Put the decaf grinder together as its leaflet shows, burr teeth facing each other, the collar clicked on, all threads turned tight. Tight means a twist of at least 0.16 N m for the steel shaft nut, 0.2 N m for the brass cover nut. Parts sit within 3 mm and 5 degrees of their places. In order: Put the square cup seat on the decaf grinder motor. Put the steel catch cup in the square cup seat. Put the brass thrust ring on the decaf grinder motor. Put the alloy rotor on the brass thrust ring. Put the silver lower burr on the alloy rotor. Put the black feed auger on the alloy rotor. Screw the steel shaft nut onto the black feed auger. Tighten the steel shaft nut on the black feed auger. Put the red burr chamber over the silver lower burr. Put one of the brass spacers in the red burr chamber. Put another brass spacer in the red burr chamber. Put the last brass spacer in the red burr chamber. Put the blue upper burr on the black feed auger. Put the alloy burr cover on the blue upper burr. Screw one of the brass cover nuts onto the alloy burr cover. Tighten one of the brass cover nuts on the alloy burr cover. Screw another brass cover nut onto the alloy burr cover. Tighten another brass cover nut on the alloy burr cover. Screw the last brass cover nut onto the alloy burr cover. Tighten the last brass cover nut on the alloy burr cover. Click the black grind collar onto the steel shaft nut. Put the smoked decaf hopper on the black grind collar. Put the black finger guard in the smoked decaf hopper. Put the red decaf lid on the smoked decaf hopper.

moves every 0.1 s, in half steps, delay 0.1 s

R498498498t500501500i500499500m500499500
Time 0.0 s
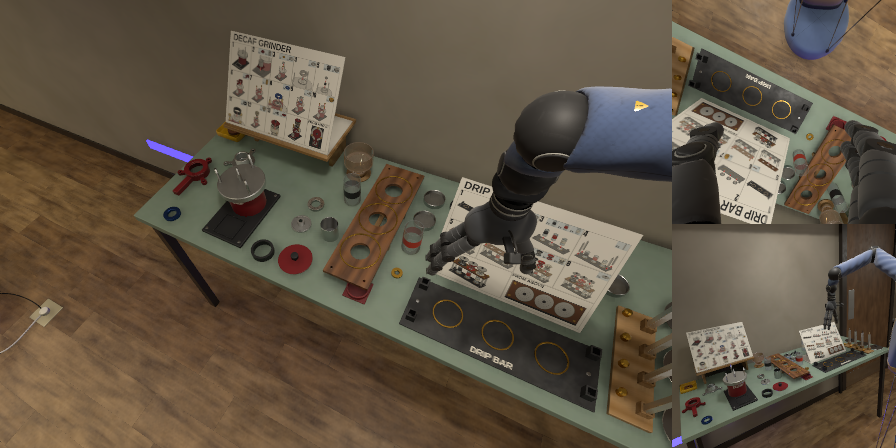C554 R562668343500600500401500510152t500408677i515590678m485590678e648550287

R484510502t500509500i500491500m500491500
R464530510502502498500t500512500i500488500m500488500
R446546520506504498500t500511500i500489500m500489500
R432558524506504500500t500509499i500490499m500490499e456522566
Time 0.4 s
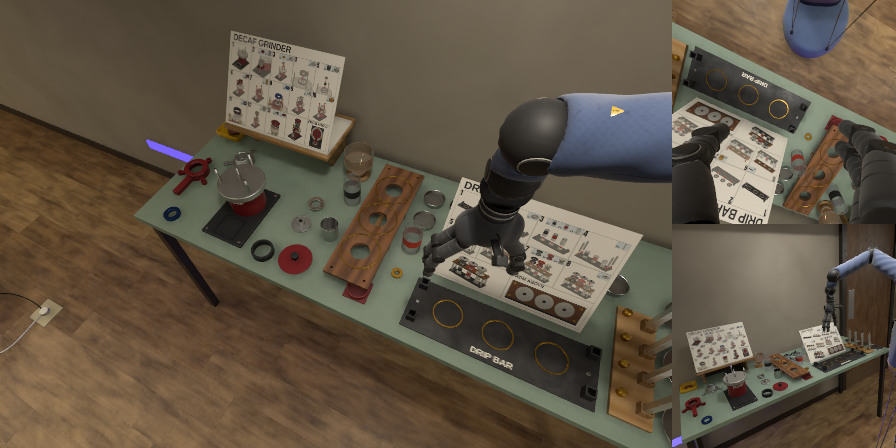C554 R555675346501600502401501512137t500420677i515578679m485578679e643552295

R426564524506504500500t500507500i500489500m500489500e446522572
R424566524508506498500t500506500i500489500m500489500
R424568526508506500500t500506500i500489500m500489500
R422570528508504500500t500507500i500489500m500489500
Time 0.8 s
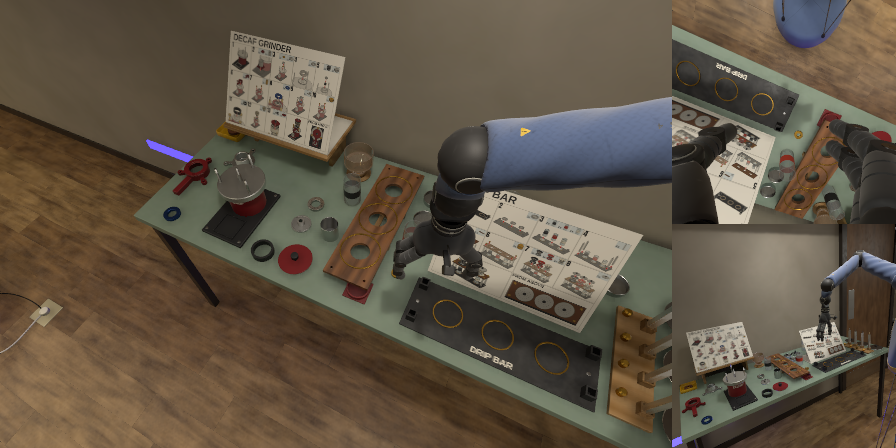C554 R539690352502600505401502516116t500428677i515566678m485566678e628558313

R422570526508504500500t500507500i500489500m500489500e432544572
R420570528508504500500t500508500i500489500m500489500e428544568
R422568528508504500500t500508500i500496500m500496500e428550564
R424568526508506500500t500509500i500495500m500495500e430552558
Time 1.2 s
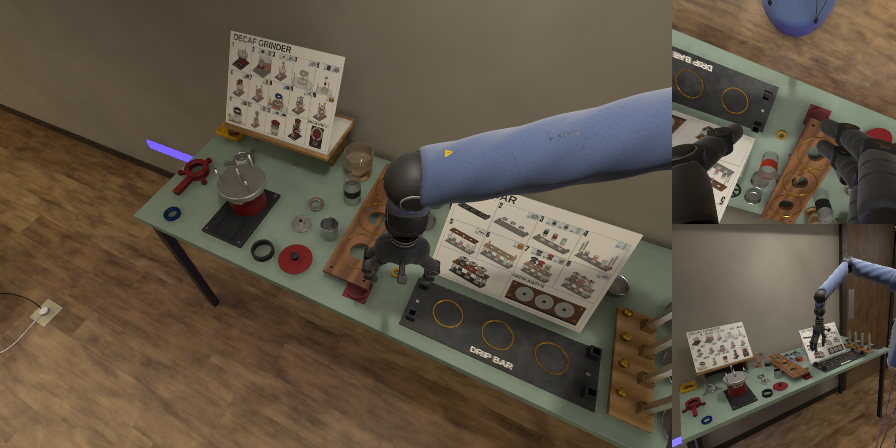C554 R523706359504599510402502519095t500437677i515554678m485554678e610567329

R422570526510506500500t500509500i500496500m500496500e424556556
R424570526510504500500t500509500e422560552
R428564526508504500500t500502500i500496500m500496500e430554544
R432560524506504500500t500500499i500499500m500499500e432554538
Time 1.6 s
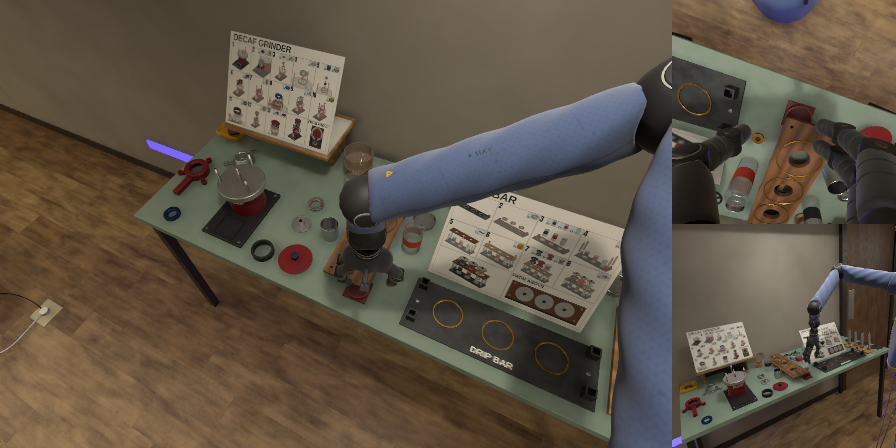C554 R507722366505599514403502523082t500446677i515550678m485550678e592579341

R438554522508504500500t500502500i500498500m500498500e438552532
R446548520t500511499i500493499m500493499e448544524
R454540516506502502500t500503500i500501500m500501500
R460534514506502500500i500502500m500502500
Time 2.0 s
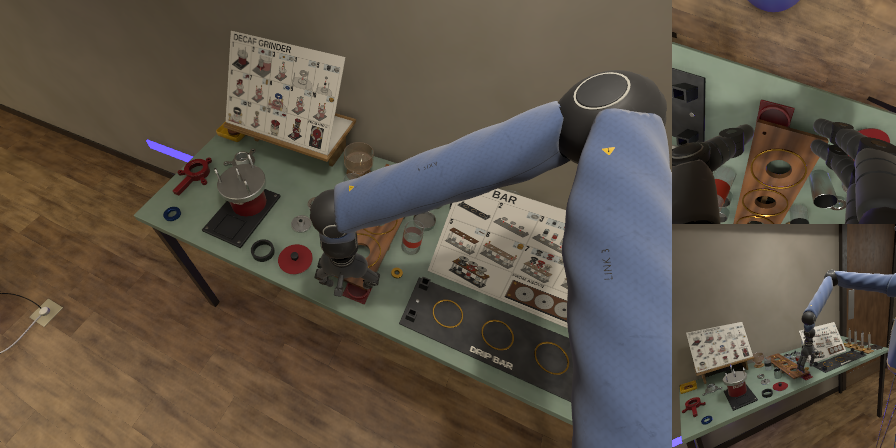C554 R495733371505598518403501526072t500452676i515546678m485546678e579588347

R468526510504502500500
R474520508
R482512504502502500500
R492504500
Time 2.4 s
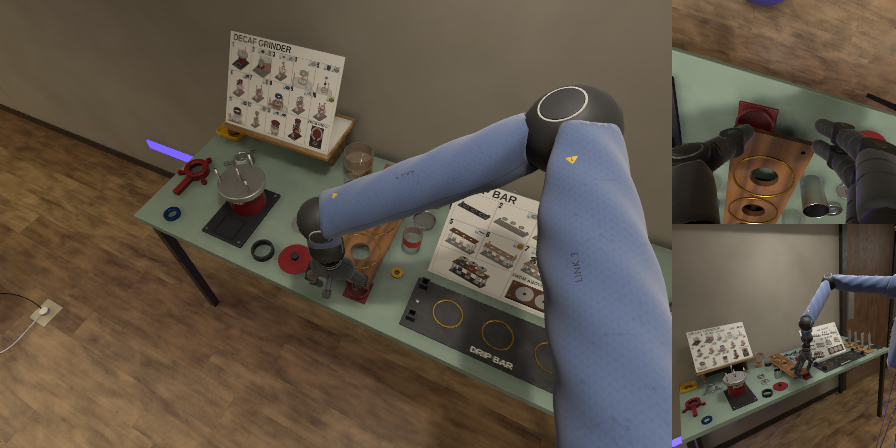C554 R489738373506598519404501527078t500449677i515550678m485550678e572593349

hold
hold
hold
hold
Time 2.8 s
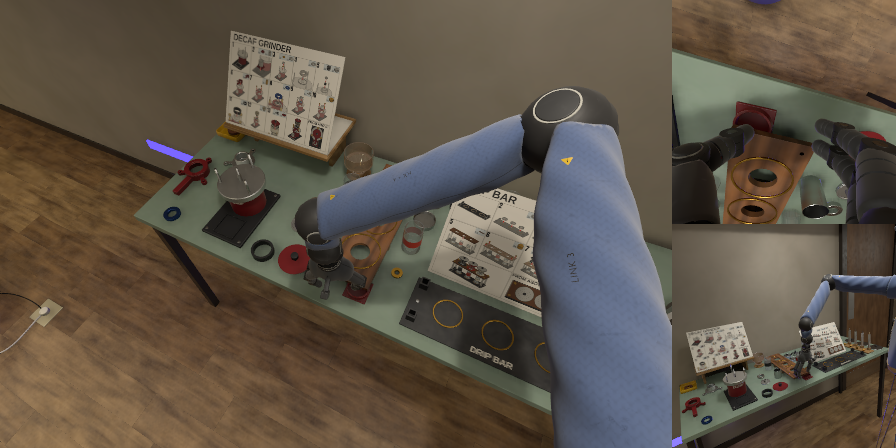C554 R489738373506598520404500527078t500449677i515550678m485550678e572593349

hold
R496496498
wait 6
R500518500
R502538502e500526504
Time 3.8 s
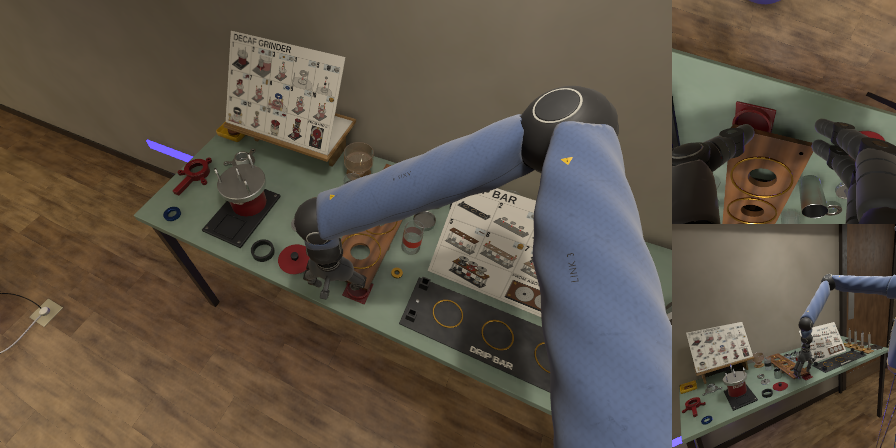C554 R489739373506598520404500527078t500449677i515550678m485550678e572595349

R502540502
R500534500
R498526498
R498516496
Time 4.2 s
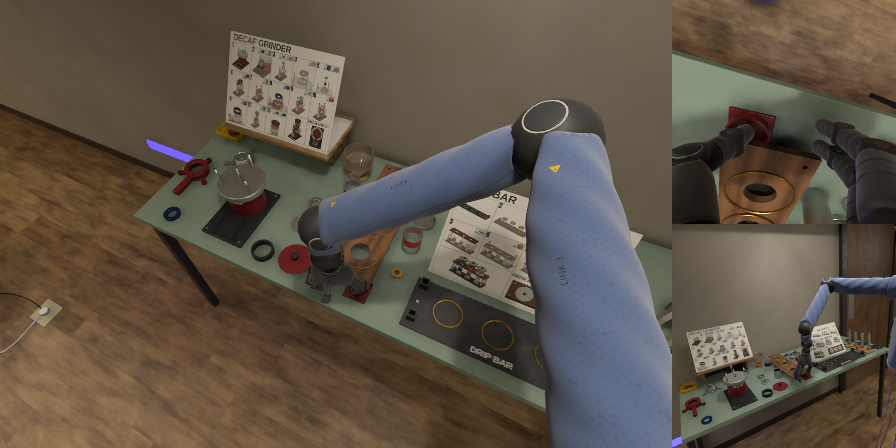C554 R490748374506598519404501527078t500449677i515550678m485550678e571600350

R496508492
R492500488
R490498482
R488498478
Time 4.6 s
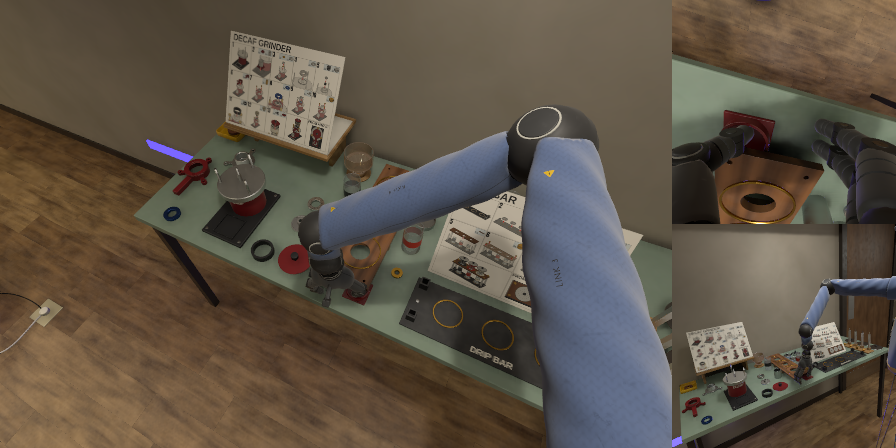C554 R489749372506598520404500527079t500449676i515550678m485550678e570601350

R486498476
R486498476
R486498476e488502502
R488498478e488502502
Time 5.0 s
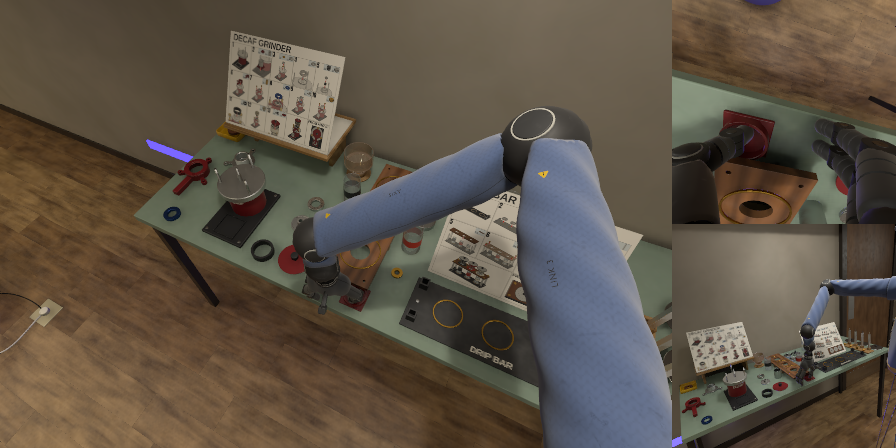C554 R486749367506598520404500527079t500449676i515550678m485550678e568602351

R490498482e492504502
R492498484e500502500
R494498490
hold
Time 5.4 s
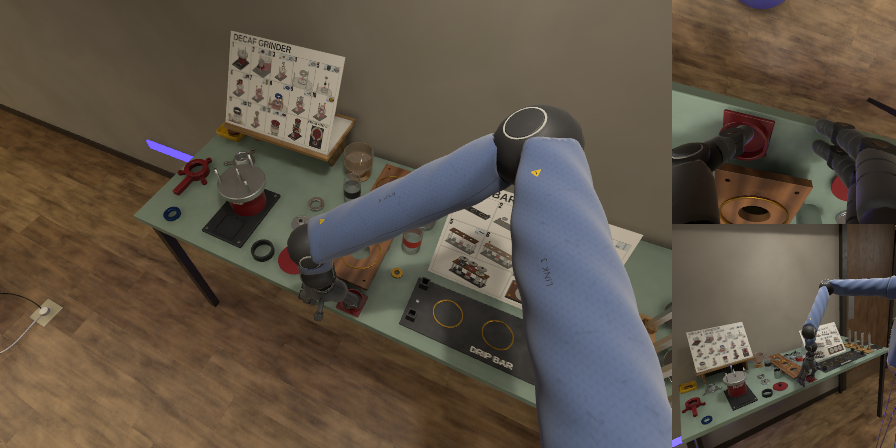C554 R484749364506598520404500527079t500449676i515550678m485550678e566602351

hold
hold
R508474502498502502500
R520454504494506504500
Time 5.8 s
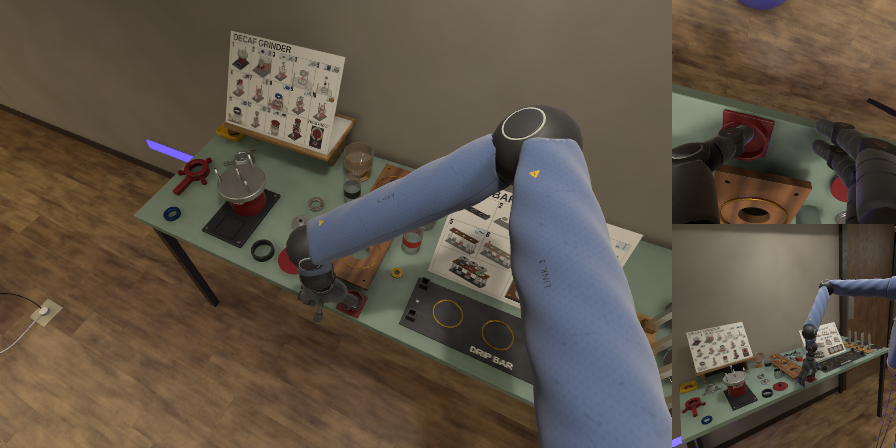C554 R485747364506598519404500528079t500449676i515550678m485550678e568600351

R534454506488512506500
R544466504482518508500e572486484
R546476504482518506500
R540486502484516506500
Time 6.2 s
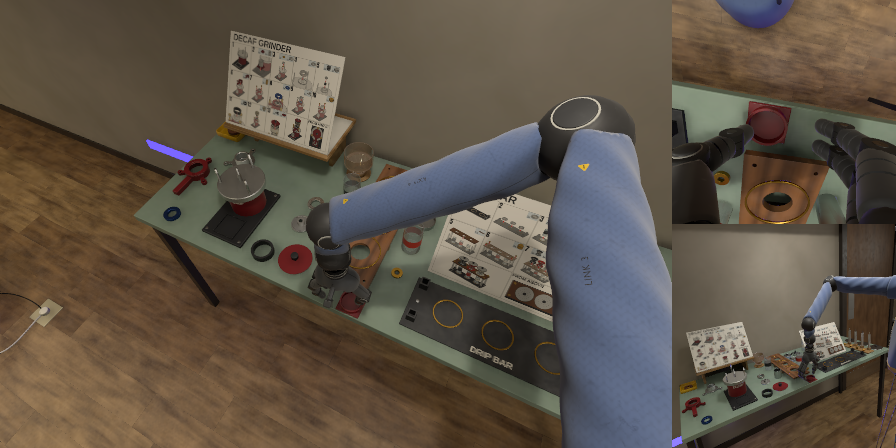C554 R494740365502600508408499538079t500449676i515550678m485550678e582596347

R530492500486512504500
R522490500490508502500
R510494498
R504496498498502500500
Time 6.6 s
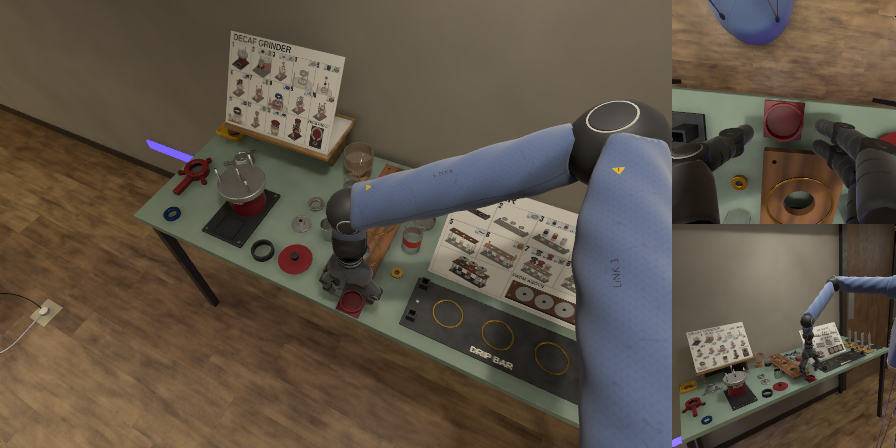C554 R499738365500600500410500544079t500449676i515550678m485550678e589597345

hold
hold
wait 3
R496520496
R494540496
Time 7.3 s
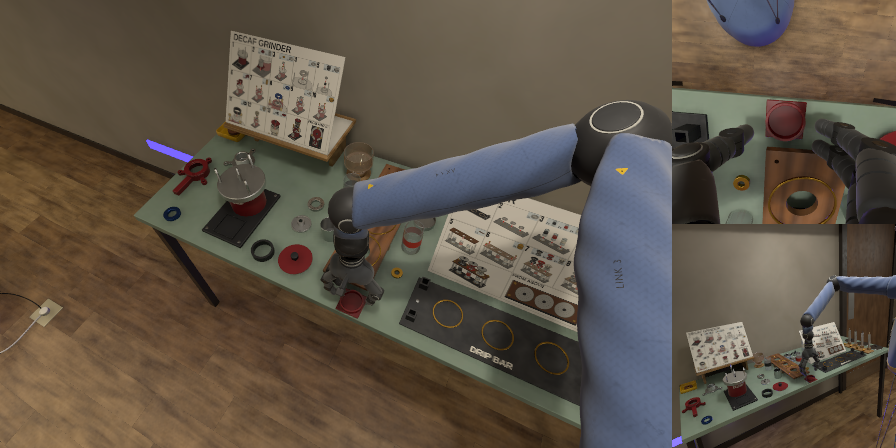C554 R500739364500600500411500545079t500449676i515550678m485550678e589598345

R496542498e488530506
R498532498
R498524498
R498516498
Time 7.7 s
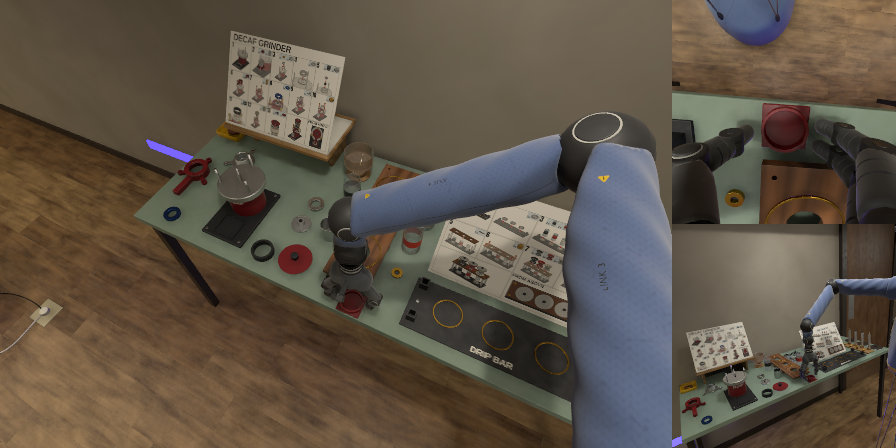C554 R499748364500600500411500545079t500449676i515550678m485550678e588604346

hold
R498500498
hold
hold
Rt500505500i500495500m500495500
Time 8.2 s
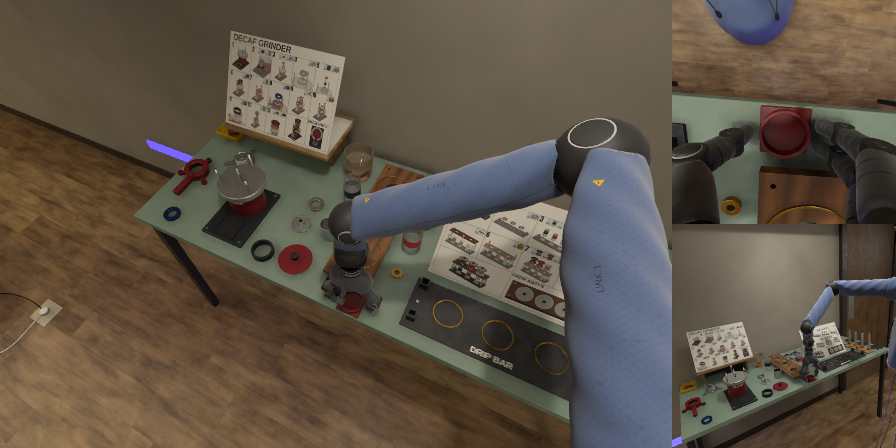C554 R499750364500600500411500545079t500449676i515550678m485550678e588604347

hold
Rt500505500i500495500m500495500
Rt500505500i500495500m500495500
Rt500505500i500495500m500495500
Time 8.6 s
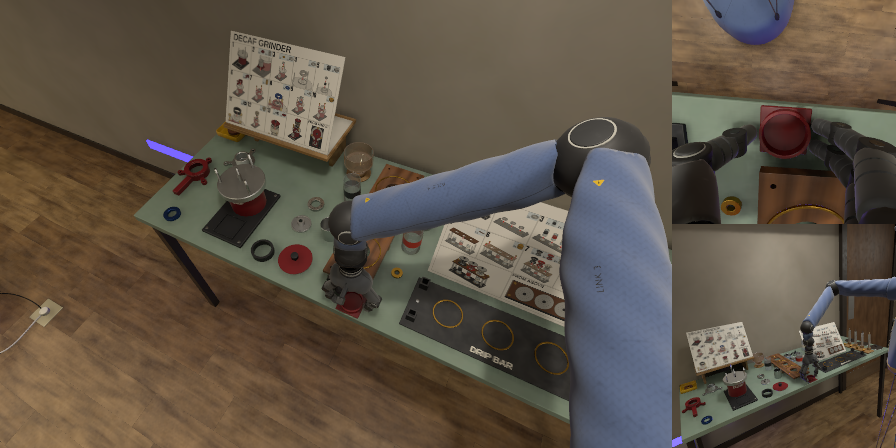C554 R499750364500600500411500545068t500454677i515545678m485545678e588605347

Rt500505500i500495500m500495500
Rt500505500i500495500m500495500
Rt500502500i500498500m500498500
Rt500508499i500494499m500494499
Rt500514497i500490498m500490498
Rt500516497i500488498m500488498
Rt500516497i500487498m500487498
R498498498
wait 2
R498480498
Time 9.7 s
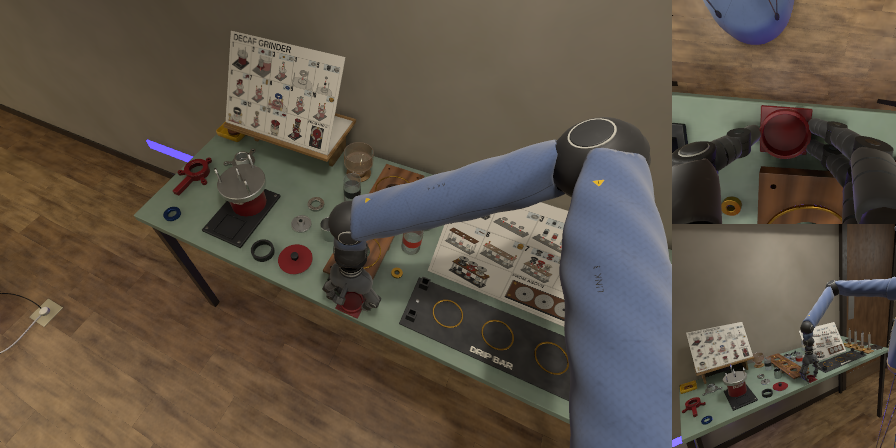C554 R499750364500600500411500545060t500458677i515541678m485541678e588605347

R496460500
R490444504e498464498
R476438508500504500500e488462500
R448446522500506500500e460476508
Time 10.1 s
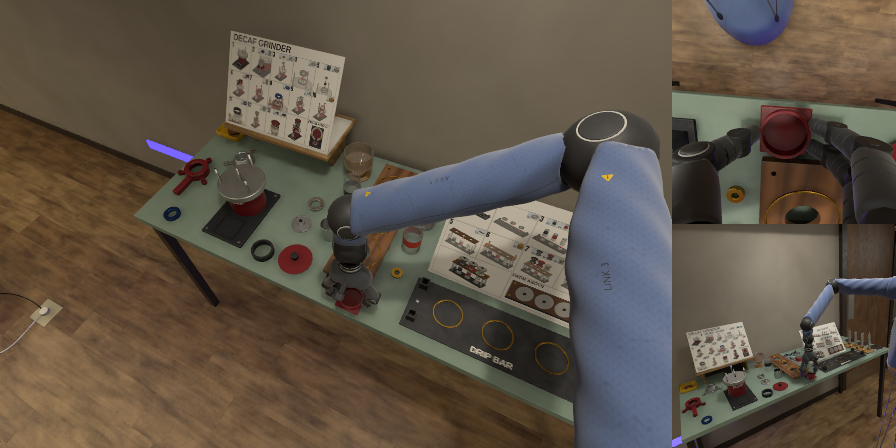C554 R498741365500600500411500545060t500458677i515541678m485541678e587597346

R426464534500506498500e434492516
R412472542500506500500e420496518
R412482540500506500500
R420484536500506500500
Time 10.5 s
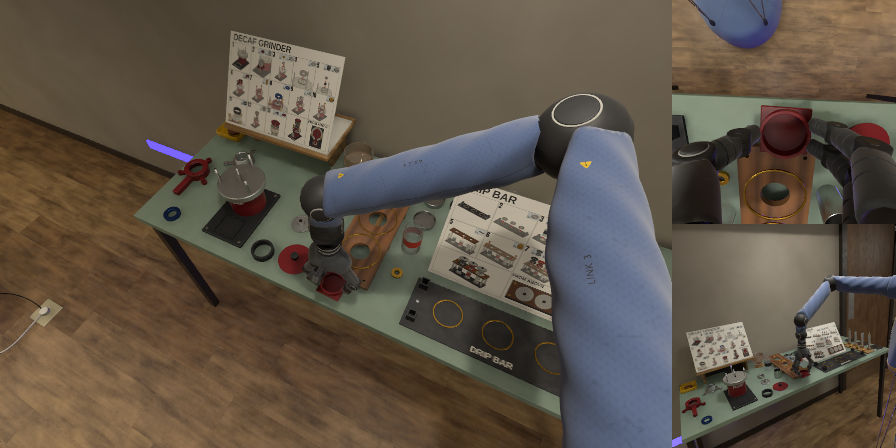C554 R482733373500600500413500550060t500458677i515541678m485541678e571596350

R430486532502506500500
R440488528502506500500e440506508
R450488522502504500500e454500504
R470492512
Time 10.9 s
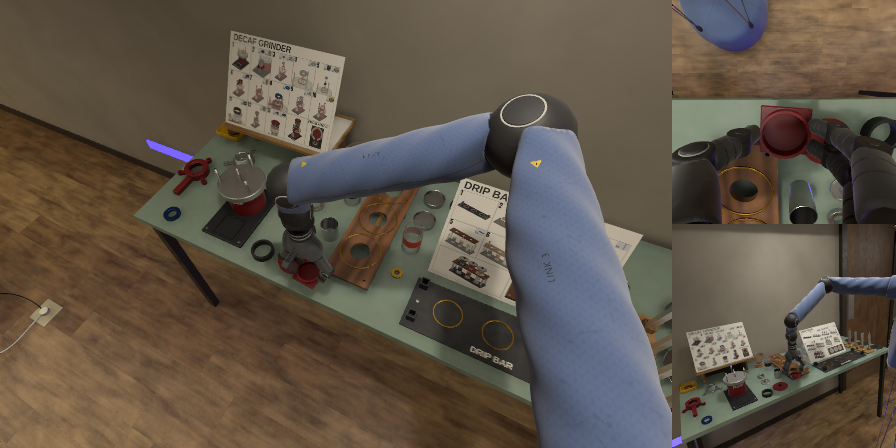C554 R467731380500600500416501554060t500458677i515541678m485541678e558596351

hold
hold
hold
hold
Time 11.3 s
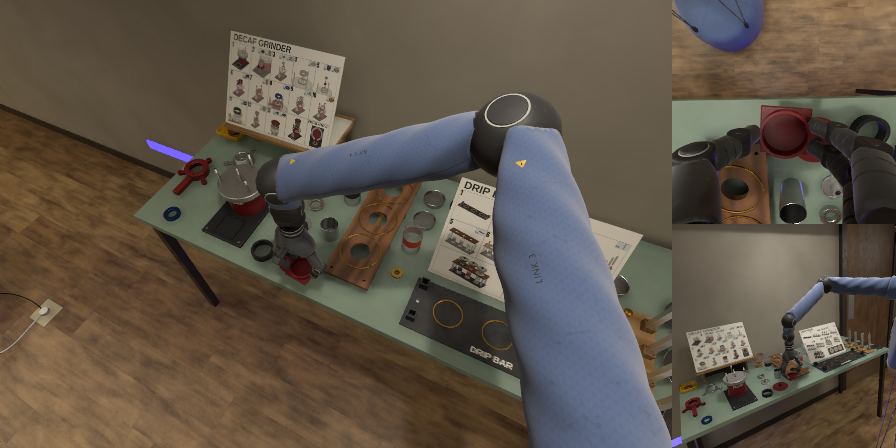C554 R465731381500600500416500554060t500458677i515541678m485541678e557596352

hold
B502502501
B509509504
B518518509
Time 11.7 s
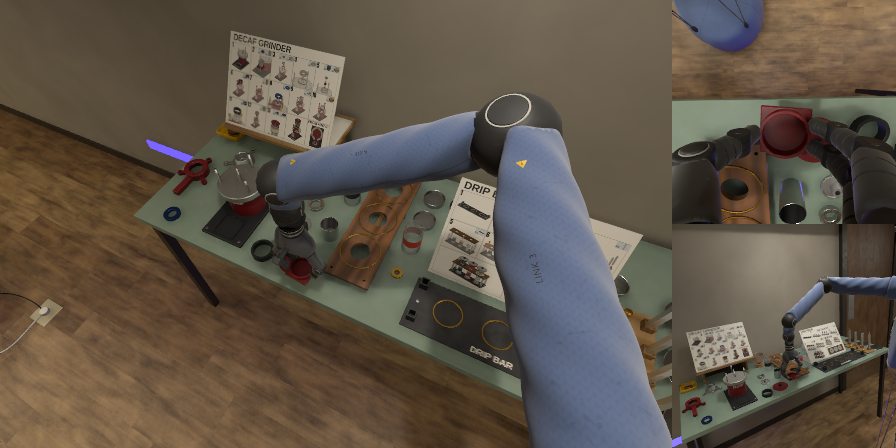C554 R464730382500600501415500553060t500458677i515541678m485541678e555596354

B526527513
R492502502 B533534516
B538539519
B540541520
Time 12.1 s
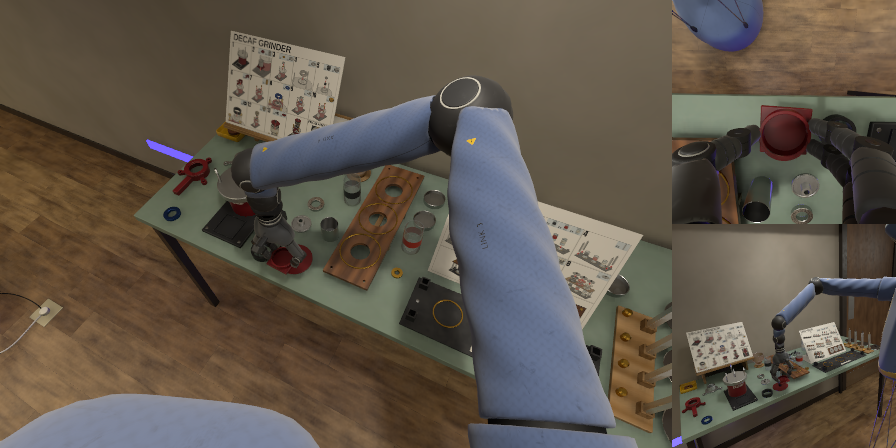C554 R444731395500600500413500550060t500458677i515541678m485541678e533597372

B540541520
B538538519
B533533516
B525526513
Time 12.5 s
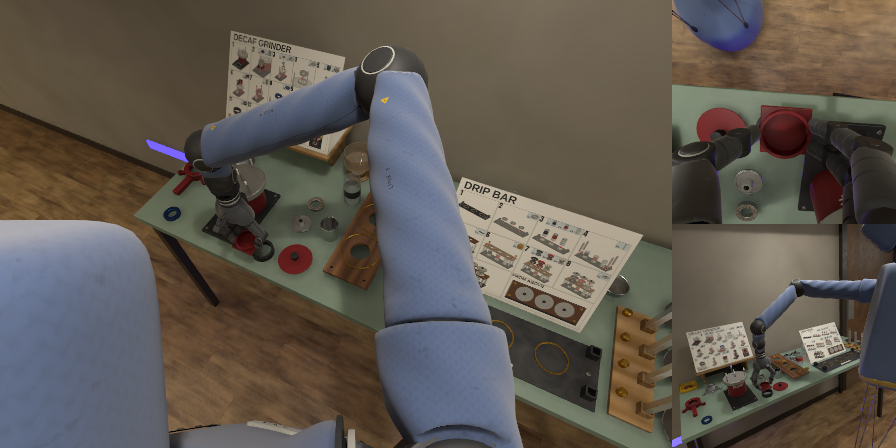C554 R417731410500600500411500545060t500458677i515541678m485541678e510596392

B516516509
B507507504
hold
hold
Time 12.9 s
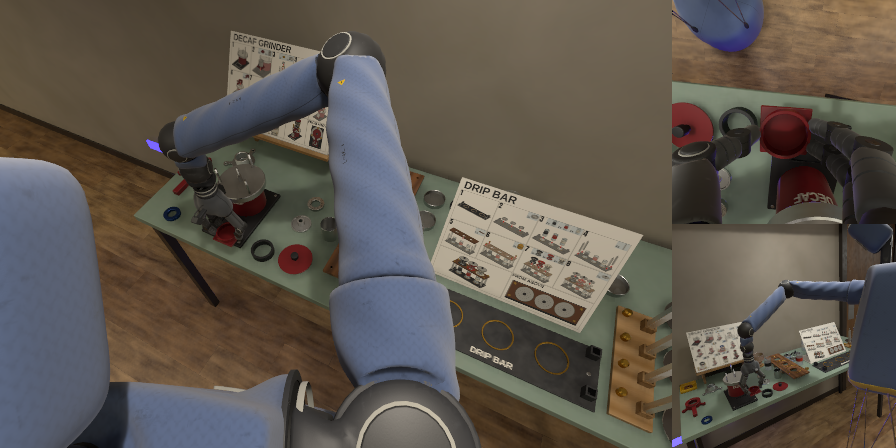C554 R407731415501600500410500543060t500458677i515541678m485541678e503596397

hold
hold
hold
hold
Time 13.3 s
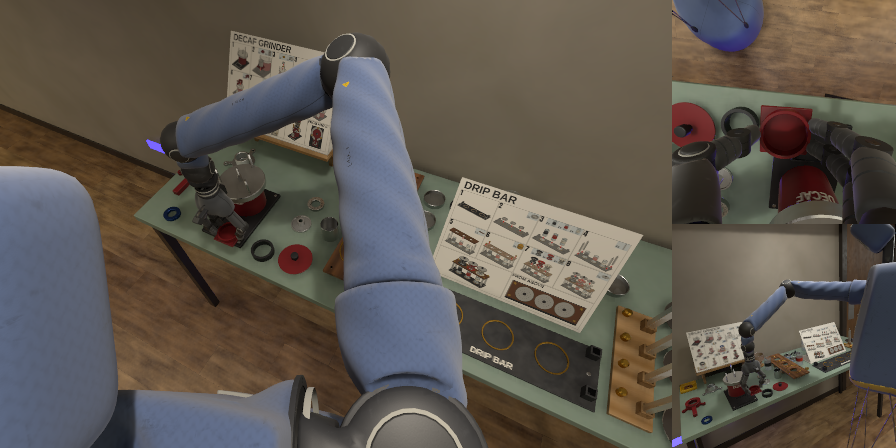C554 R408731415500600500410500543060t500458677i515541678m485541678e503596397

hold
R486506514
R472518534500502500500
R464526544500504500500
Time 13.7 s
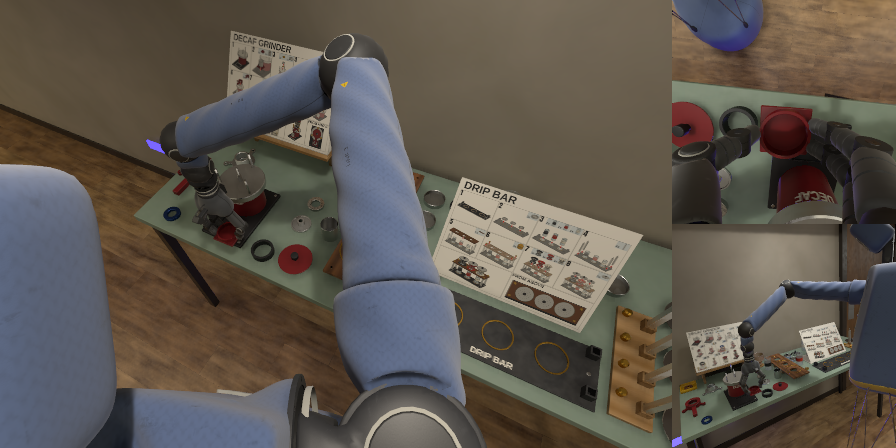C554 R406732417500600500410500543060t500458677i515541678m485541678e499599397

R466526546500504500500
R474524542
R484520538502502500500e470522498
R496520532e478516498
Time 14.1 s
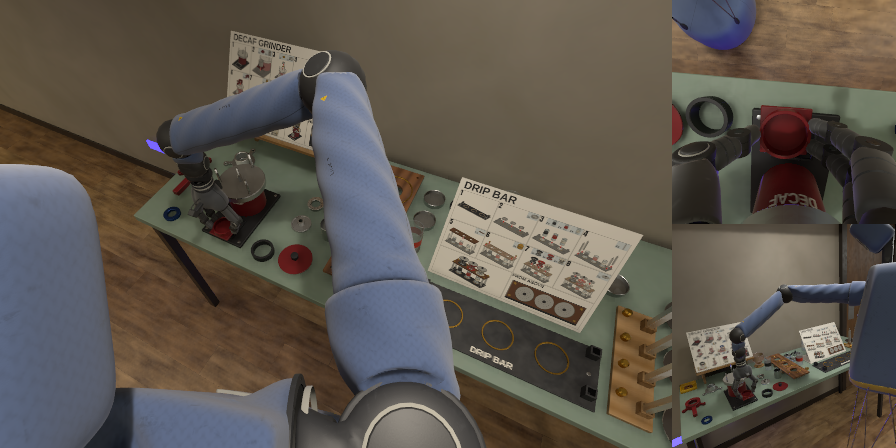C554 R400738427500600499411501545060t500458677i515541678m485541678e491604396

R506518526
R510514520
R508510516
R504504508
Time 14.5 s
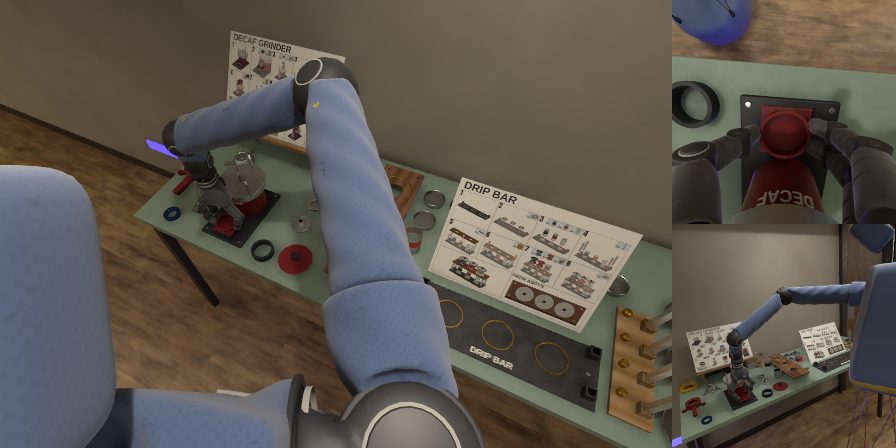C554 R401742433500600499411500546060t500458677i515541678m485541678e490607396

R500498500502500500500
R500496498
hold
hold
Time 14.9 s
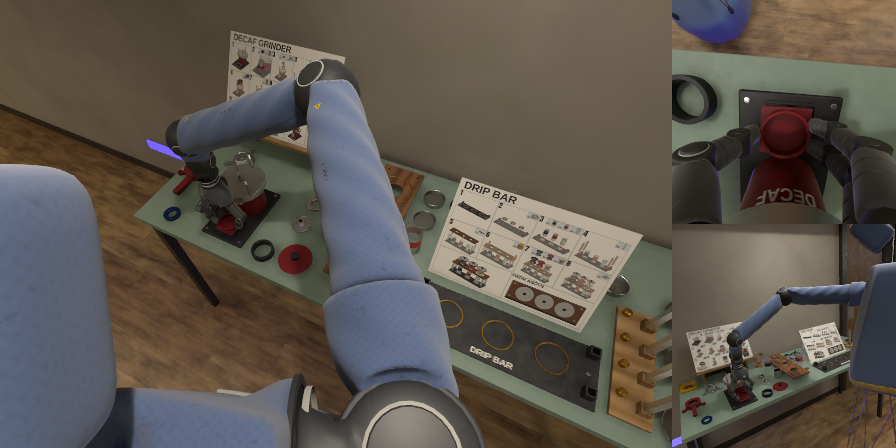C554 R401743434500600500411500546060t500458677i515541678m485541678e491607396

R498498498
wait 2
R494502500
R492506500500500502500
R492510500
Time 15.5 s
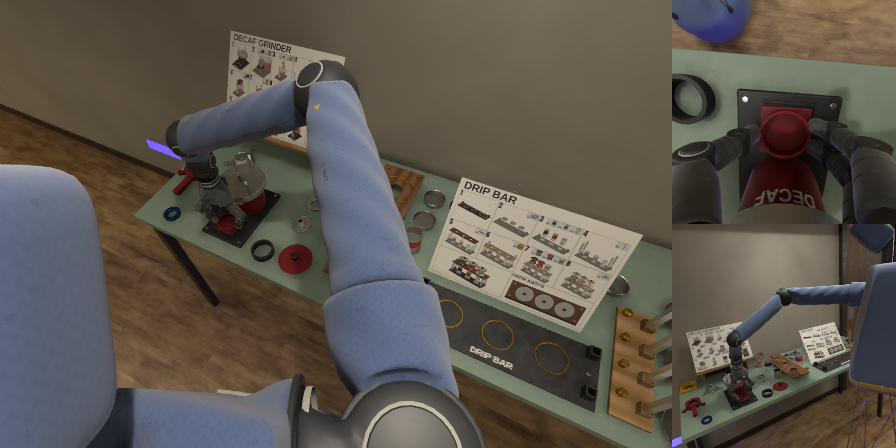C554 R401744434499600500411499546060t500458677i515541678m485541678e490608396

R496510500
R498508498
R498506498
R498504496
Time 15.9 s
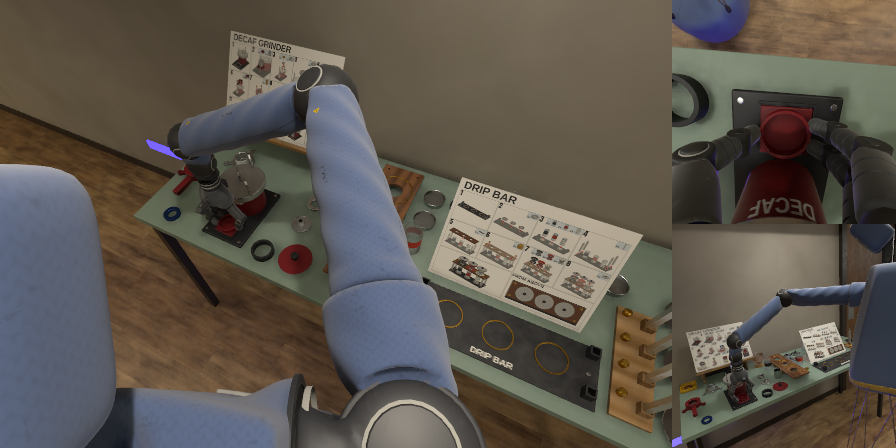C554 R400746435499600500411499546060t500458677i515541678m485541678e490610396

R498504496
hold
hold
Rt500508499i500494499m500494499
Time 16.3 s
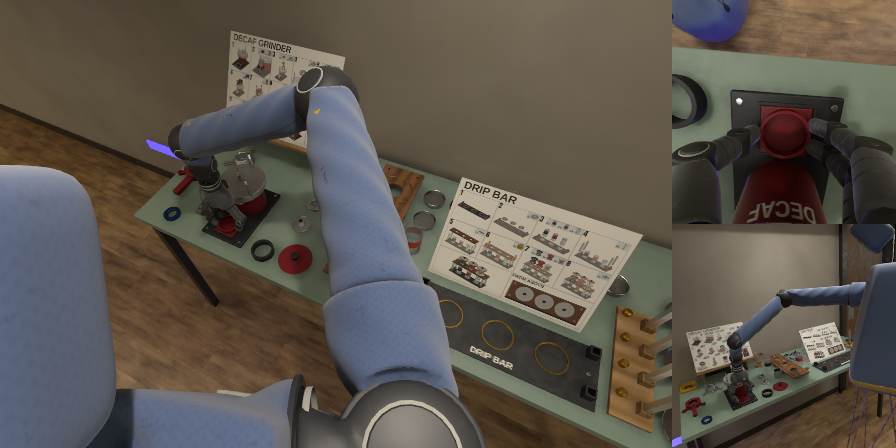C554 R400747434499600500411499546063t500456677i515541678m485541678e490610396

Rt500499500i500499500m500499500
Rt500498500i500502500m500502500
Rt500497500i500503500m500503500
R500502498t500497500i500504500m500504500
Rt500495500i500507500m500507500
Ri500507500m500508500
Ri500508500m500504500
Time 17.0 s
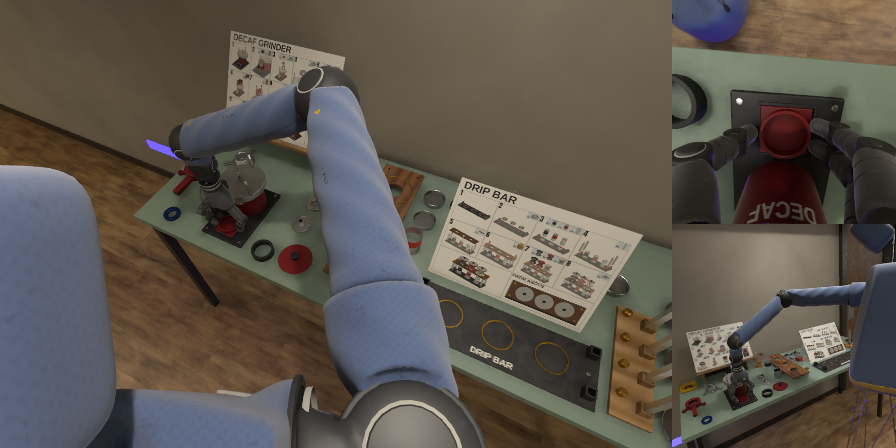C554 R400747434499600500411499546073t500452677i515546678m485547678e490610396

Ri500503500m500501500
Ri500500501
Ri500499500
Ri500498500
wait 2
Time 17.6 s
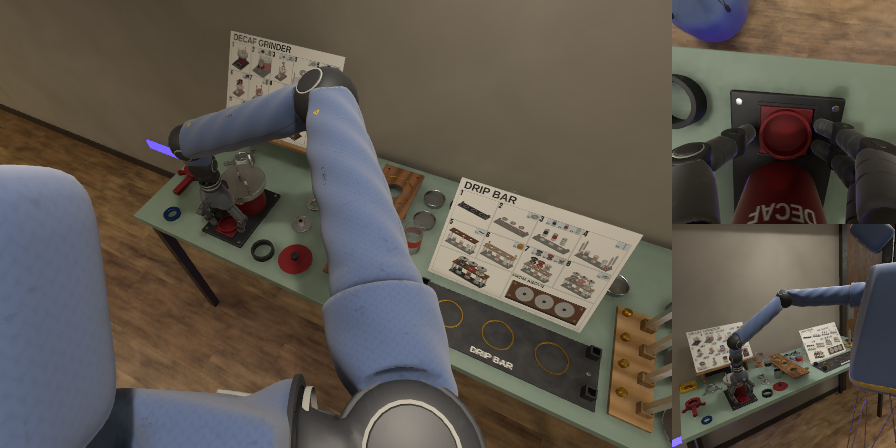C554 R400747434499600500411499546075t500451677i515548678m485548678e490610396

R496468494
R494438486500502500500e508464500
R504428468500506500500e520452500
R518436448500508498500
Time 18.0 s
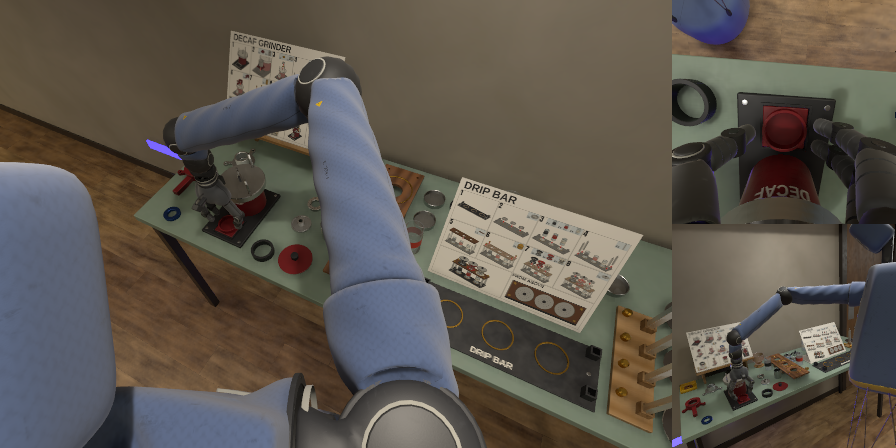C554 R400737431499600501412499547075t500451677i515548678m485548678e493603396

R550458442500512498500
R582482446498516500500
R598494448496516500500e600494502
R600496450498516498500
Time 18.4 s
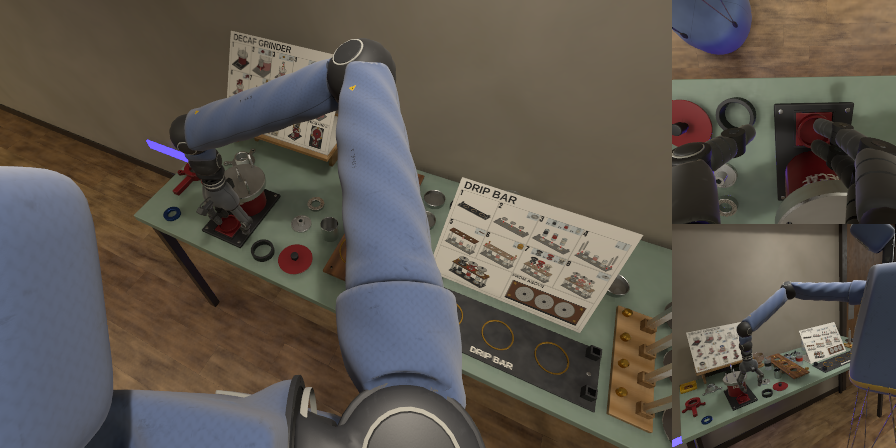C554 R416731419499600501417499556075t500451677i515548678m485548678e512598397

R600494456498516498500
R602494466498516500500e602498490
R608496480498518498500e602494486
R606496494498516498500e598496482
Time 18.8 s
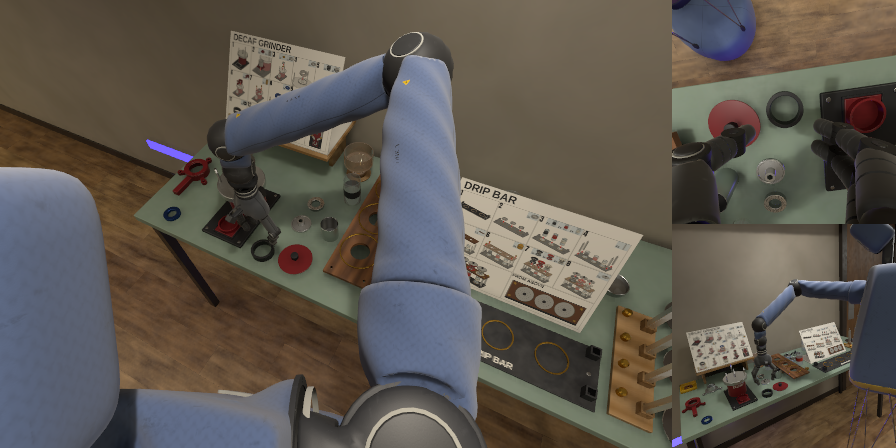C554 R439730412499600501425499567075t500451677i515548678m485548678e535596395

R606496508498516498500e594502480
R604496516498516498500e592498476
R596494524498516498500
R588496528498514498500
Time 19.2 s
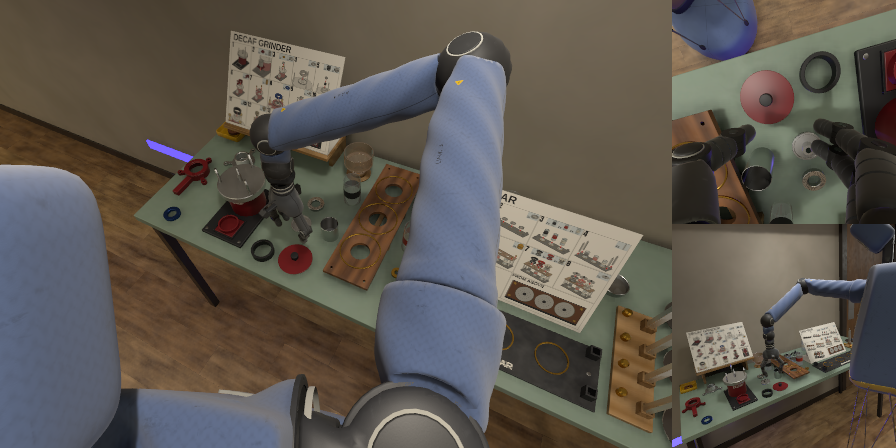C554 R462730415499600500434500575075t500451677i515548678m485548678e555595389

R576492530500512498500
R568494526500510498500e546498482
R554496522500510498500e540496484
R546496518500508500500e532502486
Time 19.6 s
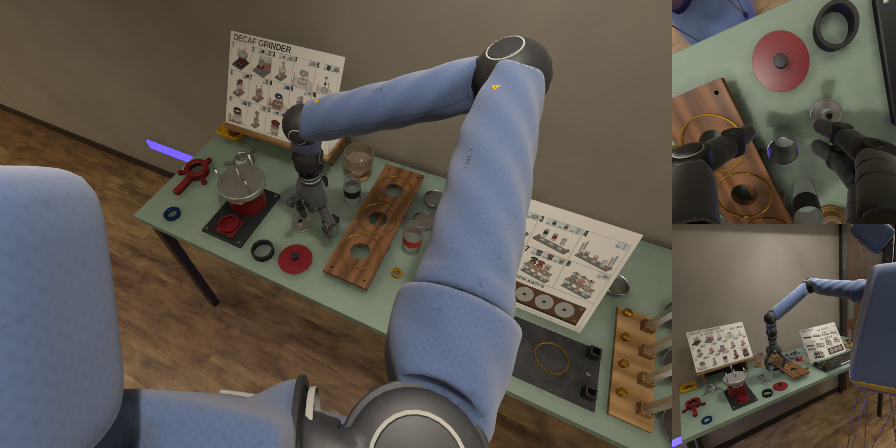C554 R478729422500600500441500581075t500451677i515548678m485548678e567595385

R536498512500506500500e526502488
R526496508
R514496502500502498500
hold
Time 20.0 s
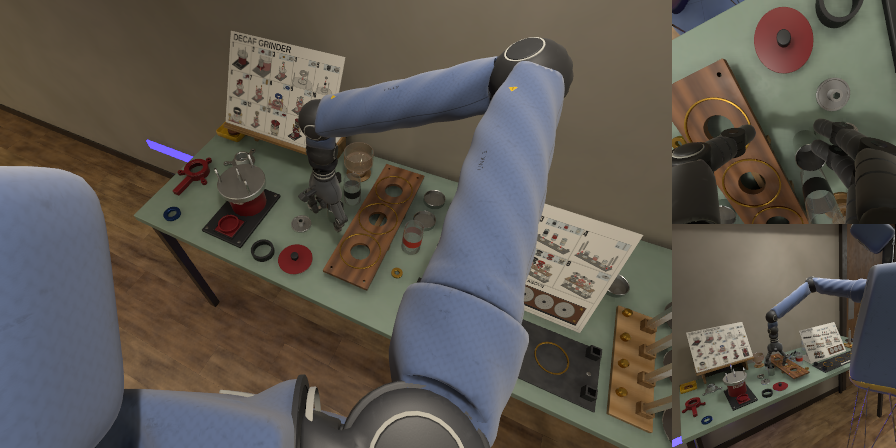C554 R484729424500600500443500582075t500451677i515548678m485548678e571594382

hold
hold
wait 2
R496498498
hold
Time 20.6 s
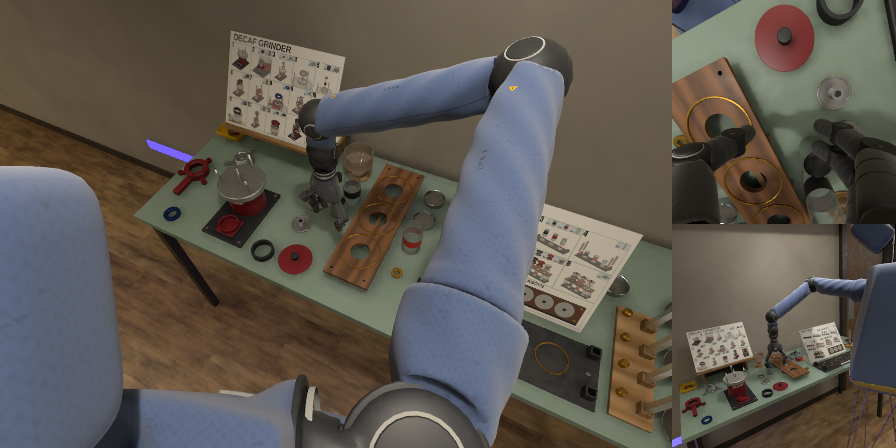C554 R484729424500600500443501582075t500451677i515548678m485548678e571594383

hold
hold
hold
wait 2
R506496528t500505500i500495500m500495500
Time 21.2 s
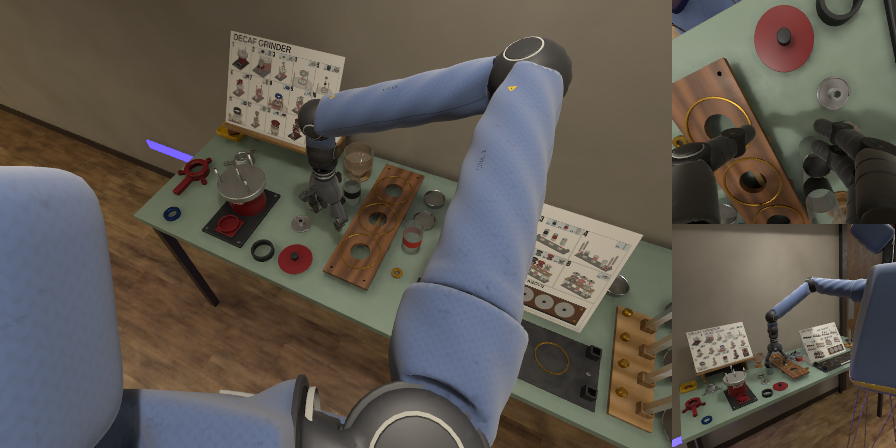C554 R484729424500600500443501582075t500451677i515548678m485548678e570594383

R512496558
R514498568t500502500i500499500m500499500
R514498566t500508499i500494500m500494500e484504508
R514496558t500503500i500498500m500498500e482498508
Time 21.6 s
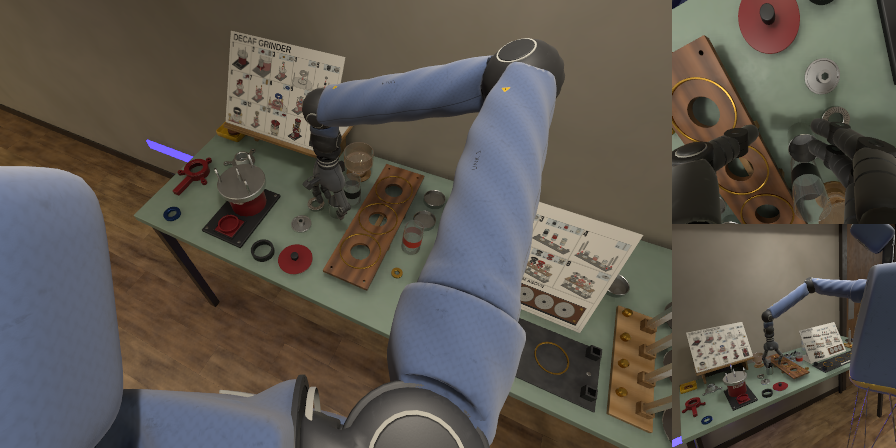C554 R487729438500600499443501582067t500455677i515544678m485545678e567595384

R512496546t500509499i500493499m500493499
R508496536t500497500i500501500m500501500
R506498526
R502496514
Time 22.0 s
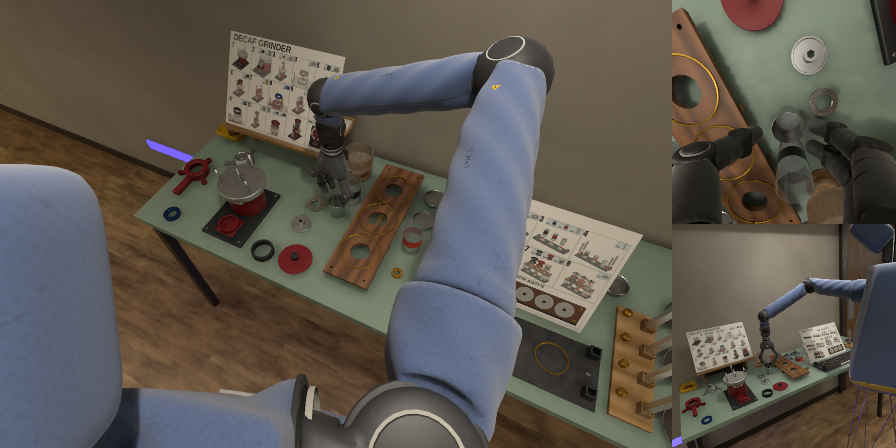C554 R489729447500600499443501582061t500458676i515541678m485542678e565595385

R500496502502498500500
hold
hold
R498498498
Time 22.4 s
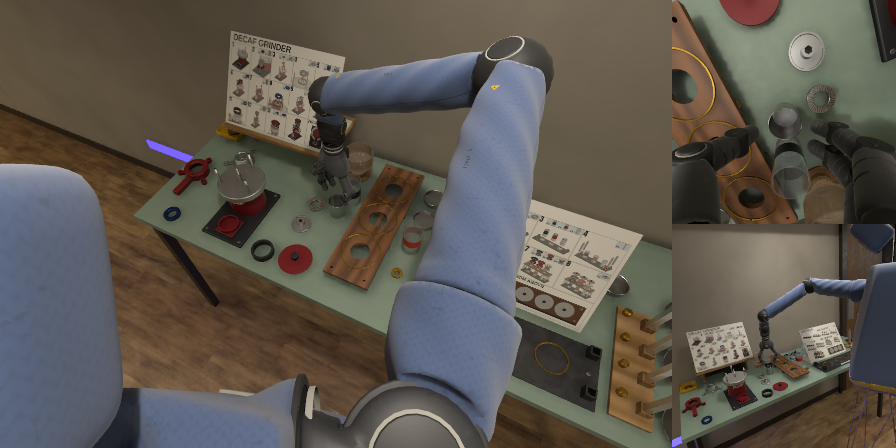C554 R490729447500600500443500582064t500456676i515542678m485543678e565595385

hold
hold
hold
R498514498
R498532498
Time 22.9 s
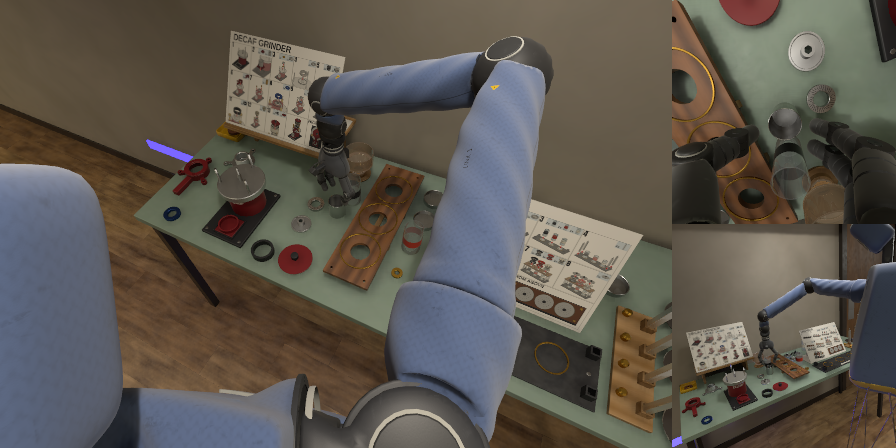C554 R489730447500600500443500582064t500456676i515542678m485543678e565596386

R498540496
R498536498
R498530498e490520506
R498522498
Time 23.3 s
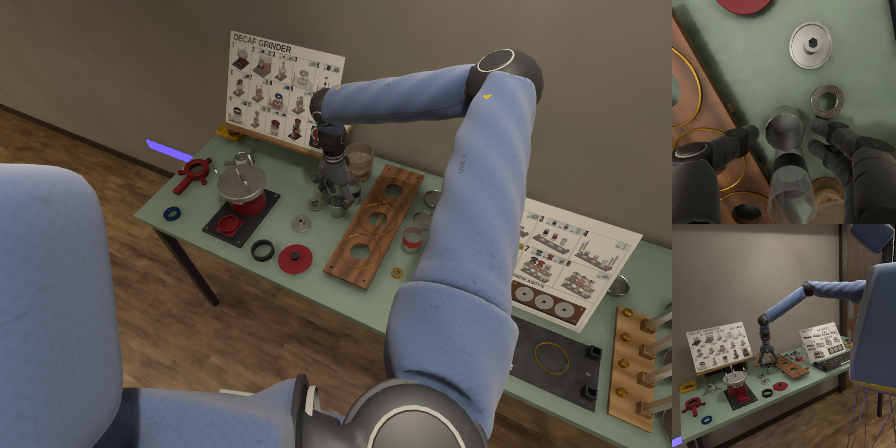C554 R490739447500600499443501582064t500456676i515542678m485543678e563601387

R496516496
R498512496
R498504498
hold
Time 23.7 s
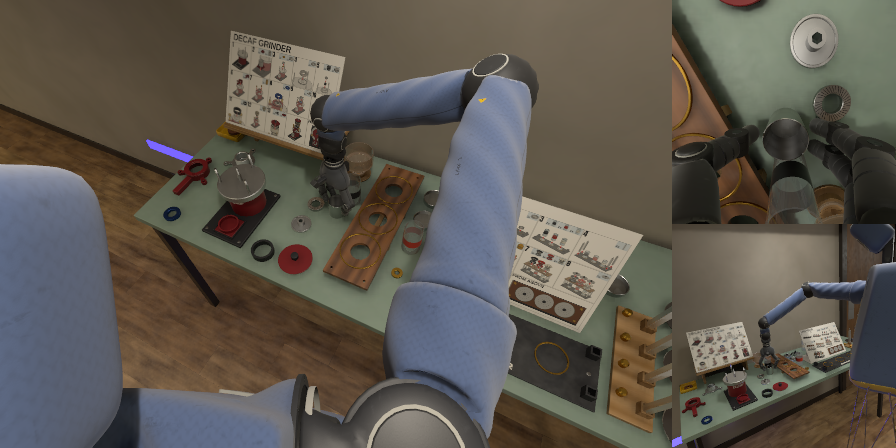C554 R489742447500600500443500582064t500456676i515542678m485543678e563603387

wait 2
Rt500505500i500495500m500495500
hold
Ri500495500m500495500
Rt500504500i500495500m500495500
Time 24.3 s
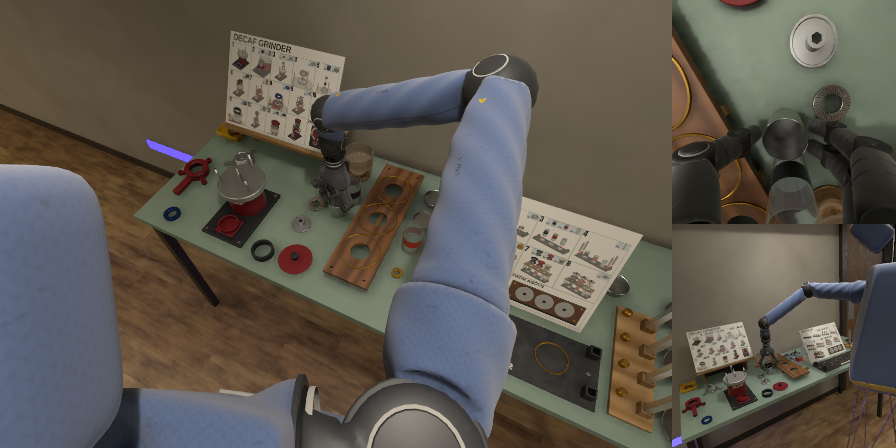C554 R489742447500600500443500582056t500460676i515538678m485539678e563603387

Rt500504500i500495500m500495500
Rt500504500i500495500m500495500
Rt500501500i500495500m500495500
Rt500502500i500498500m500499500
Rt500507499i500496499m500496499
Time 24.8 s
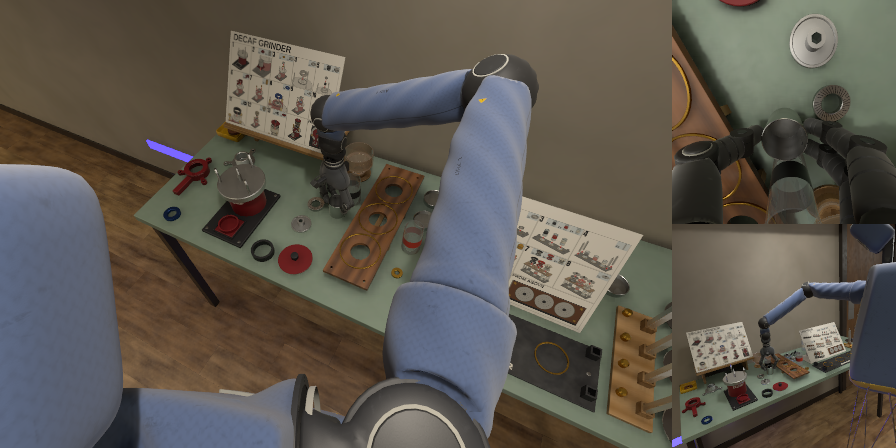C554 R489742447500600500443500582050t500462677i515534678m485534678e563603387

Rt500512497i500493498m500493498
Rt500513497i500492498m500492498
Rt500513497i500490498m500490498
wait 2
R498480498
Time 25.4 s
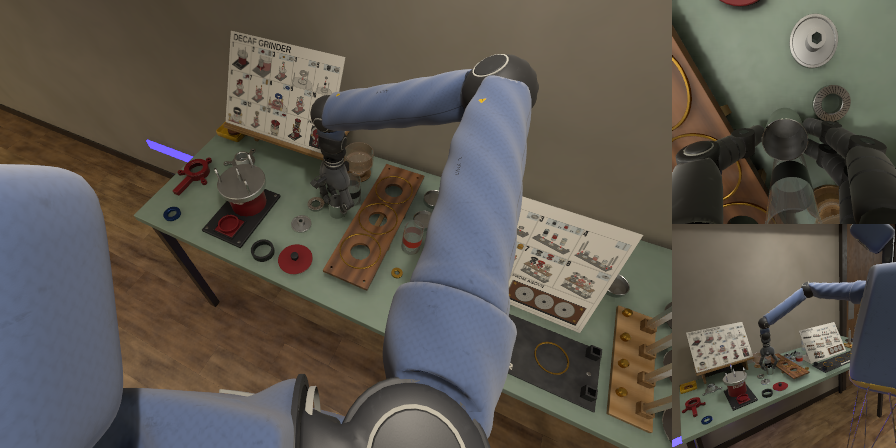C554 R489742447500600500443500582047t500464676i515534678m485534678e563603387

R494462496
R482448486500498500500
R468448474500494500500
R446456464500492500500e478476506
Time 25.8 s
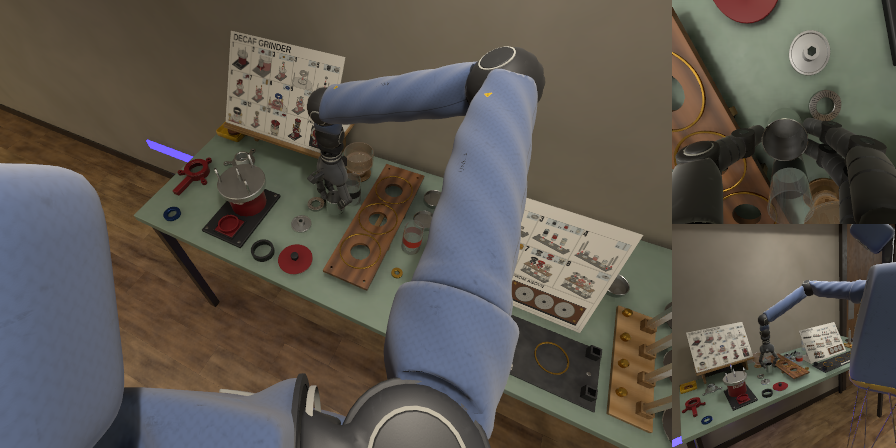C554 R486733445500600500441500581047t500464676i515534678m485534678e564598386

R428470450500490498500e464482512
R416478442500486498500e458486514
R414478440500486500500e456490514
R410478440498486500500e448492516
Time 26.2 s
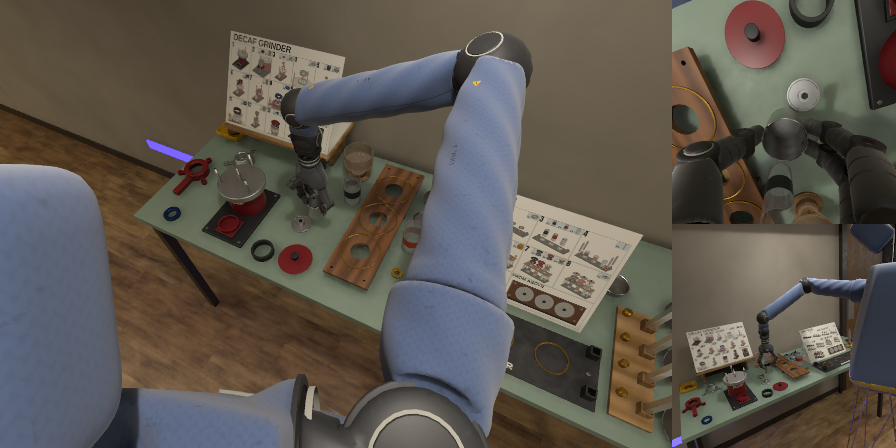C554 R469727433500600501434500575047t500464676i515534678m485534678e555593389

R408478444498486500500e446494516
R404478450500486500500e434498518
R402478458500488500500e426498518
R400480472498488500500e422494516
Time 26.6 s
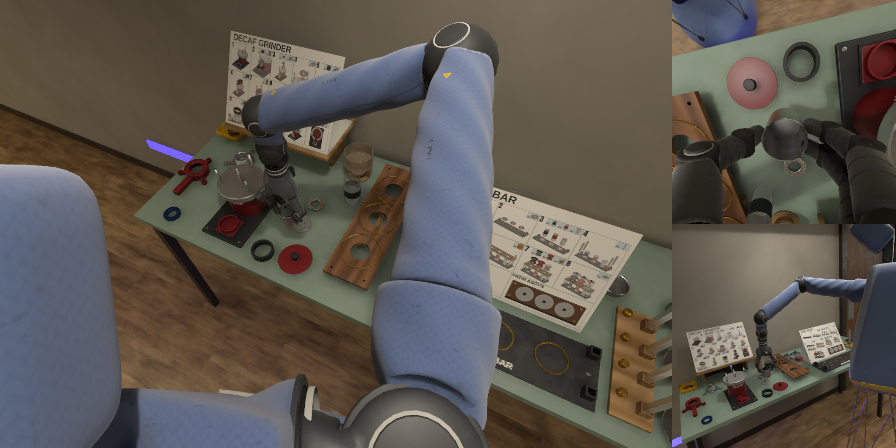C554 R448723423501600501426500568047t500464676i515534678m485534678e541591393

R396478484498486502500e414494514
R394476498500486502500e408494512
R396478510500486500500
R396484516500486500500
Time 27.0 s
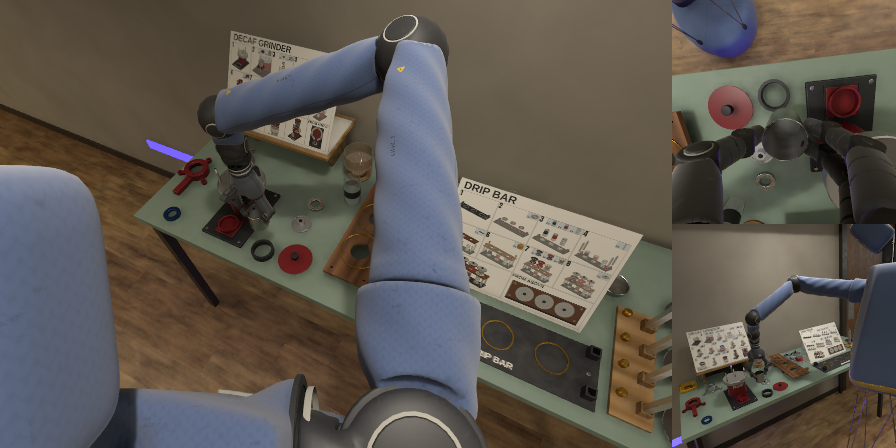C554 R426719422500600500420501559047t500464676i515534678m485534678e520589395

R398494518502486500500
R410512516502488500500e410518502
R422530512500490502500e418526500
R434538514502490502500
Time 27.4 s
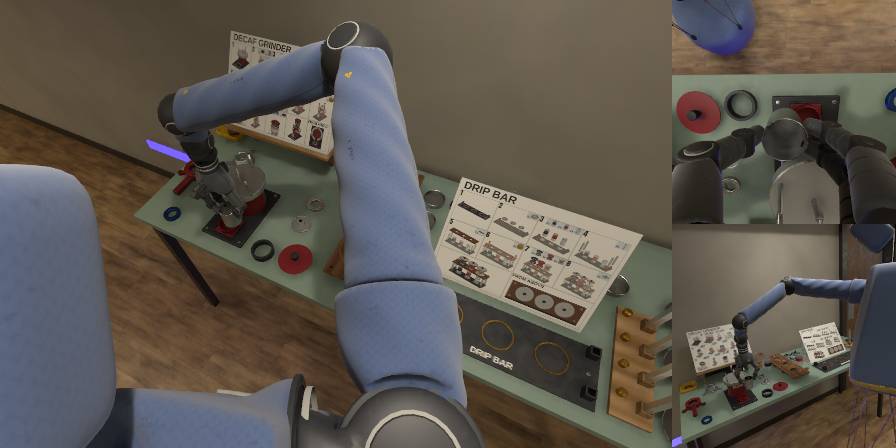C554 R405722426501600499414501552047t500464676i515534678m485534678e500593396

R448536516502492502500
R474530522502496500500
R498528528502498500500
R508520526
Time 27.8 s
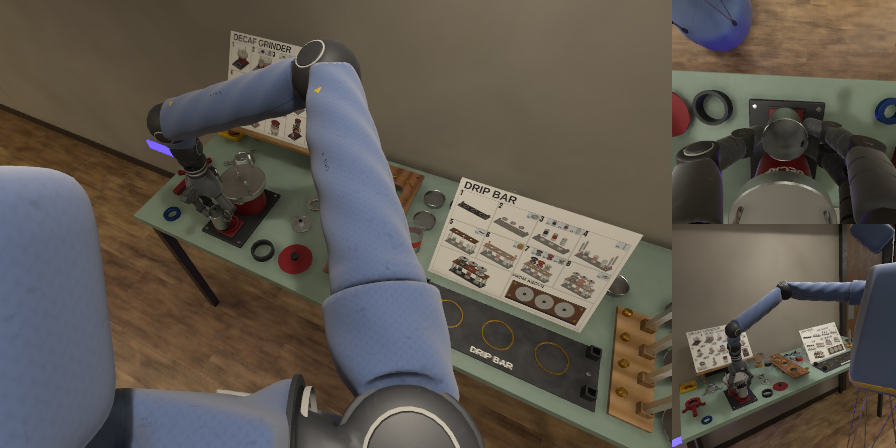C554 R399730432501600499412501548047t500464676i515534678m485534678e491599396

R510512520
R506506510
hold
hold
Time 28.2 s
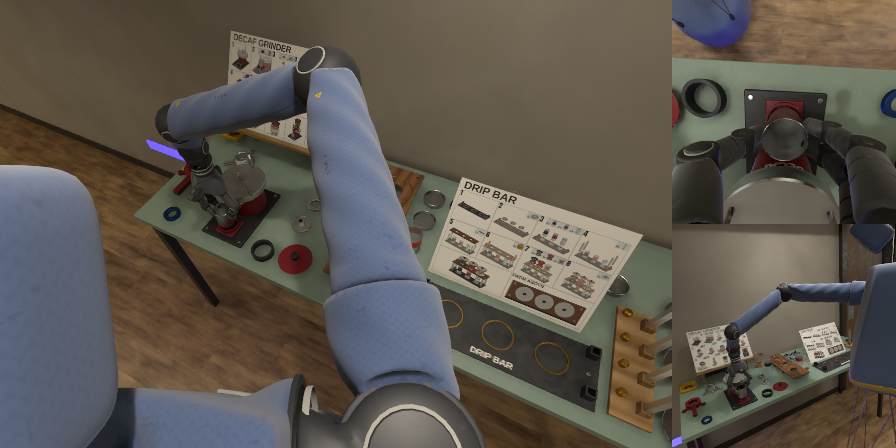C554 R400732435500600500412500548047t500464676i515534678m485534678e491600396

hold
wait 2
R500504498
R500508496502500502500
R500508496
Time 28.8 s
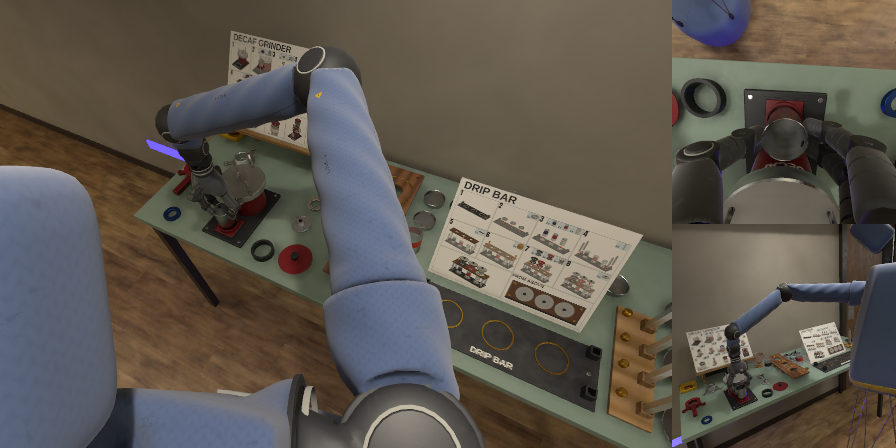C554 R400733435500600500412500548047t500464676i515534678m485534678e492601396

R500506496
R498508498
R498508498
R498510498
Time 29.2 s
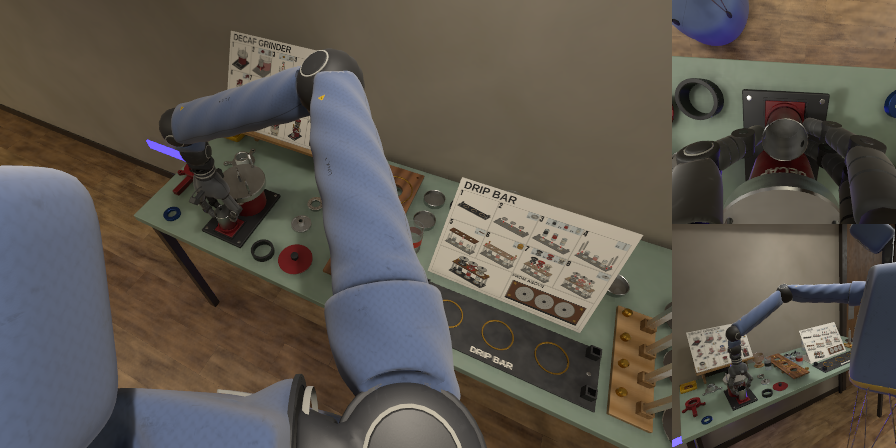C554 R400735434499600501412499548047t500464676i515534678m485534678e492603396

R498510498e492510500
R498508498e492510500
R498504498e494510500
Re496510500
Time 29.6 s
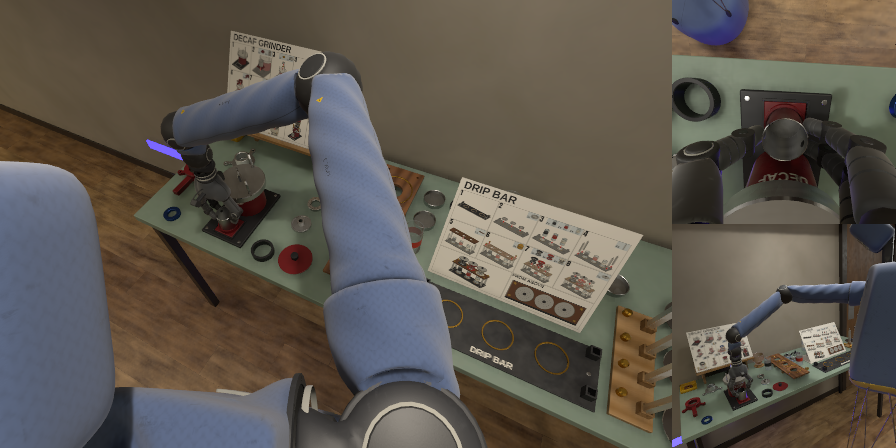C554 R400737435499600501412499548047t500464676i515534678m485534678e492604396

R498500498
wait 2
Rt500509498i500493498m500493498
Rt500503500i500498500m500498500
Rt500499500i500501500m500501500
Rt500498500i500502500m500502500
Rt500497500i500503500m500503500
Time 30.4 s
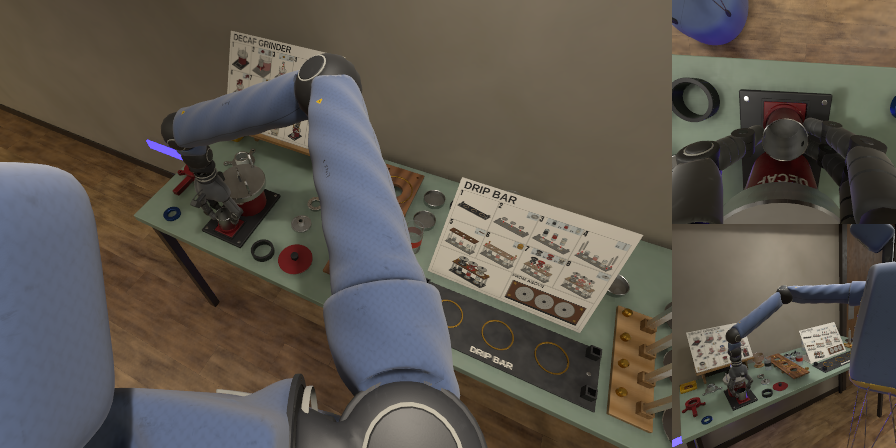C554 R400738435499600501412499548050t500463676i515535678m485535678e492604396

Rt500496500i500504500m500504500
Rt500495500i500505500m500505500
Rt500497500
Rt500498500
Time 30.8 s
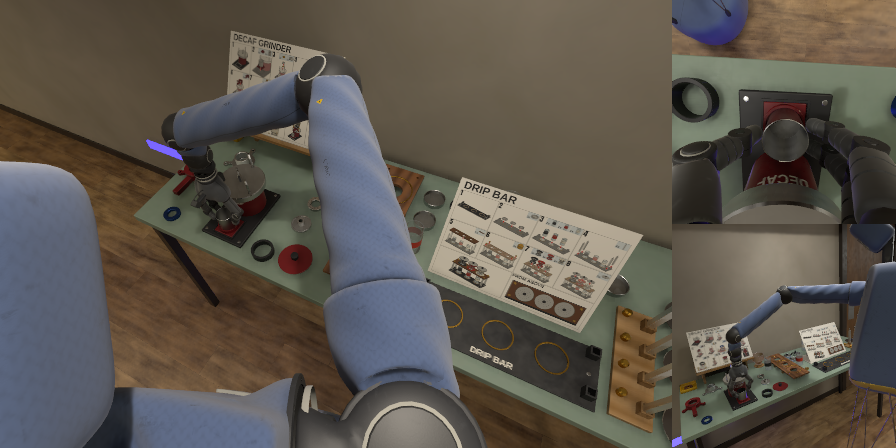C554 R400738434499600501412499548058t500459676i515539678m485539678e492604396

Rm500501500
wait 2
R498476494
R496452490e502474498
R492444484e496464496
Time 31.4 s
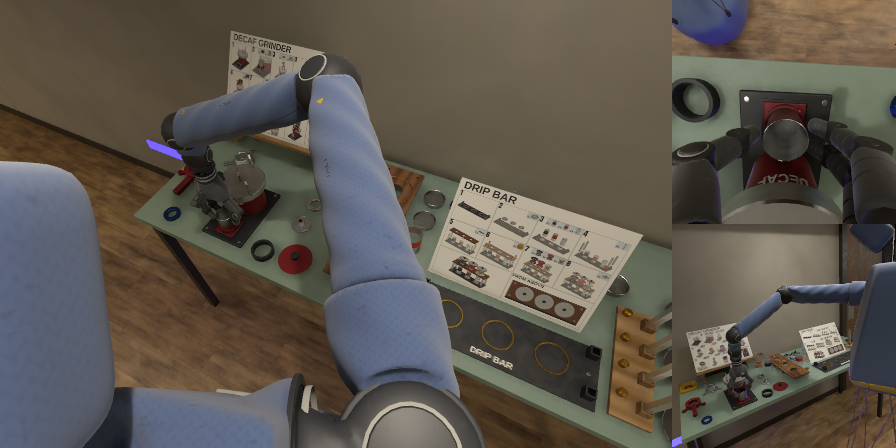C554 R400735434499600501412499548061t500458676i515541678m485541678e493601396

R488448478
R486456478
R488464480498500500500
R492480486
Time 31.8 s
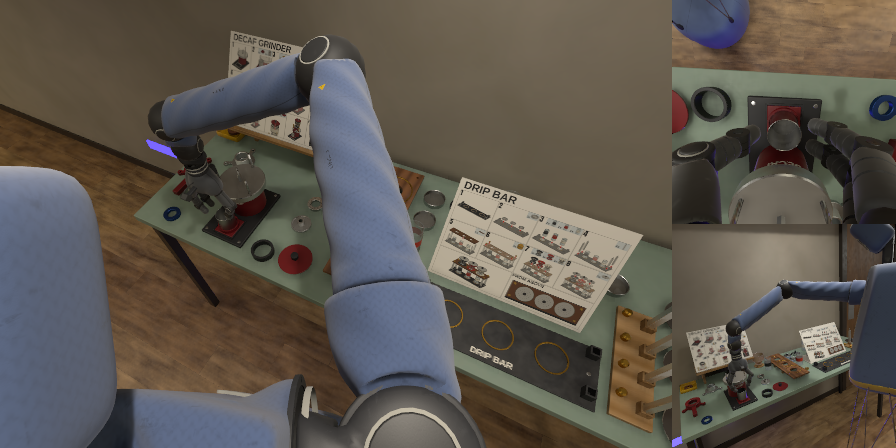C554 R398724430499600501412498548061t500458676i515541678m485541678e493595396

hold
hold
hold
Rt500497501i500503501m500503501
Rt500485504i500515503m500515503
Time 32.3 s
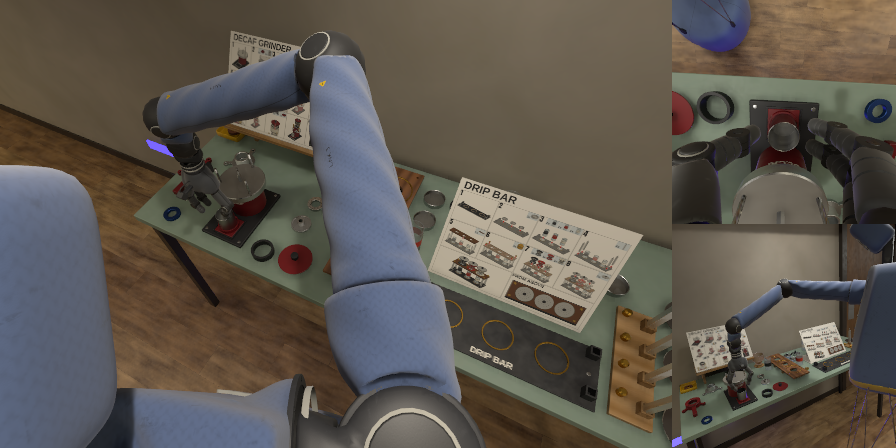C554 R397723429499600500412499548062t500457677i515541678m485541678e493594395

Rt500472504i500526503m500529503
Rt500460501i500541500m500542500
Rt500466498i500537497m500532498
Rt500480497m500522496
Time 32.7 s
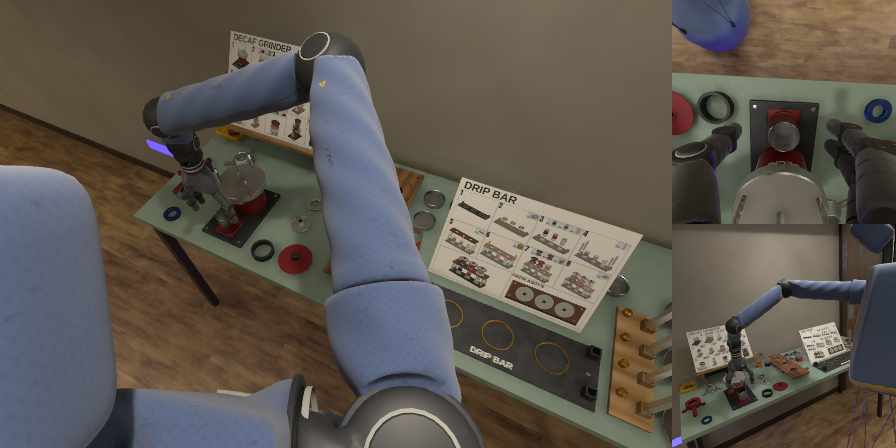C554 R397723429499600500412499548140t500418680i515580681m485581681e493594395

Rt500488496m500510497
hold
Rt500497498
R512498492500494500500t500508500i500492500m500491500
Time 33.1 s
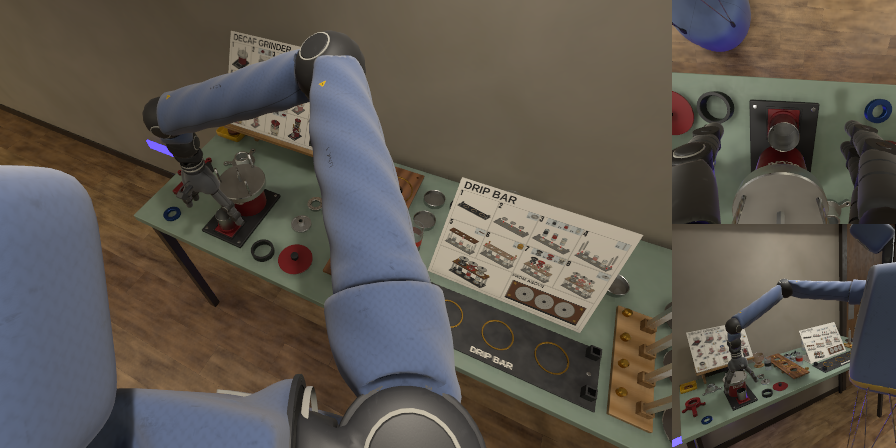C554 R397723429499600500412499548152t500407676i515590678m485590678e493594395

R540502486500484500500t500513500i500488500m500488500
R564504480500474500500t500512500m500488500e554482502
R578504474500466500500t500509499i500490499m500489499e566480502
R584504472500464500500t500507500i500490500m500489500e572480500
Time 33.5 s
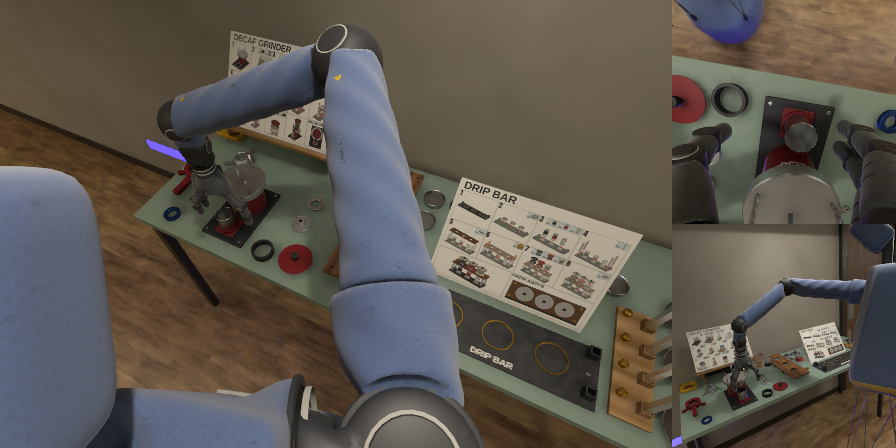C554 R410724425499600500405499531132t500422677i515577679m485576678e504590396

R586508472500464498500t500506500i500489500m500488500
R584506472500464498500t500506500i500489500m500488500
R584504474500464500500t500507500i500489500m500488500
R586506472500464500500t500507500i500489500m500488500e572486492
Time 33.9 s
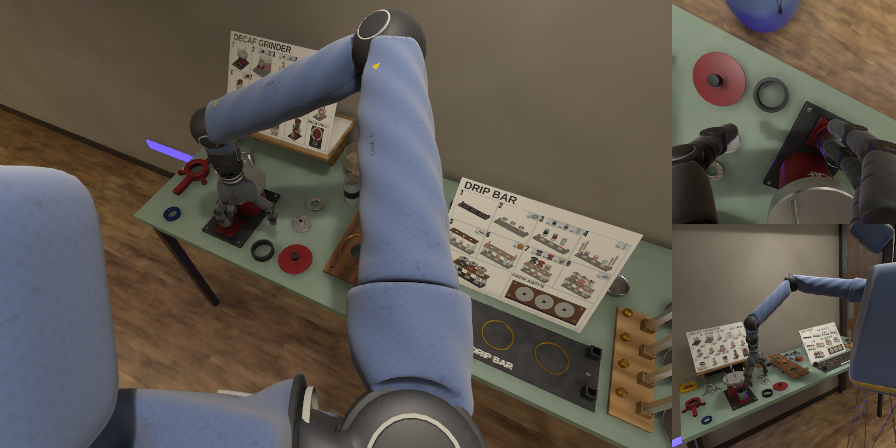C554 R429726419499600501400499503110t500430677i515564678m485561678e522586395

R584506472498464498500t500508500i500489500m500488500e564482490
R582506474498464498500t500509500i500489500m500488499e562484488
R586508472500464498500t500509500i500489499m500488494e566490486
R584506472500466498500t500509500i500488493m500488488e568488484
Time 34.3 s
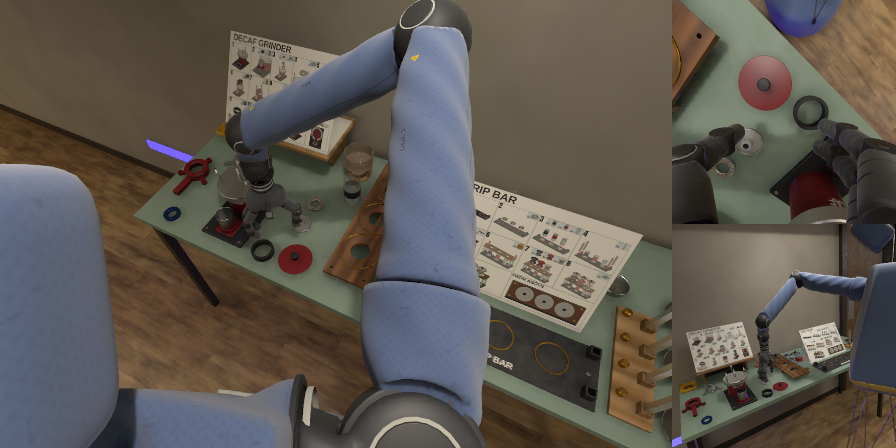C554 R448728413499600501403499475087t500440677i515551678m485547676e537582392

R584504474500464500500t500509500i500488488m500487484e566488482
R584506472500464500500t500509500i500487484m500491488e582508480
R584506472500466498500t500511494i500491488m500496493e594526478
R586508472498464498500t500512489i500497493m500498498e586526476
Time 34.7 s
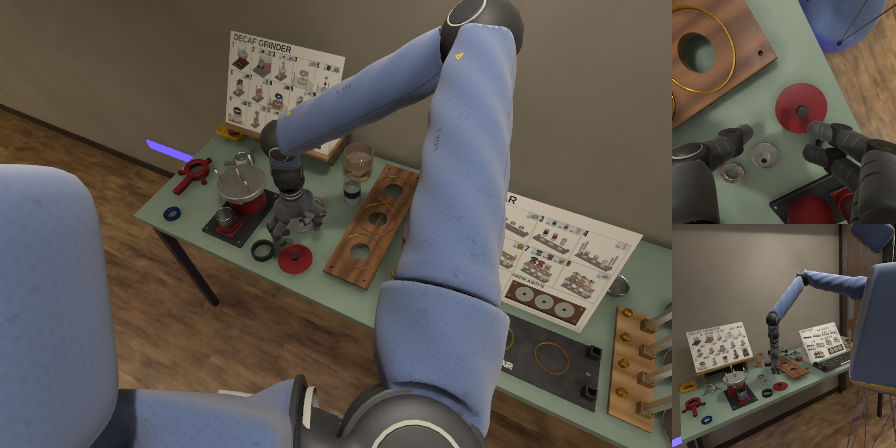C554 R468730407499600501414500449060t500451676i515534662m485533661e555582387

R582506472498464498500t500512485i500498498e594532472
R582506472500464498500t500511489i500500499e604550466
R584506472500464498500t500506500i500497499m500497499e602548460
R586508470500464498500t500496505i500499500m500500499e592530456
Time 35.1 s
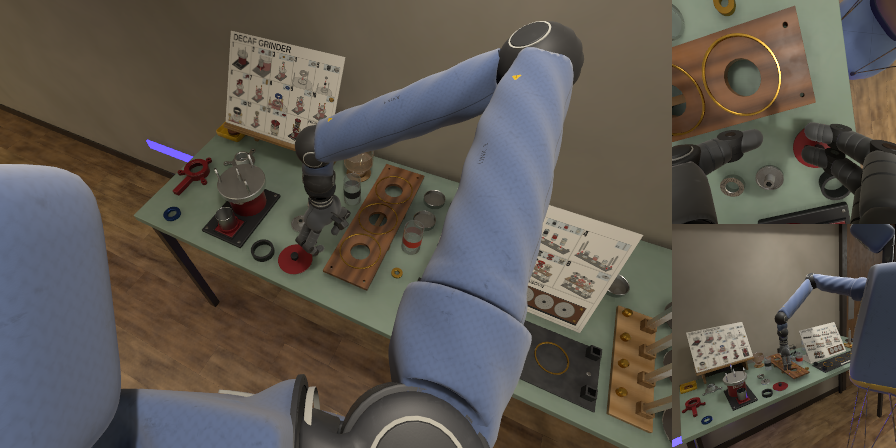C554 R487732401499600500432500427045t500465662i515533660m485532660e577590379

R584506474500464498500t500499499m500501500e590536452
R584506472500464498500t500501497i500499500m500499500e588532448
R586506472500466498500t500508494i500495498m500495499
R582504474500466500500t500501497i500500499m500499500e580522440
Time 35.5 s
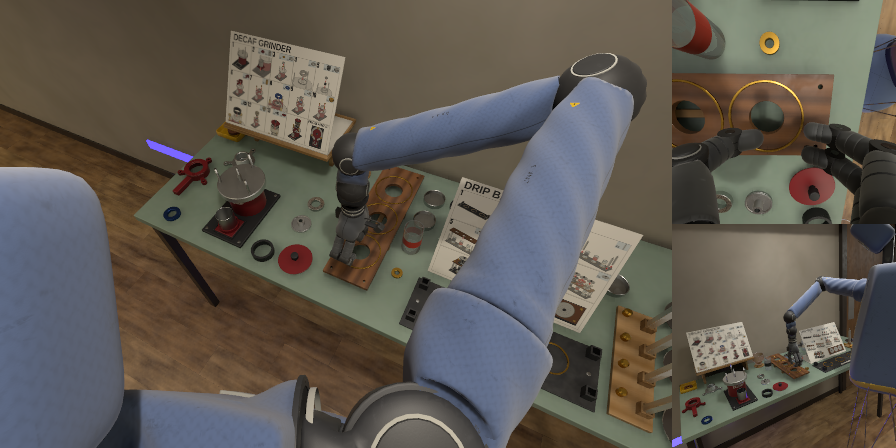C554 R506733396499600500454500411043t500465662i515531660m485531660e596595367

R580506474500466500500t500501497i500502501m500502501e580538436
R576508472500468498500i500503501
R568506476500470498500
R556504482500474498500m500501500
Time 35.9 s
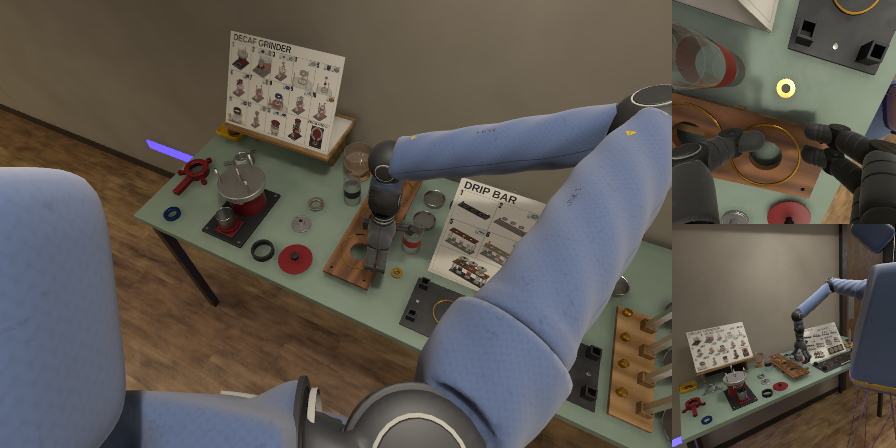C554 R523736390499600500478500402043t500467659i515532660m485532660e611600354

R548504484500480498500e548528452
R538506486500484500500e544536454
R532506488500486500500e530522466
R520502492500492498500e516506482
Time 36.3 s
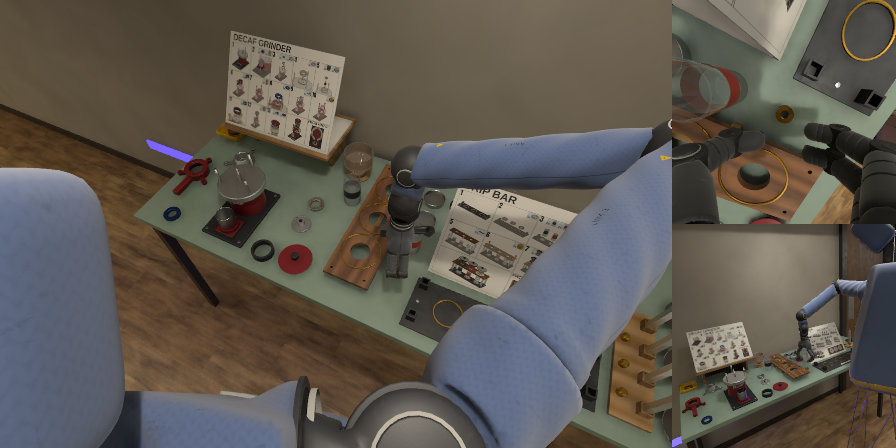C554 R532737387499600500492500400044t500466659i515532660m485533660e620605345

R506498496e508502492
hold
hold
hold
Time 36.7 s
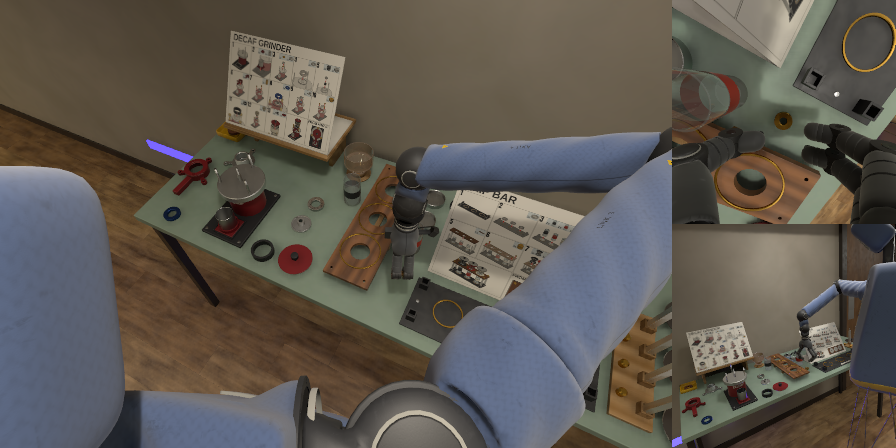C554 R534737387500600500493500400044t500466659i515532660m485533660e620605344

hold
R498498498500498500500
hold
hold
R498520496
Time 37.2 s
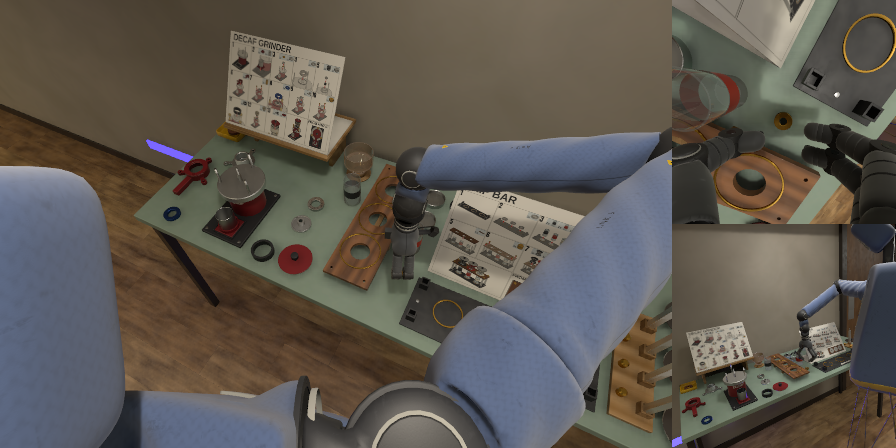C554 R533737387500600500494500400044t500466659i515532660m485533660e620605344

R498542496
R498550496
R498548498
R498542498
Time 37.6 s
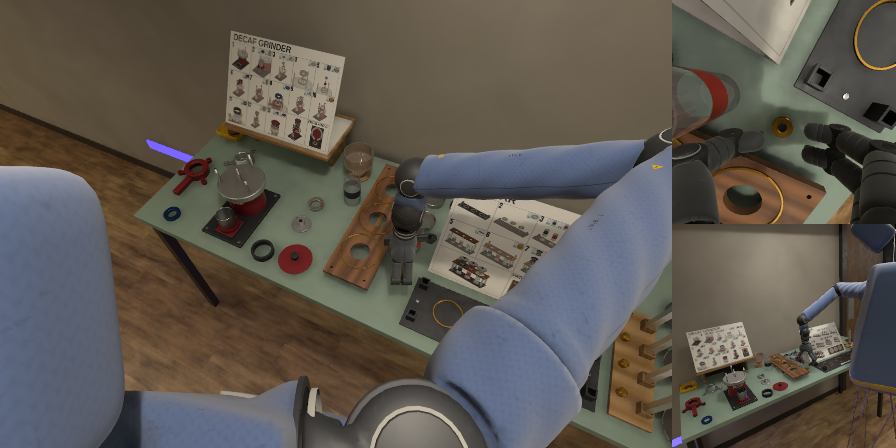C554 R533748387500600500494500400044t500466659i515532660m485533660e619611346

R498534496
R498522496e498510504
R498516496
R498506500
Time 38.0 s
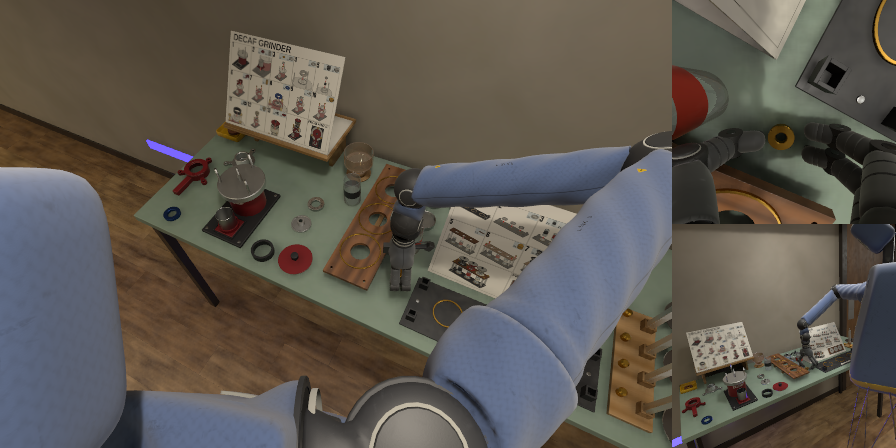C554 R533755387500600500494500400044t500466659i515532660m485533660e617613348

hold
hold
hold
Rt500506500i500495500m500495500
hold
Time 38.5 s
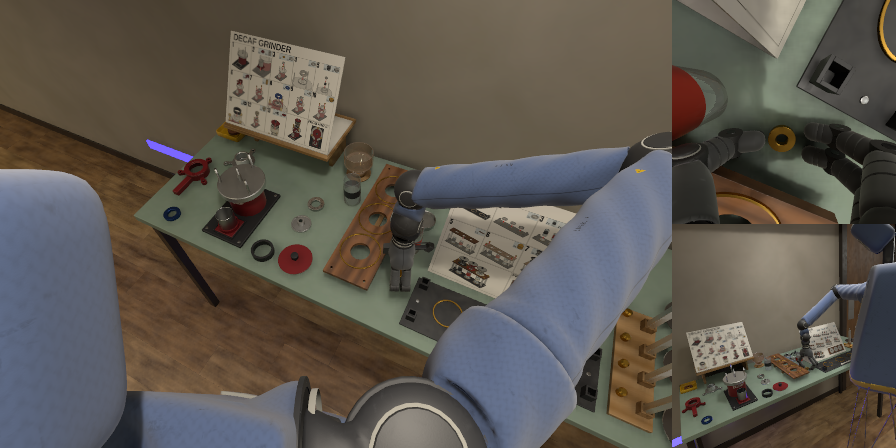C554 R533755387500600500494500400042t500467659i515532660m485532660e617614348

Ri500495500m500495500
Rt500503500i500495500m500495500
Rt500502500i500495500m500495500
Rt500499500i500495500m500495500
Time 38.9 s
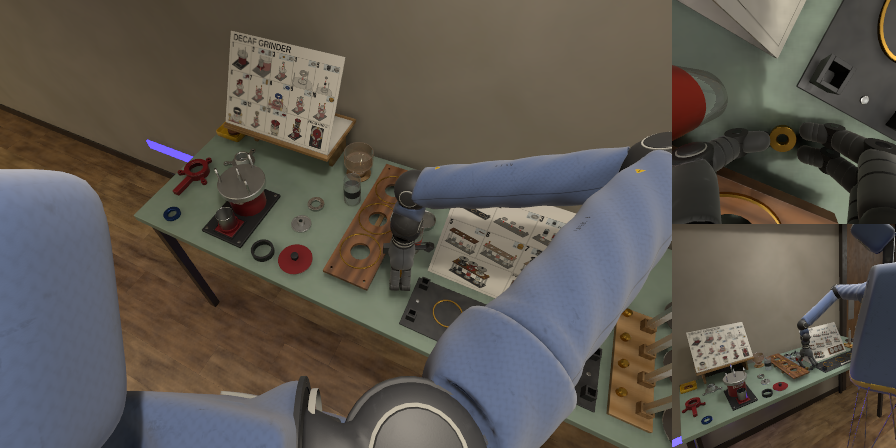C554 R533755387500600500494500400030t500473659i515525660m485525660e617614348

Rt500497500i500495500m500495500
Ri500495500m500495500
Ri500495500m500495500
Ri500495500m500495500
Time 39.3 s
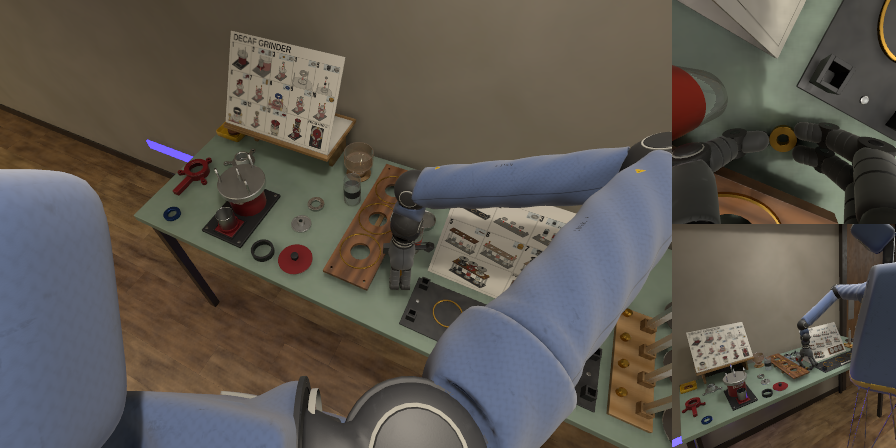C554 R533755387500600500494500400027t500470659i515519660m485520660e617614348

Ri500495500m500495500
Ri500495500m500495500
Rt500503500i500500501m500499500
Rt500506498i500500499m500499498
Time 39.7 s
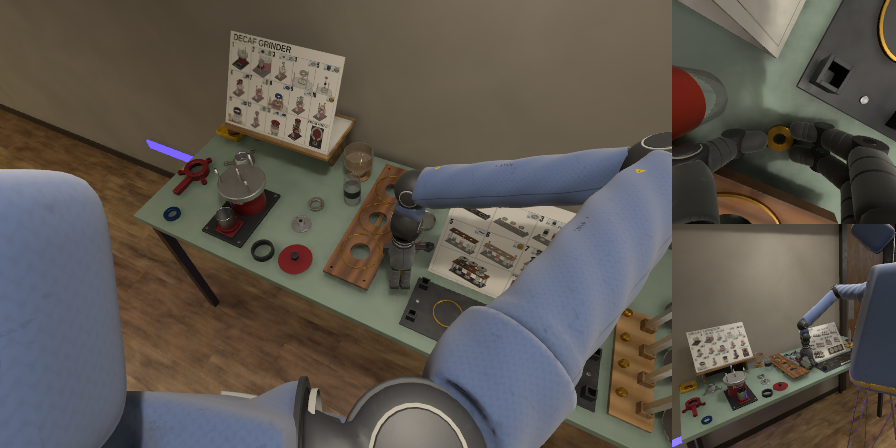C554 R533755387500600500494500400024t500469659i515515661m485516661e617614348

Rt500509497i500498498m500498497
Rt500508497i500496497m500495497
hold
Ri500494497
hold
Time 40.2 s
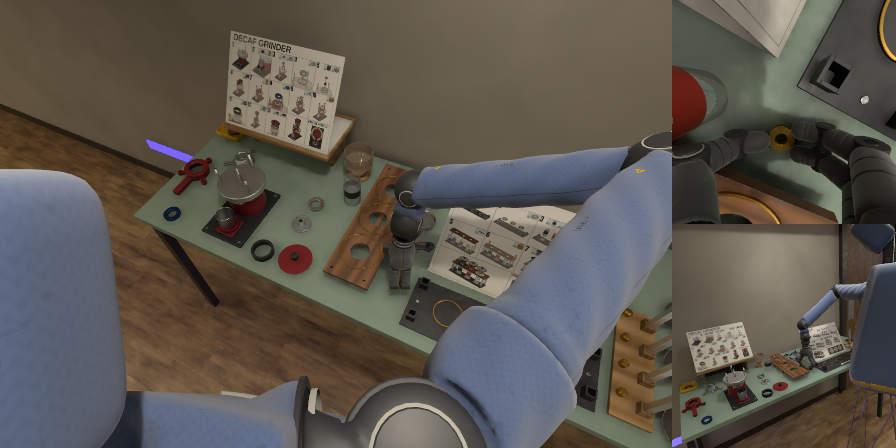C554 R533755387500600500494500400023t500472658i515517660m485518661e617614348

hold
R498486498
R498472498
R492454502500502500500
R484442506500504500500
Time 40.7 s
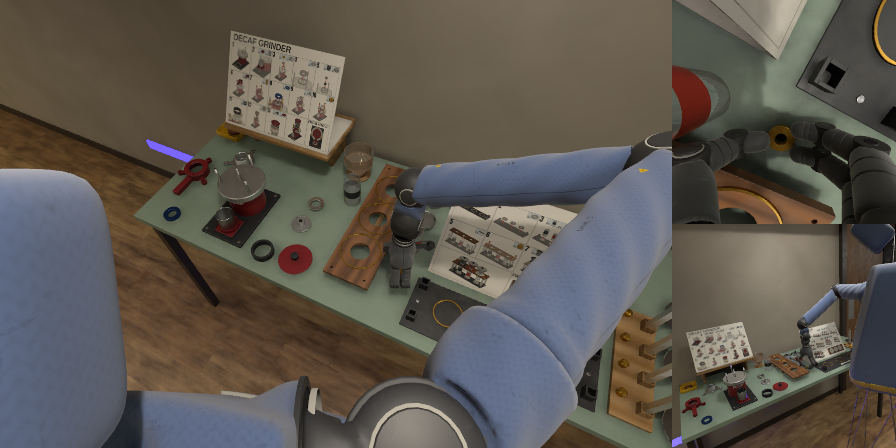C554 R533751387499600500493500400023t500472659i515517660m485518661e618611347

R464440520500508498500
R444446530498514498500e460474544
R424450544500516500500e446474556
R412456550500516500500e434480564
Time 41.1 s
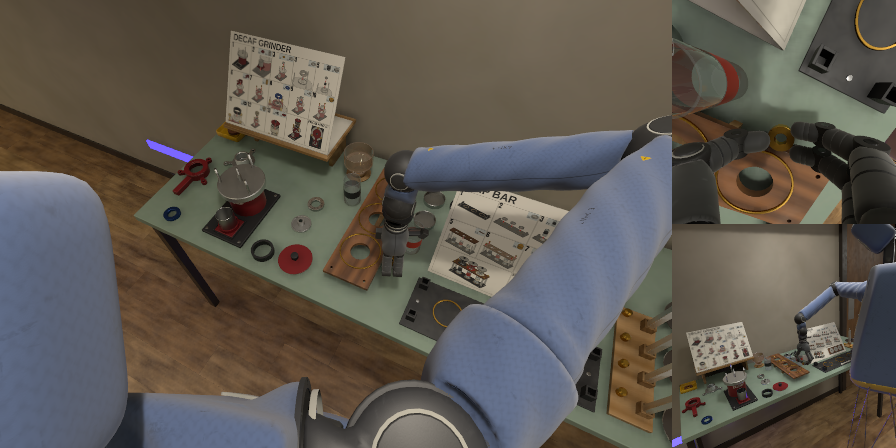C554 R524739392500600500485500401023t500472659i515517660m485518661e611605355

R406460552500518500500e424484568
R406460552500518500500e422484564
R408460552500516500500e426486558
R410462550500516500500e428488552
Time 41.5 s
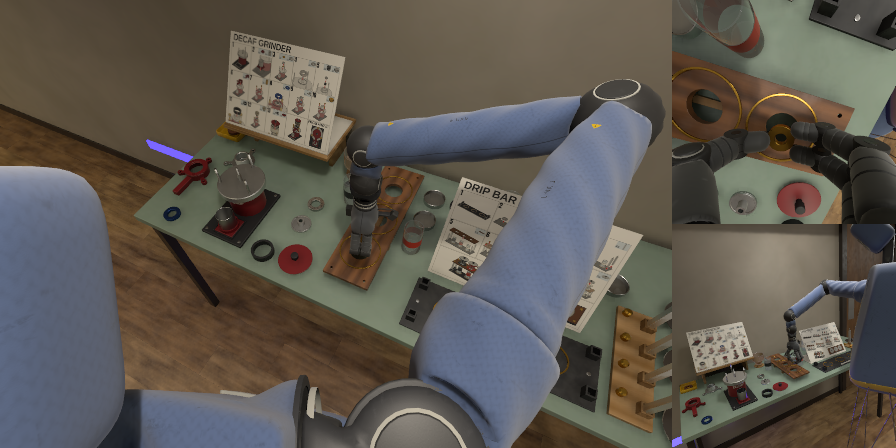C554 R504731404500600500472500404023t500472659i515517660m485518661e593601370

R408462552502518500500e424488550
R410464550502518500500e422488546
R408462550500516500500
R408462552500516500500
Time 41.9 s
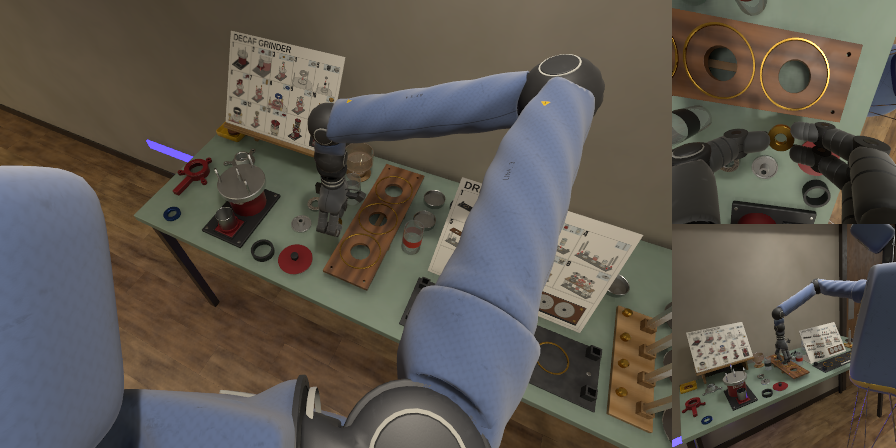C554 R485723416500600500460500408023t500472659i515517660m485518661e575597381

R406462552502518500500e410470538
R408462552502518500500e402454534
R410460550502516500500e404468530
R408462550502516500500e414488526
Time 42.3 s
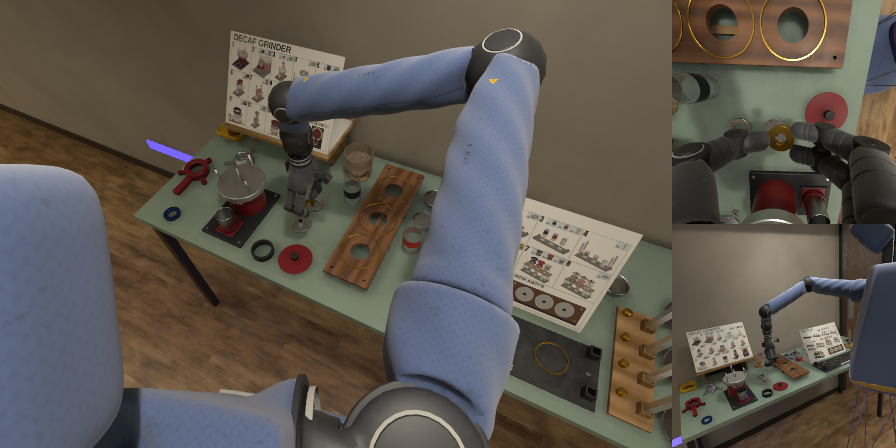C554 R464715428500600500448500415023t500472659i515517660m485518661e554590389

R410462552502518502500e412496524
R410464552502518502500e408488520
R408464552502518500500e390470516
R408466550502516500500e388474512
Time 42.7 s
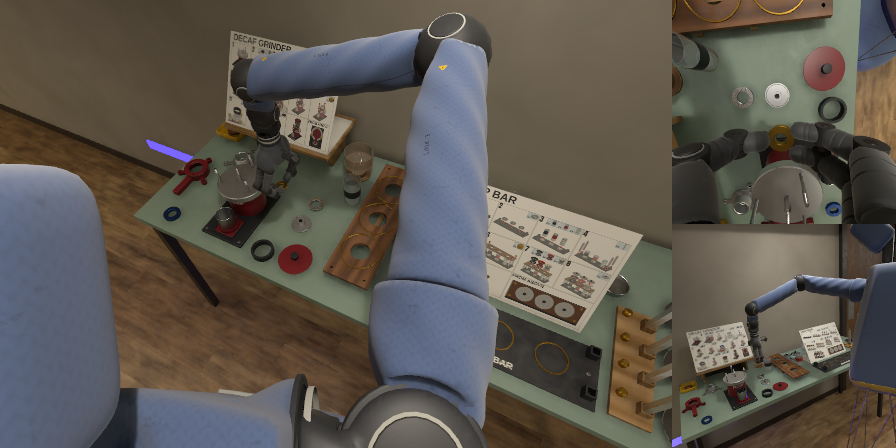C554 R445708440500600500437500423023t500472659i515517660m485518661e532585393

R412472548502514500500e400496510
R418484546502514500500e404514510
R428496540502514500500e412522508
R436504534502512500500e422522504
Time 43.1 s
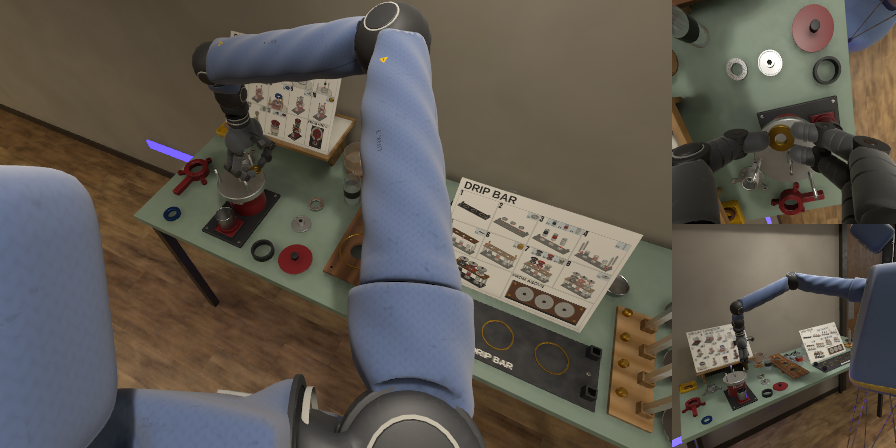C554 R426703451500600499428500430023t500472659i515517660m485518661e511585395

R446508528502510500500
R456510524502508500500
R464508518502506500500
R472506512502504502500
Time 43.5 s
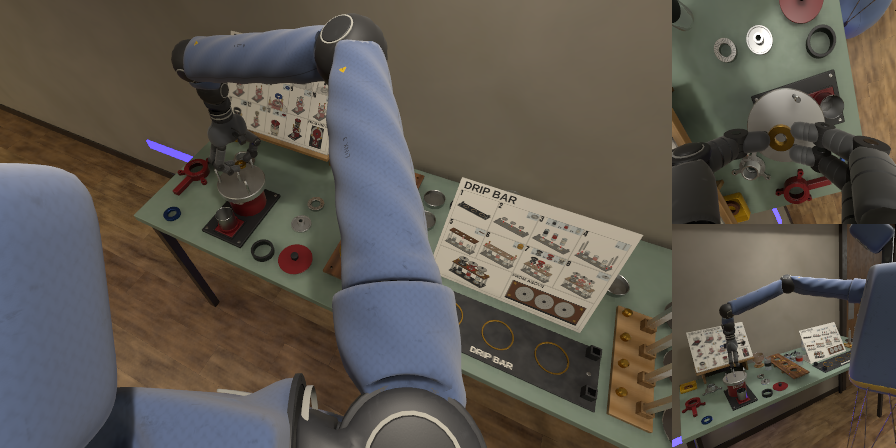C554 R415706458500600499423500436023t500472659i515517660m485518661e498590395

R486502504
R496500500502502500500
hold
R498498496
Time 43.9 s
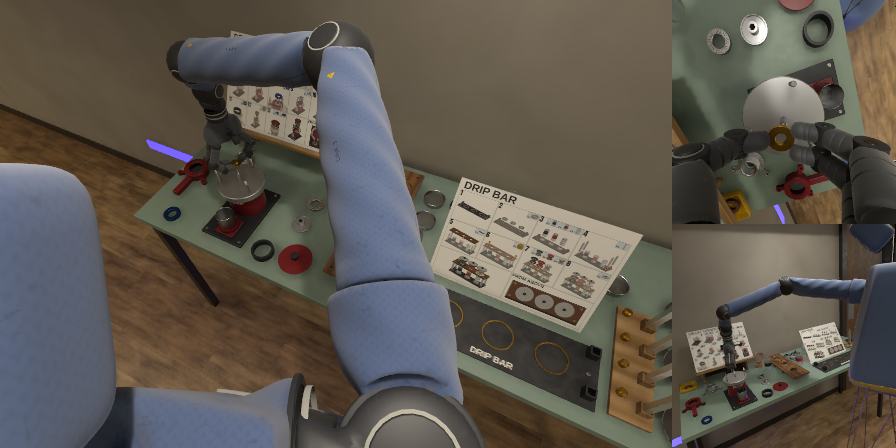C554 R413706460500600500422500437023t500472659i515517660m485518661e496591395

hold
hold
R498496498
hold
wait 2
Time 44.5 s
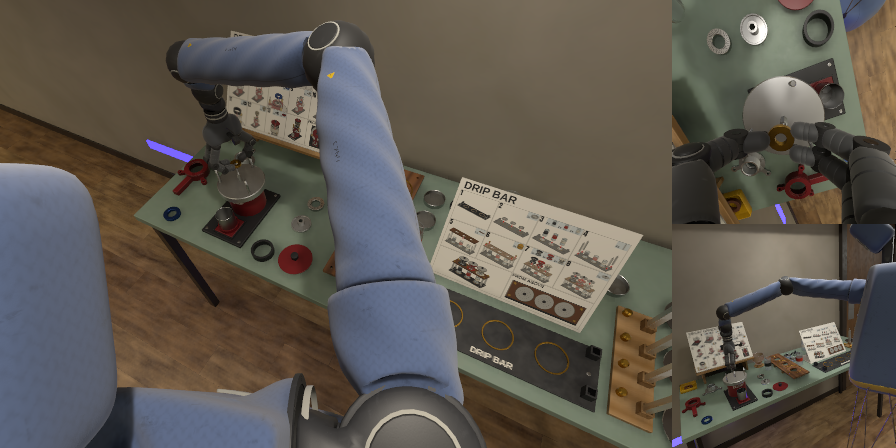C554 R412706459500600500422500437023t500472659i515517660m485518661e497590395

R498504494502500500500
R496510492504500500500
R496516492506500500500
R498520494506500500500
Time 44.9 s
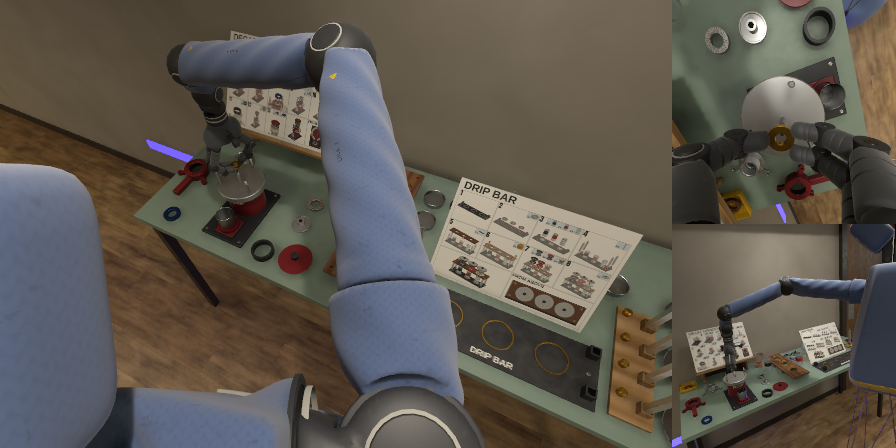C554 R412709459500600503422501437023t500472659i515517660m485518661e498592396

R498522496506500500500
R498522498
R500518498502500500500
R500516498
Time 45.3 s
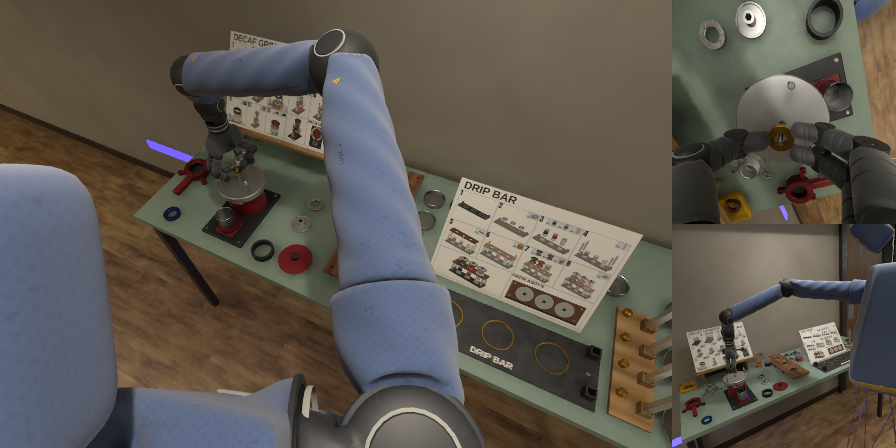C554 R412714459500600505422503438023t500472659i515517660m485518661e499595396

R498512496
R498510496
R498508498
R498510498
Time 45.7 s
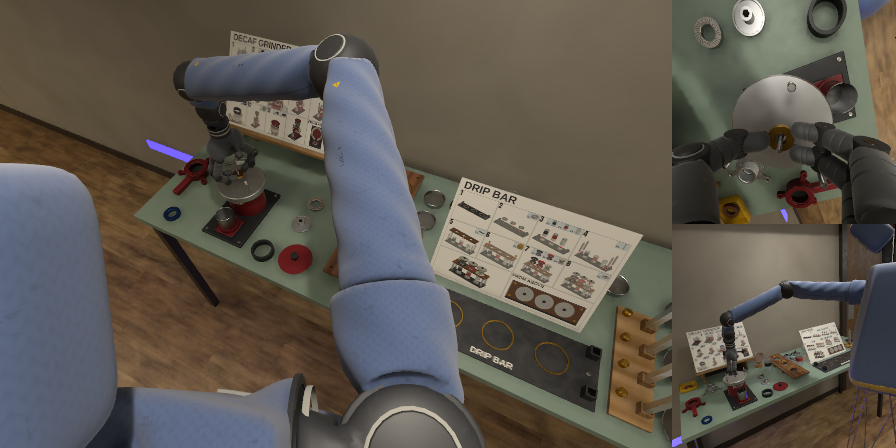C554 R412717459500600505422503438023t500472659i515517660m485518661e499597396

R498514498
R498516498
R498516498
R498514498
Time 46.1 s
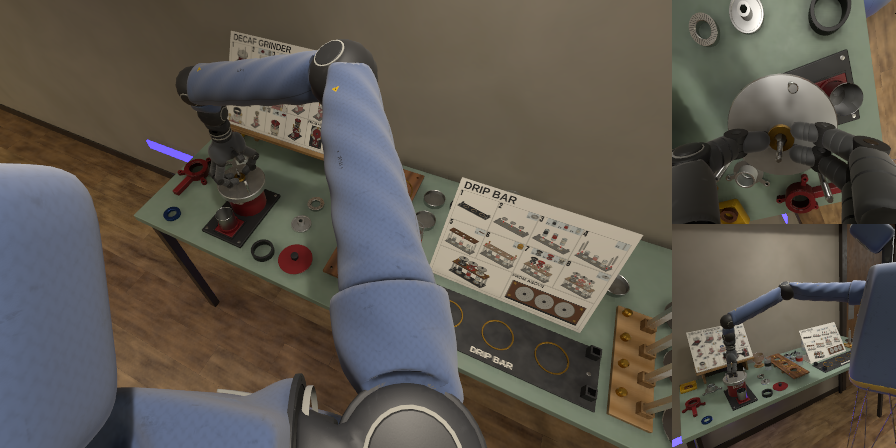C554 R412721459500600505422503438023t500472659i515517660m485518661e498599397

R498512496e490510500
R498506496
hold
R500500498
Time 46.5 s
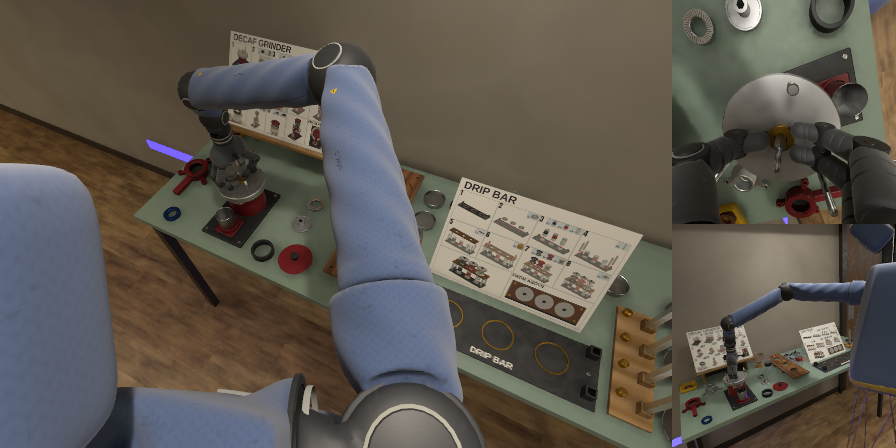C554 R412723459500600506422503438023t500472659i515517660m485518661e498600397

hold
hold
Rt500505499i500495497m500495498
Rt500502499i500498499m500498499
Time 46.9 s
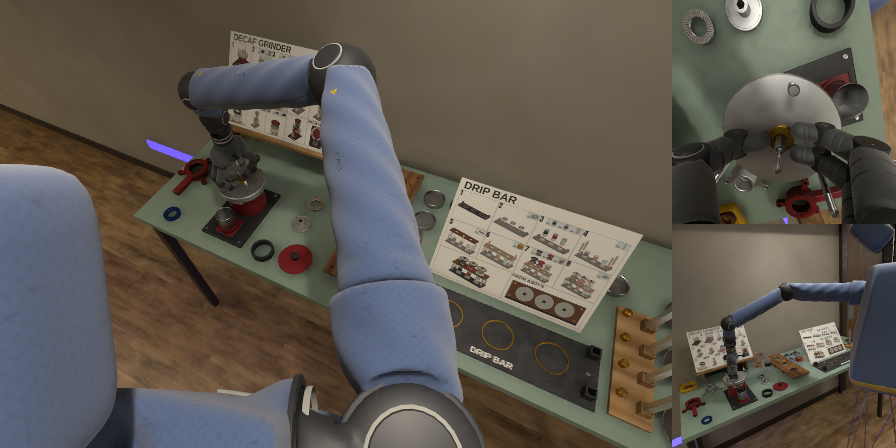C554 R412723459500600506422503438023t500472659i515517660m485518661e498600397

Rt500499500i500501500m500501500
Rt500498500i500503500m500503500
Rt500496500i500504500m500504500
Rt500495500i500505500m500505500
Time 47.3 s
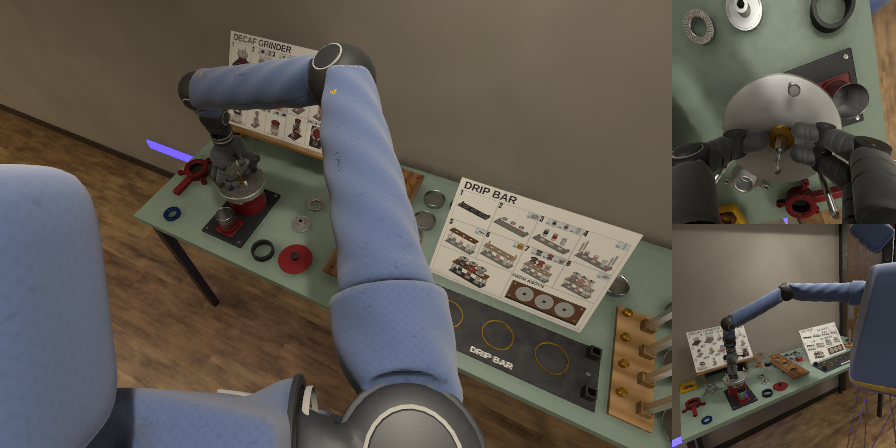C554 R412724459500600506422503438027t500470659i515519660m485520661e498600397

Ri500510500m500510500
Rt500500499
Rt500502500m500506499
hold
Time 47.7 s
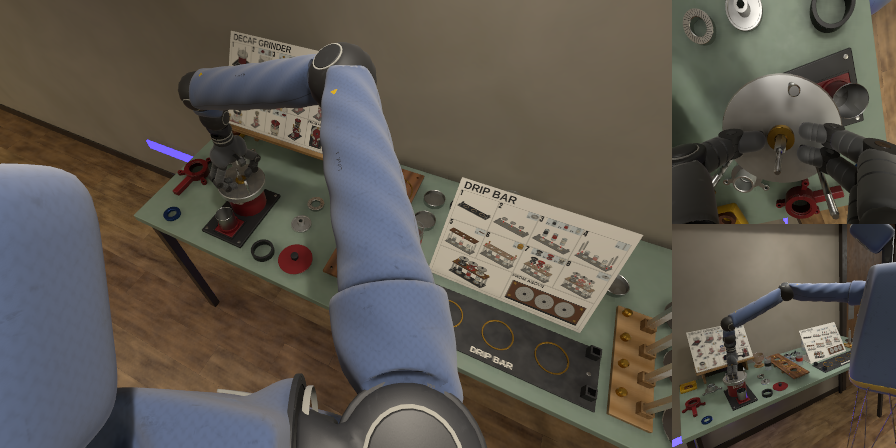C554 R412723459500600506422503438038t500468658i515528660m485529661e498600397

hold
hold
R498474498
R498450498
R498436498
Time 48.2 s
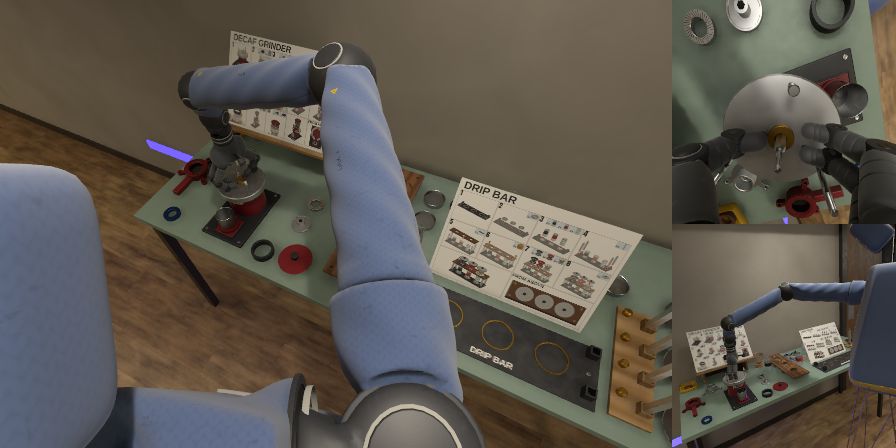C554 R412720459499600506422503438038t500469659i515529660m485529660e499597396

R498432498
R498434498
R500440498e492466494
R498448498
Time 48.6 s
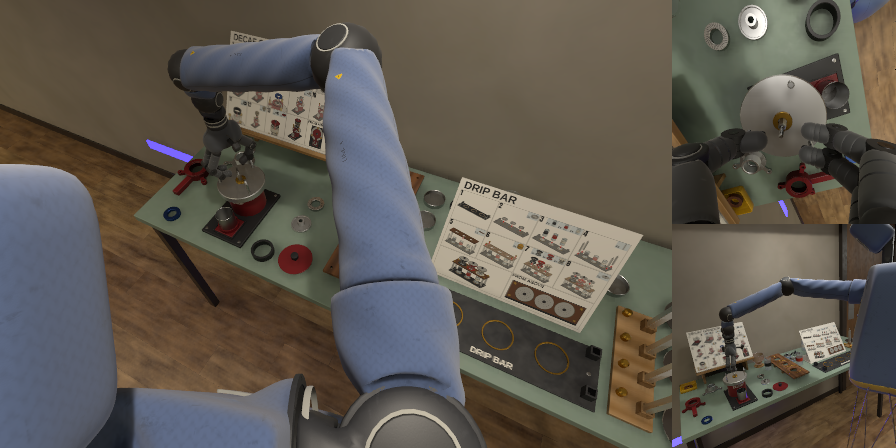C554 R412706459499600506422503438038t500469659i515529660m485529660e500588395

R498456498
R498474498
R498490498
hold
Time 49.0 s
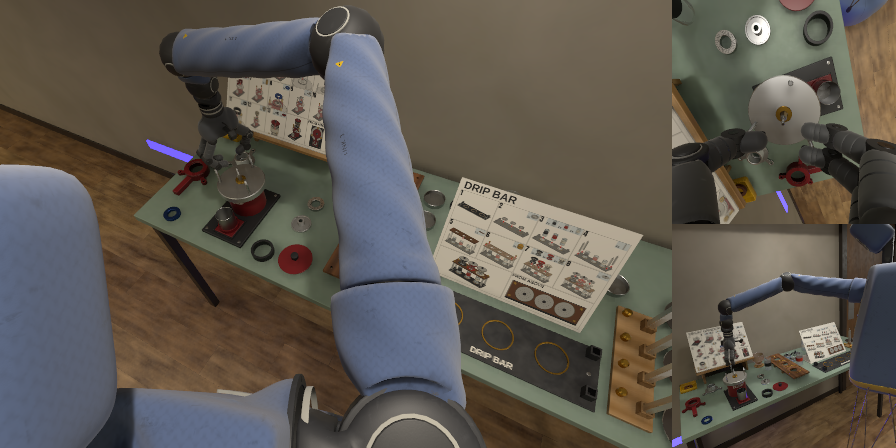C554 R412699459499600506422503438038t500469659i515529660m485529660e500585394

hold
Rt500498503i500503503m500502503
Rt500486512i500515512m500515512
Rt500463520i500538519m500537519
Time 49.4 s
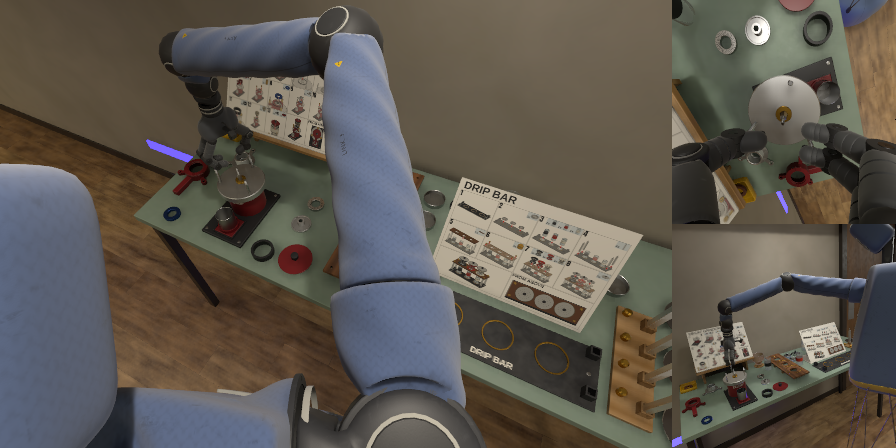C554 R412699459500600506422503438045t500466663i515533664m485533664e500585394

Rt500451516i500547516m500547516
Rt500455506i500541507m500541507
hold
Rt500487497i500514498m500514498
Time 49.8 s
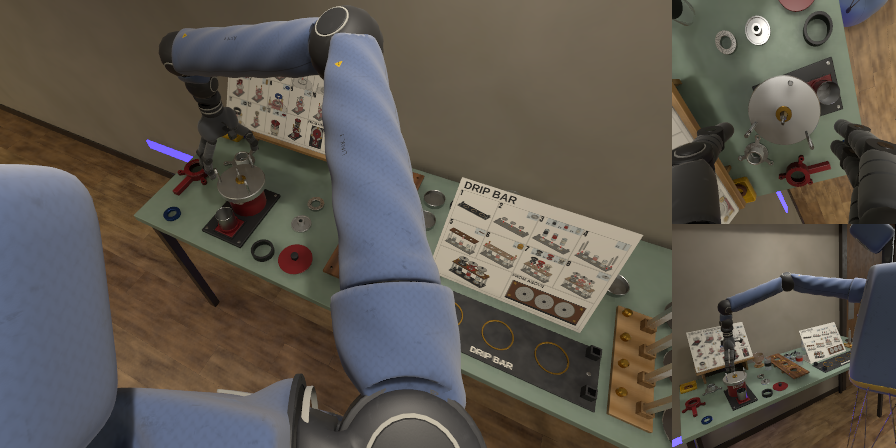C554 R412699459500600506422503438148t500413678i515583680m485583679e500585394

hold
hold
R524496486t500508500i500491500m500491500
R550496474500502500500t500513500i500488500m500488500
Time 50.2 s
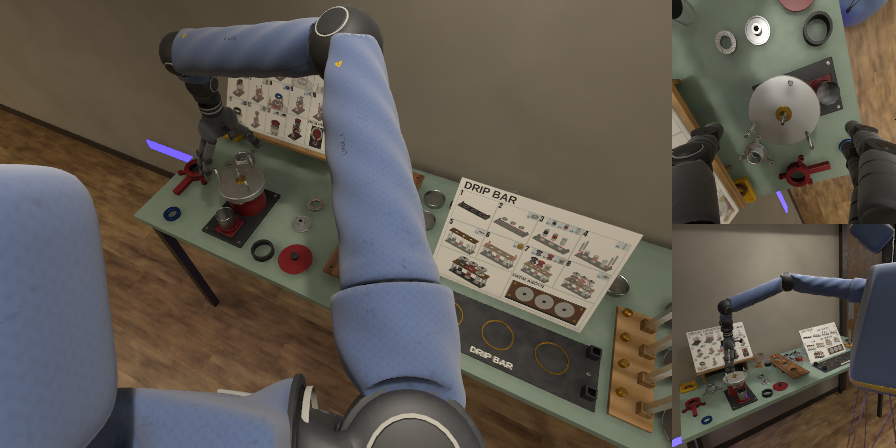C554 R414699458500600506422503438152t500410677i515588679m485588678e502584395

R570496466498504500500t500512500m500489500
R578496460t500509499i500491499m500490499
R584502458496502500500t500507500i500490500m500489500e586498496
R584512458496504500500t500506500i500489500m500489500e584502494
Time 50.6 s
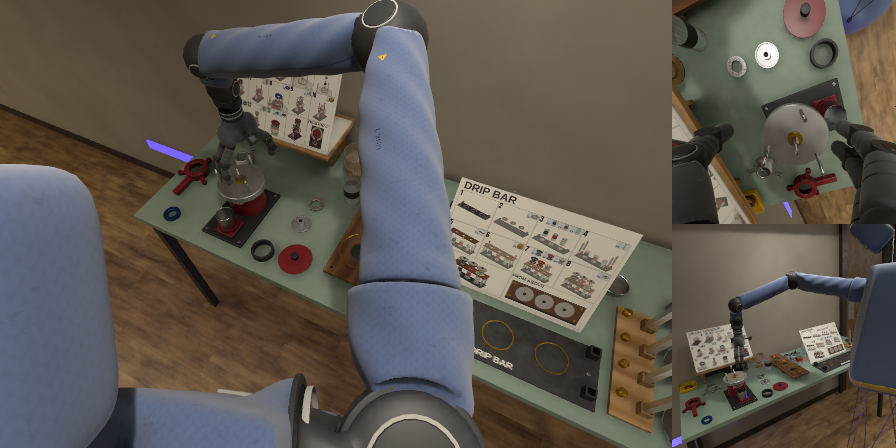C554 R431699450499600505421503439126t500424677i515574678m485572678e522582394

R572540464496504500500t500506500i500489500m500488500e570520496
R560566468t500507500i500489500m500489500e550544502
R548580474496502498500t500507500i500489500m500489500e540554504
R542578478496504500500t500508500i500489500m500488500e532554504
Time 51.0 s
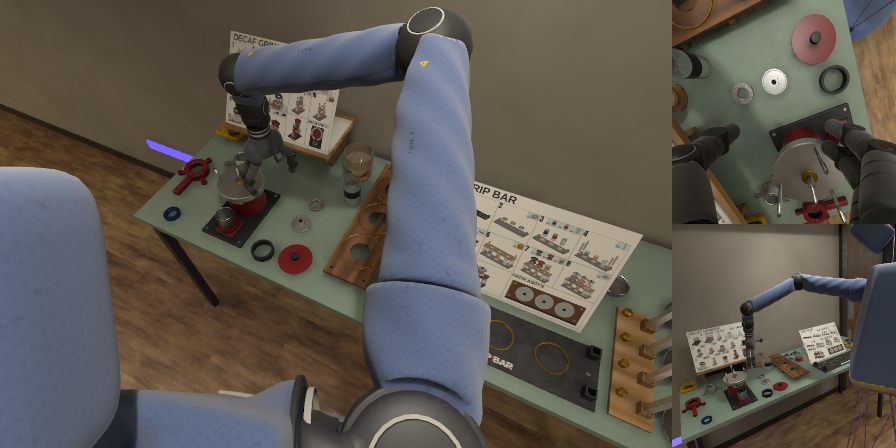C554 R445712443500600503419501441105t500432677i515560678m485559678e536589393

R542576478498504500500t500508500i500489500m500488500e530550502
R538568478498502500500t500509500i500489500m500488500
R532556480498502500500t500509500i500488500m500488500
R528552482t500509500i500488500m500488500
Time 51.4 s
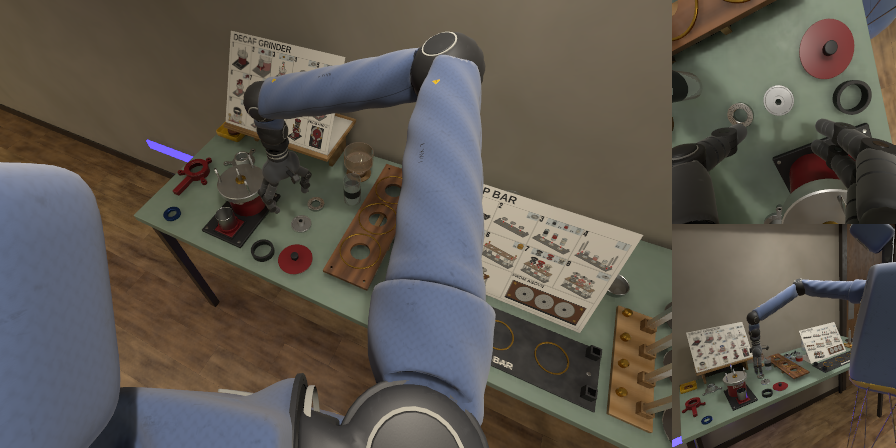C554 R454728439500600501418500443082t500442677i515547678m485545678e543598393

R524544486500502500500t500509500i500488500m500488500
R520538488t500511500i500488500m500488500
R514528490500502500500t500512500i500487500m500488500
R510520492t500512500i500487500m500487500
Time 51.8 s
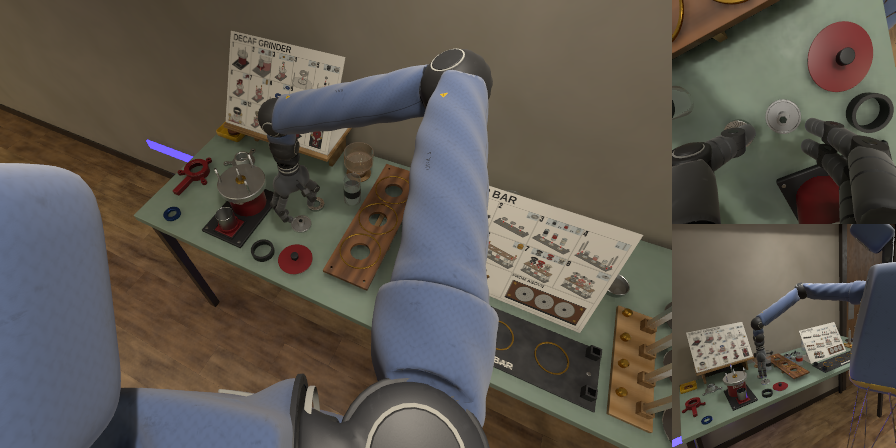C554 R459737436500600500417500444055t500455677i515533678m485531678e547604393

R506510494t500512500i500487500m500488500
Rt500512500i500494500m500494500
Rt500513500i500494500m500496500
Rt500513500
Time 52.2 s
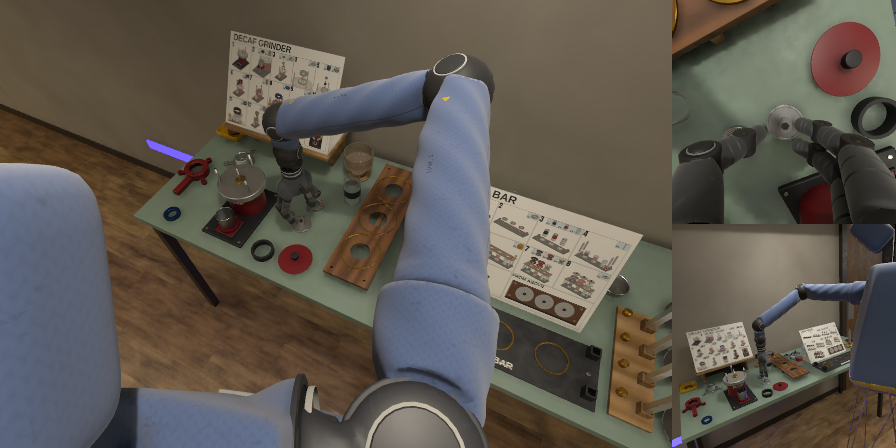C554 R460738436500600500417500444030t500469677i515522679m485521678e547605392

Rt500503499i500496499m500496499
Rt500503500i500498500m500499500
Rt500504499i500497499m500497499
Rt500512497i500492498m500493498
Rt500501500i500500499m500500499
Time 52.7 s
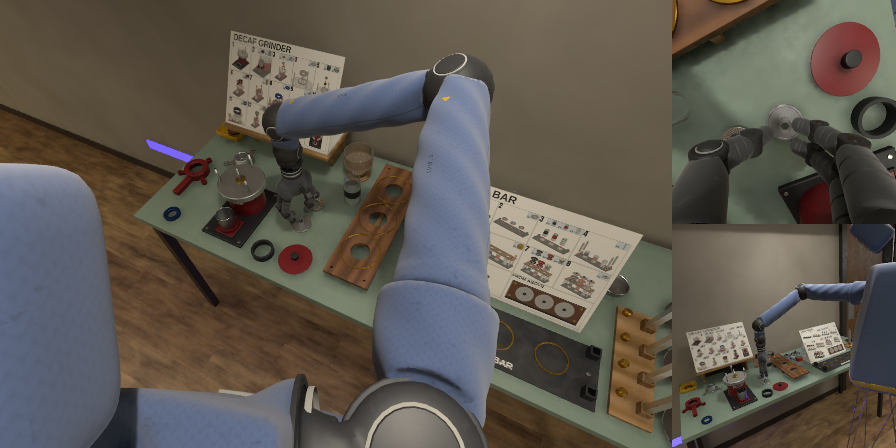C554 R460738436500600500417500444019t500477676i515518678m485518678e547605392

Rt500500501i500502501m500502501
hold
R498500498500502500500
R498516500500514500500i500501500m500501500e492514502
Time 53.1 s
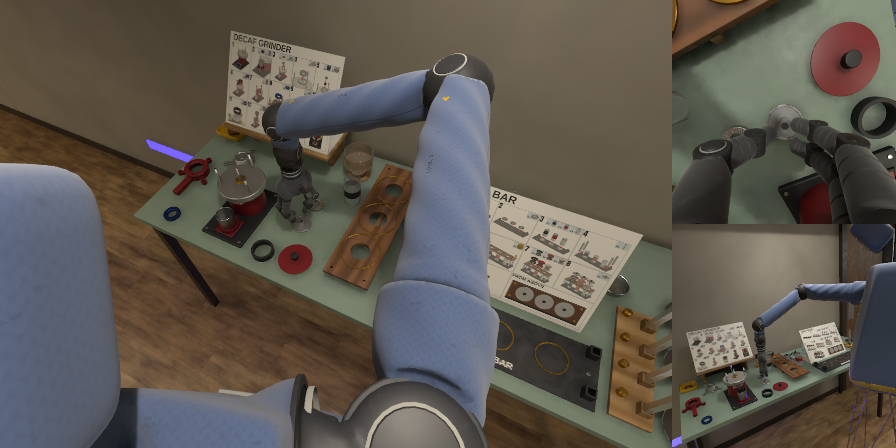C554 R460738436500600500417500444017t500479677i515519678m485518678e547605392

R496534502500526498500
R496538500500520498500
R498534500500508500500
R500528498
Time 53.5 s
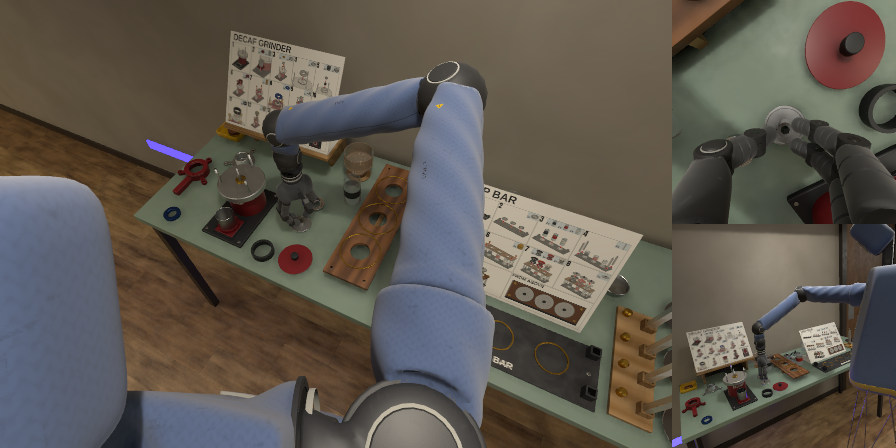C554 R460746437500600500410500456018t500479677i515519678m485519678e545611393

R500518496
R498508498
hold
hold
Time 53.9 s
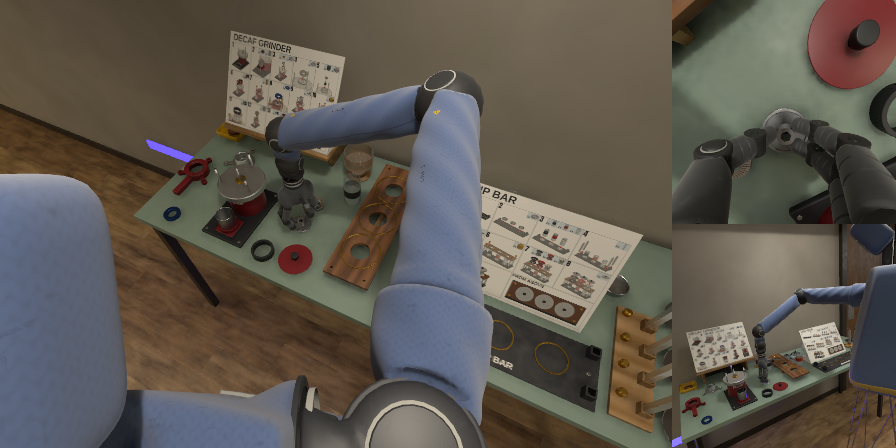C554 R460749436500600500410500456018t500479677i515519678m485519678e545613393

Rt500504500i500496500m500497500
Rt500505500i500495500m500495500
Rt500505500i500495500
Rt500501500i500499500m500499500
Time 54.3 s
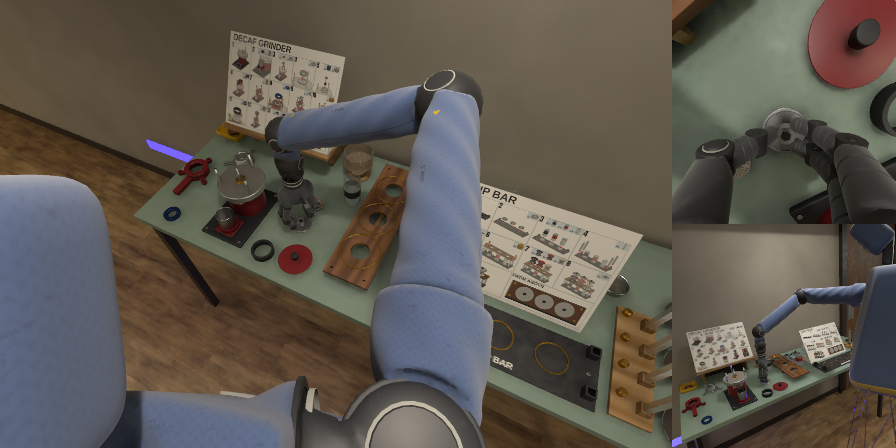C554 R460749437500600500410500456014t500481677i515516679m485518679e545613393

Rt500506497i500496498m500496498
Rt500512495i500492496m500492496
Rt500516493i500489495m500488495
Rm500489496
Rm500491497
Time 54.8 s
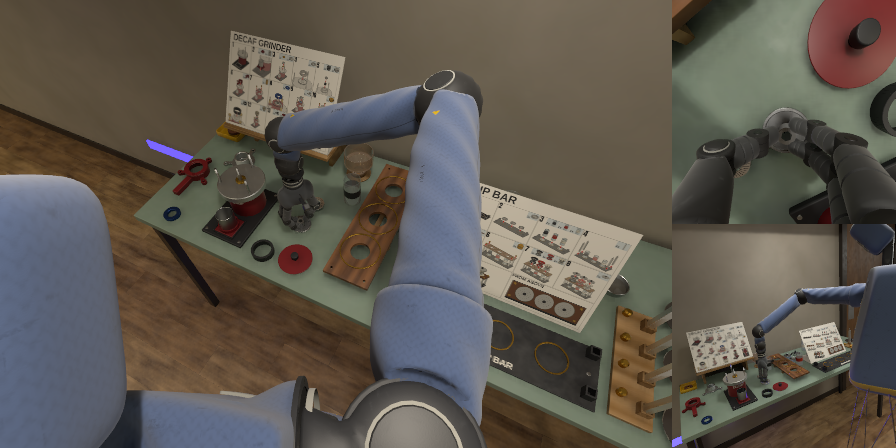C554 R460749437500600500410500456010t500483676i515515678m485515677e545613393

Rt500513495i500489496
hold
R498496498
R498482498
R498464498e504476500
R492446502500498500500t500511496i500490497m500493498
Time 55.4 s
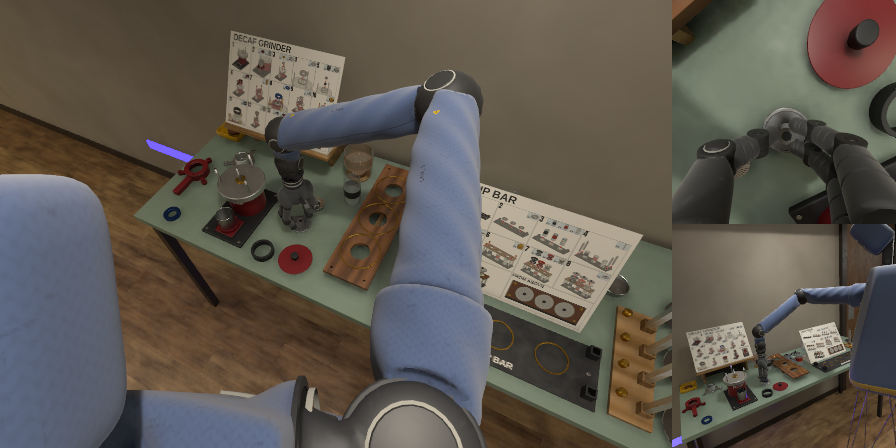C554 R460747437500600500410500456010t500483676i515515678m485515677e546610393

R484434504500496500500t500509496i500492497m500494498
R472424508500494500500t500511496i500491497m500493498
R462412518500490500500t500512495i500489496m500492497
R454410522500488500500t500513495m500491497e460446504
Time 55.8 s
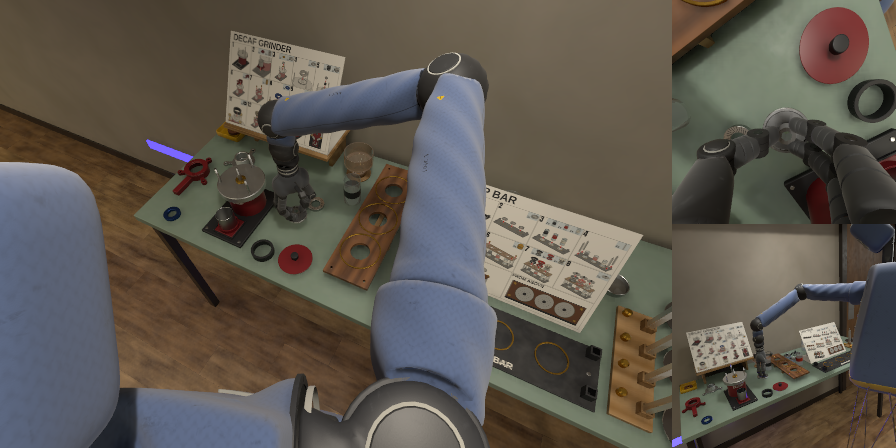C554 R455732439500600500412500453010t500483676i515515678m485515678e543601393

R450406522500488500500i500488496
R448404522498488498500
R448408524498490498500
R442410526500490500500
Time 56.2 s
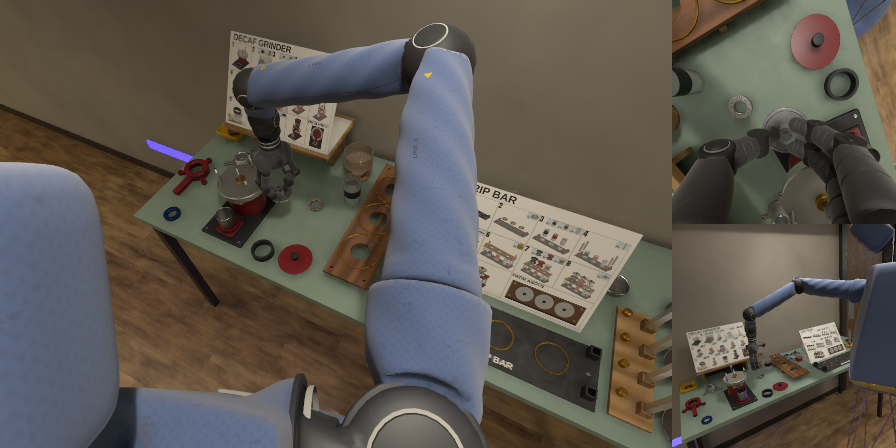C554 R445712444500600500417500445009t500483676i515515678m485515677e532589394

R438420528500488500500e432456500
R430444532500488500500e406448498
R424470534502490500500e398462498
R428488532502492500500
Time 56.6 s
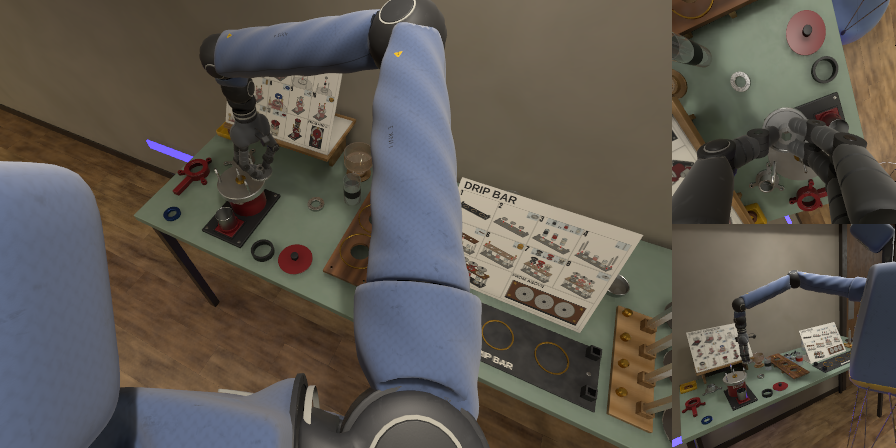C554 R431698451500600499422499438009t500483676i515515678m485515677e515578393

R438500530502492500500
R448508524502494500500
R456510518502496500500
R466508512502496500500
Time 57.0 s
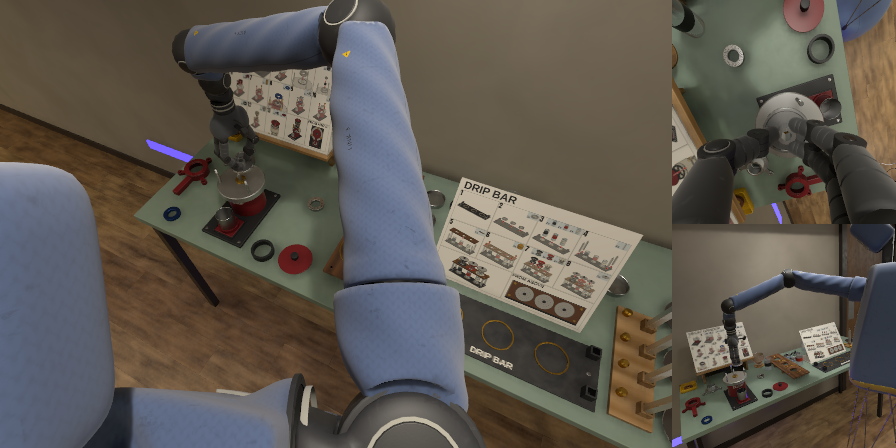C554 R418699458500600500425500434009t500483676i515515678m485515678e500581394

R472506508502496500500
R484502504
R494500500
hold
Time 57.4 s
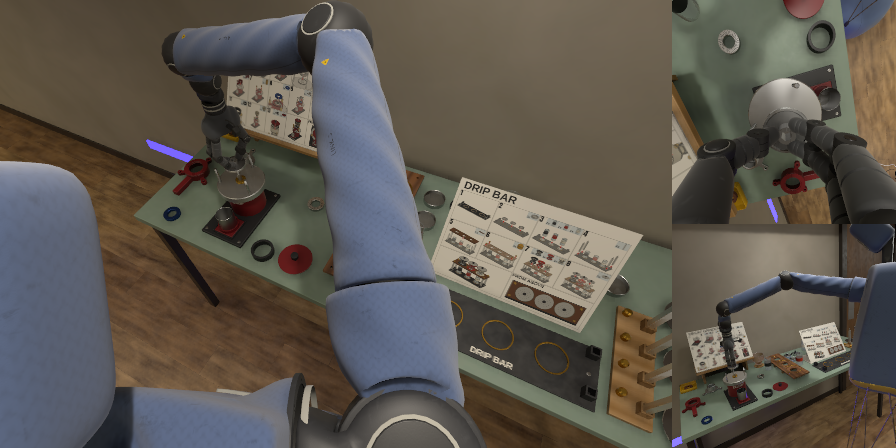C554 R413700460500600500426500432009t500483676i515515678m485515678e495583394

hold
hold
hold
hold
R498504498
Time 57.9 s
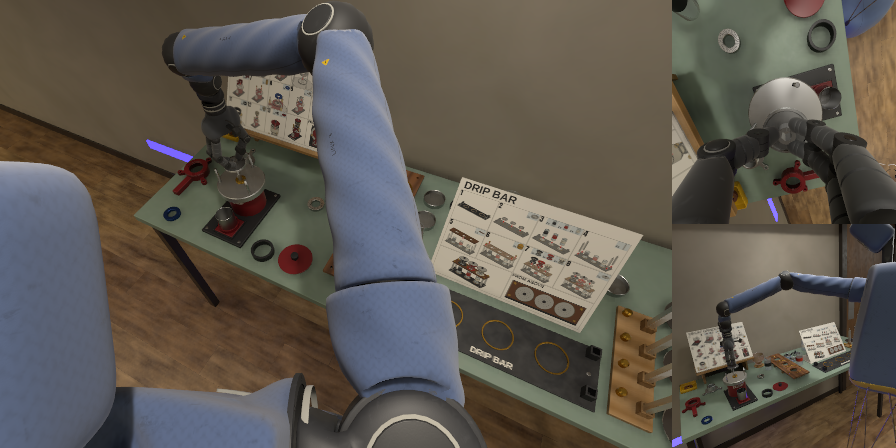C554 R413701460500600500426500432009t500483676i515515678m485515678e496583394

R500510498500502498500
R500516496500506498500
R498520496502506498500
R498522498502504498500
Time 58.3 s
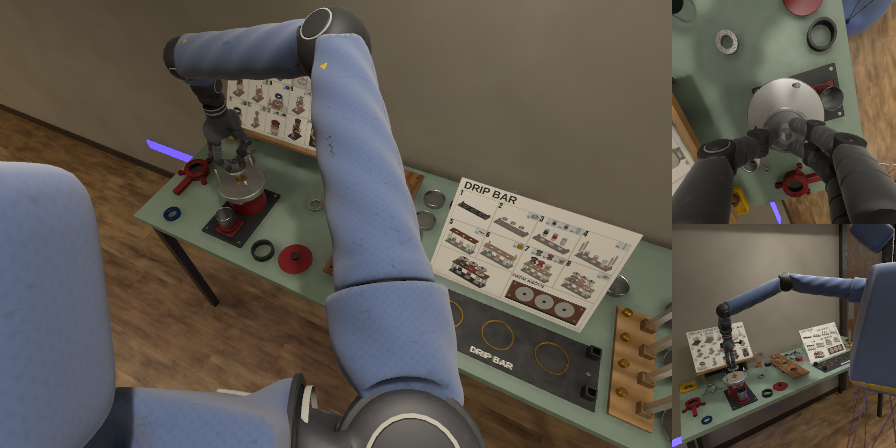C554 R413704460501600501424501435009t500483676i515515678m485515677e495585394

R498520498
R498518496
R498516496
R498512498
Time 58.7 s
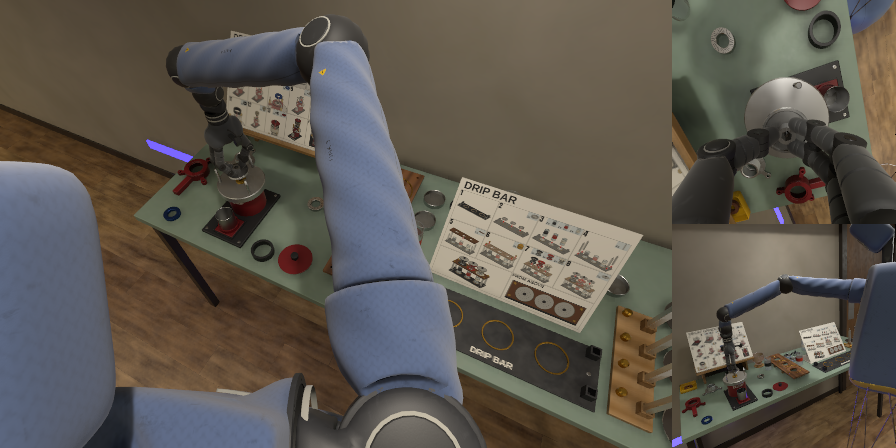C554 R414709460502600501424502435009t500483676i515515678m485515677e494588395

R498508498
R498510498
R498512498
R498514498e488510500
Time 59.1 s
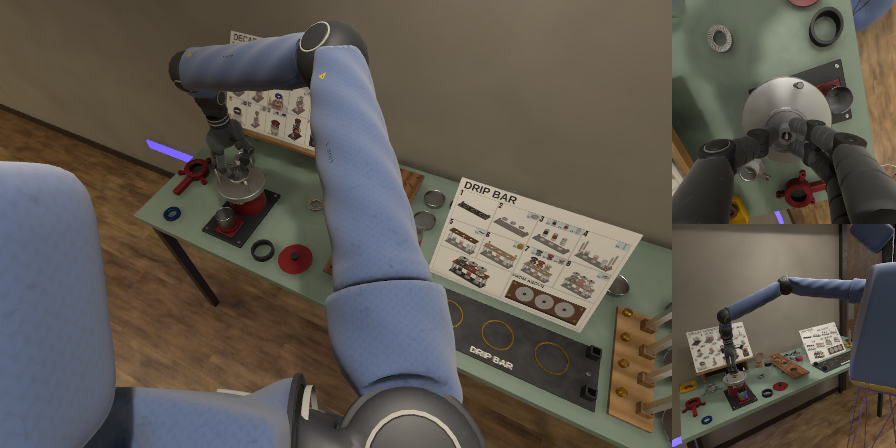C554 R413712460502600501424502435009t500483676i515515678m485515677e494590395

R498518496
R498514496
R498510498
hold
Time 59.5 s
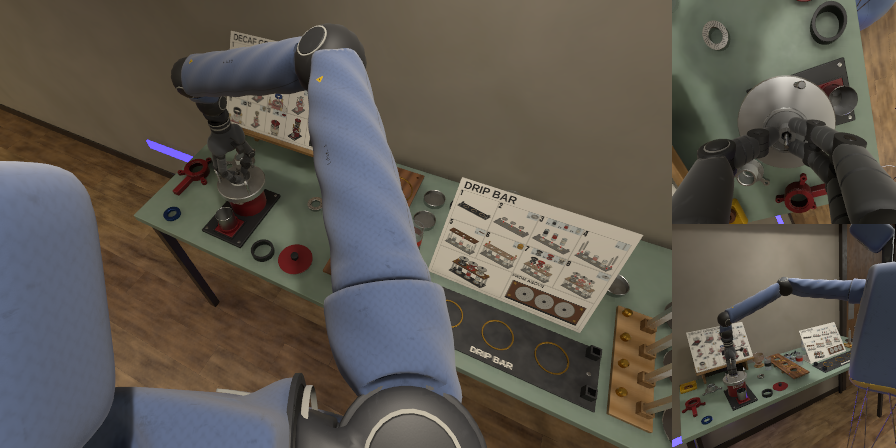C554 R413716460502600501424502435009t500483676i515515678m485515677e493592395

hold
Ri500488495
hold
Rt500510496i500491496m500494498
Rt500503499i500497499m500498499
R500498496t500499500i500501500m500501500
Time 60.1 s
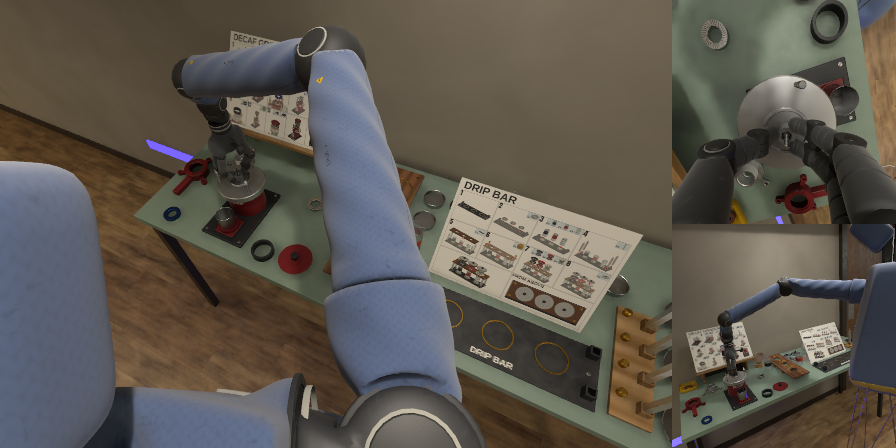C554 R413716460502600501424502435010t500483676i515515678m485515678e493592395

Rt500498500i500502500m500502500
Rt500497500i500503500m500503500
R498498498t500497500i500504500m500503500
Rm500503500
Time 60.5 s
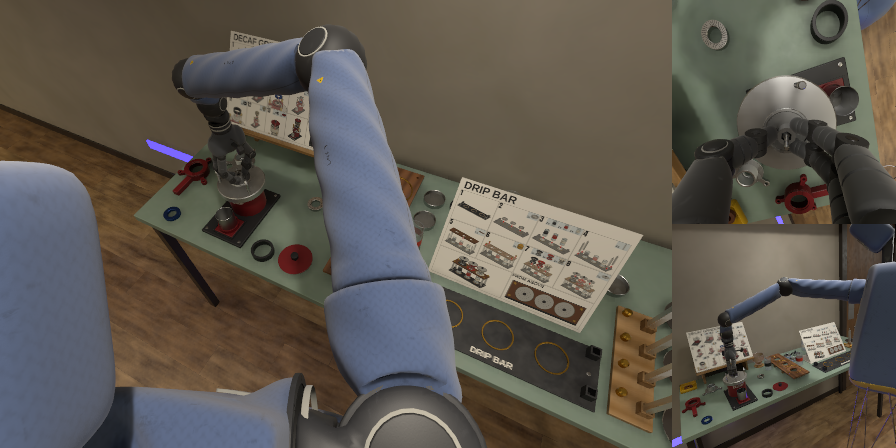C554 R413716460501600501424502435016t500480677i515518678m485518678e493592395

hold
Ri500502500m500502500
Rm500501500
hold
Ri500500501m500499500
Ri500499500
R498494496t500496500i500505500m500503500
R498470498t500487500i500515500m500513500
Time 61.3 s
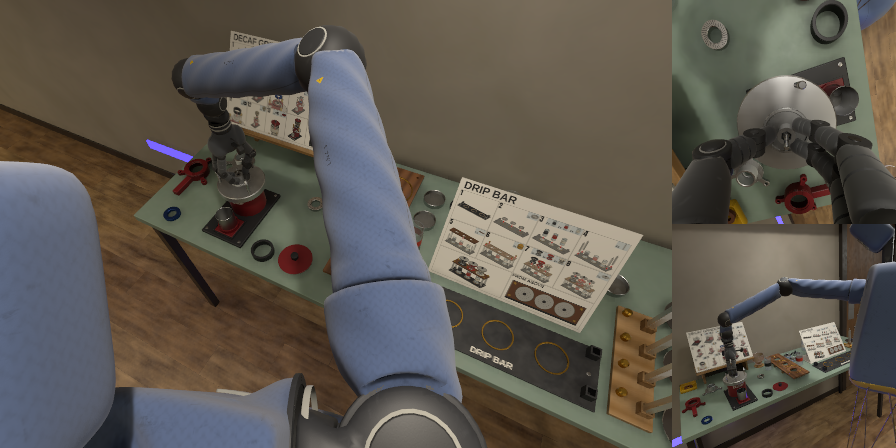C554 R413716460502600501424502435020t500478677i515520678m485520678e493592395

R502442498t500485500i500516500m500515500
R514426496i500511500
R532426496
R562450496m500503500
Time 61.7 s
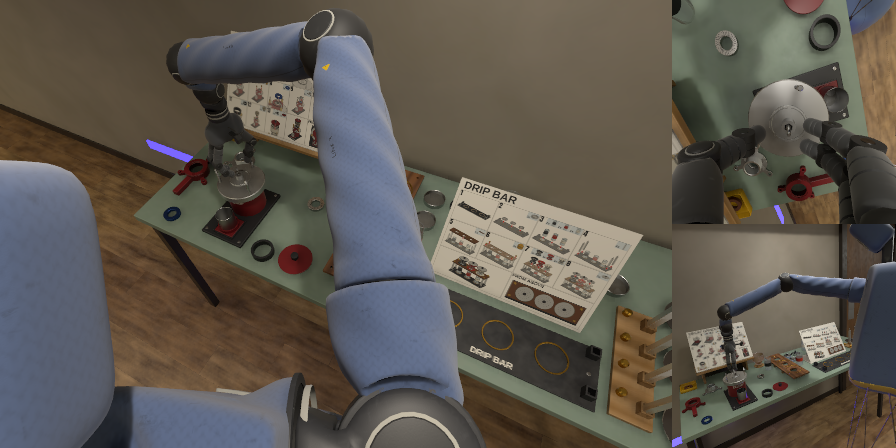C554 R417702460501600501424502435049t500463677i515535678m485534678e499583394

R588480494e578484500
R596514494e580502502
R588536494498502500500e572516502
R580556494e564532504
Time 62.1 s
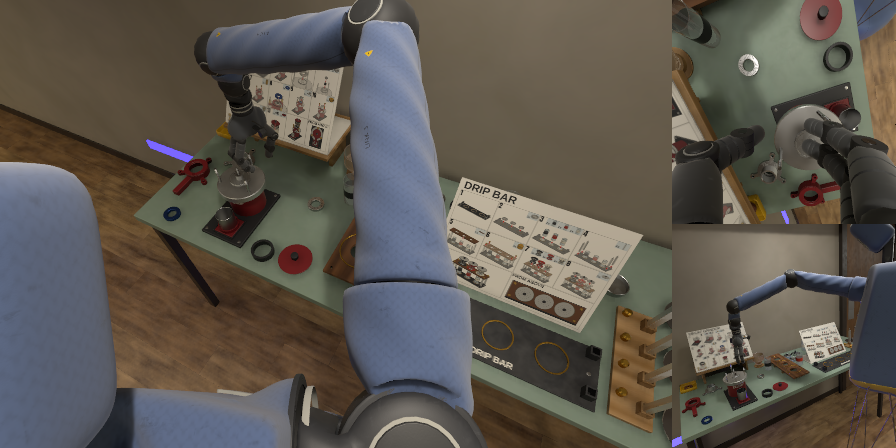C554 R437704459501600501423502436050t500463677i515535678m485535678e517581394

R572566494498500500500e558540504
R570570494e552546504
R566568494e550546502
R562564494e546540500
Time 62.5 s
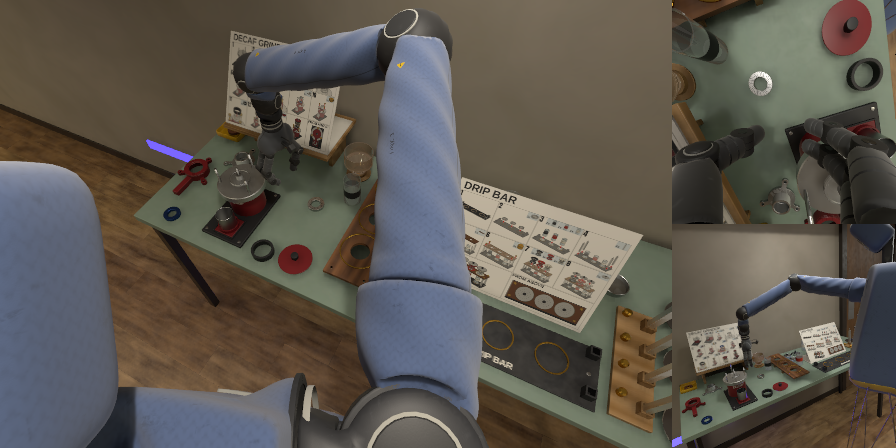C554 R453719458501600500423501436050t500463677i515535678m485536678e530589394

R556558494500500502500e538536500
R550550494
R544546494
R538538496
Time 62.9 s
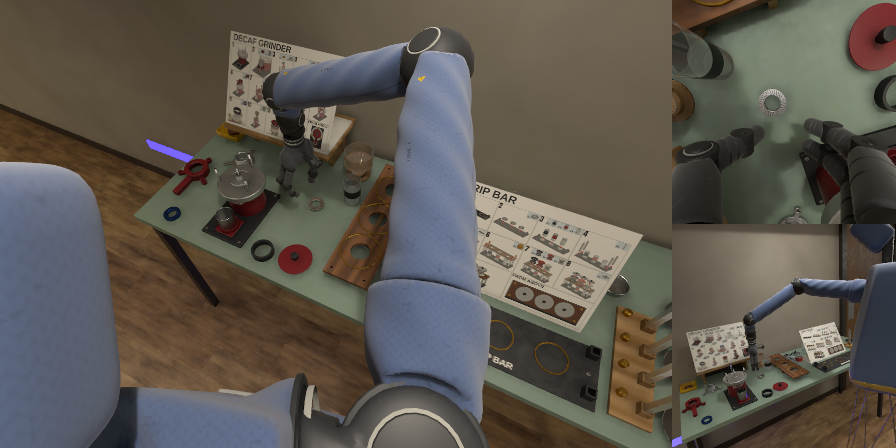C554 R465732457500600500423500436050t500463677i515535678m485536678e538596394

R528530498
R522524498
R516516496
R508506496
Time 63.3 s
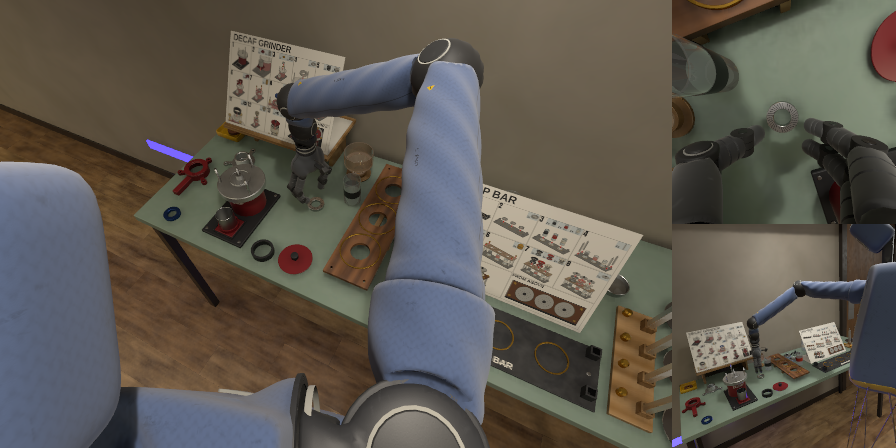C554 R470738457500600500423500436050t500463677i515535678m485536678e542599393

R502500498
hold
hold
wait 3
R498518496
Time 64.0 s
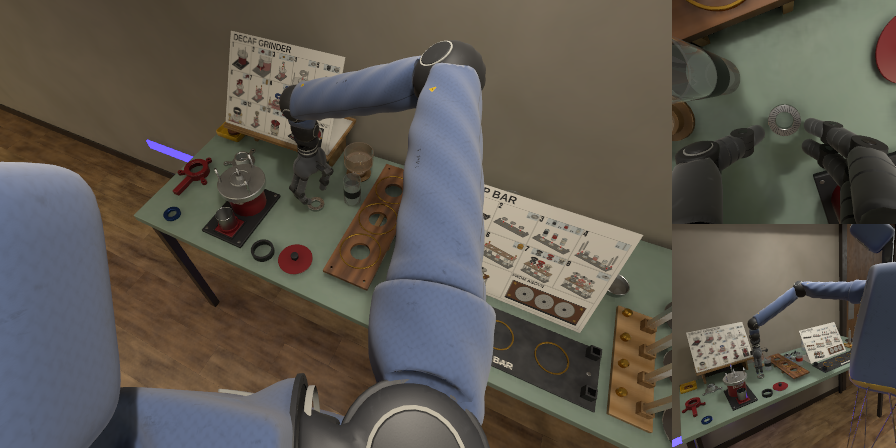C554 R471738457500600500423500436050t500463677i515535678m485536678e543600393

R498538494
R498542494
R498534498
R498524498e486516504
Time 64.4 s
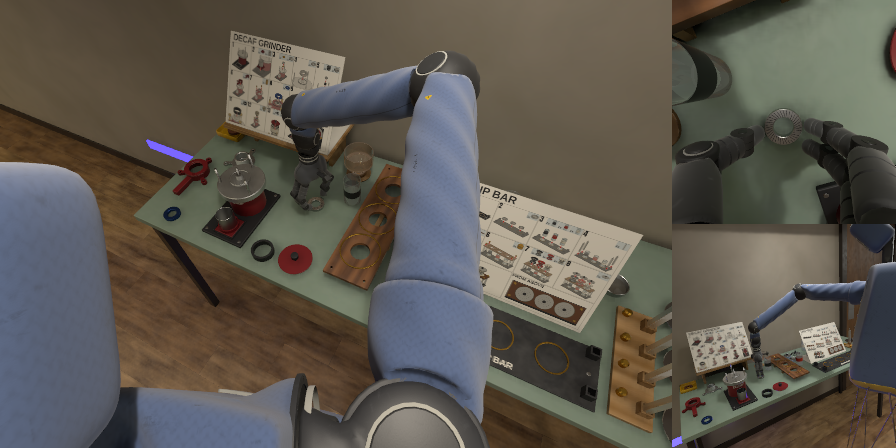C554 R470747457500600500423500436050t500463677i515535678m485536678e541606394

R500516496e492514502
R500506498e494510502
Re494508502
hold
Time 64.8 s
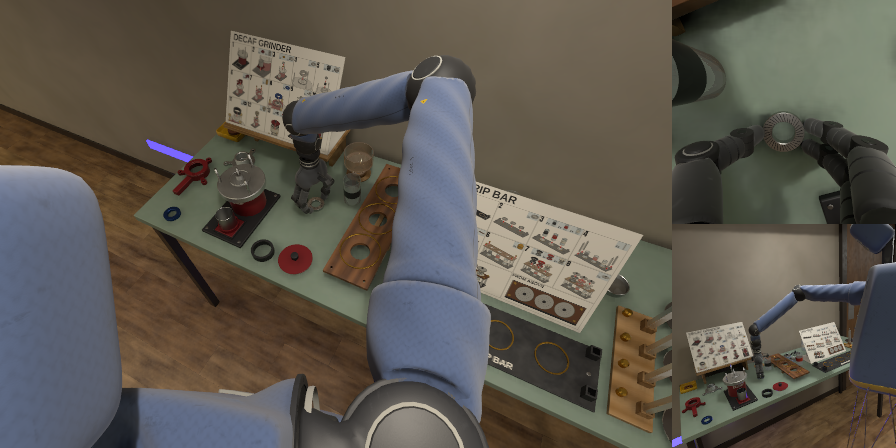C554 R471749457500600500423500436050t500463677i515535678m485536678e540606394

hold
R498496498i500496500m500496500
Ri500495500
Ri500495500m500496500
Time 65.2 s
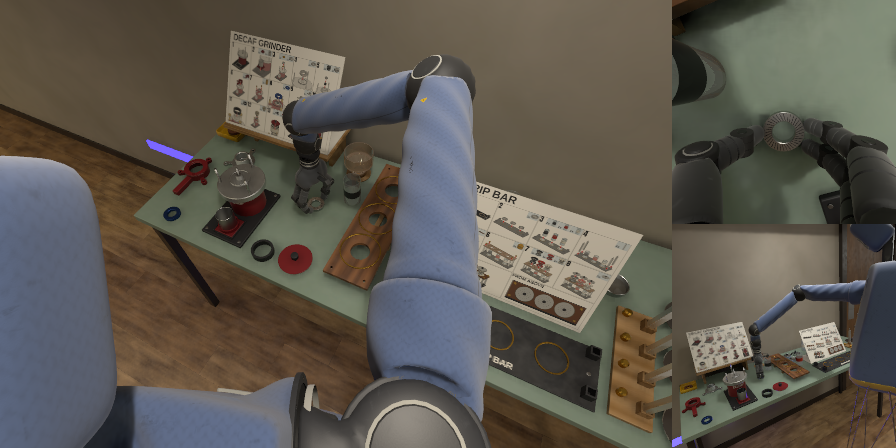C554 R471750456500600500423500436048t500463677i515533678m485533678e540606394

Ri500495500m500496500
Ri500501500m500496500
Ri500501500m500500501
Rt500506499i500496499m500498500
hold
Ri500495499m500496499
Rt500505499i500495499m500495498
hold
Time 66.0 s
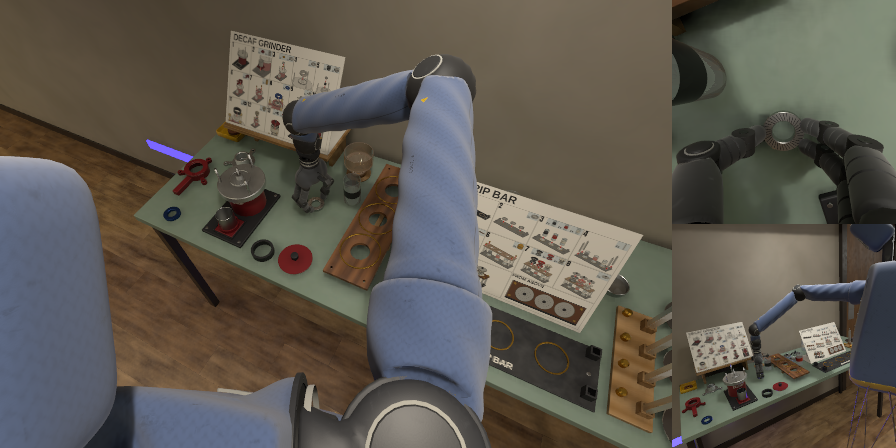C554 R471749456500600500423500436041t500466676i515529678m485529677e540606394

Rm500496499
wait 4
Rt500504499i500496499m500497500
Rt500505499i500495499m500496500
Rt500506499i500494499
Rt500506499m500495499
Ri500494499
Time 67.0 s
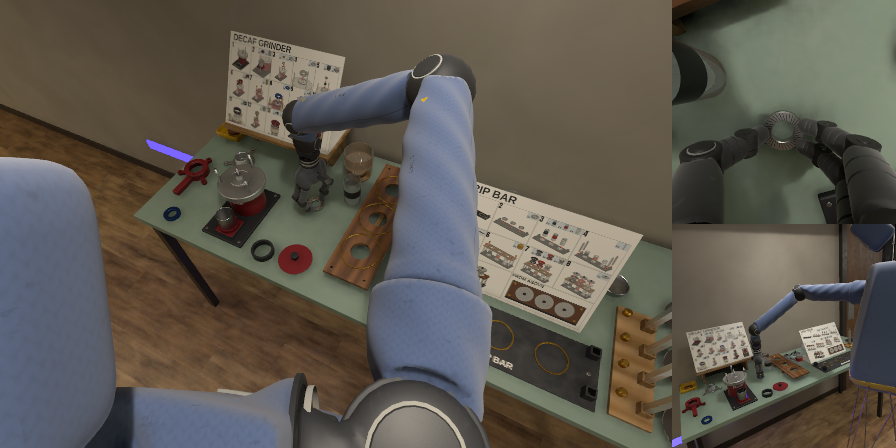C554 R470749456500600500423500436034t500471675i515527678m485527678e540606394

Rt500501500i500498499m500499499
Rt500495501i500504500m500505500
Rt500492502i500508501m500508501
Rt500490502i500508501m500509501
Rt500489503m500506501
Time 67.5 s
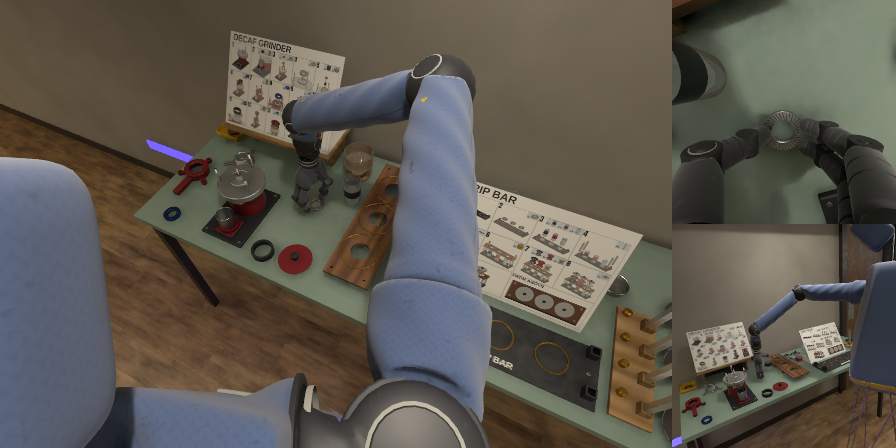C554 R470749456500600500423500436043t500468675i515533678m485533678e540606394

Rt500491502
Rt500495501m500501500
Rt500498500
Rt500502500
Rt500503499
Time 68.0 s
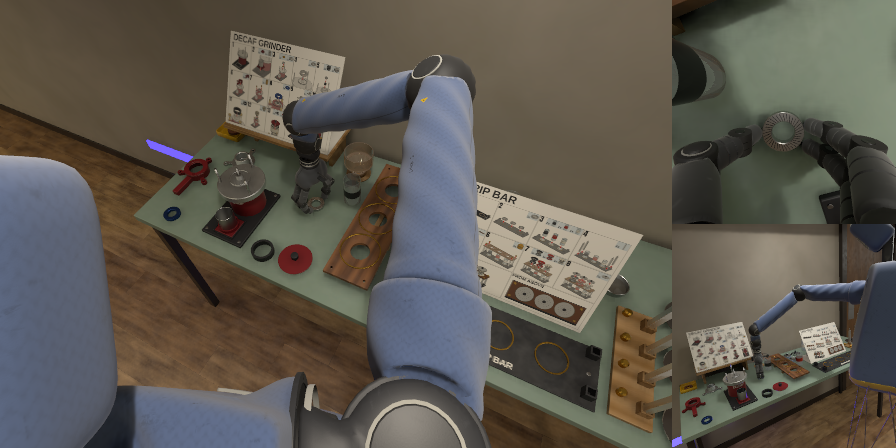C554 R471749456500600500423500436053t500460677i515535678m485536678e540606394

Rt500503499
hold
R498494498t500501500
R498478498t500501500
R498460498
R500454498
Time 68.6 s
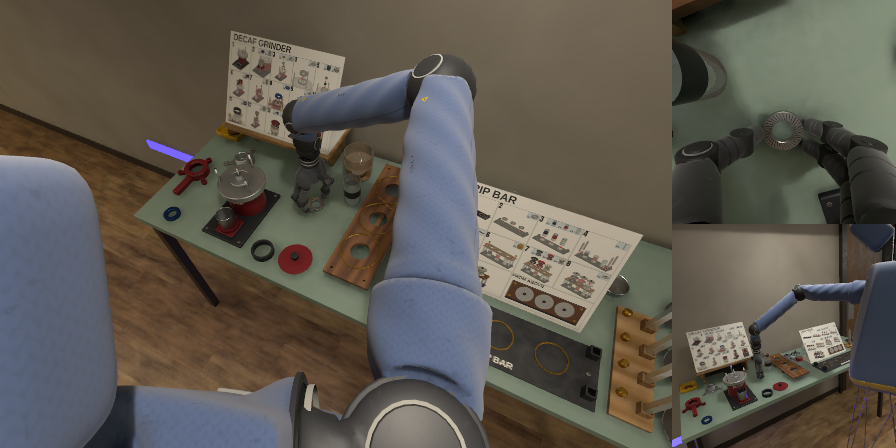C554 R470746457500600500423500436051t500463677i515535678m485536678e542603394

R500462496
R498468498
R498476500
hold
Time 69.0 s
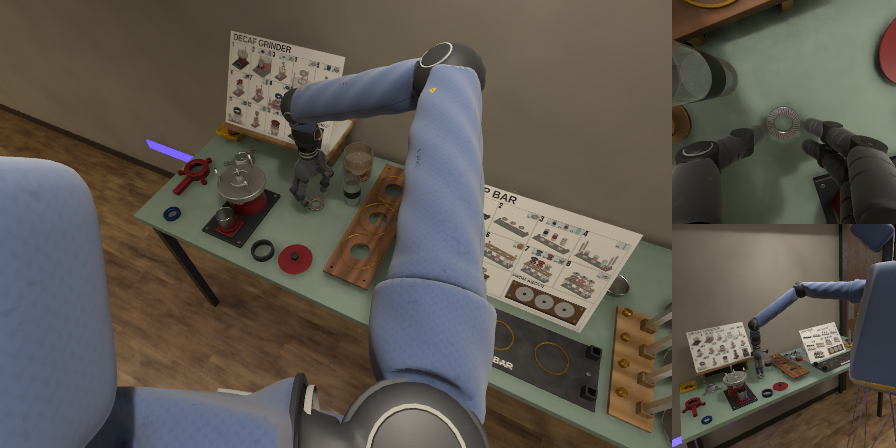C554 R471739456500600500423500436051t500463677i515535678m485536678e543599393

R498494498
hold
hold
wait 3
R498518498
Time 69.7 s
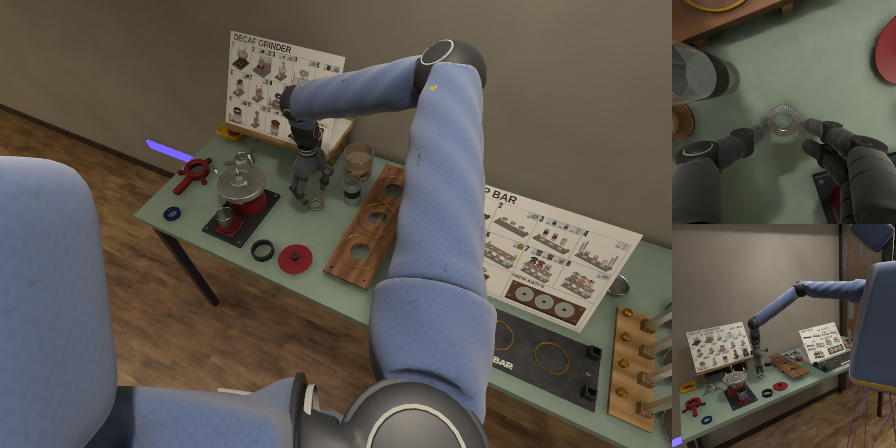C554 R471738456500600500423500436051t500463677i515535678m485536678e543599393

R498538498
R498542498
R498532498
R498522496
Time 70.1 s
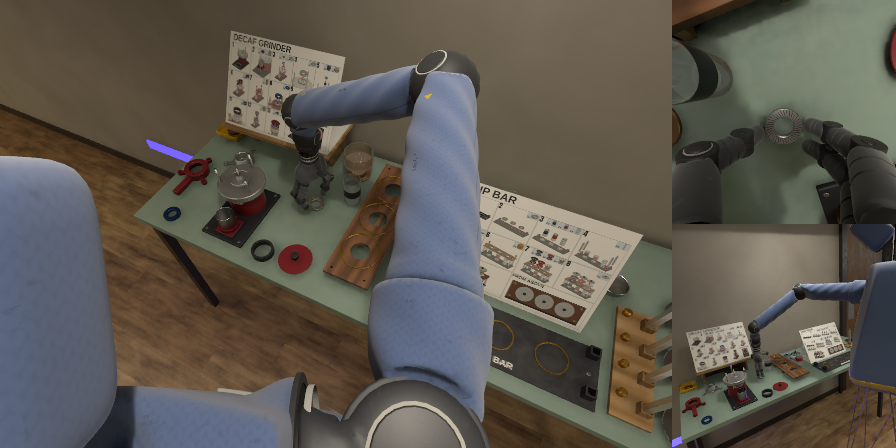C554 R471747457500600500423500436051t500463677i515535678m485536678e541605394

R500514498
R500506498
hold
hold
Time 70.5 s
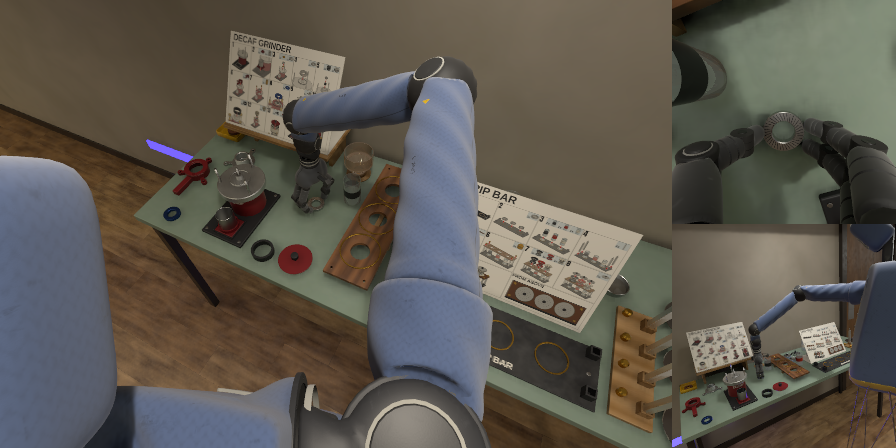C554 R471749456500600500423500436051t500463677i515535678m485536678e541607394

hold
Rt500505500i500494500m500495500
hold
Rt500501500m500495500
Ri500499500m500495500
Rt500498500m500495500
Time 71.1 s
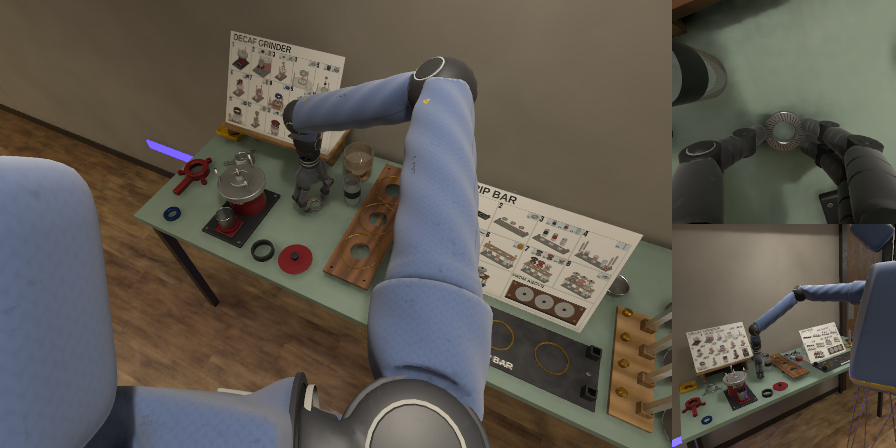C554 R471749456500600500423500436044t500464677i515531679m485530678e541607394

Rt500502500i500498500m500499500
Rt500506499i500495499m500497499
hold
Rt500506499i500495499m500496499
Rt500505499
Rt500505499i500495499m500496499
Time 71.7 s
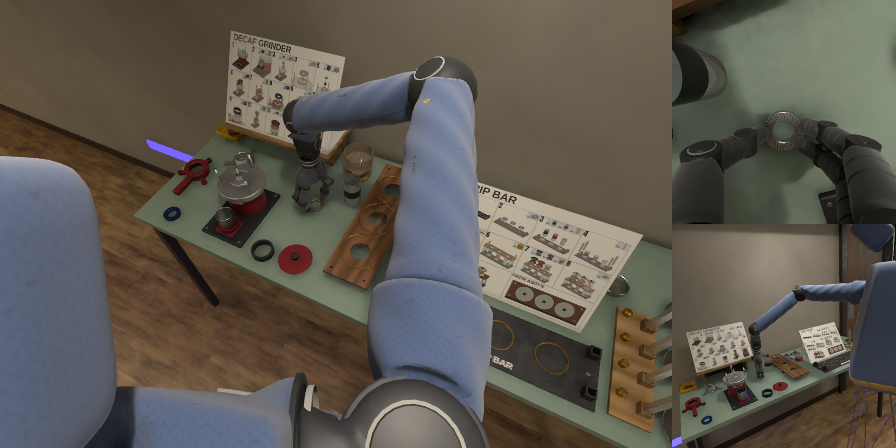C554 R471749456500600500423500436037t500469676i515528678m485528678e541607394

Rt500505499i500494499m500496499
Rt500505499m500495499
R498494500t500504499i500494498
R498482500t500504499i500493498m500495499
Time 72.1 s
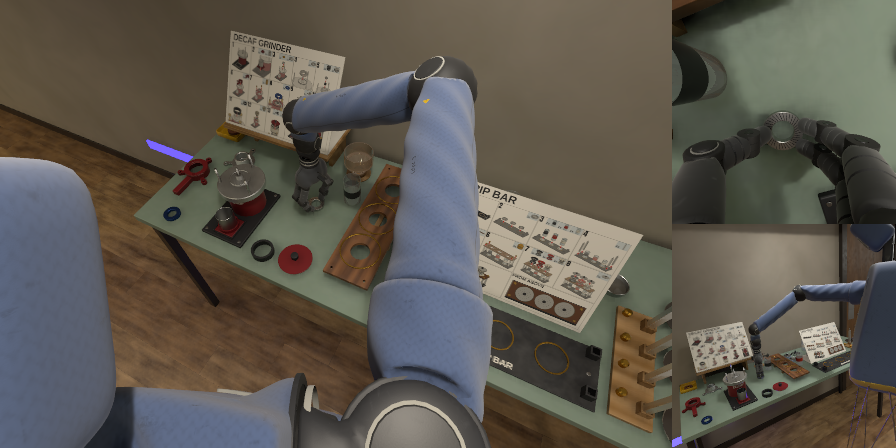C554 R471749456500600500423500436033t500472675i515527678m485527677e541607394

R494464498t500506498m500495499e492476500
R490446498t500507498i500493498m500494498e496468498
R476432498t500508498e488470500
R460426500i500492498m500493498e476466502
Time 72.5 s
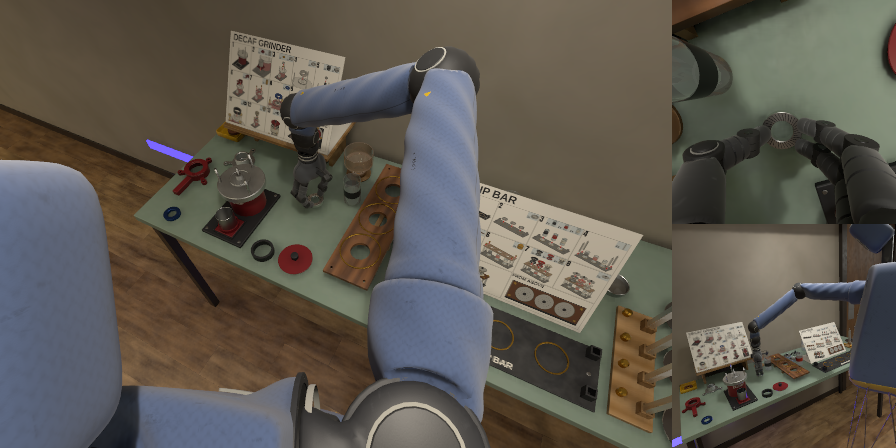C554 R469741457500600500423500436032t500471676i515526678m485526677e541600394

R440422502t500509497
R430422500t500510497i500491498m500492498
R422418502500498500500t500511496i500491497
R422416502t500512496i500490497m500491498
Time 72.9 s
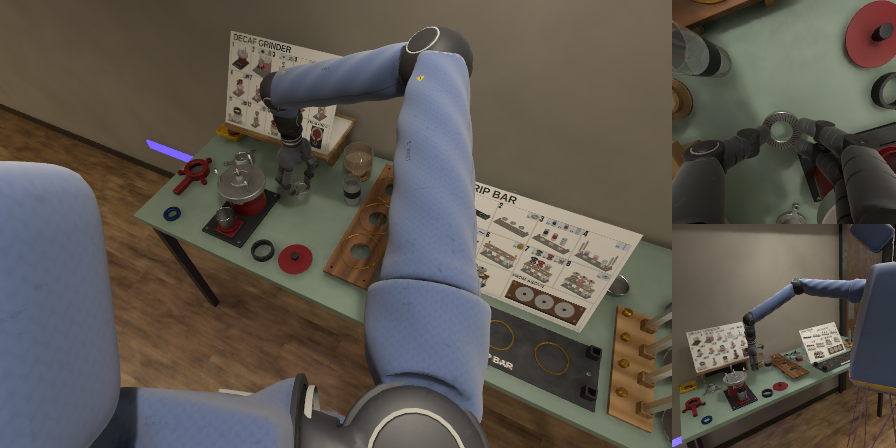C554 R456724457500600500424500436032t500471676i515526678m485526677e532591394

R424418500t500513495m500491497e432462502
R420416502
R420424502500498498500t500514495i500488496m500490496
R420436502
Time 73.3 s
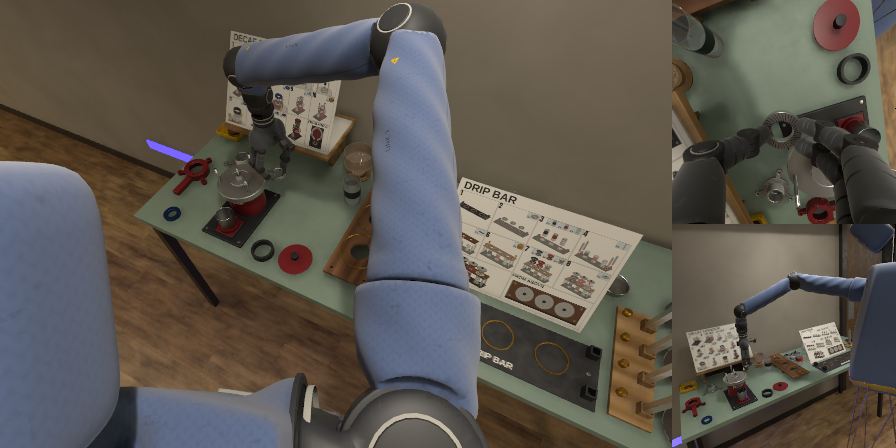C554 R439706458500600500424500435032t500471676i515526678m485526678e518582394

R422454500t500516494i500487495m500488496
R426470502
R434488500e430508500
R442500500e438514500
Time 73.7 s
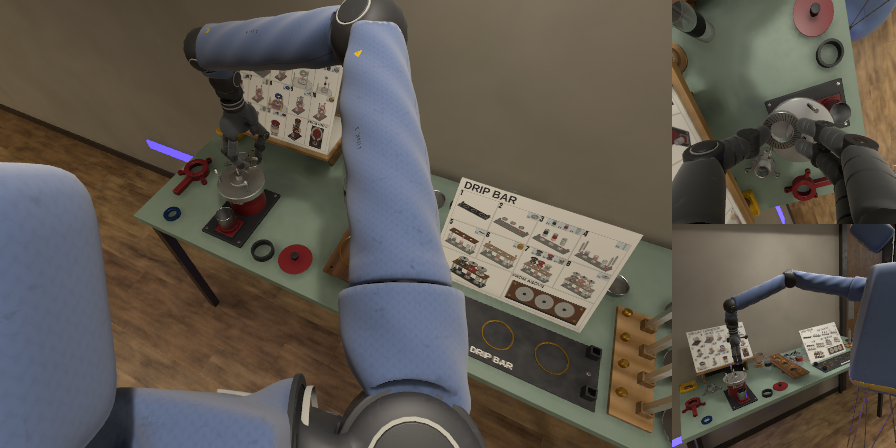C554 R423698459501600500424500434032t500471676i515526678m485526677e503580394

R452506500e448518500
R464508498e460516500
R476504498500498502500
hold
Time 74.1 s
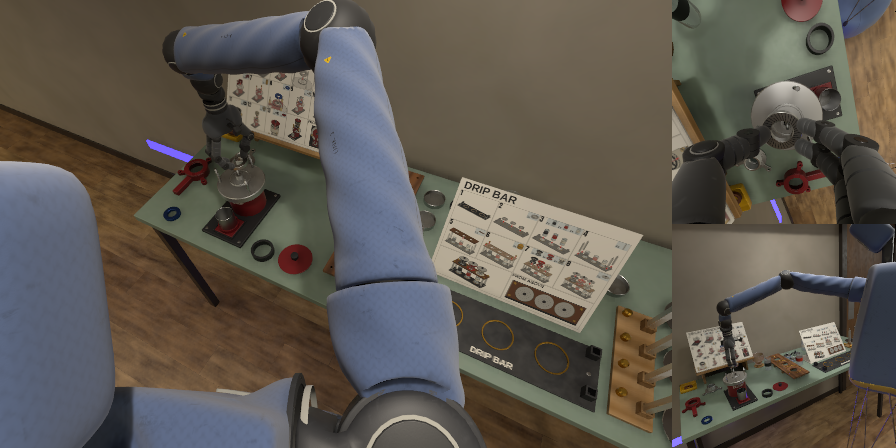C554 R413700459500600500425500434032t500471676i515526678m485526677e495582394

hold
R500498496
hold
hold
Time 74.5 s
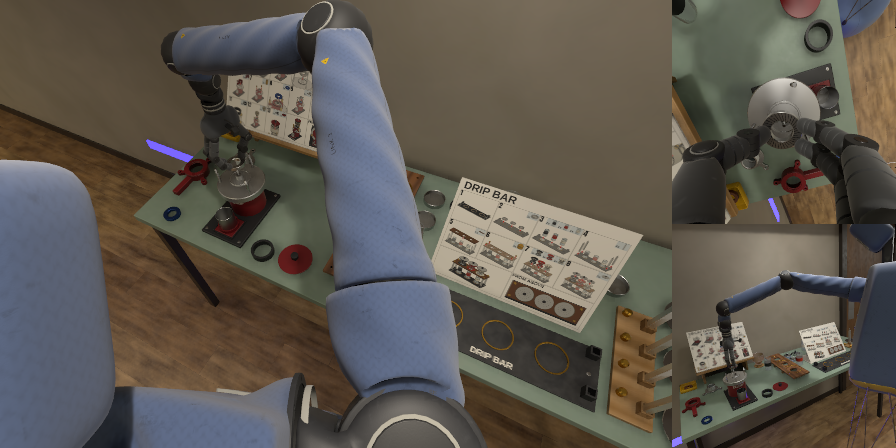C554 R413700459500600500425500434032t500471676i515526678m485526677e496582394

hold
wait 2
R498502494502500500500
R496508492504500502500
R496514494504500502500
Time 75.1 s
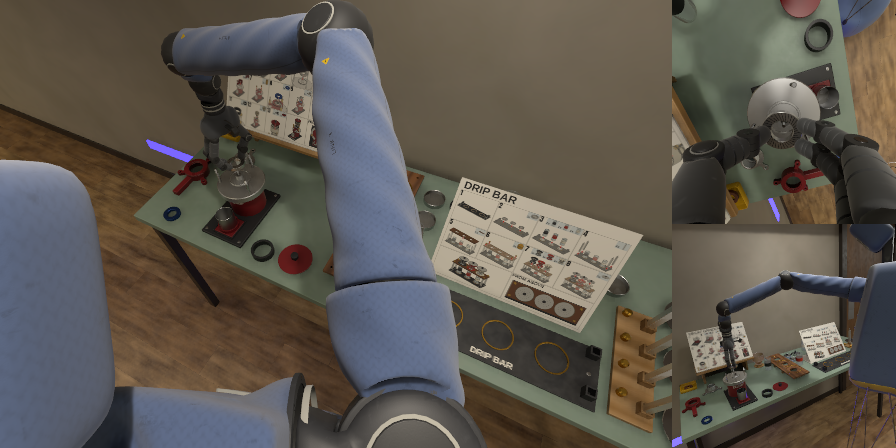C554 R413701459499600501425500434032t500471676i515526678m485526677e497583394

R496518496504500504500
R496522496506500504500
R500524496506500504500
R498524496
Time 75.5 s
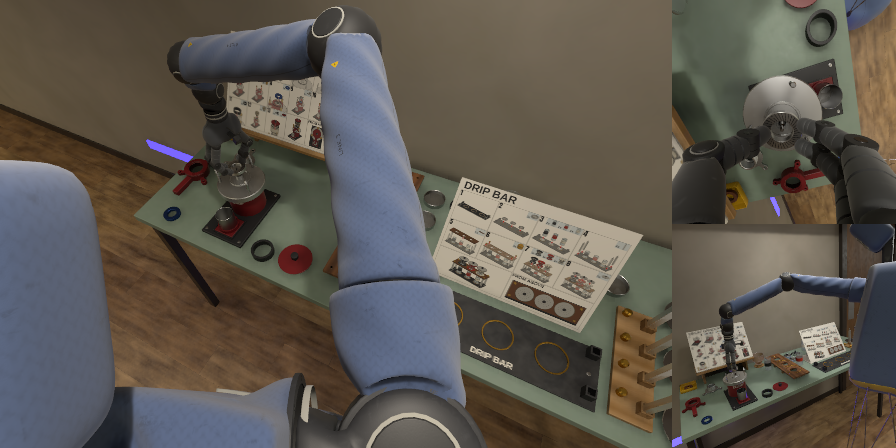C554 R412706459497600504425501434032t500471676i515526678m485526677e501586395

R500522498
R498518496
R498514498
R498510498
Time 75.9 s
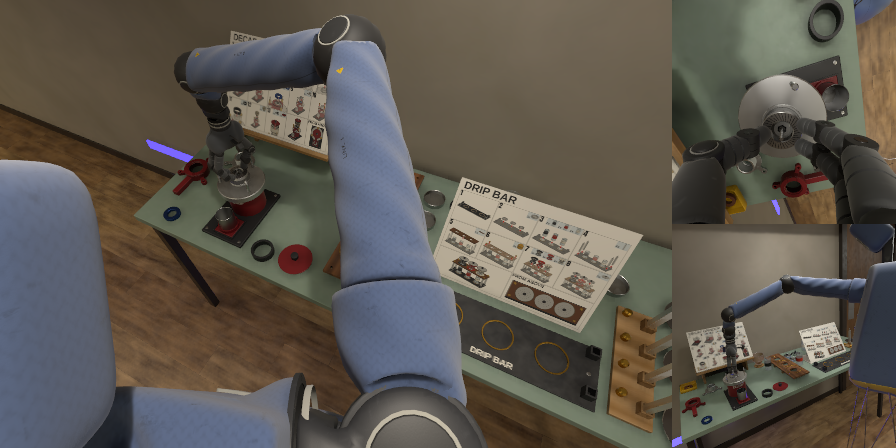C554 R412711458496600505425500434032t500471676i515526678m485526677e501589396

R498508498
R498506496
R498504496
R498502498
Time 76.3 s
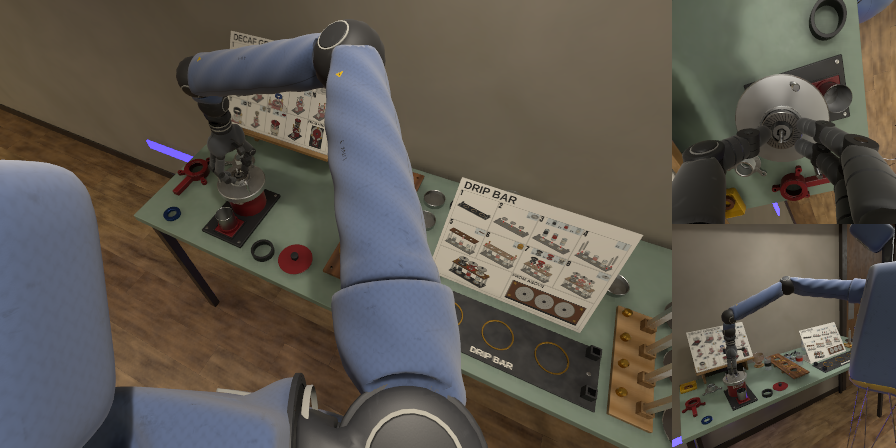C554 R412714458496600505425500434032t500471676i515526678m485526677e501591396

R498502498
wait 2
Rt500515495i500489496m500490497
Rt500507498i500496499m500497499
Rt500498500i500504500m500504500
Rt500494501i500507501m500507501
Rt500493501i500508501m500508501
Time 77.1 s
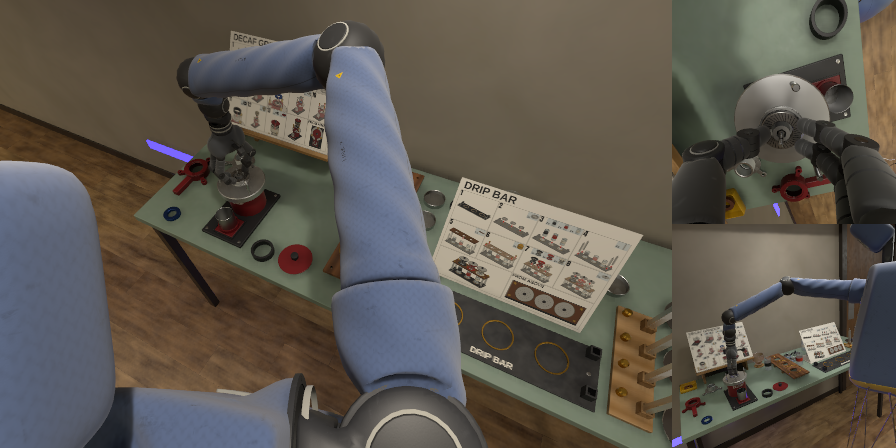C554 R412714459496600505425500434033t500471676i515527677m485527677e501591396

Rt500493502m500505501
Rt500494501i500502500
hold
hold
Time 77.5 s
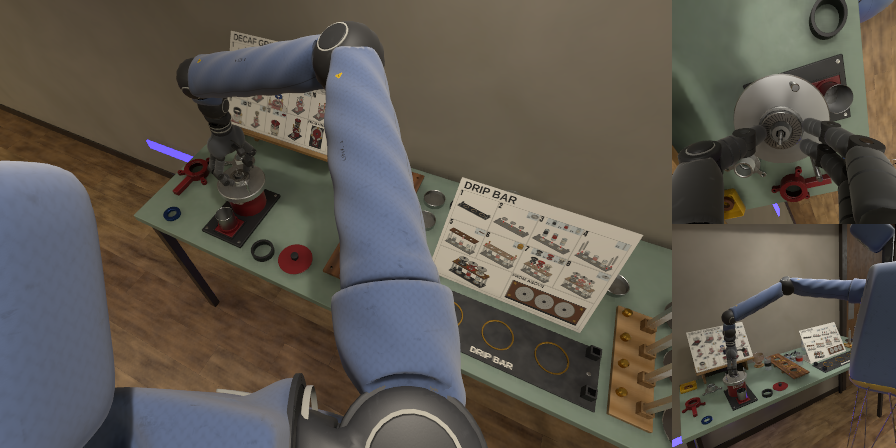C554 R412714458496600505425500434047t500464677i515533678m485533678e501591396

hold
hold
R498476498t500501500
R498456498e494478496
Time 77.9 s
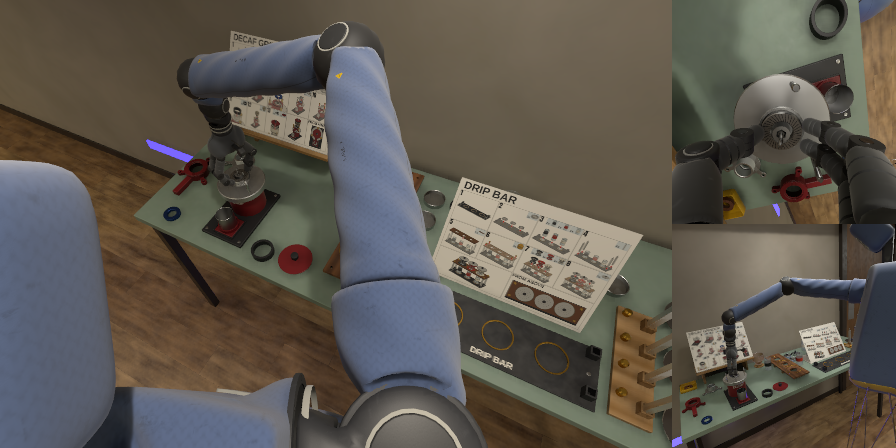C554 R412713459496600505425500434048t500463677i515533678m485533678e501590396

R498446498t500502500e496470494
R498448498t500502500e496474494
R498452498
R498460498
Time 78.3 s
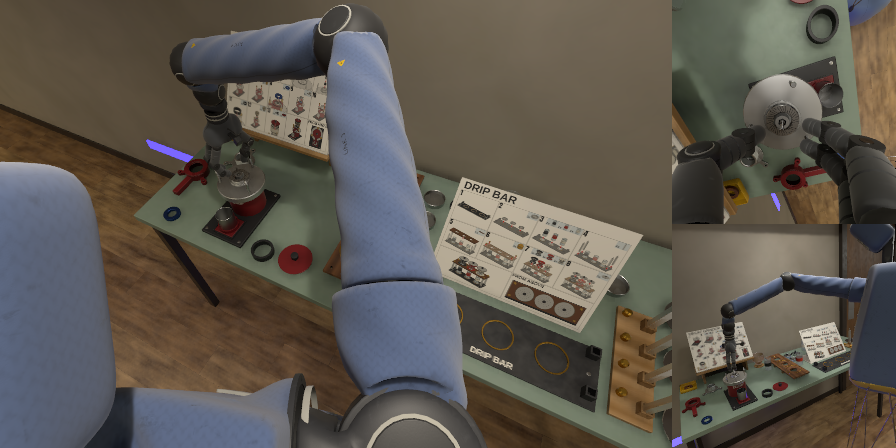C554 R412702459496600505425500434046t500465677i515533678m485533678e502583394

R498476498
R498492496
hold
hold
R528494492500502500500t500505500i500495500m500495500
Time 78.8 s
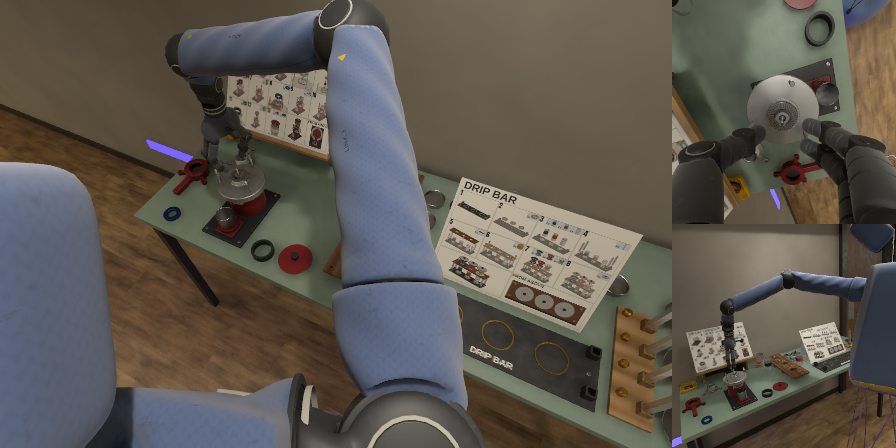C554 R412699458496600505425500434046t500465677i515533678m485533678e502581394

R562490488500506500500
R586486486500508500500t500506500i500495500m500494500
R598486484498510500500t500506500i500495500m500494500e588488494
R602484482498510500500t500503499i500498499m500498499e592486490
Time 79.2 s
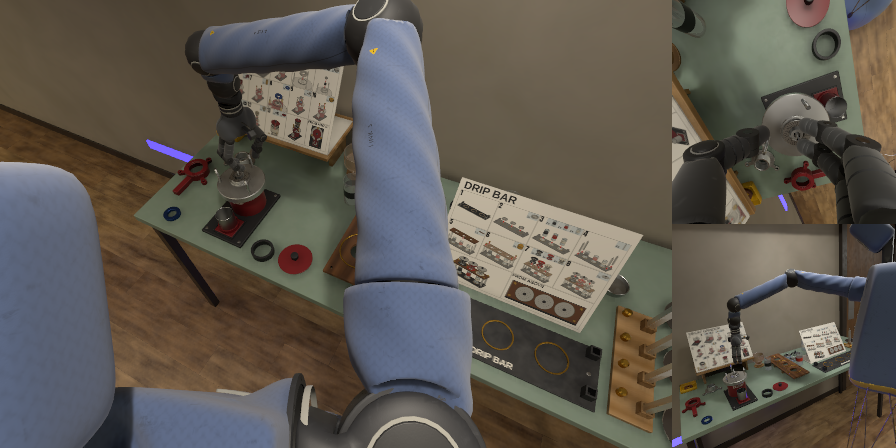C554 R430697456496600505421500438033t500472677i515528678m485527678e520578393

R606484482498510500500t500509497i500493498m500493498e598488486
R604486482498510500500t500503499i500498499m500498499
R606486482498510498500t500508498i500494499m500493499
R606484482498510498500t500497502i500501501m500501501
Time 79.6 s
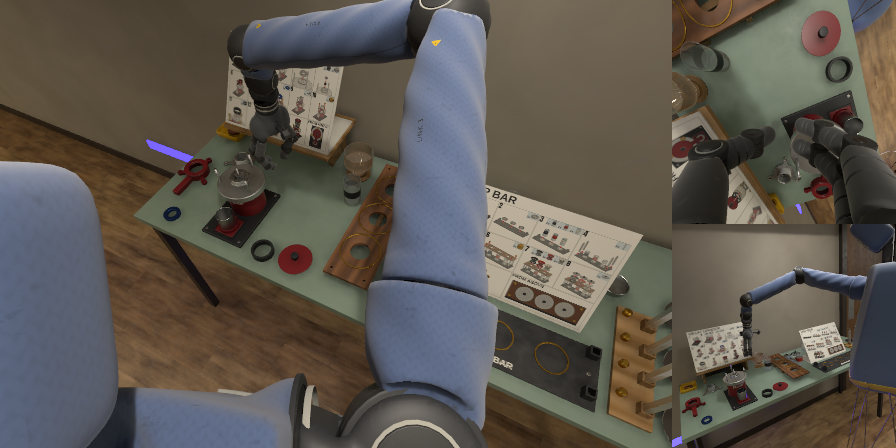C554 R454694452496600505417500444023t500478675i515523677m485522677e542575389

R608484482498510498500t500502500i500498500m500498500e588492472
R606484480498510500500t500495502i500502501m500503501e586490468
R606484480498510500500t500497501e584494466
R608484482498510498500
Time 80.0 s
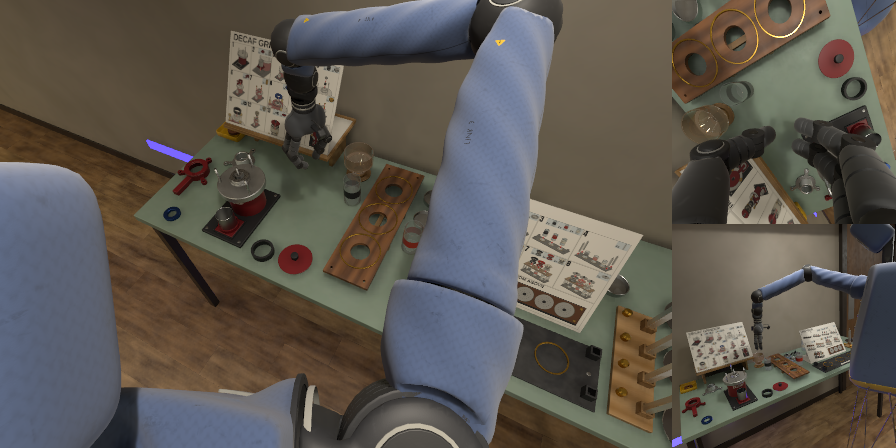C554 R478691448496600505413499451025t500476676i515523678m485523678e564572381

R606486482496510498500
R606484482496510498500
R606484482498510498500e576498456
R606484482500510500500e572496454
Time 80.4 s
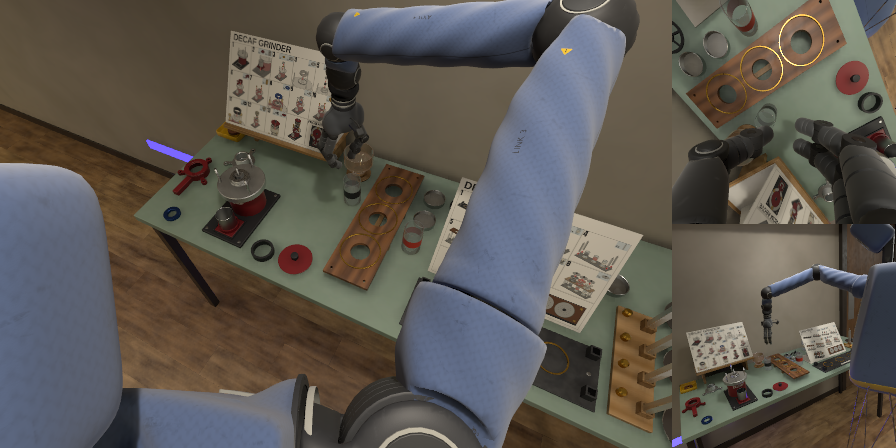C554 R502689444497600504409499458026t500475677i515523678m485523678e582572371

R606482480498510500500e570500452
R606484480498510498500e566504452
R606484482498510498500e562506452
R606482482498510498500e560504450
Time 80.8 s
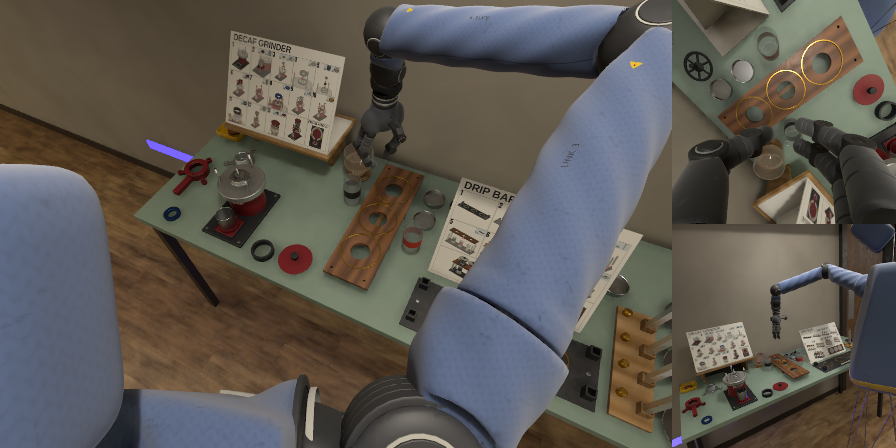C554 R527685440497600503406498465026t500475677i515523678m485523678e598572358

R606484482498510498500e558508450
R606484482500510498500e556508448
R606484480500510498500e552508448
R606484480498510498500e548510450
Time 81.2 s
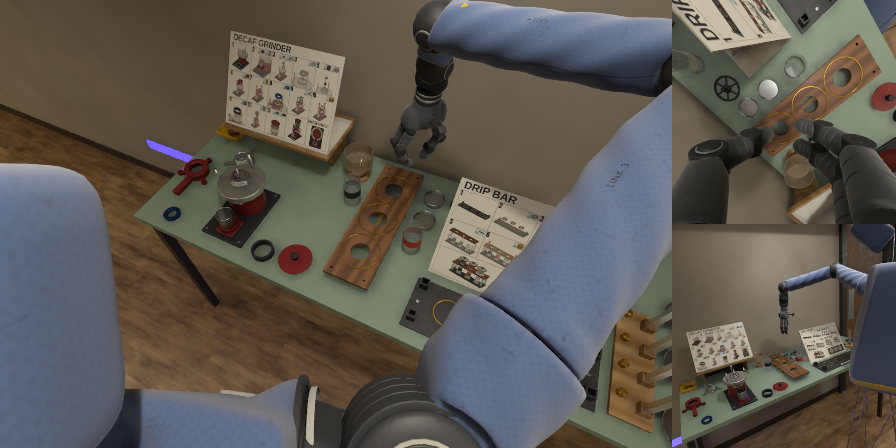C554 R551683436497600503404498472026t500475677i515523678m485523678e612573345

R606484482498510498500e544510452
R606486482498510498500e542510452
R606486482500510498500e538512454
R604496480500510498500e536518456
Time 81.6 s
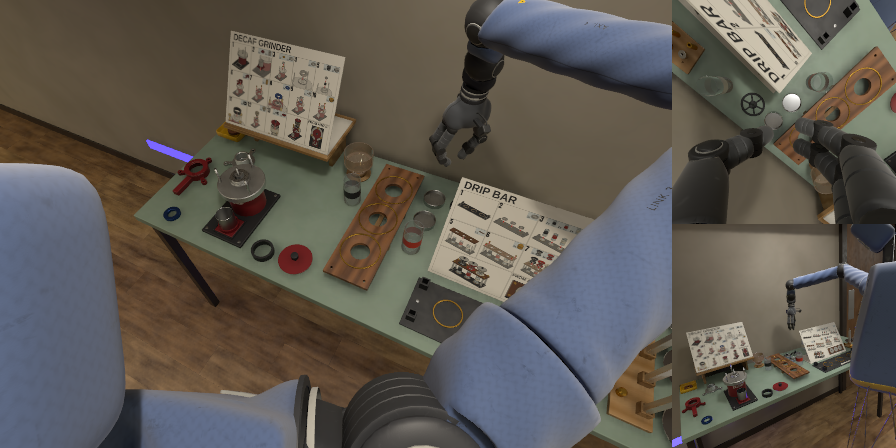C554 R575680433497600502402498480026t500475677i515523678m485523678e622575333

R604510480498510498500e532524464
R600528482498510498500e528530470
R596544484500510496500e526532472
R594550482500510496500e524534474
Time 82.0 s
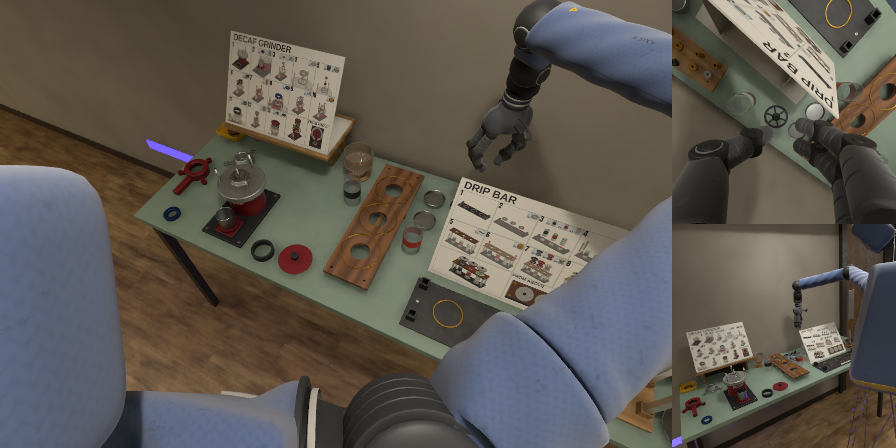C554 R598687429498600502401498487027t500475677i515523678m485523678e629580325

R592550482500510498500e520532480
R594552482500512498500
R594550482500510498500
R592552482500510498500
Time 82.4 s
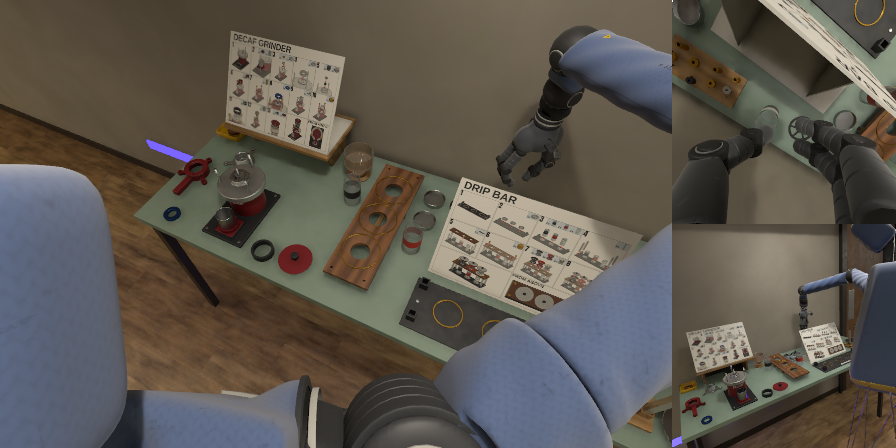C554 R619699425498600501400498495027t500475677i515523678m485523678e633587320

R594552482500510498500e510528490
R592550484500510498500e508528492
R592550482502510496500e510546496
R594552482502510496500
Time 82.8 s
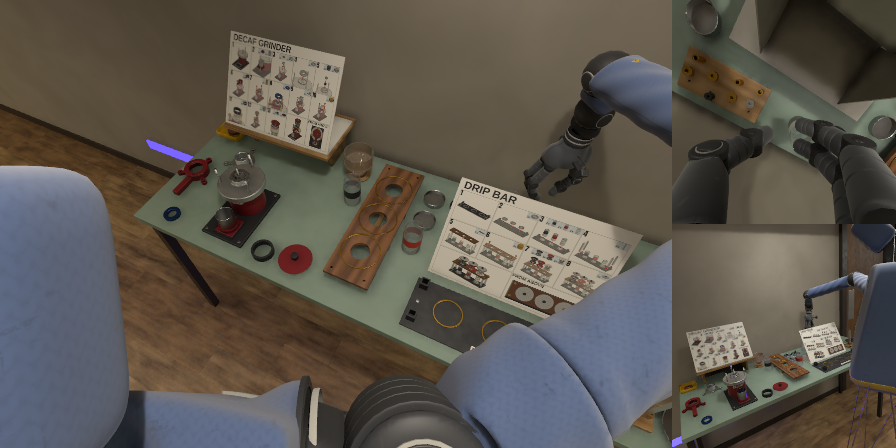C554 R640711422499600500400499503027t500475677i515524678m485523678e636595317

R594552482500510498500
R592550482500510498500
R590550484502510498500
R586546484502510498500
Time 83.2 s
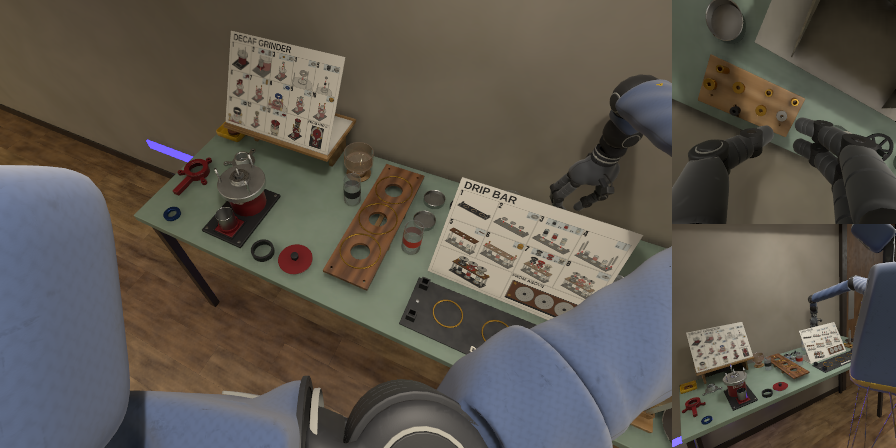C554 R661724419499600500401499511027t500475677i515524678m485523678e636601318

R580542484500510496500
R568536486500508496500
R556530490502506498500e488542526
R532516492e494536516
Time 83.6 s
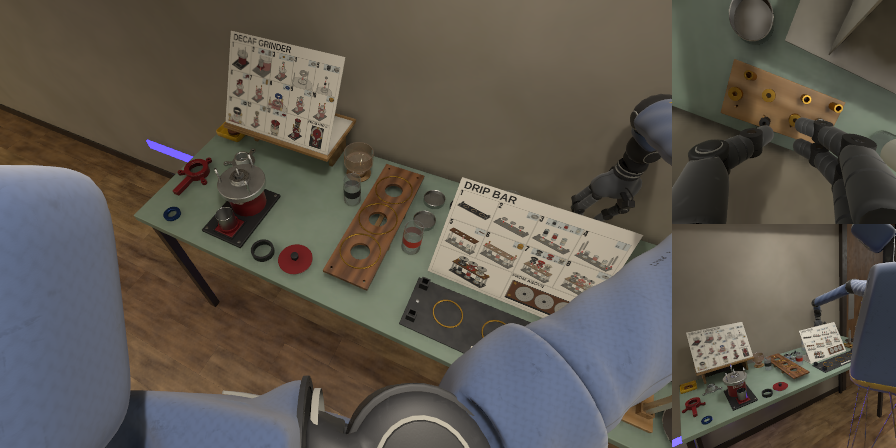C554 R677733416499600500401499517027t500475677i515524678m485523678e635608321

hold
R498494498
hold
R500498498
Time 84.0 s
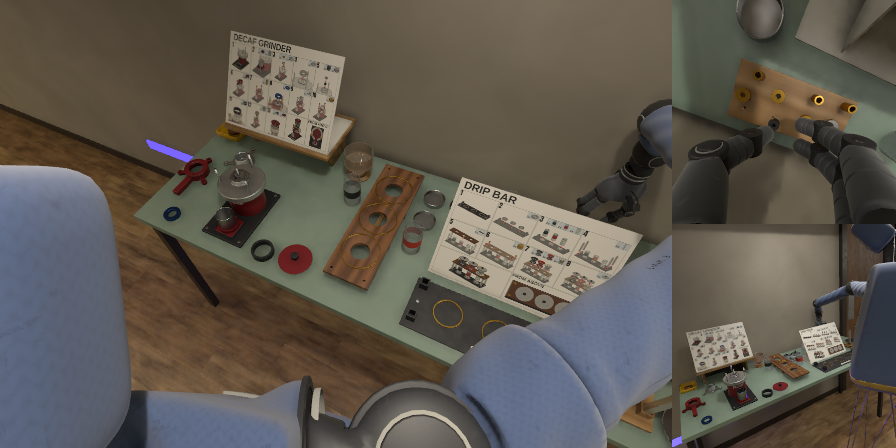C554 R679734416500600500401500517027t500475677i515524678m485523678e635609321

R516508494500502498500
R532516492500504498500e486538528
R532516492500504500500e484540530
R524516490500504500500
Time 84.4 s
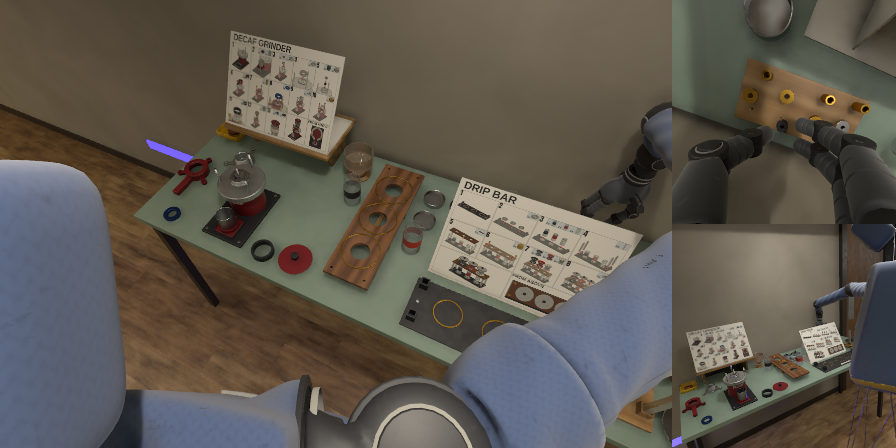C554 R685737415500600500402500519027t500475677i515524678m485523678e634613323

R512504496
hold
hold
R496496496
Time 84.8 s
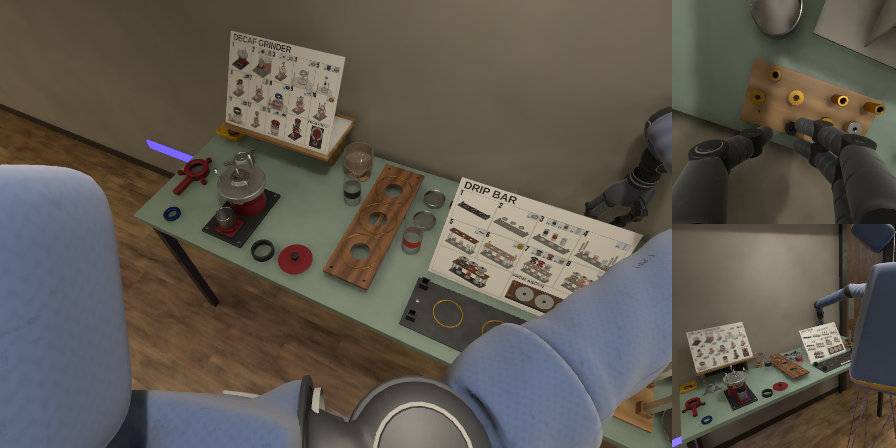C554 R687738415500600500402500520027t500475677i515524678m485523678e634614324

hold
hold
hold
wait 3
R496494496
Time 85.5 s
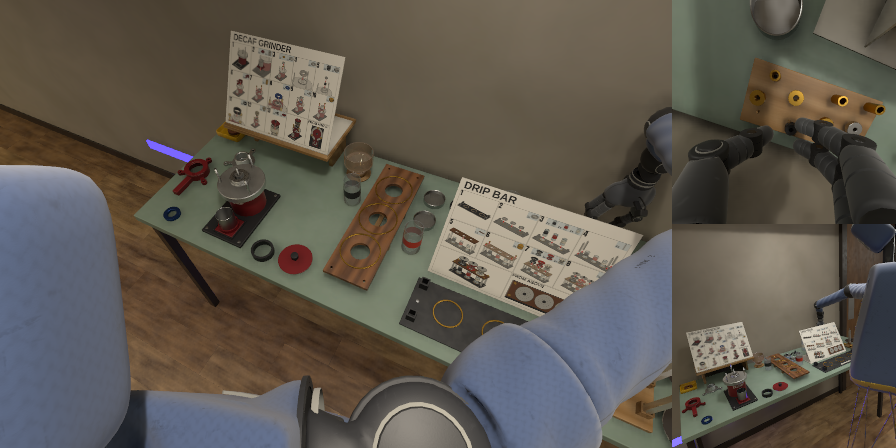C554 R687738415500600500402500520027t500475677i515524678m485523678e634614324

hold
hold
hold
R492514506500488500500
R486534514500480500500
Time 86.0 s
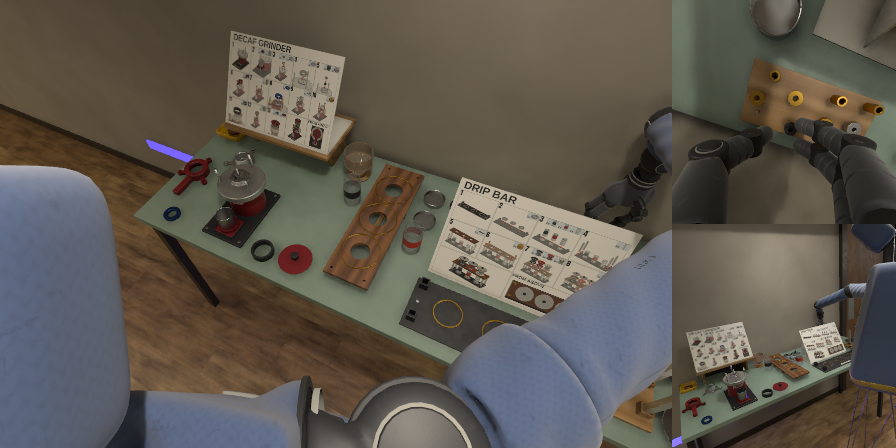C554 R686738415500600500402500519027t500475677i515524678m485523678e633615325

R488538512500486500500
R496534504500494500500
R496524500
R498516496
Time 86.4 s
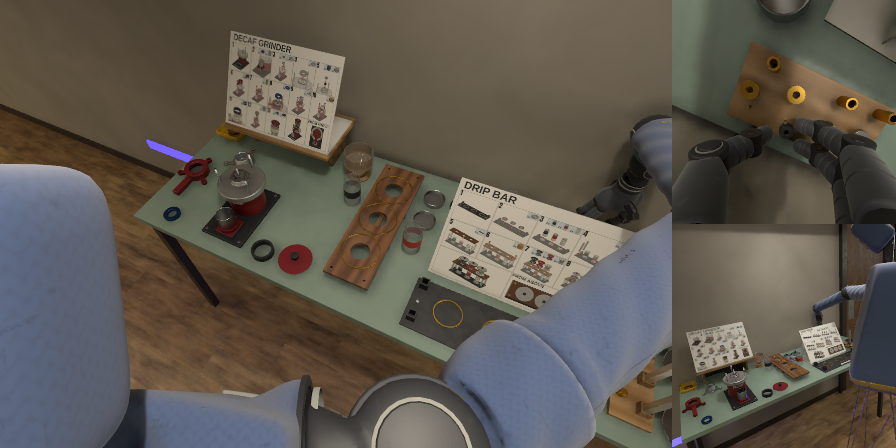C554 R685747418500600499400500510027t500475677i515524678m485523678e630620330

hold
R496498496
hold
hold
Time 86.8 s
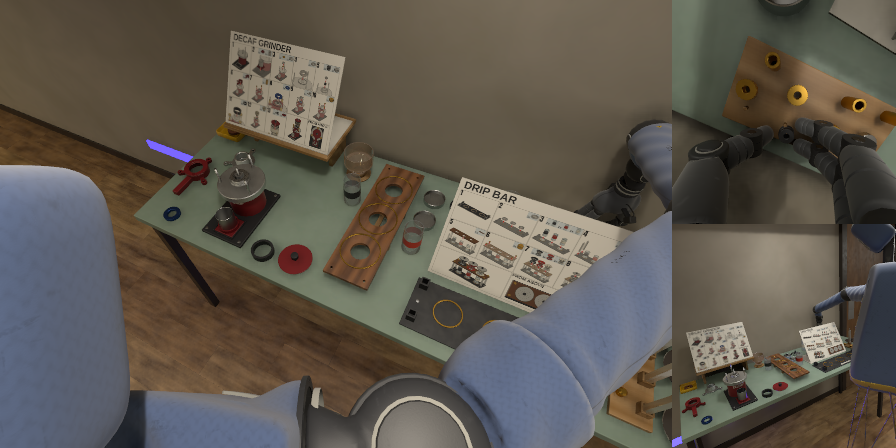C554 R685749418500600500400500510027t500474677i515524678m485524678e630620330

Rt500504500i500497500m500496500
Rt500505500i500496500
Rt500505500i500496500m500496500
Rt500506500i500496500m500495500
Rt500506500i500496500
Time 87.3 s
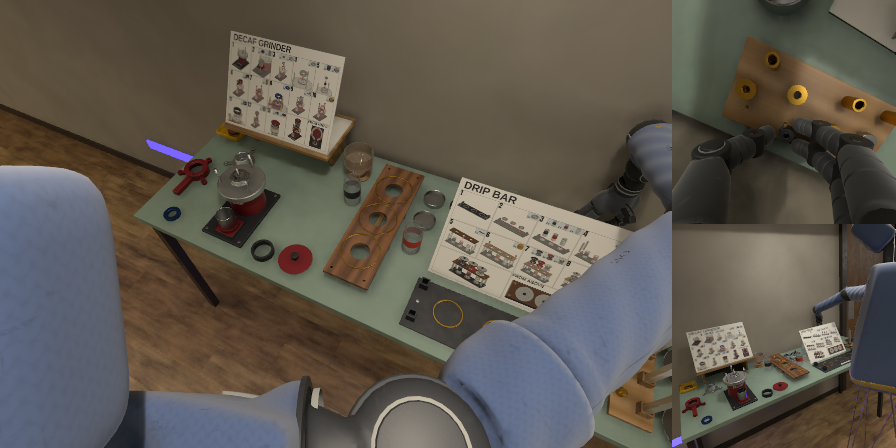C554 R685749418500600500400500510019t500478677i515520678m485520678e630620330

Rt500506500i500496500m500496500
Rt500506499i500496500m500495500
Rt500506499i500496500
Rt500501500i500495500m500501500
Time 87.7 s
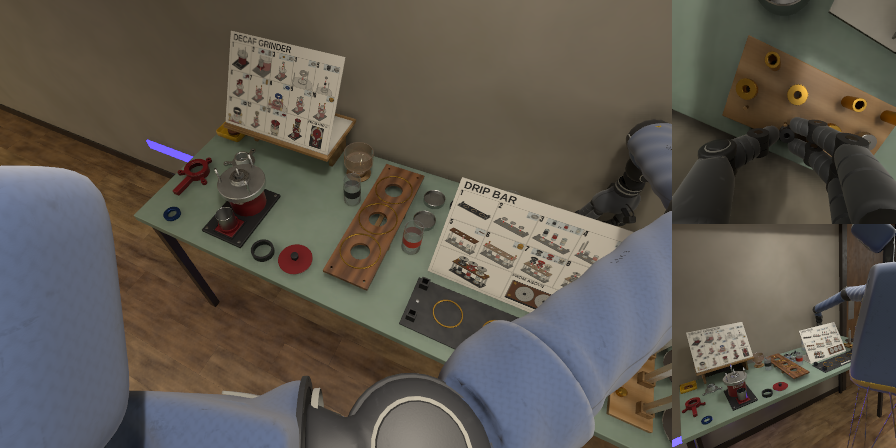C554 R685749418500600500400500510010t500483677i515516678m485516678e630620330

Rt500503499i500499499m500498499
Rt500508496i500495497m500493497
Rt500514494i500491496m500488496
Rt500514494i500490496m500488496
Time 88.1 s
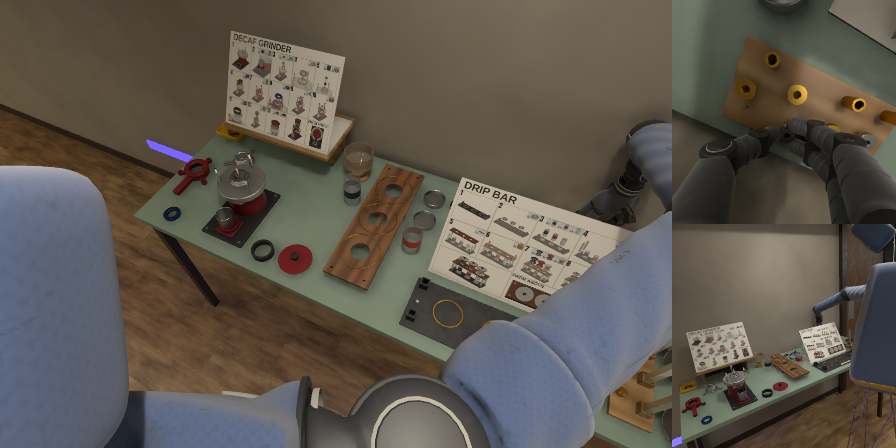C554 R685749418500600500400500510008t500485676i515515677m485515678e630620330

hold
hold
R496478496
R494460496
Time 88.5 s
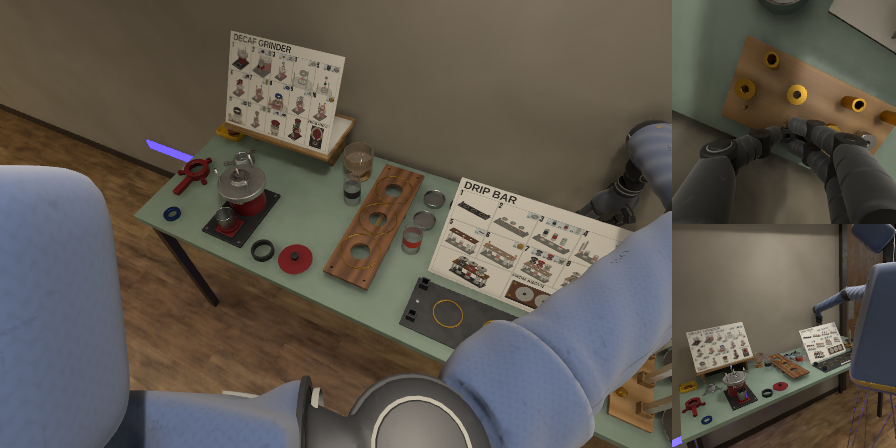C554 R685749418500600500400500510006t500486676i515514677m485514678e631619329

R482444498
R464436502
R438436508
R418442510498498500500e506472494
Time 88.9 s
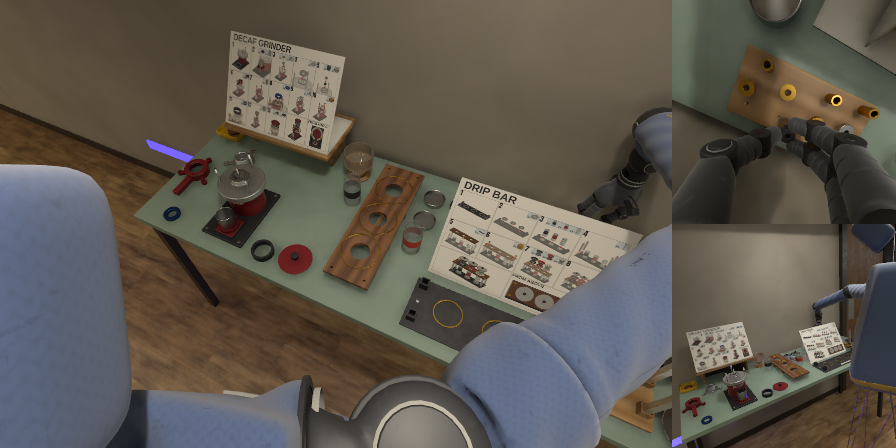C554 R680737418500600500400500510006t500486676i515514677m485514678e634613323

R406446512e504472496
R402446512500498502500e500480496
R402448514e496484506
R400446514498498502500
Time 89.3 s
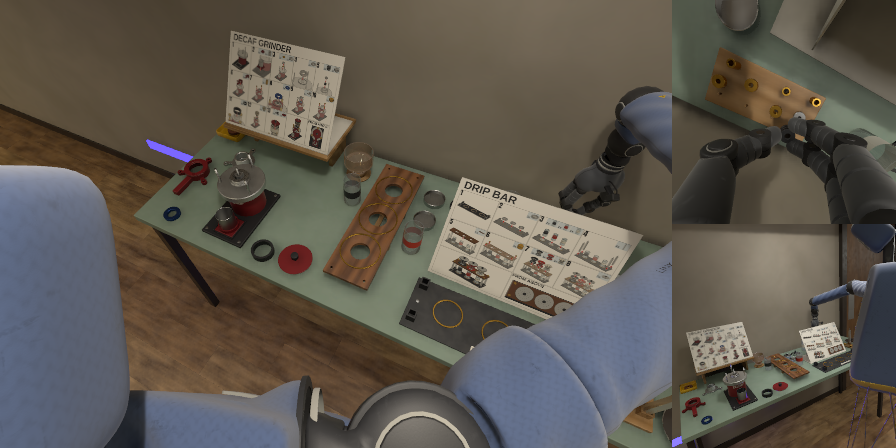C554 R659726421501600501400501508006t500486676i515514677m485514678e636607318

R400446512
R400450512
R402446514500498502500
R402446514e486476524
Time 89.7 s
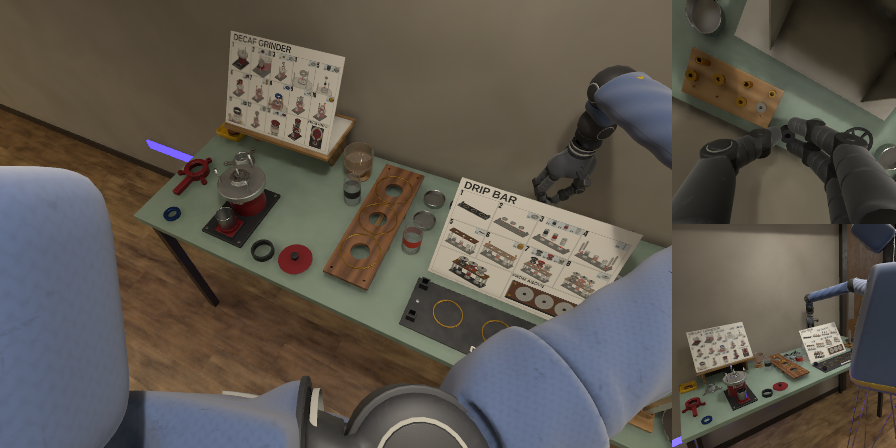C554 R638714425501600500400501507006t500486676i515514677m485514678e636603318

R400446512498498502500e480458530
R398444514e478460532
R400446514e478470532
R402448514498498502500e472460538
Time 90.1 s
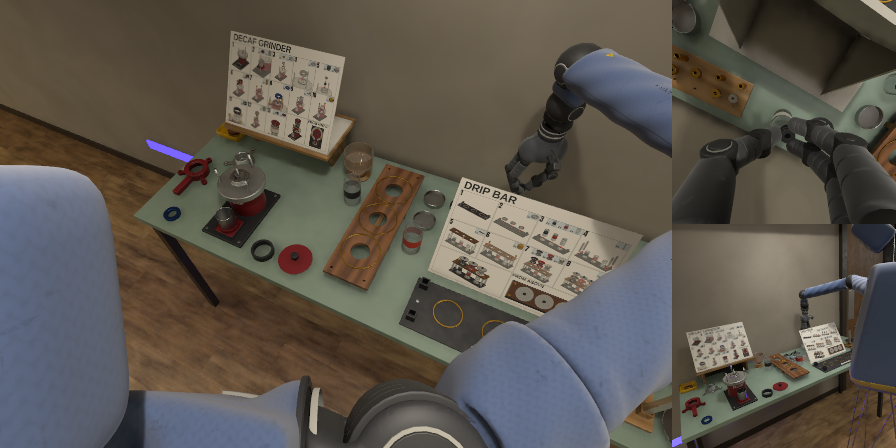C554 R616703428501600500400501506006t500486676i515514677m485514678e632594324

R402446514e470456538
R402446512500498502500e472468536
R398458512e468474542
R396470514e460460546
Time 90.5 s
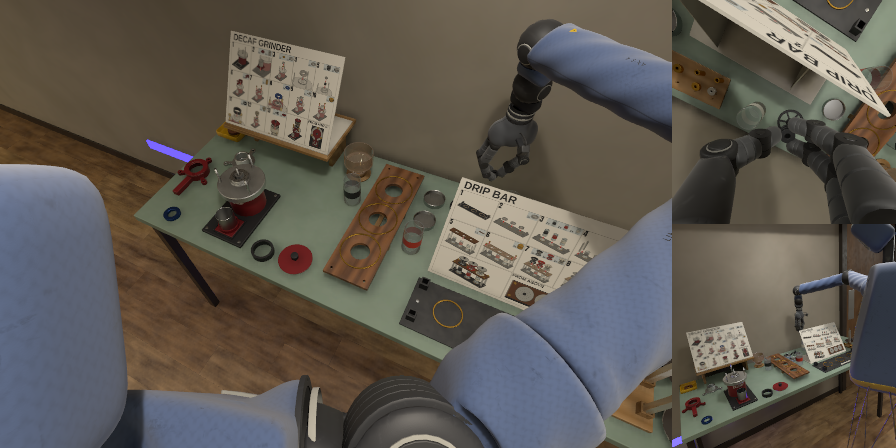C554 R595692431500600500400500505006t500486676i515514677m485514678e626585331

R392486514500498500500e456468552
R390496514e458486552
R392504514500498502500e458498554
R390504514e454498556
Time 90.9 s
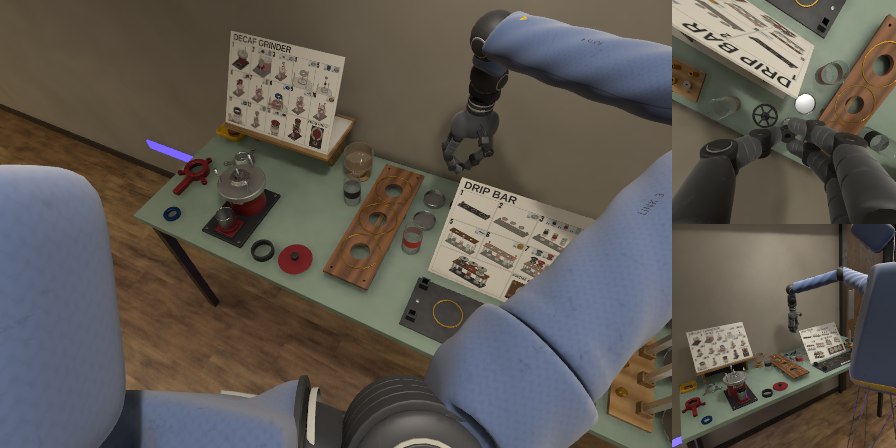C554 R571690435501600500400501504006t500486676i515514677m485514678e617579342

R390504514500498502500e452500556
R388504512e448500556
R388502514500498502500e444498556
R388502514e442502556
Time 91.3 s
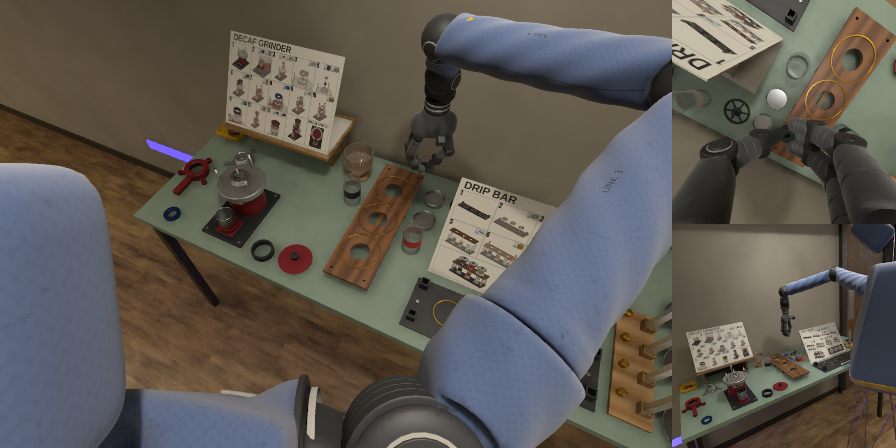C554 R547692439501600500400501502006t500486676i515514677m485514678e605578355

R390504514e440506556
R392504514500498500500e438506554
R390504514e434508554
R392504514502498502500t500512495m500488495e432506550
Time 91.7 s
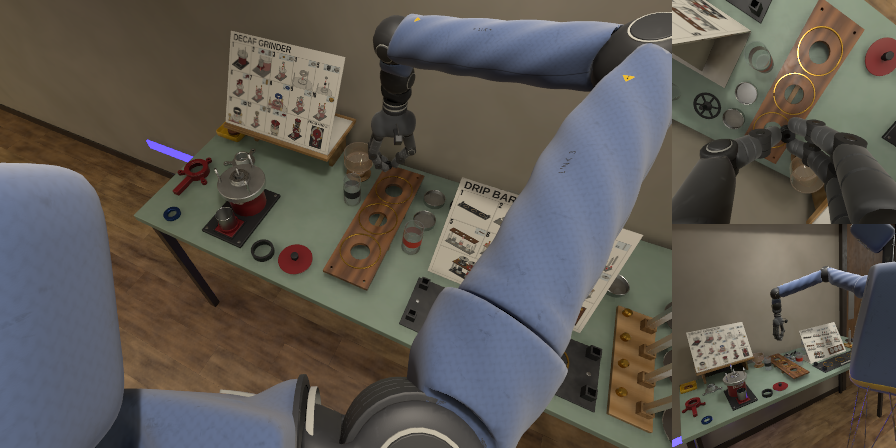C554 R523693442501600499400501501006t500486676i515514677m485514678e590578367

R388502514502498502500e430506548
R388502512e426508548
R390504512500498500500e420510548
R390504514e418508544
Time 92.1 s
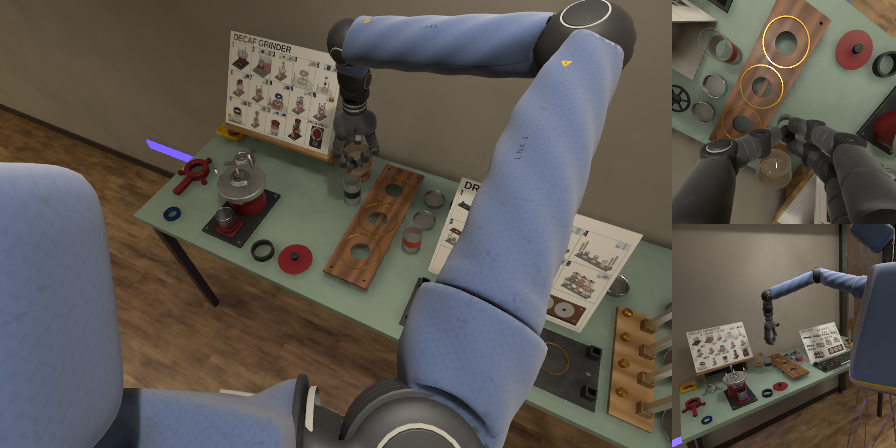C554 R499695446501600500400501500006t500486676i515514677m485514678e573578378

R390504514500498502500
R390504514
R390504512502498500500
R388504512e400492530
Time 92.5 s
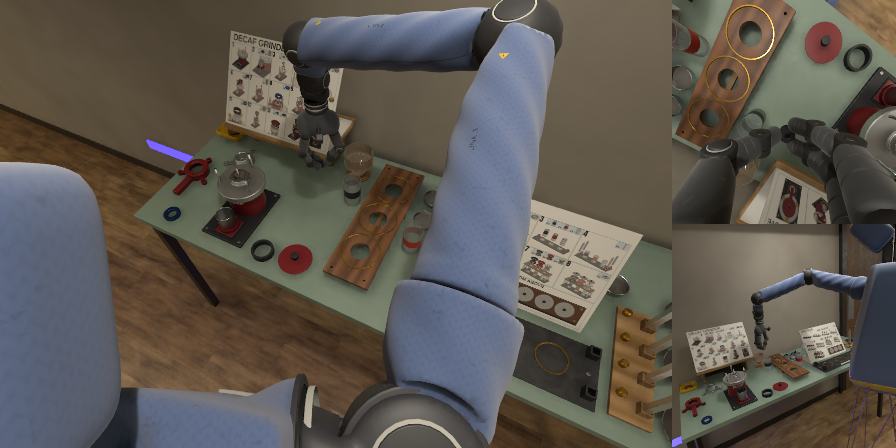C554 R475696450500600499400500499006t500486676i515514677m485514678e553580387

R390504514502498500500e392478524
R388500514e396494522
R390502512502498502500e402514522
R392504514e402518518
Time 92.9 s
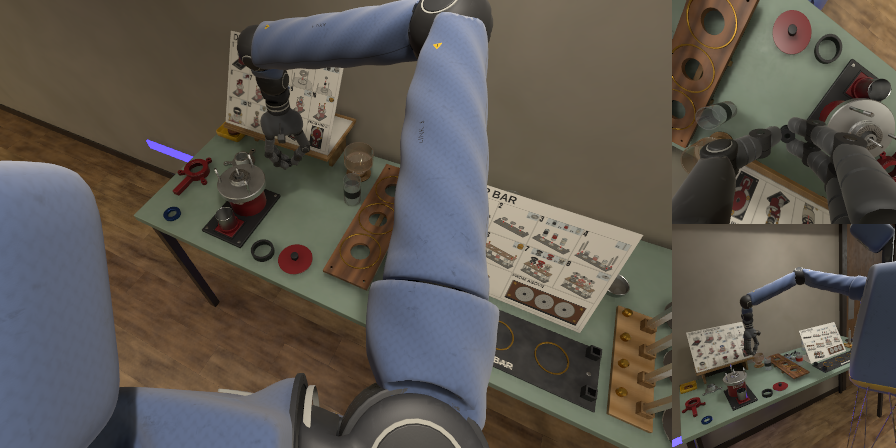C554 R450698453501600499400501497006t500486676i515514677m485514678e530578392

R400504514500498500500
R410504510500498500500
R446500504
R482498498
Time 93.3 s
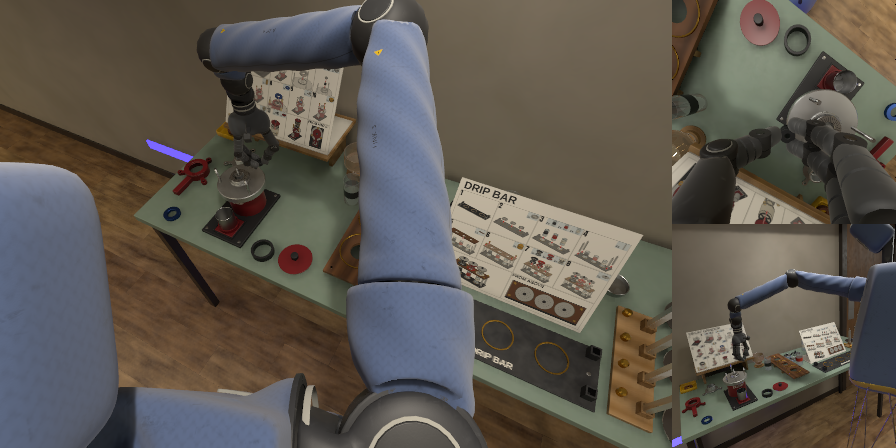C554 R430699457501600499400501496006t500486676i515514677m485514678e513581394

hold
R502498498502500502500
hold
R492498500
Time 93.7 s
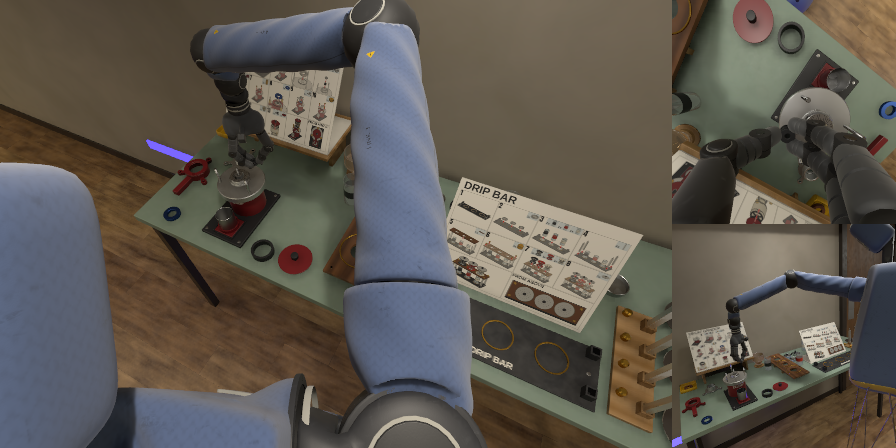C554 R430699457500600500400500496006t500486676i515514677m485514678e514581394

R466500502
R442506506
R436510504500498498500
R446508504
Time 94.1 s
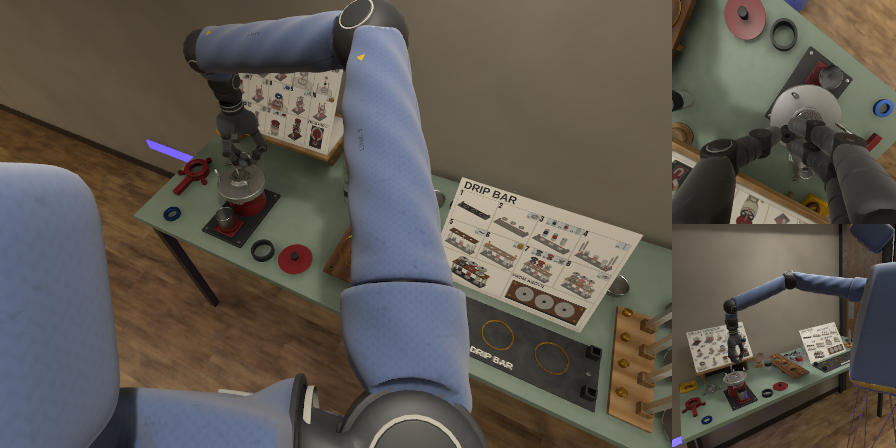C554 R421701458500600500400500496006t500486676i515514677m485514678e503584395

R460506504
R472504502e464508498
R486502500
hold
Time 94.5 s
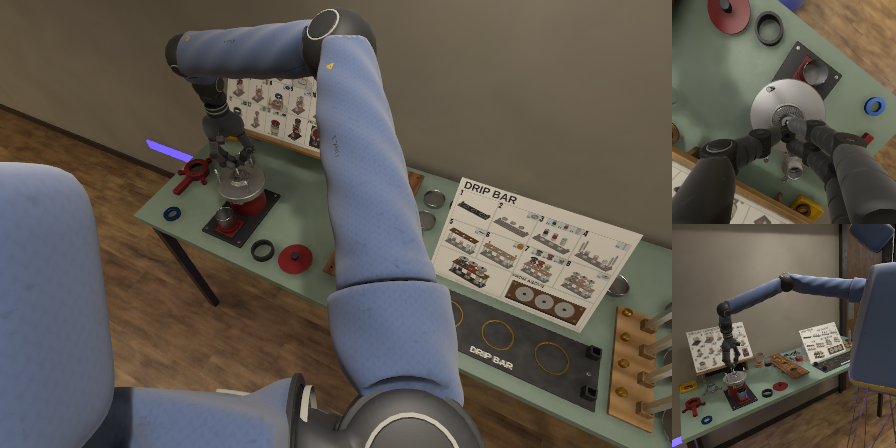C554 R414702459500600499400500495006t500486676i515514677m485514678e496585394

R498498496
hold
hold
hold
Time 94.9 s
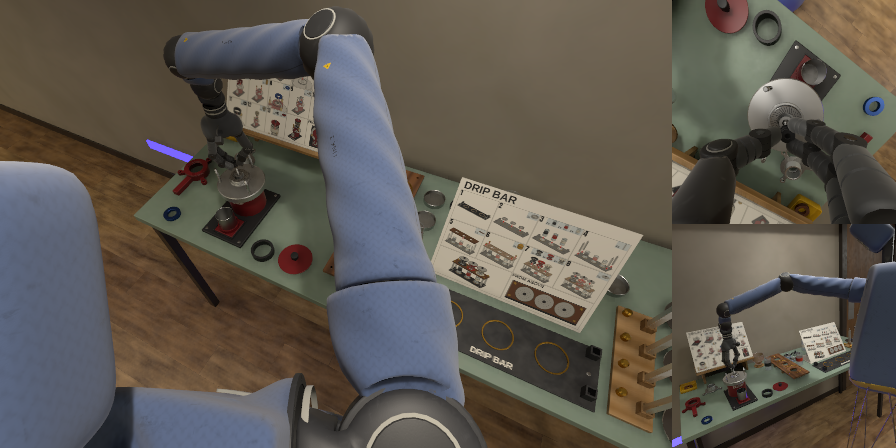C554 R413703459500600500400500495006t500486676i515514677m485514678e496585394

R498498498
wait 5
R500504498
R500508498502500502500
R500510498
R500510498
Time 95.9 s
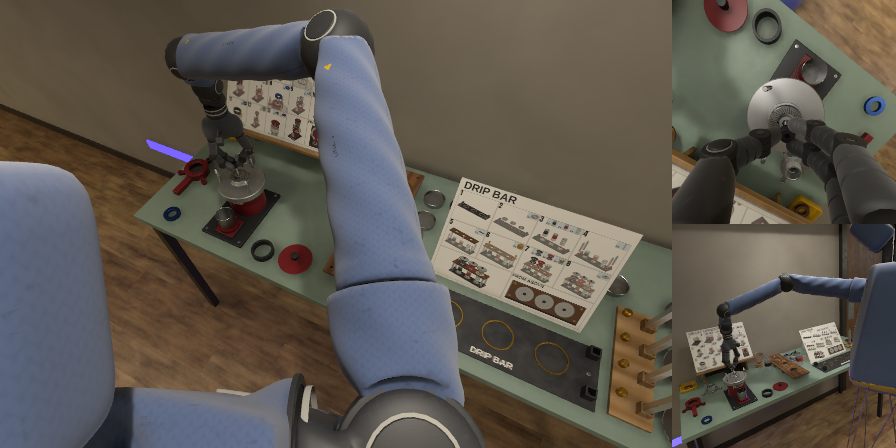C554 R414704460499600501400499495006t500486676i515514677m485514678e497586395

R498508496
R498506496
R498506498
R498510498
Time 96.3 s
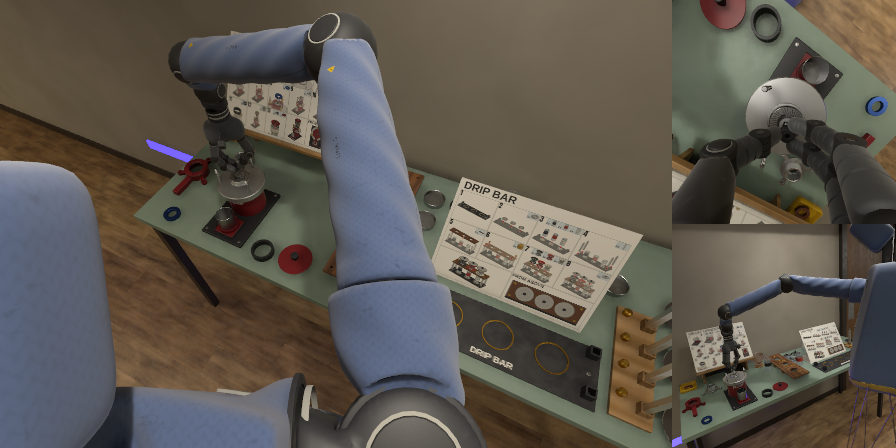C554 R414706459499600500400499495006t500486676i515514677m485514678e497588395

R498514498
R498516498502500500500
R498514498
R500512496
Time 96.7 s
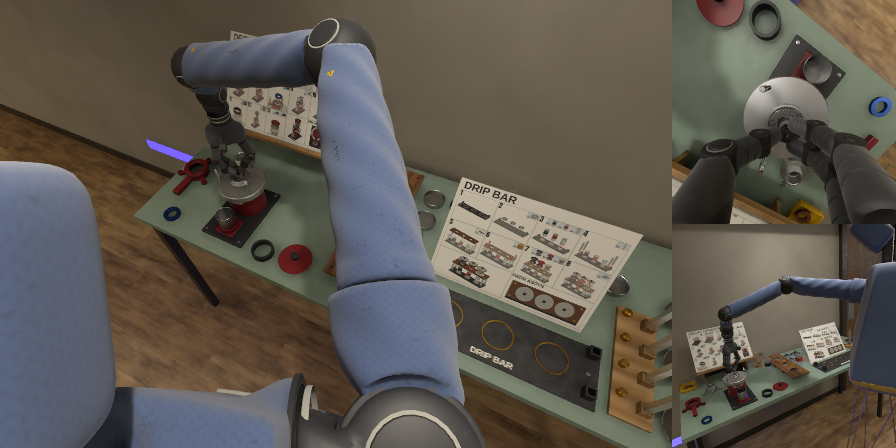C554 R414710460499600501400499495006t500486676i515514677m485514678e497590395

R498510496
R498508498
hold
hold
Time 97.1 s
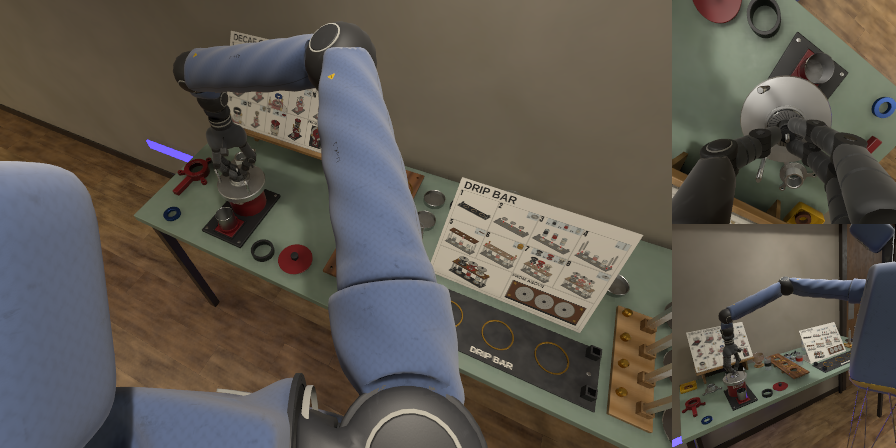C554 R414712460499600501400499495006t500486676i515514677m485514677e497591396

Rt500509497i500493498m500491497
Rt500503499i500498499m500497499
Rt500499500i500501500m500501500
Rt500498500i500502500m500502500
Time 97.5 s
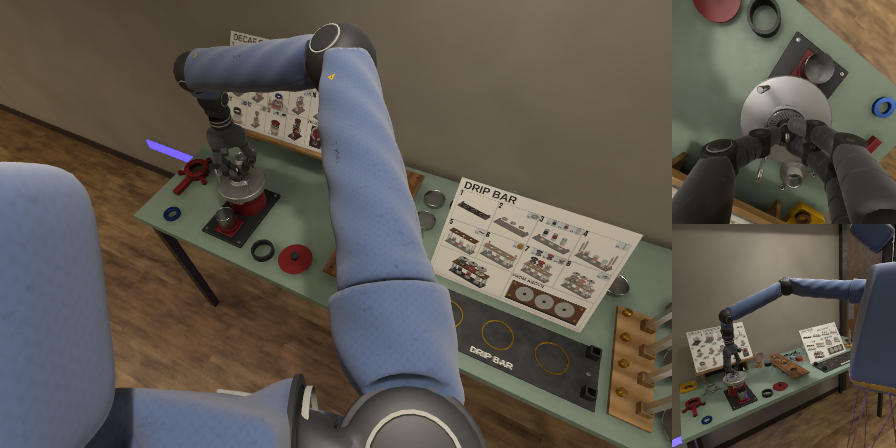C554 R414712460499600501400499495009t500484676i515515677m485515678e497591396

Rt500497500i500503500m500503500
Rt500496500i500505500m500504500
Rt500494499i500507500m500506500
Rt500495500i500504501
hold
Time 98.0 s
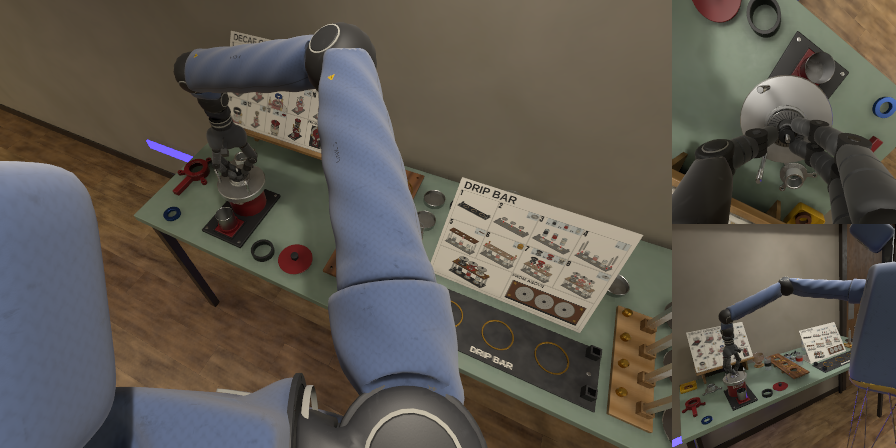C554 R414713460499600501400499495019t500479676i515521677m485520678e497591396

hold
hold
hold
R500468498t500497500i500502500m500502500
R506440498500498500500
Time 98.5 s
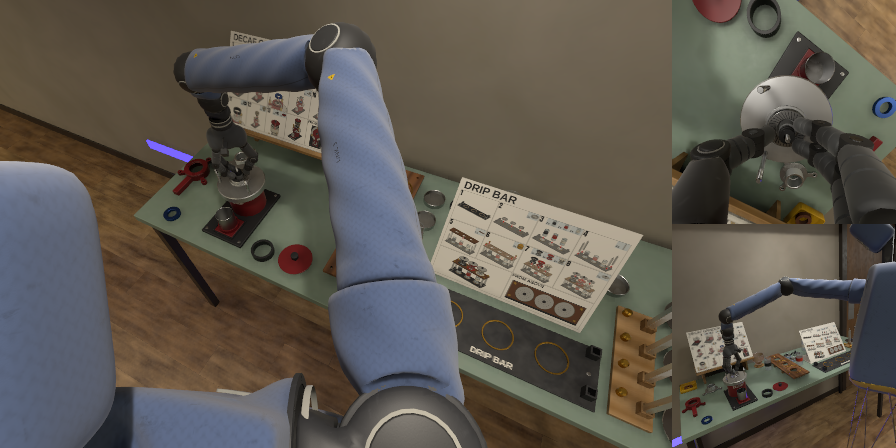C554 R414710460499600501400499495023t500477676i515522678m485522678e498590395

R532436498500488500500t500498500
R564450498500478500500e550456494
R592476500500472500500i500501500
R604498500498468498500
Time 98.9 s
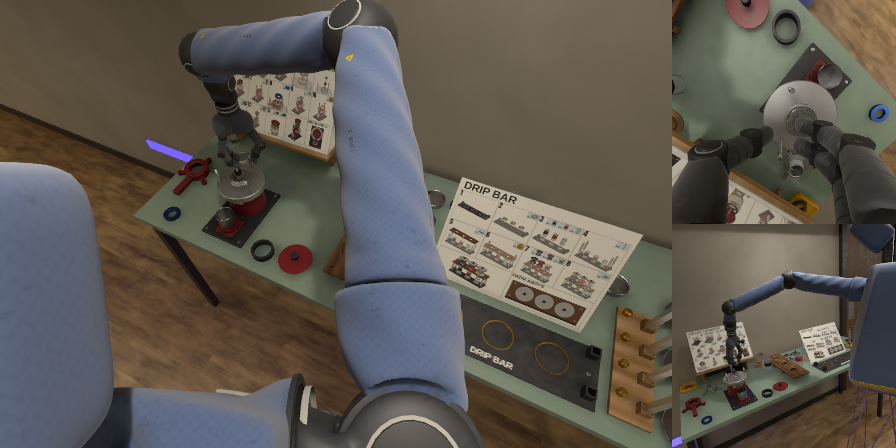C554 R427700460499600502402499481027t500475676i515524678m485524678e510580394

R608508500498466498500
R608508500500466500500e580486492
R608508498500466500500
R608506498500466498500
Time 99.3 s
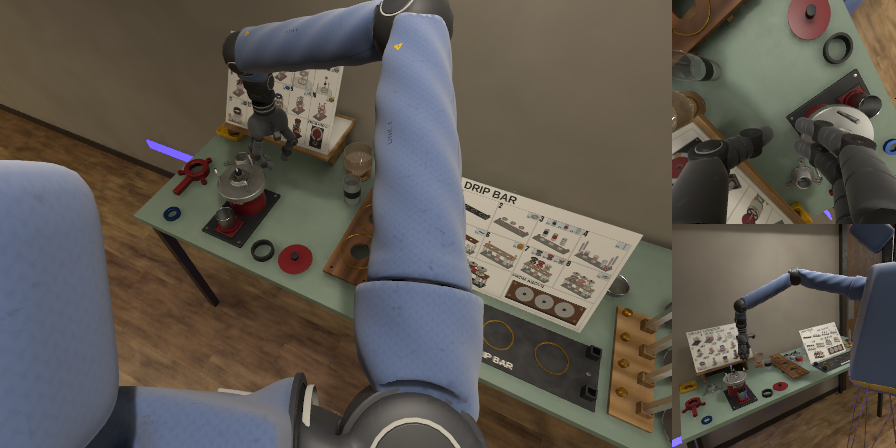C554 R452703460499600501410500455027t500475676i515524678m485524678e530576391

R606504498500468498500
R608506500500468498500e566488482
R608508500500466500500e574502482
R606506498500466500500e580520484
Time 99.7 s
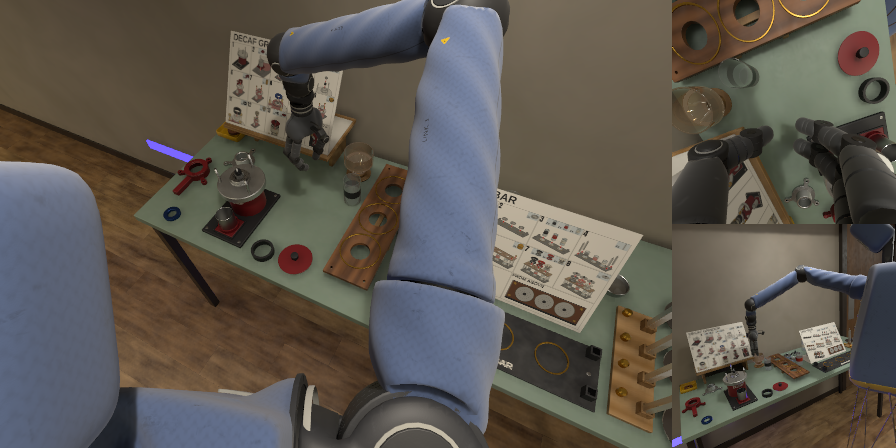C554 R476704460499600501425500434027t500475676i515524678m485524678e547574387

R610508498500466498500e582534484
R610508500500466498500e580532480
R608506500500468498500e568520478
R606506498500468498500e570526476
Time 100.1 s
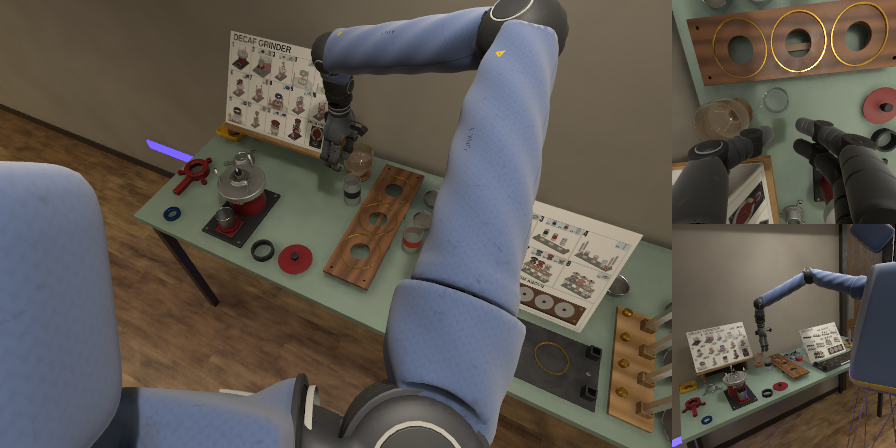C554 R501707460499600501445500417027t500475676i515524678m485524678e566578381

R606506496500466498500e568526474
R608506496500468498500e558516474
R608506494500468498500e562526472
R606506490500466500500e562526470
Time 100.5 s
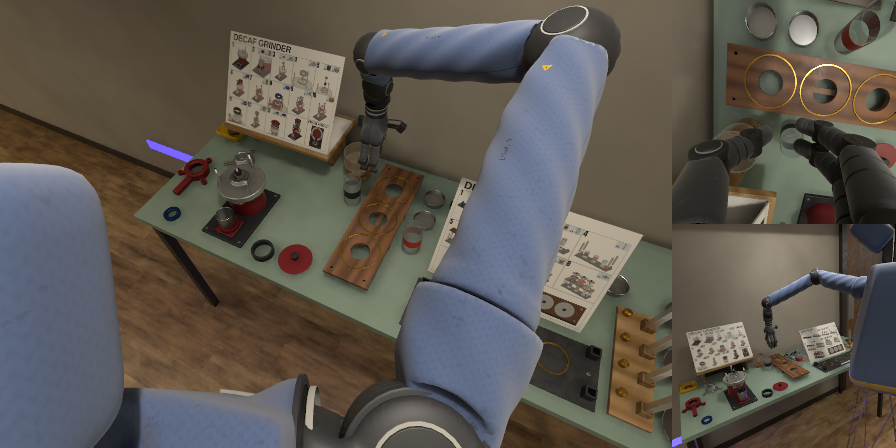C554 R525709460500600501468501405027t500475676i515524678m485524678e582582374

R606508484500466500500
R604504482500468498500e558518464
R604506476500468498500e560526462
R608508474500466498500e558522460
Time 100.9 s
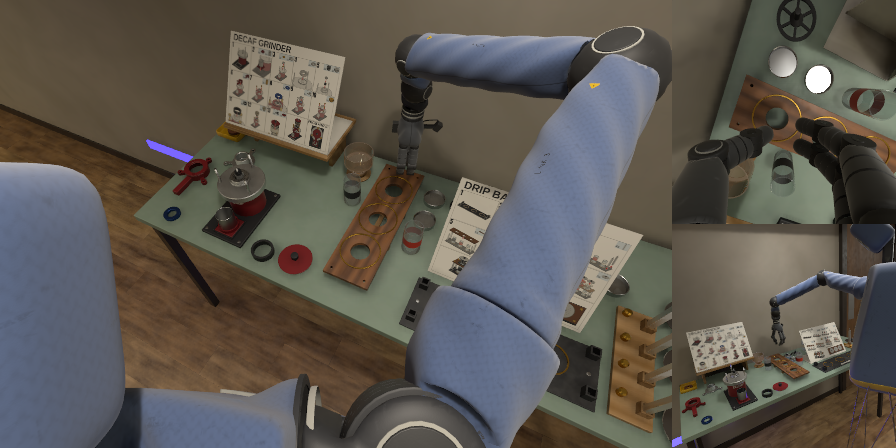C554 R549711456499600500493500400027t500475676i515524678m485524678e596585364

R604506470500466498500
R602506466500466498500e558524454
R602506464500466500500e558530452
R604506464500468500500e550514452
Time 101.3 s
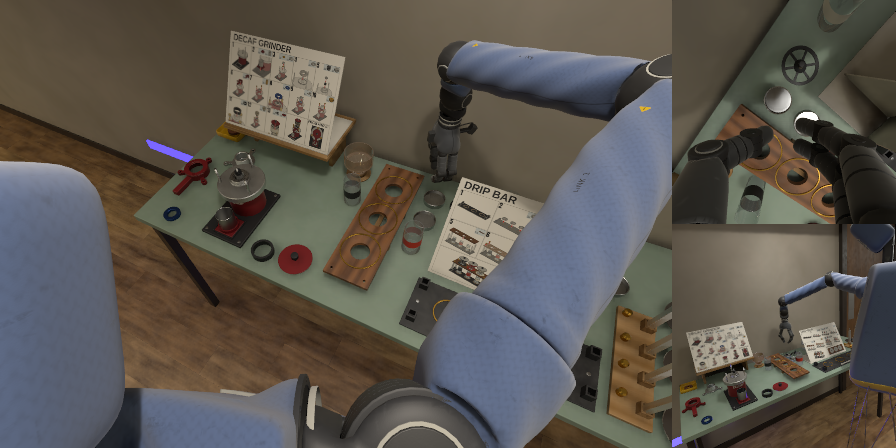C554 R572713449499600500520501402027t500475676i515524678m485524678e610589353

R604506464500468498500e544510454
R602506464500466498500e546530454
R602506464500466498500
R604506464500468498500
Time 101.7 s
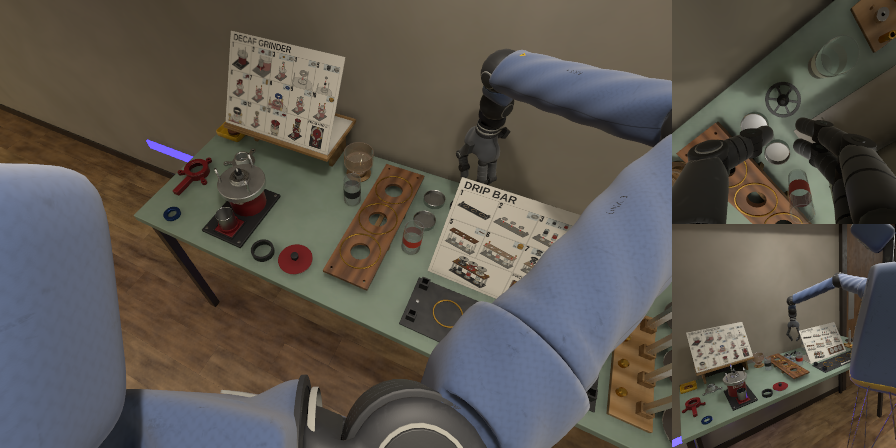C554 R596716441499600500544501410027t500475676i515524678m485524678e621592341

R602504464500468498500
R600504464500466500500e530520462
R602506464500466500500e528526464
R604508462500466498500e524522468
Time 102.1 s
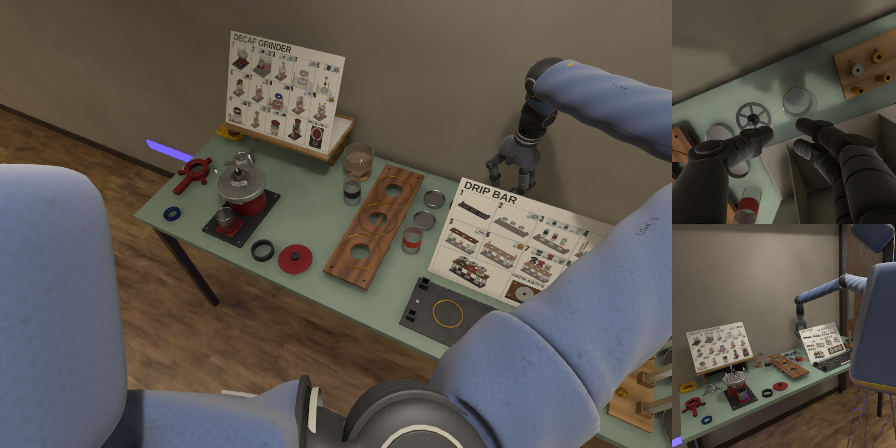C554 R619718434499600500566501425027t500475676i515524678m485524678e629595330

R600506464500468498500
R598508466500468498500
R586522470500468498500e512530484
R574538474500470498500e508536492
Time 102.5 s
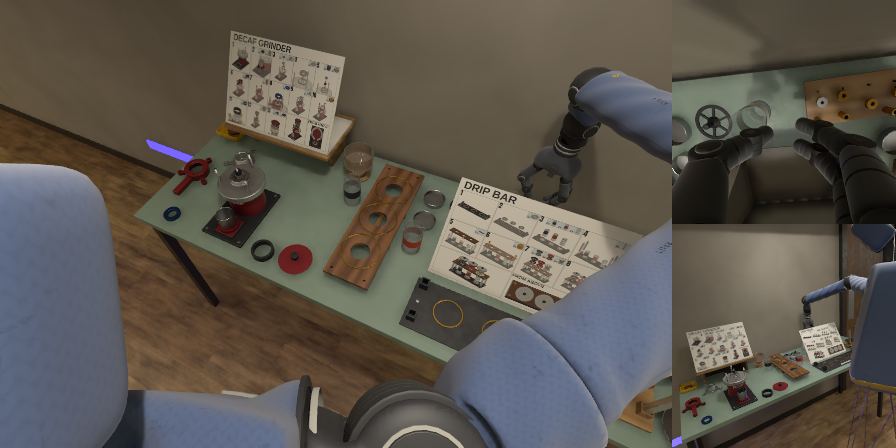C554 R641721427499600500583501444027t500475676i515524678m485524678e633599323

R558548476500476498500e502532502
R544548482500478498500e500534506
R536544486500482498500e498542510
R530538486500484498500
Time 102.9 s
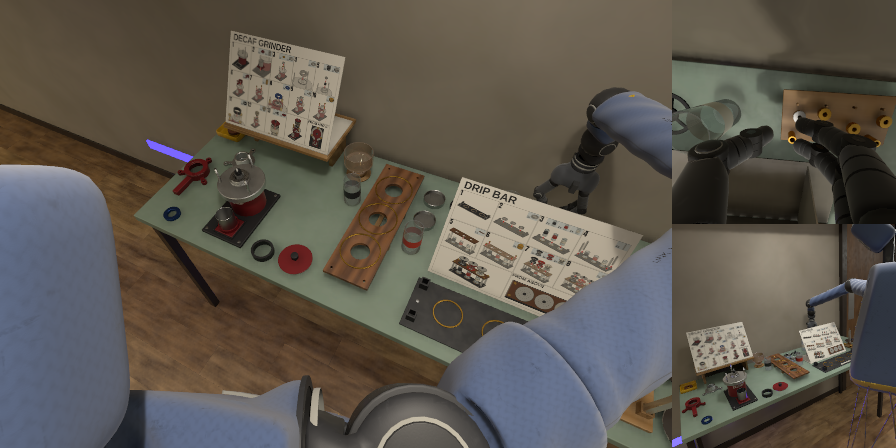C554 R652733423499600499591500459027t500475676i515524678m485524678e634606322

R522528488502488498500
R516518492502492500500
R508506494502496500500
hold
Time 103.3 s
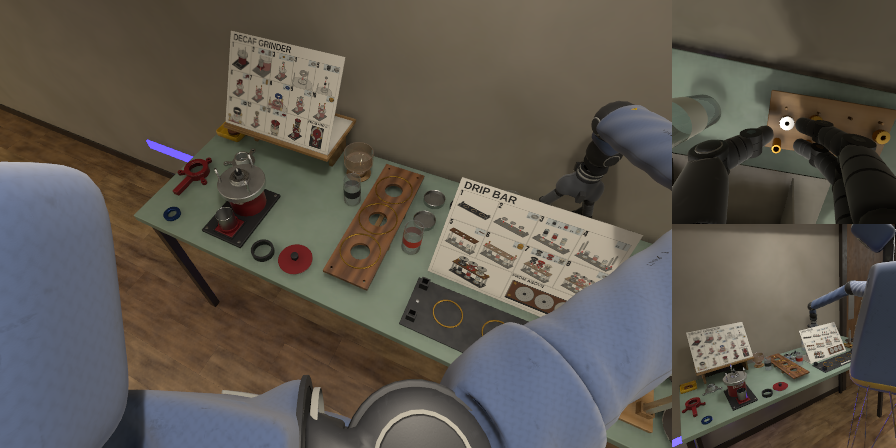C554 R656738421500600500594500465027t500475676i515524678m485524678e635608322

hold
hold
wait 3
R498518496500494500500
R500538496500490500500
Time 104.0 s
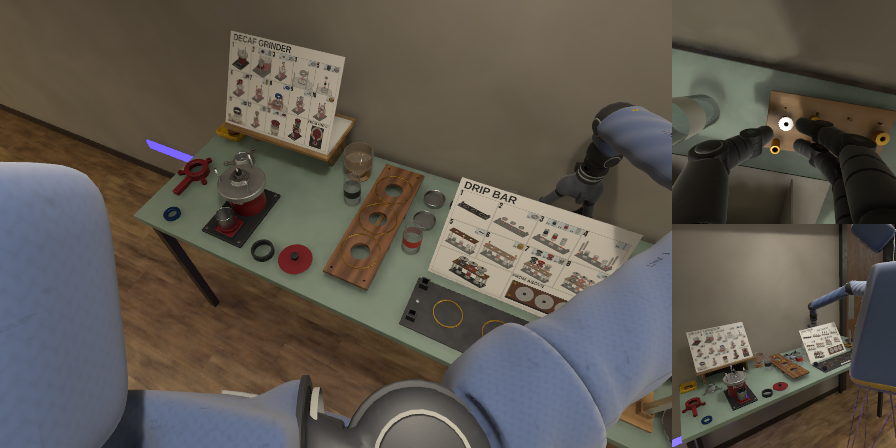C554 R656738422500600501594500466027t500475676i515524678m485524678e635609322

R500542498500492500500
R498534498
R498524498
R498514496
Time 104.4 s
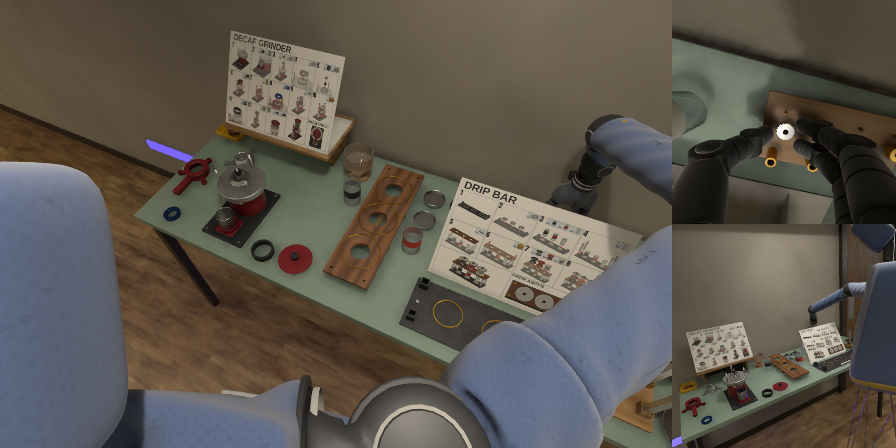C554 R657748421499600500595500470027t500475676i515524678m485524678e633613325

R498504496
hold
hold
hold
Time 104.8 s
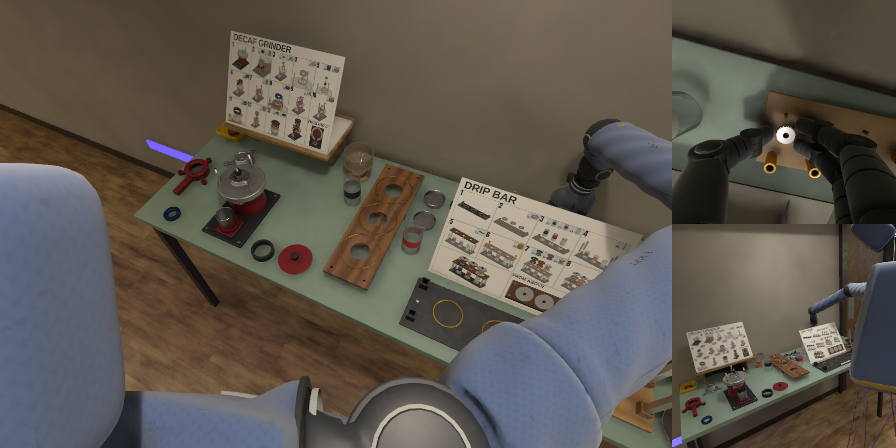C554 R657749421500600500595501470027t500475676i515524678m485524678e633613325

R498500496
hold
Rt500499501
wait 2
Rt500504500i500495500m500496500
Rt500505500
hold
Rt500505500i500495500m500496500
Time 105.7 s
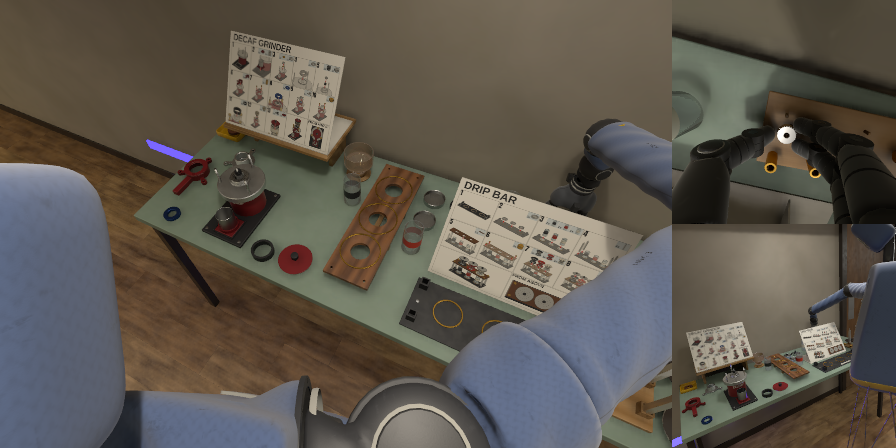C554 R656749421499600501595501470020t500478677i515520678m485520678e633613325

Rt500505500i500495500m500496500
Rt500505500i500495500m500496500
Rt500501500i500499500m500501500
Rt500506498i500496499m500497499
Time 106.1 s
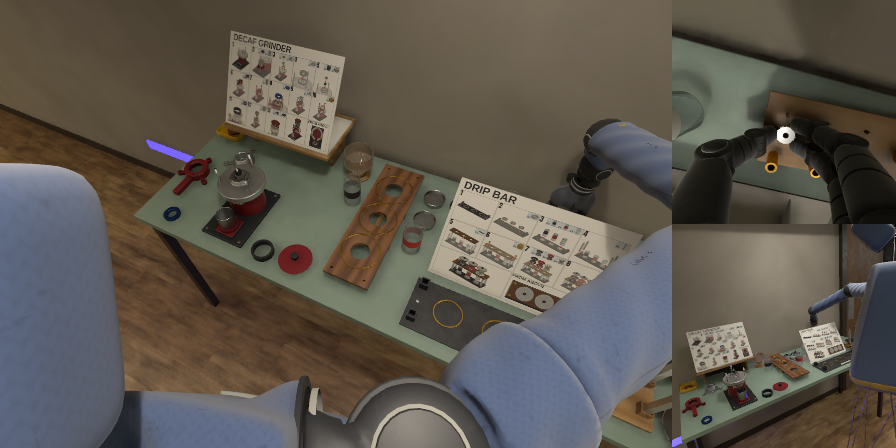C554 R656749421499600501595501470016t500479677i515517679m485518678e633613325

Rt500511495i500492497m500492497
Rt500516494i500489496m500489496
Rt500514494i500490496
R498498498t500514495i500490496m500489496
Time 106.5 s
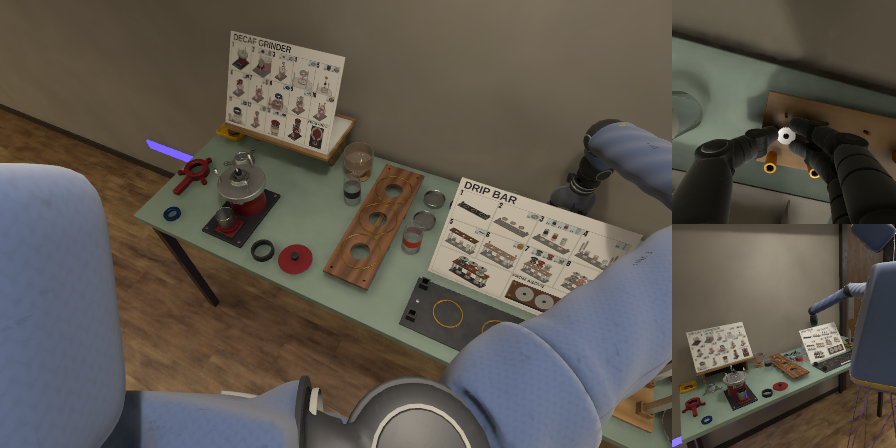C554 R657749421499600500595501470013t500482676i515516678m485517678e633613325

hold
hold
R498482498
R496464498
R490446498500498498500
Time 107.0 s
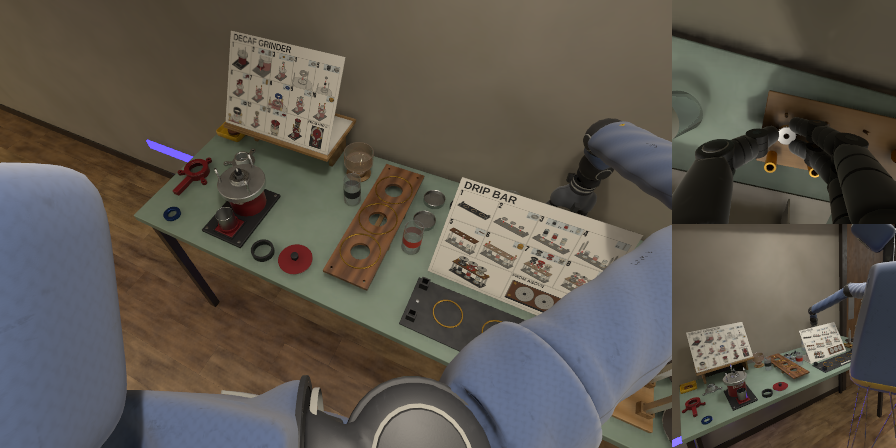C554 R657747421500600500595501470012t500482676i515516678m485517678e634612324

R480434498500496500500
R462428500498494500500
R444428502498492500500
R430426504498490500500e498470500
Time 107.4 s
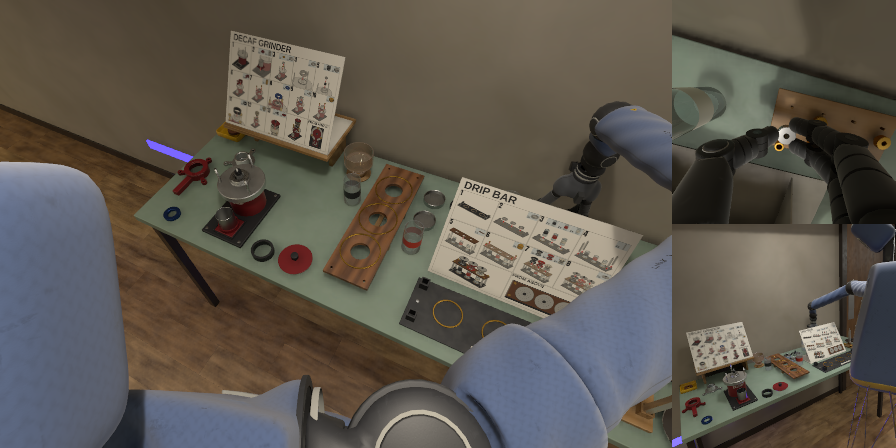C554 R651733422500600500597500474012t500482676i515516678m485517678e636606319

R426426504498488500500e496468502
R424424504498488500500
R424424504498490502500
R422424504498490502500
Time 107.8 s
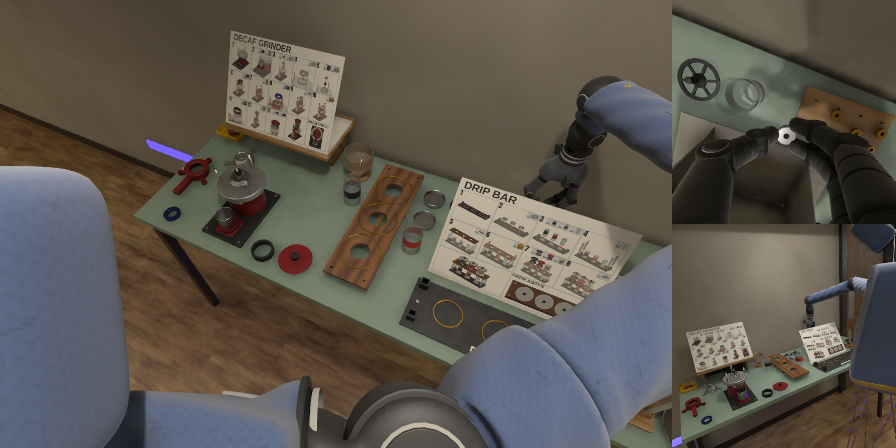C554 R635718423501600501598499482012t500482676i515516678m485517678e636599317

R422424504498488502500
R422424504498488502500
R422424504498490500500e486468518
R422424504498490500500e484464520
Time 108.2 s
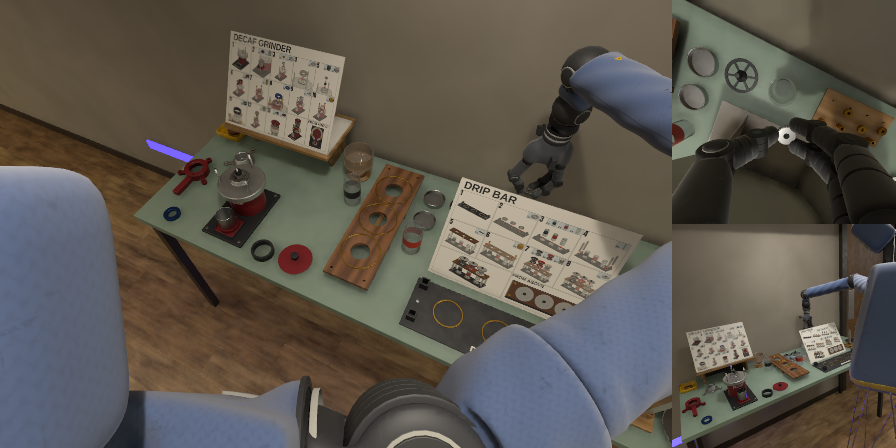C554 R619702424500600500600500490012t500482676i515516678m485517678e635593319

R424424504498488502500e482468524
R428428504498488502500e478454524
R434434502498490500500e474440522
R438438502500492500500e474440520
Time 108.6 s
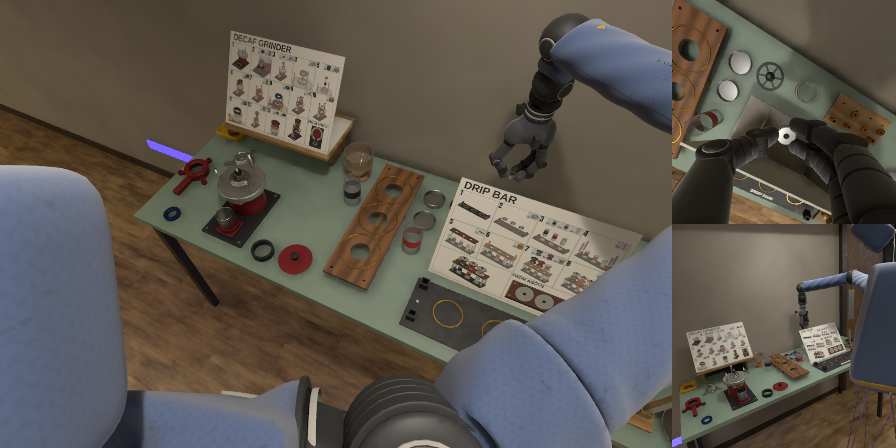C554 R603686425500600500600500499012t500482676i515516678m485517678e631582322

R446446502498494502500e478458518
R456454500498494502500e482474518
R462464500500494500500e484474514
R476476500500496500500e488480510
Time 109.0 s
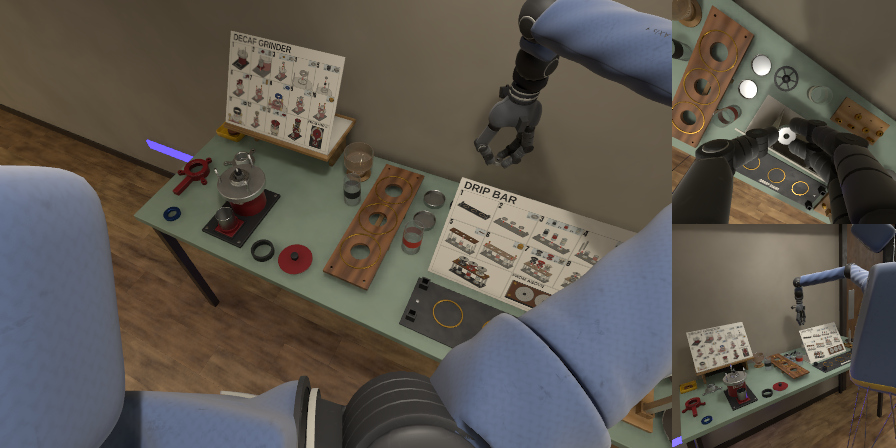C554 R593676425500600500600500504012t500482676i515516678m485517678e627574324

hold
hold
hold
B501503504
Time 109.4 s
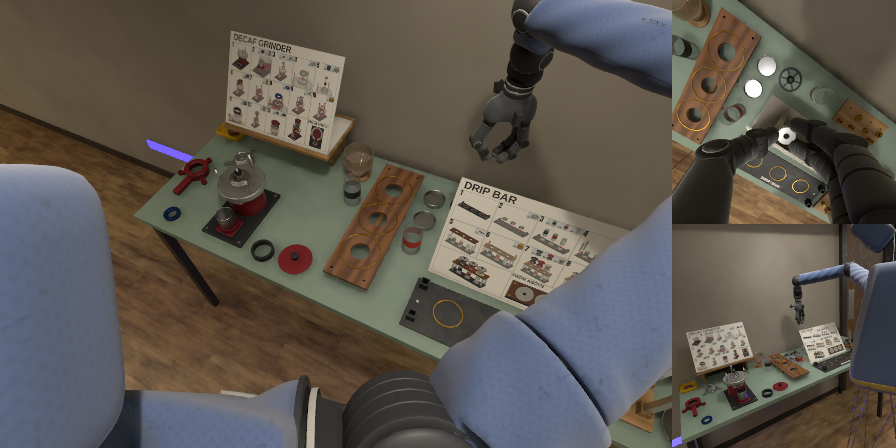C554 R591674426500600500600500505012t500482676i515516678m485517678e626573325

B502512514
B502523526
R488492500 B503534539
B504544551
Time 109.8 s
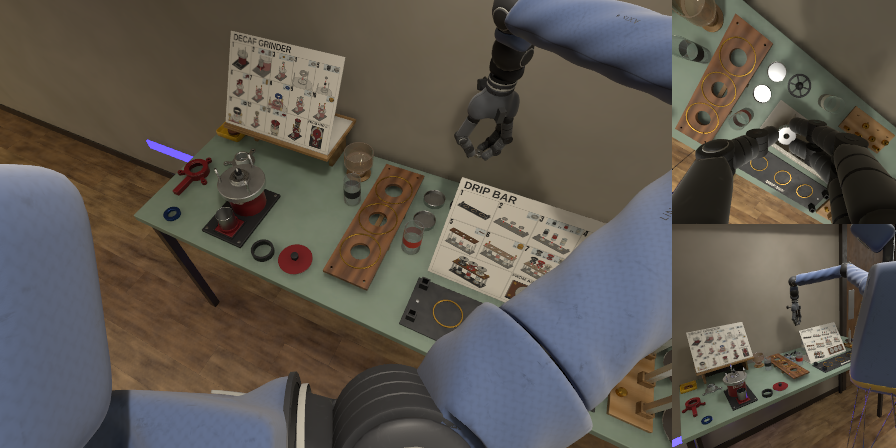C554 R573674434499600500599501511012t500482676i515516678m485517678e609572339

B504552561
B504558568
B504560571
B504562573
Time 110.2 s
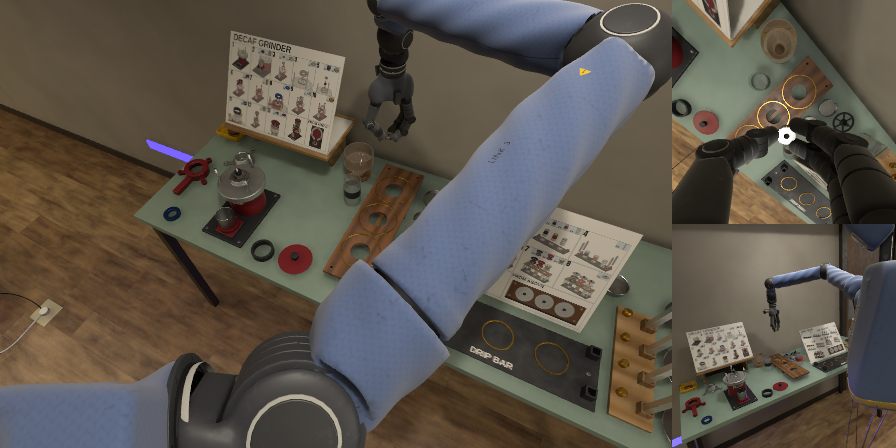C554 R508674454500600500595500530012t500482676i515516678m485517678e561572368

B504559570
B504556566
B504549557
B504538545
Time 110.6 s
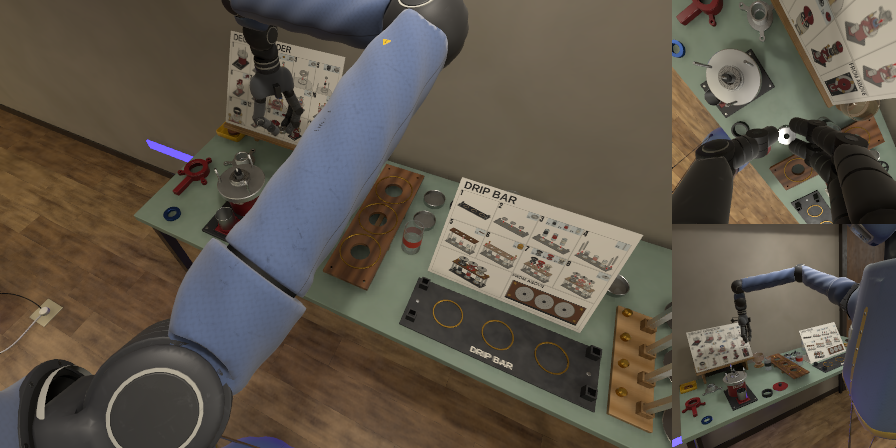C554 R438674461501600500587500549012t500482676i515516678m485517678e510572387

B503527533
B501516519
hold
hold
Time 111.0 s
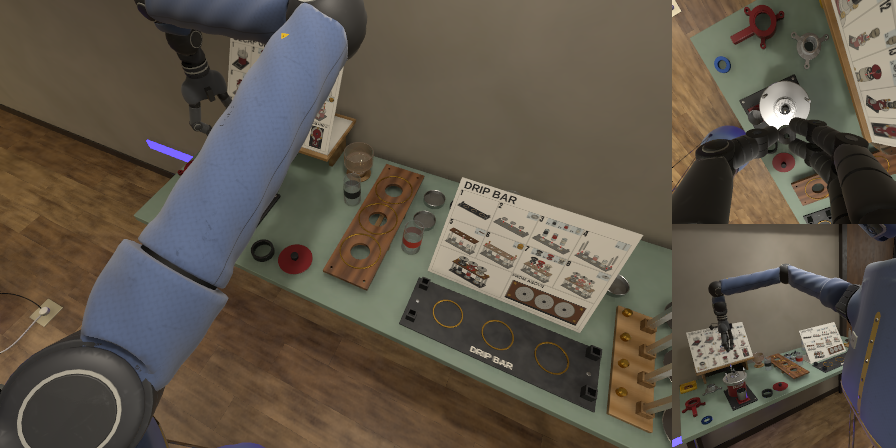C554 R409674459501600500583499556012t500482676i515516678m485517678e493573391

hold
hold
hold
hold
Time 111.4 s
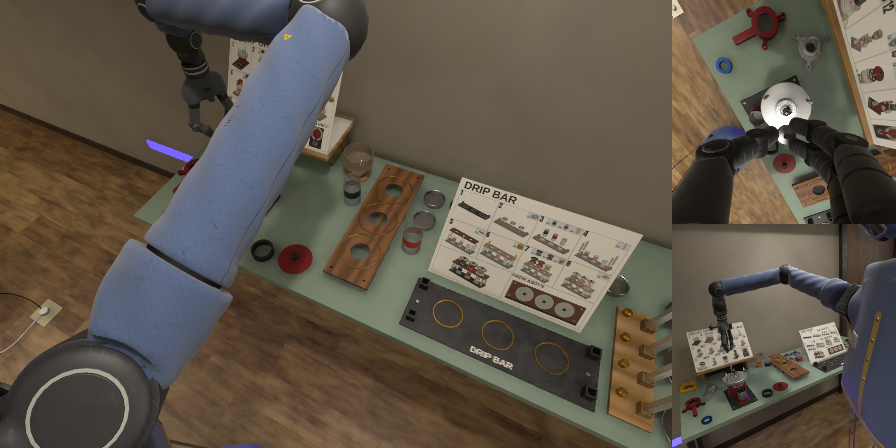C554 R410674460500600500583500556012t500482676i515516678m485517678e492572391

Rt500512495m500488495
hold
hold
hold
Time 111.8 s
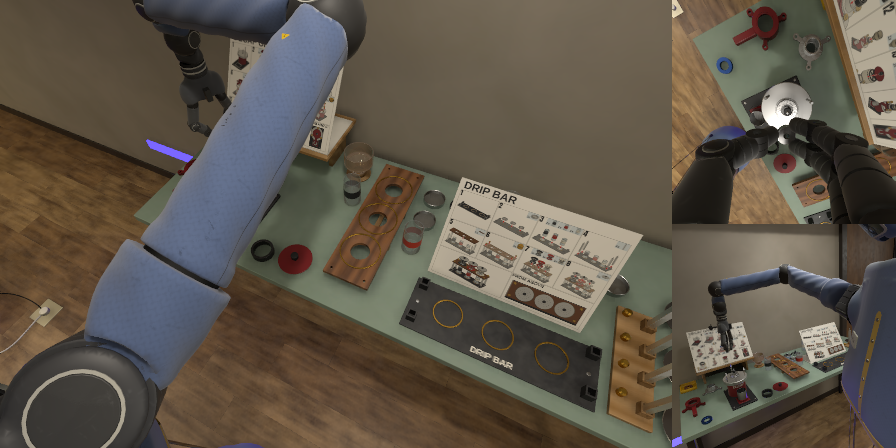C554 R410674459500600500583500556012t500482676i515516678m485517677e492573391

R500522496500498500500
R504550496500494500500
R506566496500492500500
R506568496502492500500
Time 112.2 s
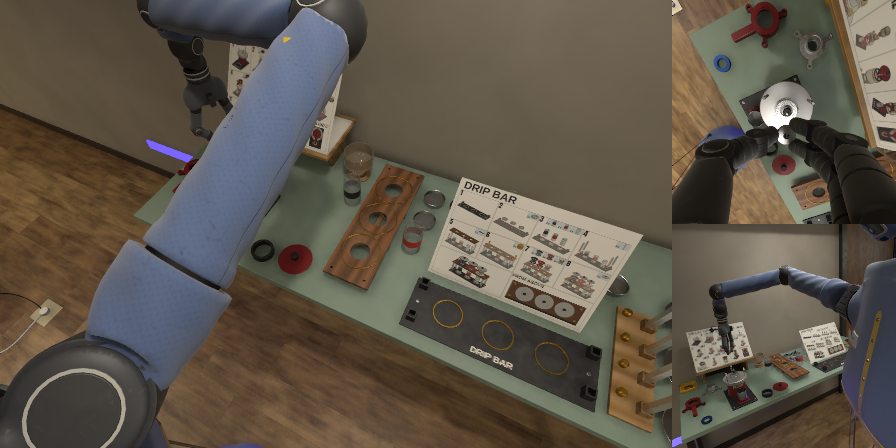C554 R410681459500600500581500558012t500482676i515516677m485517677e493577392

R506564494502494500500e502526506
R504556494502494502500
R502544494502494502500
R504538494500496500500
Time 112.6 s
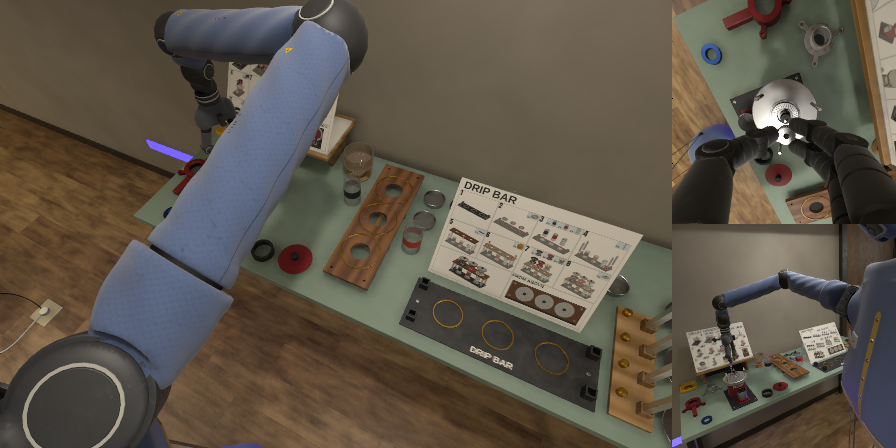C554 R412696459500600500578500562012t500482676i515516677m485517677e493582393

R504530496500498500500
R502522498
R500510496502498500500
hold
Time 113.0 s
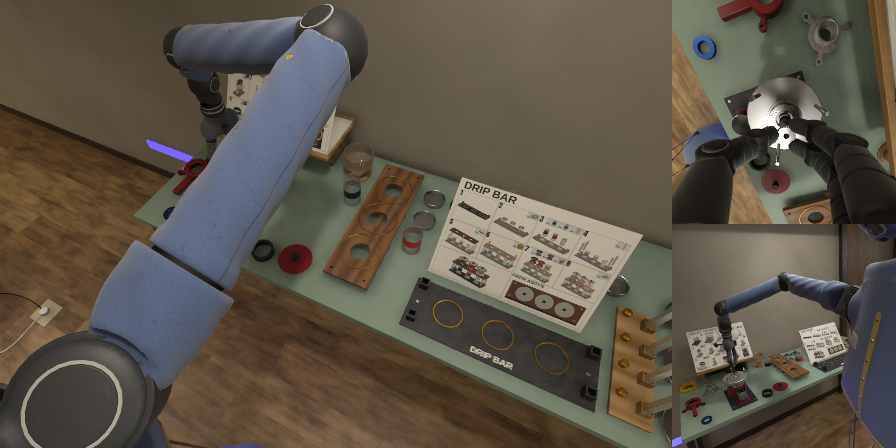C554 R412703459500600500577500564012t500482676i515516677m485517677e493584394

R500496496
hold
hold
hold
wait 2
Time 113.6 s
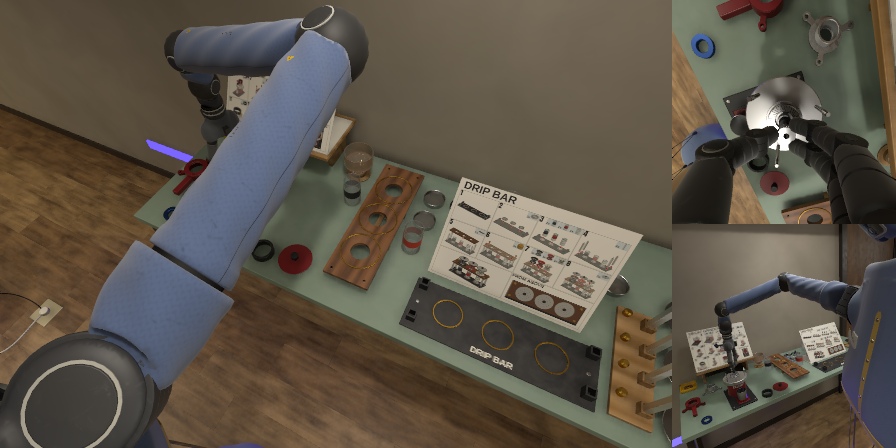C554 R412703459500600501577499564012t500482676i515516677m485517677e493584394

R498500498
R496506498498500502500
R496508496
R498508496500500500500
R498506498
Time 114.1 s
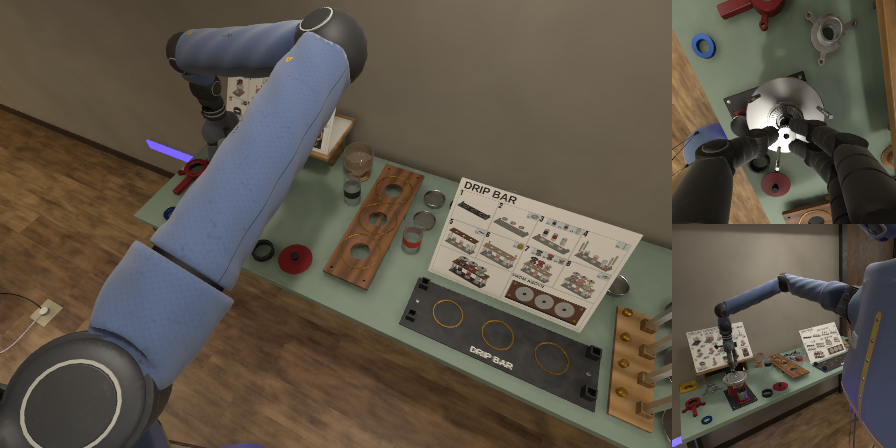C554 R412705459500600499577501564012t500482676i515516677m485517677e493585395

R498506498
R500506496
R500506496502506500500
R498502498502540500500e496506504
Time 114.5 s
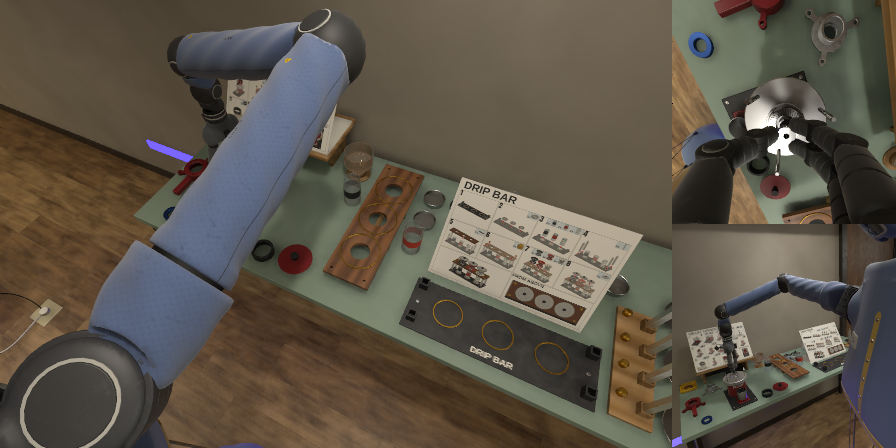C554 R412707459500600500577500564012t500481676i515516677m485517677e492586395

R498498498500578500500
R498500500500594500500
R500500500500596500500e498516504
R500498500500594500500
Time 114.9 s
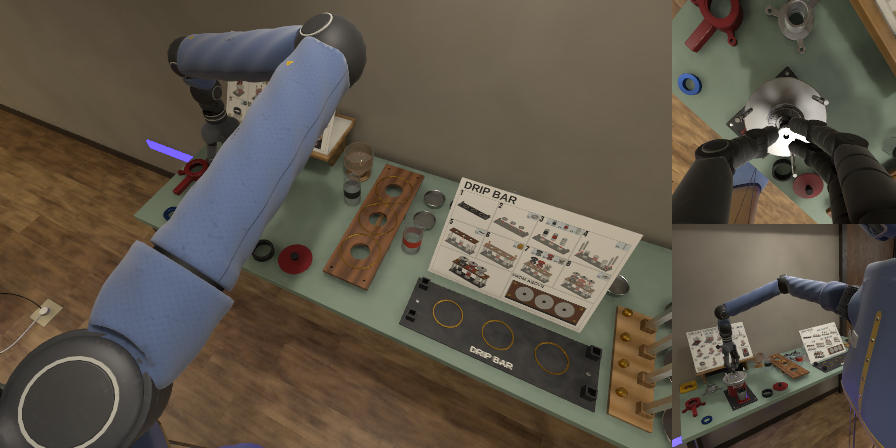C554 R412707459500600500599500512012t500482676i515515677m485517677e493588395

R500498500502596500500
R502500500502596500500
R502500500500596500500e498516504
R502498500500596500500
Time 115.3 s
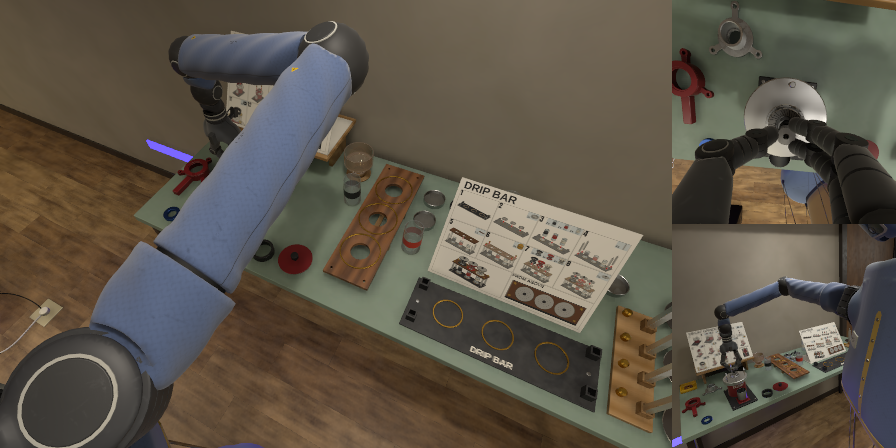C554 R412707460500600500581500442012t500482676i515515677m485517677e494591395

R502498500500594500500e496512504
R502500500500594500500
R502498500502596500500
R504498498502598500500e500514502
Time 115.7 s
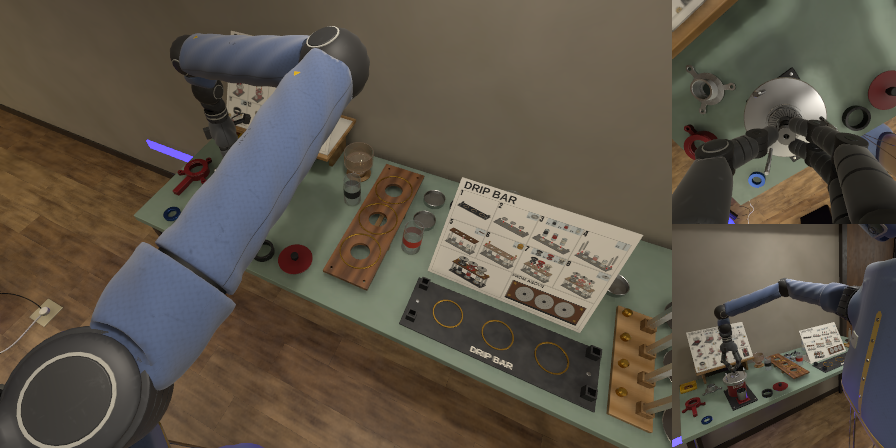C554 R412707460500600500522500403012t500482676i515515677m485517677e495594395

R504500498500596500500
R504500498500596500500
R504498496500596498500e500514502
R502500496500596498500
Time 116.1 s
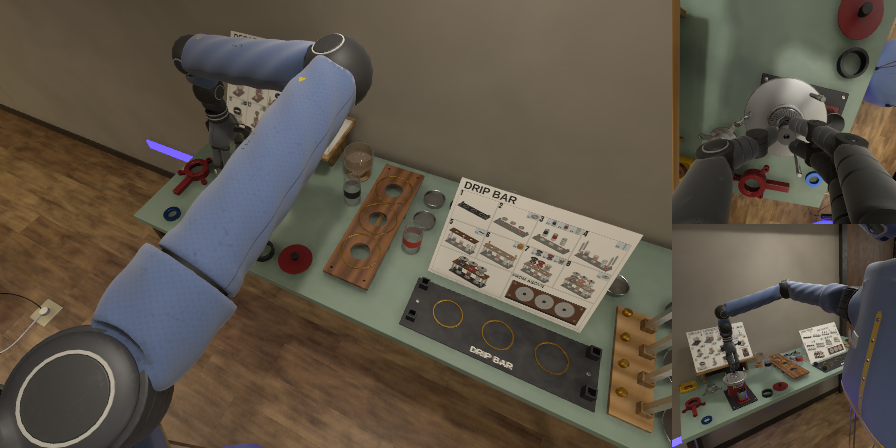C554 R413707460500600500451500413012t500482676i515515677m485518677e496596395

R502500496502596500500e498510502
R502498496502596500500
R502498496500598500500
R502500496500596500500e498510502
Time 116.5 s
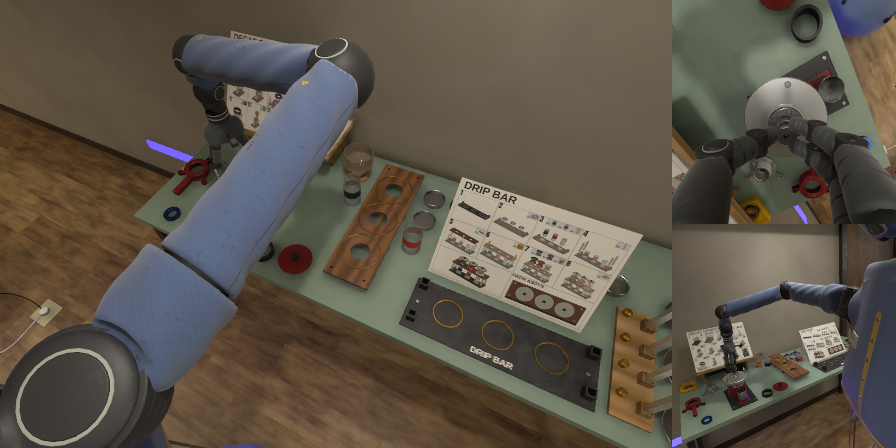C554 R413707460500600500405500468012t500482676i515515677m485517677e497599395

R502500494500596498500
R500498494500594498500
R500500496500592500500
R500500494500592500500e498508502
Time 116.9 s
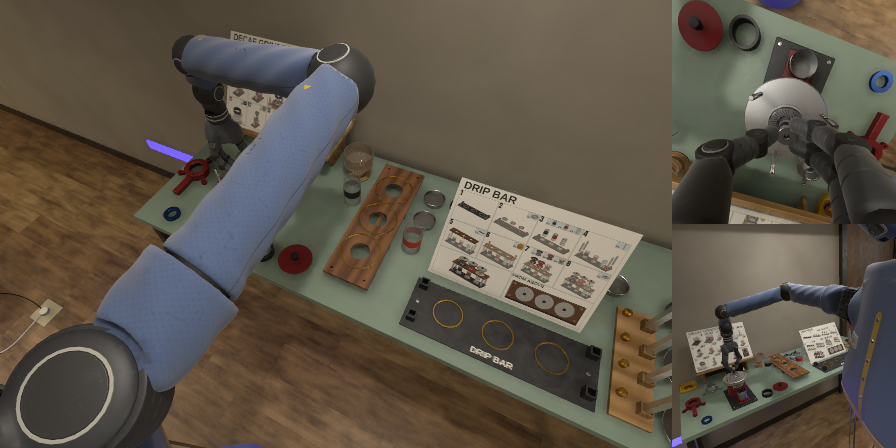C554 R413707459500600500408500539012t500482676i515516677m485517677e497601395

R500498494500592500500
R500498496500592500500
R500500496500592500500
R498500496500594498500e494506504
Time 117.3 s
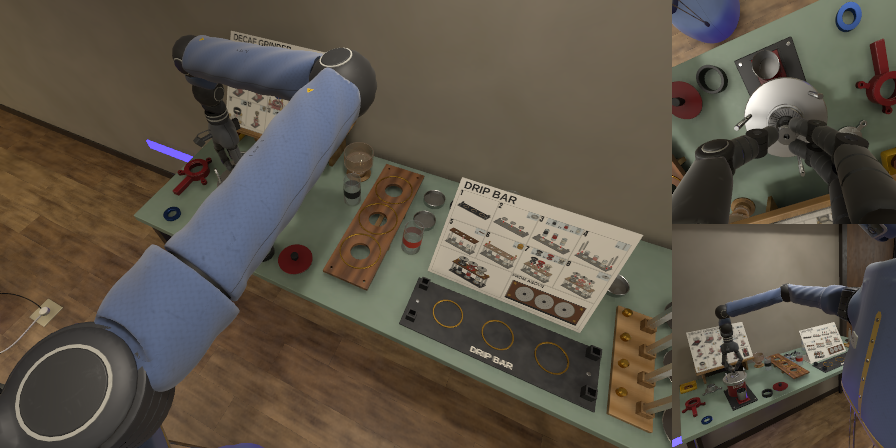C554 R413707459499600500455500589012t500482676i515515677m485517677e498603395

R498498496500594498500
R498500496500590500500
R500500496500558500500
R502498496500522500500
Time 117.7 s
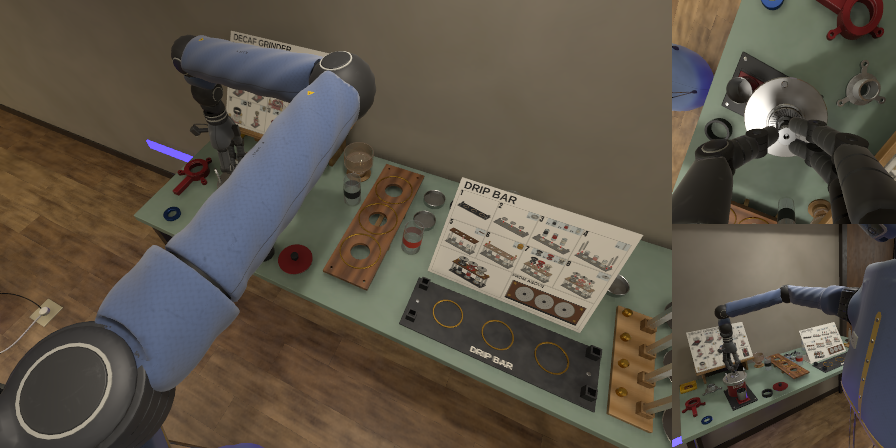C554 R412707459499600500520500598012t500482676i515516677m485517677e497604395

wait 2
R500500496t500510497i500493498m500490497
Rt500504499i500497499m500496499
Rt500499500i500501500m500501500
Rt500498500i500502500m500502500
Rt500497500i500503500m500503500
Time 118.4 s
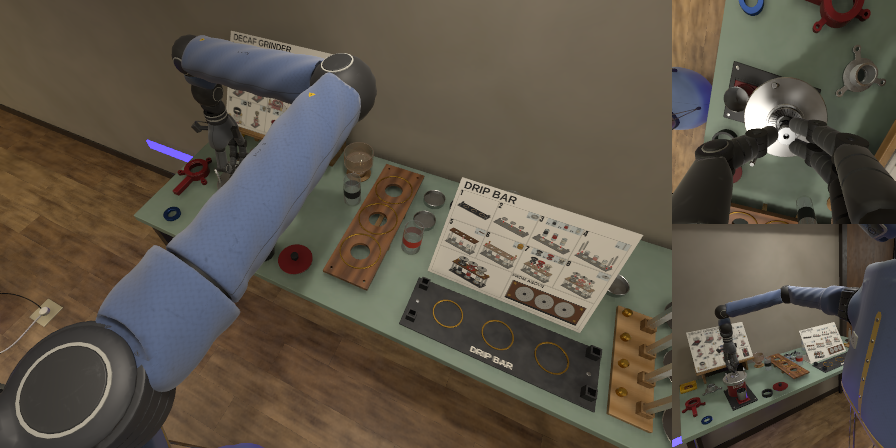C554 R412707459499600500524500597015t500480676i515517677m485518677e497604395

hold
R500496496
Ri500501500m500499500
R500494496500494500500m500499500
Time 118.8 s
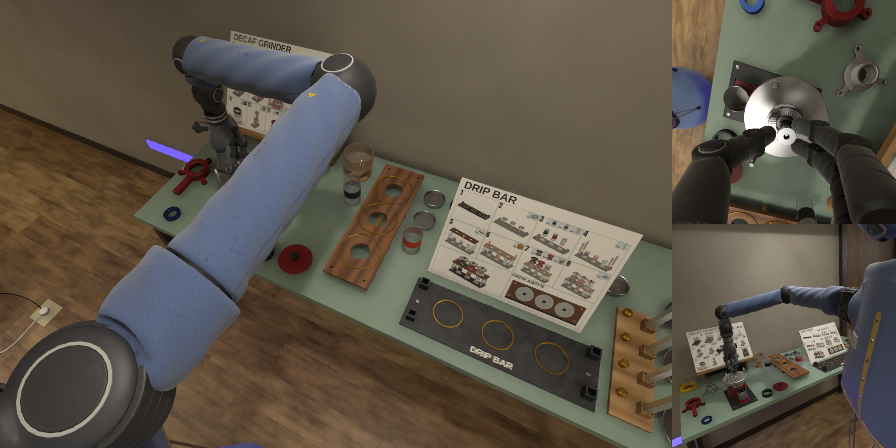C554 R412708459500600500524500597020t500478676i515520678m485521677e497604395

R500496496500464500500e496496502
R502496498500428500500
R502496498500412500500
R502498498500408500500e496494502
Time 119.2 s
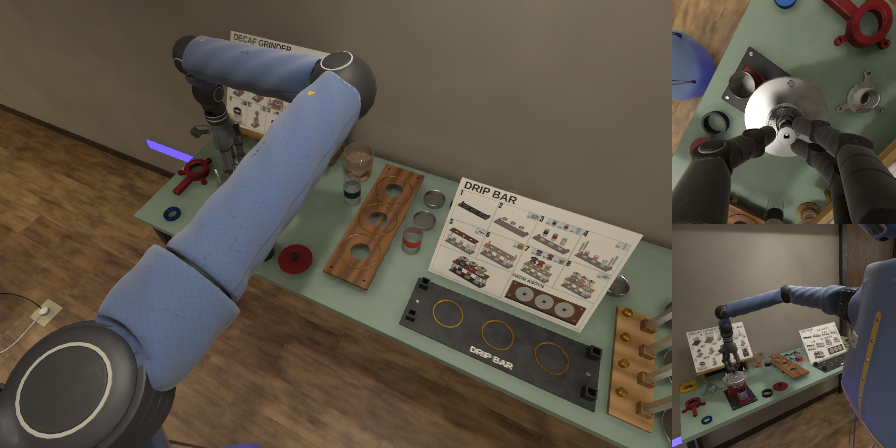C554 R413708459500600499479501598020t500478676i515520678m485520677e497603395

R502496498500406500500
R500494500502408500500i500499500
R502498498500408500500e494490502
R502498498500406500500
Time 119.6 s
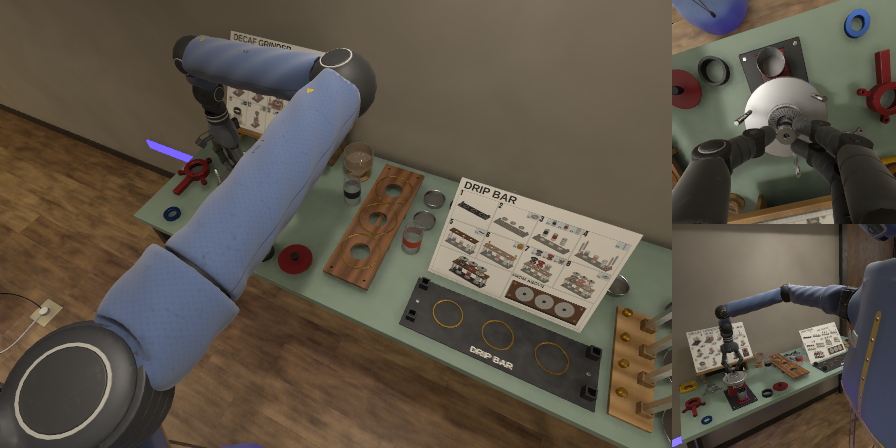C554 R413708459500600499419500559020t500478676i515520678m485520677e497601395

R500496500500408500500
R500496500500408500500
R500496500500408500500e496494502
R500496498500408500500
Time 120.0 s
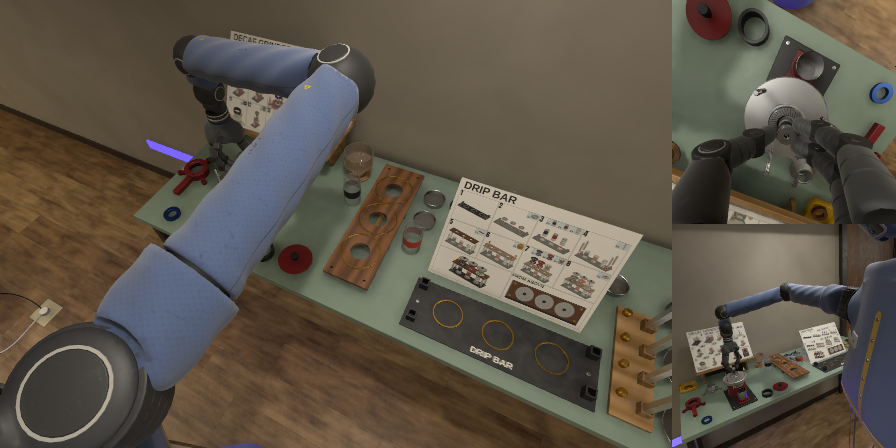C554 R413708460500600500400500493020t500478676i515520678m485520677e497599395

R498496498500408500500i500499499
R498496500500408500500e490490504
R496496500500406500500
R496496498502408500500
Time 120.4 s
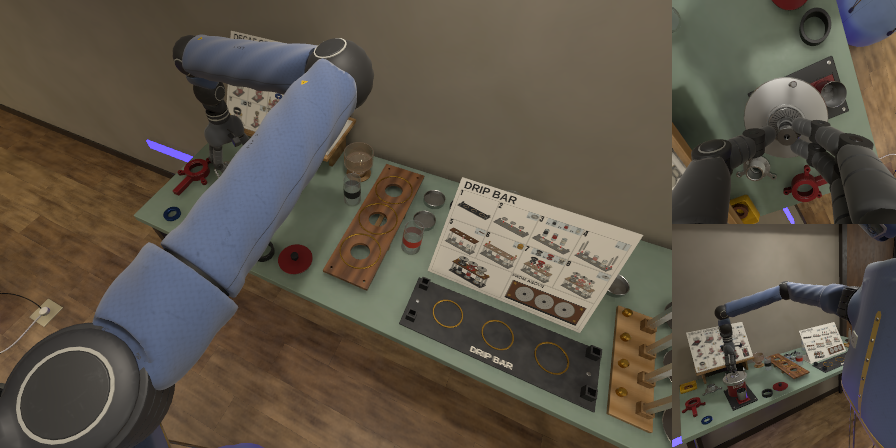C554 R413708460500600499429500429020t500478676i515520677m485520677e495597395

R498496498502408500500i500499500e494492502
R498496498500408500500
R496496498500406500500
R496496498500408500500e490490504
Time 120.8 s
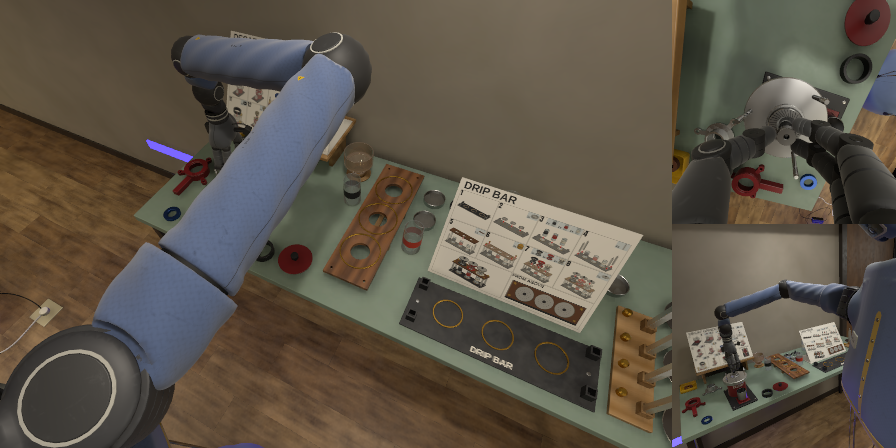C554 R412708460500600500493500400019t500478676i515520677m485520677e495595395

R498496496500408500500
R498496496500406500500
R498498496500404500500e494492502
R496498496500404500500i500501500
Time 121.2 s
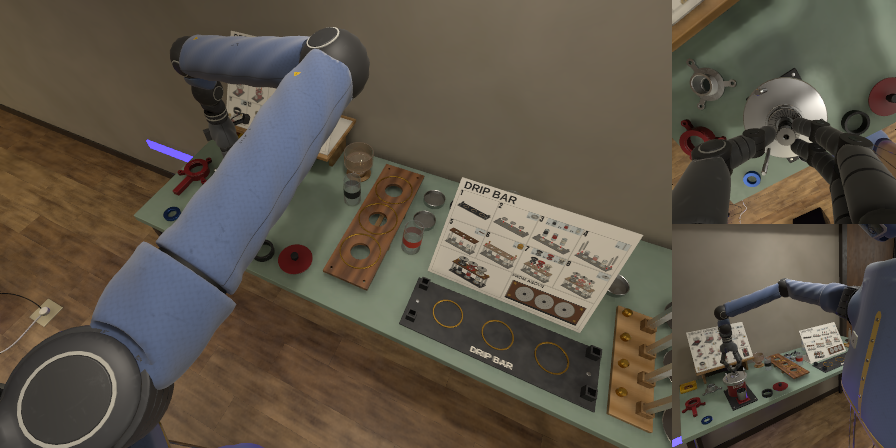C554 R412708460500600500561500421019t500478676i515519677m485520677e494592395

R496496496500404500500
R498496494500402500500e496488500
R500496494500402500500
R500496494500404500500
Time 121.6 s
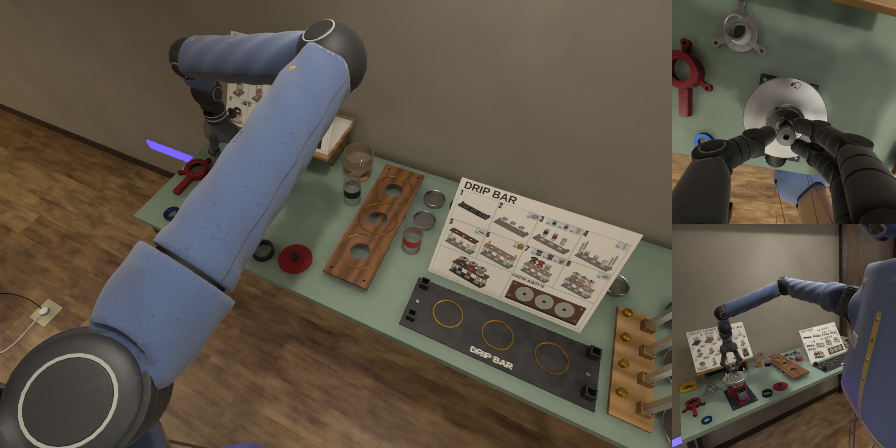C554 R412708460500600500599500484020t500478676i515520677m485520677e493589395

R500496494500404500500e496490500
R500496496500422500500t500499500i500501500m500501500
R498496496500462500500m500502500
R500498496t500498500i500502501m500502501
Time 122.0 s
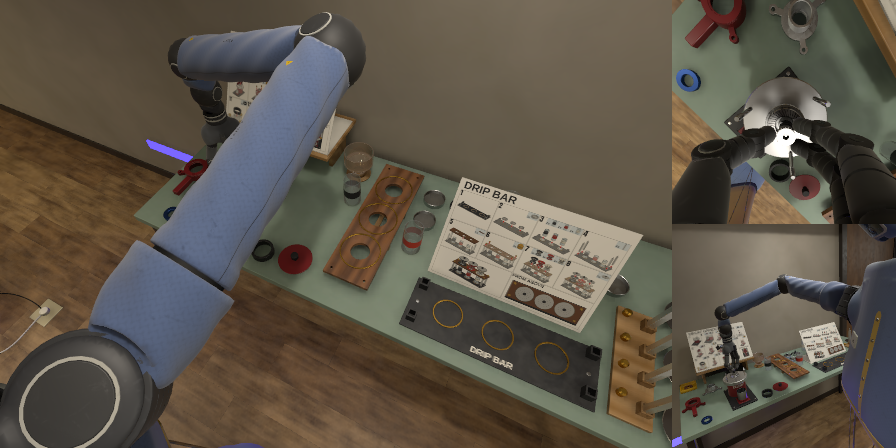C554 R412708459500600500593500537021t500477676i515521677m485521677e492587395

hold
hold
Rt500505500i500495500m500495500
Rt500505500
Ri500494500m500495500
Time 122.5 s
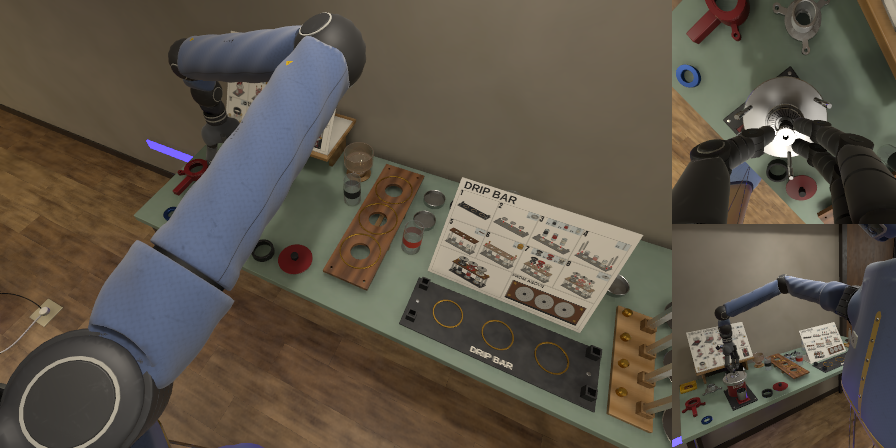C554 R412708459500600500593500537018t500479677i515519678m485519678e492587395

Rt500499500i500495500m500495500
Rt500503499i500498499m500498499
Rt500508497i500495498m500495498
Rt500514495i500491496m500491496
Rt500515494i500490496m500490496
R500496498500518500500t500515494i500490496m500489496
R500496498500556500500i500490496
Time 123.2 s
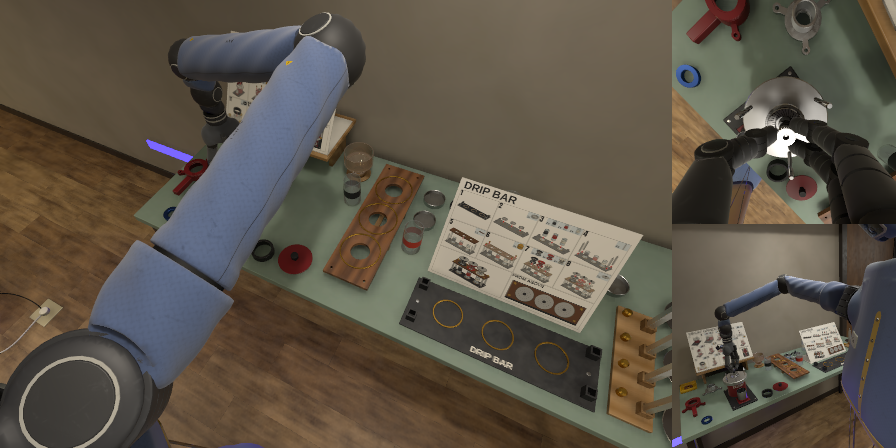C554 R412708459500600500594500535013t500481676i515516678m485517678e492588395

R500496500500586500500e502514502
R500494500502596500500
R500494500502596500500
R500496500500596500500e500512502
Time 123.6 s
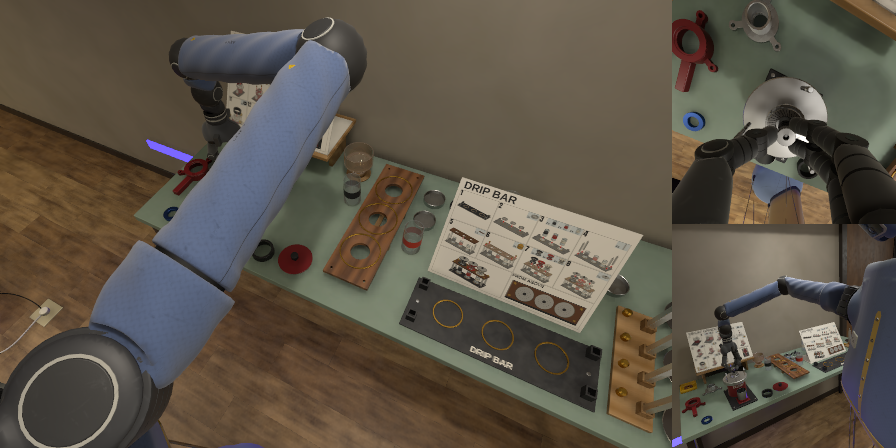C554 R412708460500600500596500472013t500481676i515516677m485517678e493591395

R500496500500598500500
R500494500500598500500
R502496498500598500500e500512502
R502496498502594500500
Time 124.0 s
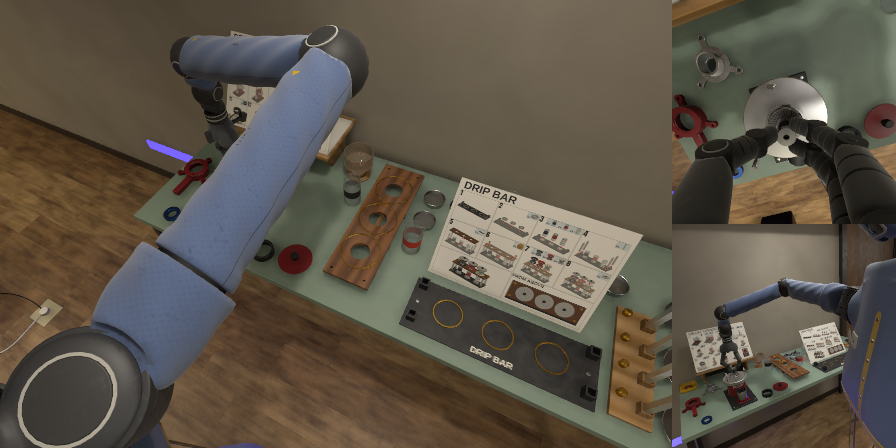C554 R412708460500600500551500414012t500482676i515516677m485517678e494593395

R502494498502594498500
R502496498500592500500
R502496498500594500500e500512502
R502494496500592500500
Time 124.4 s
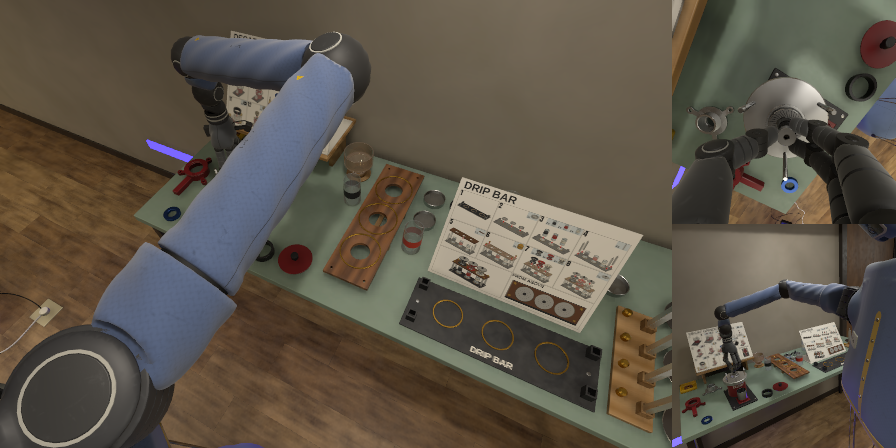C554 R413708460500600500482500402012t500482676i515516678m485517678e495596395

R502496496500592500500
R502496496500592500500e498510502
R500496496500592498500
R500496496500592498500
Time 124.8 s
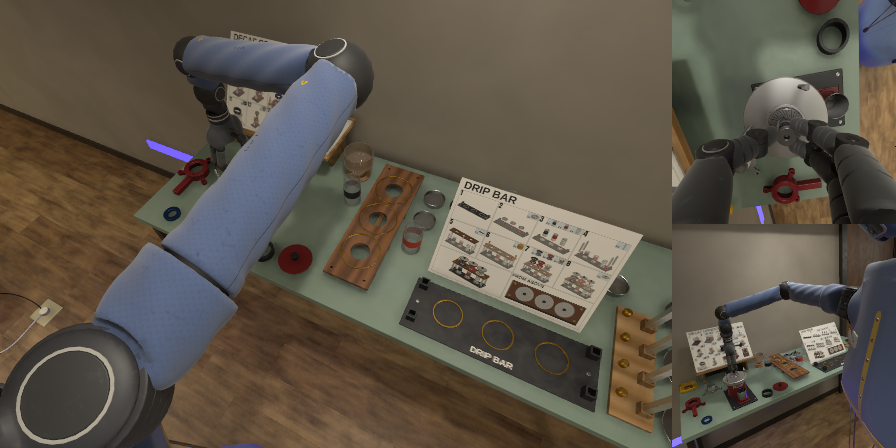C554 R413708460500600500422500438012t500482676i515516678m485517678e496598395

R500496496502592500500e502510500
R500496494502592500500
R500496494500592500500
R500496496500592500500e498508502
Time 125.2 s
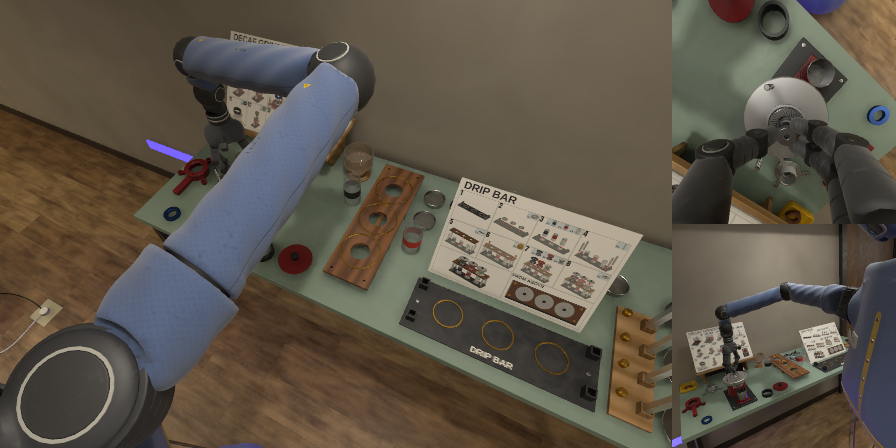C554 R413708459500600500400500504013t500482676i515516678m485517678e497600395

R500496496500592500500
R498496496500592500500
R498496496500592500500e498508502
R498496496500594500500
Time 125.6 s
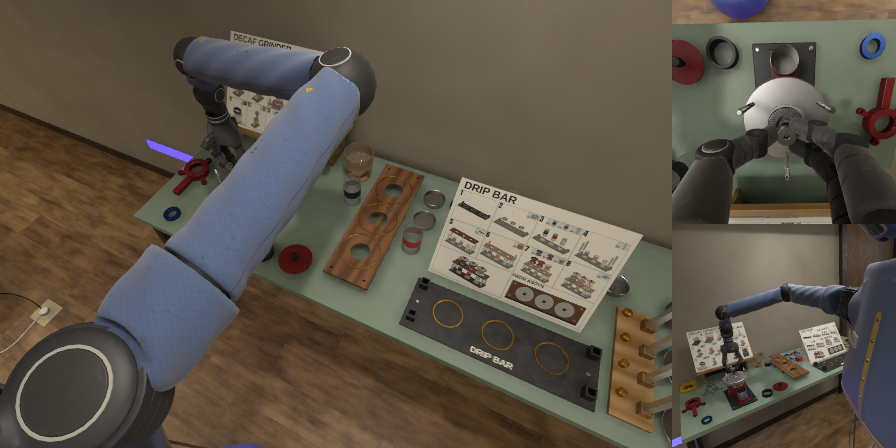C554 R413708459500600500427500568013t500482676i515516678m485517678e497601395

R498496496500594498500
R498496496500592498500
R498496496500592500500e498508502
R498496496502588500500
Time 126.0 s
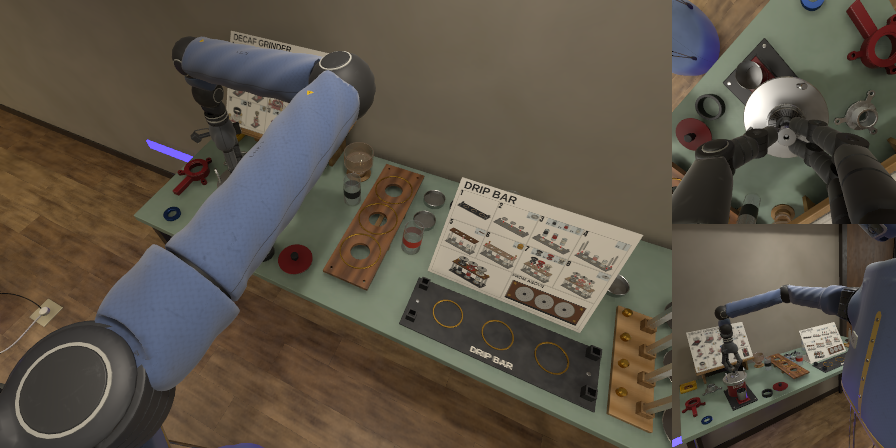C554 R412708459500600500489500599012t500482676i515516677m485517678e497603395

R500496498502556500500
R500496498500522500500
hold
hold
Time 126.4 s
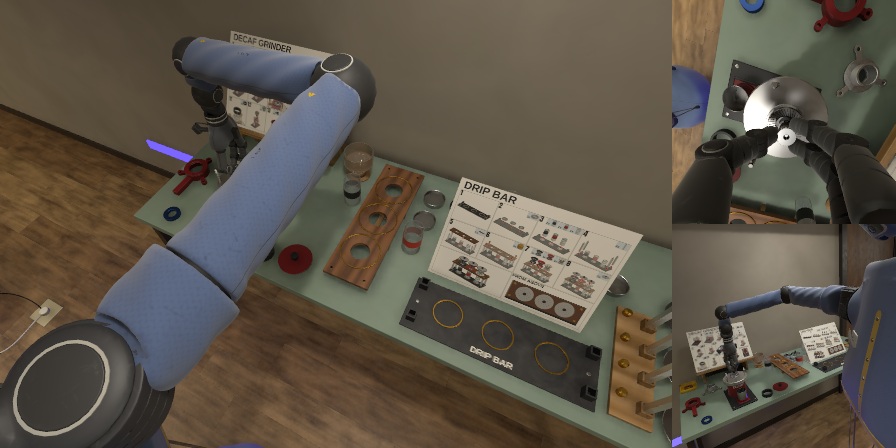C554 R412708459500600500524500597012t500482676i515516677m485517678e497604395

Rt500511496i500492497m500491496
Rt500504499i500497499m500496499
Rt500499500i500501500m500501500
Rt500498500i500502500m500502500
R500496496t500497499i500503500m500504500
Ri500503500
hold
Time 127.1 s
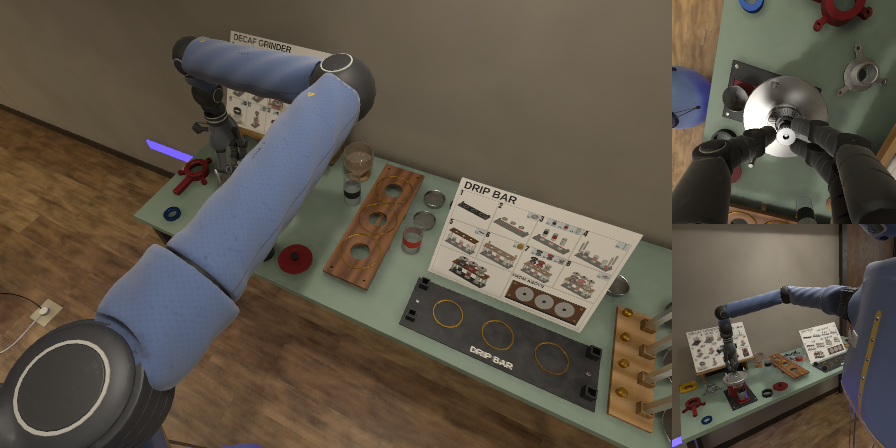C554 R412708459500600500524500597019t500478676i515519678m485520678e497604395

Ri500502500
R500496496500496500500
R500496496500464500500e500498500
R500496498500428500500t500500501m500501500
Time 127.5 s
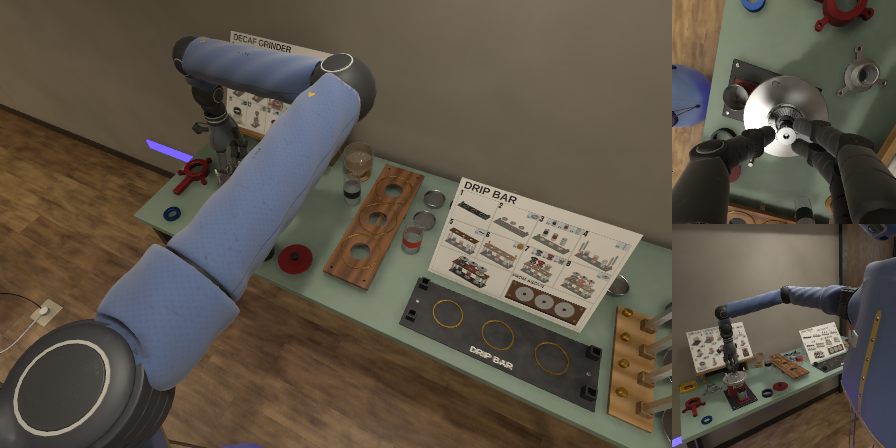C554 R413709459500600500512500599021t500477676i515521678m485521678e497604395

R500496498500410500500t500499501i500501500e496494502
R502496498500406500500m500501500
R502496498500408500500
R502496498500408500500e494492502
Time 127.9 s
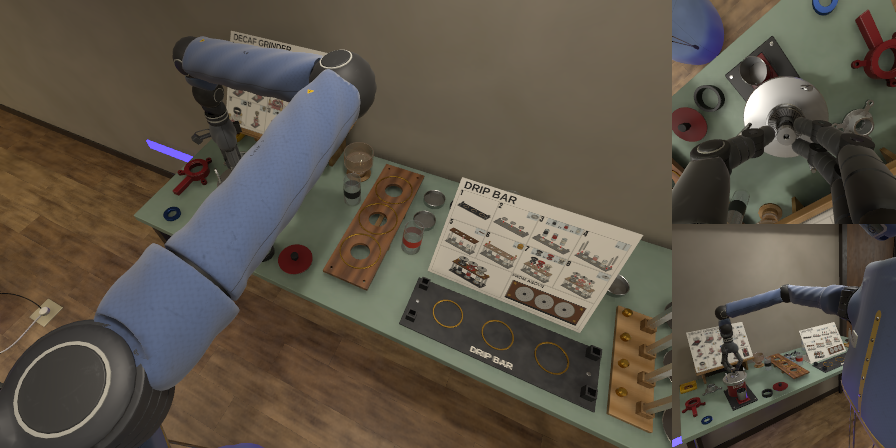C554 R413708459500600500446500584023t500477677i515522678m485522678e497602395

R502496498500408500500
R500496500500408500500
R500496500500408500500e496494502
R500496500500408500500
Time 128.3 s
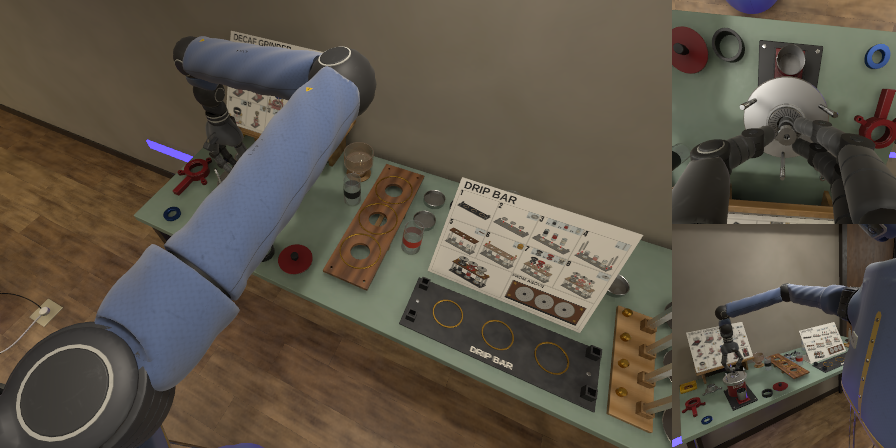C554 R413708459500600500404500528023t500477677i515522678m485522678e497600395

R500496500500408500500
R500498498500408500500e494492502
R498496498500406500500
R496494500500406500500
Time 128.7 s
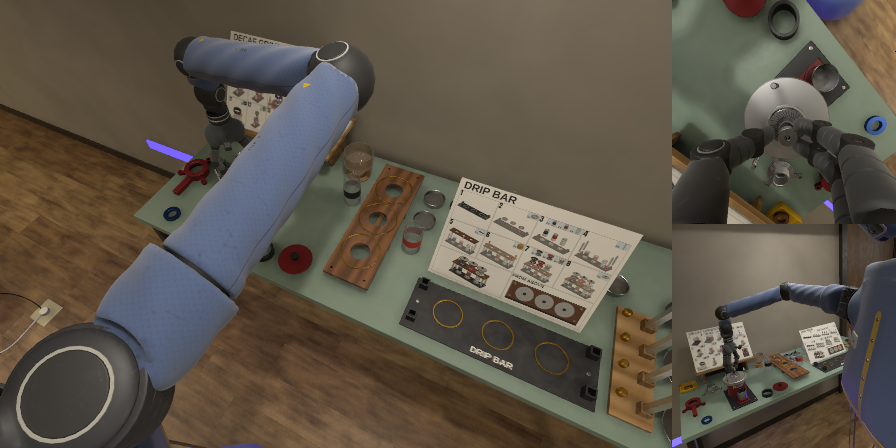C554 R413708460500600500409500458023t500477677i515522678m485522678e496598395

R498496500500408500500e490490504
R498496500500408500500
R496496498500408500500
R496498496500406500500
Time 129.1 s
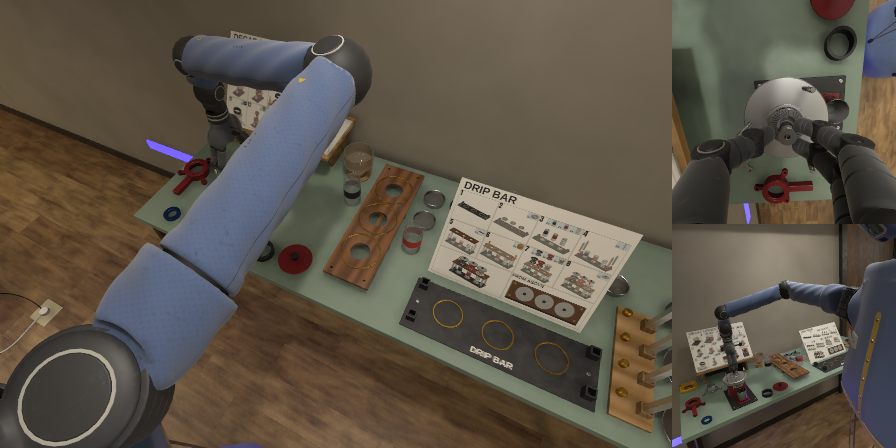C554 R413708460500600499459500409023t500477677i515522678m485522678e495596395

R496496496502408500500e494490502
R498496498502408500500
R498494496500408500500
R498496496500404500500
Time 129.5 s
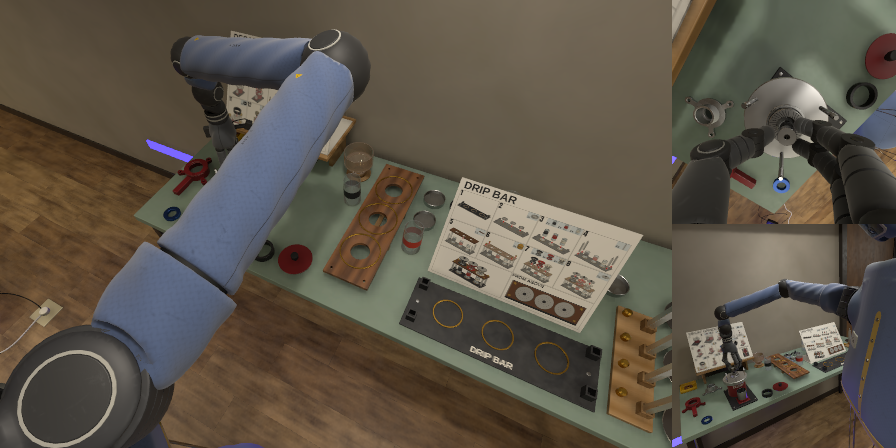C554 R412708460500600500528500404023t500477677i515522678m485522678e494594395

R496496496500402500500e492486502
R496496496500404500500
R496494496500404500500
R498496494500404500500
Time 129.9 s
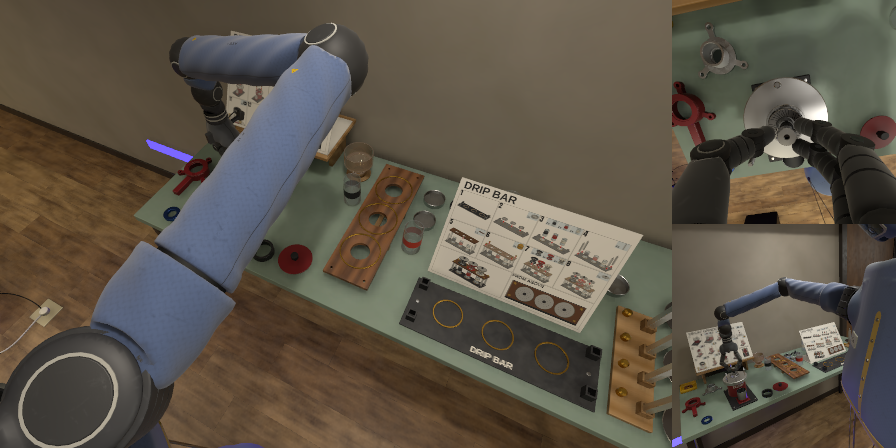C554 R412708460500600500586500448023t500477677i515522678m485522678e493591395

R500496494500404500500e492488502
R500496494500402500500
R498496494500402500500
R500496494500422500500
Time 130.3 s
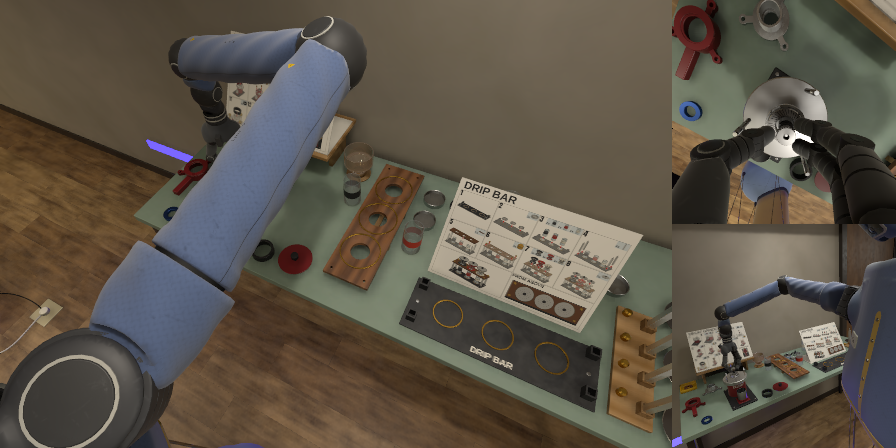C554 R412708459500600500598500520023t500477677i515522678m485522678e493588395

R500496496500460500500
Re494496502
hold
hold
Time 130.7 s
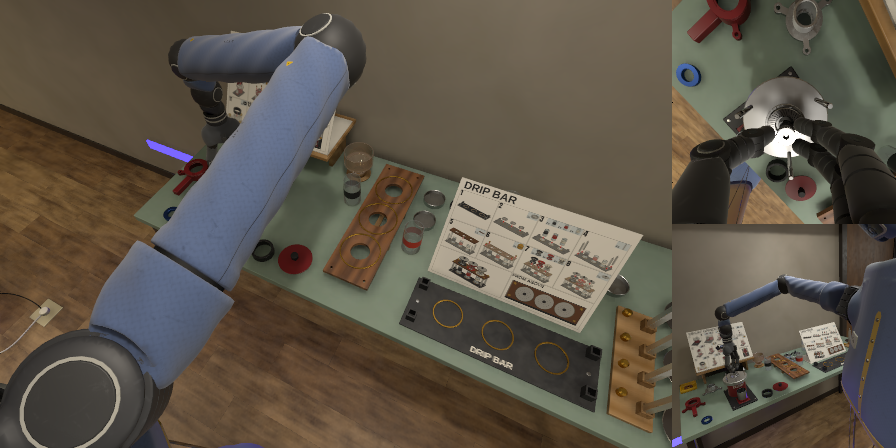C554 R412708459500600500593500537023t500477677i515522678m485522678e492587395

hold
R500496498
hold
R500496498
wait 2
Rt500503500i500497500m500496500
Rt500505500i500496500m500495500
Ri500496500m500495500
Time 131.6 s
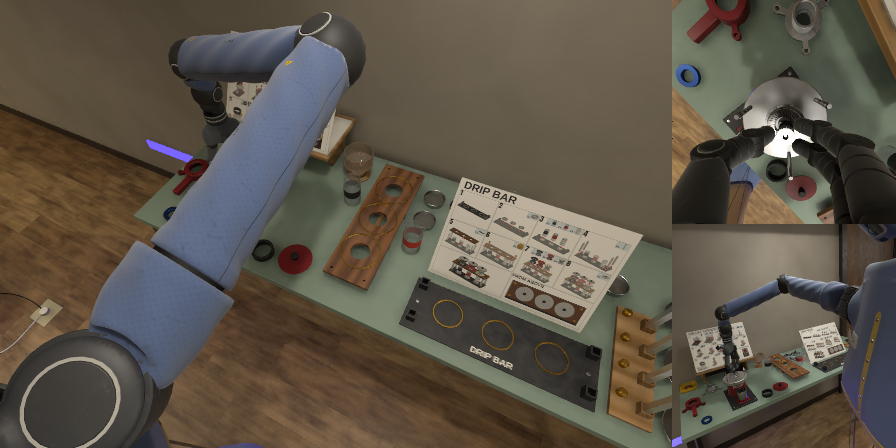C554 R412708459500600500593500537021t500478677i515521678m485521678e492587395

Rt500500499i500496500m500495500
R500496498t500499500i500496501m500499500
Ri500495500
Ri500499500m500498499
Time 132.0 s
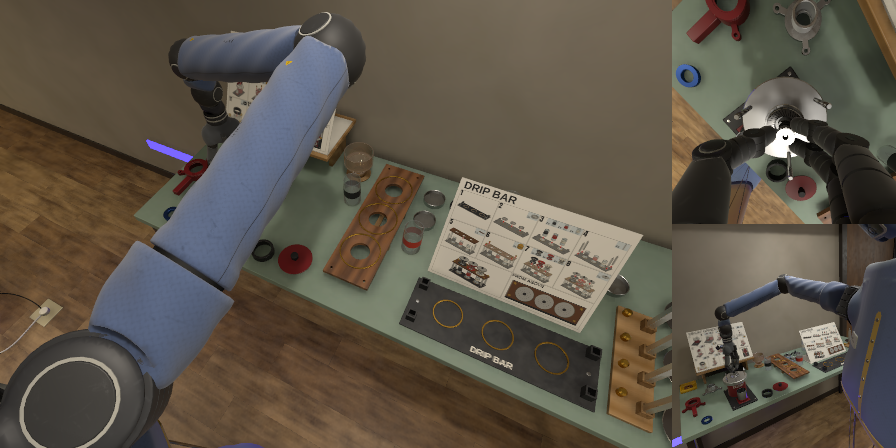C554 R412708459500600500593500537015t500479677i515516678m485517678e492587395

Rt500506498i500497498m500494498
Rt500511496i500494497m500491497
Rt500511496
R498496496500504500500i500493497m500491497
R500494498500538500500
R500496500500576500500
R500496500500594500500t500511496e500518504
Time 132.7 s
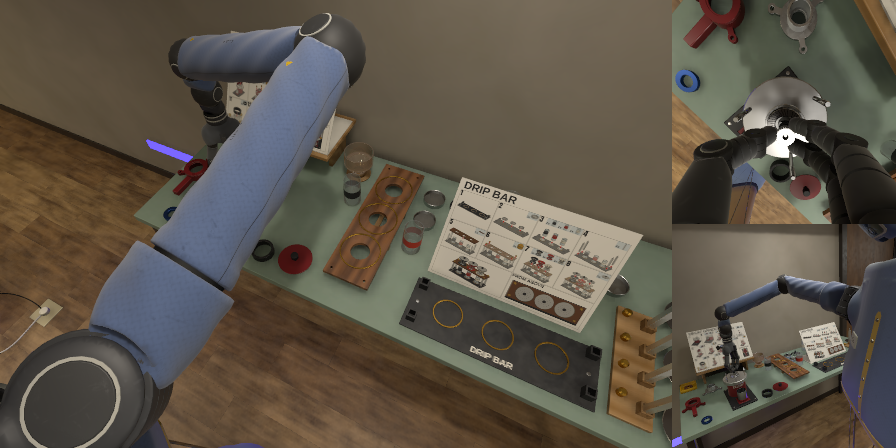C554 R412708459500600500598500518013t500480676i515515677m485516678e493589395

R500494500502598500500t500512495i500492497m500489496
R498496500502596500500t500514495i500491497m500488496e500510502
R500496500500596500500
R500494500500596500500
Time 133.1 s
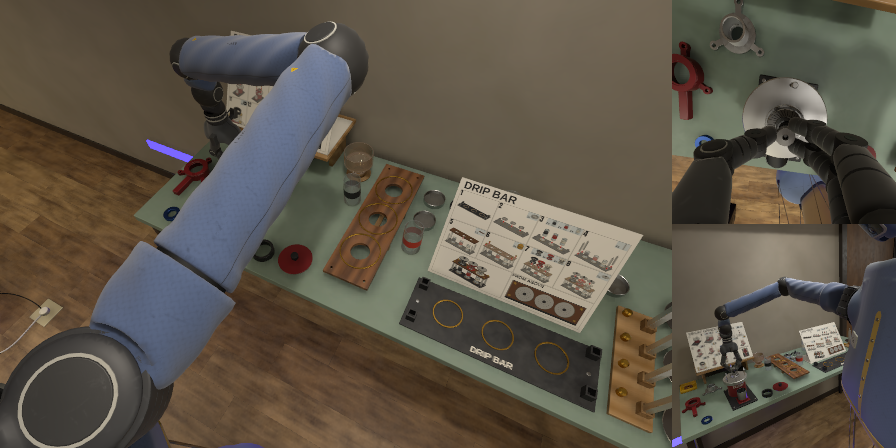C554 R412708460500600500584500446013t500481676i515515677m485516678e493591395

R500496500502596500500m500487495
R502496500502598500500e500514502
R502496500500594500500
R502496500500592500500
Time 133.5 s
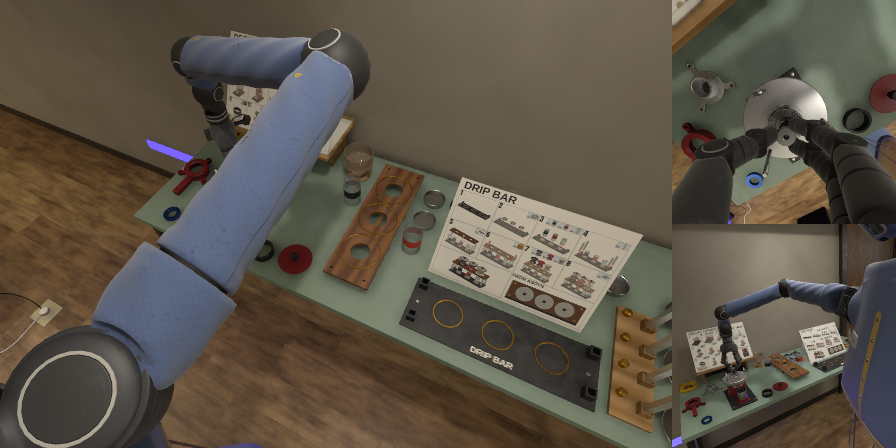C554 R412708460500600500526500403012t500481676i515515678m485517678e494594395

R502496498502594500500e500512502
R502496498502592500500
R502496498500594500500
R502496498500594500500e498510502
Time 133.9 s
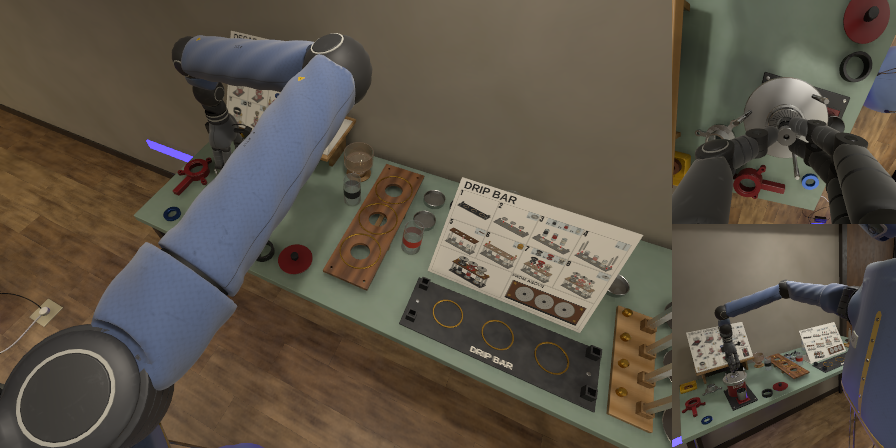C554 R413708460500600500456500410012t500482676i515516678m485517679e496597395

R502496498500592498500
R502496496502592498500
R502496496502594500500
R502496496500594500500e498506502
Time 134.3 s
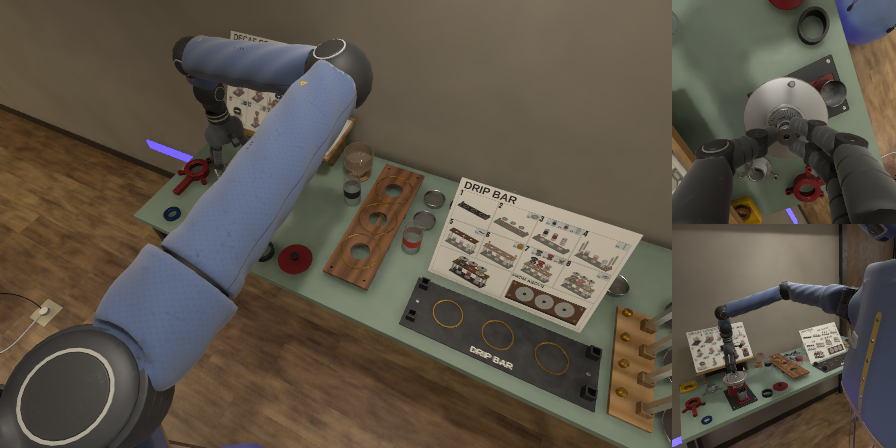C554 R413708460500600500408500461012t500482676i515516678m485517678e497599395

R502496496500592500500
R500496496502592500500
R500496496500592498500t500512495i500489496
R500496496500594498500e494506504
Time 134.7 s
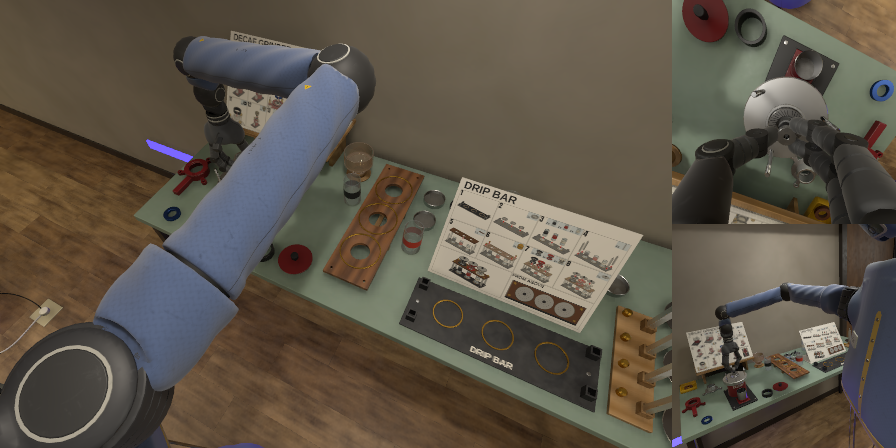C554 R413708459500600500405500530012t500482676i515516678m485517678e497601395

R500496496500592500500
R500496496500592500500
R500496496500592500500
R500496496502592498500e498506502
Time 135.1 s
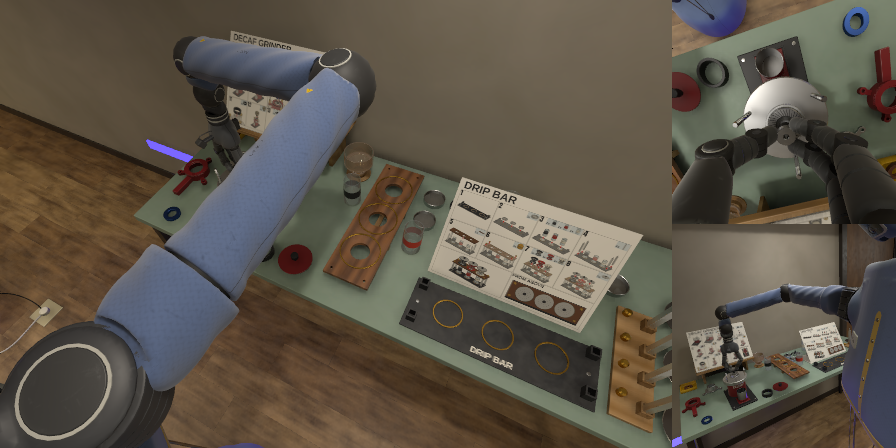C554 R413708459500600499447500585012t500481676i515516678m485516678e497603395

R500496496500594498500
R498496498500594500500
R500496498500574500500
R500496496500538500500e496500502
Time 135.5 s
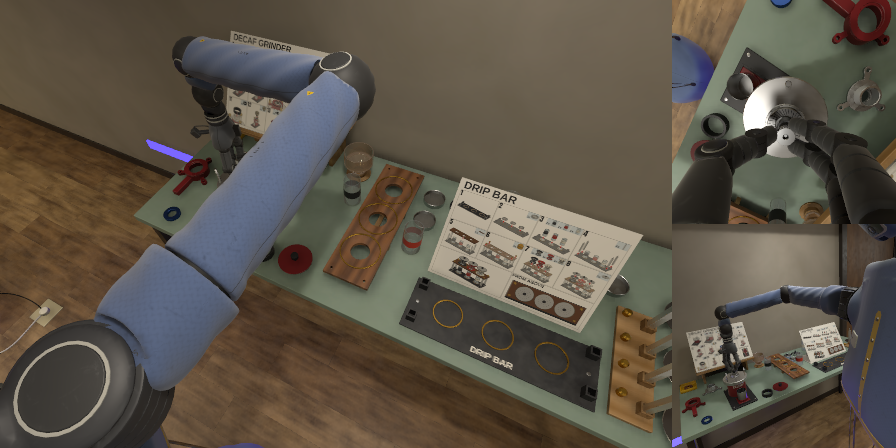C554 R412708459500600500514500599012t500480676i515515678m485516678e497604395

hold
hold
R502496496t500510496i500494498m500492497
Rt500505498i500497499m500496499
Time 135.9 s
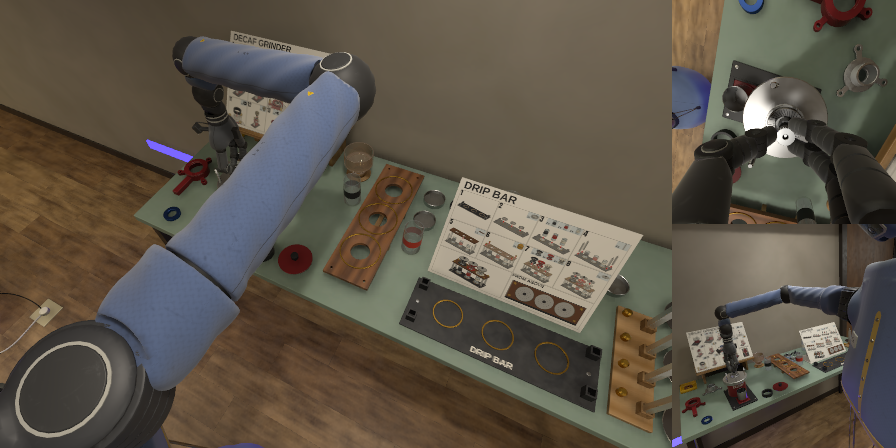C554 R412708459500600500524500597015t500479677i515516678m485516679e497603395

Rt500501500i500499500m500499500
Rt500499500i500501500m500501500
Rt500498500i500502500m500502500
Rt500497499i500504499m500504499
Rt500497500
Ri500503500
Rt500501500i500502500
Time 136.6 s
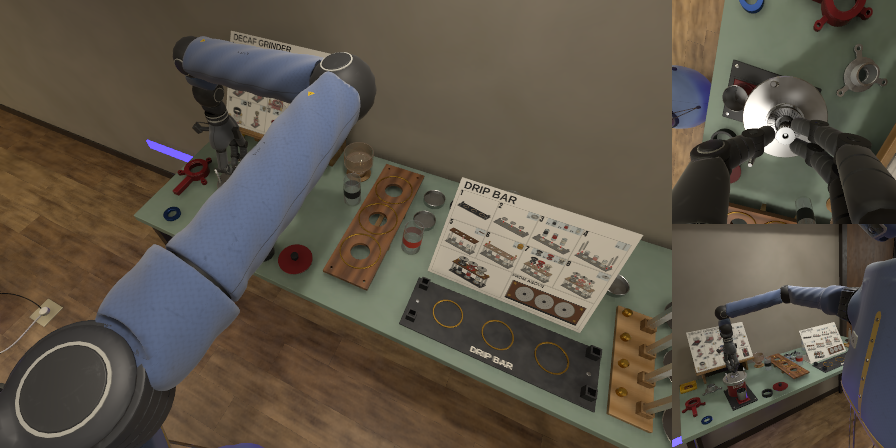C554 R413708459500600500524501597021t500476676i515519677m485520678e497603395

R500496496500482500500t500501500i500501500
R500496496500446500500i500502500m500502500
R500496498500418500500
R502496498500408500500t500499500e496496502
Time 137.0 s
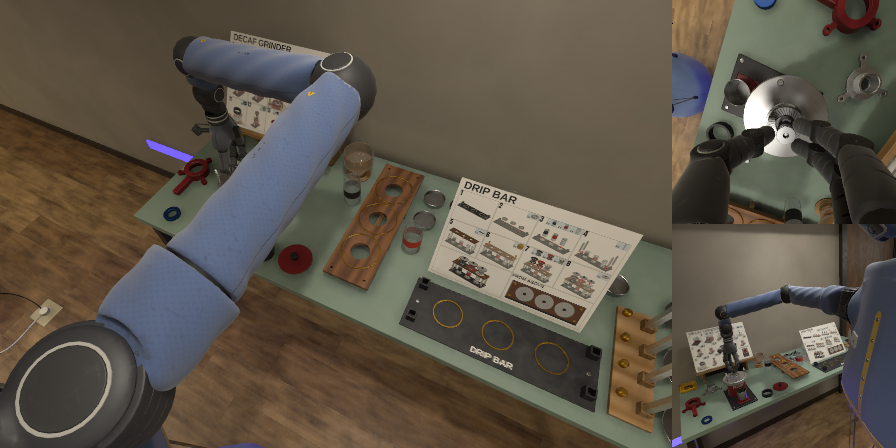C554 R413708459500600499496501600022t500477677i515521677m485521678e497603395

R502496498500406500500
R500496498500408500500e496494502
R500496498500406500500
R500496500500406500500e496494502
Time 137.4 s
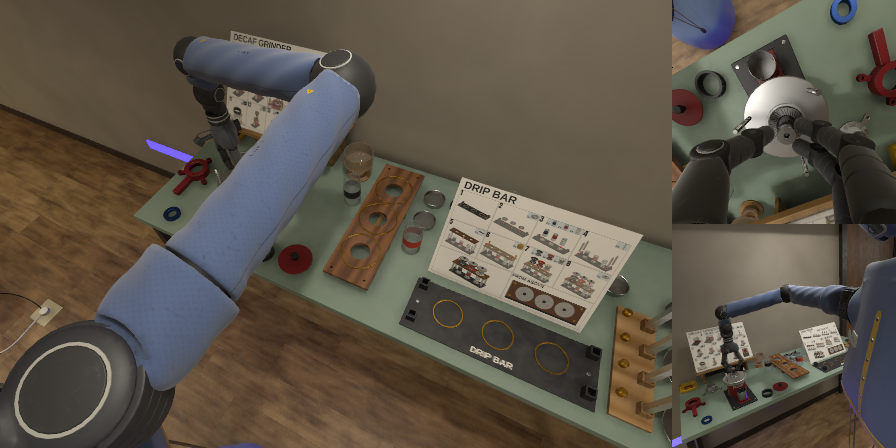C554 R413708459500600499432501573024t500476677i515522678m485522678e497602395

R502496500500408500500
R500496500500408500500e494490502
R500496498500408500500
R498494500500408500500
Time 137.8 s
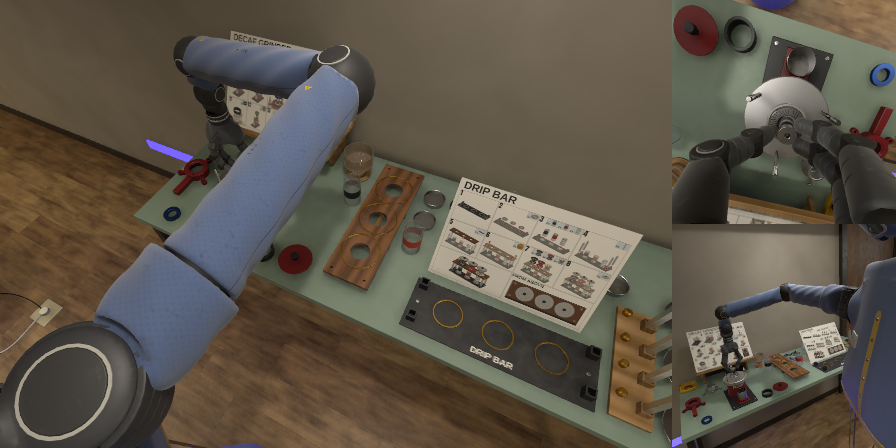C554 R413709460500600500401500511024t500476677i515522678m485522678e496599395

R498496500500406500500e496494502
R498496500500408500500
R498496500500408500500
R498498498500408500500e494490502
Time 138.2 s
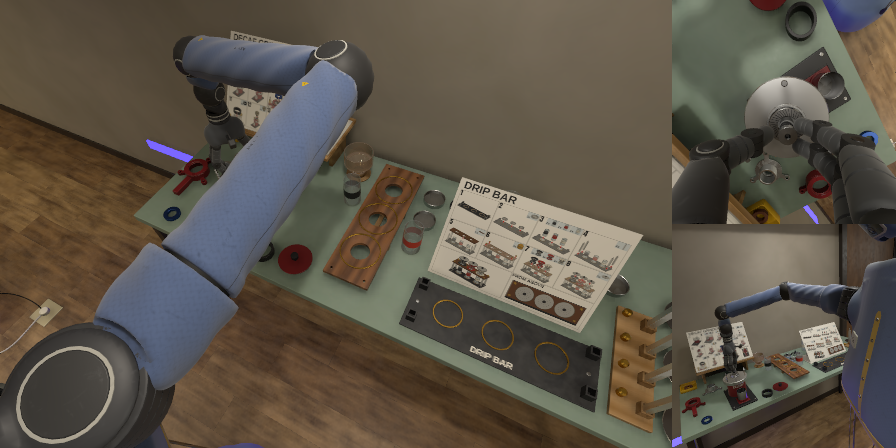C554 R413708460500600500418500443024t500476677i515522678m485522678e496598395

R496496498500408500500
R496494498500406500500
R498496498500408500500
R498498496500408500500e494490502
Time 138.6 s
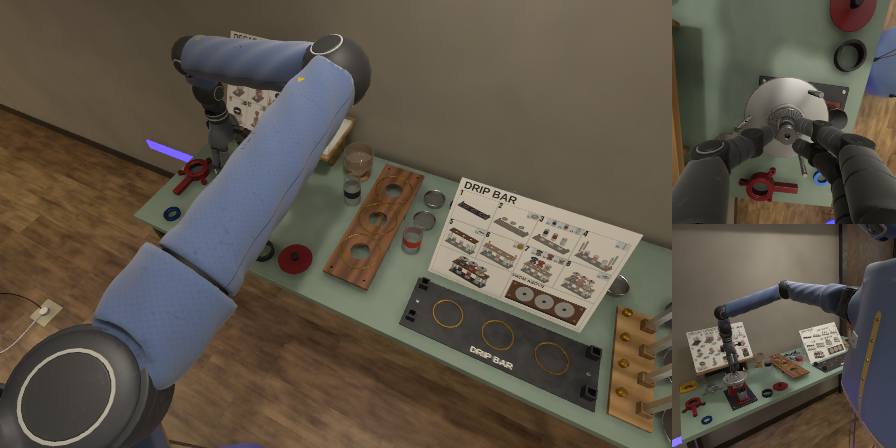C554 R413708460500600500476500403024t500476677i515522678m485522678e495596395

R498498496500408500500
R496494496500408500500
R496496496500406500500e494492502
R496496496500402502500
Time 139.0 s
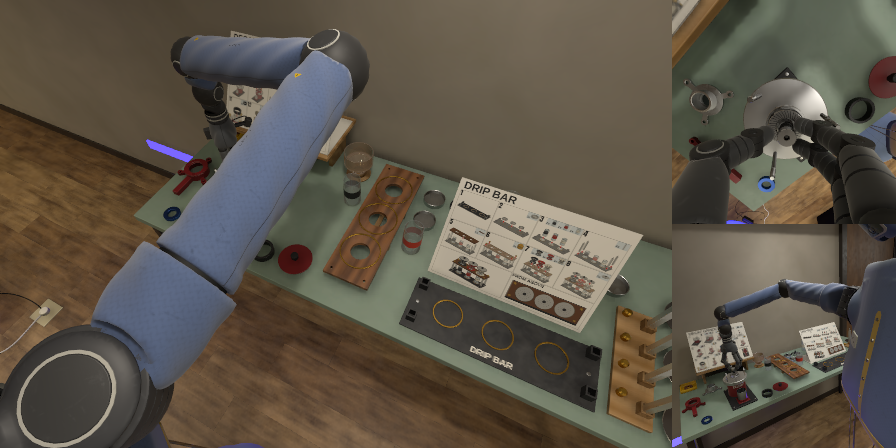C554 R412708460500600500545500411024t500476677i515522678m485522678e494593396

R498496496500404502500e496490500
R500496494500404500500
R498496494500404500500
R498496494500404500500e492488502
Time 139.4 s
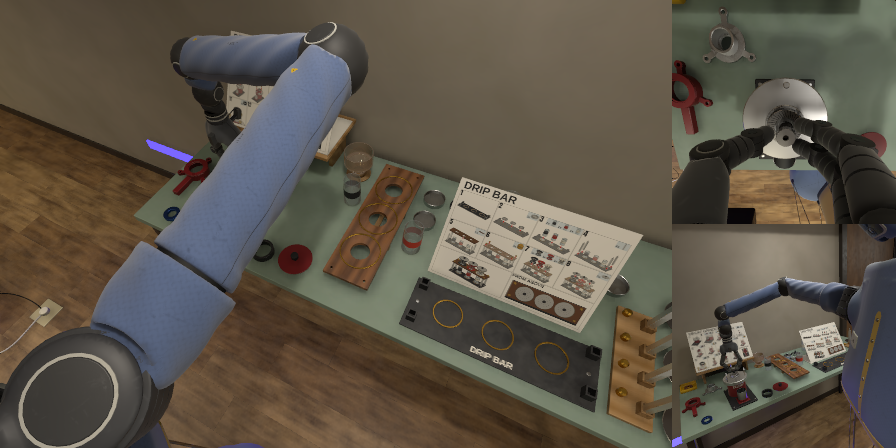C554 R412708460500600500594500465024t500476677i515522678m485522678e493590395

R500496494500404500500
R500494494500406500500
R500496496500442500500
R500496498500478500500
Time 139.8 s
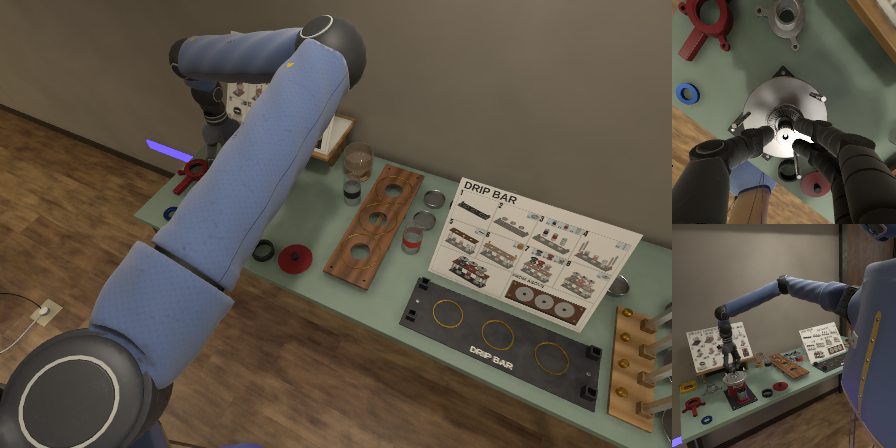C554 R412708459500600500594500533024t500476677i515522678m485522678e492588395

R500498498
hold
hold
hold
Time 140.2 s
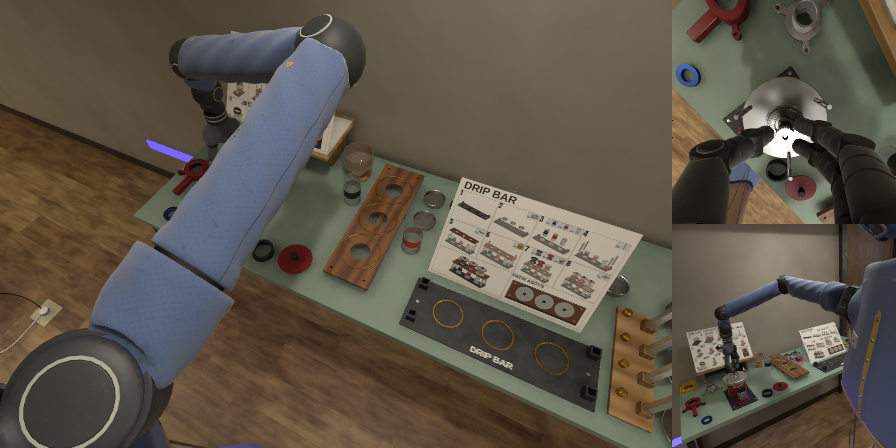C554 R412708459500600500593500537024t500476677i515522678m485522678e492588395

Rt500505500i500496500m500496500
hold
Rt500505500m500496500
Rt500500499i500496500m500496500
Rt500499499i500496500m500496500
Rm500501500
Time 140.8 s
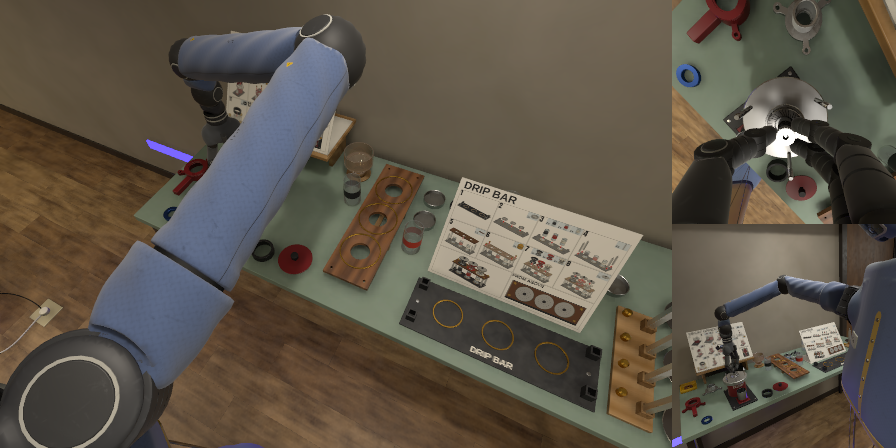C554 R412708459500600500593500537017t500478676i515517678m485518678e492588395

Rt500502500i500500499m500499500
Rt500508498i500497499m500495498
Rt500512496i500494498m500492497
Rt500509497i500495499m500494498
R500496498502518500500t500509497i500494498m500493498
R500496498502558500500e498504502
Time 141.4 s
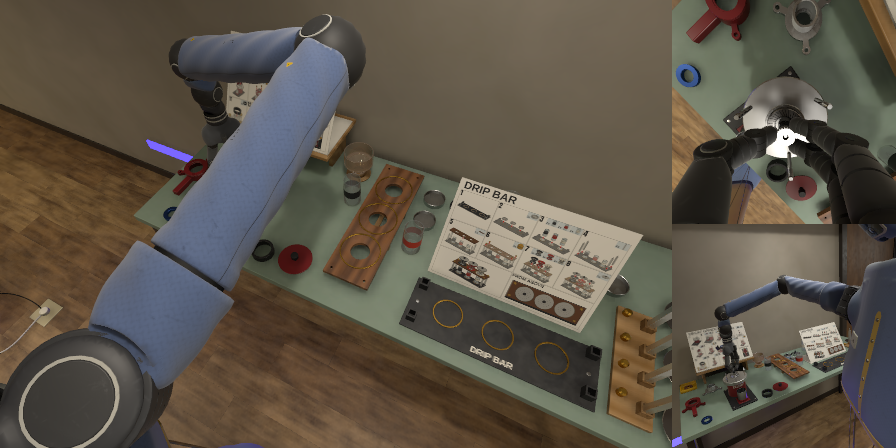C554 R412709459500600500595500532014t500480676i515516678m485517678e493588395

R500496500500588500500t500510497i500494498m500492498
R498496500500596500500t500512496i500493497m500492497
R500496500500598500500t500513495i500491497m500490496
R500496500500596500500m500489496e502516502
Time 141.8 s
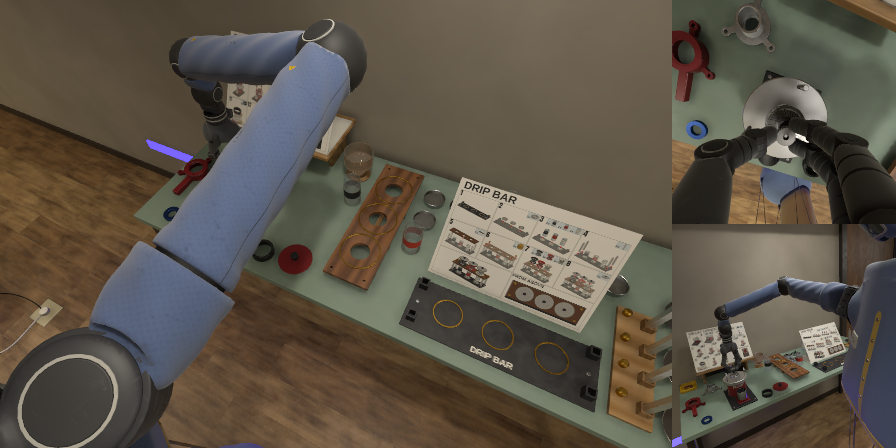C554 R412709460500600500593500463013t500481676i515515677m485517678e493591395

R500496500502598500500
R500496500502598500500t500513495e500512502
R502496500500596500500
R502496500500594500500
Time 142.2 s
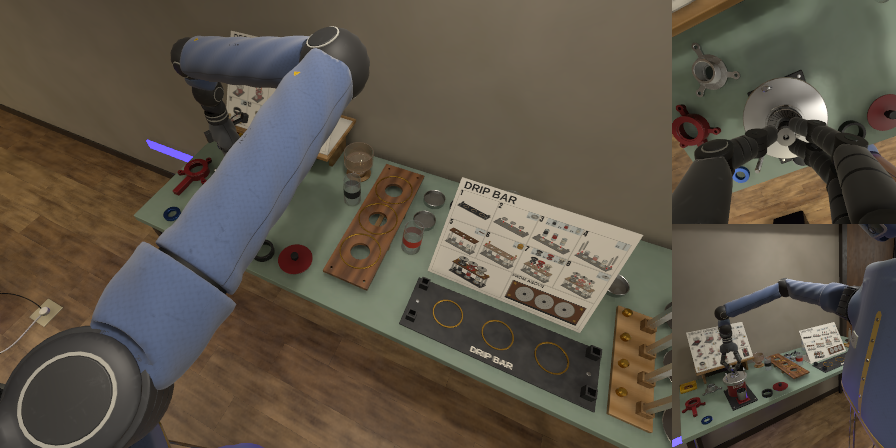C554 R412709460500600500543500410013t500481676i515516678m485517678e494593395

R502496500500594500500e500512502
R502496498502592500500
R502496498502592498500
R502496498500592500500e498510502
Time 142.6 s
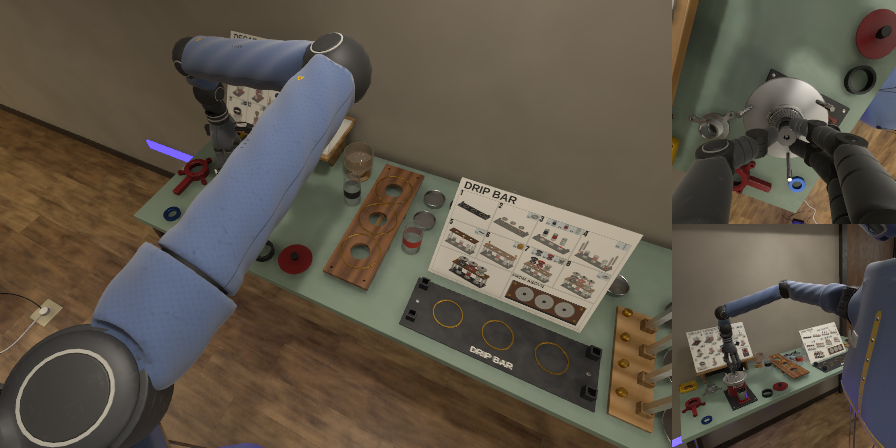C554 R413708460500600500473500404013t500482676i515516678m485517678e495596395

R502496498500592500500
R502496496500592500500t500511495i500489495m500488495
R502496496502592500500
R502496496502592498500e498508502
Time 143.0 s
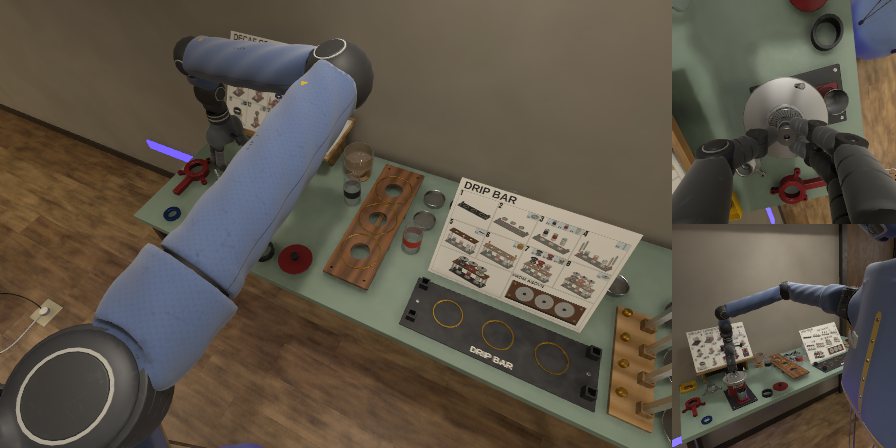C554 R413709460500600500416500445013t500482676i515516678m485517678e496599395

R500496496500592498500
R500496496500594500500
R500496496500594500500e502508500
R500496496500594500500
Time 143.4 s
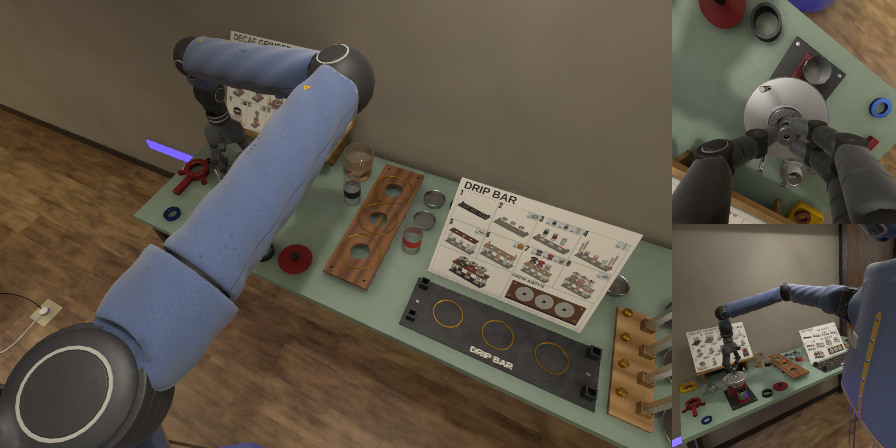C554 R413709459500600500401500513013t500482676i515516677m485517677e497600395

R500496496500594500500
R500496496500592500500
R500496496500592498500e498506502
R500496496502592498500
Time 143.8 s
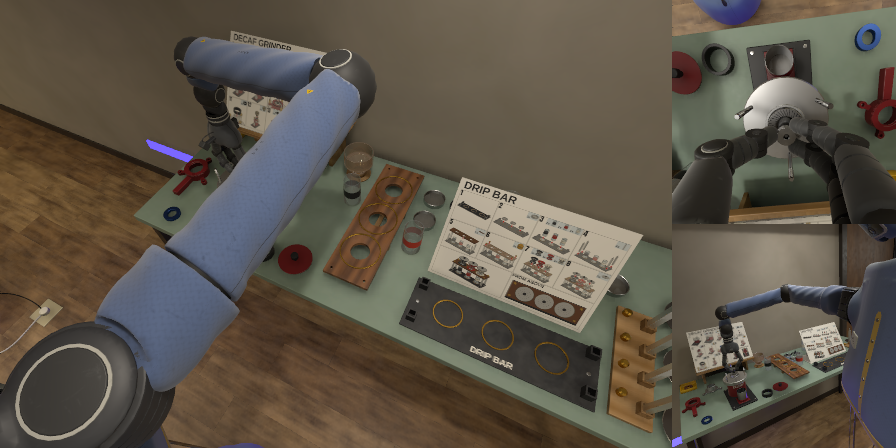C554 R413709459500600499433500575013t500481676i515516677m485516677e497602395

R498496496502592500500
R500496496500594500500e498510502
R500494498500594500500
R498496498500588500500
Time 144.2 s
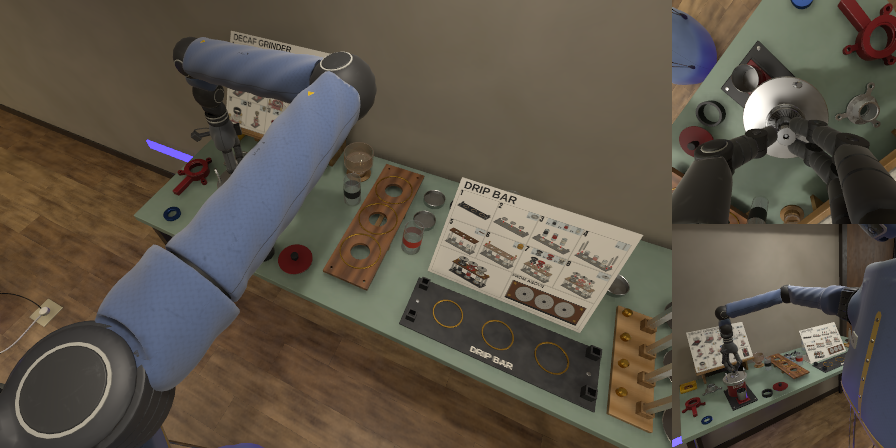C554 R412709459500600500498500600013t500481676i515515677m485516677e497604395

R500496496500556500500t500513495i500491497m500491497
R500494496500522500500e496498502
hold
hold
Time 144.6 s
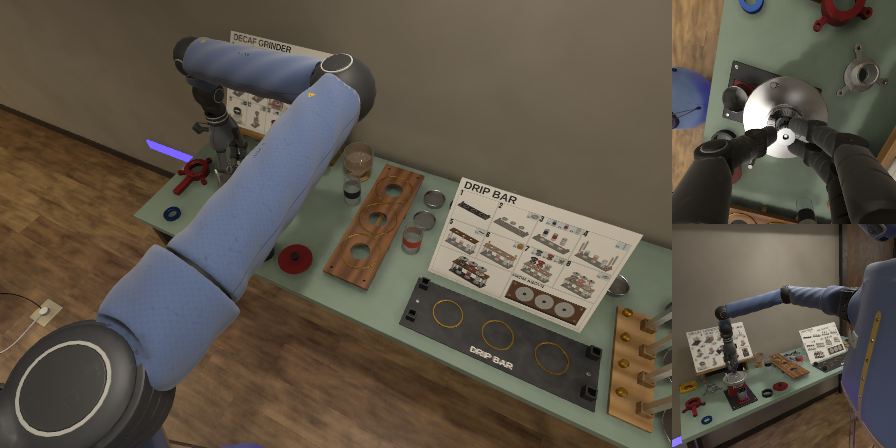C554 R412709459499600500525501597013t500481676i515516677m485516677e497604395

Rt500510496i500492497m500492497
Rt500504499i500497499m500497499
Rt500499500i500501500m500501500
Rt500498500i500502500m500502500
Rt500497500i500503500m500503500
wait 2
Rt500500499i500501500
R500498496500494500500
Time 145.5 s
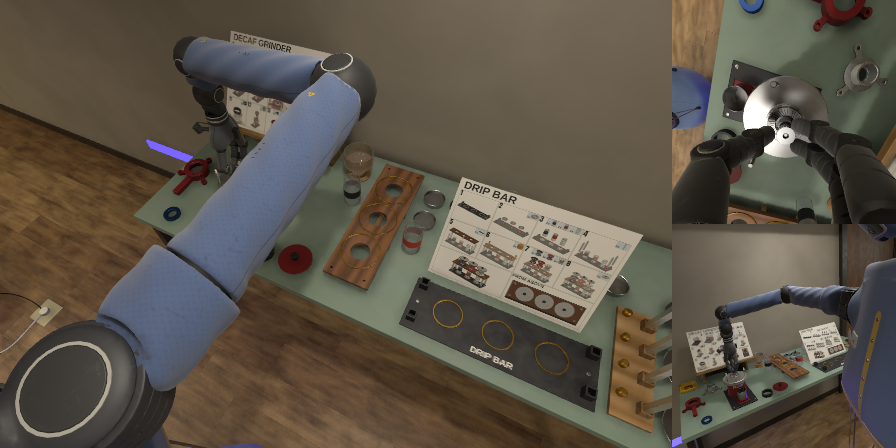C554 R412709459500600500524501597020t500477676i515519677m485519678e497604395

R500498496500464500500t500501500
R502496498500428500500
R502496498500412500500e496494502
R502496498500406500500
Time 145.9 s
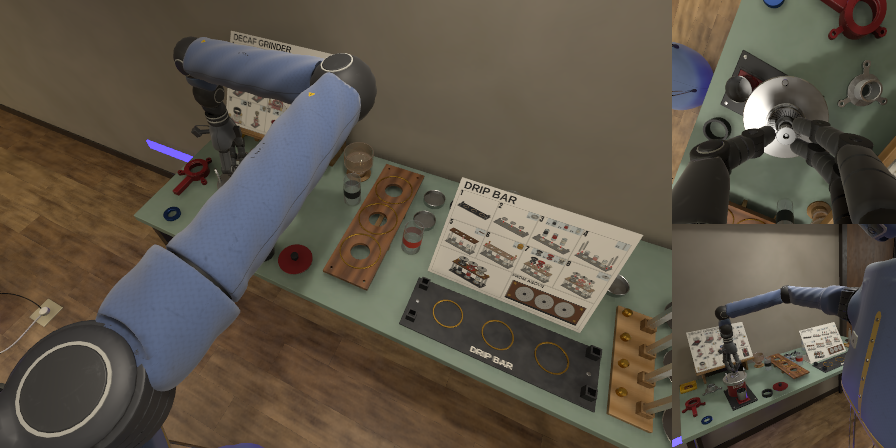C554 R413709459500600499487501599020t500478676i515520678m485520678e497603395

R500496498502406500500
R502496498502406500500e494492502
R502496498500408500500i500499500
R500494500500408500500i500498499
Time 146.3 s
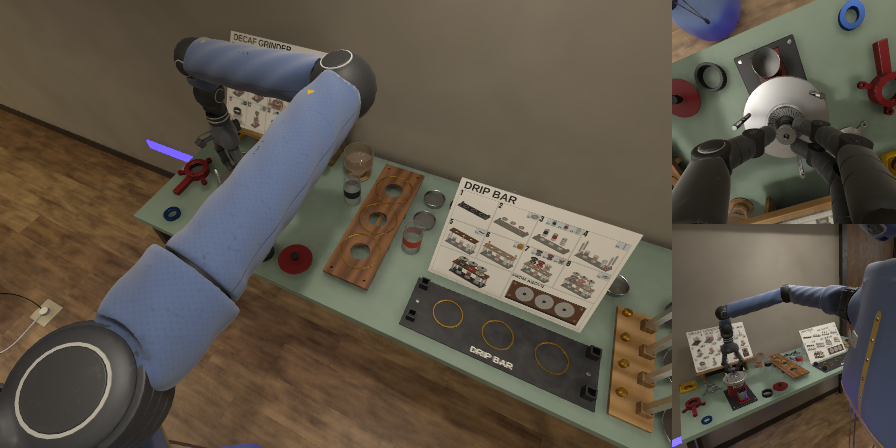C554 R413709459500600500425500566020t500478676i515520678m485520678e497601395

R500496500500408500500i500499500
R500496500500406500500i500499499e492494504
R500496500500408500500
R500496500500408500500i500498499e490488504
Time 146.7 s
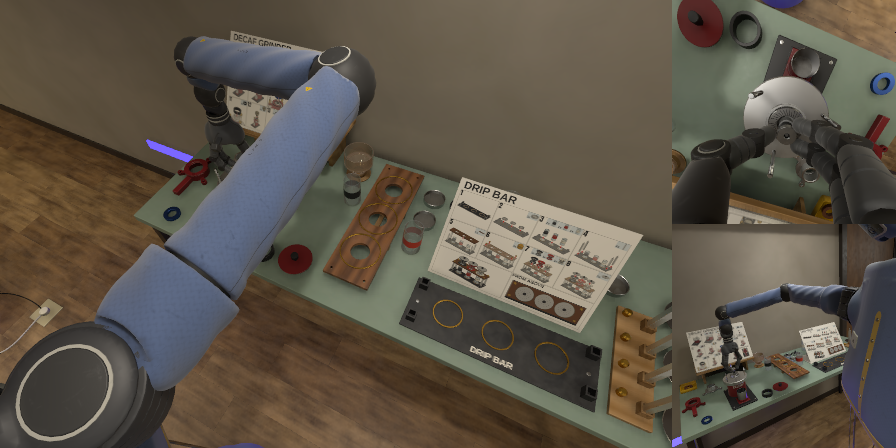C554 R413709460500600500400500502020t500478676i515521678m485520678e497600395

R500498498500408500500
R498494500500406500500
R498496498500406500500
R498496498502408500500e490490504
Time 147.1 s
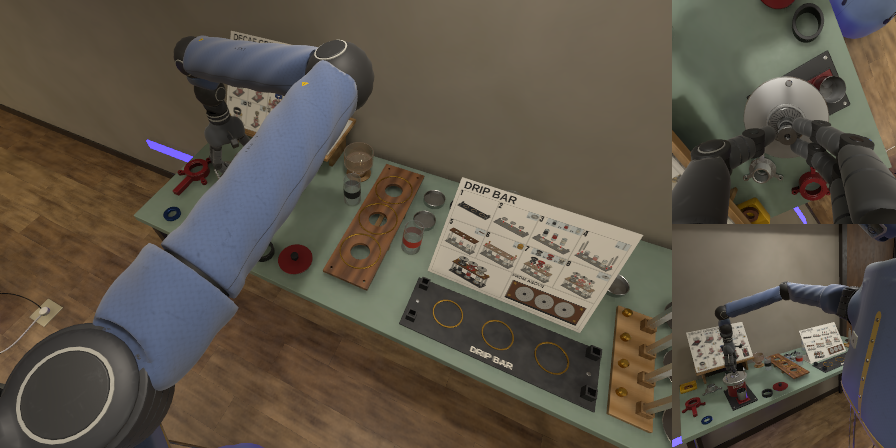C554 R413709460500600499424500435020t500478676i515520677m485520678e496598395

R498496498502408500500i500498500
R496496498500408500500i500498500
R498498498500408500500
R496496498500406500500e490490504
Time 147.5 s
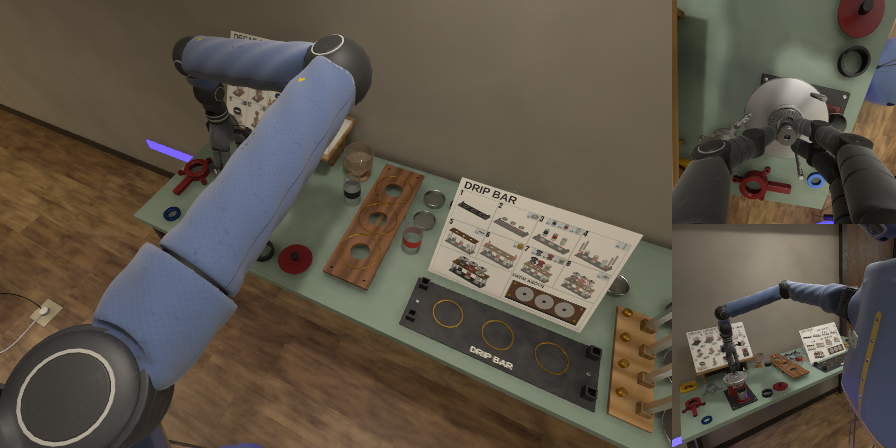C554 R413709460500600500484500401020t500478676i515519677m485520678e495596395

R498496496500406500500m500499499
R496494496500406500500
R498496496500404500500e494492502
R498496496500402500500i500501500
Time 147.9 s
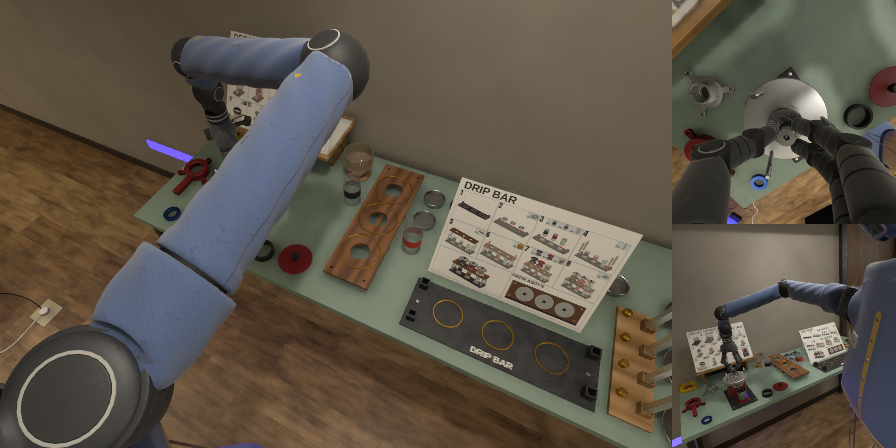C554 R412709460500600500553500415019t500478676i515519677m485520677e494593396

R498496496500404500500e492488502
R498496494500404500500
R498496494500404500500
R498496494500402502500i500501500m500501500e496488500
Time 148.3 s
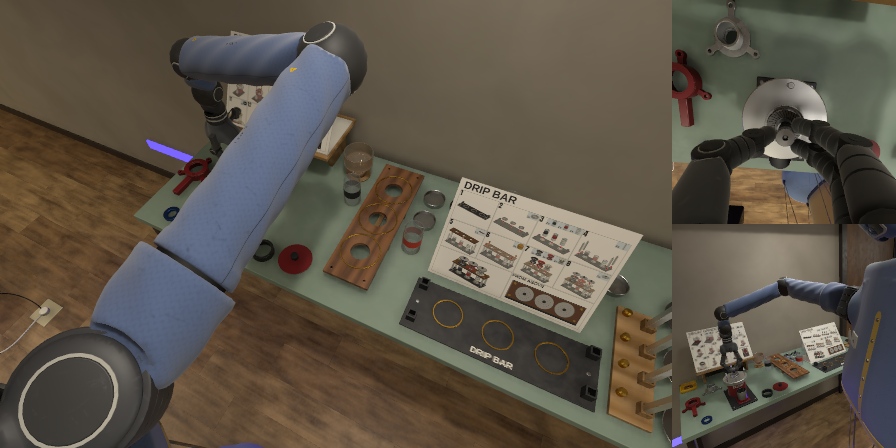C554 R412709460500600500597500474019t500478676i515519677m485520677e493590396

R500496494500404502500m500502501
R500496496500422500500i500501500
R500496496500460500500t500499500i500501500
hold
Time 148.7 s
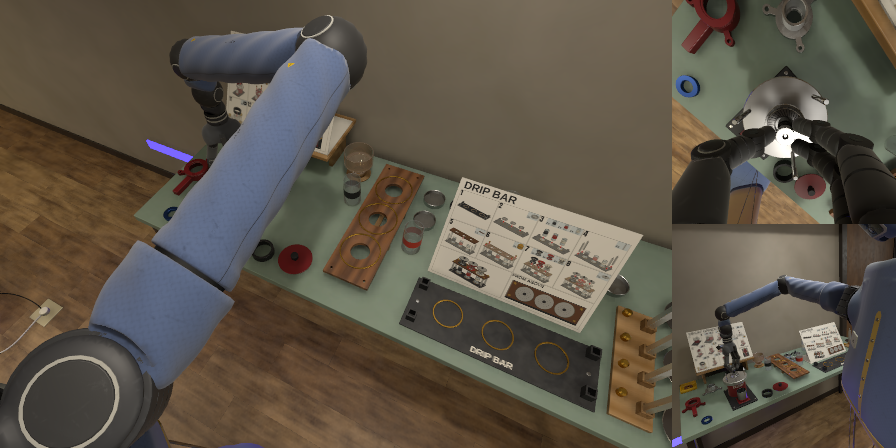C554 R412709459500600500593500536021t500478676i515520677m485521678e493588395

Ri500502500
Rt500499500i500502501m500501500
Rt500504500i500497501m500495500
R498496498
Ri500495500
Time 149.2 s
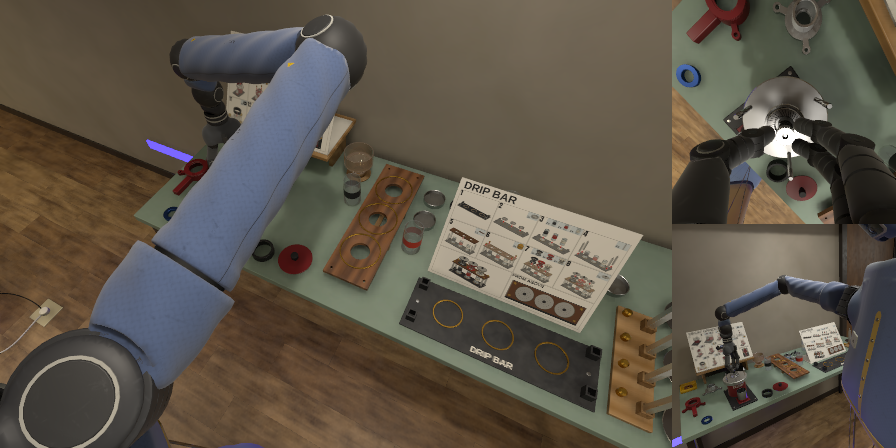C554 R412709459500600500593500537020t500478676i515521678m485520678e493588395

Rt500499500i500494500m500499500
Ri500495500
Rt500502499i500499499m500498499
Rt500509497i500496498m500494498
Rt500510497i500495497m500493498
R500496498502518500500t500510497i500493497m500493498
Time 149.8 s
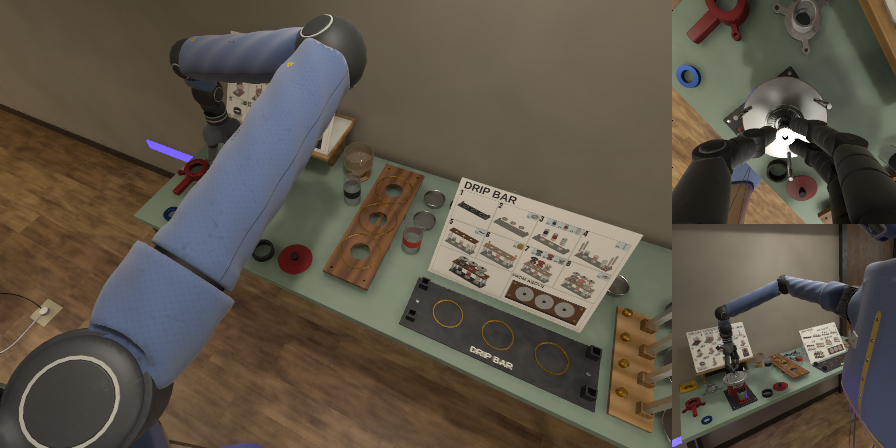C554 R412709459500600500593500536015t500480676i515517678m485517678e493588395

R500496498502554500500i500492497m500492497
R500496500500582500500t500510496e496510504
R500496500500594500500t500511496i500492497m500491497
R500496500500594500500t500513495i500491497m500490497
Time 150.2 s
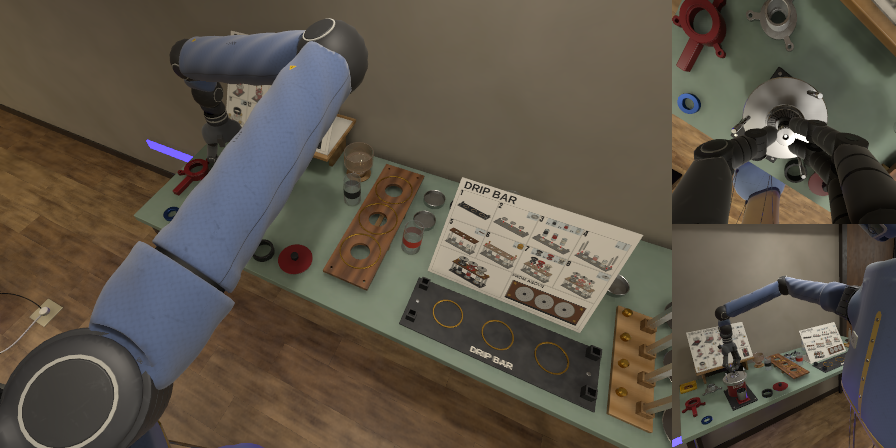C554 R412709460500600500600500492013t500480676i515516677m485517678e493590395

R500496500500594500500i500490496m500490496e498516504
R500496500500594500500
R500496500502594500500t500513495
R502496500502592498500e496512504
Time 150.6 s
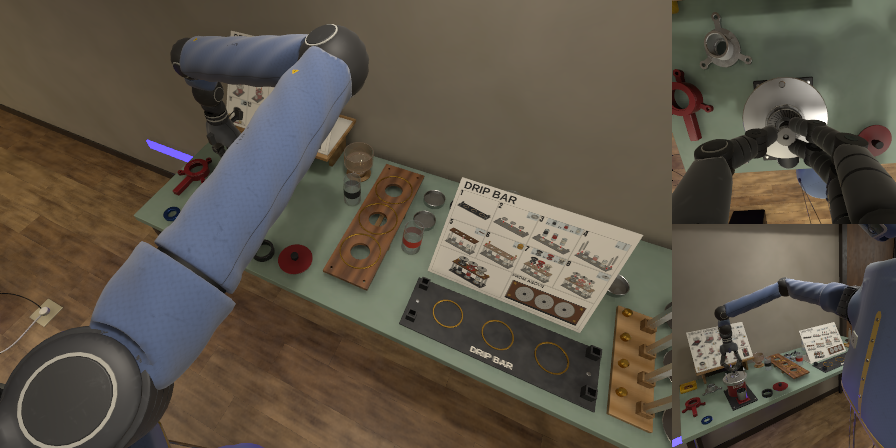C554 R412709460499600500570500428013t500481676i515515677m485517678e494593395

R502496500500594498500
R502496500500594500500
R502496498500594500500e504514500
R502496498500594500500
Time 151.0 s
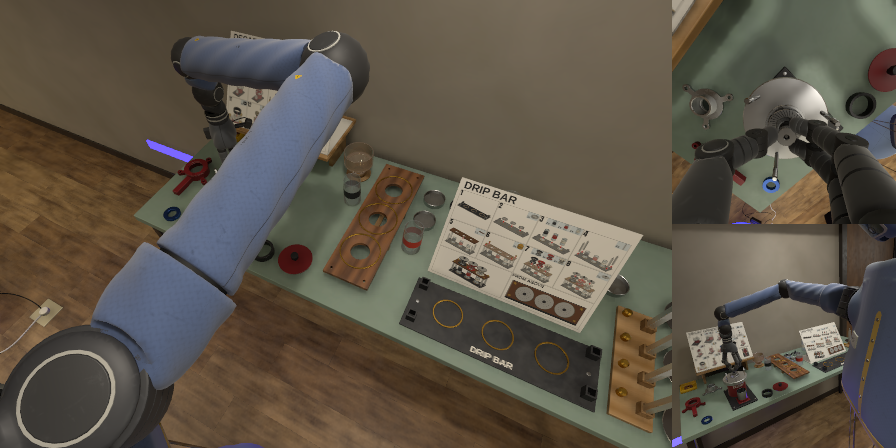C554 R412709460500600500505500400013t500482676i515516678m485517678e495596395

R502496498502594500500e498508502
R502496498502594500500
R502496496500594500500m500488496
R502496496500592500500
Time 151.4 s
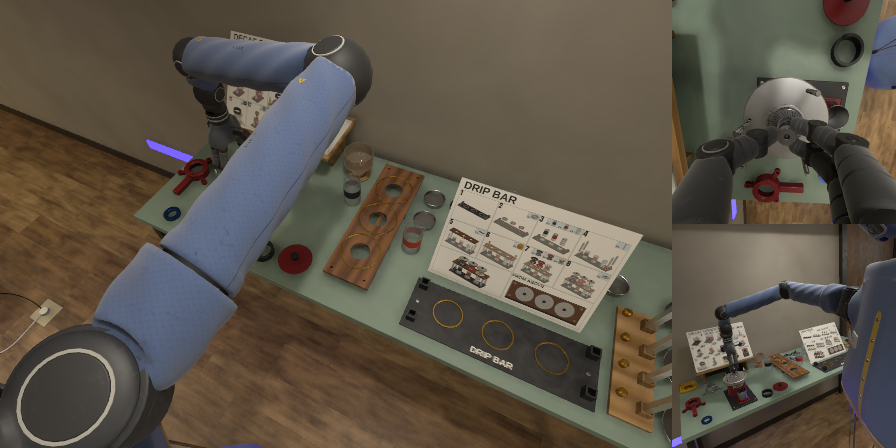C554 R413709460500600500438500422013t500482676i515517678m485517678e496598395

R502496496500594498500e498506502
R502496496500594498500
R500496496500594500500
R500496496502596500500
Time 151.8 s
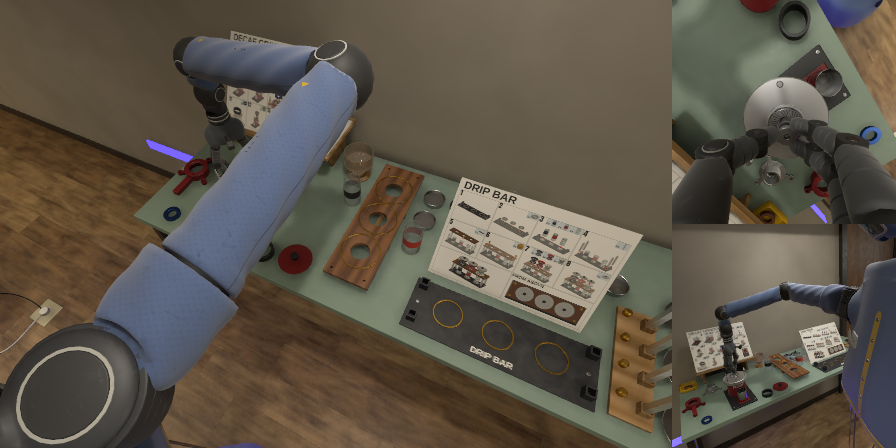C554 R413709460500600499402500482013t500482676i515517678m485517678e496600395

R500496496502594500500e498510502
R500496496500594500500
R500496498500594500500i500493498m500486495
R500496500500584500500e496504502
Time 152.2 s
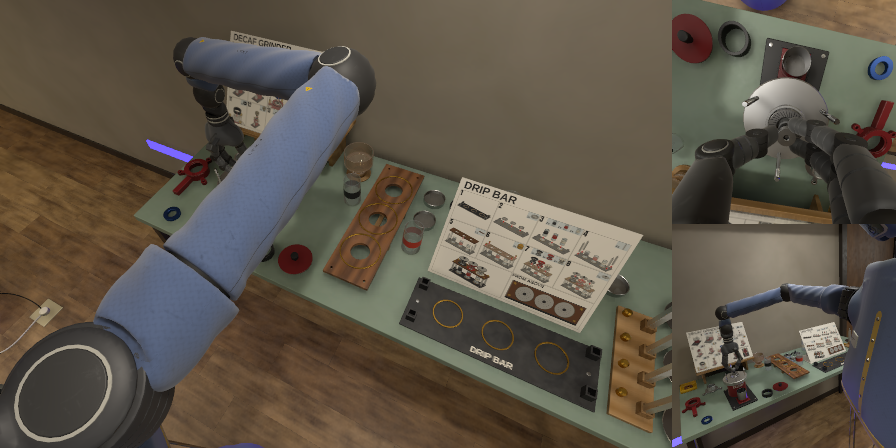C554 R413709459500600500414500551012t500482676i515514677m485518678e497602395

R502496500500546500500
R504496500500514498500
hold
hold
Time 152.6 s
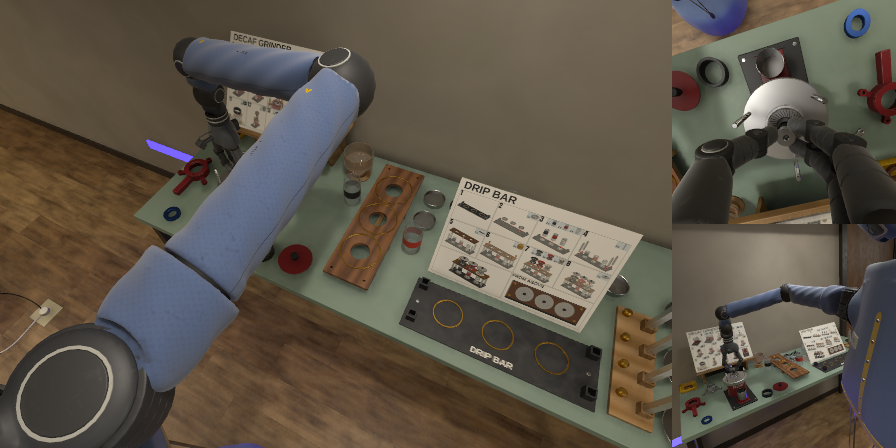C554 R413709459500600499433501574012t500481676i515514677m485517678e496601395

Rt500508497i500496499m500491497
Rt500502499i500499499m500498499
Rt500499500i500501500m500501500
Rt500498500i500502500m500502500
Rt500497500i500502500m500503500
R502496498
hold
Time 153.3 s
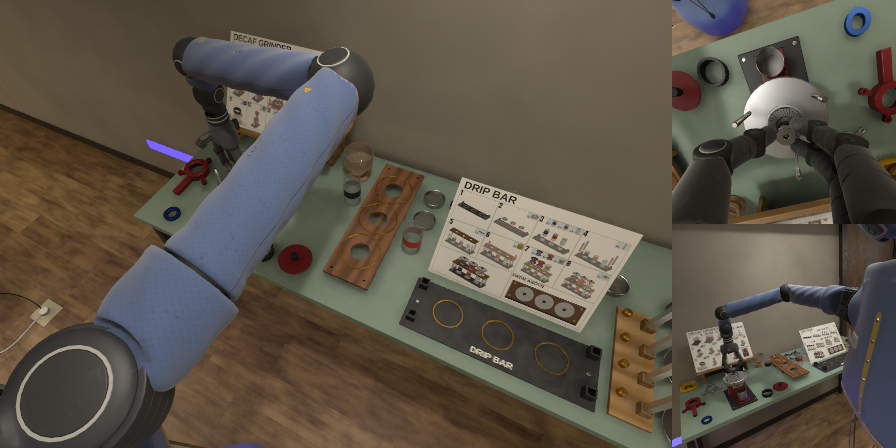C554 R413709459500600499433501574018t500478676i515518678m485520678e497601395

Rt500501500
Rt500501500i500499499
hold
hold
Ri500498499
Ri500497499
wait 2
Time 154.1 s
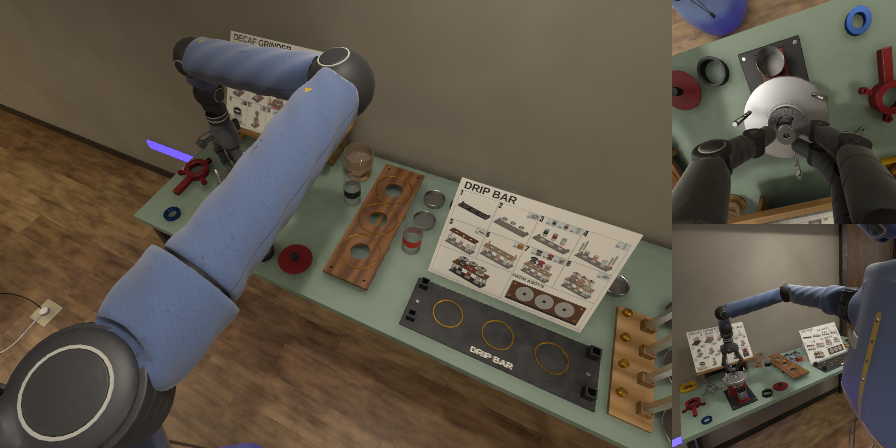C554 R413709459500600499433501574020t500478676i515519678m485521678e496601395

Rt500504501i500501500m500494500
hold
Rt500504500
Ri500499500m500498499
Rt500514494i500489497m500489496
Rt500525487i500480492m500481491
Rt500530484i500476490m500476489
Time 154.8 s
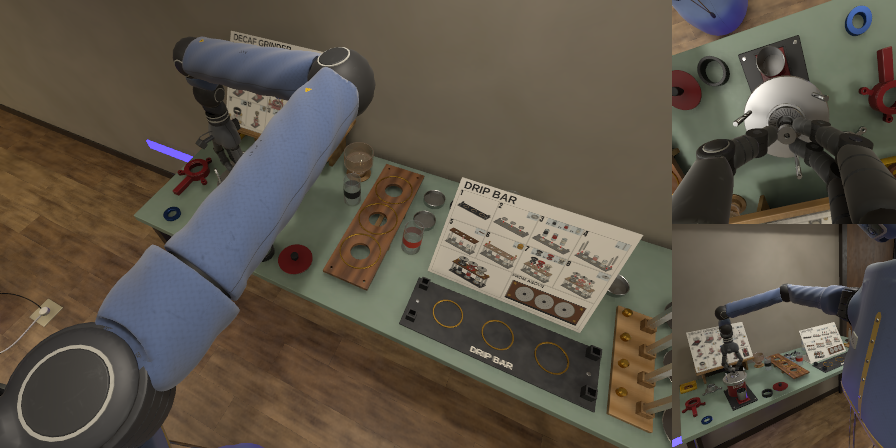C554 R413709459500600499433501574013t500482677i515519678m485516678e496601395

Rm500478490
Rt500529485i500476490
Rm500480491
hold
R498494496500504500500
R496494496502518500500e496494502
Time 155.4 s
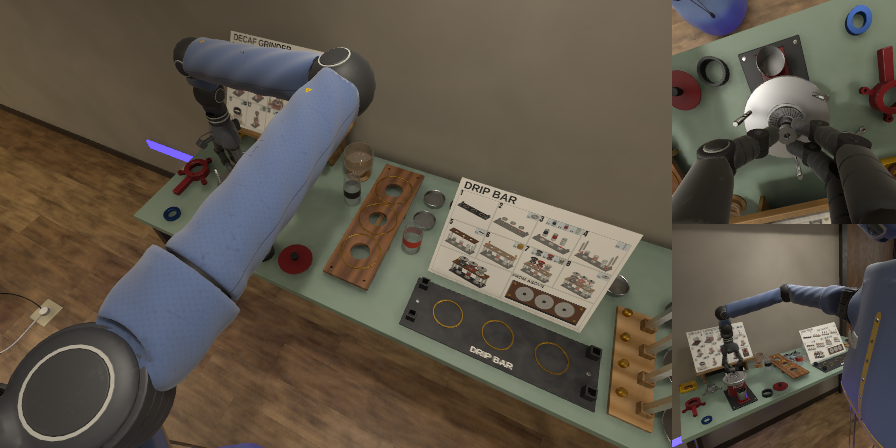C554 R413709459500600499433501574010t500483676i515518677m485514677e497601395

R494494494502530500500e494484502
R494494496500536500500e492476502
R494494496500536500500e492480502
R496494496500538500500
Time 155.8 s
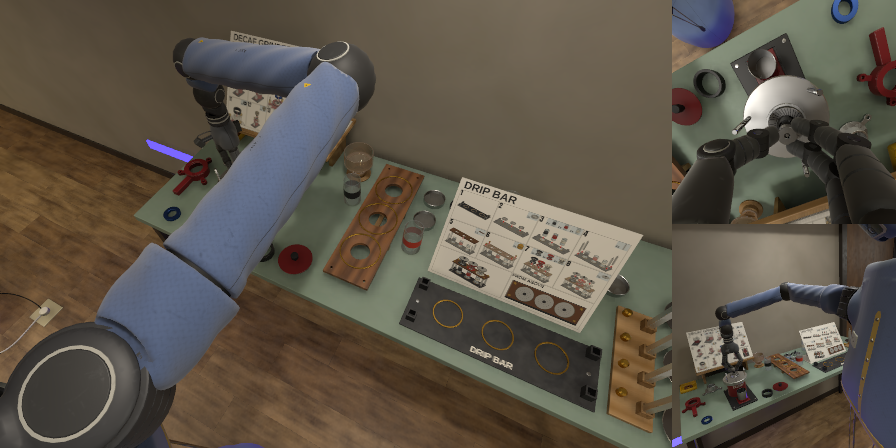C554 R413709459500600500451500587010t500483676i515518677m485514677e496597395

R496494498500538500500
R496496498500538500500
R496494498500538500500
R498494498500540500500e498504502
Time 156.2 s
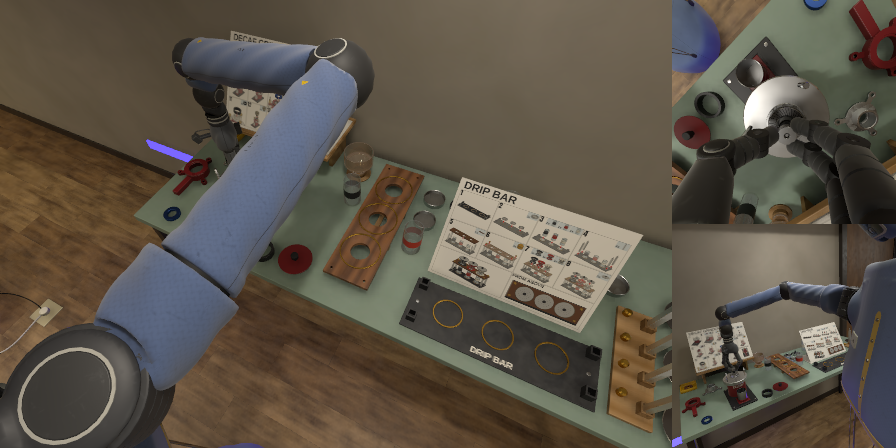C554 R413709459500600500477501597011t500483676i515517677m485515677e496598395

R500496500502540500500
R502496500502538500500i500480491m500476489
R504496498500538500500
R504496498500540500500
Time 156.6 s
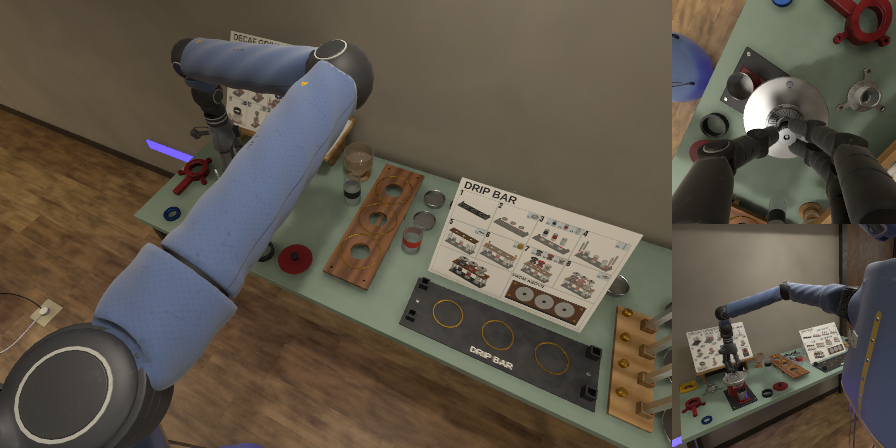C554 R412709459500600500504500600010t500483676i515514677m485517678e496599395

R504496500500536500500i500483492m500475489e500500500
hold
R508496498500508500500
R508496498i500487493m500473488
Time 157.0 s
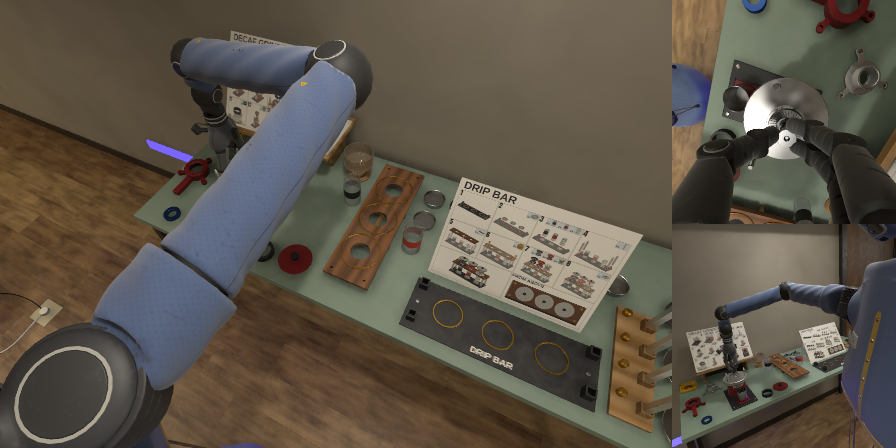C554 R412709459500600500522500597010t500483676i515512676m485518678e496598395

hold
Rt500520491i500491496m500482493
Rt500505498i500498499m500495499
Rt500499500i500501500m500501500
Rt500498500i500502500m500502500
Rt500498500i500503500m500503500
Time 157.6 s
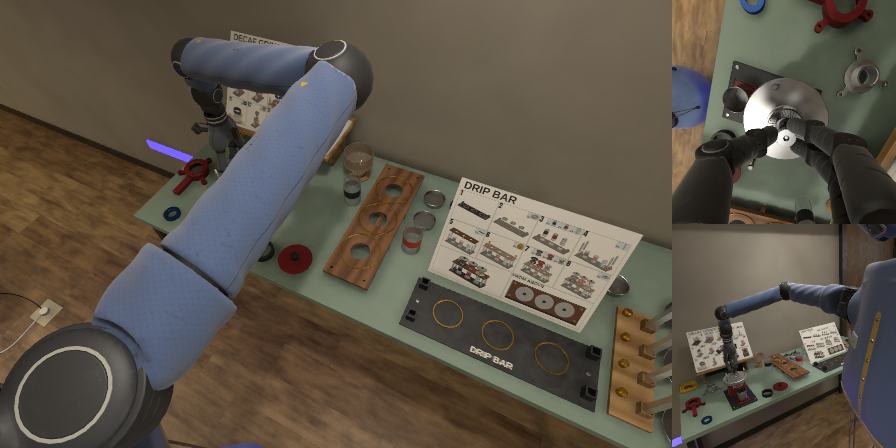C554 R412709459500600500523500597015t500480677i515515677m485520678e496598395

Rt500497500i500504500m500505500
Rt500496499i500506500m500503500
Rt500496500i500506501
Rt500498500i500506501
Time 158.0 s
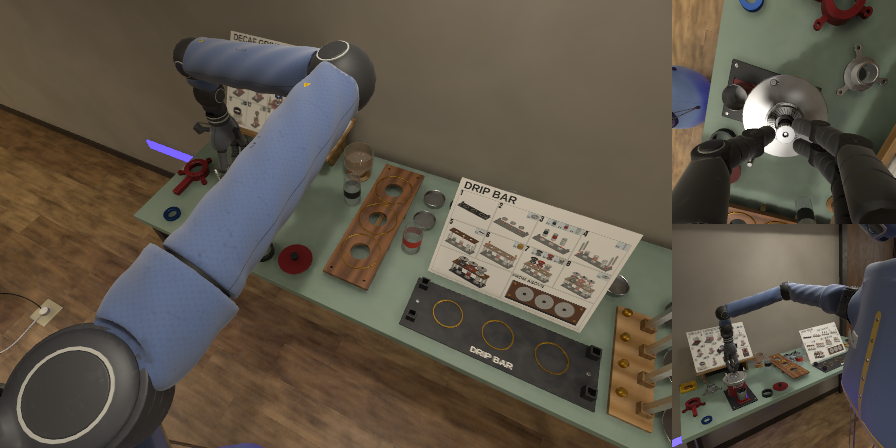C554 R413709459500600500524500597024t500476676i515522677m485523678e497598395

hold
R498494498i500501500
R498492498i500499500
R496490498
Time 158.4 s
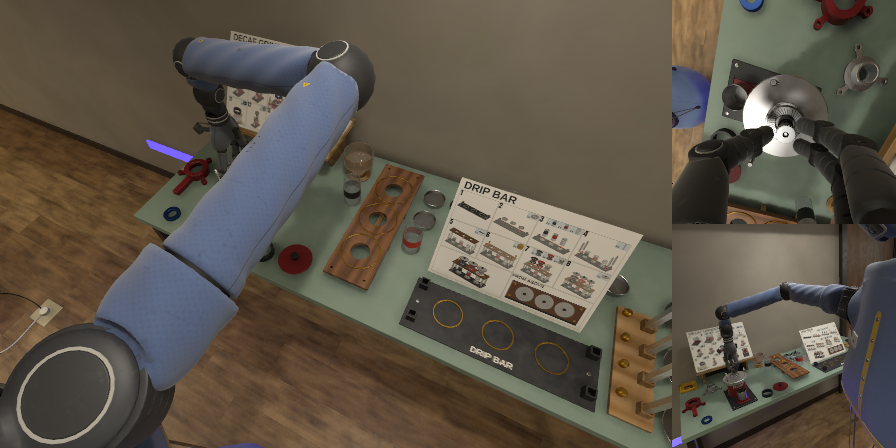C554 R413708459500600500524500597027t500475677i515525678m485523678e496598395

hold
hold
R500496496
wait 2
R492470502t500498500i500502500m500502500e486474504
R482448512500498500500t500490500i500510500m500510500e474458508
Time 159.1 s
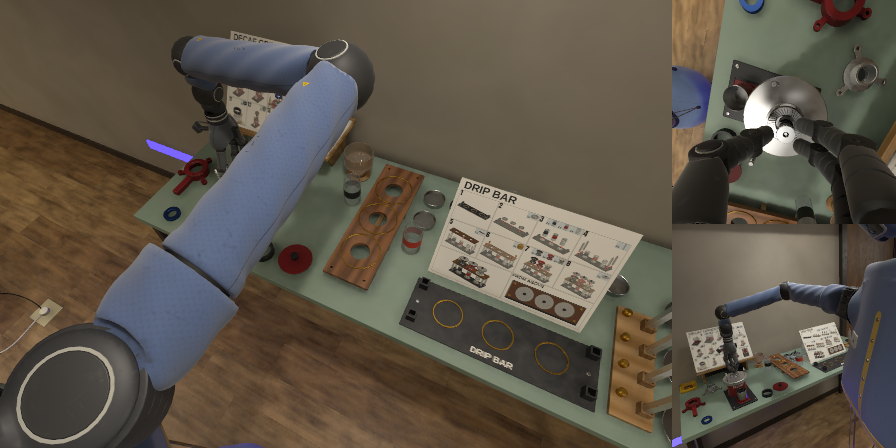C554 R412707459500600499524501597026t500475677i515524678m485523678e495596395

R458452528500492500500t500482500i500518500m500518500e450472522
R436474544500488500500t500476500i500525500m500525500e424482534
R422490556500486498500t500474500i500527500m500527500
R420500560502486498500i500519500
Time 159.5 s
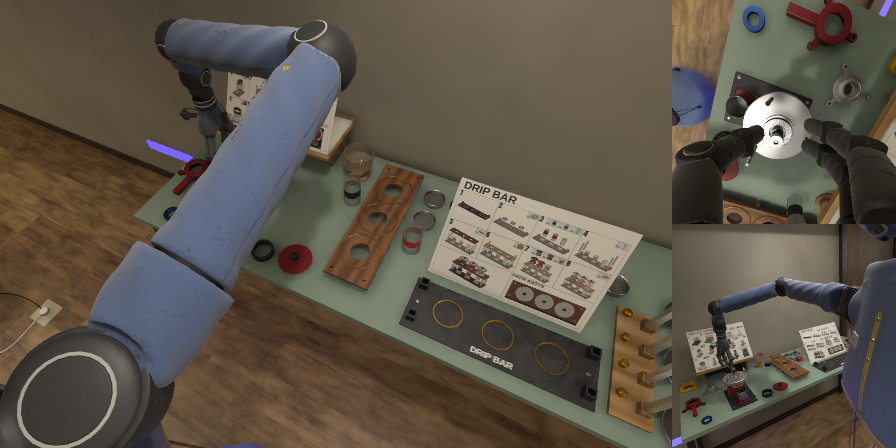C554 R402700467500600499517501598066t500455677i515543678m485543679e480590401

R422516556502486500500
R430534550502486502500e406516532
R436552546502486502500e408524528
R438562544504486500500
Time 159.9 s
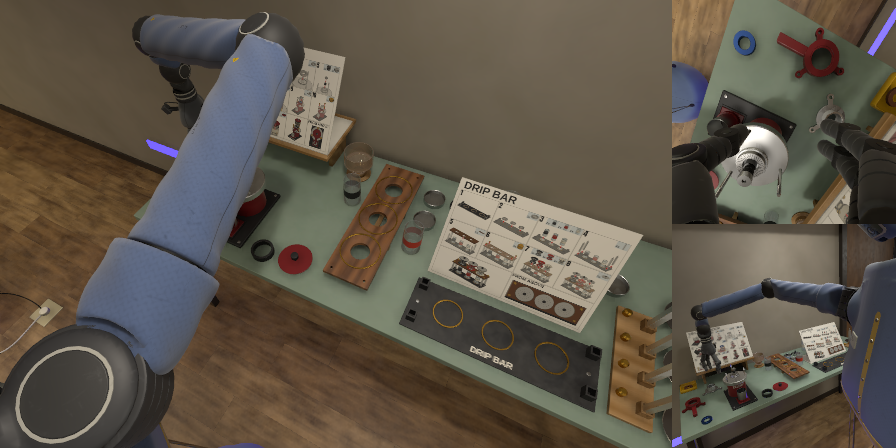C554 R385705480500600499507501600094t500441677i515557678m485558678e459592409

R440566542504484500500
R442566542502484500500
R446562538502488500500
R450556534504488502500
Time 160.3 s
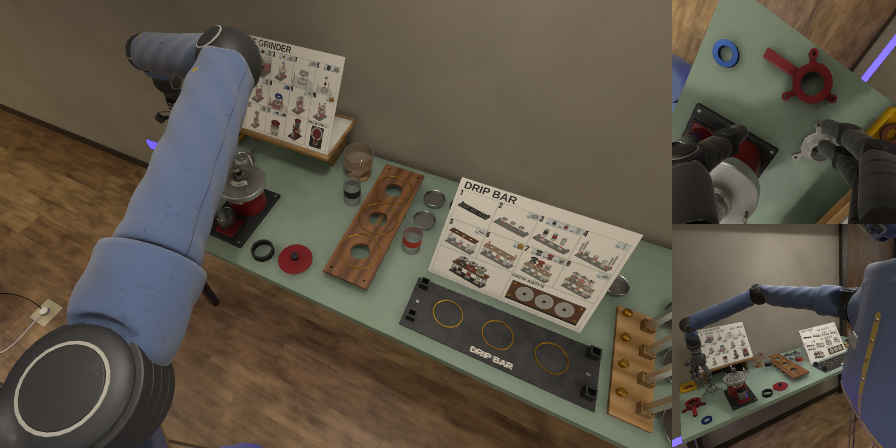C554 R372720490500600498495502600095t500441677i515558678m485558678e438601413

R458548530504488502500
R464542526504490500500
R468536522504492500500
R474530518502494500500
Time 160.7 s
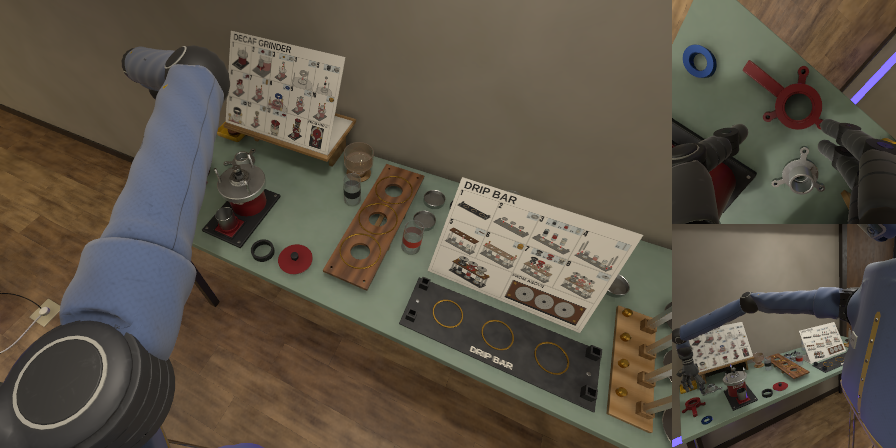C554 R362731497500600499487501599095t500441677i515558678m485558678e423610414

R480520514502496500500
R484514508502496500500
R492506502
hold
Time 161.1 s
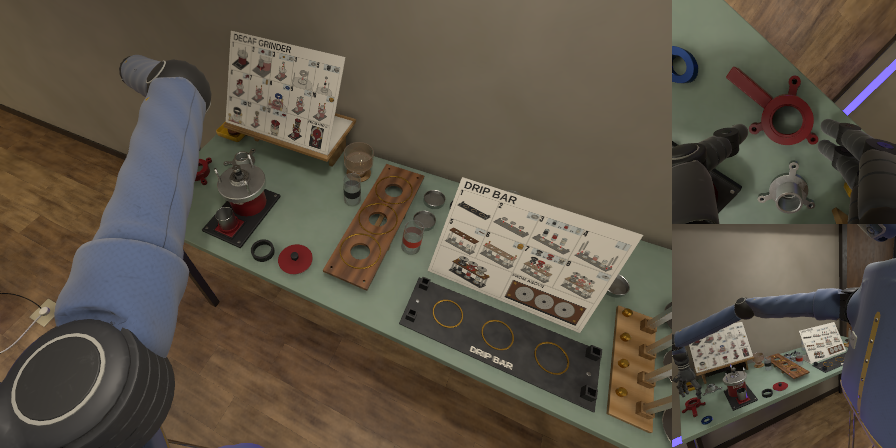C554 R358736501500600499483501599095t500441677i515558678m485558678e415614413

hold
hold
hold
hold
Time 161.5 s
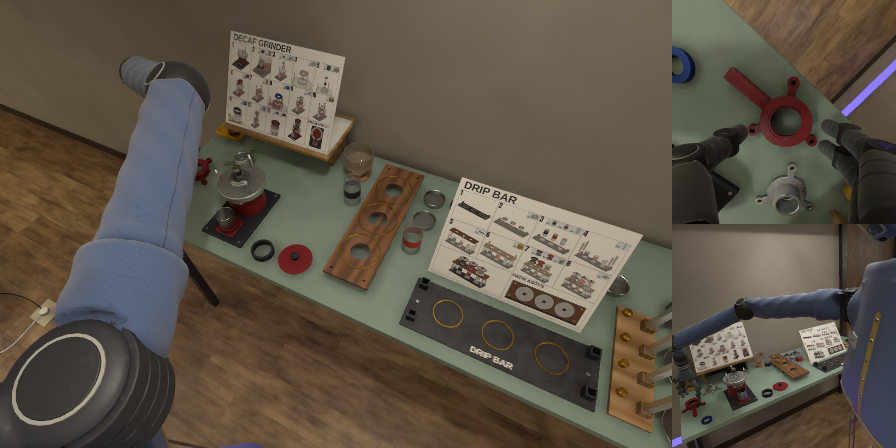C554 R358737501500600500484500599095t500441677i515558678m485558678e415614413

hold
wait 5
R500520496500502500500
R498540498500504500500
R496546498
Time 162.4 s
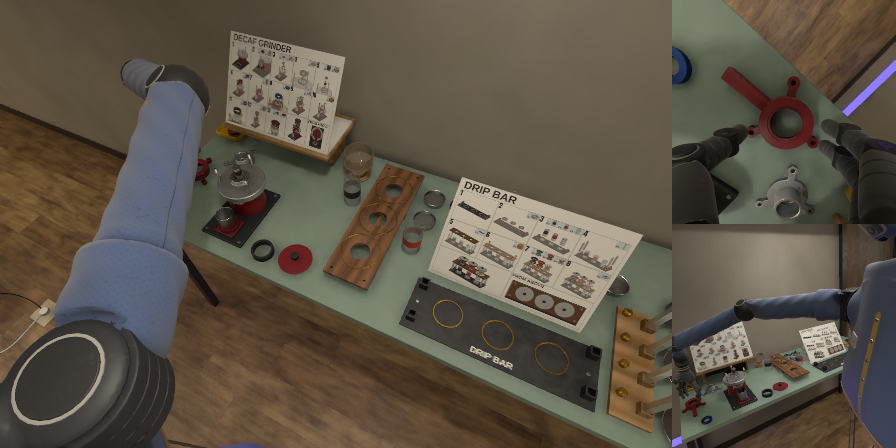C554 R358742501500600499485501599095t500441677i515558678m485558678e414618413

R496536498
R500524496
R502514496
R502506496
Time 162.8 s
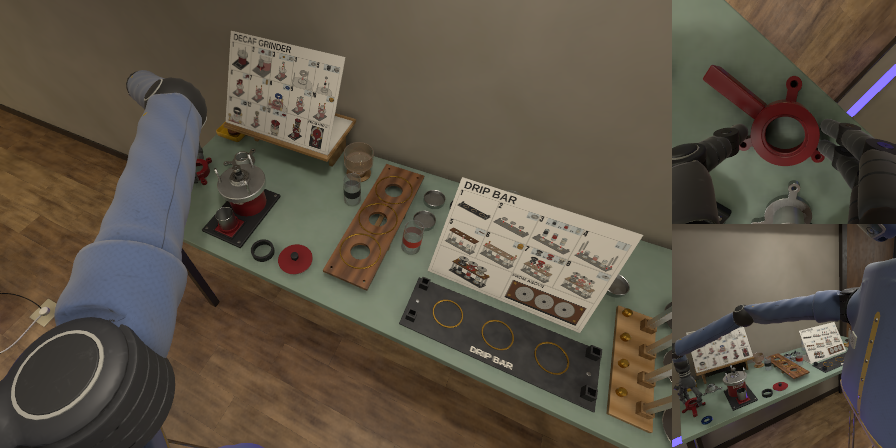C554 R358748501500600499485501599095t500441677i515558678m485558678e411622413

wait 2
R500496496
Rt500505500i500496500m500497500
Ri500495500m500496500
Rt500505500
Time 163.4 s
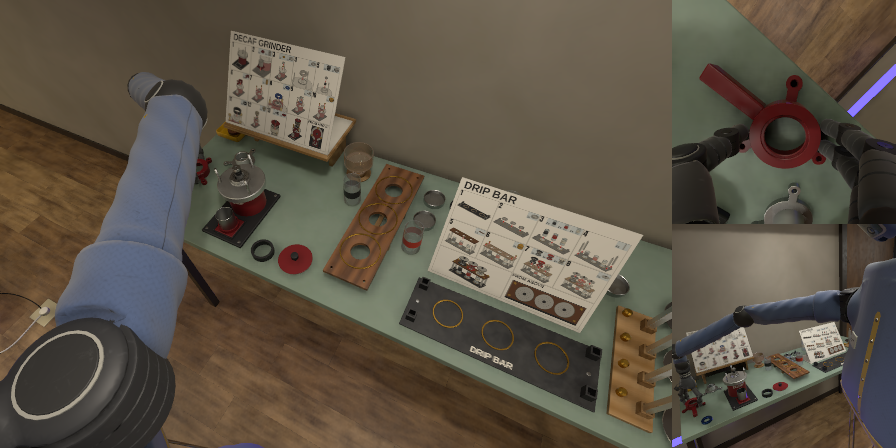C554 R358749501500600499485501599089t500444677i515555678m485556678e411623413

Rt500504500i500495500m500496500
Rt500504500i500495500m500496500
Rt500504500i500495500m500496500
Rt500499500i500501500m500495500
Rt500500499i500500499m500500499
Rt500512499i500491499m500492499
Rt500526496i500481498m500483498
Rt500534493i500474496m500475496
hold
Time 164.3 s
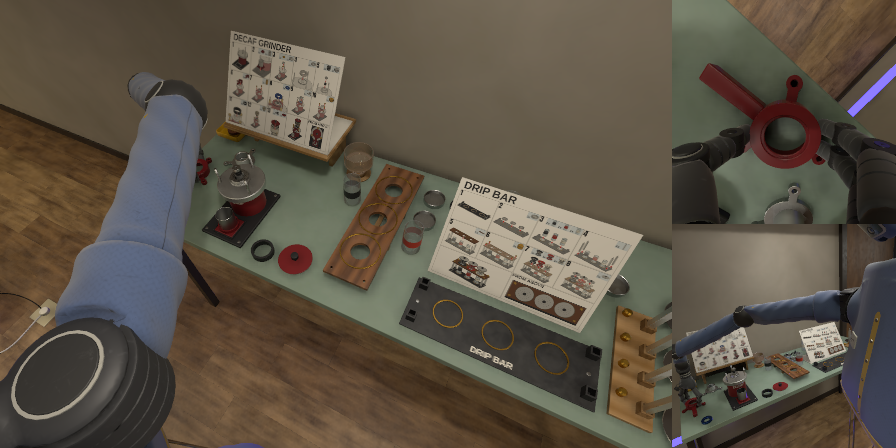C554 R358749501500600500485500599078t500450676i515550678m485550678e411623413

Rt500534492i500472496m500473496
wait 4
R500494496
hold
hold
R502476494
R504456494
R510440490e512466502
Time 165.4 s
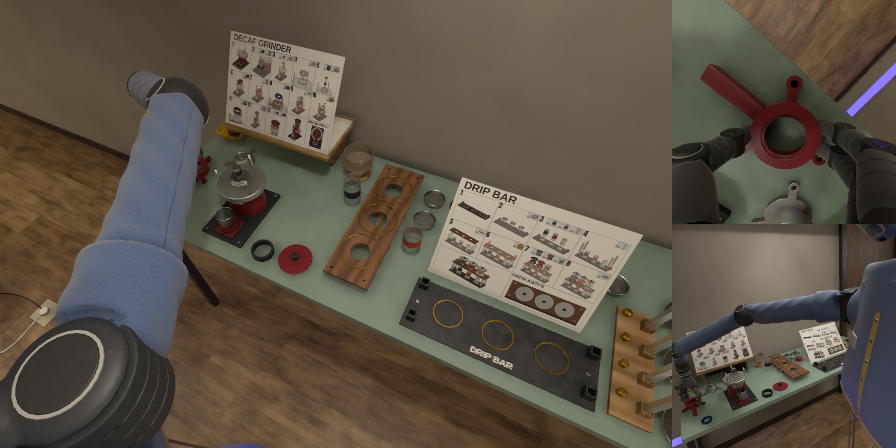C554 R358745501500600500485500599078t500450676i515550678m485550678e414620413

R516430482e526460504
R530420472
R544418464
R554422456e582454498
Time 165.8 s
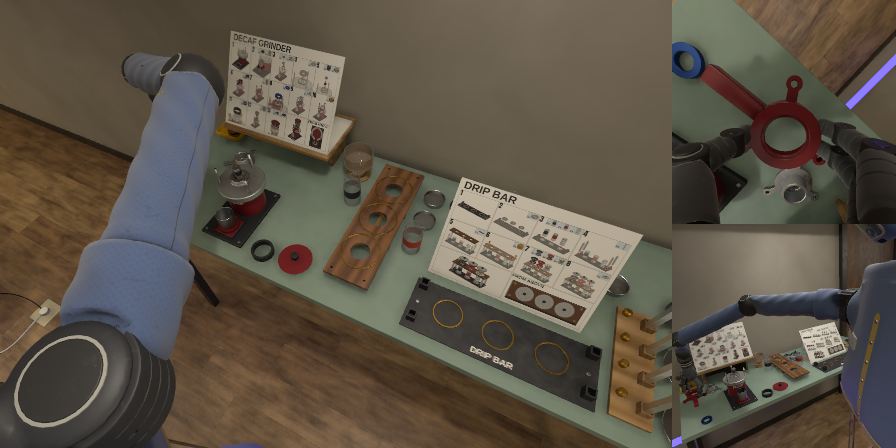C554 R364730496500600501485499599078t500450676i515550678m485550678e430607414

R556416456e584448492
R556414454e574454490
R556416454e574460486
R556414454e570460484
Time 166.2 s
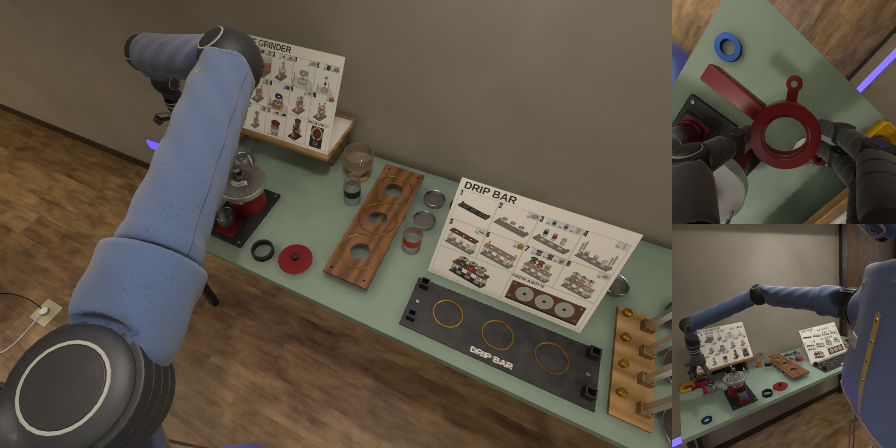C554 R377712487500600501485499599078t500450676i515550678m485550678e451595411

R558418452e572466480
R564432448e576478478
R570448444e582486474
R572470442e582496472
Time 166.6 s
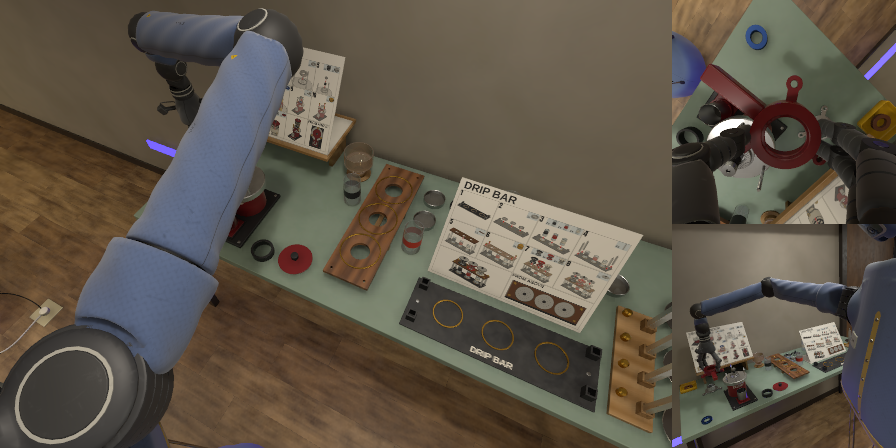C554 R391698476500600501485499599078t500450676i515550678m485550678e471588404

R570488444e576504472
R564498450e568512474
R554502454e556514478
R544502462e546510480
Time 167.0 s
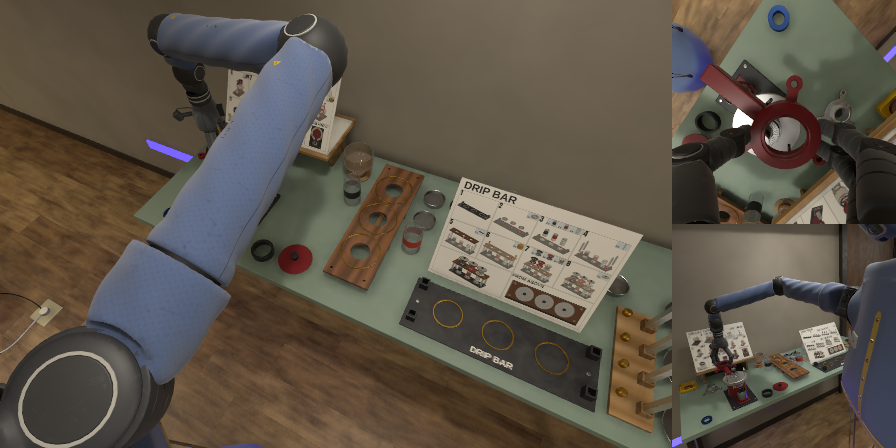C554 R405698465500600501485499599078t500450676i515550678m485550678e488590398

R538504468498502500500e536512484
R530506474e528514488
R520504480e518510492
R510500488
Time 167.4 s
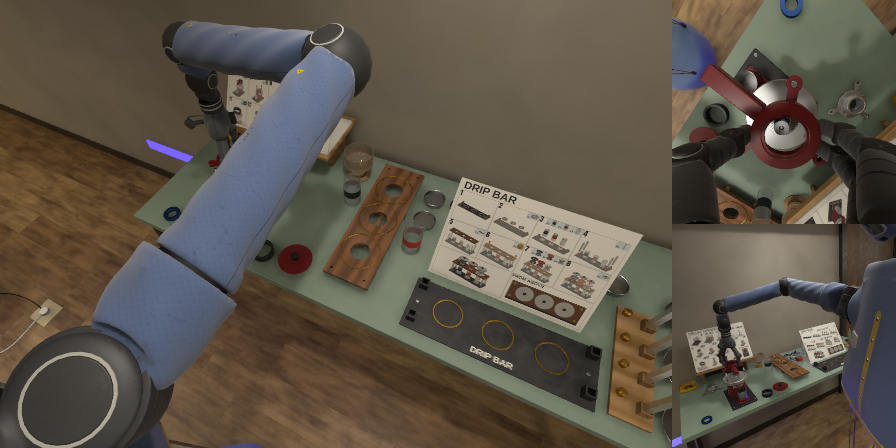C554 R412700459500600500486500599078t500450676i515550678m485550678e496592394

hold
hold
hold
hold
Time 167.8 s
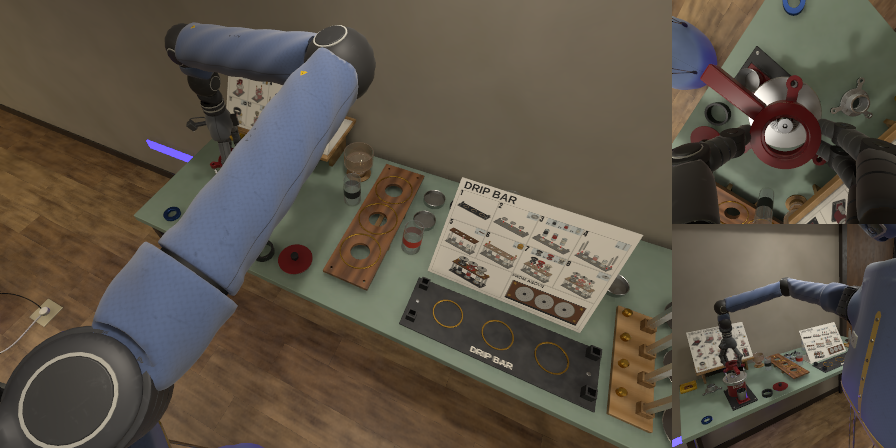C554 R413700459500600500486500599078t500450676i515550678m485550678e496592394

hold
hold
R500496498
hold
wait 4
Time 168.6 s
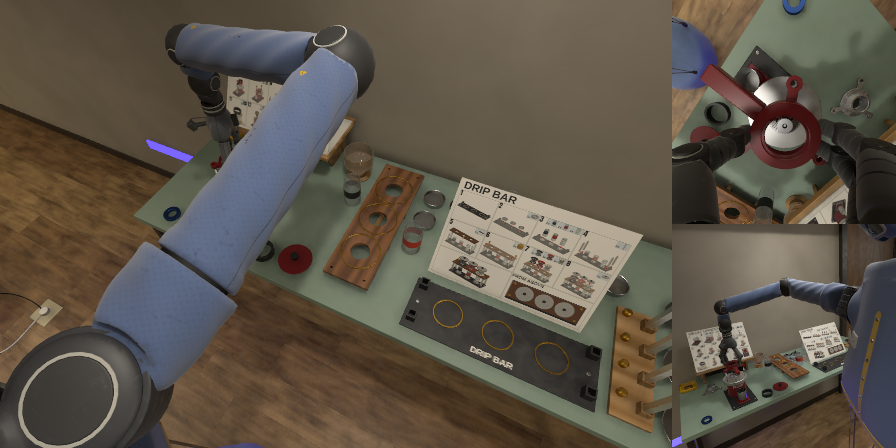C554 R413701459500600500486500599078t500450676i515550678m485550678e496592394

hold
R498500496
R498506496498500502500
R500510496
R500510496
R500508496
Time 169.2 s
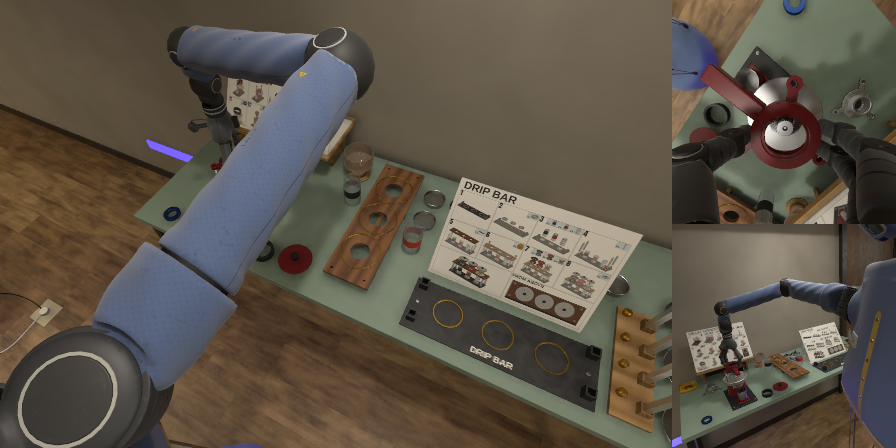C554 R413703459499600499486501599078t500450676i515550678m485550678e496593394

R498506496
R498512496
R500518498
R500524498
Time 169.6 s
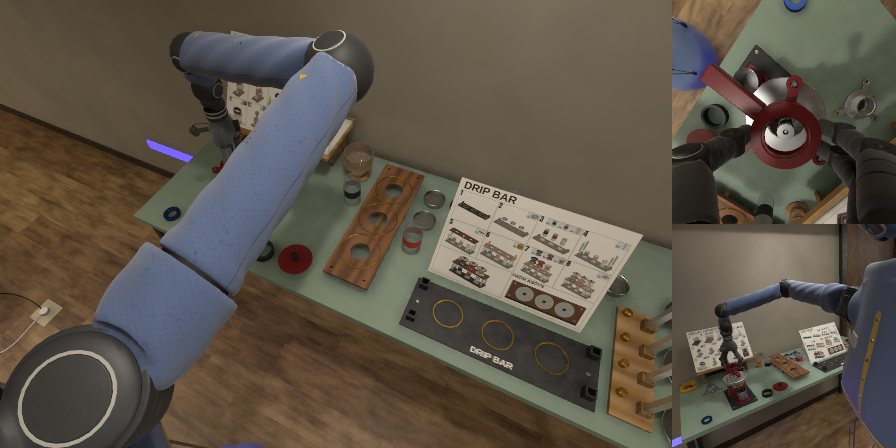C554 R413707459499600499486501599078t500450676i515550678m485550678e496595395

R500528496
R500526496
R500522496e494506504
R500516496
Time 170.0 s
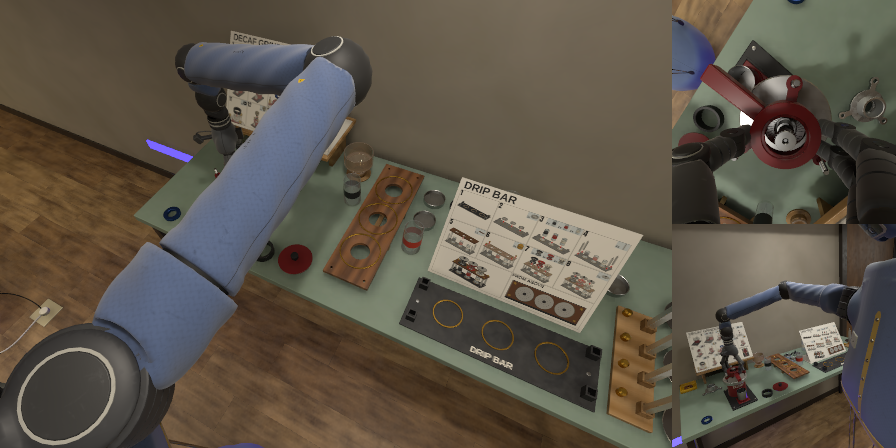C554 R413714459499600499486501599078t500450676i515550678m485550678e495597396

R500512496
R500510496
R500506496
hold
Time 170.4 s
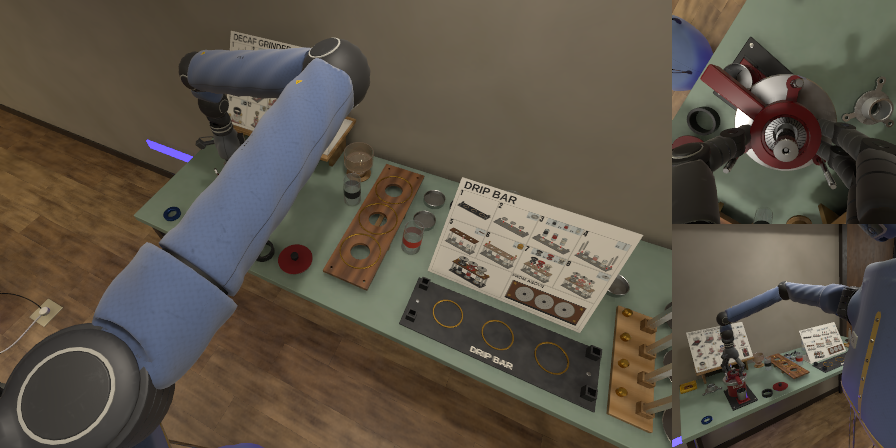C554 R413718459499600499486501599078t500450676i515550678m485550678e494598396

hold
R500498498500500500500t500525496i500479497m500480498
Rt500509500i500493500m500493500
Rt500499500i500501500m500501500
Rt500498500i500502500m500502500
Rt500497500i500503500m500503500
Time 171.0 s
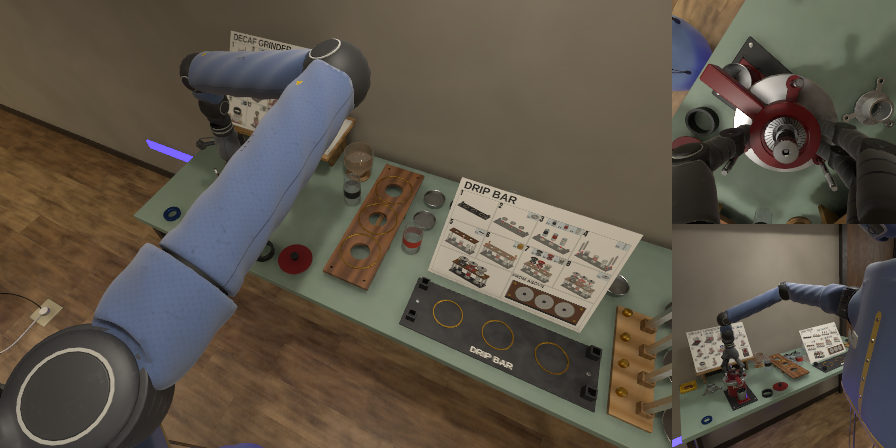C554 R413718459499600499486500599082t500448676i515552678m485552678e495598396

Rt500497500i500504500m500504500
hold
R498496496t500498500i500501500m500501500
hold
hold
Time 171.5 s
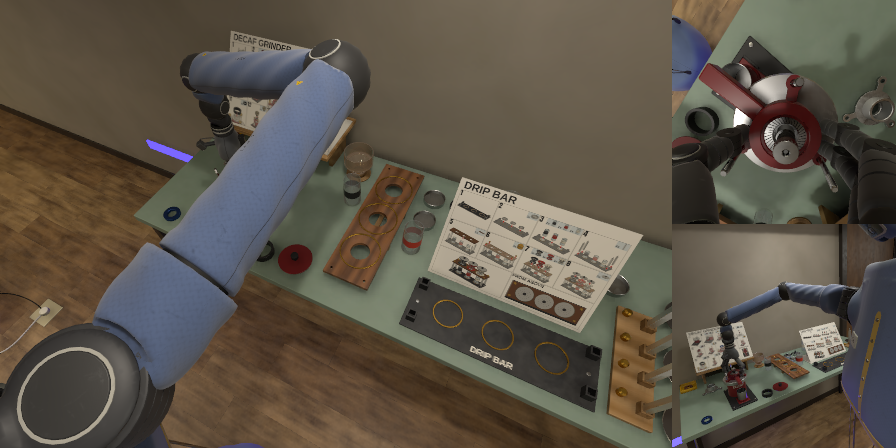C554 R413718459499600499486500599088t500445676i515555678m485555678e494598396

hold
R500470498
R500444498
R498432496
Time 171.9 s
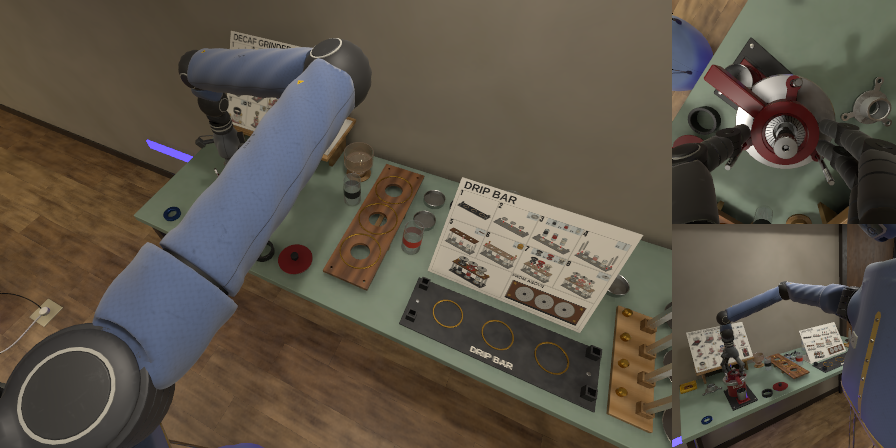C554 R413712459499600500486500599088t500444677i515555678m485555678e496597395

R498434496e498478498
R498440498e494478500
R498450498e496484500
R500470498
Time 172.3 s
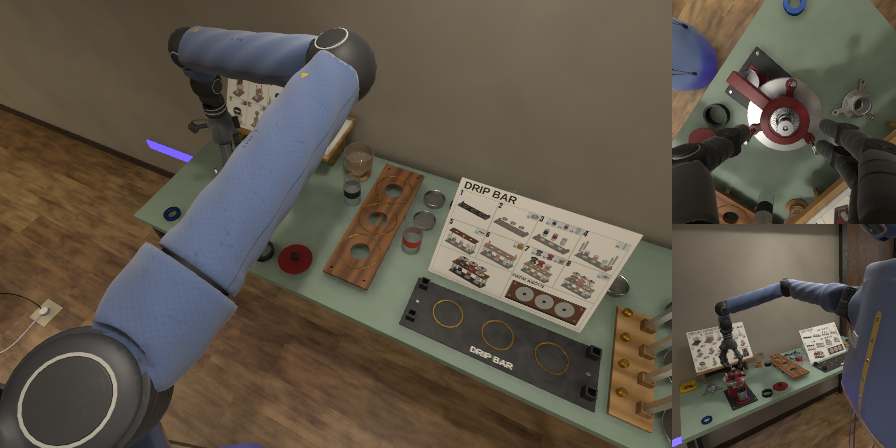C554 R413700459499600500486500599088t500444676i515555678m485555678e497592394

hold
hold
hold
R498472496t500504500i500496500m500496500e494482500
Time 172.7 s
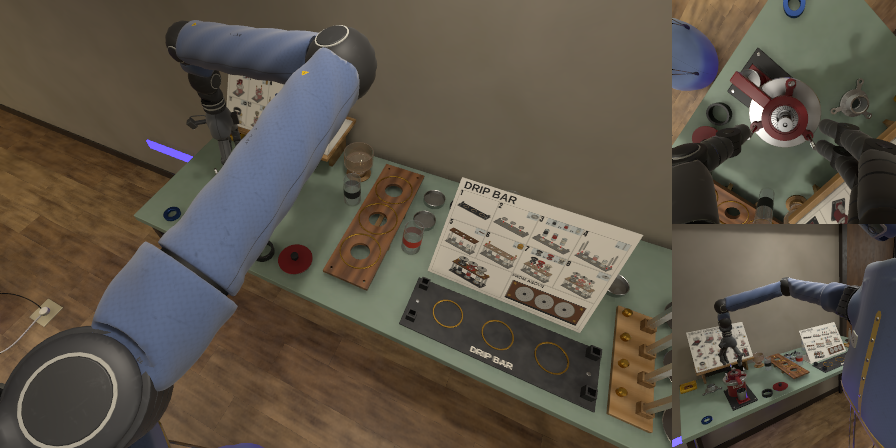C554 R413699459499600499486500599088t500444676i515555678m485555678e497592394

R498446496t500512500i500488500m500488500e494464496
R498432496t500512500i500488500m500488500e492462496
R500430496500500498500t500512500i500488500m500488500e494470496
R500432498t500512500i500488500m500488500e490460496
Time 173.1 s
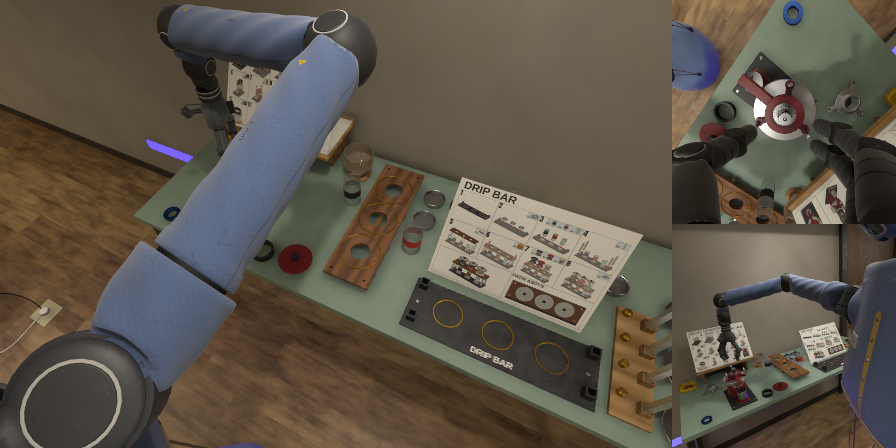C554 R413686459499600500486500599065t500456677i515544678m485543678e497583392

R498440498t500512500i500488500m500488500e488458496
R498444498t500512500i500488500m500488500e492470496
R498452496t500512500i500488500m500488500e494484498
R498472496t500503500i500497500m500497500
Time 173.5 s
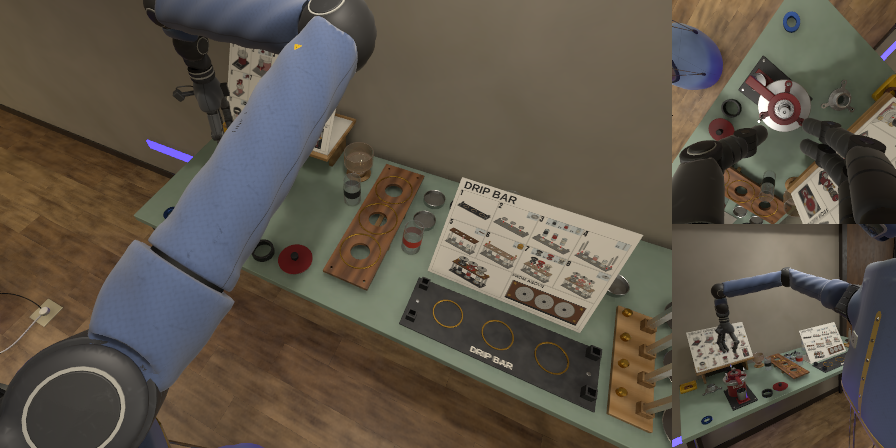C554 R413675459499600500486500599037t500470677i515530678m485529678e496576390

R500488498t500506499i500496499m500496499
Rt500503500i500497500m500497500
Rt500504500i500495500m500495500
hold
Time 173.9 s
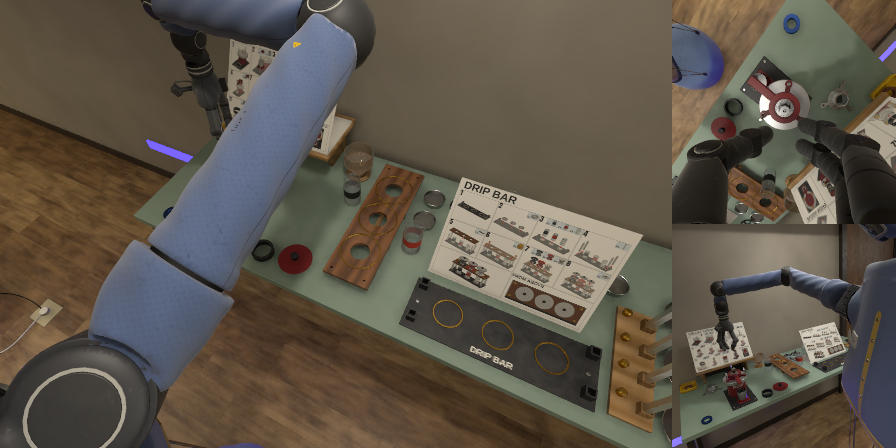C554 R413674459500600499486500599027t500475676i515525678m485525678e495576390

Rt500504499i500497499m500497499 B502498495
Rt500511496i500492497m500492497 B505494486
Rt500502500i500498500m500498500 B508490475
Rt500505498i500495499m500495499 B512486464
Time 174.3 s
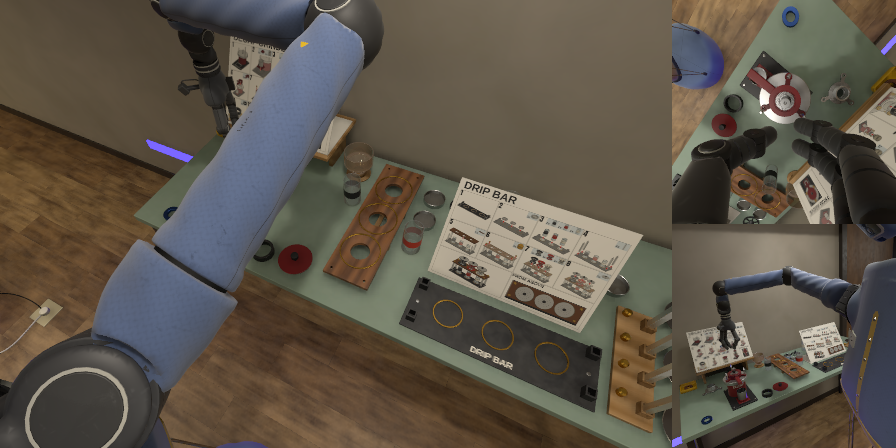C554 R423674461500600500490500600014t500483674i515519676m485519676e503576389

Rt500494502i500503502m500503502 B515481454
B518477446
B521474438
B522472432
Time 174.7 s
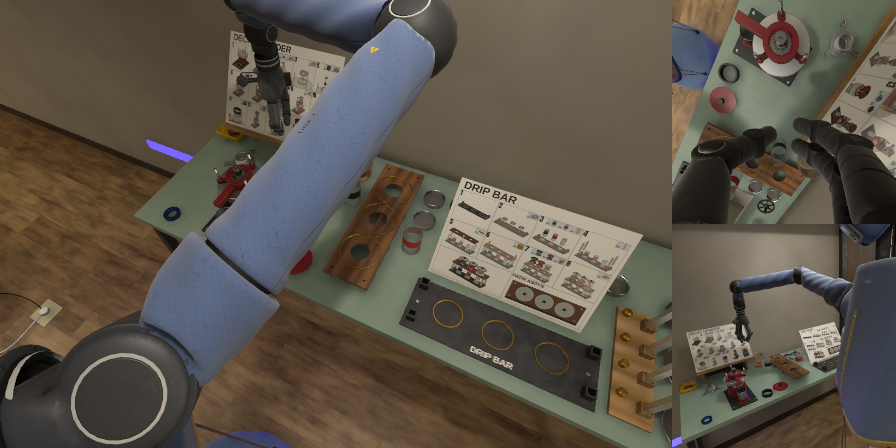C554 R465674464500600499506501600021t500478676i515522678m485521678e532576379

B523469426
B524468424
B524468423
B524468423
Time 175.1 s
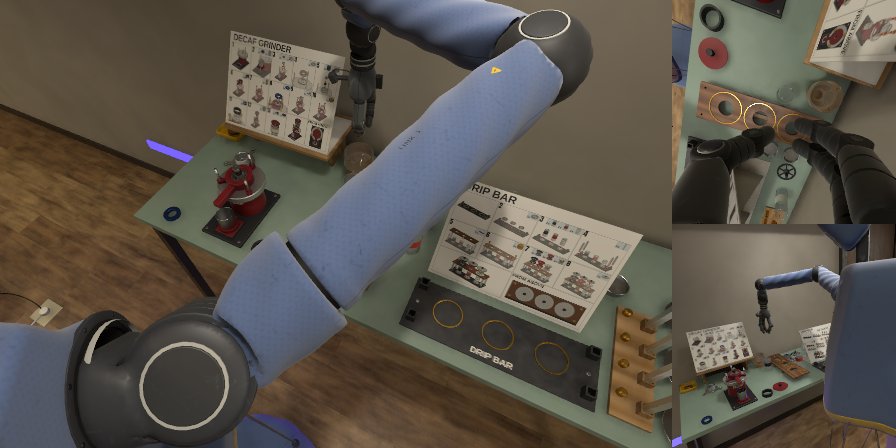C554 R525674455499600500529501596022t500477676i515522678m485522678e570576358

B524468425
B523470429
B521473435
B519475441
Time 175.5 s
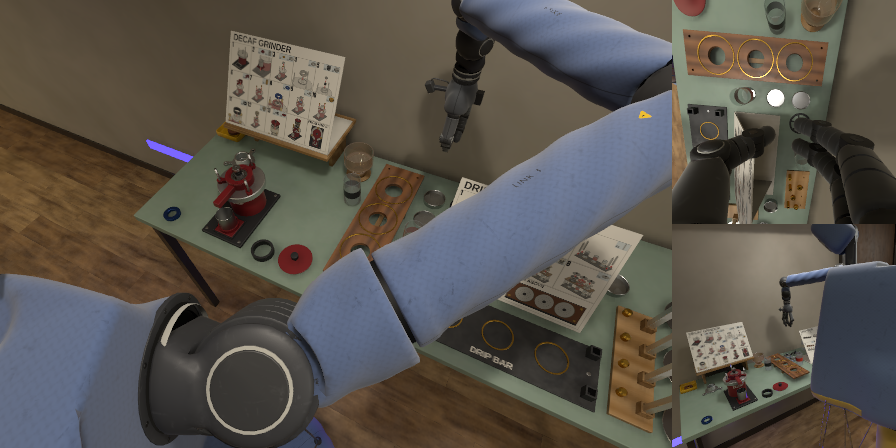C554 R578674435499600500549501587022t500477676i515522678m485522678e601576330

B516479450
B513483459
R494496498500500498500 B511487468
B507492479
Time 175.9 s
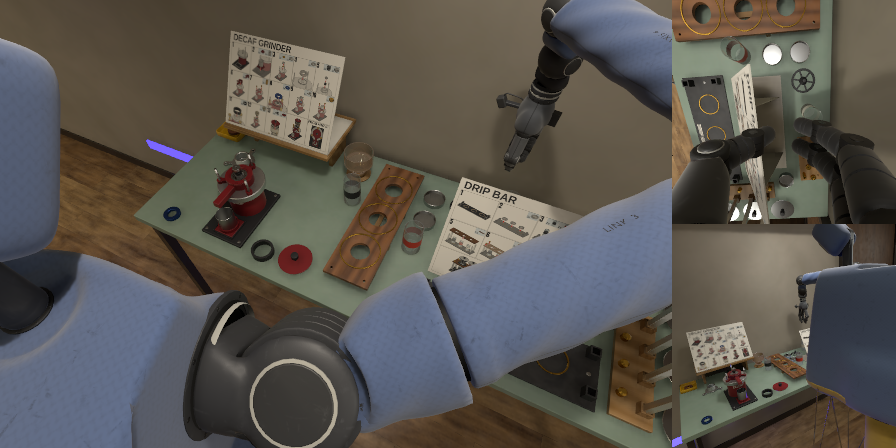C554 R606674418499600500560500580022t500477676i515522678m485522678e616576311

B503496490
hold
hold
hold
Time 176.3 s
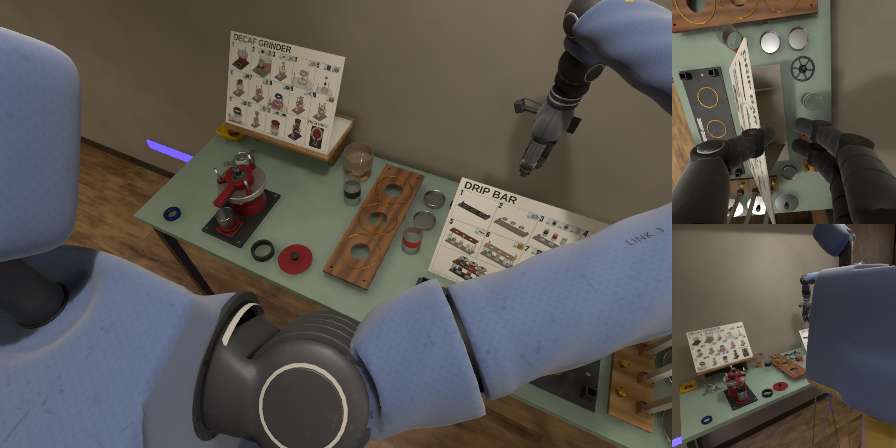C554 R610674415500600500562500579022t500477676i515522678m485522678e618576308

hold
R526512496
R550526494
R568538492500498500500
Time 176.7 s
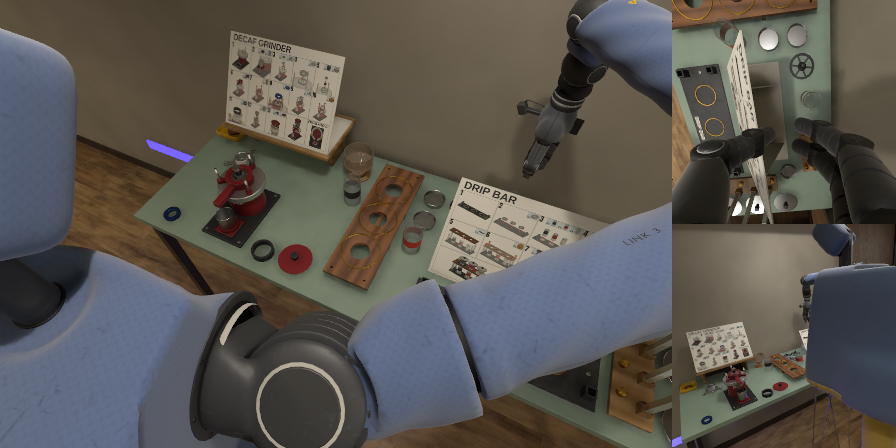C554 R616677415500600500562500579022t500477676i515522678m485522678e619578307

R576544492e506524500
R582548492e504520502
R582552490e504524506
R572566490502498498500e504530512
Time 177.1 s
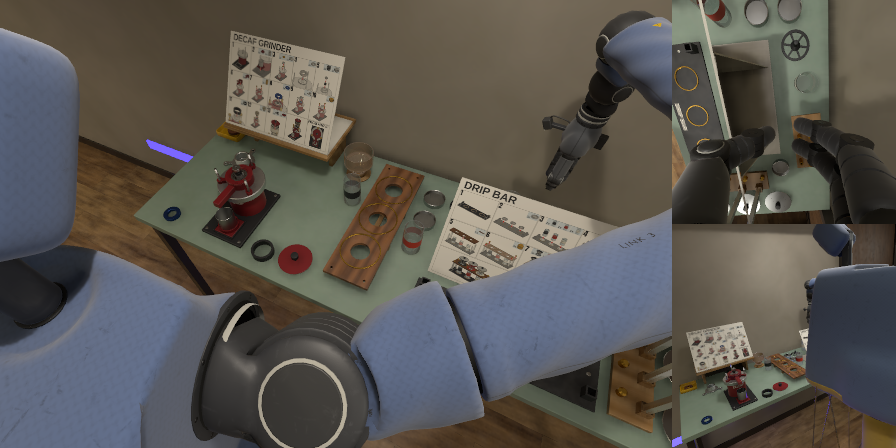C554 R634689413499600499561501579022t500477676i515522678m485522678e620582308

R558582492
R540592494
R528594496502498496500
R522590496e500536524
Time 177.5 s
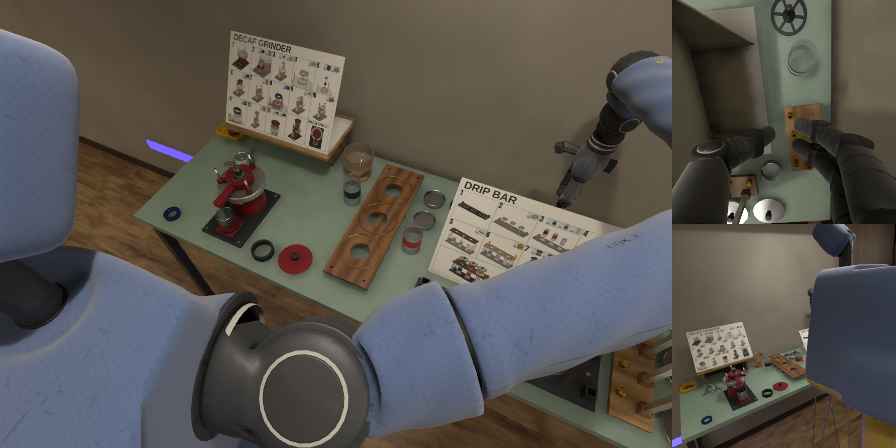C554 R645709413499600499560501580022t500477676i515522678m485522678e620591311

R518584496502498498500e500538522
R514572496e502550518
R514566494e504566512
R512554496e504560506
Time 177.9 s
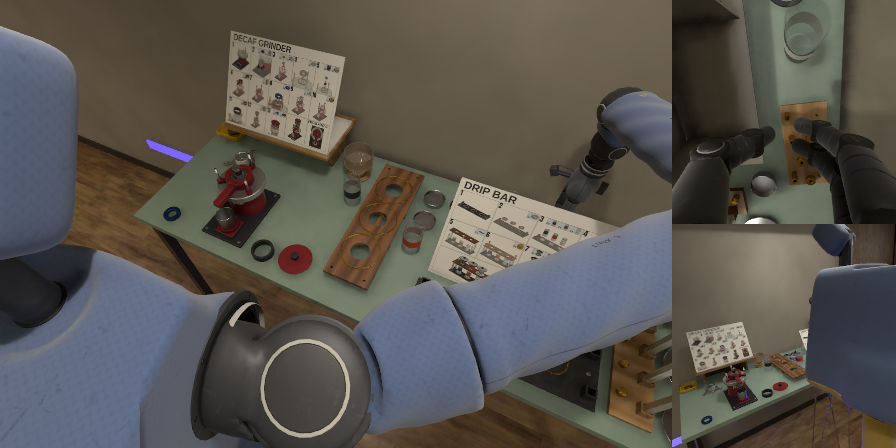C554 R649726412500600499559501581022t500477676i515522678m485522678e621600314

R510544496
R506532498
R504524498
hold
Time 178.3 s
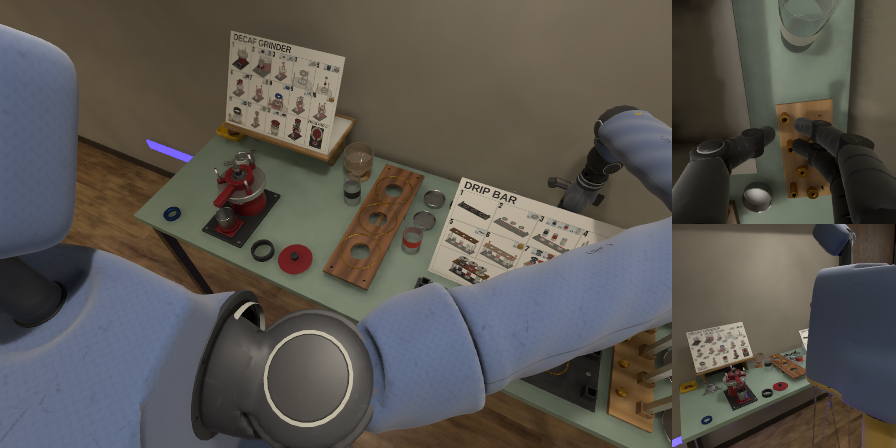C554 R651735412500600500559500581022t500477676i515522678m485522678e621606315

R498500498500498500500
hold
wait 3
R498496498
R500496498
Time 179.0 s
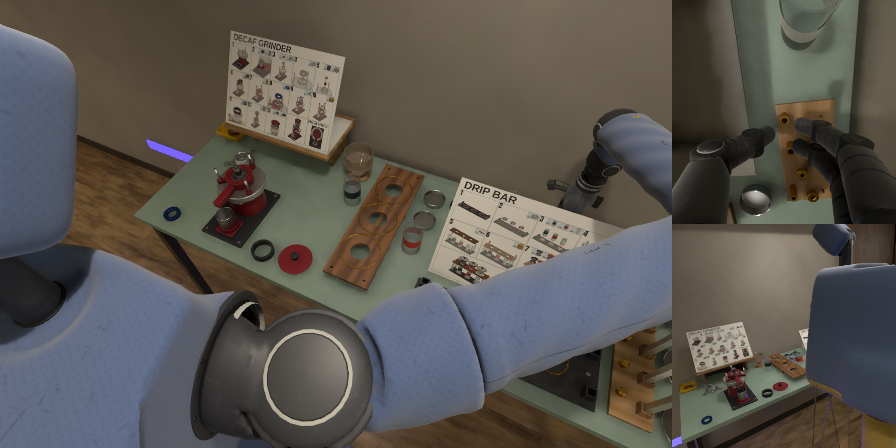C554 R652736412500600500558500581022t500477676i515522678m485522678e621606315

hold
hold
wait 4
R498516498
R496536498
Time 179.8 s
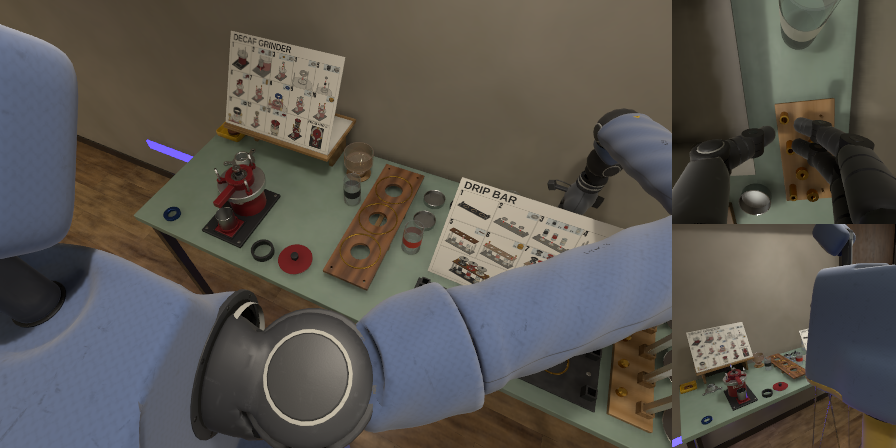C554 R652736412500600500558500581022t500477676i515522678m485522678e621607316

R496540498
R498530500
R498522498502500498500e498534504
R498514498
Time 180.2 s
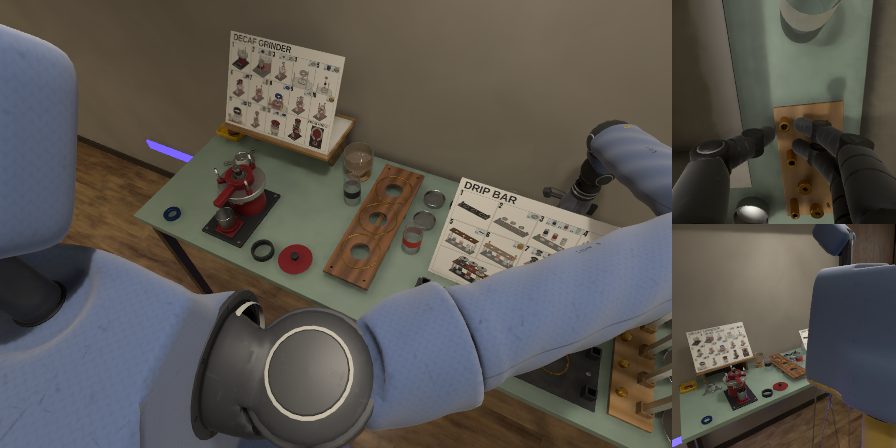C554 R652745412500600500558500581022t500477676i515522678m485522678e621612317

R498506496
hold
R496496498
hold
Rt500503501i500496500m500496500
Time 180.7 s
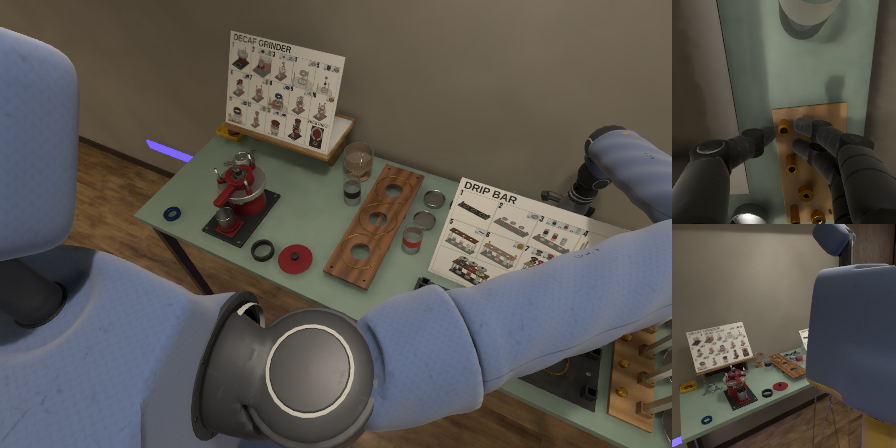C554 R652747412500600500558500581022t500477676i515522678m485522678e621613317

Rt500504501i500495500m500495500
Rt500504500i500495500m500495500
Rt500506500i500495500m500495500
Rt500506500i500495500m500495500
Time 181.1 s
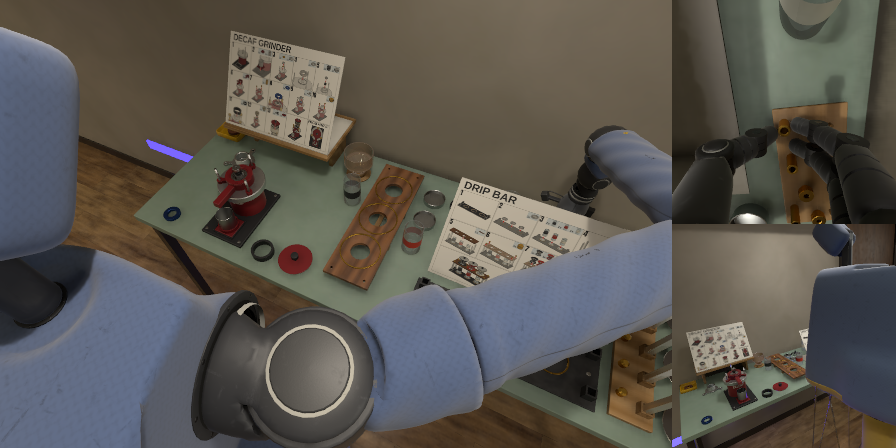C554 R652747412500600500558500581013t500482677i515517678m485517678e621613317

Ri500495500m500495500
Rt500500499i500499500m500495500
Rt500499499m500495500
Rm500495500
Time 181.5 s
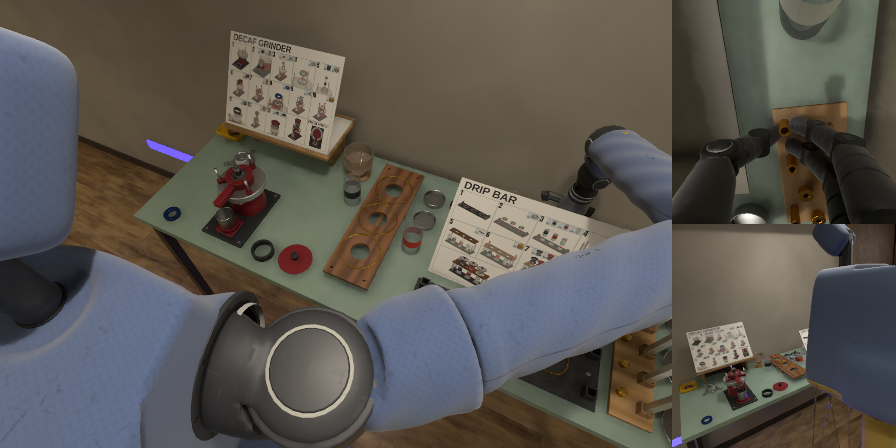C554 R652747412500600500558500581008t500483677i515516679m485511678e621613317

Rt500505499i500496499m500499499
Rt500508498i500494498m500498498
Rt500509497i500493497m500498498
Ri500492497
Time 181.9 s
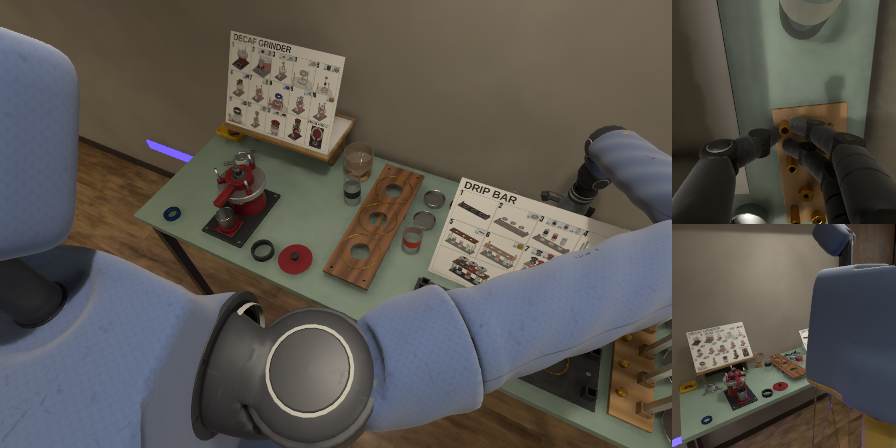C554 R652747412500600500558500581003t500486676i515516679m485508677e621613317

Rt500506498
hold
Ri500491497
hold
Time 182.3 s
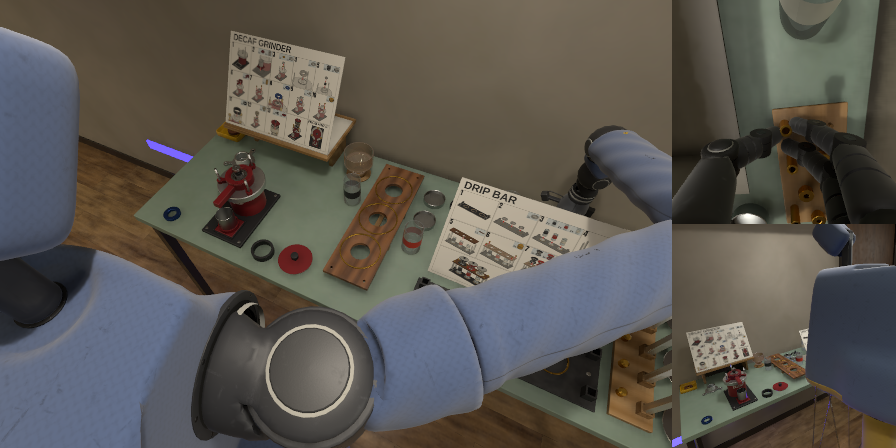C554 R652747412500600500558500581002t500487676i515516679m485507676e621613317

R498492498
R496478498
R494460500
R486444506500498500500
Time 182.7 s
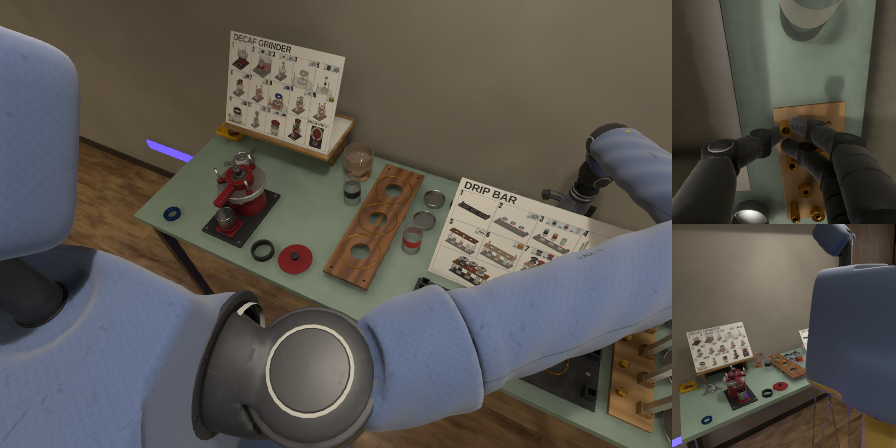C554 R651743412500600500558499581002t500487676i515516679m485507676e621612315

R474432510500496500500
R454428518500492500500e496470508
R436428528498490500500
R424428534498488500500
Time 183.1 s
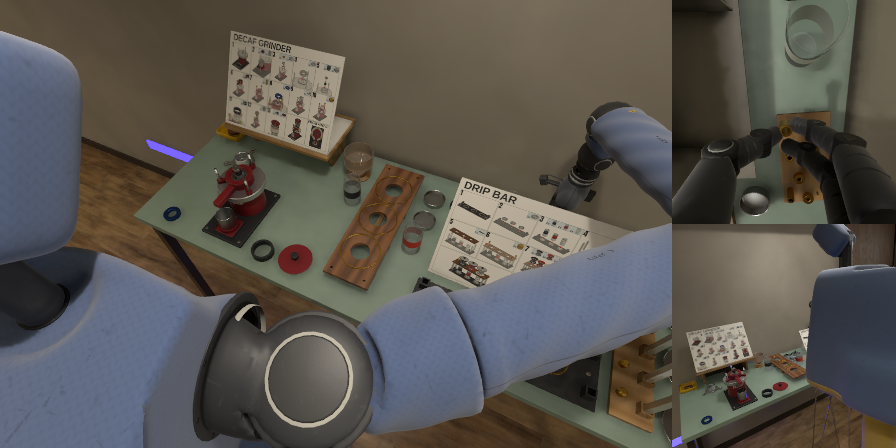C554 R642728416501600501554499584002t500487676i515516679m485507676e621605315

R418430536498488502500
R412444538498488502500
R404460542500488502500e486484542
R402474542500488500500e482488552
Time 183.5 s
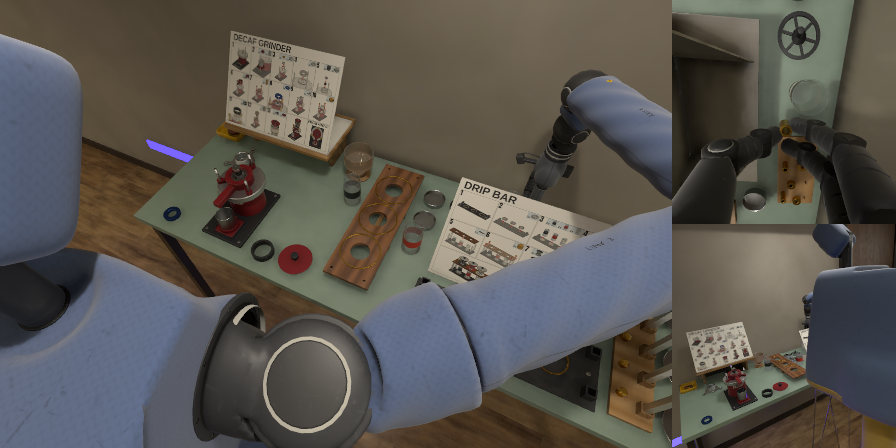C554 R624716425500600501546499589002t500487676i515516679m485507676e619600320

R398478544500488500500e478488558
R398482544498490502500e478494554
R398480544500488502500e476494556
R398482542500488502500e472488560
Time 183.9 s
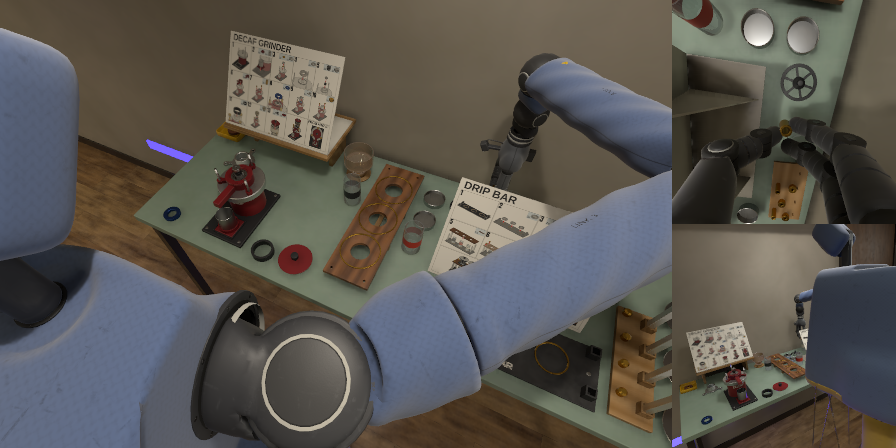C554 R602713435501600500537500593002t500487676i515516679m485507676e615597331

R398480544500488502500e464468566
R398480544500488500500e462470566
R398480544500488500500e462482564
R398482544500488502500e462492562
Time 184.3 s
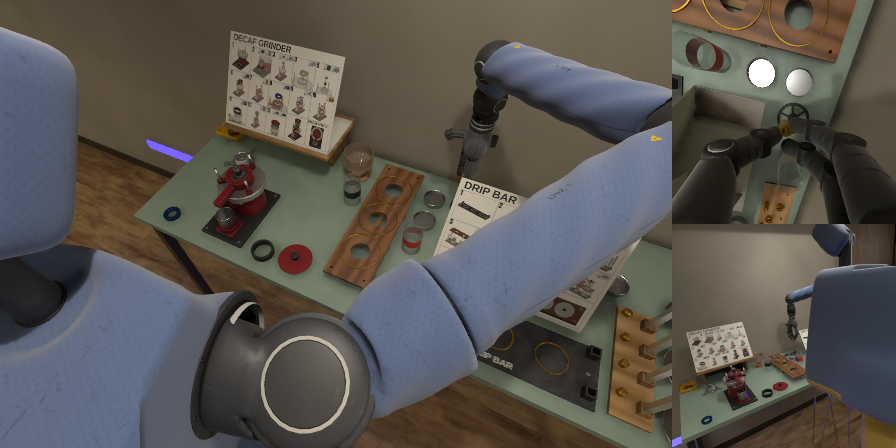C554 R580709445501600500529500596002t500487676i515516679m485507676e606591345

R400482542500488502500e460494562
R398482542500488500500e456494564
R398480540502488500500e454492562
R396480538502488502500e454498560
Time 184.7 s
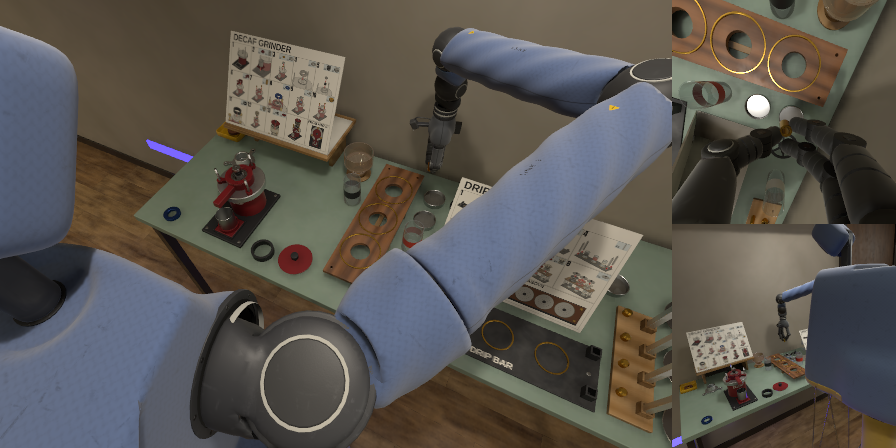C554 R558706455501600500520500598002t500487676i515516679m485507676e597588359

R394480534500488502500e452496558
R394482528500490500500e448494558
R392480526500488500500e448492554
R392480522500488500500e442476552
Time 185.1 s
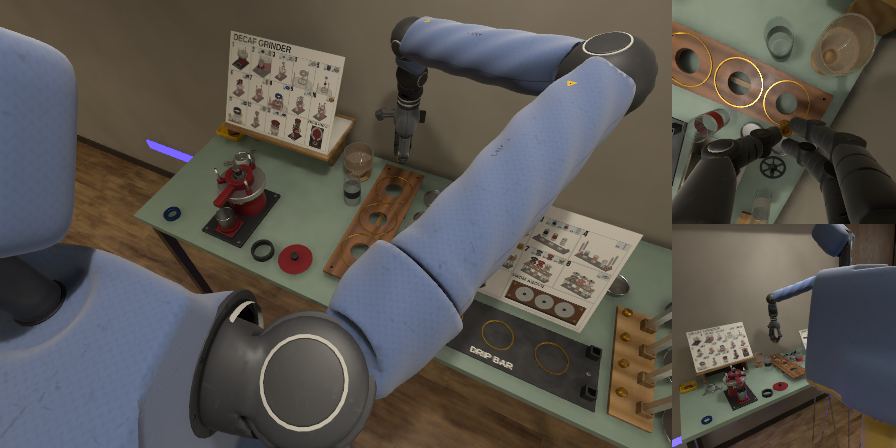C554 R535702462500600500511500599002t500487676i515516679m485507676e586585371

R392482516500488500500e436464550
R388480512500488502500e438474548
R390482510502488502500t500504498i500490496e444490544
R392482508502488500500e442494544
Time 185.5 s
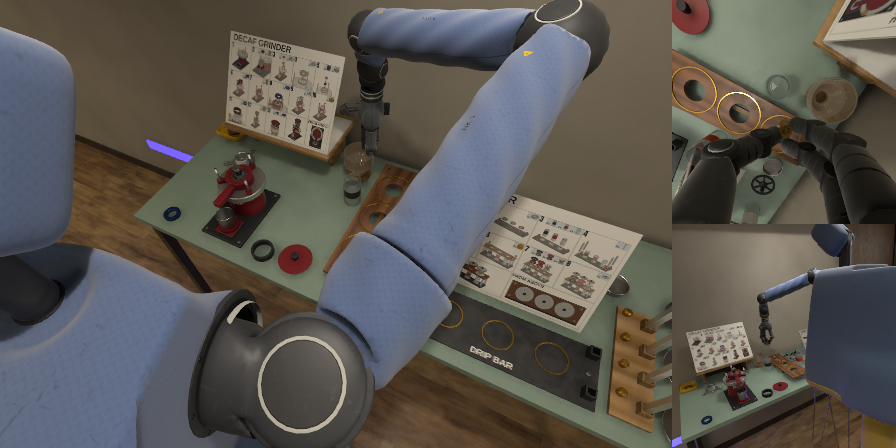C554 R511699465500600500502500600002t500487676i515516679m485507676e572579382

R392482508500488500500e438500546
R388484510500488502500e434500546
R390492508500490502500e432502544
R388496508500488500500e426506546
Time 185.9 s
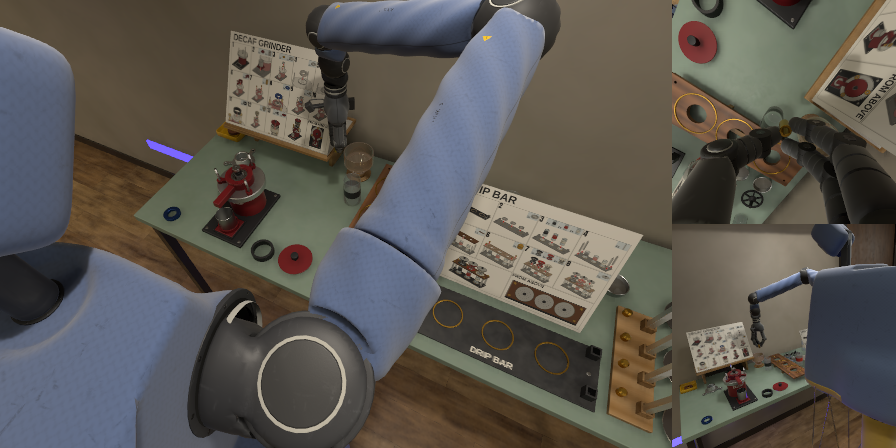C554 R487697468500600500493500600003t500486676i515515678m485507676e557577392

R388500508500488500500e424508544
R388502508500488502500e422510542
R388502508502488502500e420512540
R388502508502488500500e416510538
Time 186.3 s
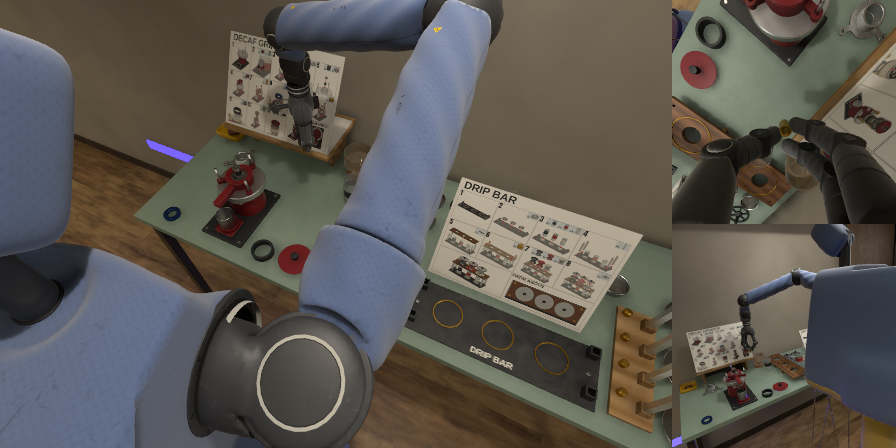C554 R463697470500600500484500599003t500486676i515515678m485507676e540578401

R390504506500488500500e414512536
R398502508500490500500e420514530
R404502508502490502500e424514526
R416502506502490502500e430514522
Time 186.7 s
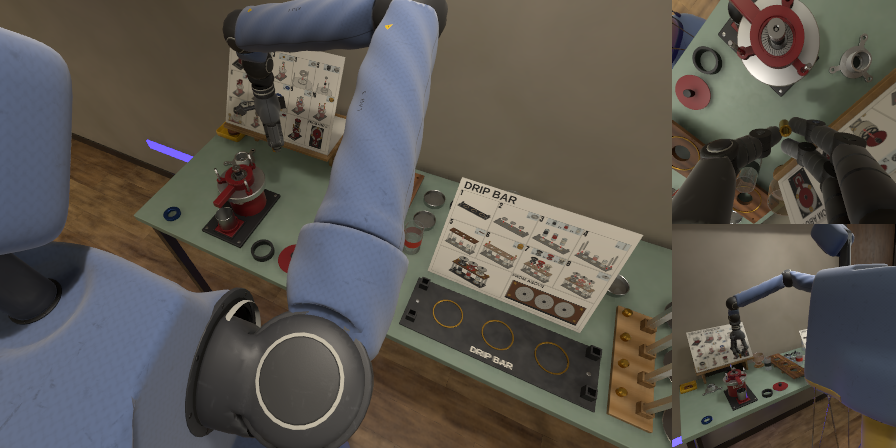C554 R440699472500600500475500597003t500486676i515515678m485507676e521580408

R426500504502492500500e434510518
R438500502502494500500e444510514
R446500502500494500500e450512512
R458502502e462510508
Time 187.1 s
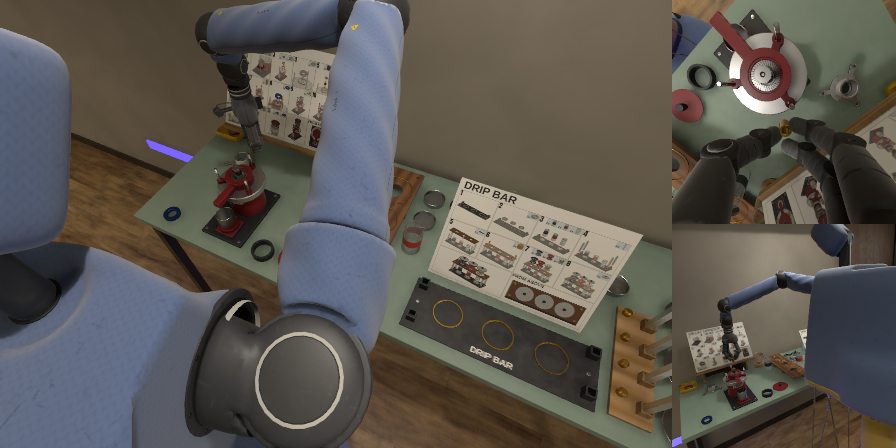C554 R426699474500600500470500595003t500486676i515515678m485507676e509581411

R468500502502498502500
R484498500
R494498498500498500500
hold
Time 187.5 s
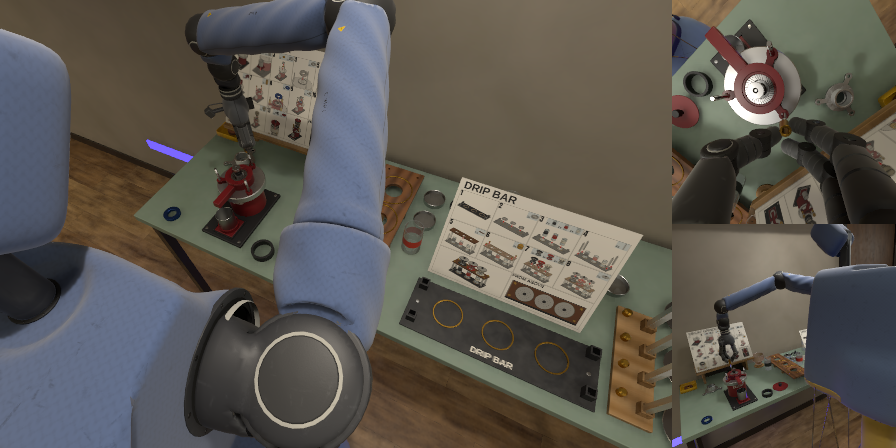C554 R422700474500600500469500595003t500486676i515515678m485507676e505581412

hold
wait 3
R498500498
hold
R498498500
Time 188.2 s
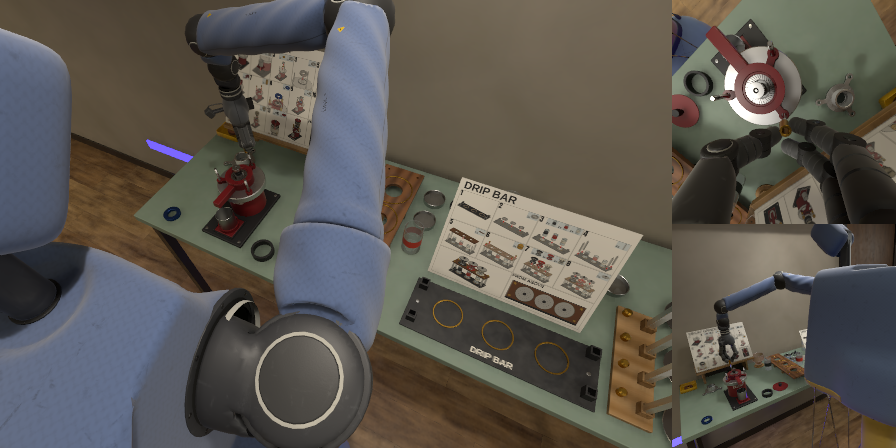C554 R422700474500600500469500595003t500486676i515515678m485507676e505581412

hold
hold
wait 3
R500502496502500502500
R502506496506500504500
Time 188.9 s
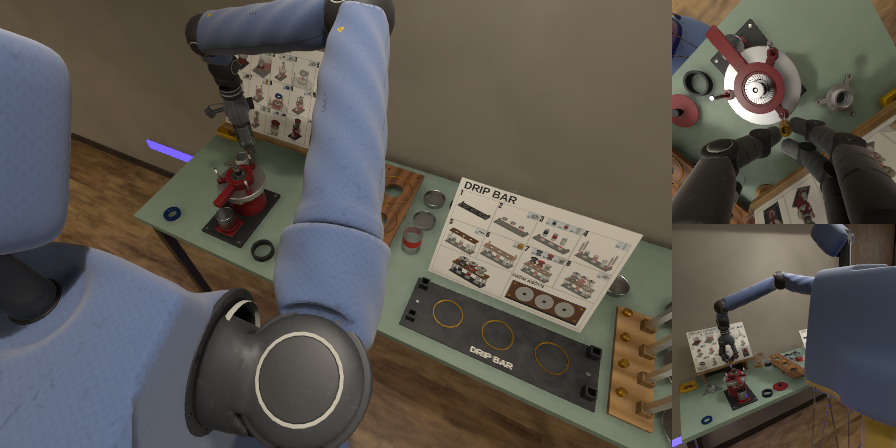C554 R422700474500600500469499595003t500486676i515515678m485507676e506582412

R502510496506500506500
R502510496
R498508498502500502500
R496506500
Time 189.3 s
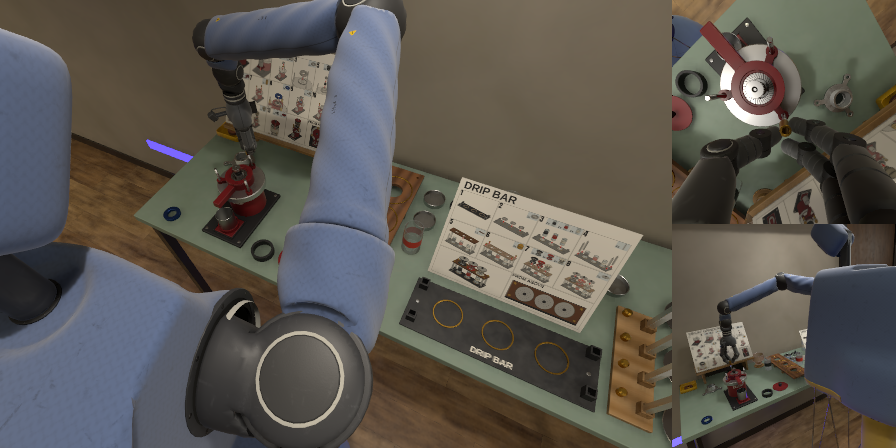C554 R423703474496600503469496595003t500486676i515515678m485507676e511584411

R496508498
R498512498
R498518498
R498524498
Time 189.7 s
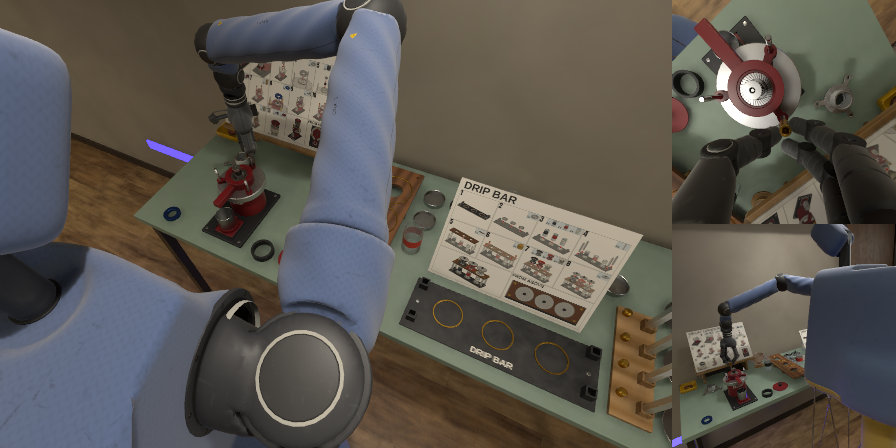C554 R423705474496600504469495595003t500486676i515515678m485507676e511586412

R498526498
R498526498
R498522498e494516504
R498518498e492514504
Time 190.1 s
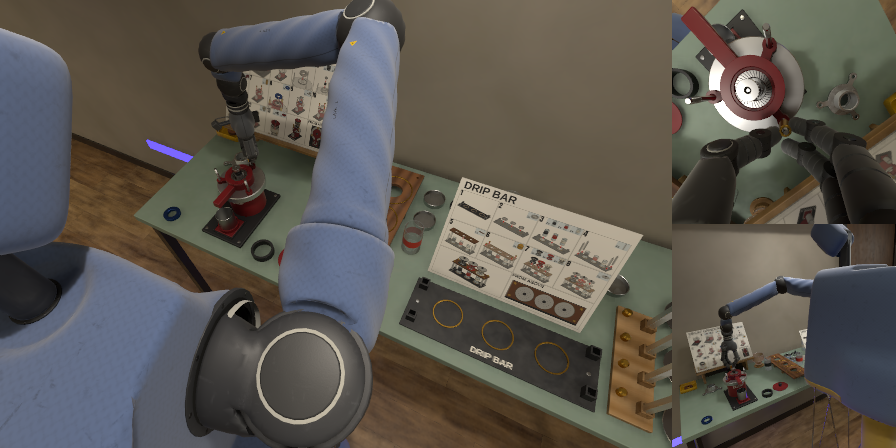C554 R423712474496600504469495595003t500486676i515515678m485507676e510590413

R498514498e492514504
R498510498
R498504498
hold
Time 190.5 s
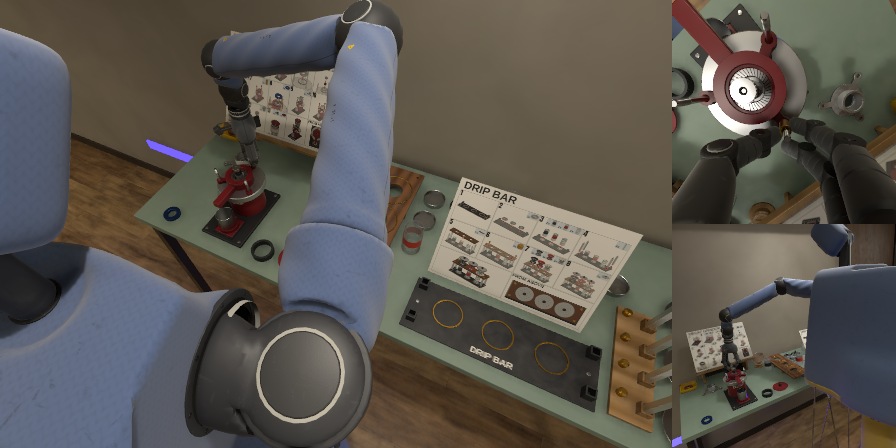C554 R423715474496600504469495595003t500486676i515515678m485507676e510591413

hold
Rt500503500i500493498
Rt500501500i500498499
Rt500499500i500501500m500501500
Rt500498499i500502500m500503500
Rt500497499i500503500m500504500
Rt500496500i500504500m500505500
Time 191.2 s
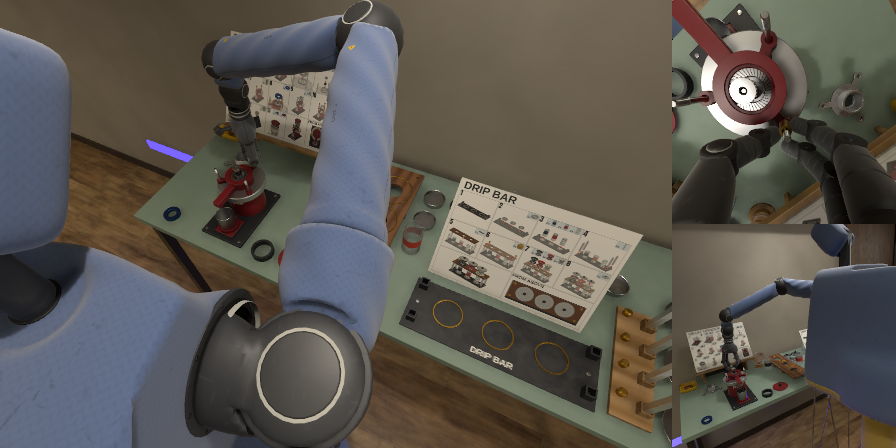C554 R423715474496600504469495595006t500484676i515517679m485508676e510591413

hold
Ri500501500m500507501
Rt500498500m500506501
Rm500506501
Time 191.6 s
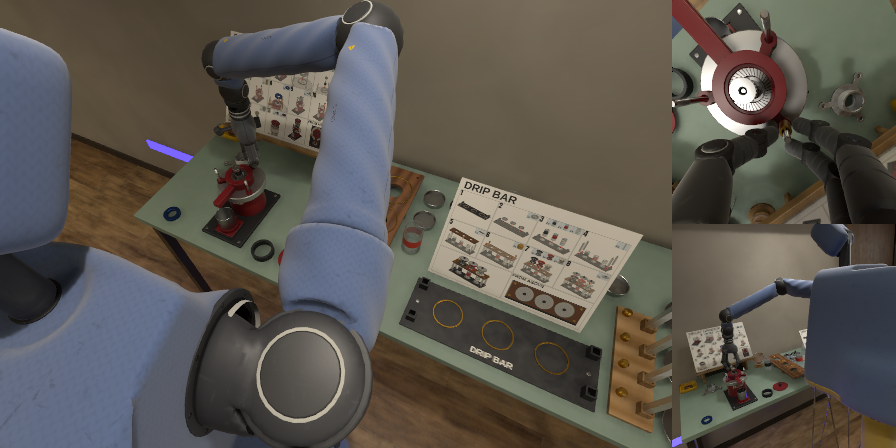C554 R423715474496600504469495595014t500481676i515520679m485514677e510591413

Rm500503501
Rm500502501
hold
R498492498t500497500i500502499m500504500
R498466498i500502500
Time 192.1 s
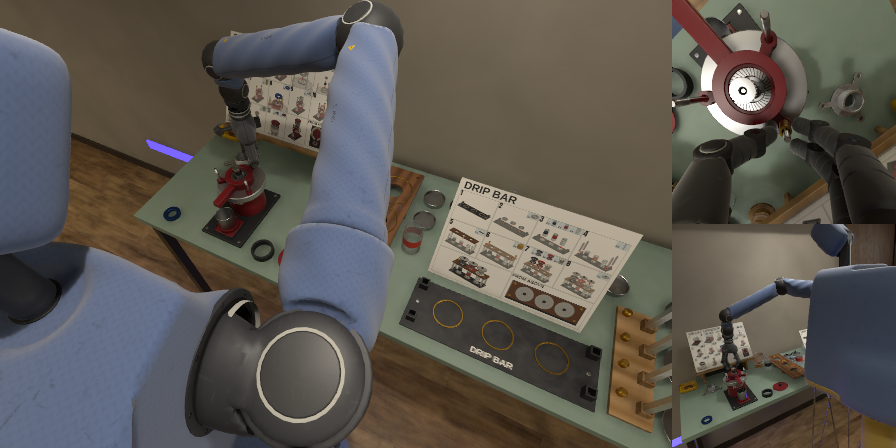C554 R423714474496600504469495595018t500479676i515520678m485519678e510591413

R502440498
R520430494500496500500e520456488
R546436488500490500500i500501500
R576462482500486498500
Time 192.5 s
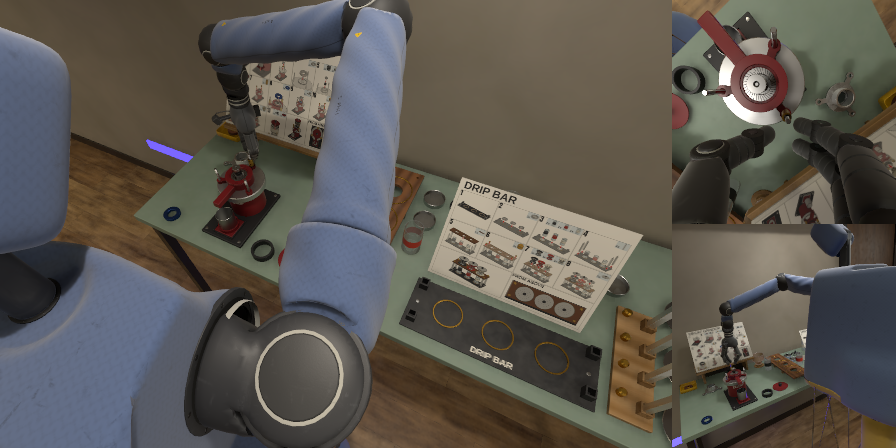C554 R428701473496600504465494594023t500477676i515521678m485522678e516581410

R598494476498486498500e578486476
R608506476498484498500e586492472
R608506476498484498500e588494468
R606506474500484498500e586496466
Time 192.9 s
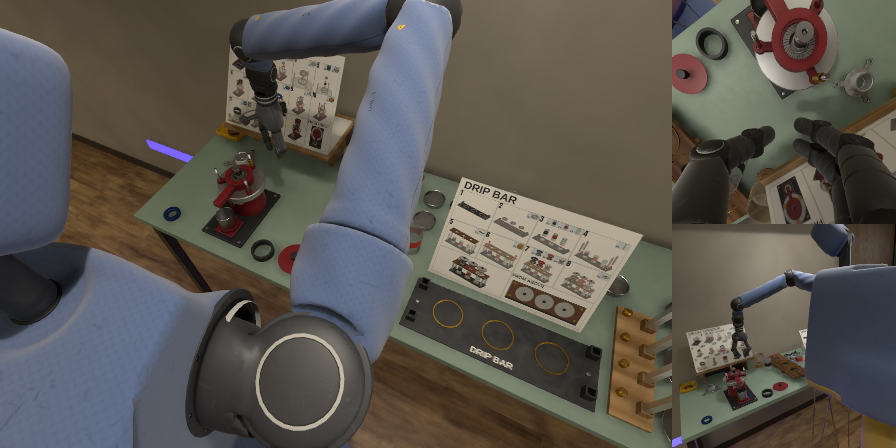C554 R451701468496600504454495589023t500477676i515522678m485522678e535578403

R604506474500484498500e582496464
R604506474498484498500e578496462
R606506474498484498500e574496460
R608504476500484498500e578496454
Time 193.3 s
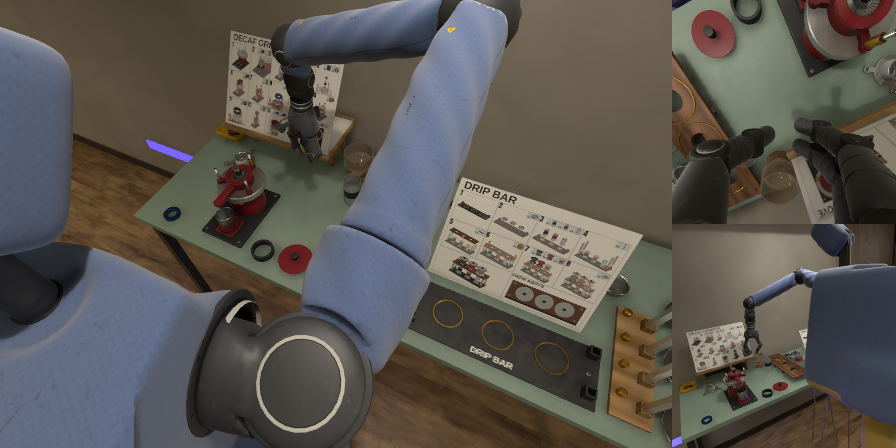C554 R475703462497600503443495582023t500477676i515522678m485522678e554576394

R606504476500486498500e572498454
R606506476498486498500e568500454
R606506474498484498500e566500452
R604504476500484498500e564500450
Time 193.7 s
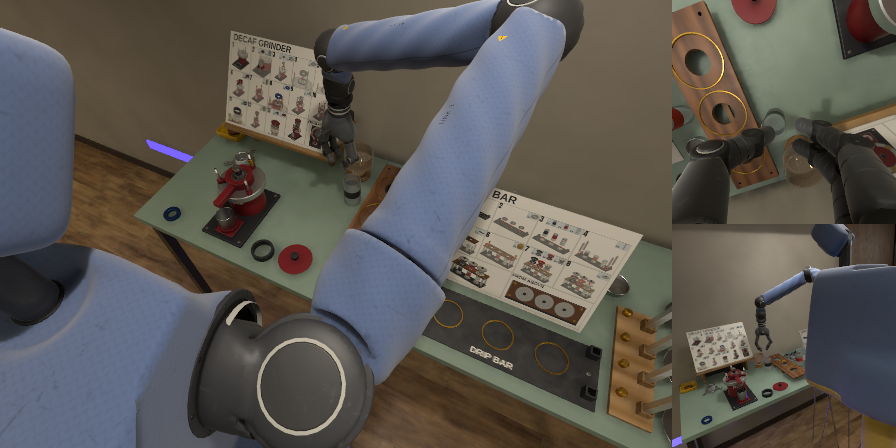C554 R499705457497600503434496575023t500477676i515522678m485522678e570575382

R606504474500484498500e562500448
R604504474500484498500e556502450
R606506476498484498500e554506450
R606504476498484498500e560522446
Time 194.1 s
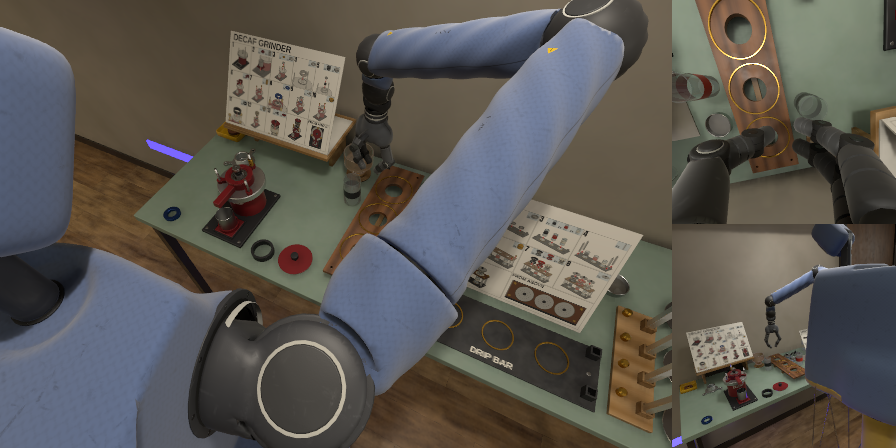C554 R523707452497600502425496566023t500477676i515522678m485522678e584575370

R606504476500486498500e564534442
R606506474500486498500
R606506474500484498500
R606504474500484498500e546522446
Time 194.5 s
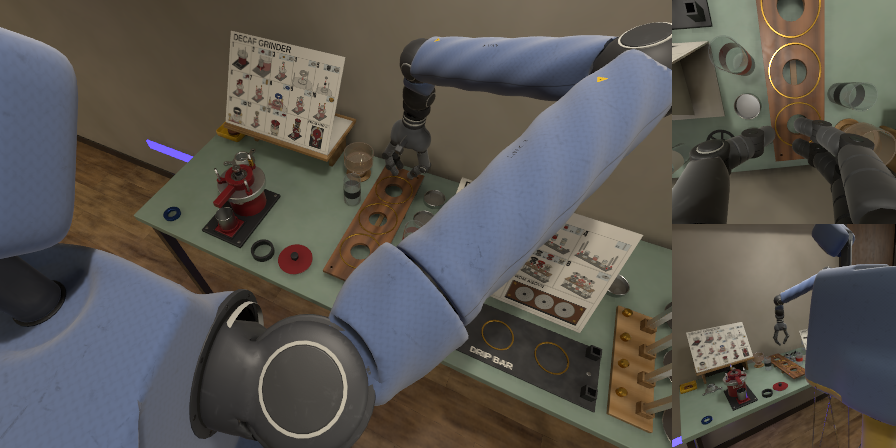C554 R547709446497600502418496557023t500477676i515522678m485522678e597580356

R606502476500484498500e546534446
R606504476500484496500
R604506474500484496500
R606506474500484498500e526506458
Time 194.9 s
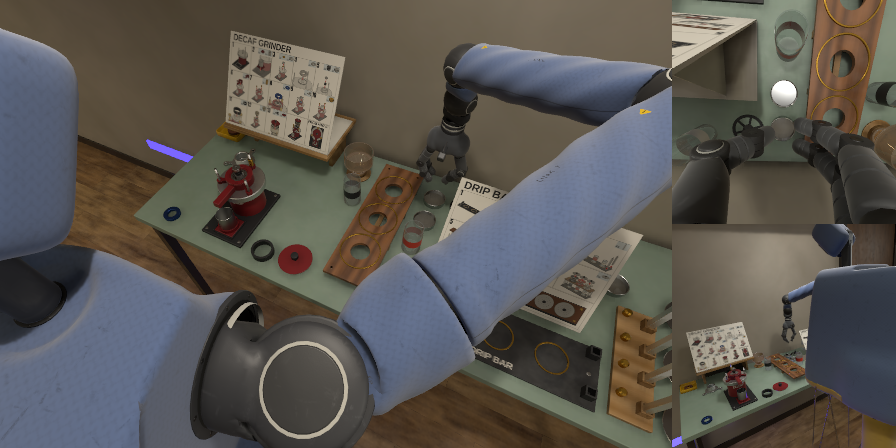C554 R572710441498600502411497546023t500477676i515522678m485522678e606584343

R604504476500486498500e528522458
R606502476500486498500e530538458
R606506474500484498500e524528462
R606508474500484498500e516514472
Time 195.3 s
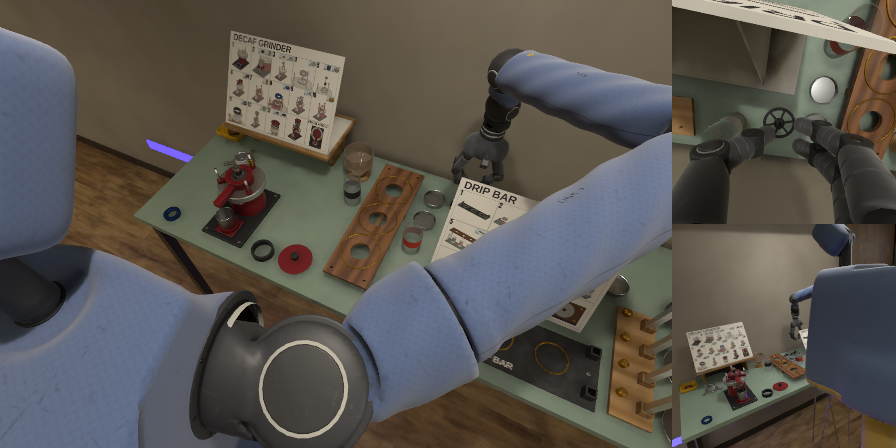C554 R595712436497600501406497535023t500477676i515522678m485522678e612589333

R606506474500484496500e514512474
R604512474500484496500e510512482
R602516474500484498500e512528482
R604518472500484498500e514542482
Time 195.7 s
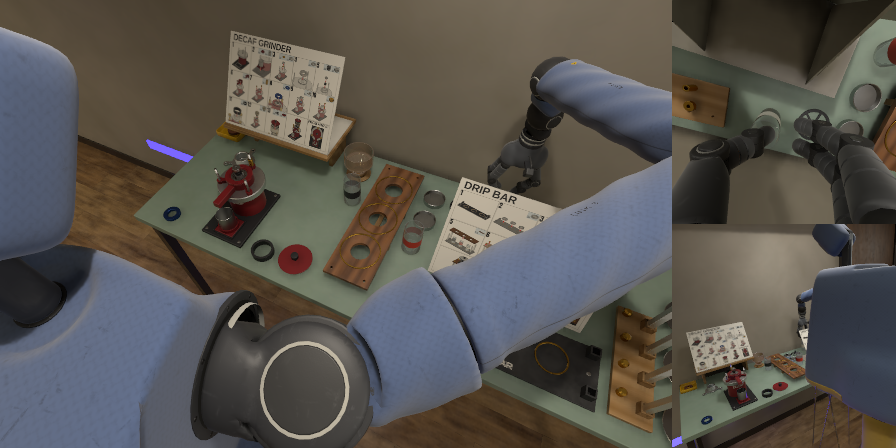C554 R619715430498600501403498522023t500477676i515522678m485522678e616592327

R602520468500486498500e510530486
R598524460500486496500
R588528454500484496500e512534478
R580534452500484498500e512546480
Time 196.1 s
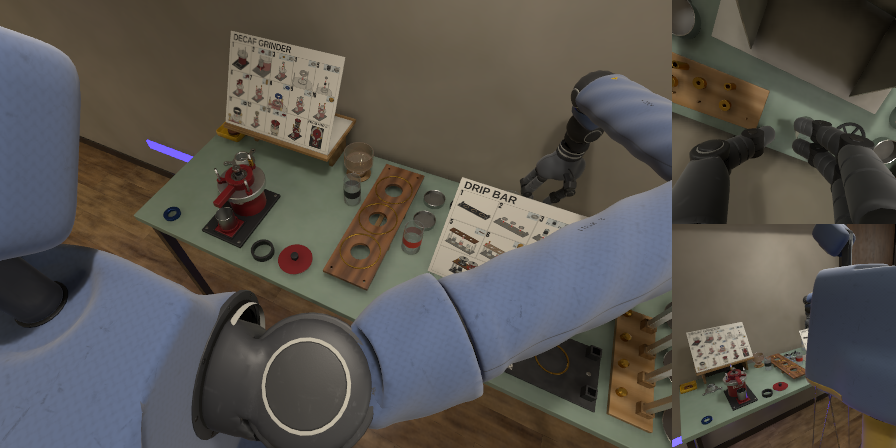C554 R641722422499600500401499511023t500477676i515522678m485522678e618598321

R572540458500488498500e506536492
R564538464500490498500e504532496
R556530470500490498500e504538498
R546526472500490498500e504534498
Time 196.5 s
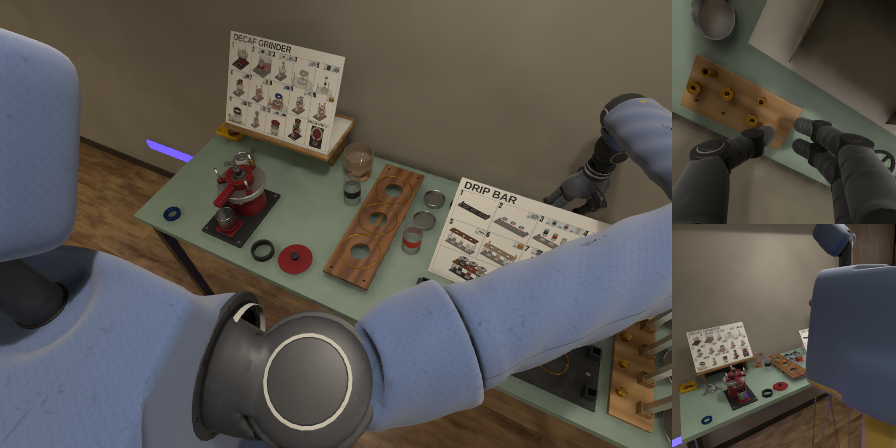C554 R657730414498600500400498502023t500477676i515522678m485522678e620605318

R536522476500492498500
R528516480500494498500
R520510486500496498500
R510504492
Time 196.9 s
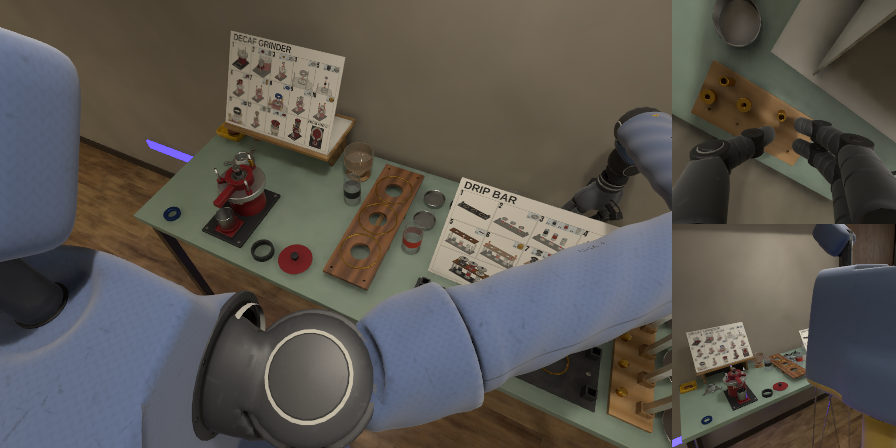C554 R664735410499600500400499497023t500477676i515522678m485522678e620608317

hold
hold
hold
hold
hold
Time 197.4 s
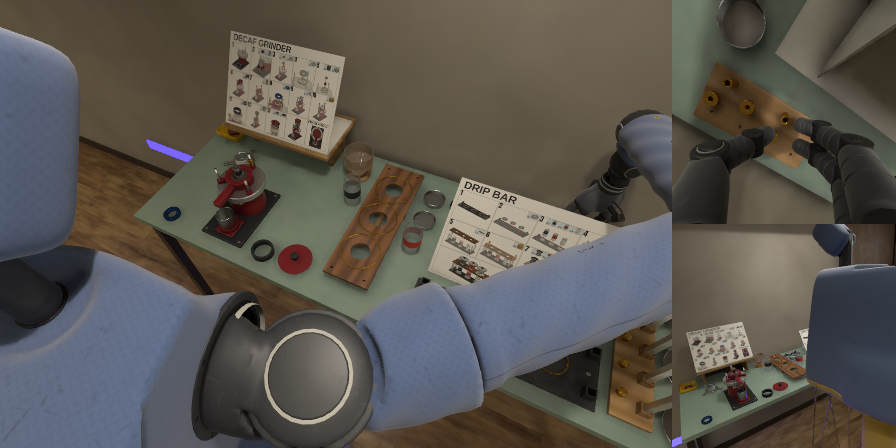C554 R664736410499600500400499496023t500477676i515522678m485522678e620608317

R496494496
hold
hold
hold
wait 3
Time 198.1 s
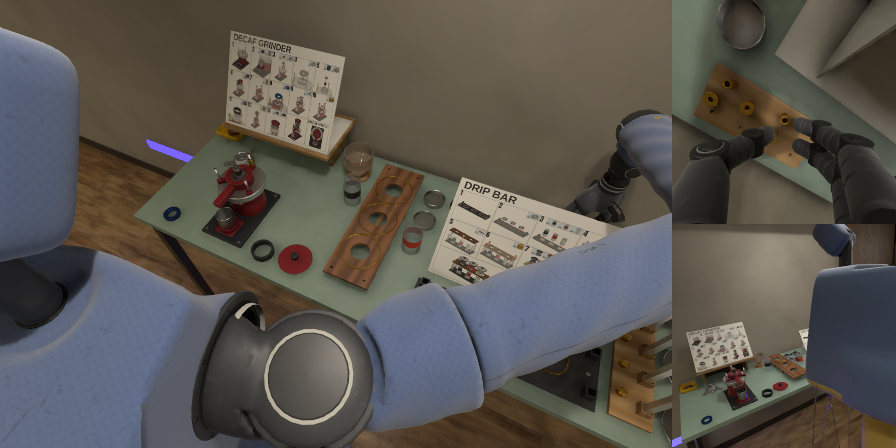C554 R664735409499600500400499496023t500477676i515522678m485522678e621608317

R498516498
R498536498
R498540500
R496534498
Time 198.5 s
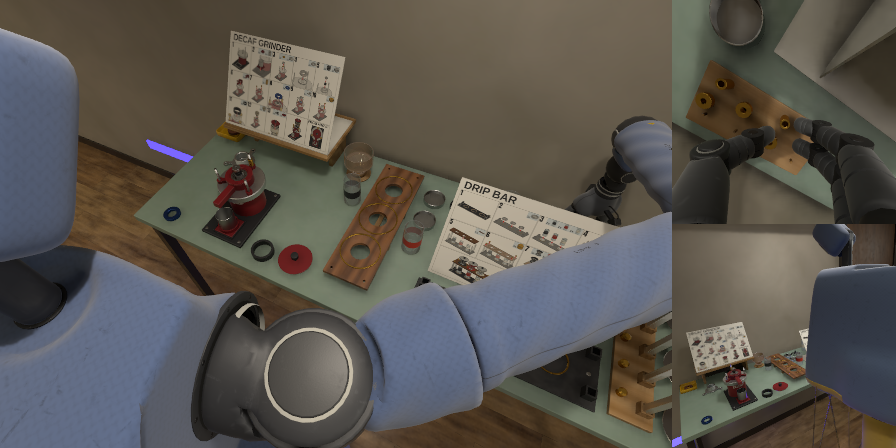C554 R664742410499600499400499496023t500477676i515522678m485522678e620611319

R496524496502500498500
R498514498
hold
hold
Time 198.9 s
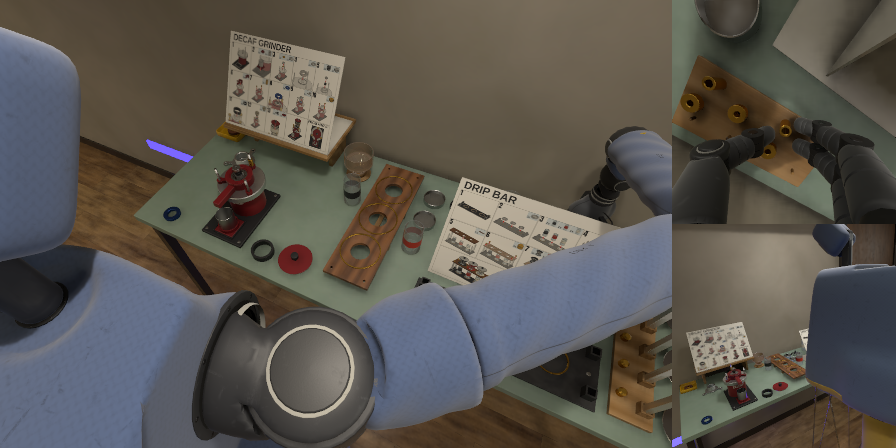C554 R664747410500600500400500496023t500477676i515522678m485522678e620614319

hold
R498498498t500504501i500495500m500496501
Rm500496501
R496496498t500504500i500495500m500495500
Rt500506500i500494500m500494500
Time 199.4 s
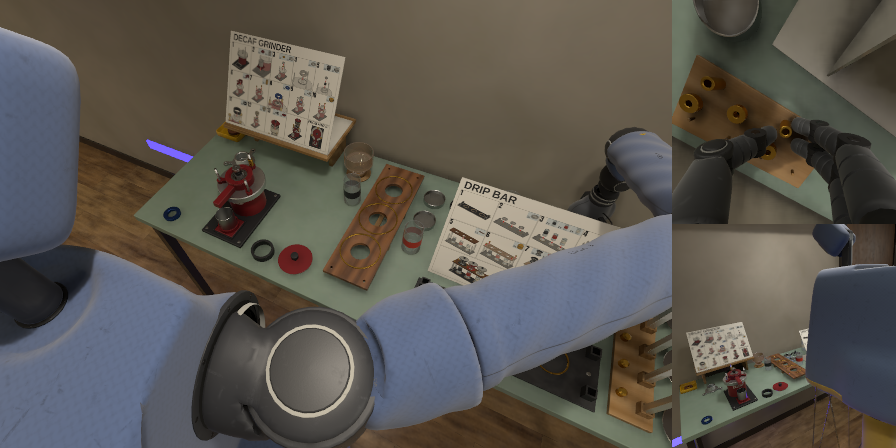C554 R664747410500600500400500496016t500480677i515518678m485519679e620614319

Rt500506500i500495500m500494500
Ri500494500m500494500
Rt500500499i500499500m500494500
Rt500499499m500494499
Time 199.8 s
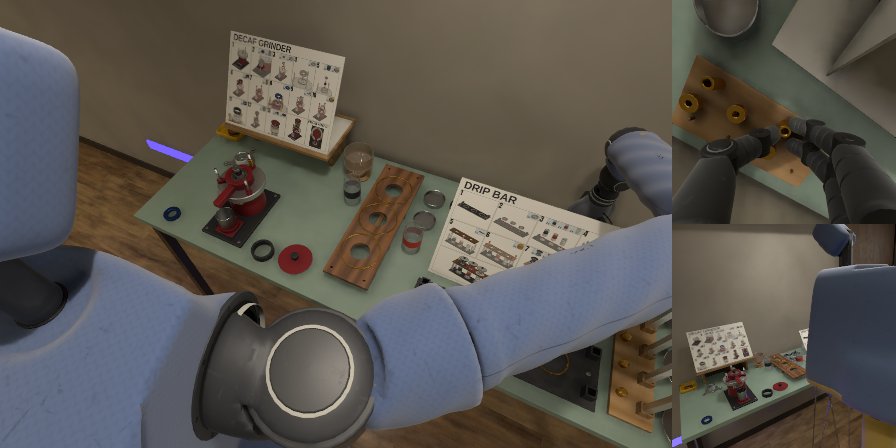C554 R664747410500600500400500496007t500484677i515515679m485512679e620614319

Rt500504499i500496499m500498499
Rt500507498i500494498m500498498
Rt500510497i500492497m500497498
hold
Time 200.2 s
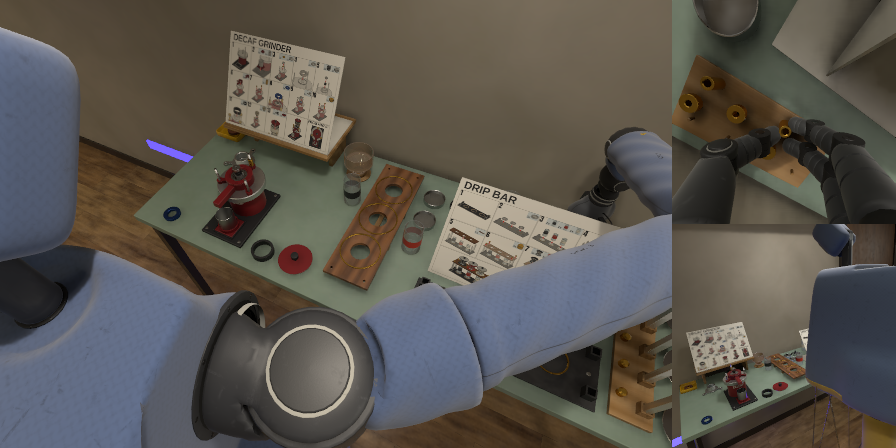C554 R664747410500600500400500496004t500486677i515515679m485508677e620614319

hold
Rt500506498i500491497
hold
hold
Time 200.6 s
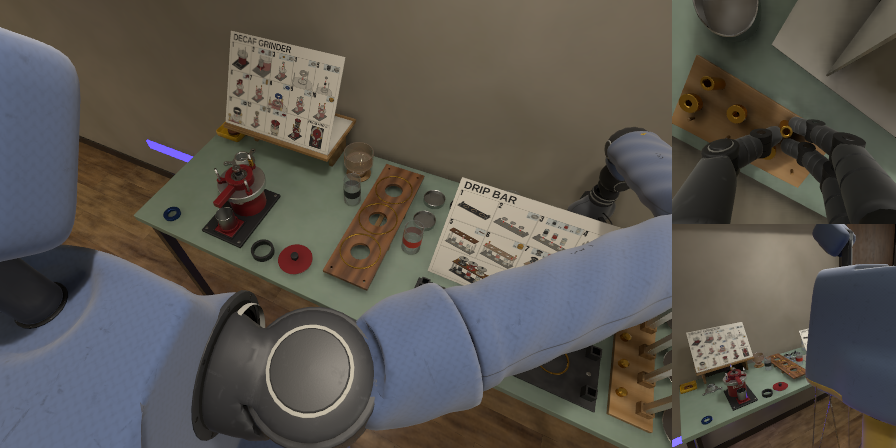C554 R664747410500600500400500496002t500486676i515515679m485507676e620614319

R496478500
R494458502
R486444508500498500500e496476510
R474436516500496500500
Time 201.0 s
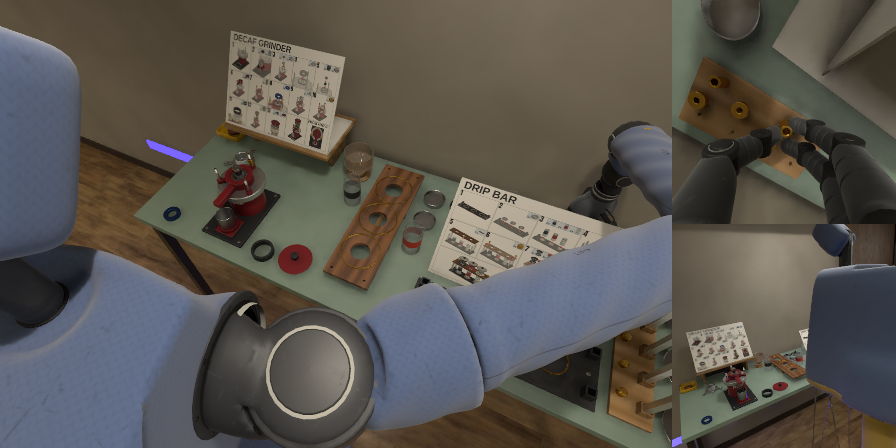C554 R663740410500600501400500496002t500487676i515515679m485507676e620610318

R452434532500494500500
R436440544498494500500
R426442552498492500500
R422444554498490502500
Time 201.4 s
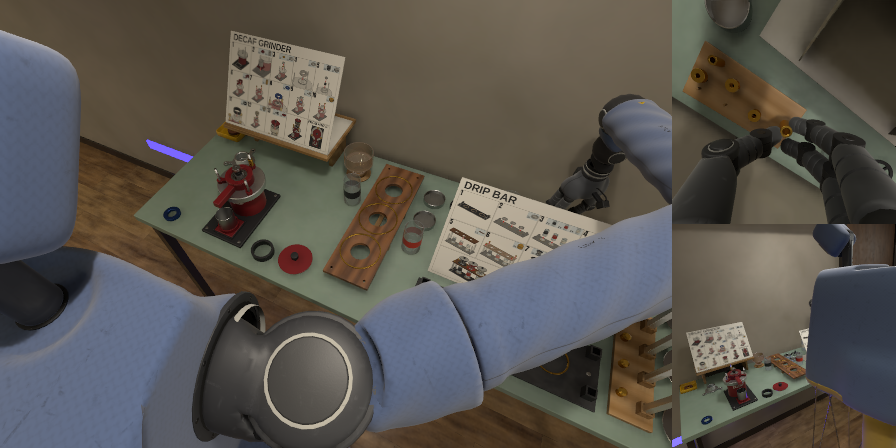C554 R651727420500600500400500491002t500487676i515515679m485507676e619604320

R418446556500490502500
R418450556500492500500e480478548
R414462554500492500500i500490496e476478556
R404474552500490500500
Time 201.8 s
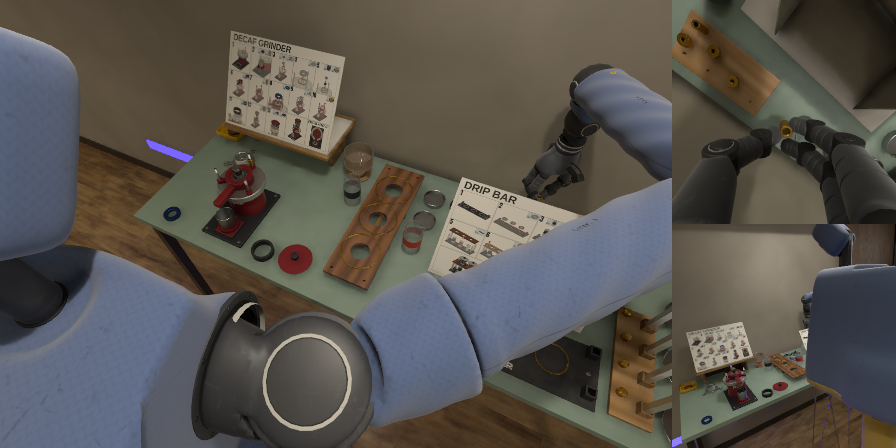C554 R633717432500600500401500484002t500487676i515515679m485507676e616598329

R396482536500490502500
R394484520500492502500
R390486512500492500500
R388486510500490502500e486494528
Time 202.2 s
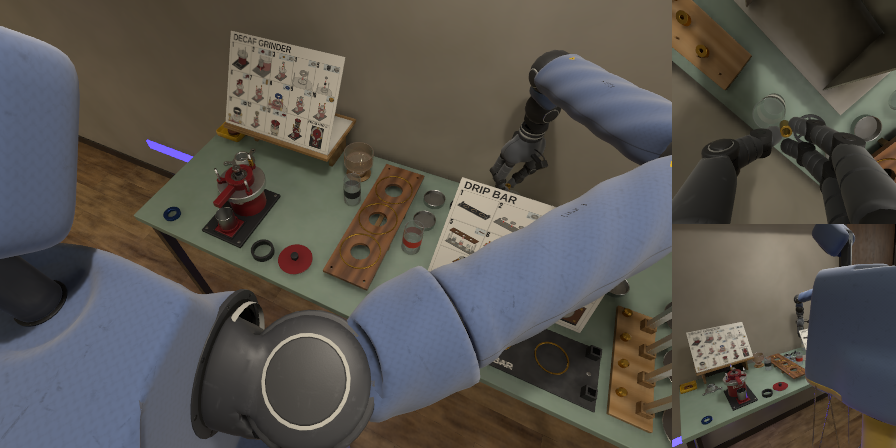C554 R610714438501600500403501477002t500486677i515515679m485507676e613597334

R390488510500490502500e484494532
R390486510500492502500e484496532
R388488508498492502500e480496538
R390488508500490502500e478496540
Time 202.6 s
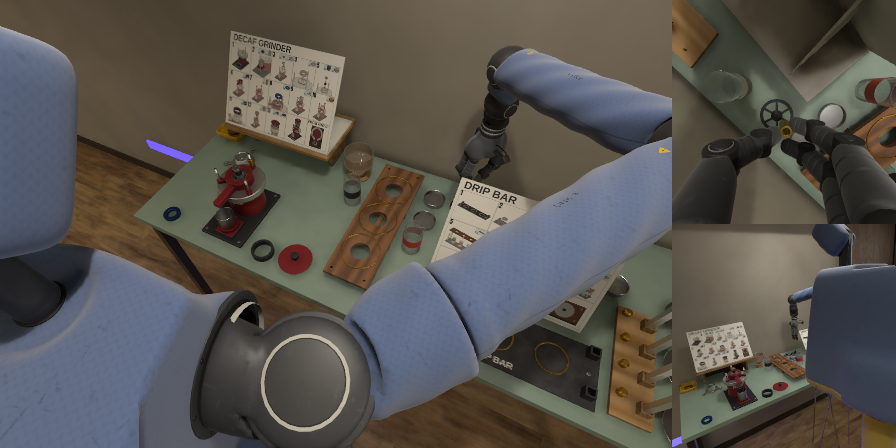C554 R586712441500600500404500470002t500486677i515515679m485507676e610594340

R388486510500490502500
R390486508500492502500
R388488508500490502500e468492550
R390486510500490500500e460470554
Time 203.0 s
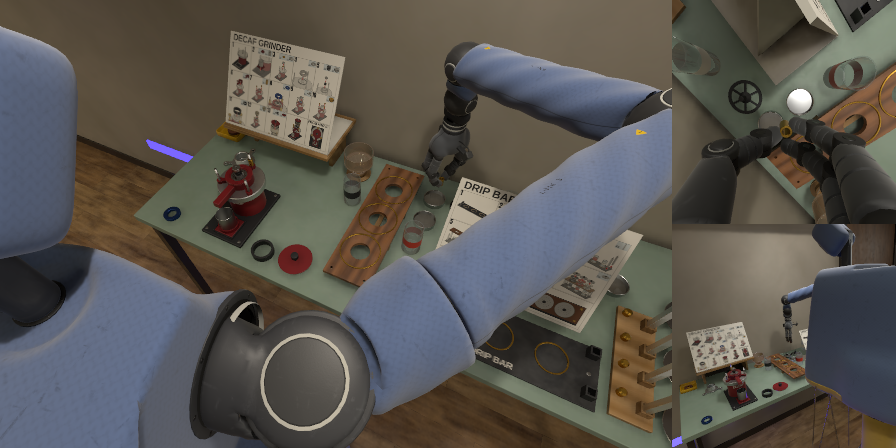C554 R562710443500600500407500463002t500486677i515515679m485507676e604592349

R390484510500492500500e458470554
R388486508500492502500e458480552
R388486508500490502500
R390486508500490502500
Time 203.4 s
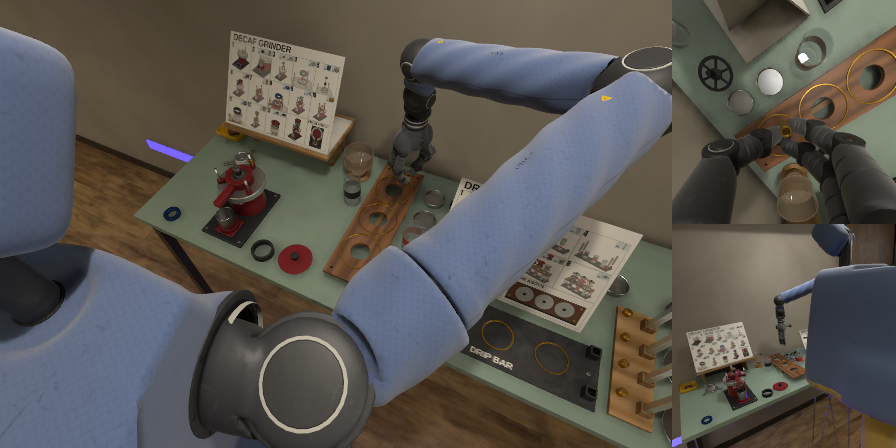C554 R538707446500600500410501457002t500486677i515515679m485507676e595586361

R390486508500490502500
R390488508500492500500e450498556
R388486510500492500500e442490558
R388486510500490502500e440494556
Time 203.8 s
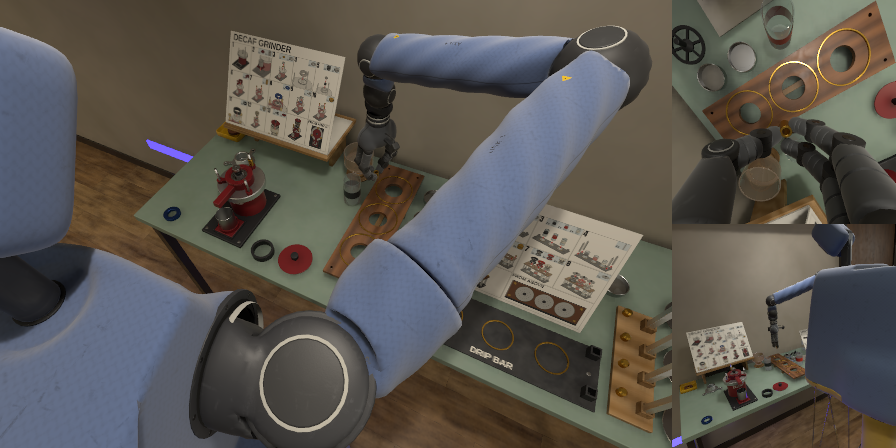C554 R514705448500600500413501451002t500486677i515515679m485507676e583584374

R388486508500490502500e440500554
R390488508500492502500e436500554
R390488508500492502500e428492554
R390486508500490500500e416468552
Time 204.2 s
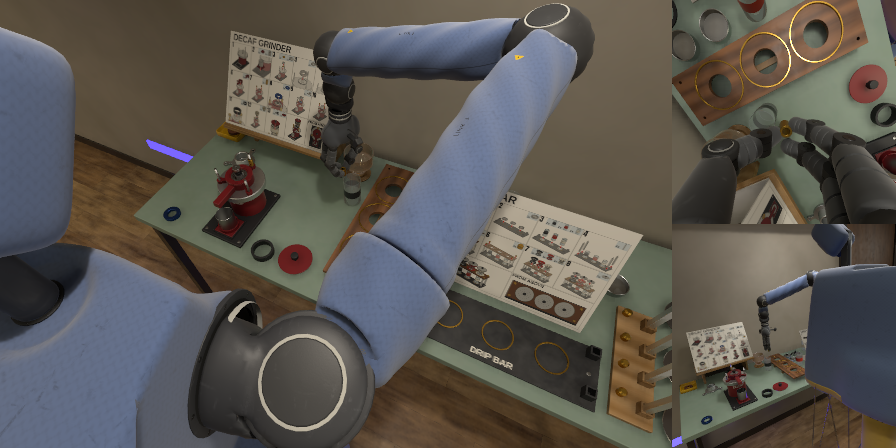C554 R490703450500600500416500445002t500486677i515515679m485507676e568582386

R388484508500490500500e414466548
R388486508500490502500e422486544
R390488508500490502500e424500542
R392488510500492500500e420502542
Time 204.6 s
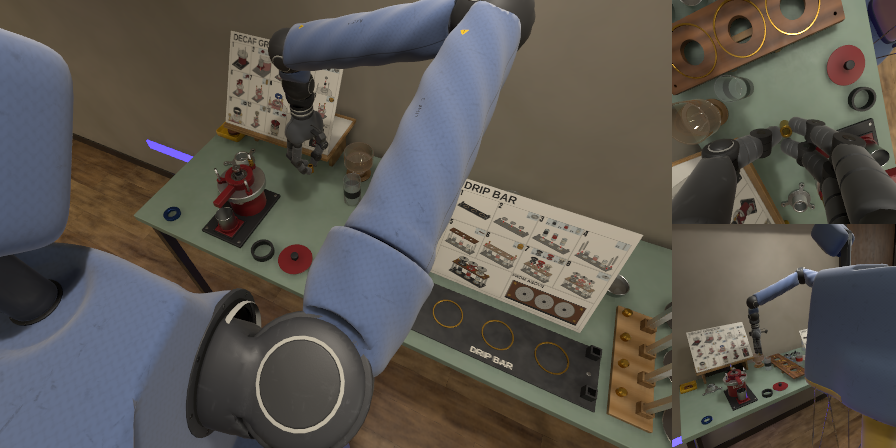C554 R465701453500600500421500439002t500486677i515515679m485506676e549576396

R390488508500492500500e416502540
R390486508502492500500e416502536
R388486508502490502500t500505499i500489496e416502532
R390488508500490502500
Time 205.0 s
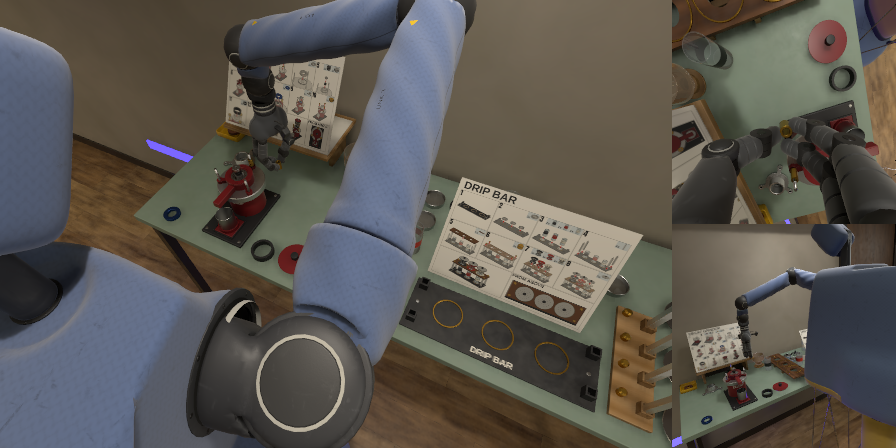C554 R441698455500600500425500434002t500486677i515515679m485507676e530576404

R392488508500492500500
R394490508502492500500
R396492508502490500500e408504520
R410494506500492500500e418502514
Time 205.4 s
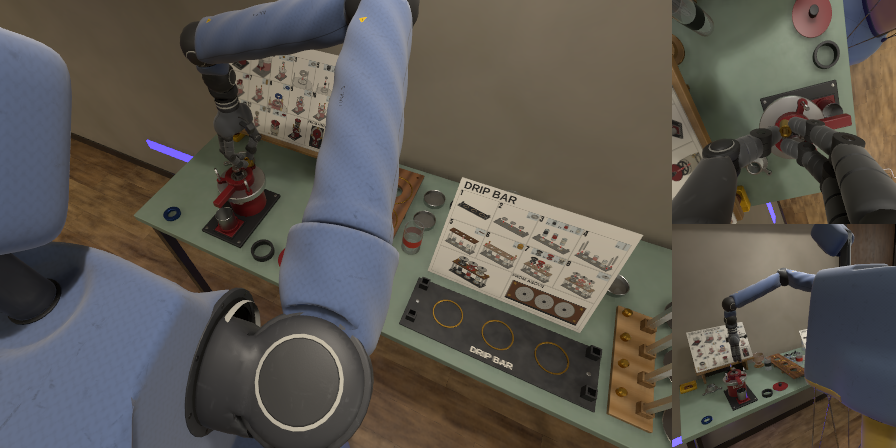C554 R418697457500600500430500429002t500486677i515515679m485507676e509576410

R446496502
R482498500
R500496498502500502500
hold
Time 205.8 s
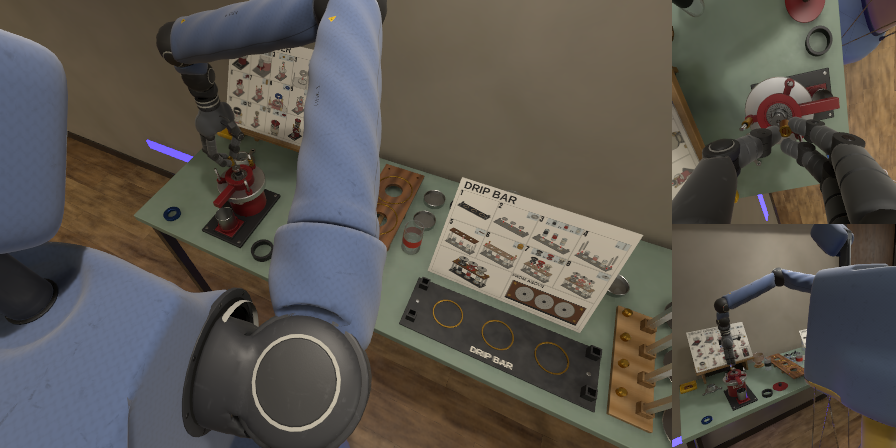C554 R411696458500600500431500428002t500486677i515515679m485506676e503576411

hold
hold
hold
R498500500
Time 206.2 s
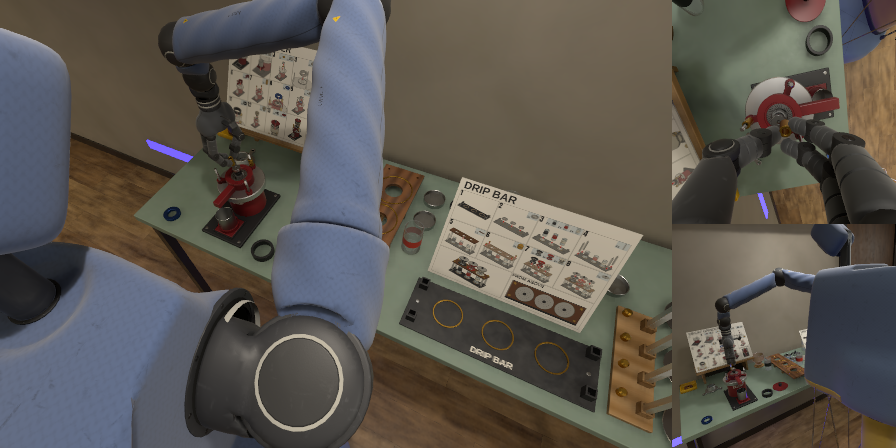C554 R411696458500600500431500428002t500486677i515515679m485507676e503576411

hold
hold
R498498500
hold
R498498498
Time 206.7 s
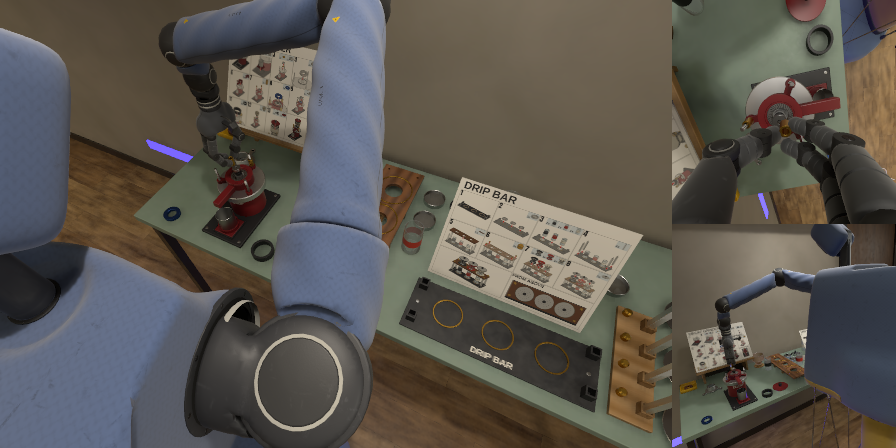C554 R411697458500600500431500428002t500486677i515515679m485506676e503576411

R482500498500498500500
R454502502500496500500
R436506504500496498500
R438508504502496498500
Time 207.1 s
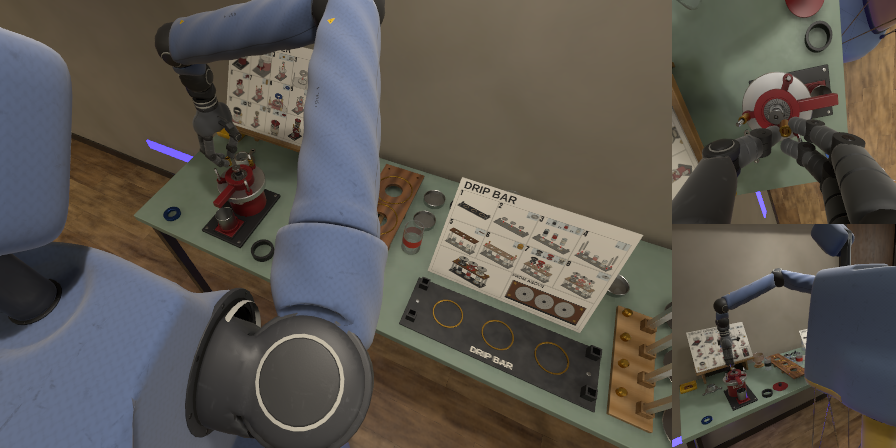C554 R405697459500600500432499426002t500486677i515515679m485506676e495578412

R452508502502496500500
R466506500500496502500
R480504500
R492500498
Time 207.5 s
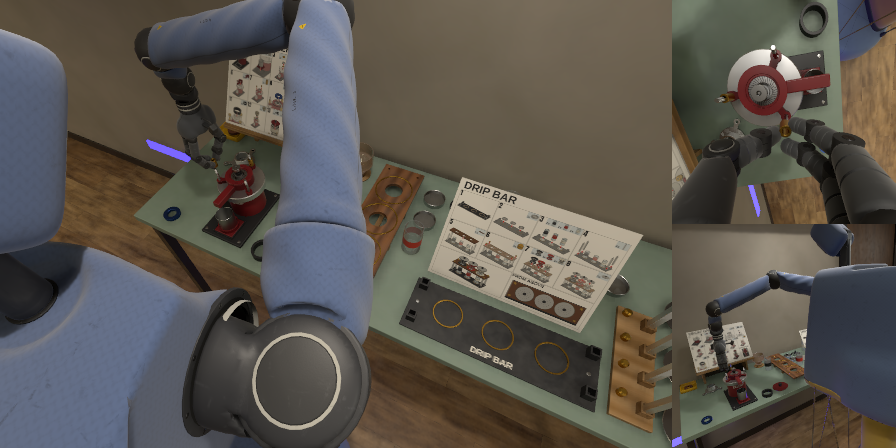C554 R396700460500600500434499424002t500486677i515515679m485506676e488580413

hold
hold
hold
hold
hold
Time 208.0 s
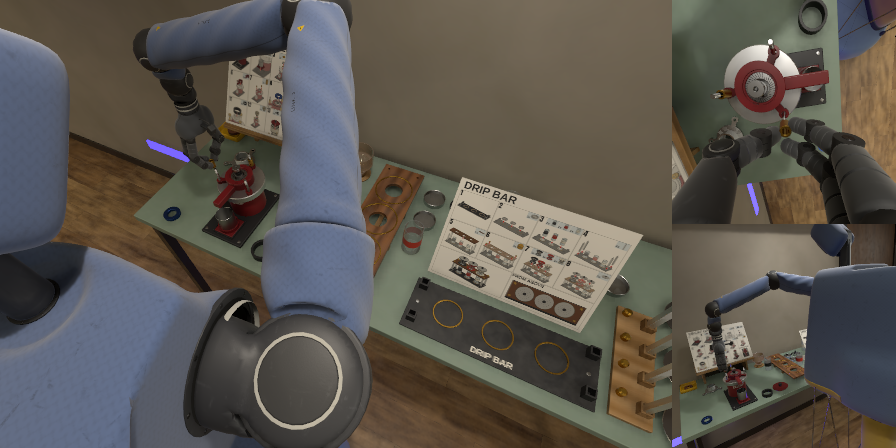C554 R395700460499600500435499424002t500486677i515515679m485506676e488580413

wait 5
R500502498
R502506498
R500510498
R500510498
R500510498
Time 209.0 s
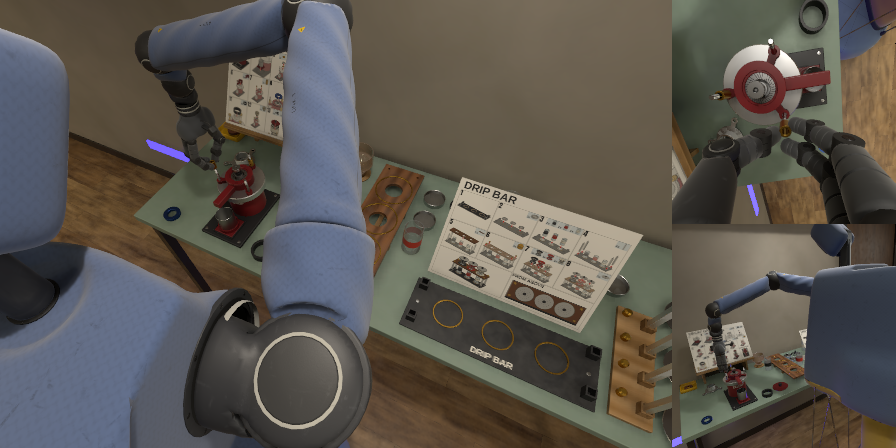C554 R395702460499600500435499424002t500486677i515515679m485506676e488582413

R500508498
R498508498
R498512498e492508502
R500518498e494510502
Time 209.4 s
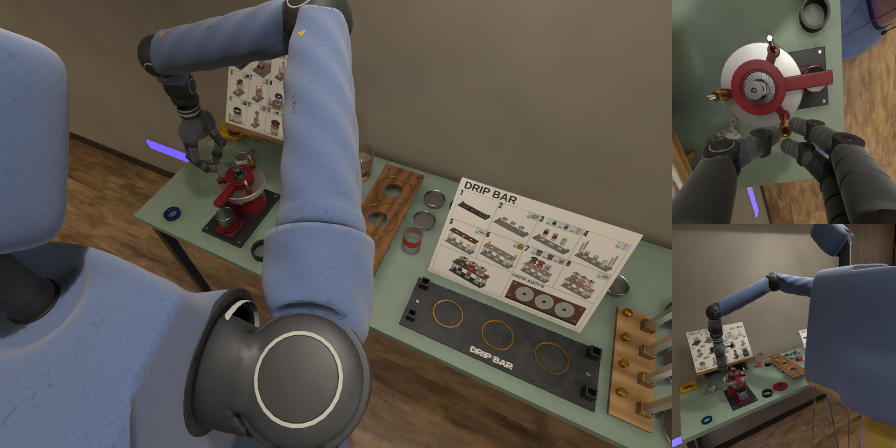C554 R395704460499600500435499424002t500486677i515515679m485506676e488583413

R500522498
R498526498
R498526496
R500524496
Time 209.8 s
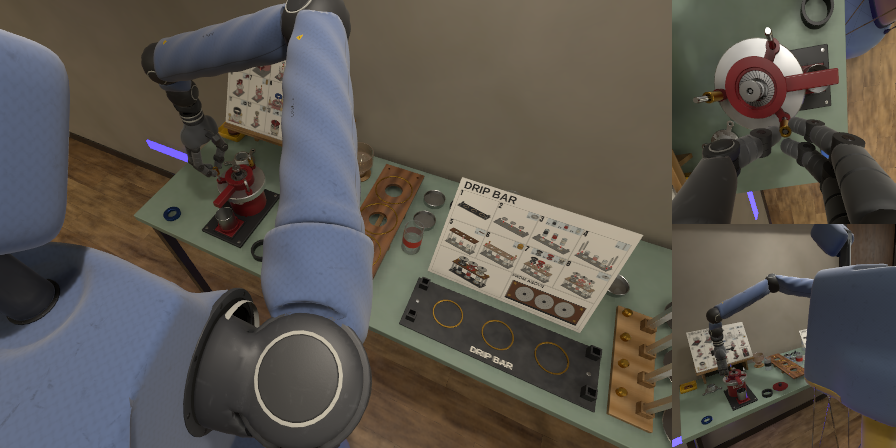C554 R395710460499600500435499424002t500486677i515515679m485506676e487587414

R500518498
R500514498t500506497i500491496
R500508498
R500504498
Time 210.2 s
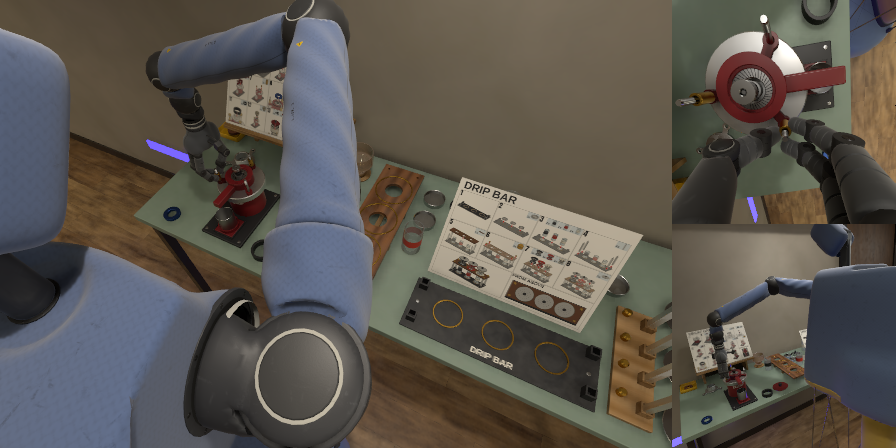C554 R395714460499600500435499424002t500486677i515514679m485506676e487589415

hold
hold
Rt500505498i500493498
Rt500502499i500498499
Rt500499500i500501500m500501500
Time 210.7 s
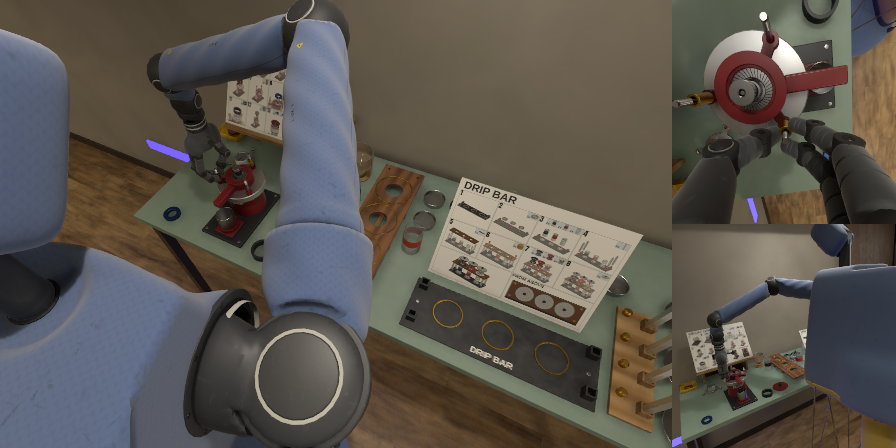C554 R395715460499600500435499424003t500486677i515515679m485506676e487589415

Rt500498500i500502500m500503500
Rt500496500i500503500m500504500
Rt500496500i500504500m500505500
Rt500495500i500504500m500508501
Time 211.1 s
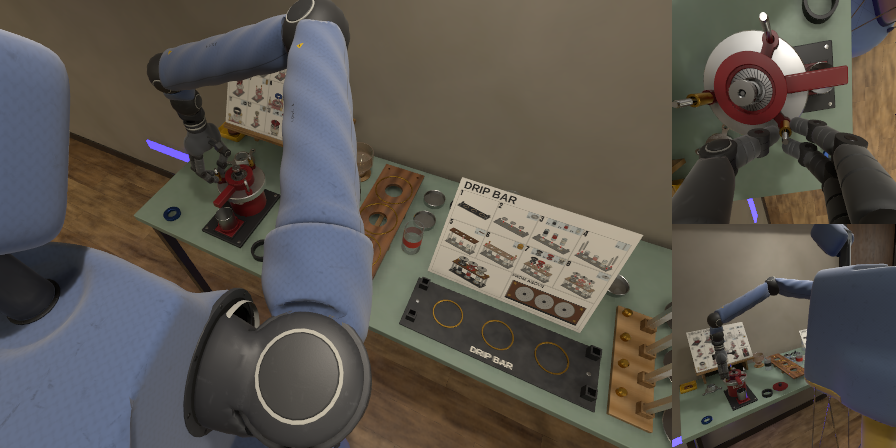C554 R396715460499600500435499424010t500482677i515518679m485510676e487589415

Rt500497500i500501500m500508502
Ri500500499
Rm500504501
hold
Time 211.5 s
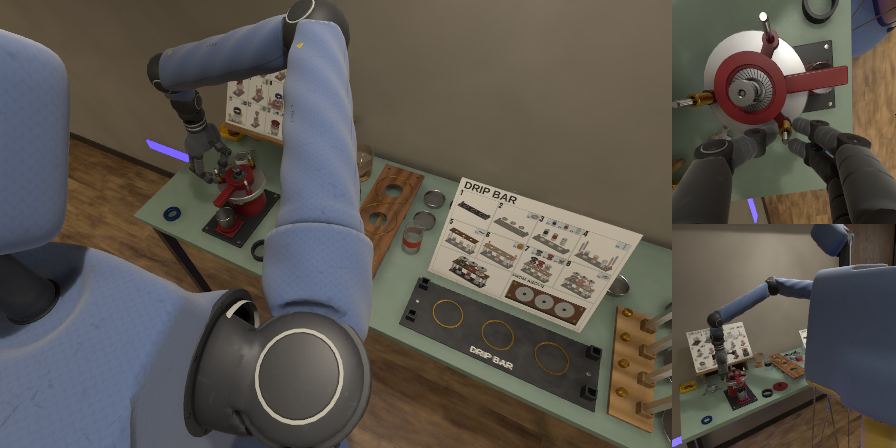C554 R396715460499600500435499424017t500479677i515519678m485518678e487589415

hold
R500468498t500497499i500503500m500504500
R504438498
R524426500t500498500
R548434500500498500500e544454488
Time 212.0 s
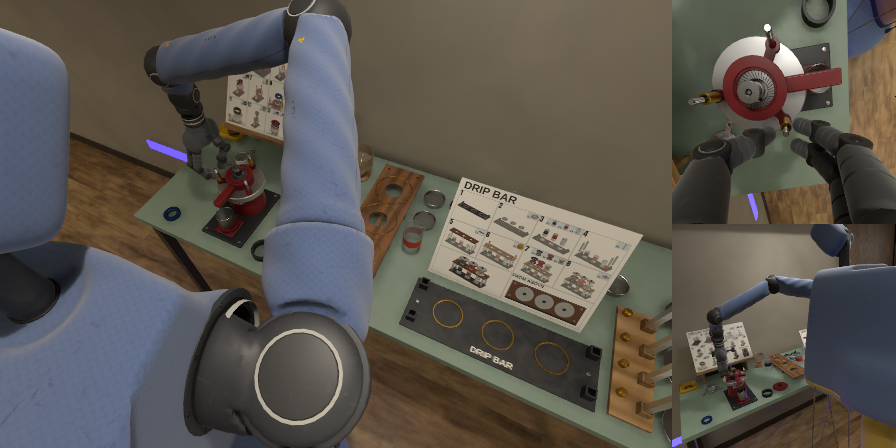C554 R397706460499600500435500424022t500477676i515521678m485521678e490583413

R580458502498496500500
R602486504498496500500
R608498506500496500500
R608500504e586490484
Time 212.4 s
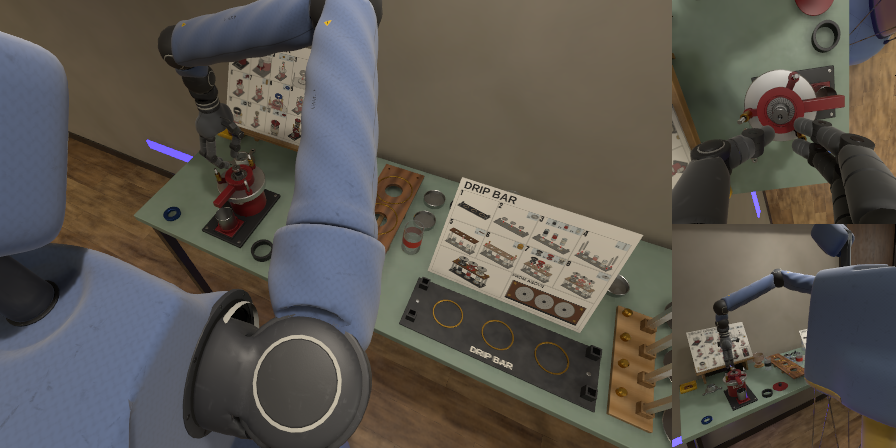C554 R415699461499600500436499423023t500477677i515522678m485522678e509577410

R604502502498496500500
R606504502498496498500
R606506504500496498500
R606508504
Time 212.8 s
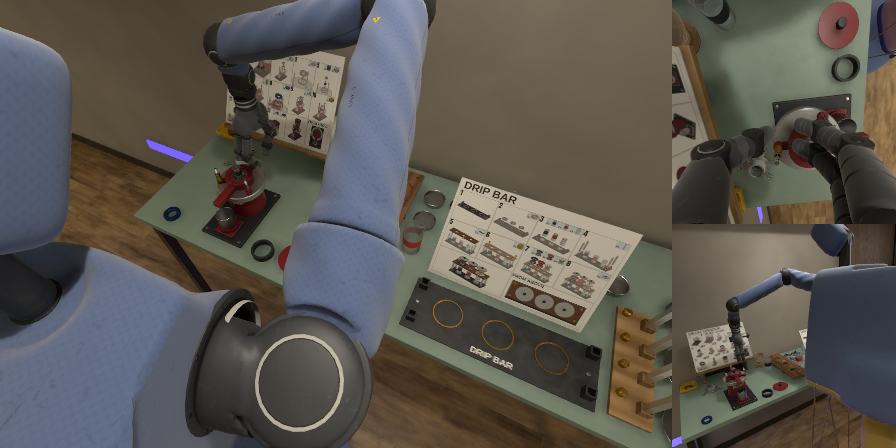C554 R439700462499600500439499421023t500477677i515522678m485522678e527576405

R608508506500498500500e572498474
R604508504500496498500
R604506504500496498500
R604508504500496500500
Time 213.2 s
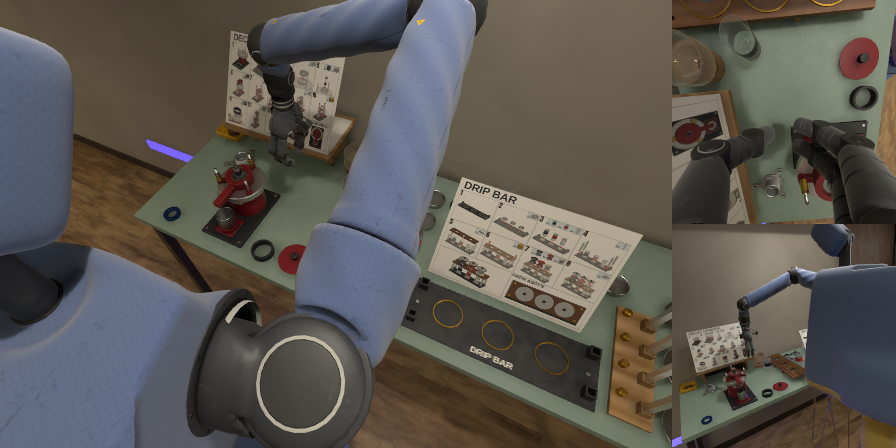C554 R463703463499600500441500419023t500477677i515522678m485522678e544575399

R608508504500496500500
R606508504500496498500e556502470
R604506504e550498470
R604506504500496498500e552502468
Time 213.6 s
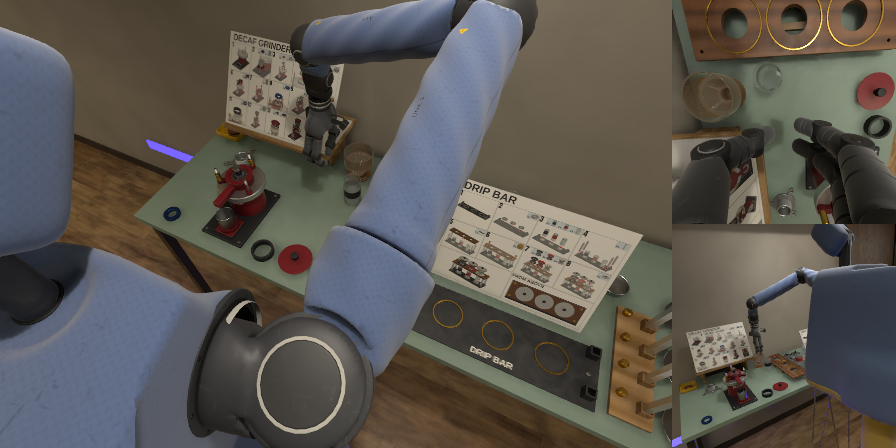C554 R488705464499600500443499418023t500477677i515522678m485522678e558575391

R606508504e552508468
R608508504500496500500e550510468
R606506504e546510470
R604506504500496498500e542508470
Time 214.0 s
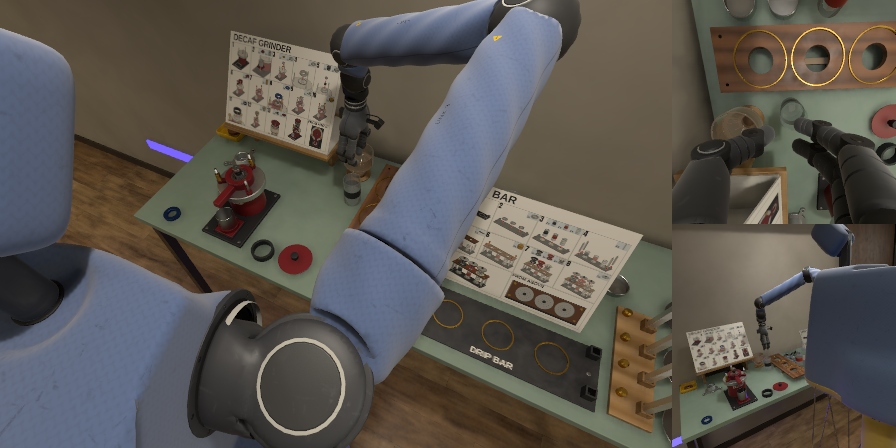C554 R512707465499600499446499416023t500477677i515522678m485522678e570576383

R604506502e548526470
R604508498502496498500e556540466
R604508492
R606508486500496498500
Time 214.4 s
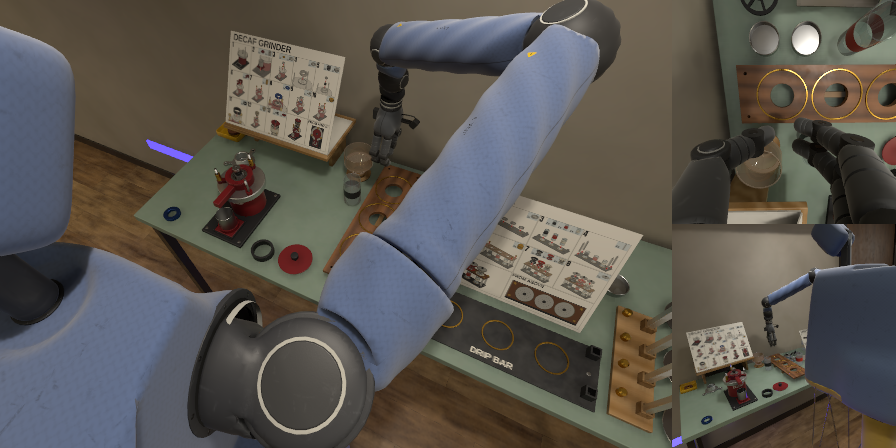C554 R535709466499600500448499414023t500477677i515522678m485522678e582581374

R604506480
R600506474500496498500e548524456
R600508466e554536450
R600508462500496500500e550528448
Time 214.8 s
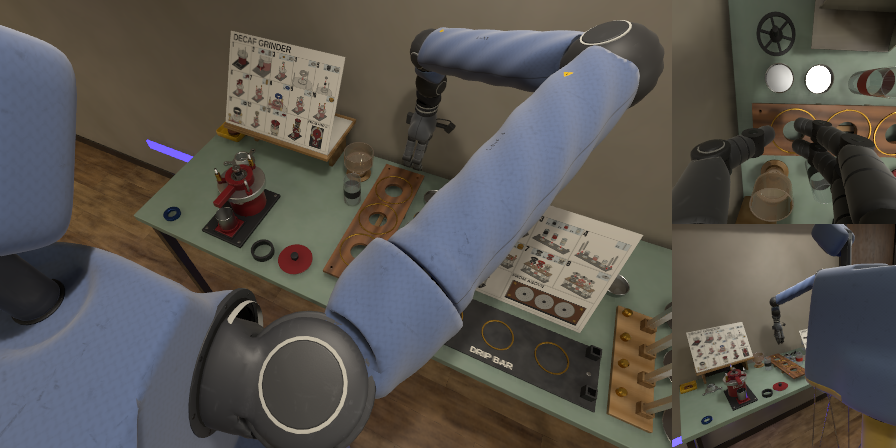C554 R559712461499600500451499413023t500477677i515522678m485522678e593585363

R598506456e544514448
R594506450500496498500e540508448
R594506448e538510448
R592506450500496498500e540526446
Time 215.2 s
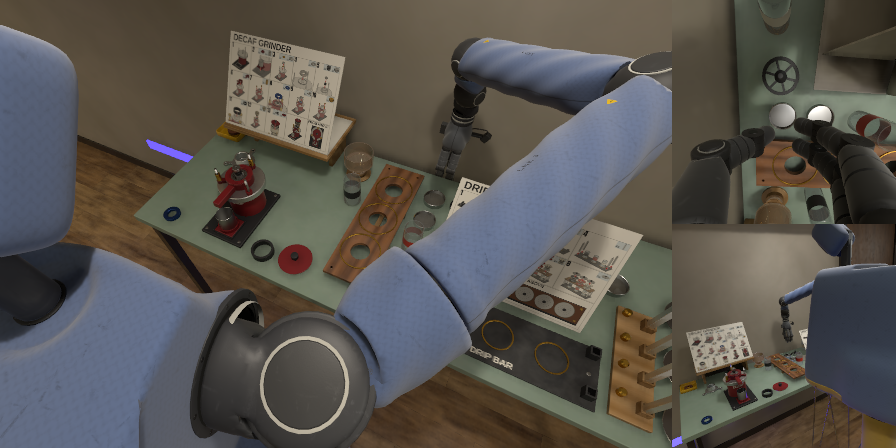C554 R581714451499600500453500412023t500477677i515522678m485522678e603586350

R592506450e542536442
R594508448500498500500
R594506450500496500500
R592506450500496498500
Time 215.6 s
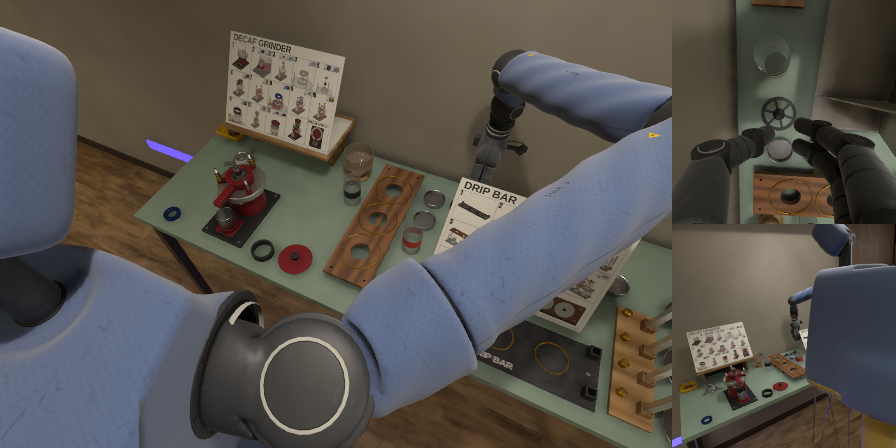C554 R602716440499600500455500410023t500477677i515522678m485522678e611592336

R590506450500496498500
R594506450e518510462
R592506450500496498500e518520464
R592508450500496498500e520534460
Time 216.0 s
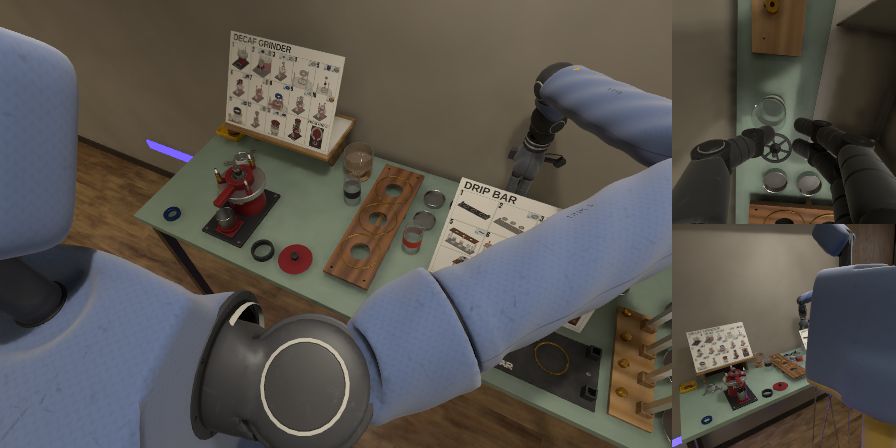C554 R623719429499600500458500409023t500477677i515522678m485522678e616594325

R594516448500496498500
R592520448
R588520450500496498500
R584520454
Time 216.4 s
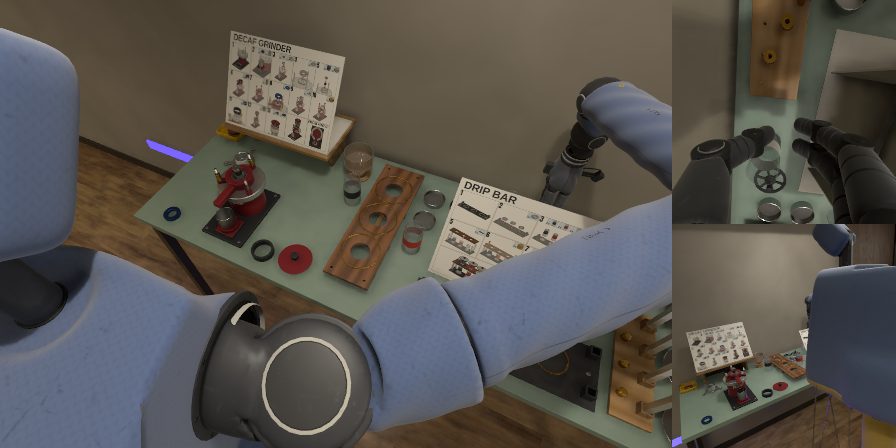C554 R644723418499600500461500408023t500477677i515522678m485522678e620600317

R550510472
hold
hold
hold
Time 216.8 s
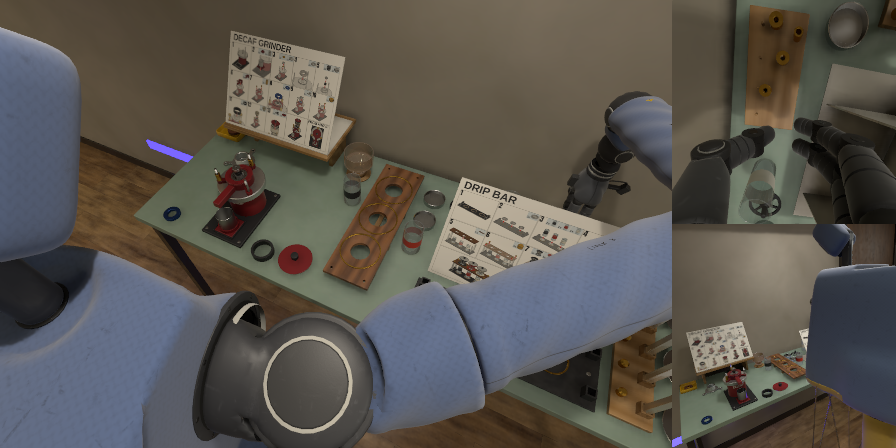C554 R654726413500600500462500408023t500477677i515522678m485522678e621601315

hold
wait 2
R496496498
hold
hold
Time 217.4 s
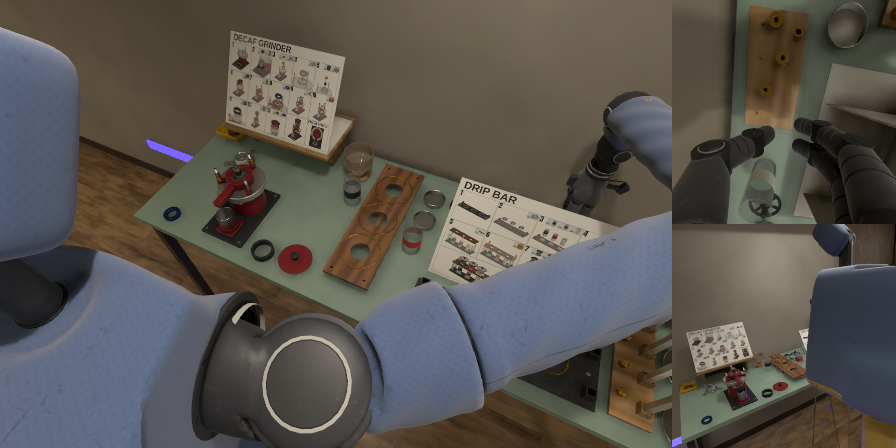C554 R653726413500600500462500408023t500477677i515522678m485522678e621601315

hold
R536508478500498500500e500522506
R576518458500496500500e504536496
R586524450500496500500e502530500
R578520454
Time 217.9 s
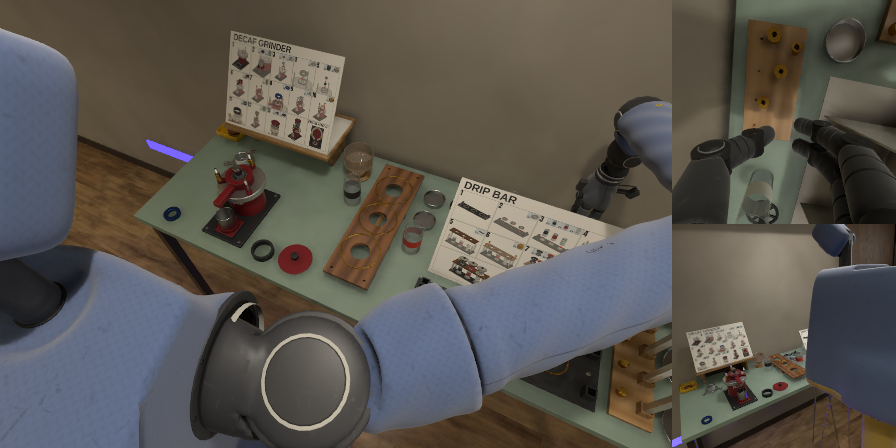C554 R664729408500600500463500407023t500477677i515522678m485522678e621605314

R566514462500498498500
R558512466500498498500e498536512
R548510470500498498500
R540510474
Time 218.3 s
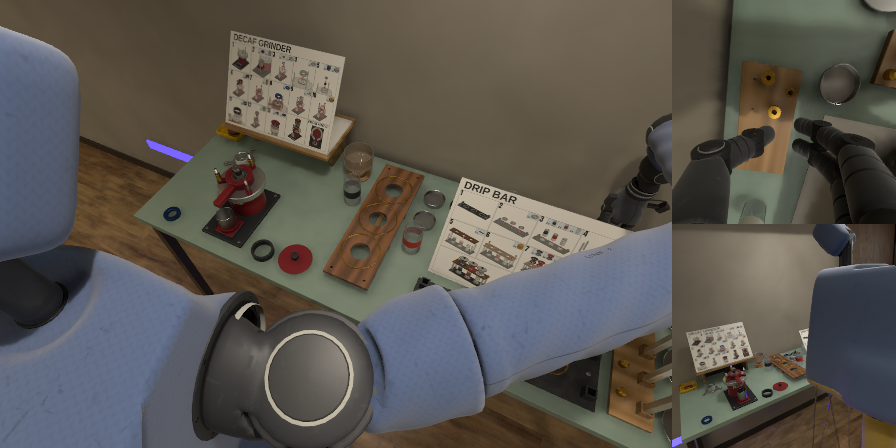C554 R679733400499600500465500406023t500477677i515522678m485522678e622610313

R532506482500498498500
R522502486
R510498490
hold
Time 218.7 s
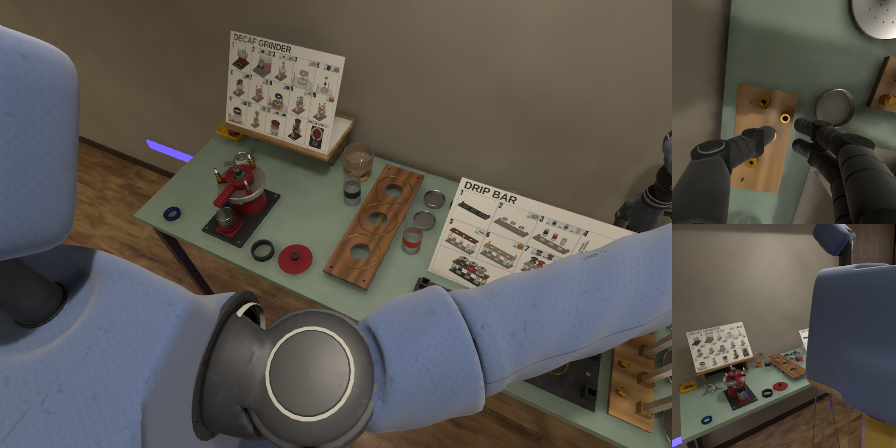C554 R686735396500600500466500406023t500477677i515522678m485522678e621611314

hold
hold
hold
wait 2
R496518500500504500500
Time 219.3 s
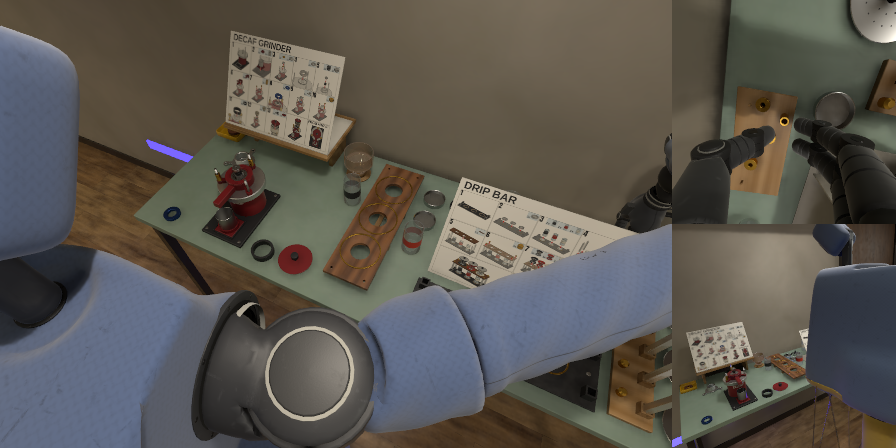C554 R686735396500600500466500406023t500477677i515522678m485522678e621611314

R496538500502506500500
R496542498500504500500
R498534498500502500500
R496522500
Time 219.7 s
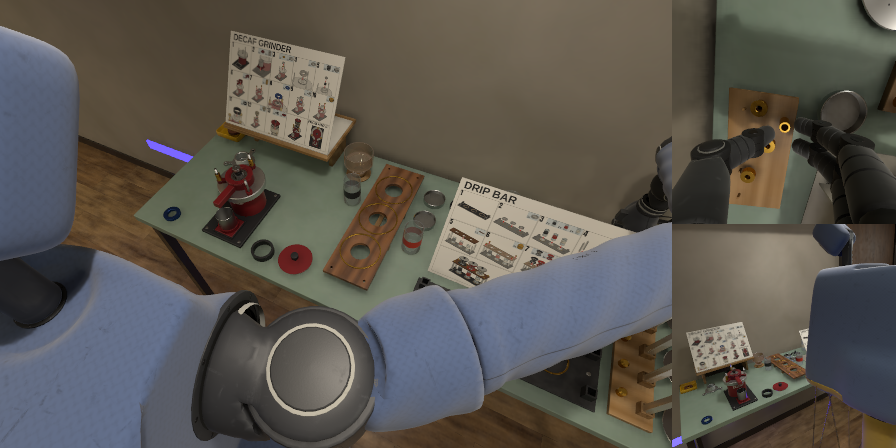C554 R686744397500600500463499407023t500477677i515522678m485522678e620616317

R496514496
R496504498
hold
hold
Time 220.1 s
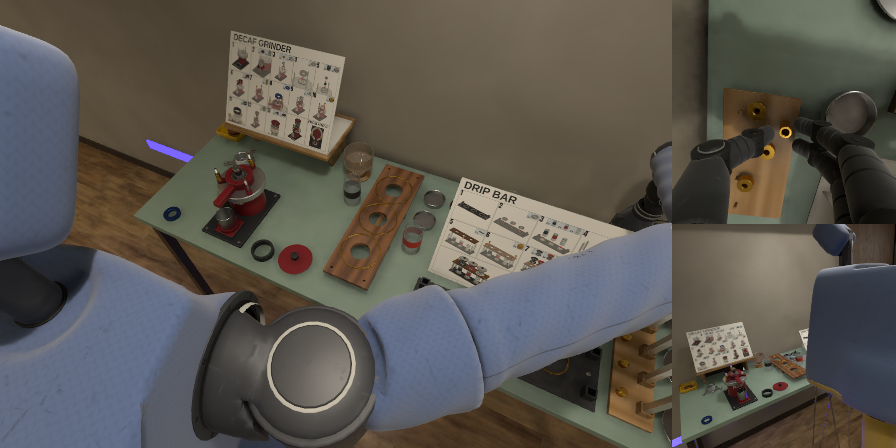C554 R686747396500600500463500407023t500477677i515522678m485522678e620617318

hold
hold
hold
R496494496
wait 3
Rt500505500i500495500m500495500
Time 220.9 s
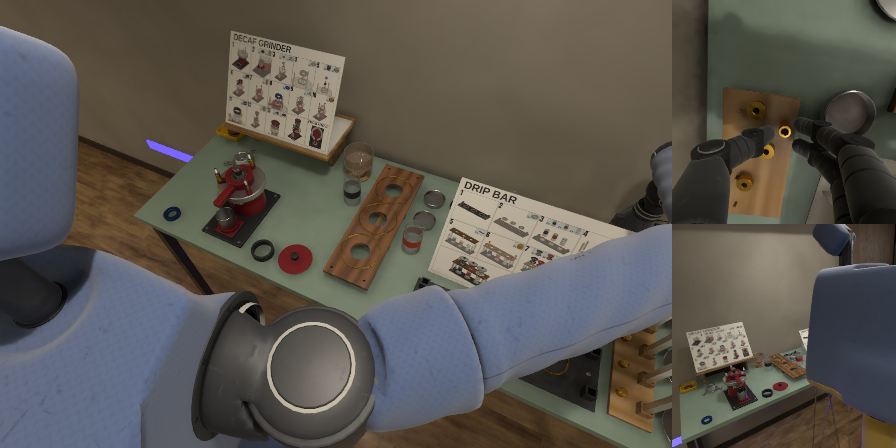C554 R686747396500600500463500407023t500477677i515522678m485522678e620617317

hold
Rt500506500m500495500
Rt500506500i500495500m500495500
Rt500505500i500495500m500495500
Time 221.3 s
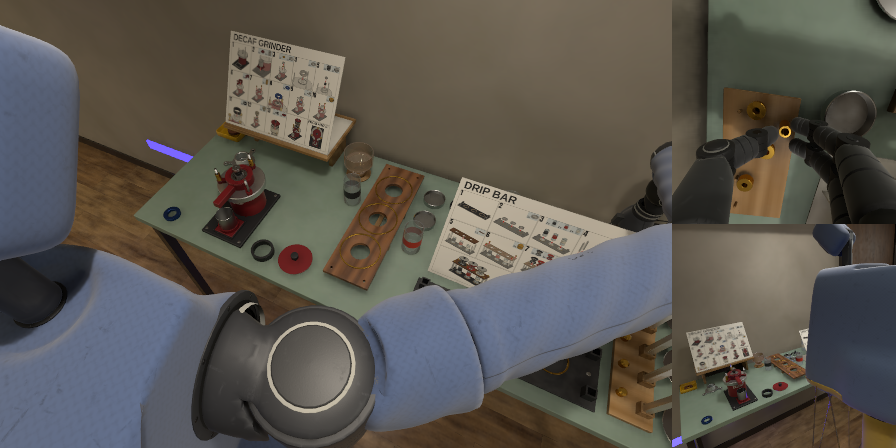C554 R686747396500600500463500407012t500483677i515517678m485517678e620617317

Rt500506500i500495500m500495500
Rt500500499i500501500m500495500
Ri500501499m500495500
Rt500499499m500495500
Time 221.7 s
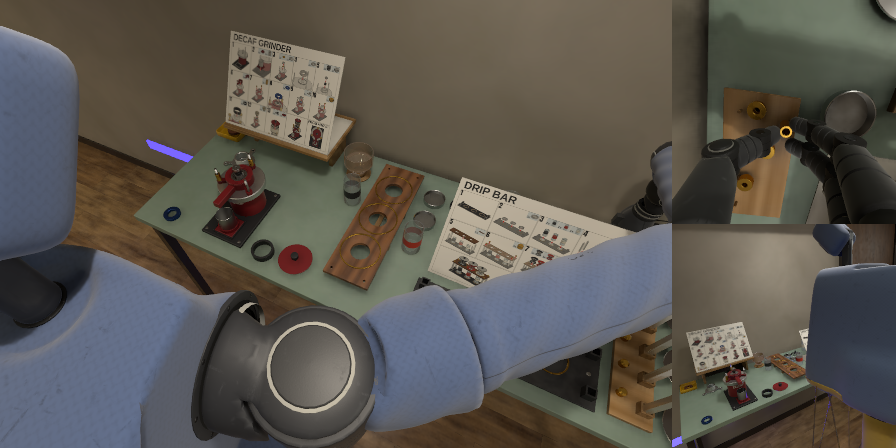C554 R686747396500600500463500407007t500484677i515517679m485511678e620617317

Rt500503499i500497499m500499499
Rt500507499i500494499m500499499
Rt500509497i500492498m500498498
hold
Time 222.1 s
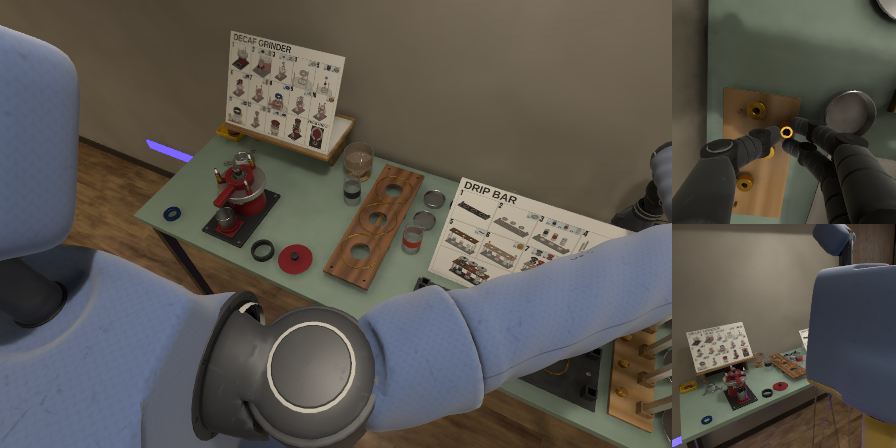C554 R686747396500600500463500407004t500487676i515517678m485508677e620617317

Ri500492497
Rt500505498i500491497
Rm500499500
hold
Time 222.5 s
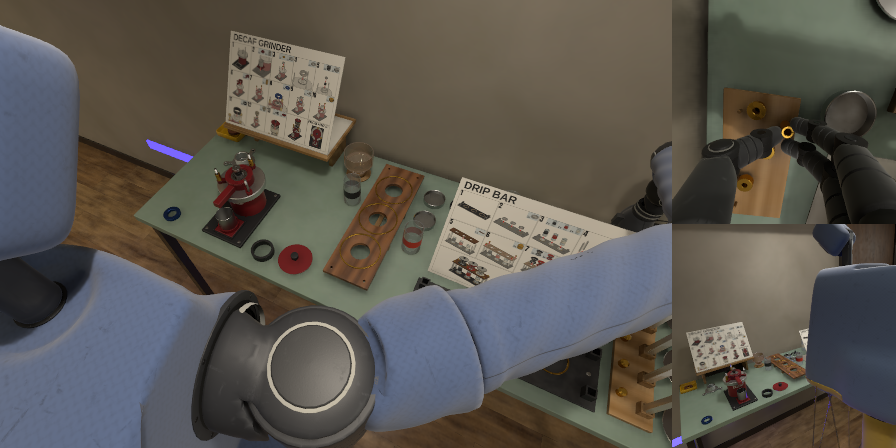C554 R686747396500600500463500407002t500487676i515517679m485507676e620617317

R496486498
R496470498
R494450498500498500500
R486436500500494500500
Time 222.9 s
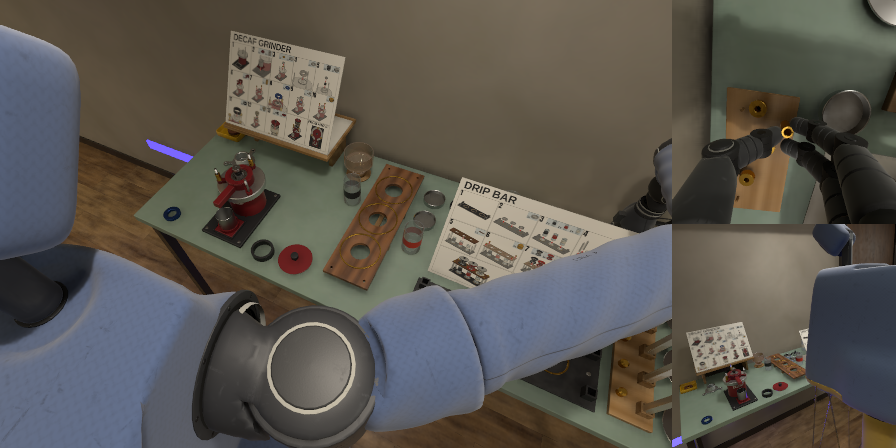C554 R686741396500600500464500407002t500487676i515517679m485506676e621614315

R474424502500488500500
R462416506500482500500
R450410510500478502500
R444406510498476502500e500458488
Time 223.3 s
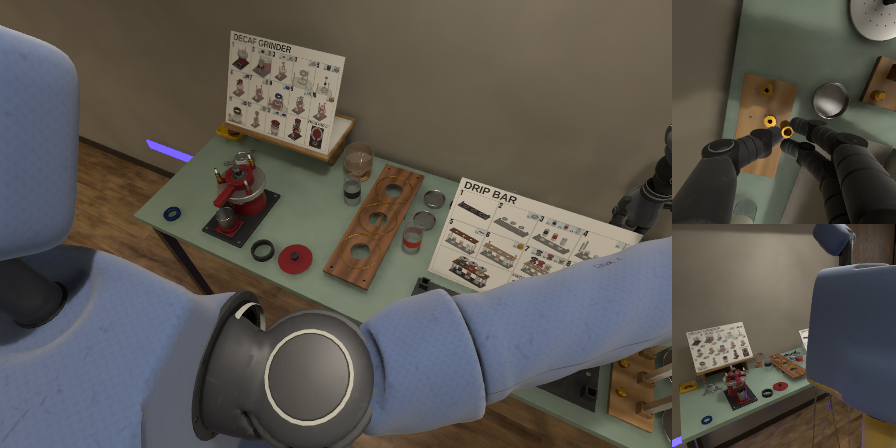C554 R678724398500600501476501403002t500487676i515517679m485506676e623606307

R442406512498476500500e498458494
R440404512498476502500e498466494
R440404512498476502500e496466500
R440404512498474502500
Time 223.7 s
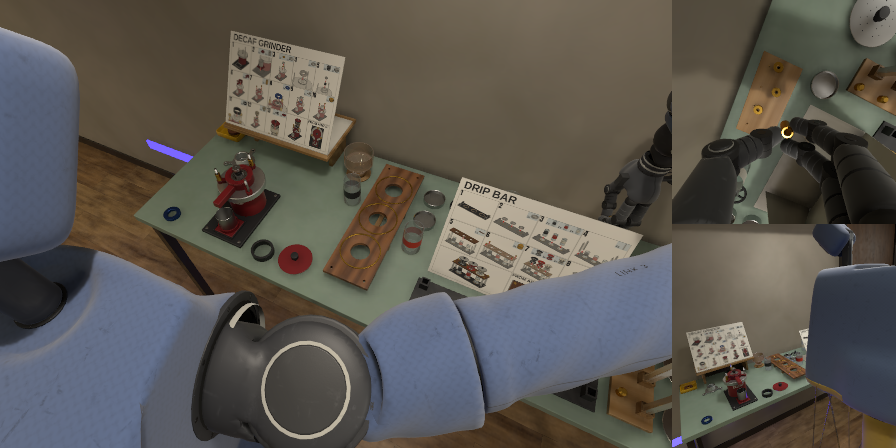C554 R666704401501600501494501400002t500487676i515517679m485506676e623596301

R432410514498474502500
R422424516498476502500e494466508
R410436520498476502500e492460512
R402450522498476502500e490460516
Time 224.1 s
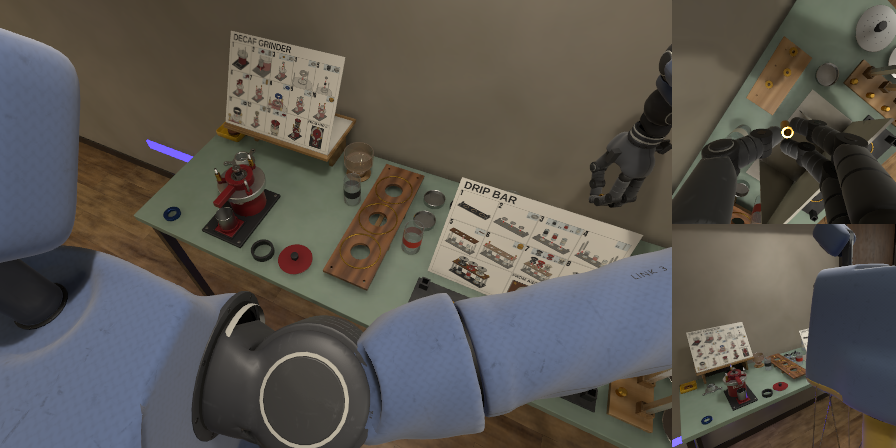C554 R650687404501600501513501401002t500487676i515517679m485506676e623589299

R396458522498474502500e488462518
R396462520498474502500e488466522
R398462520498476502500e490474520
R402462520500478502500e490476524
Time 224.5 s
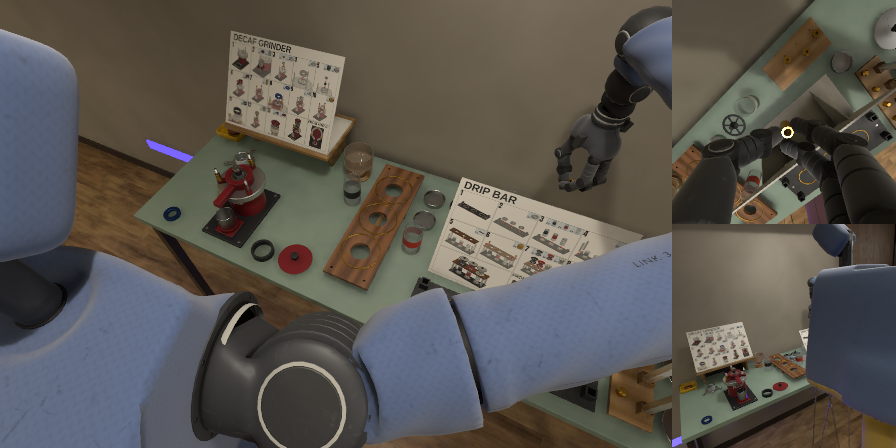C554 R628679409501600500532500405002t500487676i515517679m485506676e621581301

R412468518500480502500e488474524
R420470516500480502500e488476526
R430474514498484504500e490482524
R440476512498486504500e490484522
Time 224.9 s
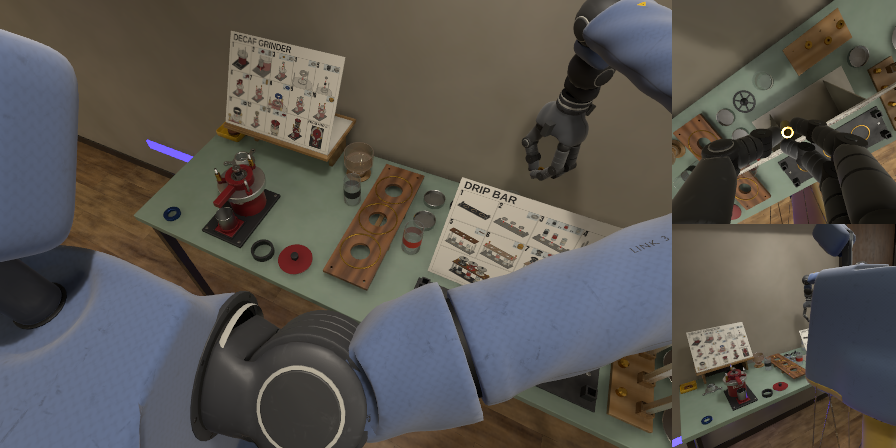C554 R611673413500600500545500411002t500487676i515517679m485506676e618575306

R456482508500490502500
hold
hold
R498498496
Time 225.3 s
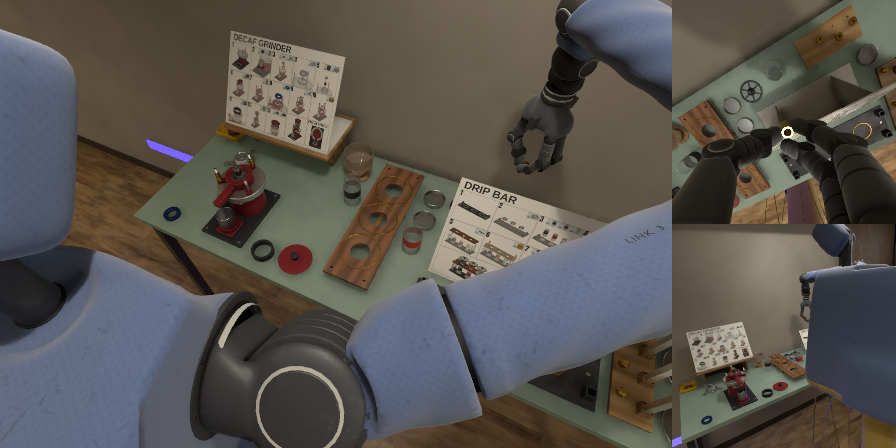C554 R606671414500600500549500413002t500487676i515517679m485506676e617573307

hold
hold
hold
R496496500
hold
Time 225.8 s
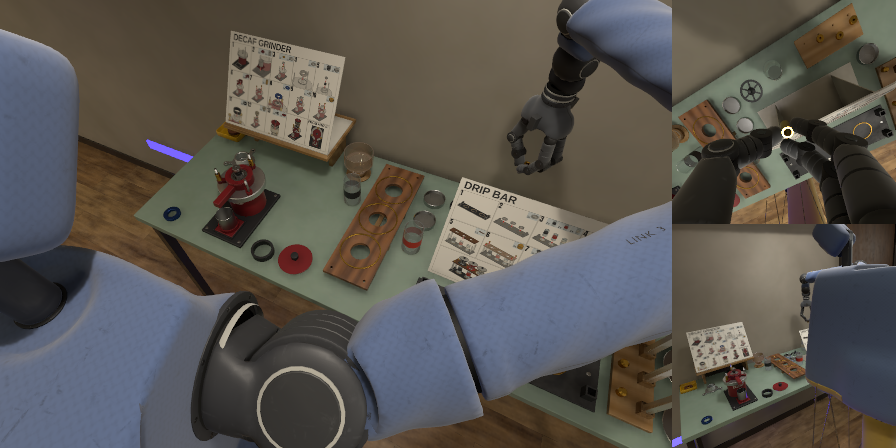C554 R606671414500600500549500413002t500487676i515517679m485506676e617573307

Rt500504499i500490496
hold
hold
B499502502
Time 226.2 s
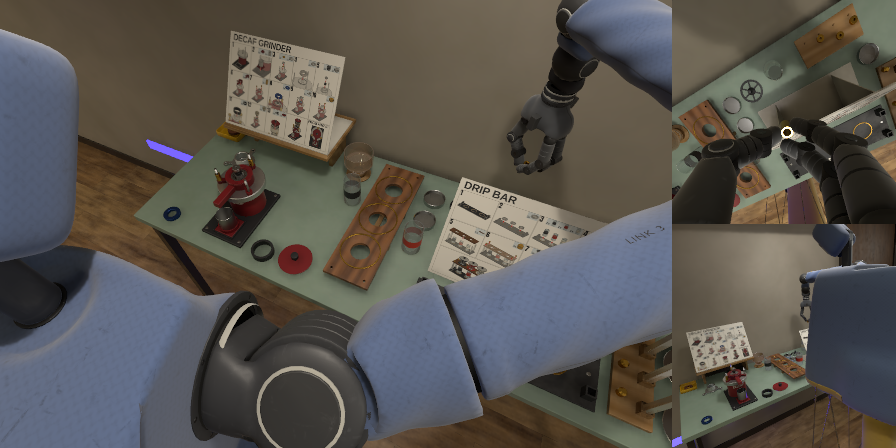C554 R606671414499600500549500413002t500486677i515516678m485506676e617573307

B495510511
B489520525
B483530537
B478538547
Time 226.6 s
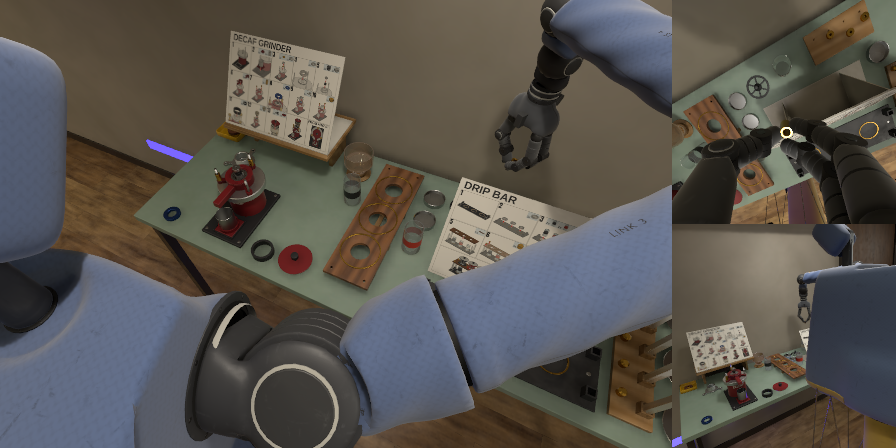C554 R592672422499600500554501416002t500486677i515516678m485506676e605573318

B474545556
R500498498500500498500 B471551564
B469554567
B468554568
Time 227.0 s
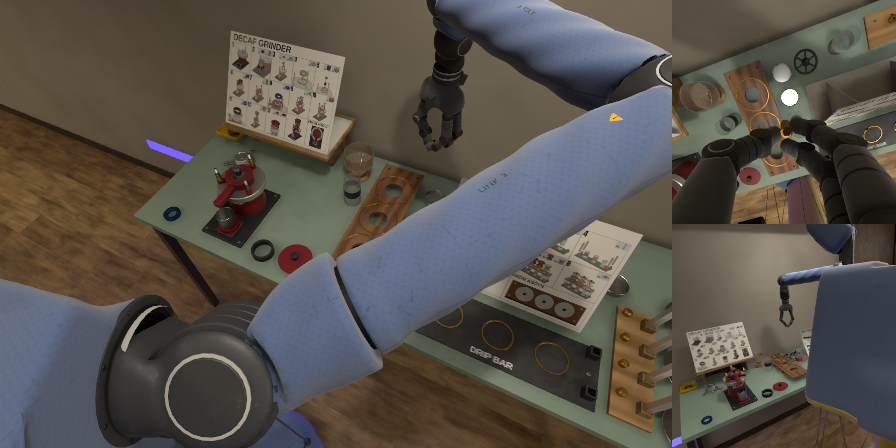C554 R539671441500600500568500426002t500486677i515516678m485506676e570573343

B468553568
B470551564
B475545556
B479538548
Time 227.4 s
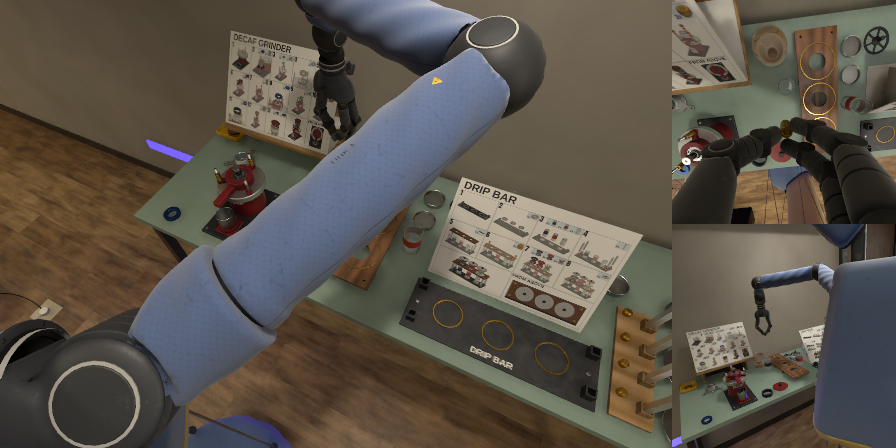C554 R479671452500600500581499441002t500486677i515516678m485506676e530573361

B484529536
B490519523
B495509511
hold
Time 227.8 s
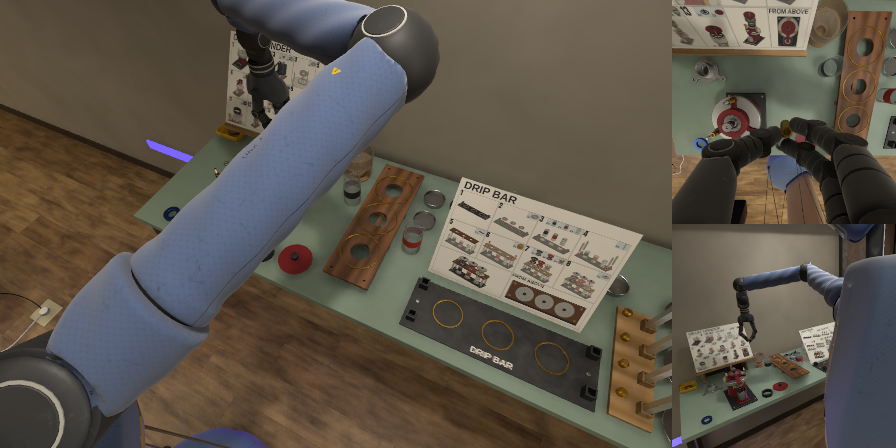C554 R449671453501600500586499449002t500486677i515516678m485506676e513574366

hold
hold
hold
hold
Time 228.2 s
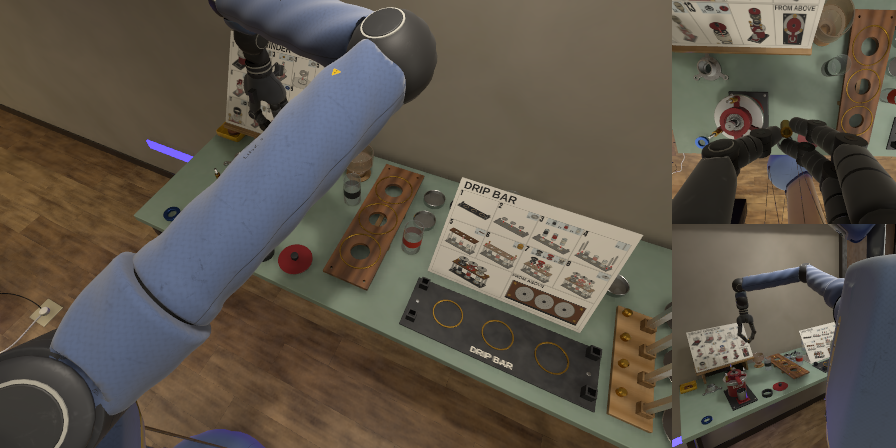C554 R449671453500600500586500449002t500486677i515516678m485506676e512573366

hold
hold
R500498496
hold
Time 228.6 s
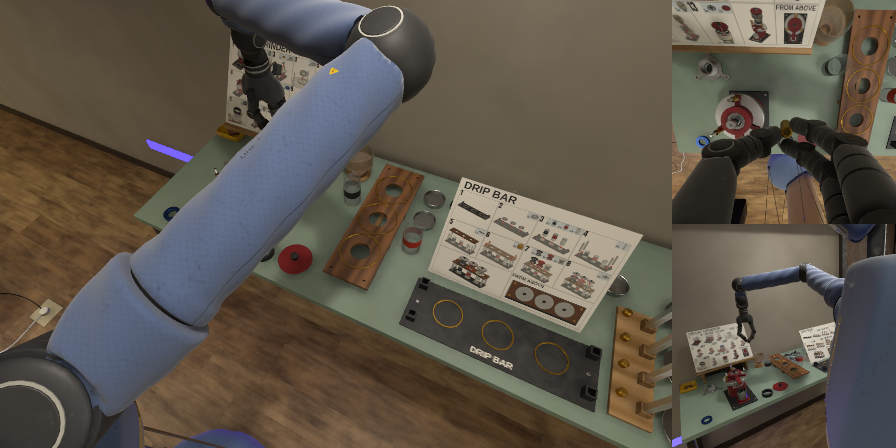C554 R449671453500600500586500449002t500486677i515516678m485506676e513573366

R496498496
R480514492500494500500
R462532486500488500500
R450546482500484500500
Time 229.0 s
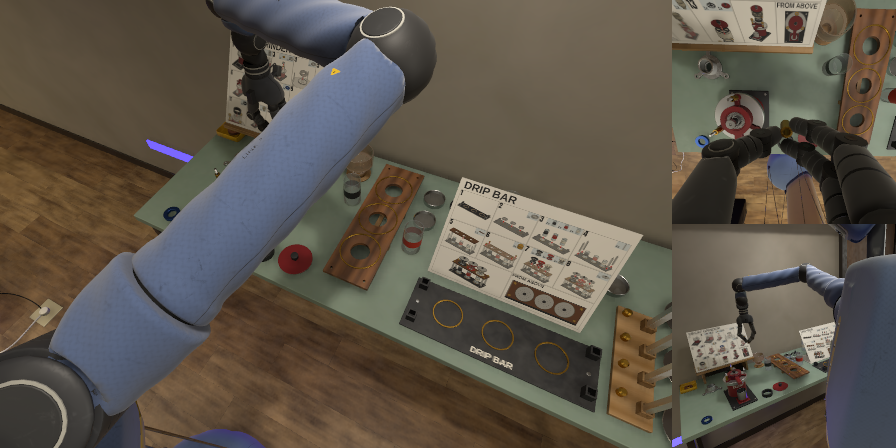C554 R446674452500600500588500452002t500486677i515516678m485506676e512574368

R442556480500482500500
R440558478502482500500t500506498i500492498
R444554478502482502500e482516522
R450546480500484502500e480510522
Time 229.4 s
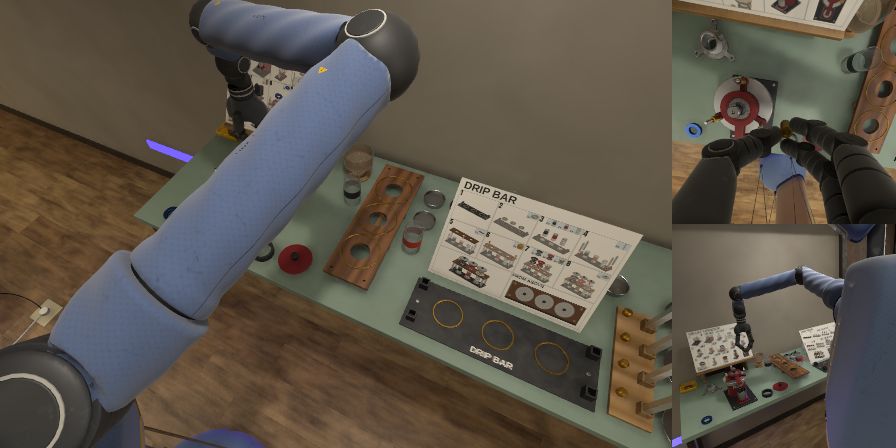C554 R434687448501600500593499464002t500486677i515516678m485506676e507577373

R454540482500486502500e480512522
R460536484500488502500
R468530486502490502500
R474522488502492502500
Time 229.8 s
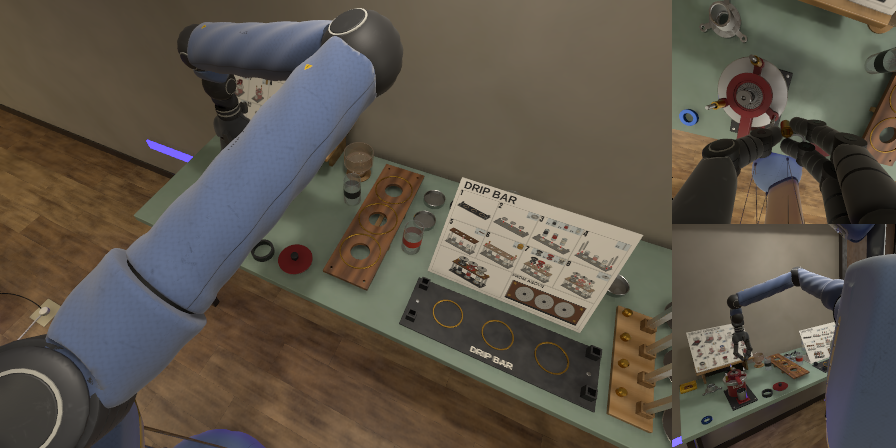C554 R425696445500600500597499474002t500487677i515516679m485506676e503579378

R480516490500494500500
R488506494
hold
R498496496500500502500
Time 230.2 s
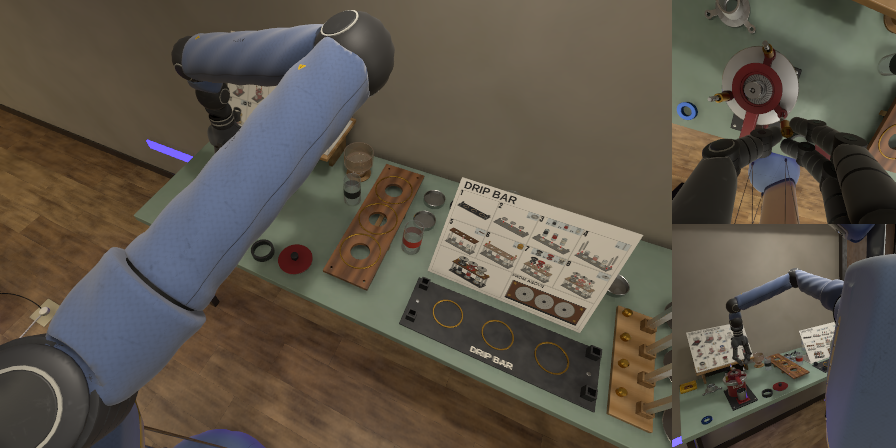C554 R421700444501600500597499478002t500487677i515516679m485506676e501580379

hold
R500496498
hold
hold
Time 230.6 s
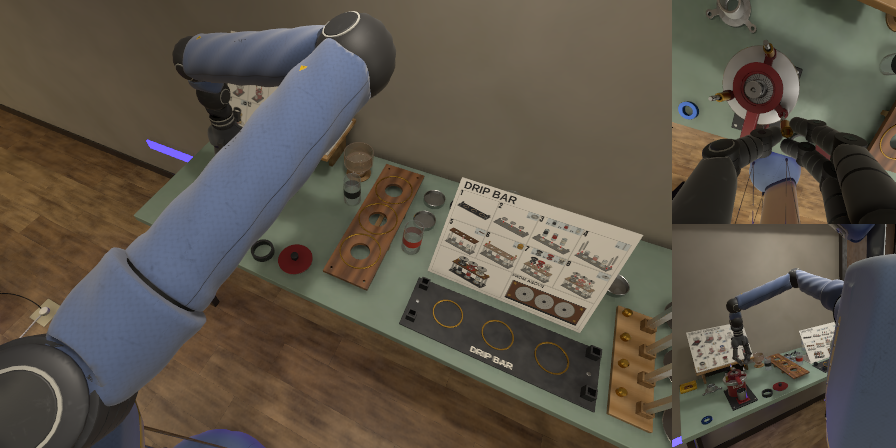C554 R422700444500600500597500478002t500487677i515516679m485506676e502580379

hold
hold
R494500498500500494500
R490504500498500490500
R488508500498500490500
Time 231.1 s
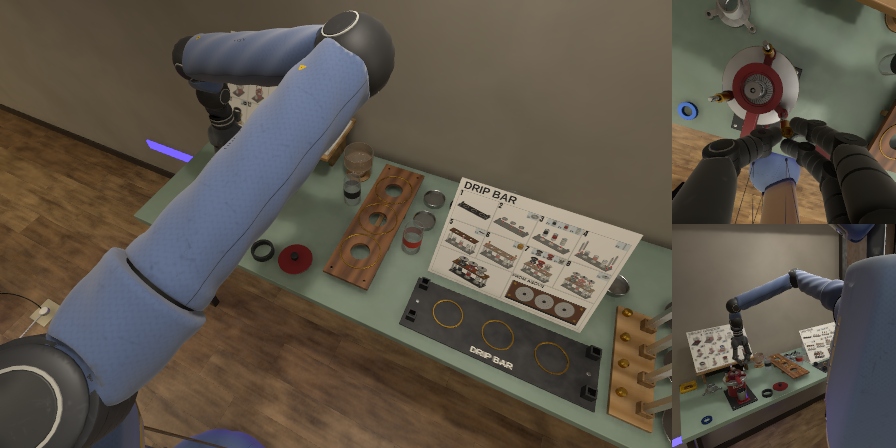C554 R421700444502600499597498478002t500487677i515516679m485506676e498579382

R492510498
R496510496500500496500t500505498i500491496
R500508496
R498508498
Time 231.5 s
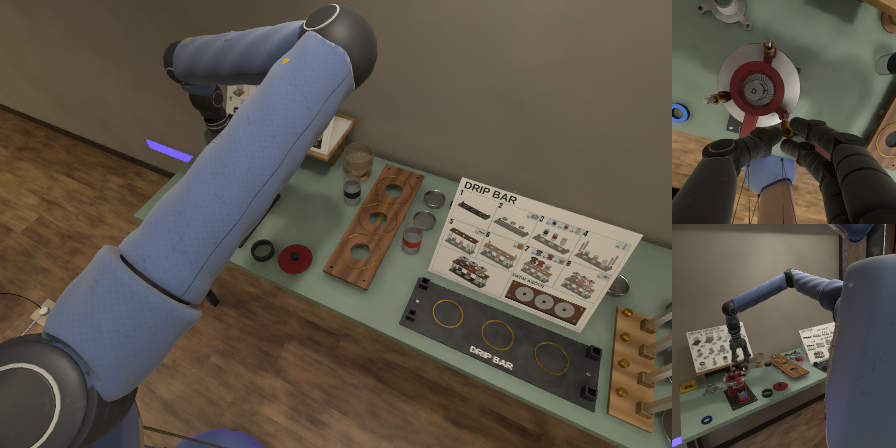C554 R420703444507600498597493478002t500487677i515516678m485506676e495579384

R498510498
R498516496
R500522496e496512506
R500526498e496512506
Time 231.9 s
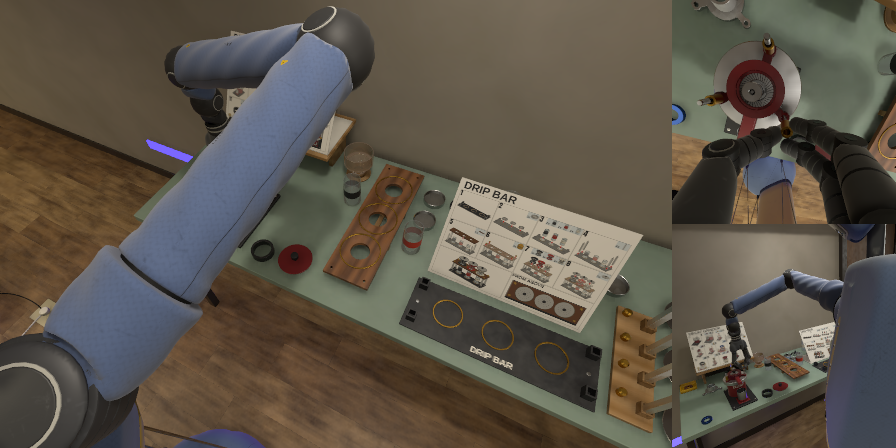C554 R420707444507600498597493478002t500487677i515516678m485506676e494581385

R498524498e496512506
R498520498
R500518496
R500514496
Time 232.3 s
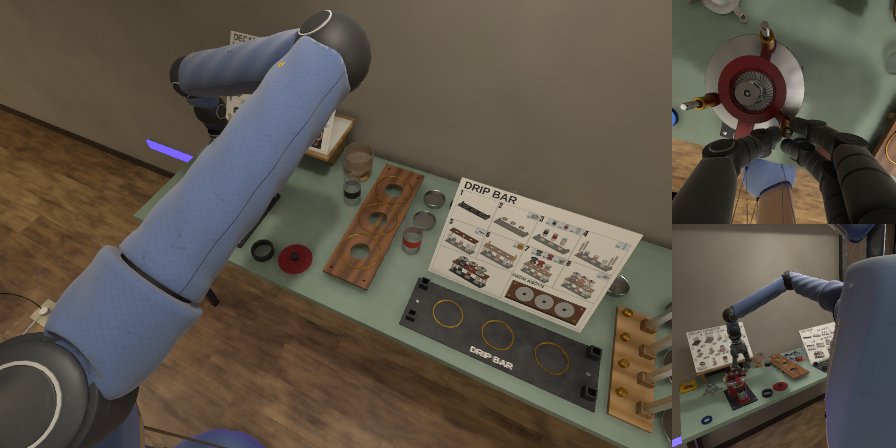C554 R420713444507600498597493478002t500487677i515516678m485506676e493583386

R498508498
hold
hold
Rt500504499i500493498
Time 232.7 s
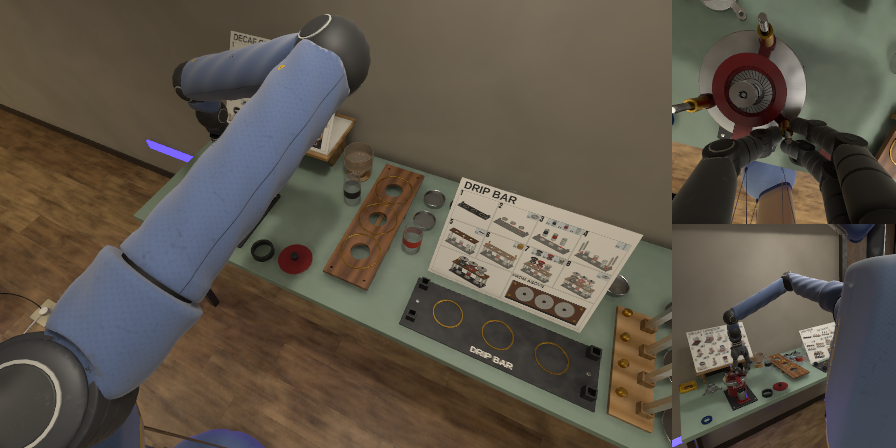C554 R420714444507600498597493478002t500487677i515516678m485506676e493584387

Rt500501499i500498499
Rt500499500i500501500m500501500
Rt500498500i500502500m500503500
Rt500496500i500503500m500504500
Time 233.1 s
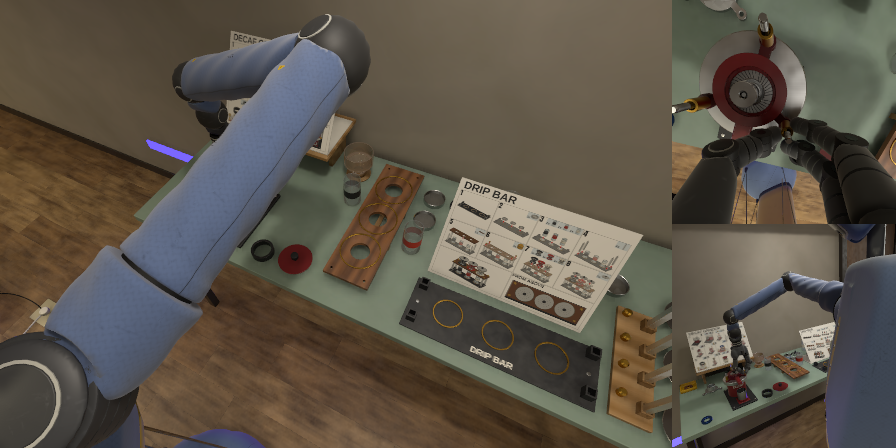C554 R420714444507600498597493478004t500486677i515518678m485506676e493584386

Rt500495500i500504500m500505500
Rt500495500i500504500m500509501
Ri500501500
Ri500498500m500507502
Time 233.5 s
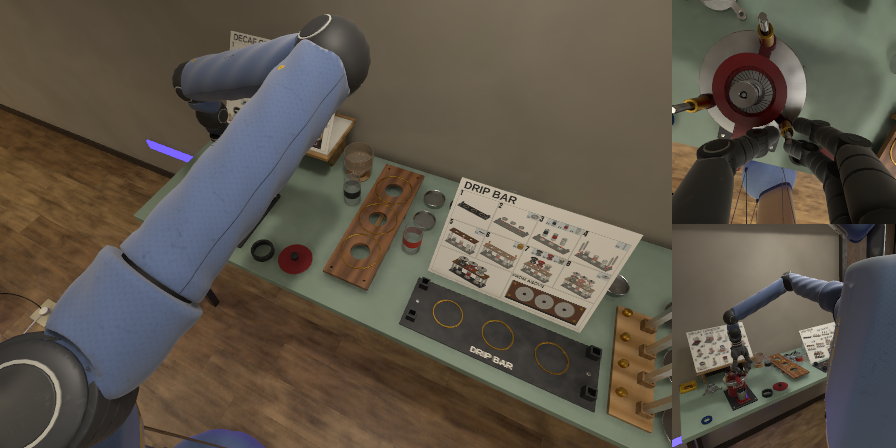C554 R420715444507600498597493478015t500481677i515522678m485513677e493584387

Rm500504501
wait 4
R498498498
hold
hold
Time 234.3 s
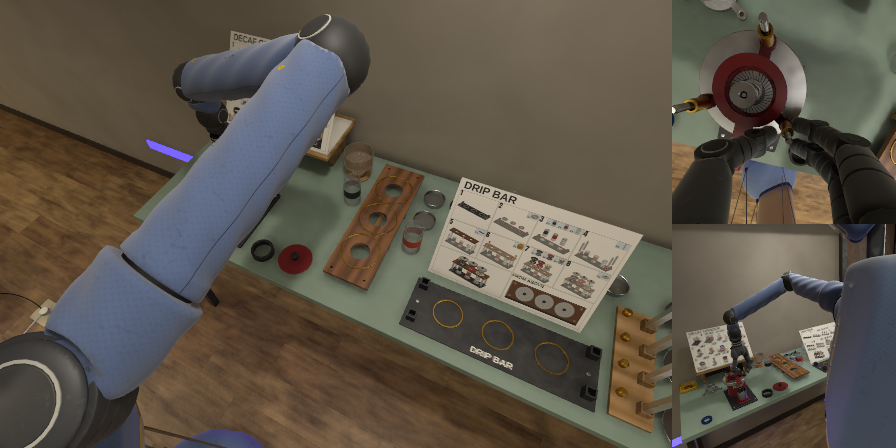C554 R420715444507600498597493478017t500480677i515519678m485519678e493584387

hold
R498468496t500492500i500508500m500508500
R494440498t500484500i500516500m500517500
R478428500t500485500
R456434500500500502500
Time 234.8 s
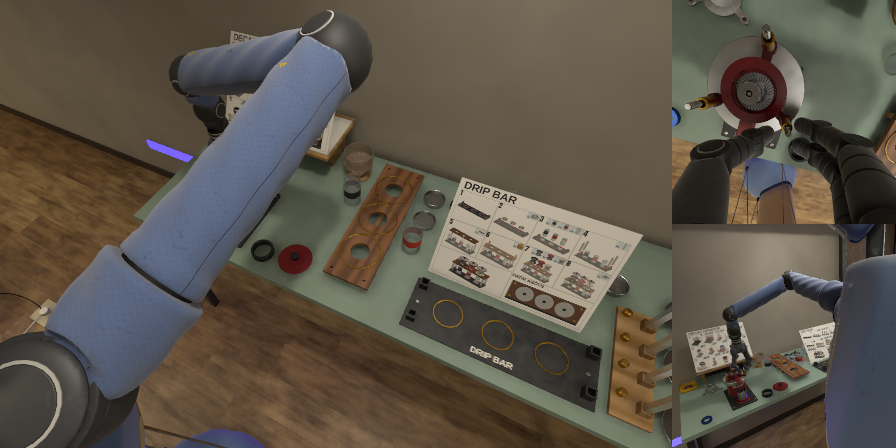C554 R419707444506600499597493477037t500470677i515529678m485529678e493580385

R428464504500502502500e454480524
R408498506
R400522506500502500500
R402532506500504502500
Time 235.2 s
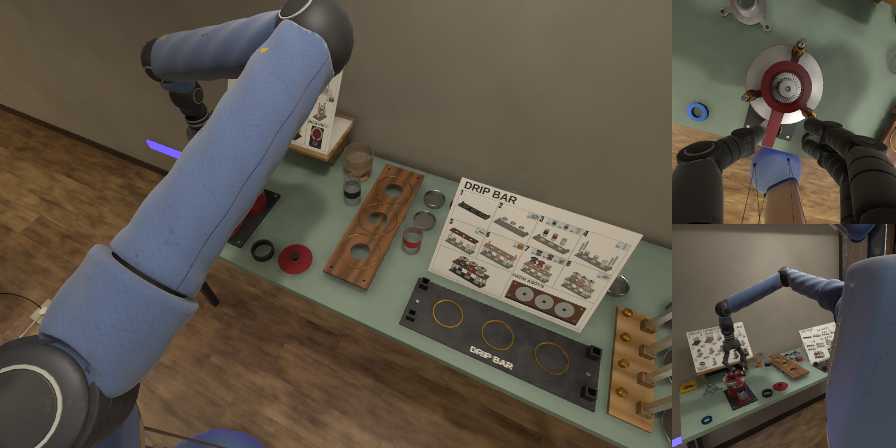C554 R402702446505600499597494477049t500464677i515535678m485536678e480578393

R408538506502504504500e432524540
R412542504e430526538
R414548502502502504500e430532536
R416554504502504504500
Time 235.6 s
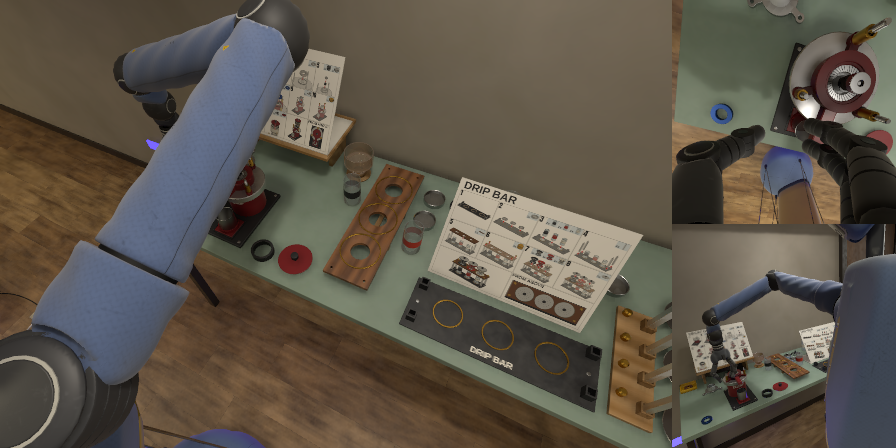C554 R382711448504600499597496474050t500464677i515535678m485536678e463582402

R418556506
R422556504502502504500
R426552504502502504500
R434546504502502502500
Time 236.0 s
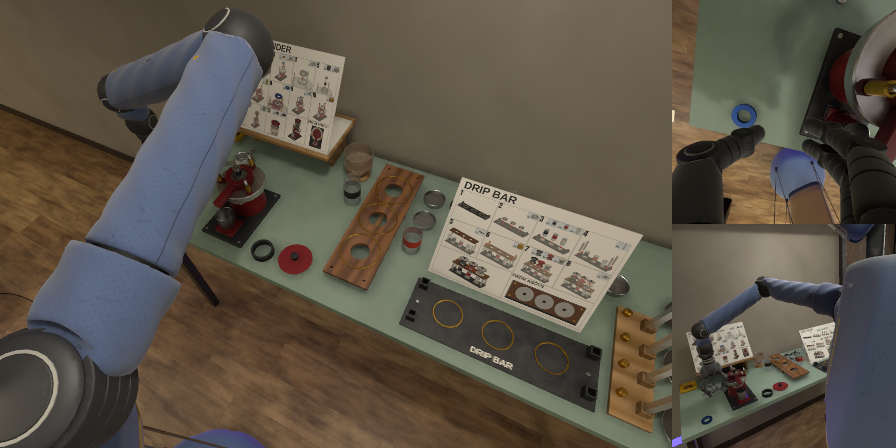C554 R364724449502600499596498472050t500464677i515535678m485536678e448591408

R440540502502502502500
R448534500502502504500
R458528500
R464524502502502502500e464520508
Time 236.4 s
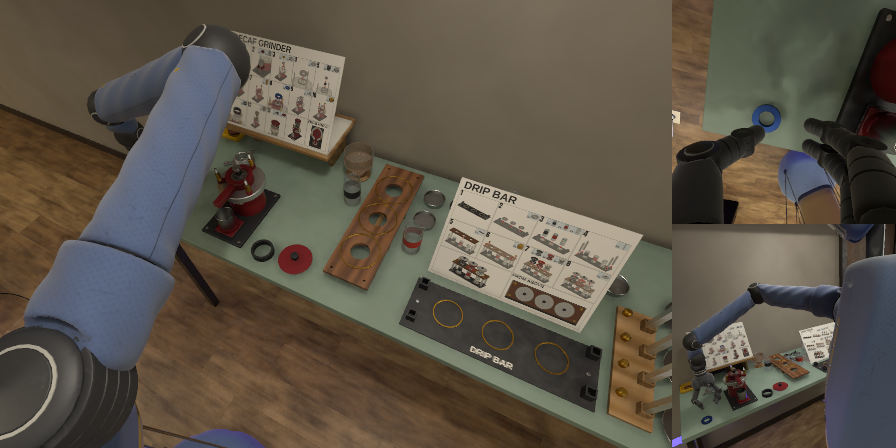C554 R352734450501600499596499471050t500464677i515535678m485536678e438598411

R470518500
R476512500
R488506500
hold
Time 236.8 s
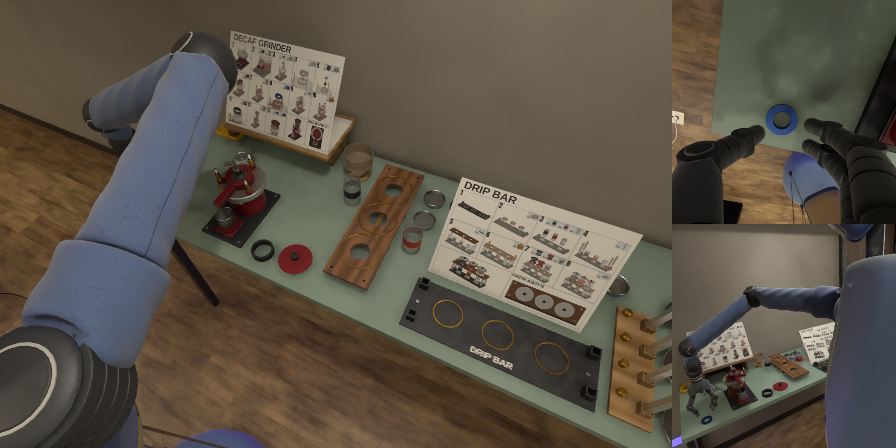C554 R346738451500600499595499470050t500464677i515535678m485536678e433600412

R500496496502500500500
hold
hold
hold
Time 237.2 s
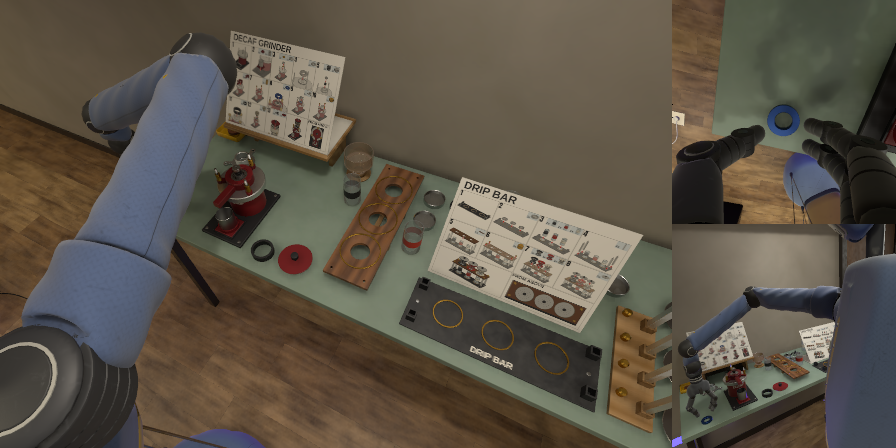C554 R346738451500600500595500470050t500464677i515535678m485536678e433600412

hold
hold
R498518500
R500538500
R500542498
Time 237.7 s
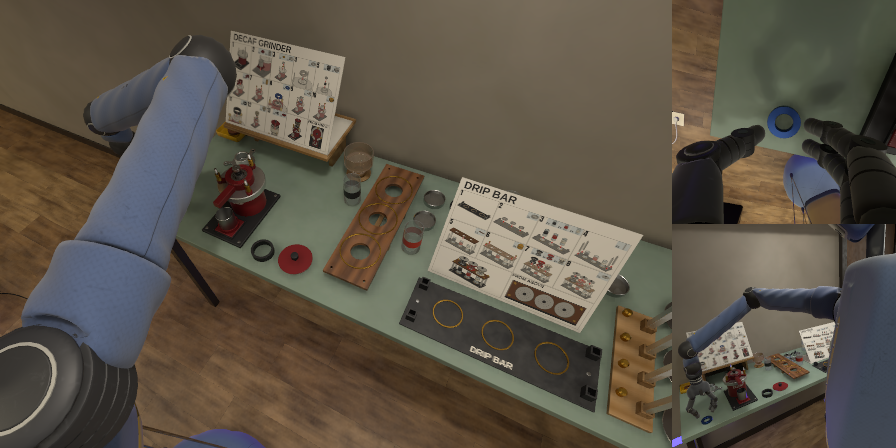C554 R346742451500600500595500470050t500464677i515535678m485536678e432603412

R500534498
R500524498
R500514498
R500506498
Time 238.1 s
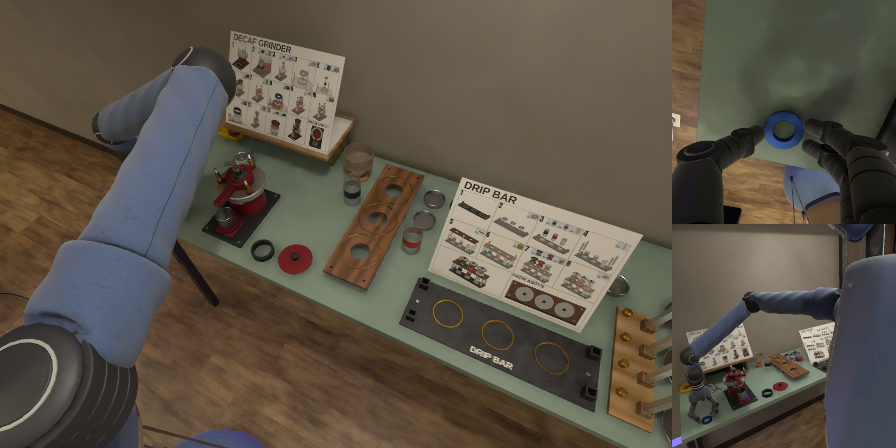C554 R346749452500600500595500470050t500464677i515535678m485536678e431607413

hold
hold
hold
Rt500501500i500494500m500495500
hold
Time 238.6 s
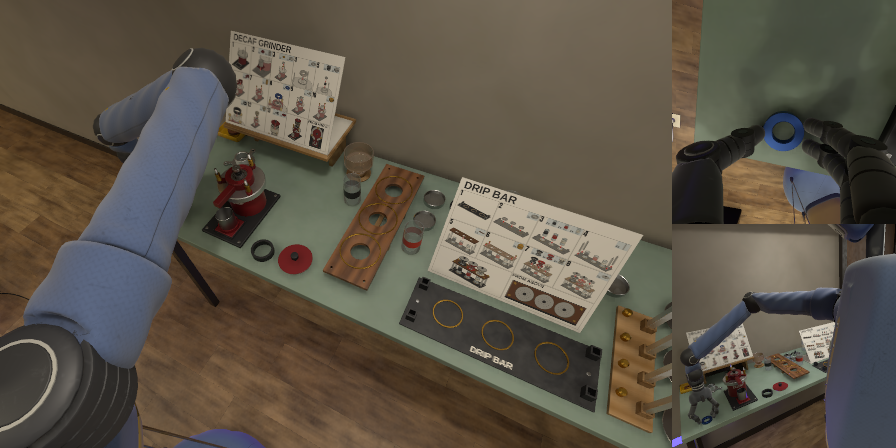C554 R346749452500600500595500470049t500463677i515534678m485535678e431608413

Rm500495500
Ri500494500m500495500
Ri500499500m500495500
Rt500502499i500498499m500499500
Rt500507498i500496498m500498499
hold
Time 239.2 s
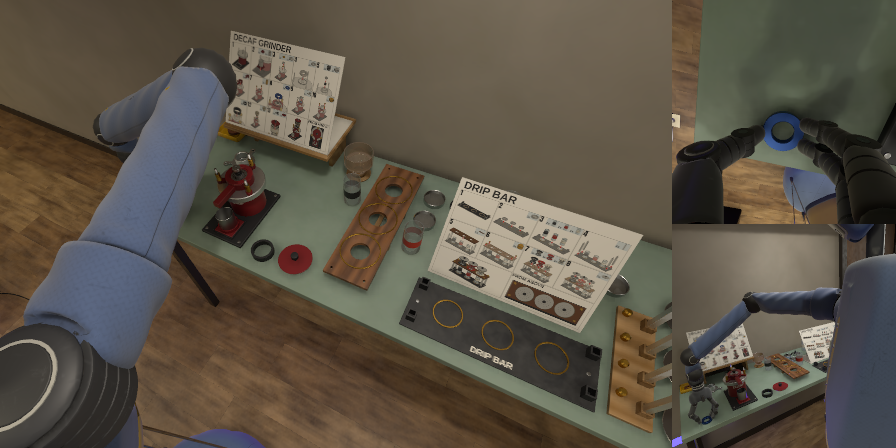C554 R346749452500600500595500470042t500465676i515529678m485530678e431607413

Ri500496499m500497499
Rt500503500
Rt500502500i500496500m500497500
Rt500503500
Rt500504499i500495499m500496499
Rt500504499
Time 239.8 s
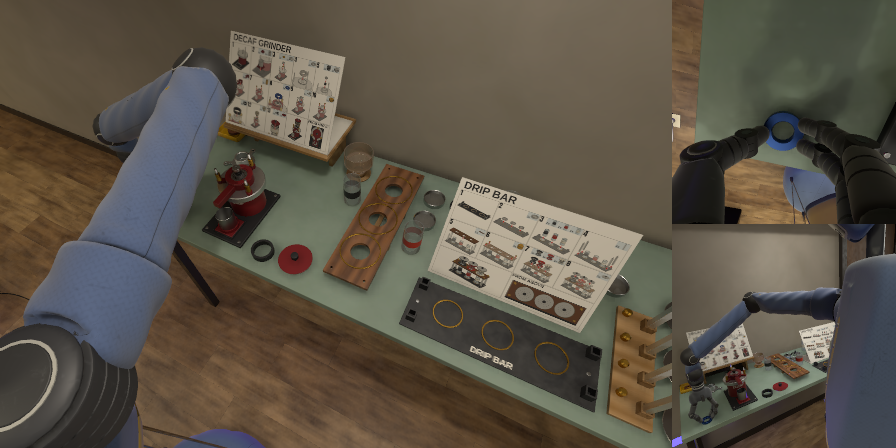C554 R346749452500600500595500470035t500470675i515527678m485528678e431607413

Rt500504499i500494498m500496499
Rt500503499m500496499
Rt500504499i500494498m500495499
Rt500505499i500493498
Rt500506499m500494499
hold
R498494498t500507498i500491498m500493498
R498482498
R500464498t500509497i500491497m500492497
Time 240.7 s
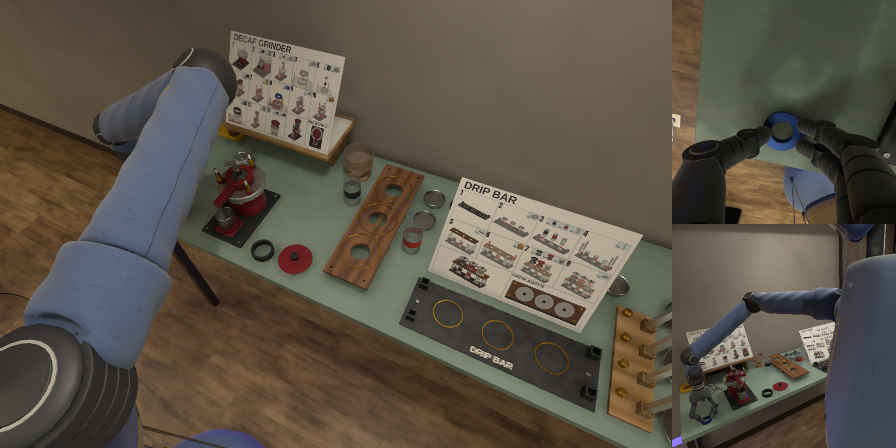C554 R346748452500600500595500470032t500471675i515526678m485526677e431607413

R506446498t500510497i500490497
R520434500t500511496m500491497
R534426502t500512496
R550422504t500513496i500489496m500490497e550450486
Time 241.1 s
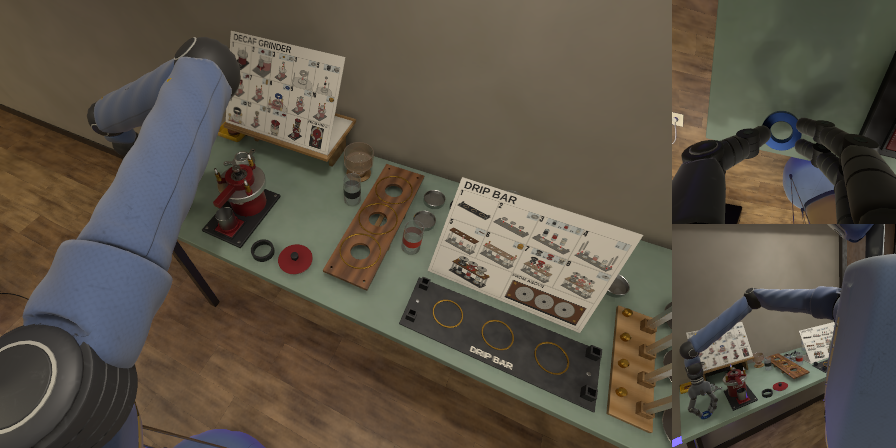C554 R349737452500600501595500470032t500471675i515525678m485526677e438599411

R562418506t500514495i500488496
R568414508
R570414508
R568416506
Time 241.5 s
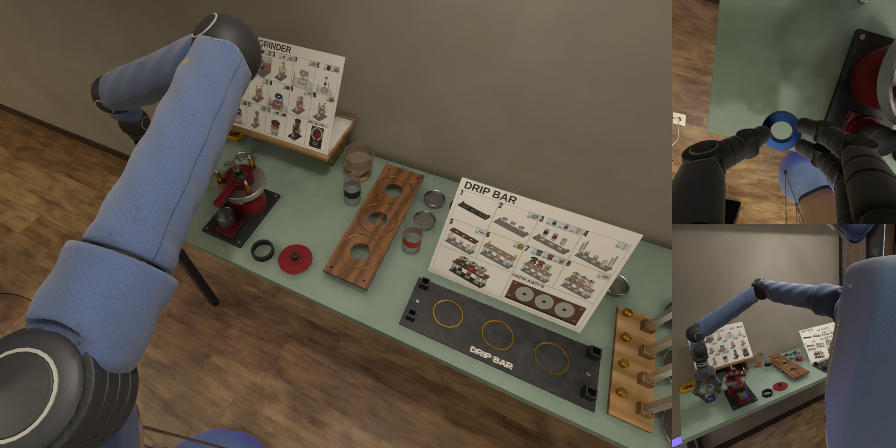C554 R364719454500600501595500470032t500471675i515525678m485526677e453587406

R570414508
R574418508e560460470
R580430508e558466470
R586450510e560480470
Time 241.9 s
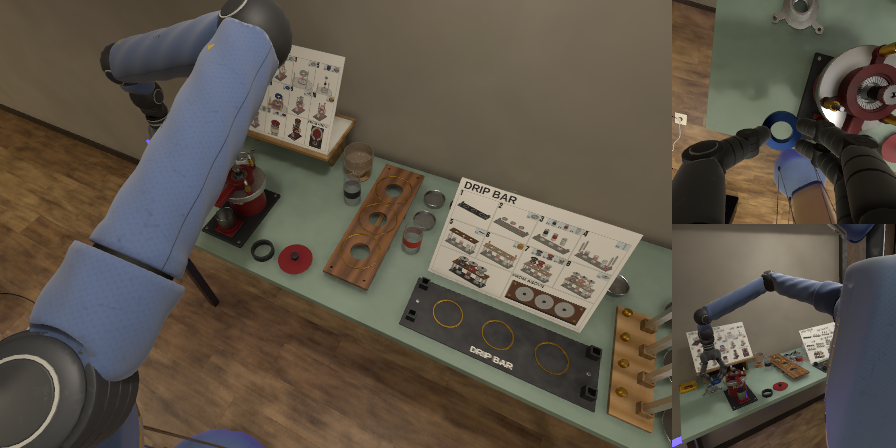C554 R380702456500600501595501470032t500471675i515525678m485526677e468578399

R590474510e560496472
R586492508e554506476
R576496508e546506478
R562500504e534508484
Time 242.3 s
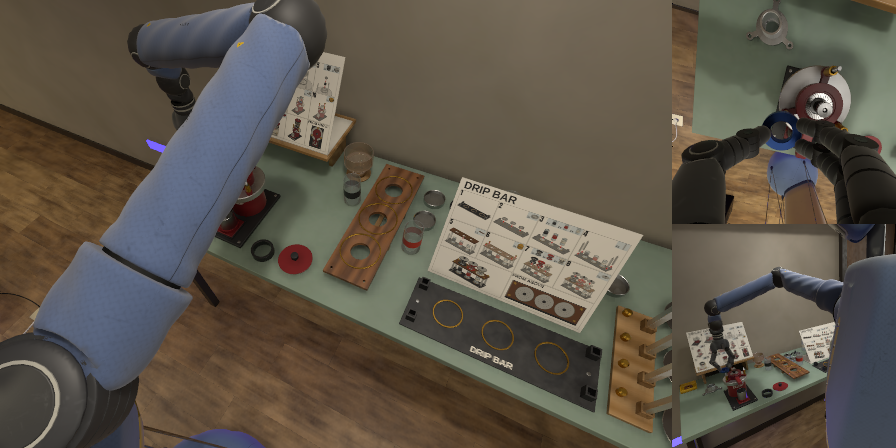C554 R399697458500600500595500470032t500471675i515525678m485526677e481577392

R552506504500502498500e528512488
R542508504e524512490
R534508502
R520502500
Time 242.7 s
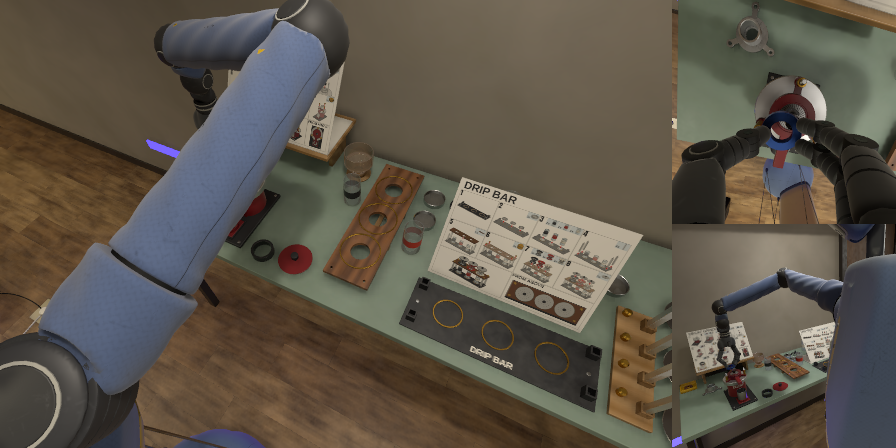C554 R411700459500600500595500469032t500471675i515525678m485526677e487579389

R508498498
hold
hold
hold
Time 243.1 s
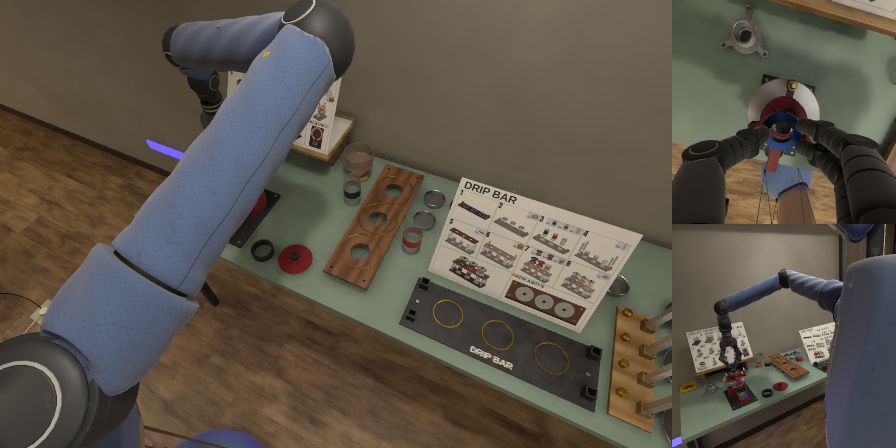C554 R413700460500600500595500469032t500471675i515525678m485526677e487579389

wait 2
R500502496
R502508496500500502500
R502514496
R502516496
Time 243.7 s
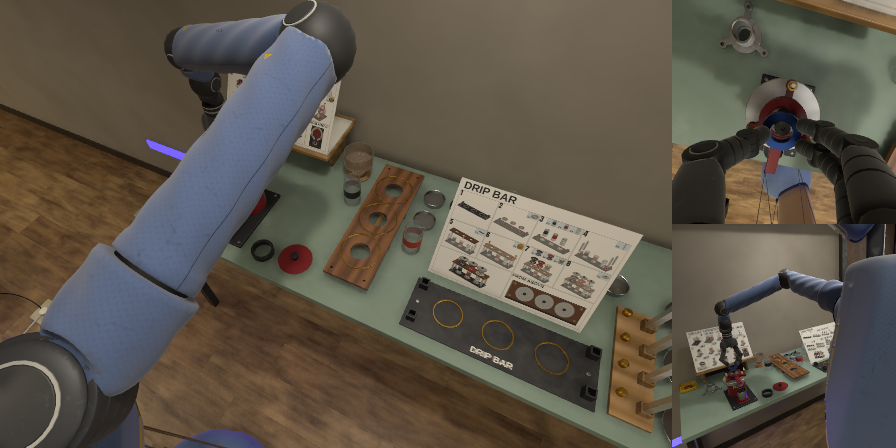C554 R413702459500600500595500469032t500471675i515525678m485526677e488580389

R500518496
R498518498500500502500
R498516498
R498514496
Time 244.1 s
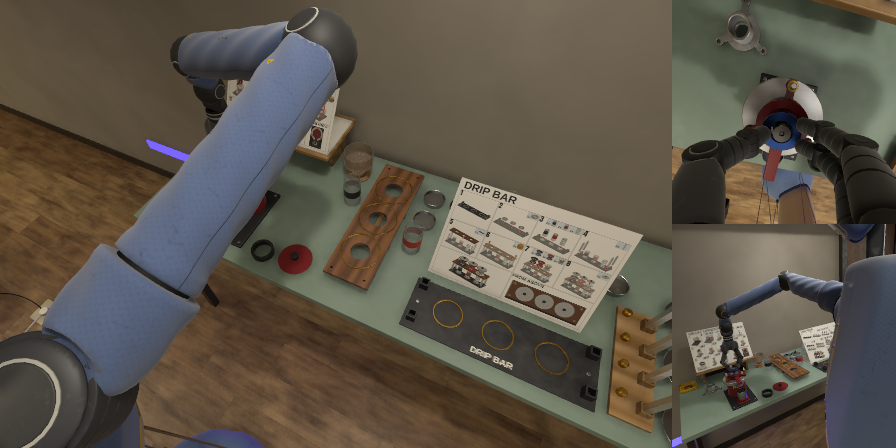C554 R413707460499600500595501469032t500471675i515525678m485526677e488583389

R498510496
R498506496
R498506498
R498506498
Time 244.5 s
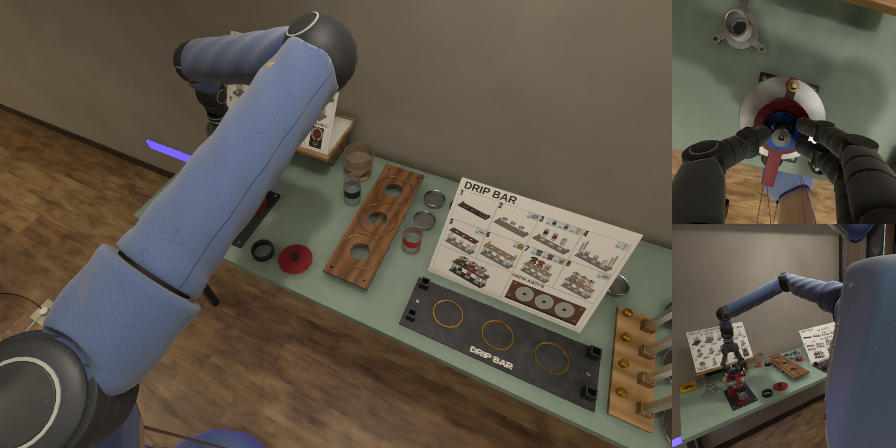C554 R413710459499600500595501469032t500471675i515525678m485526677e488585390

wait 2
Rt500513496i500489497
Rt500506499i500497499m500497499
Rt500497500i500505500m500504500
Rt500494501i500508500m500507501
Rt500493501i500509501m500508501
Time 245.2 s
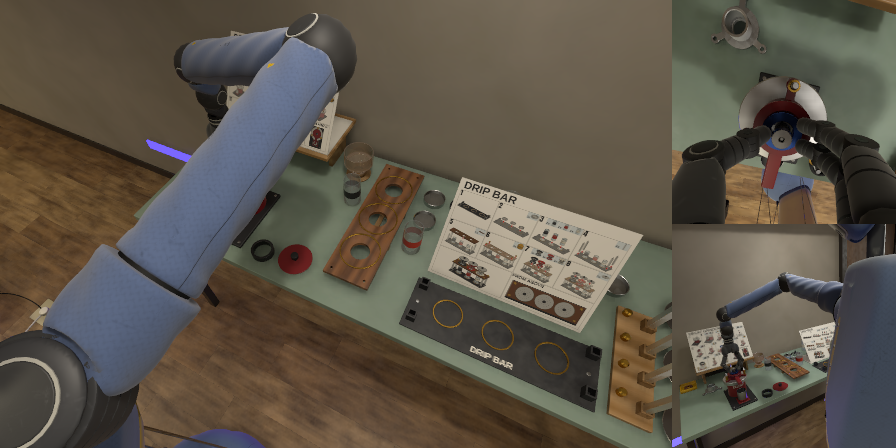C554 R413711459499600500595501469036t500470675i515528677m485528677e488585390

Rt500493502i500505501m500505501
hold
Rt500496501
hold
Rt500499500
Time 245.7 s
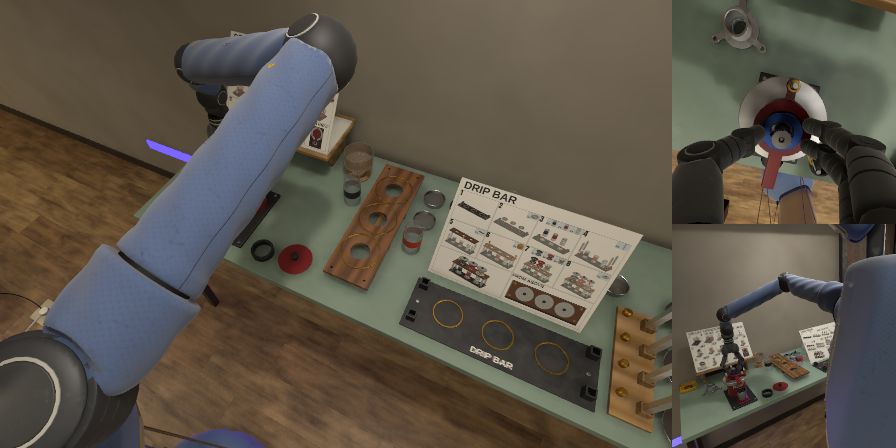C554 R413711459499600500595501469048t500463677i515534678m485533678e488585390

hold
Rt500501500
Rt500502500
R498482498t500492500i500509500m500509500
R498454502t500490500e494478498
R496444506500508500500t500492500
R492454510502524500500t500498500
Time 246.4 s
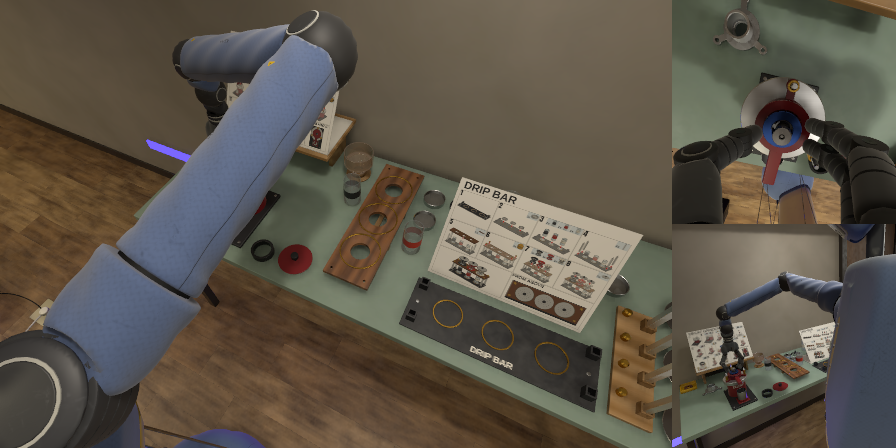C554 R413705460498600500595501468062t500456677i515540678m485540678e488581389

R492472516504534500500
R492480520504536500500
R488484524504536500500
R488488526504536500500
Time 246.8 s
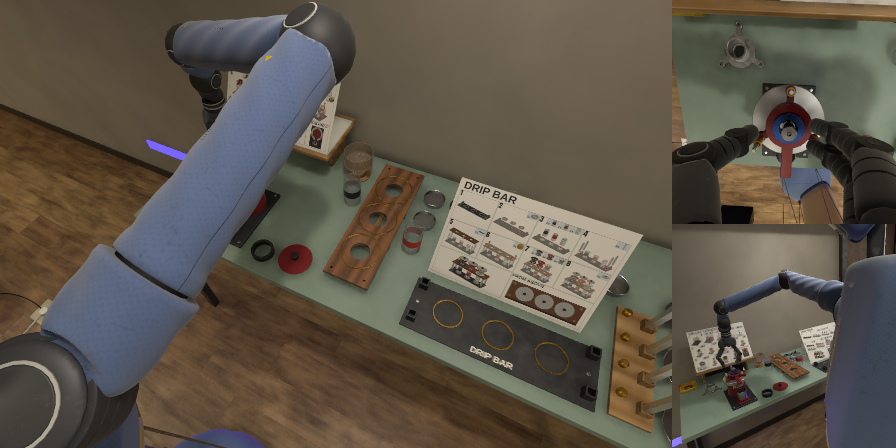C554 R411699464498600503584503446064t500455677i515542678m485542678e487581390

R488492524504536500500
R488492524504538502500
R490494524504538502500e486508510
R490496526504536502500e482506512
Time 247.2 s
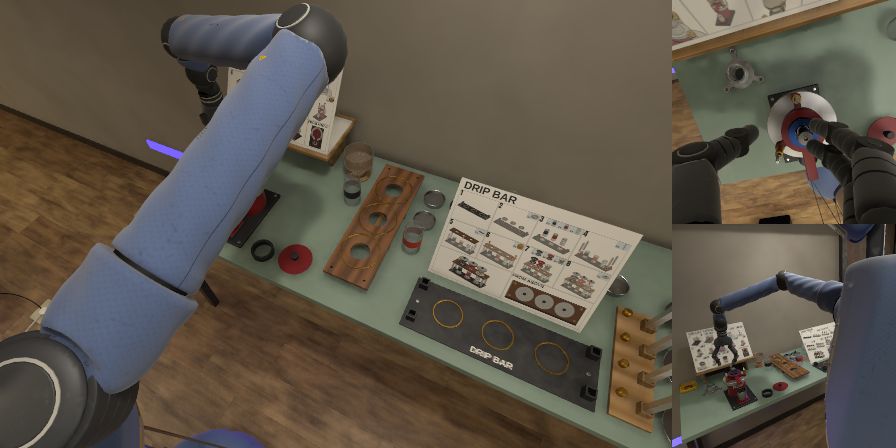C554 R409698471499600505565505424064t500455677i515542678m485542678e484582392

R488494526506536502500
R488496524506536502500
R488500524504536504500
R490508522504536504500
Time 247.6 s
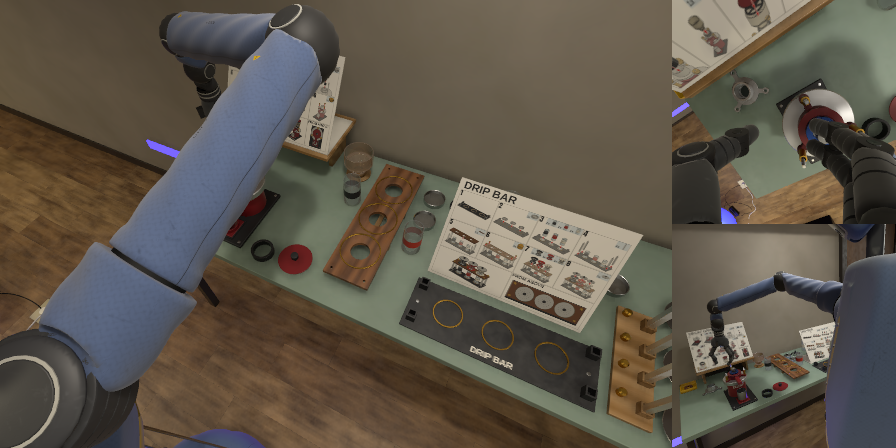C554 R407698477499600509541509409064t500455677i515542678m485542678e480584394

R490512522506536504500
R490514520506536504500
R490518518504536504500
R490518518504536504500
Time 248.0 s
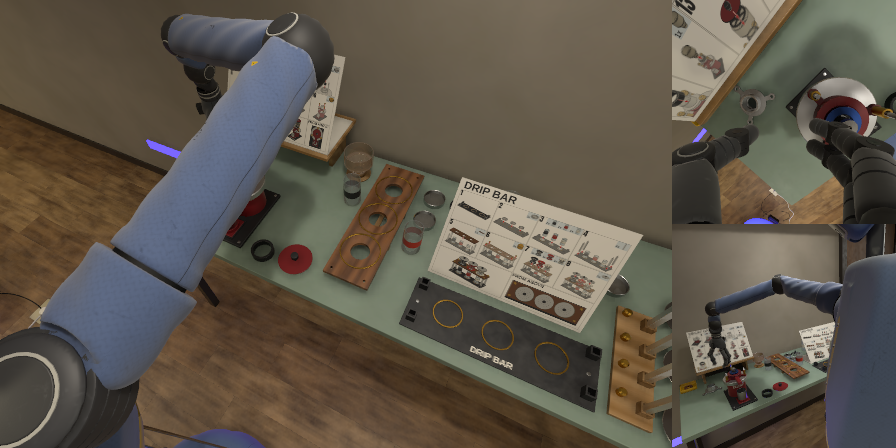C554 R405702483499599512514512402064t500455677i515542678m485542678e478589396

R490518518506536504500e490520508
R492518518506536506500e490520508
R494518516504536506500
R494520514504536506500
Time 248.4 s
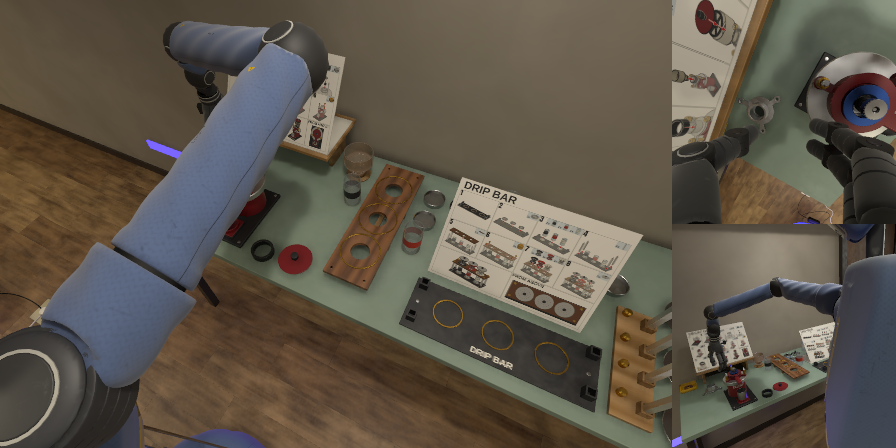C554 R403706487499599515485515402064t500455677i515542678m485542678e476593398

R492520514506534506500
R492522514506536506500
R492524510504536508500
R492522510504536508500
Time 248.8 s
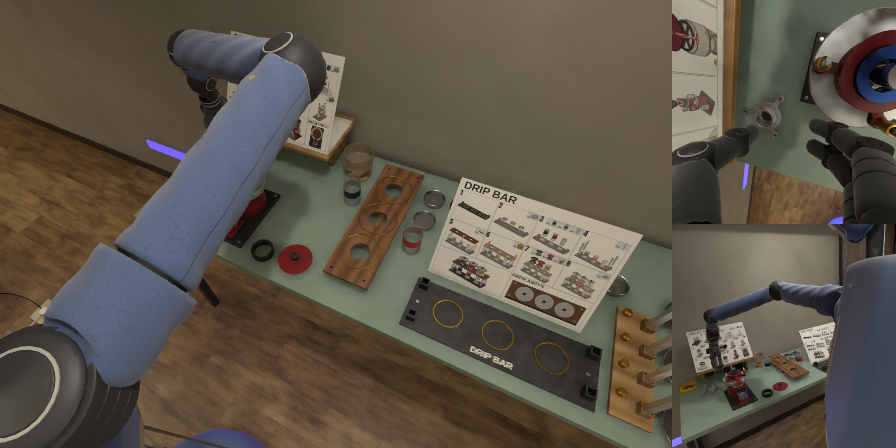C554 R402712491499598519458516411064t500455677i515542678m485542678e475598399

R494524510504536506500
R494524510506534508500
R494524508506534508500e496526504
R496524508504536508500e494524504
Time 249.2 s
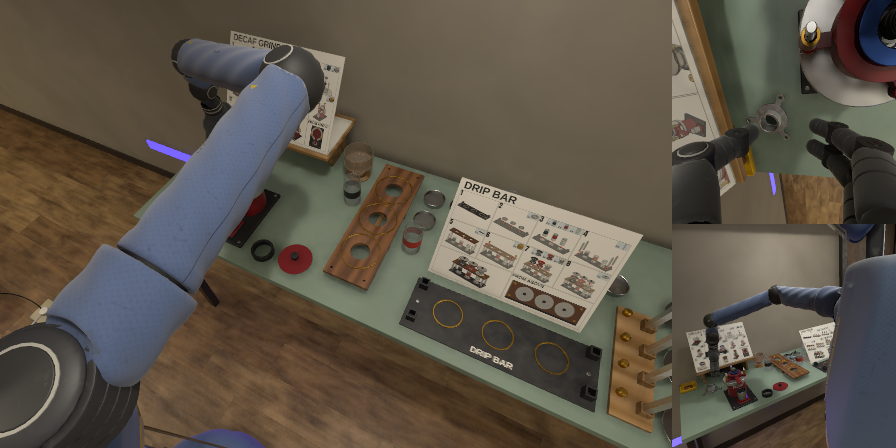C554 R401718494498598522435515426064t500455677i515542678m485542678e474603400

R494526508504536508500e494530504
R494524510504536508500e494534504
R494524510504534510500e494532504
R494524508506534510500e494530504
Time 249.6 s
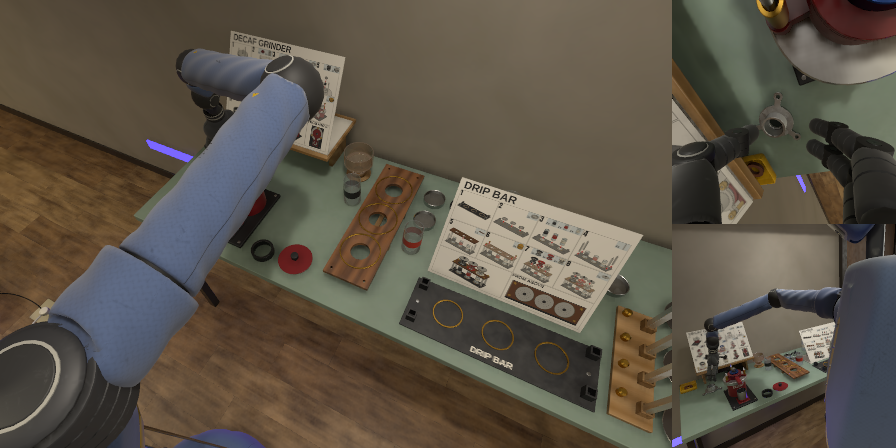C554 R400724497498597524416512447064t500455677i515542678m485542678e473609401

R496524508506534510500
R494524510504536510500
R496522512504536510500
R496524512504534510500
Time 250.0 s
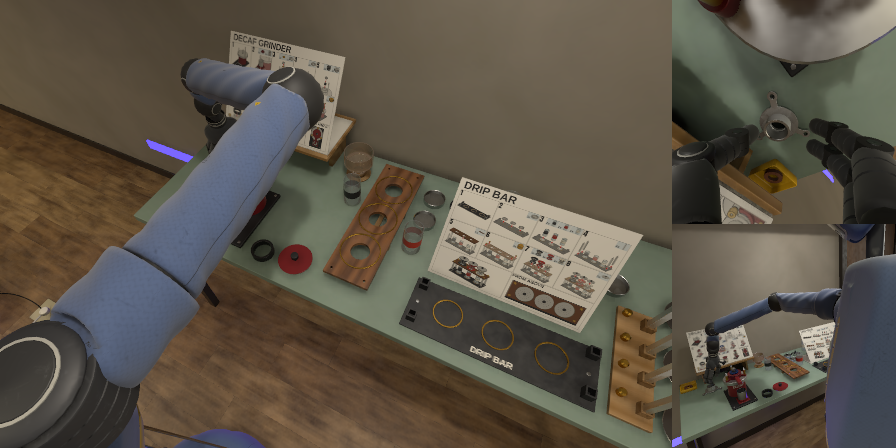C554 R399730500498596528404506472064t500455677i515542678m485542678e472615402

R500520516504530510500
R502520520504522508500
R502514524504514504500
R504506524
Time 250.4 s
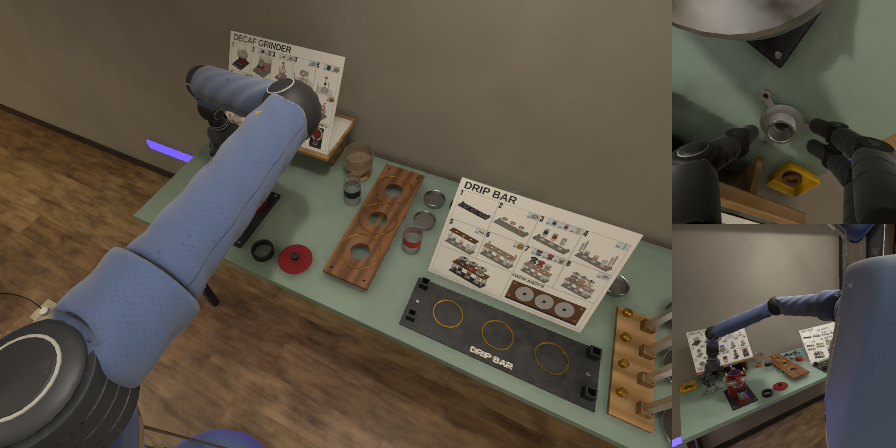C554 R399736505498595530400500492064t500455677i515542678m485542678e470620402

R504500518
hold
hold
hold
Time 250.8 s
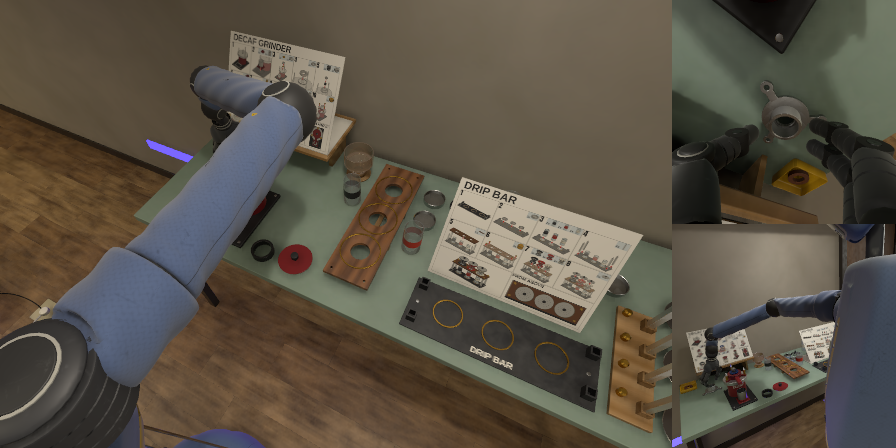C554 R400737508498595531400500493064t500455677i515542678m485542678e469621403

hold
hold
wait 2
R498514506500502500500
R496534514e466522512
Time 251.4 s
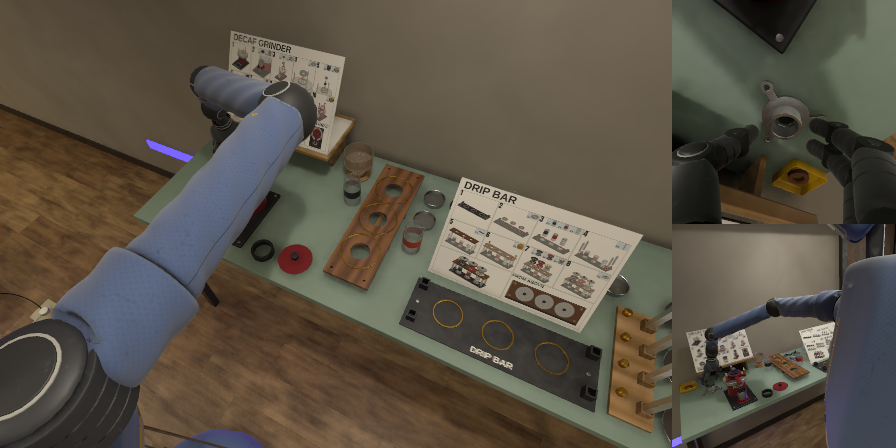C554 R400738509498595531400500494064t500455677i515542678m485542678e468622403

R496540514500502500500
R498530512
R500522506
R500512502
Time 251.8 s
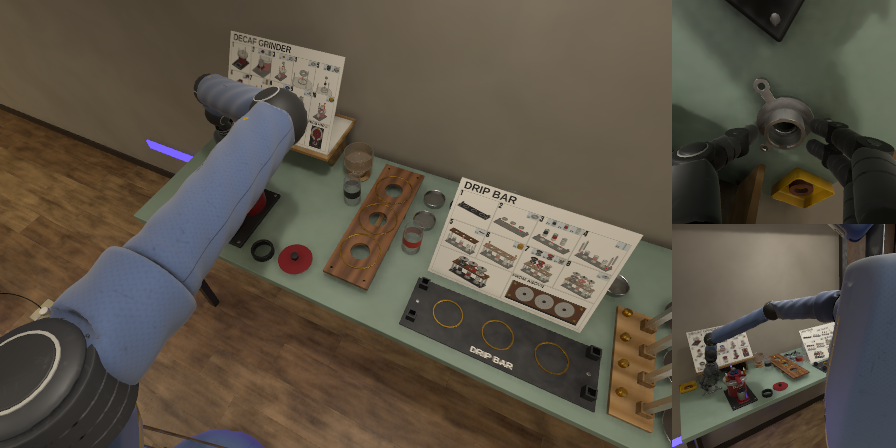C554 R400746512499595530400500495064t500455677i515542678m485542678e463625405

R500506498
hold
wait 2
Rt500506500m500495500
hold
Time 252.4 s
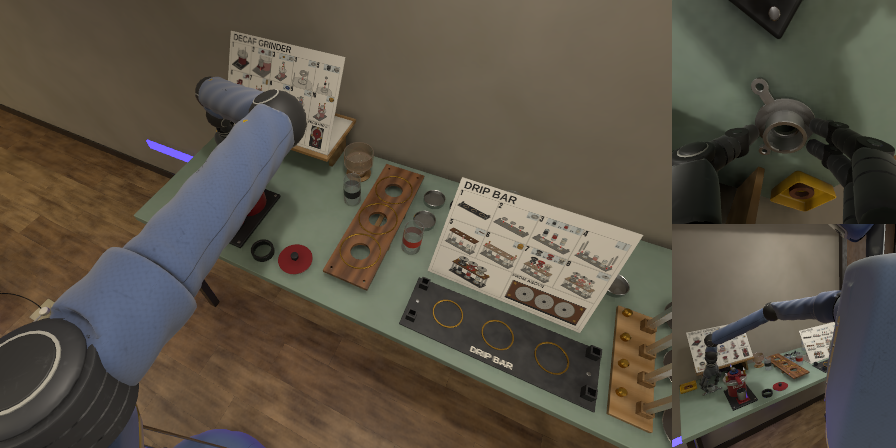C554 R400747512498595531400500495064t500456677i515543678m485542678e463626405

Rm500495500
Rt500506500m500495500
Rt500506500m500495500
Rt500506500m500495500
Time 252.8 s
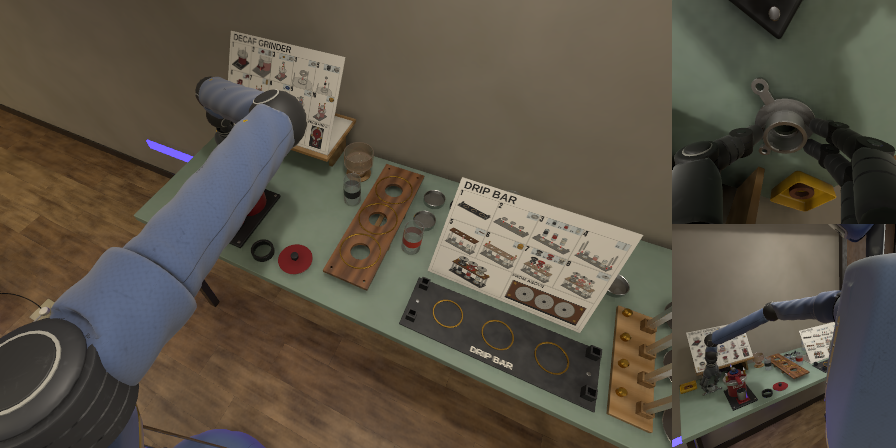C554 R400747512498595531400500495054t500463677i515543678m485536678e463626405

Rt500504499i500497500m500498500
Rt500507498i500494499m500495499
Rt500508498i500492499m500493499
Rt500509498
Rt500510497i500491499m500493498
hold
Rt500511497i500491499m500492498
R498492498
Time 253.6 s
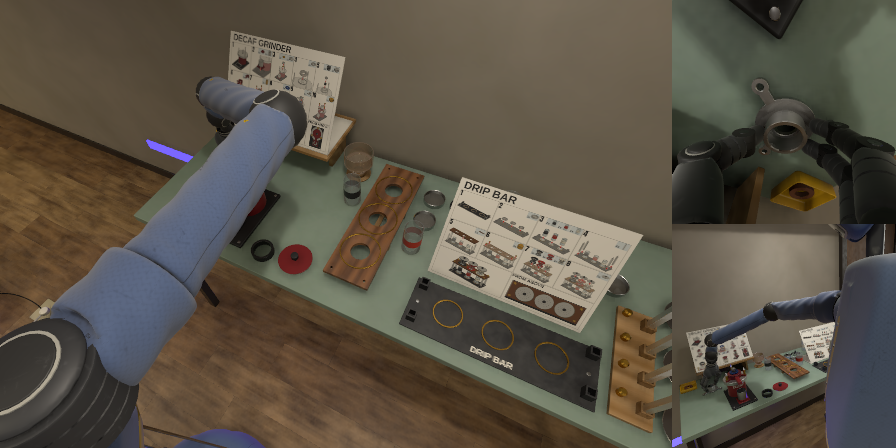C554 R400747512498595531400500495051t500465677i515542678m485535678e464626405

R498484498t500513497i500489498m500490498
R498480498
R498478498t500513497i500494499m500486497
R498480498
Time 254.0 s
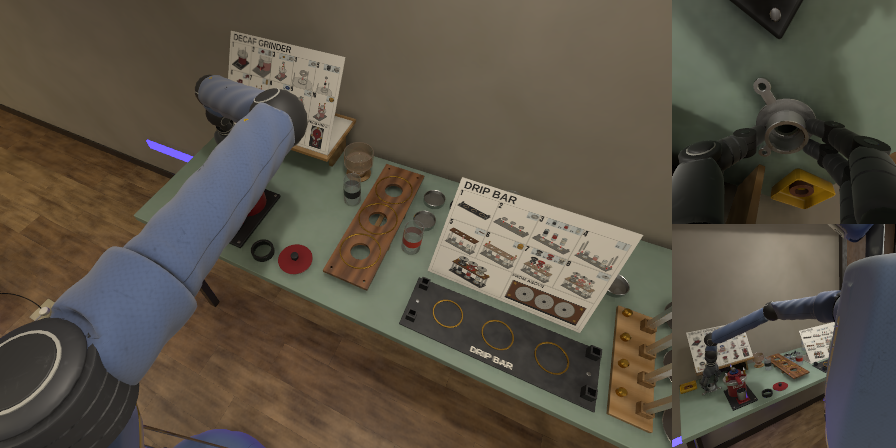C554 R400745512498595531400500495047t500466676i515537677m485536678e464625404

Rt500515496i500493499m500484496
R494492494
R486494488t500516495i500491498m500483496
R476494478
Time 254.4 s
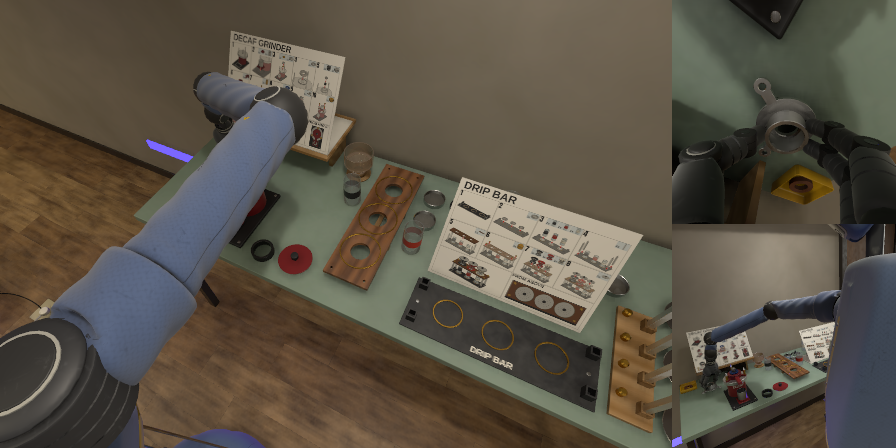C554 R399744511499595531400500495047t500467676i515536677m485536678e464624404

R466494468t500517495i500490498m500482496
R458496464e488502504
R454496462t500519494i500489498m500480495e484502506
R456494462e484504506
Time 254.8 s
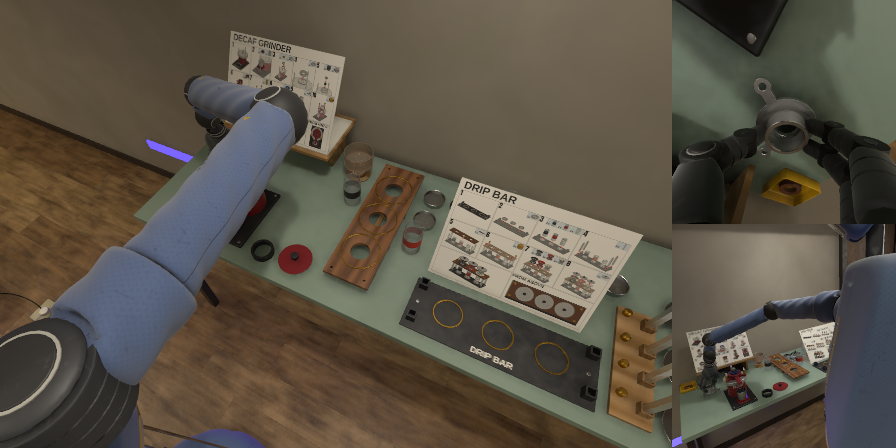C554 R391744505499595531400500495047t500467676i515536677m485536678e463624405

R460494466
R474496478
R488496488
hold
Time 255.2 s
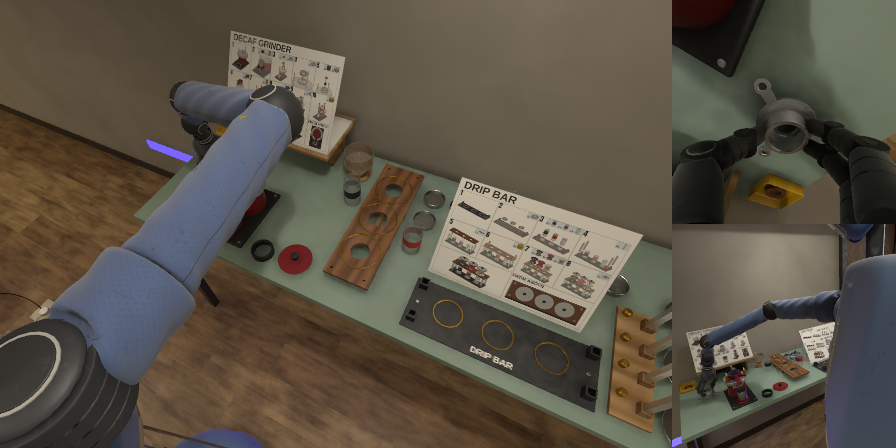C554 R384744499499595531400500495046t500467676i515536677m485535678e462624405

hold
hold
R498478496
R500460496
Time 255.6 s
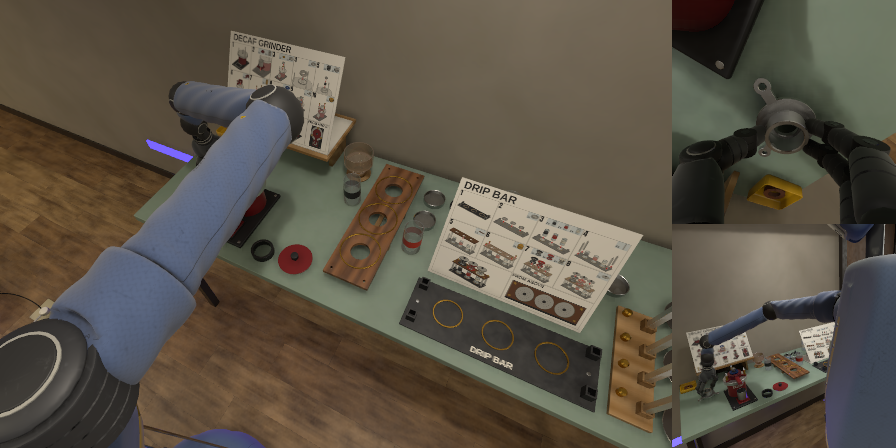C554 R384742499499595531400500495046t500467676i515536677m485535678e463623405

R502444492
R506436488
R512422482500502500500e520466494
R514412476e528456492
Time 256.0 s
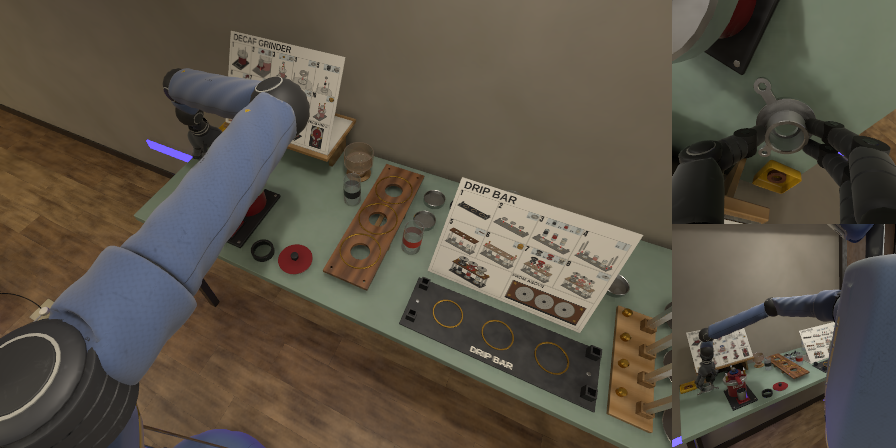C554 R386729497499595531400500495046t500467676i515536677m485535678e467617404

R518404470498502500500e530456488
R522404464e532460486
R528408456e542462480
R534418444500502500500e552470474
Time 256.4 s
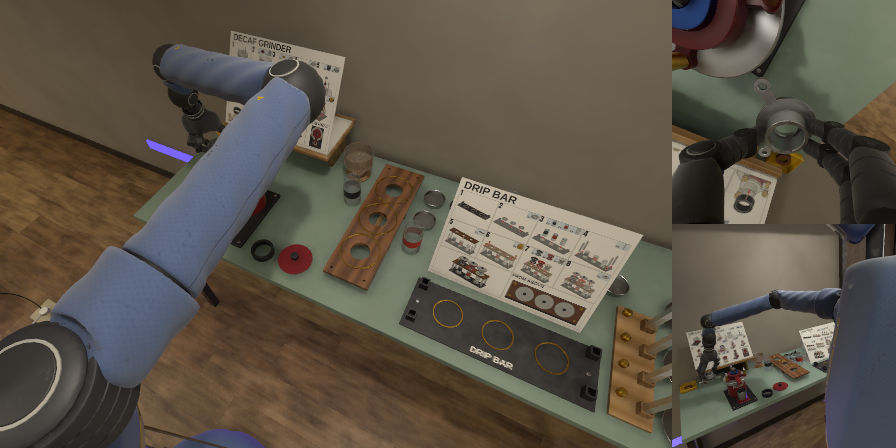C554 R391709489499595531400500496046t500467676i515536677m485535678e477607399

R542428438e558470468
R546438434498502500500e560474464
R546458432e554466464
R544476432e552472464
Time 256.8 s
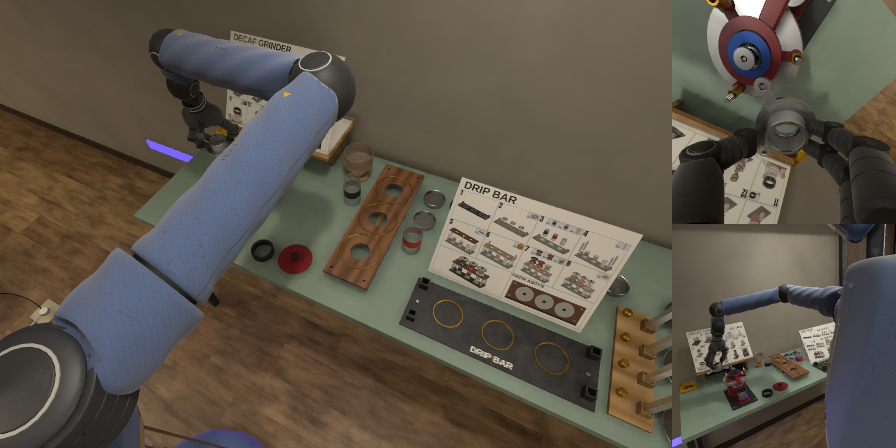C554 R401697475499595532400499498046t500467676i515536677m485535678e491599391

R540492438e546494468
R536502444498502500500e540506472
R530506452e536508474
R526508460
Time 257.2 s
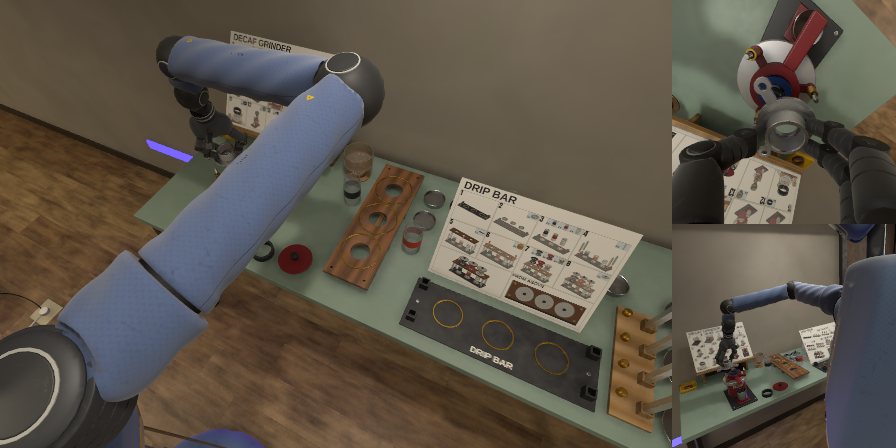C554 R409697464499595531400499498046t500467676i515536677m485535678e501598383

R520508468
R514504474
R506500484
hold
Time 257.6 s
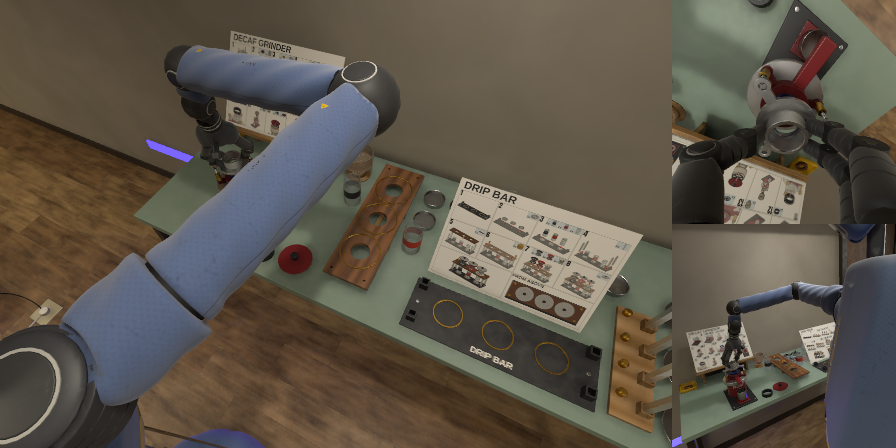C554 R413699458499595531400499498046t500467676i515536677m485535678e506599380

hold
hold
hold
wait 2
R500500500496498502500
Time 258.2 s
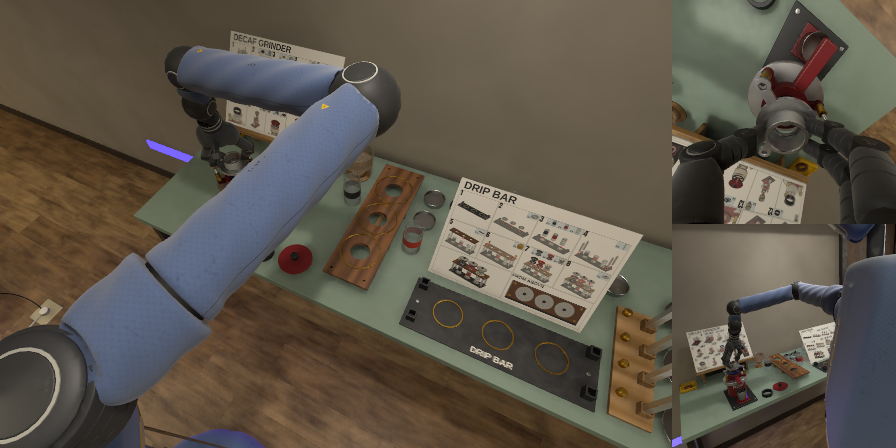C554 R413699458499595531400500498046t500467676i515536677m485535678e506599380

R502506502492496506500
R502508500494496504500
R502508498
R498508496
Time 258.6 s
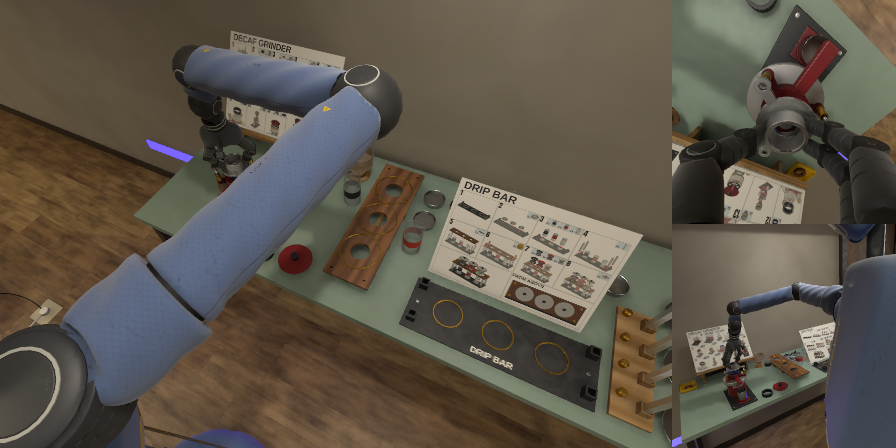C554 R413701459496596527400497496046t500467676i515536677m485535678e506601380

R498510496
R498514496
R500516498
R500512498
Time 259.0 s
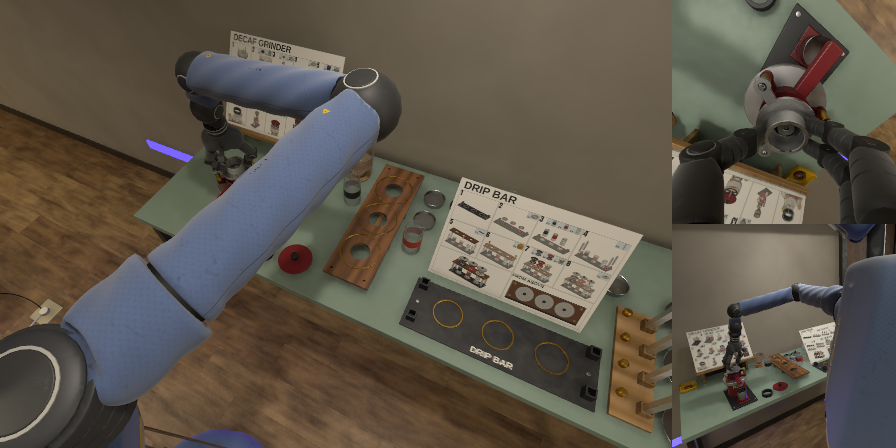C554 R413705459496596527400497496046t500467676i515536677m485535678e506603380

R498506496
R498502496
hold
hold
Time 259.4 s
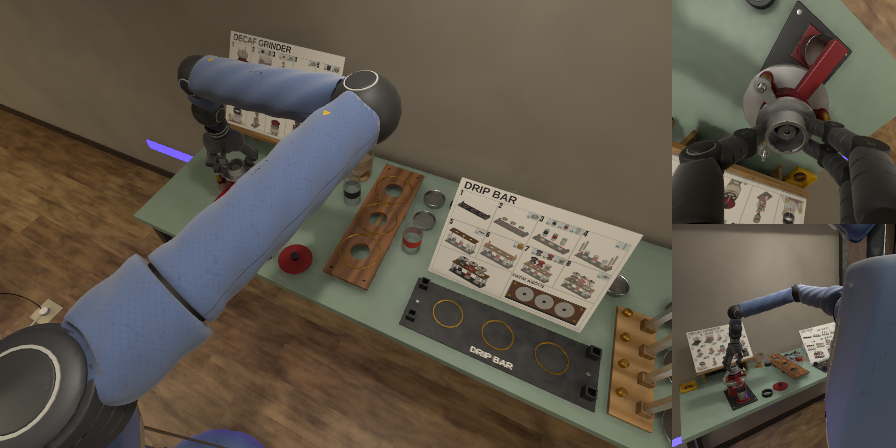C554 R413707459496596527400497496046t500467676i515536677m485535678e506603380

Rt500509498i500494499m500489498
Rt500500501i500499500m500499500
Rt500498500i500502500m500501500
Rt500498500i500503500m500503500
Rt500497499i500504500m500504500
Rt500494500i500505500m500504500
Rt500494500i500506501
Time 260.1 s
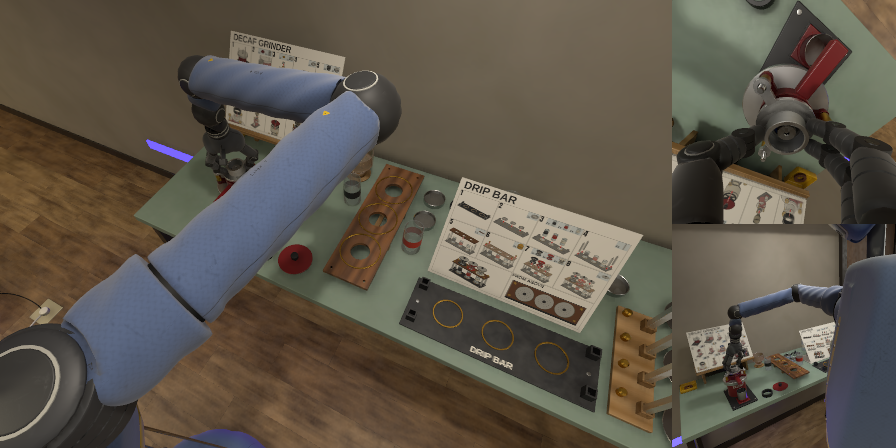C554 R413707459496596527400497496053t500463676i515539677m485539678e506603380

Ri500506501m500501500
Ri500505501
Ri500505501
Ri500499500
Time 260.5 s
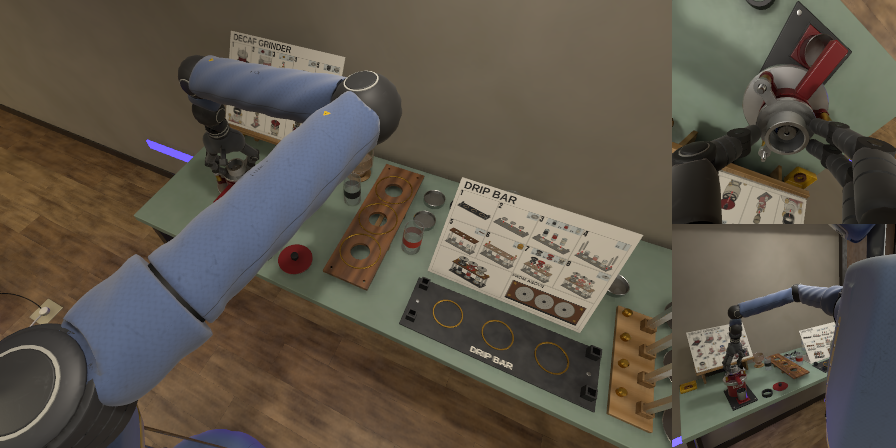C554 R413707459496596527400497496062t500458677i515545678m485541678e506603380

Ri500496500
Ri500495500
Ri500496500
Ri500496500
R498486498
R498462498i500496499
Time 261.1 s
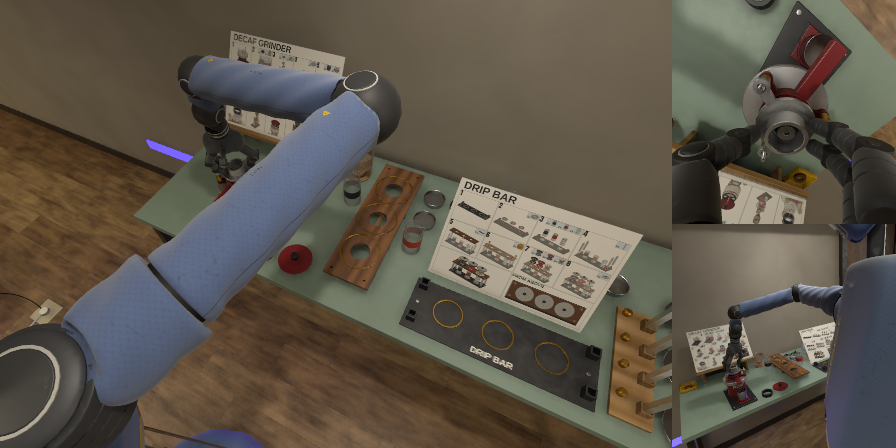C554 R413707459496596527400497496061t500458677i515542678m485541678e506603380

R498448498i500499500e502478496
R498446498
R498460498i500501500
R498480498
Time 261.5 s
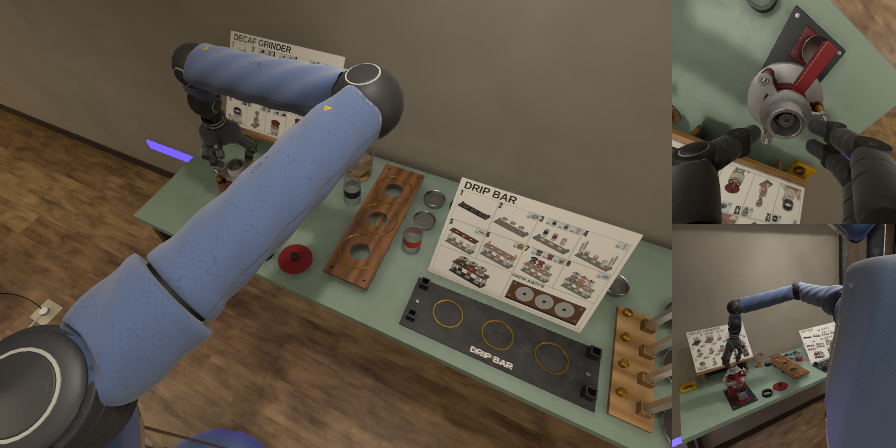C554 R413697459496596527400497496060t500458677i515540678m485541678e507599379

hold
hold
hold
R526494502498494498500t500508500i500492500m500491500
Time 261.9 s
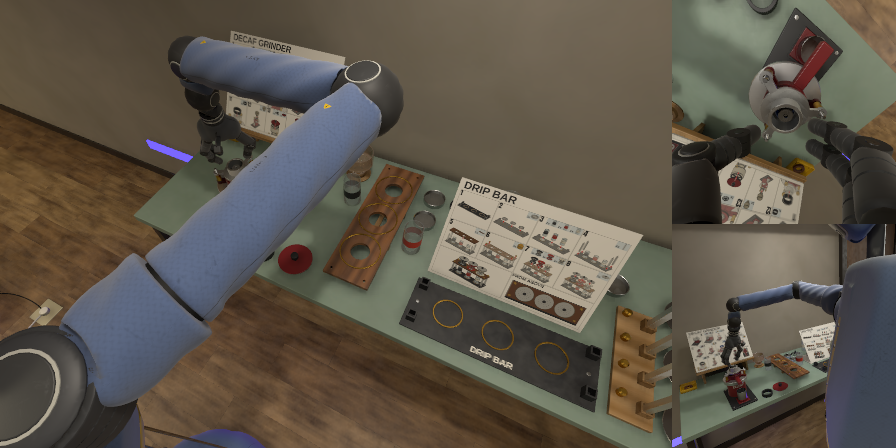C554 R413696459496596527400497496060t500458677i515540678m485541678e506599379

R554492508496488496500t500512500i500488500m500487500
R574494514494484496500t500512500i500488500m500487500
R582496516492482494500t500502500i500498500m500498500e526500476
R590498518492482494500t500508498i500494499m500493498e526502476
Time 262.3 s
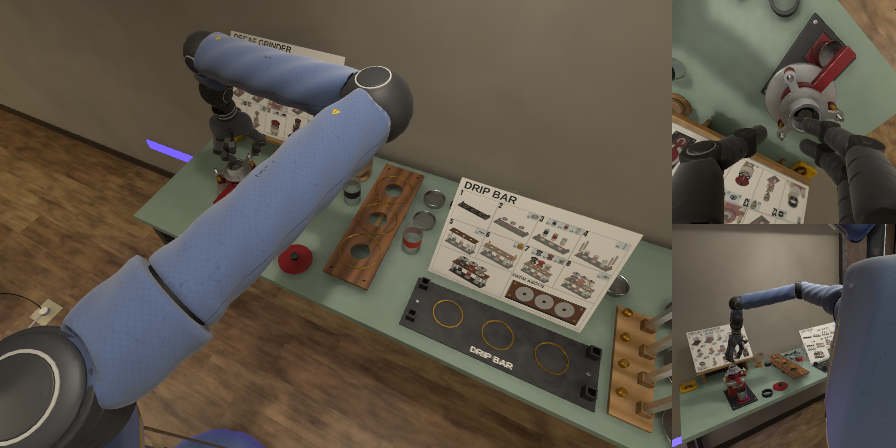C554 R426695462496597523401499486037t500469677i515529678m485529678e512599374

R592500518492480494500t500501500i500499500m500498500e522494478
R596504518492478494500t500509498i500493498m500492498e518484480
R598502520492478494500t500501501i500498501m500499501e514490484
R598502518492480494500t500505499i500496499m500496499e510496488
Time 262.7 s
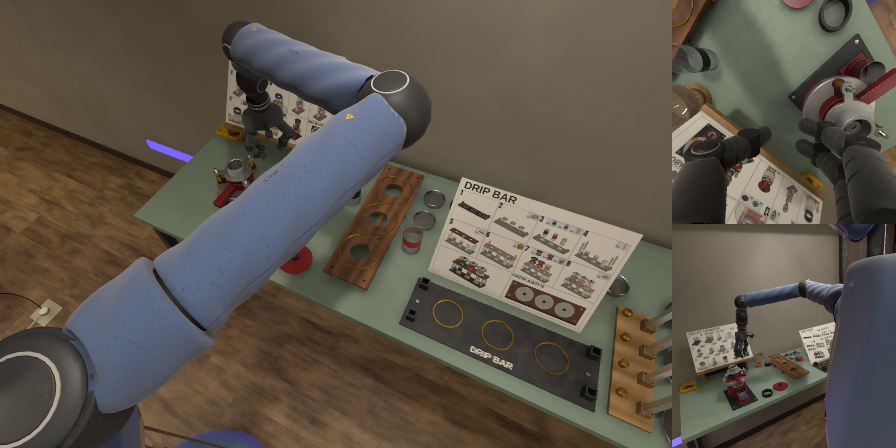C554 R447696466497599515405501470029t500474675i515526677m485525677e517597369

R596504518492480494500t500498501i500500501m500502501e502490496
R596502520492478494500e496484502
R592502520492480494500i500501501e492488506
R588504516492482494500e490500510
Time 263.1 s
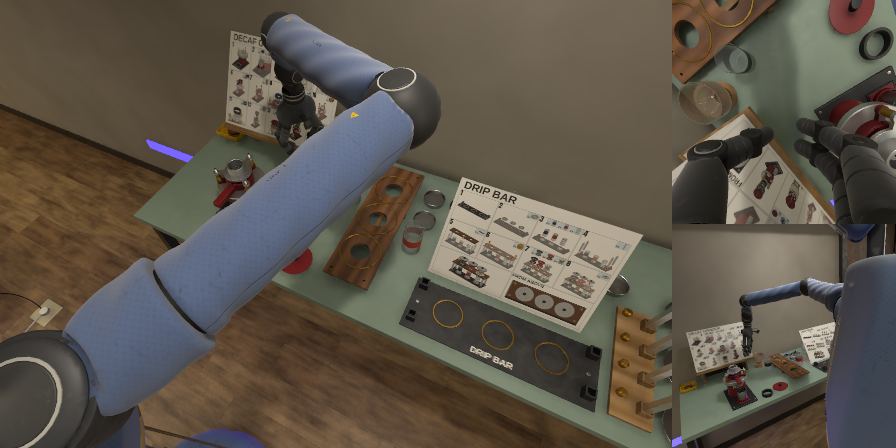C554 R469698471498600508411502455029t500474676i515525678m485525678e518594368

R582508514494482496500e488502514
R570514514494482496500
R564518512494484496500
R552518508496488496500
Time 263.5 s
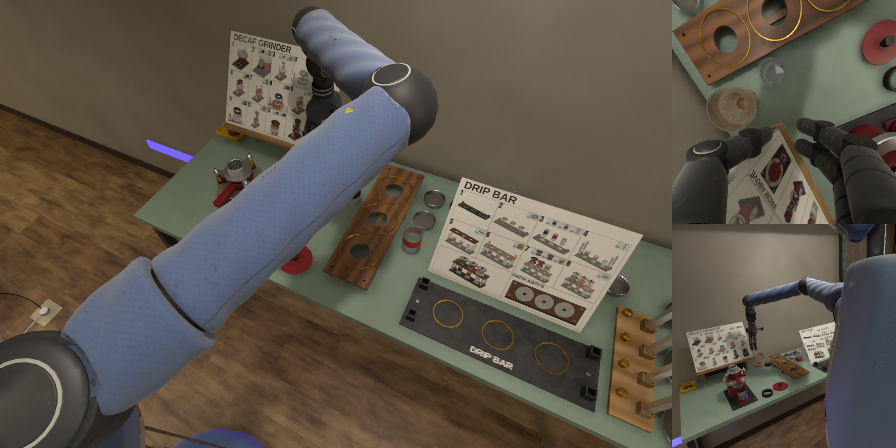C554 R487701474499600502418500443030t500473676i515526678m485526678e516594370

R542514506498490496500
R522504502
hold
R498496496
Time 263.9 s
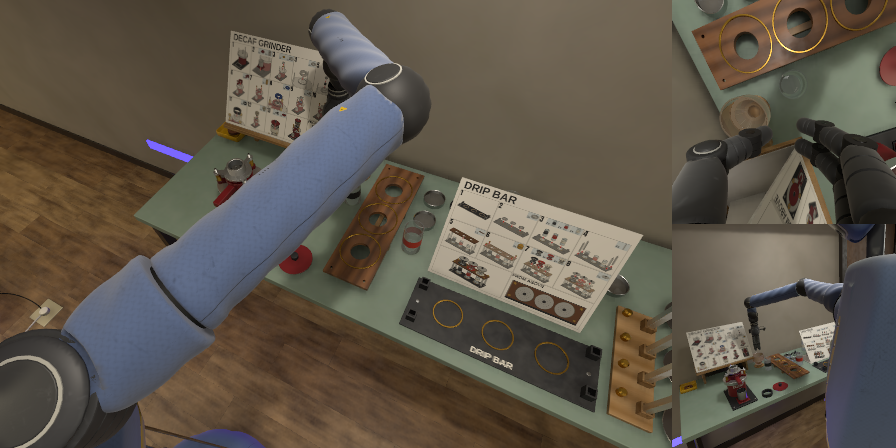C554 R495704476500600500422500438030t500473676i515525678m485526678e515595371

R498496496500500500500
hold
hold
hold
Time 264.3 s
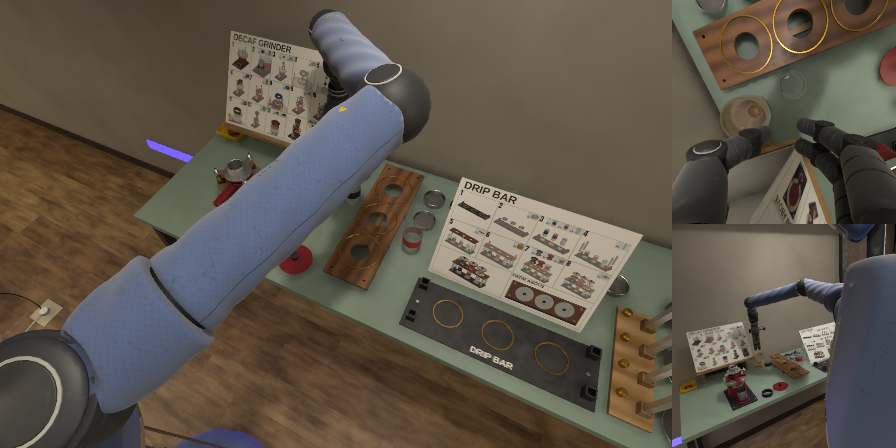C554 R495704476500600500422500438030t500473676i515525678m485526678e515595371

R498496498 B501497497
B504492490
B507487484
B510481477
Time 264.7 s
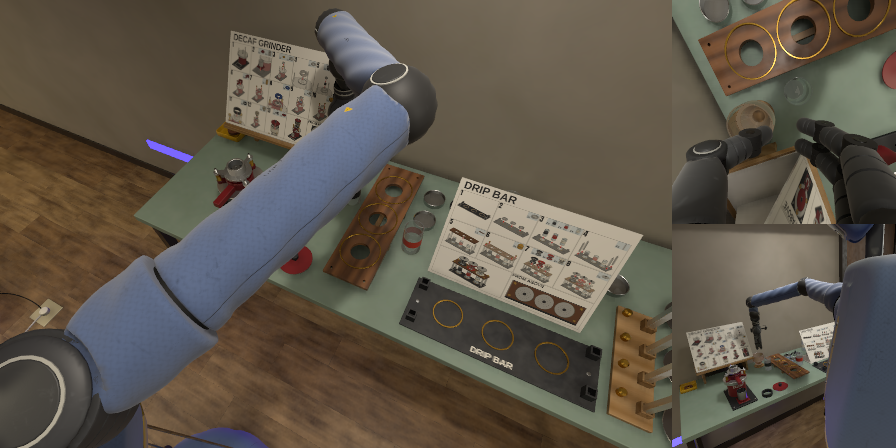C554 R504704475500600500420500440030t500473676i515525678m485526678e521595369

B512475471
B514470466
B515467461
B517463457
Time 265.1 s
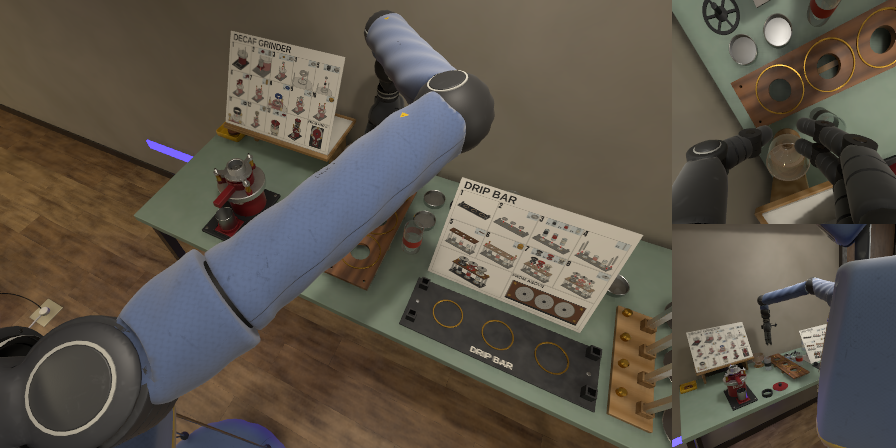C554 R538705468500600500414500449030t500473676i515525678m485526678e544595362

B518461454
B519459451
B519458451
B519459452
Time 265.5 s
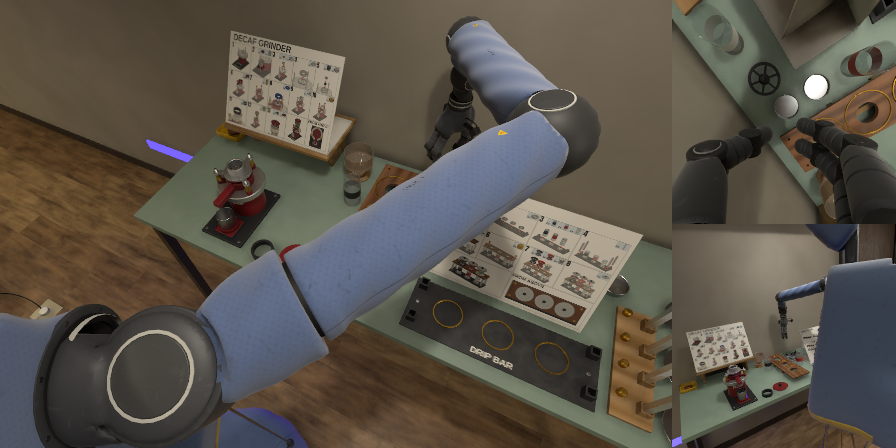C554 R584705453500600500408500462030t500473676i515525678m485526678e575595347

B518459452
B517461455
B517465459
B515468462
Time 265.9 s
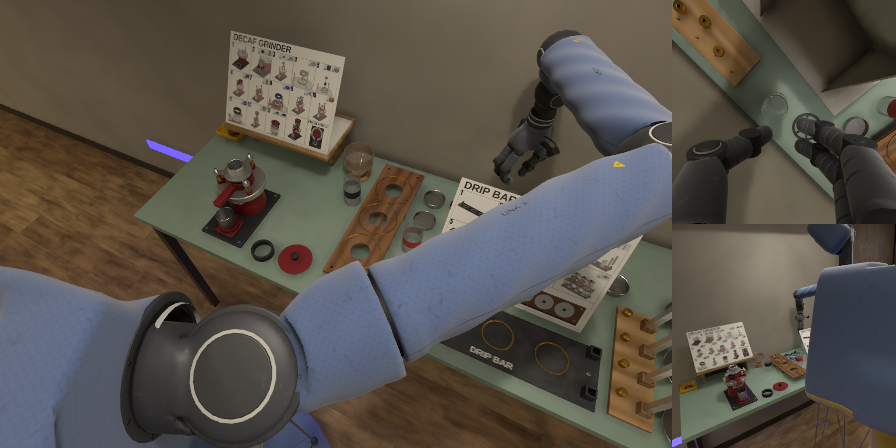C554 R626705433500600500403500475030t500473676i515525678m485526678e602595328

B513471466
B511477473
B509482478
B506488485
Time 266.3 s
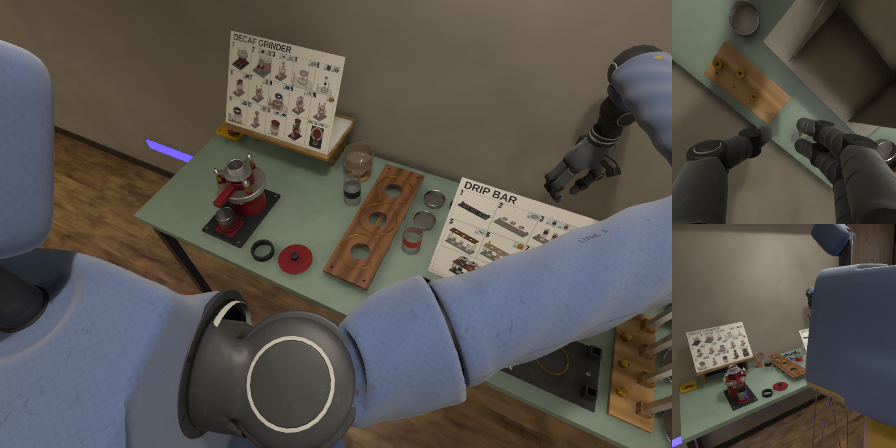C554 R651705417500600500401500483030t500473676i515525678m485526678e618595315

B503493492
hold
hold
hold
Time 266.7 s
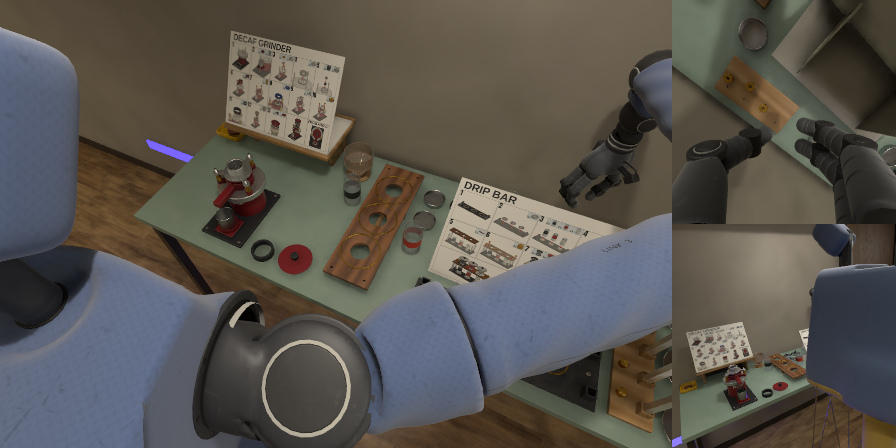C554 R655704414500600500401500485030t500473676i515525678m485526678e620595312

hold
hold
R516518492500496500500
R534542486500492500500
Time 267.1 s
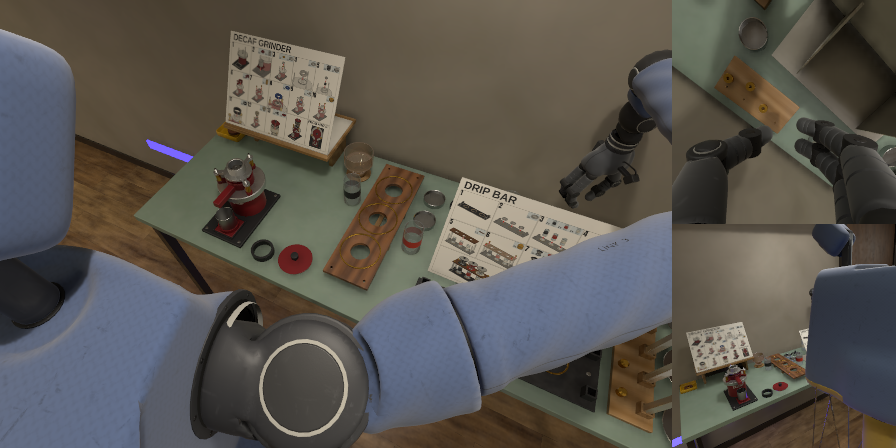C554 R656706413500600500401500483030t500473676i515525678m485526678e620596313

R546558482500490500500
R552566478500488498500
R554566478502486498500
R552562478502488498500
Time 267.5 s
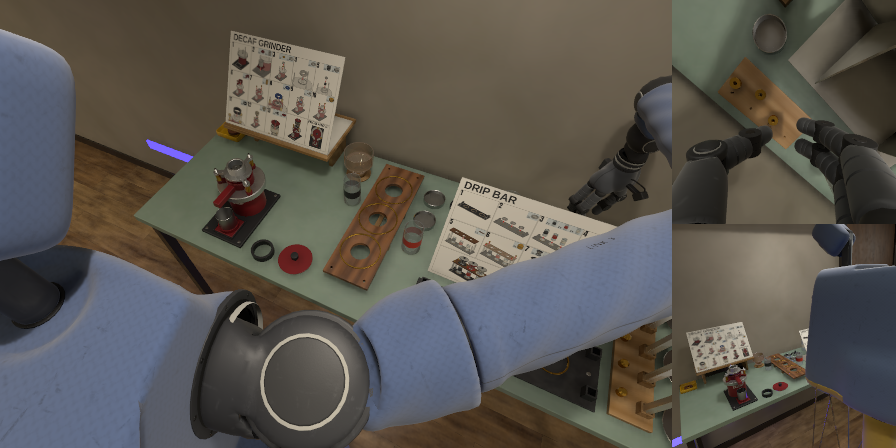C554 R668721410499600500403499474030t500473676i515525678m485526678e620602316

R546556480502490498500
R538548484502490498500
R532540486500492498500
R526532488500492498500e492540528
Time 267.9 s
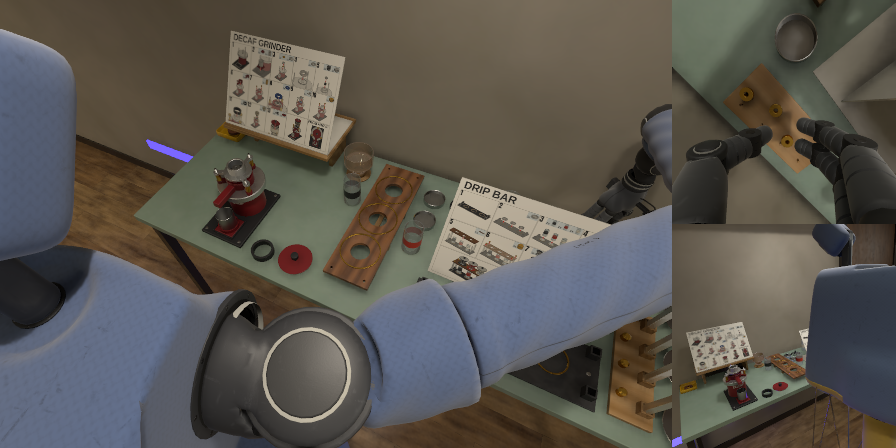C554 R677733406499600499405499468030t500473676i515525678m485526678e619609321

R520524490e496538522
R516518488502496498500e492526520
R506508494e494514518
Re496512516
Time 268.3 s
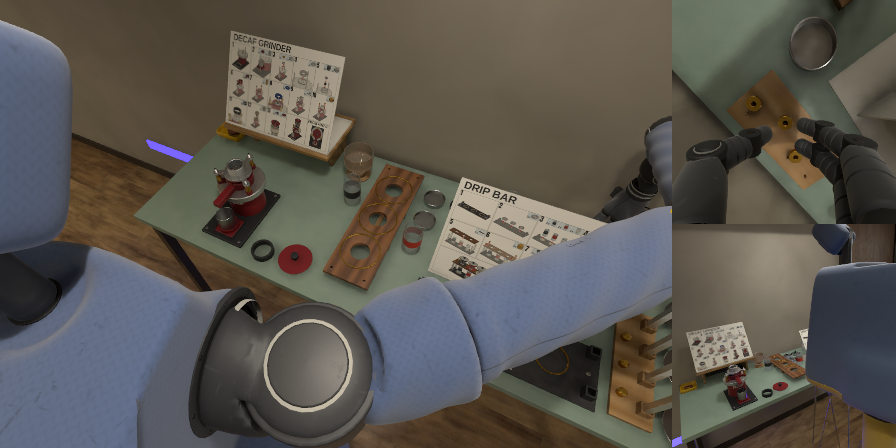C554 R681738405500600500407500464030t500473676i515525678m485526678e619612322

R496498498500500500500
hold
hold
hold
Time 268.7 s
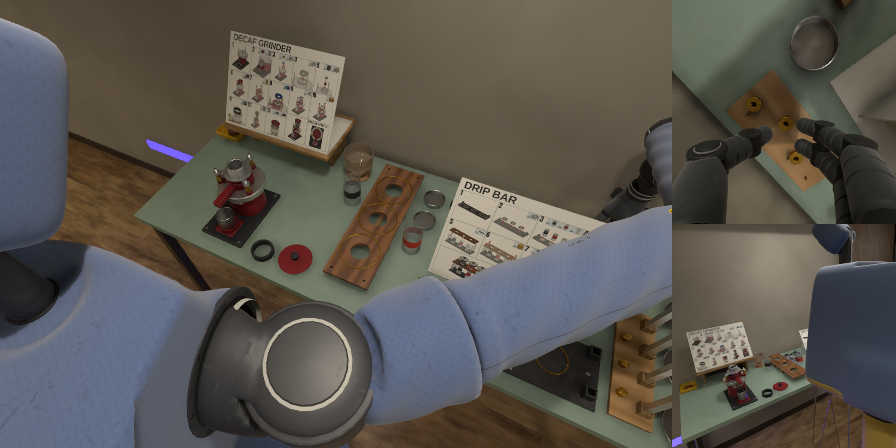C554 R681738405500600500407500464030t500473676i515525678m485526678e619613322

hold
R498494496
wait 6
R496516498e494532520
R496536498e492542526
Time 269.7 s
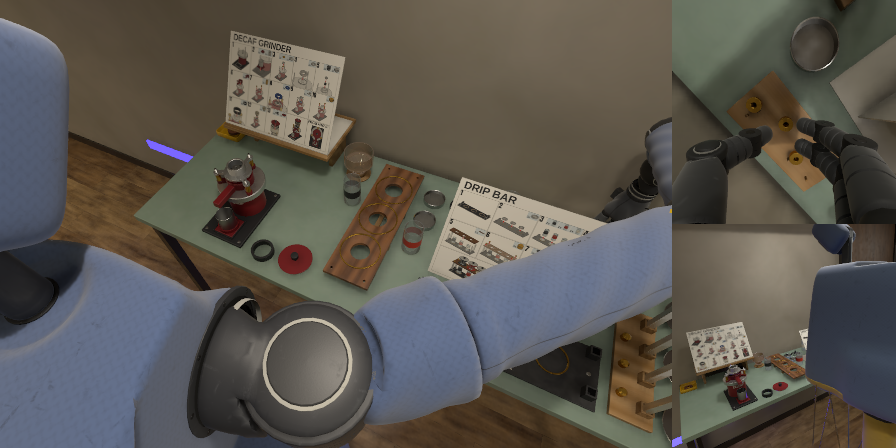C554 R681738405500600500407500464030t500473676i515525678m485526678e619614322

R498540498e488534530
R498530500e488528528
R496522498
R496514496
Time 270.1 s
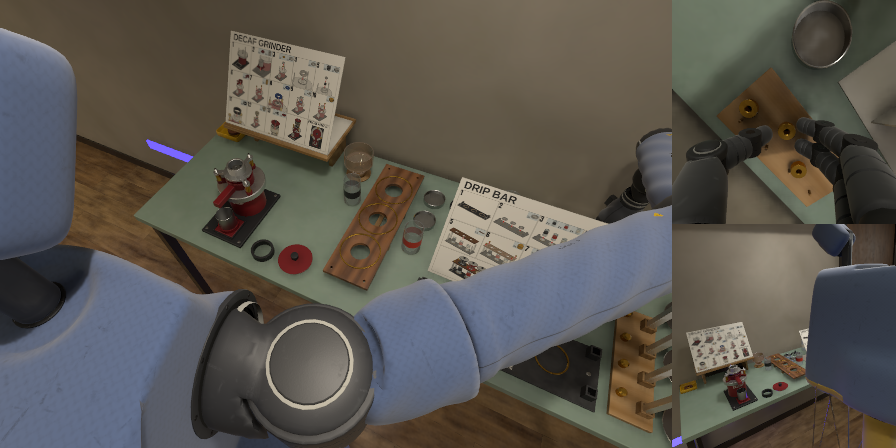C554 R681747405500600500407500464030t500473676i515525678m485526678e618619325

R496504498
hold
hold
hold
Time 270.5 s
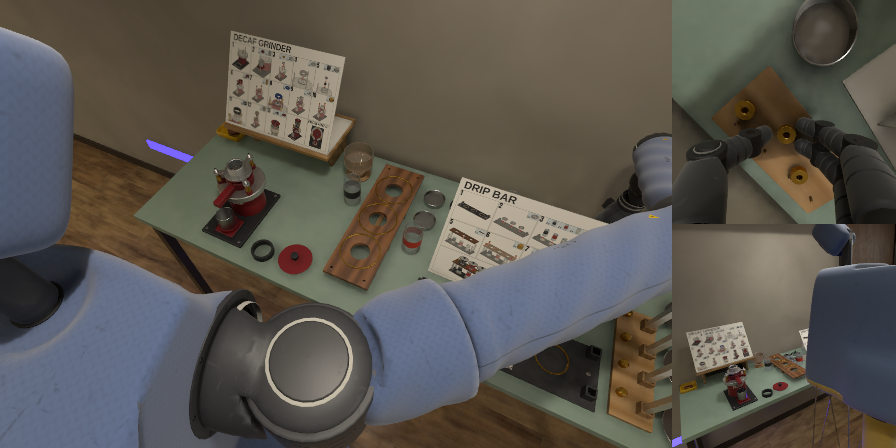C554 R681749405500600500407500464030t500473676i515525678m485525678e617619325

Rt500504500i500496500m500496500
Ri500495500m500495500
Rt500504500i500495500
Rt500504500i500495500m500495500
R498498496t500504500i500495500m500495500
Rt500504500i500495500m500495500
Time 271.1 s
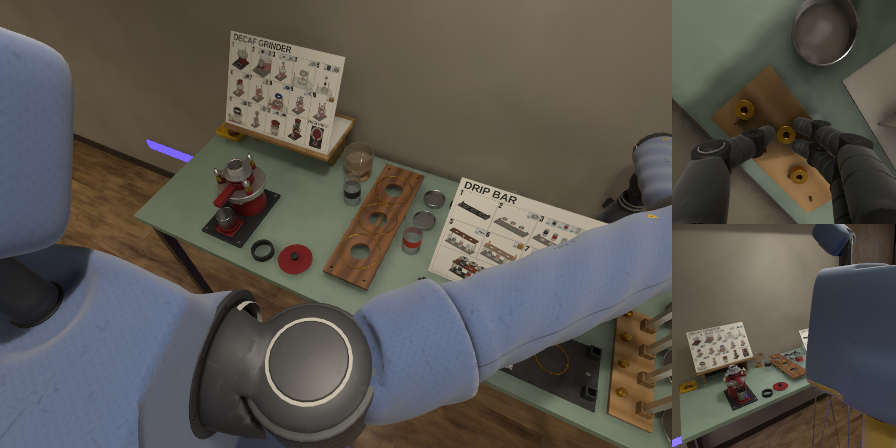C554 R681749405500600500407500464019t500479676i515520678m485520678e617619325

Rt500501500i500495500m500495500
Rt500502499i500498499m500498499
Rt500508497i500494498m500495498
Rt500514495i500491496m500491496
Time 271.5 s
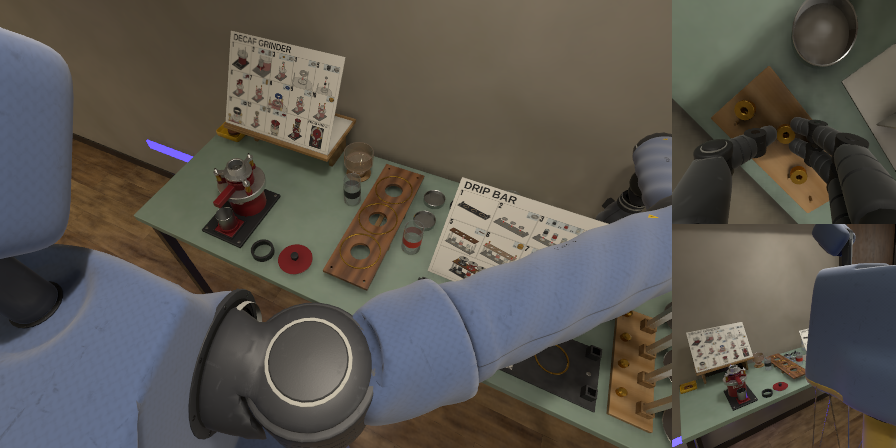C554 R681749405500600500407500464015t500480676i515517678m485518678e617619325

Rt500515494i500490496m500490496
Ri500489496m500489496
Rt500513495
hold
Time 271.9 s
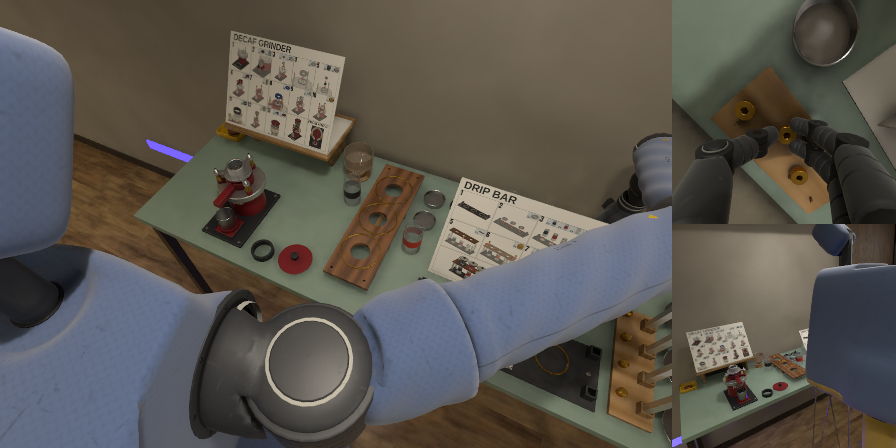C554 R681749405500600500407500464013t500482676i515517678m485517678e618619325

hold
R496480498
R492460500
R480444506500492500500
R462438514500484500500
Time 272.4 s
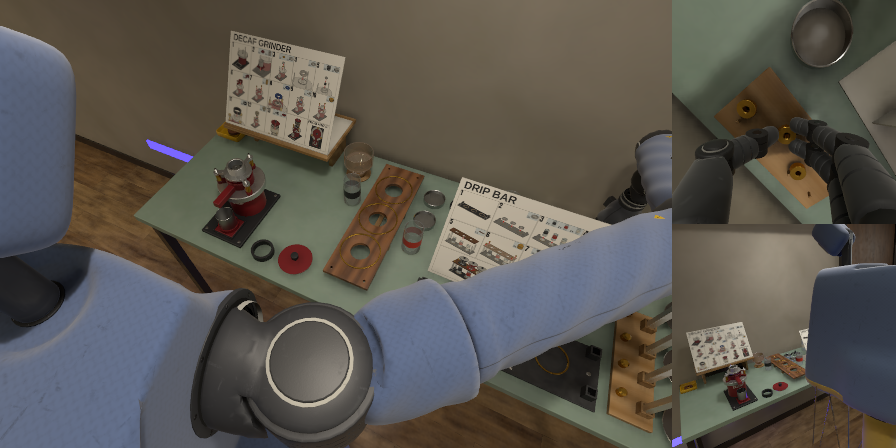C554 R681744405500600500407500464013t500482676i515516678m485517678e619616322

R438440524500476500500
R418450532498470500500
R408456538498464500500e496474512
R404458540500462502500e494472516
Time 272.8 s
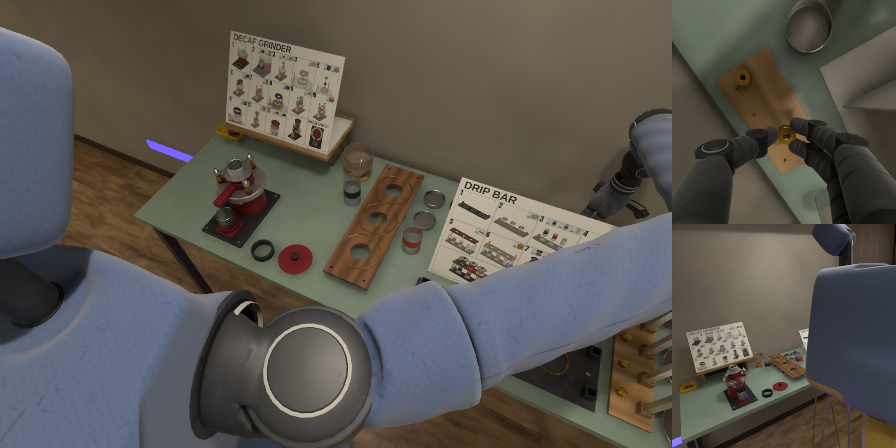C554 R666732412501600500416501445013t500482676i515516678m485517678e620608318

R402456538500464502500
R400456540500464502500
R400458540498464502500
R402460540498464502500
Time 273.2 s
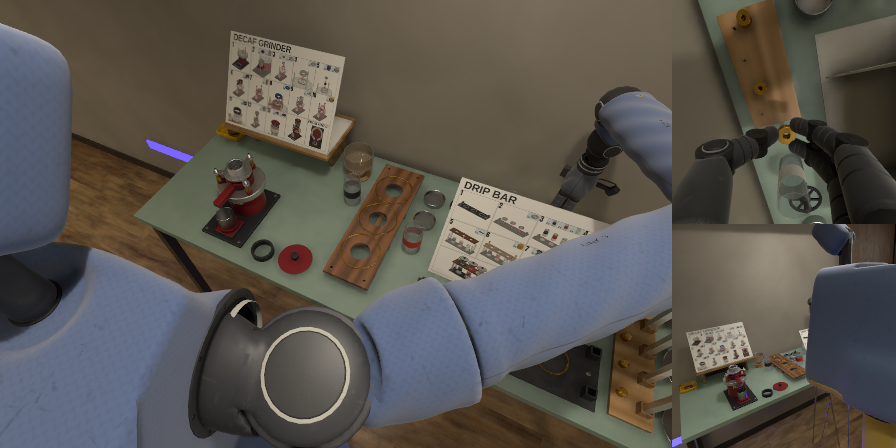C554 R645724420501600501435501424013t500482676i515516678m485517678e619602320

R400468542500462502500e484482540
R398476540500462502500e482484544
R396482540500464502500e482490544
R396484542500464502500e478490552
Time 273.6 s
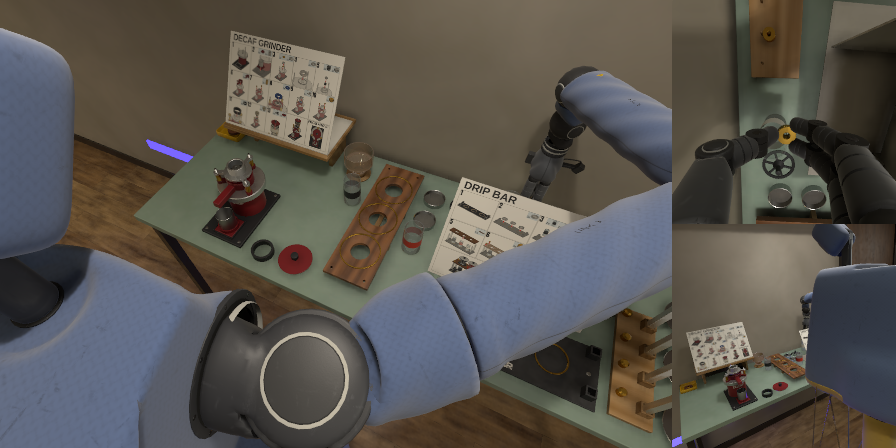C554 R623718430500600500459500409013t500482676i515516678m485517678e616598327

R396488542500464500500e476490554
R396488542500464500500e474494556
R398486540500464502500e472492556
R396486540500464502500e470490556
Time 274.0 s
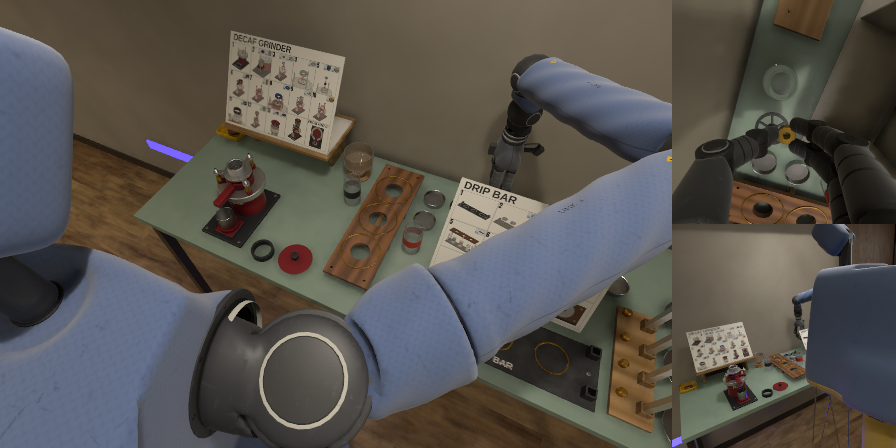C554 R601716440501600500486500401013t500482676i515516678m485517678e611594338

R394484542500464502500e466490560
R396486540500464502500e464492560
R398486538500464500500e462492560
R394486538500464500500e458490562
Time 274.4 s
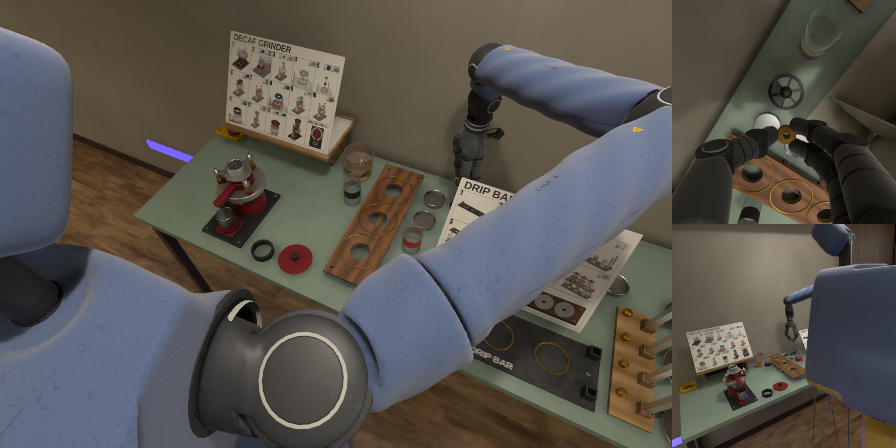C554 R578714449500600500514500401013t500482676i515516678m485517678e603591351

R392486536500462502500e456490560
R392486530500462502500e456490556
R390484526500464502500
R390484524502464500500
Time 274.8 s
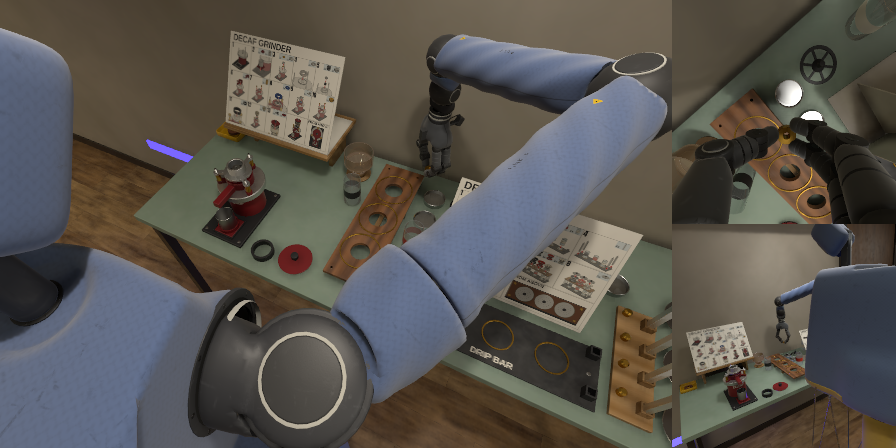C554 R555711457500600500542500409013t500482676i515516678m485517678e593588364

R390486520502464500500
R386486516500464502500
R386486512500464502500e444490554
R388486512500462500500e440482552
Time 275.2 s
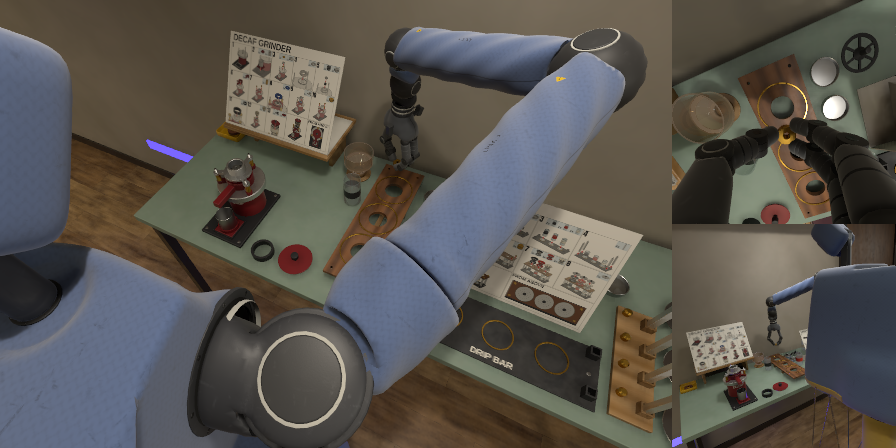C554 R531709461500600500565500424013t500482676i515516678m485517678e582585375

R388486510500462500500
R388488510500464500500
R390488510500464502500
R388486510500464502500
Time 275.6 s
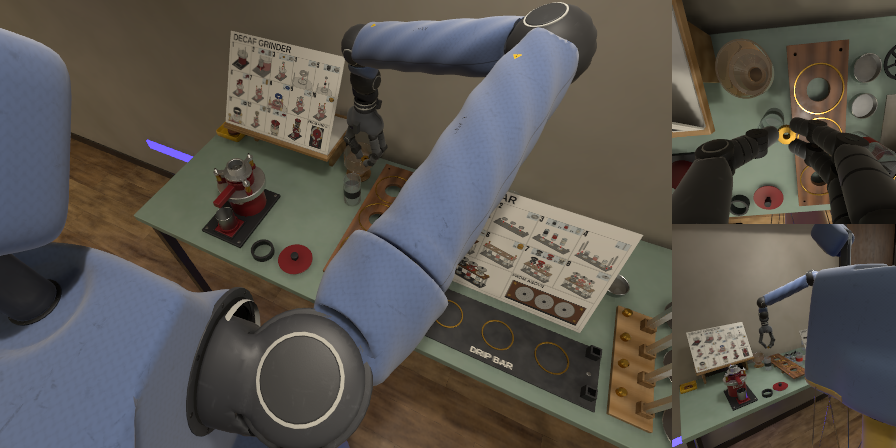C554 R506707464500600500584500446013t500482676i515516678m485517678e568582386

R386486508500464500500
R388486510500464500500e422488546
R386486510500462502500e418486544
R388486510500464502500
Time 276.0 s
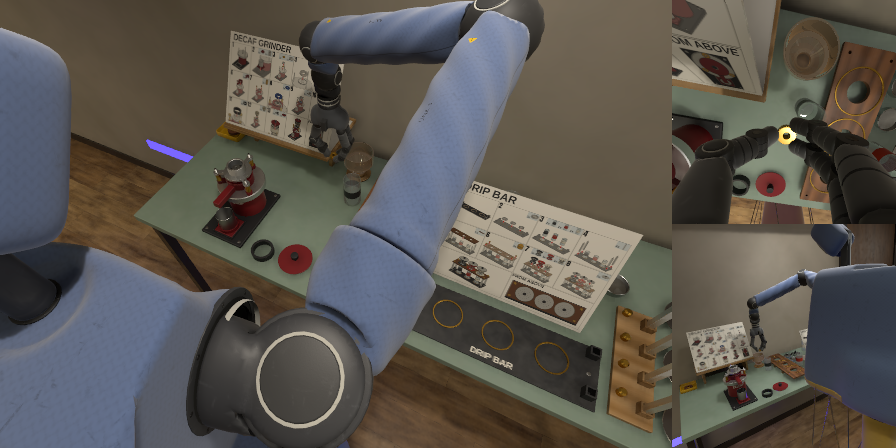C554 R482704467500600500596500472013t500482676i515516678m485517678e550578396

R390486510502464500500
R390486510502464500500
R390486508500464502500
R390486510500464502500
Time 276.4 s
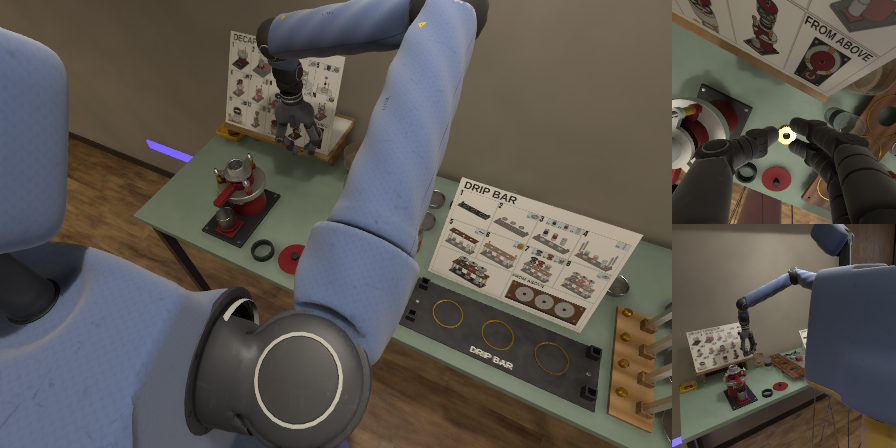C554 R457702469500600500600500500013t500482676i515516678m485517678e532576404

R396488510502466500500
R402488508502468500500
R412492506500472500500
R426494506500476502500
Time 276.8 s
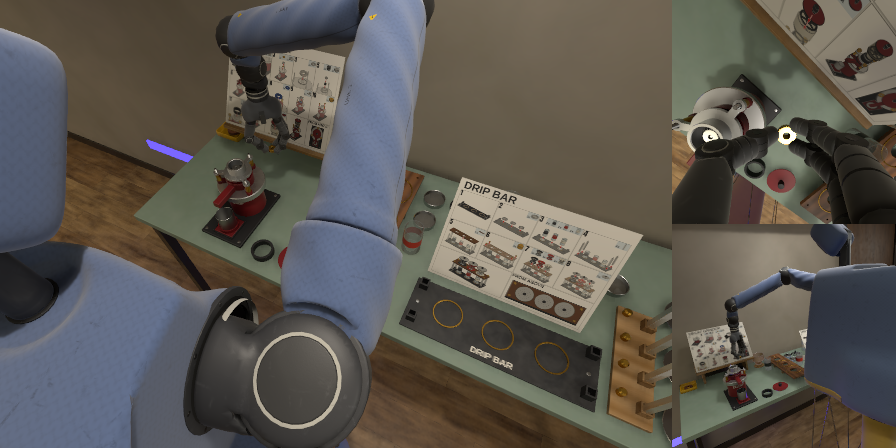C554 R435700472500600500597500525013t500482676i515516678m485517678e513574409

R458496502
R488498498502496500500
R500498498
hold
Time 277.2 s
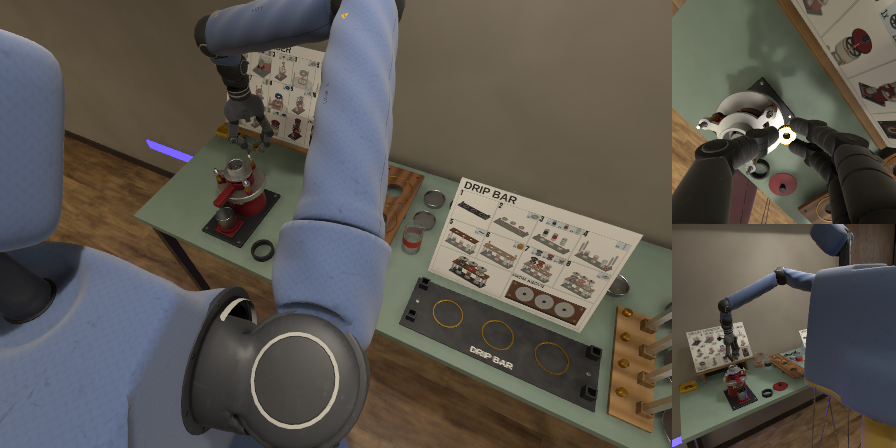C554 R428700473500600500594500533013t500482676i515516678m485517678e509574410

hold
hold
R498498500
R500500500
hold
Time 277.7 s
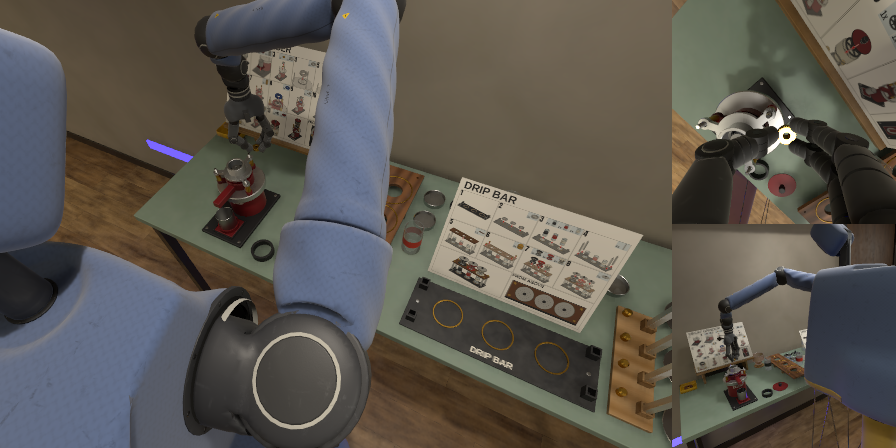C554 R428700473500600500594500533013t500482676i515516678m485517678e509574410

hold
hold
R476502500500494500500
R456508502500486500500
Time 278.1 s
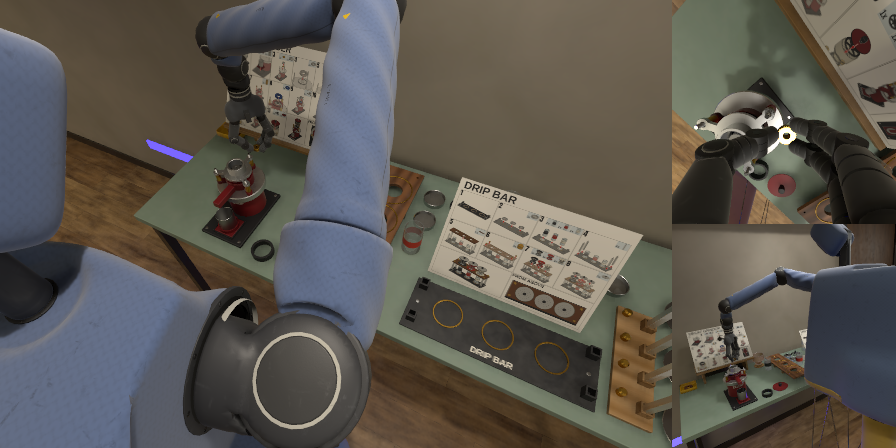C554 R427700473499600500594501535013t500482676i515516678m485517678e507575410

R456508502500486498500
R466506502500490500500
R482502500502494500500
hold
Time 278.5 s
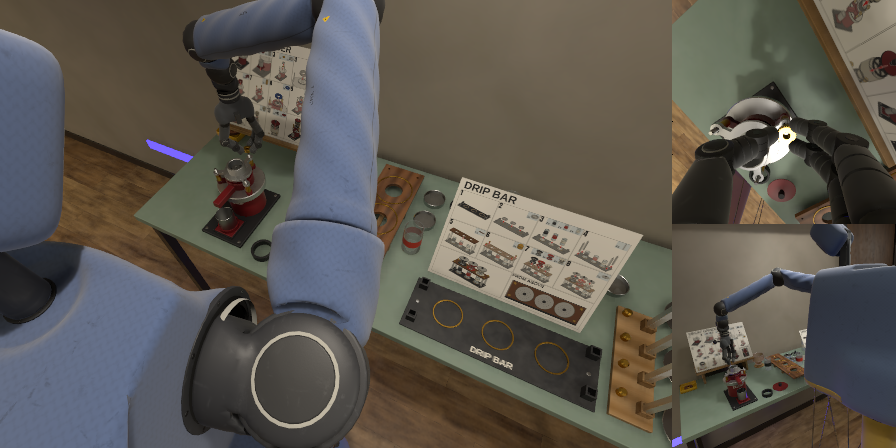C554 R420702474500600500591500542013t500482676i515516678m485517678e501576411

hold
hold
hold
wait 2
R496504498
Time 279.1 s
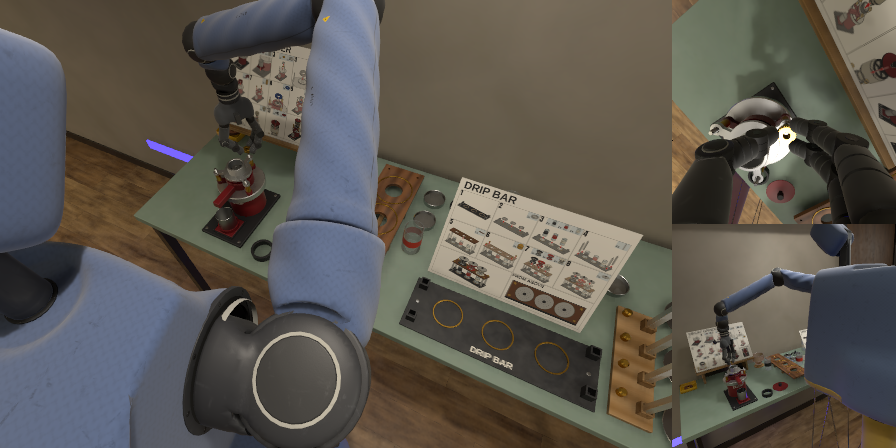C554 R420702474500600500590500543013t500482676i515516678m485517678e501576411

R498510498
R498512498498500500500
R498510498
R498510498
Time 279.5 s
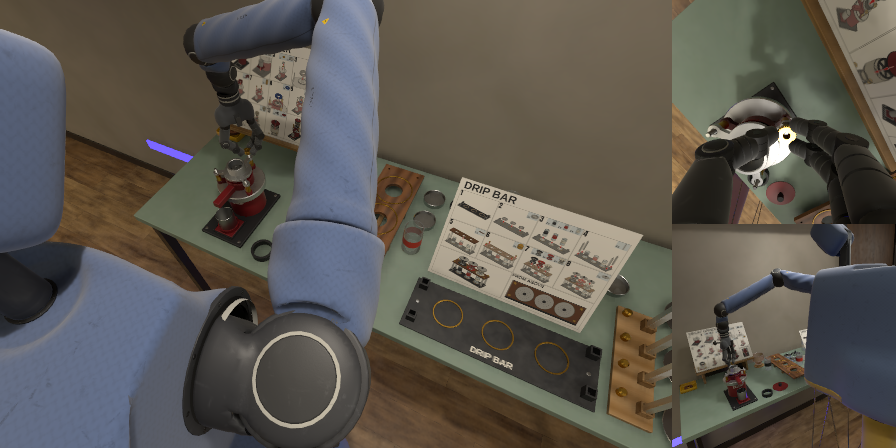C554 R420705474500600499590500543013t500482676i515516678m485517678e500578412

R498510496
R498508496
R498506498502508500500
R498502500500542500500e502520504
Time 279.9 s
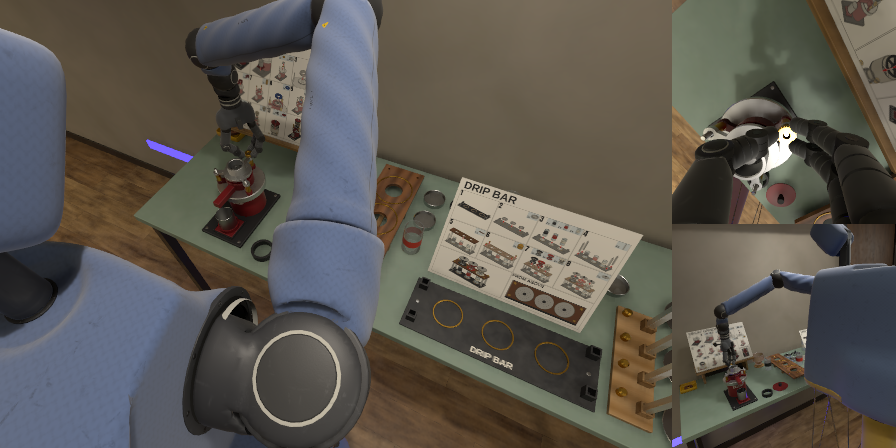C554 R420707474500600500591500542012t500482676i515516678m485517678e501579412

R498502500500578500500
R498504500500594500500
R498504502500598500500
R498502502500598500500
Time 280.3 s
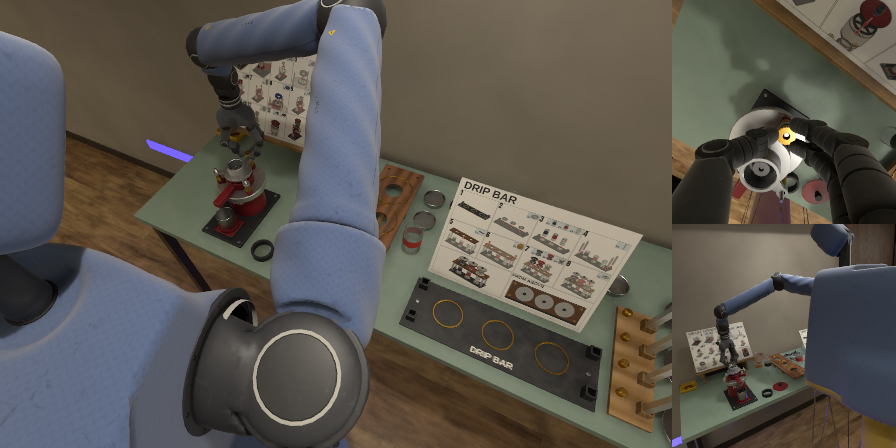C554 R420707474500600500599500485012t500482676i515516677m485517678e504587414

R498502500500598500500
R500502500500600500500i500492497m500488496
R500502500500594500500
R498502500500556500500
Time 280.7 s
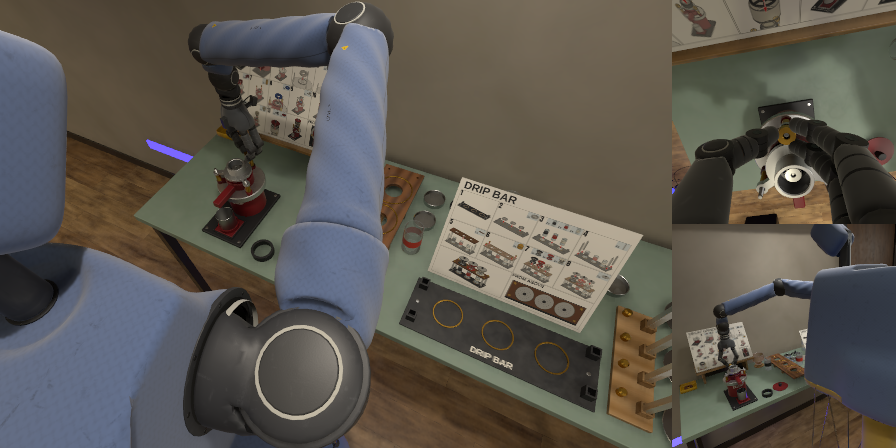C554 R420707475499600500563501422012t500482676i515516677m485517678e507595415

R498502498500520500500
hold
hold
Rt500510496i500494498m500491497
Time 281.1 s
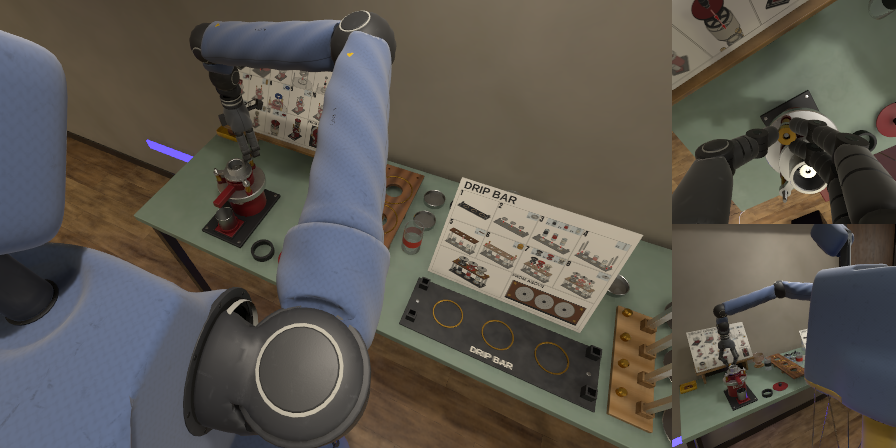C554 R420707475499600500549501413013t500482676i515516677m485518678e507596415

Rt500503499i500498499m500497499
Rt500499500i500501500m500501500
Rt500498500i500502500m500502500
R498500498e488496502
R496486498e488470498
R496472498500494500500e486456496
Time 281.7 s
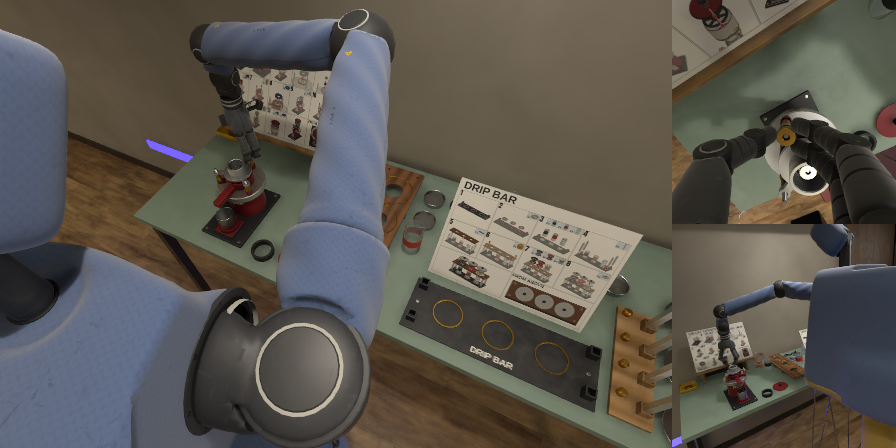C554 R420707475499600500549500413017t500479676i515519678m485520678e506593414

R498476496500462500500e484458496
R496490496500426500500i500501500
R496496496500412500500t500499500
R496498498500410500500
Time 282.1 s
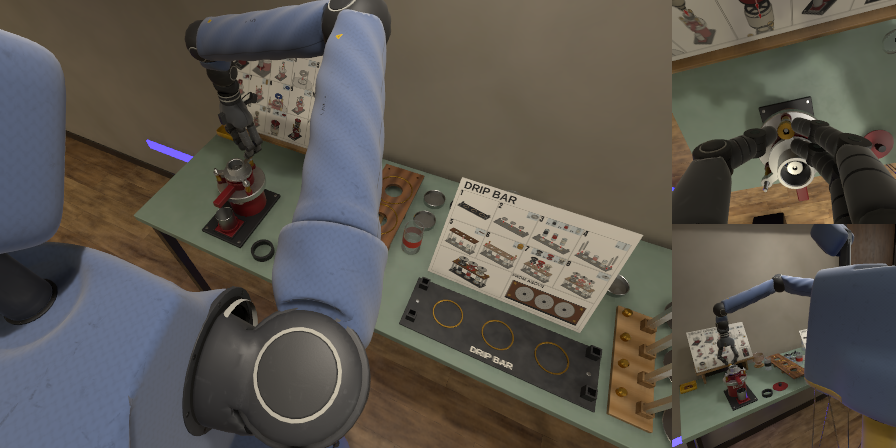C554 R420704474500600500583500444018t500480676i515519678m485520678e503584413

R496498496500414500500m500501500
R498496496500418500500i500501500e490480496
R500496496502416500500
R498498496500412500500
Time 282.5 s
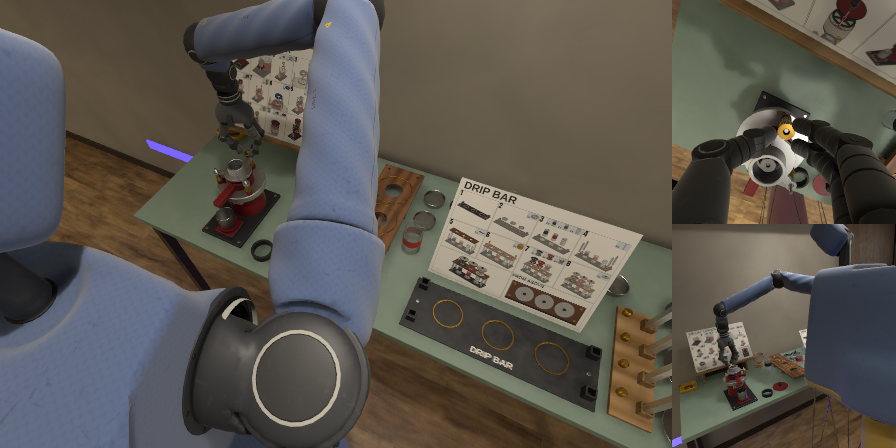C554 R420704474500600500600500506019t500479676i515520678m485521678e501577412

R498498496500410500500
R498496496500410500500
R500496496500410500500
R500498498500410500500
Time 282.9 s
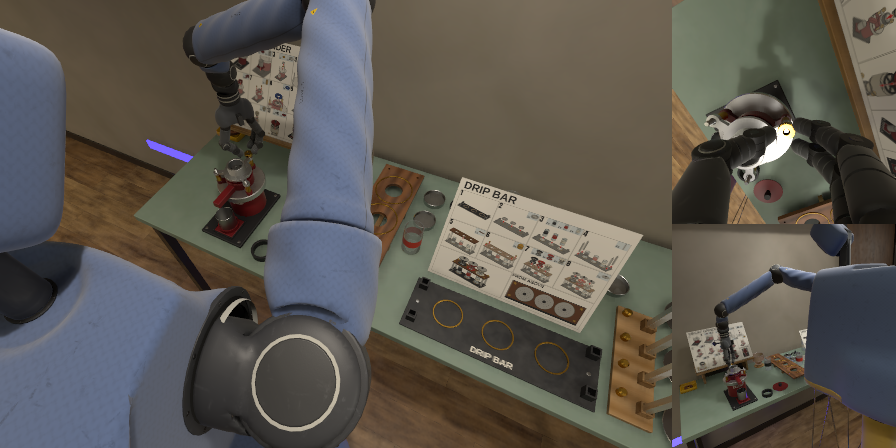C554 R420704473500600500572500569020t500479676i515520678m485521678e496569410

R500504498500438500500
R498508496500476502500
R498508498
R500504498500500500500
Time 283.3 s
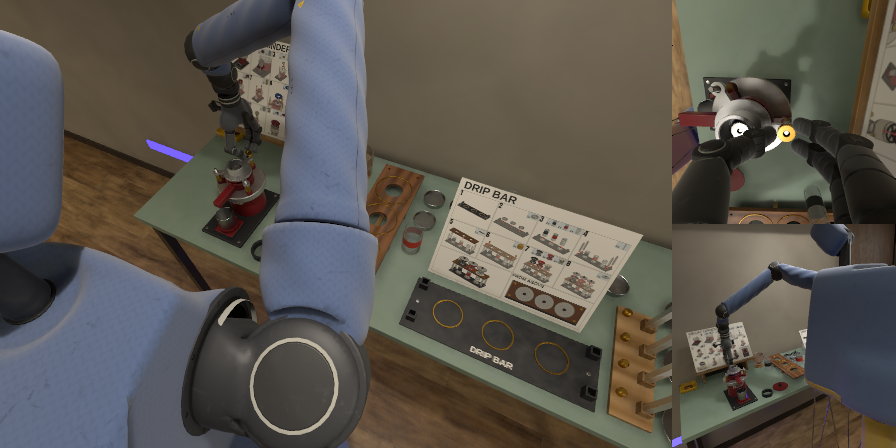C554 R420706473500600499550501587019t500479676i515520678m485521678e494567409

Rt500499501
hold
hold
Rt500504500i500496500m500496500
hold
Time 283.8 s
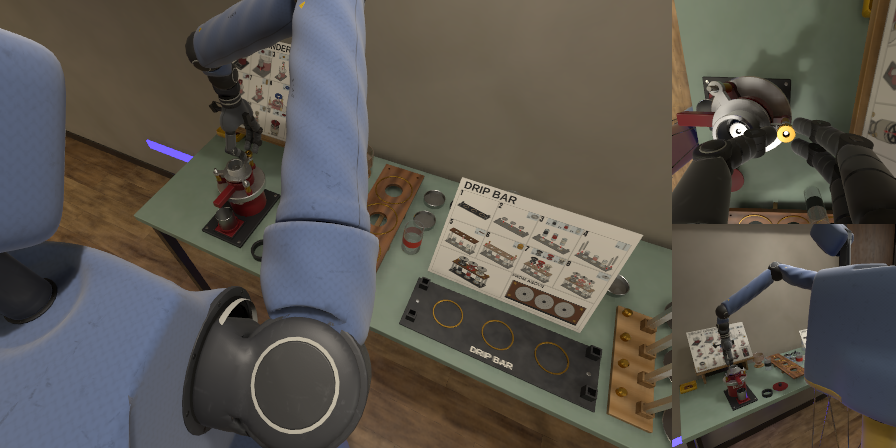C554 R420706473500600499550501587019t500479676i515520678m485521678e494567409

Rt500505500m500496500
Rt500501500i500501500m500499500
Rt500504498i500497499m500497499
Rt500509496i500494498m500493497
Rt500511495i500491497m500491497
hold
R498498500500528500500t500510496
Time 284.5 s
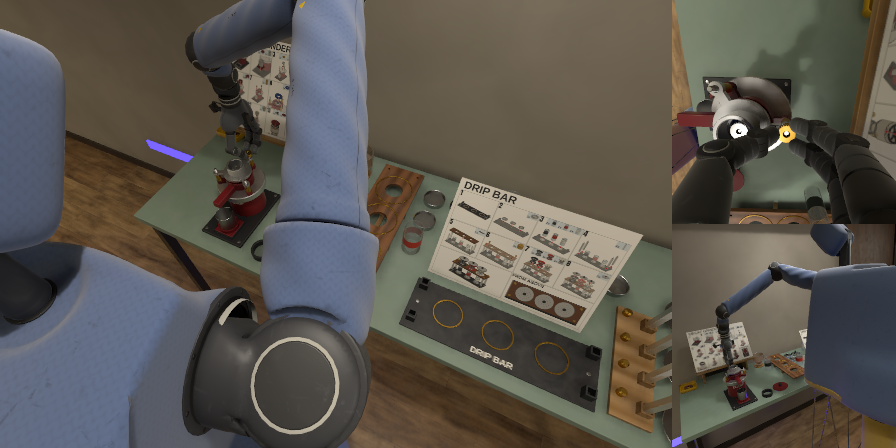C554 R420706473500600499550501587011t500483676i515516677m485517678e494567409

R496498500500570500500t500508498i500496499m500494498
R498500500500596500500t500501500i500501501m500496499
R498504500500604500500t500499501m500499500
R498504500500604498500t500501500i500499500m500497499
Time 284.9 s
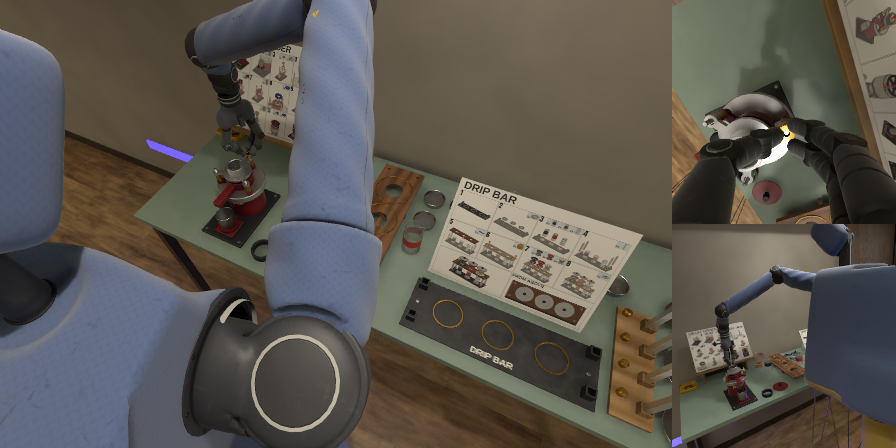C554 R420705474499600500592501539005t500487674i515514677m485515677e499575411

R498504500500606498500
R498506500500604500500t500503499i500497499m500496499
R498506500500602500500t500503499
R500506500498602500500t500504499i500496499m500495499
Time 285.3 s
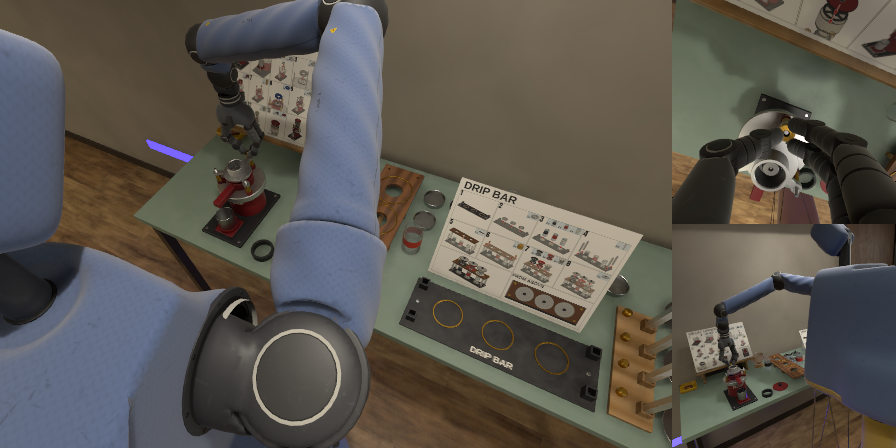C554 R420705474499600500593501462004t500488674i515514677m485515677e504585413

R498506500498600500500m500494498
R498506498500600498500t500505498i500495498
R500506498500600498500
R500506498500598500500e506536504
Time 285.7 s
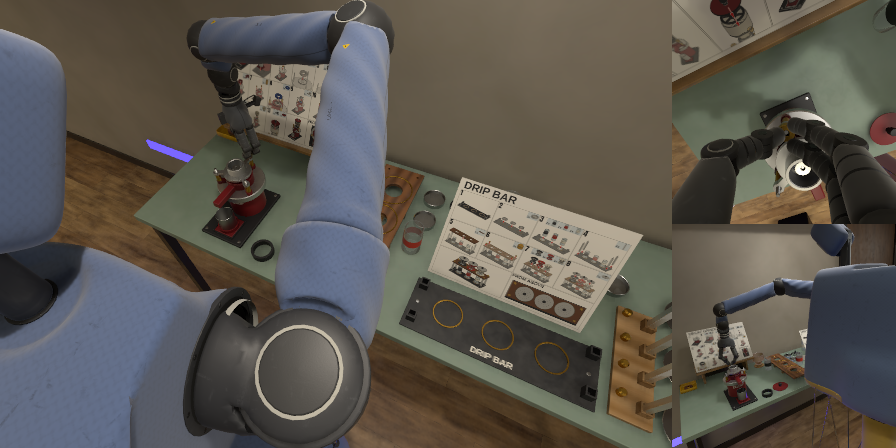C554 R420705475500600501541501409001t500491673i515513677m485515677e507593414

R500506498498600500500
R500506498498600500500
R498506498500600500500
R498506498500598500500
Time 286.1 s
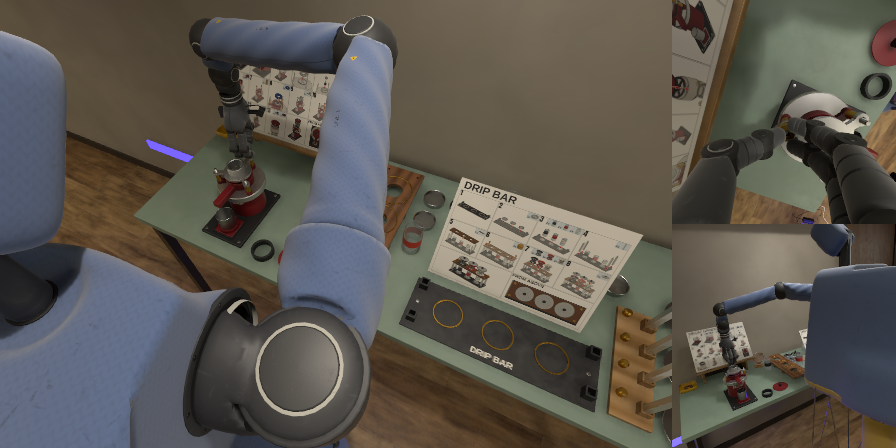C554 R421705475500600501468500405001t500491673i515513677m485514677e509600415

R498506498498596500500
R498506496498590500500e498524502
R498506496500586500500e498494500
R498506496500586500500
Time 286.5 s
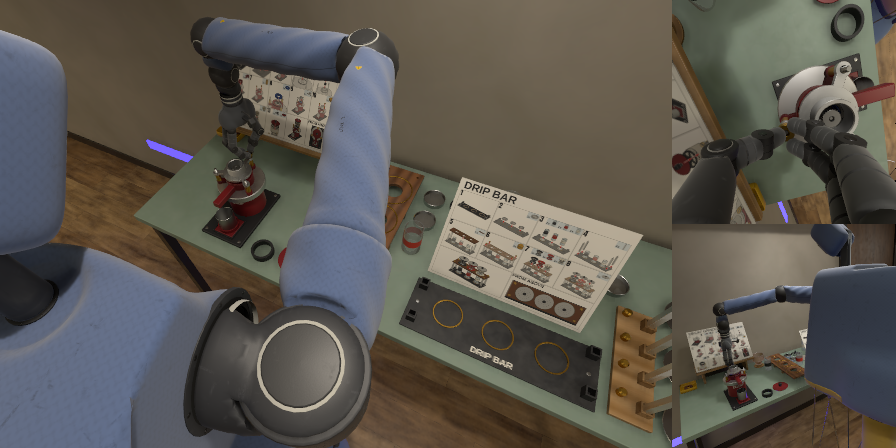C554 R421705474500600500415500447001t500491673i515513677m485514677e509603415

R498506496500586500500
R500506498498584500500e494508502
R498506498498584500500e496492500
R498506496500584500500
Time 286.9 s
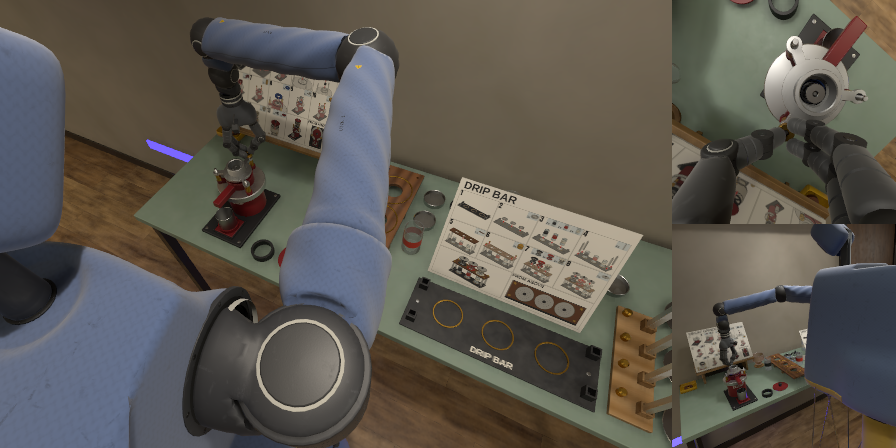C554 R421705474500600500400500509001t500490673i515513677m485514677e509603415

R498506496500584500500e500506500
R498506496500586500500e498494500
R498506496500586500500
R498506496500584500500e498522502
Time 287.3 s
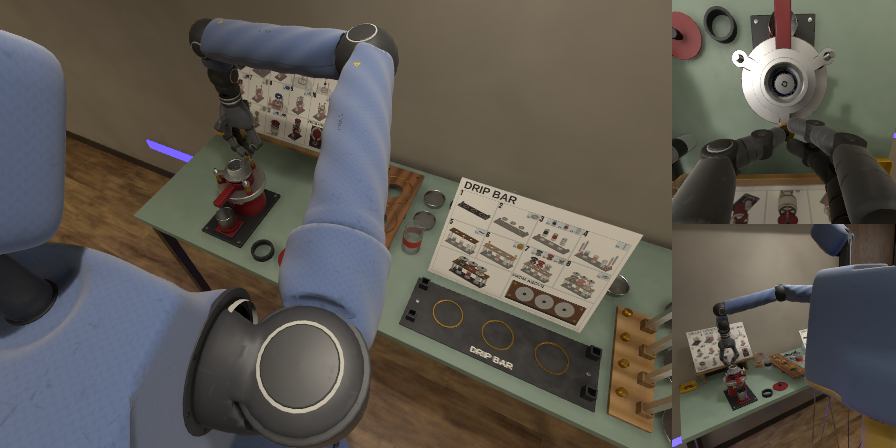C554 R421705474500600500426500567001t500491673i515513677m485514677e509603415

R498506496500584500500e498498500
R498506496500586500500e498498500
R498506496500590500500
R496506496500590500500
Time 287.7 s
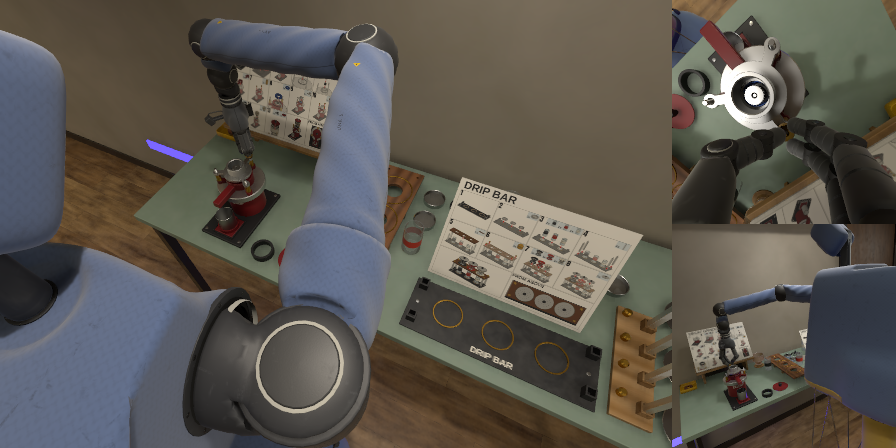C554 R420705473500600500483500599001t500491673i515513677m485514677e509604415

R498506496500558500500
hold
R498506496500504500500
hold
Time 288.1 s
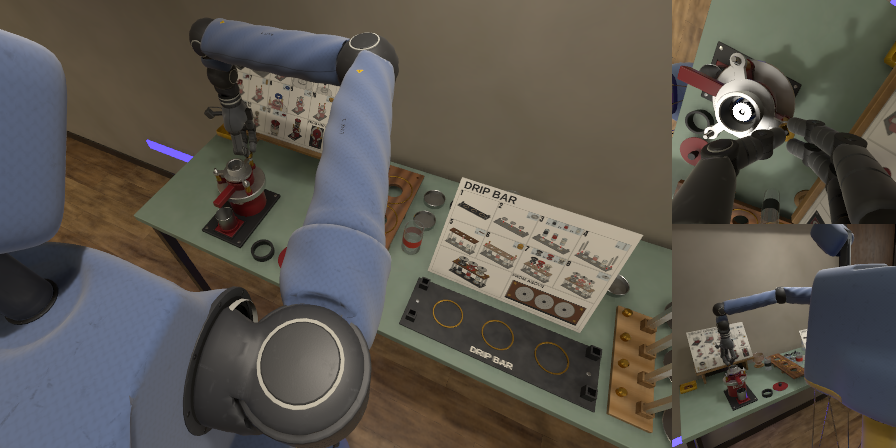C554 R420705473500600500509500600001t500491673i515513677m485514677e509606415

Rt500503499i500495498m500494498e498498500
R498500498t500500501i500497499m500496499
R500496496498496500500t500494502i500502500m500501500e494482500
R500496496500464500500t500489504i500505502m500504501
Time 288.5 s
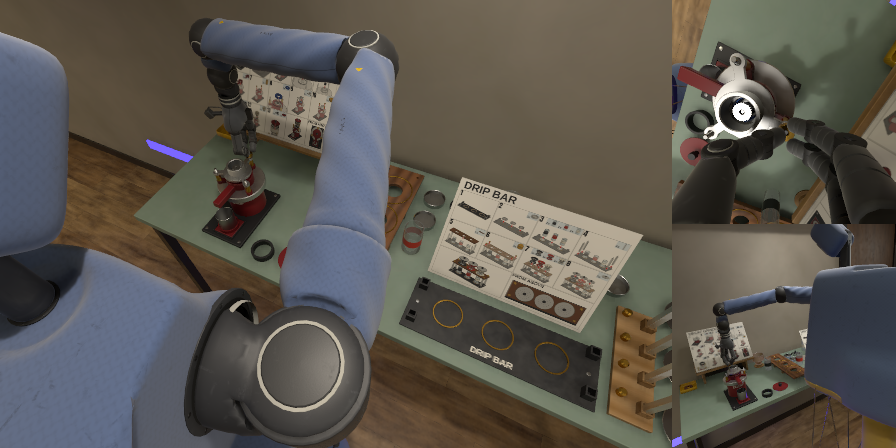C554 R420705473500600500508501600001t500491673i515514677m485515677e509603415

R500496498502426500500t500488504i500505502m500505501
R502498498500408500500t500490503i500504501
R500496500500406500500t500497501e486472500
R500496500500404500500m500501500
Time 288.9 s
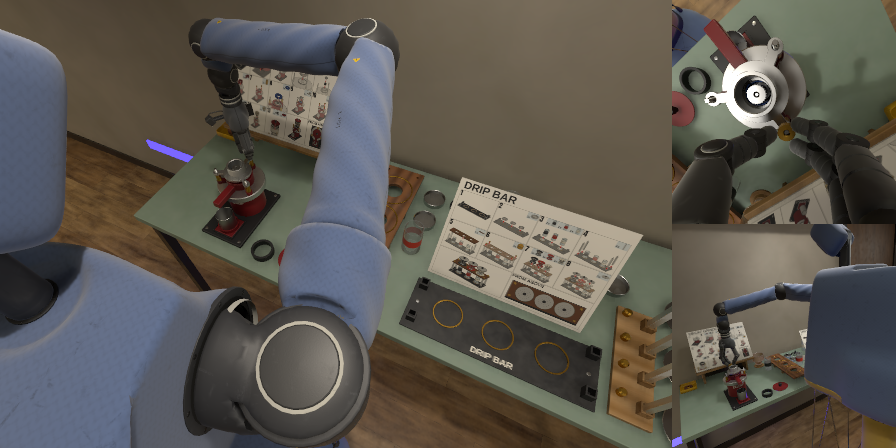C554 R421705473500600500448500585018t500478677i515518678m485519678e509597415

R498496500500402500500
R500498500500402500500e486470498
R498498502502402500500
R498498500502402500500
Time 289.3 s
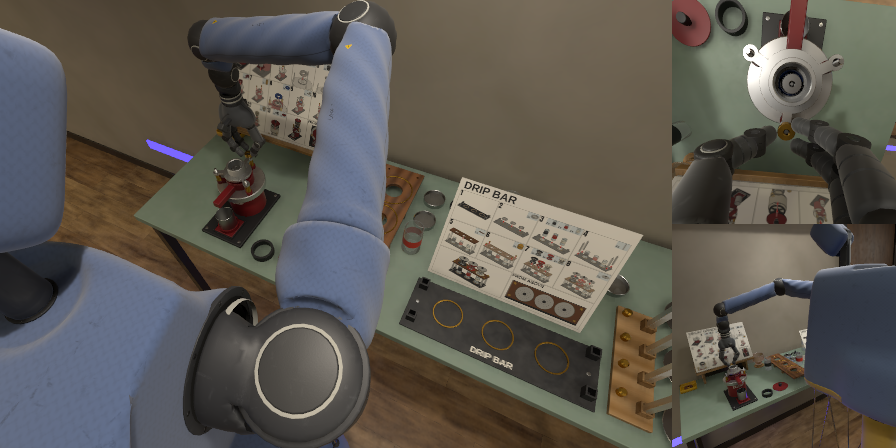C554 R421705474500600500403500526018t500479677i515519678m485519678e507590414

R498496500500400500500e484468496
R498496502500400500500
R498496502500402500500
R496498500500404500500e476468496
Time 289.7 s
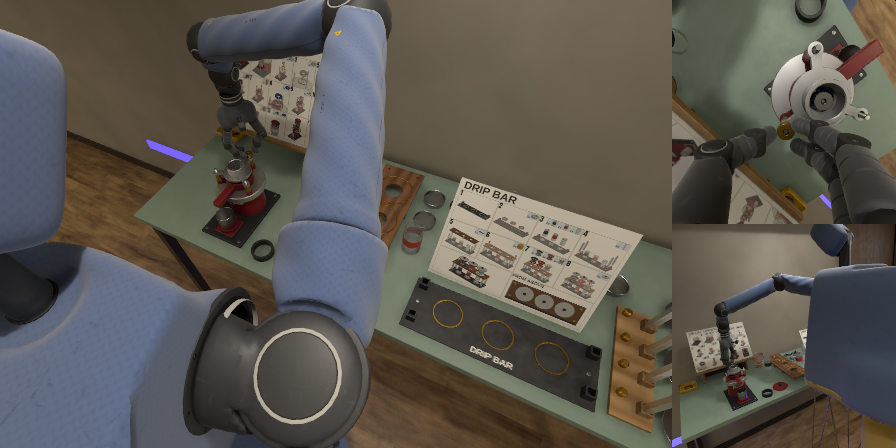C554 R421705474500600500412500452018t500479677i515519678m485519678e503582413

R496498500500400500500
R496498500502398500500e472464494
R496496500502398500500
R494496498500396500500e468460490
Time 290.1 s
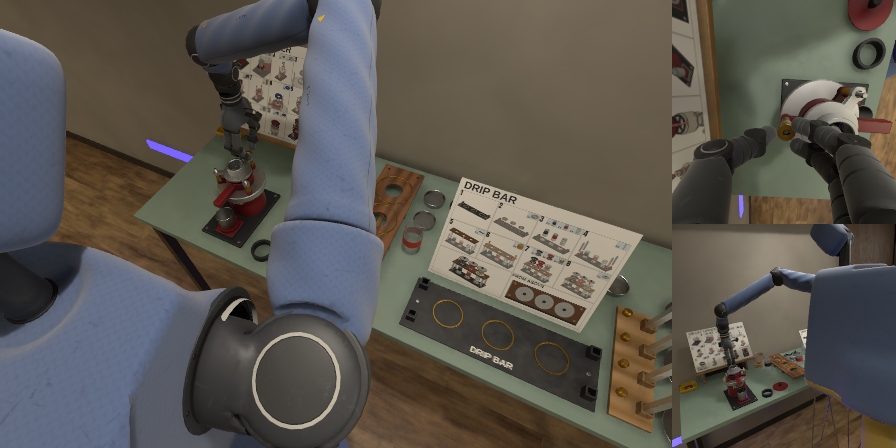C554 R421705475500600500471500404018t500479677i515519678m485519678e498573411

R494498498500398500500
R496496500500398502500
R496496498500396502500e466462488
R496498496502394500500
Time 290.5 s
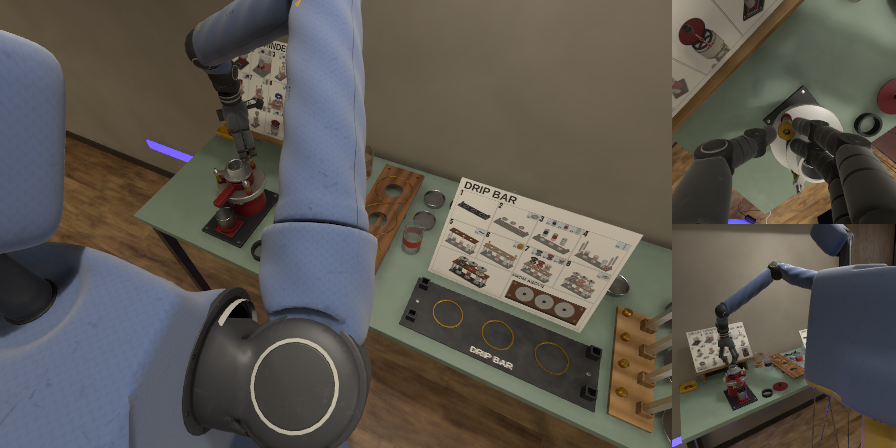C554 R420705475500600500548500412018t500479677i515519678m485519678e491563408

R496496496502392500500
R496496496500392500500
R496496498500392500500
R496498496500392500500e452470484
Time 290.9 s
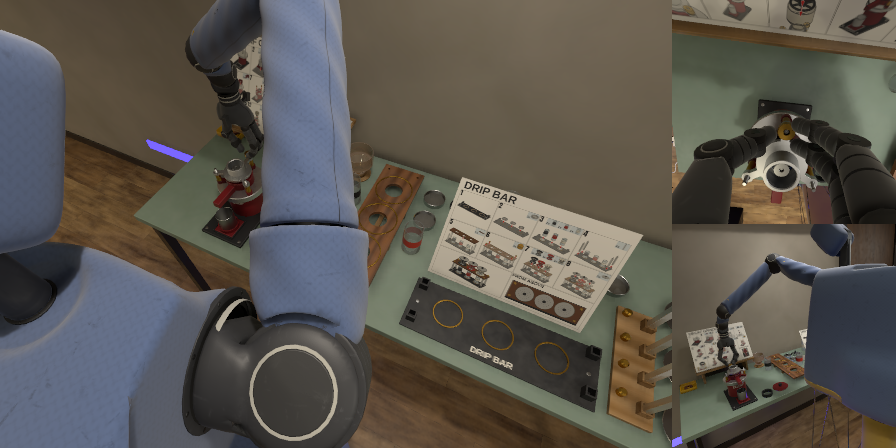C554 R420705474500600500597500477018t500479677i515519678m485519678e481554404

R498498494500392502500
R500496494500394502500e450472482
R500496496502394500500
R500496496502398500500e470490490
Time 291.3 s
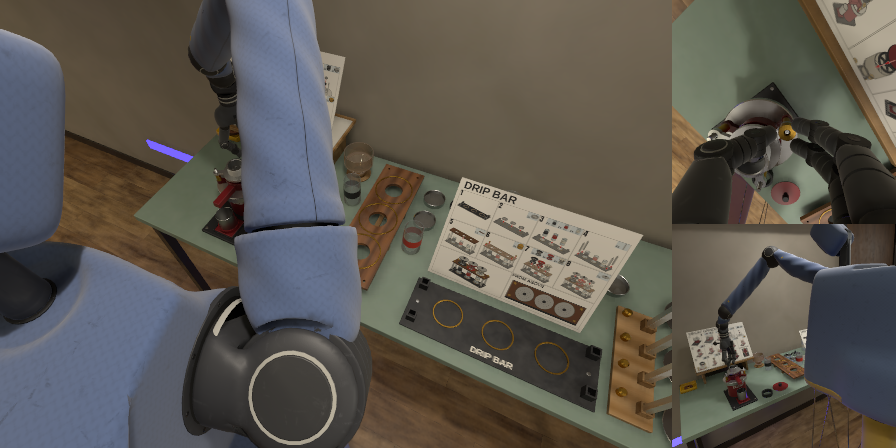C554 R420705474500600500583500556018t500479677i515519678m485519678e469546399

R500498496500408500500e498506502
R502504498500444500500e510516510
R502508500500480500500
hold
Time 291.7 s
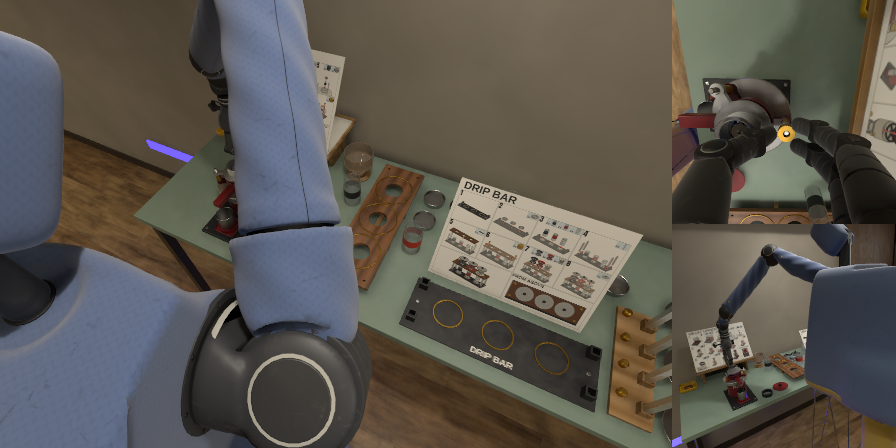C554 R420706473500600500550500587018t500479677i515519678m485519678e469547400

R498500496500500500500
hold
hold
R498498498t500504500i500497500
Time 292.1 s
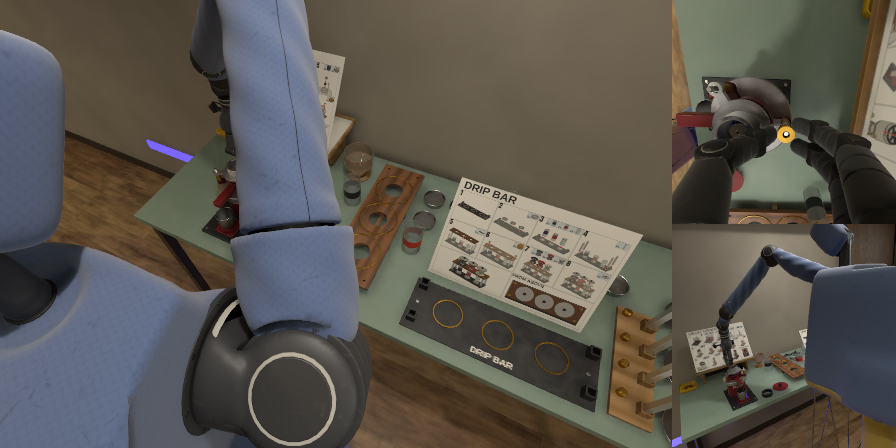C554 R420706473500600500550500587017t500480677i515519678m485520678e469547400

Rt500506500i500495500
hold
Rt500500499i500495500
Rt500500499i500494500
hold
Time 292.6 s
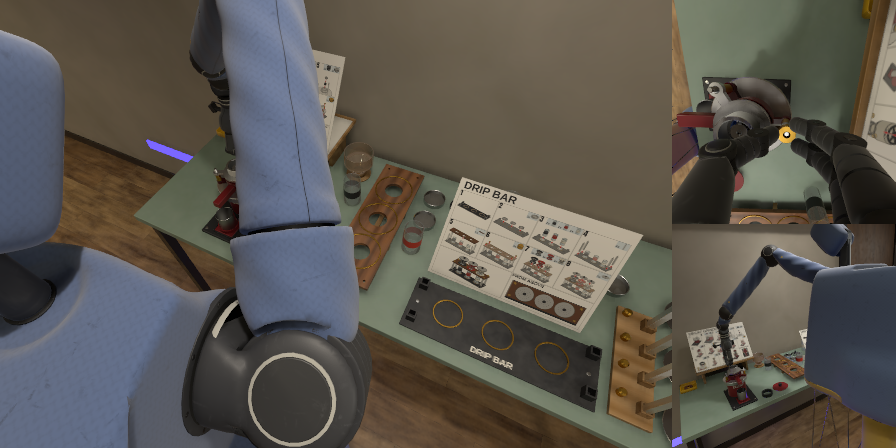C554 R420706473500600500550500587014t500481677i515515679m485520678e469547400

Ri500493499
Ri500495499
Rt500506498i500495498m500496499
Rt500510496i500491496m500493498
R500498498500504500500t500513495i500489495m500491497e514516510
R498498498500540500500t500508497i500492496m500495498e540530520
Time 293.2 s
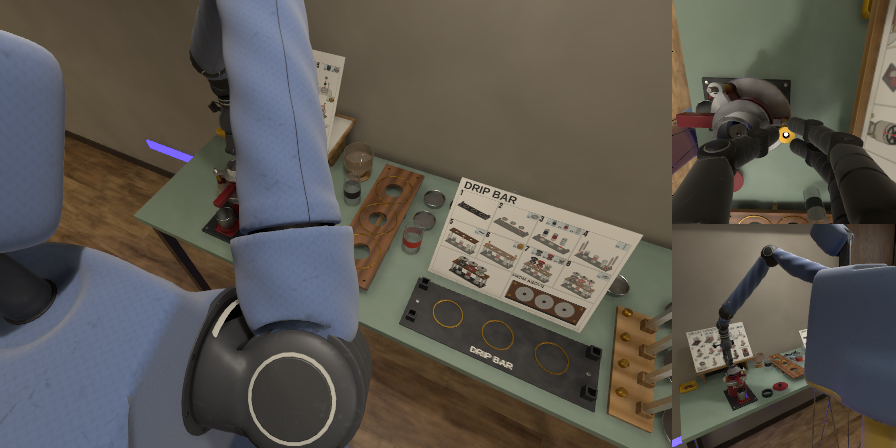C554 R420706473500600500551500586008t500484676i515511678m485518678e471547400

R500500498500582500500t500503499i500497499m500497499
R500504498498602500500i500498499
R500504498498608500500t500500501i500497499m500497499
R500504498500610500500t500502500
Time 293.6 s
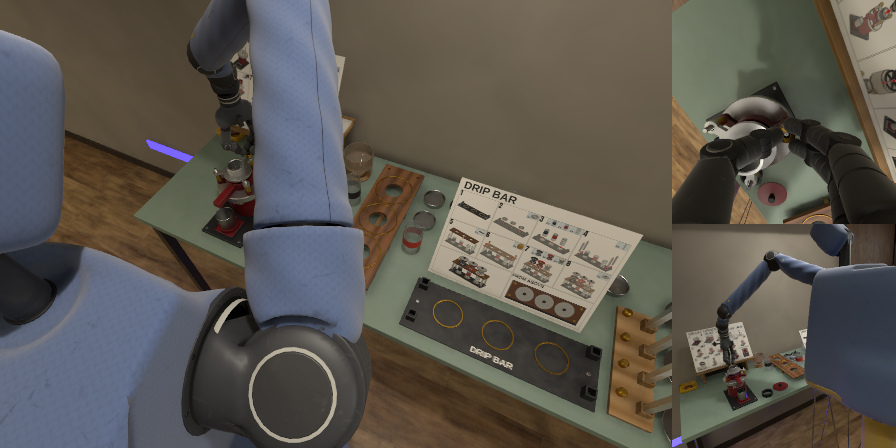C554 R420705474500600500595500533002t500488674i515508677m485517677e482555405

R498504496500610500500i500497499m500496499
R498504496498610500500t500503499i500496499m500495499
R498504496498610500500t500504499e530554520
R498506496498608500500t500505498i500495498m500494498
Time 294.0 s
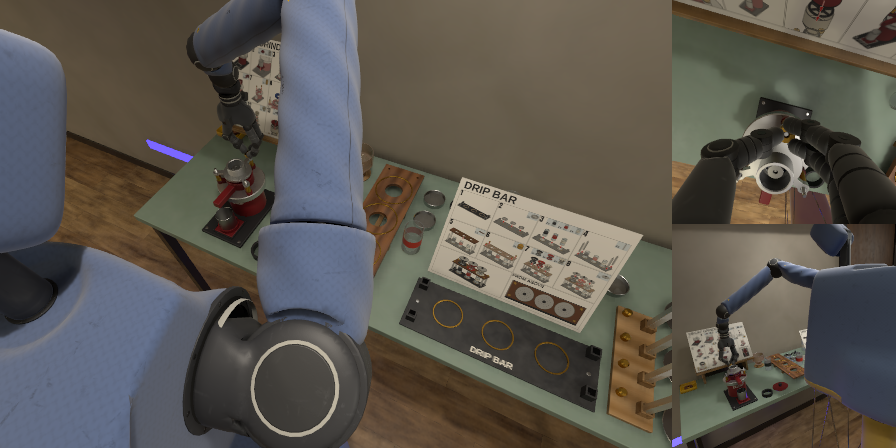C554 R420705475499600501587501452001t500489674i515508677m485517677e492564408

R496506496498606500500i500495498
R496506496498606500500t500504499i500494498m500493498
R496506496498604500500t500504499e518552514
R496506496498604500500
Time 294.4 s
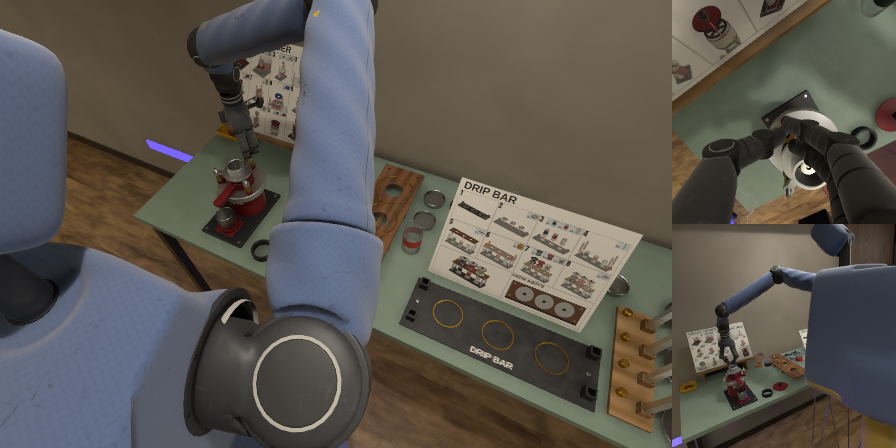C554 R421705475500600501526501403000t500491674i515507677m485517677e499574411

R494506496498606500500
R494506498498604500500
R494506498500602500500e514550510
R494506498500600500500
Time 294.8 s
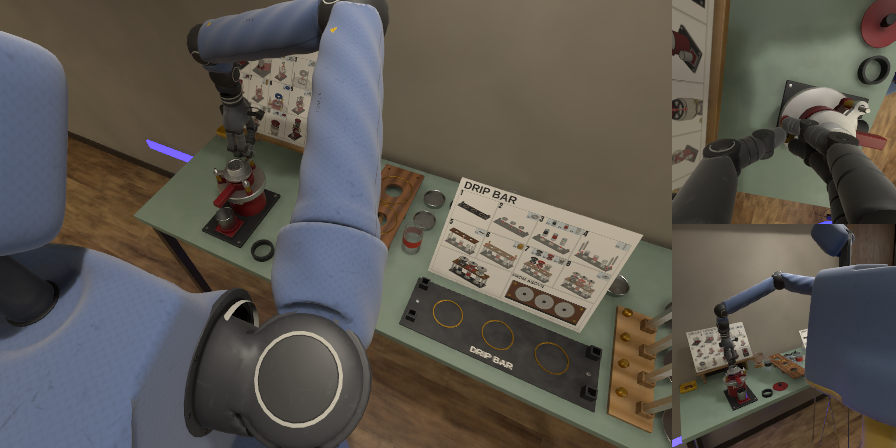C554 R422705474501600500450501413000t500491674i515507677m485517678e503583413

R494508500500600502500
R494508500500602502500e514546506
R496508500500600500500
R496508500500598500500
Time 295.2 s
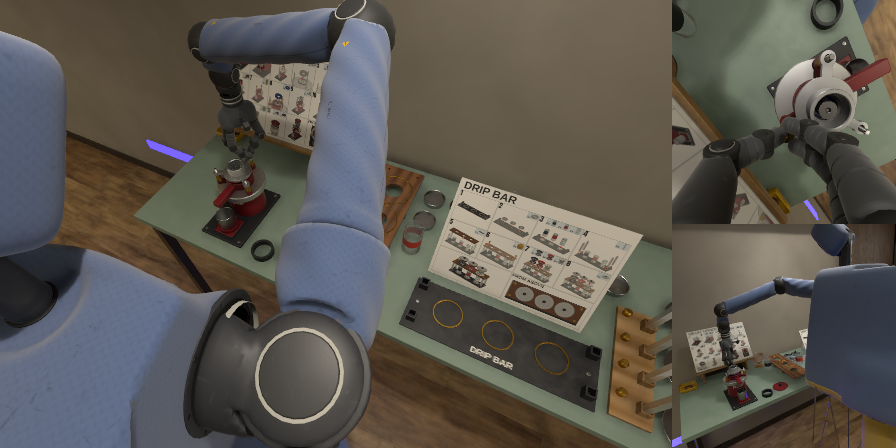C554 R421705473501600500404501471000t500491674i515507677m485516678e506591414

R496508500500600500500
R496508500500598500500e506540504
R498508502502596500500e508532502
R498508500502598500500
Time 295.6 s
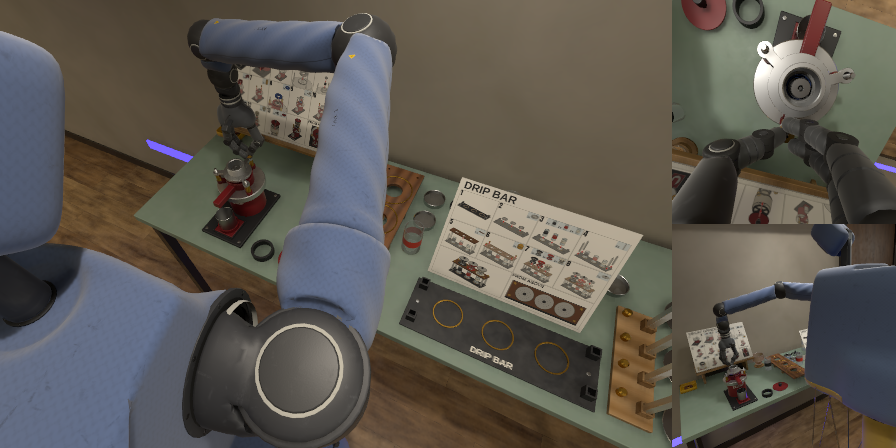C554 R421705473501600500410501543000t500491674i515506677m485516678e508598415

R498508500500596500500
R500508500500590500500
R500508500500586500500e504514500
R500508500500588500500e502510500
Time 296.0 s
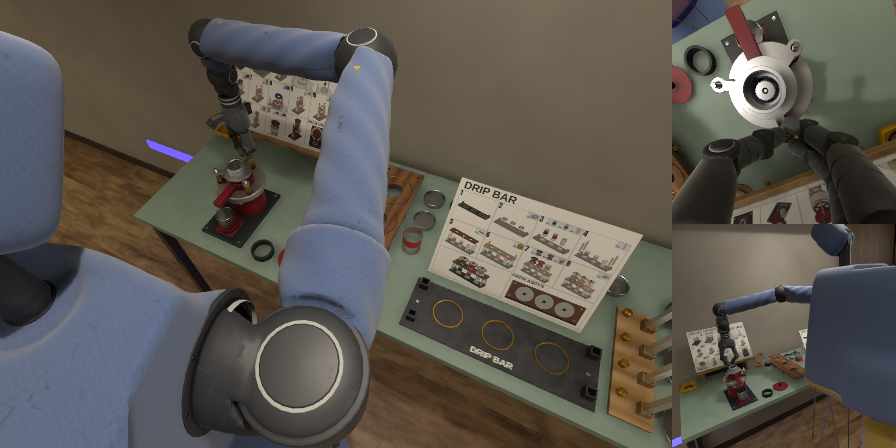C554 R420705473500600499457500590000t500491674i515506677m485516678e509603415

R500508500500594498500e498524502
R502508498500578498500e498524502
R502508498502540498500e502510500
R504508496500512500500
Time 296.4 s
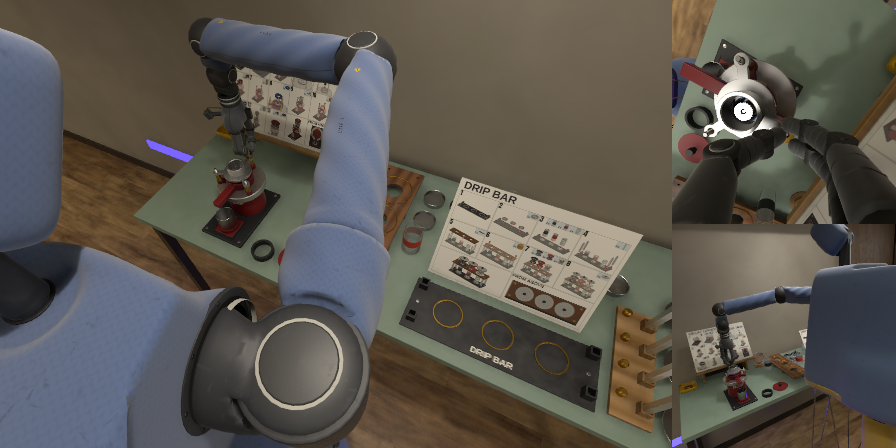C554 R420705473500600500508500600000t500491674i515506677m485516678e509605415

hold
hold
R504502496t500503499i500496498e498492500
R504496498500494498500t500497501i500502499m500497499e494482500
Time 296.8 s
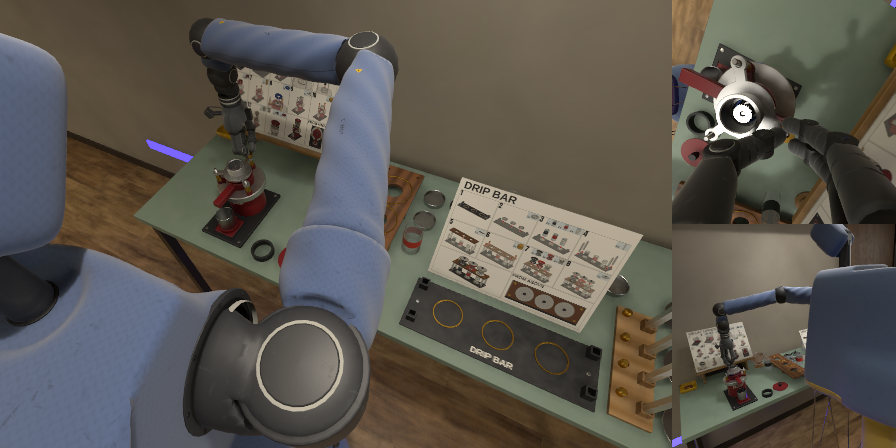C554 R420705473499600500509501600000t500491674i515507677m485517678e509605415

R504496498502460498500t500491502i500509500m500501500e494480500
R506496498502424498500t500488503i500512501m500503501
R506498498500408498500t500488503i500512502
R502498500500406500500i500509501e492470498
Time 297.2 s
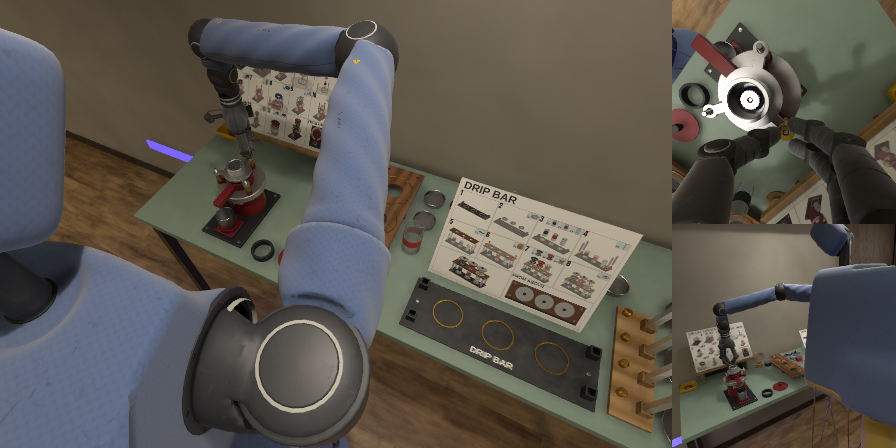C554 R421705473500600500461500592014t500481676i515517678m485518678e509599415

R500496500500406500500t500498500i500503500m500501500
R498496500500402500500
R496498500500402500500t500501500i500498500
R498496502500402500500e484470498
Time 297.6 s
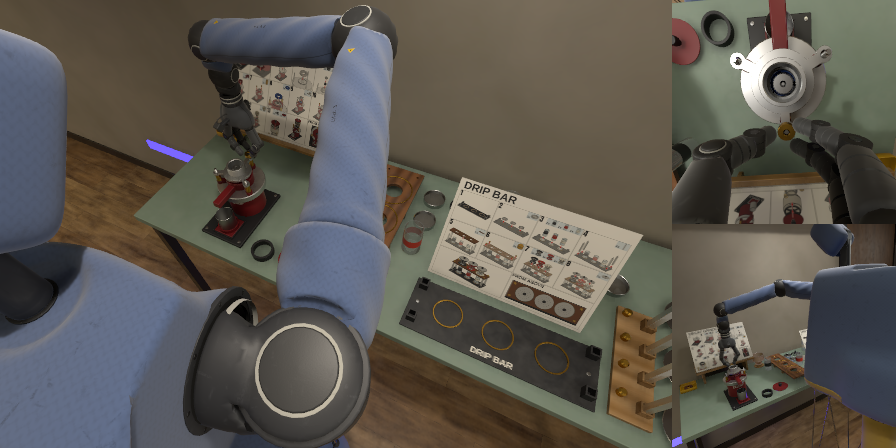C554 R421705474500600500409500542018t500479676i515520678m485519678e507592414

R498498500500402500500
R498496500502400500500e484464496
R498498500500402500500
R498496502500402500500
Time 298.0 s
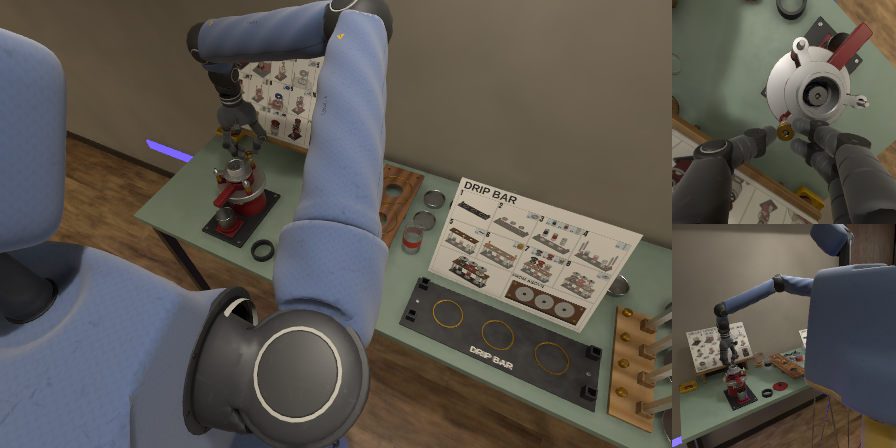C554 R421705474500600500405500467017t500479677i515519678m485519678e504584413

R496498502500402500500e480466494
R496496500500400500500
R496496500500398500500
R496498500502396502500e474462492
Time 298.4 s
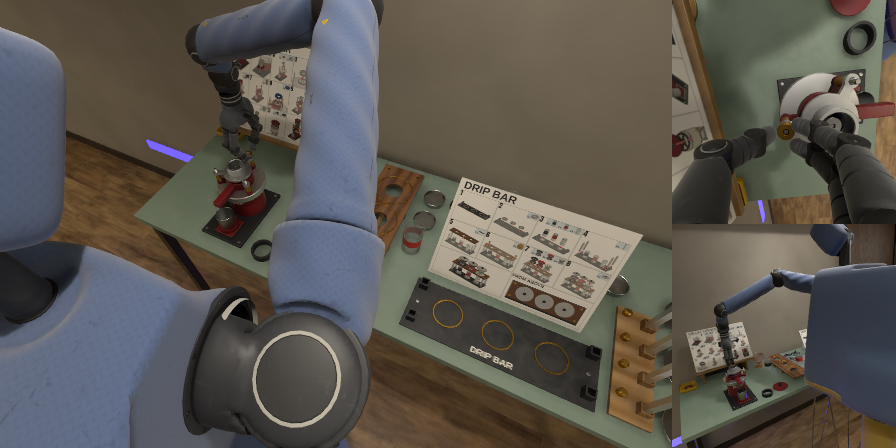C554 R421705475500600500454500411017t500479677i515519678m485519678e499575412

R494498498502396502500
R494496498500398500500
R496496500500398500500
R496498498500396500500e462462488
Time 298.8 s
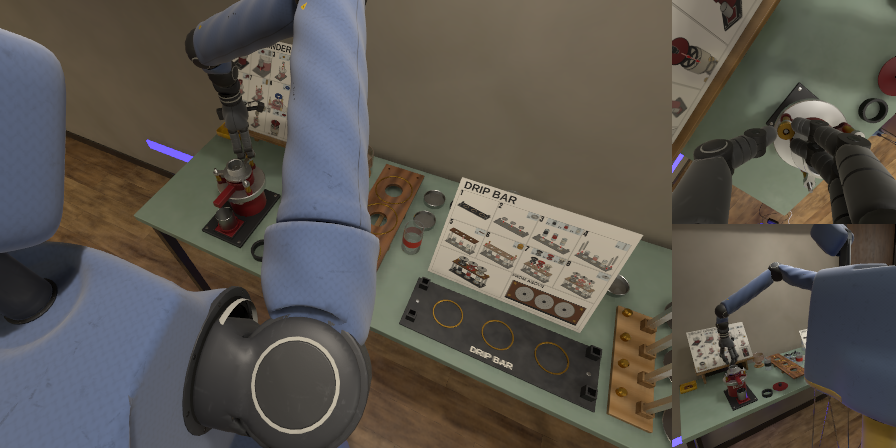C554 R420705475500600500532500405017t500479677i515519678m485519678e492566409

R496498496502394500500
R496496496502392500500
R496496496500392500500
R498496496500392502500e454466484
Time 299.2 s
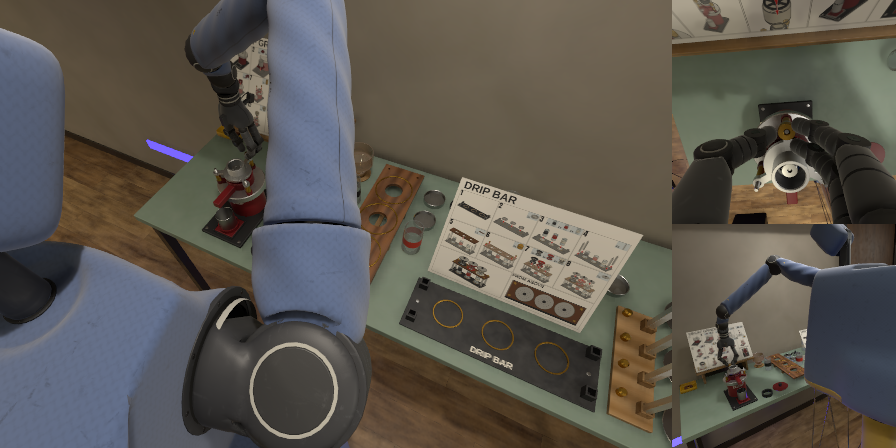C554 R420705474500600500591500459017t500479677i515519678m485519678e483556405

R498496496500392502500
R498496494500392500500
R500498494500390500500
R500498496500394502500
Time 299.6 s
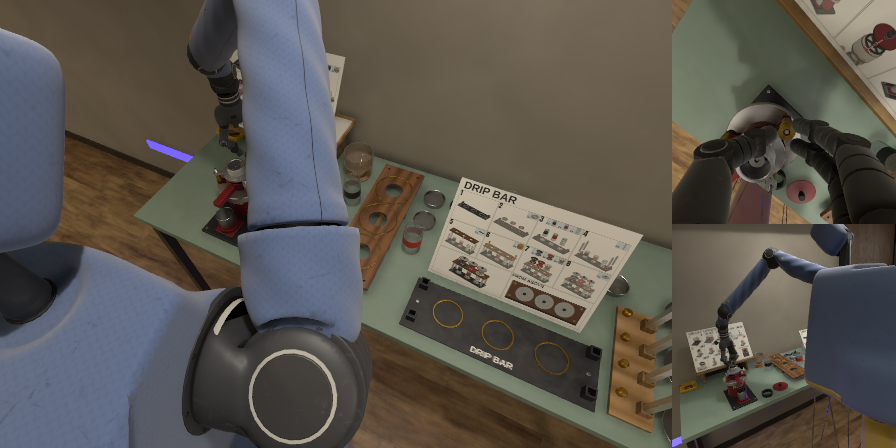C554 R420705473500600499591500540017t500479677i515519678m485519678e472548401

R500496498502400502500e474492492
R500498498502412500500e494504500
R500504498500446500500e506514508
R500508498e512522514
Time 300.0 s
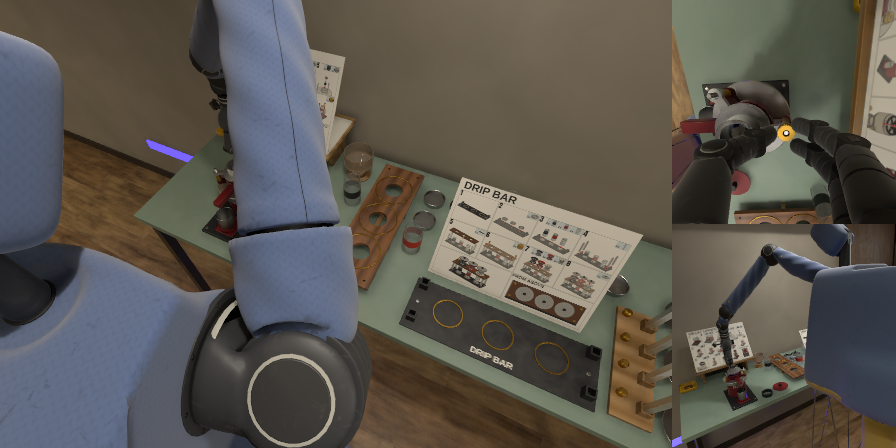C554 R420705473500600500551500586017t500479677i515519678m485519678e469546399

R500506498500498500500e510518510
hold
hold
hold
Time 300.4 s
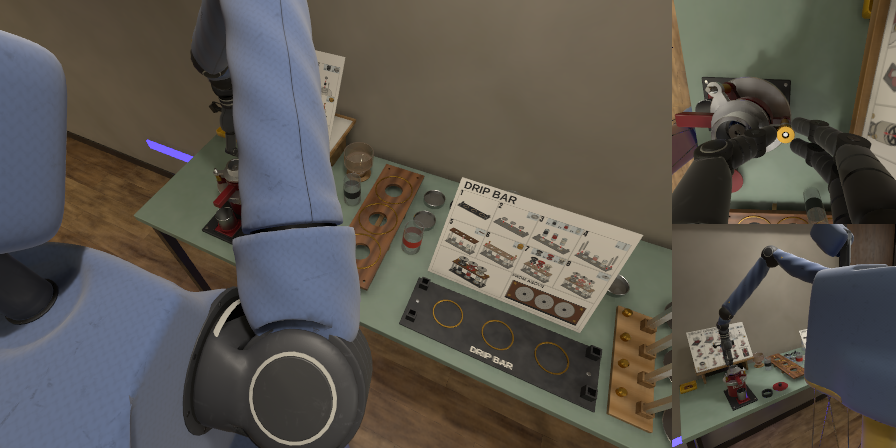C554 R420706473500600500550500587017t500479677i515519678m485520678e470547400

Rt500504500i500496500
Rt500505500i500495500
Rt500505500i500495500
Rt500501500i500499500
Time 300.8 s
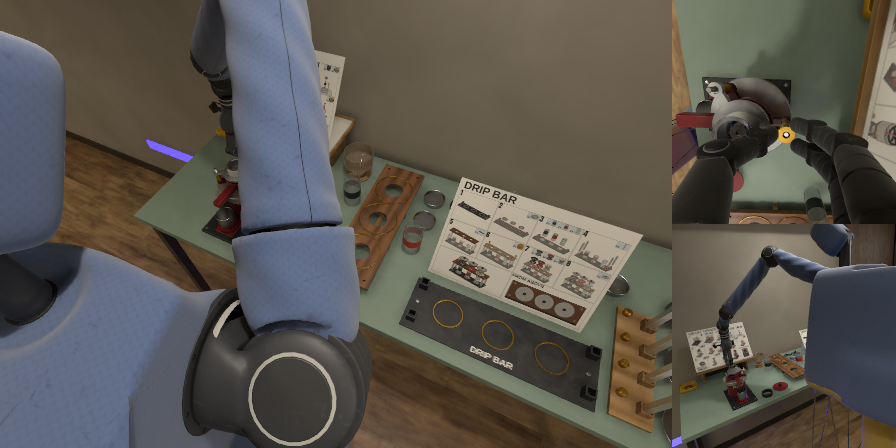C554 R420706473500600500550500587014t500482677i515516679m485520678e470547400

Rt500505497i500497498m500495498
Rt500509496i500493497m500492497
R500498498500508500500
R498498498500544500500t500506498i500496499m500495499e534526518
R498500500500584500500t500504499i500499500m500498500
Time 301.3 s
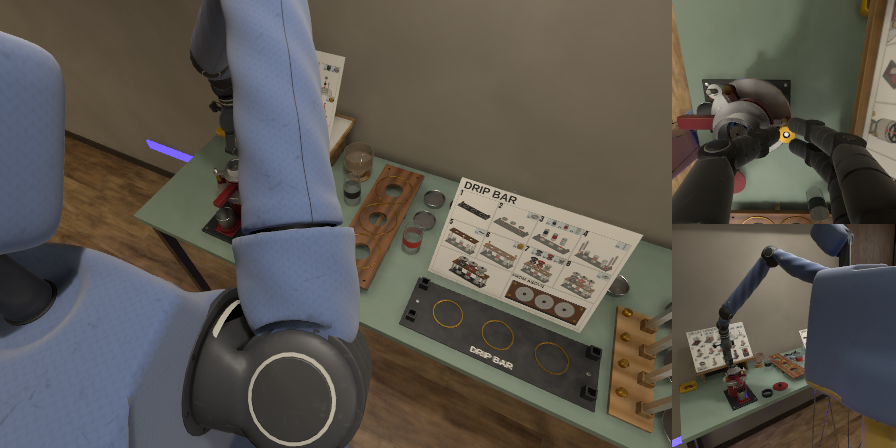C554 R420706473500600500562500579007t500486675i515512677m485517677e474549401

R500502500500604500500m500497500
R498502500500608500500i500499500
R498504500498608500500m500496499
R498504500498610498500
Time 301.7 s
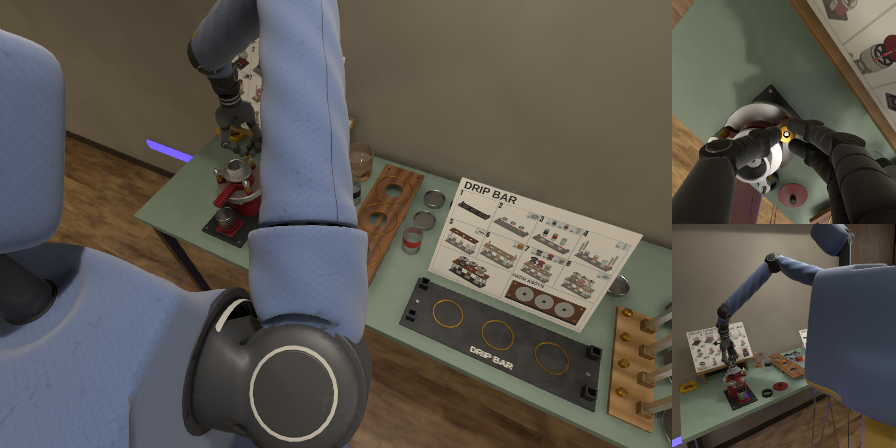C554 R420706474499600500599501510007t500486676i515512677m485517678e485558406

R498504498500610498500
R498504498500612500500
R498504498500610500500e532554518
R500504498498606500500
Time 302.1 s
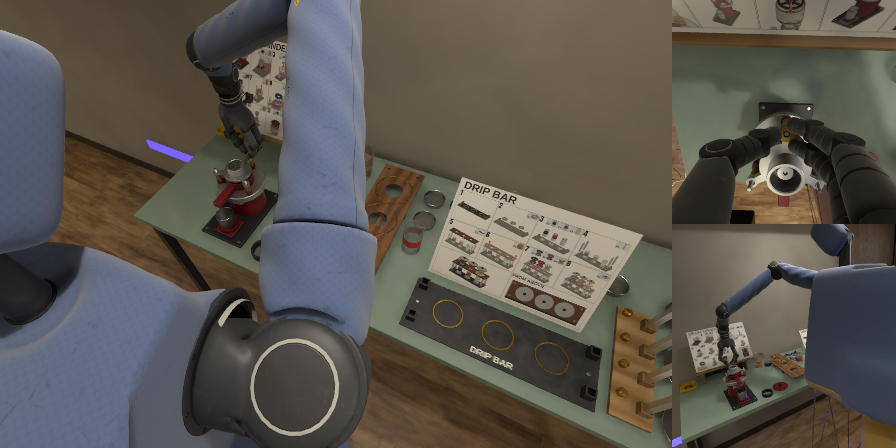C554 R420706475499600501574501433006t500486676i515512677m485517677e494567410

R498504498498604500500
R498504498498604500500e520552514
R498504496500606498500
R498504496500604498500
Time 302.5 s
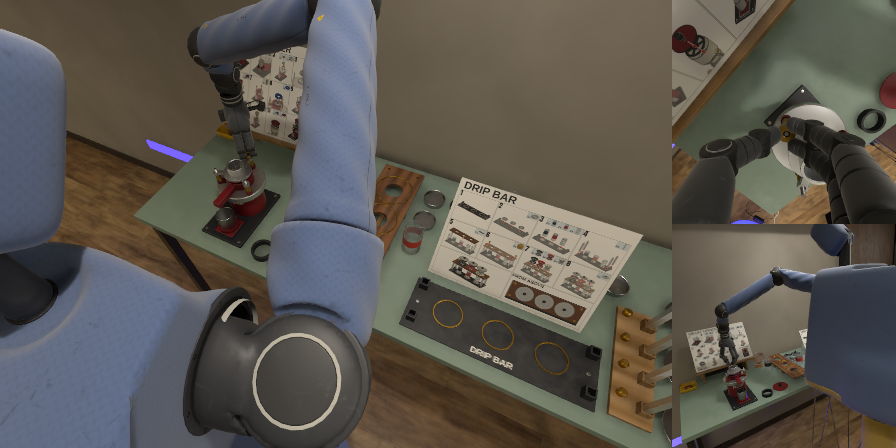C554 R421706475500600500504500400006t500486676i515512677m485516677e500577412

R498504496500604500500
R498504498500602500500e516548508
R496504498500600500500
R496504496500600500500
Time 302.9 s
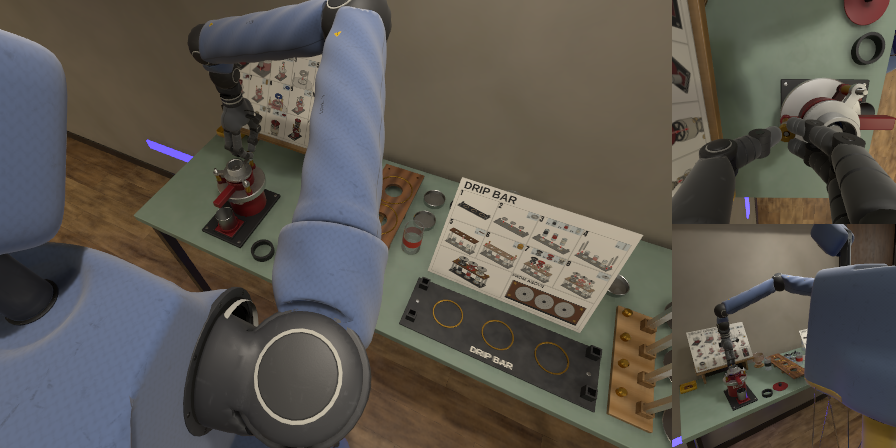C554 R421706474500600501433500426006t500486676i515513677m485516677e505586413

R496506496500600500500e512544506
R498506498500600500500
R498506498498598500500
R496506498498598500500e504538504
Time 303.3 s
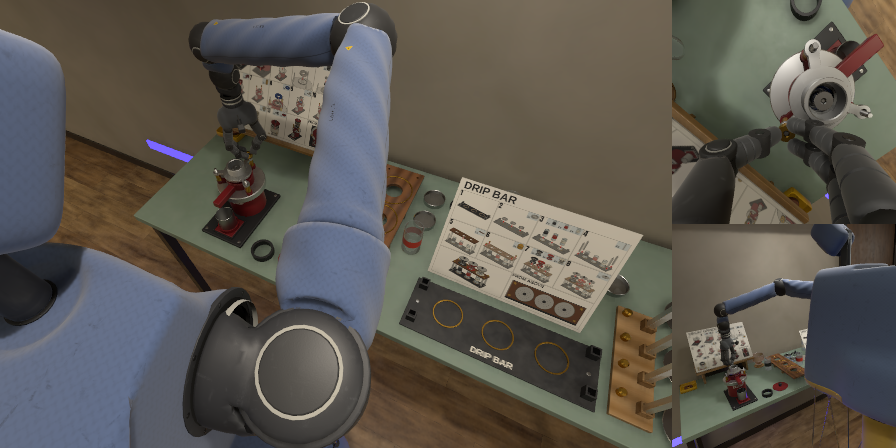C554 R421706474500600500400500491006t500485676i515513677m485516677e508595414

R496504498500598498500
R496504498500596498500
R496506498500594500500
R498506498500594500500
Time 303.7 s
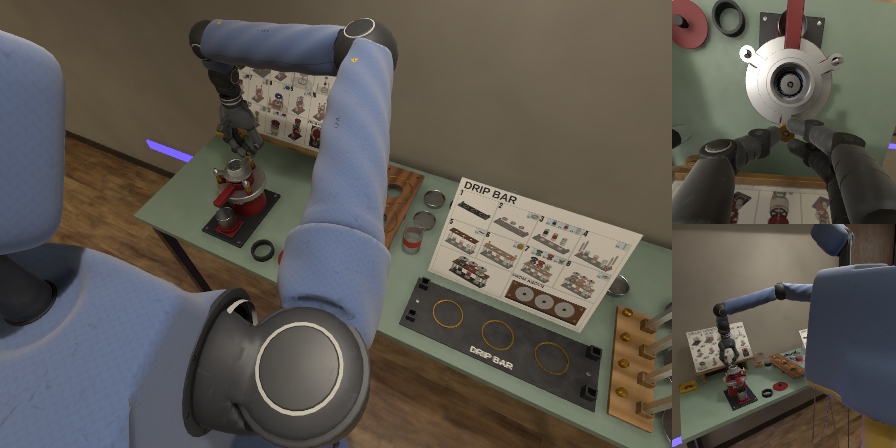C554 R421706473500600500420500560006t500485676i515512677m485515677e509601415

R498506496500590498500e500528502
R498506498500586498500e494512502
R496506498500588500500
R496506498500594500500e498520500
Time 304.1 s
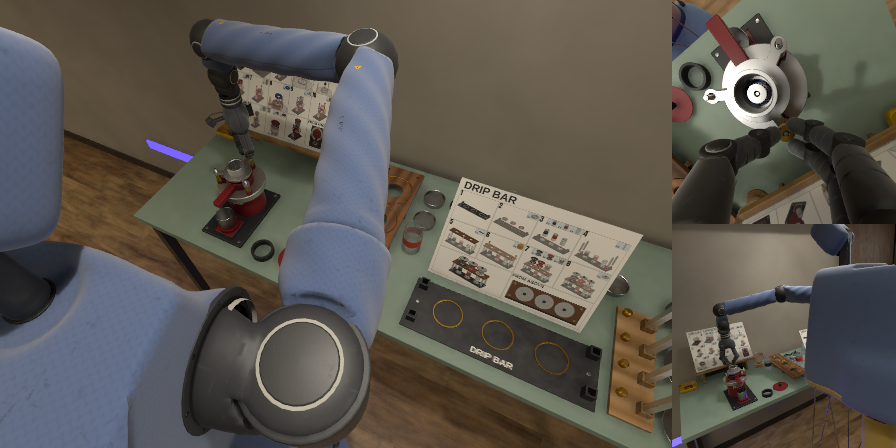C554 R420706473500600500476500597006t500485676i515512677m485515677e509605415

R498506498500574498500
R498504498500536498500
hold
R500506496
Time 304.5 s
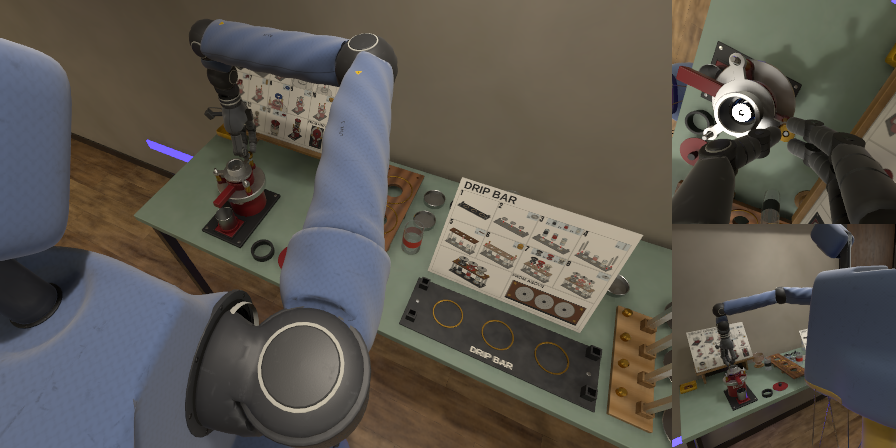C554 R420706473500600500509500600006t500485676i515512677m485515677e509606415

hold
R500502498t500502500i500499500m500499500
R500494498t500499500i500499500m500499500e494486500
R500492498500478500500t500498500i500501500m500502500e498472498
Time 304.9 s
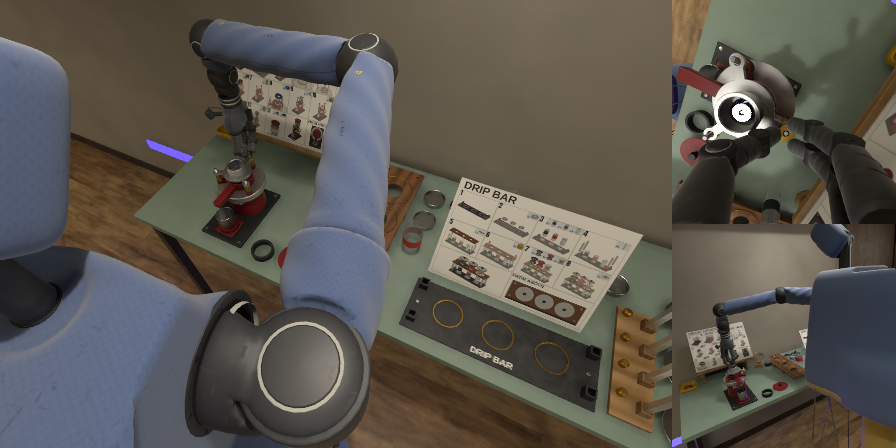C554 R420705473500600500509500600007t500485676i515513678m485515677e509605415

R500494498500440500500t500497500i500503500m500503500
R500494498500414500500m500501500
R500498498500406500500t500497500i500504500m500501500
R500498500500404500500i500503500e492472498
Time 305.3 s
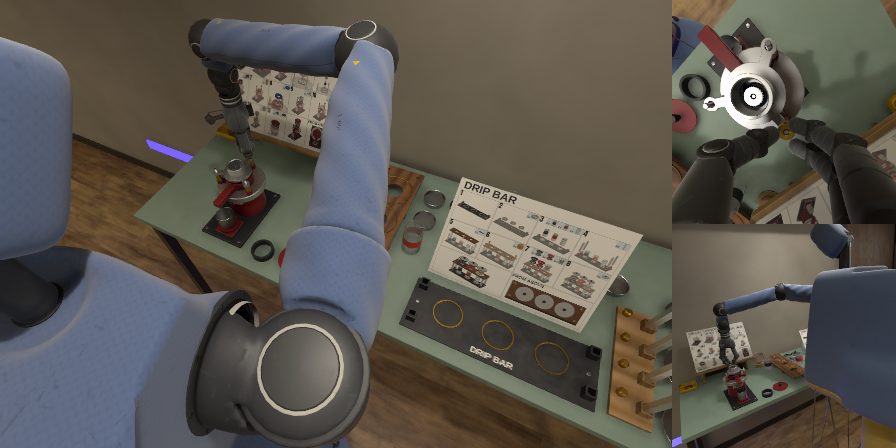C554 R421705473500600500454500589012t500482676i515516677m485517677e509599414

R500498500500404500500m500501501
R498496500502402500500t500499501i500502501m500502501
R498496500502402500500e490466496
R498498500500402500500
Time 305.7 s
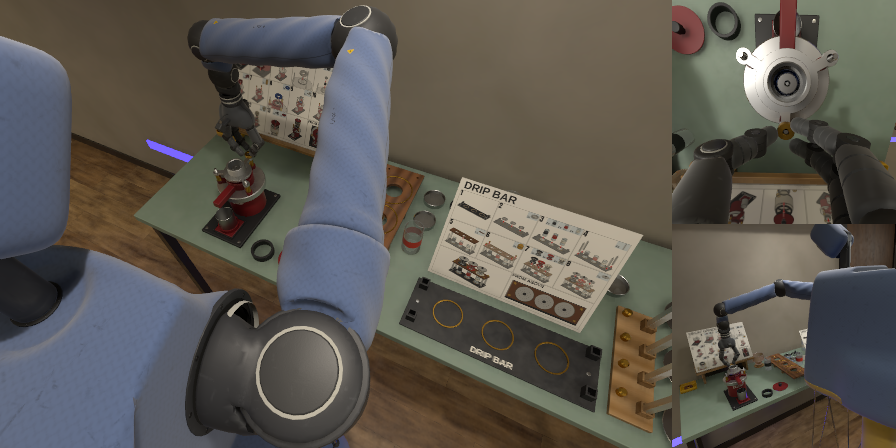C554 R421705474500600500406500533016t500480677i515518678m485518678e507591414

R498496502500400500500
R498498502500402500500e484470496
R498496502500404500500
R496498500500402500500
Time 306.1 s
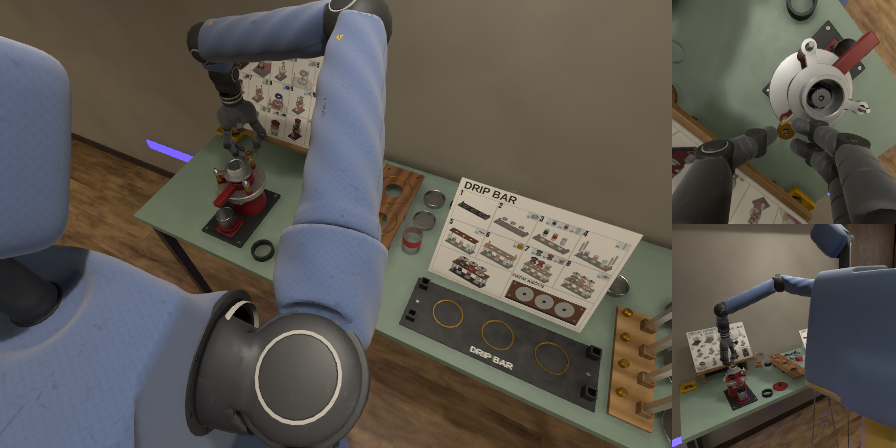C554 R421705474500600500409500459016t500480677i515519678m485519678e504583413

R496498500500400500500t500499500e478466494
R496498500502398500500
R496496500502398500500e474462492
R496496498500398500500
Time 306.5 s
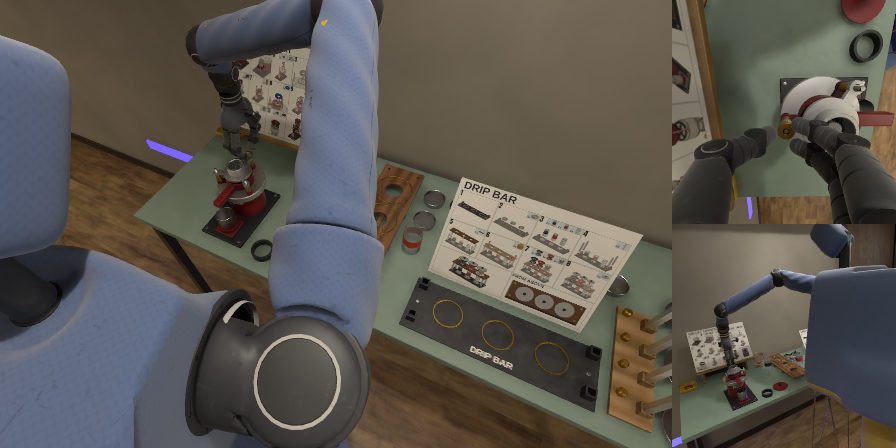C554 R421705475500600500464500407017t500479677i515519678m485519678e499574411

R496496498500398500500e468462490
R496498498500398500500
R496498498500396500500
R494496498500394502500e464464488
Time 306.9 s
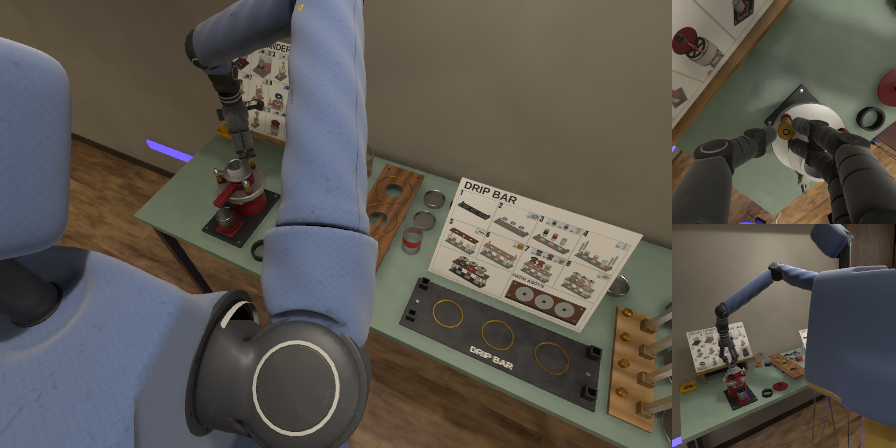C554 R420705475500600500541500409017t500479677i515519678m485519678e491565408

R496496498502394502500
R496496494502392500500
R498496494500392500500
R496496496500390500500e452468484
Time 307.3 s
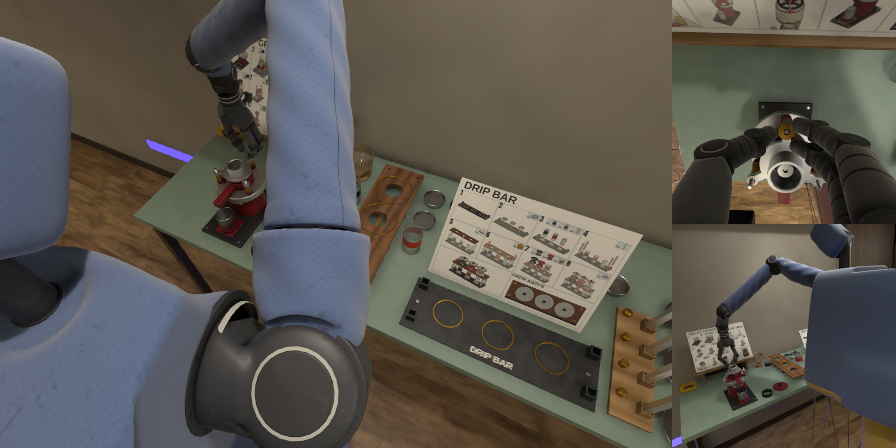C554 R420705474500600500595500469017t500479677i515519678m485519678e483556404

R498498496500392500500
R498498494500392500500
R500496496500392502500e450474482
R500496496500396502500e458480484
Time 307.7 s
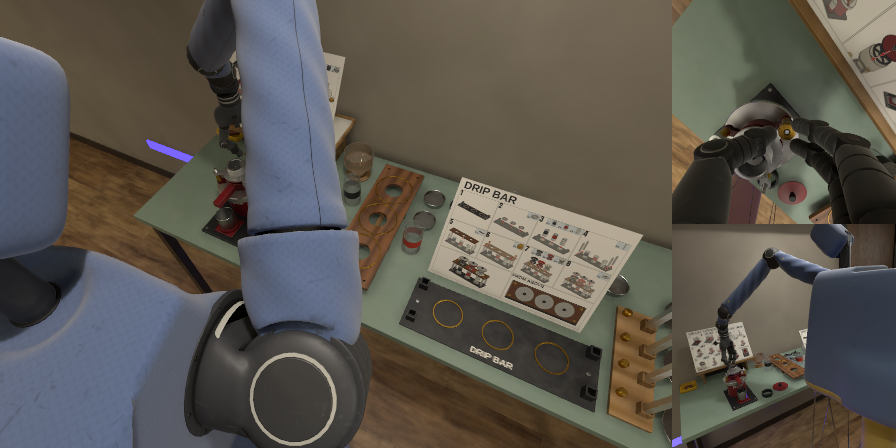C554 R420705473500600499587500550017t500479677i515519678m485519678e471548400

R500496496502404500500e480496494
R502502498500428500500e502510504
R502510498500466500500
R500510498e512520514
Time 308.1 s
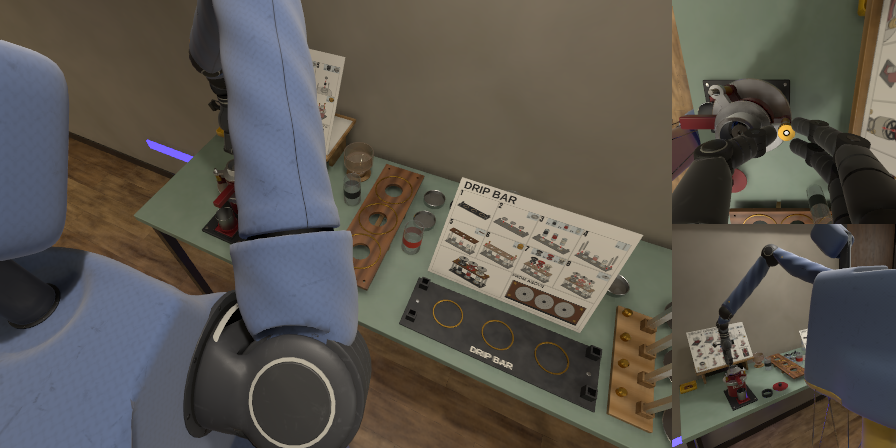C554 R420706473500600500550500587017t500479677i515519678m485519678e469547399

Re512516512
hold
hold
Rt500504500i500495500m500496500
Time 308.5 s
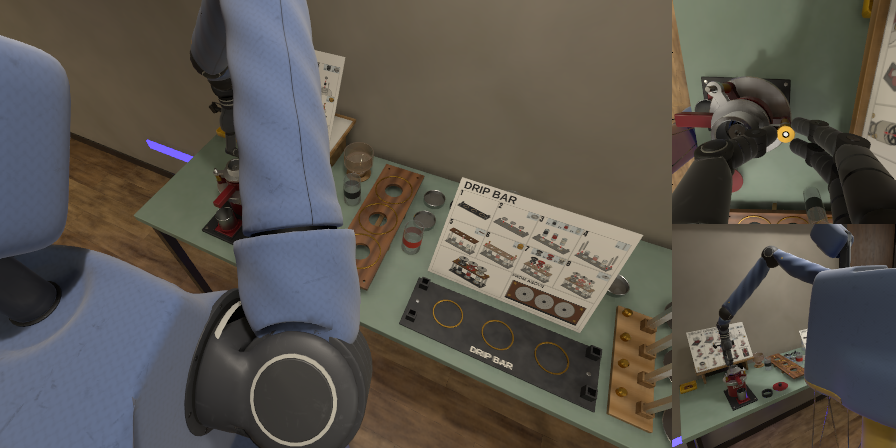C554 R420706473500600500550500587016t500480677i515519678m485519678e470548400

Rt500505500i500494500m500495500
Rt500505500m500499500
Rt500502499i500498499m500498499
R498500498t500505498i500496498m500495498
hold
R498500498500508500500t500506498i500495498m500493498
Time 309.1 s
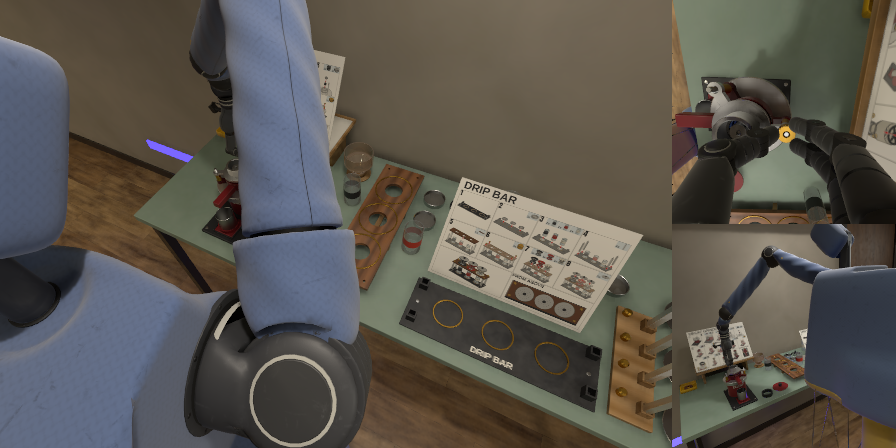C554 R420706473500600500550500587011t500483677i515515678m485518678e470548400

R498500500500544500500i500496499e534528518
R498500500500584500500
R498500500500604502500
R498500500500610500500
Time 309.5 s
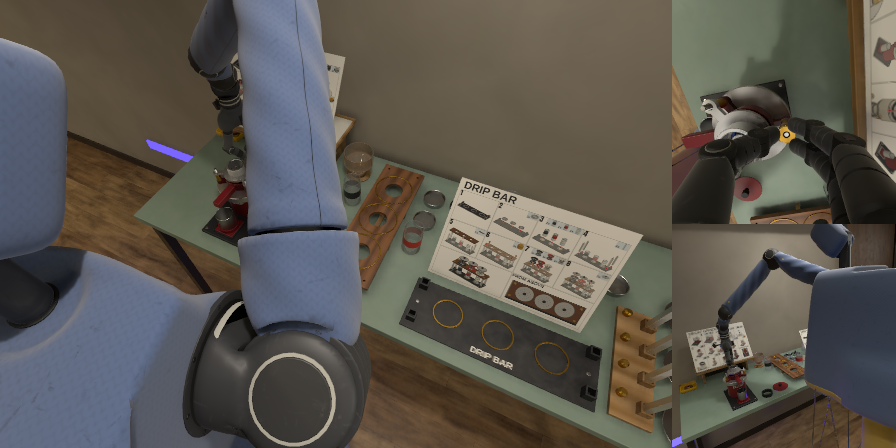C554 R420706474500600500582500558010t500484677i515514678m485518678e480554403

R498500500498608500500
R498502500500610500500i500498499
R498502500500610500500e536550520
R498502500500612500500
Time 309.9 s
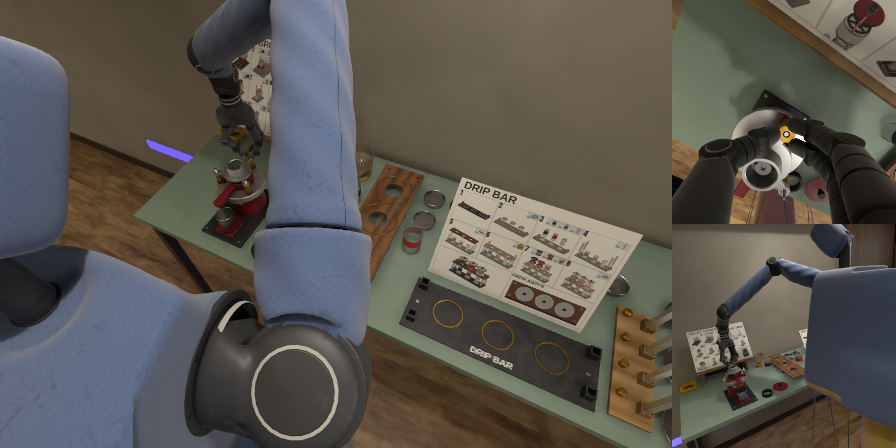C554 R420706474499600500598501479009t500484676i515513678m485517678e490563407

R498502498498608500500
R498502498498606500500
R498504498500606498500
R498504498500606498500e518552514
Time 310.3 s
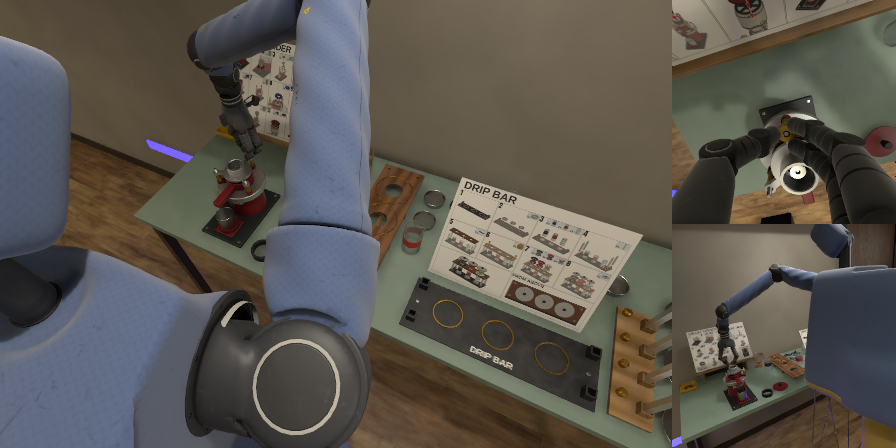C554 R420706475499600500551501414008t500484676i515513677m485516678e498573411

R498504498498604500500
R498504498498604500500e516552512
R498504498500604500500
R498504496500600500500
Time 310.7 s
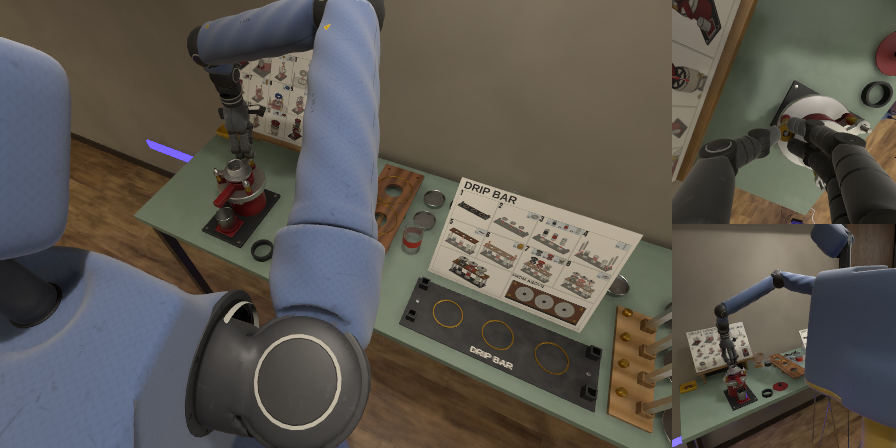C554 R421706475500600500475500403008t500484676i515513677m485515678e503582412

R498504496500602500500e514546508
R498504498500602498500i500497499m500497499
R498504496500600498500
R498504496500600500500e510542506
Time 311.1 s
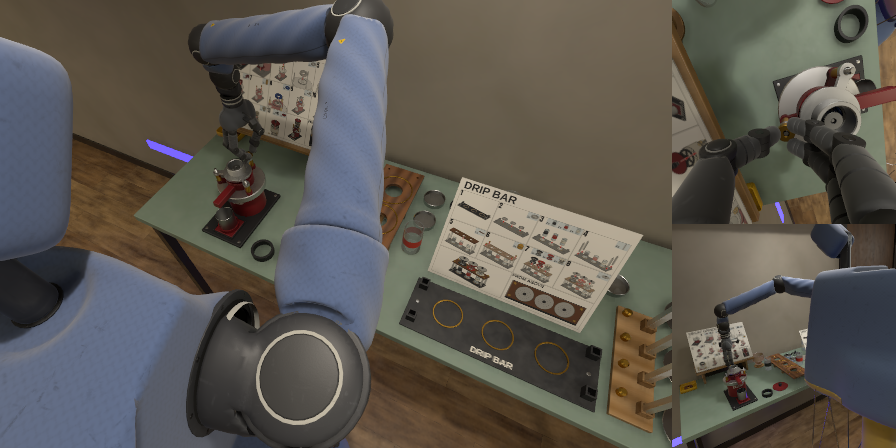C554 R421706474500600500415500447007t500484676i515513677m485515677e506591414

R498504496500600500500
R498504496500600500500
R498504498500598500500
R496504498500596500500e500534504
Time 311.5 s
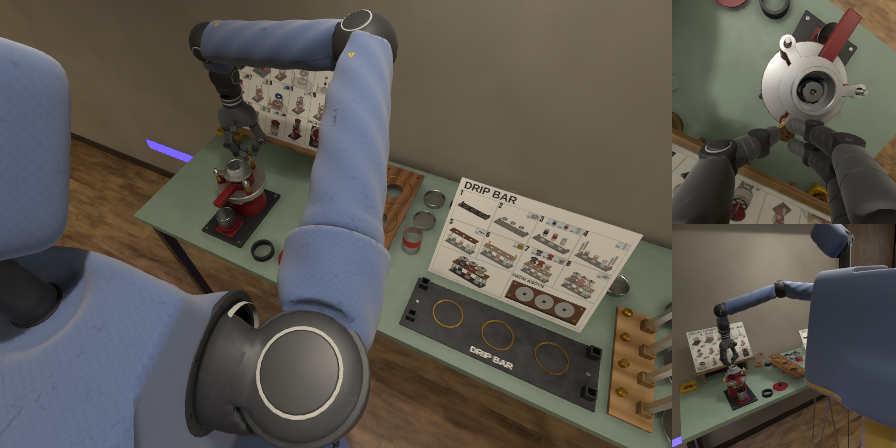C554 R421706474500600500402500519007t500484676i515513677m485515677e509599414

R496506498500596498500
R498504498500594498500
R498504498500590500500
R500506500500586500500e496516502
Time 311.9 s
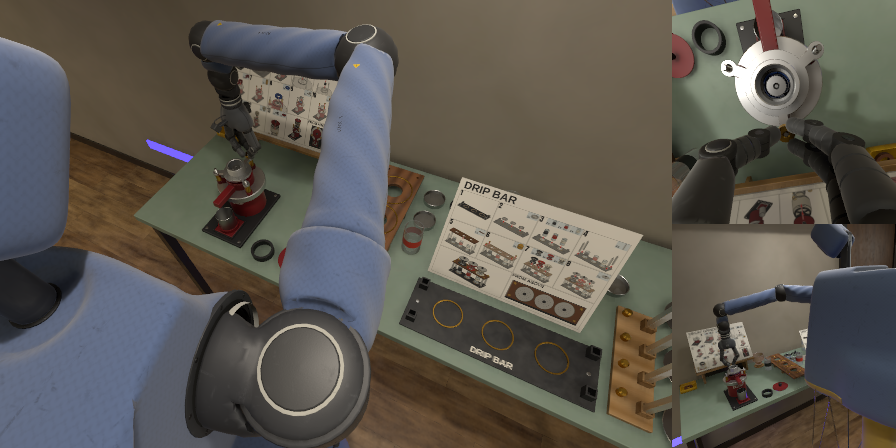C554 R420706473500600500439500579006t500485676i515510676m485516678e509605415

R500504500500588500500
R500504500500594500500i500503501m500493498e496520502
R500506500500574500500i500501501m500495499
R502506498500536498500e498504500
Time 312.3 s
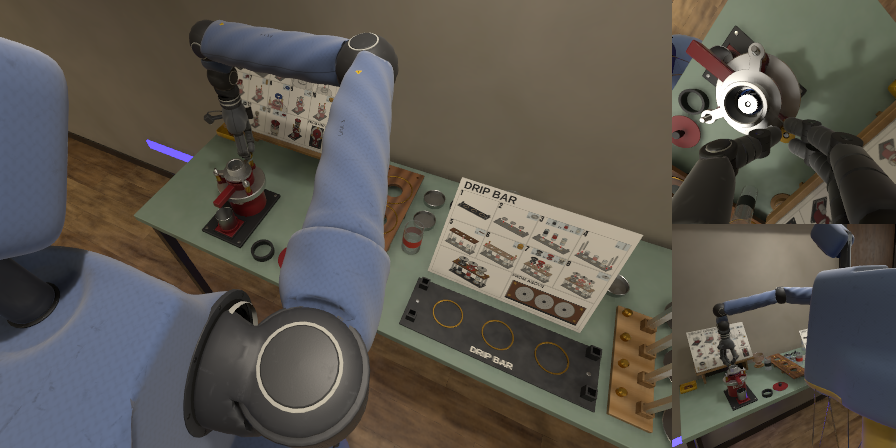C554 R420706473500600500500500600005t500486676i515508676m485517678e509607415

hold
hold
hold
R504488498t500501499m500497499e496474500
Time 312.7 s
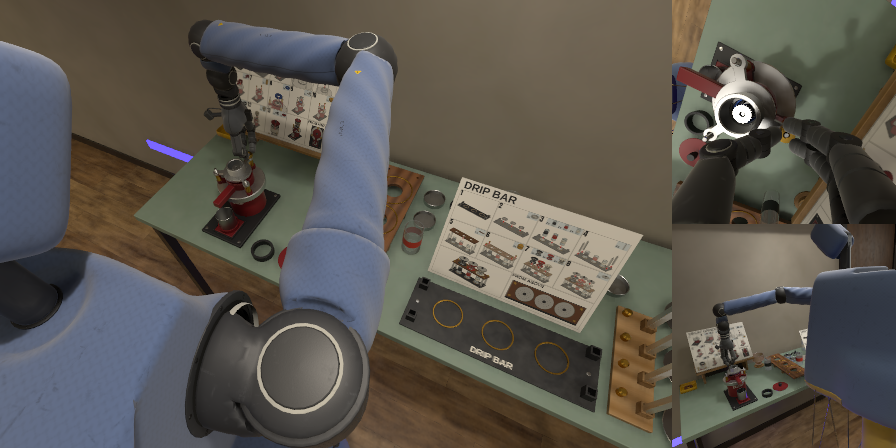C554 R420706473500600500508500600004t500486676i515508676m485518678e509606415

R504474498500496500500t500499500i500501500m500499500e492440498
R504476500500466500500t500497500i500501499m500502500e486406492
R502488498500430500500t500491501i500510500m500509500e478420492
R500490498500416500500t500490501i500513501m500508500e482448494
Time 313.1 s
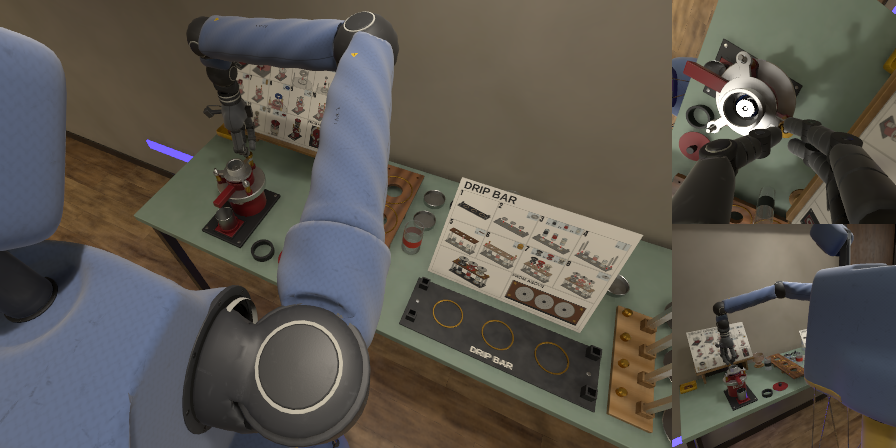C554 R421703473500600500490500599006t500485675i515509676m485517678e507589414

R500496500500414500500i500512502m500505500e486468496
R500498502500412500500
R500498502500414500500t500498500i500504501
R500496500500414500500e484472496
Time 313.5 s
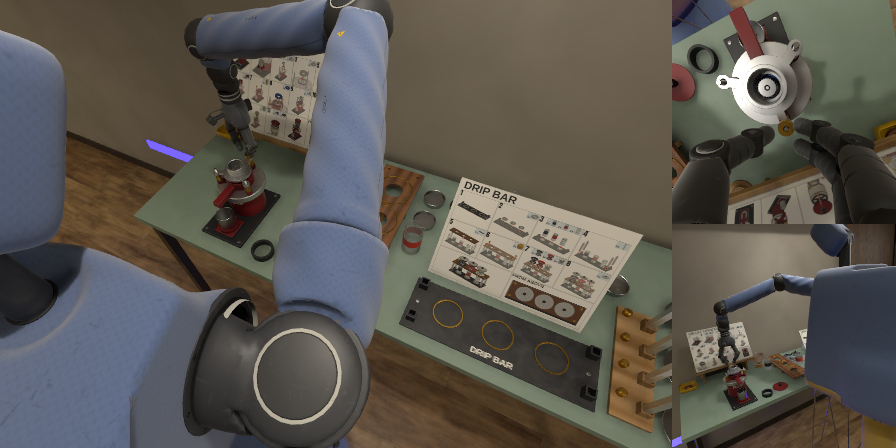C554 R421703473500600500430501571025t500476676i515522678m485524678e504582413

R498498498500420500500
R496508498502452500500
R498518498500484500500
R500524500500498500500e494516504
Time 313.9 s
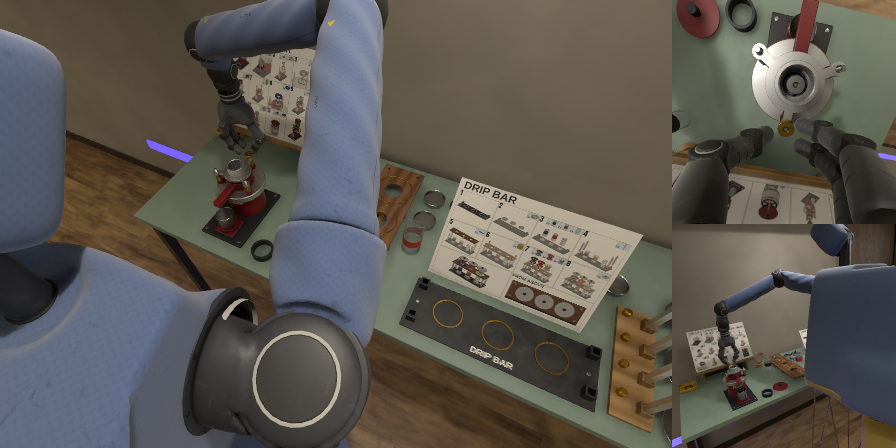C554 R421704474500600500405500532026t500475676i515523678m485524678e502579412

R498524500
R498516498
R498508496
R498502498
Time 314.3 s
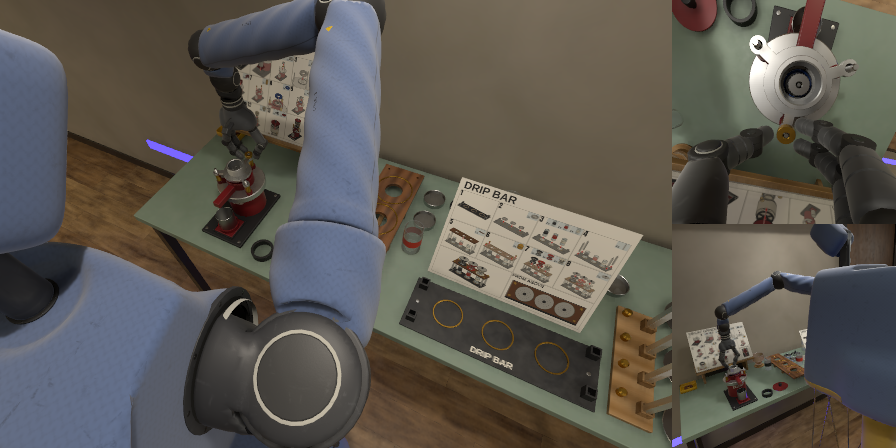C554 R421709474500600500405500532026t500475676i515523678m485524678e502581413

R498500498
hold
hold
Rt500503500i500497500m500496500
Rt500510500i500490500m500489500
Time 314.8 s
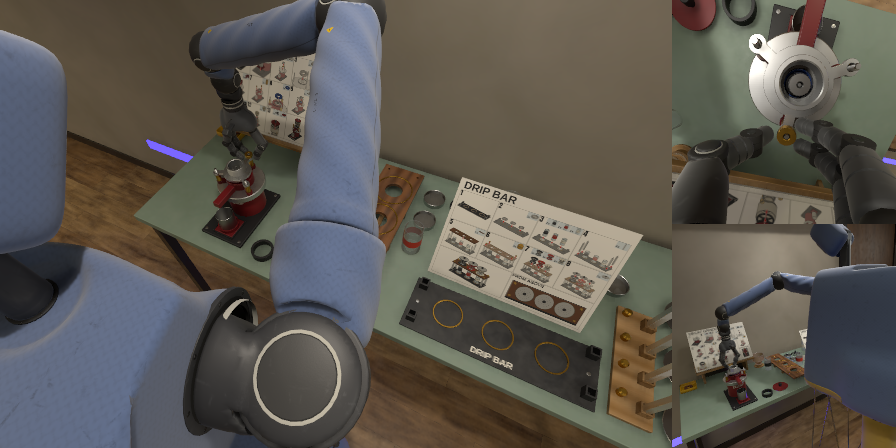C554 R421709474500600500405500532025t500475676i515523678m485523678e502581413

Rt500507498i500495499m500495499
Rt500501500i500498500m500498500
Rt500507497i500494498m500494498
Rt500519492i500485494m500485494
Rt500529486i500477490m500477490
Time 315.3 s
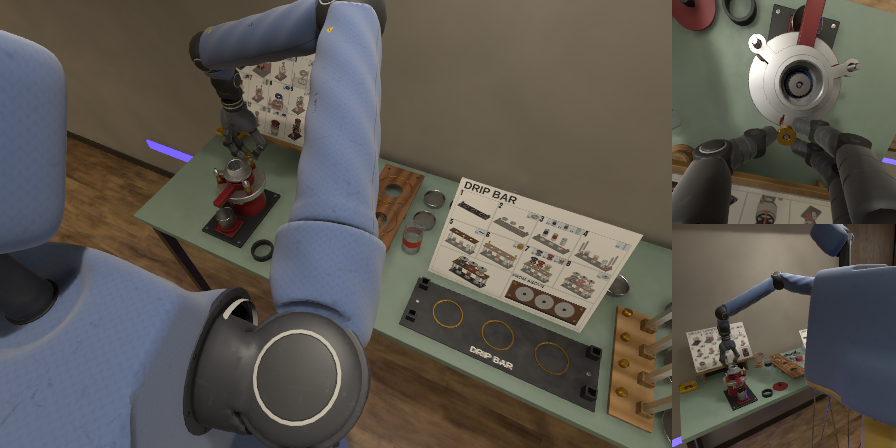C554 R421709474500600500405500532015t500481676i515518678m485517678e502581413

Rt500529485i500477490m500477490
hold
hold
R496498496500516500500
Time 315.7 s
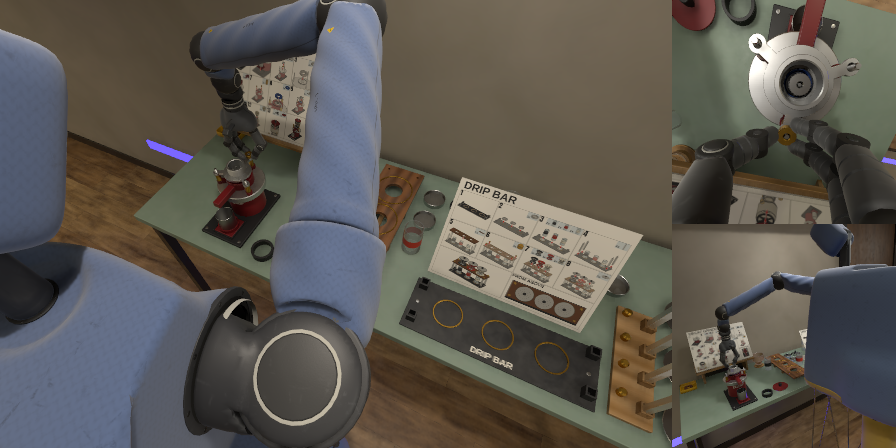C554 R421709474500600500405500532011t500482675i515517677m485516677e502582413

R496498496500530500500
R496498496500534498500
R496498496500536498500t500526487i500482493m500479491
R496496498500538500500m500478490e498514504
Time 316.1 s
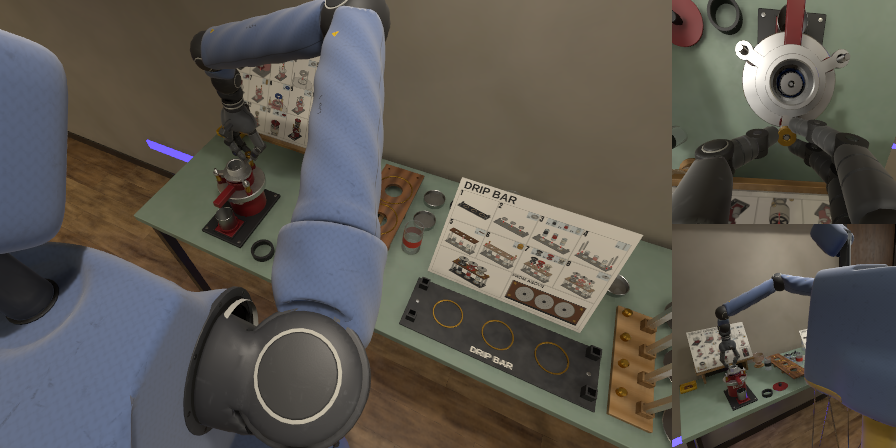C554 R421709473500600500414500552011t500483675i515514676m485517678e504585413

R498498500500538500500t500528486i500482492m500476489
R498498500500536500500
R500496500500536500500
R500498500500538498500
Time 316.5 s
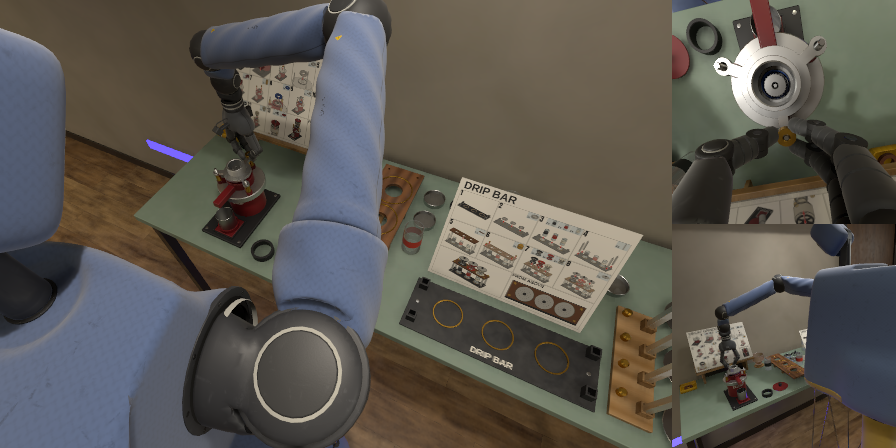C554 R421709473500600500432500573011t500483675i515514677m485517678e505588414

R500498500500538498500
R500498500500538500500e500514502
R502498500500538500500e496498500
R502496500500538500500e490490500
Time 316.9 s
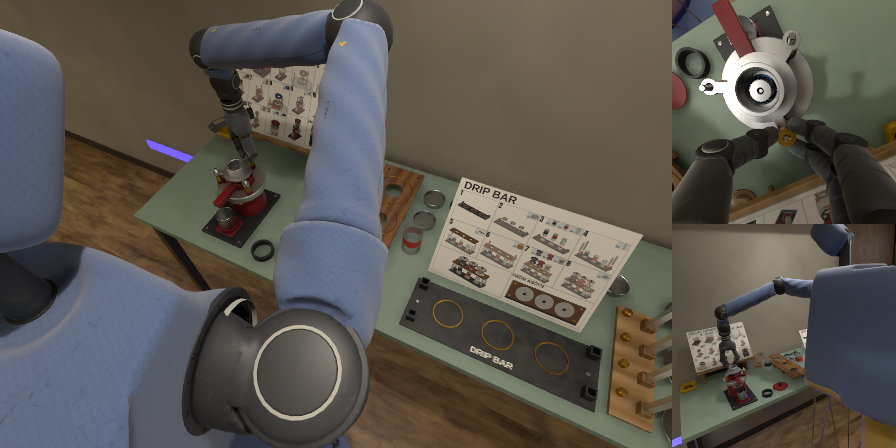C554 R421709473500600500454500589010t500483675i515514677m485517678e505589414

R502496502500536500500
R504496502500524500500
hold
hold
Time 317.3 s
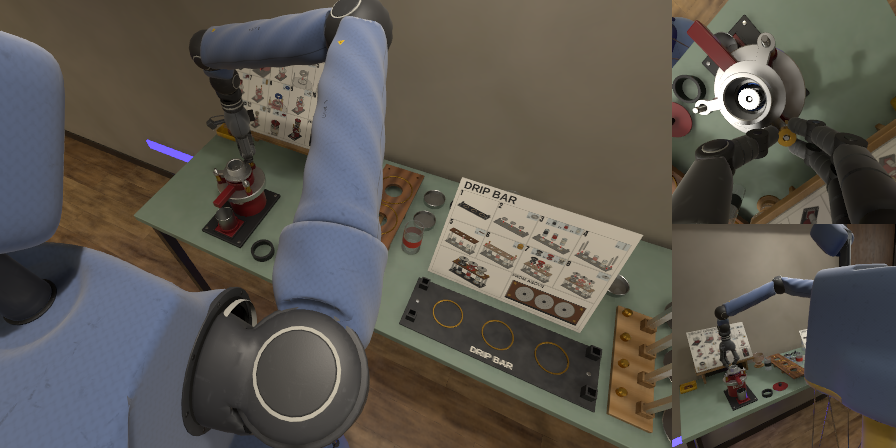C554 R421709473500600500473500596010t500483675i515514677m485517678e505589414

Rt500521490i500487494m500482492
Rt500507497i500495498m500494498
Rt500499500i500501500m500501500
Rt500498500i500502500m500502500
R504498500t500497500i500503500m500503500
Rt500497500i500502500m500504500
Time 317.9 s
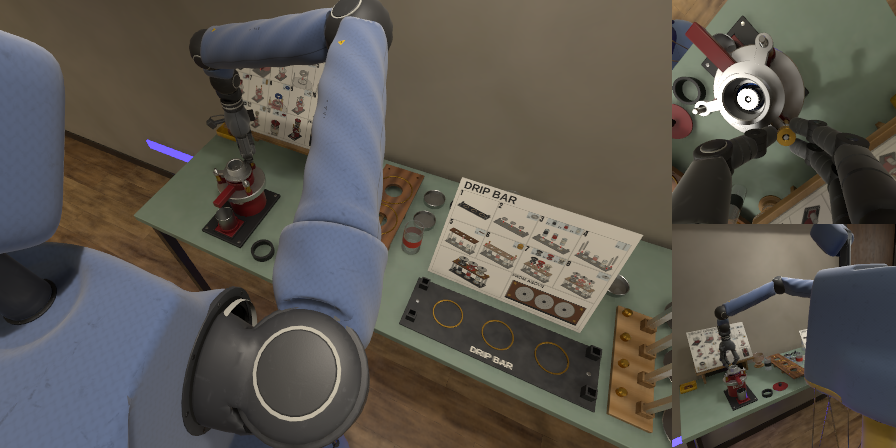C554 R421709473500600500473500596016t500480676i515518677m485519678e506589414

Ri500501499
Rt500499500
hold
R496494498t500501500
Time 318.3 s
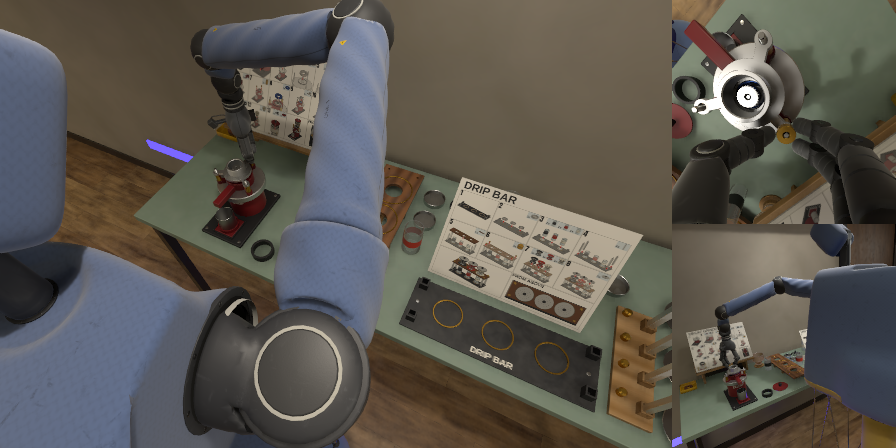C554 R421709473500600500474500596022t500477676i515520677m485522678e506589414

R494492496500494500500e490492500
R496494496500464500500
R498496500500432500500
R500496500500418498500e480470496
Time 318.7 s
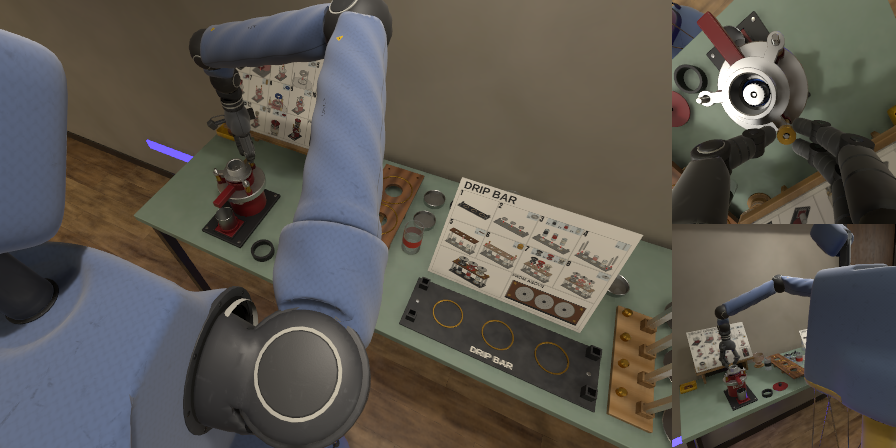C554 R421708473500600500449500586021t500478676i515520677m485522678e504585413

R498498500500416500500i500499500
R498496500500414500500e476470496
R500498500500420500500t500499500i500501501m500501500
R498500498502452500500
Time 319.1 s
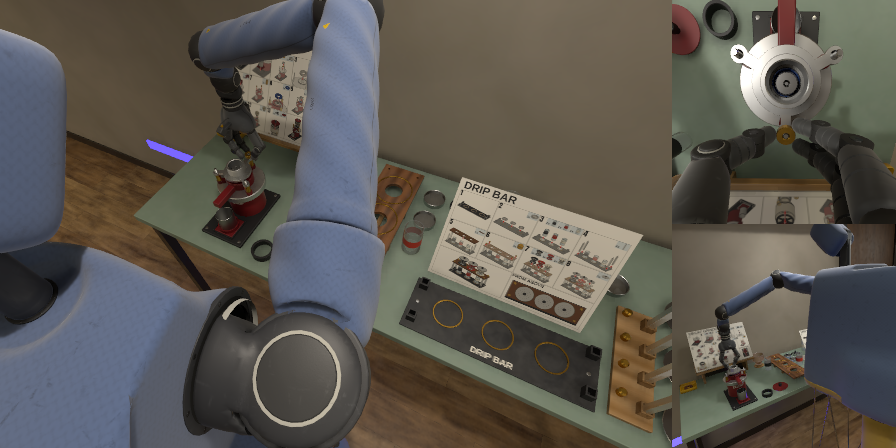C554 R421708474500600500408500539021t500478676i515520677m485522678e500577412

R498504496502484500500i500502500
R498502496500498500500t500498500i500502500
R498498498
Rt500498501i500502501
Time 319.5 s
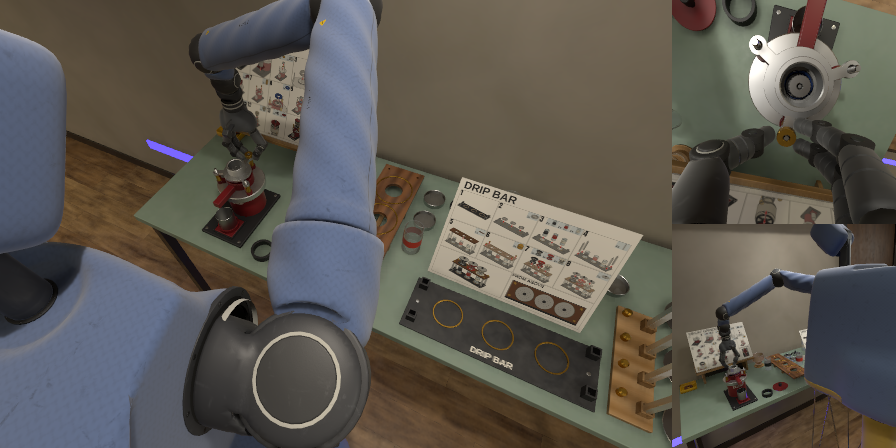C554 R421709473500600500405500532024t500476676i515522677m485523678e500577412

hold
Rt500503501i500498501m500496500
Rt500510500i500490500m500490500
Rt500508497i500494498m500494498
Rt500517493i500486495m500486495
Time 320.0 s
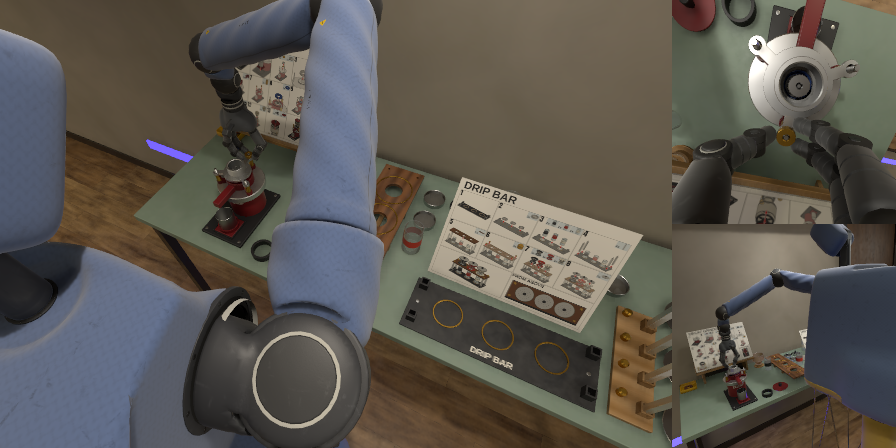C554 R421709473500600500405500532016t500480677i515518678m485519679e500577412

Rt500521490i500485494m500484493
Rt500520491i500486495
Rt500522489i500485494m500483493
Rt500525488i500483493m500481492
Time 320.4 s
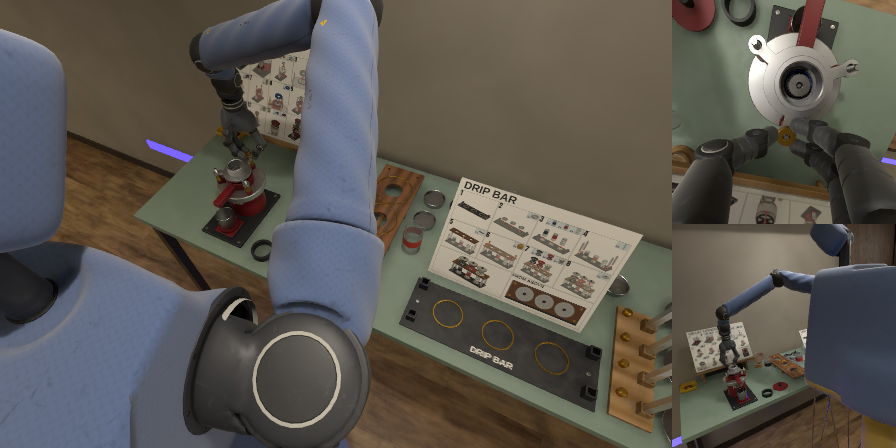C554 R421709474500600500405500532012t500482676i515516677m485516677e500577412

Rt500527486i500480492m500479491
hold
Rt500528485i500479491m500479490
R496498496500502498500m500479491
R496498496500514498500
R496498496500528498500e494514504
R496498496500536498500
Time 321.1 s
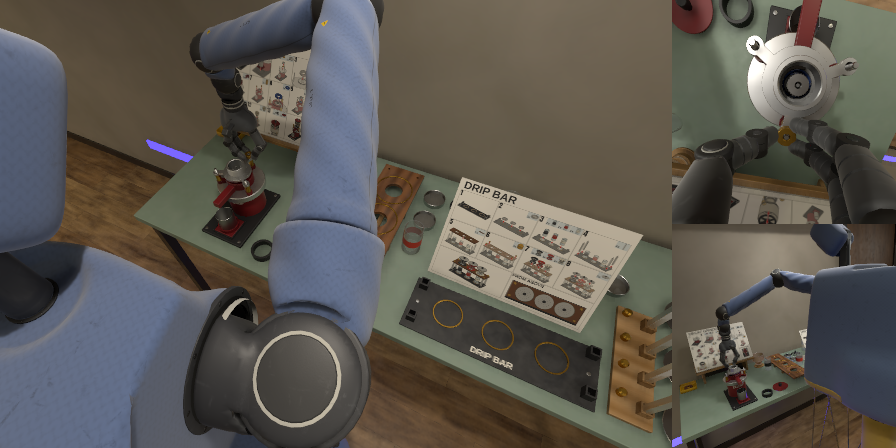C554 R421709473500600500408500540011t500482675i515515676m485516677e501578412

R496498498500536498500t500526487i500483493m500480491
R498498500500536500500t500521491i500489496m500483493
R498498500500538500500t500522490i500489496m500481492
R500498500500538500500t500525488i500487495m500478491e500516504
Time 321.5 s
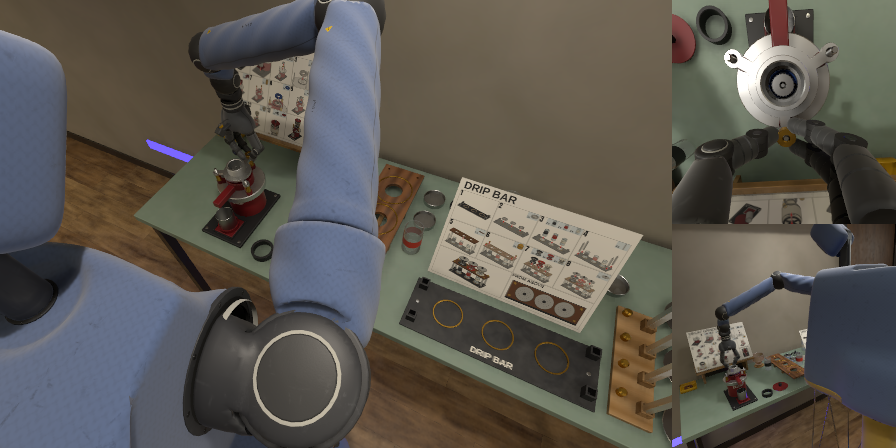C554 R421709473500600500423500563011t500482675i515513676m485518677e503582413

R500498502500536500500t500528486i500485494m500475489
R500498502500536498500
R502498502500538498500i500487494
R504496504500538500500i500489495m500474489
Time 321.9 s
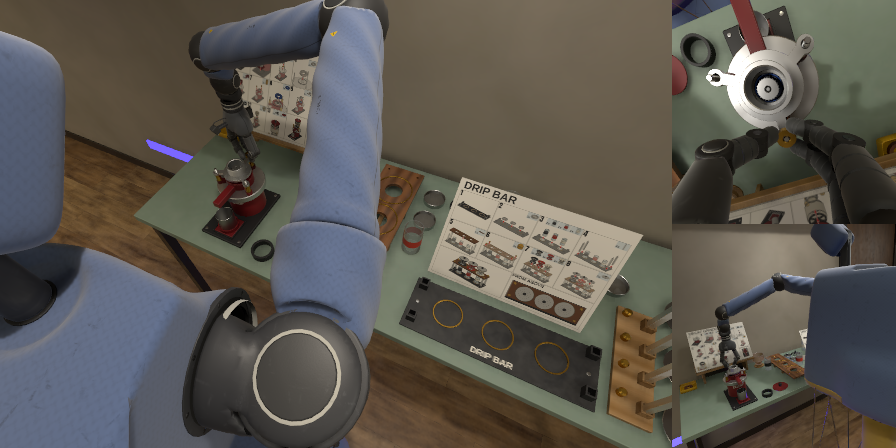C554 R420709473500600500442500582009t500483675i515510675m485519678e503585413

R506496504500538500500
R506496504500538500500i500491496m500473488
R506496504500536498500e500512502
R508496504500524498500t500527486i500494497m500471487
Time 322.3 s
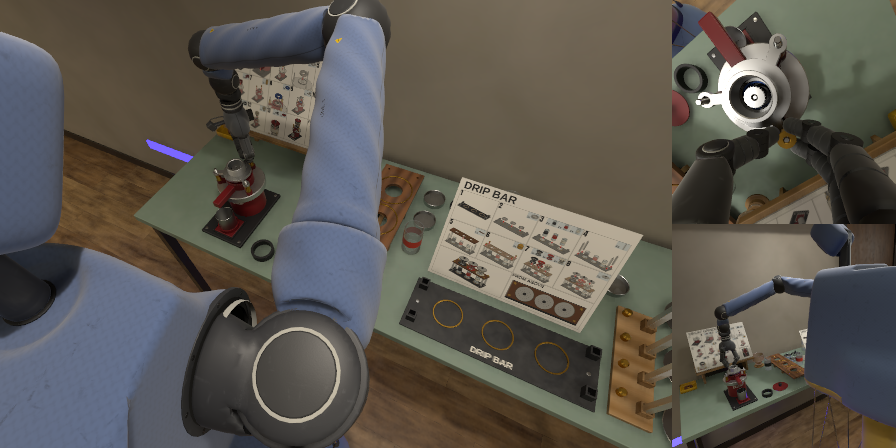C554 R420709473500600500466500594007t500484675i515507675m485520678e504588414

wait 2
Rt500520491i500494497m500478491
Rt500507497i500498499m500492497
Rt500499500i500501500m500501500
Rt500498500i500502500m500502500
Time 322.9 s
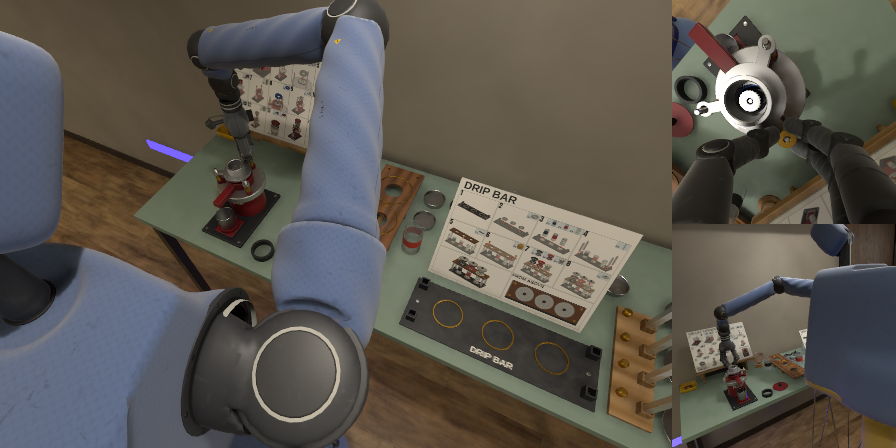C554 R420709473500600500471501596010t500483675i515509675m485521678e504588414

Rt500496500i500504500m500503500
Rt500495500i500505500m500504500
Rt500495501i500506501
Rt500495501i500503500m500501500
hold
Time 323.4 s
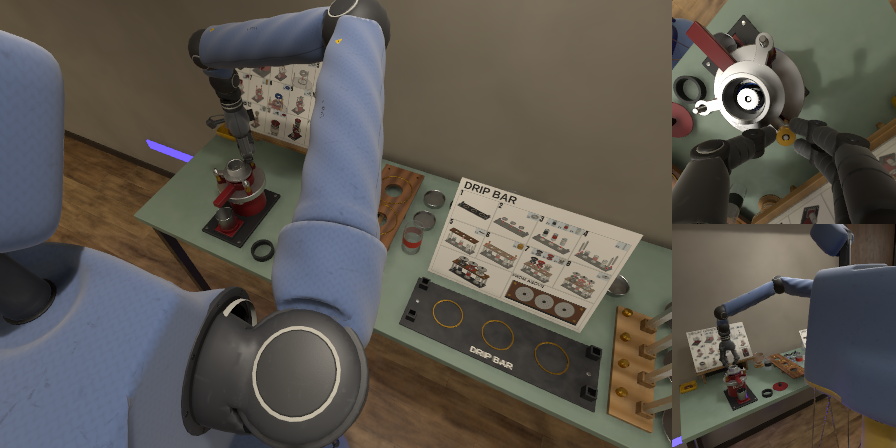C554 R421709473500600500473500596020t500478675i515516676m485525678e505588414

R502494498
R498492496i500498499
R498492498
Ri500496499
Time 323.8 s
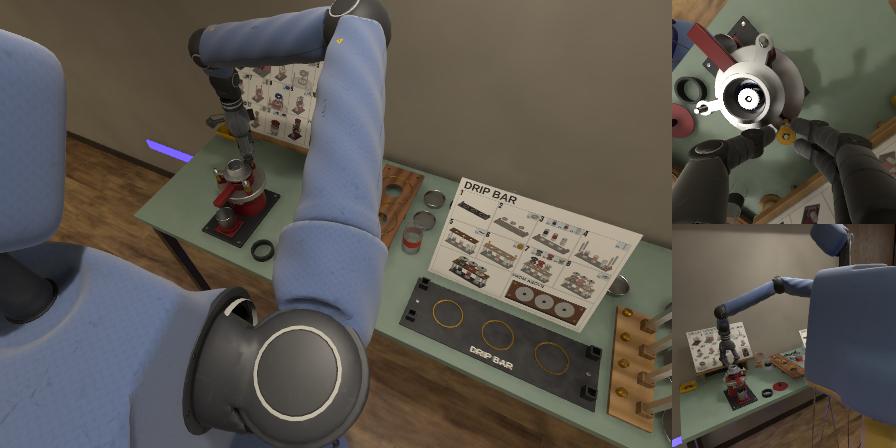C554 R421708473500600500473501596021t500477675i515517676m485524678e505588414

Rt500501500i500496498
Rt500502500i500495498
R500492498t500499500i500502499m500501500
R502468496t500497501i500506500
R510444494t500496501i500508501
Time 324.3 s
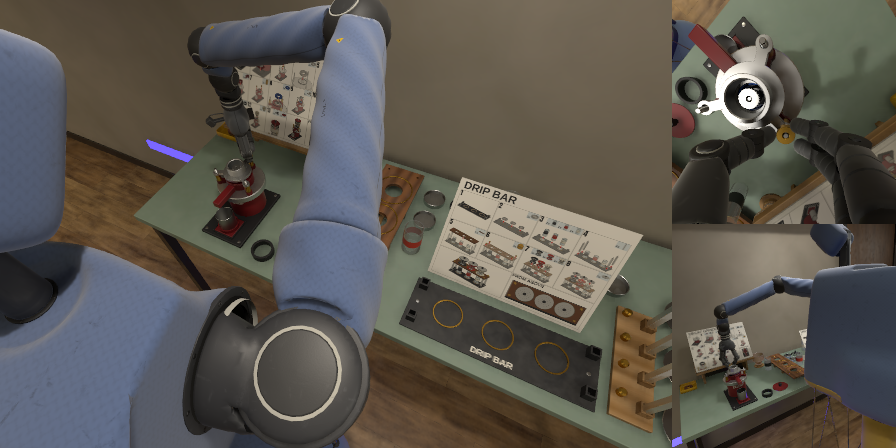C554 R421706473500600500473501596023t500477675i515519676m485525678e505586413

R538444490500496500500t500497501i500507502e538464486
R568462482500490500500e562470482
R590484480500486500500e582482478
R600502478498486500500e588494476
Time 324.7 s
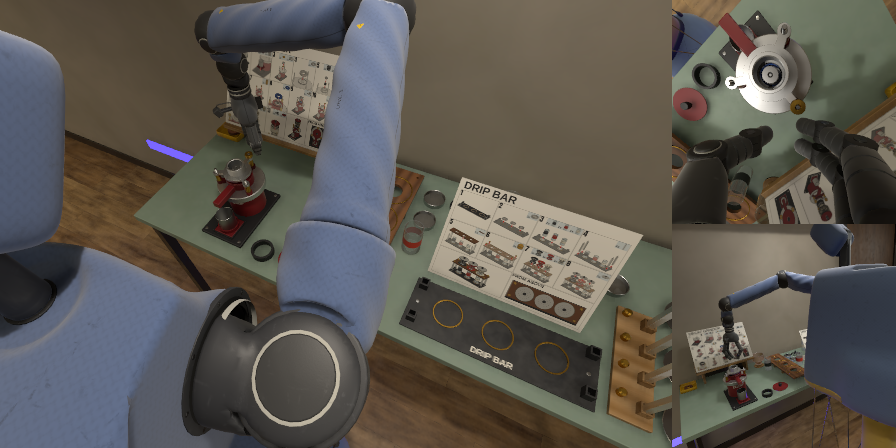C554 R435697470500600501467499594029t500474676i515525677m485525678e519579409

R602506476498486500500e586496474
R600506476500486500500e584498472
R600506476500486500500e584498468
R602508476498484500500e580498466
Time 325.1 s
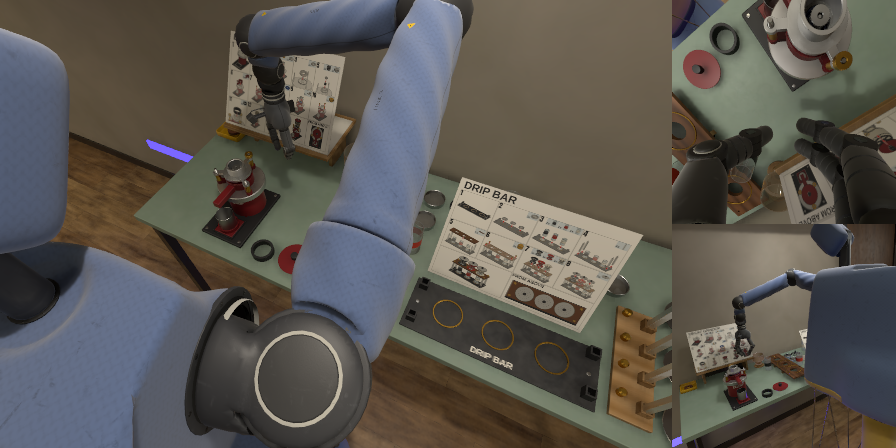C554 R458699465500600501457499590029t500474676i515525678m485525678e539577402

R604508476498484498500e576498464
R604508476500486498500e578500460
R600506476500486500500e574500458
R602506476498486500500e572500456
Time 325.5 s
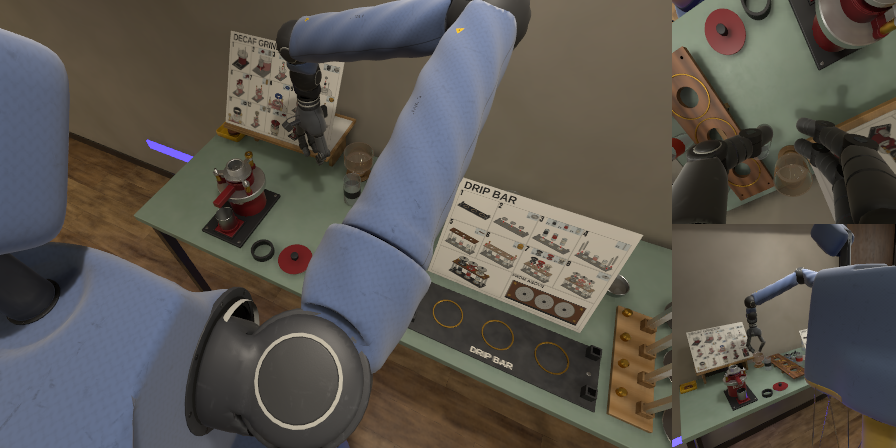C554 R481702460500600500447499585029t500474676i515525678m485525678e557576392

R600504476500486498500e568502456
R602506476500486498500e566502454
R604506476500486498500e564502452
R602506476500486498500e562504450
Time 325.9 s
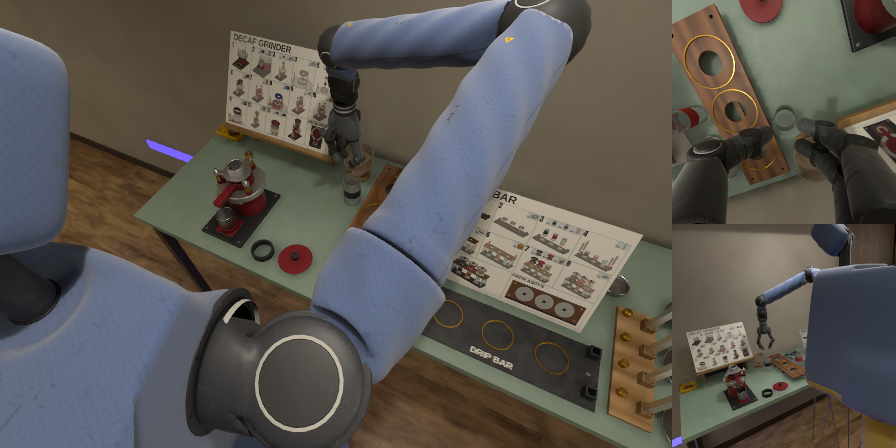C554 R504704455500600500438500578029t500474676i515525678m485525678e572576381

R600506476500486500500e558504450
R604506476498486500500e556504448
R604506476498484498500e554506448
R602506474500484498500e550506448
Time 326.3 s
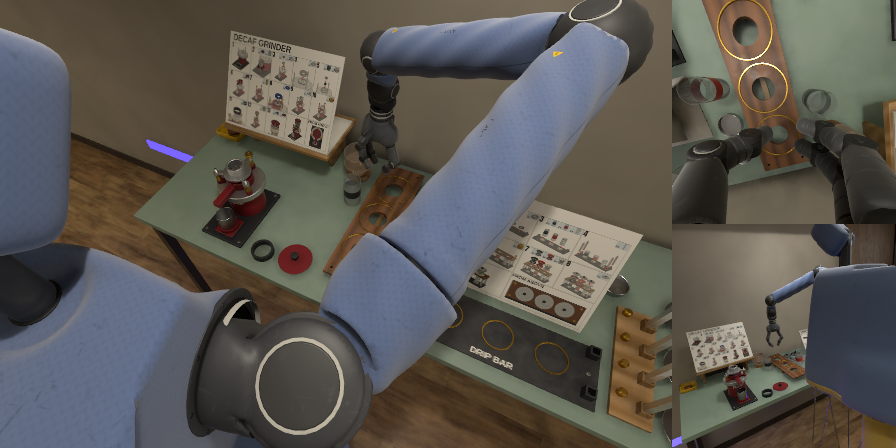C554 R527706450500600500429500570029t500474676i515525678m485525678e585576369

R602504476500486498500e548506448
R602506476500486498500e552528448
R600508476500486498500e554540446
R602508476500486498500e546530448
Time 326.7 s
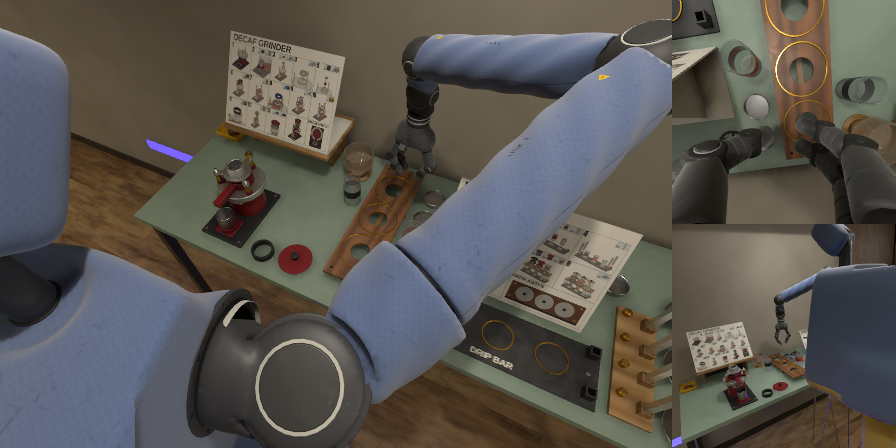C554 R550708444500600500422500562029t500474676i515525678m485525678e597580356

R602504476500486498500e538514450
R600504476500486500500e534508450
R600504476500486498500e530510454
R600506476500486498500e530526458
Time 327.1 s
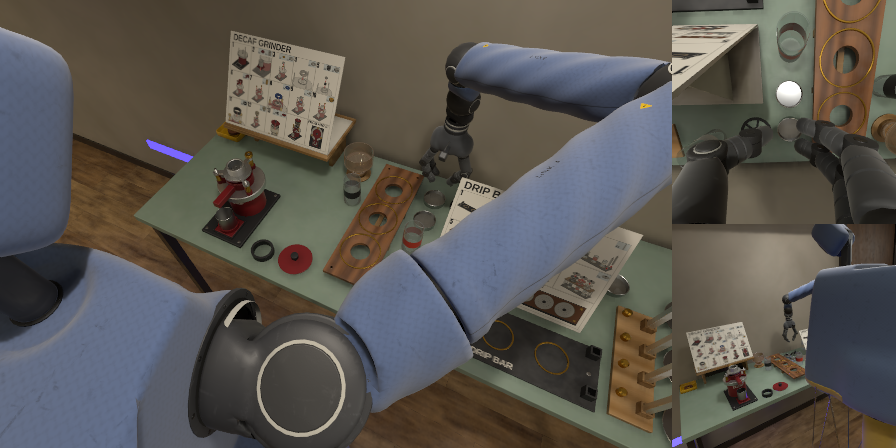C554 R574709439500600500415500553029t500474676i515525678m485525678e605582344

R602508476500486498500e534540454
R604508474500486498500e528530458
R602504476500486498500e520514464
R600504476500486498500e516510470
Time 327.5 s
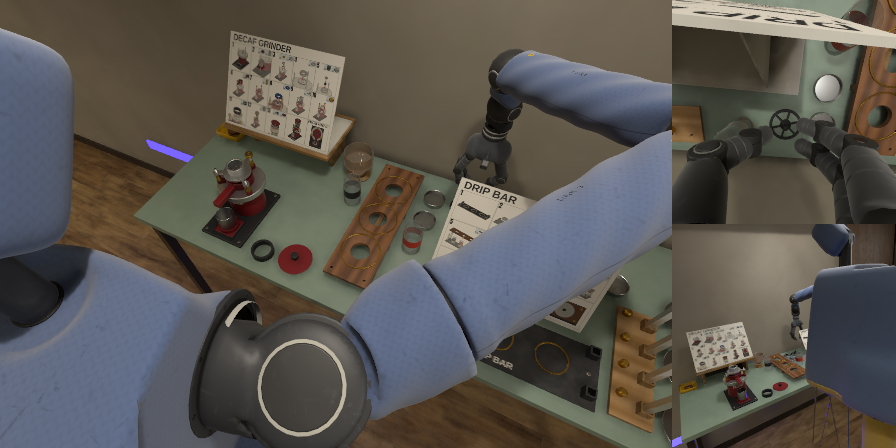C554 R597712434499600500410499543029t500474676i515525678m485525678e612587333

R600508476500486498500e514514474
R598510476500486498500e516534476
R602514476500486498500e516538476
R600518476500486498500e510528486
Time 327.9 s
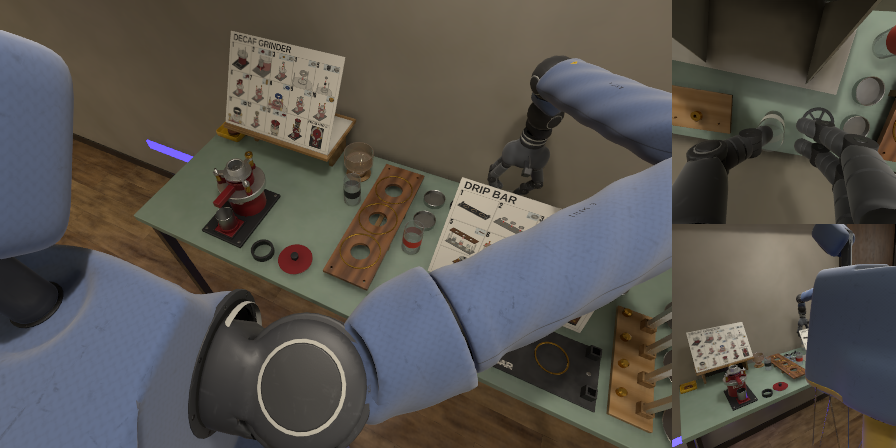C554 R620715429499600500405499533029t500474676i515525678m485525678e615592326

R598520476500486498500e504518496
R598522476500486498500e504526498
R594528478502486498500e504540504
R588538478500486498500e500540512
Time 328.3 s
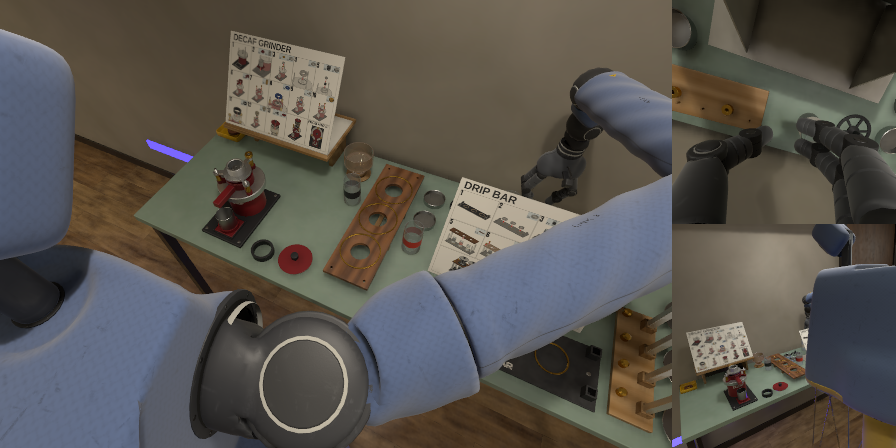C554 R642721424499600500402499522029t500474676i515525678m485525678e617597324

R580542480500486498500e498548518
R572540482502488496500e498550516
R562538482502490496500
R554534484502490498500
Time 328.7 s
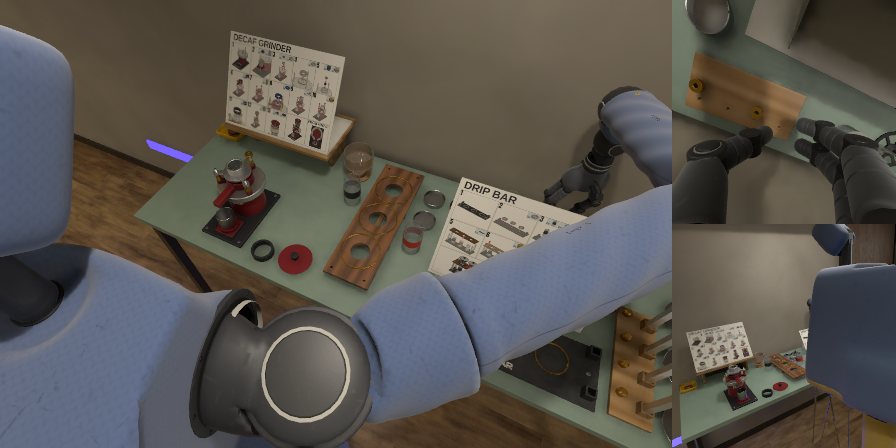C554 R659731420499600500401499512029t500474676i515525678m485525678e617605326

R544528490500492498500
R536520492500494498500
R520510494
hold
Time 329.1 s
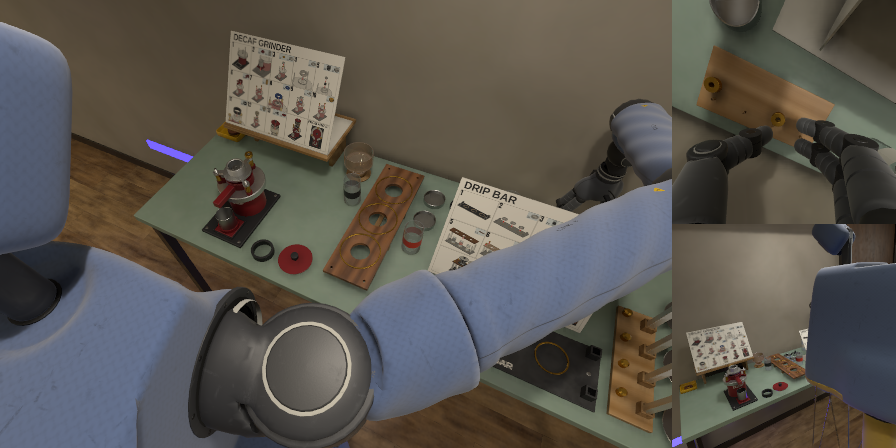C554 R668737419499600500400499508029t500474676i515525678m485525678e616609330

hold
hold
hold
hold
R506504496500498500500
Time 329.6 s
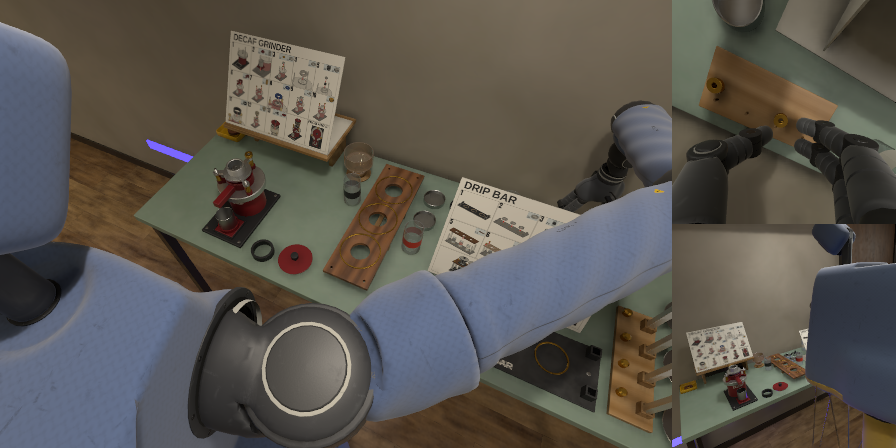C554 R668736419500600500400500508029t500474676i515525678m485525678e616609329

R514508494500496500500
R512504494
hold
hold
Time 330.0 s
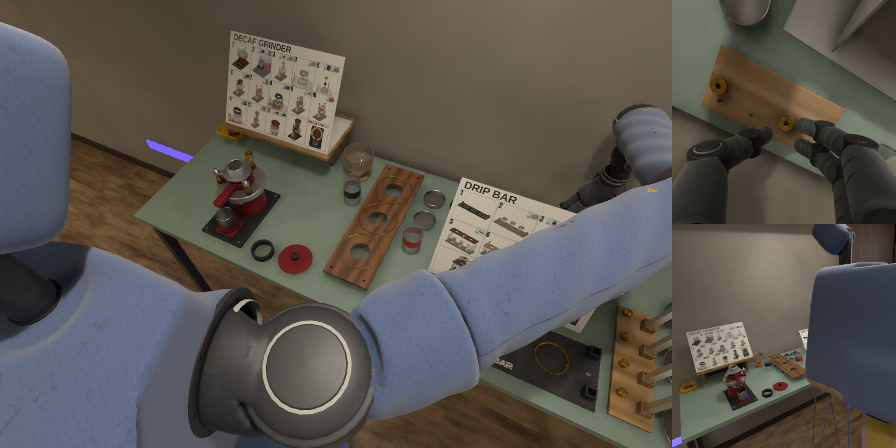C554 R671738418500600500400500506029t500474676i515525678m485525678e615611331

hold
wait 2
R496496498
hold
hold
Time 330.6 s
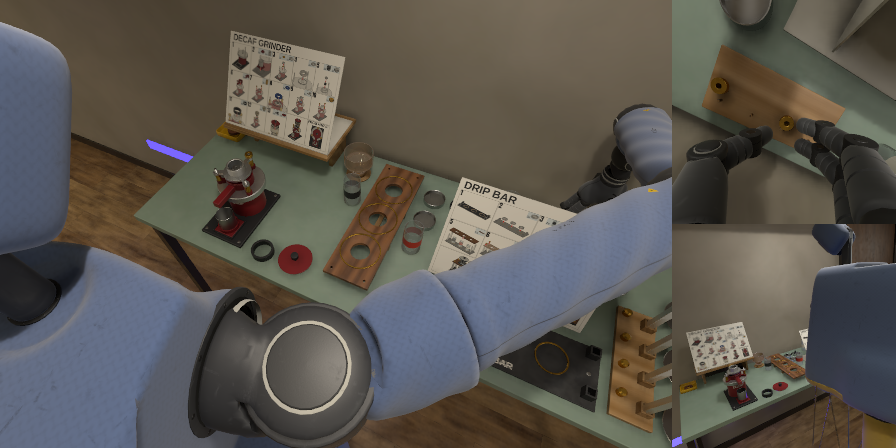C554 R670738418500600500400500506029t500474676i515525678m485525678e615610330

hold
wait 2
R496516498
R496536496
R498540496
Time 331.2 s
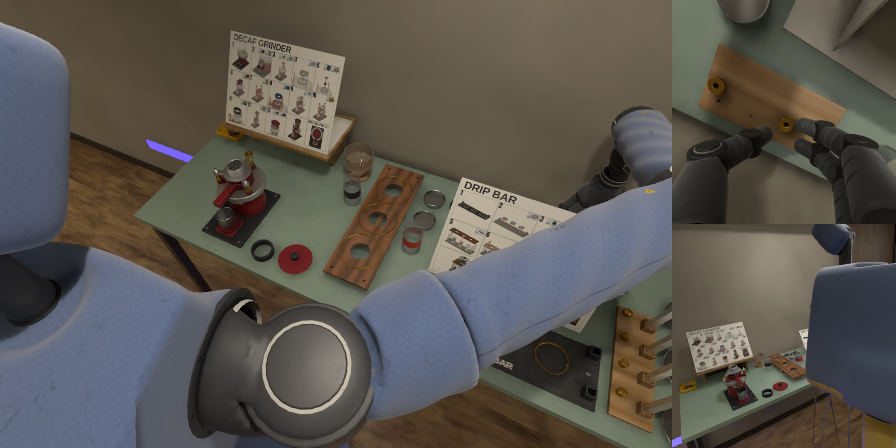C554 R670742418500600500400500506029t500474676i515525678m485525678e615613332

R498532498
R496524498
R496514496
R498504496
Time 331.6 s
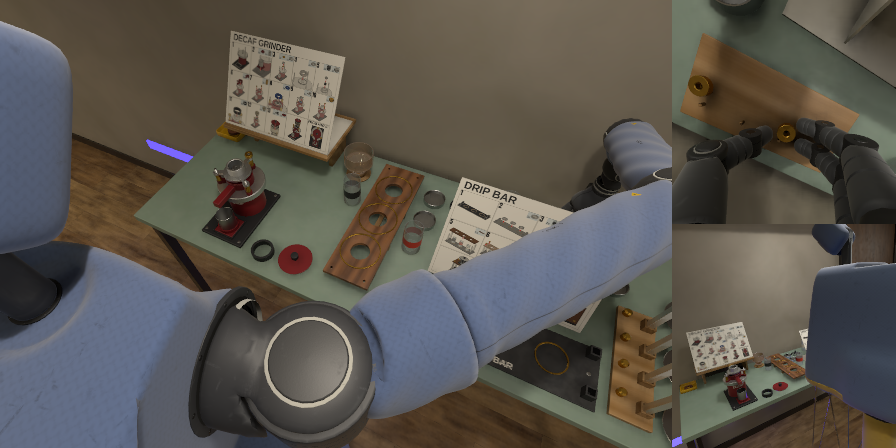C554 R670749418500600500400500506029t500474676i515525678m485525678e614617333

hold
Rt500499500
Rm500501500
Rt500504500i500497500m500496500
Ri500496500m500495500
R498498496500500498500
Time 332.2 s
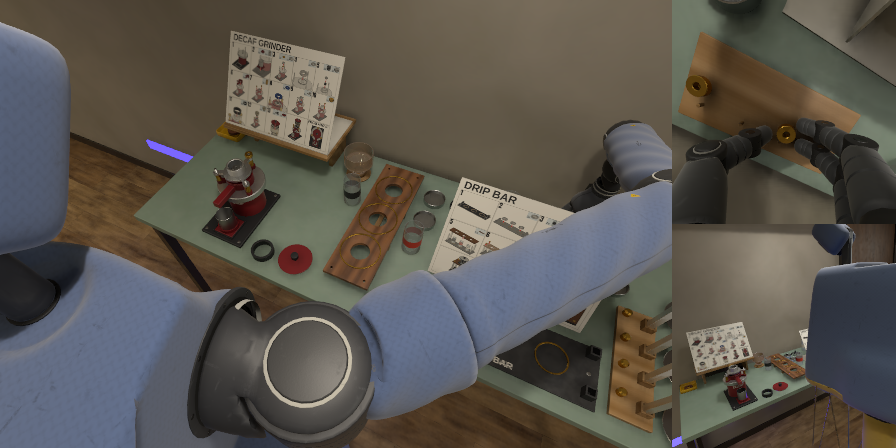C554 R670749418499600500400499506027t500475676i515524678m485525678e614617333

Rt500504500i500496500m500495500
Rt500504500i500496500m500495500
Rt500504500m500495500
Rt500504500i500496500m500495500
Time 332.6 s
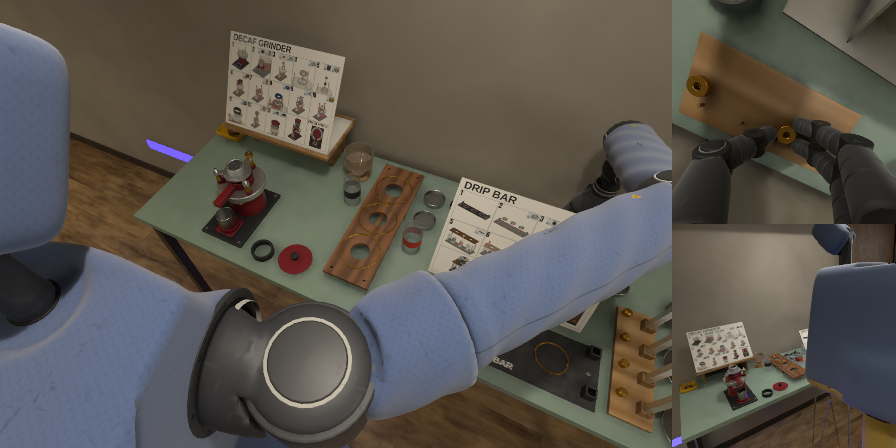C554 R670749418500600500400500506018t500480676i515520678m485520678e614617333

Rt500499500i500501500m500499500
Rt500505498i500497499m500497499
Rt500510496i500493497m500493497
Rt500515494i500489496m500490496
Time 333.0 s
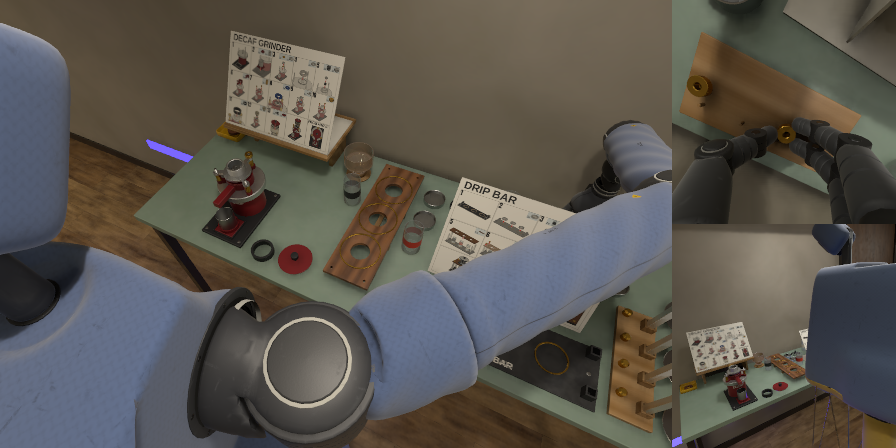C554 R670749418500600500400500506016t500481676i515519678m485518678e614617333

Rt500513495m500490496
Ri500489496
hold
Rm500491497
R496494498
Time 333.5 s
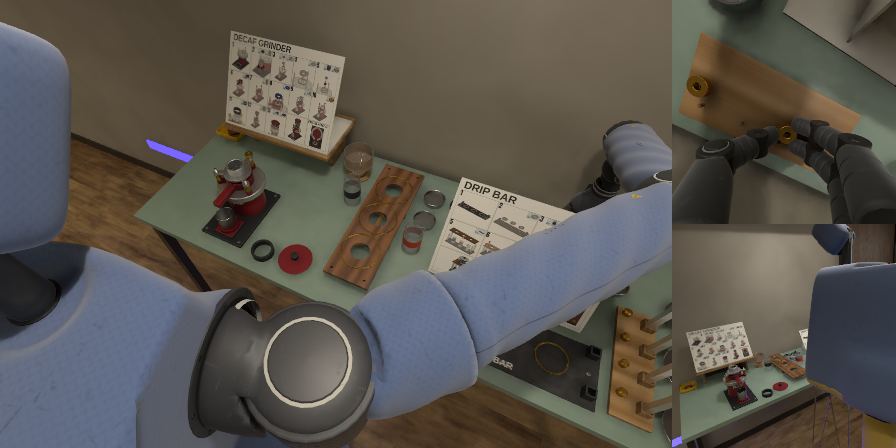C554 R670749418500600500400500506012t500483676i515519677m485517677e614617333

R496478498
R492460500
R482444504500496500500
R468434508500490500500e504484496
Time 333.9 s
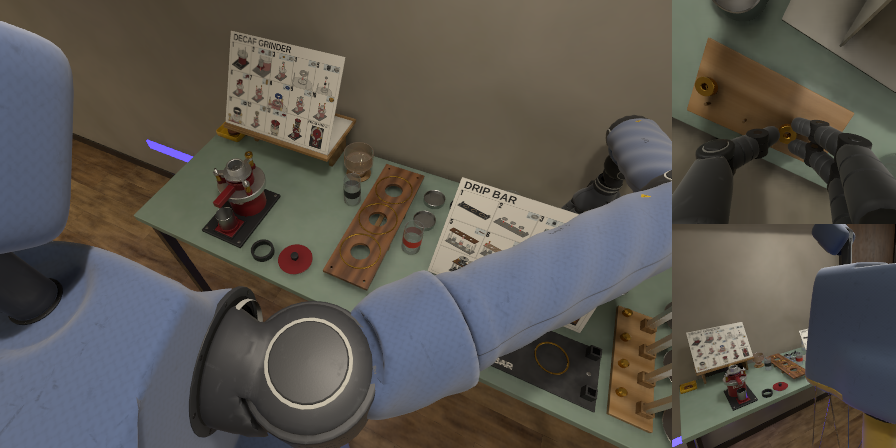C554 R669742418500600500400500505012t500483676i515519677m485517677e616613330

R444432514500482500500
R424438518498478500500
R412438526498476502500
R408438526498476502500
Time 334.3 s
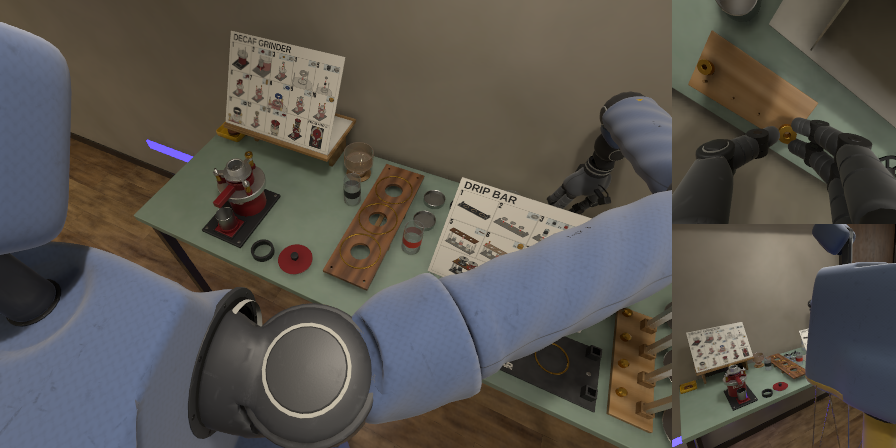C554 R654728423501600501401501489012t500483676i515519677m485516677e617606325

R406444526500476502500
R402450528500474502500e490468520
R398466528498474502500e486470530
R394478532498476502500e484482536
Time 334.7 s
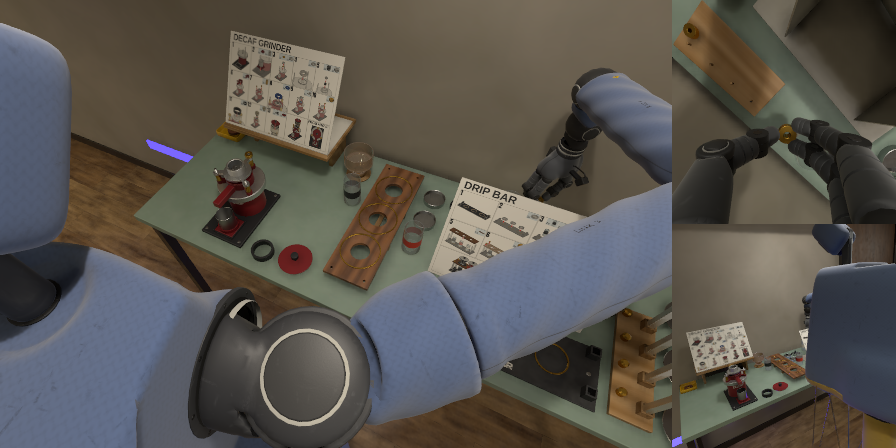C554 R633718429501600500405501470012t500483676i515519677m485516677e617598326

R390484532500476502500
R392484530500474502500
R392484530500474502500
R392486530500476502500e478490546
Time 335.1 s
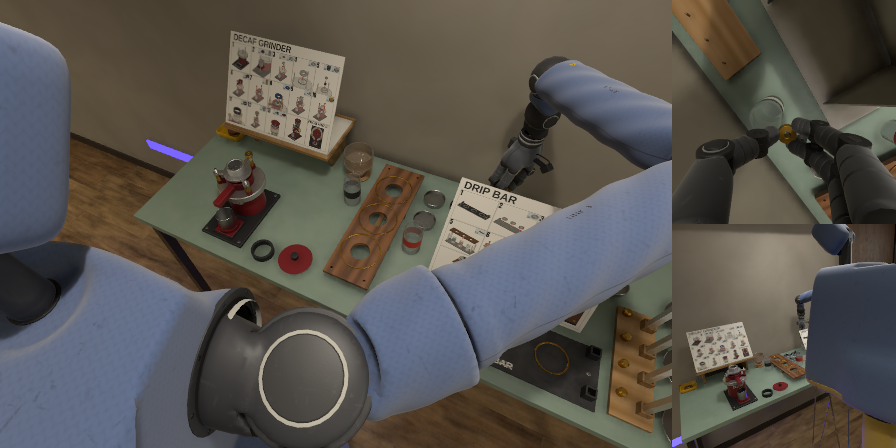C554 R610716436501600501412501452012t500483676i515519677m485516677e614596332

R390486530500476502500e476488548
R390484530500474500500e474490550
R392486528500474500500e472494552
R392484530500476502500e468494556
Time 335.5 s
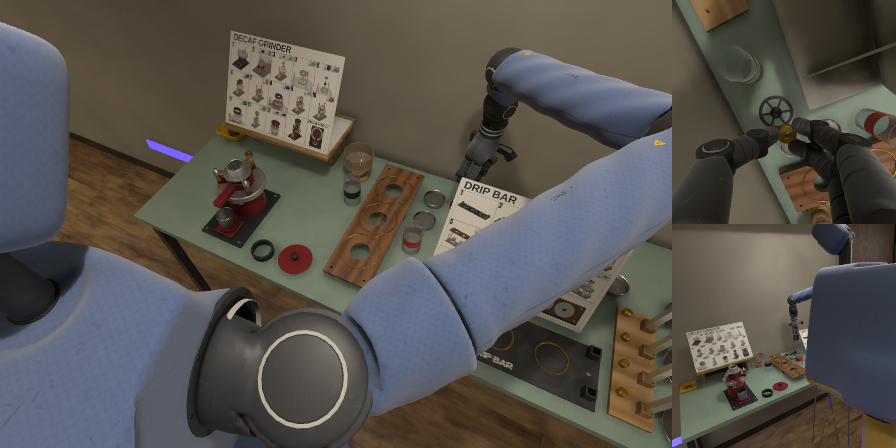C554 R586713443501600501423501436012t500483676i515519677m485516677e608592342

R394484530500476502500e466492556
R392484530500474502500
R390484530500474502500
R390486528500476500500
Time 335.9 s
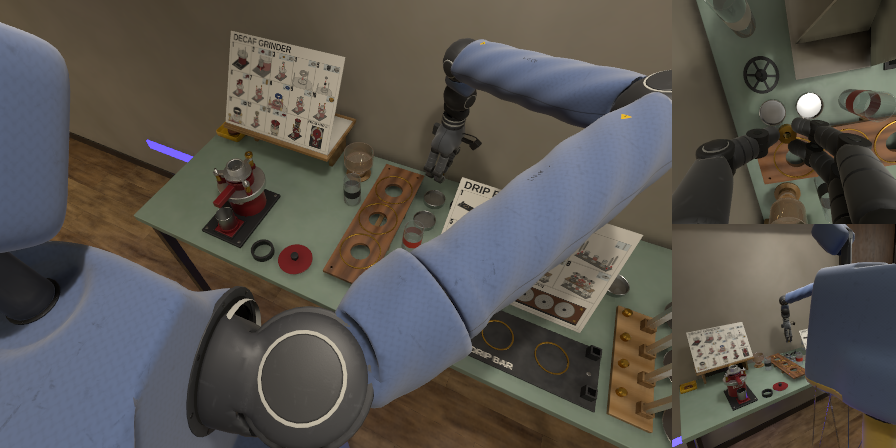C554 R563711450500600500437500423012t500483676i515519677m485516677e601590354

R390486526500476500500e454490560
R390484524500476502500e452488558
R390484518500474502500e452494556
R390484514500474500500e452492552
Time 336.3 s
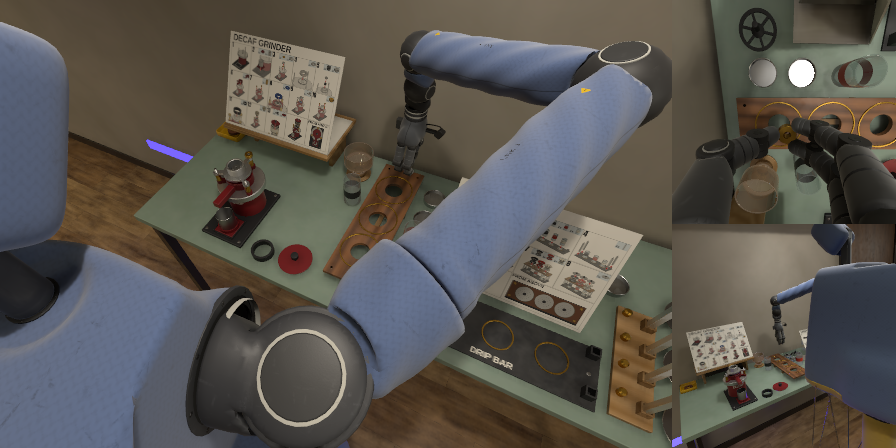C554 R539708456500600500453500412012t500483676i515519677m485516677e590587367

R390484512500476500500e450492552
R388486508500476502500e448492550
R388486504500476502500e448494548
R388484502500474500500
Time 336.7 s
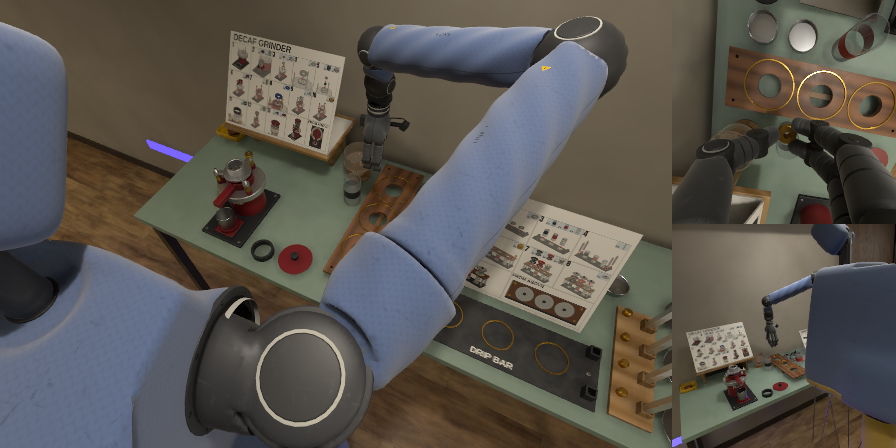C554 R515706458500600500470500405012t500483676i515519677m485516677e578584378

R386484500500474500500
R386486498500476502500
R388484500500476502500e438492544
R390486498500476500500e432488544
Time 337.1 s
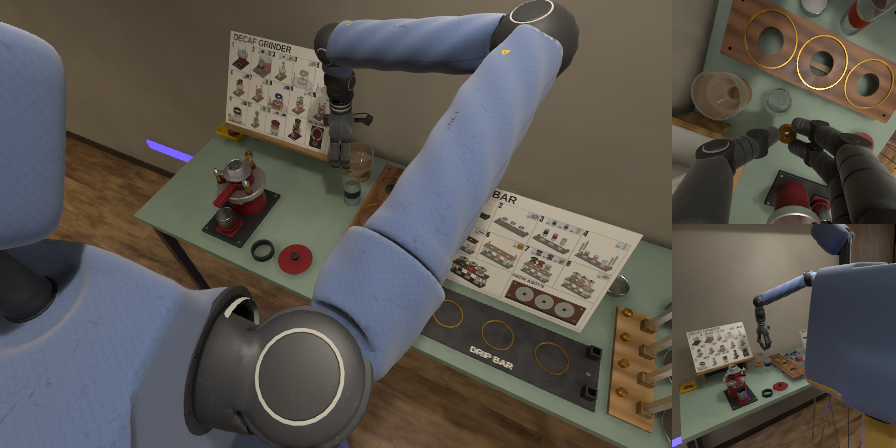C554 R490703459500600500489500401012t500483676i515519677m485516677e565582389

R388486498500474500500e428492544
R388486498500474502500e430496540
R388484500500476502500
R388484500502476500500
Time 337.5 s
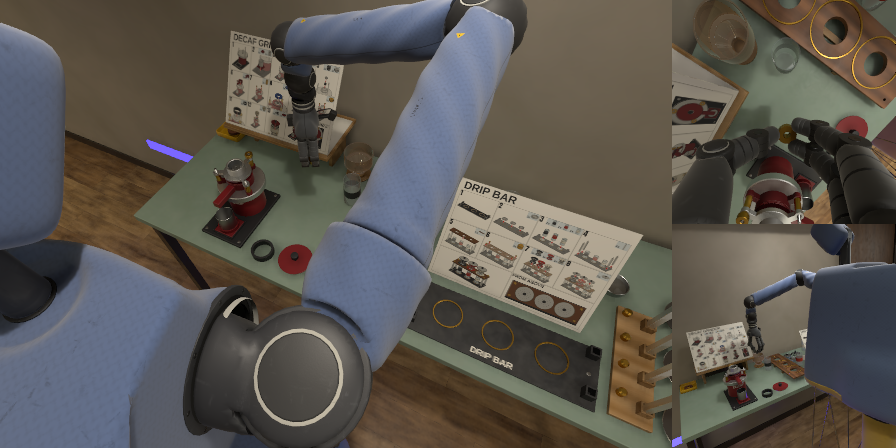C554 R466700459500600500508500400012t500483676i515519677m485516677e548579398

R388484498502476500500
R386486496500474500500
R386486498500474502500e408492532
R390486500500476502500
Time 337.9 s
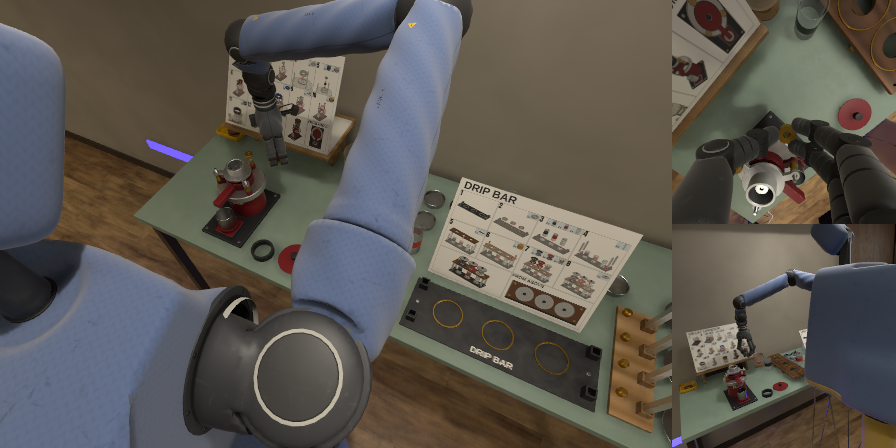C554 R441698459500600500527500404012t500483676i515519677m485516677e529577406

R388486498500476500500
R388490498502476500500
R394494498502476500500
R408496498500478502500
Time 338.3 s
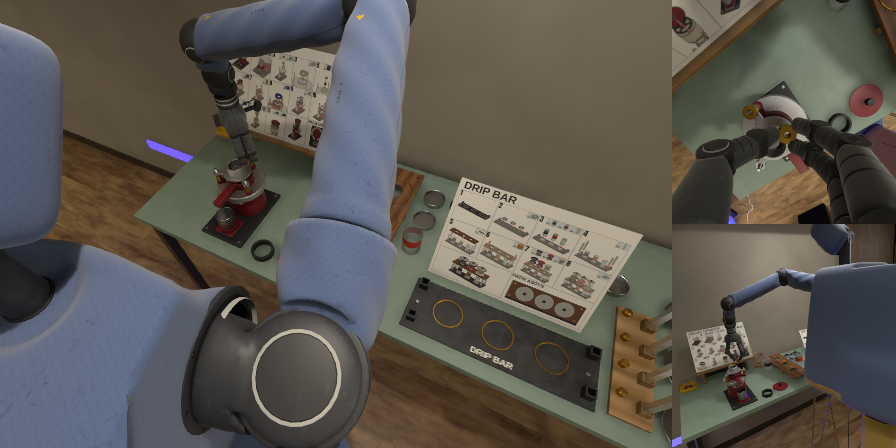C554 R418696459500600500545500410012t500483676i515519677m485516677e508576411

R444496498500488502500
R482498498
hold
hold
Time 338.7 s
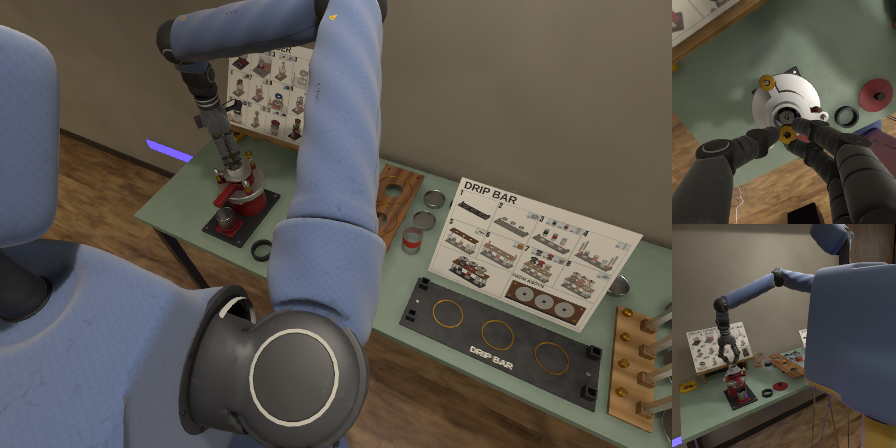C554 R410696459500600500549500413012t500483676i515519677m485516677e503577412

hold
hold
hold
Ri500488496m500492498
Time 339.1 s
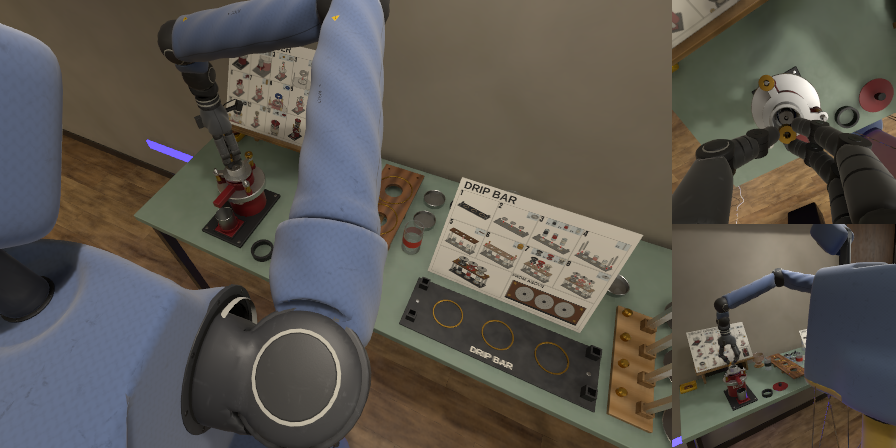C554 R411696459499600500549500413012t500483676i515519677m485516677e503577412

hold
hold
R468502500500492500500
R438506500500486500500
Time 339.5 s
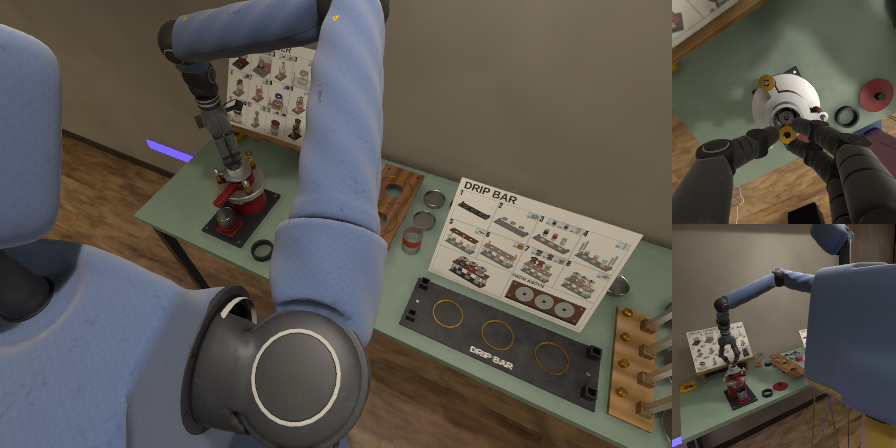C554 R408696459499600500551500414012t500483676i515518677m485517678e500577412

R436514498502486498500e436506506
R450520498502488498500
R468520498500490500500
R480520498500492502500
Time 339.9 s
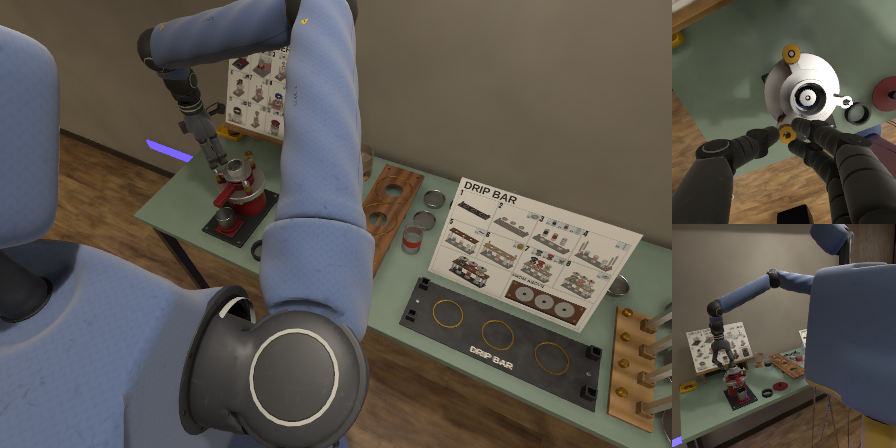C554 R397701459500600500559499419012t500483676i515518677m485517678e489579413

R490510498
hold
hold
hold
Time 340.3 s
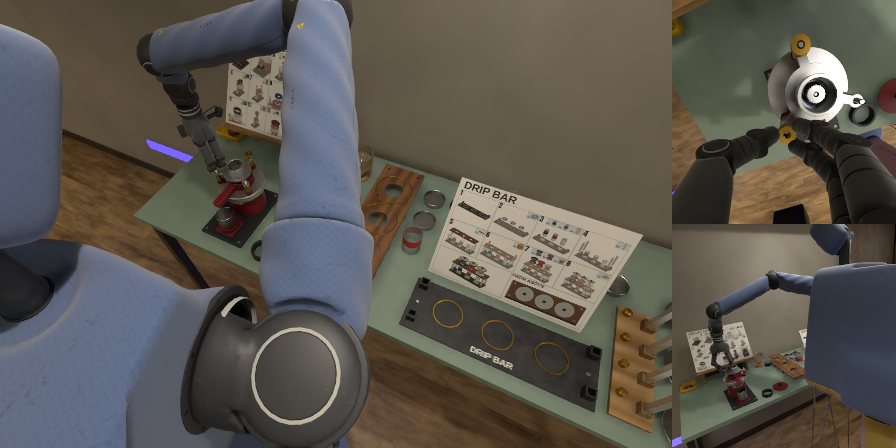C554 R396702459499600500561500421012t500483676i515518677m485517678e488580414

R498498498
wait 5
R500498498
hold
R500498498
hold
hold
R498502498
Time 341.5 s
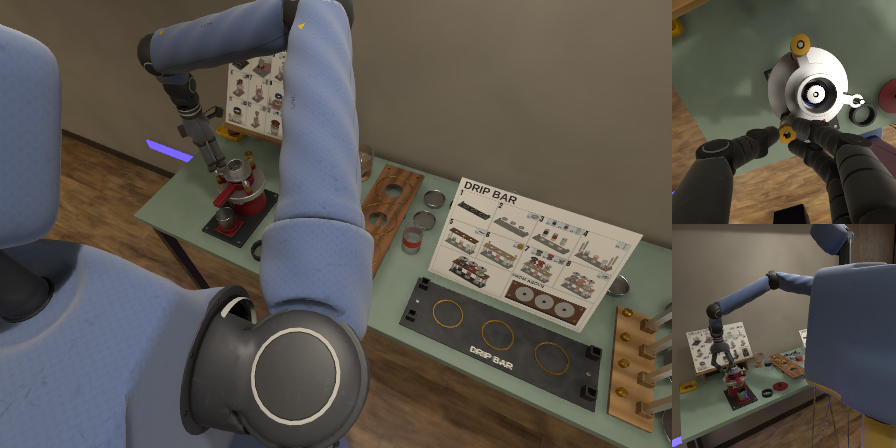C554 R396703459499600500561500420012t500483676i515518677m485517678e488580414

R496508498
R496510498
R498510498
R500510498
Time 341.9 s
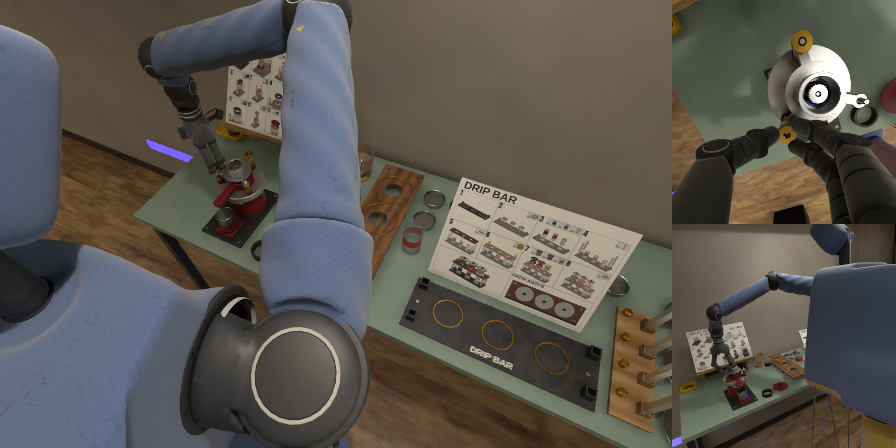C554 R396705459499600500561500420012t500483676i515518677m485517678e488582414

R500508498
R500506498
R500506498500508498500
R500504498500542498500
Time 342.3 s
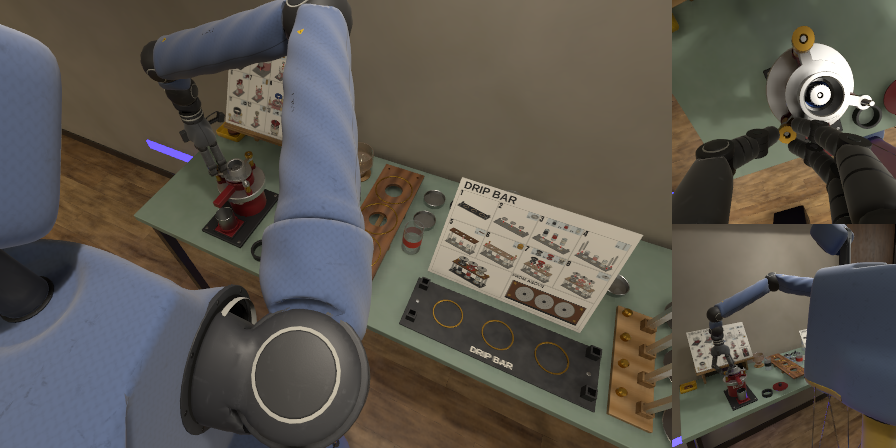C554 R396707459500600500559500419012t500483676i515518677m485516678e487583414

R500502500500578500500
R502502500500594500500
R504502500500600500500e512538506
R504502500500600498500
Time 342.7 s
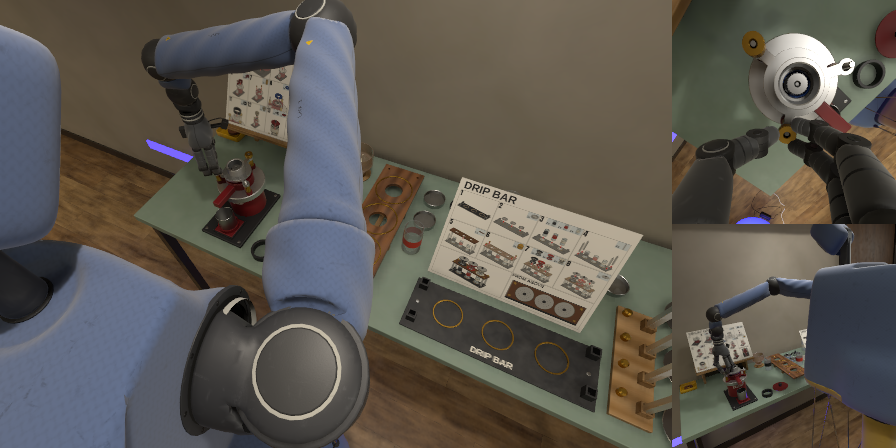C554 R396707460499600500497500400012t500483676i515518677m485516678e491591416

R504502498500600498500
R504502498500598500500
R504502498500592500500
R502502498500558498500t500511496m500491497
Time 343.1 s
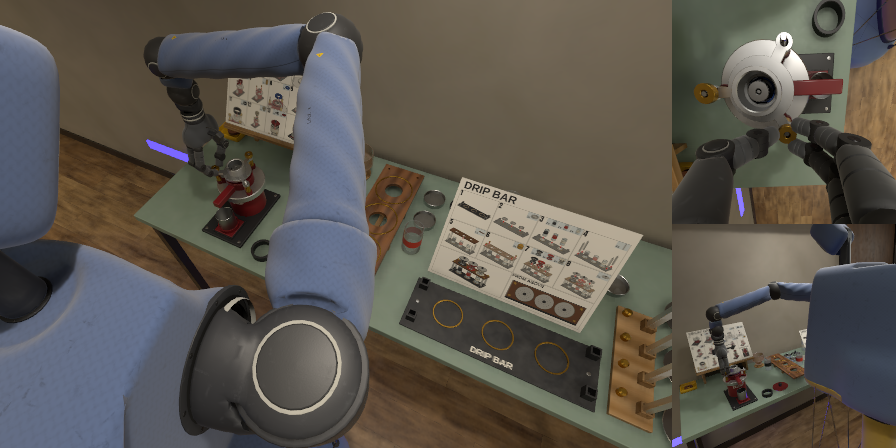C554 R397707460499600500431499427012t500483676i515518677m485516678e493599417

hold
hold
hold
Rt500506498i500494498m500496498
Rt500501500i500499500m500500501
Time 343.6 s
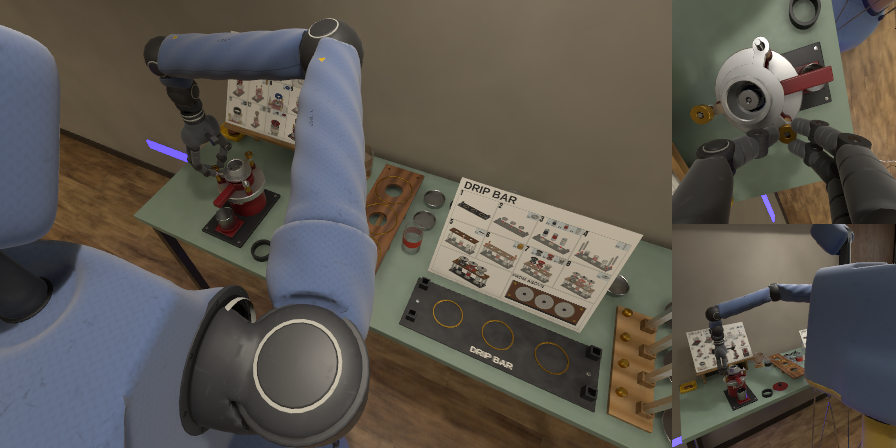C554 R397707460500600500425500434013t500483676i515519677m485517678e493600417

R502502498500502500500t500498500i500501500m500502500
Ri500502500
R500502498i500501500
hold
R498490496e498482498
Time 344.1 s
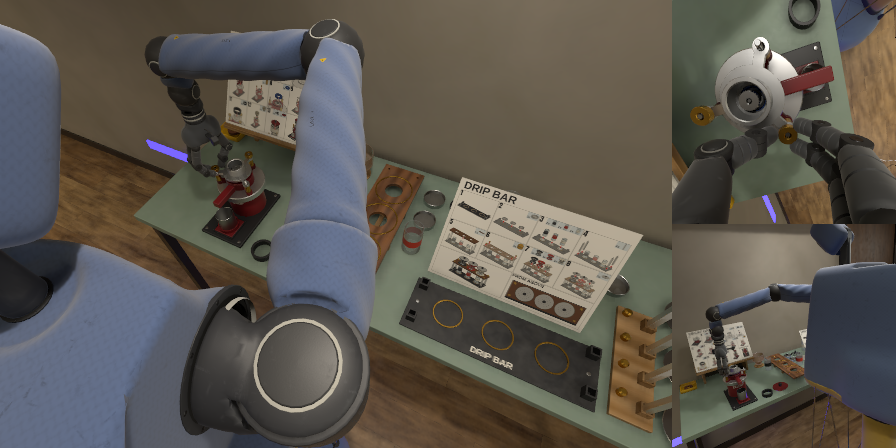C554 R397707460500600500425500434017t500481676i515521678m485519678e493600417

R498476494e492458496
R498472496502476500500e492446494
R498484498502436500500i500498500
R498494498500410500500t500499500m500501500
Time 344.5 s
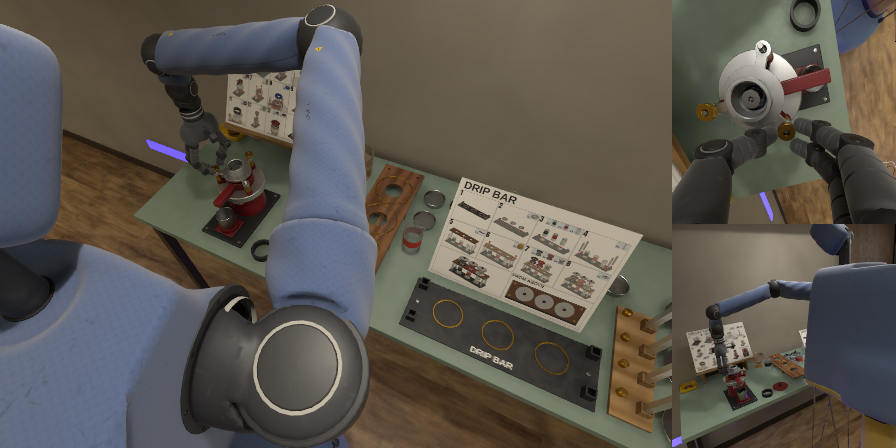C554 R397704459500600501435501424017t500481676i515521678m485519678e492590415

R496498500500404500500t500498500i500499500
R496498500500400500500m500502500e482464494
R496498498500400500500i500501500m500501500
R496496498500404500500
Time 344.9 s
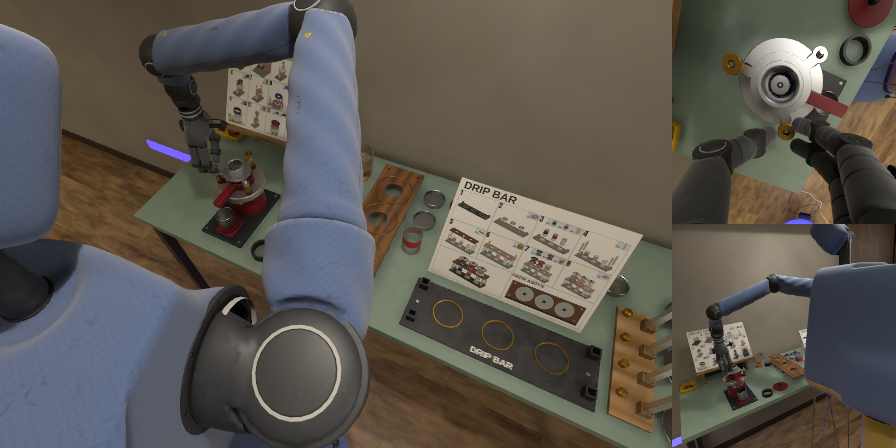C554 R397704460500600500504500400019t500479676i515520678m485520678e488581414

R498496498500410500500
R498496498500414500500e488484496
R496496496500410502500
R496498496500402502500
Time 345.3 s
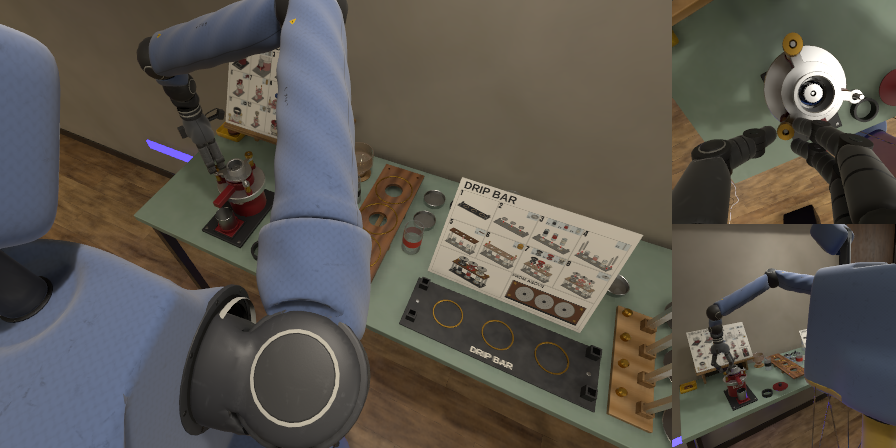C554 R396704459500600500568500426019t500479676i515521678m485520678e485575413

R496498496502400500500
R498498496502396500500e472456486
R498496496500396500500
R500496496500396500500
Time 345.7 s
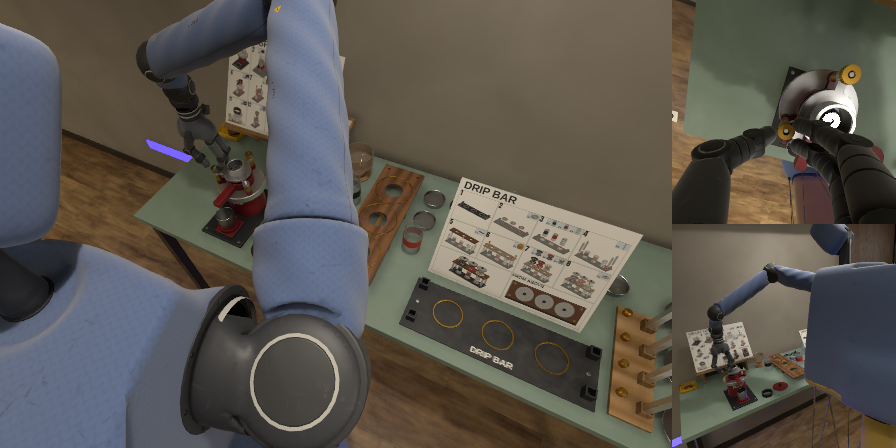C554 R396704459500600500600500495019t500479676i515521678m485520678e479565409

R500498494500396502500
R500496496500396502500
R500496496500396500500t500499501
R500496496500398500500
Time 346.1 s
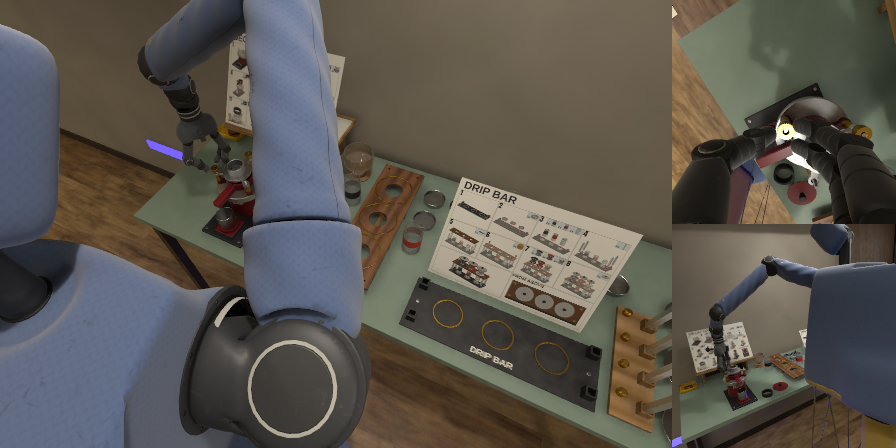C554 R396704458500600500573500568019t500479676i515521678m485520678e472556405

R500502498500428500500
R500510498500470500500e496508502
R502510498e510520510
Re508514508
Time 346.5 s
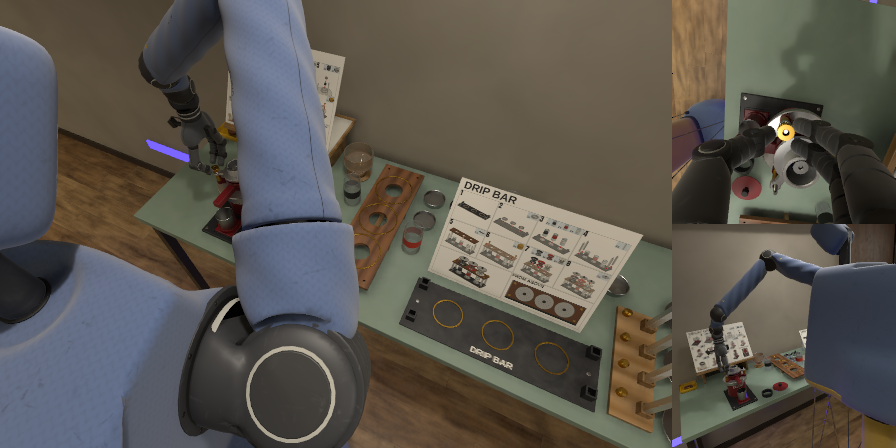C554 R396705458500600500538500593020t500478677i515521678m485520678e470554404

hold
hold
Rt500502500i500499500m500499500
Rt500506500i500496500m500495500
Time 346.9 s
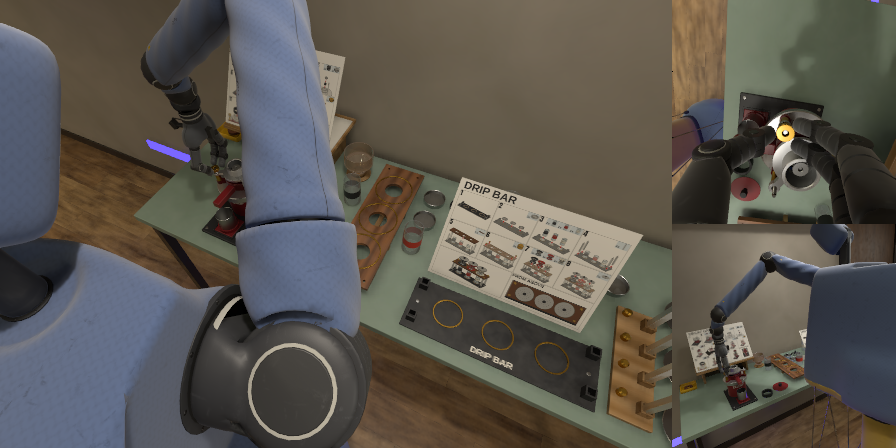C554 R396706458500600500538500592020t500478677i515521678m485520678e470554404

hold
Rt500506500i500496500m500495500
Rt500500499i500496500m500499500
Rt500500499i500495500
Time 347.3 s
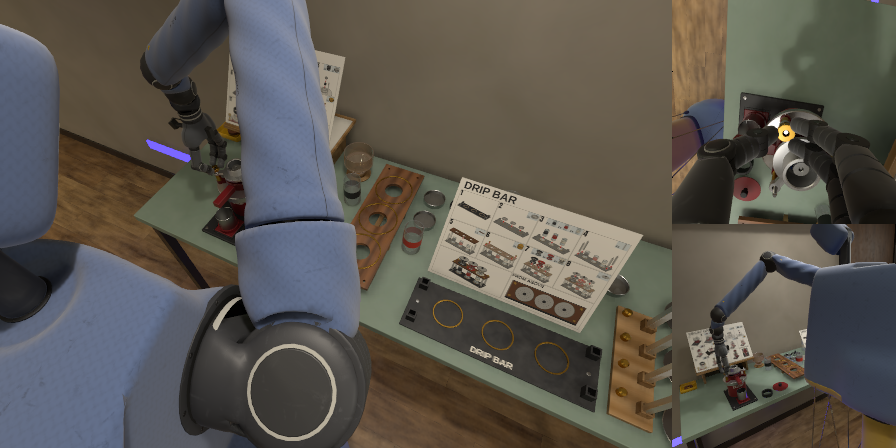C554 R396705458500600500538500592013t500481677i515516678m485516678e470554404

Rt500506498i500498499m500497499
Rt500508498i500498499m500496499
R498498498500502500500
R498498500500534500500
R498500500500578500500i500497499
R498502502500600500500m500497499
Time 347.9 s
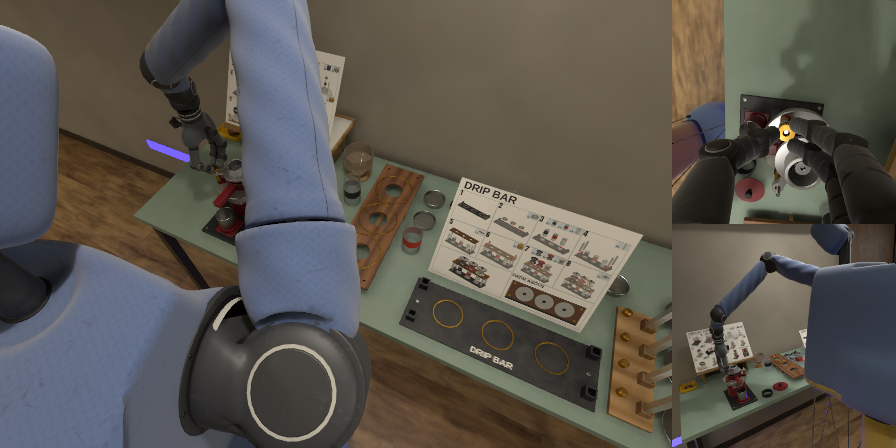C554 R396705458500600500555500583008t500484676i515515678m485515678e474558406

R498502502500604500500
R498502500500606500500
R498504500500604500500
R498504502500604498500e520550516
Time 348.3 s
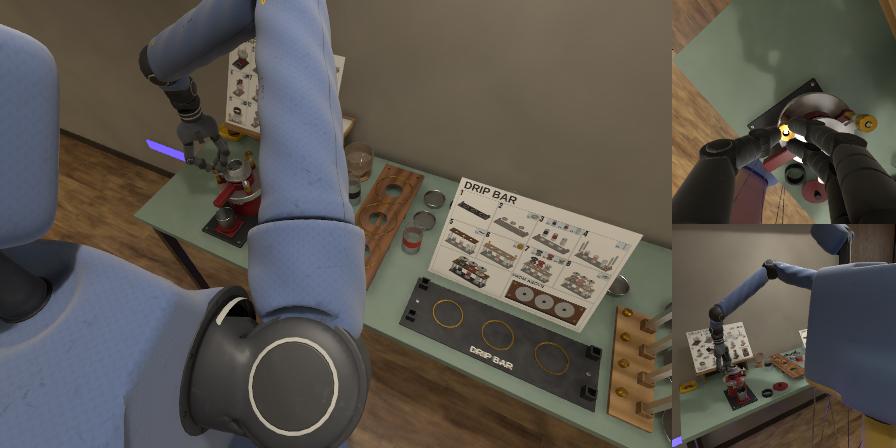C554 R396705459499600500598501519006t500485676i515514677m485514678e482568410

R500502502500606498500
R500504500500606498500
R502504500500606500500
R502504500500602500500
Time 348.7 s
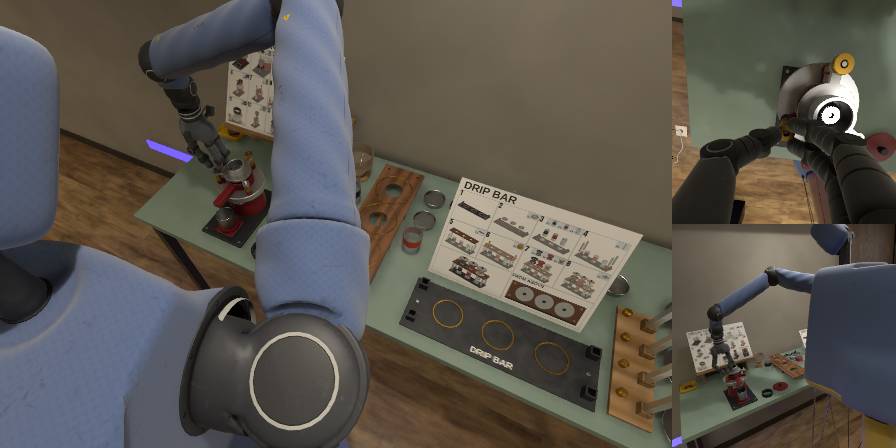C554 R396705459500600500582500443006t500486676i515514677m485515678e487578413

R502504500500600498500e510546510
R502504498500602498500
R502504498500600498500
R502504498498600500500
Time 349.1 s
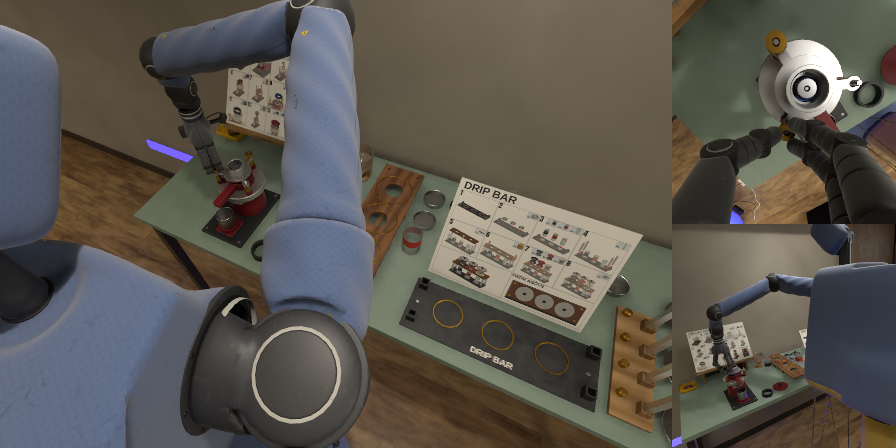C554 R396705460500600500519500402006t500486676i515514677m485515678e490587415

R502504498500600500500e508540506
R502504496500600498500
R502504496500598498500
R500504496500596500500m500496498
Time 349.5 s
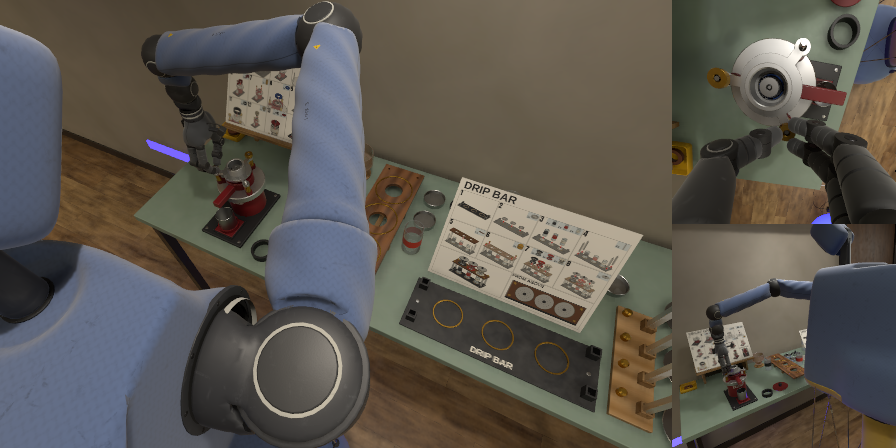C554 R397705459500600500447500415006t500487676i515514677m485515678e493595416

R500504496500598500500
R500504496498596500500e500536504
R500504496498594498500
R498504496500590498500e496504500
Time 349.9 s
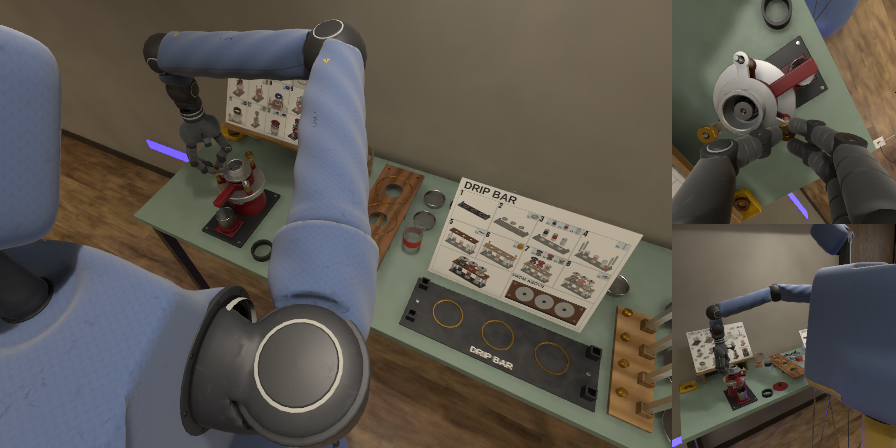C554 R398705459500600500404500473006t500487675i515515678m485516678e494602417

R498504494500586500500e498492498
R498504496500586500500
R498504496500584500500e498516502
R498504496500584500500e496494500
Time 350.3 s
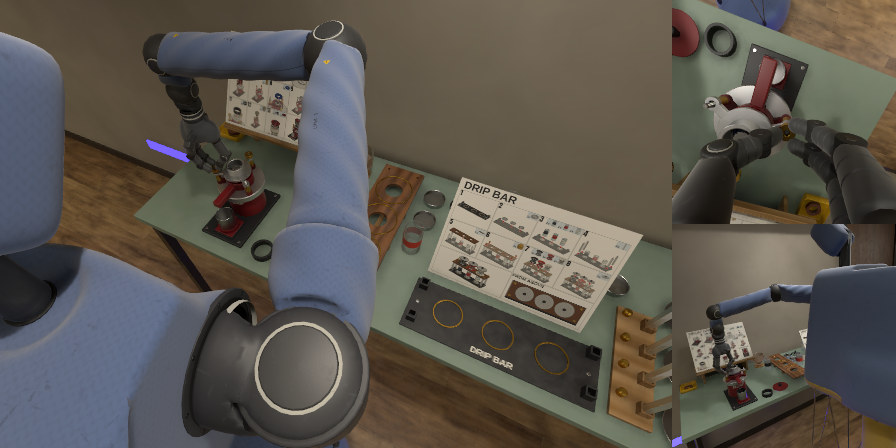C554 R397705458500600500407500538006t500487675i515515677m485515677e495602417

R498504498500584498500
R498504498500584498500e496522502
R498504498500586500500i500497499m500496499e494504502
R498504498500586500500e498494500
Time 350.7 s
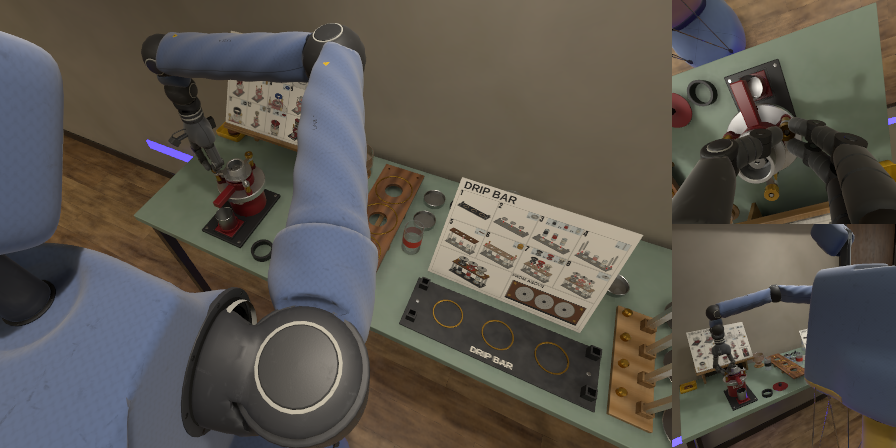C554 R397705458500600500448500585006t500487675i515515677m485515677e494601417

R498504498500584500500
R498504498500560500500
R500504498
hold
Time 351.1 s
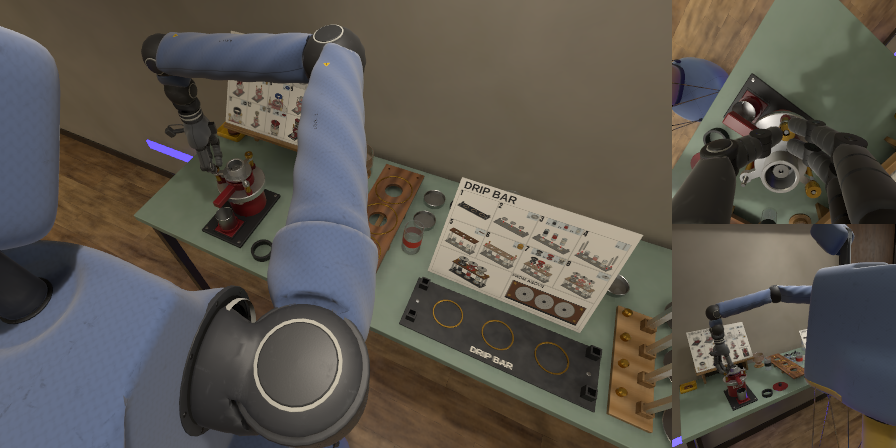C554 R396705458500600500496500600005t500487676i515514677m485514677e494603417

hold
R500498498i500499500m500498500e494492500
R500494498500494500500t500501500m500499500e494468498
R500494498500462500500t500499500i500501500m500501500e492454496
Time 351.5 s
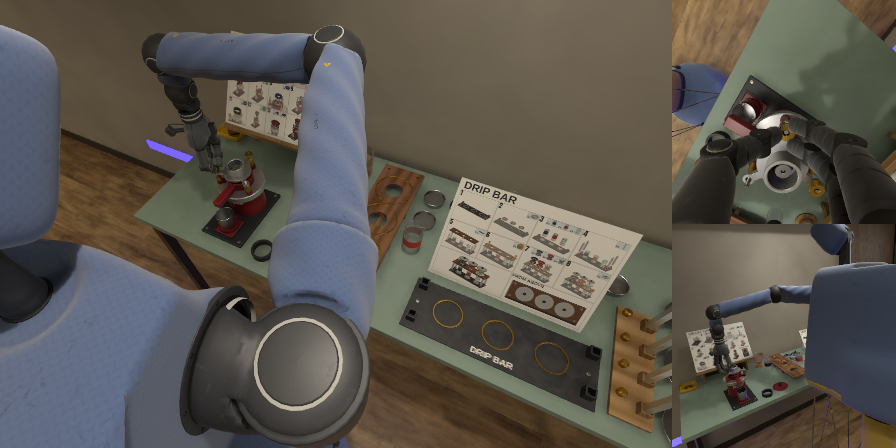C554 R397705458500600500495500600005t500487675i515515677m485514677e494599417

R502496498500428500500t500497500i500503500m500504500
R500496498500410500500t500496500e492466496
R500498500500404500500i500502500
R500496500500404500500t500496500i500501500
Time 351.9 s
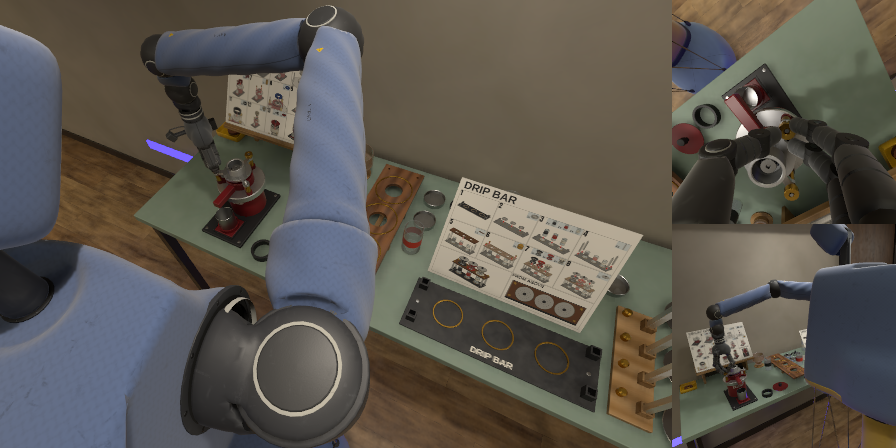C554 R397704458500600500443500582010t500484675i515517677m485517677e492591416

R500498500500402500500t500497500i500501500m500501500e490464494
R500496502502402500500t500497501
R500496502502400500500m500501501
R500498500500402500500i500501501e484464492
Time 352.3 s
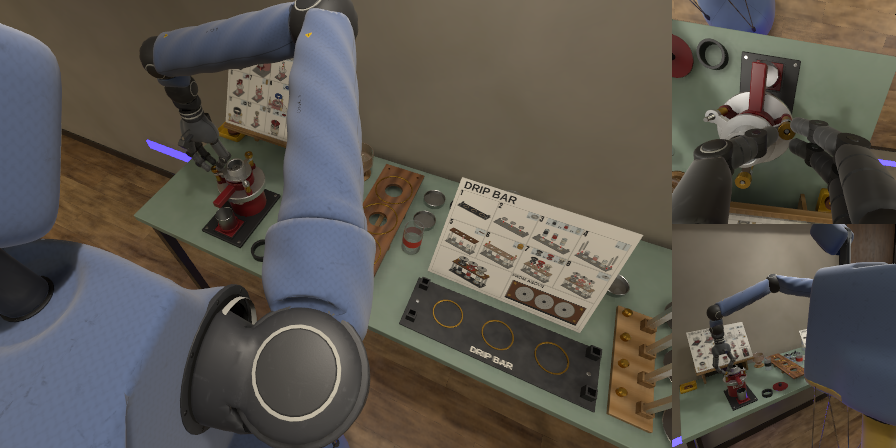C554 R397704459501600500402501521015t500481676i515518678m485518677e489582414

R498498500500408500500e488476494
R498496500500414500500
R498498502500414500500
R498498500500408500500
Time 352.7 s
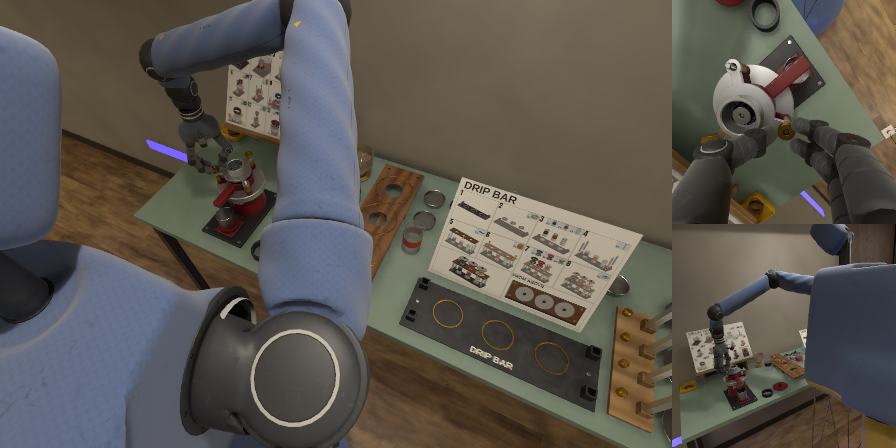C554 R397704459500600500412500453017t500480676i515519678m485519678e486576413

R496498498500402500500e476464490
R496496498500400500500
R496496500500398502500e470460486
R496498500500398502500
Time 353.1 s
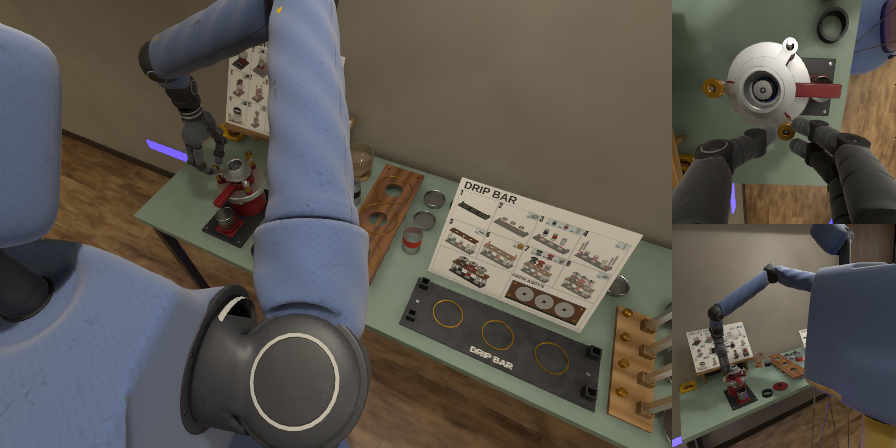C554 R397705459500600500468500405017t500480676i515519678m485519678e480566410

R496496500502396500500
R496496498502396500500
R496496496500392500500e460460480
R498498496500392500500
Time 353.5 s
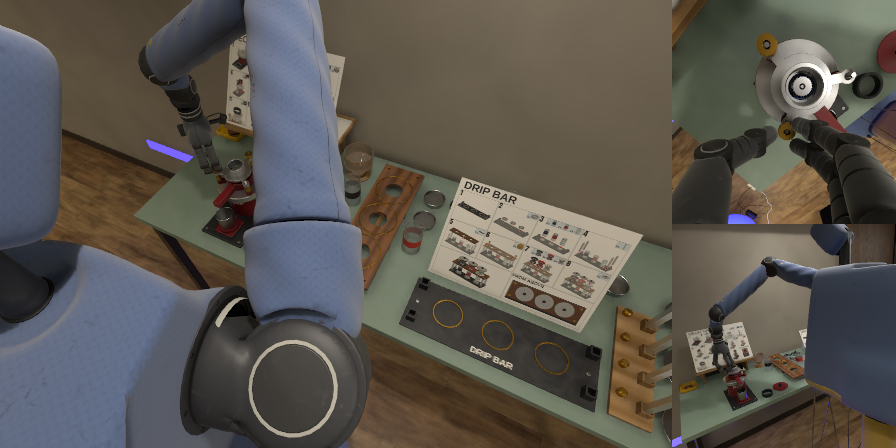C554 R396705460500600500546500411017t500480676i515519678m485519678e472557405

R498496496500392502500e458462478
R498496496500392502500
R498496496502392502500
R500498494500402500500e470482484
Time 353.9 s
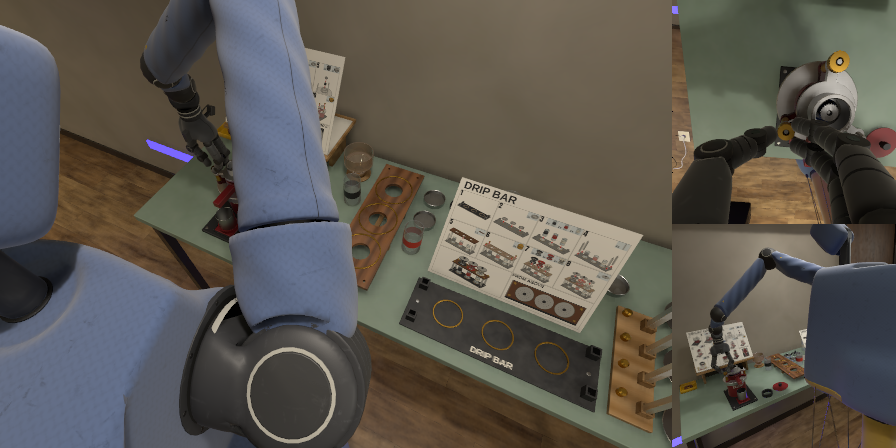C554 R396704459500600500597500475017t500480676i515519678m485519678e462548400

R500498496500412500500e492500498
R500498498500416500500e500504502
R502498498500418500500e502506504
R502498496500418500500e510508506
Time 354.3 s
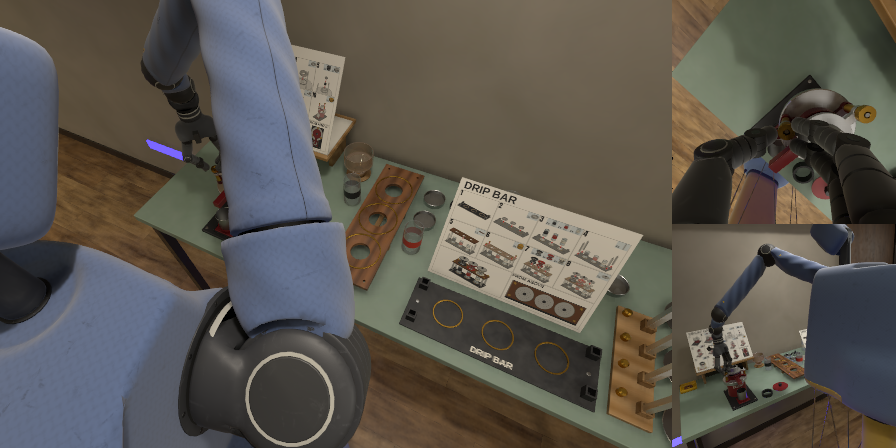C554 R396704459500600500591500542017t500480676i515519678m485519678e460547399

R502498496500416502500e504504504
R500498496500416500500e502504502
R500498496502426500500
R500504498500460500500e500510504
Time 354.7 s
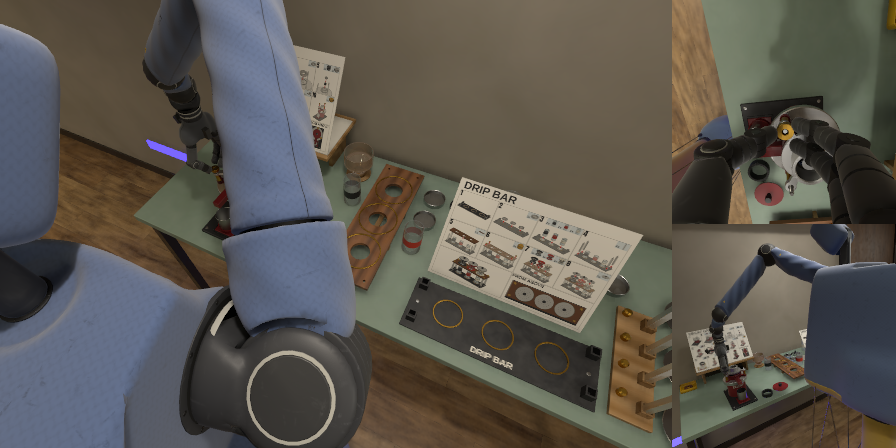C554 R396705458500600500548500588017t500480676i515519678m485519678e460546398

R500506498
R500504498500500500500
Re506510508
hold
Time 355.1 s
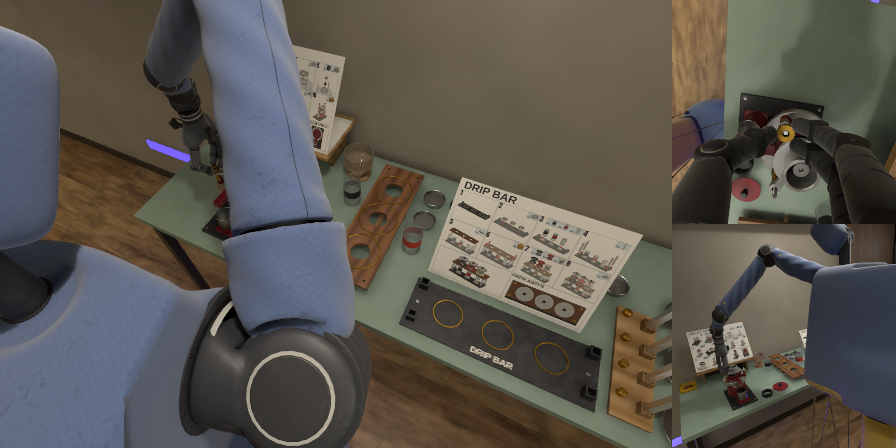C554 R396706458500600500538500592017t500480676i515519678m485519678e461548399

hold
Rt500505500i500494500m500494500
hold
Rt500505500i500494499m500498499
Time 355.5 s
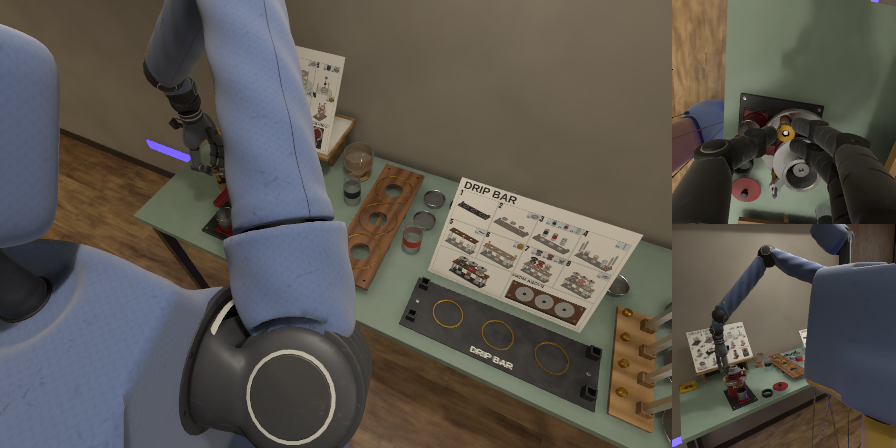C554 R396706458500600500539500592013t500481677i515517679m485517679e462548400

Rt500503498i500497498m500497498
R498500498500512500500t500505498i500497498m500495498e516520512
R498500500500552500500t500506497i500496498m500493498e546546530
R498500500500590500500i500497499
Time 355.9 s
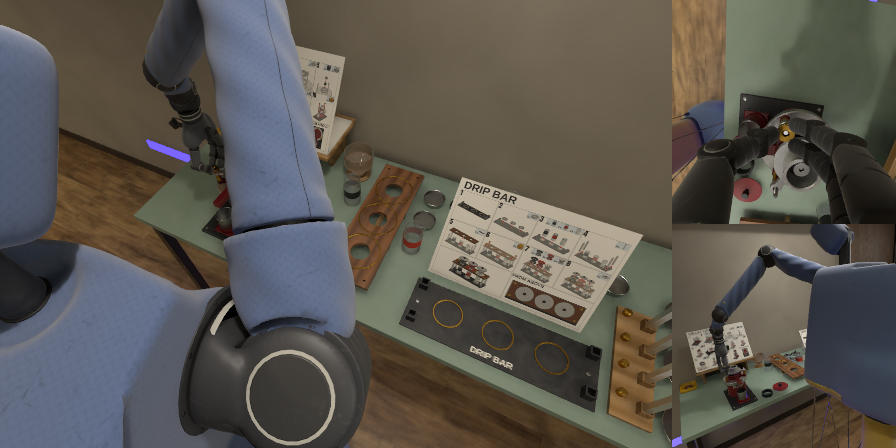C554 R396706458500600500547500588010t500483676i515514678m485516678e467551402

R500500500500606500500i500497499
R498502500500608500500t500504499m500495499
R498502500500608500500
R498502500500606500500
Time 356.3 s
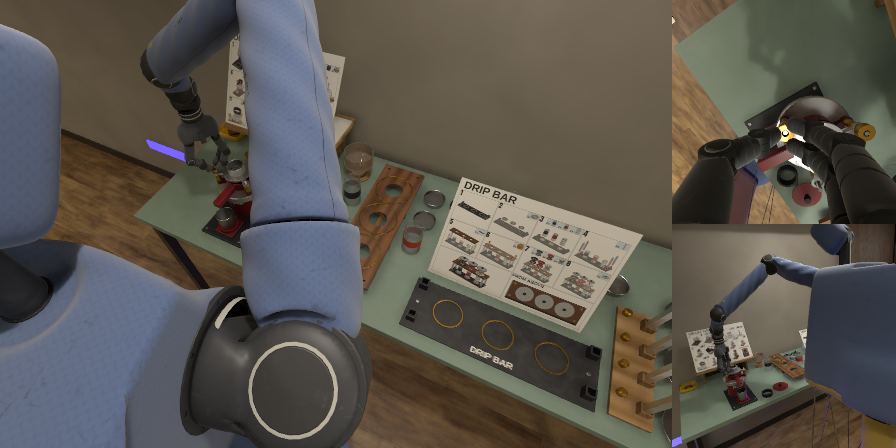C554 R396705459499600500596501530005t500486675i515512677m485514678e477561408

R498504500498606498500t500504499i500497499m500495498
R498504500498604498500t500504499i500496499m500494498
R498504500500604500500t500505498e524550516
R500504500500604500500t500505498i500495498m500493497
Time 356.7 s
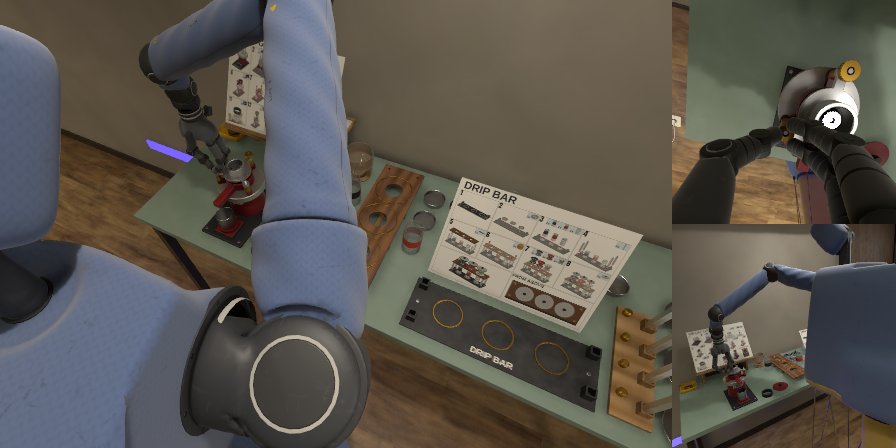C554 R396705459500600500588500452004t500487675i515512677m485515678e483572411

R500504498500600500500t500506498m500492497
R500504498500588498500i500494498
R498504498500586498500t500504499m500491497e504526506
R498504498500592500500i500494498
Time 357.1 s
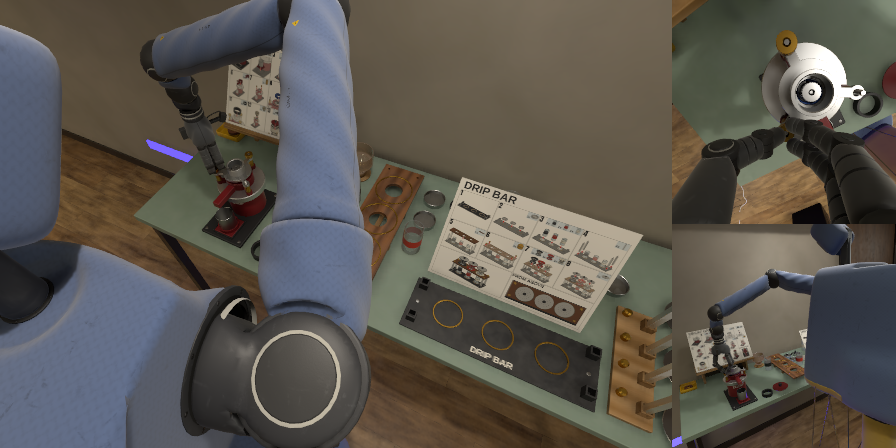C554 R397705459500600500534500406000t500490674i515511677m485514678e487579413

R500506500500598500500
R500506500498600500500e510548510
R500506500498602500500
R500506498500600500500
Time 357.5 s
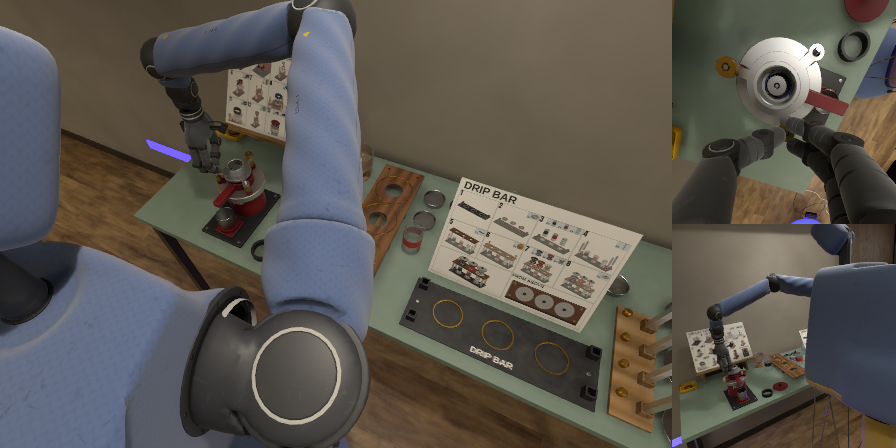C554 R397705459500600500462500408000t500491674i515511677m485515678e491587415

R500506498500600500500e510542506
R500506498500598500500
R500506498500596498500
R500506498500598500500
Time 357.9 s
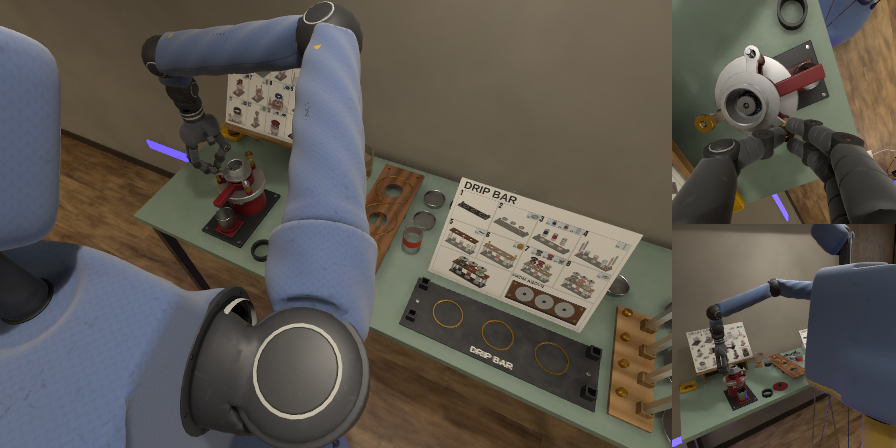C554 R397705459500600500409500458000t500491674i515511677m485515678e493595416

R500506498500598500500
R500506498500596500500e504532502
R500506498500592498500
R500506498500588498500e496520502
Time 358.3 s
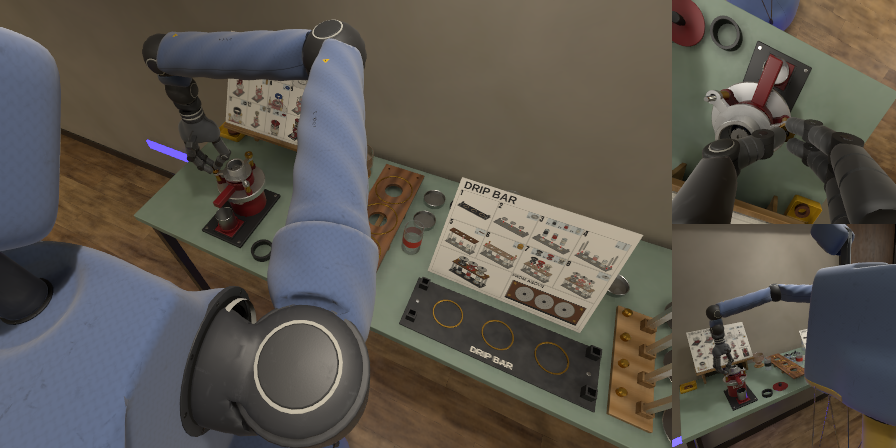C554 R397705458500600500404500529000t500491674i515511677m485515678e494602417

R500506498500584500500e500510502
R502506498500584500500e496492500
R502506498500586500500e496498500
R502506498500590500500
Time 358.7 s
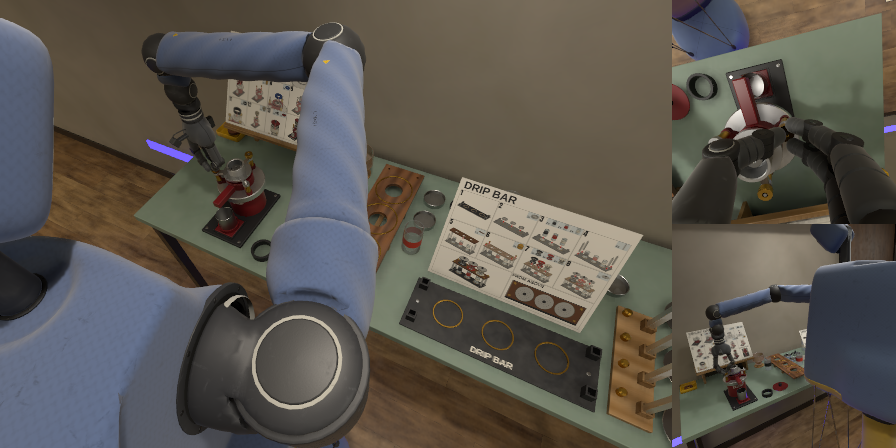C554 R396705458500600500441500581000t500491674i515511677m485515678e494601417

R500506498500594500500
R502506498500574498500e500524500
R502506496500536498500
hold
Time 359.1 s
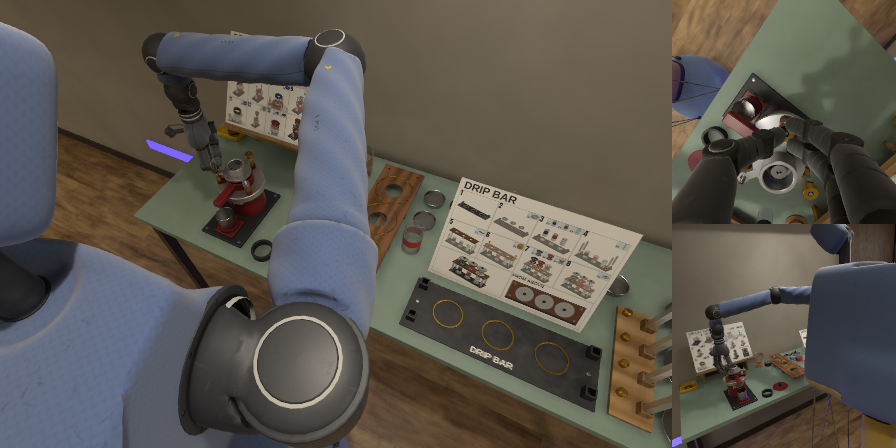C554 R396705458500600500495500600000t500491674i515511677m485514678e494605417

hold
R504506496
R504502496t500503499i500495498m500492497
R504498496t500497501i500500499m500497498e498490500
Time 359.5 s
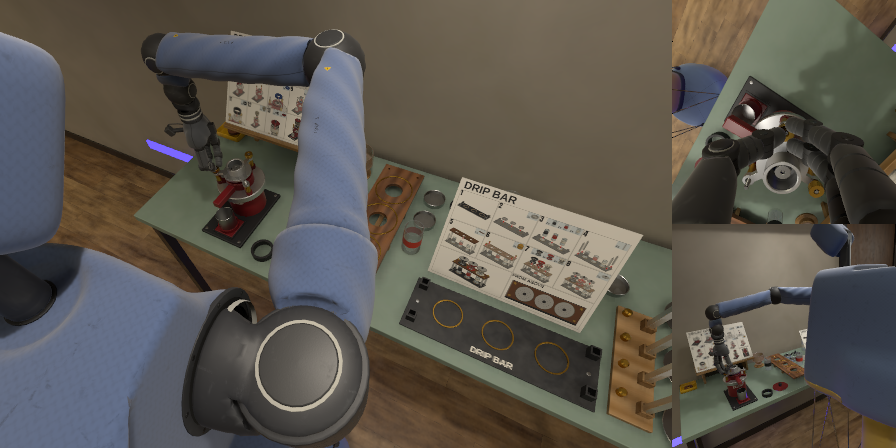C554 R396705458500600500496500600000t500491674i515511677m485514678e494605417

R504494496500478500500t500491502i500506500m500503499e500474498
R504494496500440500500t500489503i500508501m500505500
R504496498500414500500t500489503i500508501m500506500
R502496500500404500500t500494501m500503500e490470498
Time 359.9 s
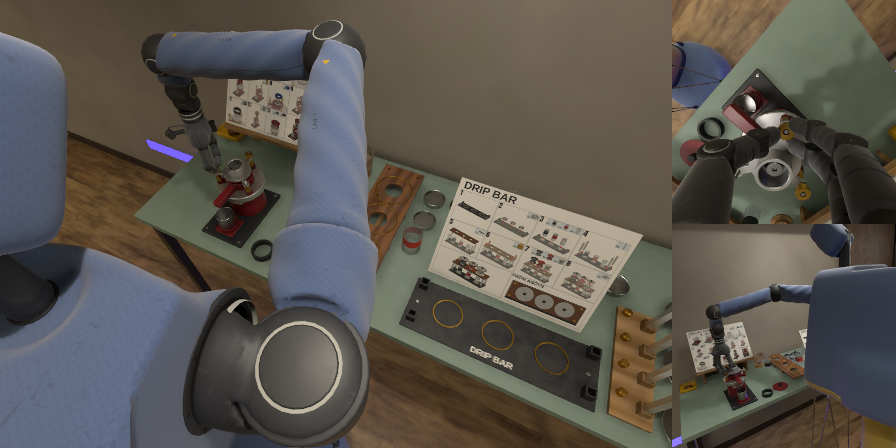C554 R397705458499600500458500591015t500481676i515518678m485518678e494599416

R502498500502406500500t500498500i500502500m500501500
R500498500502406500500
R500498500500402500500t500501500i500499500e486468496
R500496500500402500500
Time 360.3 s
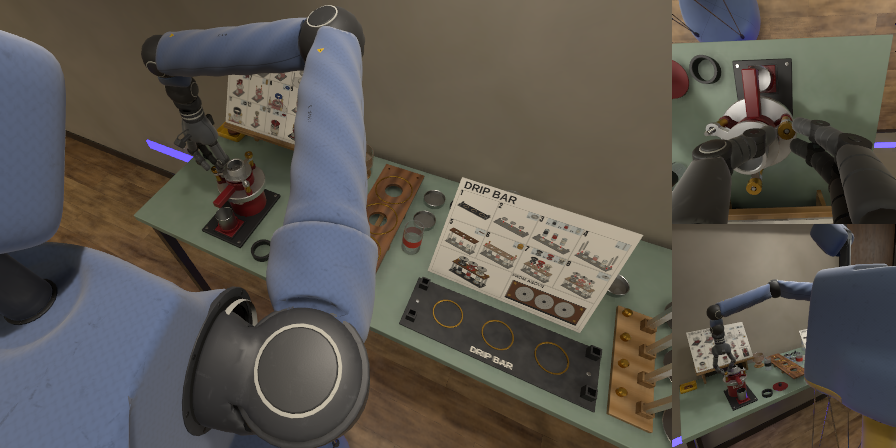C554 R397705458500600500408500539018t500479676i515520678m485519678e492591415

R498496500500402500500
R498498500500402500500e484466494
R500498502502402500500
R498498502502402500500e482462492
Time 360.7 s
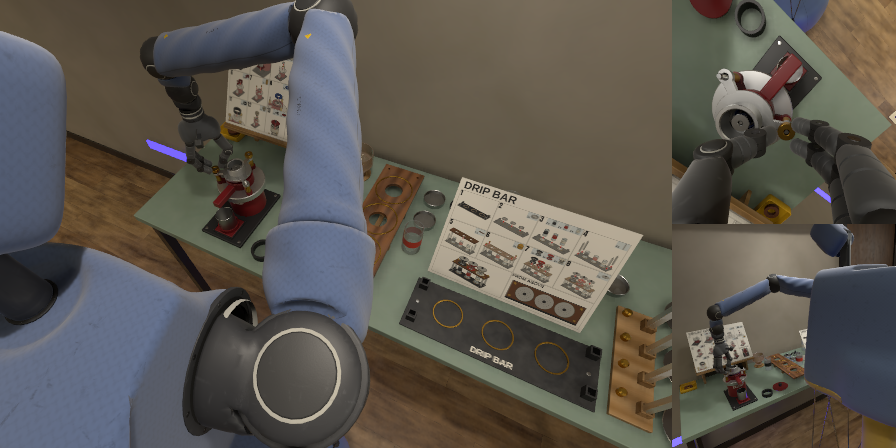C554 R397705459500600500406500465017t500480676i515519678m485519678e490583414

R496498500500402500500
R496496500500402500500
R496496500500400500500e478460488
R496498500500396500500
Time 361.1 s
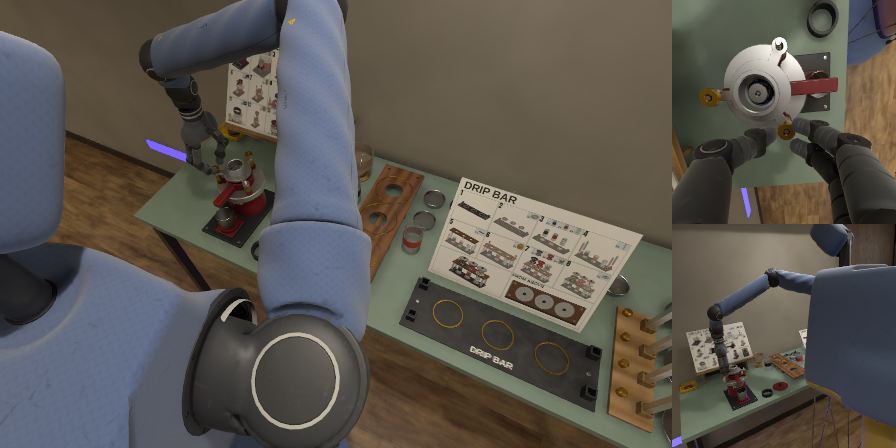C554 R397705460500600500457500410017t500480676i515519678m485519678e484573412

R496498498500396500500
R498496498500398502500e474460486
R498496498500396502500
R496496498502398500500
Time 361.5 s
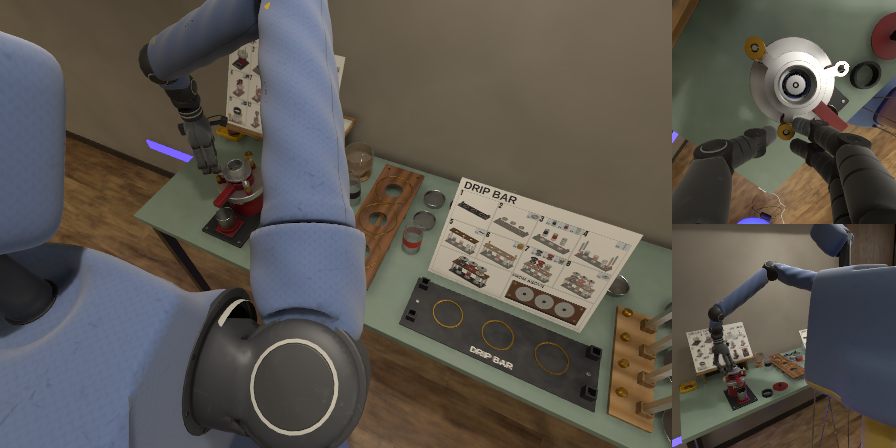C554 R396705459500600500534500406017t500480676i515519678m485519678e478564408

R496498496502394500500
R496498496500392502500e460460478
R498496496500392502500
R498496496502390500500
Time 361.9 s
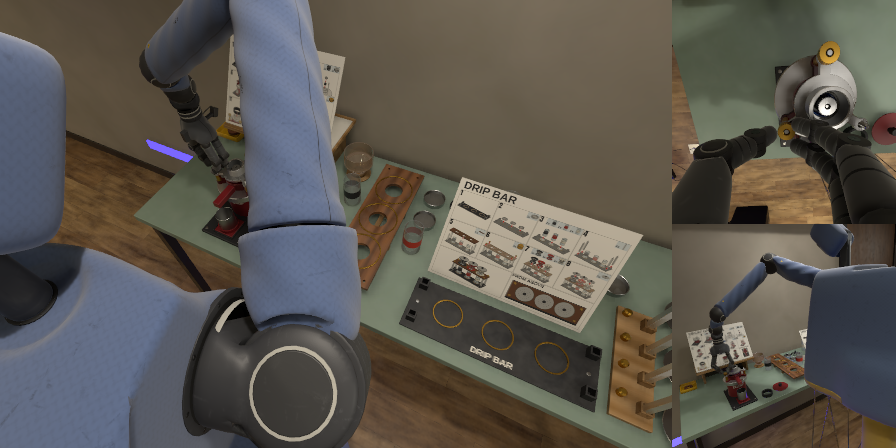C554 R396705459500600500592500461017t500480676i515519678m485519678e469554403

R500496496502392500500
R500498494500394500500
R502498496500402500500e482490492
R500498496500410502500e500502502
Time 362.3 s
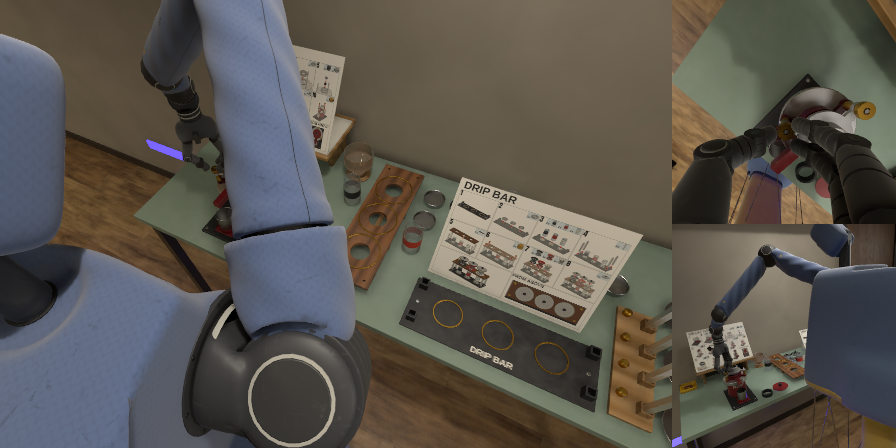C554 R396705458501600500592499540017t500480676i515519678m485519678e461547398

R502496498500416502500e506506506
R502496498500418500500e498504502
R502498496500418500500e500506502
R500502496500440500500e504510506
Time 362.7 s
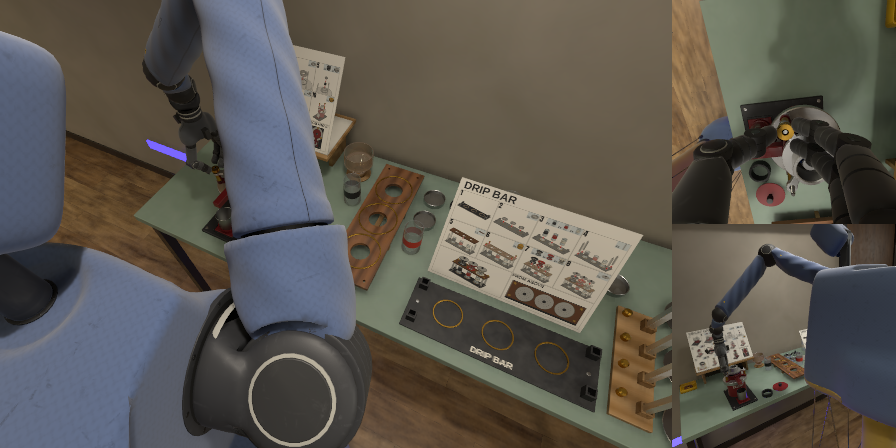C554 R396705458500600500549500587017t500480676i515519678m485519678e461547398

R500506498500474500500e508518512
R500506498
hold
hold
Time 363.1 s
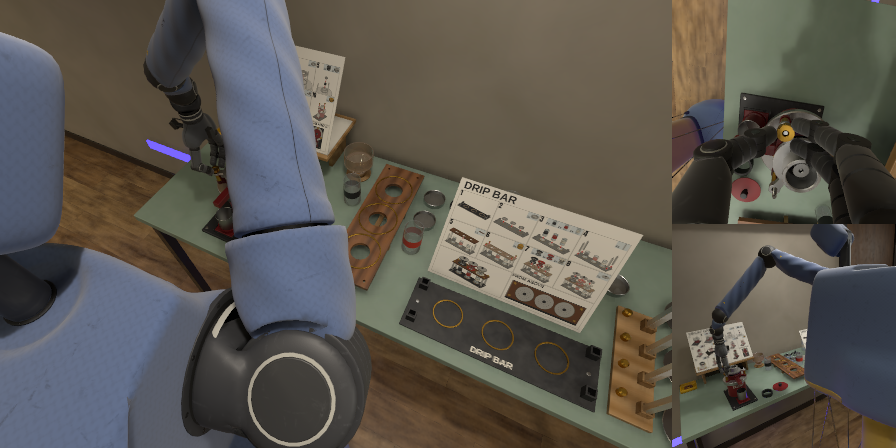C554 R396706458500600499539501592017t500480676i515519678m485519678e462548399

Rt500501500i500499500
Rt500505500i500495500m500496500
hold
Rt500505500i500495500m500495500
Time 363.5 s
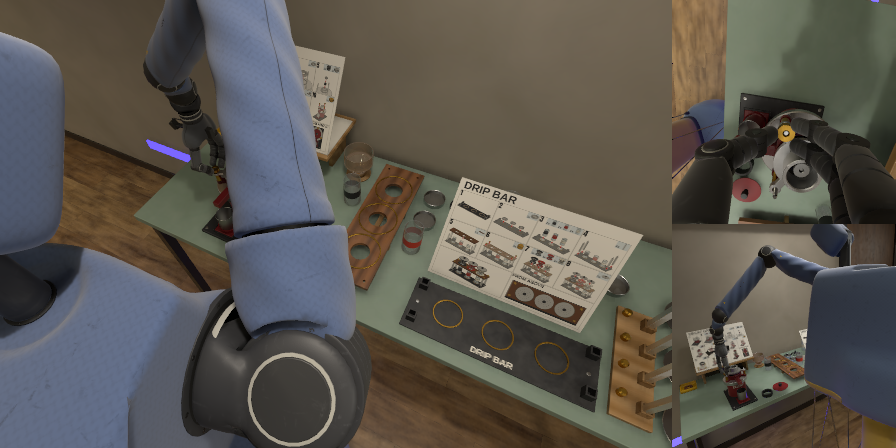C554 R396706458500600499539501592012t500482677i515517678m485517678e462548399

Rt500502499i500498499m500499499
Rt500505497i500496498m500497498
hold
R498500500500528500500t500506498i500496498m500496499e534536524
R498500500500570500500i500496499e558556536
R500502500500598500500
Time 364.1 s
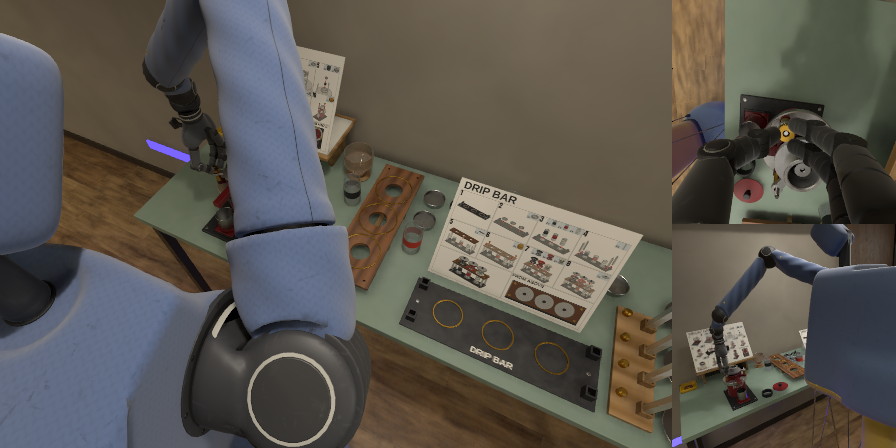C554 R396706458500600500553501585006t500486675i515513677m485516677e469554403

R500502500500606498500
R498502500500608498500
R498502500500608500500
R500504500500606500500
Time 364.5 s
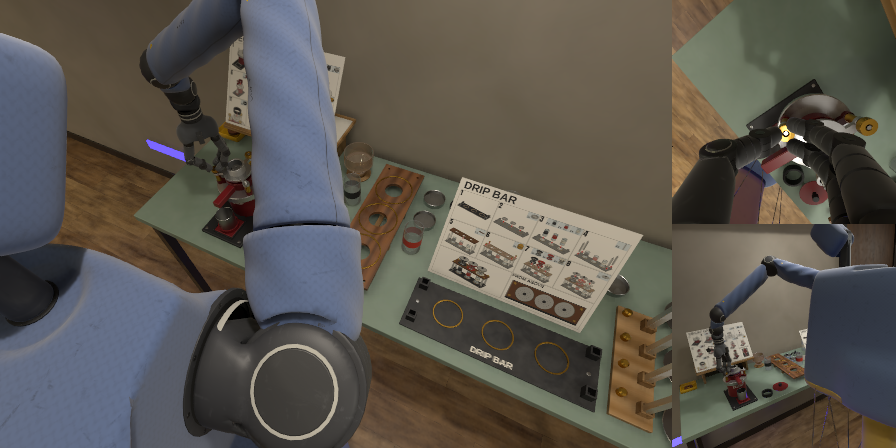C554 R396706459500600500598500522005t500487675i515512677m485515677e478564408

R500504500500606498500
R500502500500606498500
R500502498500604500500
R500504498500600500500e520548514
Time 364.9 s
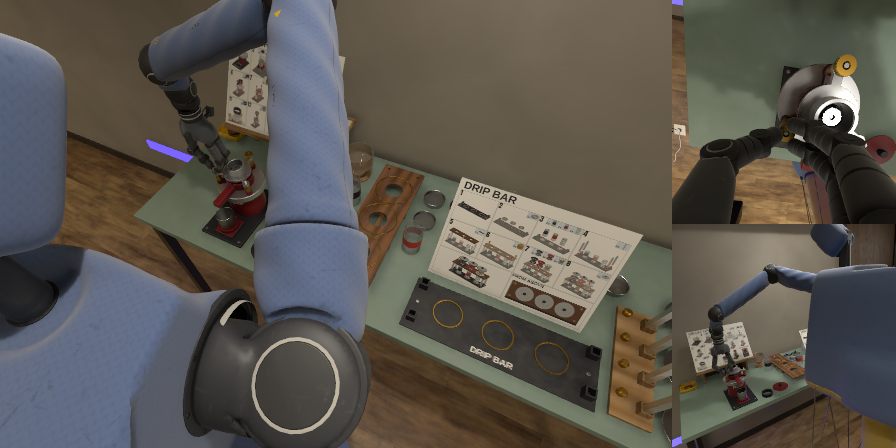C554 R396706459500600500583500445004t500487675i515512677m485515677e485575412

R500504498498594500500
R500504498498588500500e510536510
R500504498500590498500e506526506
R500504498500596498500t500503499i500497499m500496499
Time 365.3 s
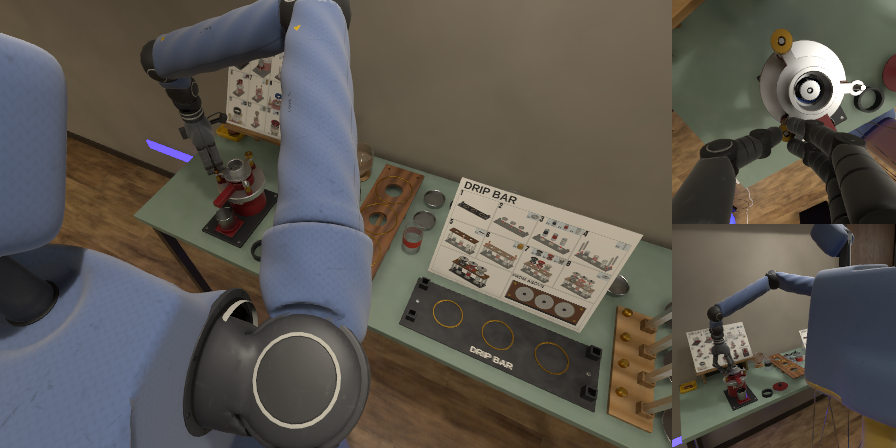C554 R397706460499600500528500404004t500487675i515512677m485515677e488581413

R500504498500600500500
R502504498500600500500t500505499i500496499m500495499e512548510
R500504498500600500500
R500504496500602500500t500506498i500495498m500493498
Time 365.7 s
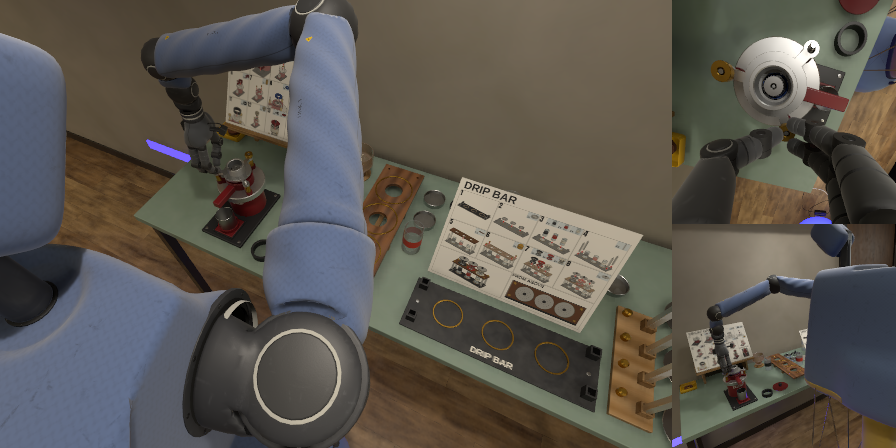C554 R397706459500600500455500411003t500488675i515513677m485515678e491590415

R500504496498600500500e506540506
R500506498498598498500t500505497i500494497m500493497
R500506498500598498500
R500506498500596500500
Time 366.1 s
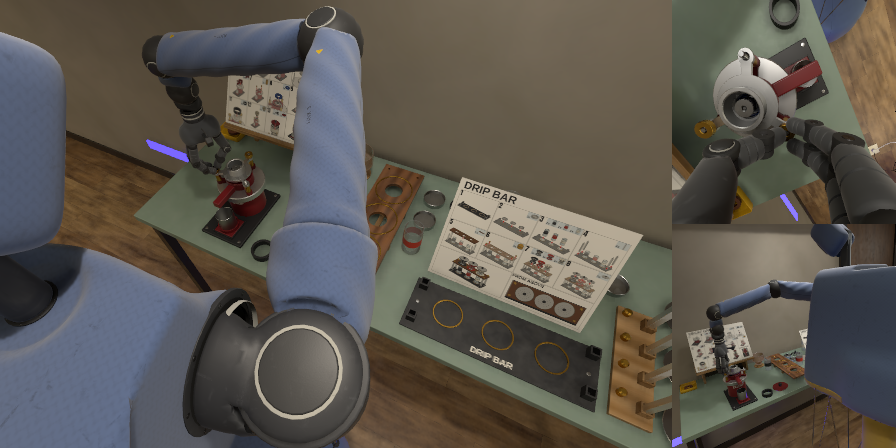C554 R397705459500600500406500466000t500491673i515512677m485514677e493597416

R500504498500596500500e504538504
R500504498500594498500
R500504498500588498500e502512500
R500504498500584500500
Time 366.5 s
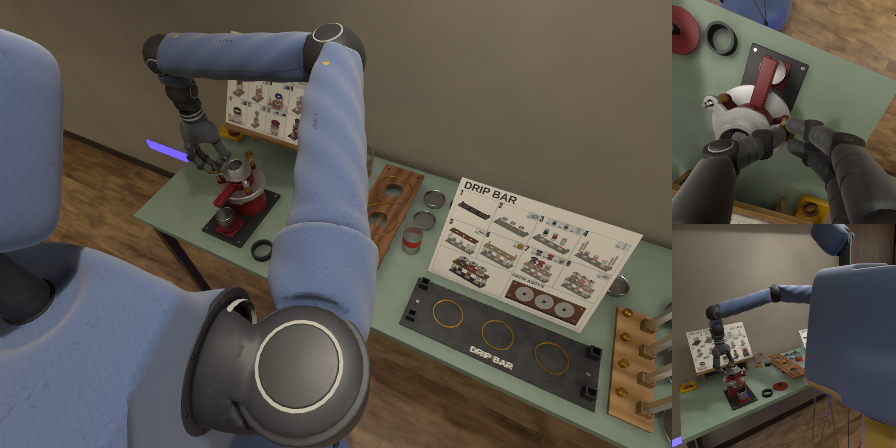C554 R397706458500600500407500536000t500491673i515512677m485514677e494602417

R500504498500584500500e496496500
R500504498500586500500e496490500
R500504496500588498500
R500504496500592500500
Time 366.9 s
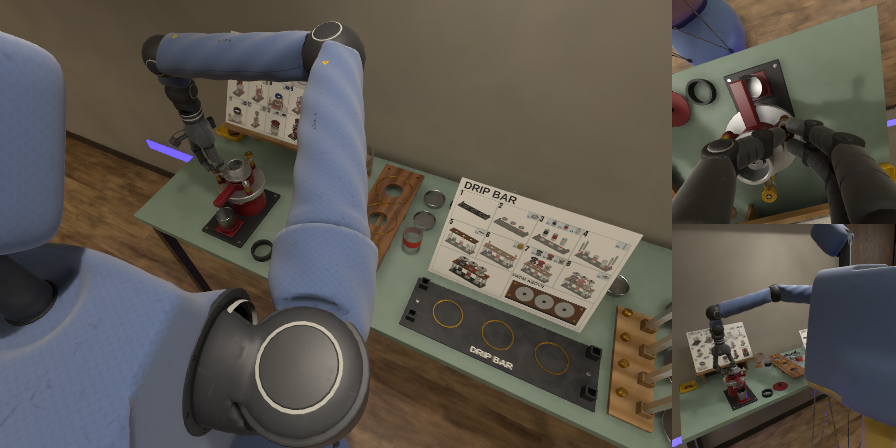C554 R397706458500600500446500584000t500491673i515512677m485514677e494602417

R500504496500590500500e502532502
R502504496500558500500
R502504496500522500500
hold
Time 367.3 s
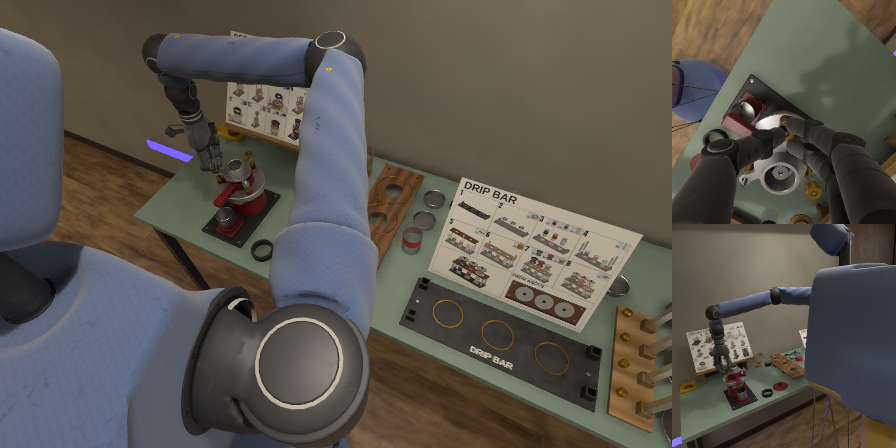C554 R396706458499600500495500600000t500491673i515512677m485514677e495606417

hold
R502498496t500503499i500495498e494492500
R502492496498494498500t500498501i500499500m500498499e494474498
R502490496500460498500t500492503i500505501m500503501e492472498
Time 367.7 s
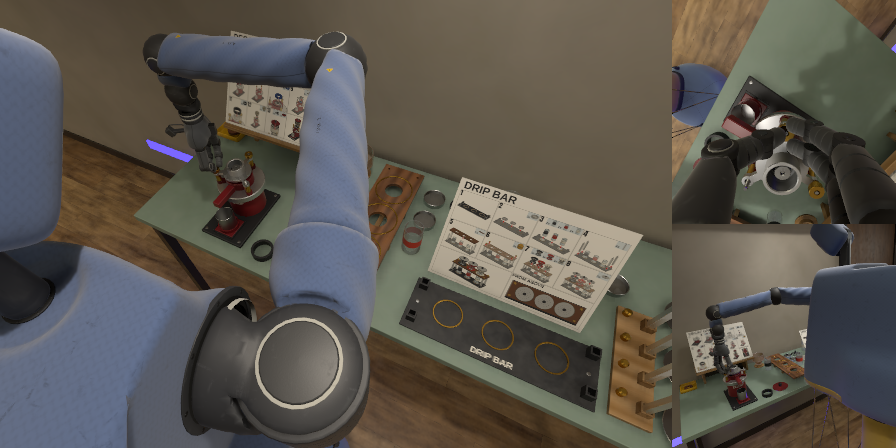C554 R396705458499600500495500600000t500491673i515512677m485514677e494603417

R504492496500424500500t500489503i500507501m500505501e496474498
R504494498500408500500t500490503i500507501m500506501e496470498
R502500500500404500500i500504500m500503500
R500498500500406500500i500501500m500501500
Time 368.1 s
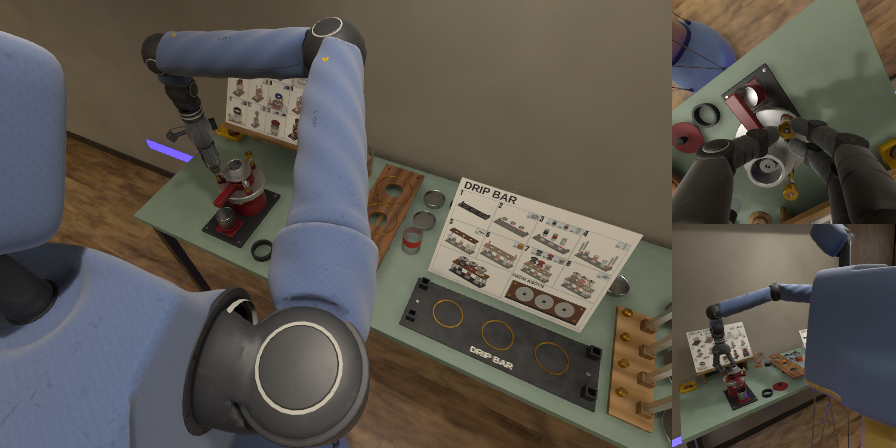C554 R397705458500600500442500582016t500480677i515519678m485519678e494597416

R500498500500404500500e490468496
R500496502500402500500
R500496500500402500500
R498496500502402500500e488464494
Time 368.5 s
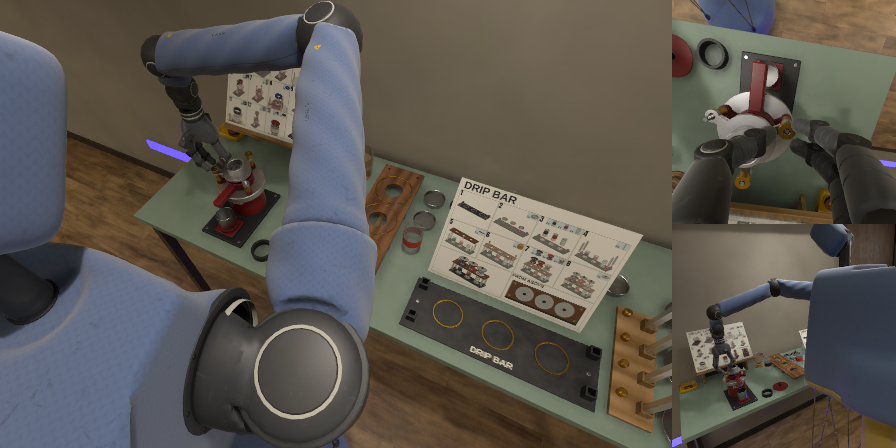C554 R397705459500600500402500520017t500479677i515519678m485519678e492589415

R498498502500402500500
R498498502500402500500
R498498500500402500500e484464492
R498496500500402500500
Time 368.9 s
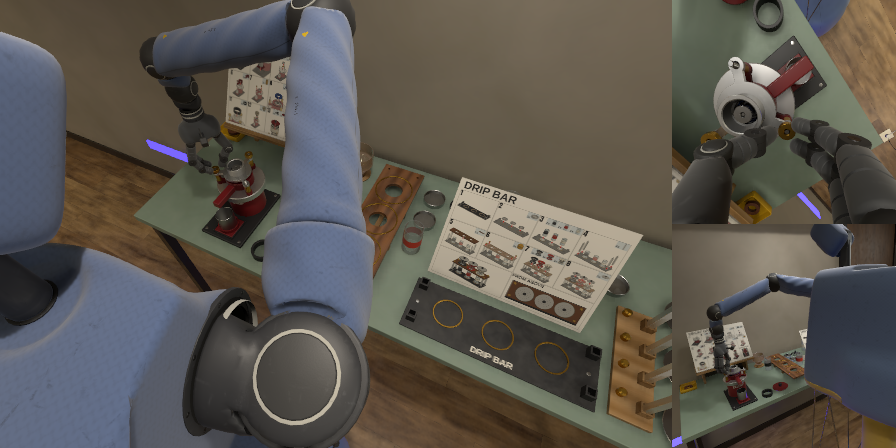C554 R397705459500600500415500448017t500479677i515519678m485519678e488580413

R496496500500398502500
R496498500500398502500e478460488
R496498500502396500500
R496496498502396500500
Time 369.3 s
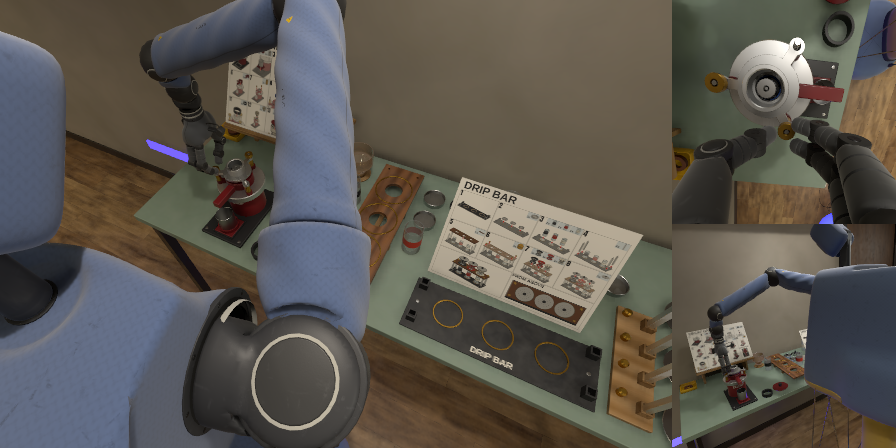C554 R397705460500600500476500403017t500479677i515519678m485519678e482571411

R496496498500398500500
R496496498500398500500e468460484
R496498496500396502500
R498496496500396502500
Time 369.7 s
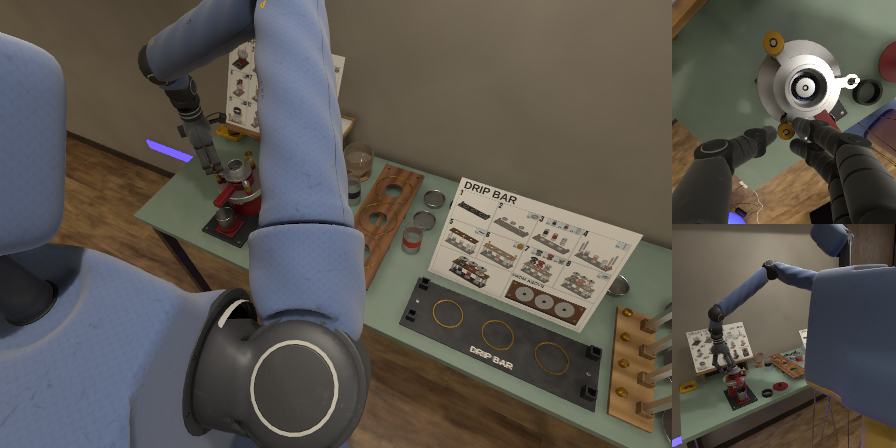C554 R396705460500600500553500415017t500479677i515519678m485519678e476561407

R498498496502394500500e460460478
R498496496502390500500
R498496496500392500500
R500496496500392502500
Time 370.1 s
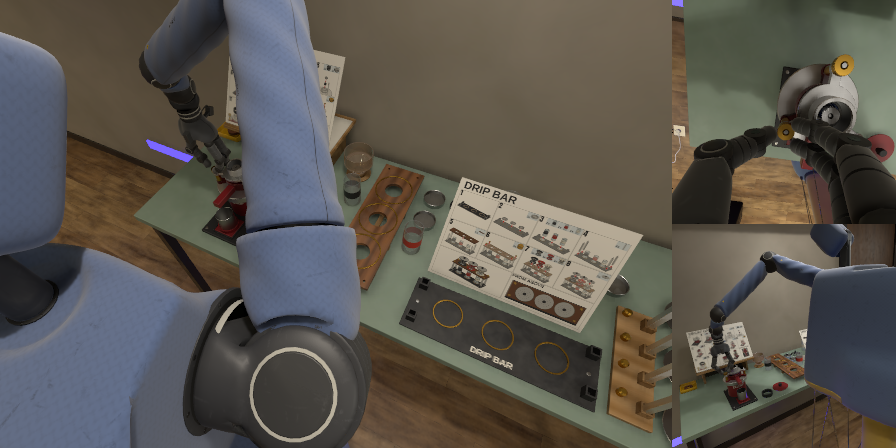C554 R396705459500600500598500481017t500479677i515519678m485519678e466551401

R500498496500394502500
R502498496500404500500e470484486
R500498496500414500500e492500498
R500496496500418500500e510510508
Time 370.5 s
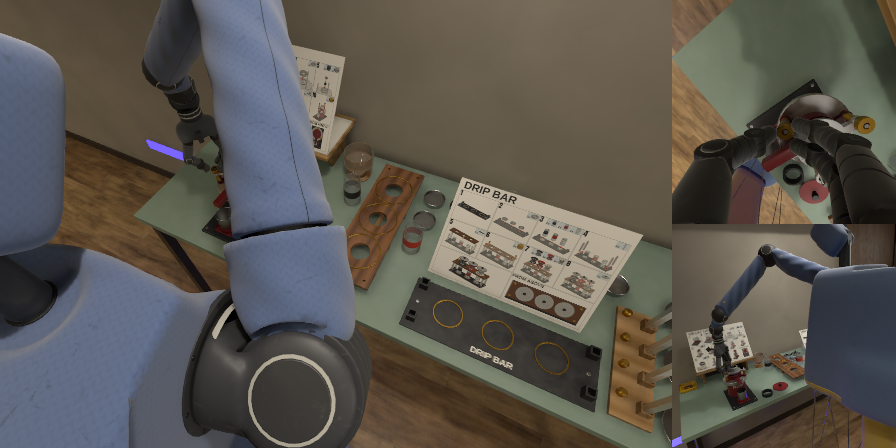C554 R396705458500600500584500555017t500479677i515519678m485519678e460547398

R502498496500418500500e506506506
R502498498500424500500e496502500
R500504498500456500500
R500510498e508520512
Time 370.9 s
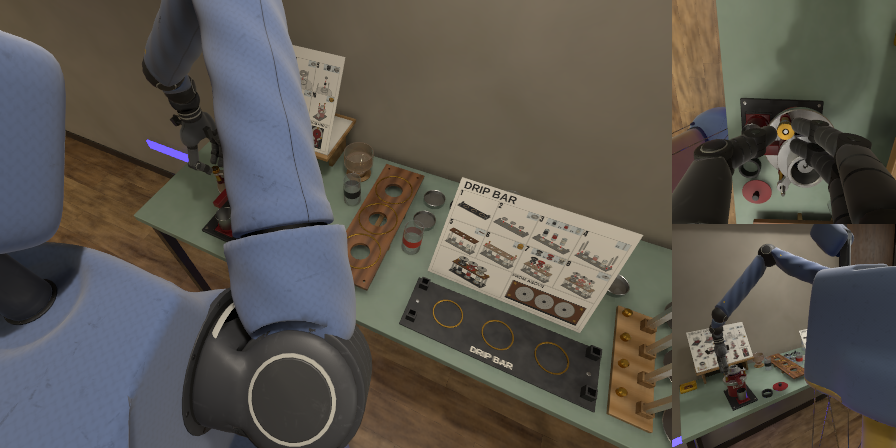C554 R396705458500600500540500592017t500479677i515519678m485519678e460547398

hold
hold
hold
R498498496
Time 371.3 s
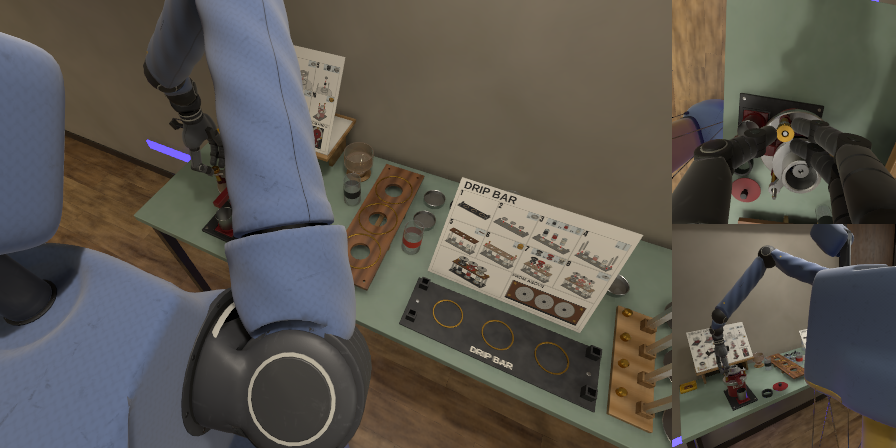C554 R396706458500600499539500592017t500479677i515519678m485519678e462549399

hold
Rt500502499
Rt500506499i500496500m500496500
Rt500506500
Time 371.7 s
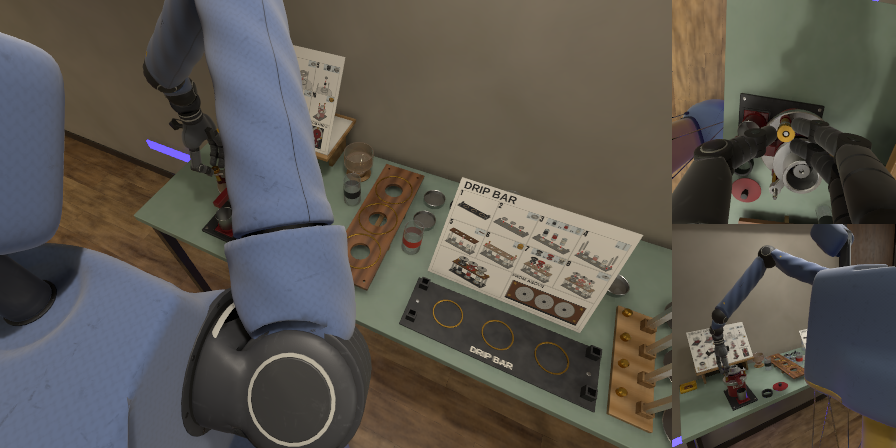C554 R396706458500600500539500592015t500481676i515518678m485518678e461549399

Rt500501500i500496500m500496500
Rt500499500i500495500m500501500
Rt500504498i500499499m500497499
Rt500507498i500498499m500496499
R498498498500526500500m500496499e534530522
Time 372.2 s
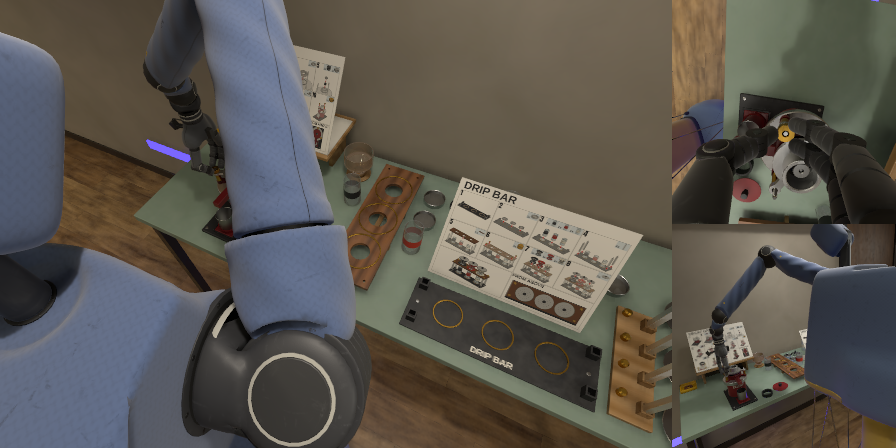C554 R396706458500600499539500592011t500482677i515515678m485517678e461549399

R498498498500570500500
R500500500500598500500i500498499m500495498
R500502500500608500500i500498499m500495498
R498502500500608500500m500496499
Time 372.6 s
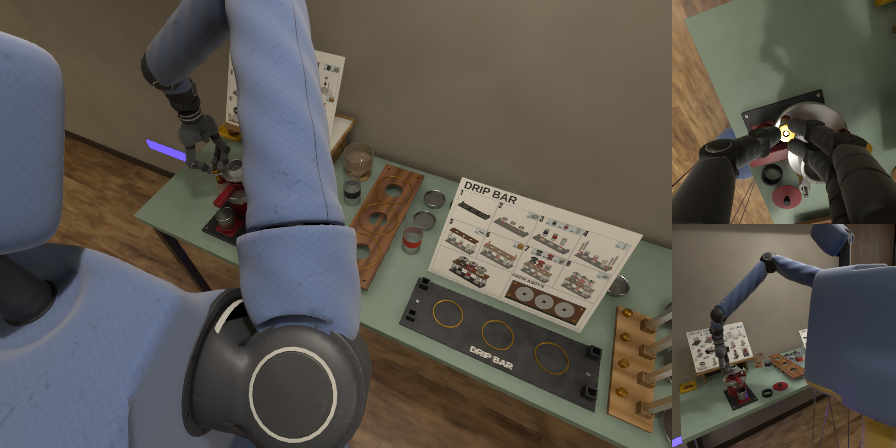C554 R396706458499600500587501550007t500485676i515513677m485515677e473558405

R498502500500608498500
R500502500500606498500
R500502500500606500500
R500502500500604500500
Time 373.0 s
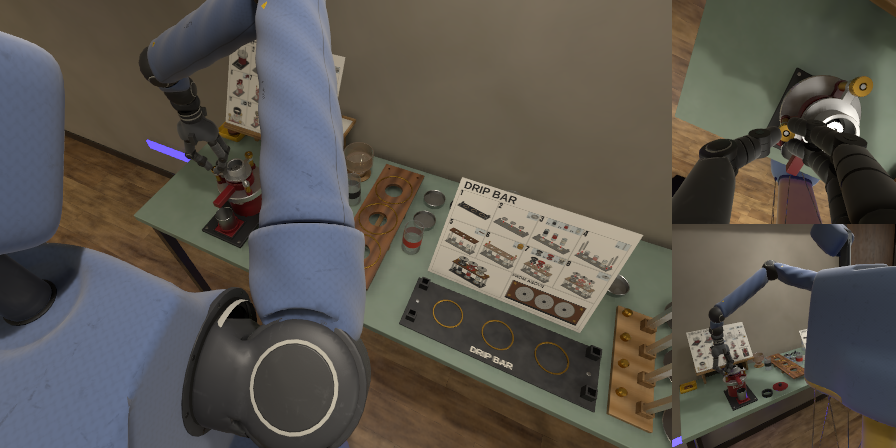C554 R396706459499600500596501472007t500485676i515514677m485515678e481568410

R500504500500604500500
R502504500498602498500
R502504500498594498500e514546512
R500504498500586500500e510532508
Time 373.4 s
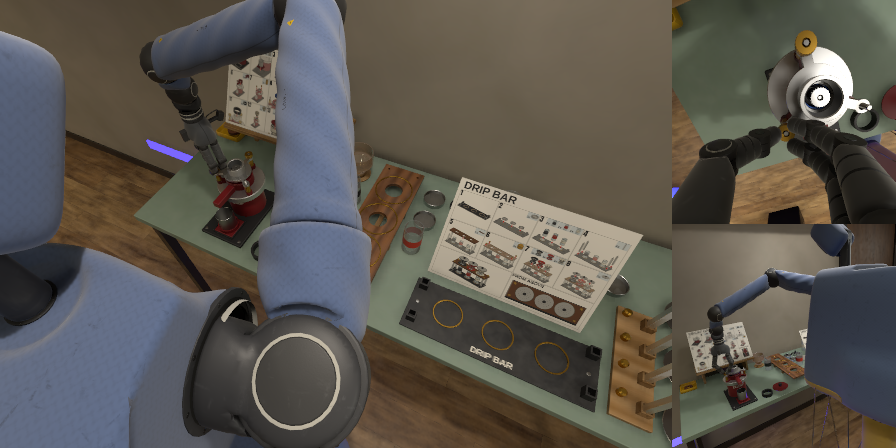C554 R396706460500600500550500414007t500485676i515513677m485515678e486578413

R502502498500590500500e508526506
R502502498500596498500
R502504498500600498500
R502504498500600500500
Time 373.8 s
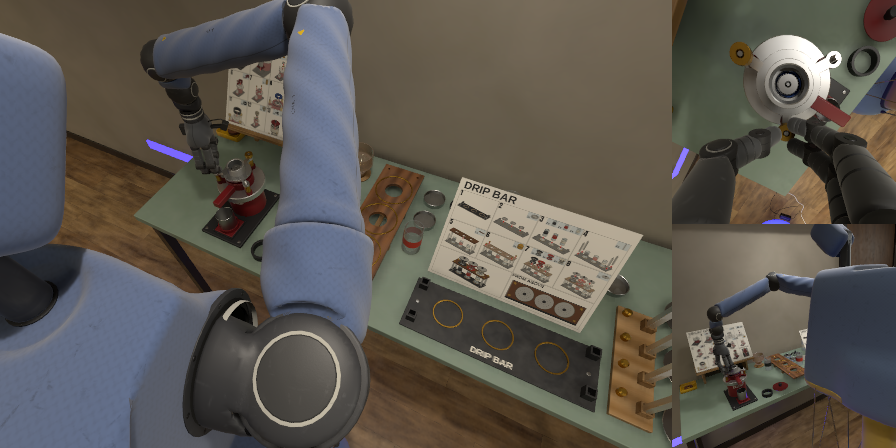C554 R397706460500600500482500402007t500485676i515514677m485515678e489585414

R502504496500600500500e512542508
R500504496500600498500
R500504496500600498500
R500504496500598500500
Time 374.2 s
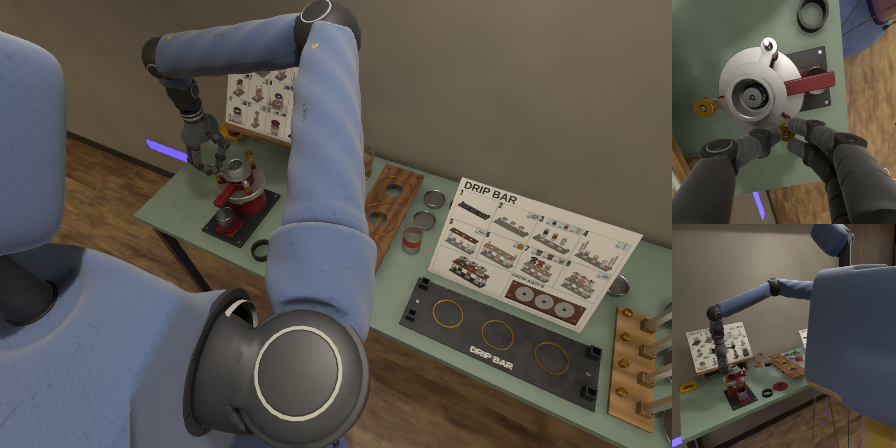C554 R397706459500600500419500442007t500486676i515514677m485515678e492593416

R500504496500596500500e510536504
R500504496498596500500
R498504496498596498500
R498504496500592498500
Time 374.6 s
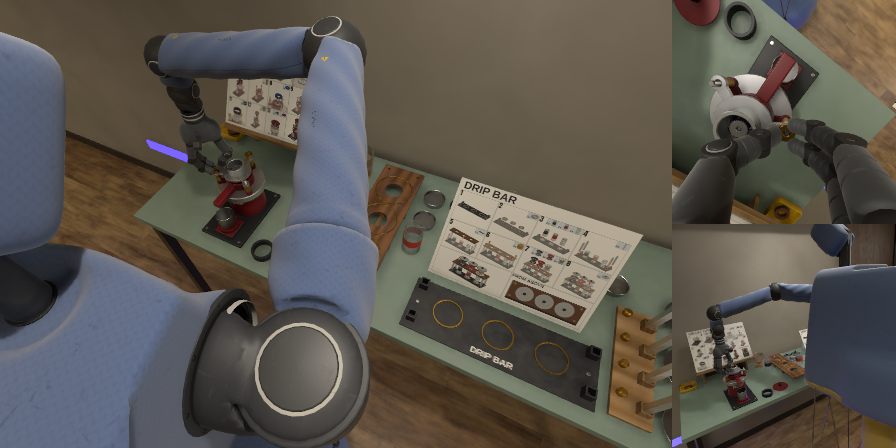C554 R397706459500600500401500511007t500486676i515514677m485515678e494601416

R498504496500588498500e498524502
R498504496500586500500e500508500
R498504498500586500500e496496500
R498502498500584498500e494492500
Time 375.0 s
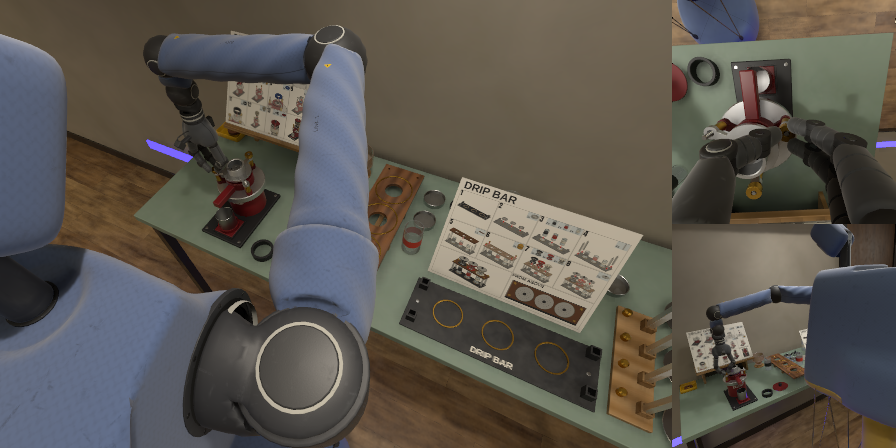C554 R397706458499600500428500569006t500486676i515514677m485516678e495602417

R498504498500586498500
R500504500500592500500e498528502
R500504498500590500500
R500504498500560500500
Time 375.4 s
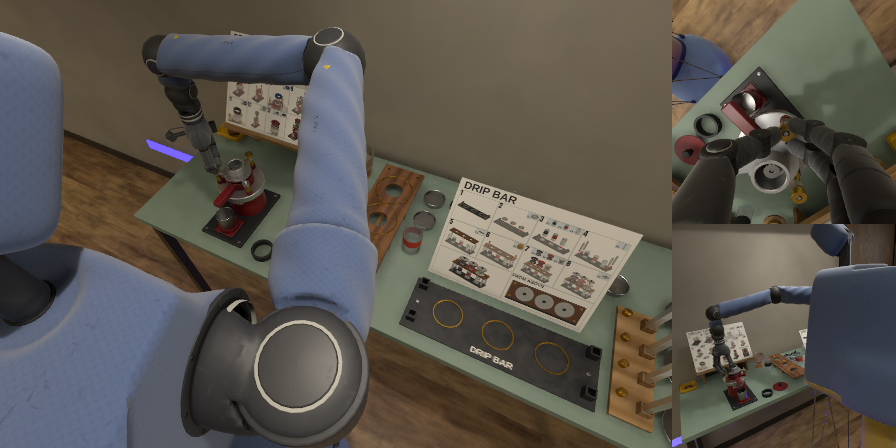C554 R396706458500600500486500599005t500486675i515513677m485515678e494605417

R502504498500524500500
hold
hold
R504486498e496466498
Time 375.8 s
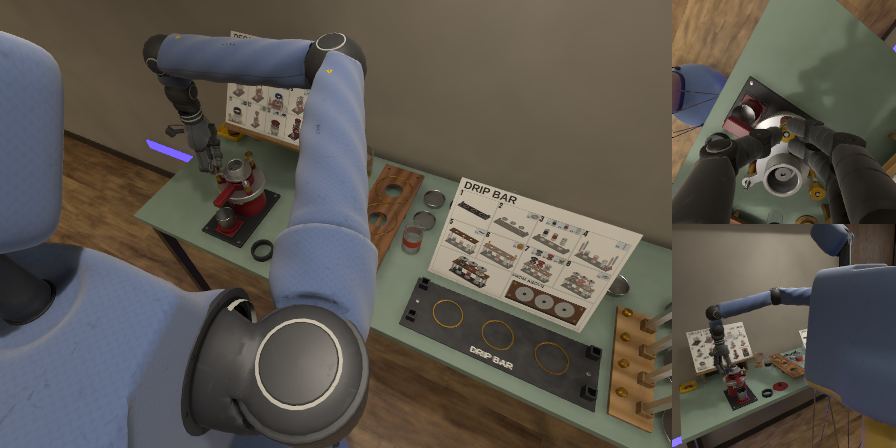C554 R396706458499600500496500600005t500487675i515512676m485516678e495606417

R504472498500494498500t500501500m500499500e488436496
R502474498500462498500t500499500m500502500e482418492
R500486498500428500500t500490501i500508501m500510501e484432492
R500494498500412500500t500488501i500510501e490452492
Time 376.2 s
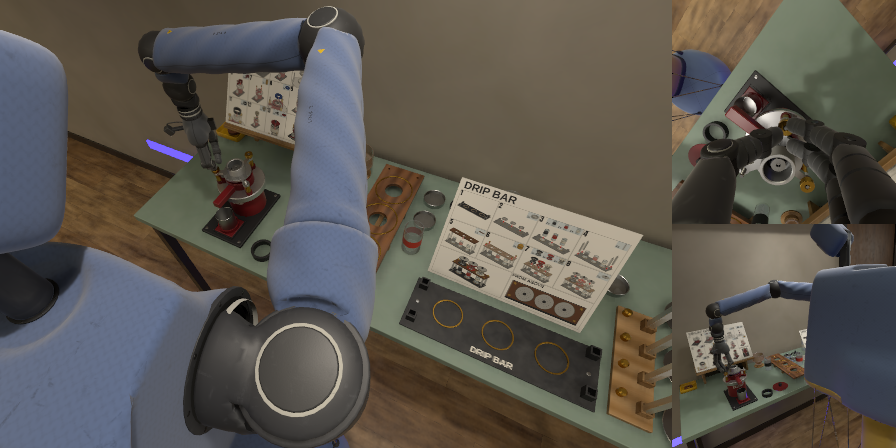C554 R397702458500600500468500595007t500485675i515513677m485517678e492591415

R502498500500406502500
R502498502500402502500i500505501m500503500
R500496502500402500500e484466494
R498498500500406500500t500499500i500502500
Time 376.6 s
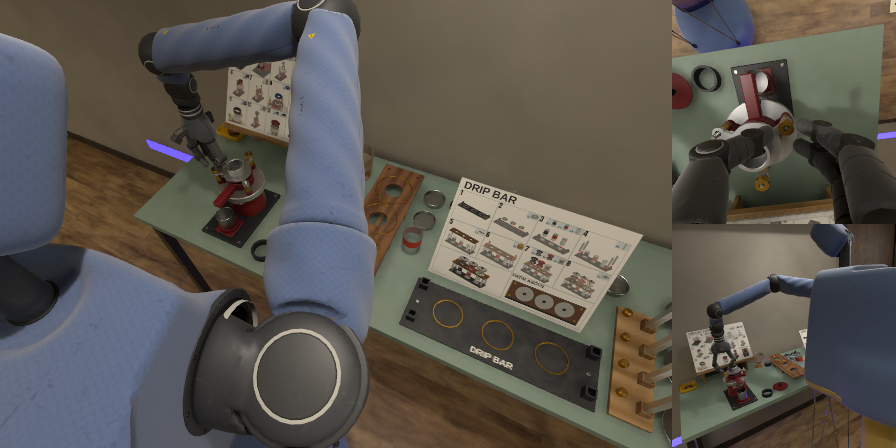C554 R397702458500600500413500549025t500476676i515522678m485523678e490583414

R498496500502410500500i500501500e484464492
R500498500502416500500
R498496500500412500500e486484496
R498498500500404500500
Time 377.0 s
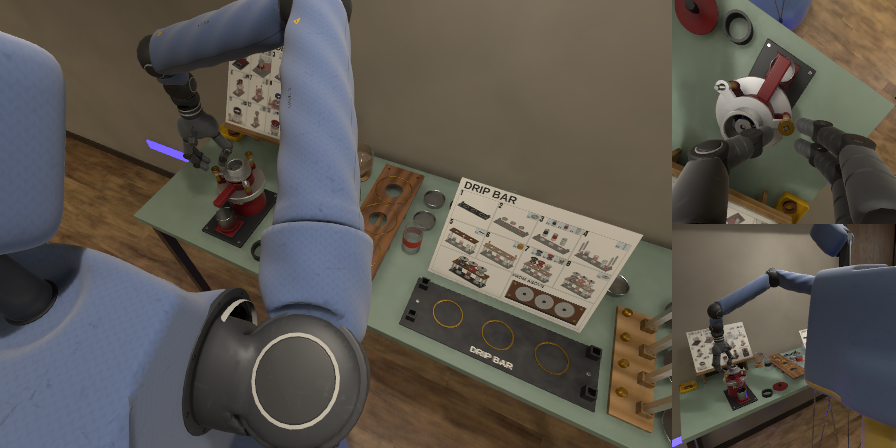C554 R397702459500600500402500482026t500475676i515523678m485524678e487576412

R500498502500400500500
R498498500500400500500e474462488
R496496500500398500500
R494496500500398500500e470460484
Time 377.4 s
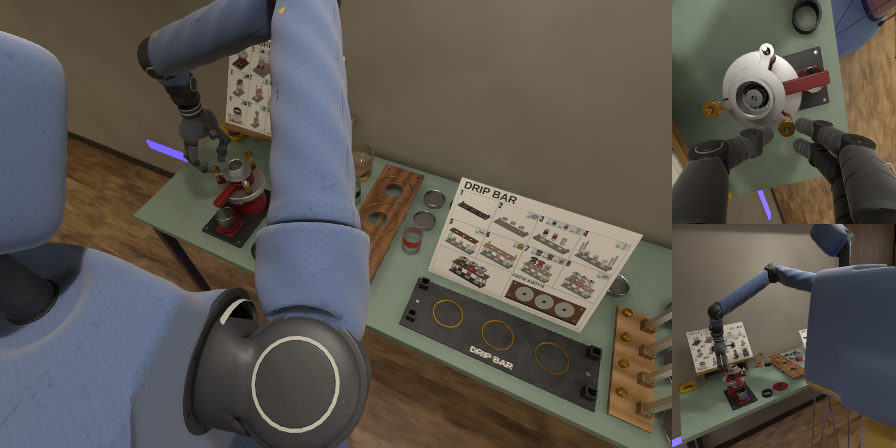C554 R397702459501600500442500418026t500475676i515523678m485524678e482567409

R496496500500398502500
R496498498502396502500e468458482
R498502498502410500500
R498510498500450500500e488502500
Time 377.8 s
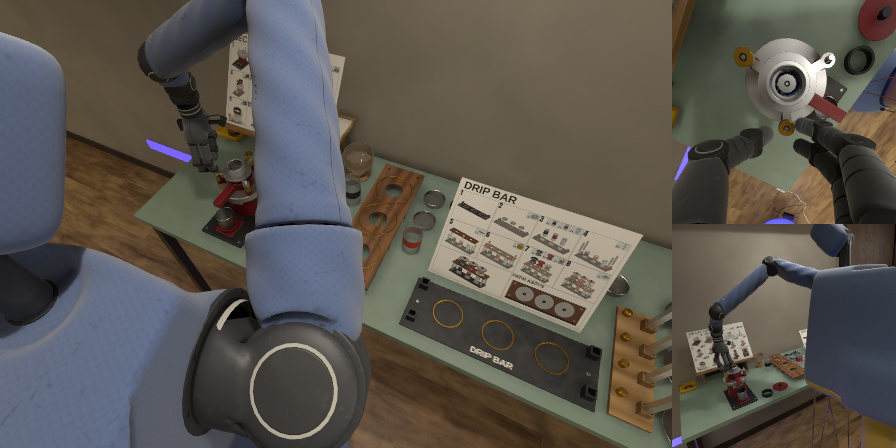C554 R397703459501600500513500401026t500475676i515523678m485524678e474558405

R498520498e510532514
R502524500e514542518
R500520498e512538516
R498514496e510532512
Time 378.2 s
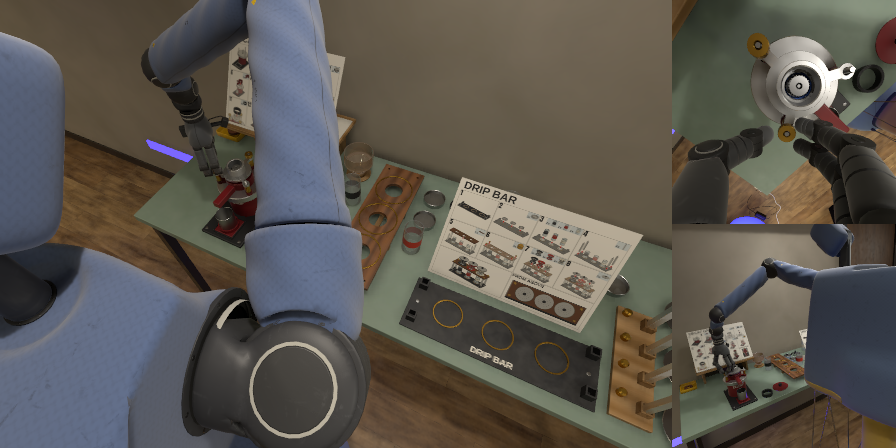C554 R397707460500600500520500402026t500475676i515523678m485524678e477564408

R498508496e508522508
Re504516506
hold
Ri500502502
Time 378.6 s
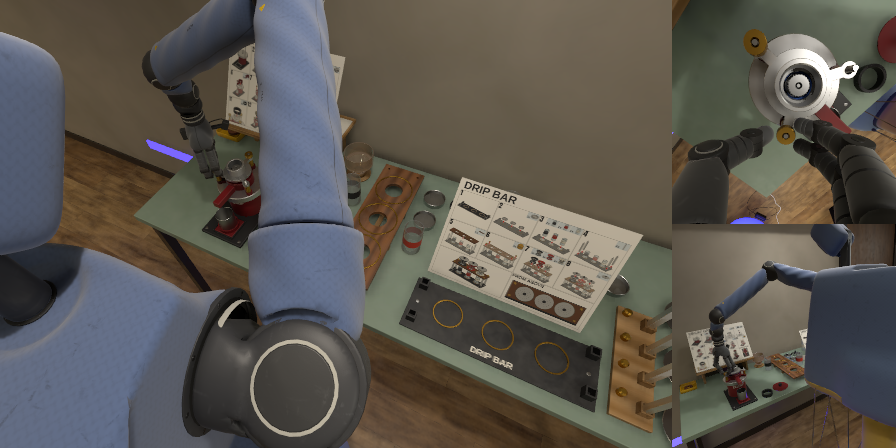C554 R397708459500600500520500402025t500475676i515522677m485524678e478567409

hold
Rt500506500i500496501m500493500
Rt500503500i500500501m500498499
Rt500510497i500493498m500491497
Rt500520492i500483495m500484494
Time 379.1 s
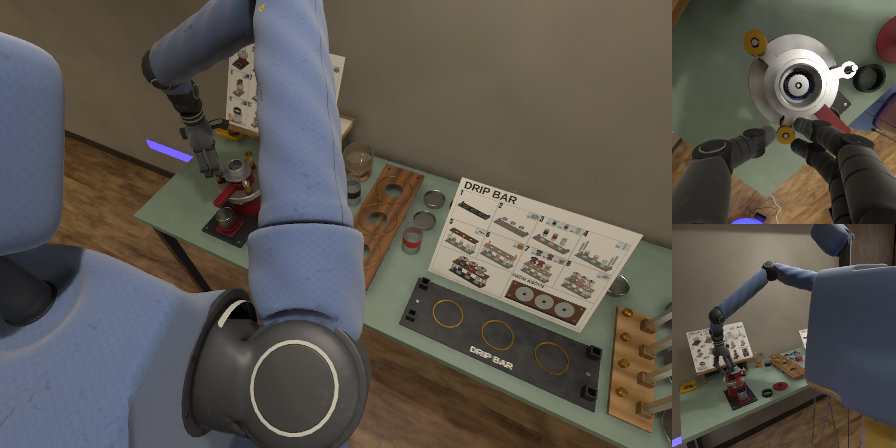C554 R397708459500600499519499402019t500479676i515521678m485519677e478566409

Rt500529485i500475490m500476490
Ri500480492
R500500498t500527486i500480492
Rt500526487m500480492
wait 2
R500500498502516500500
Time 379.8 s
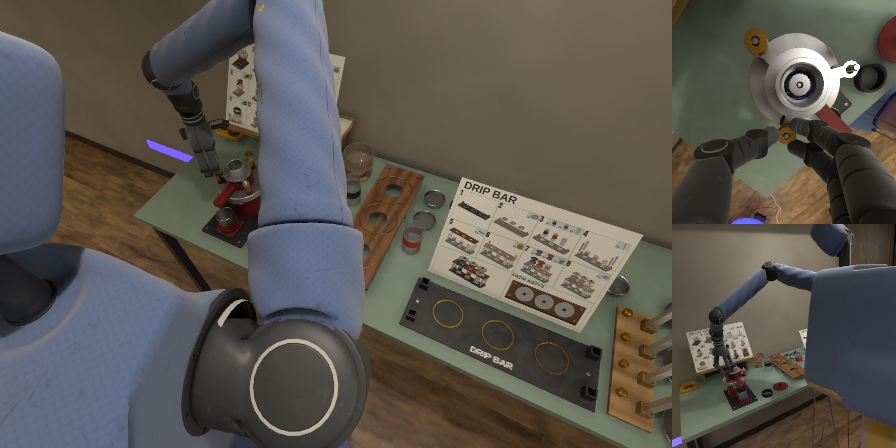C554 R396708460500600500520500402011t500483675i515516676m485516676e478567409

R502500498502532500500
R502500498500536500500
R502500498500538500500
R500500498500538500500
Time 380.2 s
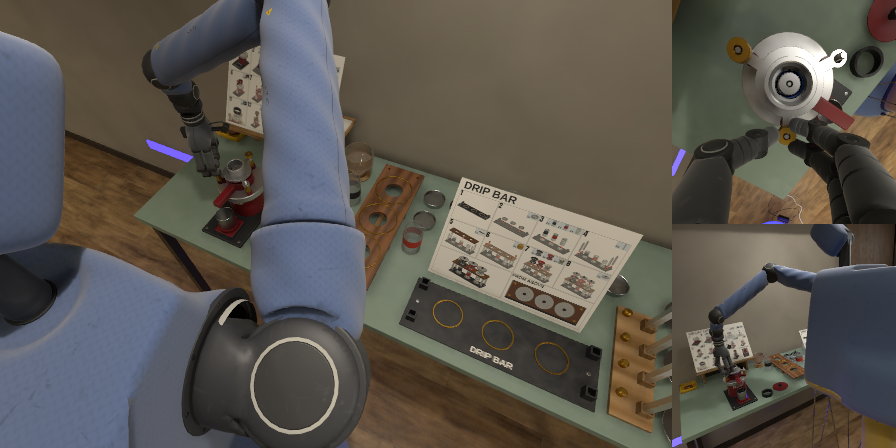C554 R397709460500600500494500400011t500483675i515515676m485517677e480570411

R498500498500538500500i500483493m500477490
R496500498502538500500
R496500500502538500500e504520506
R496500500500538500500
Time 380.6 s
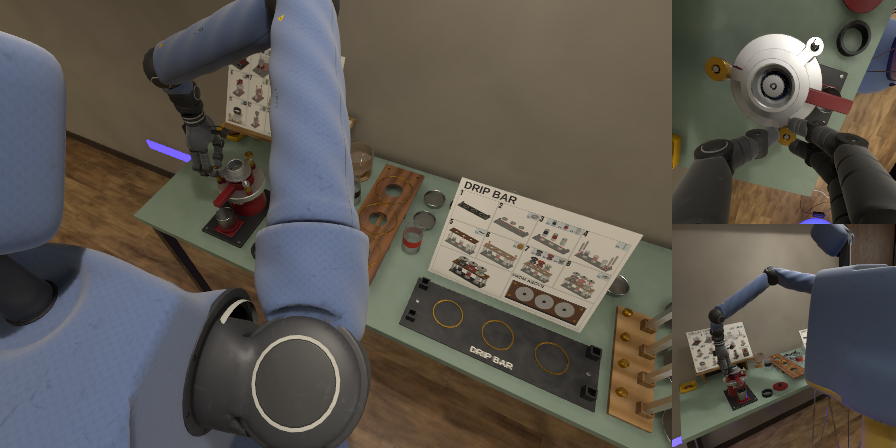C554 R397709459500600500467500406010t500483675i515514676m485517677e483574412

R494500500500538500500
R494500502500538500500
R494500502500538500500
R494500502500538498500
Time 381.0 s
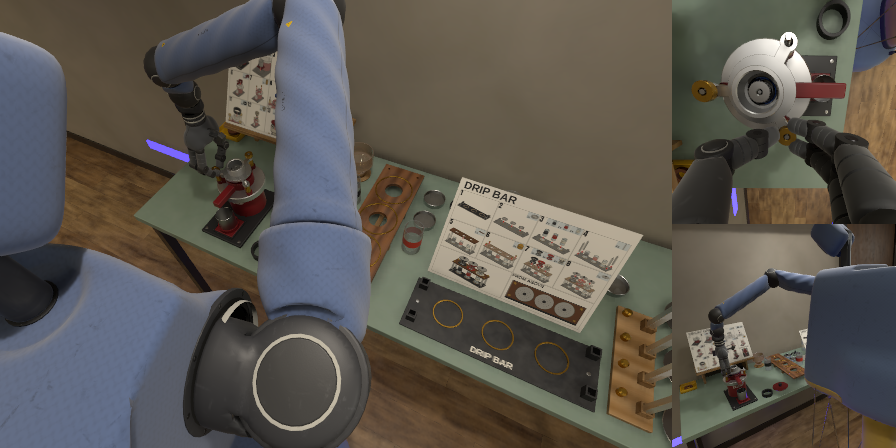C554 R397709459500600500443499418010t500483675i515514676m485518677e485578413

R494500502502536498500e496516504
R492500504502524500500i500485494m500475489
hold
hold
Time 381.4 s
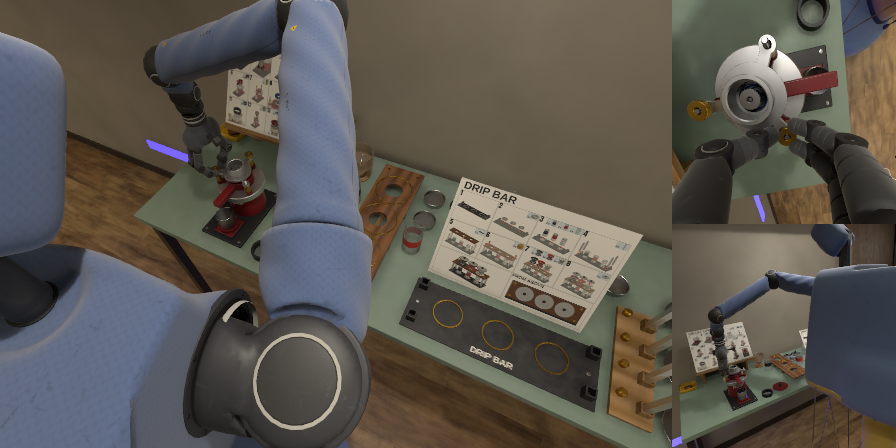C554 R397709459500600500430500428010t500483675i515514676m485518677e486580413

Rt500520491i500489496m500481492
Rt500507498i500496499m500493498
Rt500499500i500501500m500501500
Rt500498500i500502500m500502500
Rt500497500i500503500m500503500
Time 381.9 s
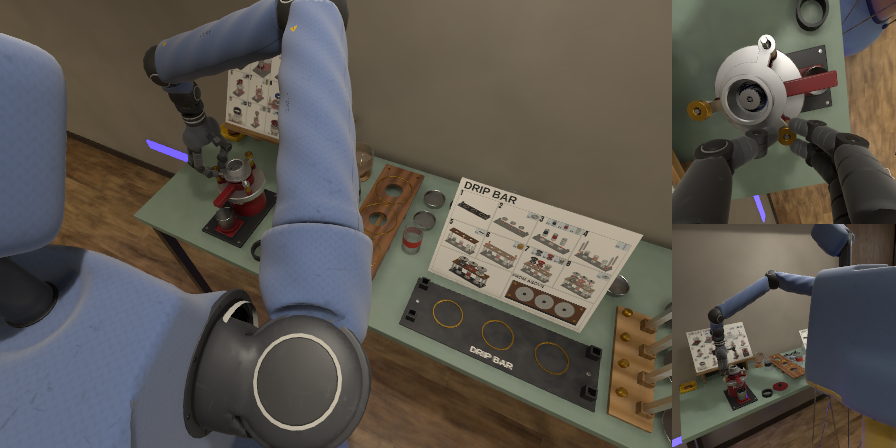C554 R397709459500600500430500428014t500481675i515516676m485520678e486580413

Rt500498500
R496498502i500499499
Ri500497499
hold
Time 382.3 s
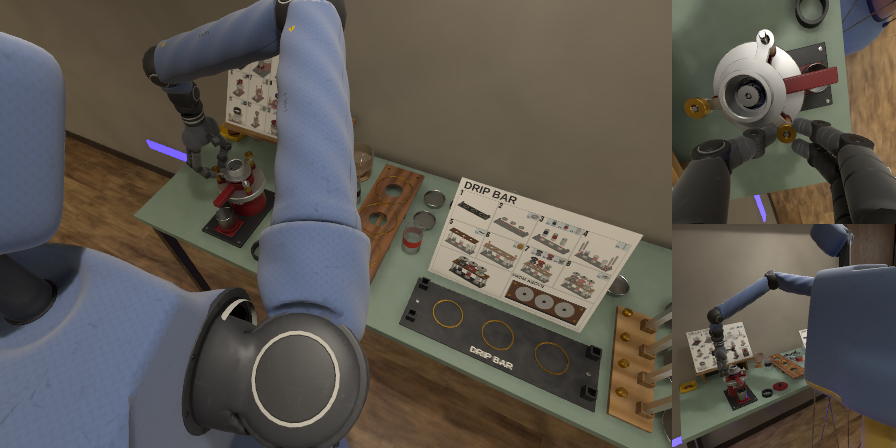C554 R396709460500600500430500429019t500479675i515520677m485522678e486580413

R502492496i500496499
R504488494i500495498
Ri500495498
Ri500495498
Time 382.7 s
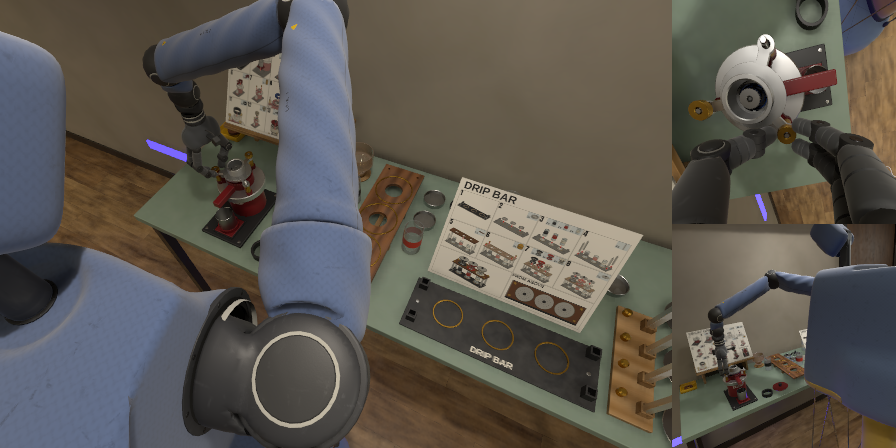C554 R397708459500600500430500429018t500479675i515519676m485522678e487579413

hold
hold
R498498500500464500500
R498498500500428500500e478472492
R496498500500416500500
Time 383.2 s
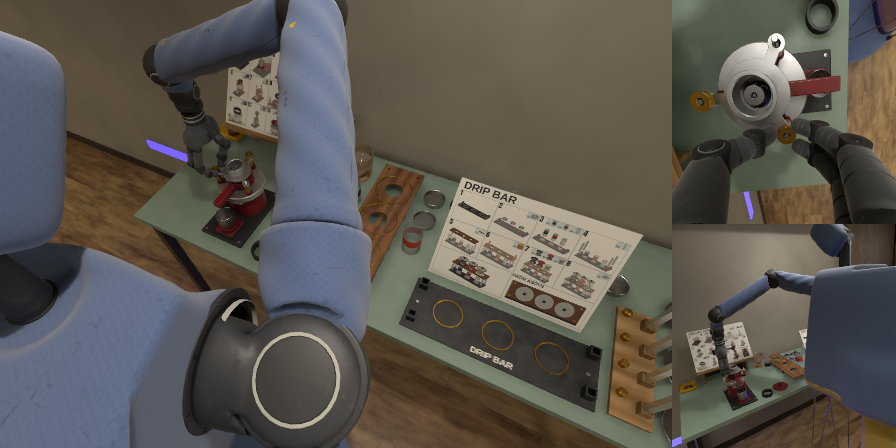C554 R397708459500600500451500413018t500479675i515517676m485522678e485576412

R496498500502414500500i500496499
R496498500502416500500
R498498500500422500500e472468488
R498500498500450500500i500497499
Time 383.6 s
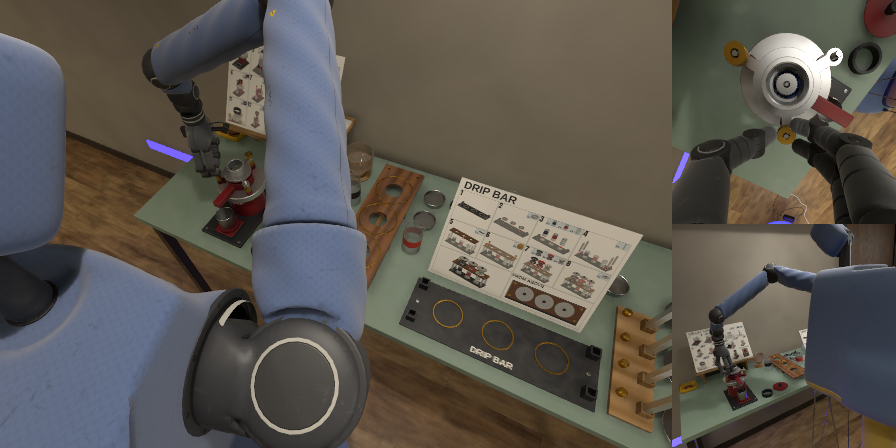C554 R397708459500600500512500401018t500479675i515517676m485522678e479568409

R498502498
hold
Rt500501499i500498499
hold
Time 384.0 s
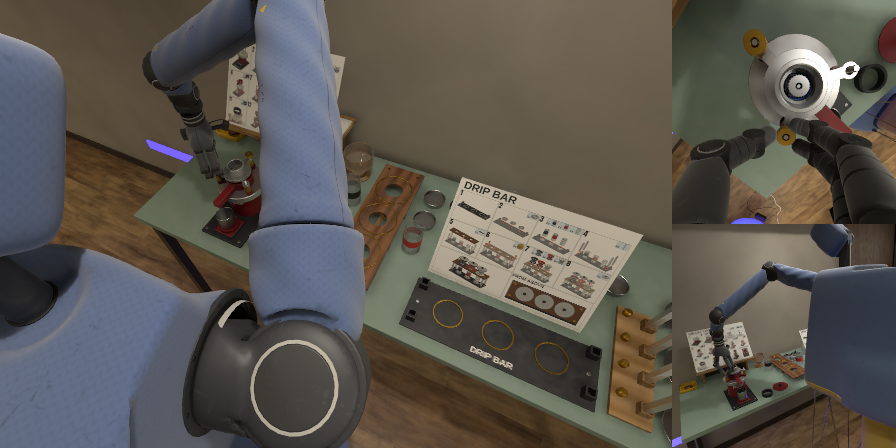C554 R397709459500600500519500402018t500479675i515516675m485522678e478567409

hold
Rt500496502i500505503m500496501
hold
Ri500505503m500496500
Rt500504499i500501501m500496498
Rt500516494i500491498m500487495
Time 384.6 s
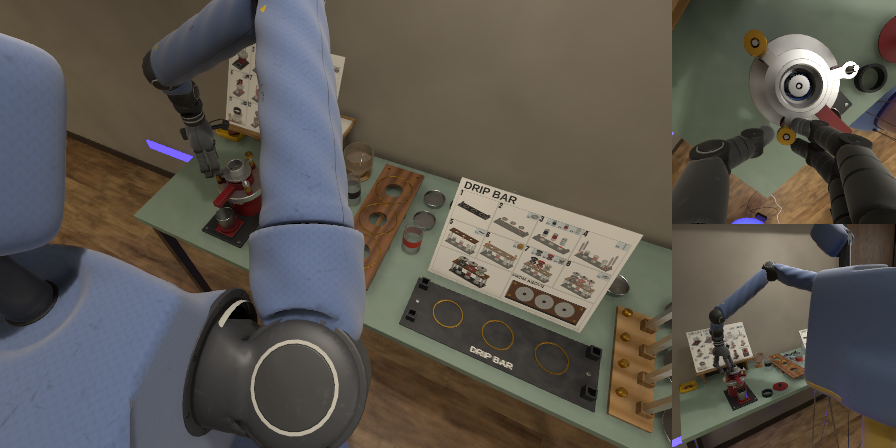C554 R397708459500600500519500402021t500476676i515518677m485520679e478567409

Rt500527488i500483494m500479491
Rt500526487i500480492m500477490
Rt500526487i500480492m500477490
hold
hold
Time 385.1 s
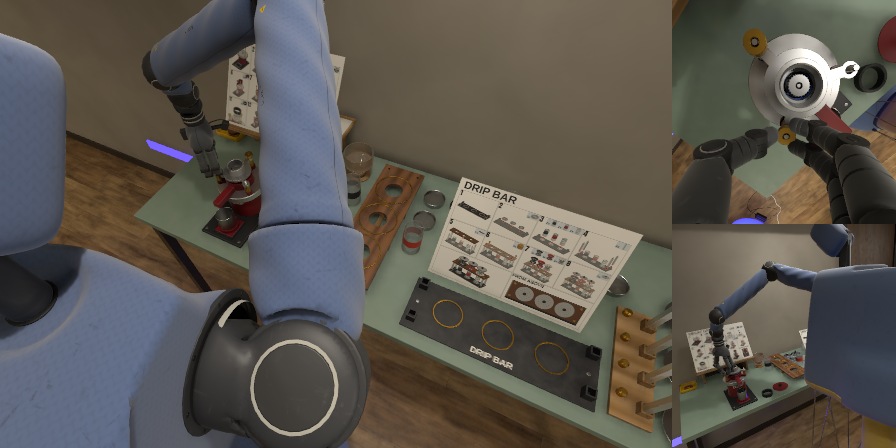C554 R397709459500600500519500402011t500482674i515515676m485516677e478567409

R500500500500516500500
R498500500500530500500
R498500498502536500500
R500500498502538500500
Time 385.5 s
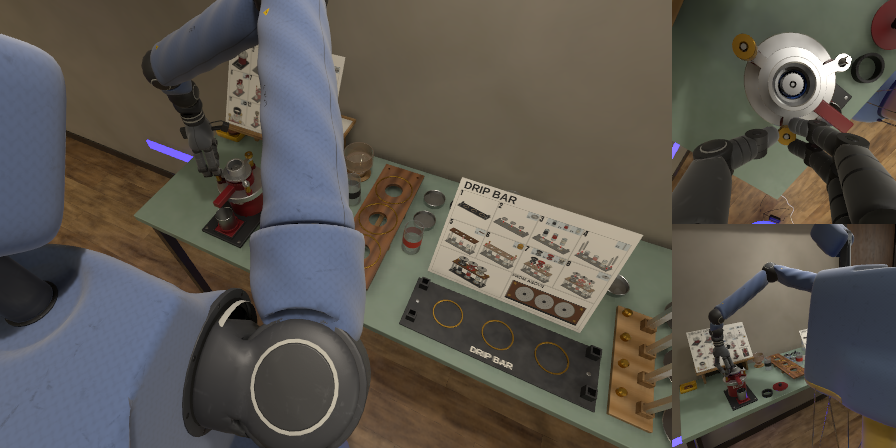C554 R397709459501600500501500400011t500482674i515514676m485516677e480570410

R498498500500538502500
R496500500500536500500
R494500500500536500500i500485493m500475489
R494498500502538500500e502518506
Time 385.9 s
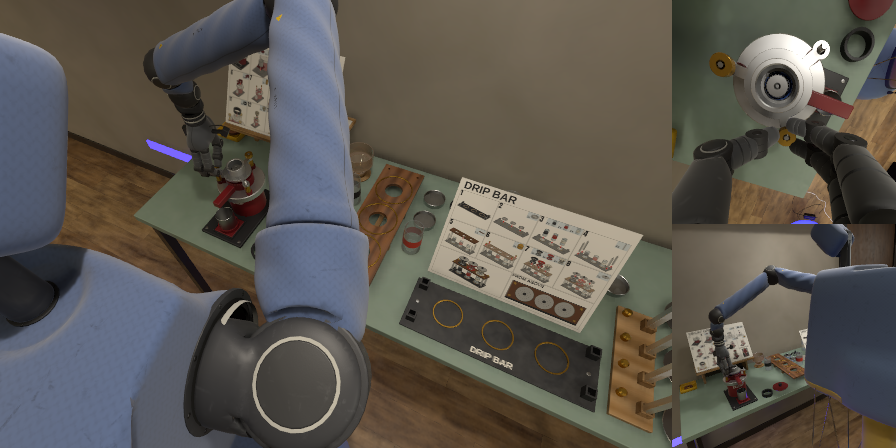C554 R397709459500600499474499403010t500483674i515512675m485518678e483574411

R494498500502538500500
R492498502500538500500
R490498502500538500500i500488495m500472488
R490498504500538500500
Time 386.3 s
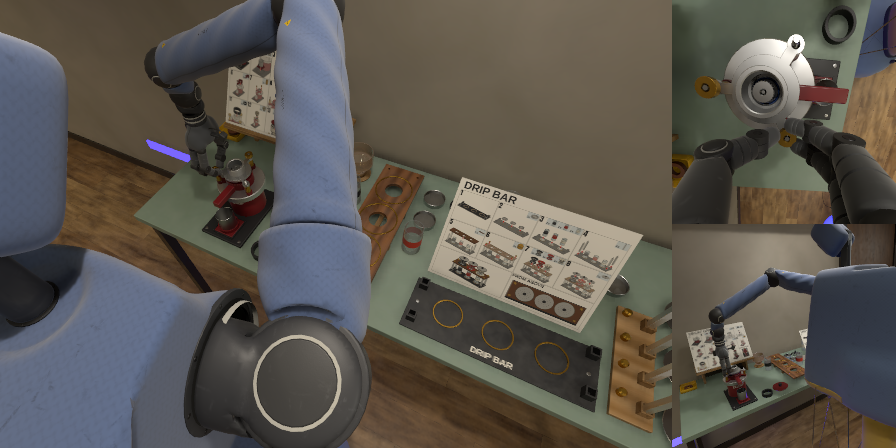C554 R398709459500600500448500415008t500484674i515509674m485520678e485577413

R488498504502538500500t500525488i500487494m500473489
R488498504502536500500
R488498506500522500500
R488498506500510498500
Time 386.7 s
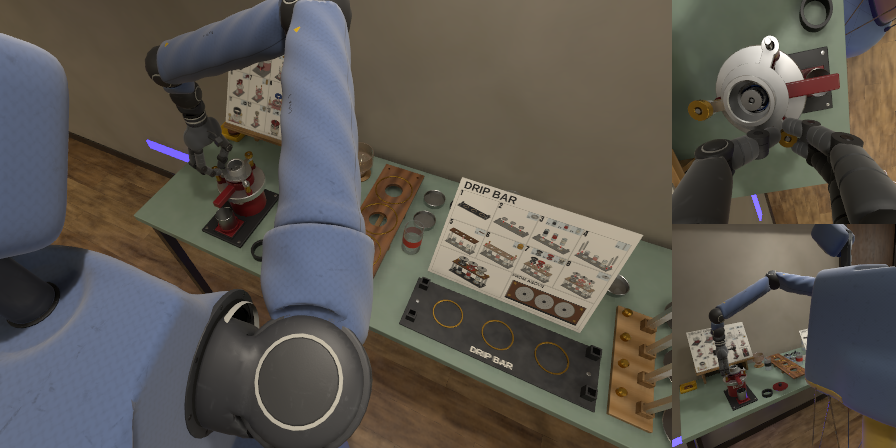C554 R398709459499600500431500427007t500485674i515507674m485521679e487580413

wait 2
Rt500512495i500494497m500485495
Rt500501500i500499500m500499500
Rt500498500i500502500m500501500
Rt500497500i500503500m500502500
Rt500495501i500504500m500503500
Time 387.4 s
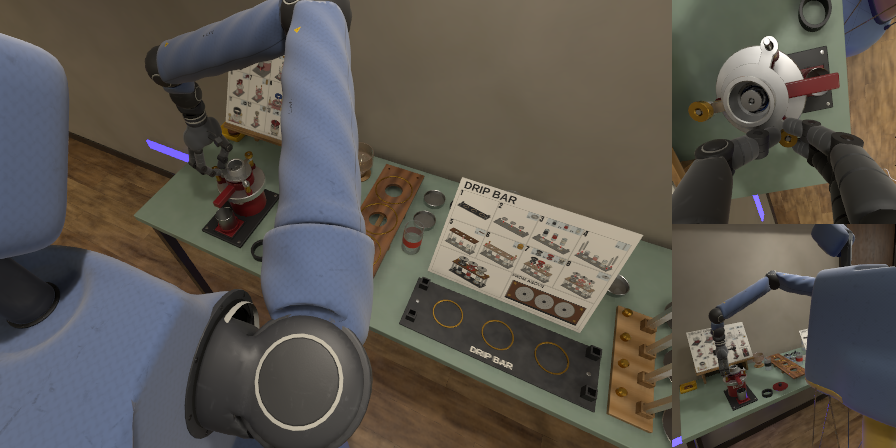C554 R398709459500600500431500427009t500484673i515508674m485524679e487580413

Rt500496501
Rt500495502i500505501
Rt500494502
Rt500493502i500506501
Rt500492503
Rt500491503i500507502
Ri500508502
R488494504t500490504i500508503
R492492502t500489503i500509503e492492498
R492490500500486500500t500488504i500510504
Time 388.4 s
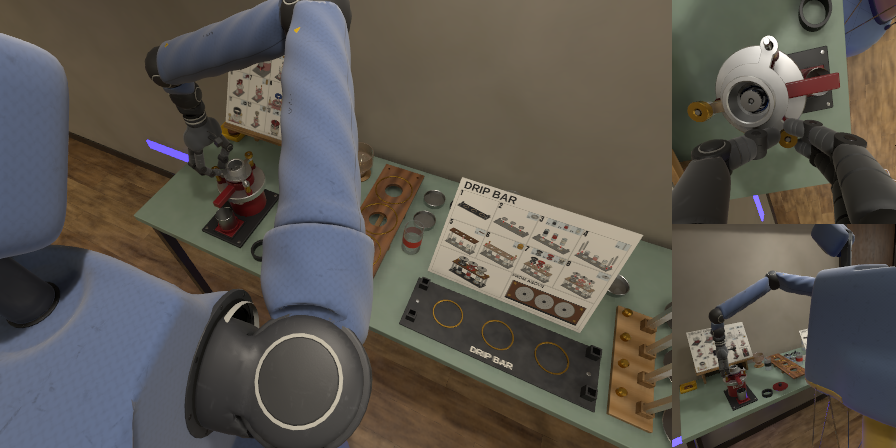C554 R398709459500600500431500427011t500484672i515508673m485525679e487579413

R490490500500452498500i500510503
R490496500500428498500t500500501
R494498500500418500500t500507498i500501500
R498496498500416500500t500508498i500498500e474468490
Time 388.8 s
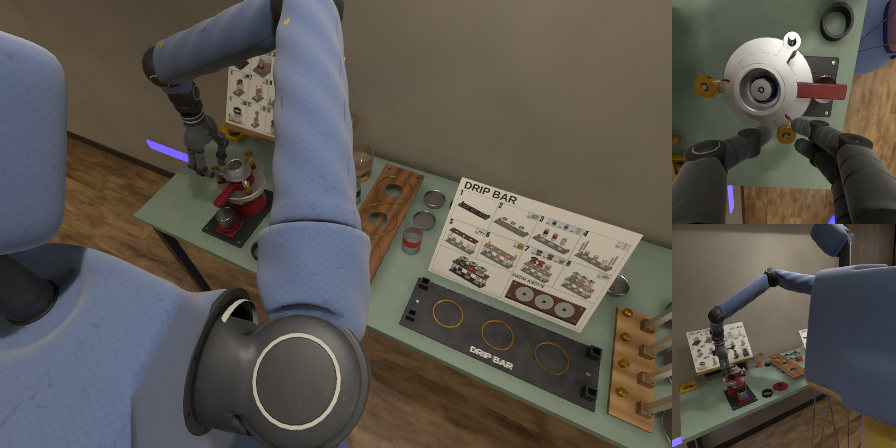C554 R397708459500600500466500406026t500474676i515519676m485526679e483573412

R498496500500416500500t500506498i500496499
R496498498500436500500i500495498
R496502498500470500500i500494498
R496502498t500502500i500493498
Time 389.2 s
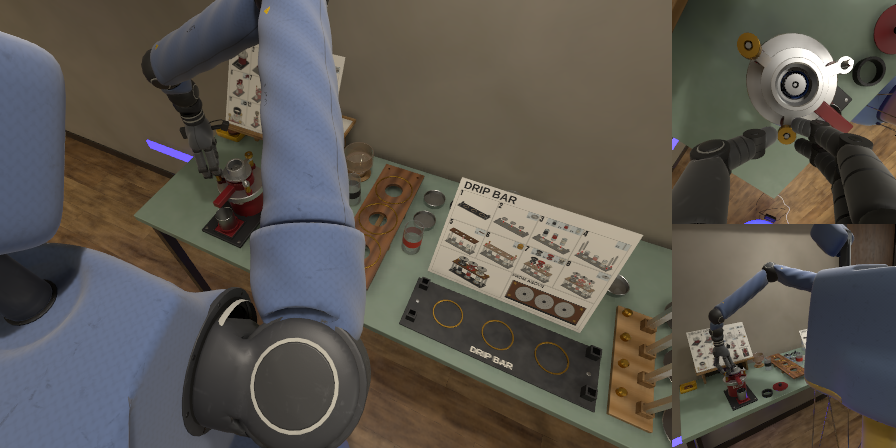C554 R396708459500600500519500402019t500480674i515518676m485526679e478568410

Ri500492498
Ri500491497
Rt500503500i500490497
Rt500503499i500490496
Rt500496502i500503502m500492499
Rt500495502i500504502
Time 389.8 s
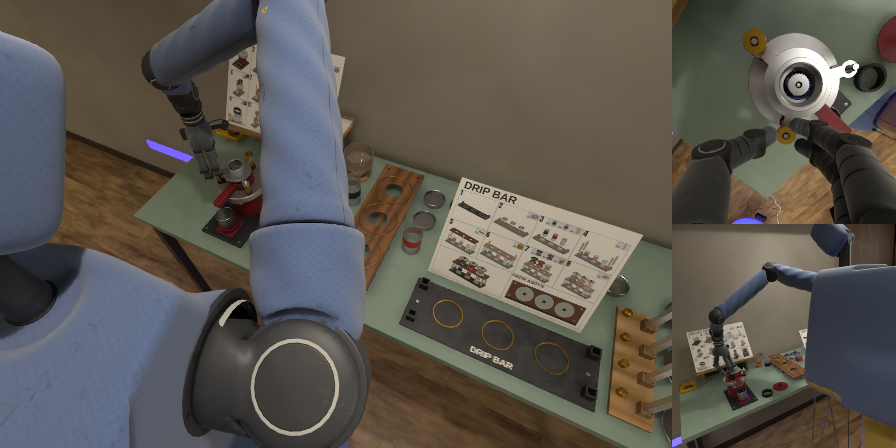C554 R396708459500600500519500402019t500480675i515517676m485525679e478568410

Ri500504502m500492499
Ri500503501m500493499
Rt500505498i500497499m500495498
R500498498t500518494i500487496m500487495
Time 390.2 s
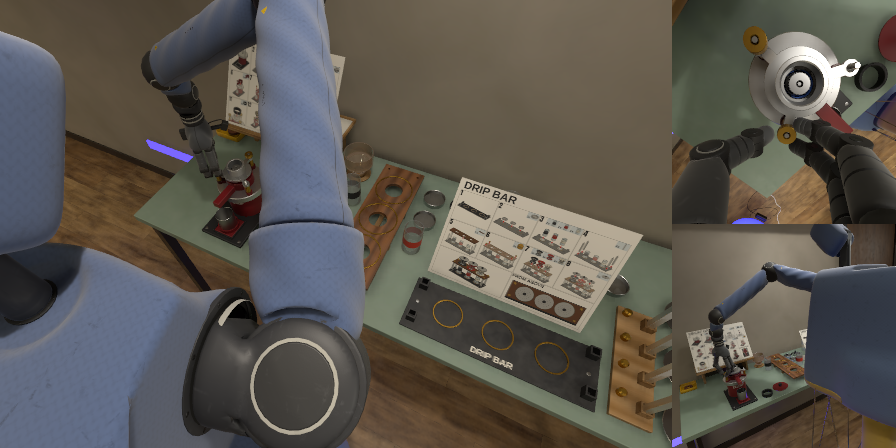C554 R396709459500600500519500402020t500476676i515521678m485516678e478568410

Rt500528487i500478491m500480490
Rt500526487i500477491m500478490
Rt500522490i500480492m500482492
Rt500520491i500481493m500484494
Rt500523489i500479491m500482492
Rt500526487i500477490m500480491
hold
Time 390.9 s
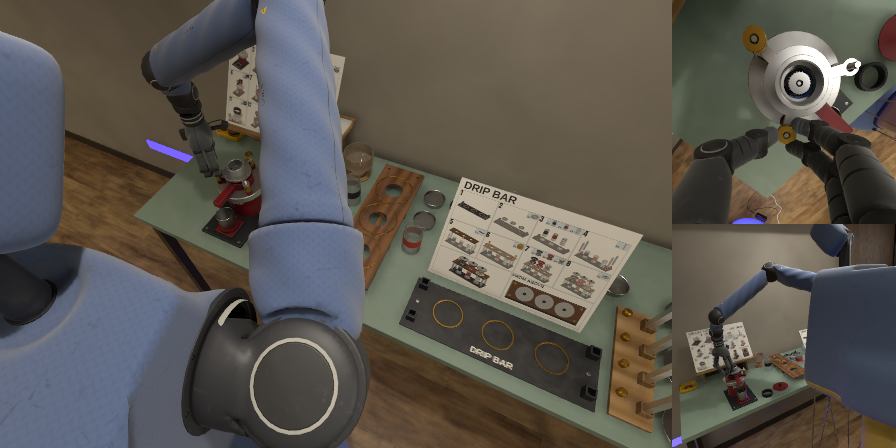C554 R396709459500600500519500402010t500483675i515518677m485513677e478568410

R502496498502508500500
R504496498502522500500
R506496500500532500500e512512504
R506496500500538500500
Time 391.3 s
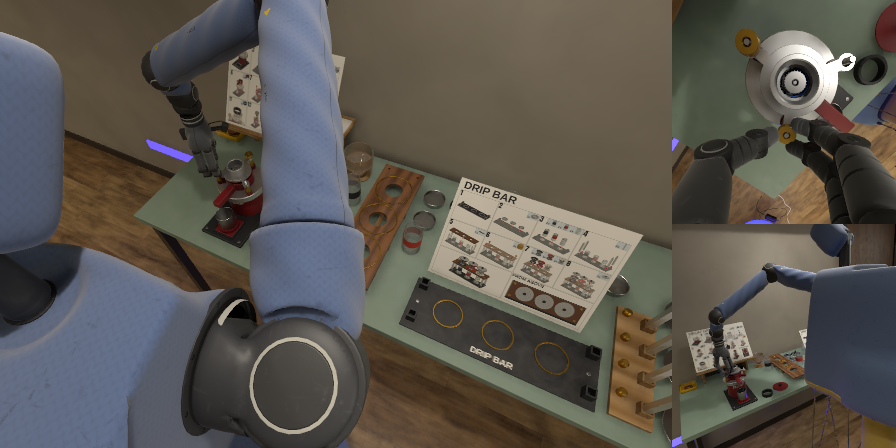C554 R396709459500600500505500400010t500483675i515517677m485513677e479569410

R506496498500538500500
R504496498500538500500
R502498498500538500500
R500498498500538500500i500480491m500476489
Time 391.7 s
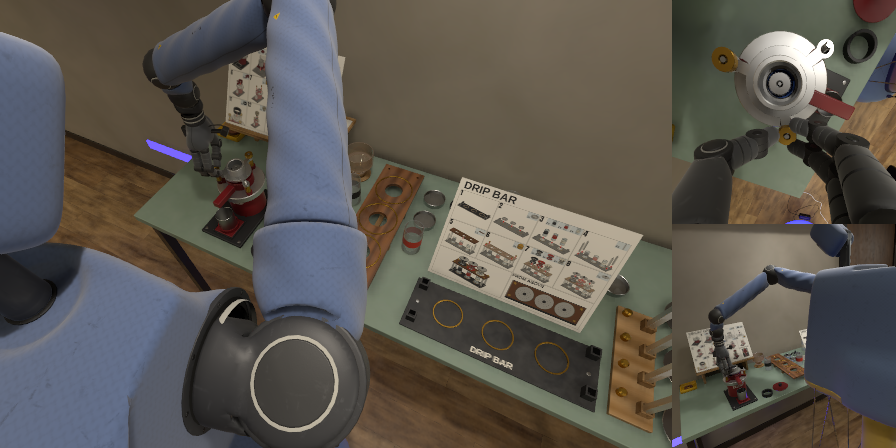C554 R397709460500600500477500403010t500483674i515515677m485516677e483573411

R498498498500538498500
R498498500500538498500
R496498500502538500500e504516504
R494496500502538500500i500483492m500473488
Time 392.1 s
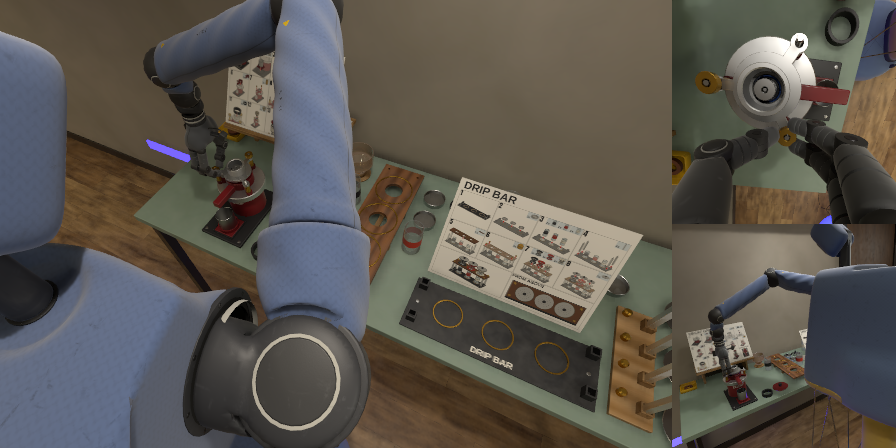C554 R397709459500600500452500413010t500483674i515513676m485518678e485577412

R494496502500538500500
R492498504500538500500i500486494m500471487
R492498504500530498500
R492496504502516498500
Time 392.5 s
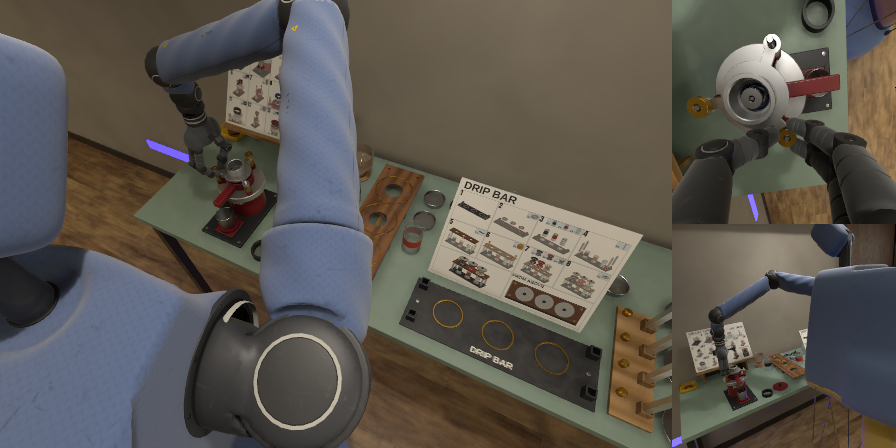C554 R398709459500600499431499427010t500484674i515512676m485519678e486580413

hold
hold
R492498504500502500500t500519491i500489495m500477490
Rt500507498i500496499m500492498
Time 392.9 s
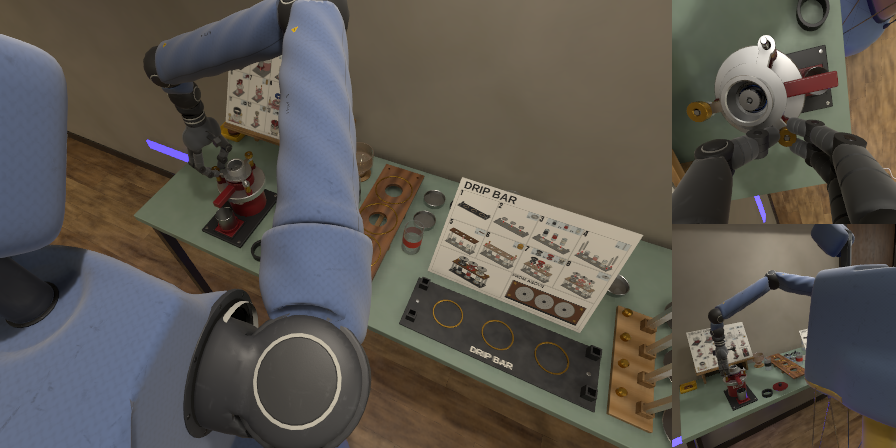C554 R398709459500600500430500428010t500483674i515513676m485519678e486580413

Rt500499500i500501500m500501500
Rt500498500i500502500m500502500
Rt500497500i500502500m500503500
Rt500497500i500501499m500503500
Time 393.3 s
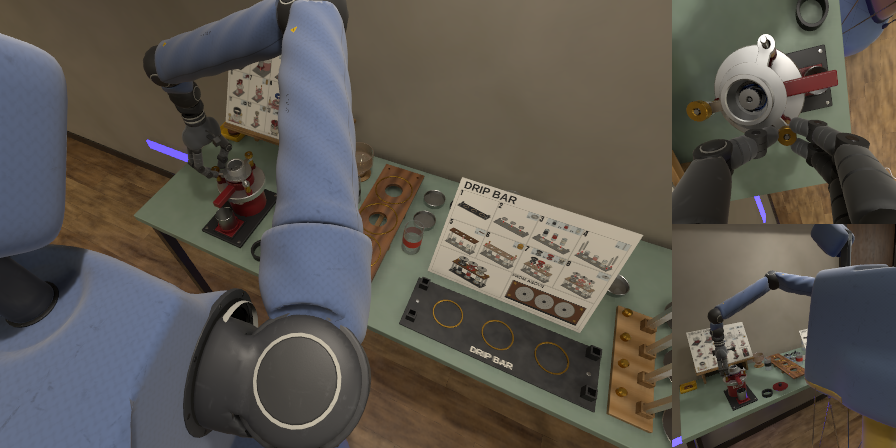C554 R397709459500600500430500429016t500481674i515517677m485521679e486580413

Rt500497500
Rt500497500
R494496500t500497500
R498492498
R500490496t500501500i500497499
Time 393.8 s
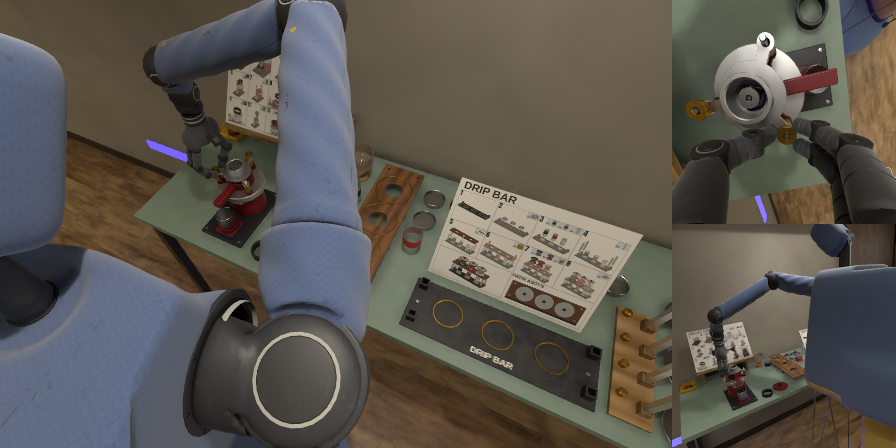C554 R397709460500600500430500429021t500478674i515520677m485523679e486580413

R500492496t500502500
Ri500496498
R500496498
Ri500496498
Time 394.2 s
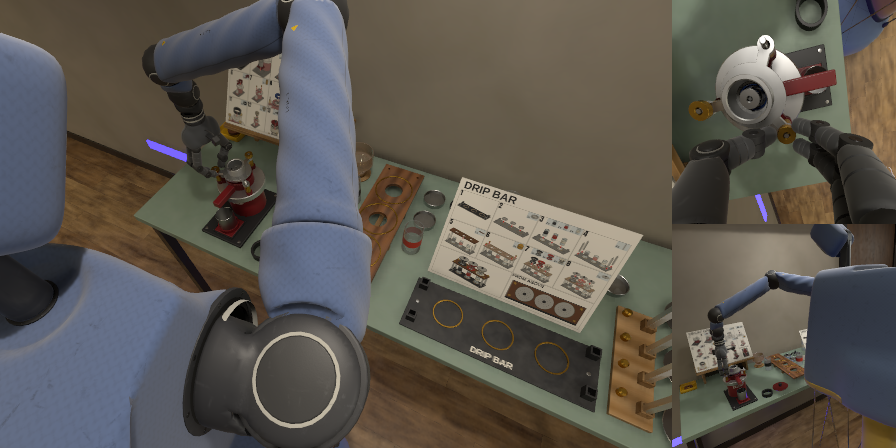C554 R397708459500600500429500429019t500480674i515518676m485523679e487579413

R500492498t500498501i500501500m500503500
R502468498t500496501i500504500m500503499
R510442498t500495501i500506501
R540442496t500495502i500506502e538460488
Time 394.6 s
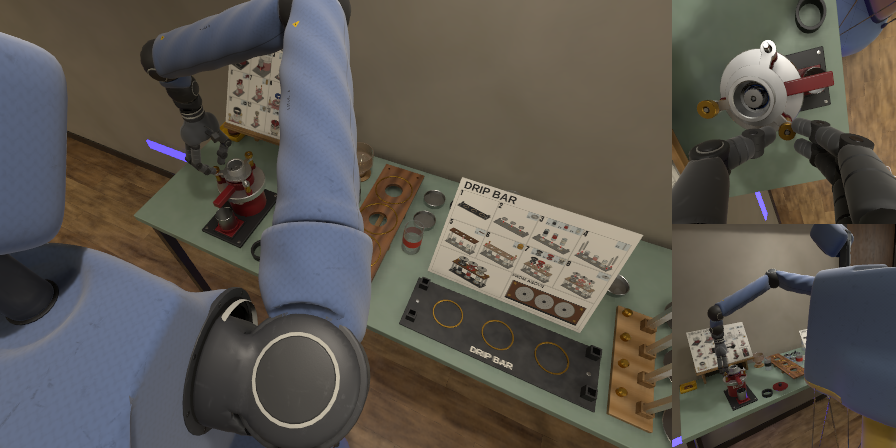C554 R398702459500600500430500429024t500477675i515521676m485526678e489575412

R572452494500502500500t500497501e566464486
R594472492t500498501i500503501e586478486
R606486494498502500500e592488486
R610494494498502500500e592492484
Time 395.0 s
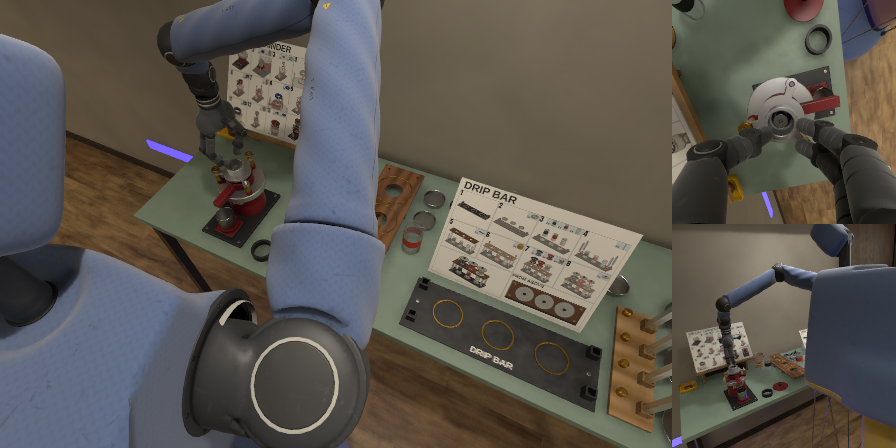C554 R418695458500600500429500430030t500474676i515525678m485526678e506569408

R610494494500502498500m500499500e592490478
R606492492500502498500e588494476
R604490492e586496474
R608492494498502500500e584494470
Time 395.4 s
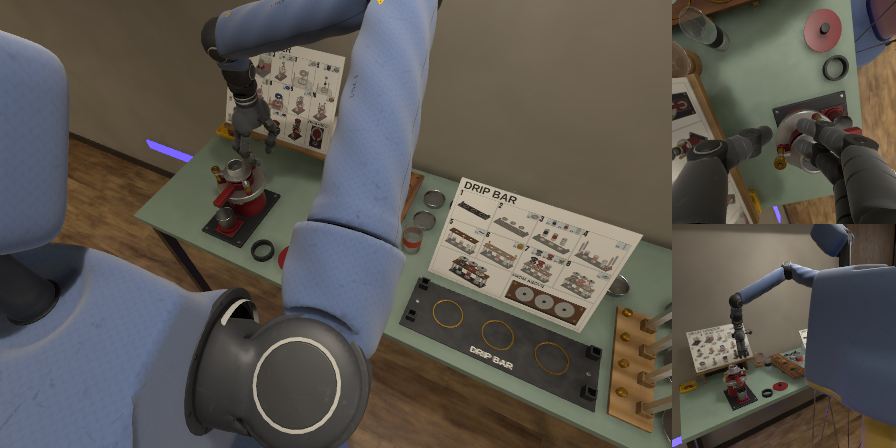C554 R442693457500600501428500431030t500473677i515526678m485525678e528566402

R608494494498504500500e582494466
R606494494e578496466
R608492492500502498500e578496462
R608492492500502498500e576496460
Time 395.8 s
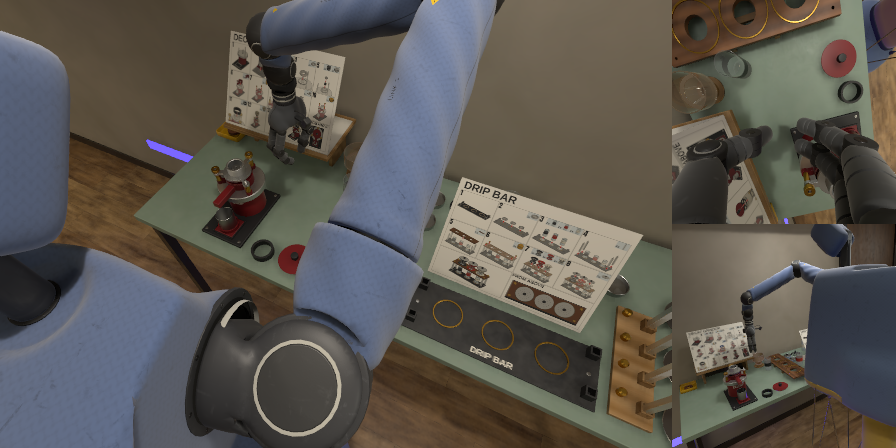C554 R467693456500600500426500432030t500473677i515526678m485525678e546564393

R606492492500502498500e570498460
R608492494e568500458
R606492494500502498500e566502456
R608492494500504498500e564500454
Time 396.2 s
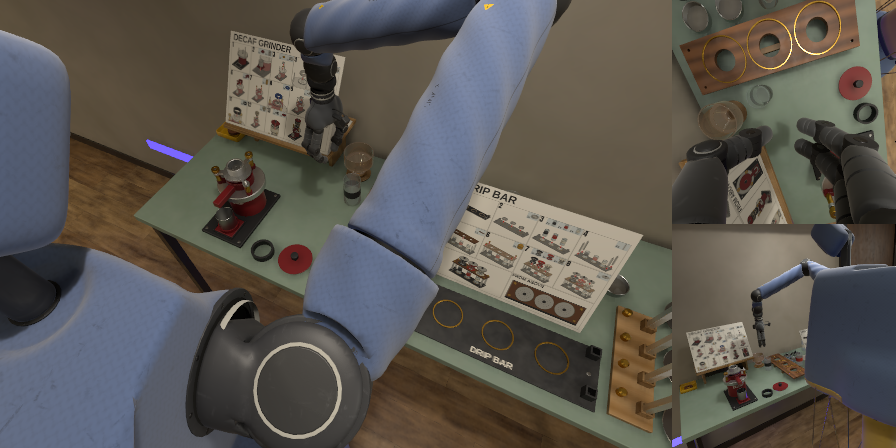C554 R491691454500600500425500433030t500473677i515526678m485525678e563563383

R606492494e560500454
R608492492500502500500e558502454
R606492492
R606490494500502498500
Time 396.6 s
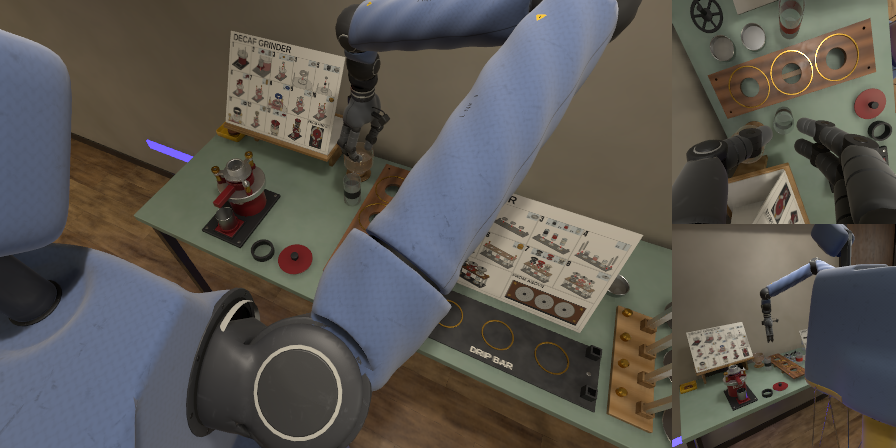C554 R515690453499600500424500435030t500473677i515526678m485525678e576562371

R608492492
R606492490500502498500e542504456
R606492488500504498500e548520456
R606490486e554536454
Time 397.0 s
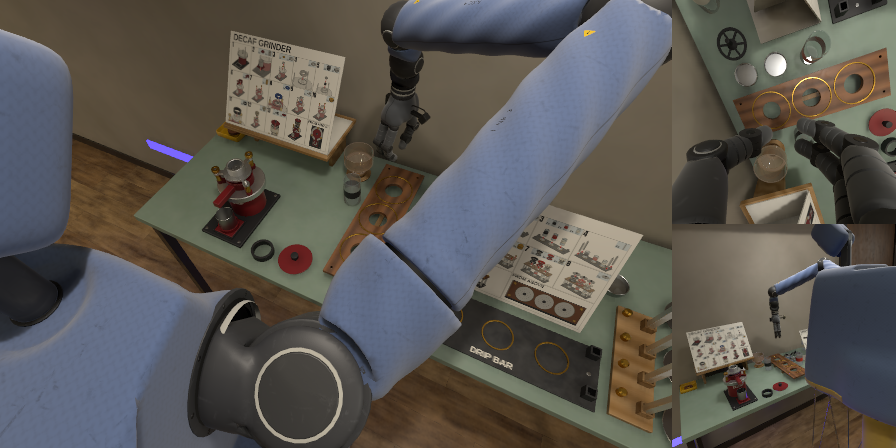C554 R540689451500600500423500436030t500473677i515526678m485525678e588565360

R604492482
R604492478500502498500
R604490474
R602490470500502498500e534506452
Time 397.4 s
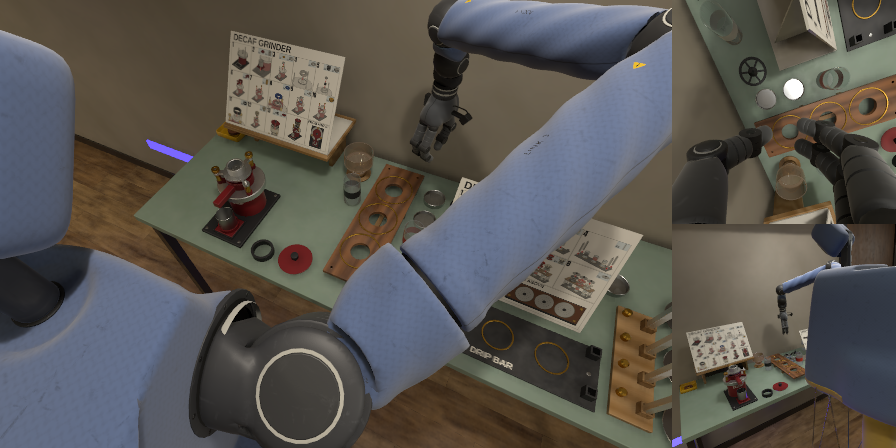C554 R564688446500600500422500437030t500473677i515526678m485525678e598569348

R602492466500504498500e530504454
R602496464e530510454
R602500464e530518456
R600508466500502498500e526520462
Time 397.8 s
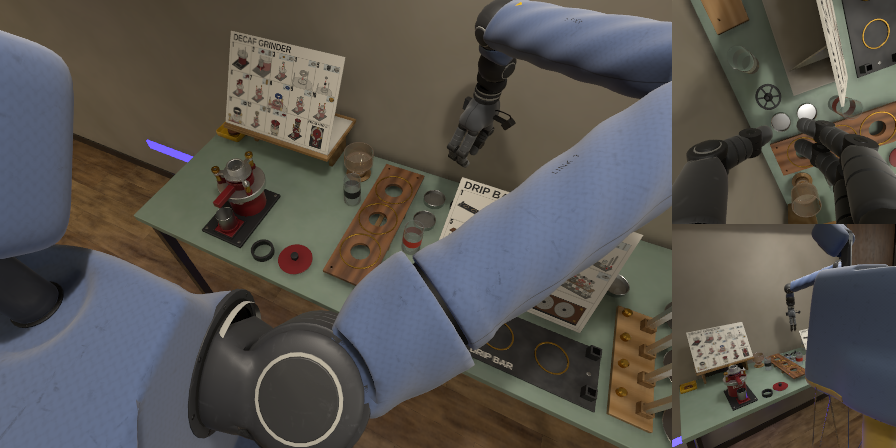C554 R587687439500600500421500438030t500473677i515526678m485525678e606570336

R598520466e524524466
R596530466500502498500
R594536468500504498500e528552472
R592540468e526556478
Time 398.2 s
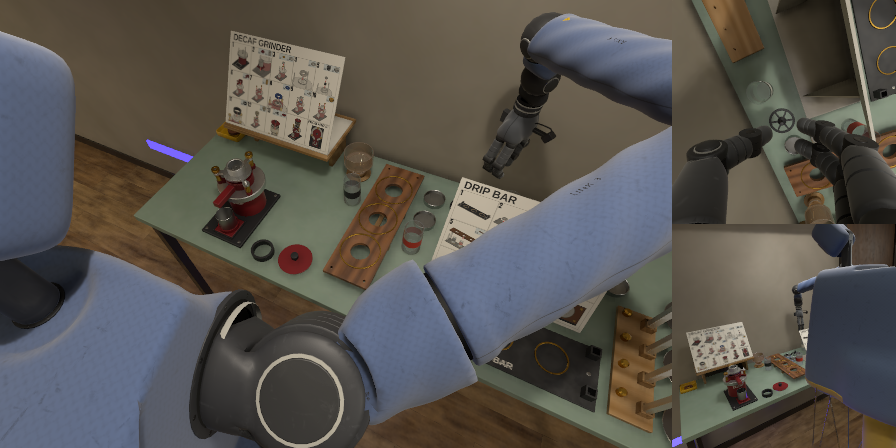C554 R609694432500600500420500440030t500473677i515526678m485525678e612577327

R594544466500502498500e520544480
R590542468500502498500e516538482
R590542468e518554484
R590544466500502498500e516554486
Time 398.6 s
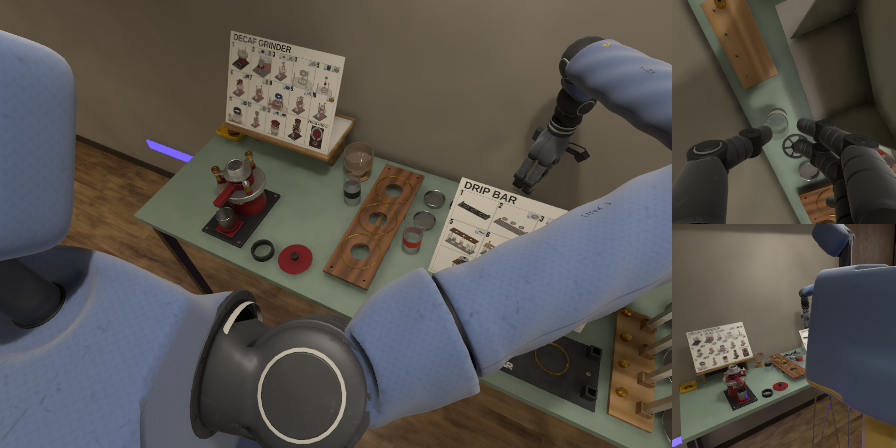C554 R630705425499600500419499441030t500473677i515526678m485525678e616587322

R592544466e510540492
R592542468502502498500e508540496
R590542470502504498500e506546502
R590542468e504544506
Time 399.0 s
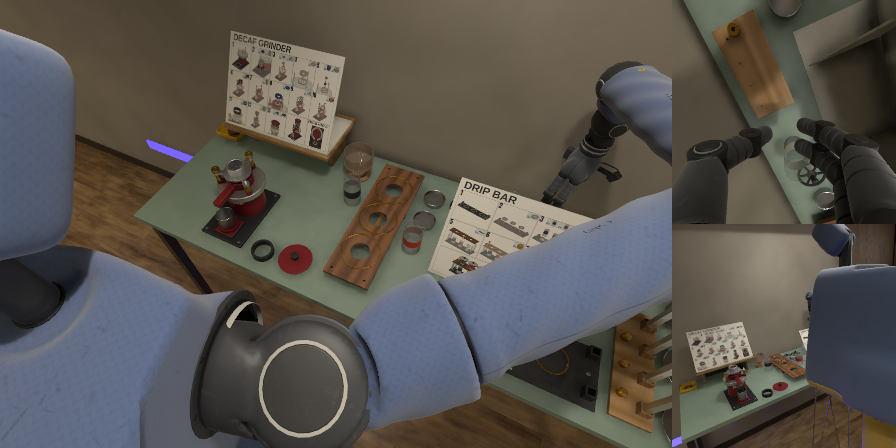C554 R651715418499600500418499443030t500473677i515526678m485525678e618595319

R586538468
R552522480
hold
R496494500
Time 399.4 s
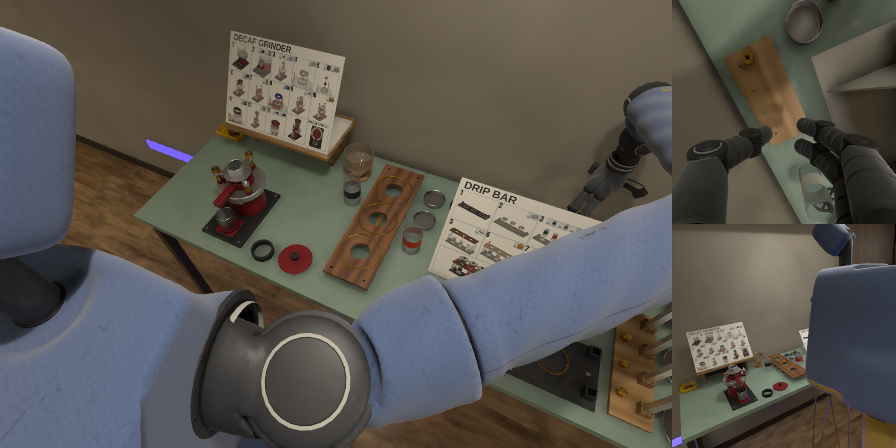C554 R664722414499600500418499443030t500473677i515526678m485525678e619599320

hold
R496496498
hold
R496496498
R494494498
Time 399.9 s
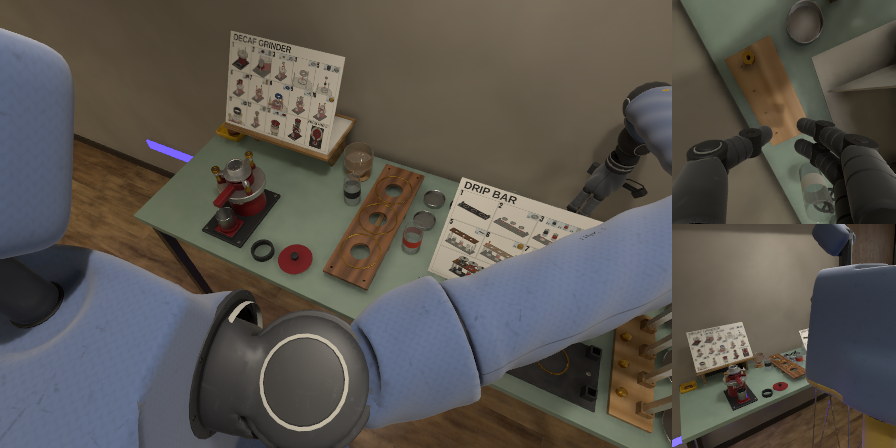C554 R664721414500600500418500443030t500473677i515526678m485525678e619599319

R494494498
hold
hold
R538516486500502500500e496534520
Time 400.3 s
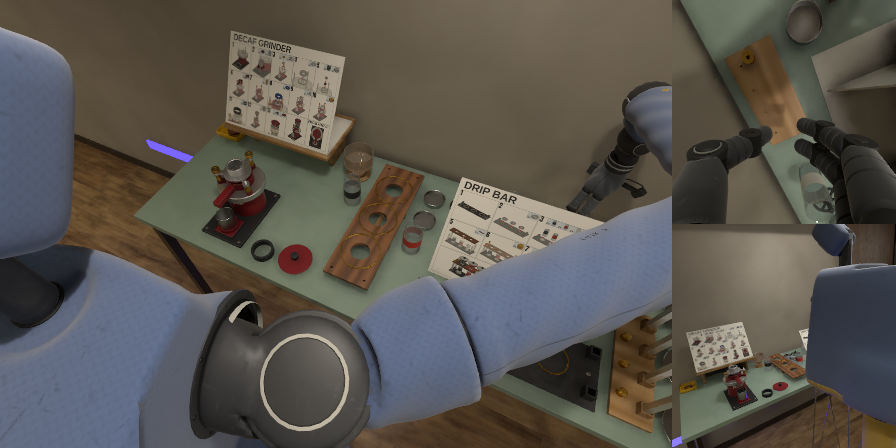C554 R663721414500600500418500443030t500473677i515526678m485525678e619599319

R578536472e494550530
R588544466500502500500
R580536472500502498500
R568530476e482556546
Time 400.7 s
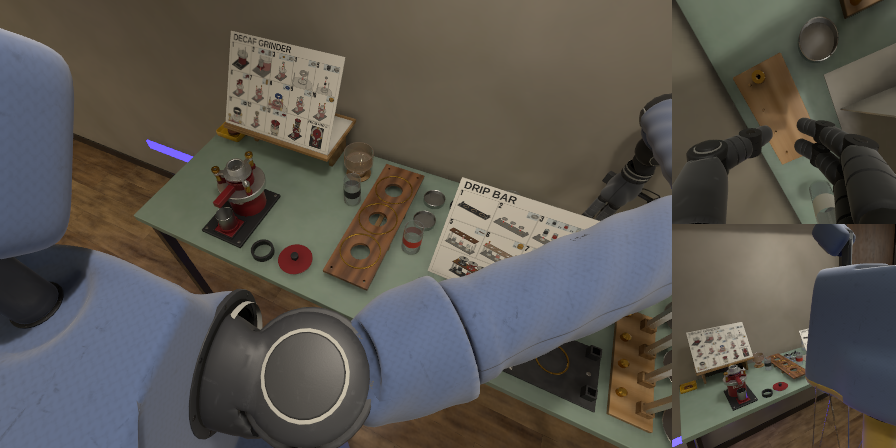C554 R679729409499600500417499444030t500473677i515526678m485525678e618608325

R558524478500502498500
R550522478
R542516484
R532514486
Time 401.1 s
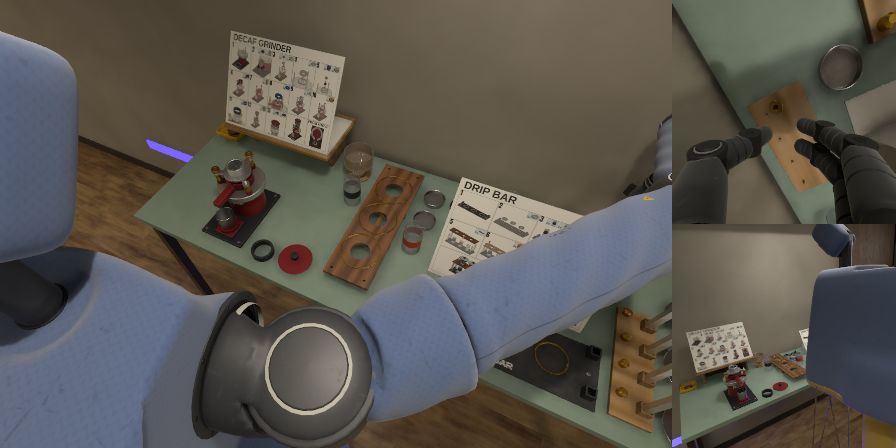C554 R692736405499600500416499445030t500473677i515526678m485525678e614616333

R522508490
R510502492
hold
hold
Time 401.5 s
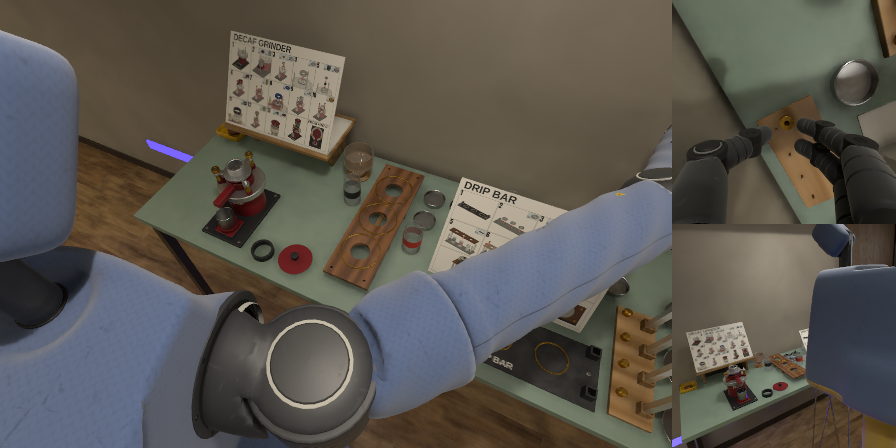C554 R697738403499600500416499445030t500473677i515526678m485525678e613620336

hold
hold
R494496496
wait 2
R494516496502502500500
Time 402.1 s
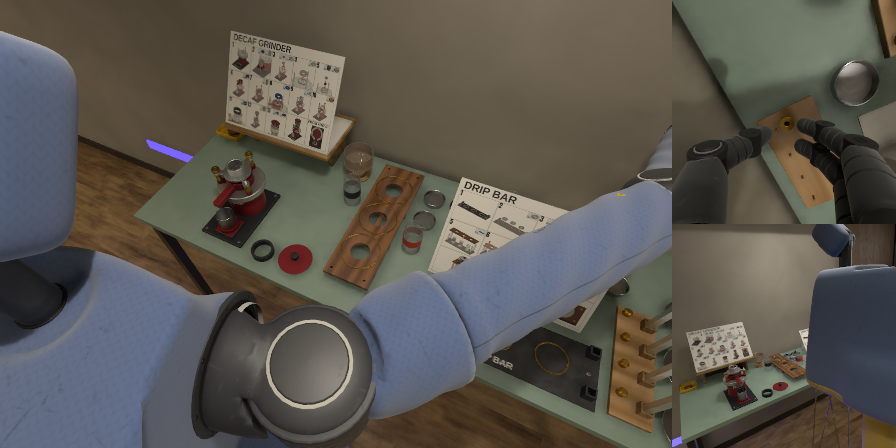C554 R697738404500600500416500445030t500473677i515526678m485525678e613619336

R494536496502504500500
R494540496
R494534496
R494524494500500498500
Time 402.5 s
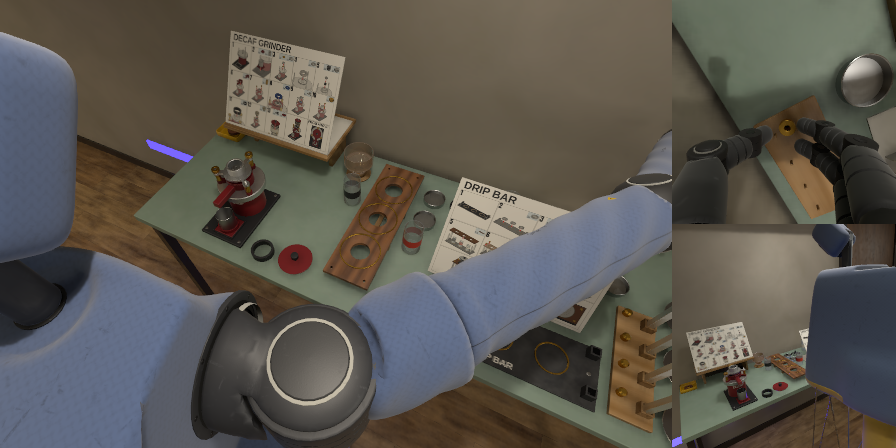C554 R697746404499600500415500447030t500473677i515526678m485525678e611626339

R492514496
R494504494
hold
hold
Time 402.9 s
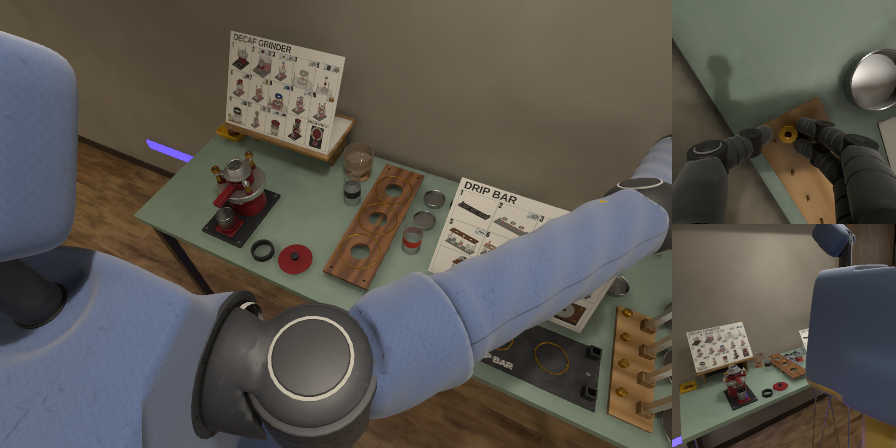C554 R697749404500600500416500446030t500473676i515526678m485525678e611627339

Rt500504500i500496500m500497500
Rt500505500m500496500
Ri500496500
Rt500505500i500496500m500496500
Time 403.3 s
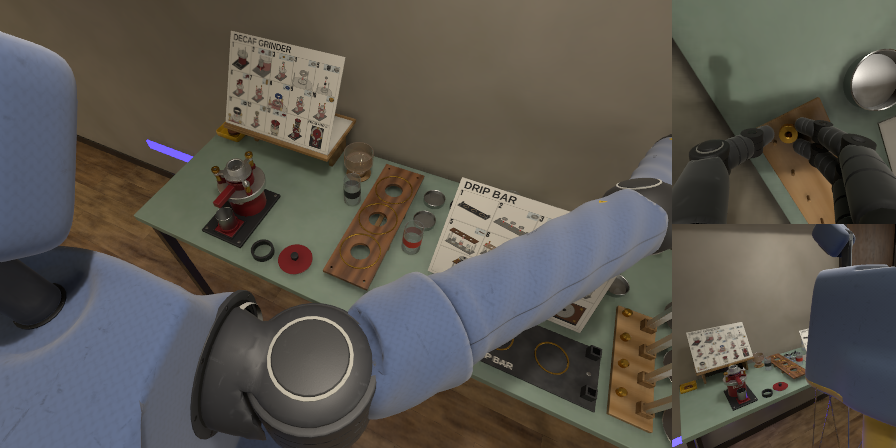C554 R697749404500600500416500446023t500477677i515523678m485522678e611627339

Rt500505500i500496500m500496500
Rt500505500i500496500m500496500
Rt500505500i500495500m500496500
Rt500501500i500499500m500501500
Rt500505498i500497499m500497499
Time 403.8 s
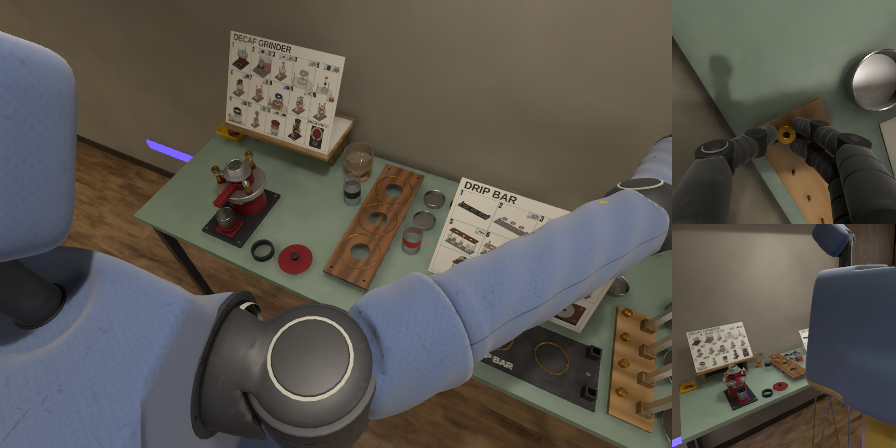C554 R697749404501600501416501446016t500480677i515519678m485519678e611627338

Rt500511495i500493497m500493497
Rt500515494i500490496m500489496
Ri500490496m500489496
hold
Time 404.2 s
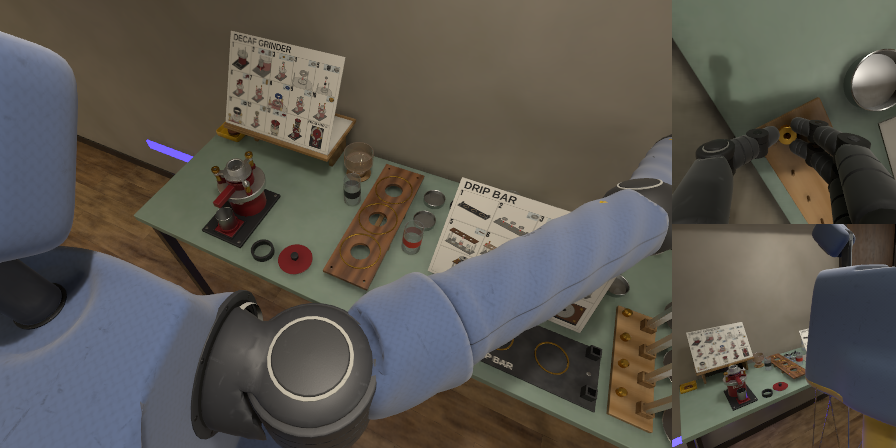C554 R697749404500600500416500446013t500483676i515518677m485518677e611627339

Rm500489496
hold
R492494494
R492480494
R490460496
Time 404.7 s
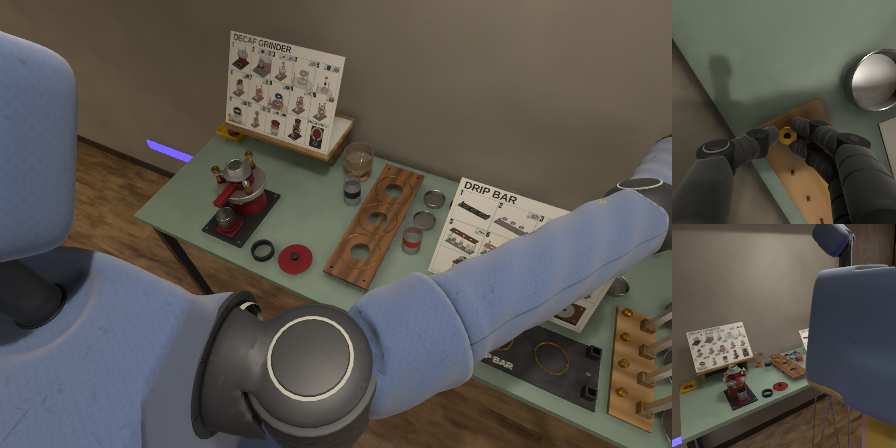C554 R697749403500600500416500446013t500483676i515518677m485518677e612626337

R480440498500498500500
R468430498500496500500
R448428502500494502500
R432428506498492502500
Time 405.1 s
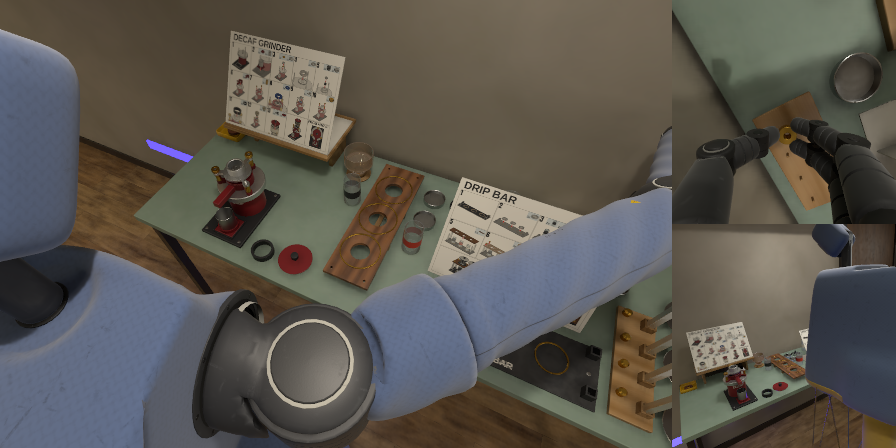C554 R693736404501600501417501445013t500483676i515518677m485518677e617614326

R420426510498492502500
R414424510500492502500
R414424510500490502500e508462468
R416424510498490502500
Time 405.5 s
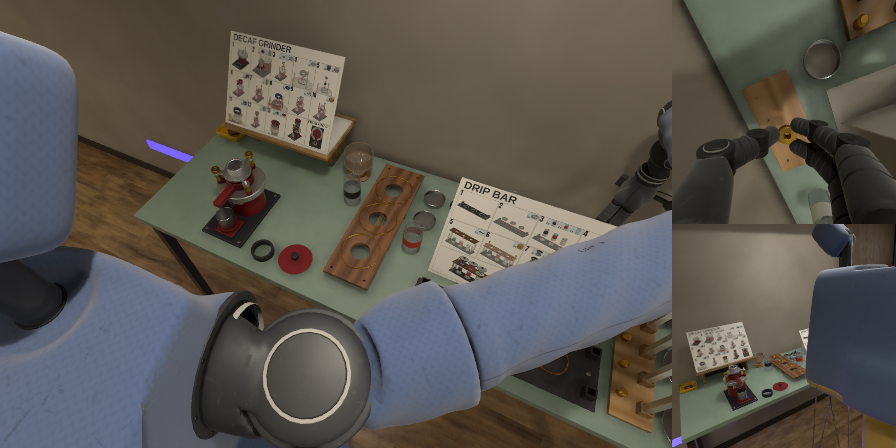C554 R675720406501600501421502439013t500483676i515518677m485518677e621603313

R414424514498490502500
R412424512498490504500
R414424512498490504500
R414424512498490502500
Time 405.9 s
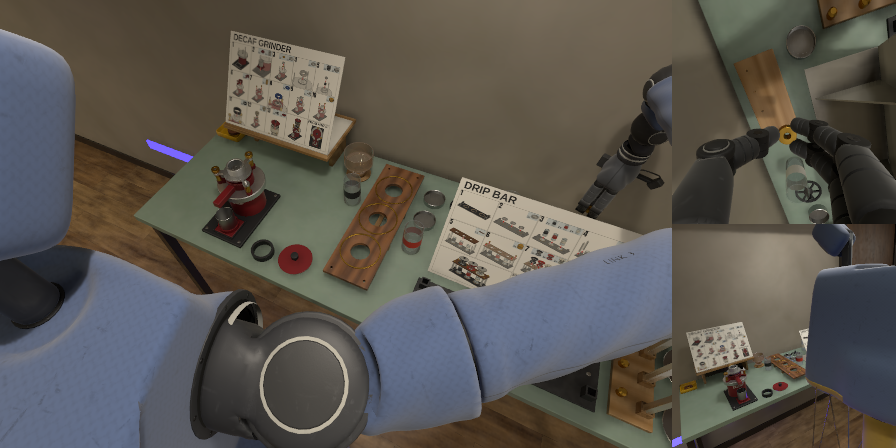C554 R657704409501600501426501433013t500483676i515518677m485518677e622597307

R412426514498490502500e494470504
R408432512498492502500e492464510
R404442514498492502500e490460516
R398450516498490504500e490462516
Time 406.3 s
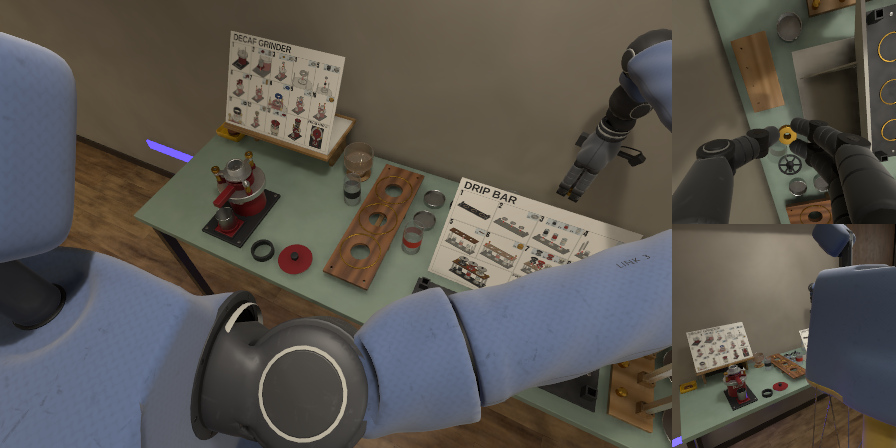C554 R638689412502600501430502428013t500483676i515518677m485518677e621589305

R394458516498490504500e488464522
R390464516498490502500e486464526
R388472516500490502500e484460526
R390478516500490502500e482462534
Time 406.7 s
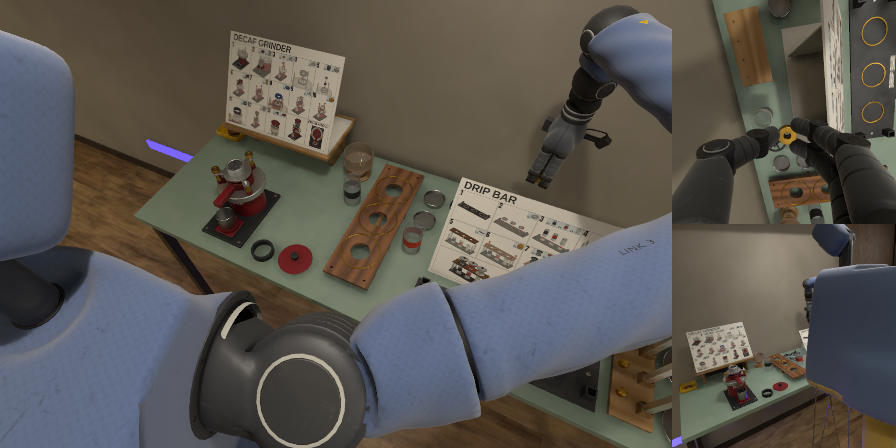C554 R615681416501600501436501423013t500483676i515518677m485518677e618580309

R388486516498490502500e484476536
R386492518498490502500e484488544
R388498516500490502500e484492544
R388498516500490504500e482488544
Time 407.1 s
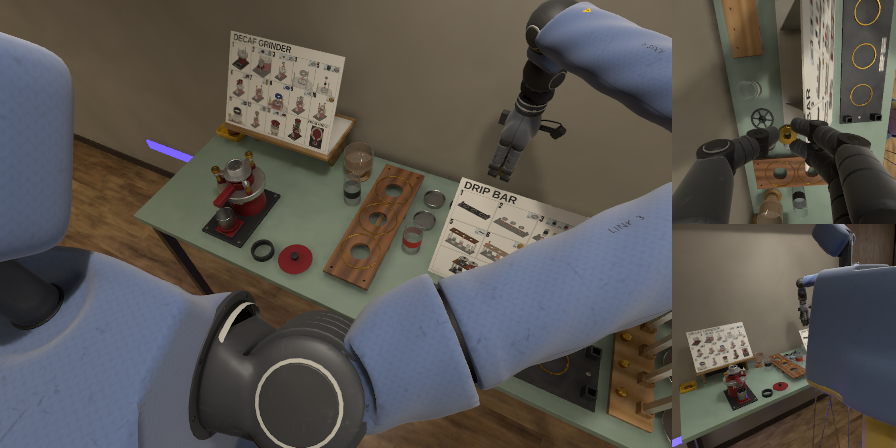C554 R591679420502600500442501418013t500483676i515518677m485518677e615575317

R386498516500490504500e480488548
R386498516500490502500e478490552
R386504516500490502500e474492558
R386510518500490502500e472496562
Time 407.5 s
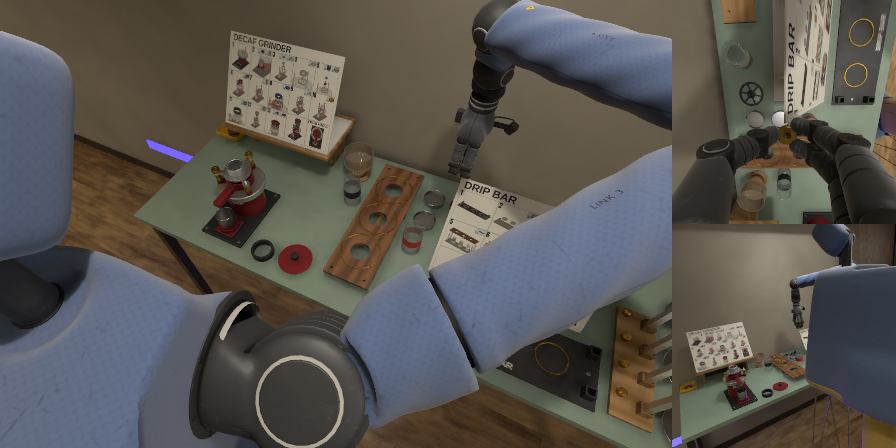C554 R567680423501600500449501414013t500483676i515518677m485518677e609572329

R388512516500490502500e470500564
R388514516500490502500e468500564
R388512516500490502500e464500566
R390512514500492502500e460498566
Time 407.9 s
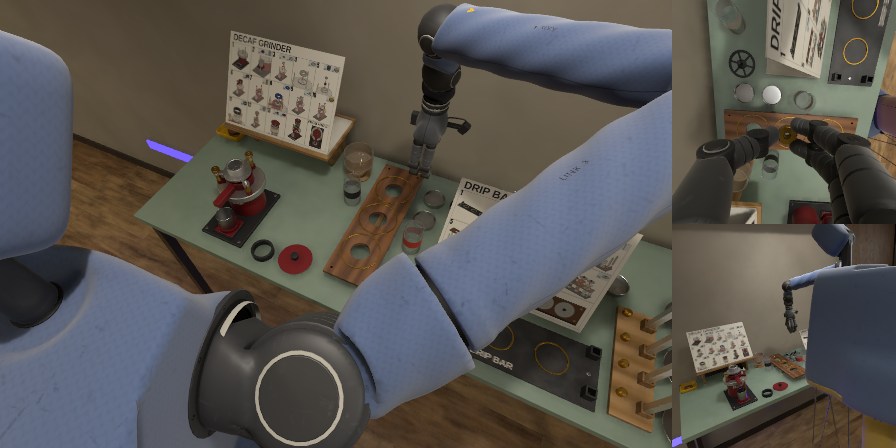C554 R543683427501600500455501411013t500483676i515518677m485518677e601570344

R388512516500492502500e456498568
R388512516500490502500e452502570
R390514514500490502500e450504568
R390512514500490502500e446504568
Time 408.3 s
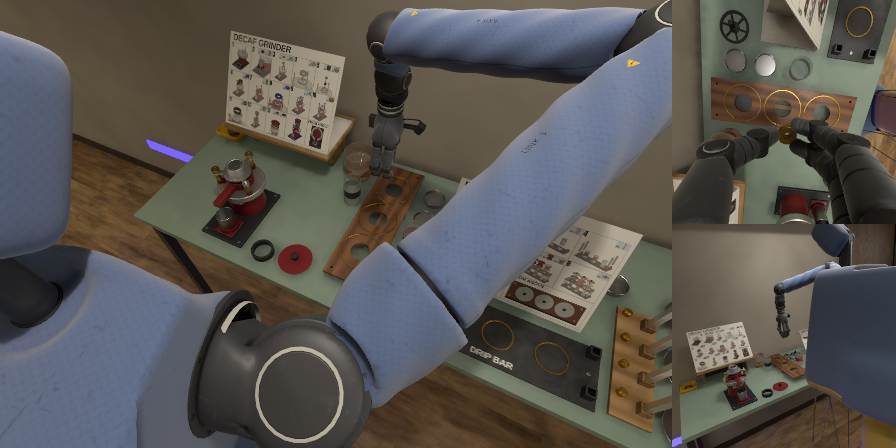C554 R519686431501600500462500408013t500483676i515518677m485518677e589568360

R388514514500490502500e442506570
R390514514502490502500e440508566
R390512514502490502500e434510566
R390512512500490500500e430512566
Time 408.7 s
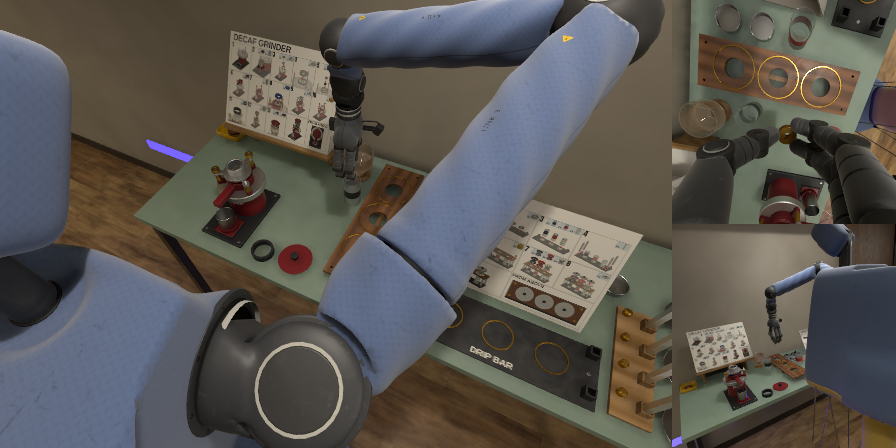C554 R495690435500600500469500405013t500483676i515518677m485518677e574569376

R388512514500490500500e426514566
R390512516500490502500e426512560
R390514514500490502500e420512558
R392514514502490502500e418514554
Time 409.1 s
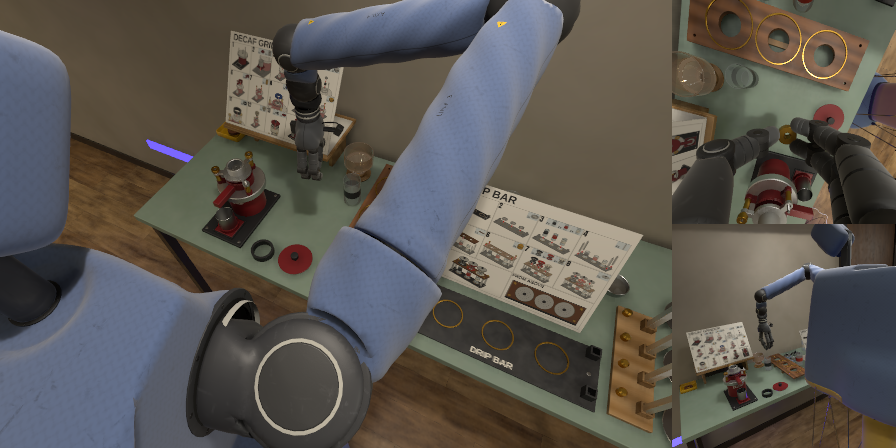C554 R471693438500600499476500403013t500483676i515518677m485518677e556570391

R390512514502490502500
R400510512502492500500
R436506506
R480500500t500511496m500488496
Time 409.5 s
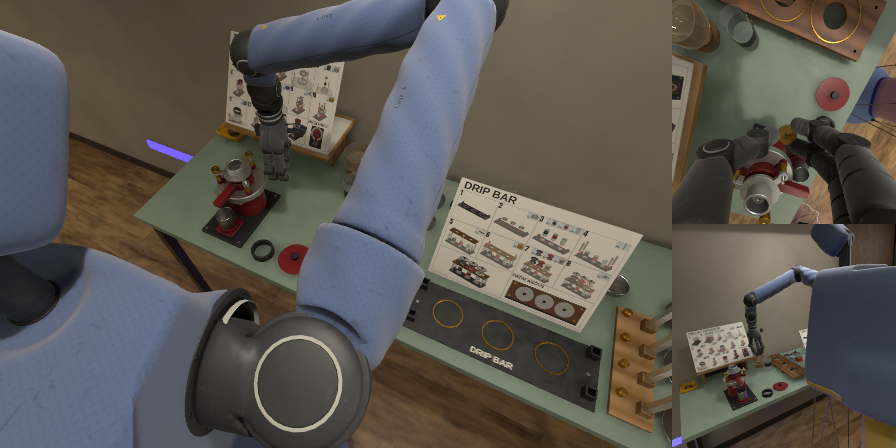C554 R449697442501600500483500401013t500483676i515518677m485518677e540573400

R500496496500500502500
hold
R498498500
R488500502500498500500
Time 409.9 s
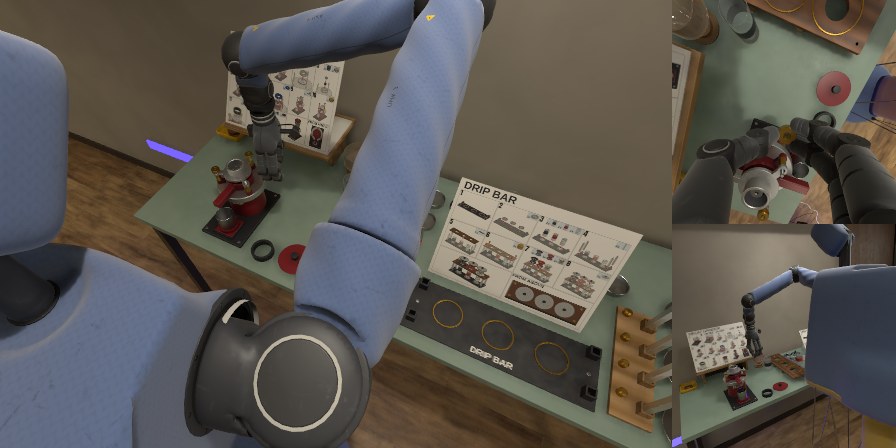C554 R448697442500600500483500401013t500483676i515517677m485518677e540573400

R456504504500496500500
R424508508500494500500e436508528
R416512510502492500500
R426510510502494500500
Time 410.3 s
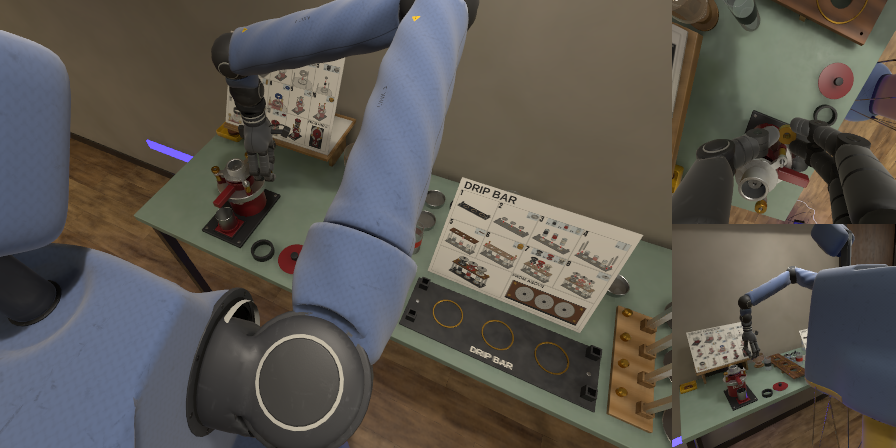C554 R437698444500600500486500401013t500482676i515517677m485518677e528574405

R440510506500494500500
R450510504
R458510504502496500500
R468506504
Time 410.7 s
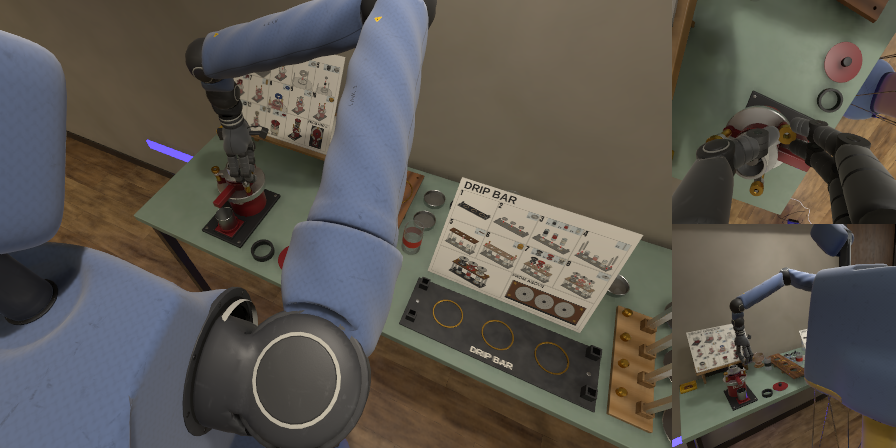C554 R425701445500600500490500400013t500482676i515517677m485518677e518577409

R482502502
hold
hold
hold
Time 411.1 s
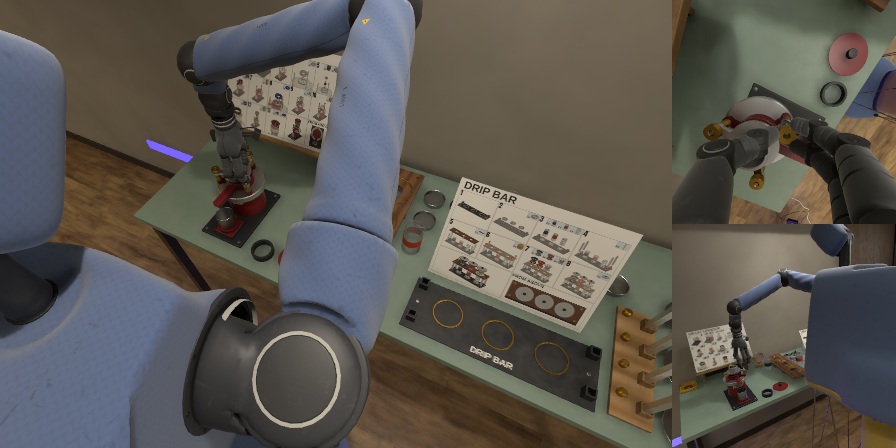C554 R422702446500600500491500400013t500482676i515517677m485518677e516577409

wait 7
R498498498
hold
hold
R498504500
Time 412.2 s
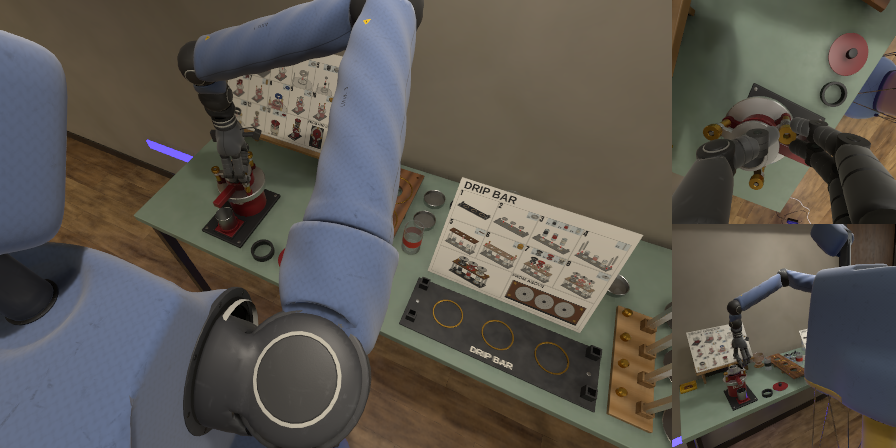C554 R422702446500600500491500400013t500482676i515517677m485518677e516578409

R498510500
R496512500
R496510500
R498510498
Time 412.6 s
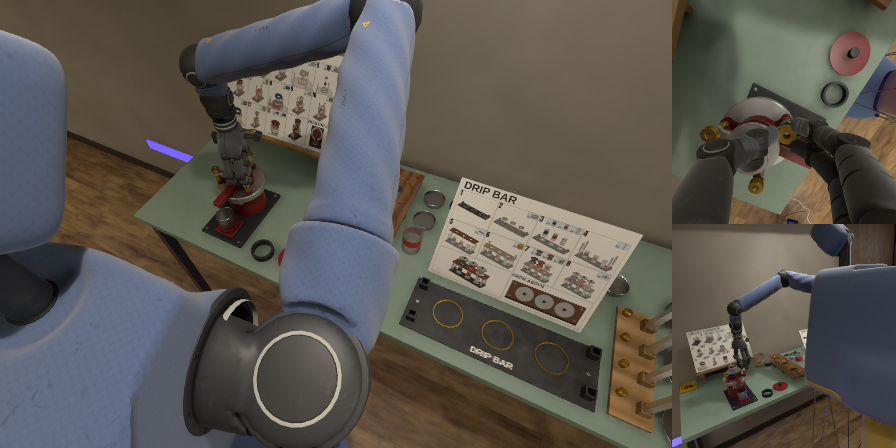C554 R422705446500600500491500400013t500482676i515517677m485518677e516579410

R498510498
R498508498
R498506498500506500500e498508502
R500502498500542500500e506516502
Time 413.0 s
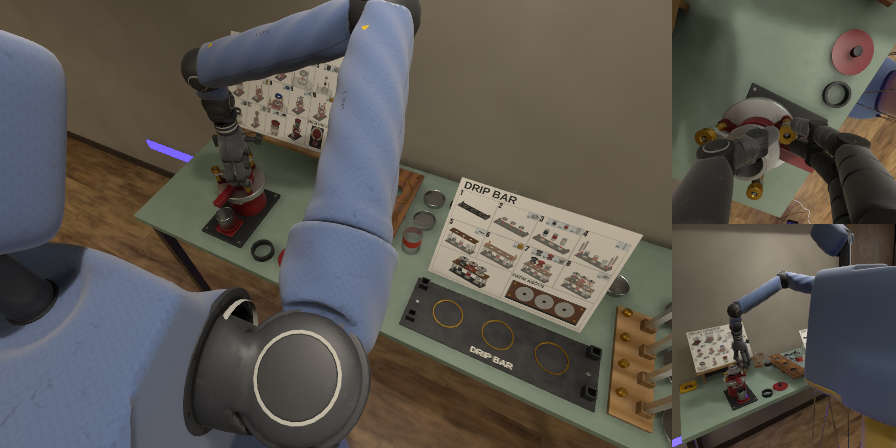C554 R422707446500600500491500400013t500482676i515517677m485518677e516581410

R500502498500578500500
R500502496500594500500
R502502496500598500500e514536504
R502502496500600500500
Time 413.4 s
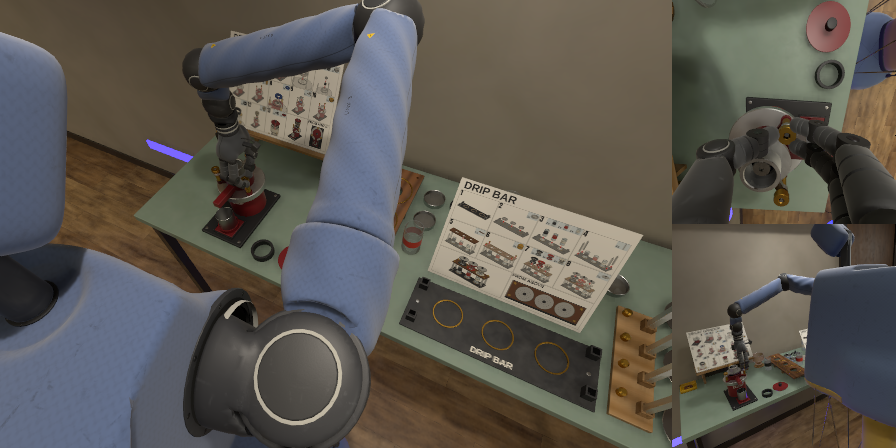C554 R422707446500600500438500422012t500482676i515517677m485518677e519587411

R500502496498598498500
R500502496498596498500t500512495i500493498
R500502496500590500500e508528502
R500502496500560500500
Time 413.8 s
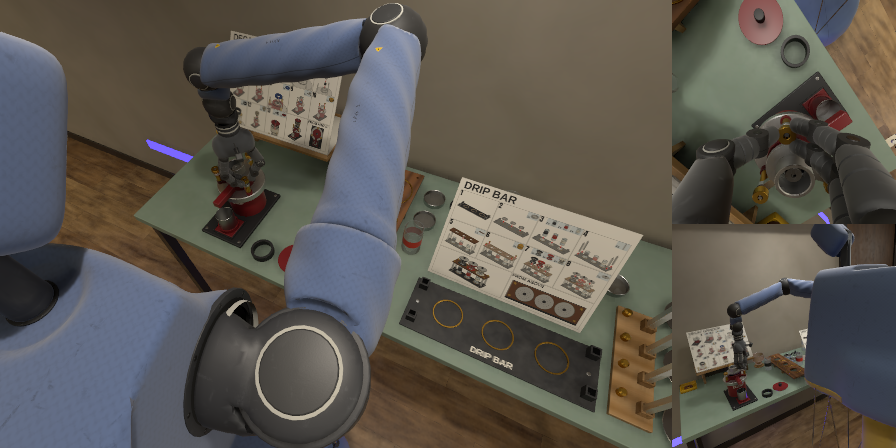C554 R423707446500600500401500483012t500483676i515517677m485518677e521594411

hold
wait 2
Rt500507498i500496499m500493498
Rt500501500i500499500m500499500
Rt500499500i500501500m500501500
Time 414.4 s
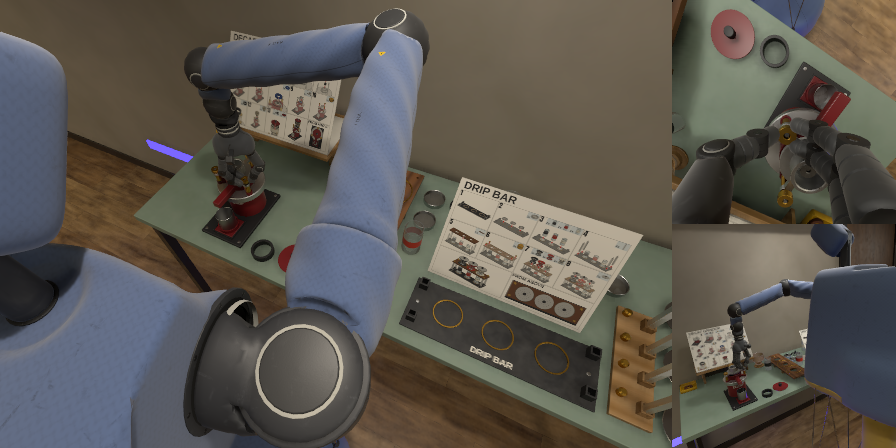C554 R423707445500600500400500501014t500482676i515518677m485519678e521595411

Rt500498500i500502500m500502500
hold
hold
R498492500
R496478498m500499500e492462496
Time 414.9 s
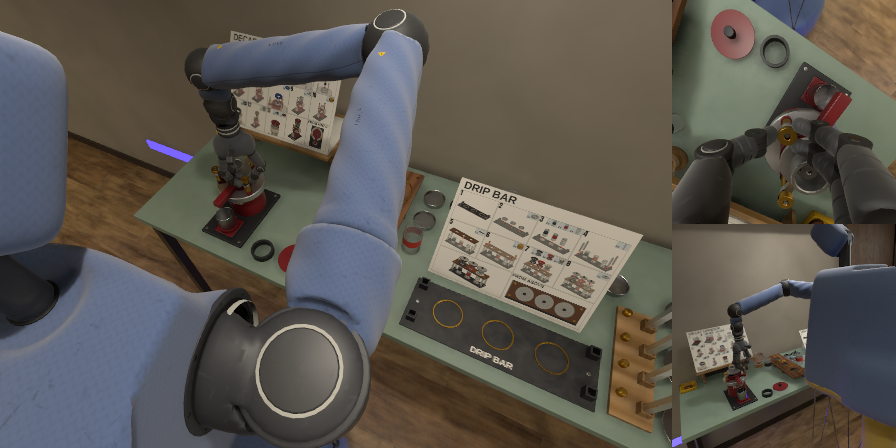C554 R423708445500600500400500501018t500480676i515520677m485521678e521595411

R496472498500482500500m500499499e486442494
R496480500500444500500i500499499e490452494
R496494500500416500500t500499500i500499500m500499500e490468496
R498498502500408500500t500498500i500500501m500500501
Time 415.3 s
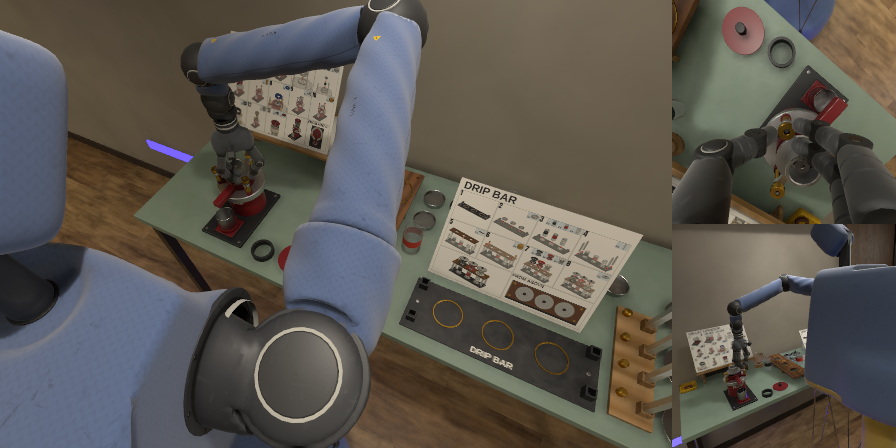C554 R423704446500600500404500473017t500480676i515519677m485520677e518583410

R496498500500406500500i500501501
R496498500502404500500e484470496
R496498500502404500500
R496496500500408500500
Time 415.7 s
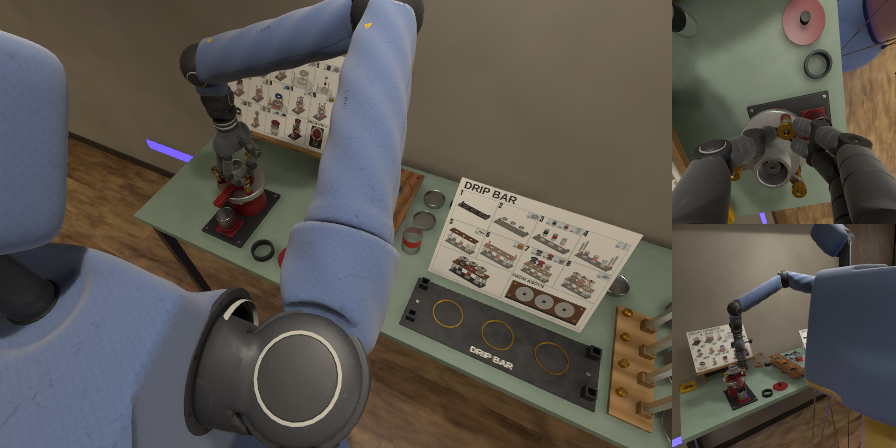C554 R422704446500600500446500416019t500478676i515520678m485520678e515576409

R496498498500412500500m500501500e492488498
R496498500500412500500
R496498498500408500500
R494496498500404500500
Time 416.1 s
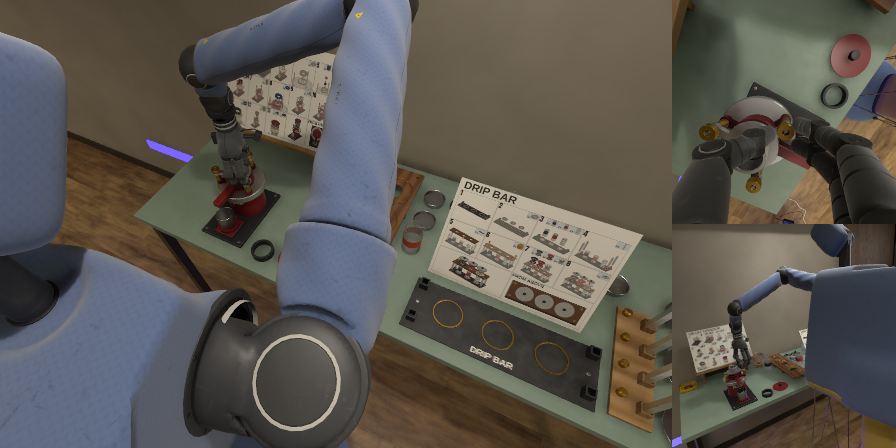C554 R422704446500600500512500401020t500478676i515520678m485521678e512571408

R494496498500402500500e482464492
R496496498500400502500
R496498496500400502500
R496498496502402500500e474464490
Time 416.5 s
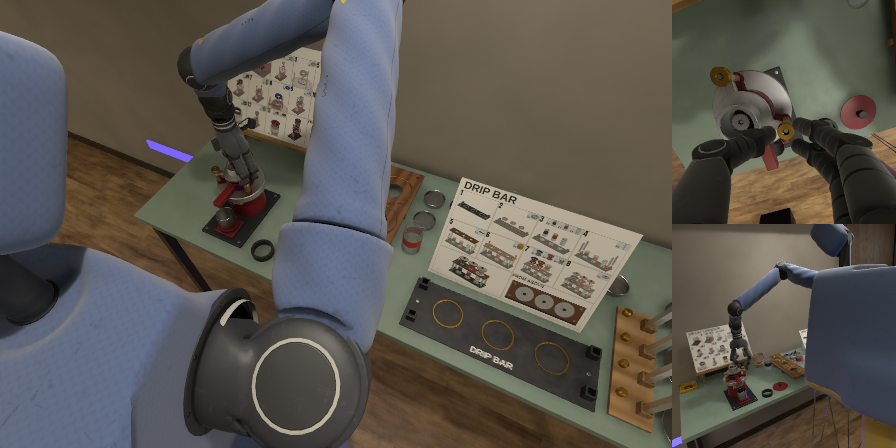C554 R421704446500600500577500436020t500478676i515520678m485521678e508563406

R496498496502402500500
R496496496500402500500
R498496496500402500500
R498498496500400500500e470464488
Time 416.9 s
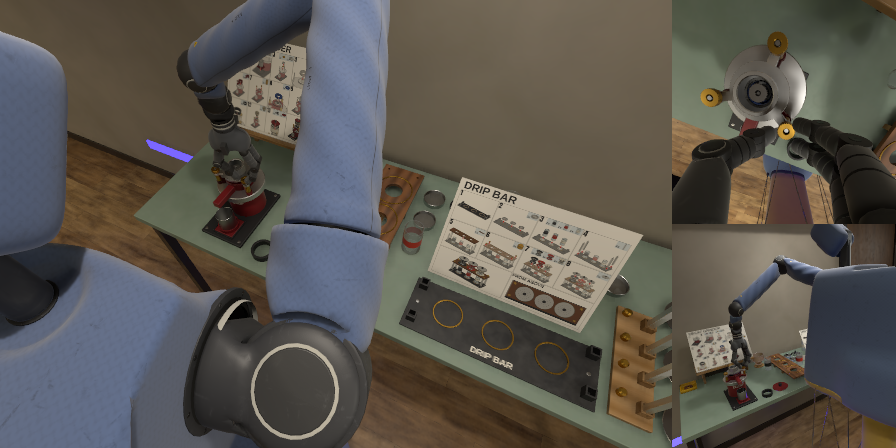C554 R421704445500600500600500506020t500478676i515520678m485521678e501555404

R498498496500400500500
R498496496500404502500
R500498496500402502500e466468484
R502498498500400500500
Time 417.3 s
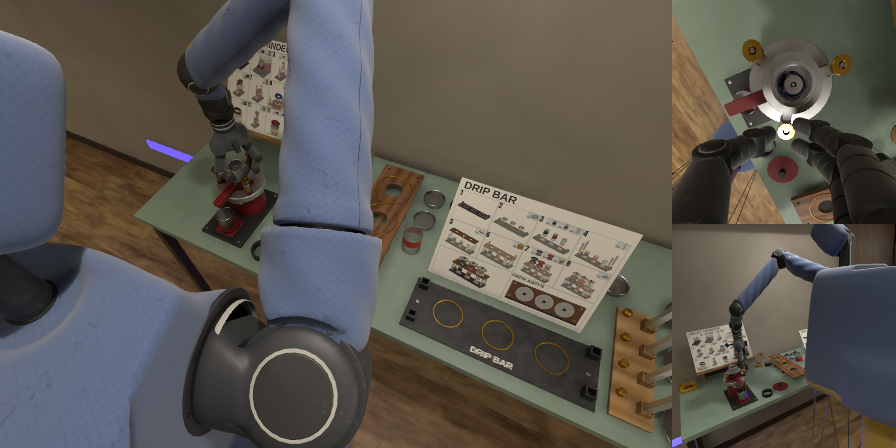C554 R421704445500600500568500573020t500478676i515520678m485521678e493546400

R500502498500432500500
R498508498500474500500
R498510498
hold
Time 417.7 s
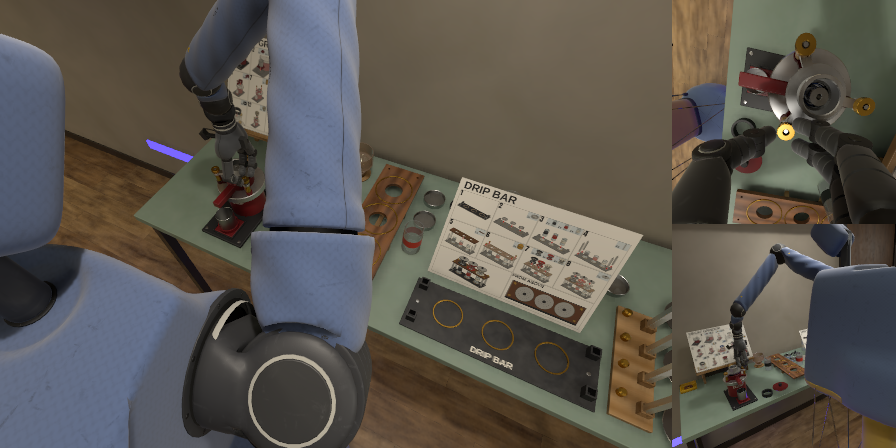C554 R422705445500600500533500594020t500478676i515520678m485521678e489544399

hold
hold
Rt500505500i500495500m500495500
hold
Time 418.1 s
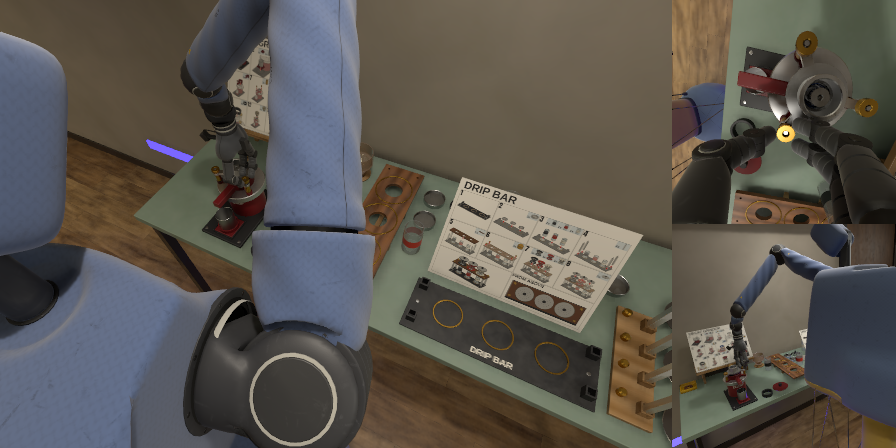C554 R422706445500600500533500594020t500478676i515520678m485521678e489544399

Ri500495500m500495500
Rt500499500i500495500m500499500
Rt500504499i500497499m500497499
Rt500506498m500496498
R498500498500516500500t500507498i500497498
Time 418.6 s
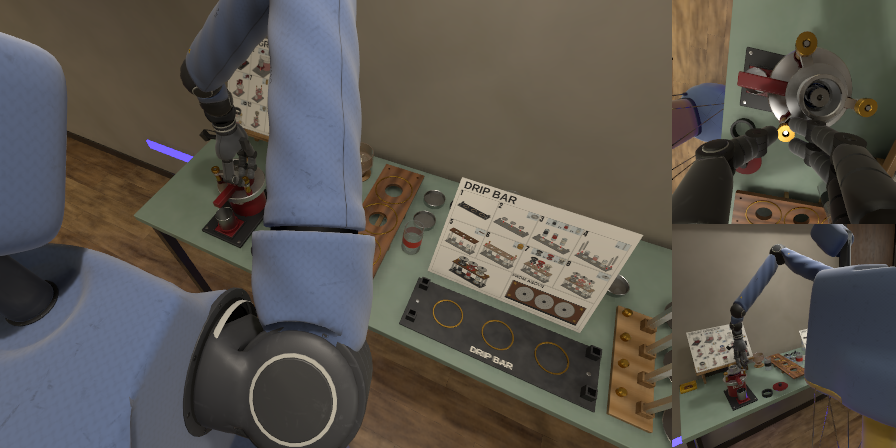C554 R422706445500600500534500594012t500482677i515516678m485517678e489544399

R498500498500556500500m500496499
R498500500500590500500
R498500502500604500500i500496499
R496500502500604500500i500497499e532544520
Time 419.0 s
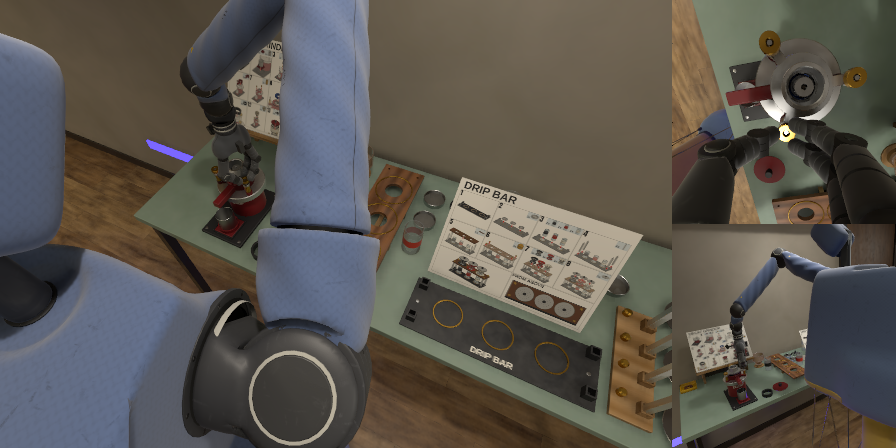C554 R421705445499600500580501560009t500483676i515515677m485516678e497551402

R496500502500602498500
R498500500500600498500i500498500
R498502500500602500500m500496499
R498502500500602500500e526546514
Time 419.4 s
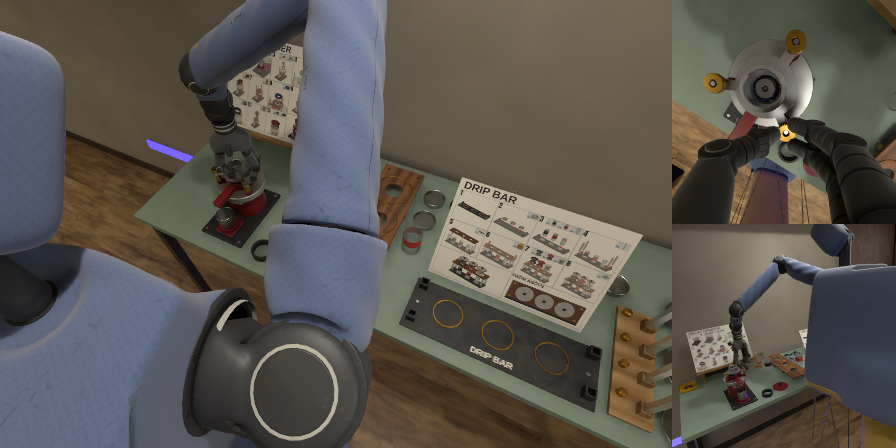C554 R421705446499600500599501487008t500484676i515513677m485516678e505559405

R500502500500600498500
R498502500500598498500
R498502500500600500500
R500504500500600500500e522544512
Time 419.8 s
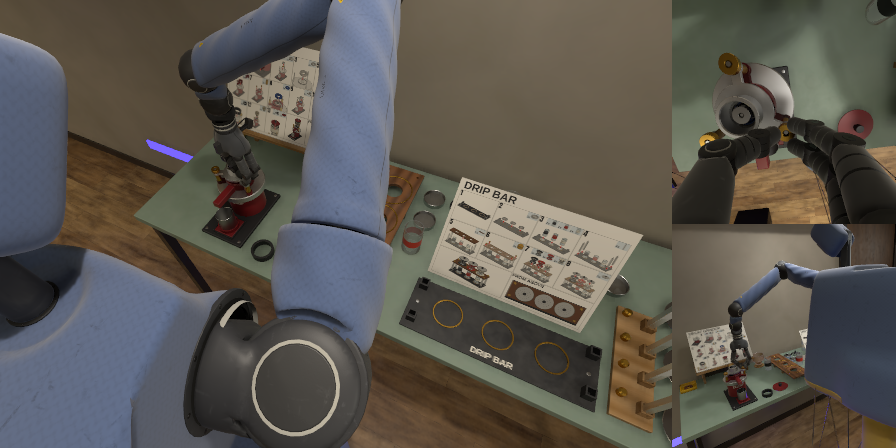C554 R421705446500600500563500422007t500485676i515513678m485515678e510568407

R500504500500600500500i500497499
R500504498500598500500
R500504498498600500500e518542508
R500504498498602498500
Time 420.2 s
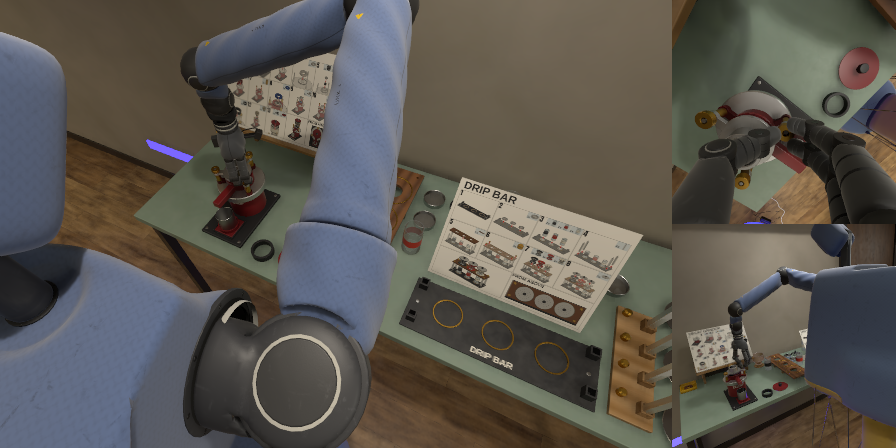C554 R422705446499600500493500400007t500485676i515513677m485515678e515576409

R500502498500600498500
R500504498500598500500
R500504498500598500500e514540506
R500504496500596498500
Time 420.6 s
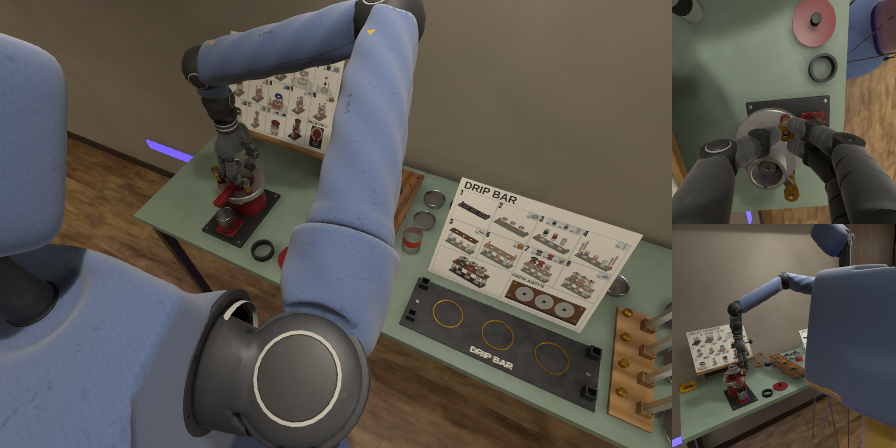C554 R422705446499600500427500432007t500485676i515513677m485515678e518584410

R498504496500596498500
R498504496500596500500e512536504
R500504496500594500500
R498504496500594498500
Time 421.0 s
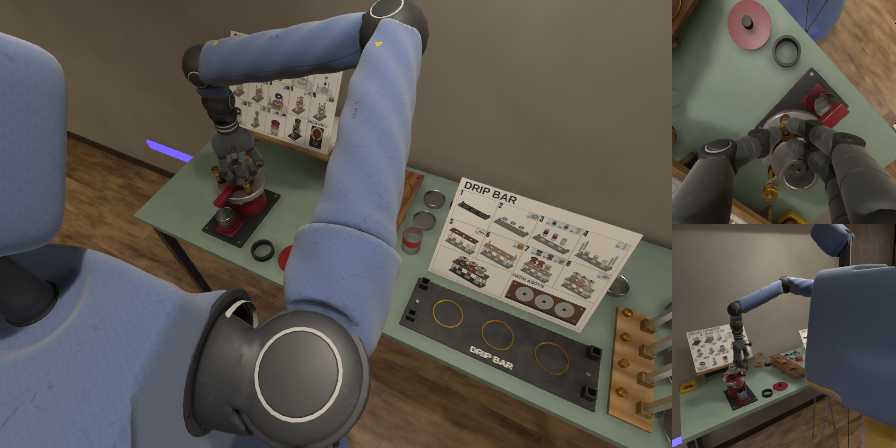C554 R423705445499600500400499497006t500485676i515513677m485515678e521591411

R498504496498596498500e506534504
R498504496498596500500
R498504496500594498500e506526502
R498504496500590498500e496492500
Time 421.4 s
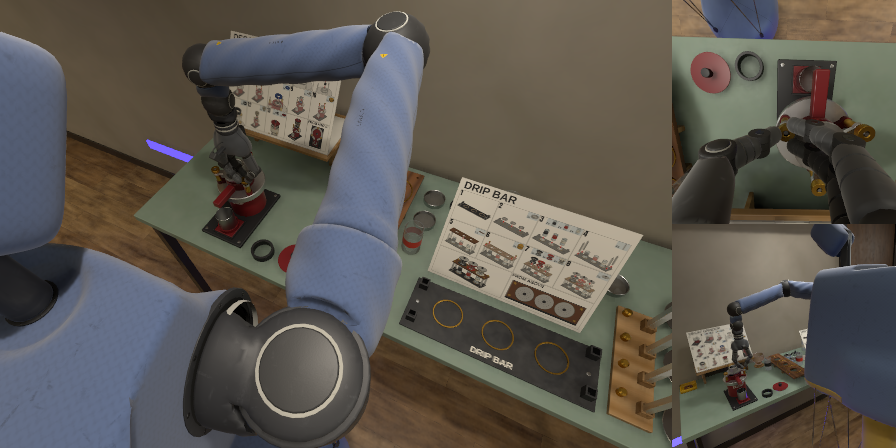C554 R422705445500600500424500565006t500485676i515513677m485515678e522597412

R498504496500588498500e496490500
R498504498500592498500
R498504498498590500500
R498504498498560500500
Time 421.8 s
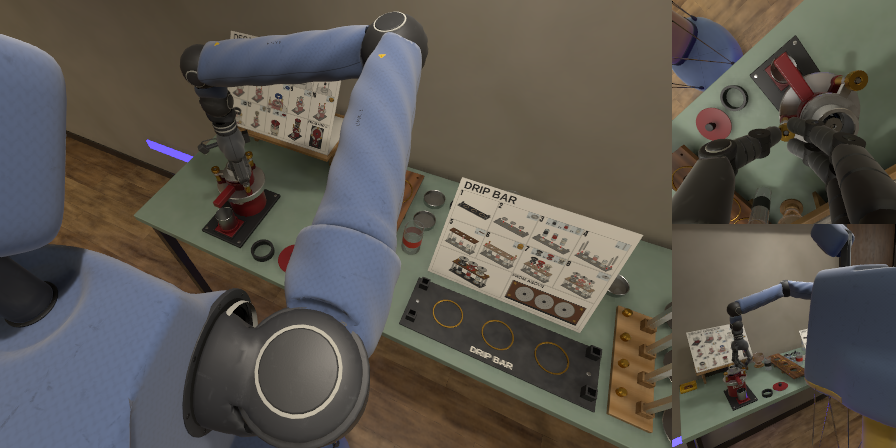C554 R422705445500600500481500598006t500485676i515513677m485515678e522598412

hold
hold
hold
R500498498i500499499e496486500
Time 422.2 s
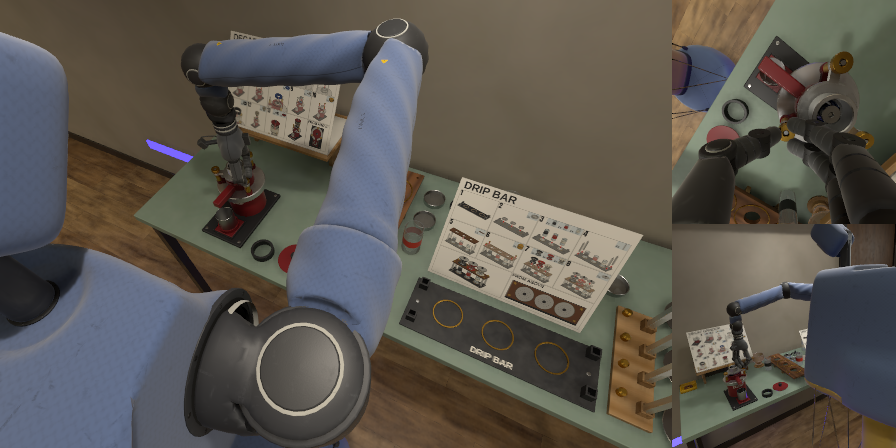C554 R422705445500600500491500600006t500485676i515513677m485515678e522599412

R500494498500494500500t500499500i500501500m500499500e492464498
R500494498500464500500t500496501i500504500m500503500e488452496
R500496498500430500500t500493502i500505501m500505501
R500496498502412500500t500494501i500505501e492468496
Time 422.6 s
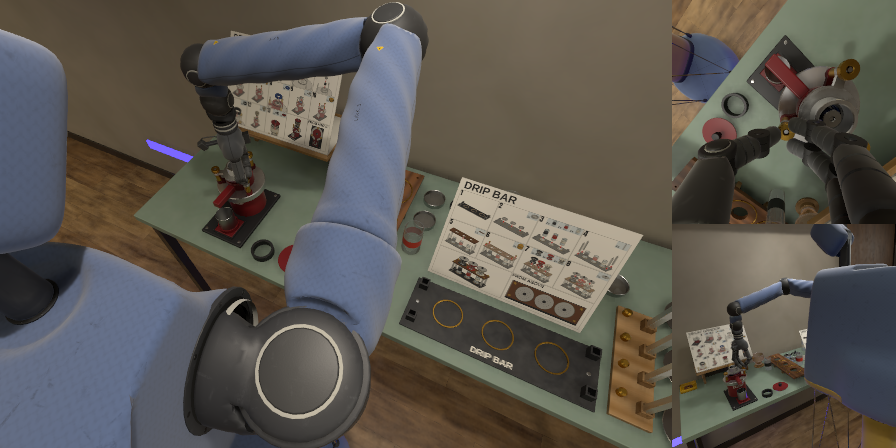C554 R422705445500600499464500593012t500482676i515516678m485517678e520590411

R500496500502408500500t500497500
R500498500500408500500i500501500m500501500e492470496
R500498502500406500500
R498496502500406500500
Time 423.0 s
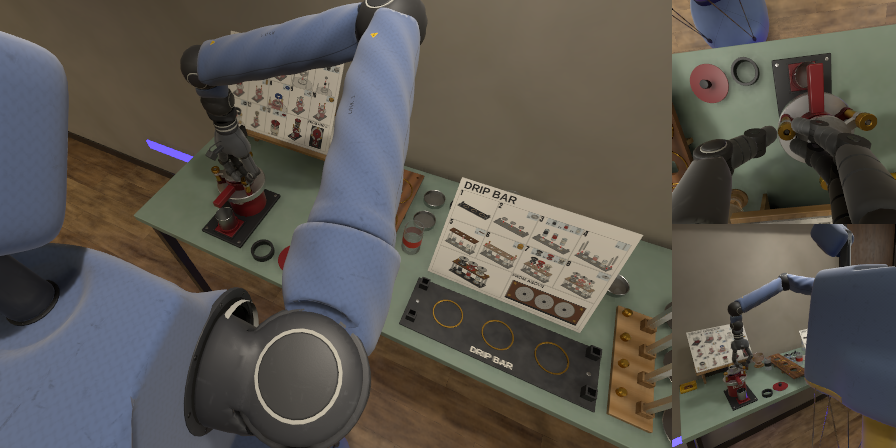C554 R423705445500600500412500547017t500480676i515519678m485519678e518583410

R500496500500406500500e488472496
R498498500500406500500
R498498500500410500500e484472496
R496498502500414500500
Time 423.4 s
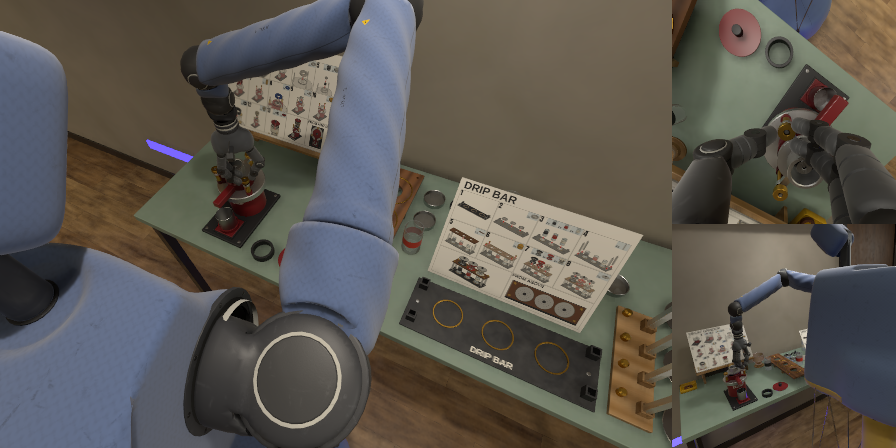C554 R423705445500600500403500477017t500480676i515519678m485519678e515576409

R496498502502414500500e492488498
R496496502502408500500
R498498500500404500500
R496498500500402500500e480468494
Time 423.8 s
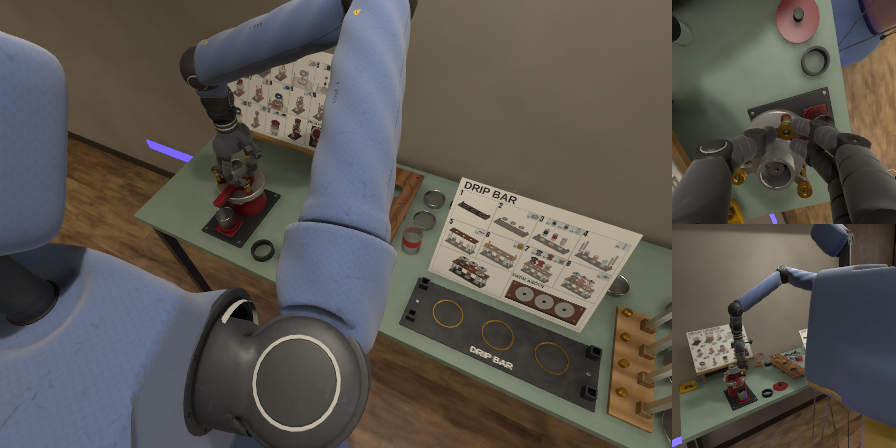C554 R422705446500600500440500420017t500480676i515519678m485519678e512571408

R494498500500402500500
R494496498500400500500e474464492
R496496498500402500500
R496498498502402502500e474466490
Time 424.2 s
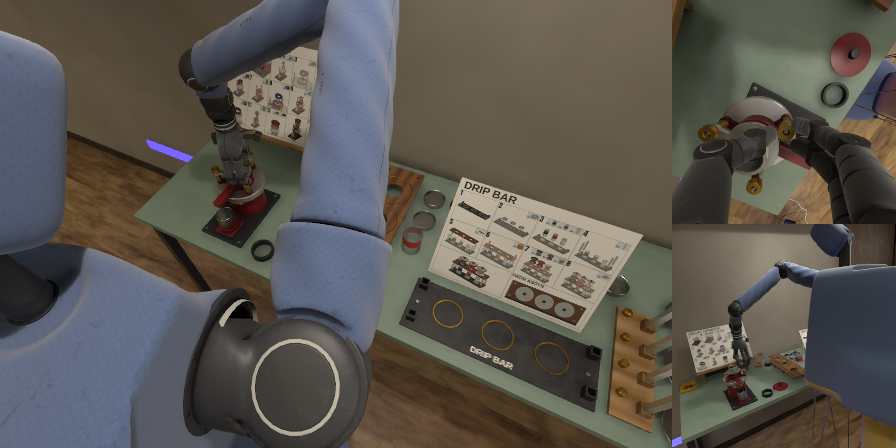C554 R422704446501600500512500401017t500480676i515519678m485519678e506562406

R494498498500402502500
R496496498500400500500
R496496496502402500500
R496498496500402500500e466466488
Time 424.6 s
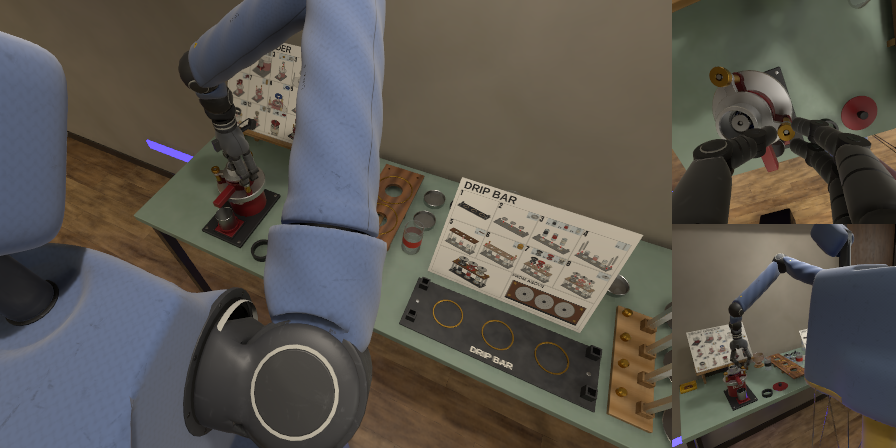C554 R421705446500600500577500436017t500480676i515519678m485519678e500554403

R496498496500400500500
R496496496500398502500e462466484
R498498494500398502500
R498496496502396500500
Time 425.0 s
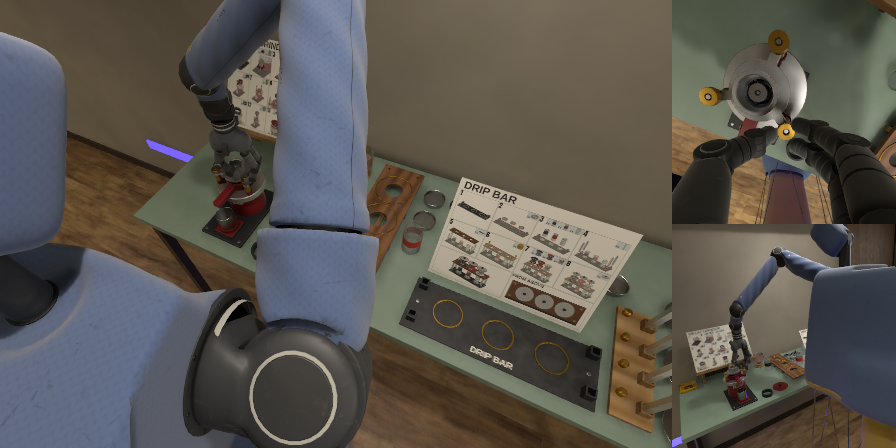C554 R421705445500600500600500509017t500480676i515519678m485519678e491545399

R498496498502396500500
R500498496500396500500e454472484
R500498496500396500500
R500498496500398500500
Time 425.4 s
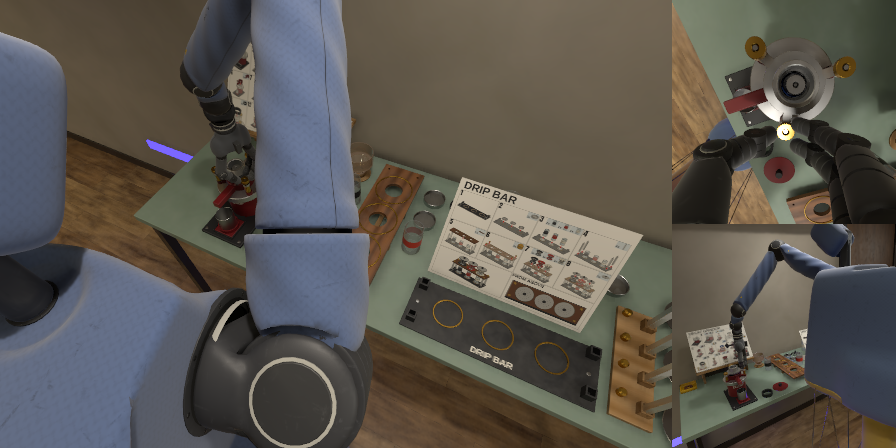C554 R421705445500600500563500578017t500480676i515519678m485519678e481537395

R498500496500426500500
R498506498500466500500e494508504
R500506500
hold
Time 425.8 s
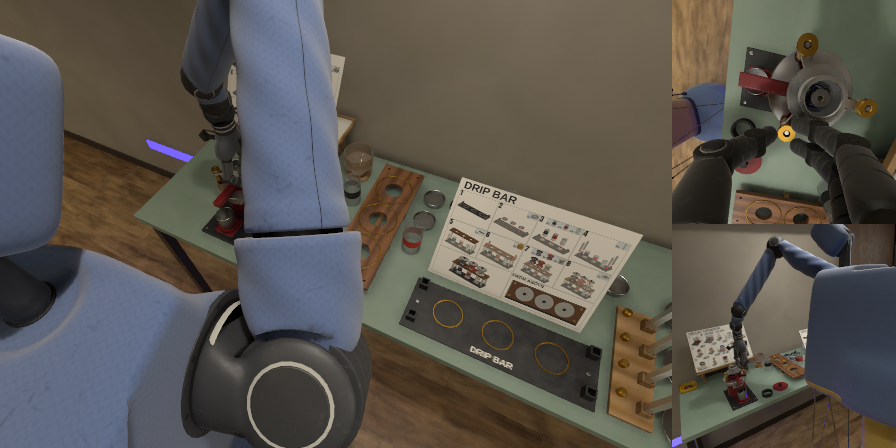C554 R421706445500600500533500594017t500480676i515519678m485519678e477537394

hold
R498498496
Ri500499500m500499500
Rt500504500i500495500m500495500
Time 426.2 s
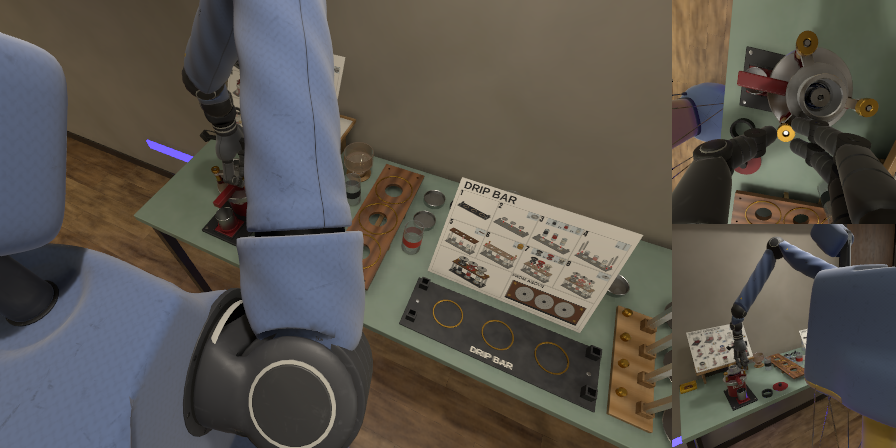C554 R422706445500600500533500594017t500480676i515519678m485519678e478537394

hold
Rt500504500i500495500m500499500
Rt500502499i500498499m500497499
Rt500504498i500497498m500495498
hold
R498500498500526500500t500505498i500496499m500494498e532524518
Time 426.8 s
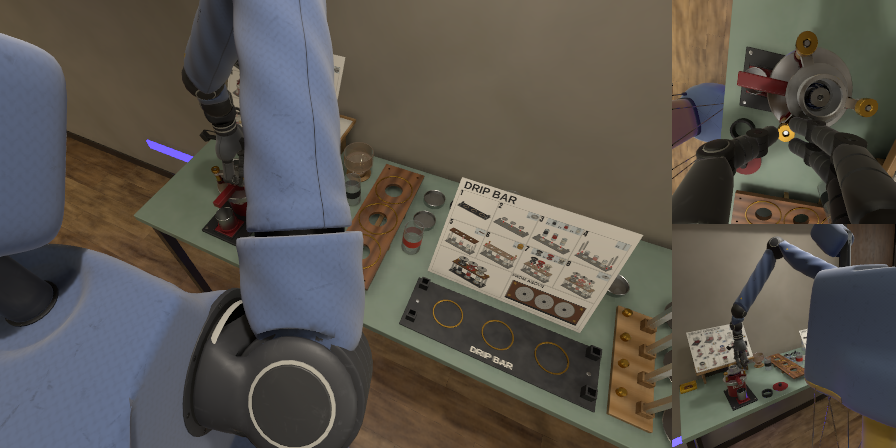C554 R422706445500600500533500594011t500482676i515515678m485517678e478537394

R496500500500568500500
R496500500500592500500
R496500500500602500500
R496502500500606500500
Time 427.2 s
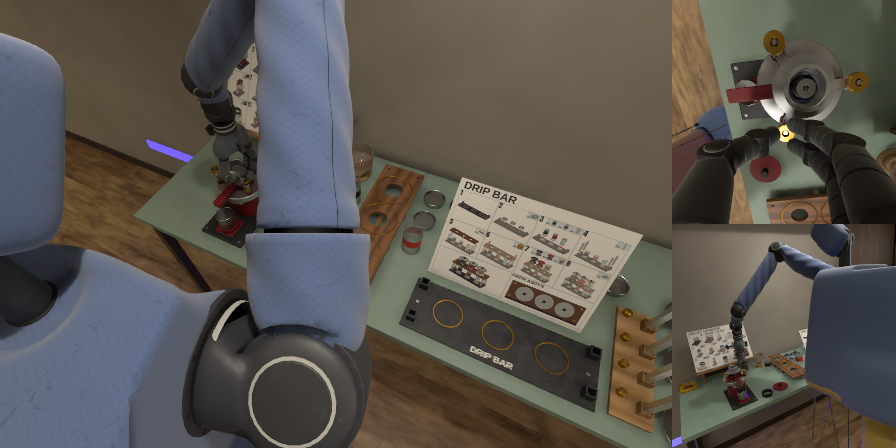C554 R421706445500600500576500565007t500484675i515513677m485515678e489544399

R496502500500606500500
R496502500500606500500e536544520
R496502500498604500500
R498502500498604500500
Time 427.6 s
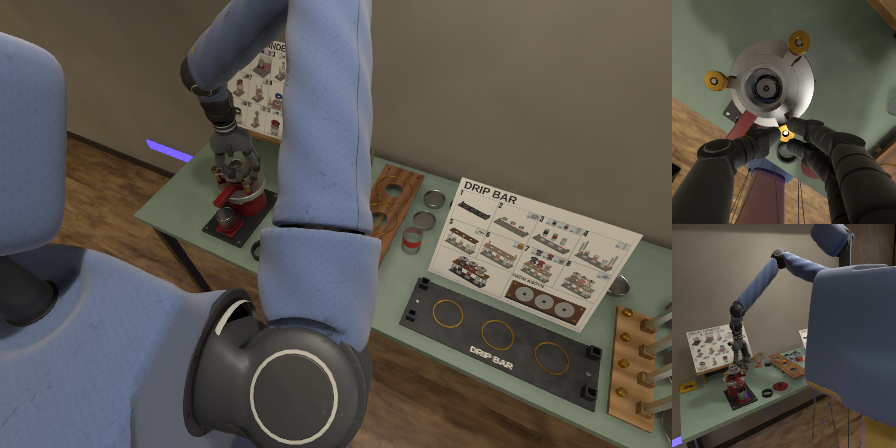C554 R421705446499600500600501490006t500485675i515513677m485514678e498552403

R498502500500602498500t500502500e530546518
R498504500500600498500
R498504500500600500500e526546516
R498504500500600500500
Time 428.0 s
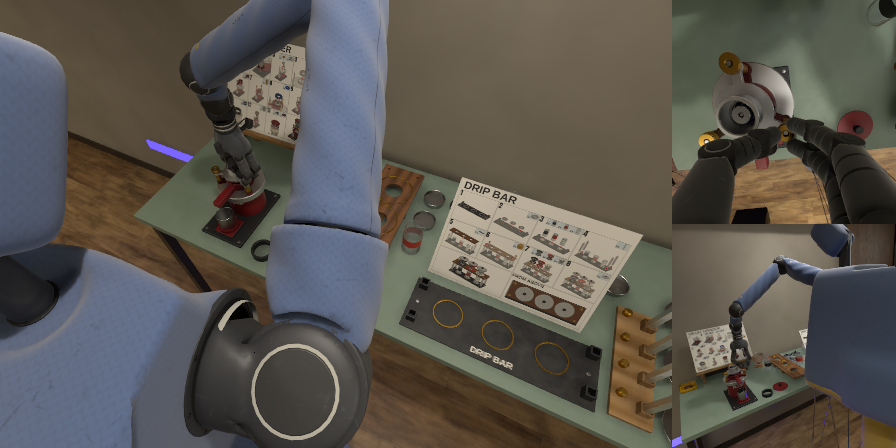C554 R422705446500600500565500424006t500485675i515513677m485515678e505561406

R500504500500600500500i500498499m500496499
R500504498500600500500e522546512
R500504498500600498500
R498504498500600498500
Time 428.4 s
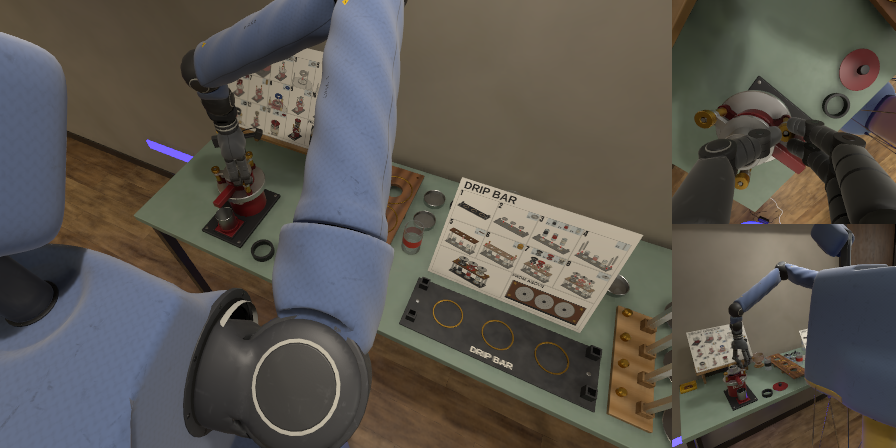C554 R422705446500600500494500400006t500485675i515513677m485515678e511570408

R500504498500600500500e520546510
R500504498500600500500
R500504498500600500500
R500504498500598500500e514540508
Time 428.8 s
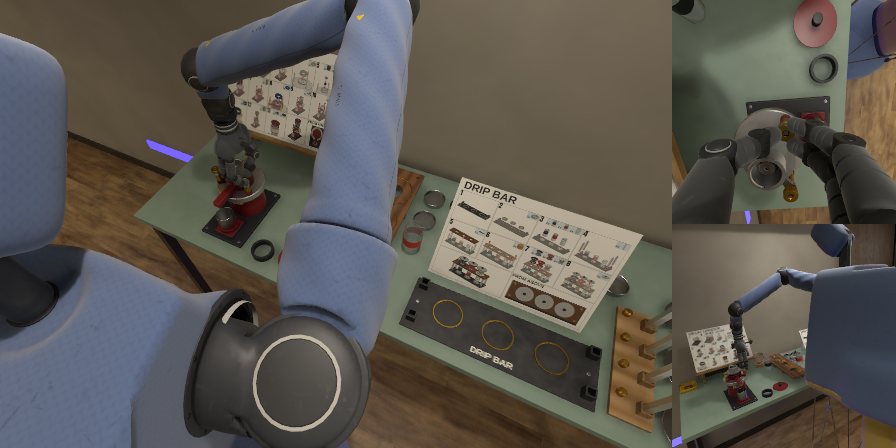C554 R422705446500600500427500431006t500485675i515513677m485515678e516579409

R500504498498598500500
R498504498498594498500
R498504496500596498500e508538506
R498504496500596498500
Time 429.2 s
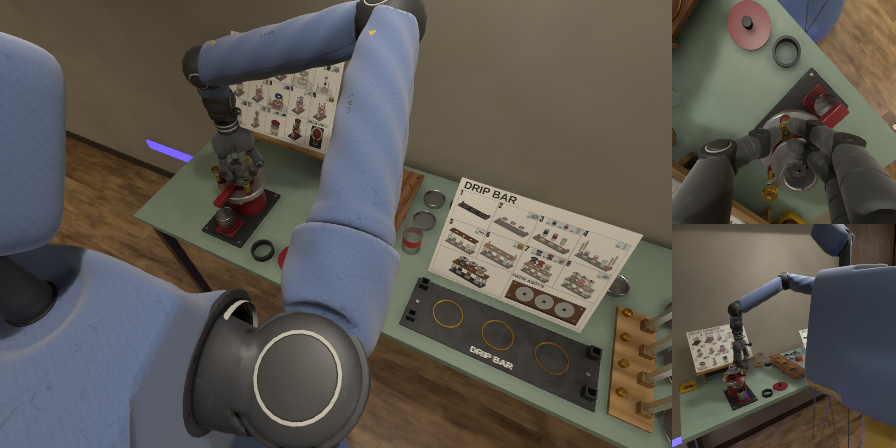C554 R422705445500600500400500498006t500486675i515513677m485514678e519586411

R498504496500594500500
R498504496500594500500e508534504
R498504496500596498500
R498504496500596498500
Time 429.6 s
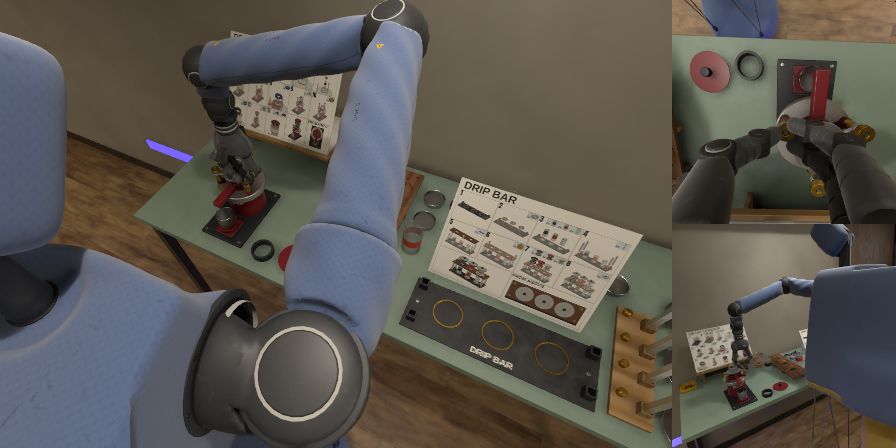C554 R422705445499600500424500565006t500486675i515513677m485514678e521592411

R498504496498594500500e502536504
R498504496498596500500
R498504498500572498500
R498504496500532498500
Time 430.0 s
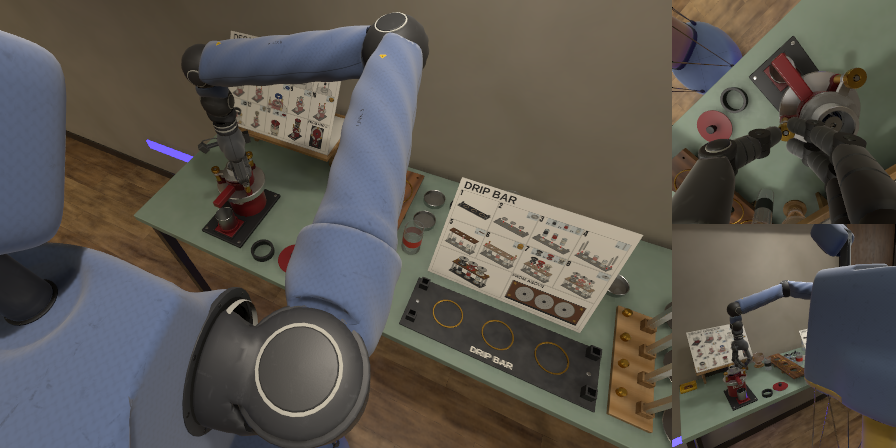C554 R422705445499600500484500599006t500486675i515513677m485514678e522598412

hold
hold
R500498498i500498500m500497499e500486498
R500494498500494500500t500501500i500499500m500499500e496464496
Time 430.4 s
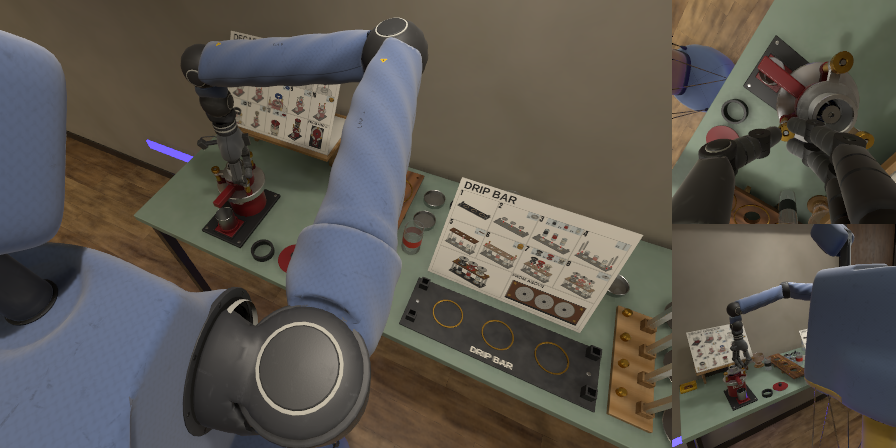C554 R422705445500600500491500600006t500486675i515513677m485514678e521597412

R500494498500464500500t500499500i500501500m500501500e490454496
R500494498500430500500t500497500i500502499m500503500
R500496498500412500500t500496500i500503499m500504500e490472498
R500498500500408500500i500503500m500504500
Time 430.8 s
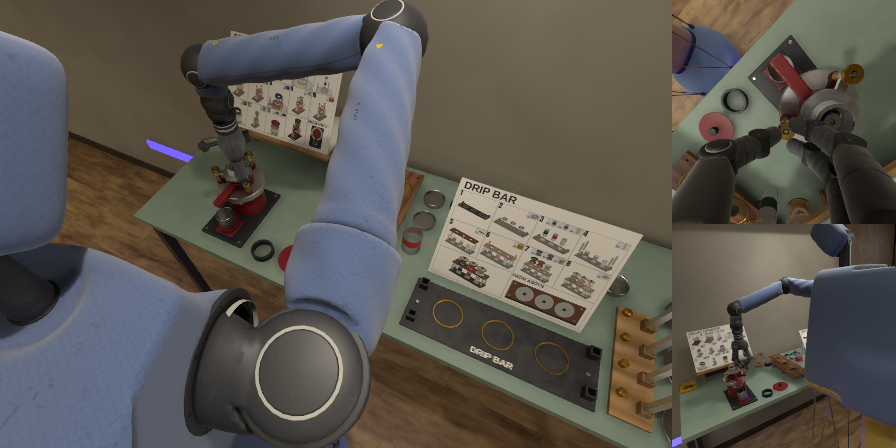C554 R422705445500600500456500590008t500484675i515515677m485515678e520588411

R500498500500408500500t500497501i500503501e490470496
R500498500500406500500
R498496500500406500500t500498501i500502501
R498496500502406500500e488470496
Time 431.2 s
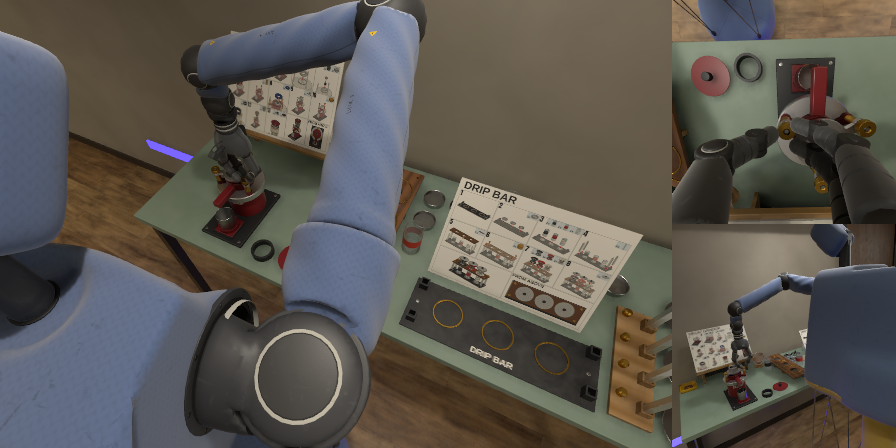C554 R423705445500600499408500538015t500481676i515518678m485518678e517581410

R498498502502406500500t500499500
R498498502500408500500e484470496
R498498502500412500500e492486498
R496498500500414500500
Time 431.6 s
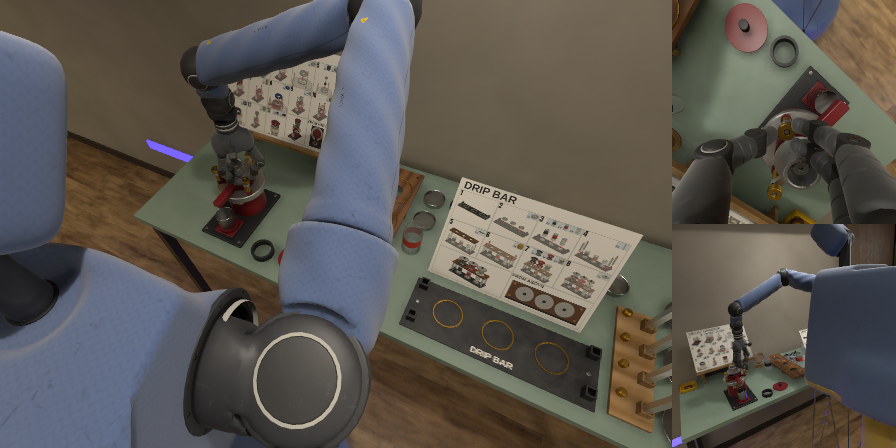C554 R423705446500600500405500468016t500480676i515519678m485519678e515575409

R496498500500412500500
R496496502500406500500
R496498500500402500500e480466492
R496498500502400500500
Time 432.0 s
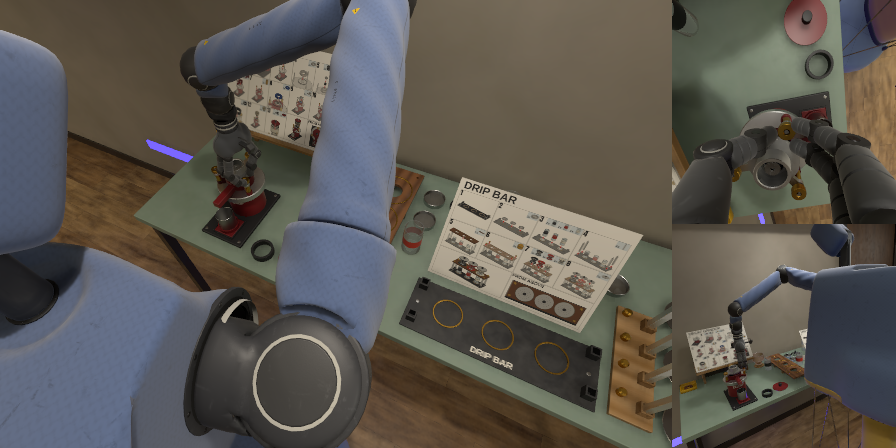C554 R422705446500600500448500415016t500480676i515519678m485519678e511569408

R494496498502402500500e476464492
R494496498500402500500
R496498498500402500500e474466490
R496498498500402502500
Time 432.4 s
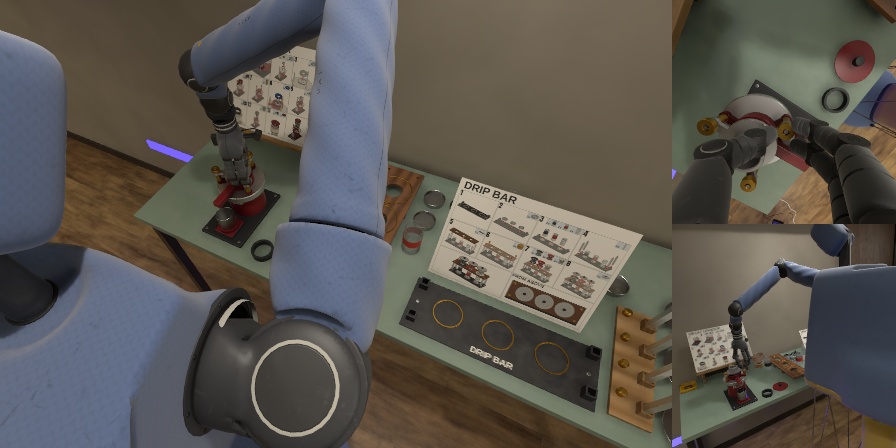C554 R422705446500600500521500402016t500480676i515519678m485519678e505560405

R496496498500400502500e470464488
R496496496500402500500
R494498496500400500500
R496498496502400500500
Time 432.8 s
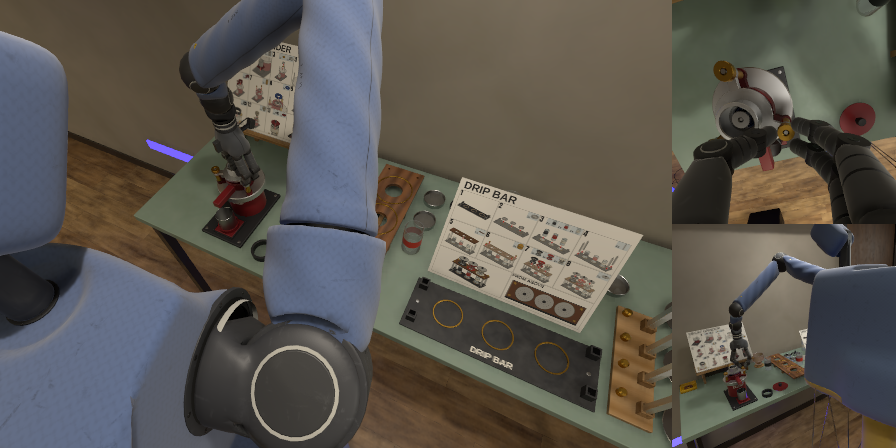C554 R421705446500600500583500444016t500480676i515519678m485519678e497552402

R498496496502398500500e462464484
R498498496500398500500
R498498496500396500500
R498496496500396500500e458470484
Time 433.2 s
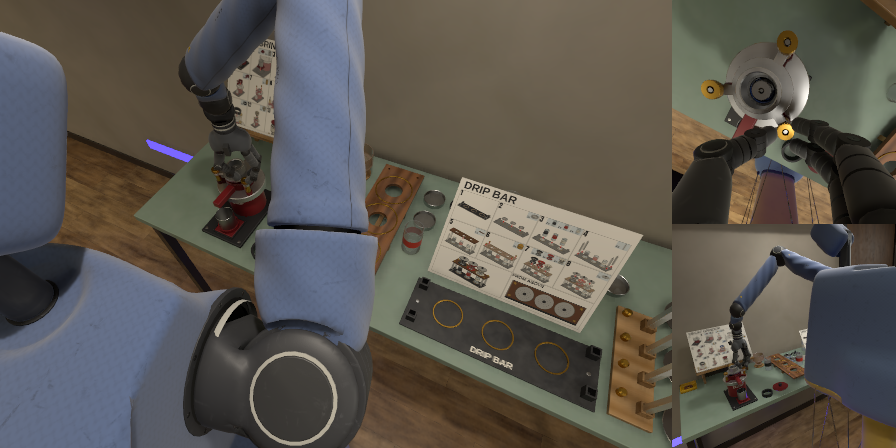C554 R421705445500600500598500519016t500480676i515519678m485519678e489543399

R500496496500398500500
R500498496500396502500e454472482
R500498496500396502500
R500500498500426500500
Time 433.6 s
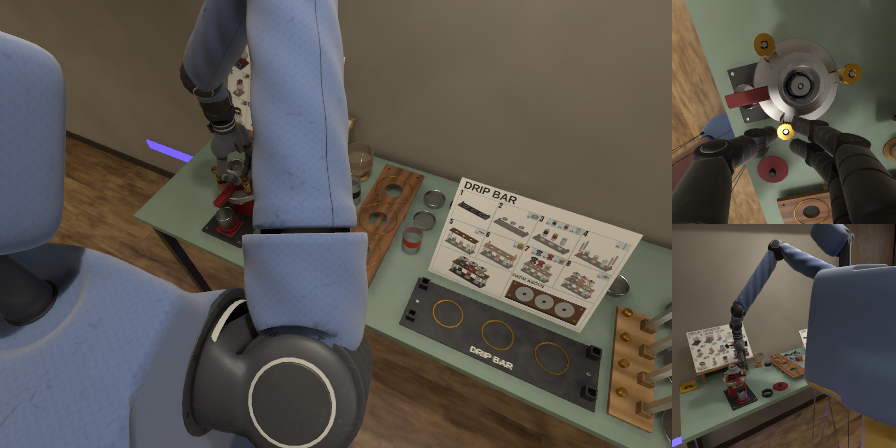C554 R421705445500600500555500584016t500480676i515519678m485519678e478536394

R498506498500468500500e498512506
R498508498
R500504500500500500500
hold
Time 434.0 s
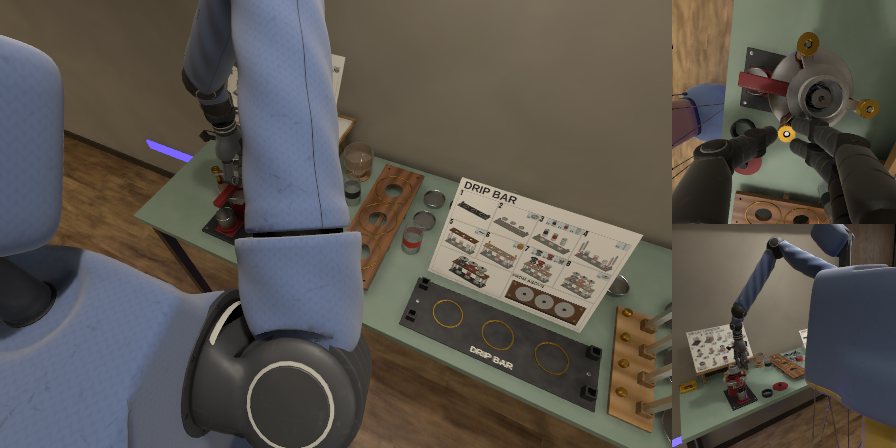C554 R422706445500600500533500594016t500480676i515519678m485519678e477537394

hold
Ri500499500
Rt500504500i500495500m500496500
hold
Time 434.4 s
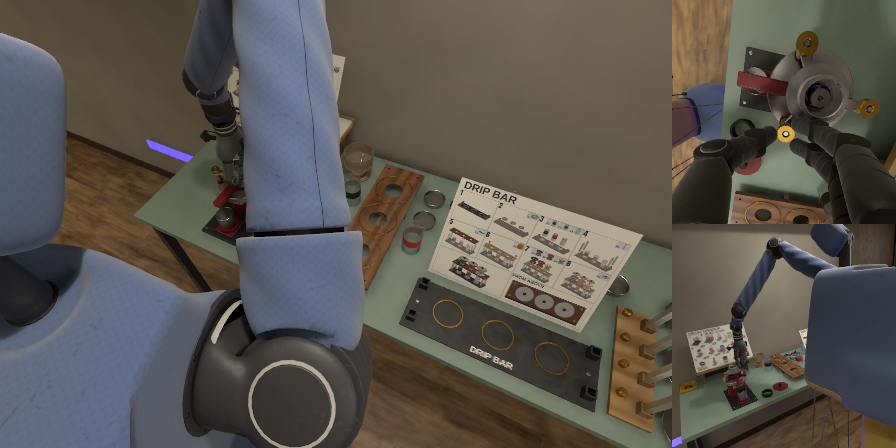C554 R421706445500600500533500594016t500480676i515518678m485519678e477537394

Rt500504500i500495500m500501500
Rt500502499i500498499m500498499
Rt500505498i500497498m500496498
hold
R498498498500526500500t500505498i500497499m500495499e534524518
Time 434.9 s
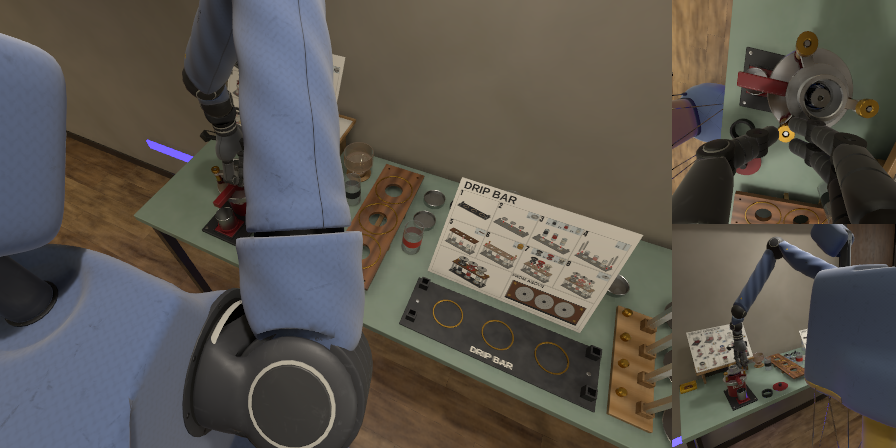C554 R421706445500600500533500594011t500482676i515514677m485517678e477537394

R498498498500568500500
R498500500500594500500i500497500
R498502500500602500500
R496502500500604500500
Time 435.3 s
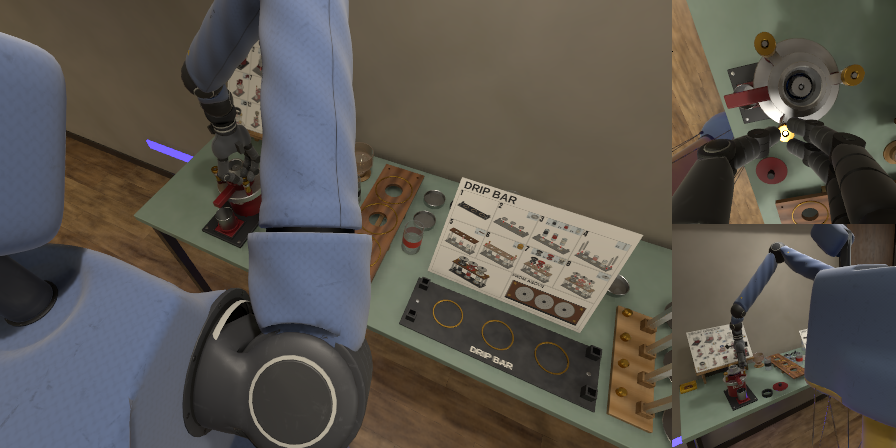C554 R421706445499600500583501556007t500484675i515512677m485515677e489544399

R496502498500604498500e536544522
R496502500498606498500
R496504500498604500500e534546520
R498504500500602500500
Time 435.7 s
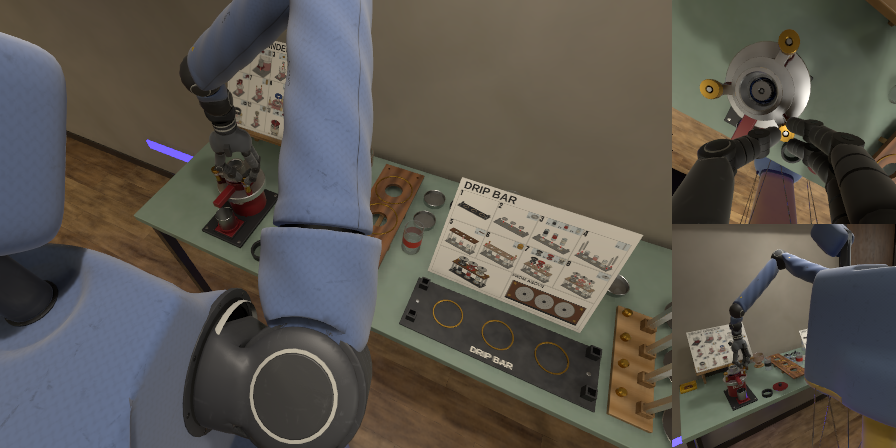C554 R421706446500600500598500481005t500485675i515512677m485515677e498552403

R498502498500602500500
R498504498500602500500
R498504498500600498500t500502500e524546516
R498502498498600498500
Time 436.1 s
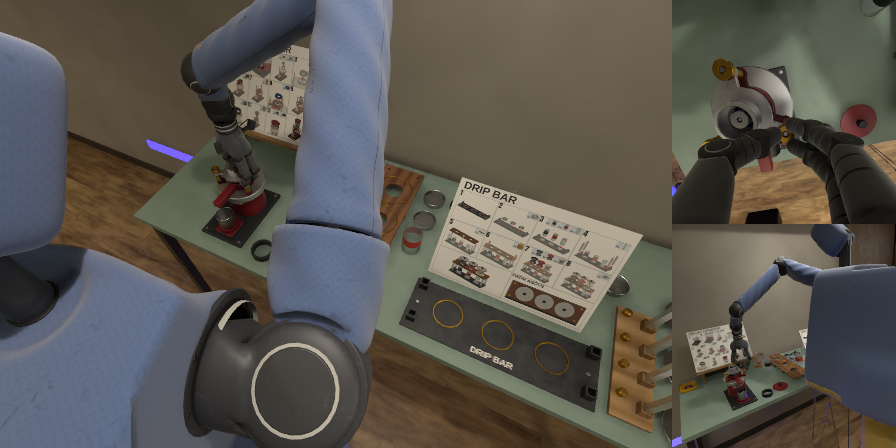C554 R422706446500600500557500418005t500486675i515511677m485515677e506561406

R498504498498600500500e522546514
R498504498500600500500i500499500
R498504498500600500500
R498504498500600500500e520544510
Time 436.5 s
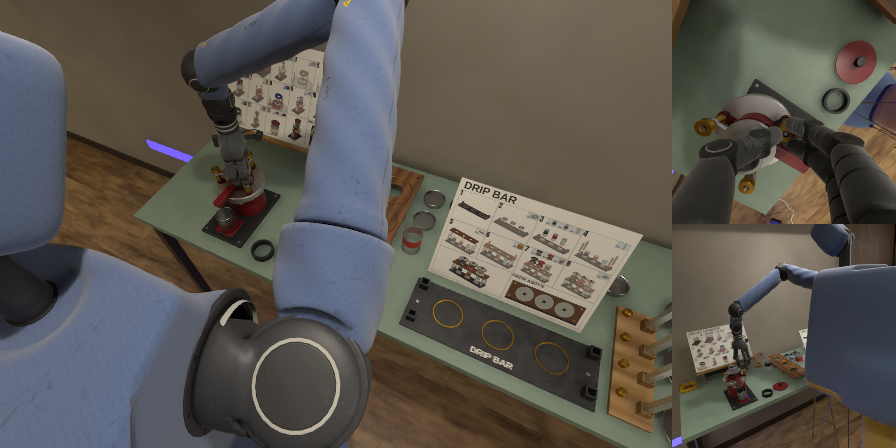C554 R422706446500600500485500401005t500486675i515512678m485515677e512570408

R498504498500600498500
R498504498500600498500
R498504498500598500500e518542508
R498504498500598500500t500502499i500498499m500496499
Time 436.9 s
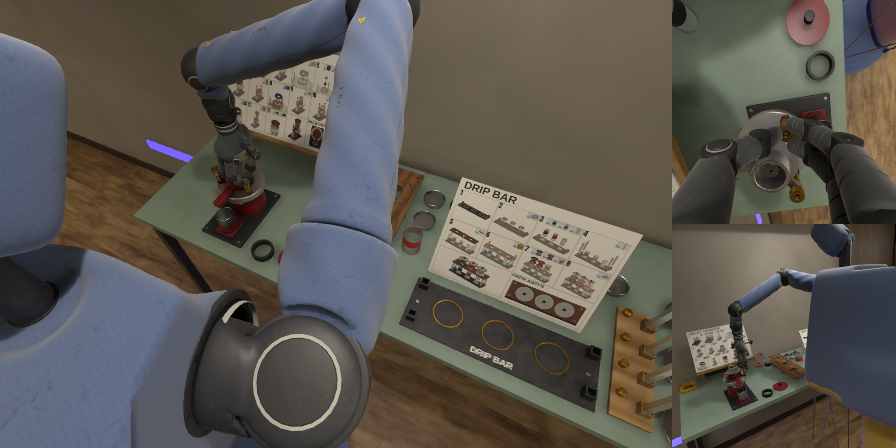C554 R423706446500600500421500439005t500487675i515512678m485515678e516578409

R498504498500596500500t500503499i500497498
R498504498500596500500i500496499m500495499e512540506
R498504498500596498500t500504499i500495498m500494498
R498504498500596498500t500505498
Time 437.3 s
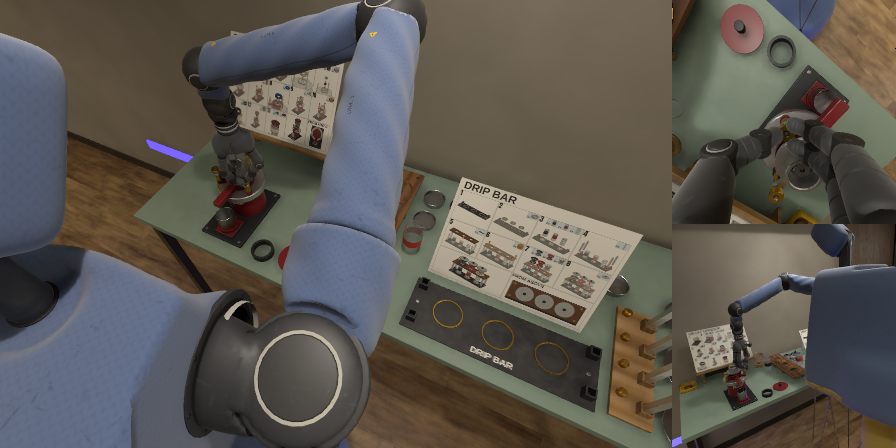C554 R423706445500600500400500507004t500487675i515512678m485515678e519586411

R498504498500596500500i500494498m500493498e508540506
R498504498500594500500t500506498
R498504498500594500500e504534504
R498504496500596498500t500504499i500493497m500493497
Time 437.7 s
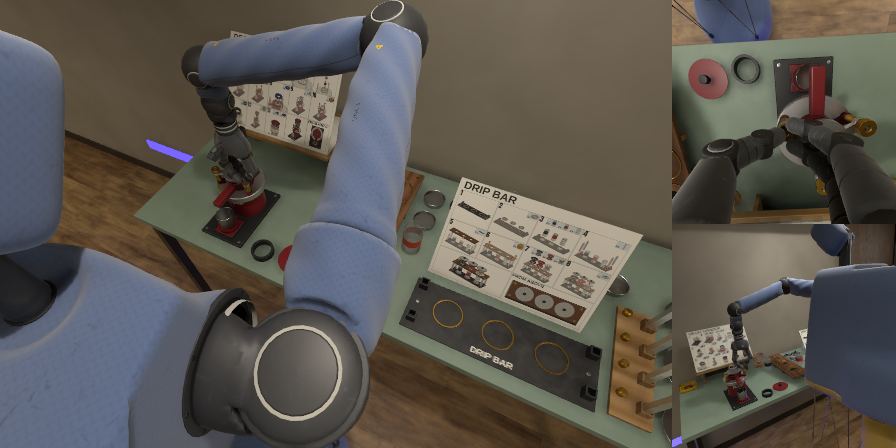C554 R422706445500600500430500571000t500491673i515512678m485514678e521593411

R498506496500596498500
R498506496500594500500e502536504
R500506496500572500500
R500506496500532500500
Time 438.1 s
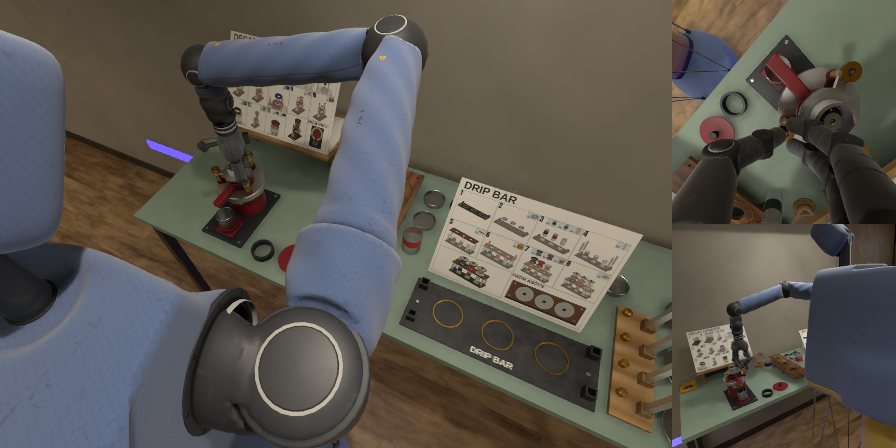C554 R422706445500600500487500599000t500491674i515512678m485514677e522598412

hold
hold
R500498498i500493497e492490500
R500492498498494498500t500499500i500497498m500496498e490466498
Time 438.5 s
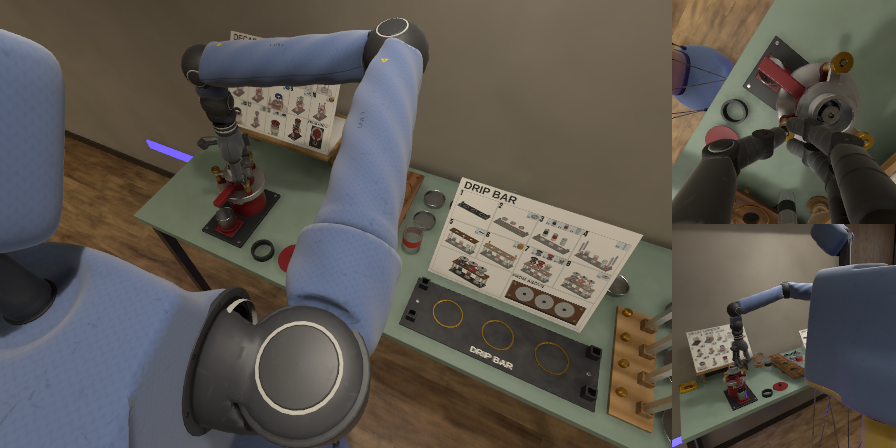C554 R422705445500600500490500600000t500491674i515512678m485514677e522598412

R502492496500464498500t500493502i500503500m500501500e488452496
R502492496500430500500t500489503i500507501m500505501e488456496
R500494496500414500500e492466496
R500496500500408500500i500505500m500505501
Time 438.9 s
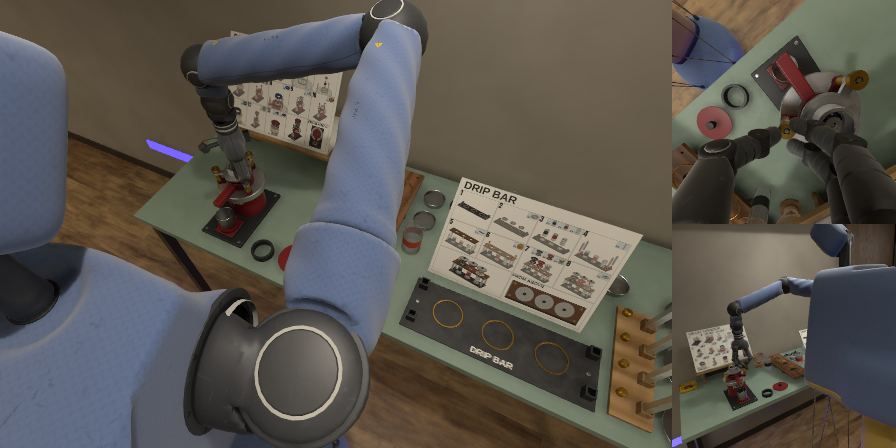C554 R422704445500600500449500586013t500482676i515517678m485517678e520588411

R498500500500404500500i500502499e488474498
R498498502500406500500i500501500
R498498502500406500500e488468496
R500498500500406500500
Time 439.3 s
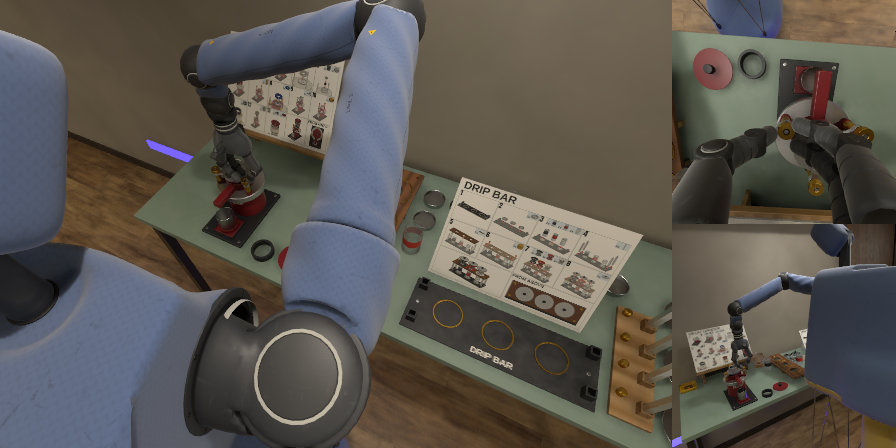C554 R423705445500600500405500530017t500480677i515520678m485519678e517581410

R498496500502406500500
R496498500502410500500e490470494
R496498502500414500500e492486498
R496498502500414500500
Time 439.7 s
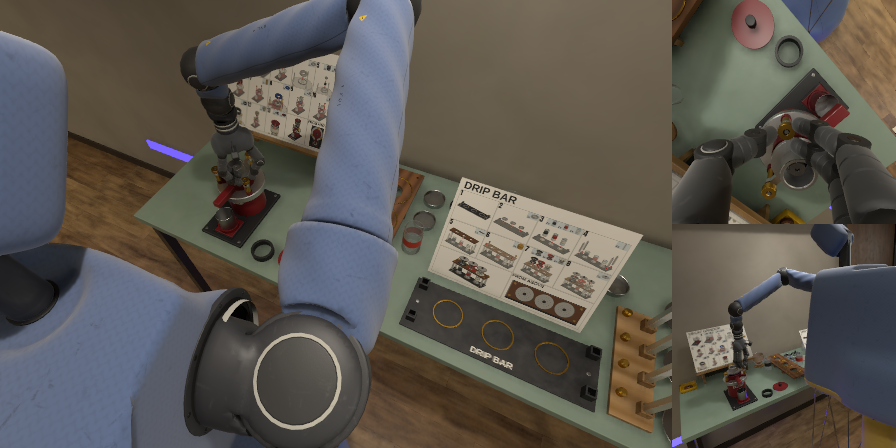C554 R423705445500600500408500462017t500480677i515520678m485519678e515575409

R498498502500410500500
R496496500500406500500e482468494
R496496498500402500500
R496496500500400500500
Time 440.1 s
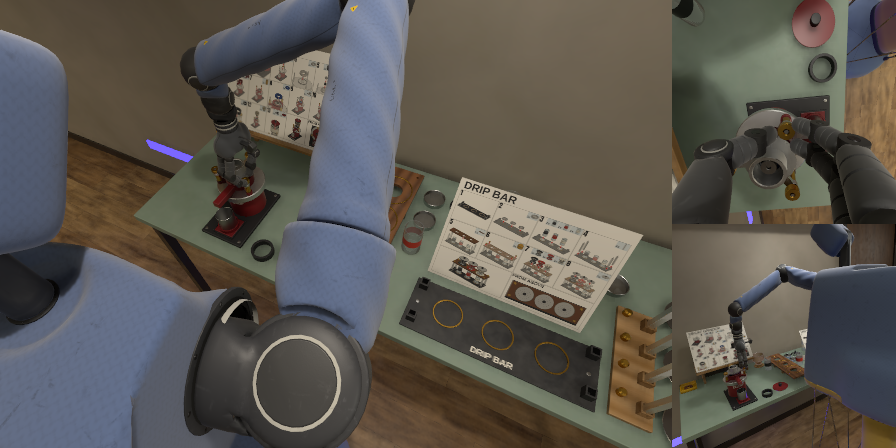C554 R422705446500600500456500410017t500480677i515520678m485519678e511568408

R494498500500400500500e474466492
R494498500502402500500
R496498498502402500500e474464490
R496498496500402500500
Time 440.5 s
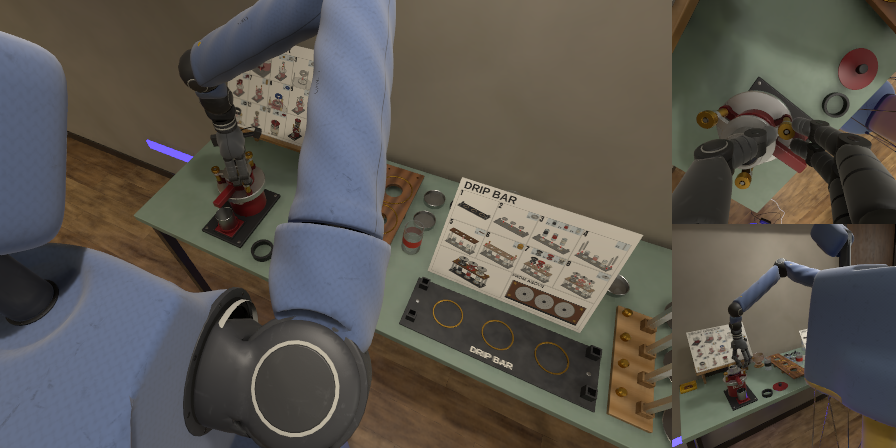C554 R422705446500600500530500405017t500480677i515520678m485519678e505560405

R496496496500402502500e472466488
R496498498500402502500
R496498496500400500500
R496498496500400500500
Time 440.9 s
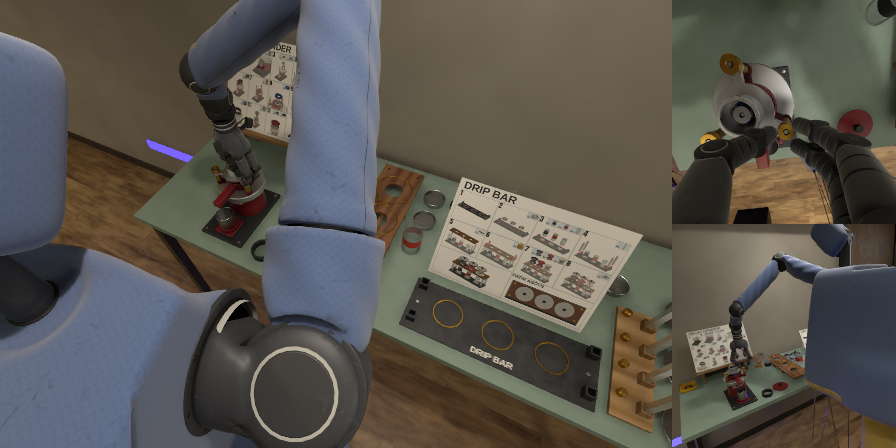C554 R421705446500600500587500451017t500480677i515520678m485519678e498552402

R496496496502396500500e460464484
R498496496500398500500
R498496496500398500500
R498498496500396502500e458468484
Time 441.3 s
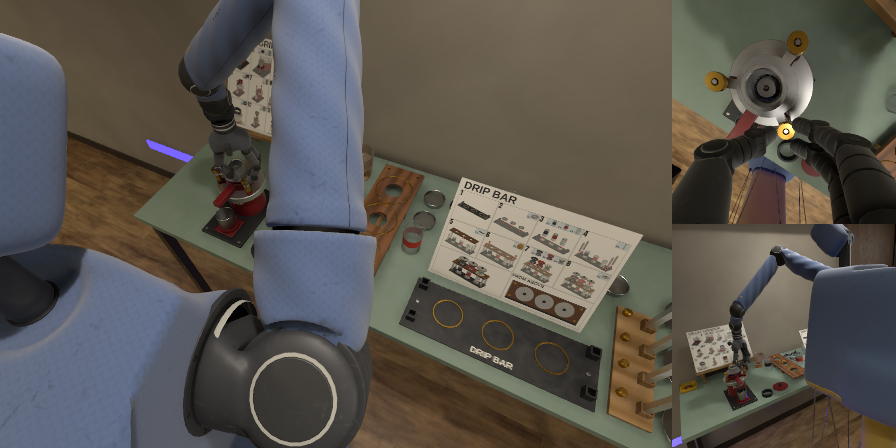C554 R421705445500600500596500528017t500480677i515520678m485519678e489543399

R500498496500396502500
R500496496502396500500
R500498496502398500500
R500502498500424500500
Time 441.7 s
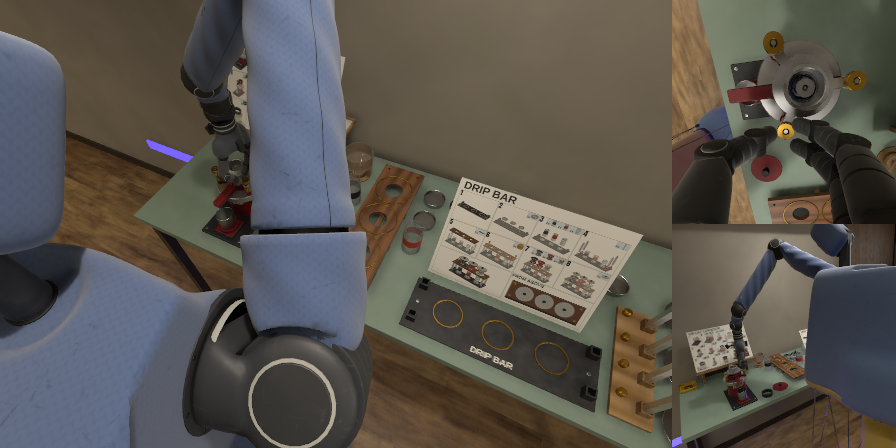C554 R422705445500600500547500589017t500480677i515520678m485519678e478536394

R498508498500468500500e494512506
R500510498e510520512
hold
R498498500500500500500
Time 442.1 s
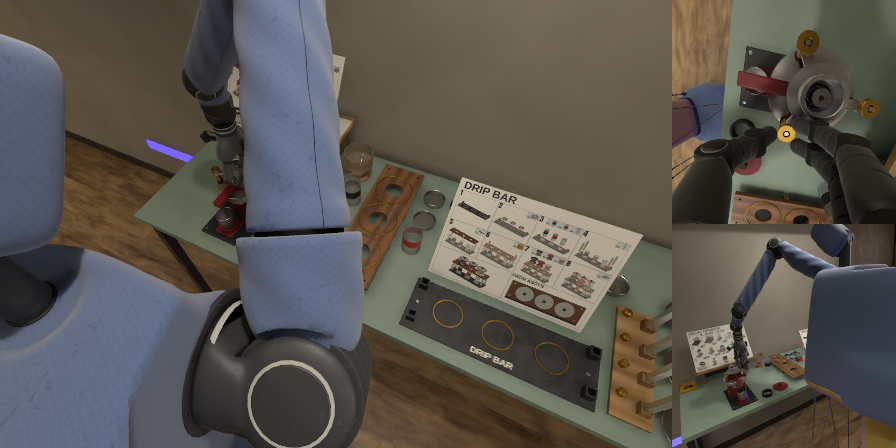C554 R422707445500600500533500594017t500480677i515520678m485519678e478537395

hold
Rt500501500i500498500m500499500
Rt500506500i500494500m500495500
hold
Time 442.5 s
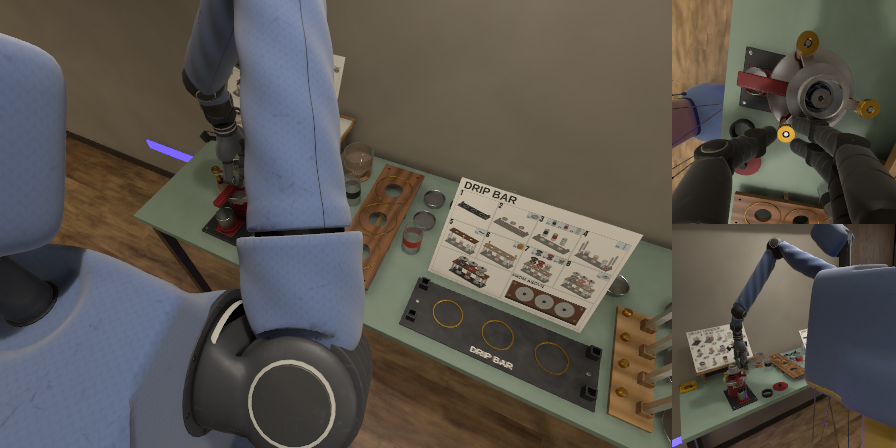C554 R421707445500600500533500594015t500481677i515518678m485519678e478537395

R500498498t500501500i500494500m500499500
Rt500504498i500498499m500497499
Rt500507497i500496498m500495498
hold
R498498498500526500500i500496498e528522516
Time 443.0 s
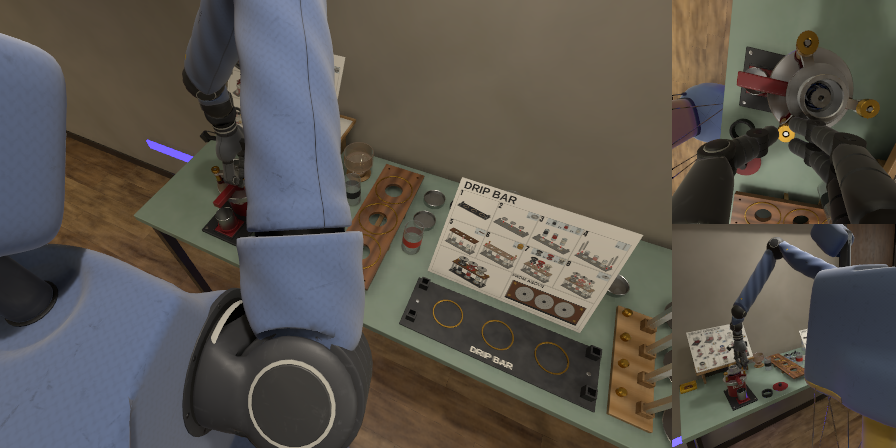C554 R422706445500600500533500594011t500482677i515515678m485517678e478537395

R498498500500568500500
R498500500500594500500
R498502500500602500500m500496499
R496502500500604500500i500498500
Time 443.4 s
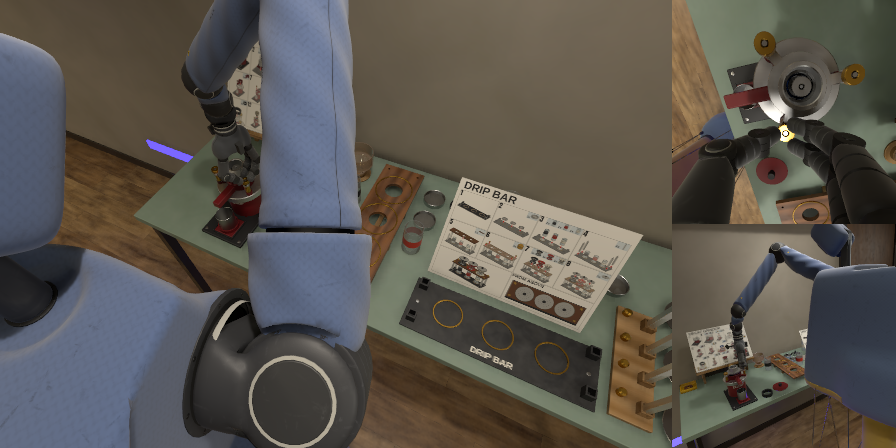C554 R421706445499600500582500557007t500485676i515513677m485515678e489544399

R496502500498606498500
R498502500498604498500e534544520
R498504500500604500500
R498504500500604500500
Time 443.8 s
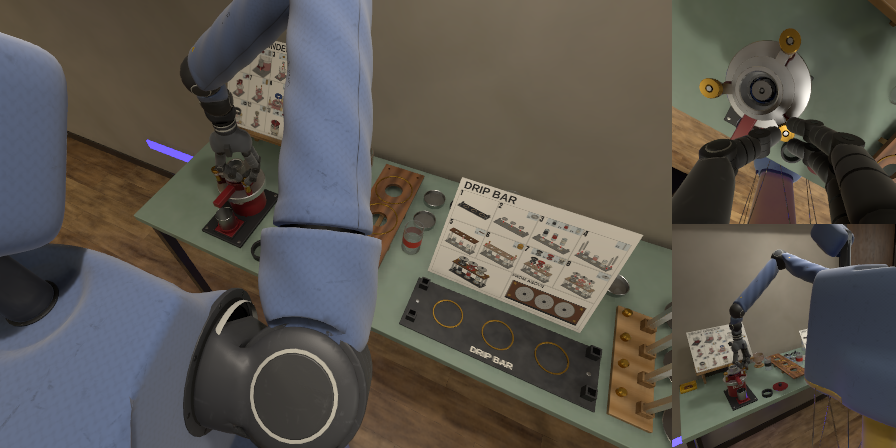C554 R421706446499600500598501482006t500485676i515512677m485515678e498553403

R498504500500604500500e530546518
R498504500500602498500
R498504500500600498500
R498504498498600500500e530546514
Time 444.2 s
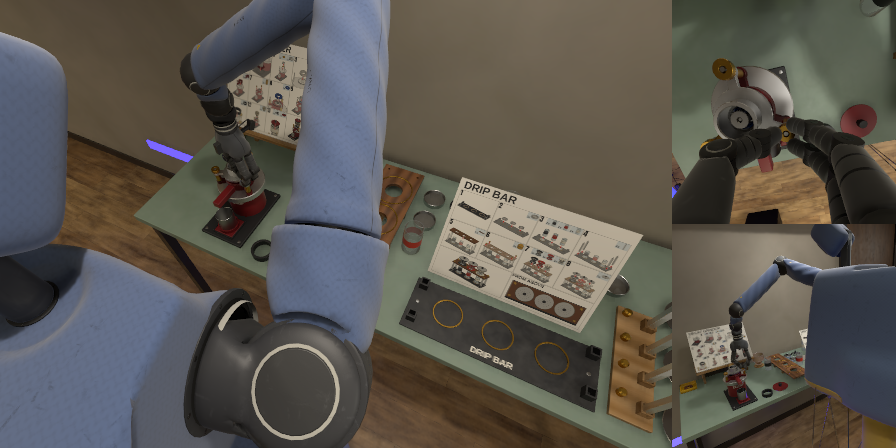C554 R422706446500600500558500418005t500486675i515512677m485515678e505561406

R500504498498600500500
R500504498500600500500
R498504498500600498500t500504499i500497499m500496499e522546512
R498504498500602498500
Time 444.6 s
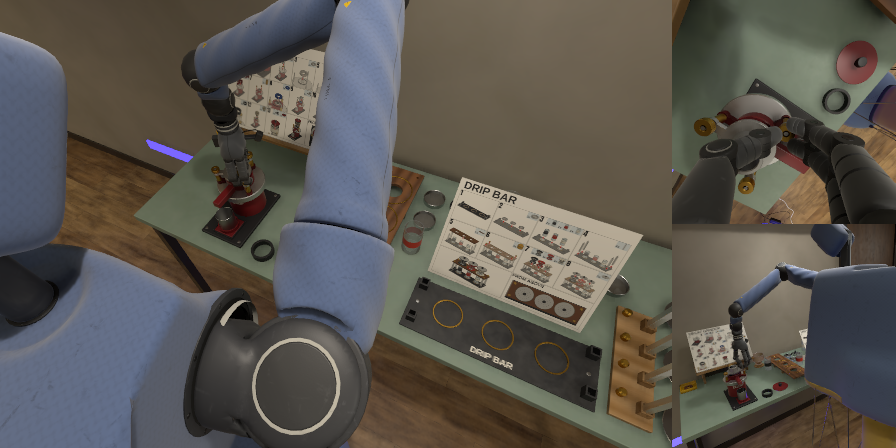C554 R422706446500600500485500401005t500487675i515512677m485515678e511570408

R498504498500600500500
R500504496500600500500e520542508
R500504498500600500500t500505498i500496498m500495498
R498504496500598498500
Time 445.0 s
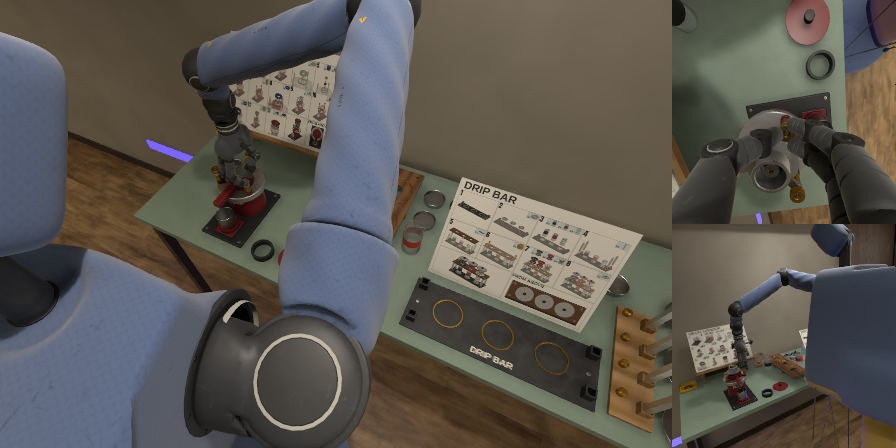C554 R423706446500600500421500438004t500487675i515513678m485515678e516578409

R498504496500596498500t500506498i500494498m500493498e512542508
R498504498500596500500
R498504498500596500500t500505498i500493497m500492497e510540506
R498506498500596500500
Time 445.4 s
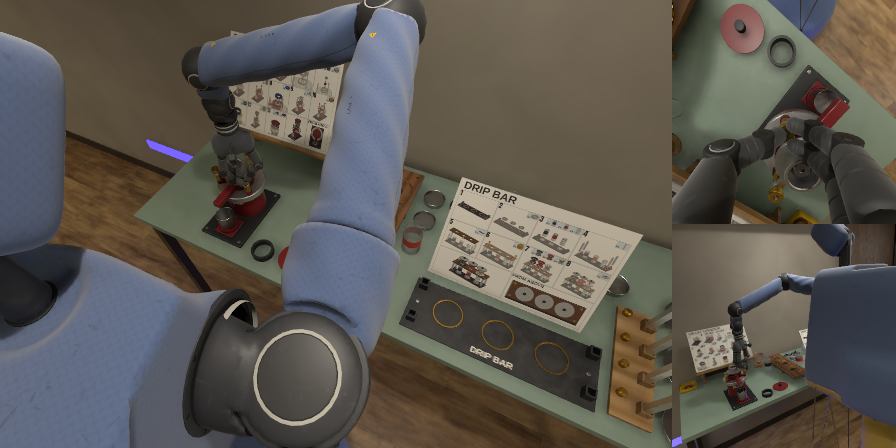C554 R423706445500600500400500506000t500491674i515512678m485515678e519586411

R498506498500596500500e510536504
R498506498498596500500
R498504498498596498500
R498504496500596498500e504534504
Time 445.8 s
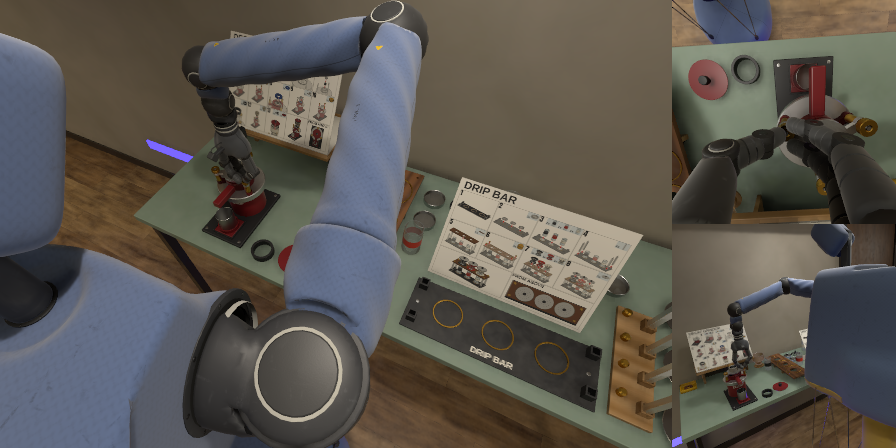C554 R422706445500600499430500572000t500491673i515512677m485515678e520593411

R498506498500596500500
R500506498500596500500e508532502
R502506500500570498500
R502506498500534498500
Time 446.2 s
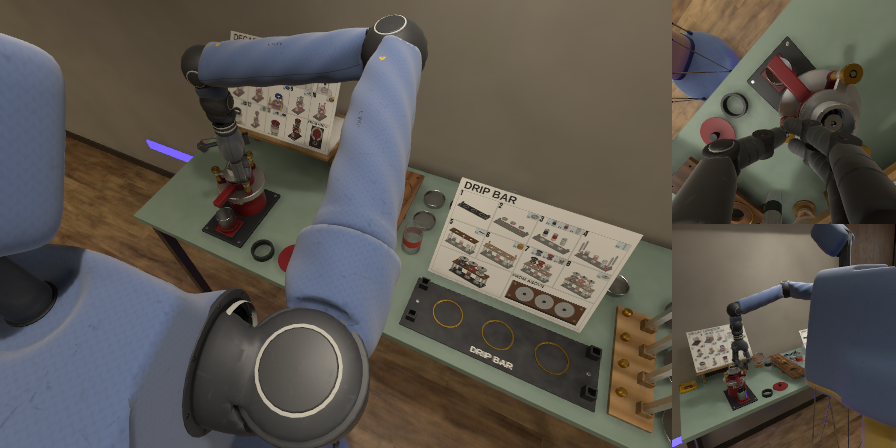C554 R421706445500600499487500599000t500491673i515507676m485517678e521598412

R504506498
hold
Rt500504499m500490497
R504494498t500502500i500501500m500492497e502486498
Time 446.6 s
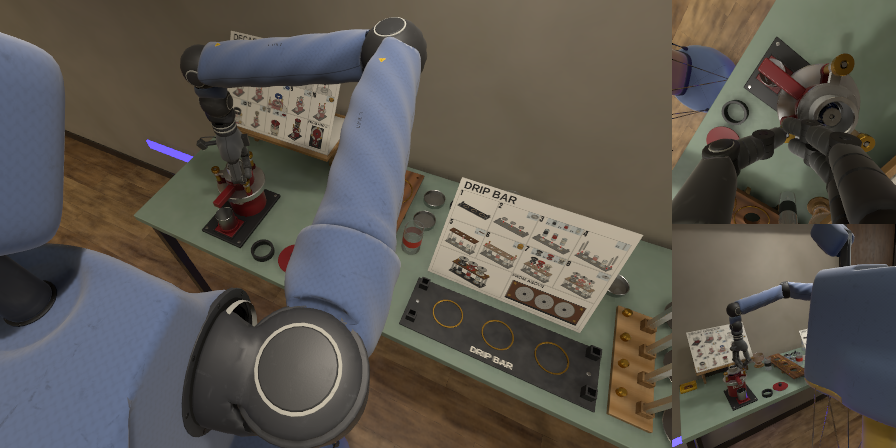C554 R421706445500600500490500600000t500492673i515507675m485517678e521598412

R504478498t500494502i500508502m500498499e494456496
R506472500502474498500t500486503i500514503m500505500e492446494
R502480498502434500500t500484503i500515503m500508501e494454494
R498494496500412500500i500511501e492470496
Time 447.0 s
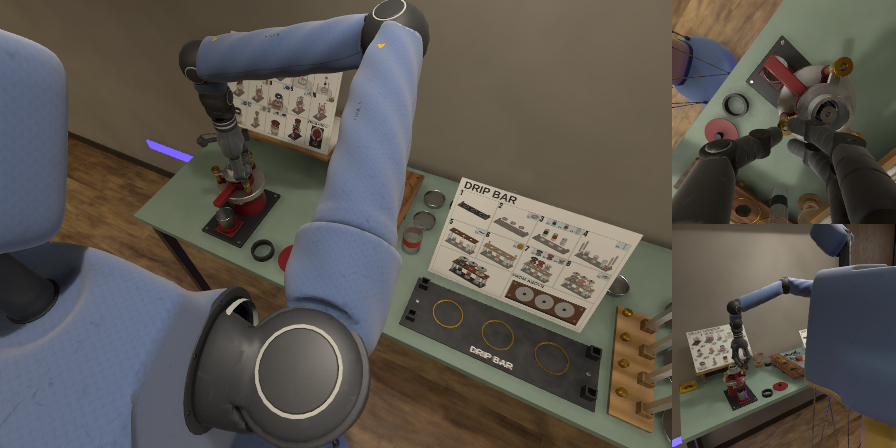C554 R423702445500600500467500594016t500481676i515518678m485519678e521588411

R498498500500404500500
R500500502500402500500m500502500e490470496
R498498502500402500500
R498496500500404500500
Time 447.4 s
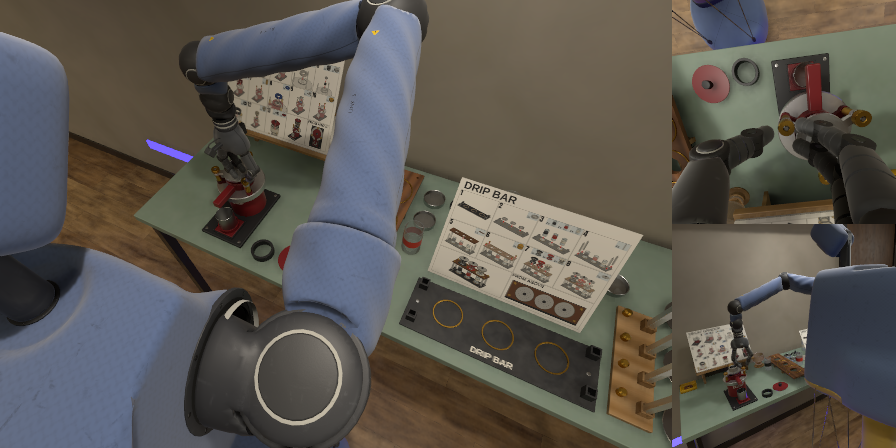C554 R422702445500600500412500547026t500475677i515524678m485523678e518581410

R500496500500404500500e488472496
R500498502500402500500
R498498502500406500500
R496498500500414500500
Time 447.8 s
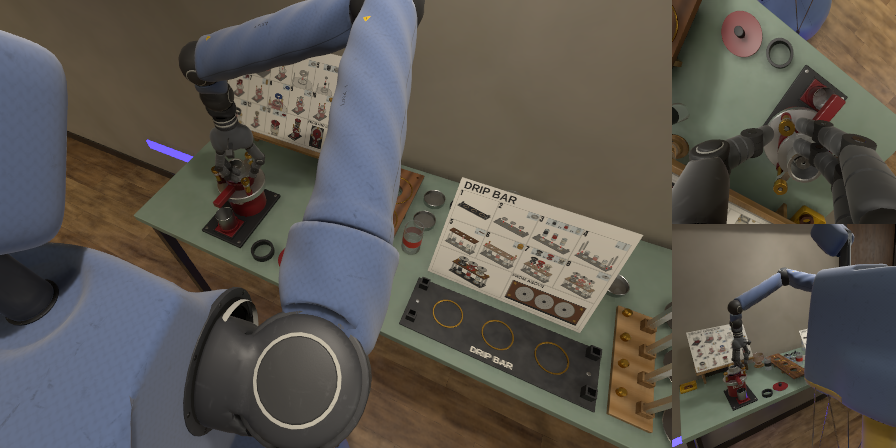C554 R423702446500600500403500477026t500475677i515524678m485523678e515575409

R496498500502416500500
R496498500502412500500
R496498500500404500500
R496496500500404500500
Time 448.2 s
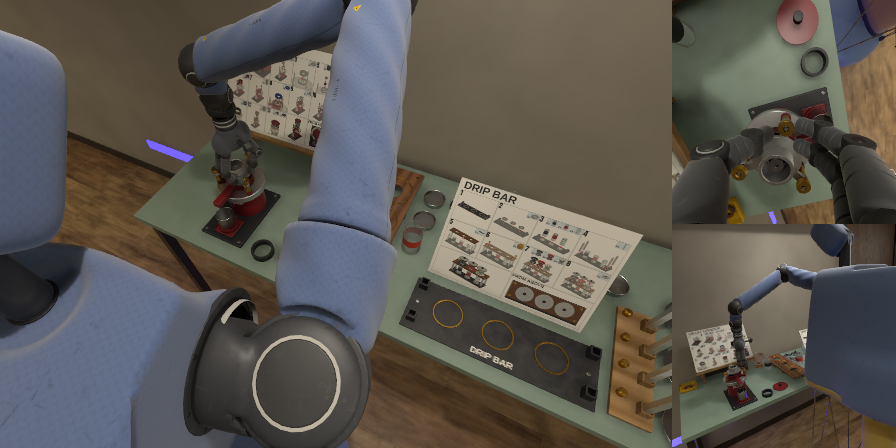C554 R422702446500600500440500420026t500475677i515524678m485523678e512569407

R496498500500404500500
R494498500500402500500e478468492
R494496498500404500500
R496496498502402500500e474464490
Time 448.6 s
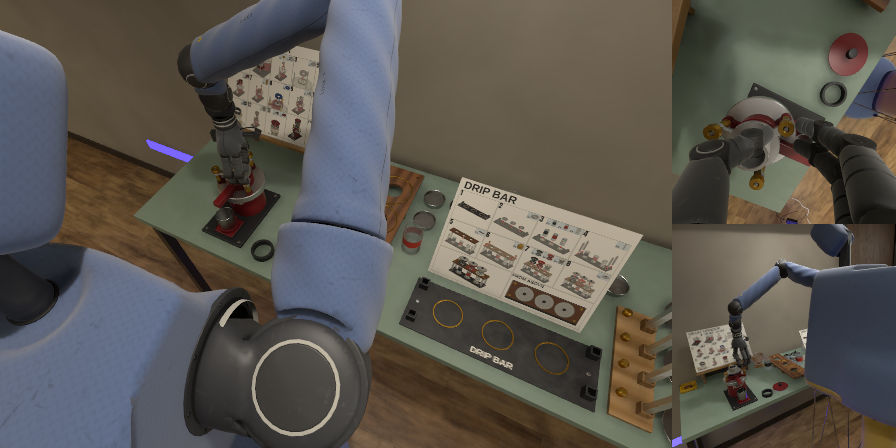C554 R422702446500600500510500401026t500475677i515524678m485523678e507561406

R496498498502400502500
R496498498500398500500e470464488
R496498496500400500500
R494496496500400500500
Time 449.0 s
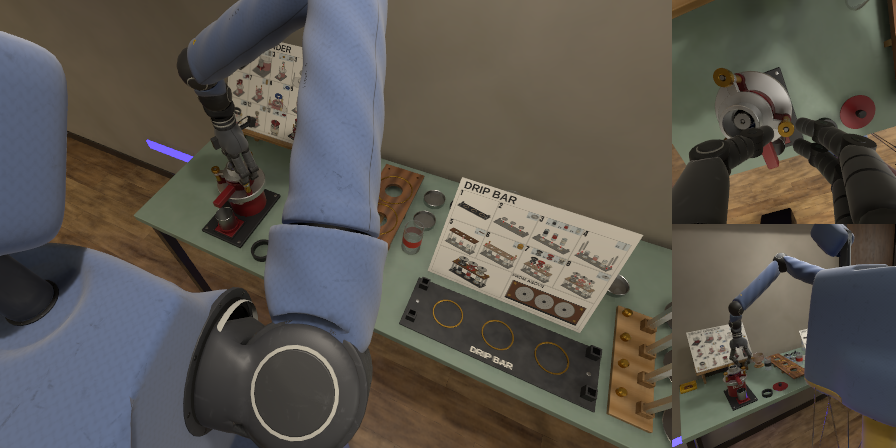C554 R421702446500600500577500436026t500475677i515524678m485523678e500553403

R496496496500398500500e464464486
R498496496500398500500
R498498496500398500500
R500498496500398502500e462470484
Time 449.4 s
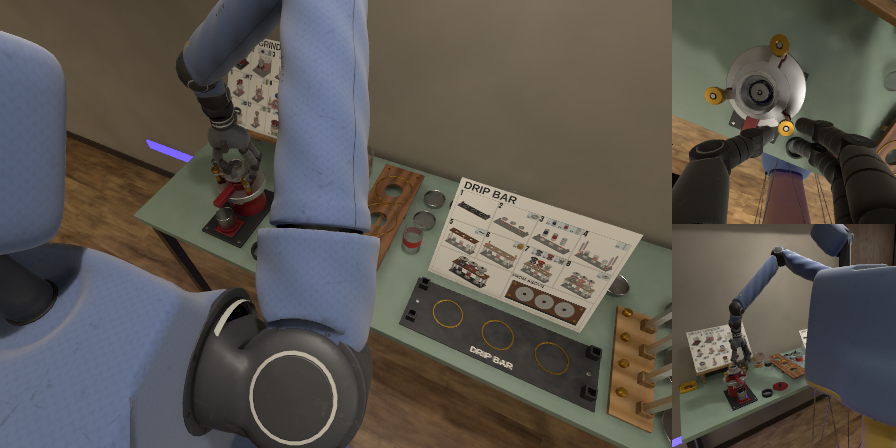C554 R421702445501600500600499509026t500475677i515524678m485523678e492544399

R498496496500398502500
R498498496502410500500
R498510496500448500500e486504502
R500520498500482500500e510526516
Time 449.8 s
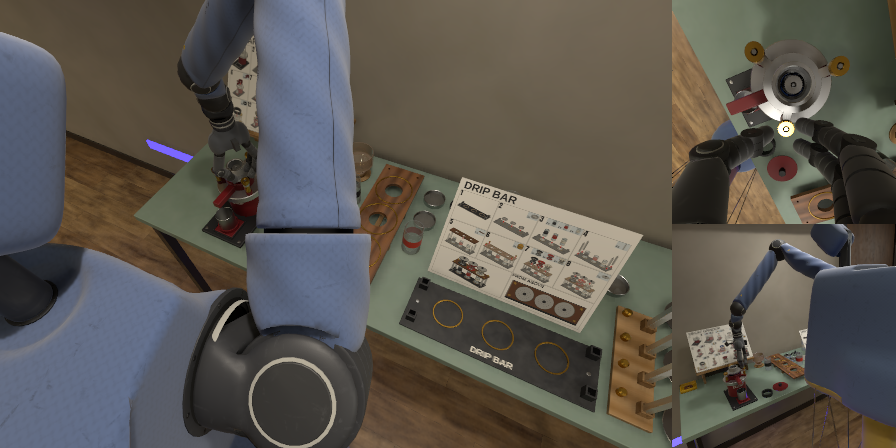C554 R421703445500600500576500565026t500475677i515524678m485523678e485539396

R500524500e518536522
R498522498e518536520
R498516496500502500500e518532518
R498508498e516526514
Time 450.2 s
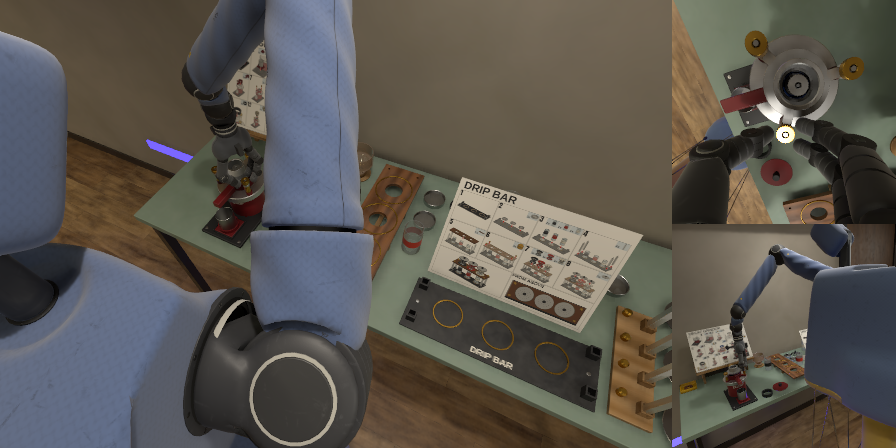C554 R421708445500600500575500566026t500475677i515524678m485523678e489546400

R498502498
hold
hold
Rt500501500i500499500m500499500
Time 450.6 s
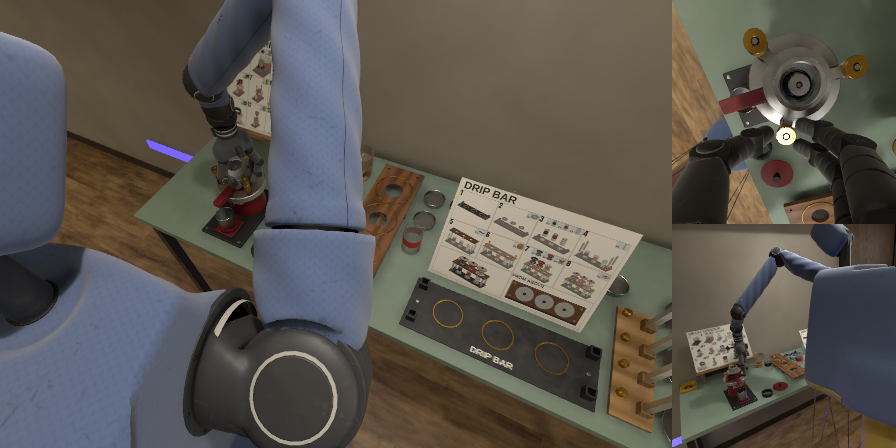C554 R421709445500600500575500566026t500475677i515524678m485523678e490547401

Rt500505500i500491500m500495500
Ri500489500
Rt500505500i500495500m500495500
Rt500505500i500500499m500495500
Rt500501500m500494500
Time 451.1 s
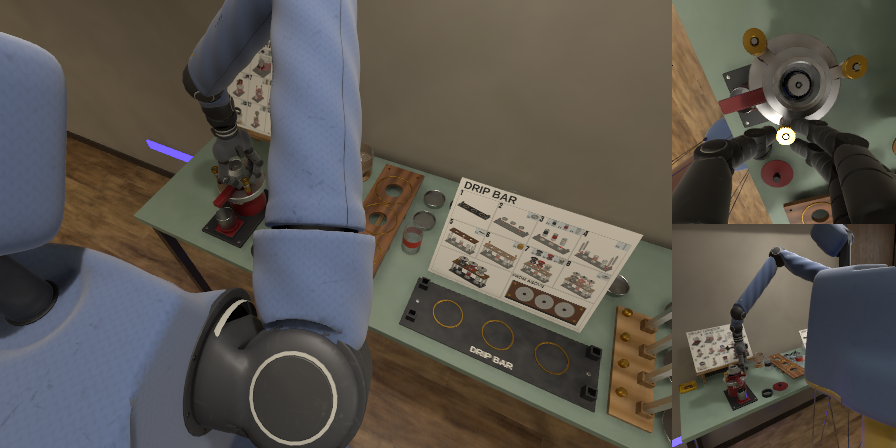C554 R421709445500600500575500566016t500480677i515518679m485519678e490547401

Rt500507497i500493498m500495498
Rt500517492i500484495m500487494
Rt500523489i500480493m500484492
hold
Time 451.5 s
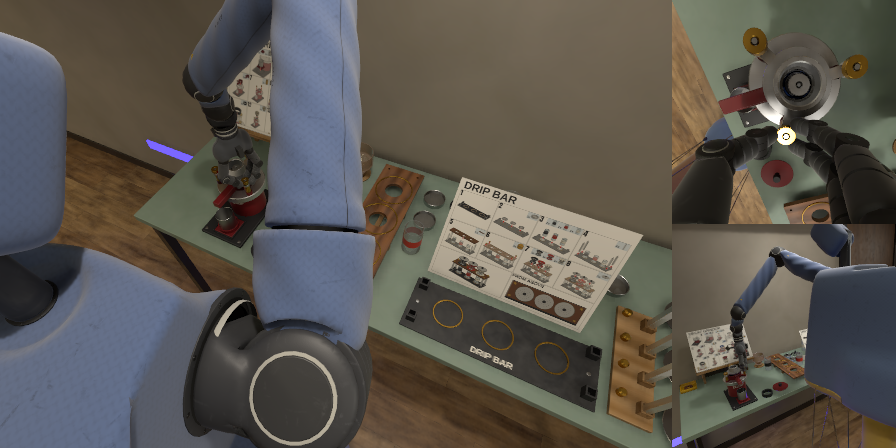C554 R421709445500600500575500566012t500482676i515516678m485515677e490547401

hold
R496498500500516500500t500522490i500481493m500485494e522526512
R496498500500530500500e542544520
R498498500500536500500t500524488i500479492m500483493
R498498500500538500500t500527486i500477490m500481492
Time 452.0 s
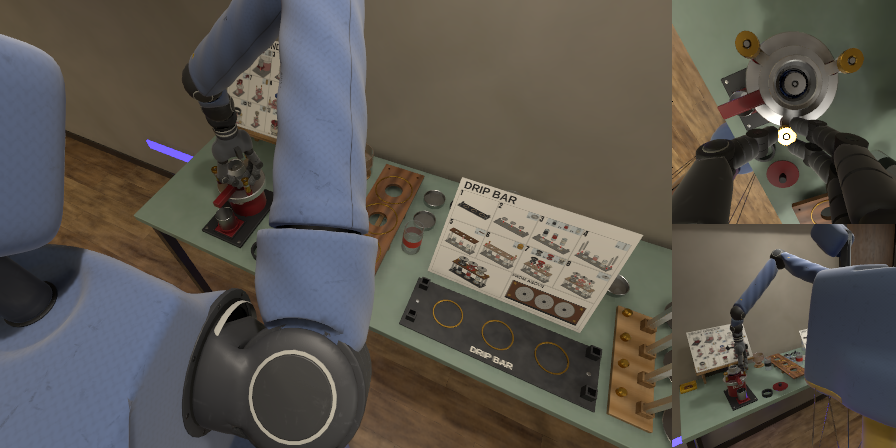C554 R421709445500600500584500554011t500482676i515516678m485516677e496552403

R498498500500536500500t500530484i500476489m500479490
R498498498500536500500i500478490m500478490
R498498496500538500500m500477490
R500498494500538500500
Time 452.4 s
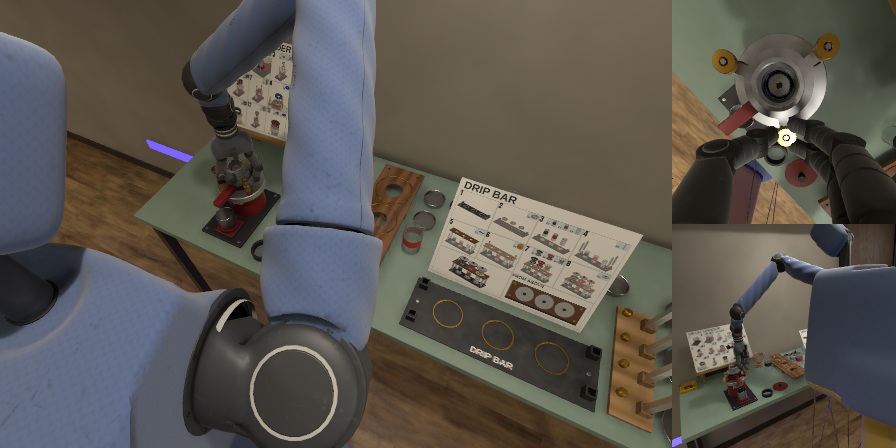C554 R421709445500600500596500529010t500483676i515513677m485517678e499556404

R498498494500536500500
R498498494498536500500t500529485i500480491m500475489
R498498492498538500500
R498498492500538500500
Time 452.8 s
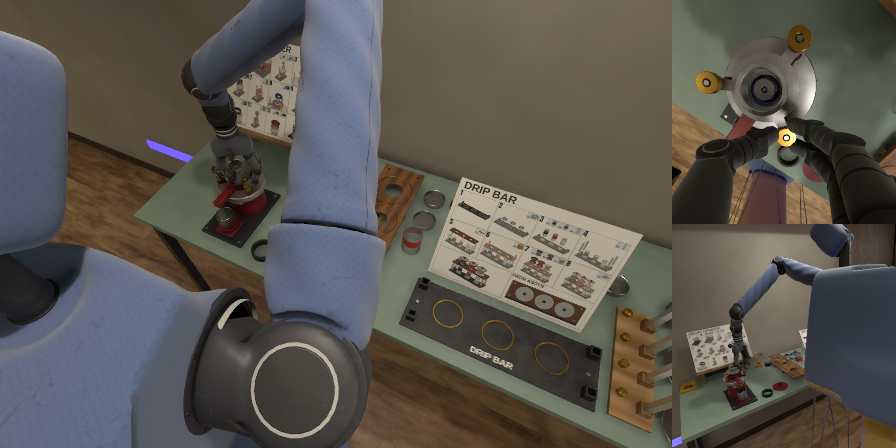C554 R421709446500600500600500502010t500483676i515513677m485517678e502559405

R498498490500538500500
R498498490498536500500
R496498490498522500500
hold
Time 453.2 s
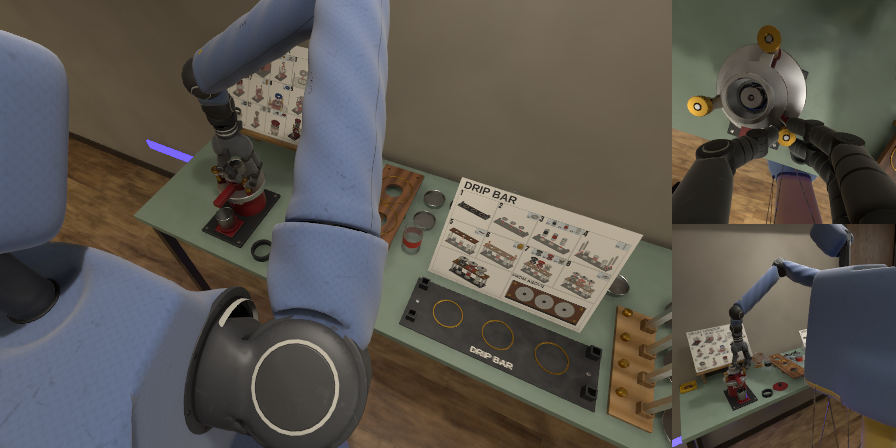C554 R421709446499600500597500476010t500483676i515513677m485517678e504562406

hold
Rt500522489i500485493m500481492
Rt500508497i500495498m500493498
Rt500499500i500501500m500501500
Rt500498500i500502500m500502500
Rt500497500i500503500m500503500
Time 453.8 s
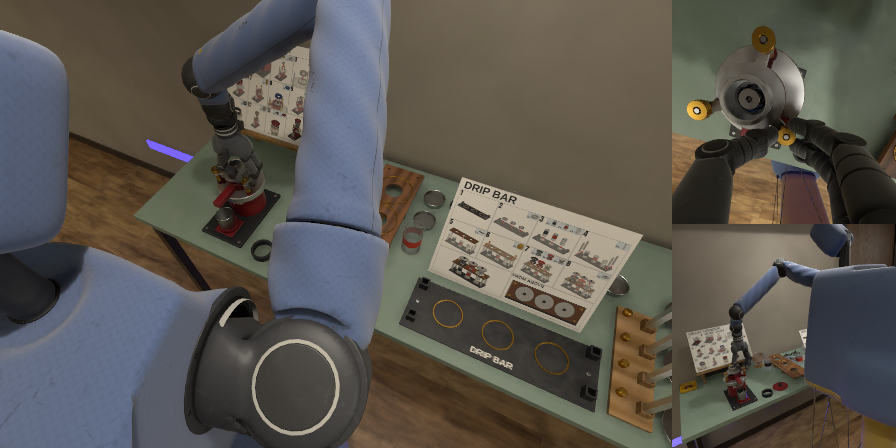C554 R421709445500600500597500476015t500480676i515517678m485519678e504562406

Rt500497500i500502499m500504500
R496500496500502500500t500495500i500505499m500504500
Rt500495500i500506499
Rt500498501
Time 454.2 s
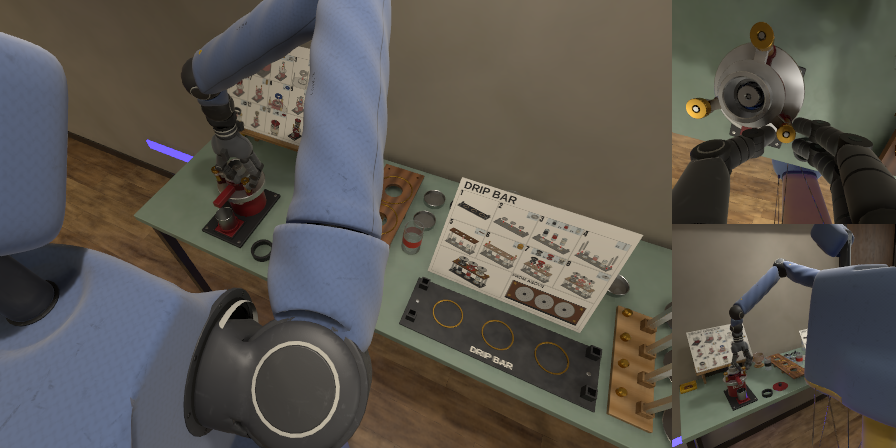C554 R421709445499600500597500474025t500475676i515522678m485523678e504562406

R498498498i500503500
Ri500500501
R500494502
R500492504500494500500
R498494502500464500500i500499500e482482496
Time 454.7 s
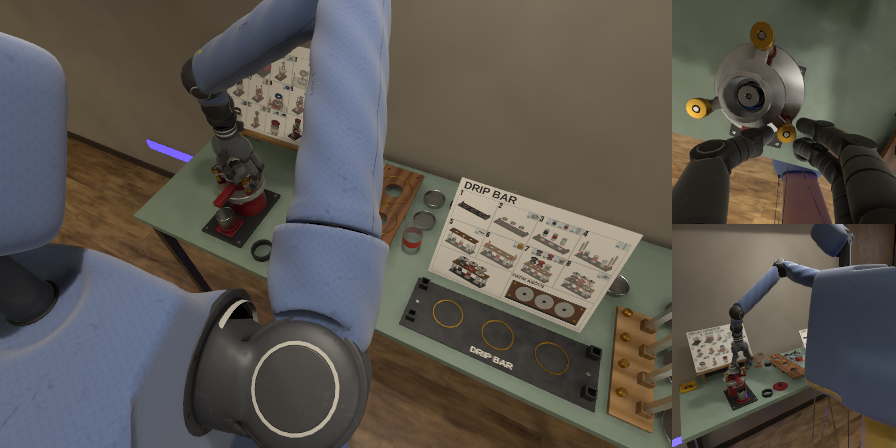C554 R421708445499600500597501475026t500476677i515524678m485523678e504562406

R498496500502432500500t500499500
R496496496502418500500
R498498496500414500500
R500498498500414500500
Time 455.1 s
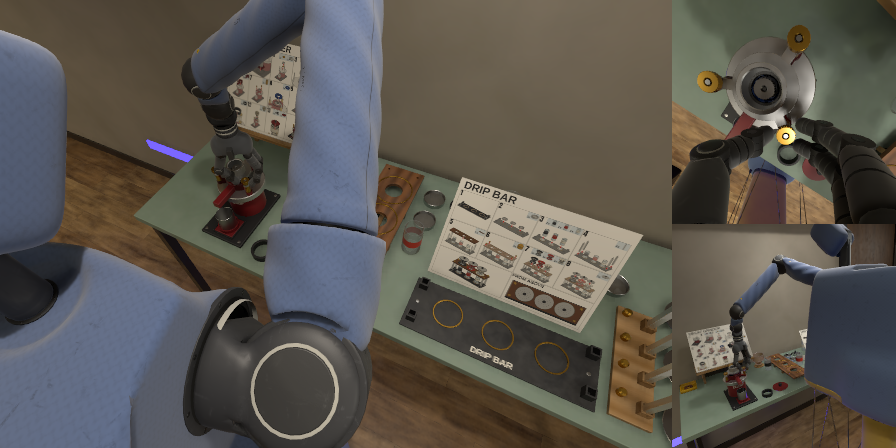C554 R421708445500600500597500525026t500475677i515524678m485523678e498555404

R498498496500422500500
R498500496500452500500
R498502500502484500500e502512504
hold
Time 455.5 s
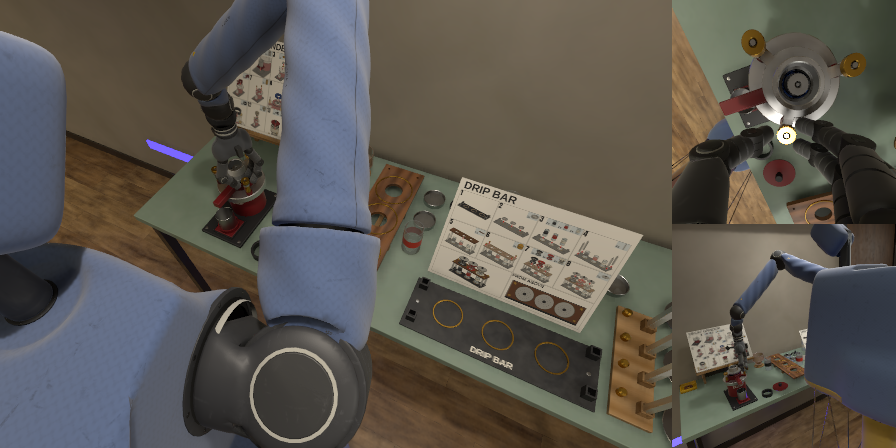C554 R421708445500600500575500566026t500475677i515524678m485523678e495552403

hold
hold
hold
Rt500505500i500495500m500496500
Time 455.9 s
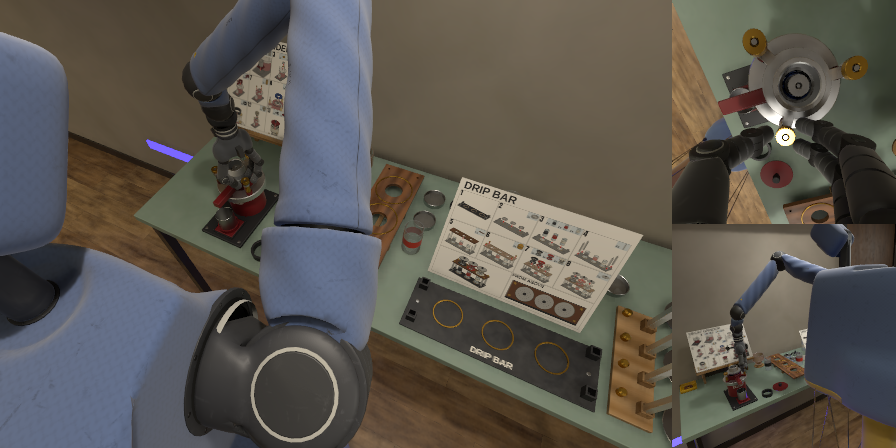C554 R421709445500600500575500566026t500475677i515524678m485523678e496552403

Rt500506500i500489500m500490500
Rt500506500i500494500m500495500
Rt500506500i500494500m500495500
Rt500507497i500496498m500496498
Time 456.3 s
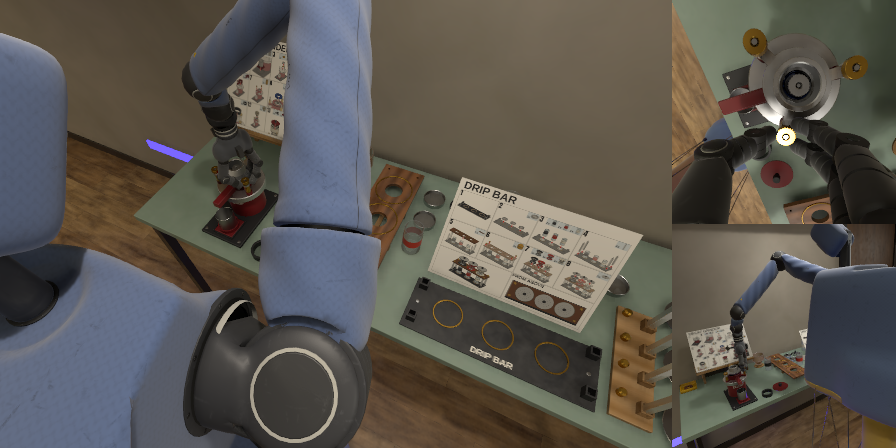C554 R421709445500600500575500566016t500480678i515518679m485518679e496552403

Rt500518492i500487494m500487495
Rt500522489i500483492m500483493
hold
Rt500523489i500481493m500482493
Rt500526487i500479491m500480491
Rt500529485i500477490m500478490
R498496500500502500500t500530484i500476489m500478490
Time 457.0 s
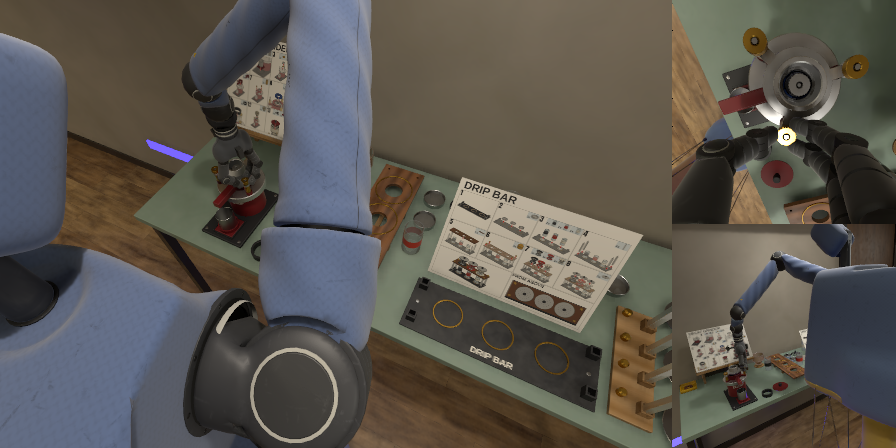C554 R421709445500600500575500566011t500482676i515516678m485515677e496552403

R496496500500516500500
R496496502500530500500
R498496502500534500500
R498496500500536500500
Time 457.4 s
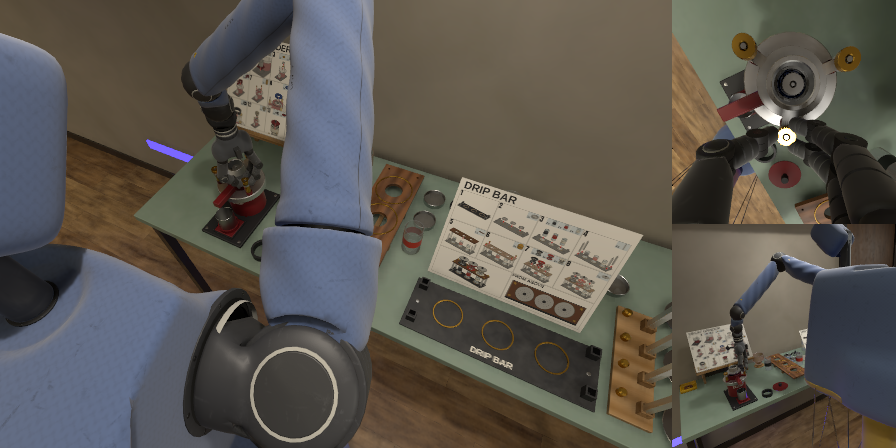C554 R421709445500600500586500551011t500482676i515514677m485516678e498555404

R498496498500538500500
R498496498500538500500i500480491m500476489
R500496496500538500500
R500496494500538500500i500482491m500474488
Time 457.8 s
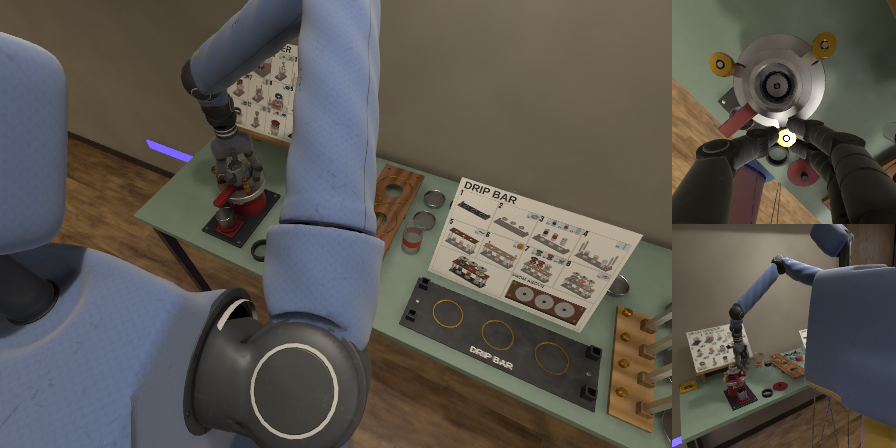C554 R421709446500600500597500526010t500483676i515512677m485518678e501558405

R500496494500538500500
R500496492500538500500
R500496490500536500500i500485493m500472488
R500496488498536500500
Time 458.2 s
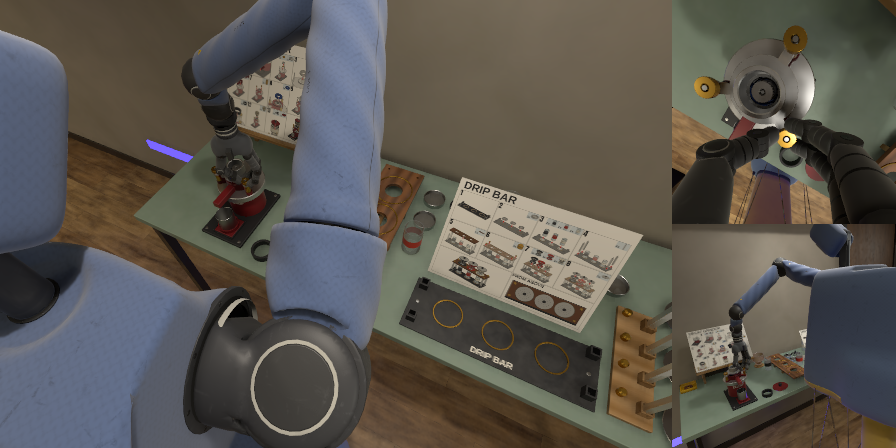C554 R421709446500600500600500498008t500483676i515509676m485519678e504562406

R498496488498538500500i500488494m500471487
R498496488500536500500i500485492m500474489
R498496488500524498500e500508504
hold
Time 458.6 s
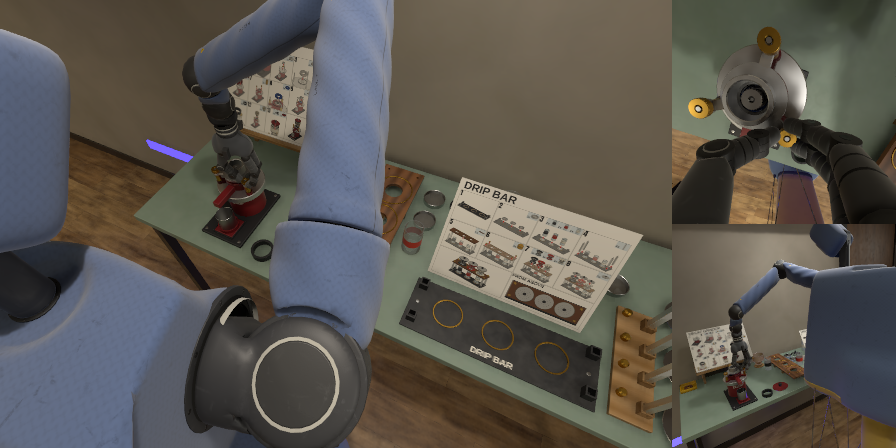C554 R421709446499600499598500478007t500484675i515508676m485519679e505564407

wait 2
Rt500514494i500492496m500486495
Rt500501500i500499500m500499500
Rt500498500i500502500m500501500
Rt500497500i500503500m500503500
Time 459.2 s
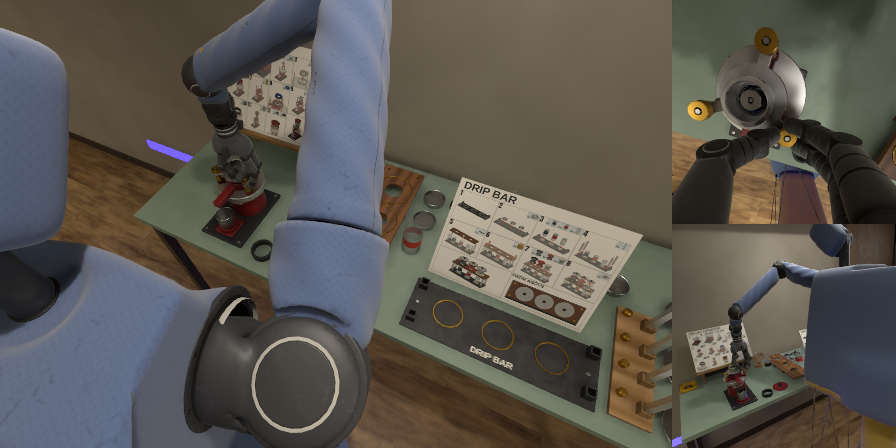C554 R421709446500600499597500477008t500484675i515508676m485521679e505564407

Rt500496500i500505500m500504500
Rt500493501i500511500m500505499
Rt500493501i500510500m500502499
Rt500493501i500510500m500500499
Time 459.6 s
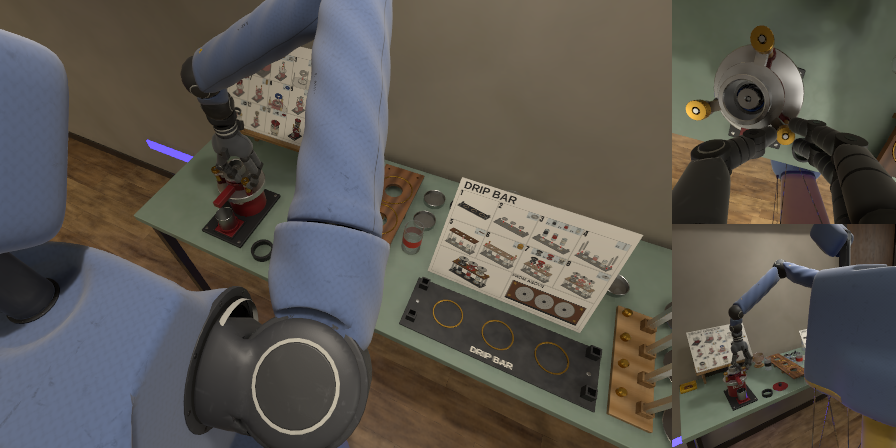C554 R421709445500600500597500475021t500478675i515518677m485525679e505564407

R496498500t500497501i500508501
R498494504t500500501i500502501m500499500
R500492504t500502501i500499501
hold
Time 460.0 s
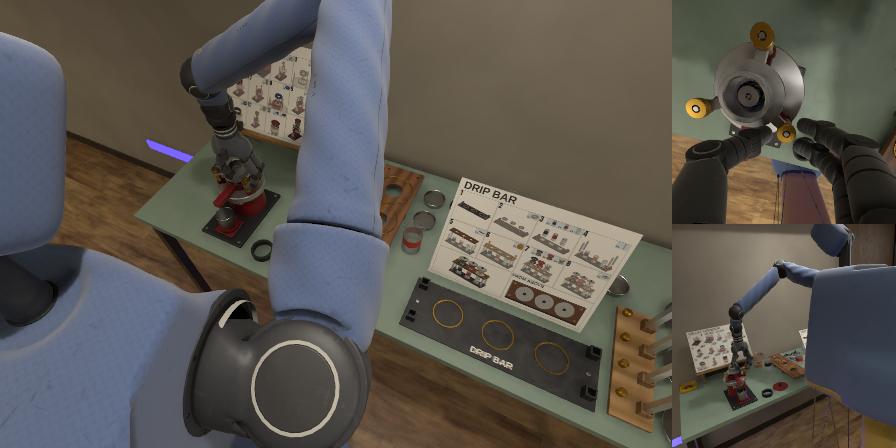C554 R421708445500600499597500475028t500474676i515526678m485524678e505564407

Ri500498500
hold
hold
R498468496t500491500i500508500m500508500
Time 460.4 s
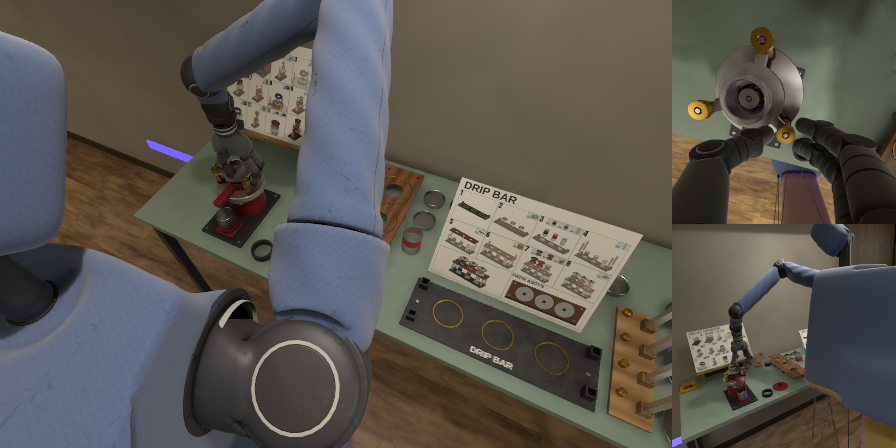C554 R421708446500600500597500475026t500475677i515524678m485524678e505563407

R500442488500502500500t500479500i500516500m500516500
R506446462500516500500t500475500i500524500m500524500
R512468436500530500500t500479500i500521500m500521500
R516492424500536500500t500489500e538500492
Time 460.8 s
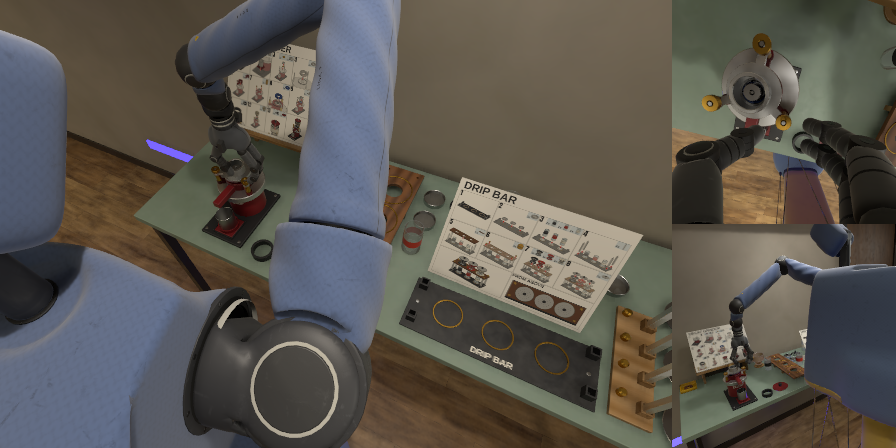C554 R422699440500600500594500466064t500455677i515541678m485541678e512558403

R516514424498538500500
R512534432498538500500
R510550442498536498500
R508564454498536498500i500501500m500501500
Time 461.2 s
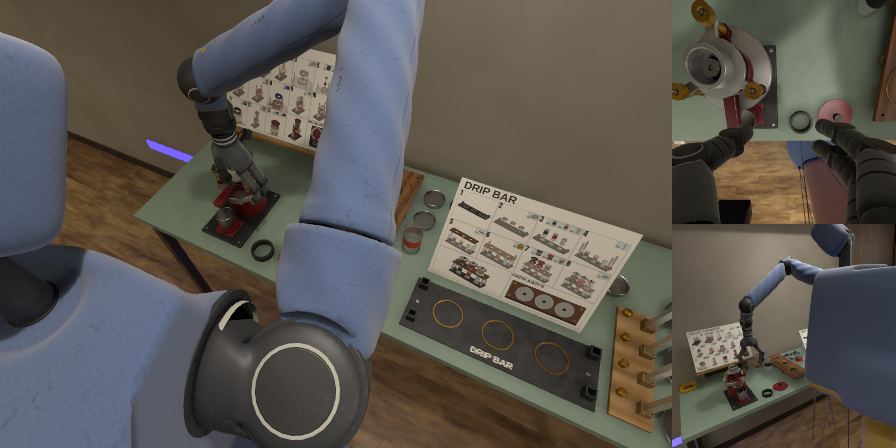C554 R426703425499600500581501441081t500448677i515551678m485551678e518563404

R506572462500538500500e506562520
R506576466500538500500e506566520
R504572470500536500500e504568520
R504570472500534500500e504568518
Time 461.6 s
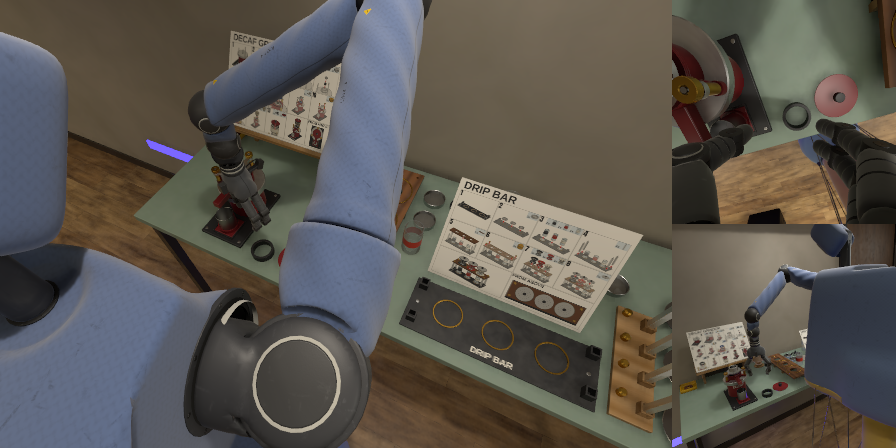C554 R428720417500600500560500420081t500448677i515551678m485551678e518577409

R504566474500532500500e504562514
R504556476500528500500
R502544482500522500500
R502536484500518500500
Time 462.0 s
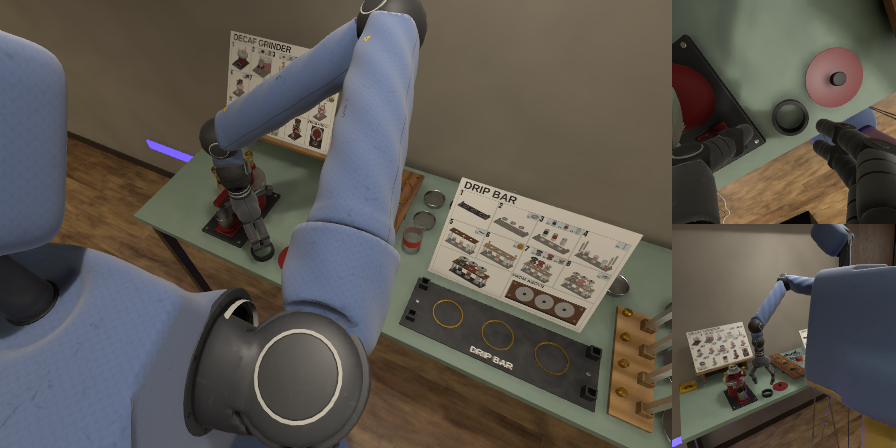C554 R429733412500600500540500408081t500448677i515551678m485551678e519589411

R500526488500512500500
R500512492500506500500
R498502498
hold
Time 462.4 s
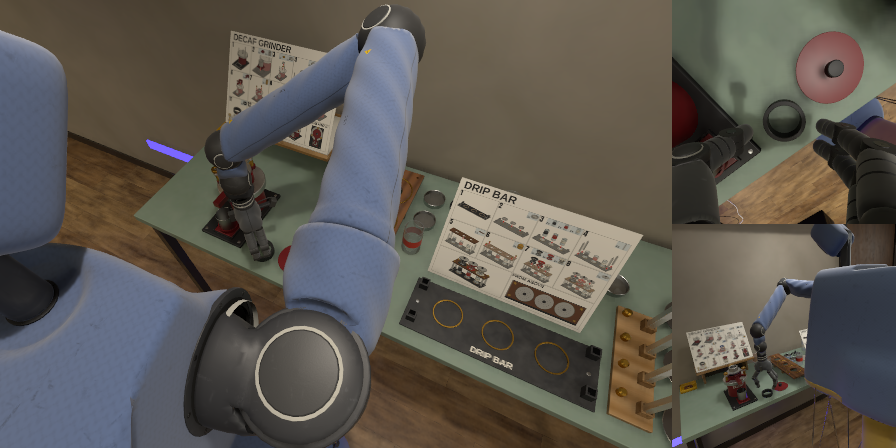C554 R430739410499600500533500406081t500448677i515551678m485551678e519593412

hold
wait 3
R500518498502506498500
R504538500502510498500
R502542500500508500500
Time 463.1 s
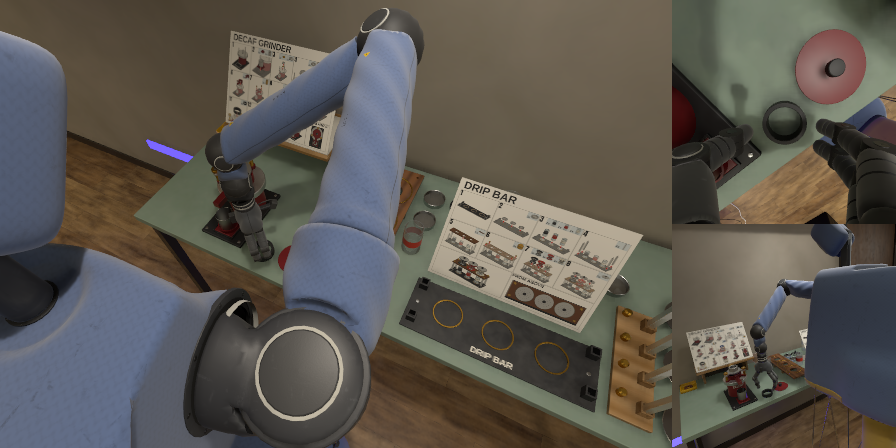C554 R430743410500600500529500404081t500448677i515551678m485551678e519596412

R500538498e496530504
R500526498
R498516498
R498508498
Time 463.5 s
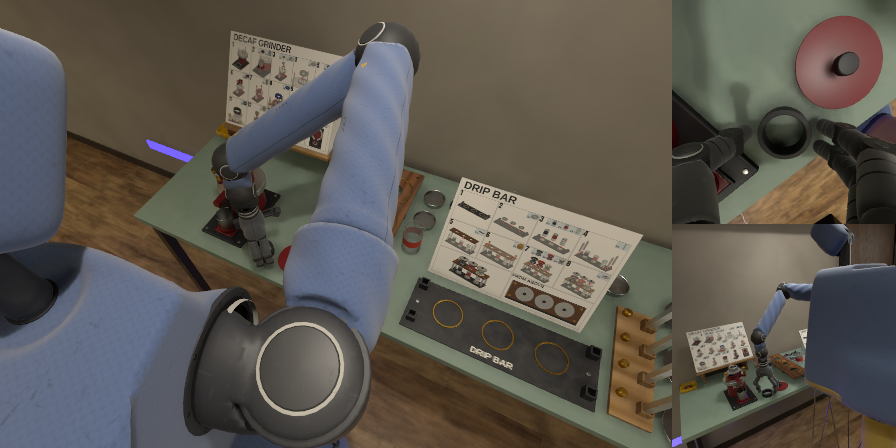C554 R430749410500600500528500404081t500448677i515551678m485551678e518601413

hold
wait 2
Rt500505500i500495500m500495500
hold
Ri500495500m500495500
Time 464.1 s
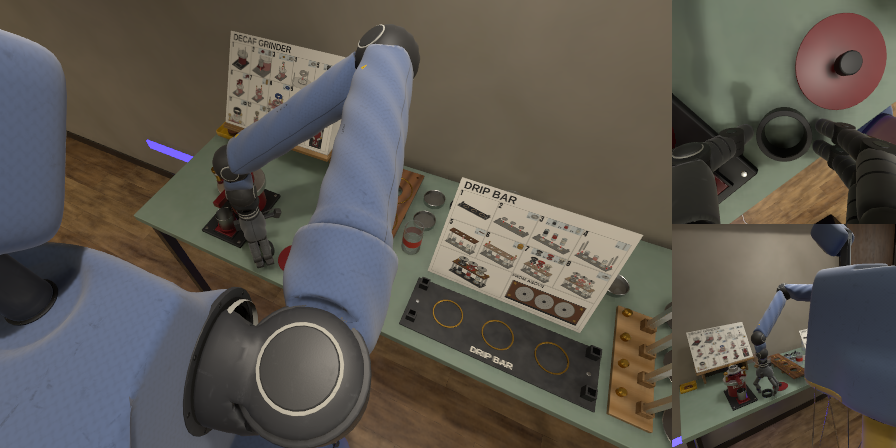C554 R431750410500600500528500404075t500451677i515548678m485548678e518601413

Rt500505500i500495500m500495500
Rt500505500i500495500m500495500
Rt500505500i500495500m500495500
Rt500500499i500495500m500499500
Rt500507498i500496499m500495499
Rt500519496i500487498m500486498
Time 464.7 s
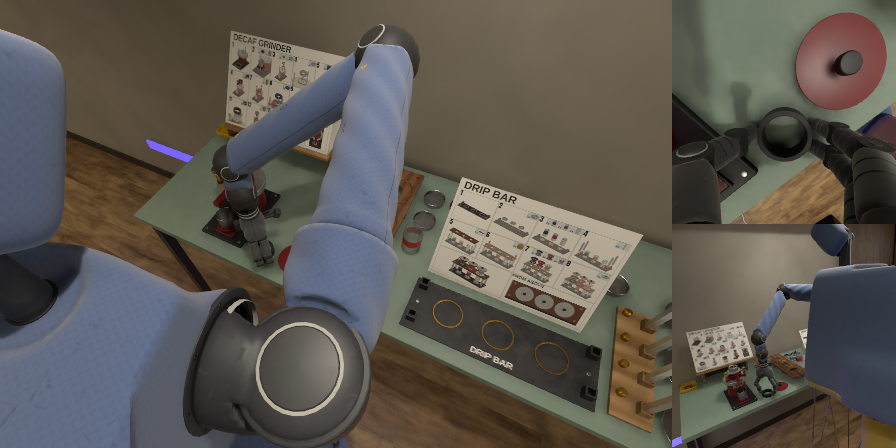C554 R431750410500600500528500404067t500454677i515543678m485544678e518601413

Rt500531492i500479495m500477495
Rt500533491i500476495m500475495
Rt500533490i500474494m500474494
Rt500532491m500473494
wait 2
R498482498
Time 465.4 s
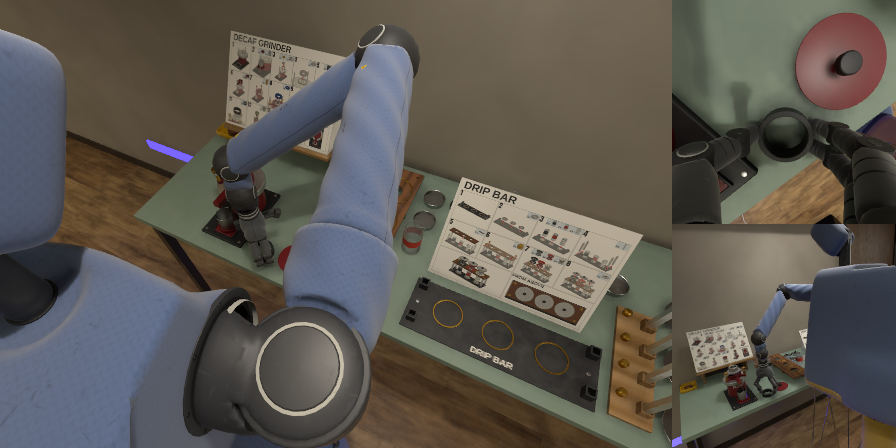C554 R431750410500600500528500404063t500458676i515542678m485543678e518601413

R498464500
R496448502500502500500
R494436504500506500500
R494422512500508498500e508446490
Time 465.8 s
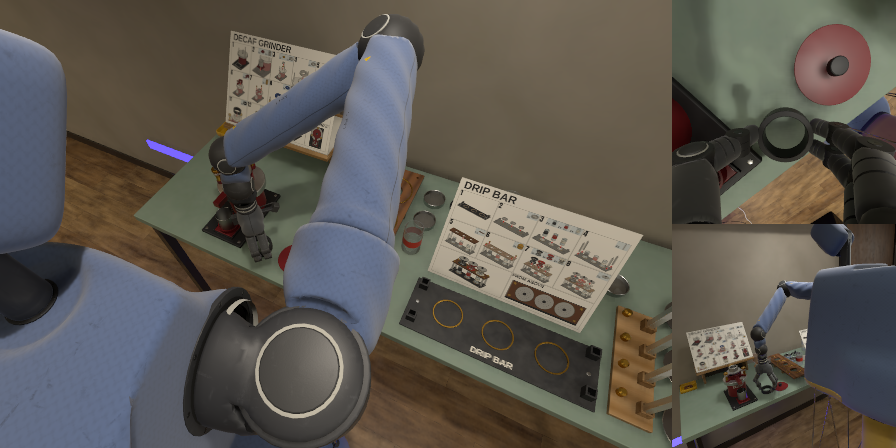C554 R430739411499600501526501403063t500458676i515542678m485543678e520594412

R492414518498512498500e506438488
R488408524498514500500e508440486
R486402530500514500500e508438484
R486402532500514500500e504438482
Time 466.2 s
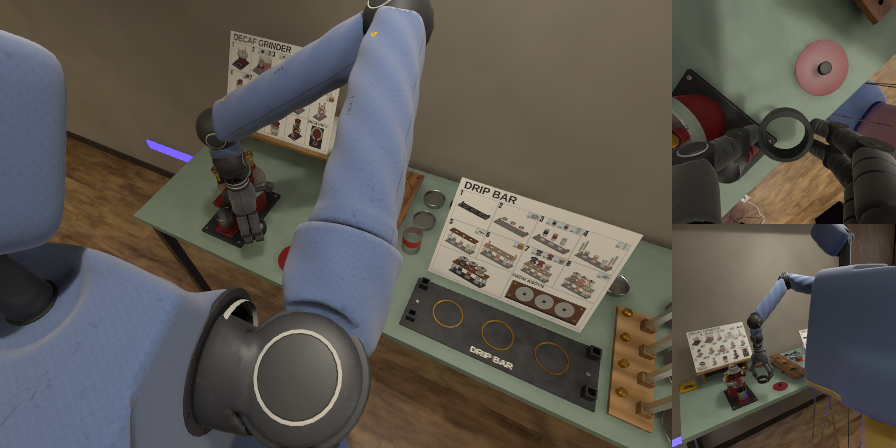C554 R428719416500600500516501401063t500458676i515542678m485543678e521580408

R486404534500514500500
R482414546500514498500
R476424560498514498500
R470446574498514500500
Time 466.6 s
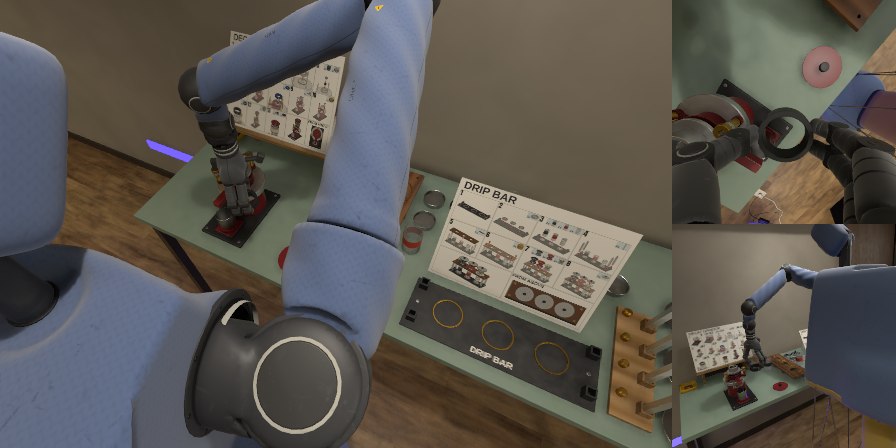C554 R425701427500600500505500400063t500458676i515542678m485543678e520568405

R466466584500514500500e462490506
R468480582502512500500
R470484576502510500500
R474494566502510500500
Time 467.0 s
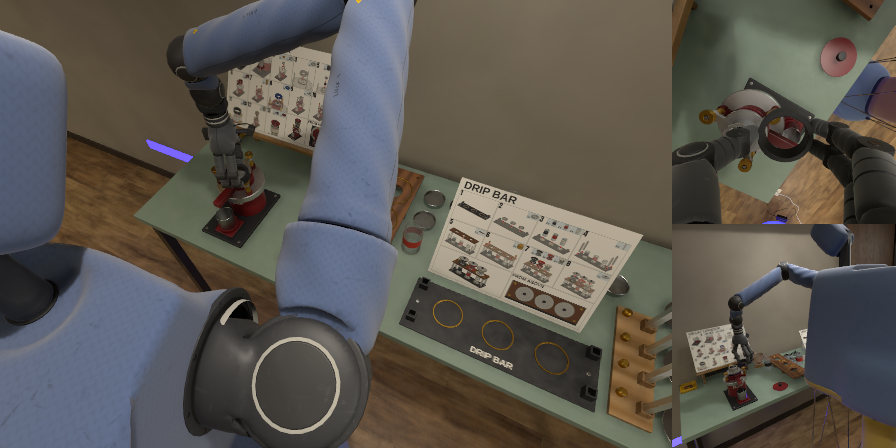C554 R418695445500600499496499400063t500458676i515542678m485543678e511567407

R478502558502510500500
R480508548502508500500
R484510538502506498500
R486510530502504498500
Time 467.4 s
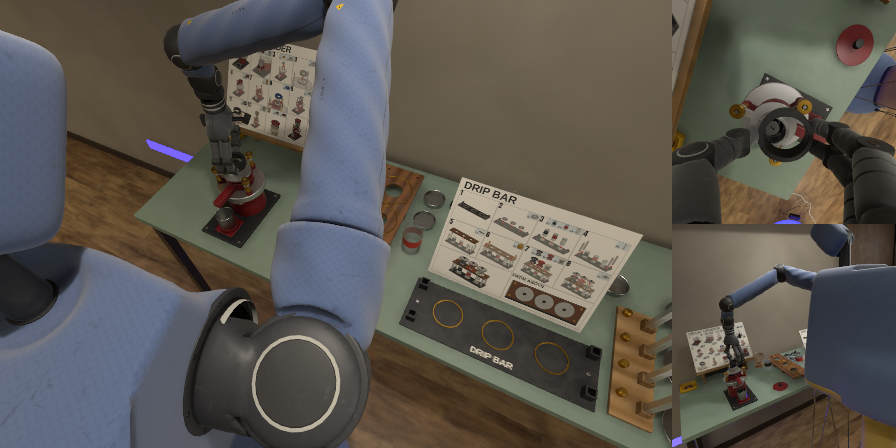C554 R414697456500600499490499401063t500458676i515542678m485543678e504571409

R488506522502504500500
R494502510
hold
R498498498
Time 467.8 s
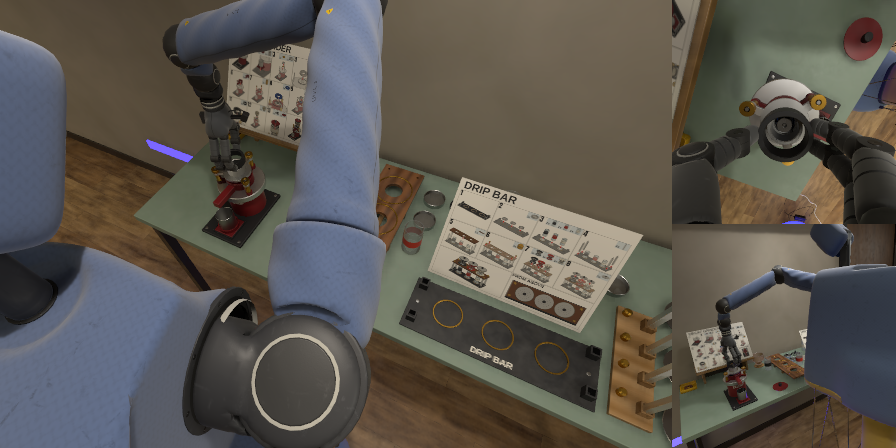C554 R413698460500600500488500401063t500458676i515542678m485543678e502572410

hold
hold
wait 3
R500502498
R500508500500500502500
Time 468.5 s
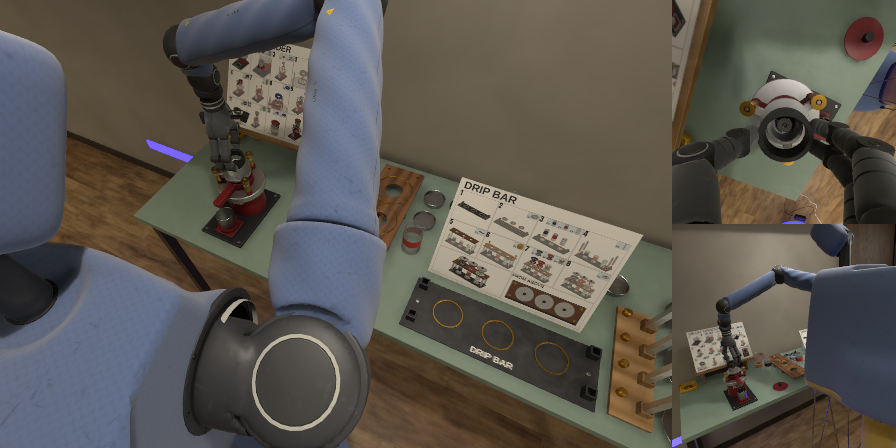C554 R413698460500600500488500401063t500458676i515542678m485543678e502572410

R498510500
R498510498
R498510496
R498510498
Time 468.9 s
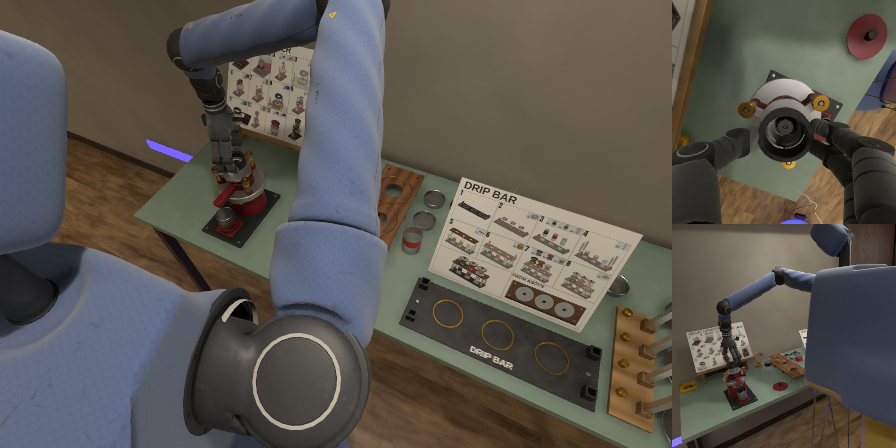C554 R413701460499600500488500401063t500458676i515542678m485543678e503575411

R498512498e494506502
R498516498
R498516498
R498514498
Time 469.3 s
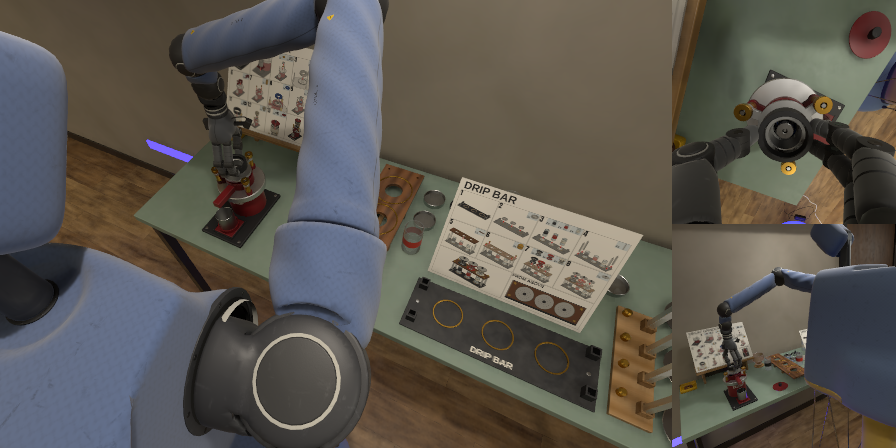C554 R413704460499600500488500401063t500458676i515542678m485543678e502576411

R498510498
R498506498
hold
hold
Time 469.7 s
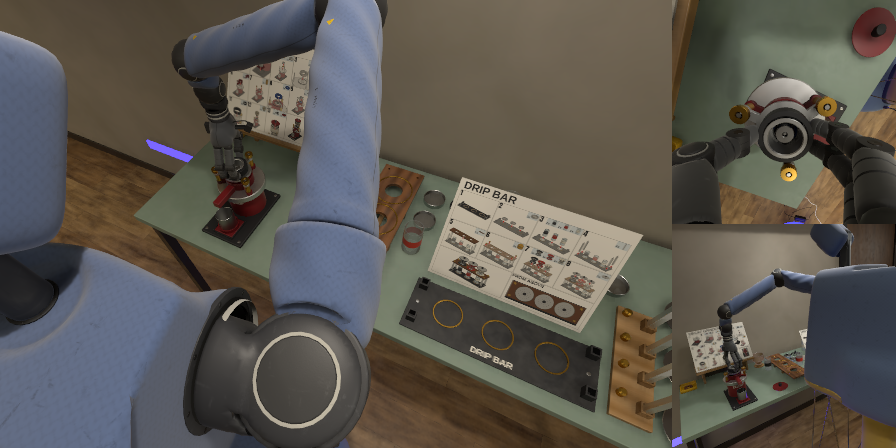C554 R413707460499600500488500401063t500458676i515542678m485543678e502577412

R498504498
R498510498
R498514498
R498516498
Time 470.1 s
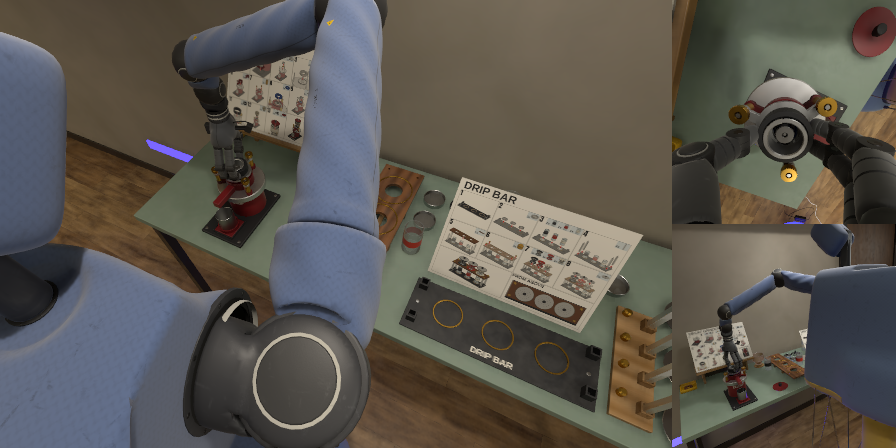C554 R413707460499600500488500401062t500458676i515542678m485543678e502578412

hold
R500516498
hold
hold
R500508498
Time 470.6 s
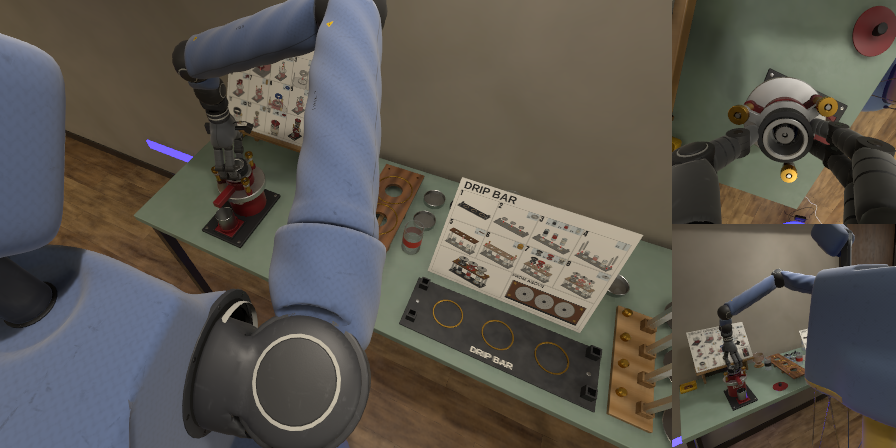C554 R413707460499600500488500401062t500458676i515542678m485543678e502578412

R500502498
R500496498
R500492498
R500492498
hold
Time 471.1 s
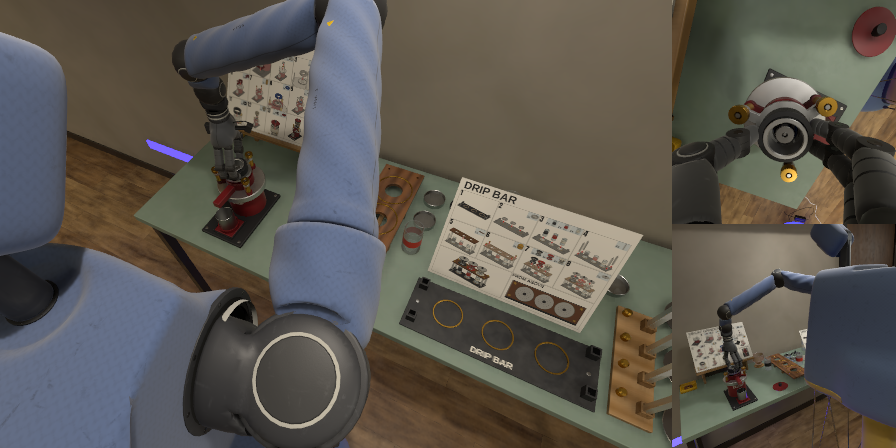C554 R413707460499600499488499401062t500458676i515542678m485543678e502578412

hold
R500492498500500500500t500517497i500487498m500487498
Rt500501500i500500501m500500501
Rt500499500i500501500m500501500
Rt500498500i500502500m500502500
Rt500497499i500503499m500503499
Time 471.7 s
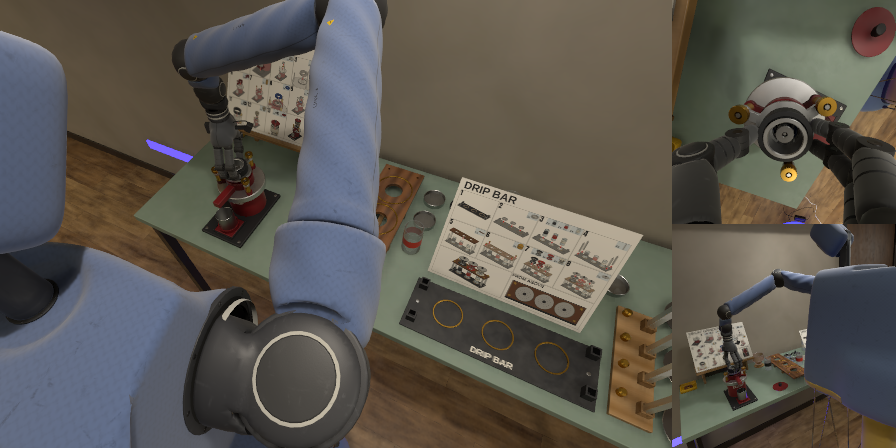C554 R413707460499600499488499401067t500455677i515544678m485545679e502577412

Rt500494500i500506500m500505500
Ri500505500m500505500
Ri500503500m500503500
hold
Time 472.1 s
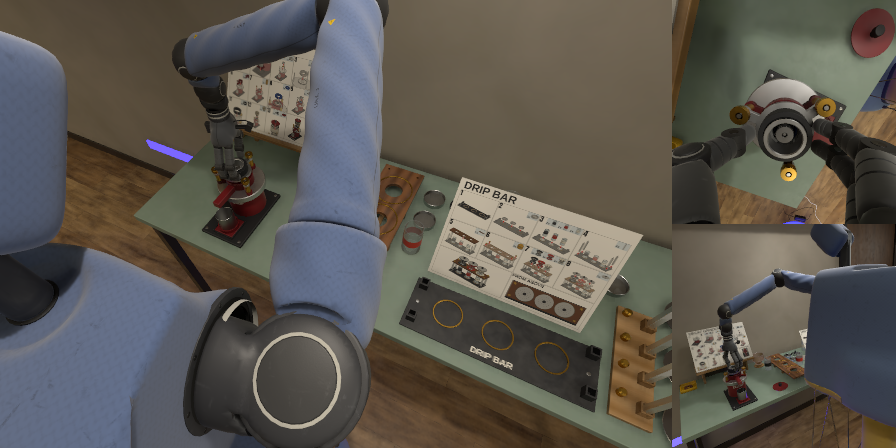C554 R414706460499600499488499401077t500450676i515549678m485550678e502577412

hold
Rm500499500
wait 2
R502470500t500492500i500509500m500508500
R514442500500502500500t500483500i500517500m500517500
R544440502500506500500t500483500i500517500m500518500
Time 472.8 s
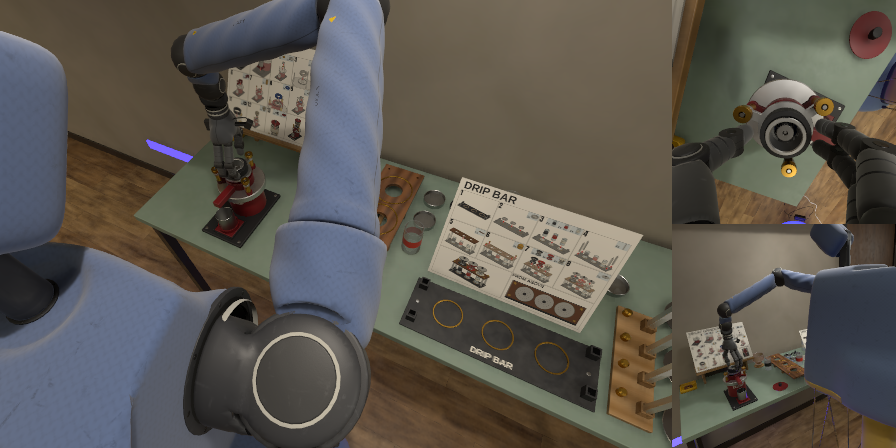C554 R415700460499600500487500401091t500442677i515556678m485556679e505574410

R574456506500510498500e558472482
R594472510500514498500t500495500i500505500e570482480
R604480510498514500500e578490478
R608486510498514500500e578496478
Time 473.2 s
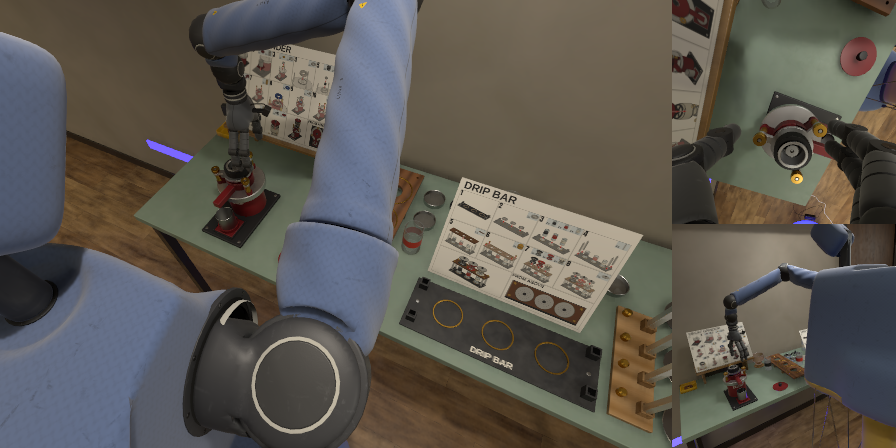C554 R435693462499600500478500402114t500431677i515567678m485568678e521568405

R604486510500514498500e576496476
R602486508500514498500e572496474
R604484508500514498500e570496472
R604484510500514498500e568498470
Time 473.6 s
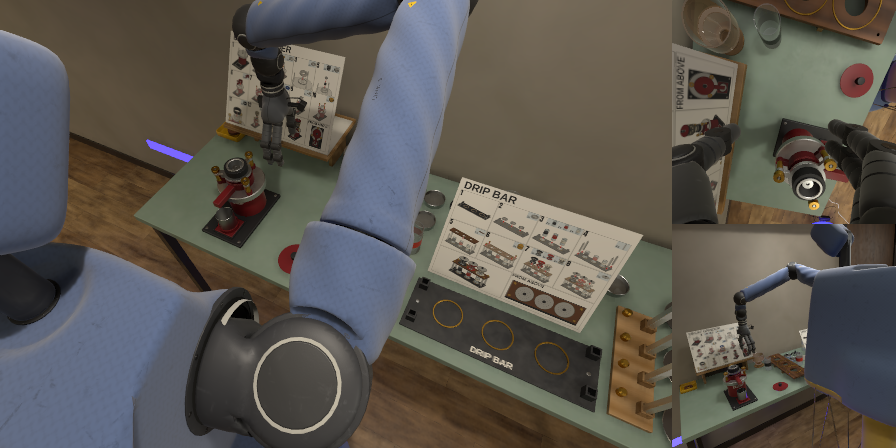C554 R459691464499600500468500405114t500431677i515568678m485568678e538567399

R604486510500514498500e564500470
R604494510500516498500e562504470
R600504508500516500500e556510474
R596528508500514498500
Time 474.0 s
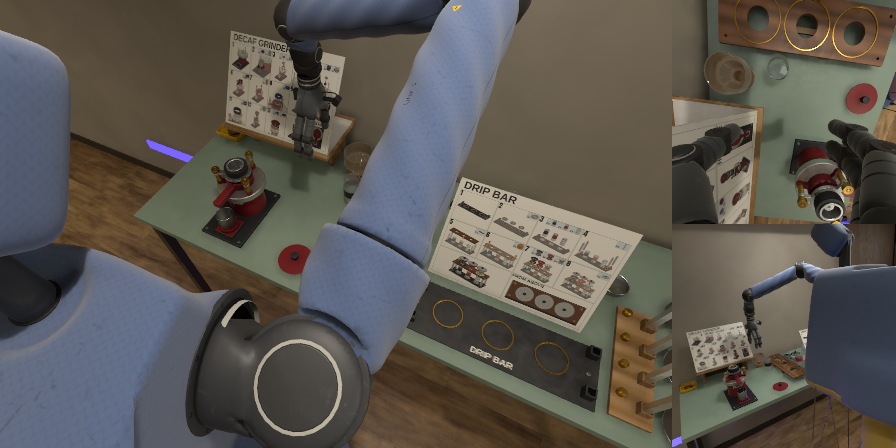C554 R482690466499600500457500410114t500431677i515568678m485568678e553567391

R586550512500514498500
R574564526500514498500
R562564540500514498500
R546562550500512498500
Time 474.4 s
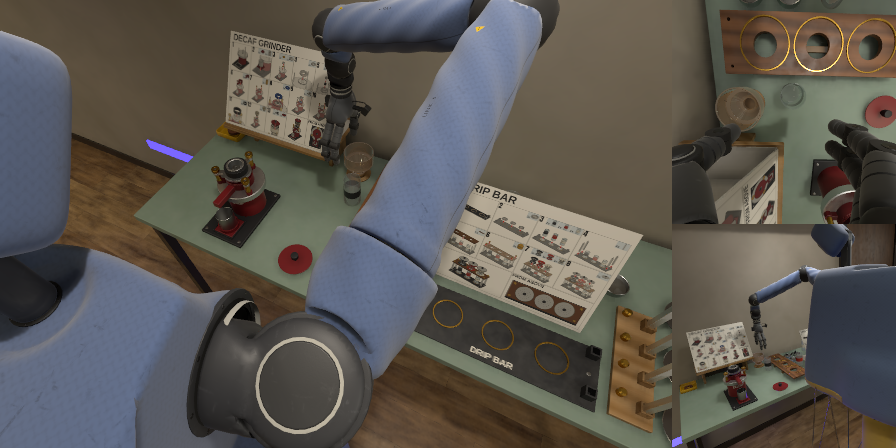C554 R500703472500600499447499415115t500431677i515568678m485568678e559576391

R534556556502512498500e480546526
R524546554502512498500
R520540550502510500500
R514534544504508500500
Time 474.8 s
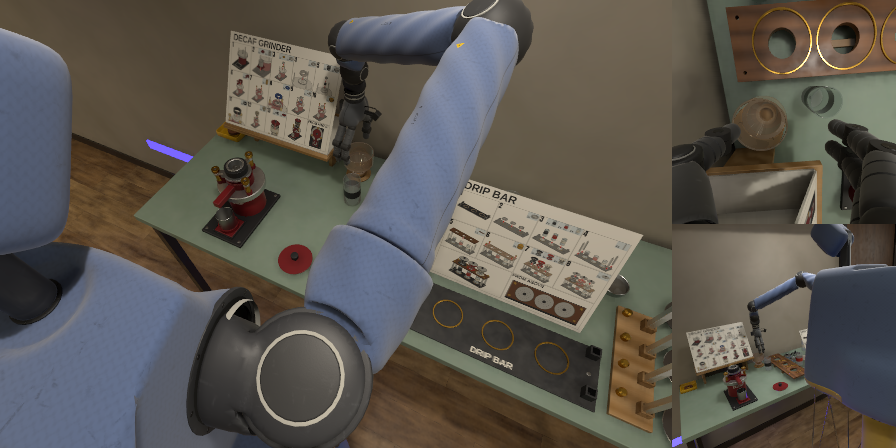C554 R507715484499600499440499420115t500431677i515568678m485568678e554585396

R510526538504506498500
R506518530502504498500
R504514520502504498500
R500506510
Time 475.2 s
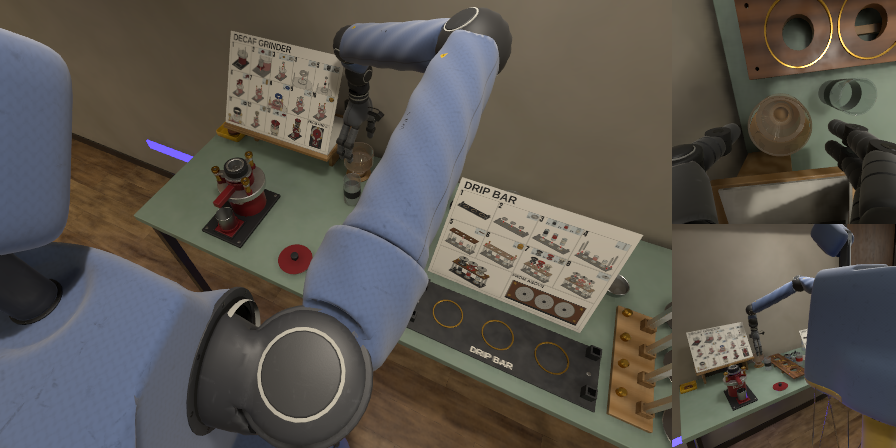C554 R509720491500600499437500422115t500431677i515568678m485568678e550591399

R498498502
hold
hold
hold
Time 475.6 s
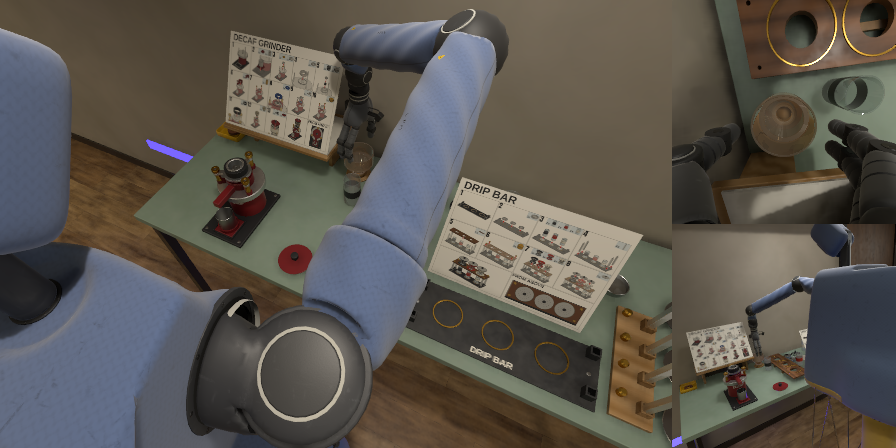C554 R509720492500600500437500422115t500431677i515568678m485568678e550591399

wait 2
R498518500
R498536500
R498542500
R498534500
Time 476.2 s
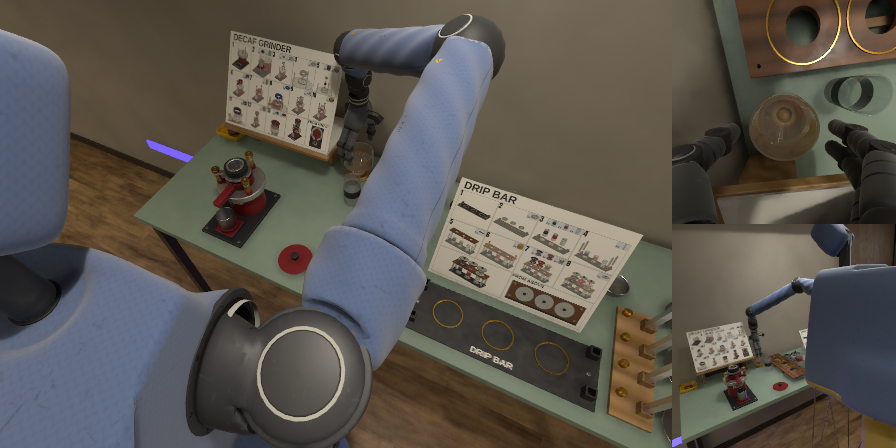C554 R509726492500600500437500422115t500431677i515568678m485568678e549595401

R498522498
R498514496e492516506
R498506498e490508506
R498500498
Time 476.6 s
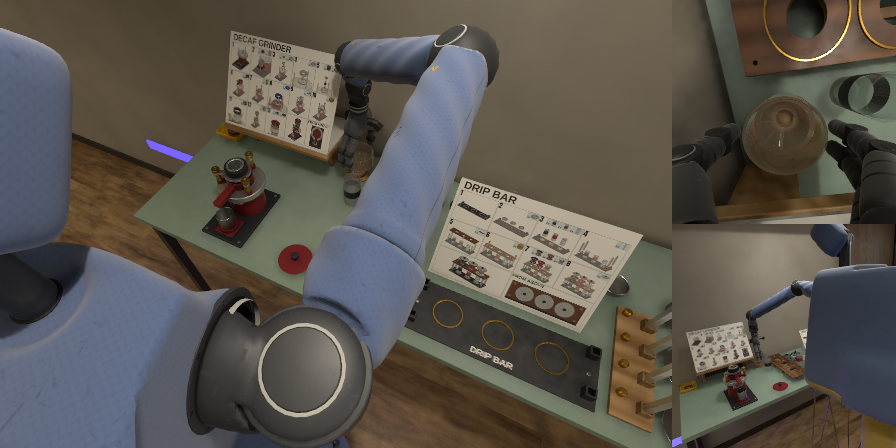C554 R509731492500600500437500422115t500431677i515568678m485568678e548597401

hold
hold
Rt500506500i500496500m500496500
hold
Ri500496500m500496500
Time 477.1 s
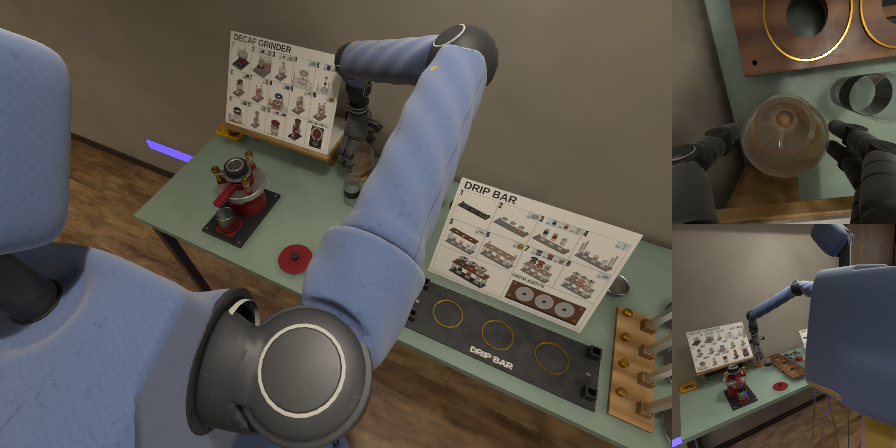C554 R509731492500600500437500422111t500433677i515566678m485566678e549597401

Ri500496500m500496500
Ri500496500m500496500
Rt500501500i500495500m500496500
Rt500502500i500495500m500495500
Rt500503500i500495500m500495500
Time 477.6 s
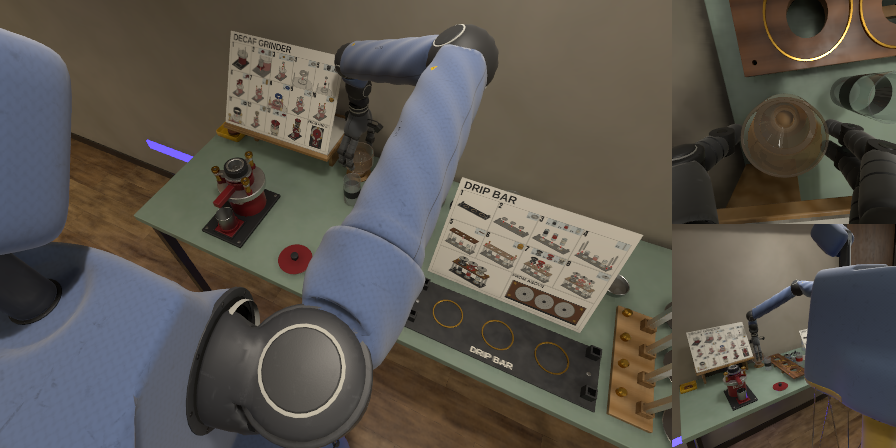C554 R509731492500600500437500422100t500437677i515560678m485559678e549597401

Rt500504500i500501500m500495500
Rt500501500i500499500m500499500
Rt500506500i500495500m500496500
Rt500512500i500489500m500491500
Rt500516500i500487500m500488500
hold
Rt500517500i500486500m500487500
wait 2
R498478498t500517499
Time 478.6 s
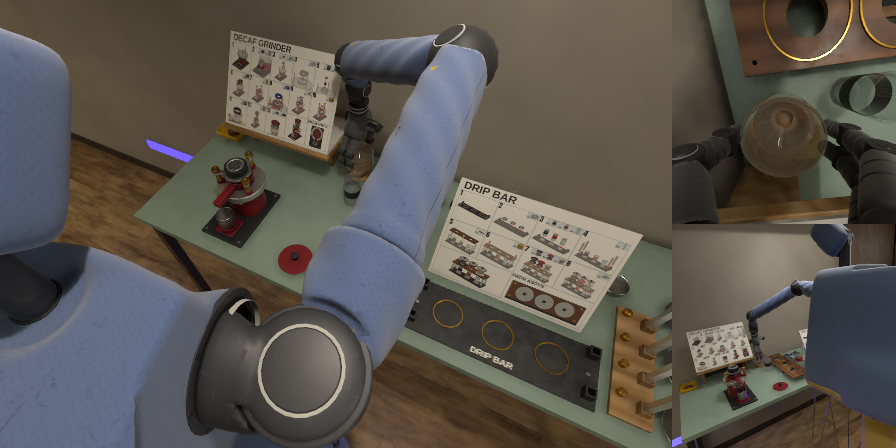C554 R509731492500600500437500422096t500439677i515558678m485557678e549597401

R498458498
R496440492
R492430482
R486420466
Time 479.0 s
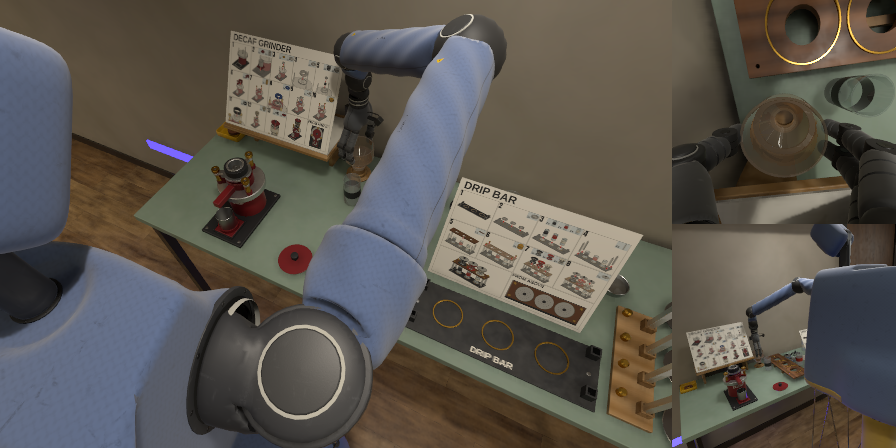C554 R509720491500600501437501422096t500439677i515558678m485557678e551590399

R480416448e526448474
R478418434e530444468
R472422426
R460430426
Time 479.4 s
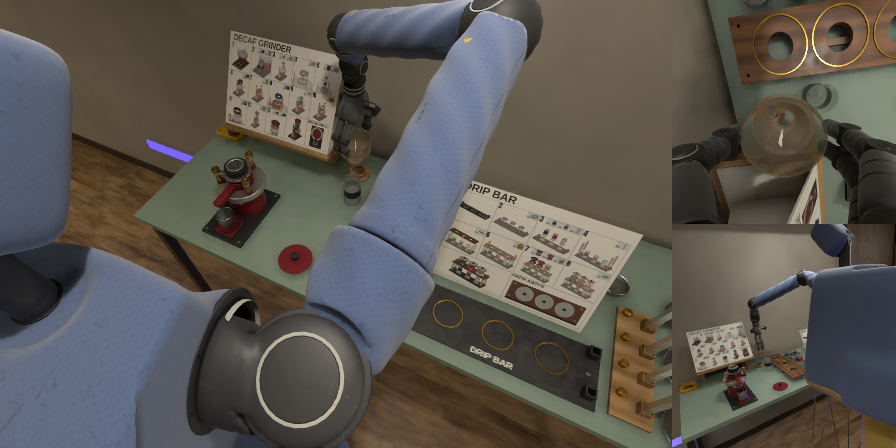C554 R504703477501600501437502422096t500439677i515558678m485557678e559577391

R446434434
R424444454496500502500
R402452476e456478520
R392464486e438482532
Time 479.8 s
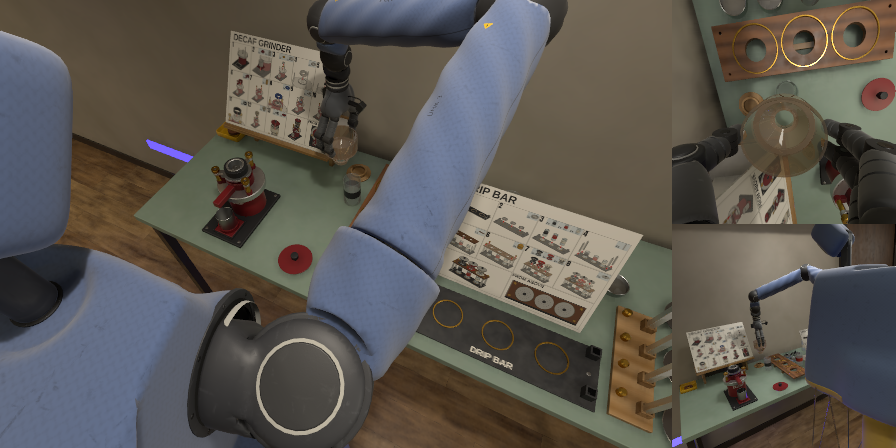C554 R489691467500600501437501422096t500439677i515558678m485557678e557570390

R388470488e434488534
R388474486e436494532
R390474486e434498532
R392474486e432496530
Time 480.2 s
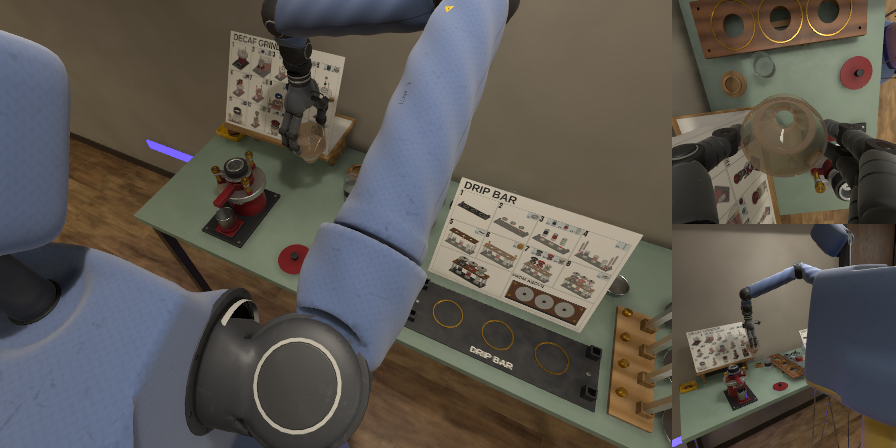C554 R465685465500600500437500422096t500439677i515558678m485557678e543567396

R390476486e428492528
R390476488e424490526
R390474486e412468518
R398478486e416468512
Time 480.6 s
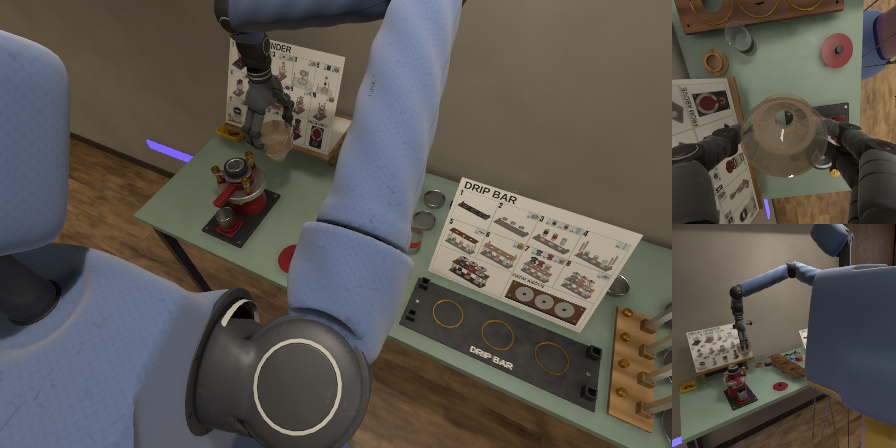C554 R441681462500600500437500423096t500439677i515558678m485557678e525562401

R404478488e426486514
R416486490e438502516
R428494492e446506514
R440506490
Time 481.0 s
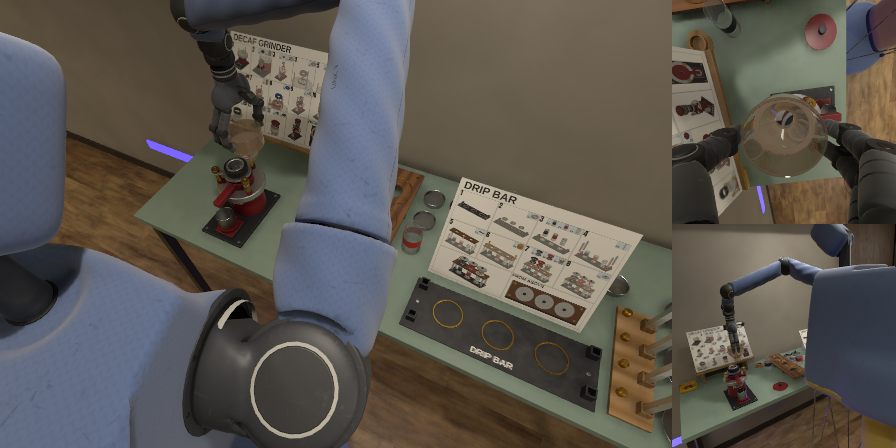C554 R423678461500600500437500422096t500439677i515558678m485557678e510559404

R448510492
R458510494
R468508494
R484504496
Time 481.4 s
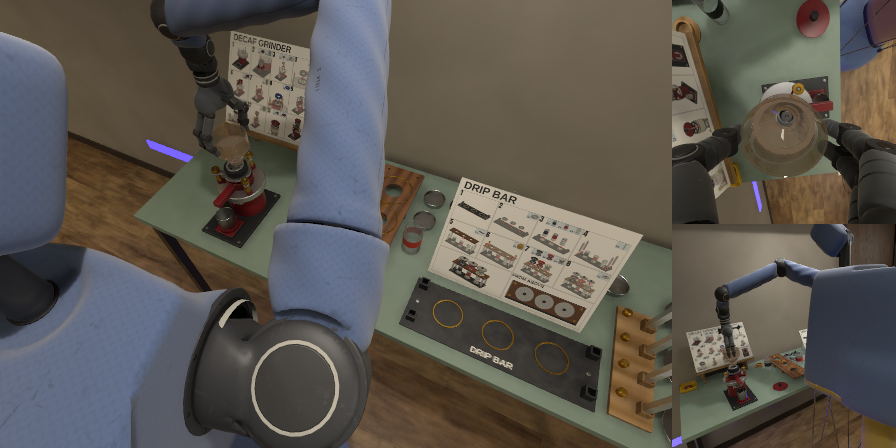C554 R414681460500600500437500422096t500439677i515558678m485557678e503562406

hold
hold
R498496498
hold
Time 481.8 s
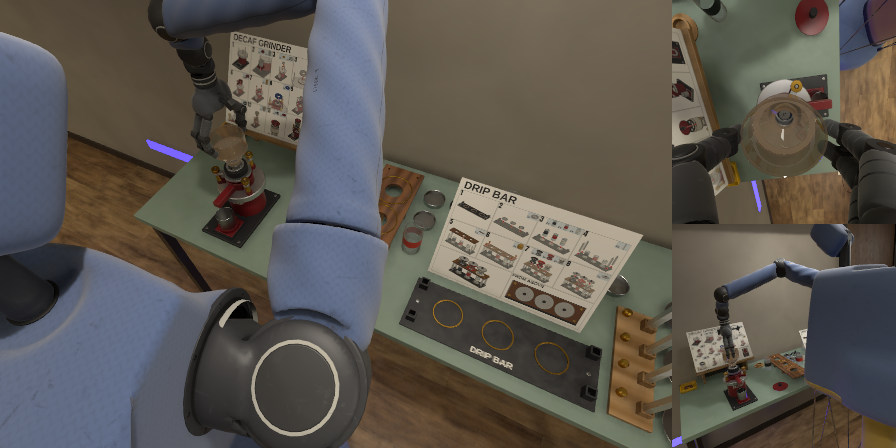C554 R413681459500600500437500422096t500439677i515558678m485557678e503562406

hold
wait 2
R498502496502500500500
R496508494
R496510496502500498500
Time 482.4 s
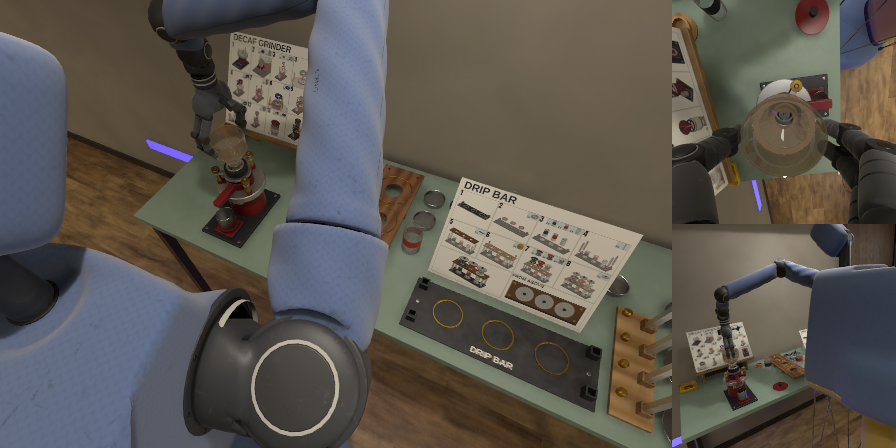C554 R413682459500600501437500422096t500439677i515558678m485557678e503563407

R496510498
R496508496
R498508496
R498510498
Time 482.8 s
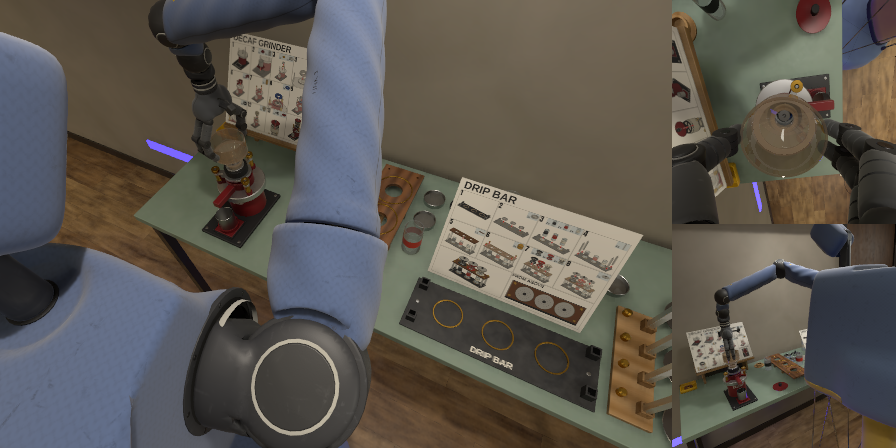C554 R413685459501600501437501422096t500439677i515558678m485557678e503564407

R498512498
R498508498
R498506498
hold
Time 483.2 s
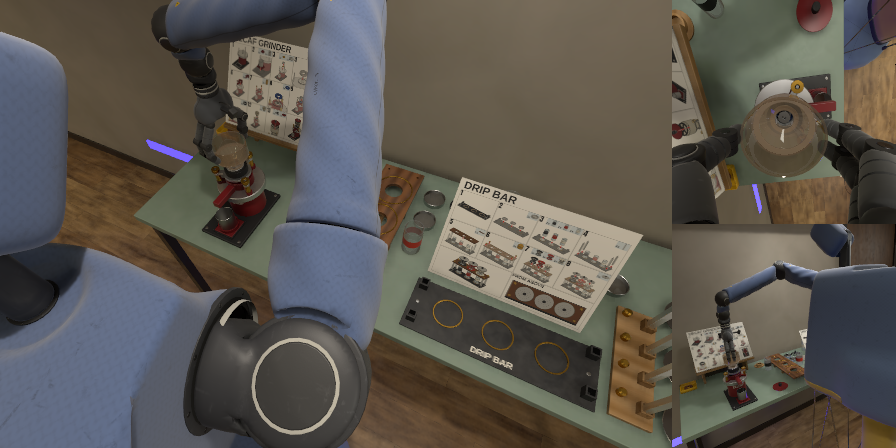C554 R413687459501600501437501422096t500439677i515558678m485557678e503566408

hold
Rt500512500i500490500m500490500
Rt500504500i500497500m500497500
Rt500499500i500501500m500501500
Rt500498500i500502500m500502500
Rt500497500i500503500m500503500
Rt500496500i500504500m500504500
Rt500495500i500506500m500507500
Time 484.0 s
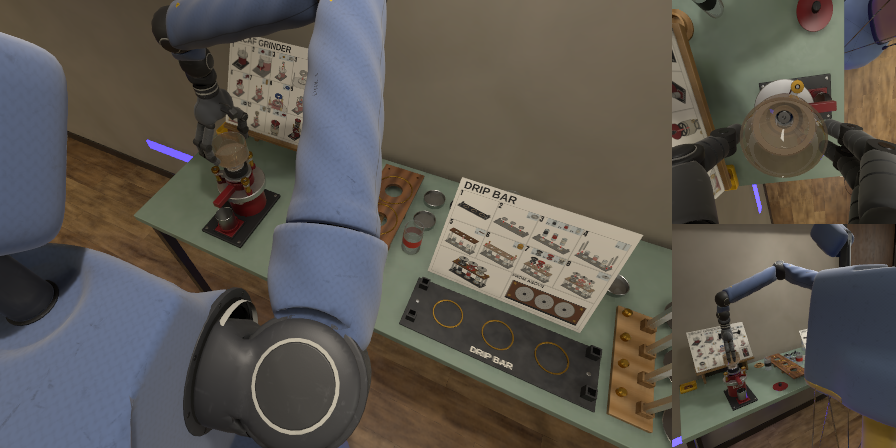C554 R413687459501600501437501422102t500436677i515561678m485560678e503566408

Rt500497500m500505500
Ri500503500
hold
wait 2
R496472498
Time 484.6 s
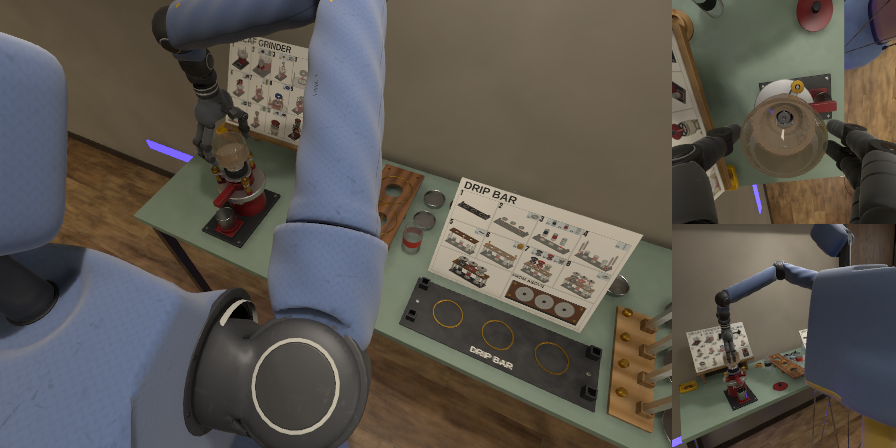C554 R413687459501600501437501422110t500433677i515566678m485565678e503566408

R496444498
R498438498e498464486
R500448498
R498468498
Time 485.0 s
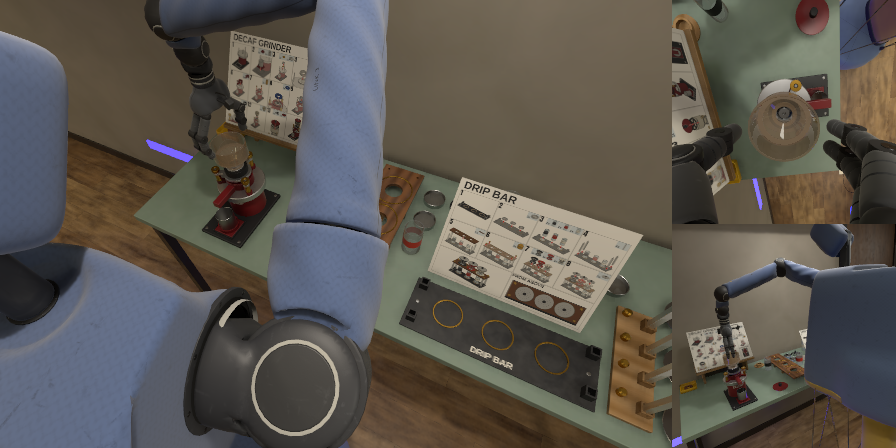C554 R413677459501600502437502422110t500433677i515566678m485565678e503558405

hold
hold
R498498500
hold
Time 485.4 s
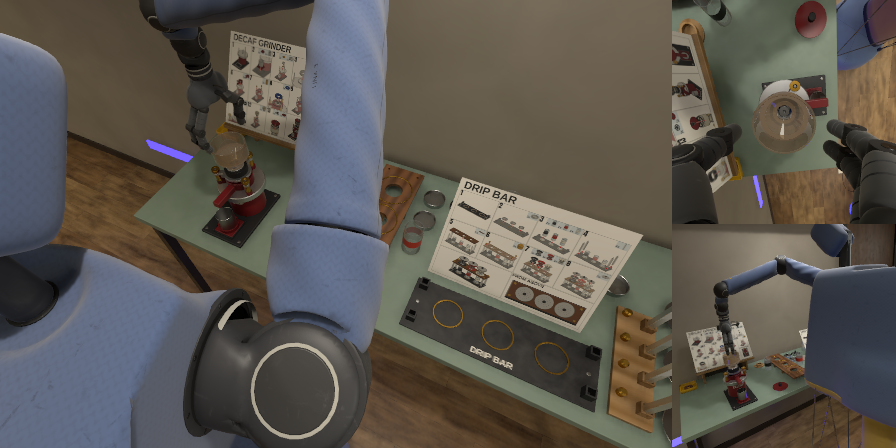C554 R413675459501600501437501422110t500433677i515566678m485565678e503558405

R514498496t500510500i500492500m500492500
R542498494t500514500i500489500m500489500
R572498494i500489500m500489500
R590498494i500488500m500489500e578498484
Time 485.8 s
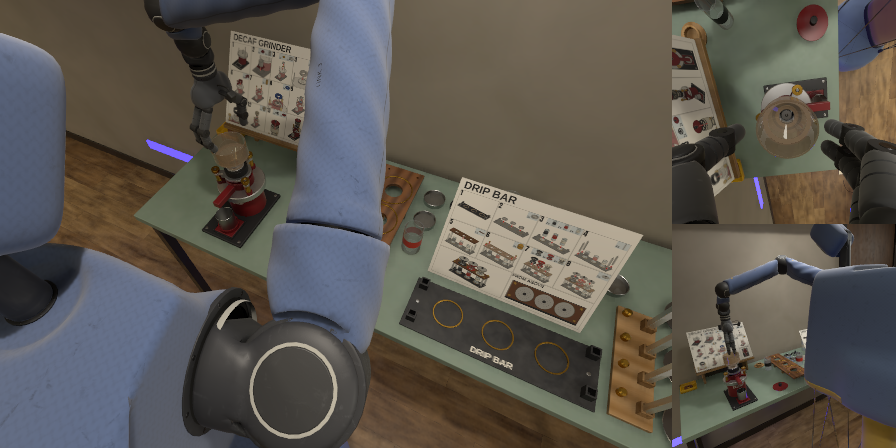C554 R419675459501600501437502422093t500443677i515558678m485558678e511557403

R600502494t500503500i500488500m500488500e582498480
R606508492t500503500i500488500m500488500e586504478
R602520492t500505500i500488500m500488500e584512478
R600530492t500511500i500488500m500488500e576518480
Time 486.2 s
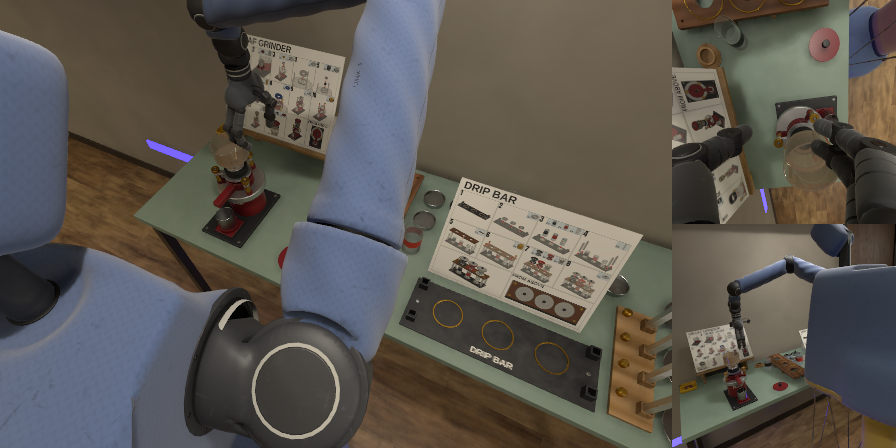C554 R442676457500600502437501422075t500448677i515545678m485545678e531557397

R598536492t500512500i500488500m500488500e576522478
R598536494t500512500i500488500m500487500e574522476
R600536494t500512500i500487500m500487500e572524476
R602538492t500512500i500488500m500488500e570524474
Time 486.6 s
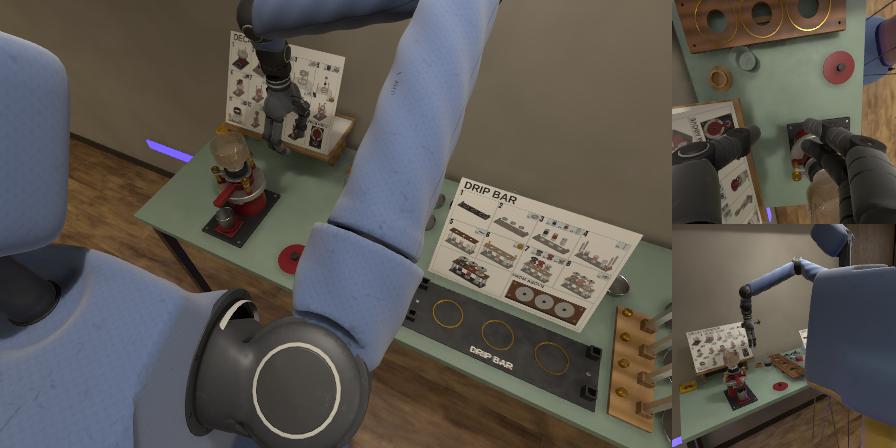C554 R465685456500600501437501422047t500461677i515531678m485530678e548561392

R598538492t500512500i500494500m500494500e568526472
R598538492t500512500i500495500m500495500e566528470
R600538492t500504499i500495499m500495499e564526468
R600538492498500500500t500503500i500498500m500498500e562526468
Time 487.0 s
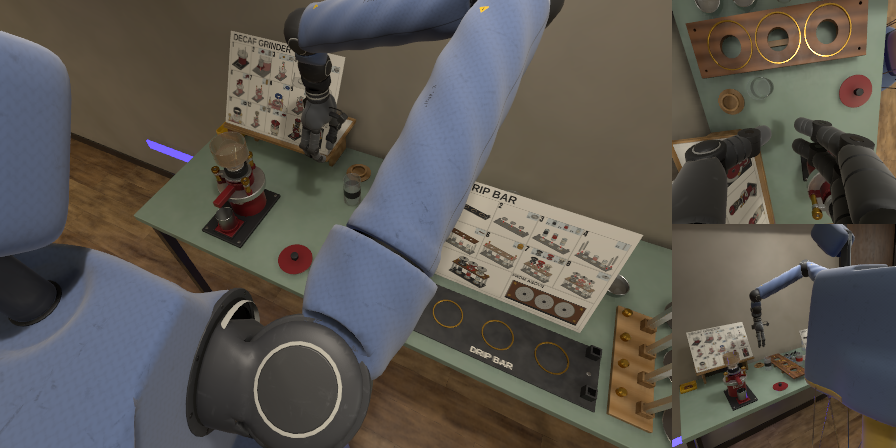C554 R488694455500600501437501422024t500475677i515522678m485521678e563566384

R600536492t500504499i500496499m500496499e560528468
R600536492t500511497i500493498m500493498e556526466
R602538492t500501500i500499500m500500499
R598536494t500499501i500503501m500503501
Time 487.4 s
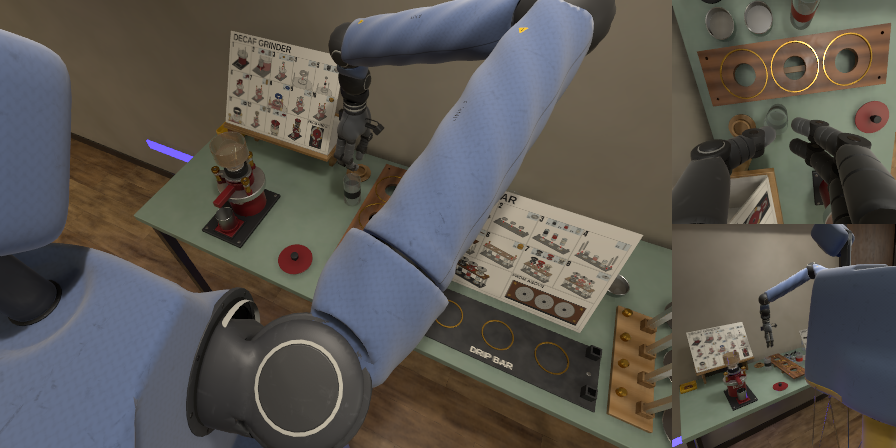C554 R511703453500600500437500422012t500482675i515516677m485516677e576572376

R598536494m500505501e562558464
R598536492
R600538490i500501500
R598536492
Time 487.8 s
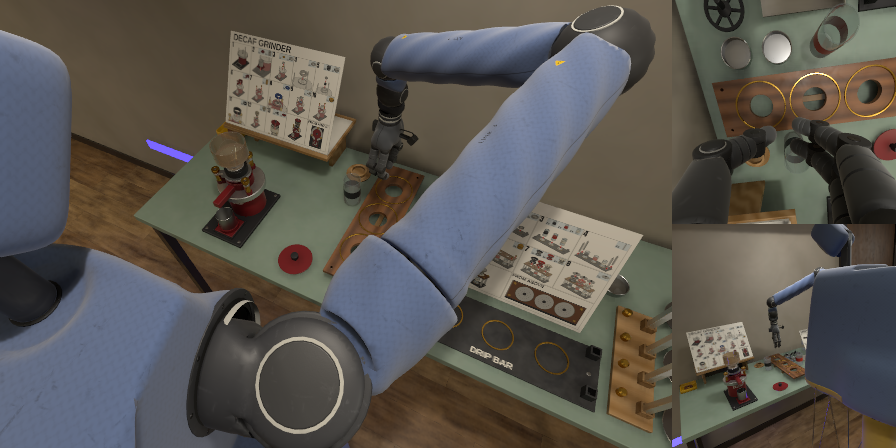C554 R533712452499600500437499422019t500479677i515520678m485520678e588581367

R598536494
R600538492e542550464
R602538492e538554468
R602538492
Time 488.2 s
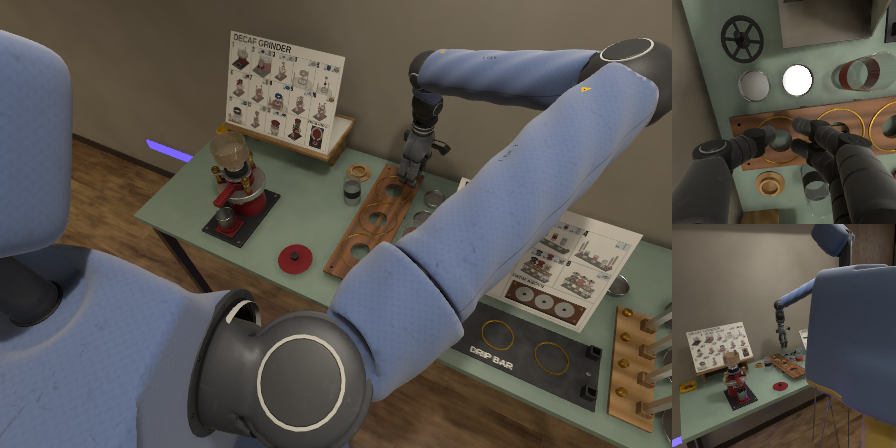C554 R556721450499600500437499422019t500479677i515520678m485520678e597590359

R594534494
R588532492e522540478
R578526492e522548478
R570524494
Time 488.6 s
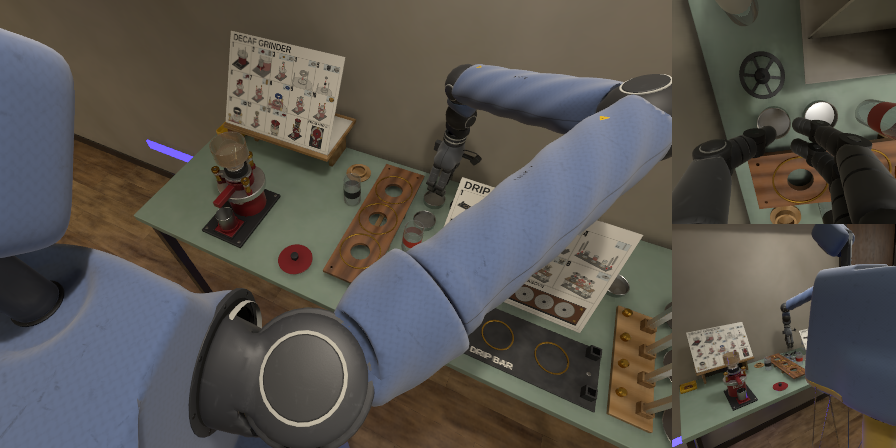C554 R577729449499600500437499422019t500479677i515520678m485520678e603598353

R562522494
R552518496
R540514496500500498500
R530508496
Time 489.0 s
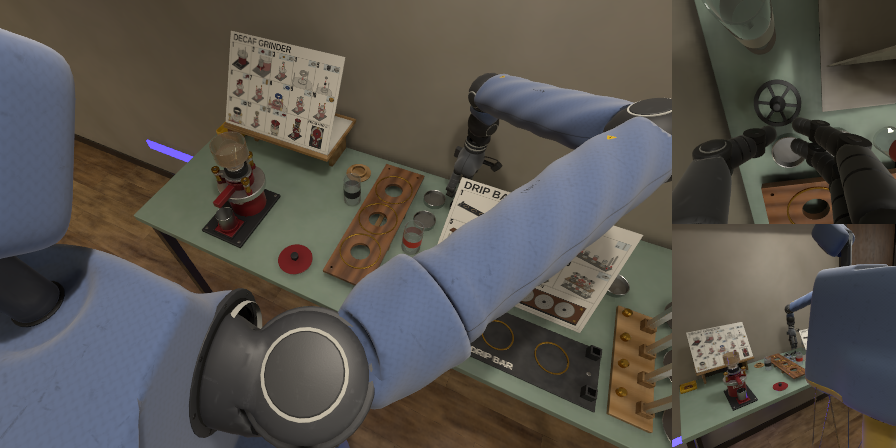C554 R590734448499600500437499422019t500479677i515520678m485520678e605601351

R520504498
hold
hold
hold
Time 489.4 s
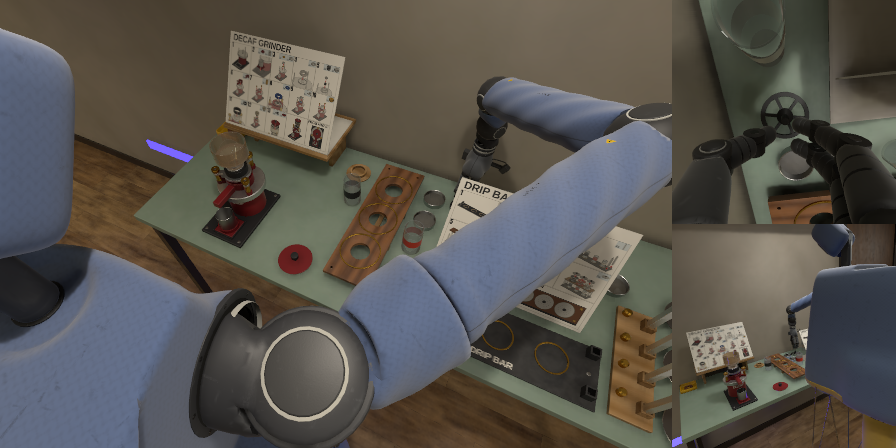C554 R594736448500600500437500422019t500479677i515520678m485520678e605602350

hold
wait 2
R496494496
hold
R498496498
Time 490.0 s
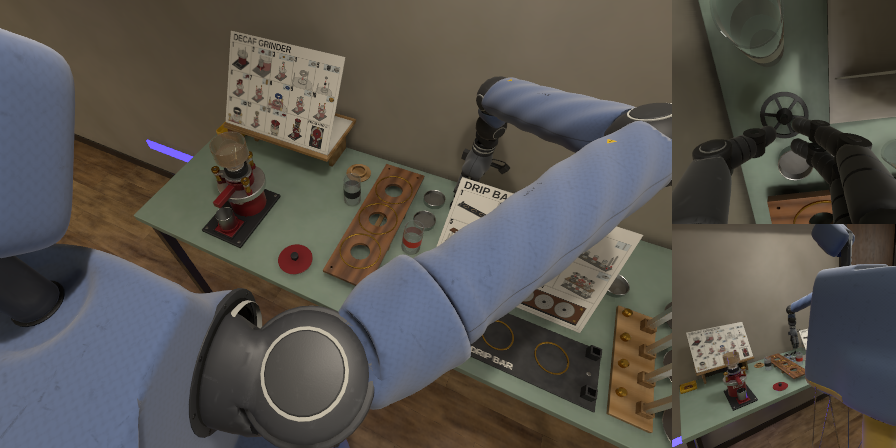C554 R594735448500600500437500422019t500479677i515520678m485520678e605602350

hold
hold
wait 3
R496516500
R496536500
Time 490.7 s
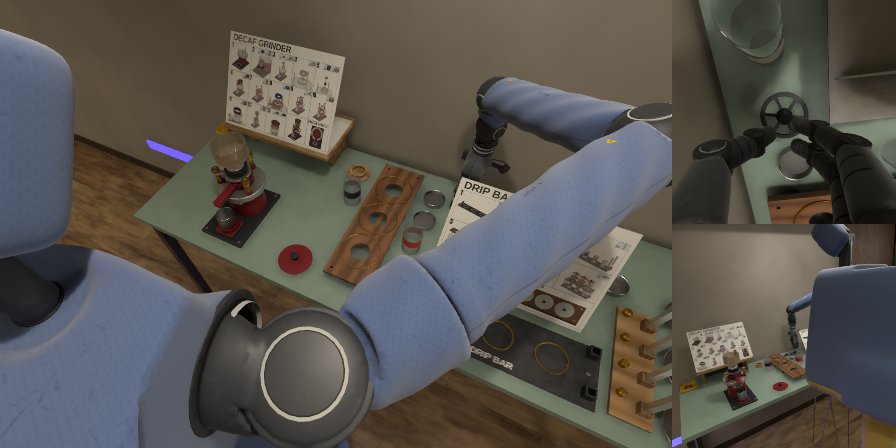C554 R594737448500600500437500422019t500479677i515520678m485520678e605603350

R498540498
R498532500
R498524498e494514512
R498514496
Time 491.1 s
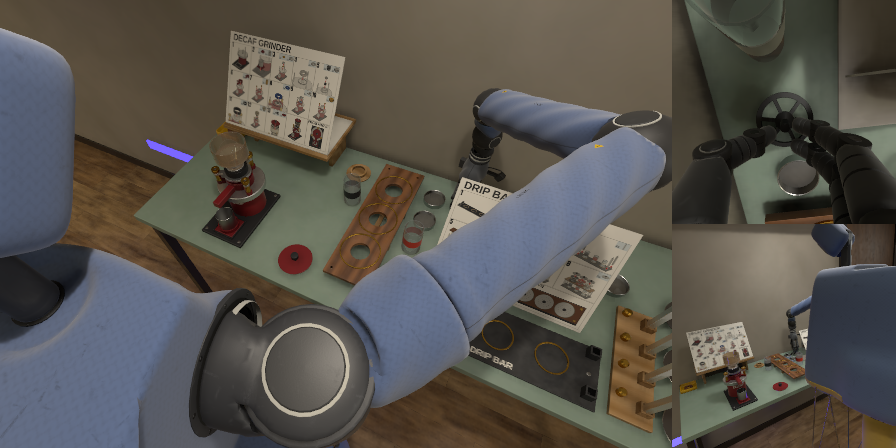C554 R594745448500600499437499422019t500479677i515520678m485520678e604607353

R498504498
hold
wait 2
Rt500505500i500495500m500496500
hold
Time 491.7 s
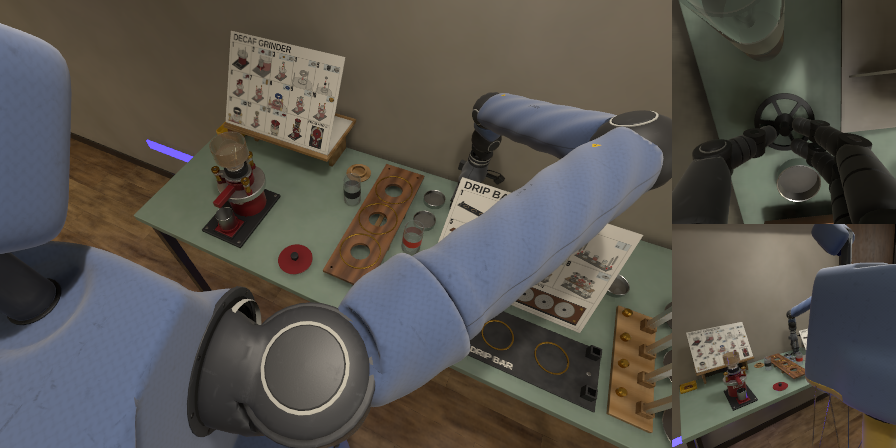C554 R594746448500600500437500422019t500479677i515520678m485520678e604607353

Rt500505500i500495500m500496500
Rt500505500i500494500m500495500
Rt500505500i500495500
Rt500500499i500499500m500495500
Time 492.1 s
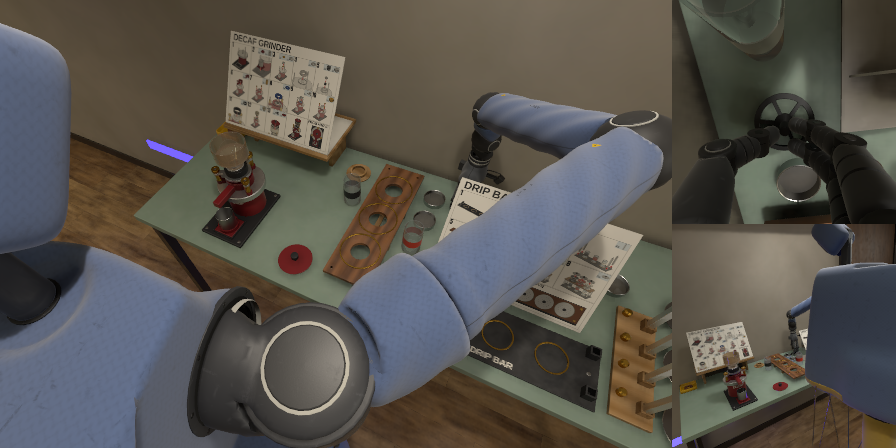C554 R594746448500600500437500422008t500484677i515514679m485515678e604607353

Rt500499499m500495500
Rm500495500
Rm500495500
Rt500503499i500496498m500500499
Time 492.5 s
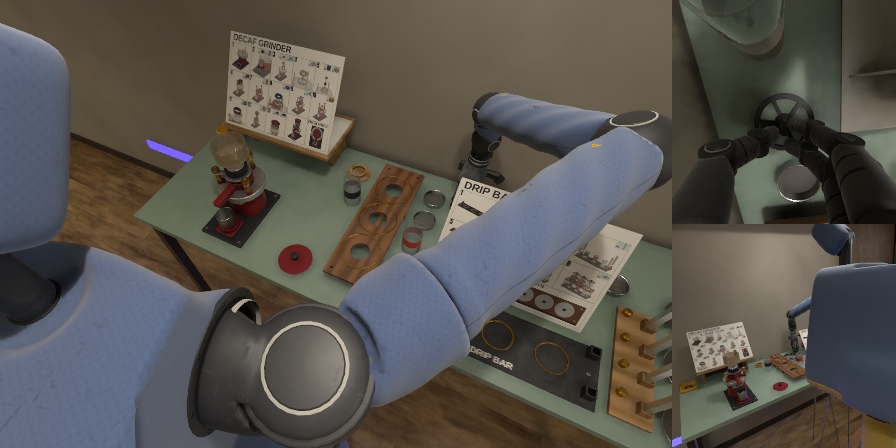C554 R594746448500600500437500422006t500483676i515514679m485509678e604607353

Rt500506498i500494498m500499498
Rt500507498i500493498m500498498
Ri500494498
hold
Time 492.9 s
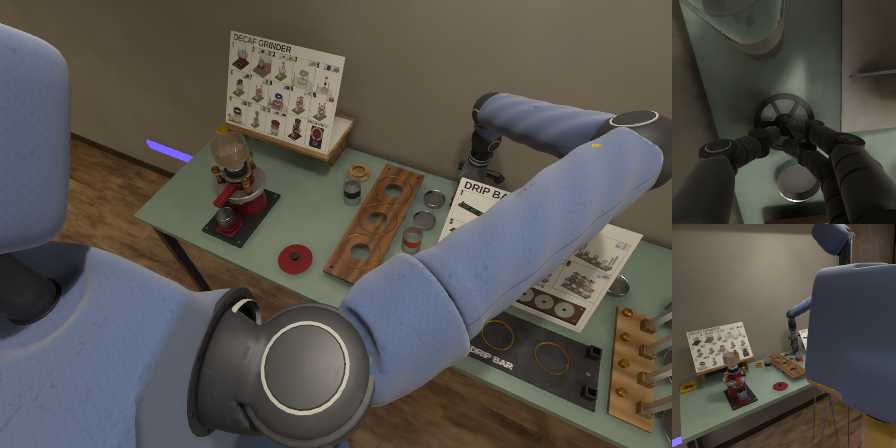C554 R594746448500600500437500422003t500485676i515514678m485507676e604607353

Ri500493498
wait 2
R496478498
R492460500
R480446500
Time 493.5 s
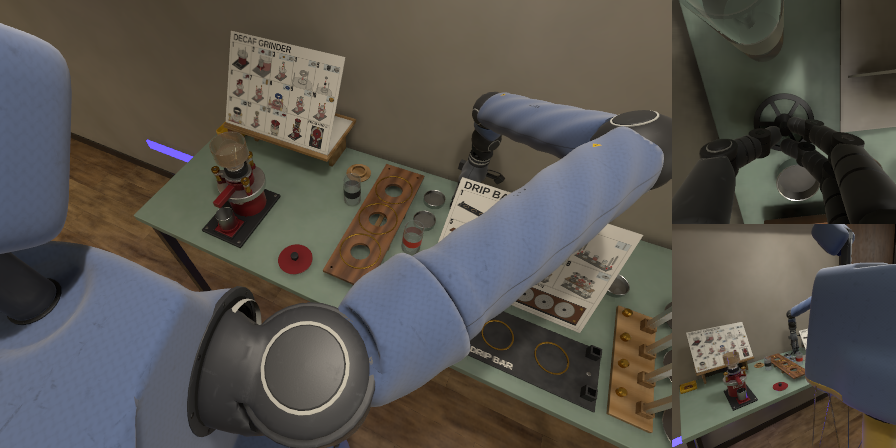C554 R593744448500600500437500422002t500486676i515514679m485506676e604605352

R466440500
R440444502
R418450506e484480522
R406456506e478478530
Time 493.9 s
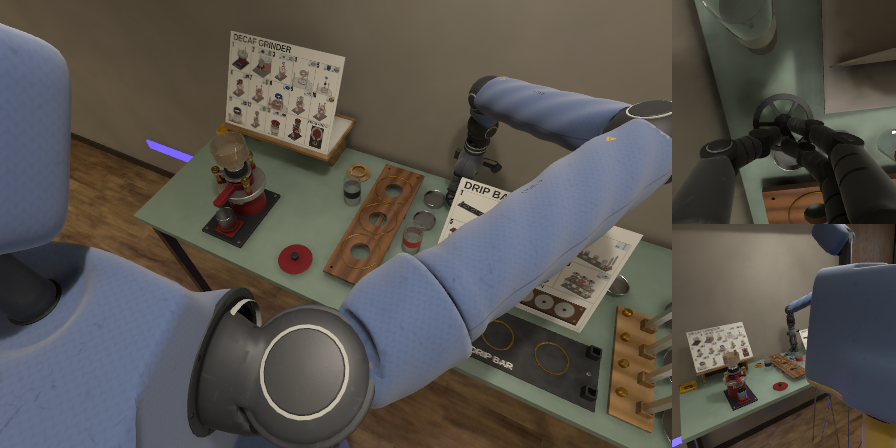C554 R584732449500600500437500422002t500486676i515514679m485506676e603599352

R400454506
R398454504
R400454504
R400456504e472482534
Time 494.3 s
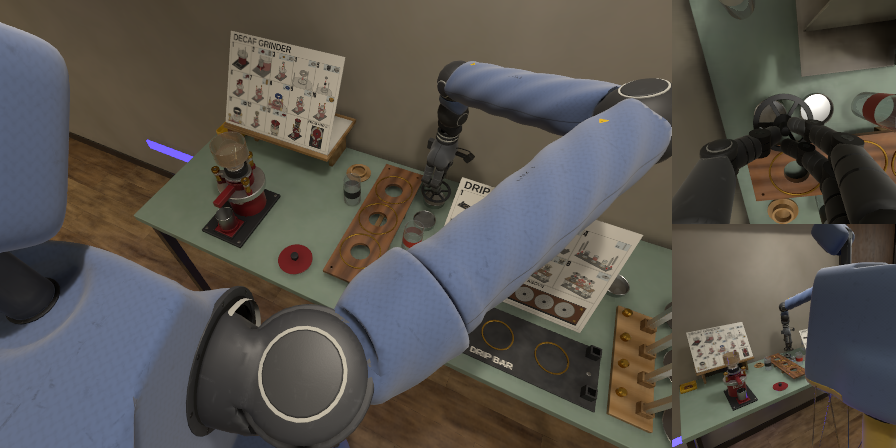C554 R562723450500600500437501422002t500486676i515514679m485506676e599595358

R398456506e468482538
R396454506e466484540
R398454506e464482540
R398454506e462482540
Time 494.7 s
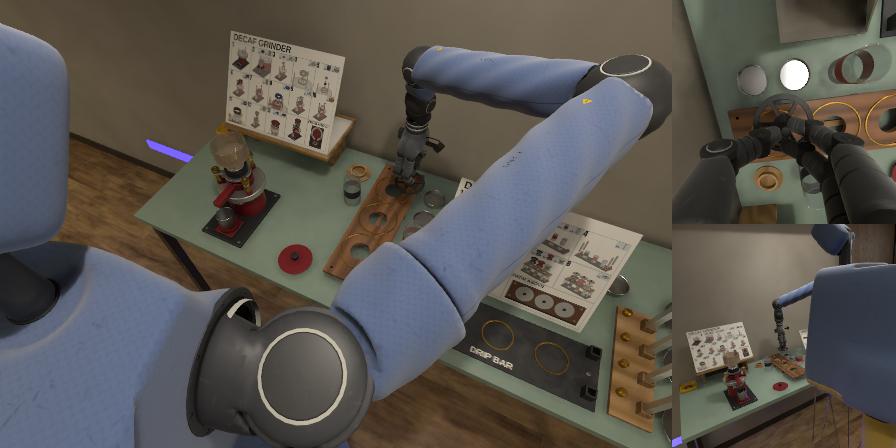C554 R540713452500600500437500422002t500486676i515514679m485506676e592589366

R400456504e460482540
R400454504e454476542
R396454506e442452544
R396456504e440450542
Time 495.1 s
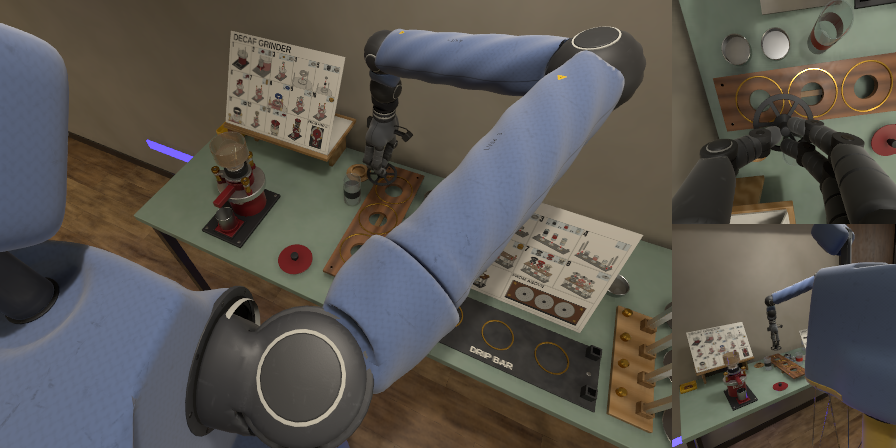C554 R519704453500600500437500422002t500486676i515514679m485506676e581581375

R398452506e444466540
R400454504e448480538
R400456504e444482538
R400458504500498502500e434464536
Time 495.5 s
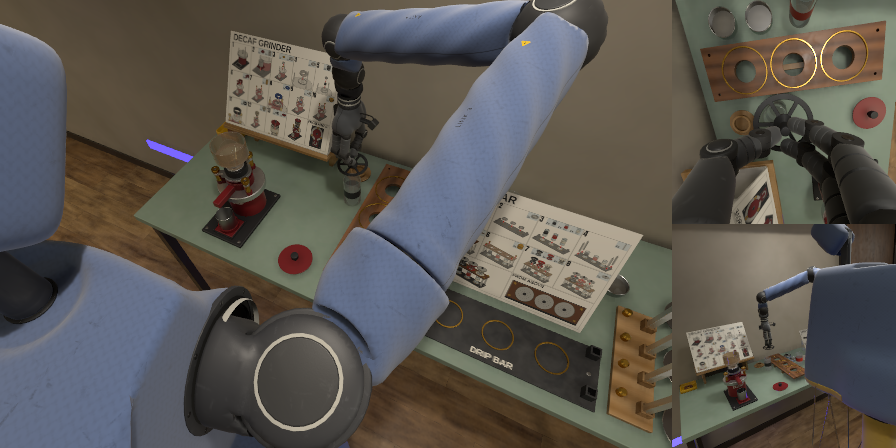C554 R497695455501600500437500422002t500486676i515514679m485506676e568574384

R398454506e422446534
R398452506500500500500e426456532
R398454504e432476532
R402456504e434484530
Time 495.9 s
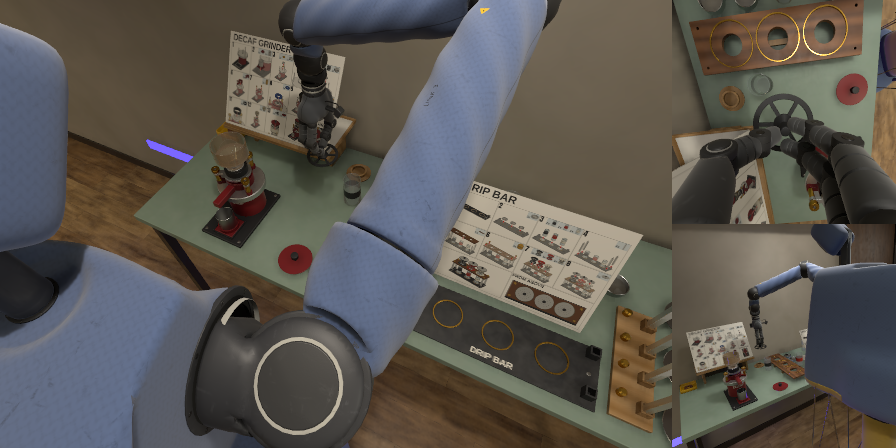C554 R474685456501600500438500422002t500486676i515514679m485506676e551564391

R400456506t500505498i500492497m500499500e430484530
R398456504e418464524
R396454504e410450516
R396458504e412466518
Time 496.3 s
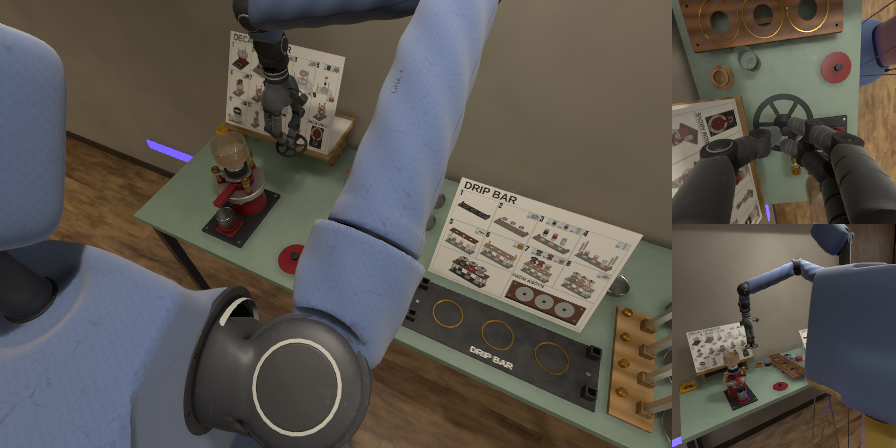C554 R453676458500600500437500422001t500486676i515514679m485505676e533555396

R398466504e420486520
R404478504e426498522
R410488504e428504522
R420496504e436508520
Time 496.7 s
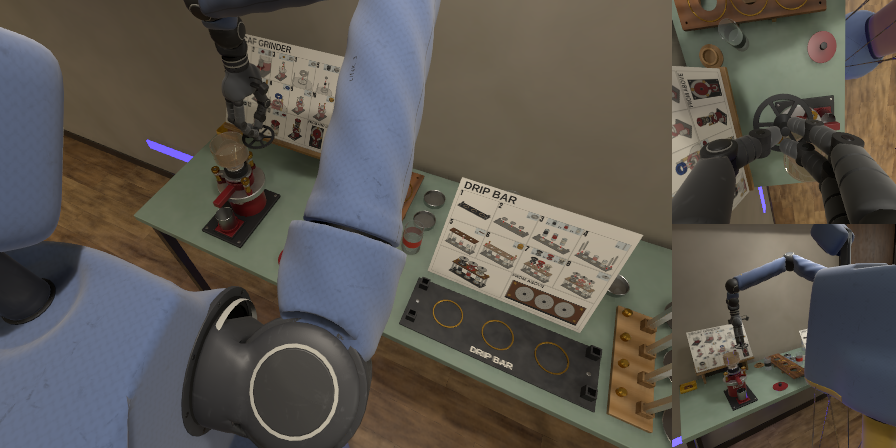C554 R431670459501600500437500422001t500486676i515514679m485505676e515553401

R428500502e442512518
R438506500e450516516
R450512500e460518514
R462512500e468518512
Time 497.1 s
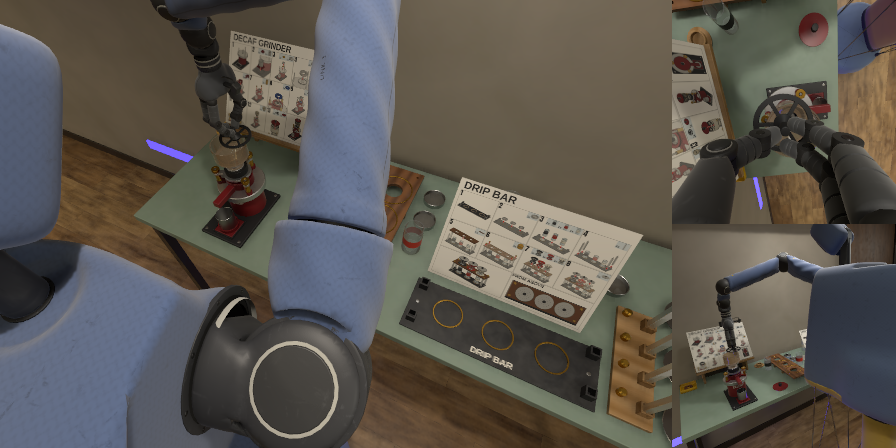C554 R417671460501600500437500422001t500486676i515514679m485505676e504555404

R470508500e476514508
R484504500
hold
hold
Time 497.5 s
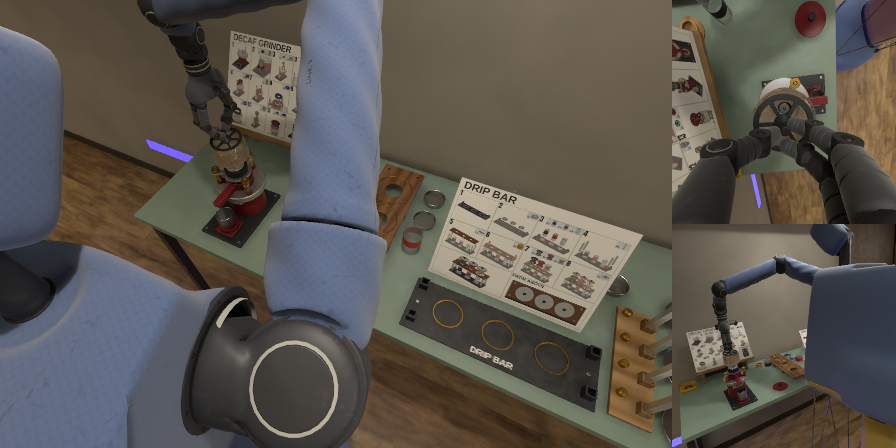C554 R412673461500600500438500422001t500486676i515514679m485505676e501556405

hold
hold
hold
hold
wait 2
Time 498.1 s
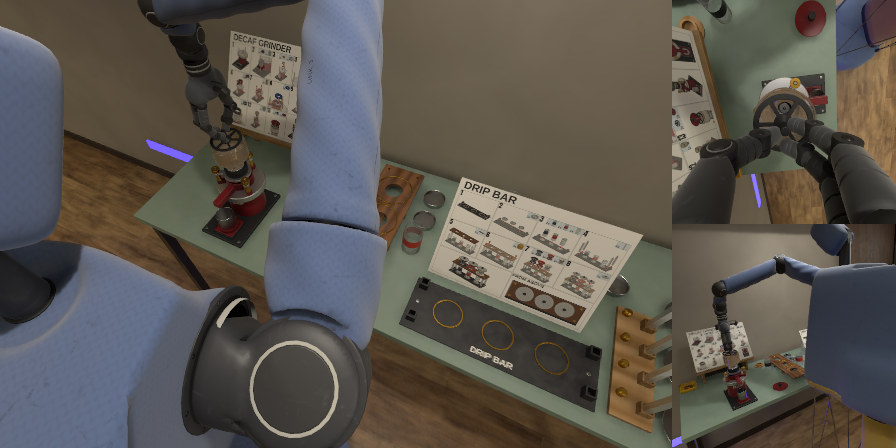C554 R412673460500600500438500422001t500486676i515514679m485505676e501556405

R498498498
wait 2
R500504498492500502500
R500510500486500504500
R500512500490500504500
R498510498
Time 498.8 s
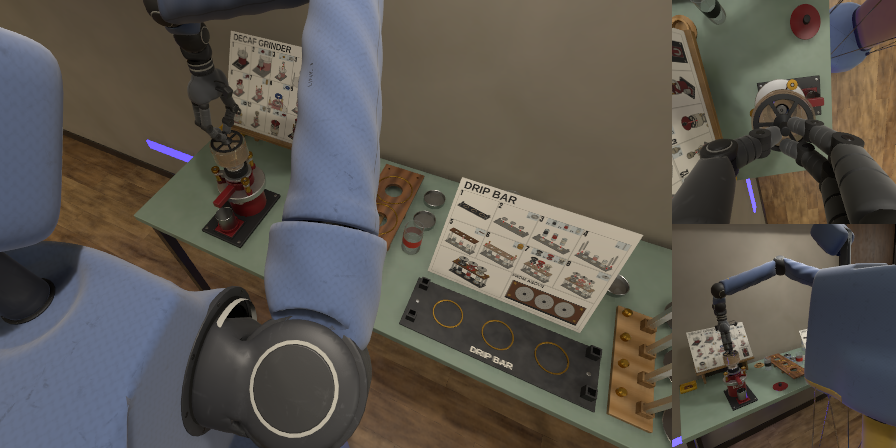C554 R412675461498600493438493422001t500486676i515514679m485505676e501560406

R498510496
R498512498
R498518498
R496522498
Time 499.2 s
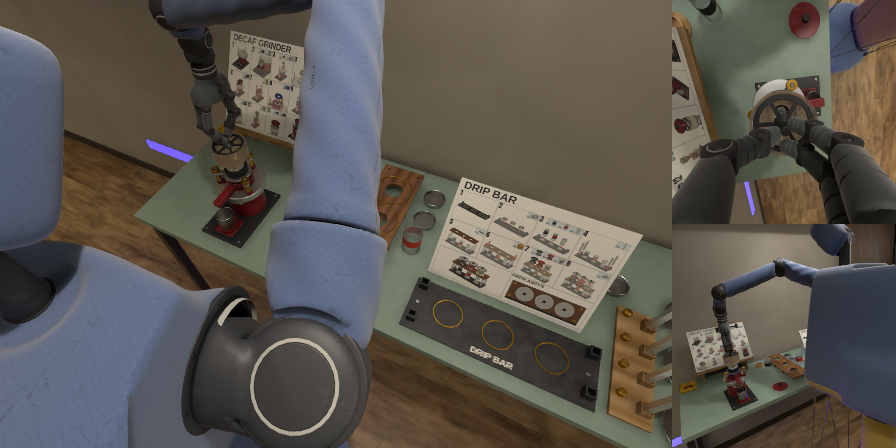C554 R412679460498600493438493422001t500486676i515514679m485505676e501562407

R496526498
R498526498
R498524498
R498518498
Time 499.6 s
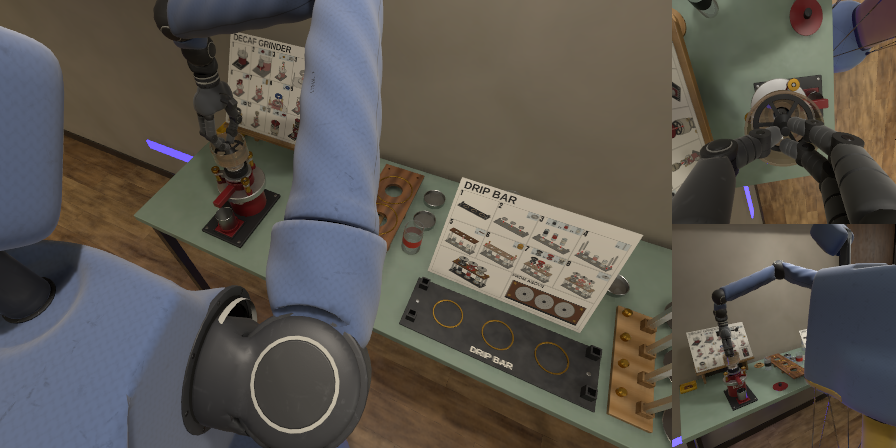C554 R412685460498600493438493422001t500486676i515514679m485505676e501566408

R498512498
R498508498
R498504498
hold
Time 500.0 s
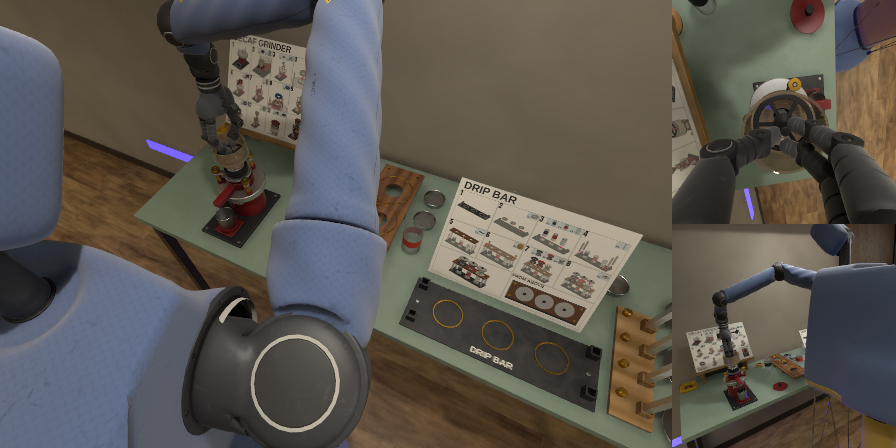C554 R412687460498600493438493422001t500486676i515513679m485505676e501567409

hold
R498496498t500502499i500496498
R498492498t500499500i500499500
R498486498t500498500i500501500m500502500
R498480498t500497500i500503500m500503500
R496476498t500497500i500504500m500505500e494486496
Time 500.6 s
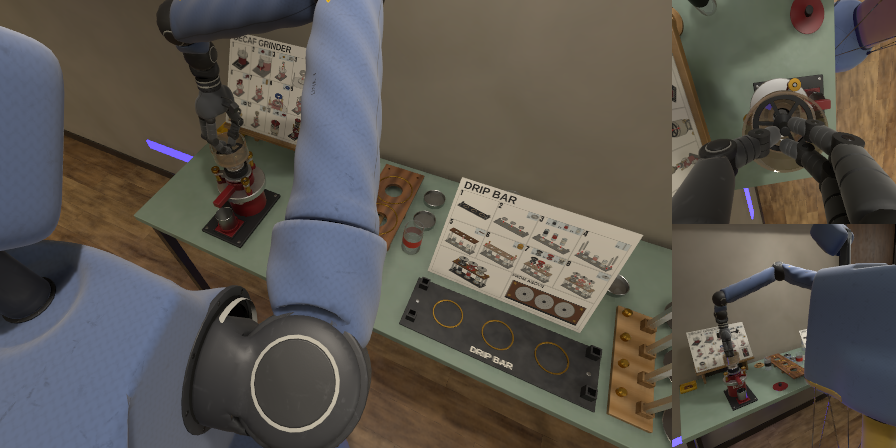C554 R412685460498600493438493422004t500484676i515515679m485506676e502566408

R496476498
Rt500499500i500502500m500507501
R498496498m500507501
Ri500500499m500506501
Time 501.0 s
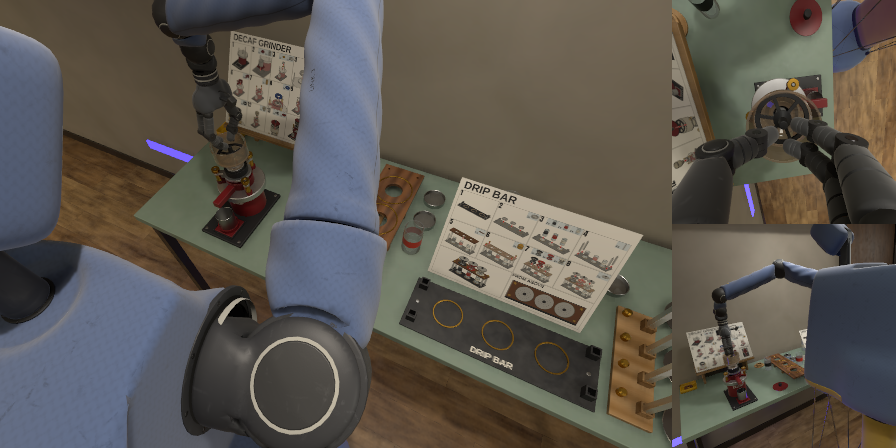C554 R412682460498600493438493422011t500481676i515518679m485512676e501564408

Rm500504501
R500494496t500496500i500504499m500506501
R506472488t500491500i500508500m500510501
R514454474
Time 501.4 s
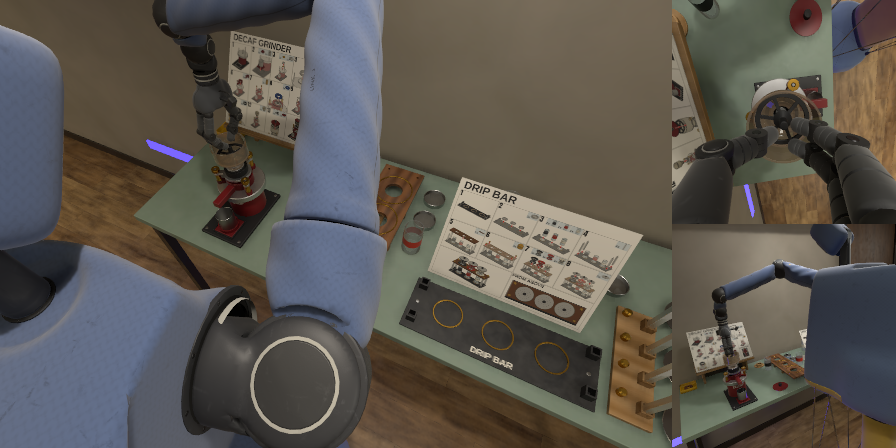C554 R413681460498600493438493422017t500480676i515519678m485518678e503562407

R534462450502500500500
R552484432m500502500
R560512422500500498500e576498484
R558538424500500498500e570510488
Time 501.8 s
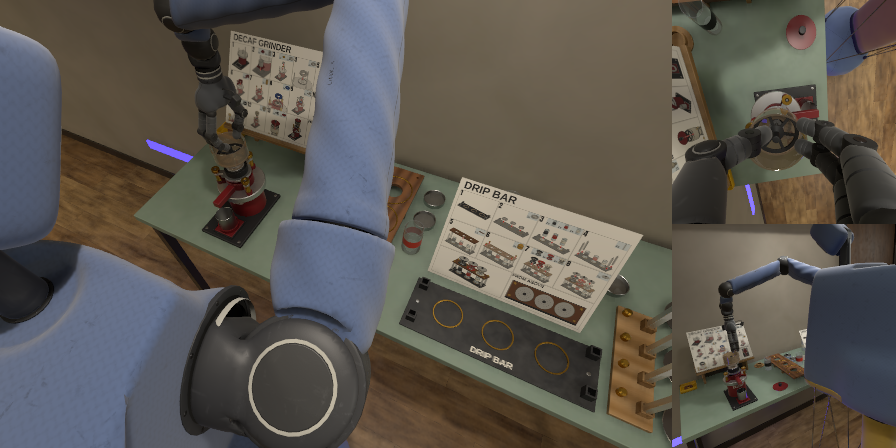C554 R421675448498600495438495422031t500473676i515525678m485526678e517558403

R548560432
R540574440500500500500
R540578444502500498500
R542580442
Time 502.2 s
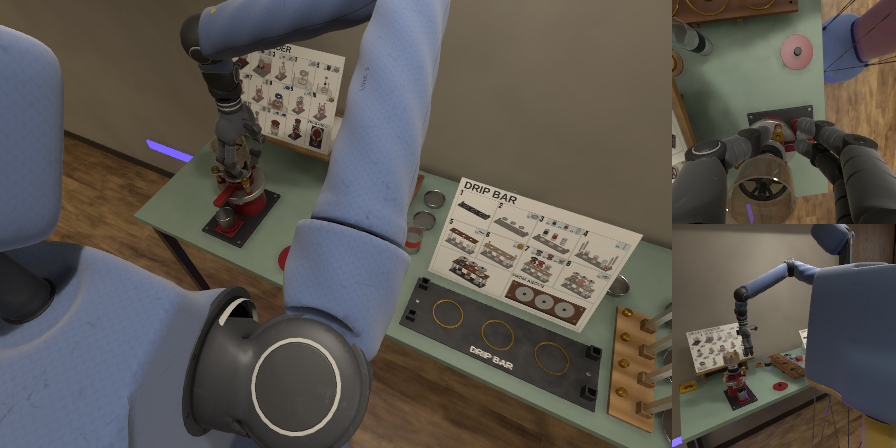C554 R432690434498600496437496422031t500473676i515526678m485525678e530566402

R540580440e544546500
R540580440502498500500
R542580442
R540578444502500498500
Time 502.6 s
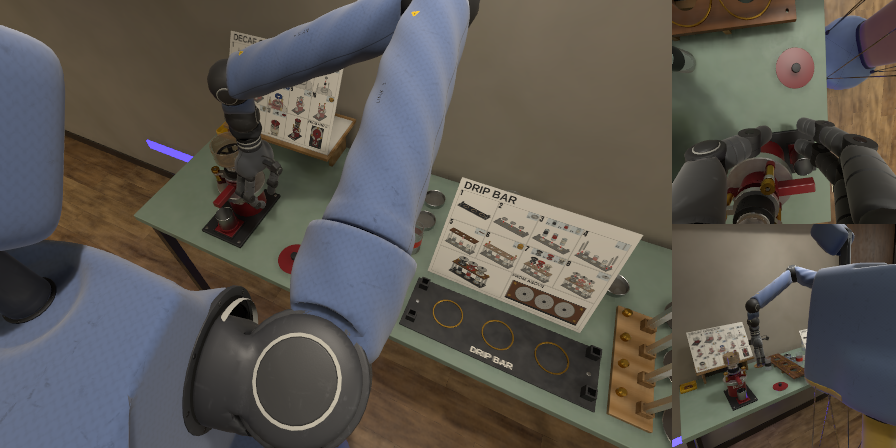C554 R442708421499600498438497421031t500473676i515526678m485525678e539577402

R536572448e530548500
R534568450502500500500e526548498
R530560456502500500500e528544496
R528552460
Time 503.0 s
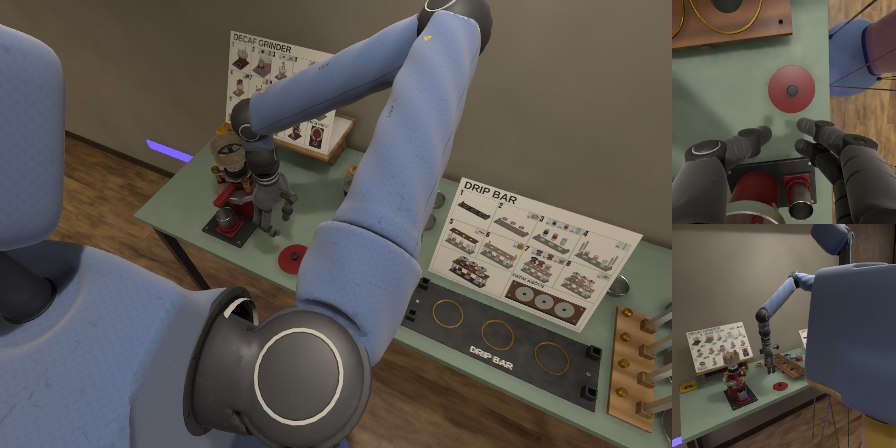C554 R450724411499600499438499422031t500473676i515526678m485525678e544587402

R522542466
R518536472502500498500
R512528478
R508520484
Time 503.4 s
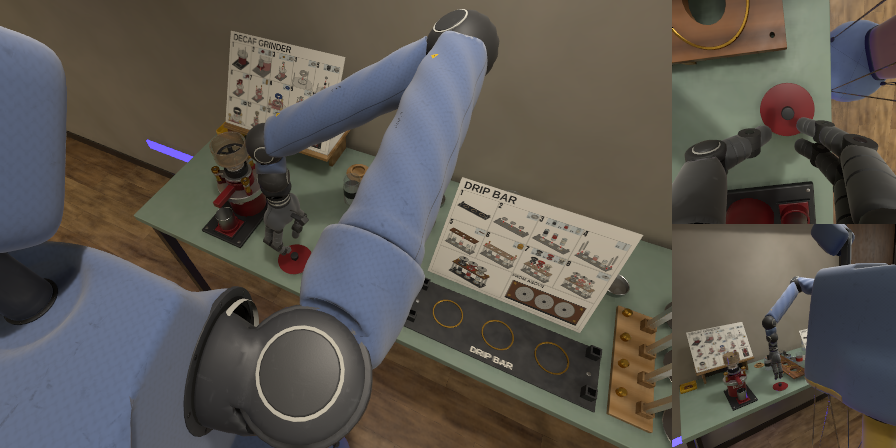C554 R456734404500600500438500422031t500473676i515526678m485525678e547593402

R504510492
hold
R498498498
hold
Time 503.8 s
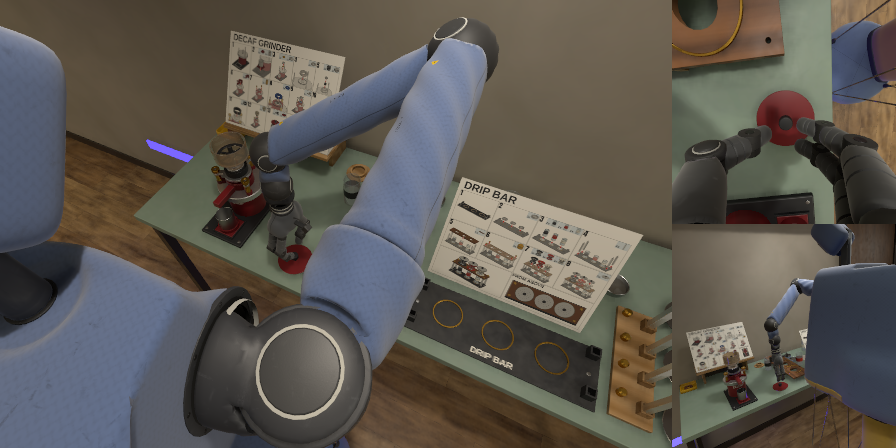C554 R457736403500600500438500422031t500473676i515526678m485525678e548595401

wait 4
R500518498
R502540498
R500544498e502534504
R498536498e498526504
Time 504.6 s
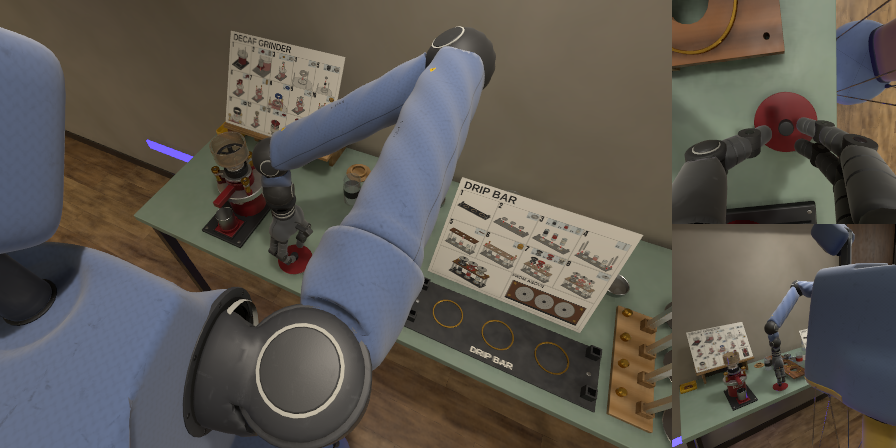C554 R457743403500600500438500422031t500473676i515526678m485525678e548600402

R498526496
R498518498
hold
R498500498
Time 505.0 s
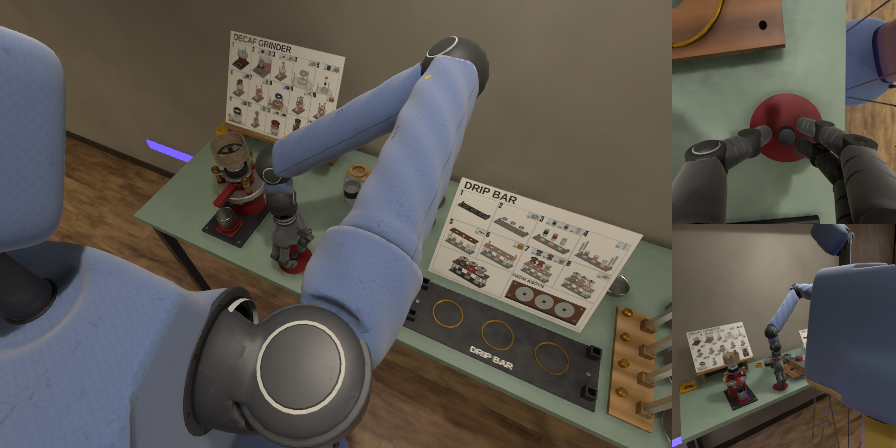C554 R457748402500600500438500422031t500473676i515526678m485525678e547603403

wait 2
Rt500504500i500495500m500495500
hold
Ri500495500
Rt500504501i500494500m500495500
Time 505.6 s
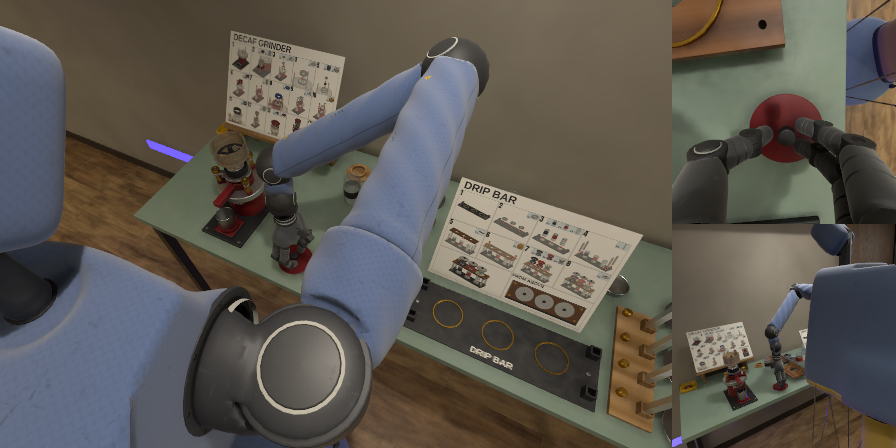C554 R457748402500600500438500422024t500476676i515522678m485522678e547604403

Rt500504500i500495500m500495500
Rt500504500i500495500m500495500
Rt500505500i500494500m500495500
Rt500501500i500494500m500499500
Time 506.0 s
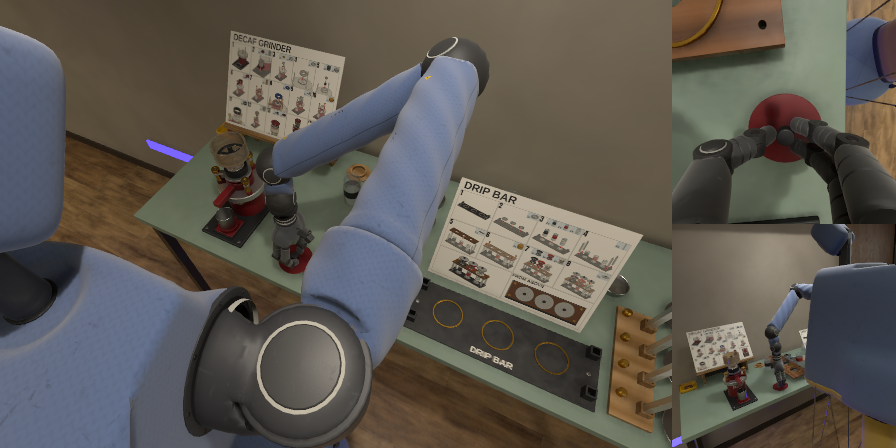C554 R457748402500600500438500422015t500479677i515517678m485517678e547604403

Rt500502499i500498499m500498499
Rt500506498i500496498m500495498
Rt500511496i500494497m500492497
Rt500509497m500494498
Rm500493498
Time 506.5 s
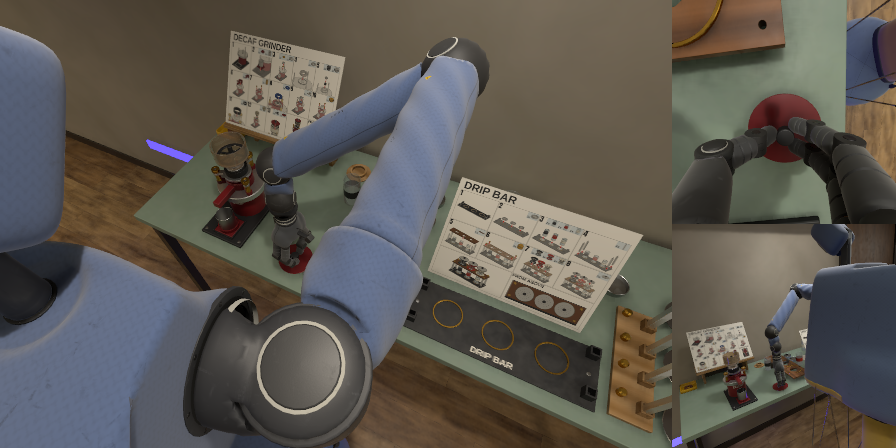C554 R457748402500600500438500422012t500481677i515515678m485516678e547604403

Rt500508497
Rt500509497i500493498m500492498
Ri500493497m500492497
hold
R498488498t500510496
R498474500
R494456504m500492497
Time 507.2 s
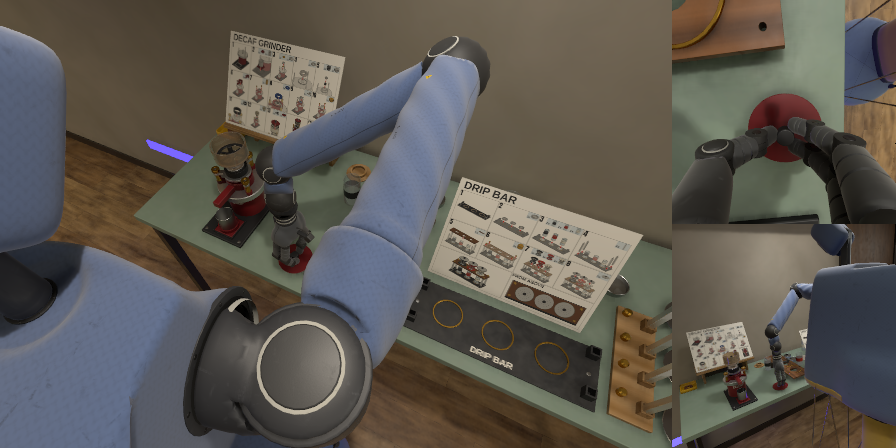C554 R457745402500600500438500422012t500481676i515514678m485516678e547602402

R490442508i500493497e506456494
R484430516t500511496i500492497m500491497e496446496
R476424526e494444496
R468420536m500490496e484444498
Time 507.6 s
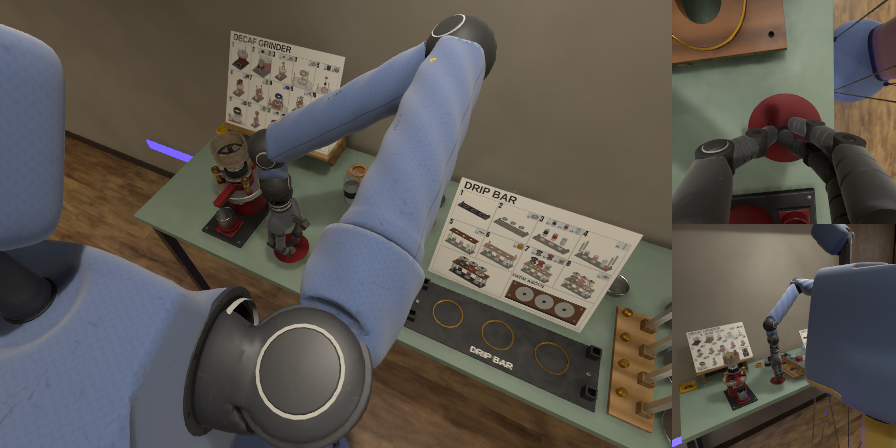C554 R454731406500600500438500422012t500481676i515514678m485516678e546591402

R464416542e480442498
R464412546e480440496
R462414546e480444496
R462414546e476446496
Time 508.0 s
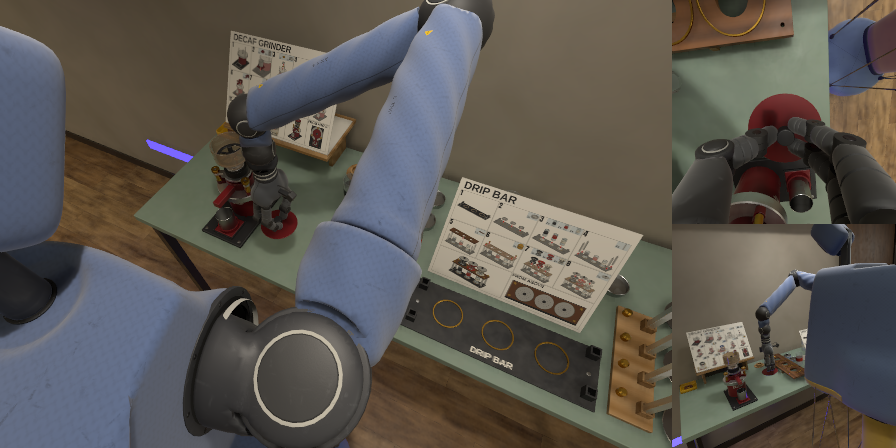C554 R447713416500600500438500422012t500481676i515514678m485516678e541577401

R462414546e476450496
R462412546e474450494
R462416544e472450494
R462414546e470452494
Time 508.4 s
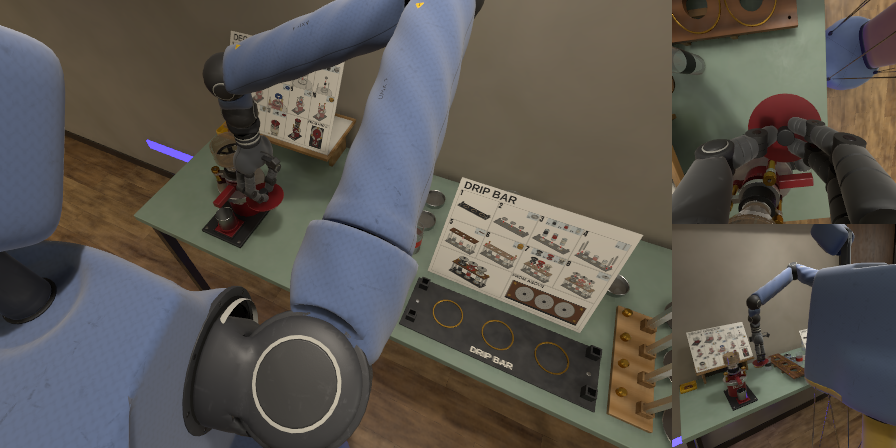C554 R439694426500600500438500422012t500481676i515514678m485516678e534565400

R462414546e470456494
R458418548500498500500e464460496
R456430554e454466500
R450446560e446476506
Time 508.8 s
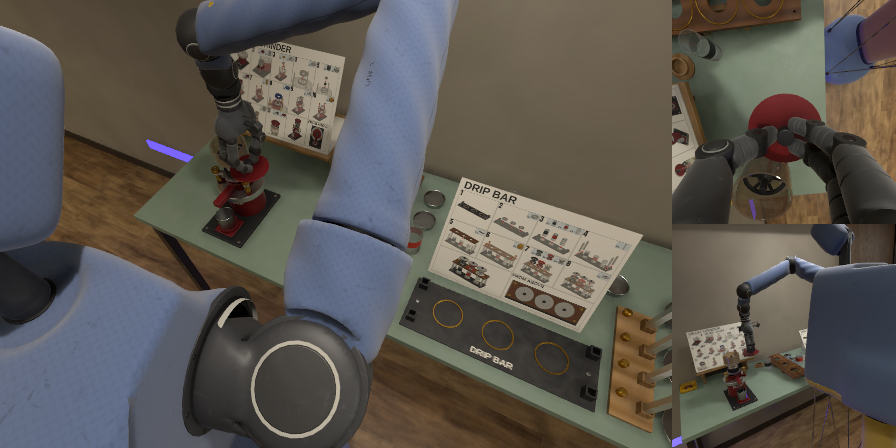C554 R430677438500600500439500421012t500481676i515514678m485516678e525555399

R448472562e440494514
R452492558e442506518
R456500554e446512518
R462502546e454514516
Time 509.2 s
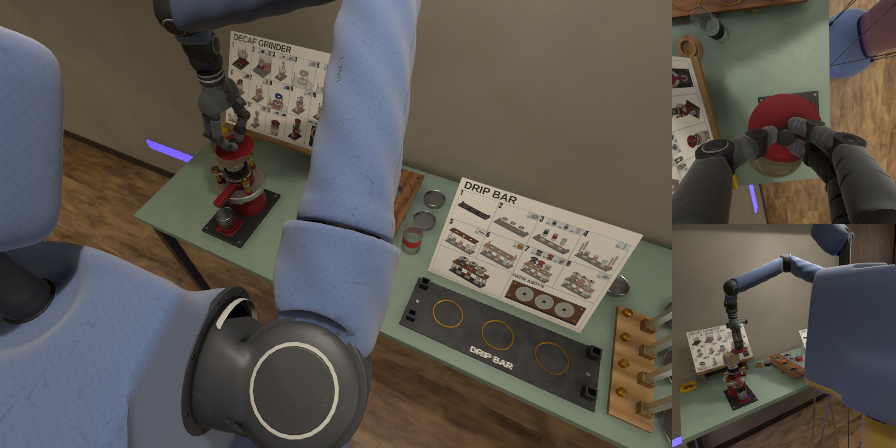C554 R420673451500600499439499421012t500481676i515514678m485516678e512555402

R468502538e460514514
R472502530e466512510
R478502522e474510508
R484502514e482508506
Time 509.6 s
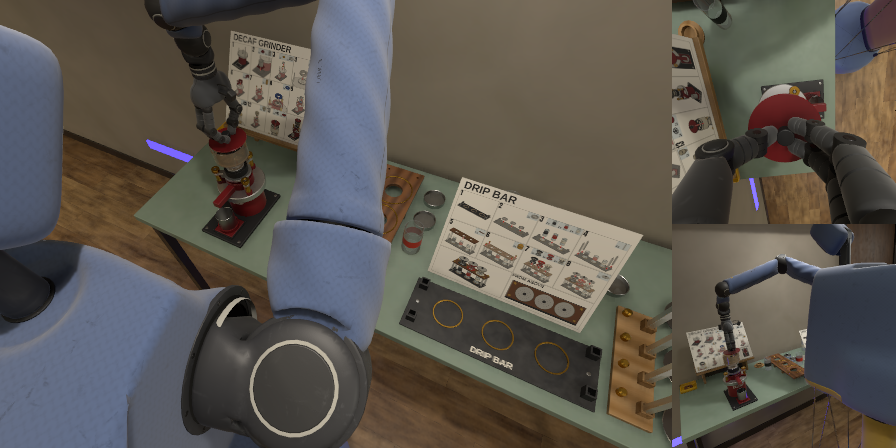C554 R414674459500600499439499421012t500481676i515514678m485516678e504557405

hold
hold
R500496498502500500500
hold
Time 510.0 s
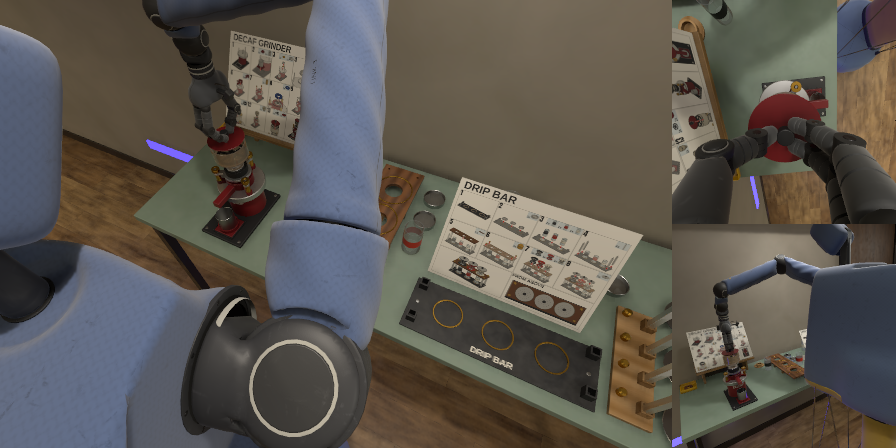C554 R414675460500600500439500421012t500481676i515514678m485516678e503557405

hold
hold
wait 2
R496504496502500502500
R496508494
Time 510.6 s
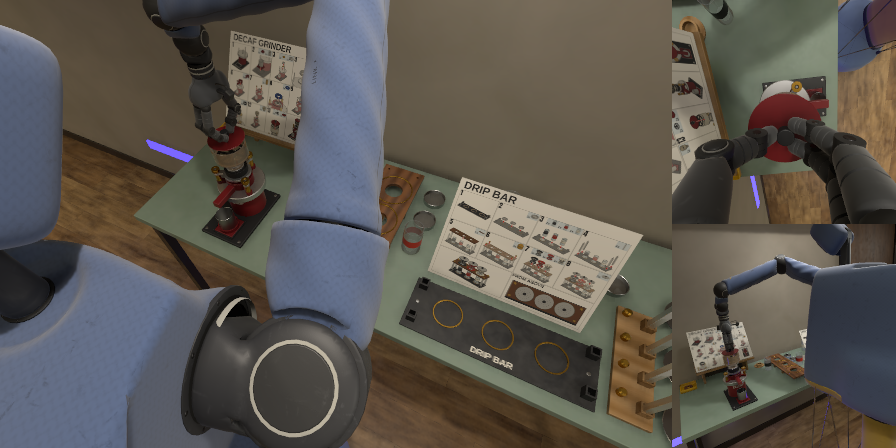C554 R414675460500600501439500421012t500481676i515514678m485516678e504557405

R498510496
R496508498
R496508498
R496508498
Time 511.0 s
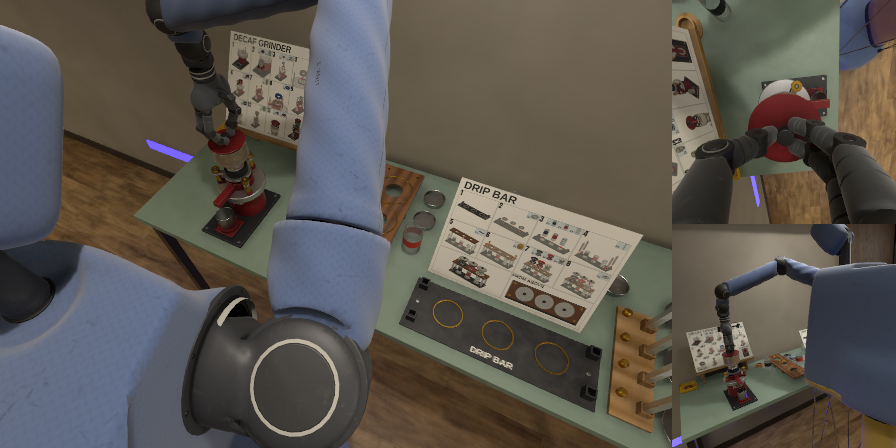C554 R414677459499600501439500421012t500481676i515514678m485516678e504559406

R498508498
R498506498
hold
hold
Rt500506498i500496499m500495499
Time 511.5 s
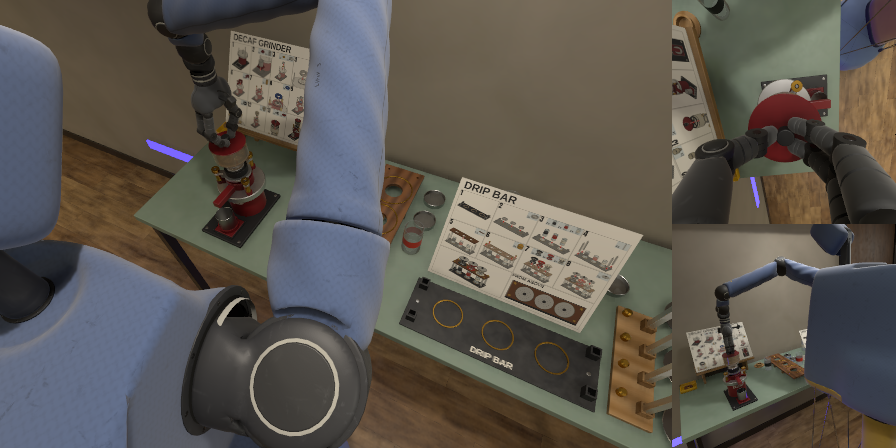C554 R414679459499600501439500421014t500480677i515515678m485517678e504560406

Rt500501500i500500501m500499500
Rt500498500i500502500m500502500
Rt500497500i500503500m500503500
Rt500496500i500504500m500504500
Rt500495500i500508500m500506500
Rt500495500i500509500
Rt500495500i500508500
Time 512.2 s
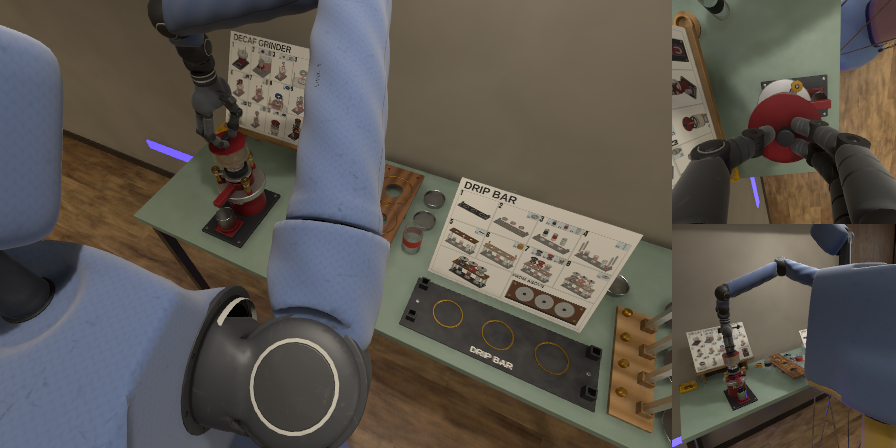C554 R414679459499600501439500421024t500475677i515522678m485522678e504560406

Ri500504500
Rt500499500i500501500
Rt500502500i500499500
Rt500505499i500497499m500497499
Rt500509497i500493498m500493498
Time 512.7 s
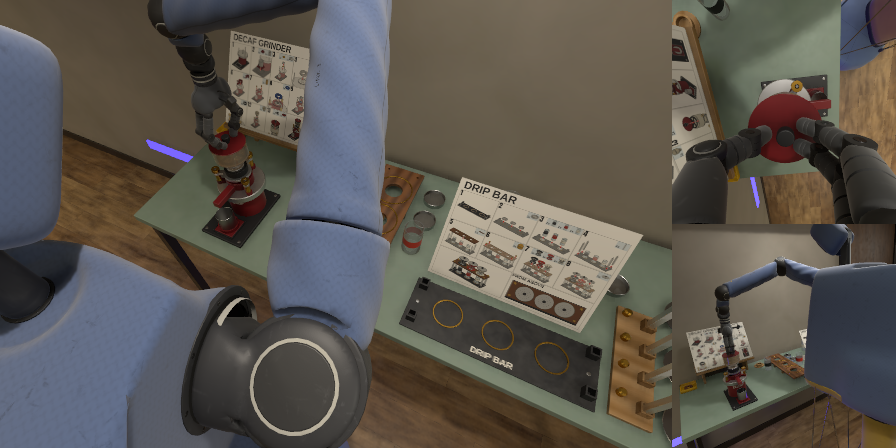C554 R414679459499600501439500421027t500474676i515524678m485523678e504560406

Rt500501500i500499500m500501500
Rt500498501m500502501
R498484494t500488502i500511501m500512501
R498458490t500481501i500519501m500519501
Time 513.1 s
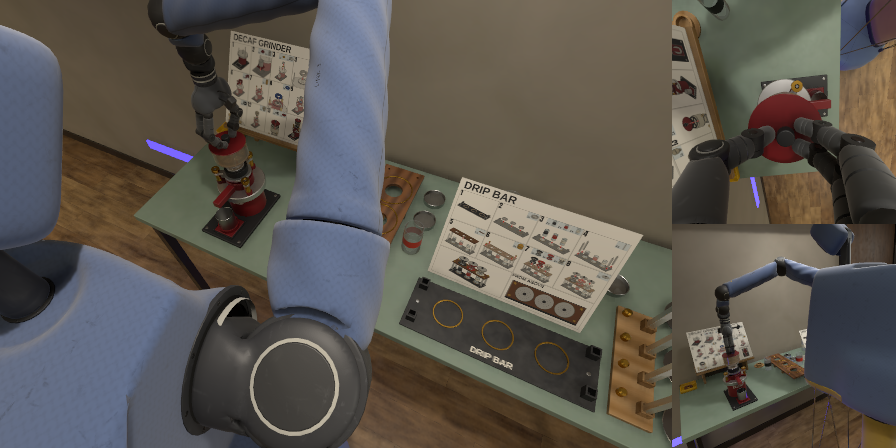C554 R414678459499600501439500421027t500474676i515524678m485524678e505559406

R498442474t500475500i500525500m500525500
R500440450t500473500i500527500m500528500
R502446432t500473500i500528500m500528500e526464478
R504460424t500472500i500528500m500528500e528470480
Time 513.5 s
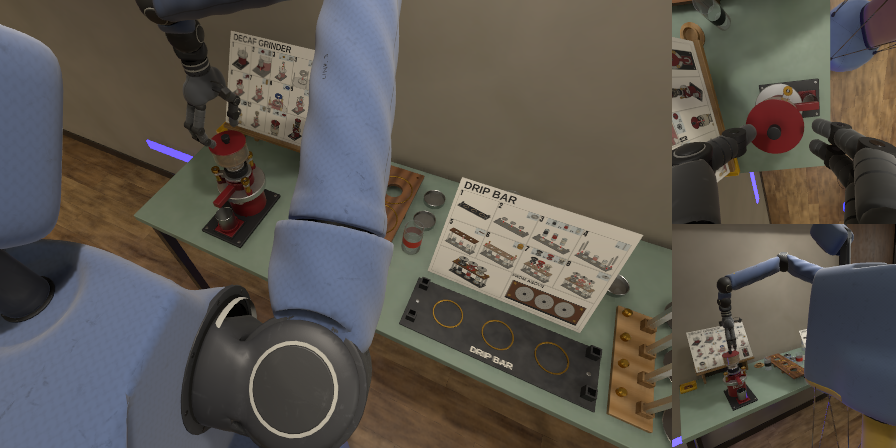C554 R414666450499600502439501421089t500444677i515554678m485555679e509551401

R502468422t500472500i500525500m500525500e528478484
R502476428t500472499i500525500m500525500e526486488
R500478438i500515500m500515500e520488488
R500482446t500492500i500512499m500511499e516490490
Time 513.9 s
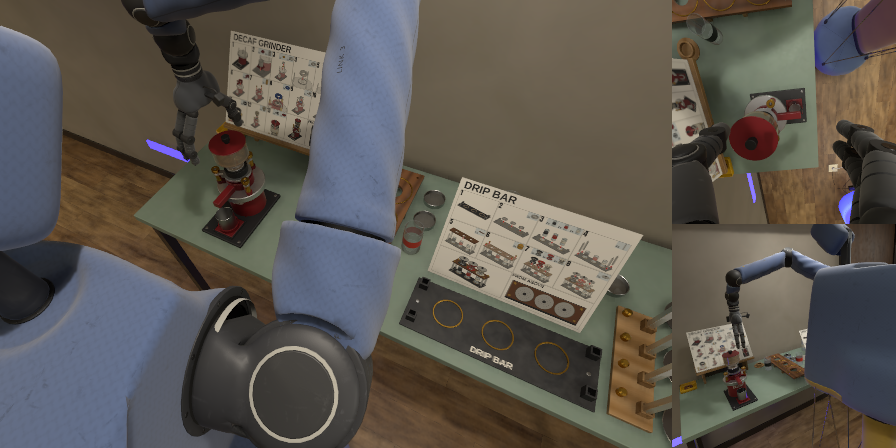C554 R415660434499600502439501421152t500410677i515586679m485586679e515546397

R498486460t500498500
hold
hold
hold
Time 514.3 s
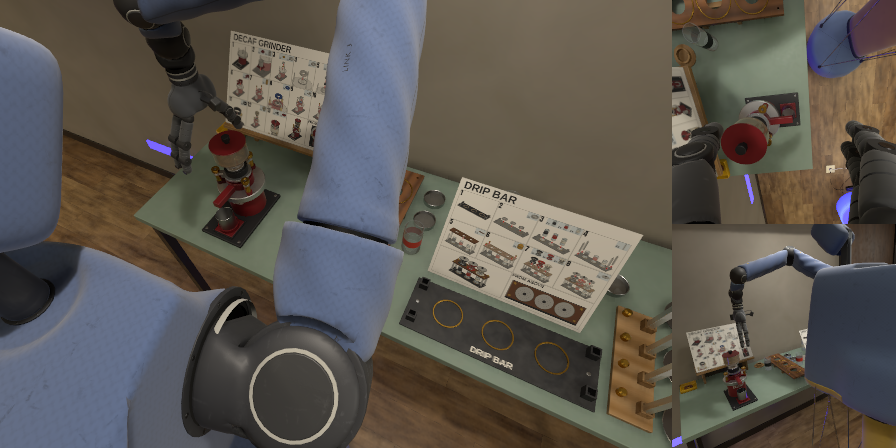C554 R415659429499600501439501421152t500408677i515591678m485590678e516545396

R498498498
hold
hold
hold
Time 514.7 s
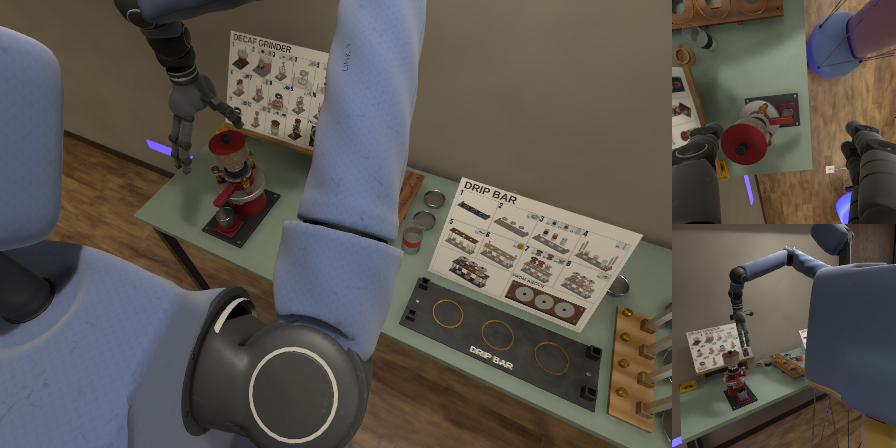C554 R416659429499600501439500421152t500408677i515591678m485590678e516545396

hold
hold
hold
hold
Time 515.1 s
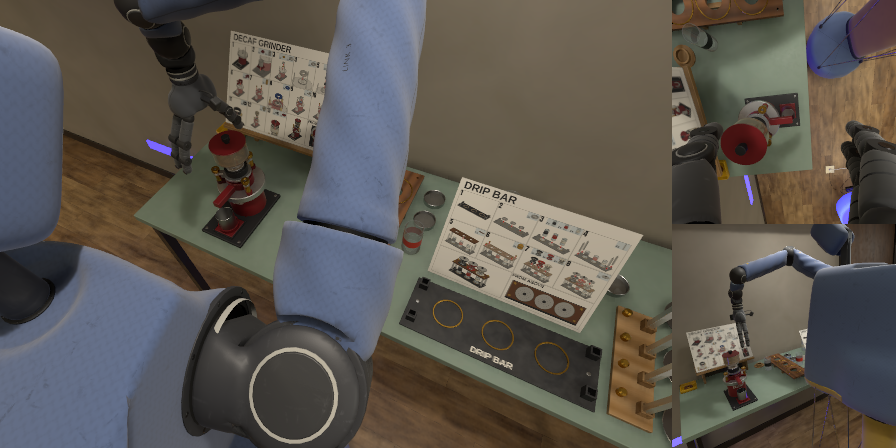C554 R415659429499600501439500421152t500408677i515591678m485590678e516545396

hold
hold
hold
hold
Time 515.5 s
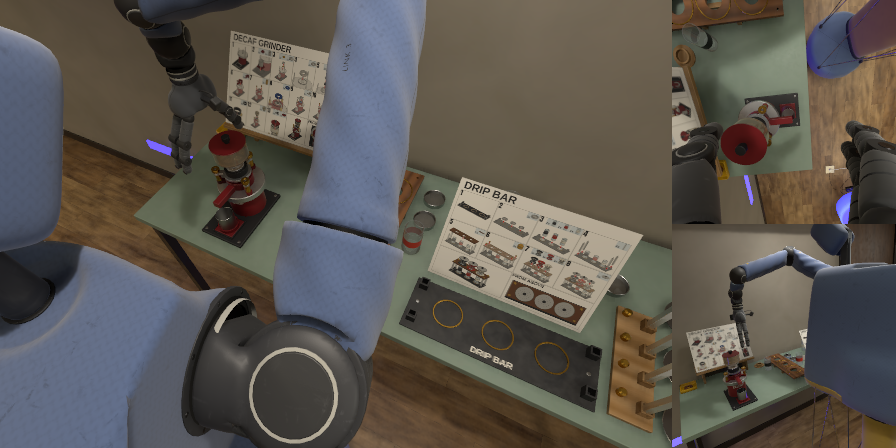C554 R416659429499600501439500421152t500408677i515591678m485590678e516545396

done
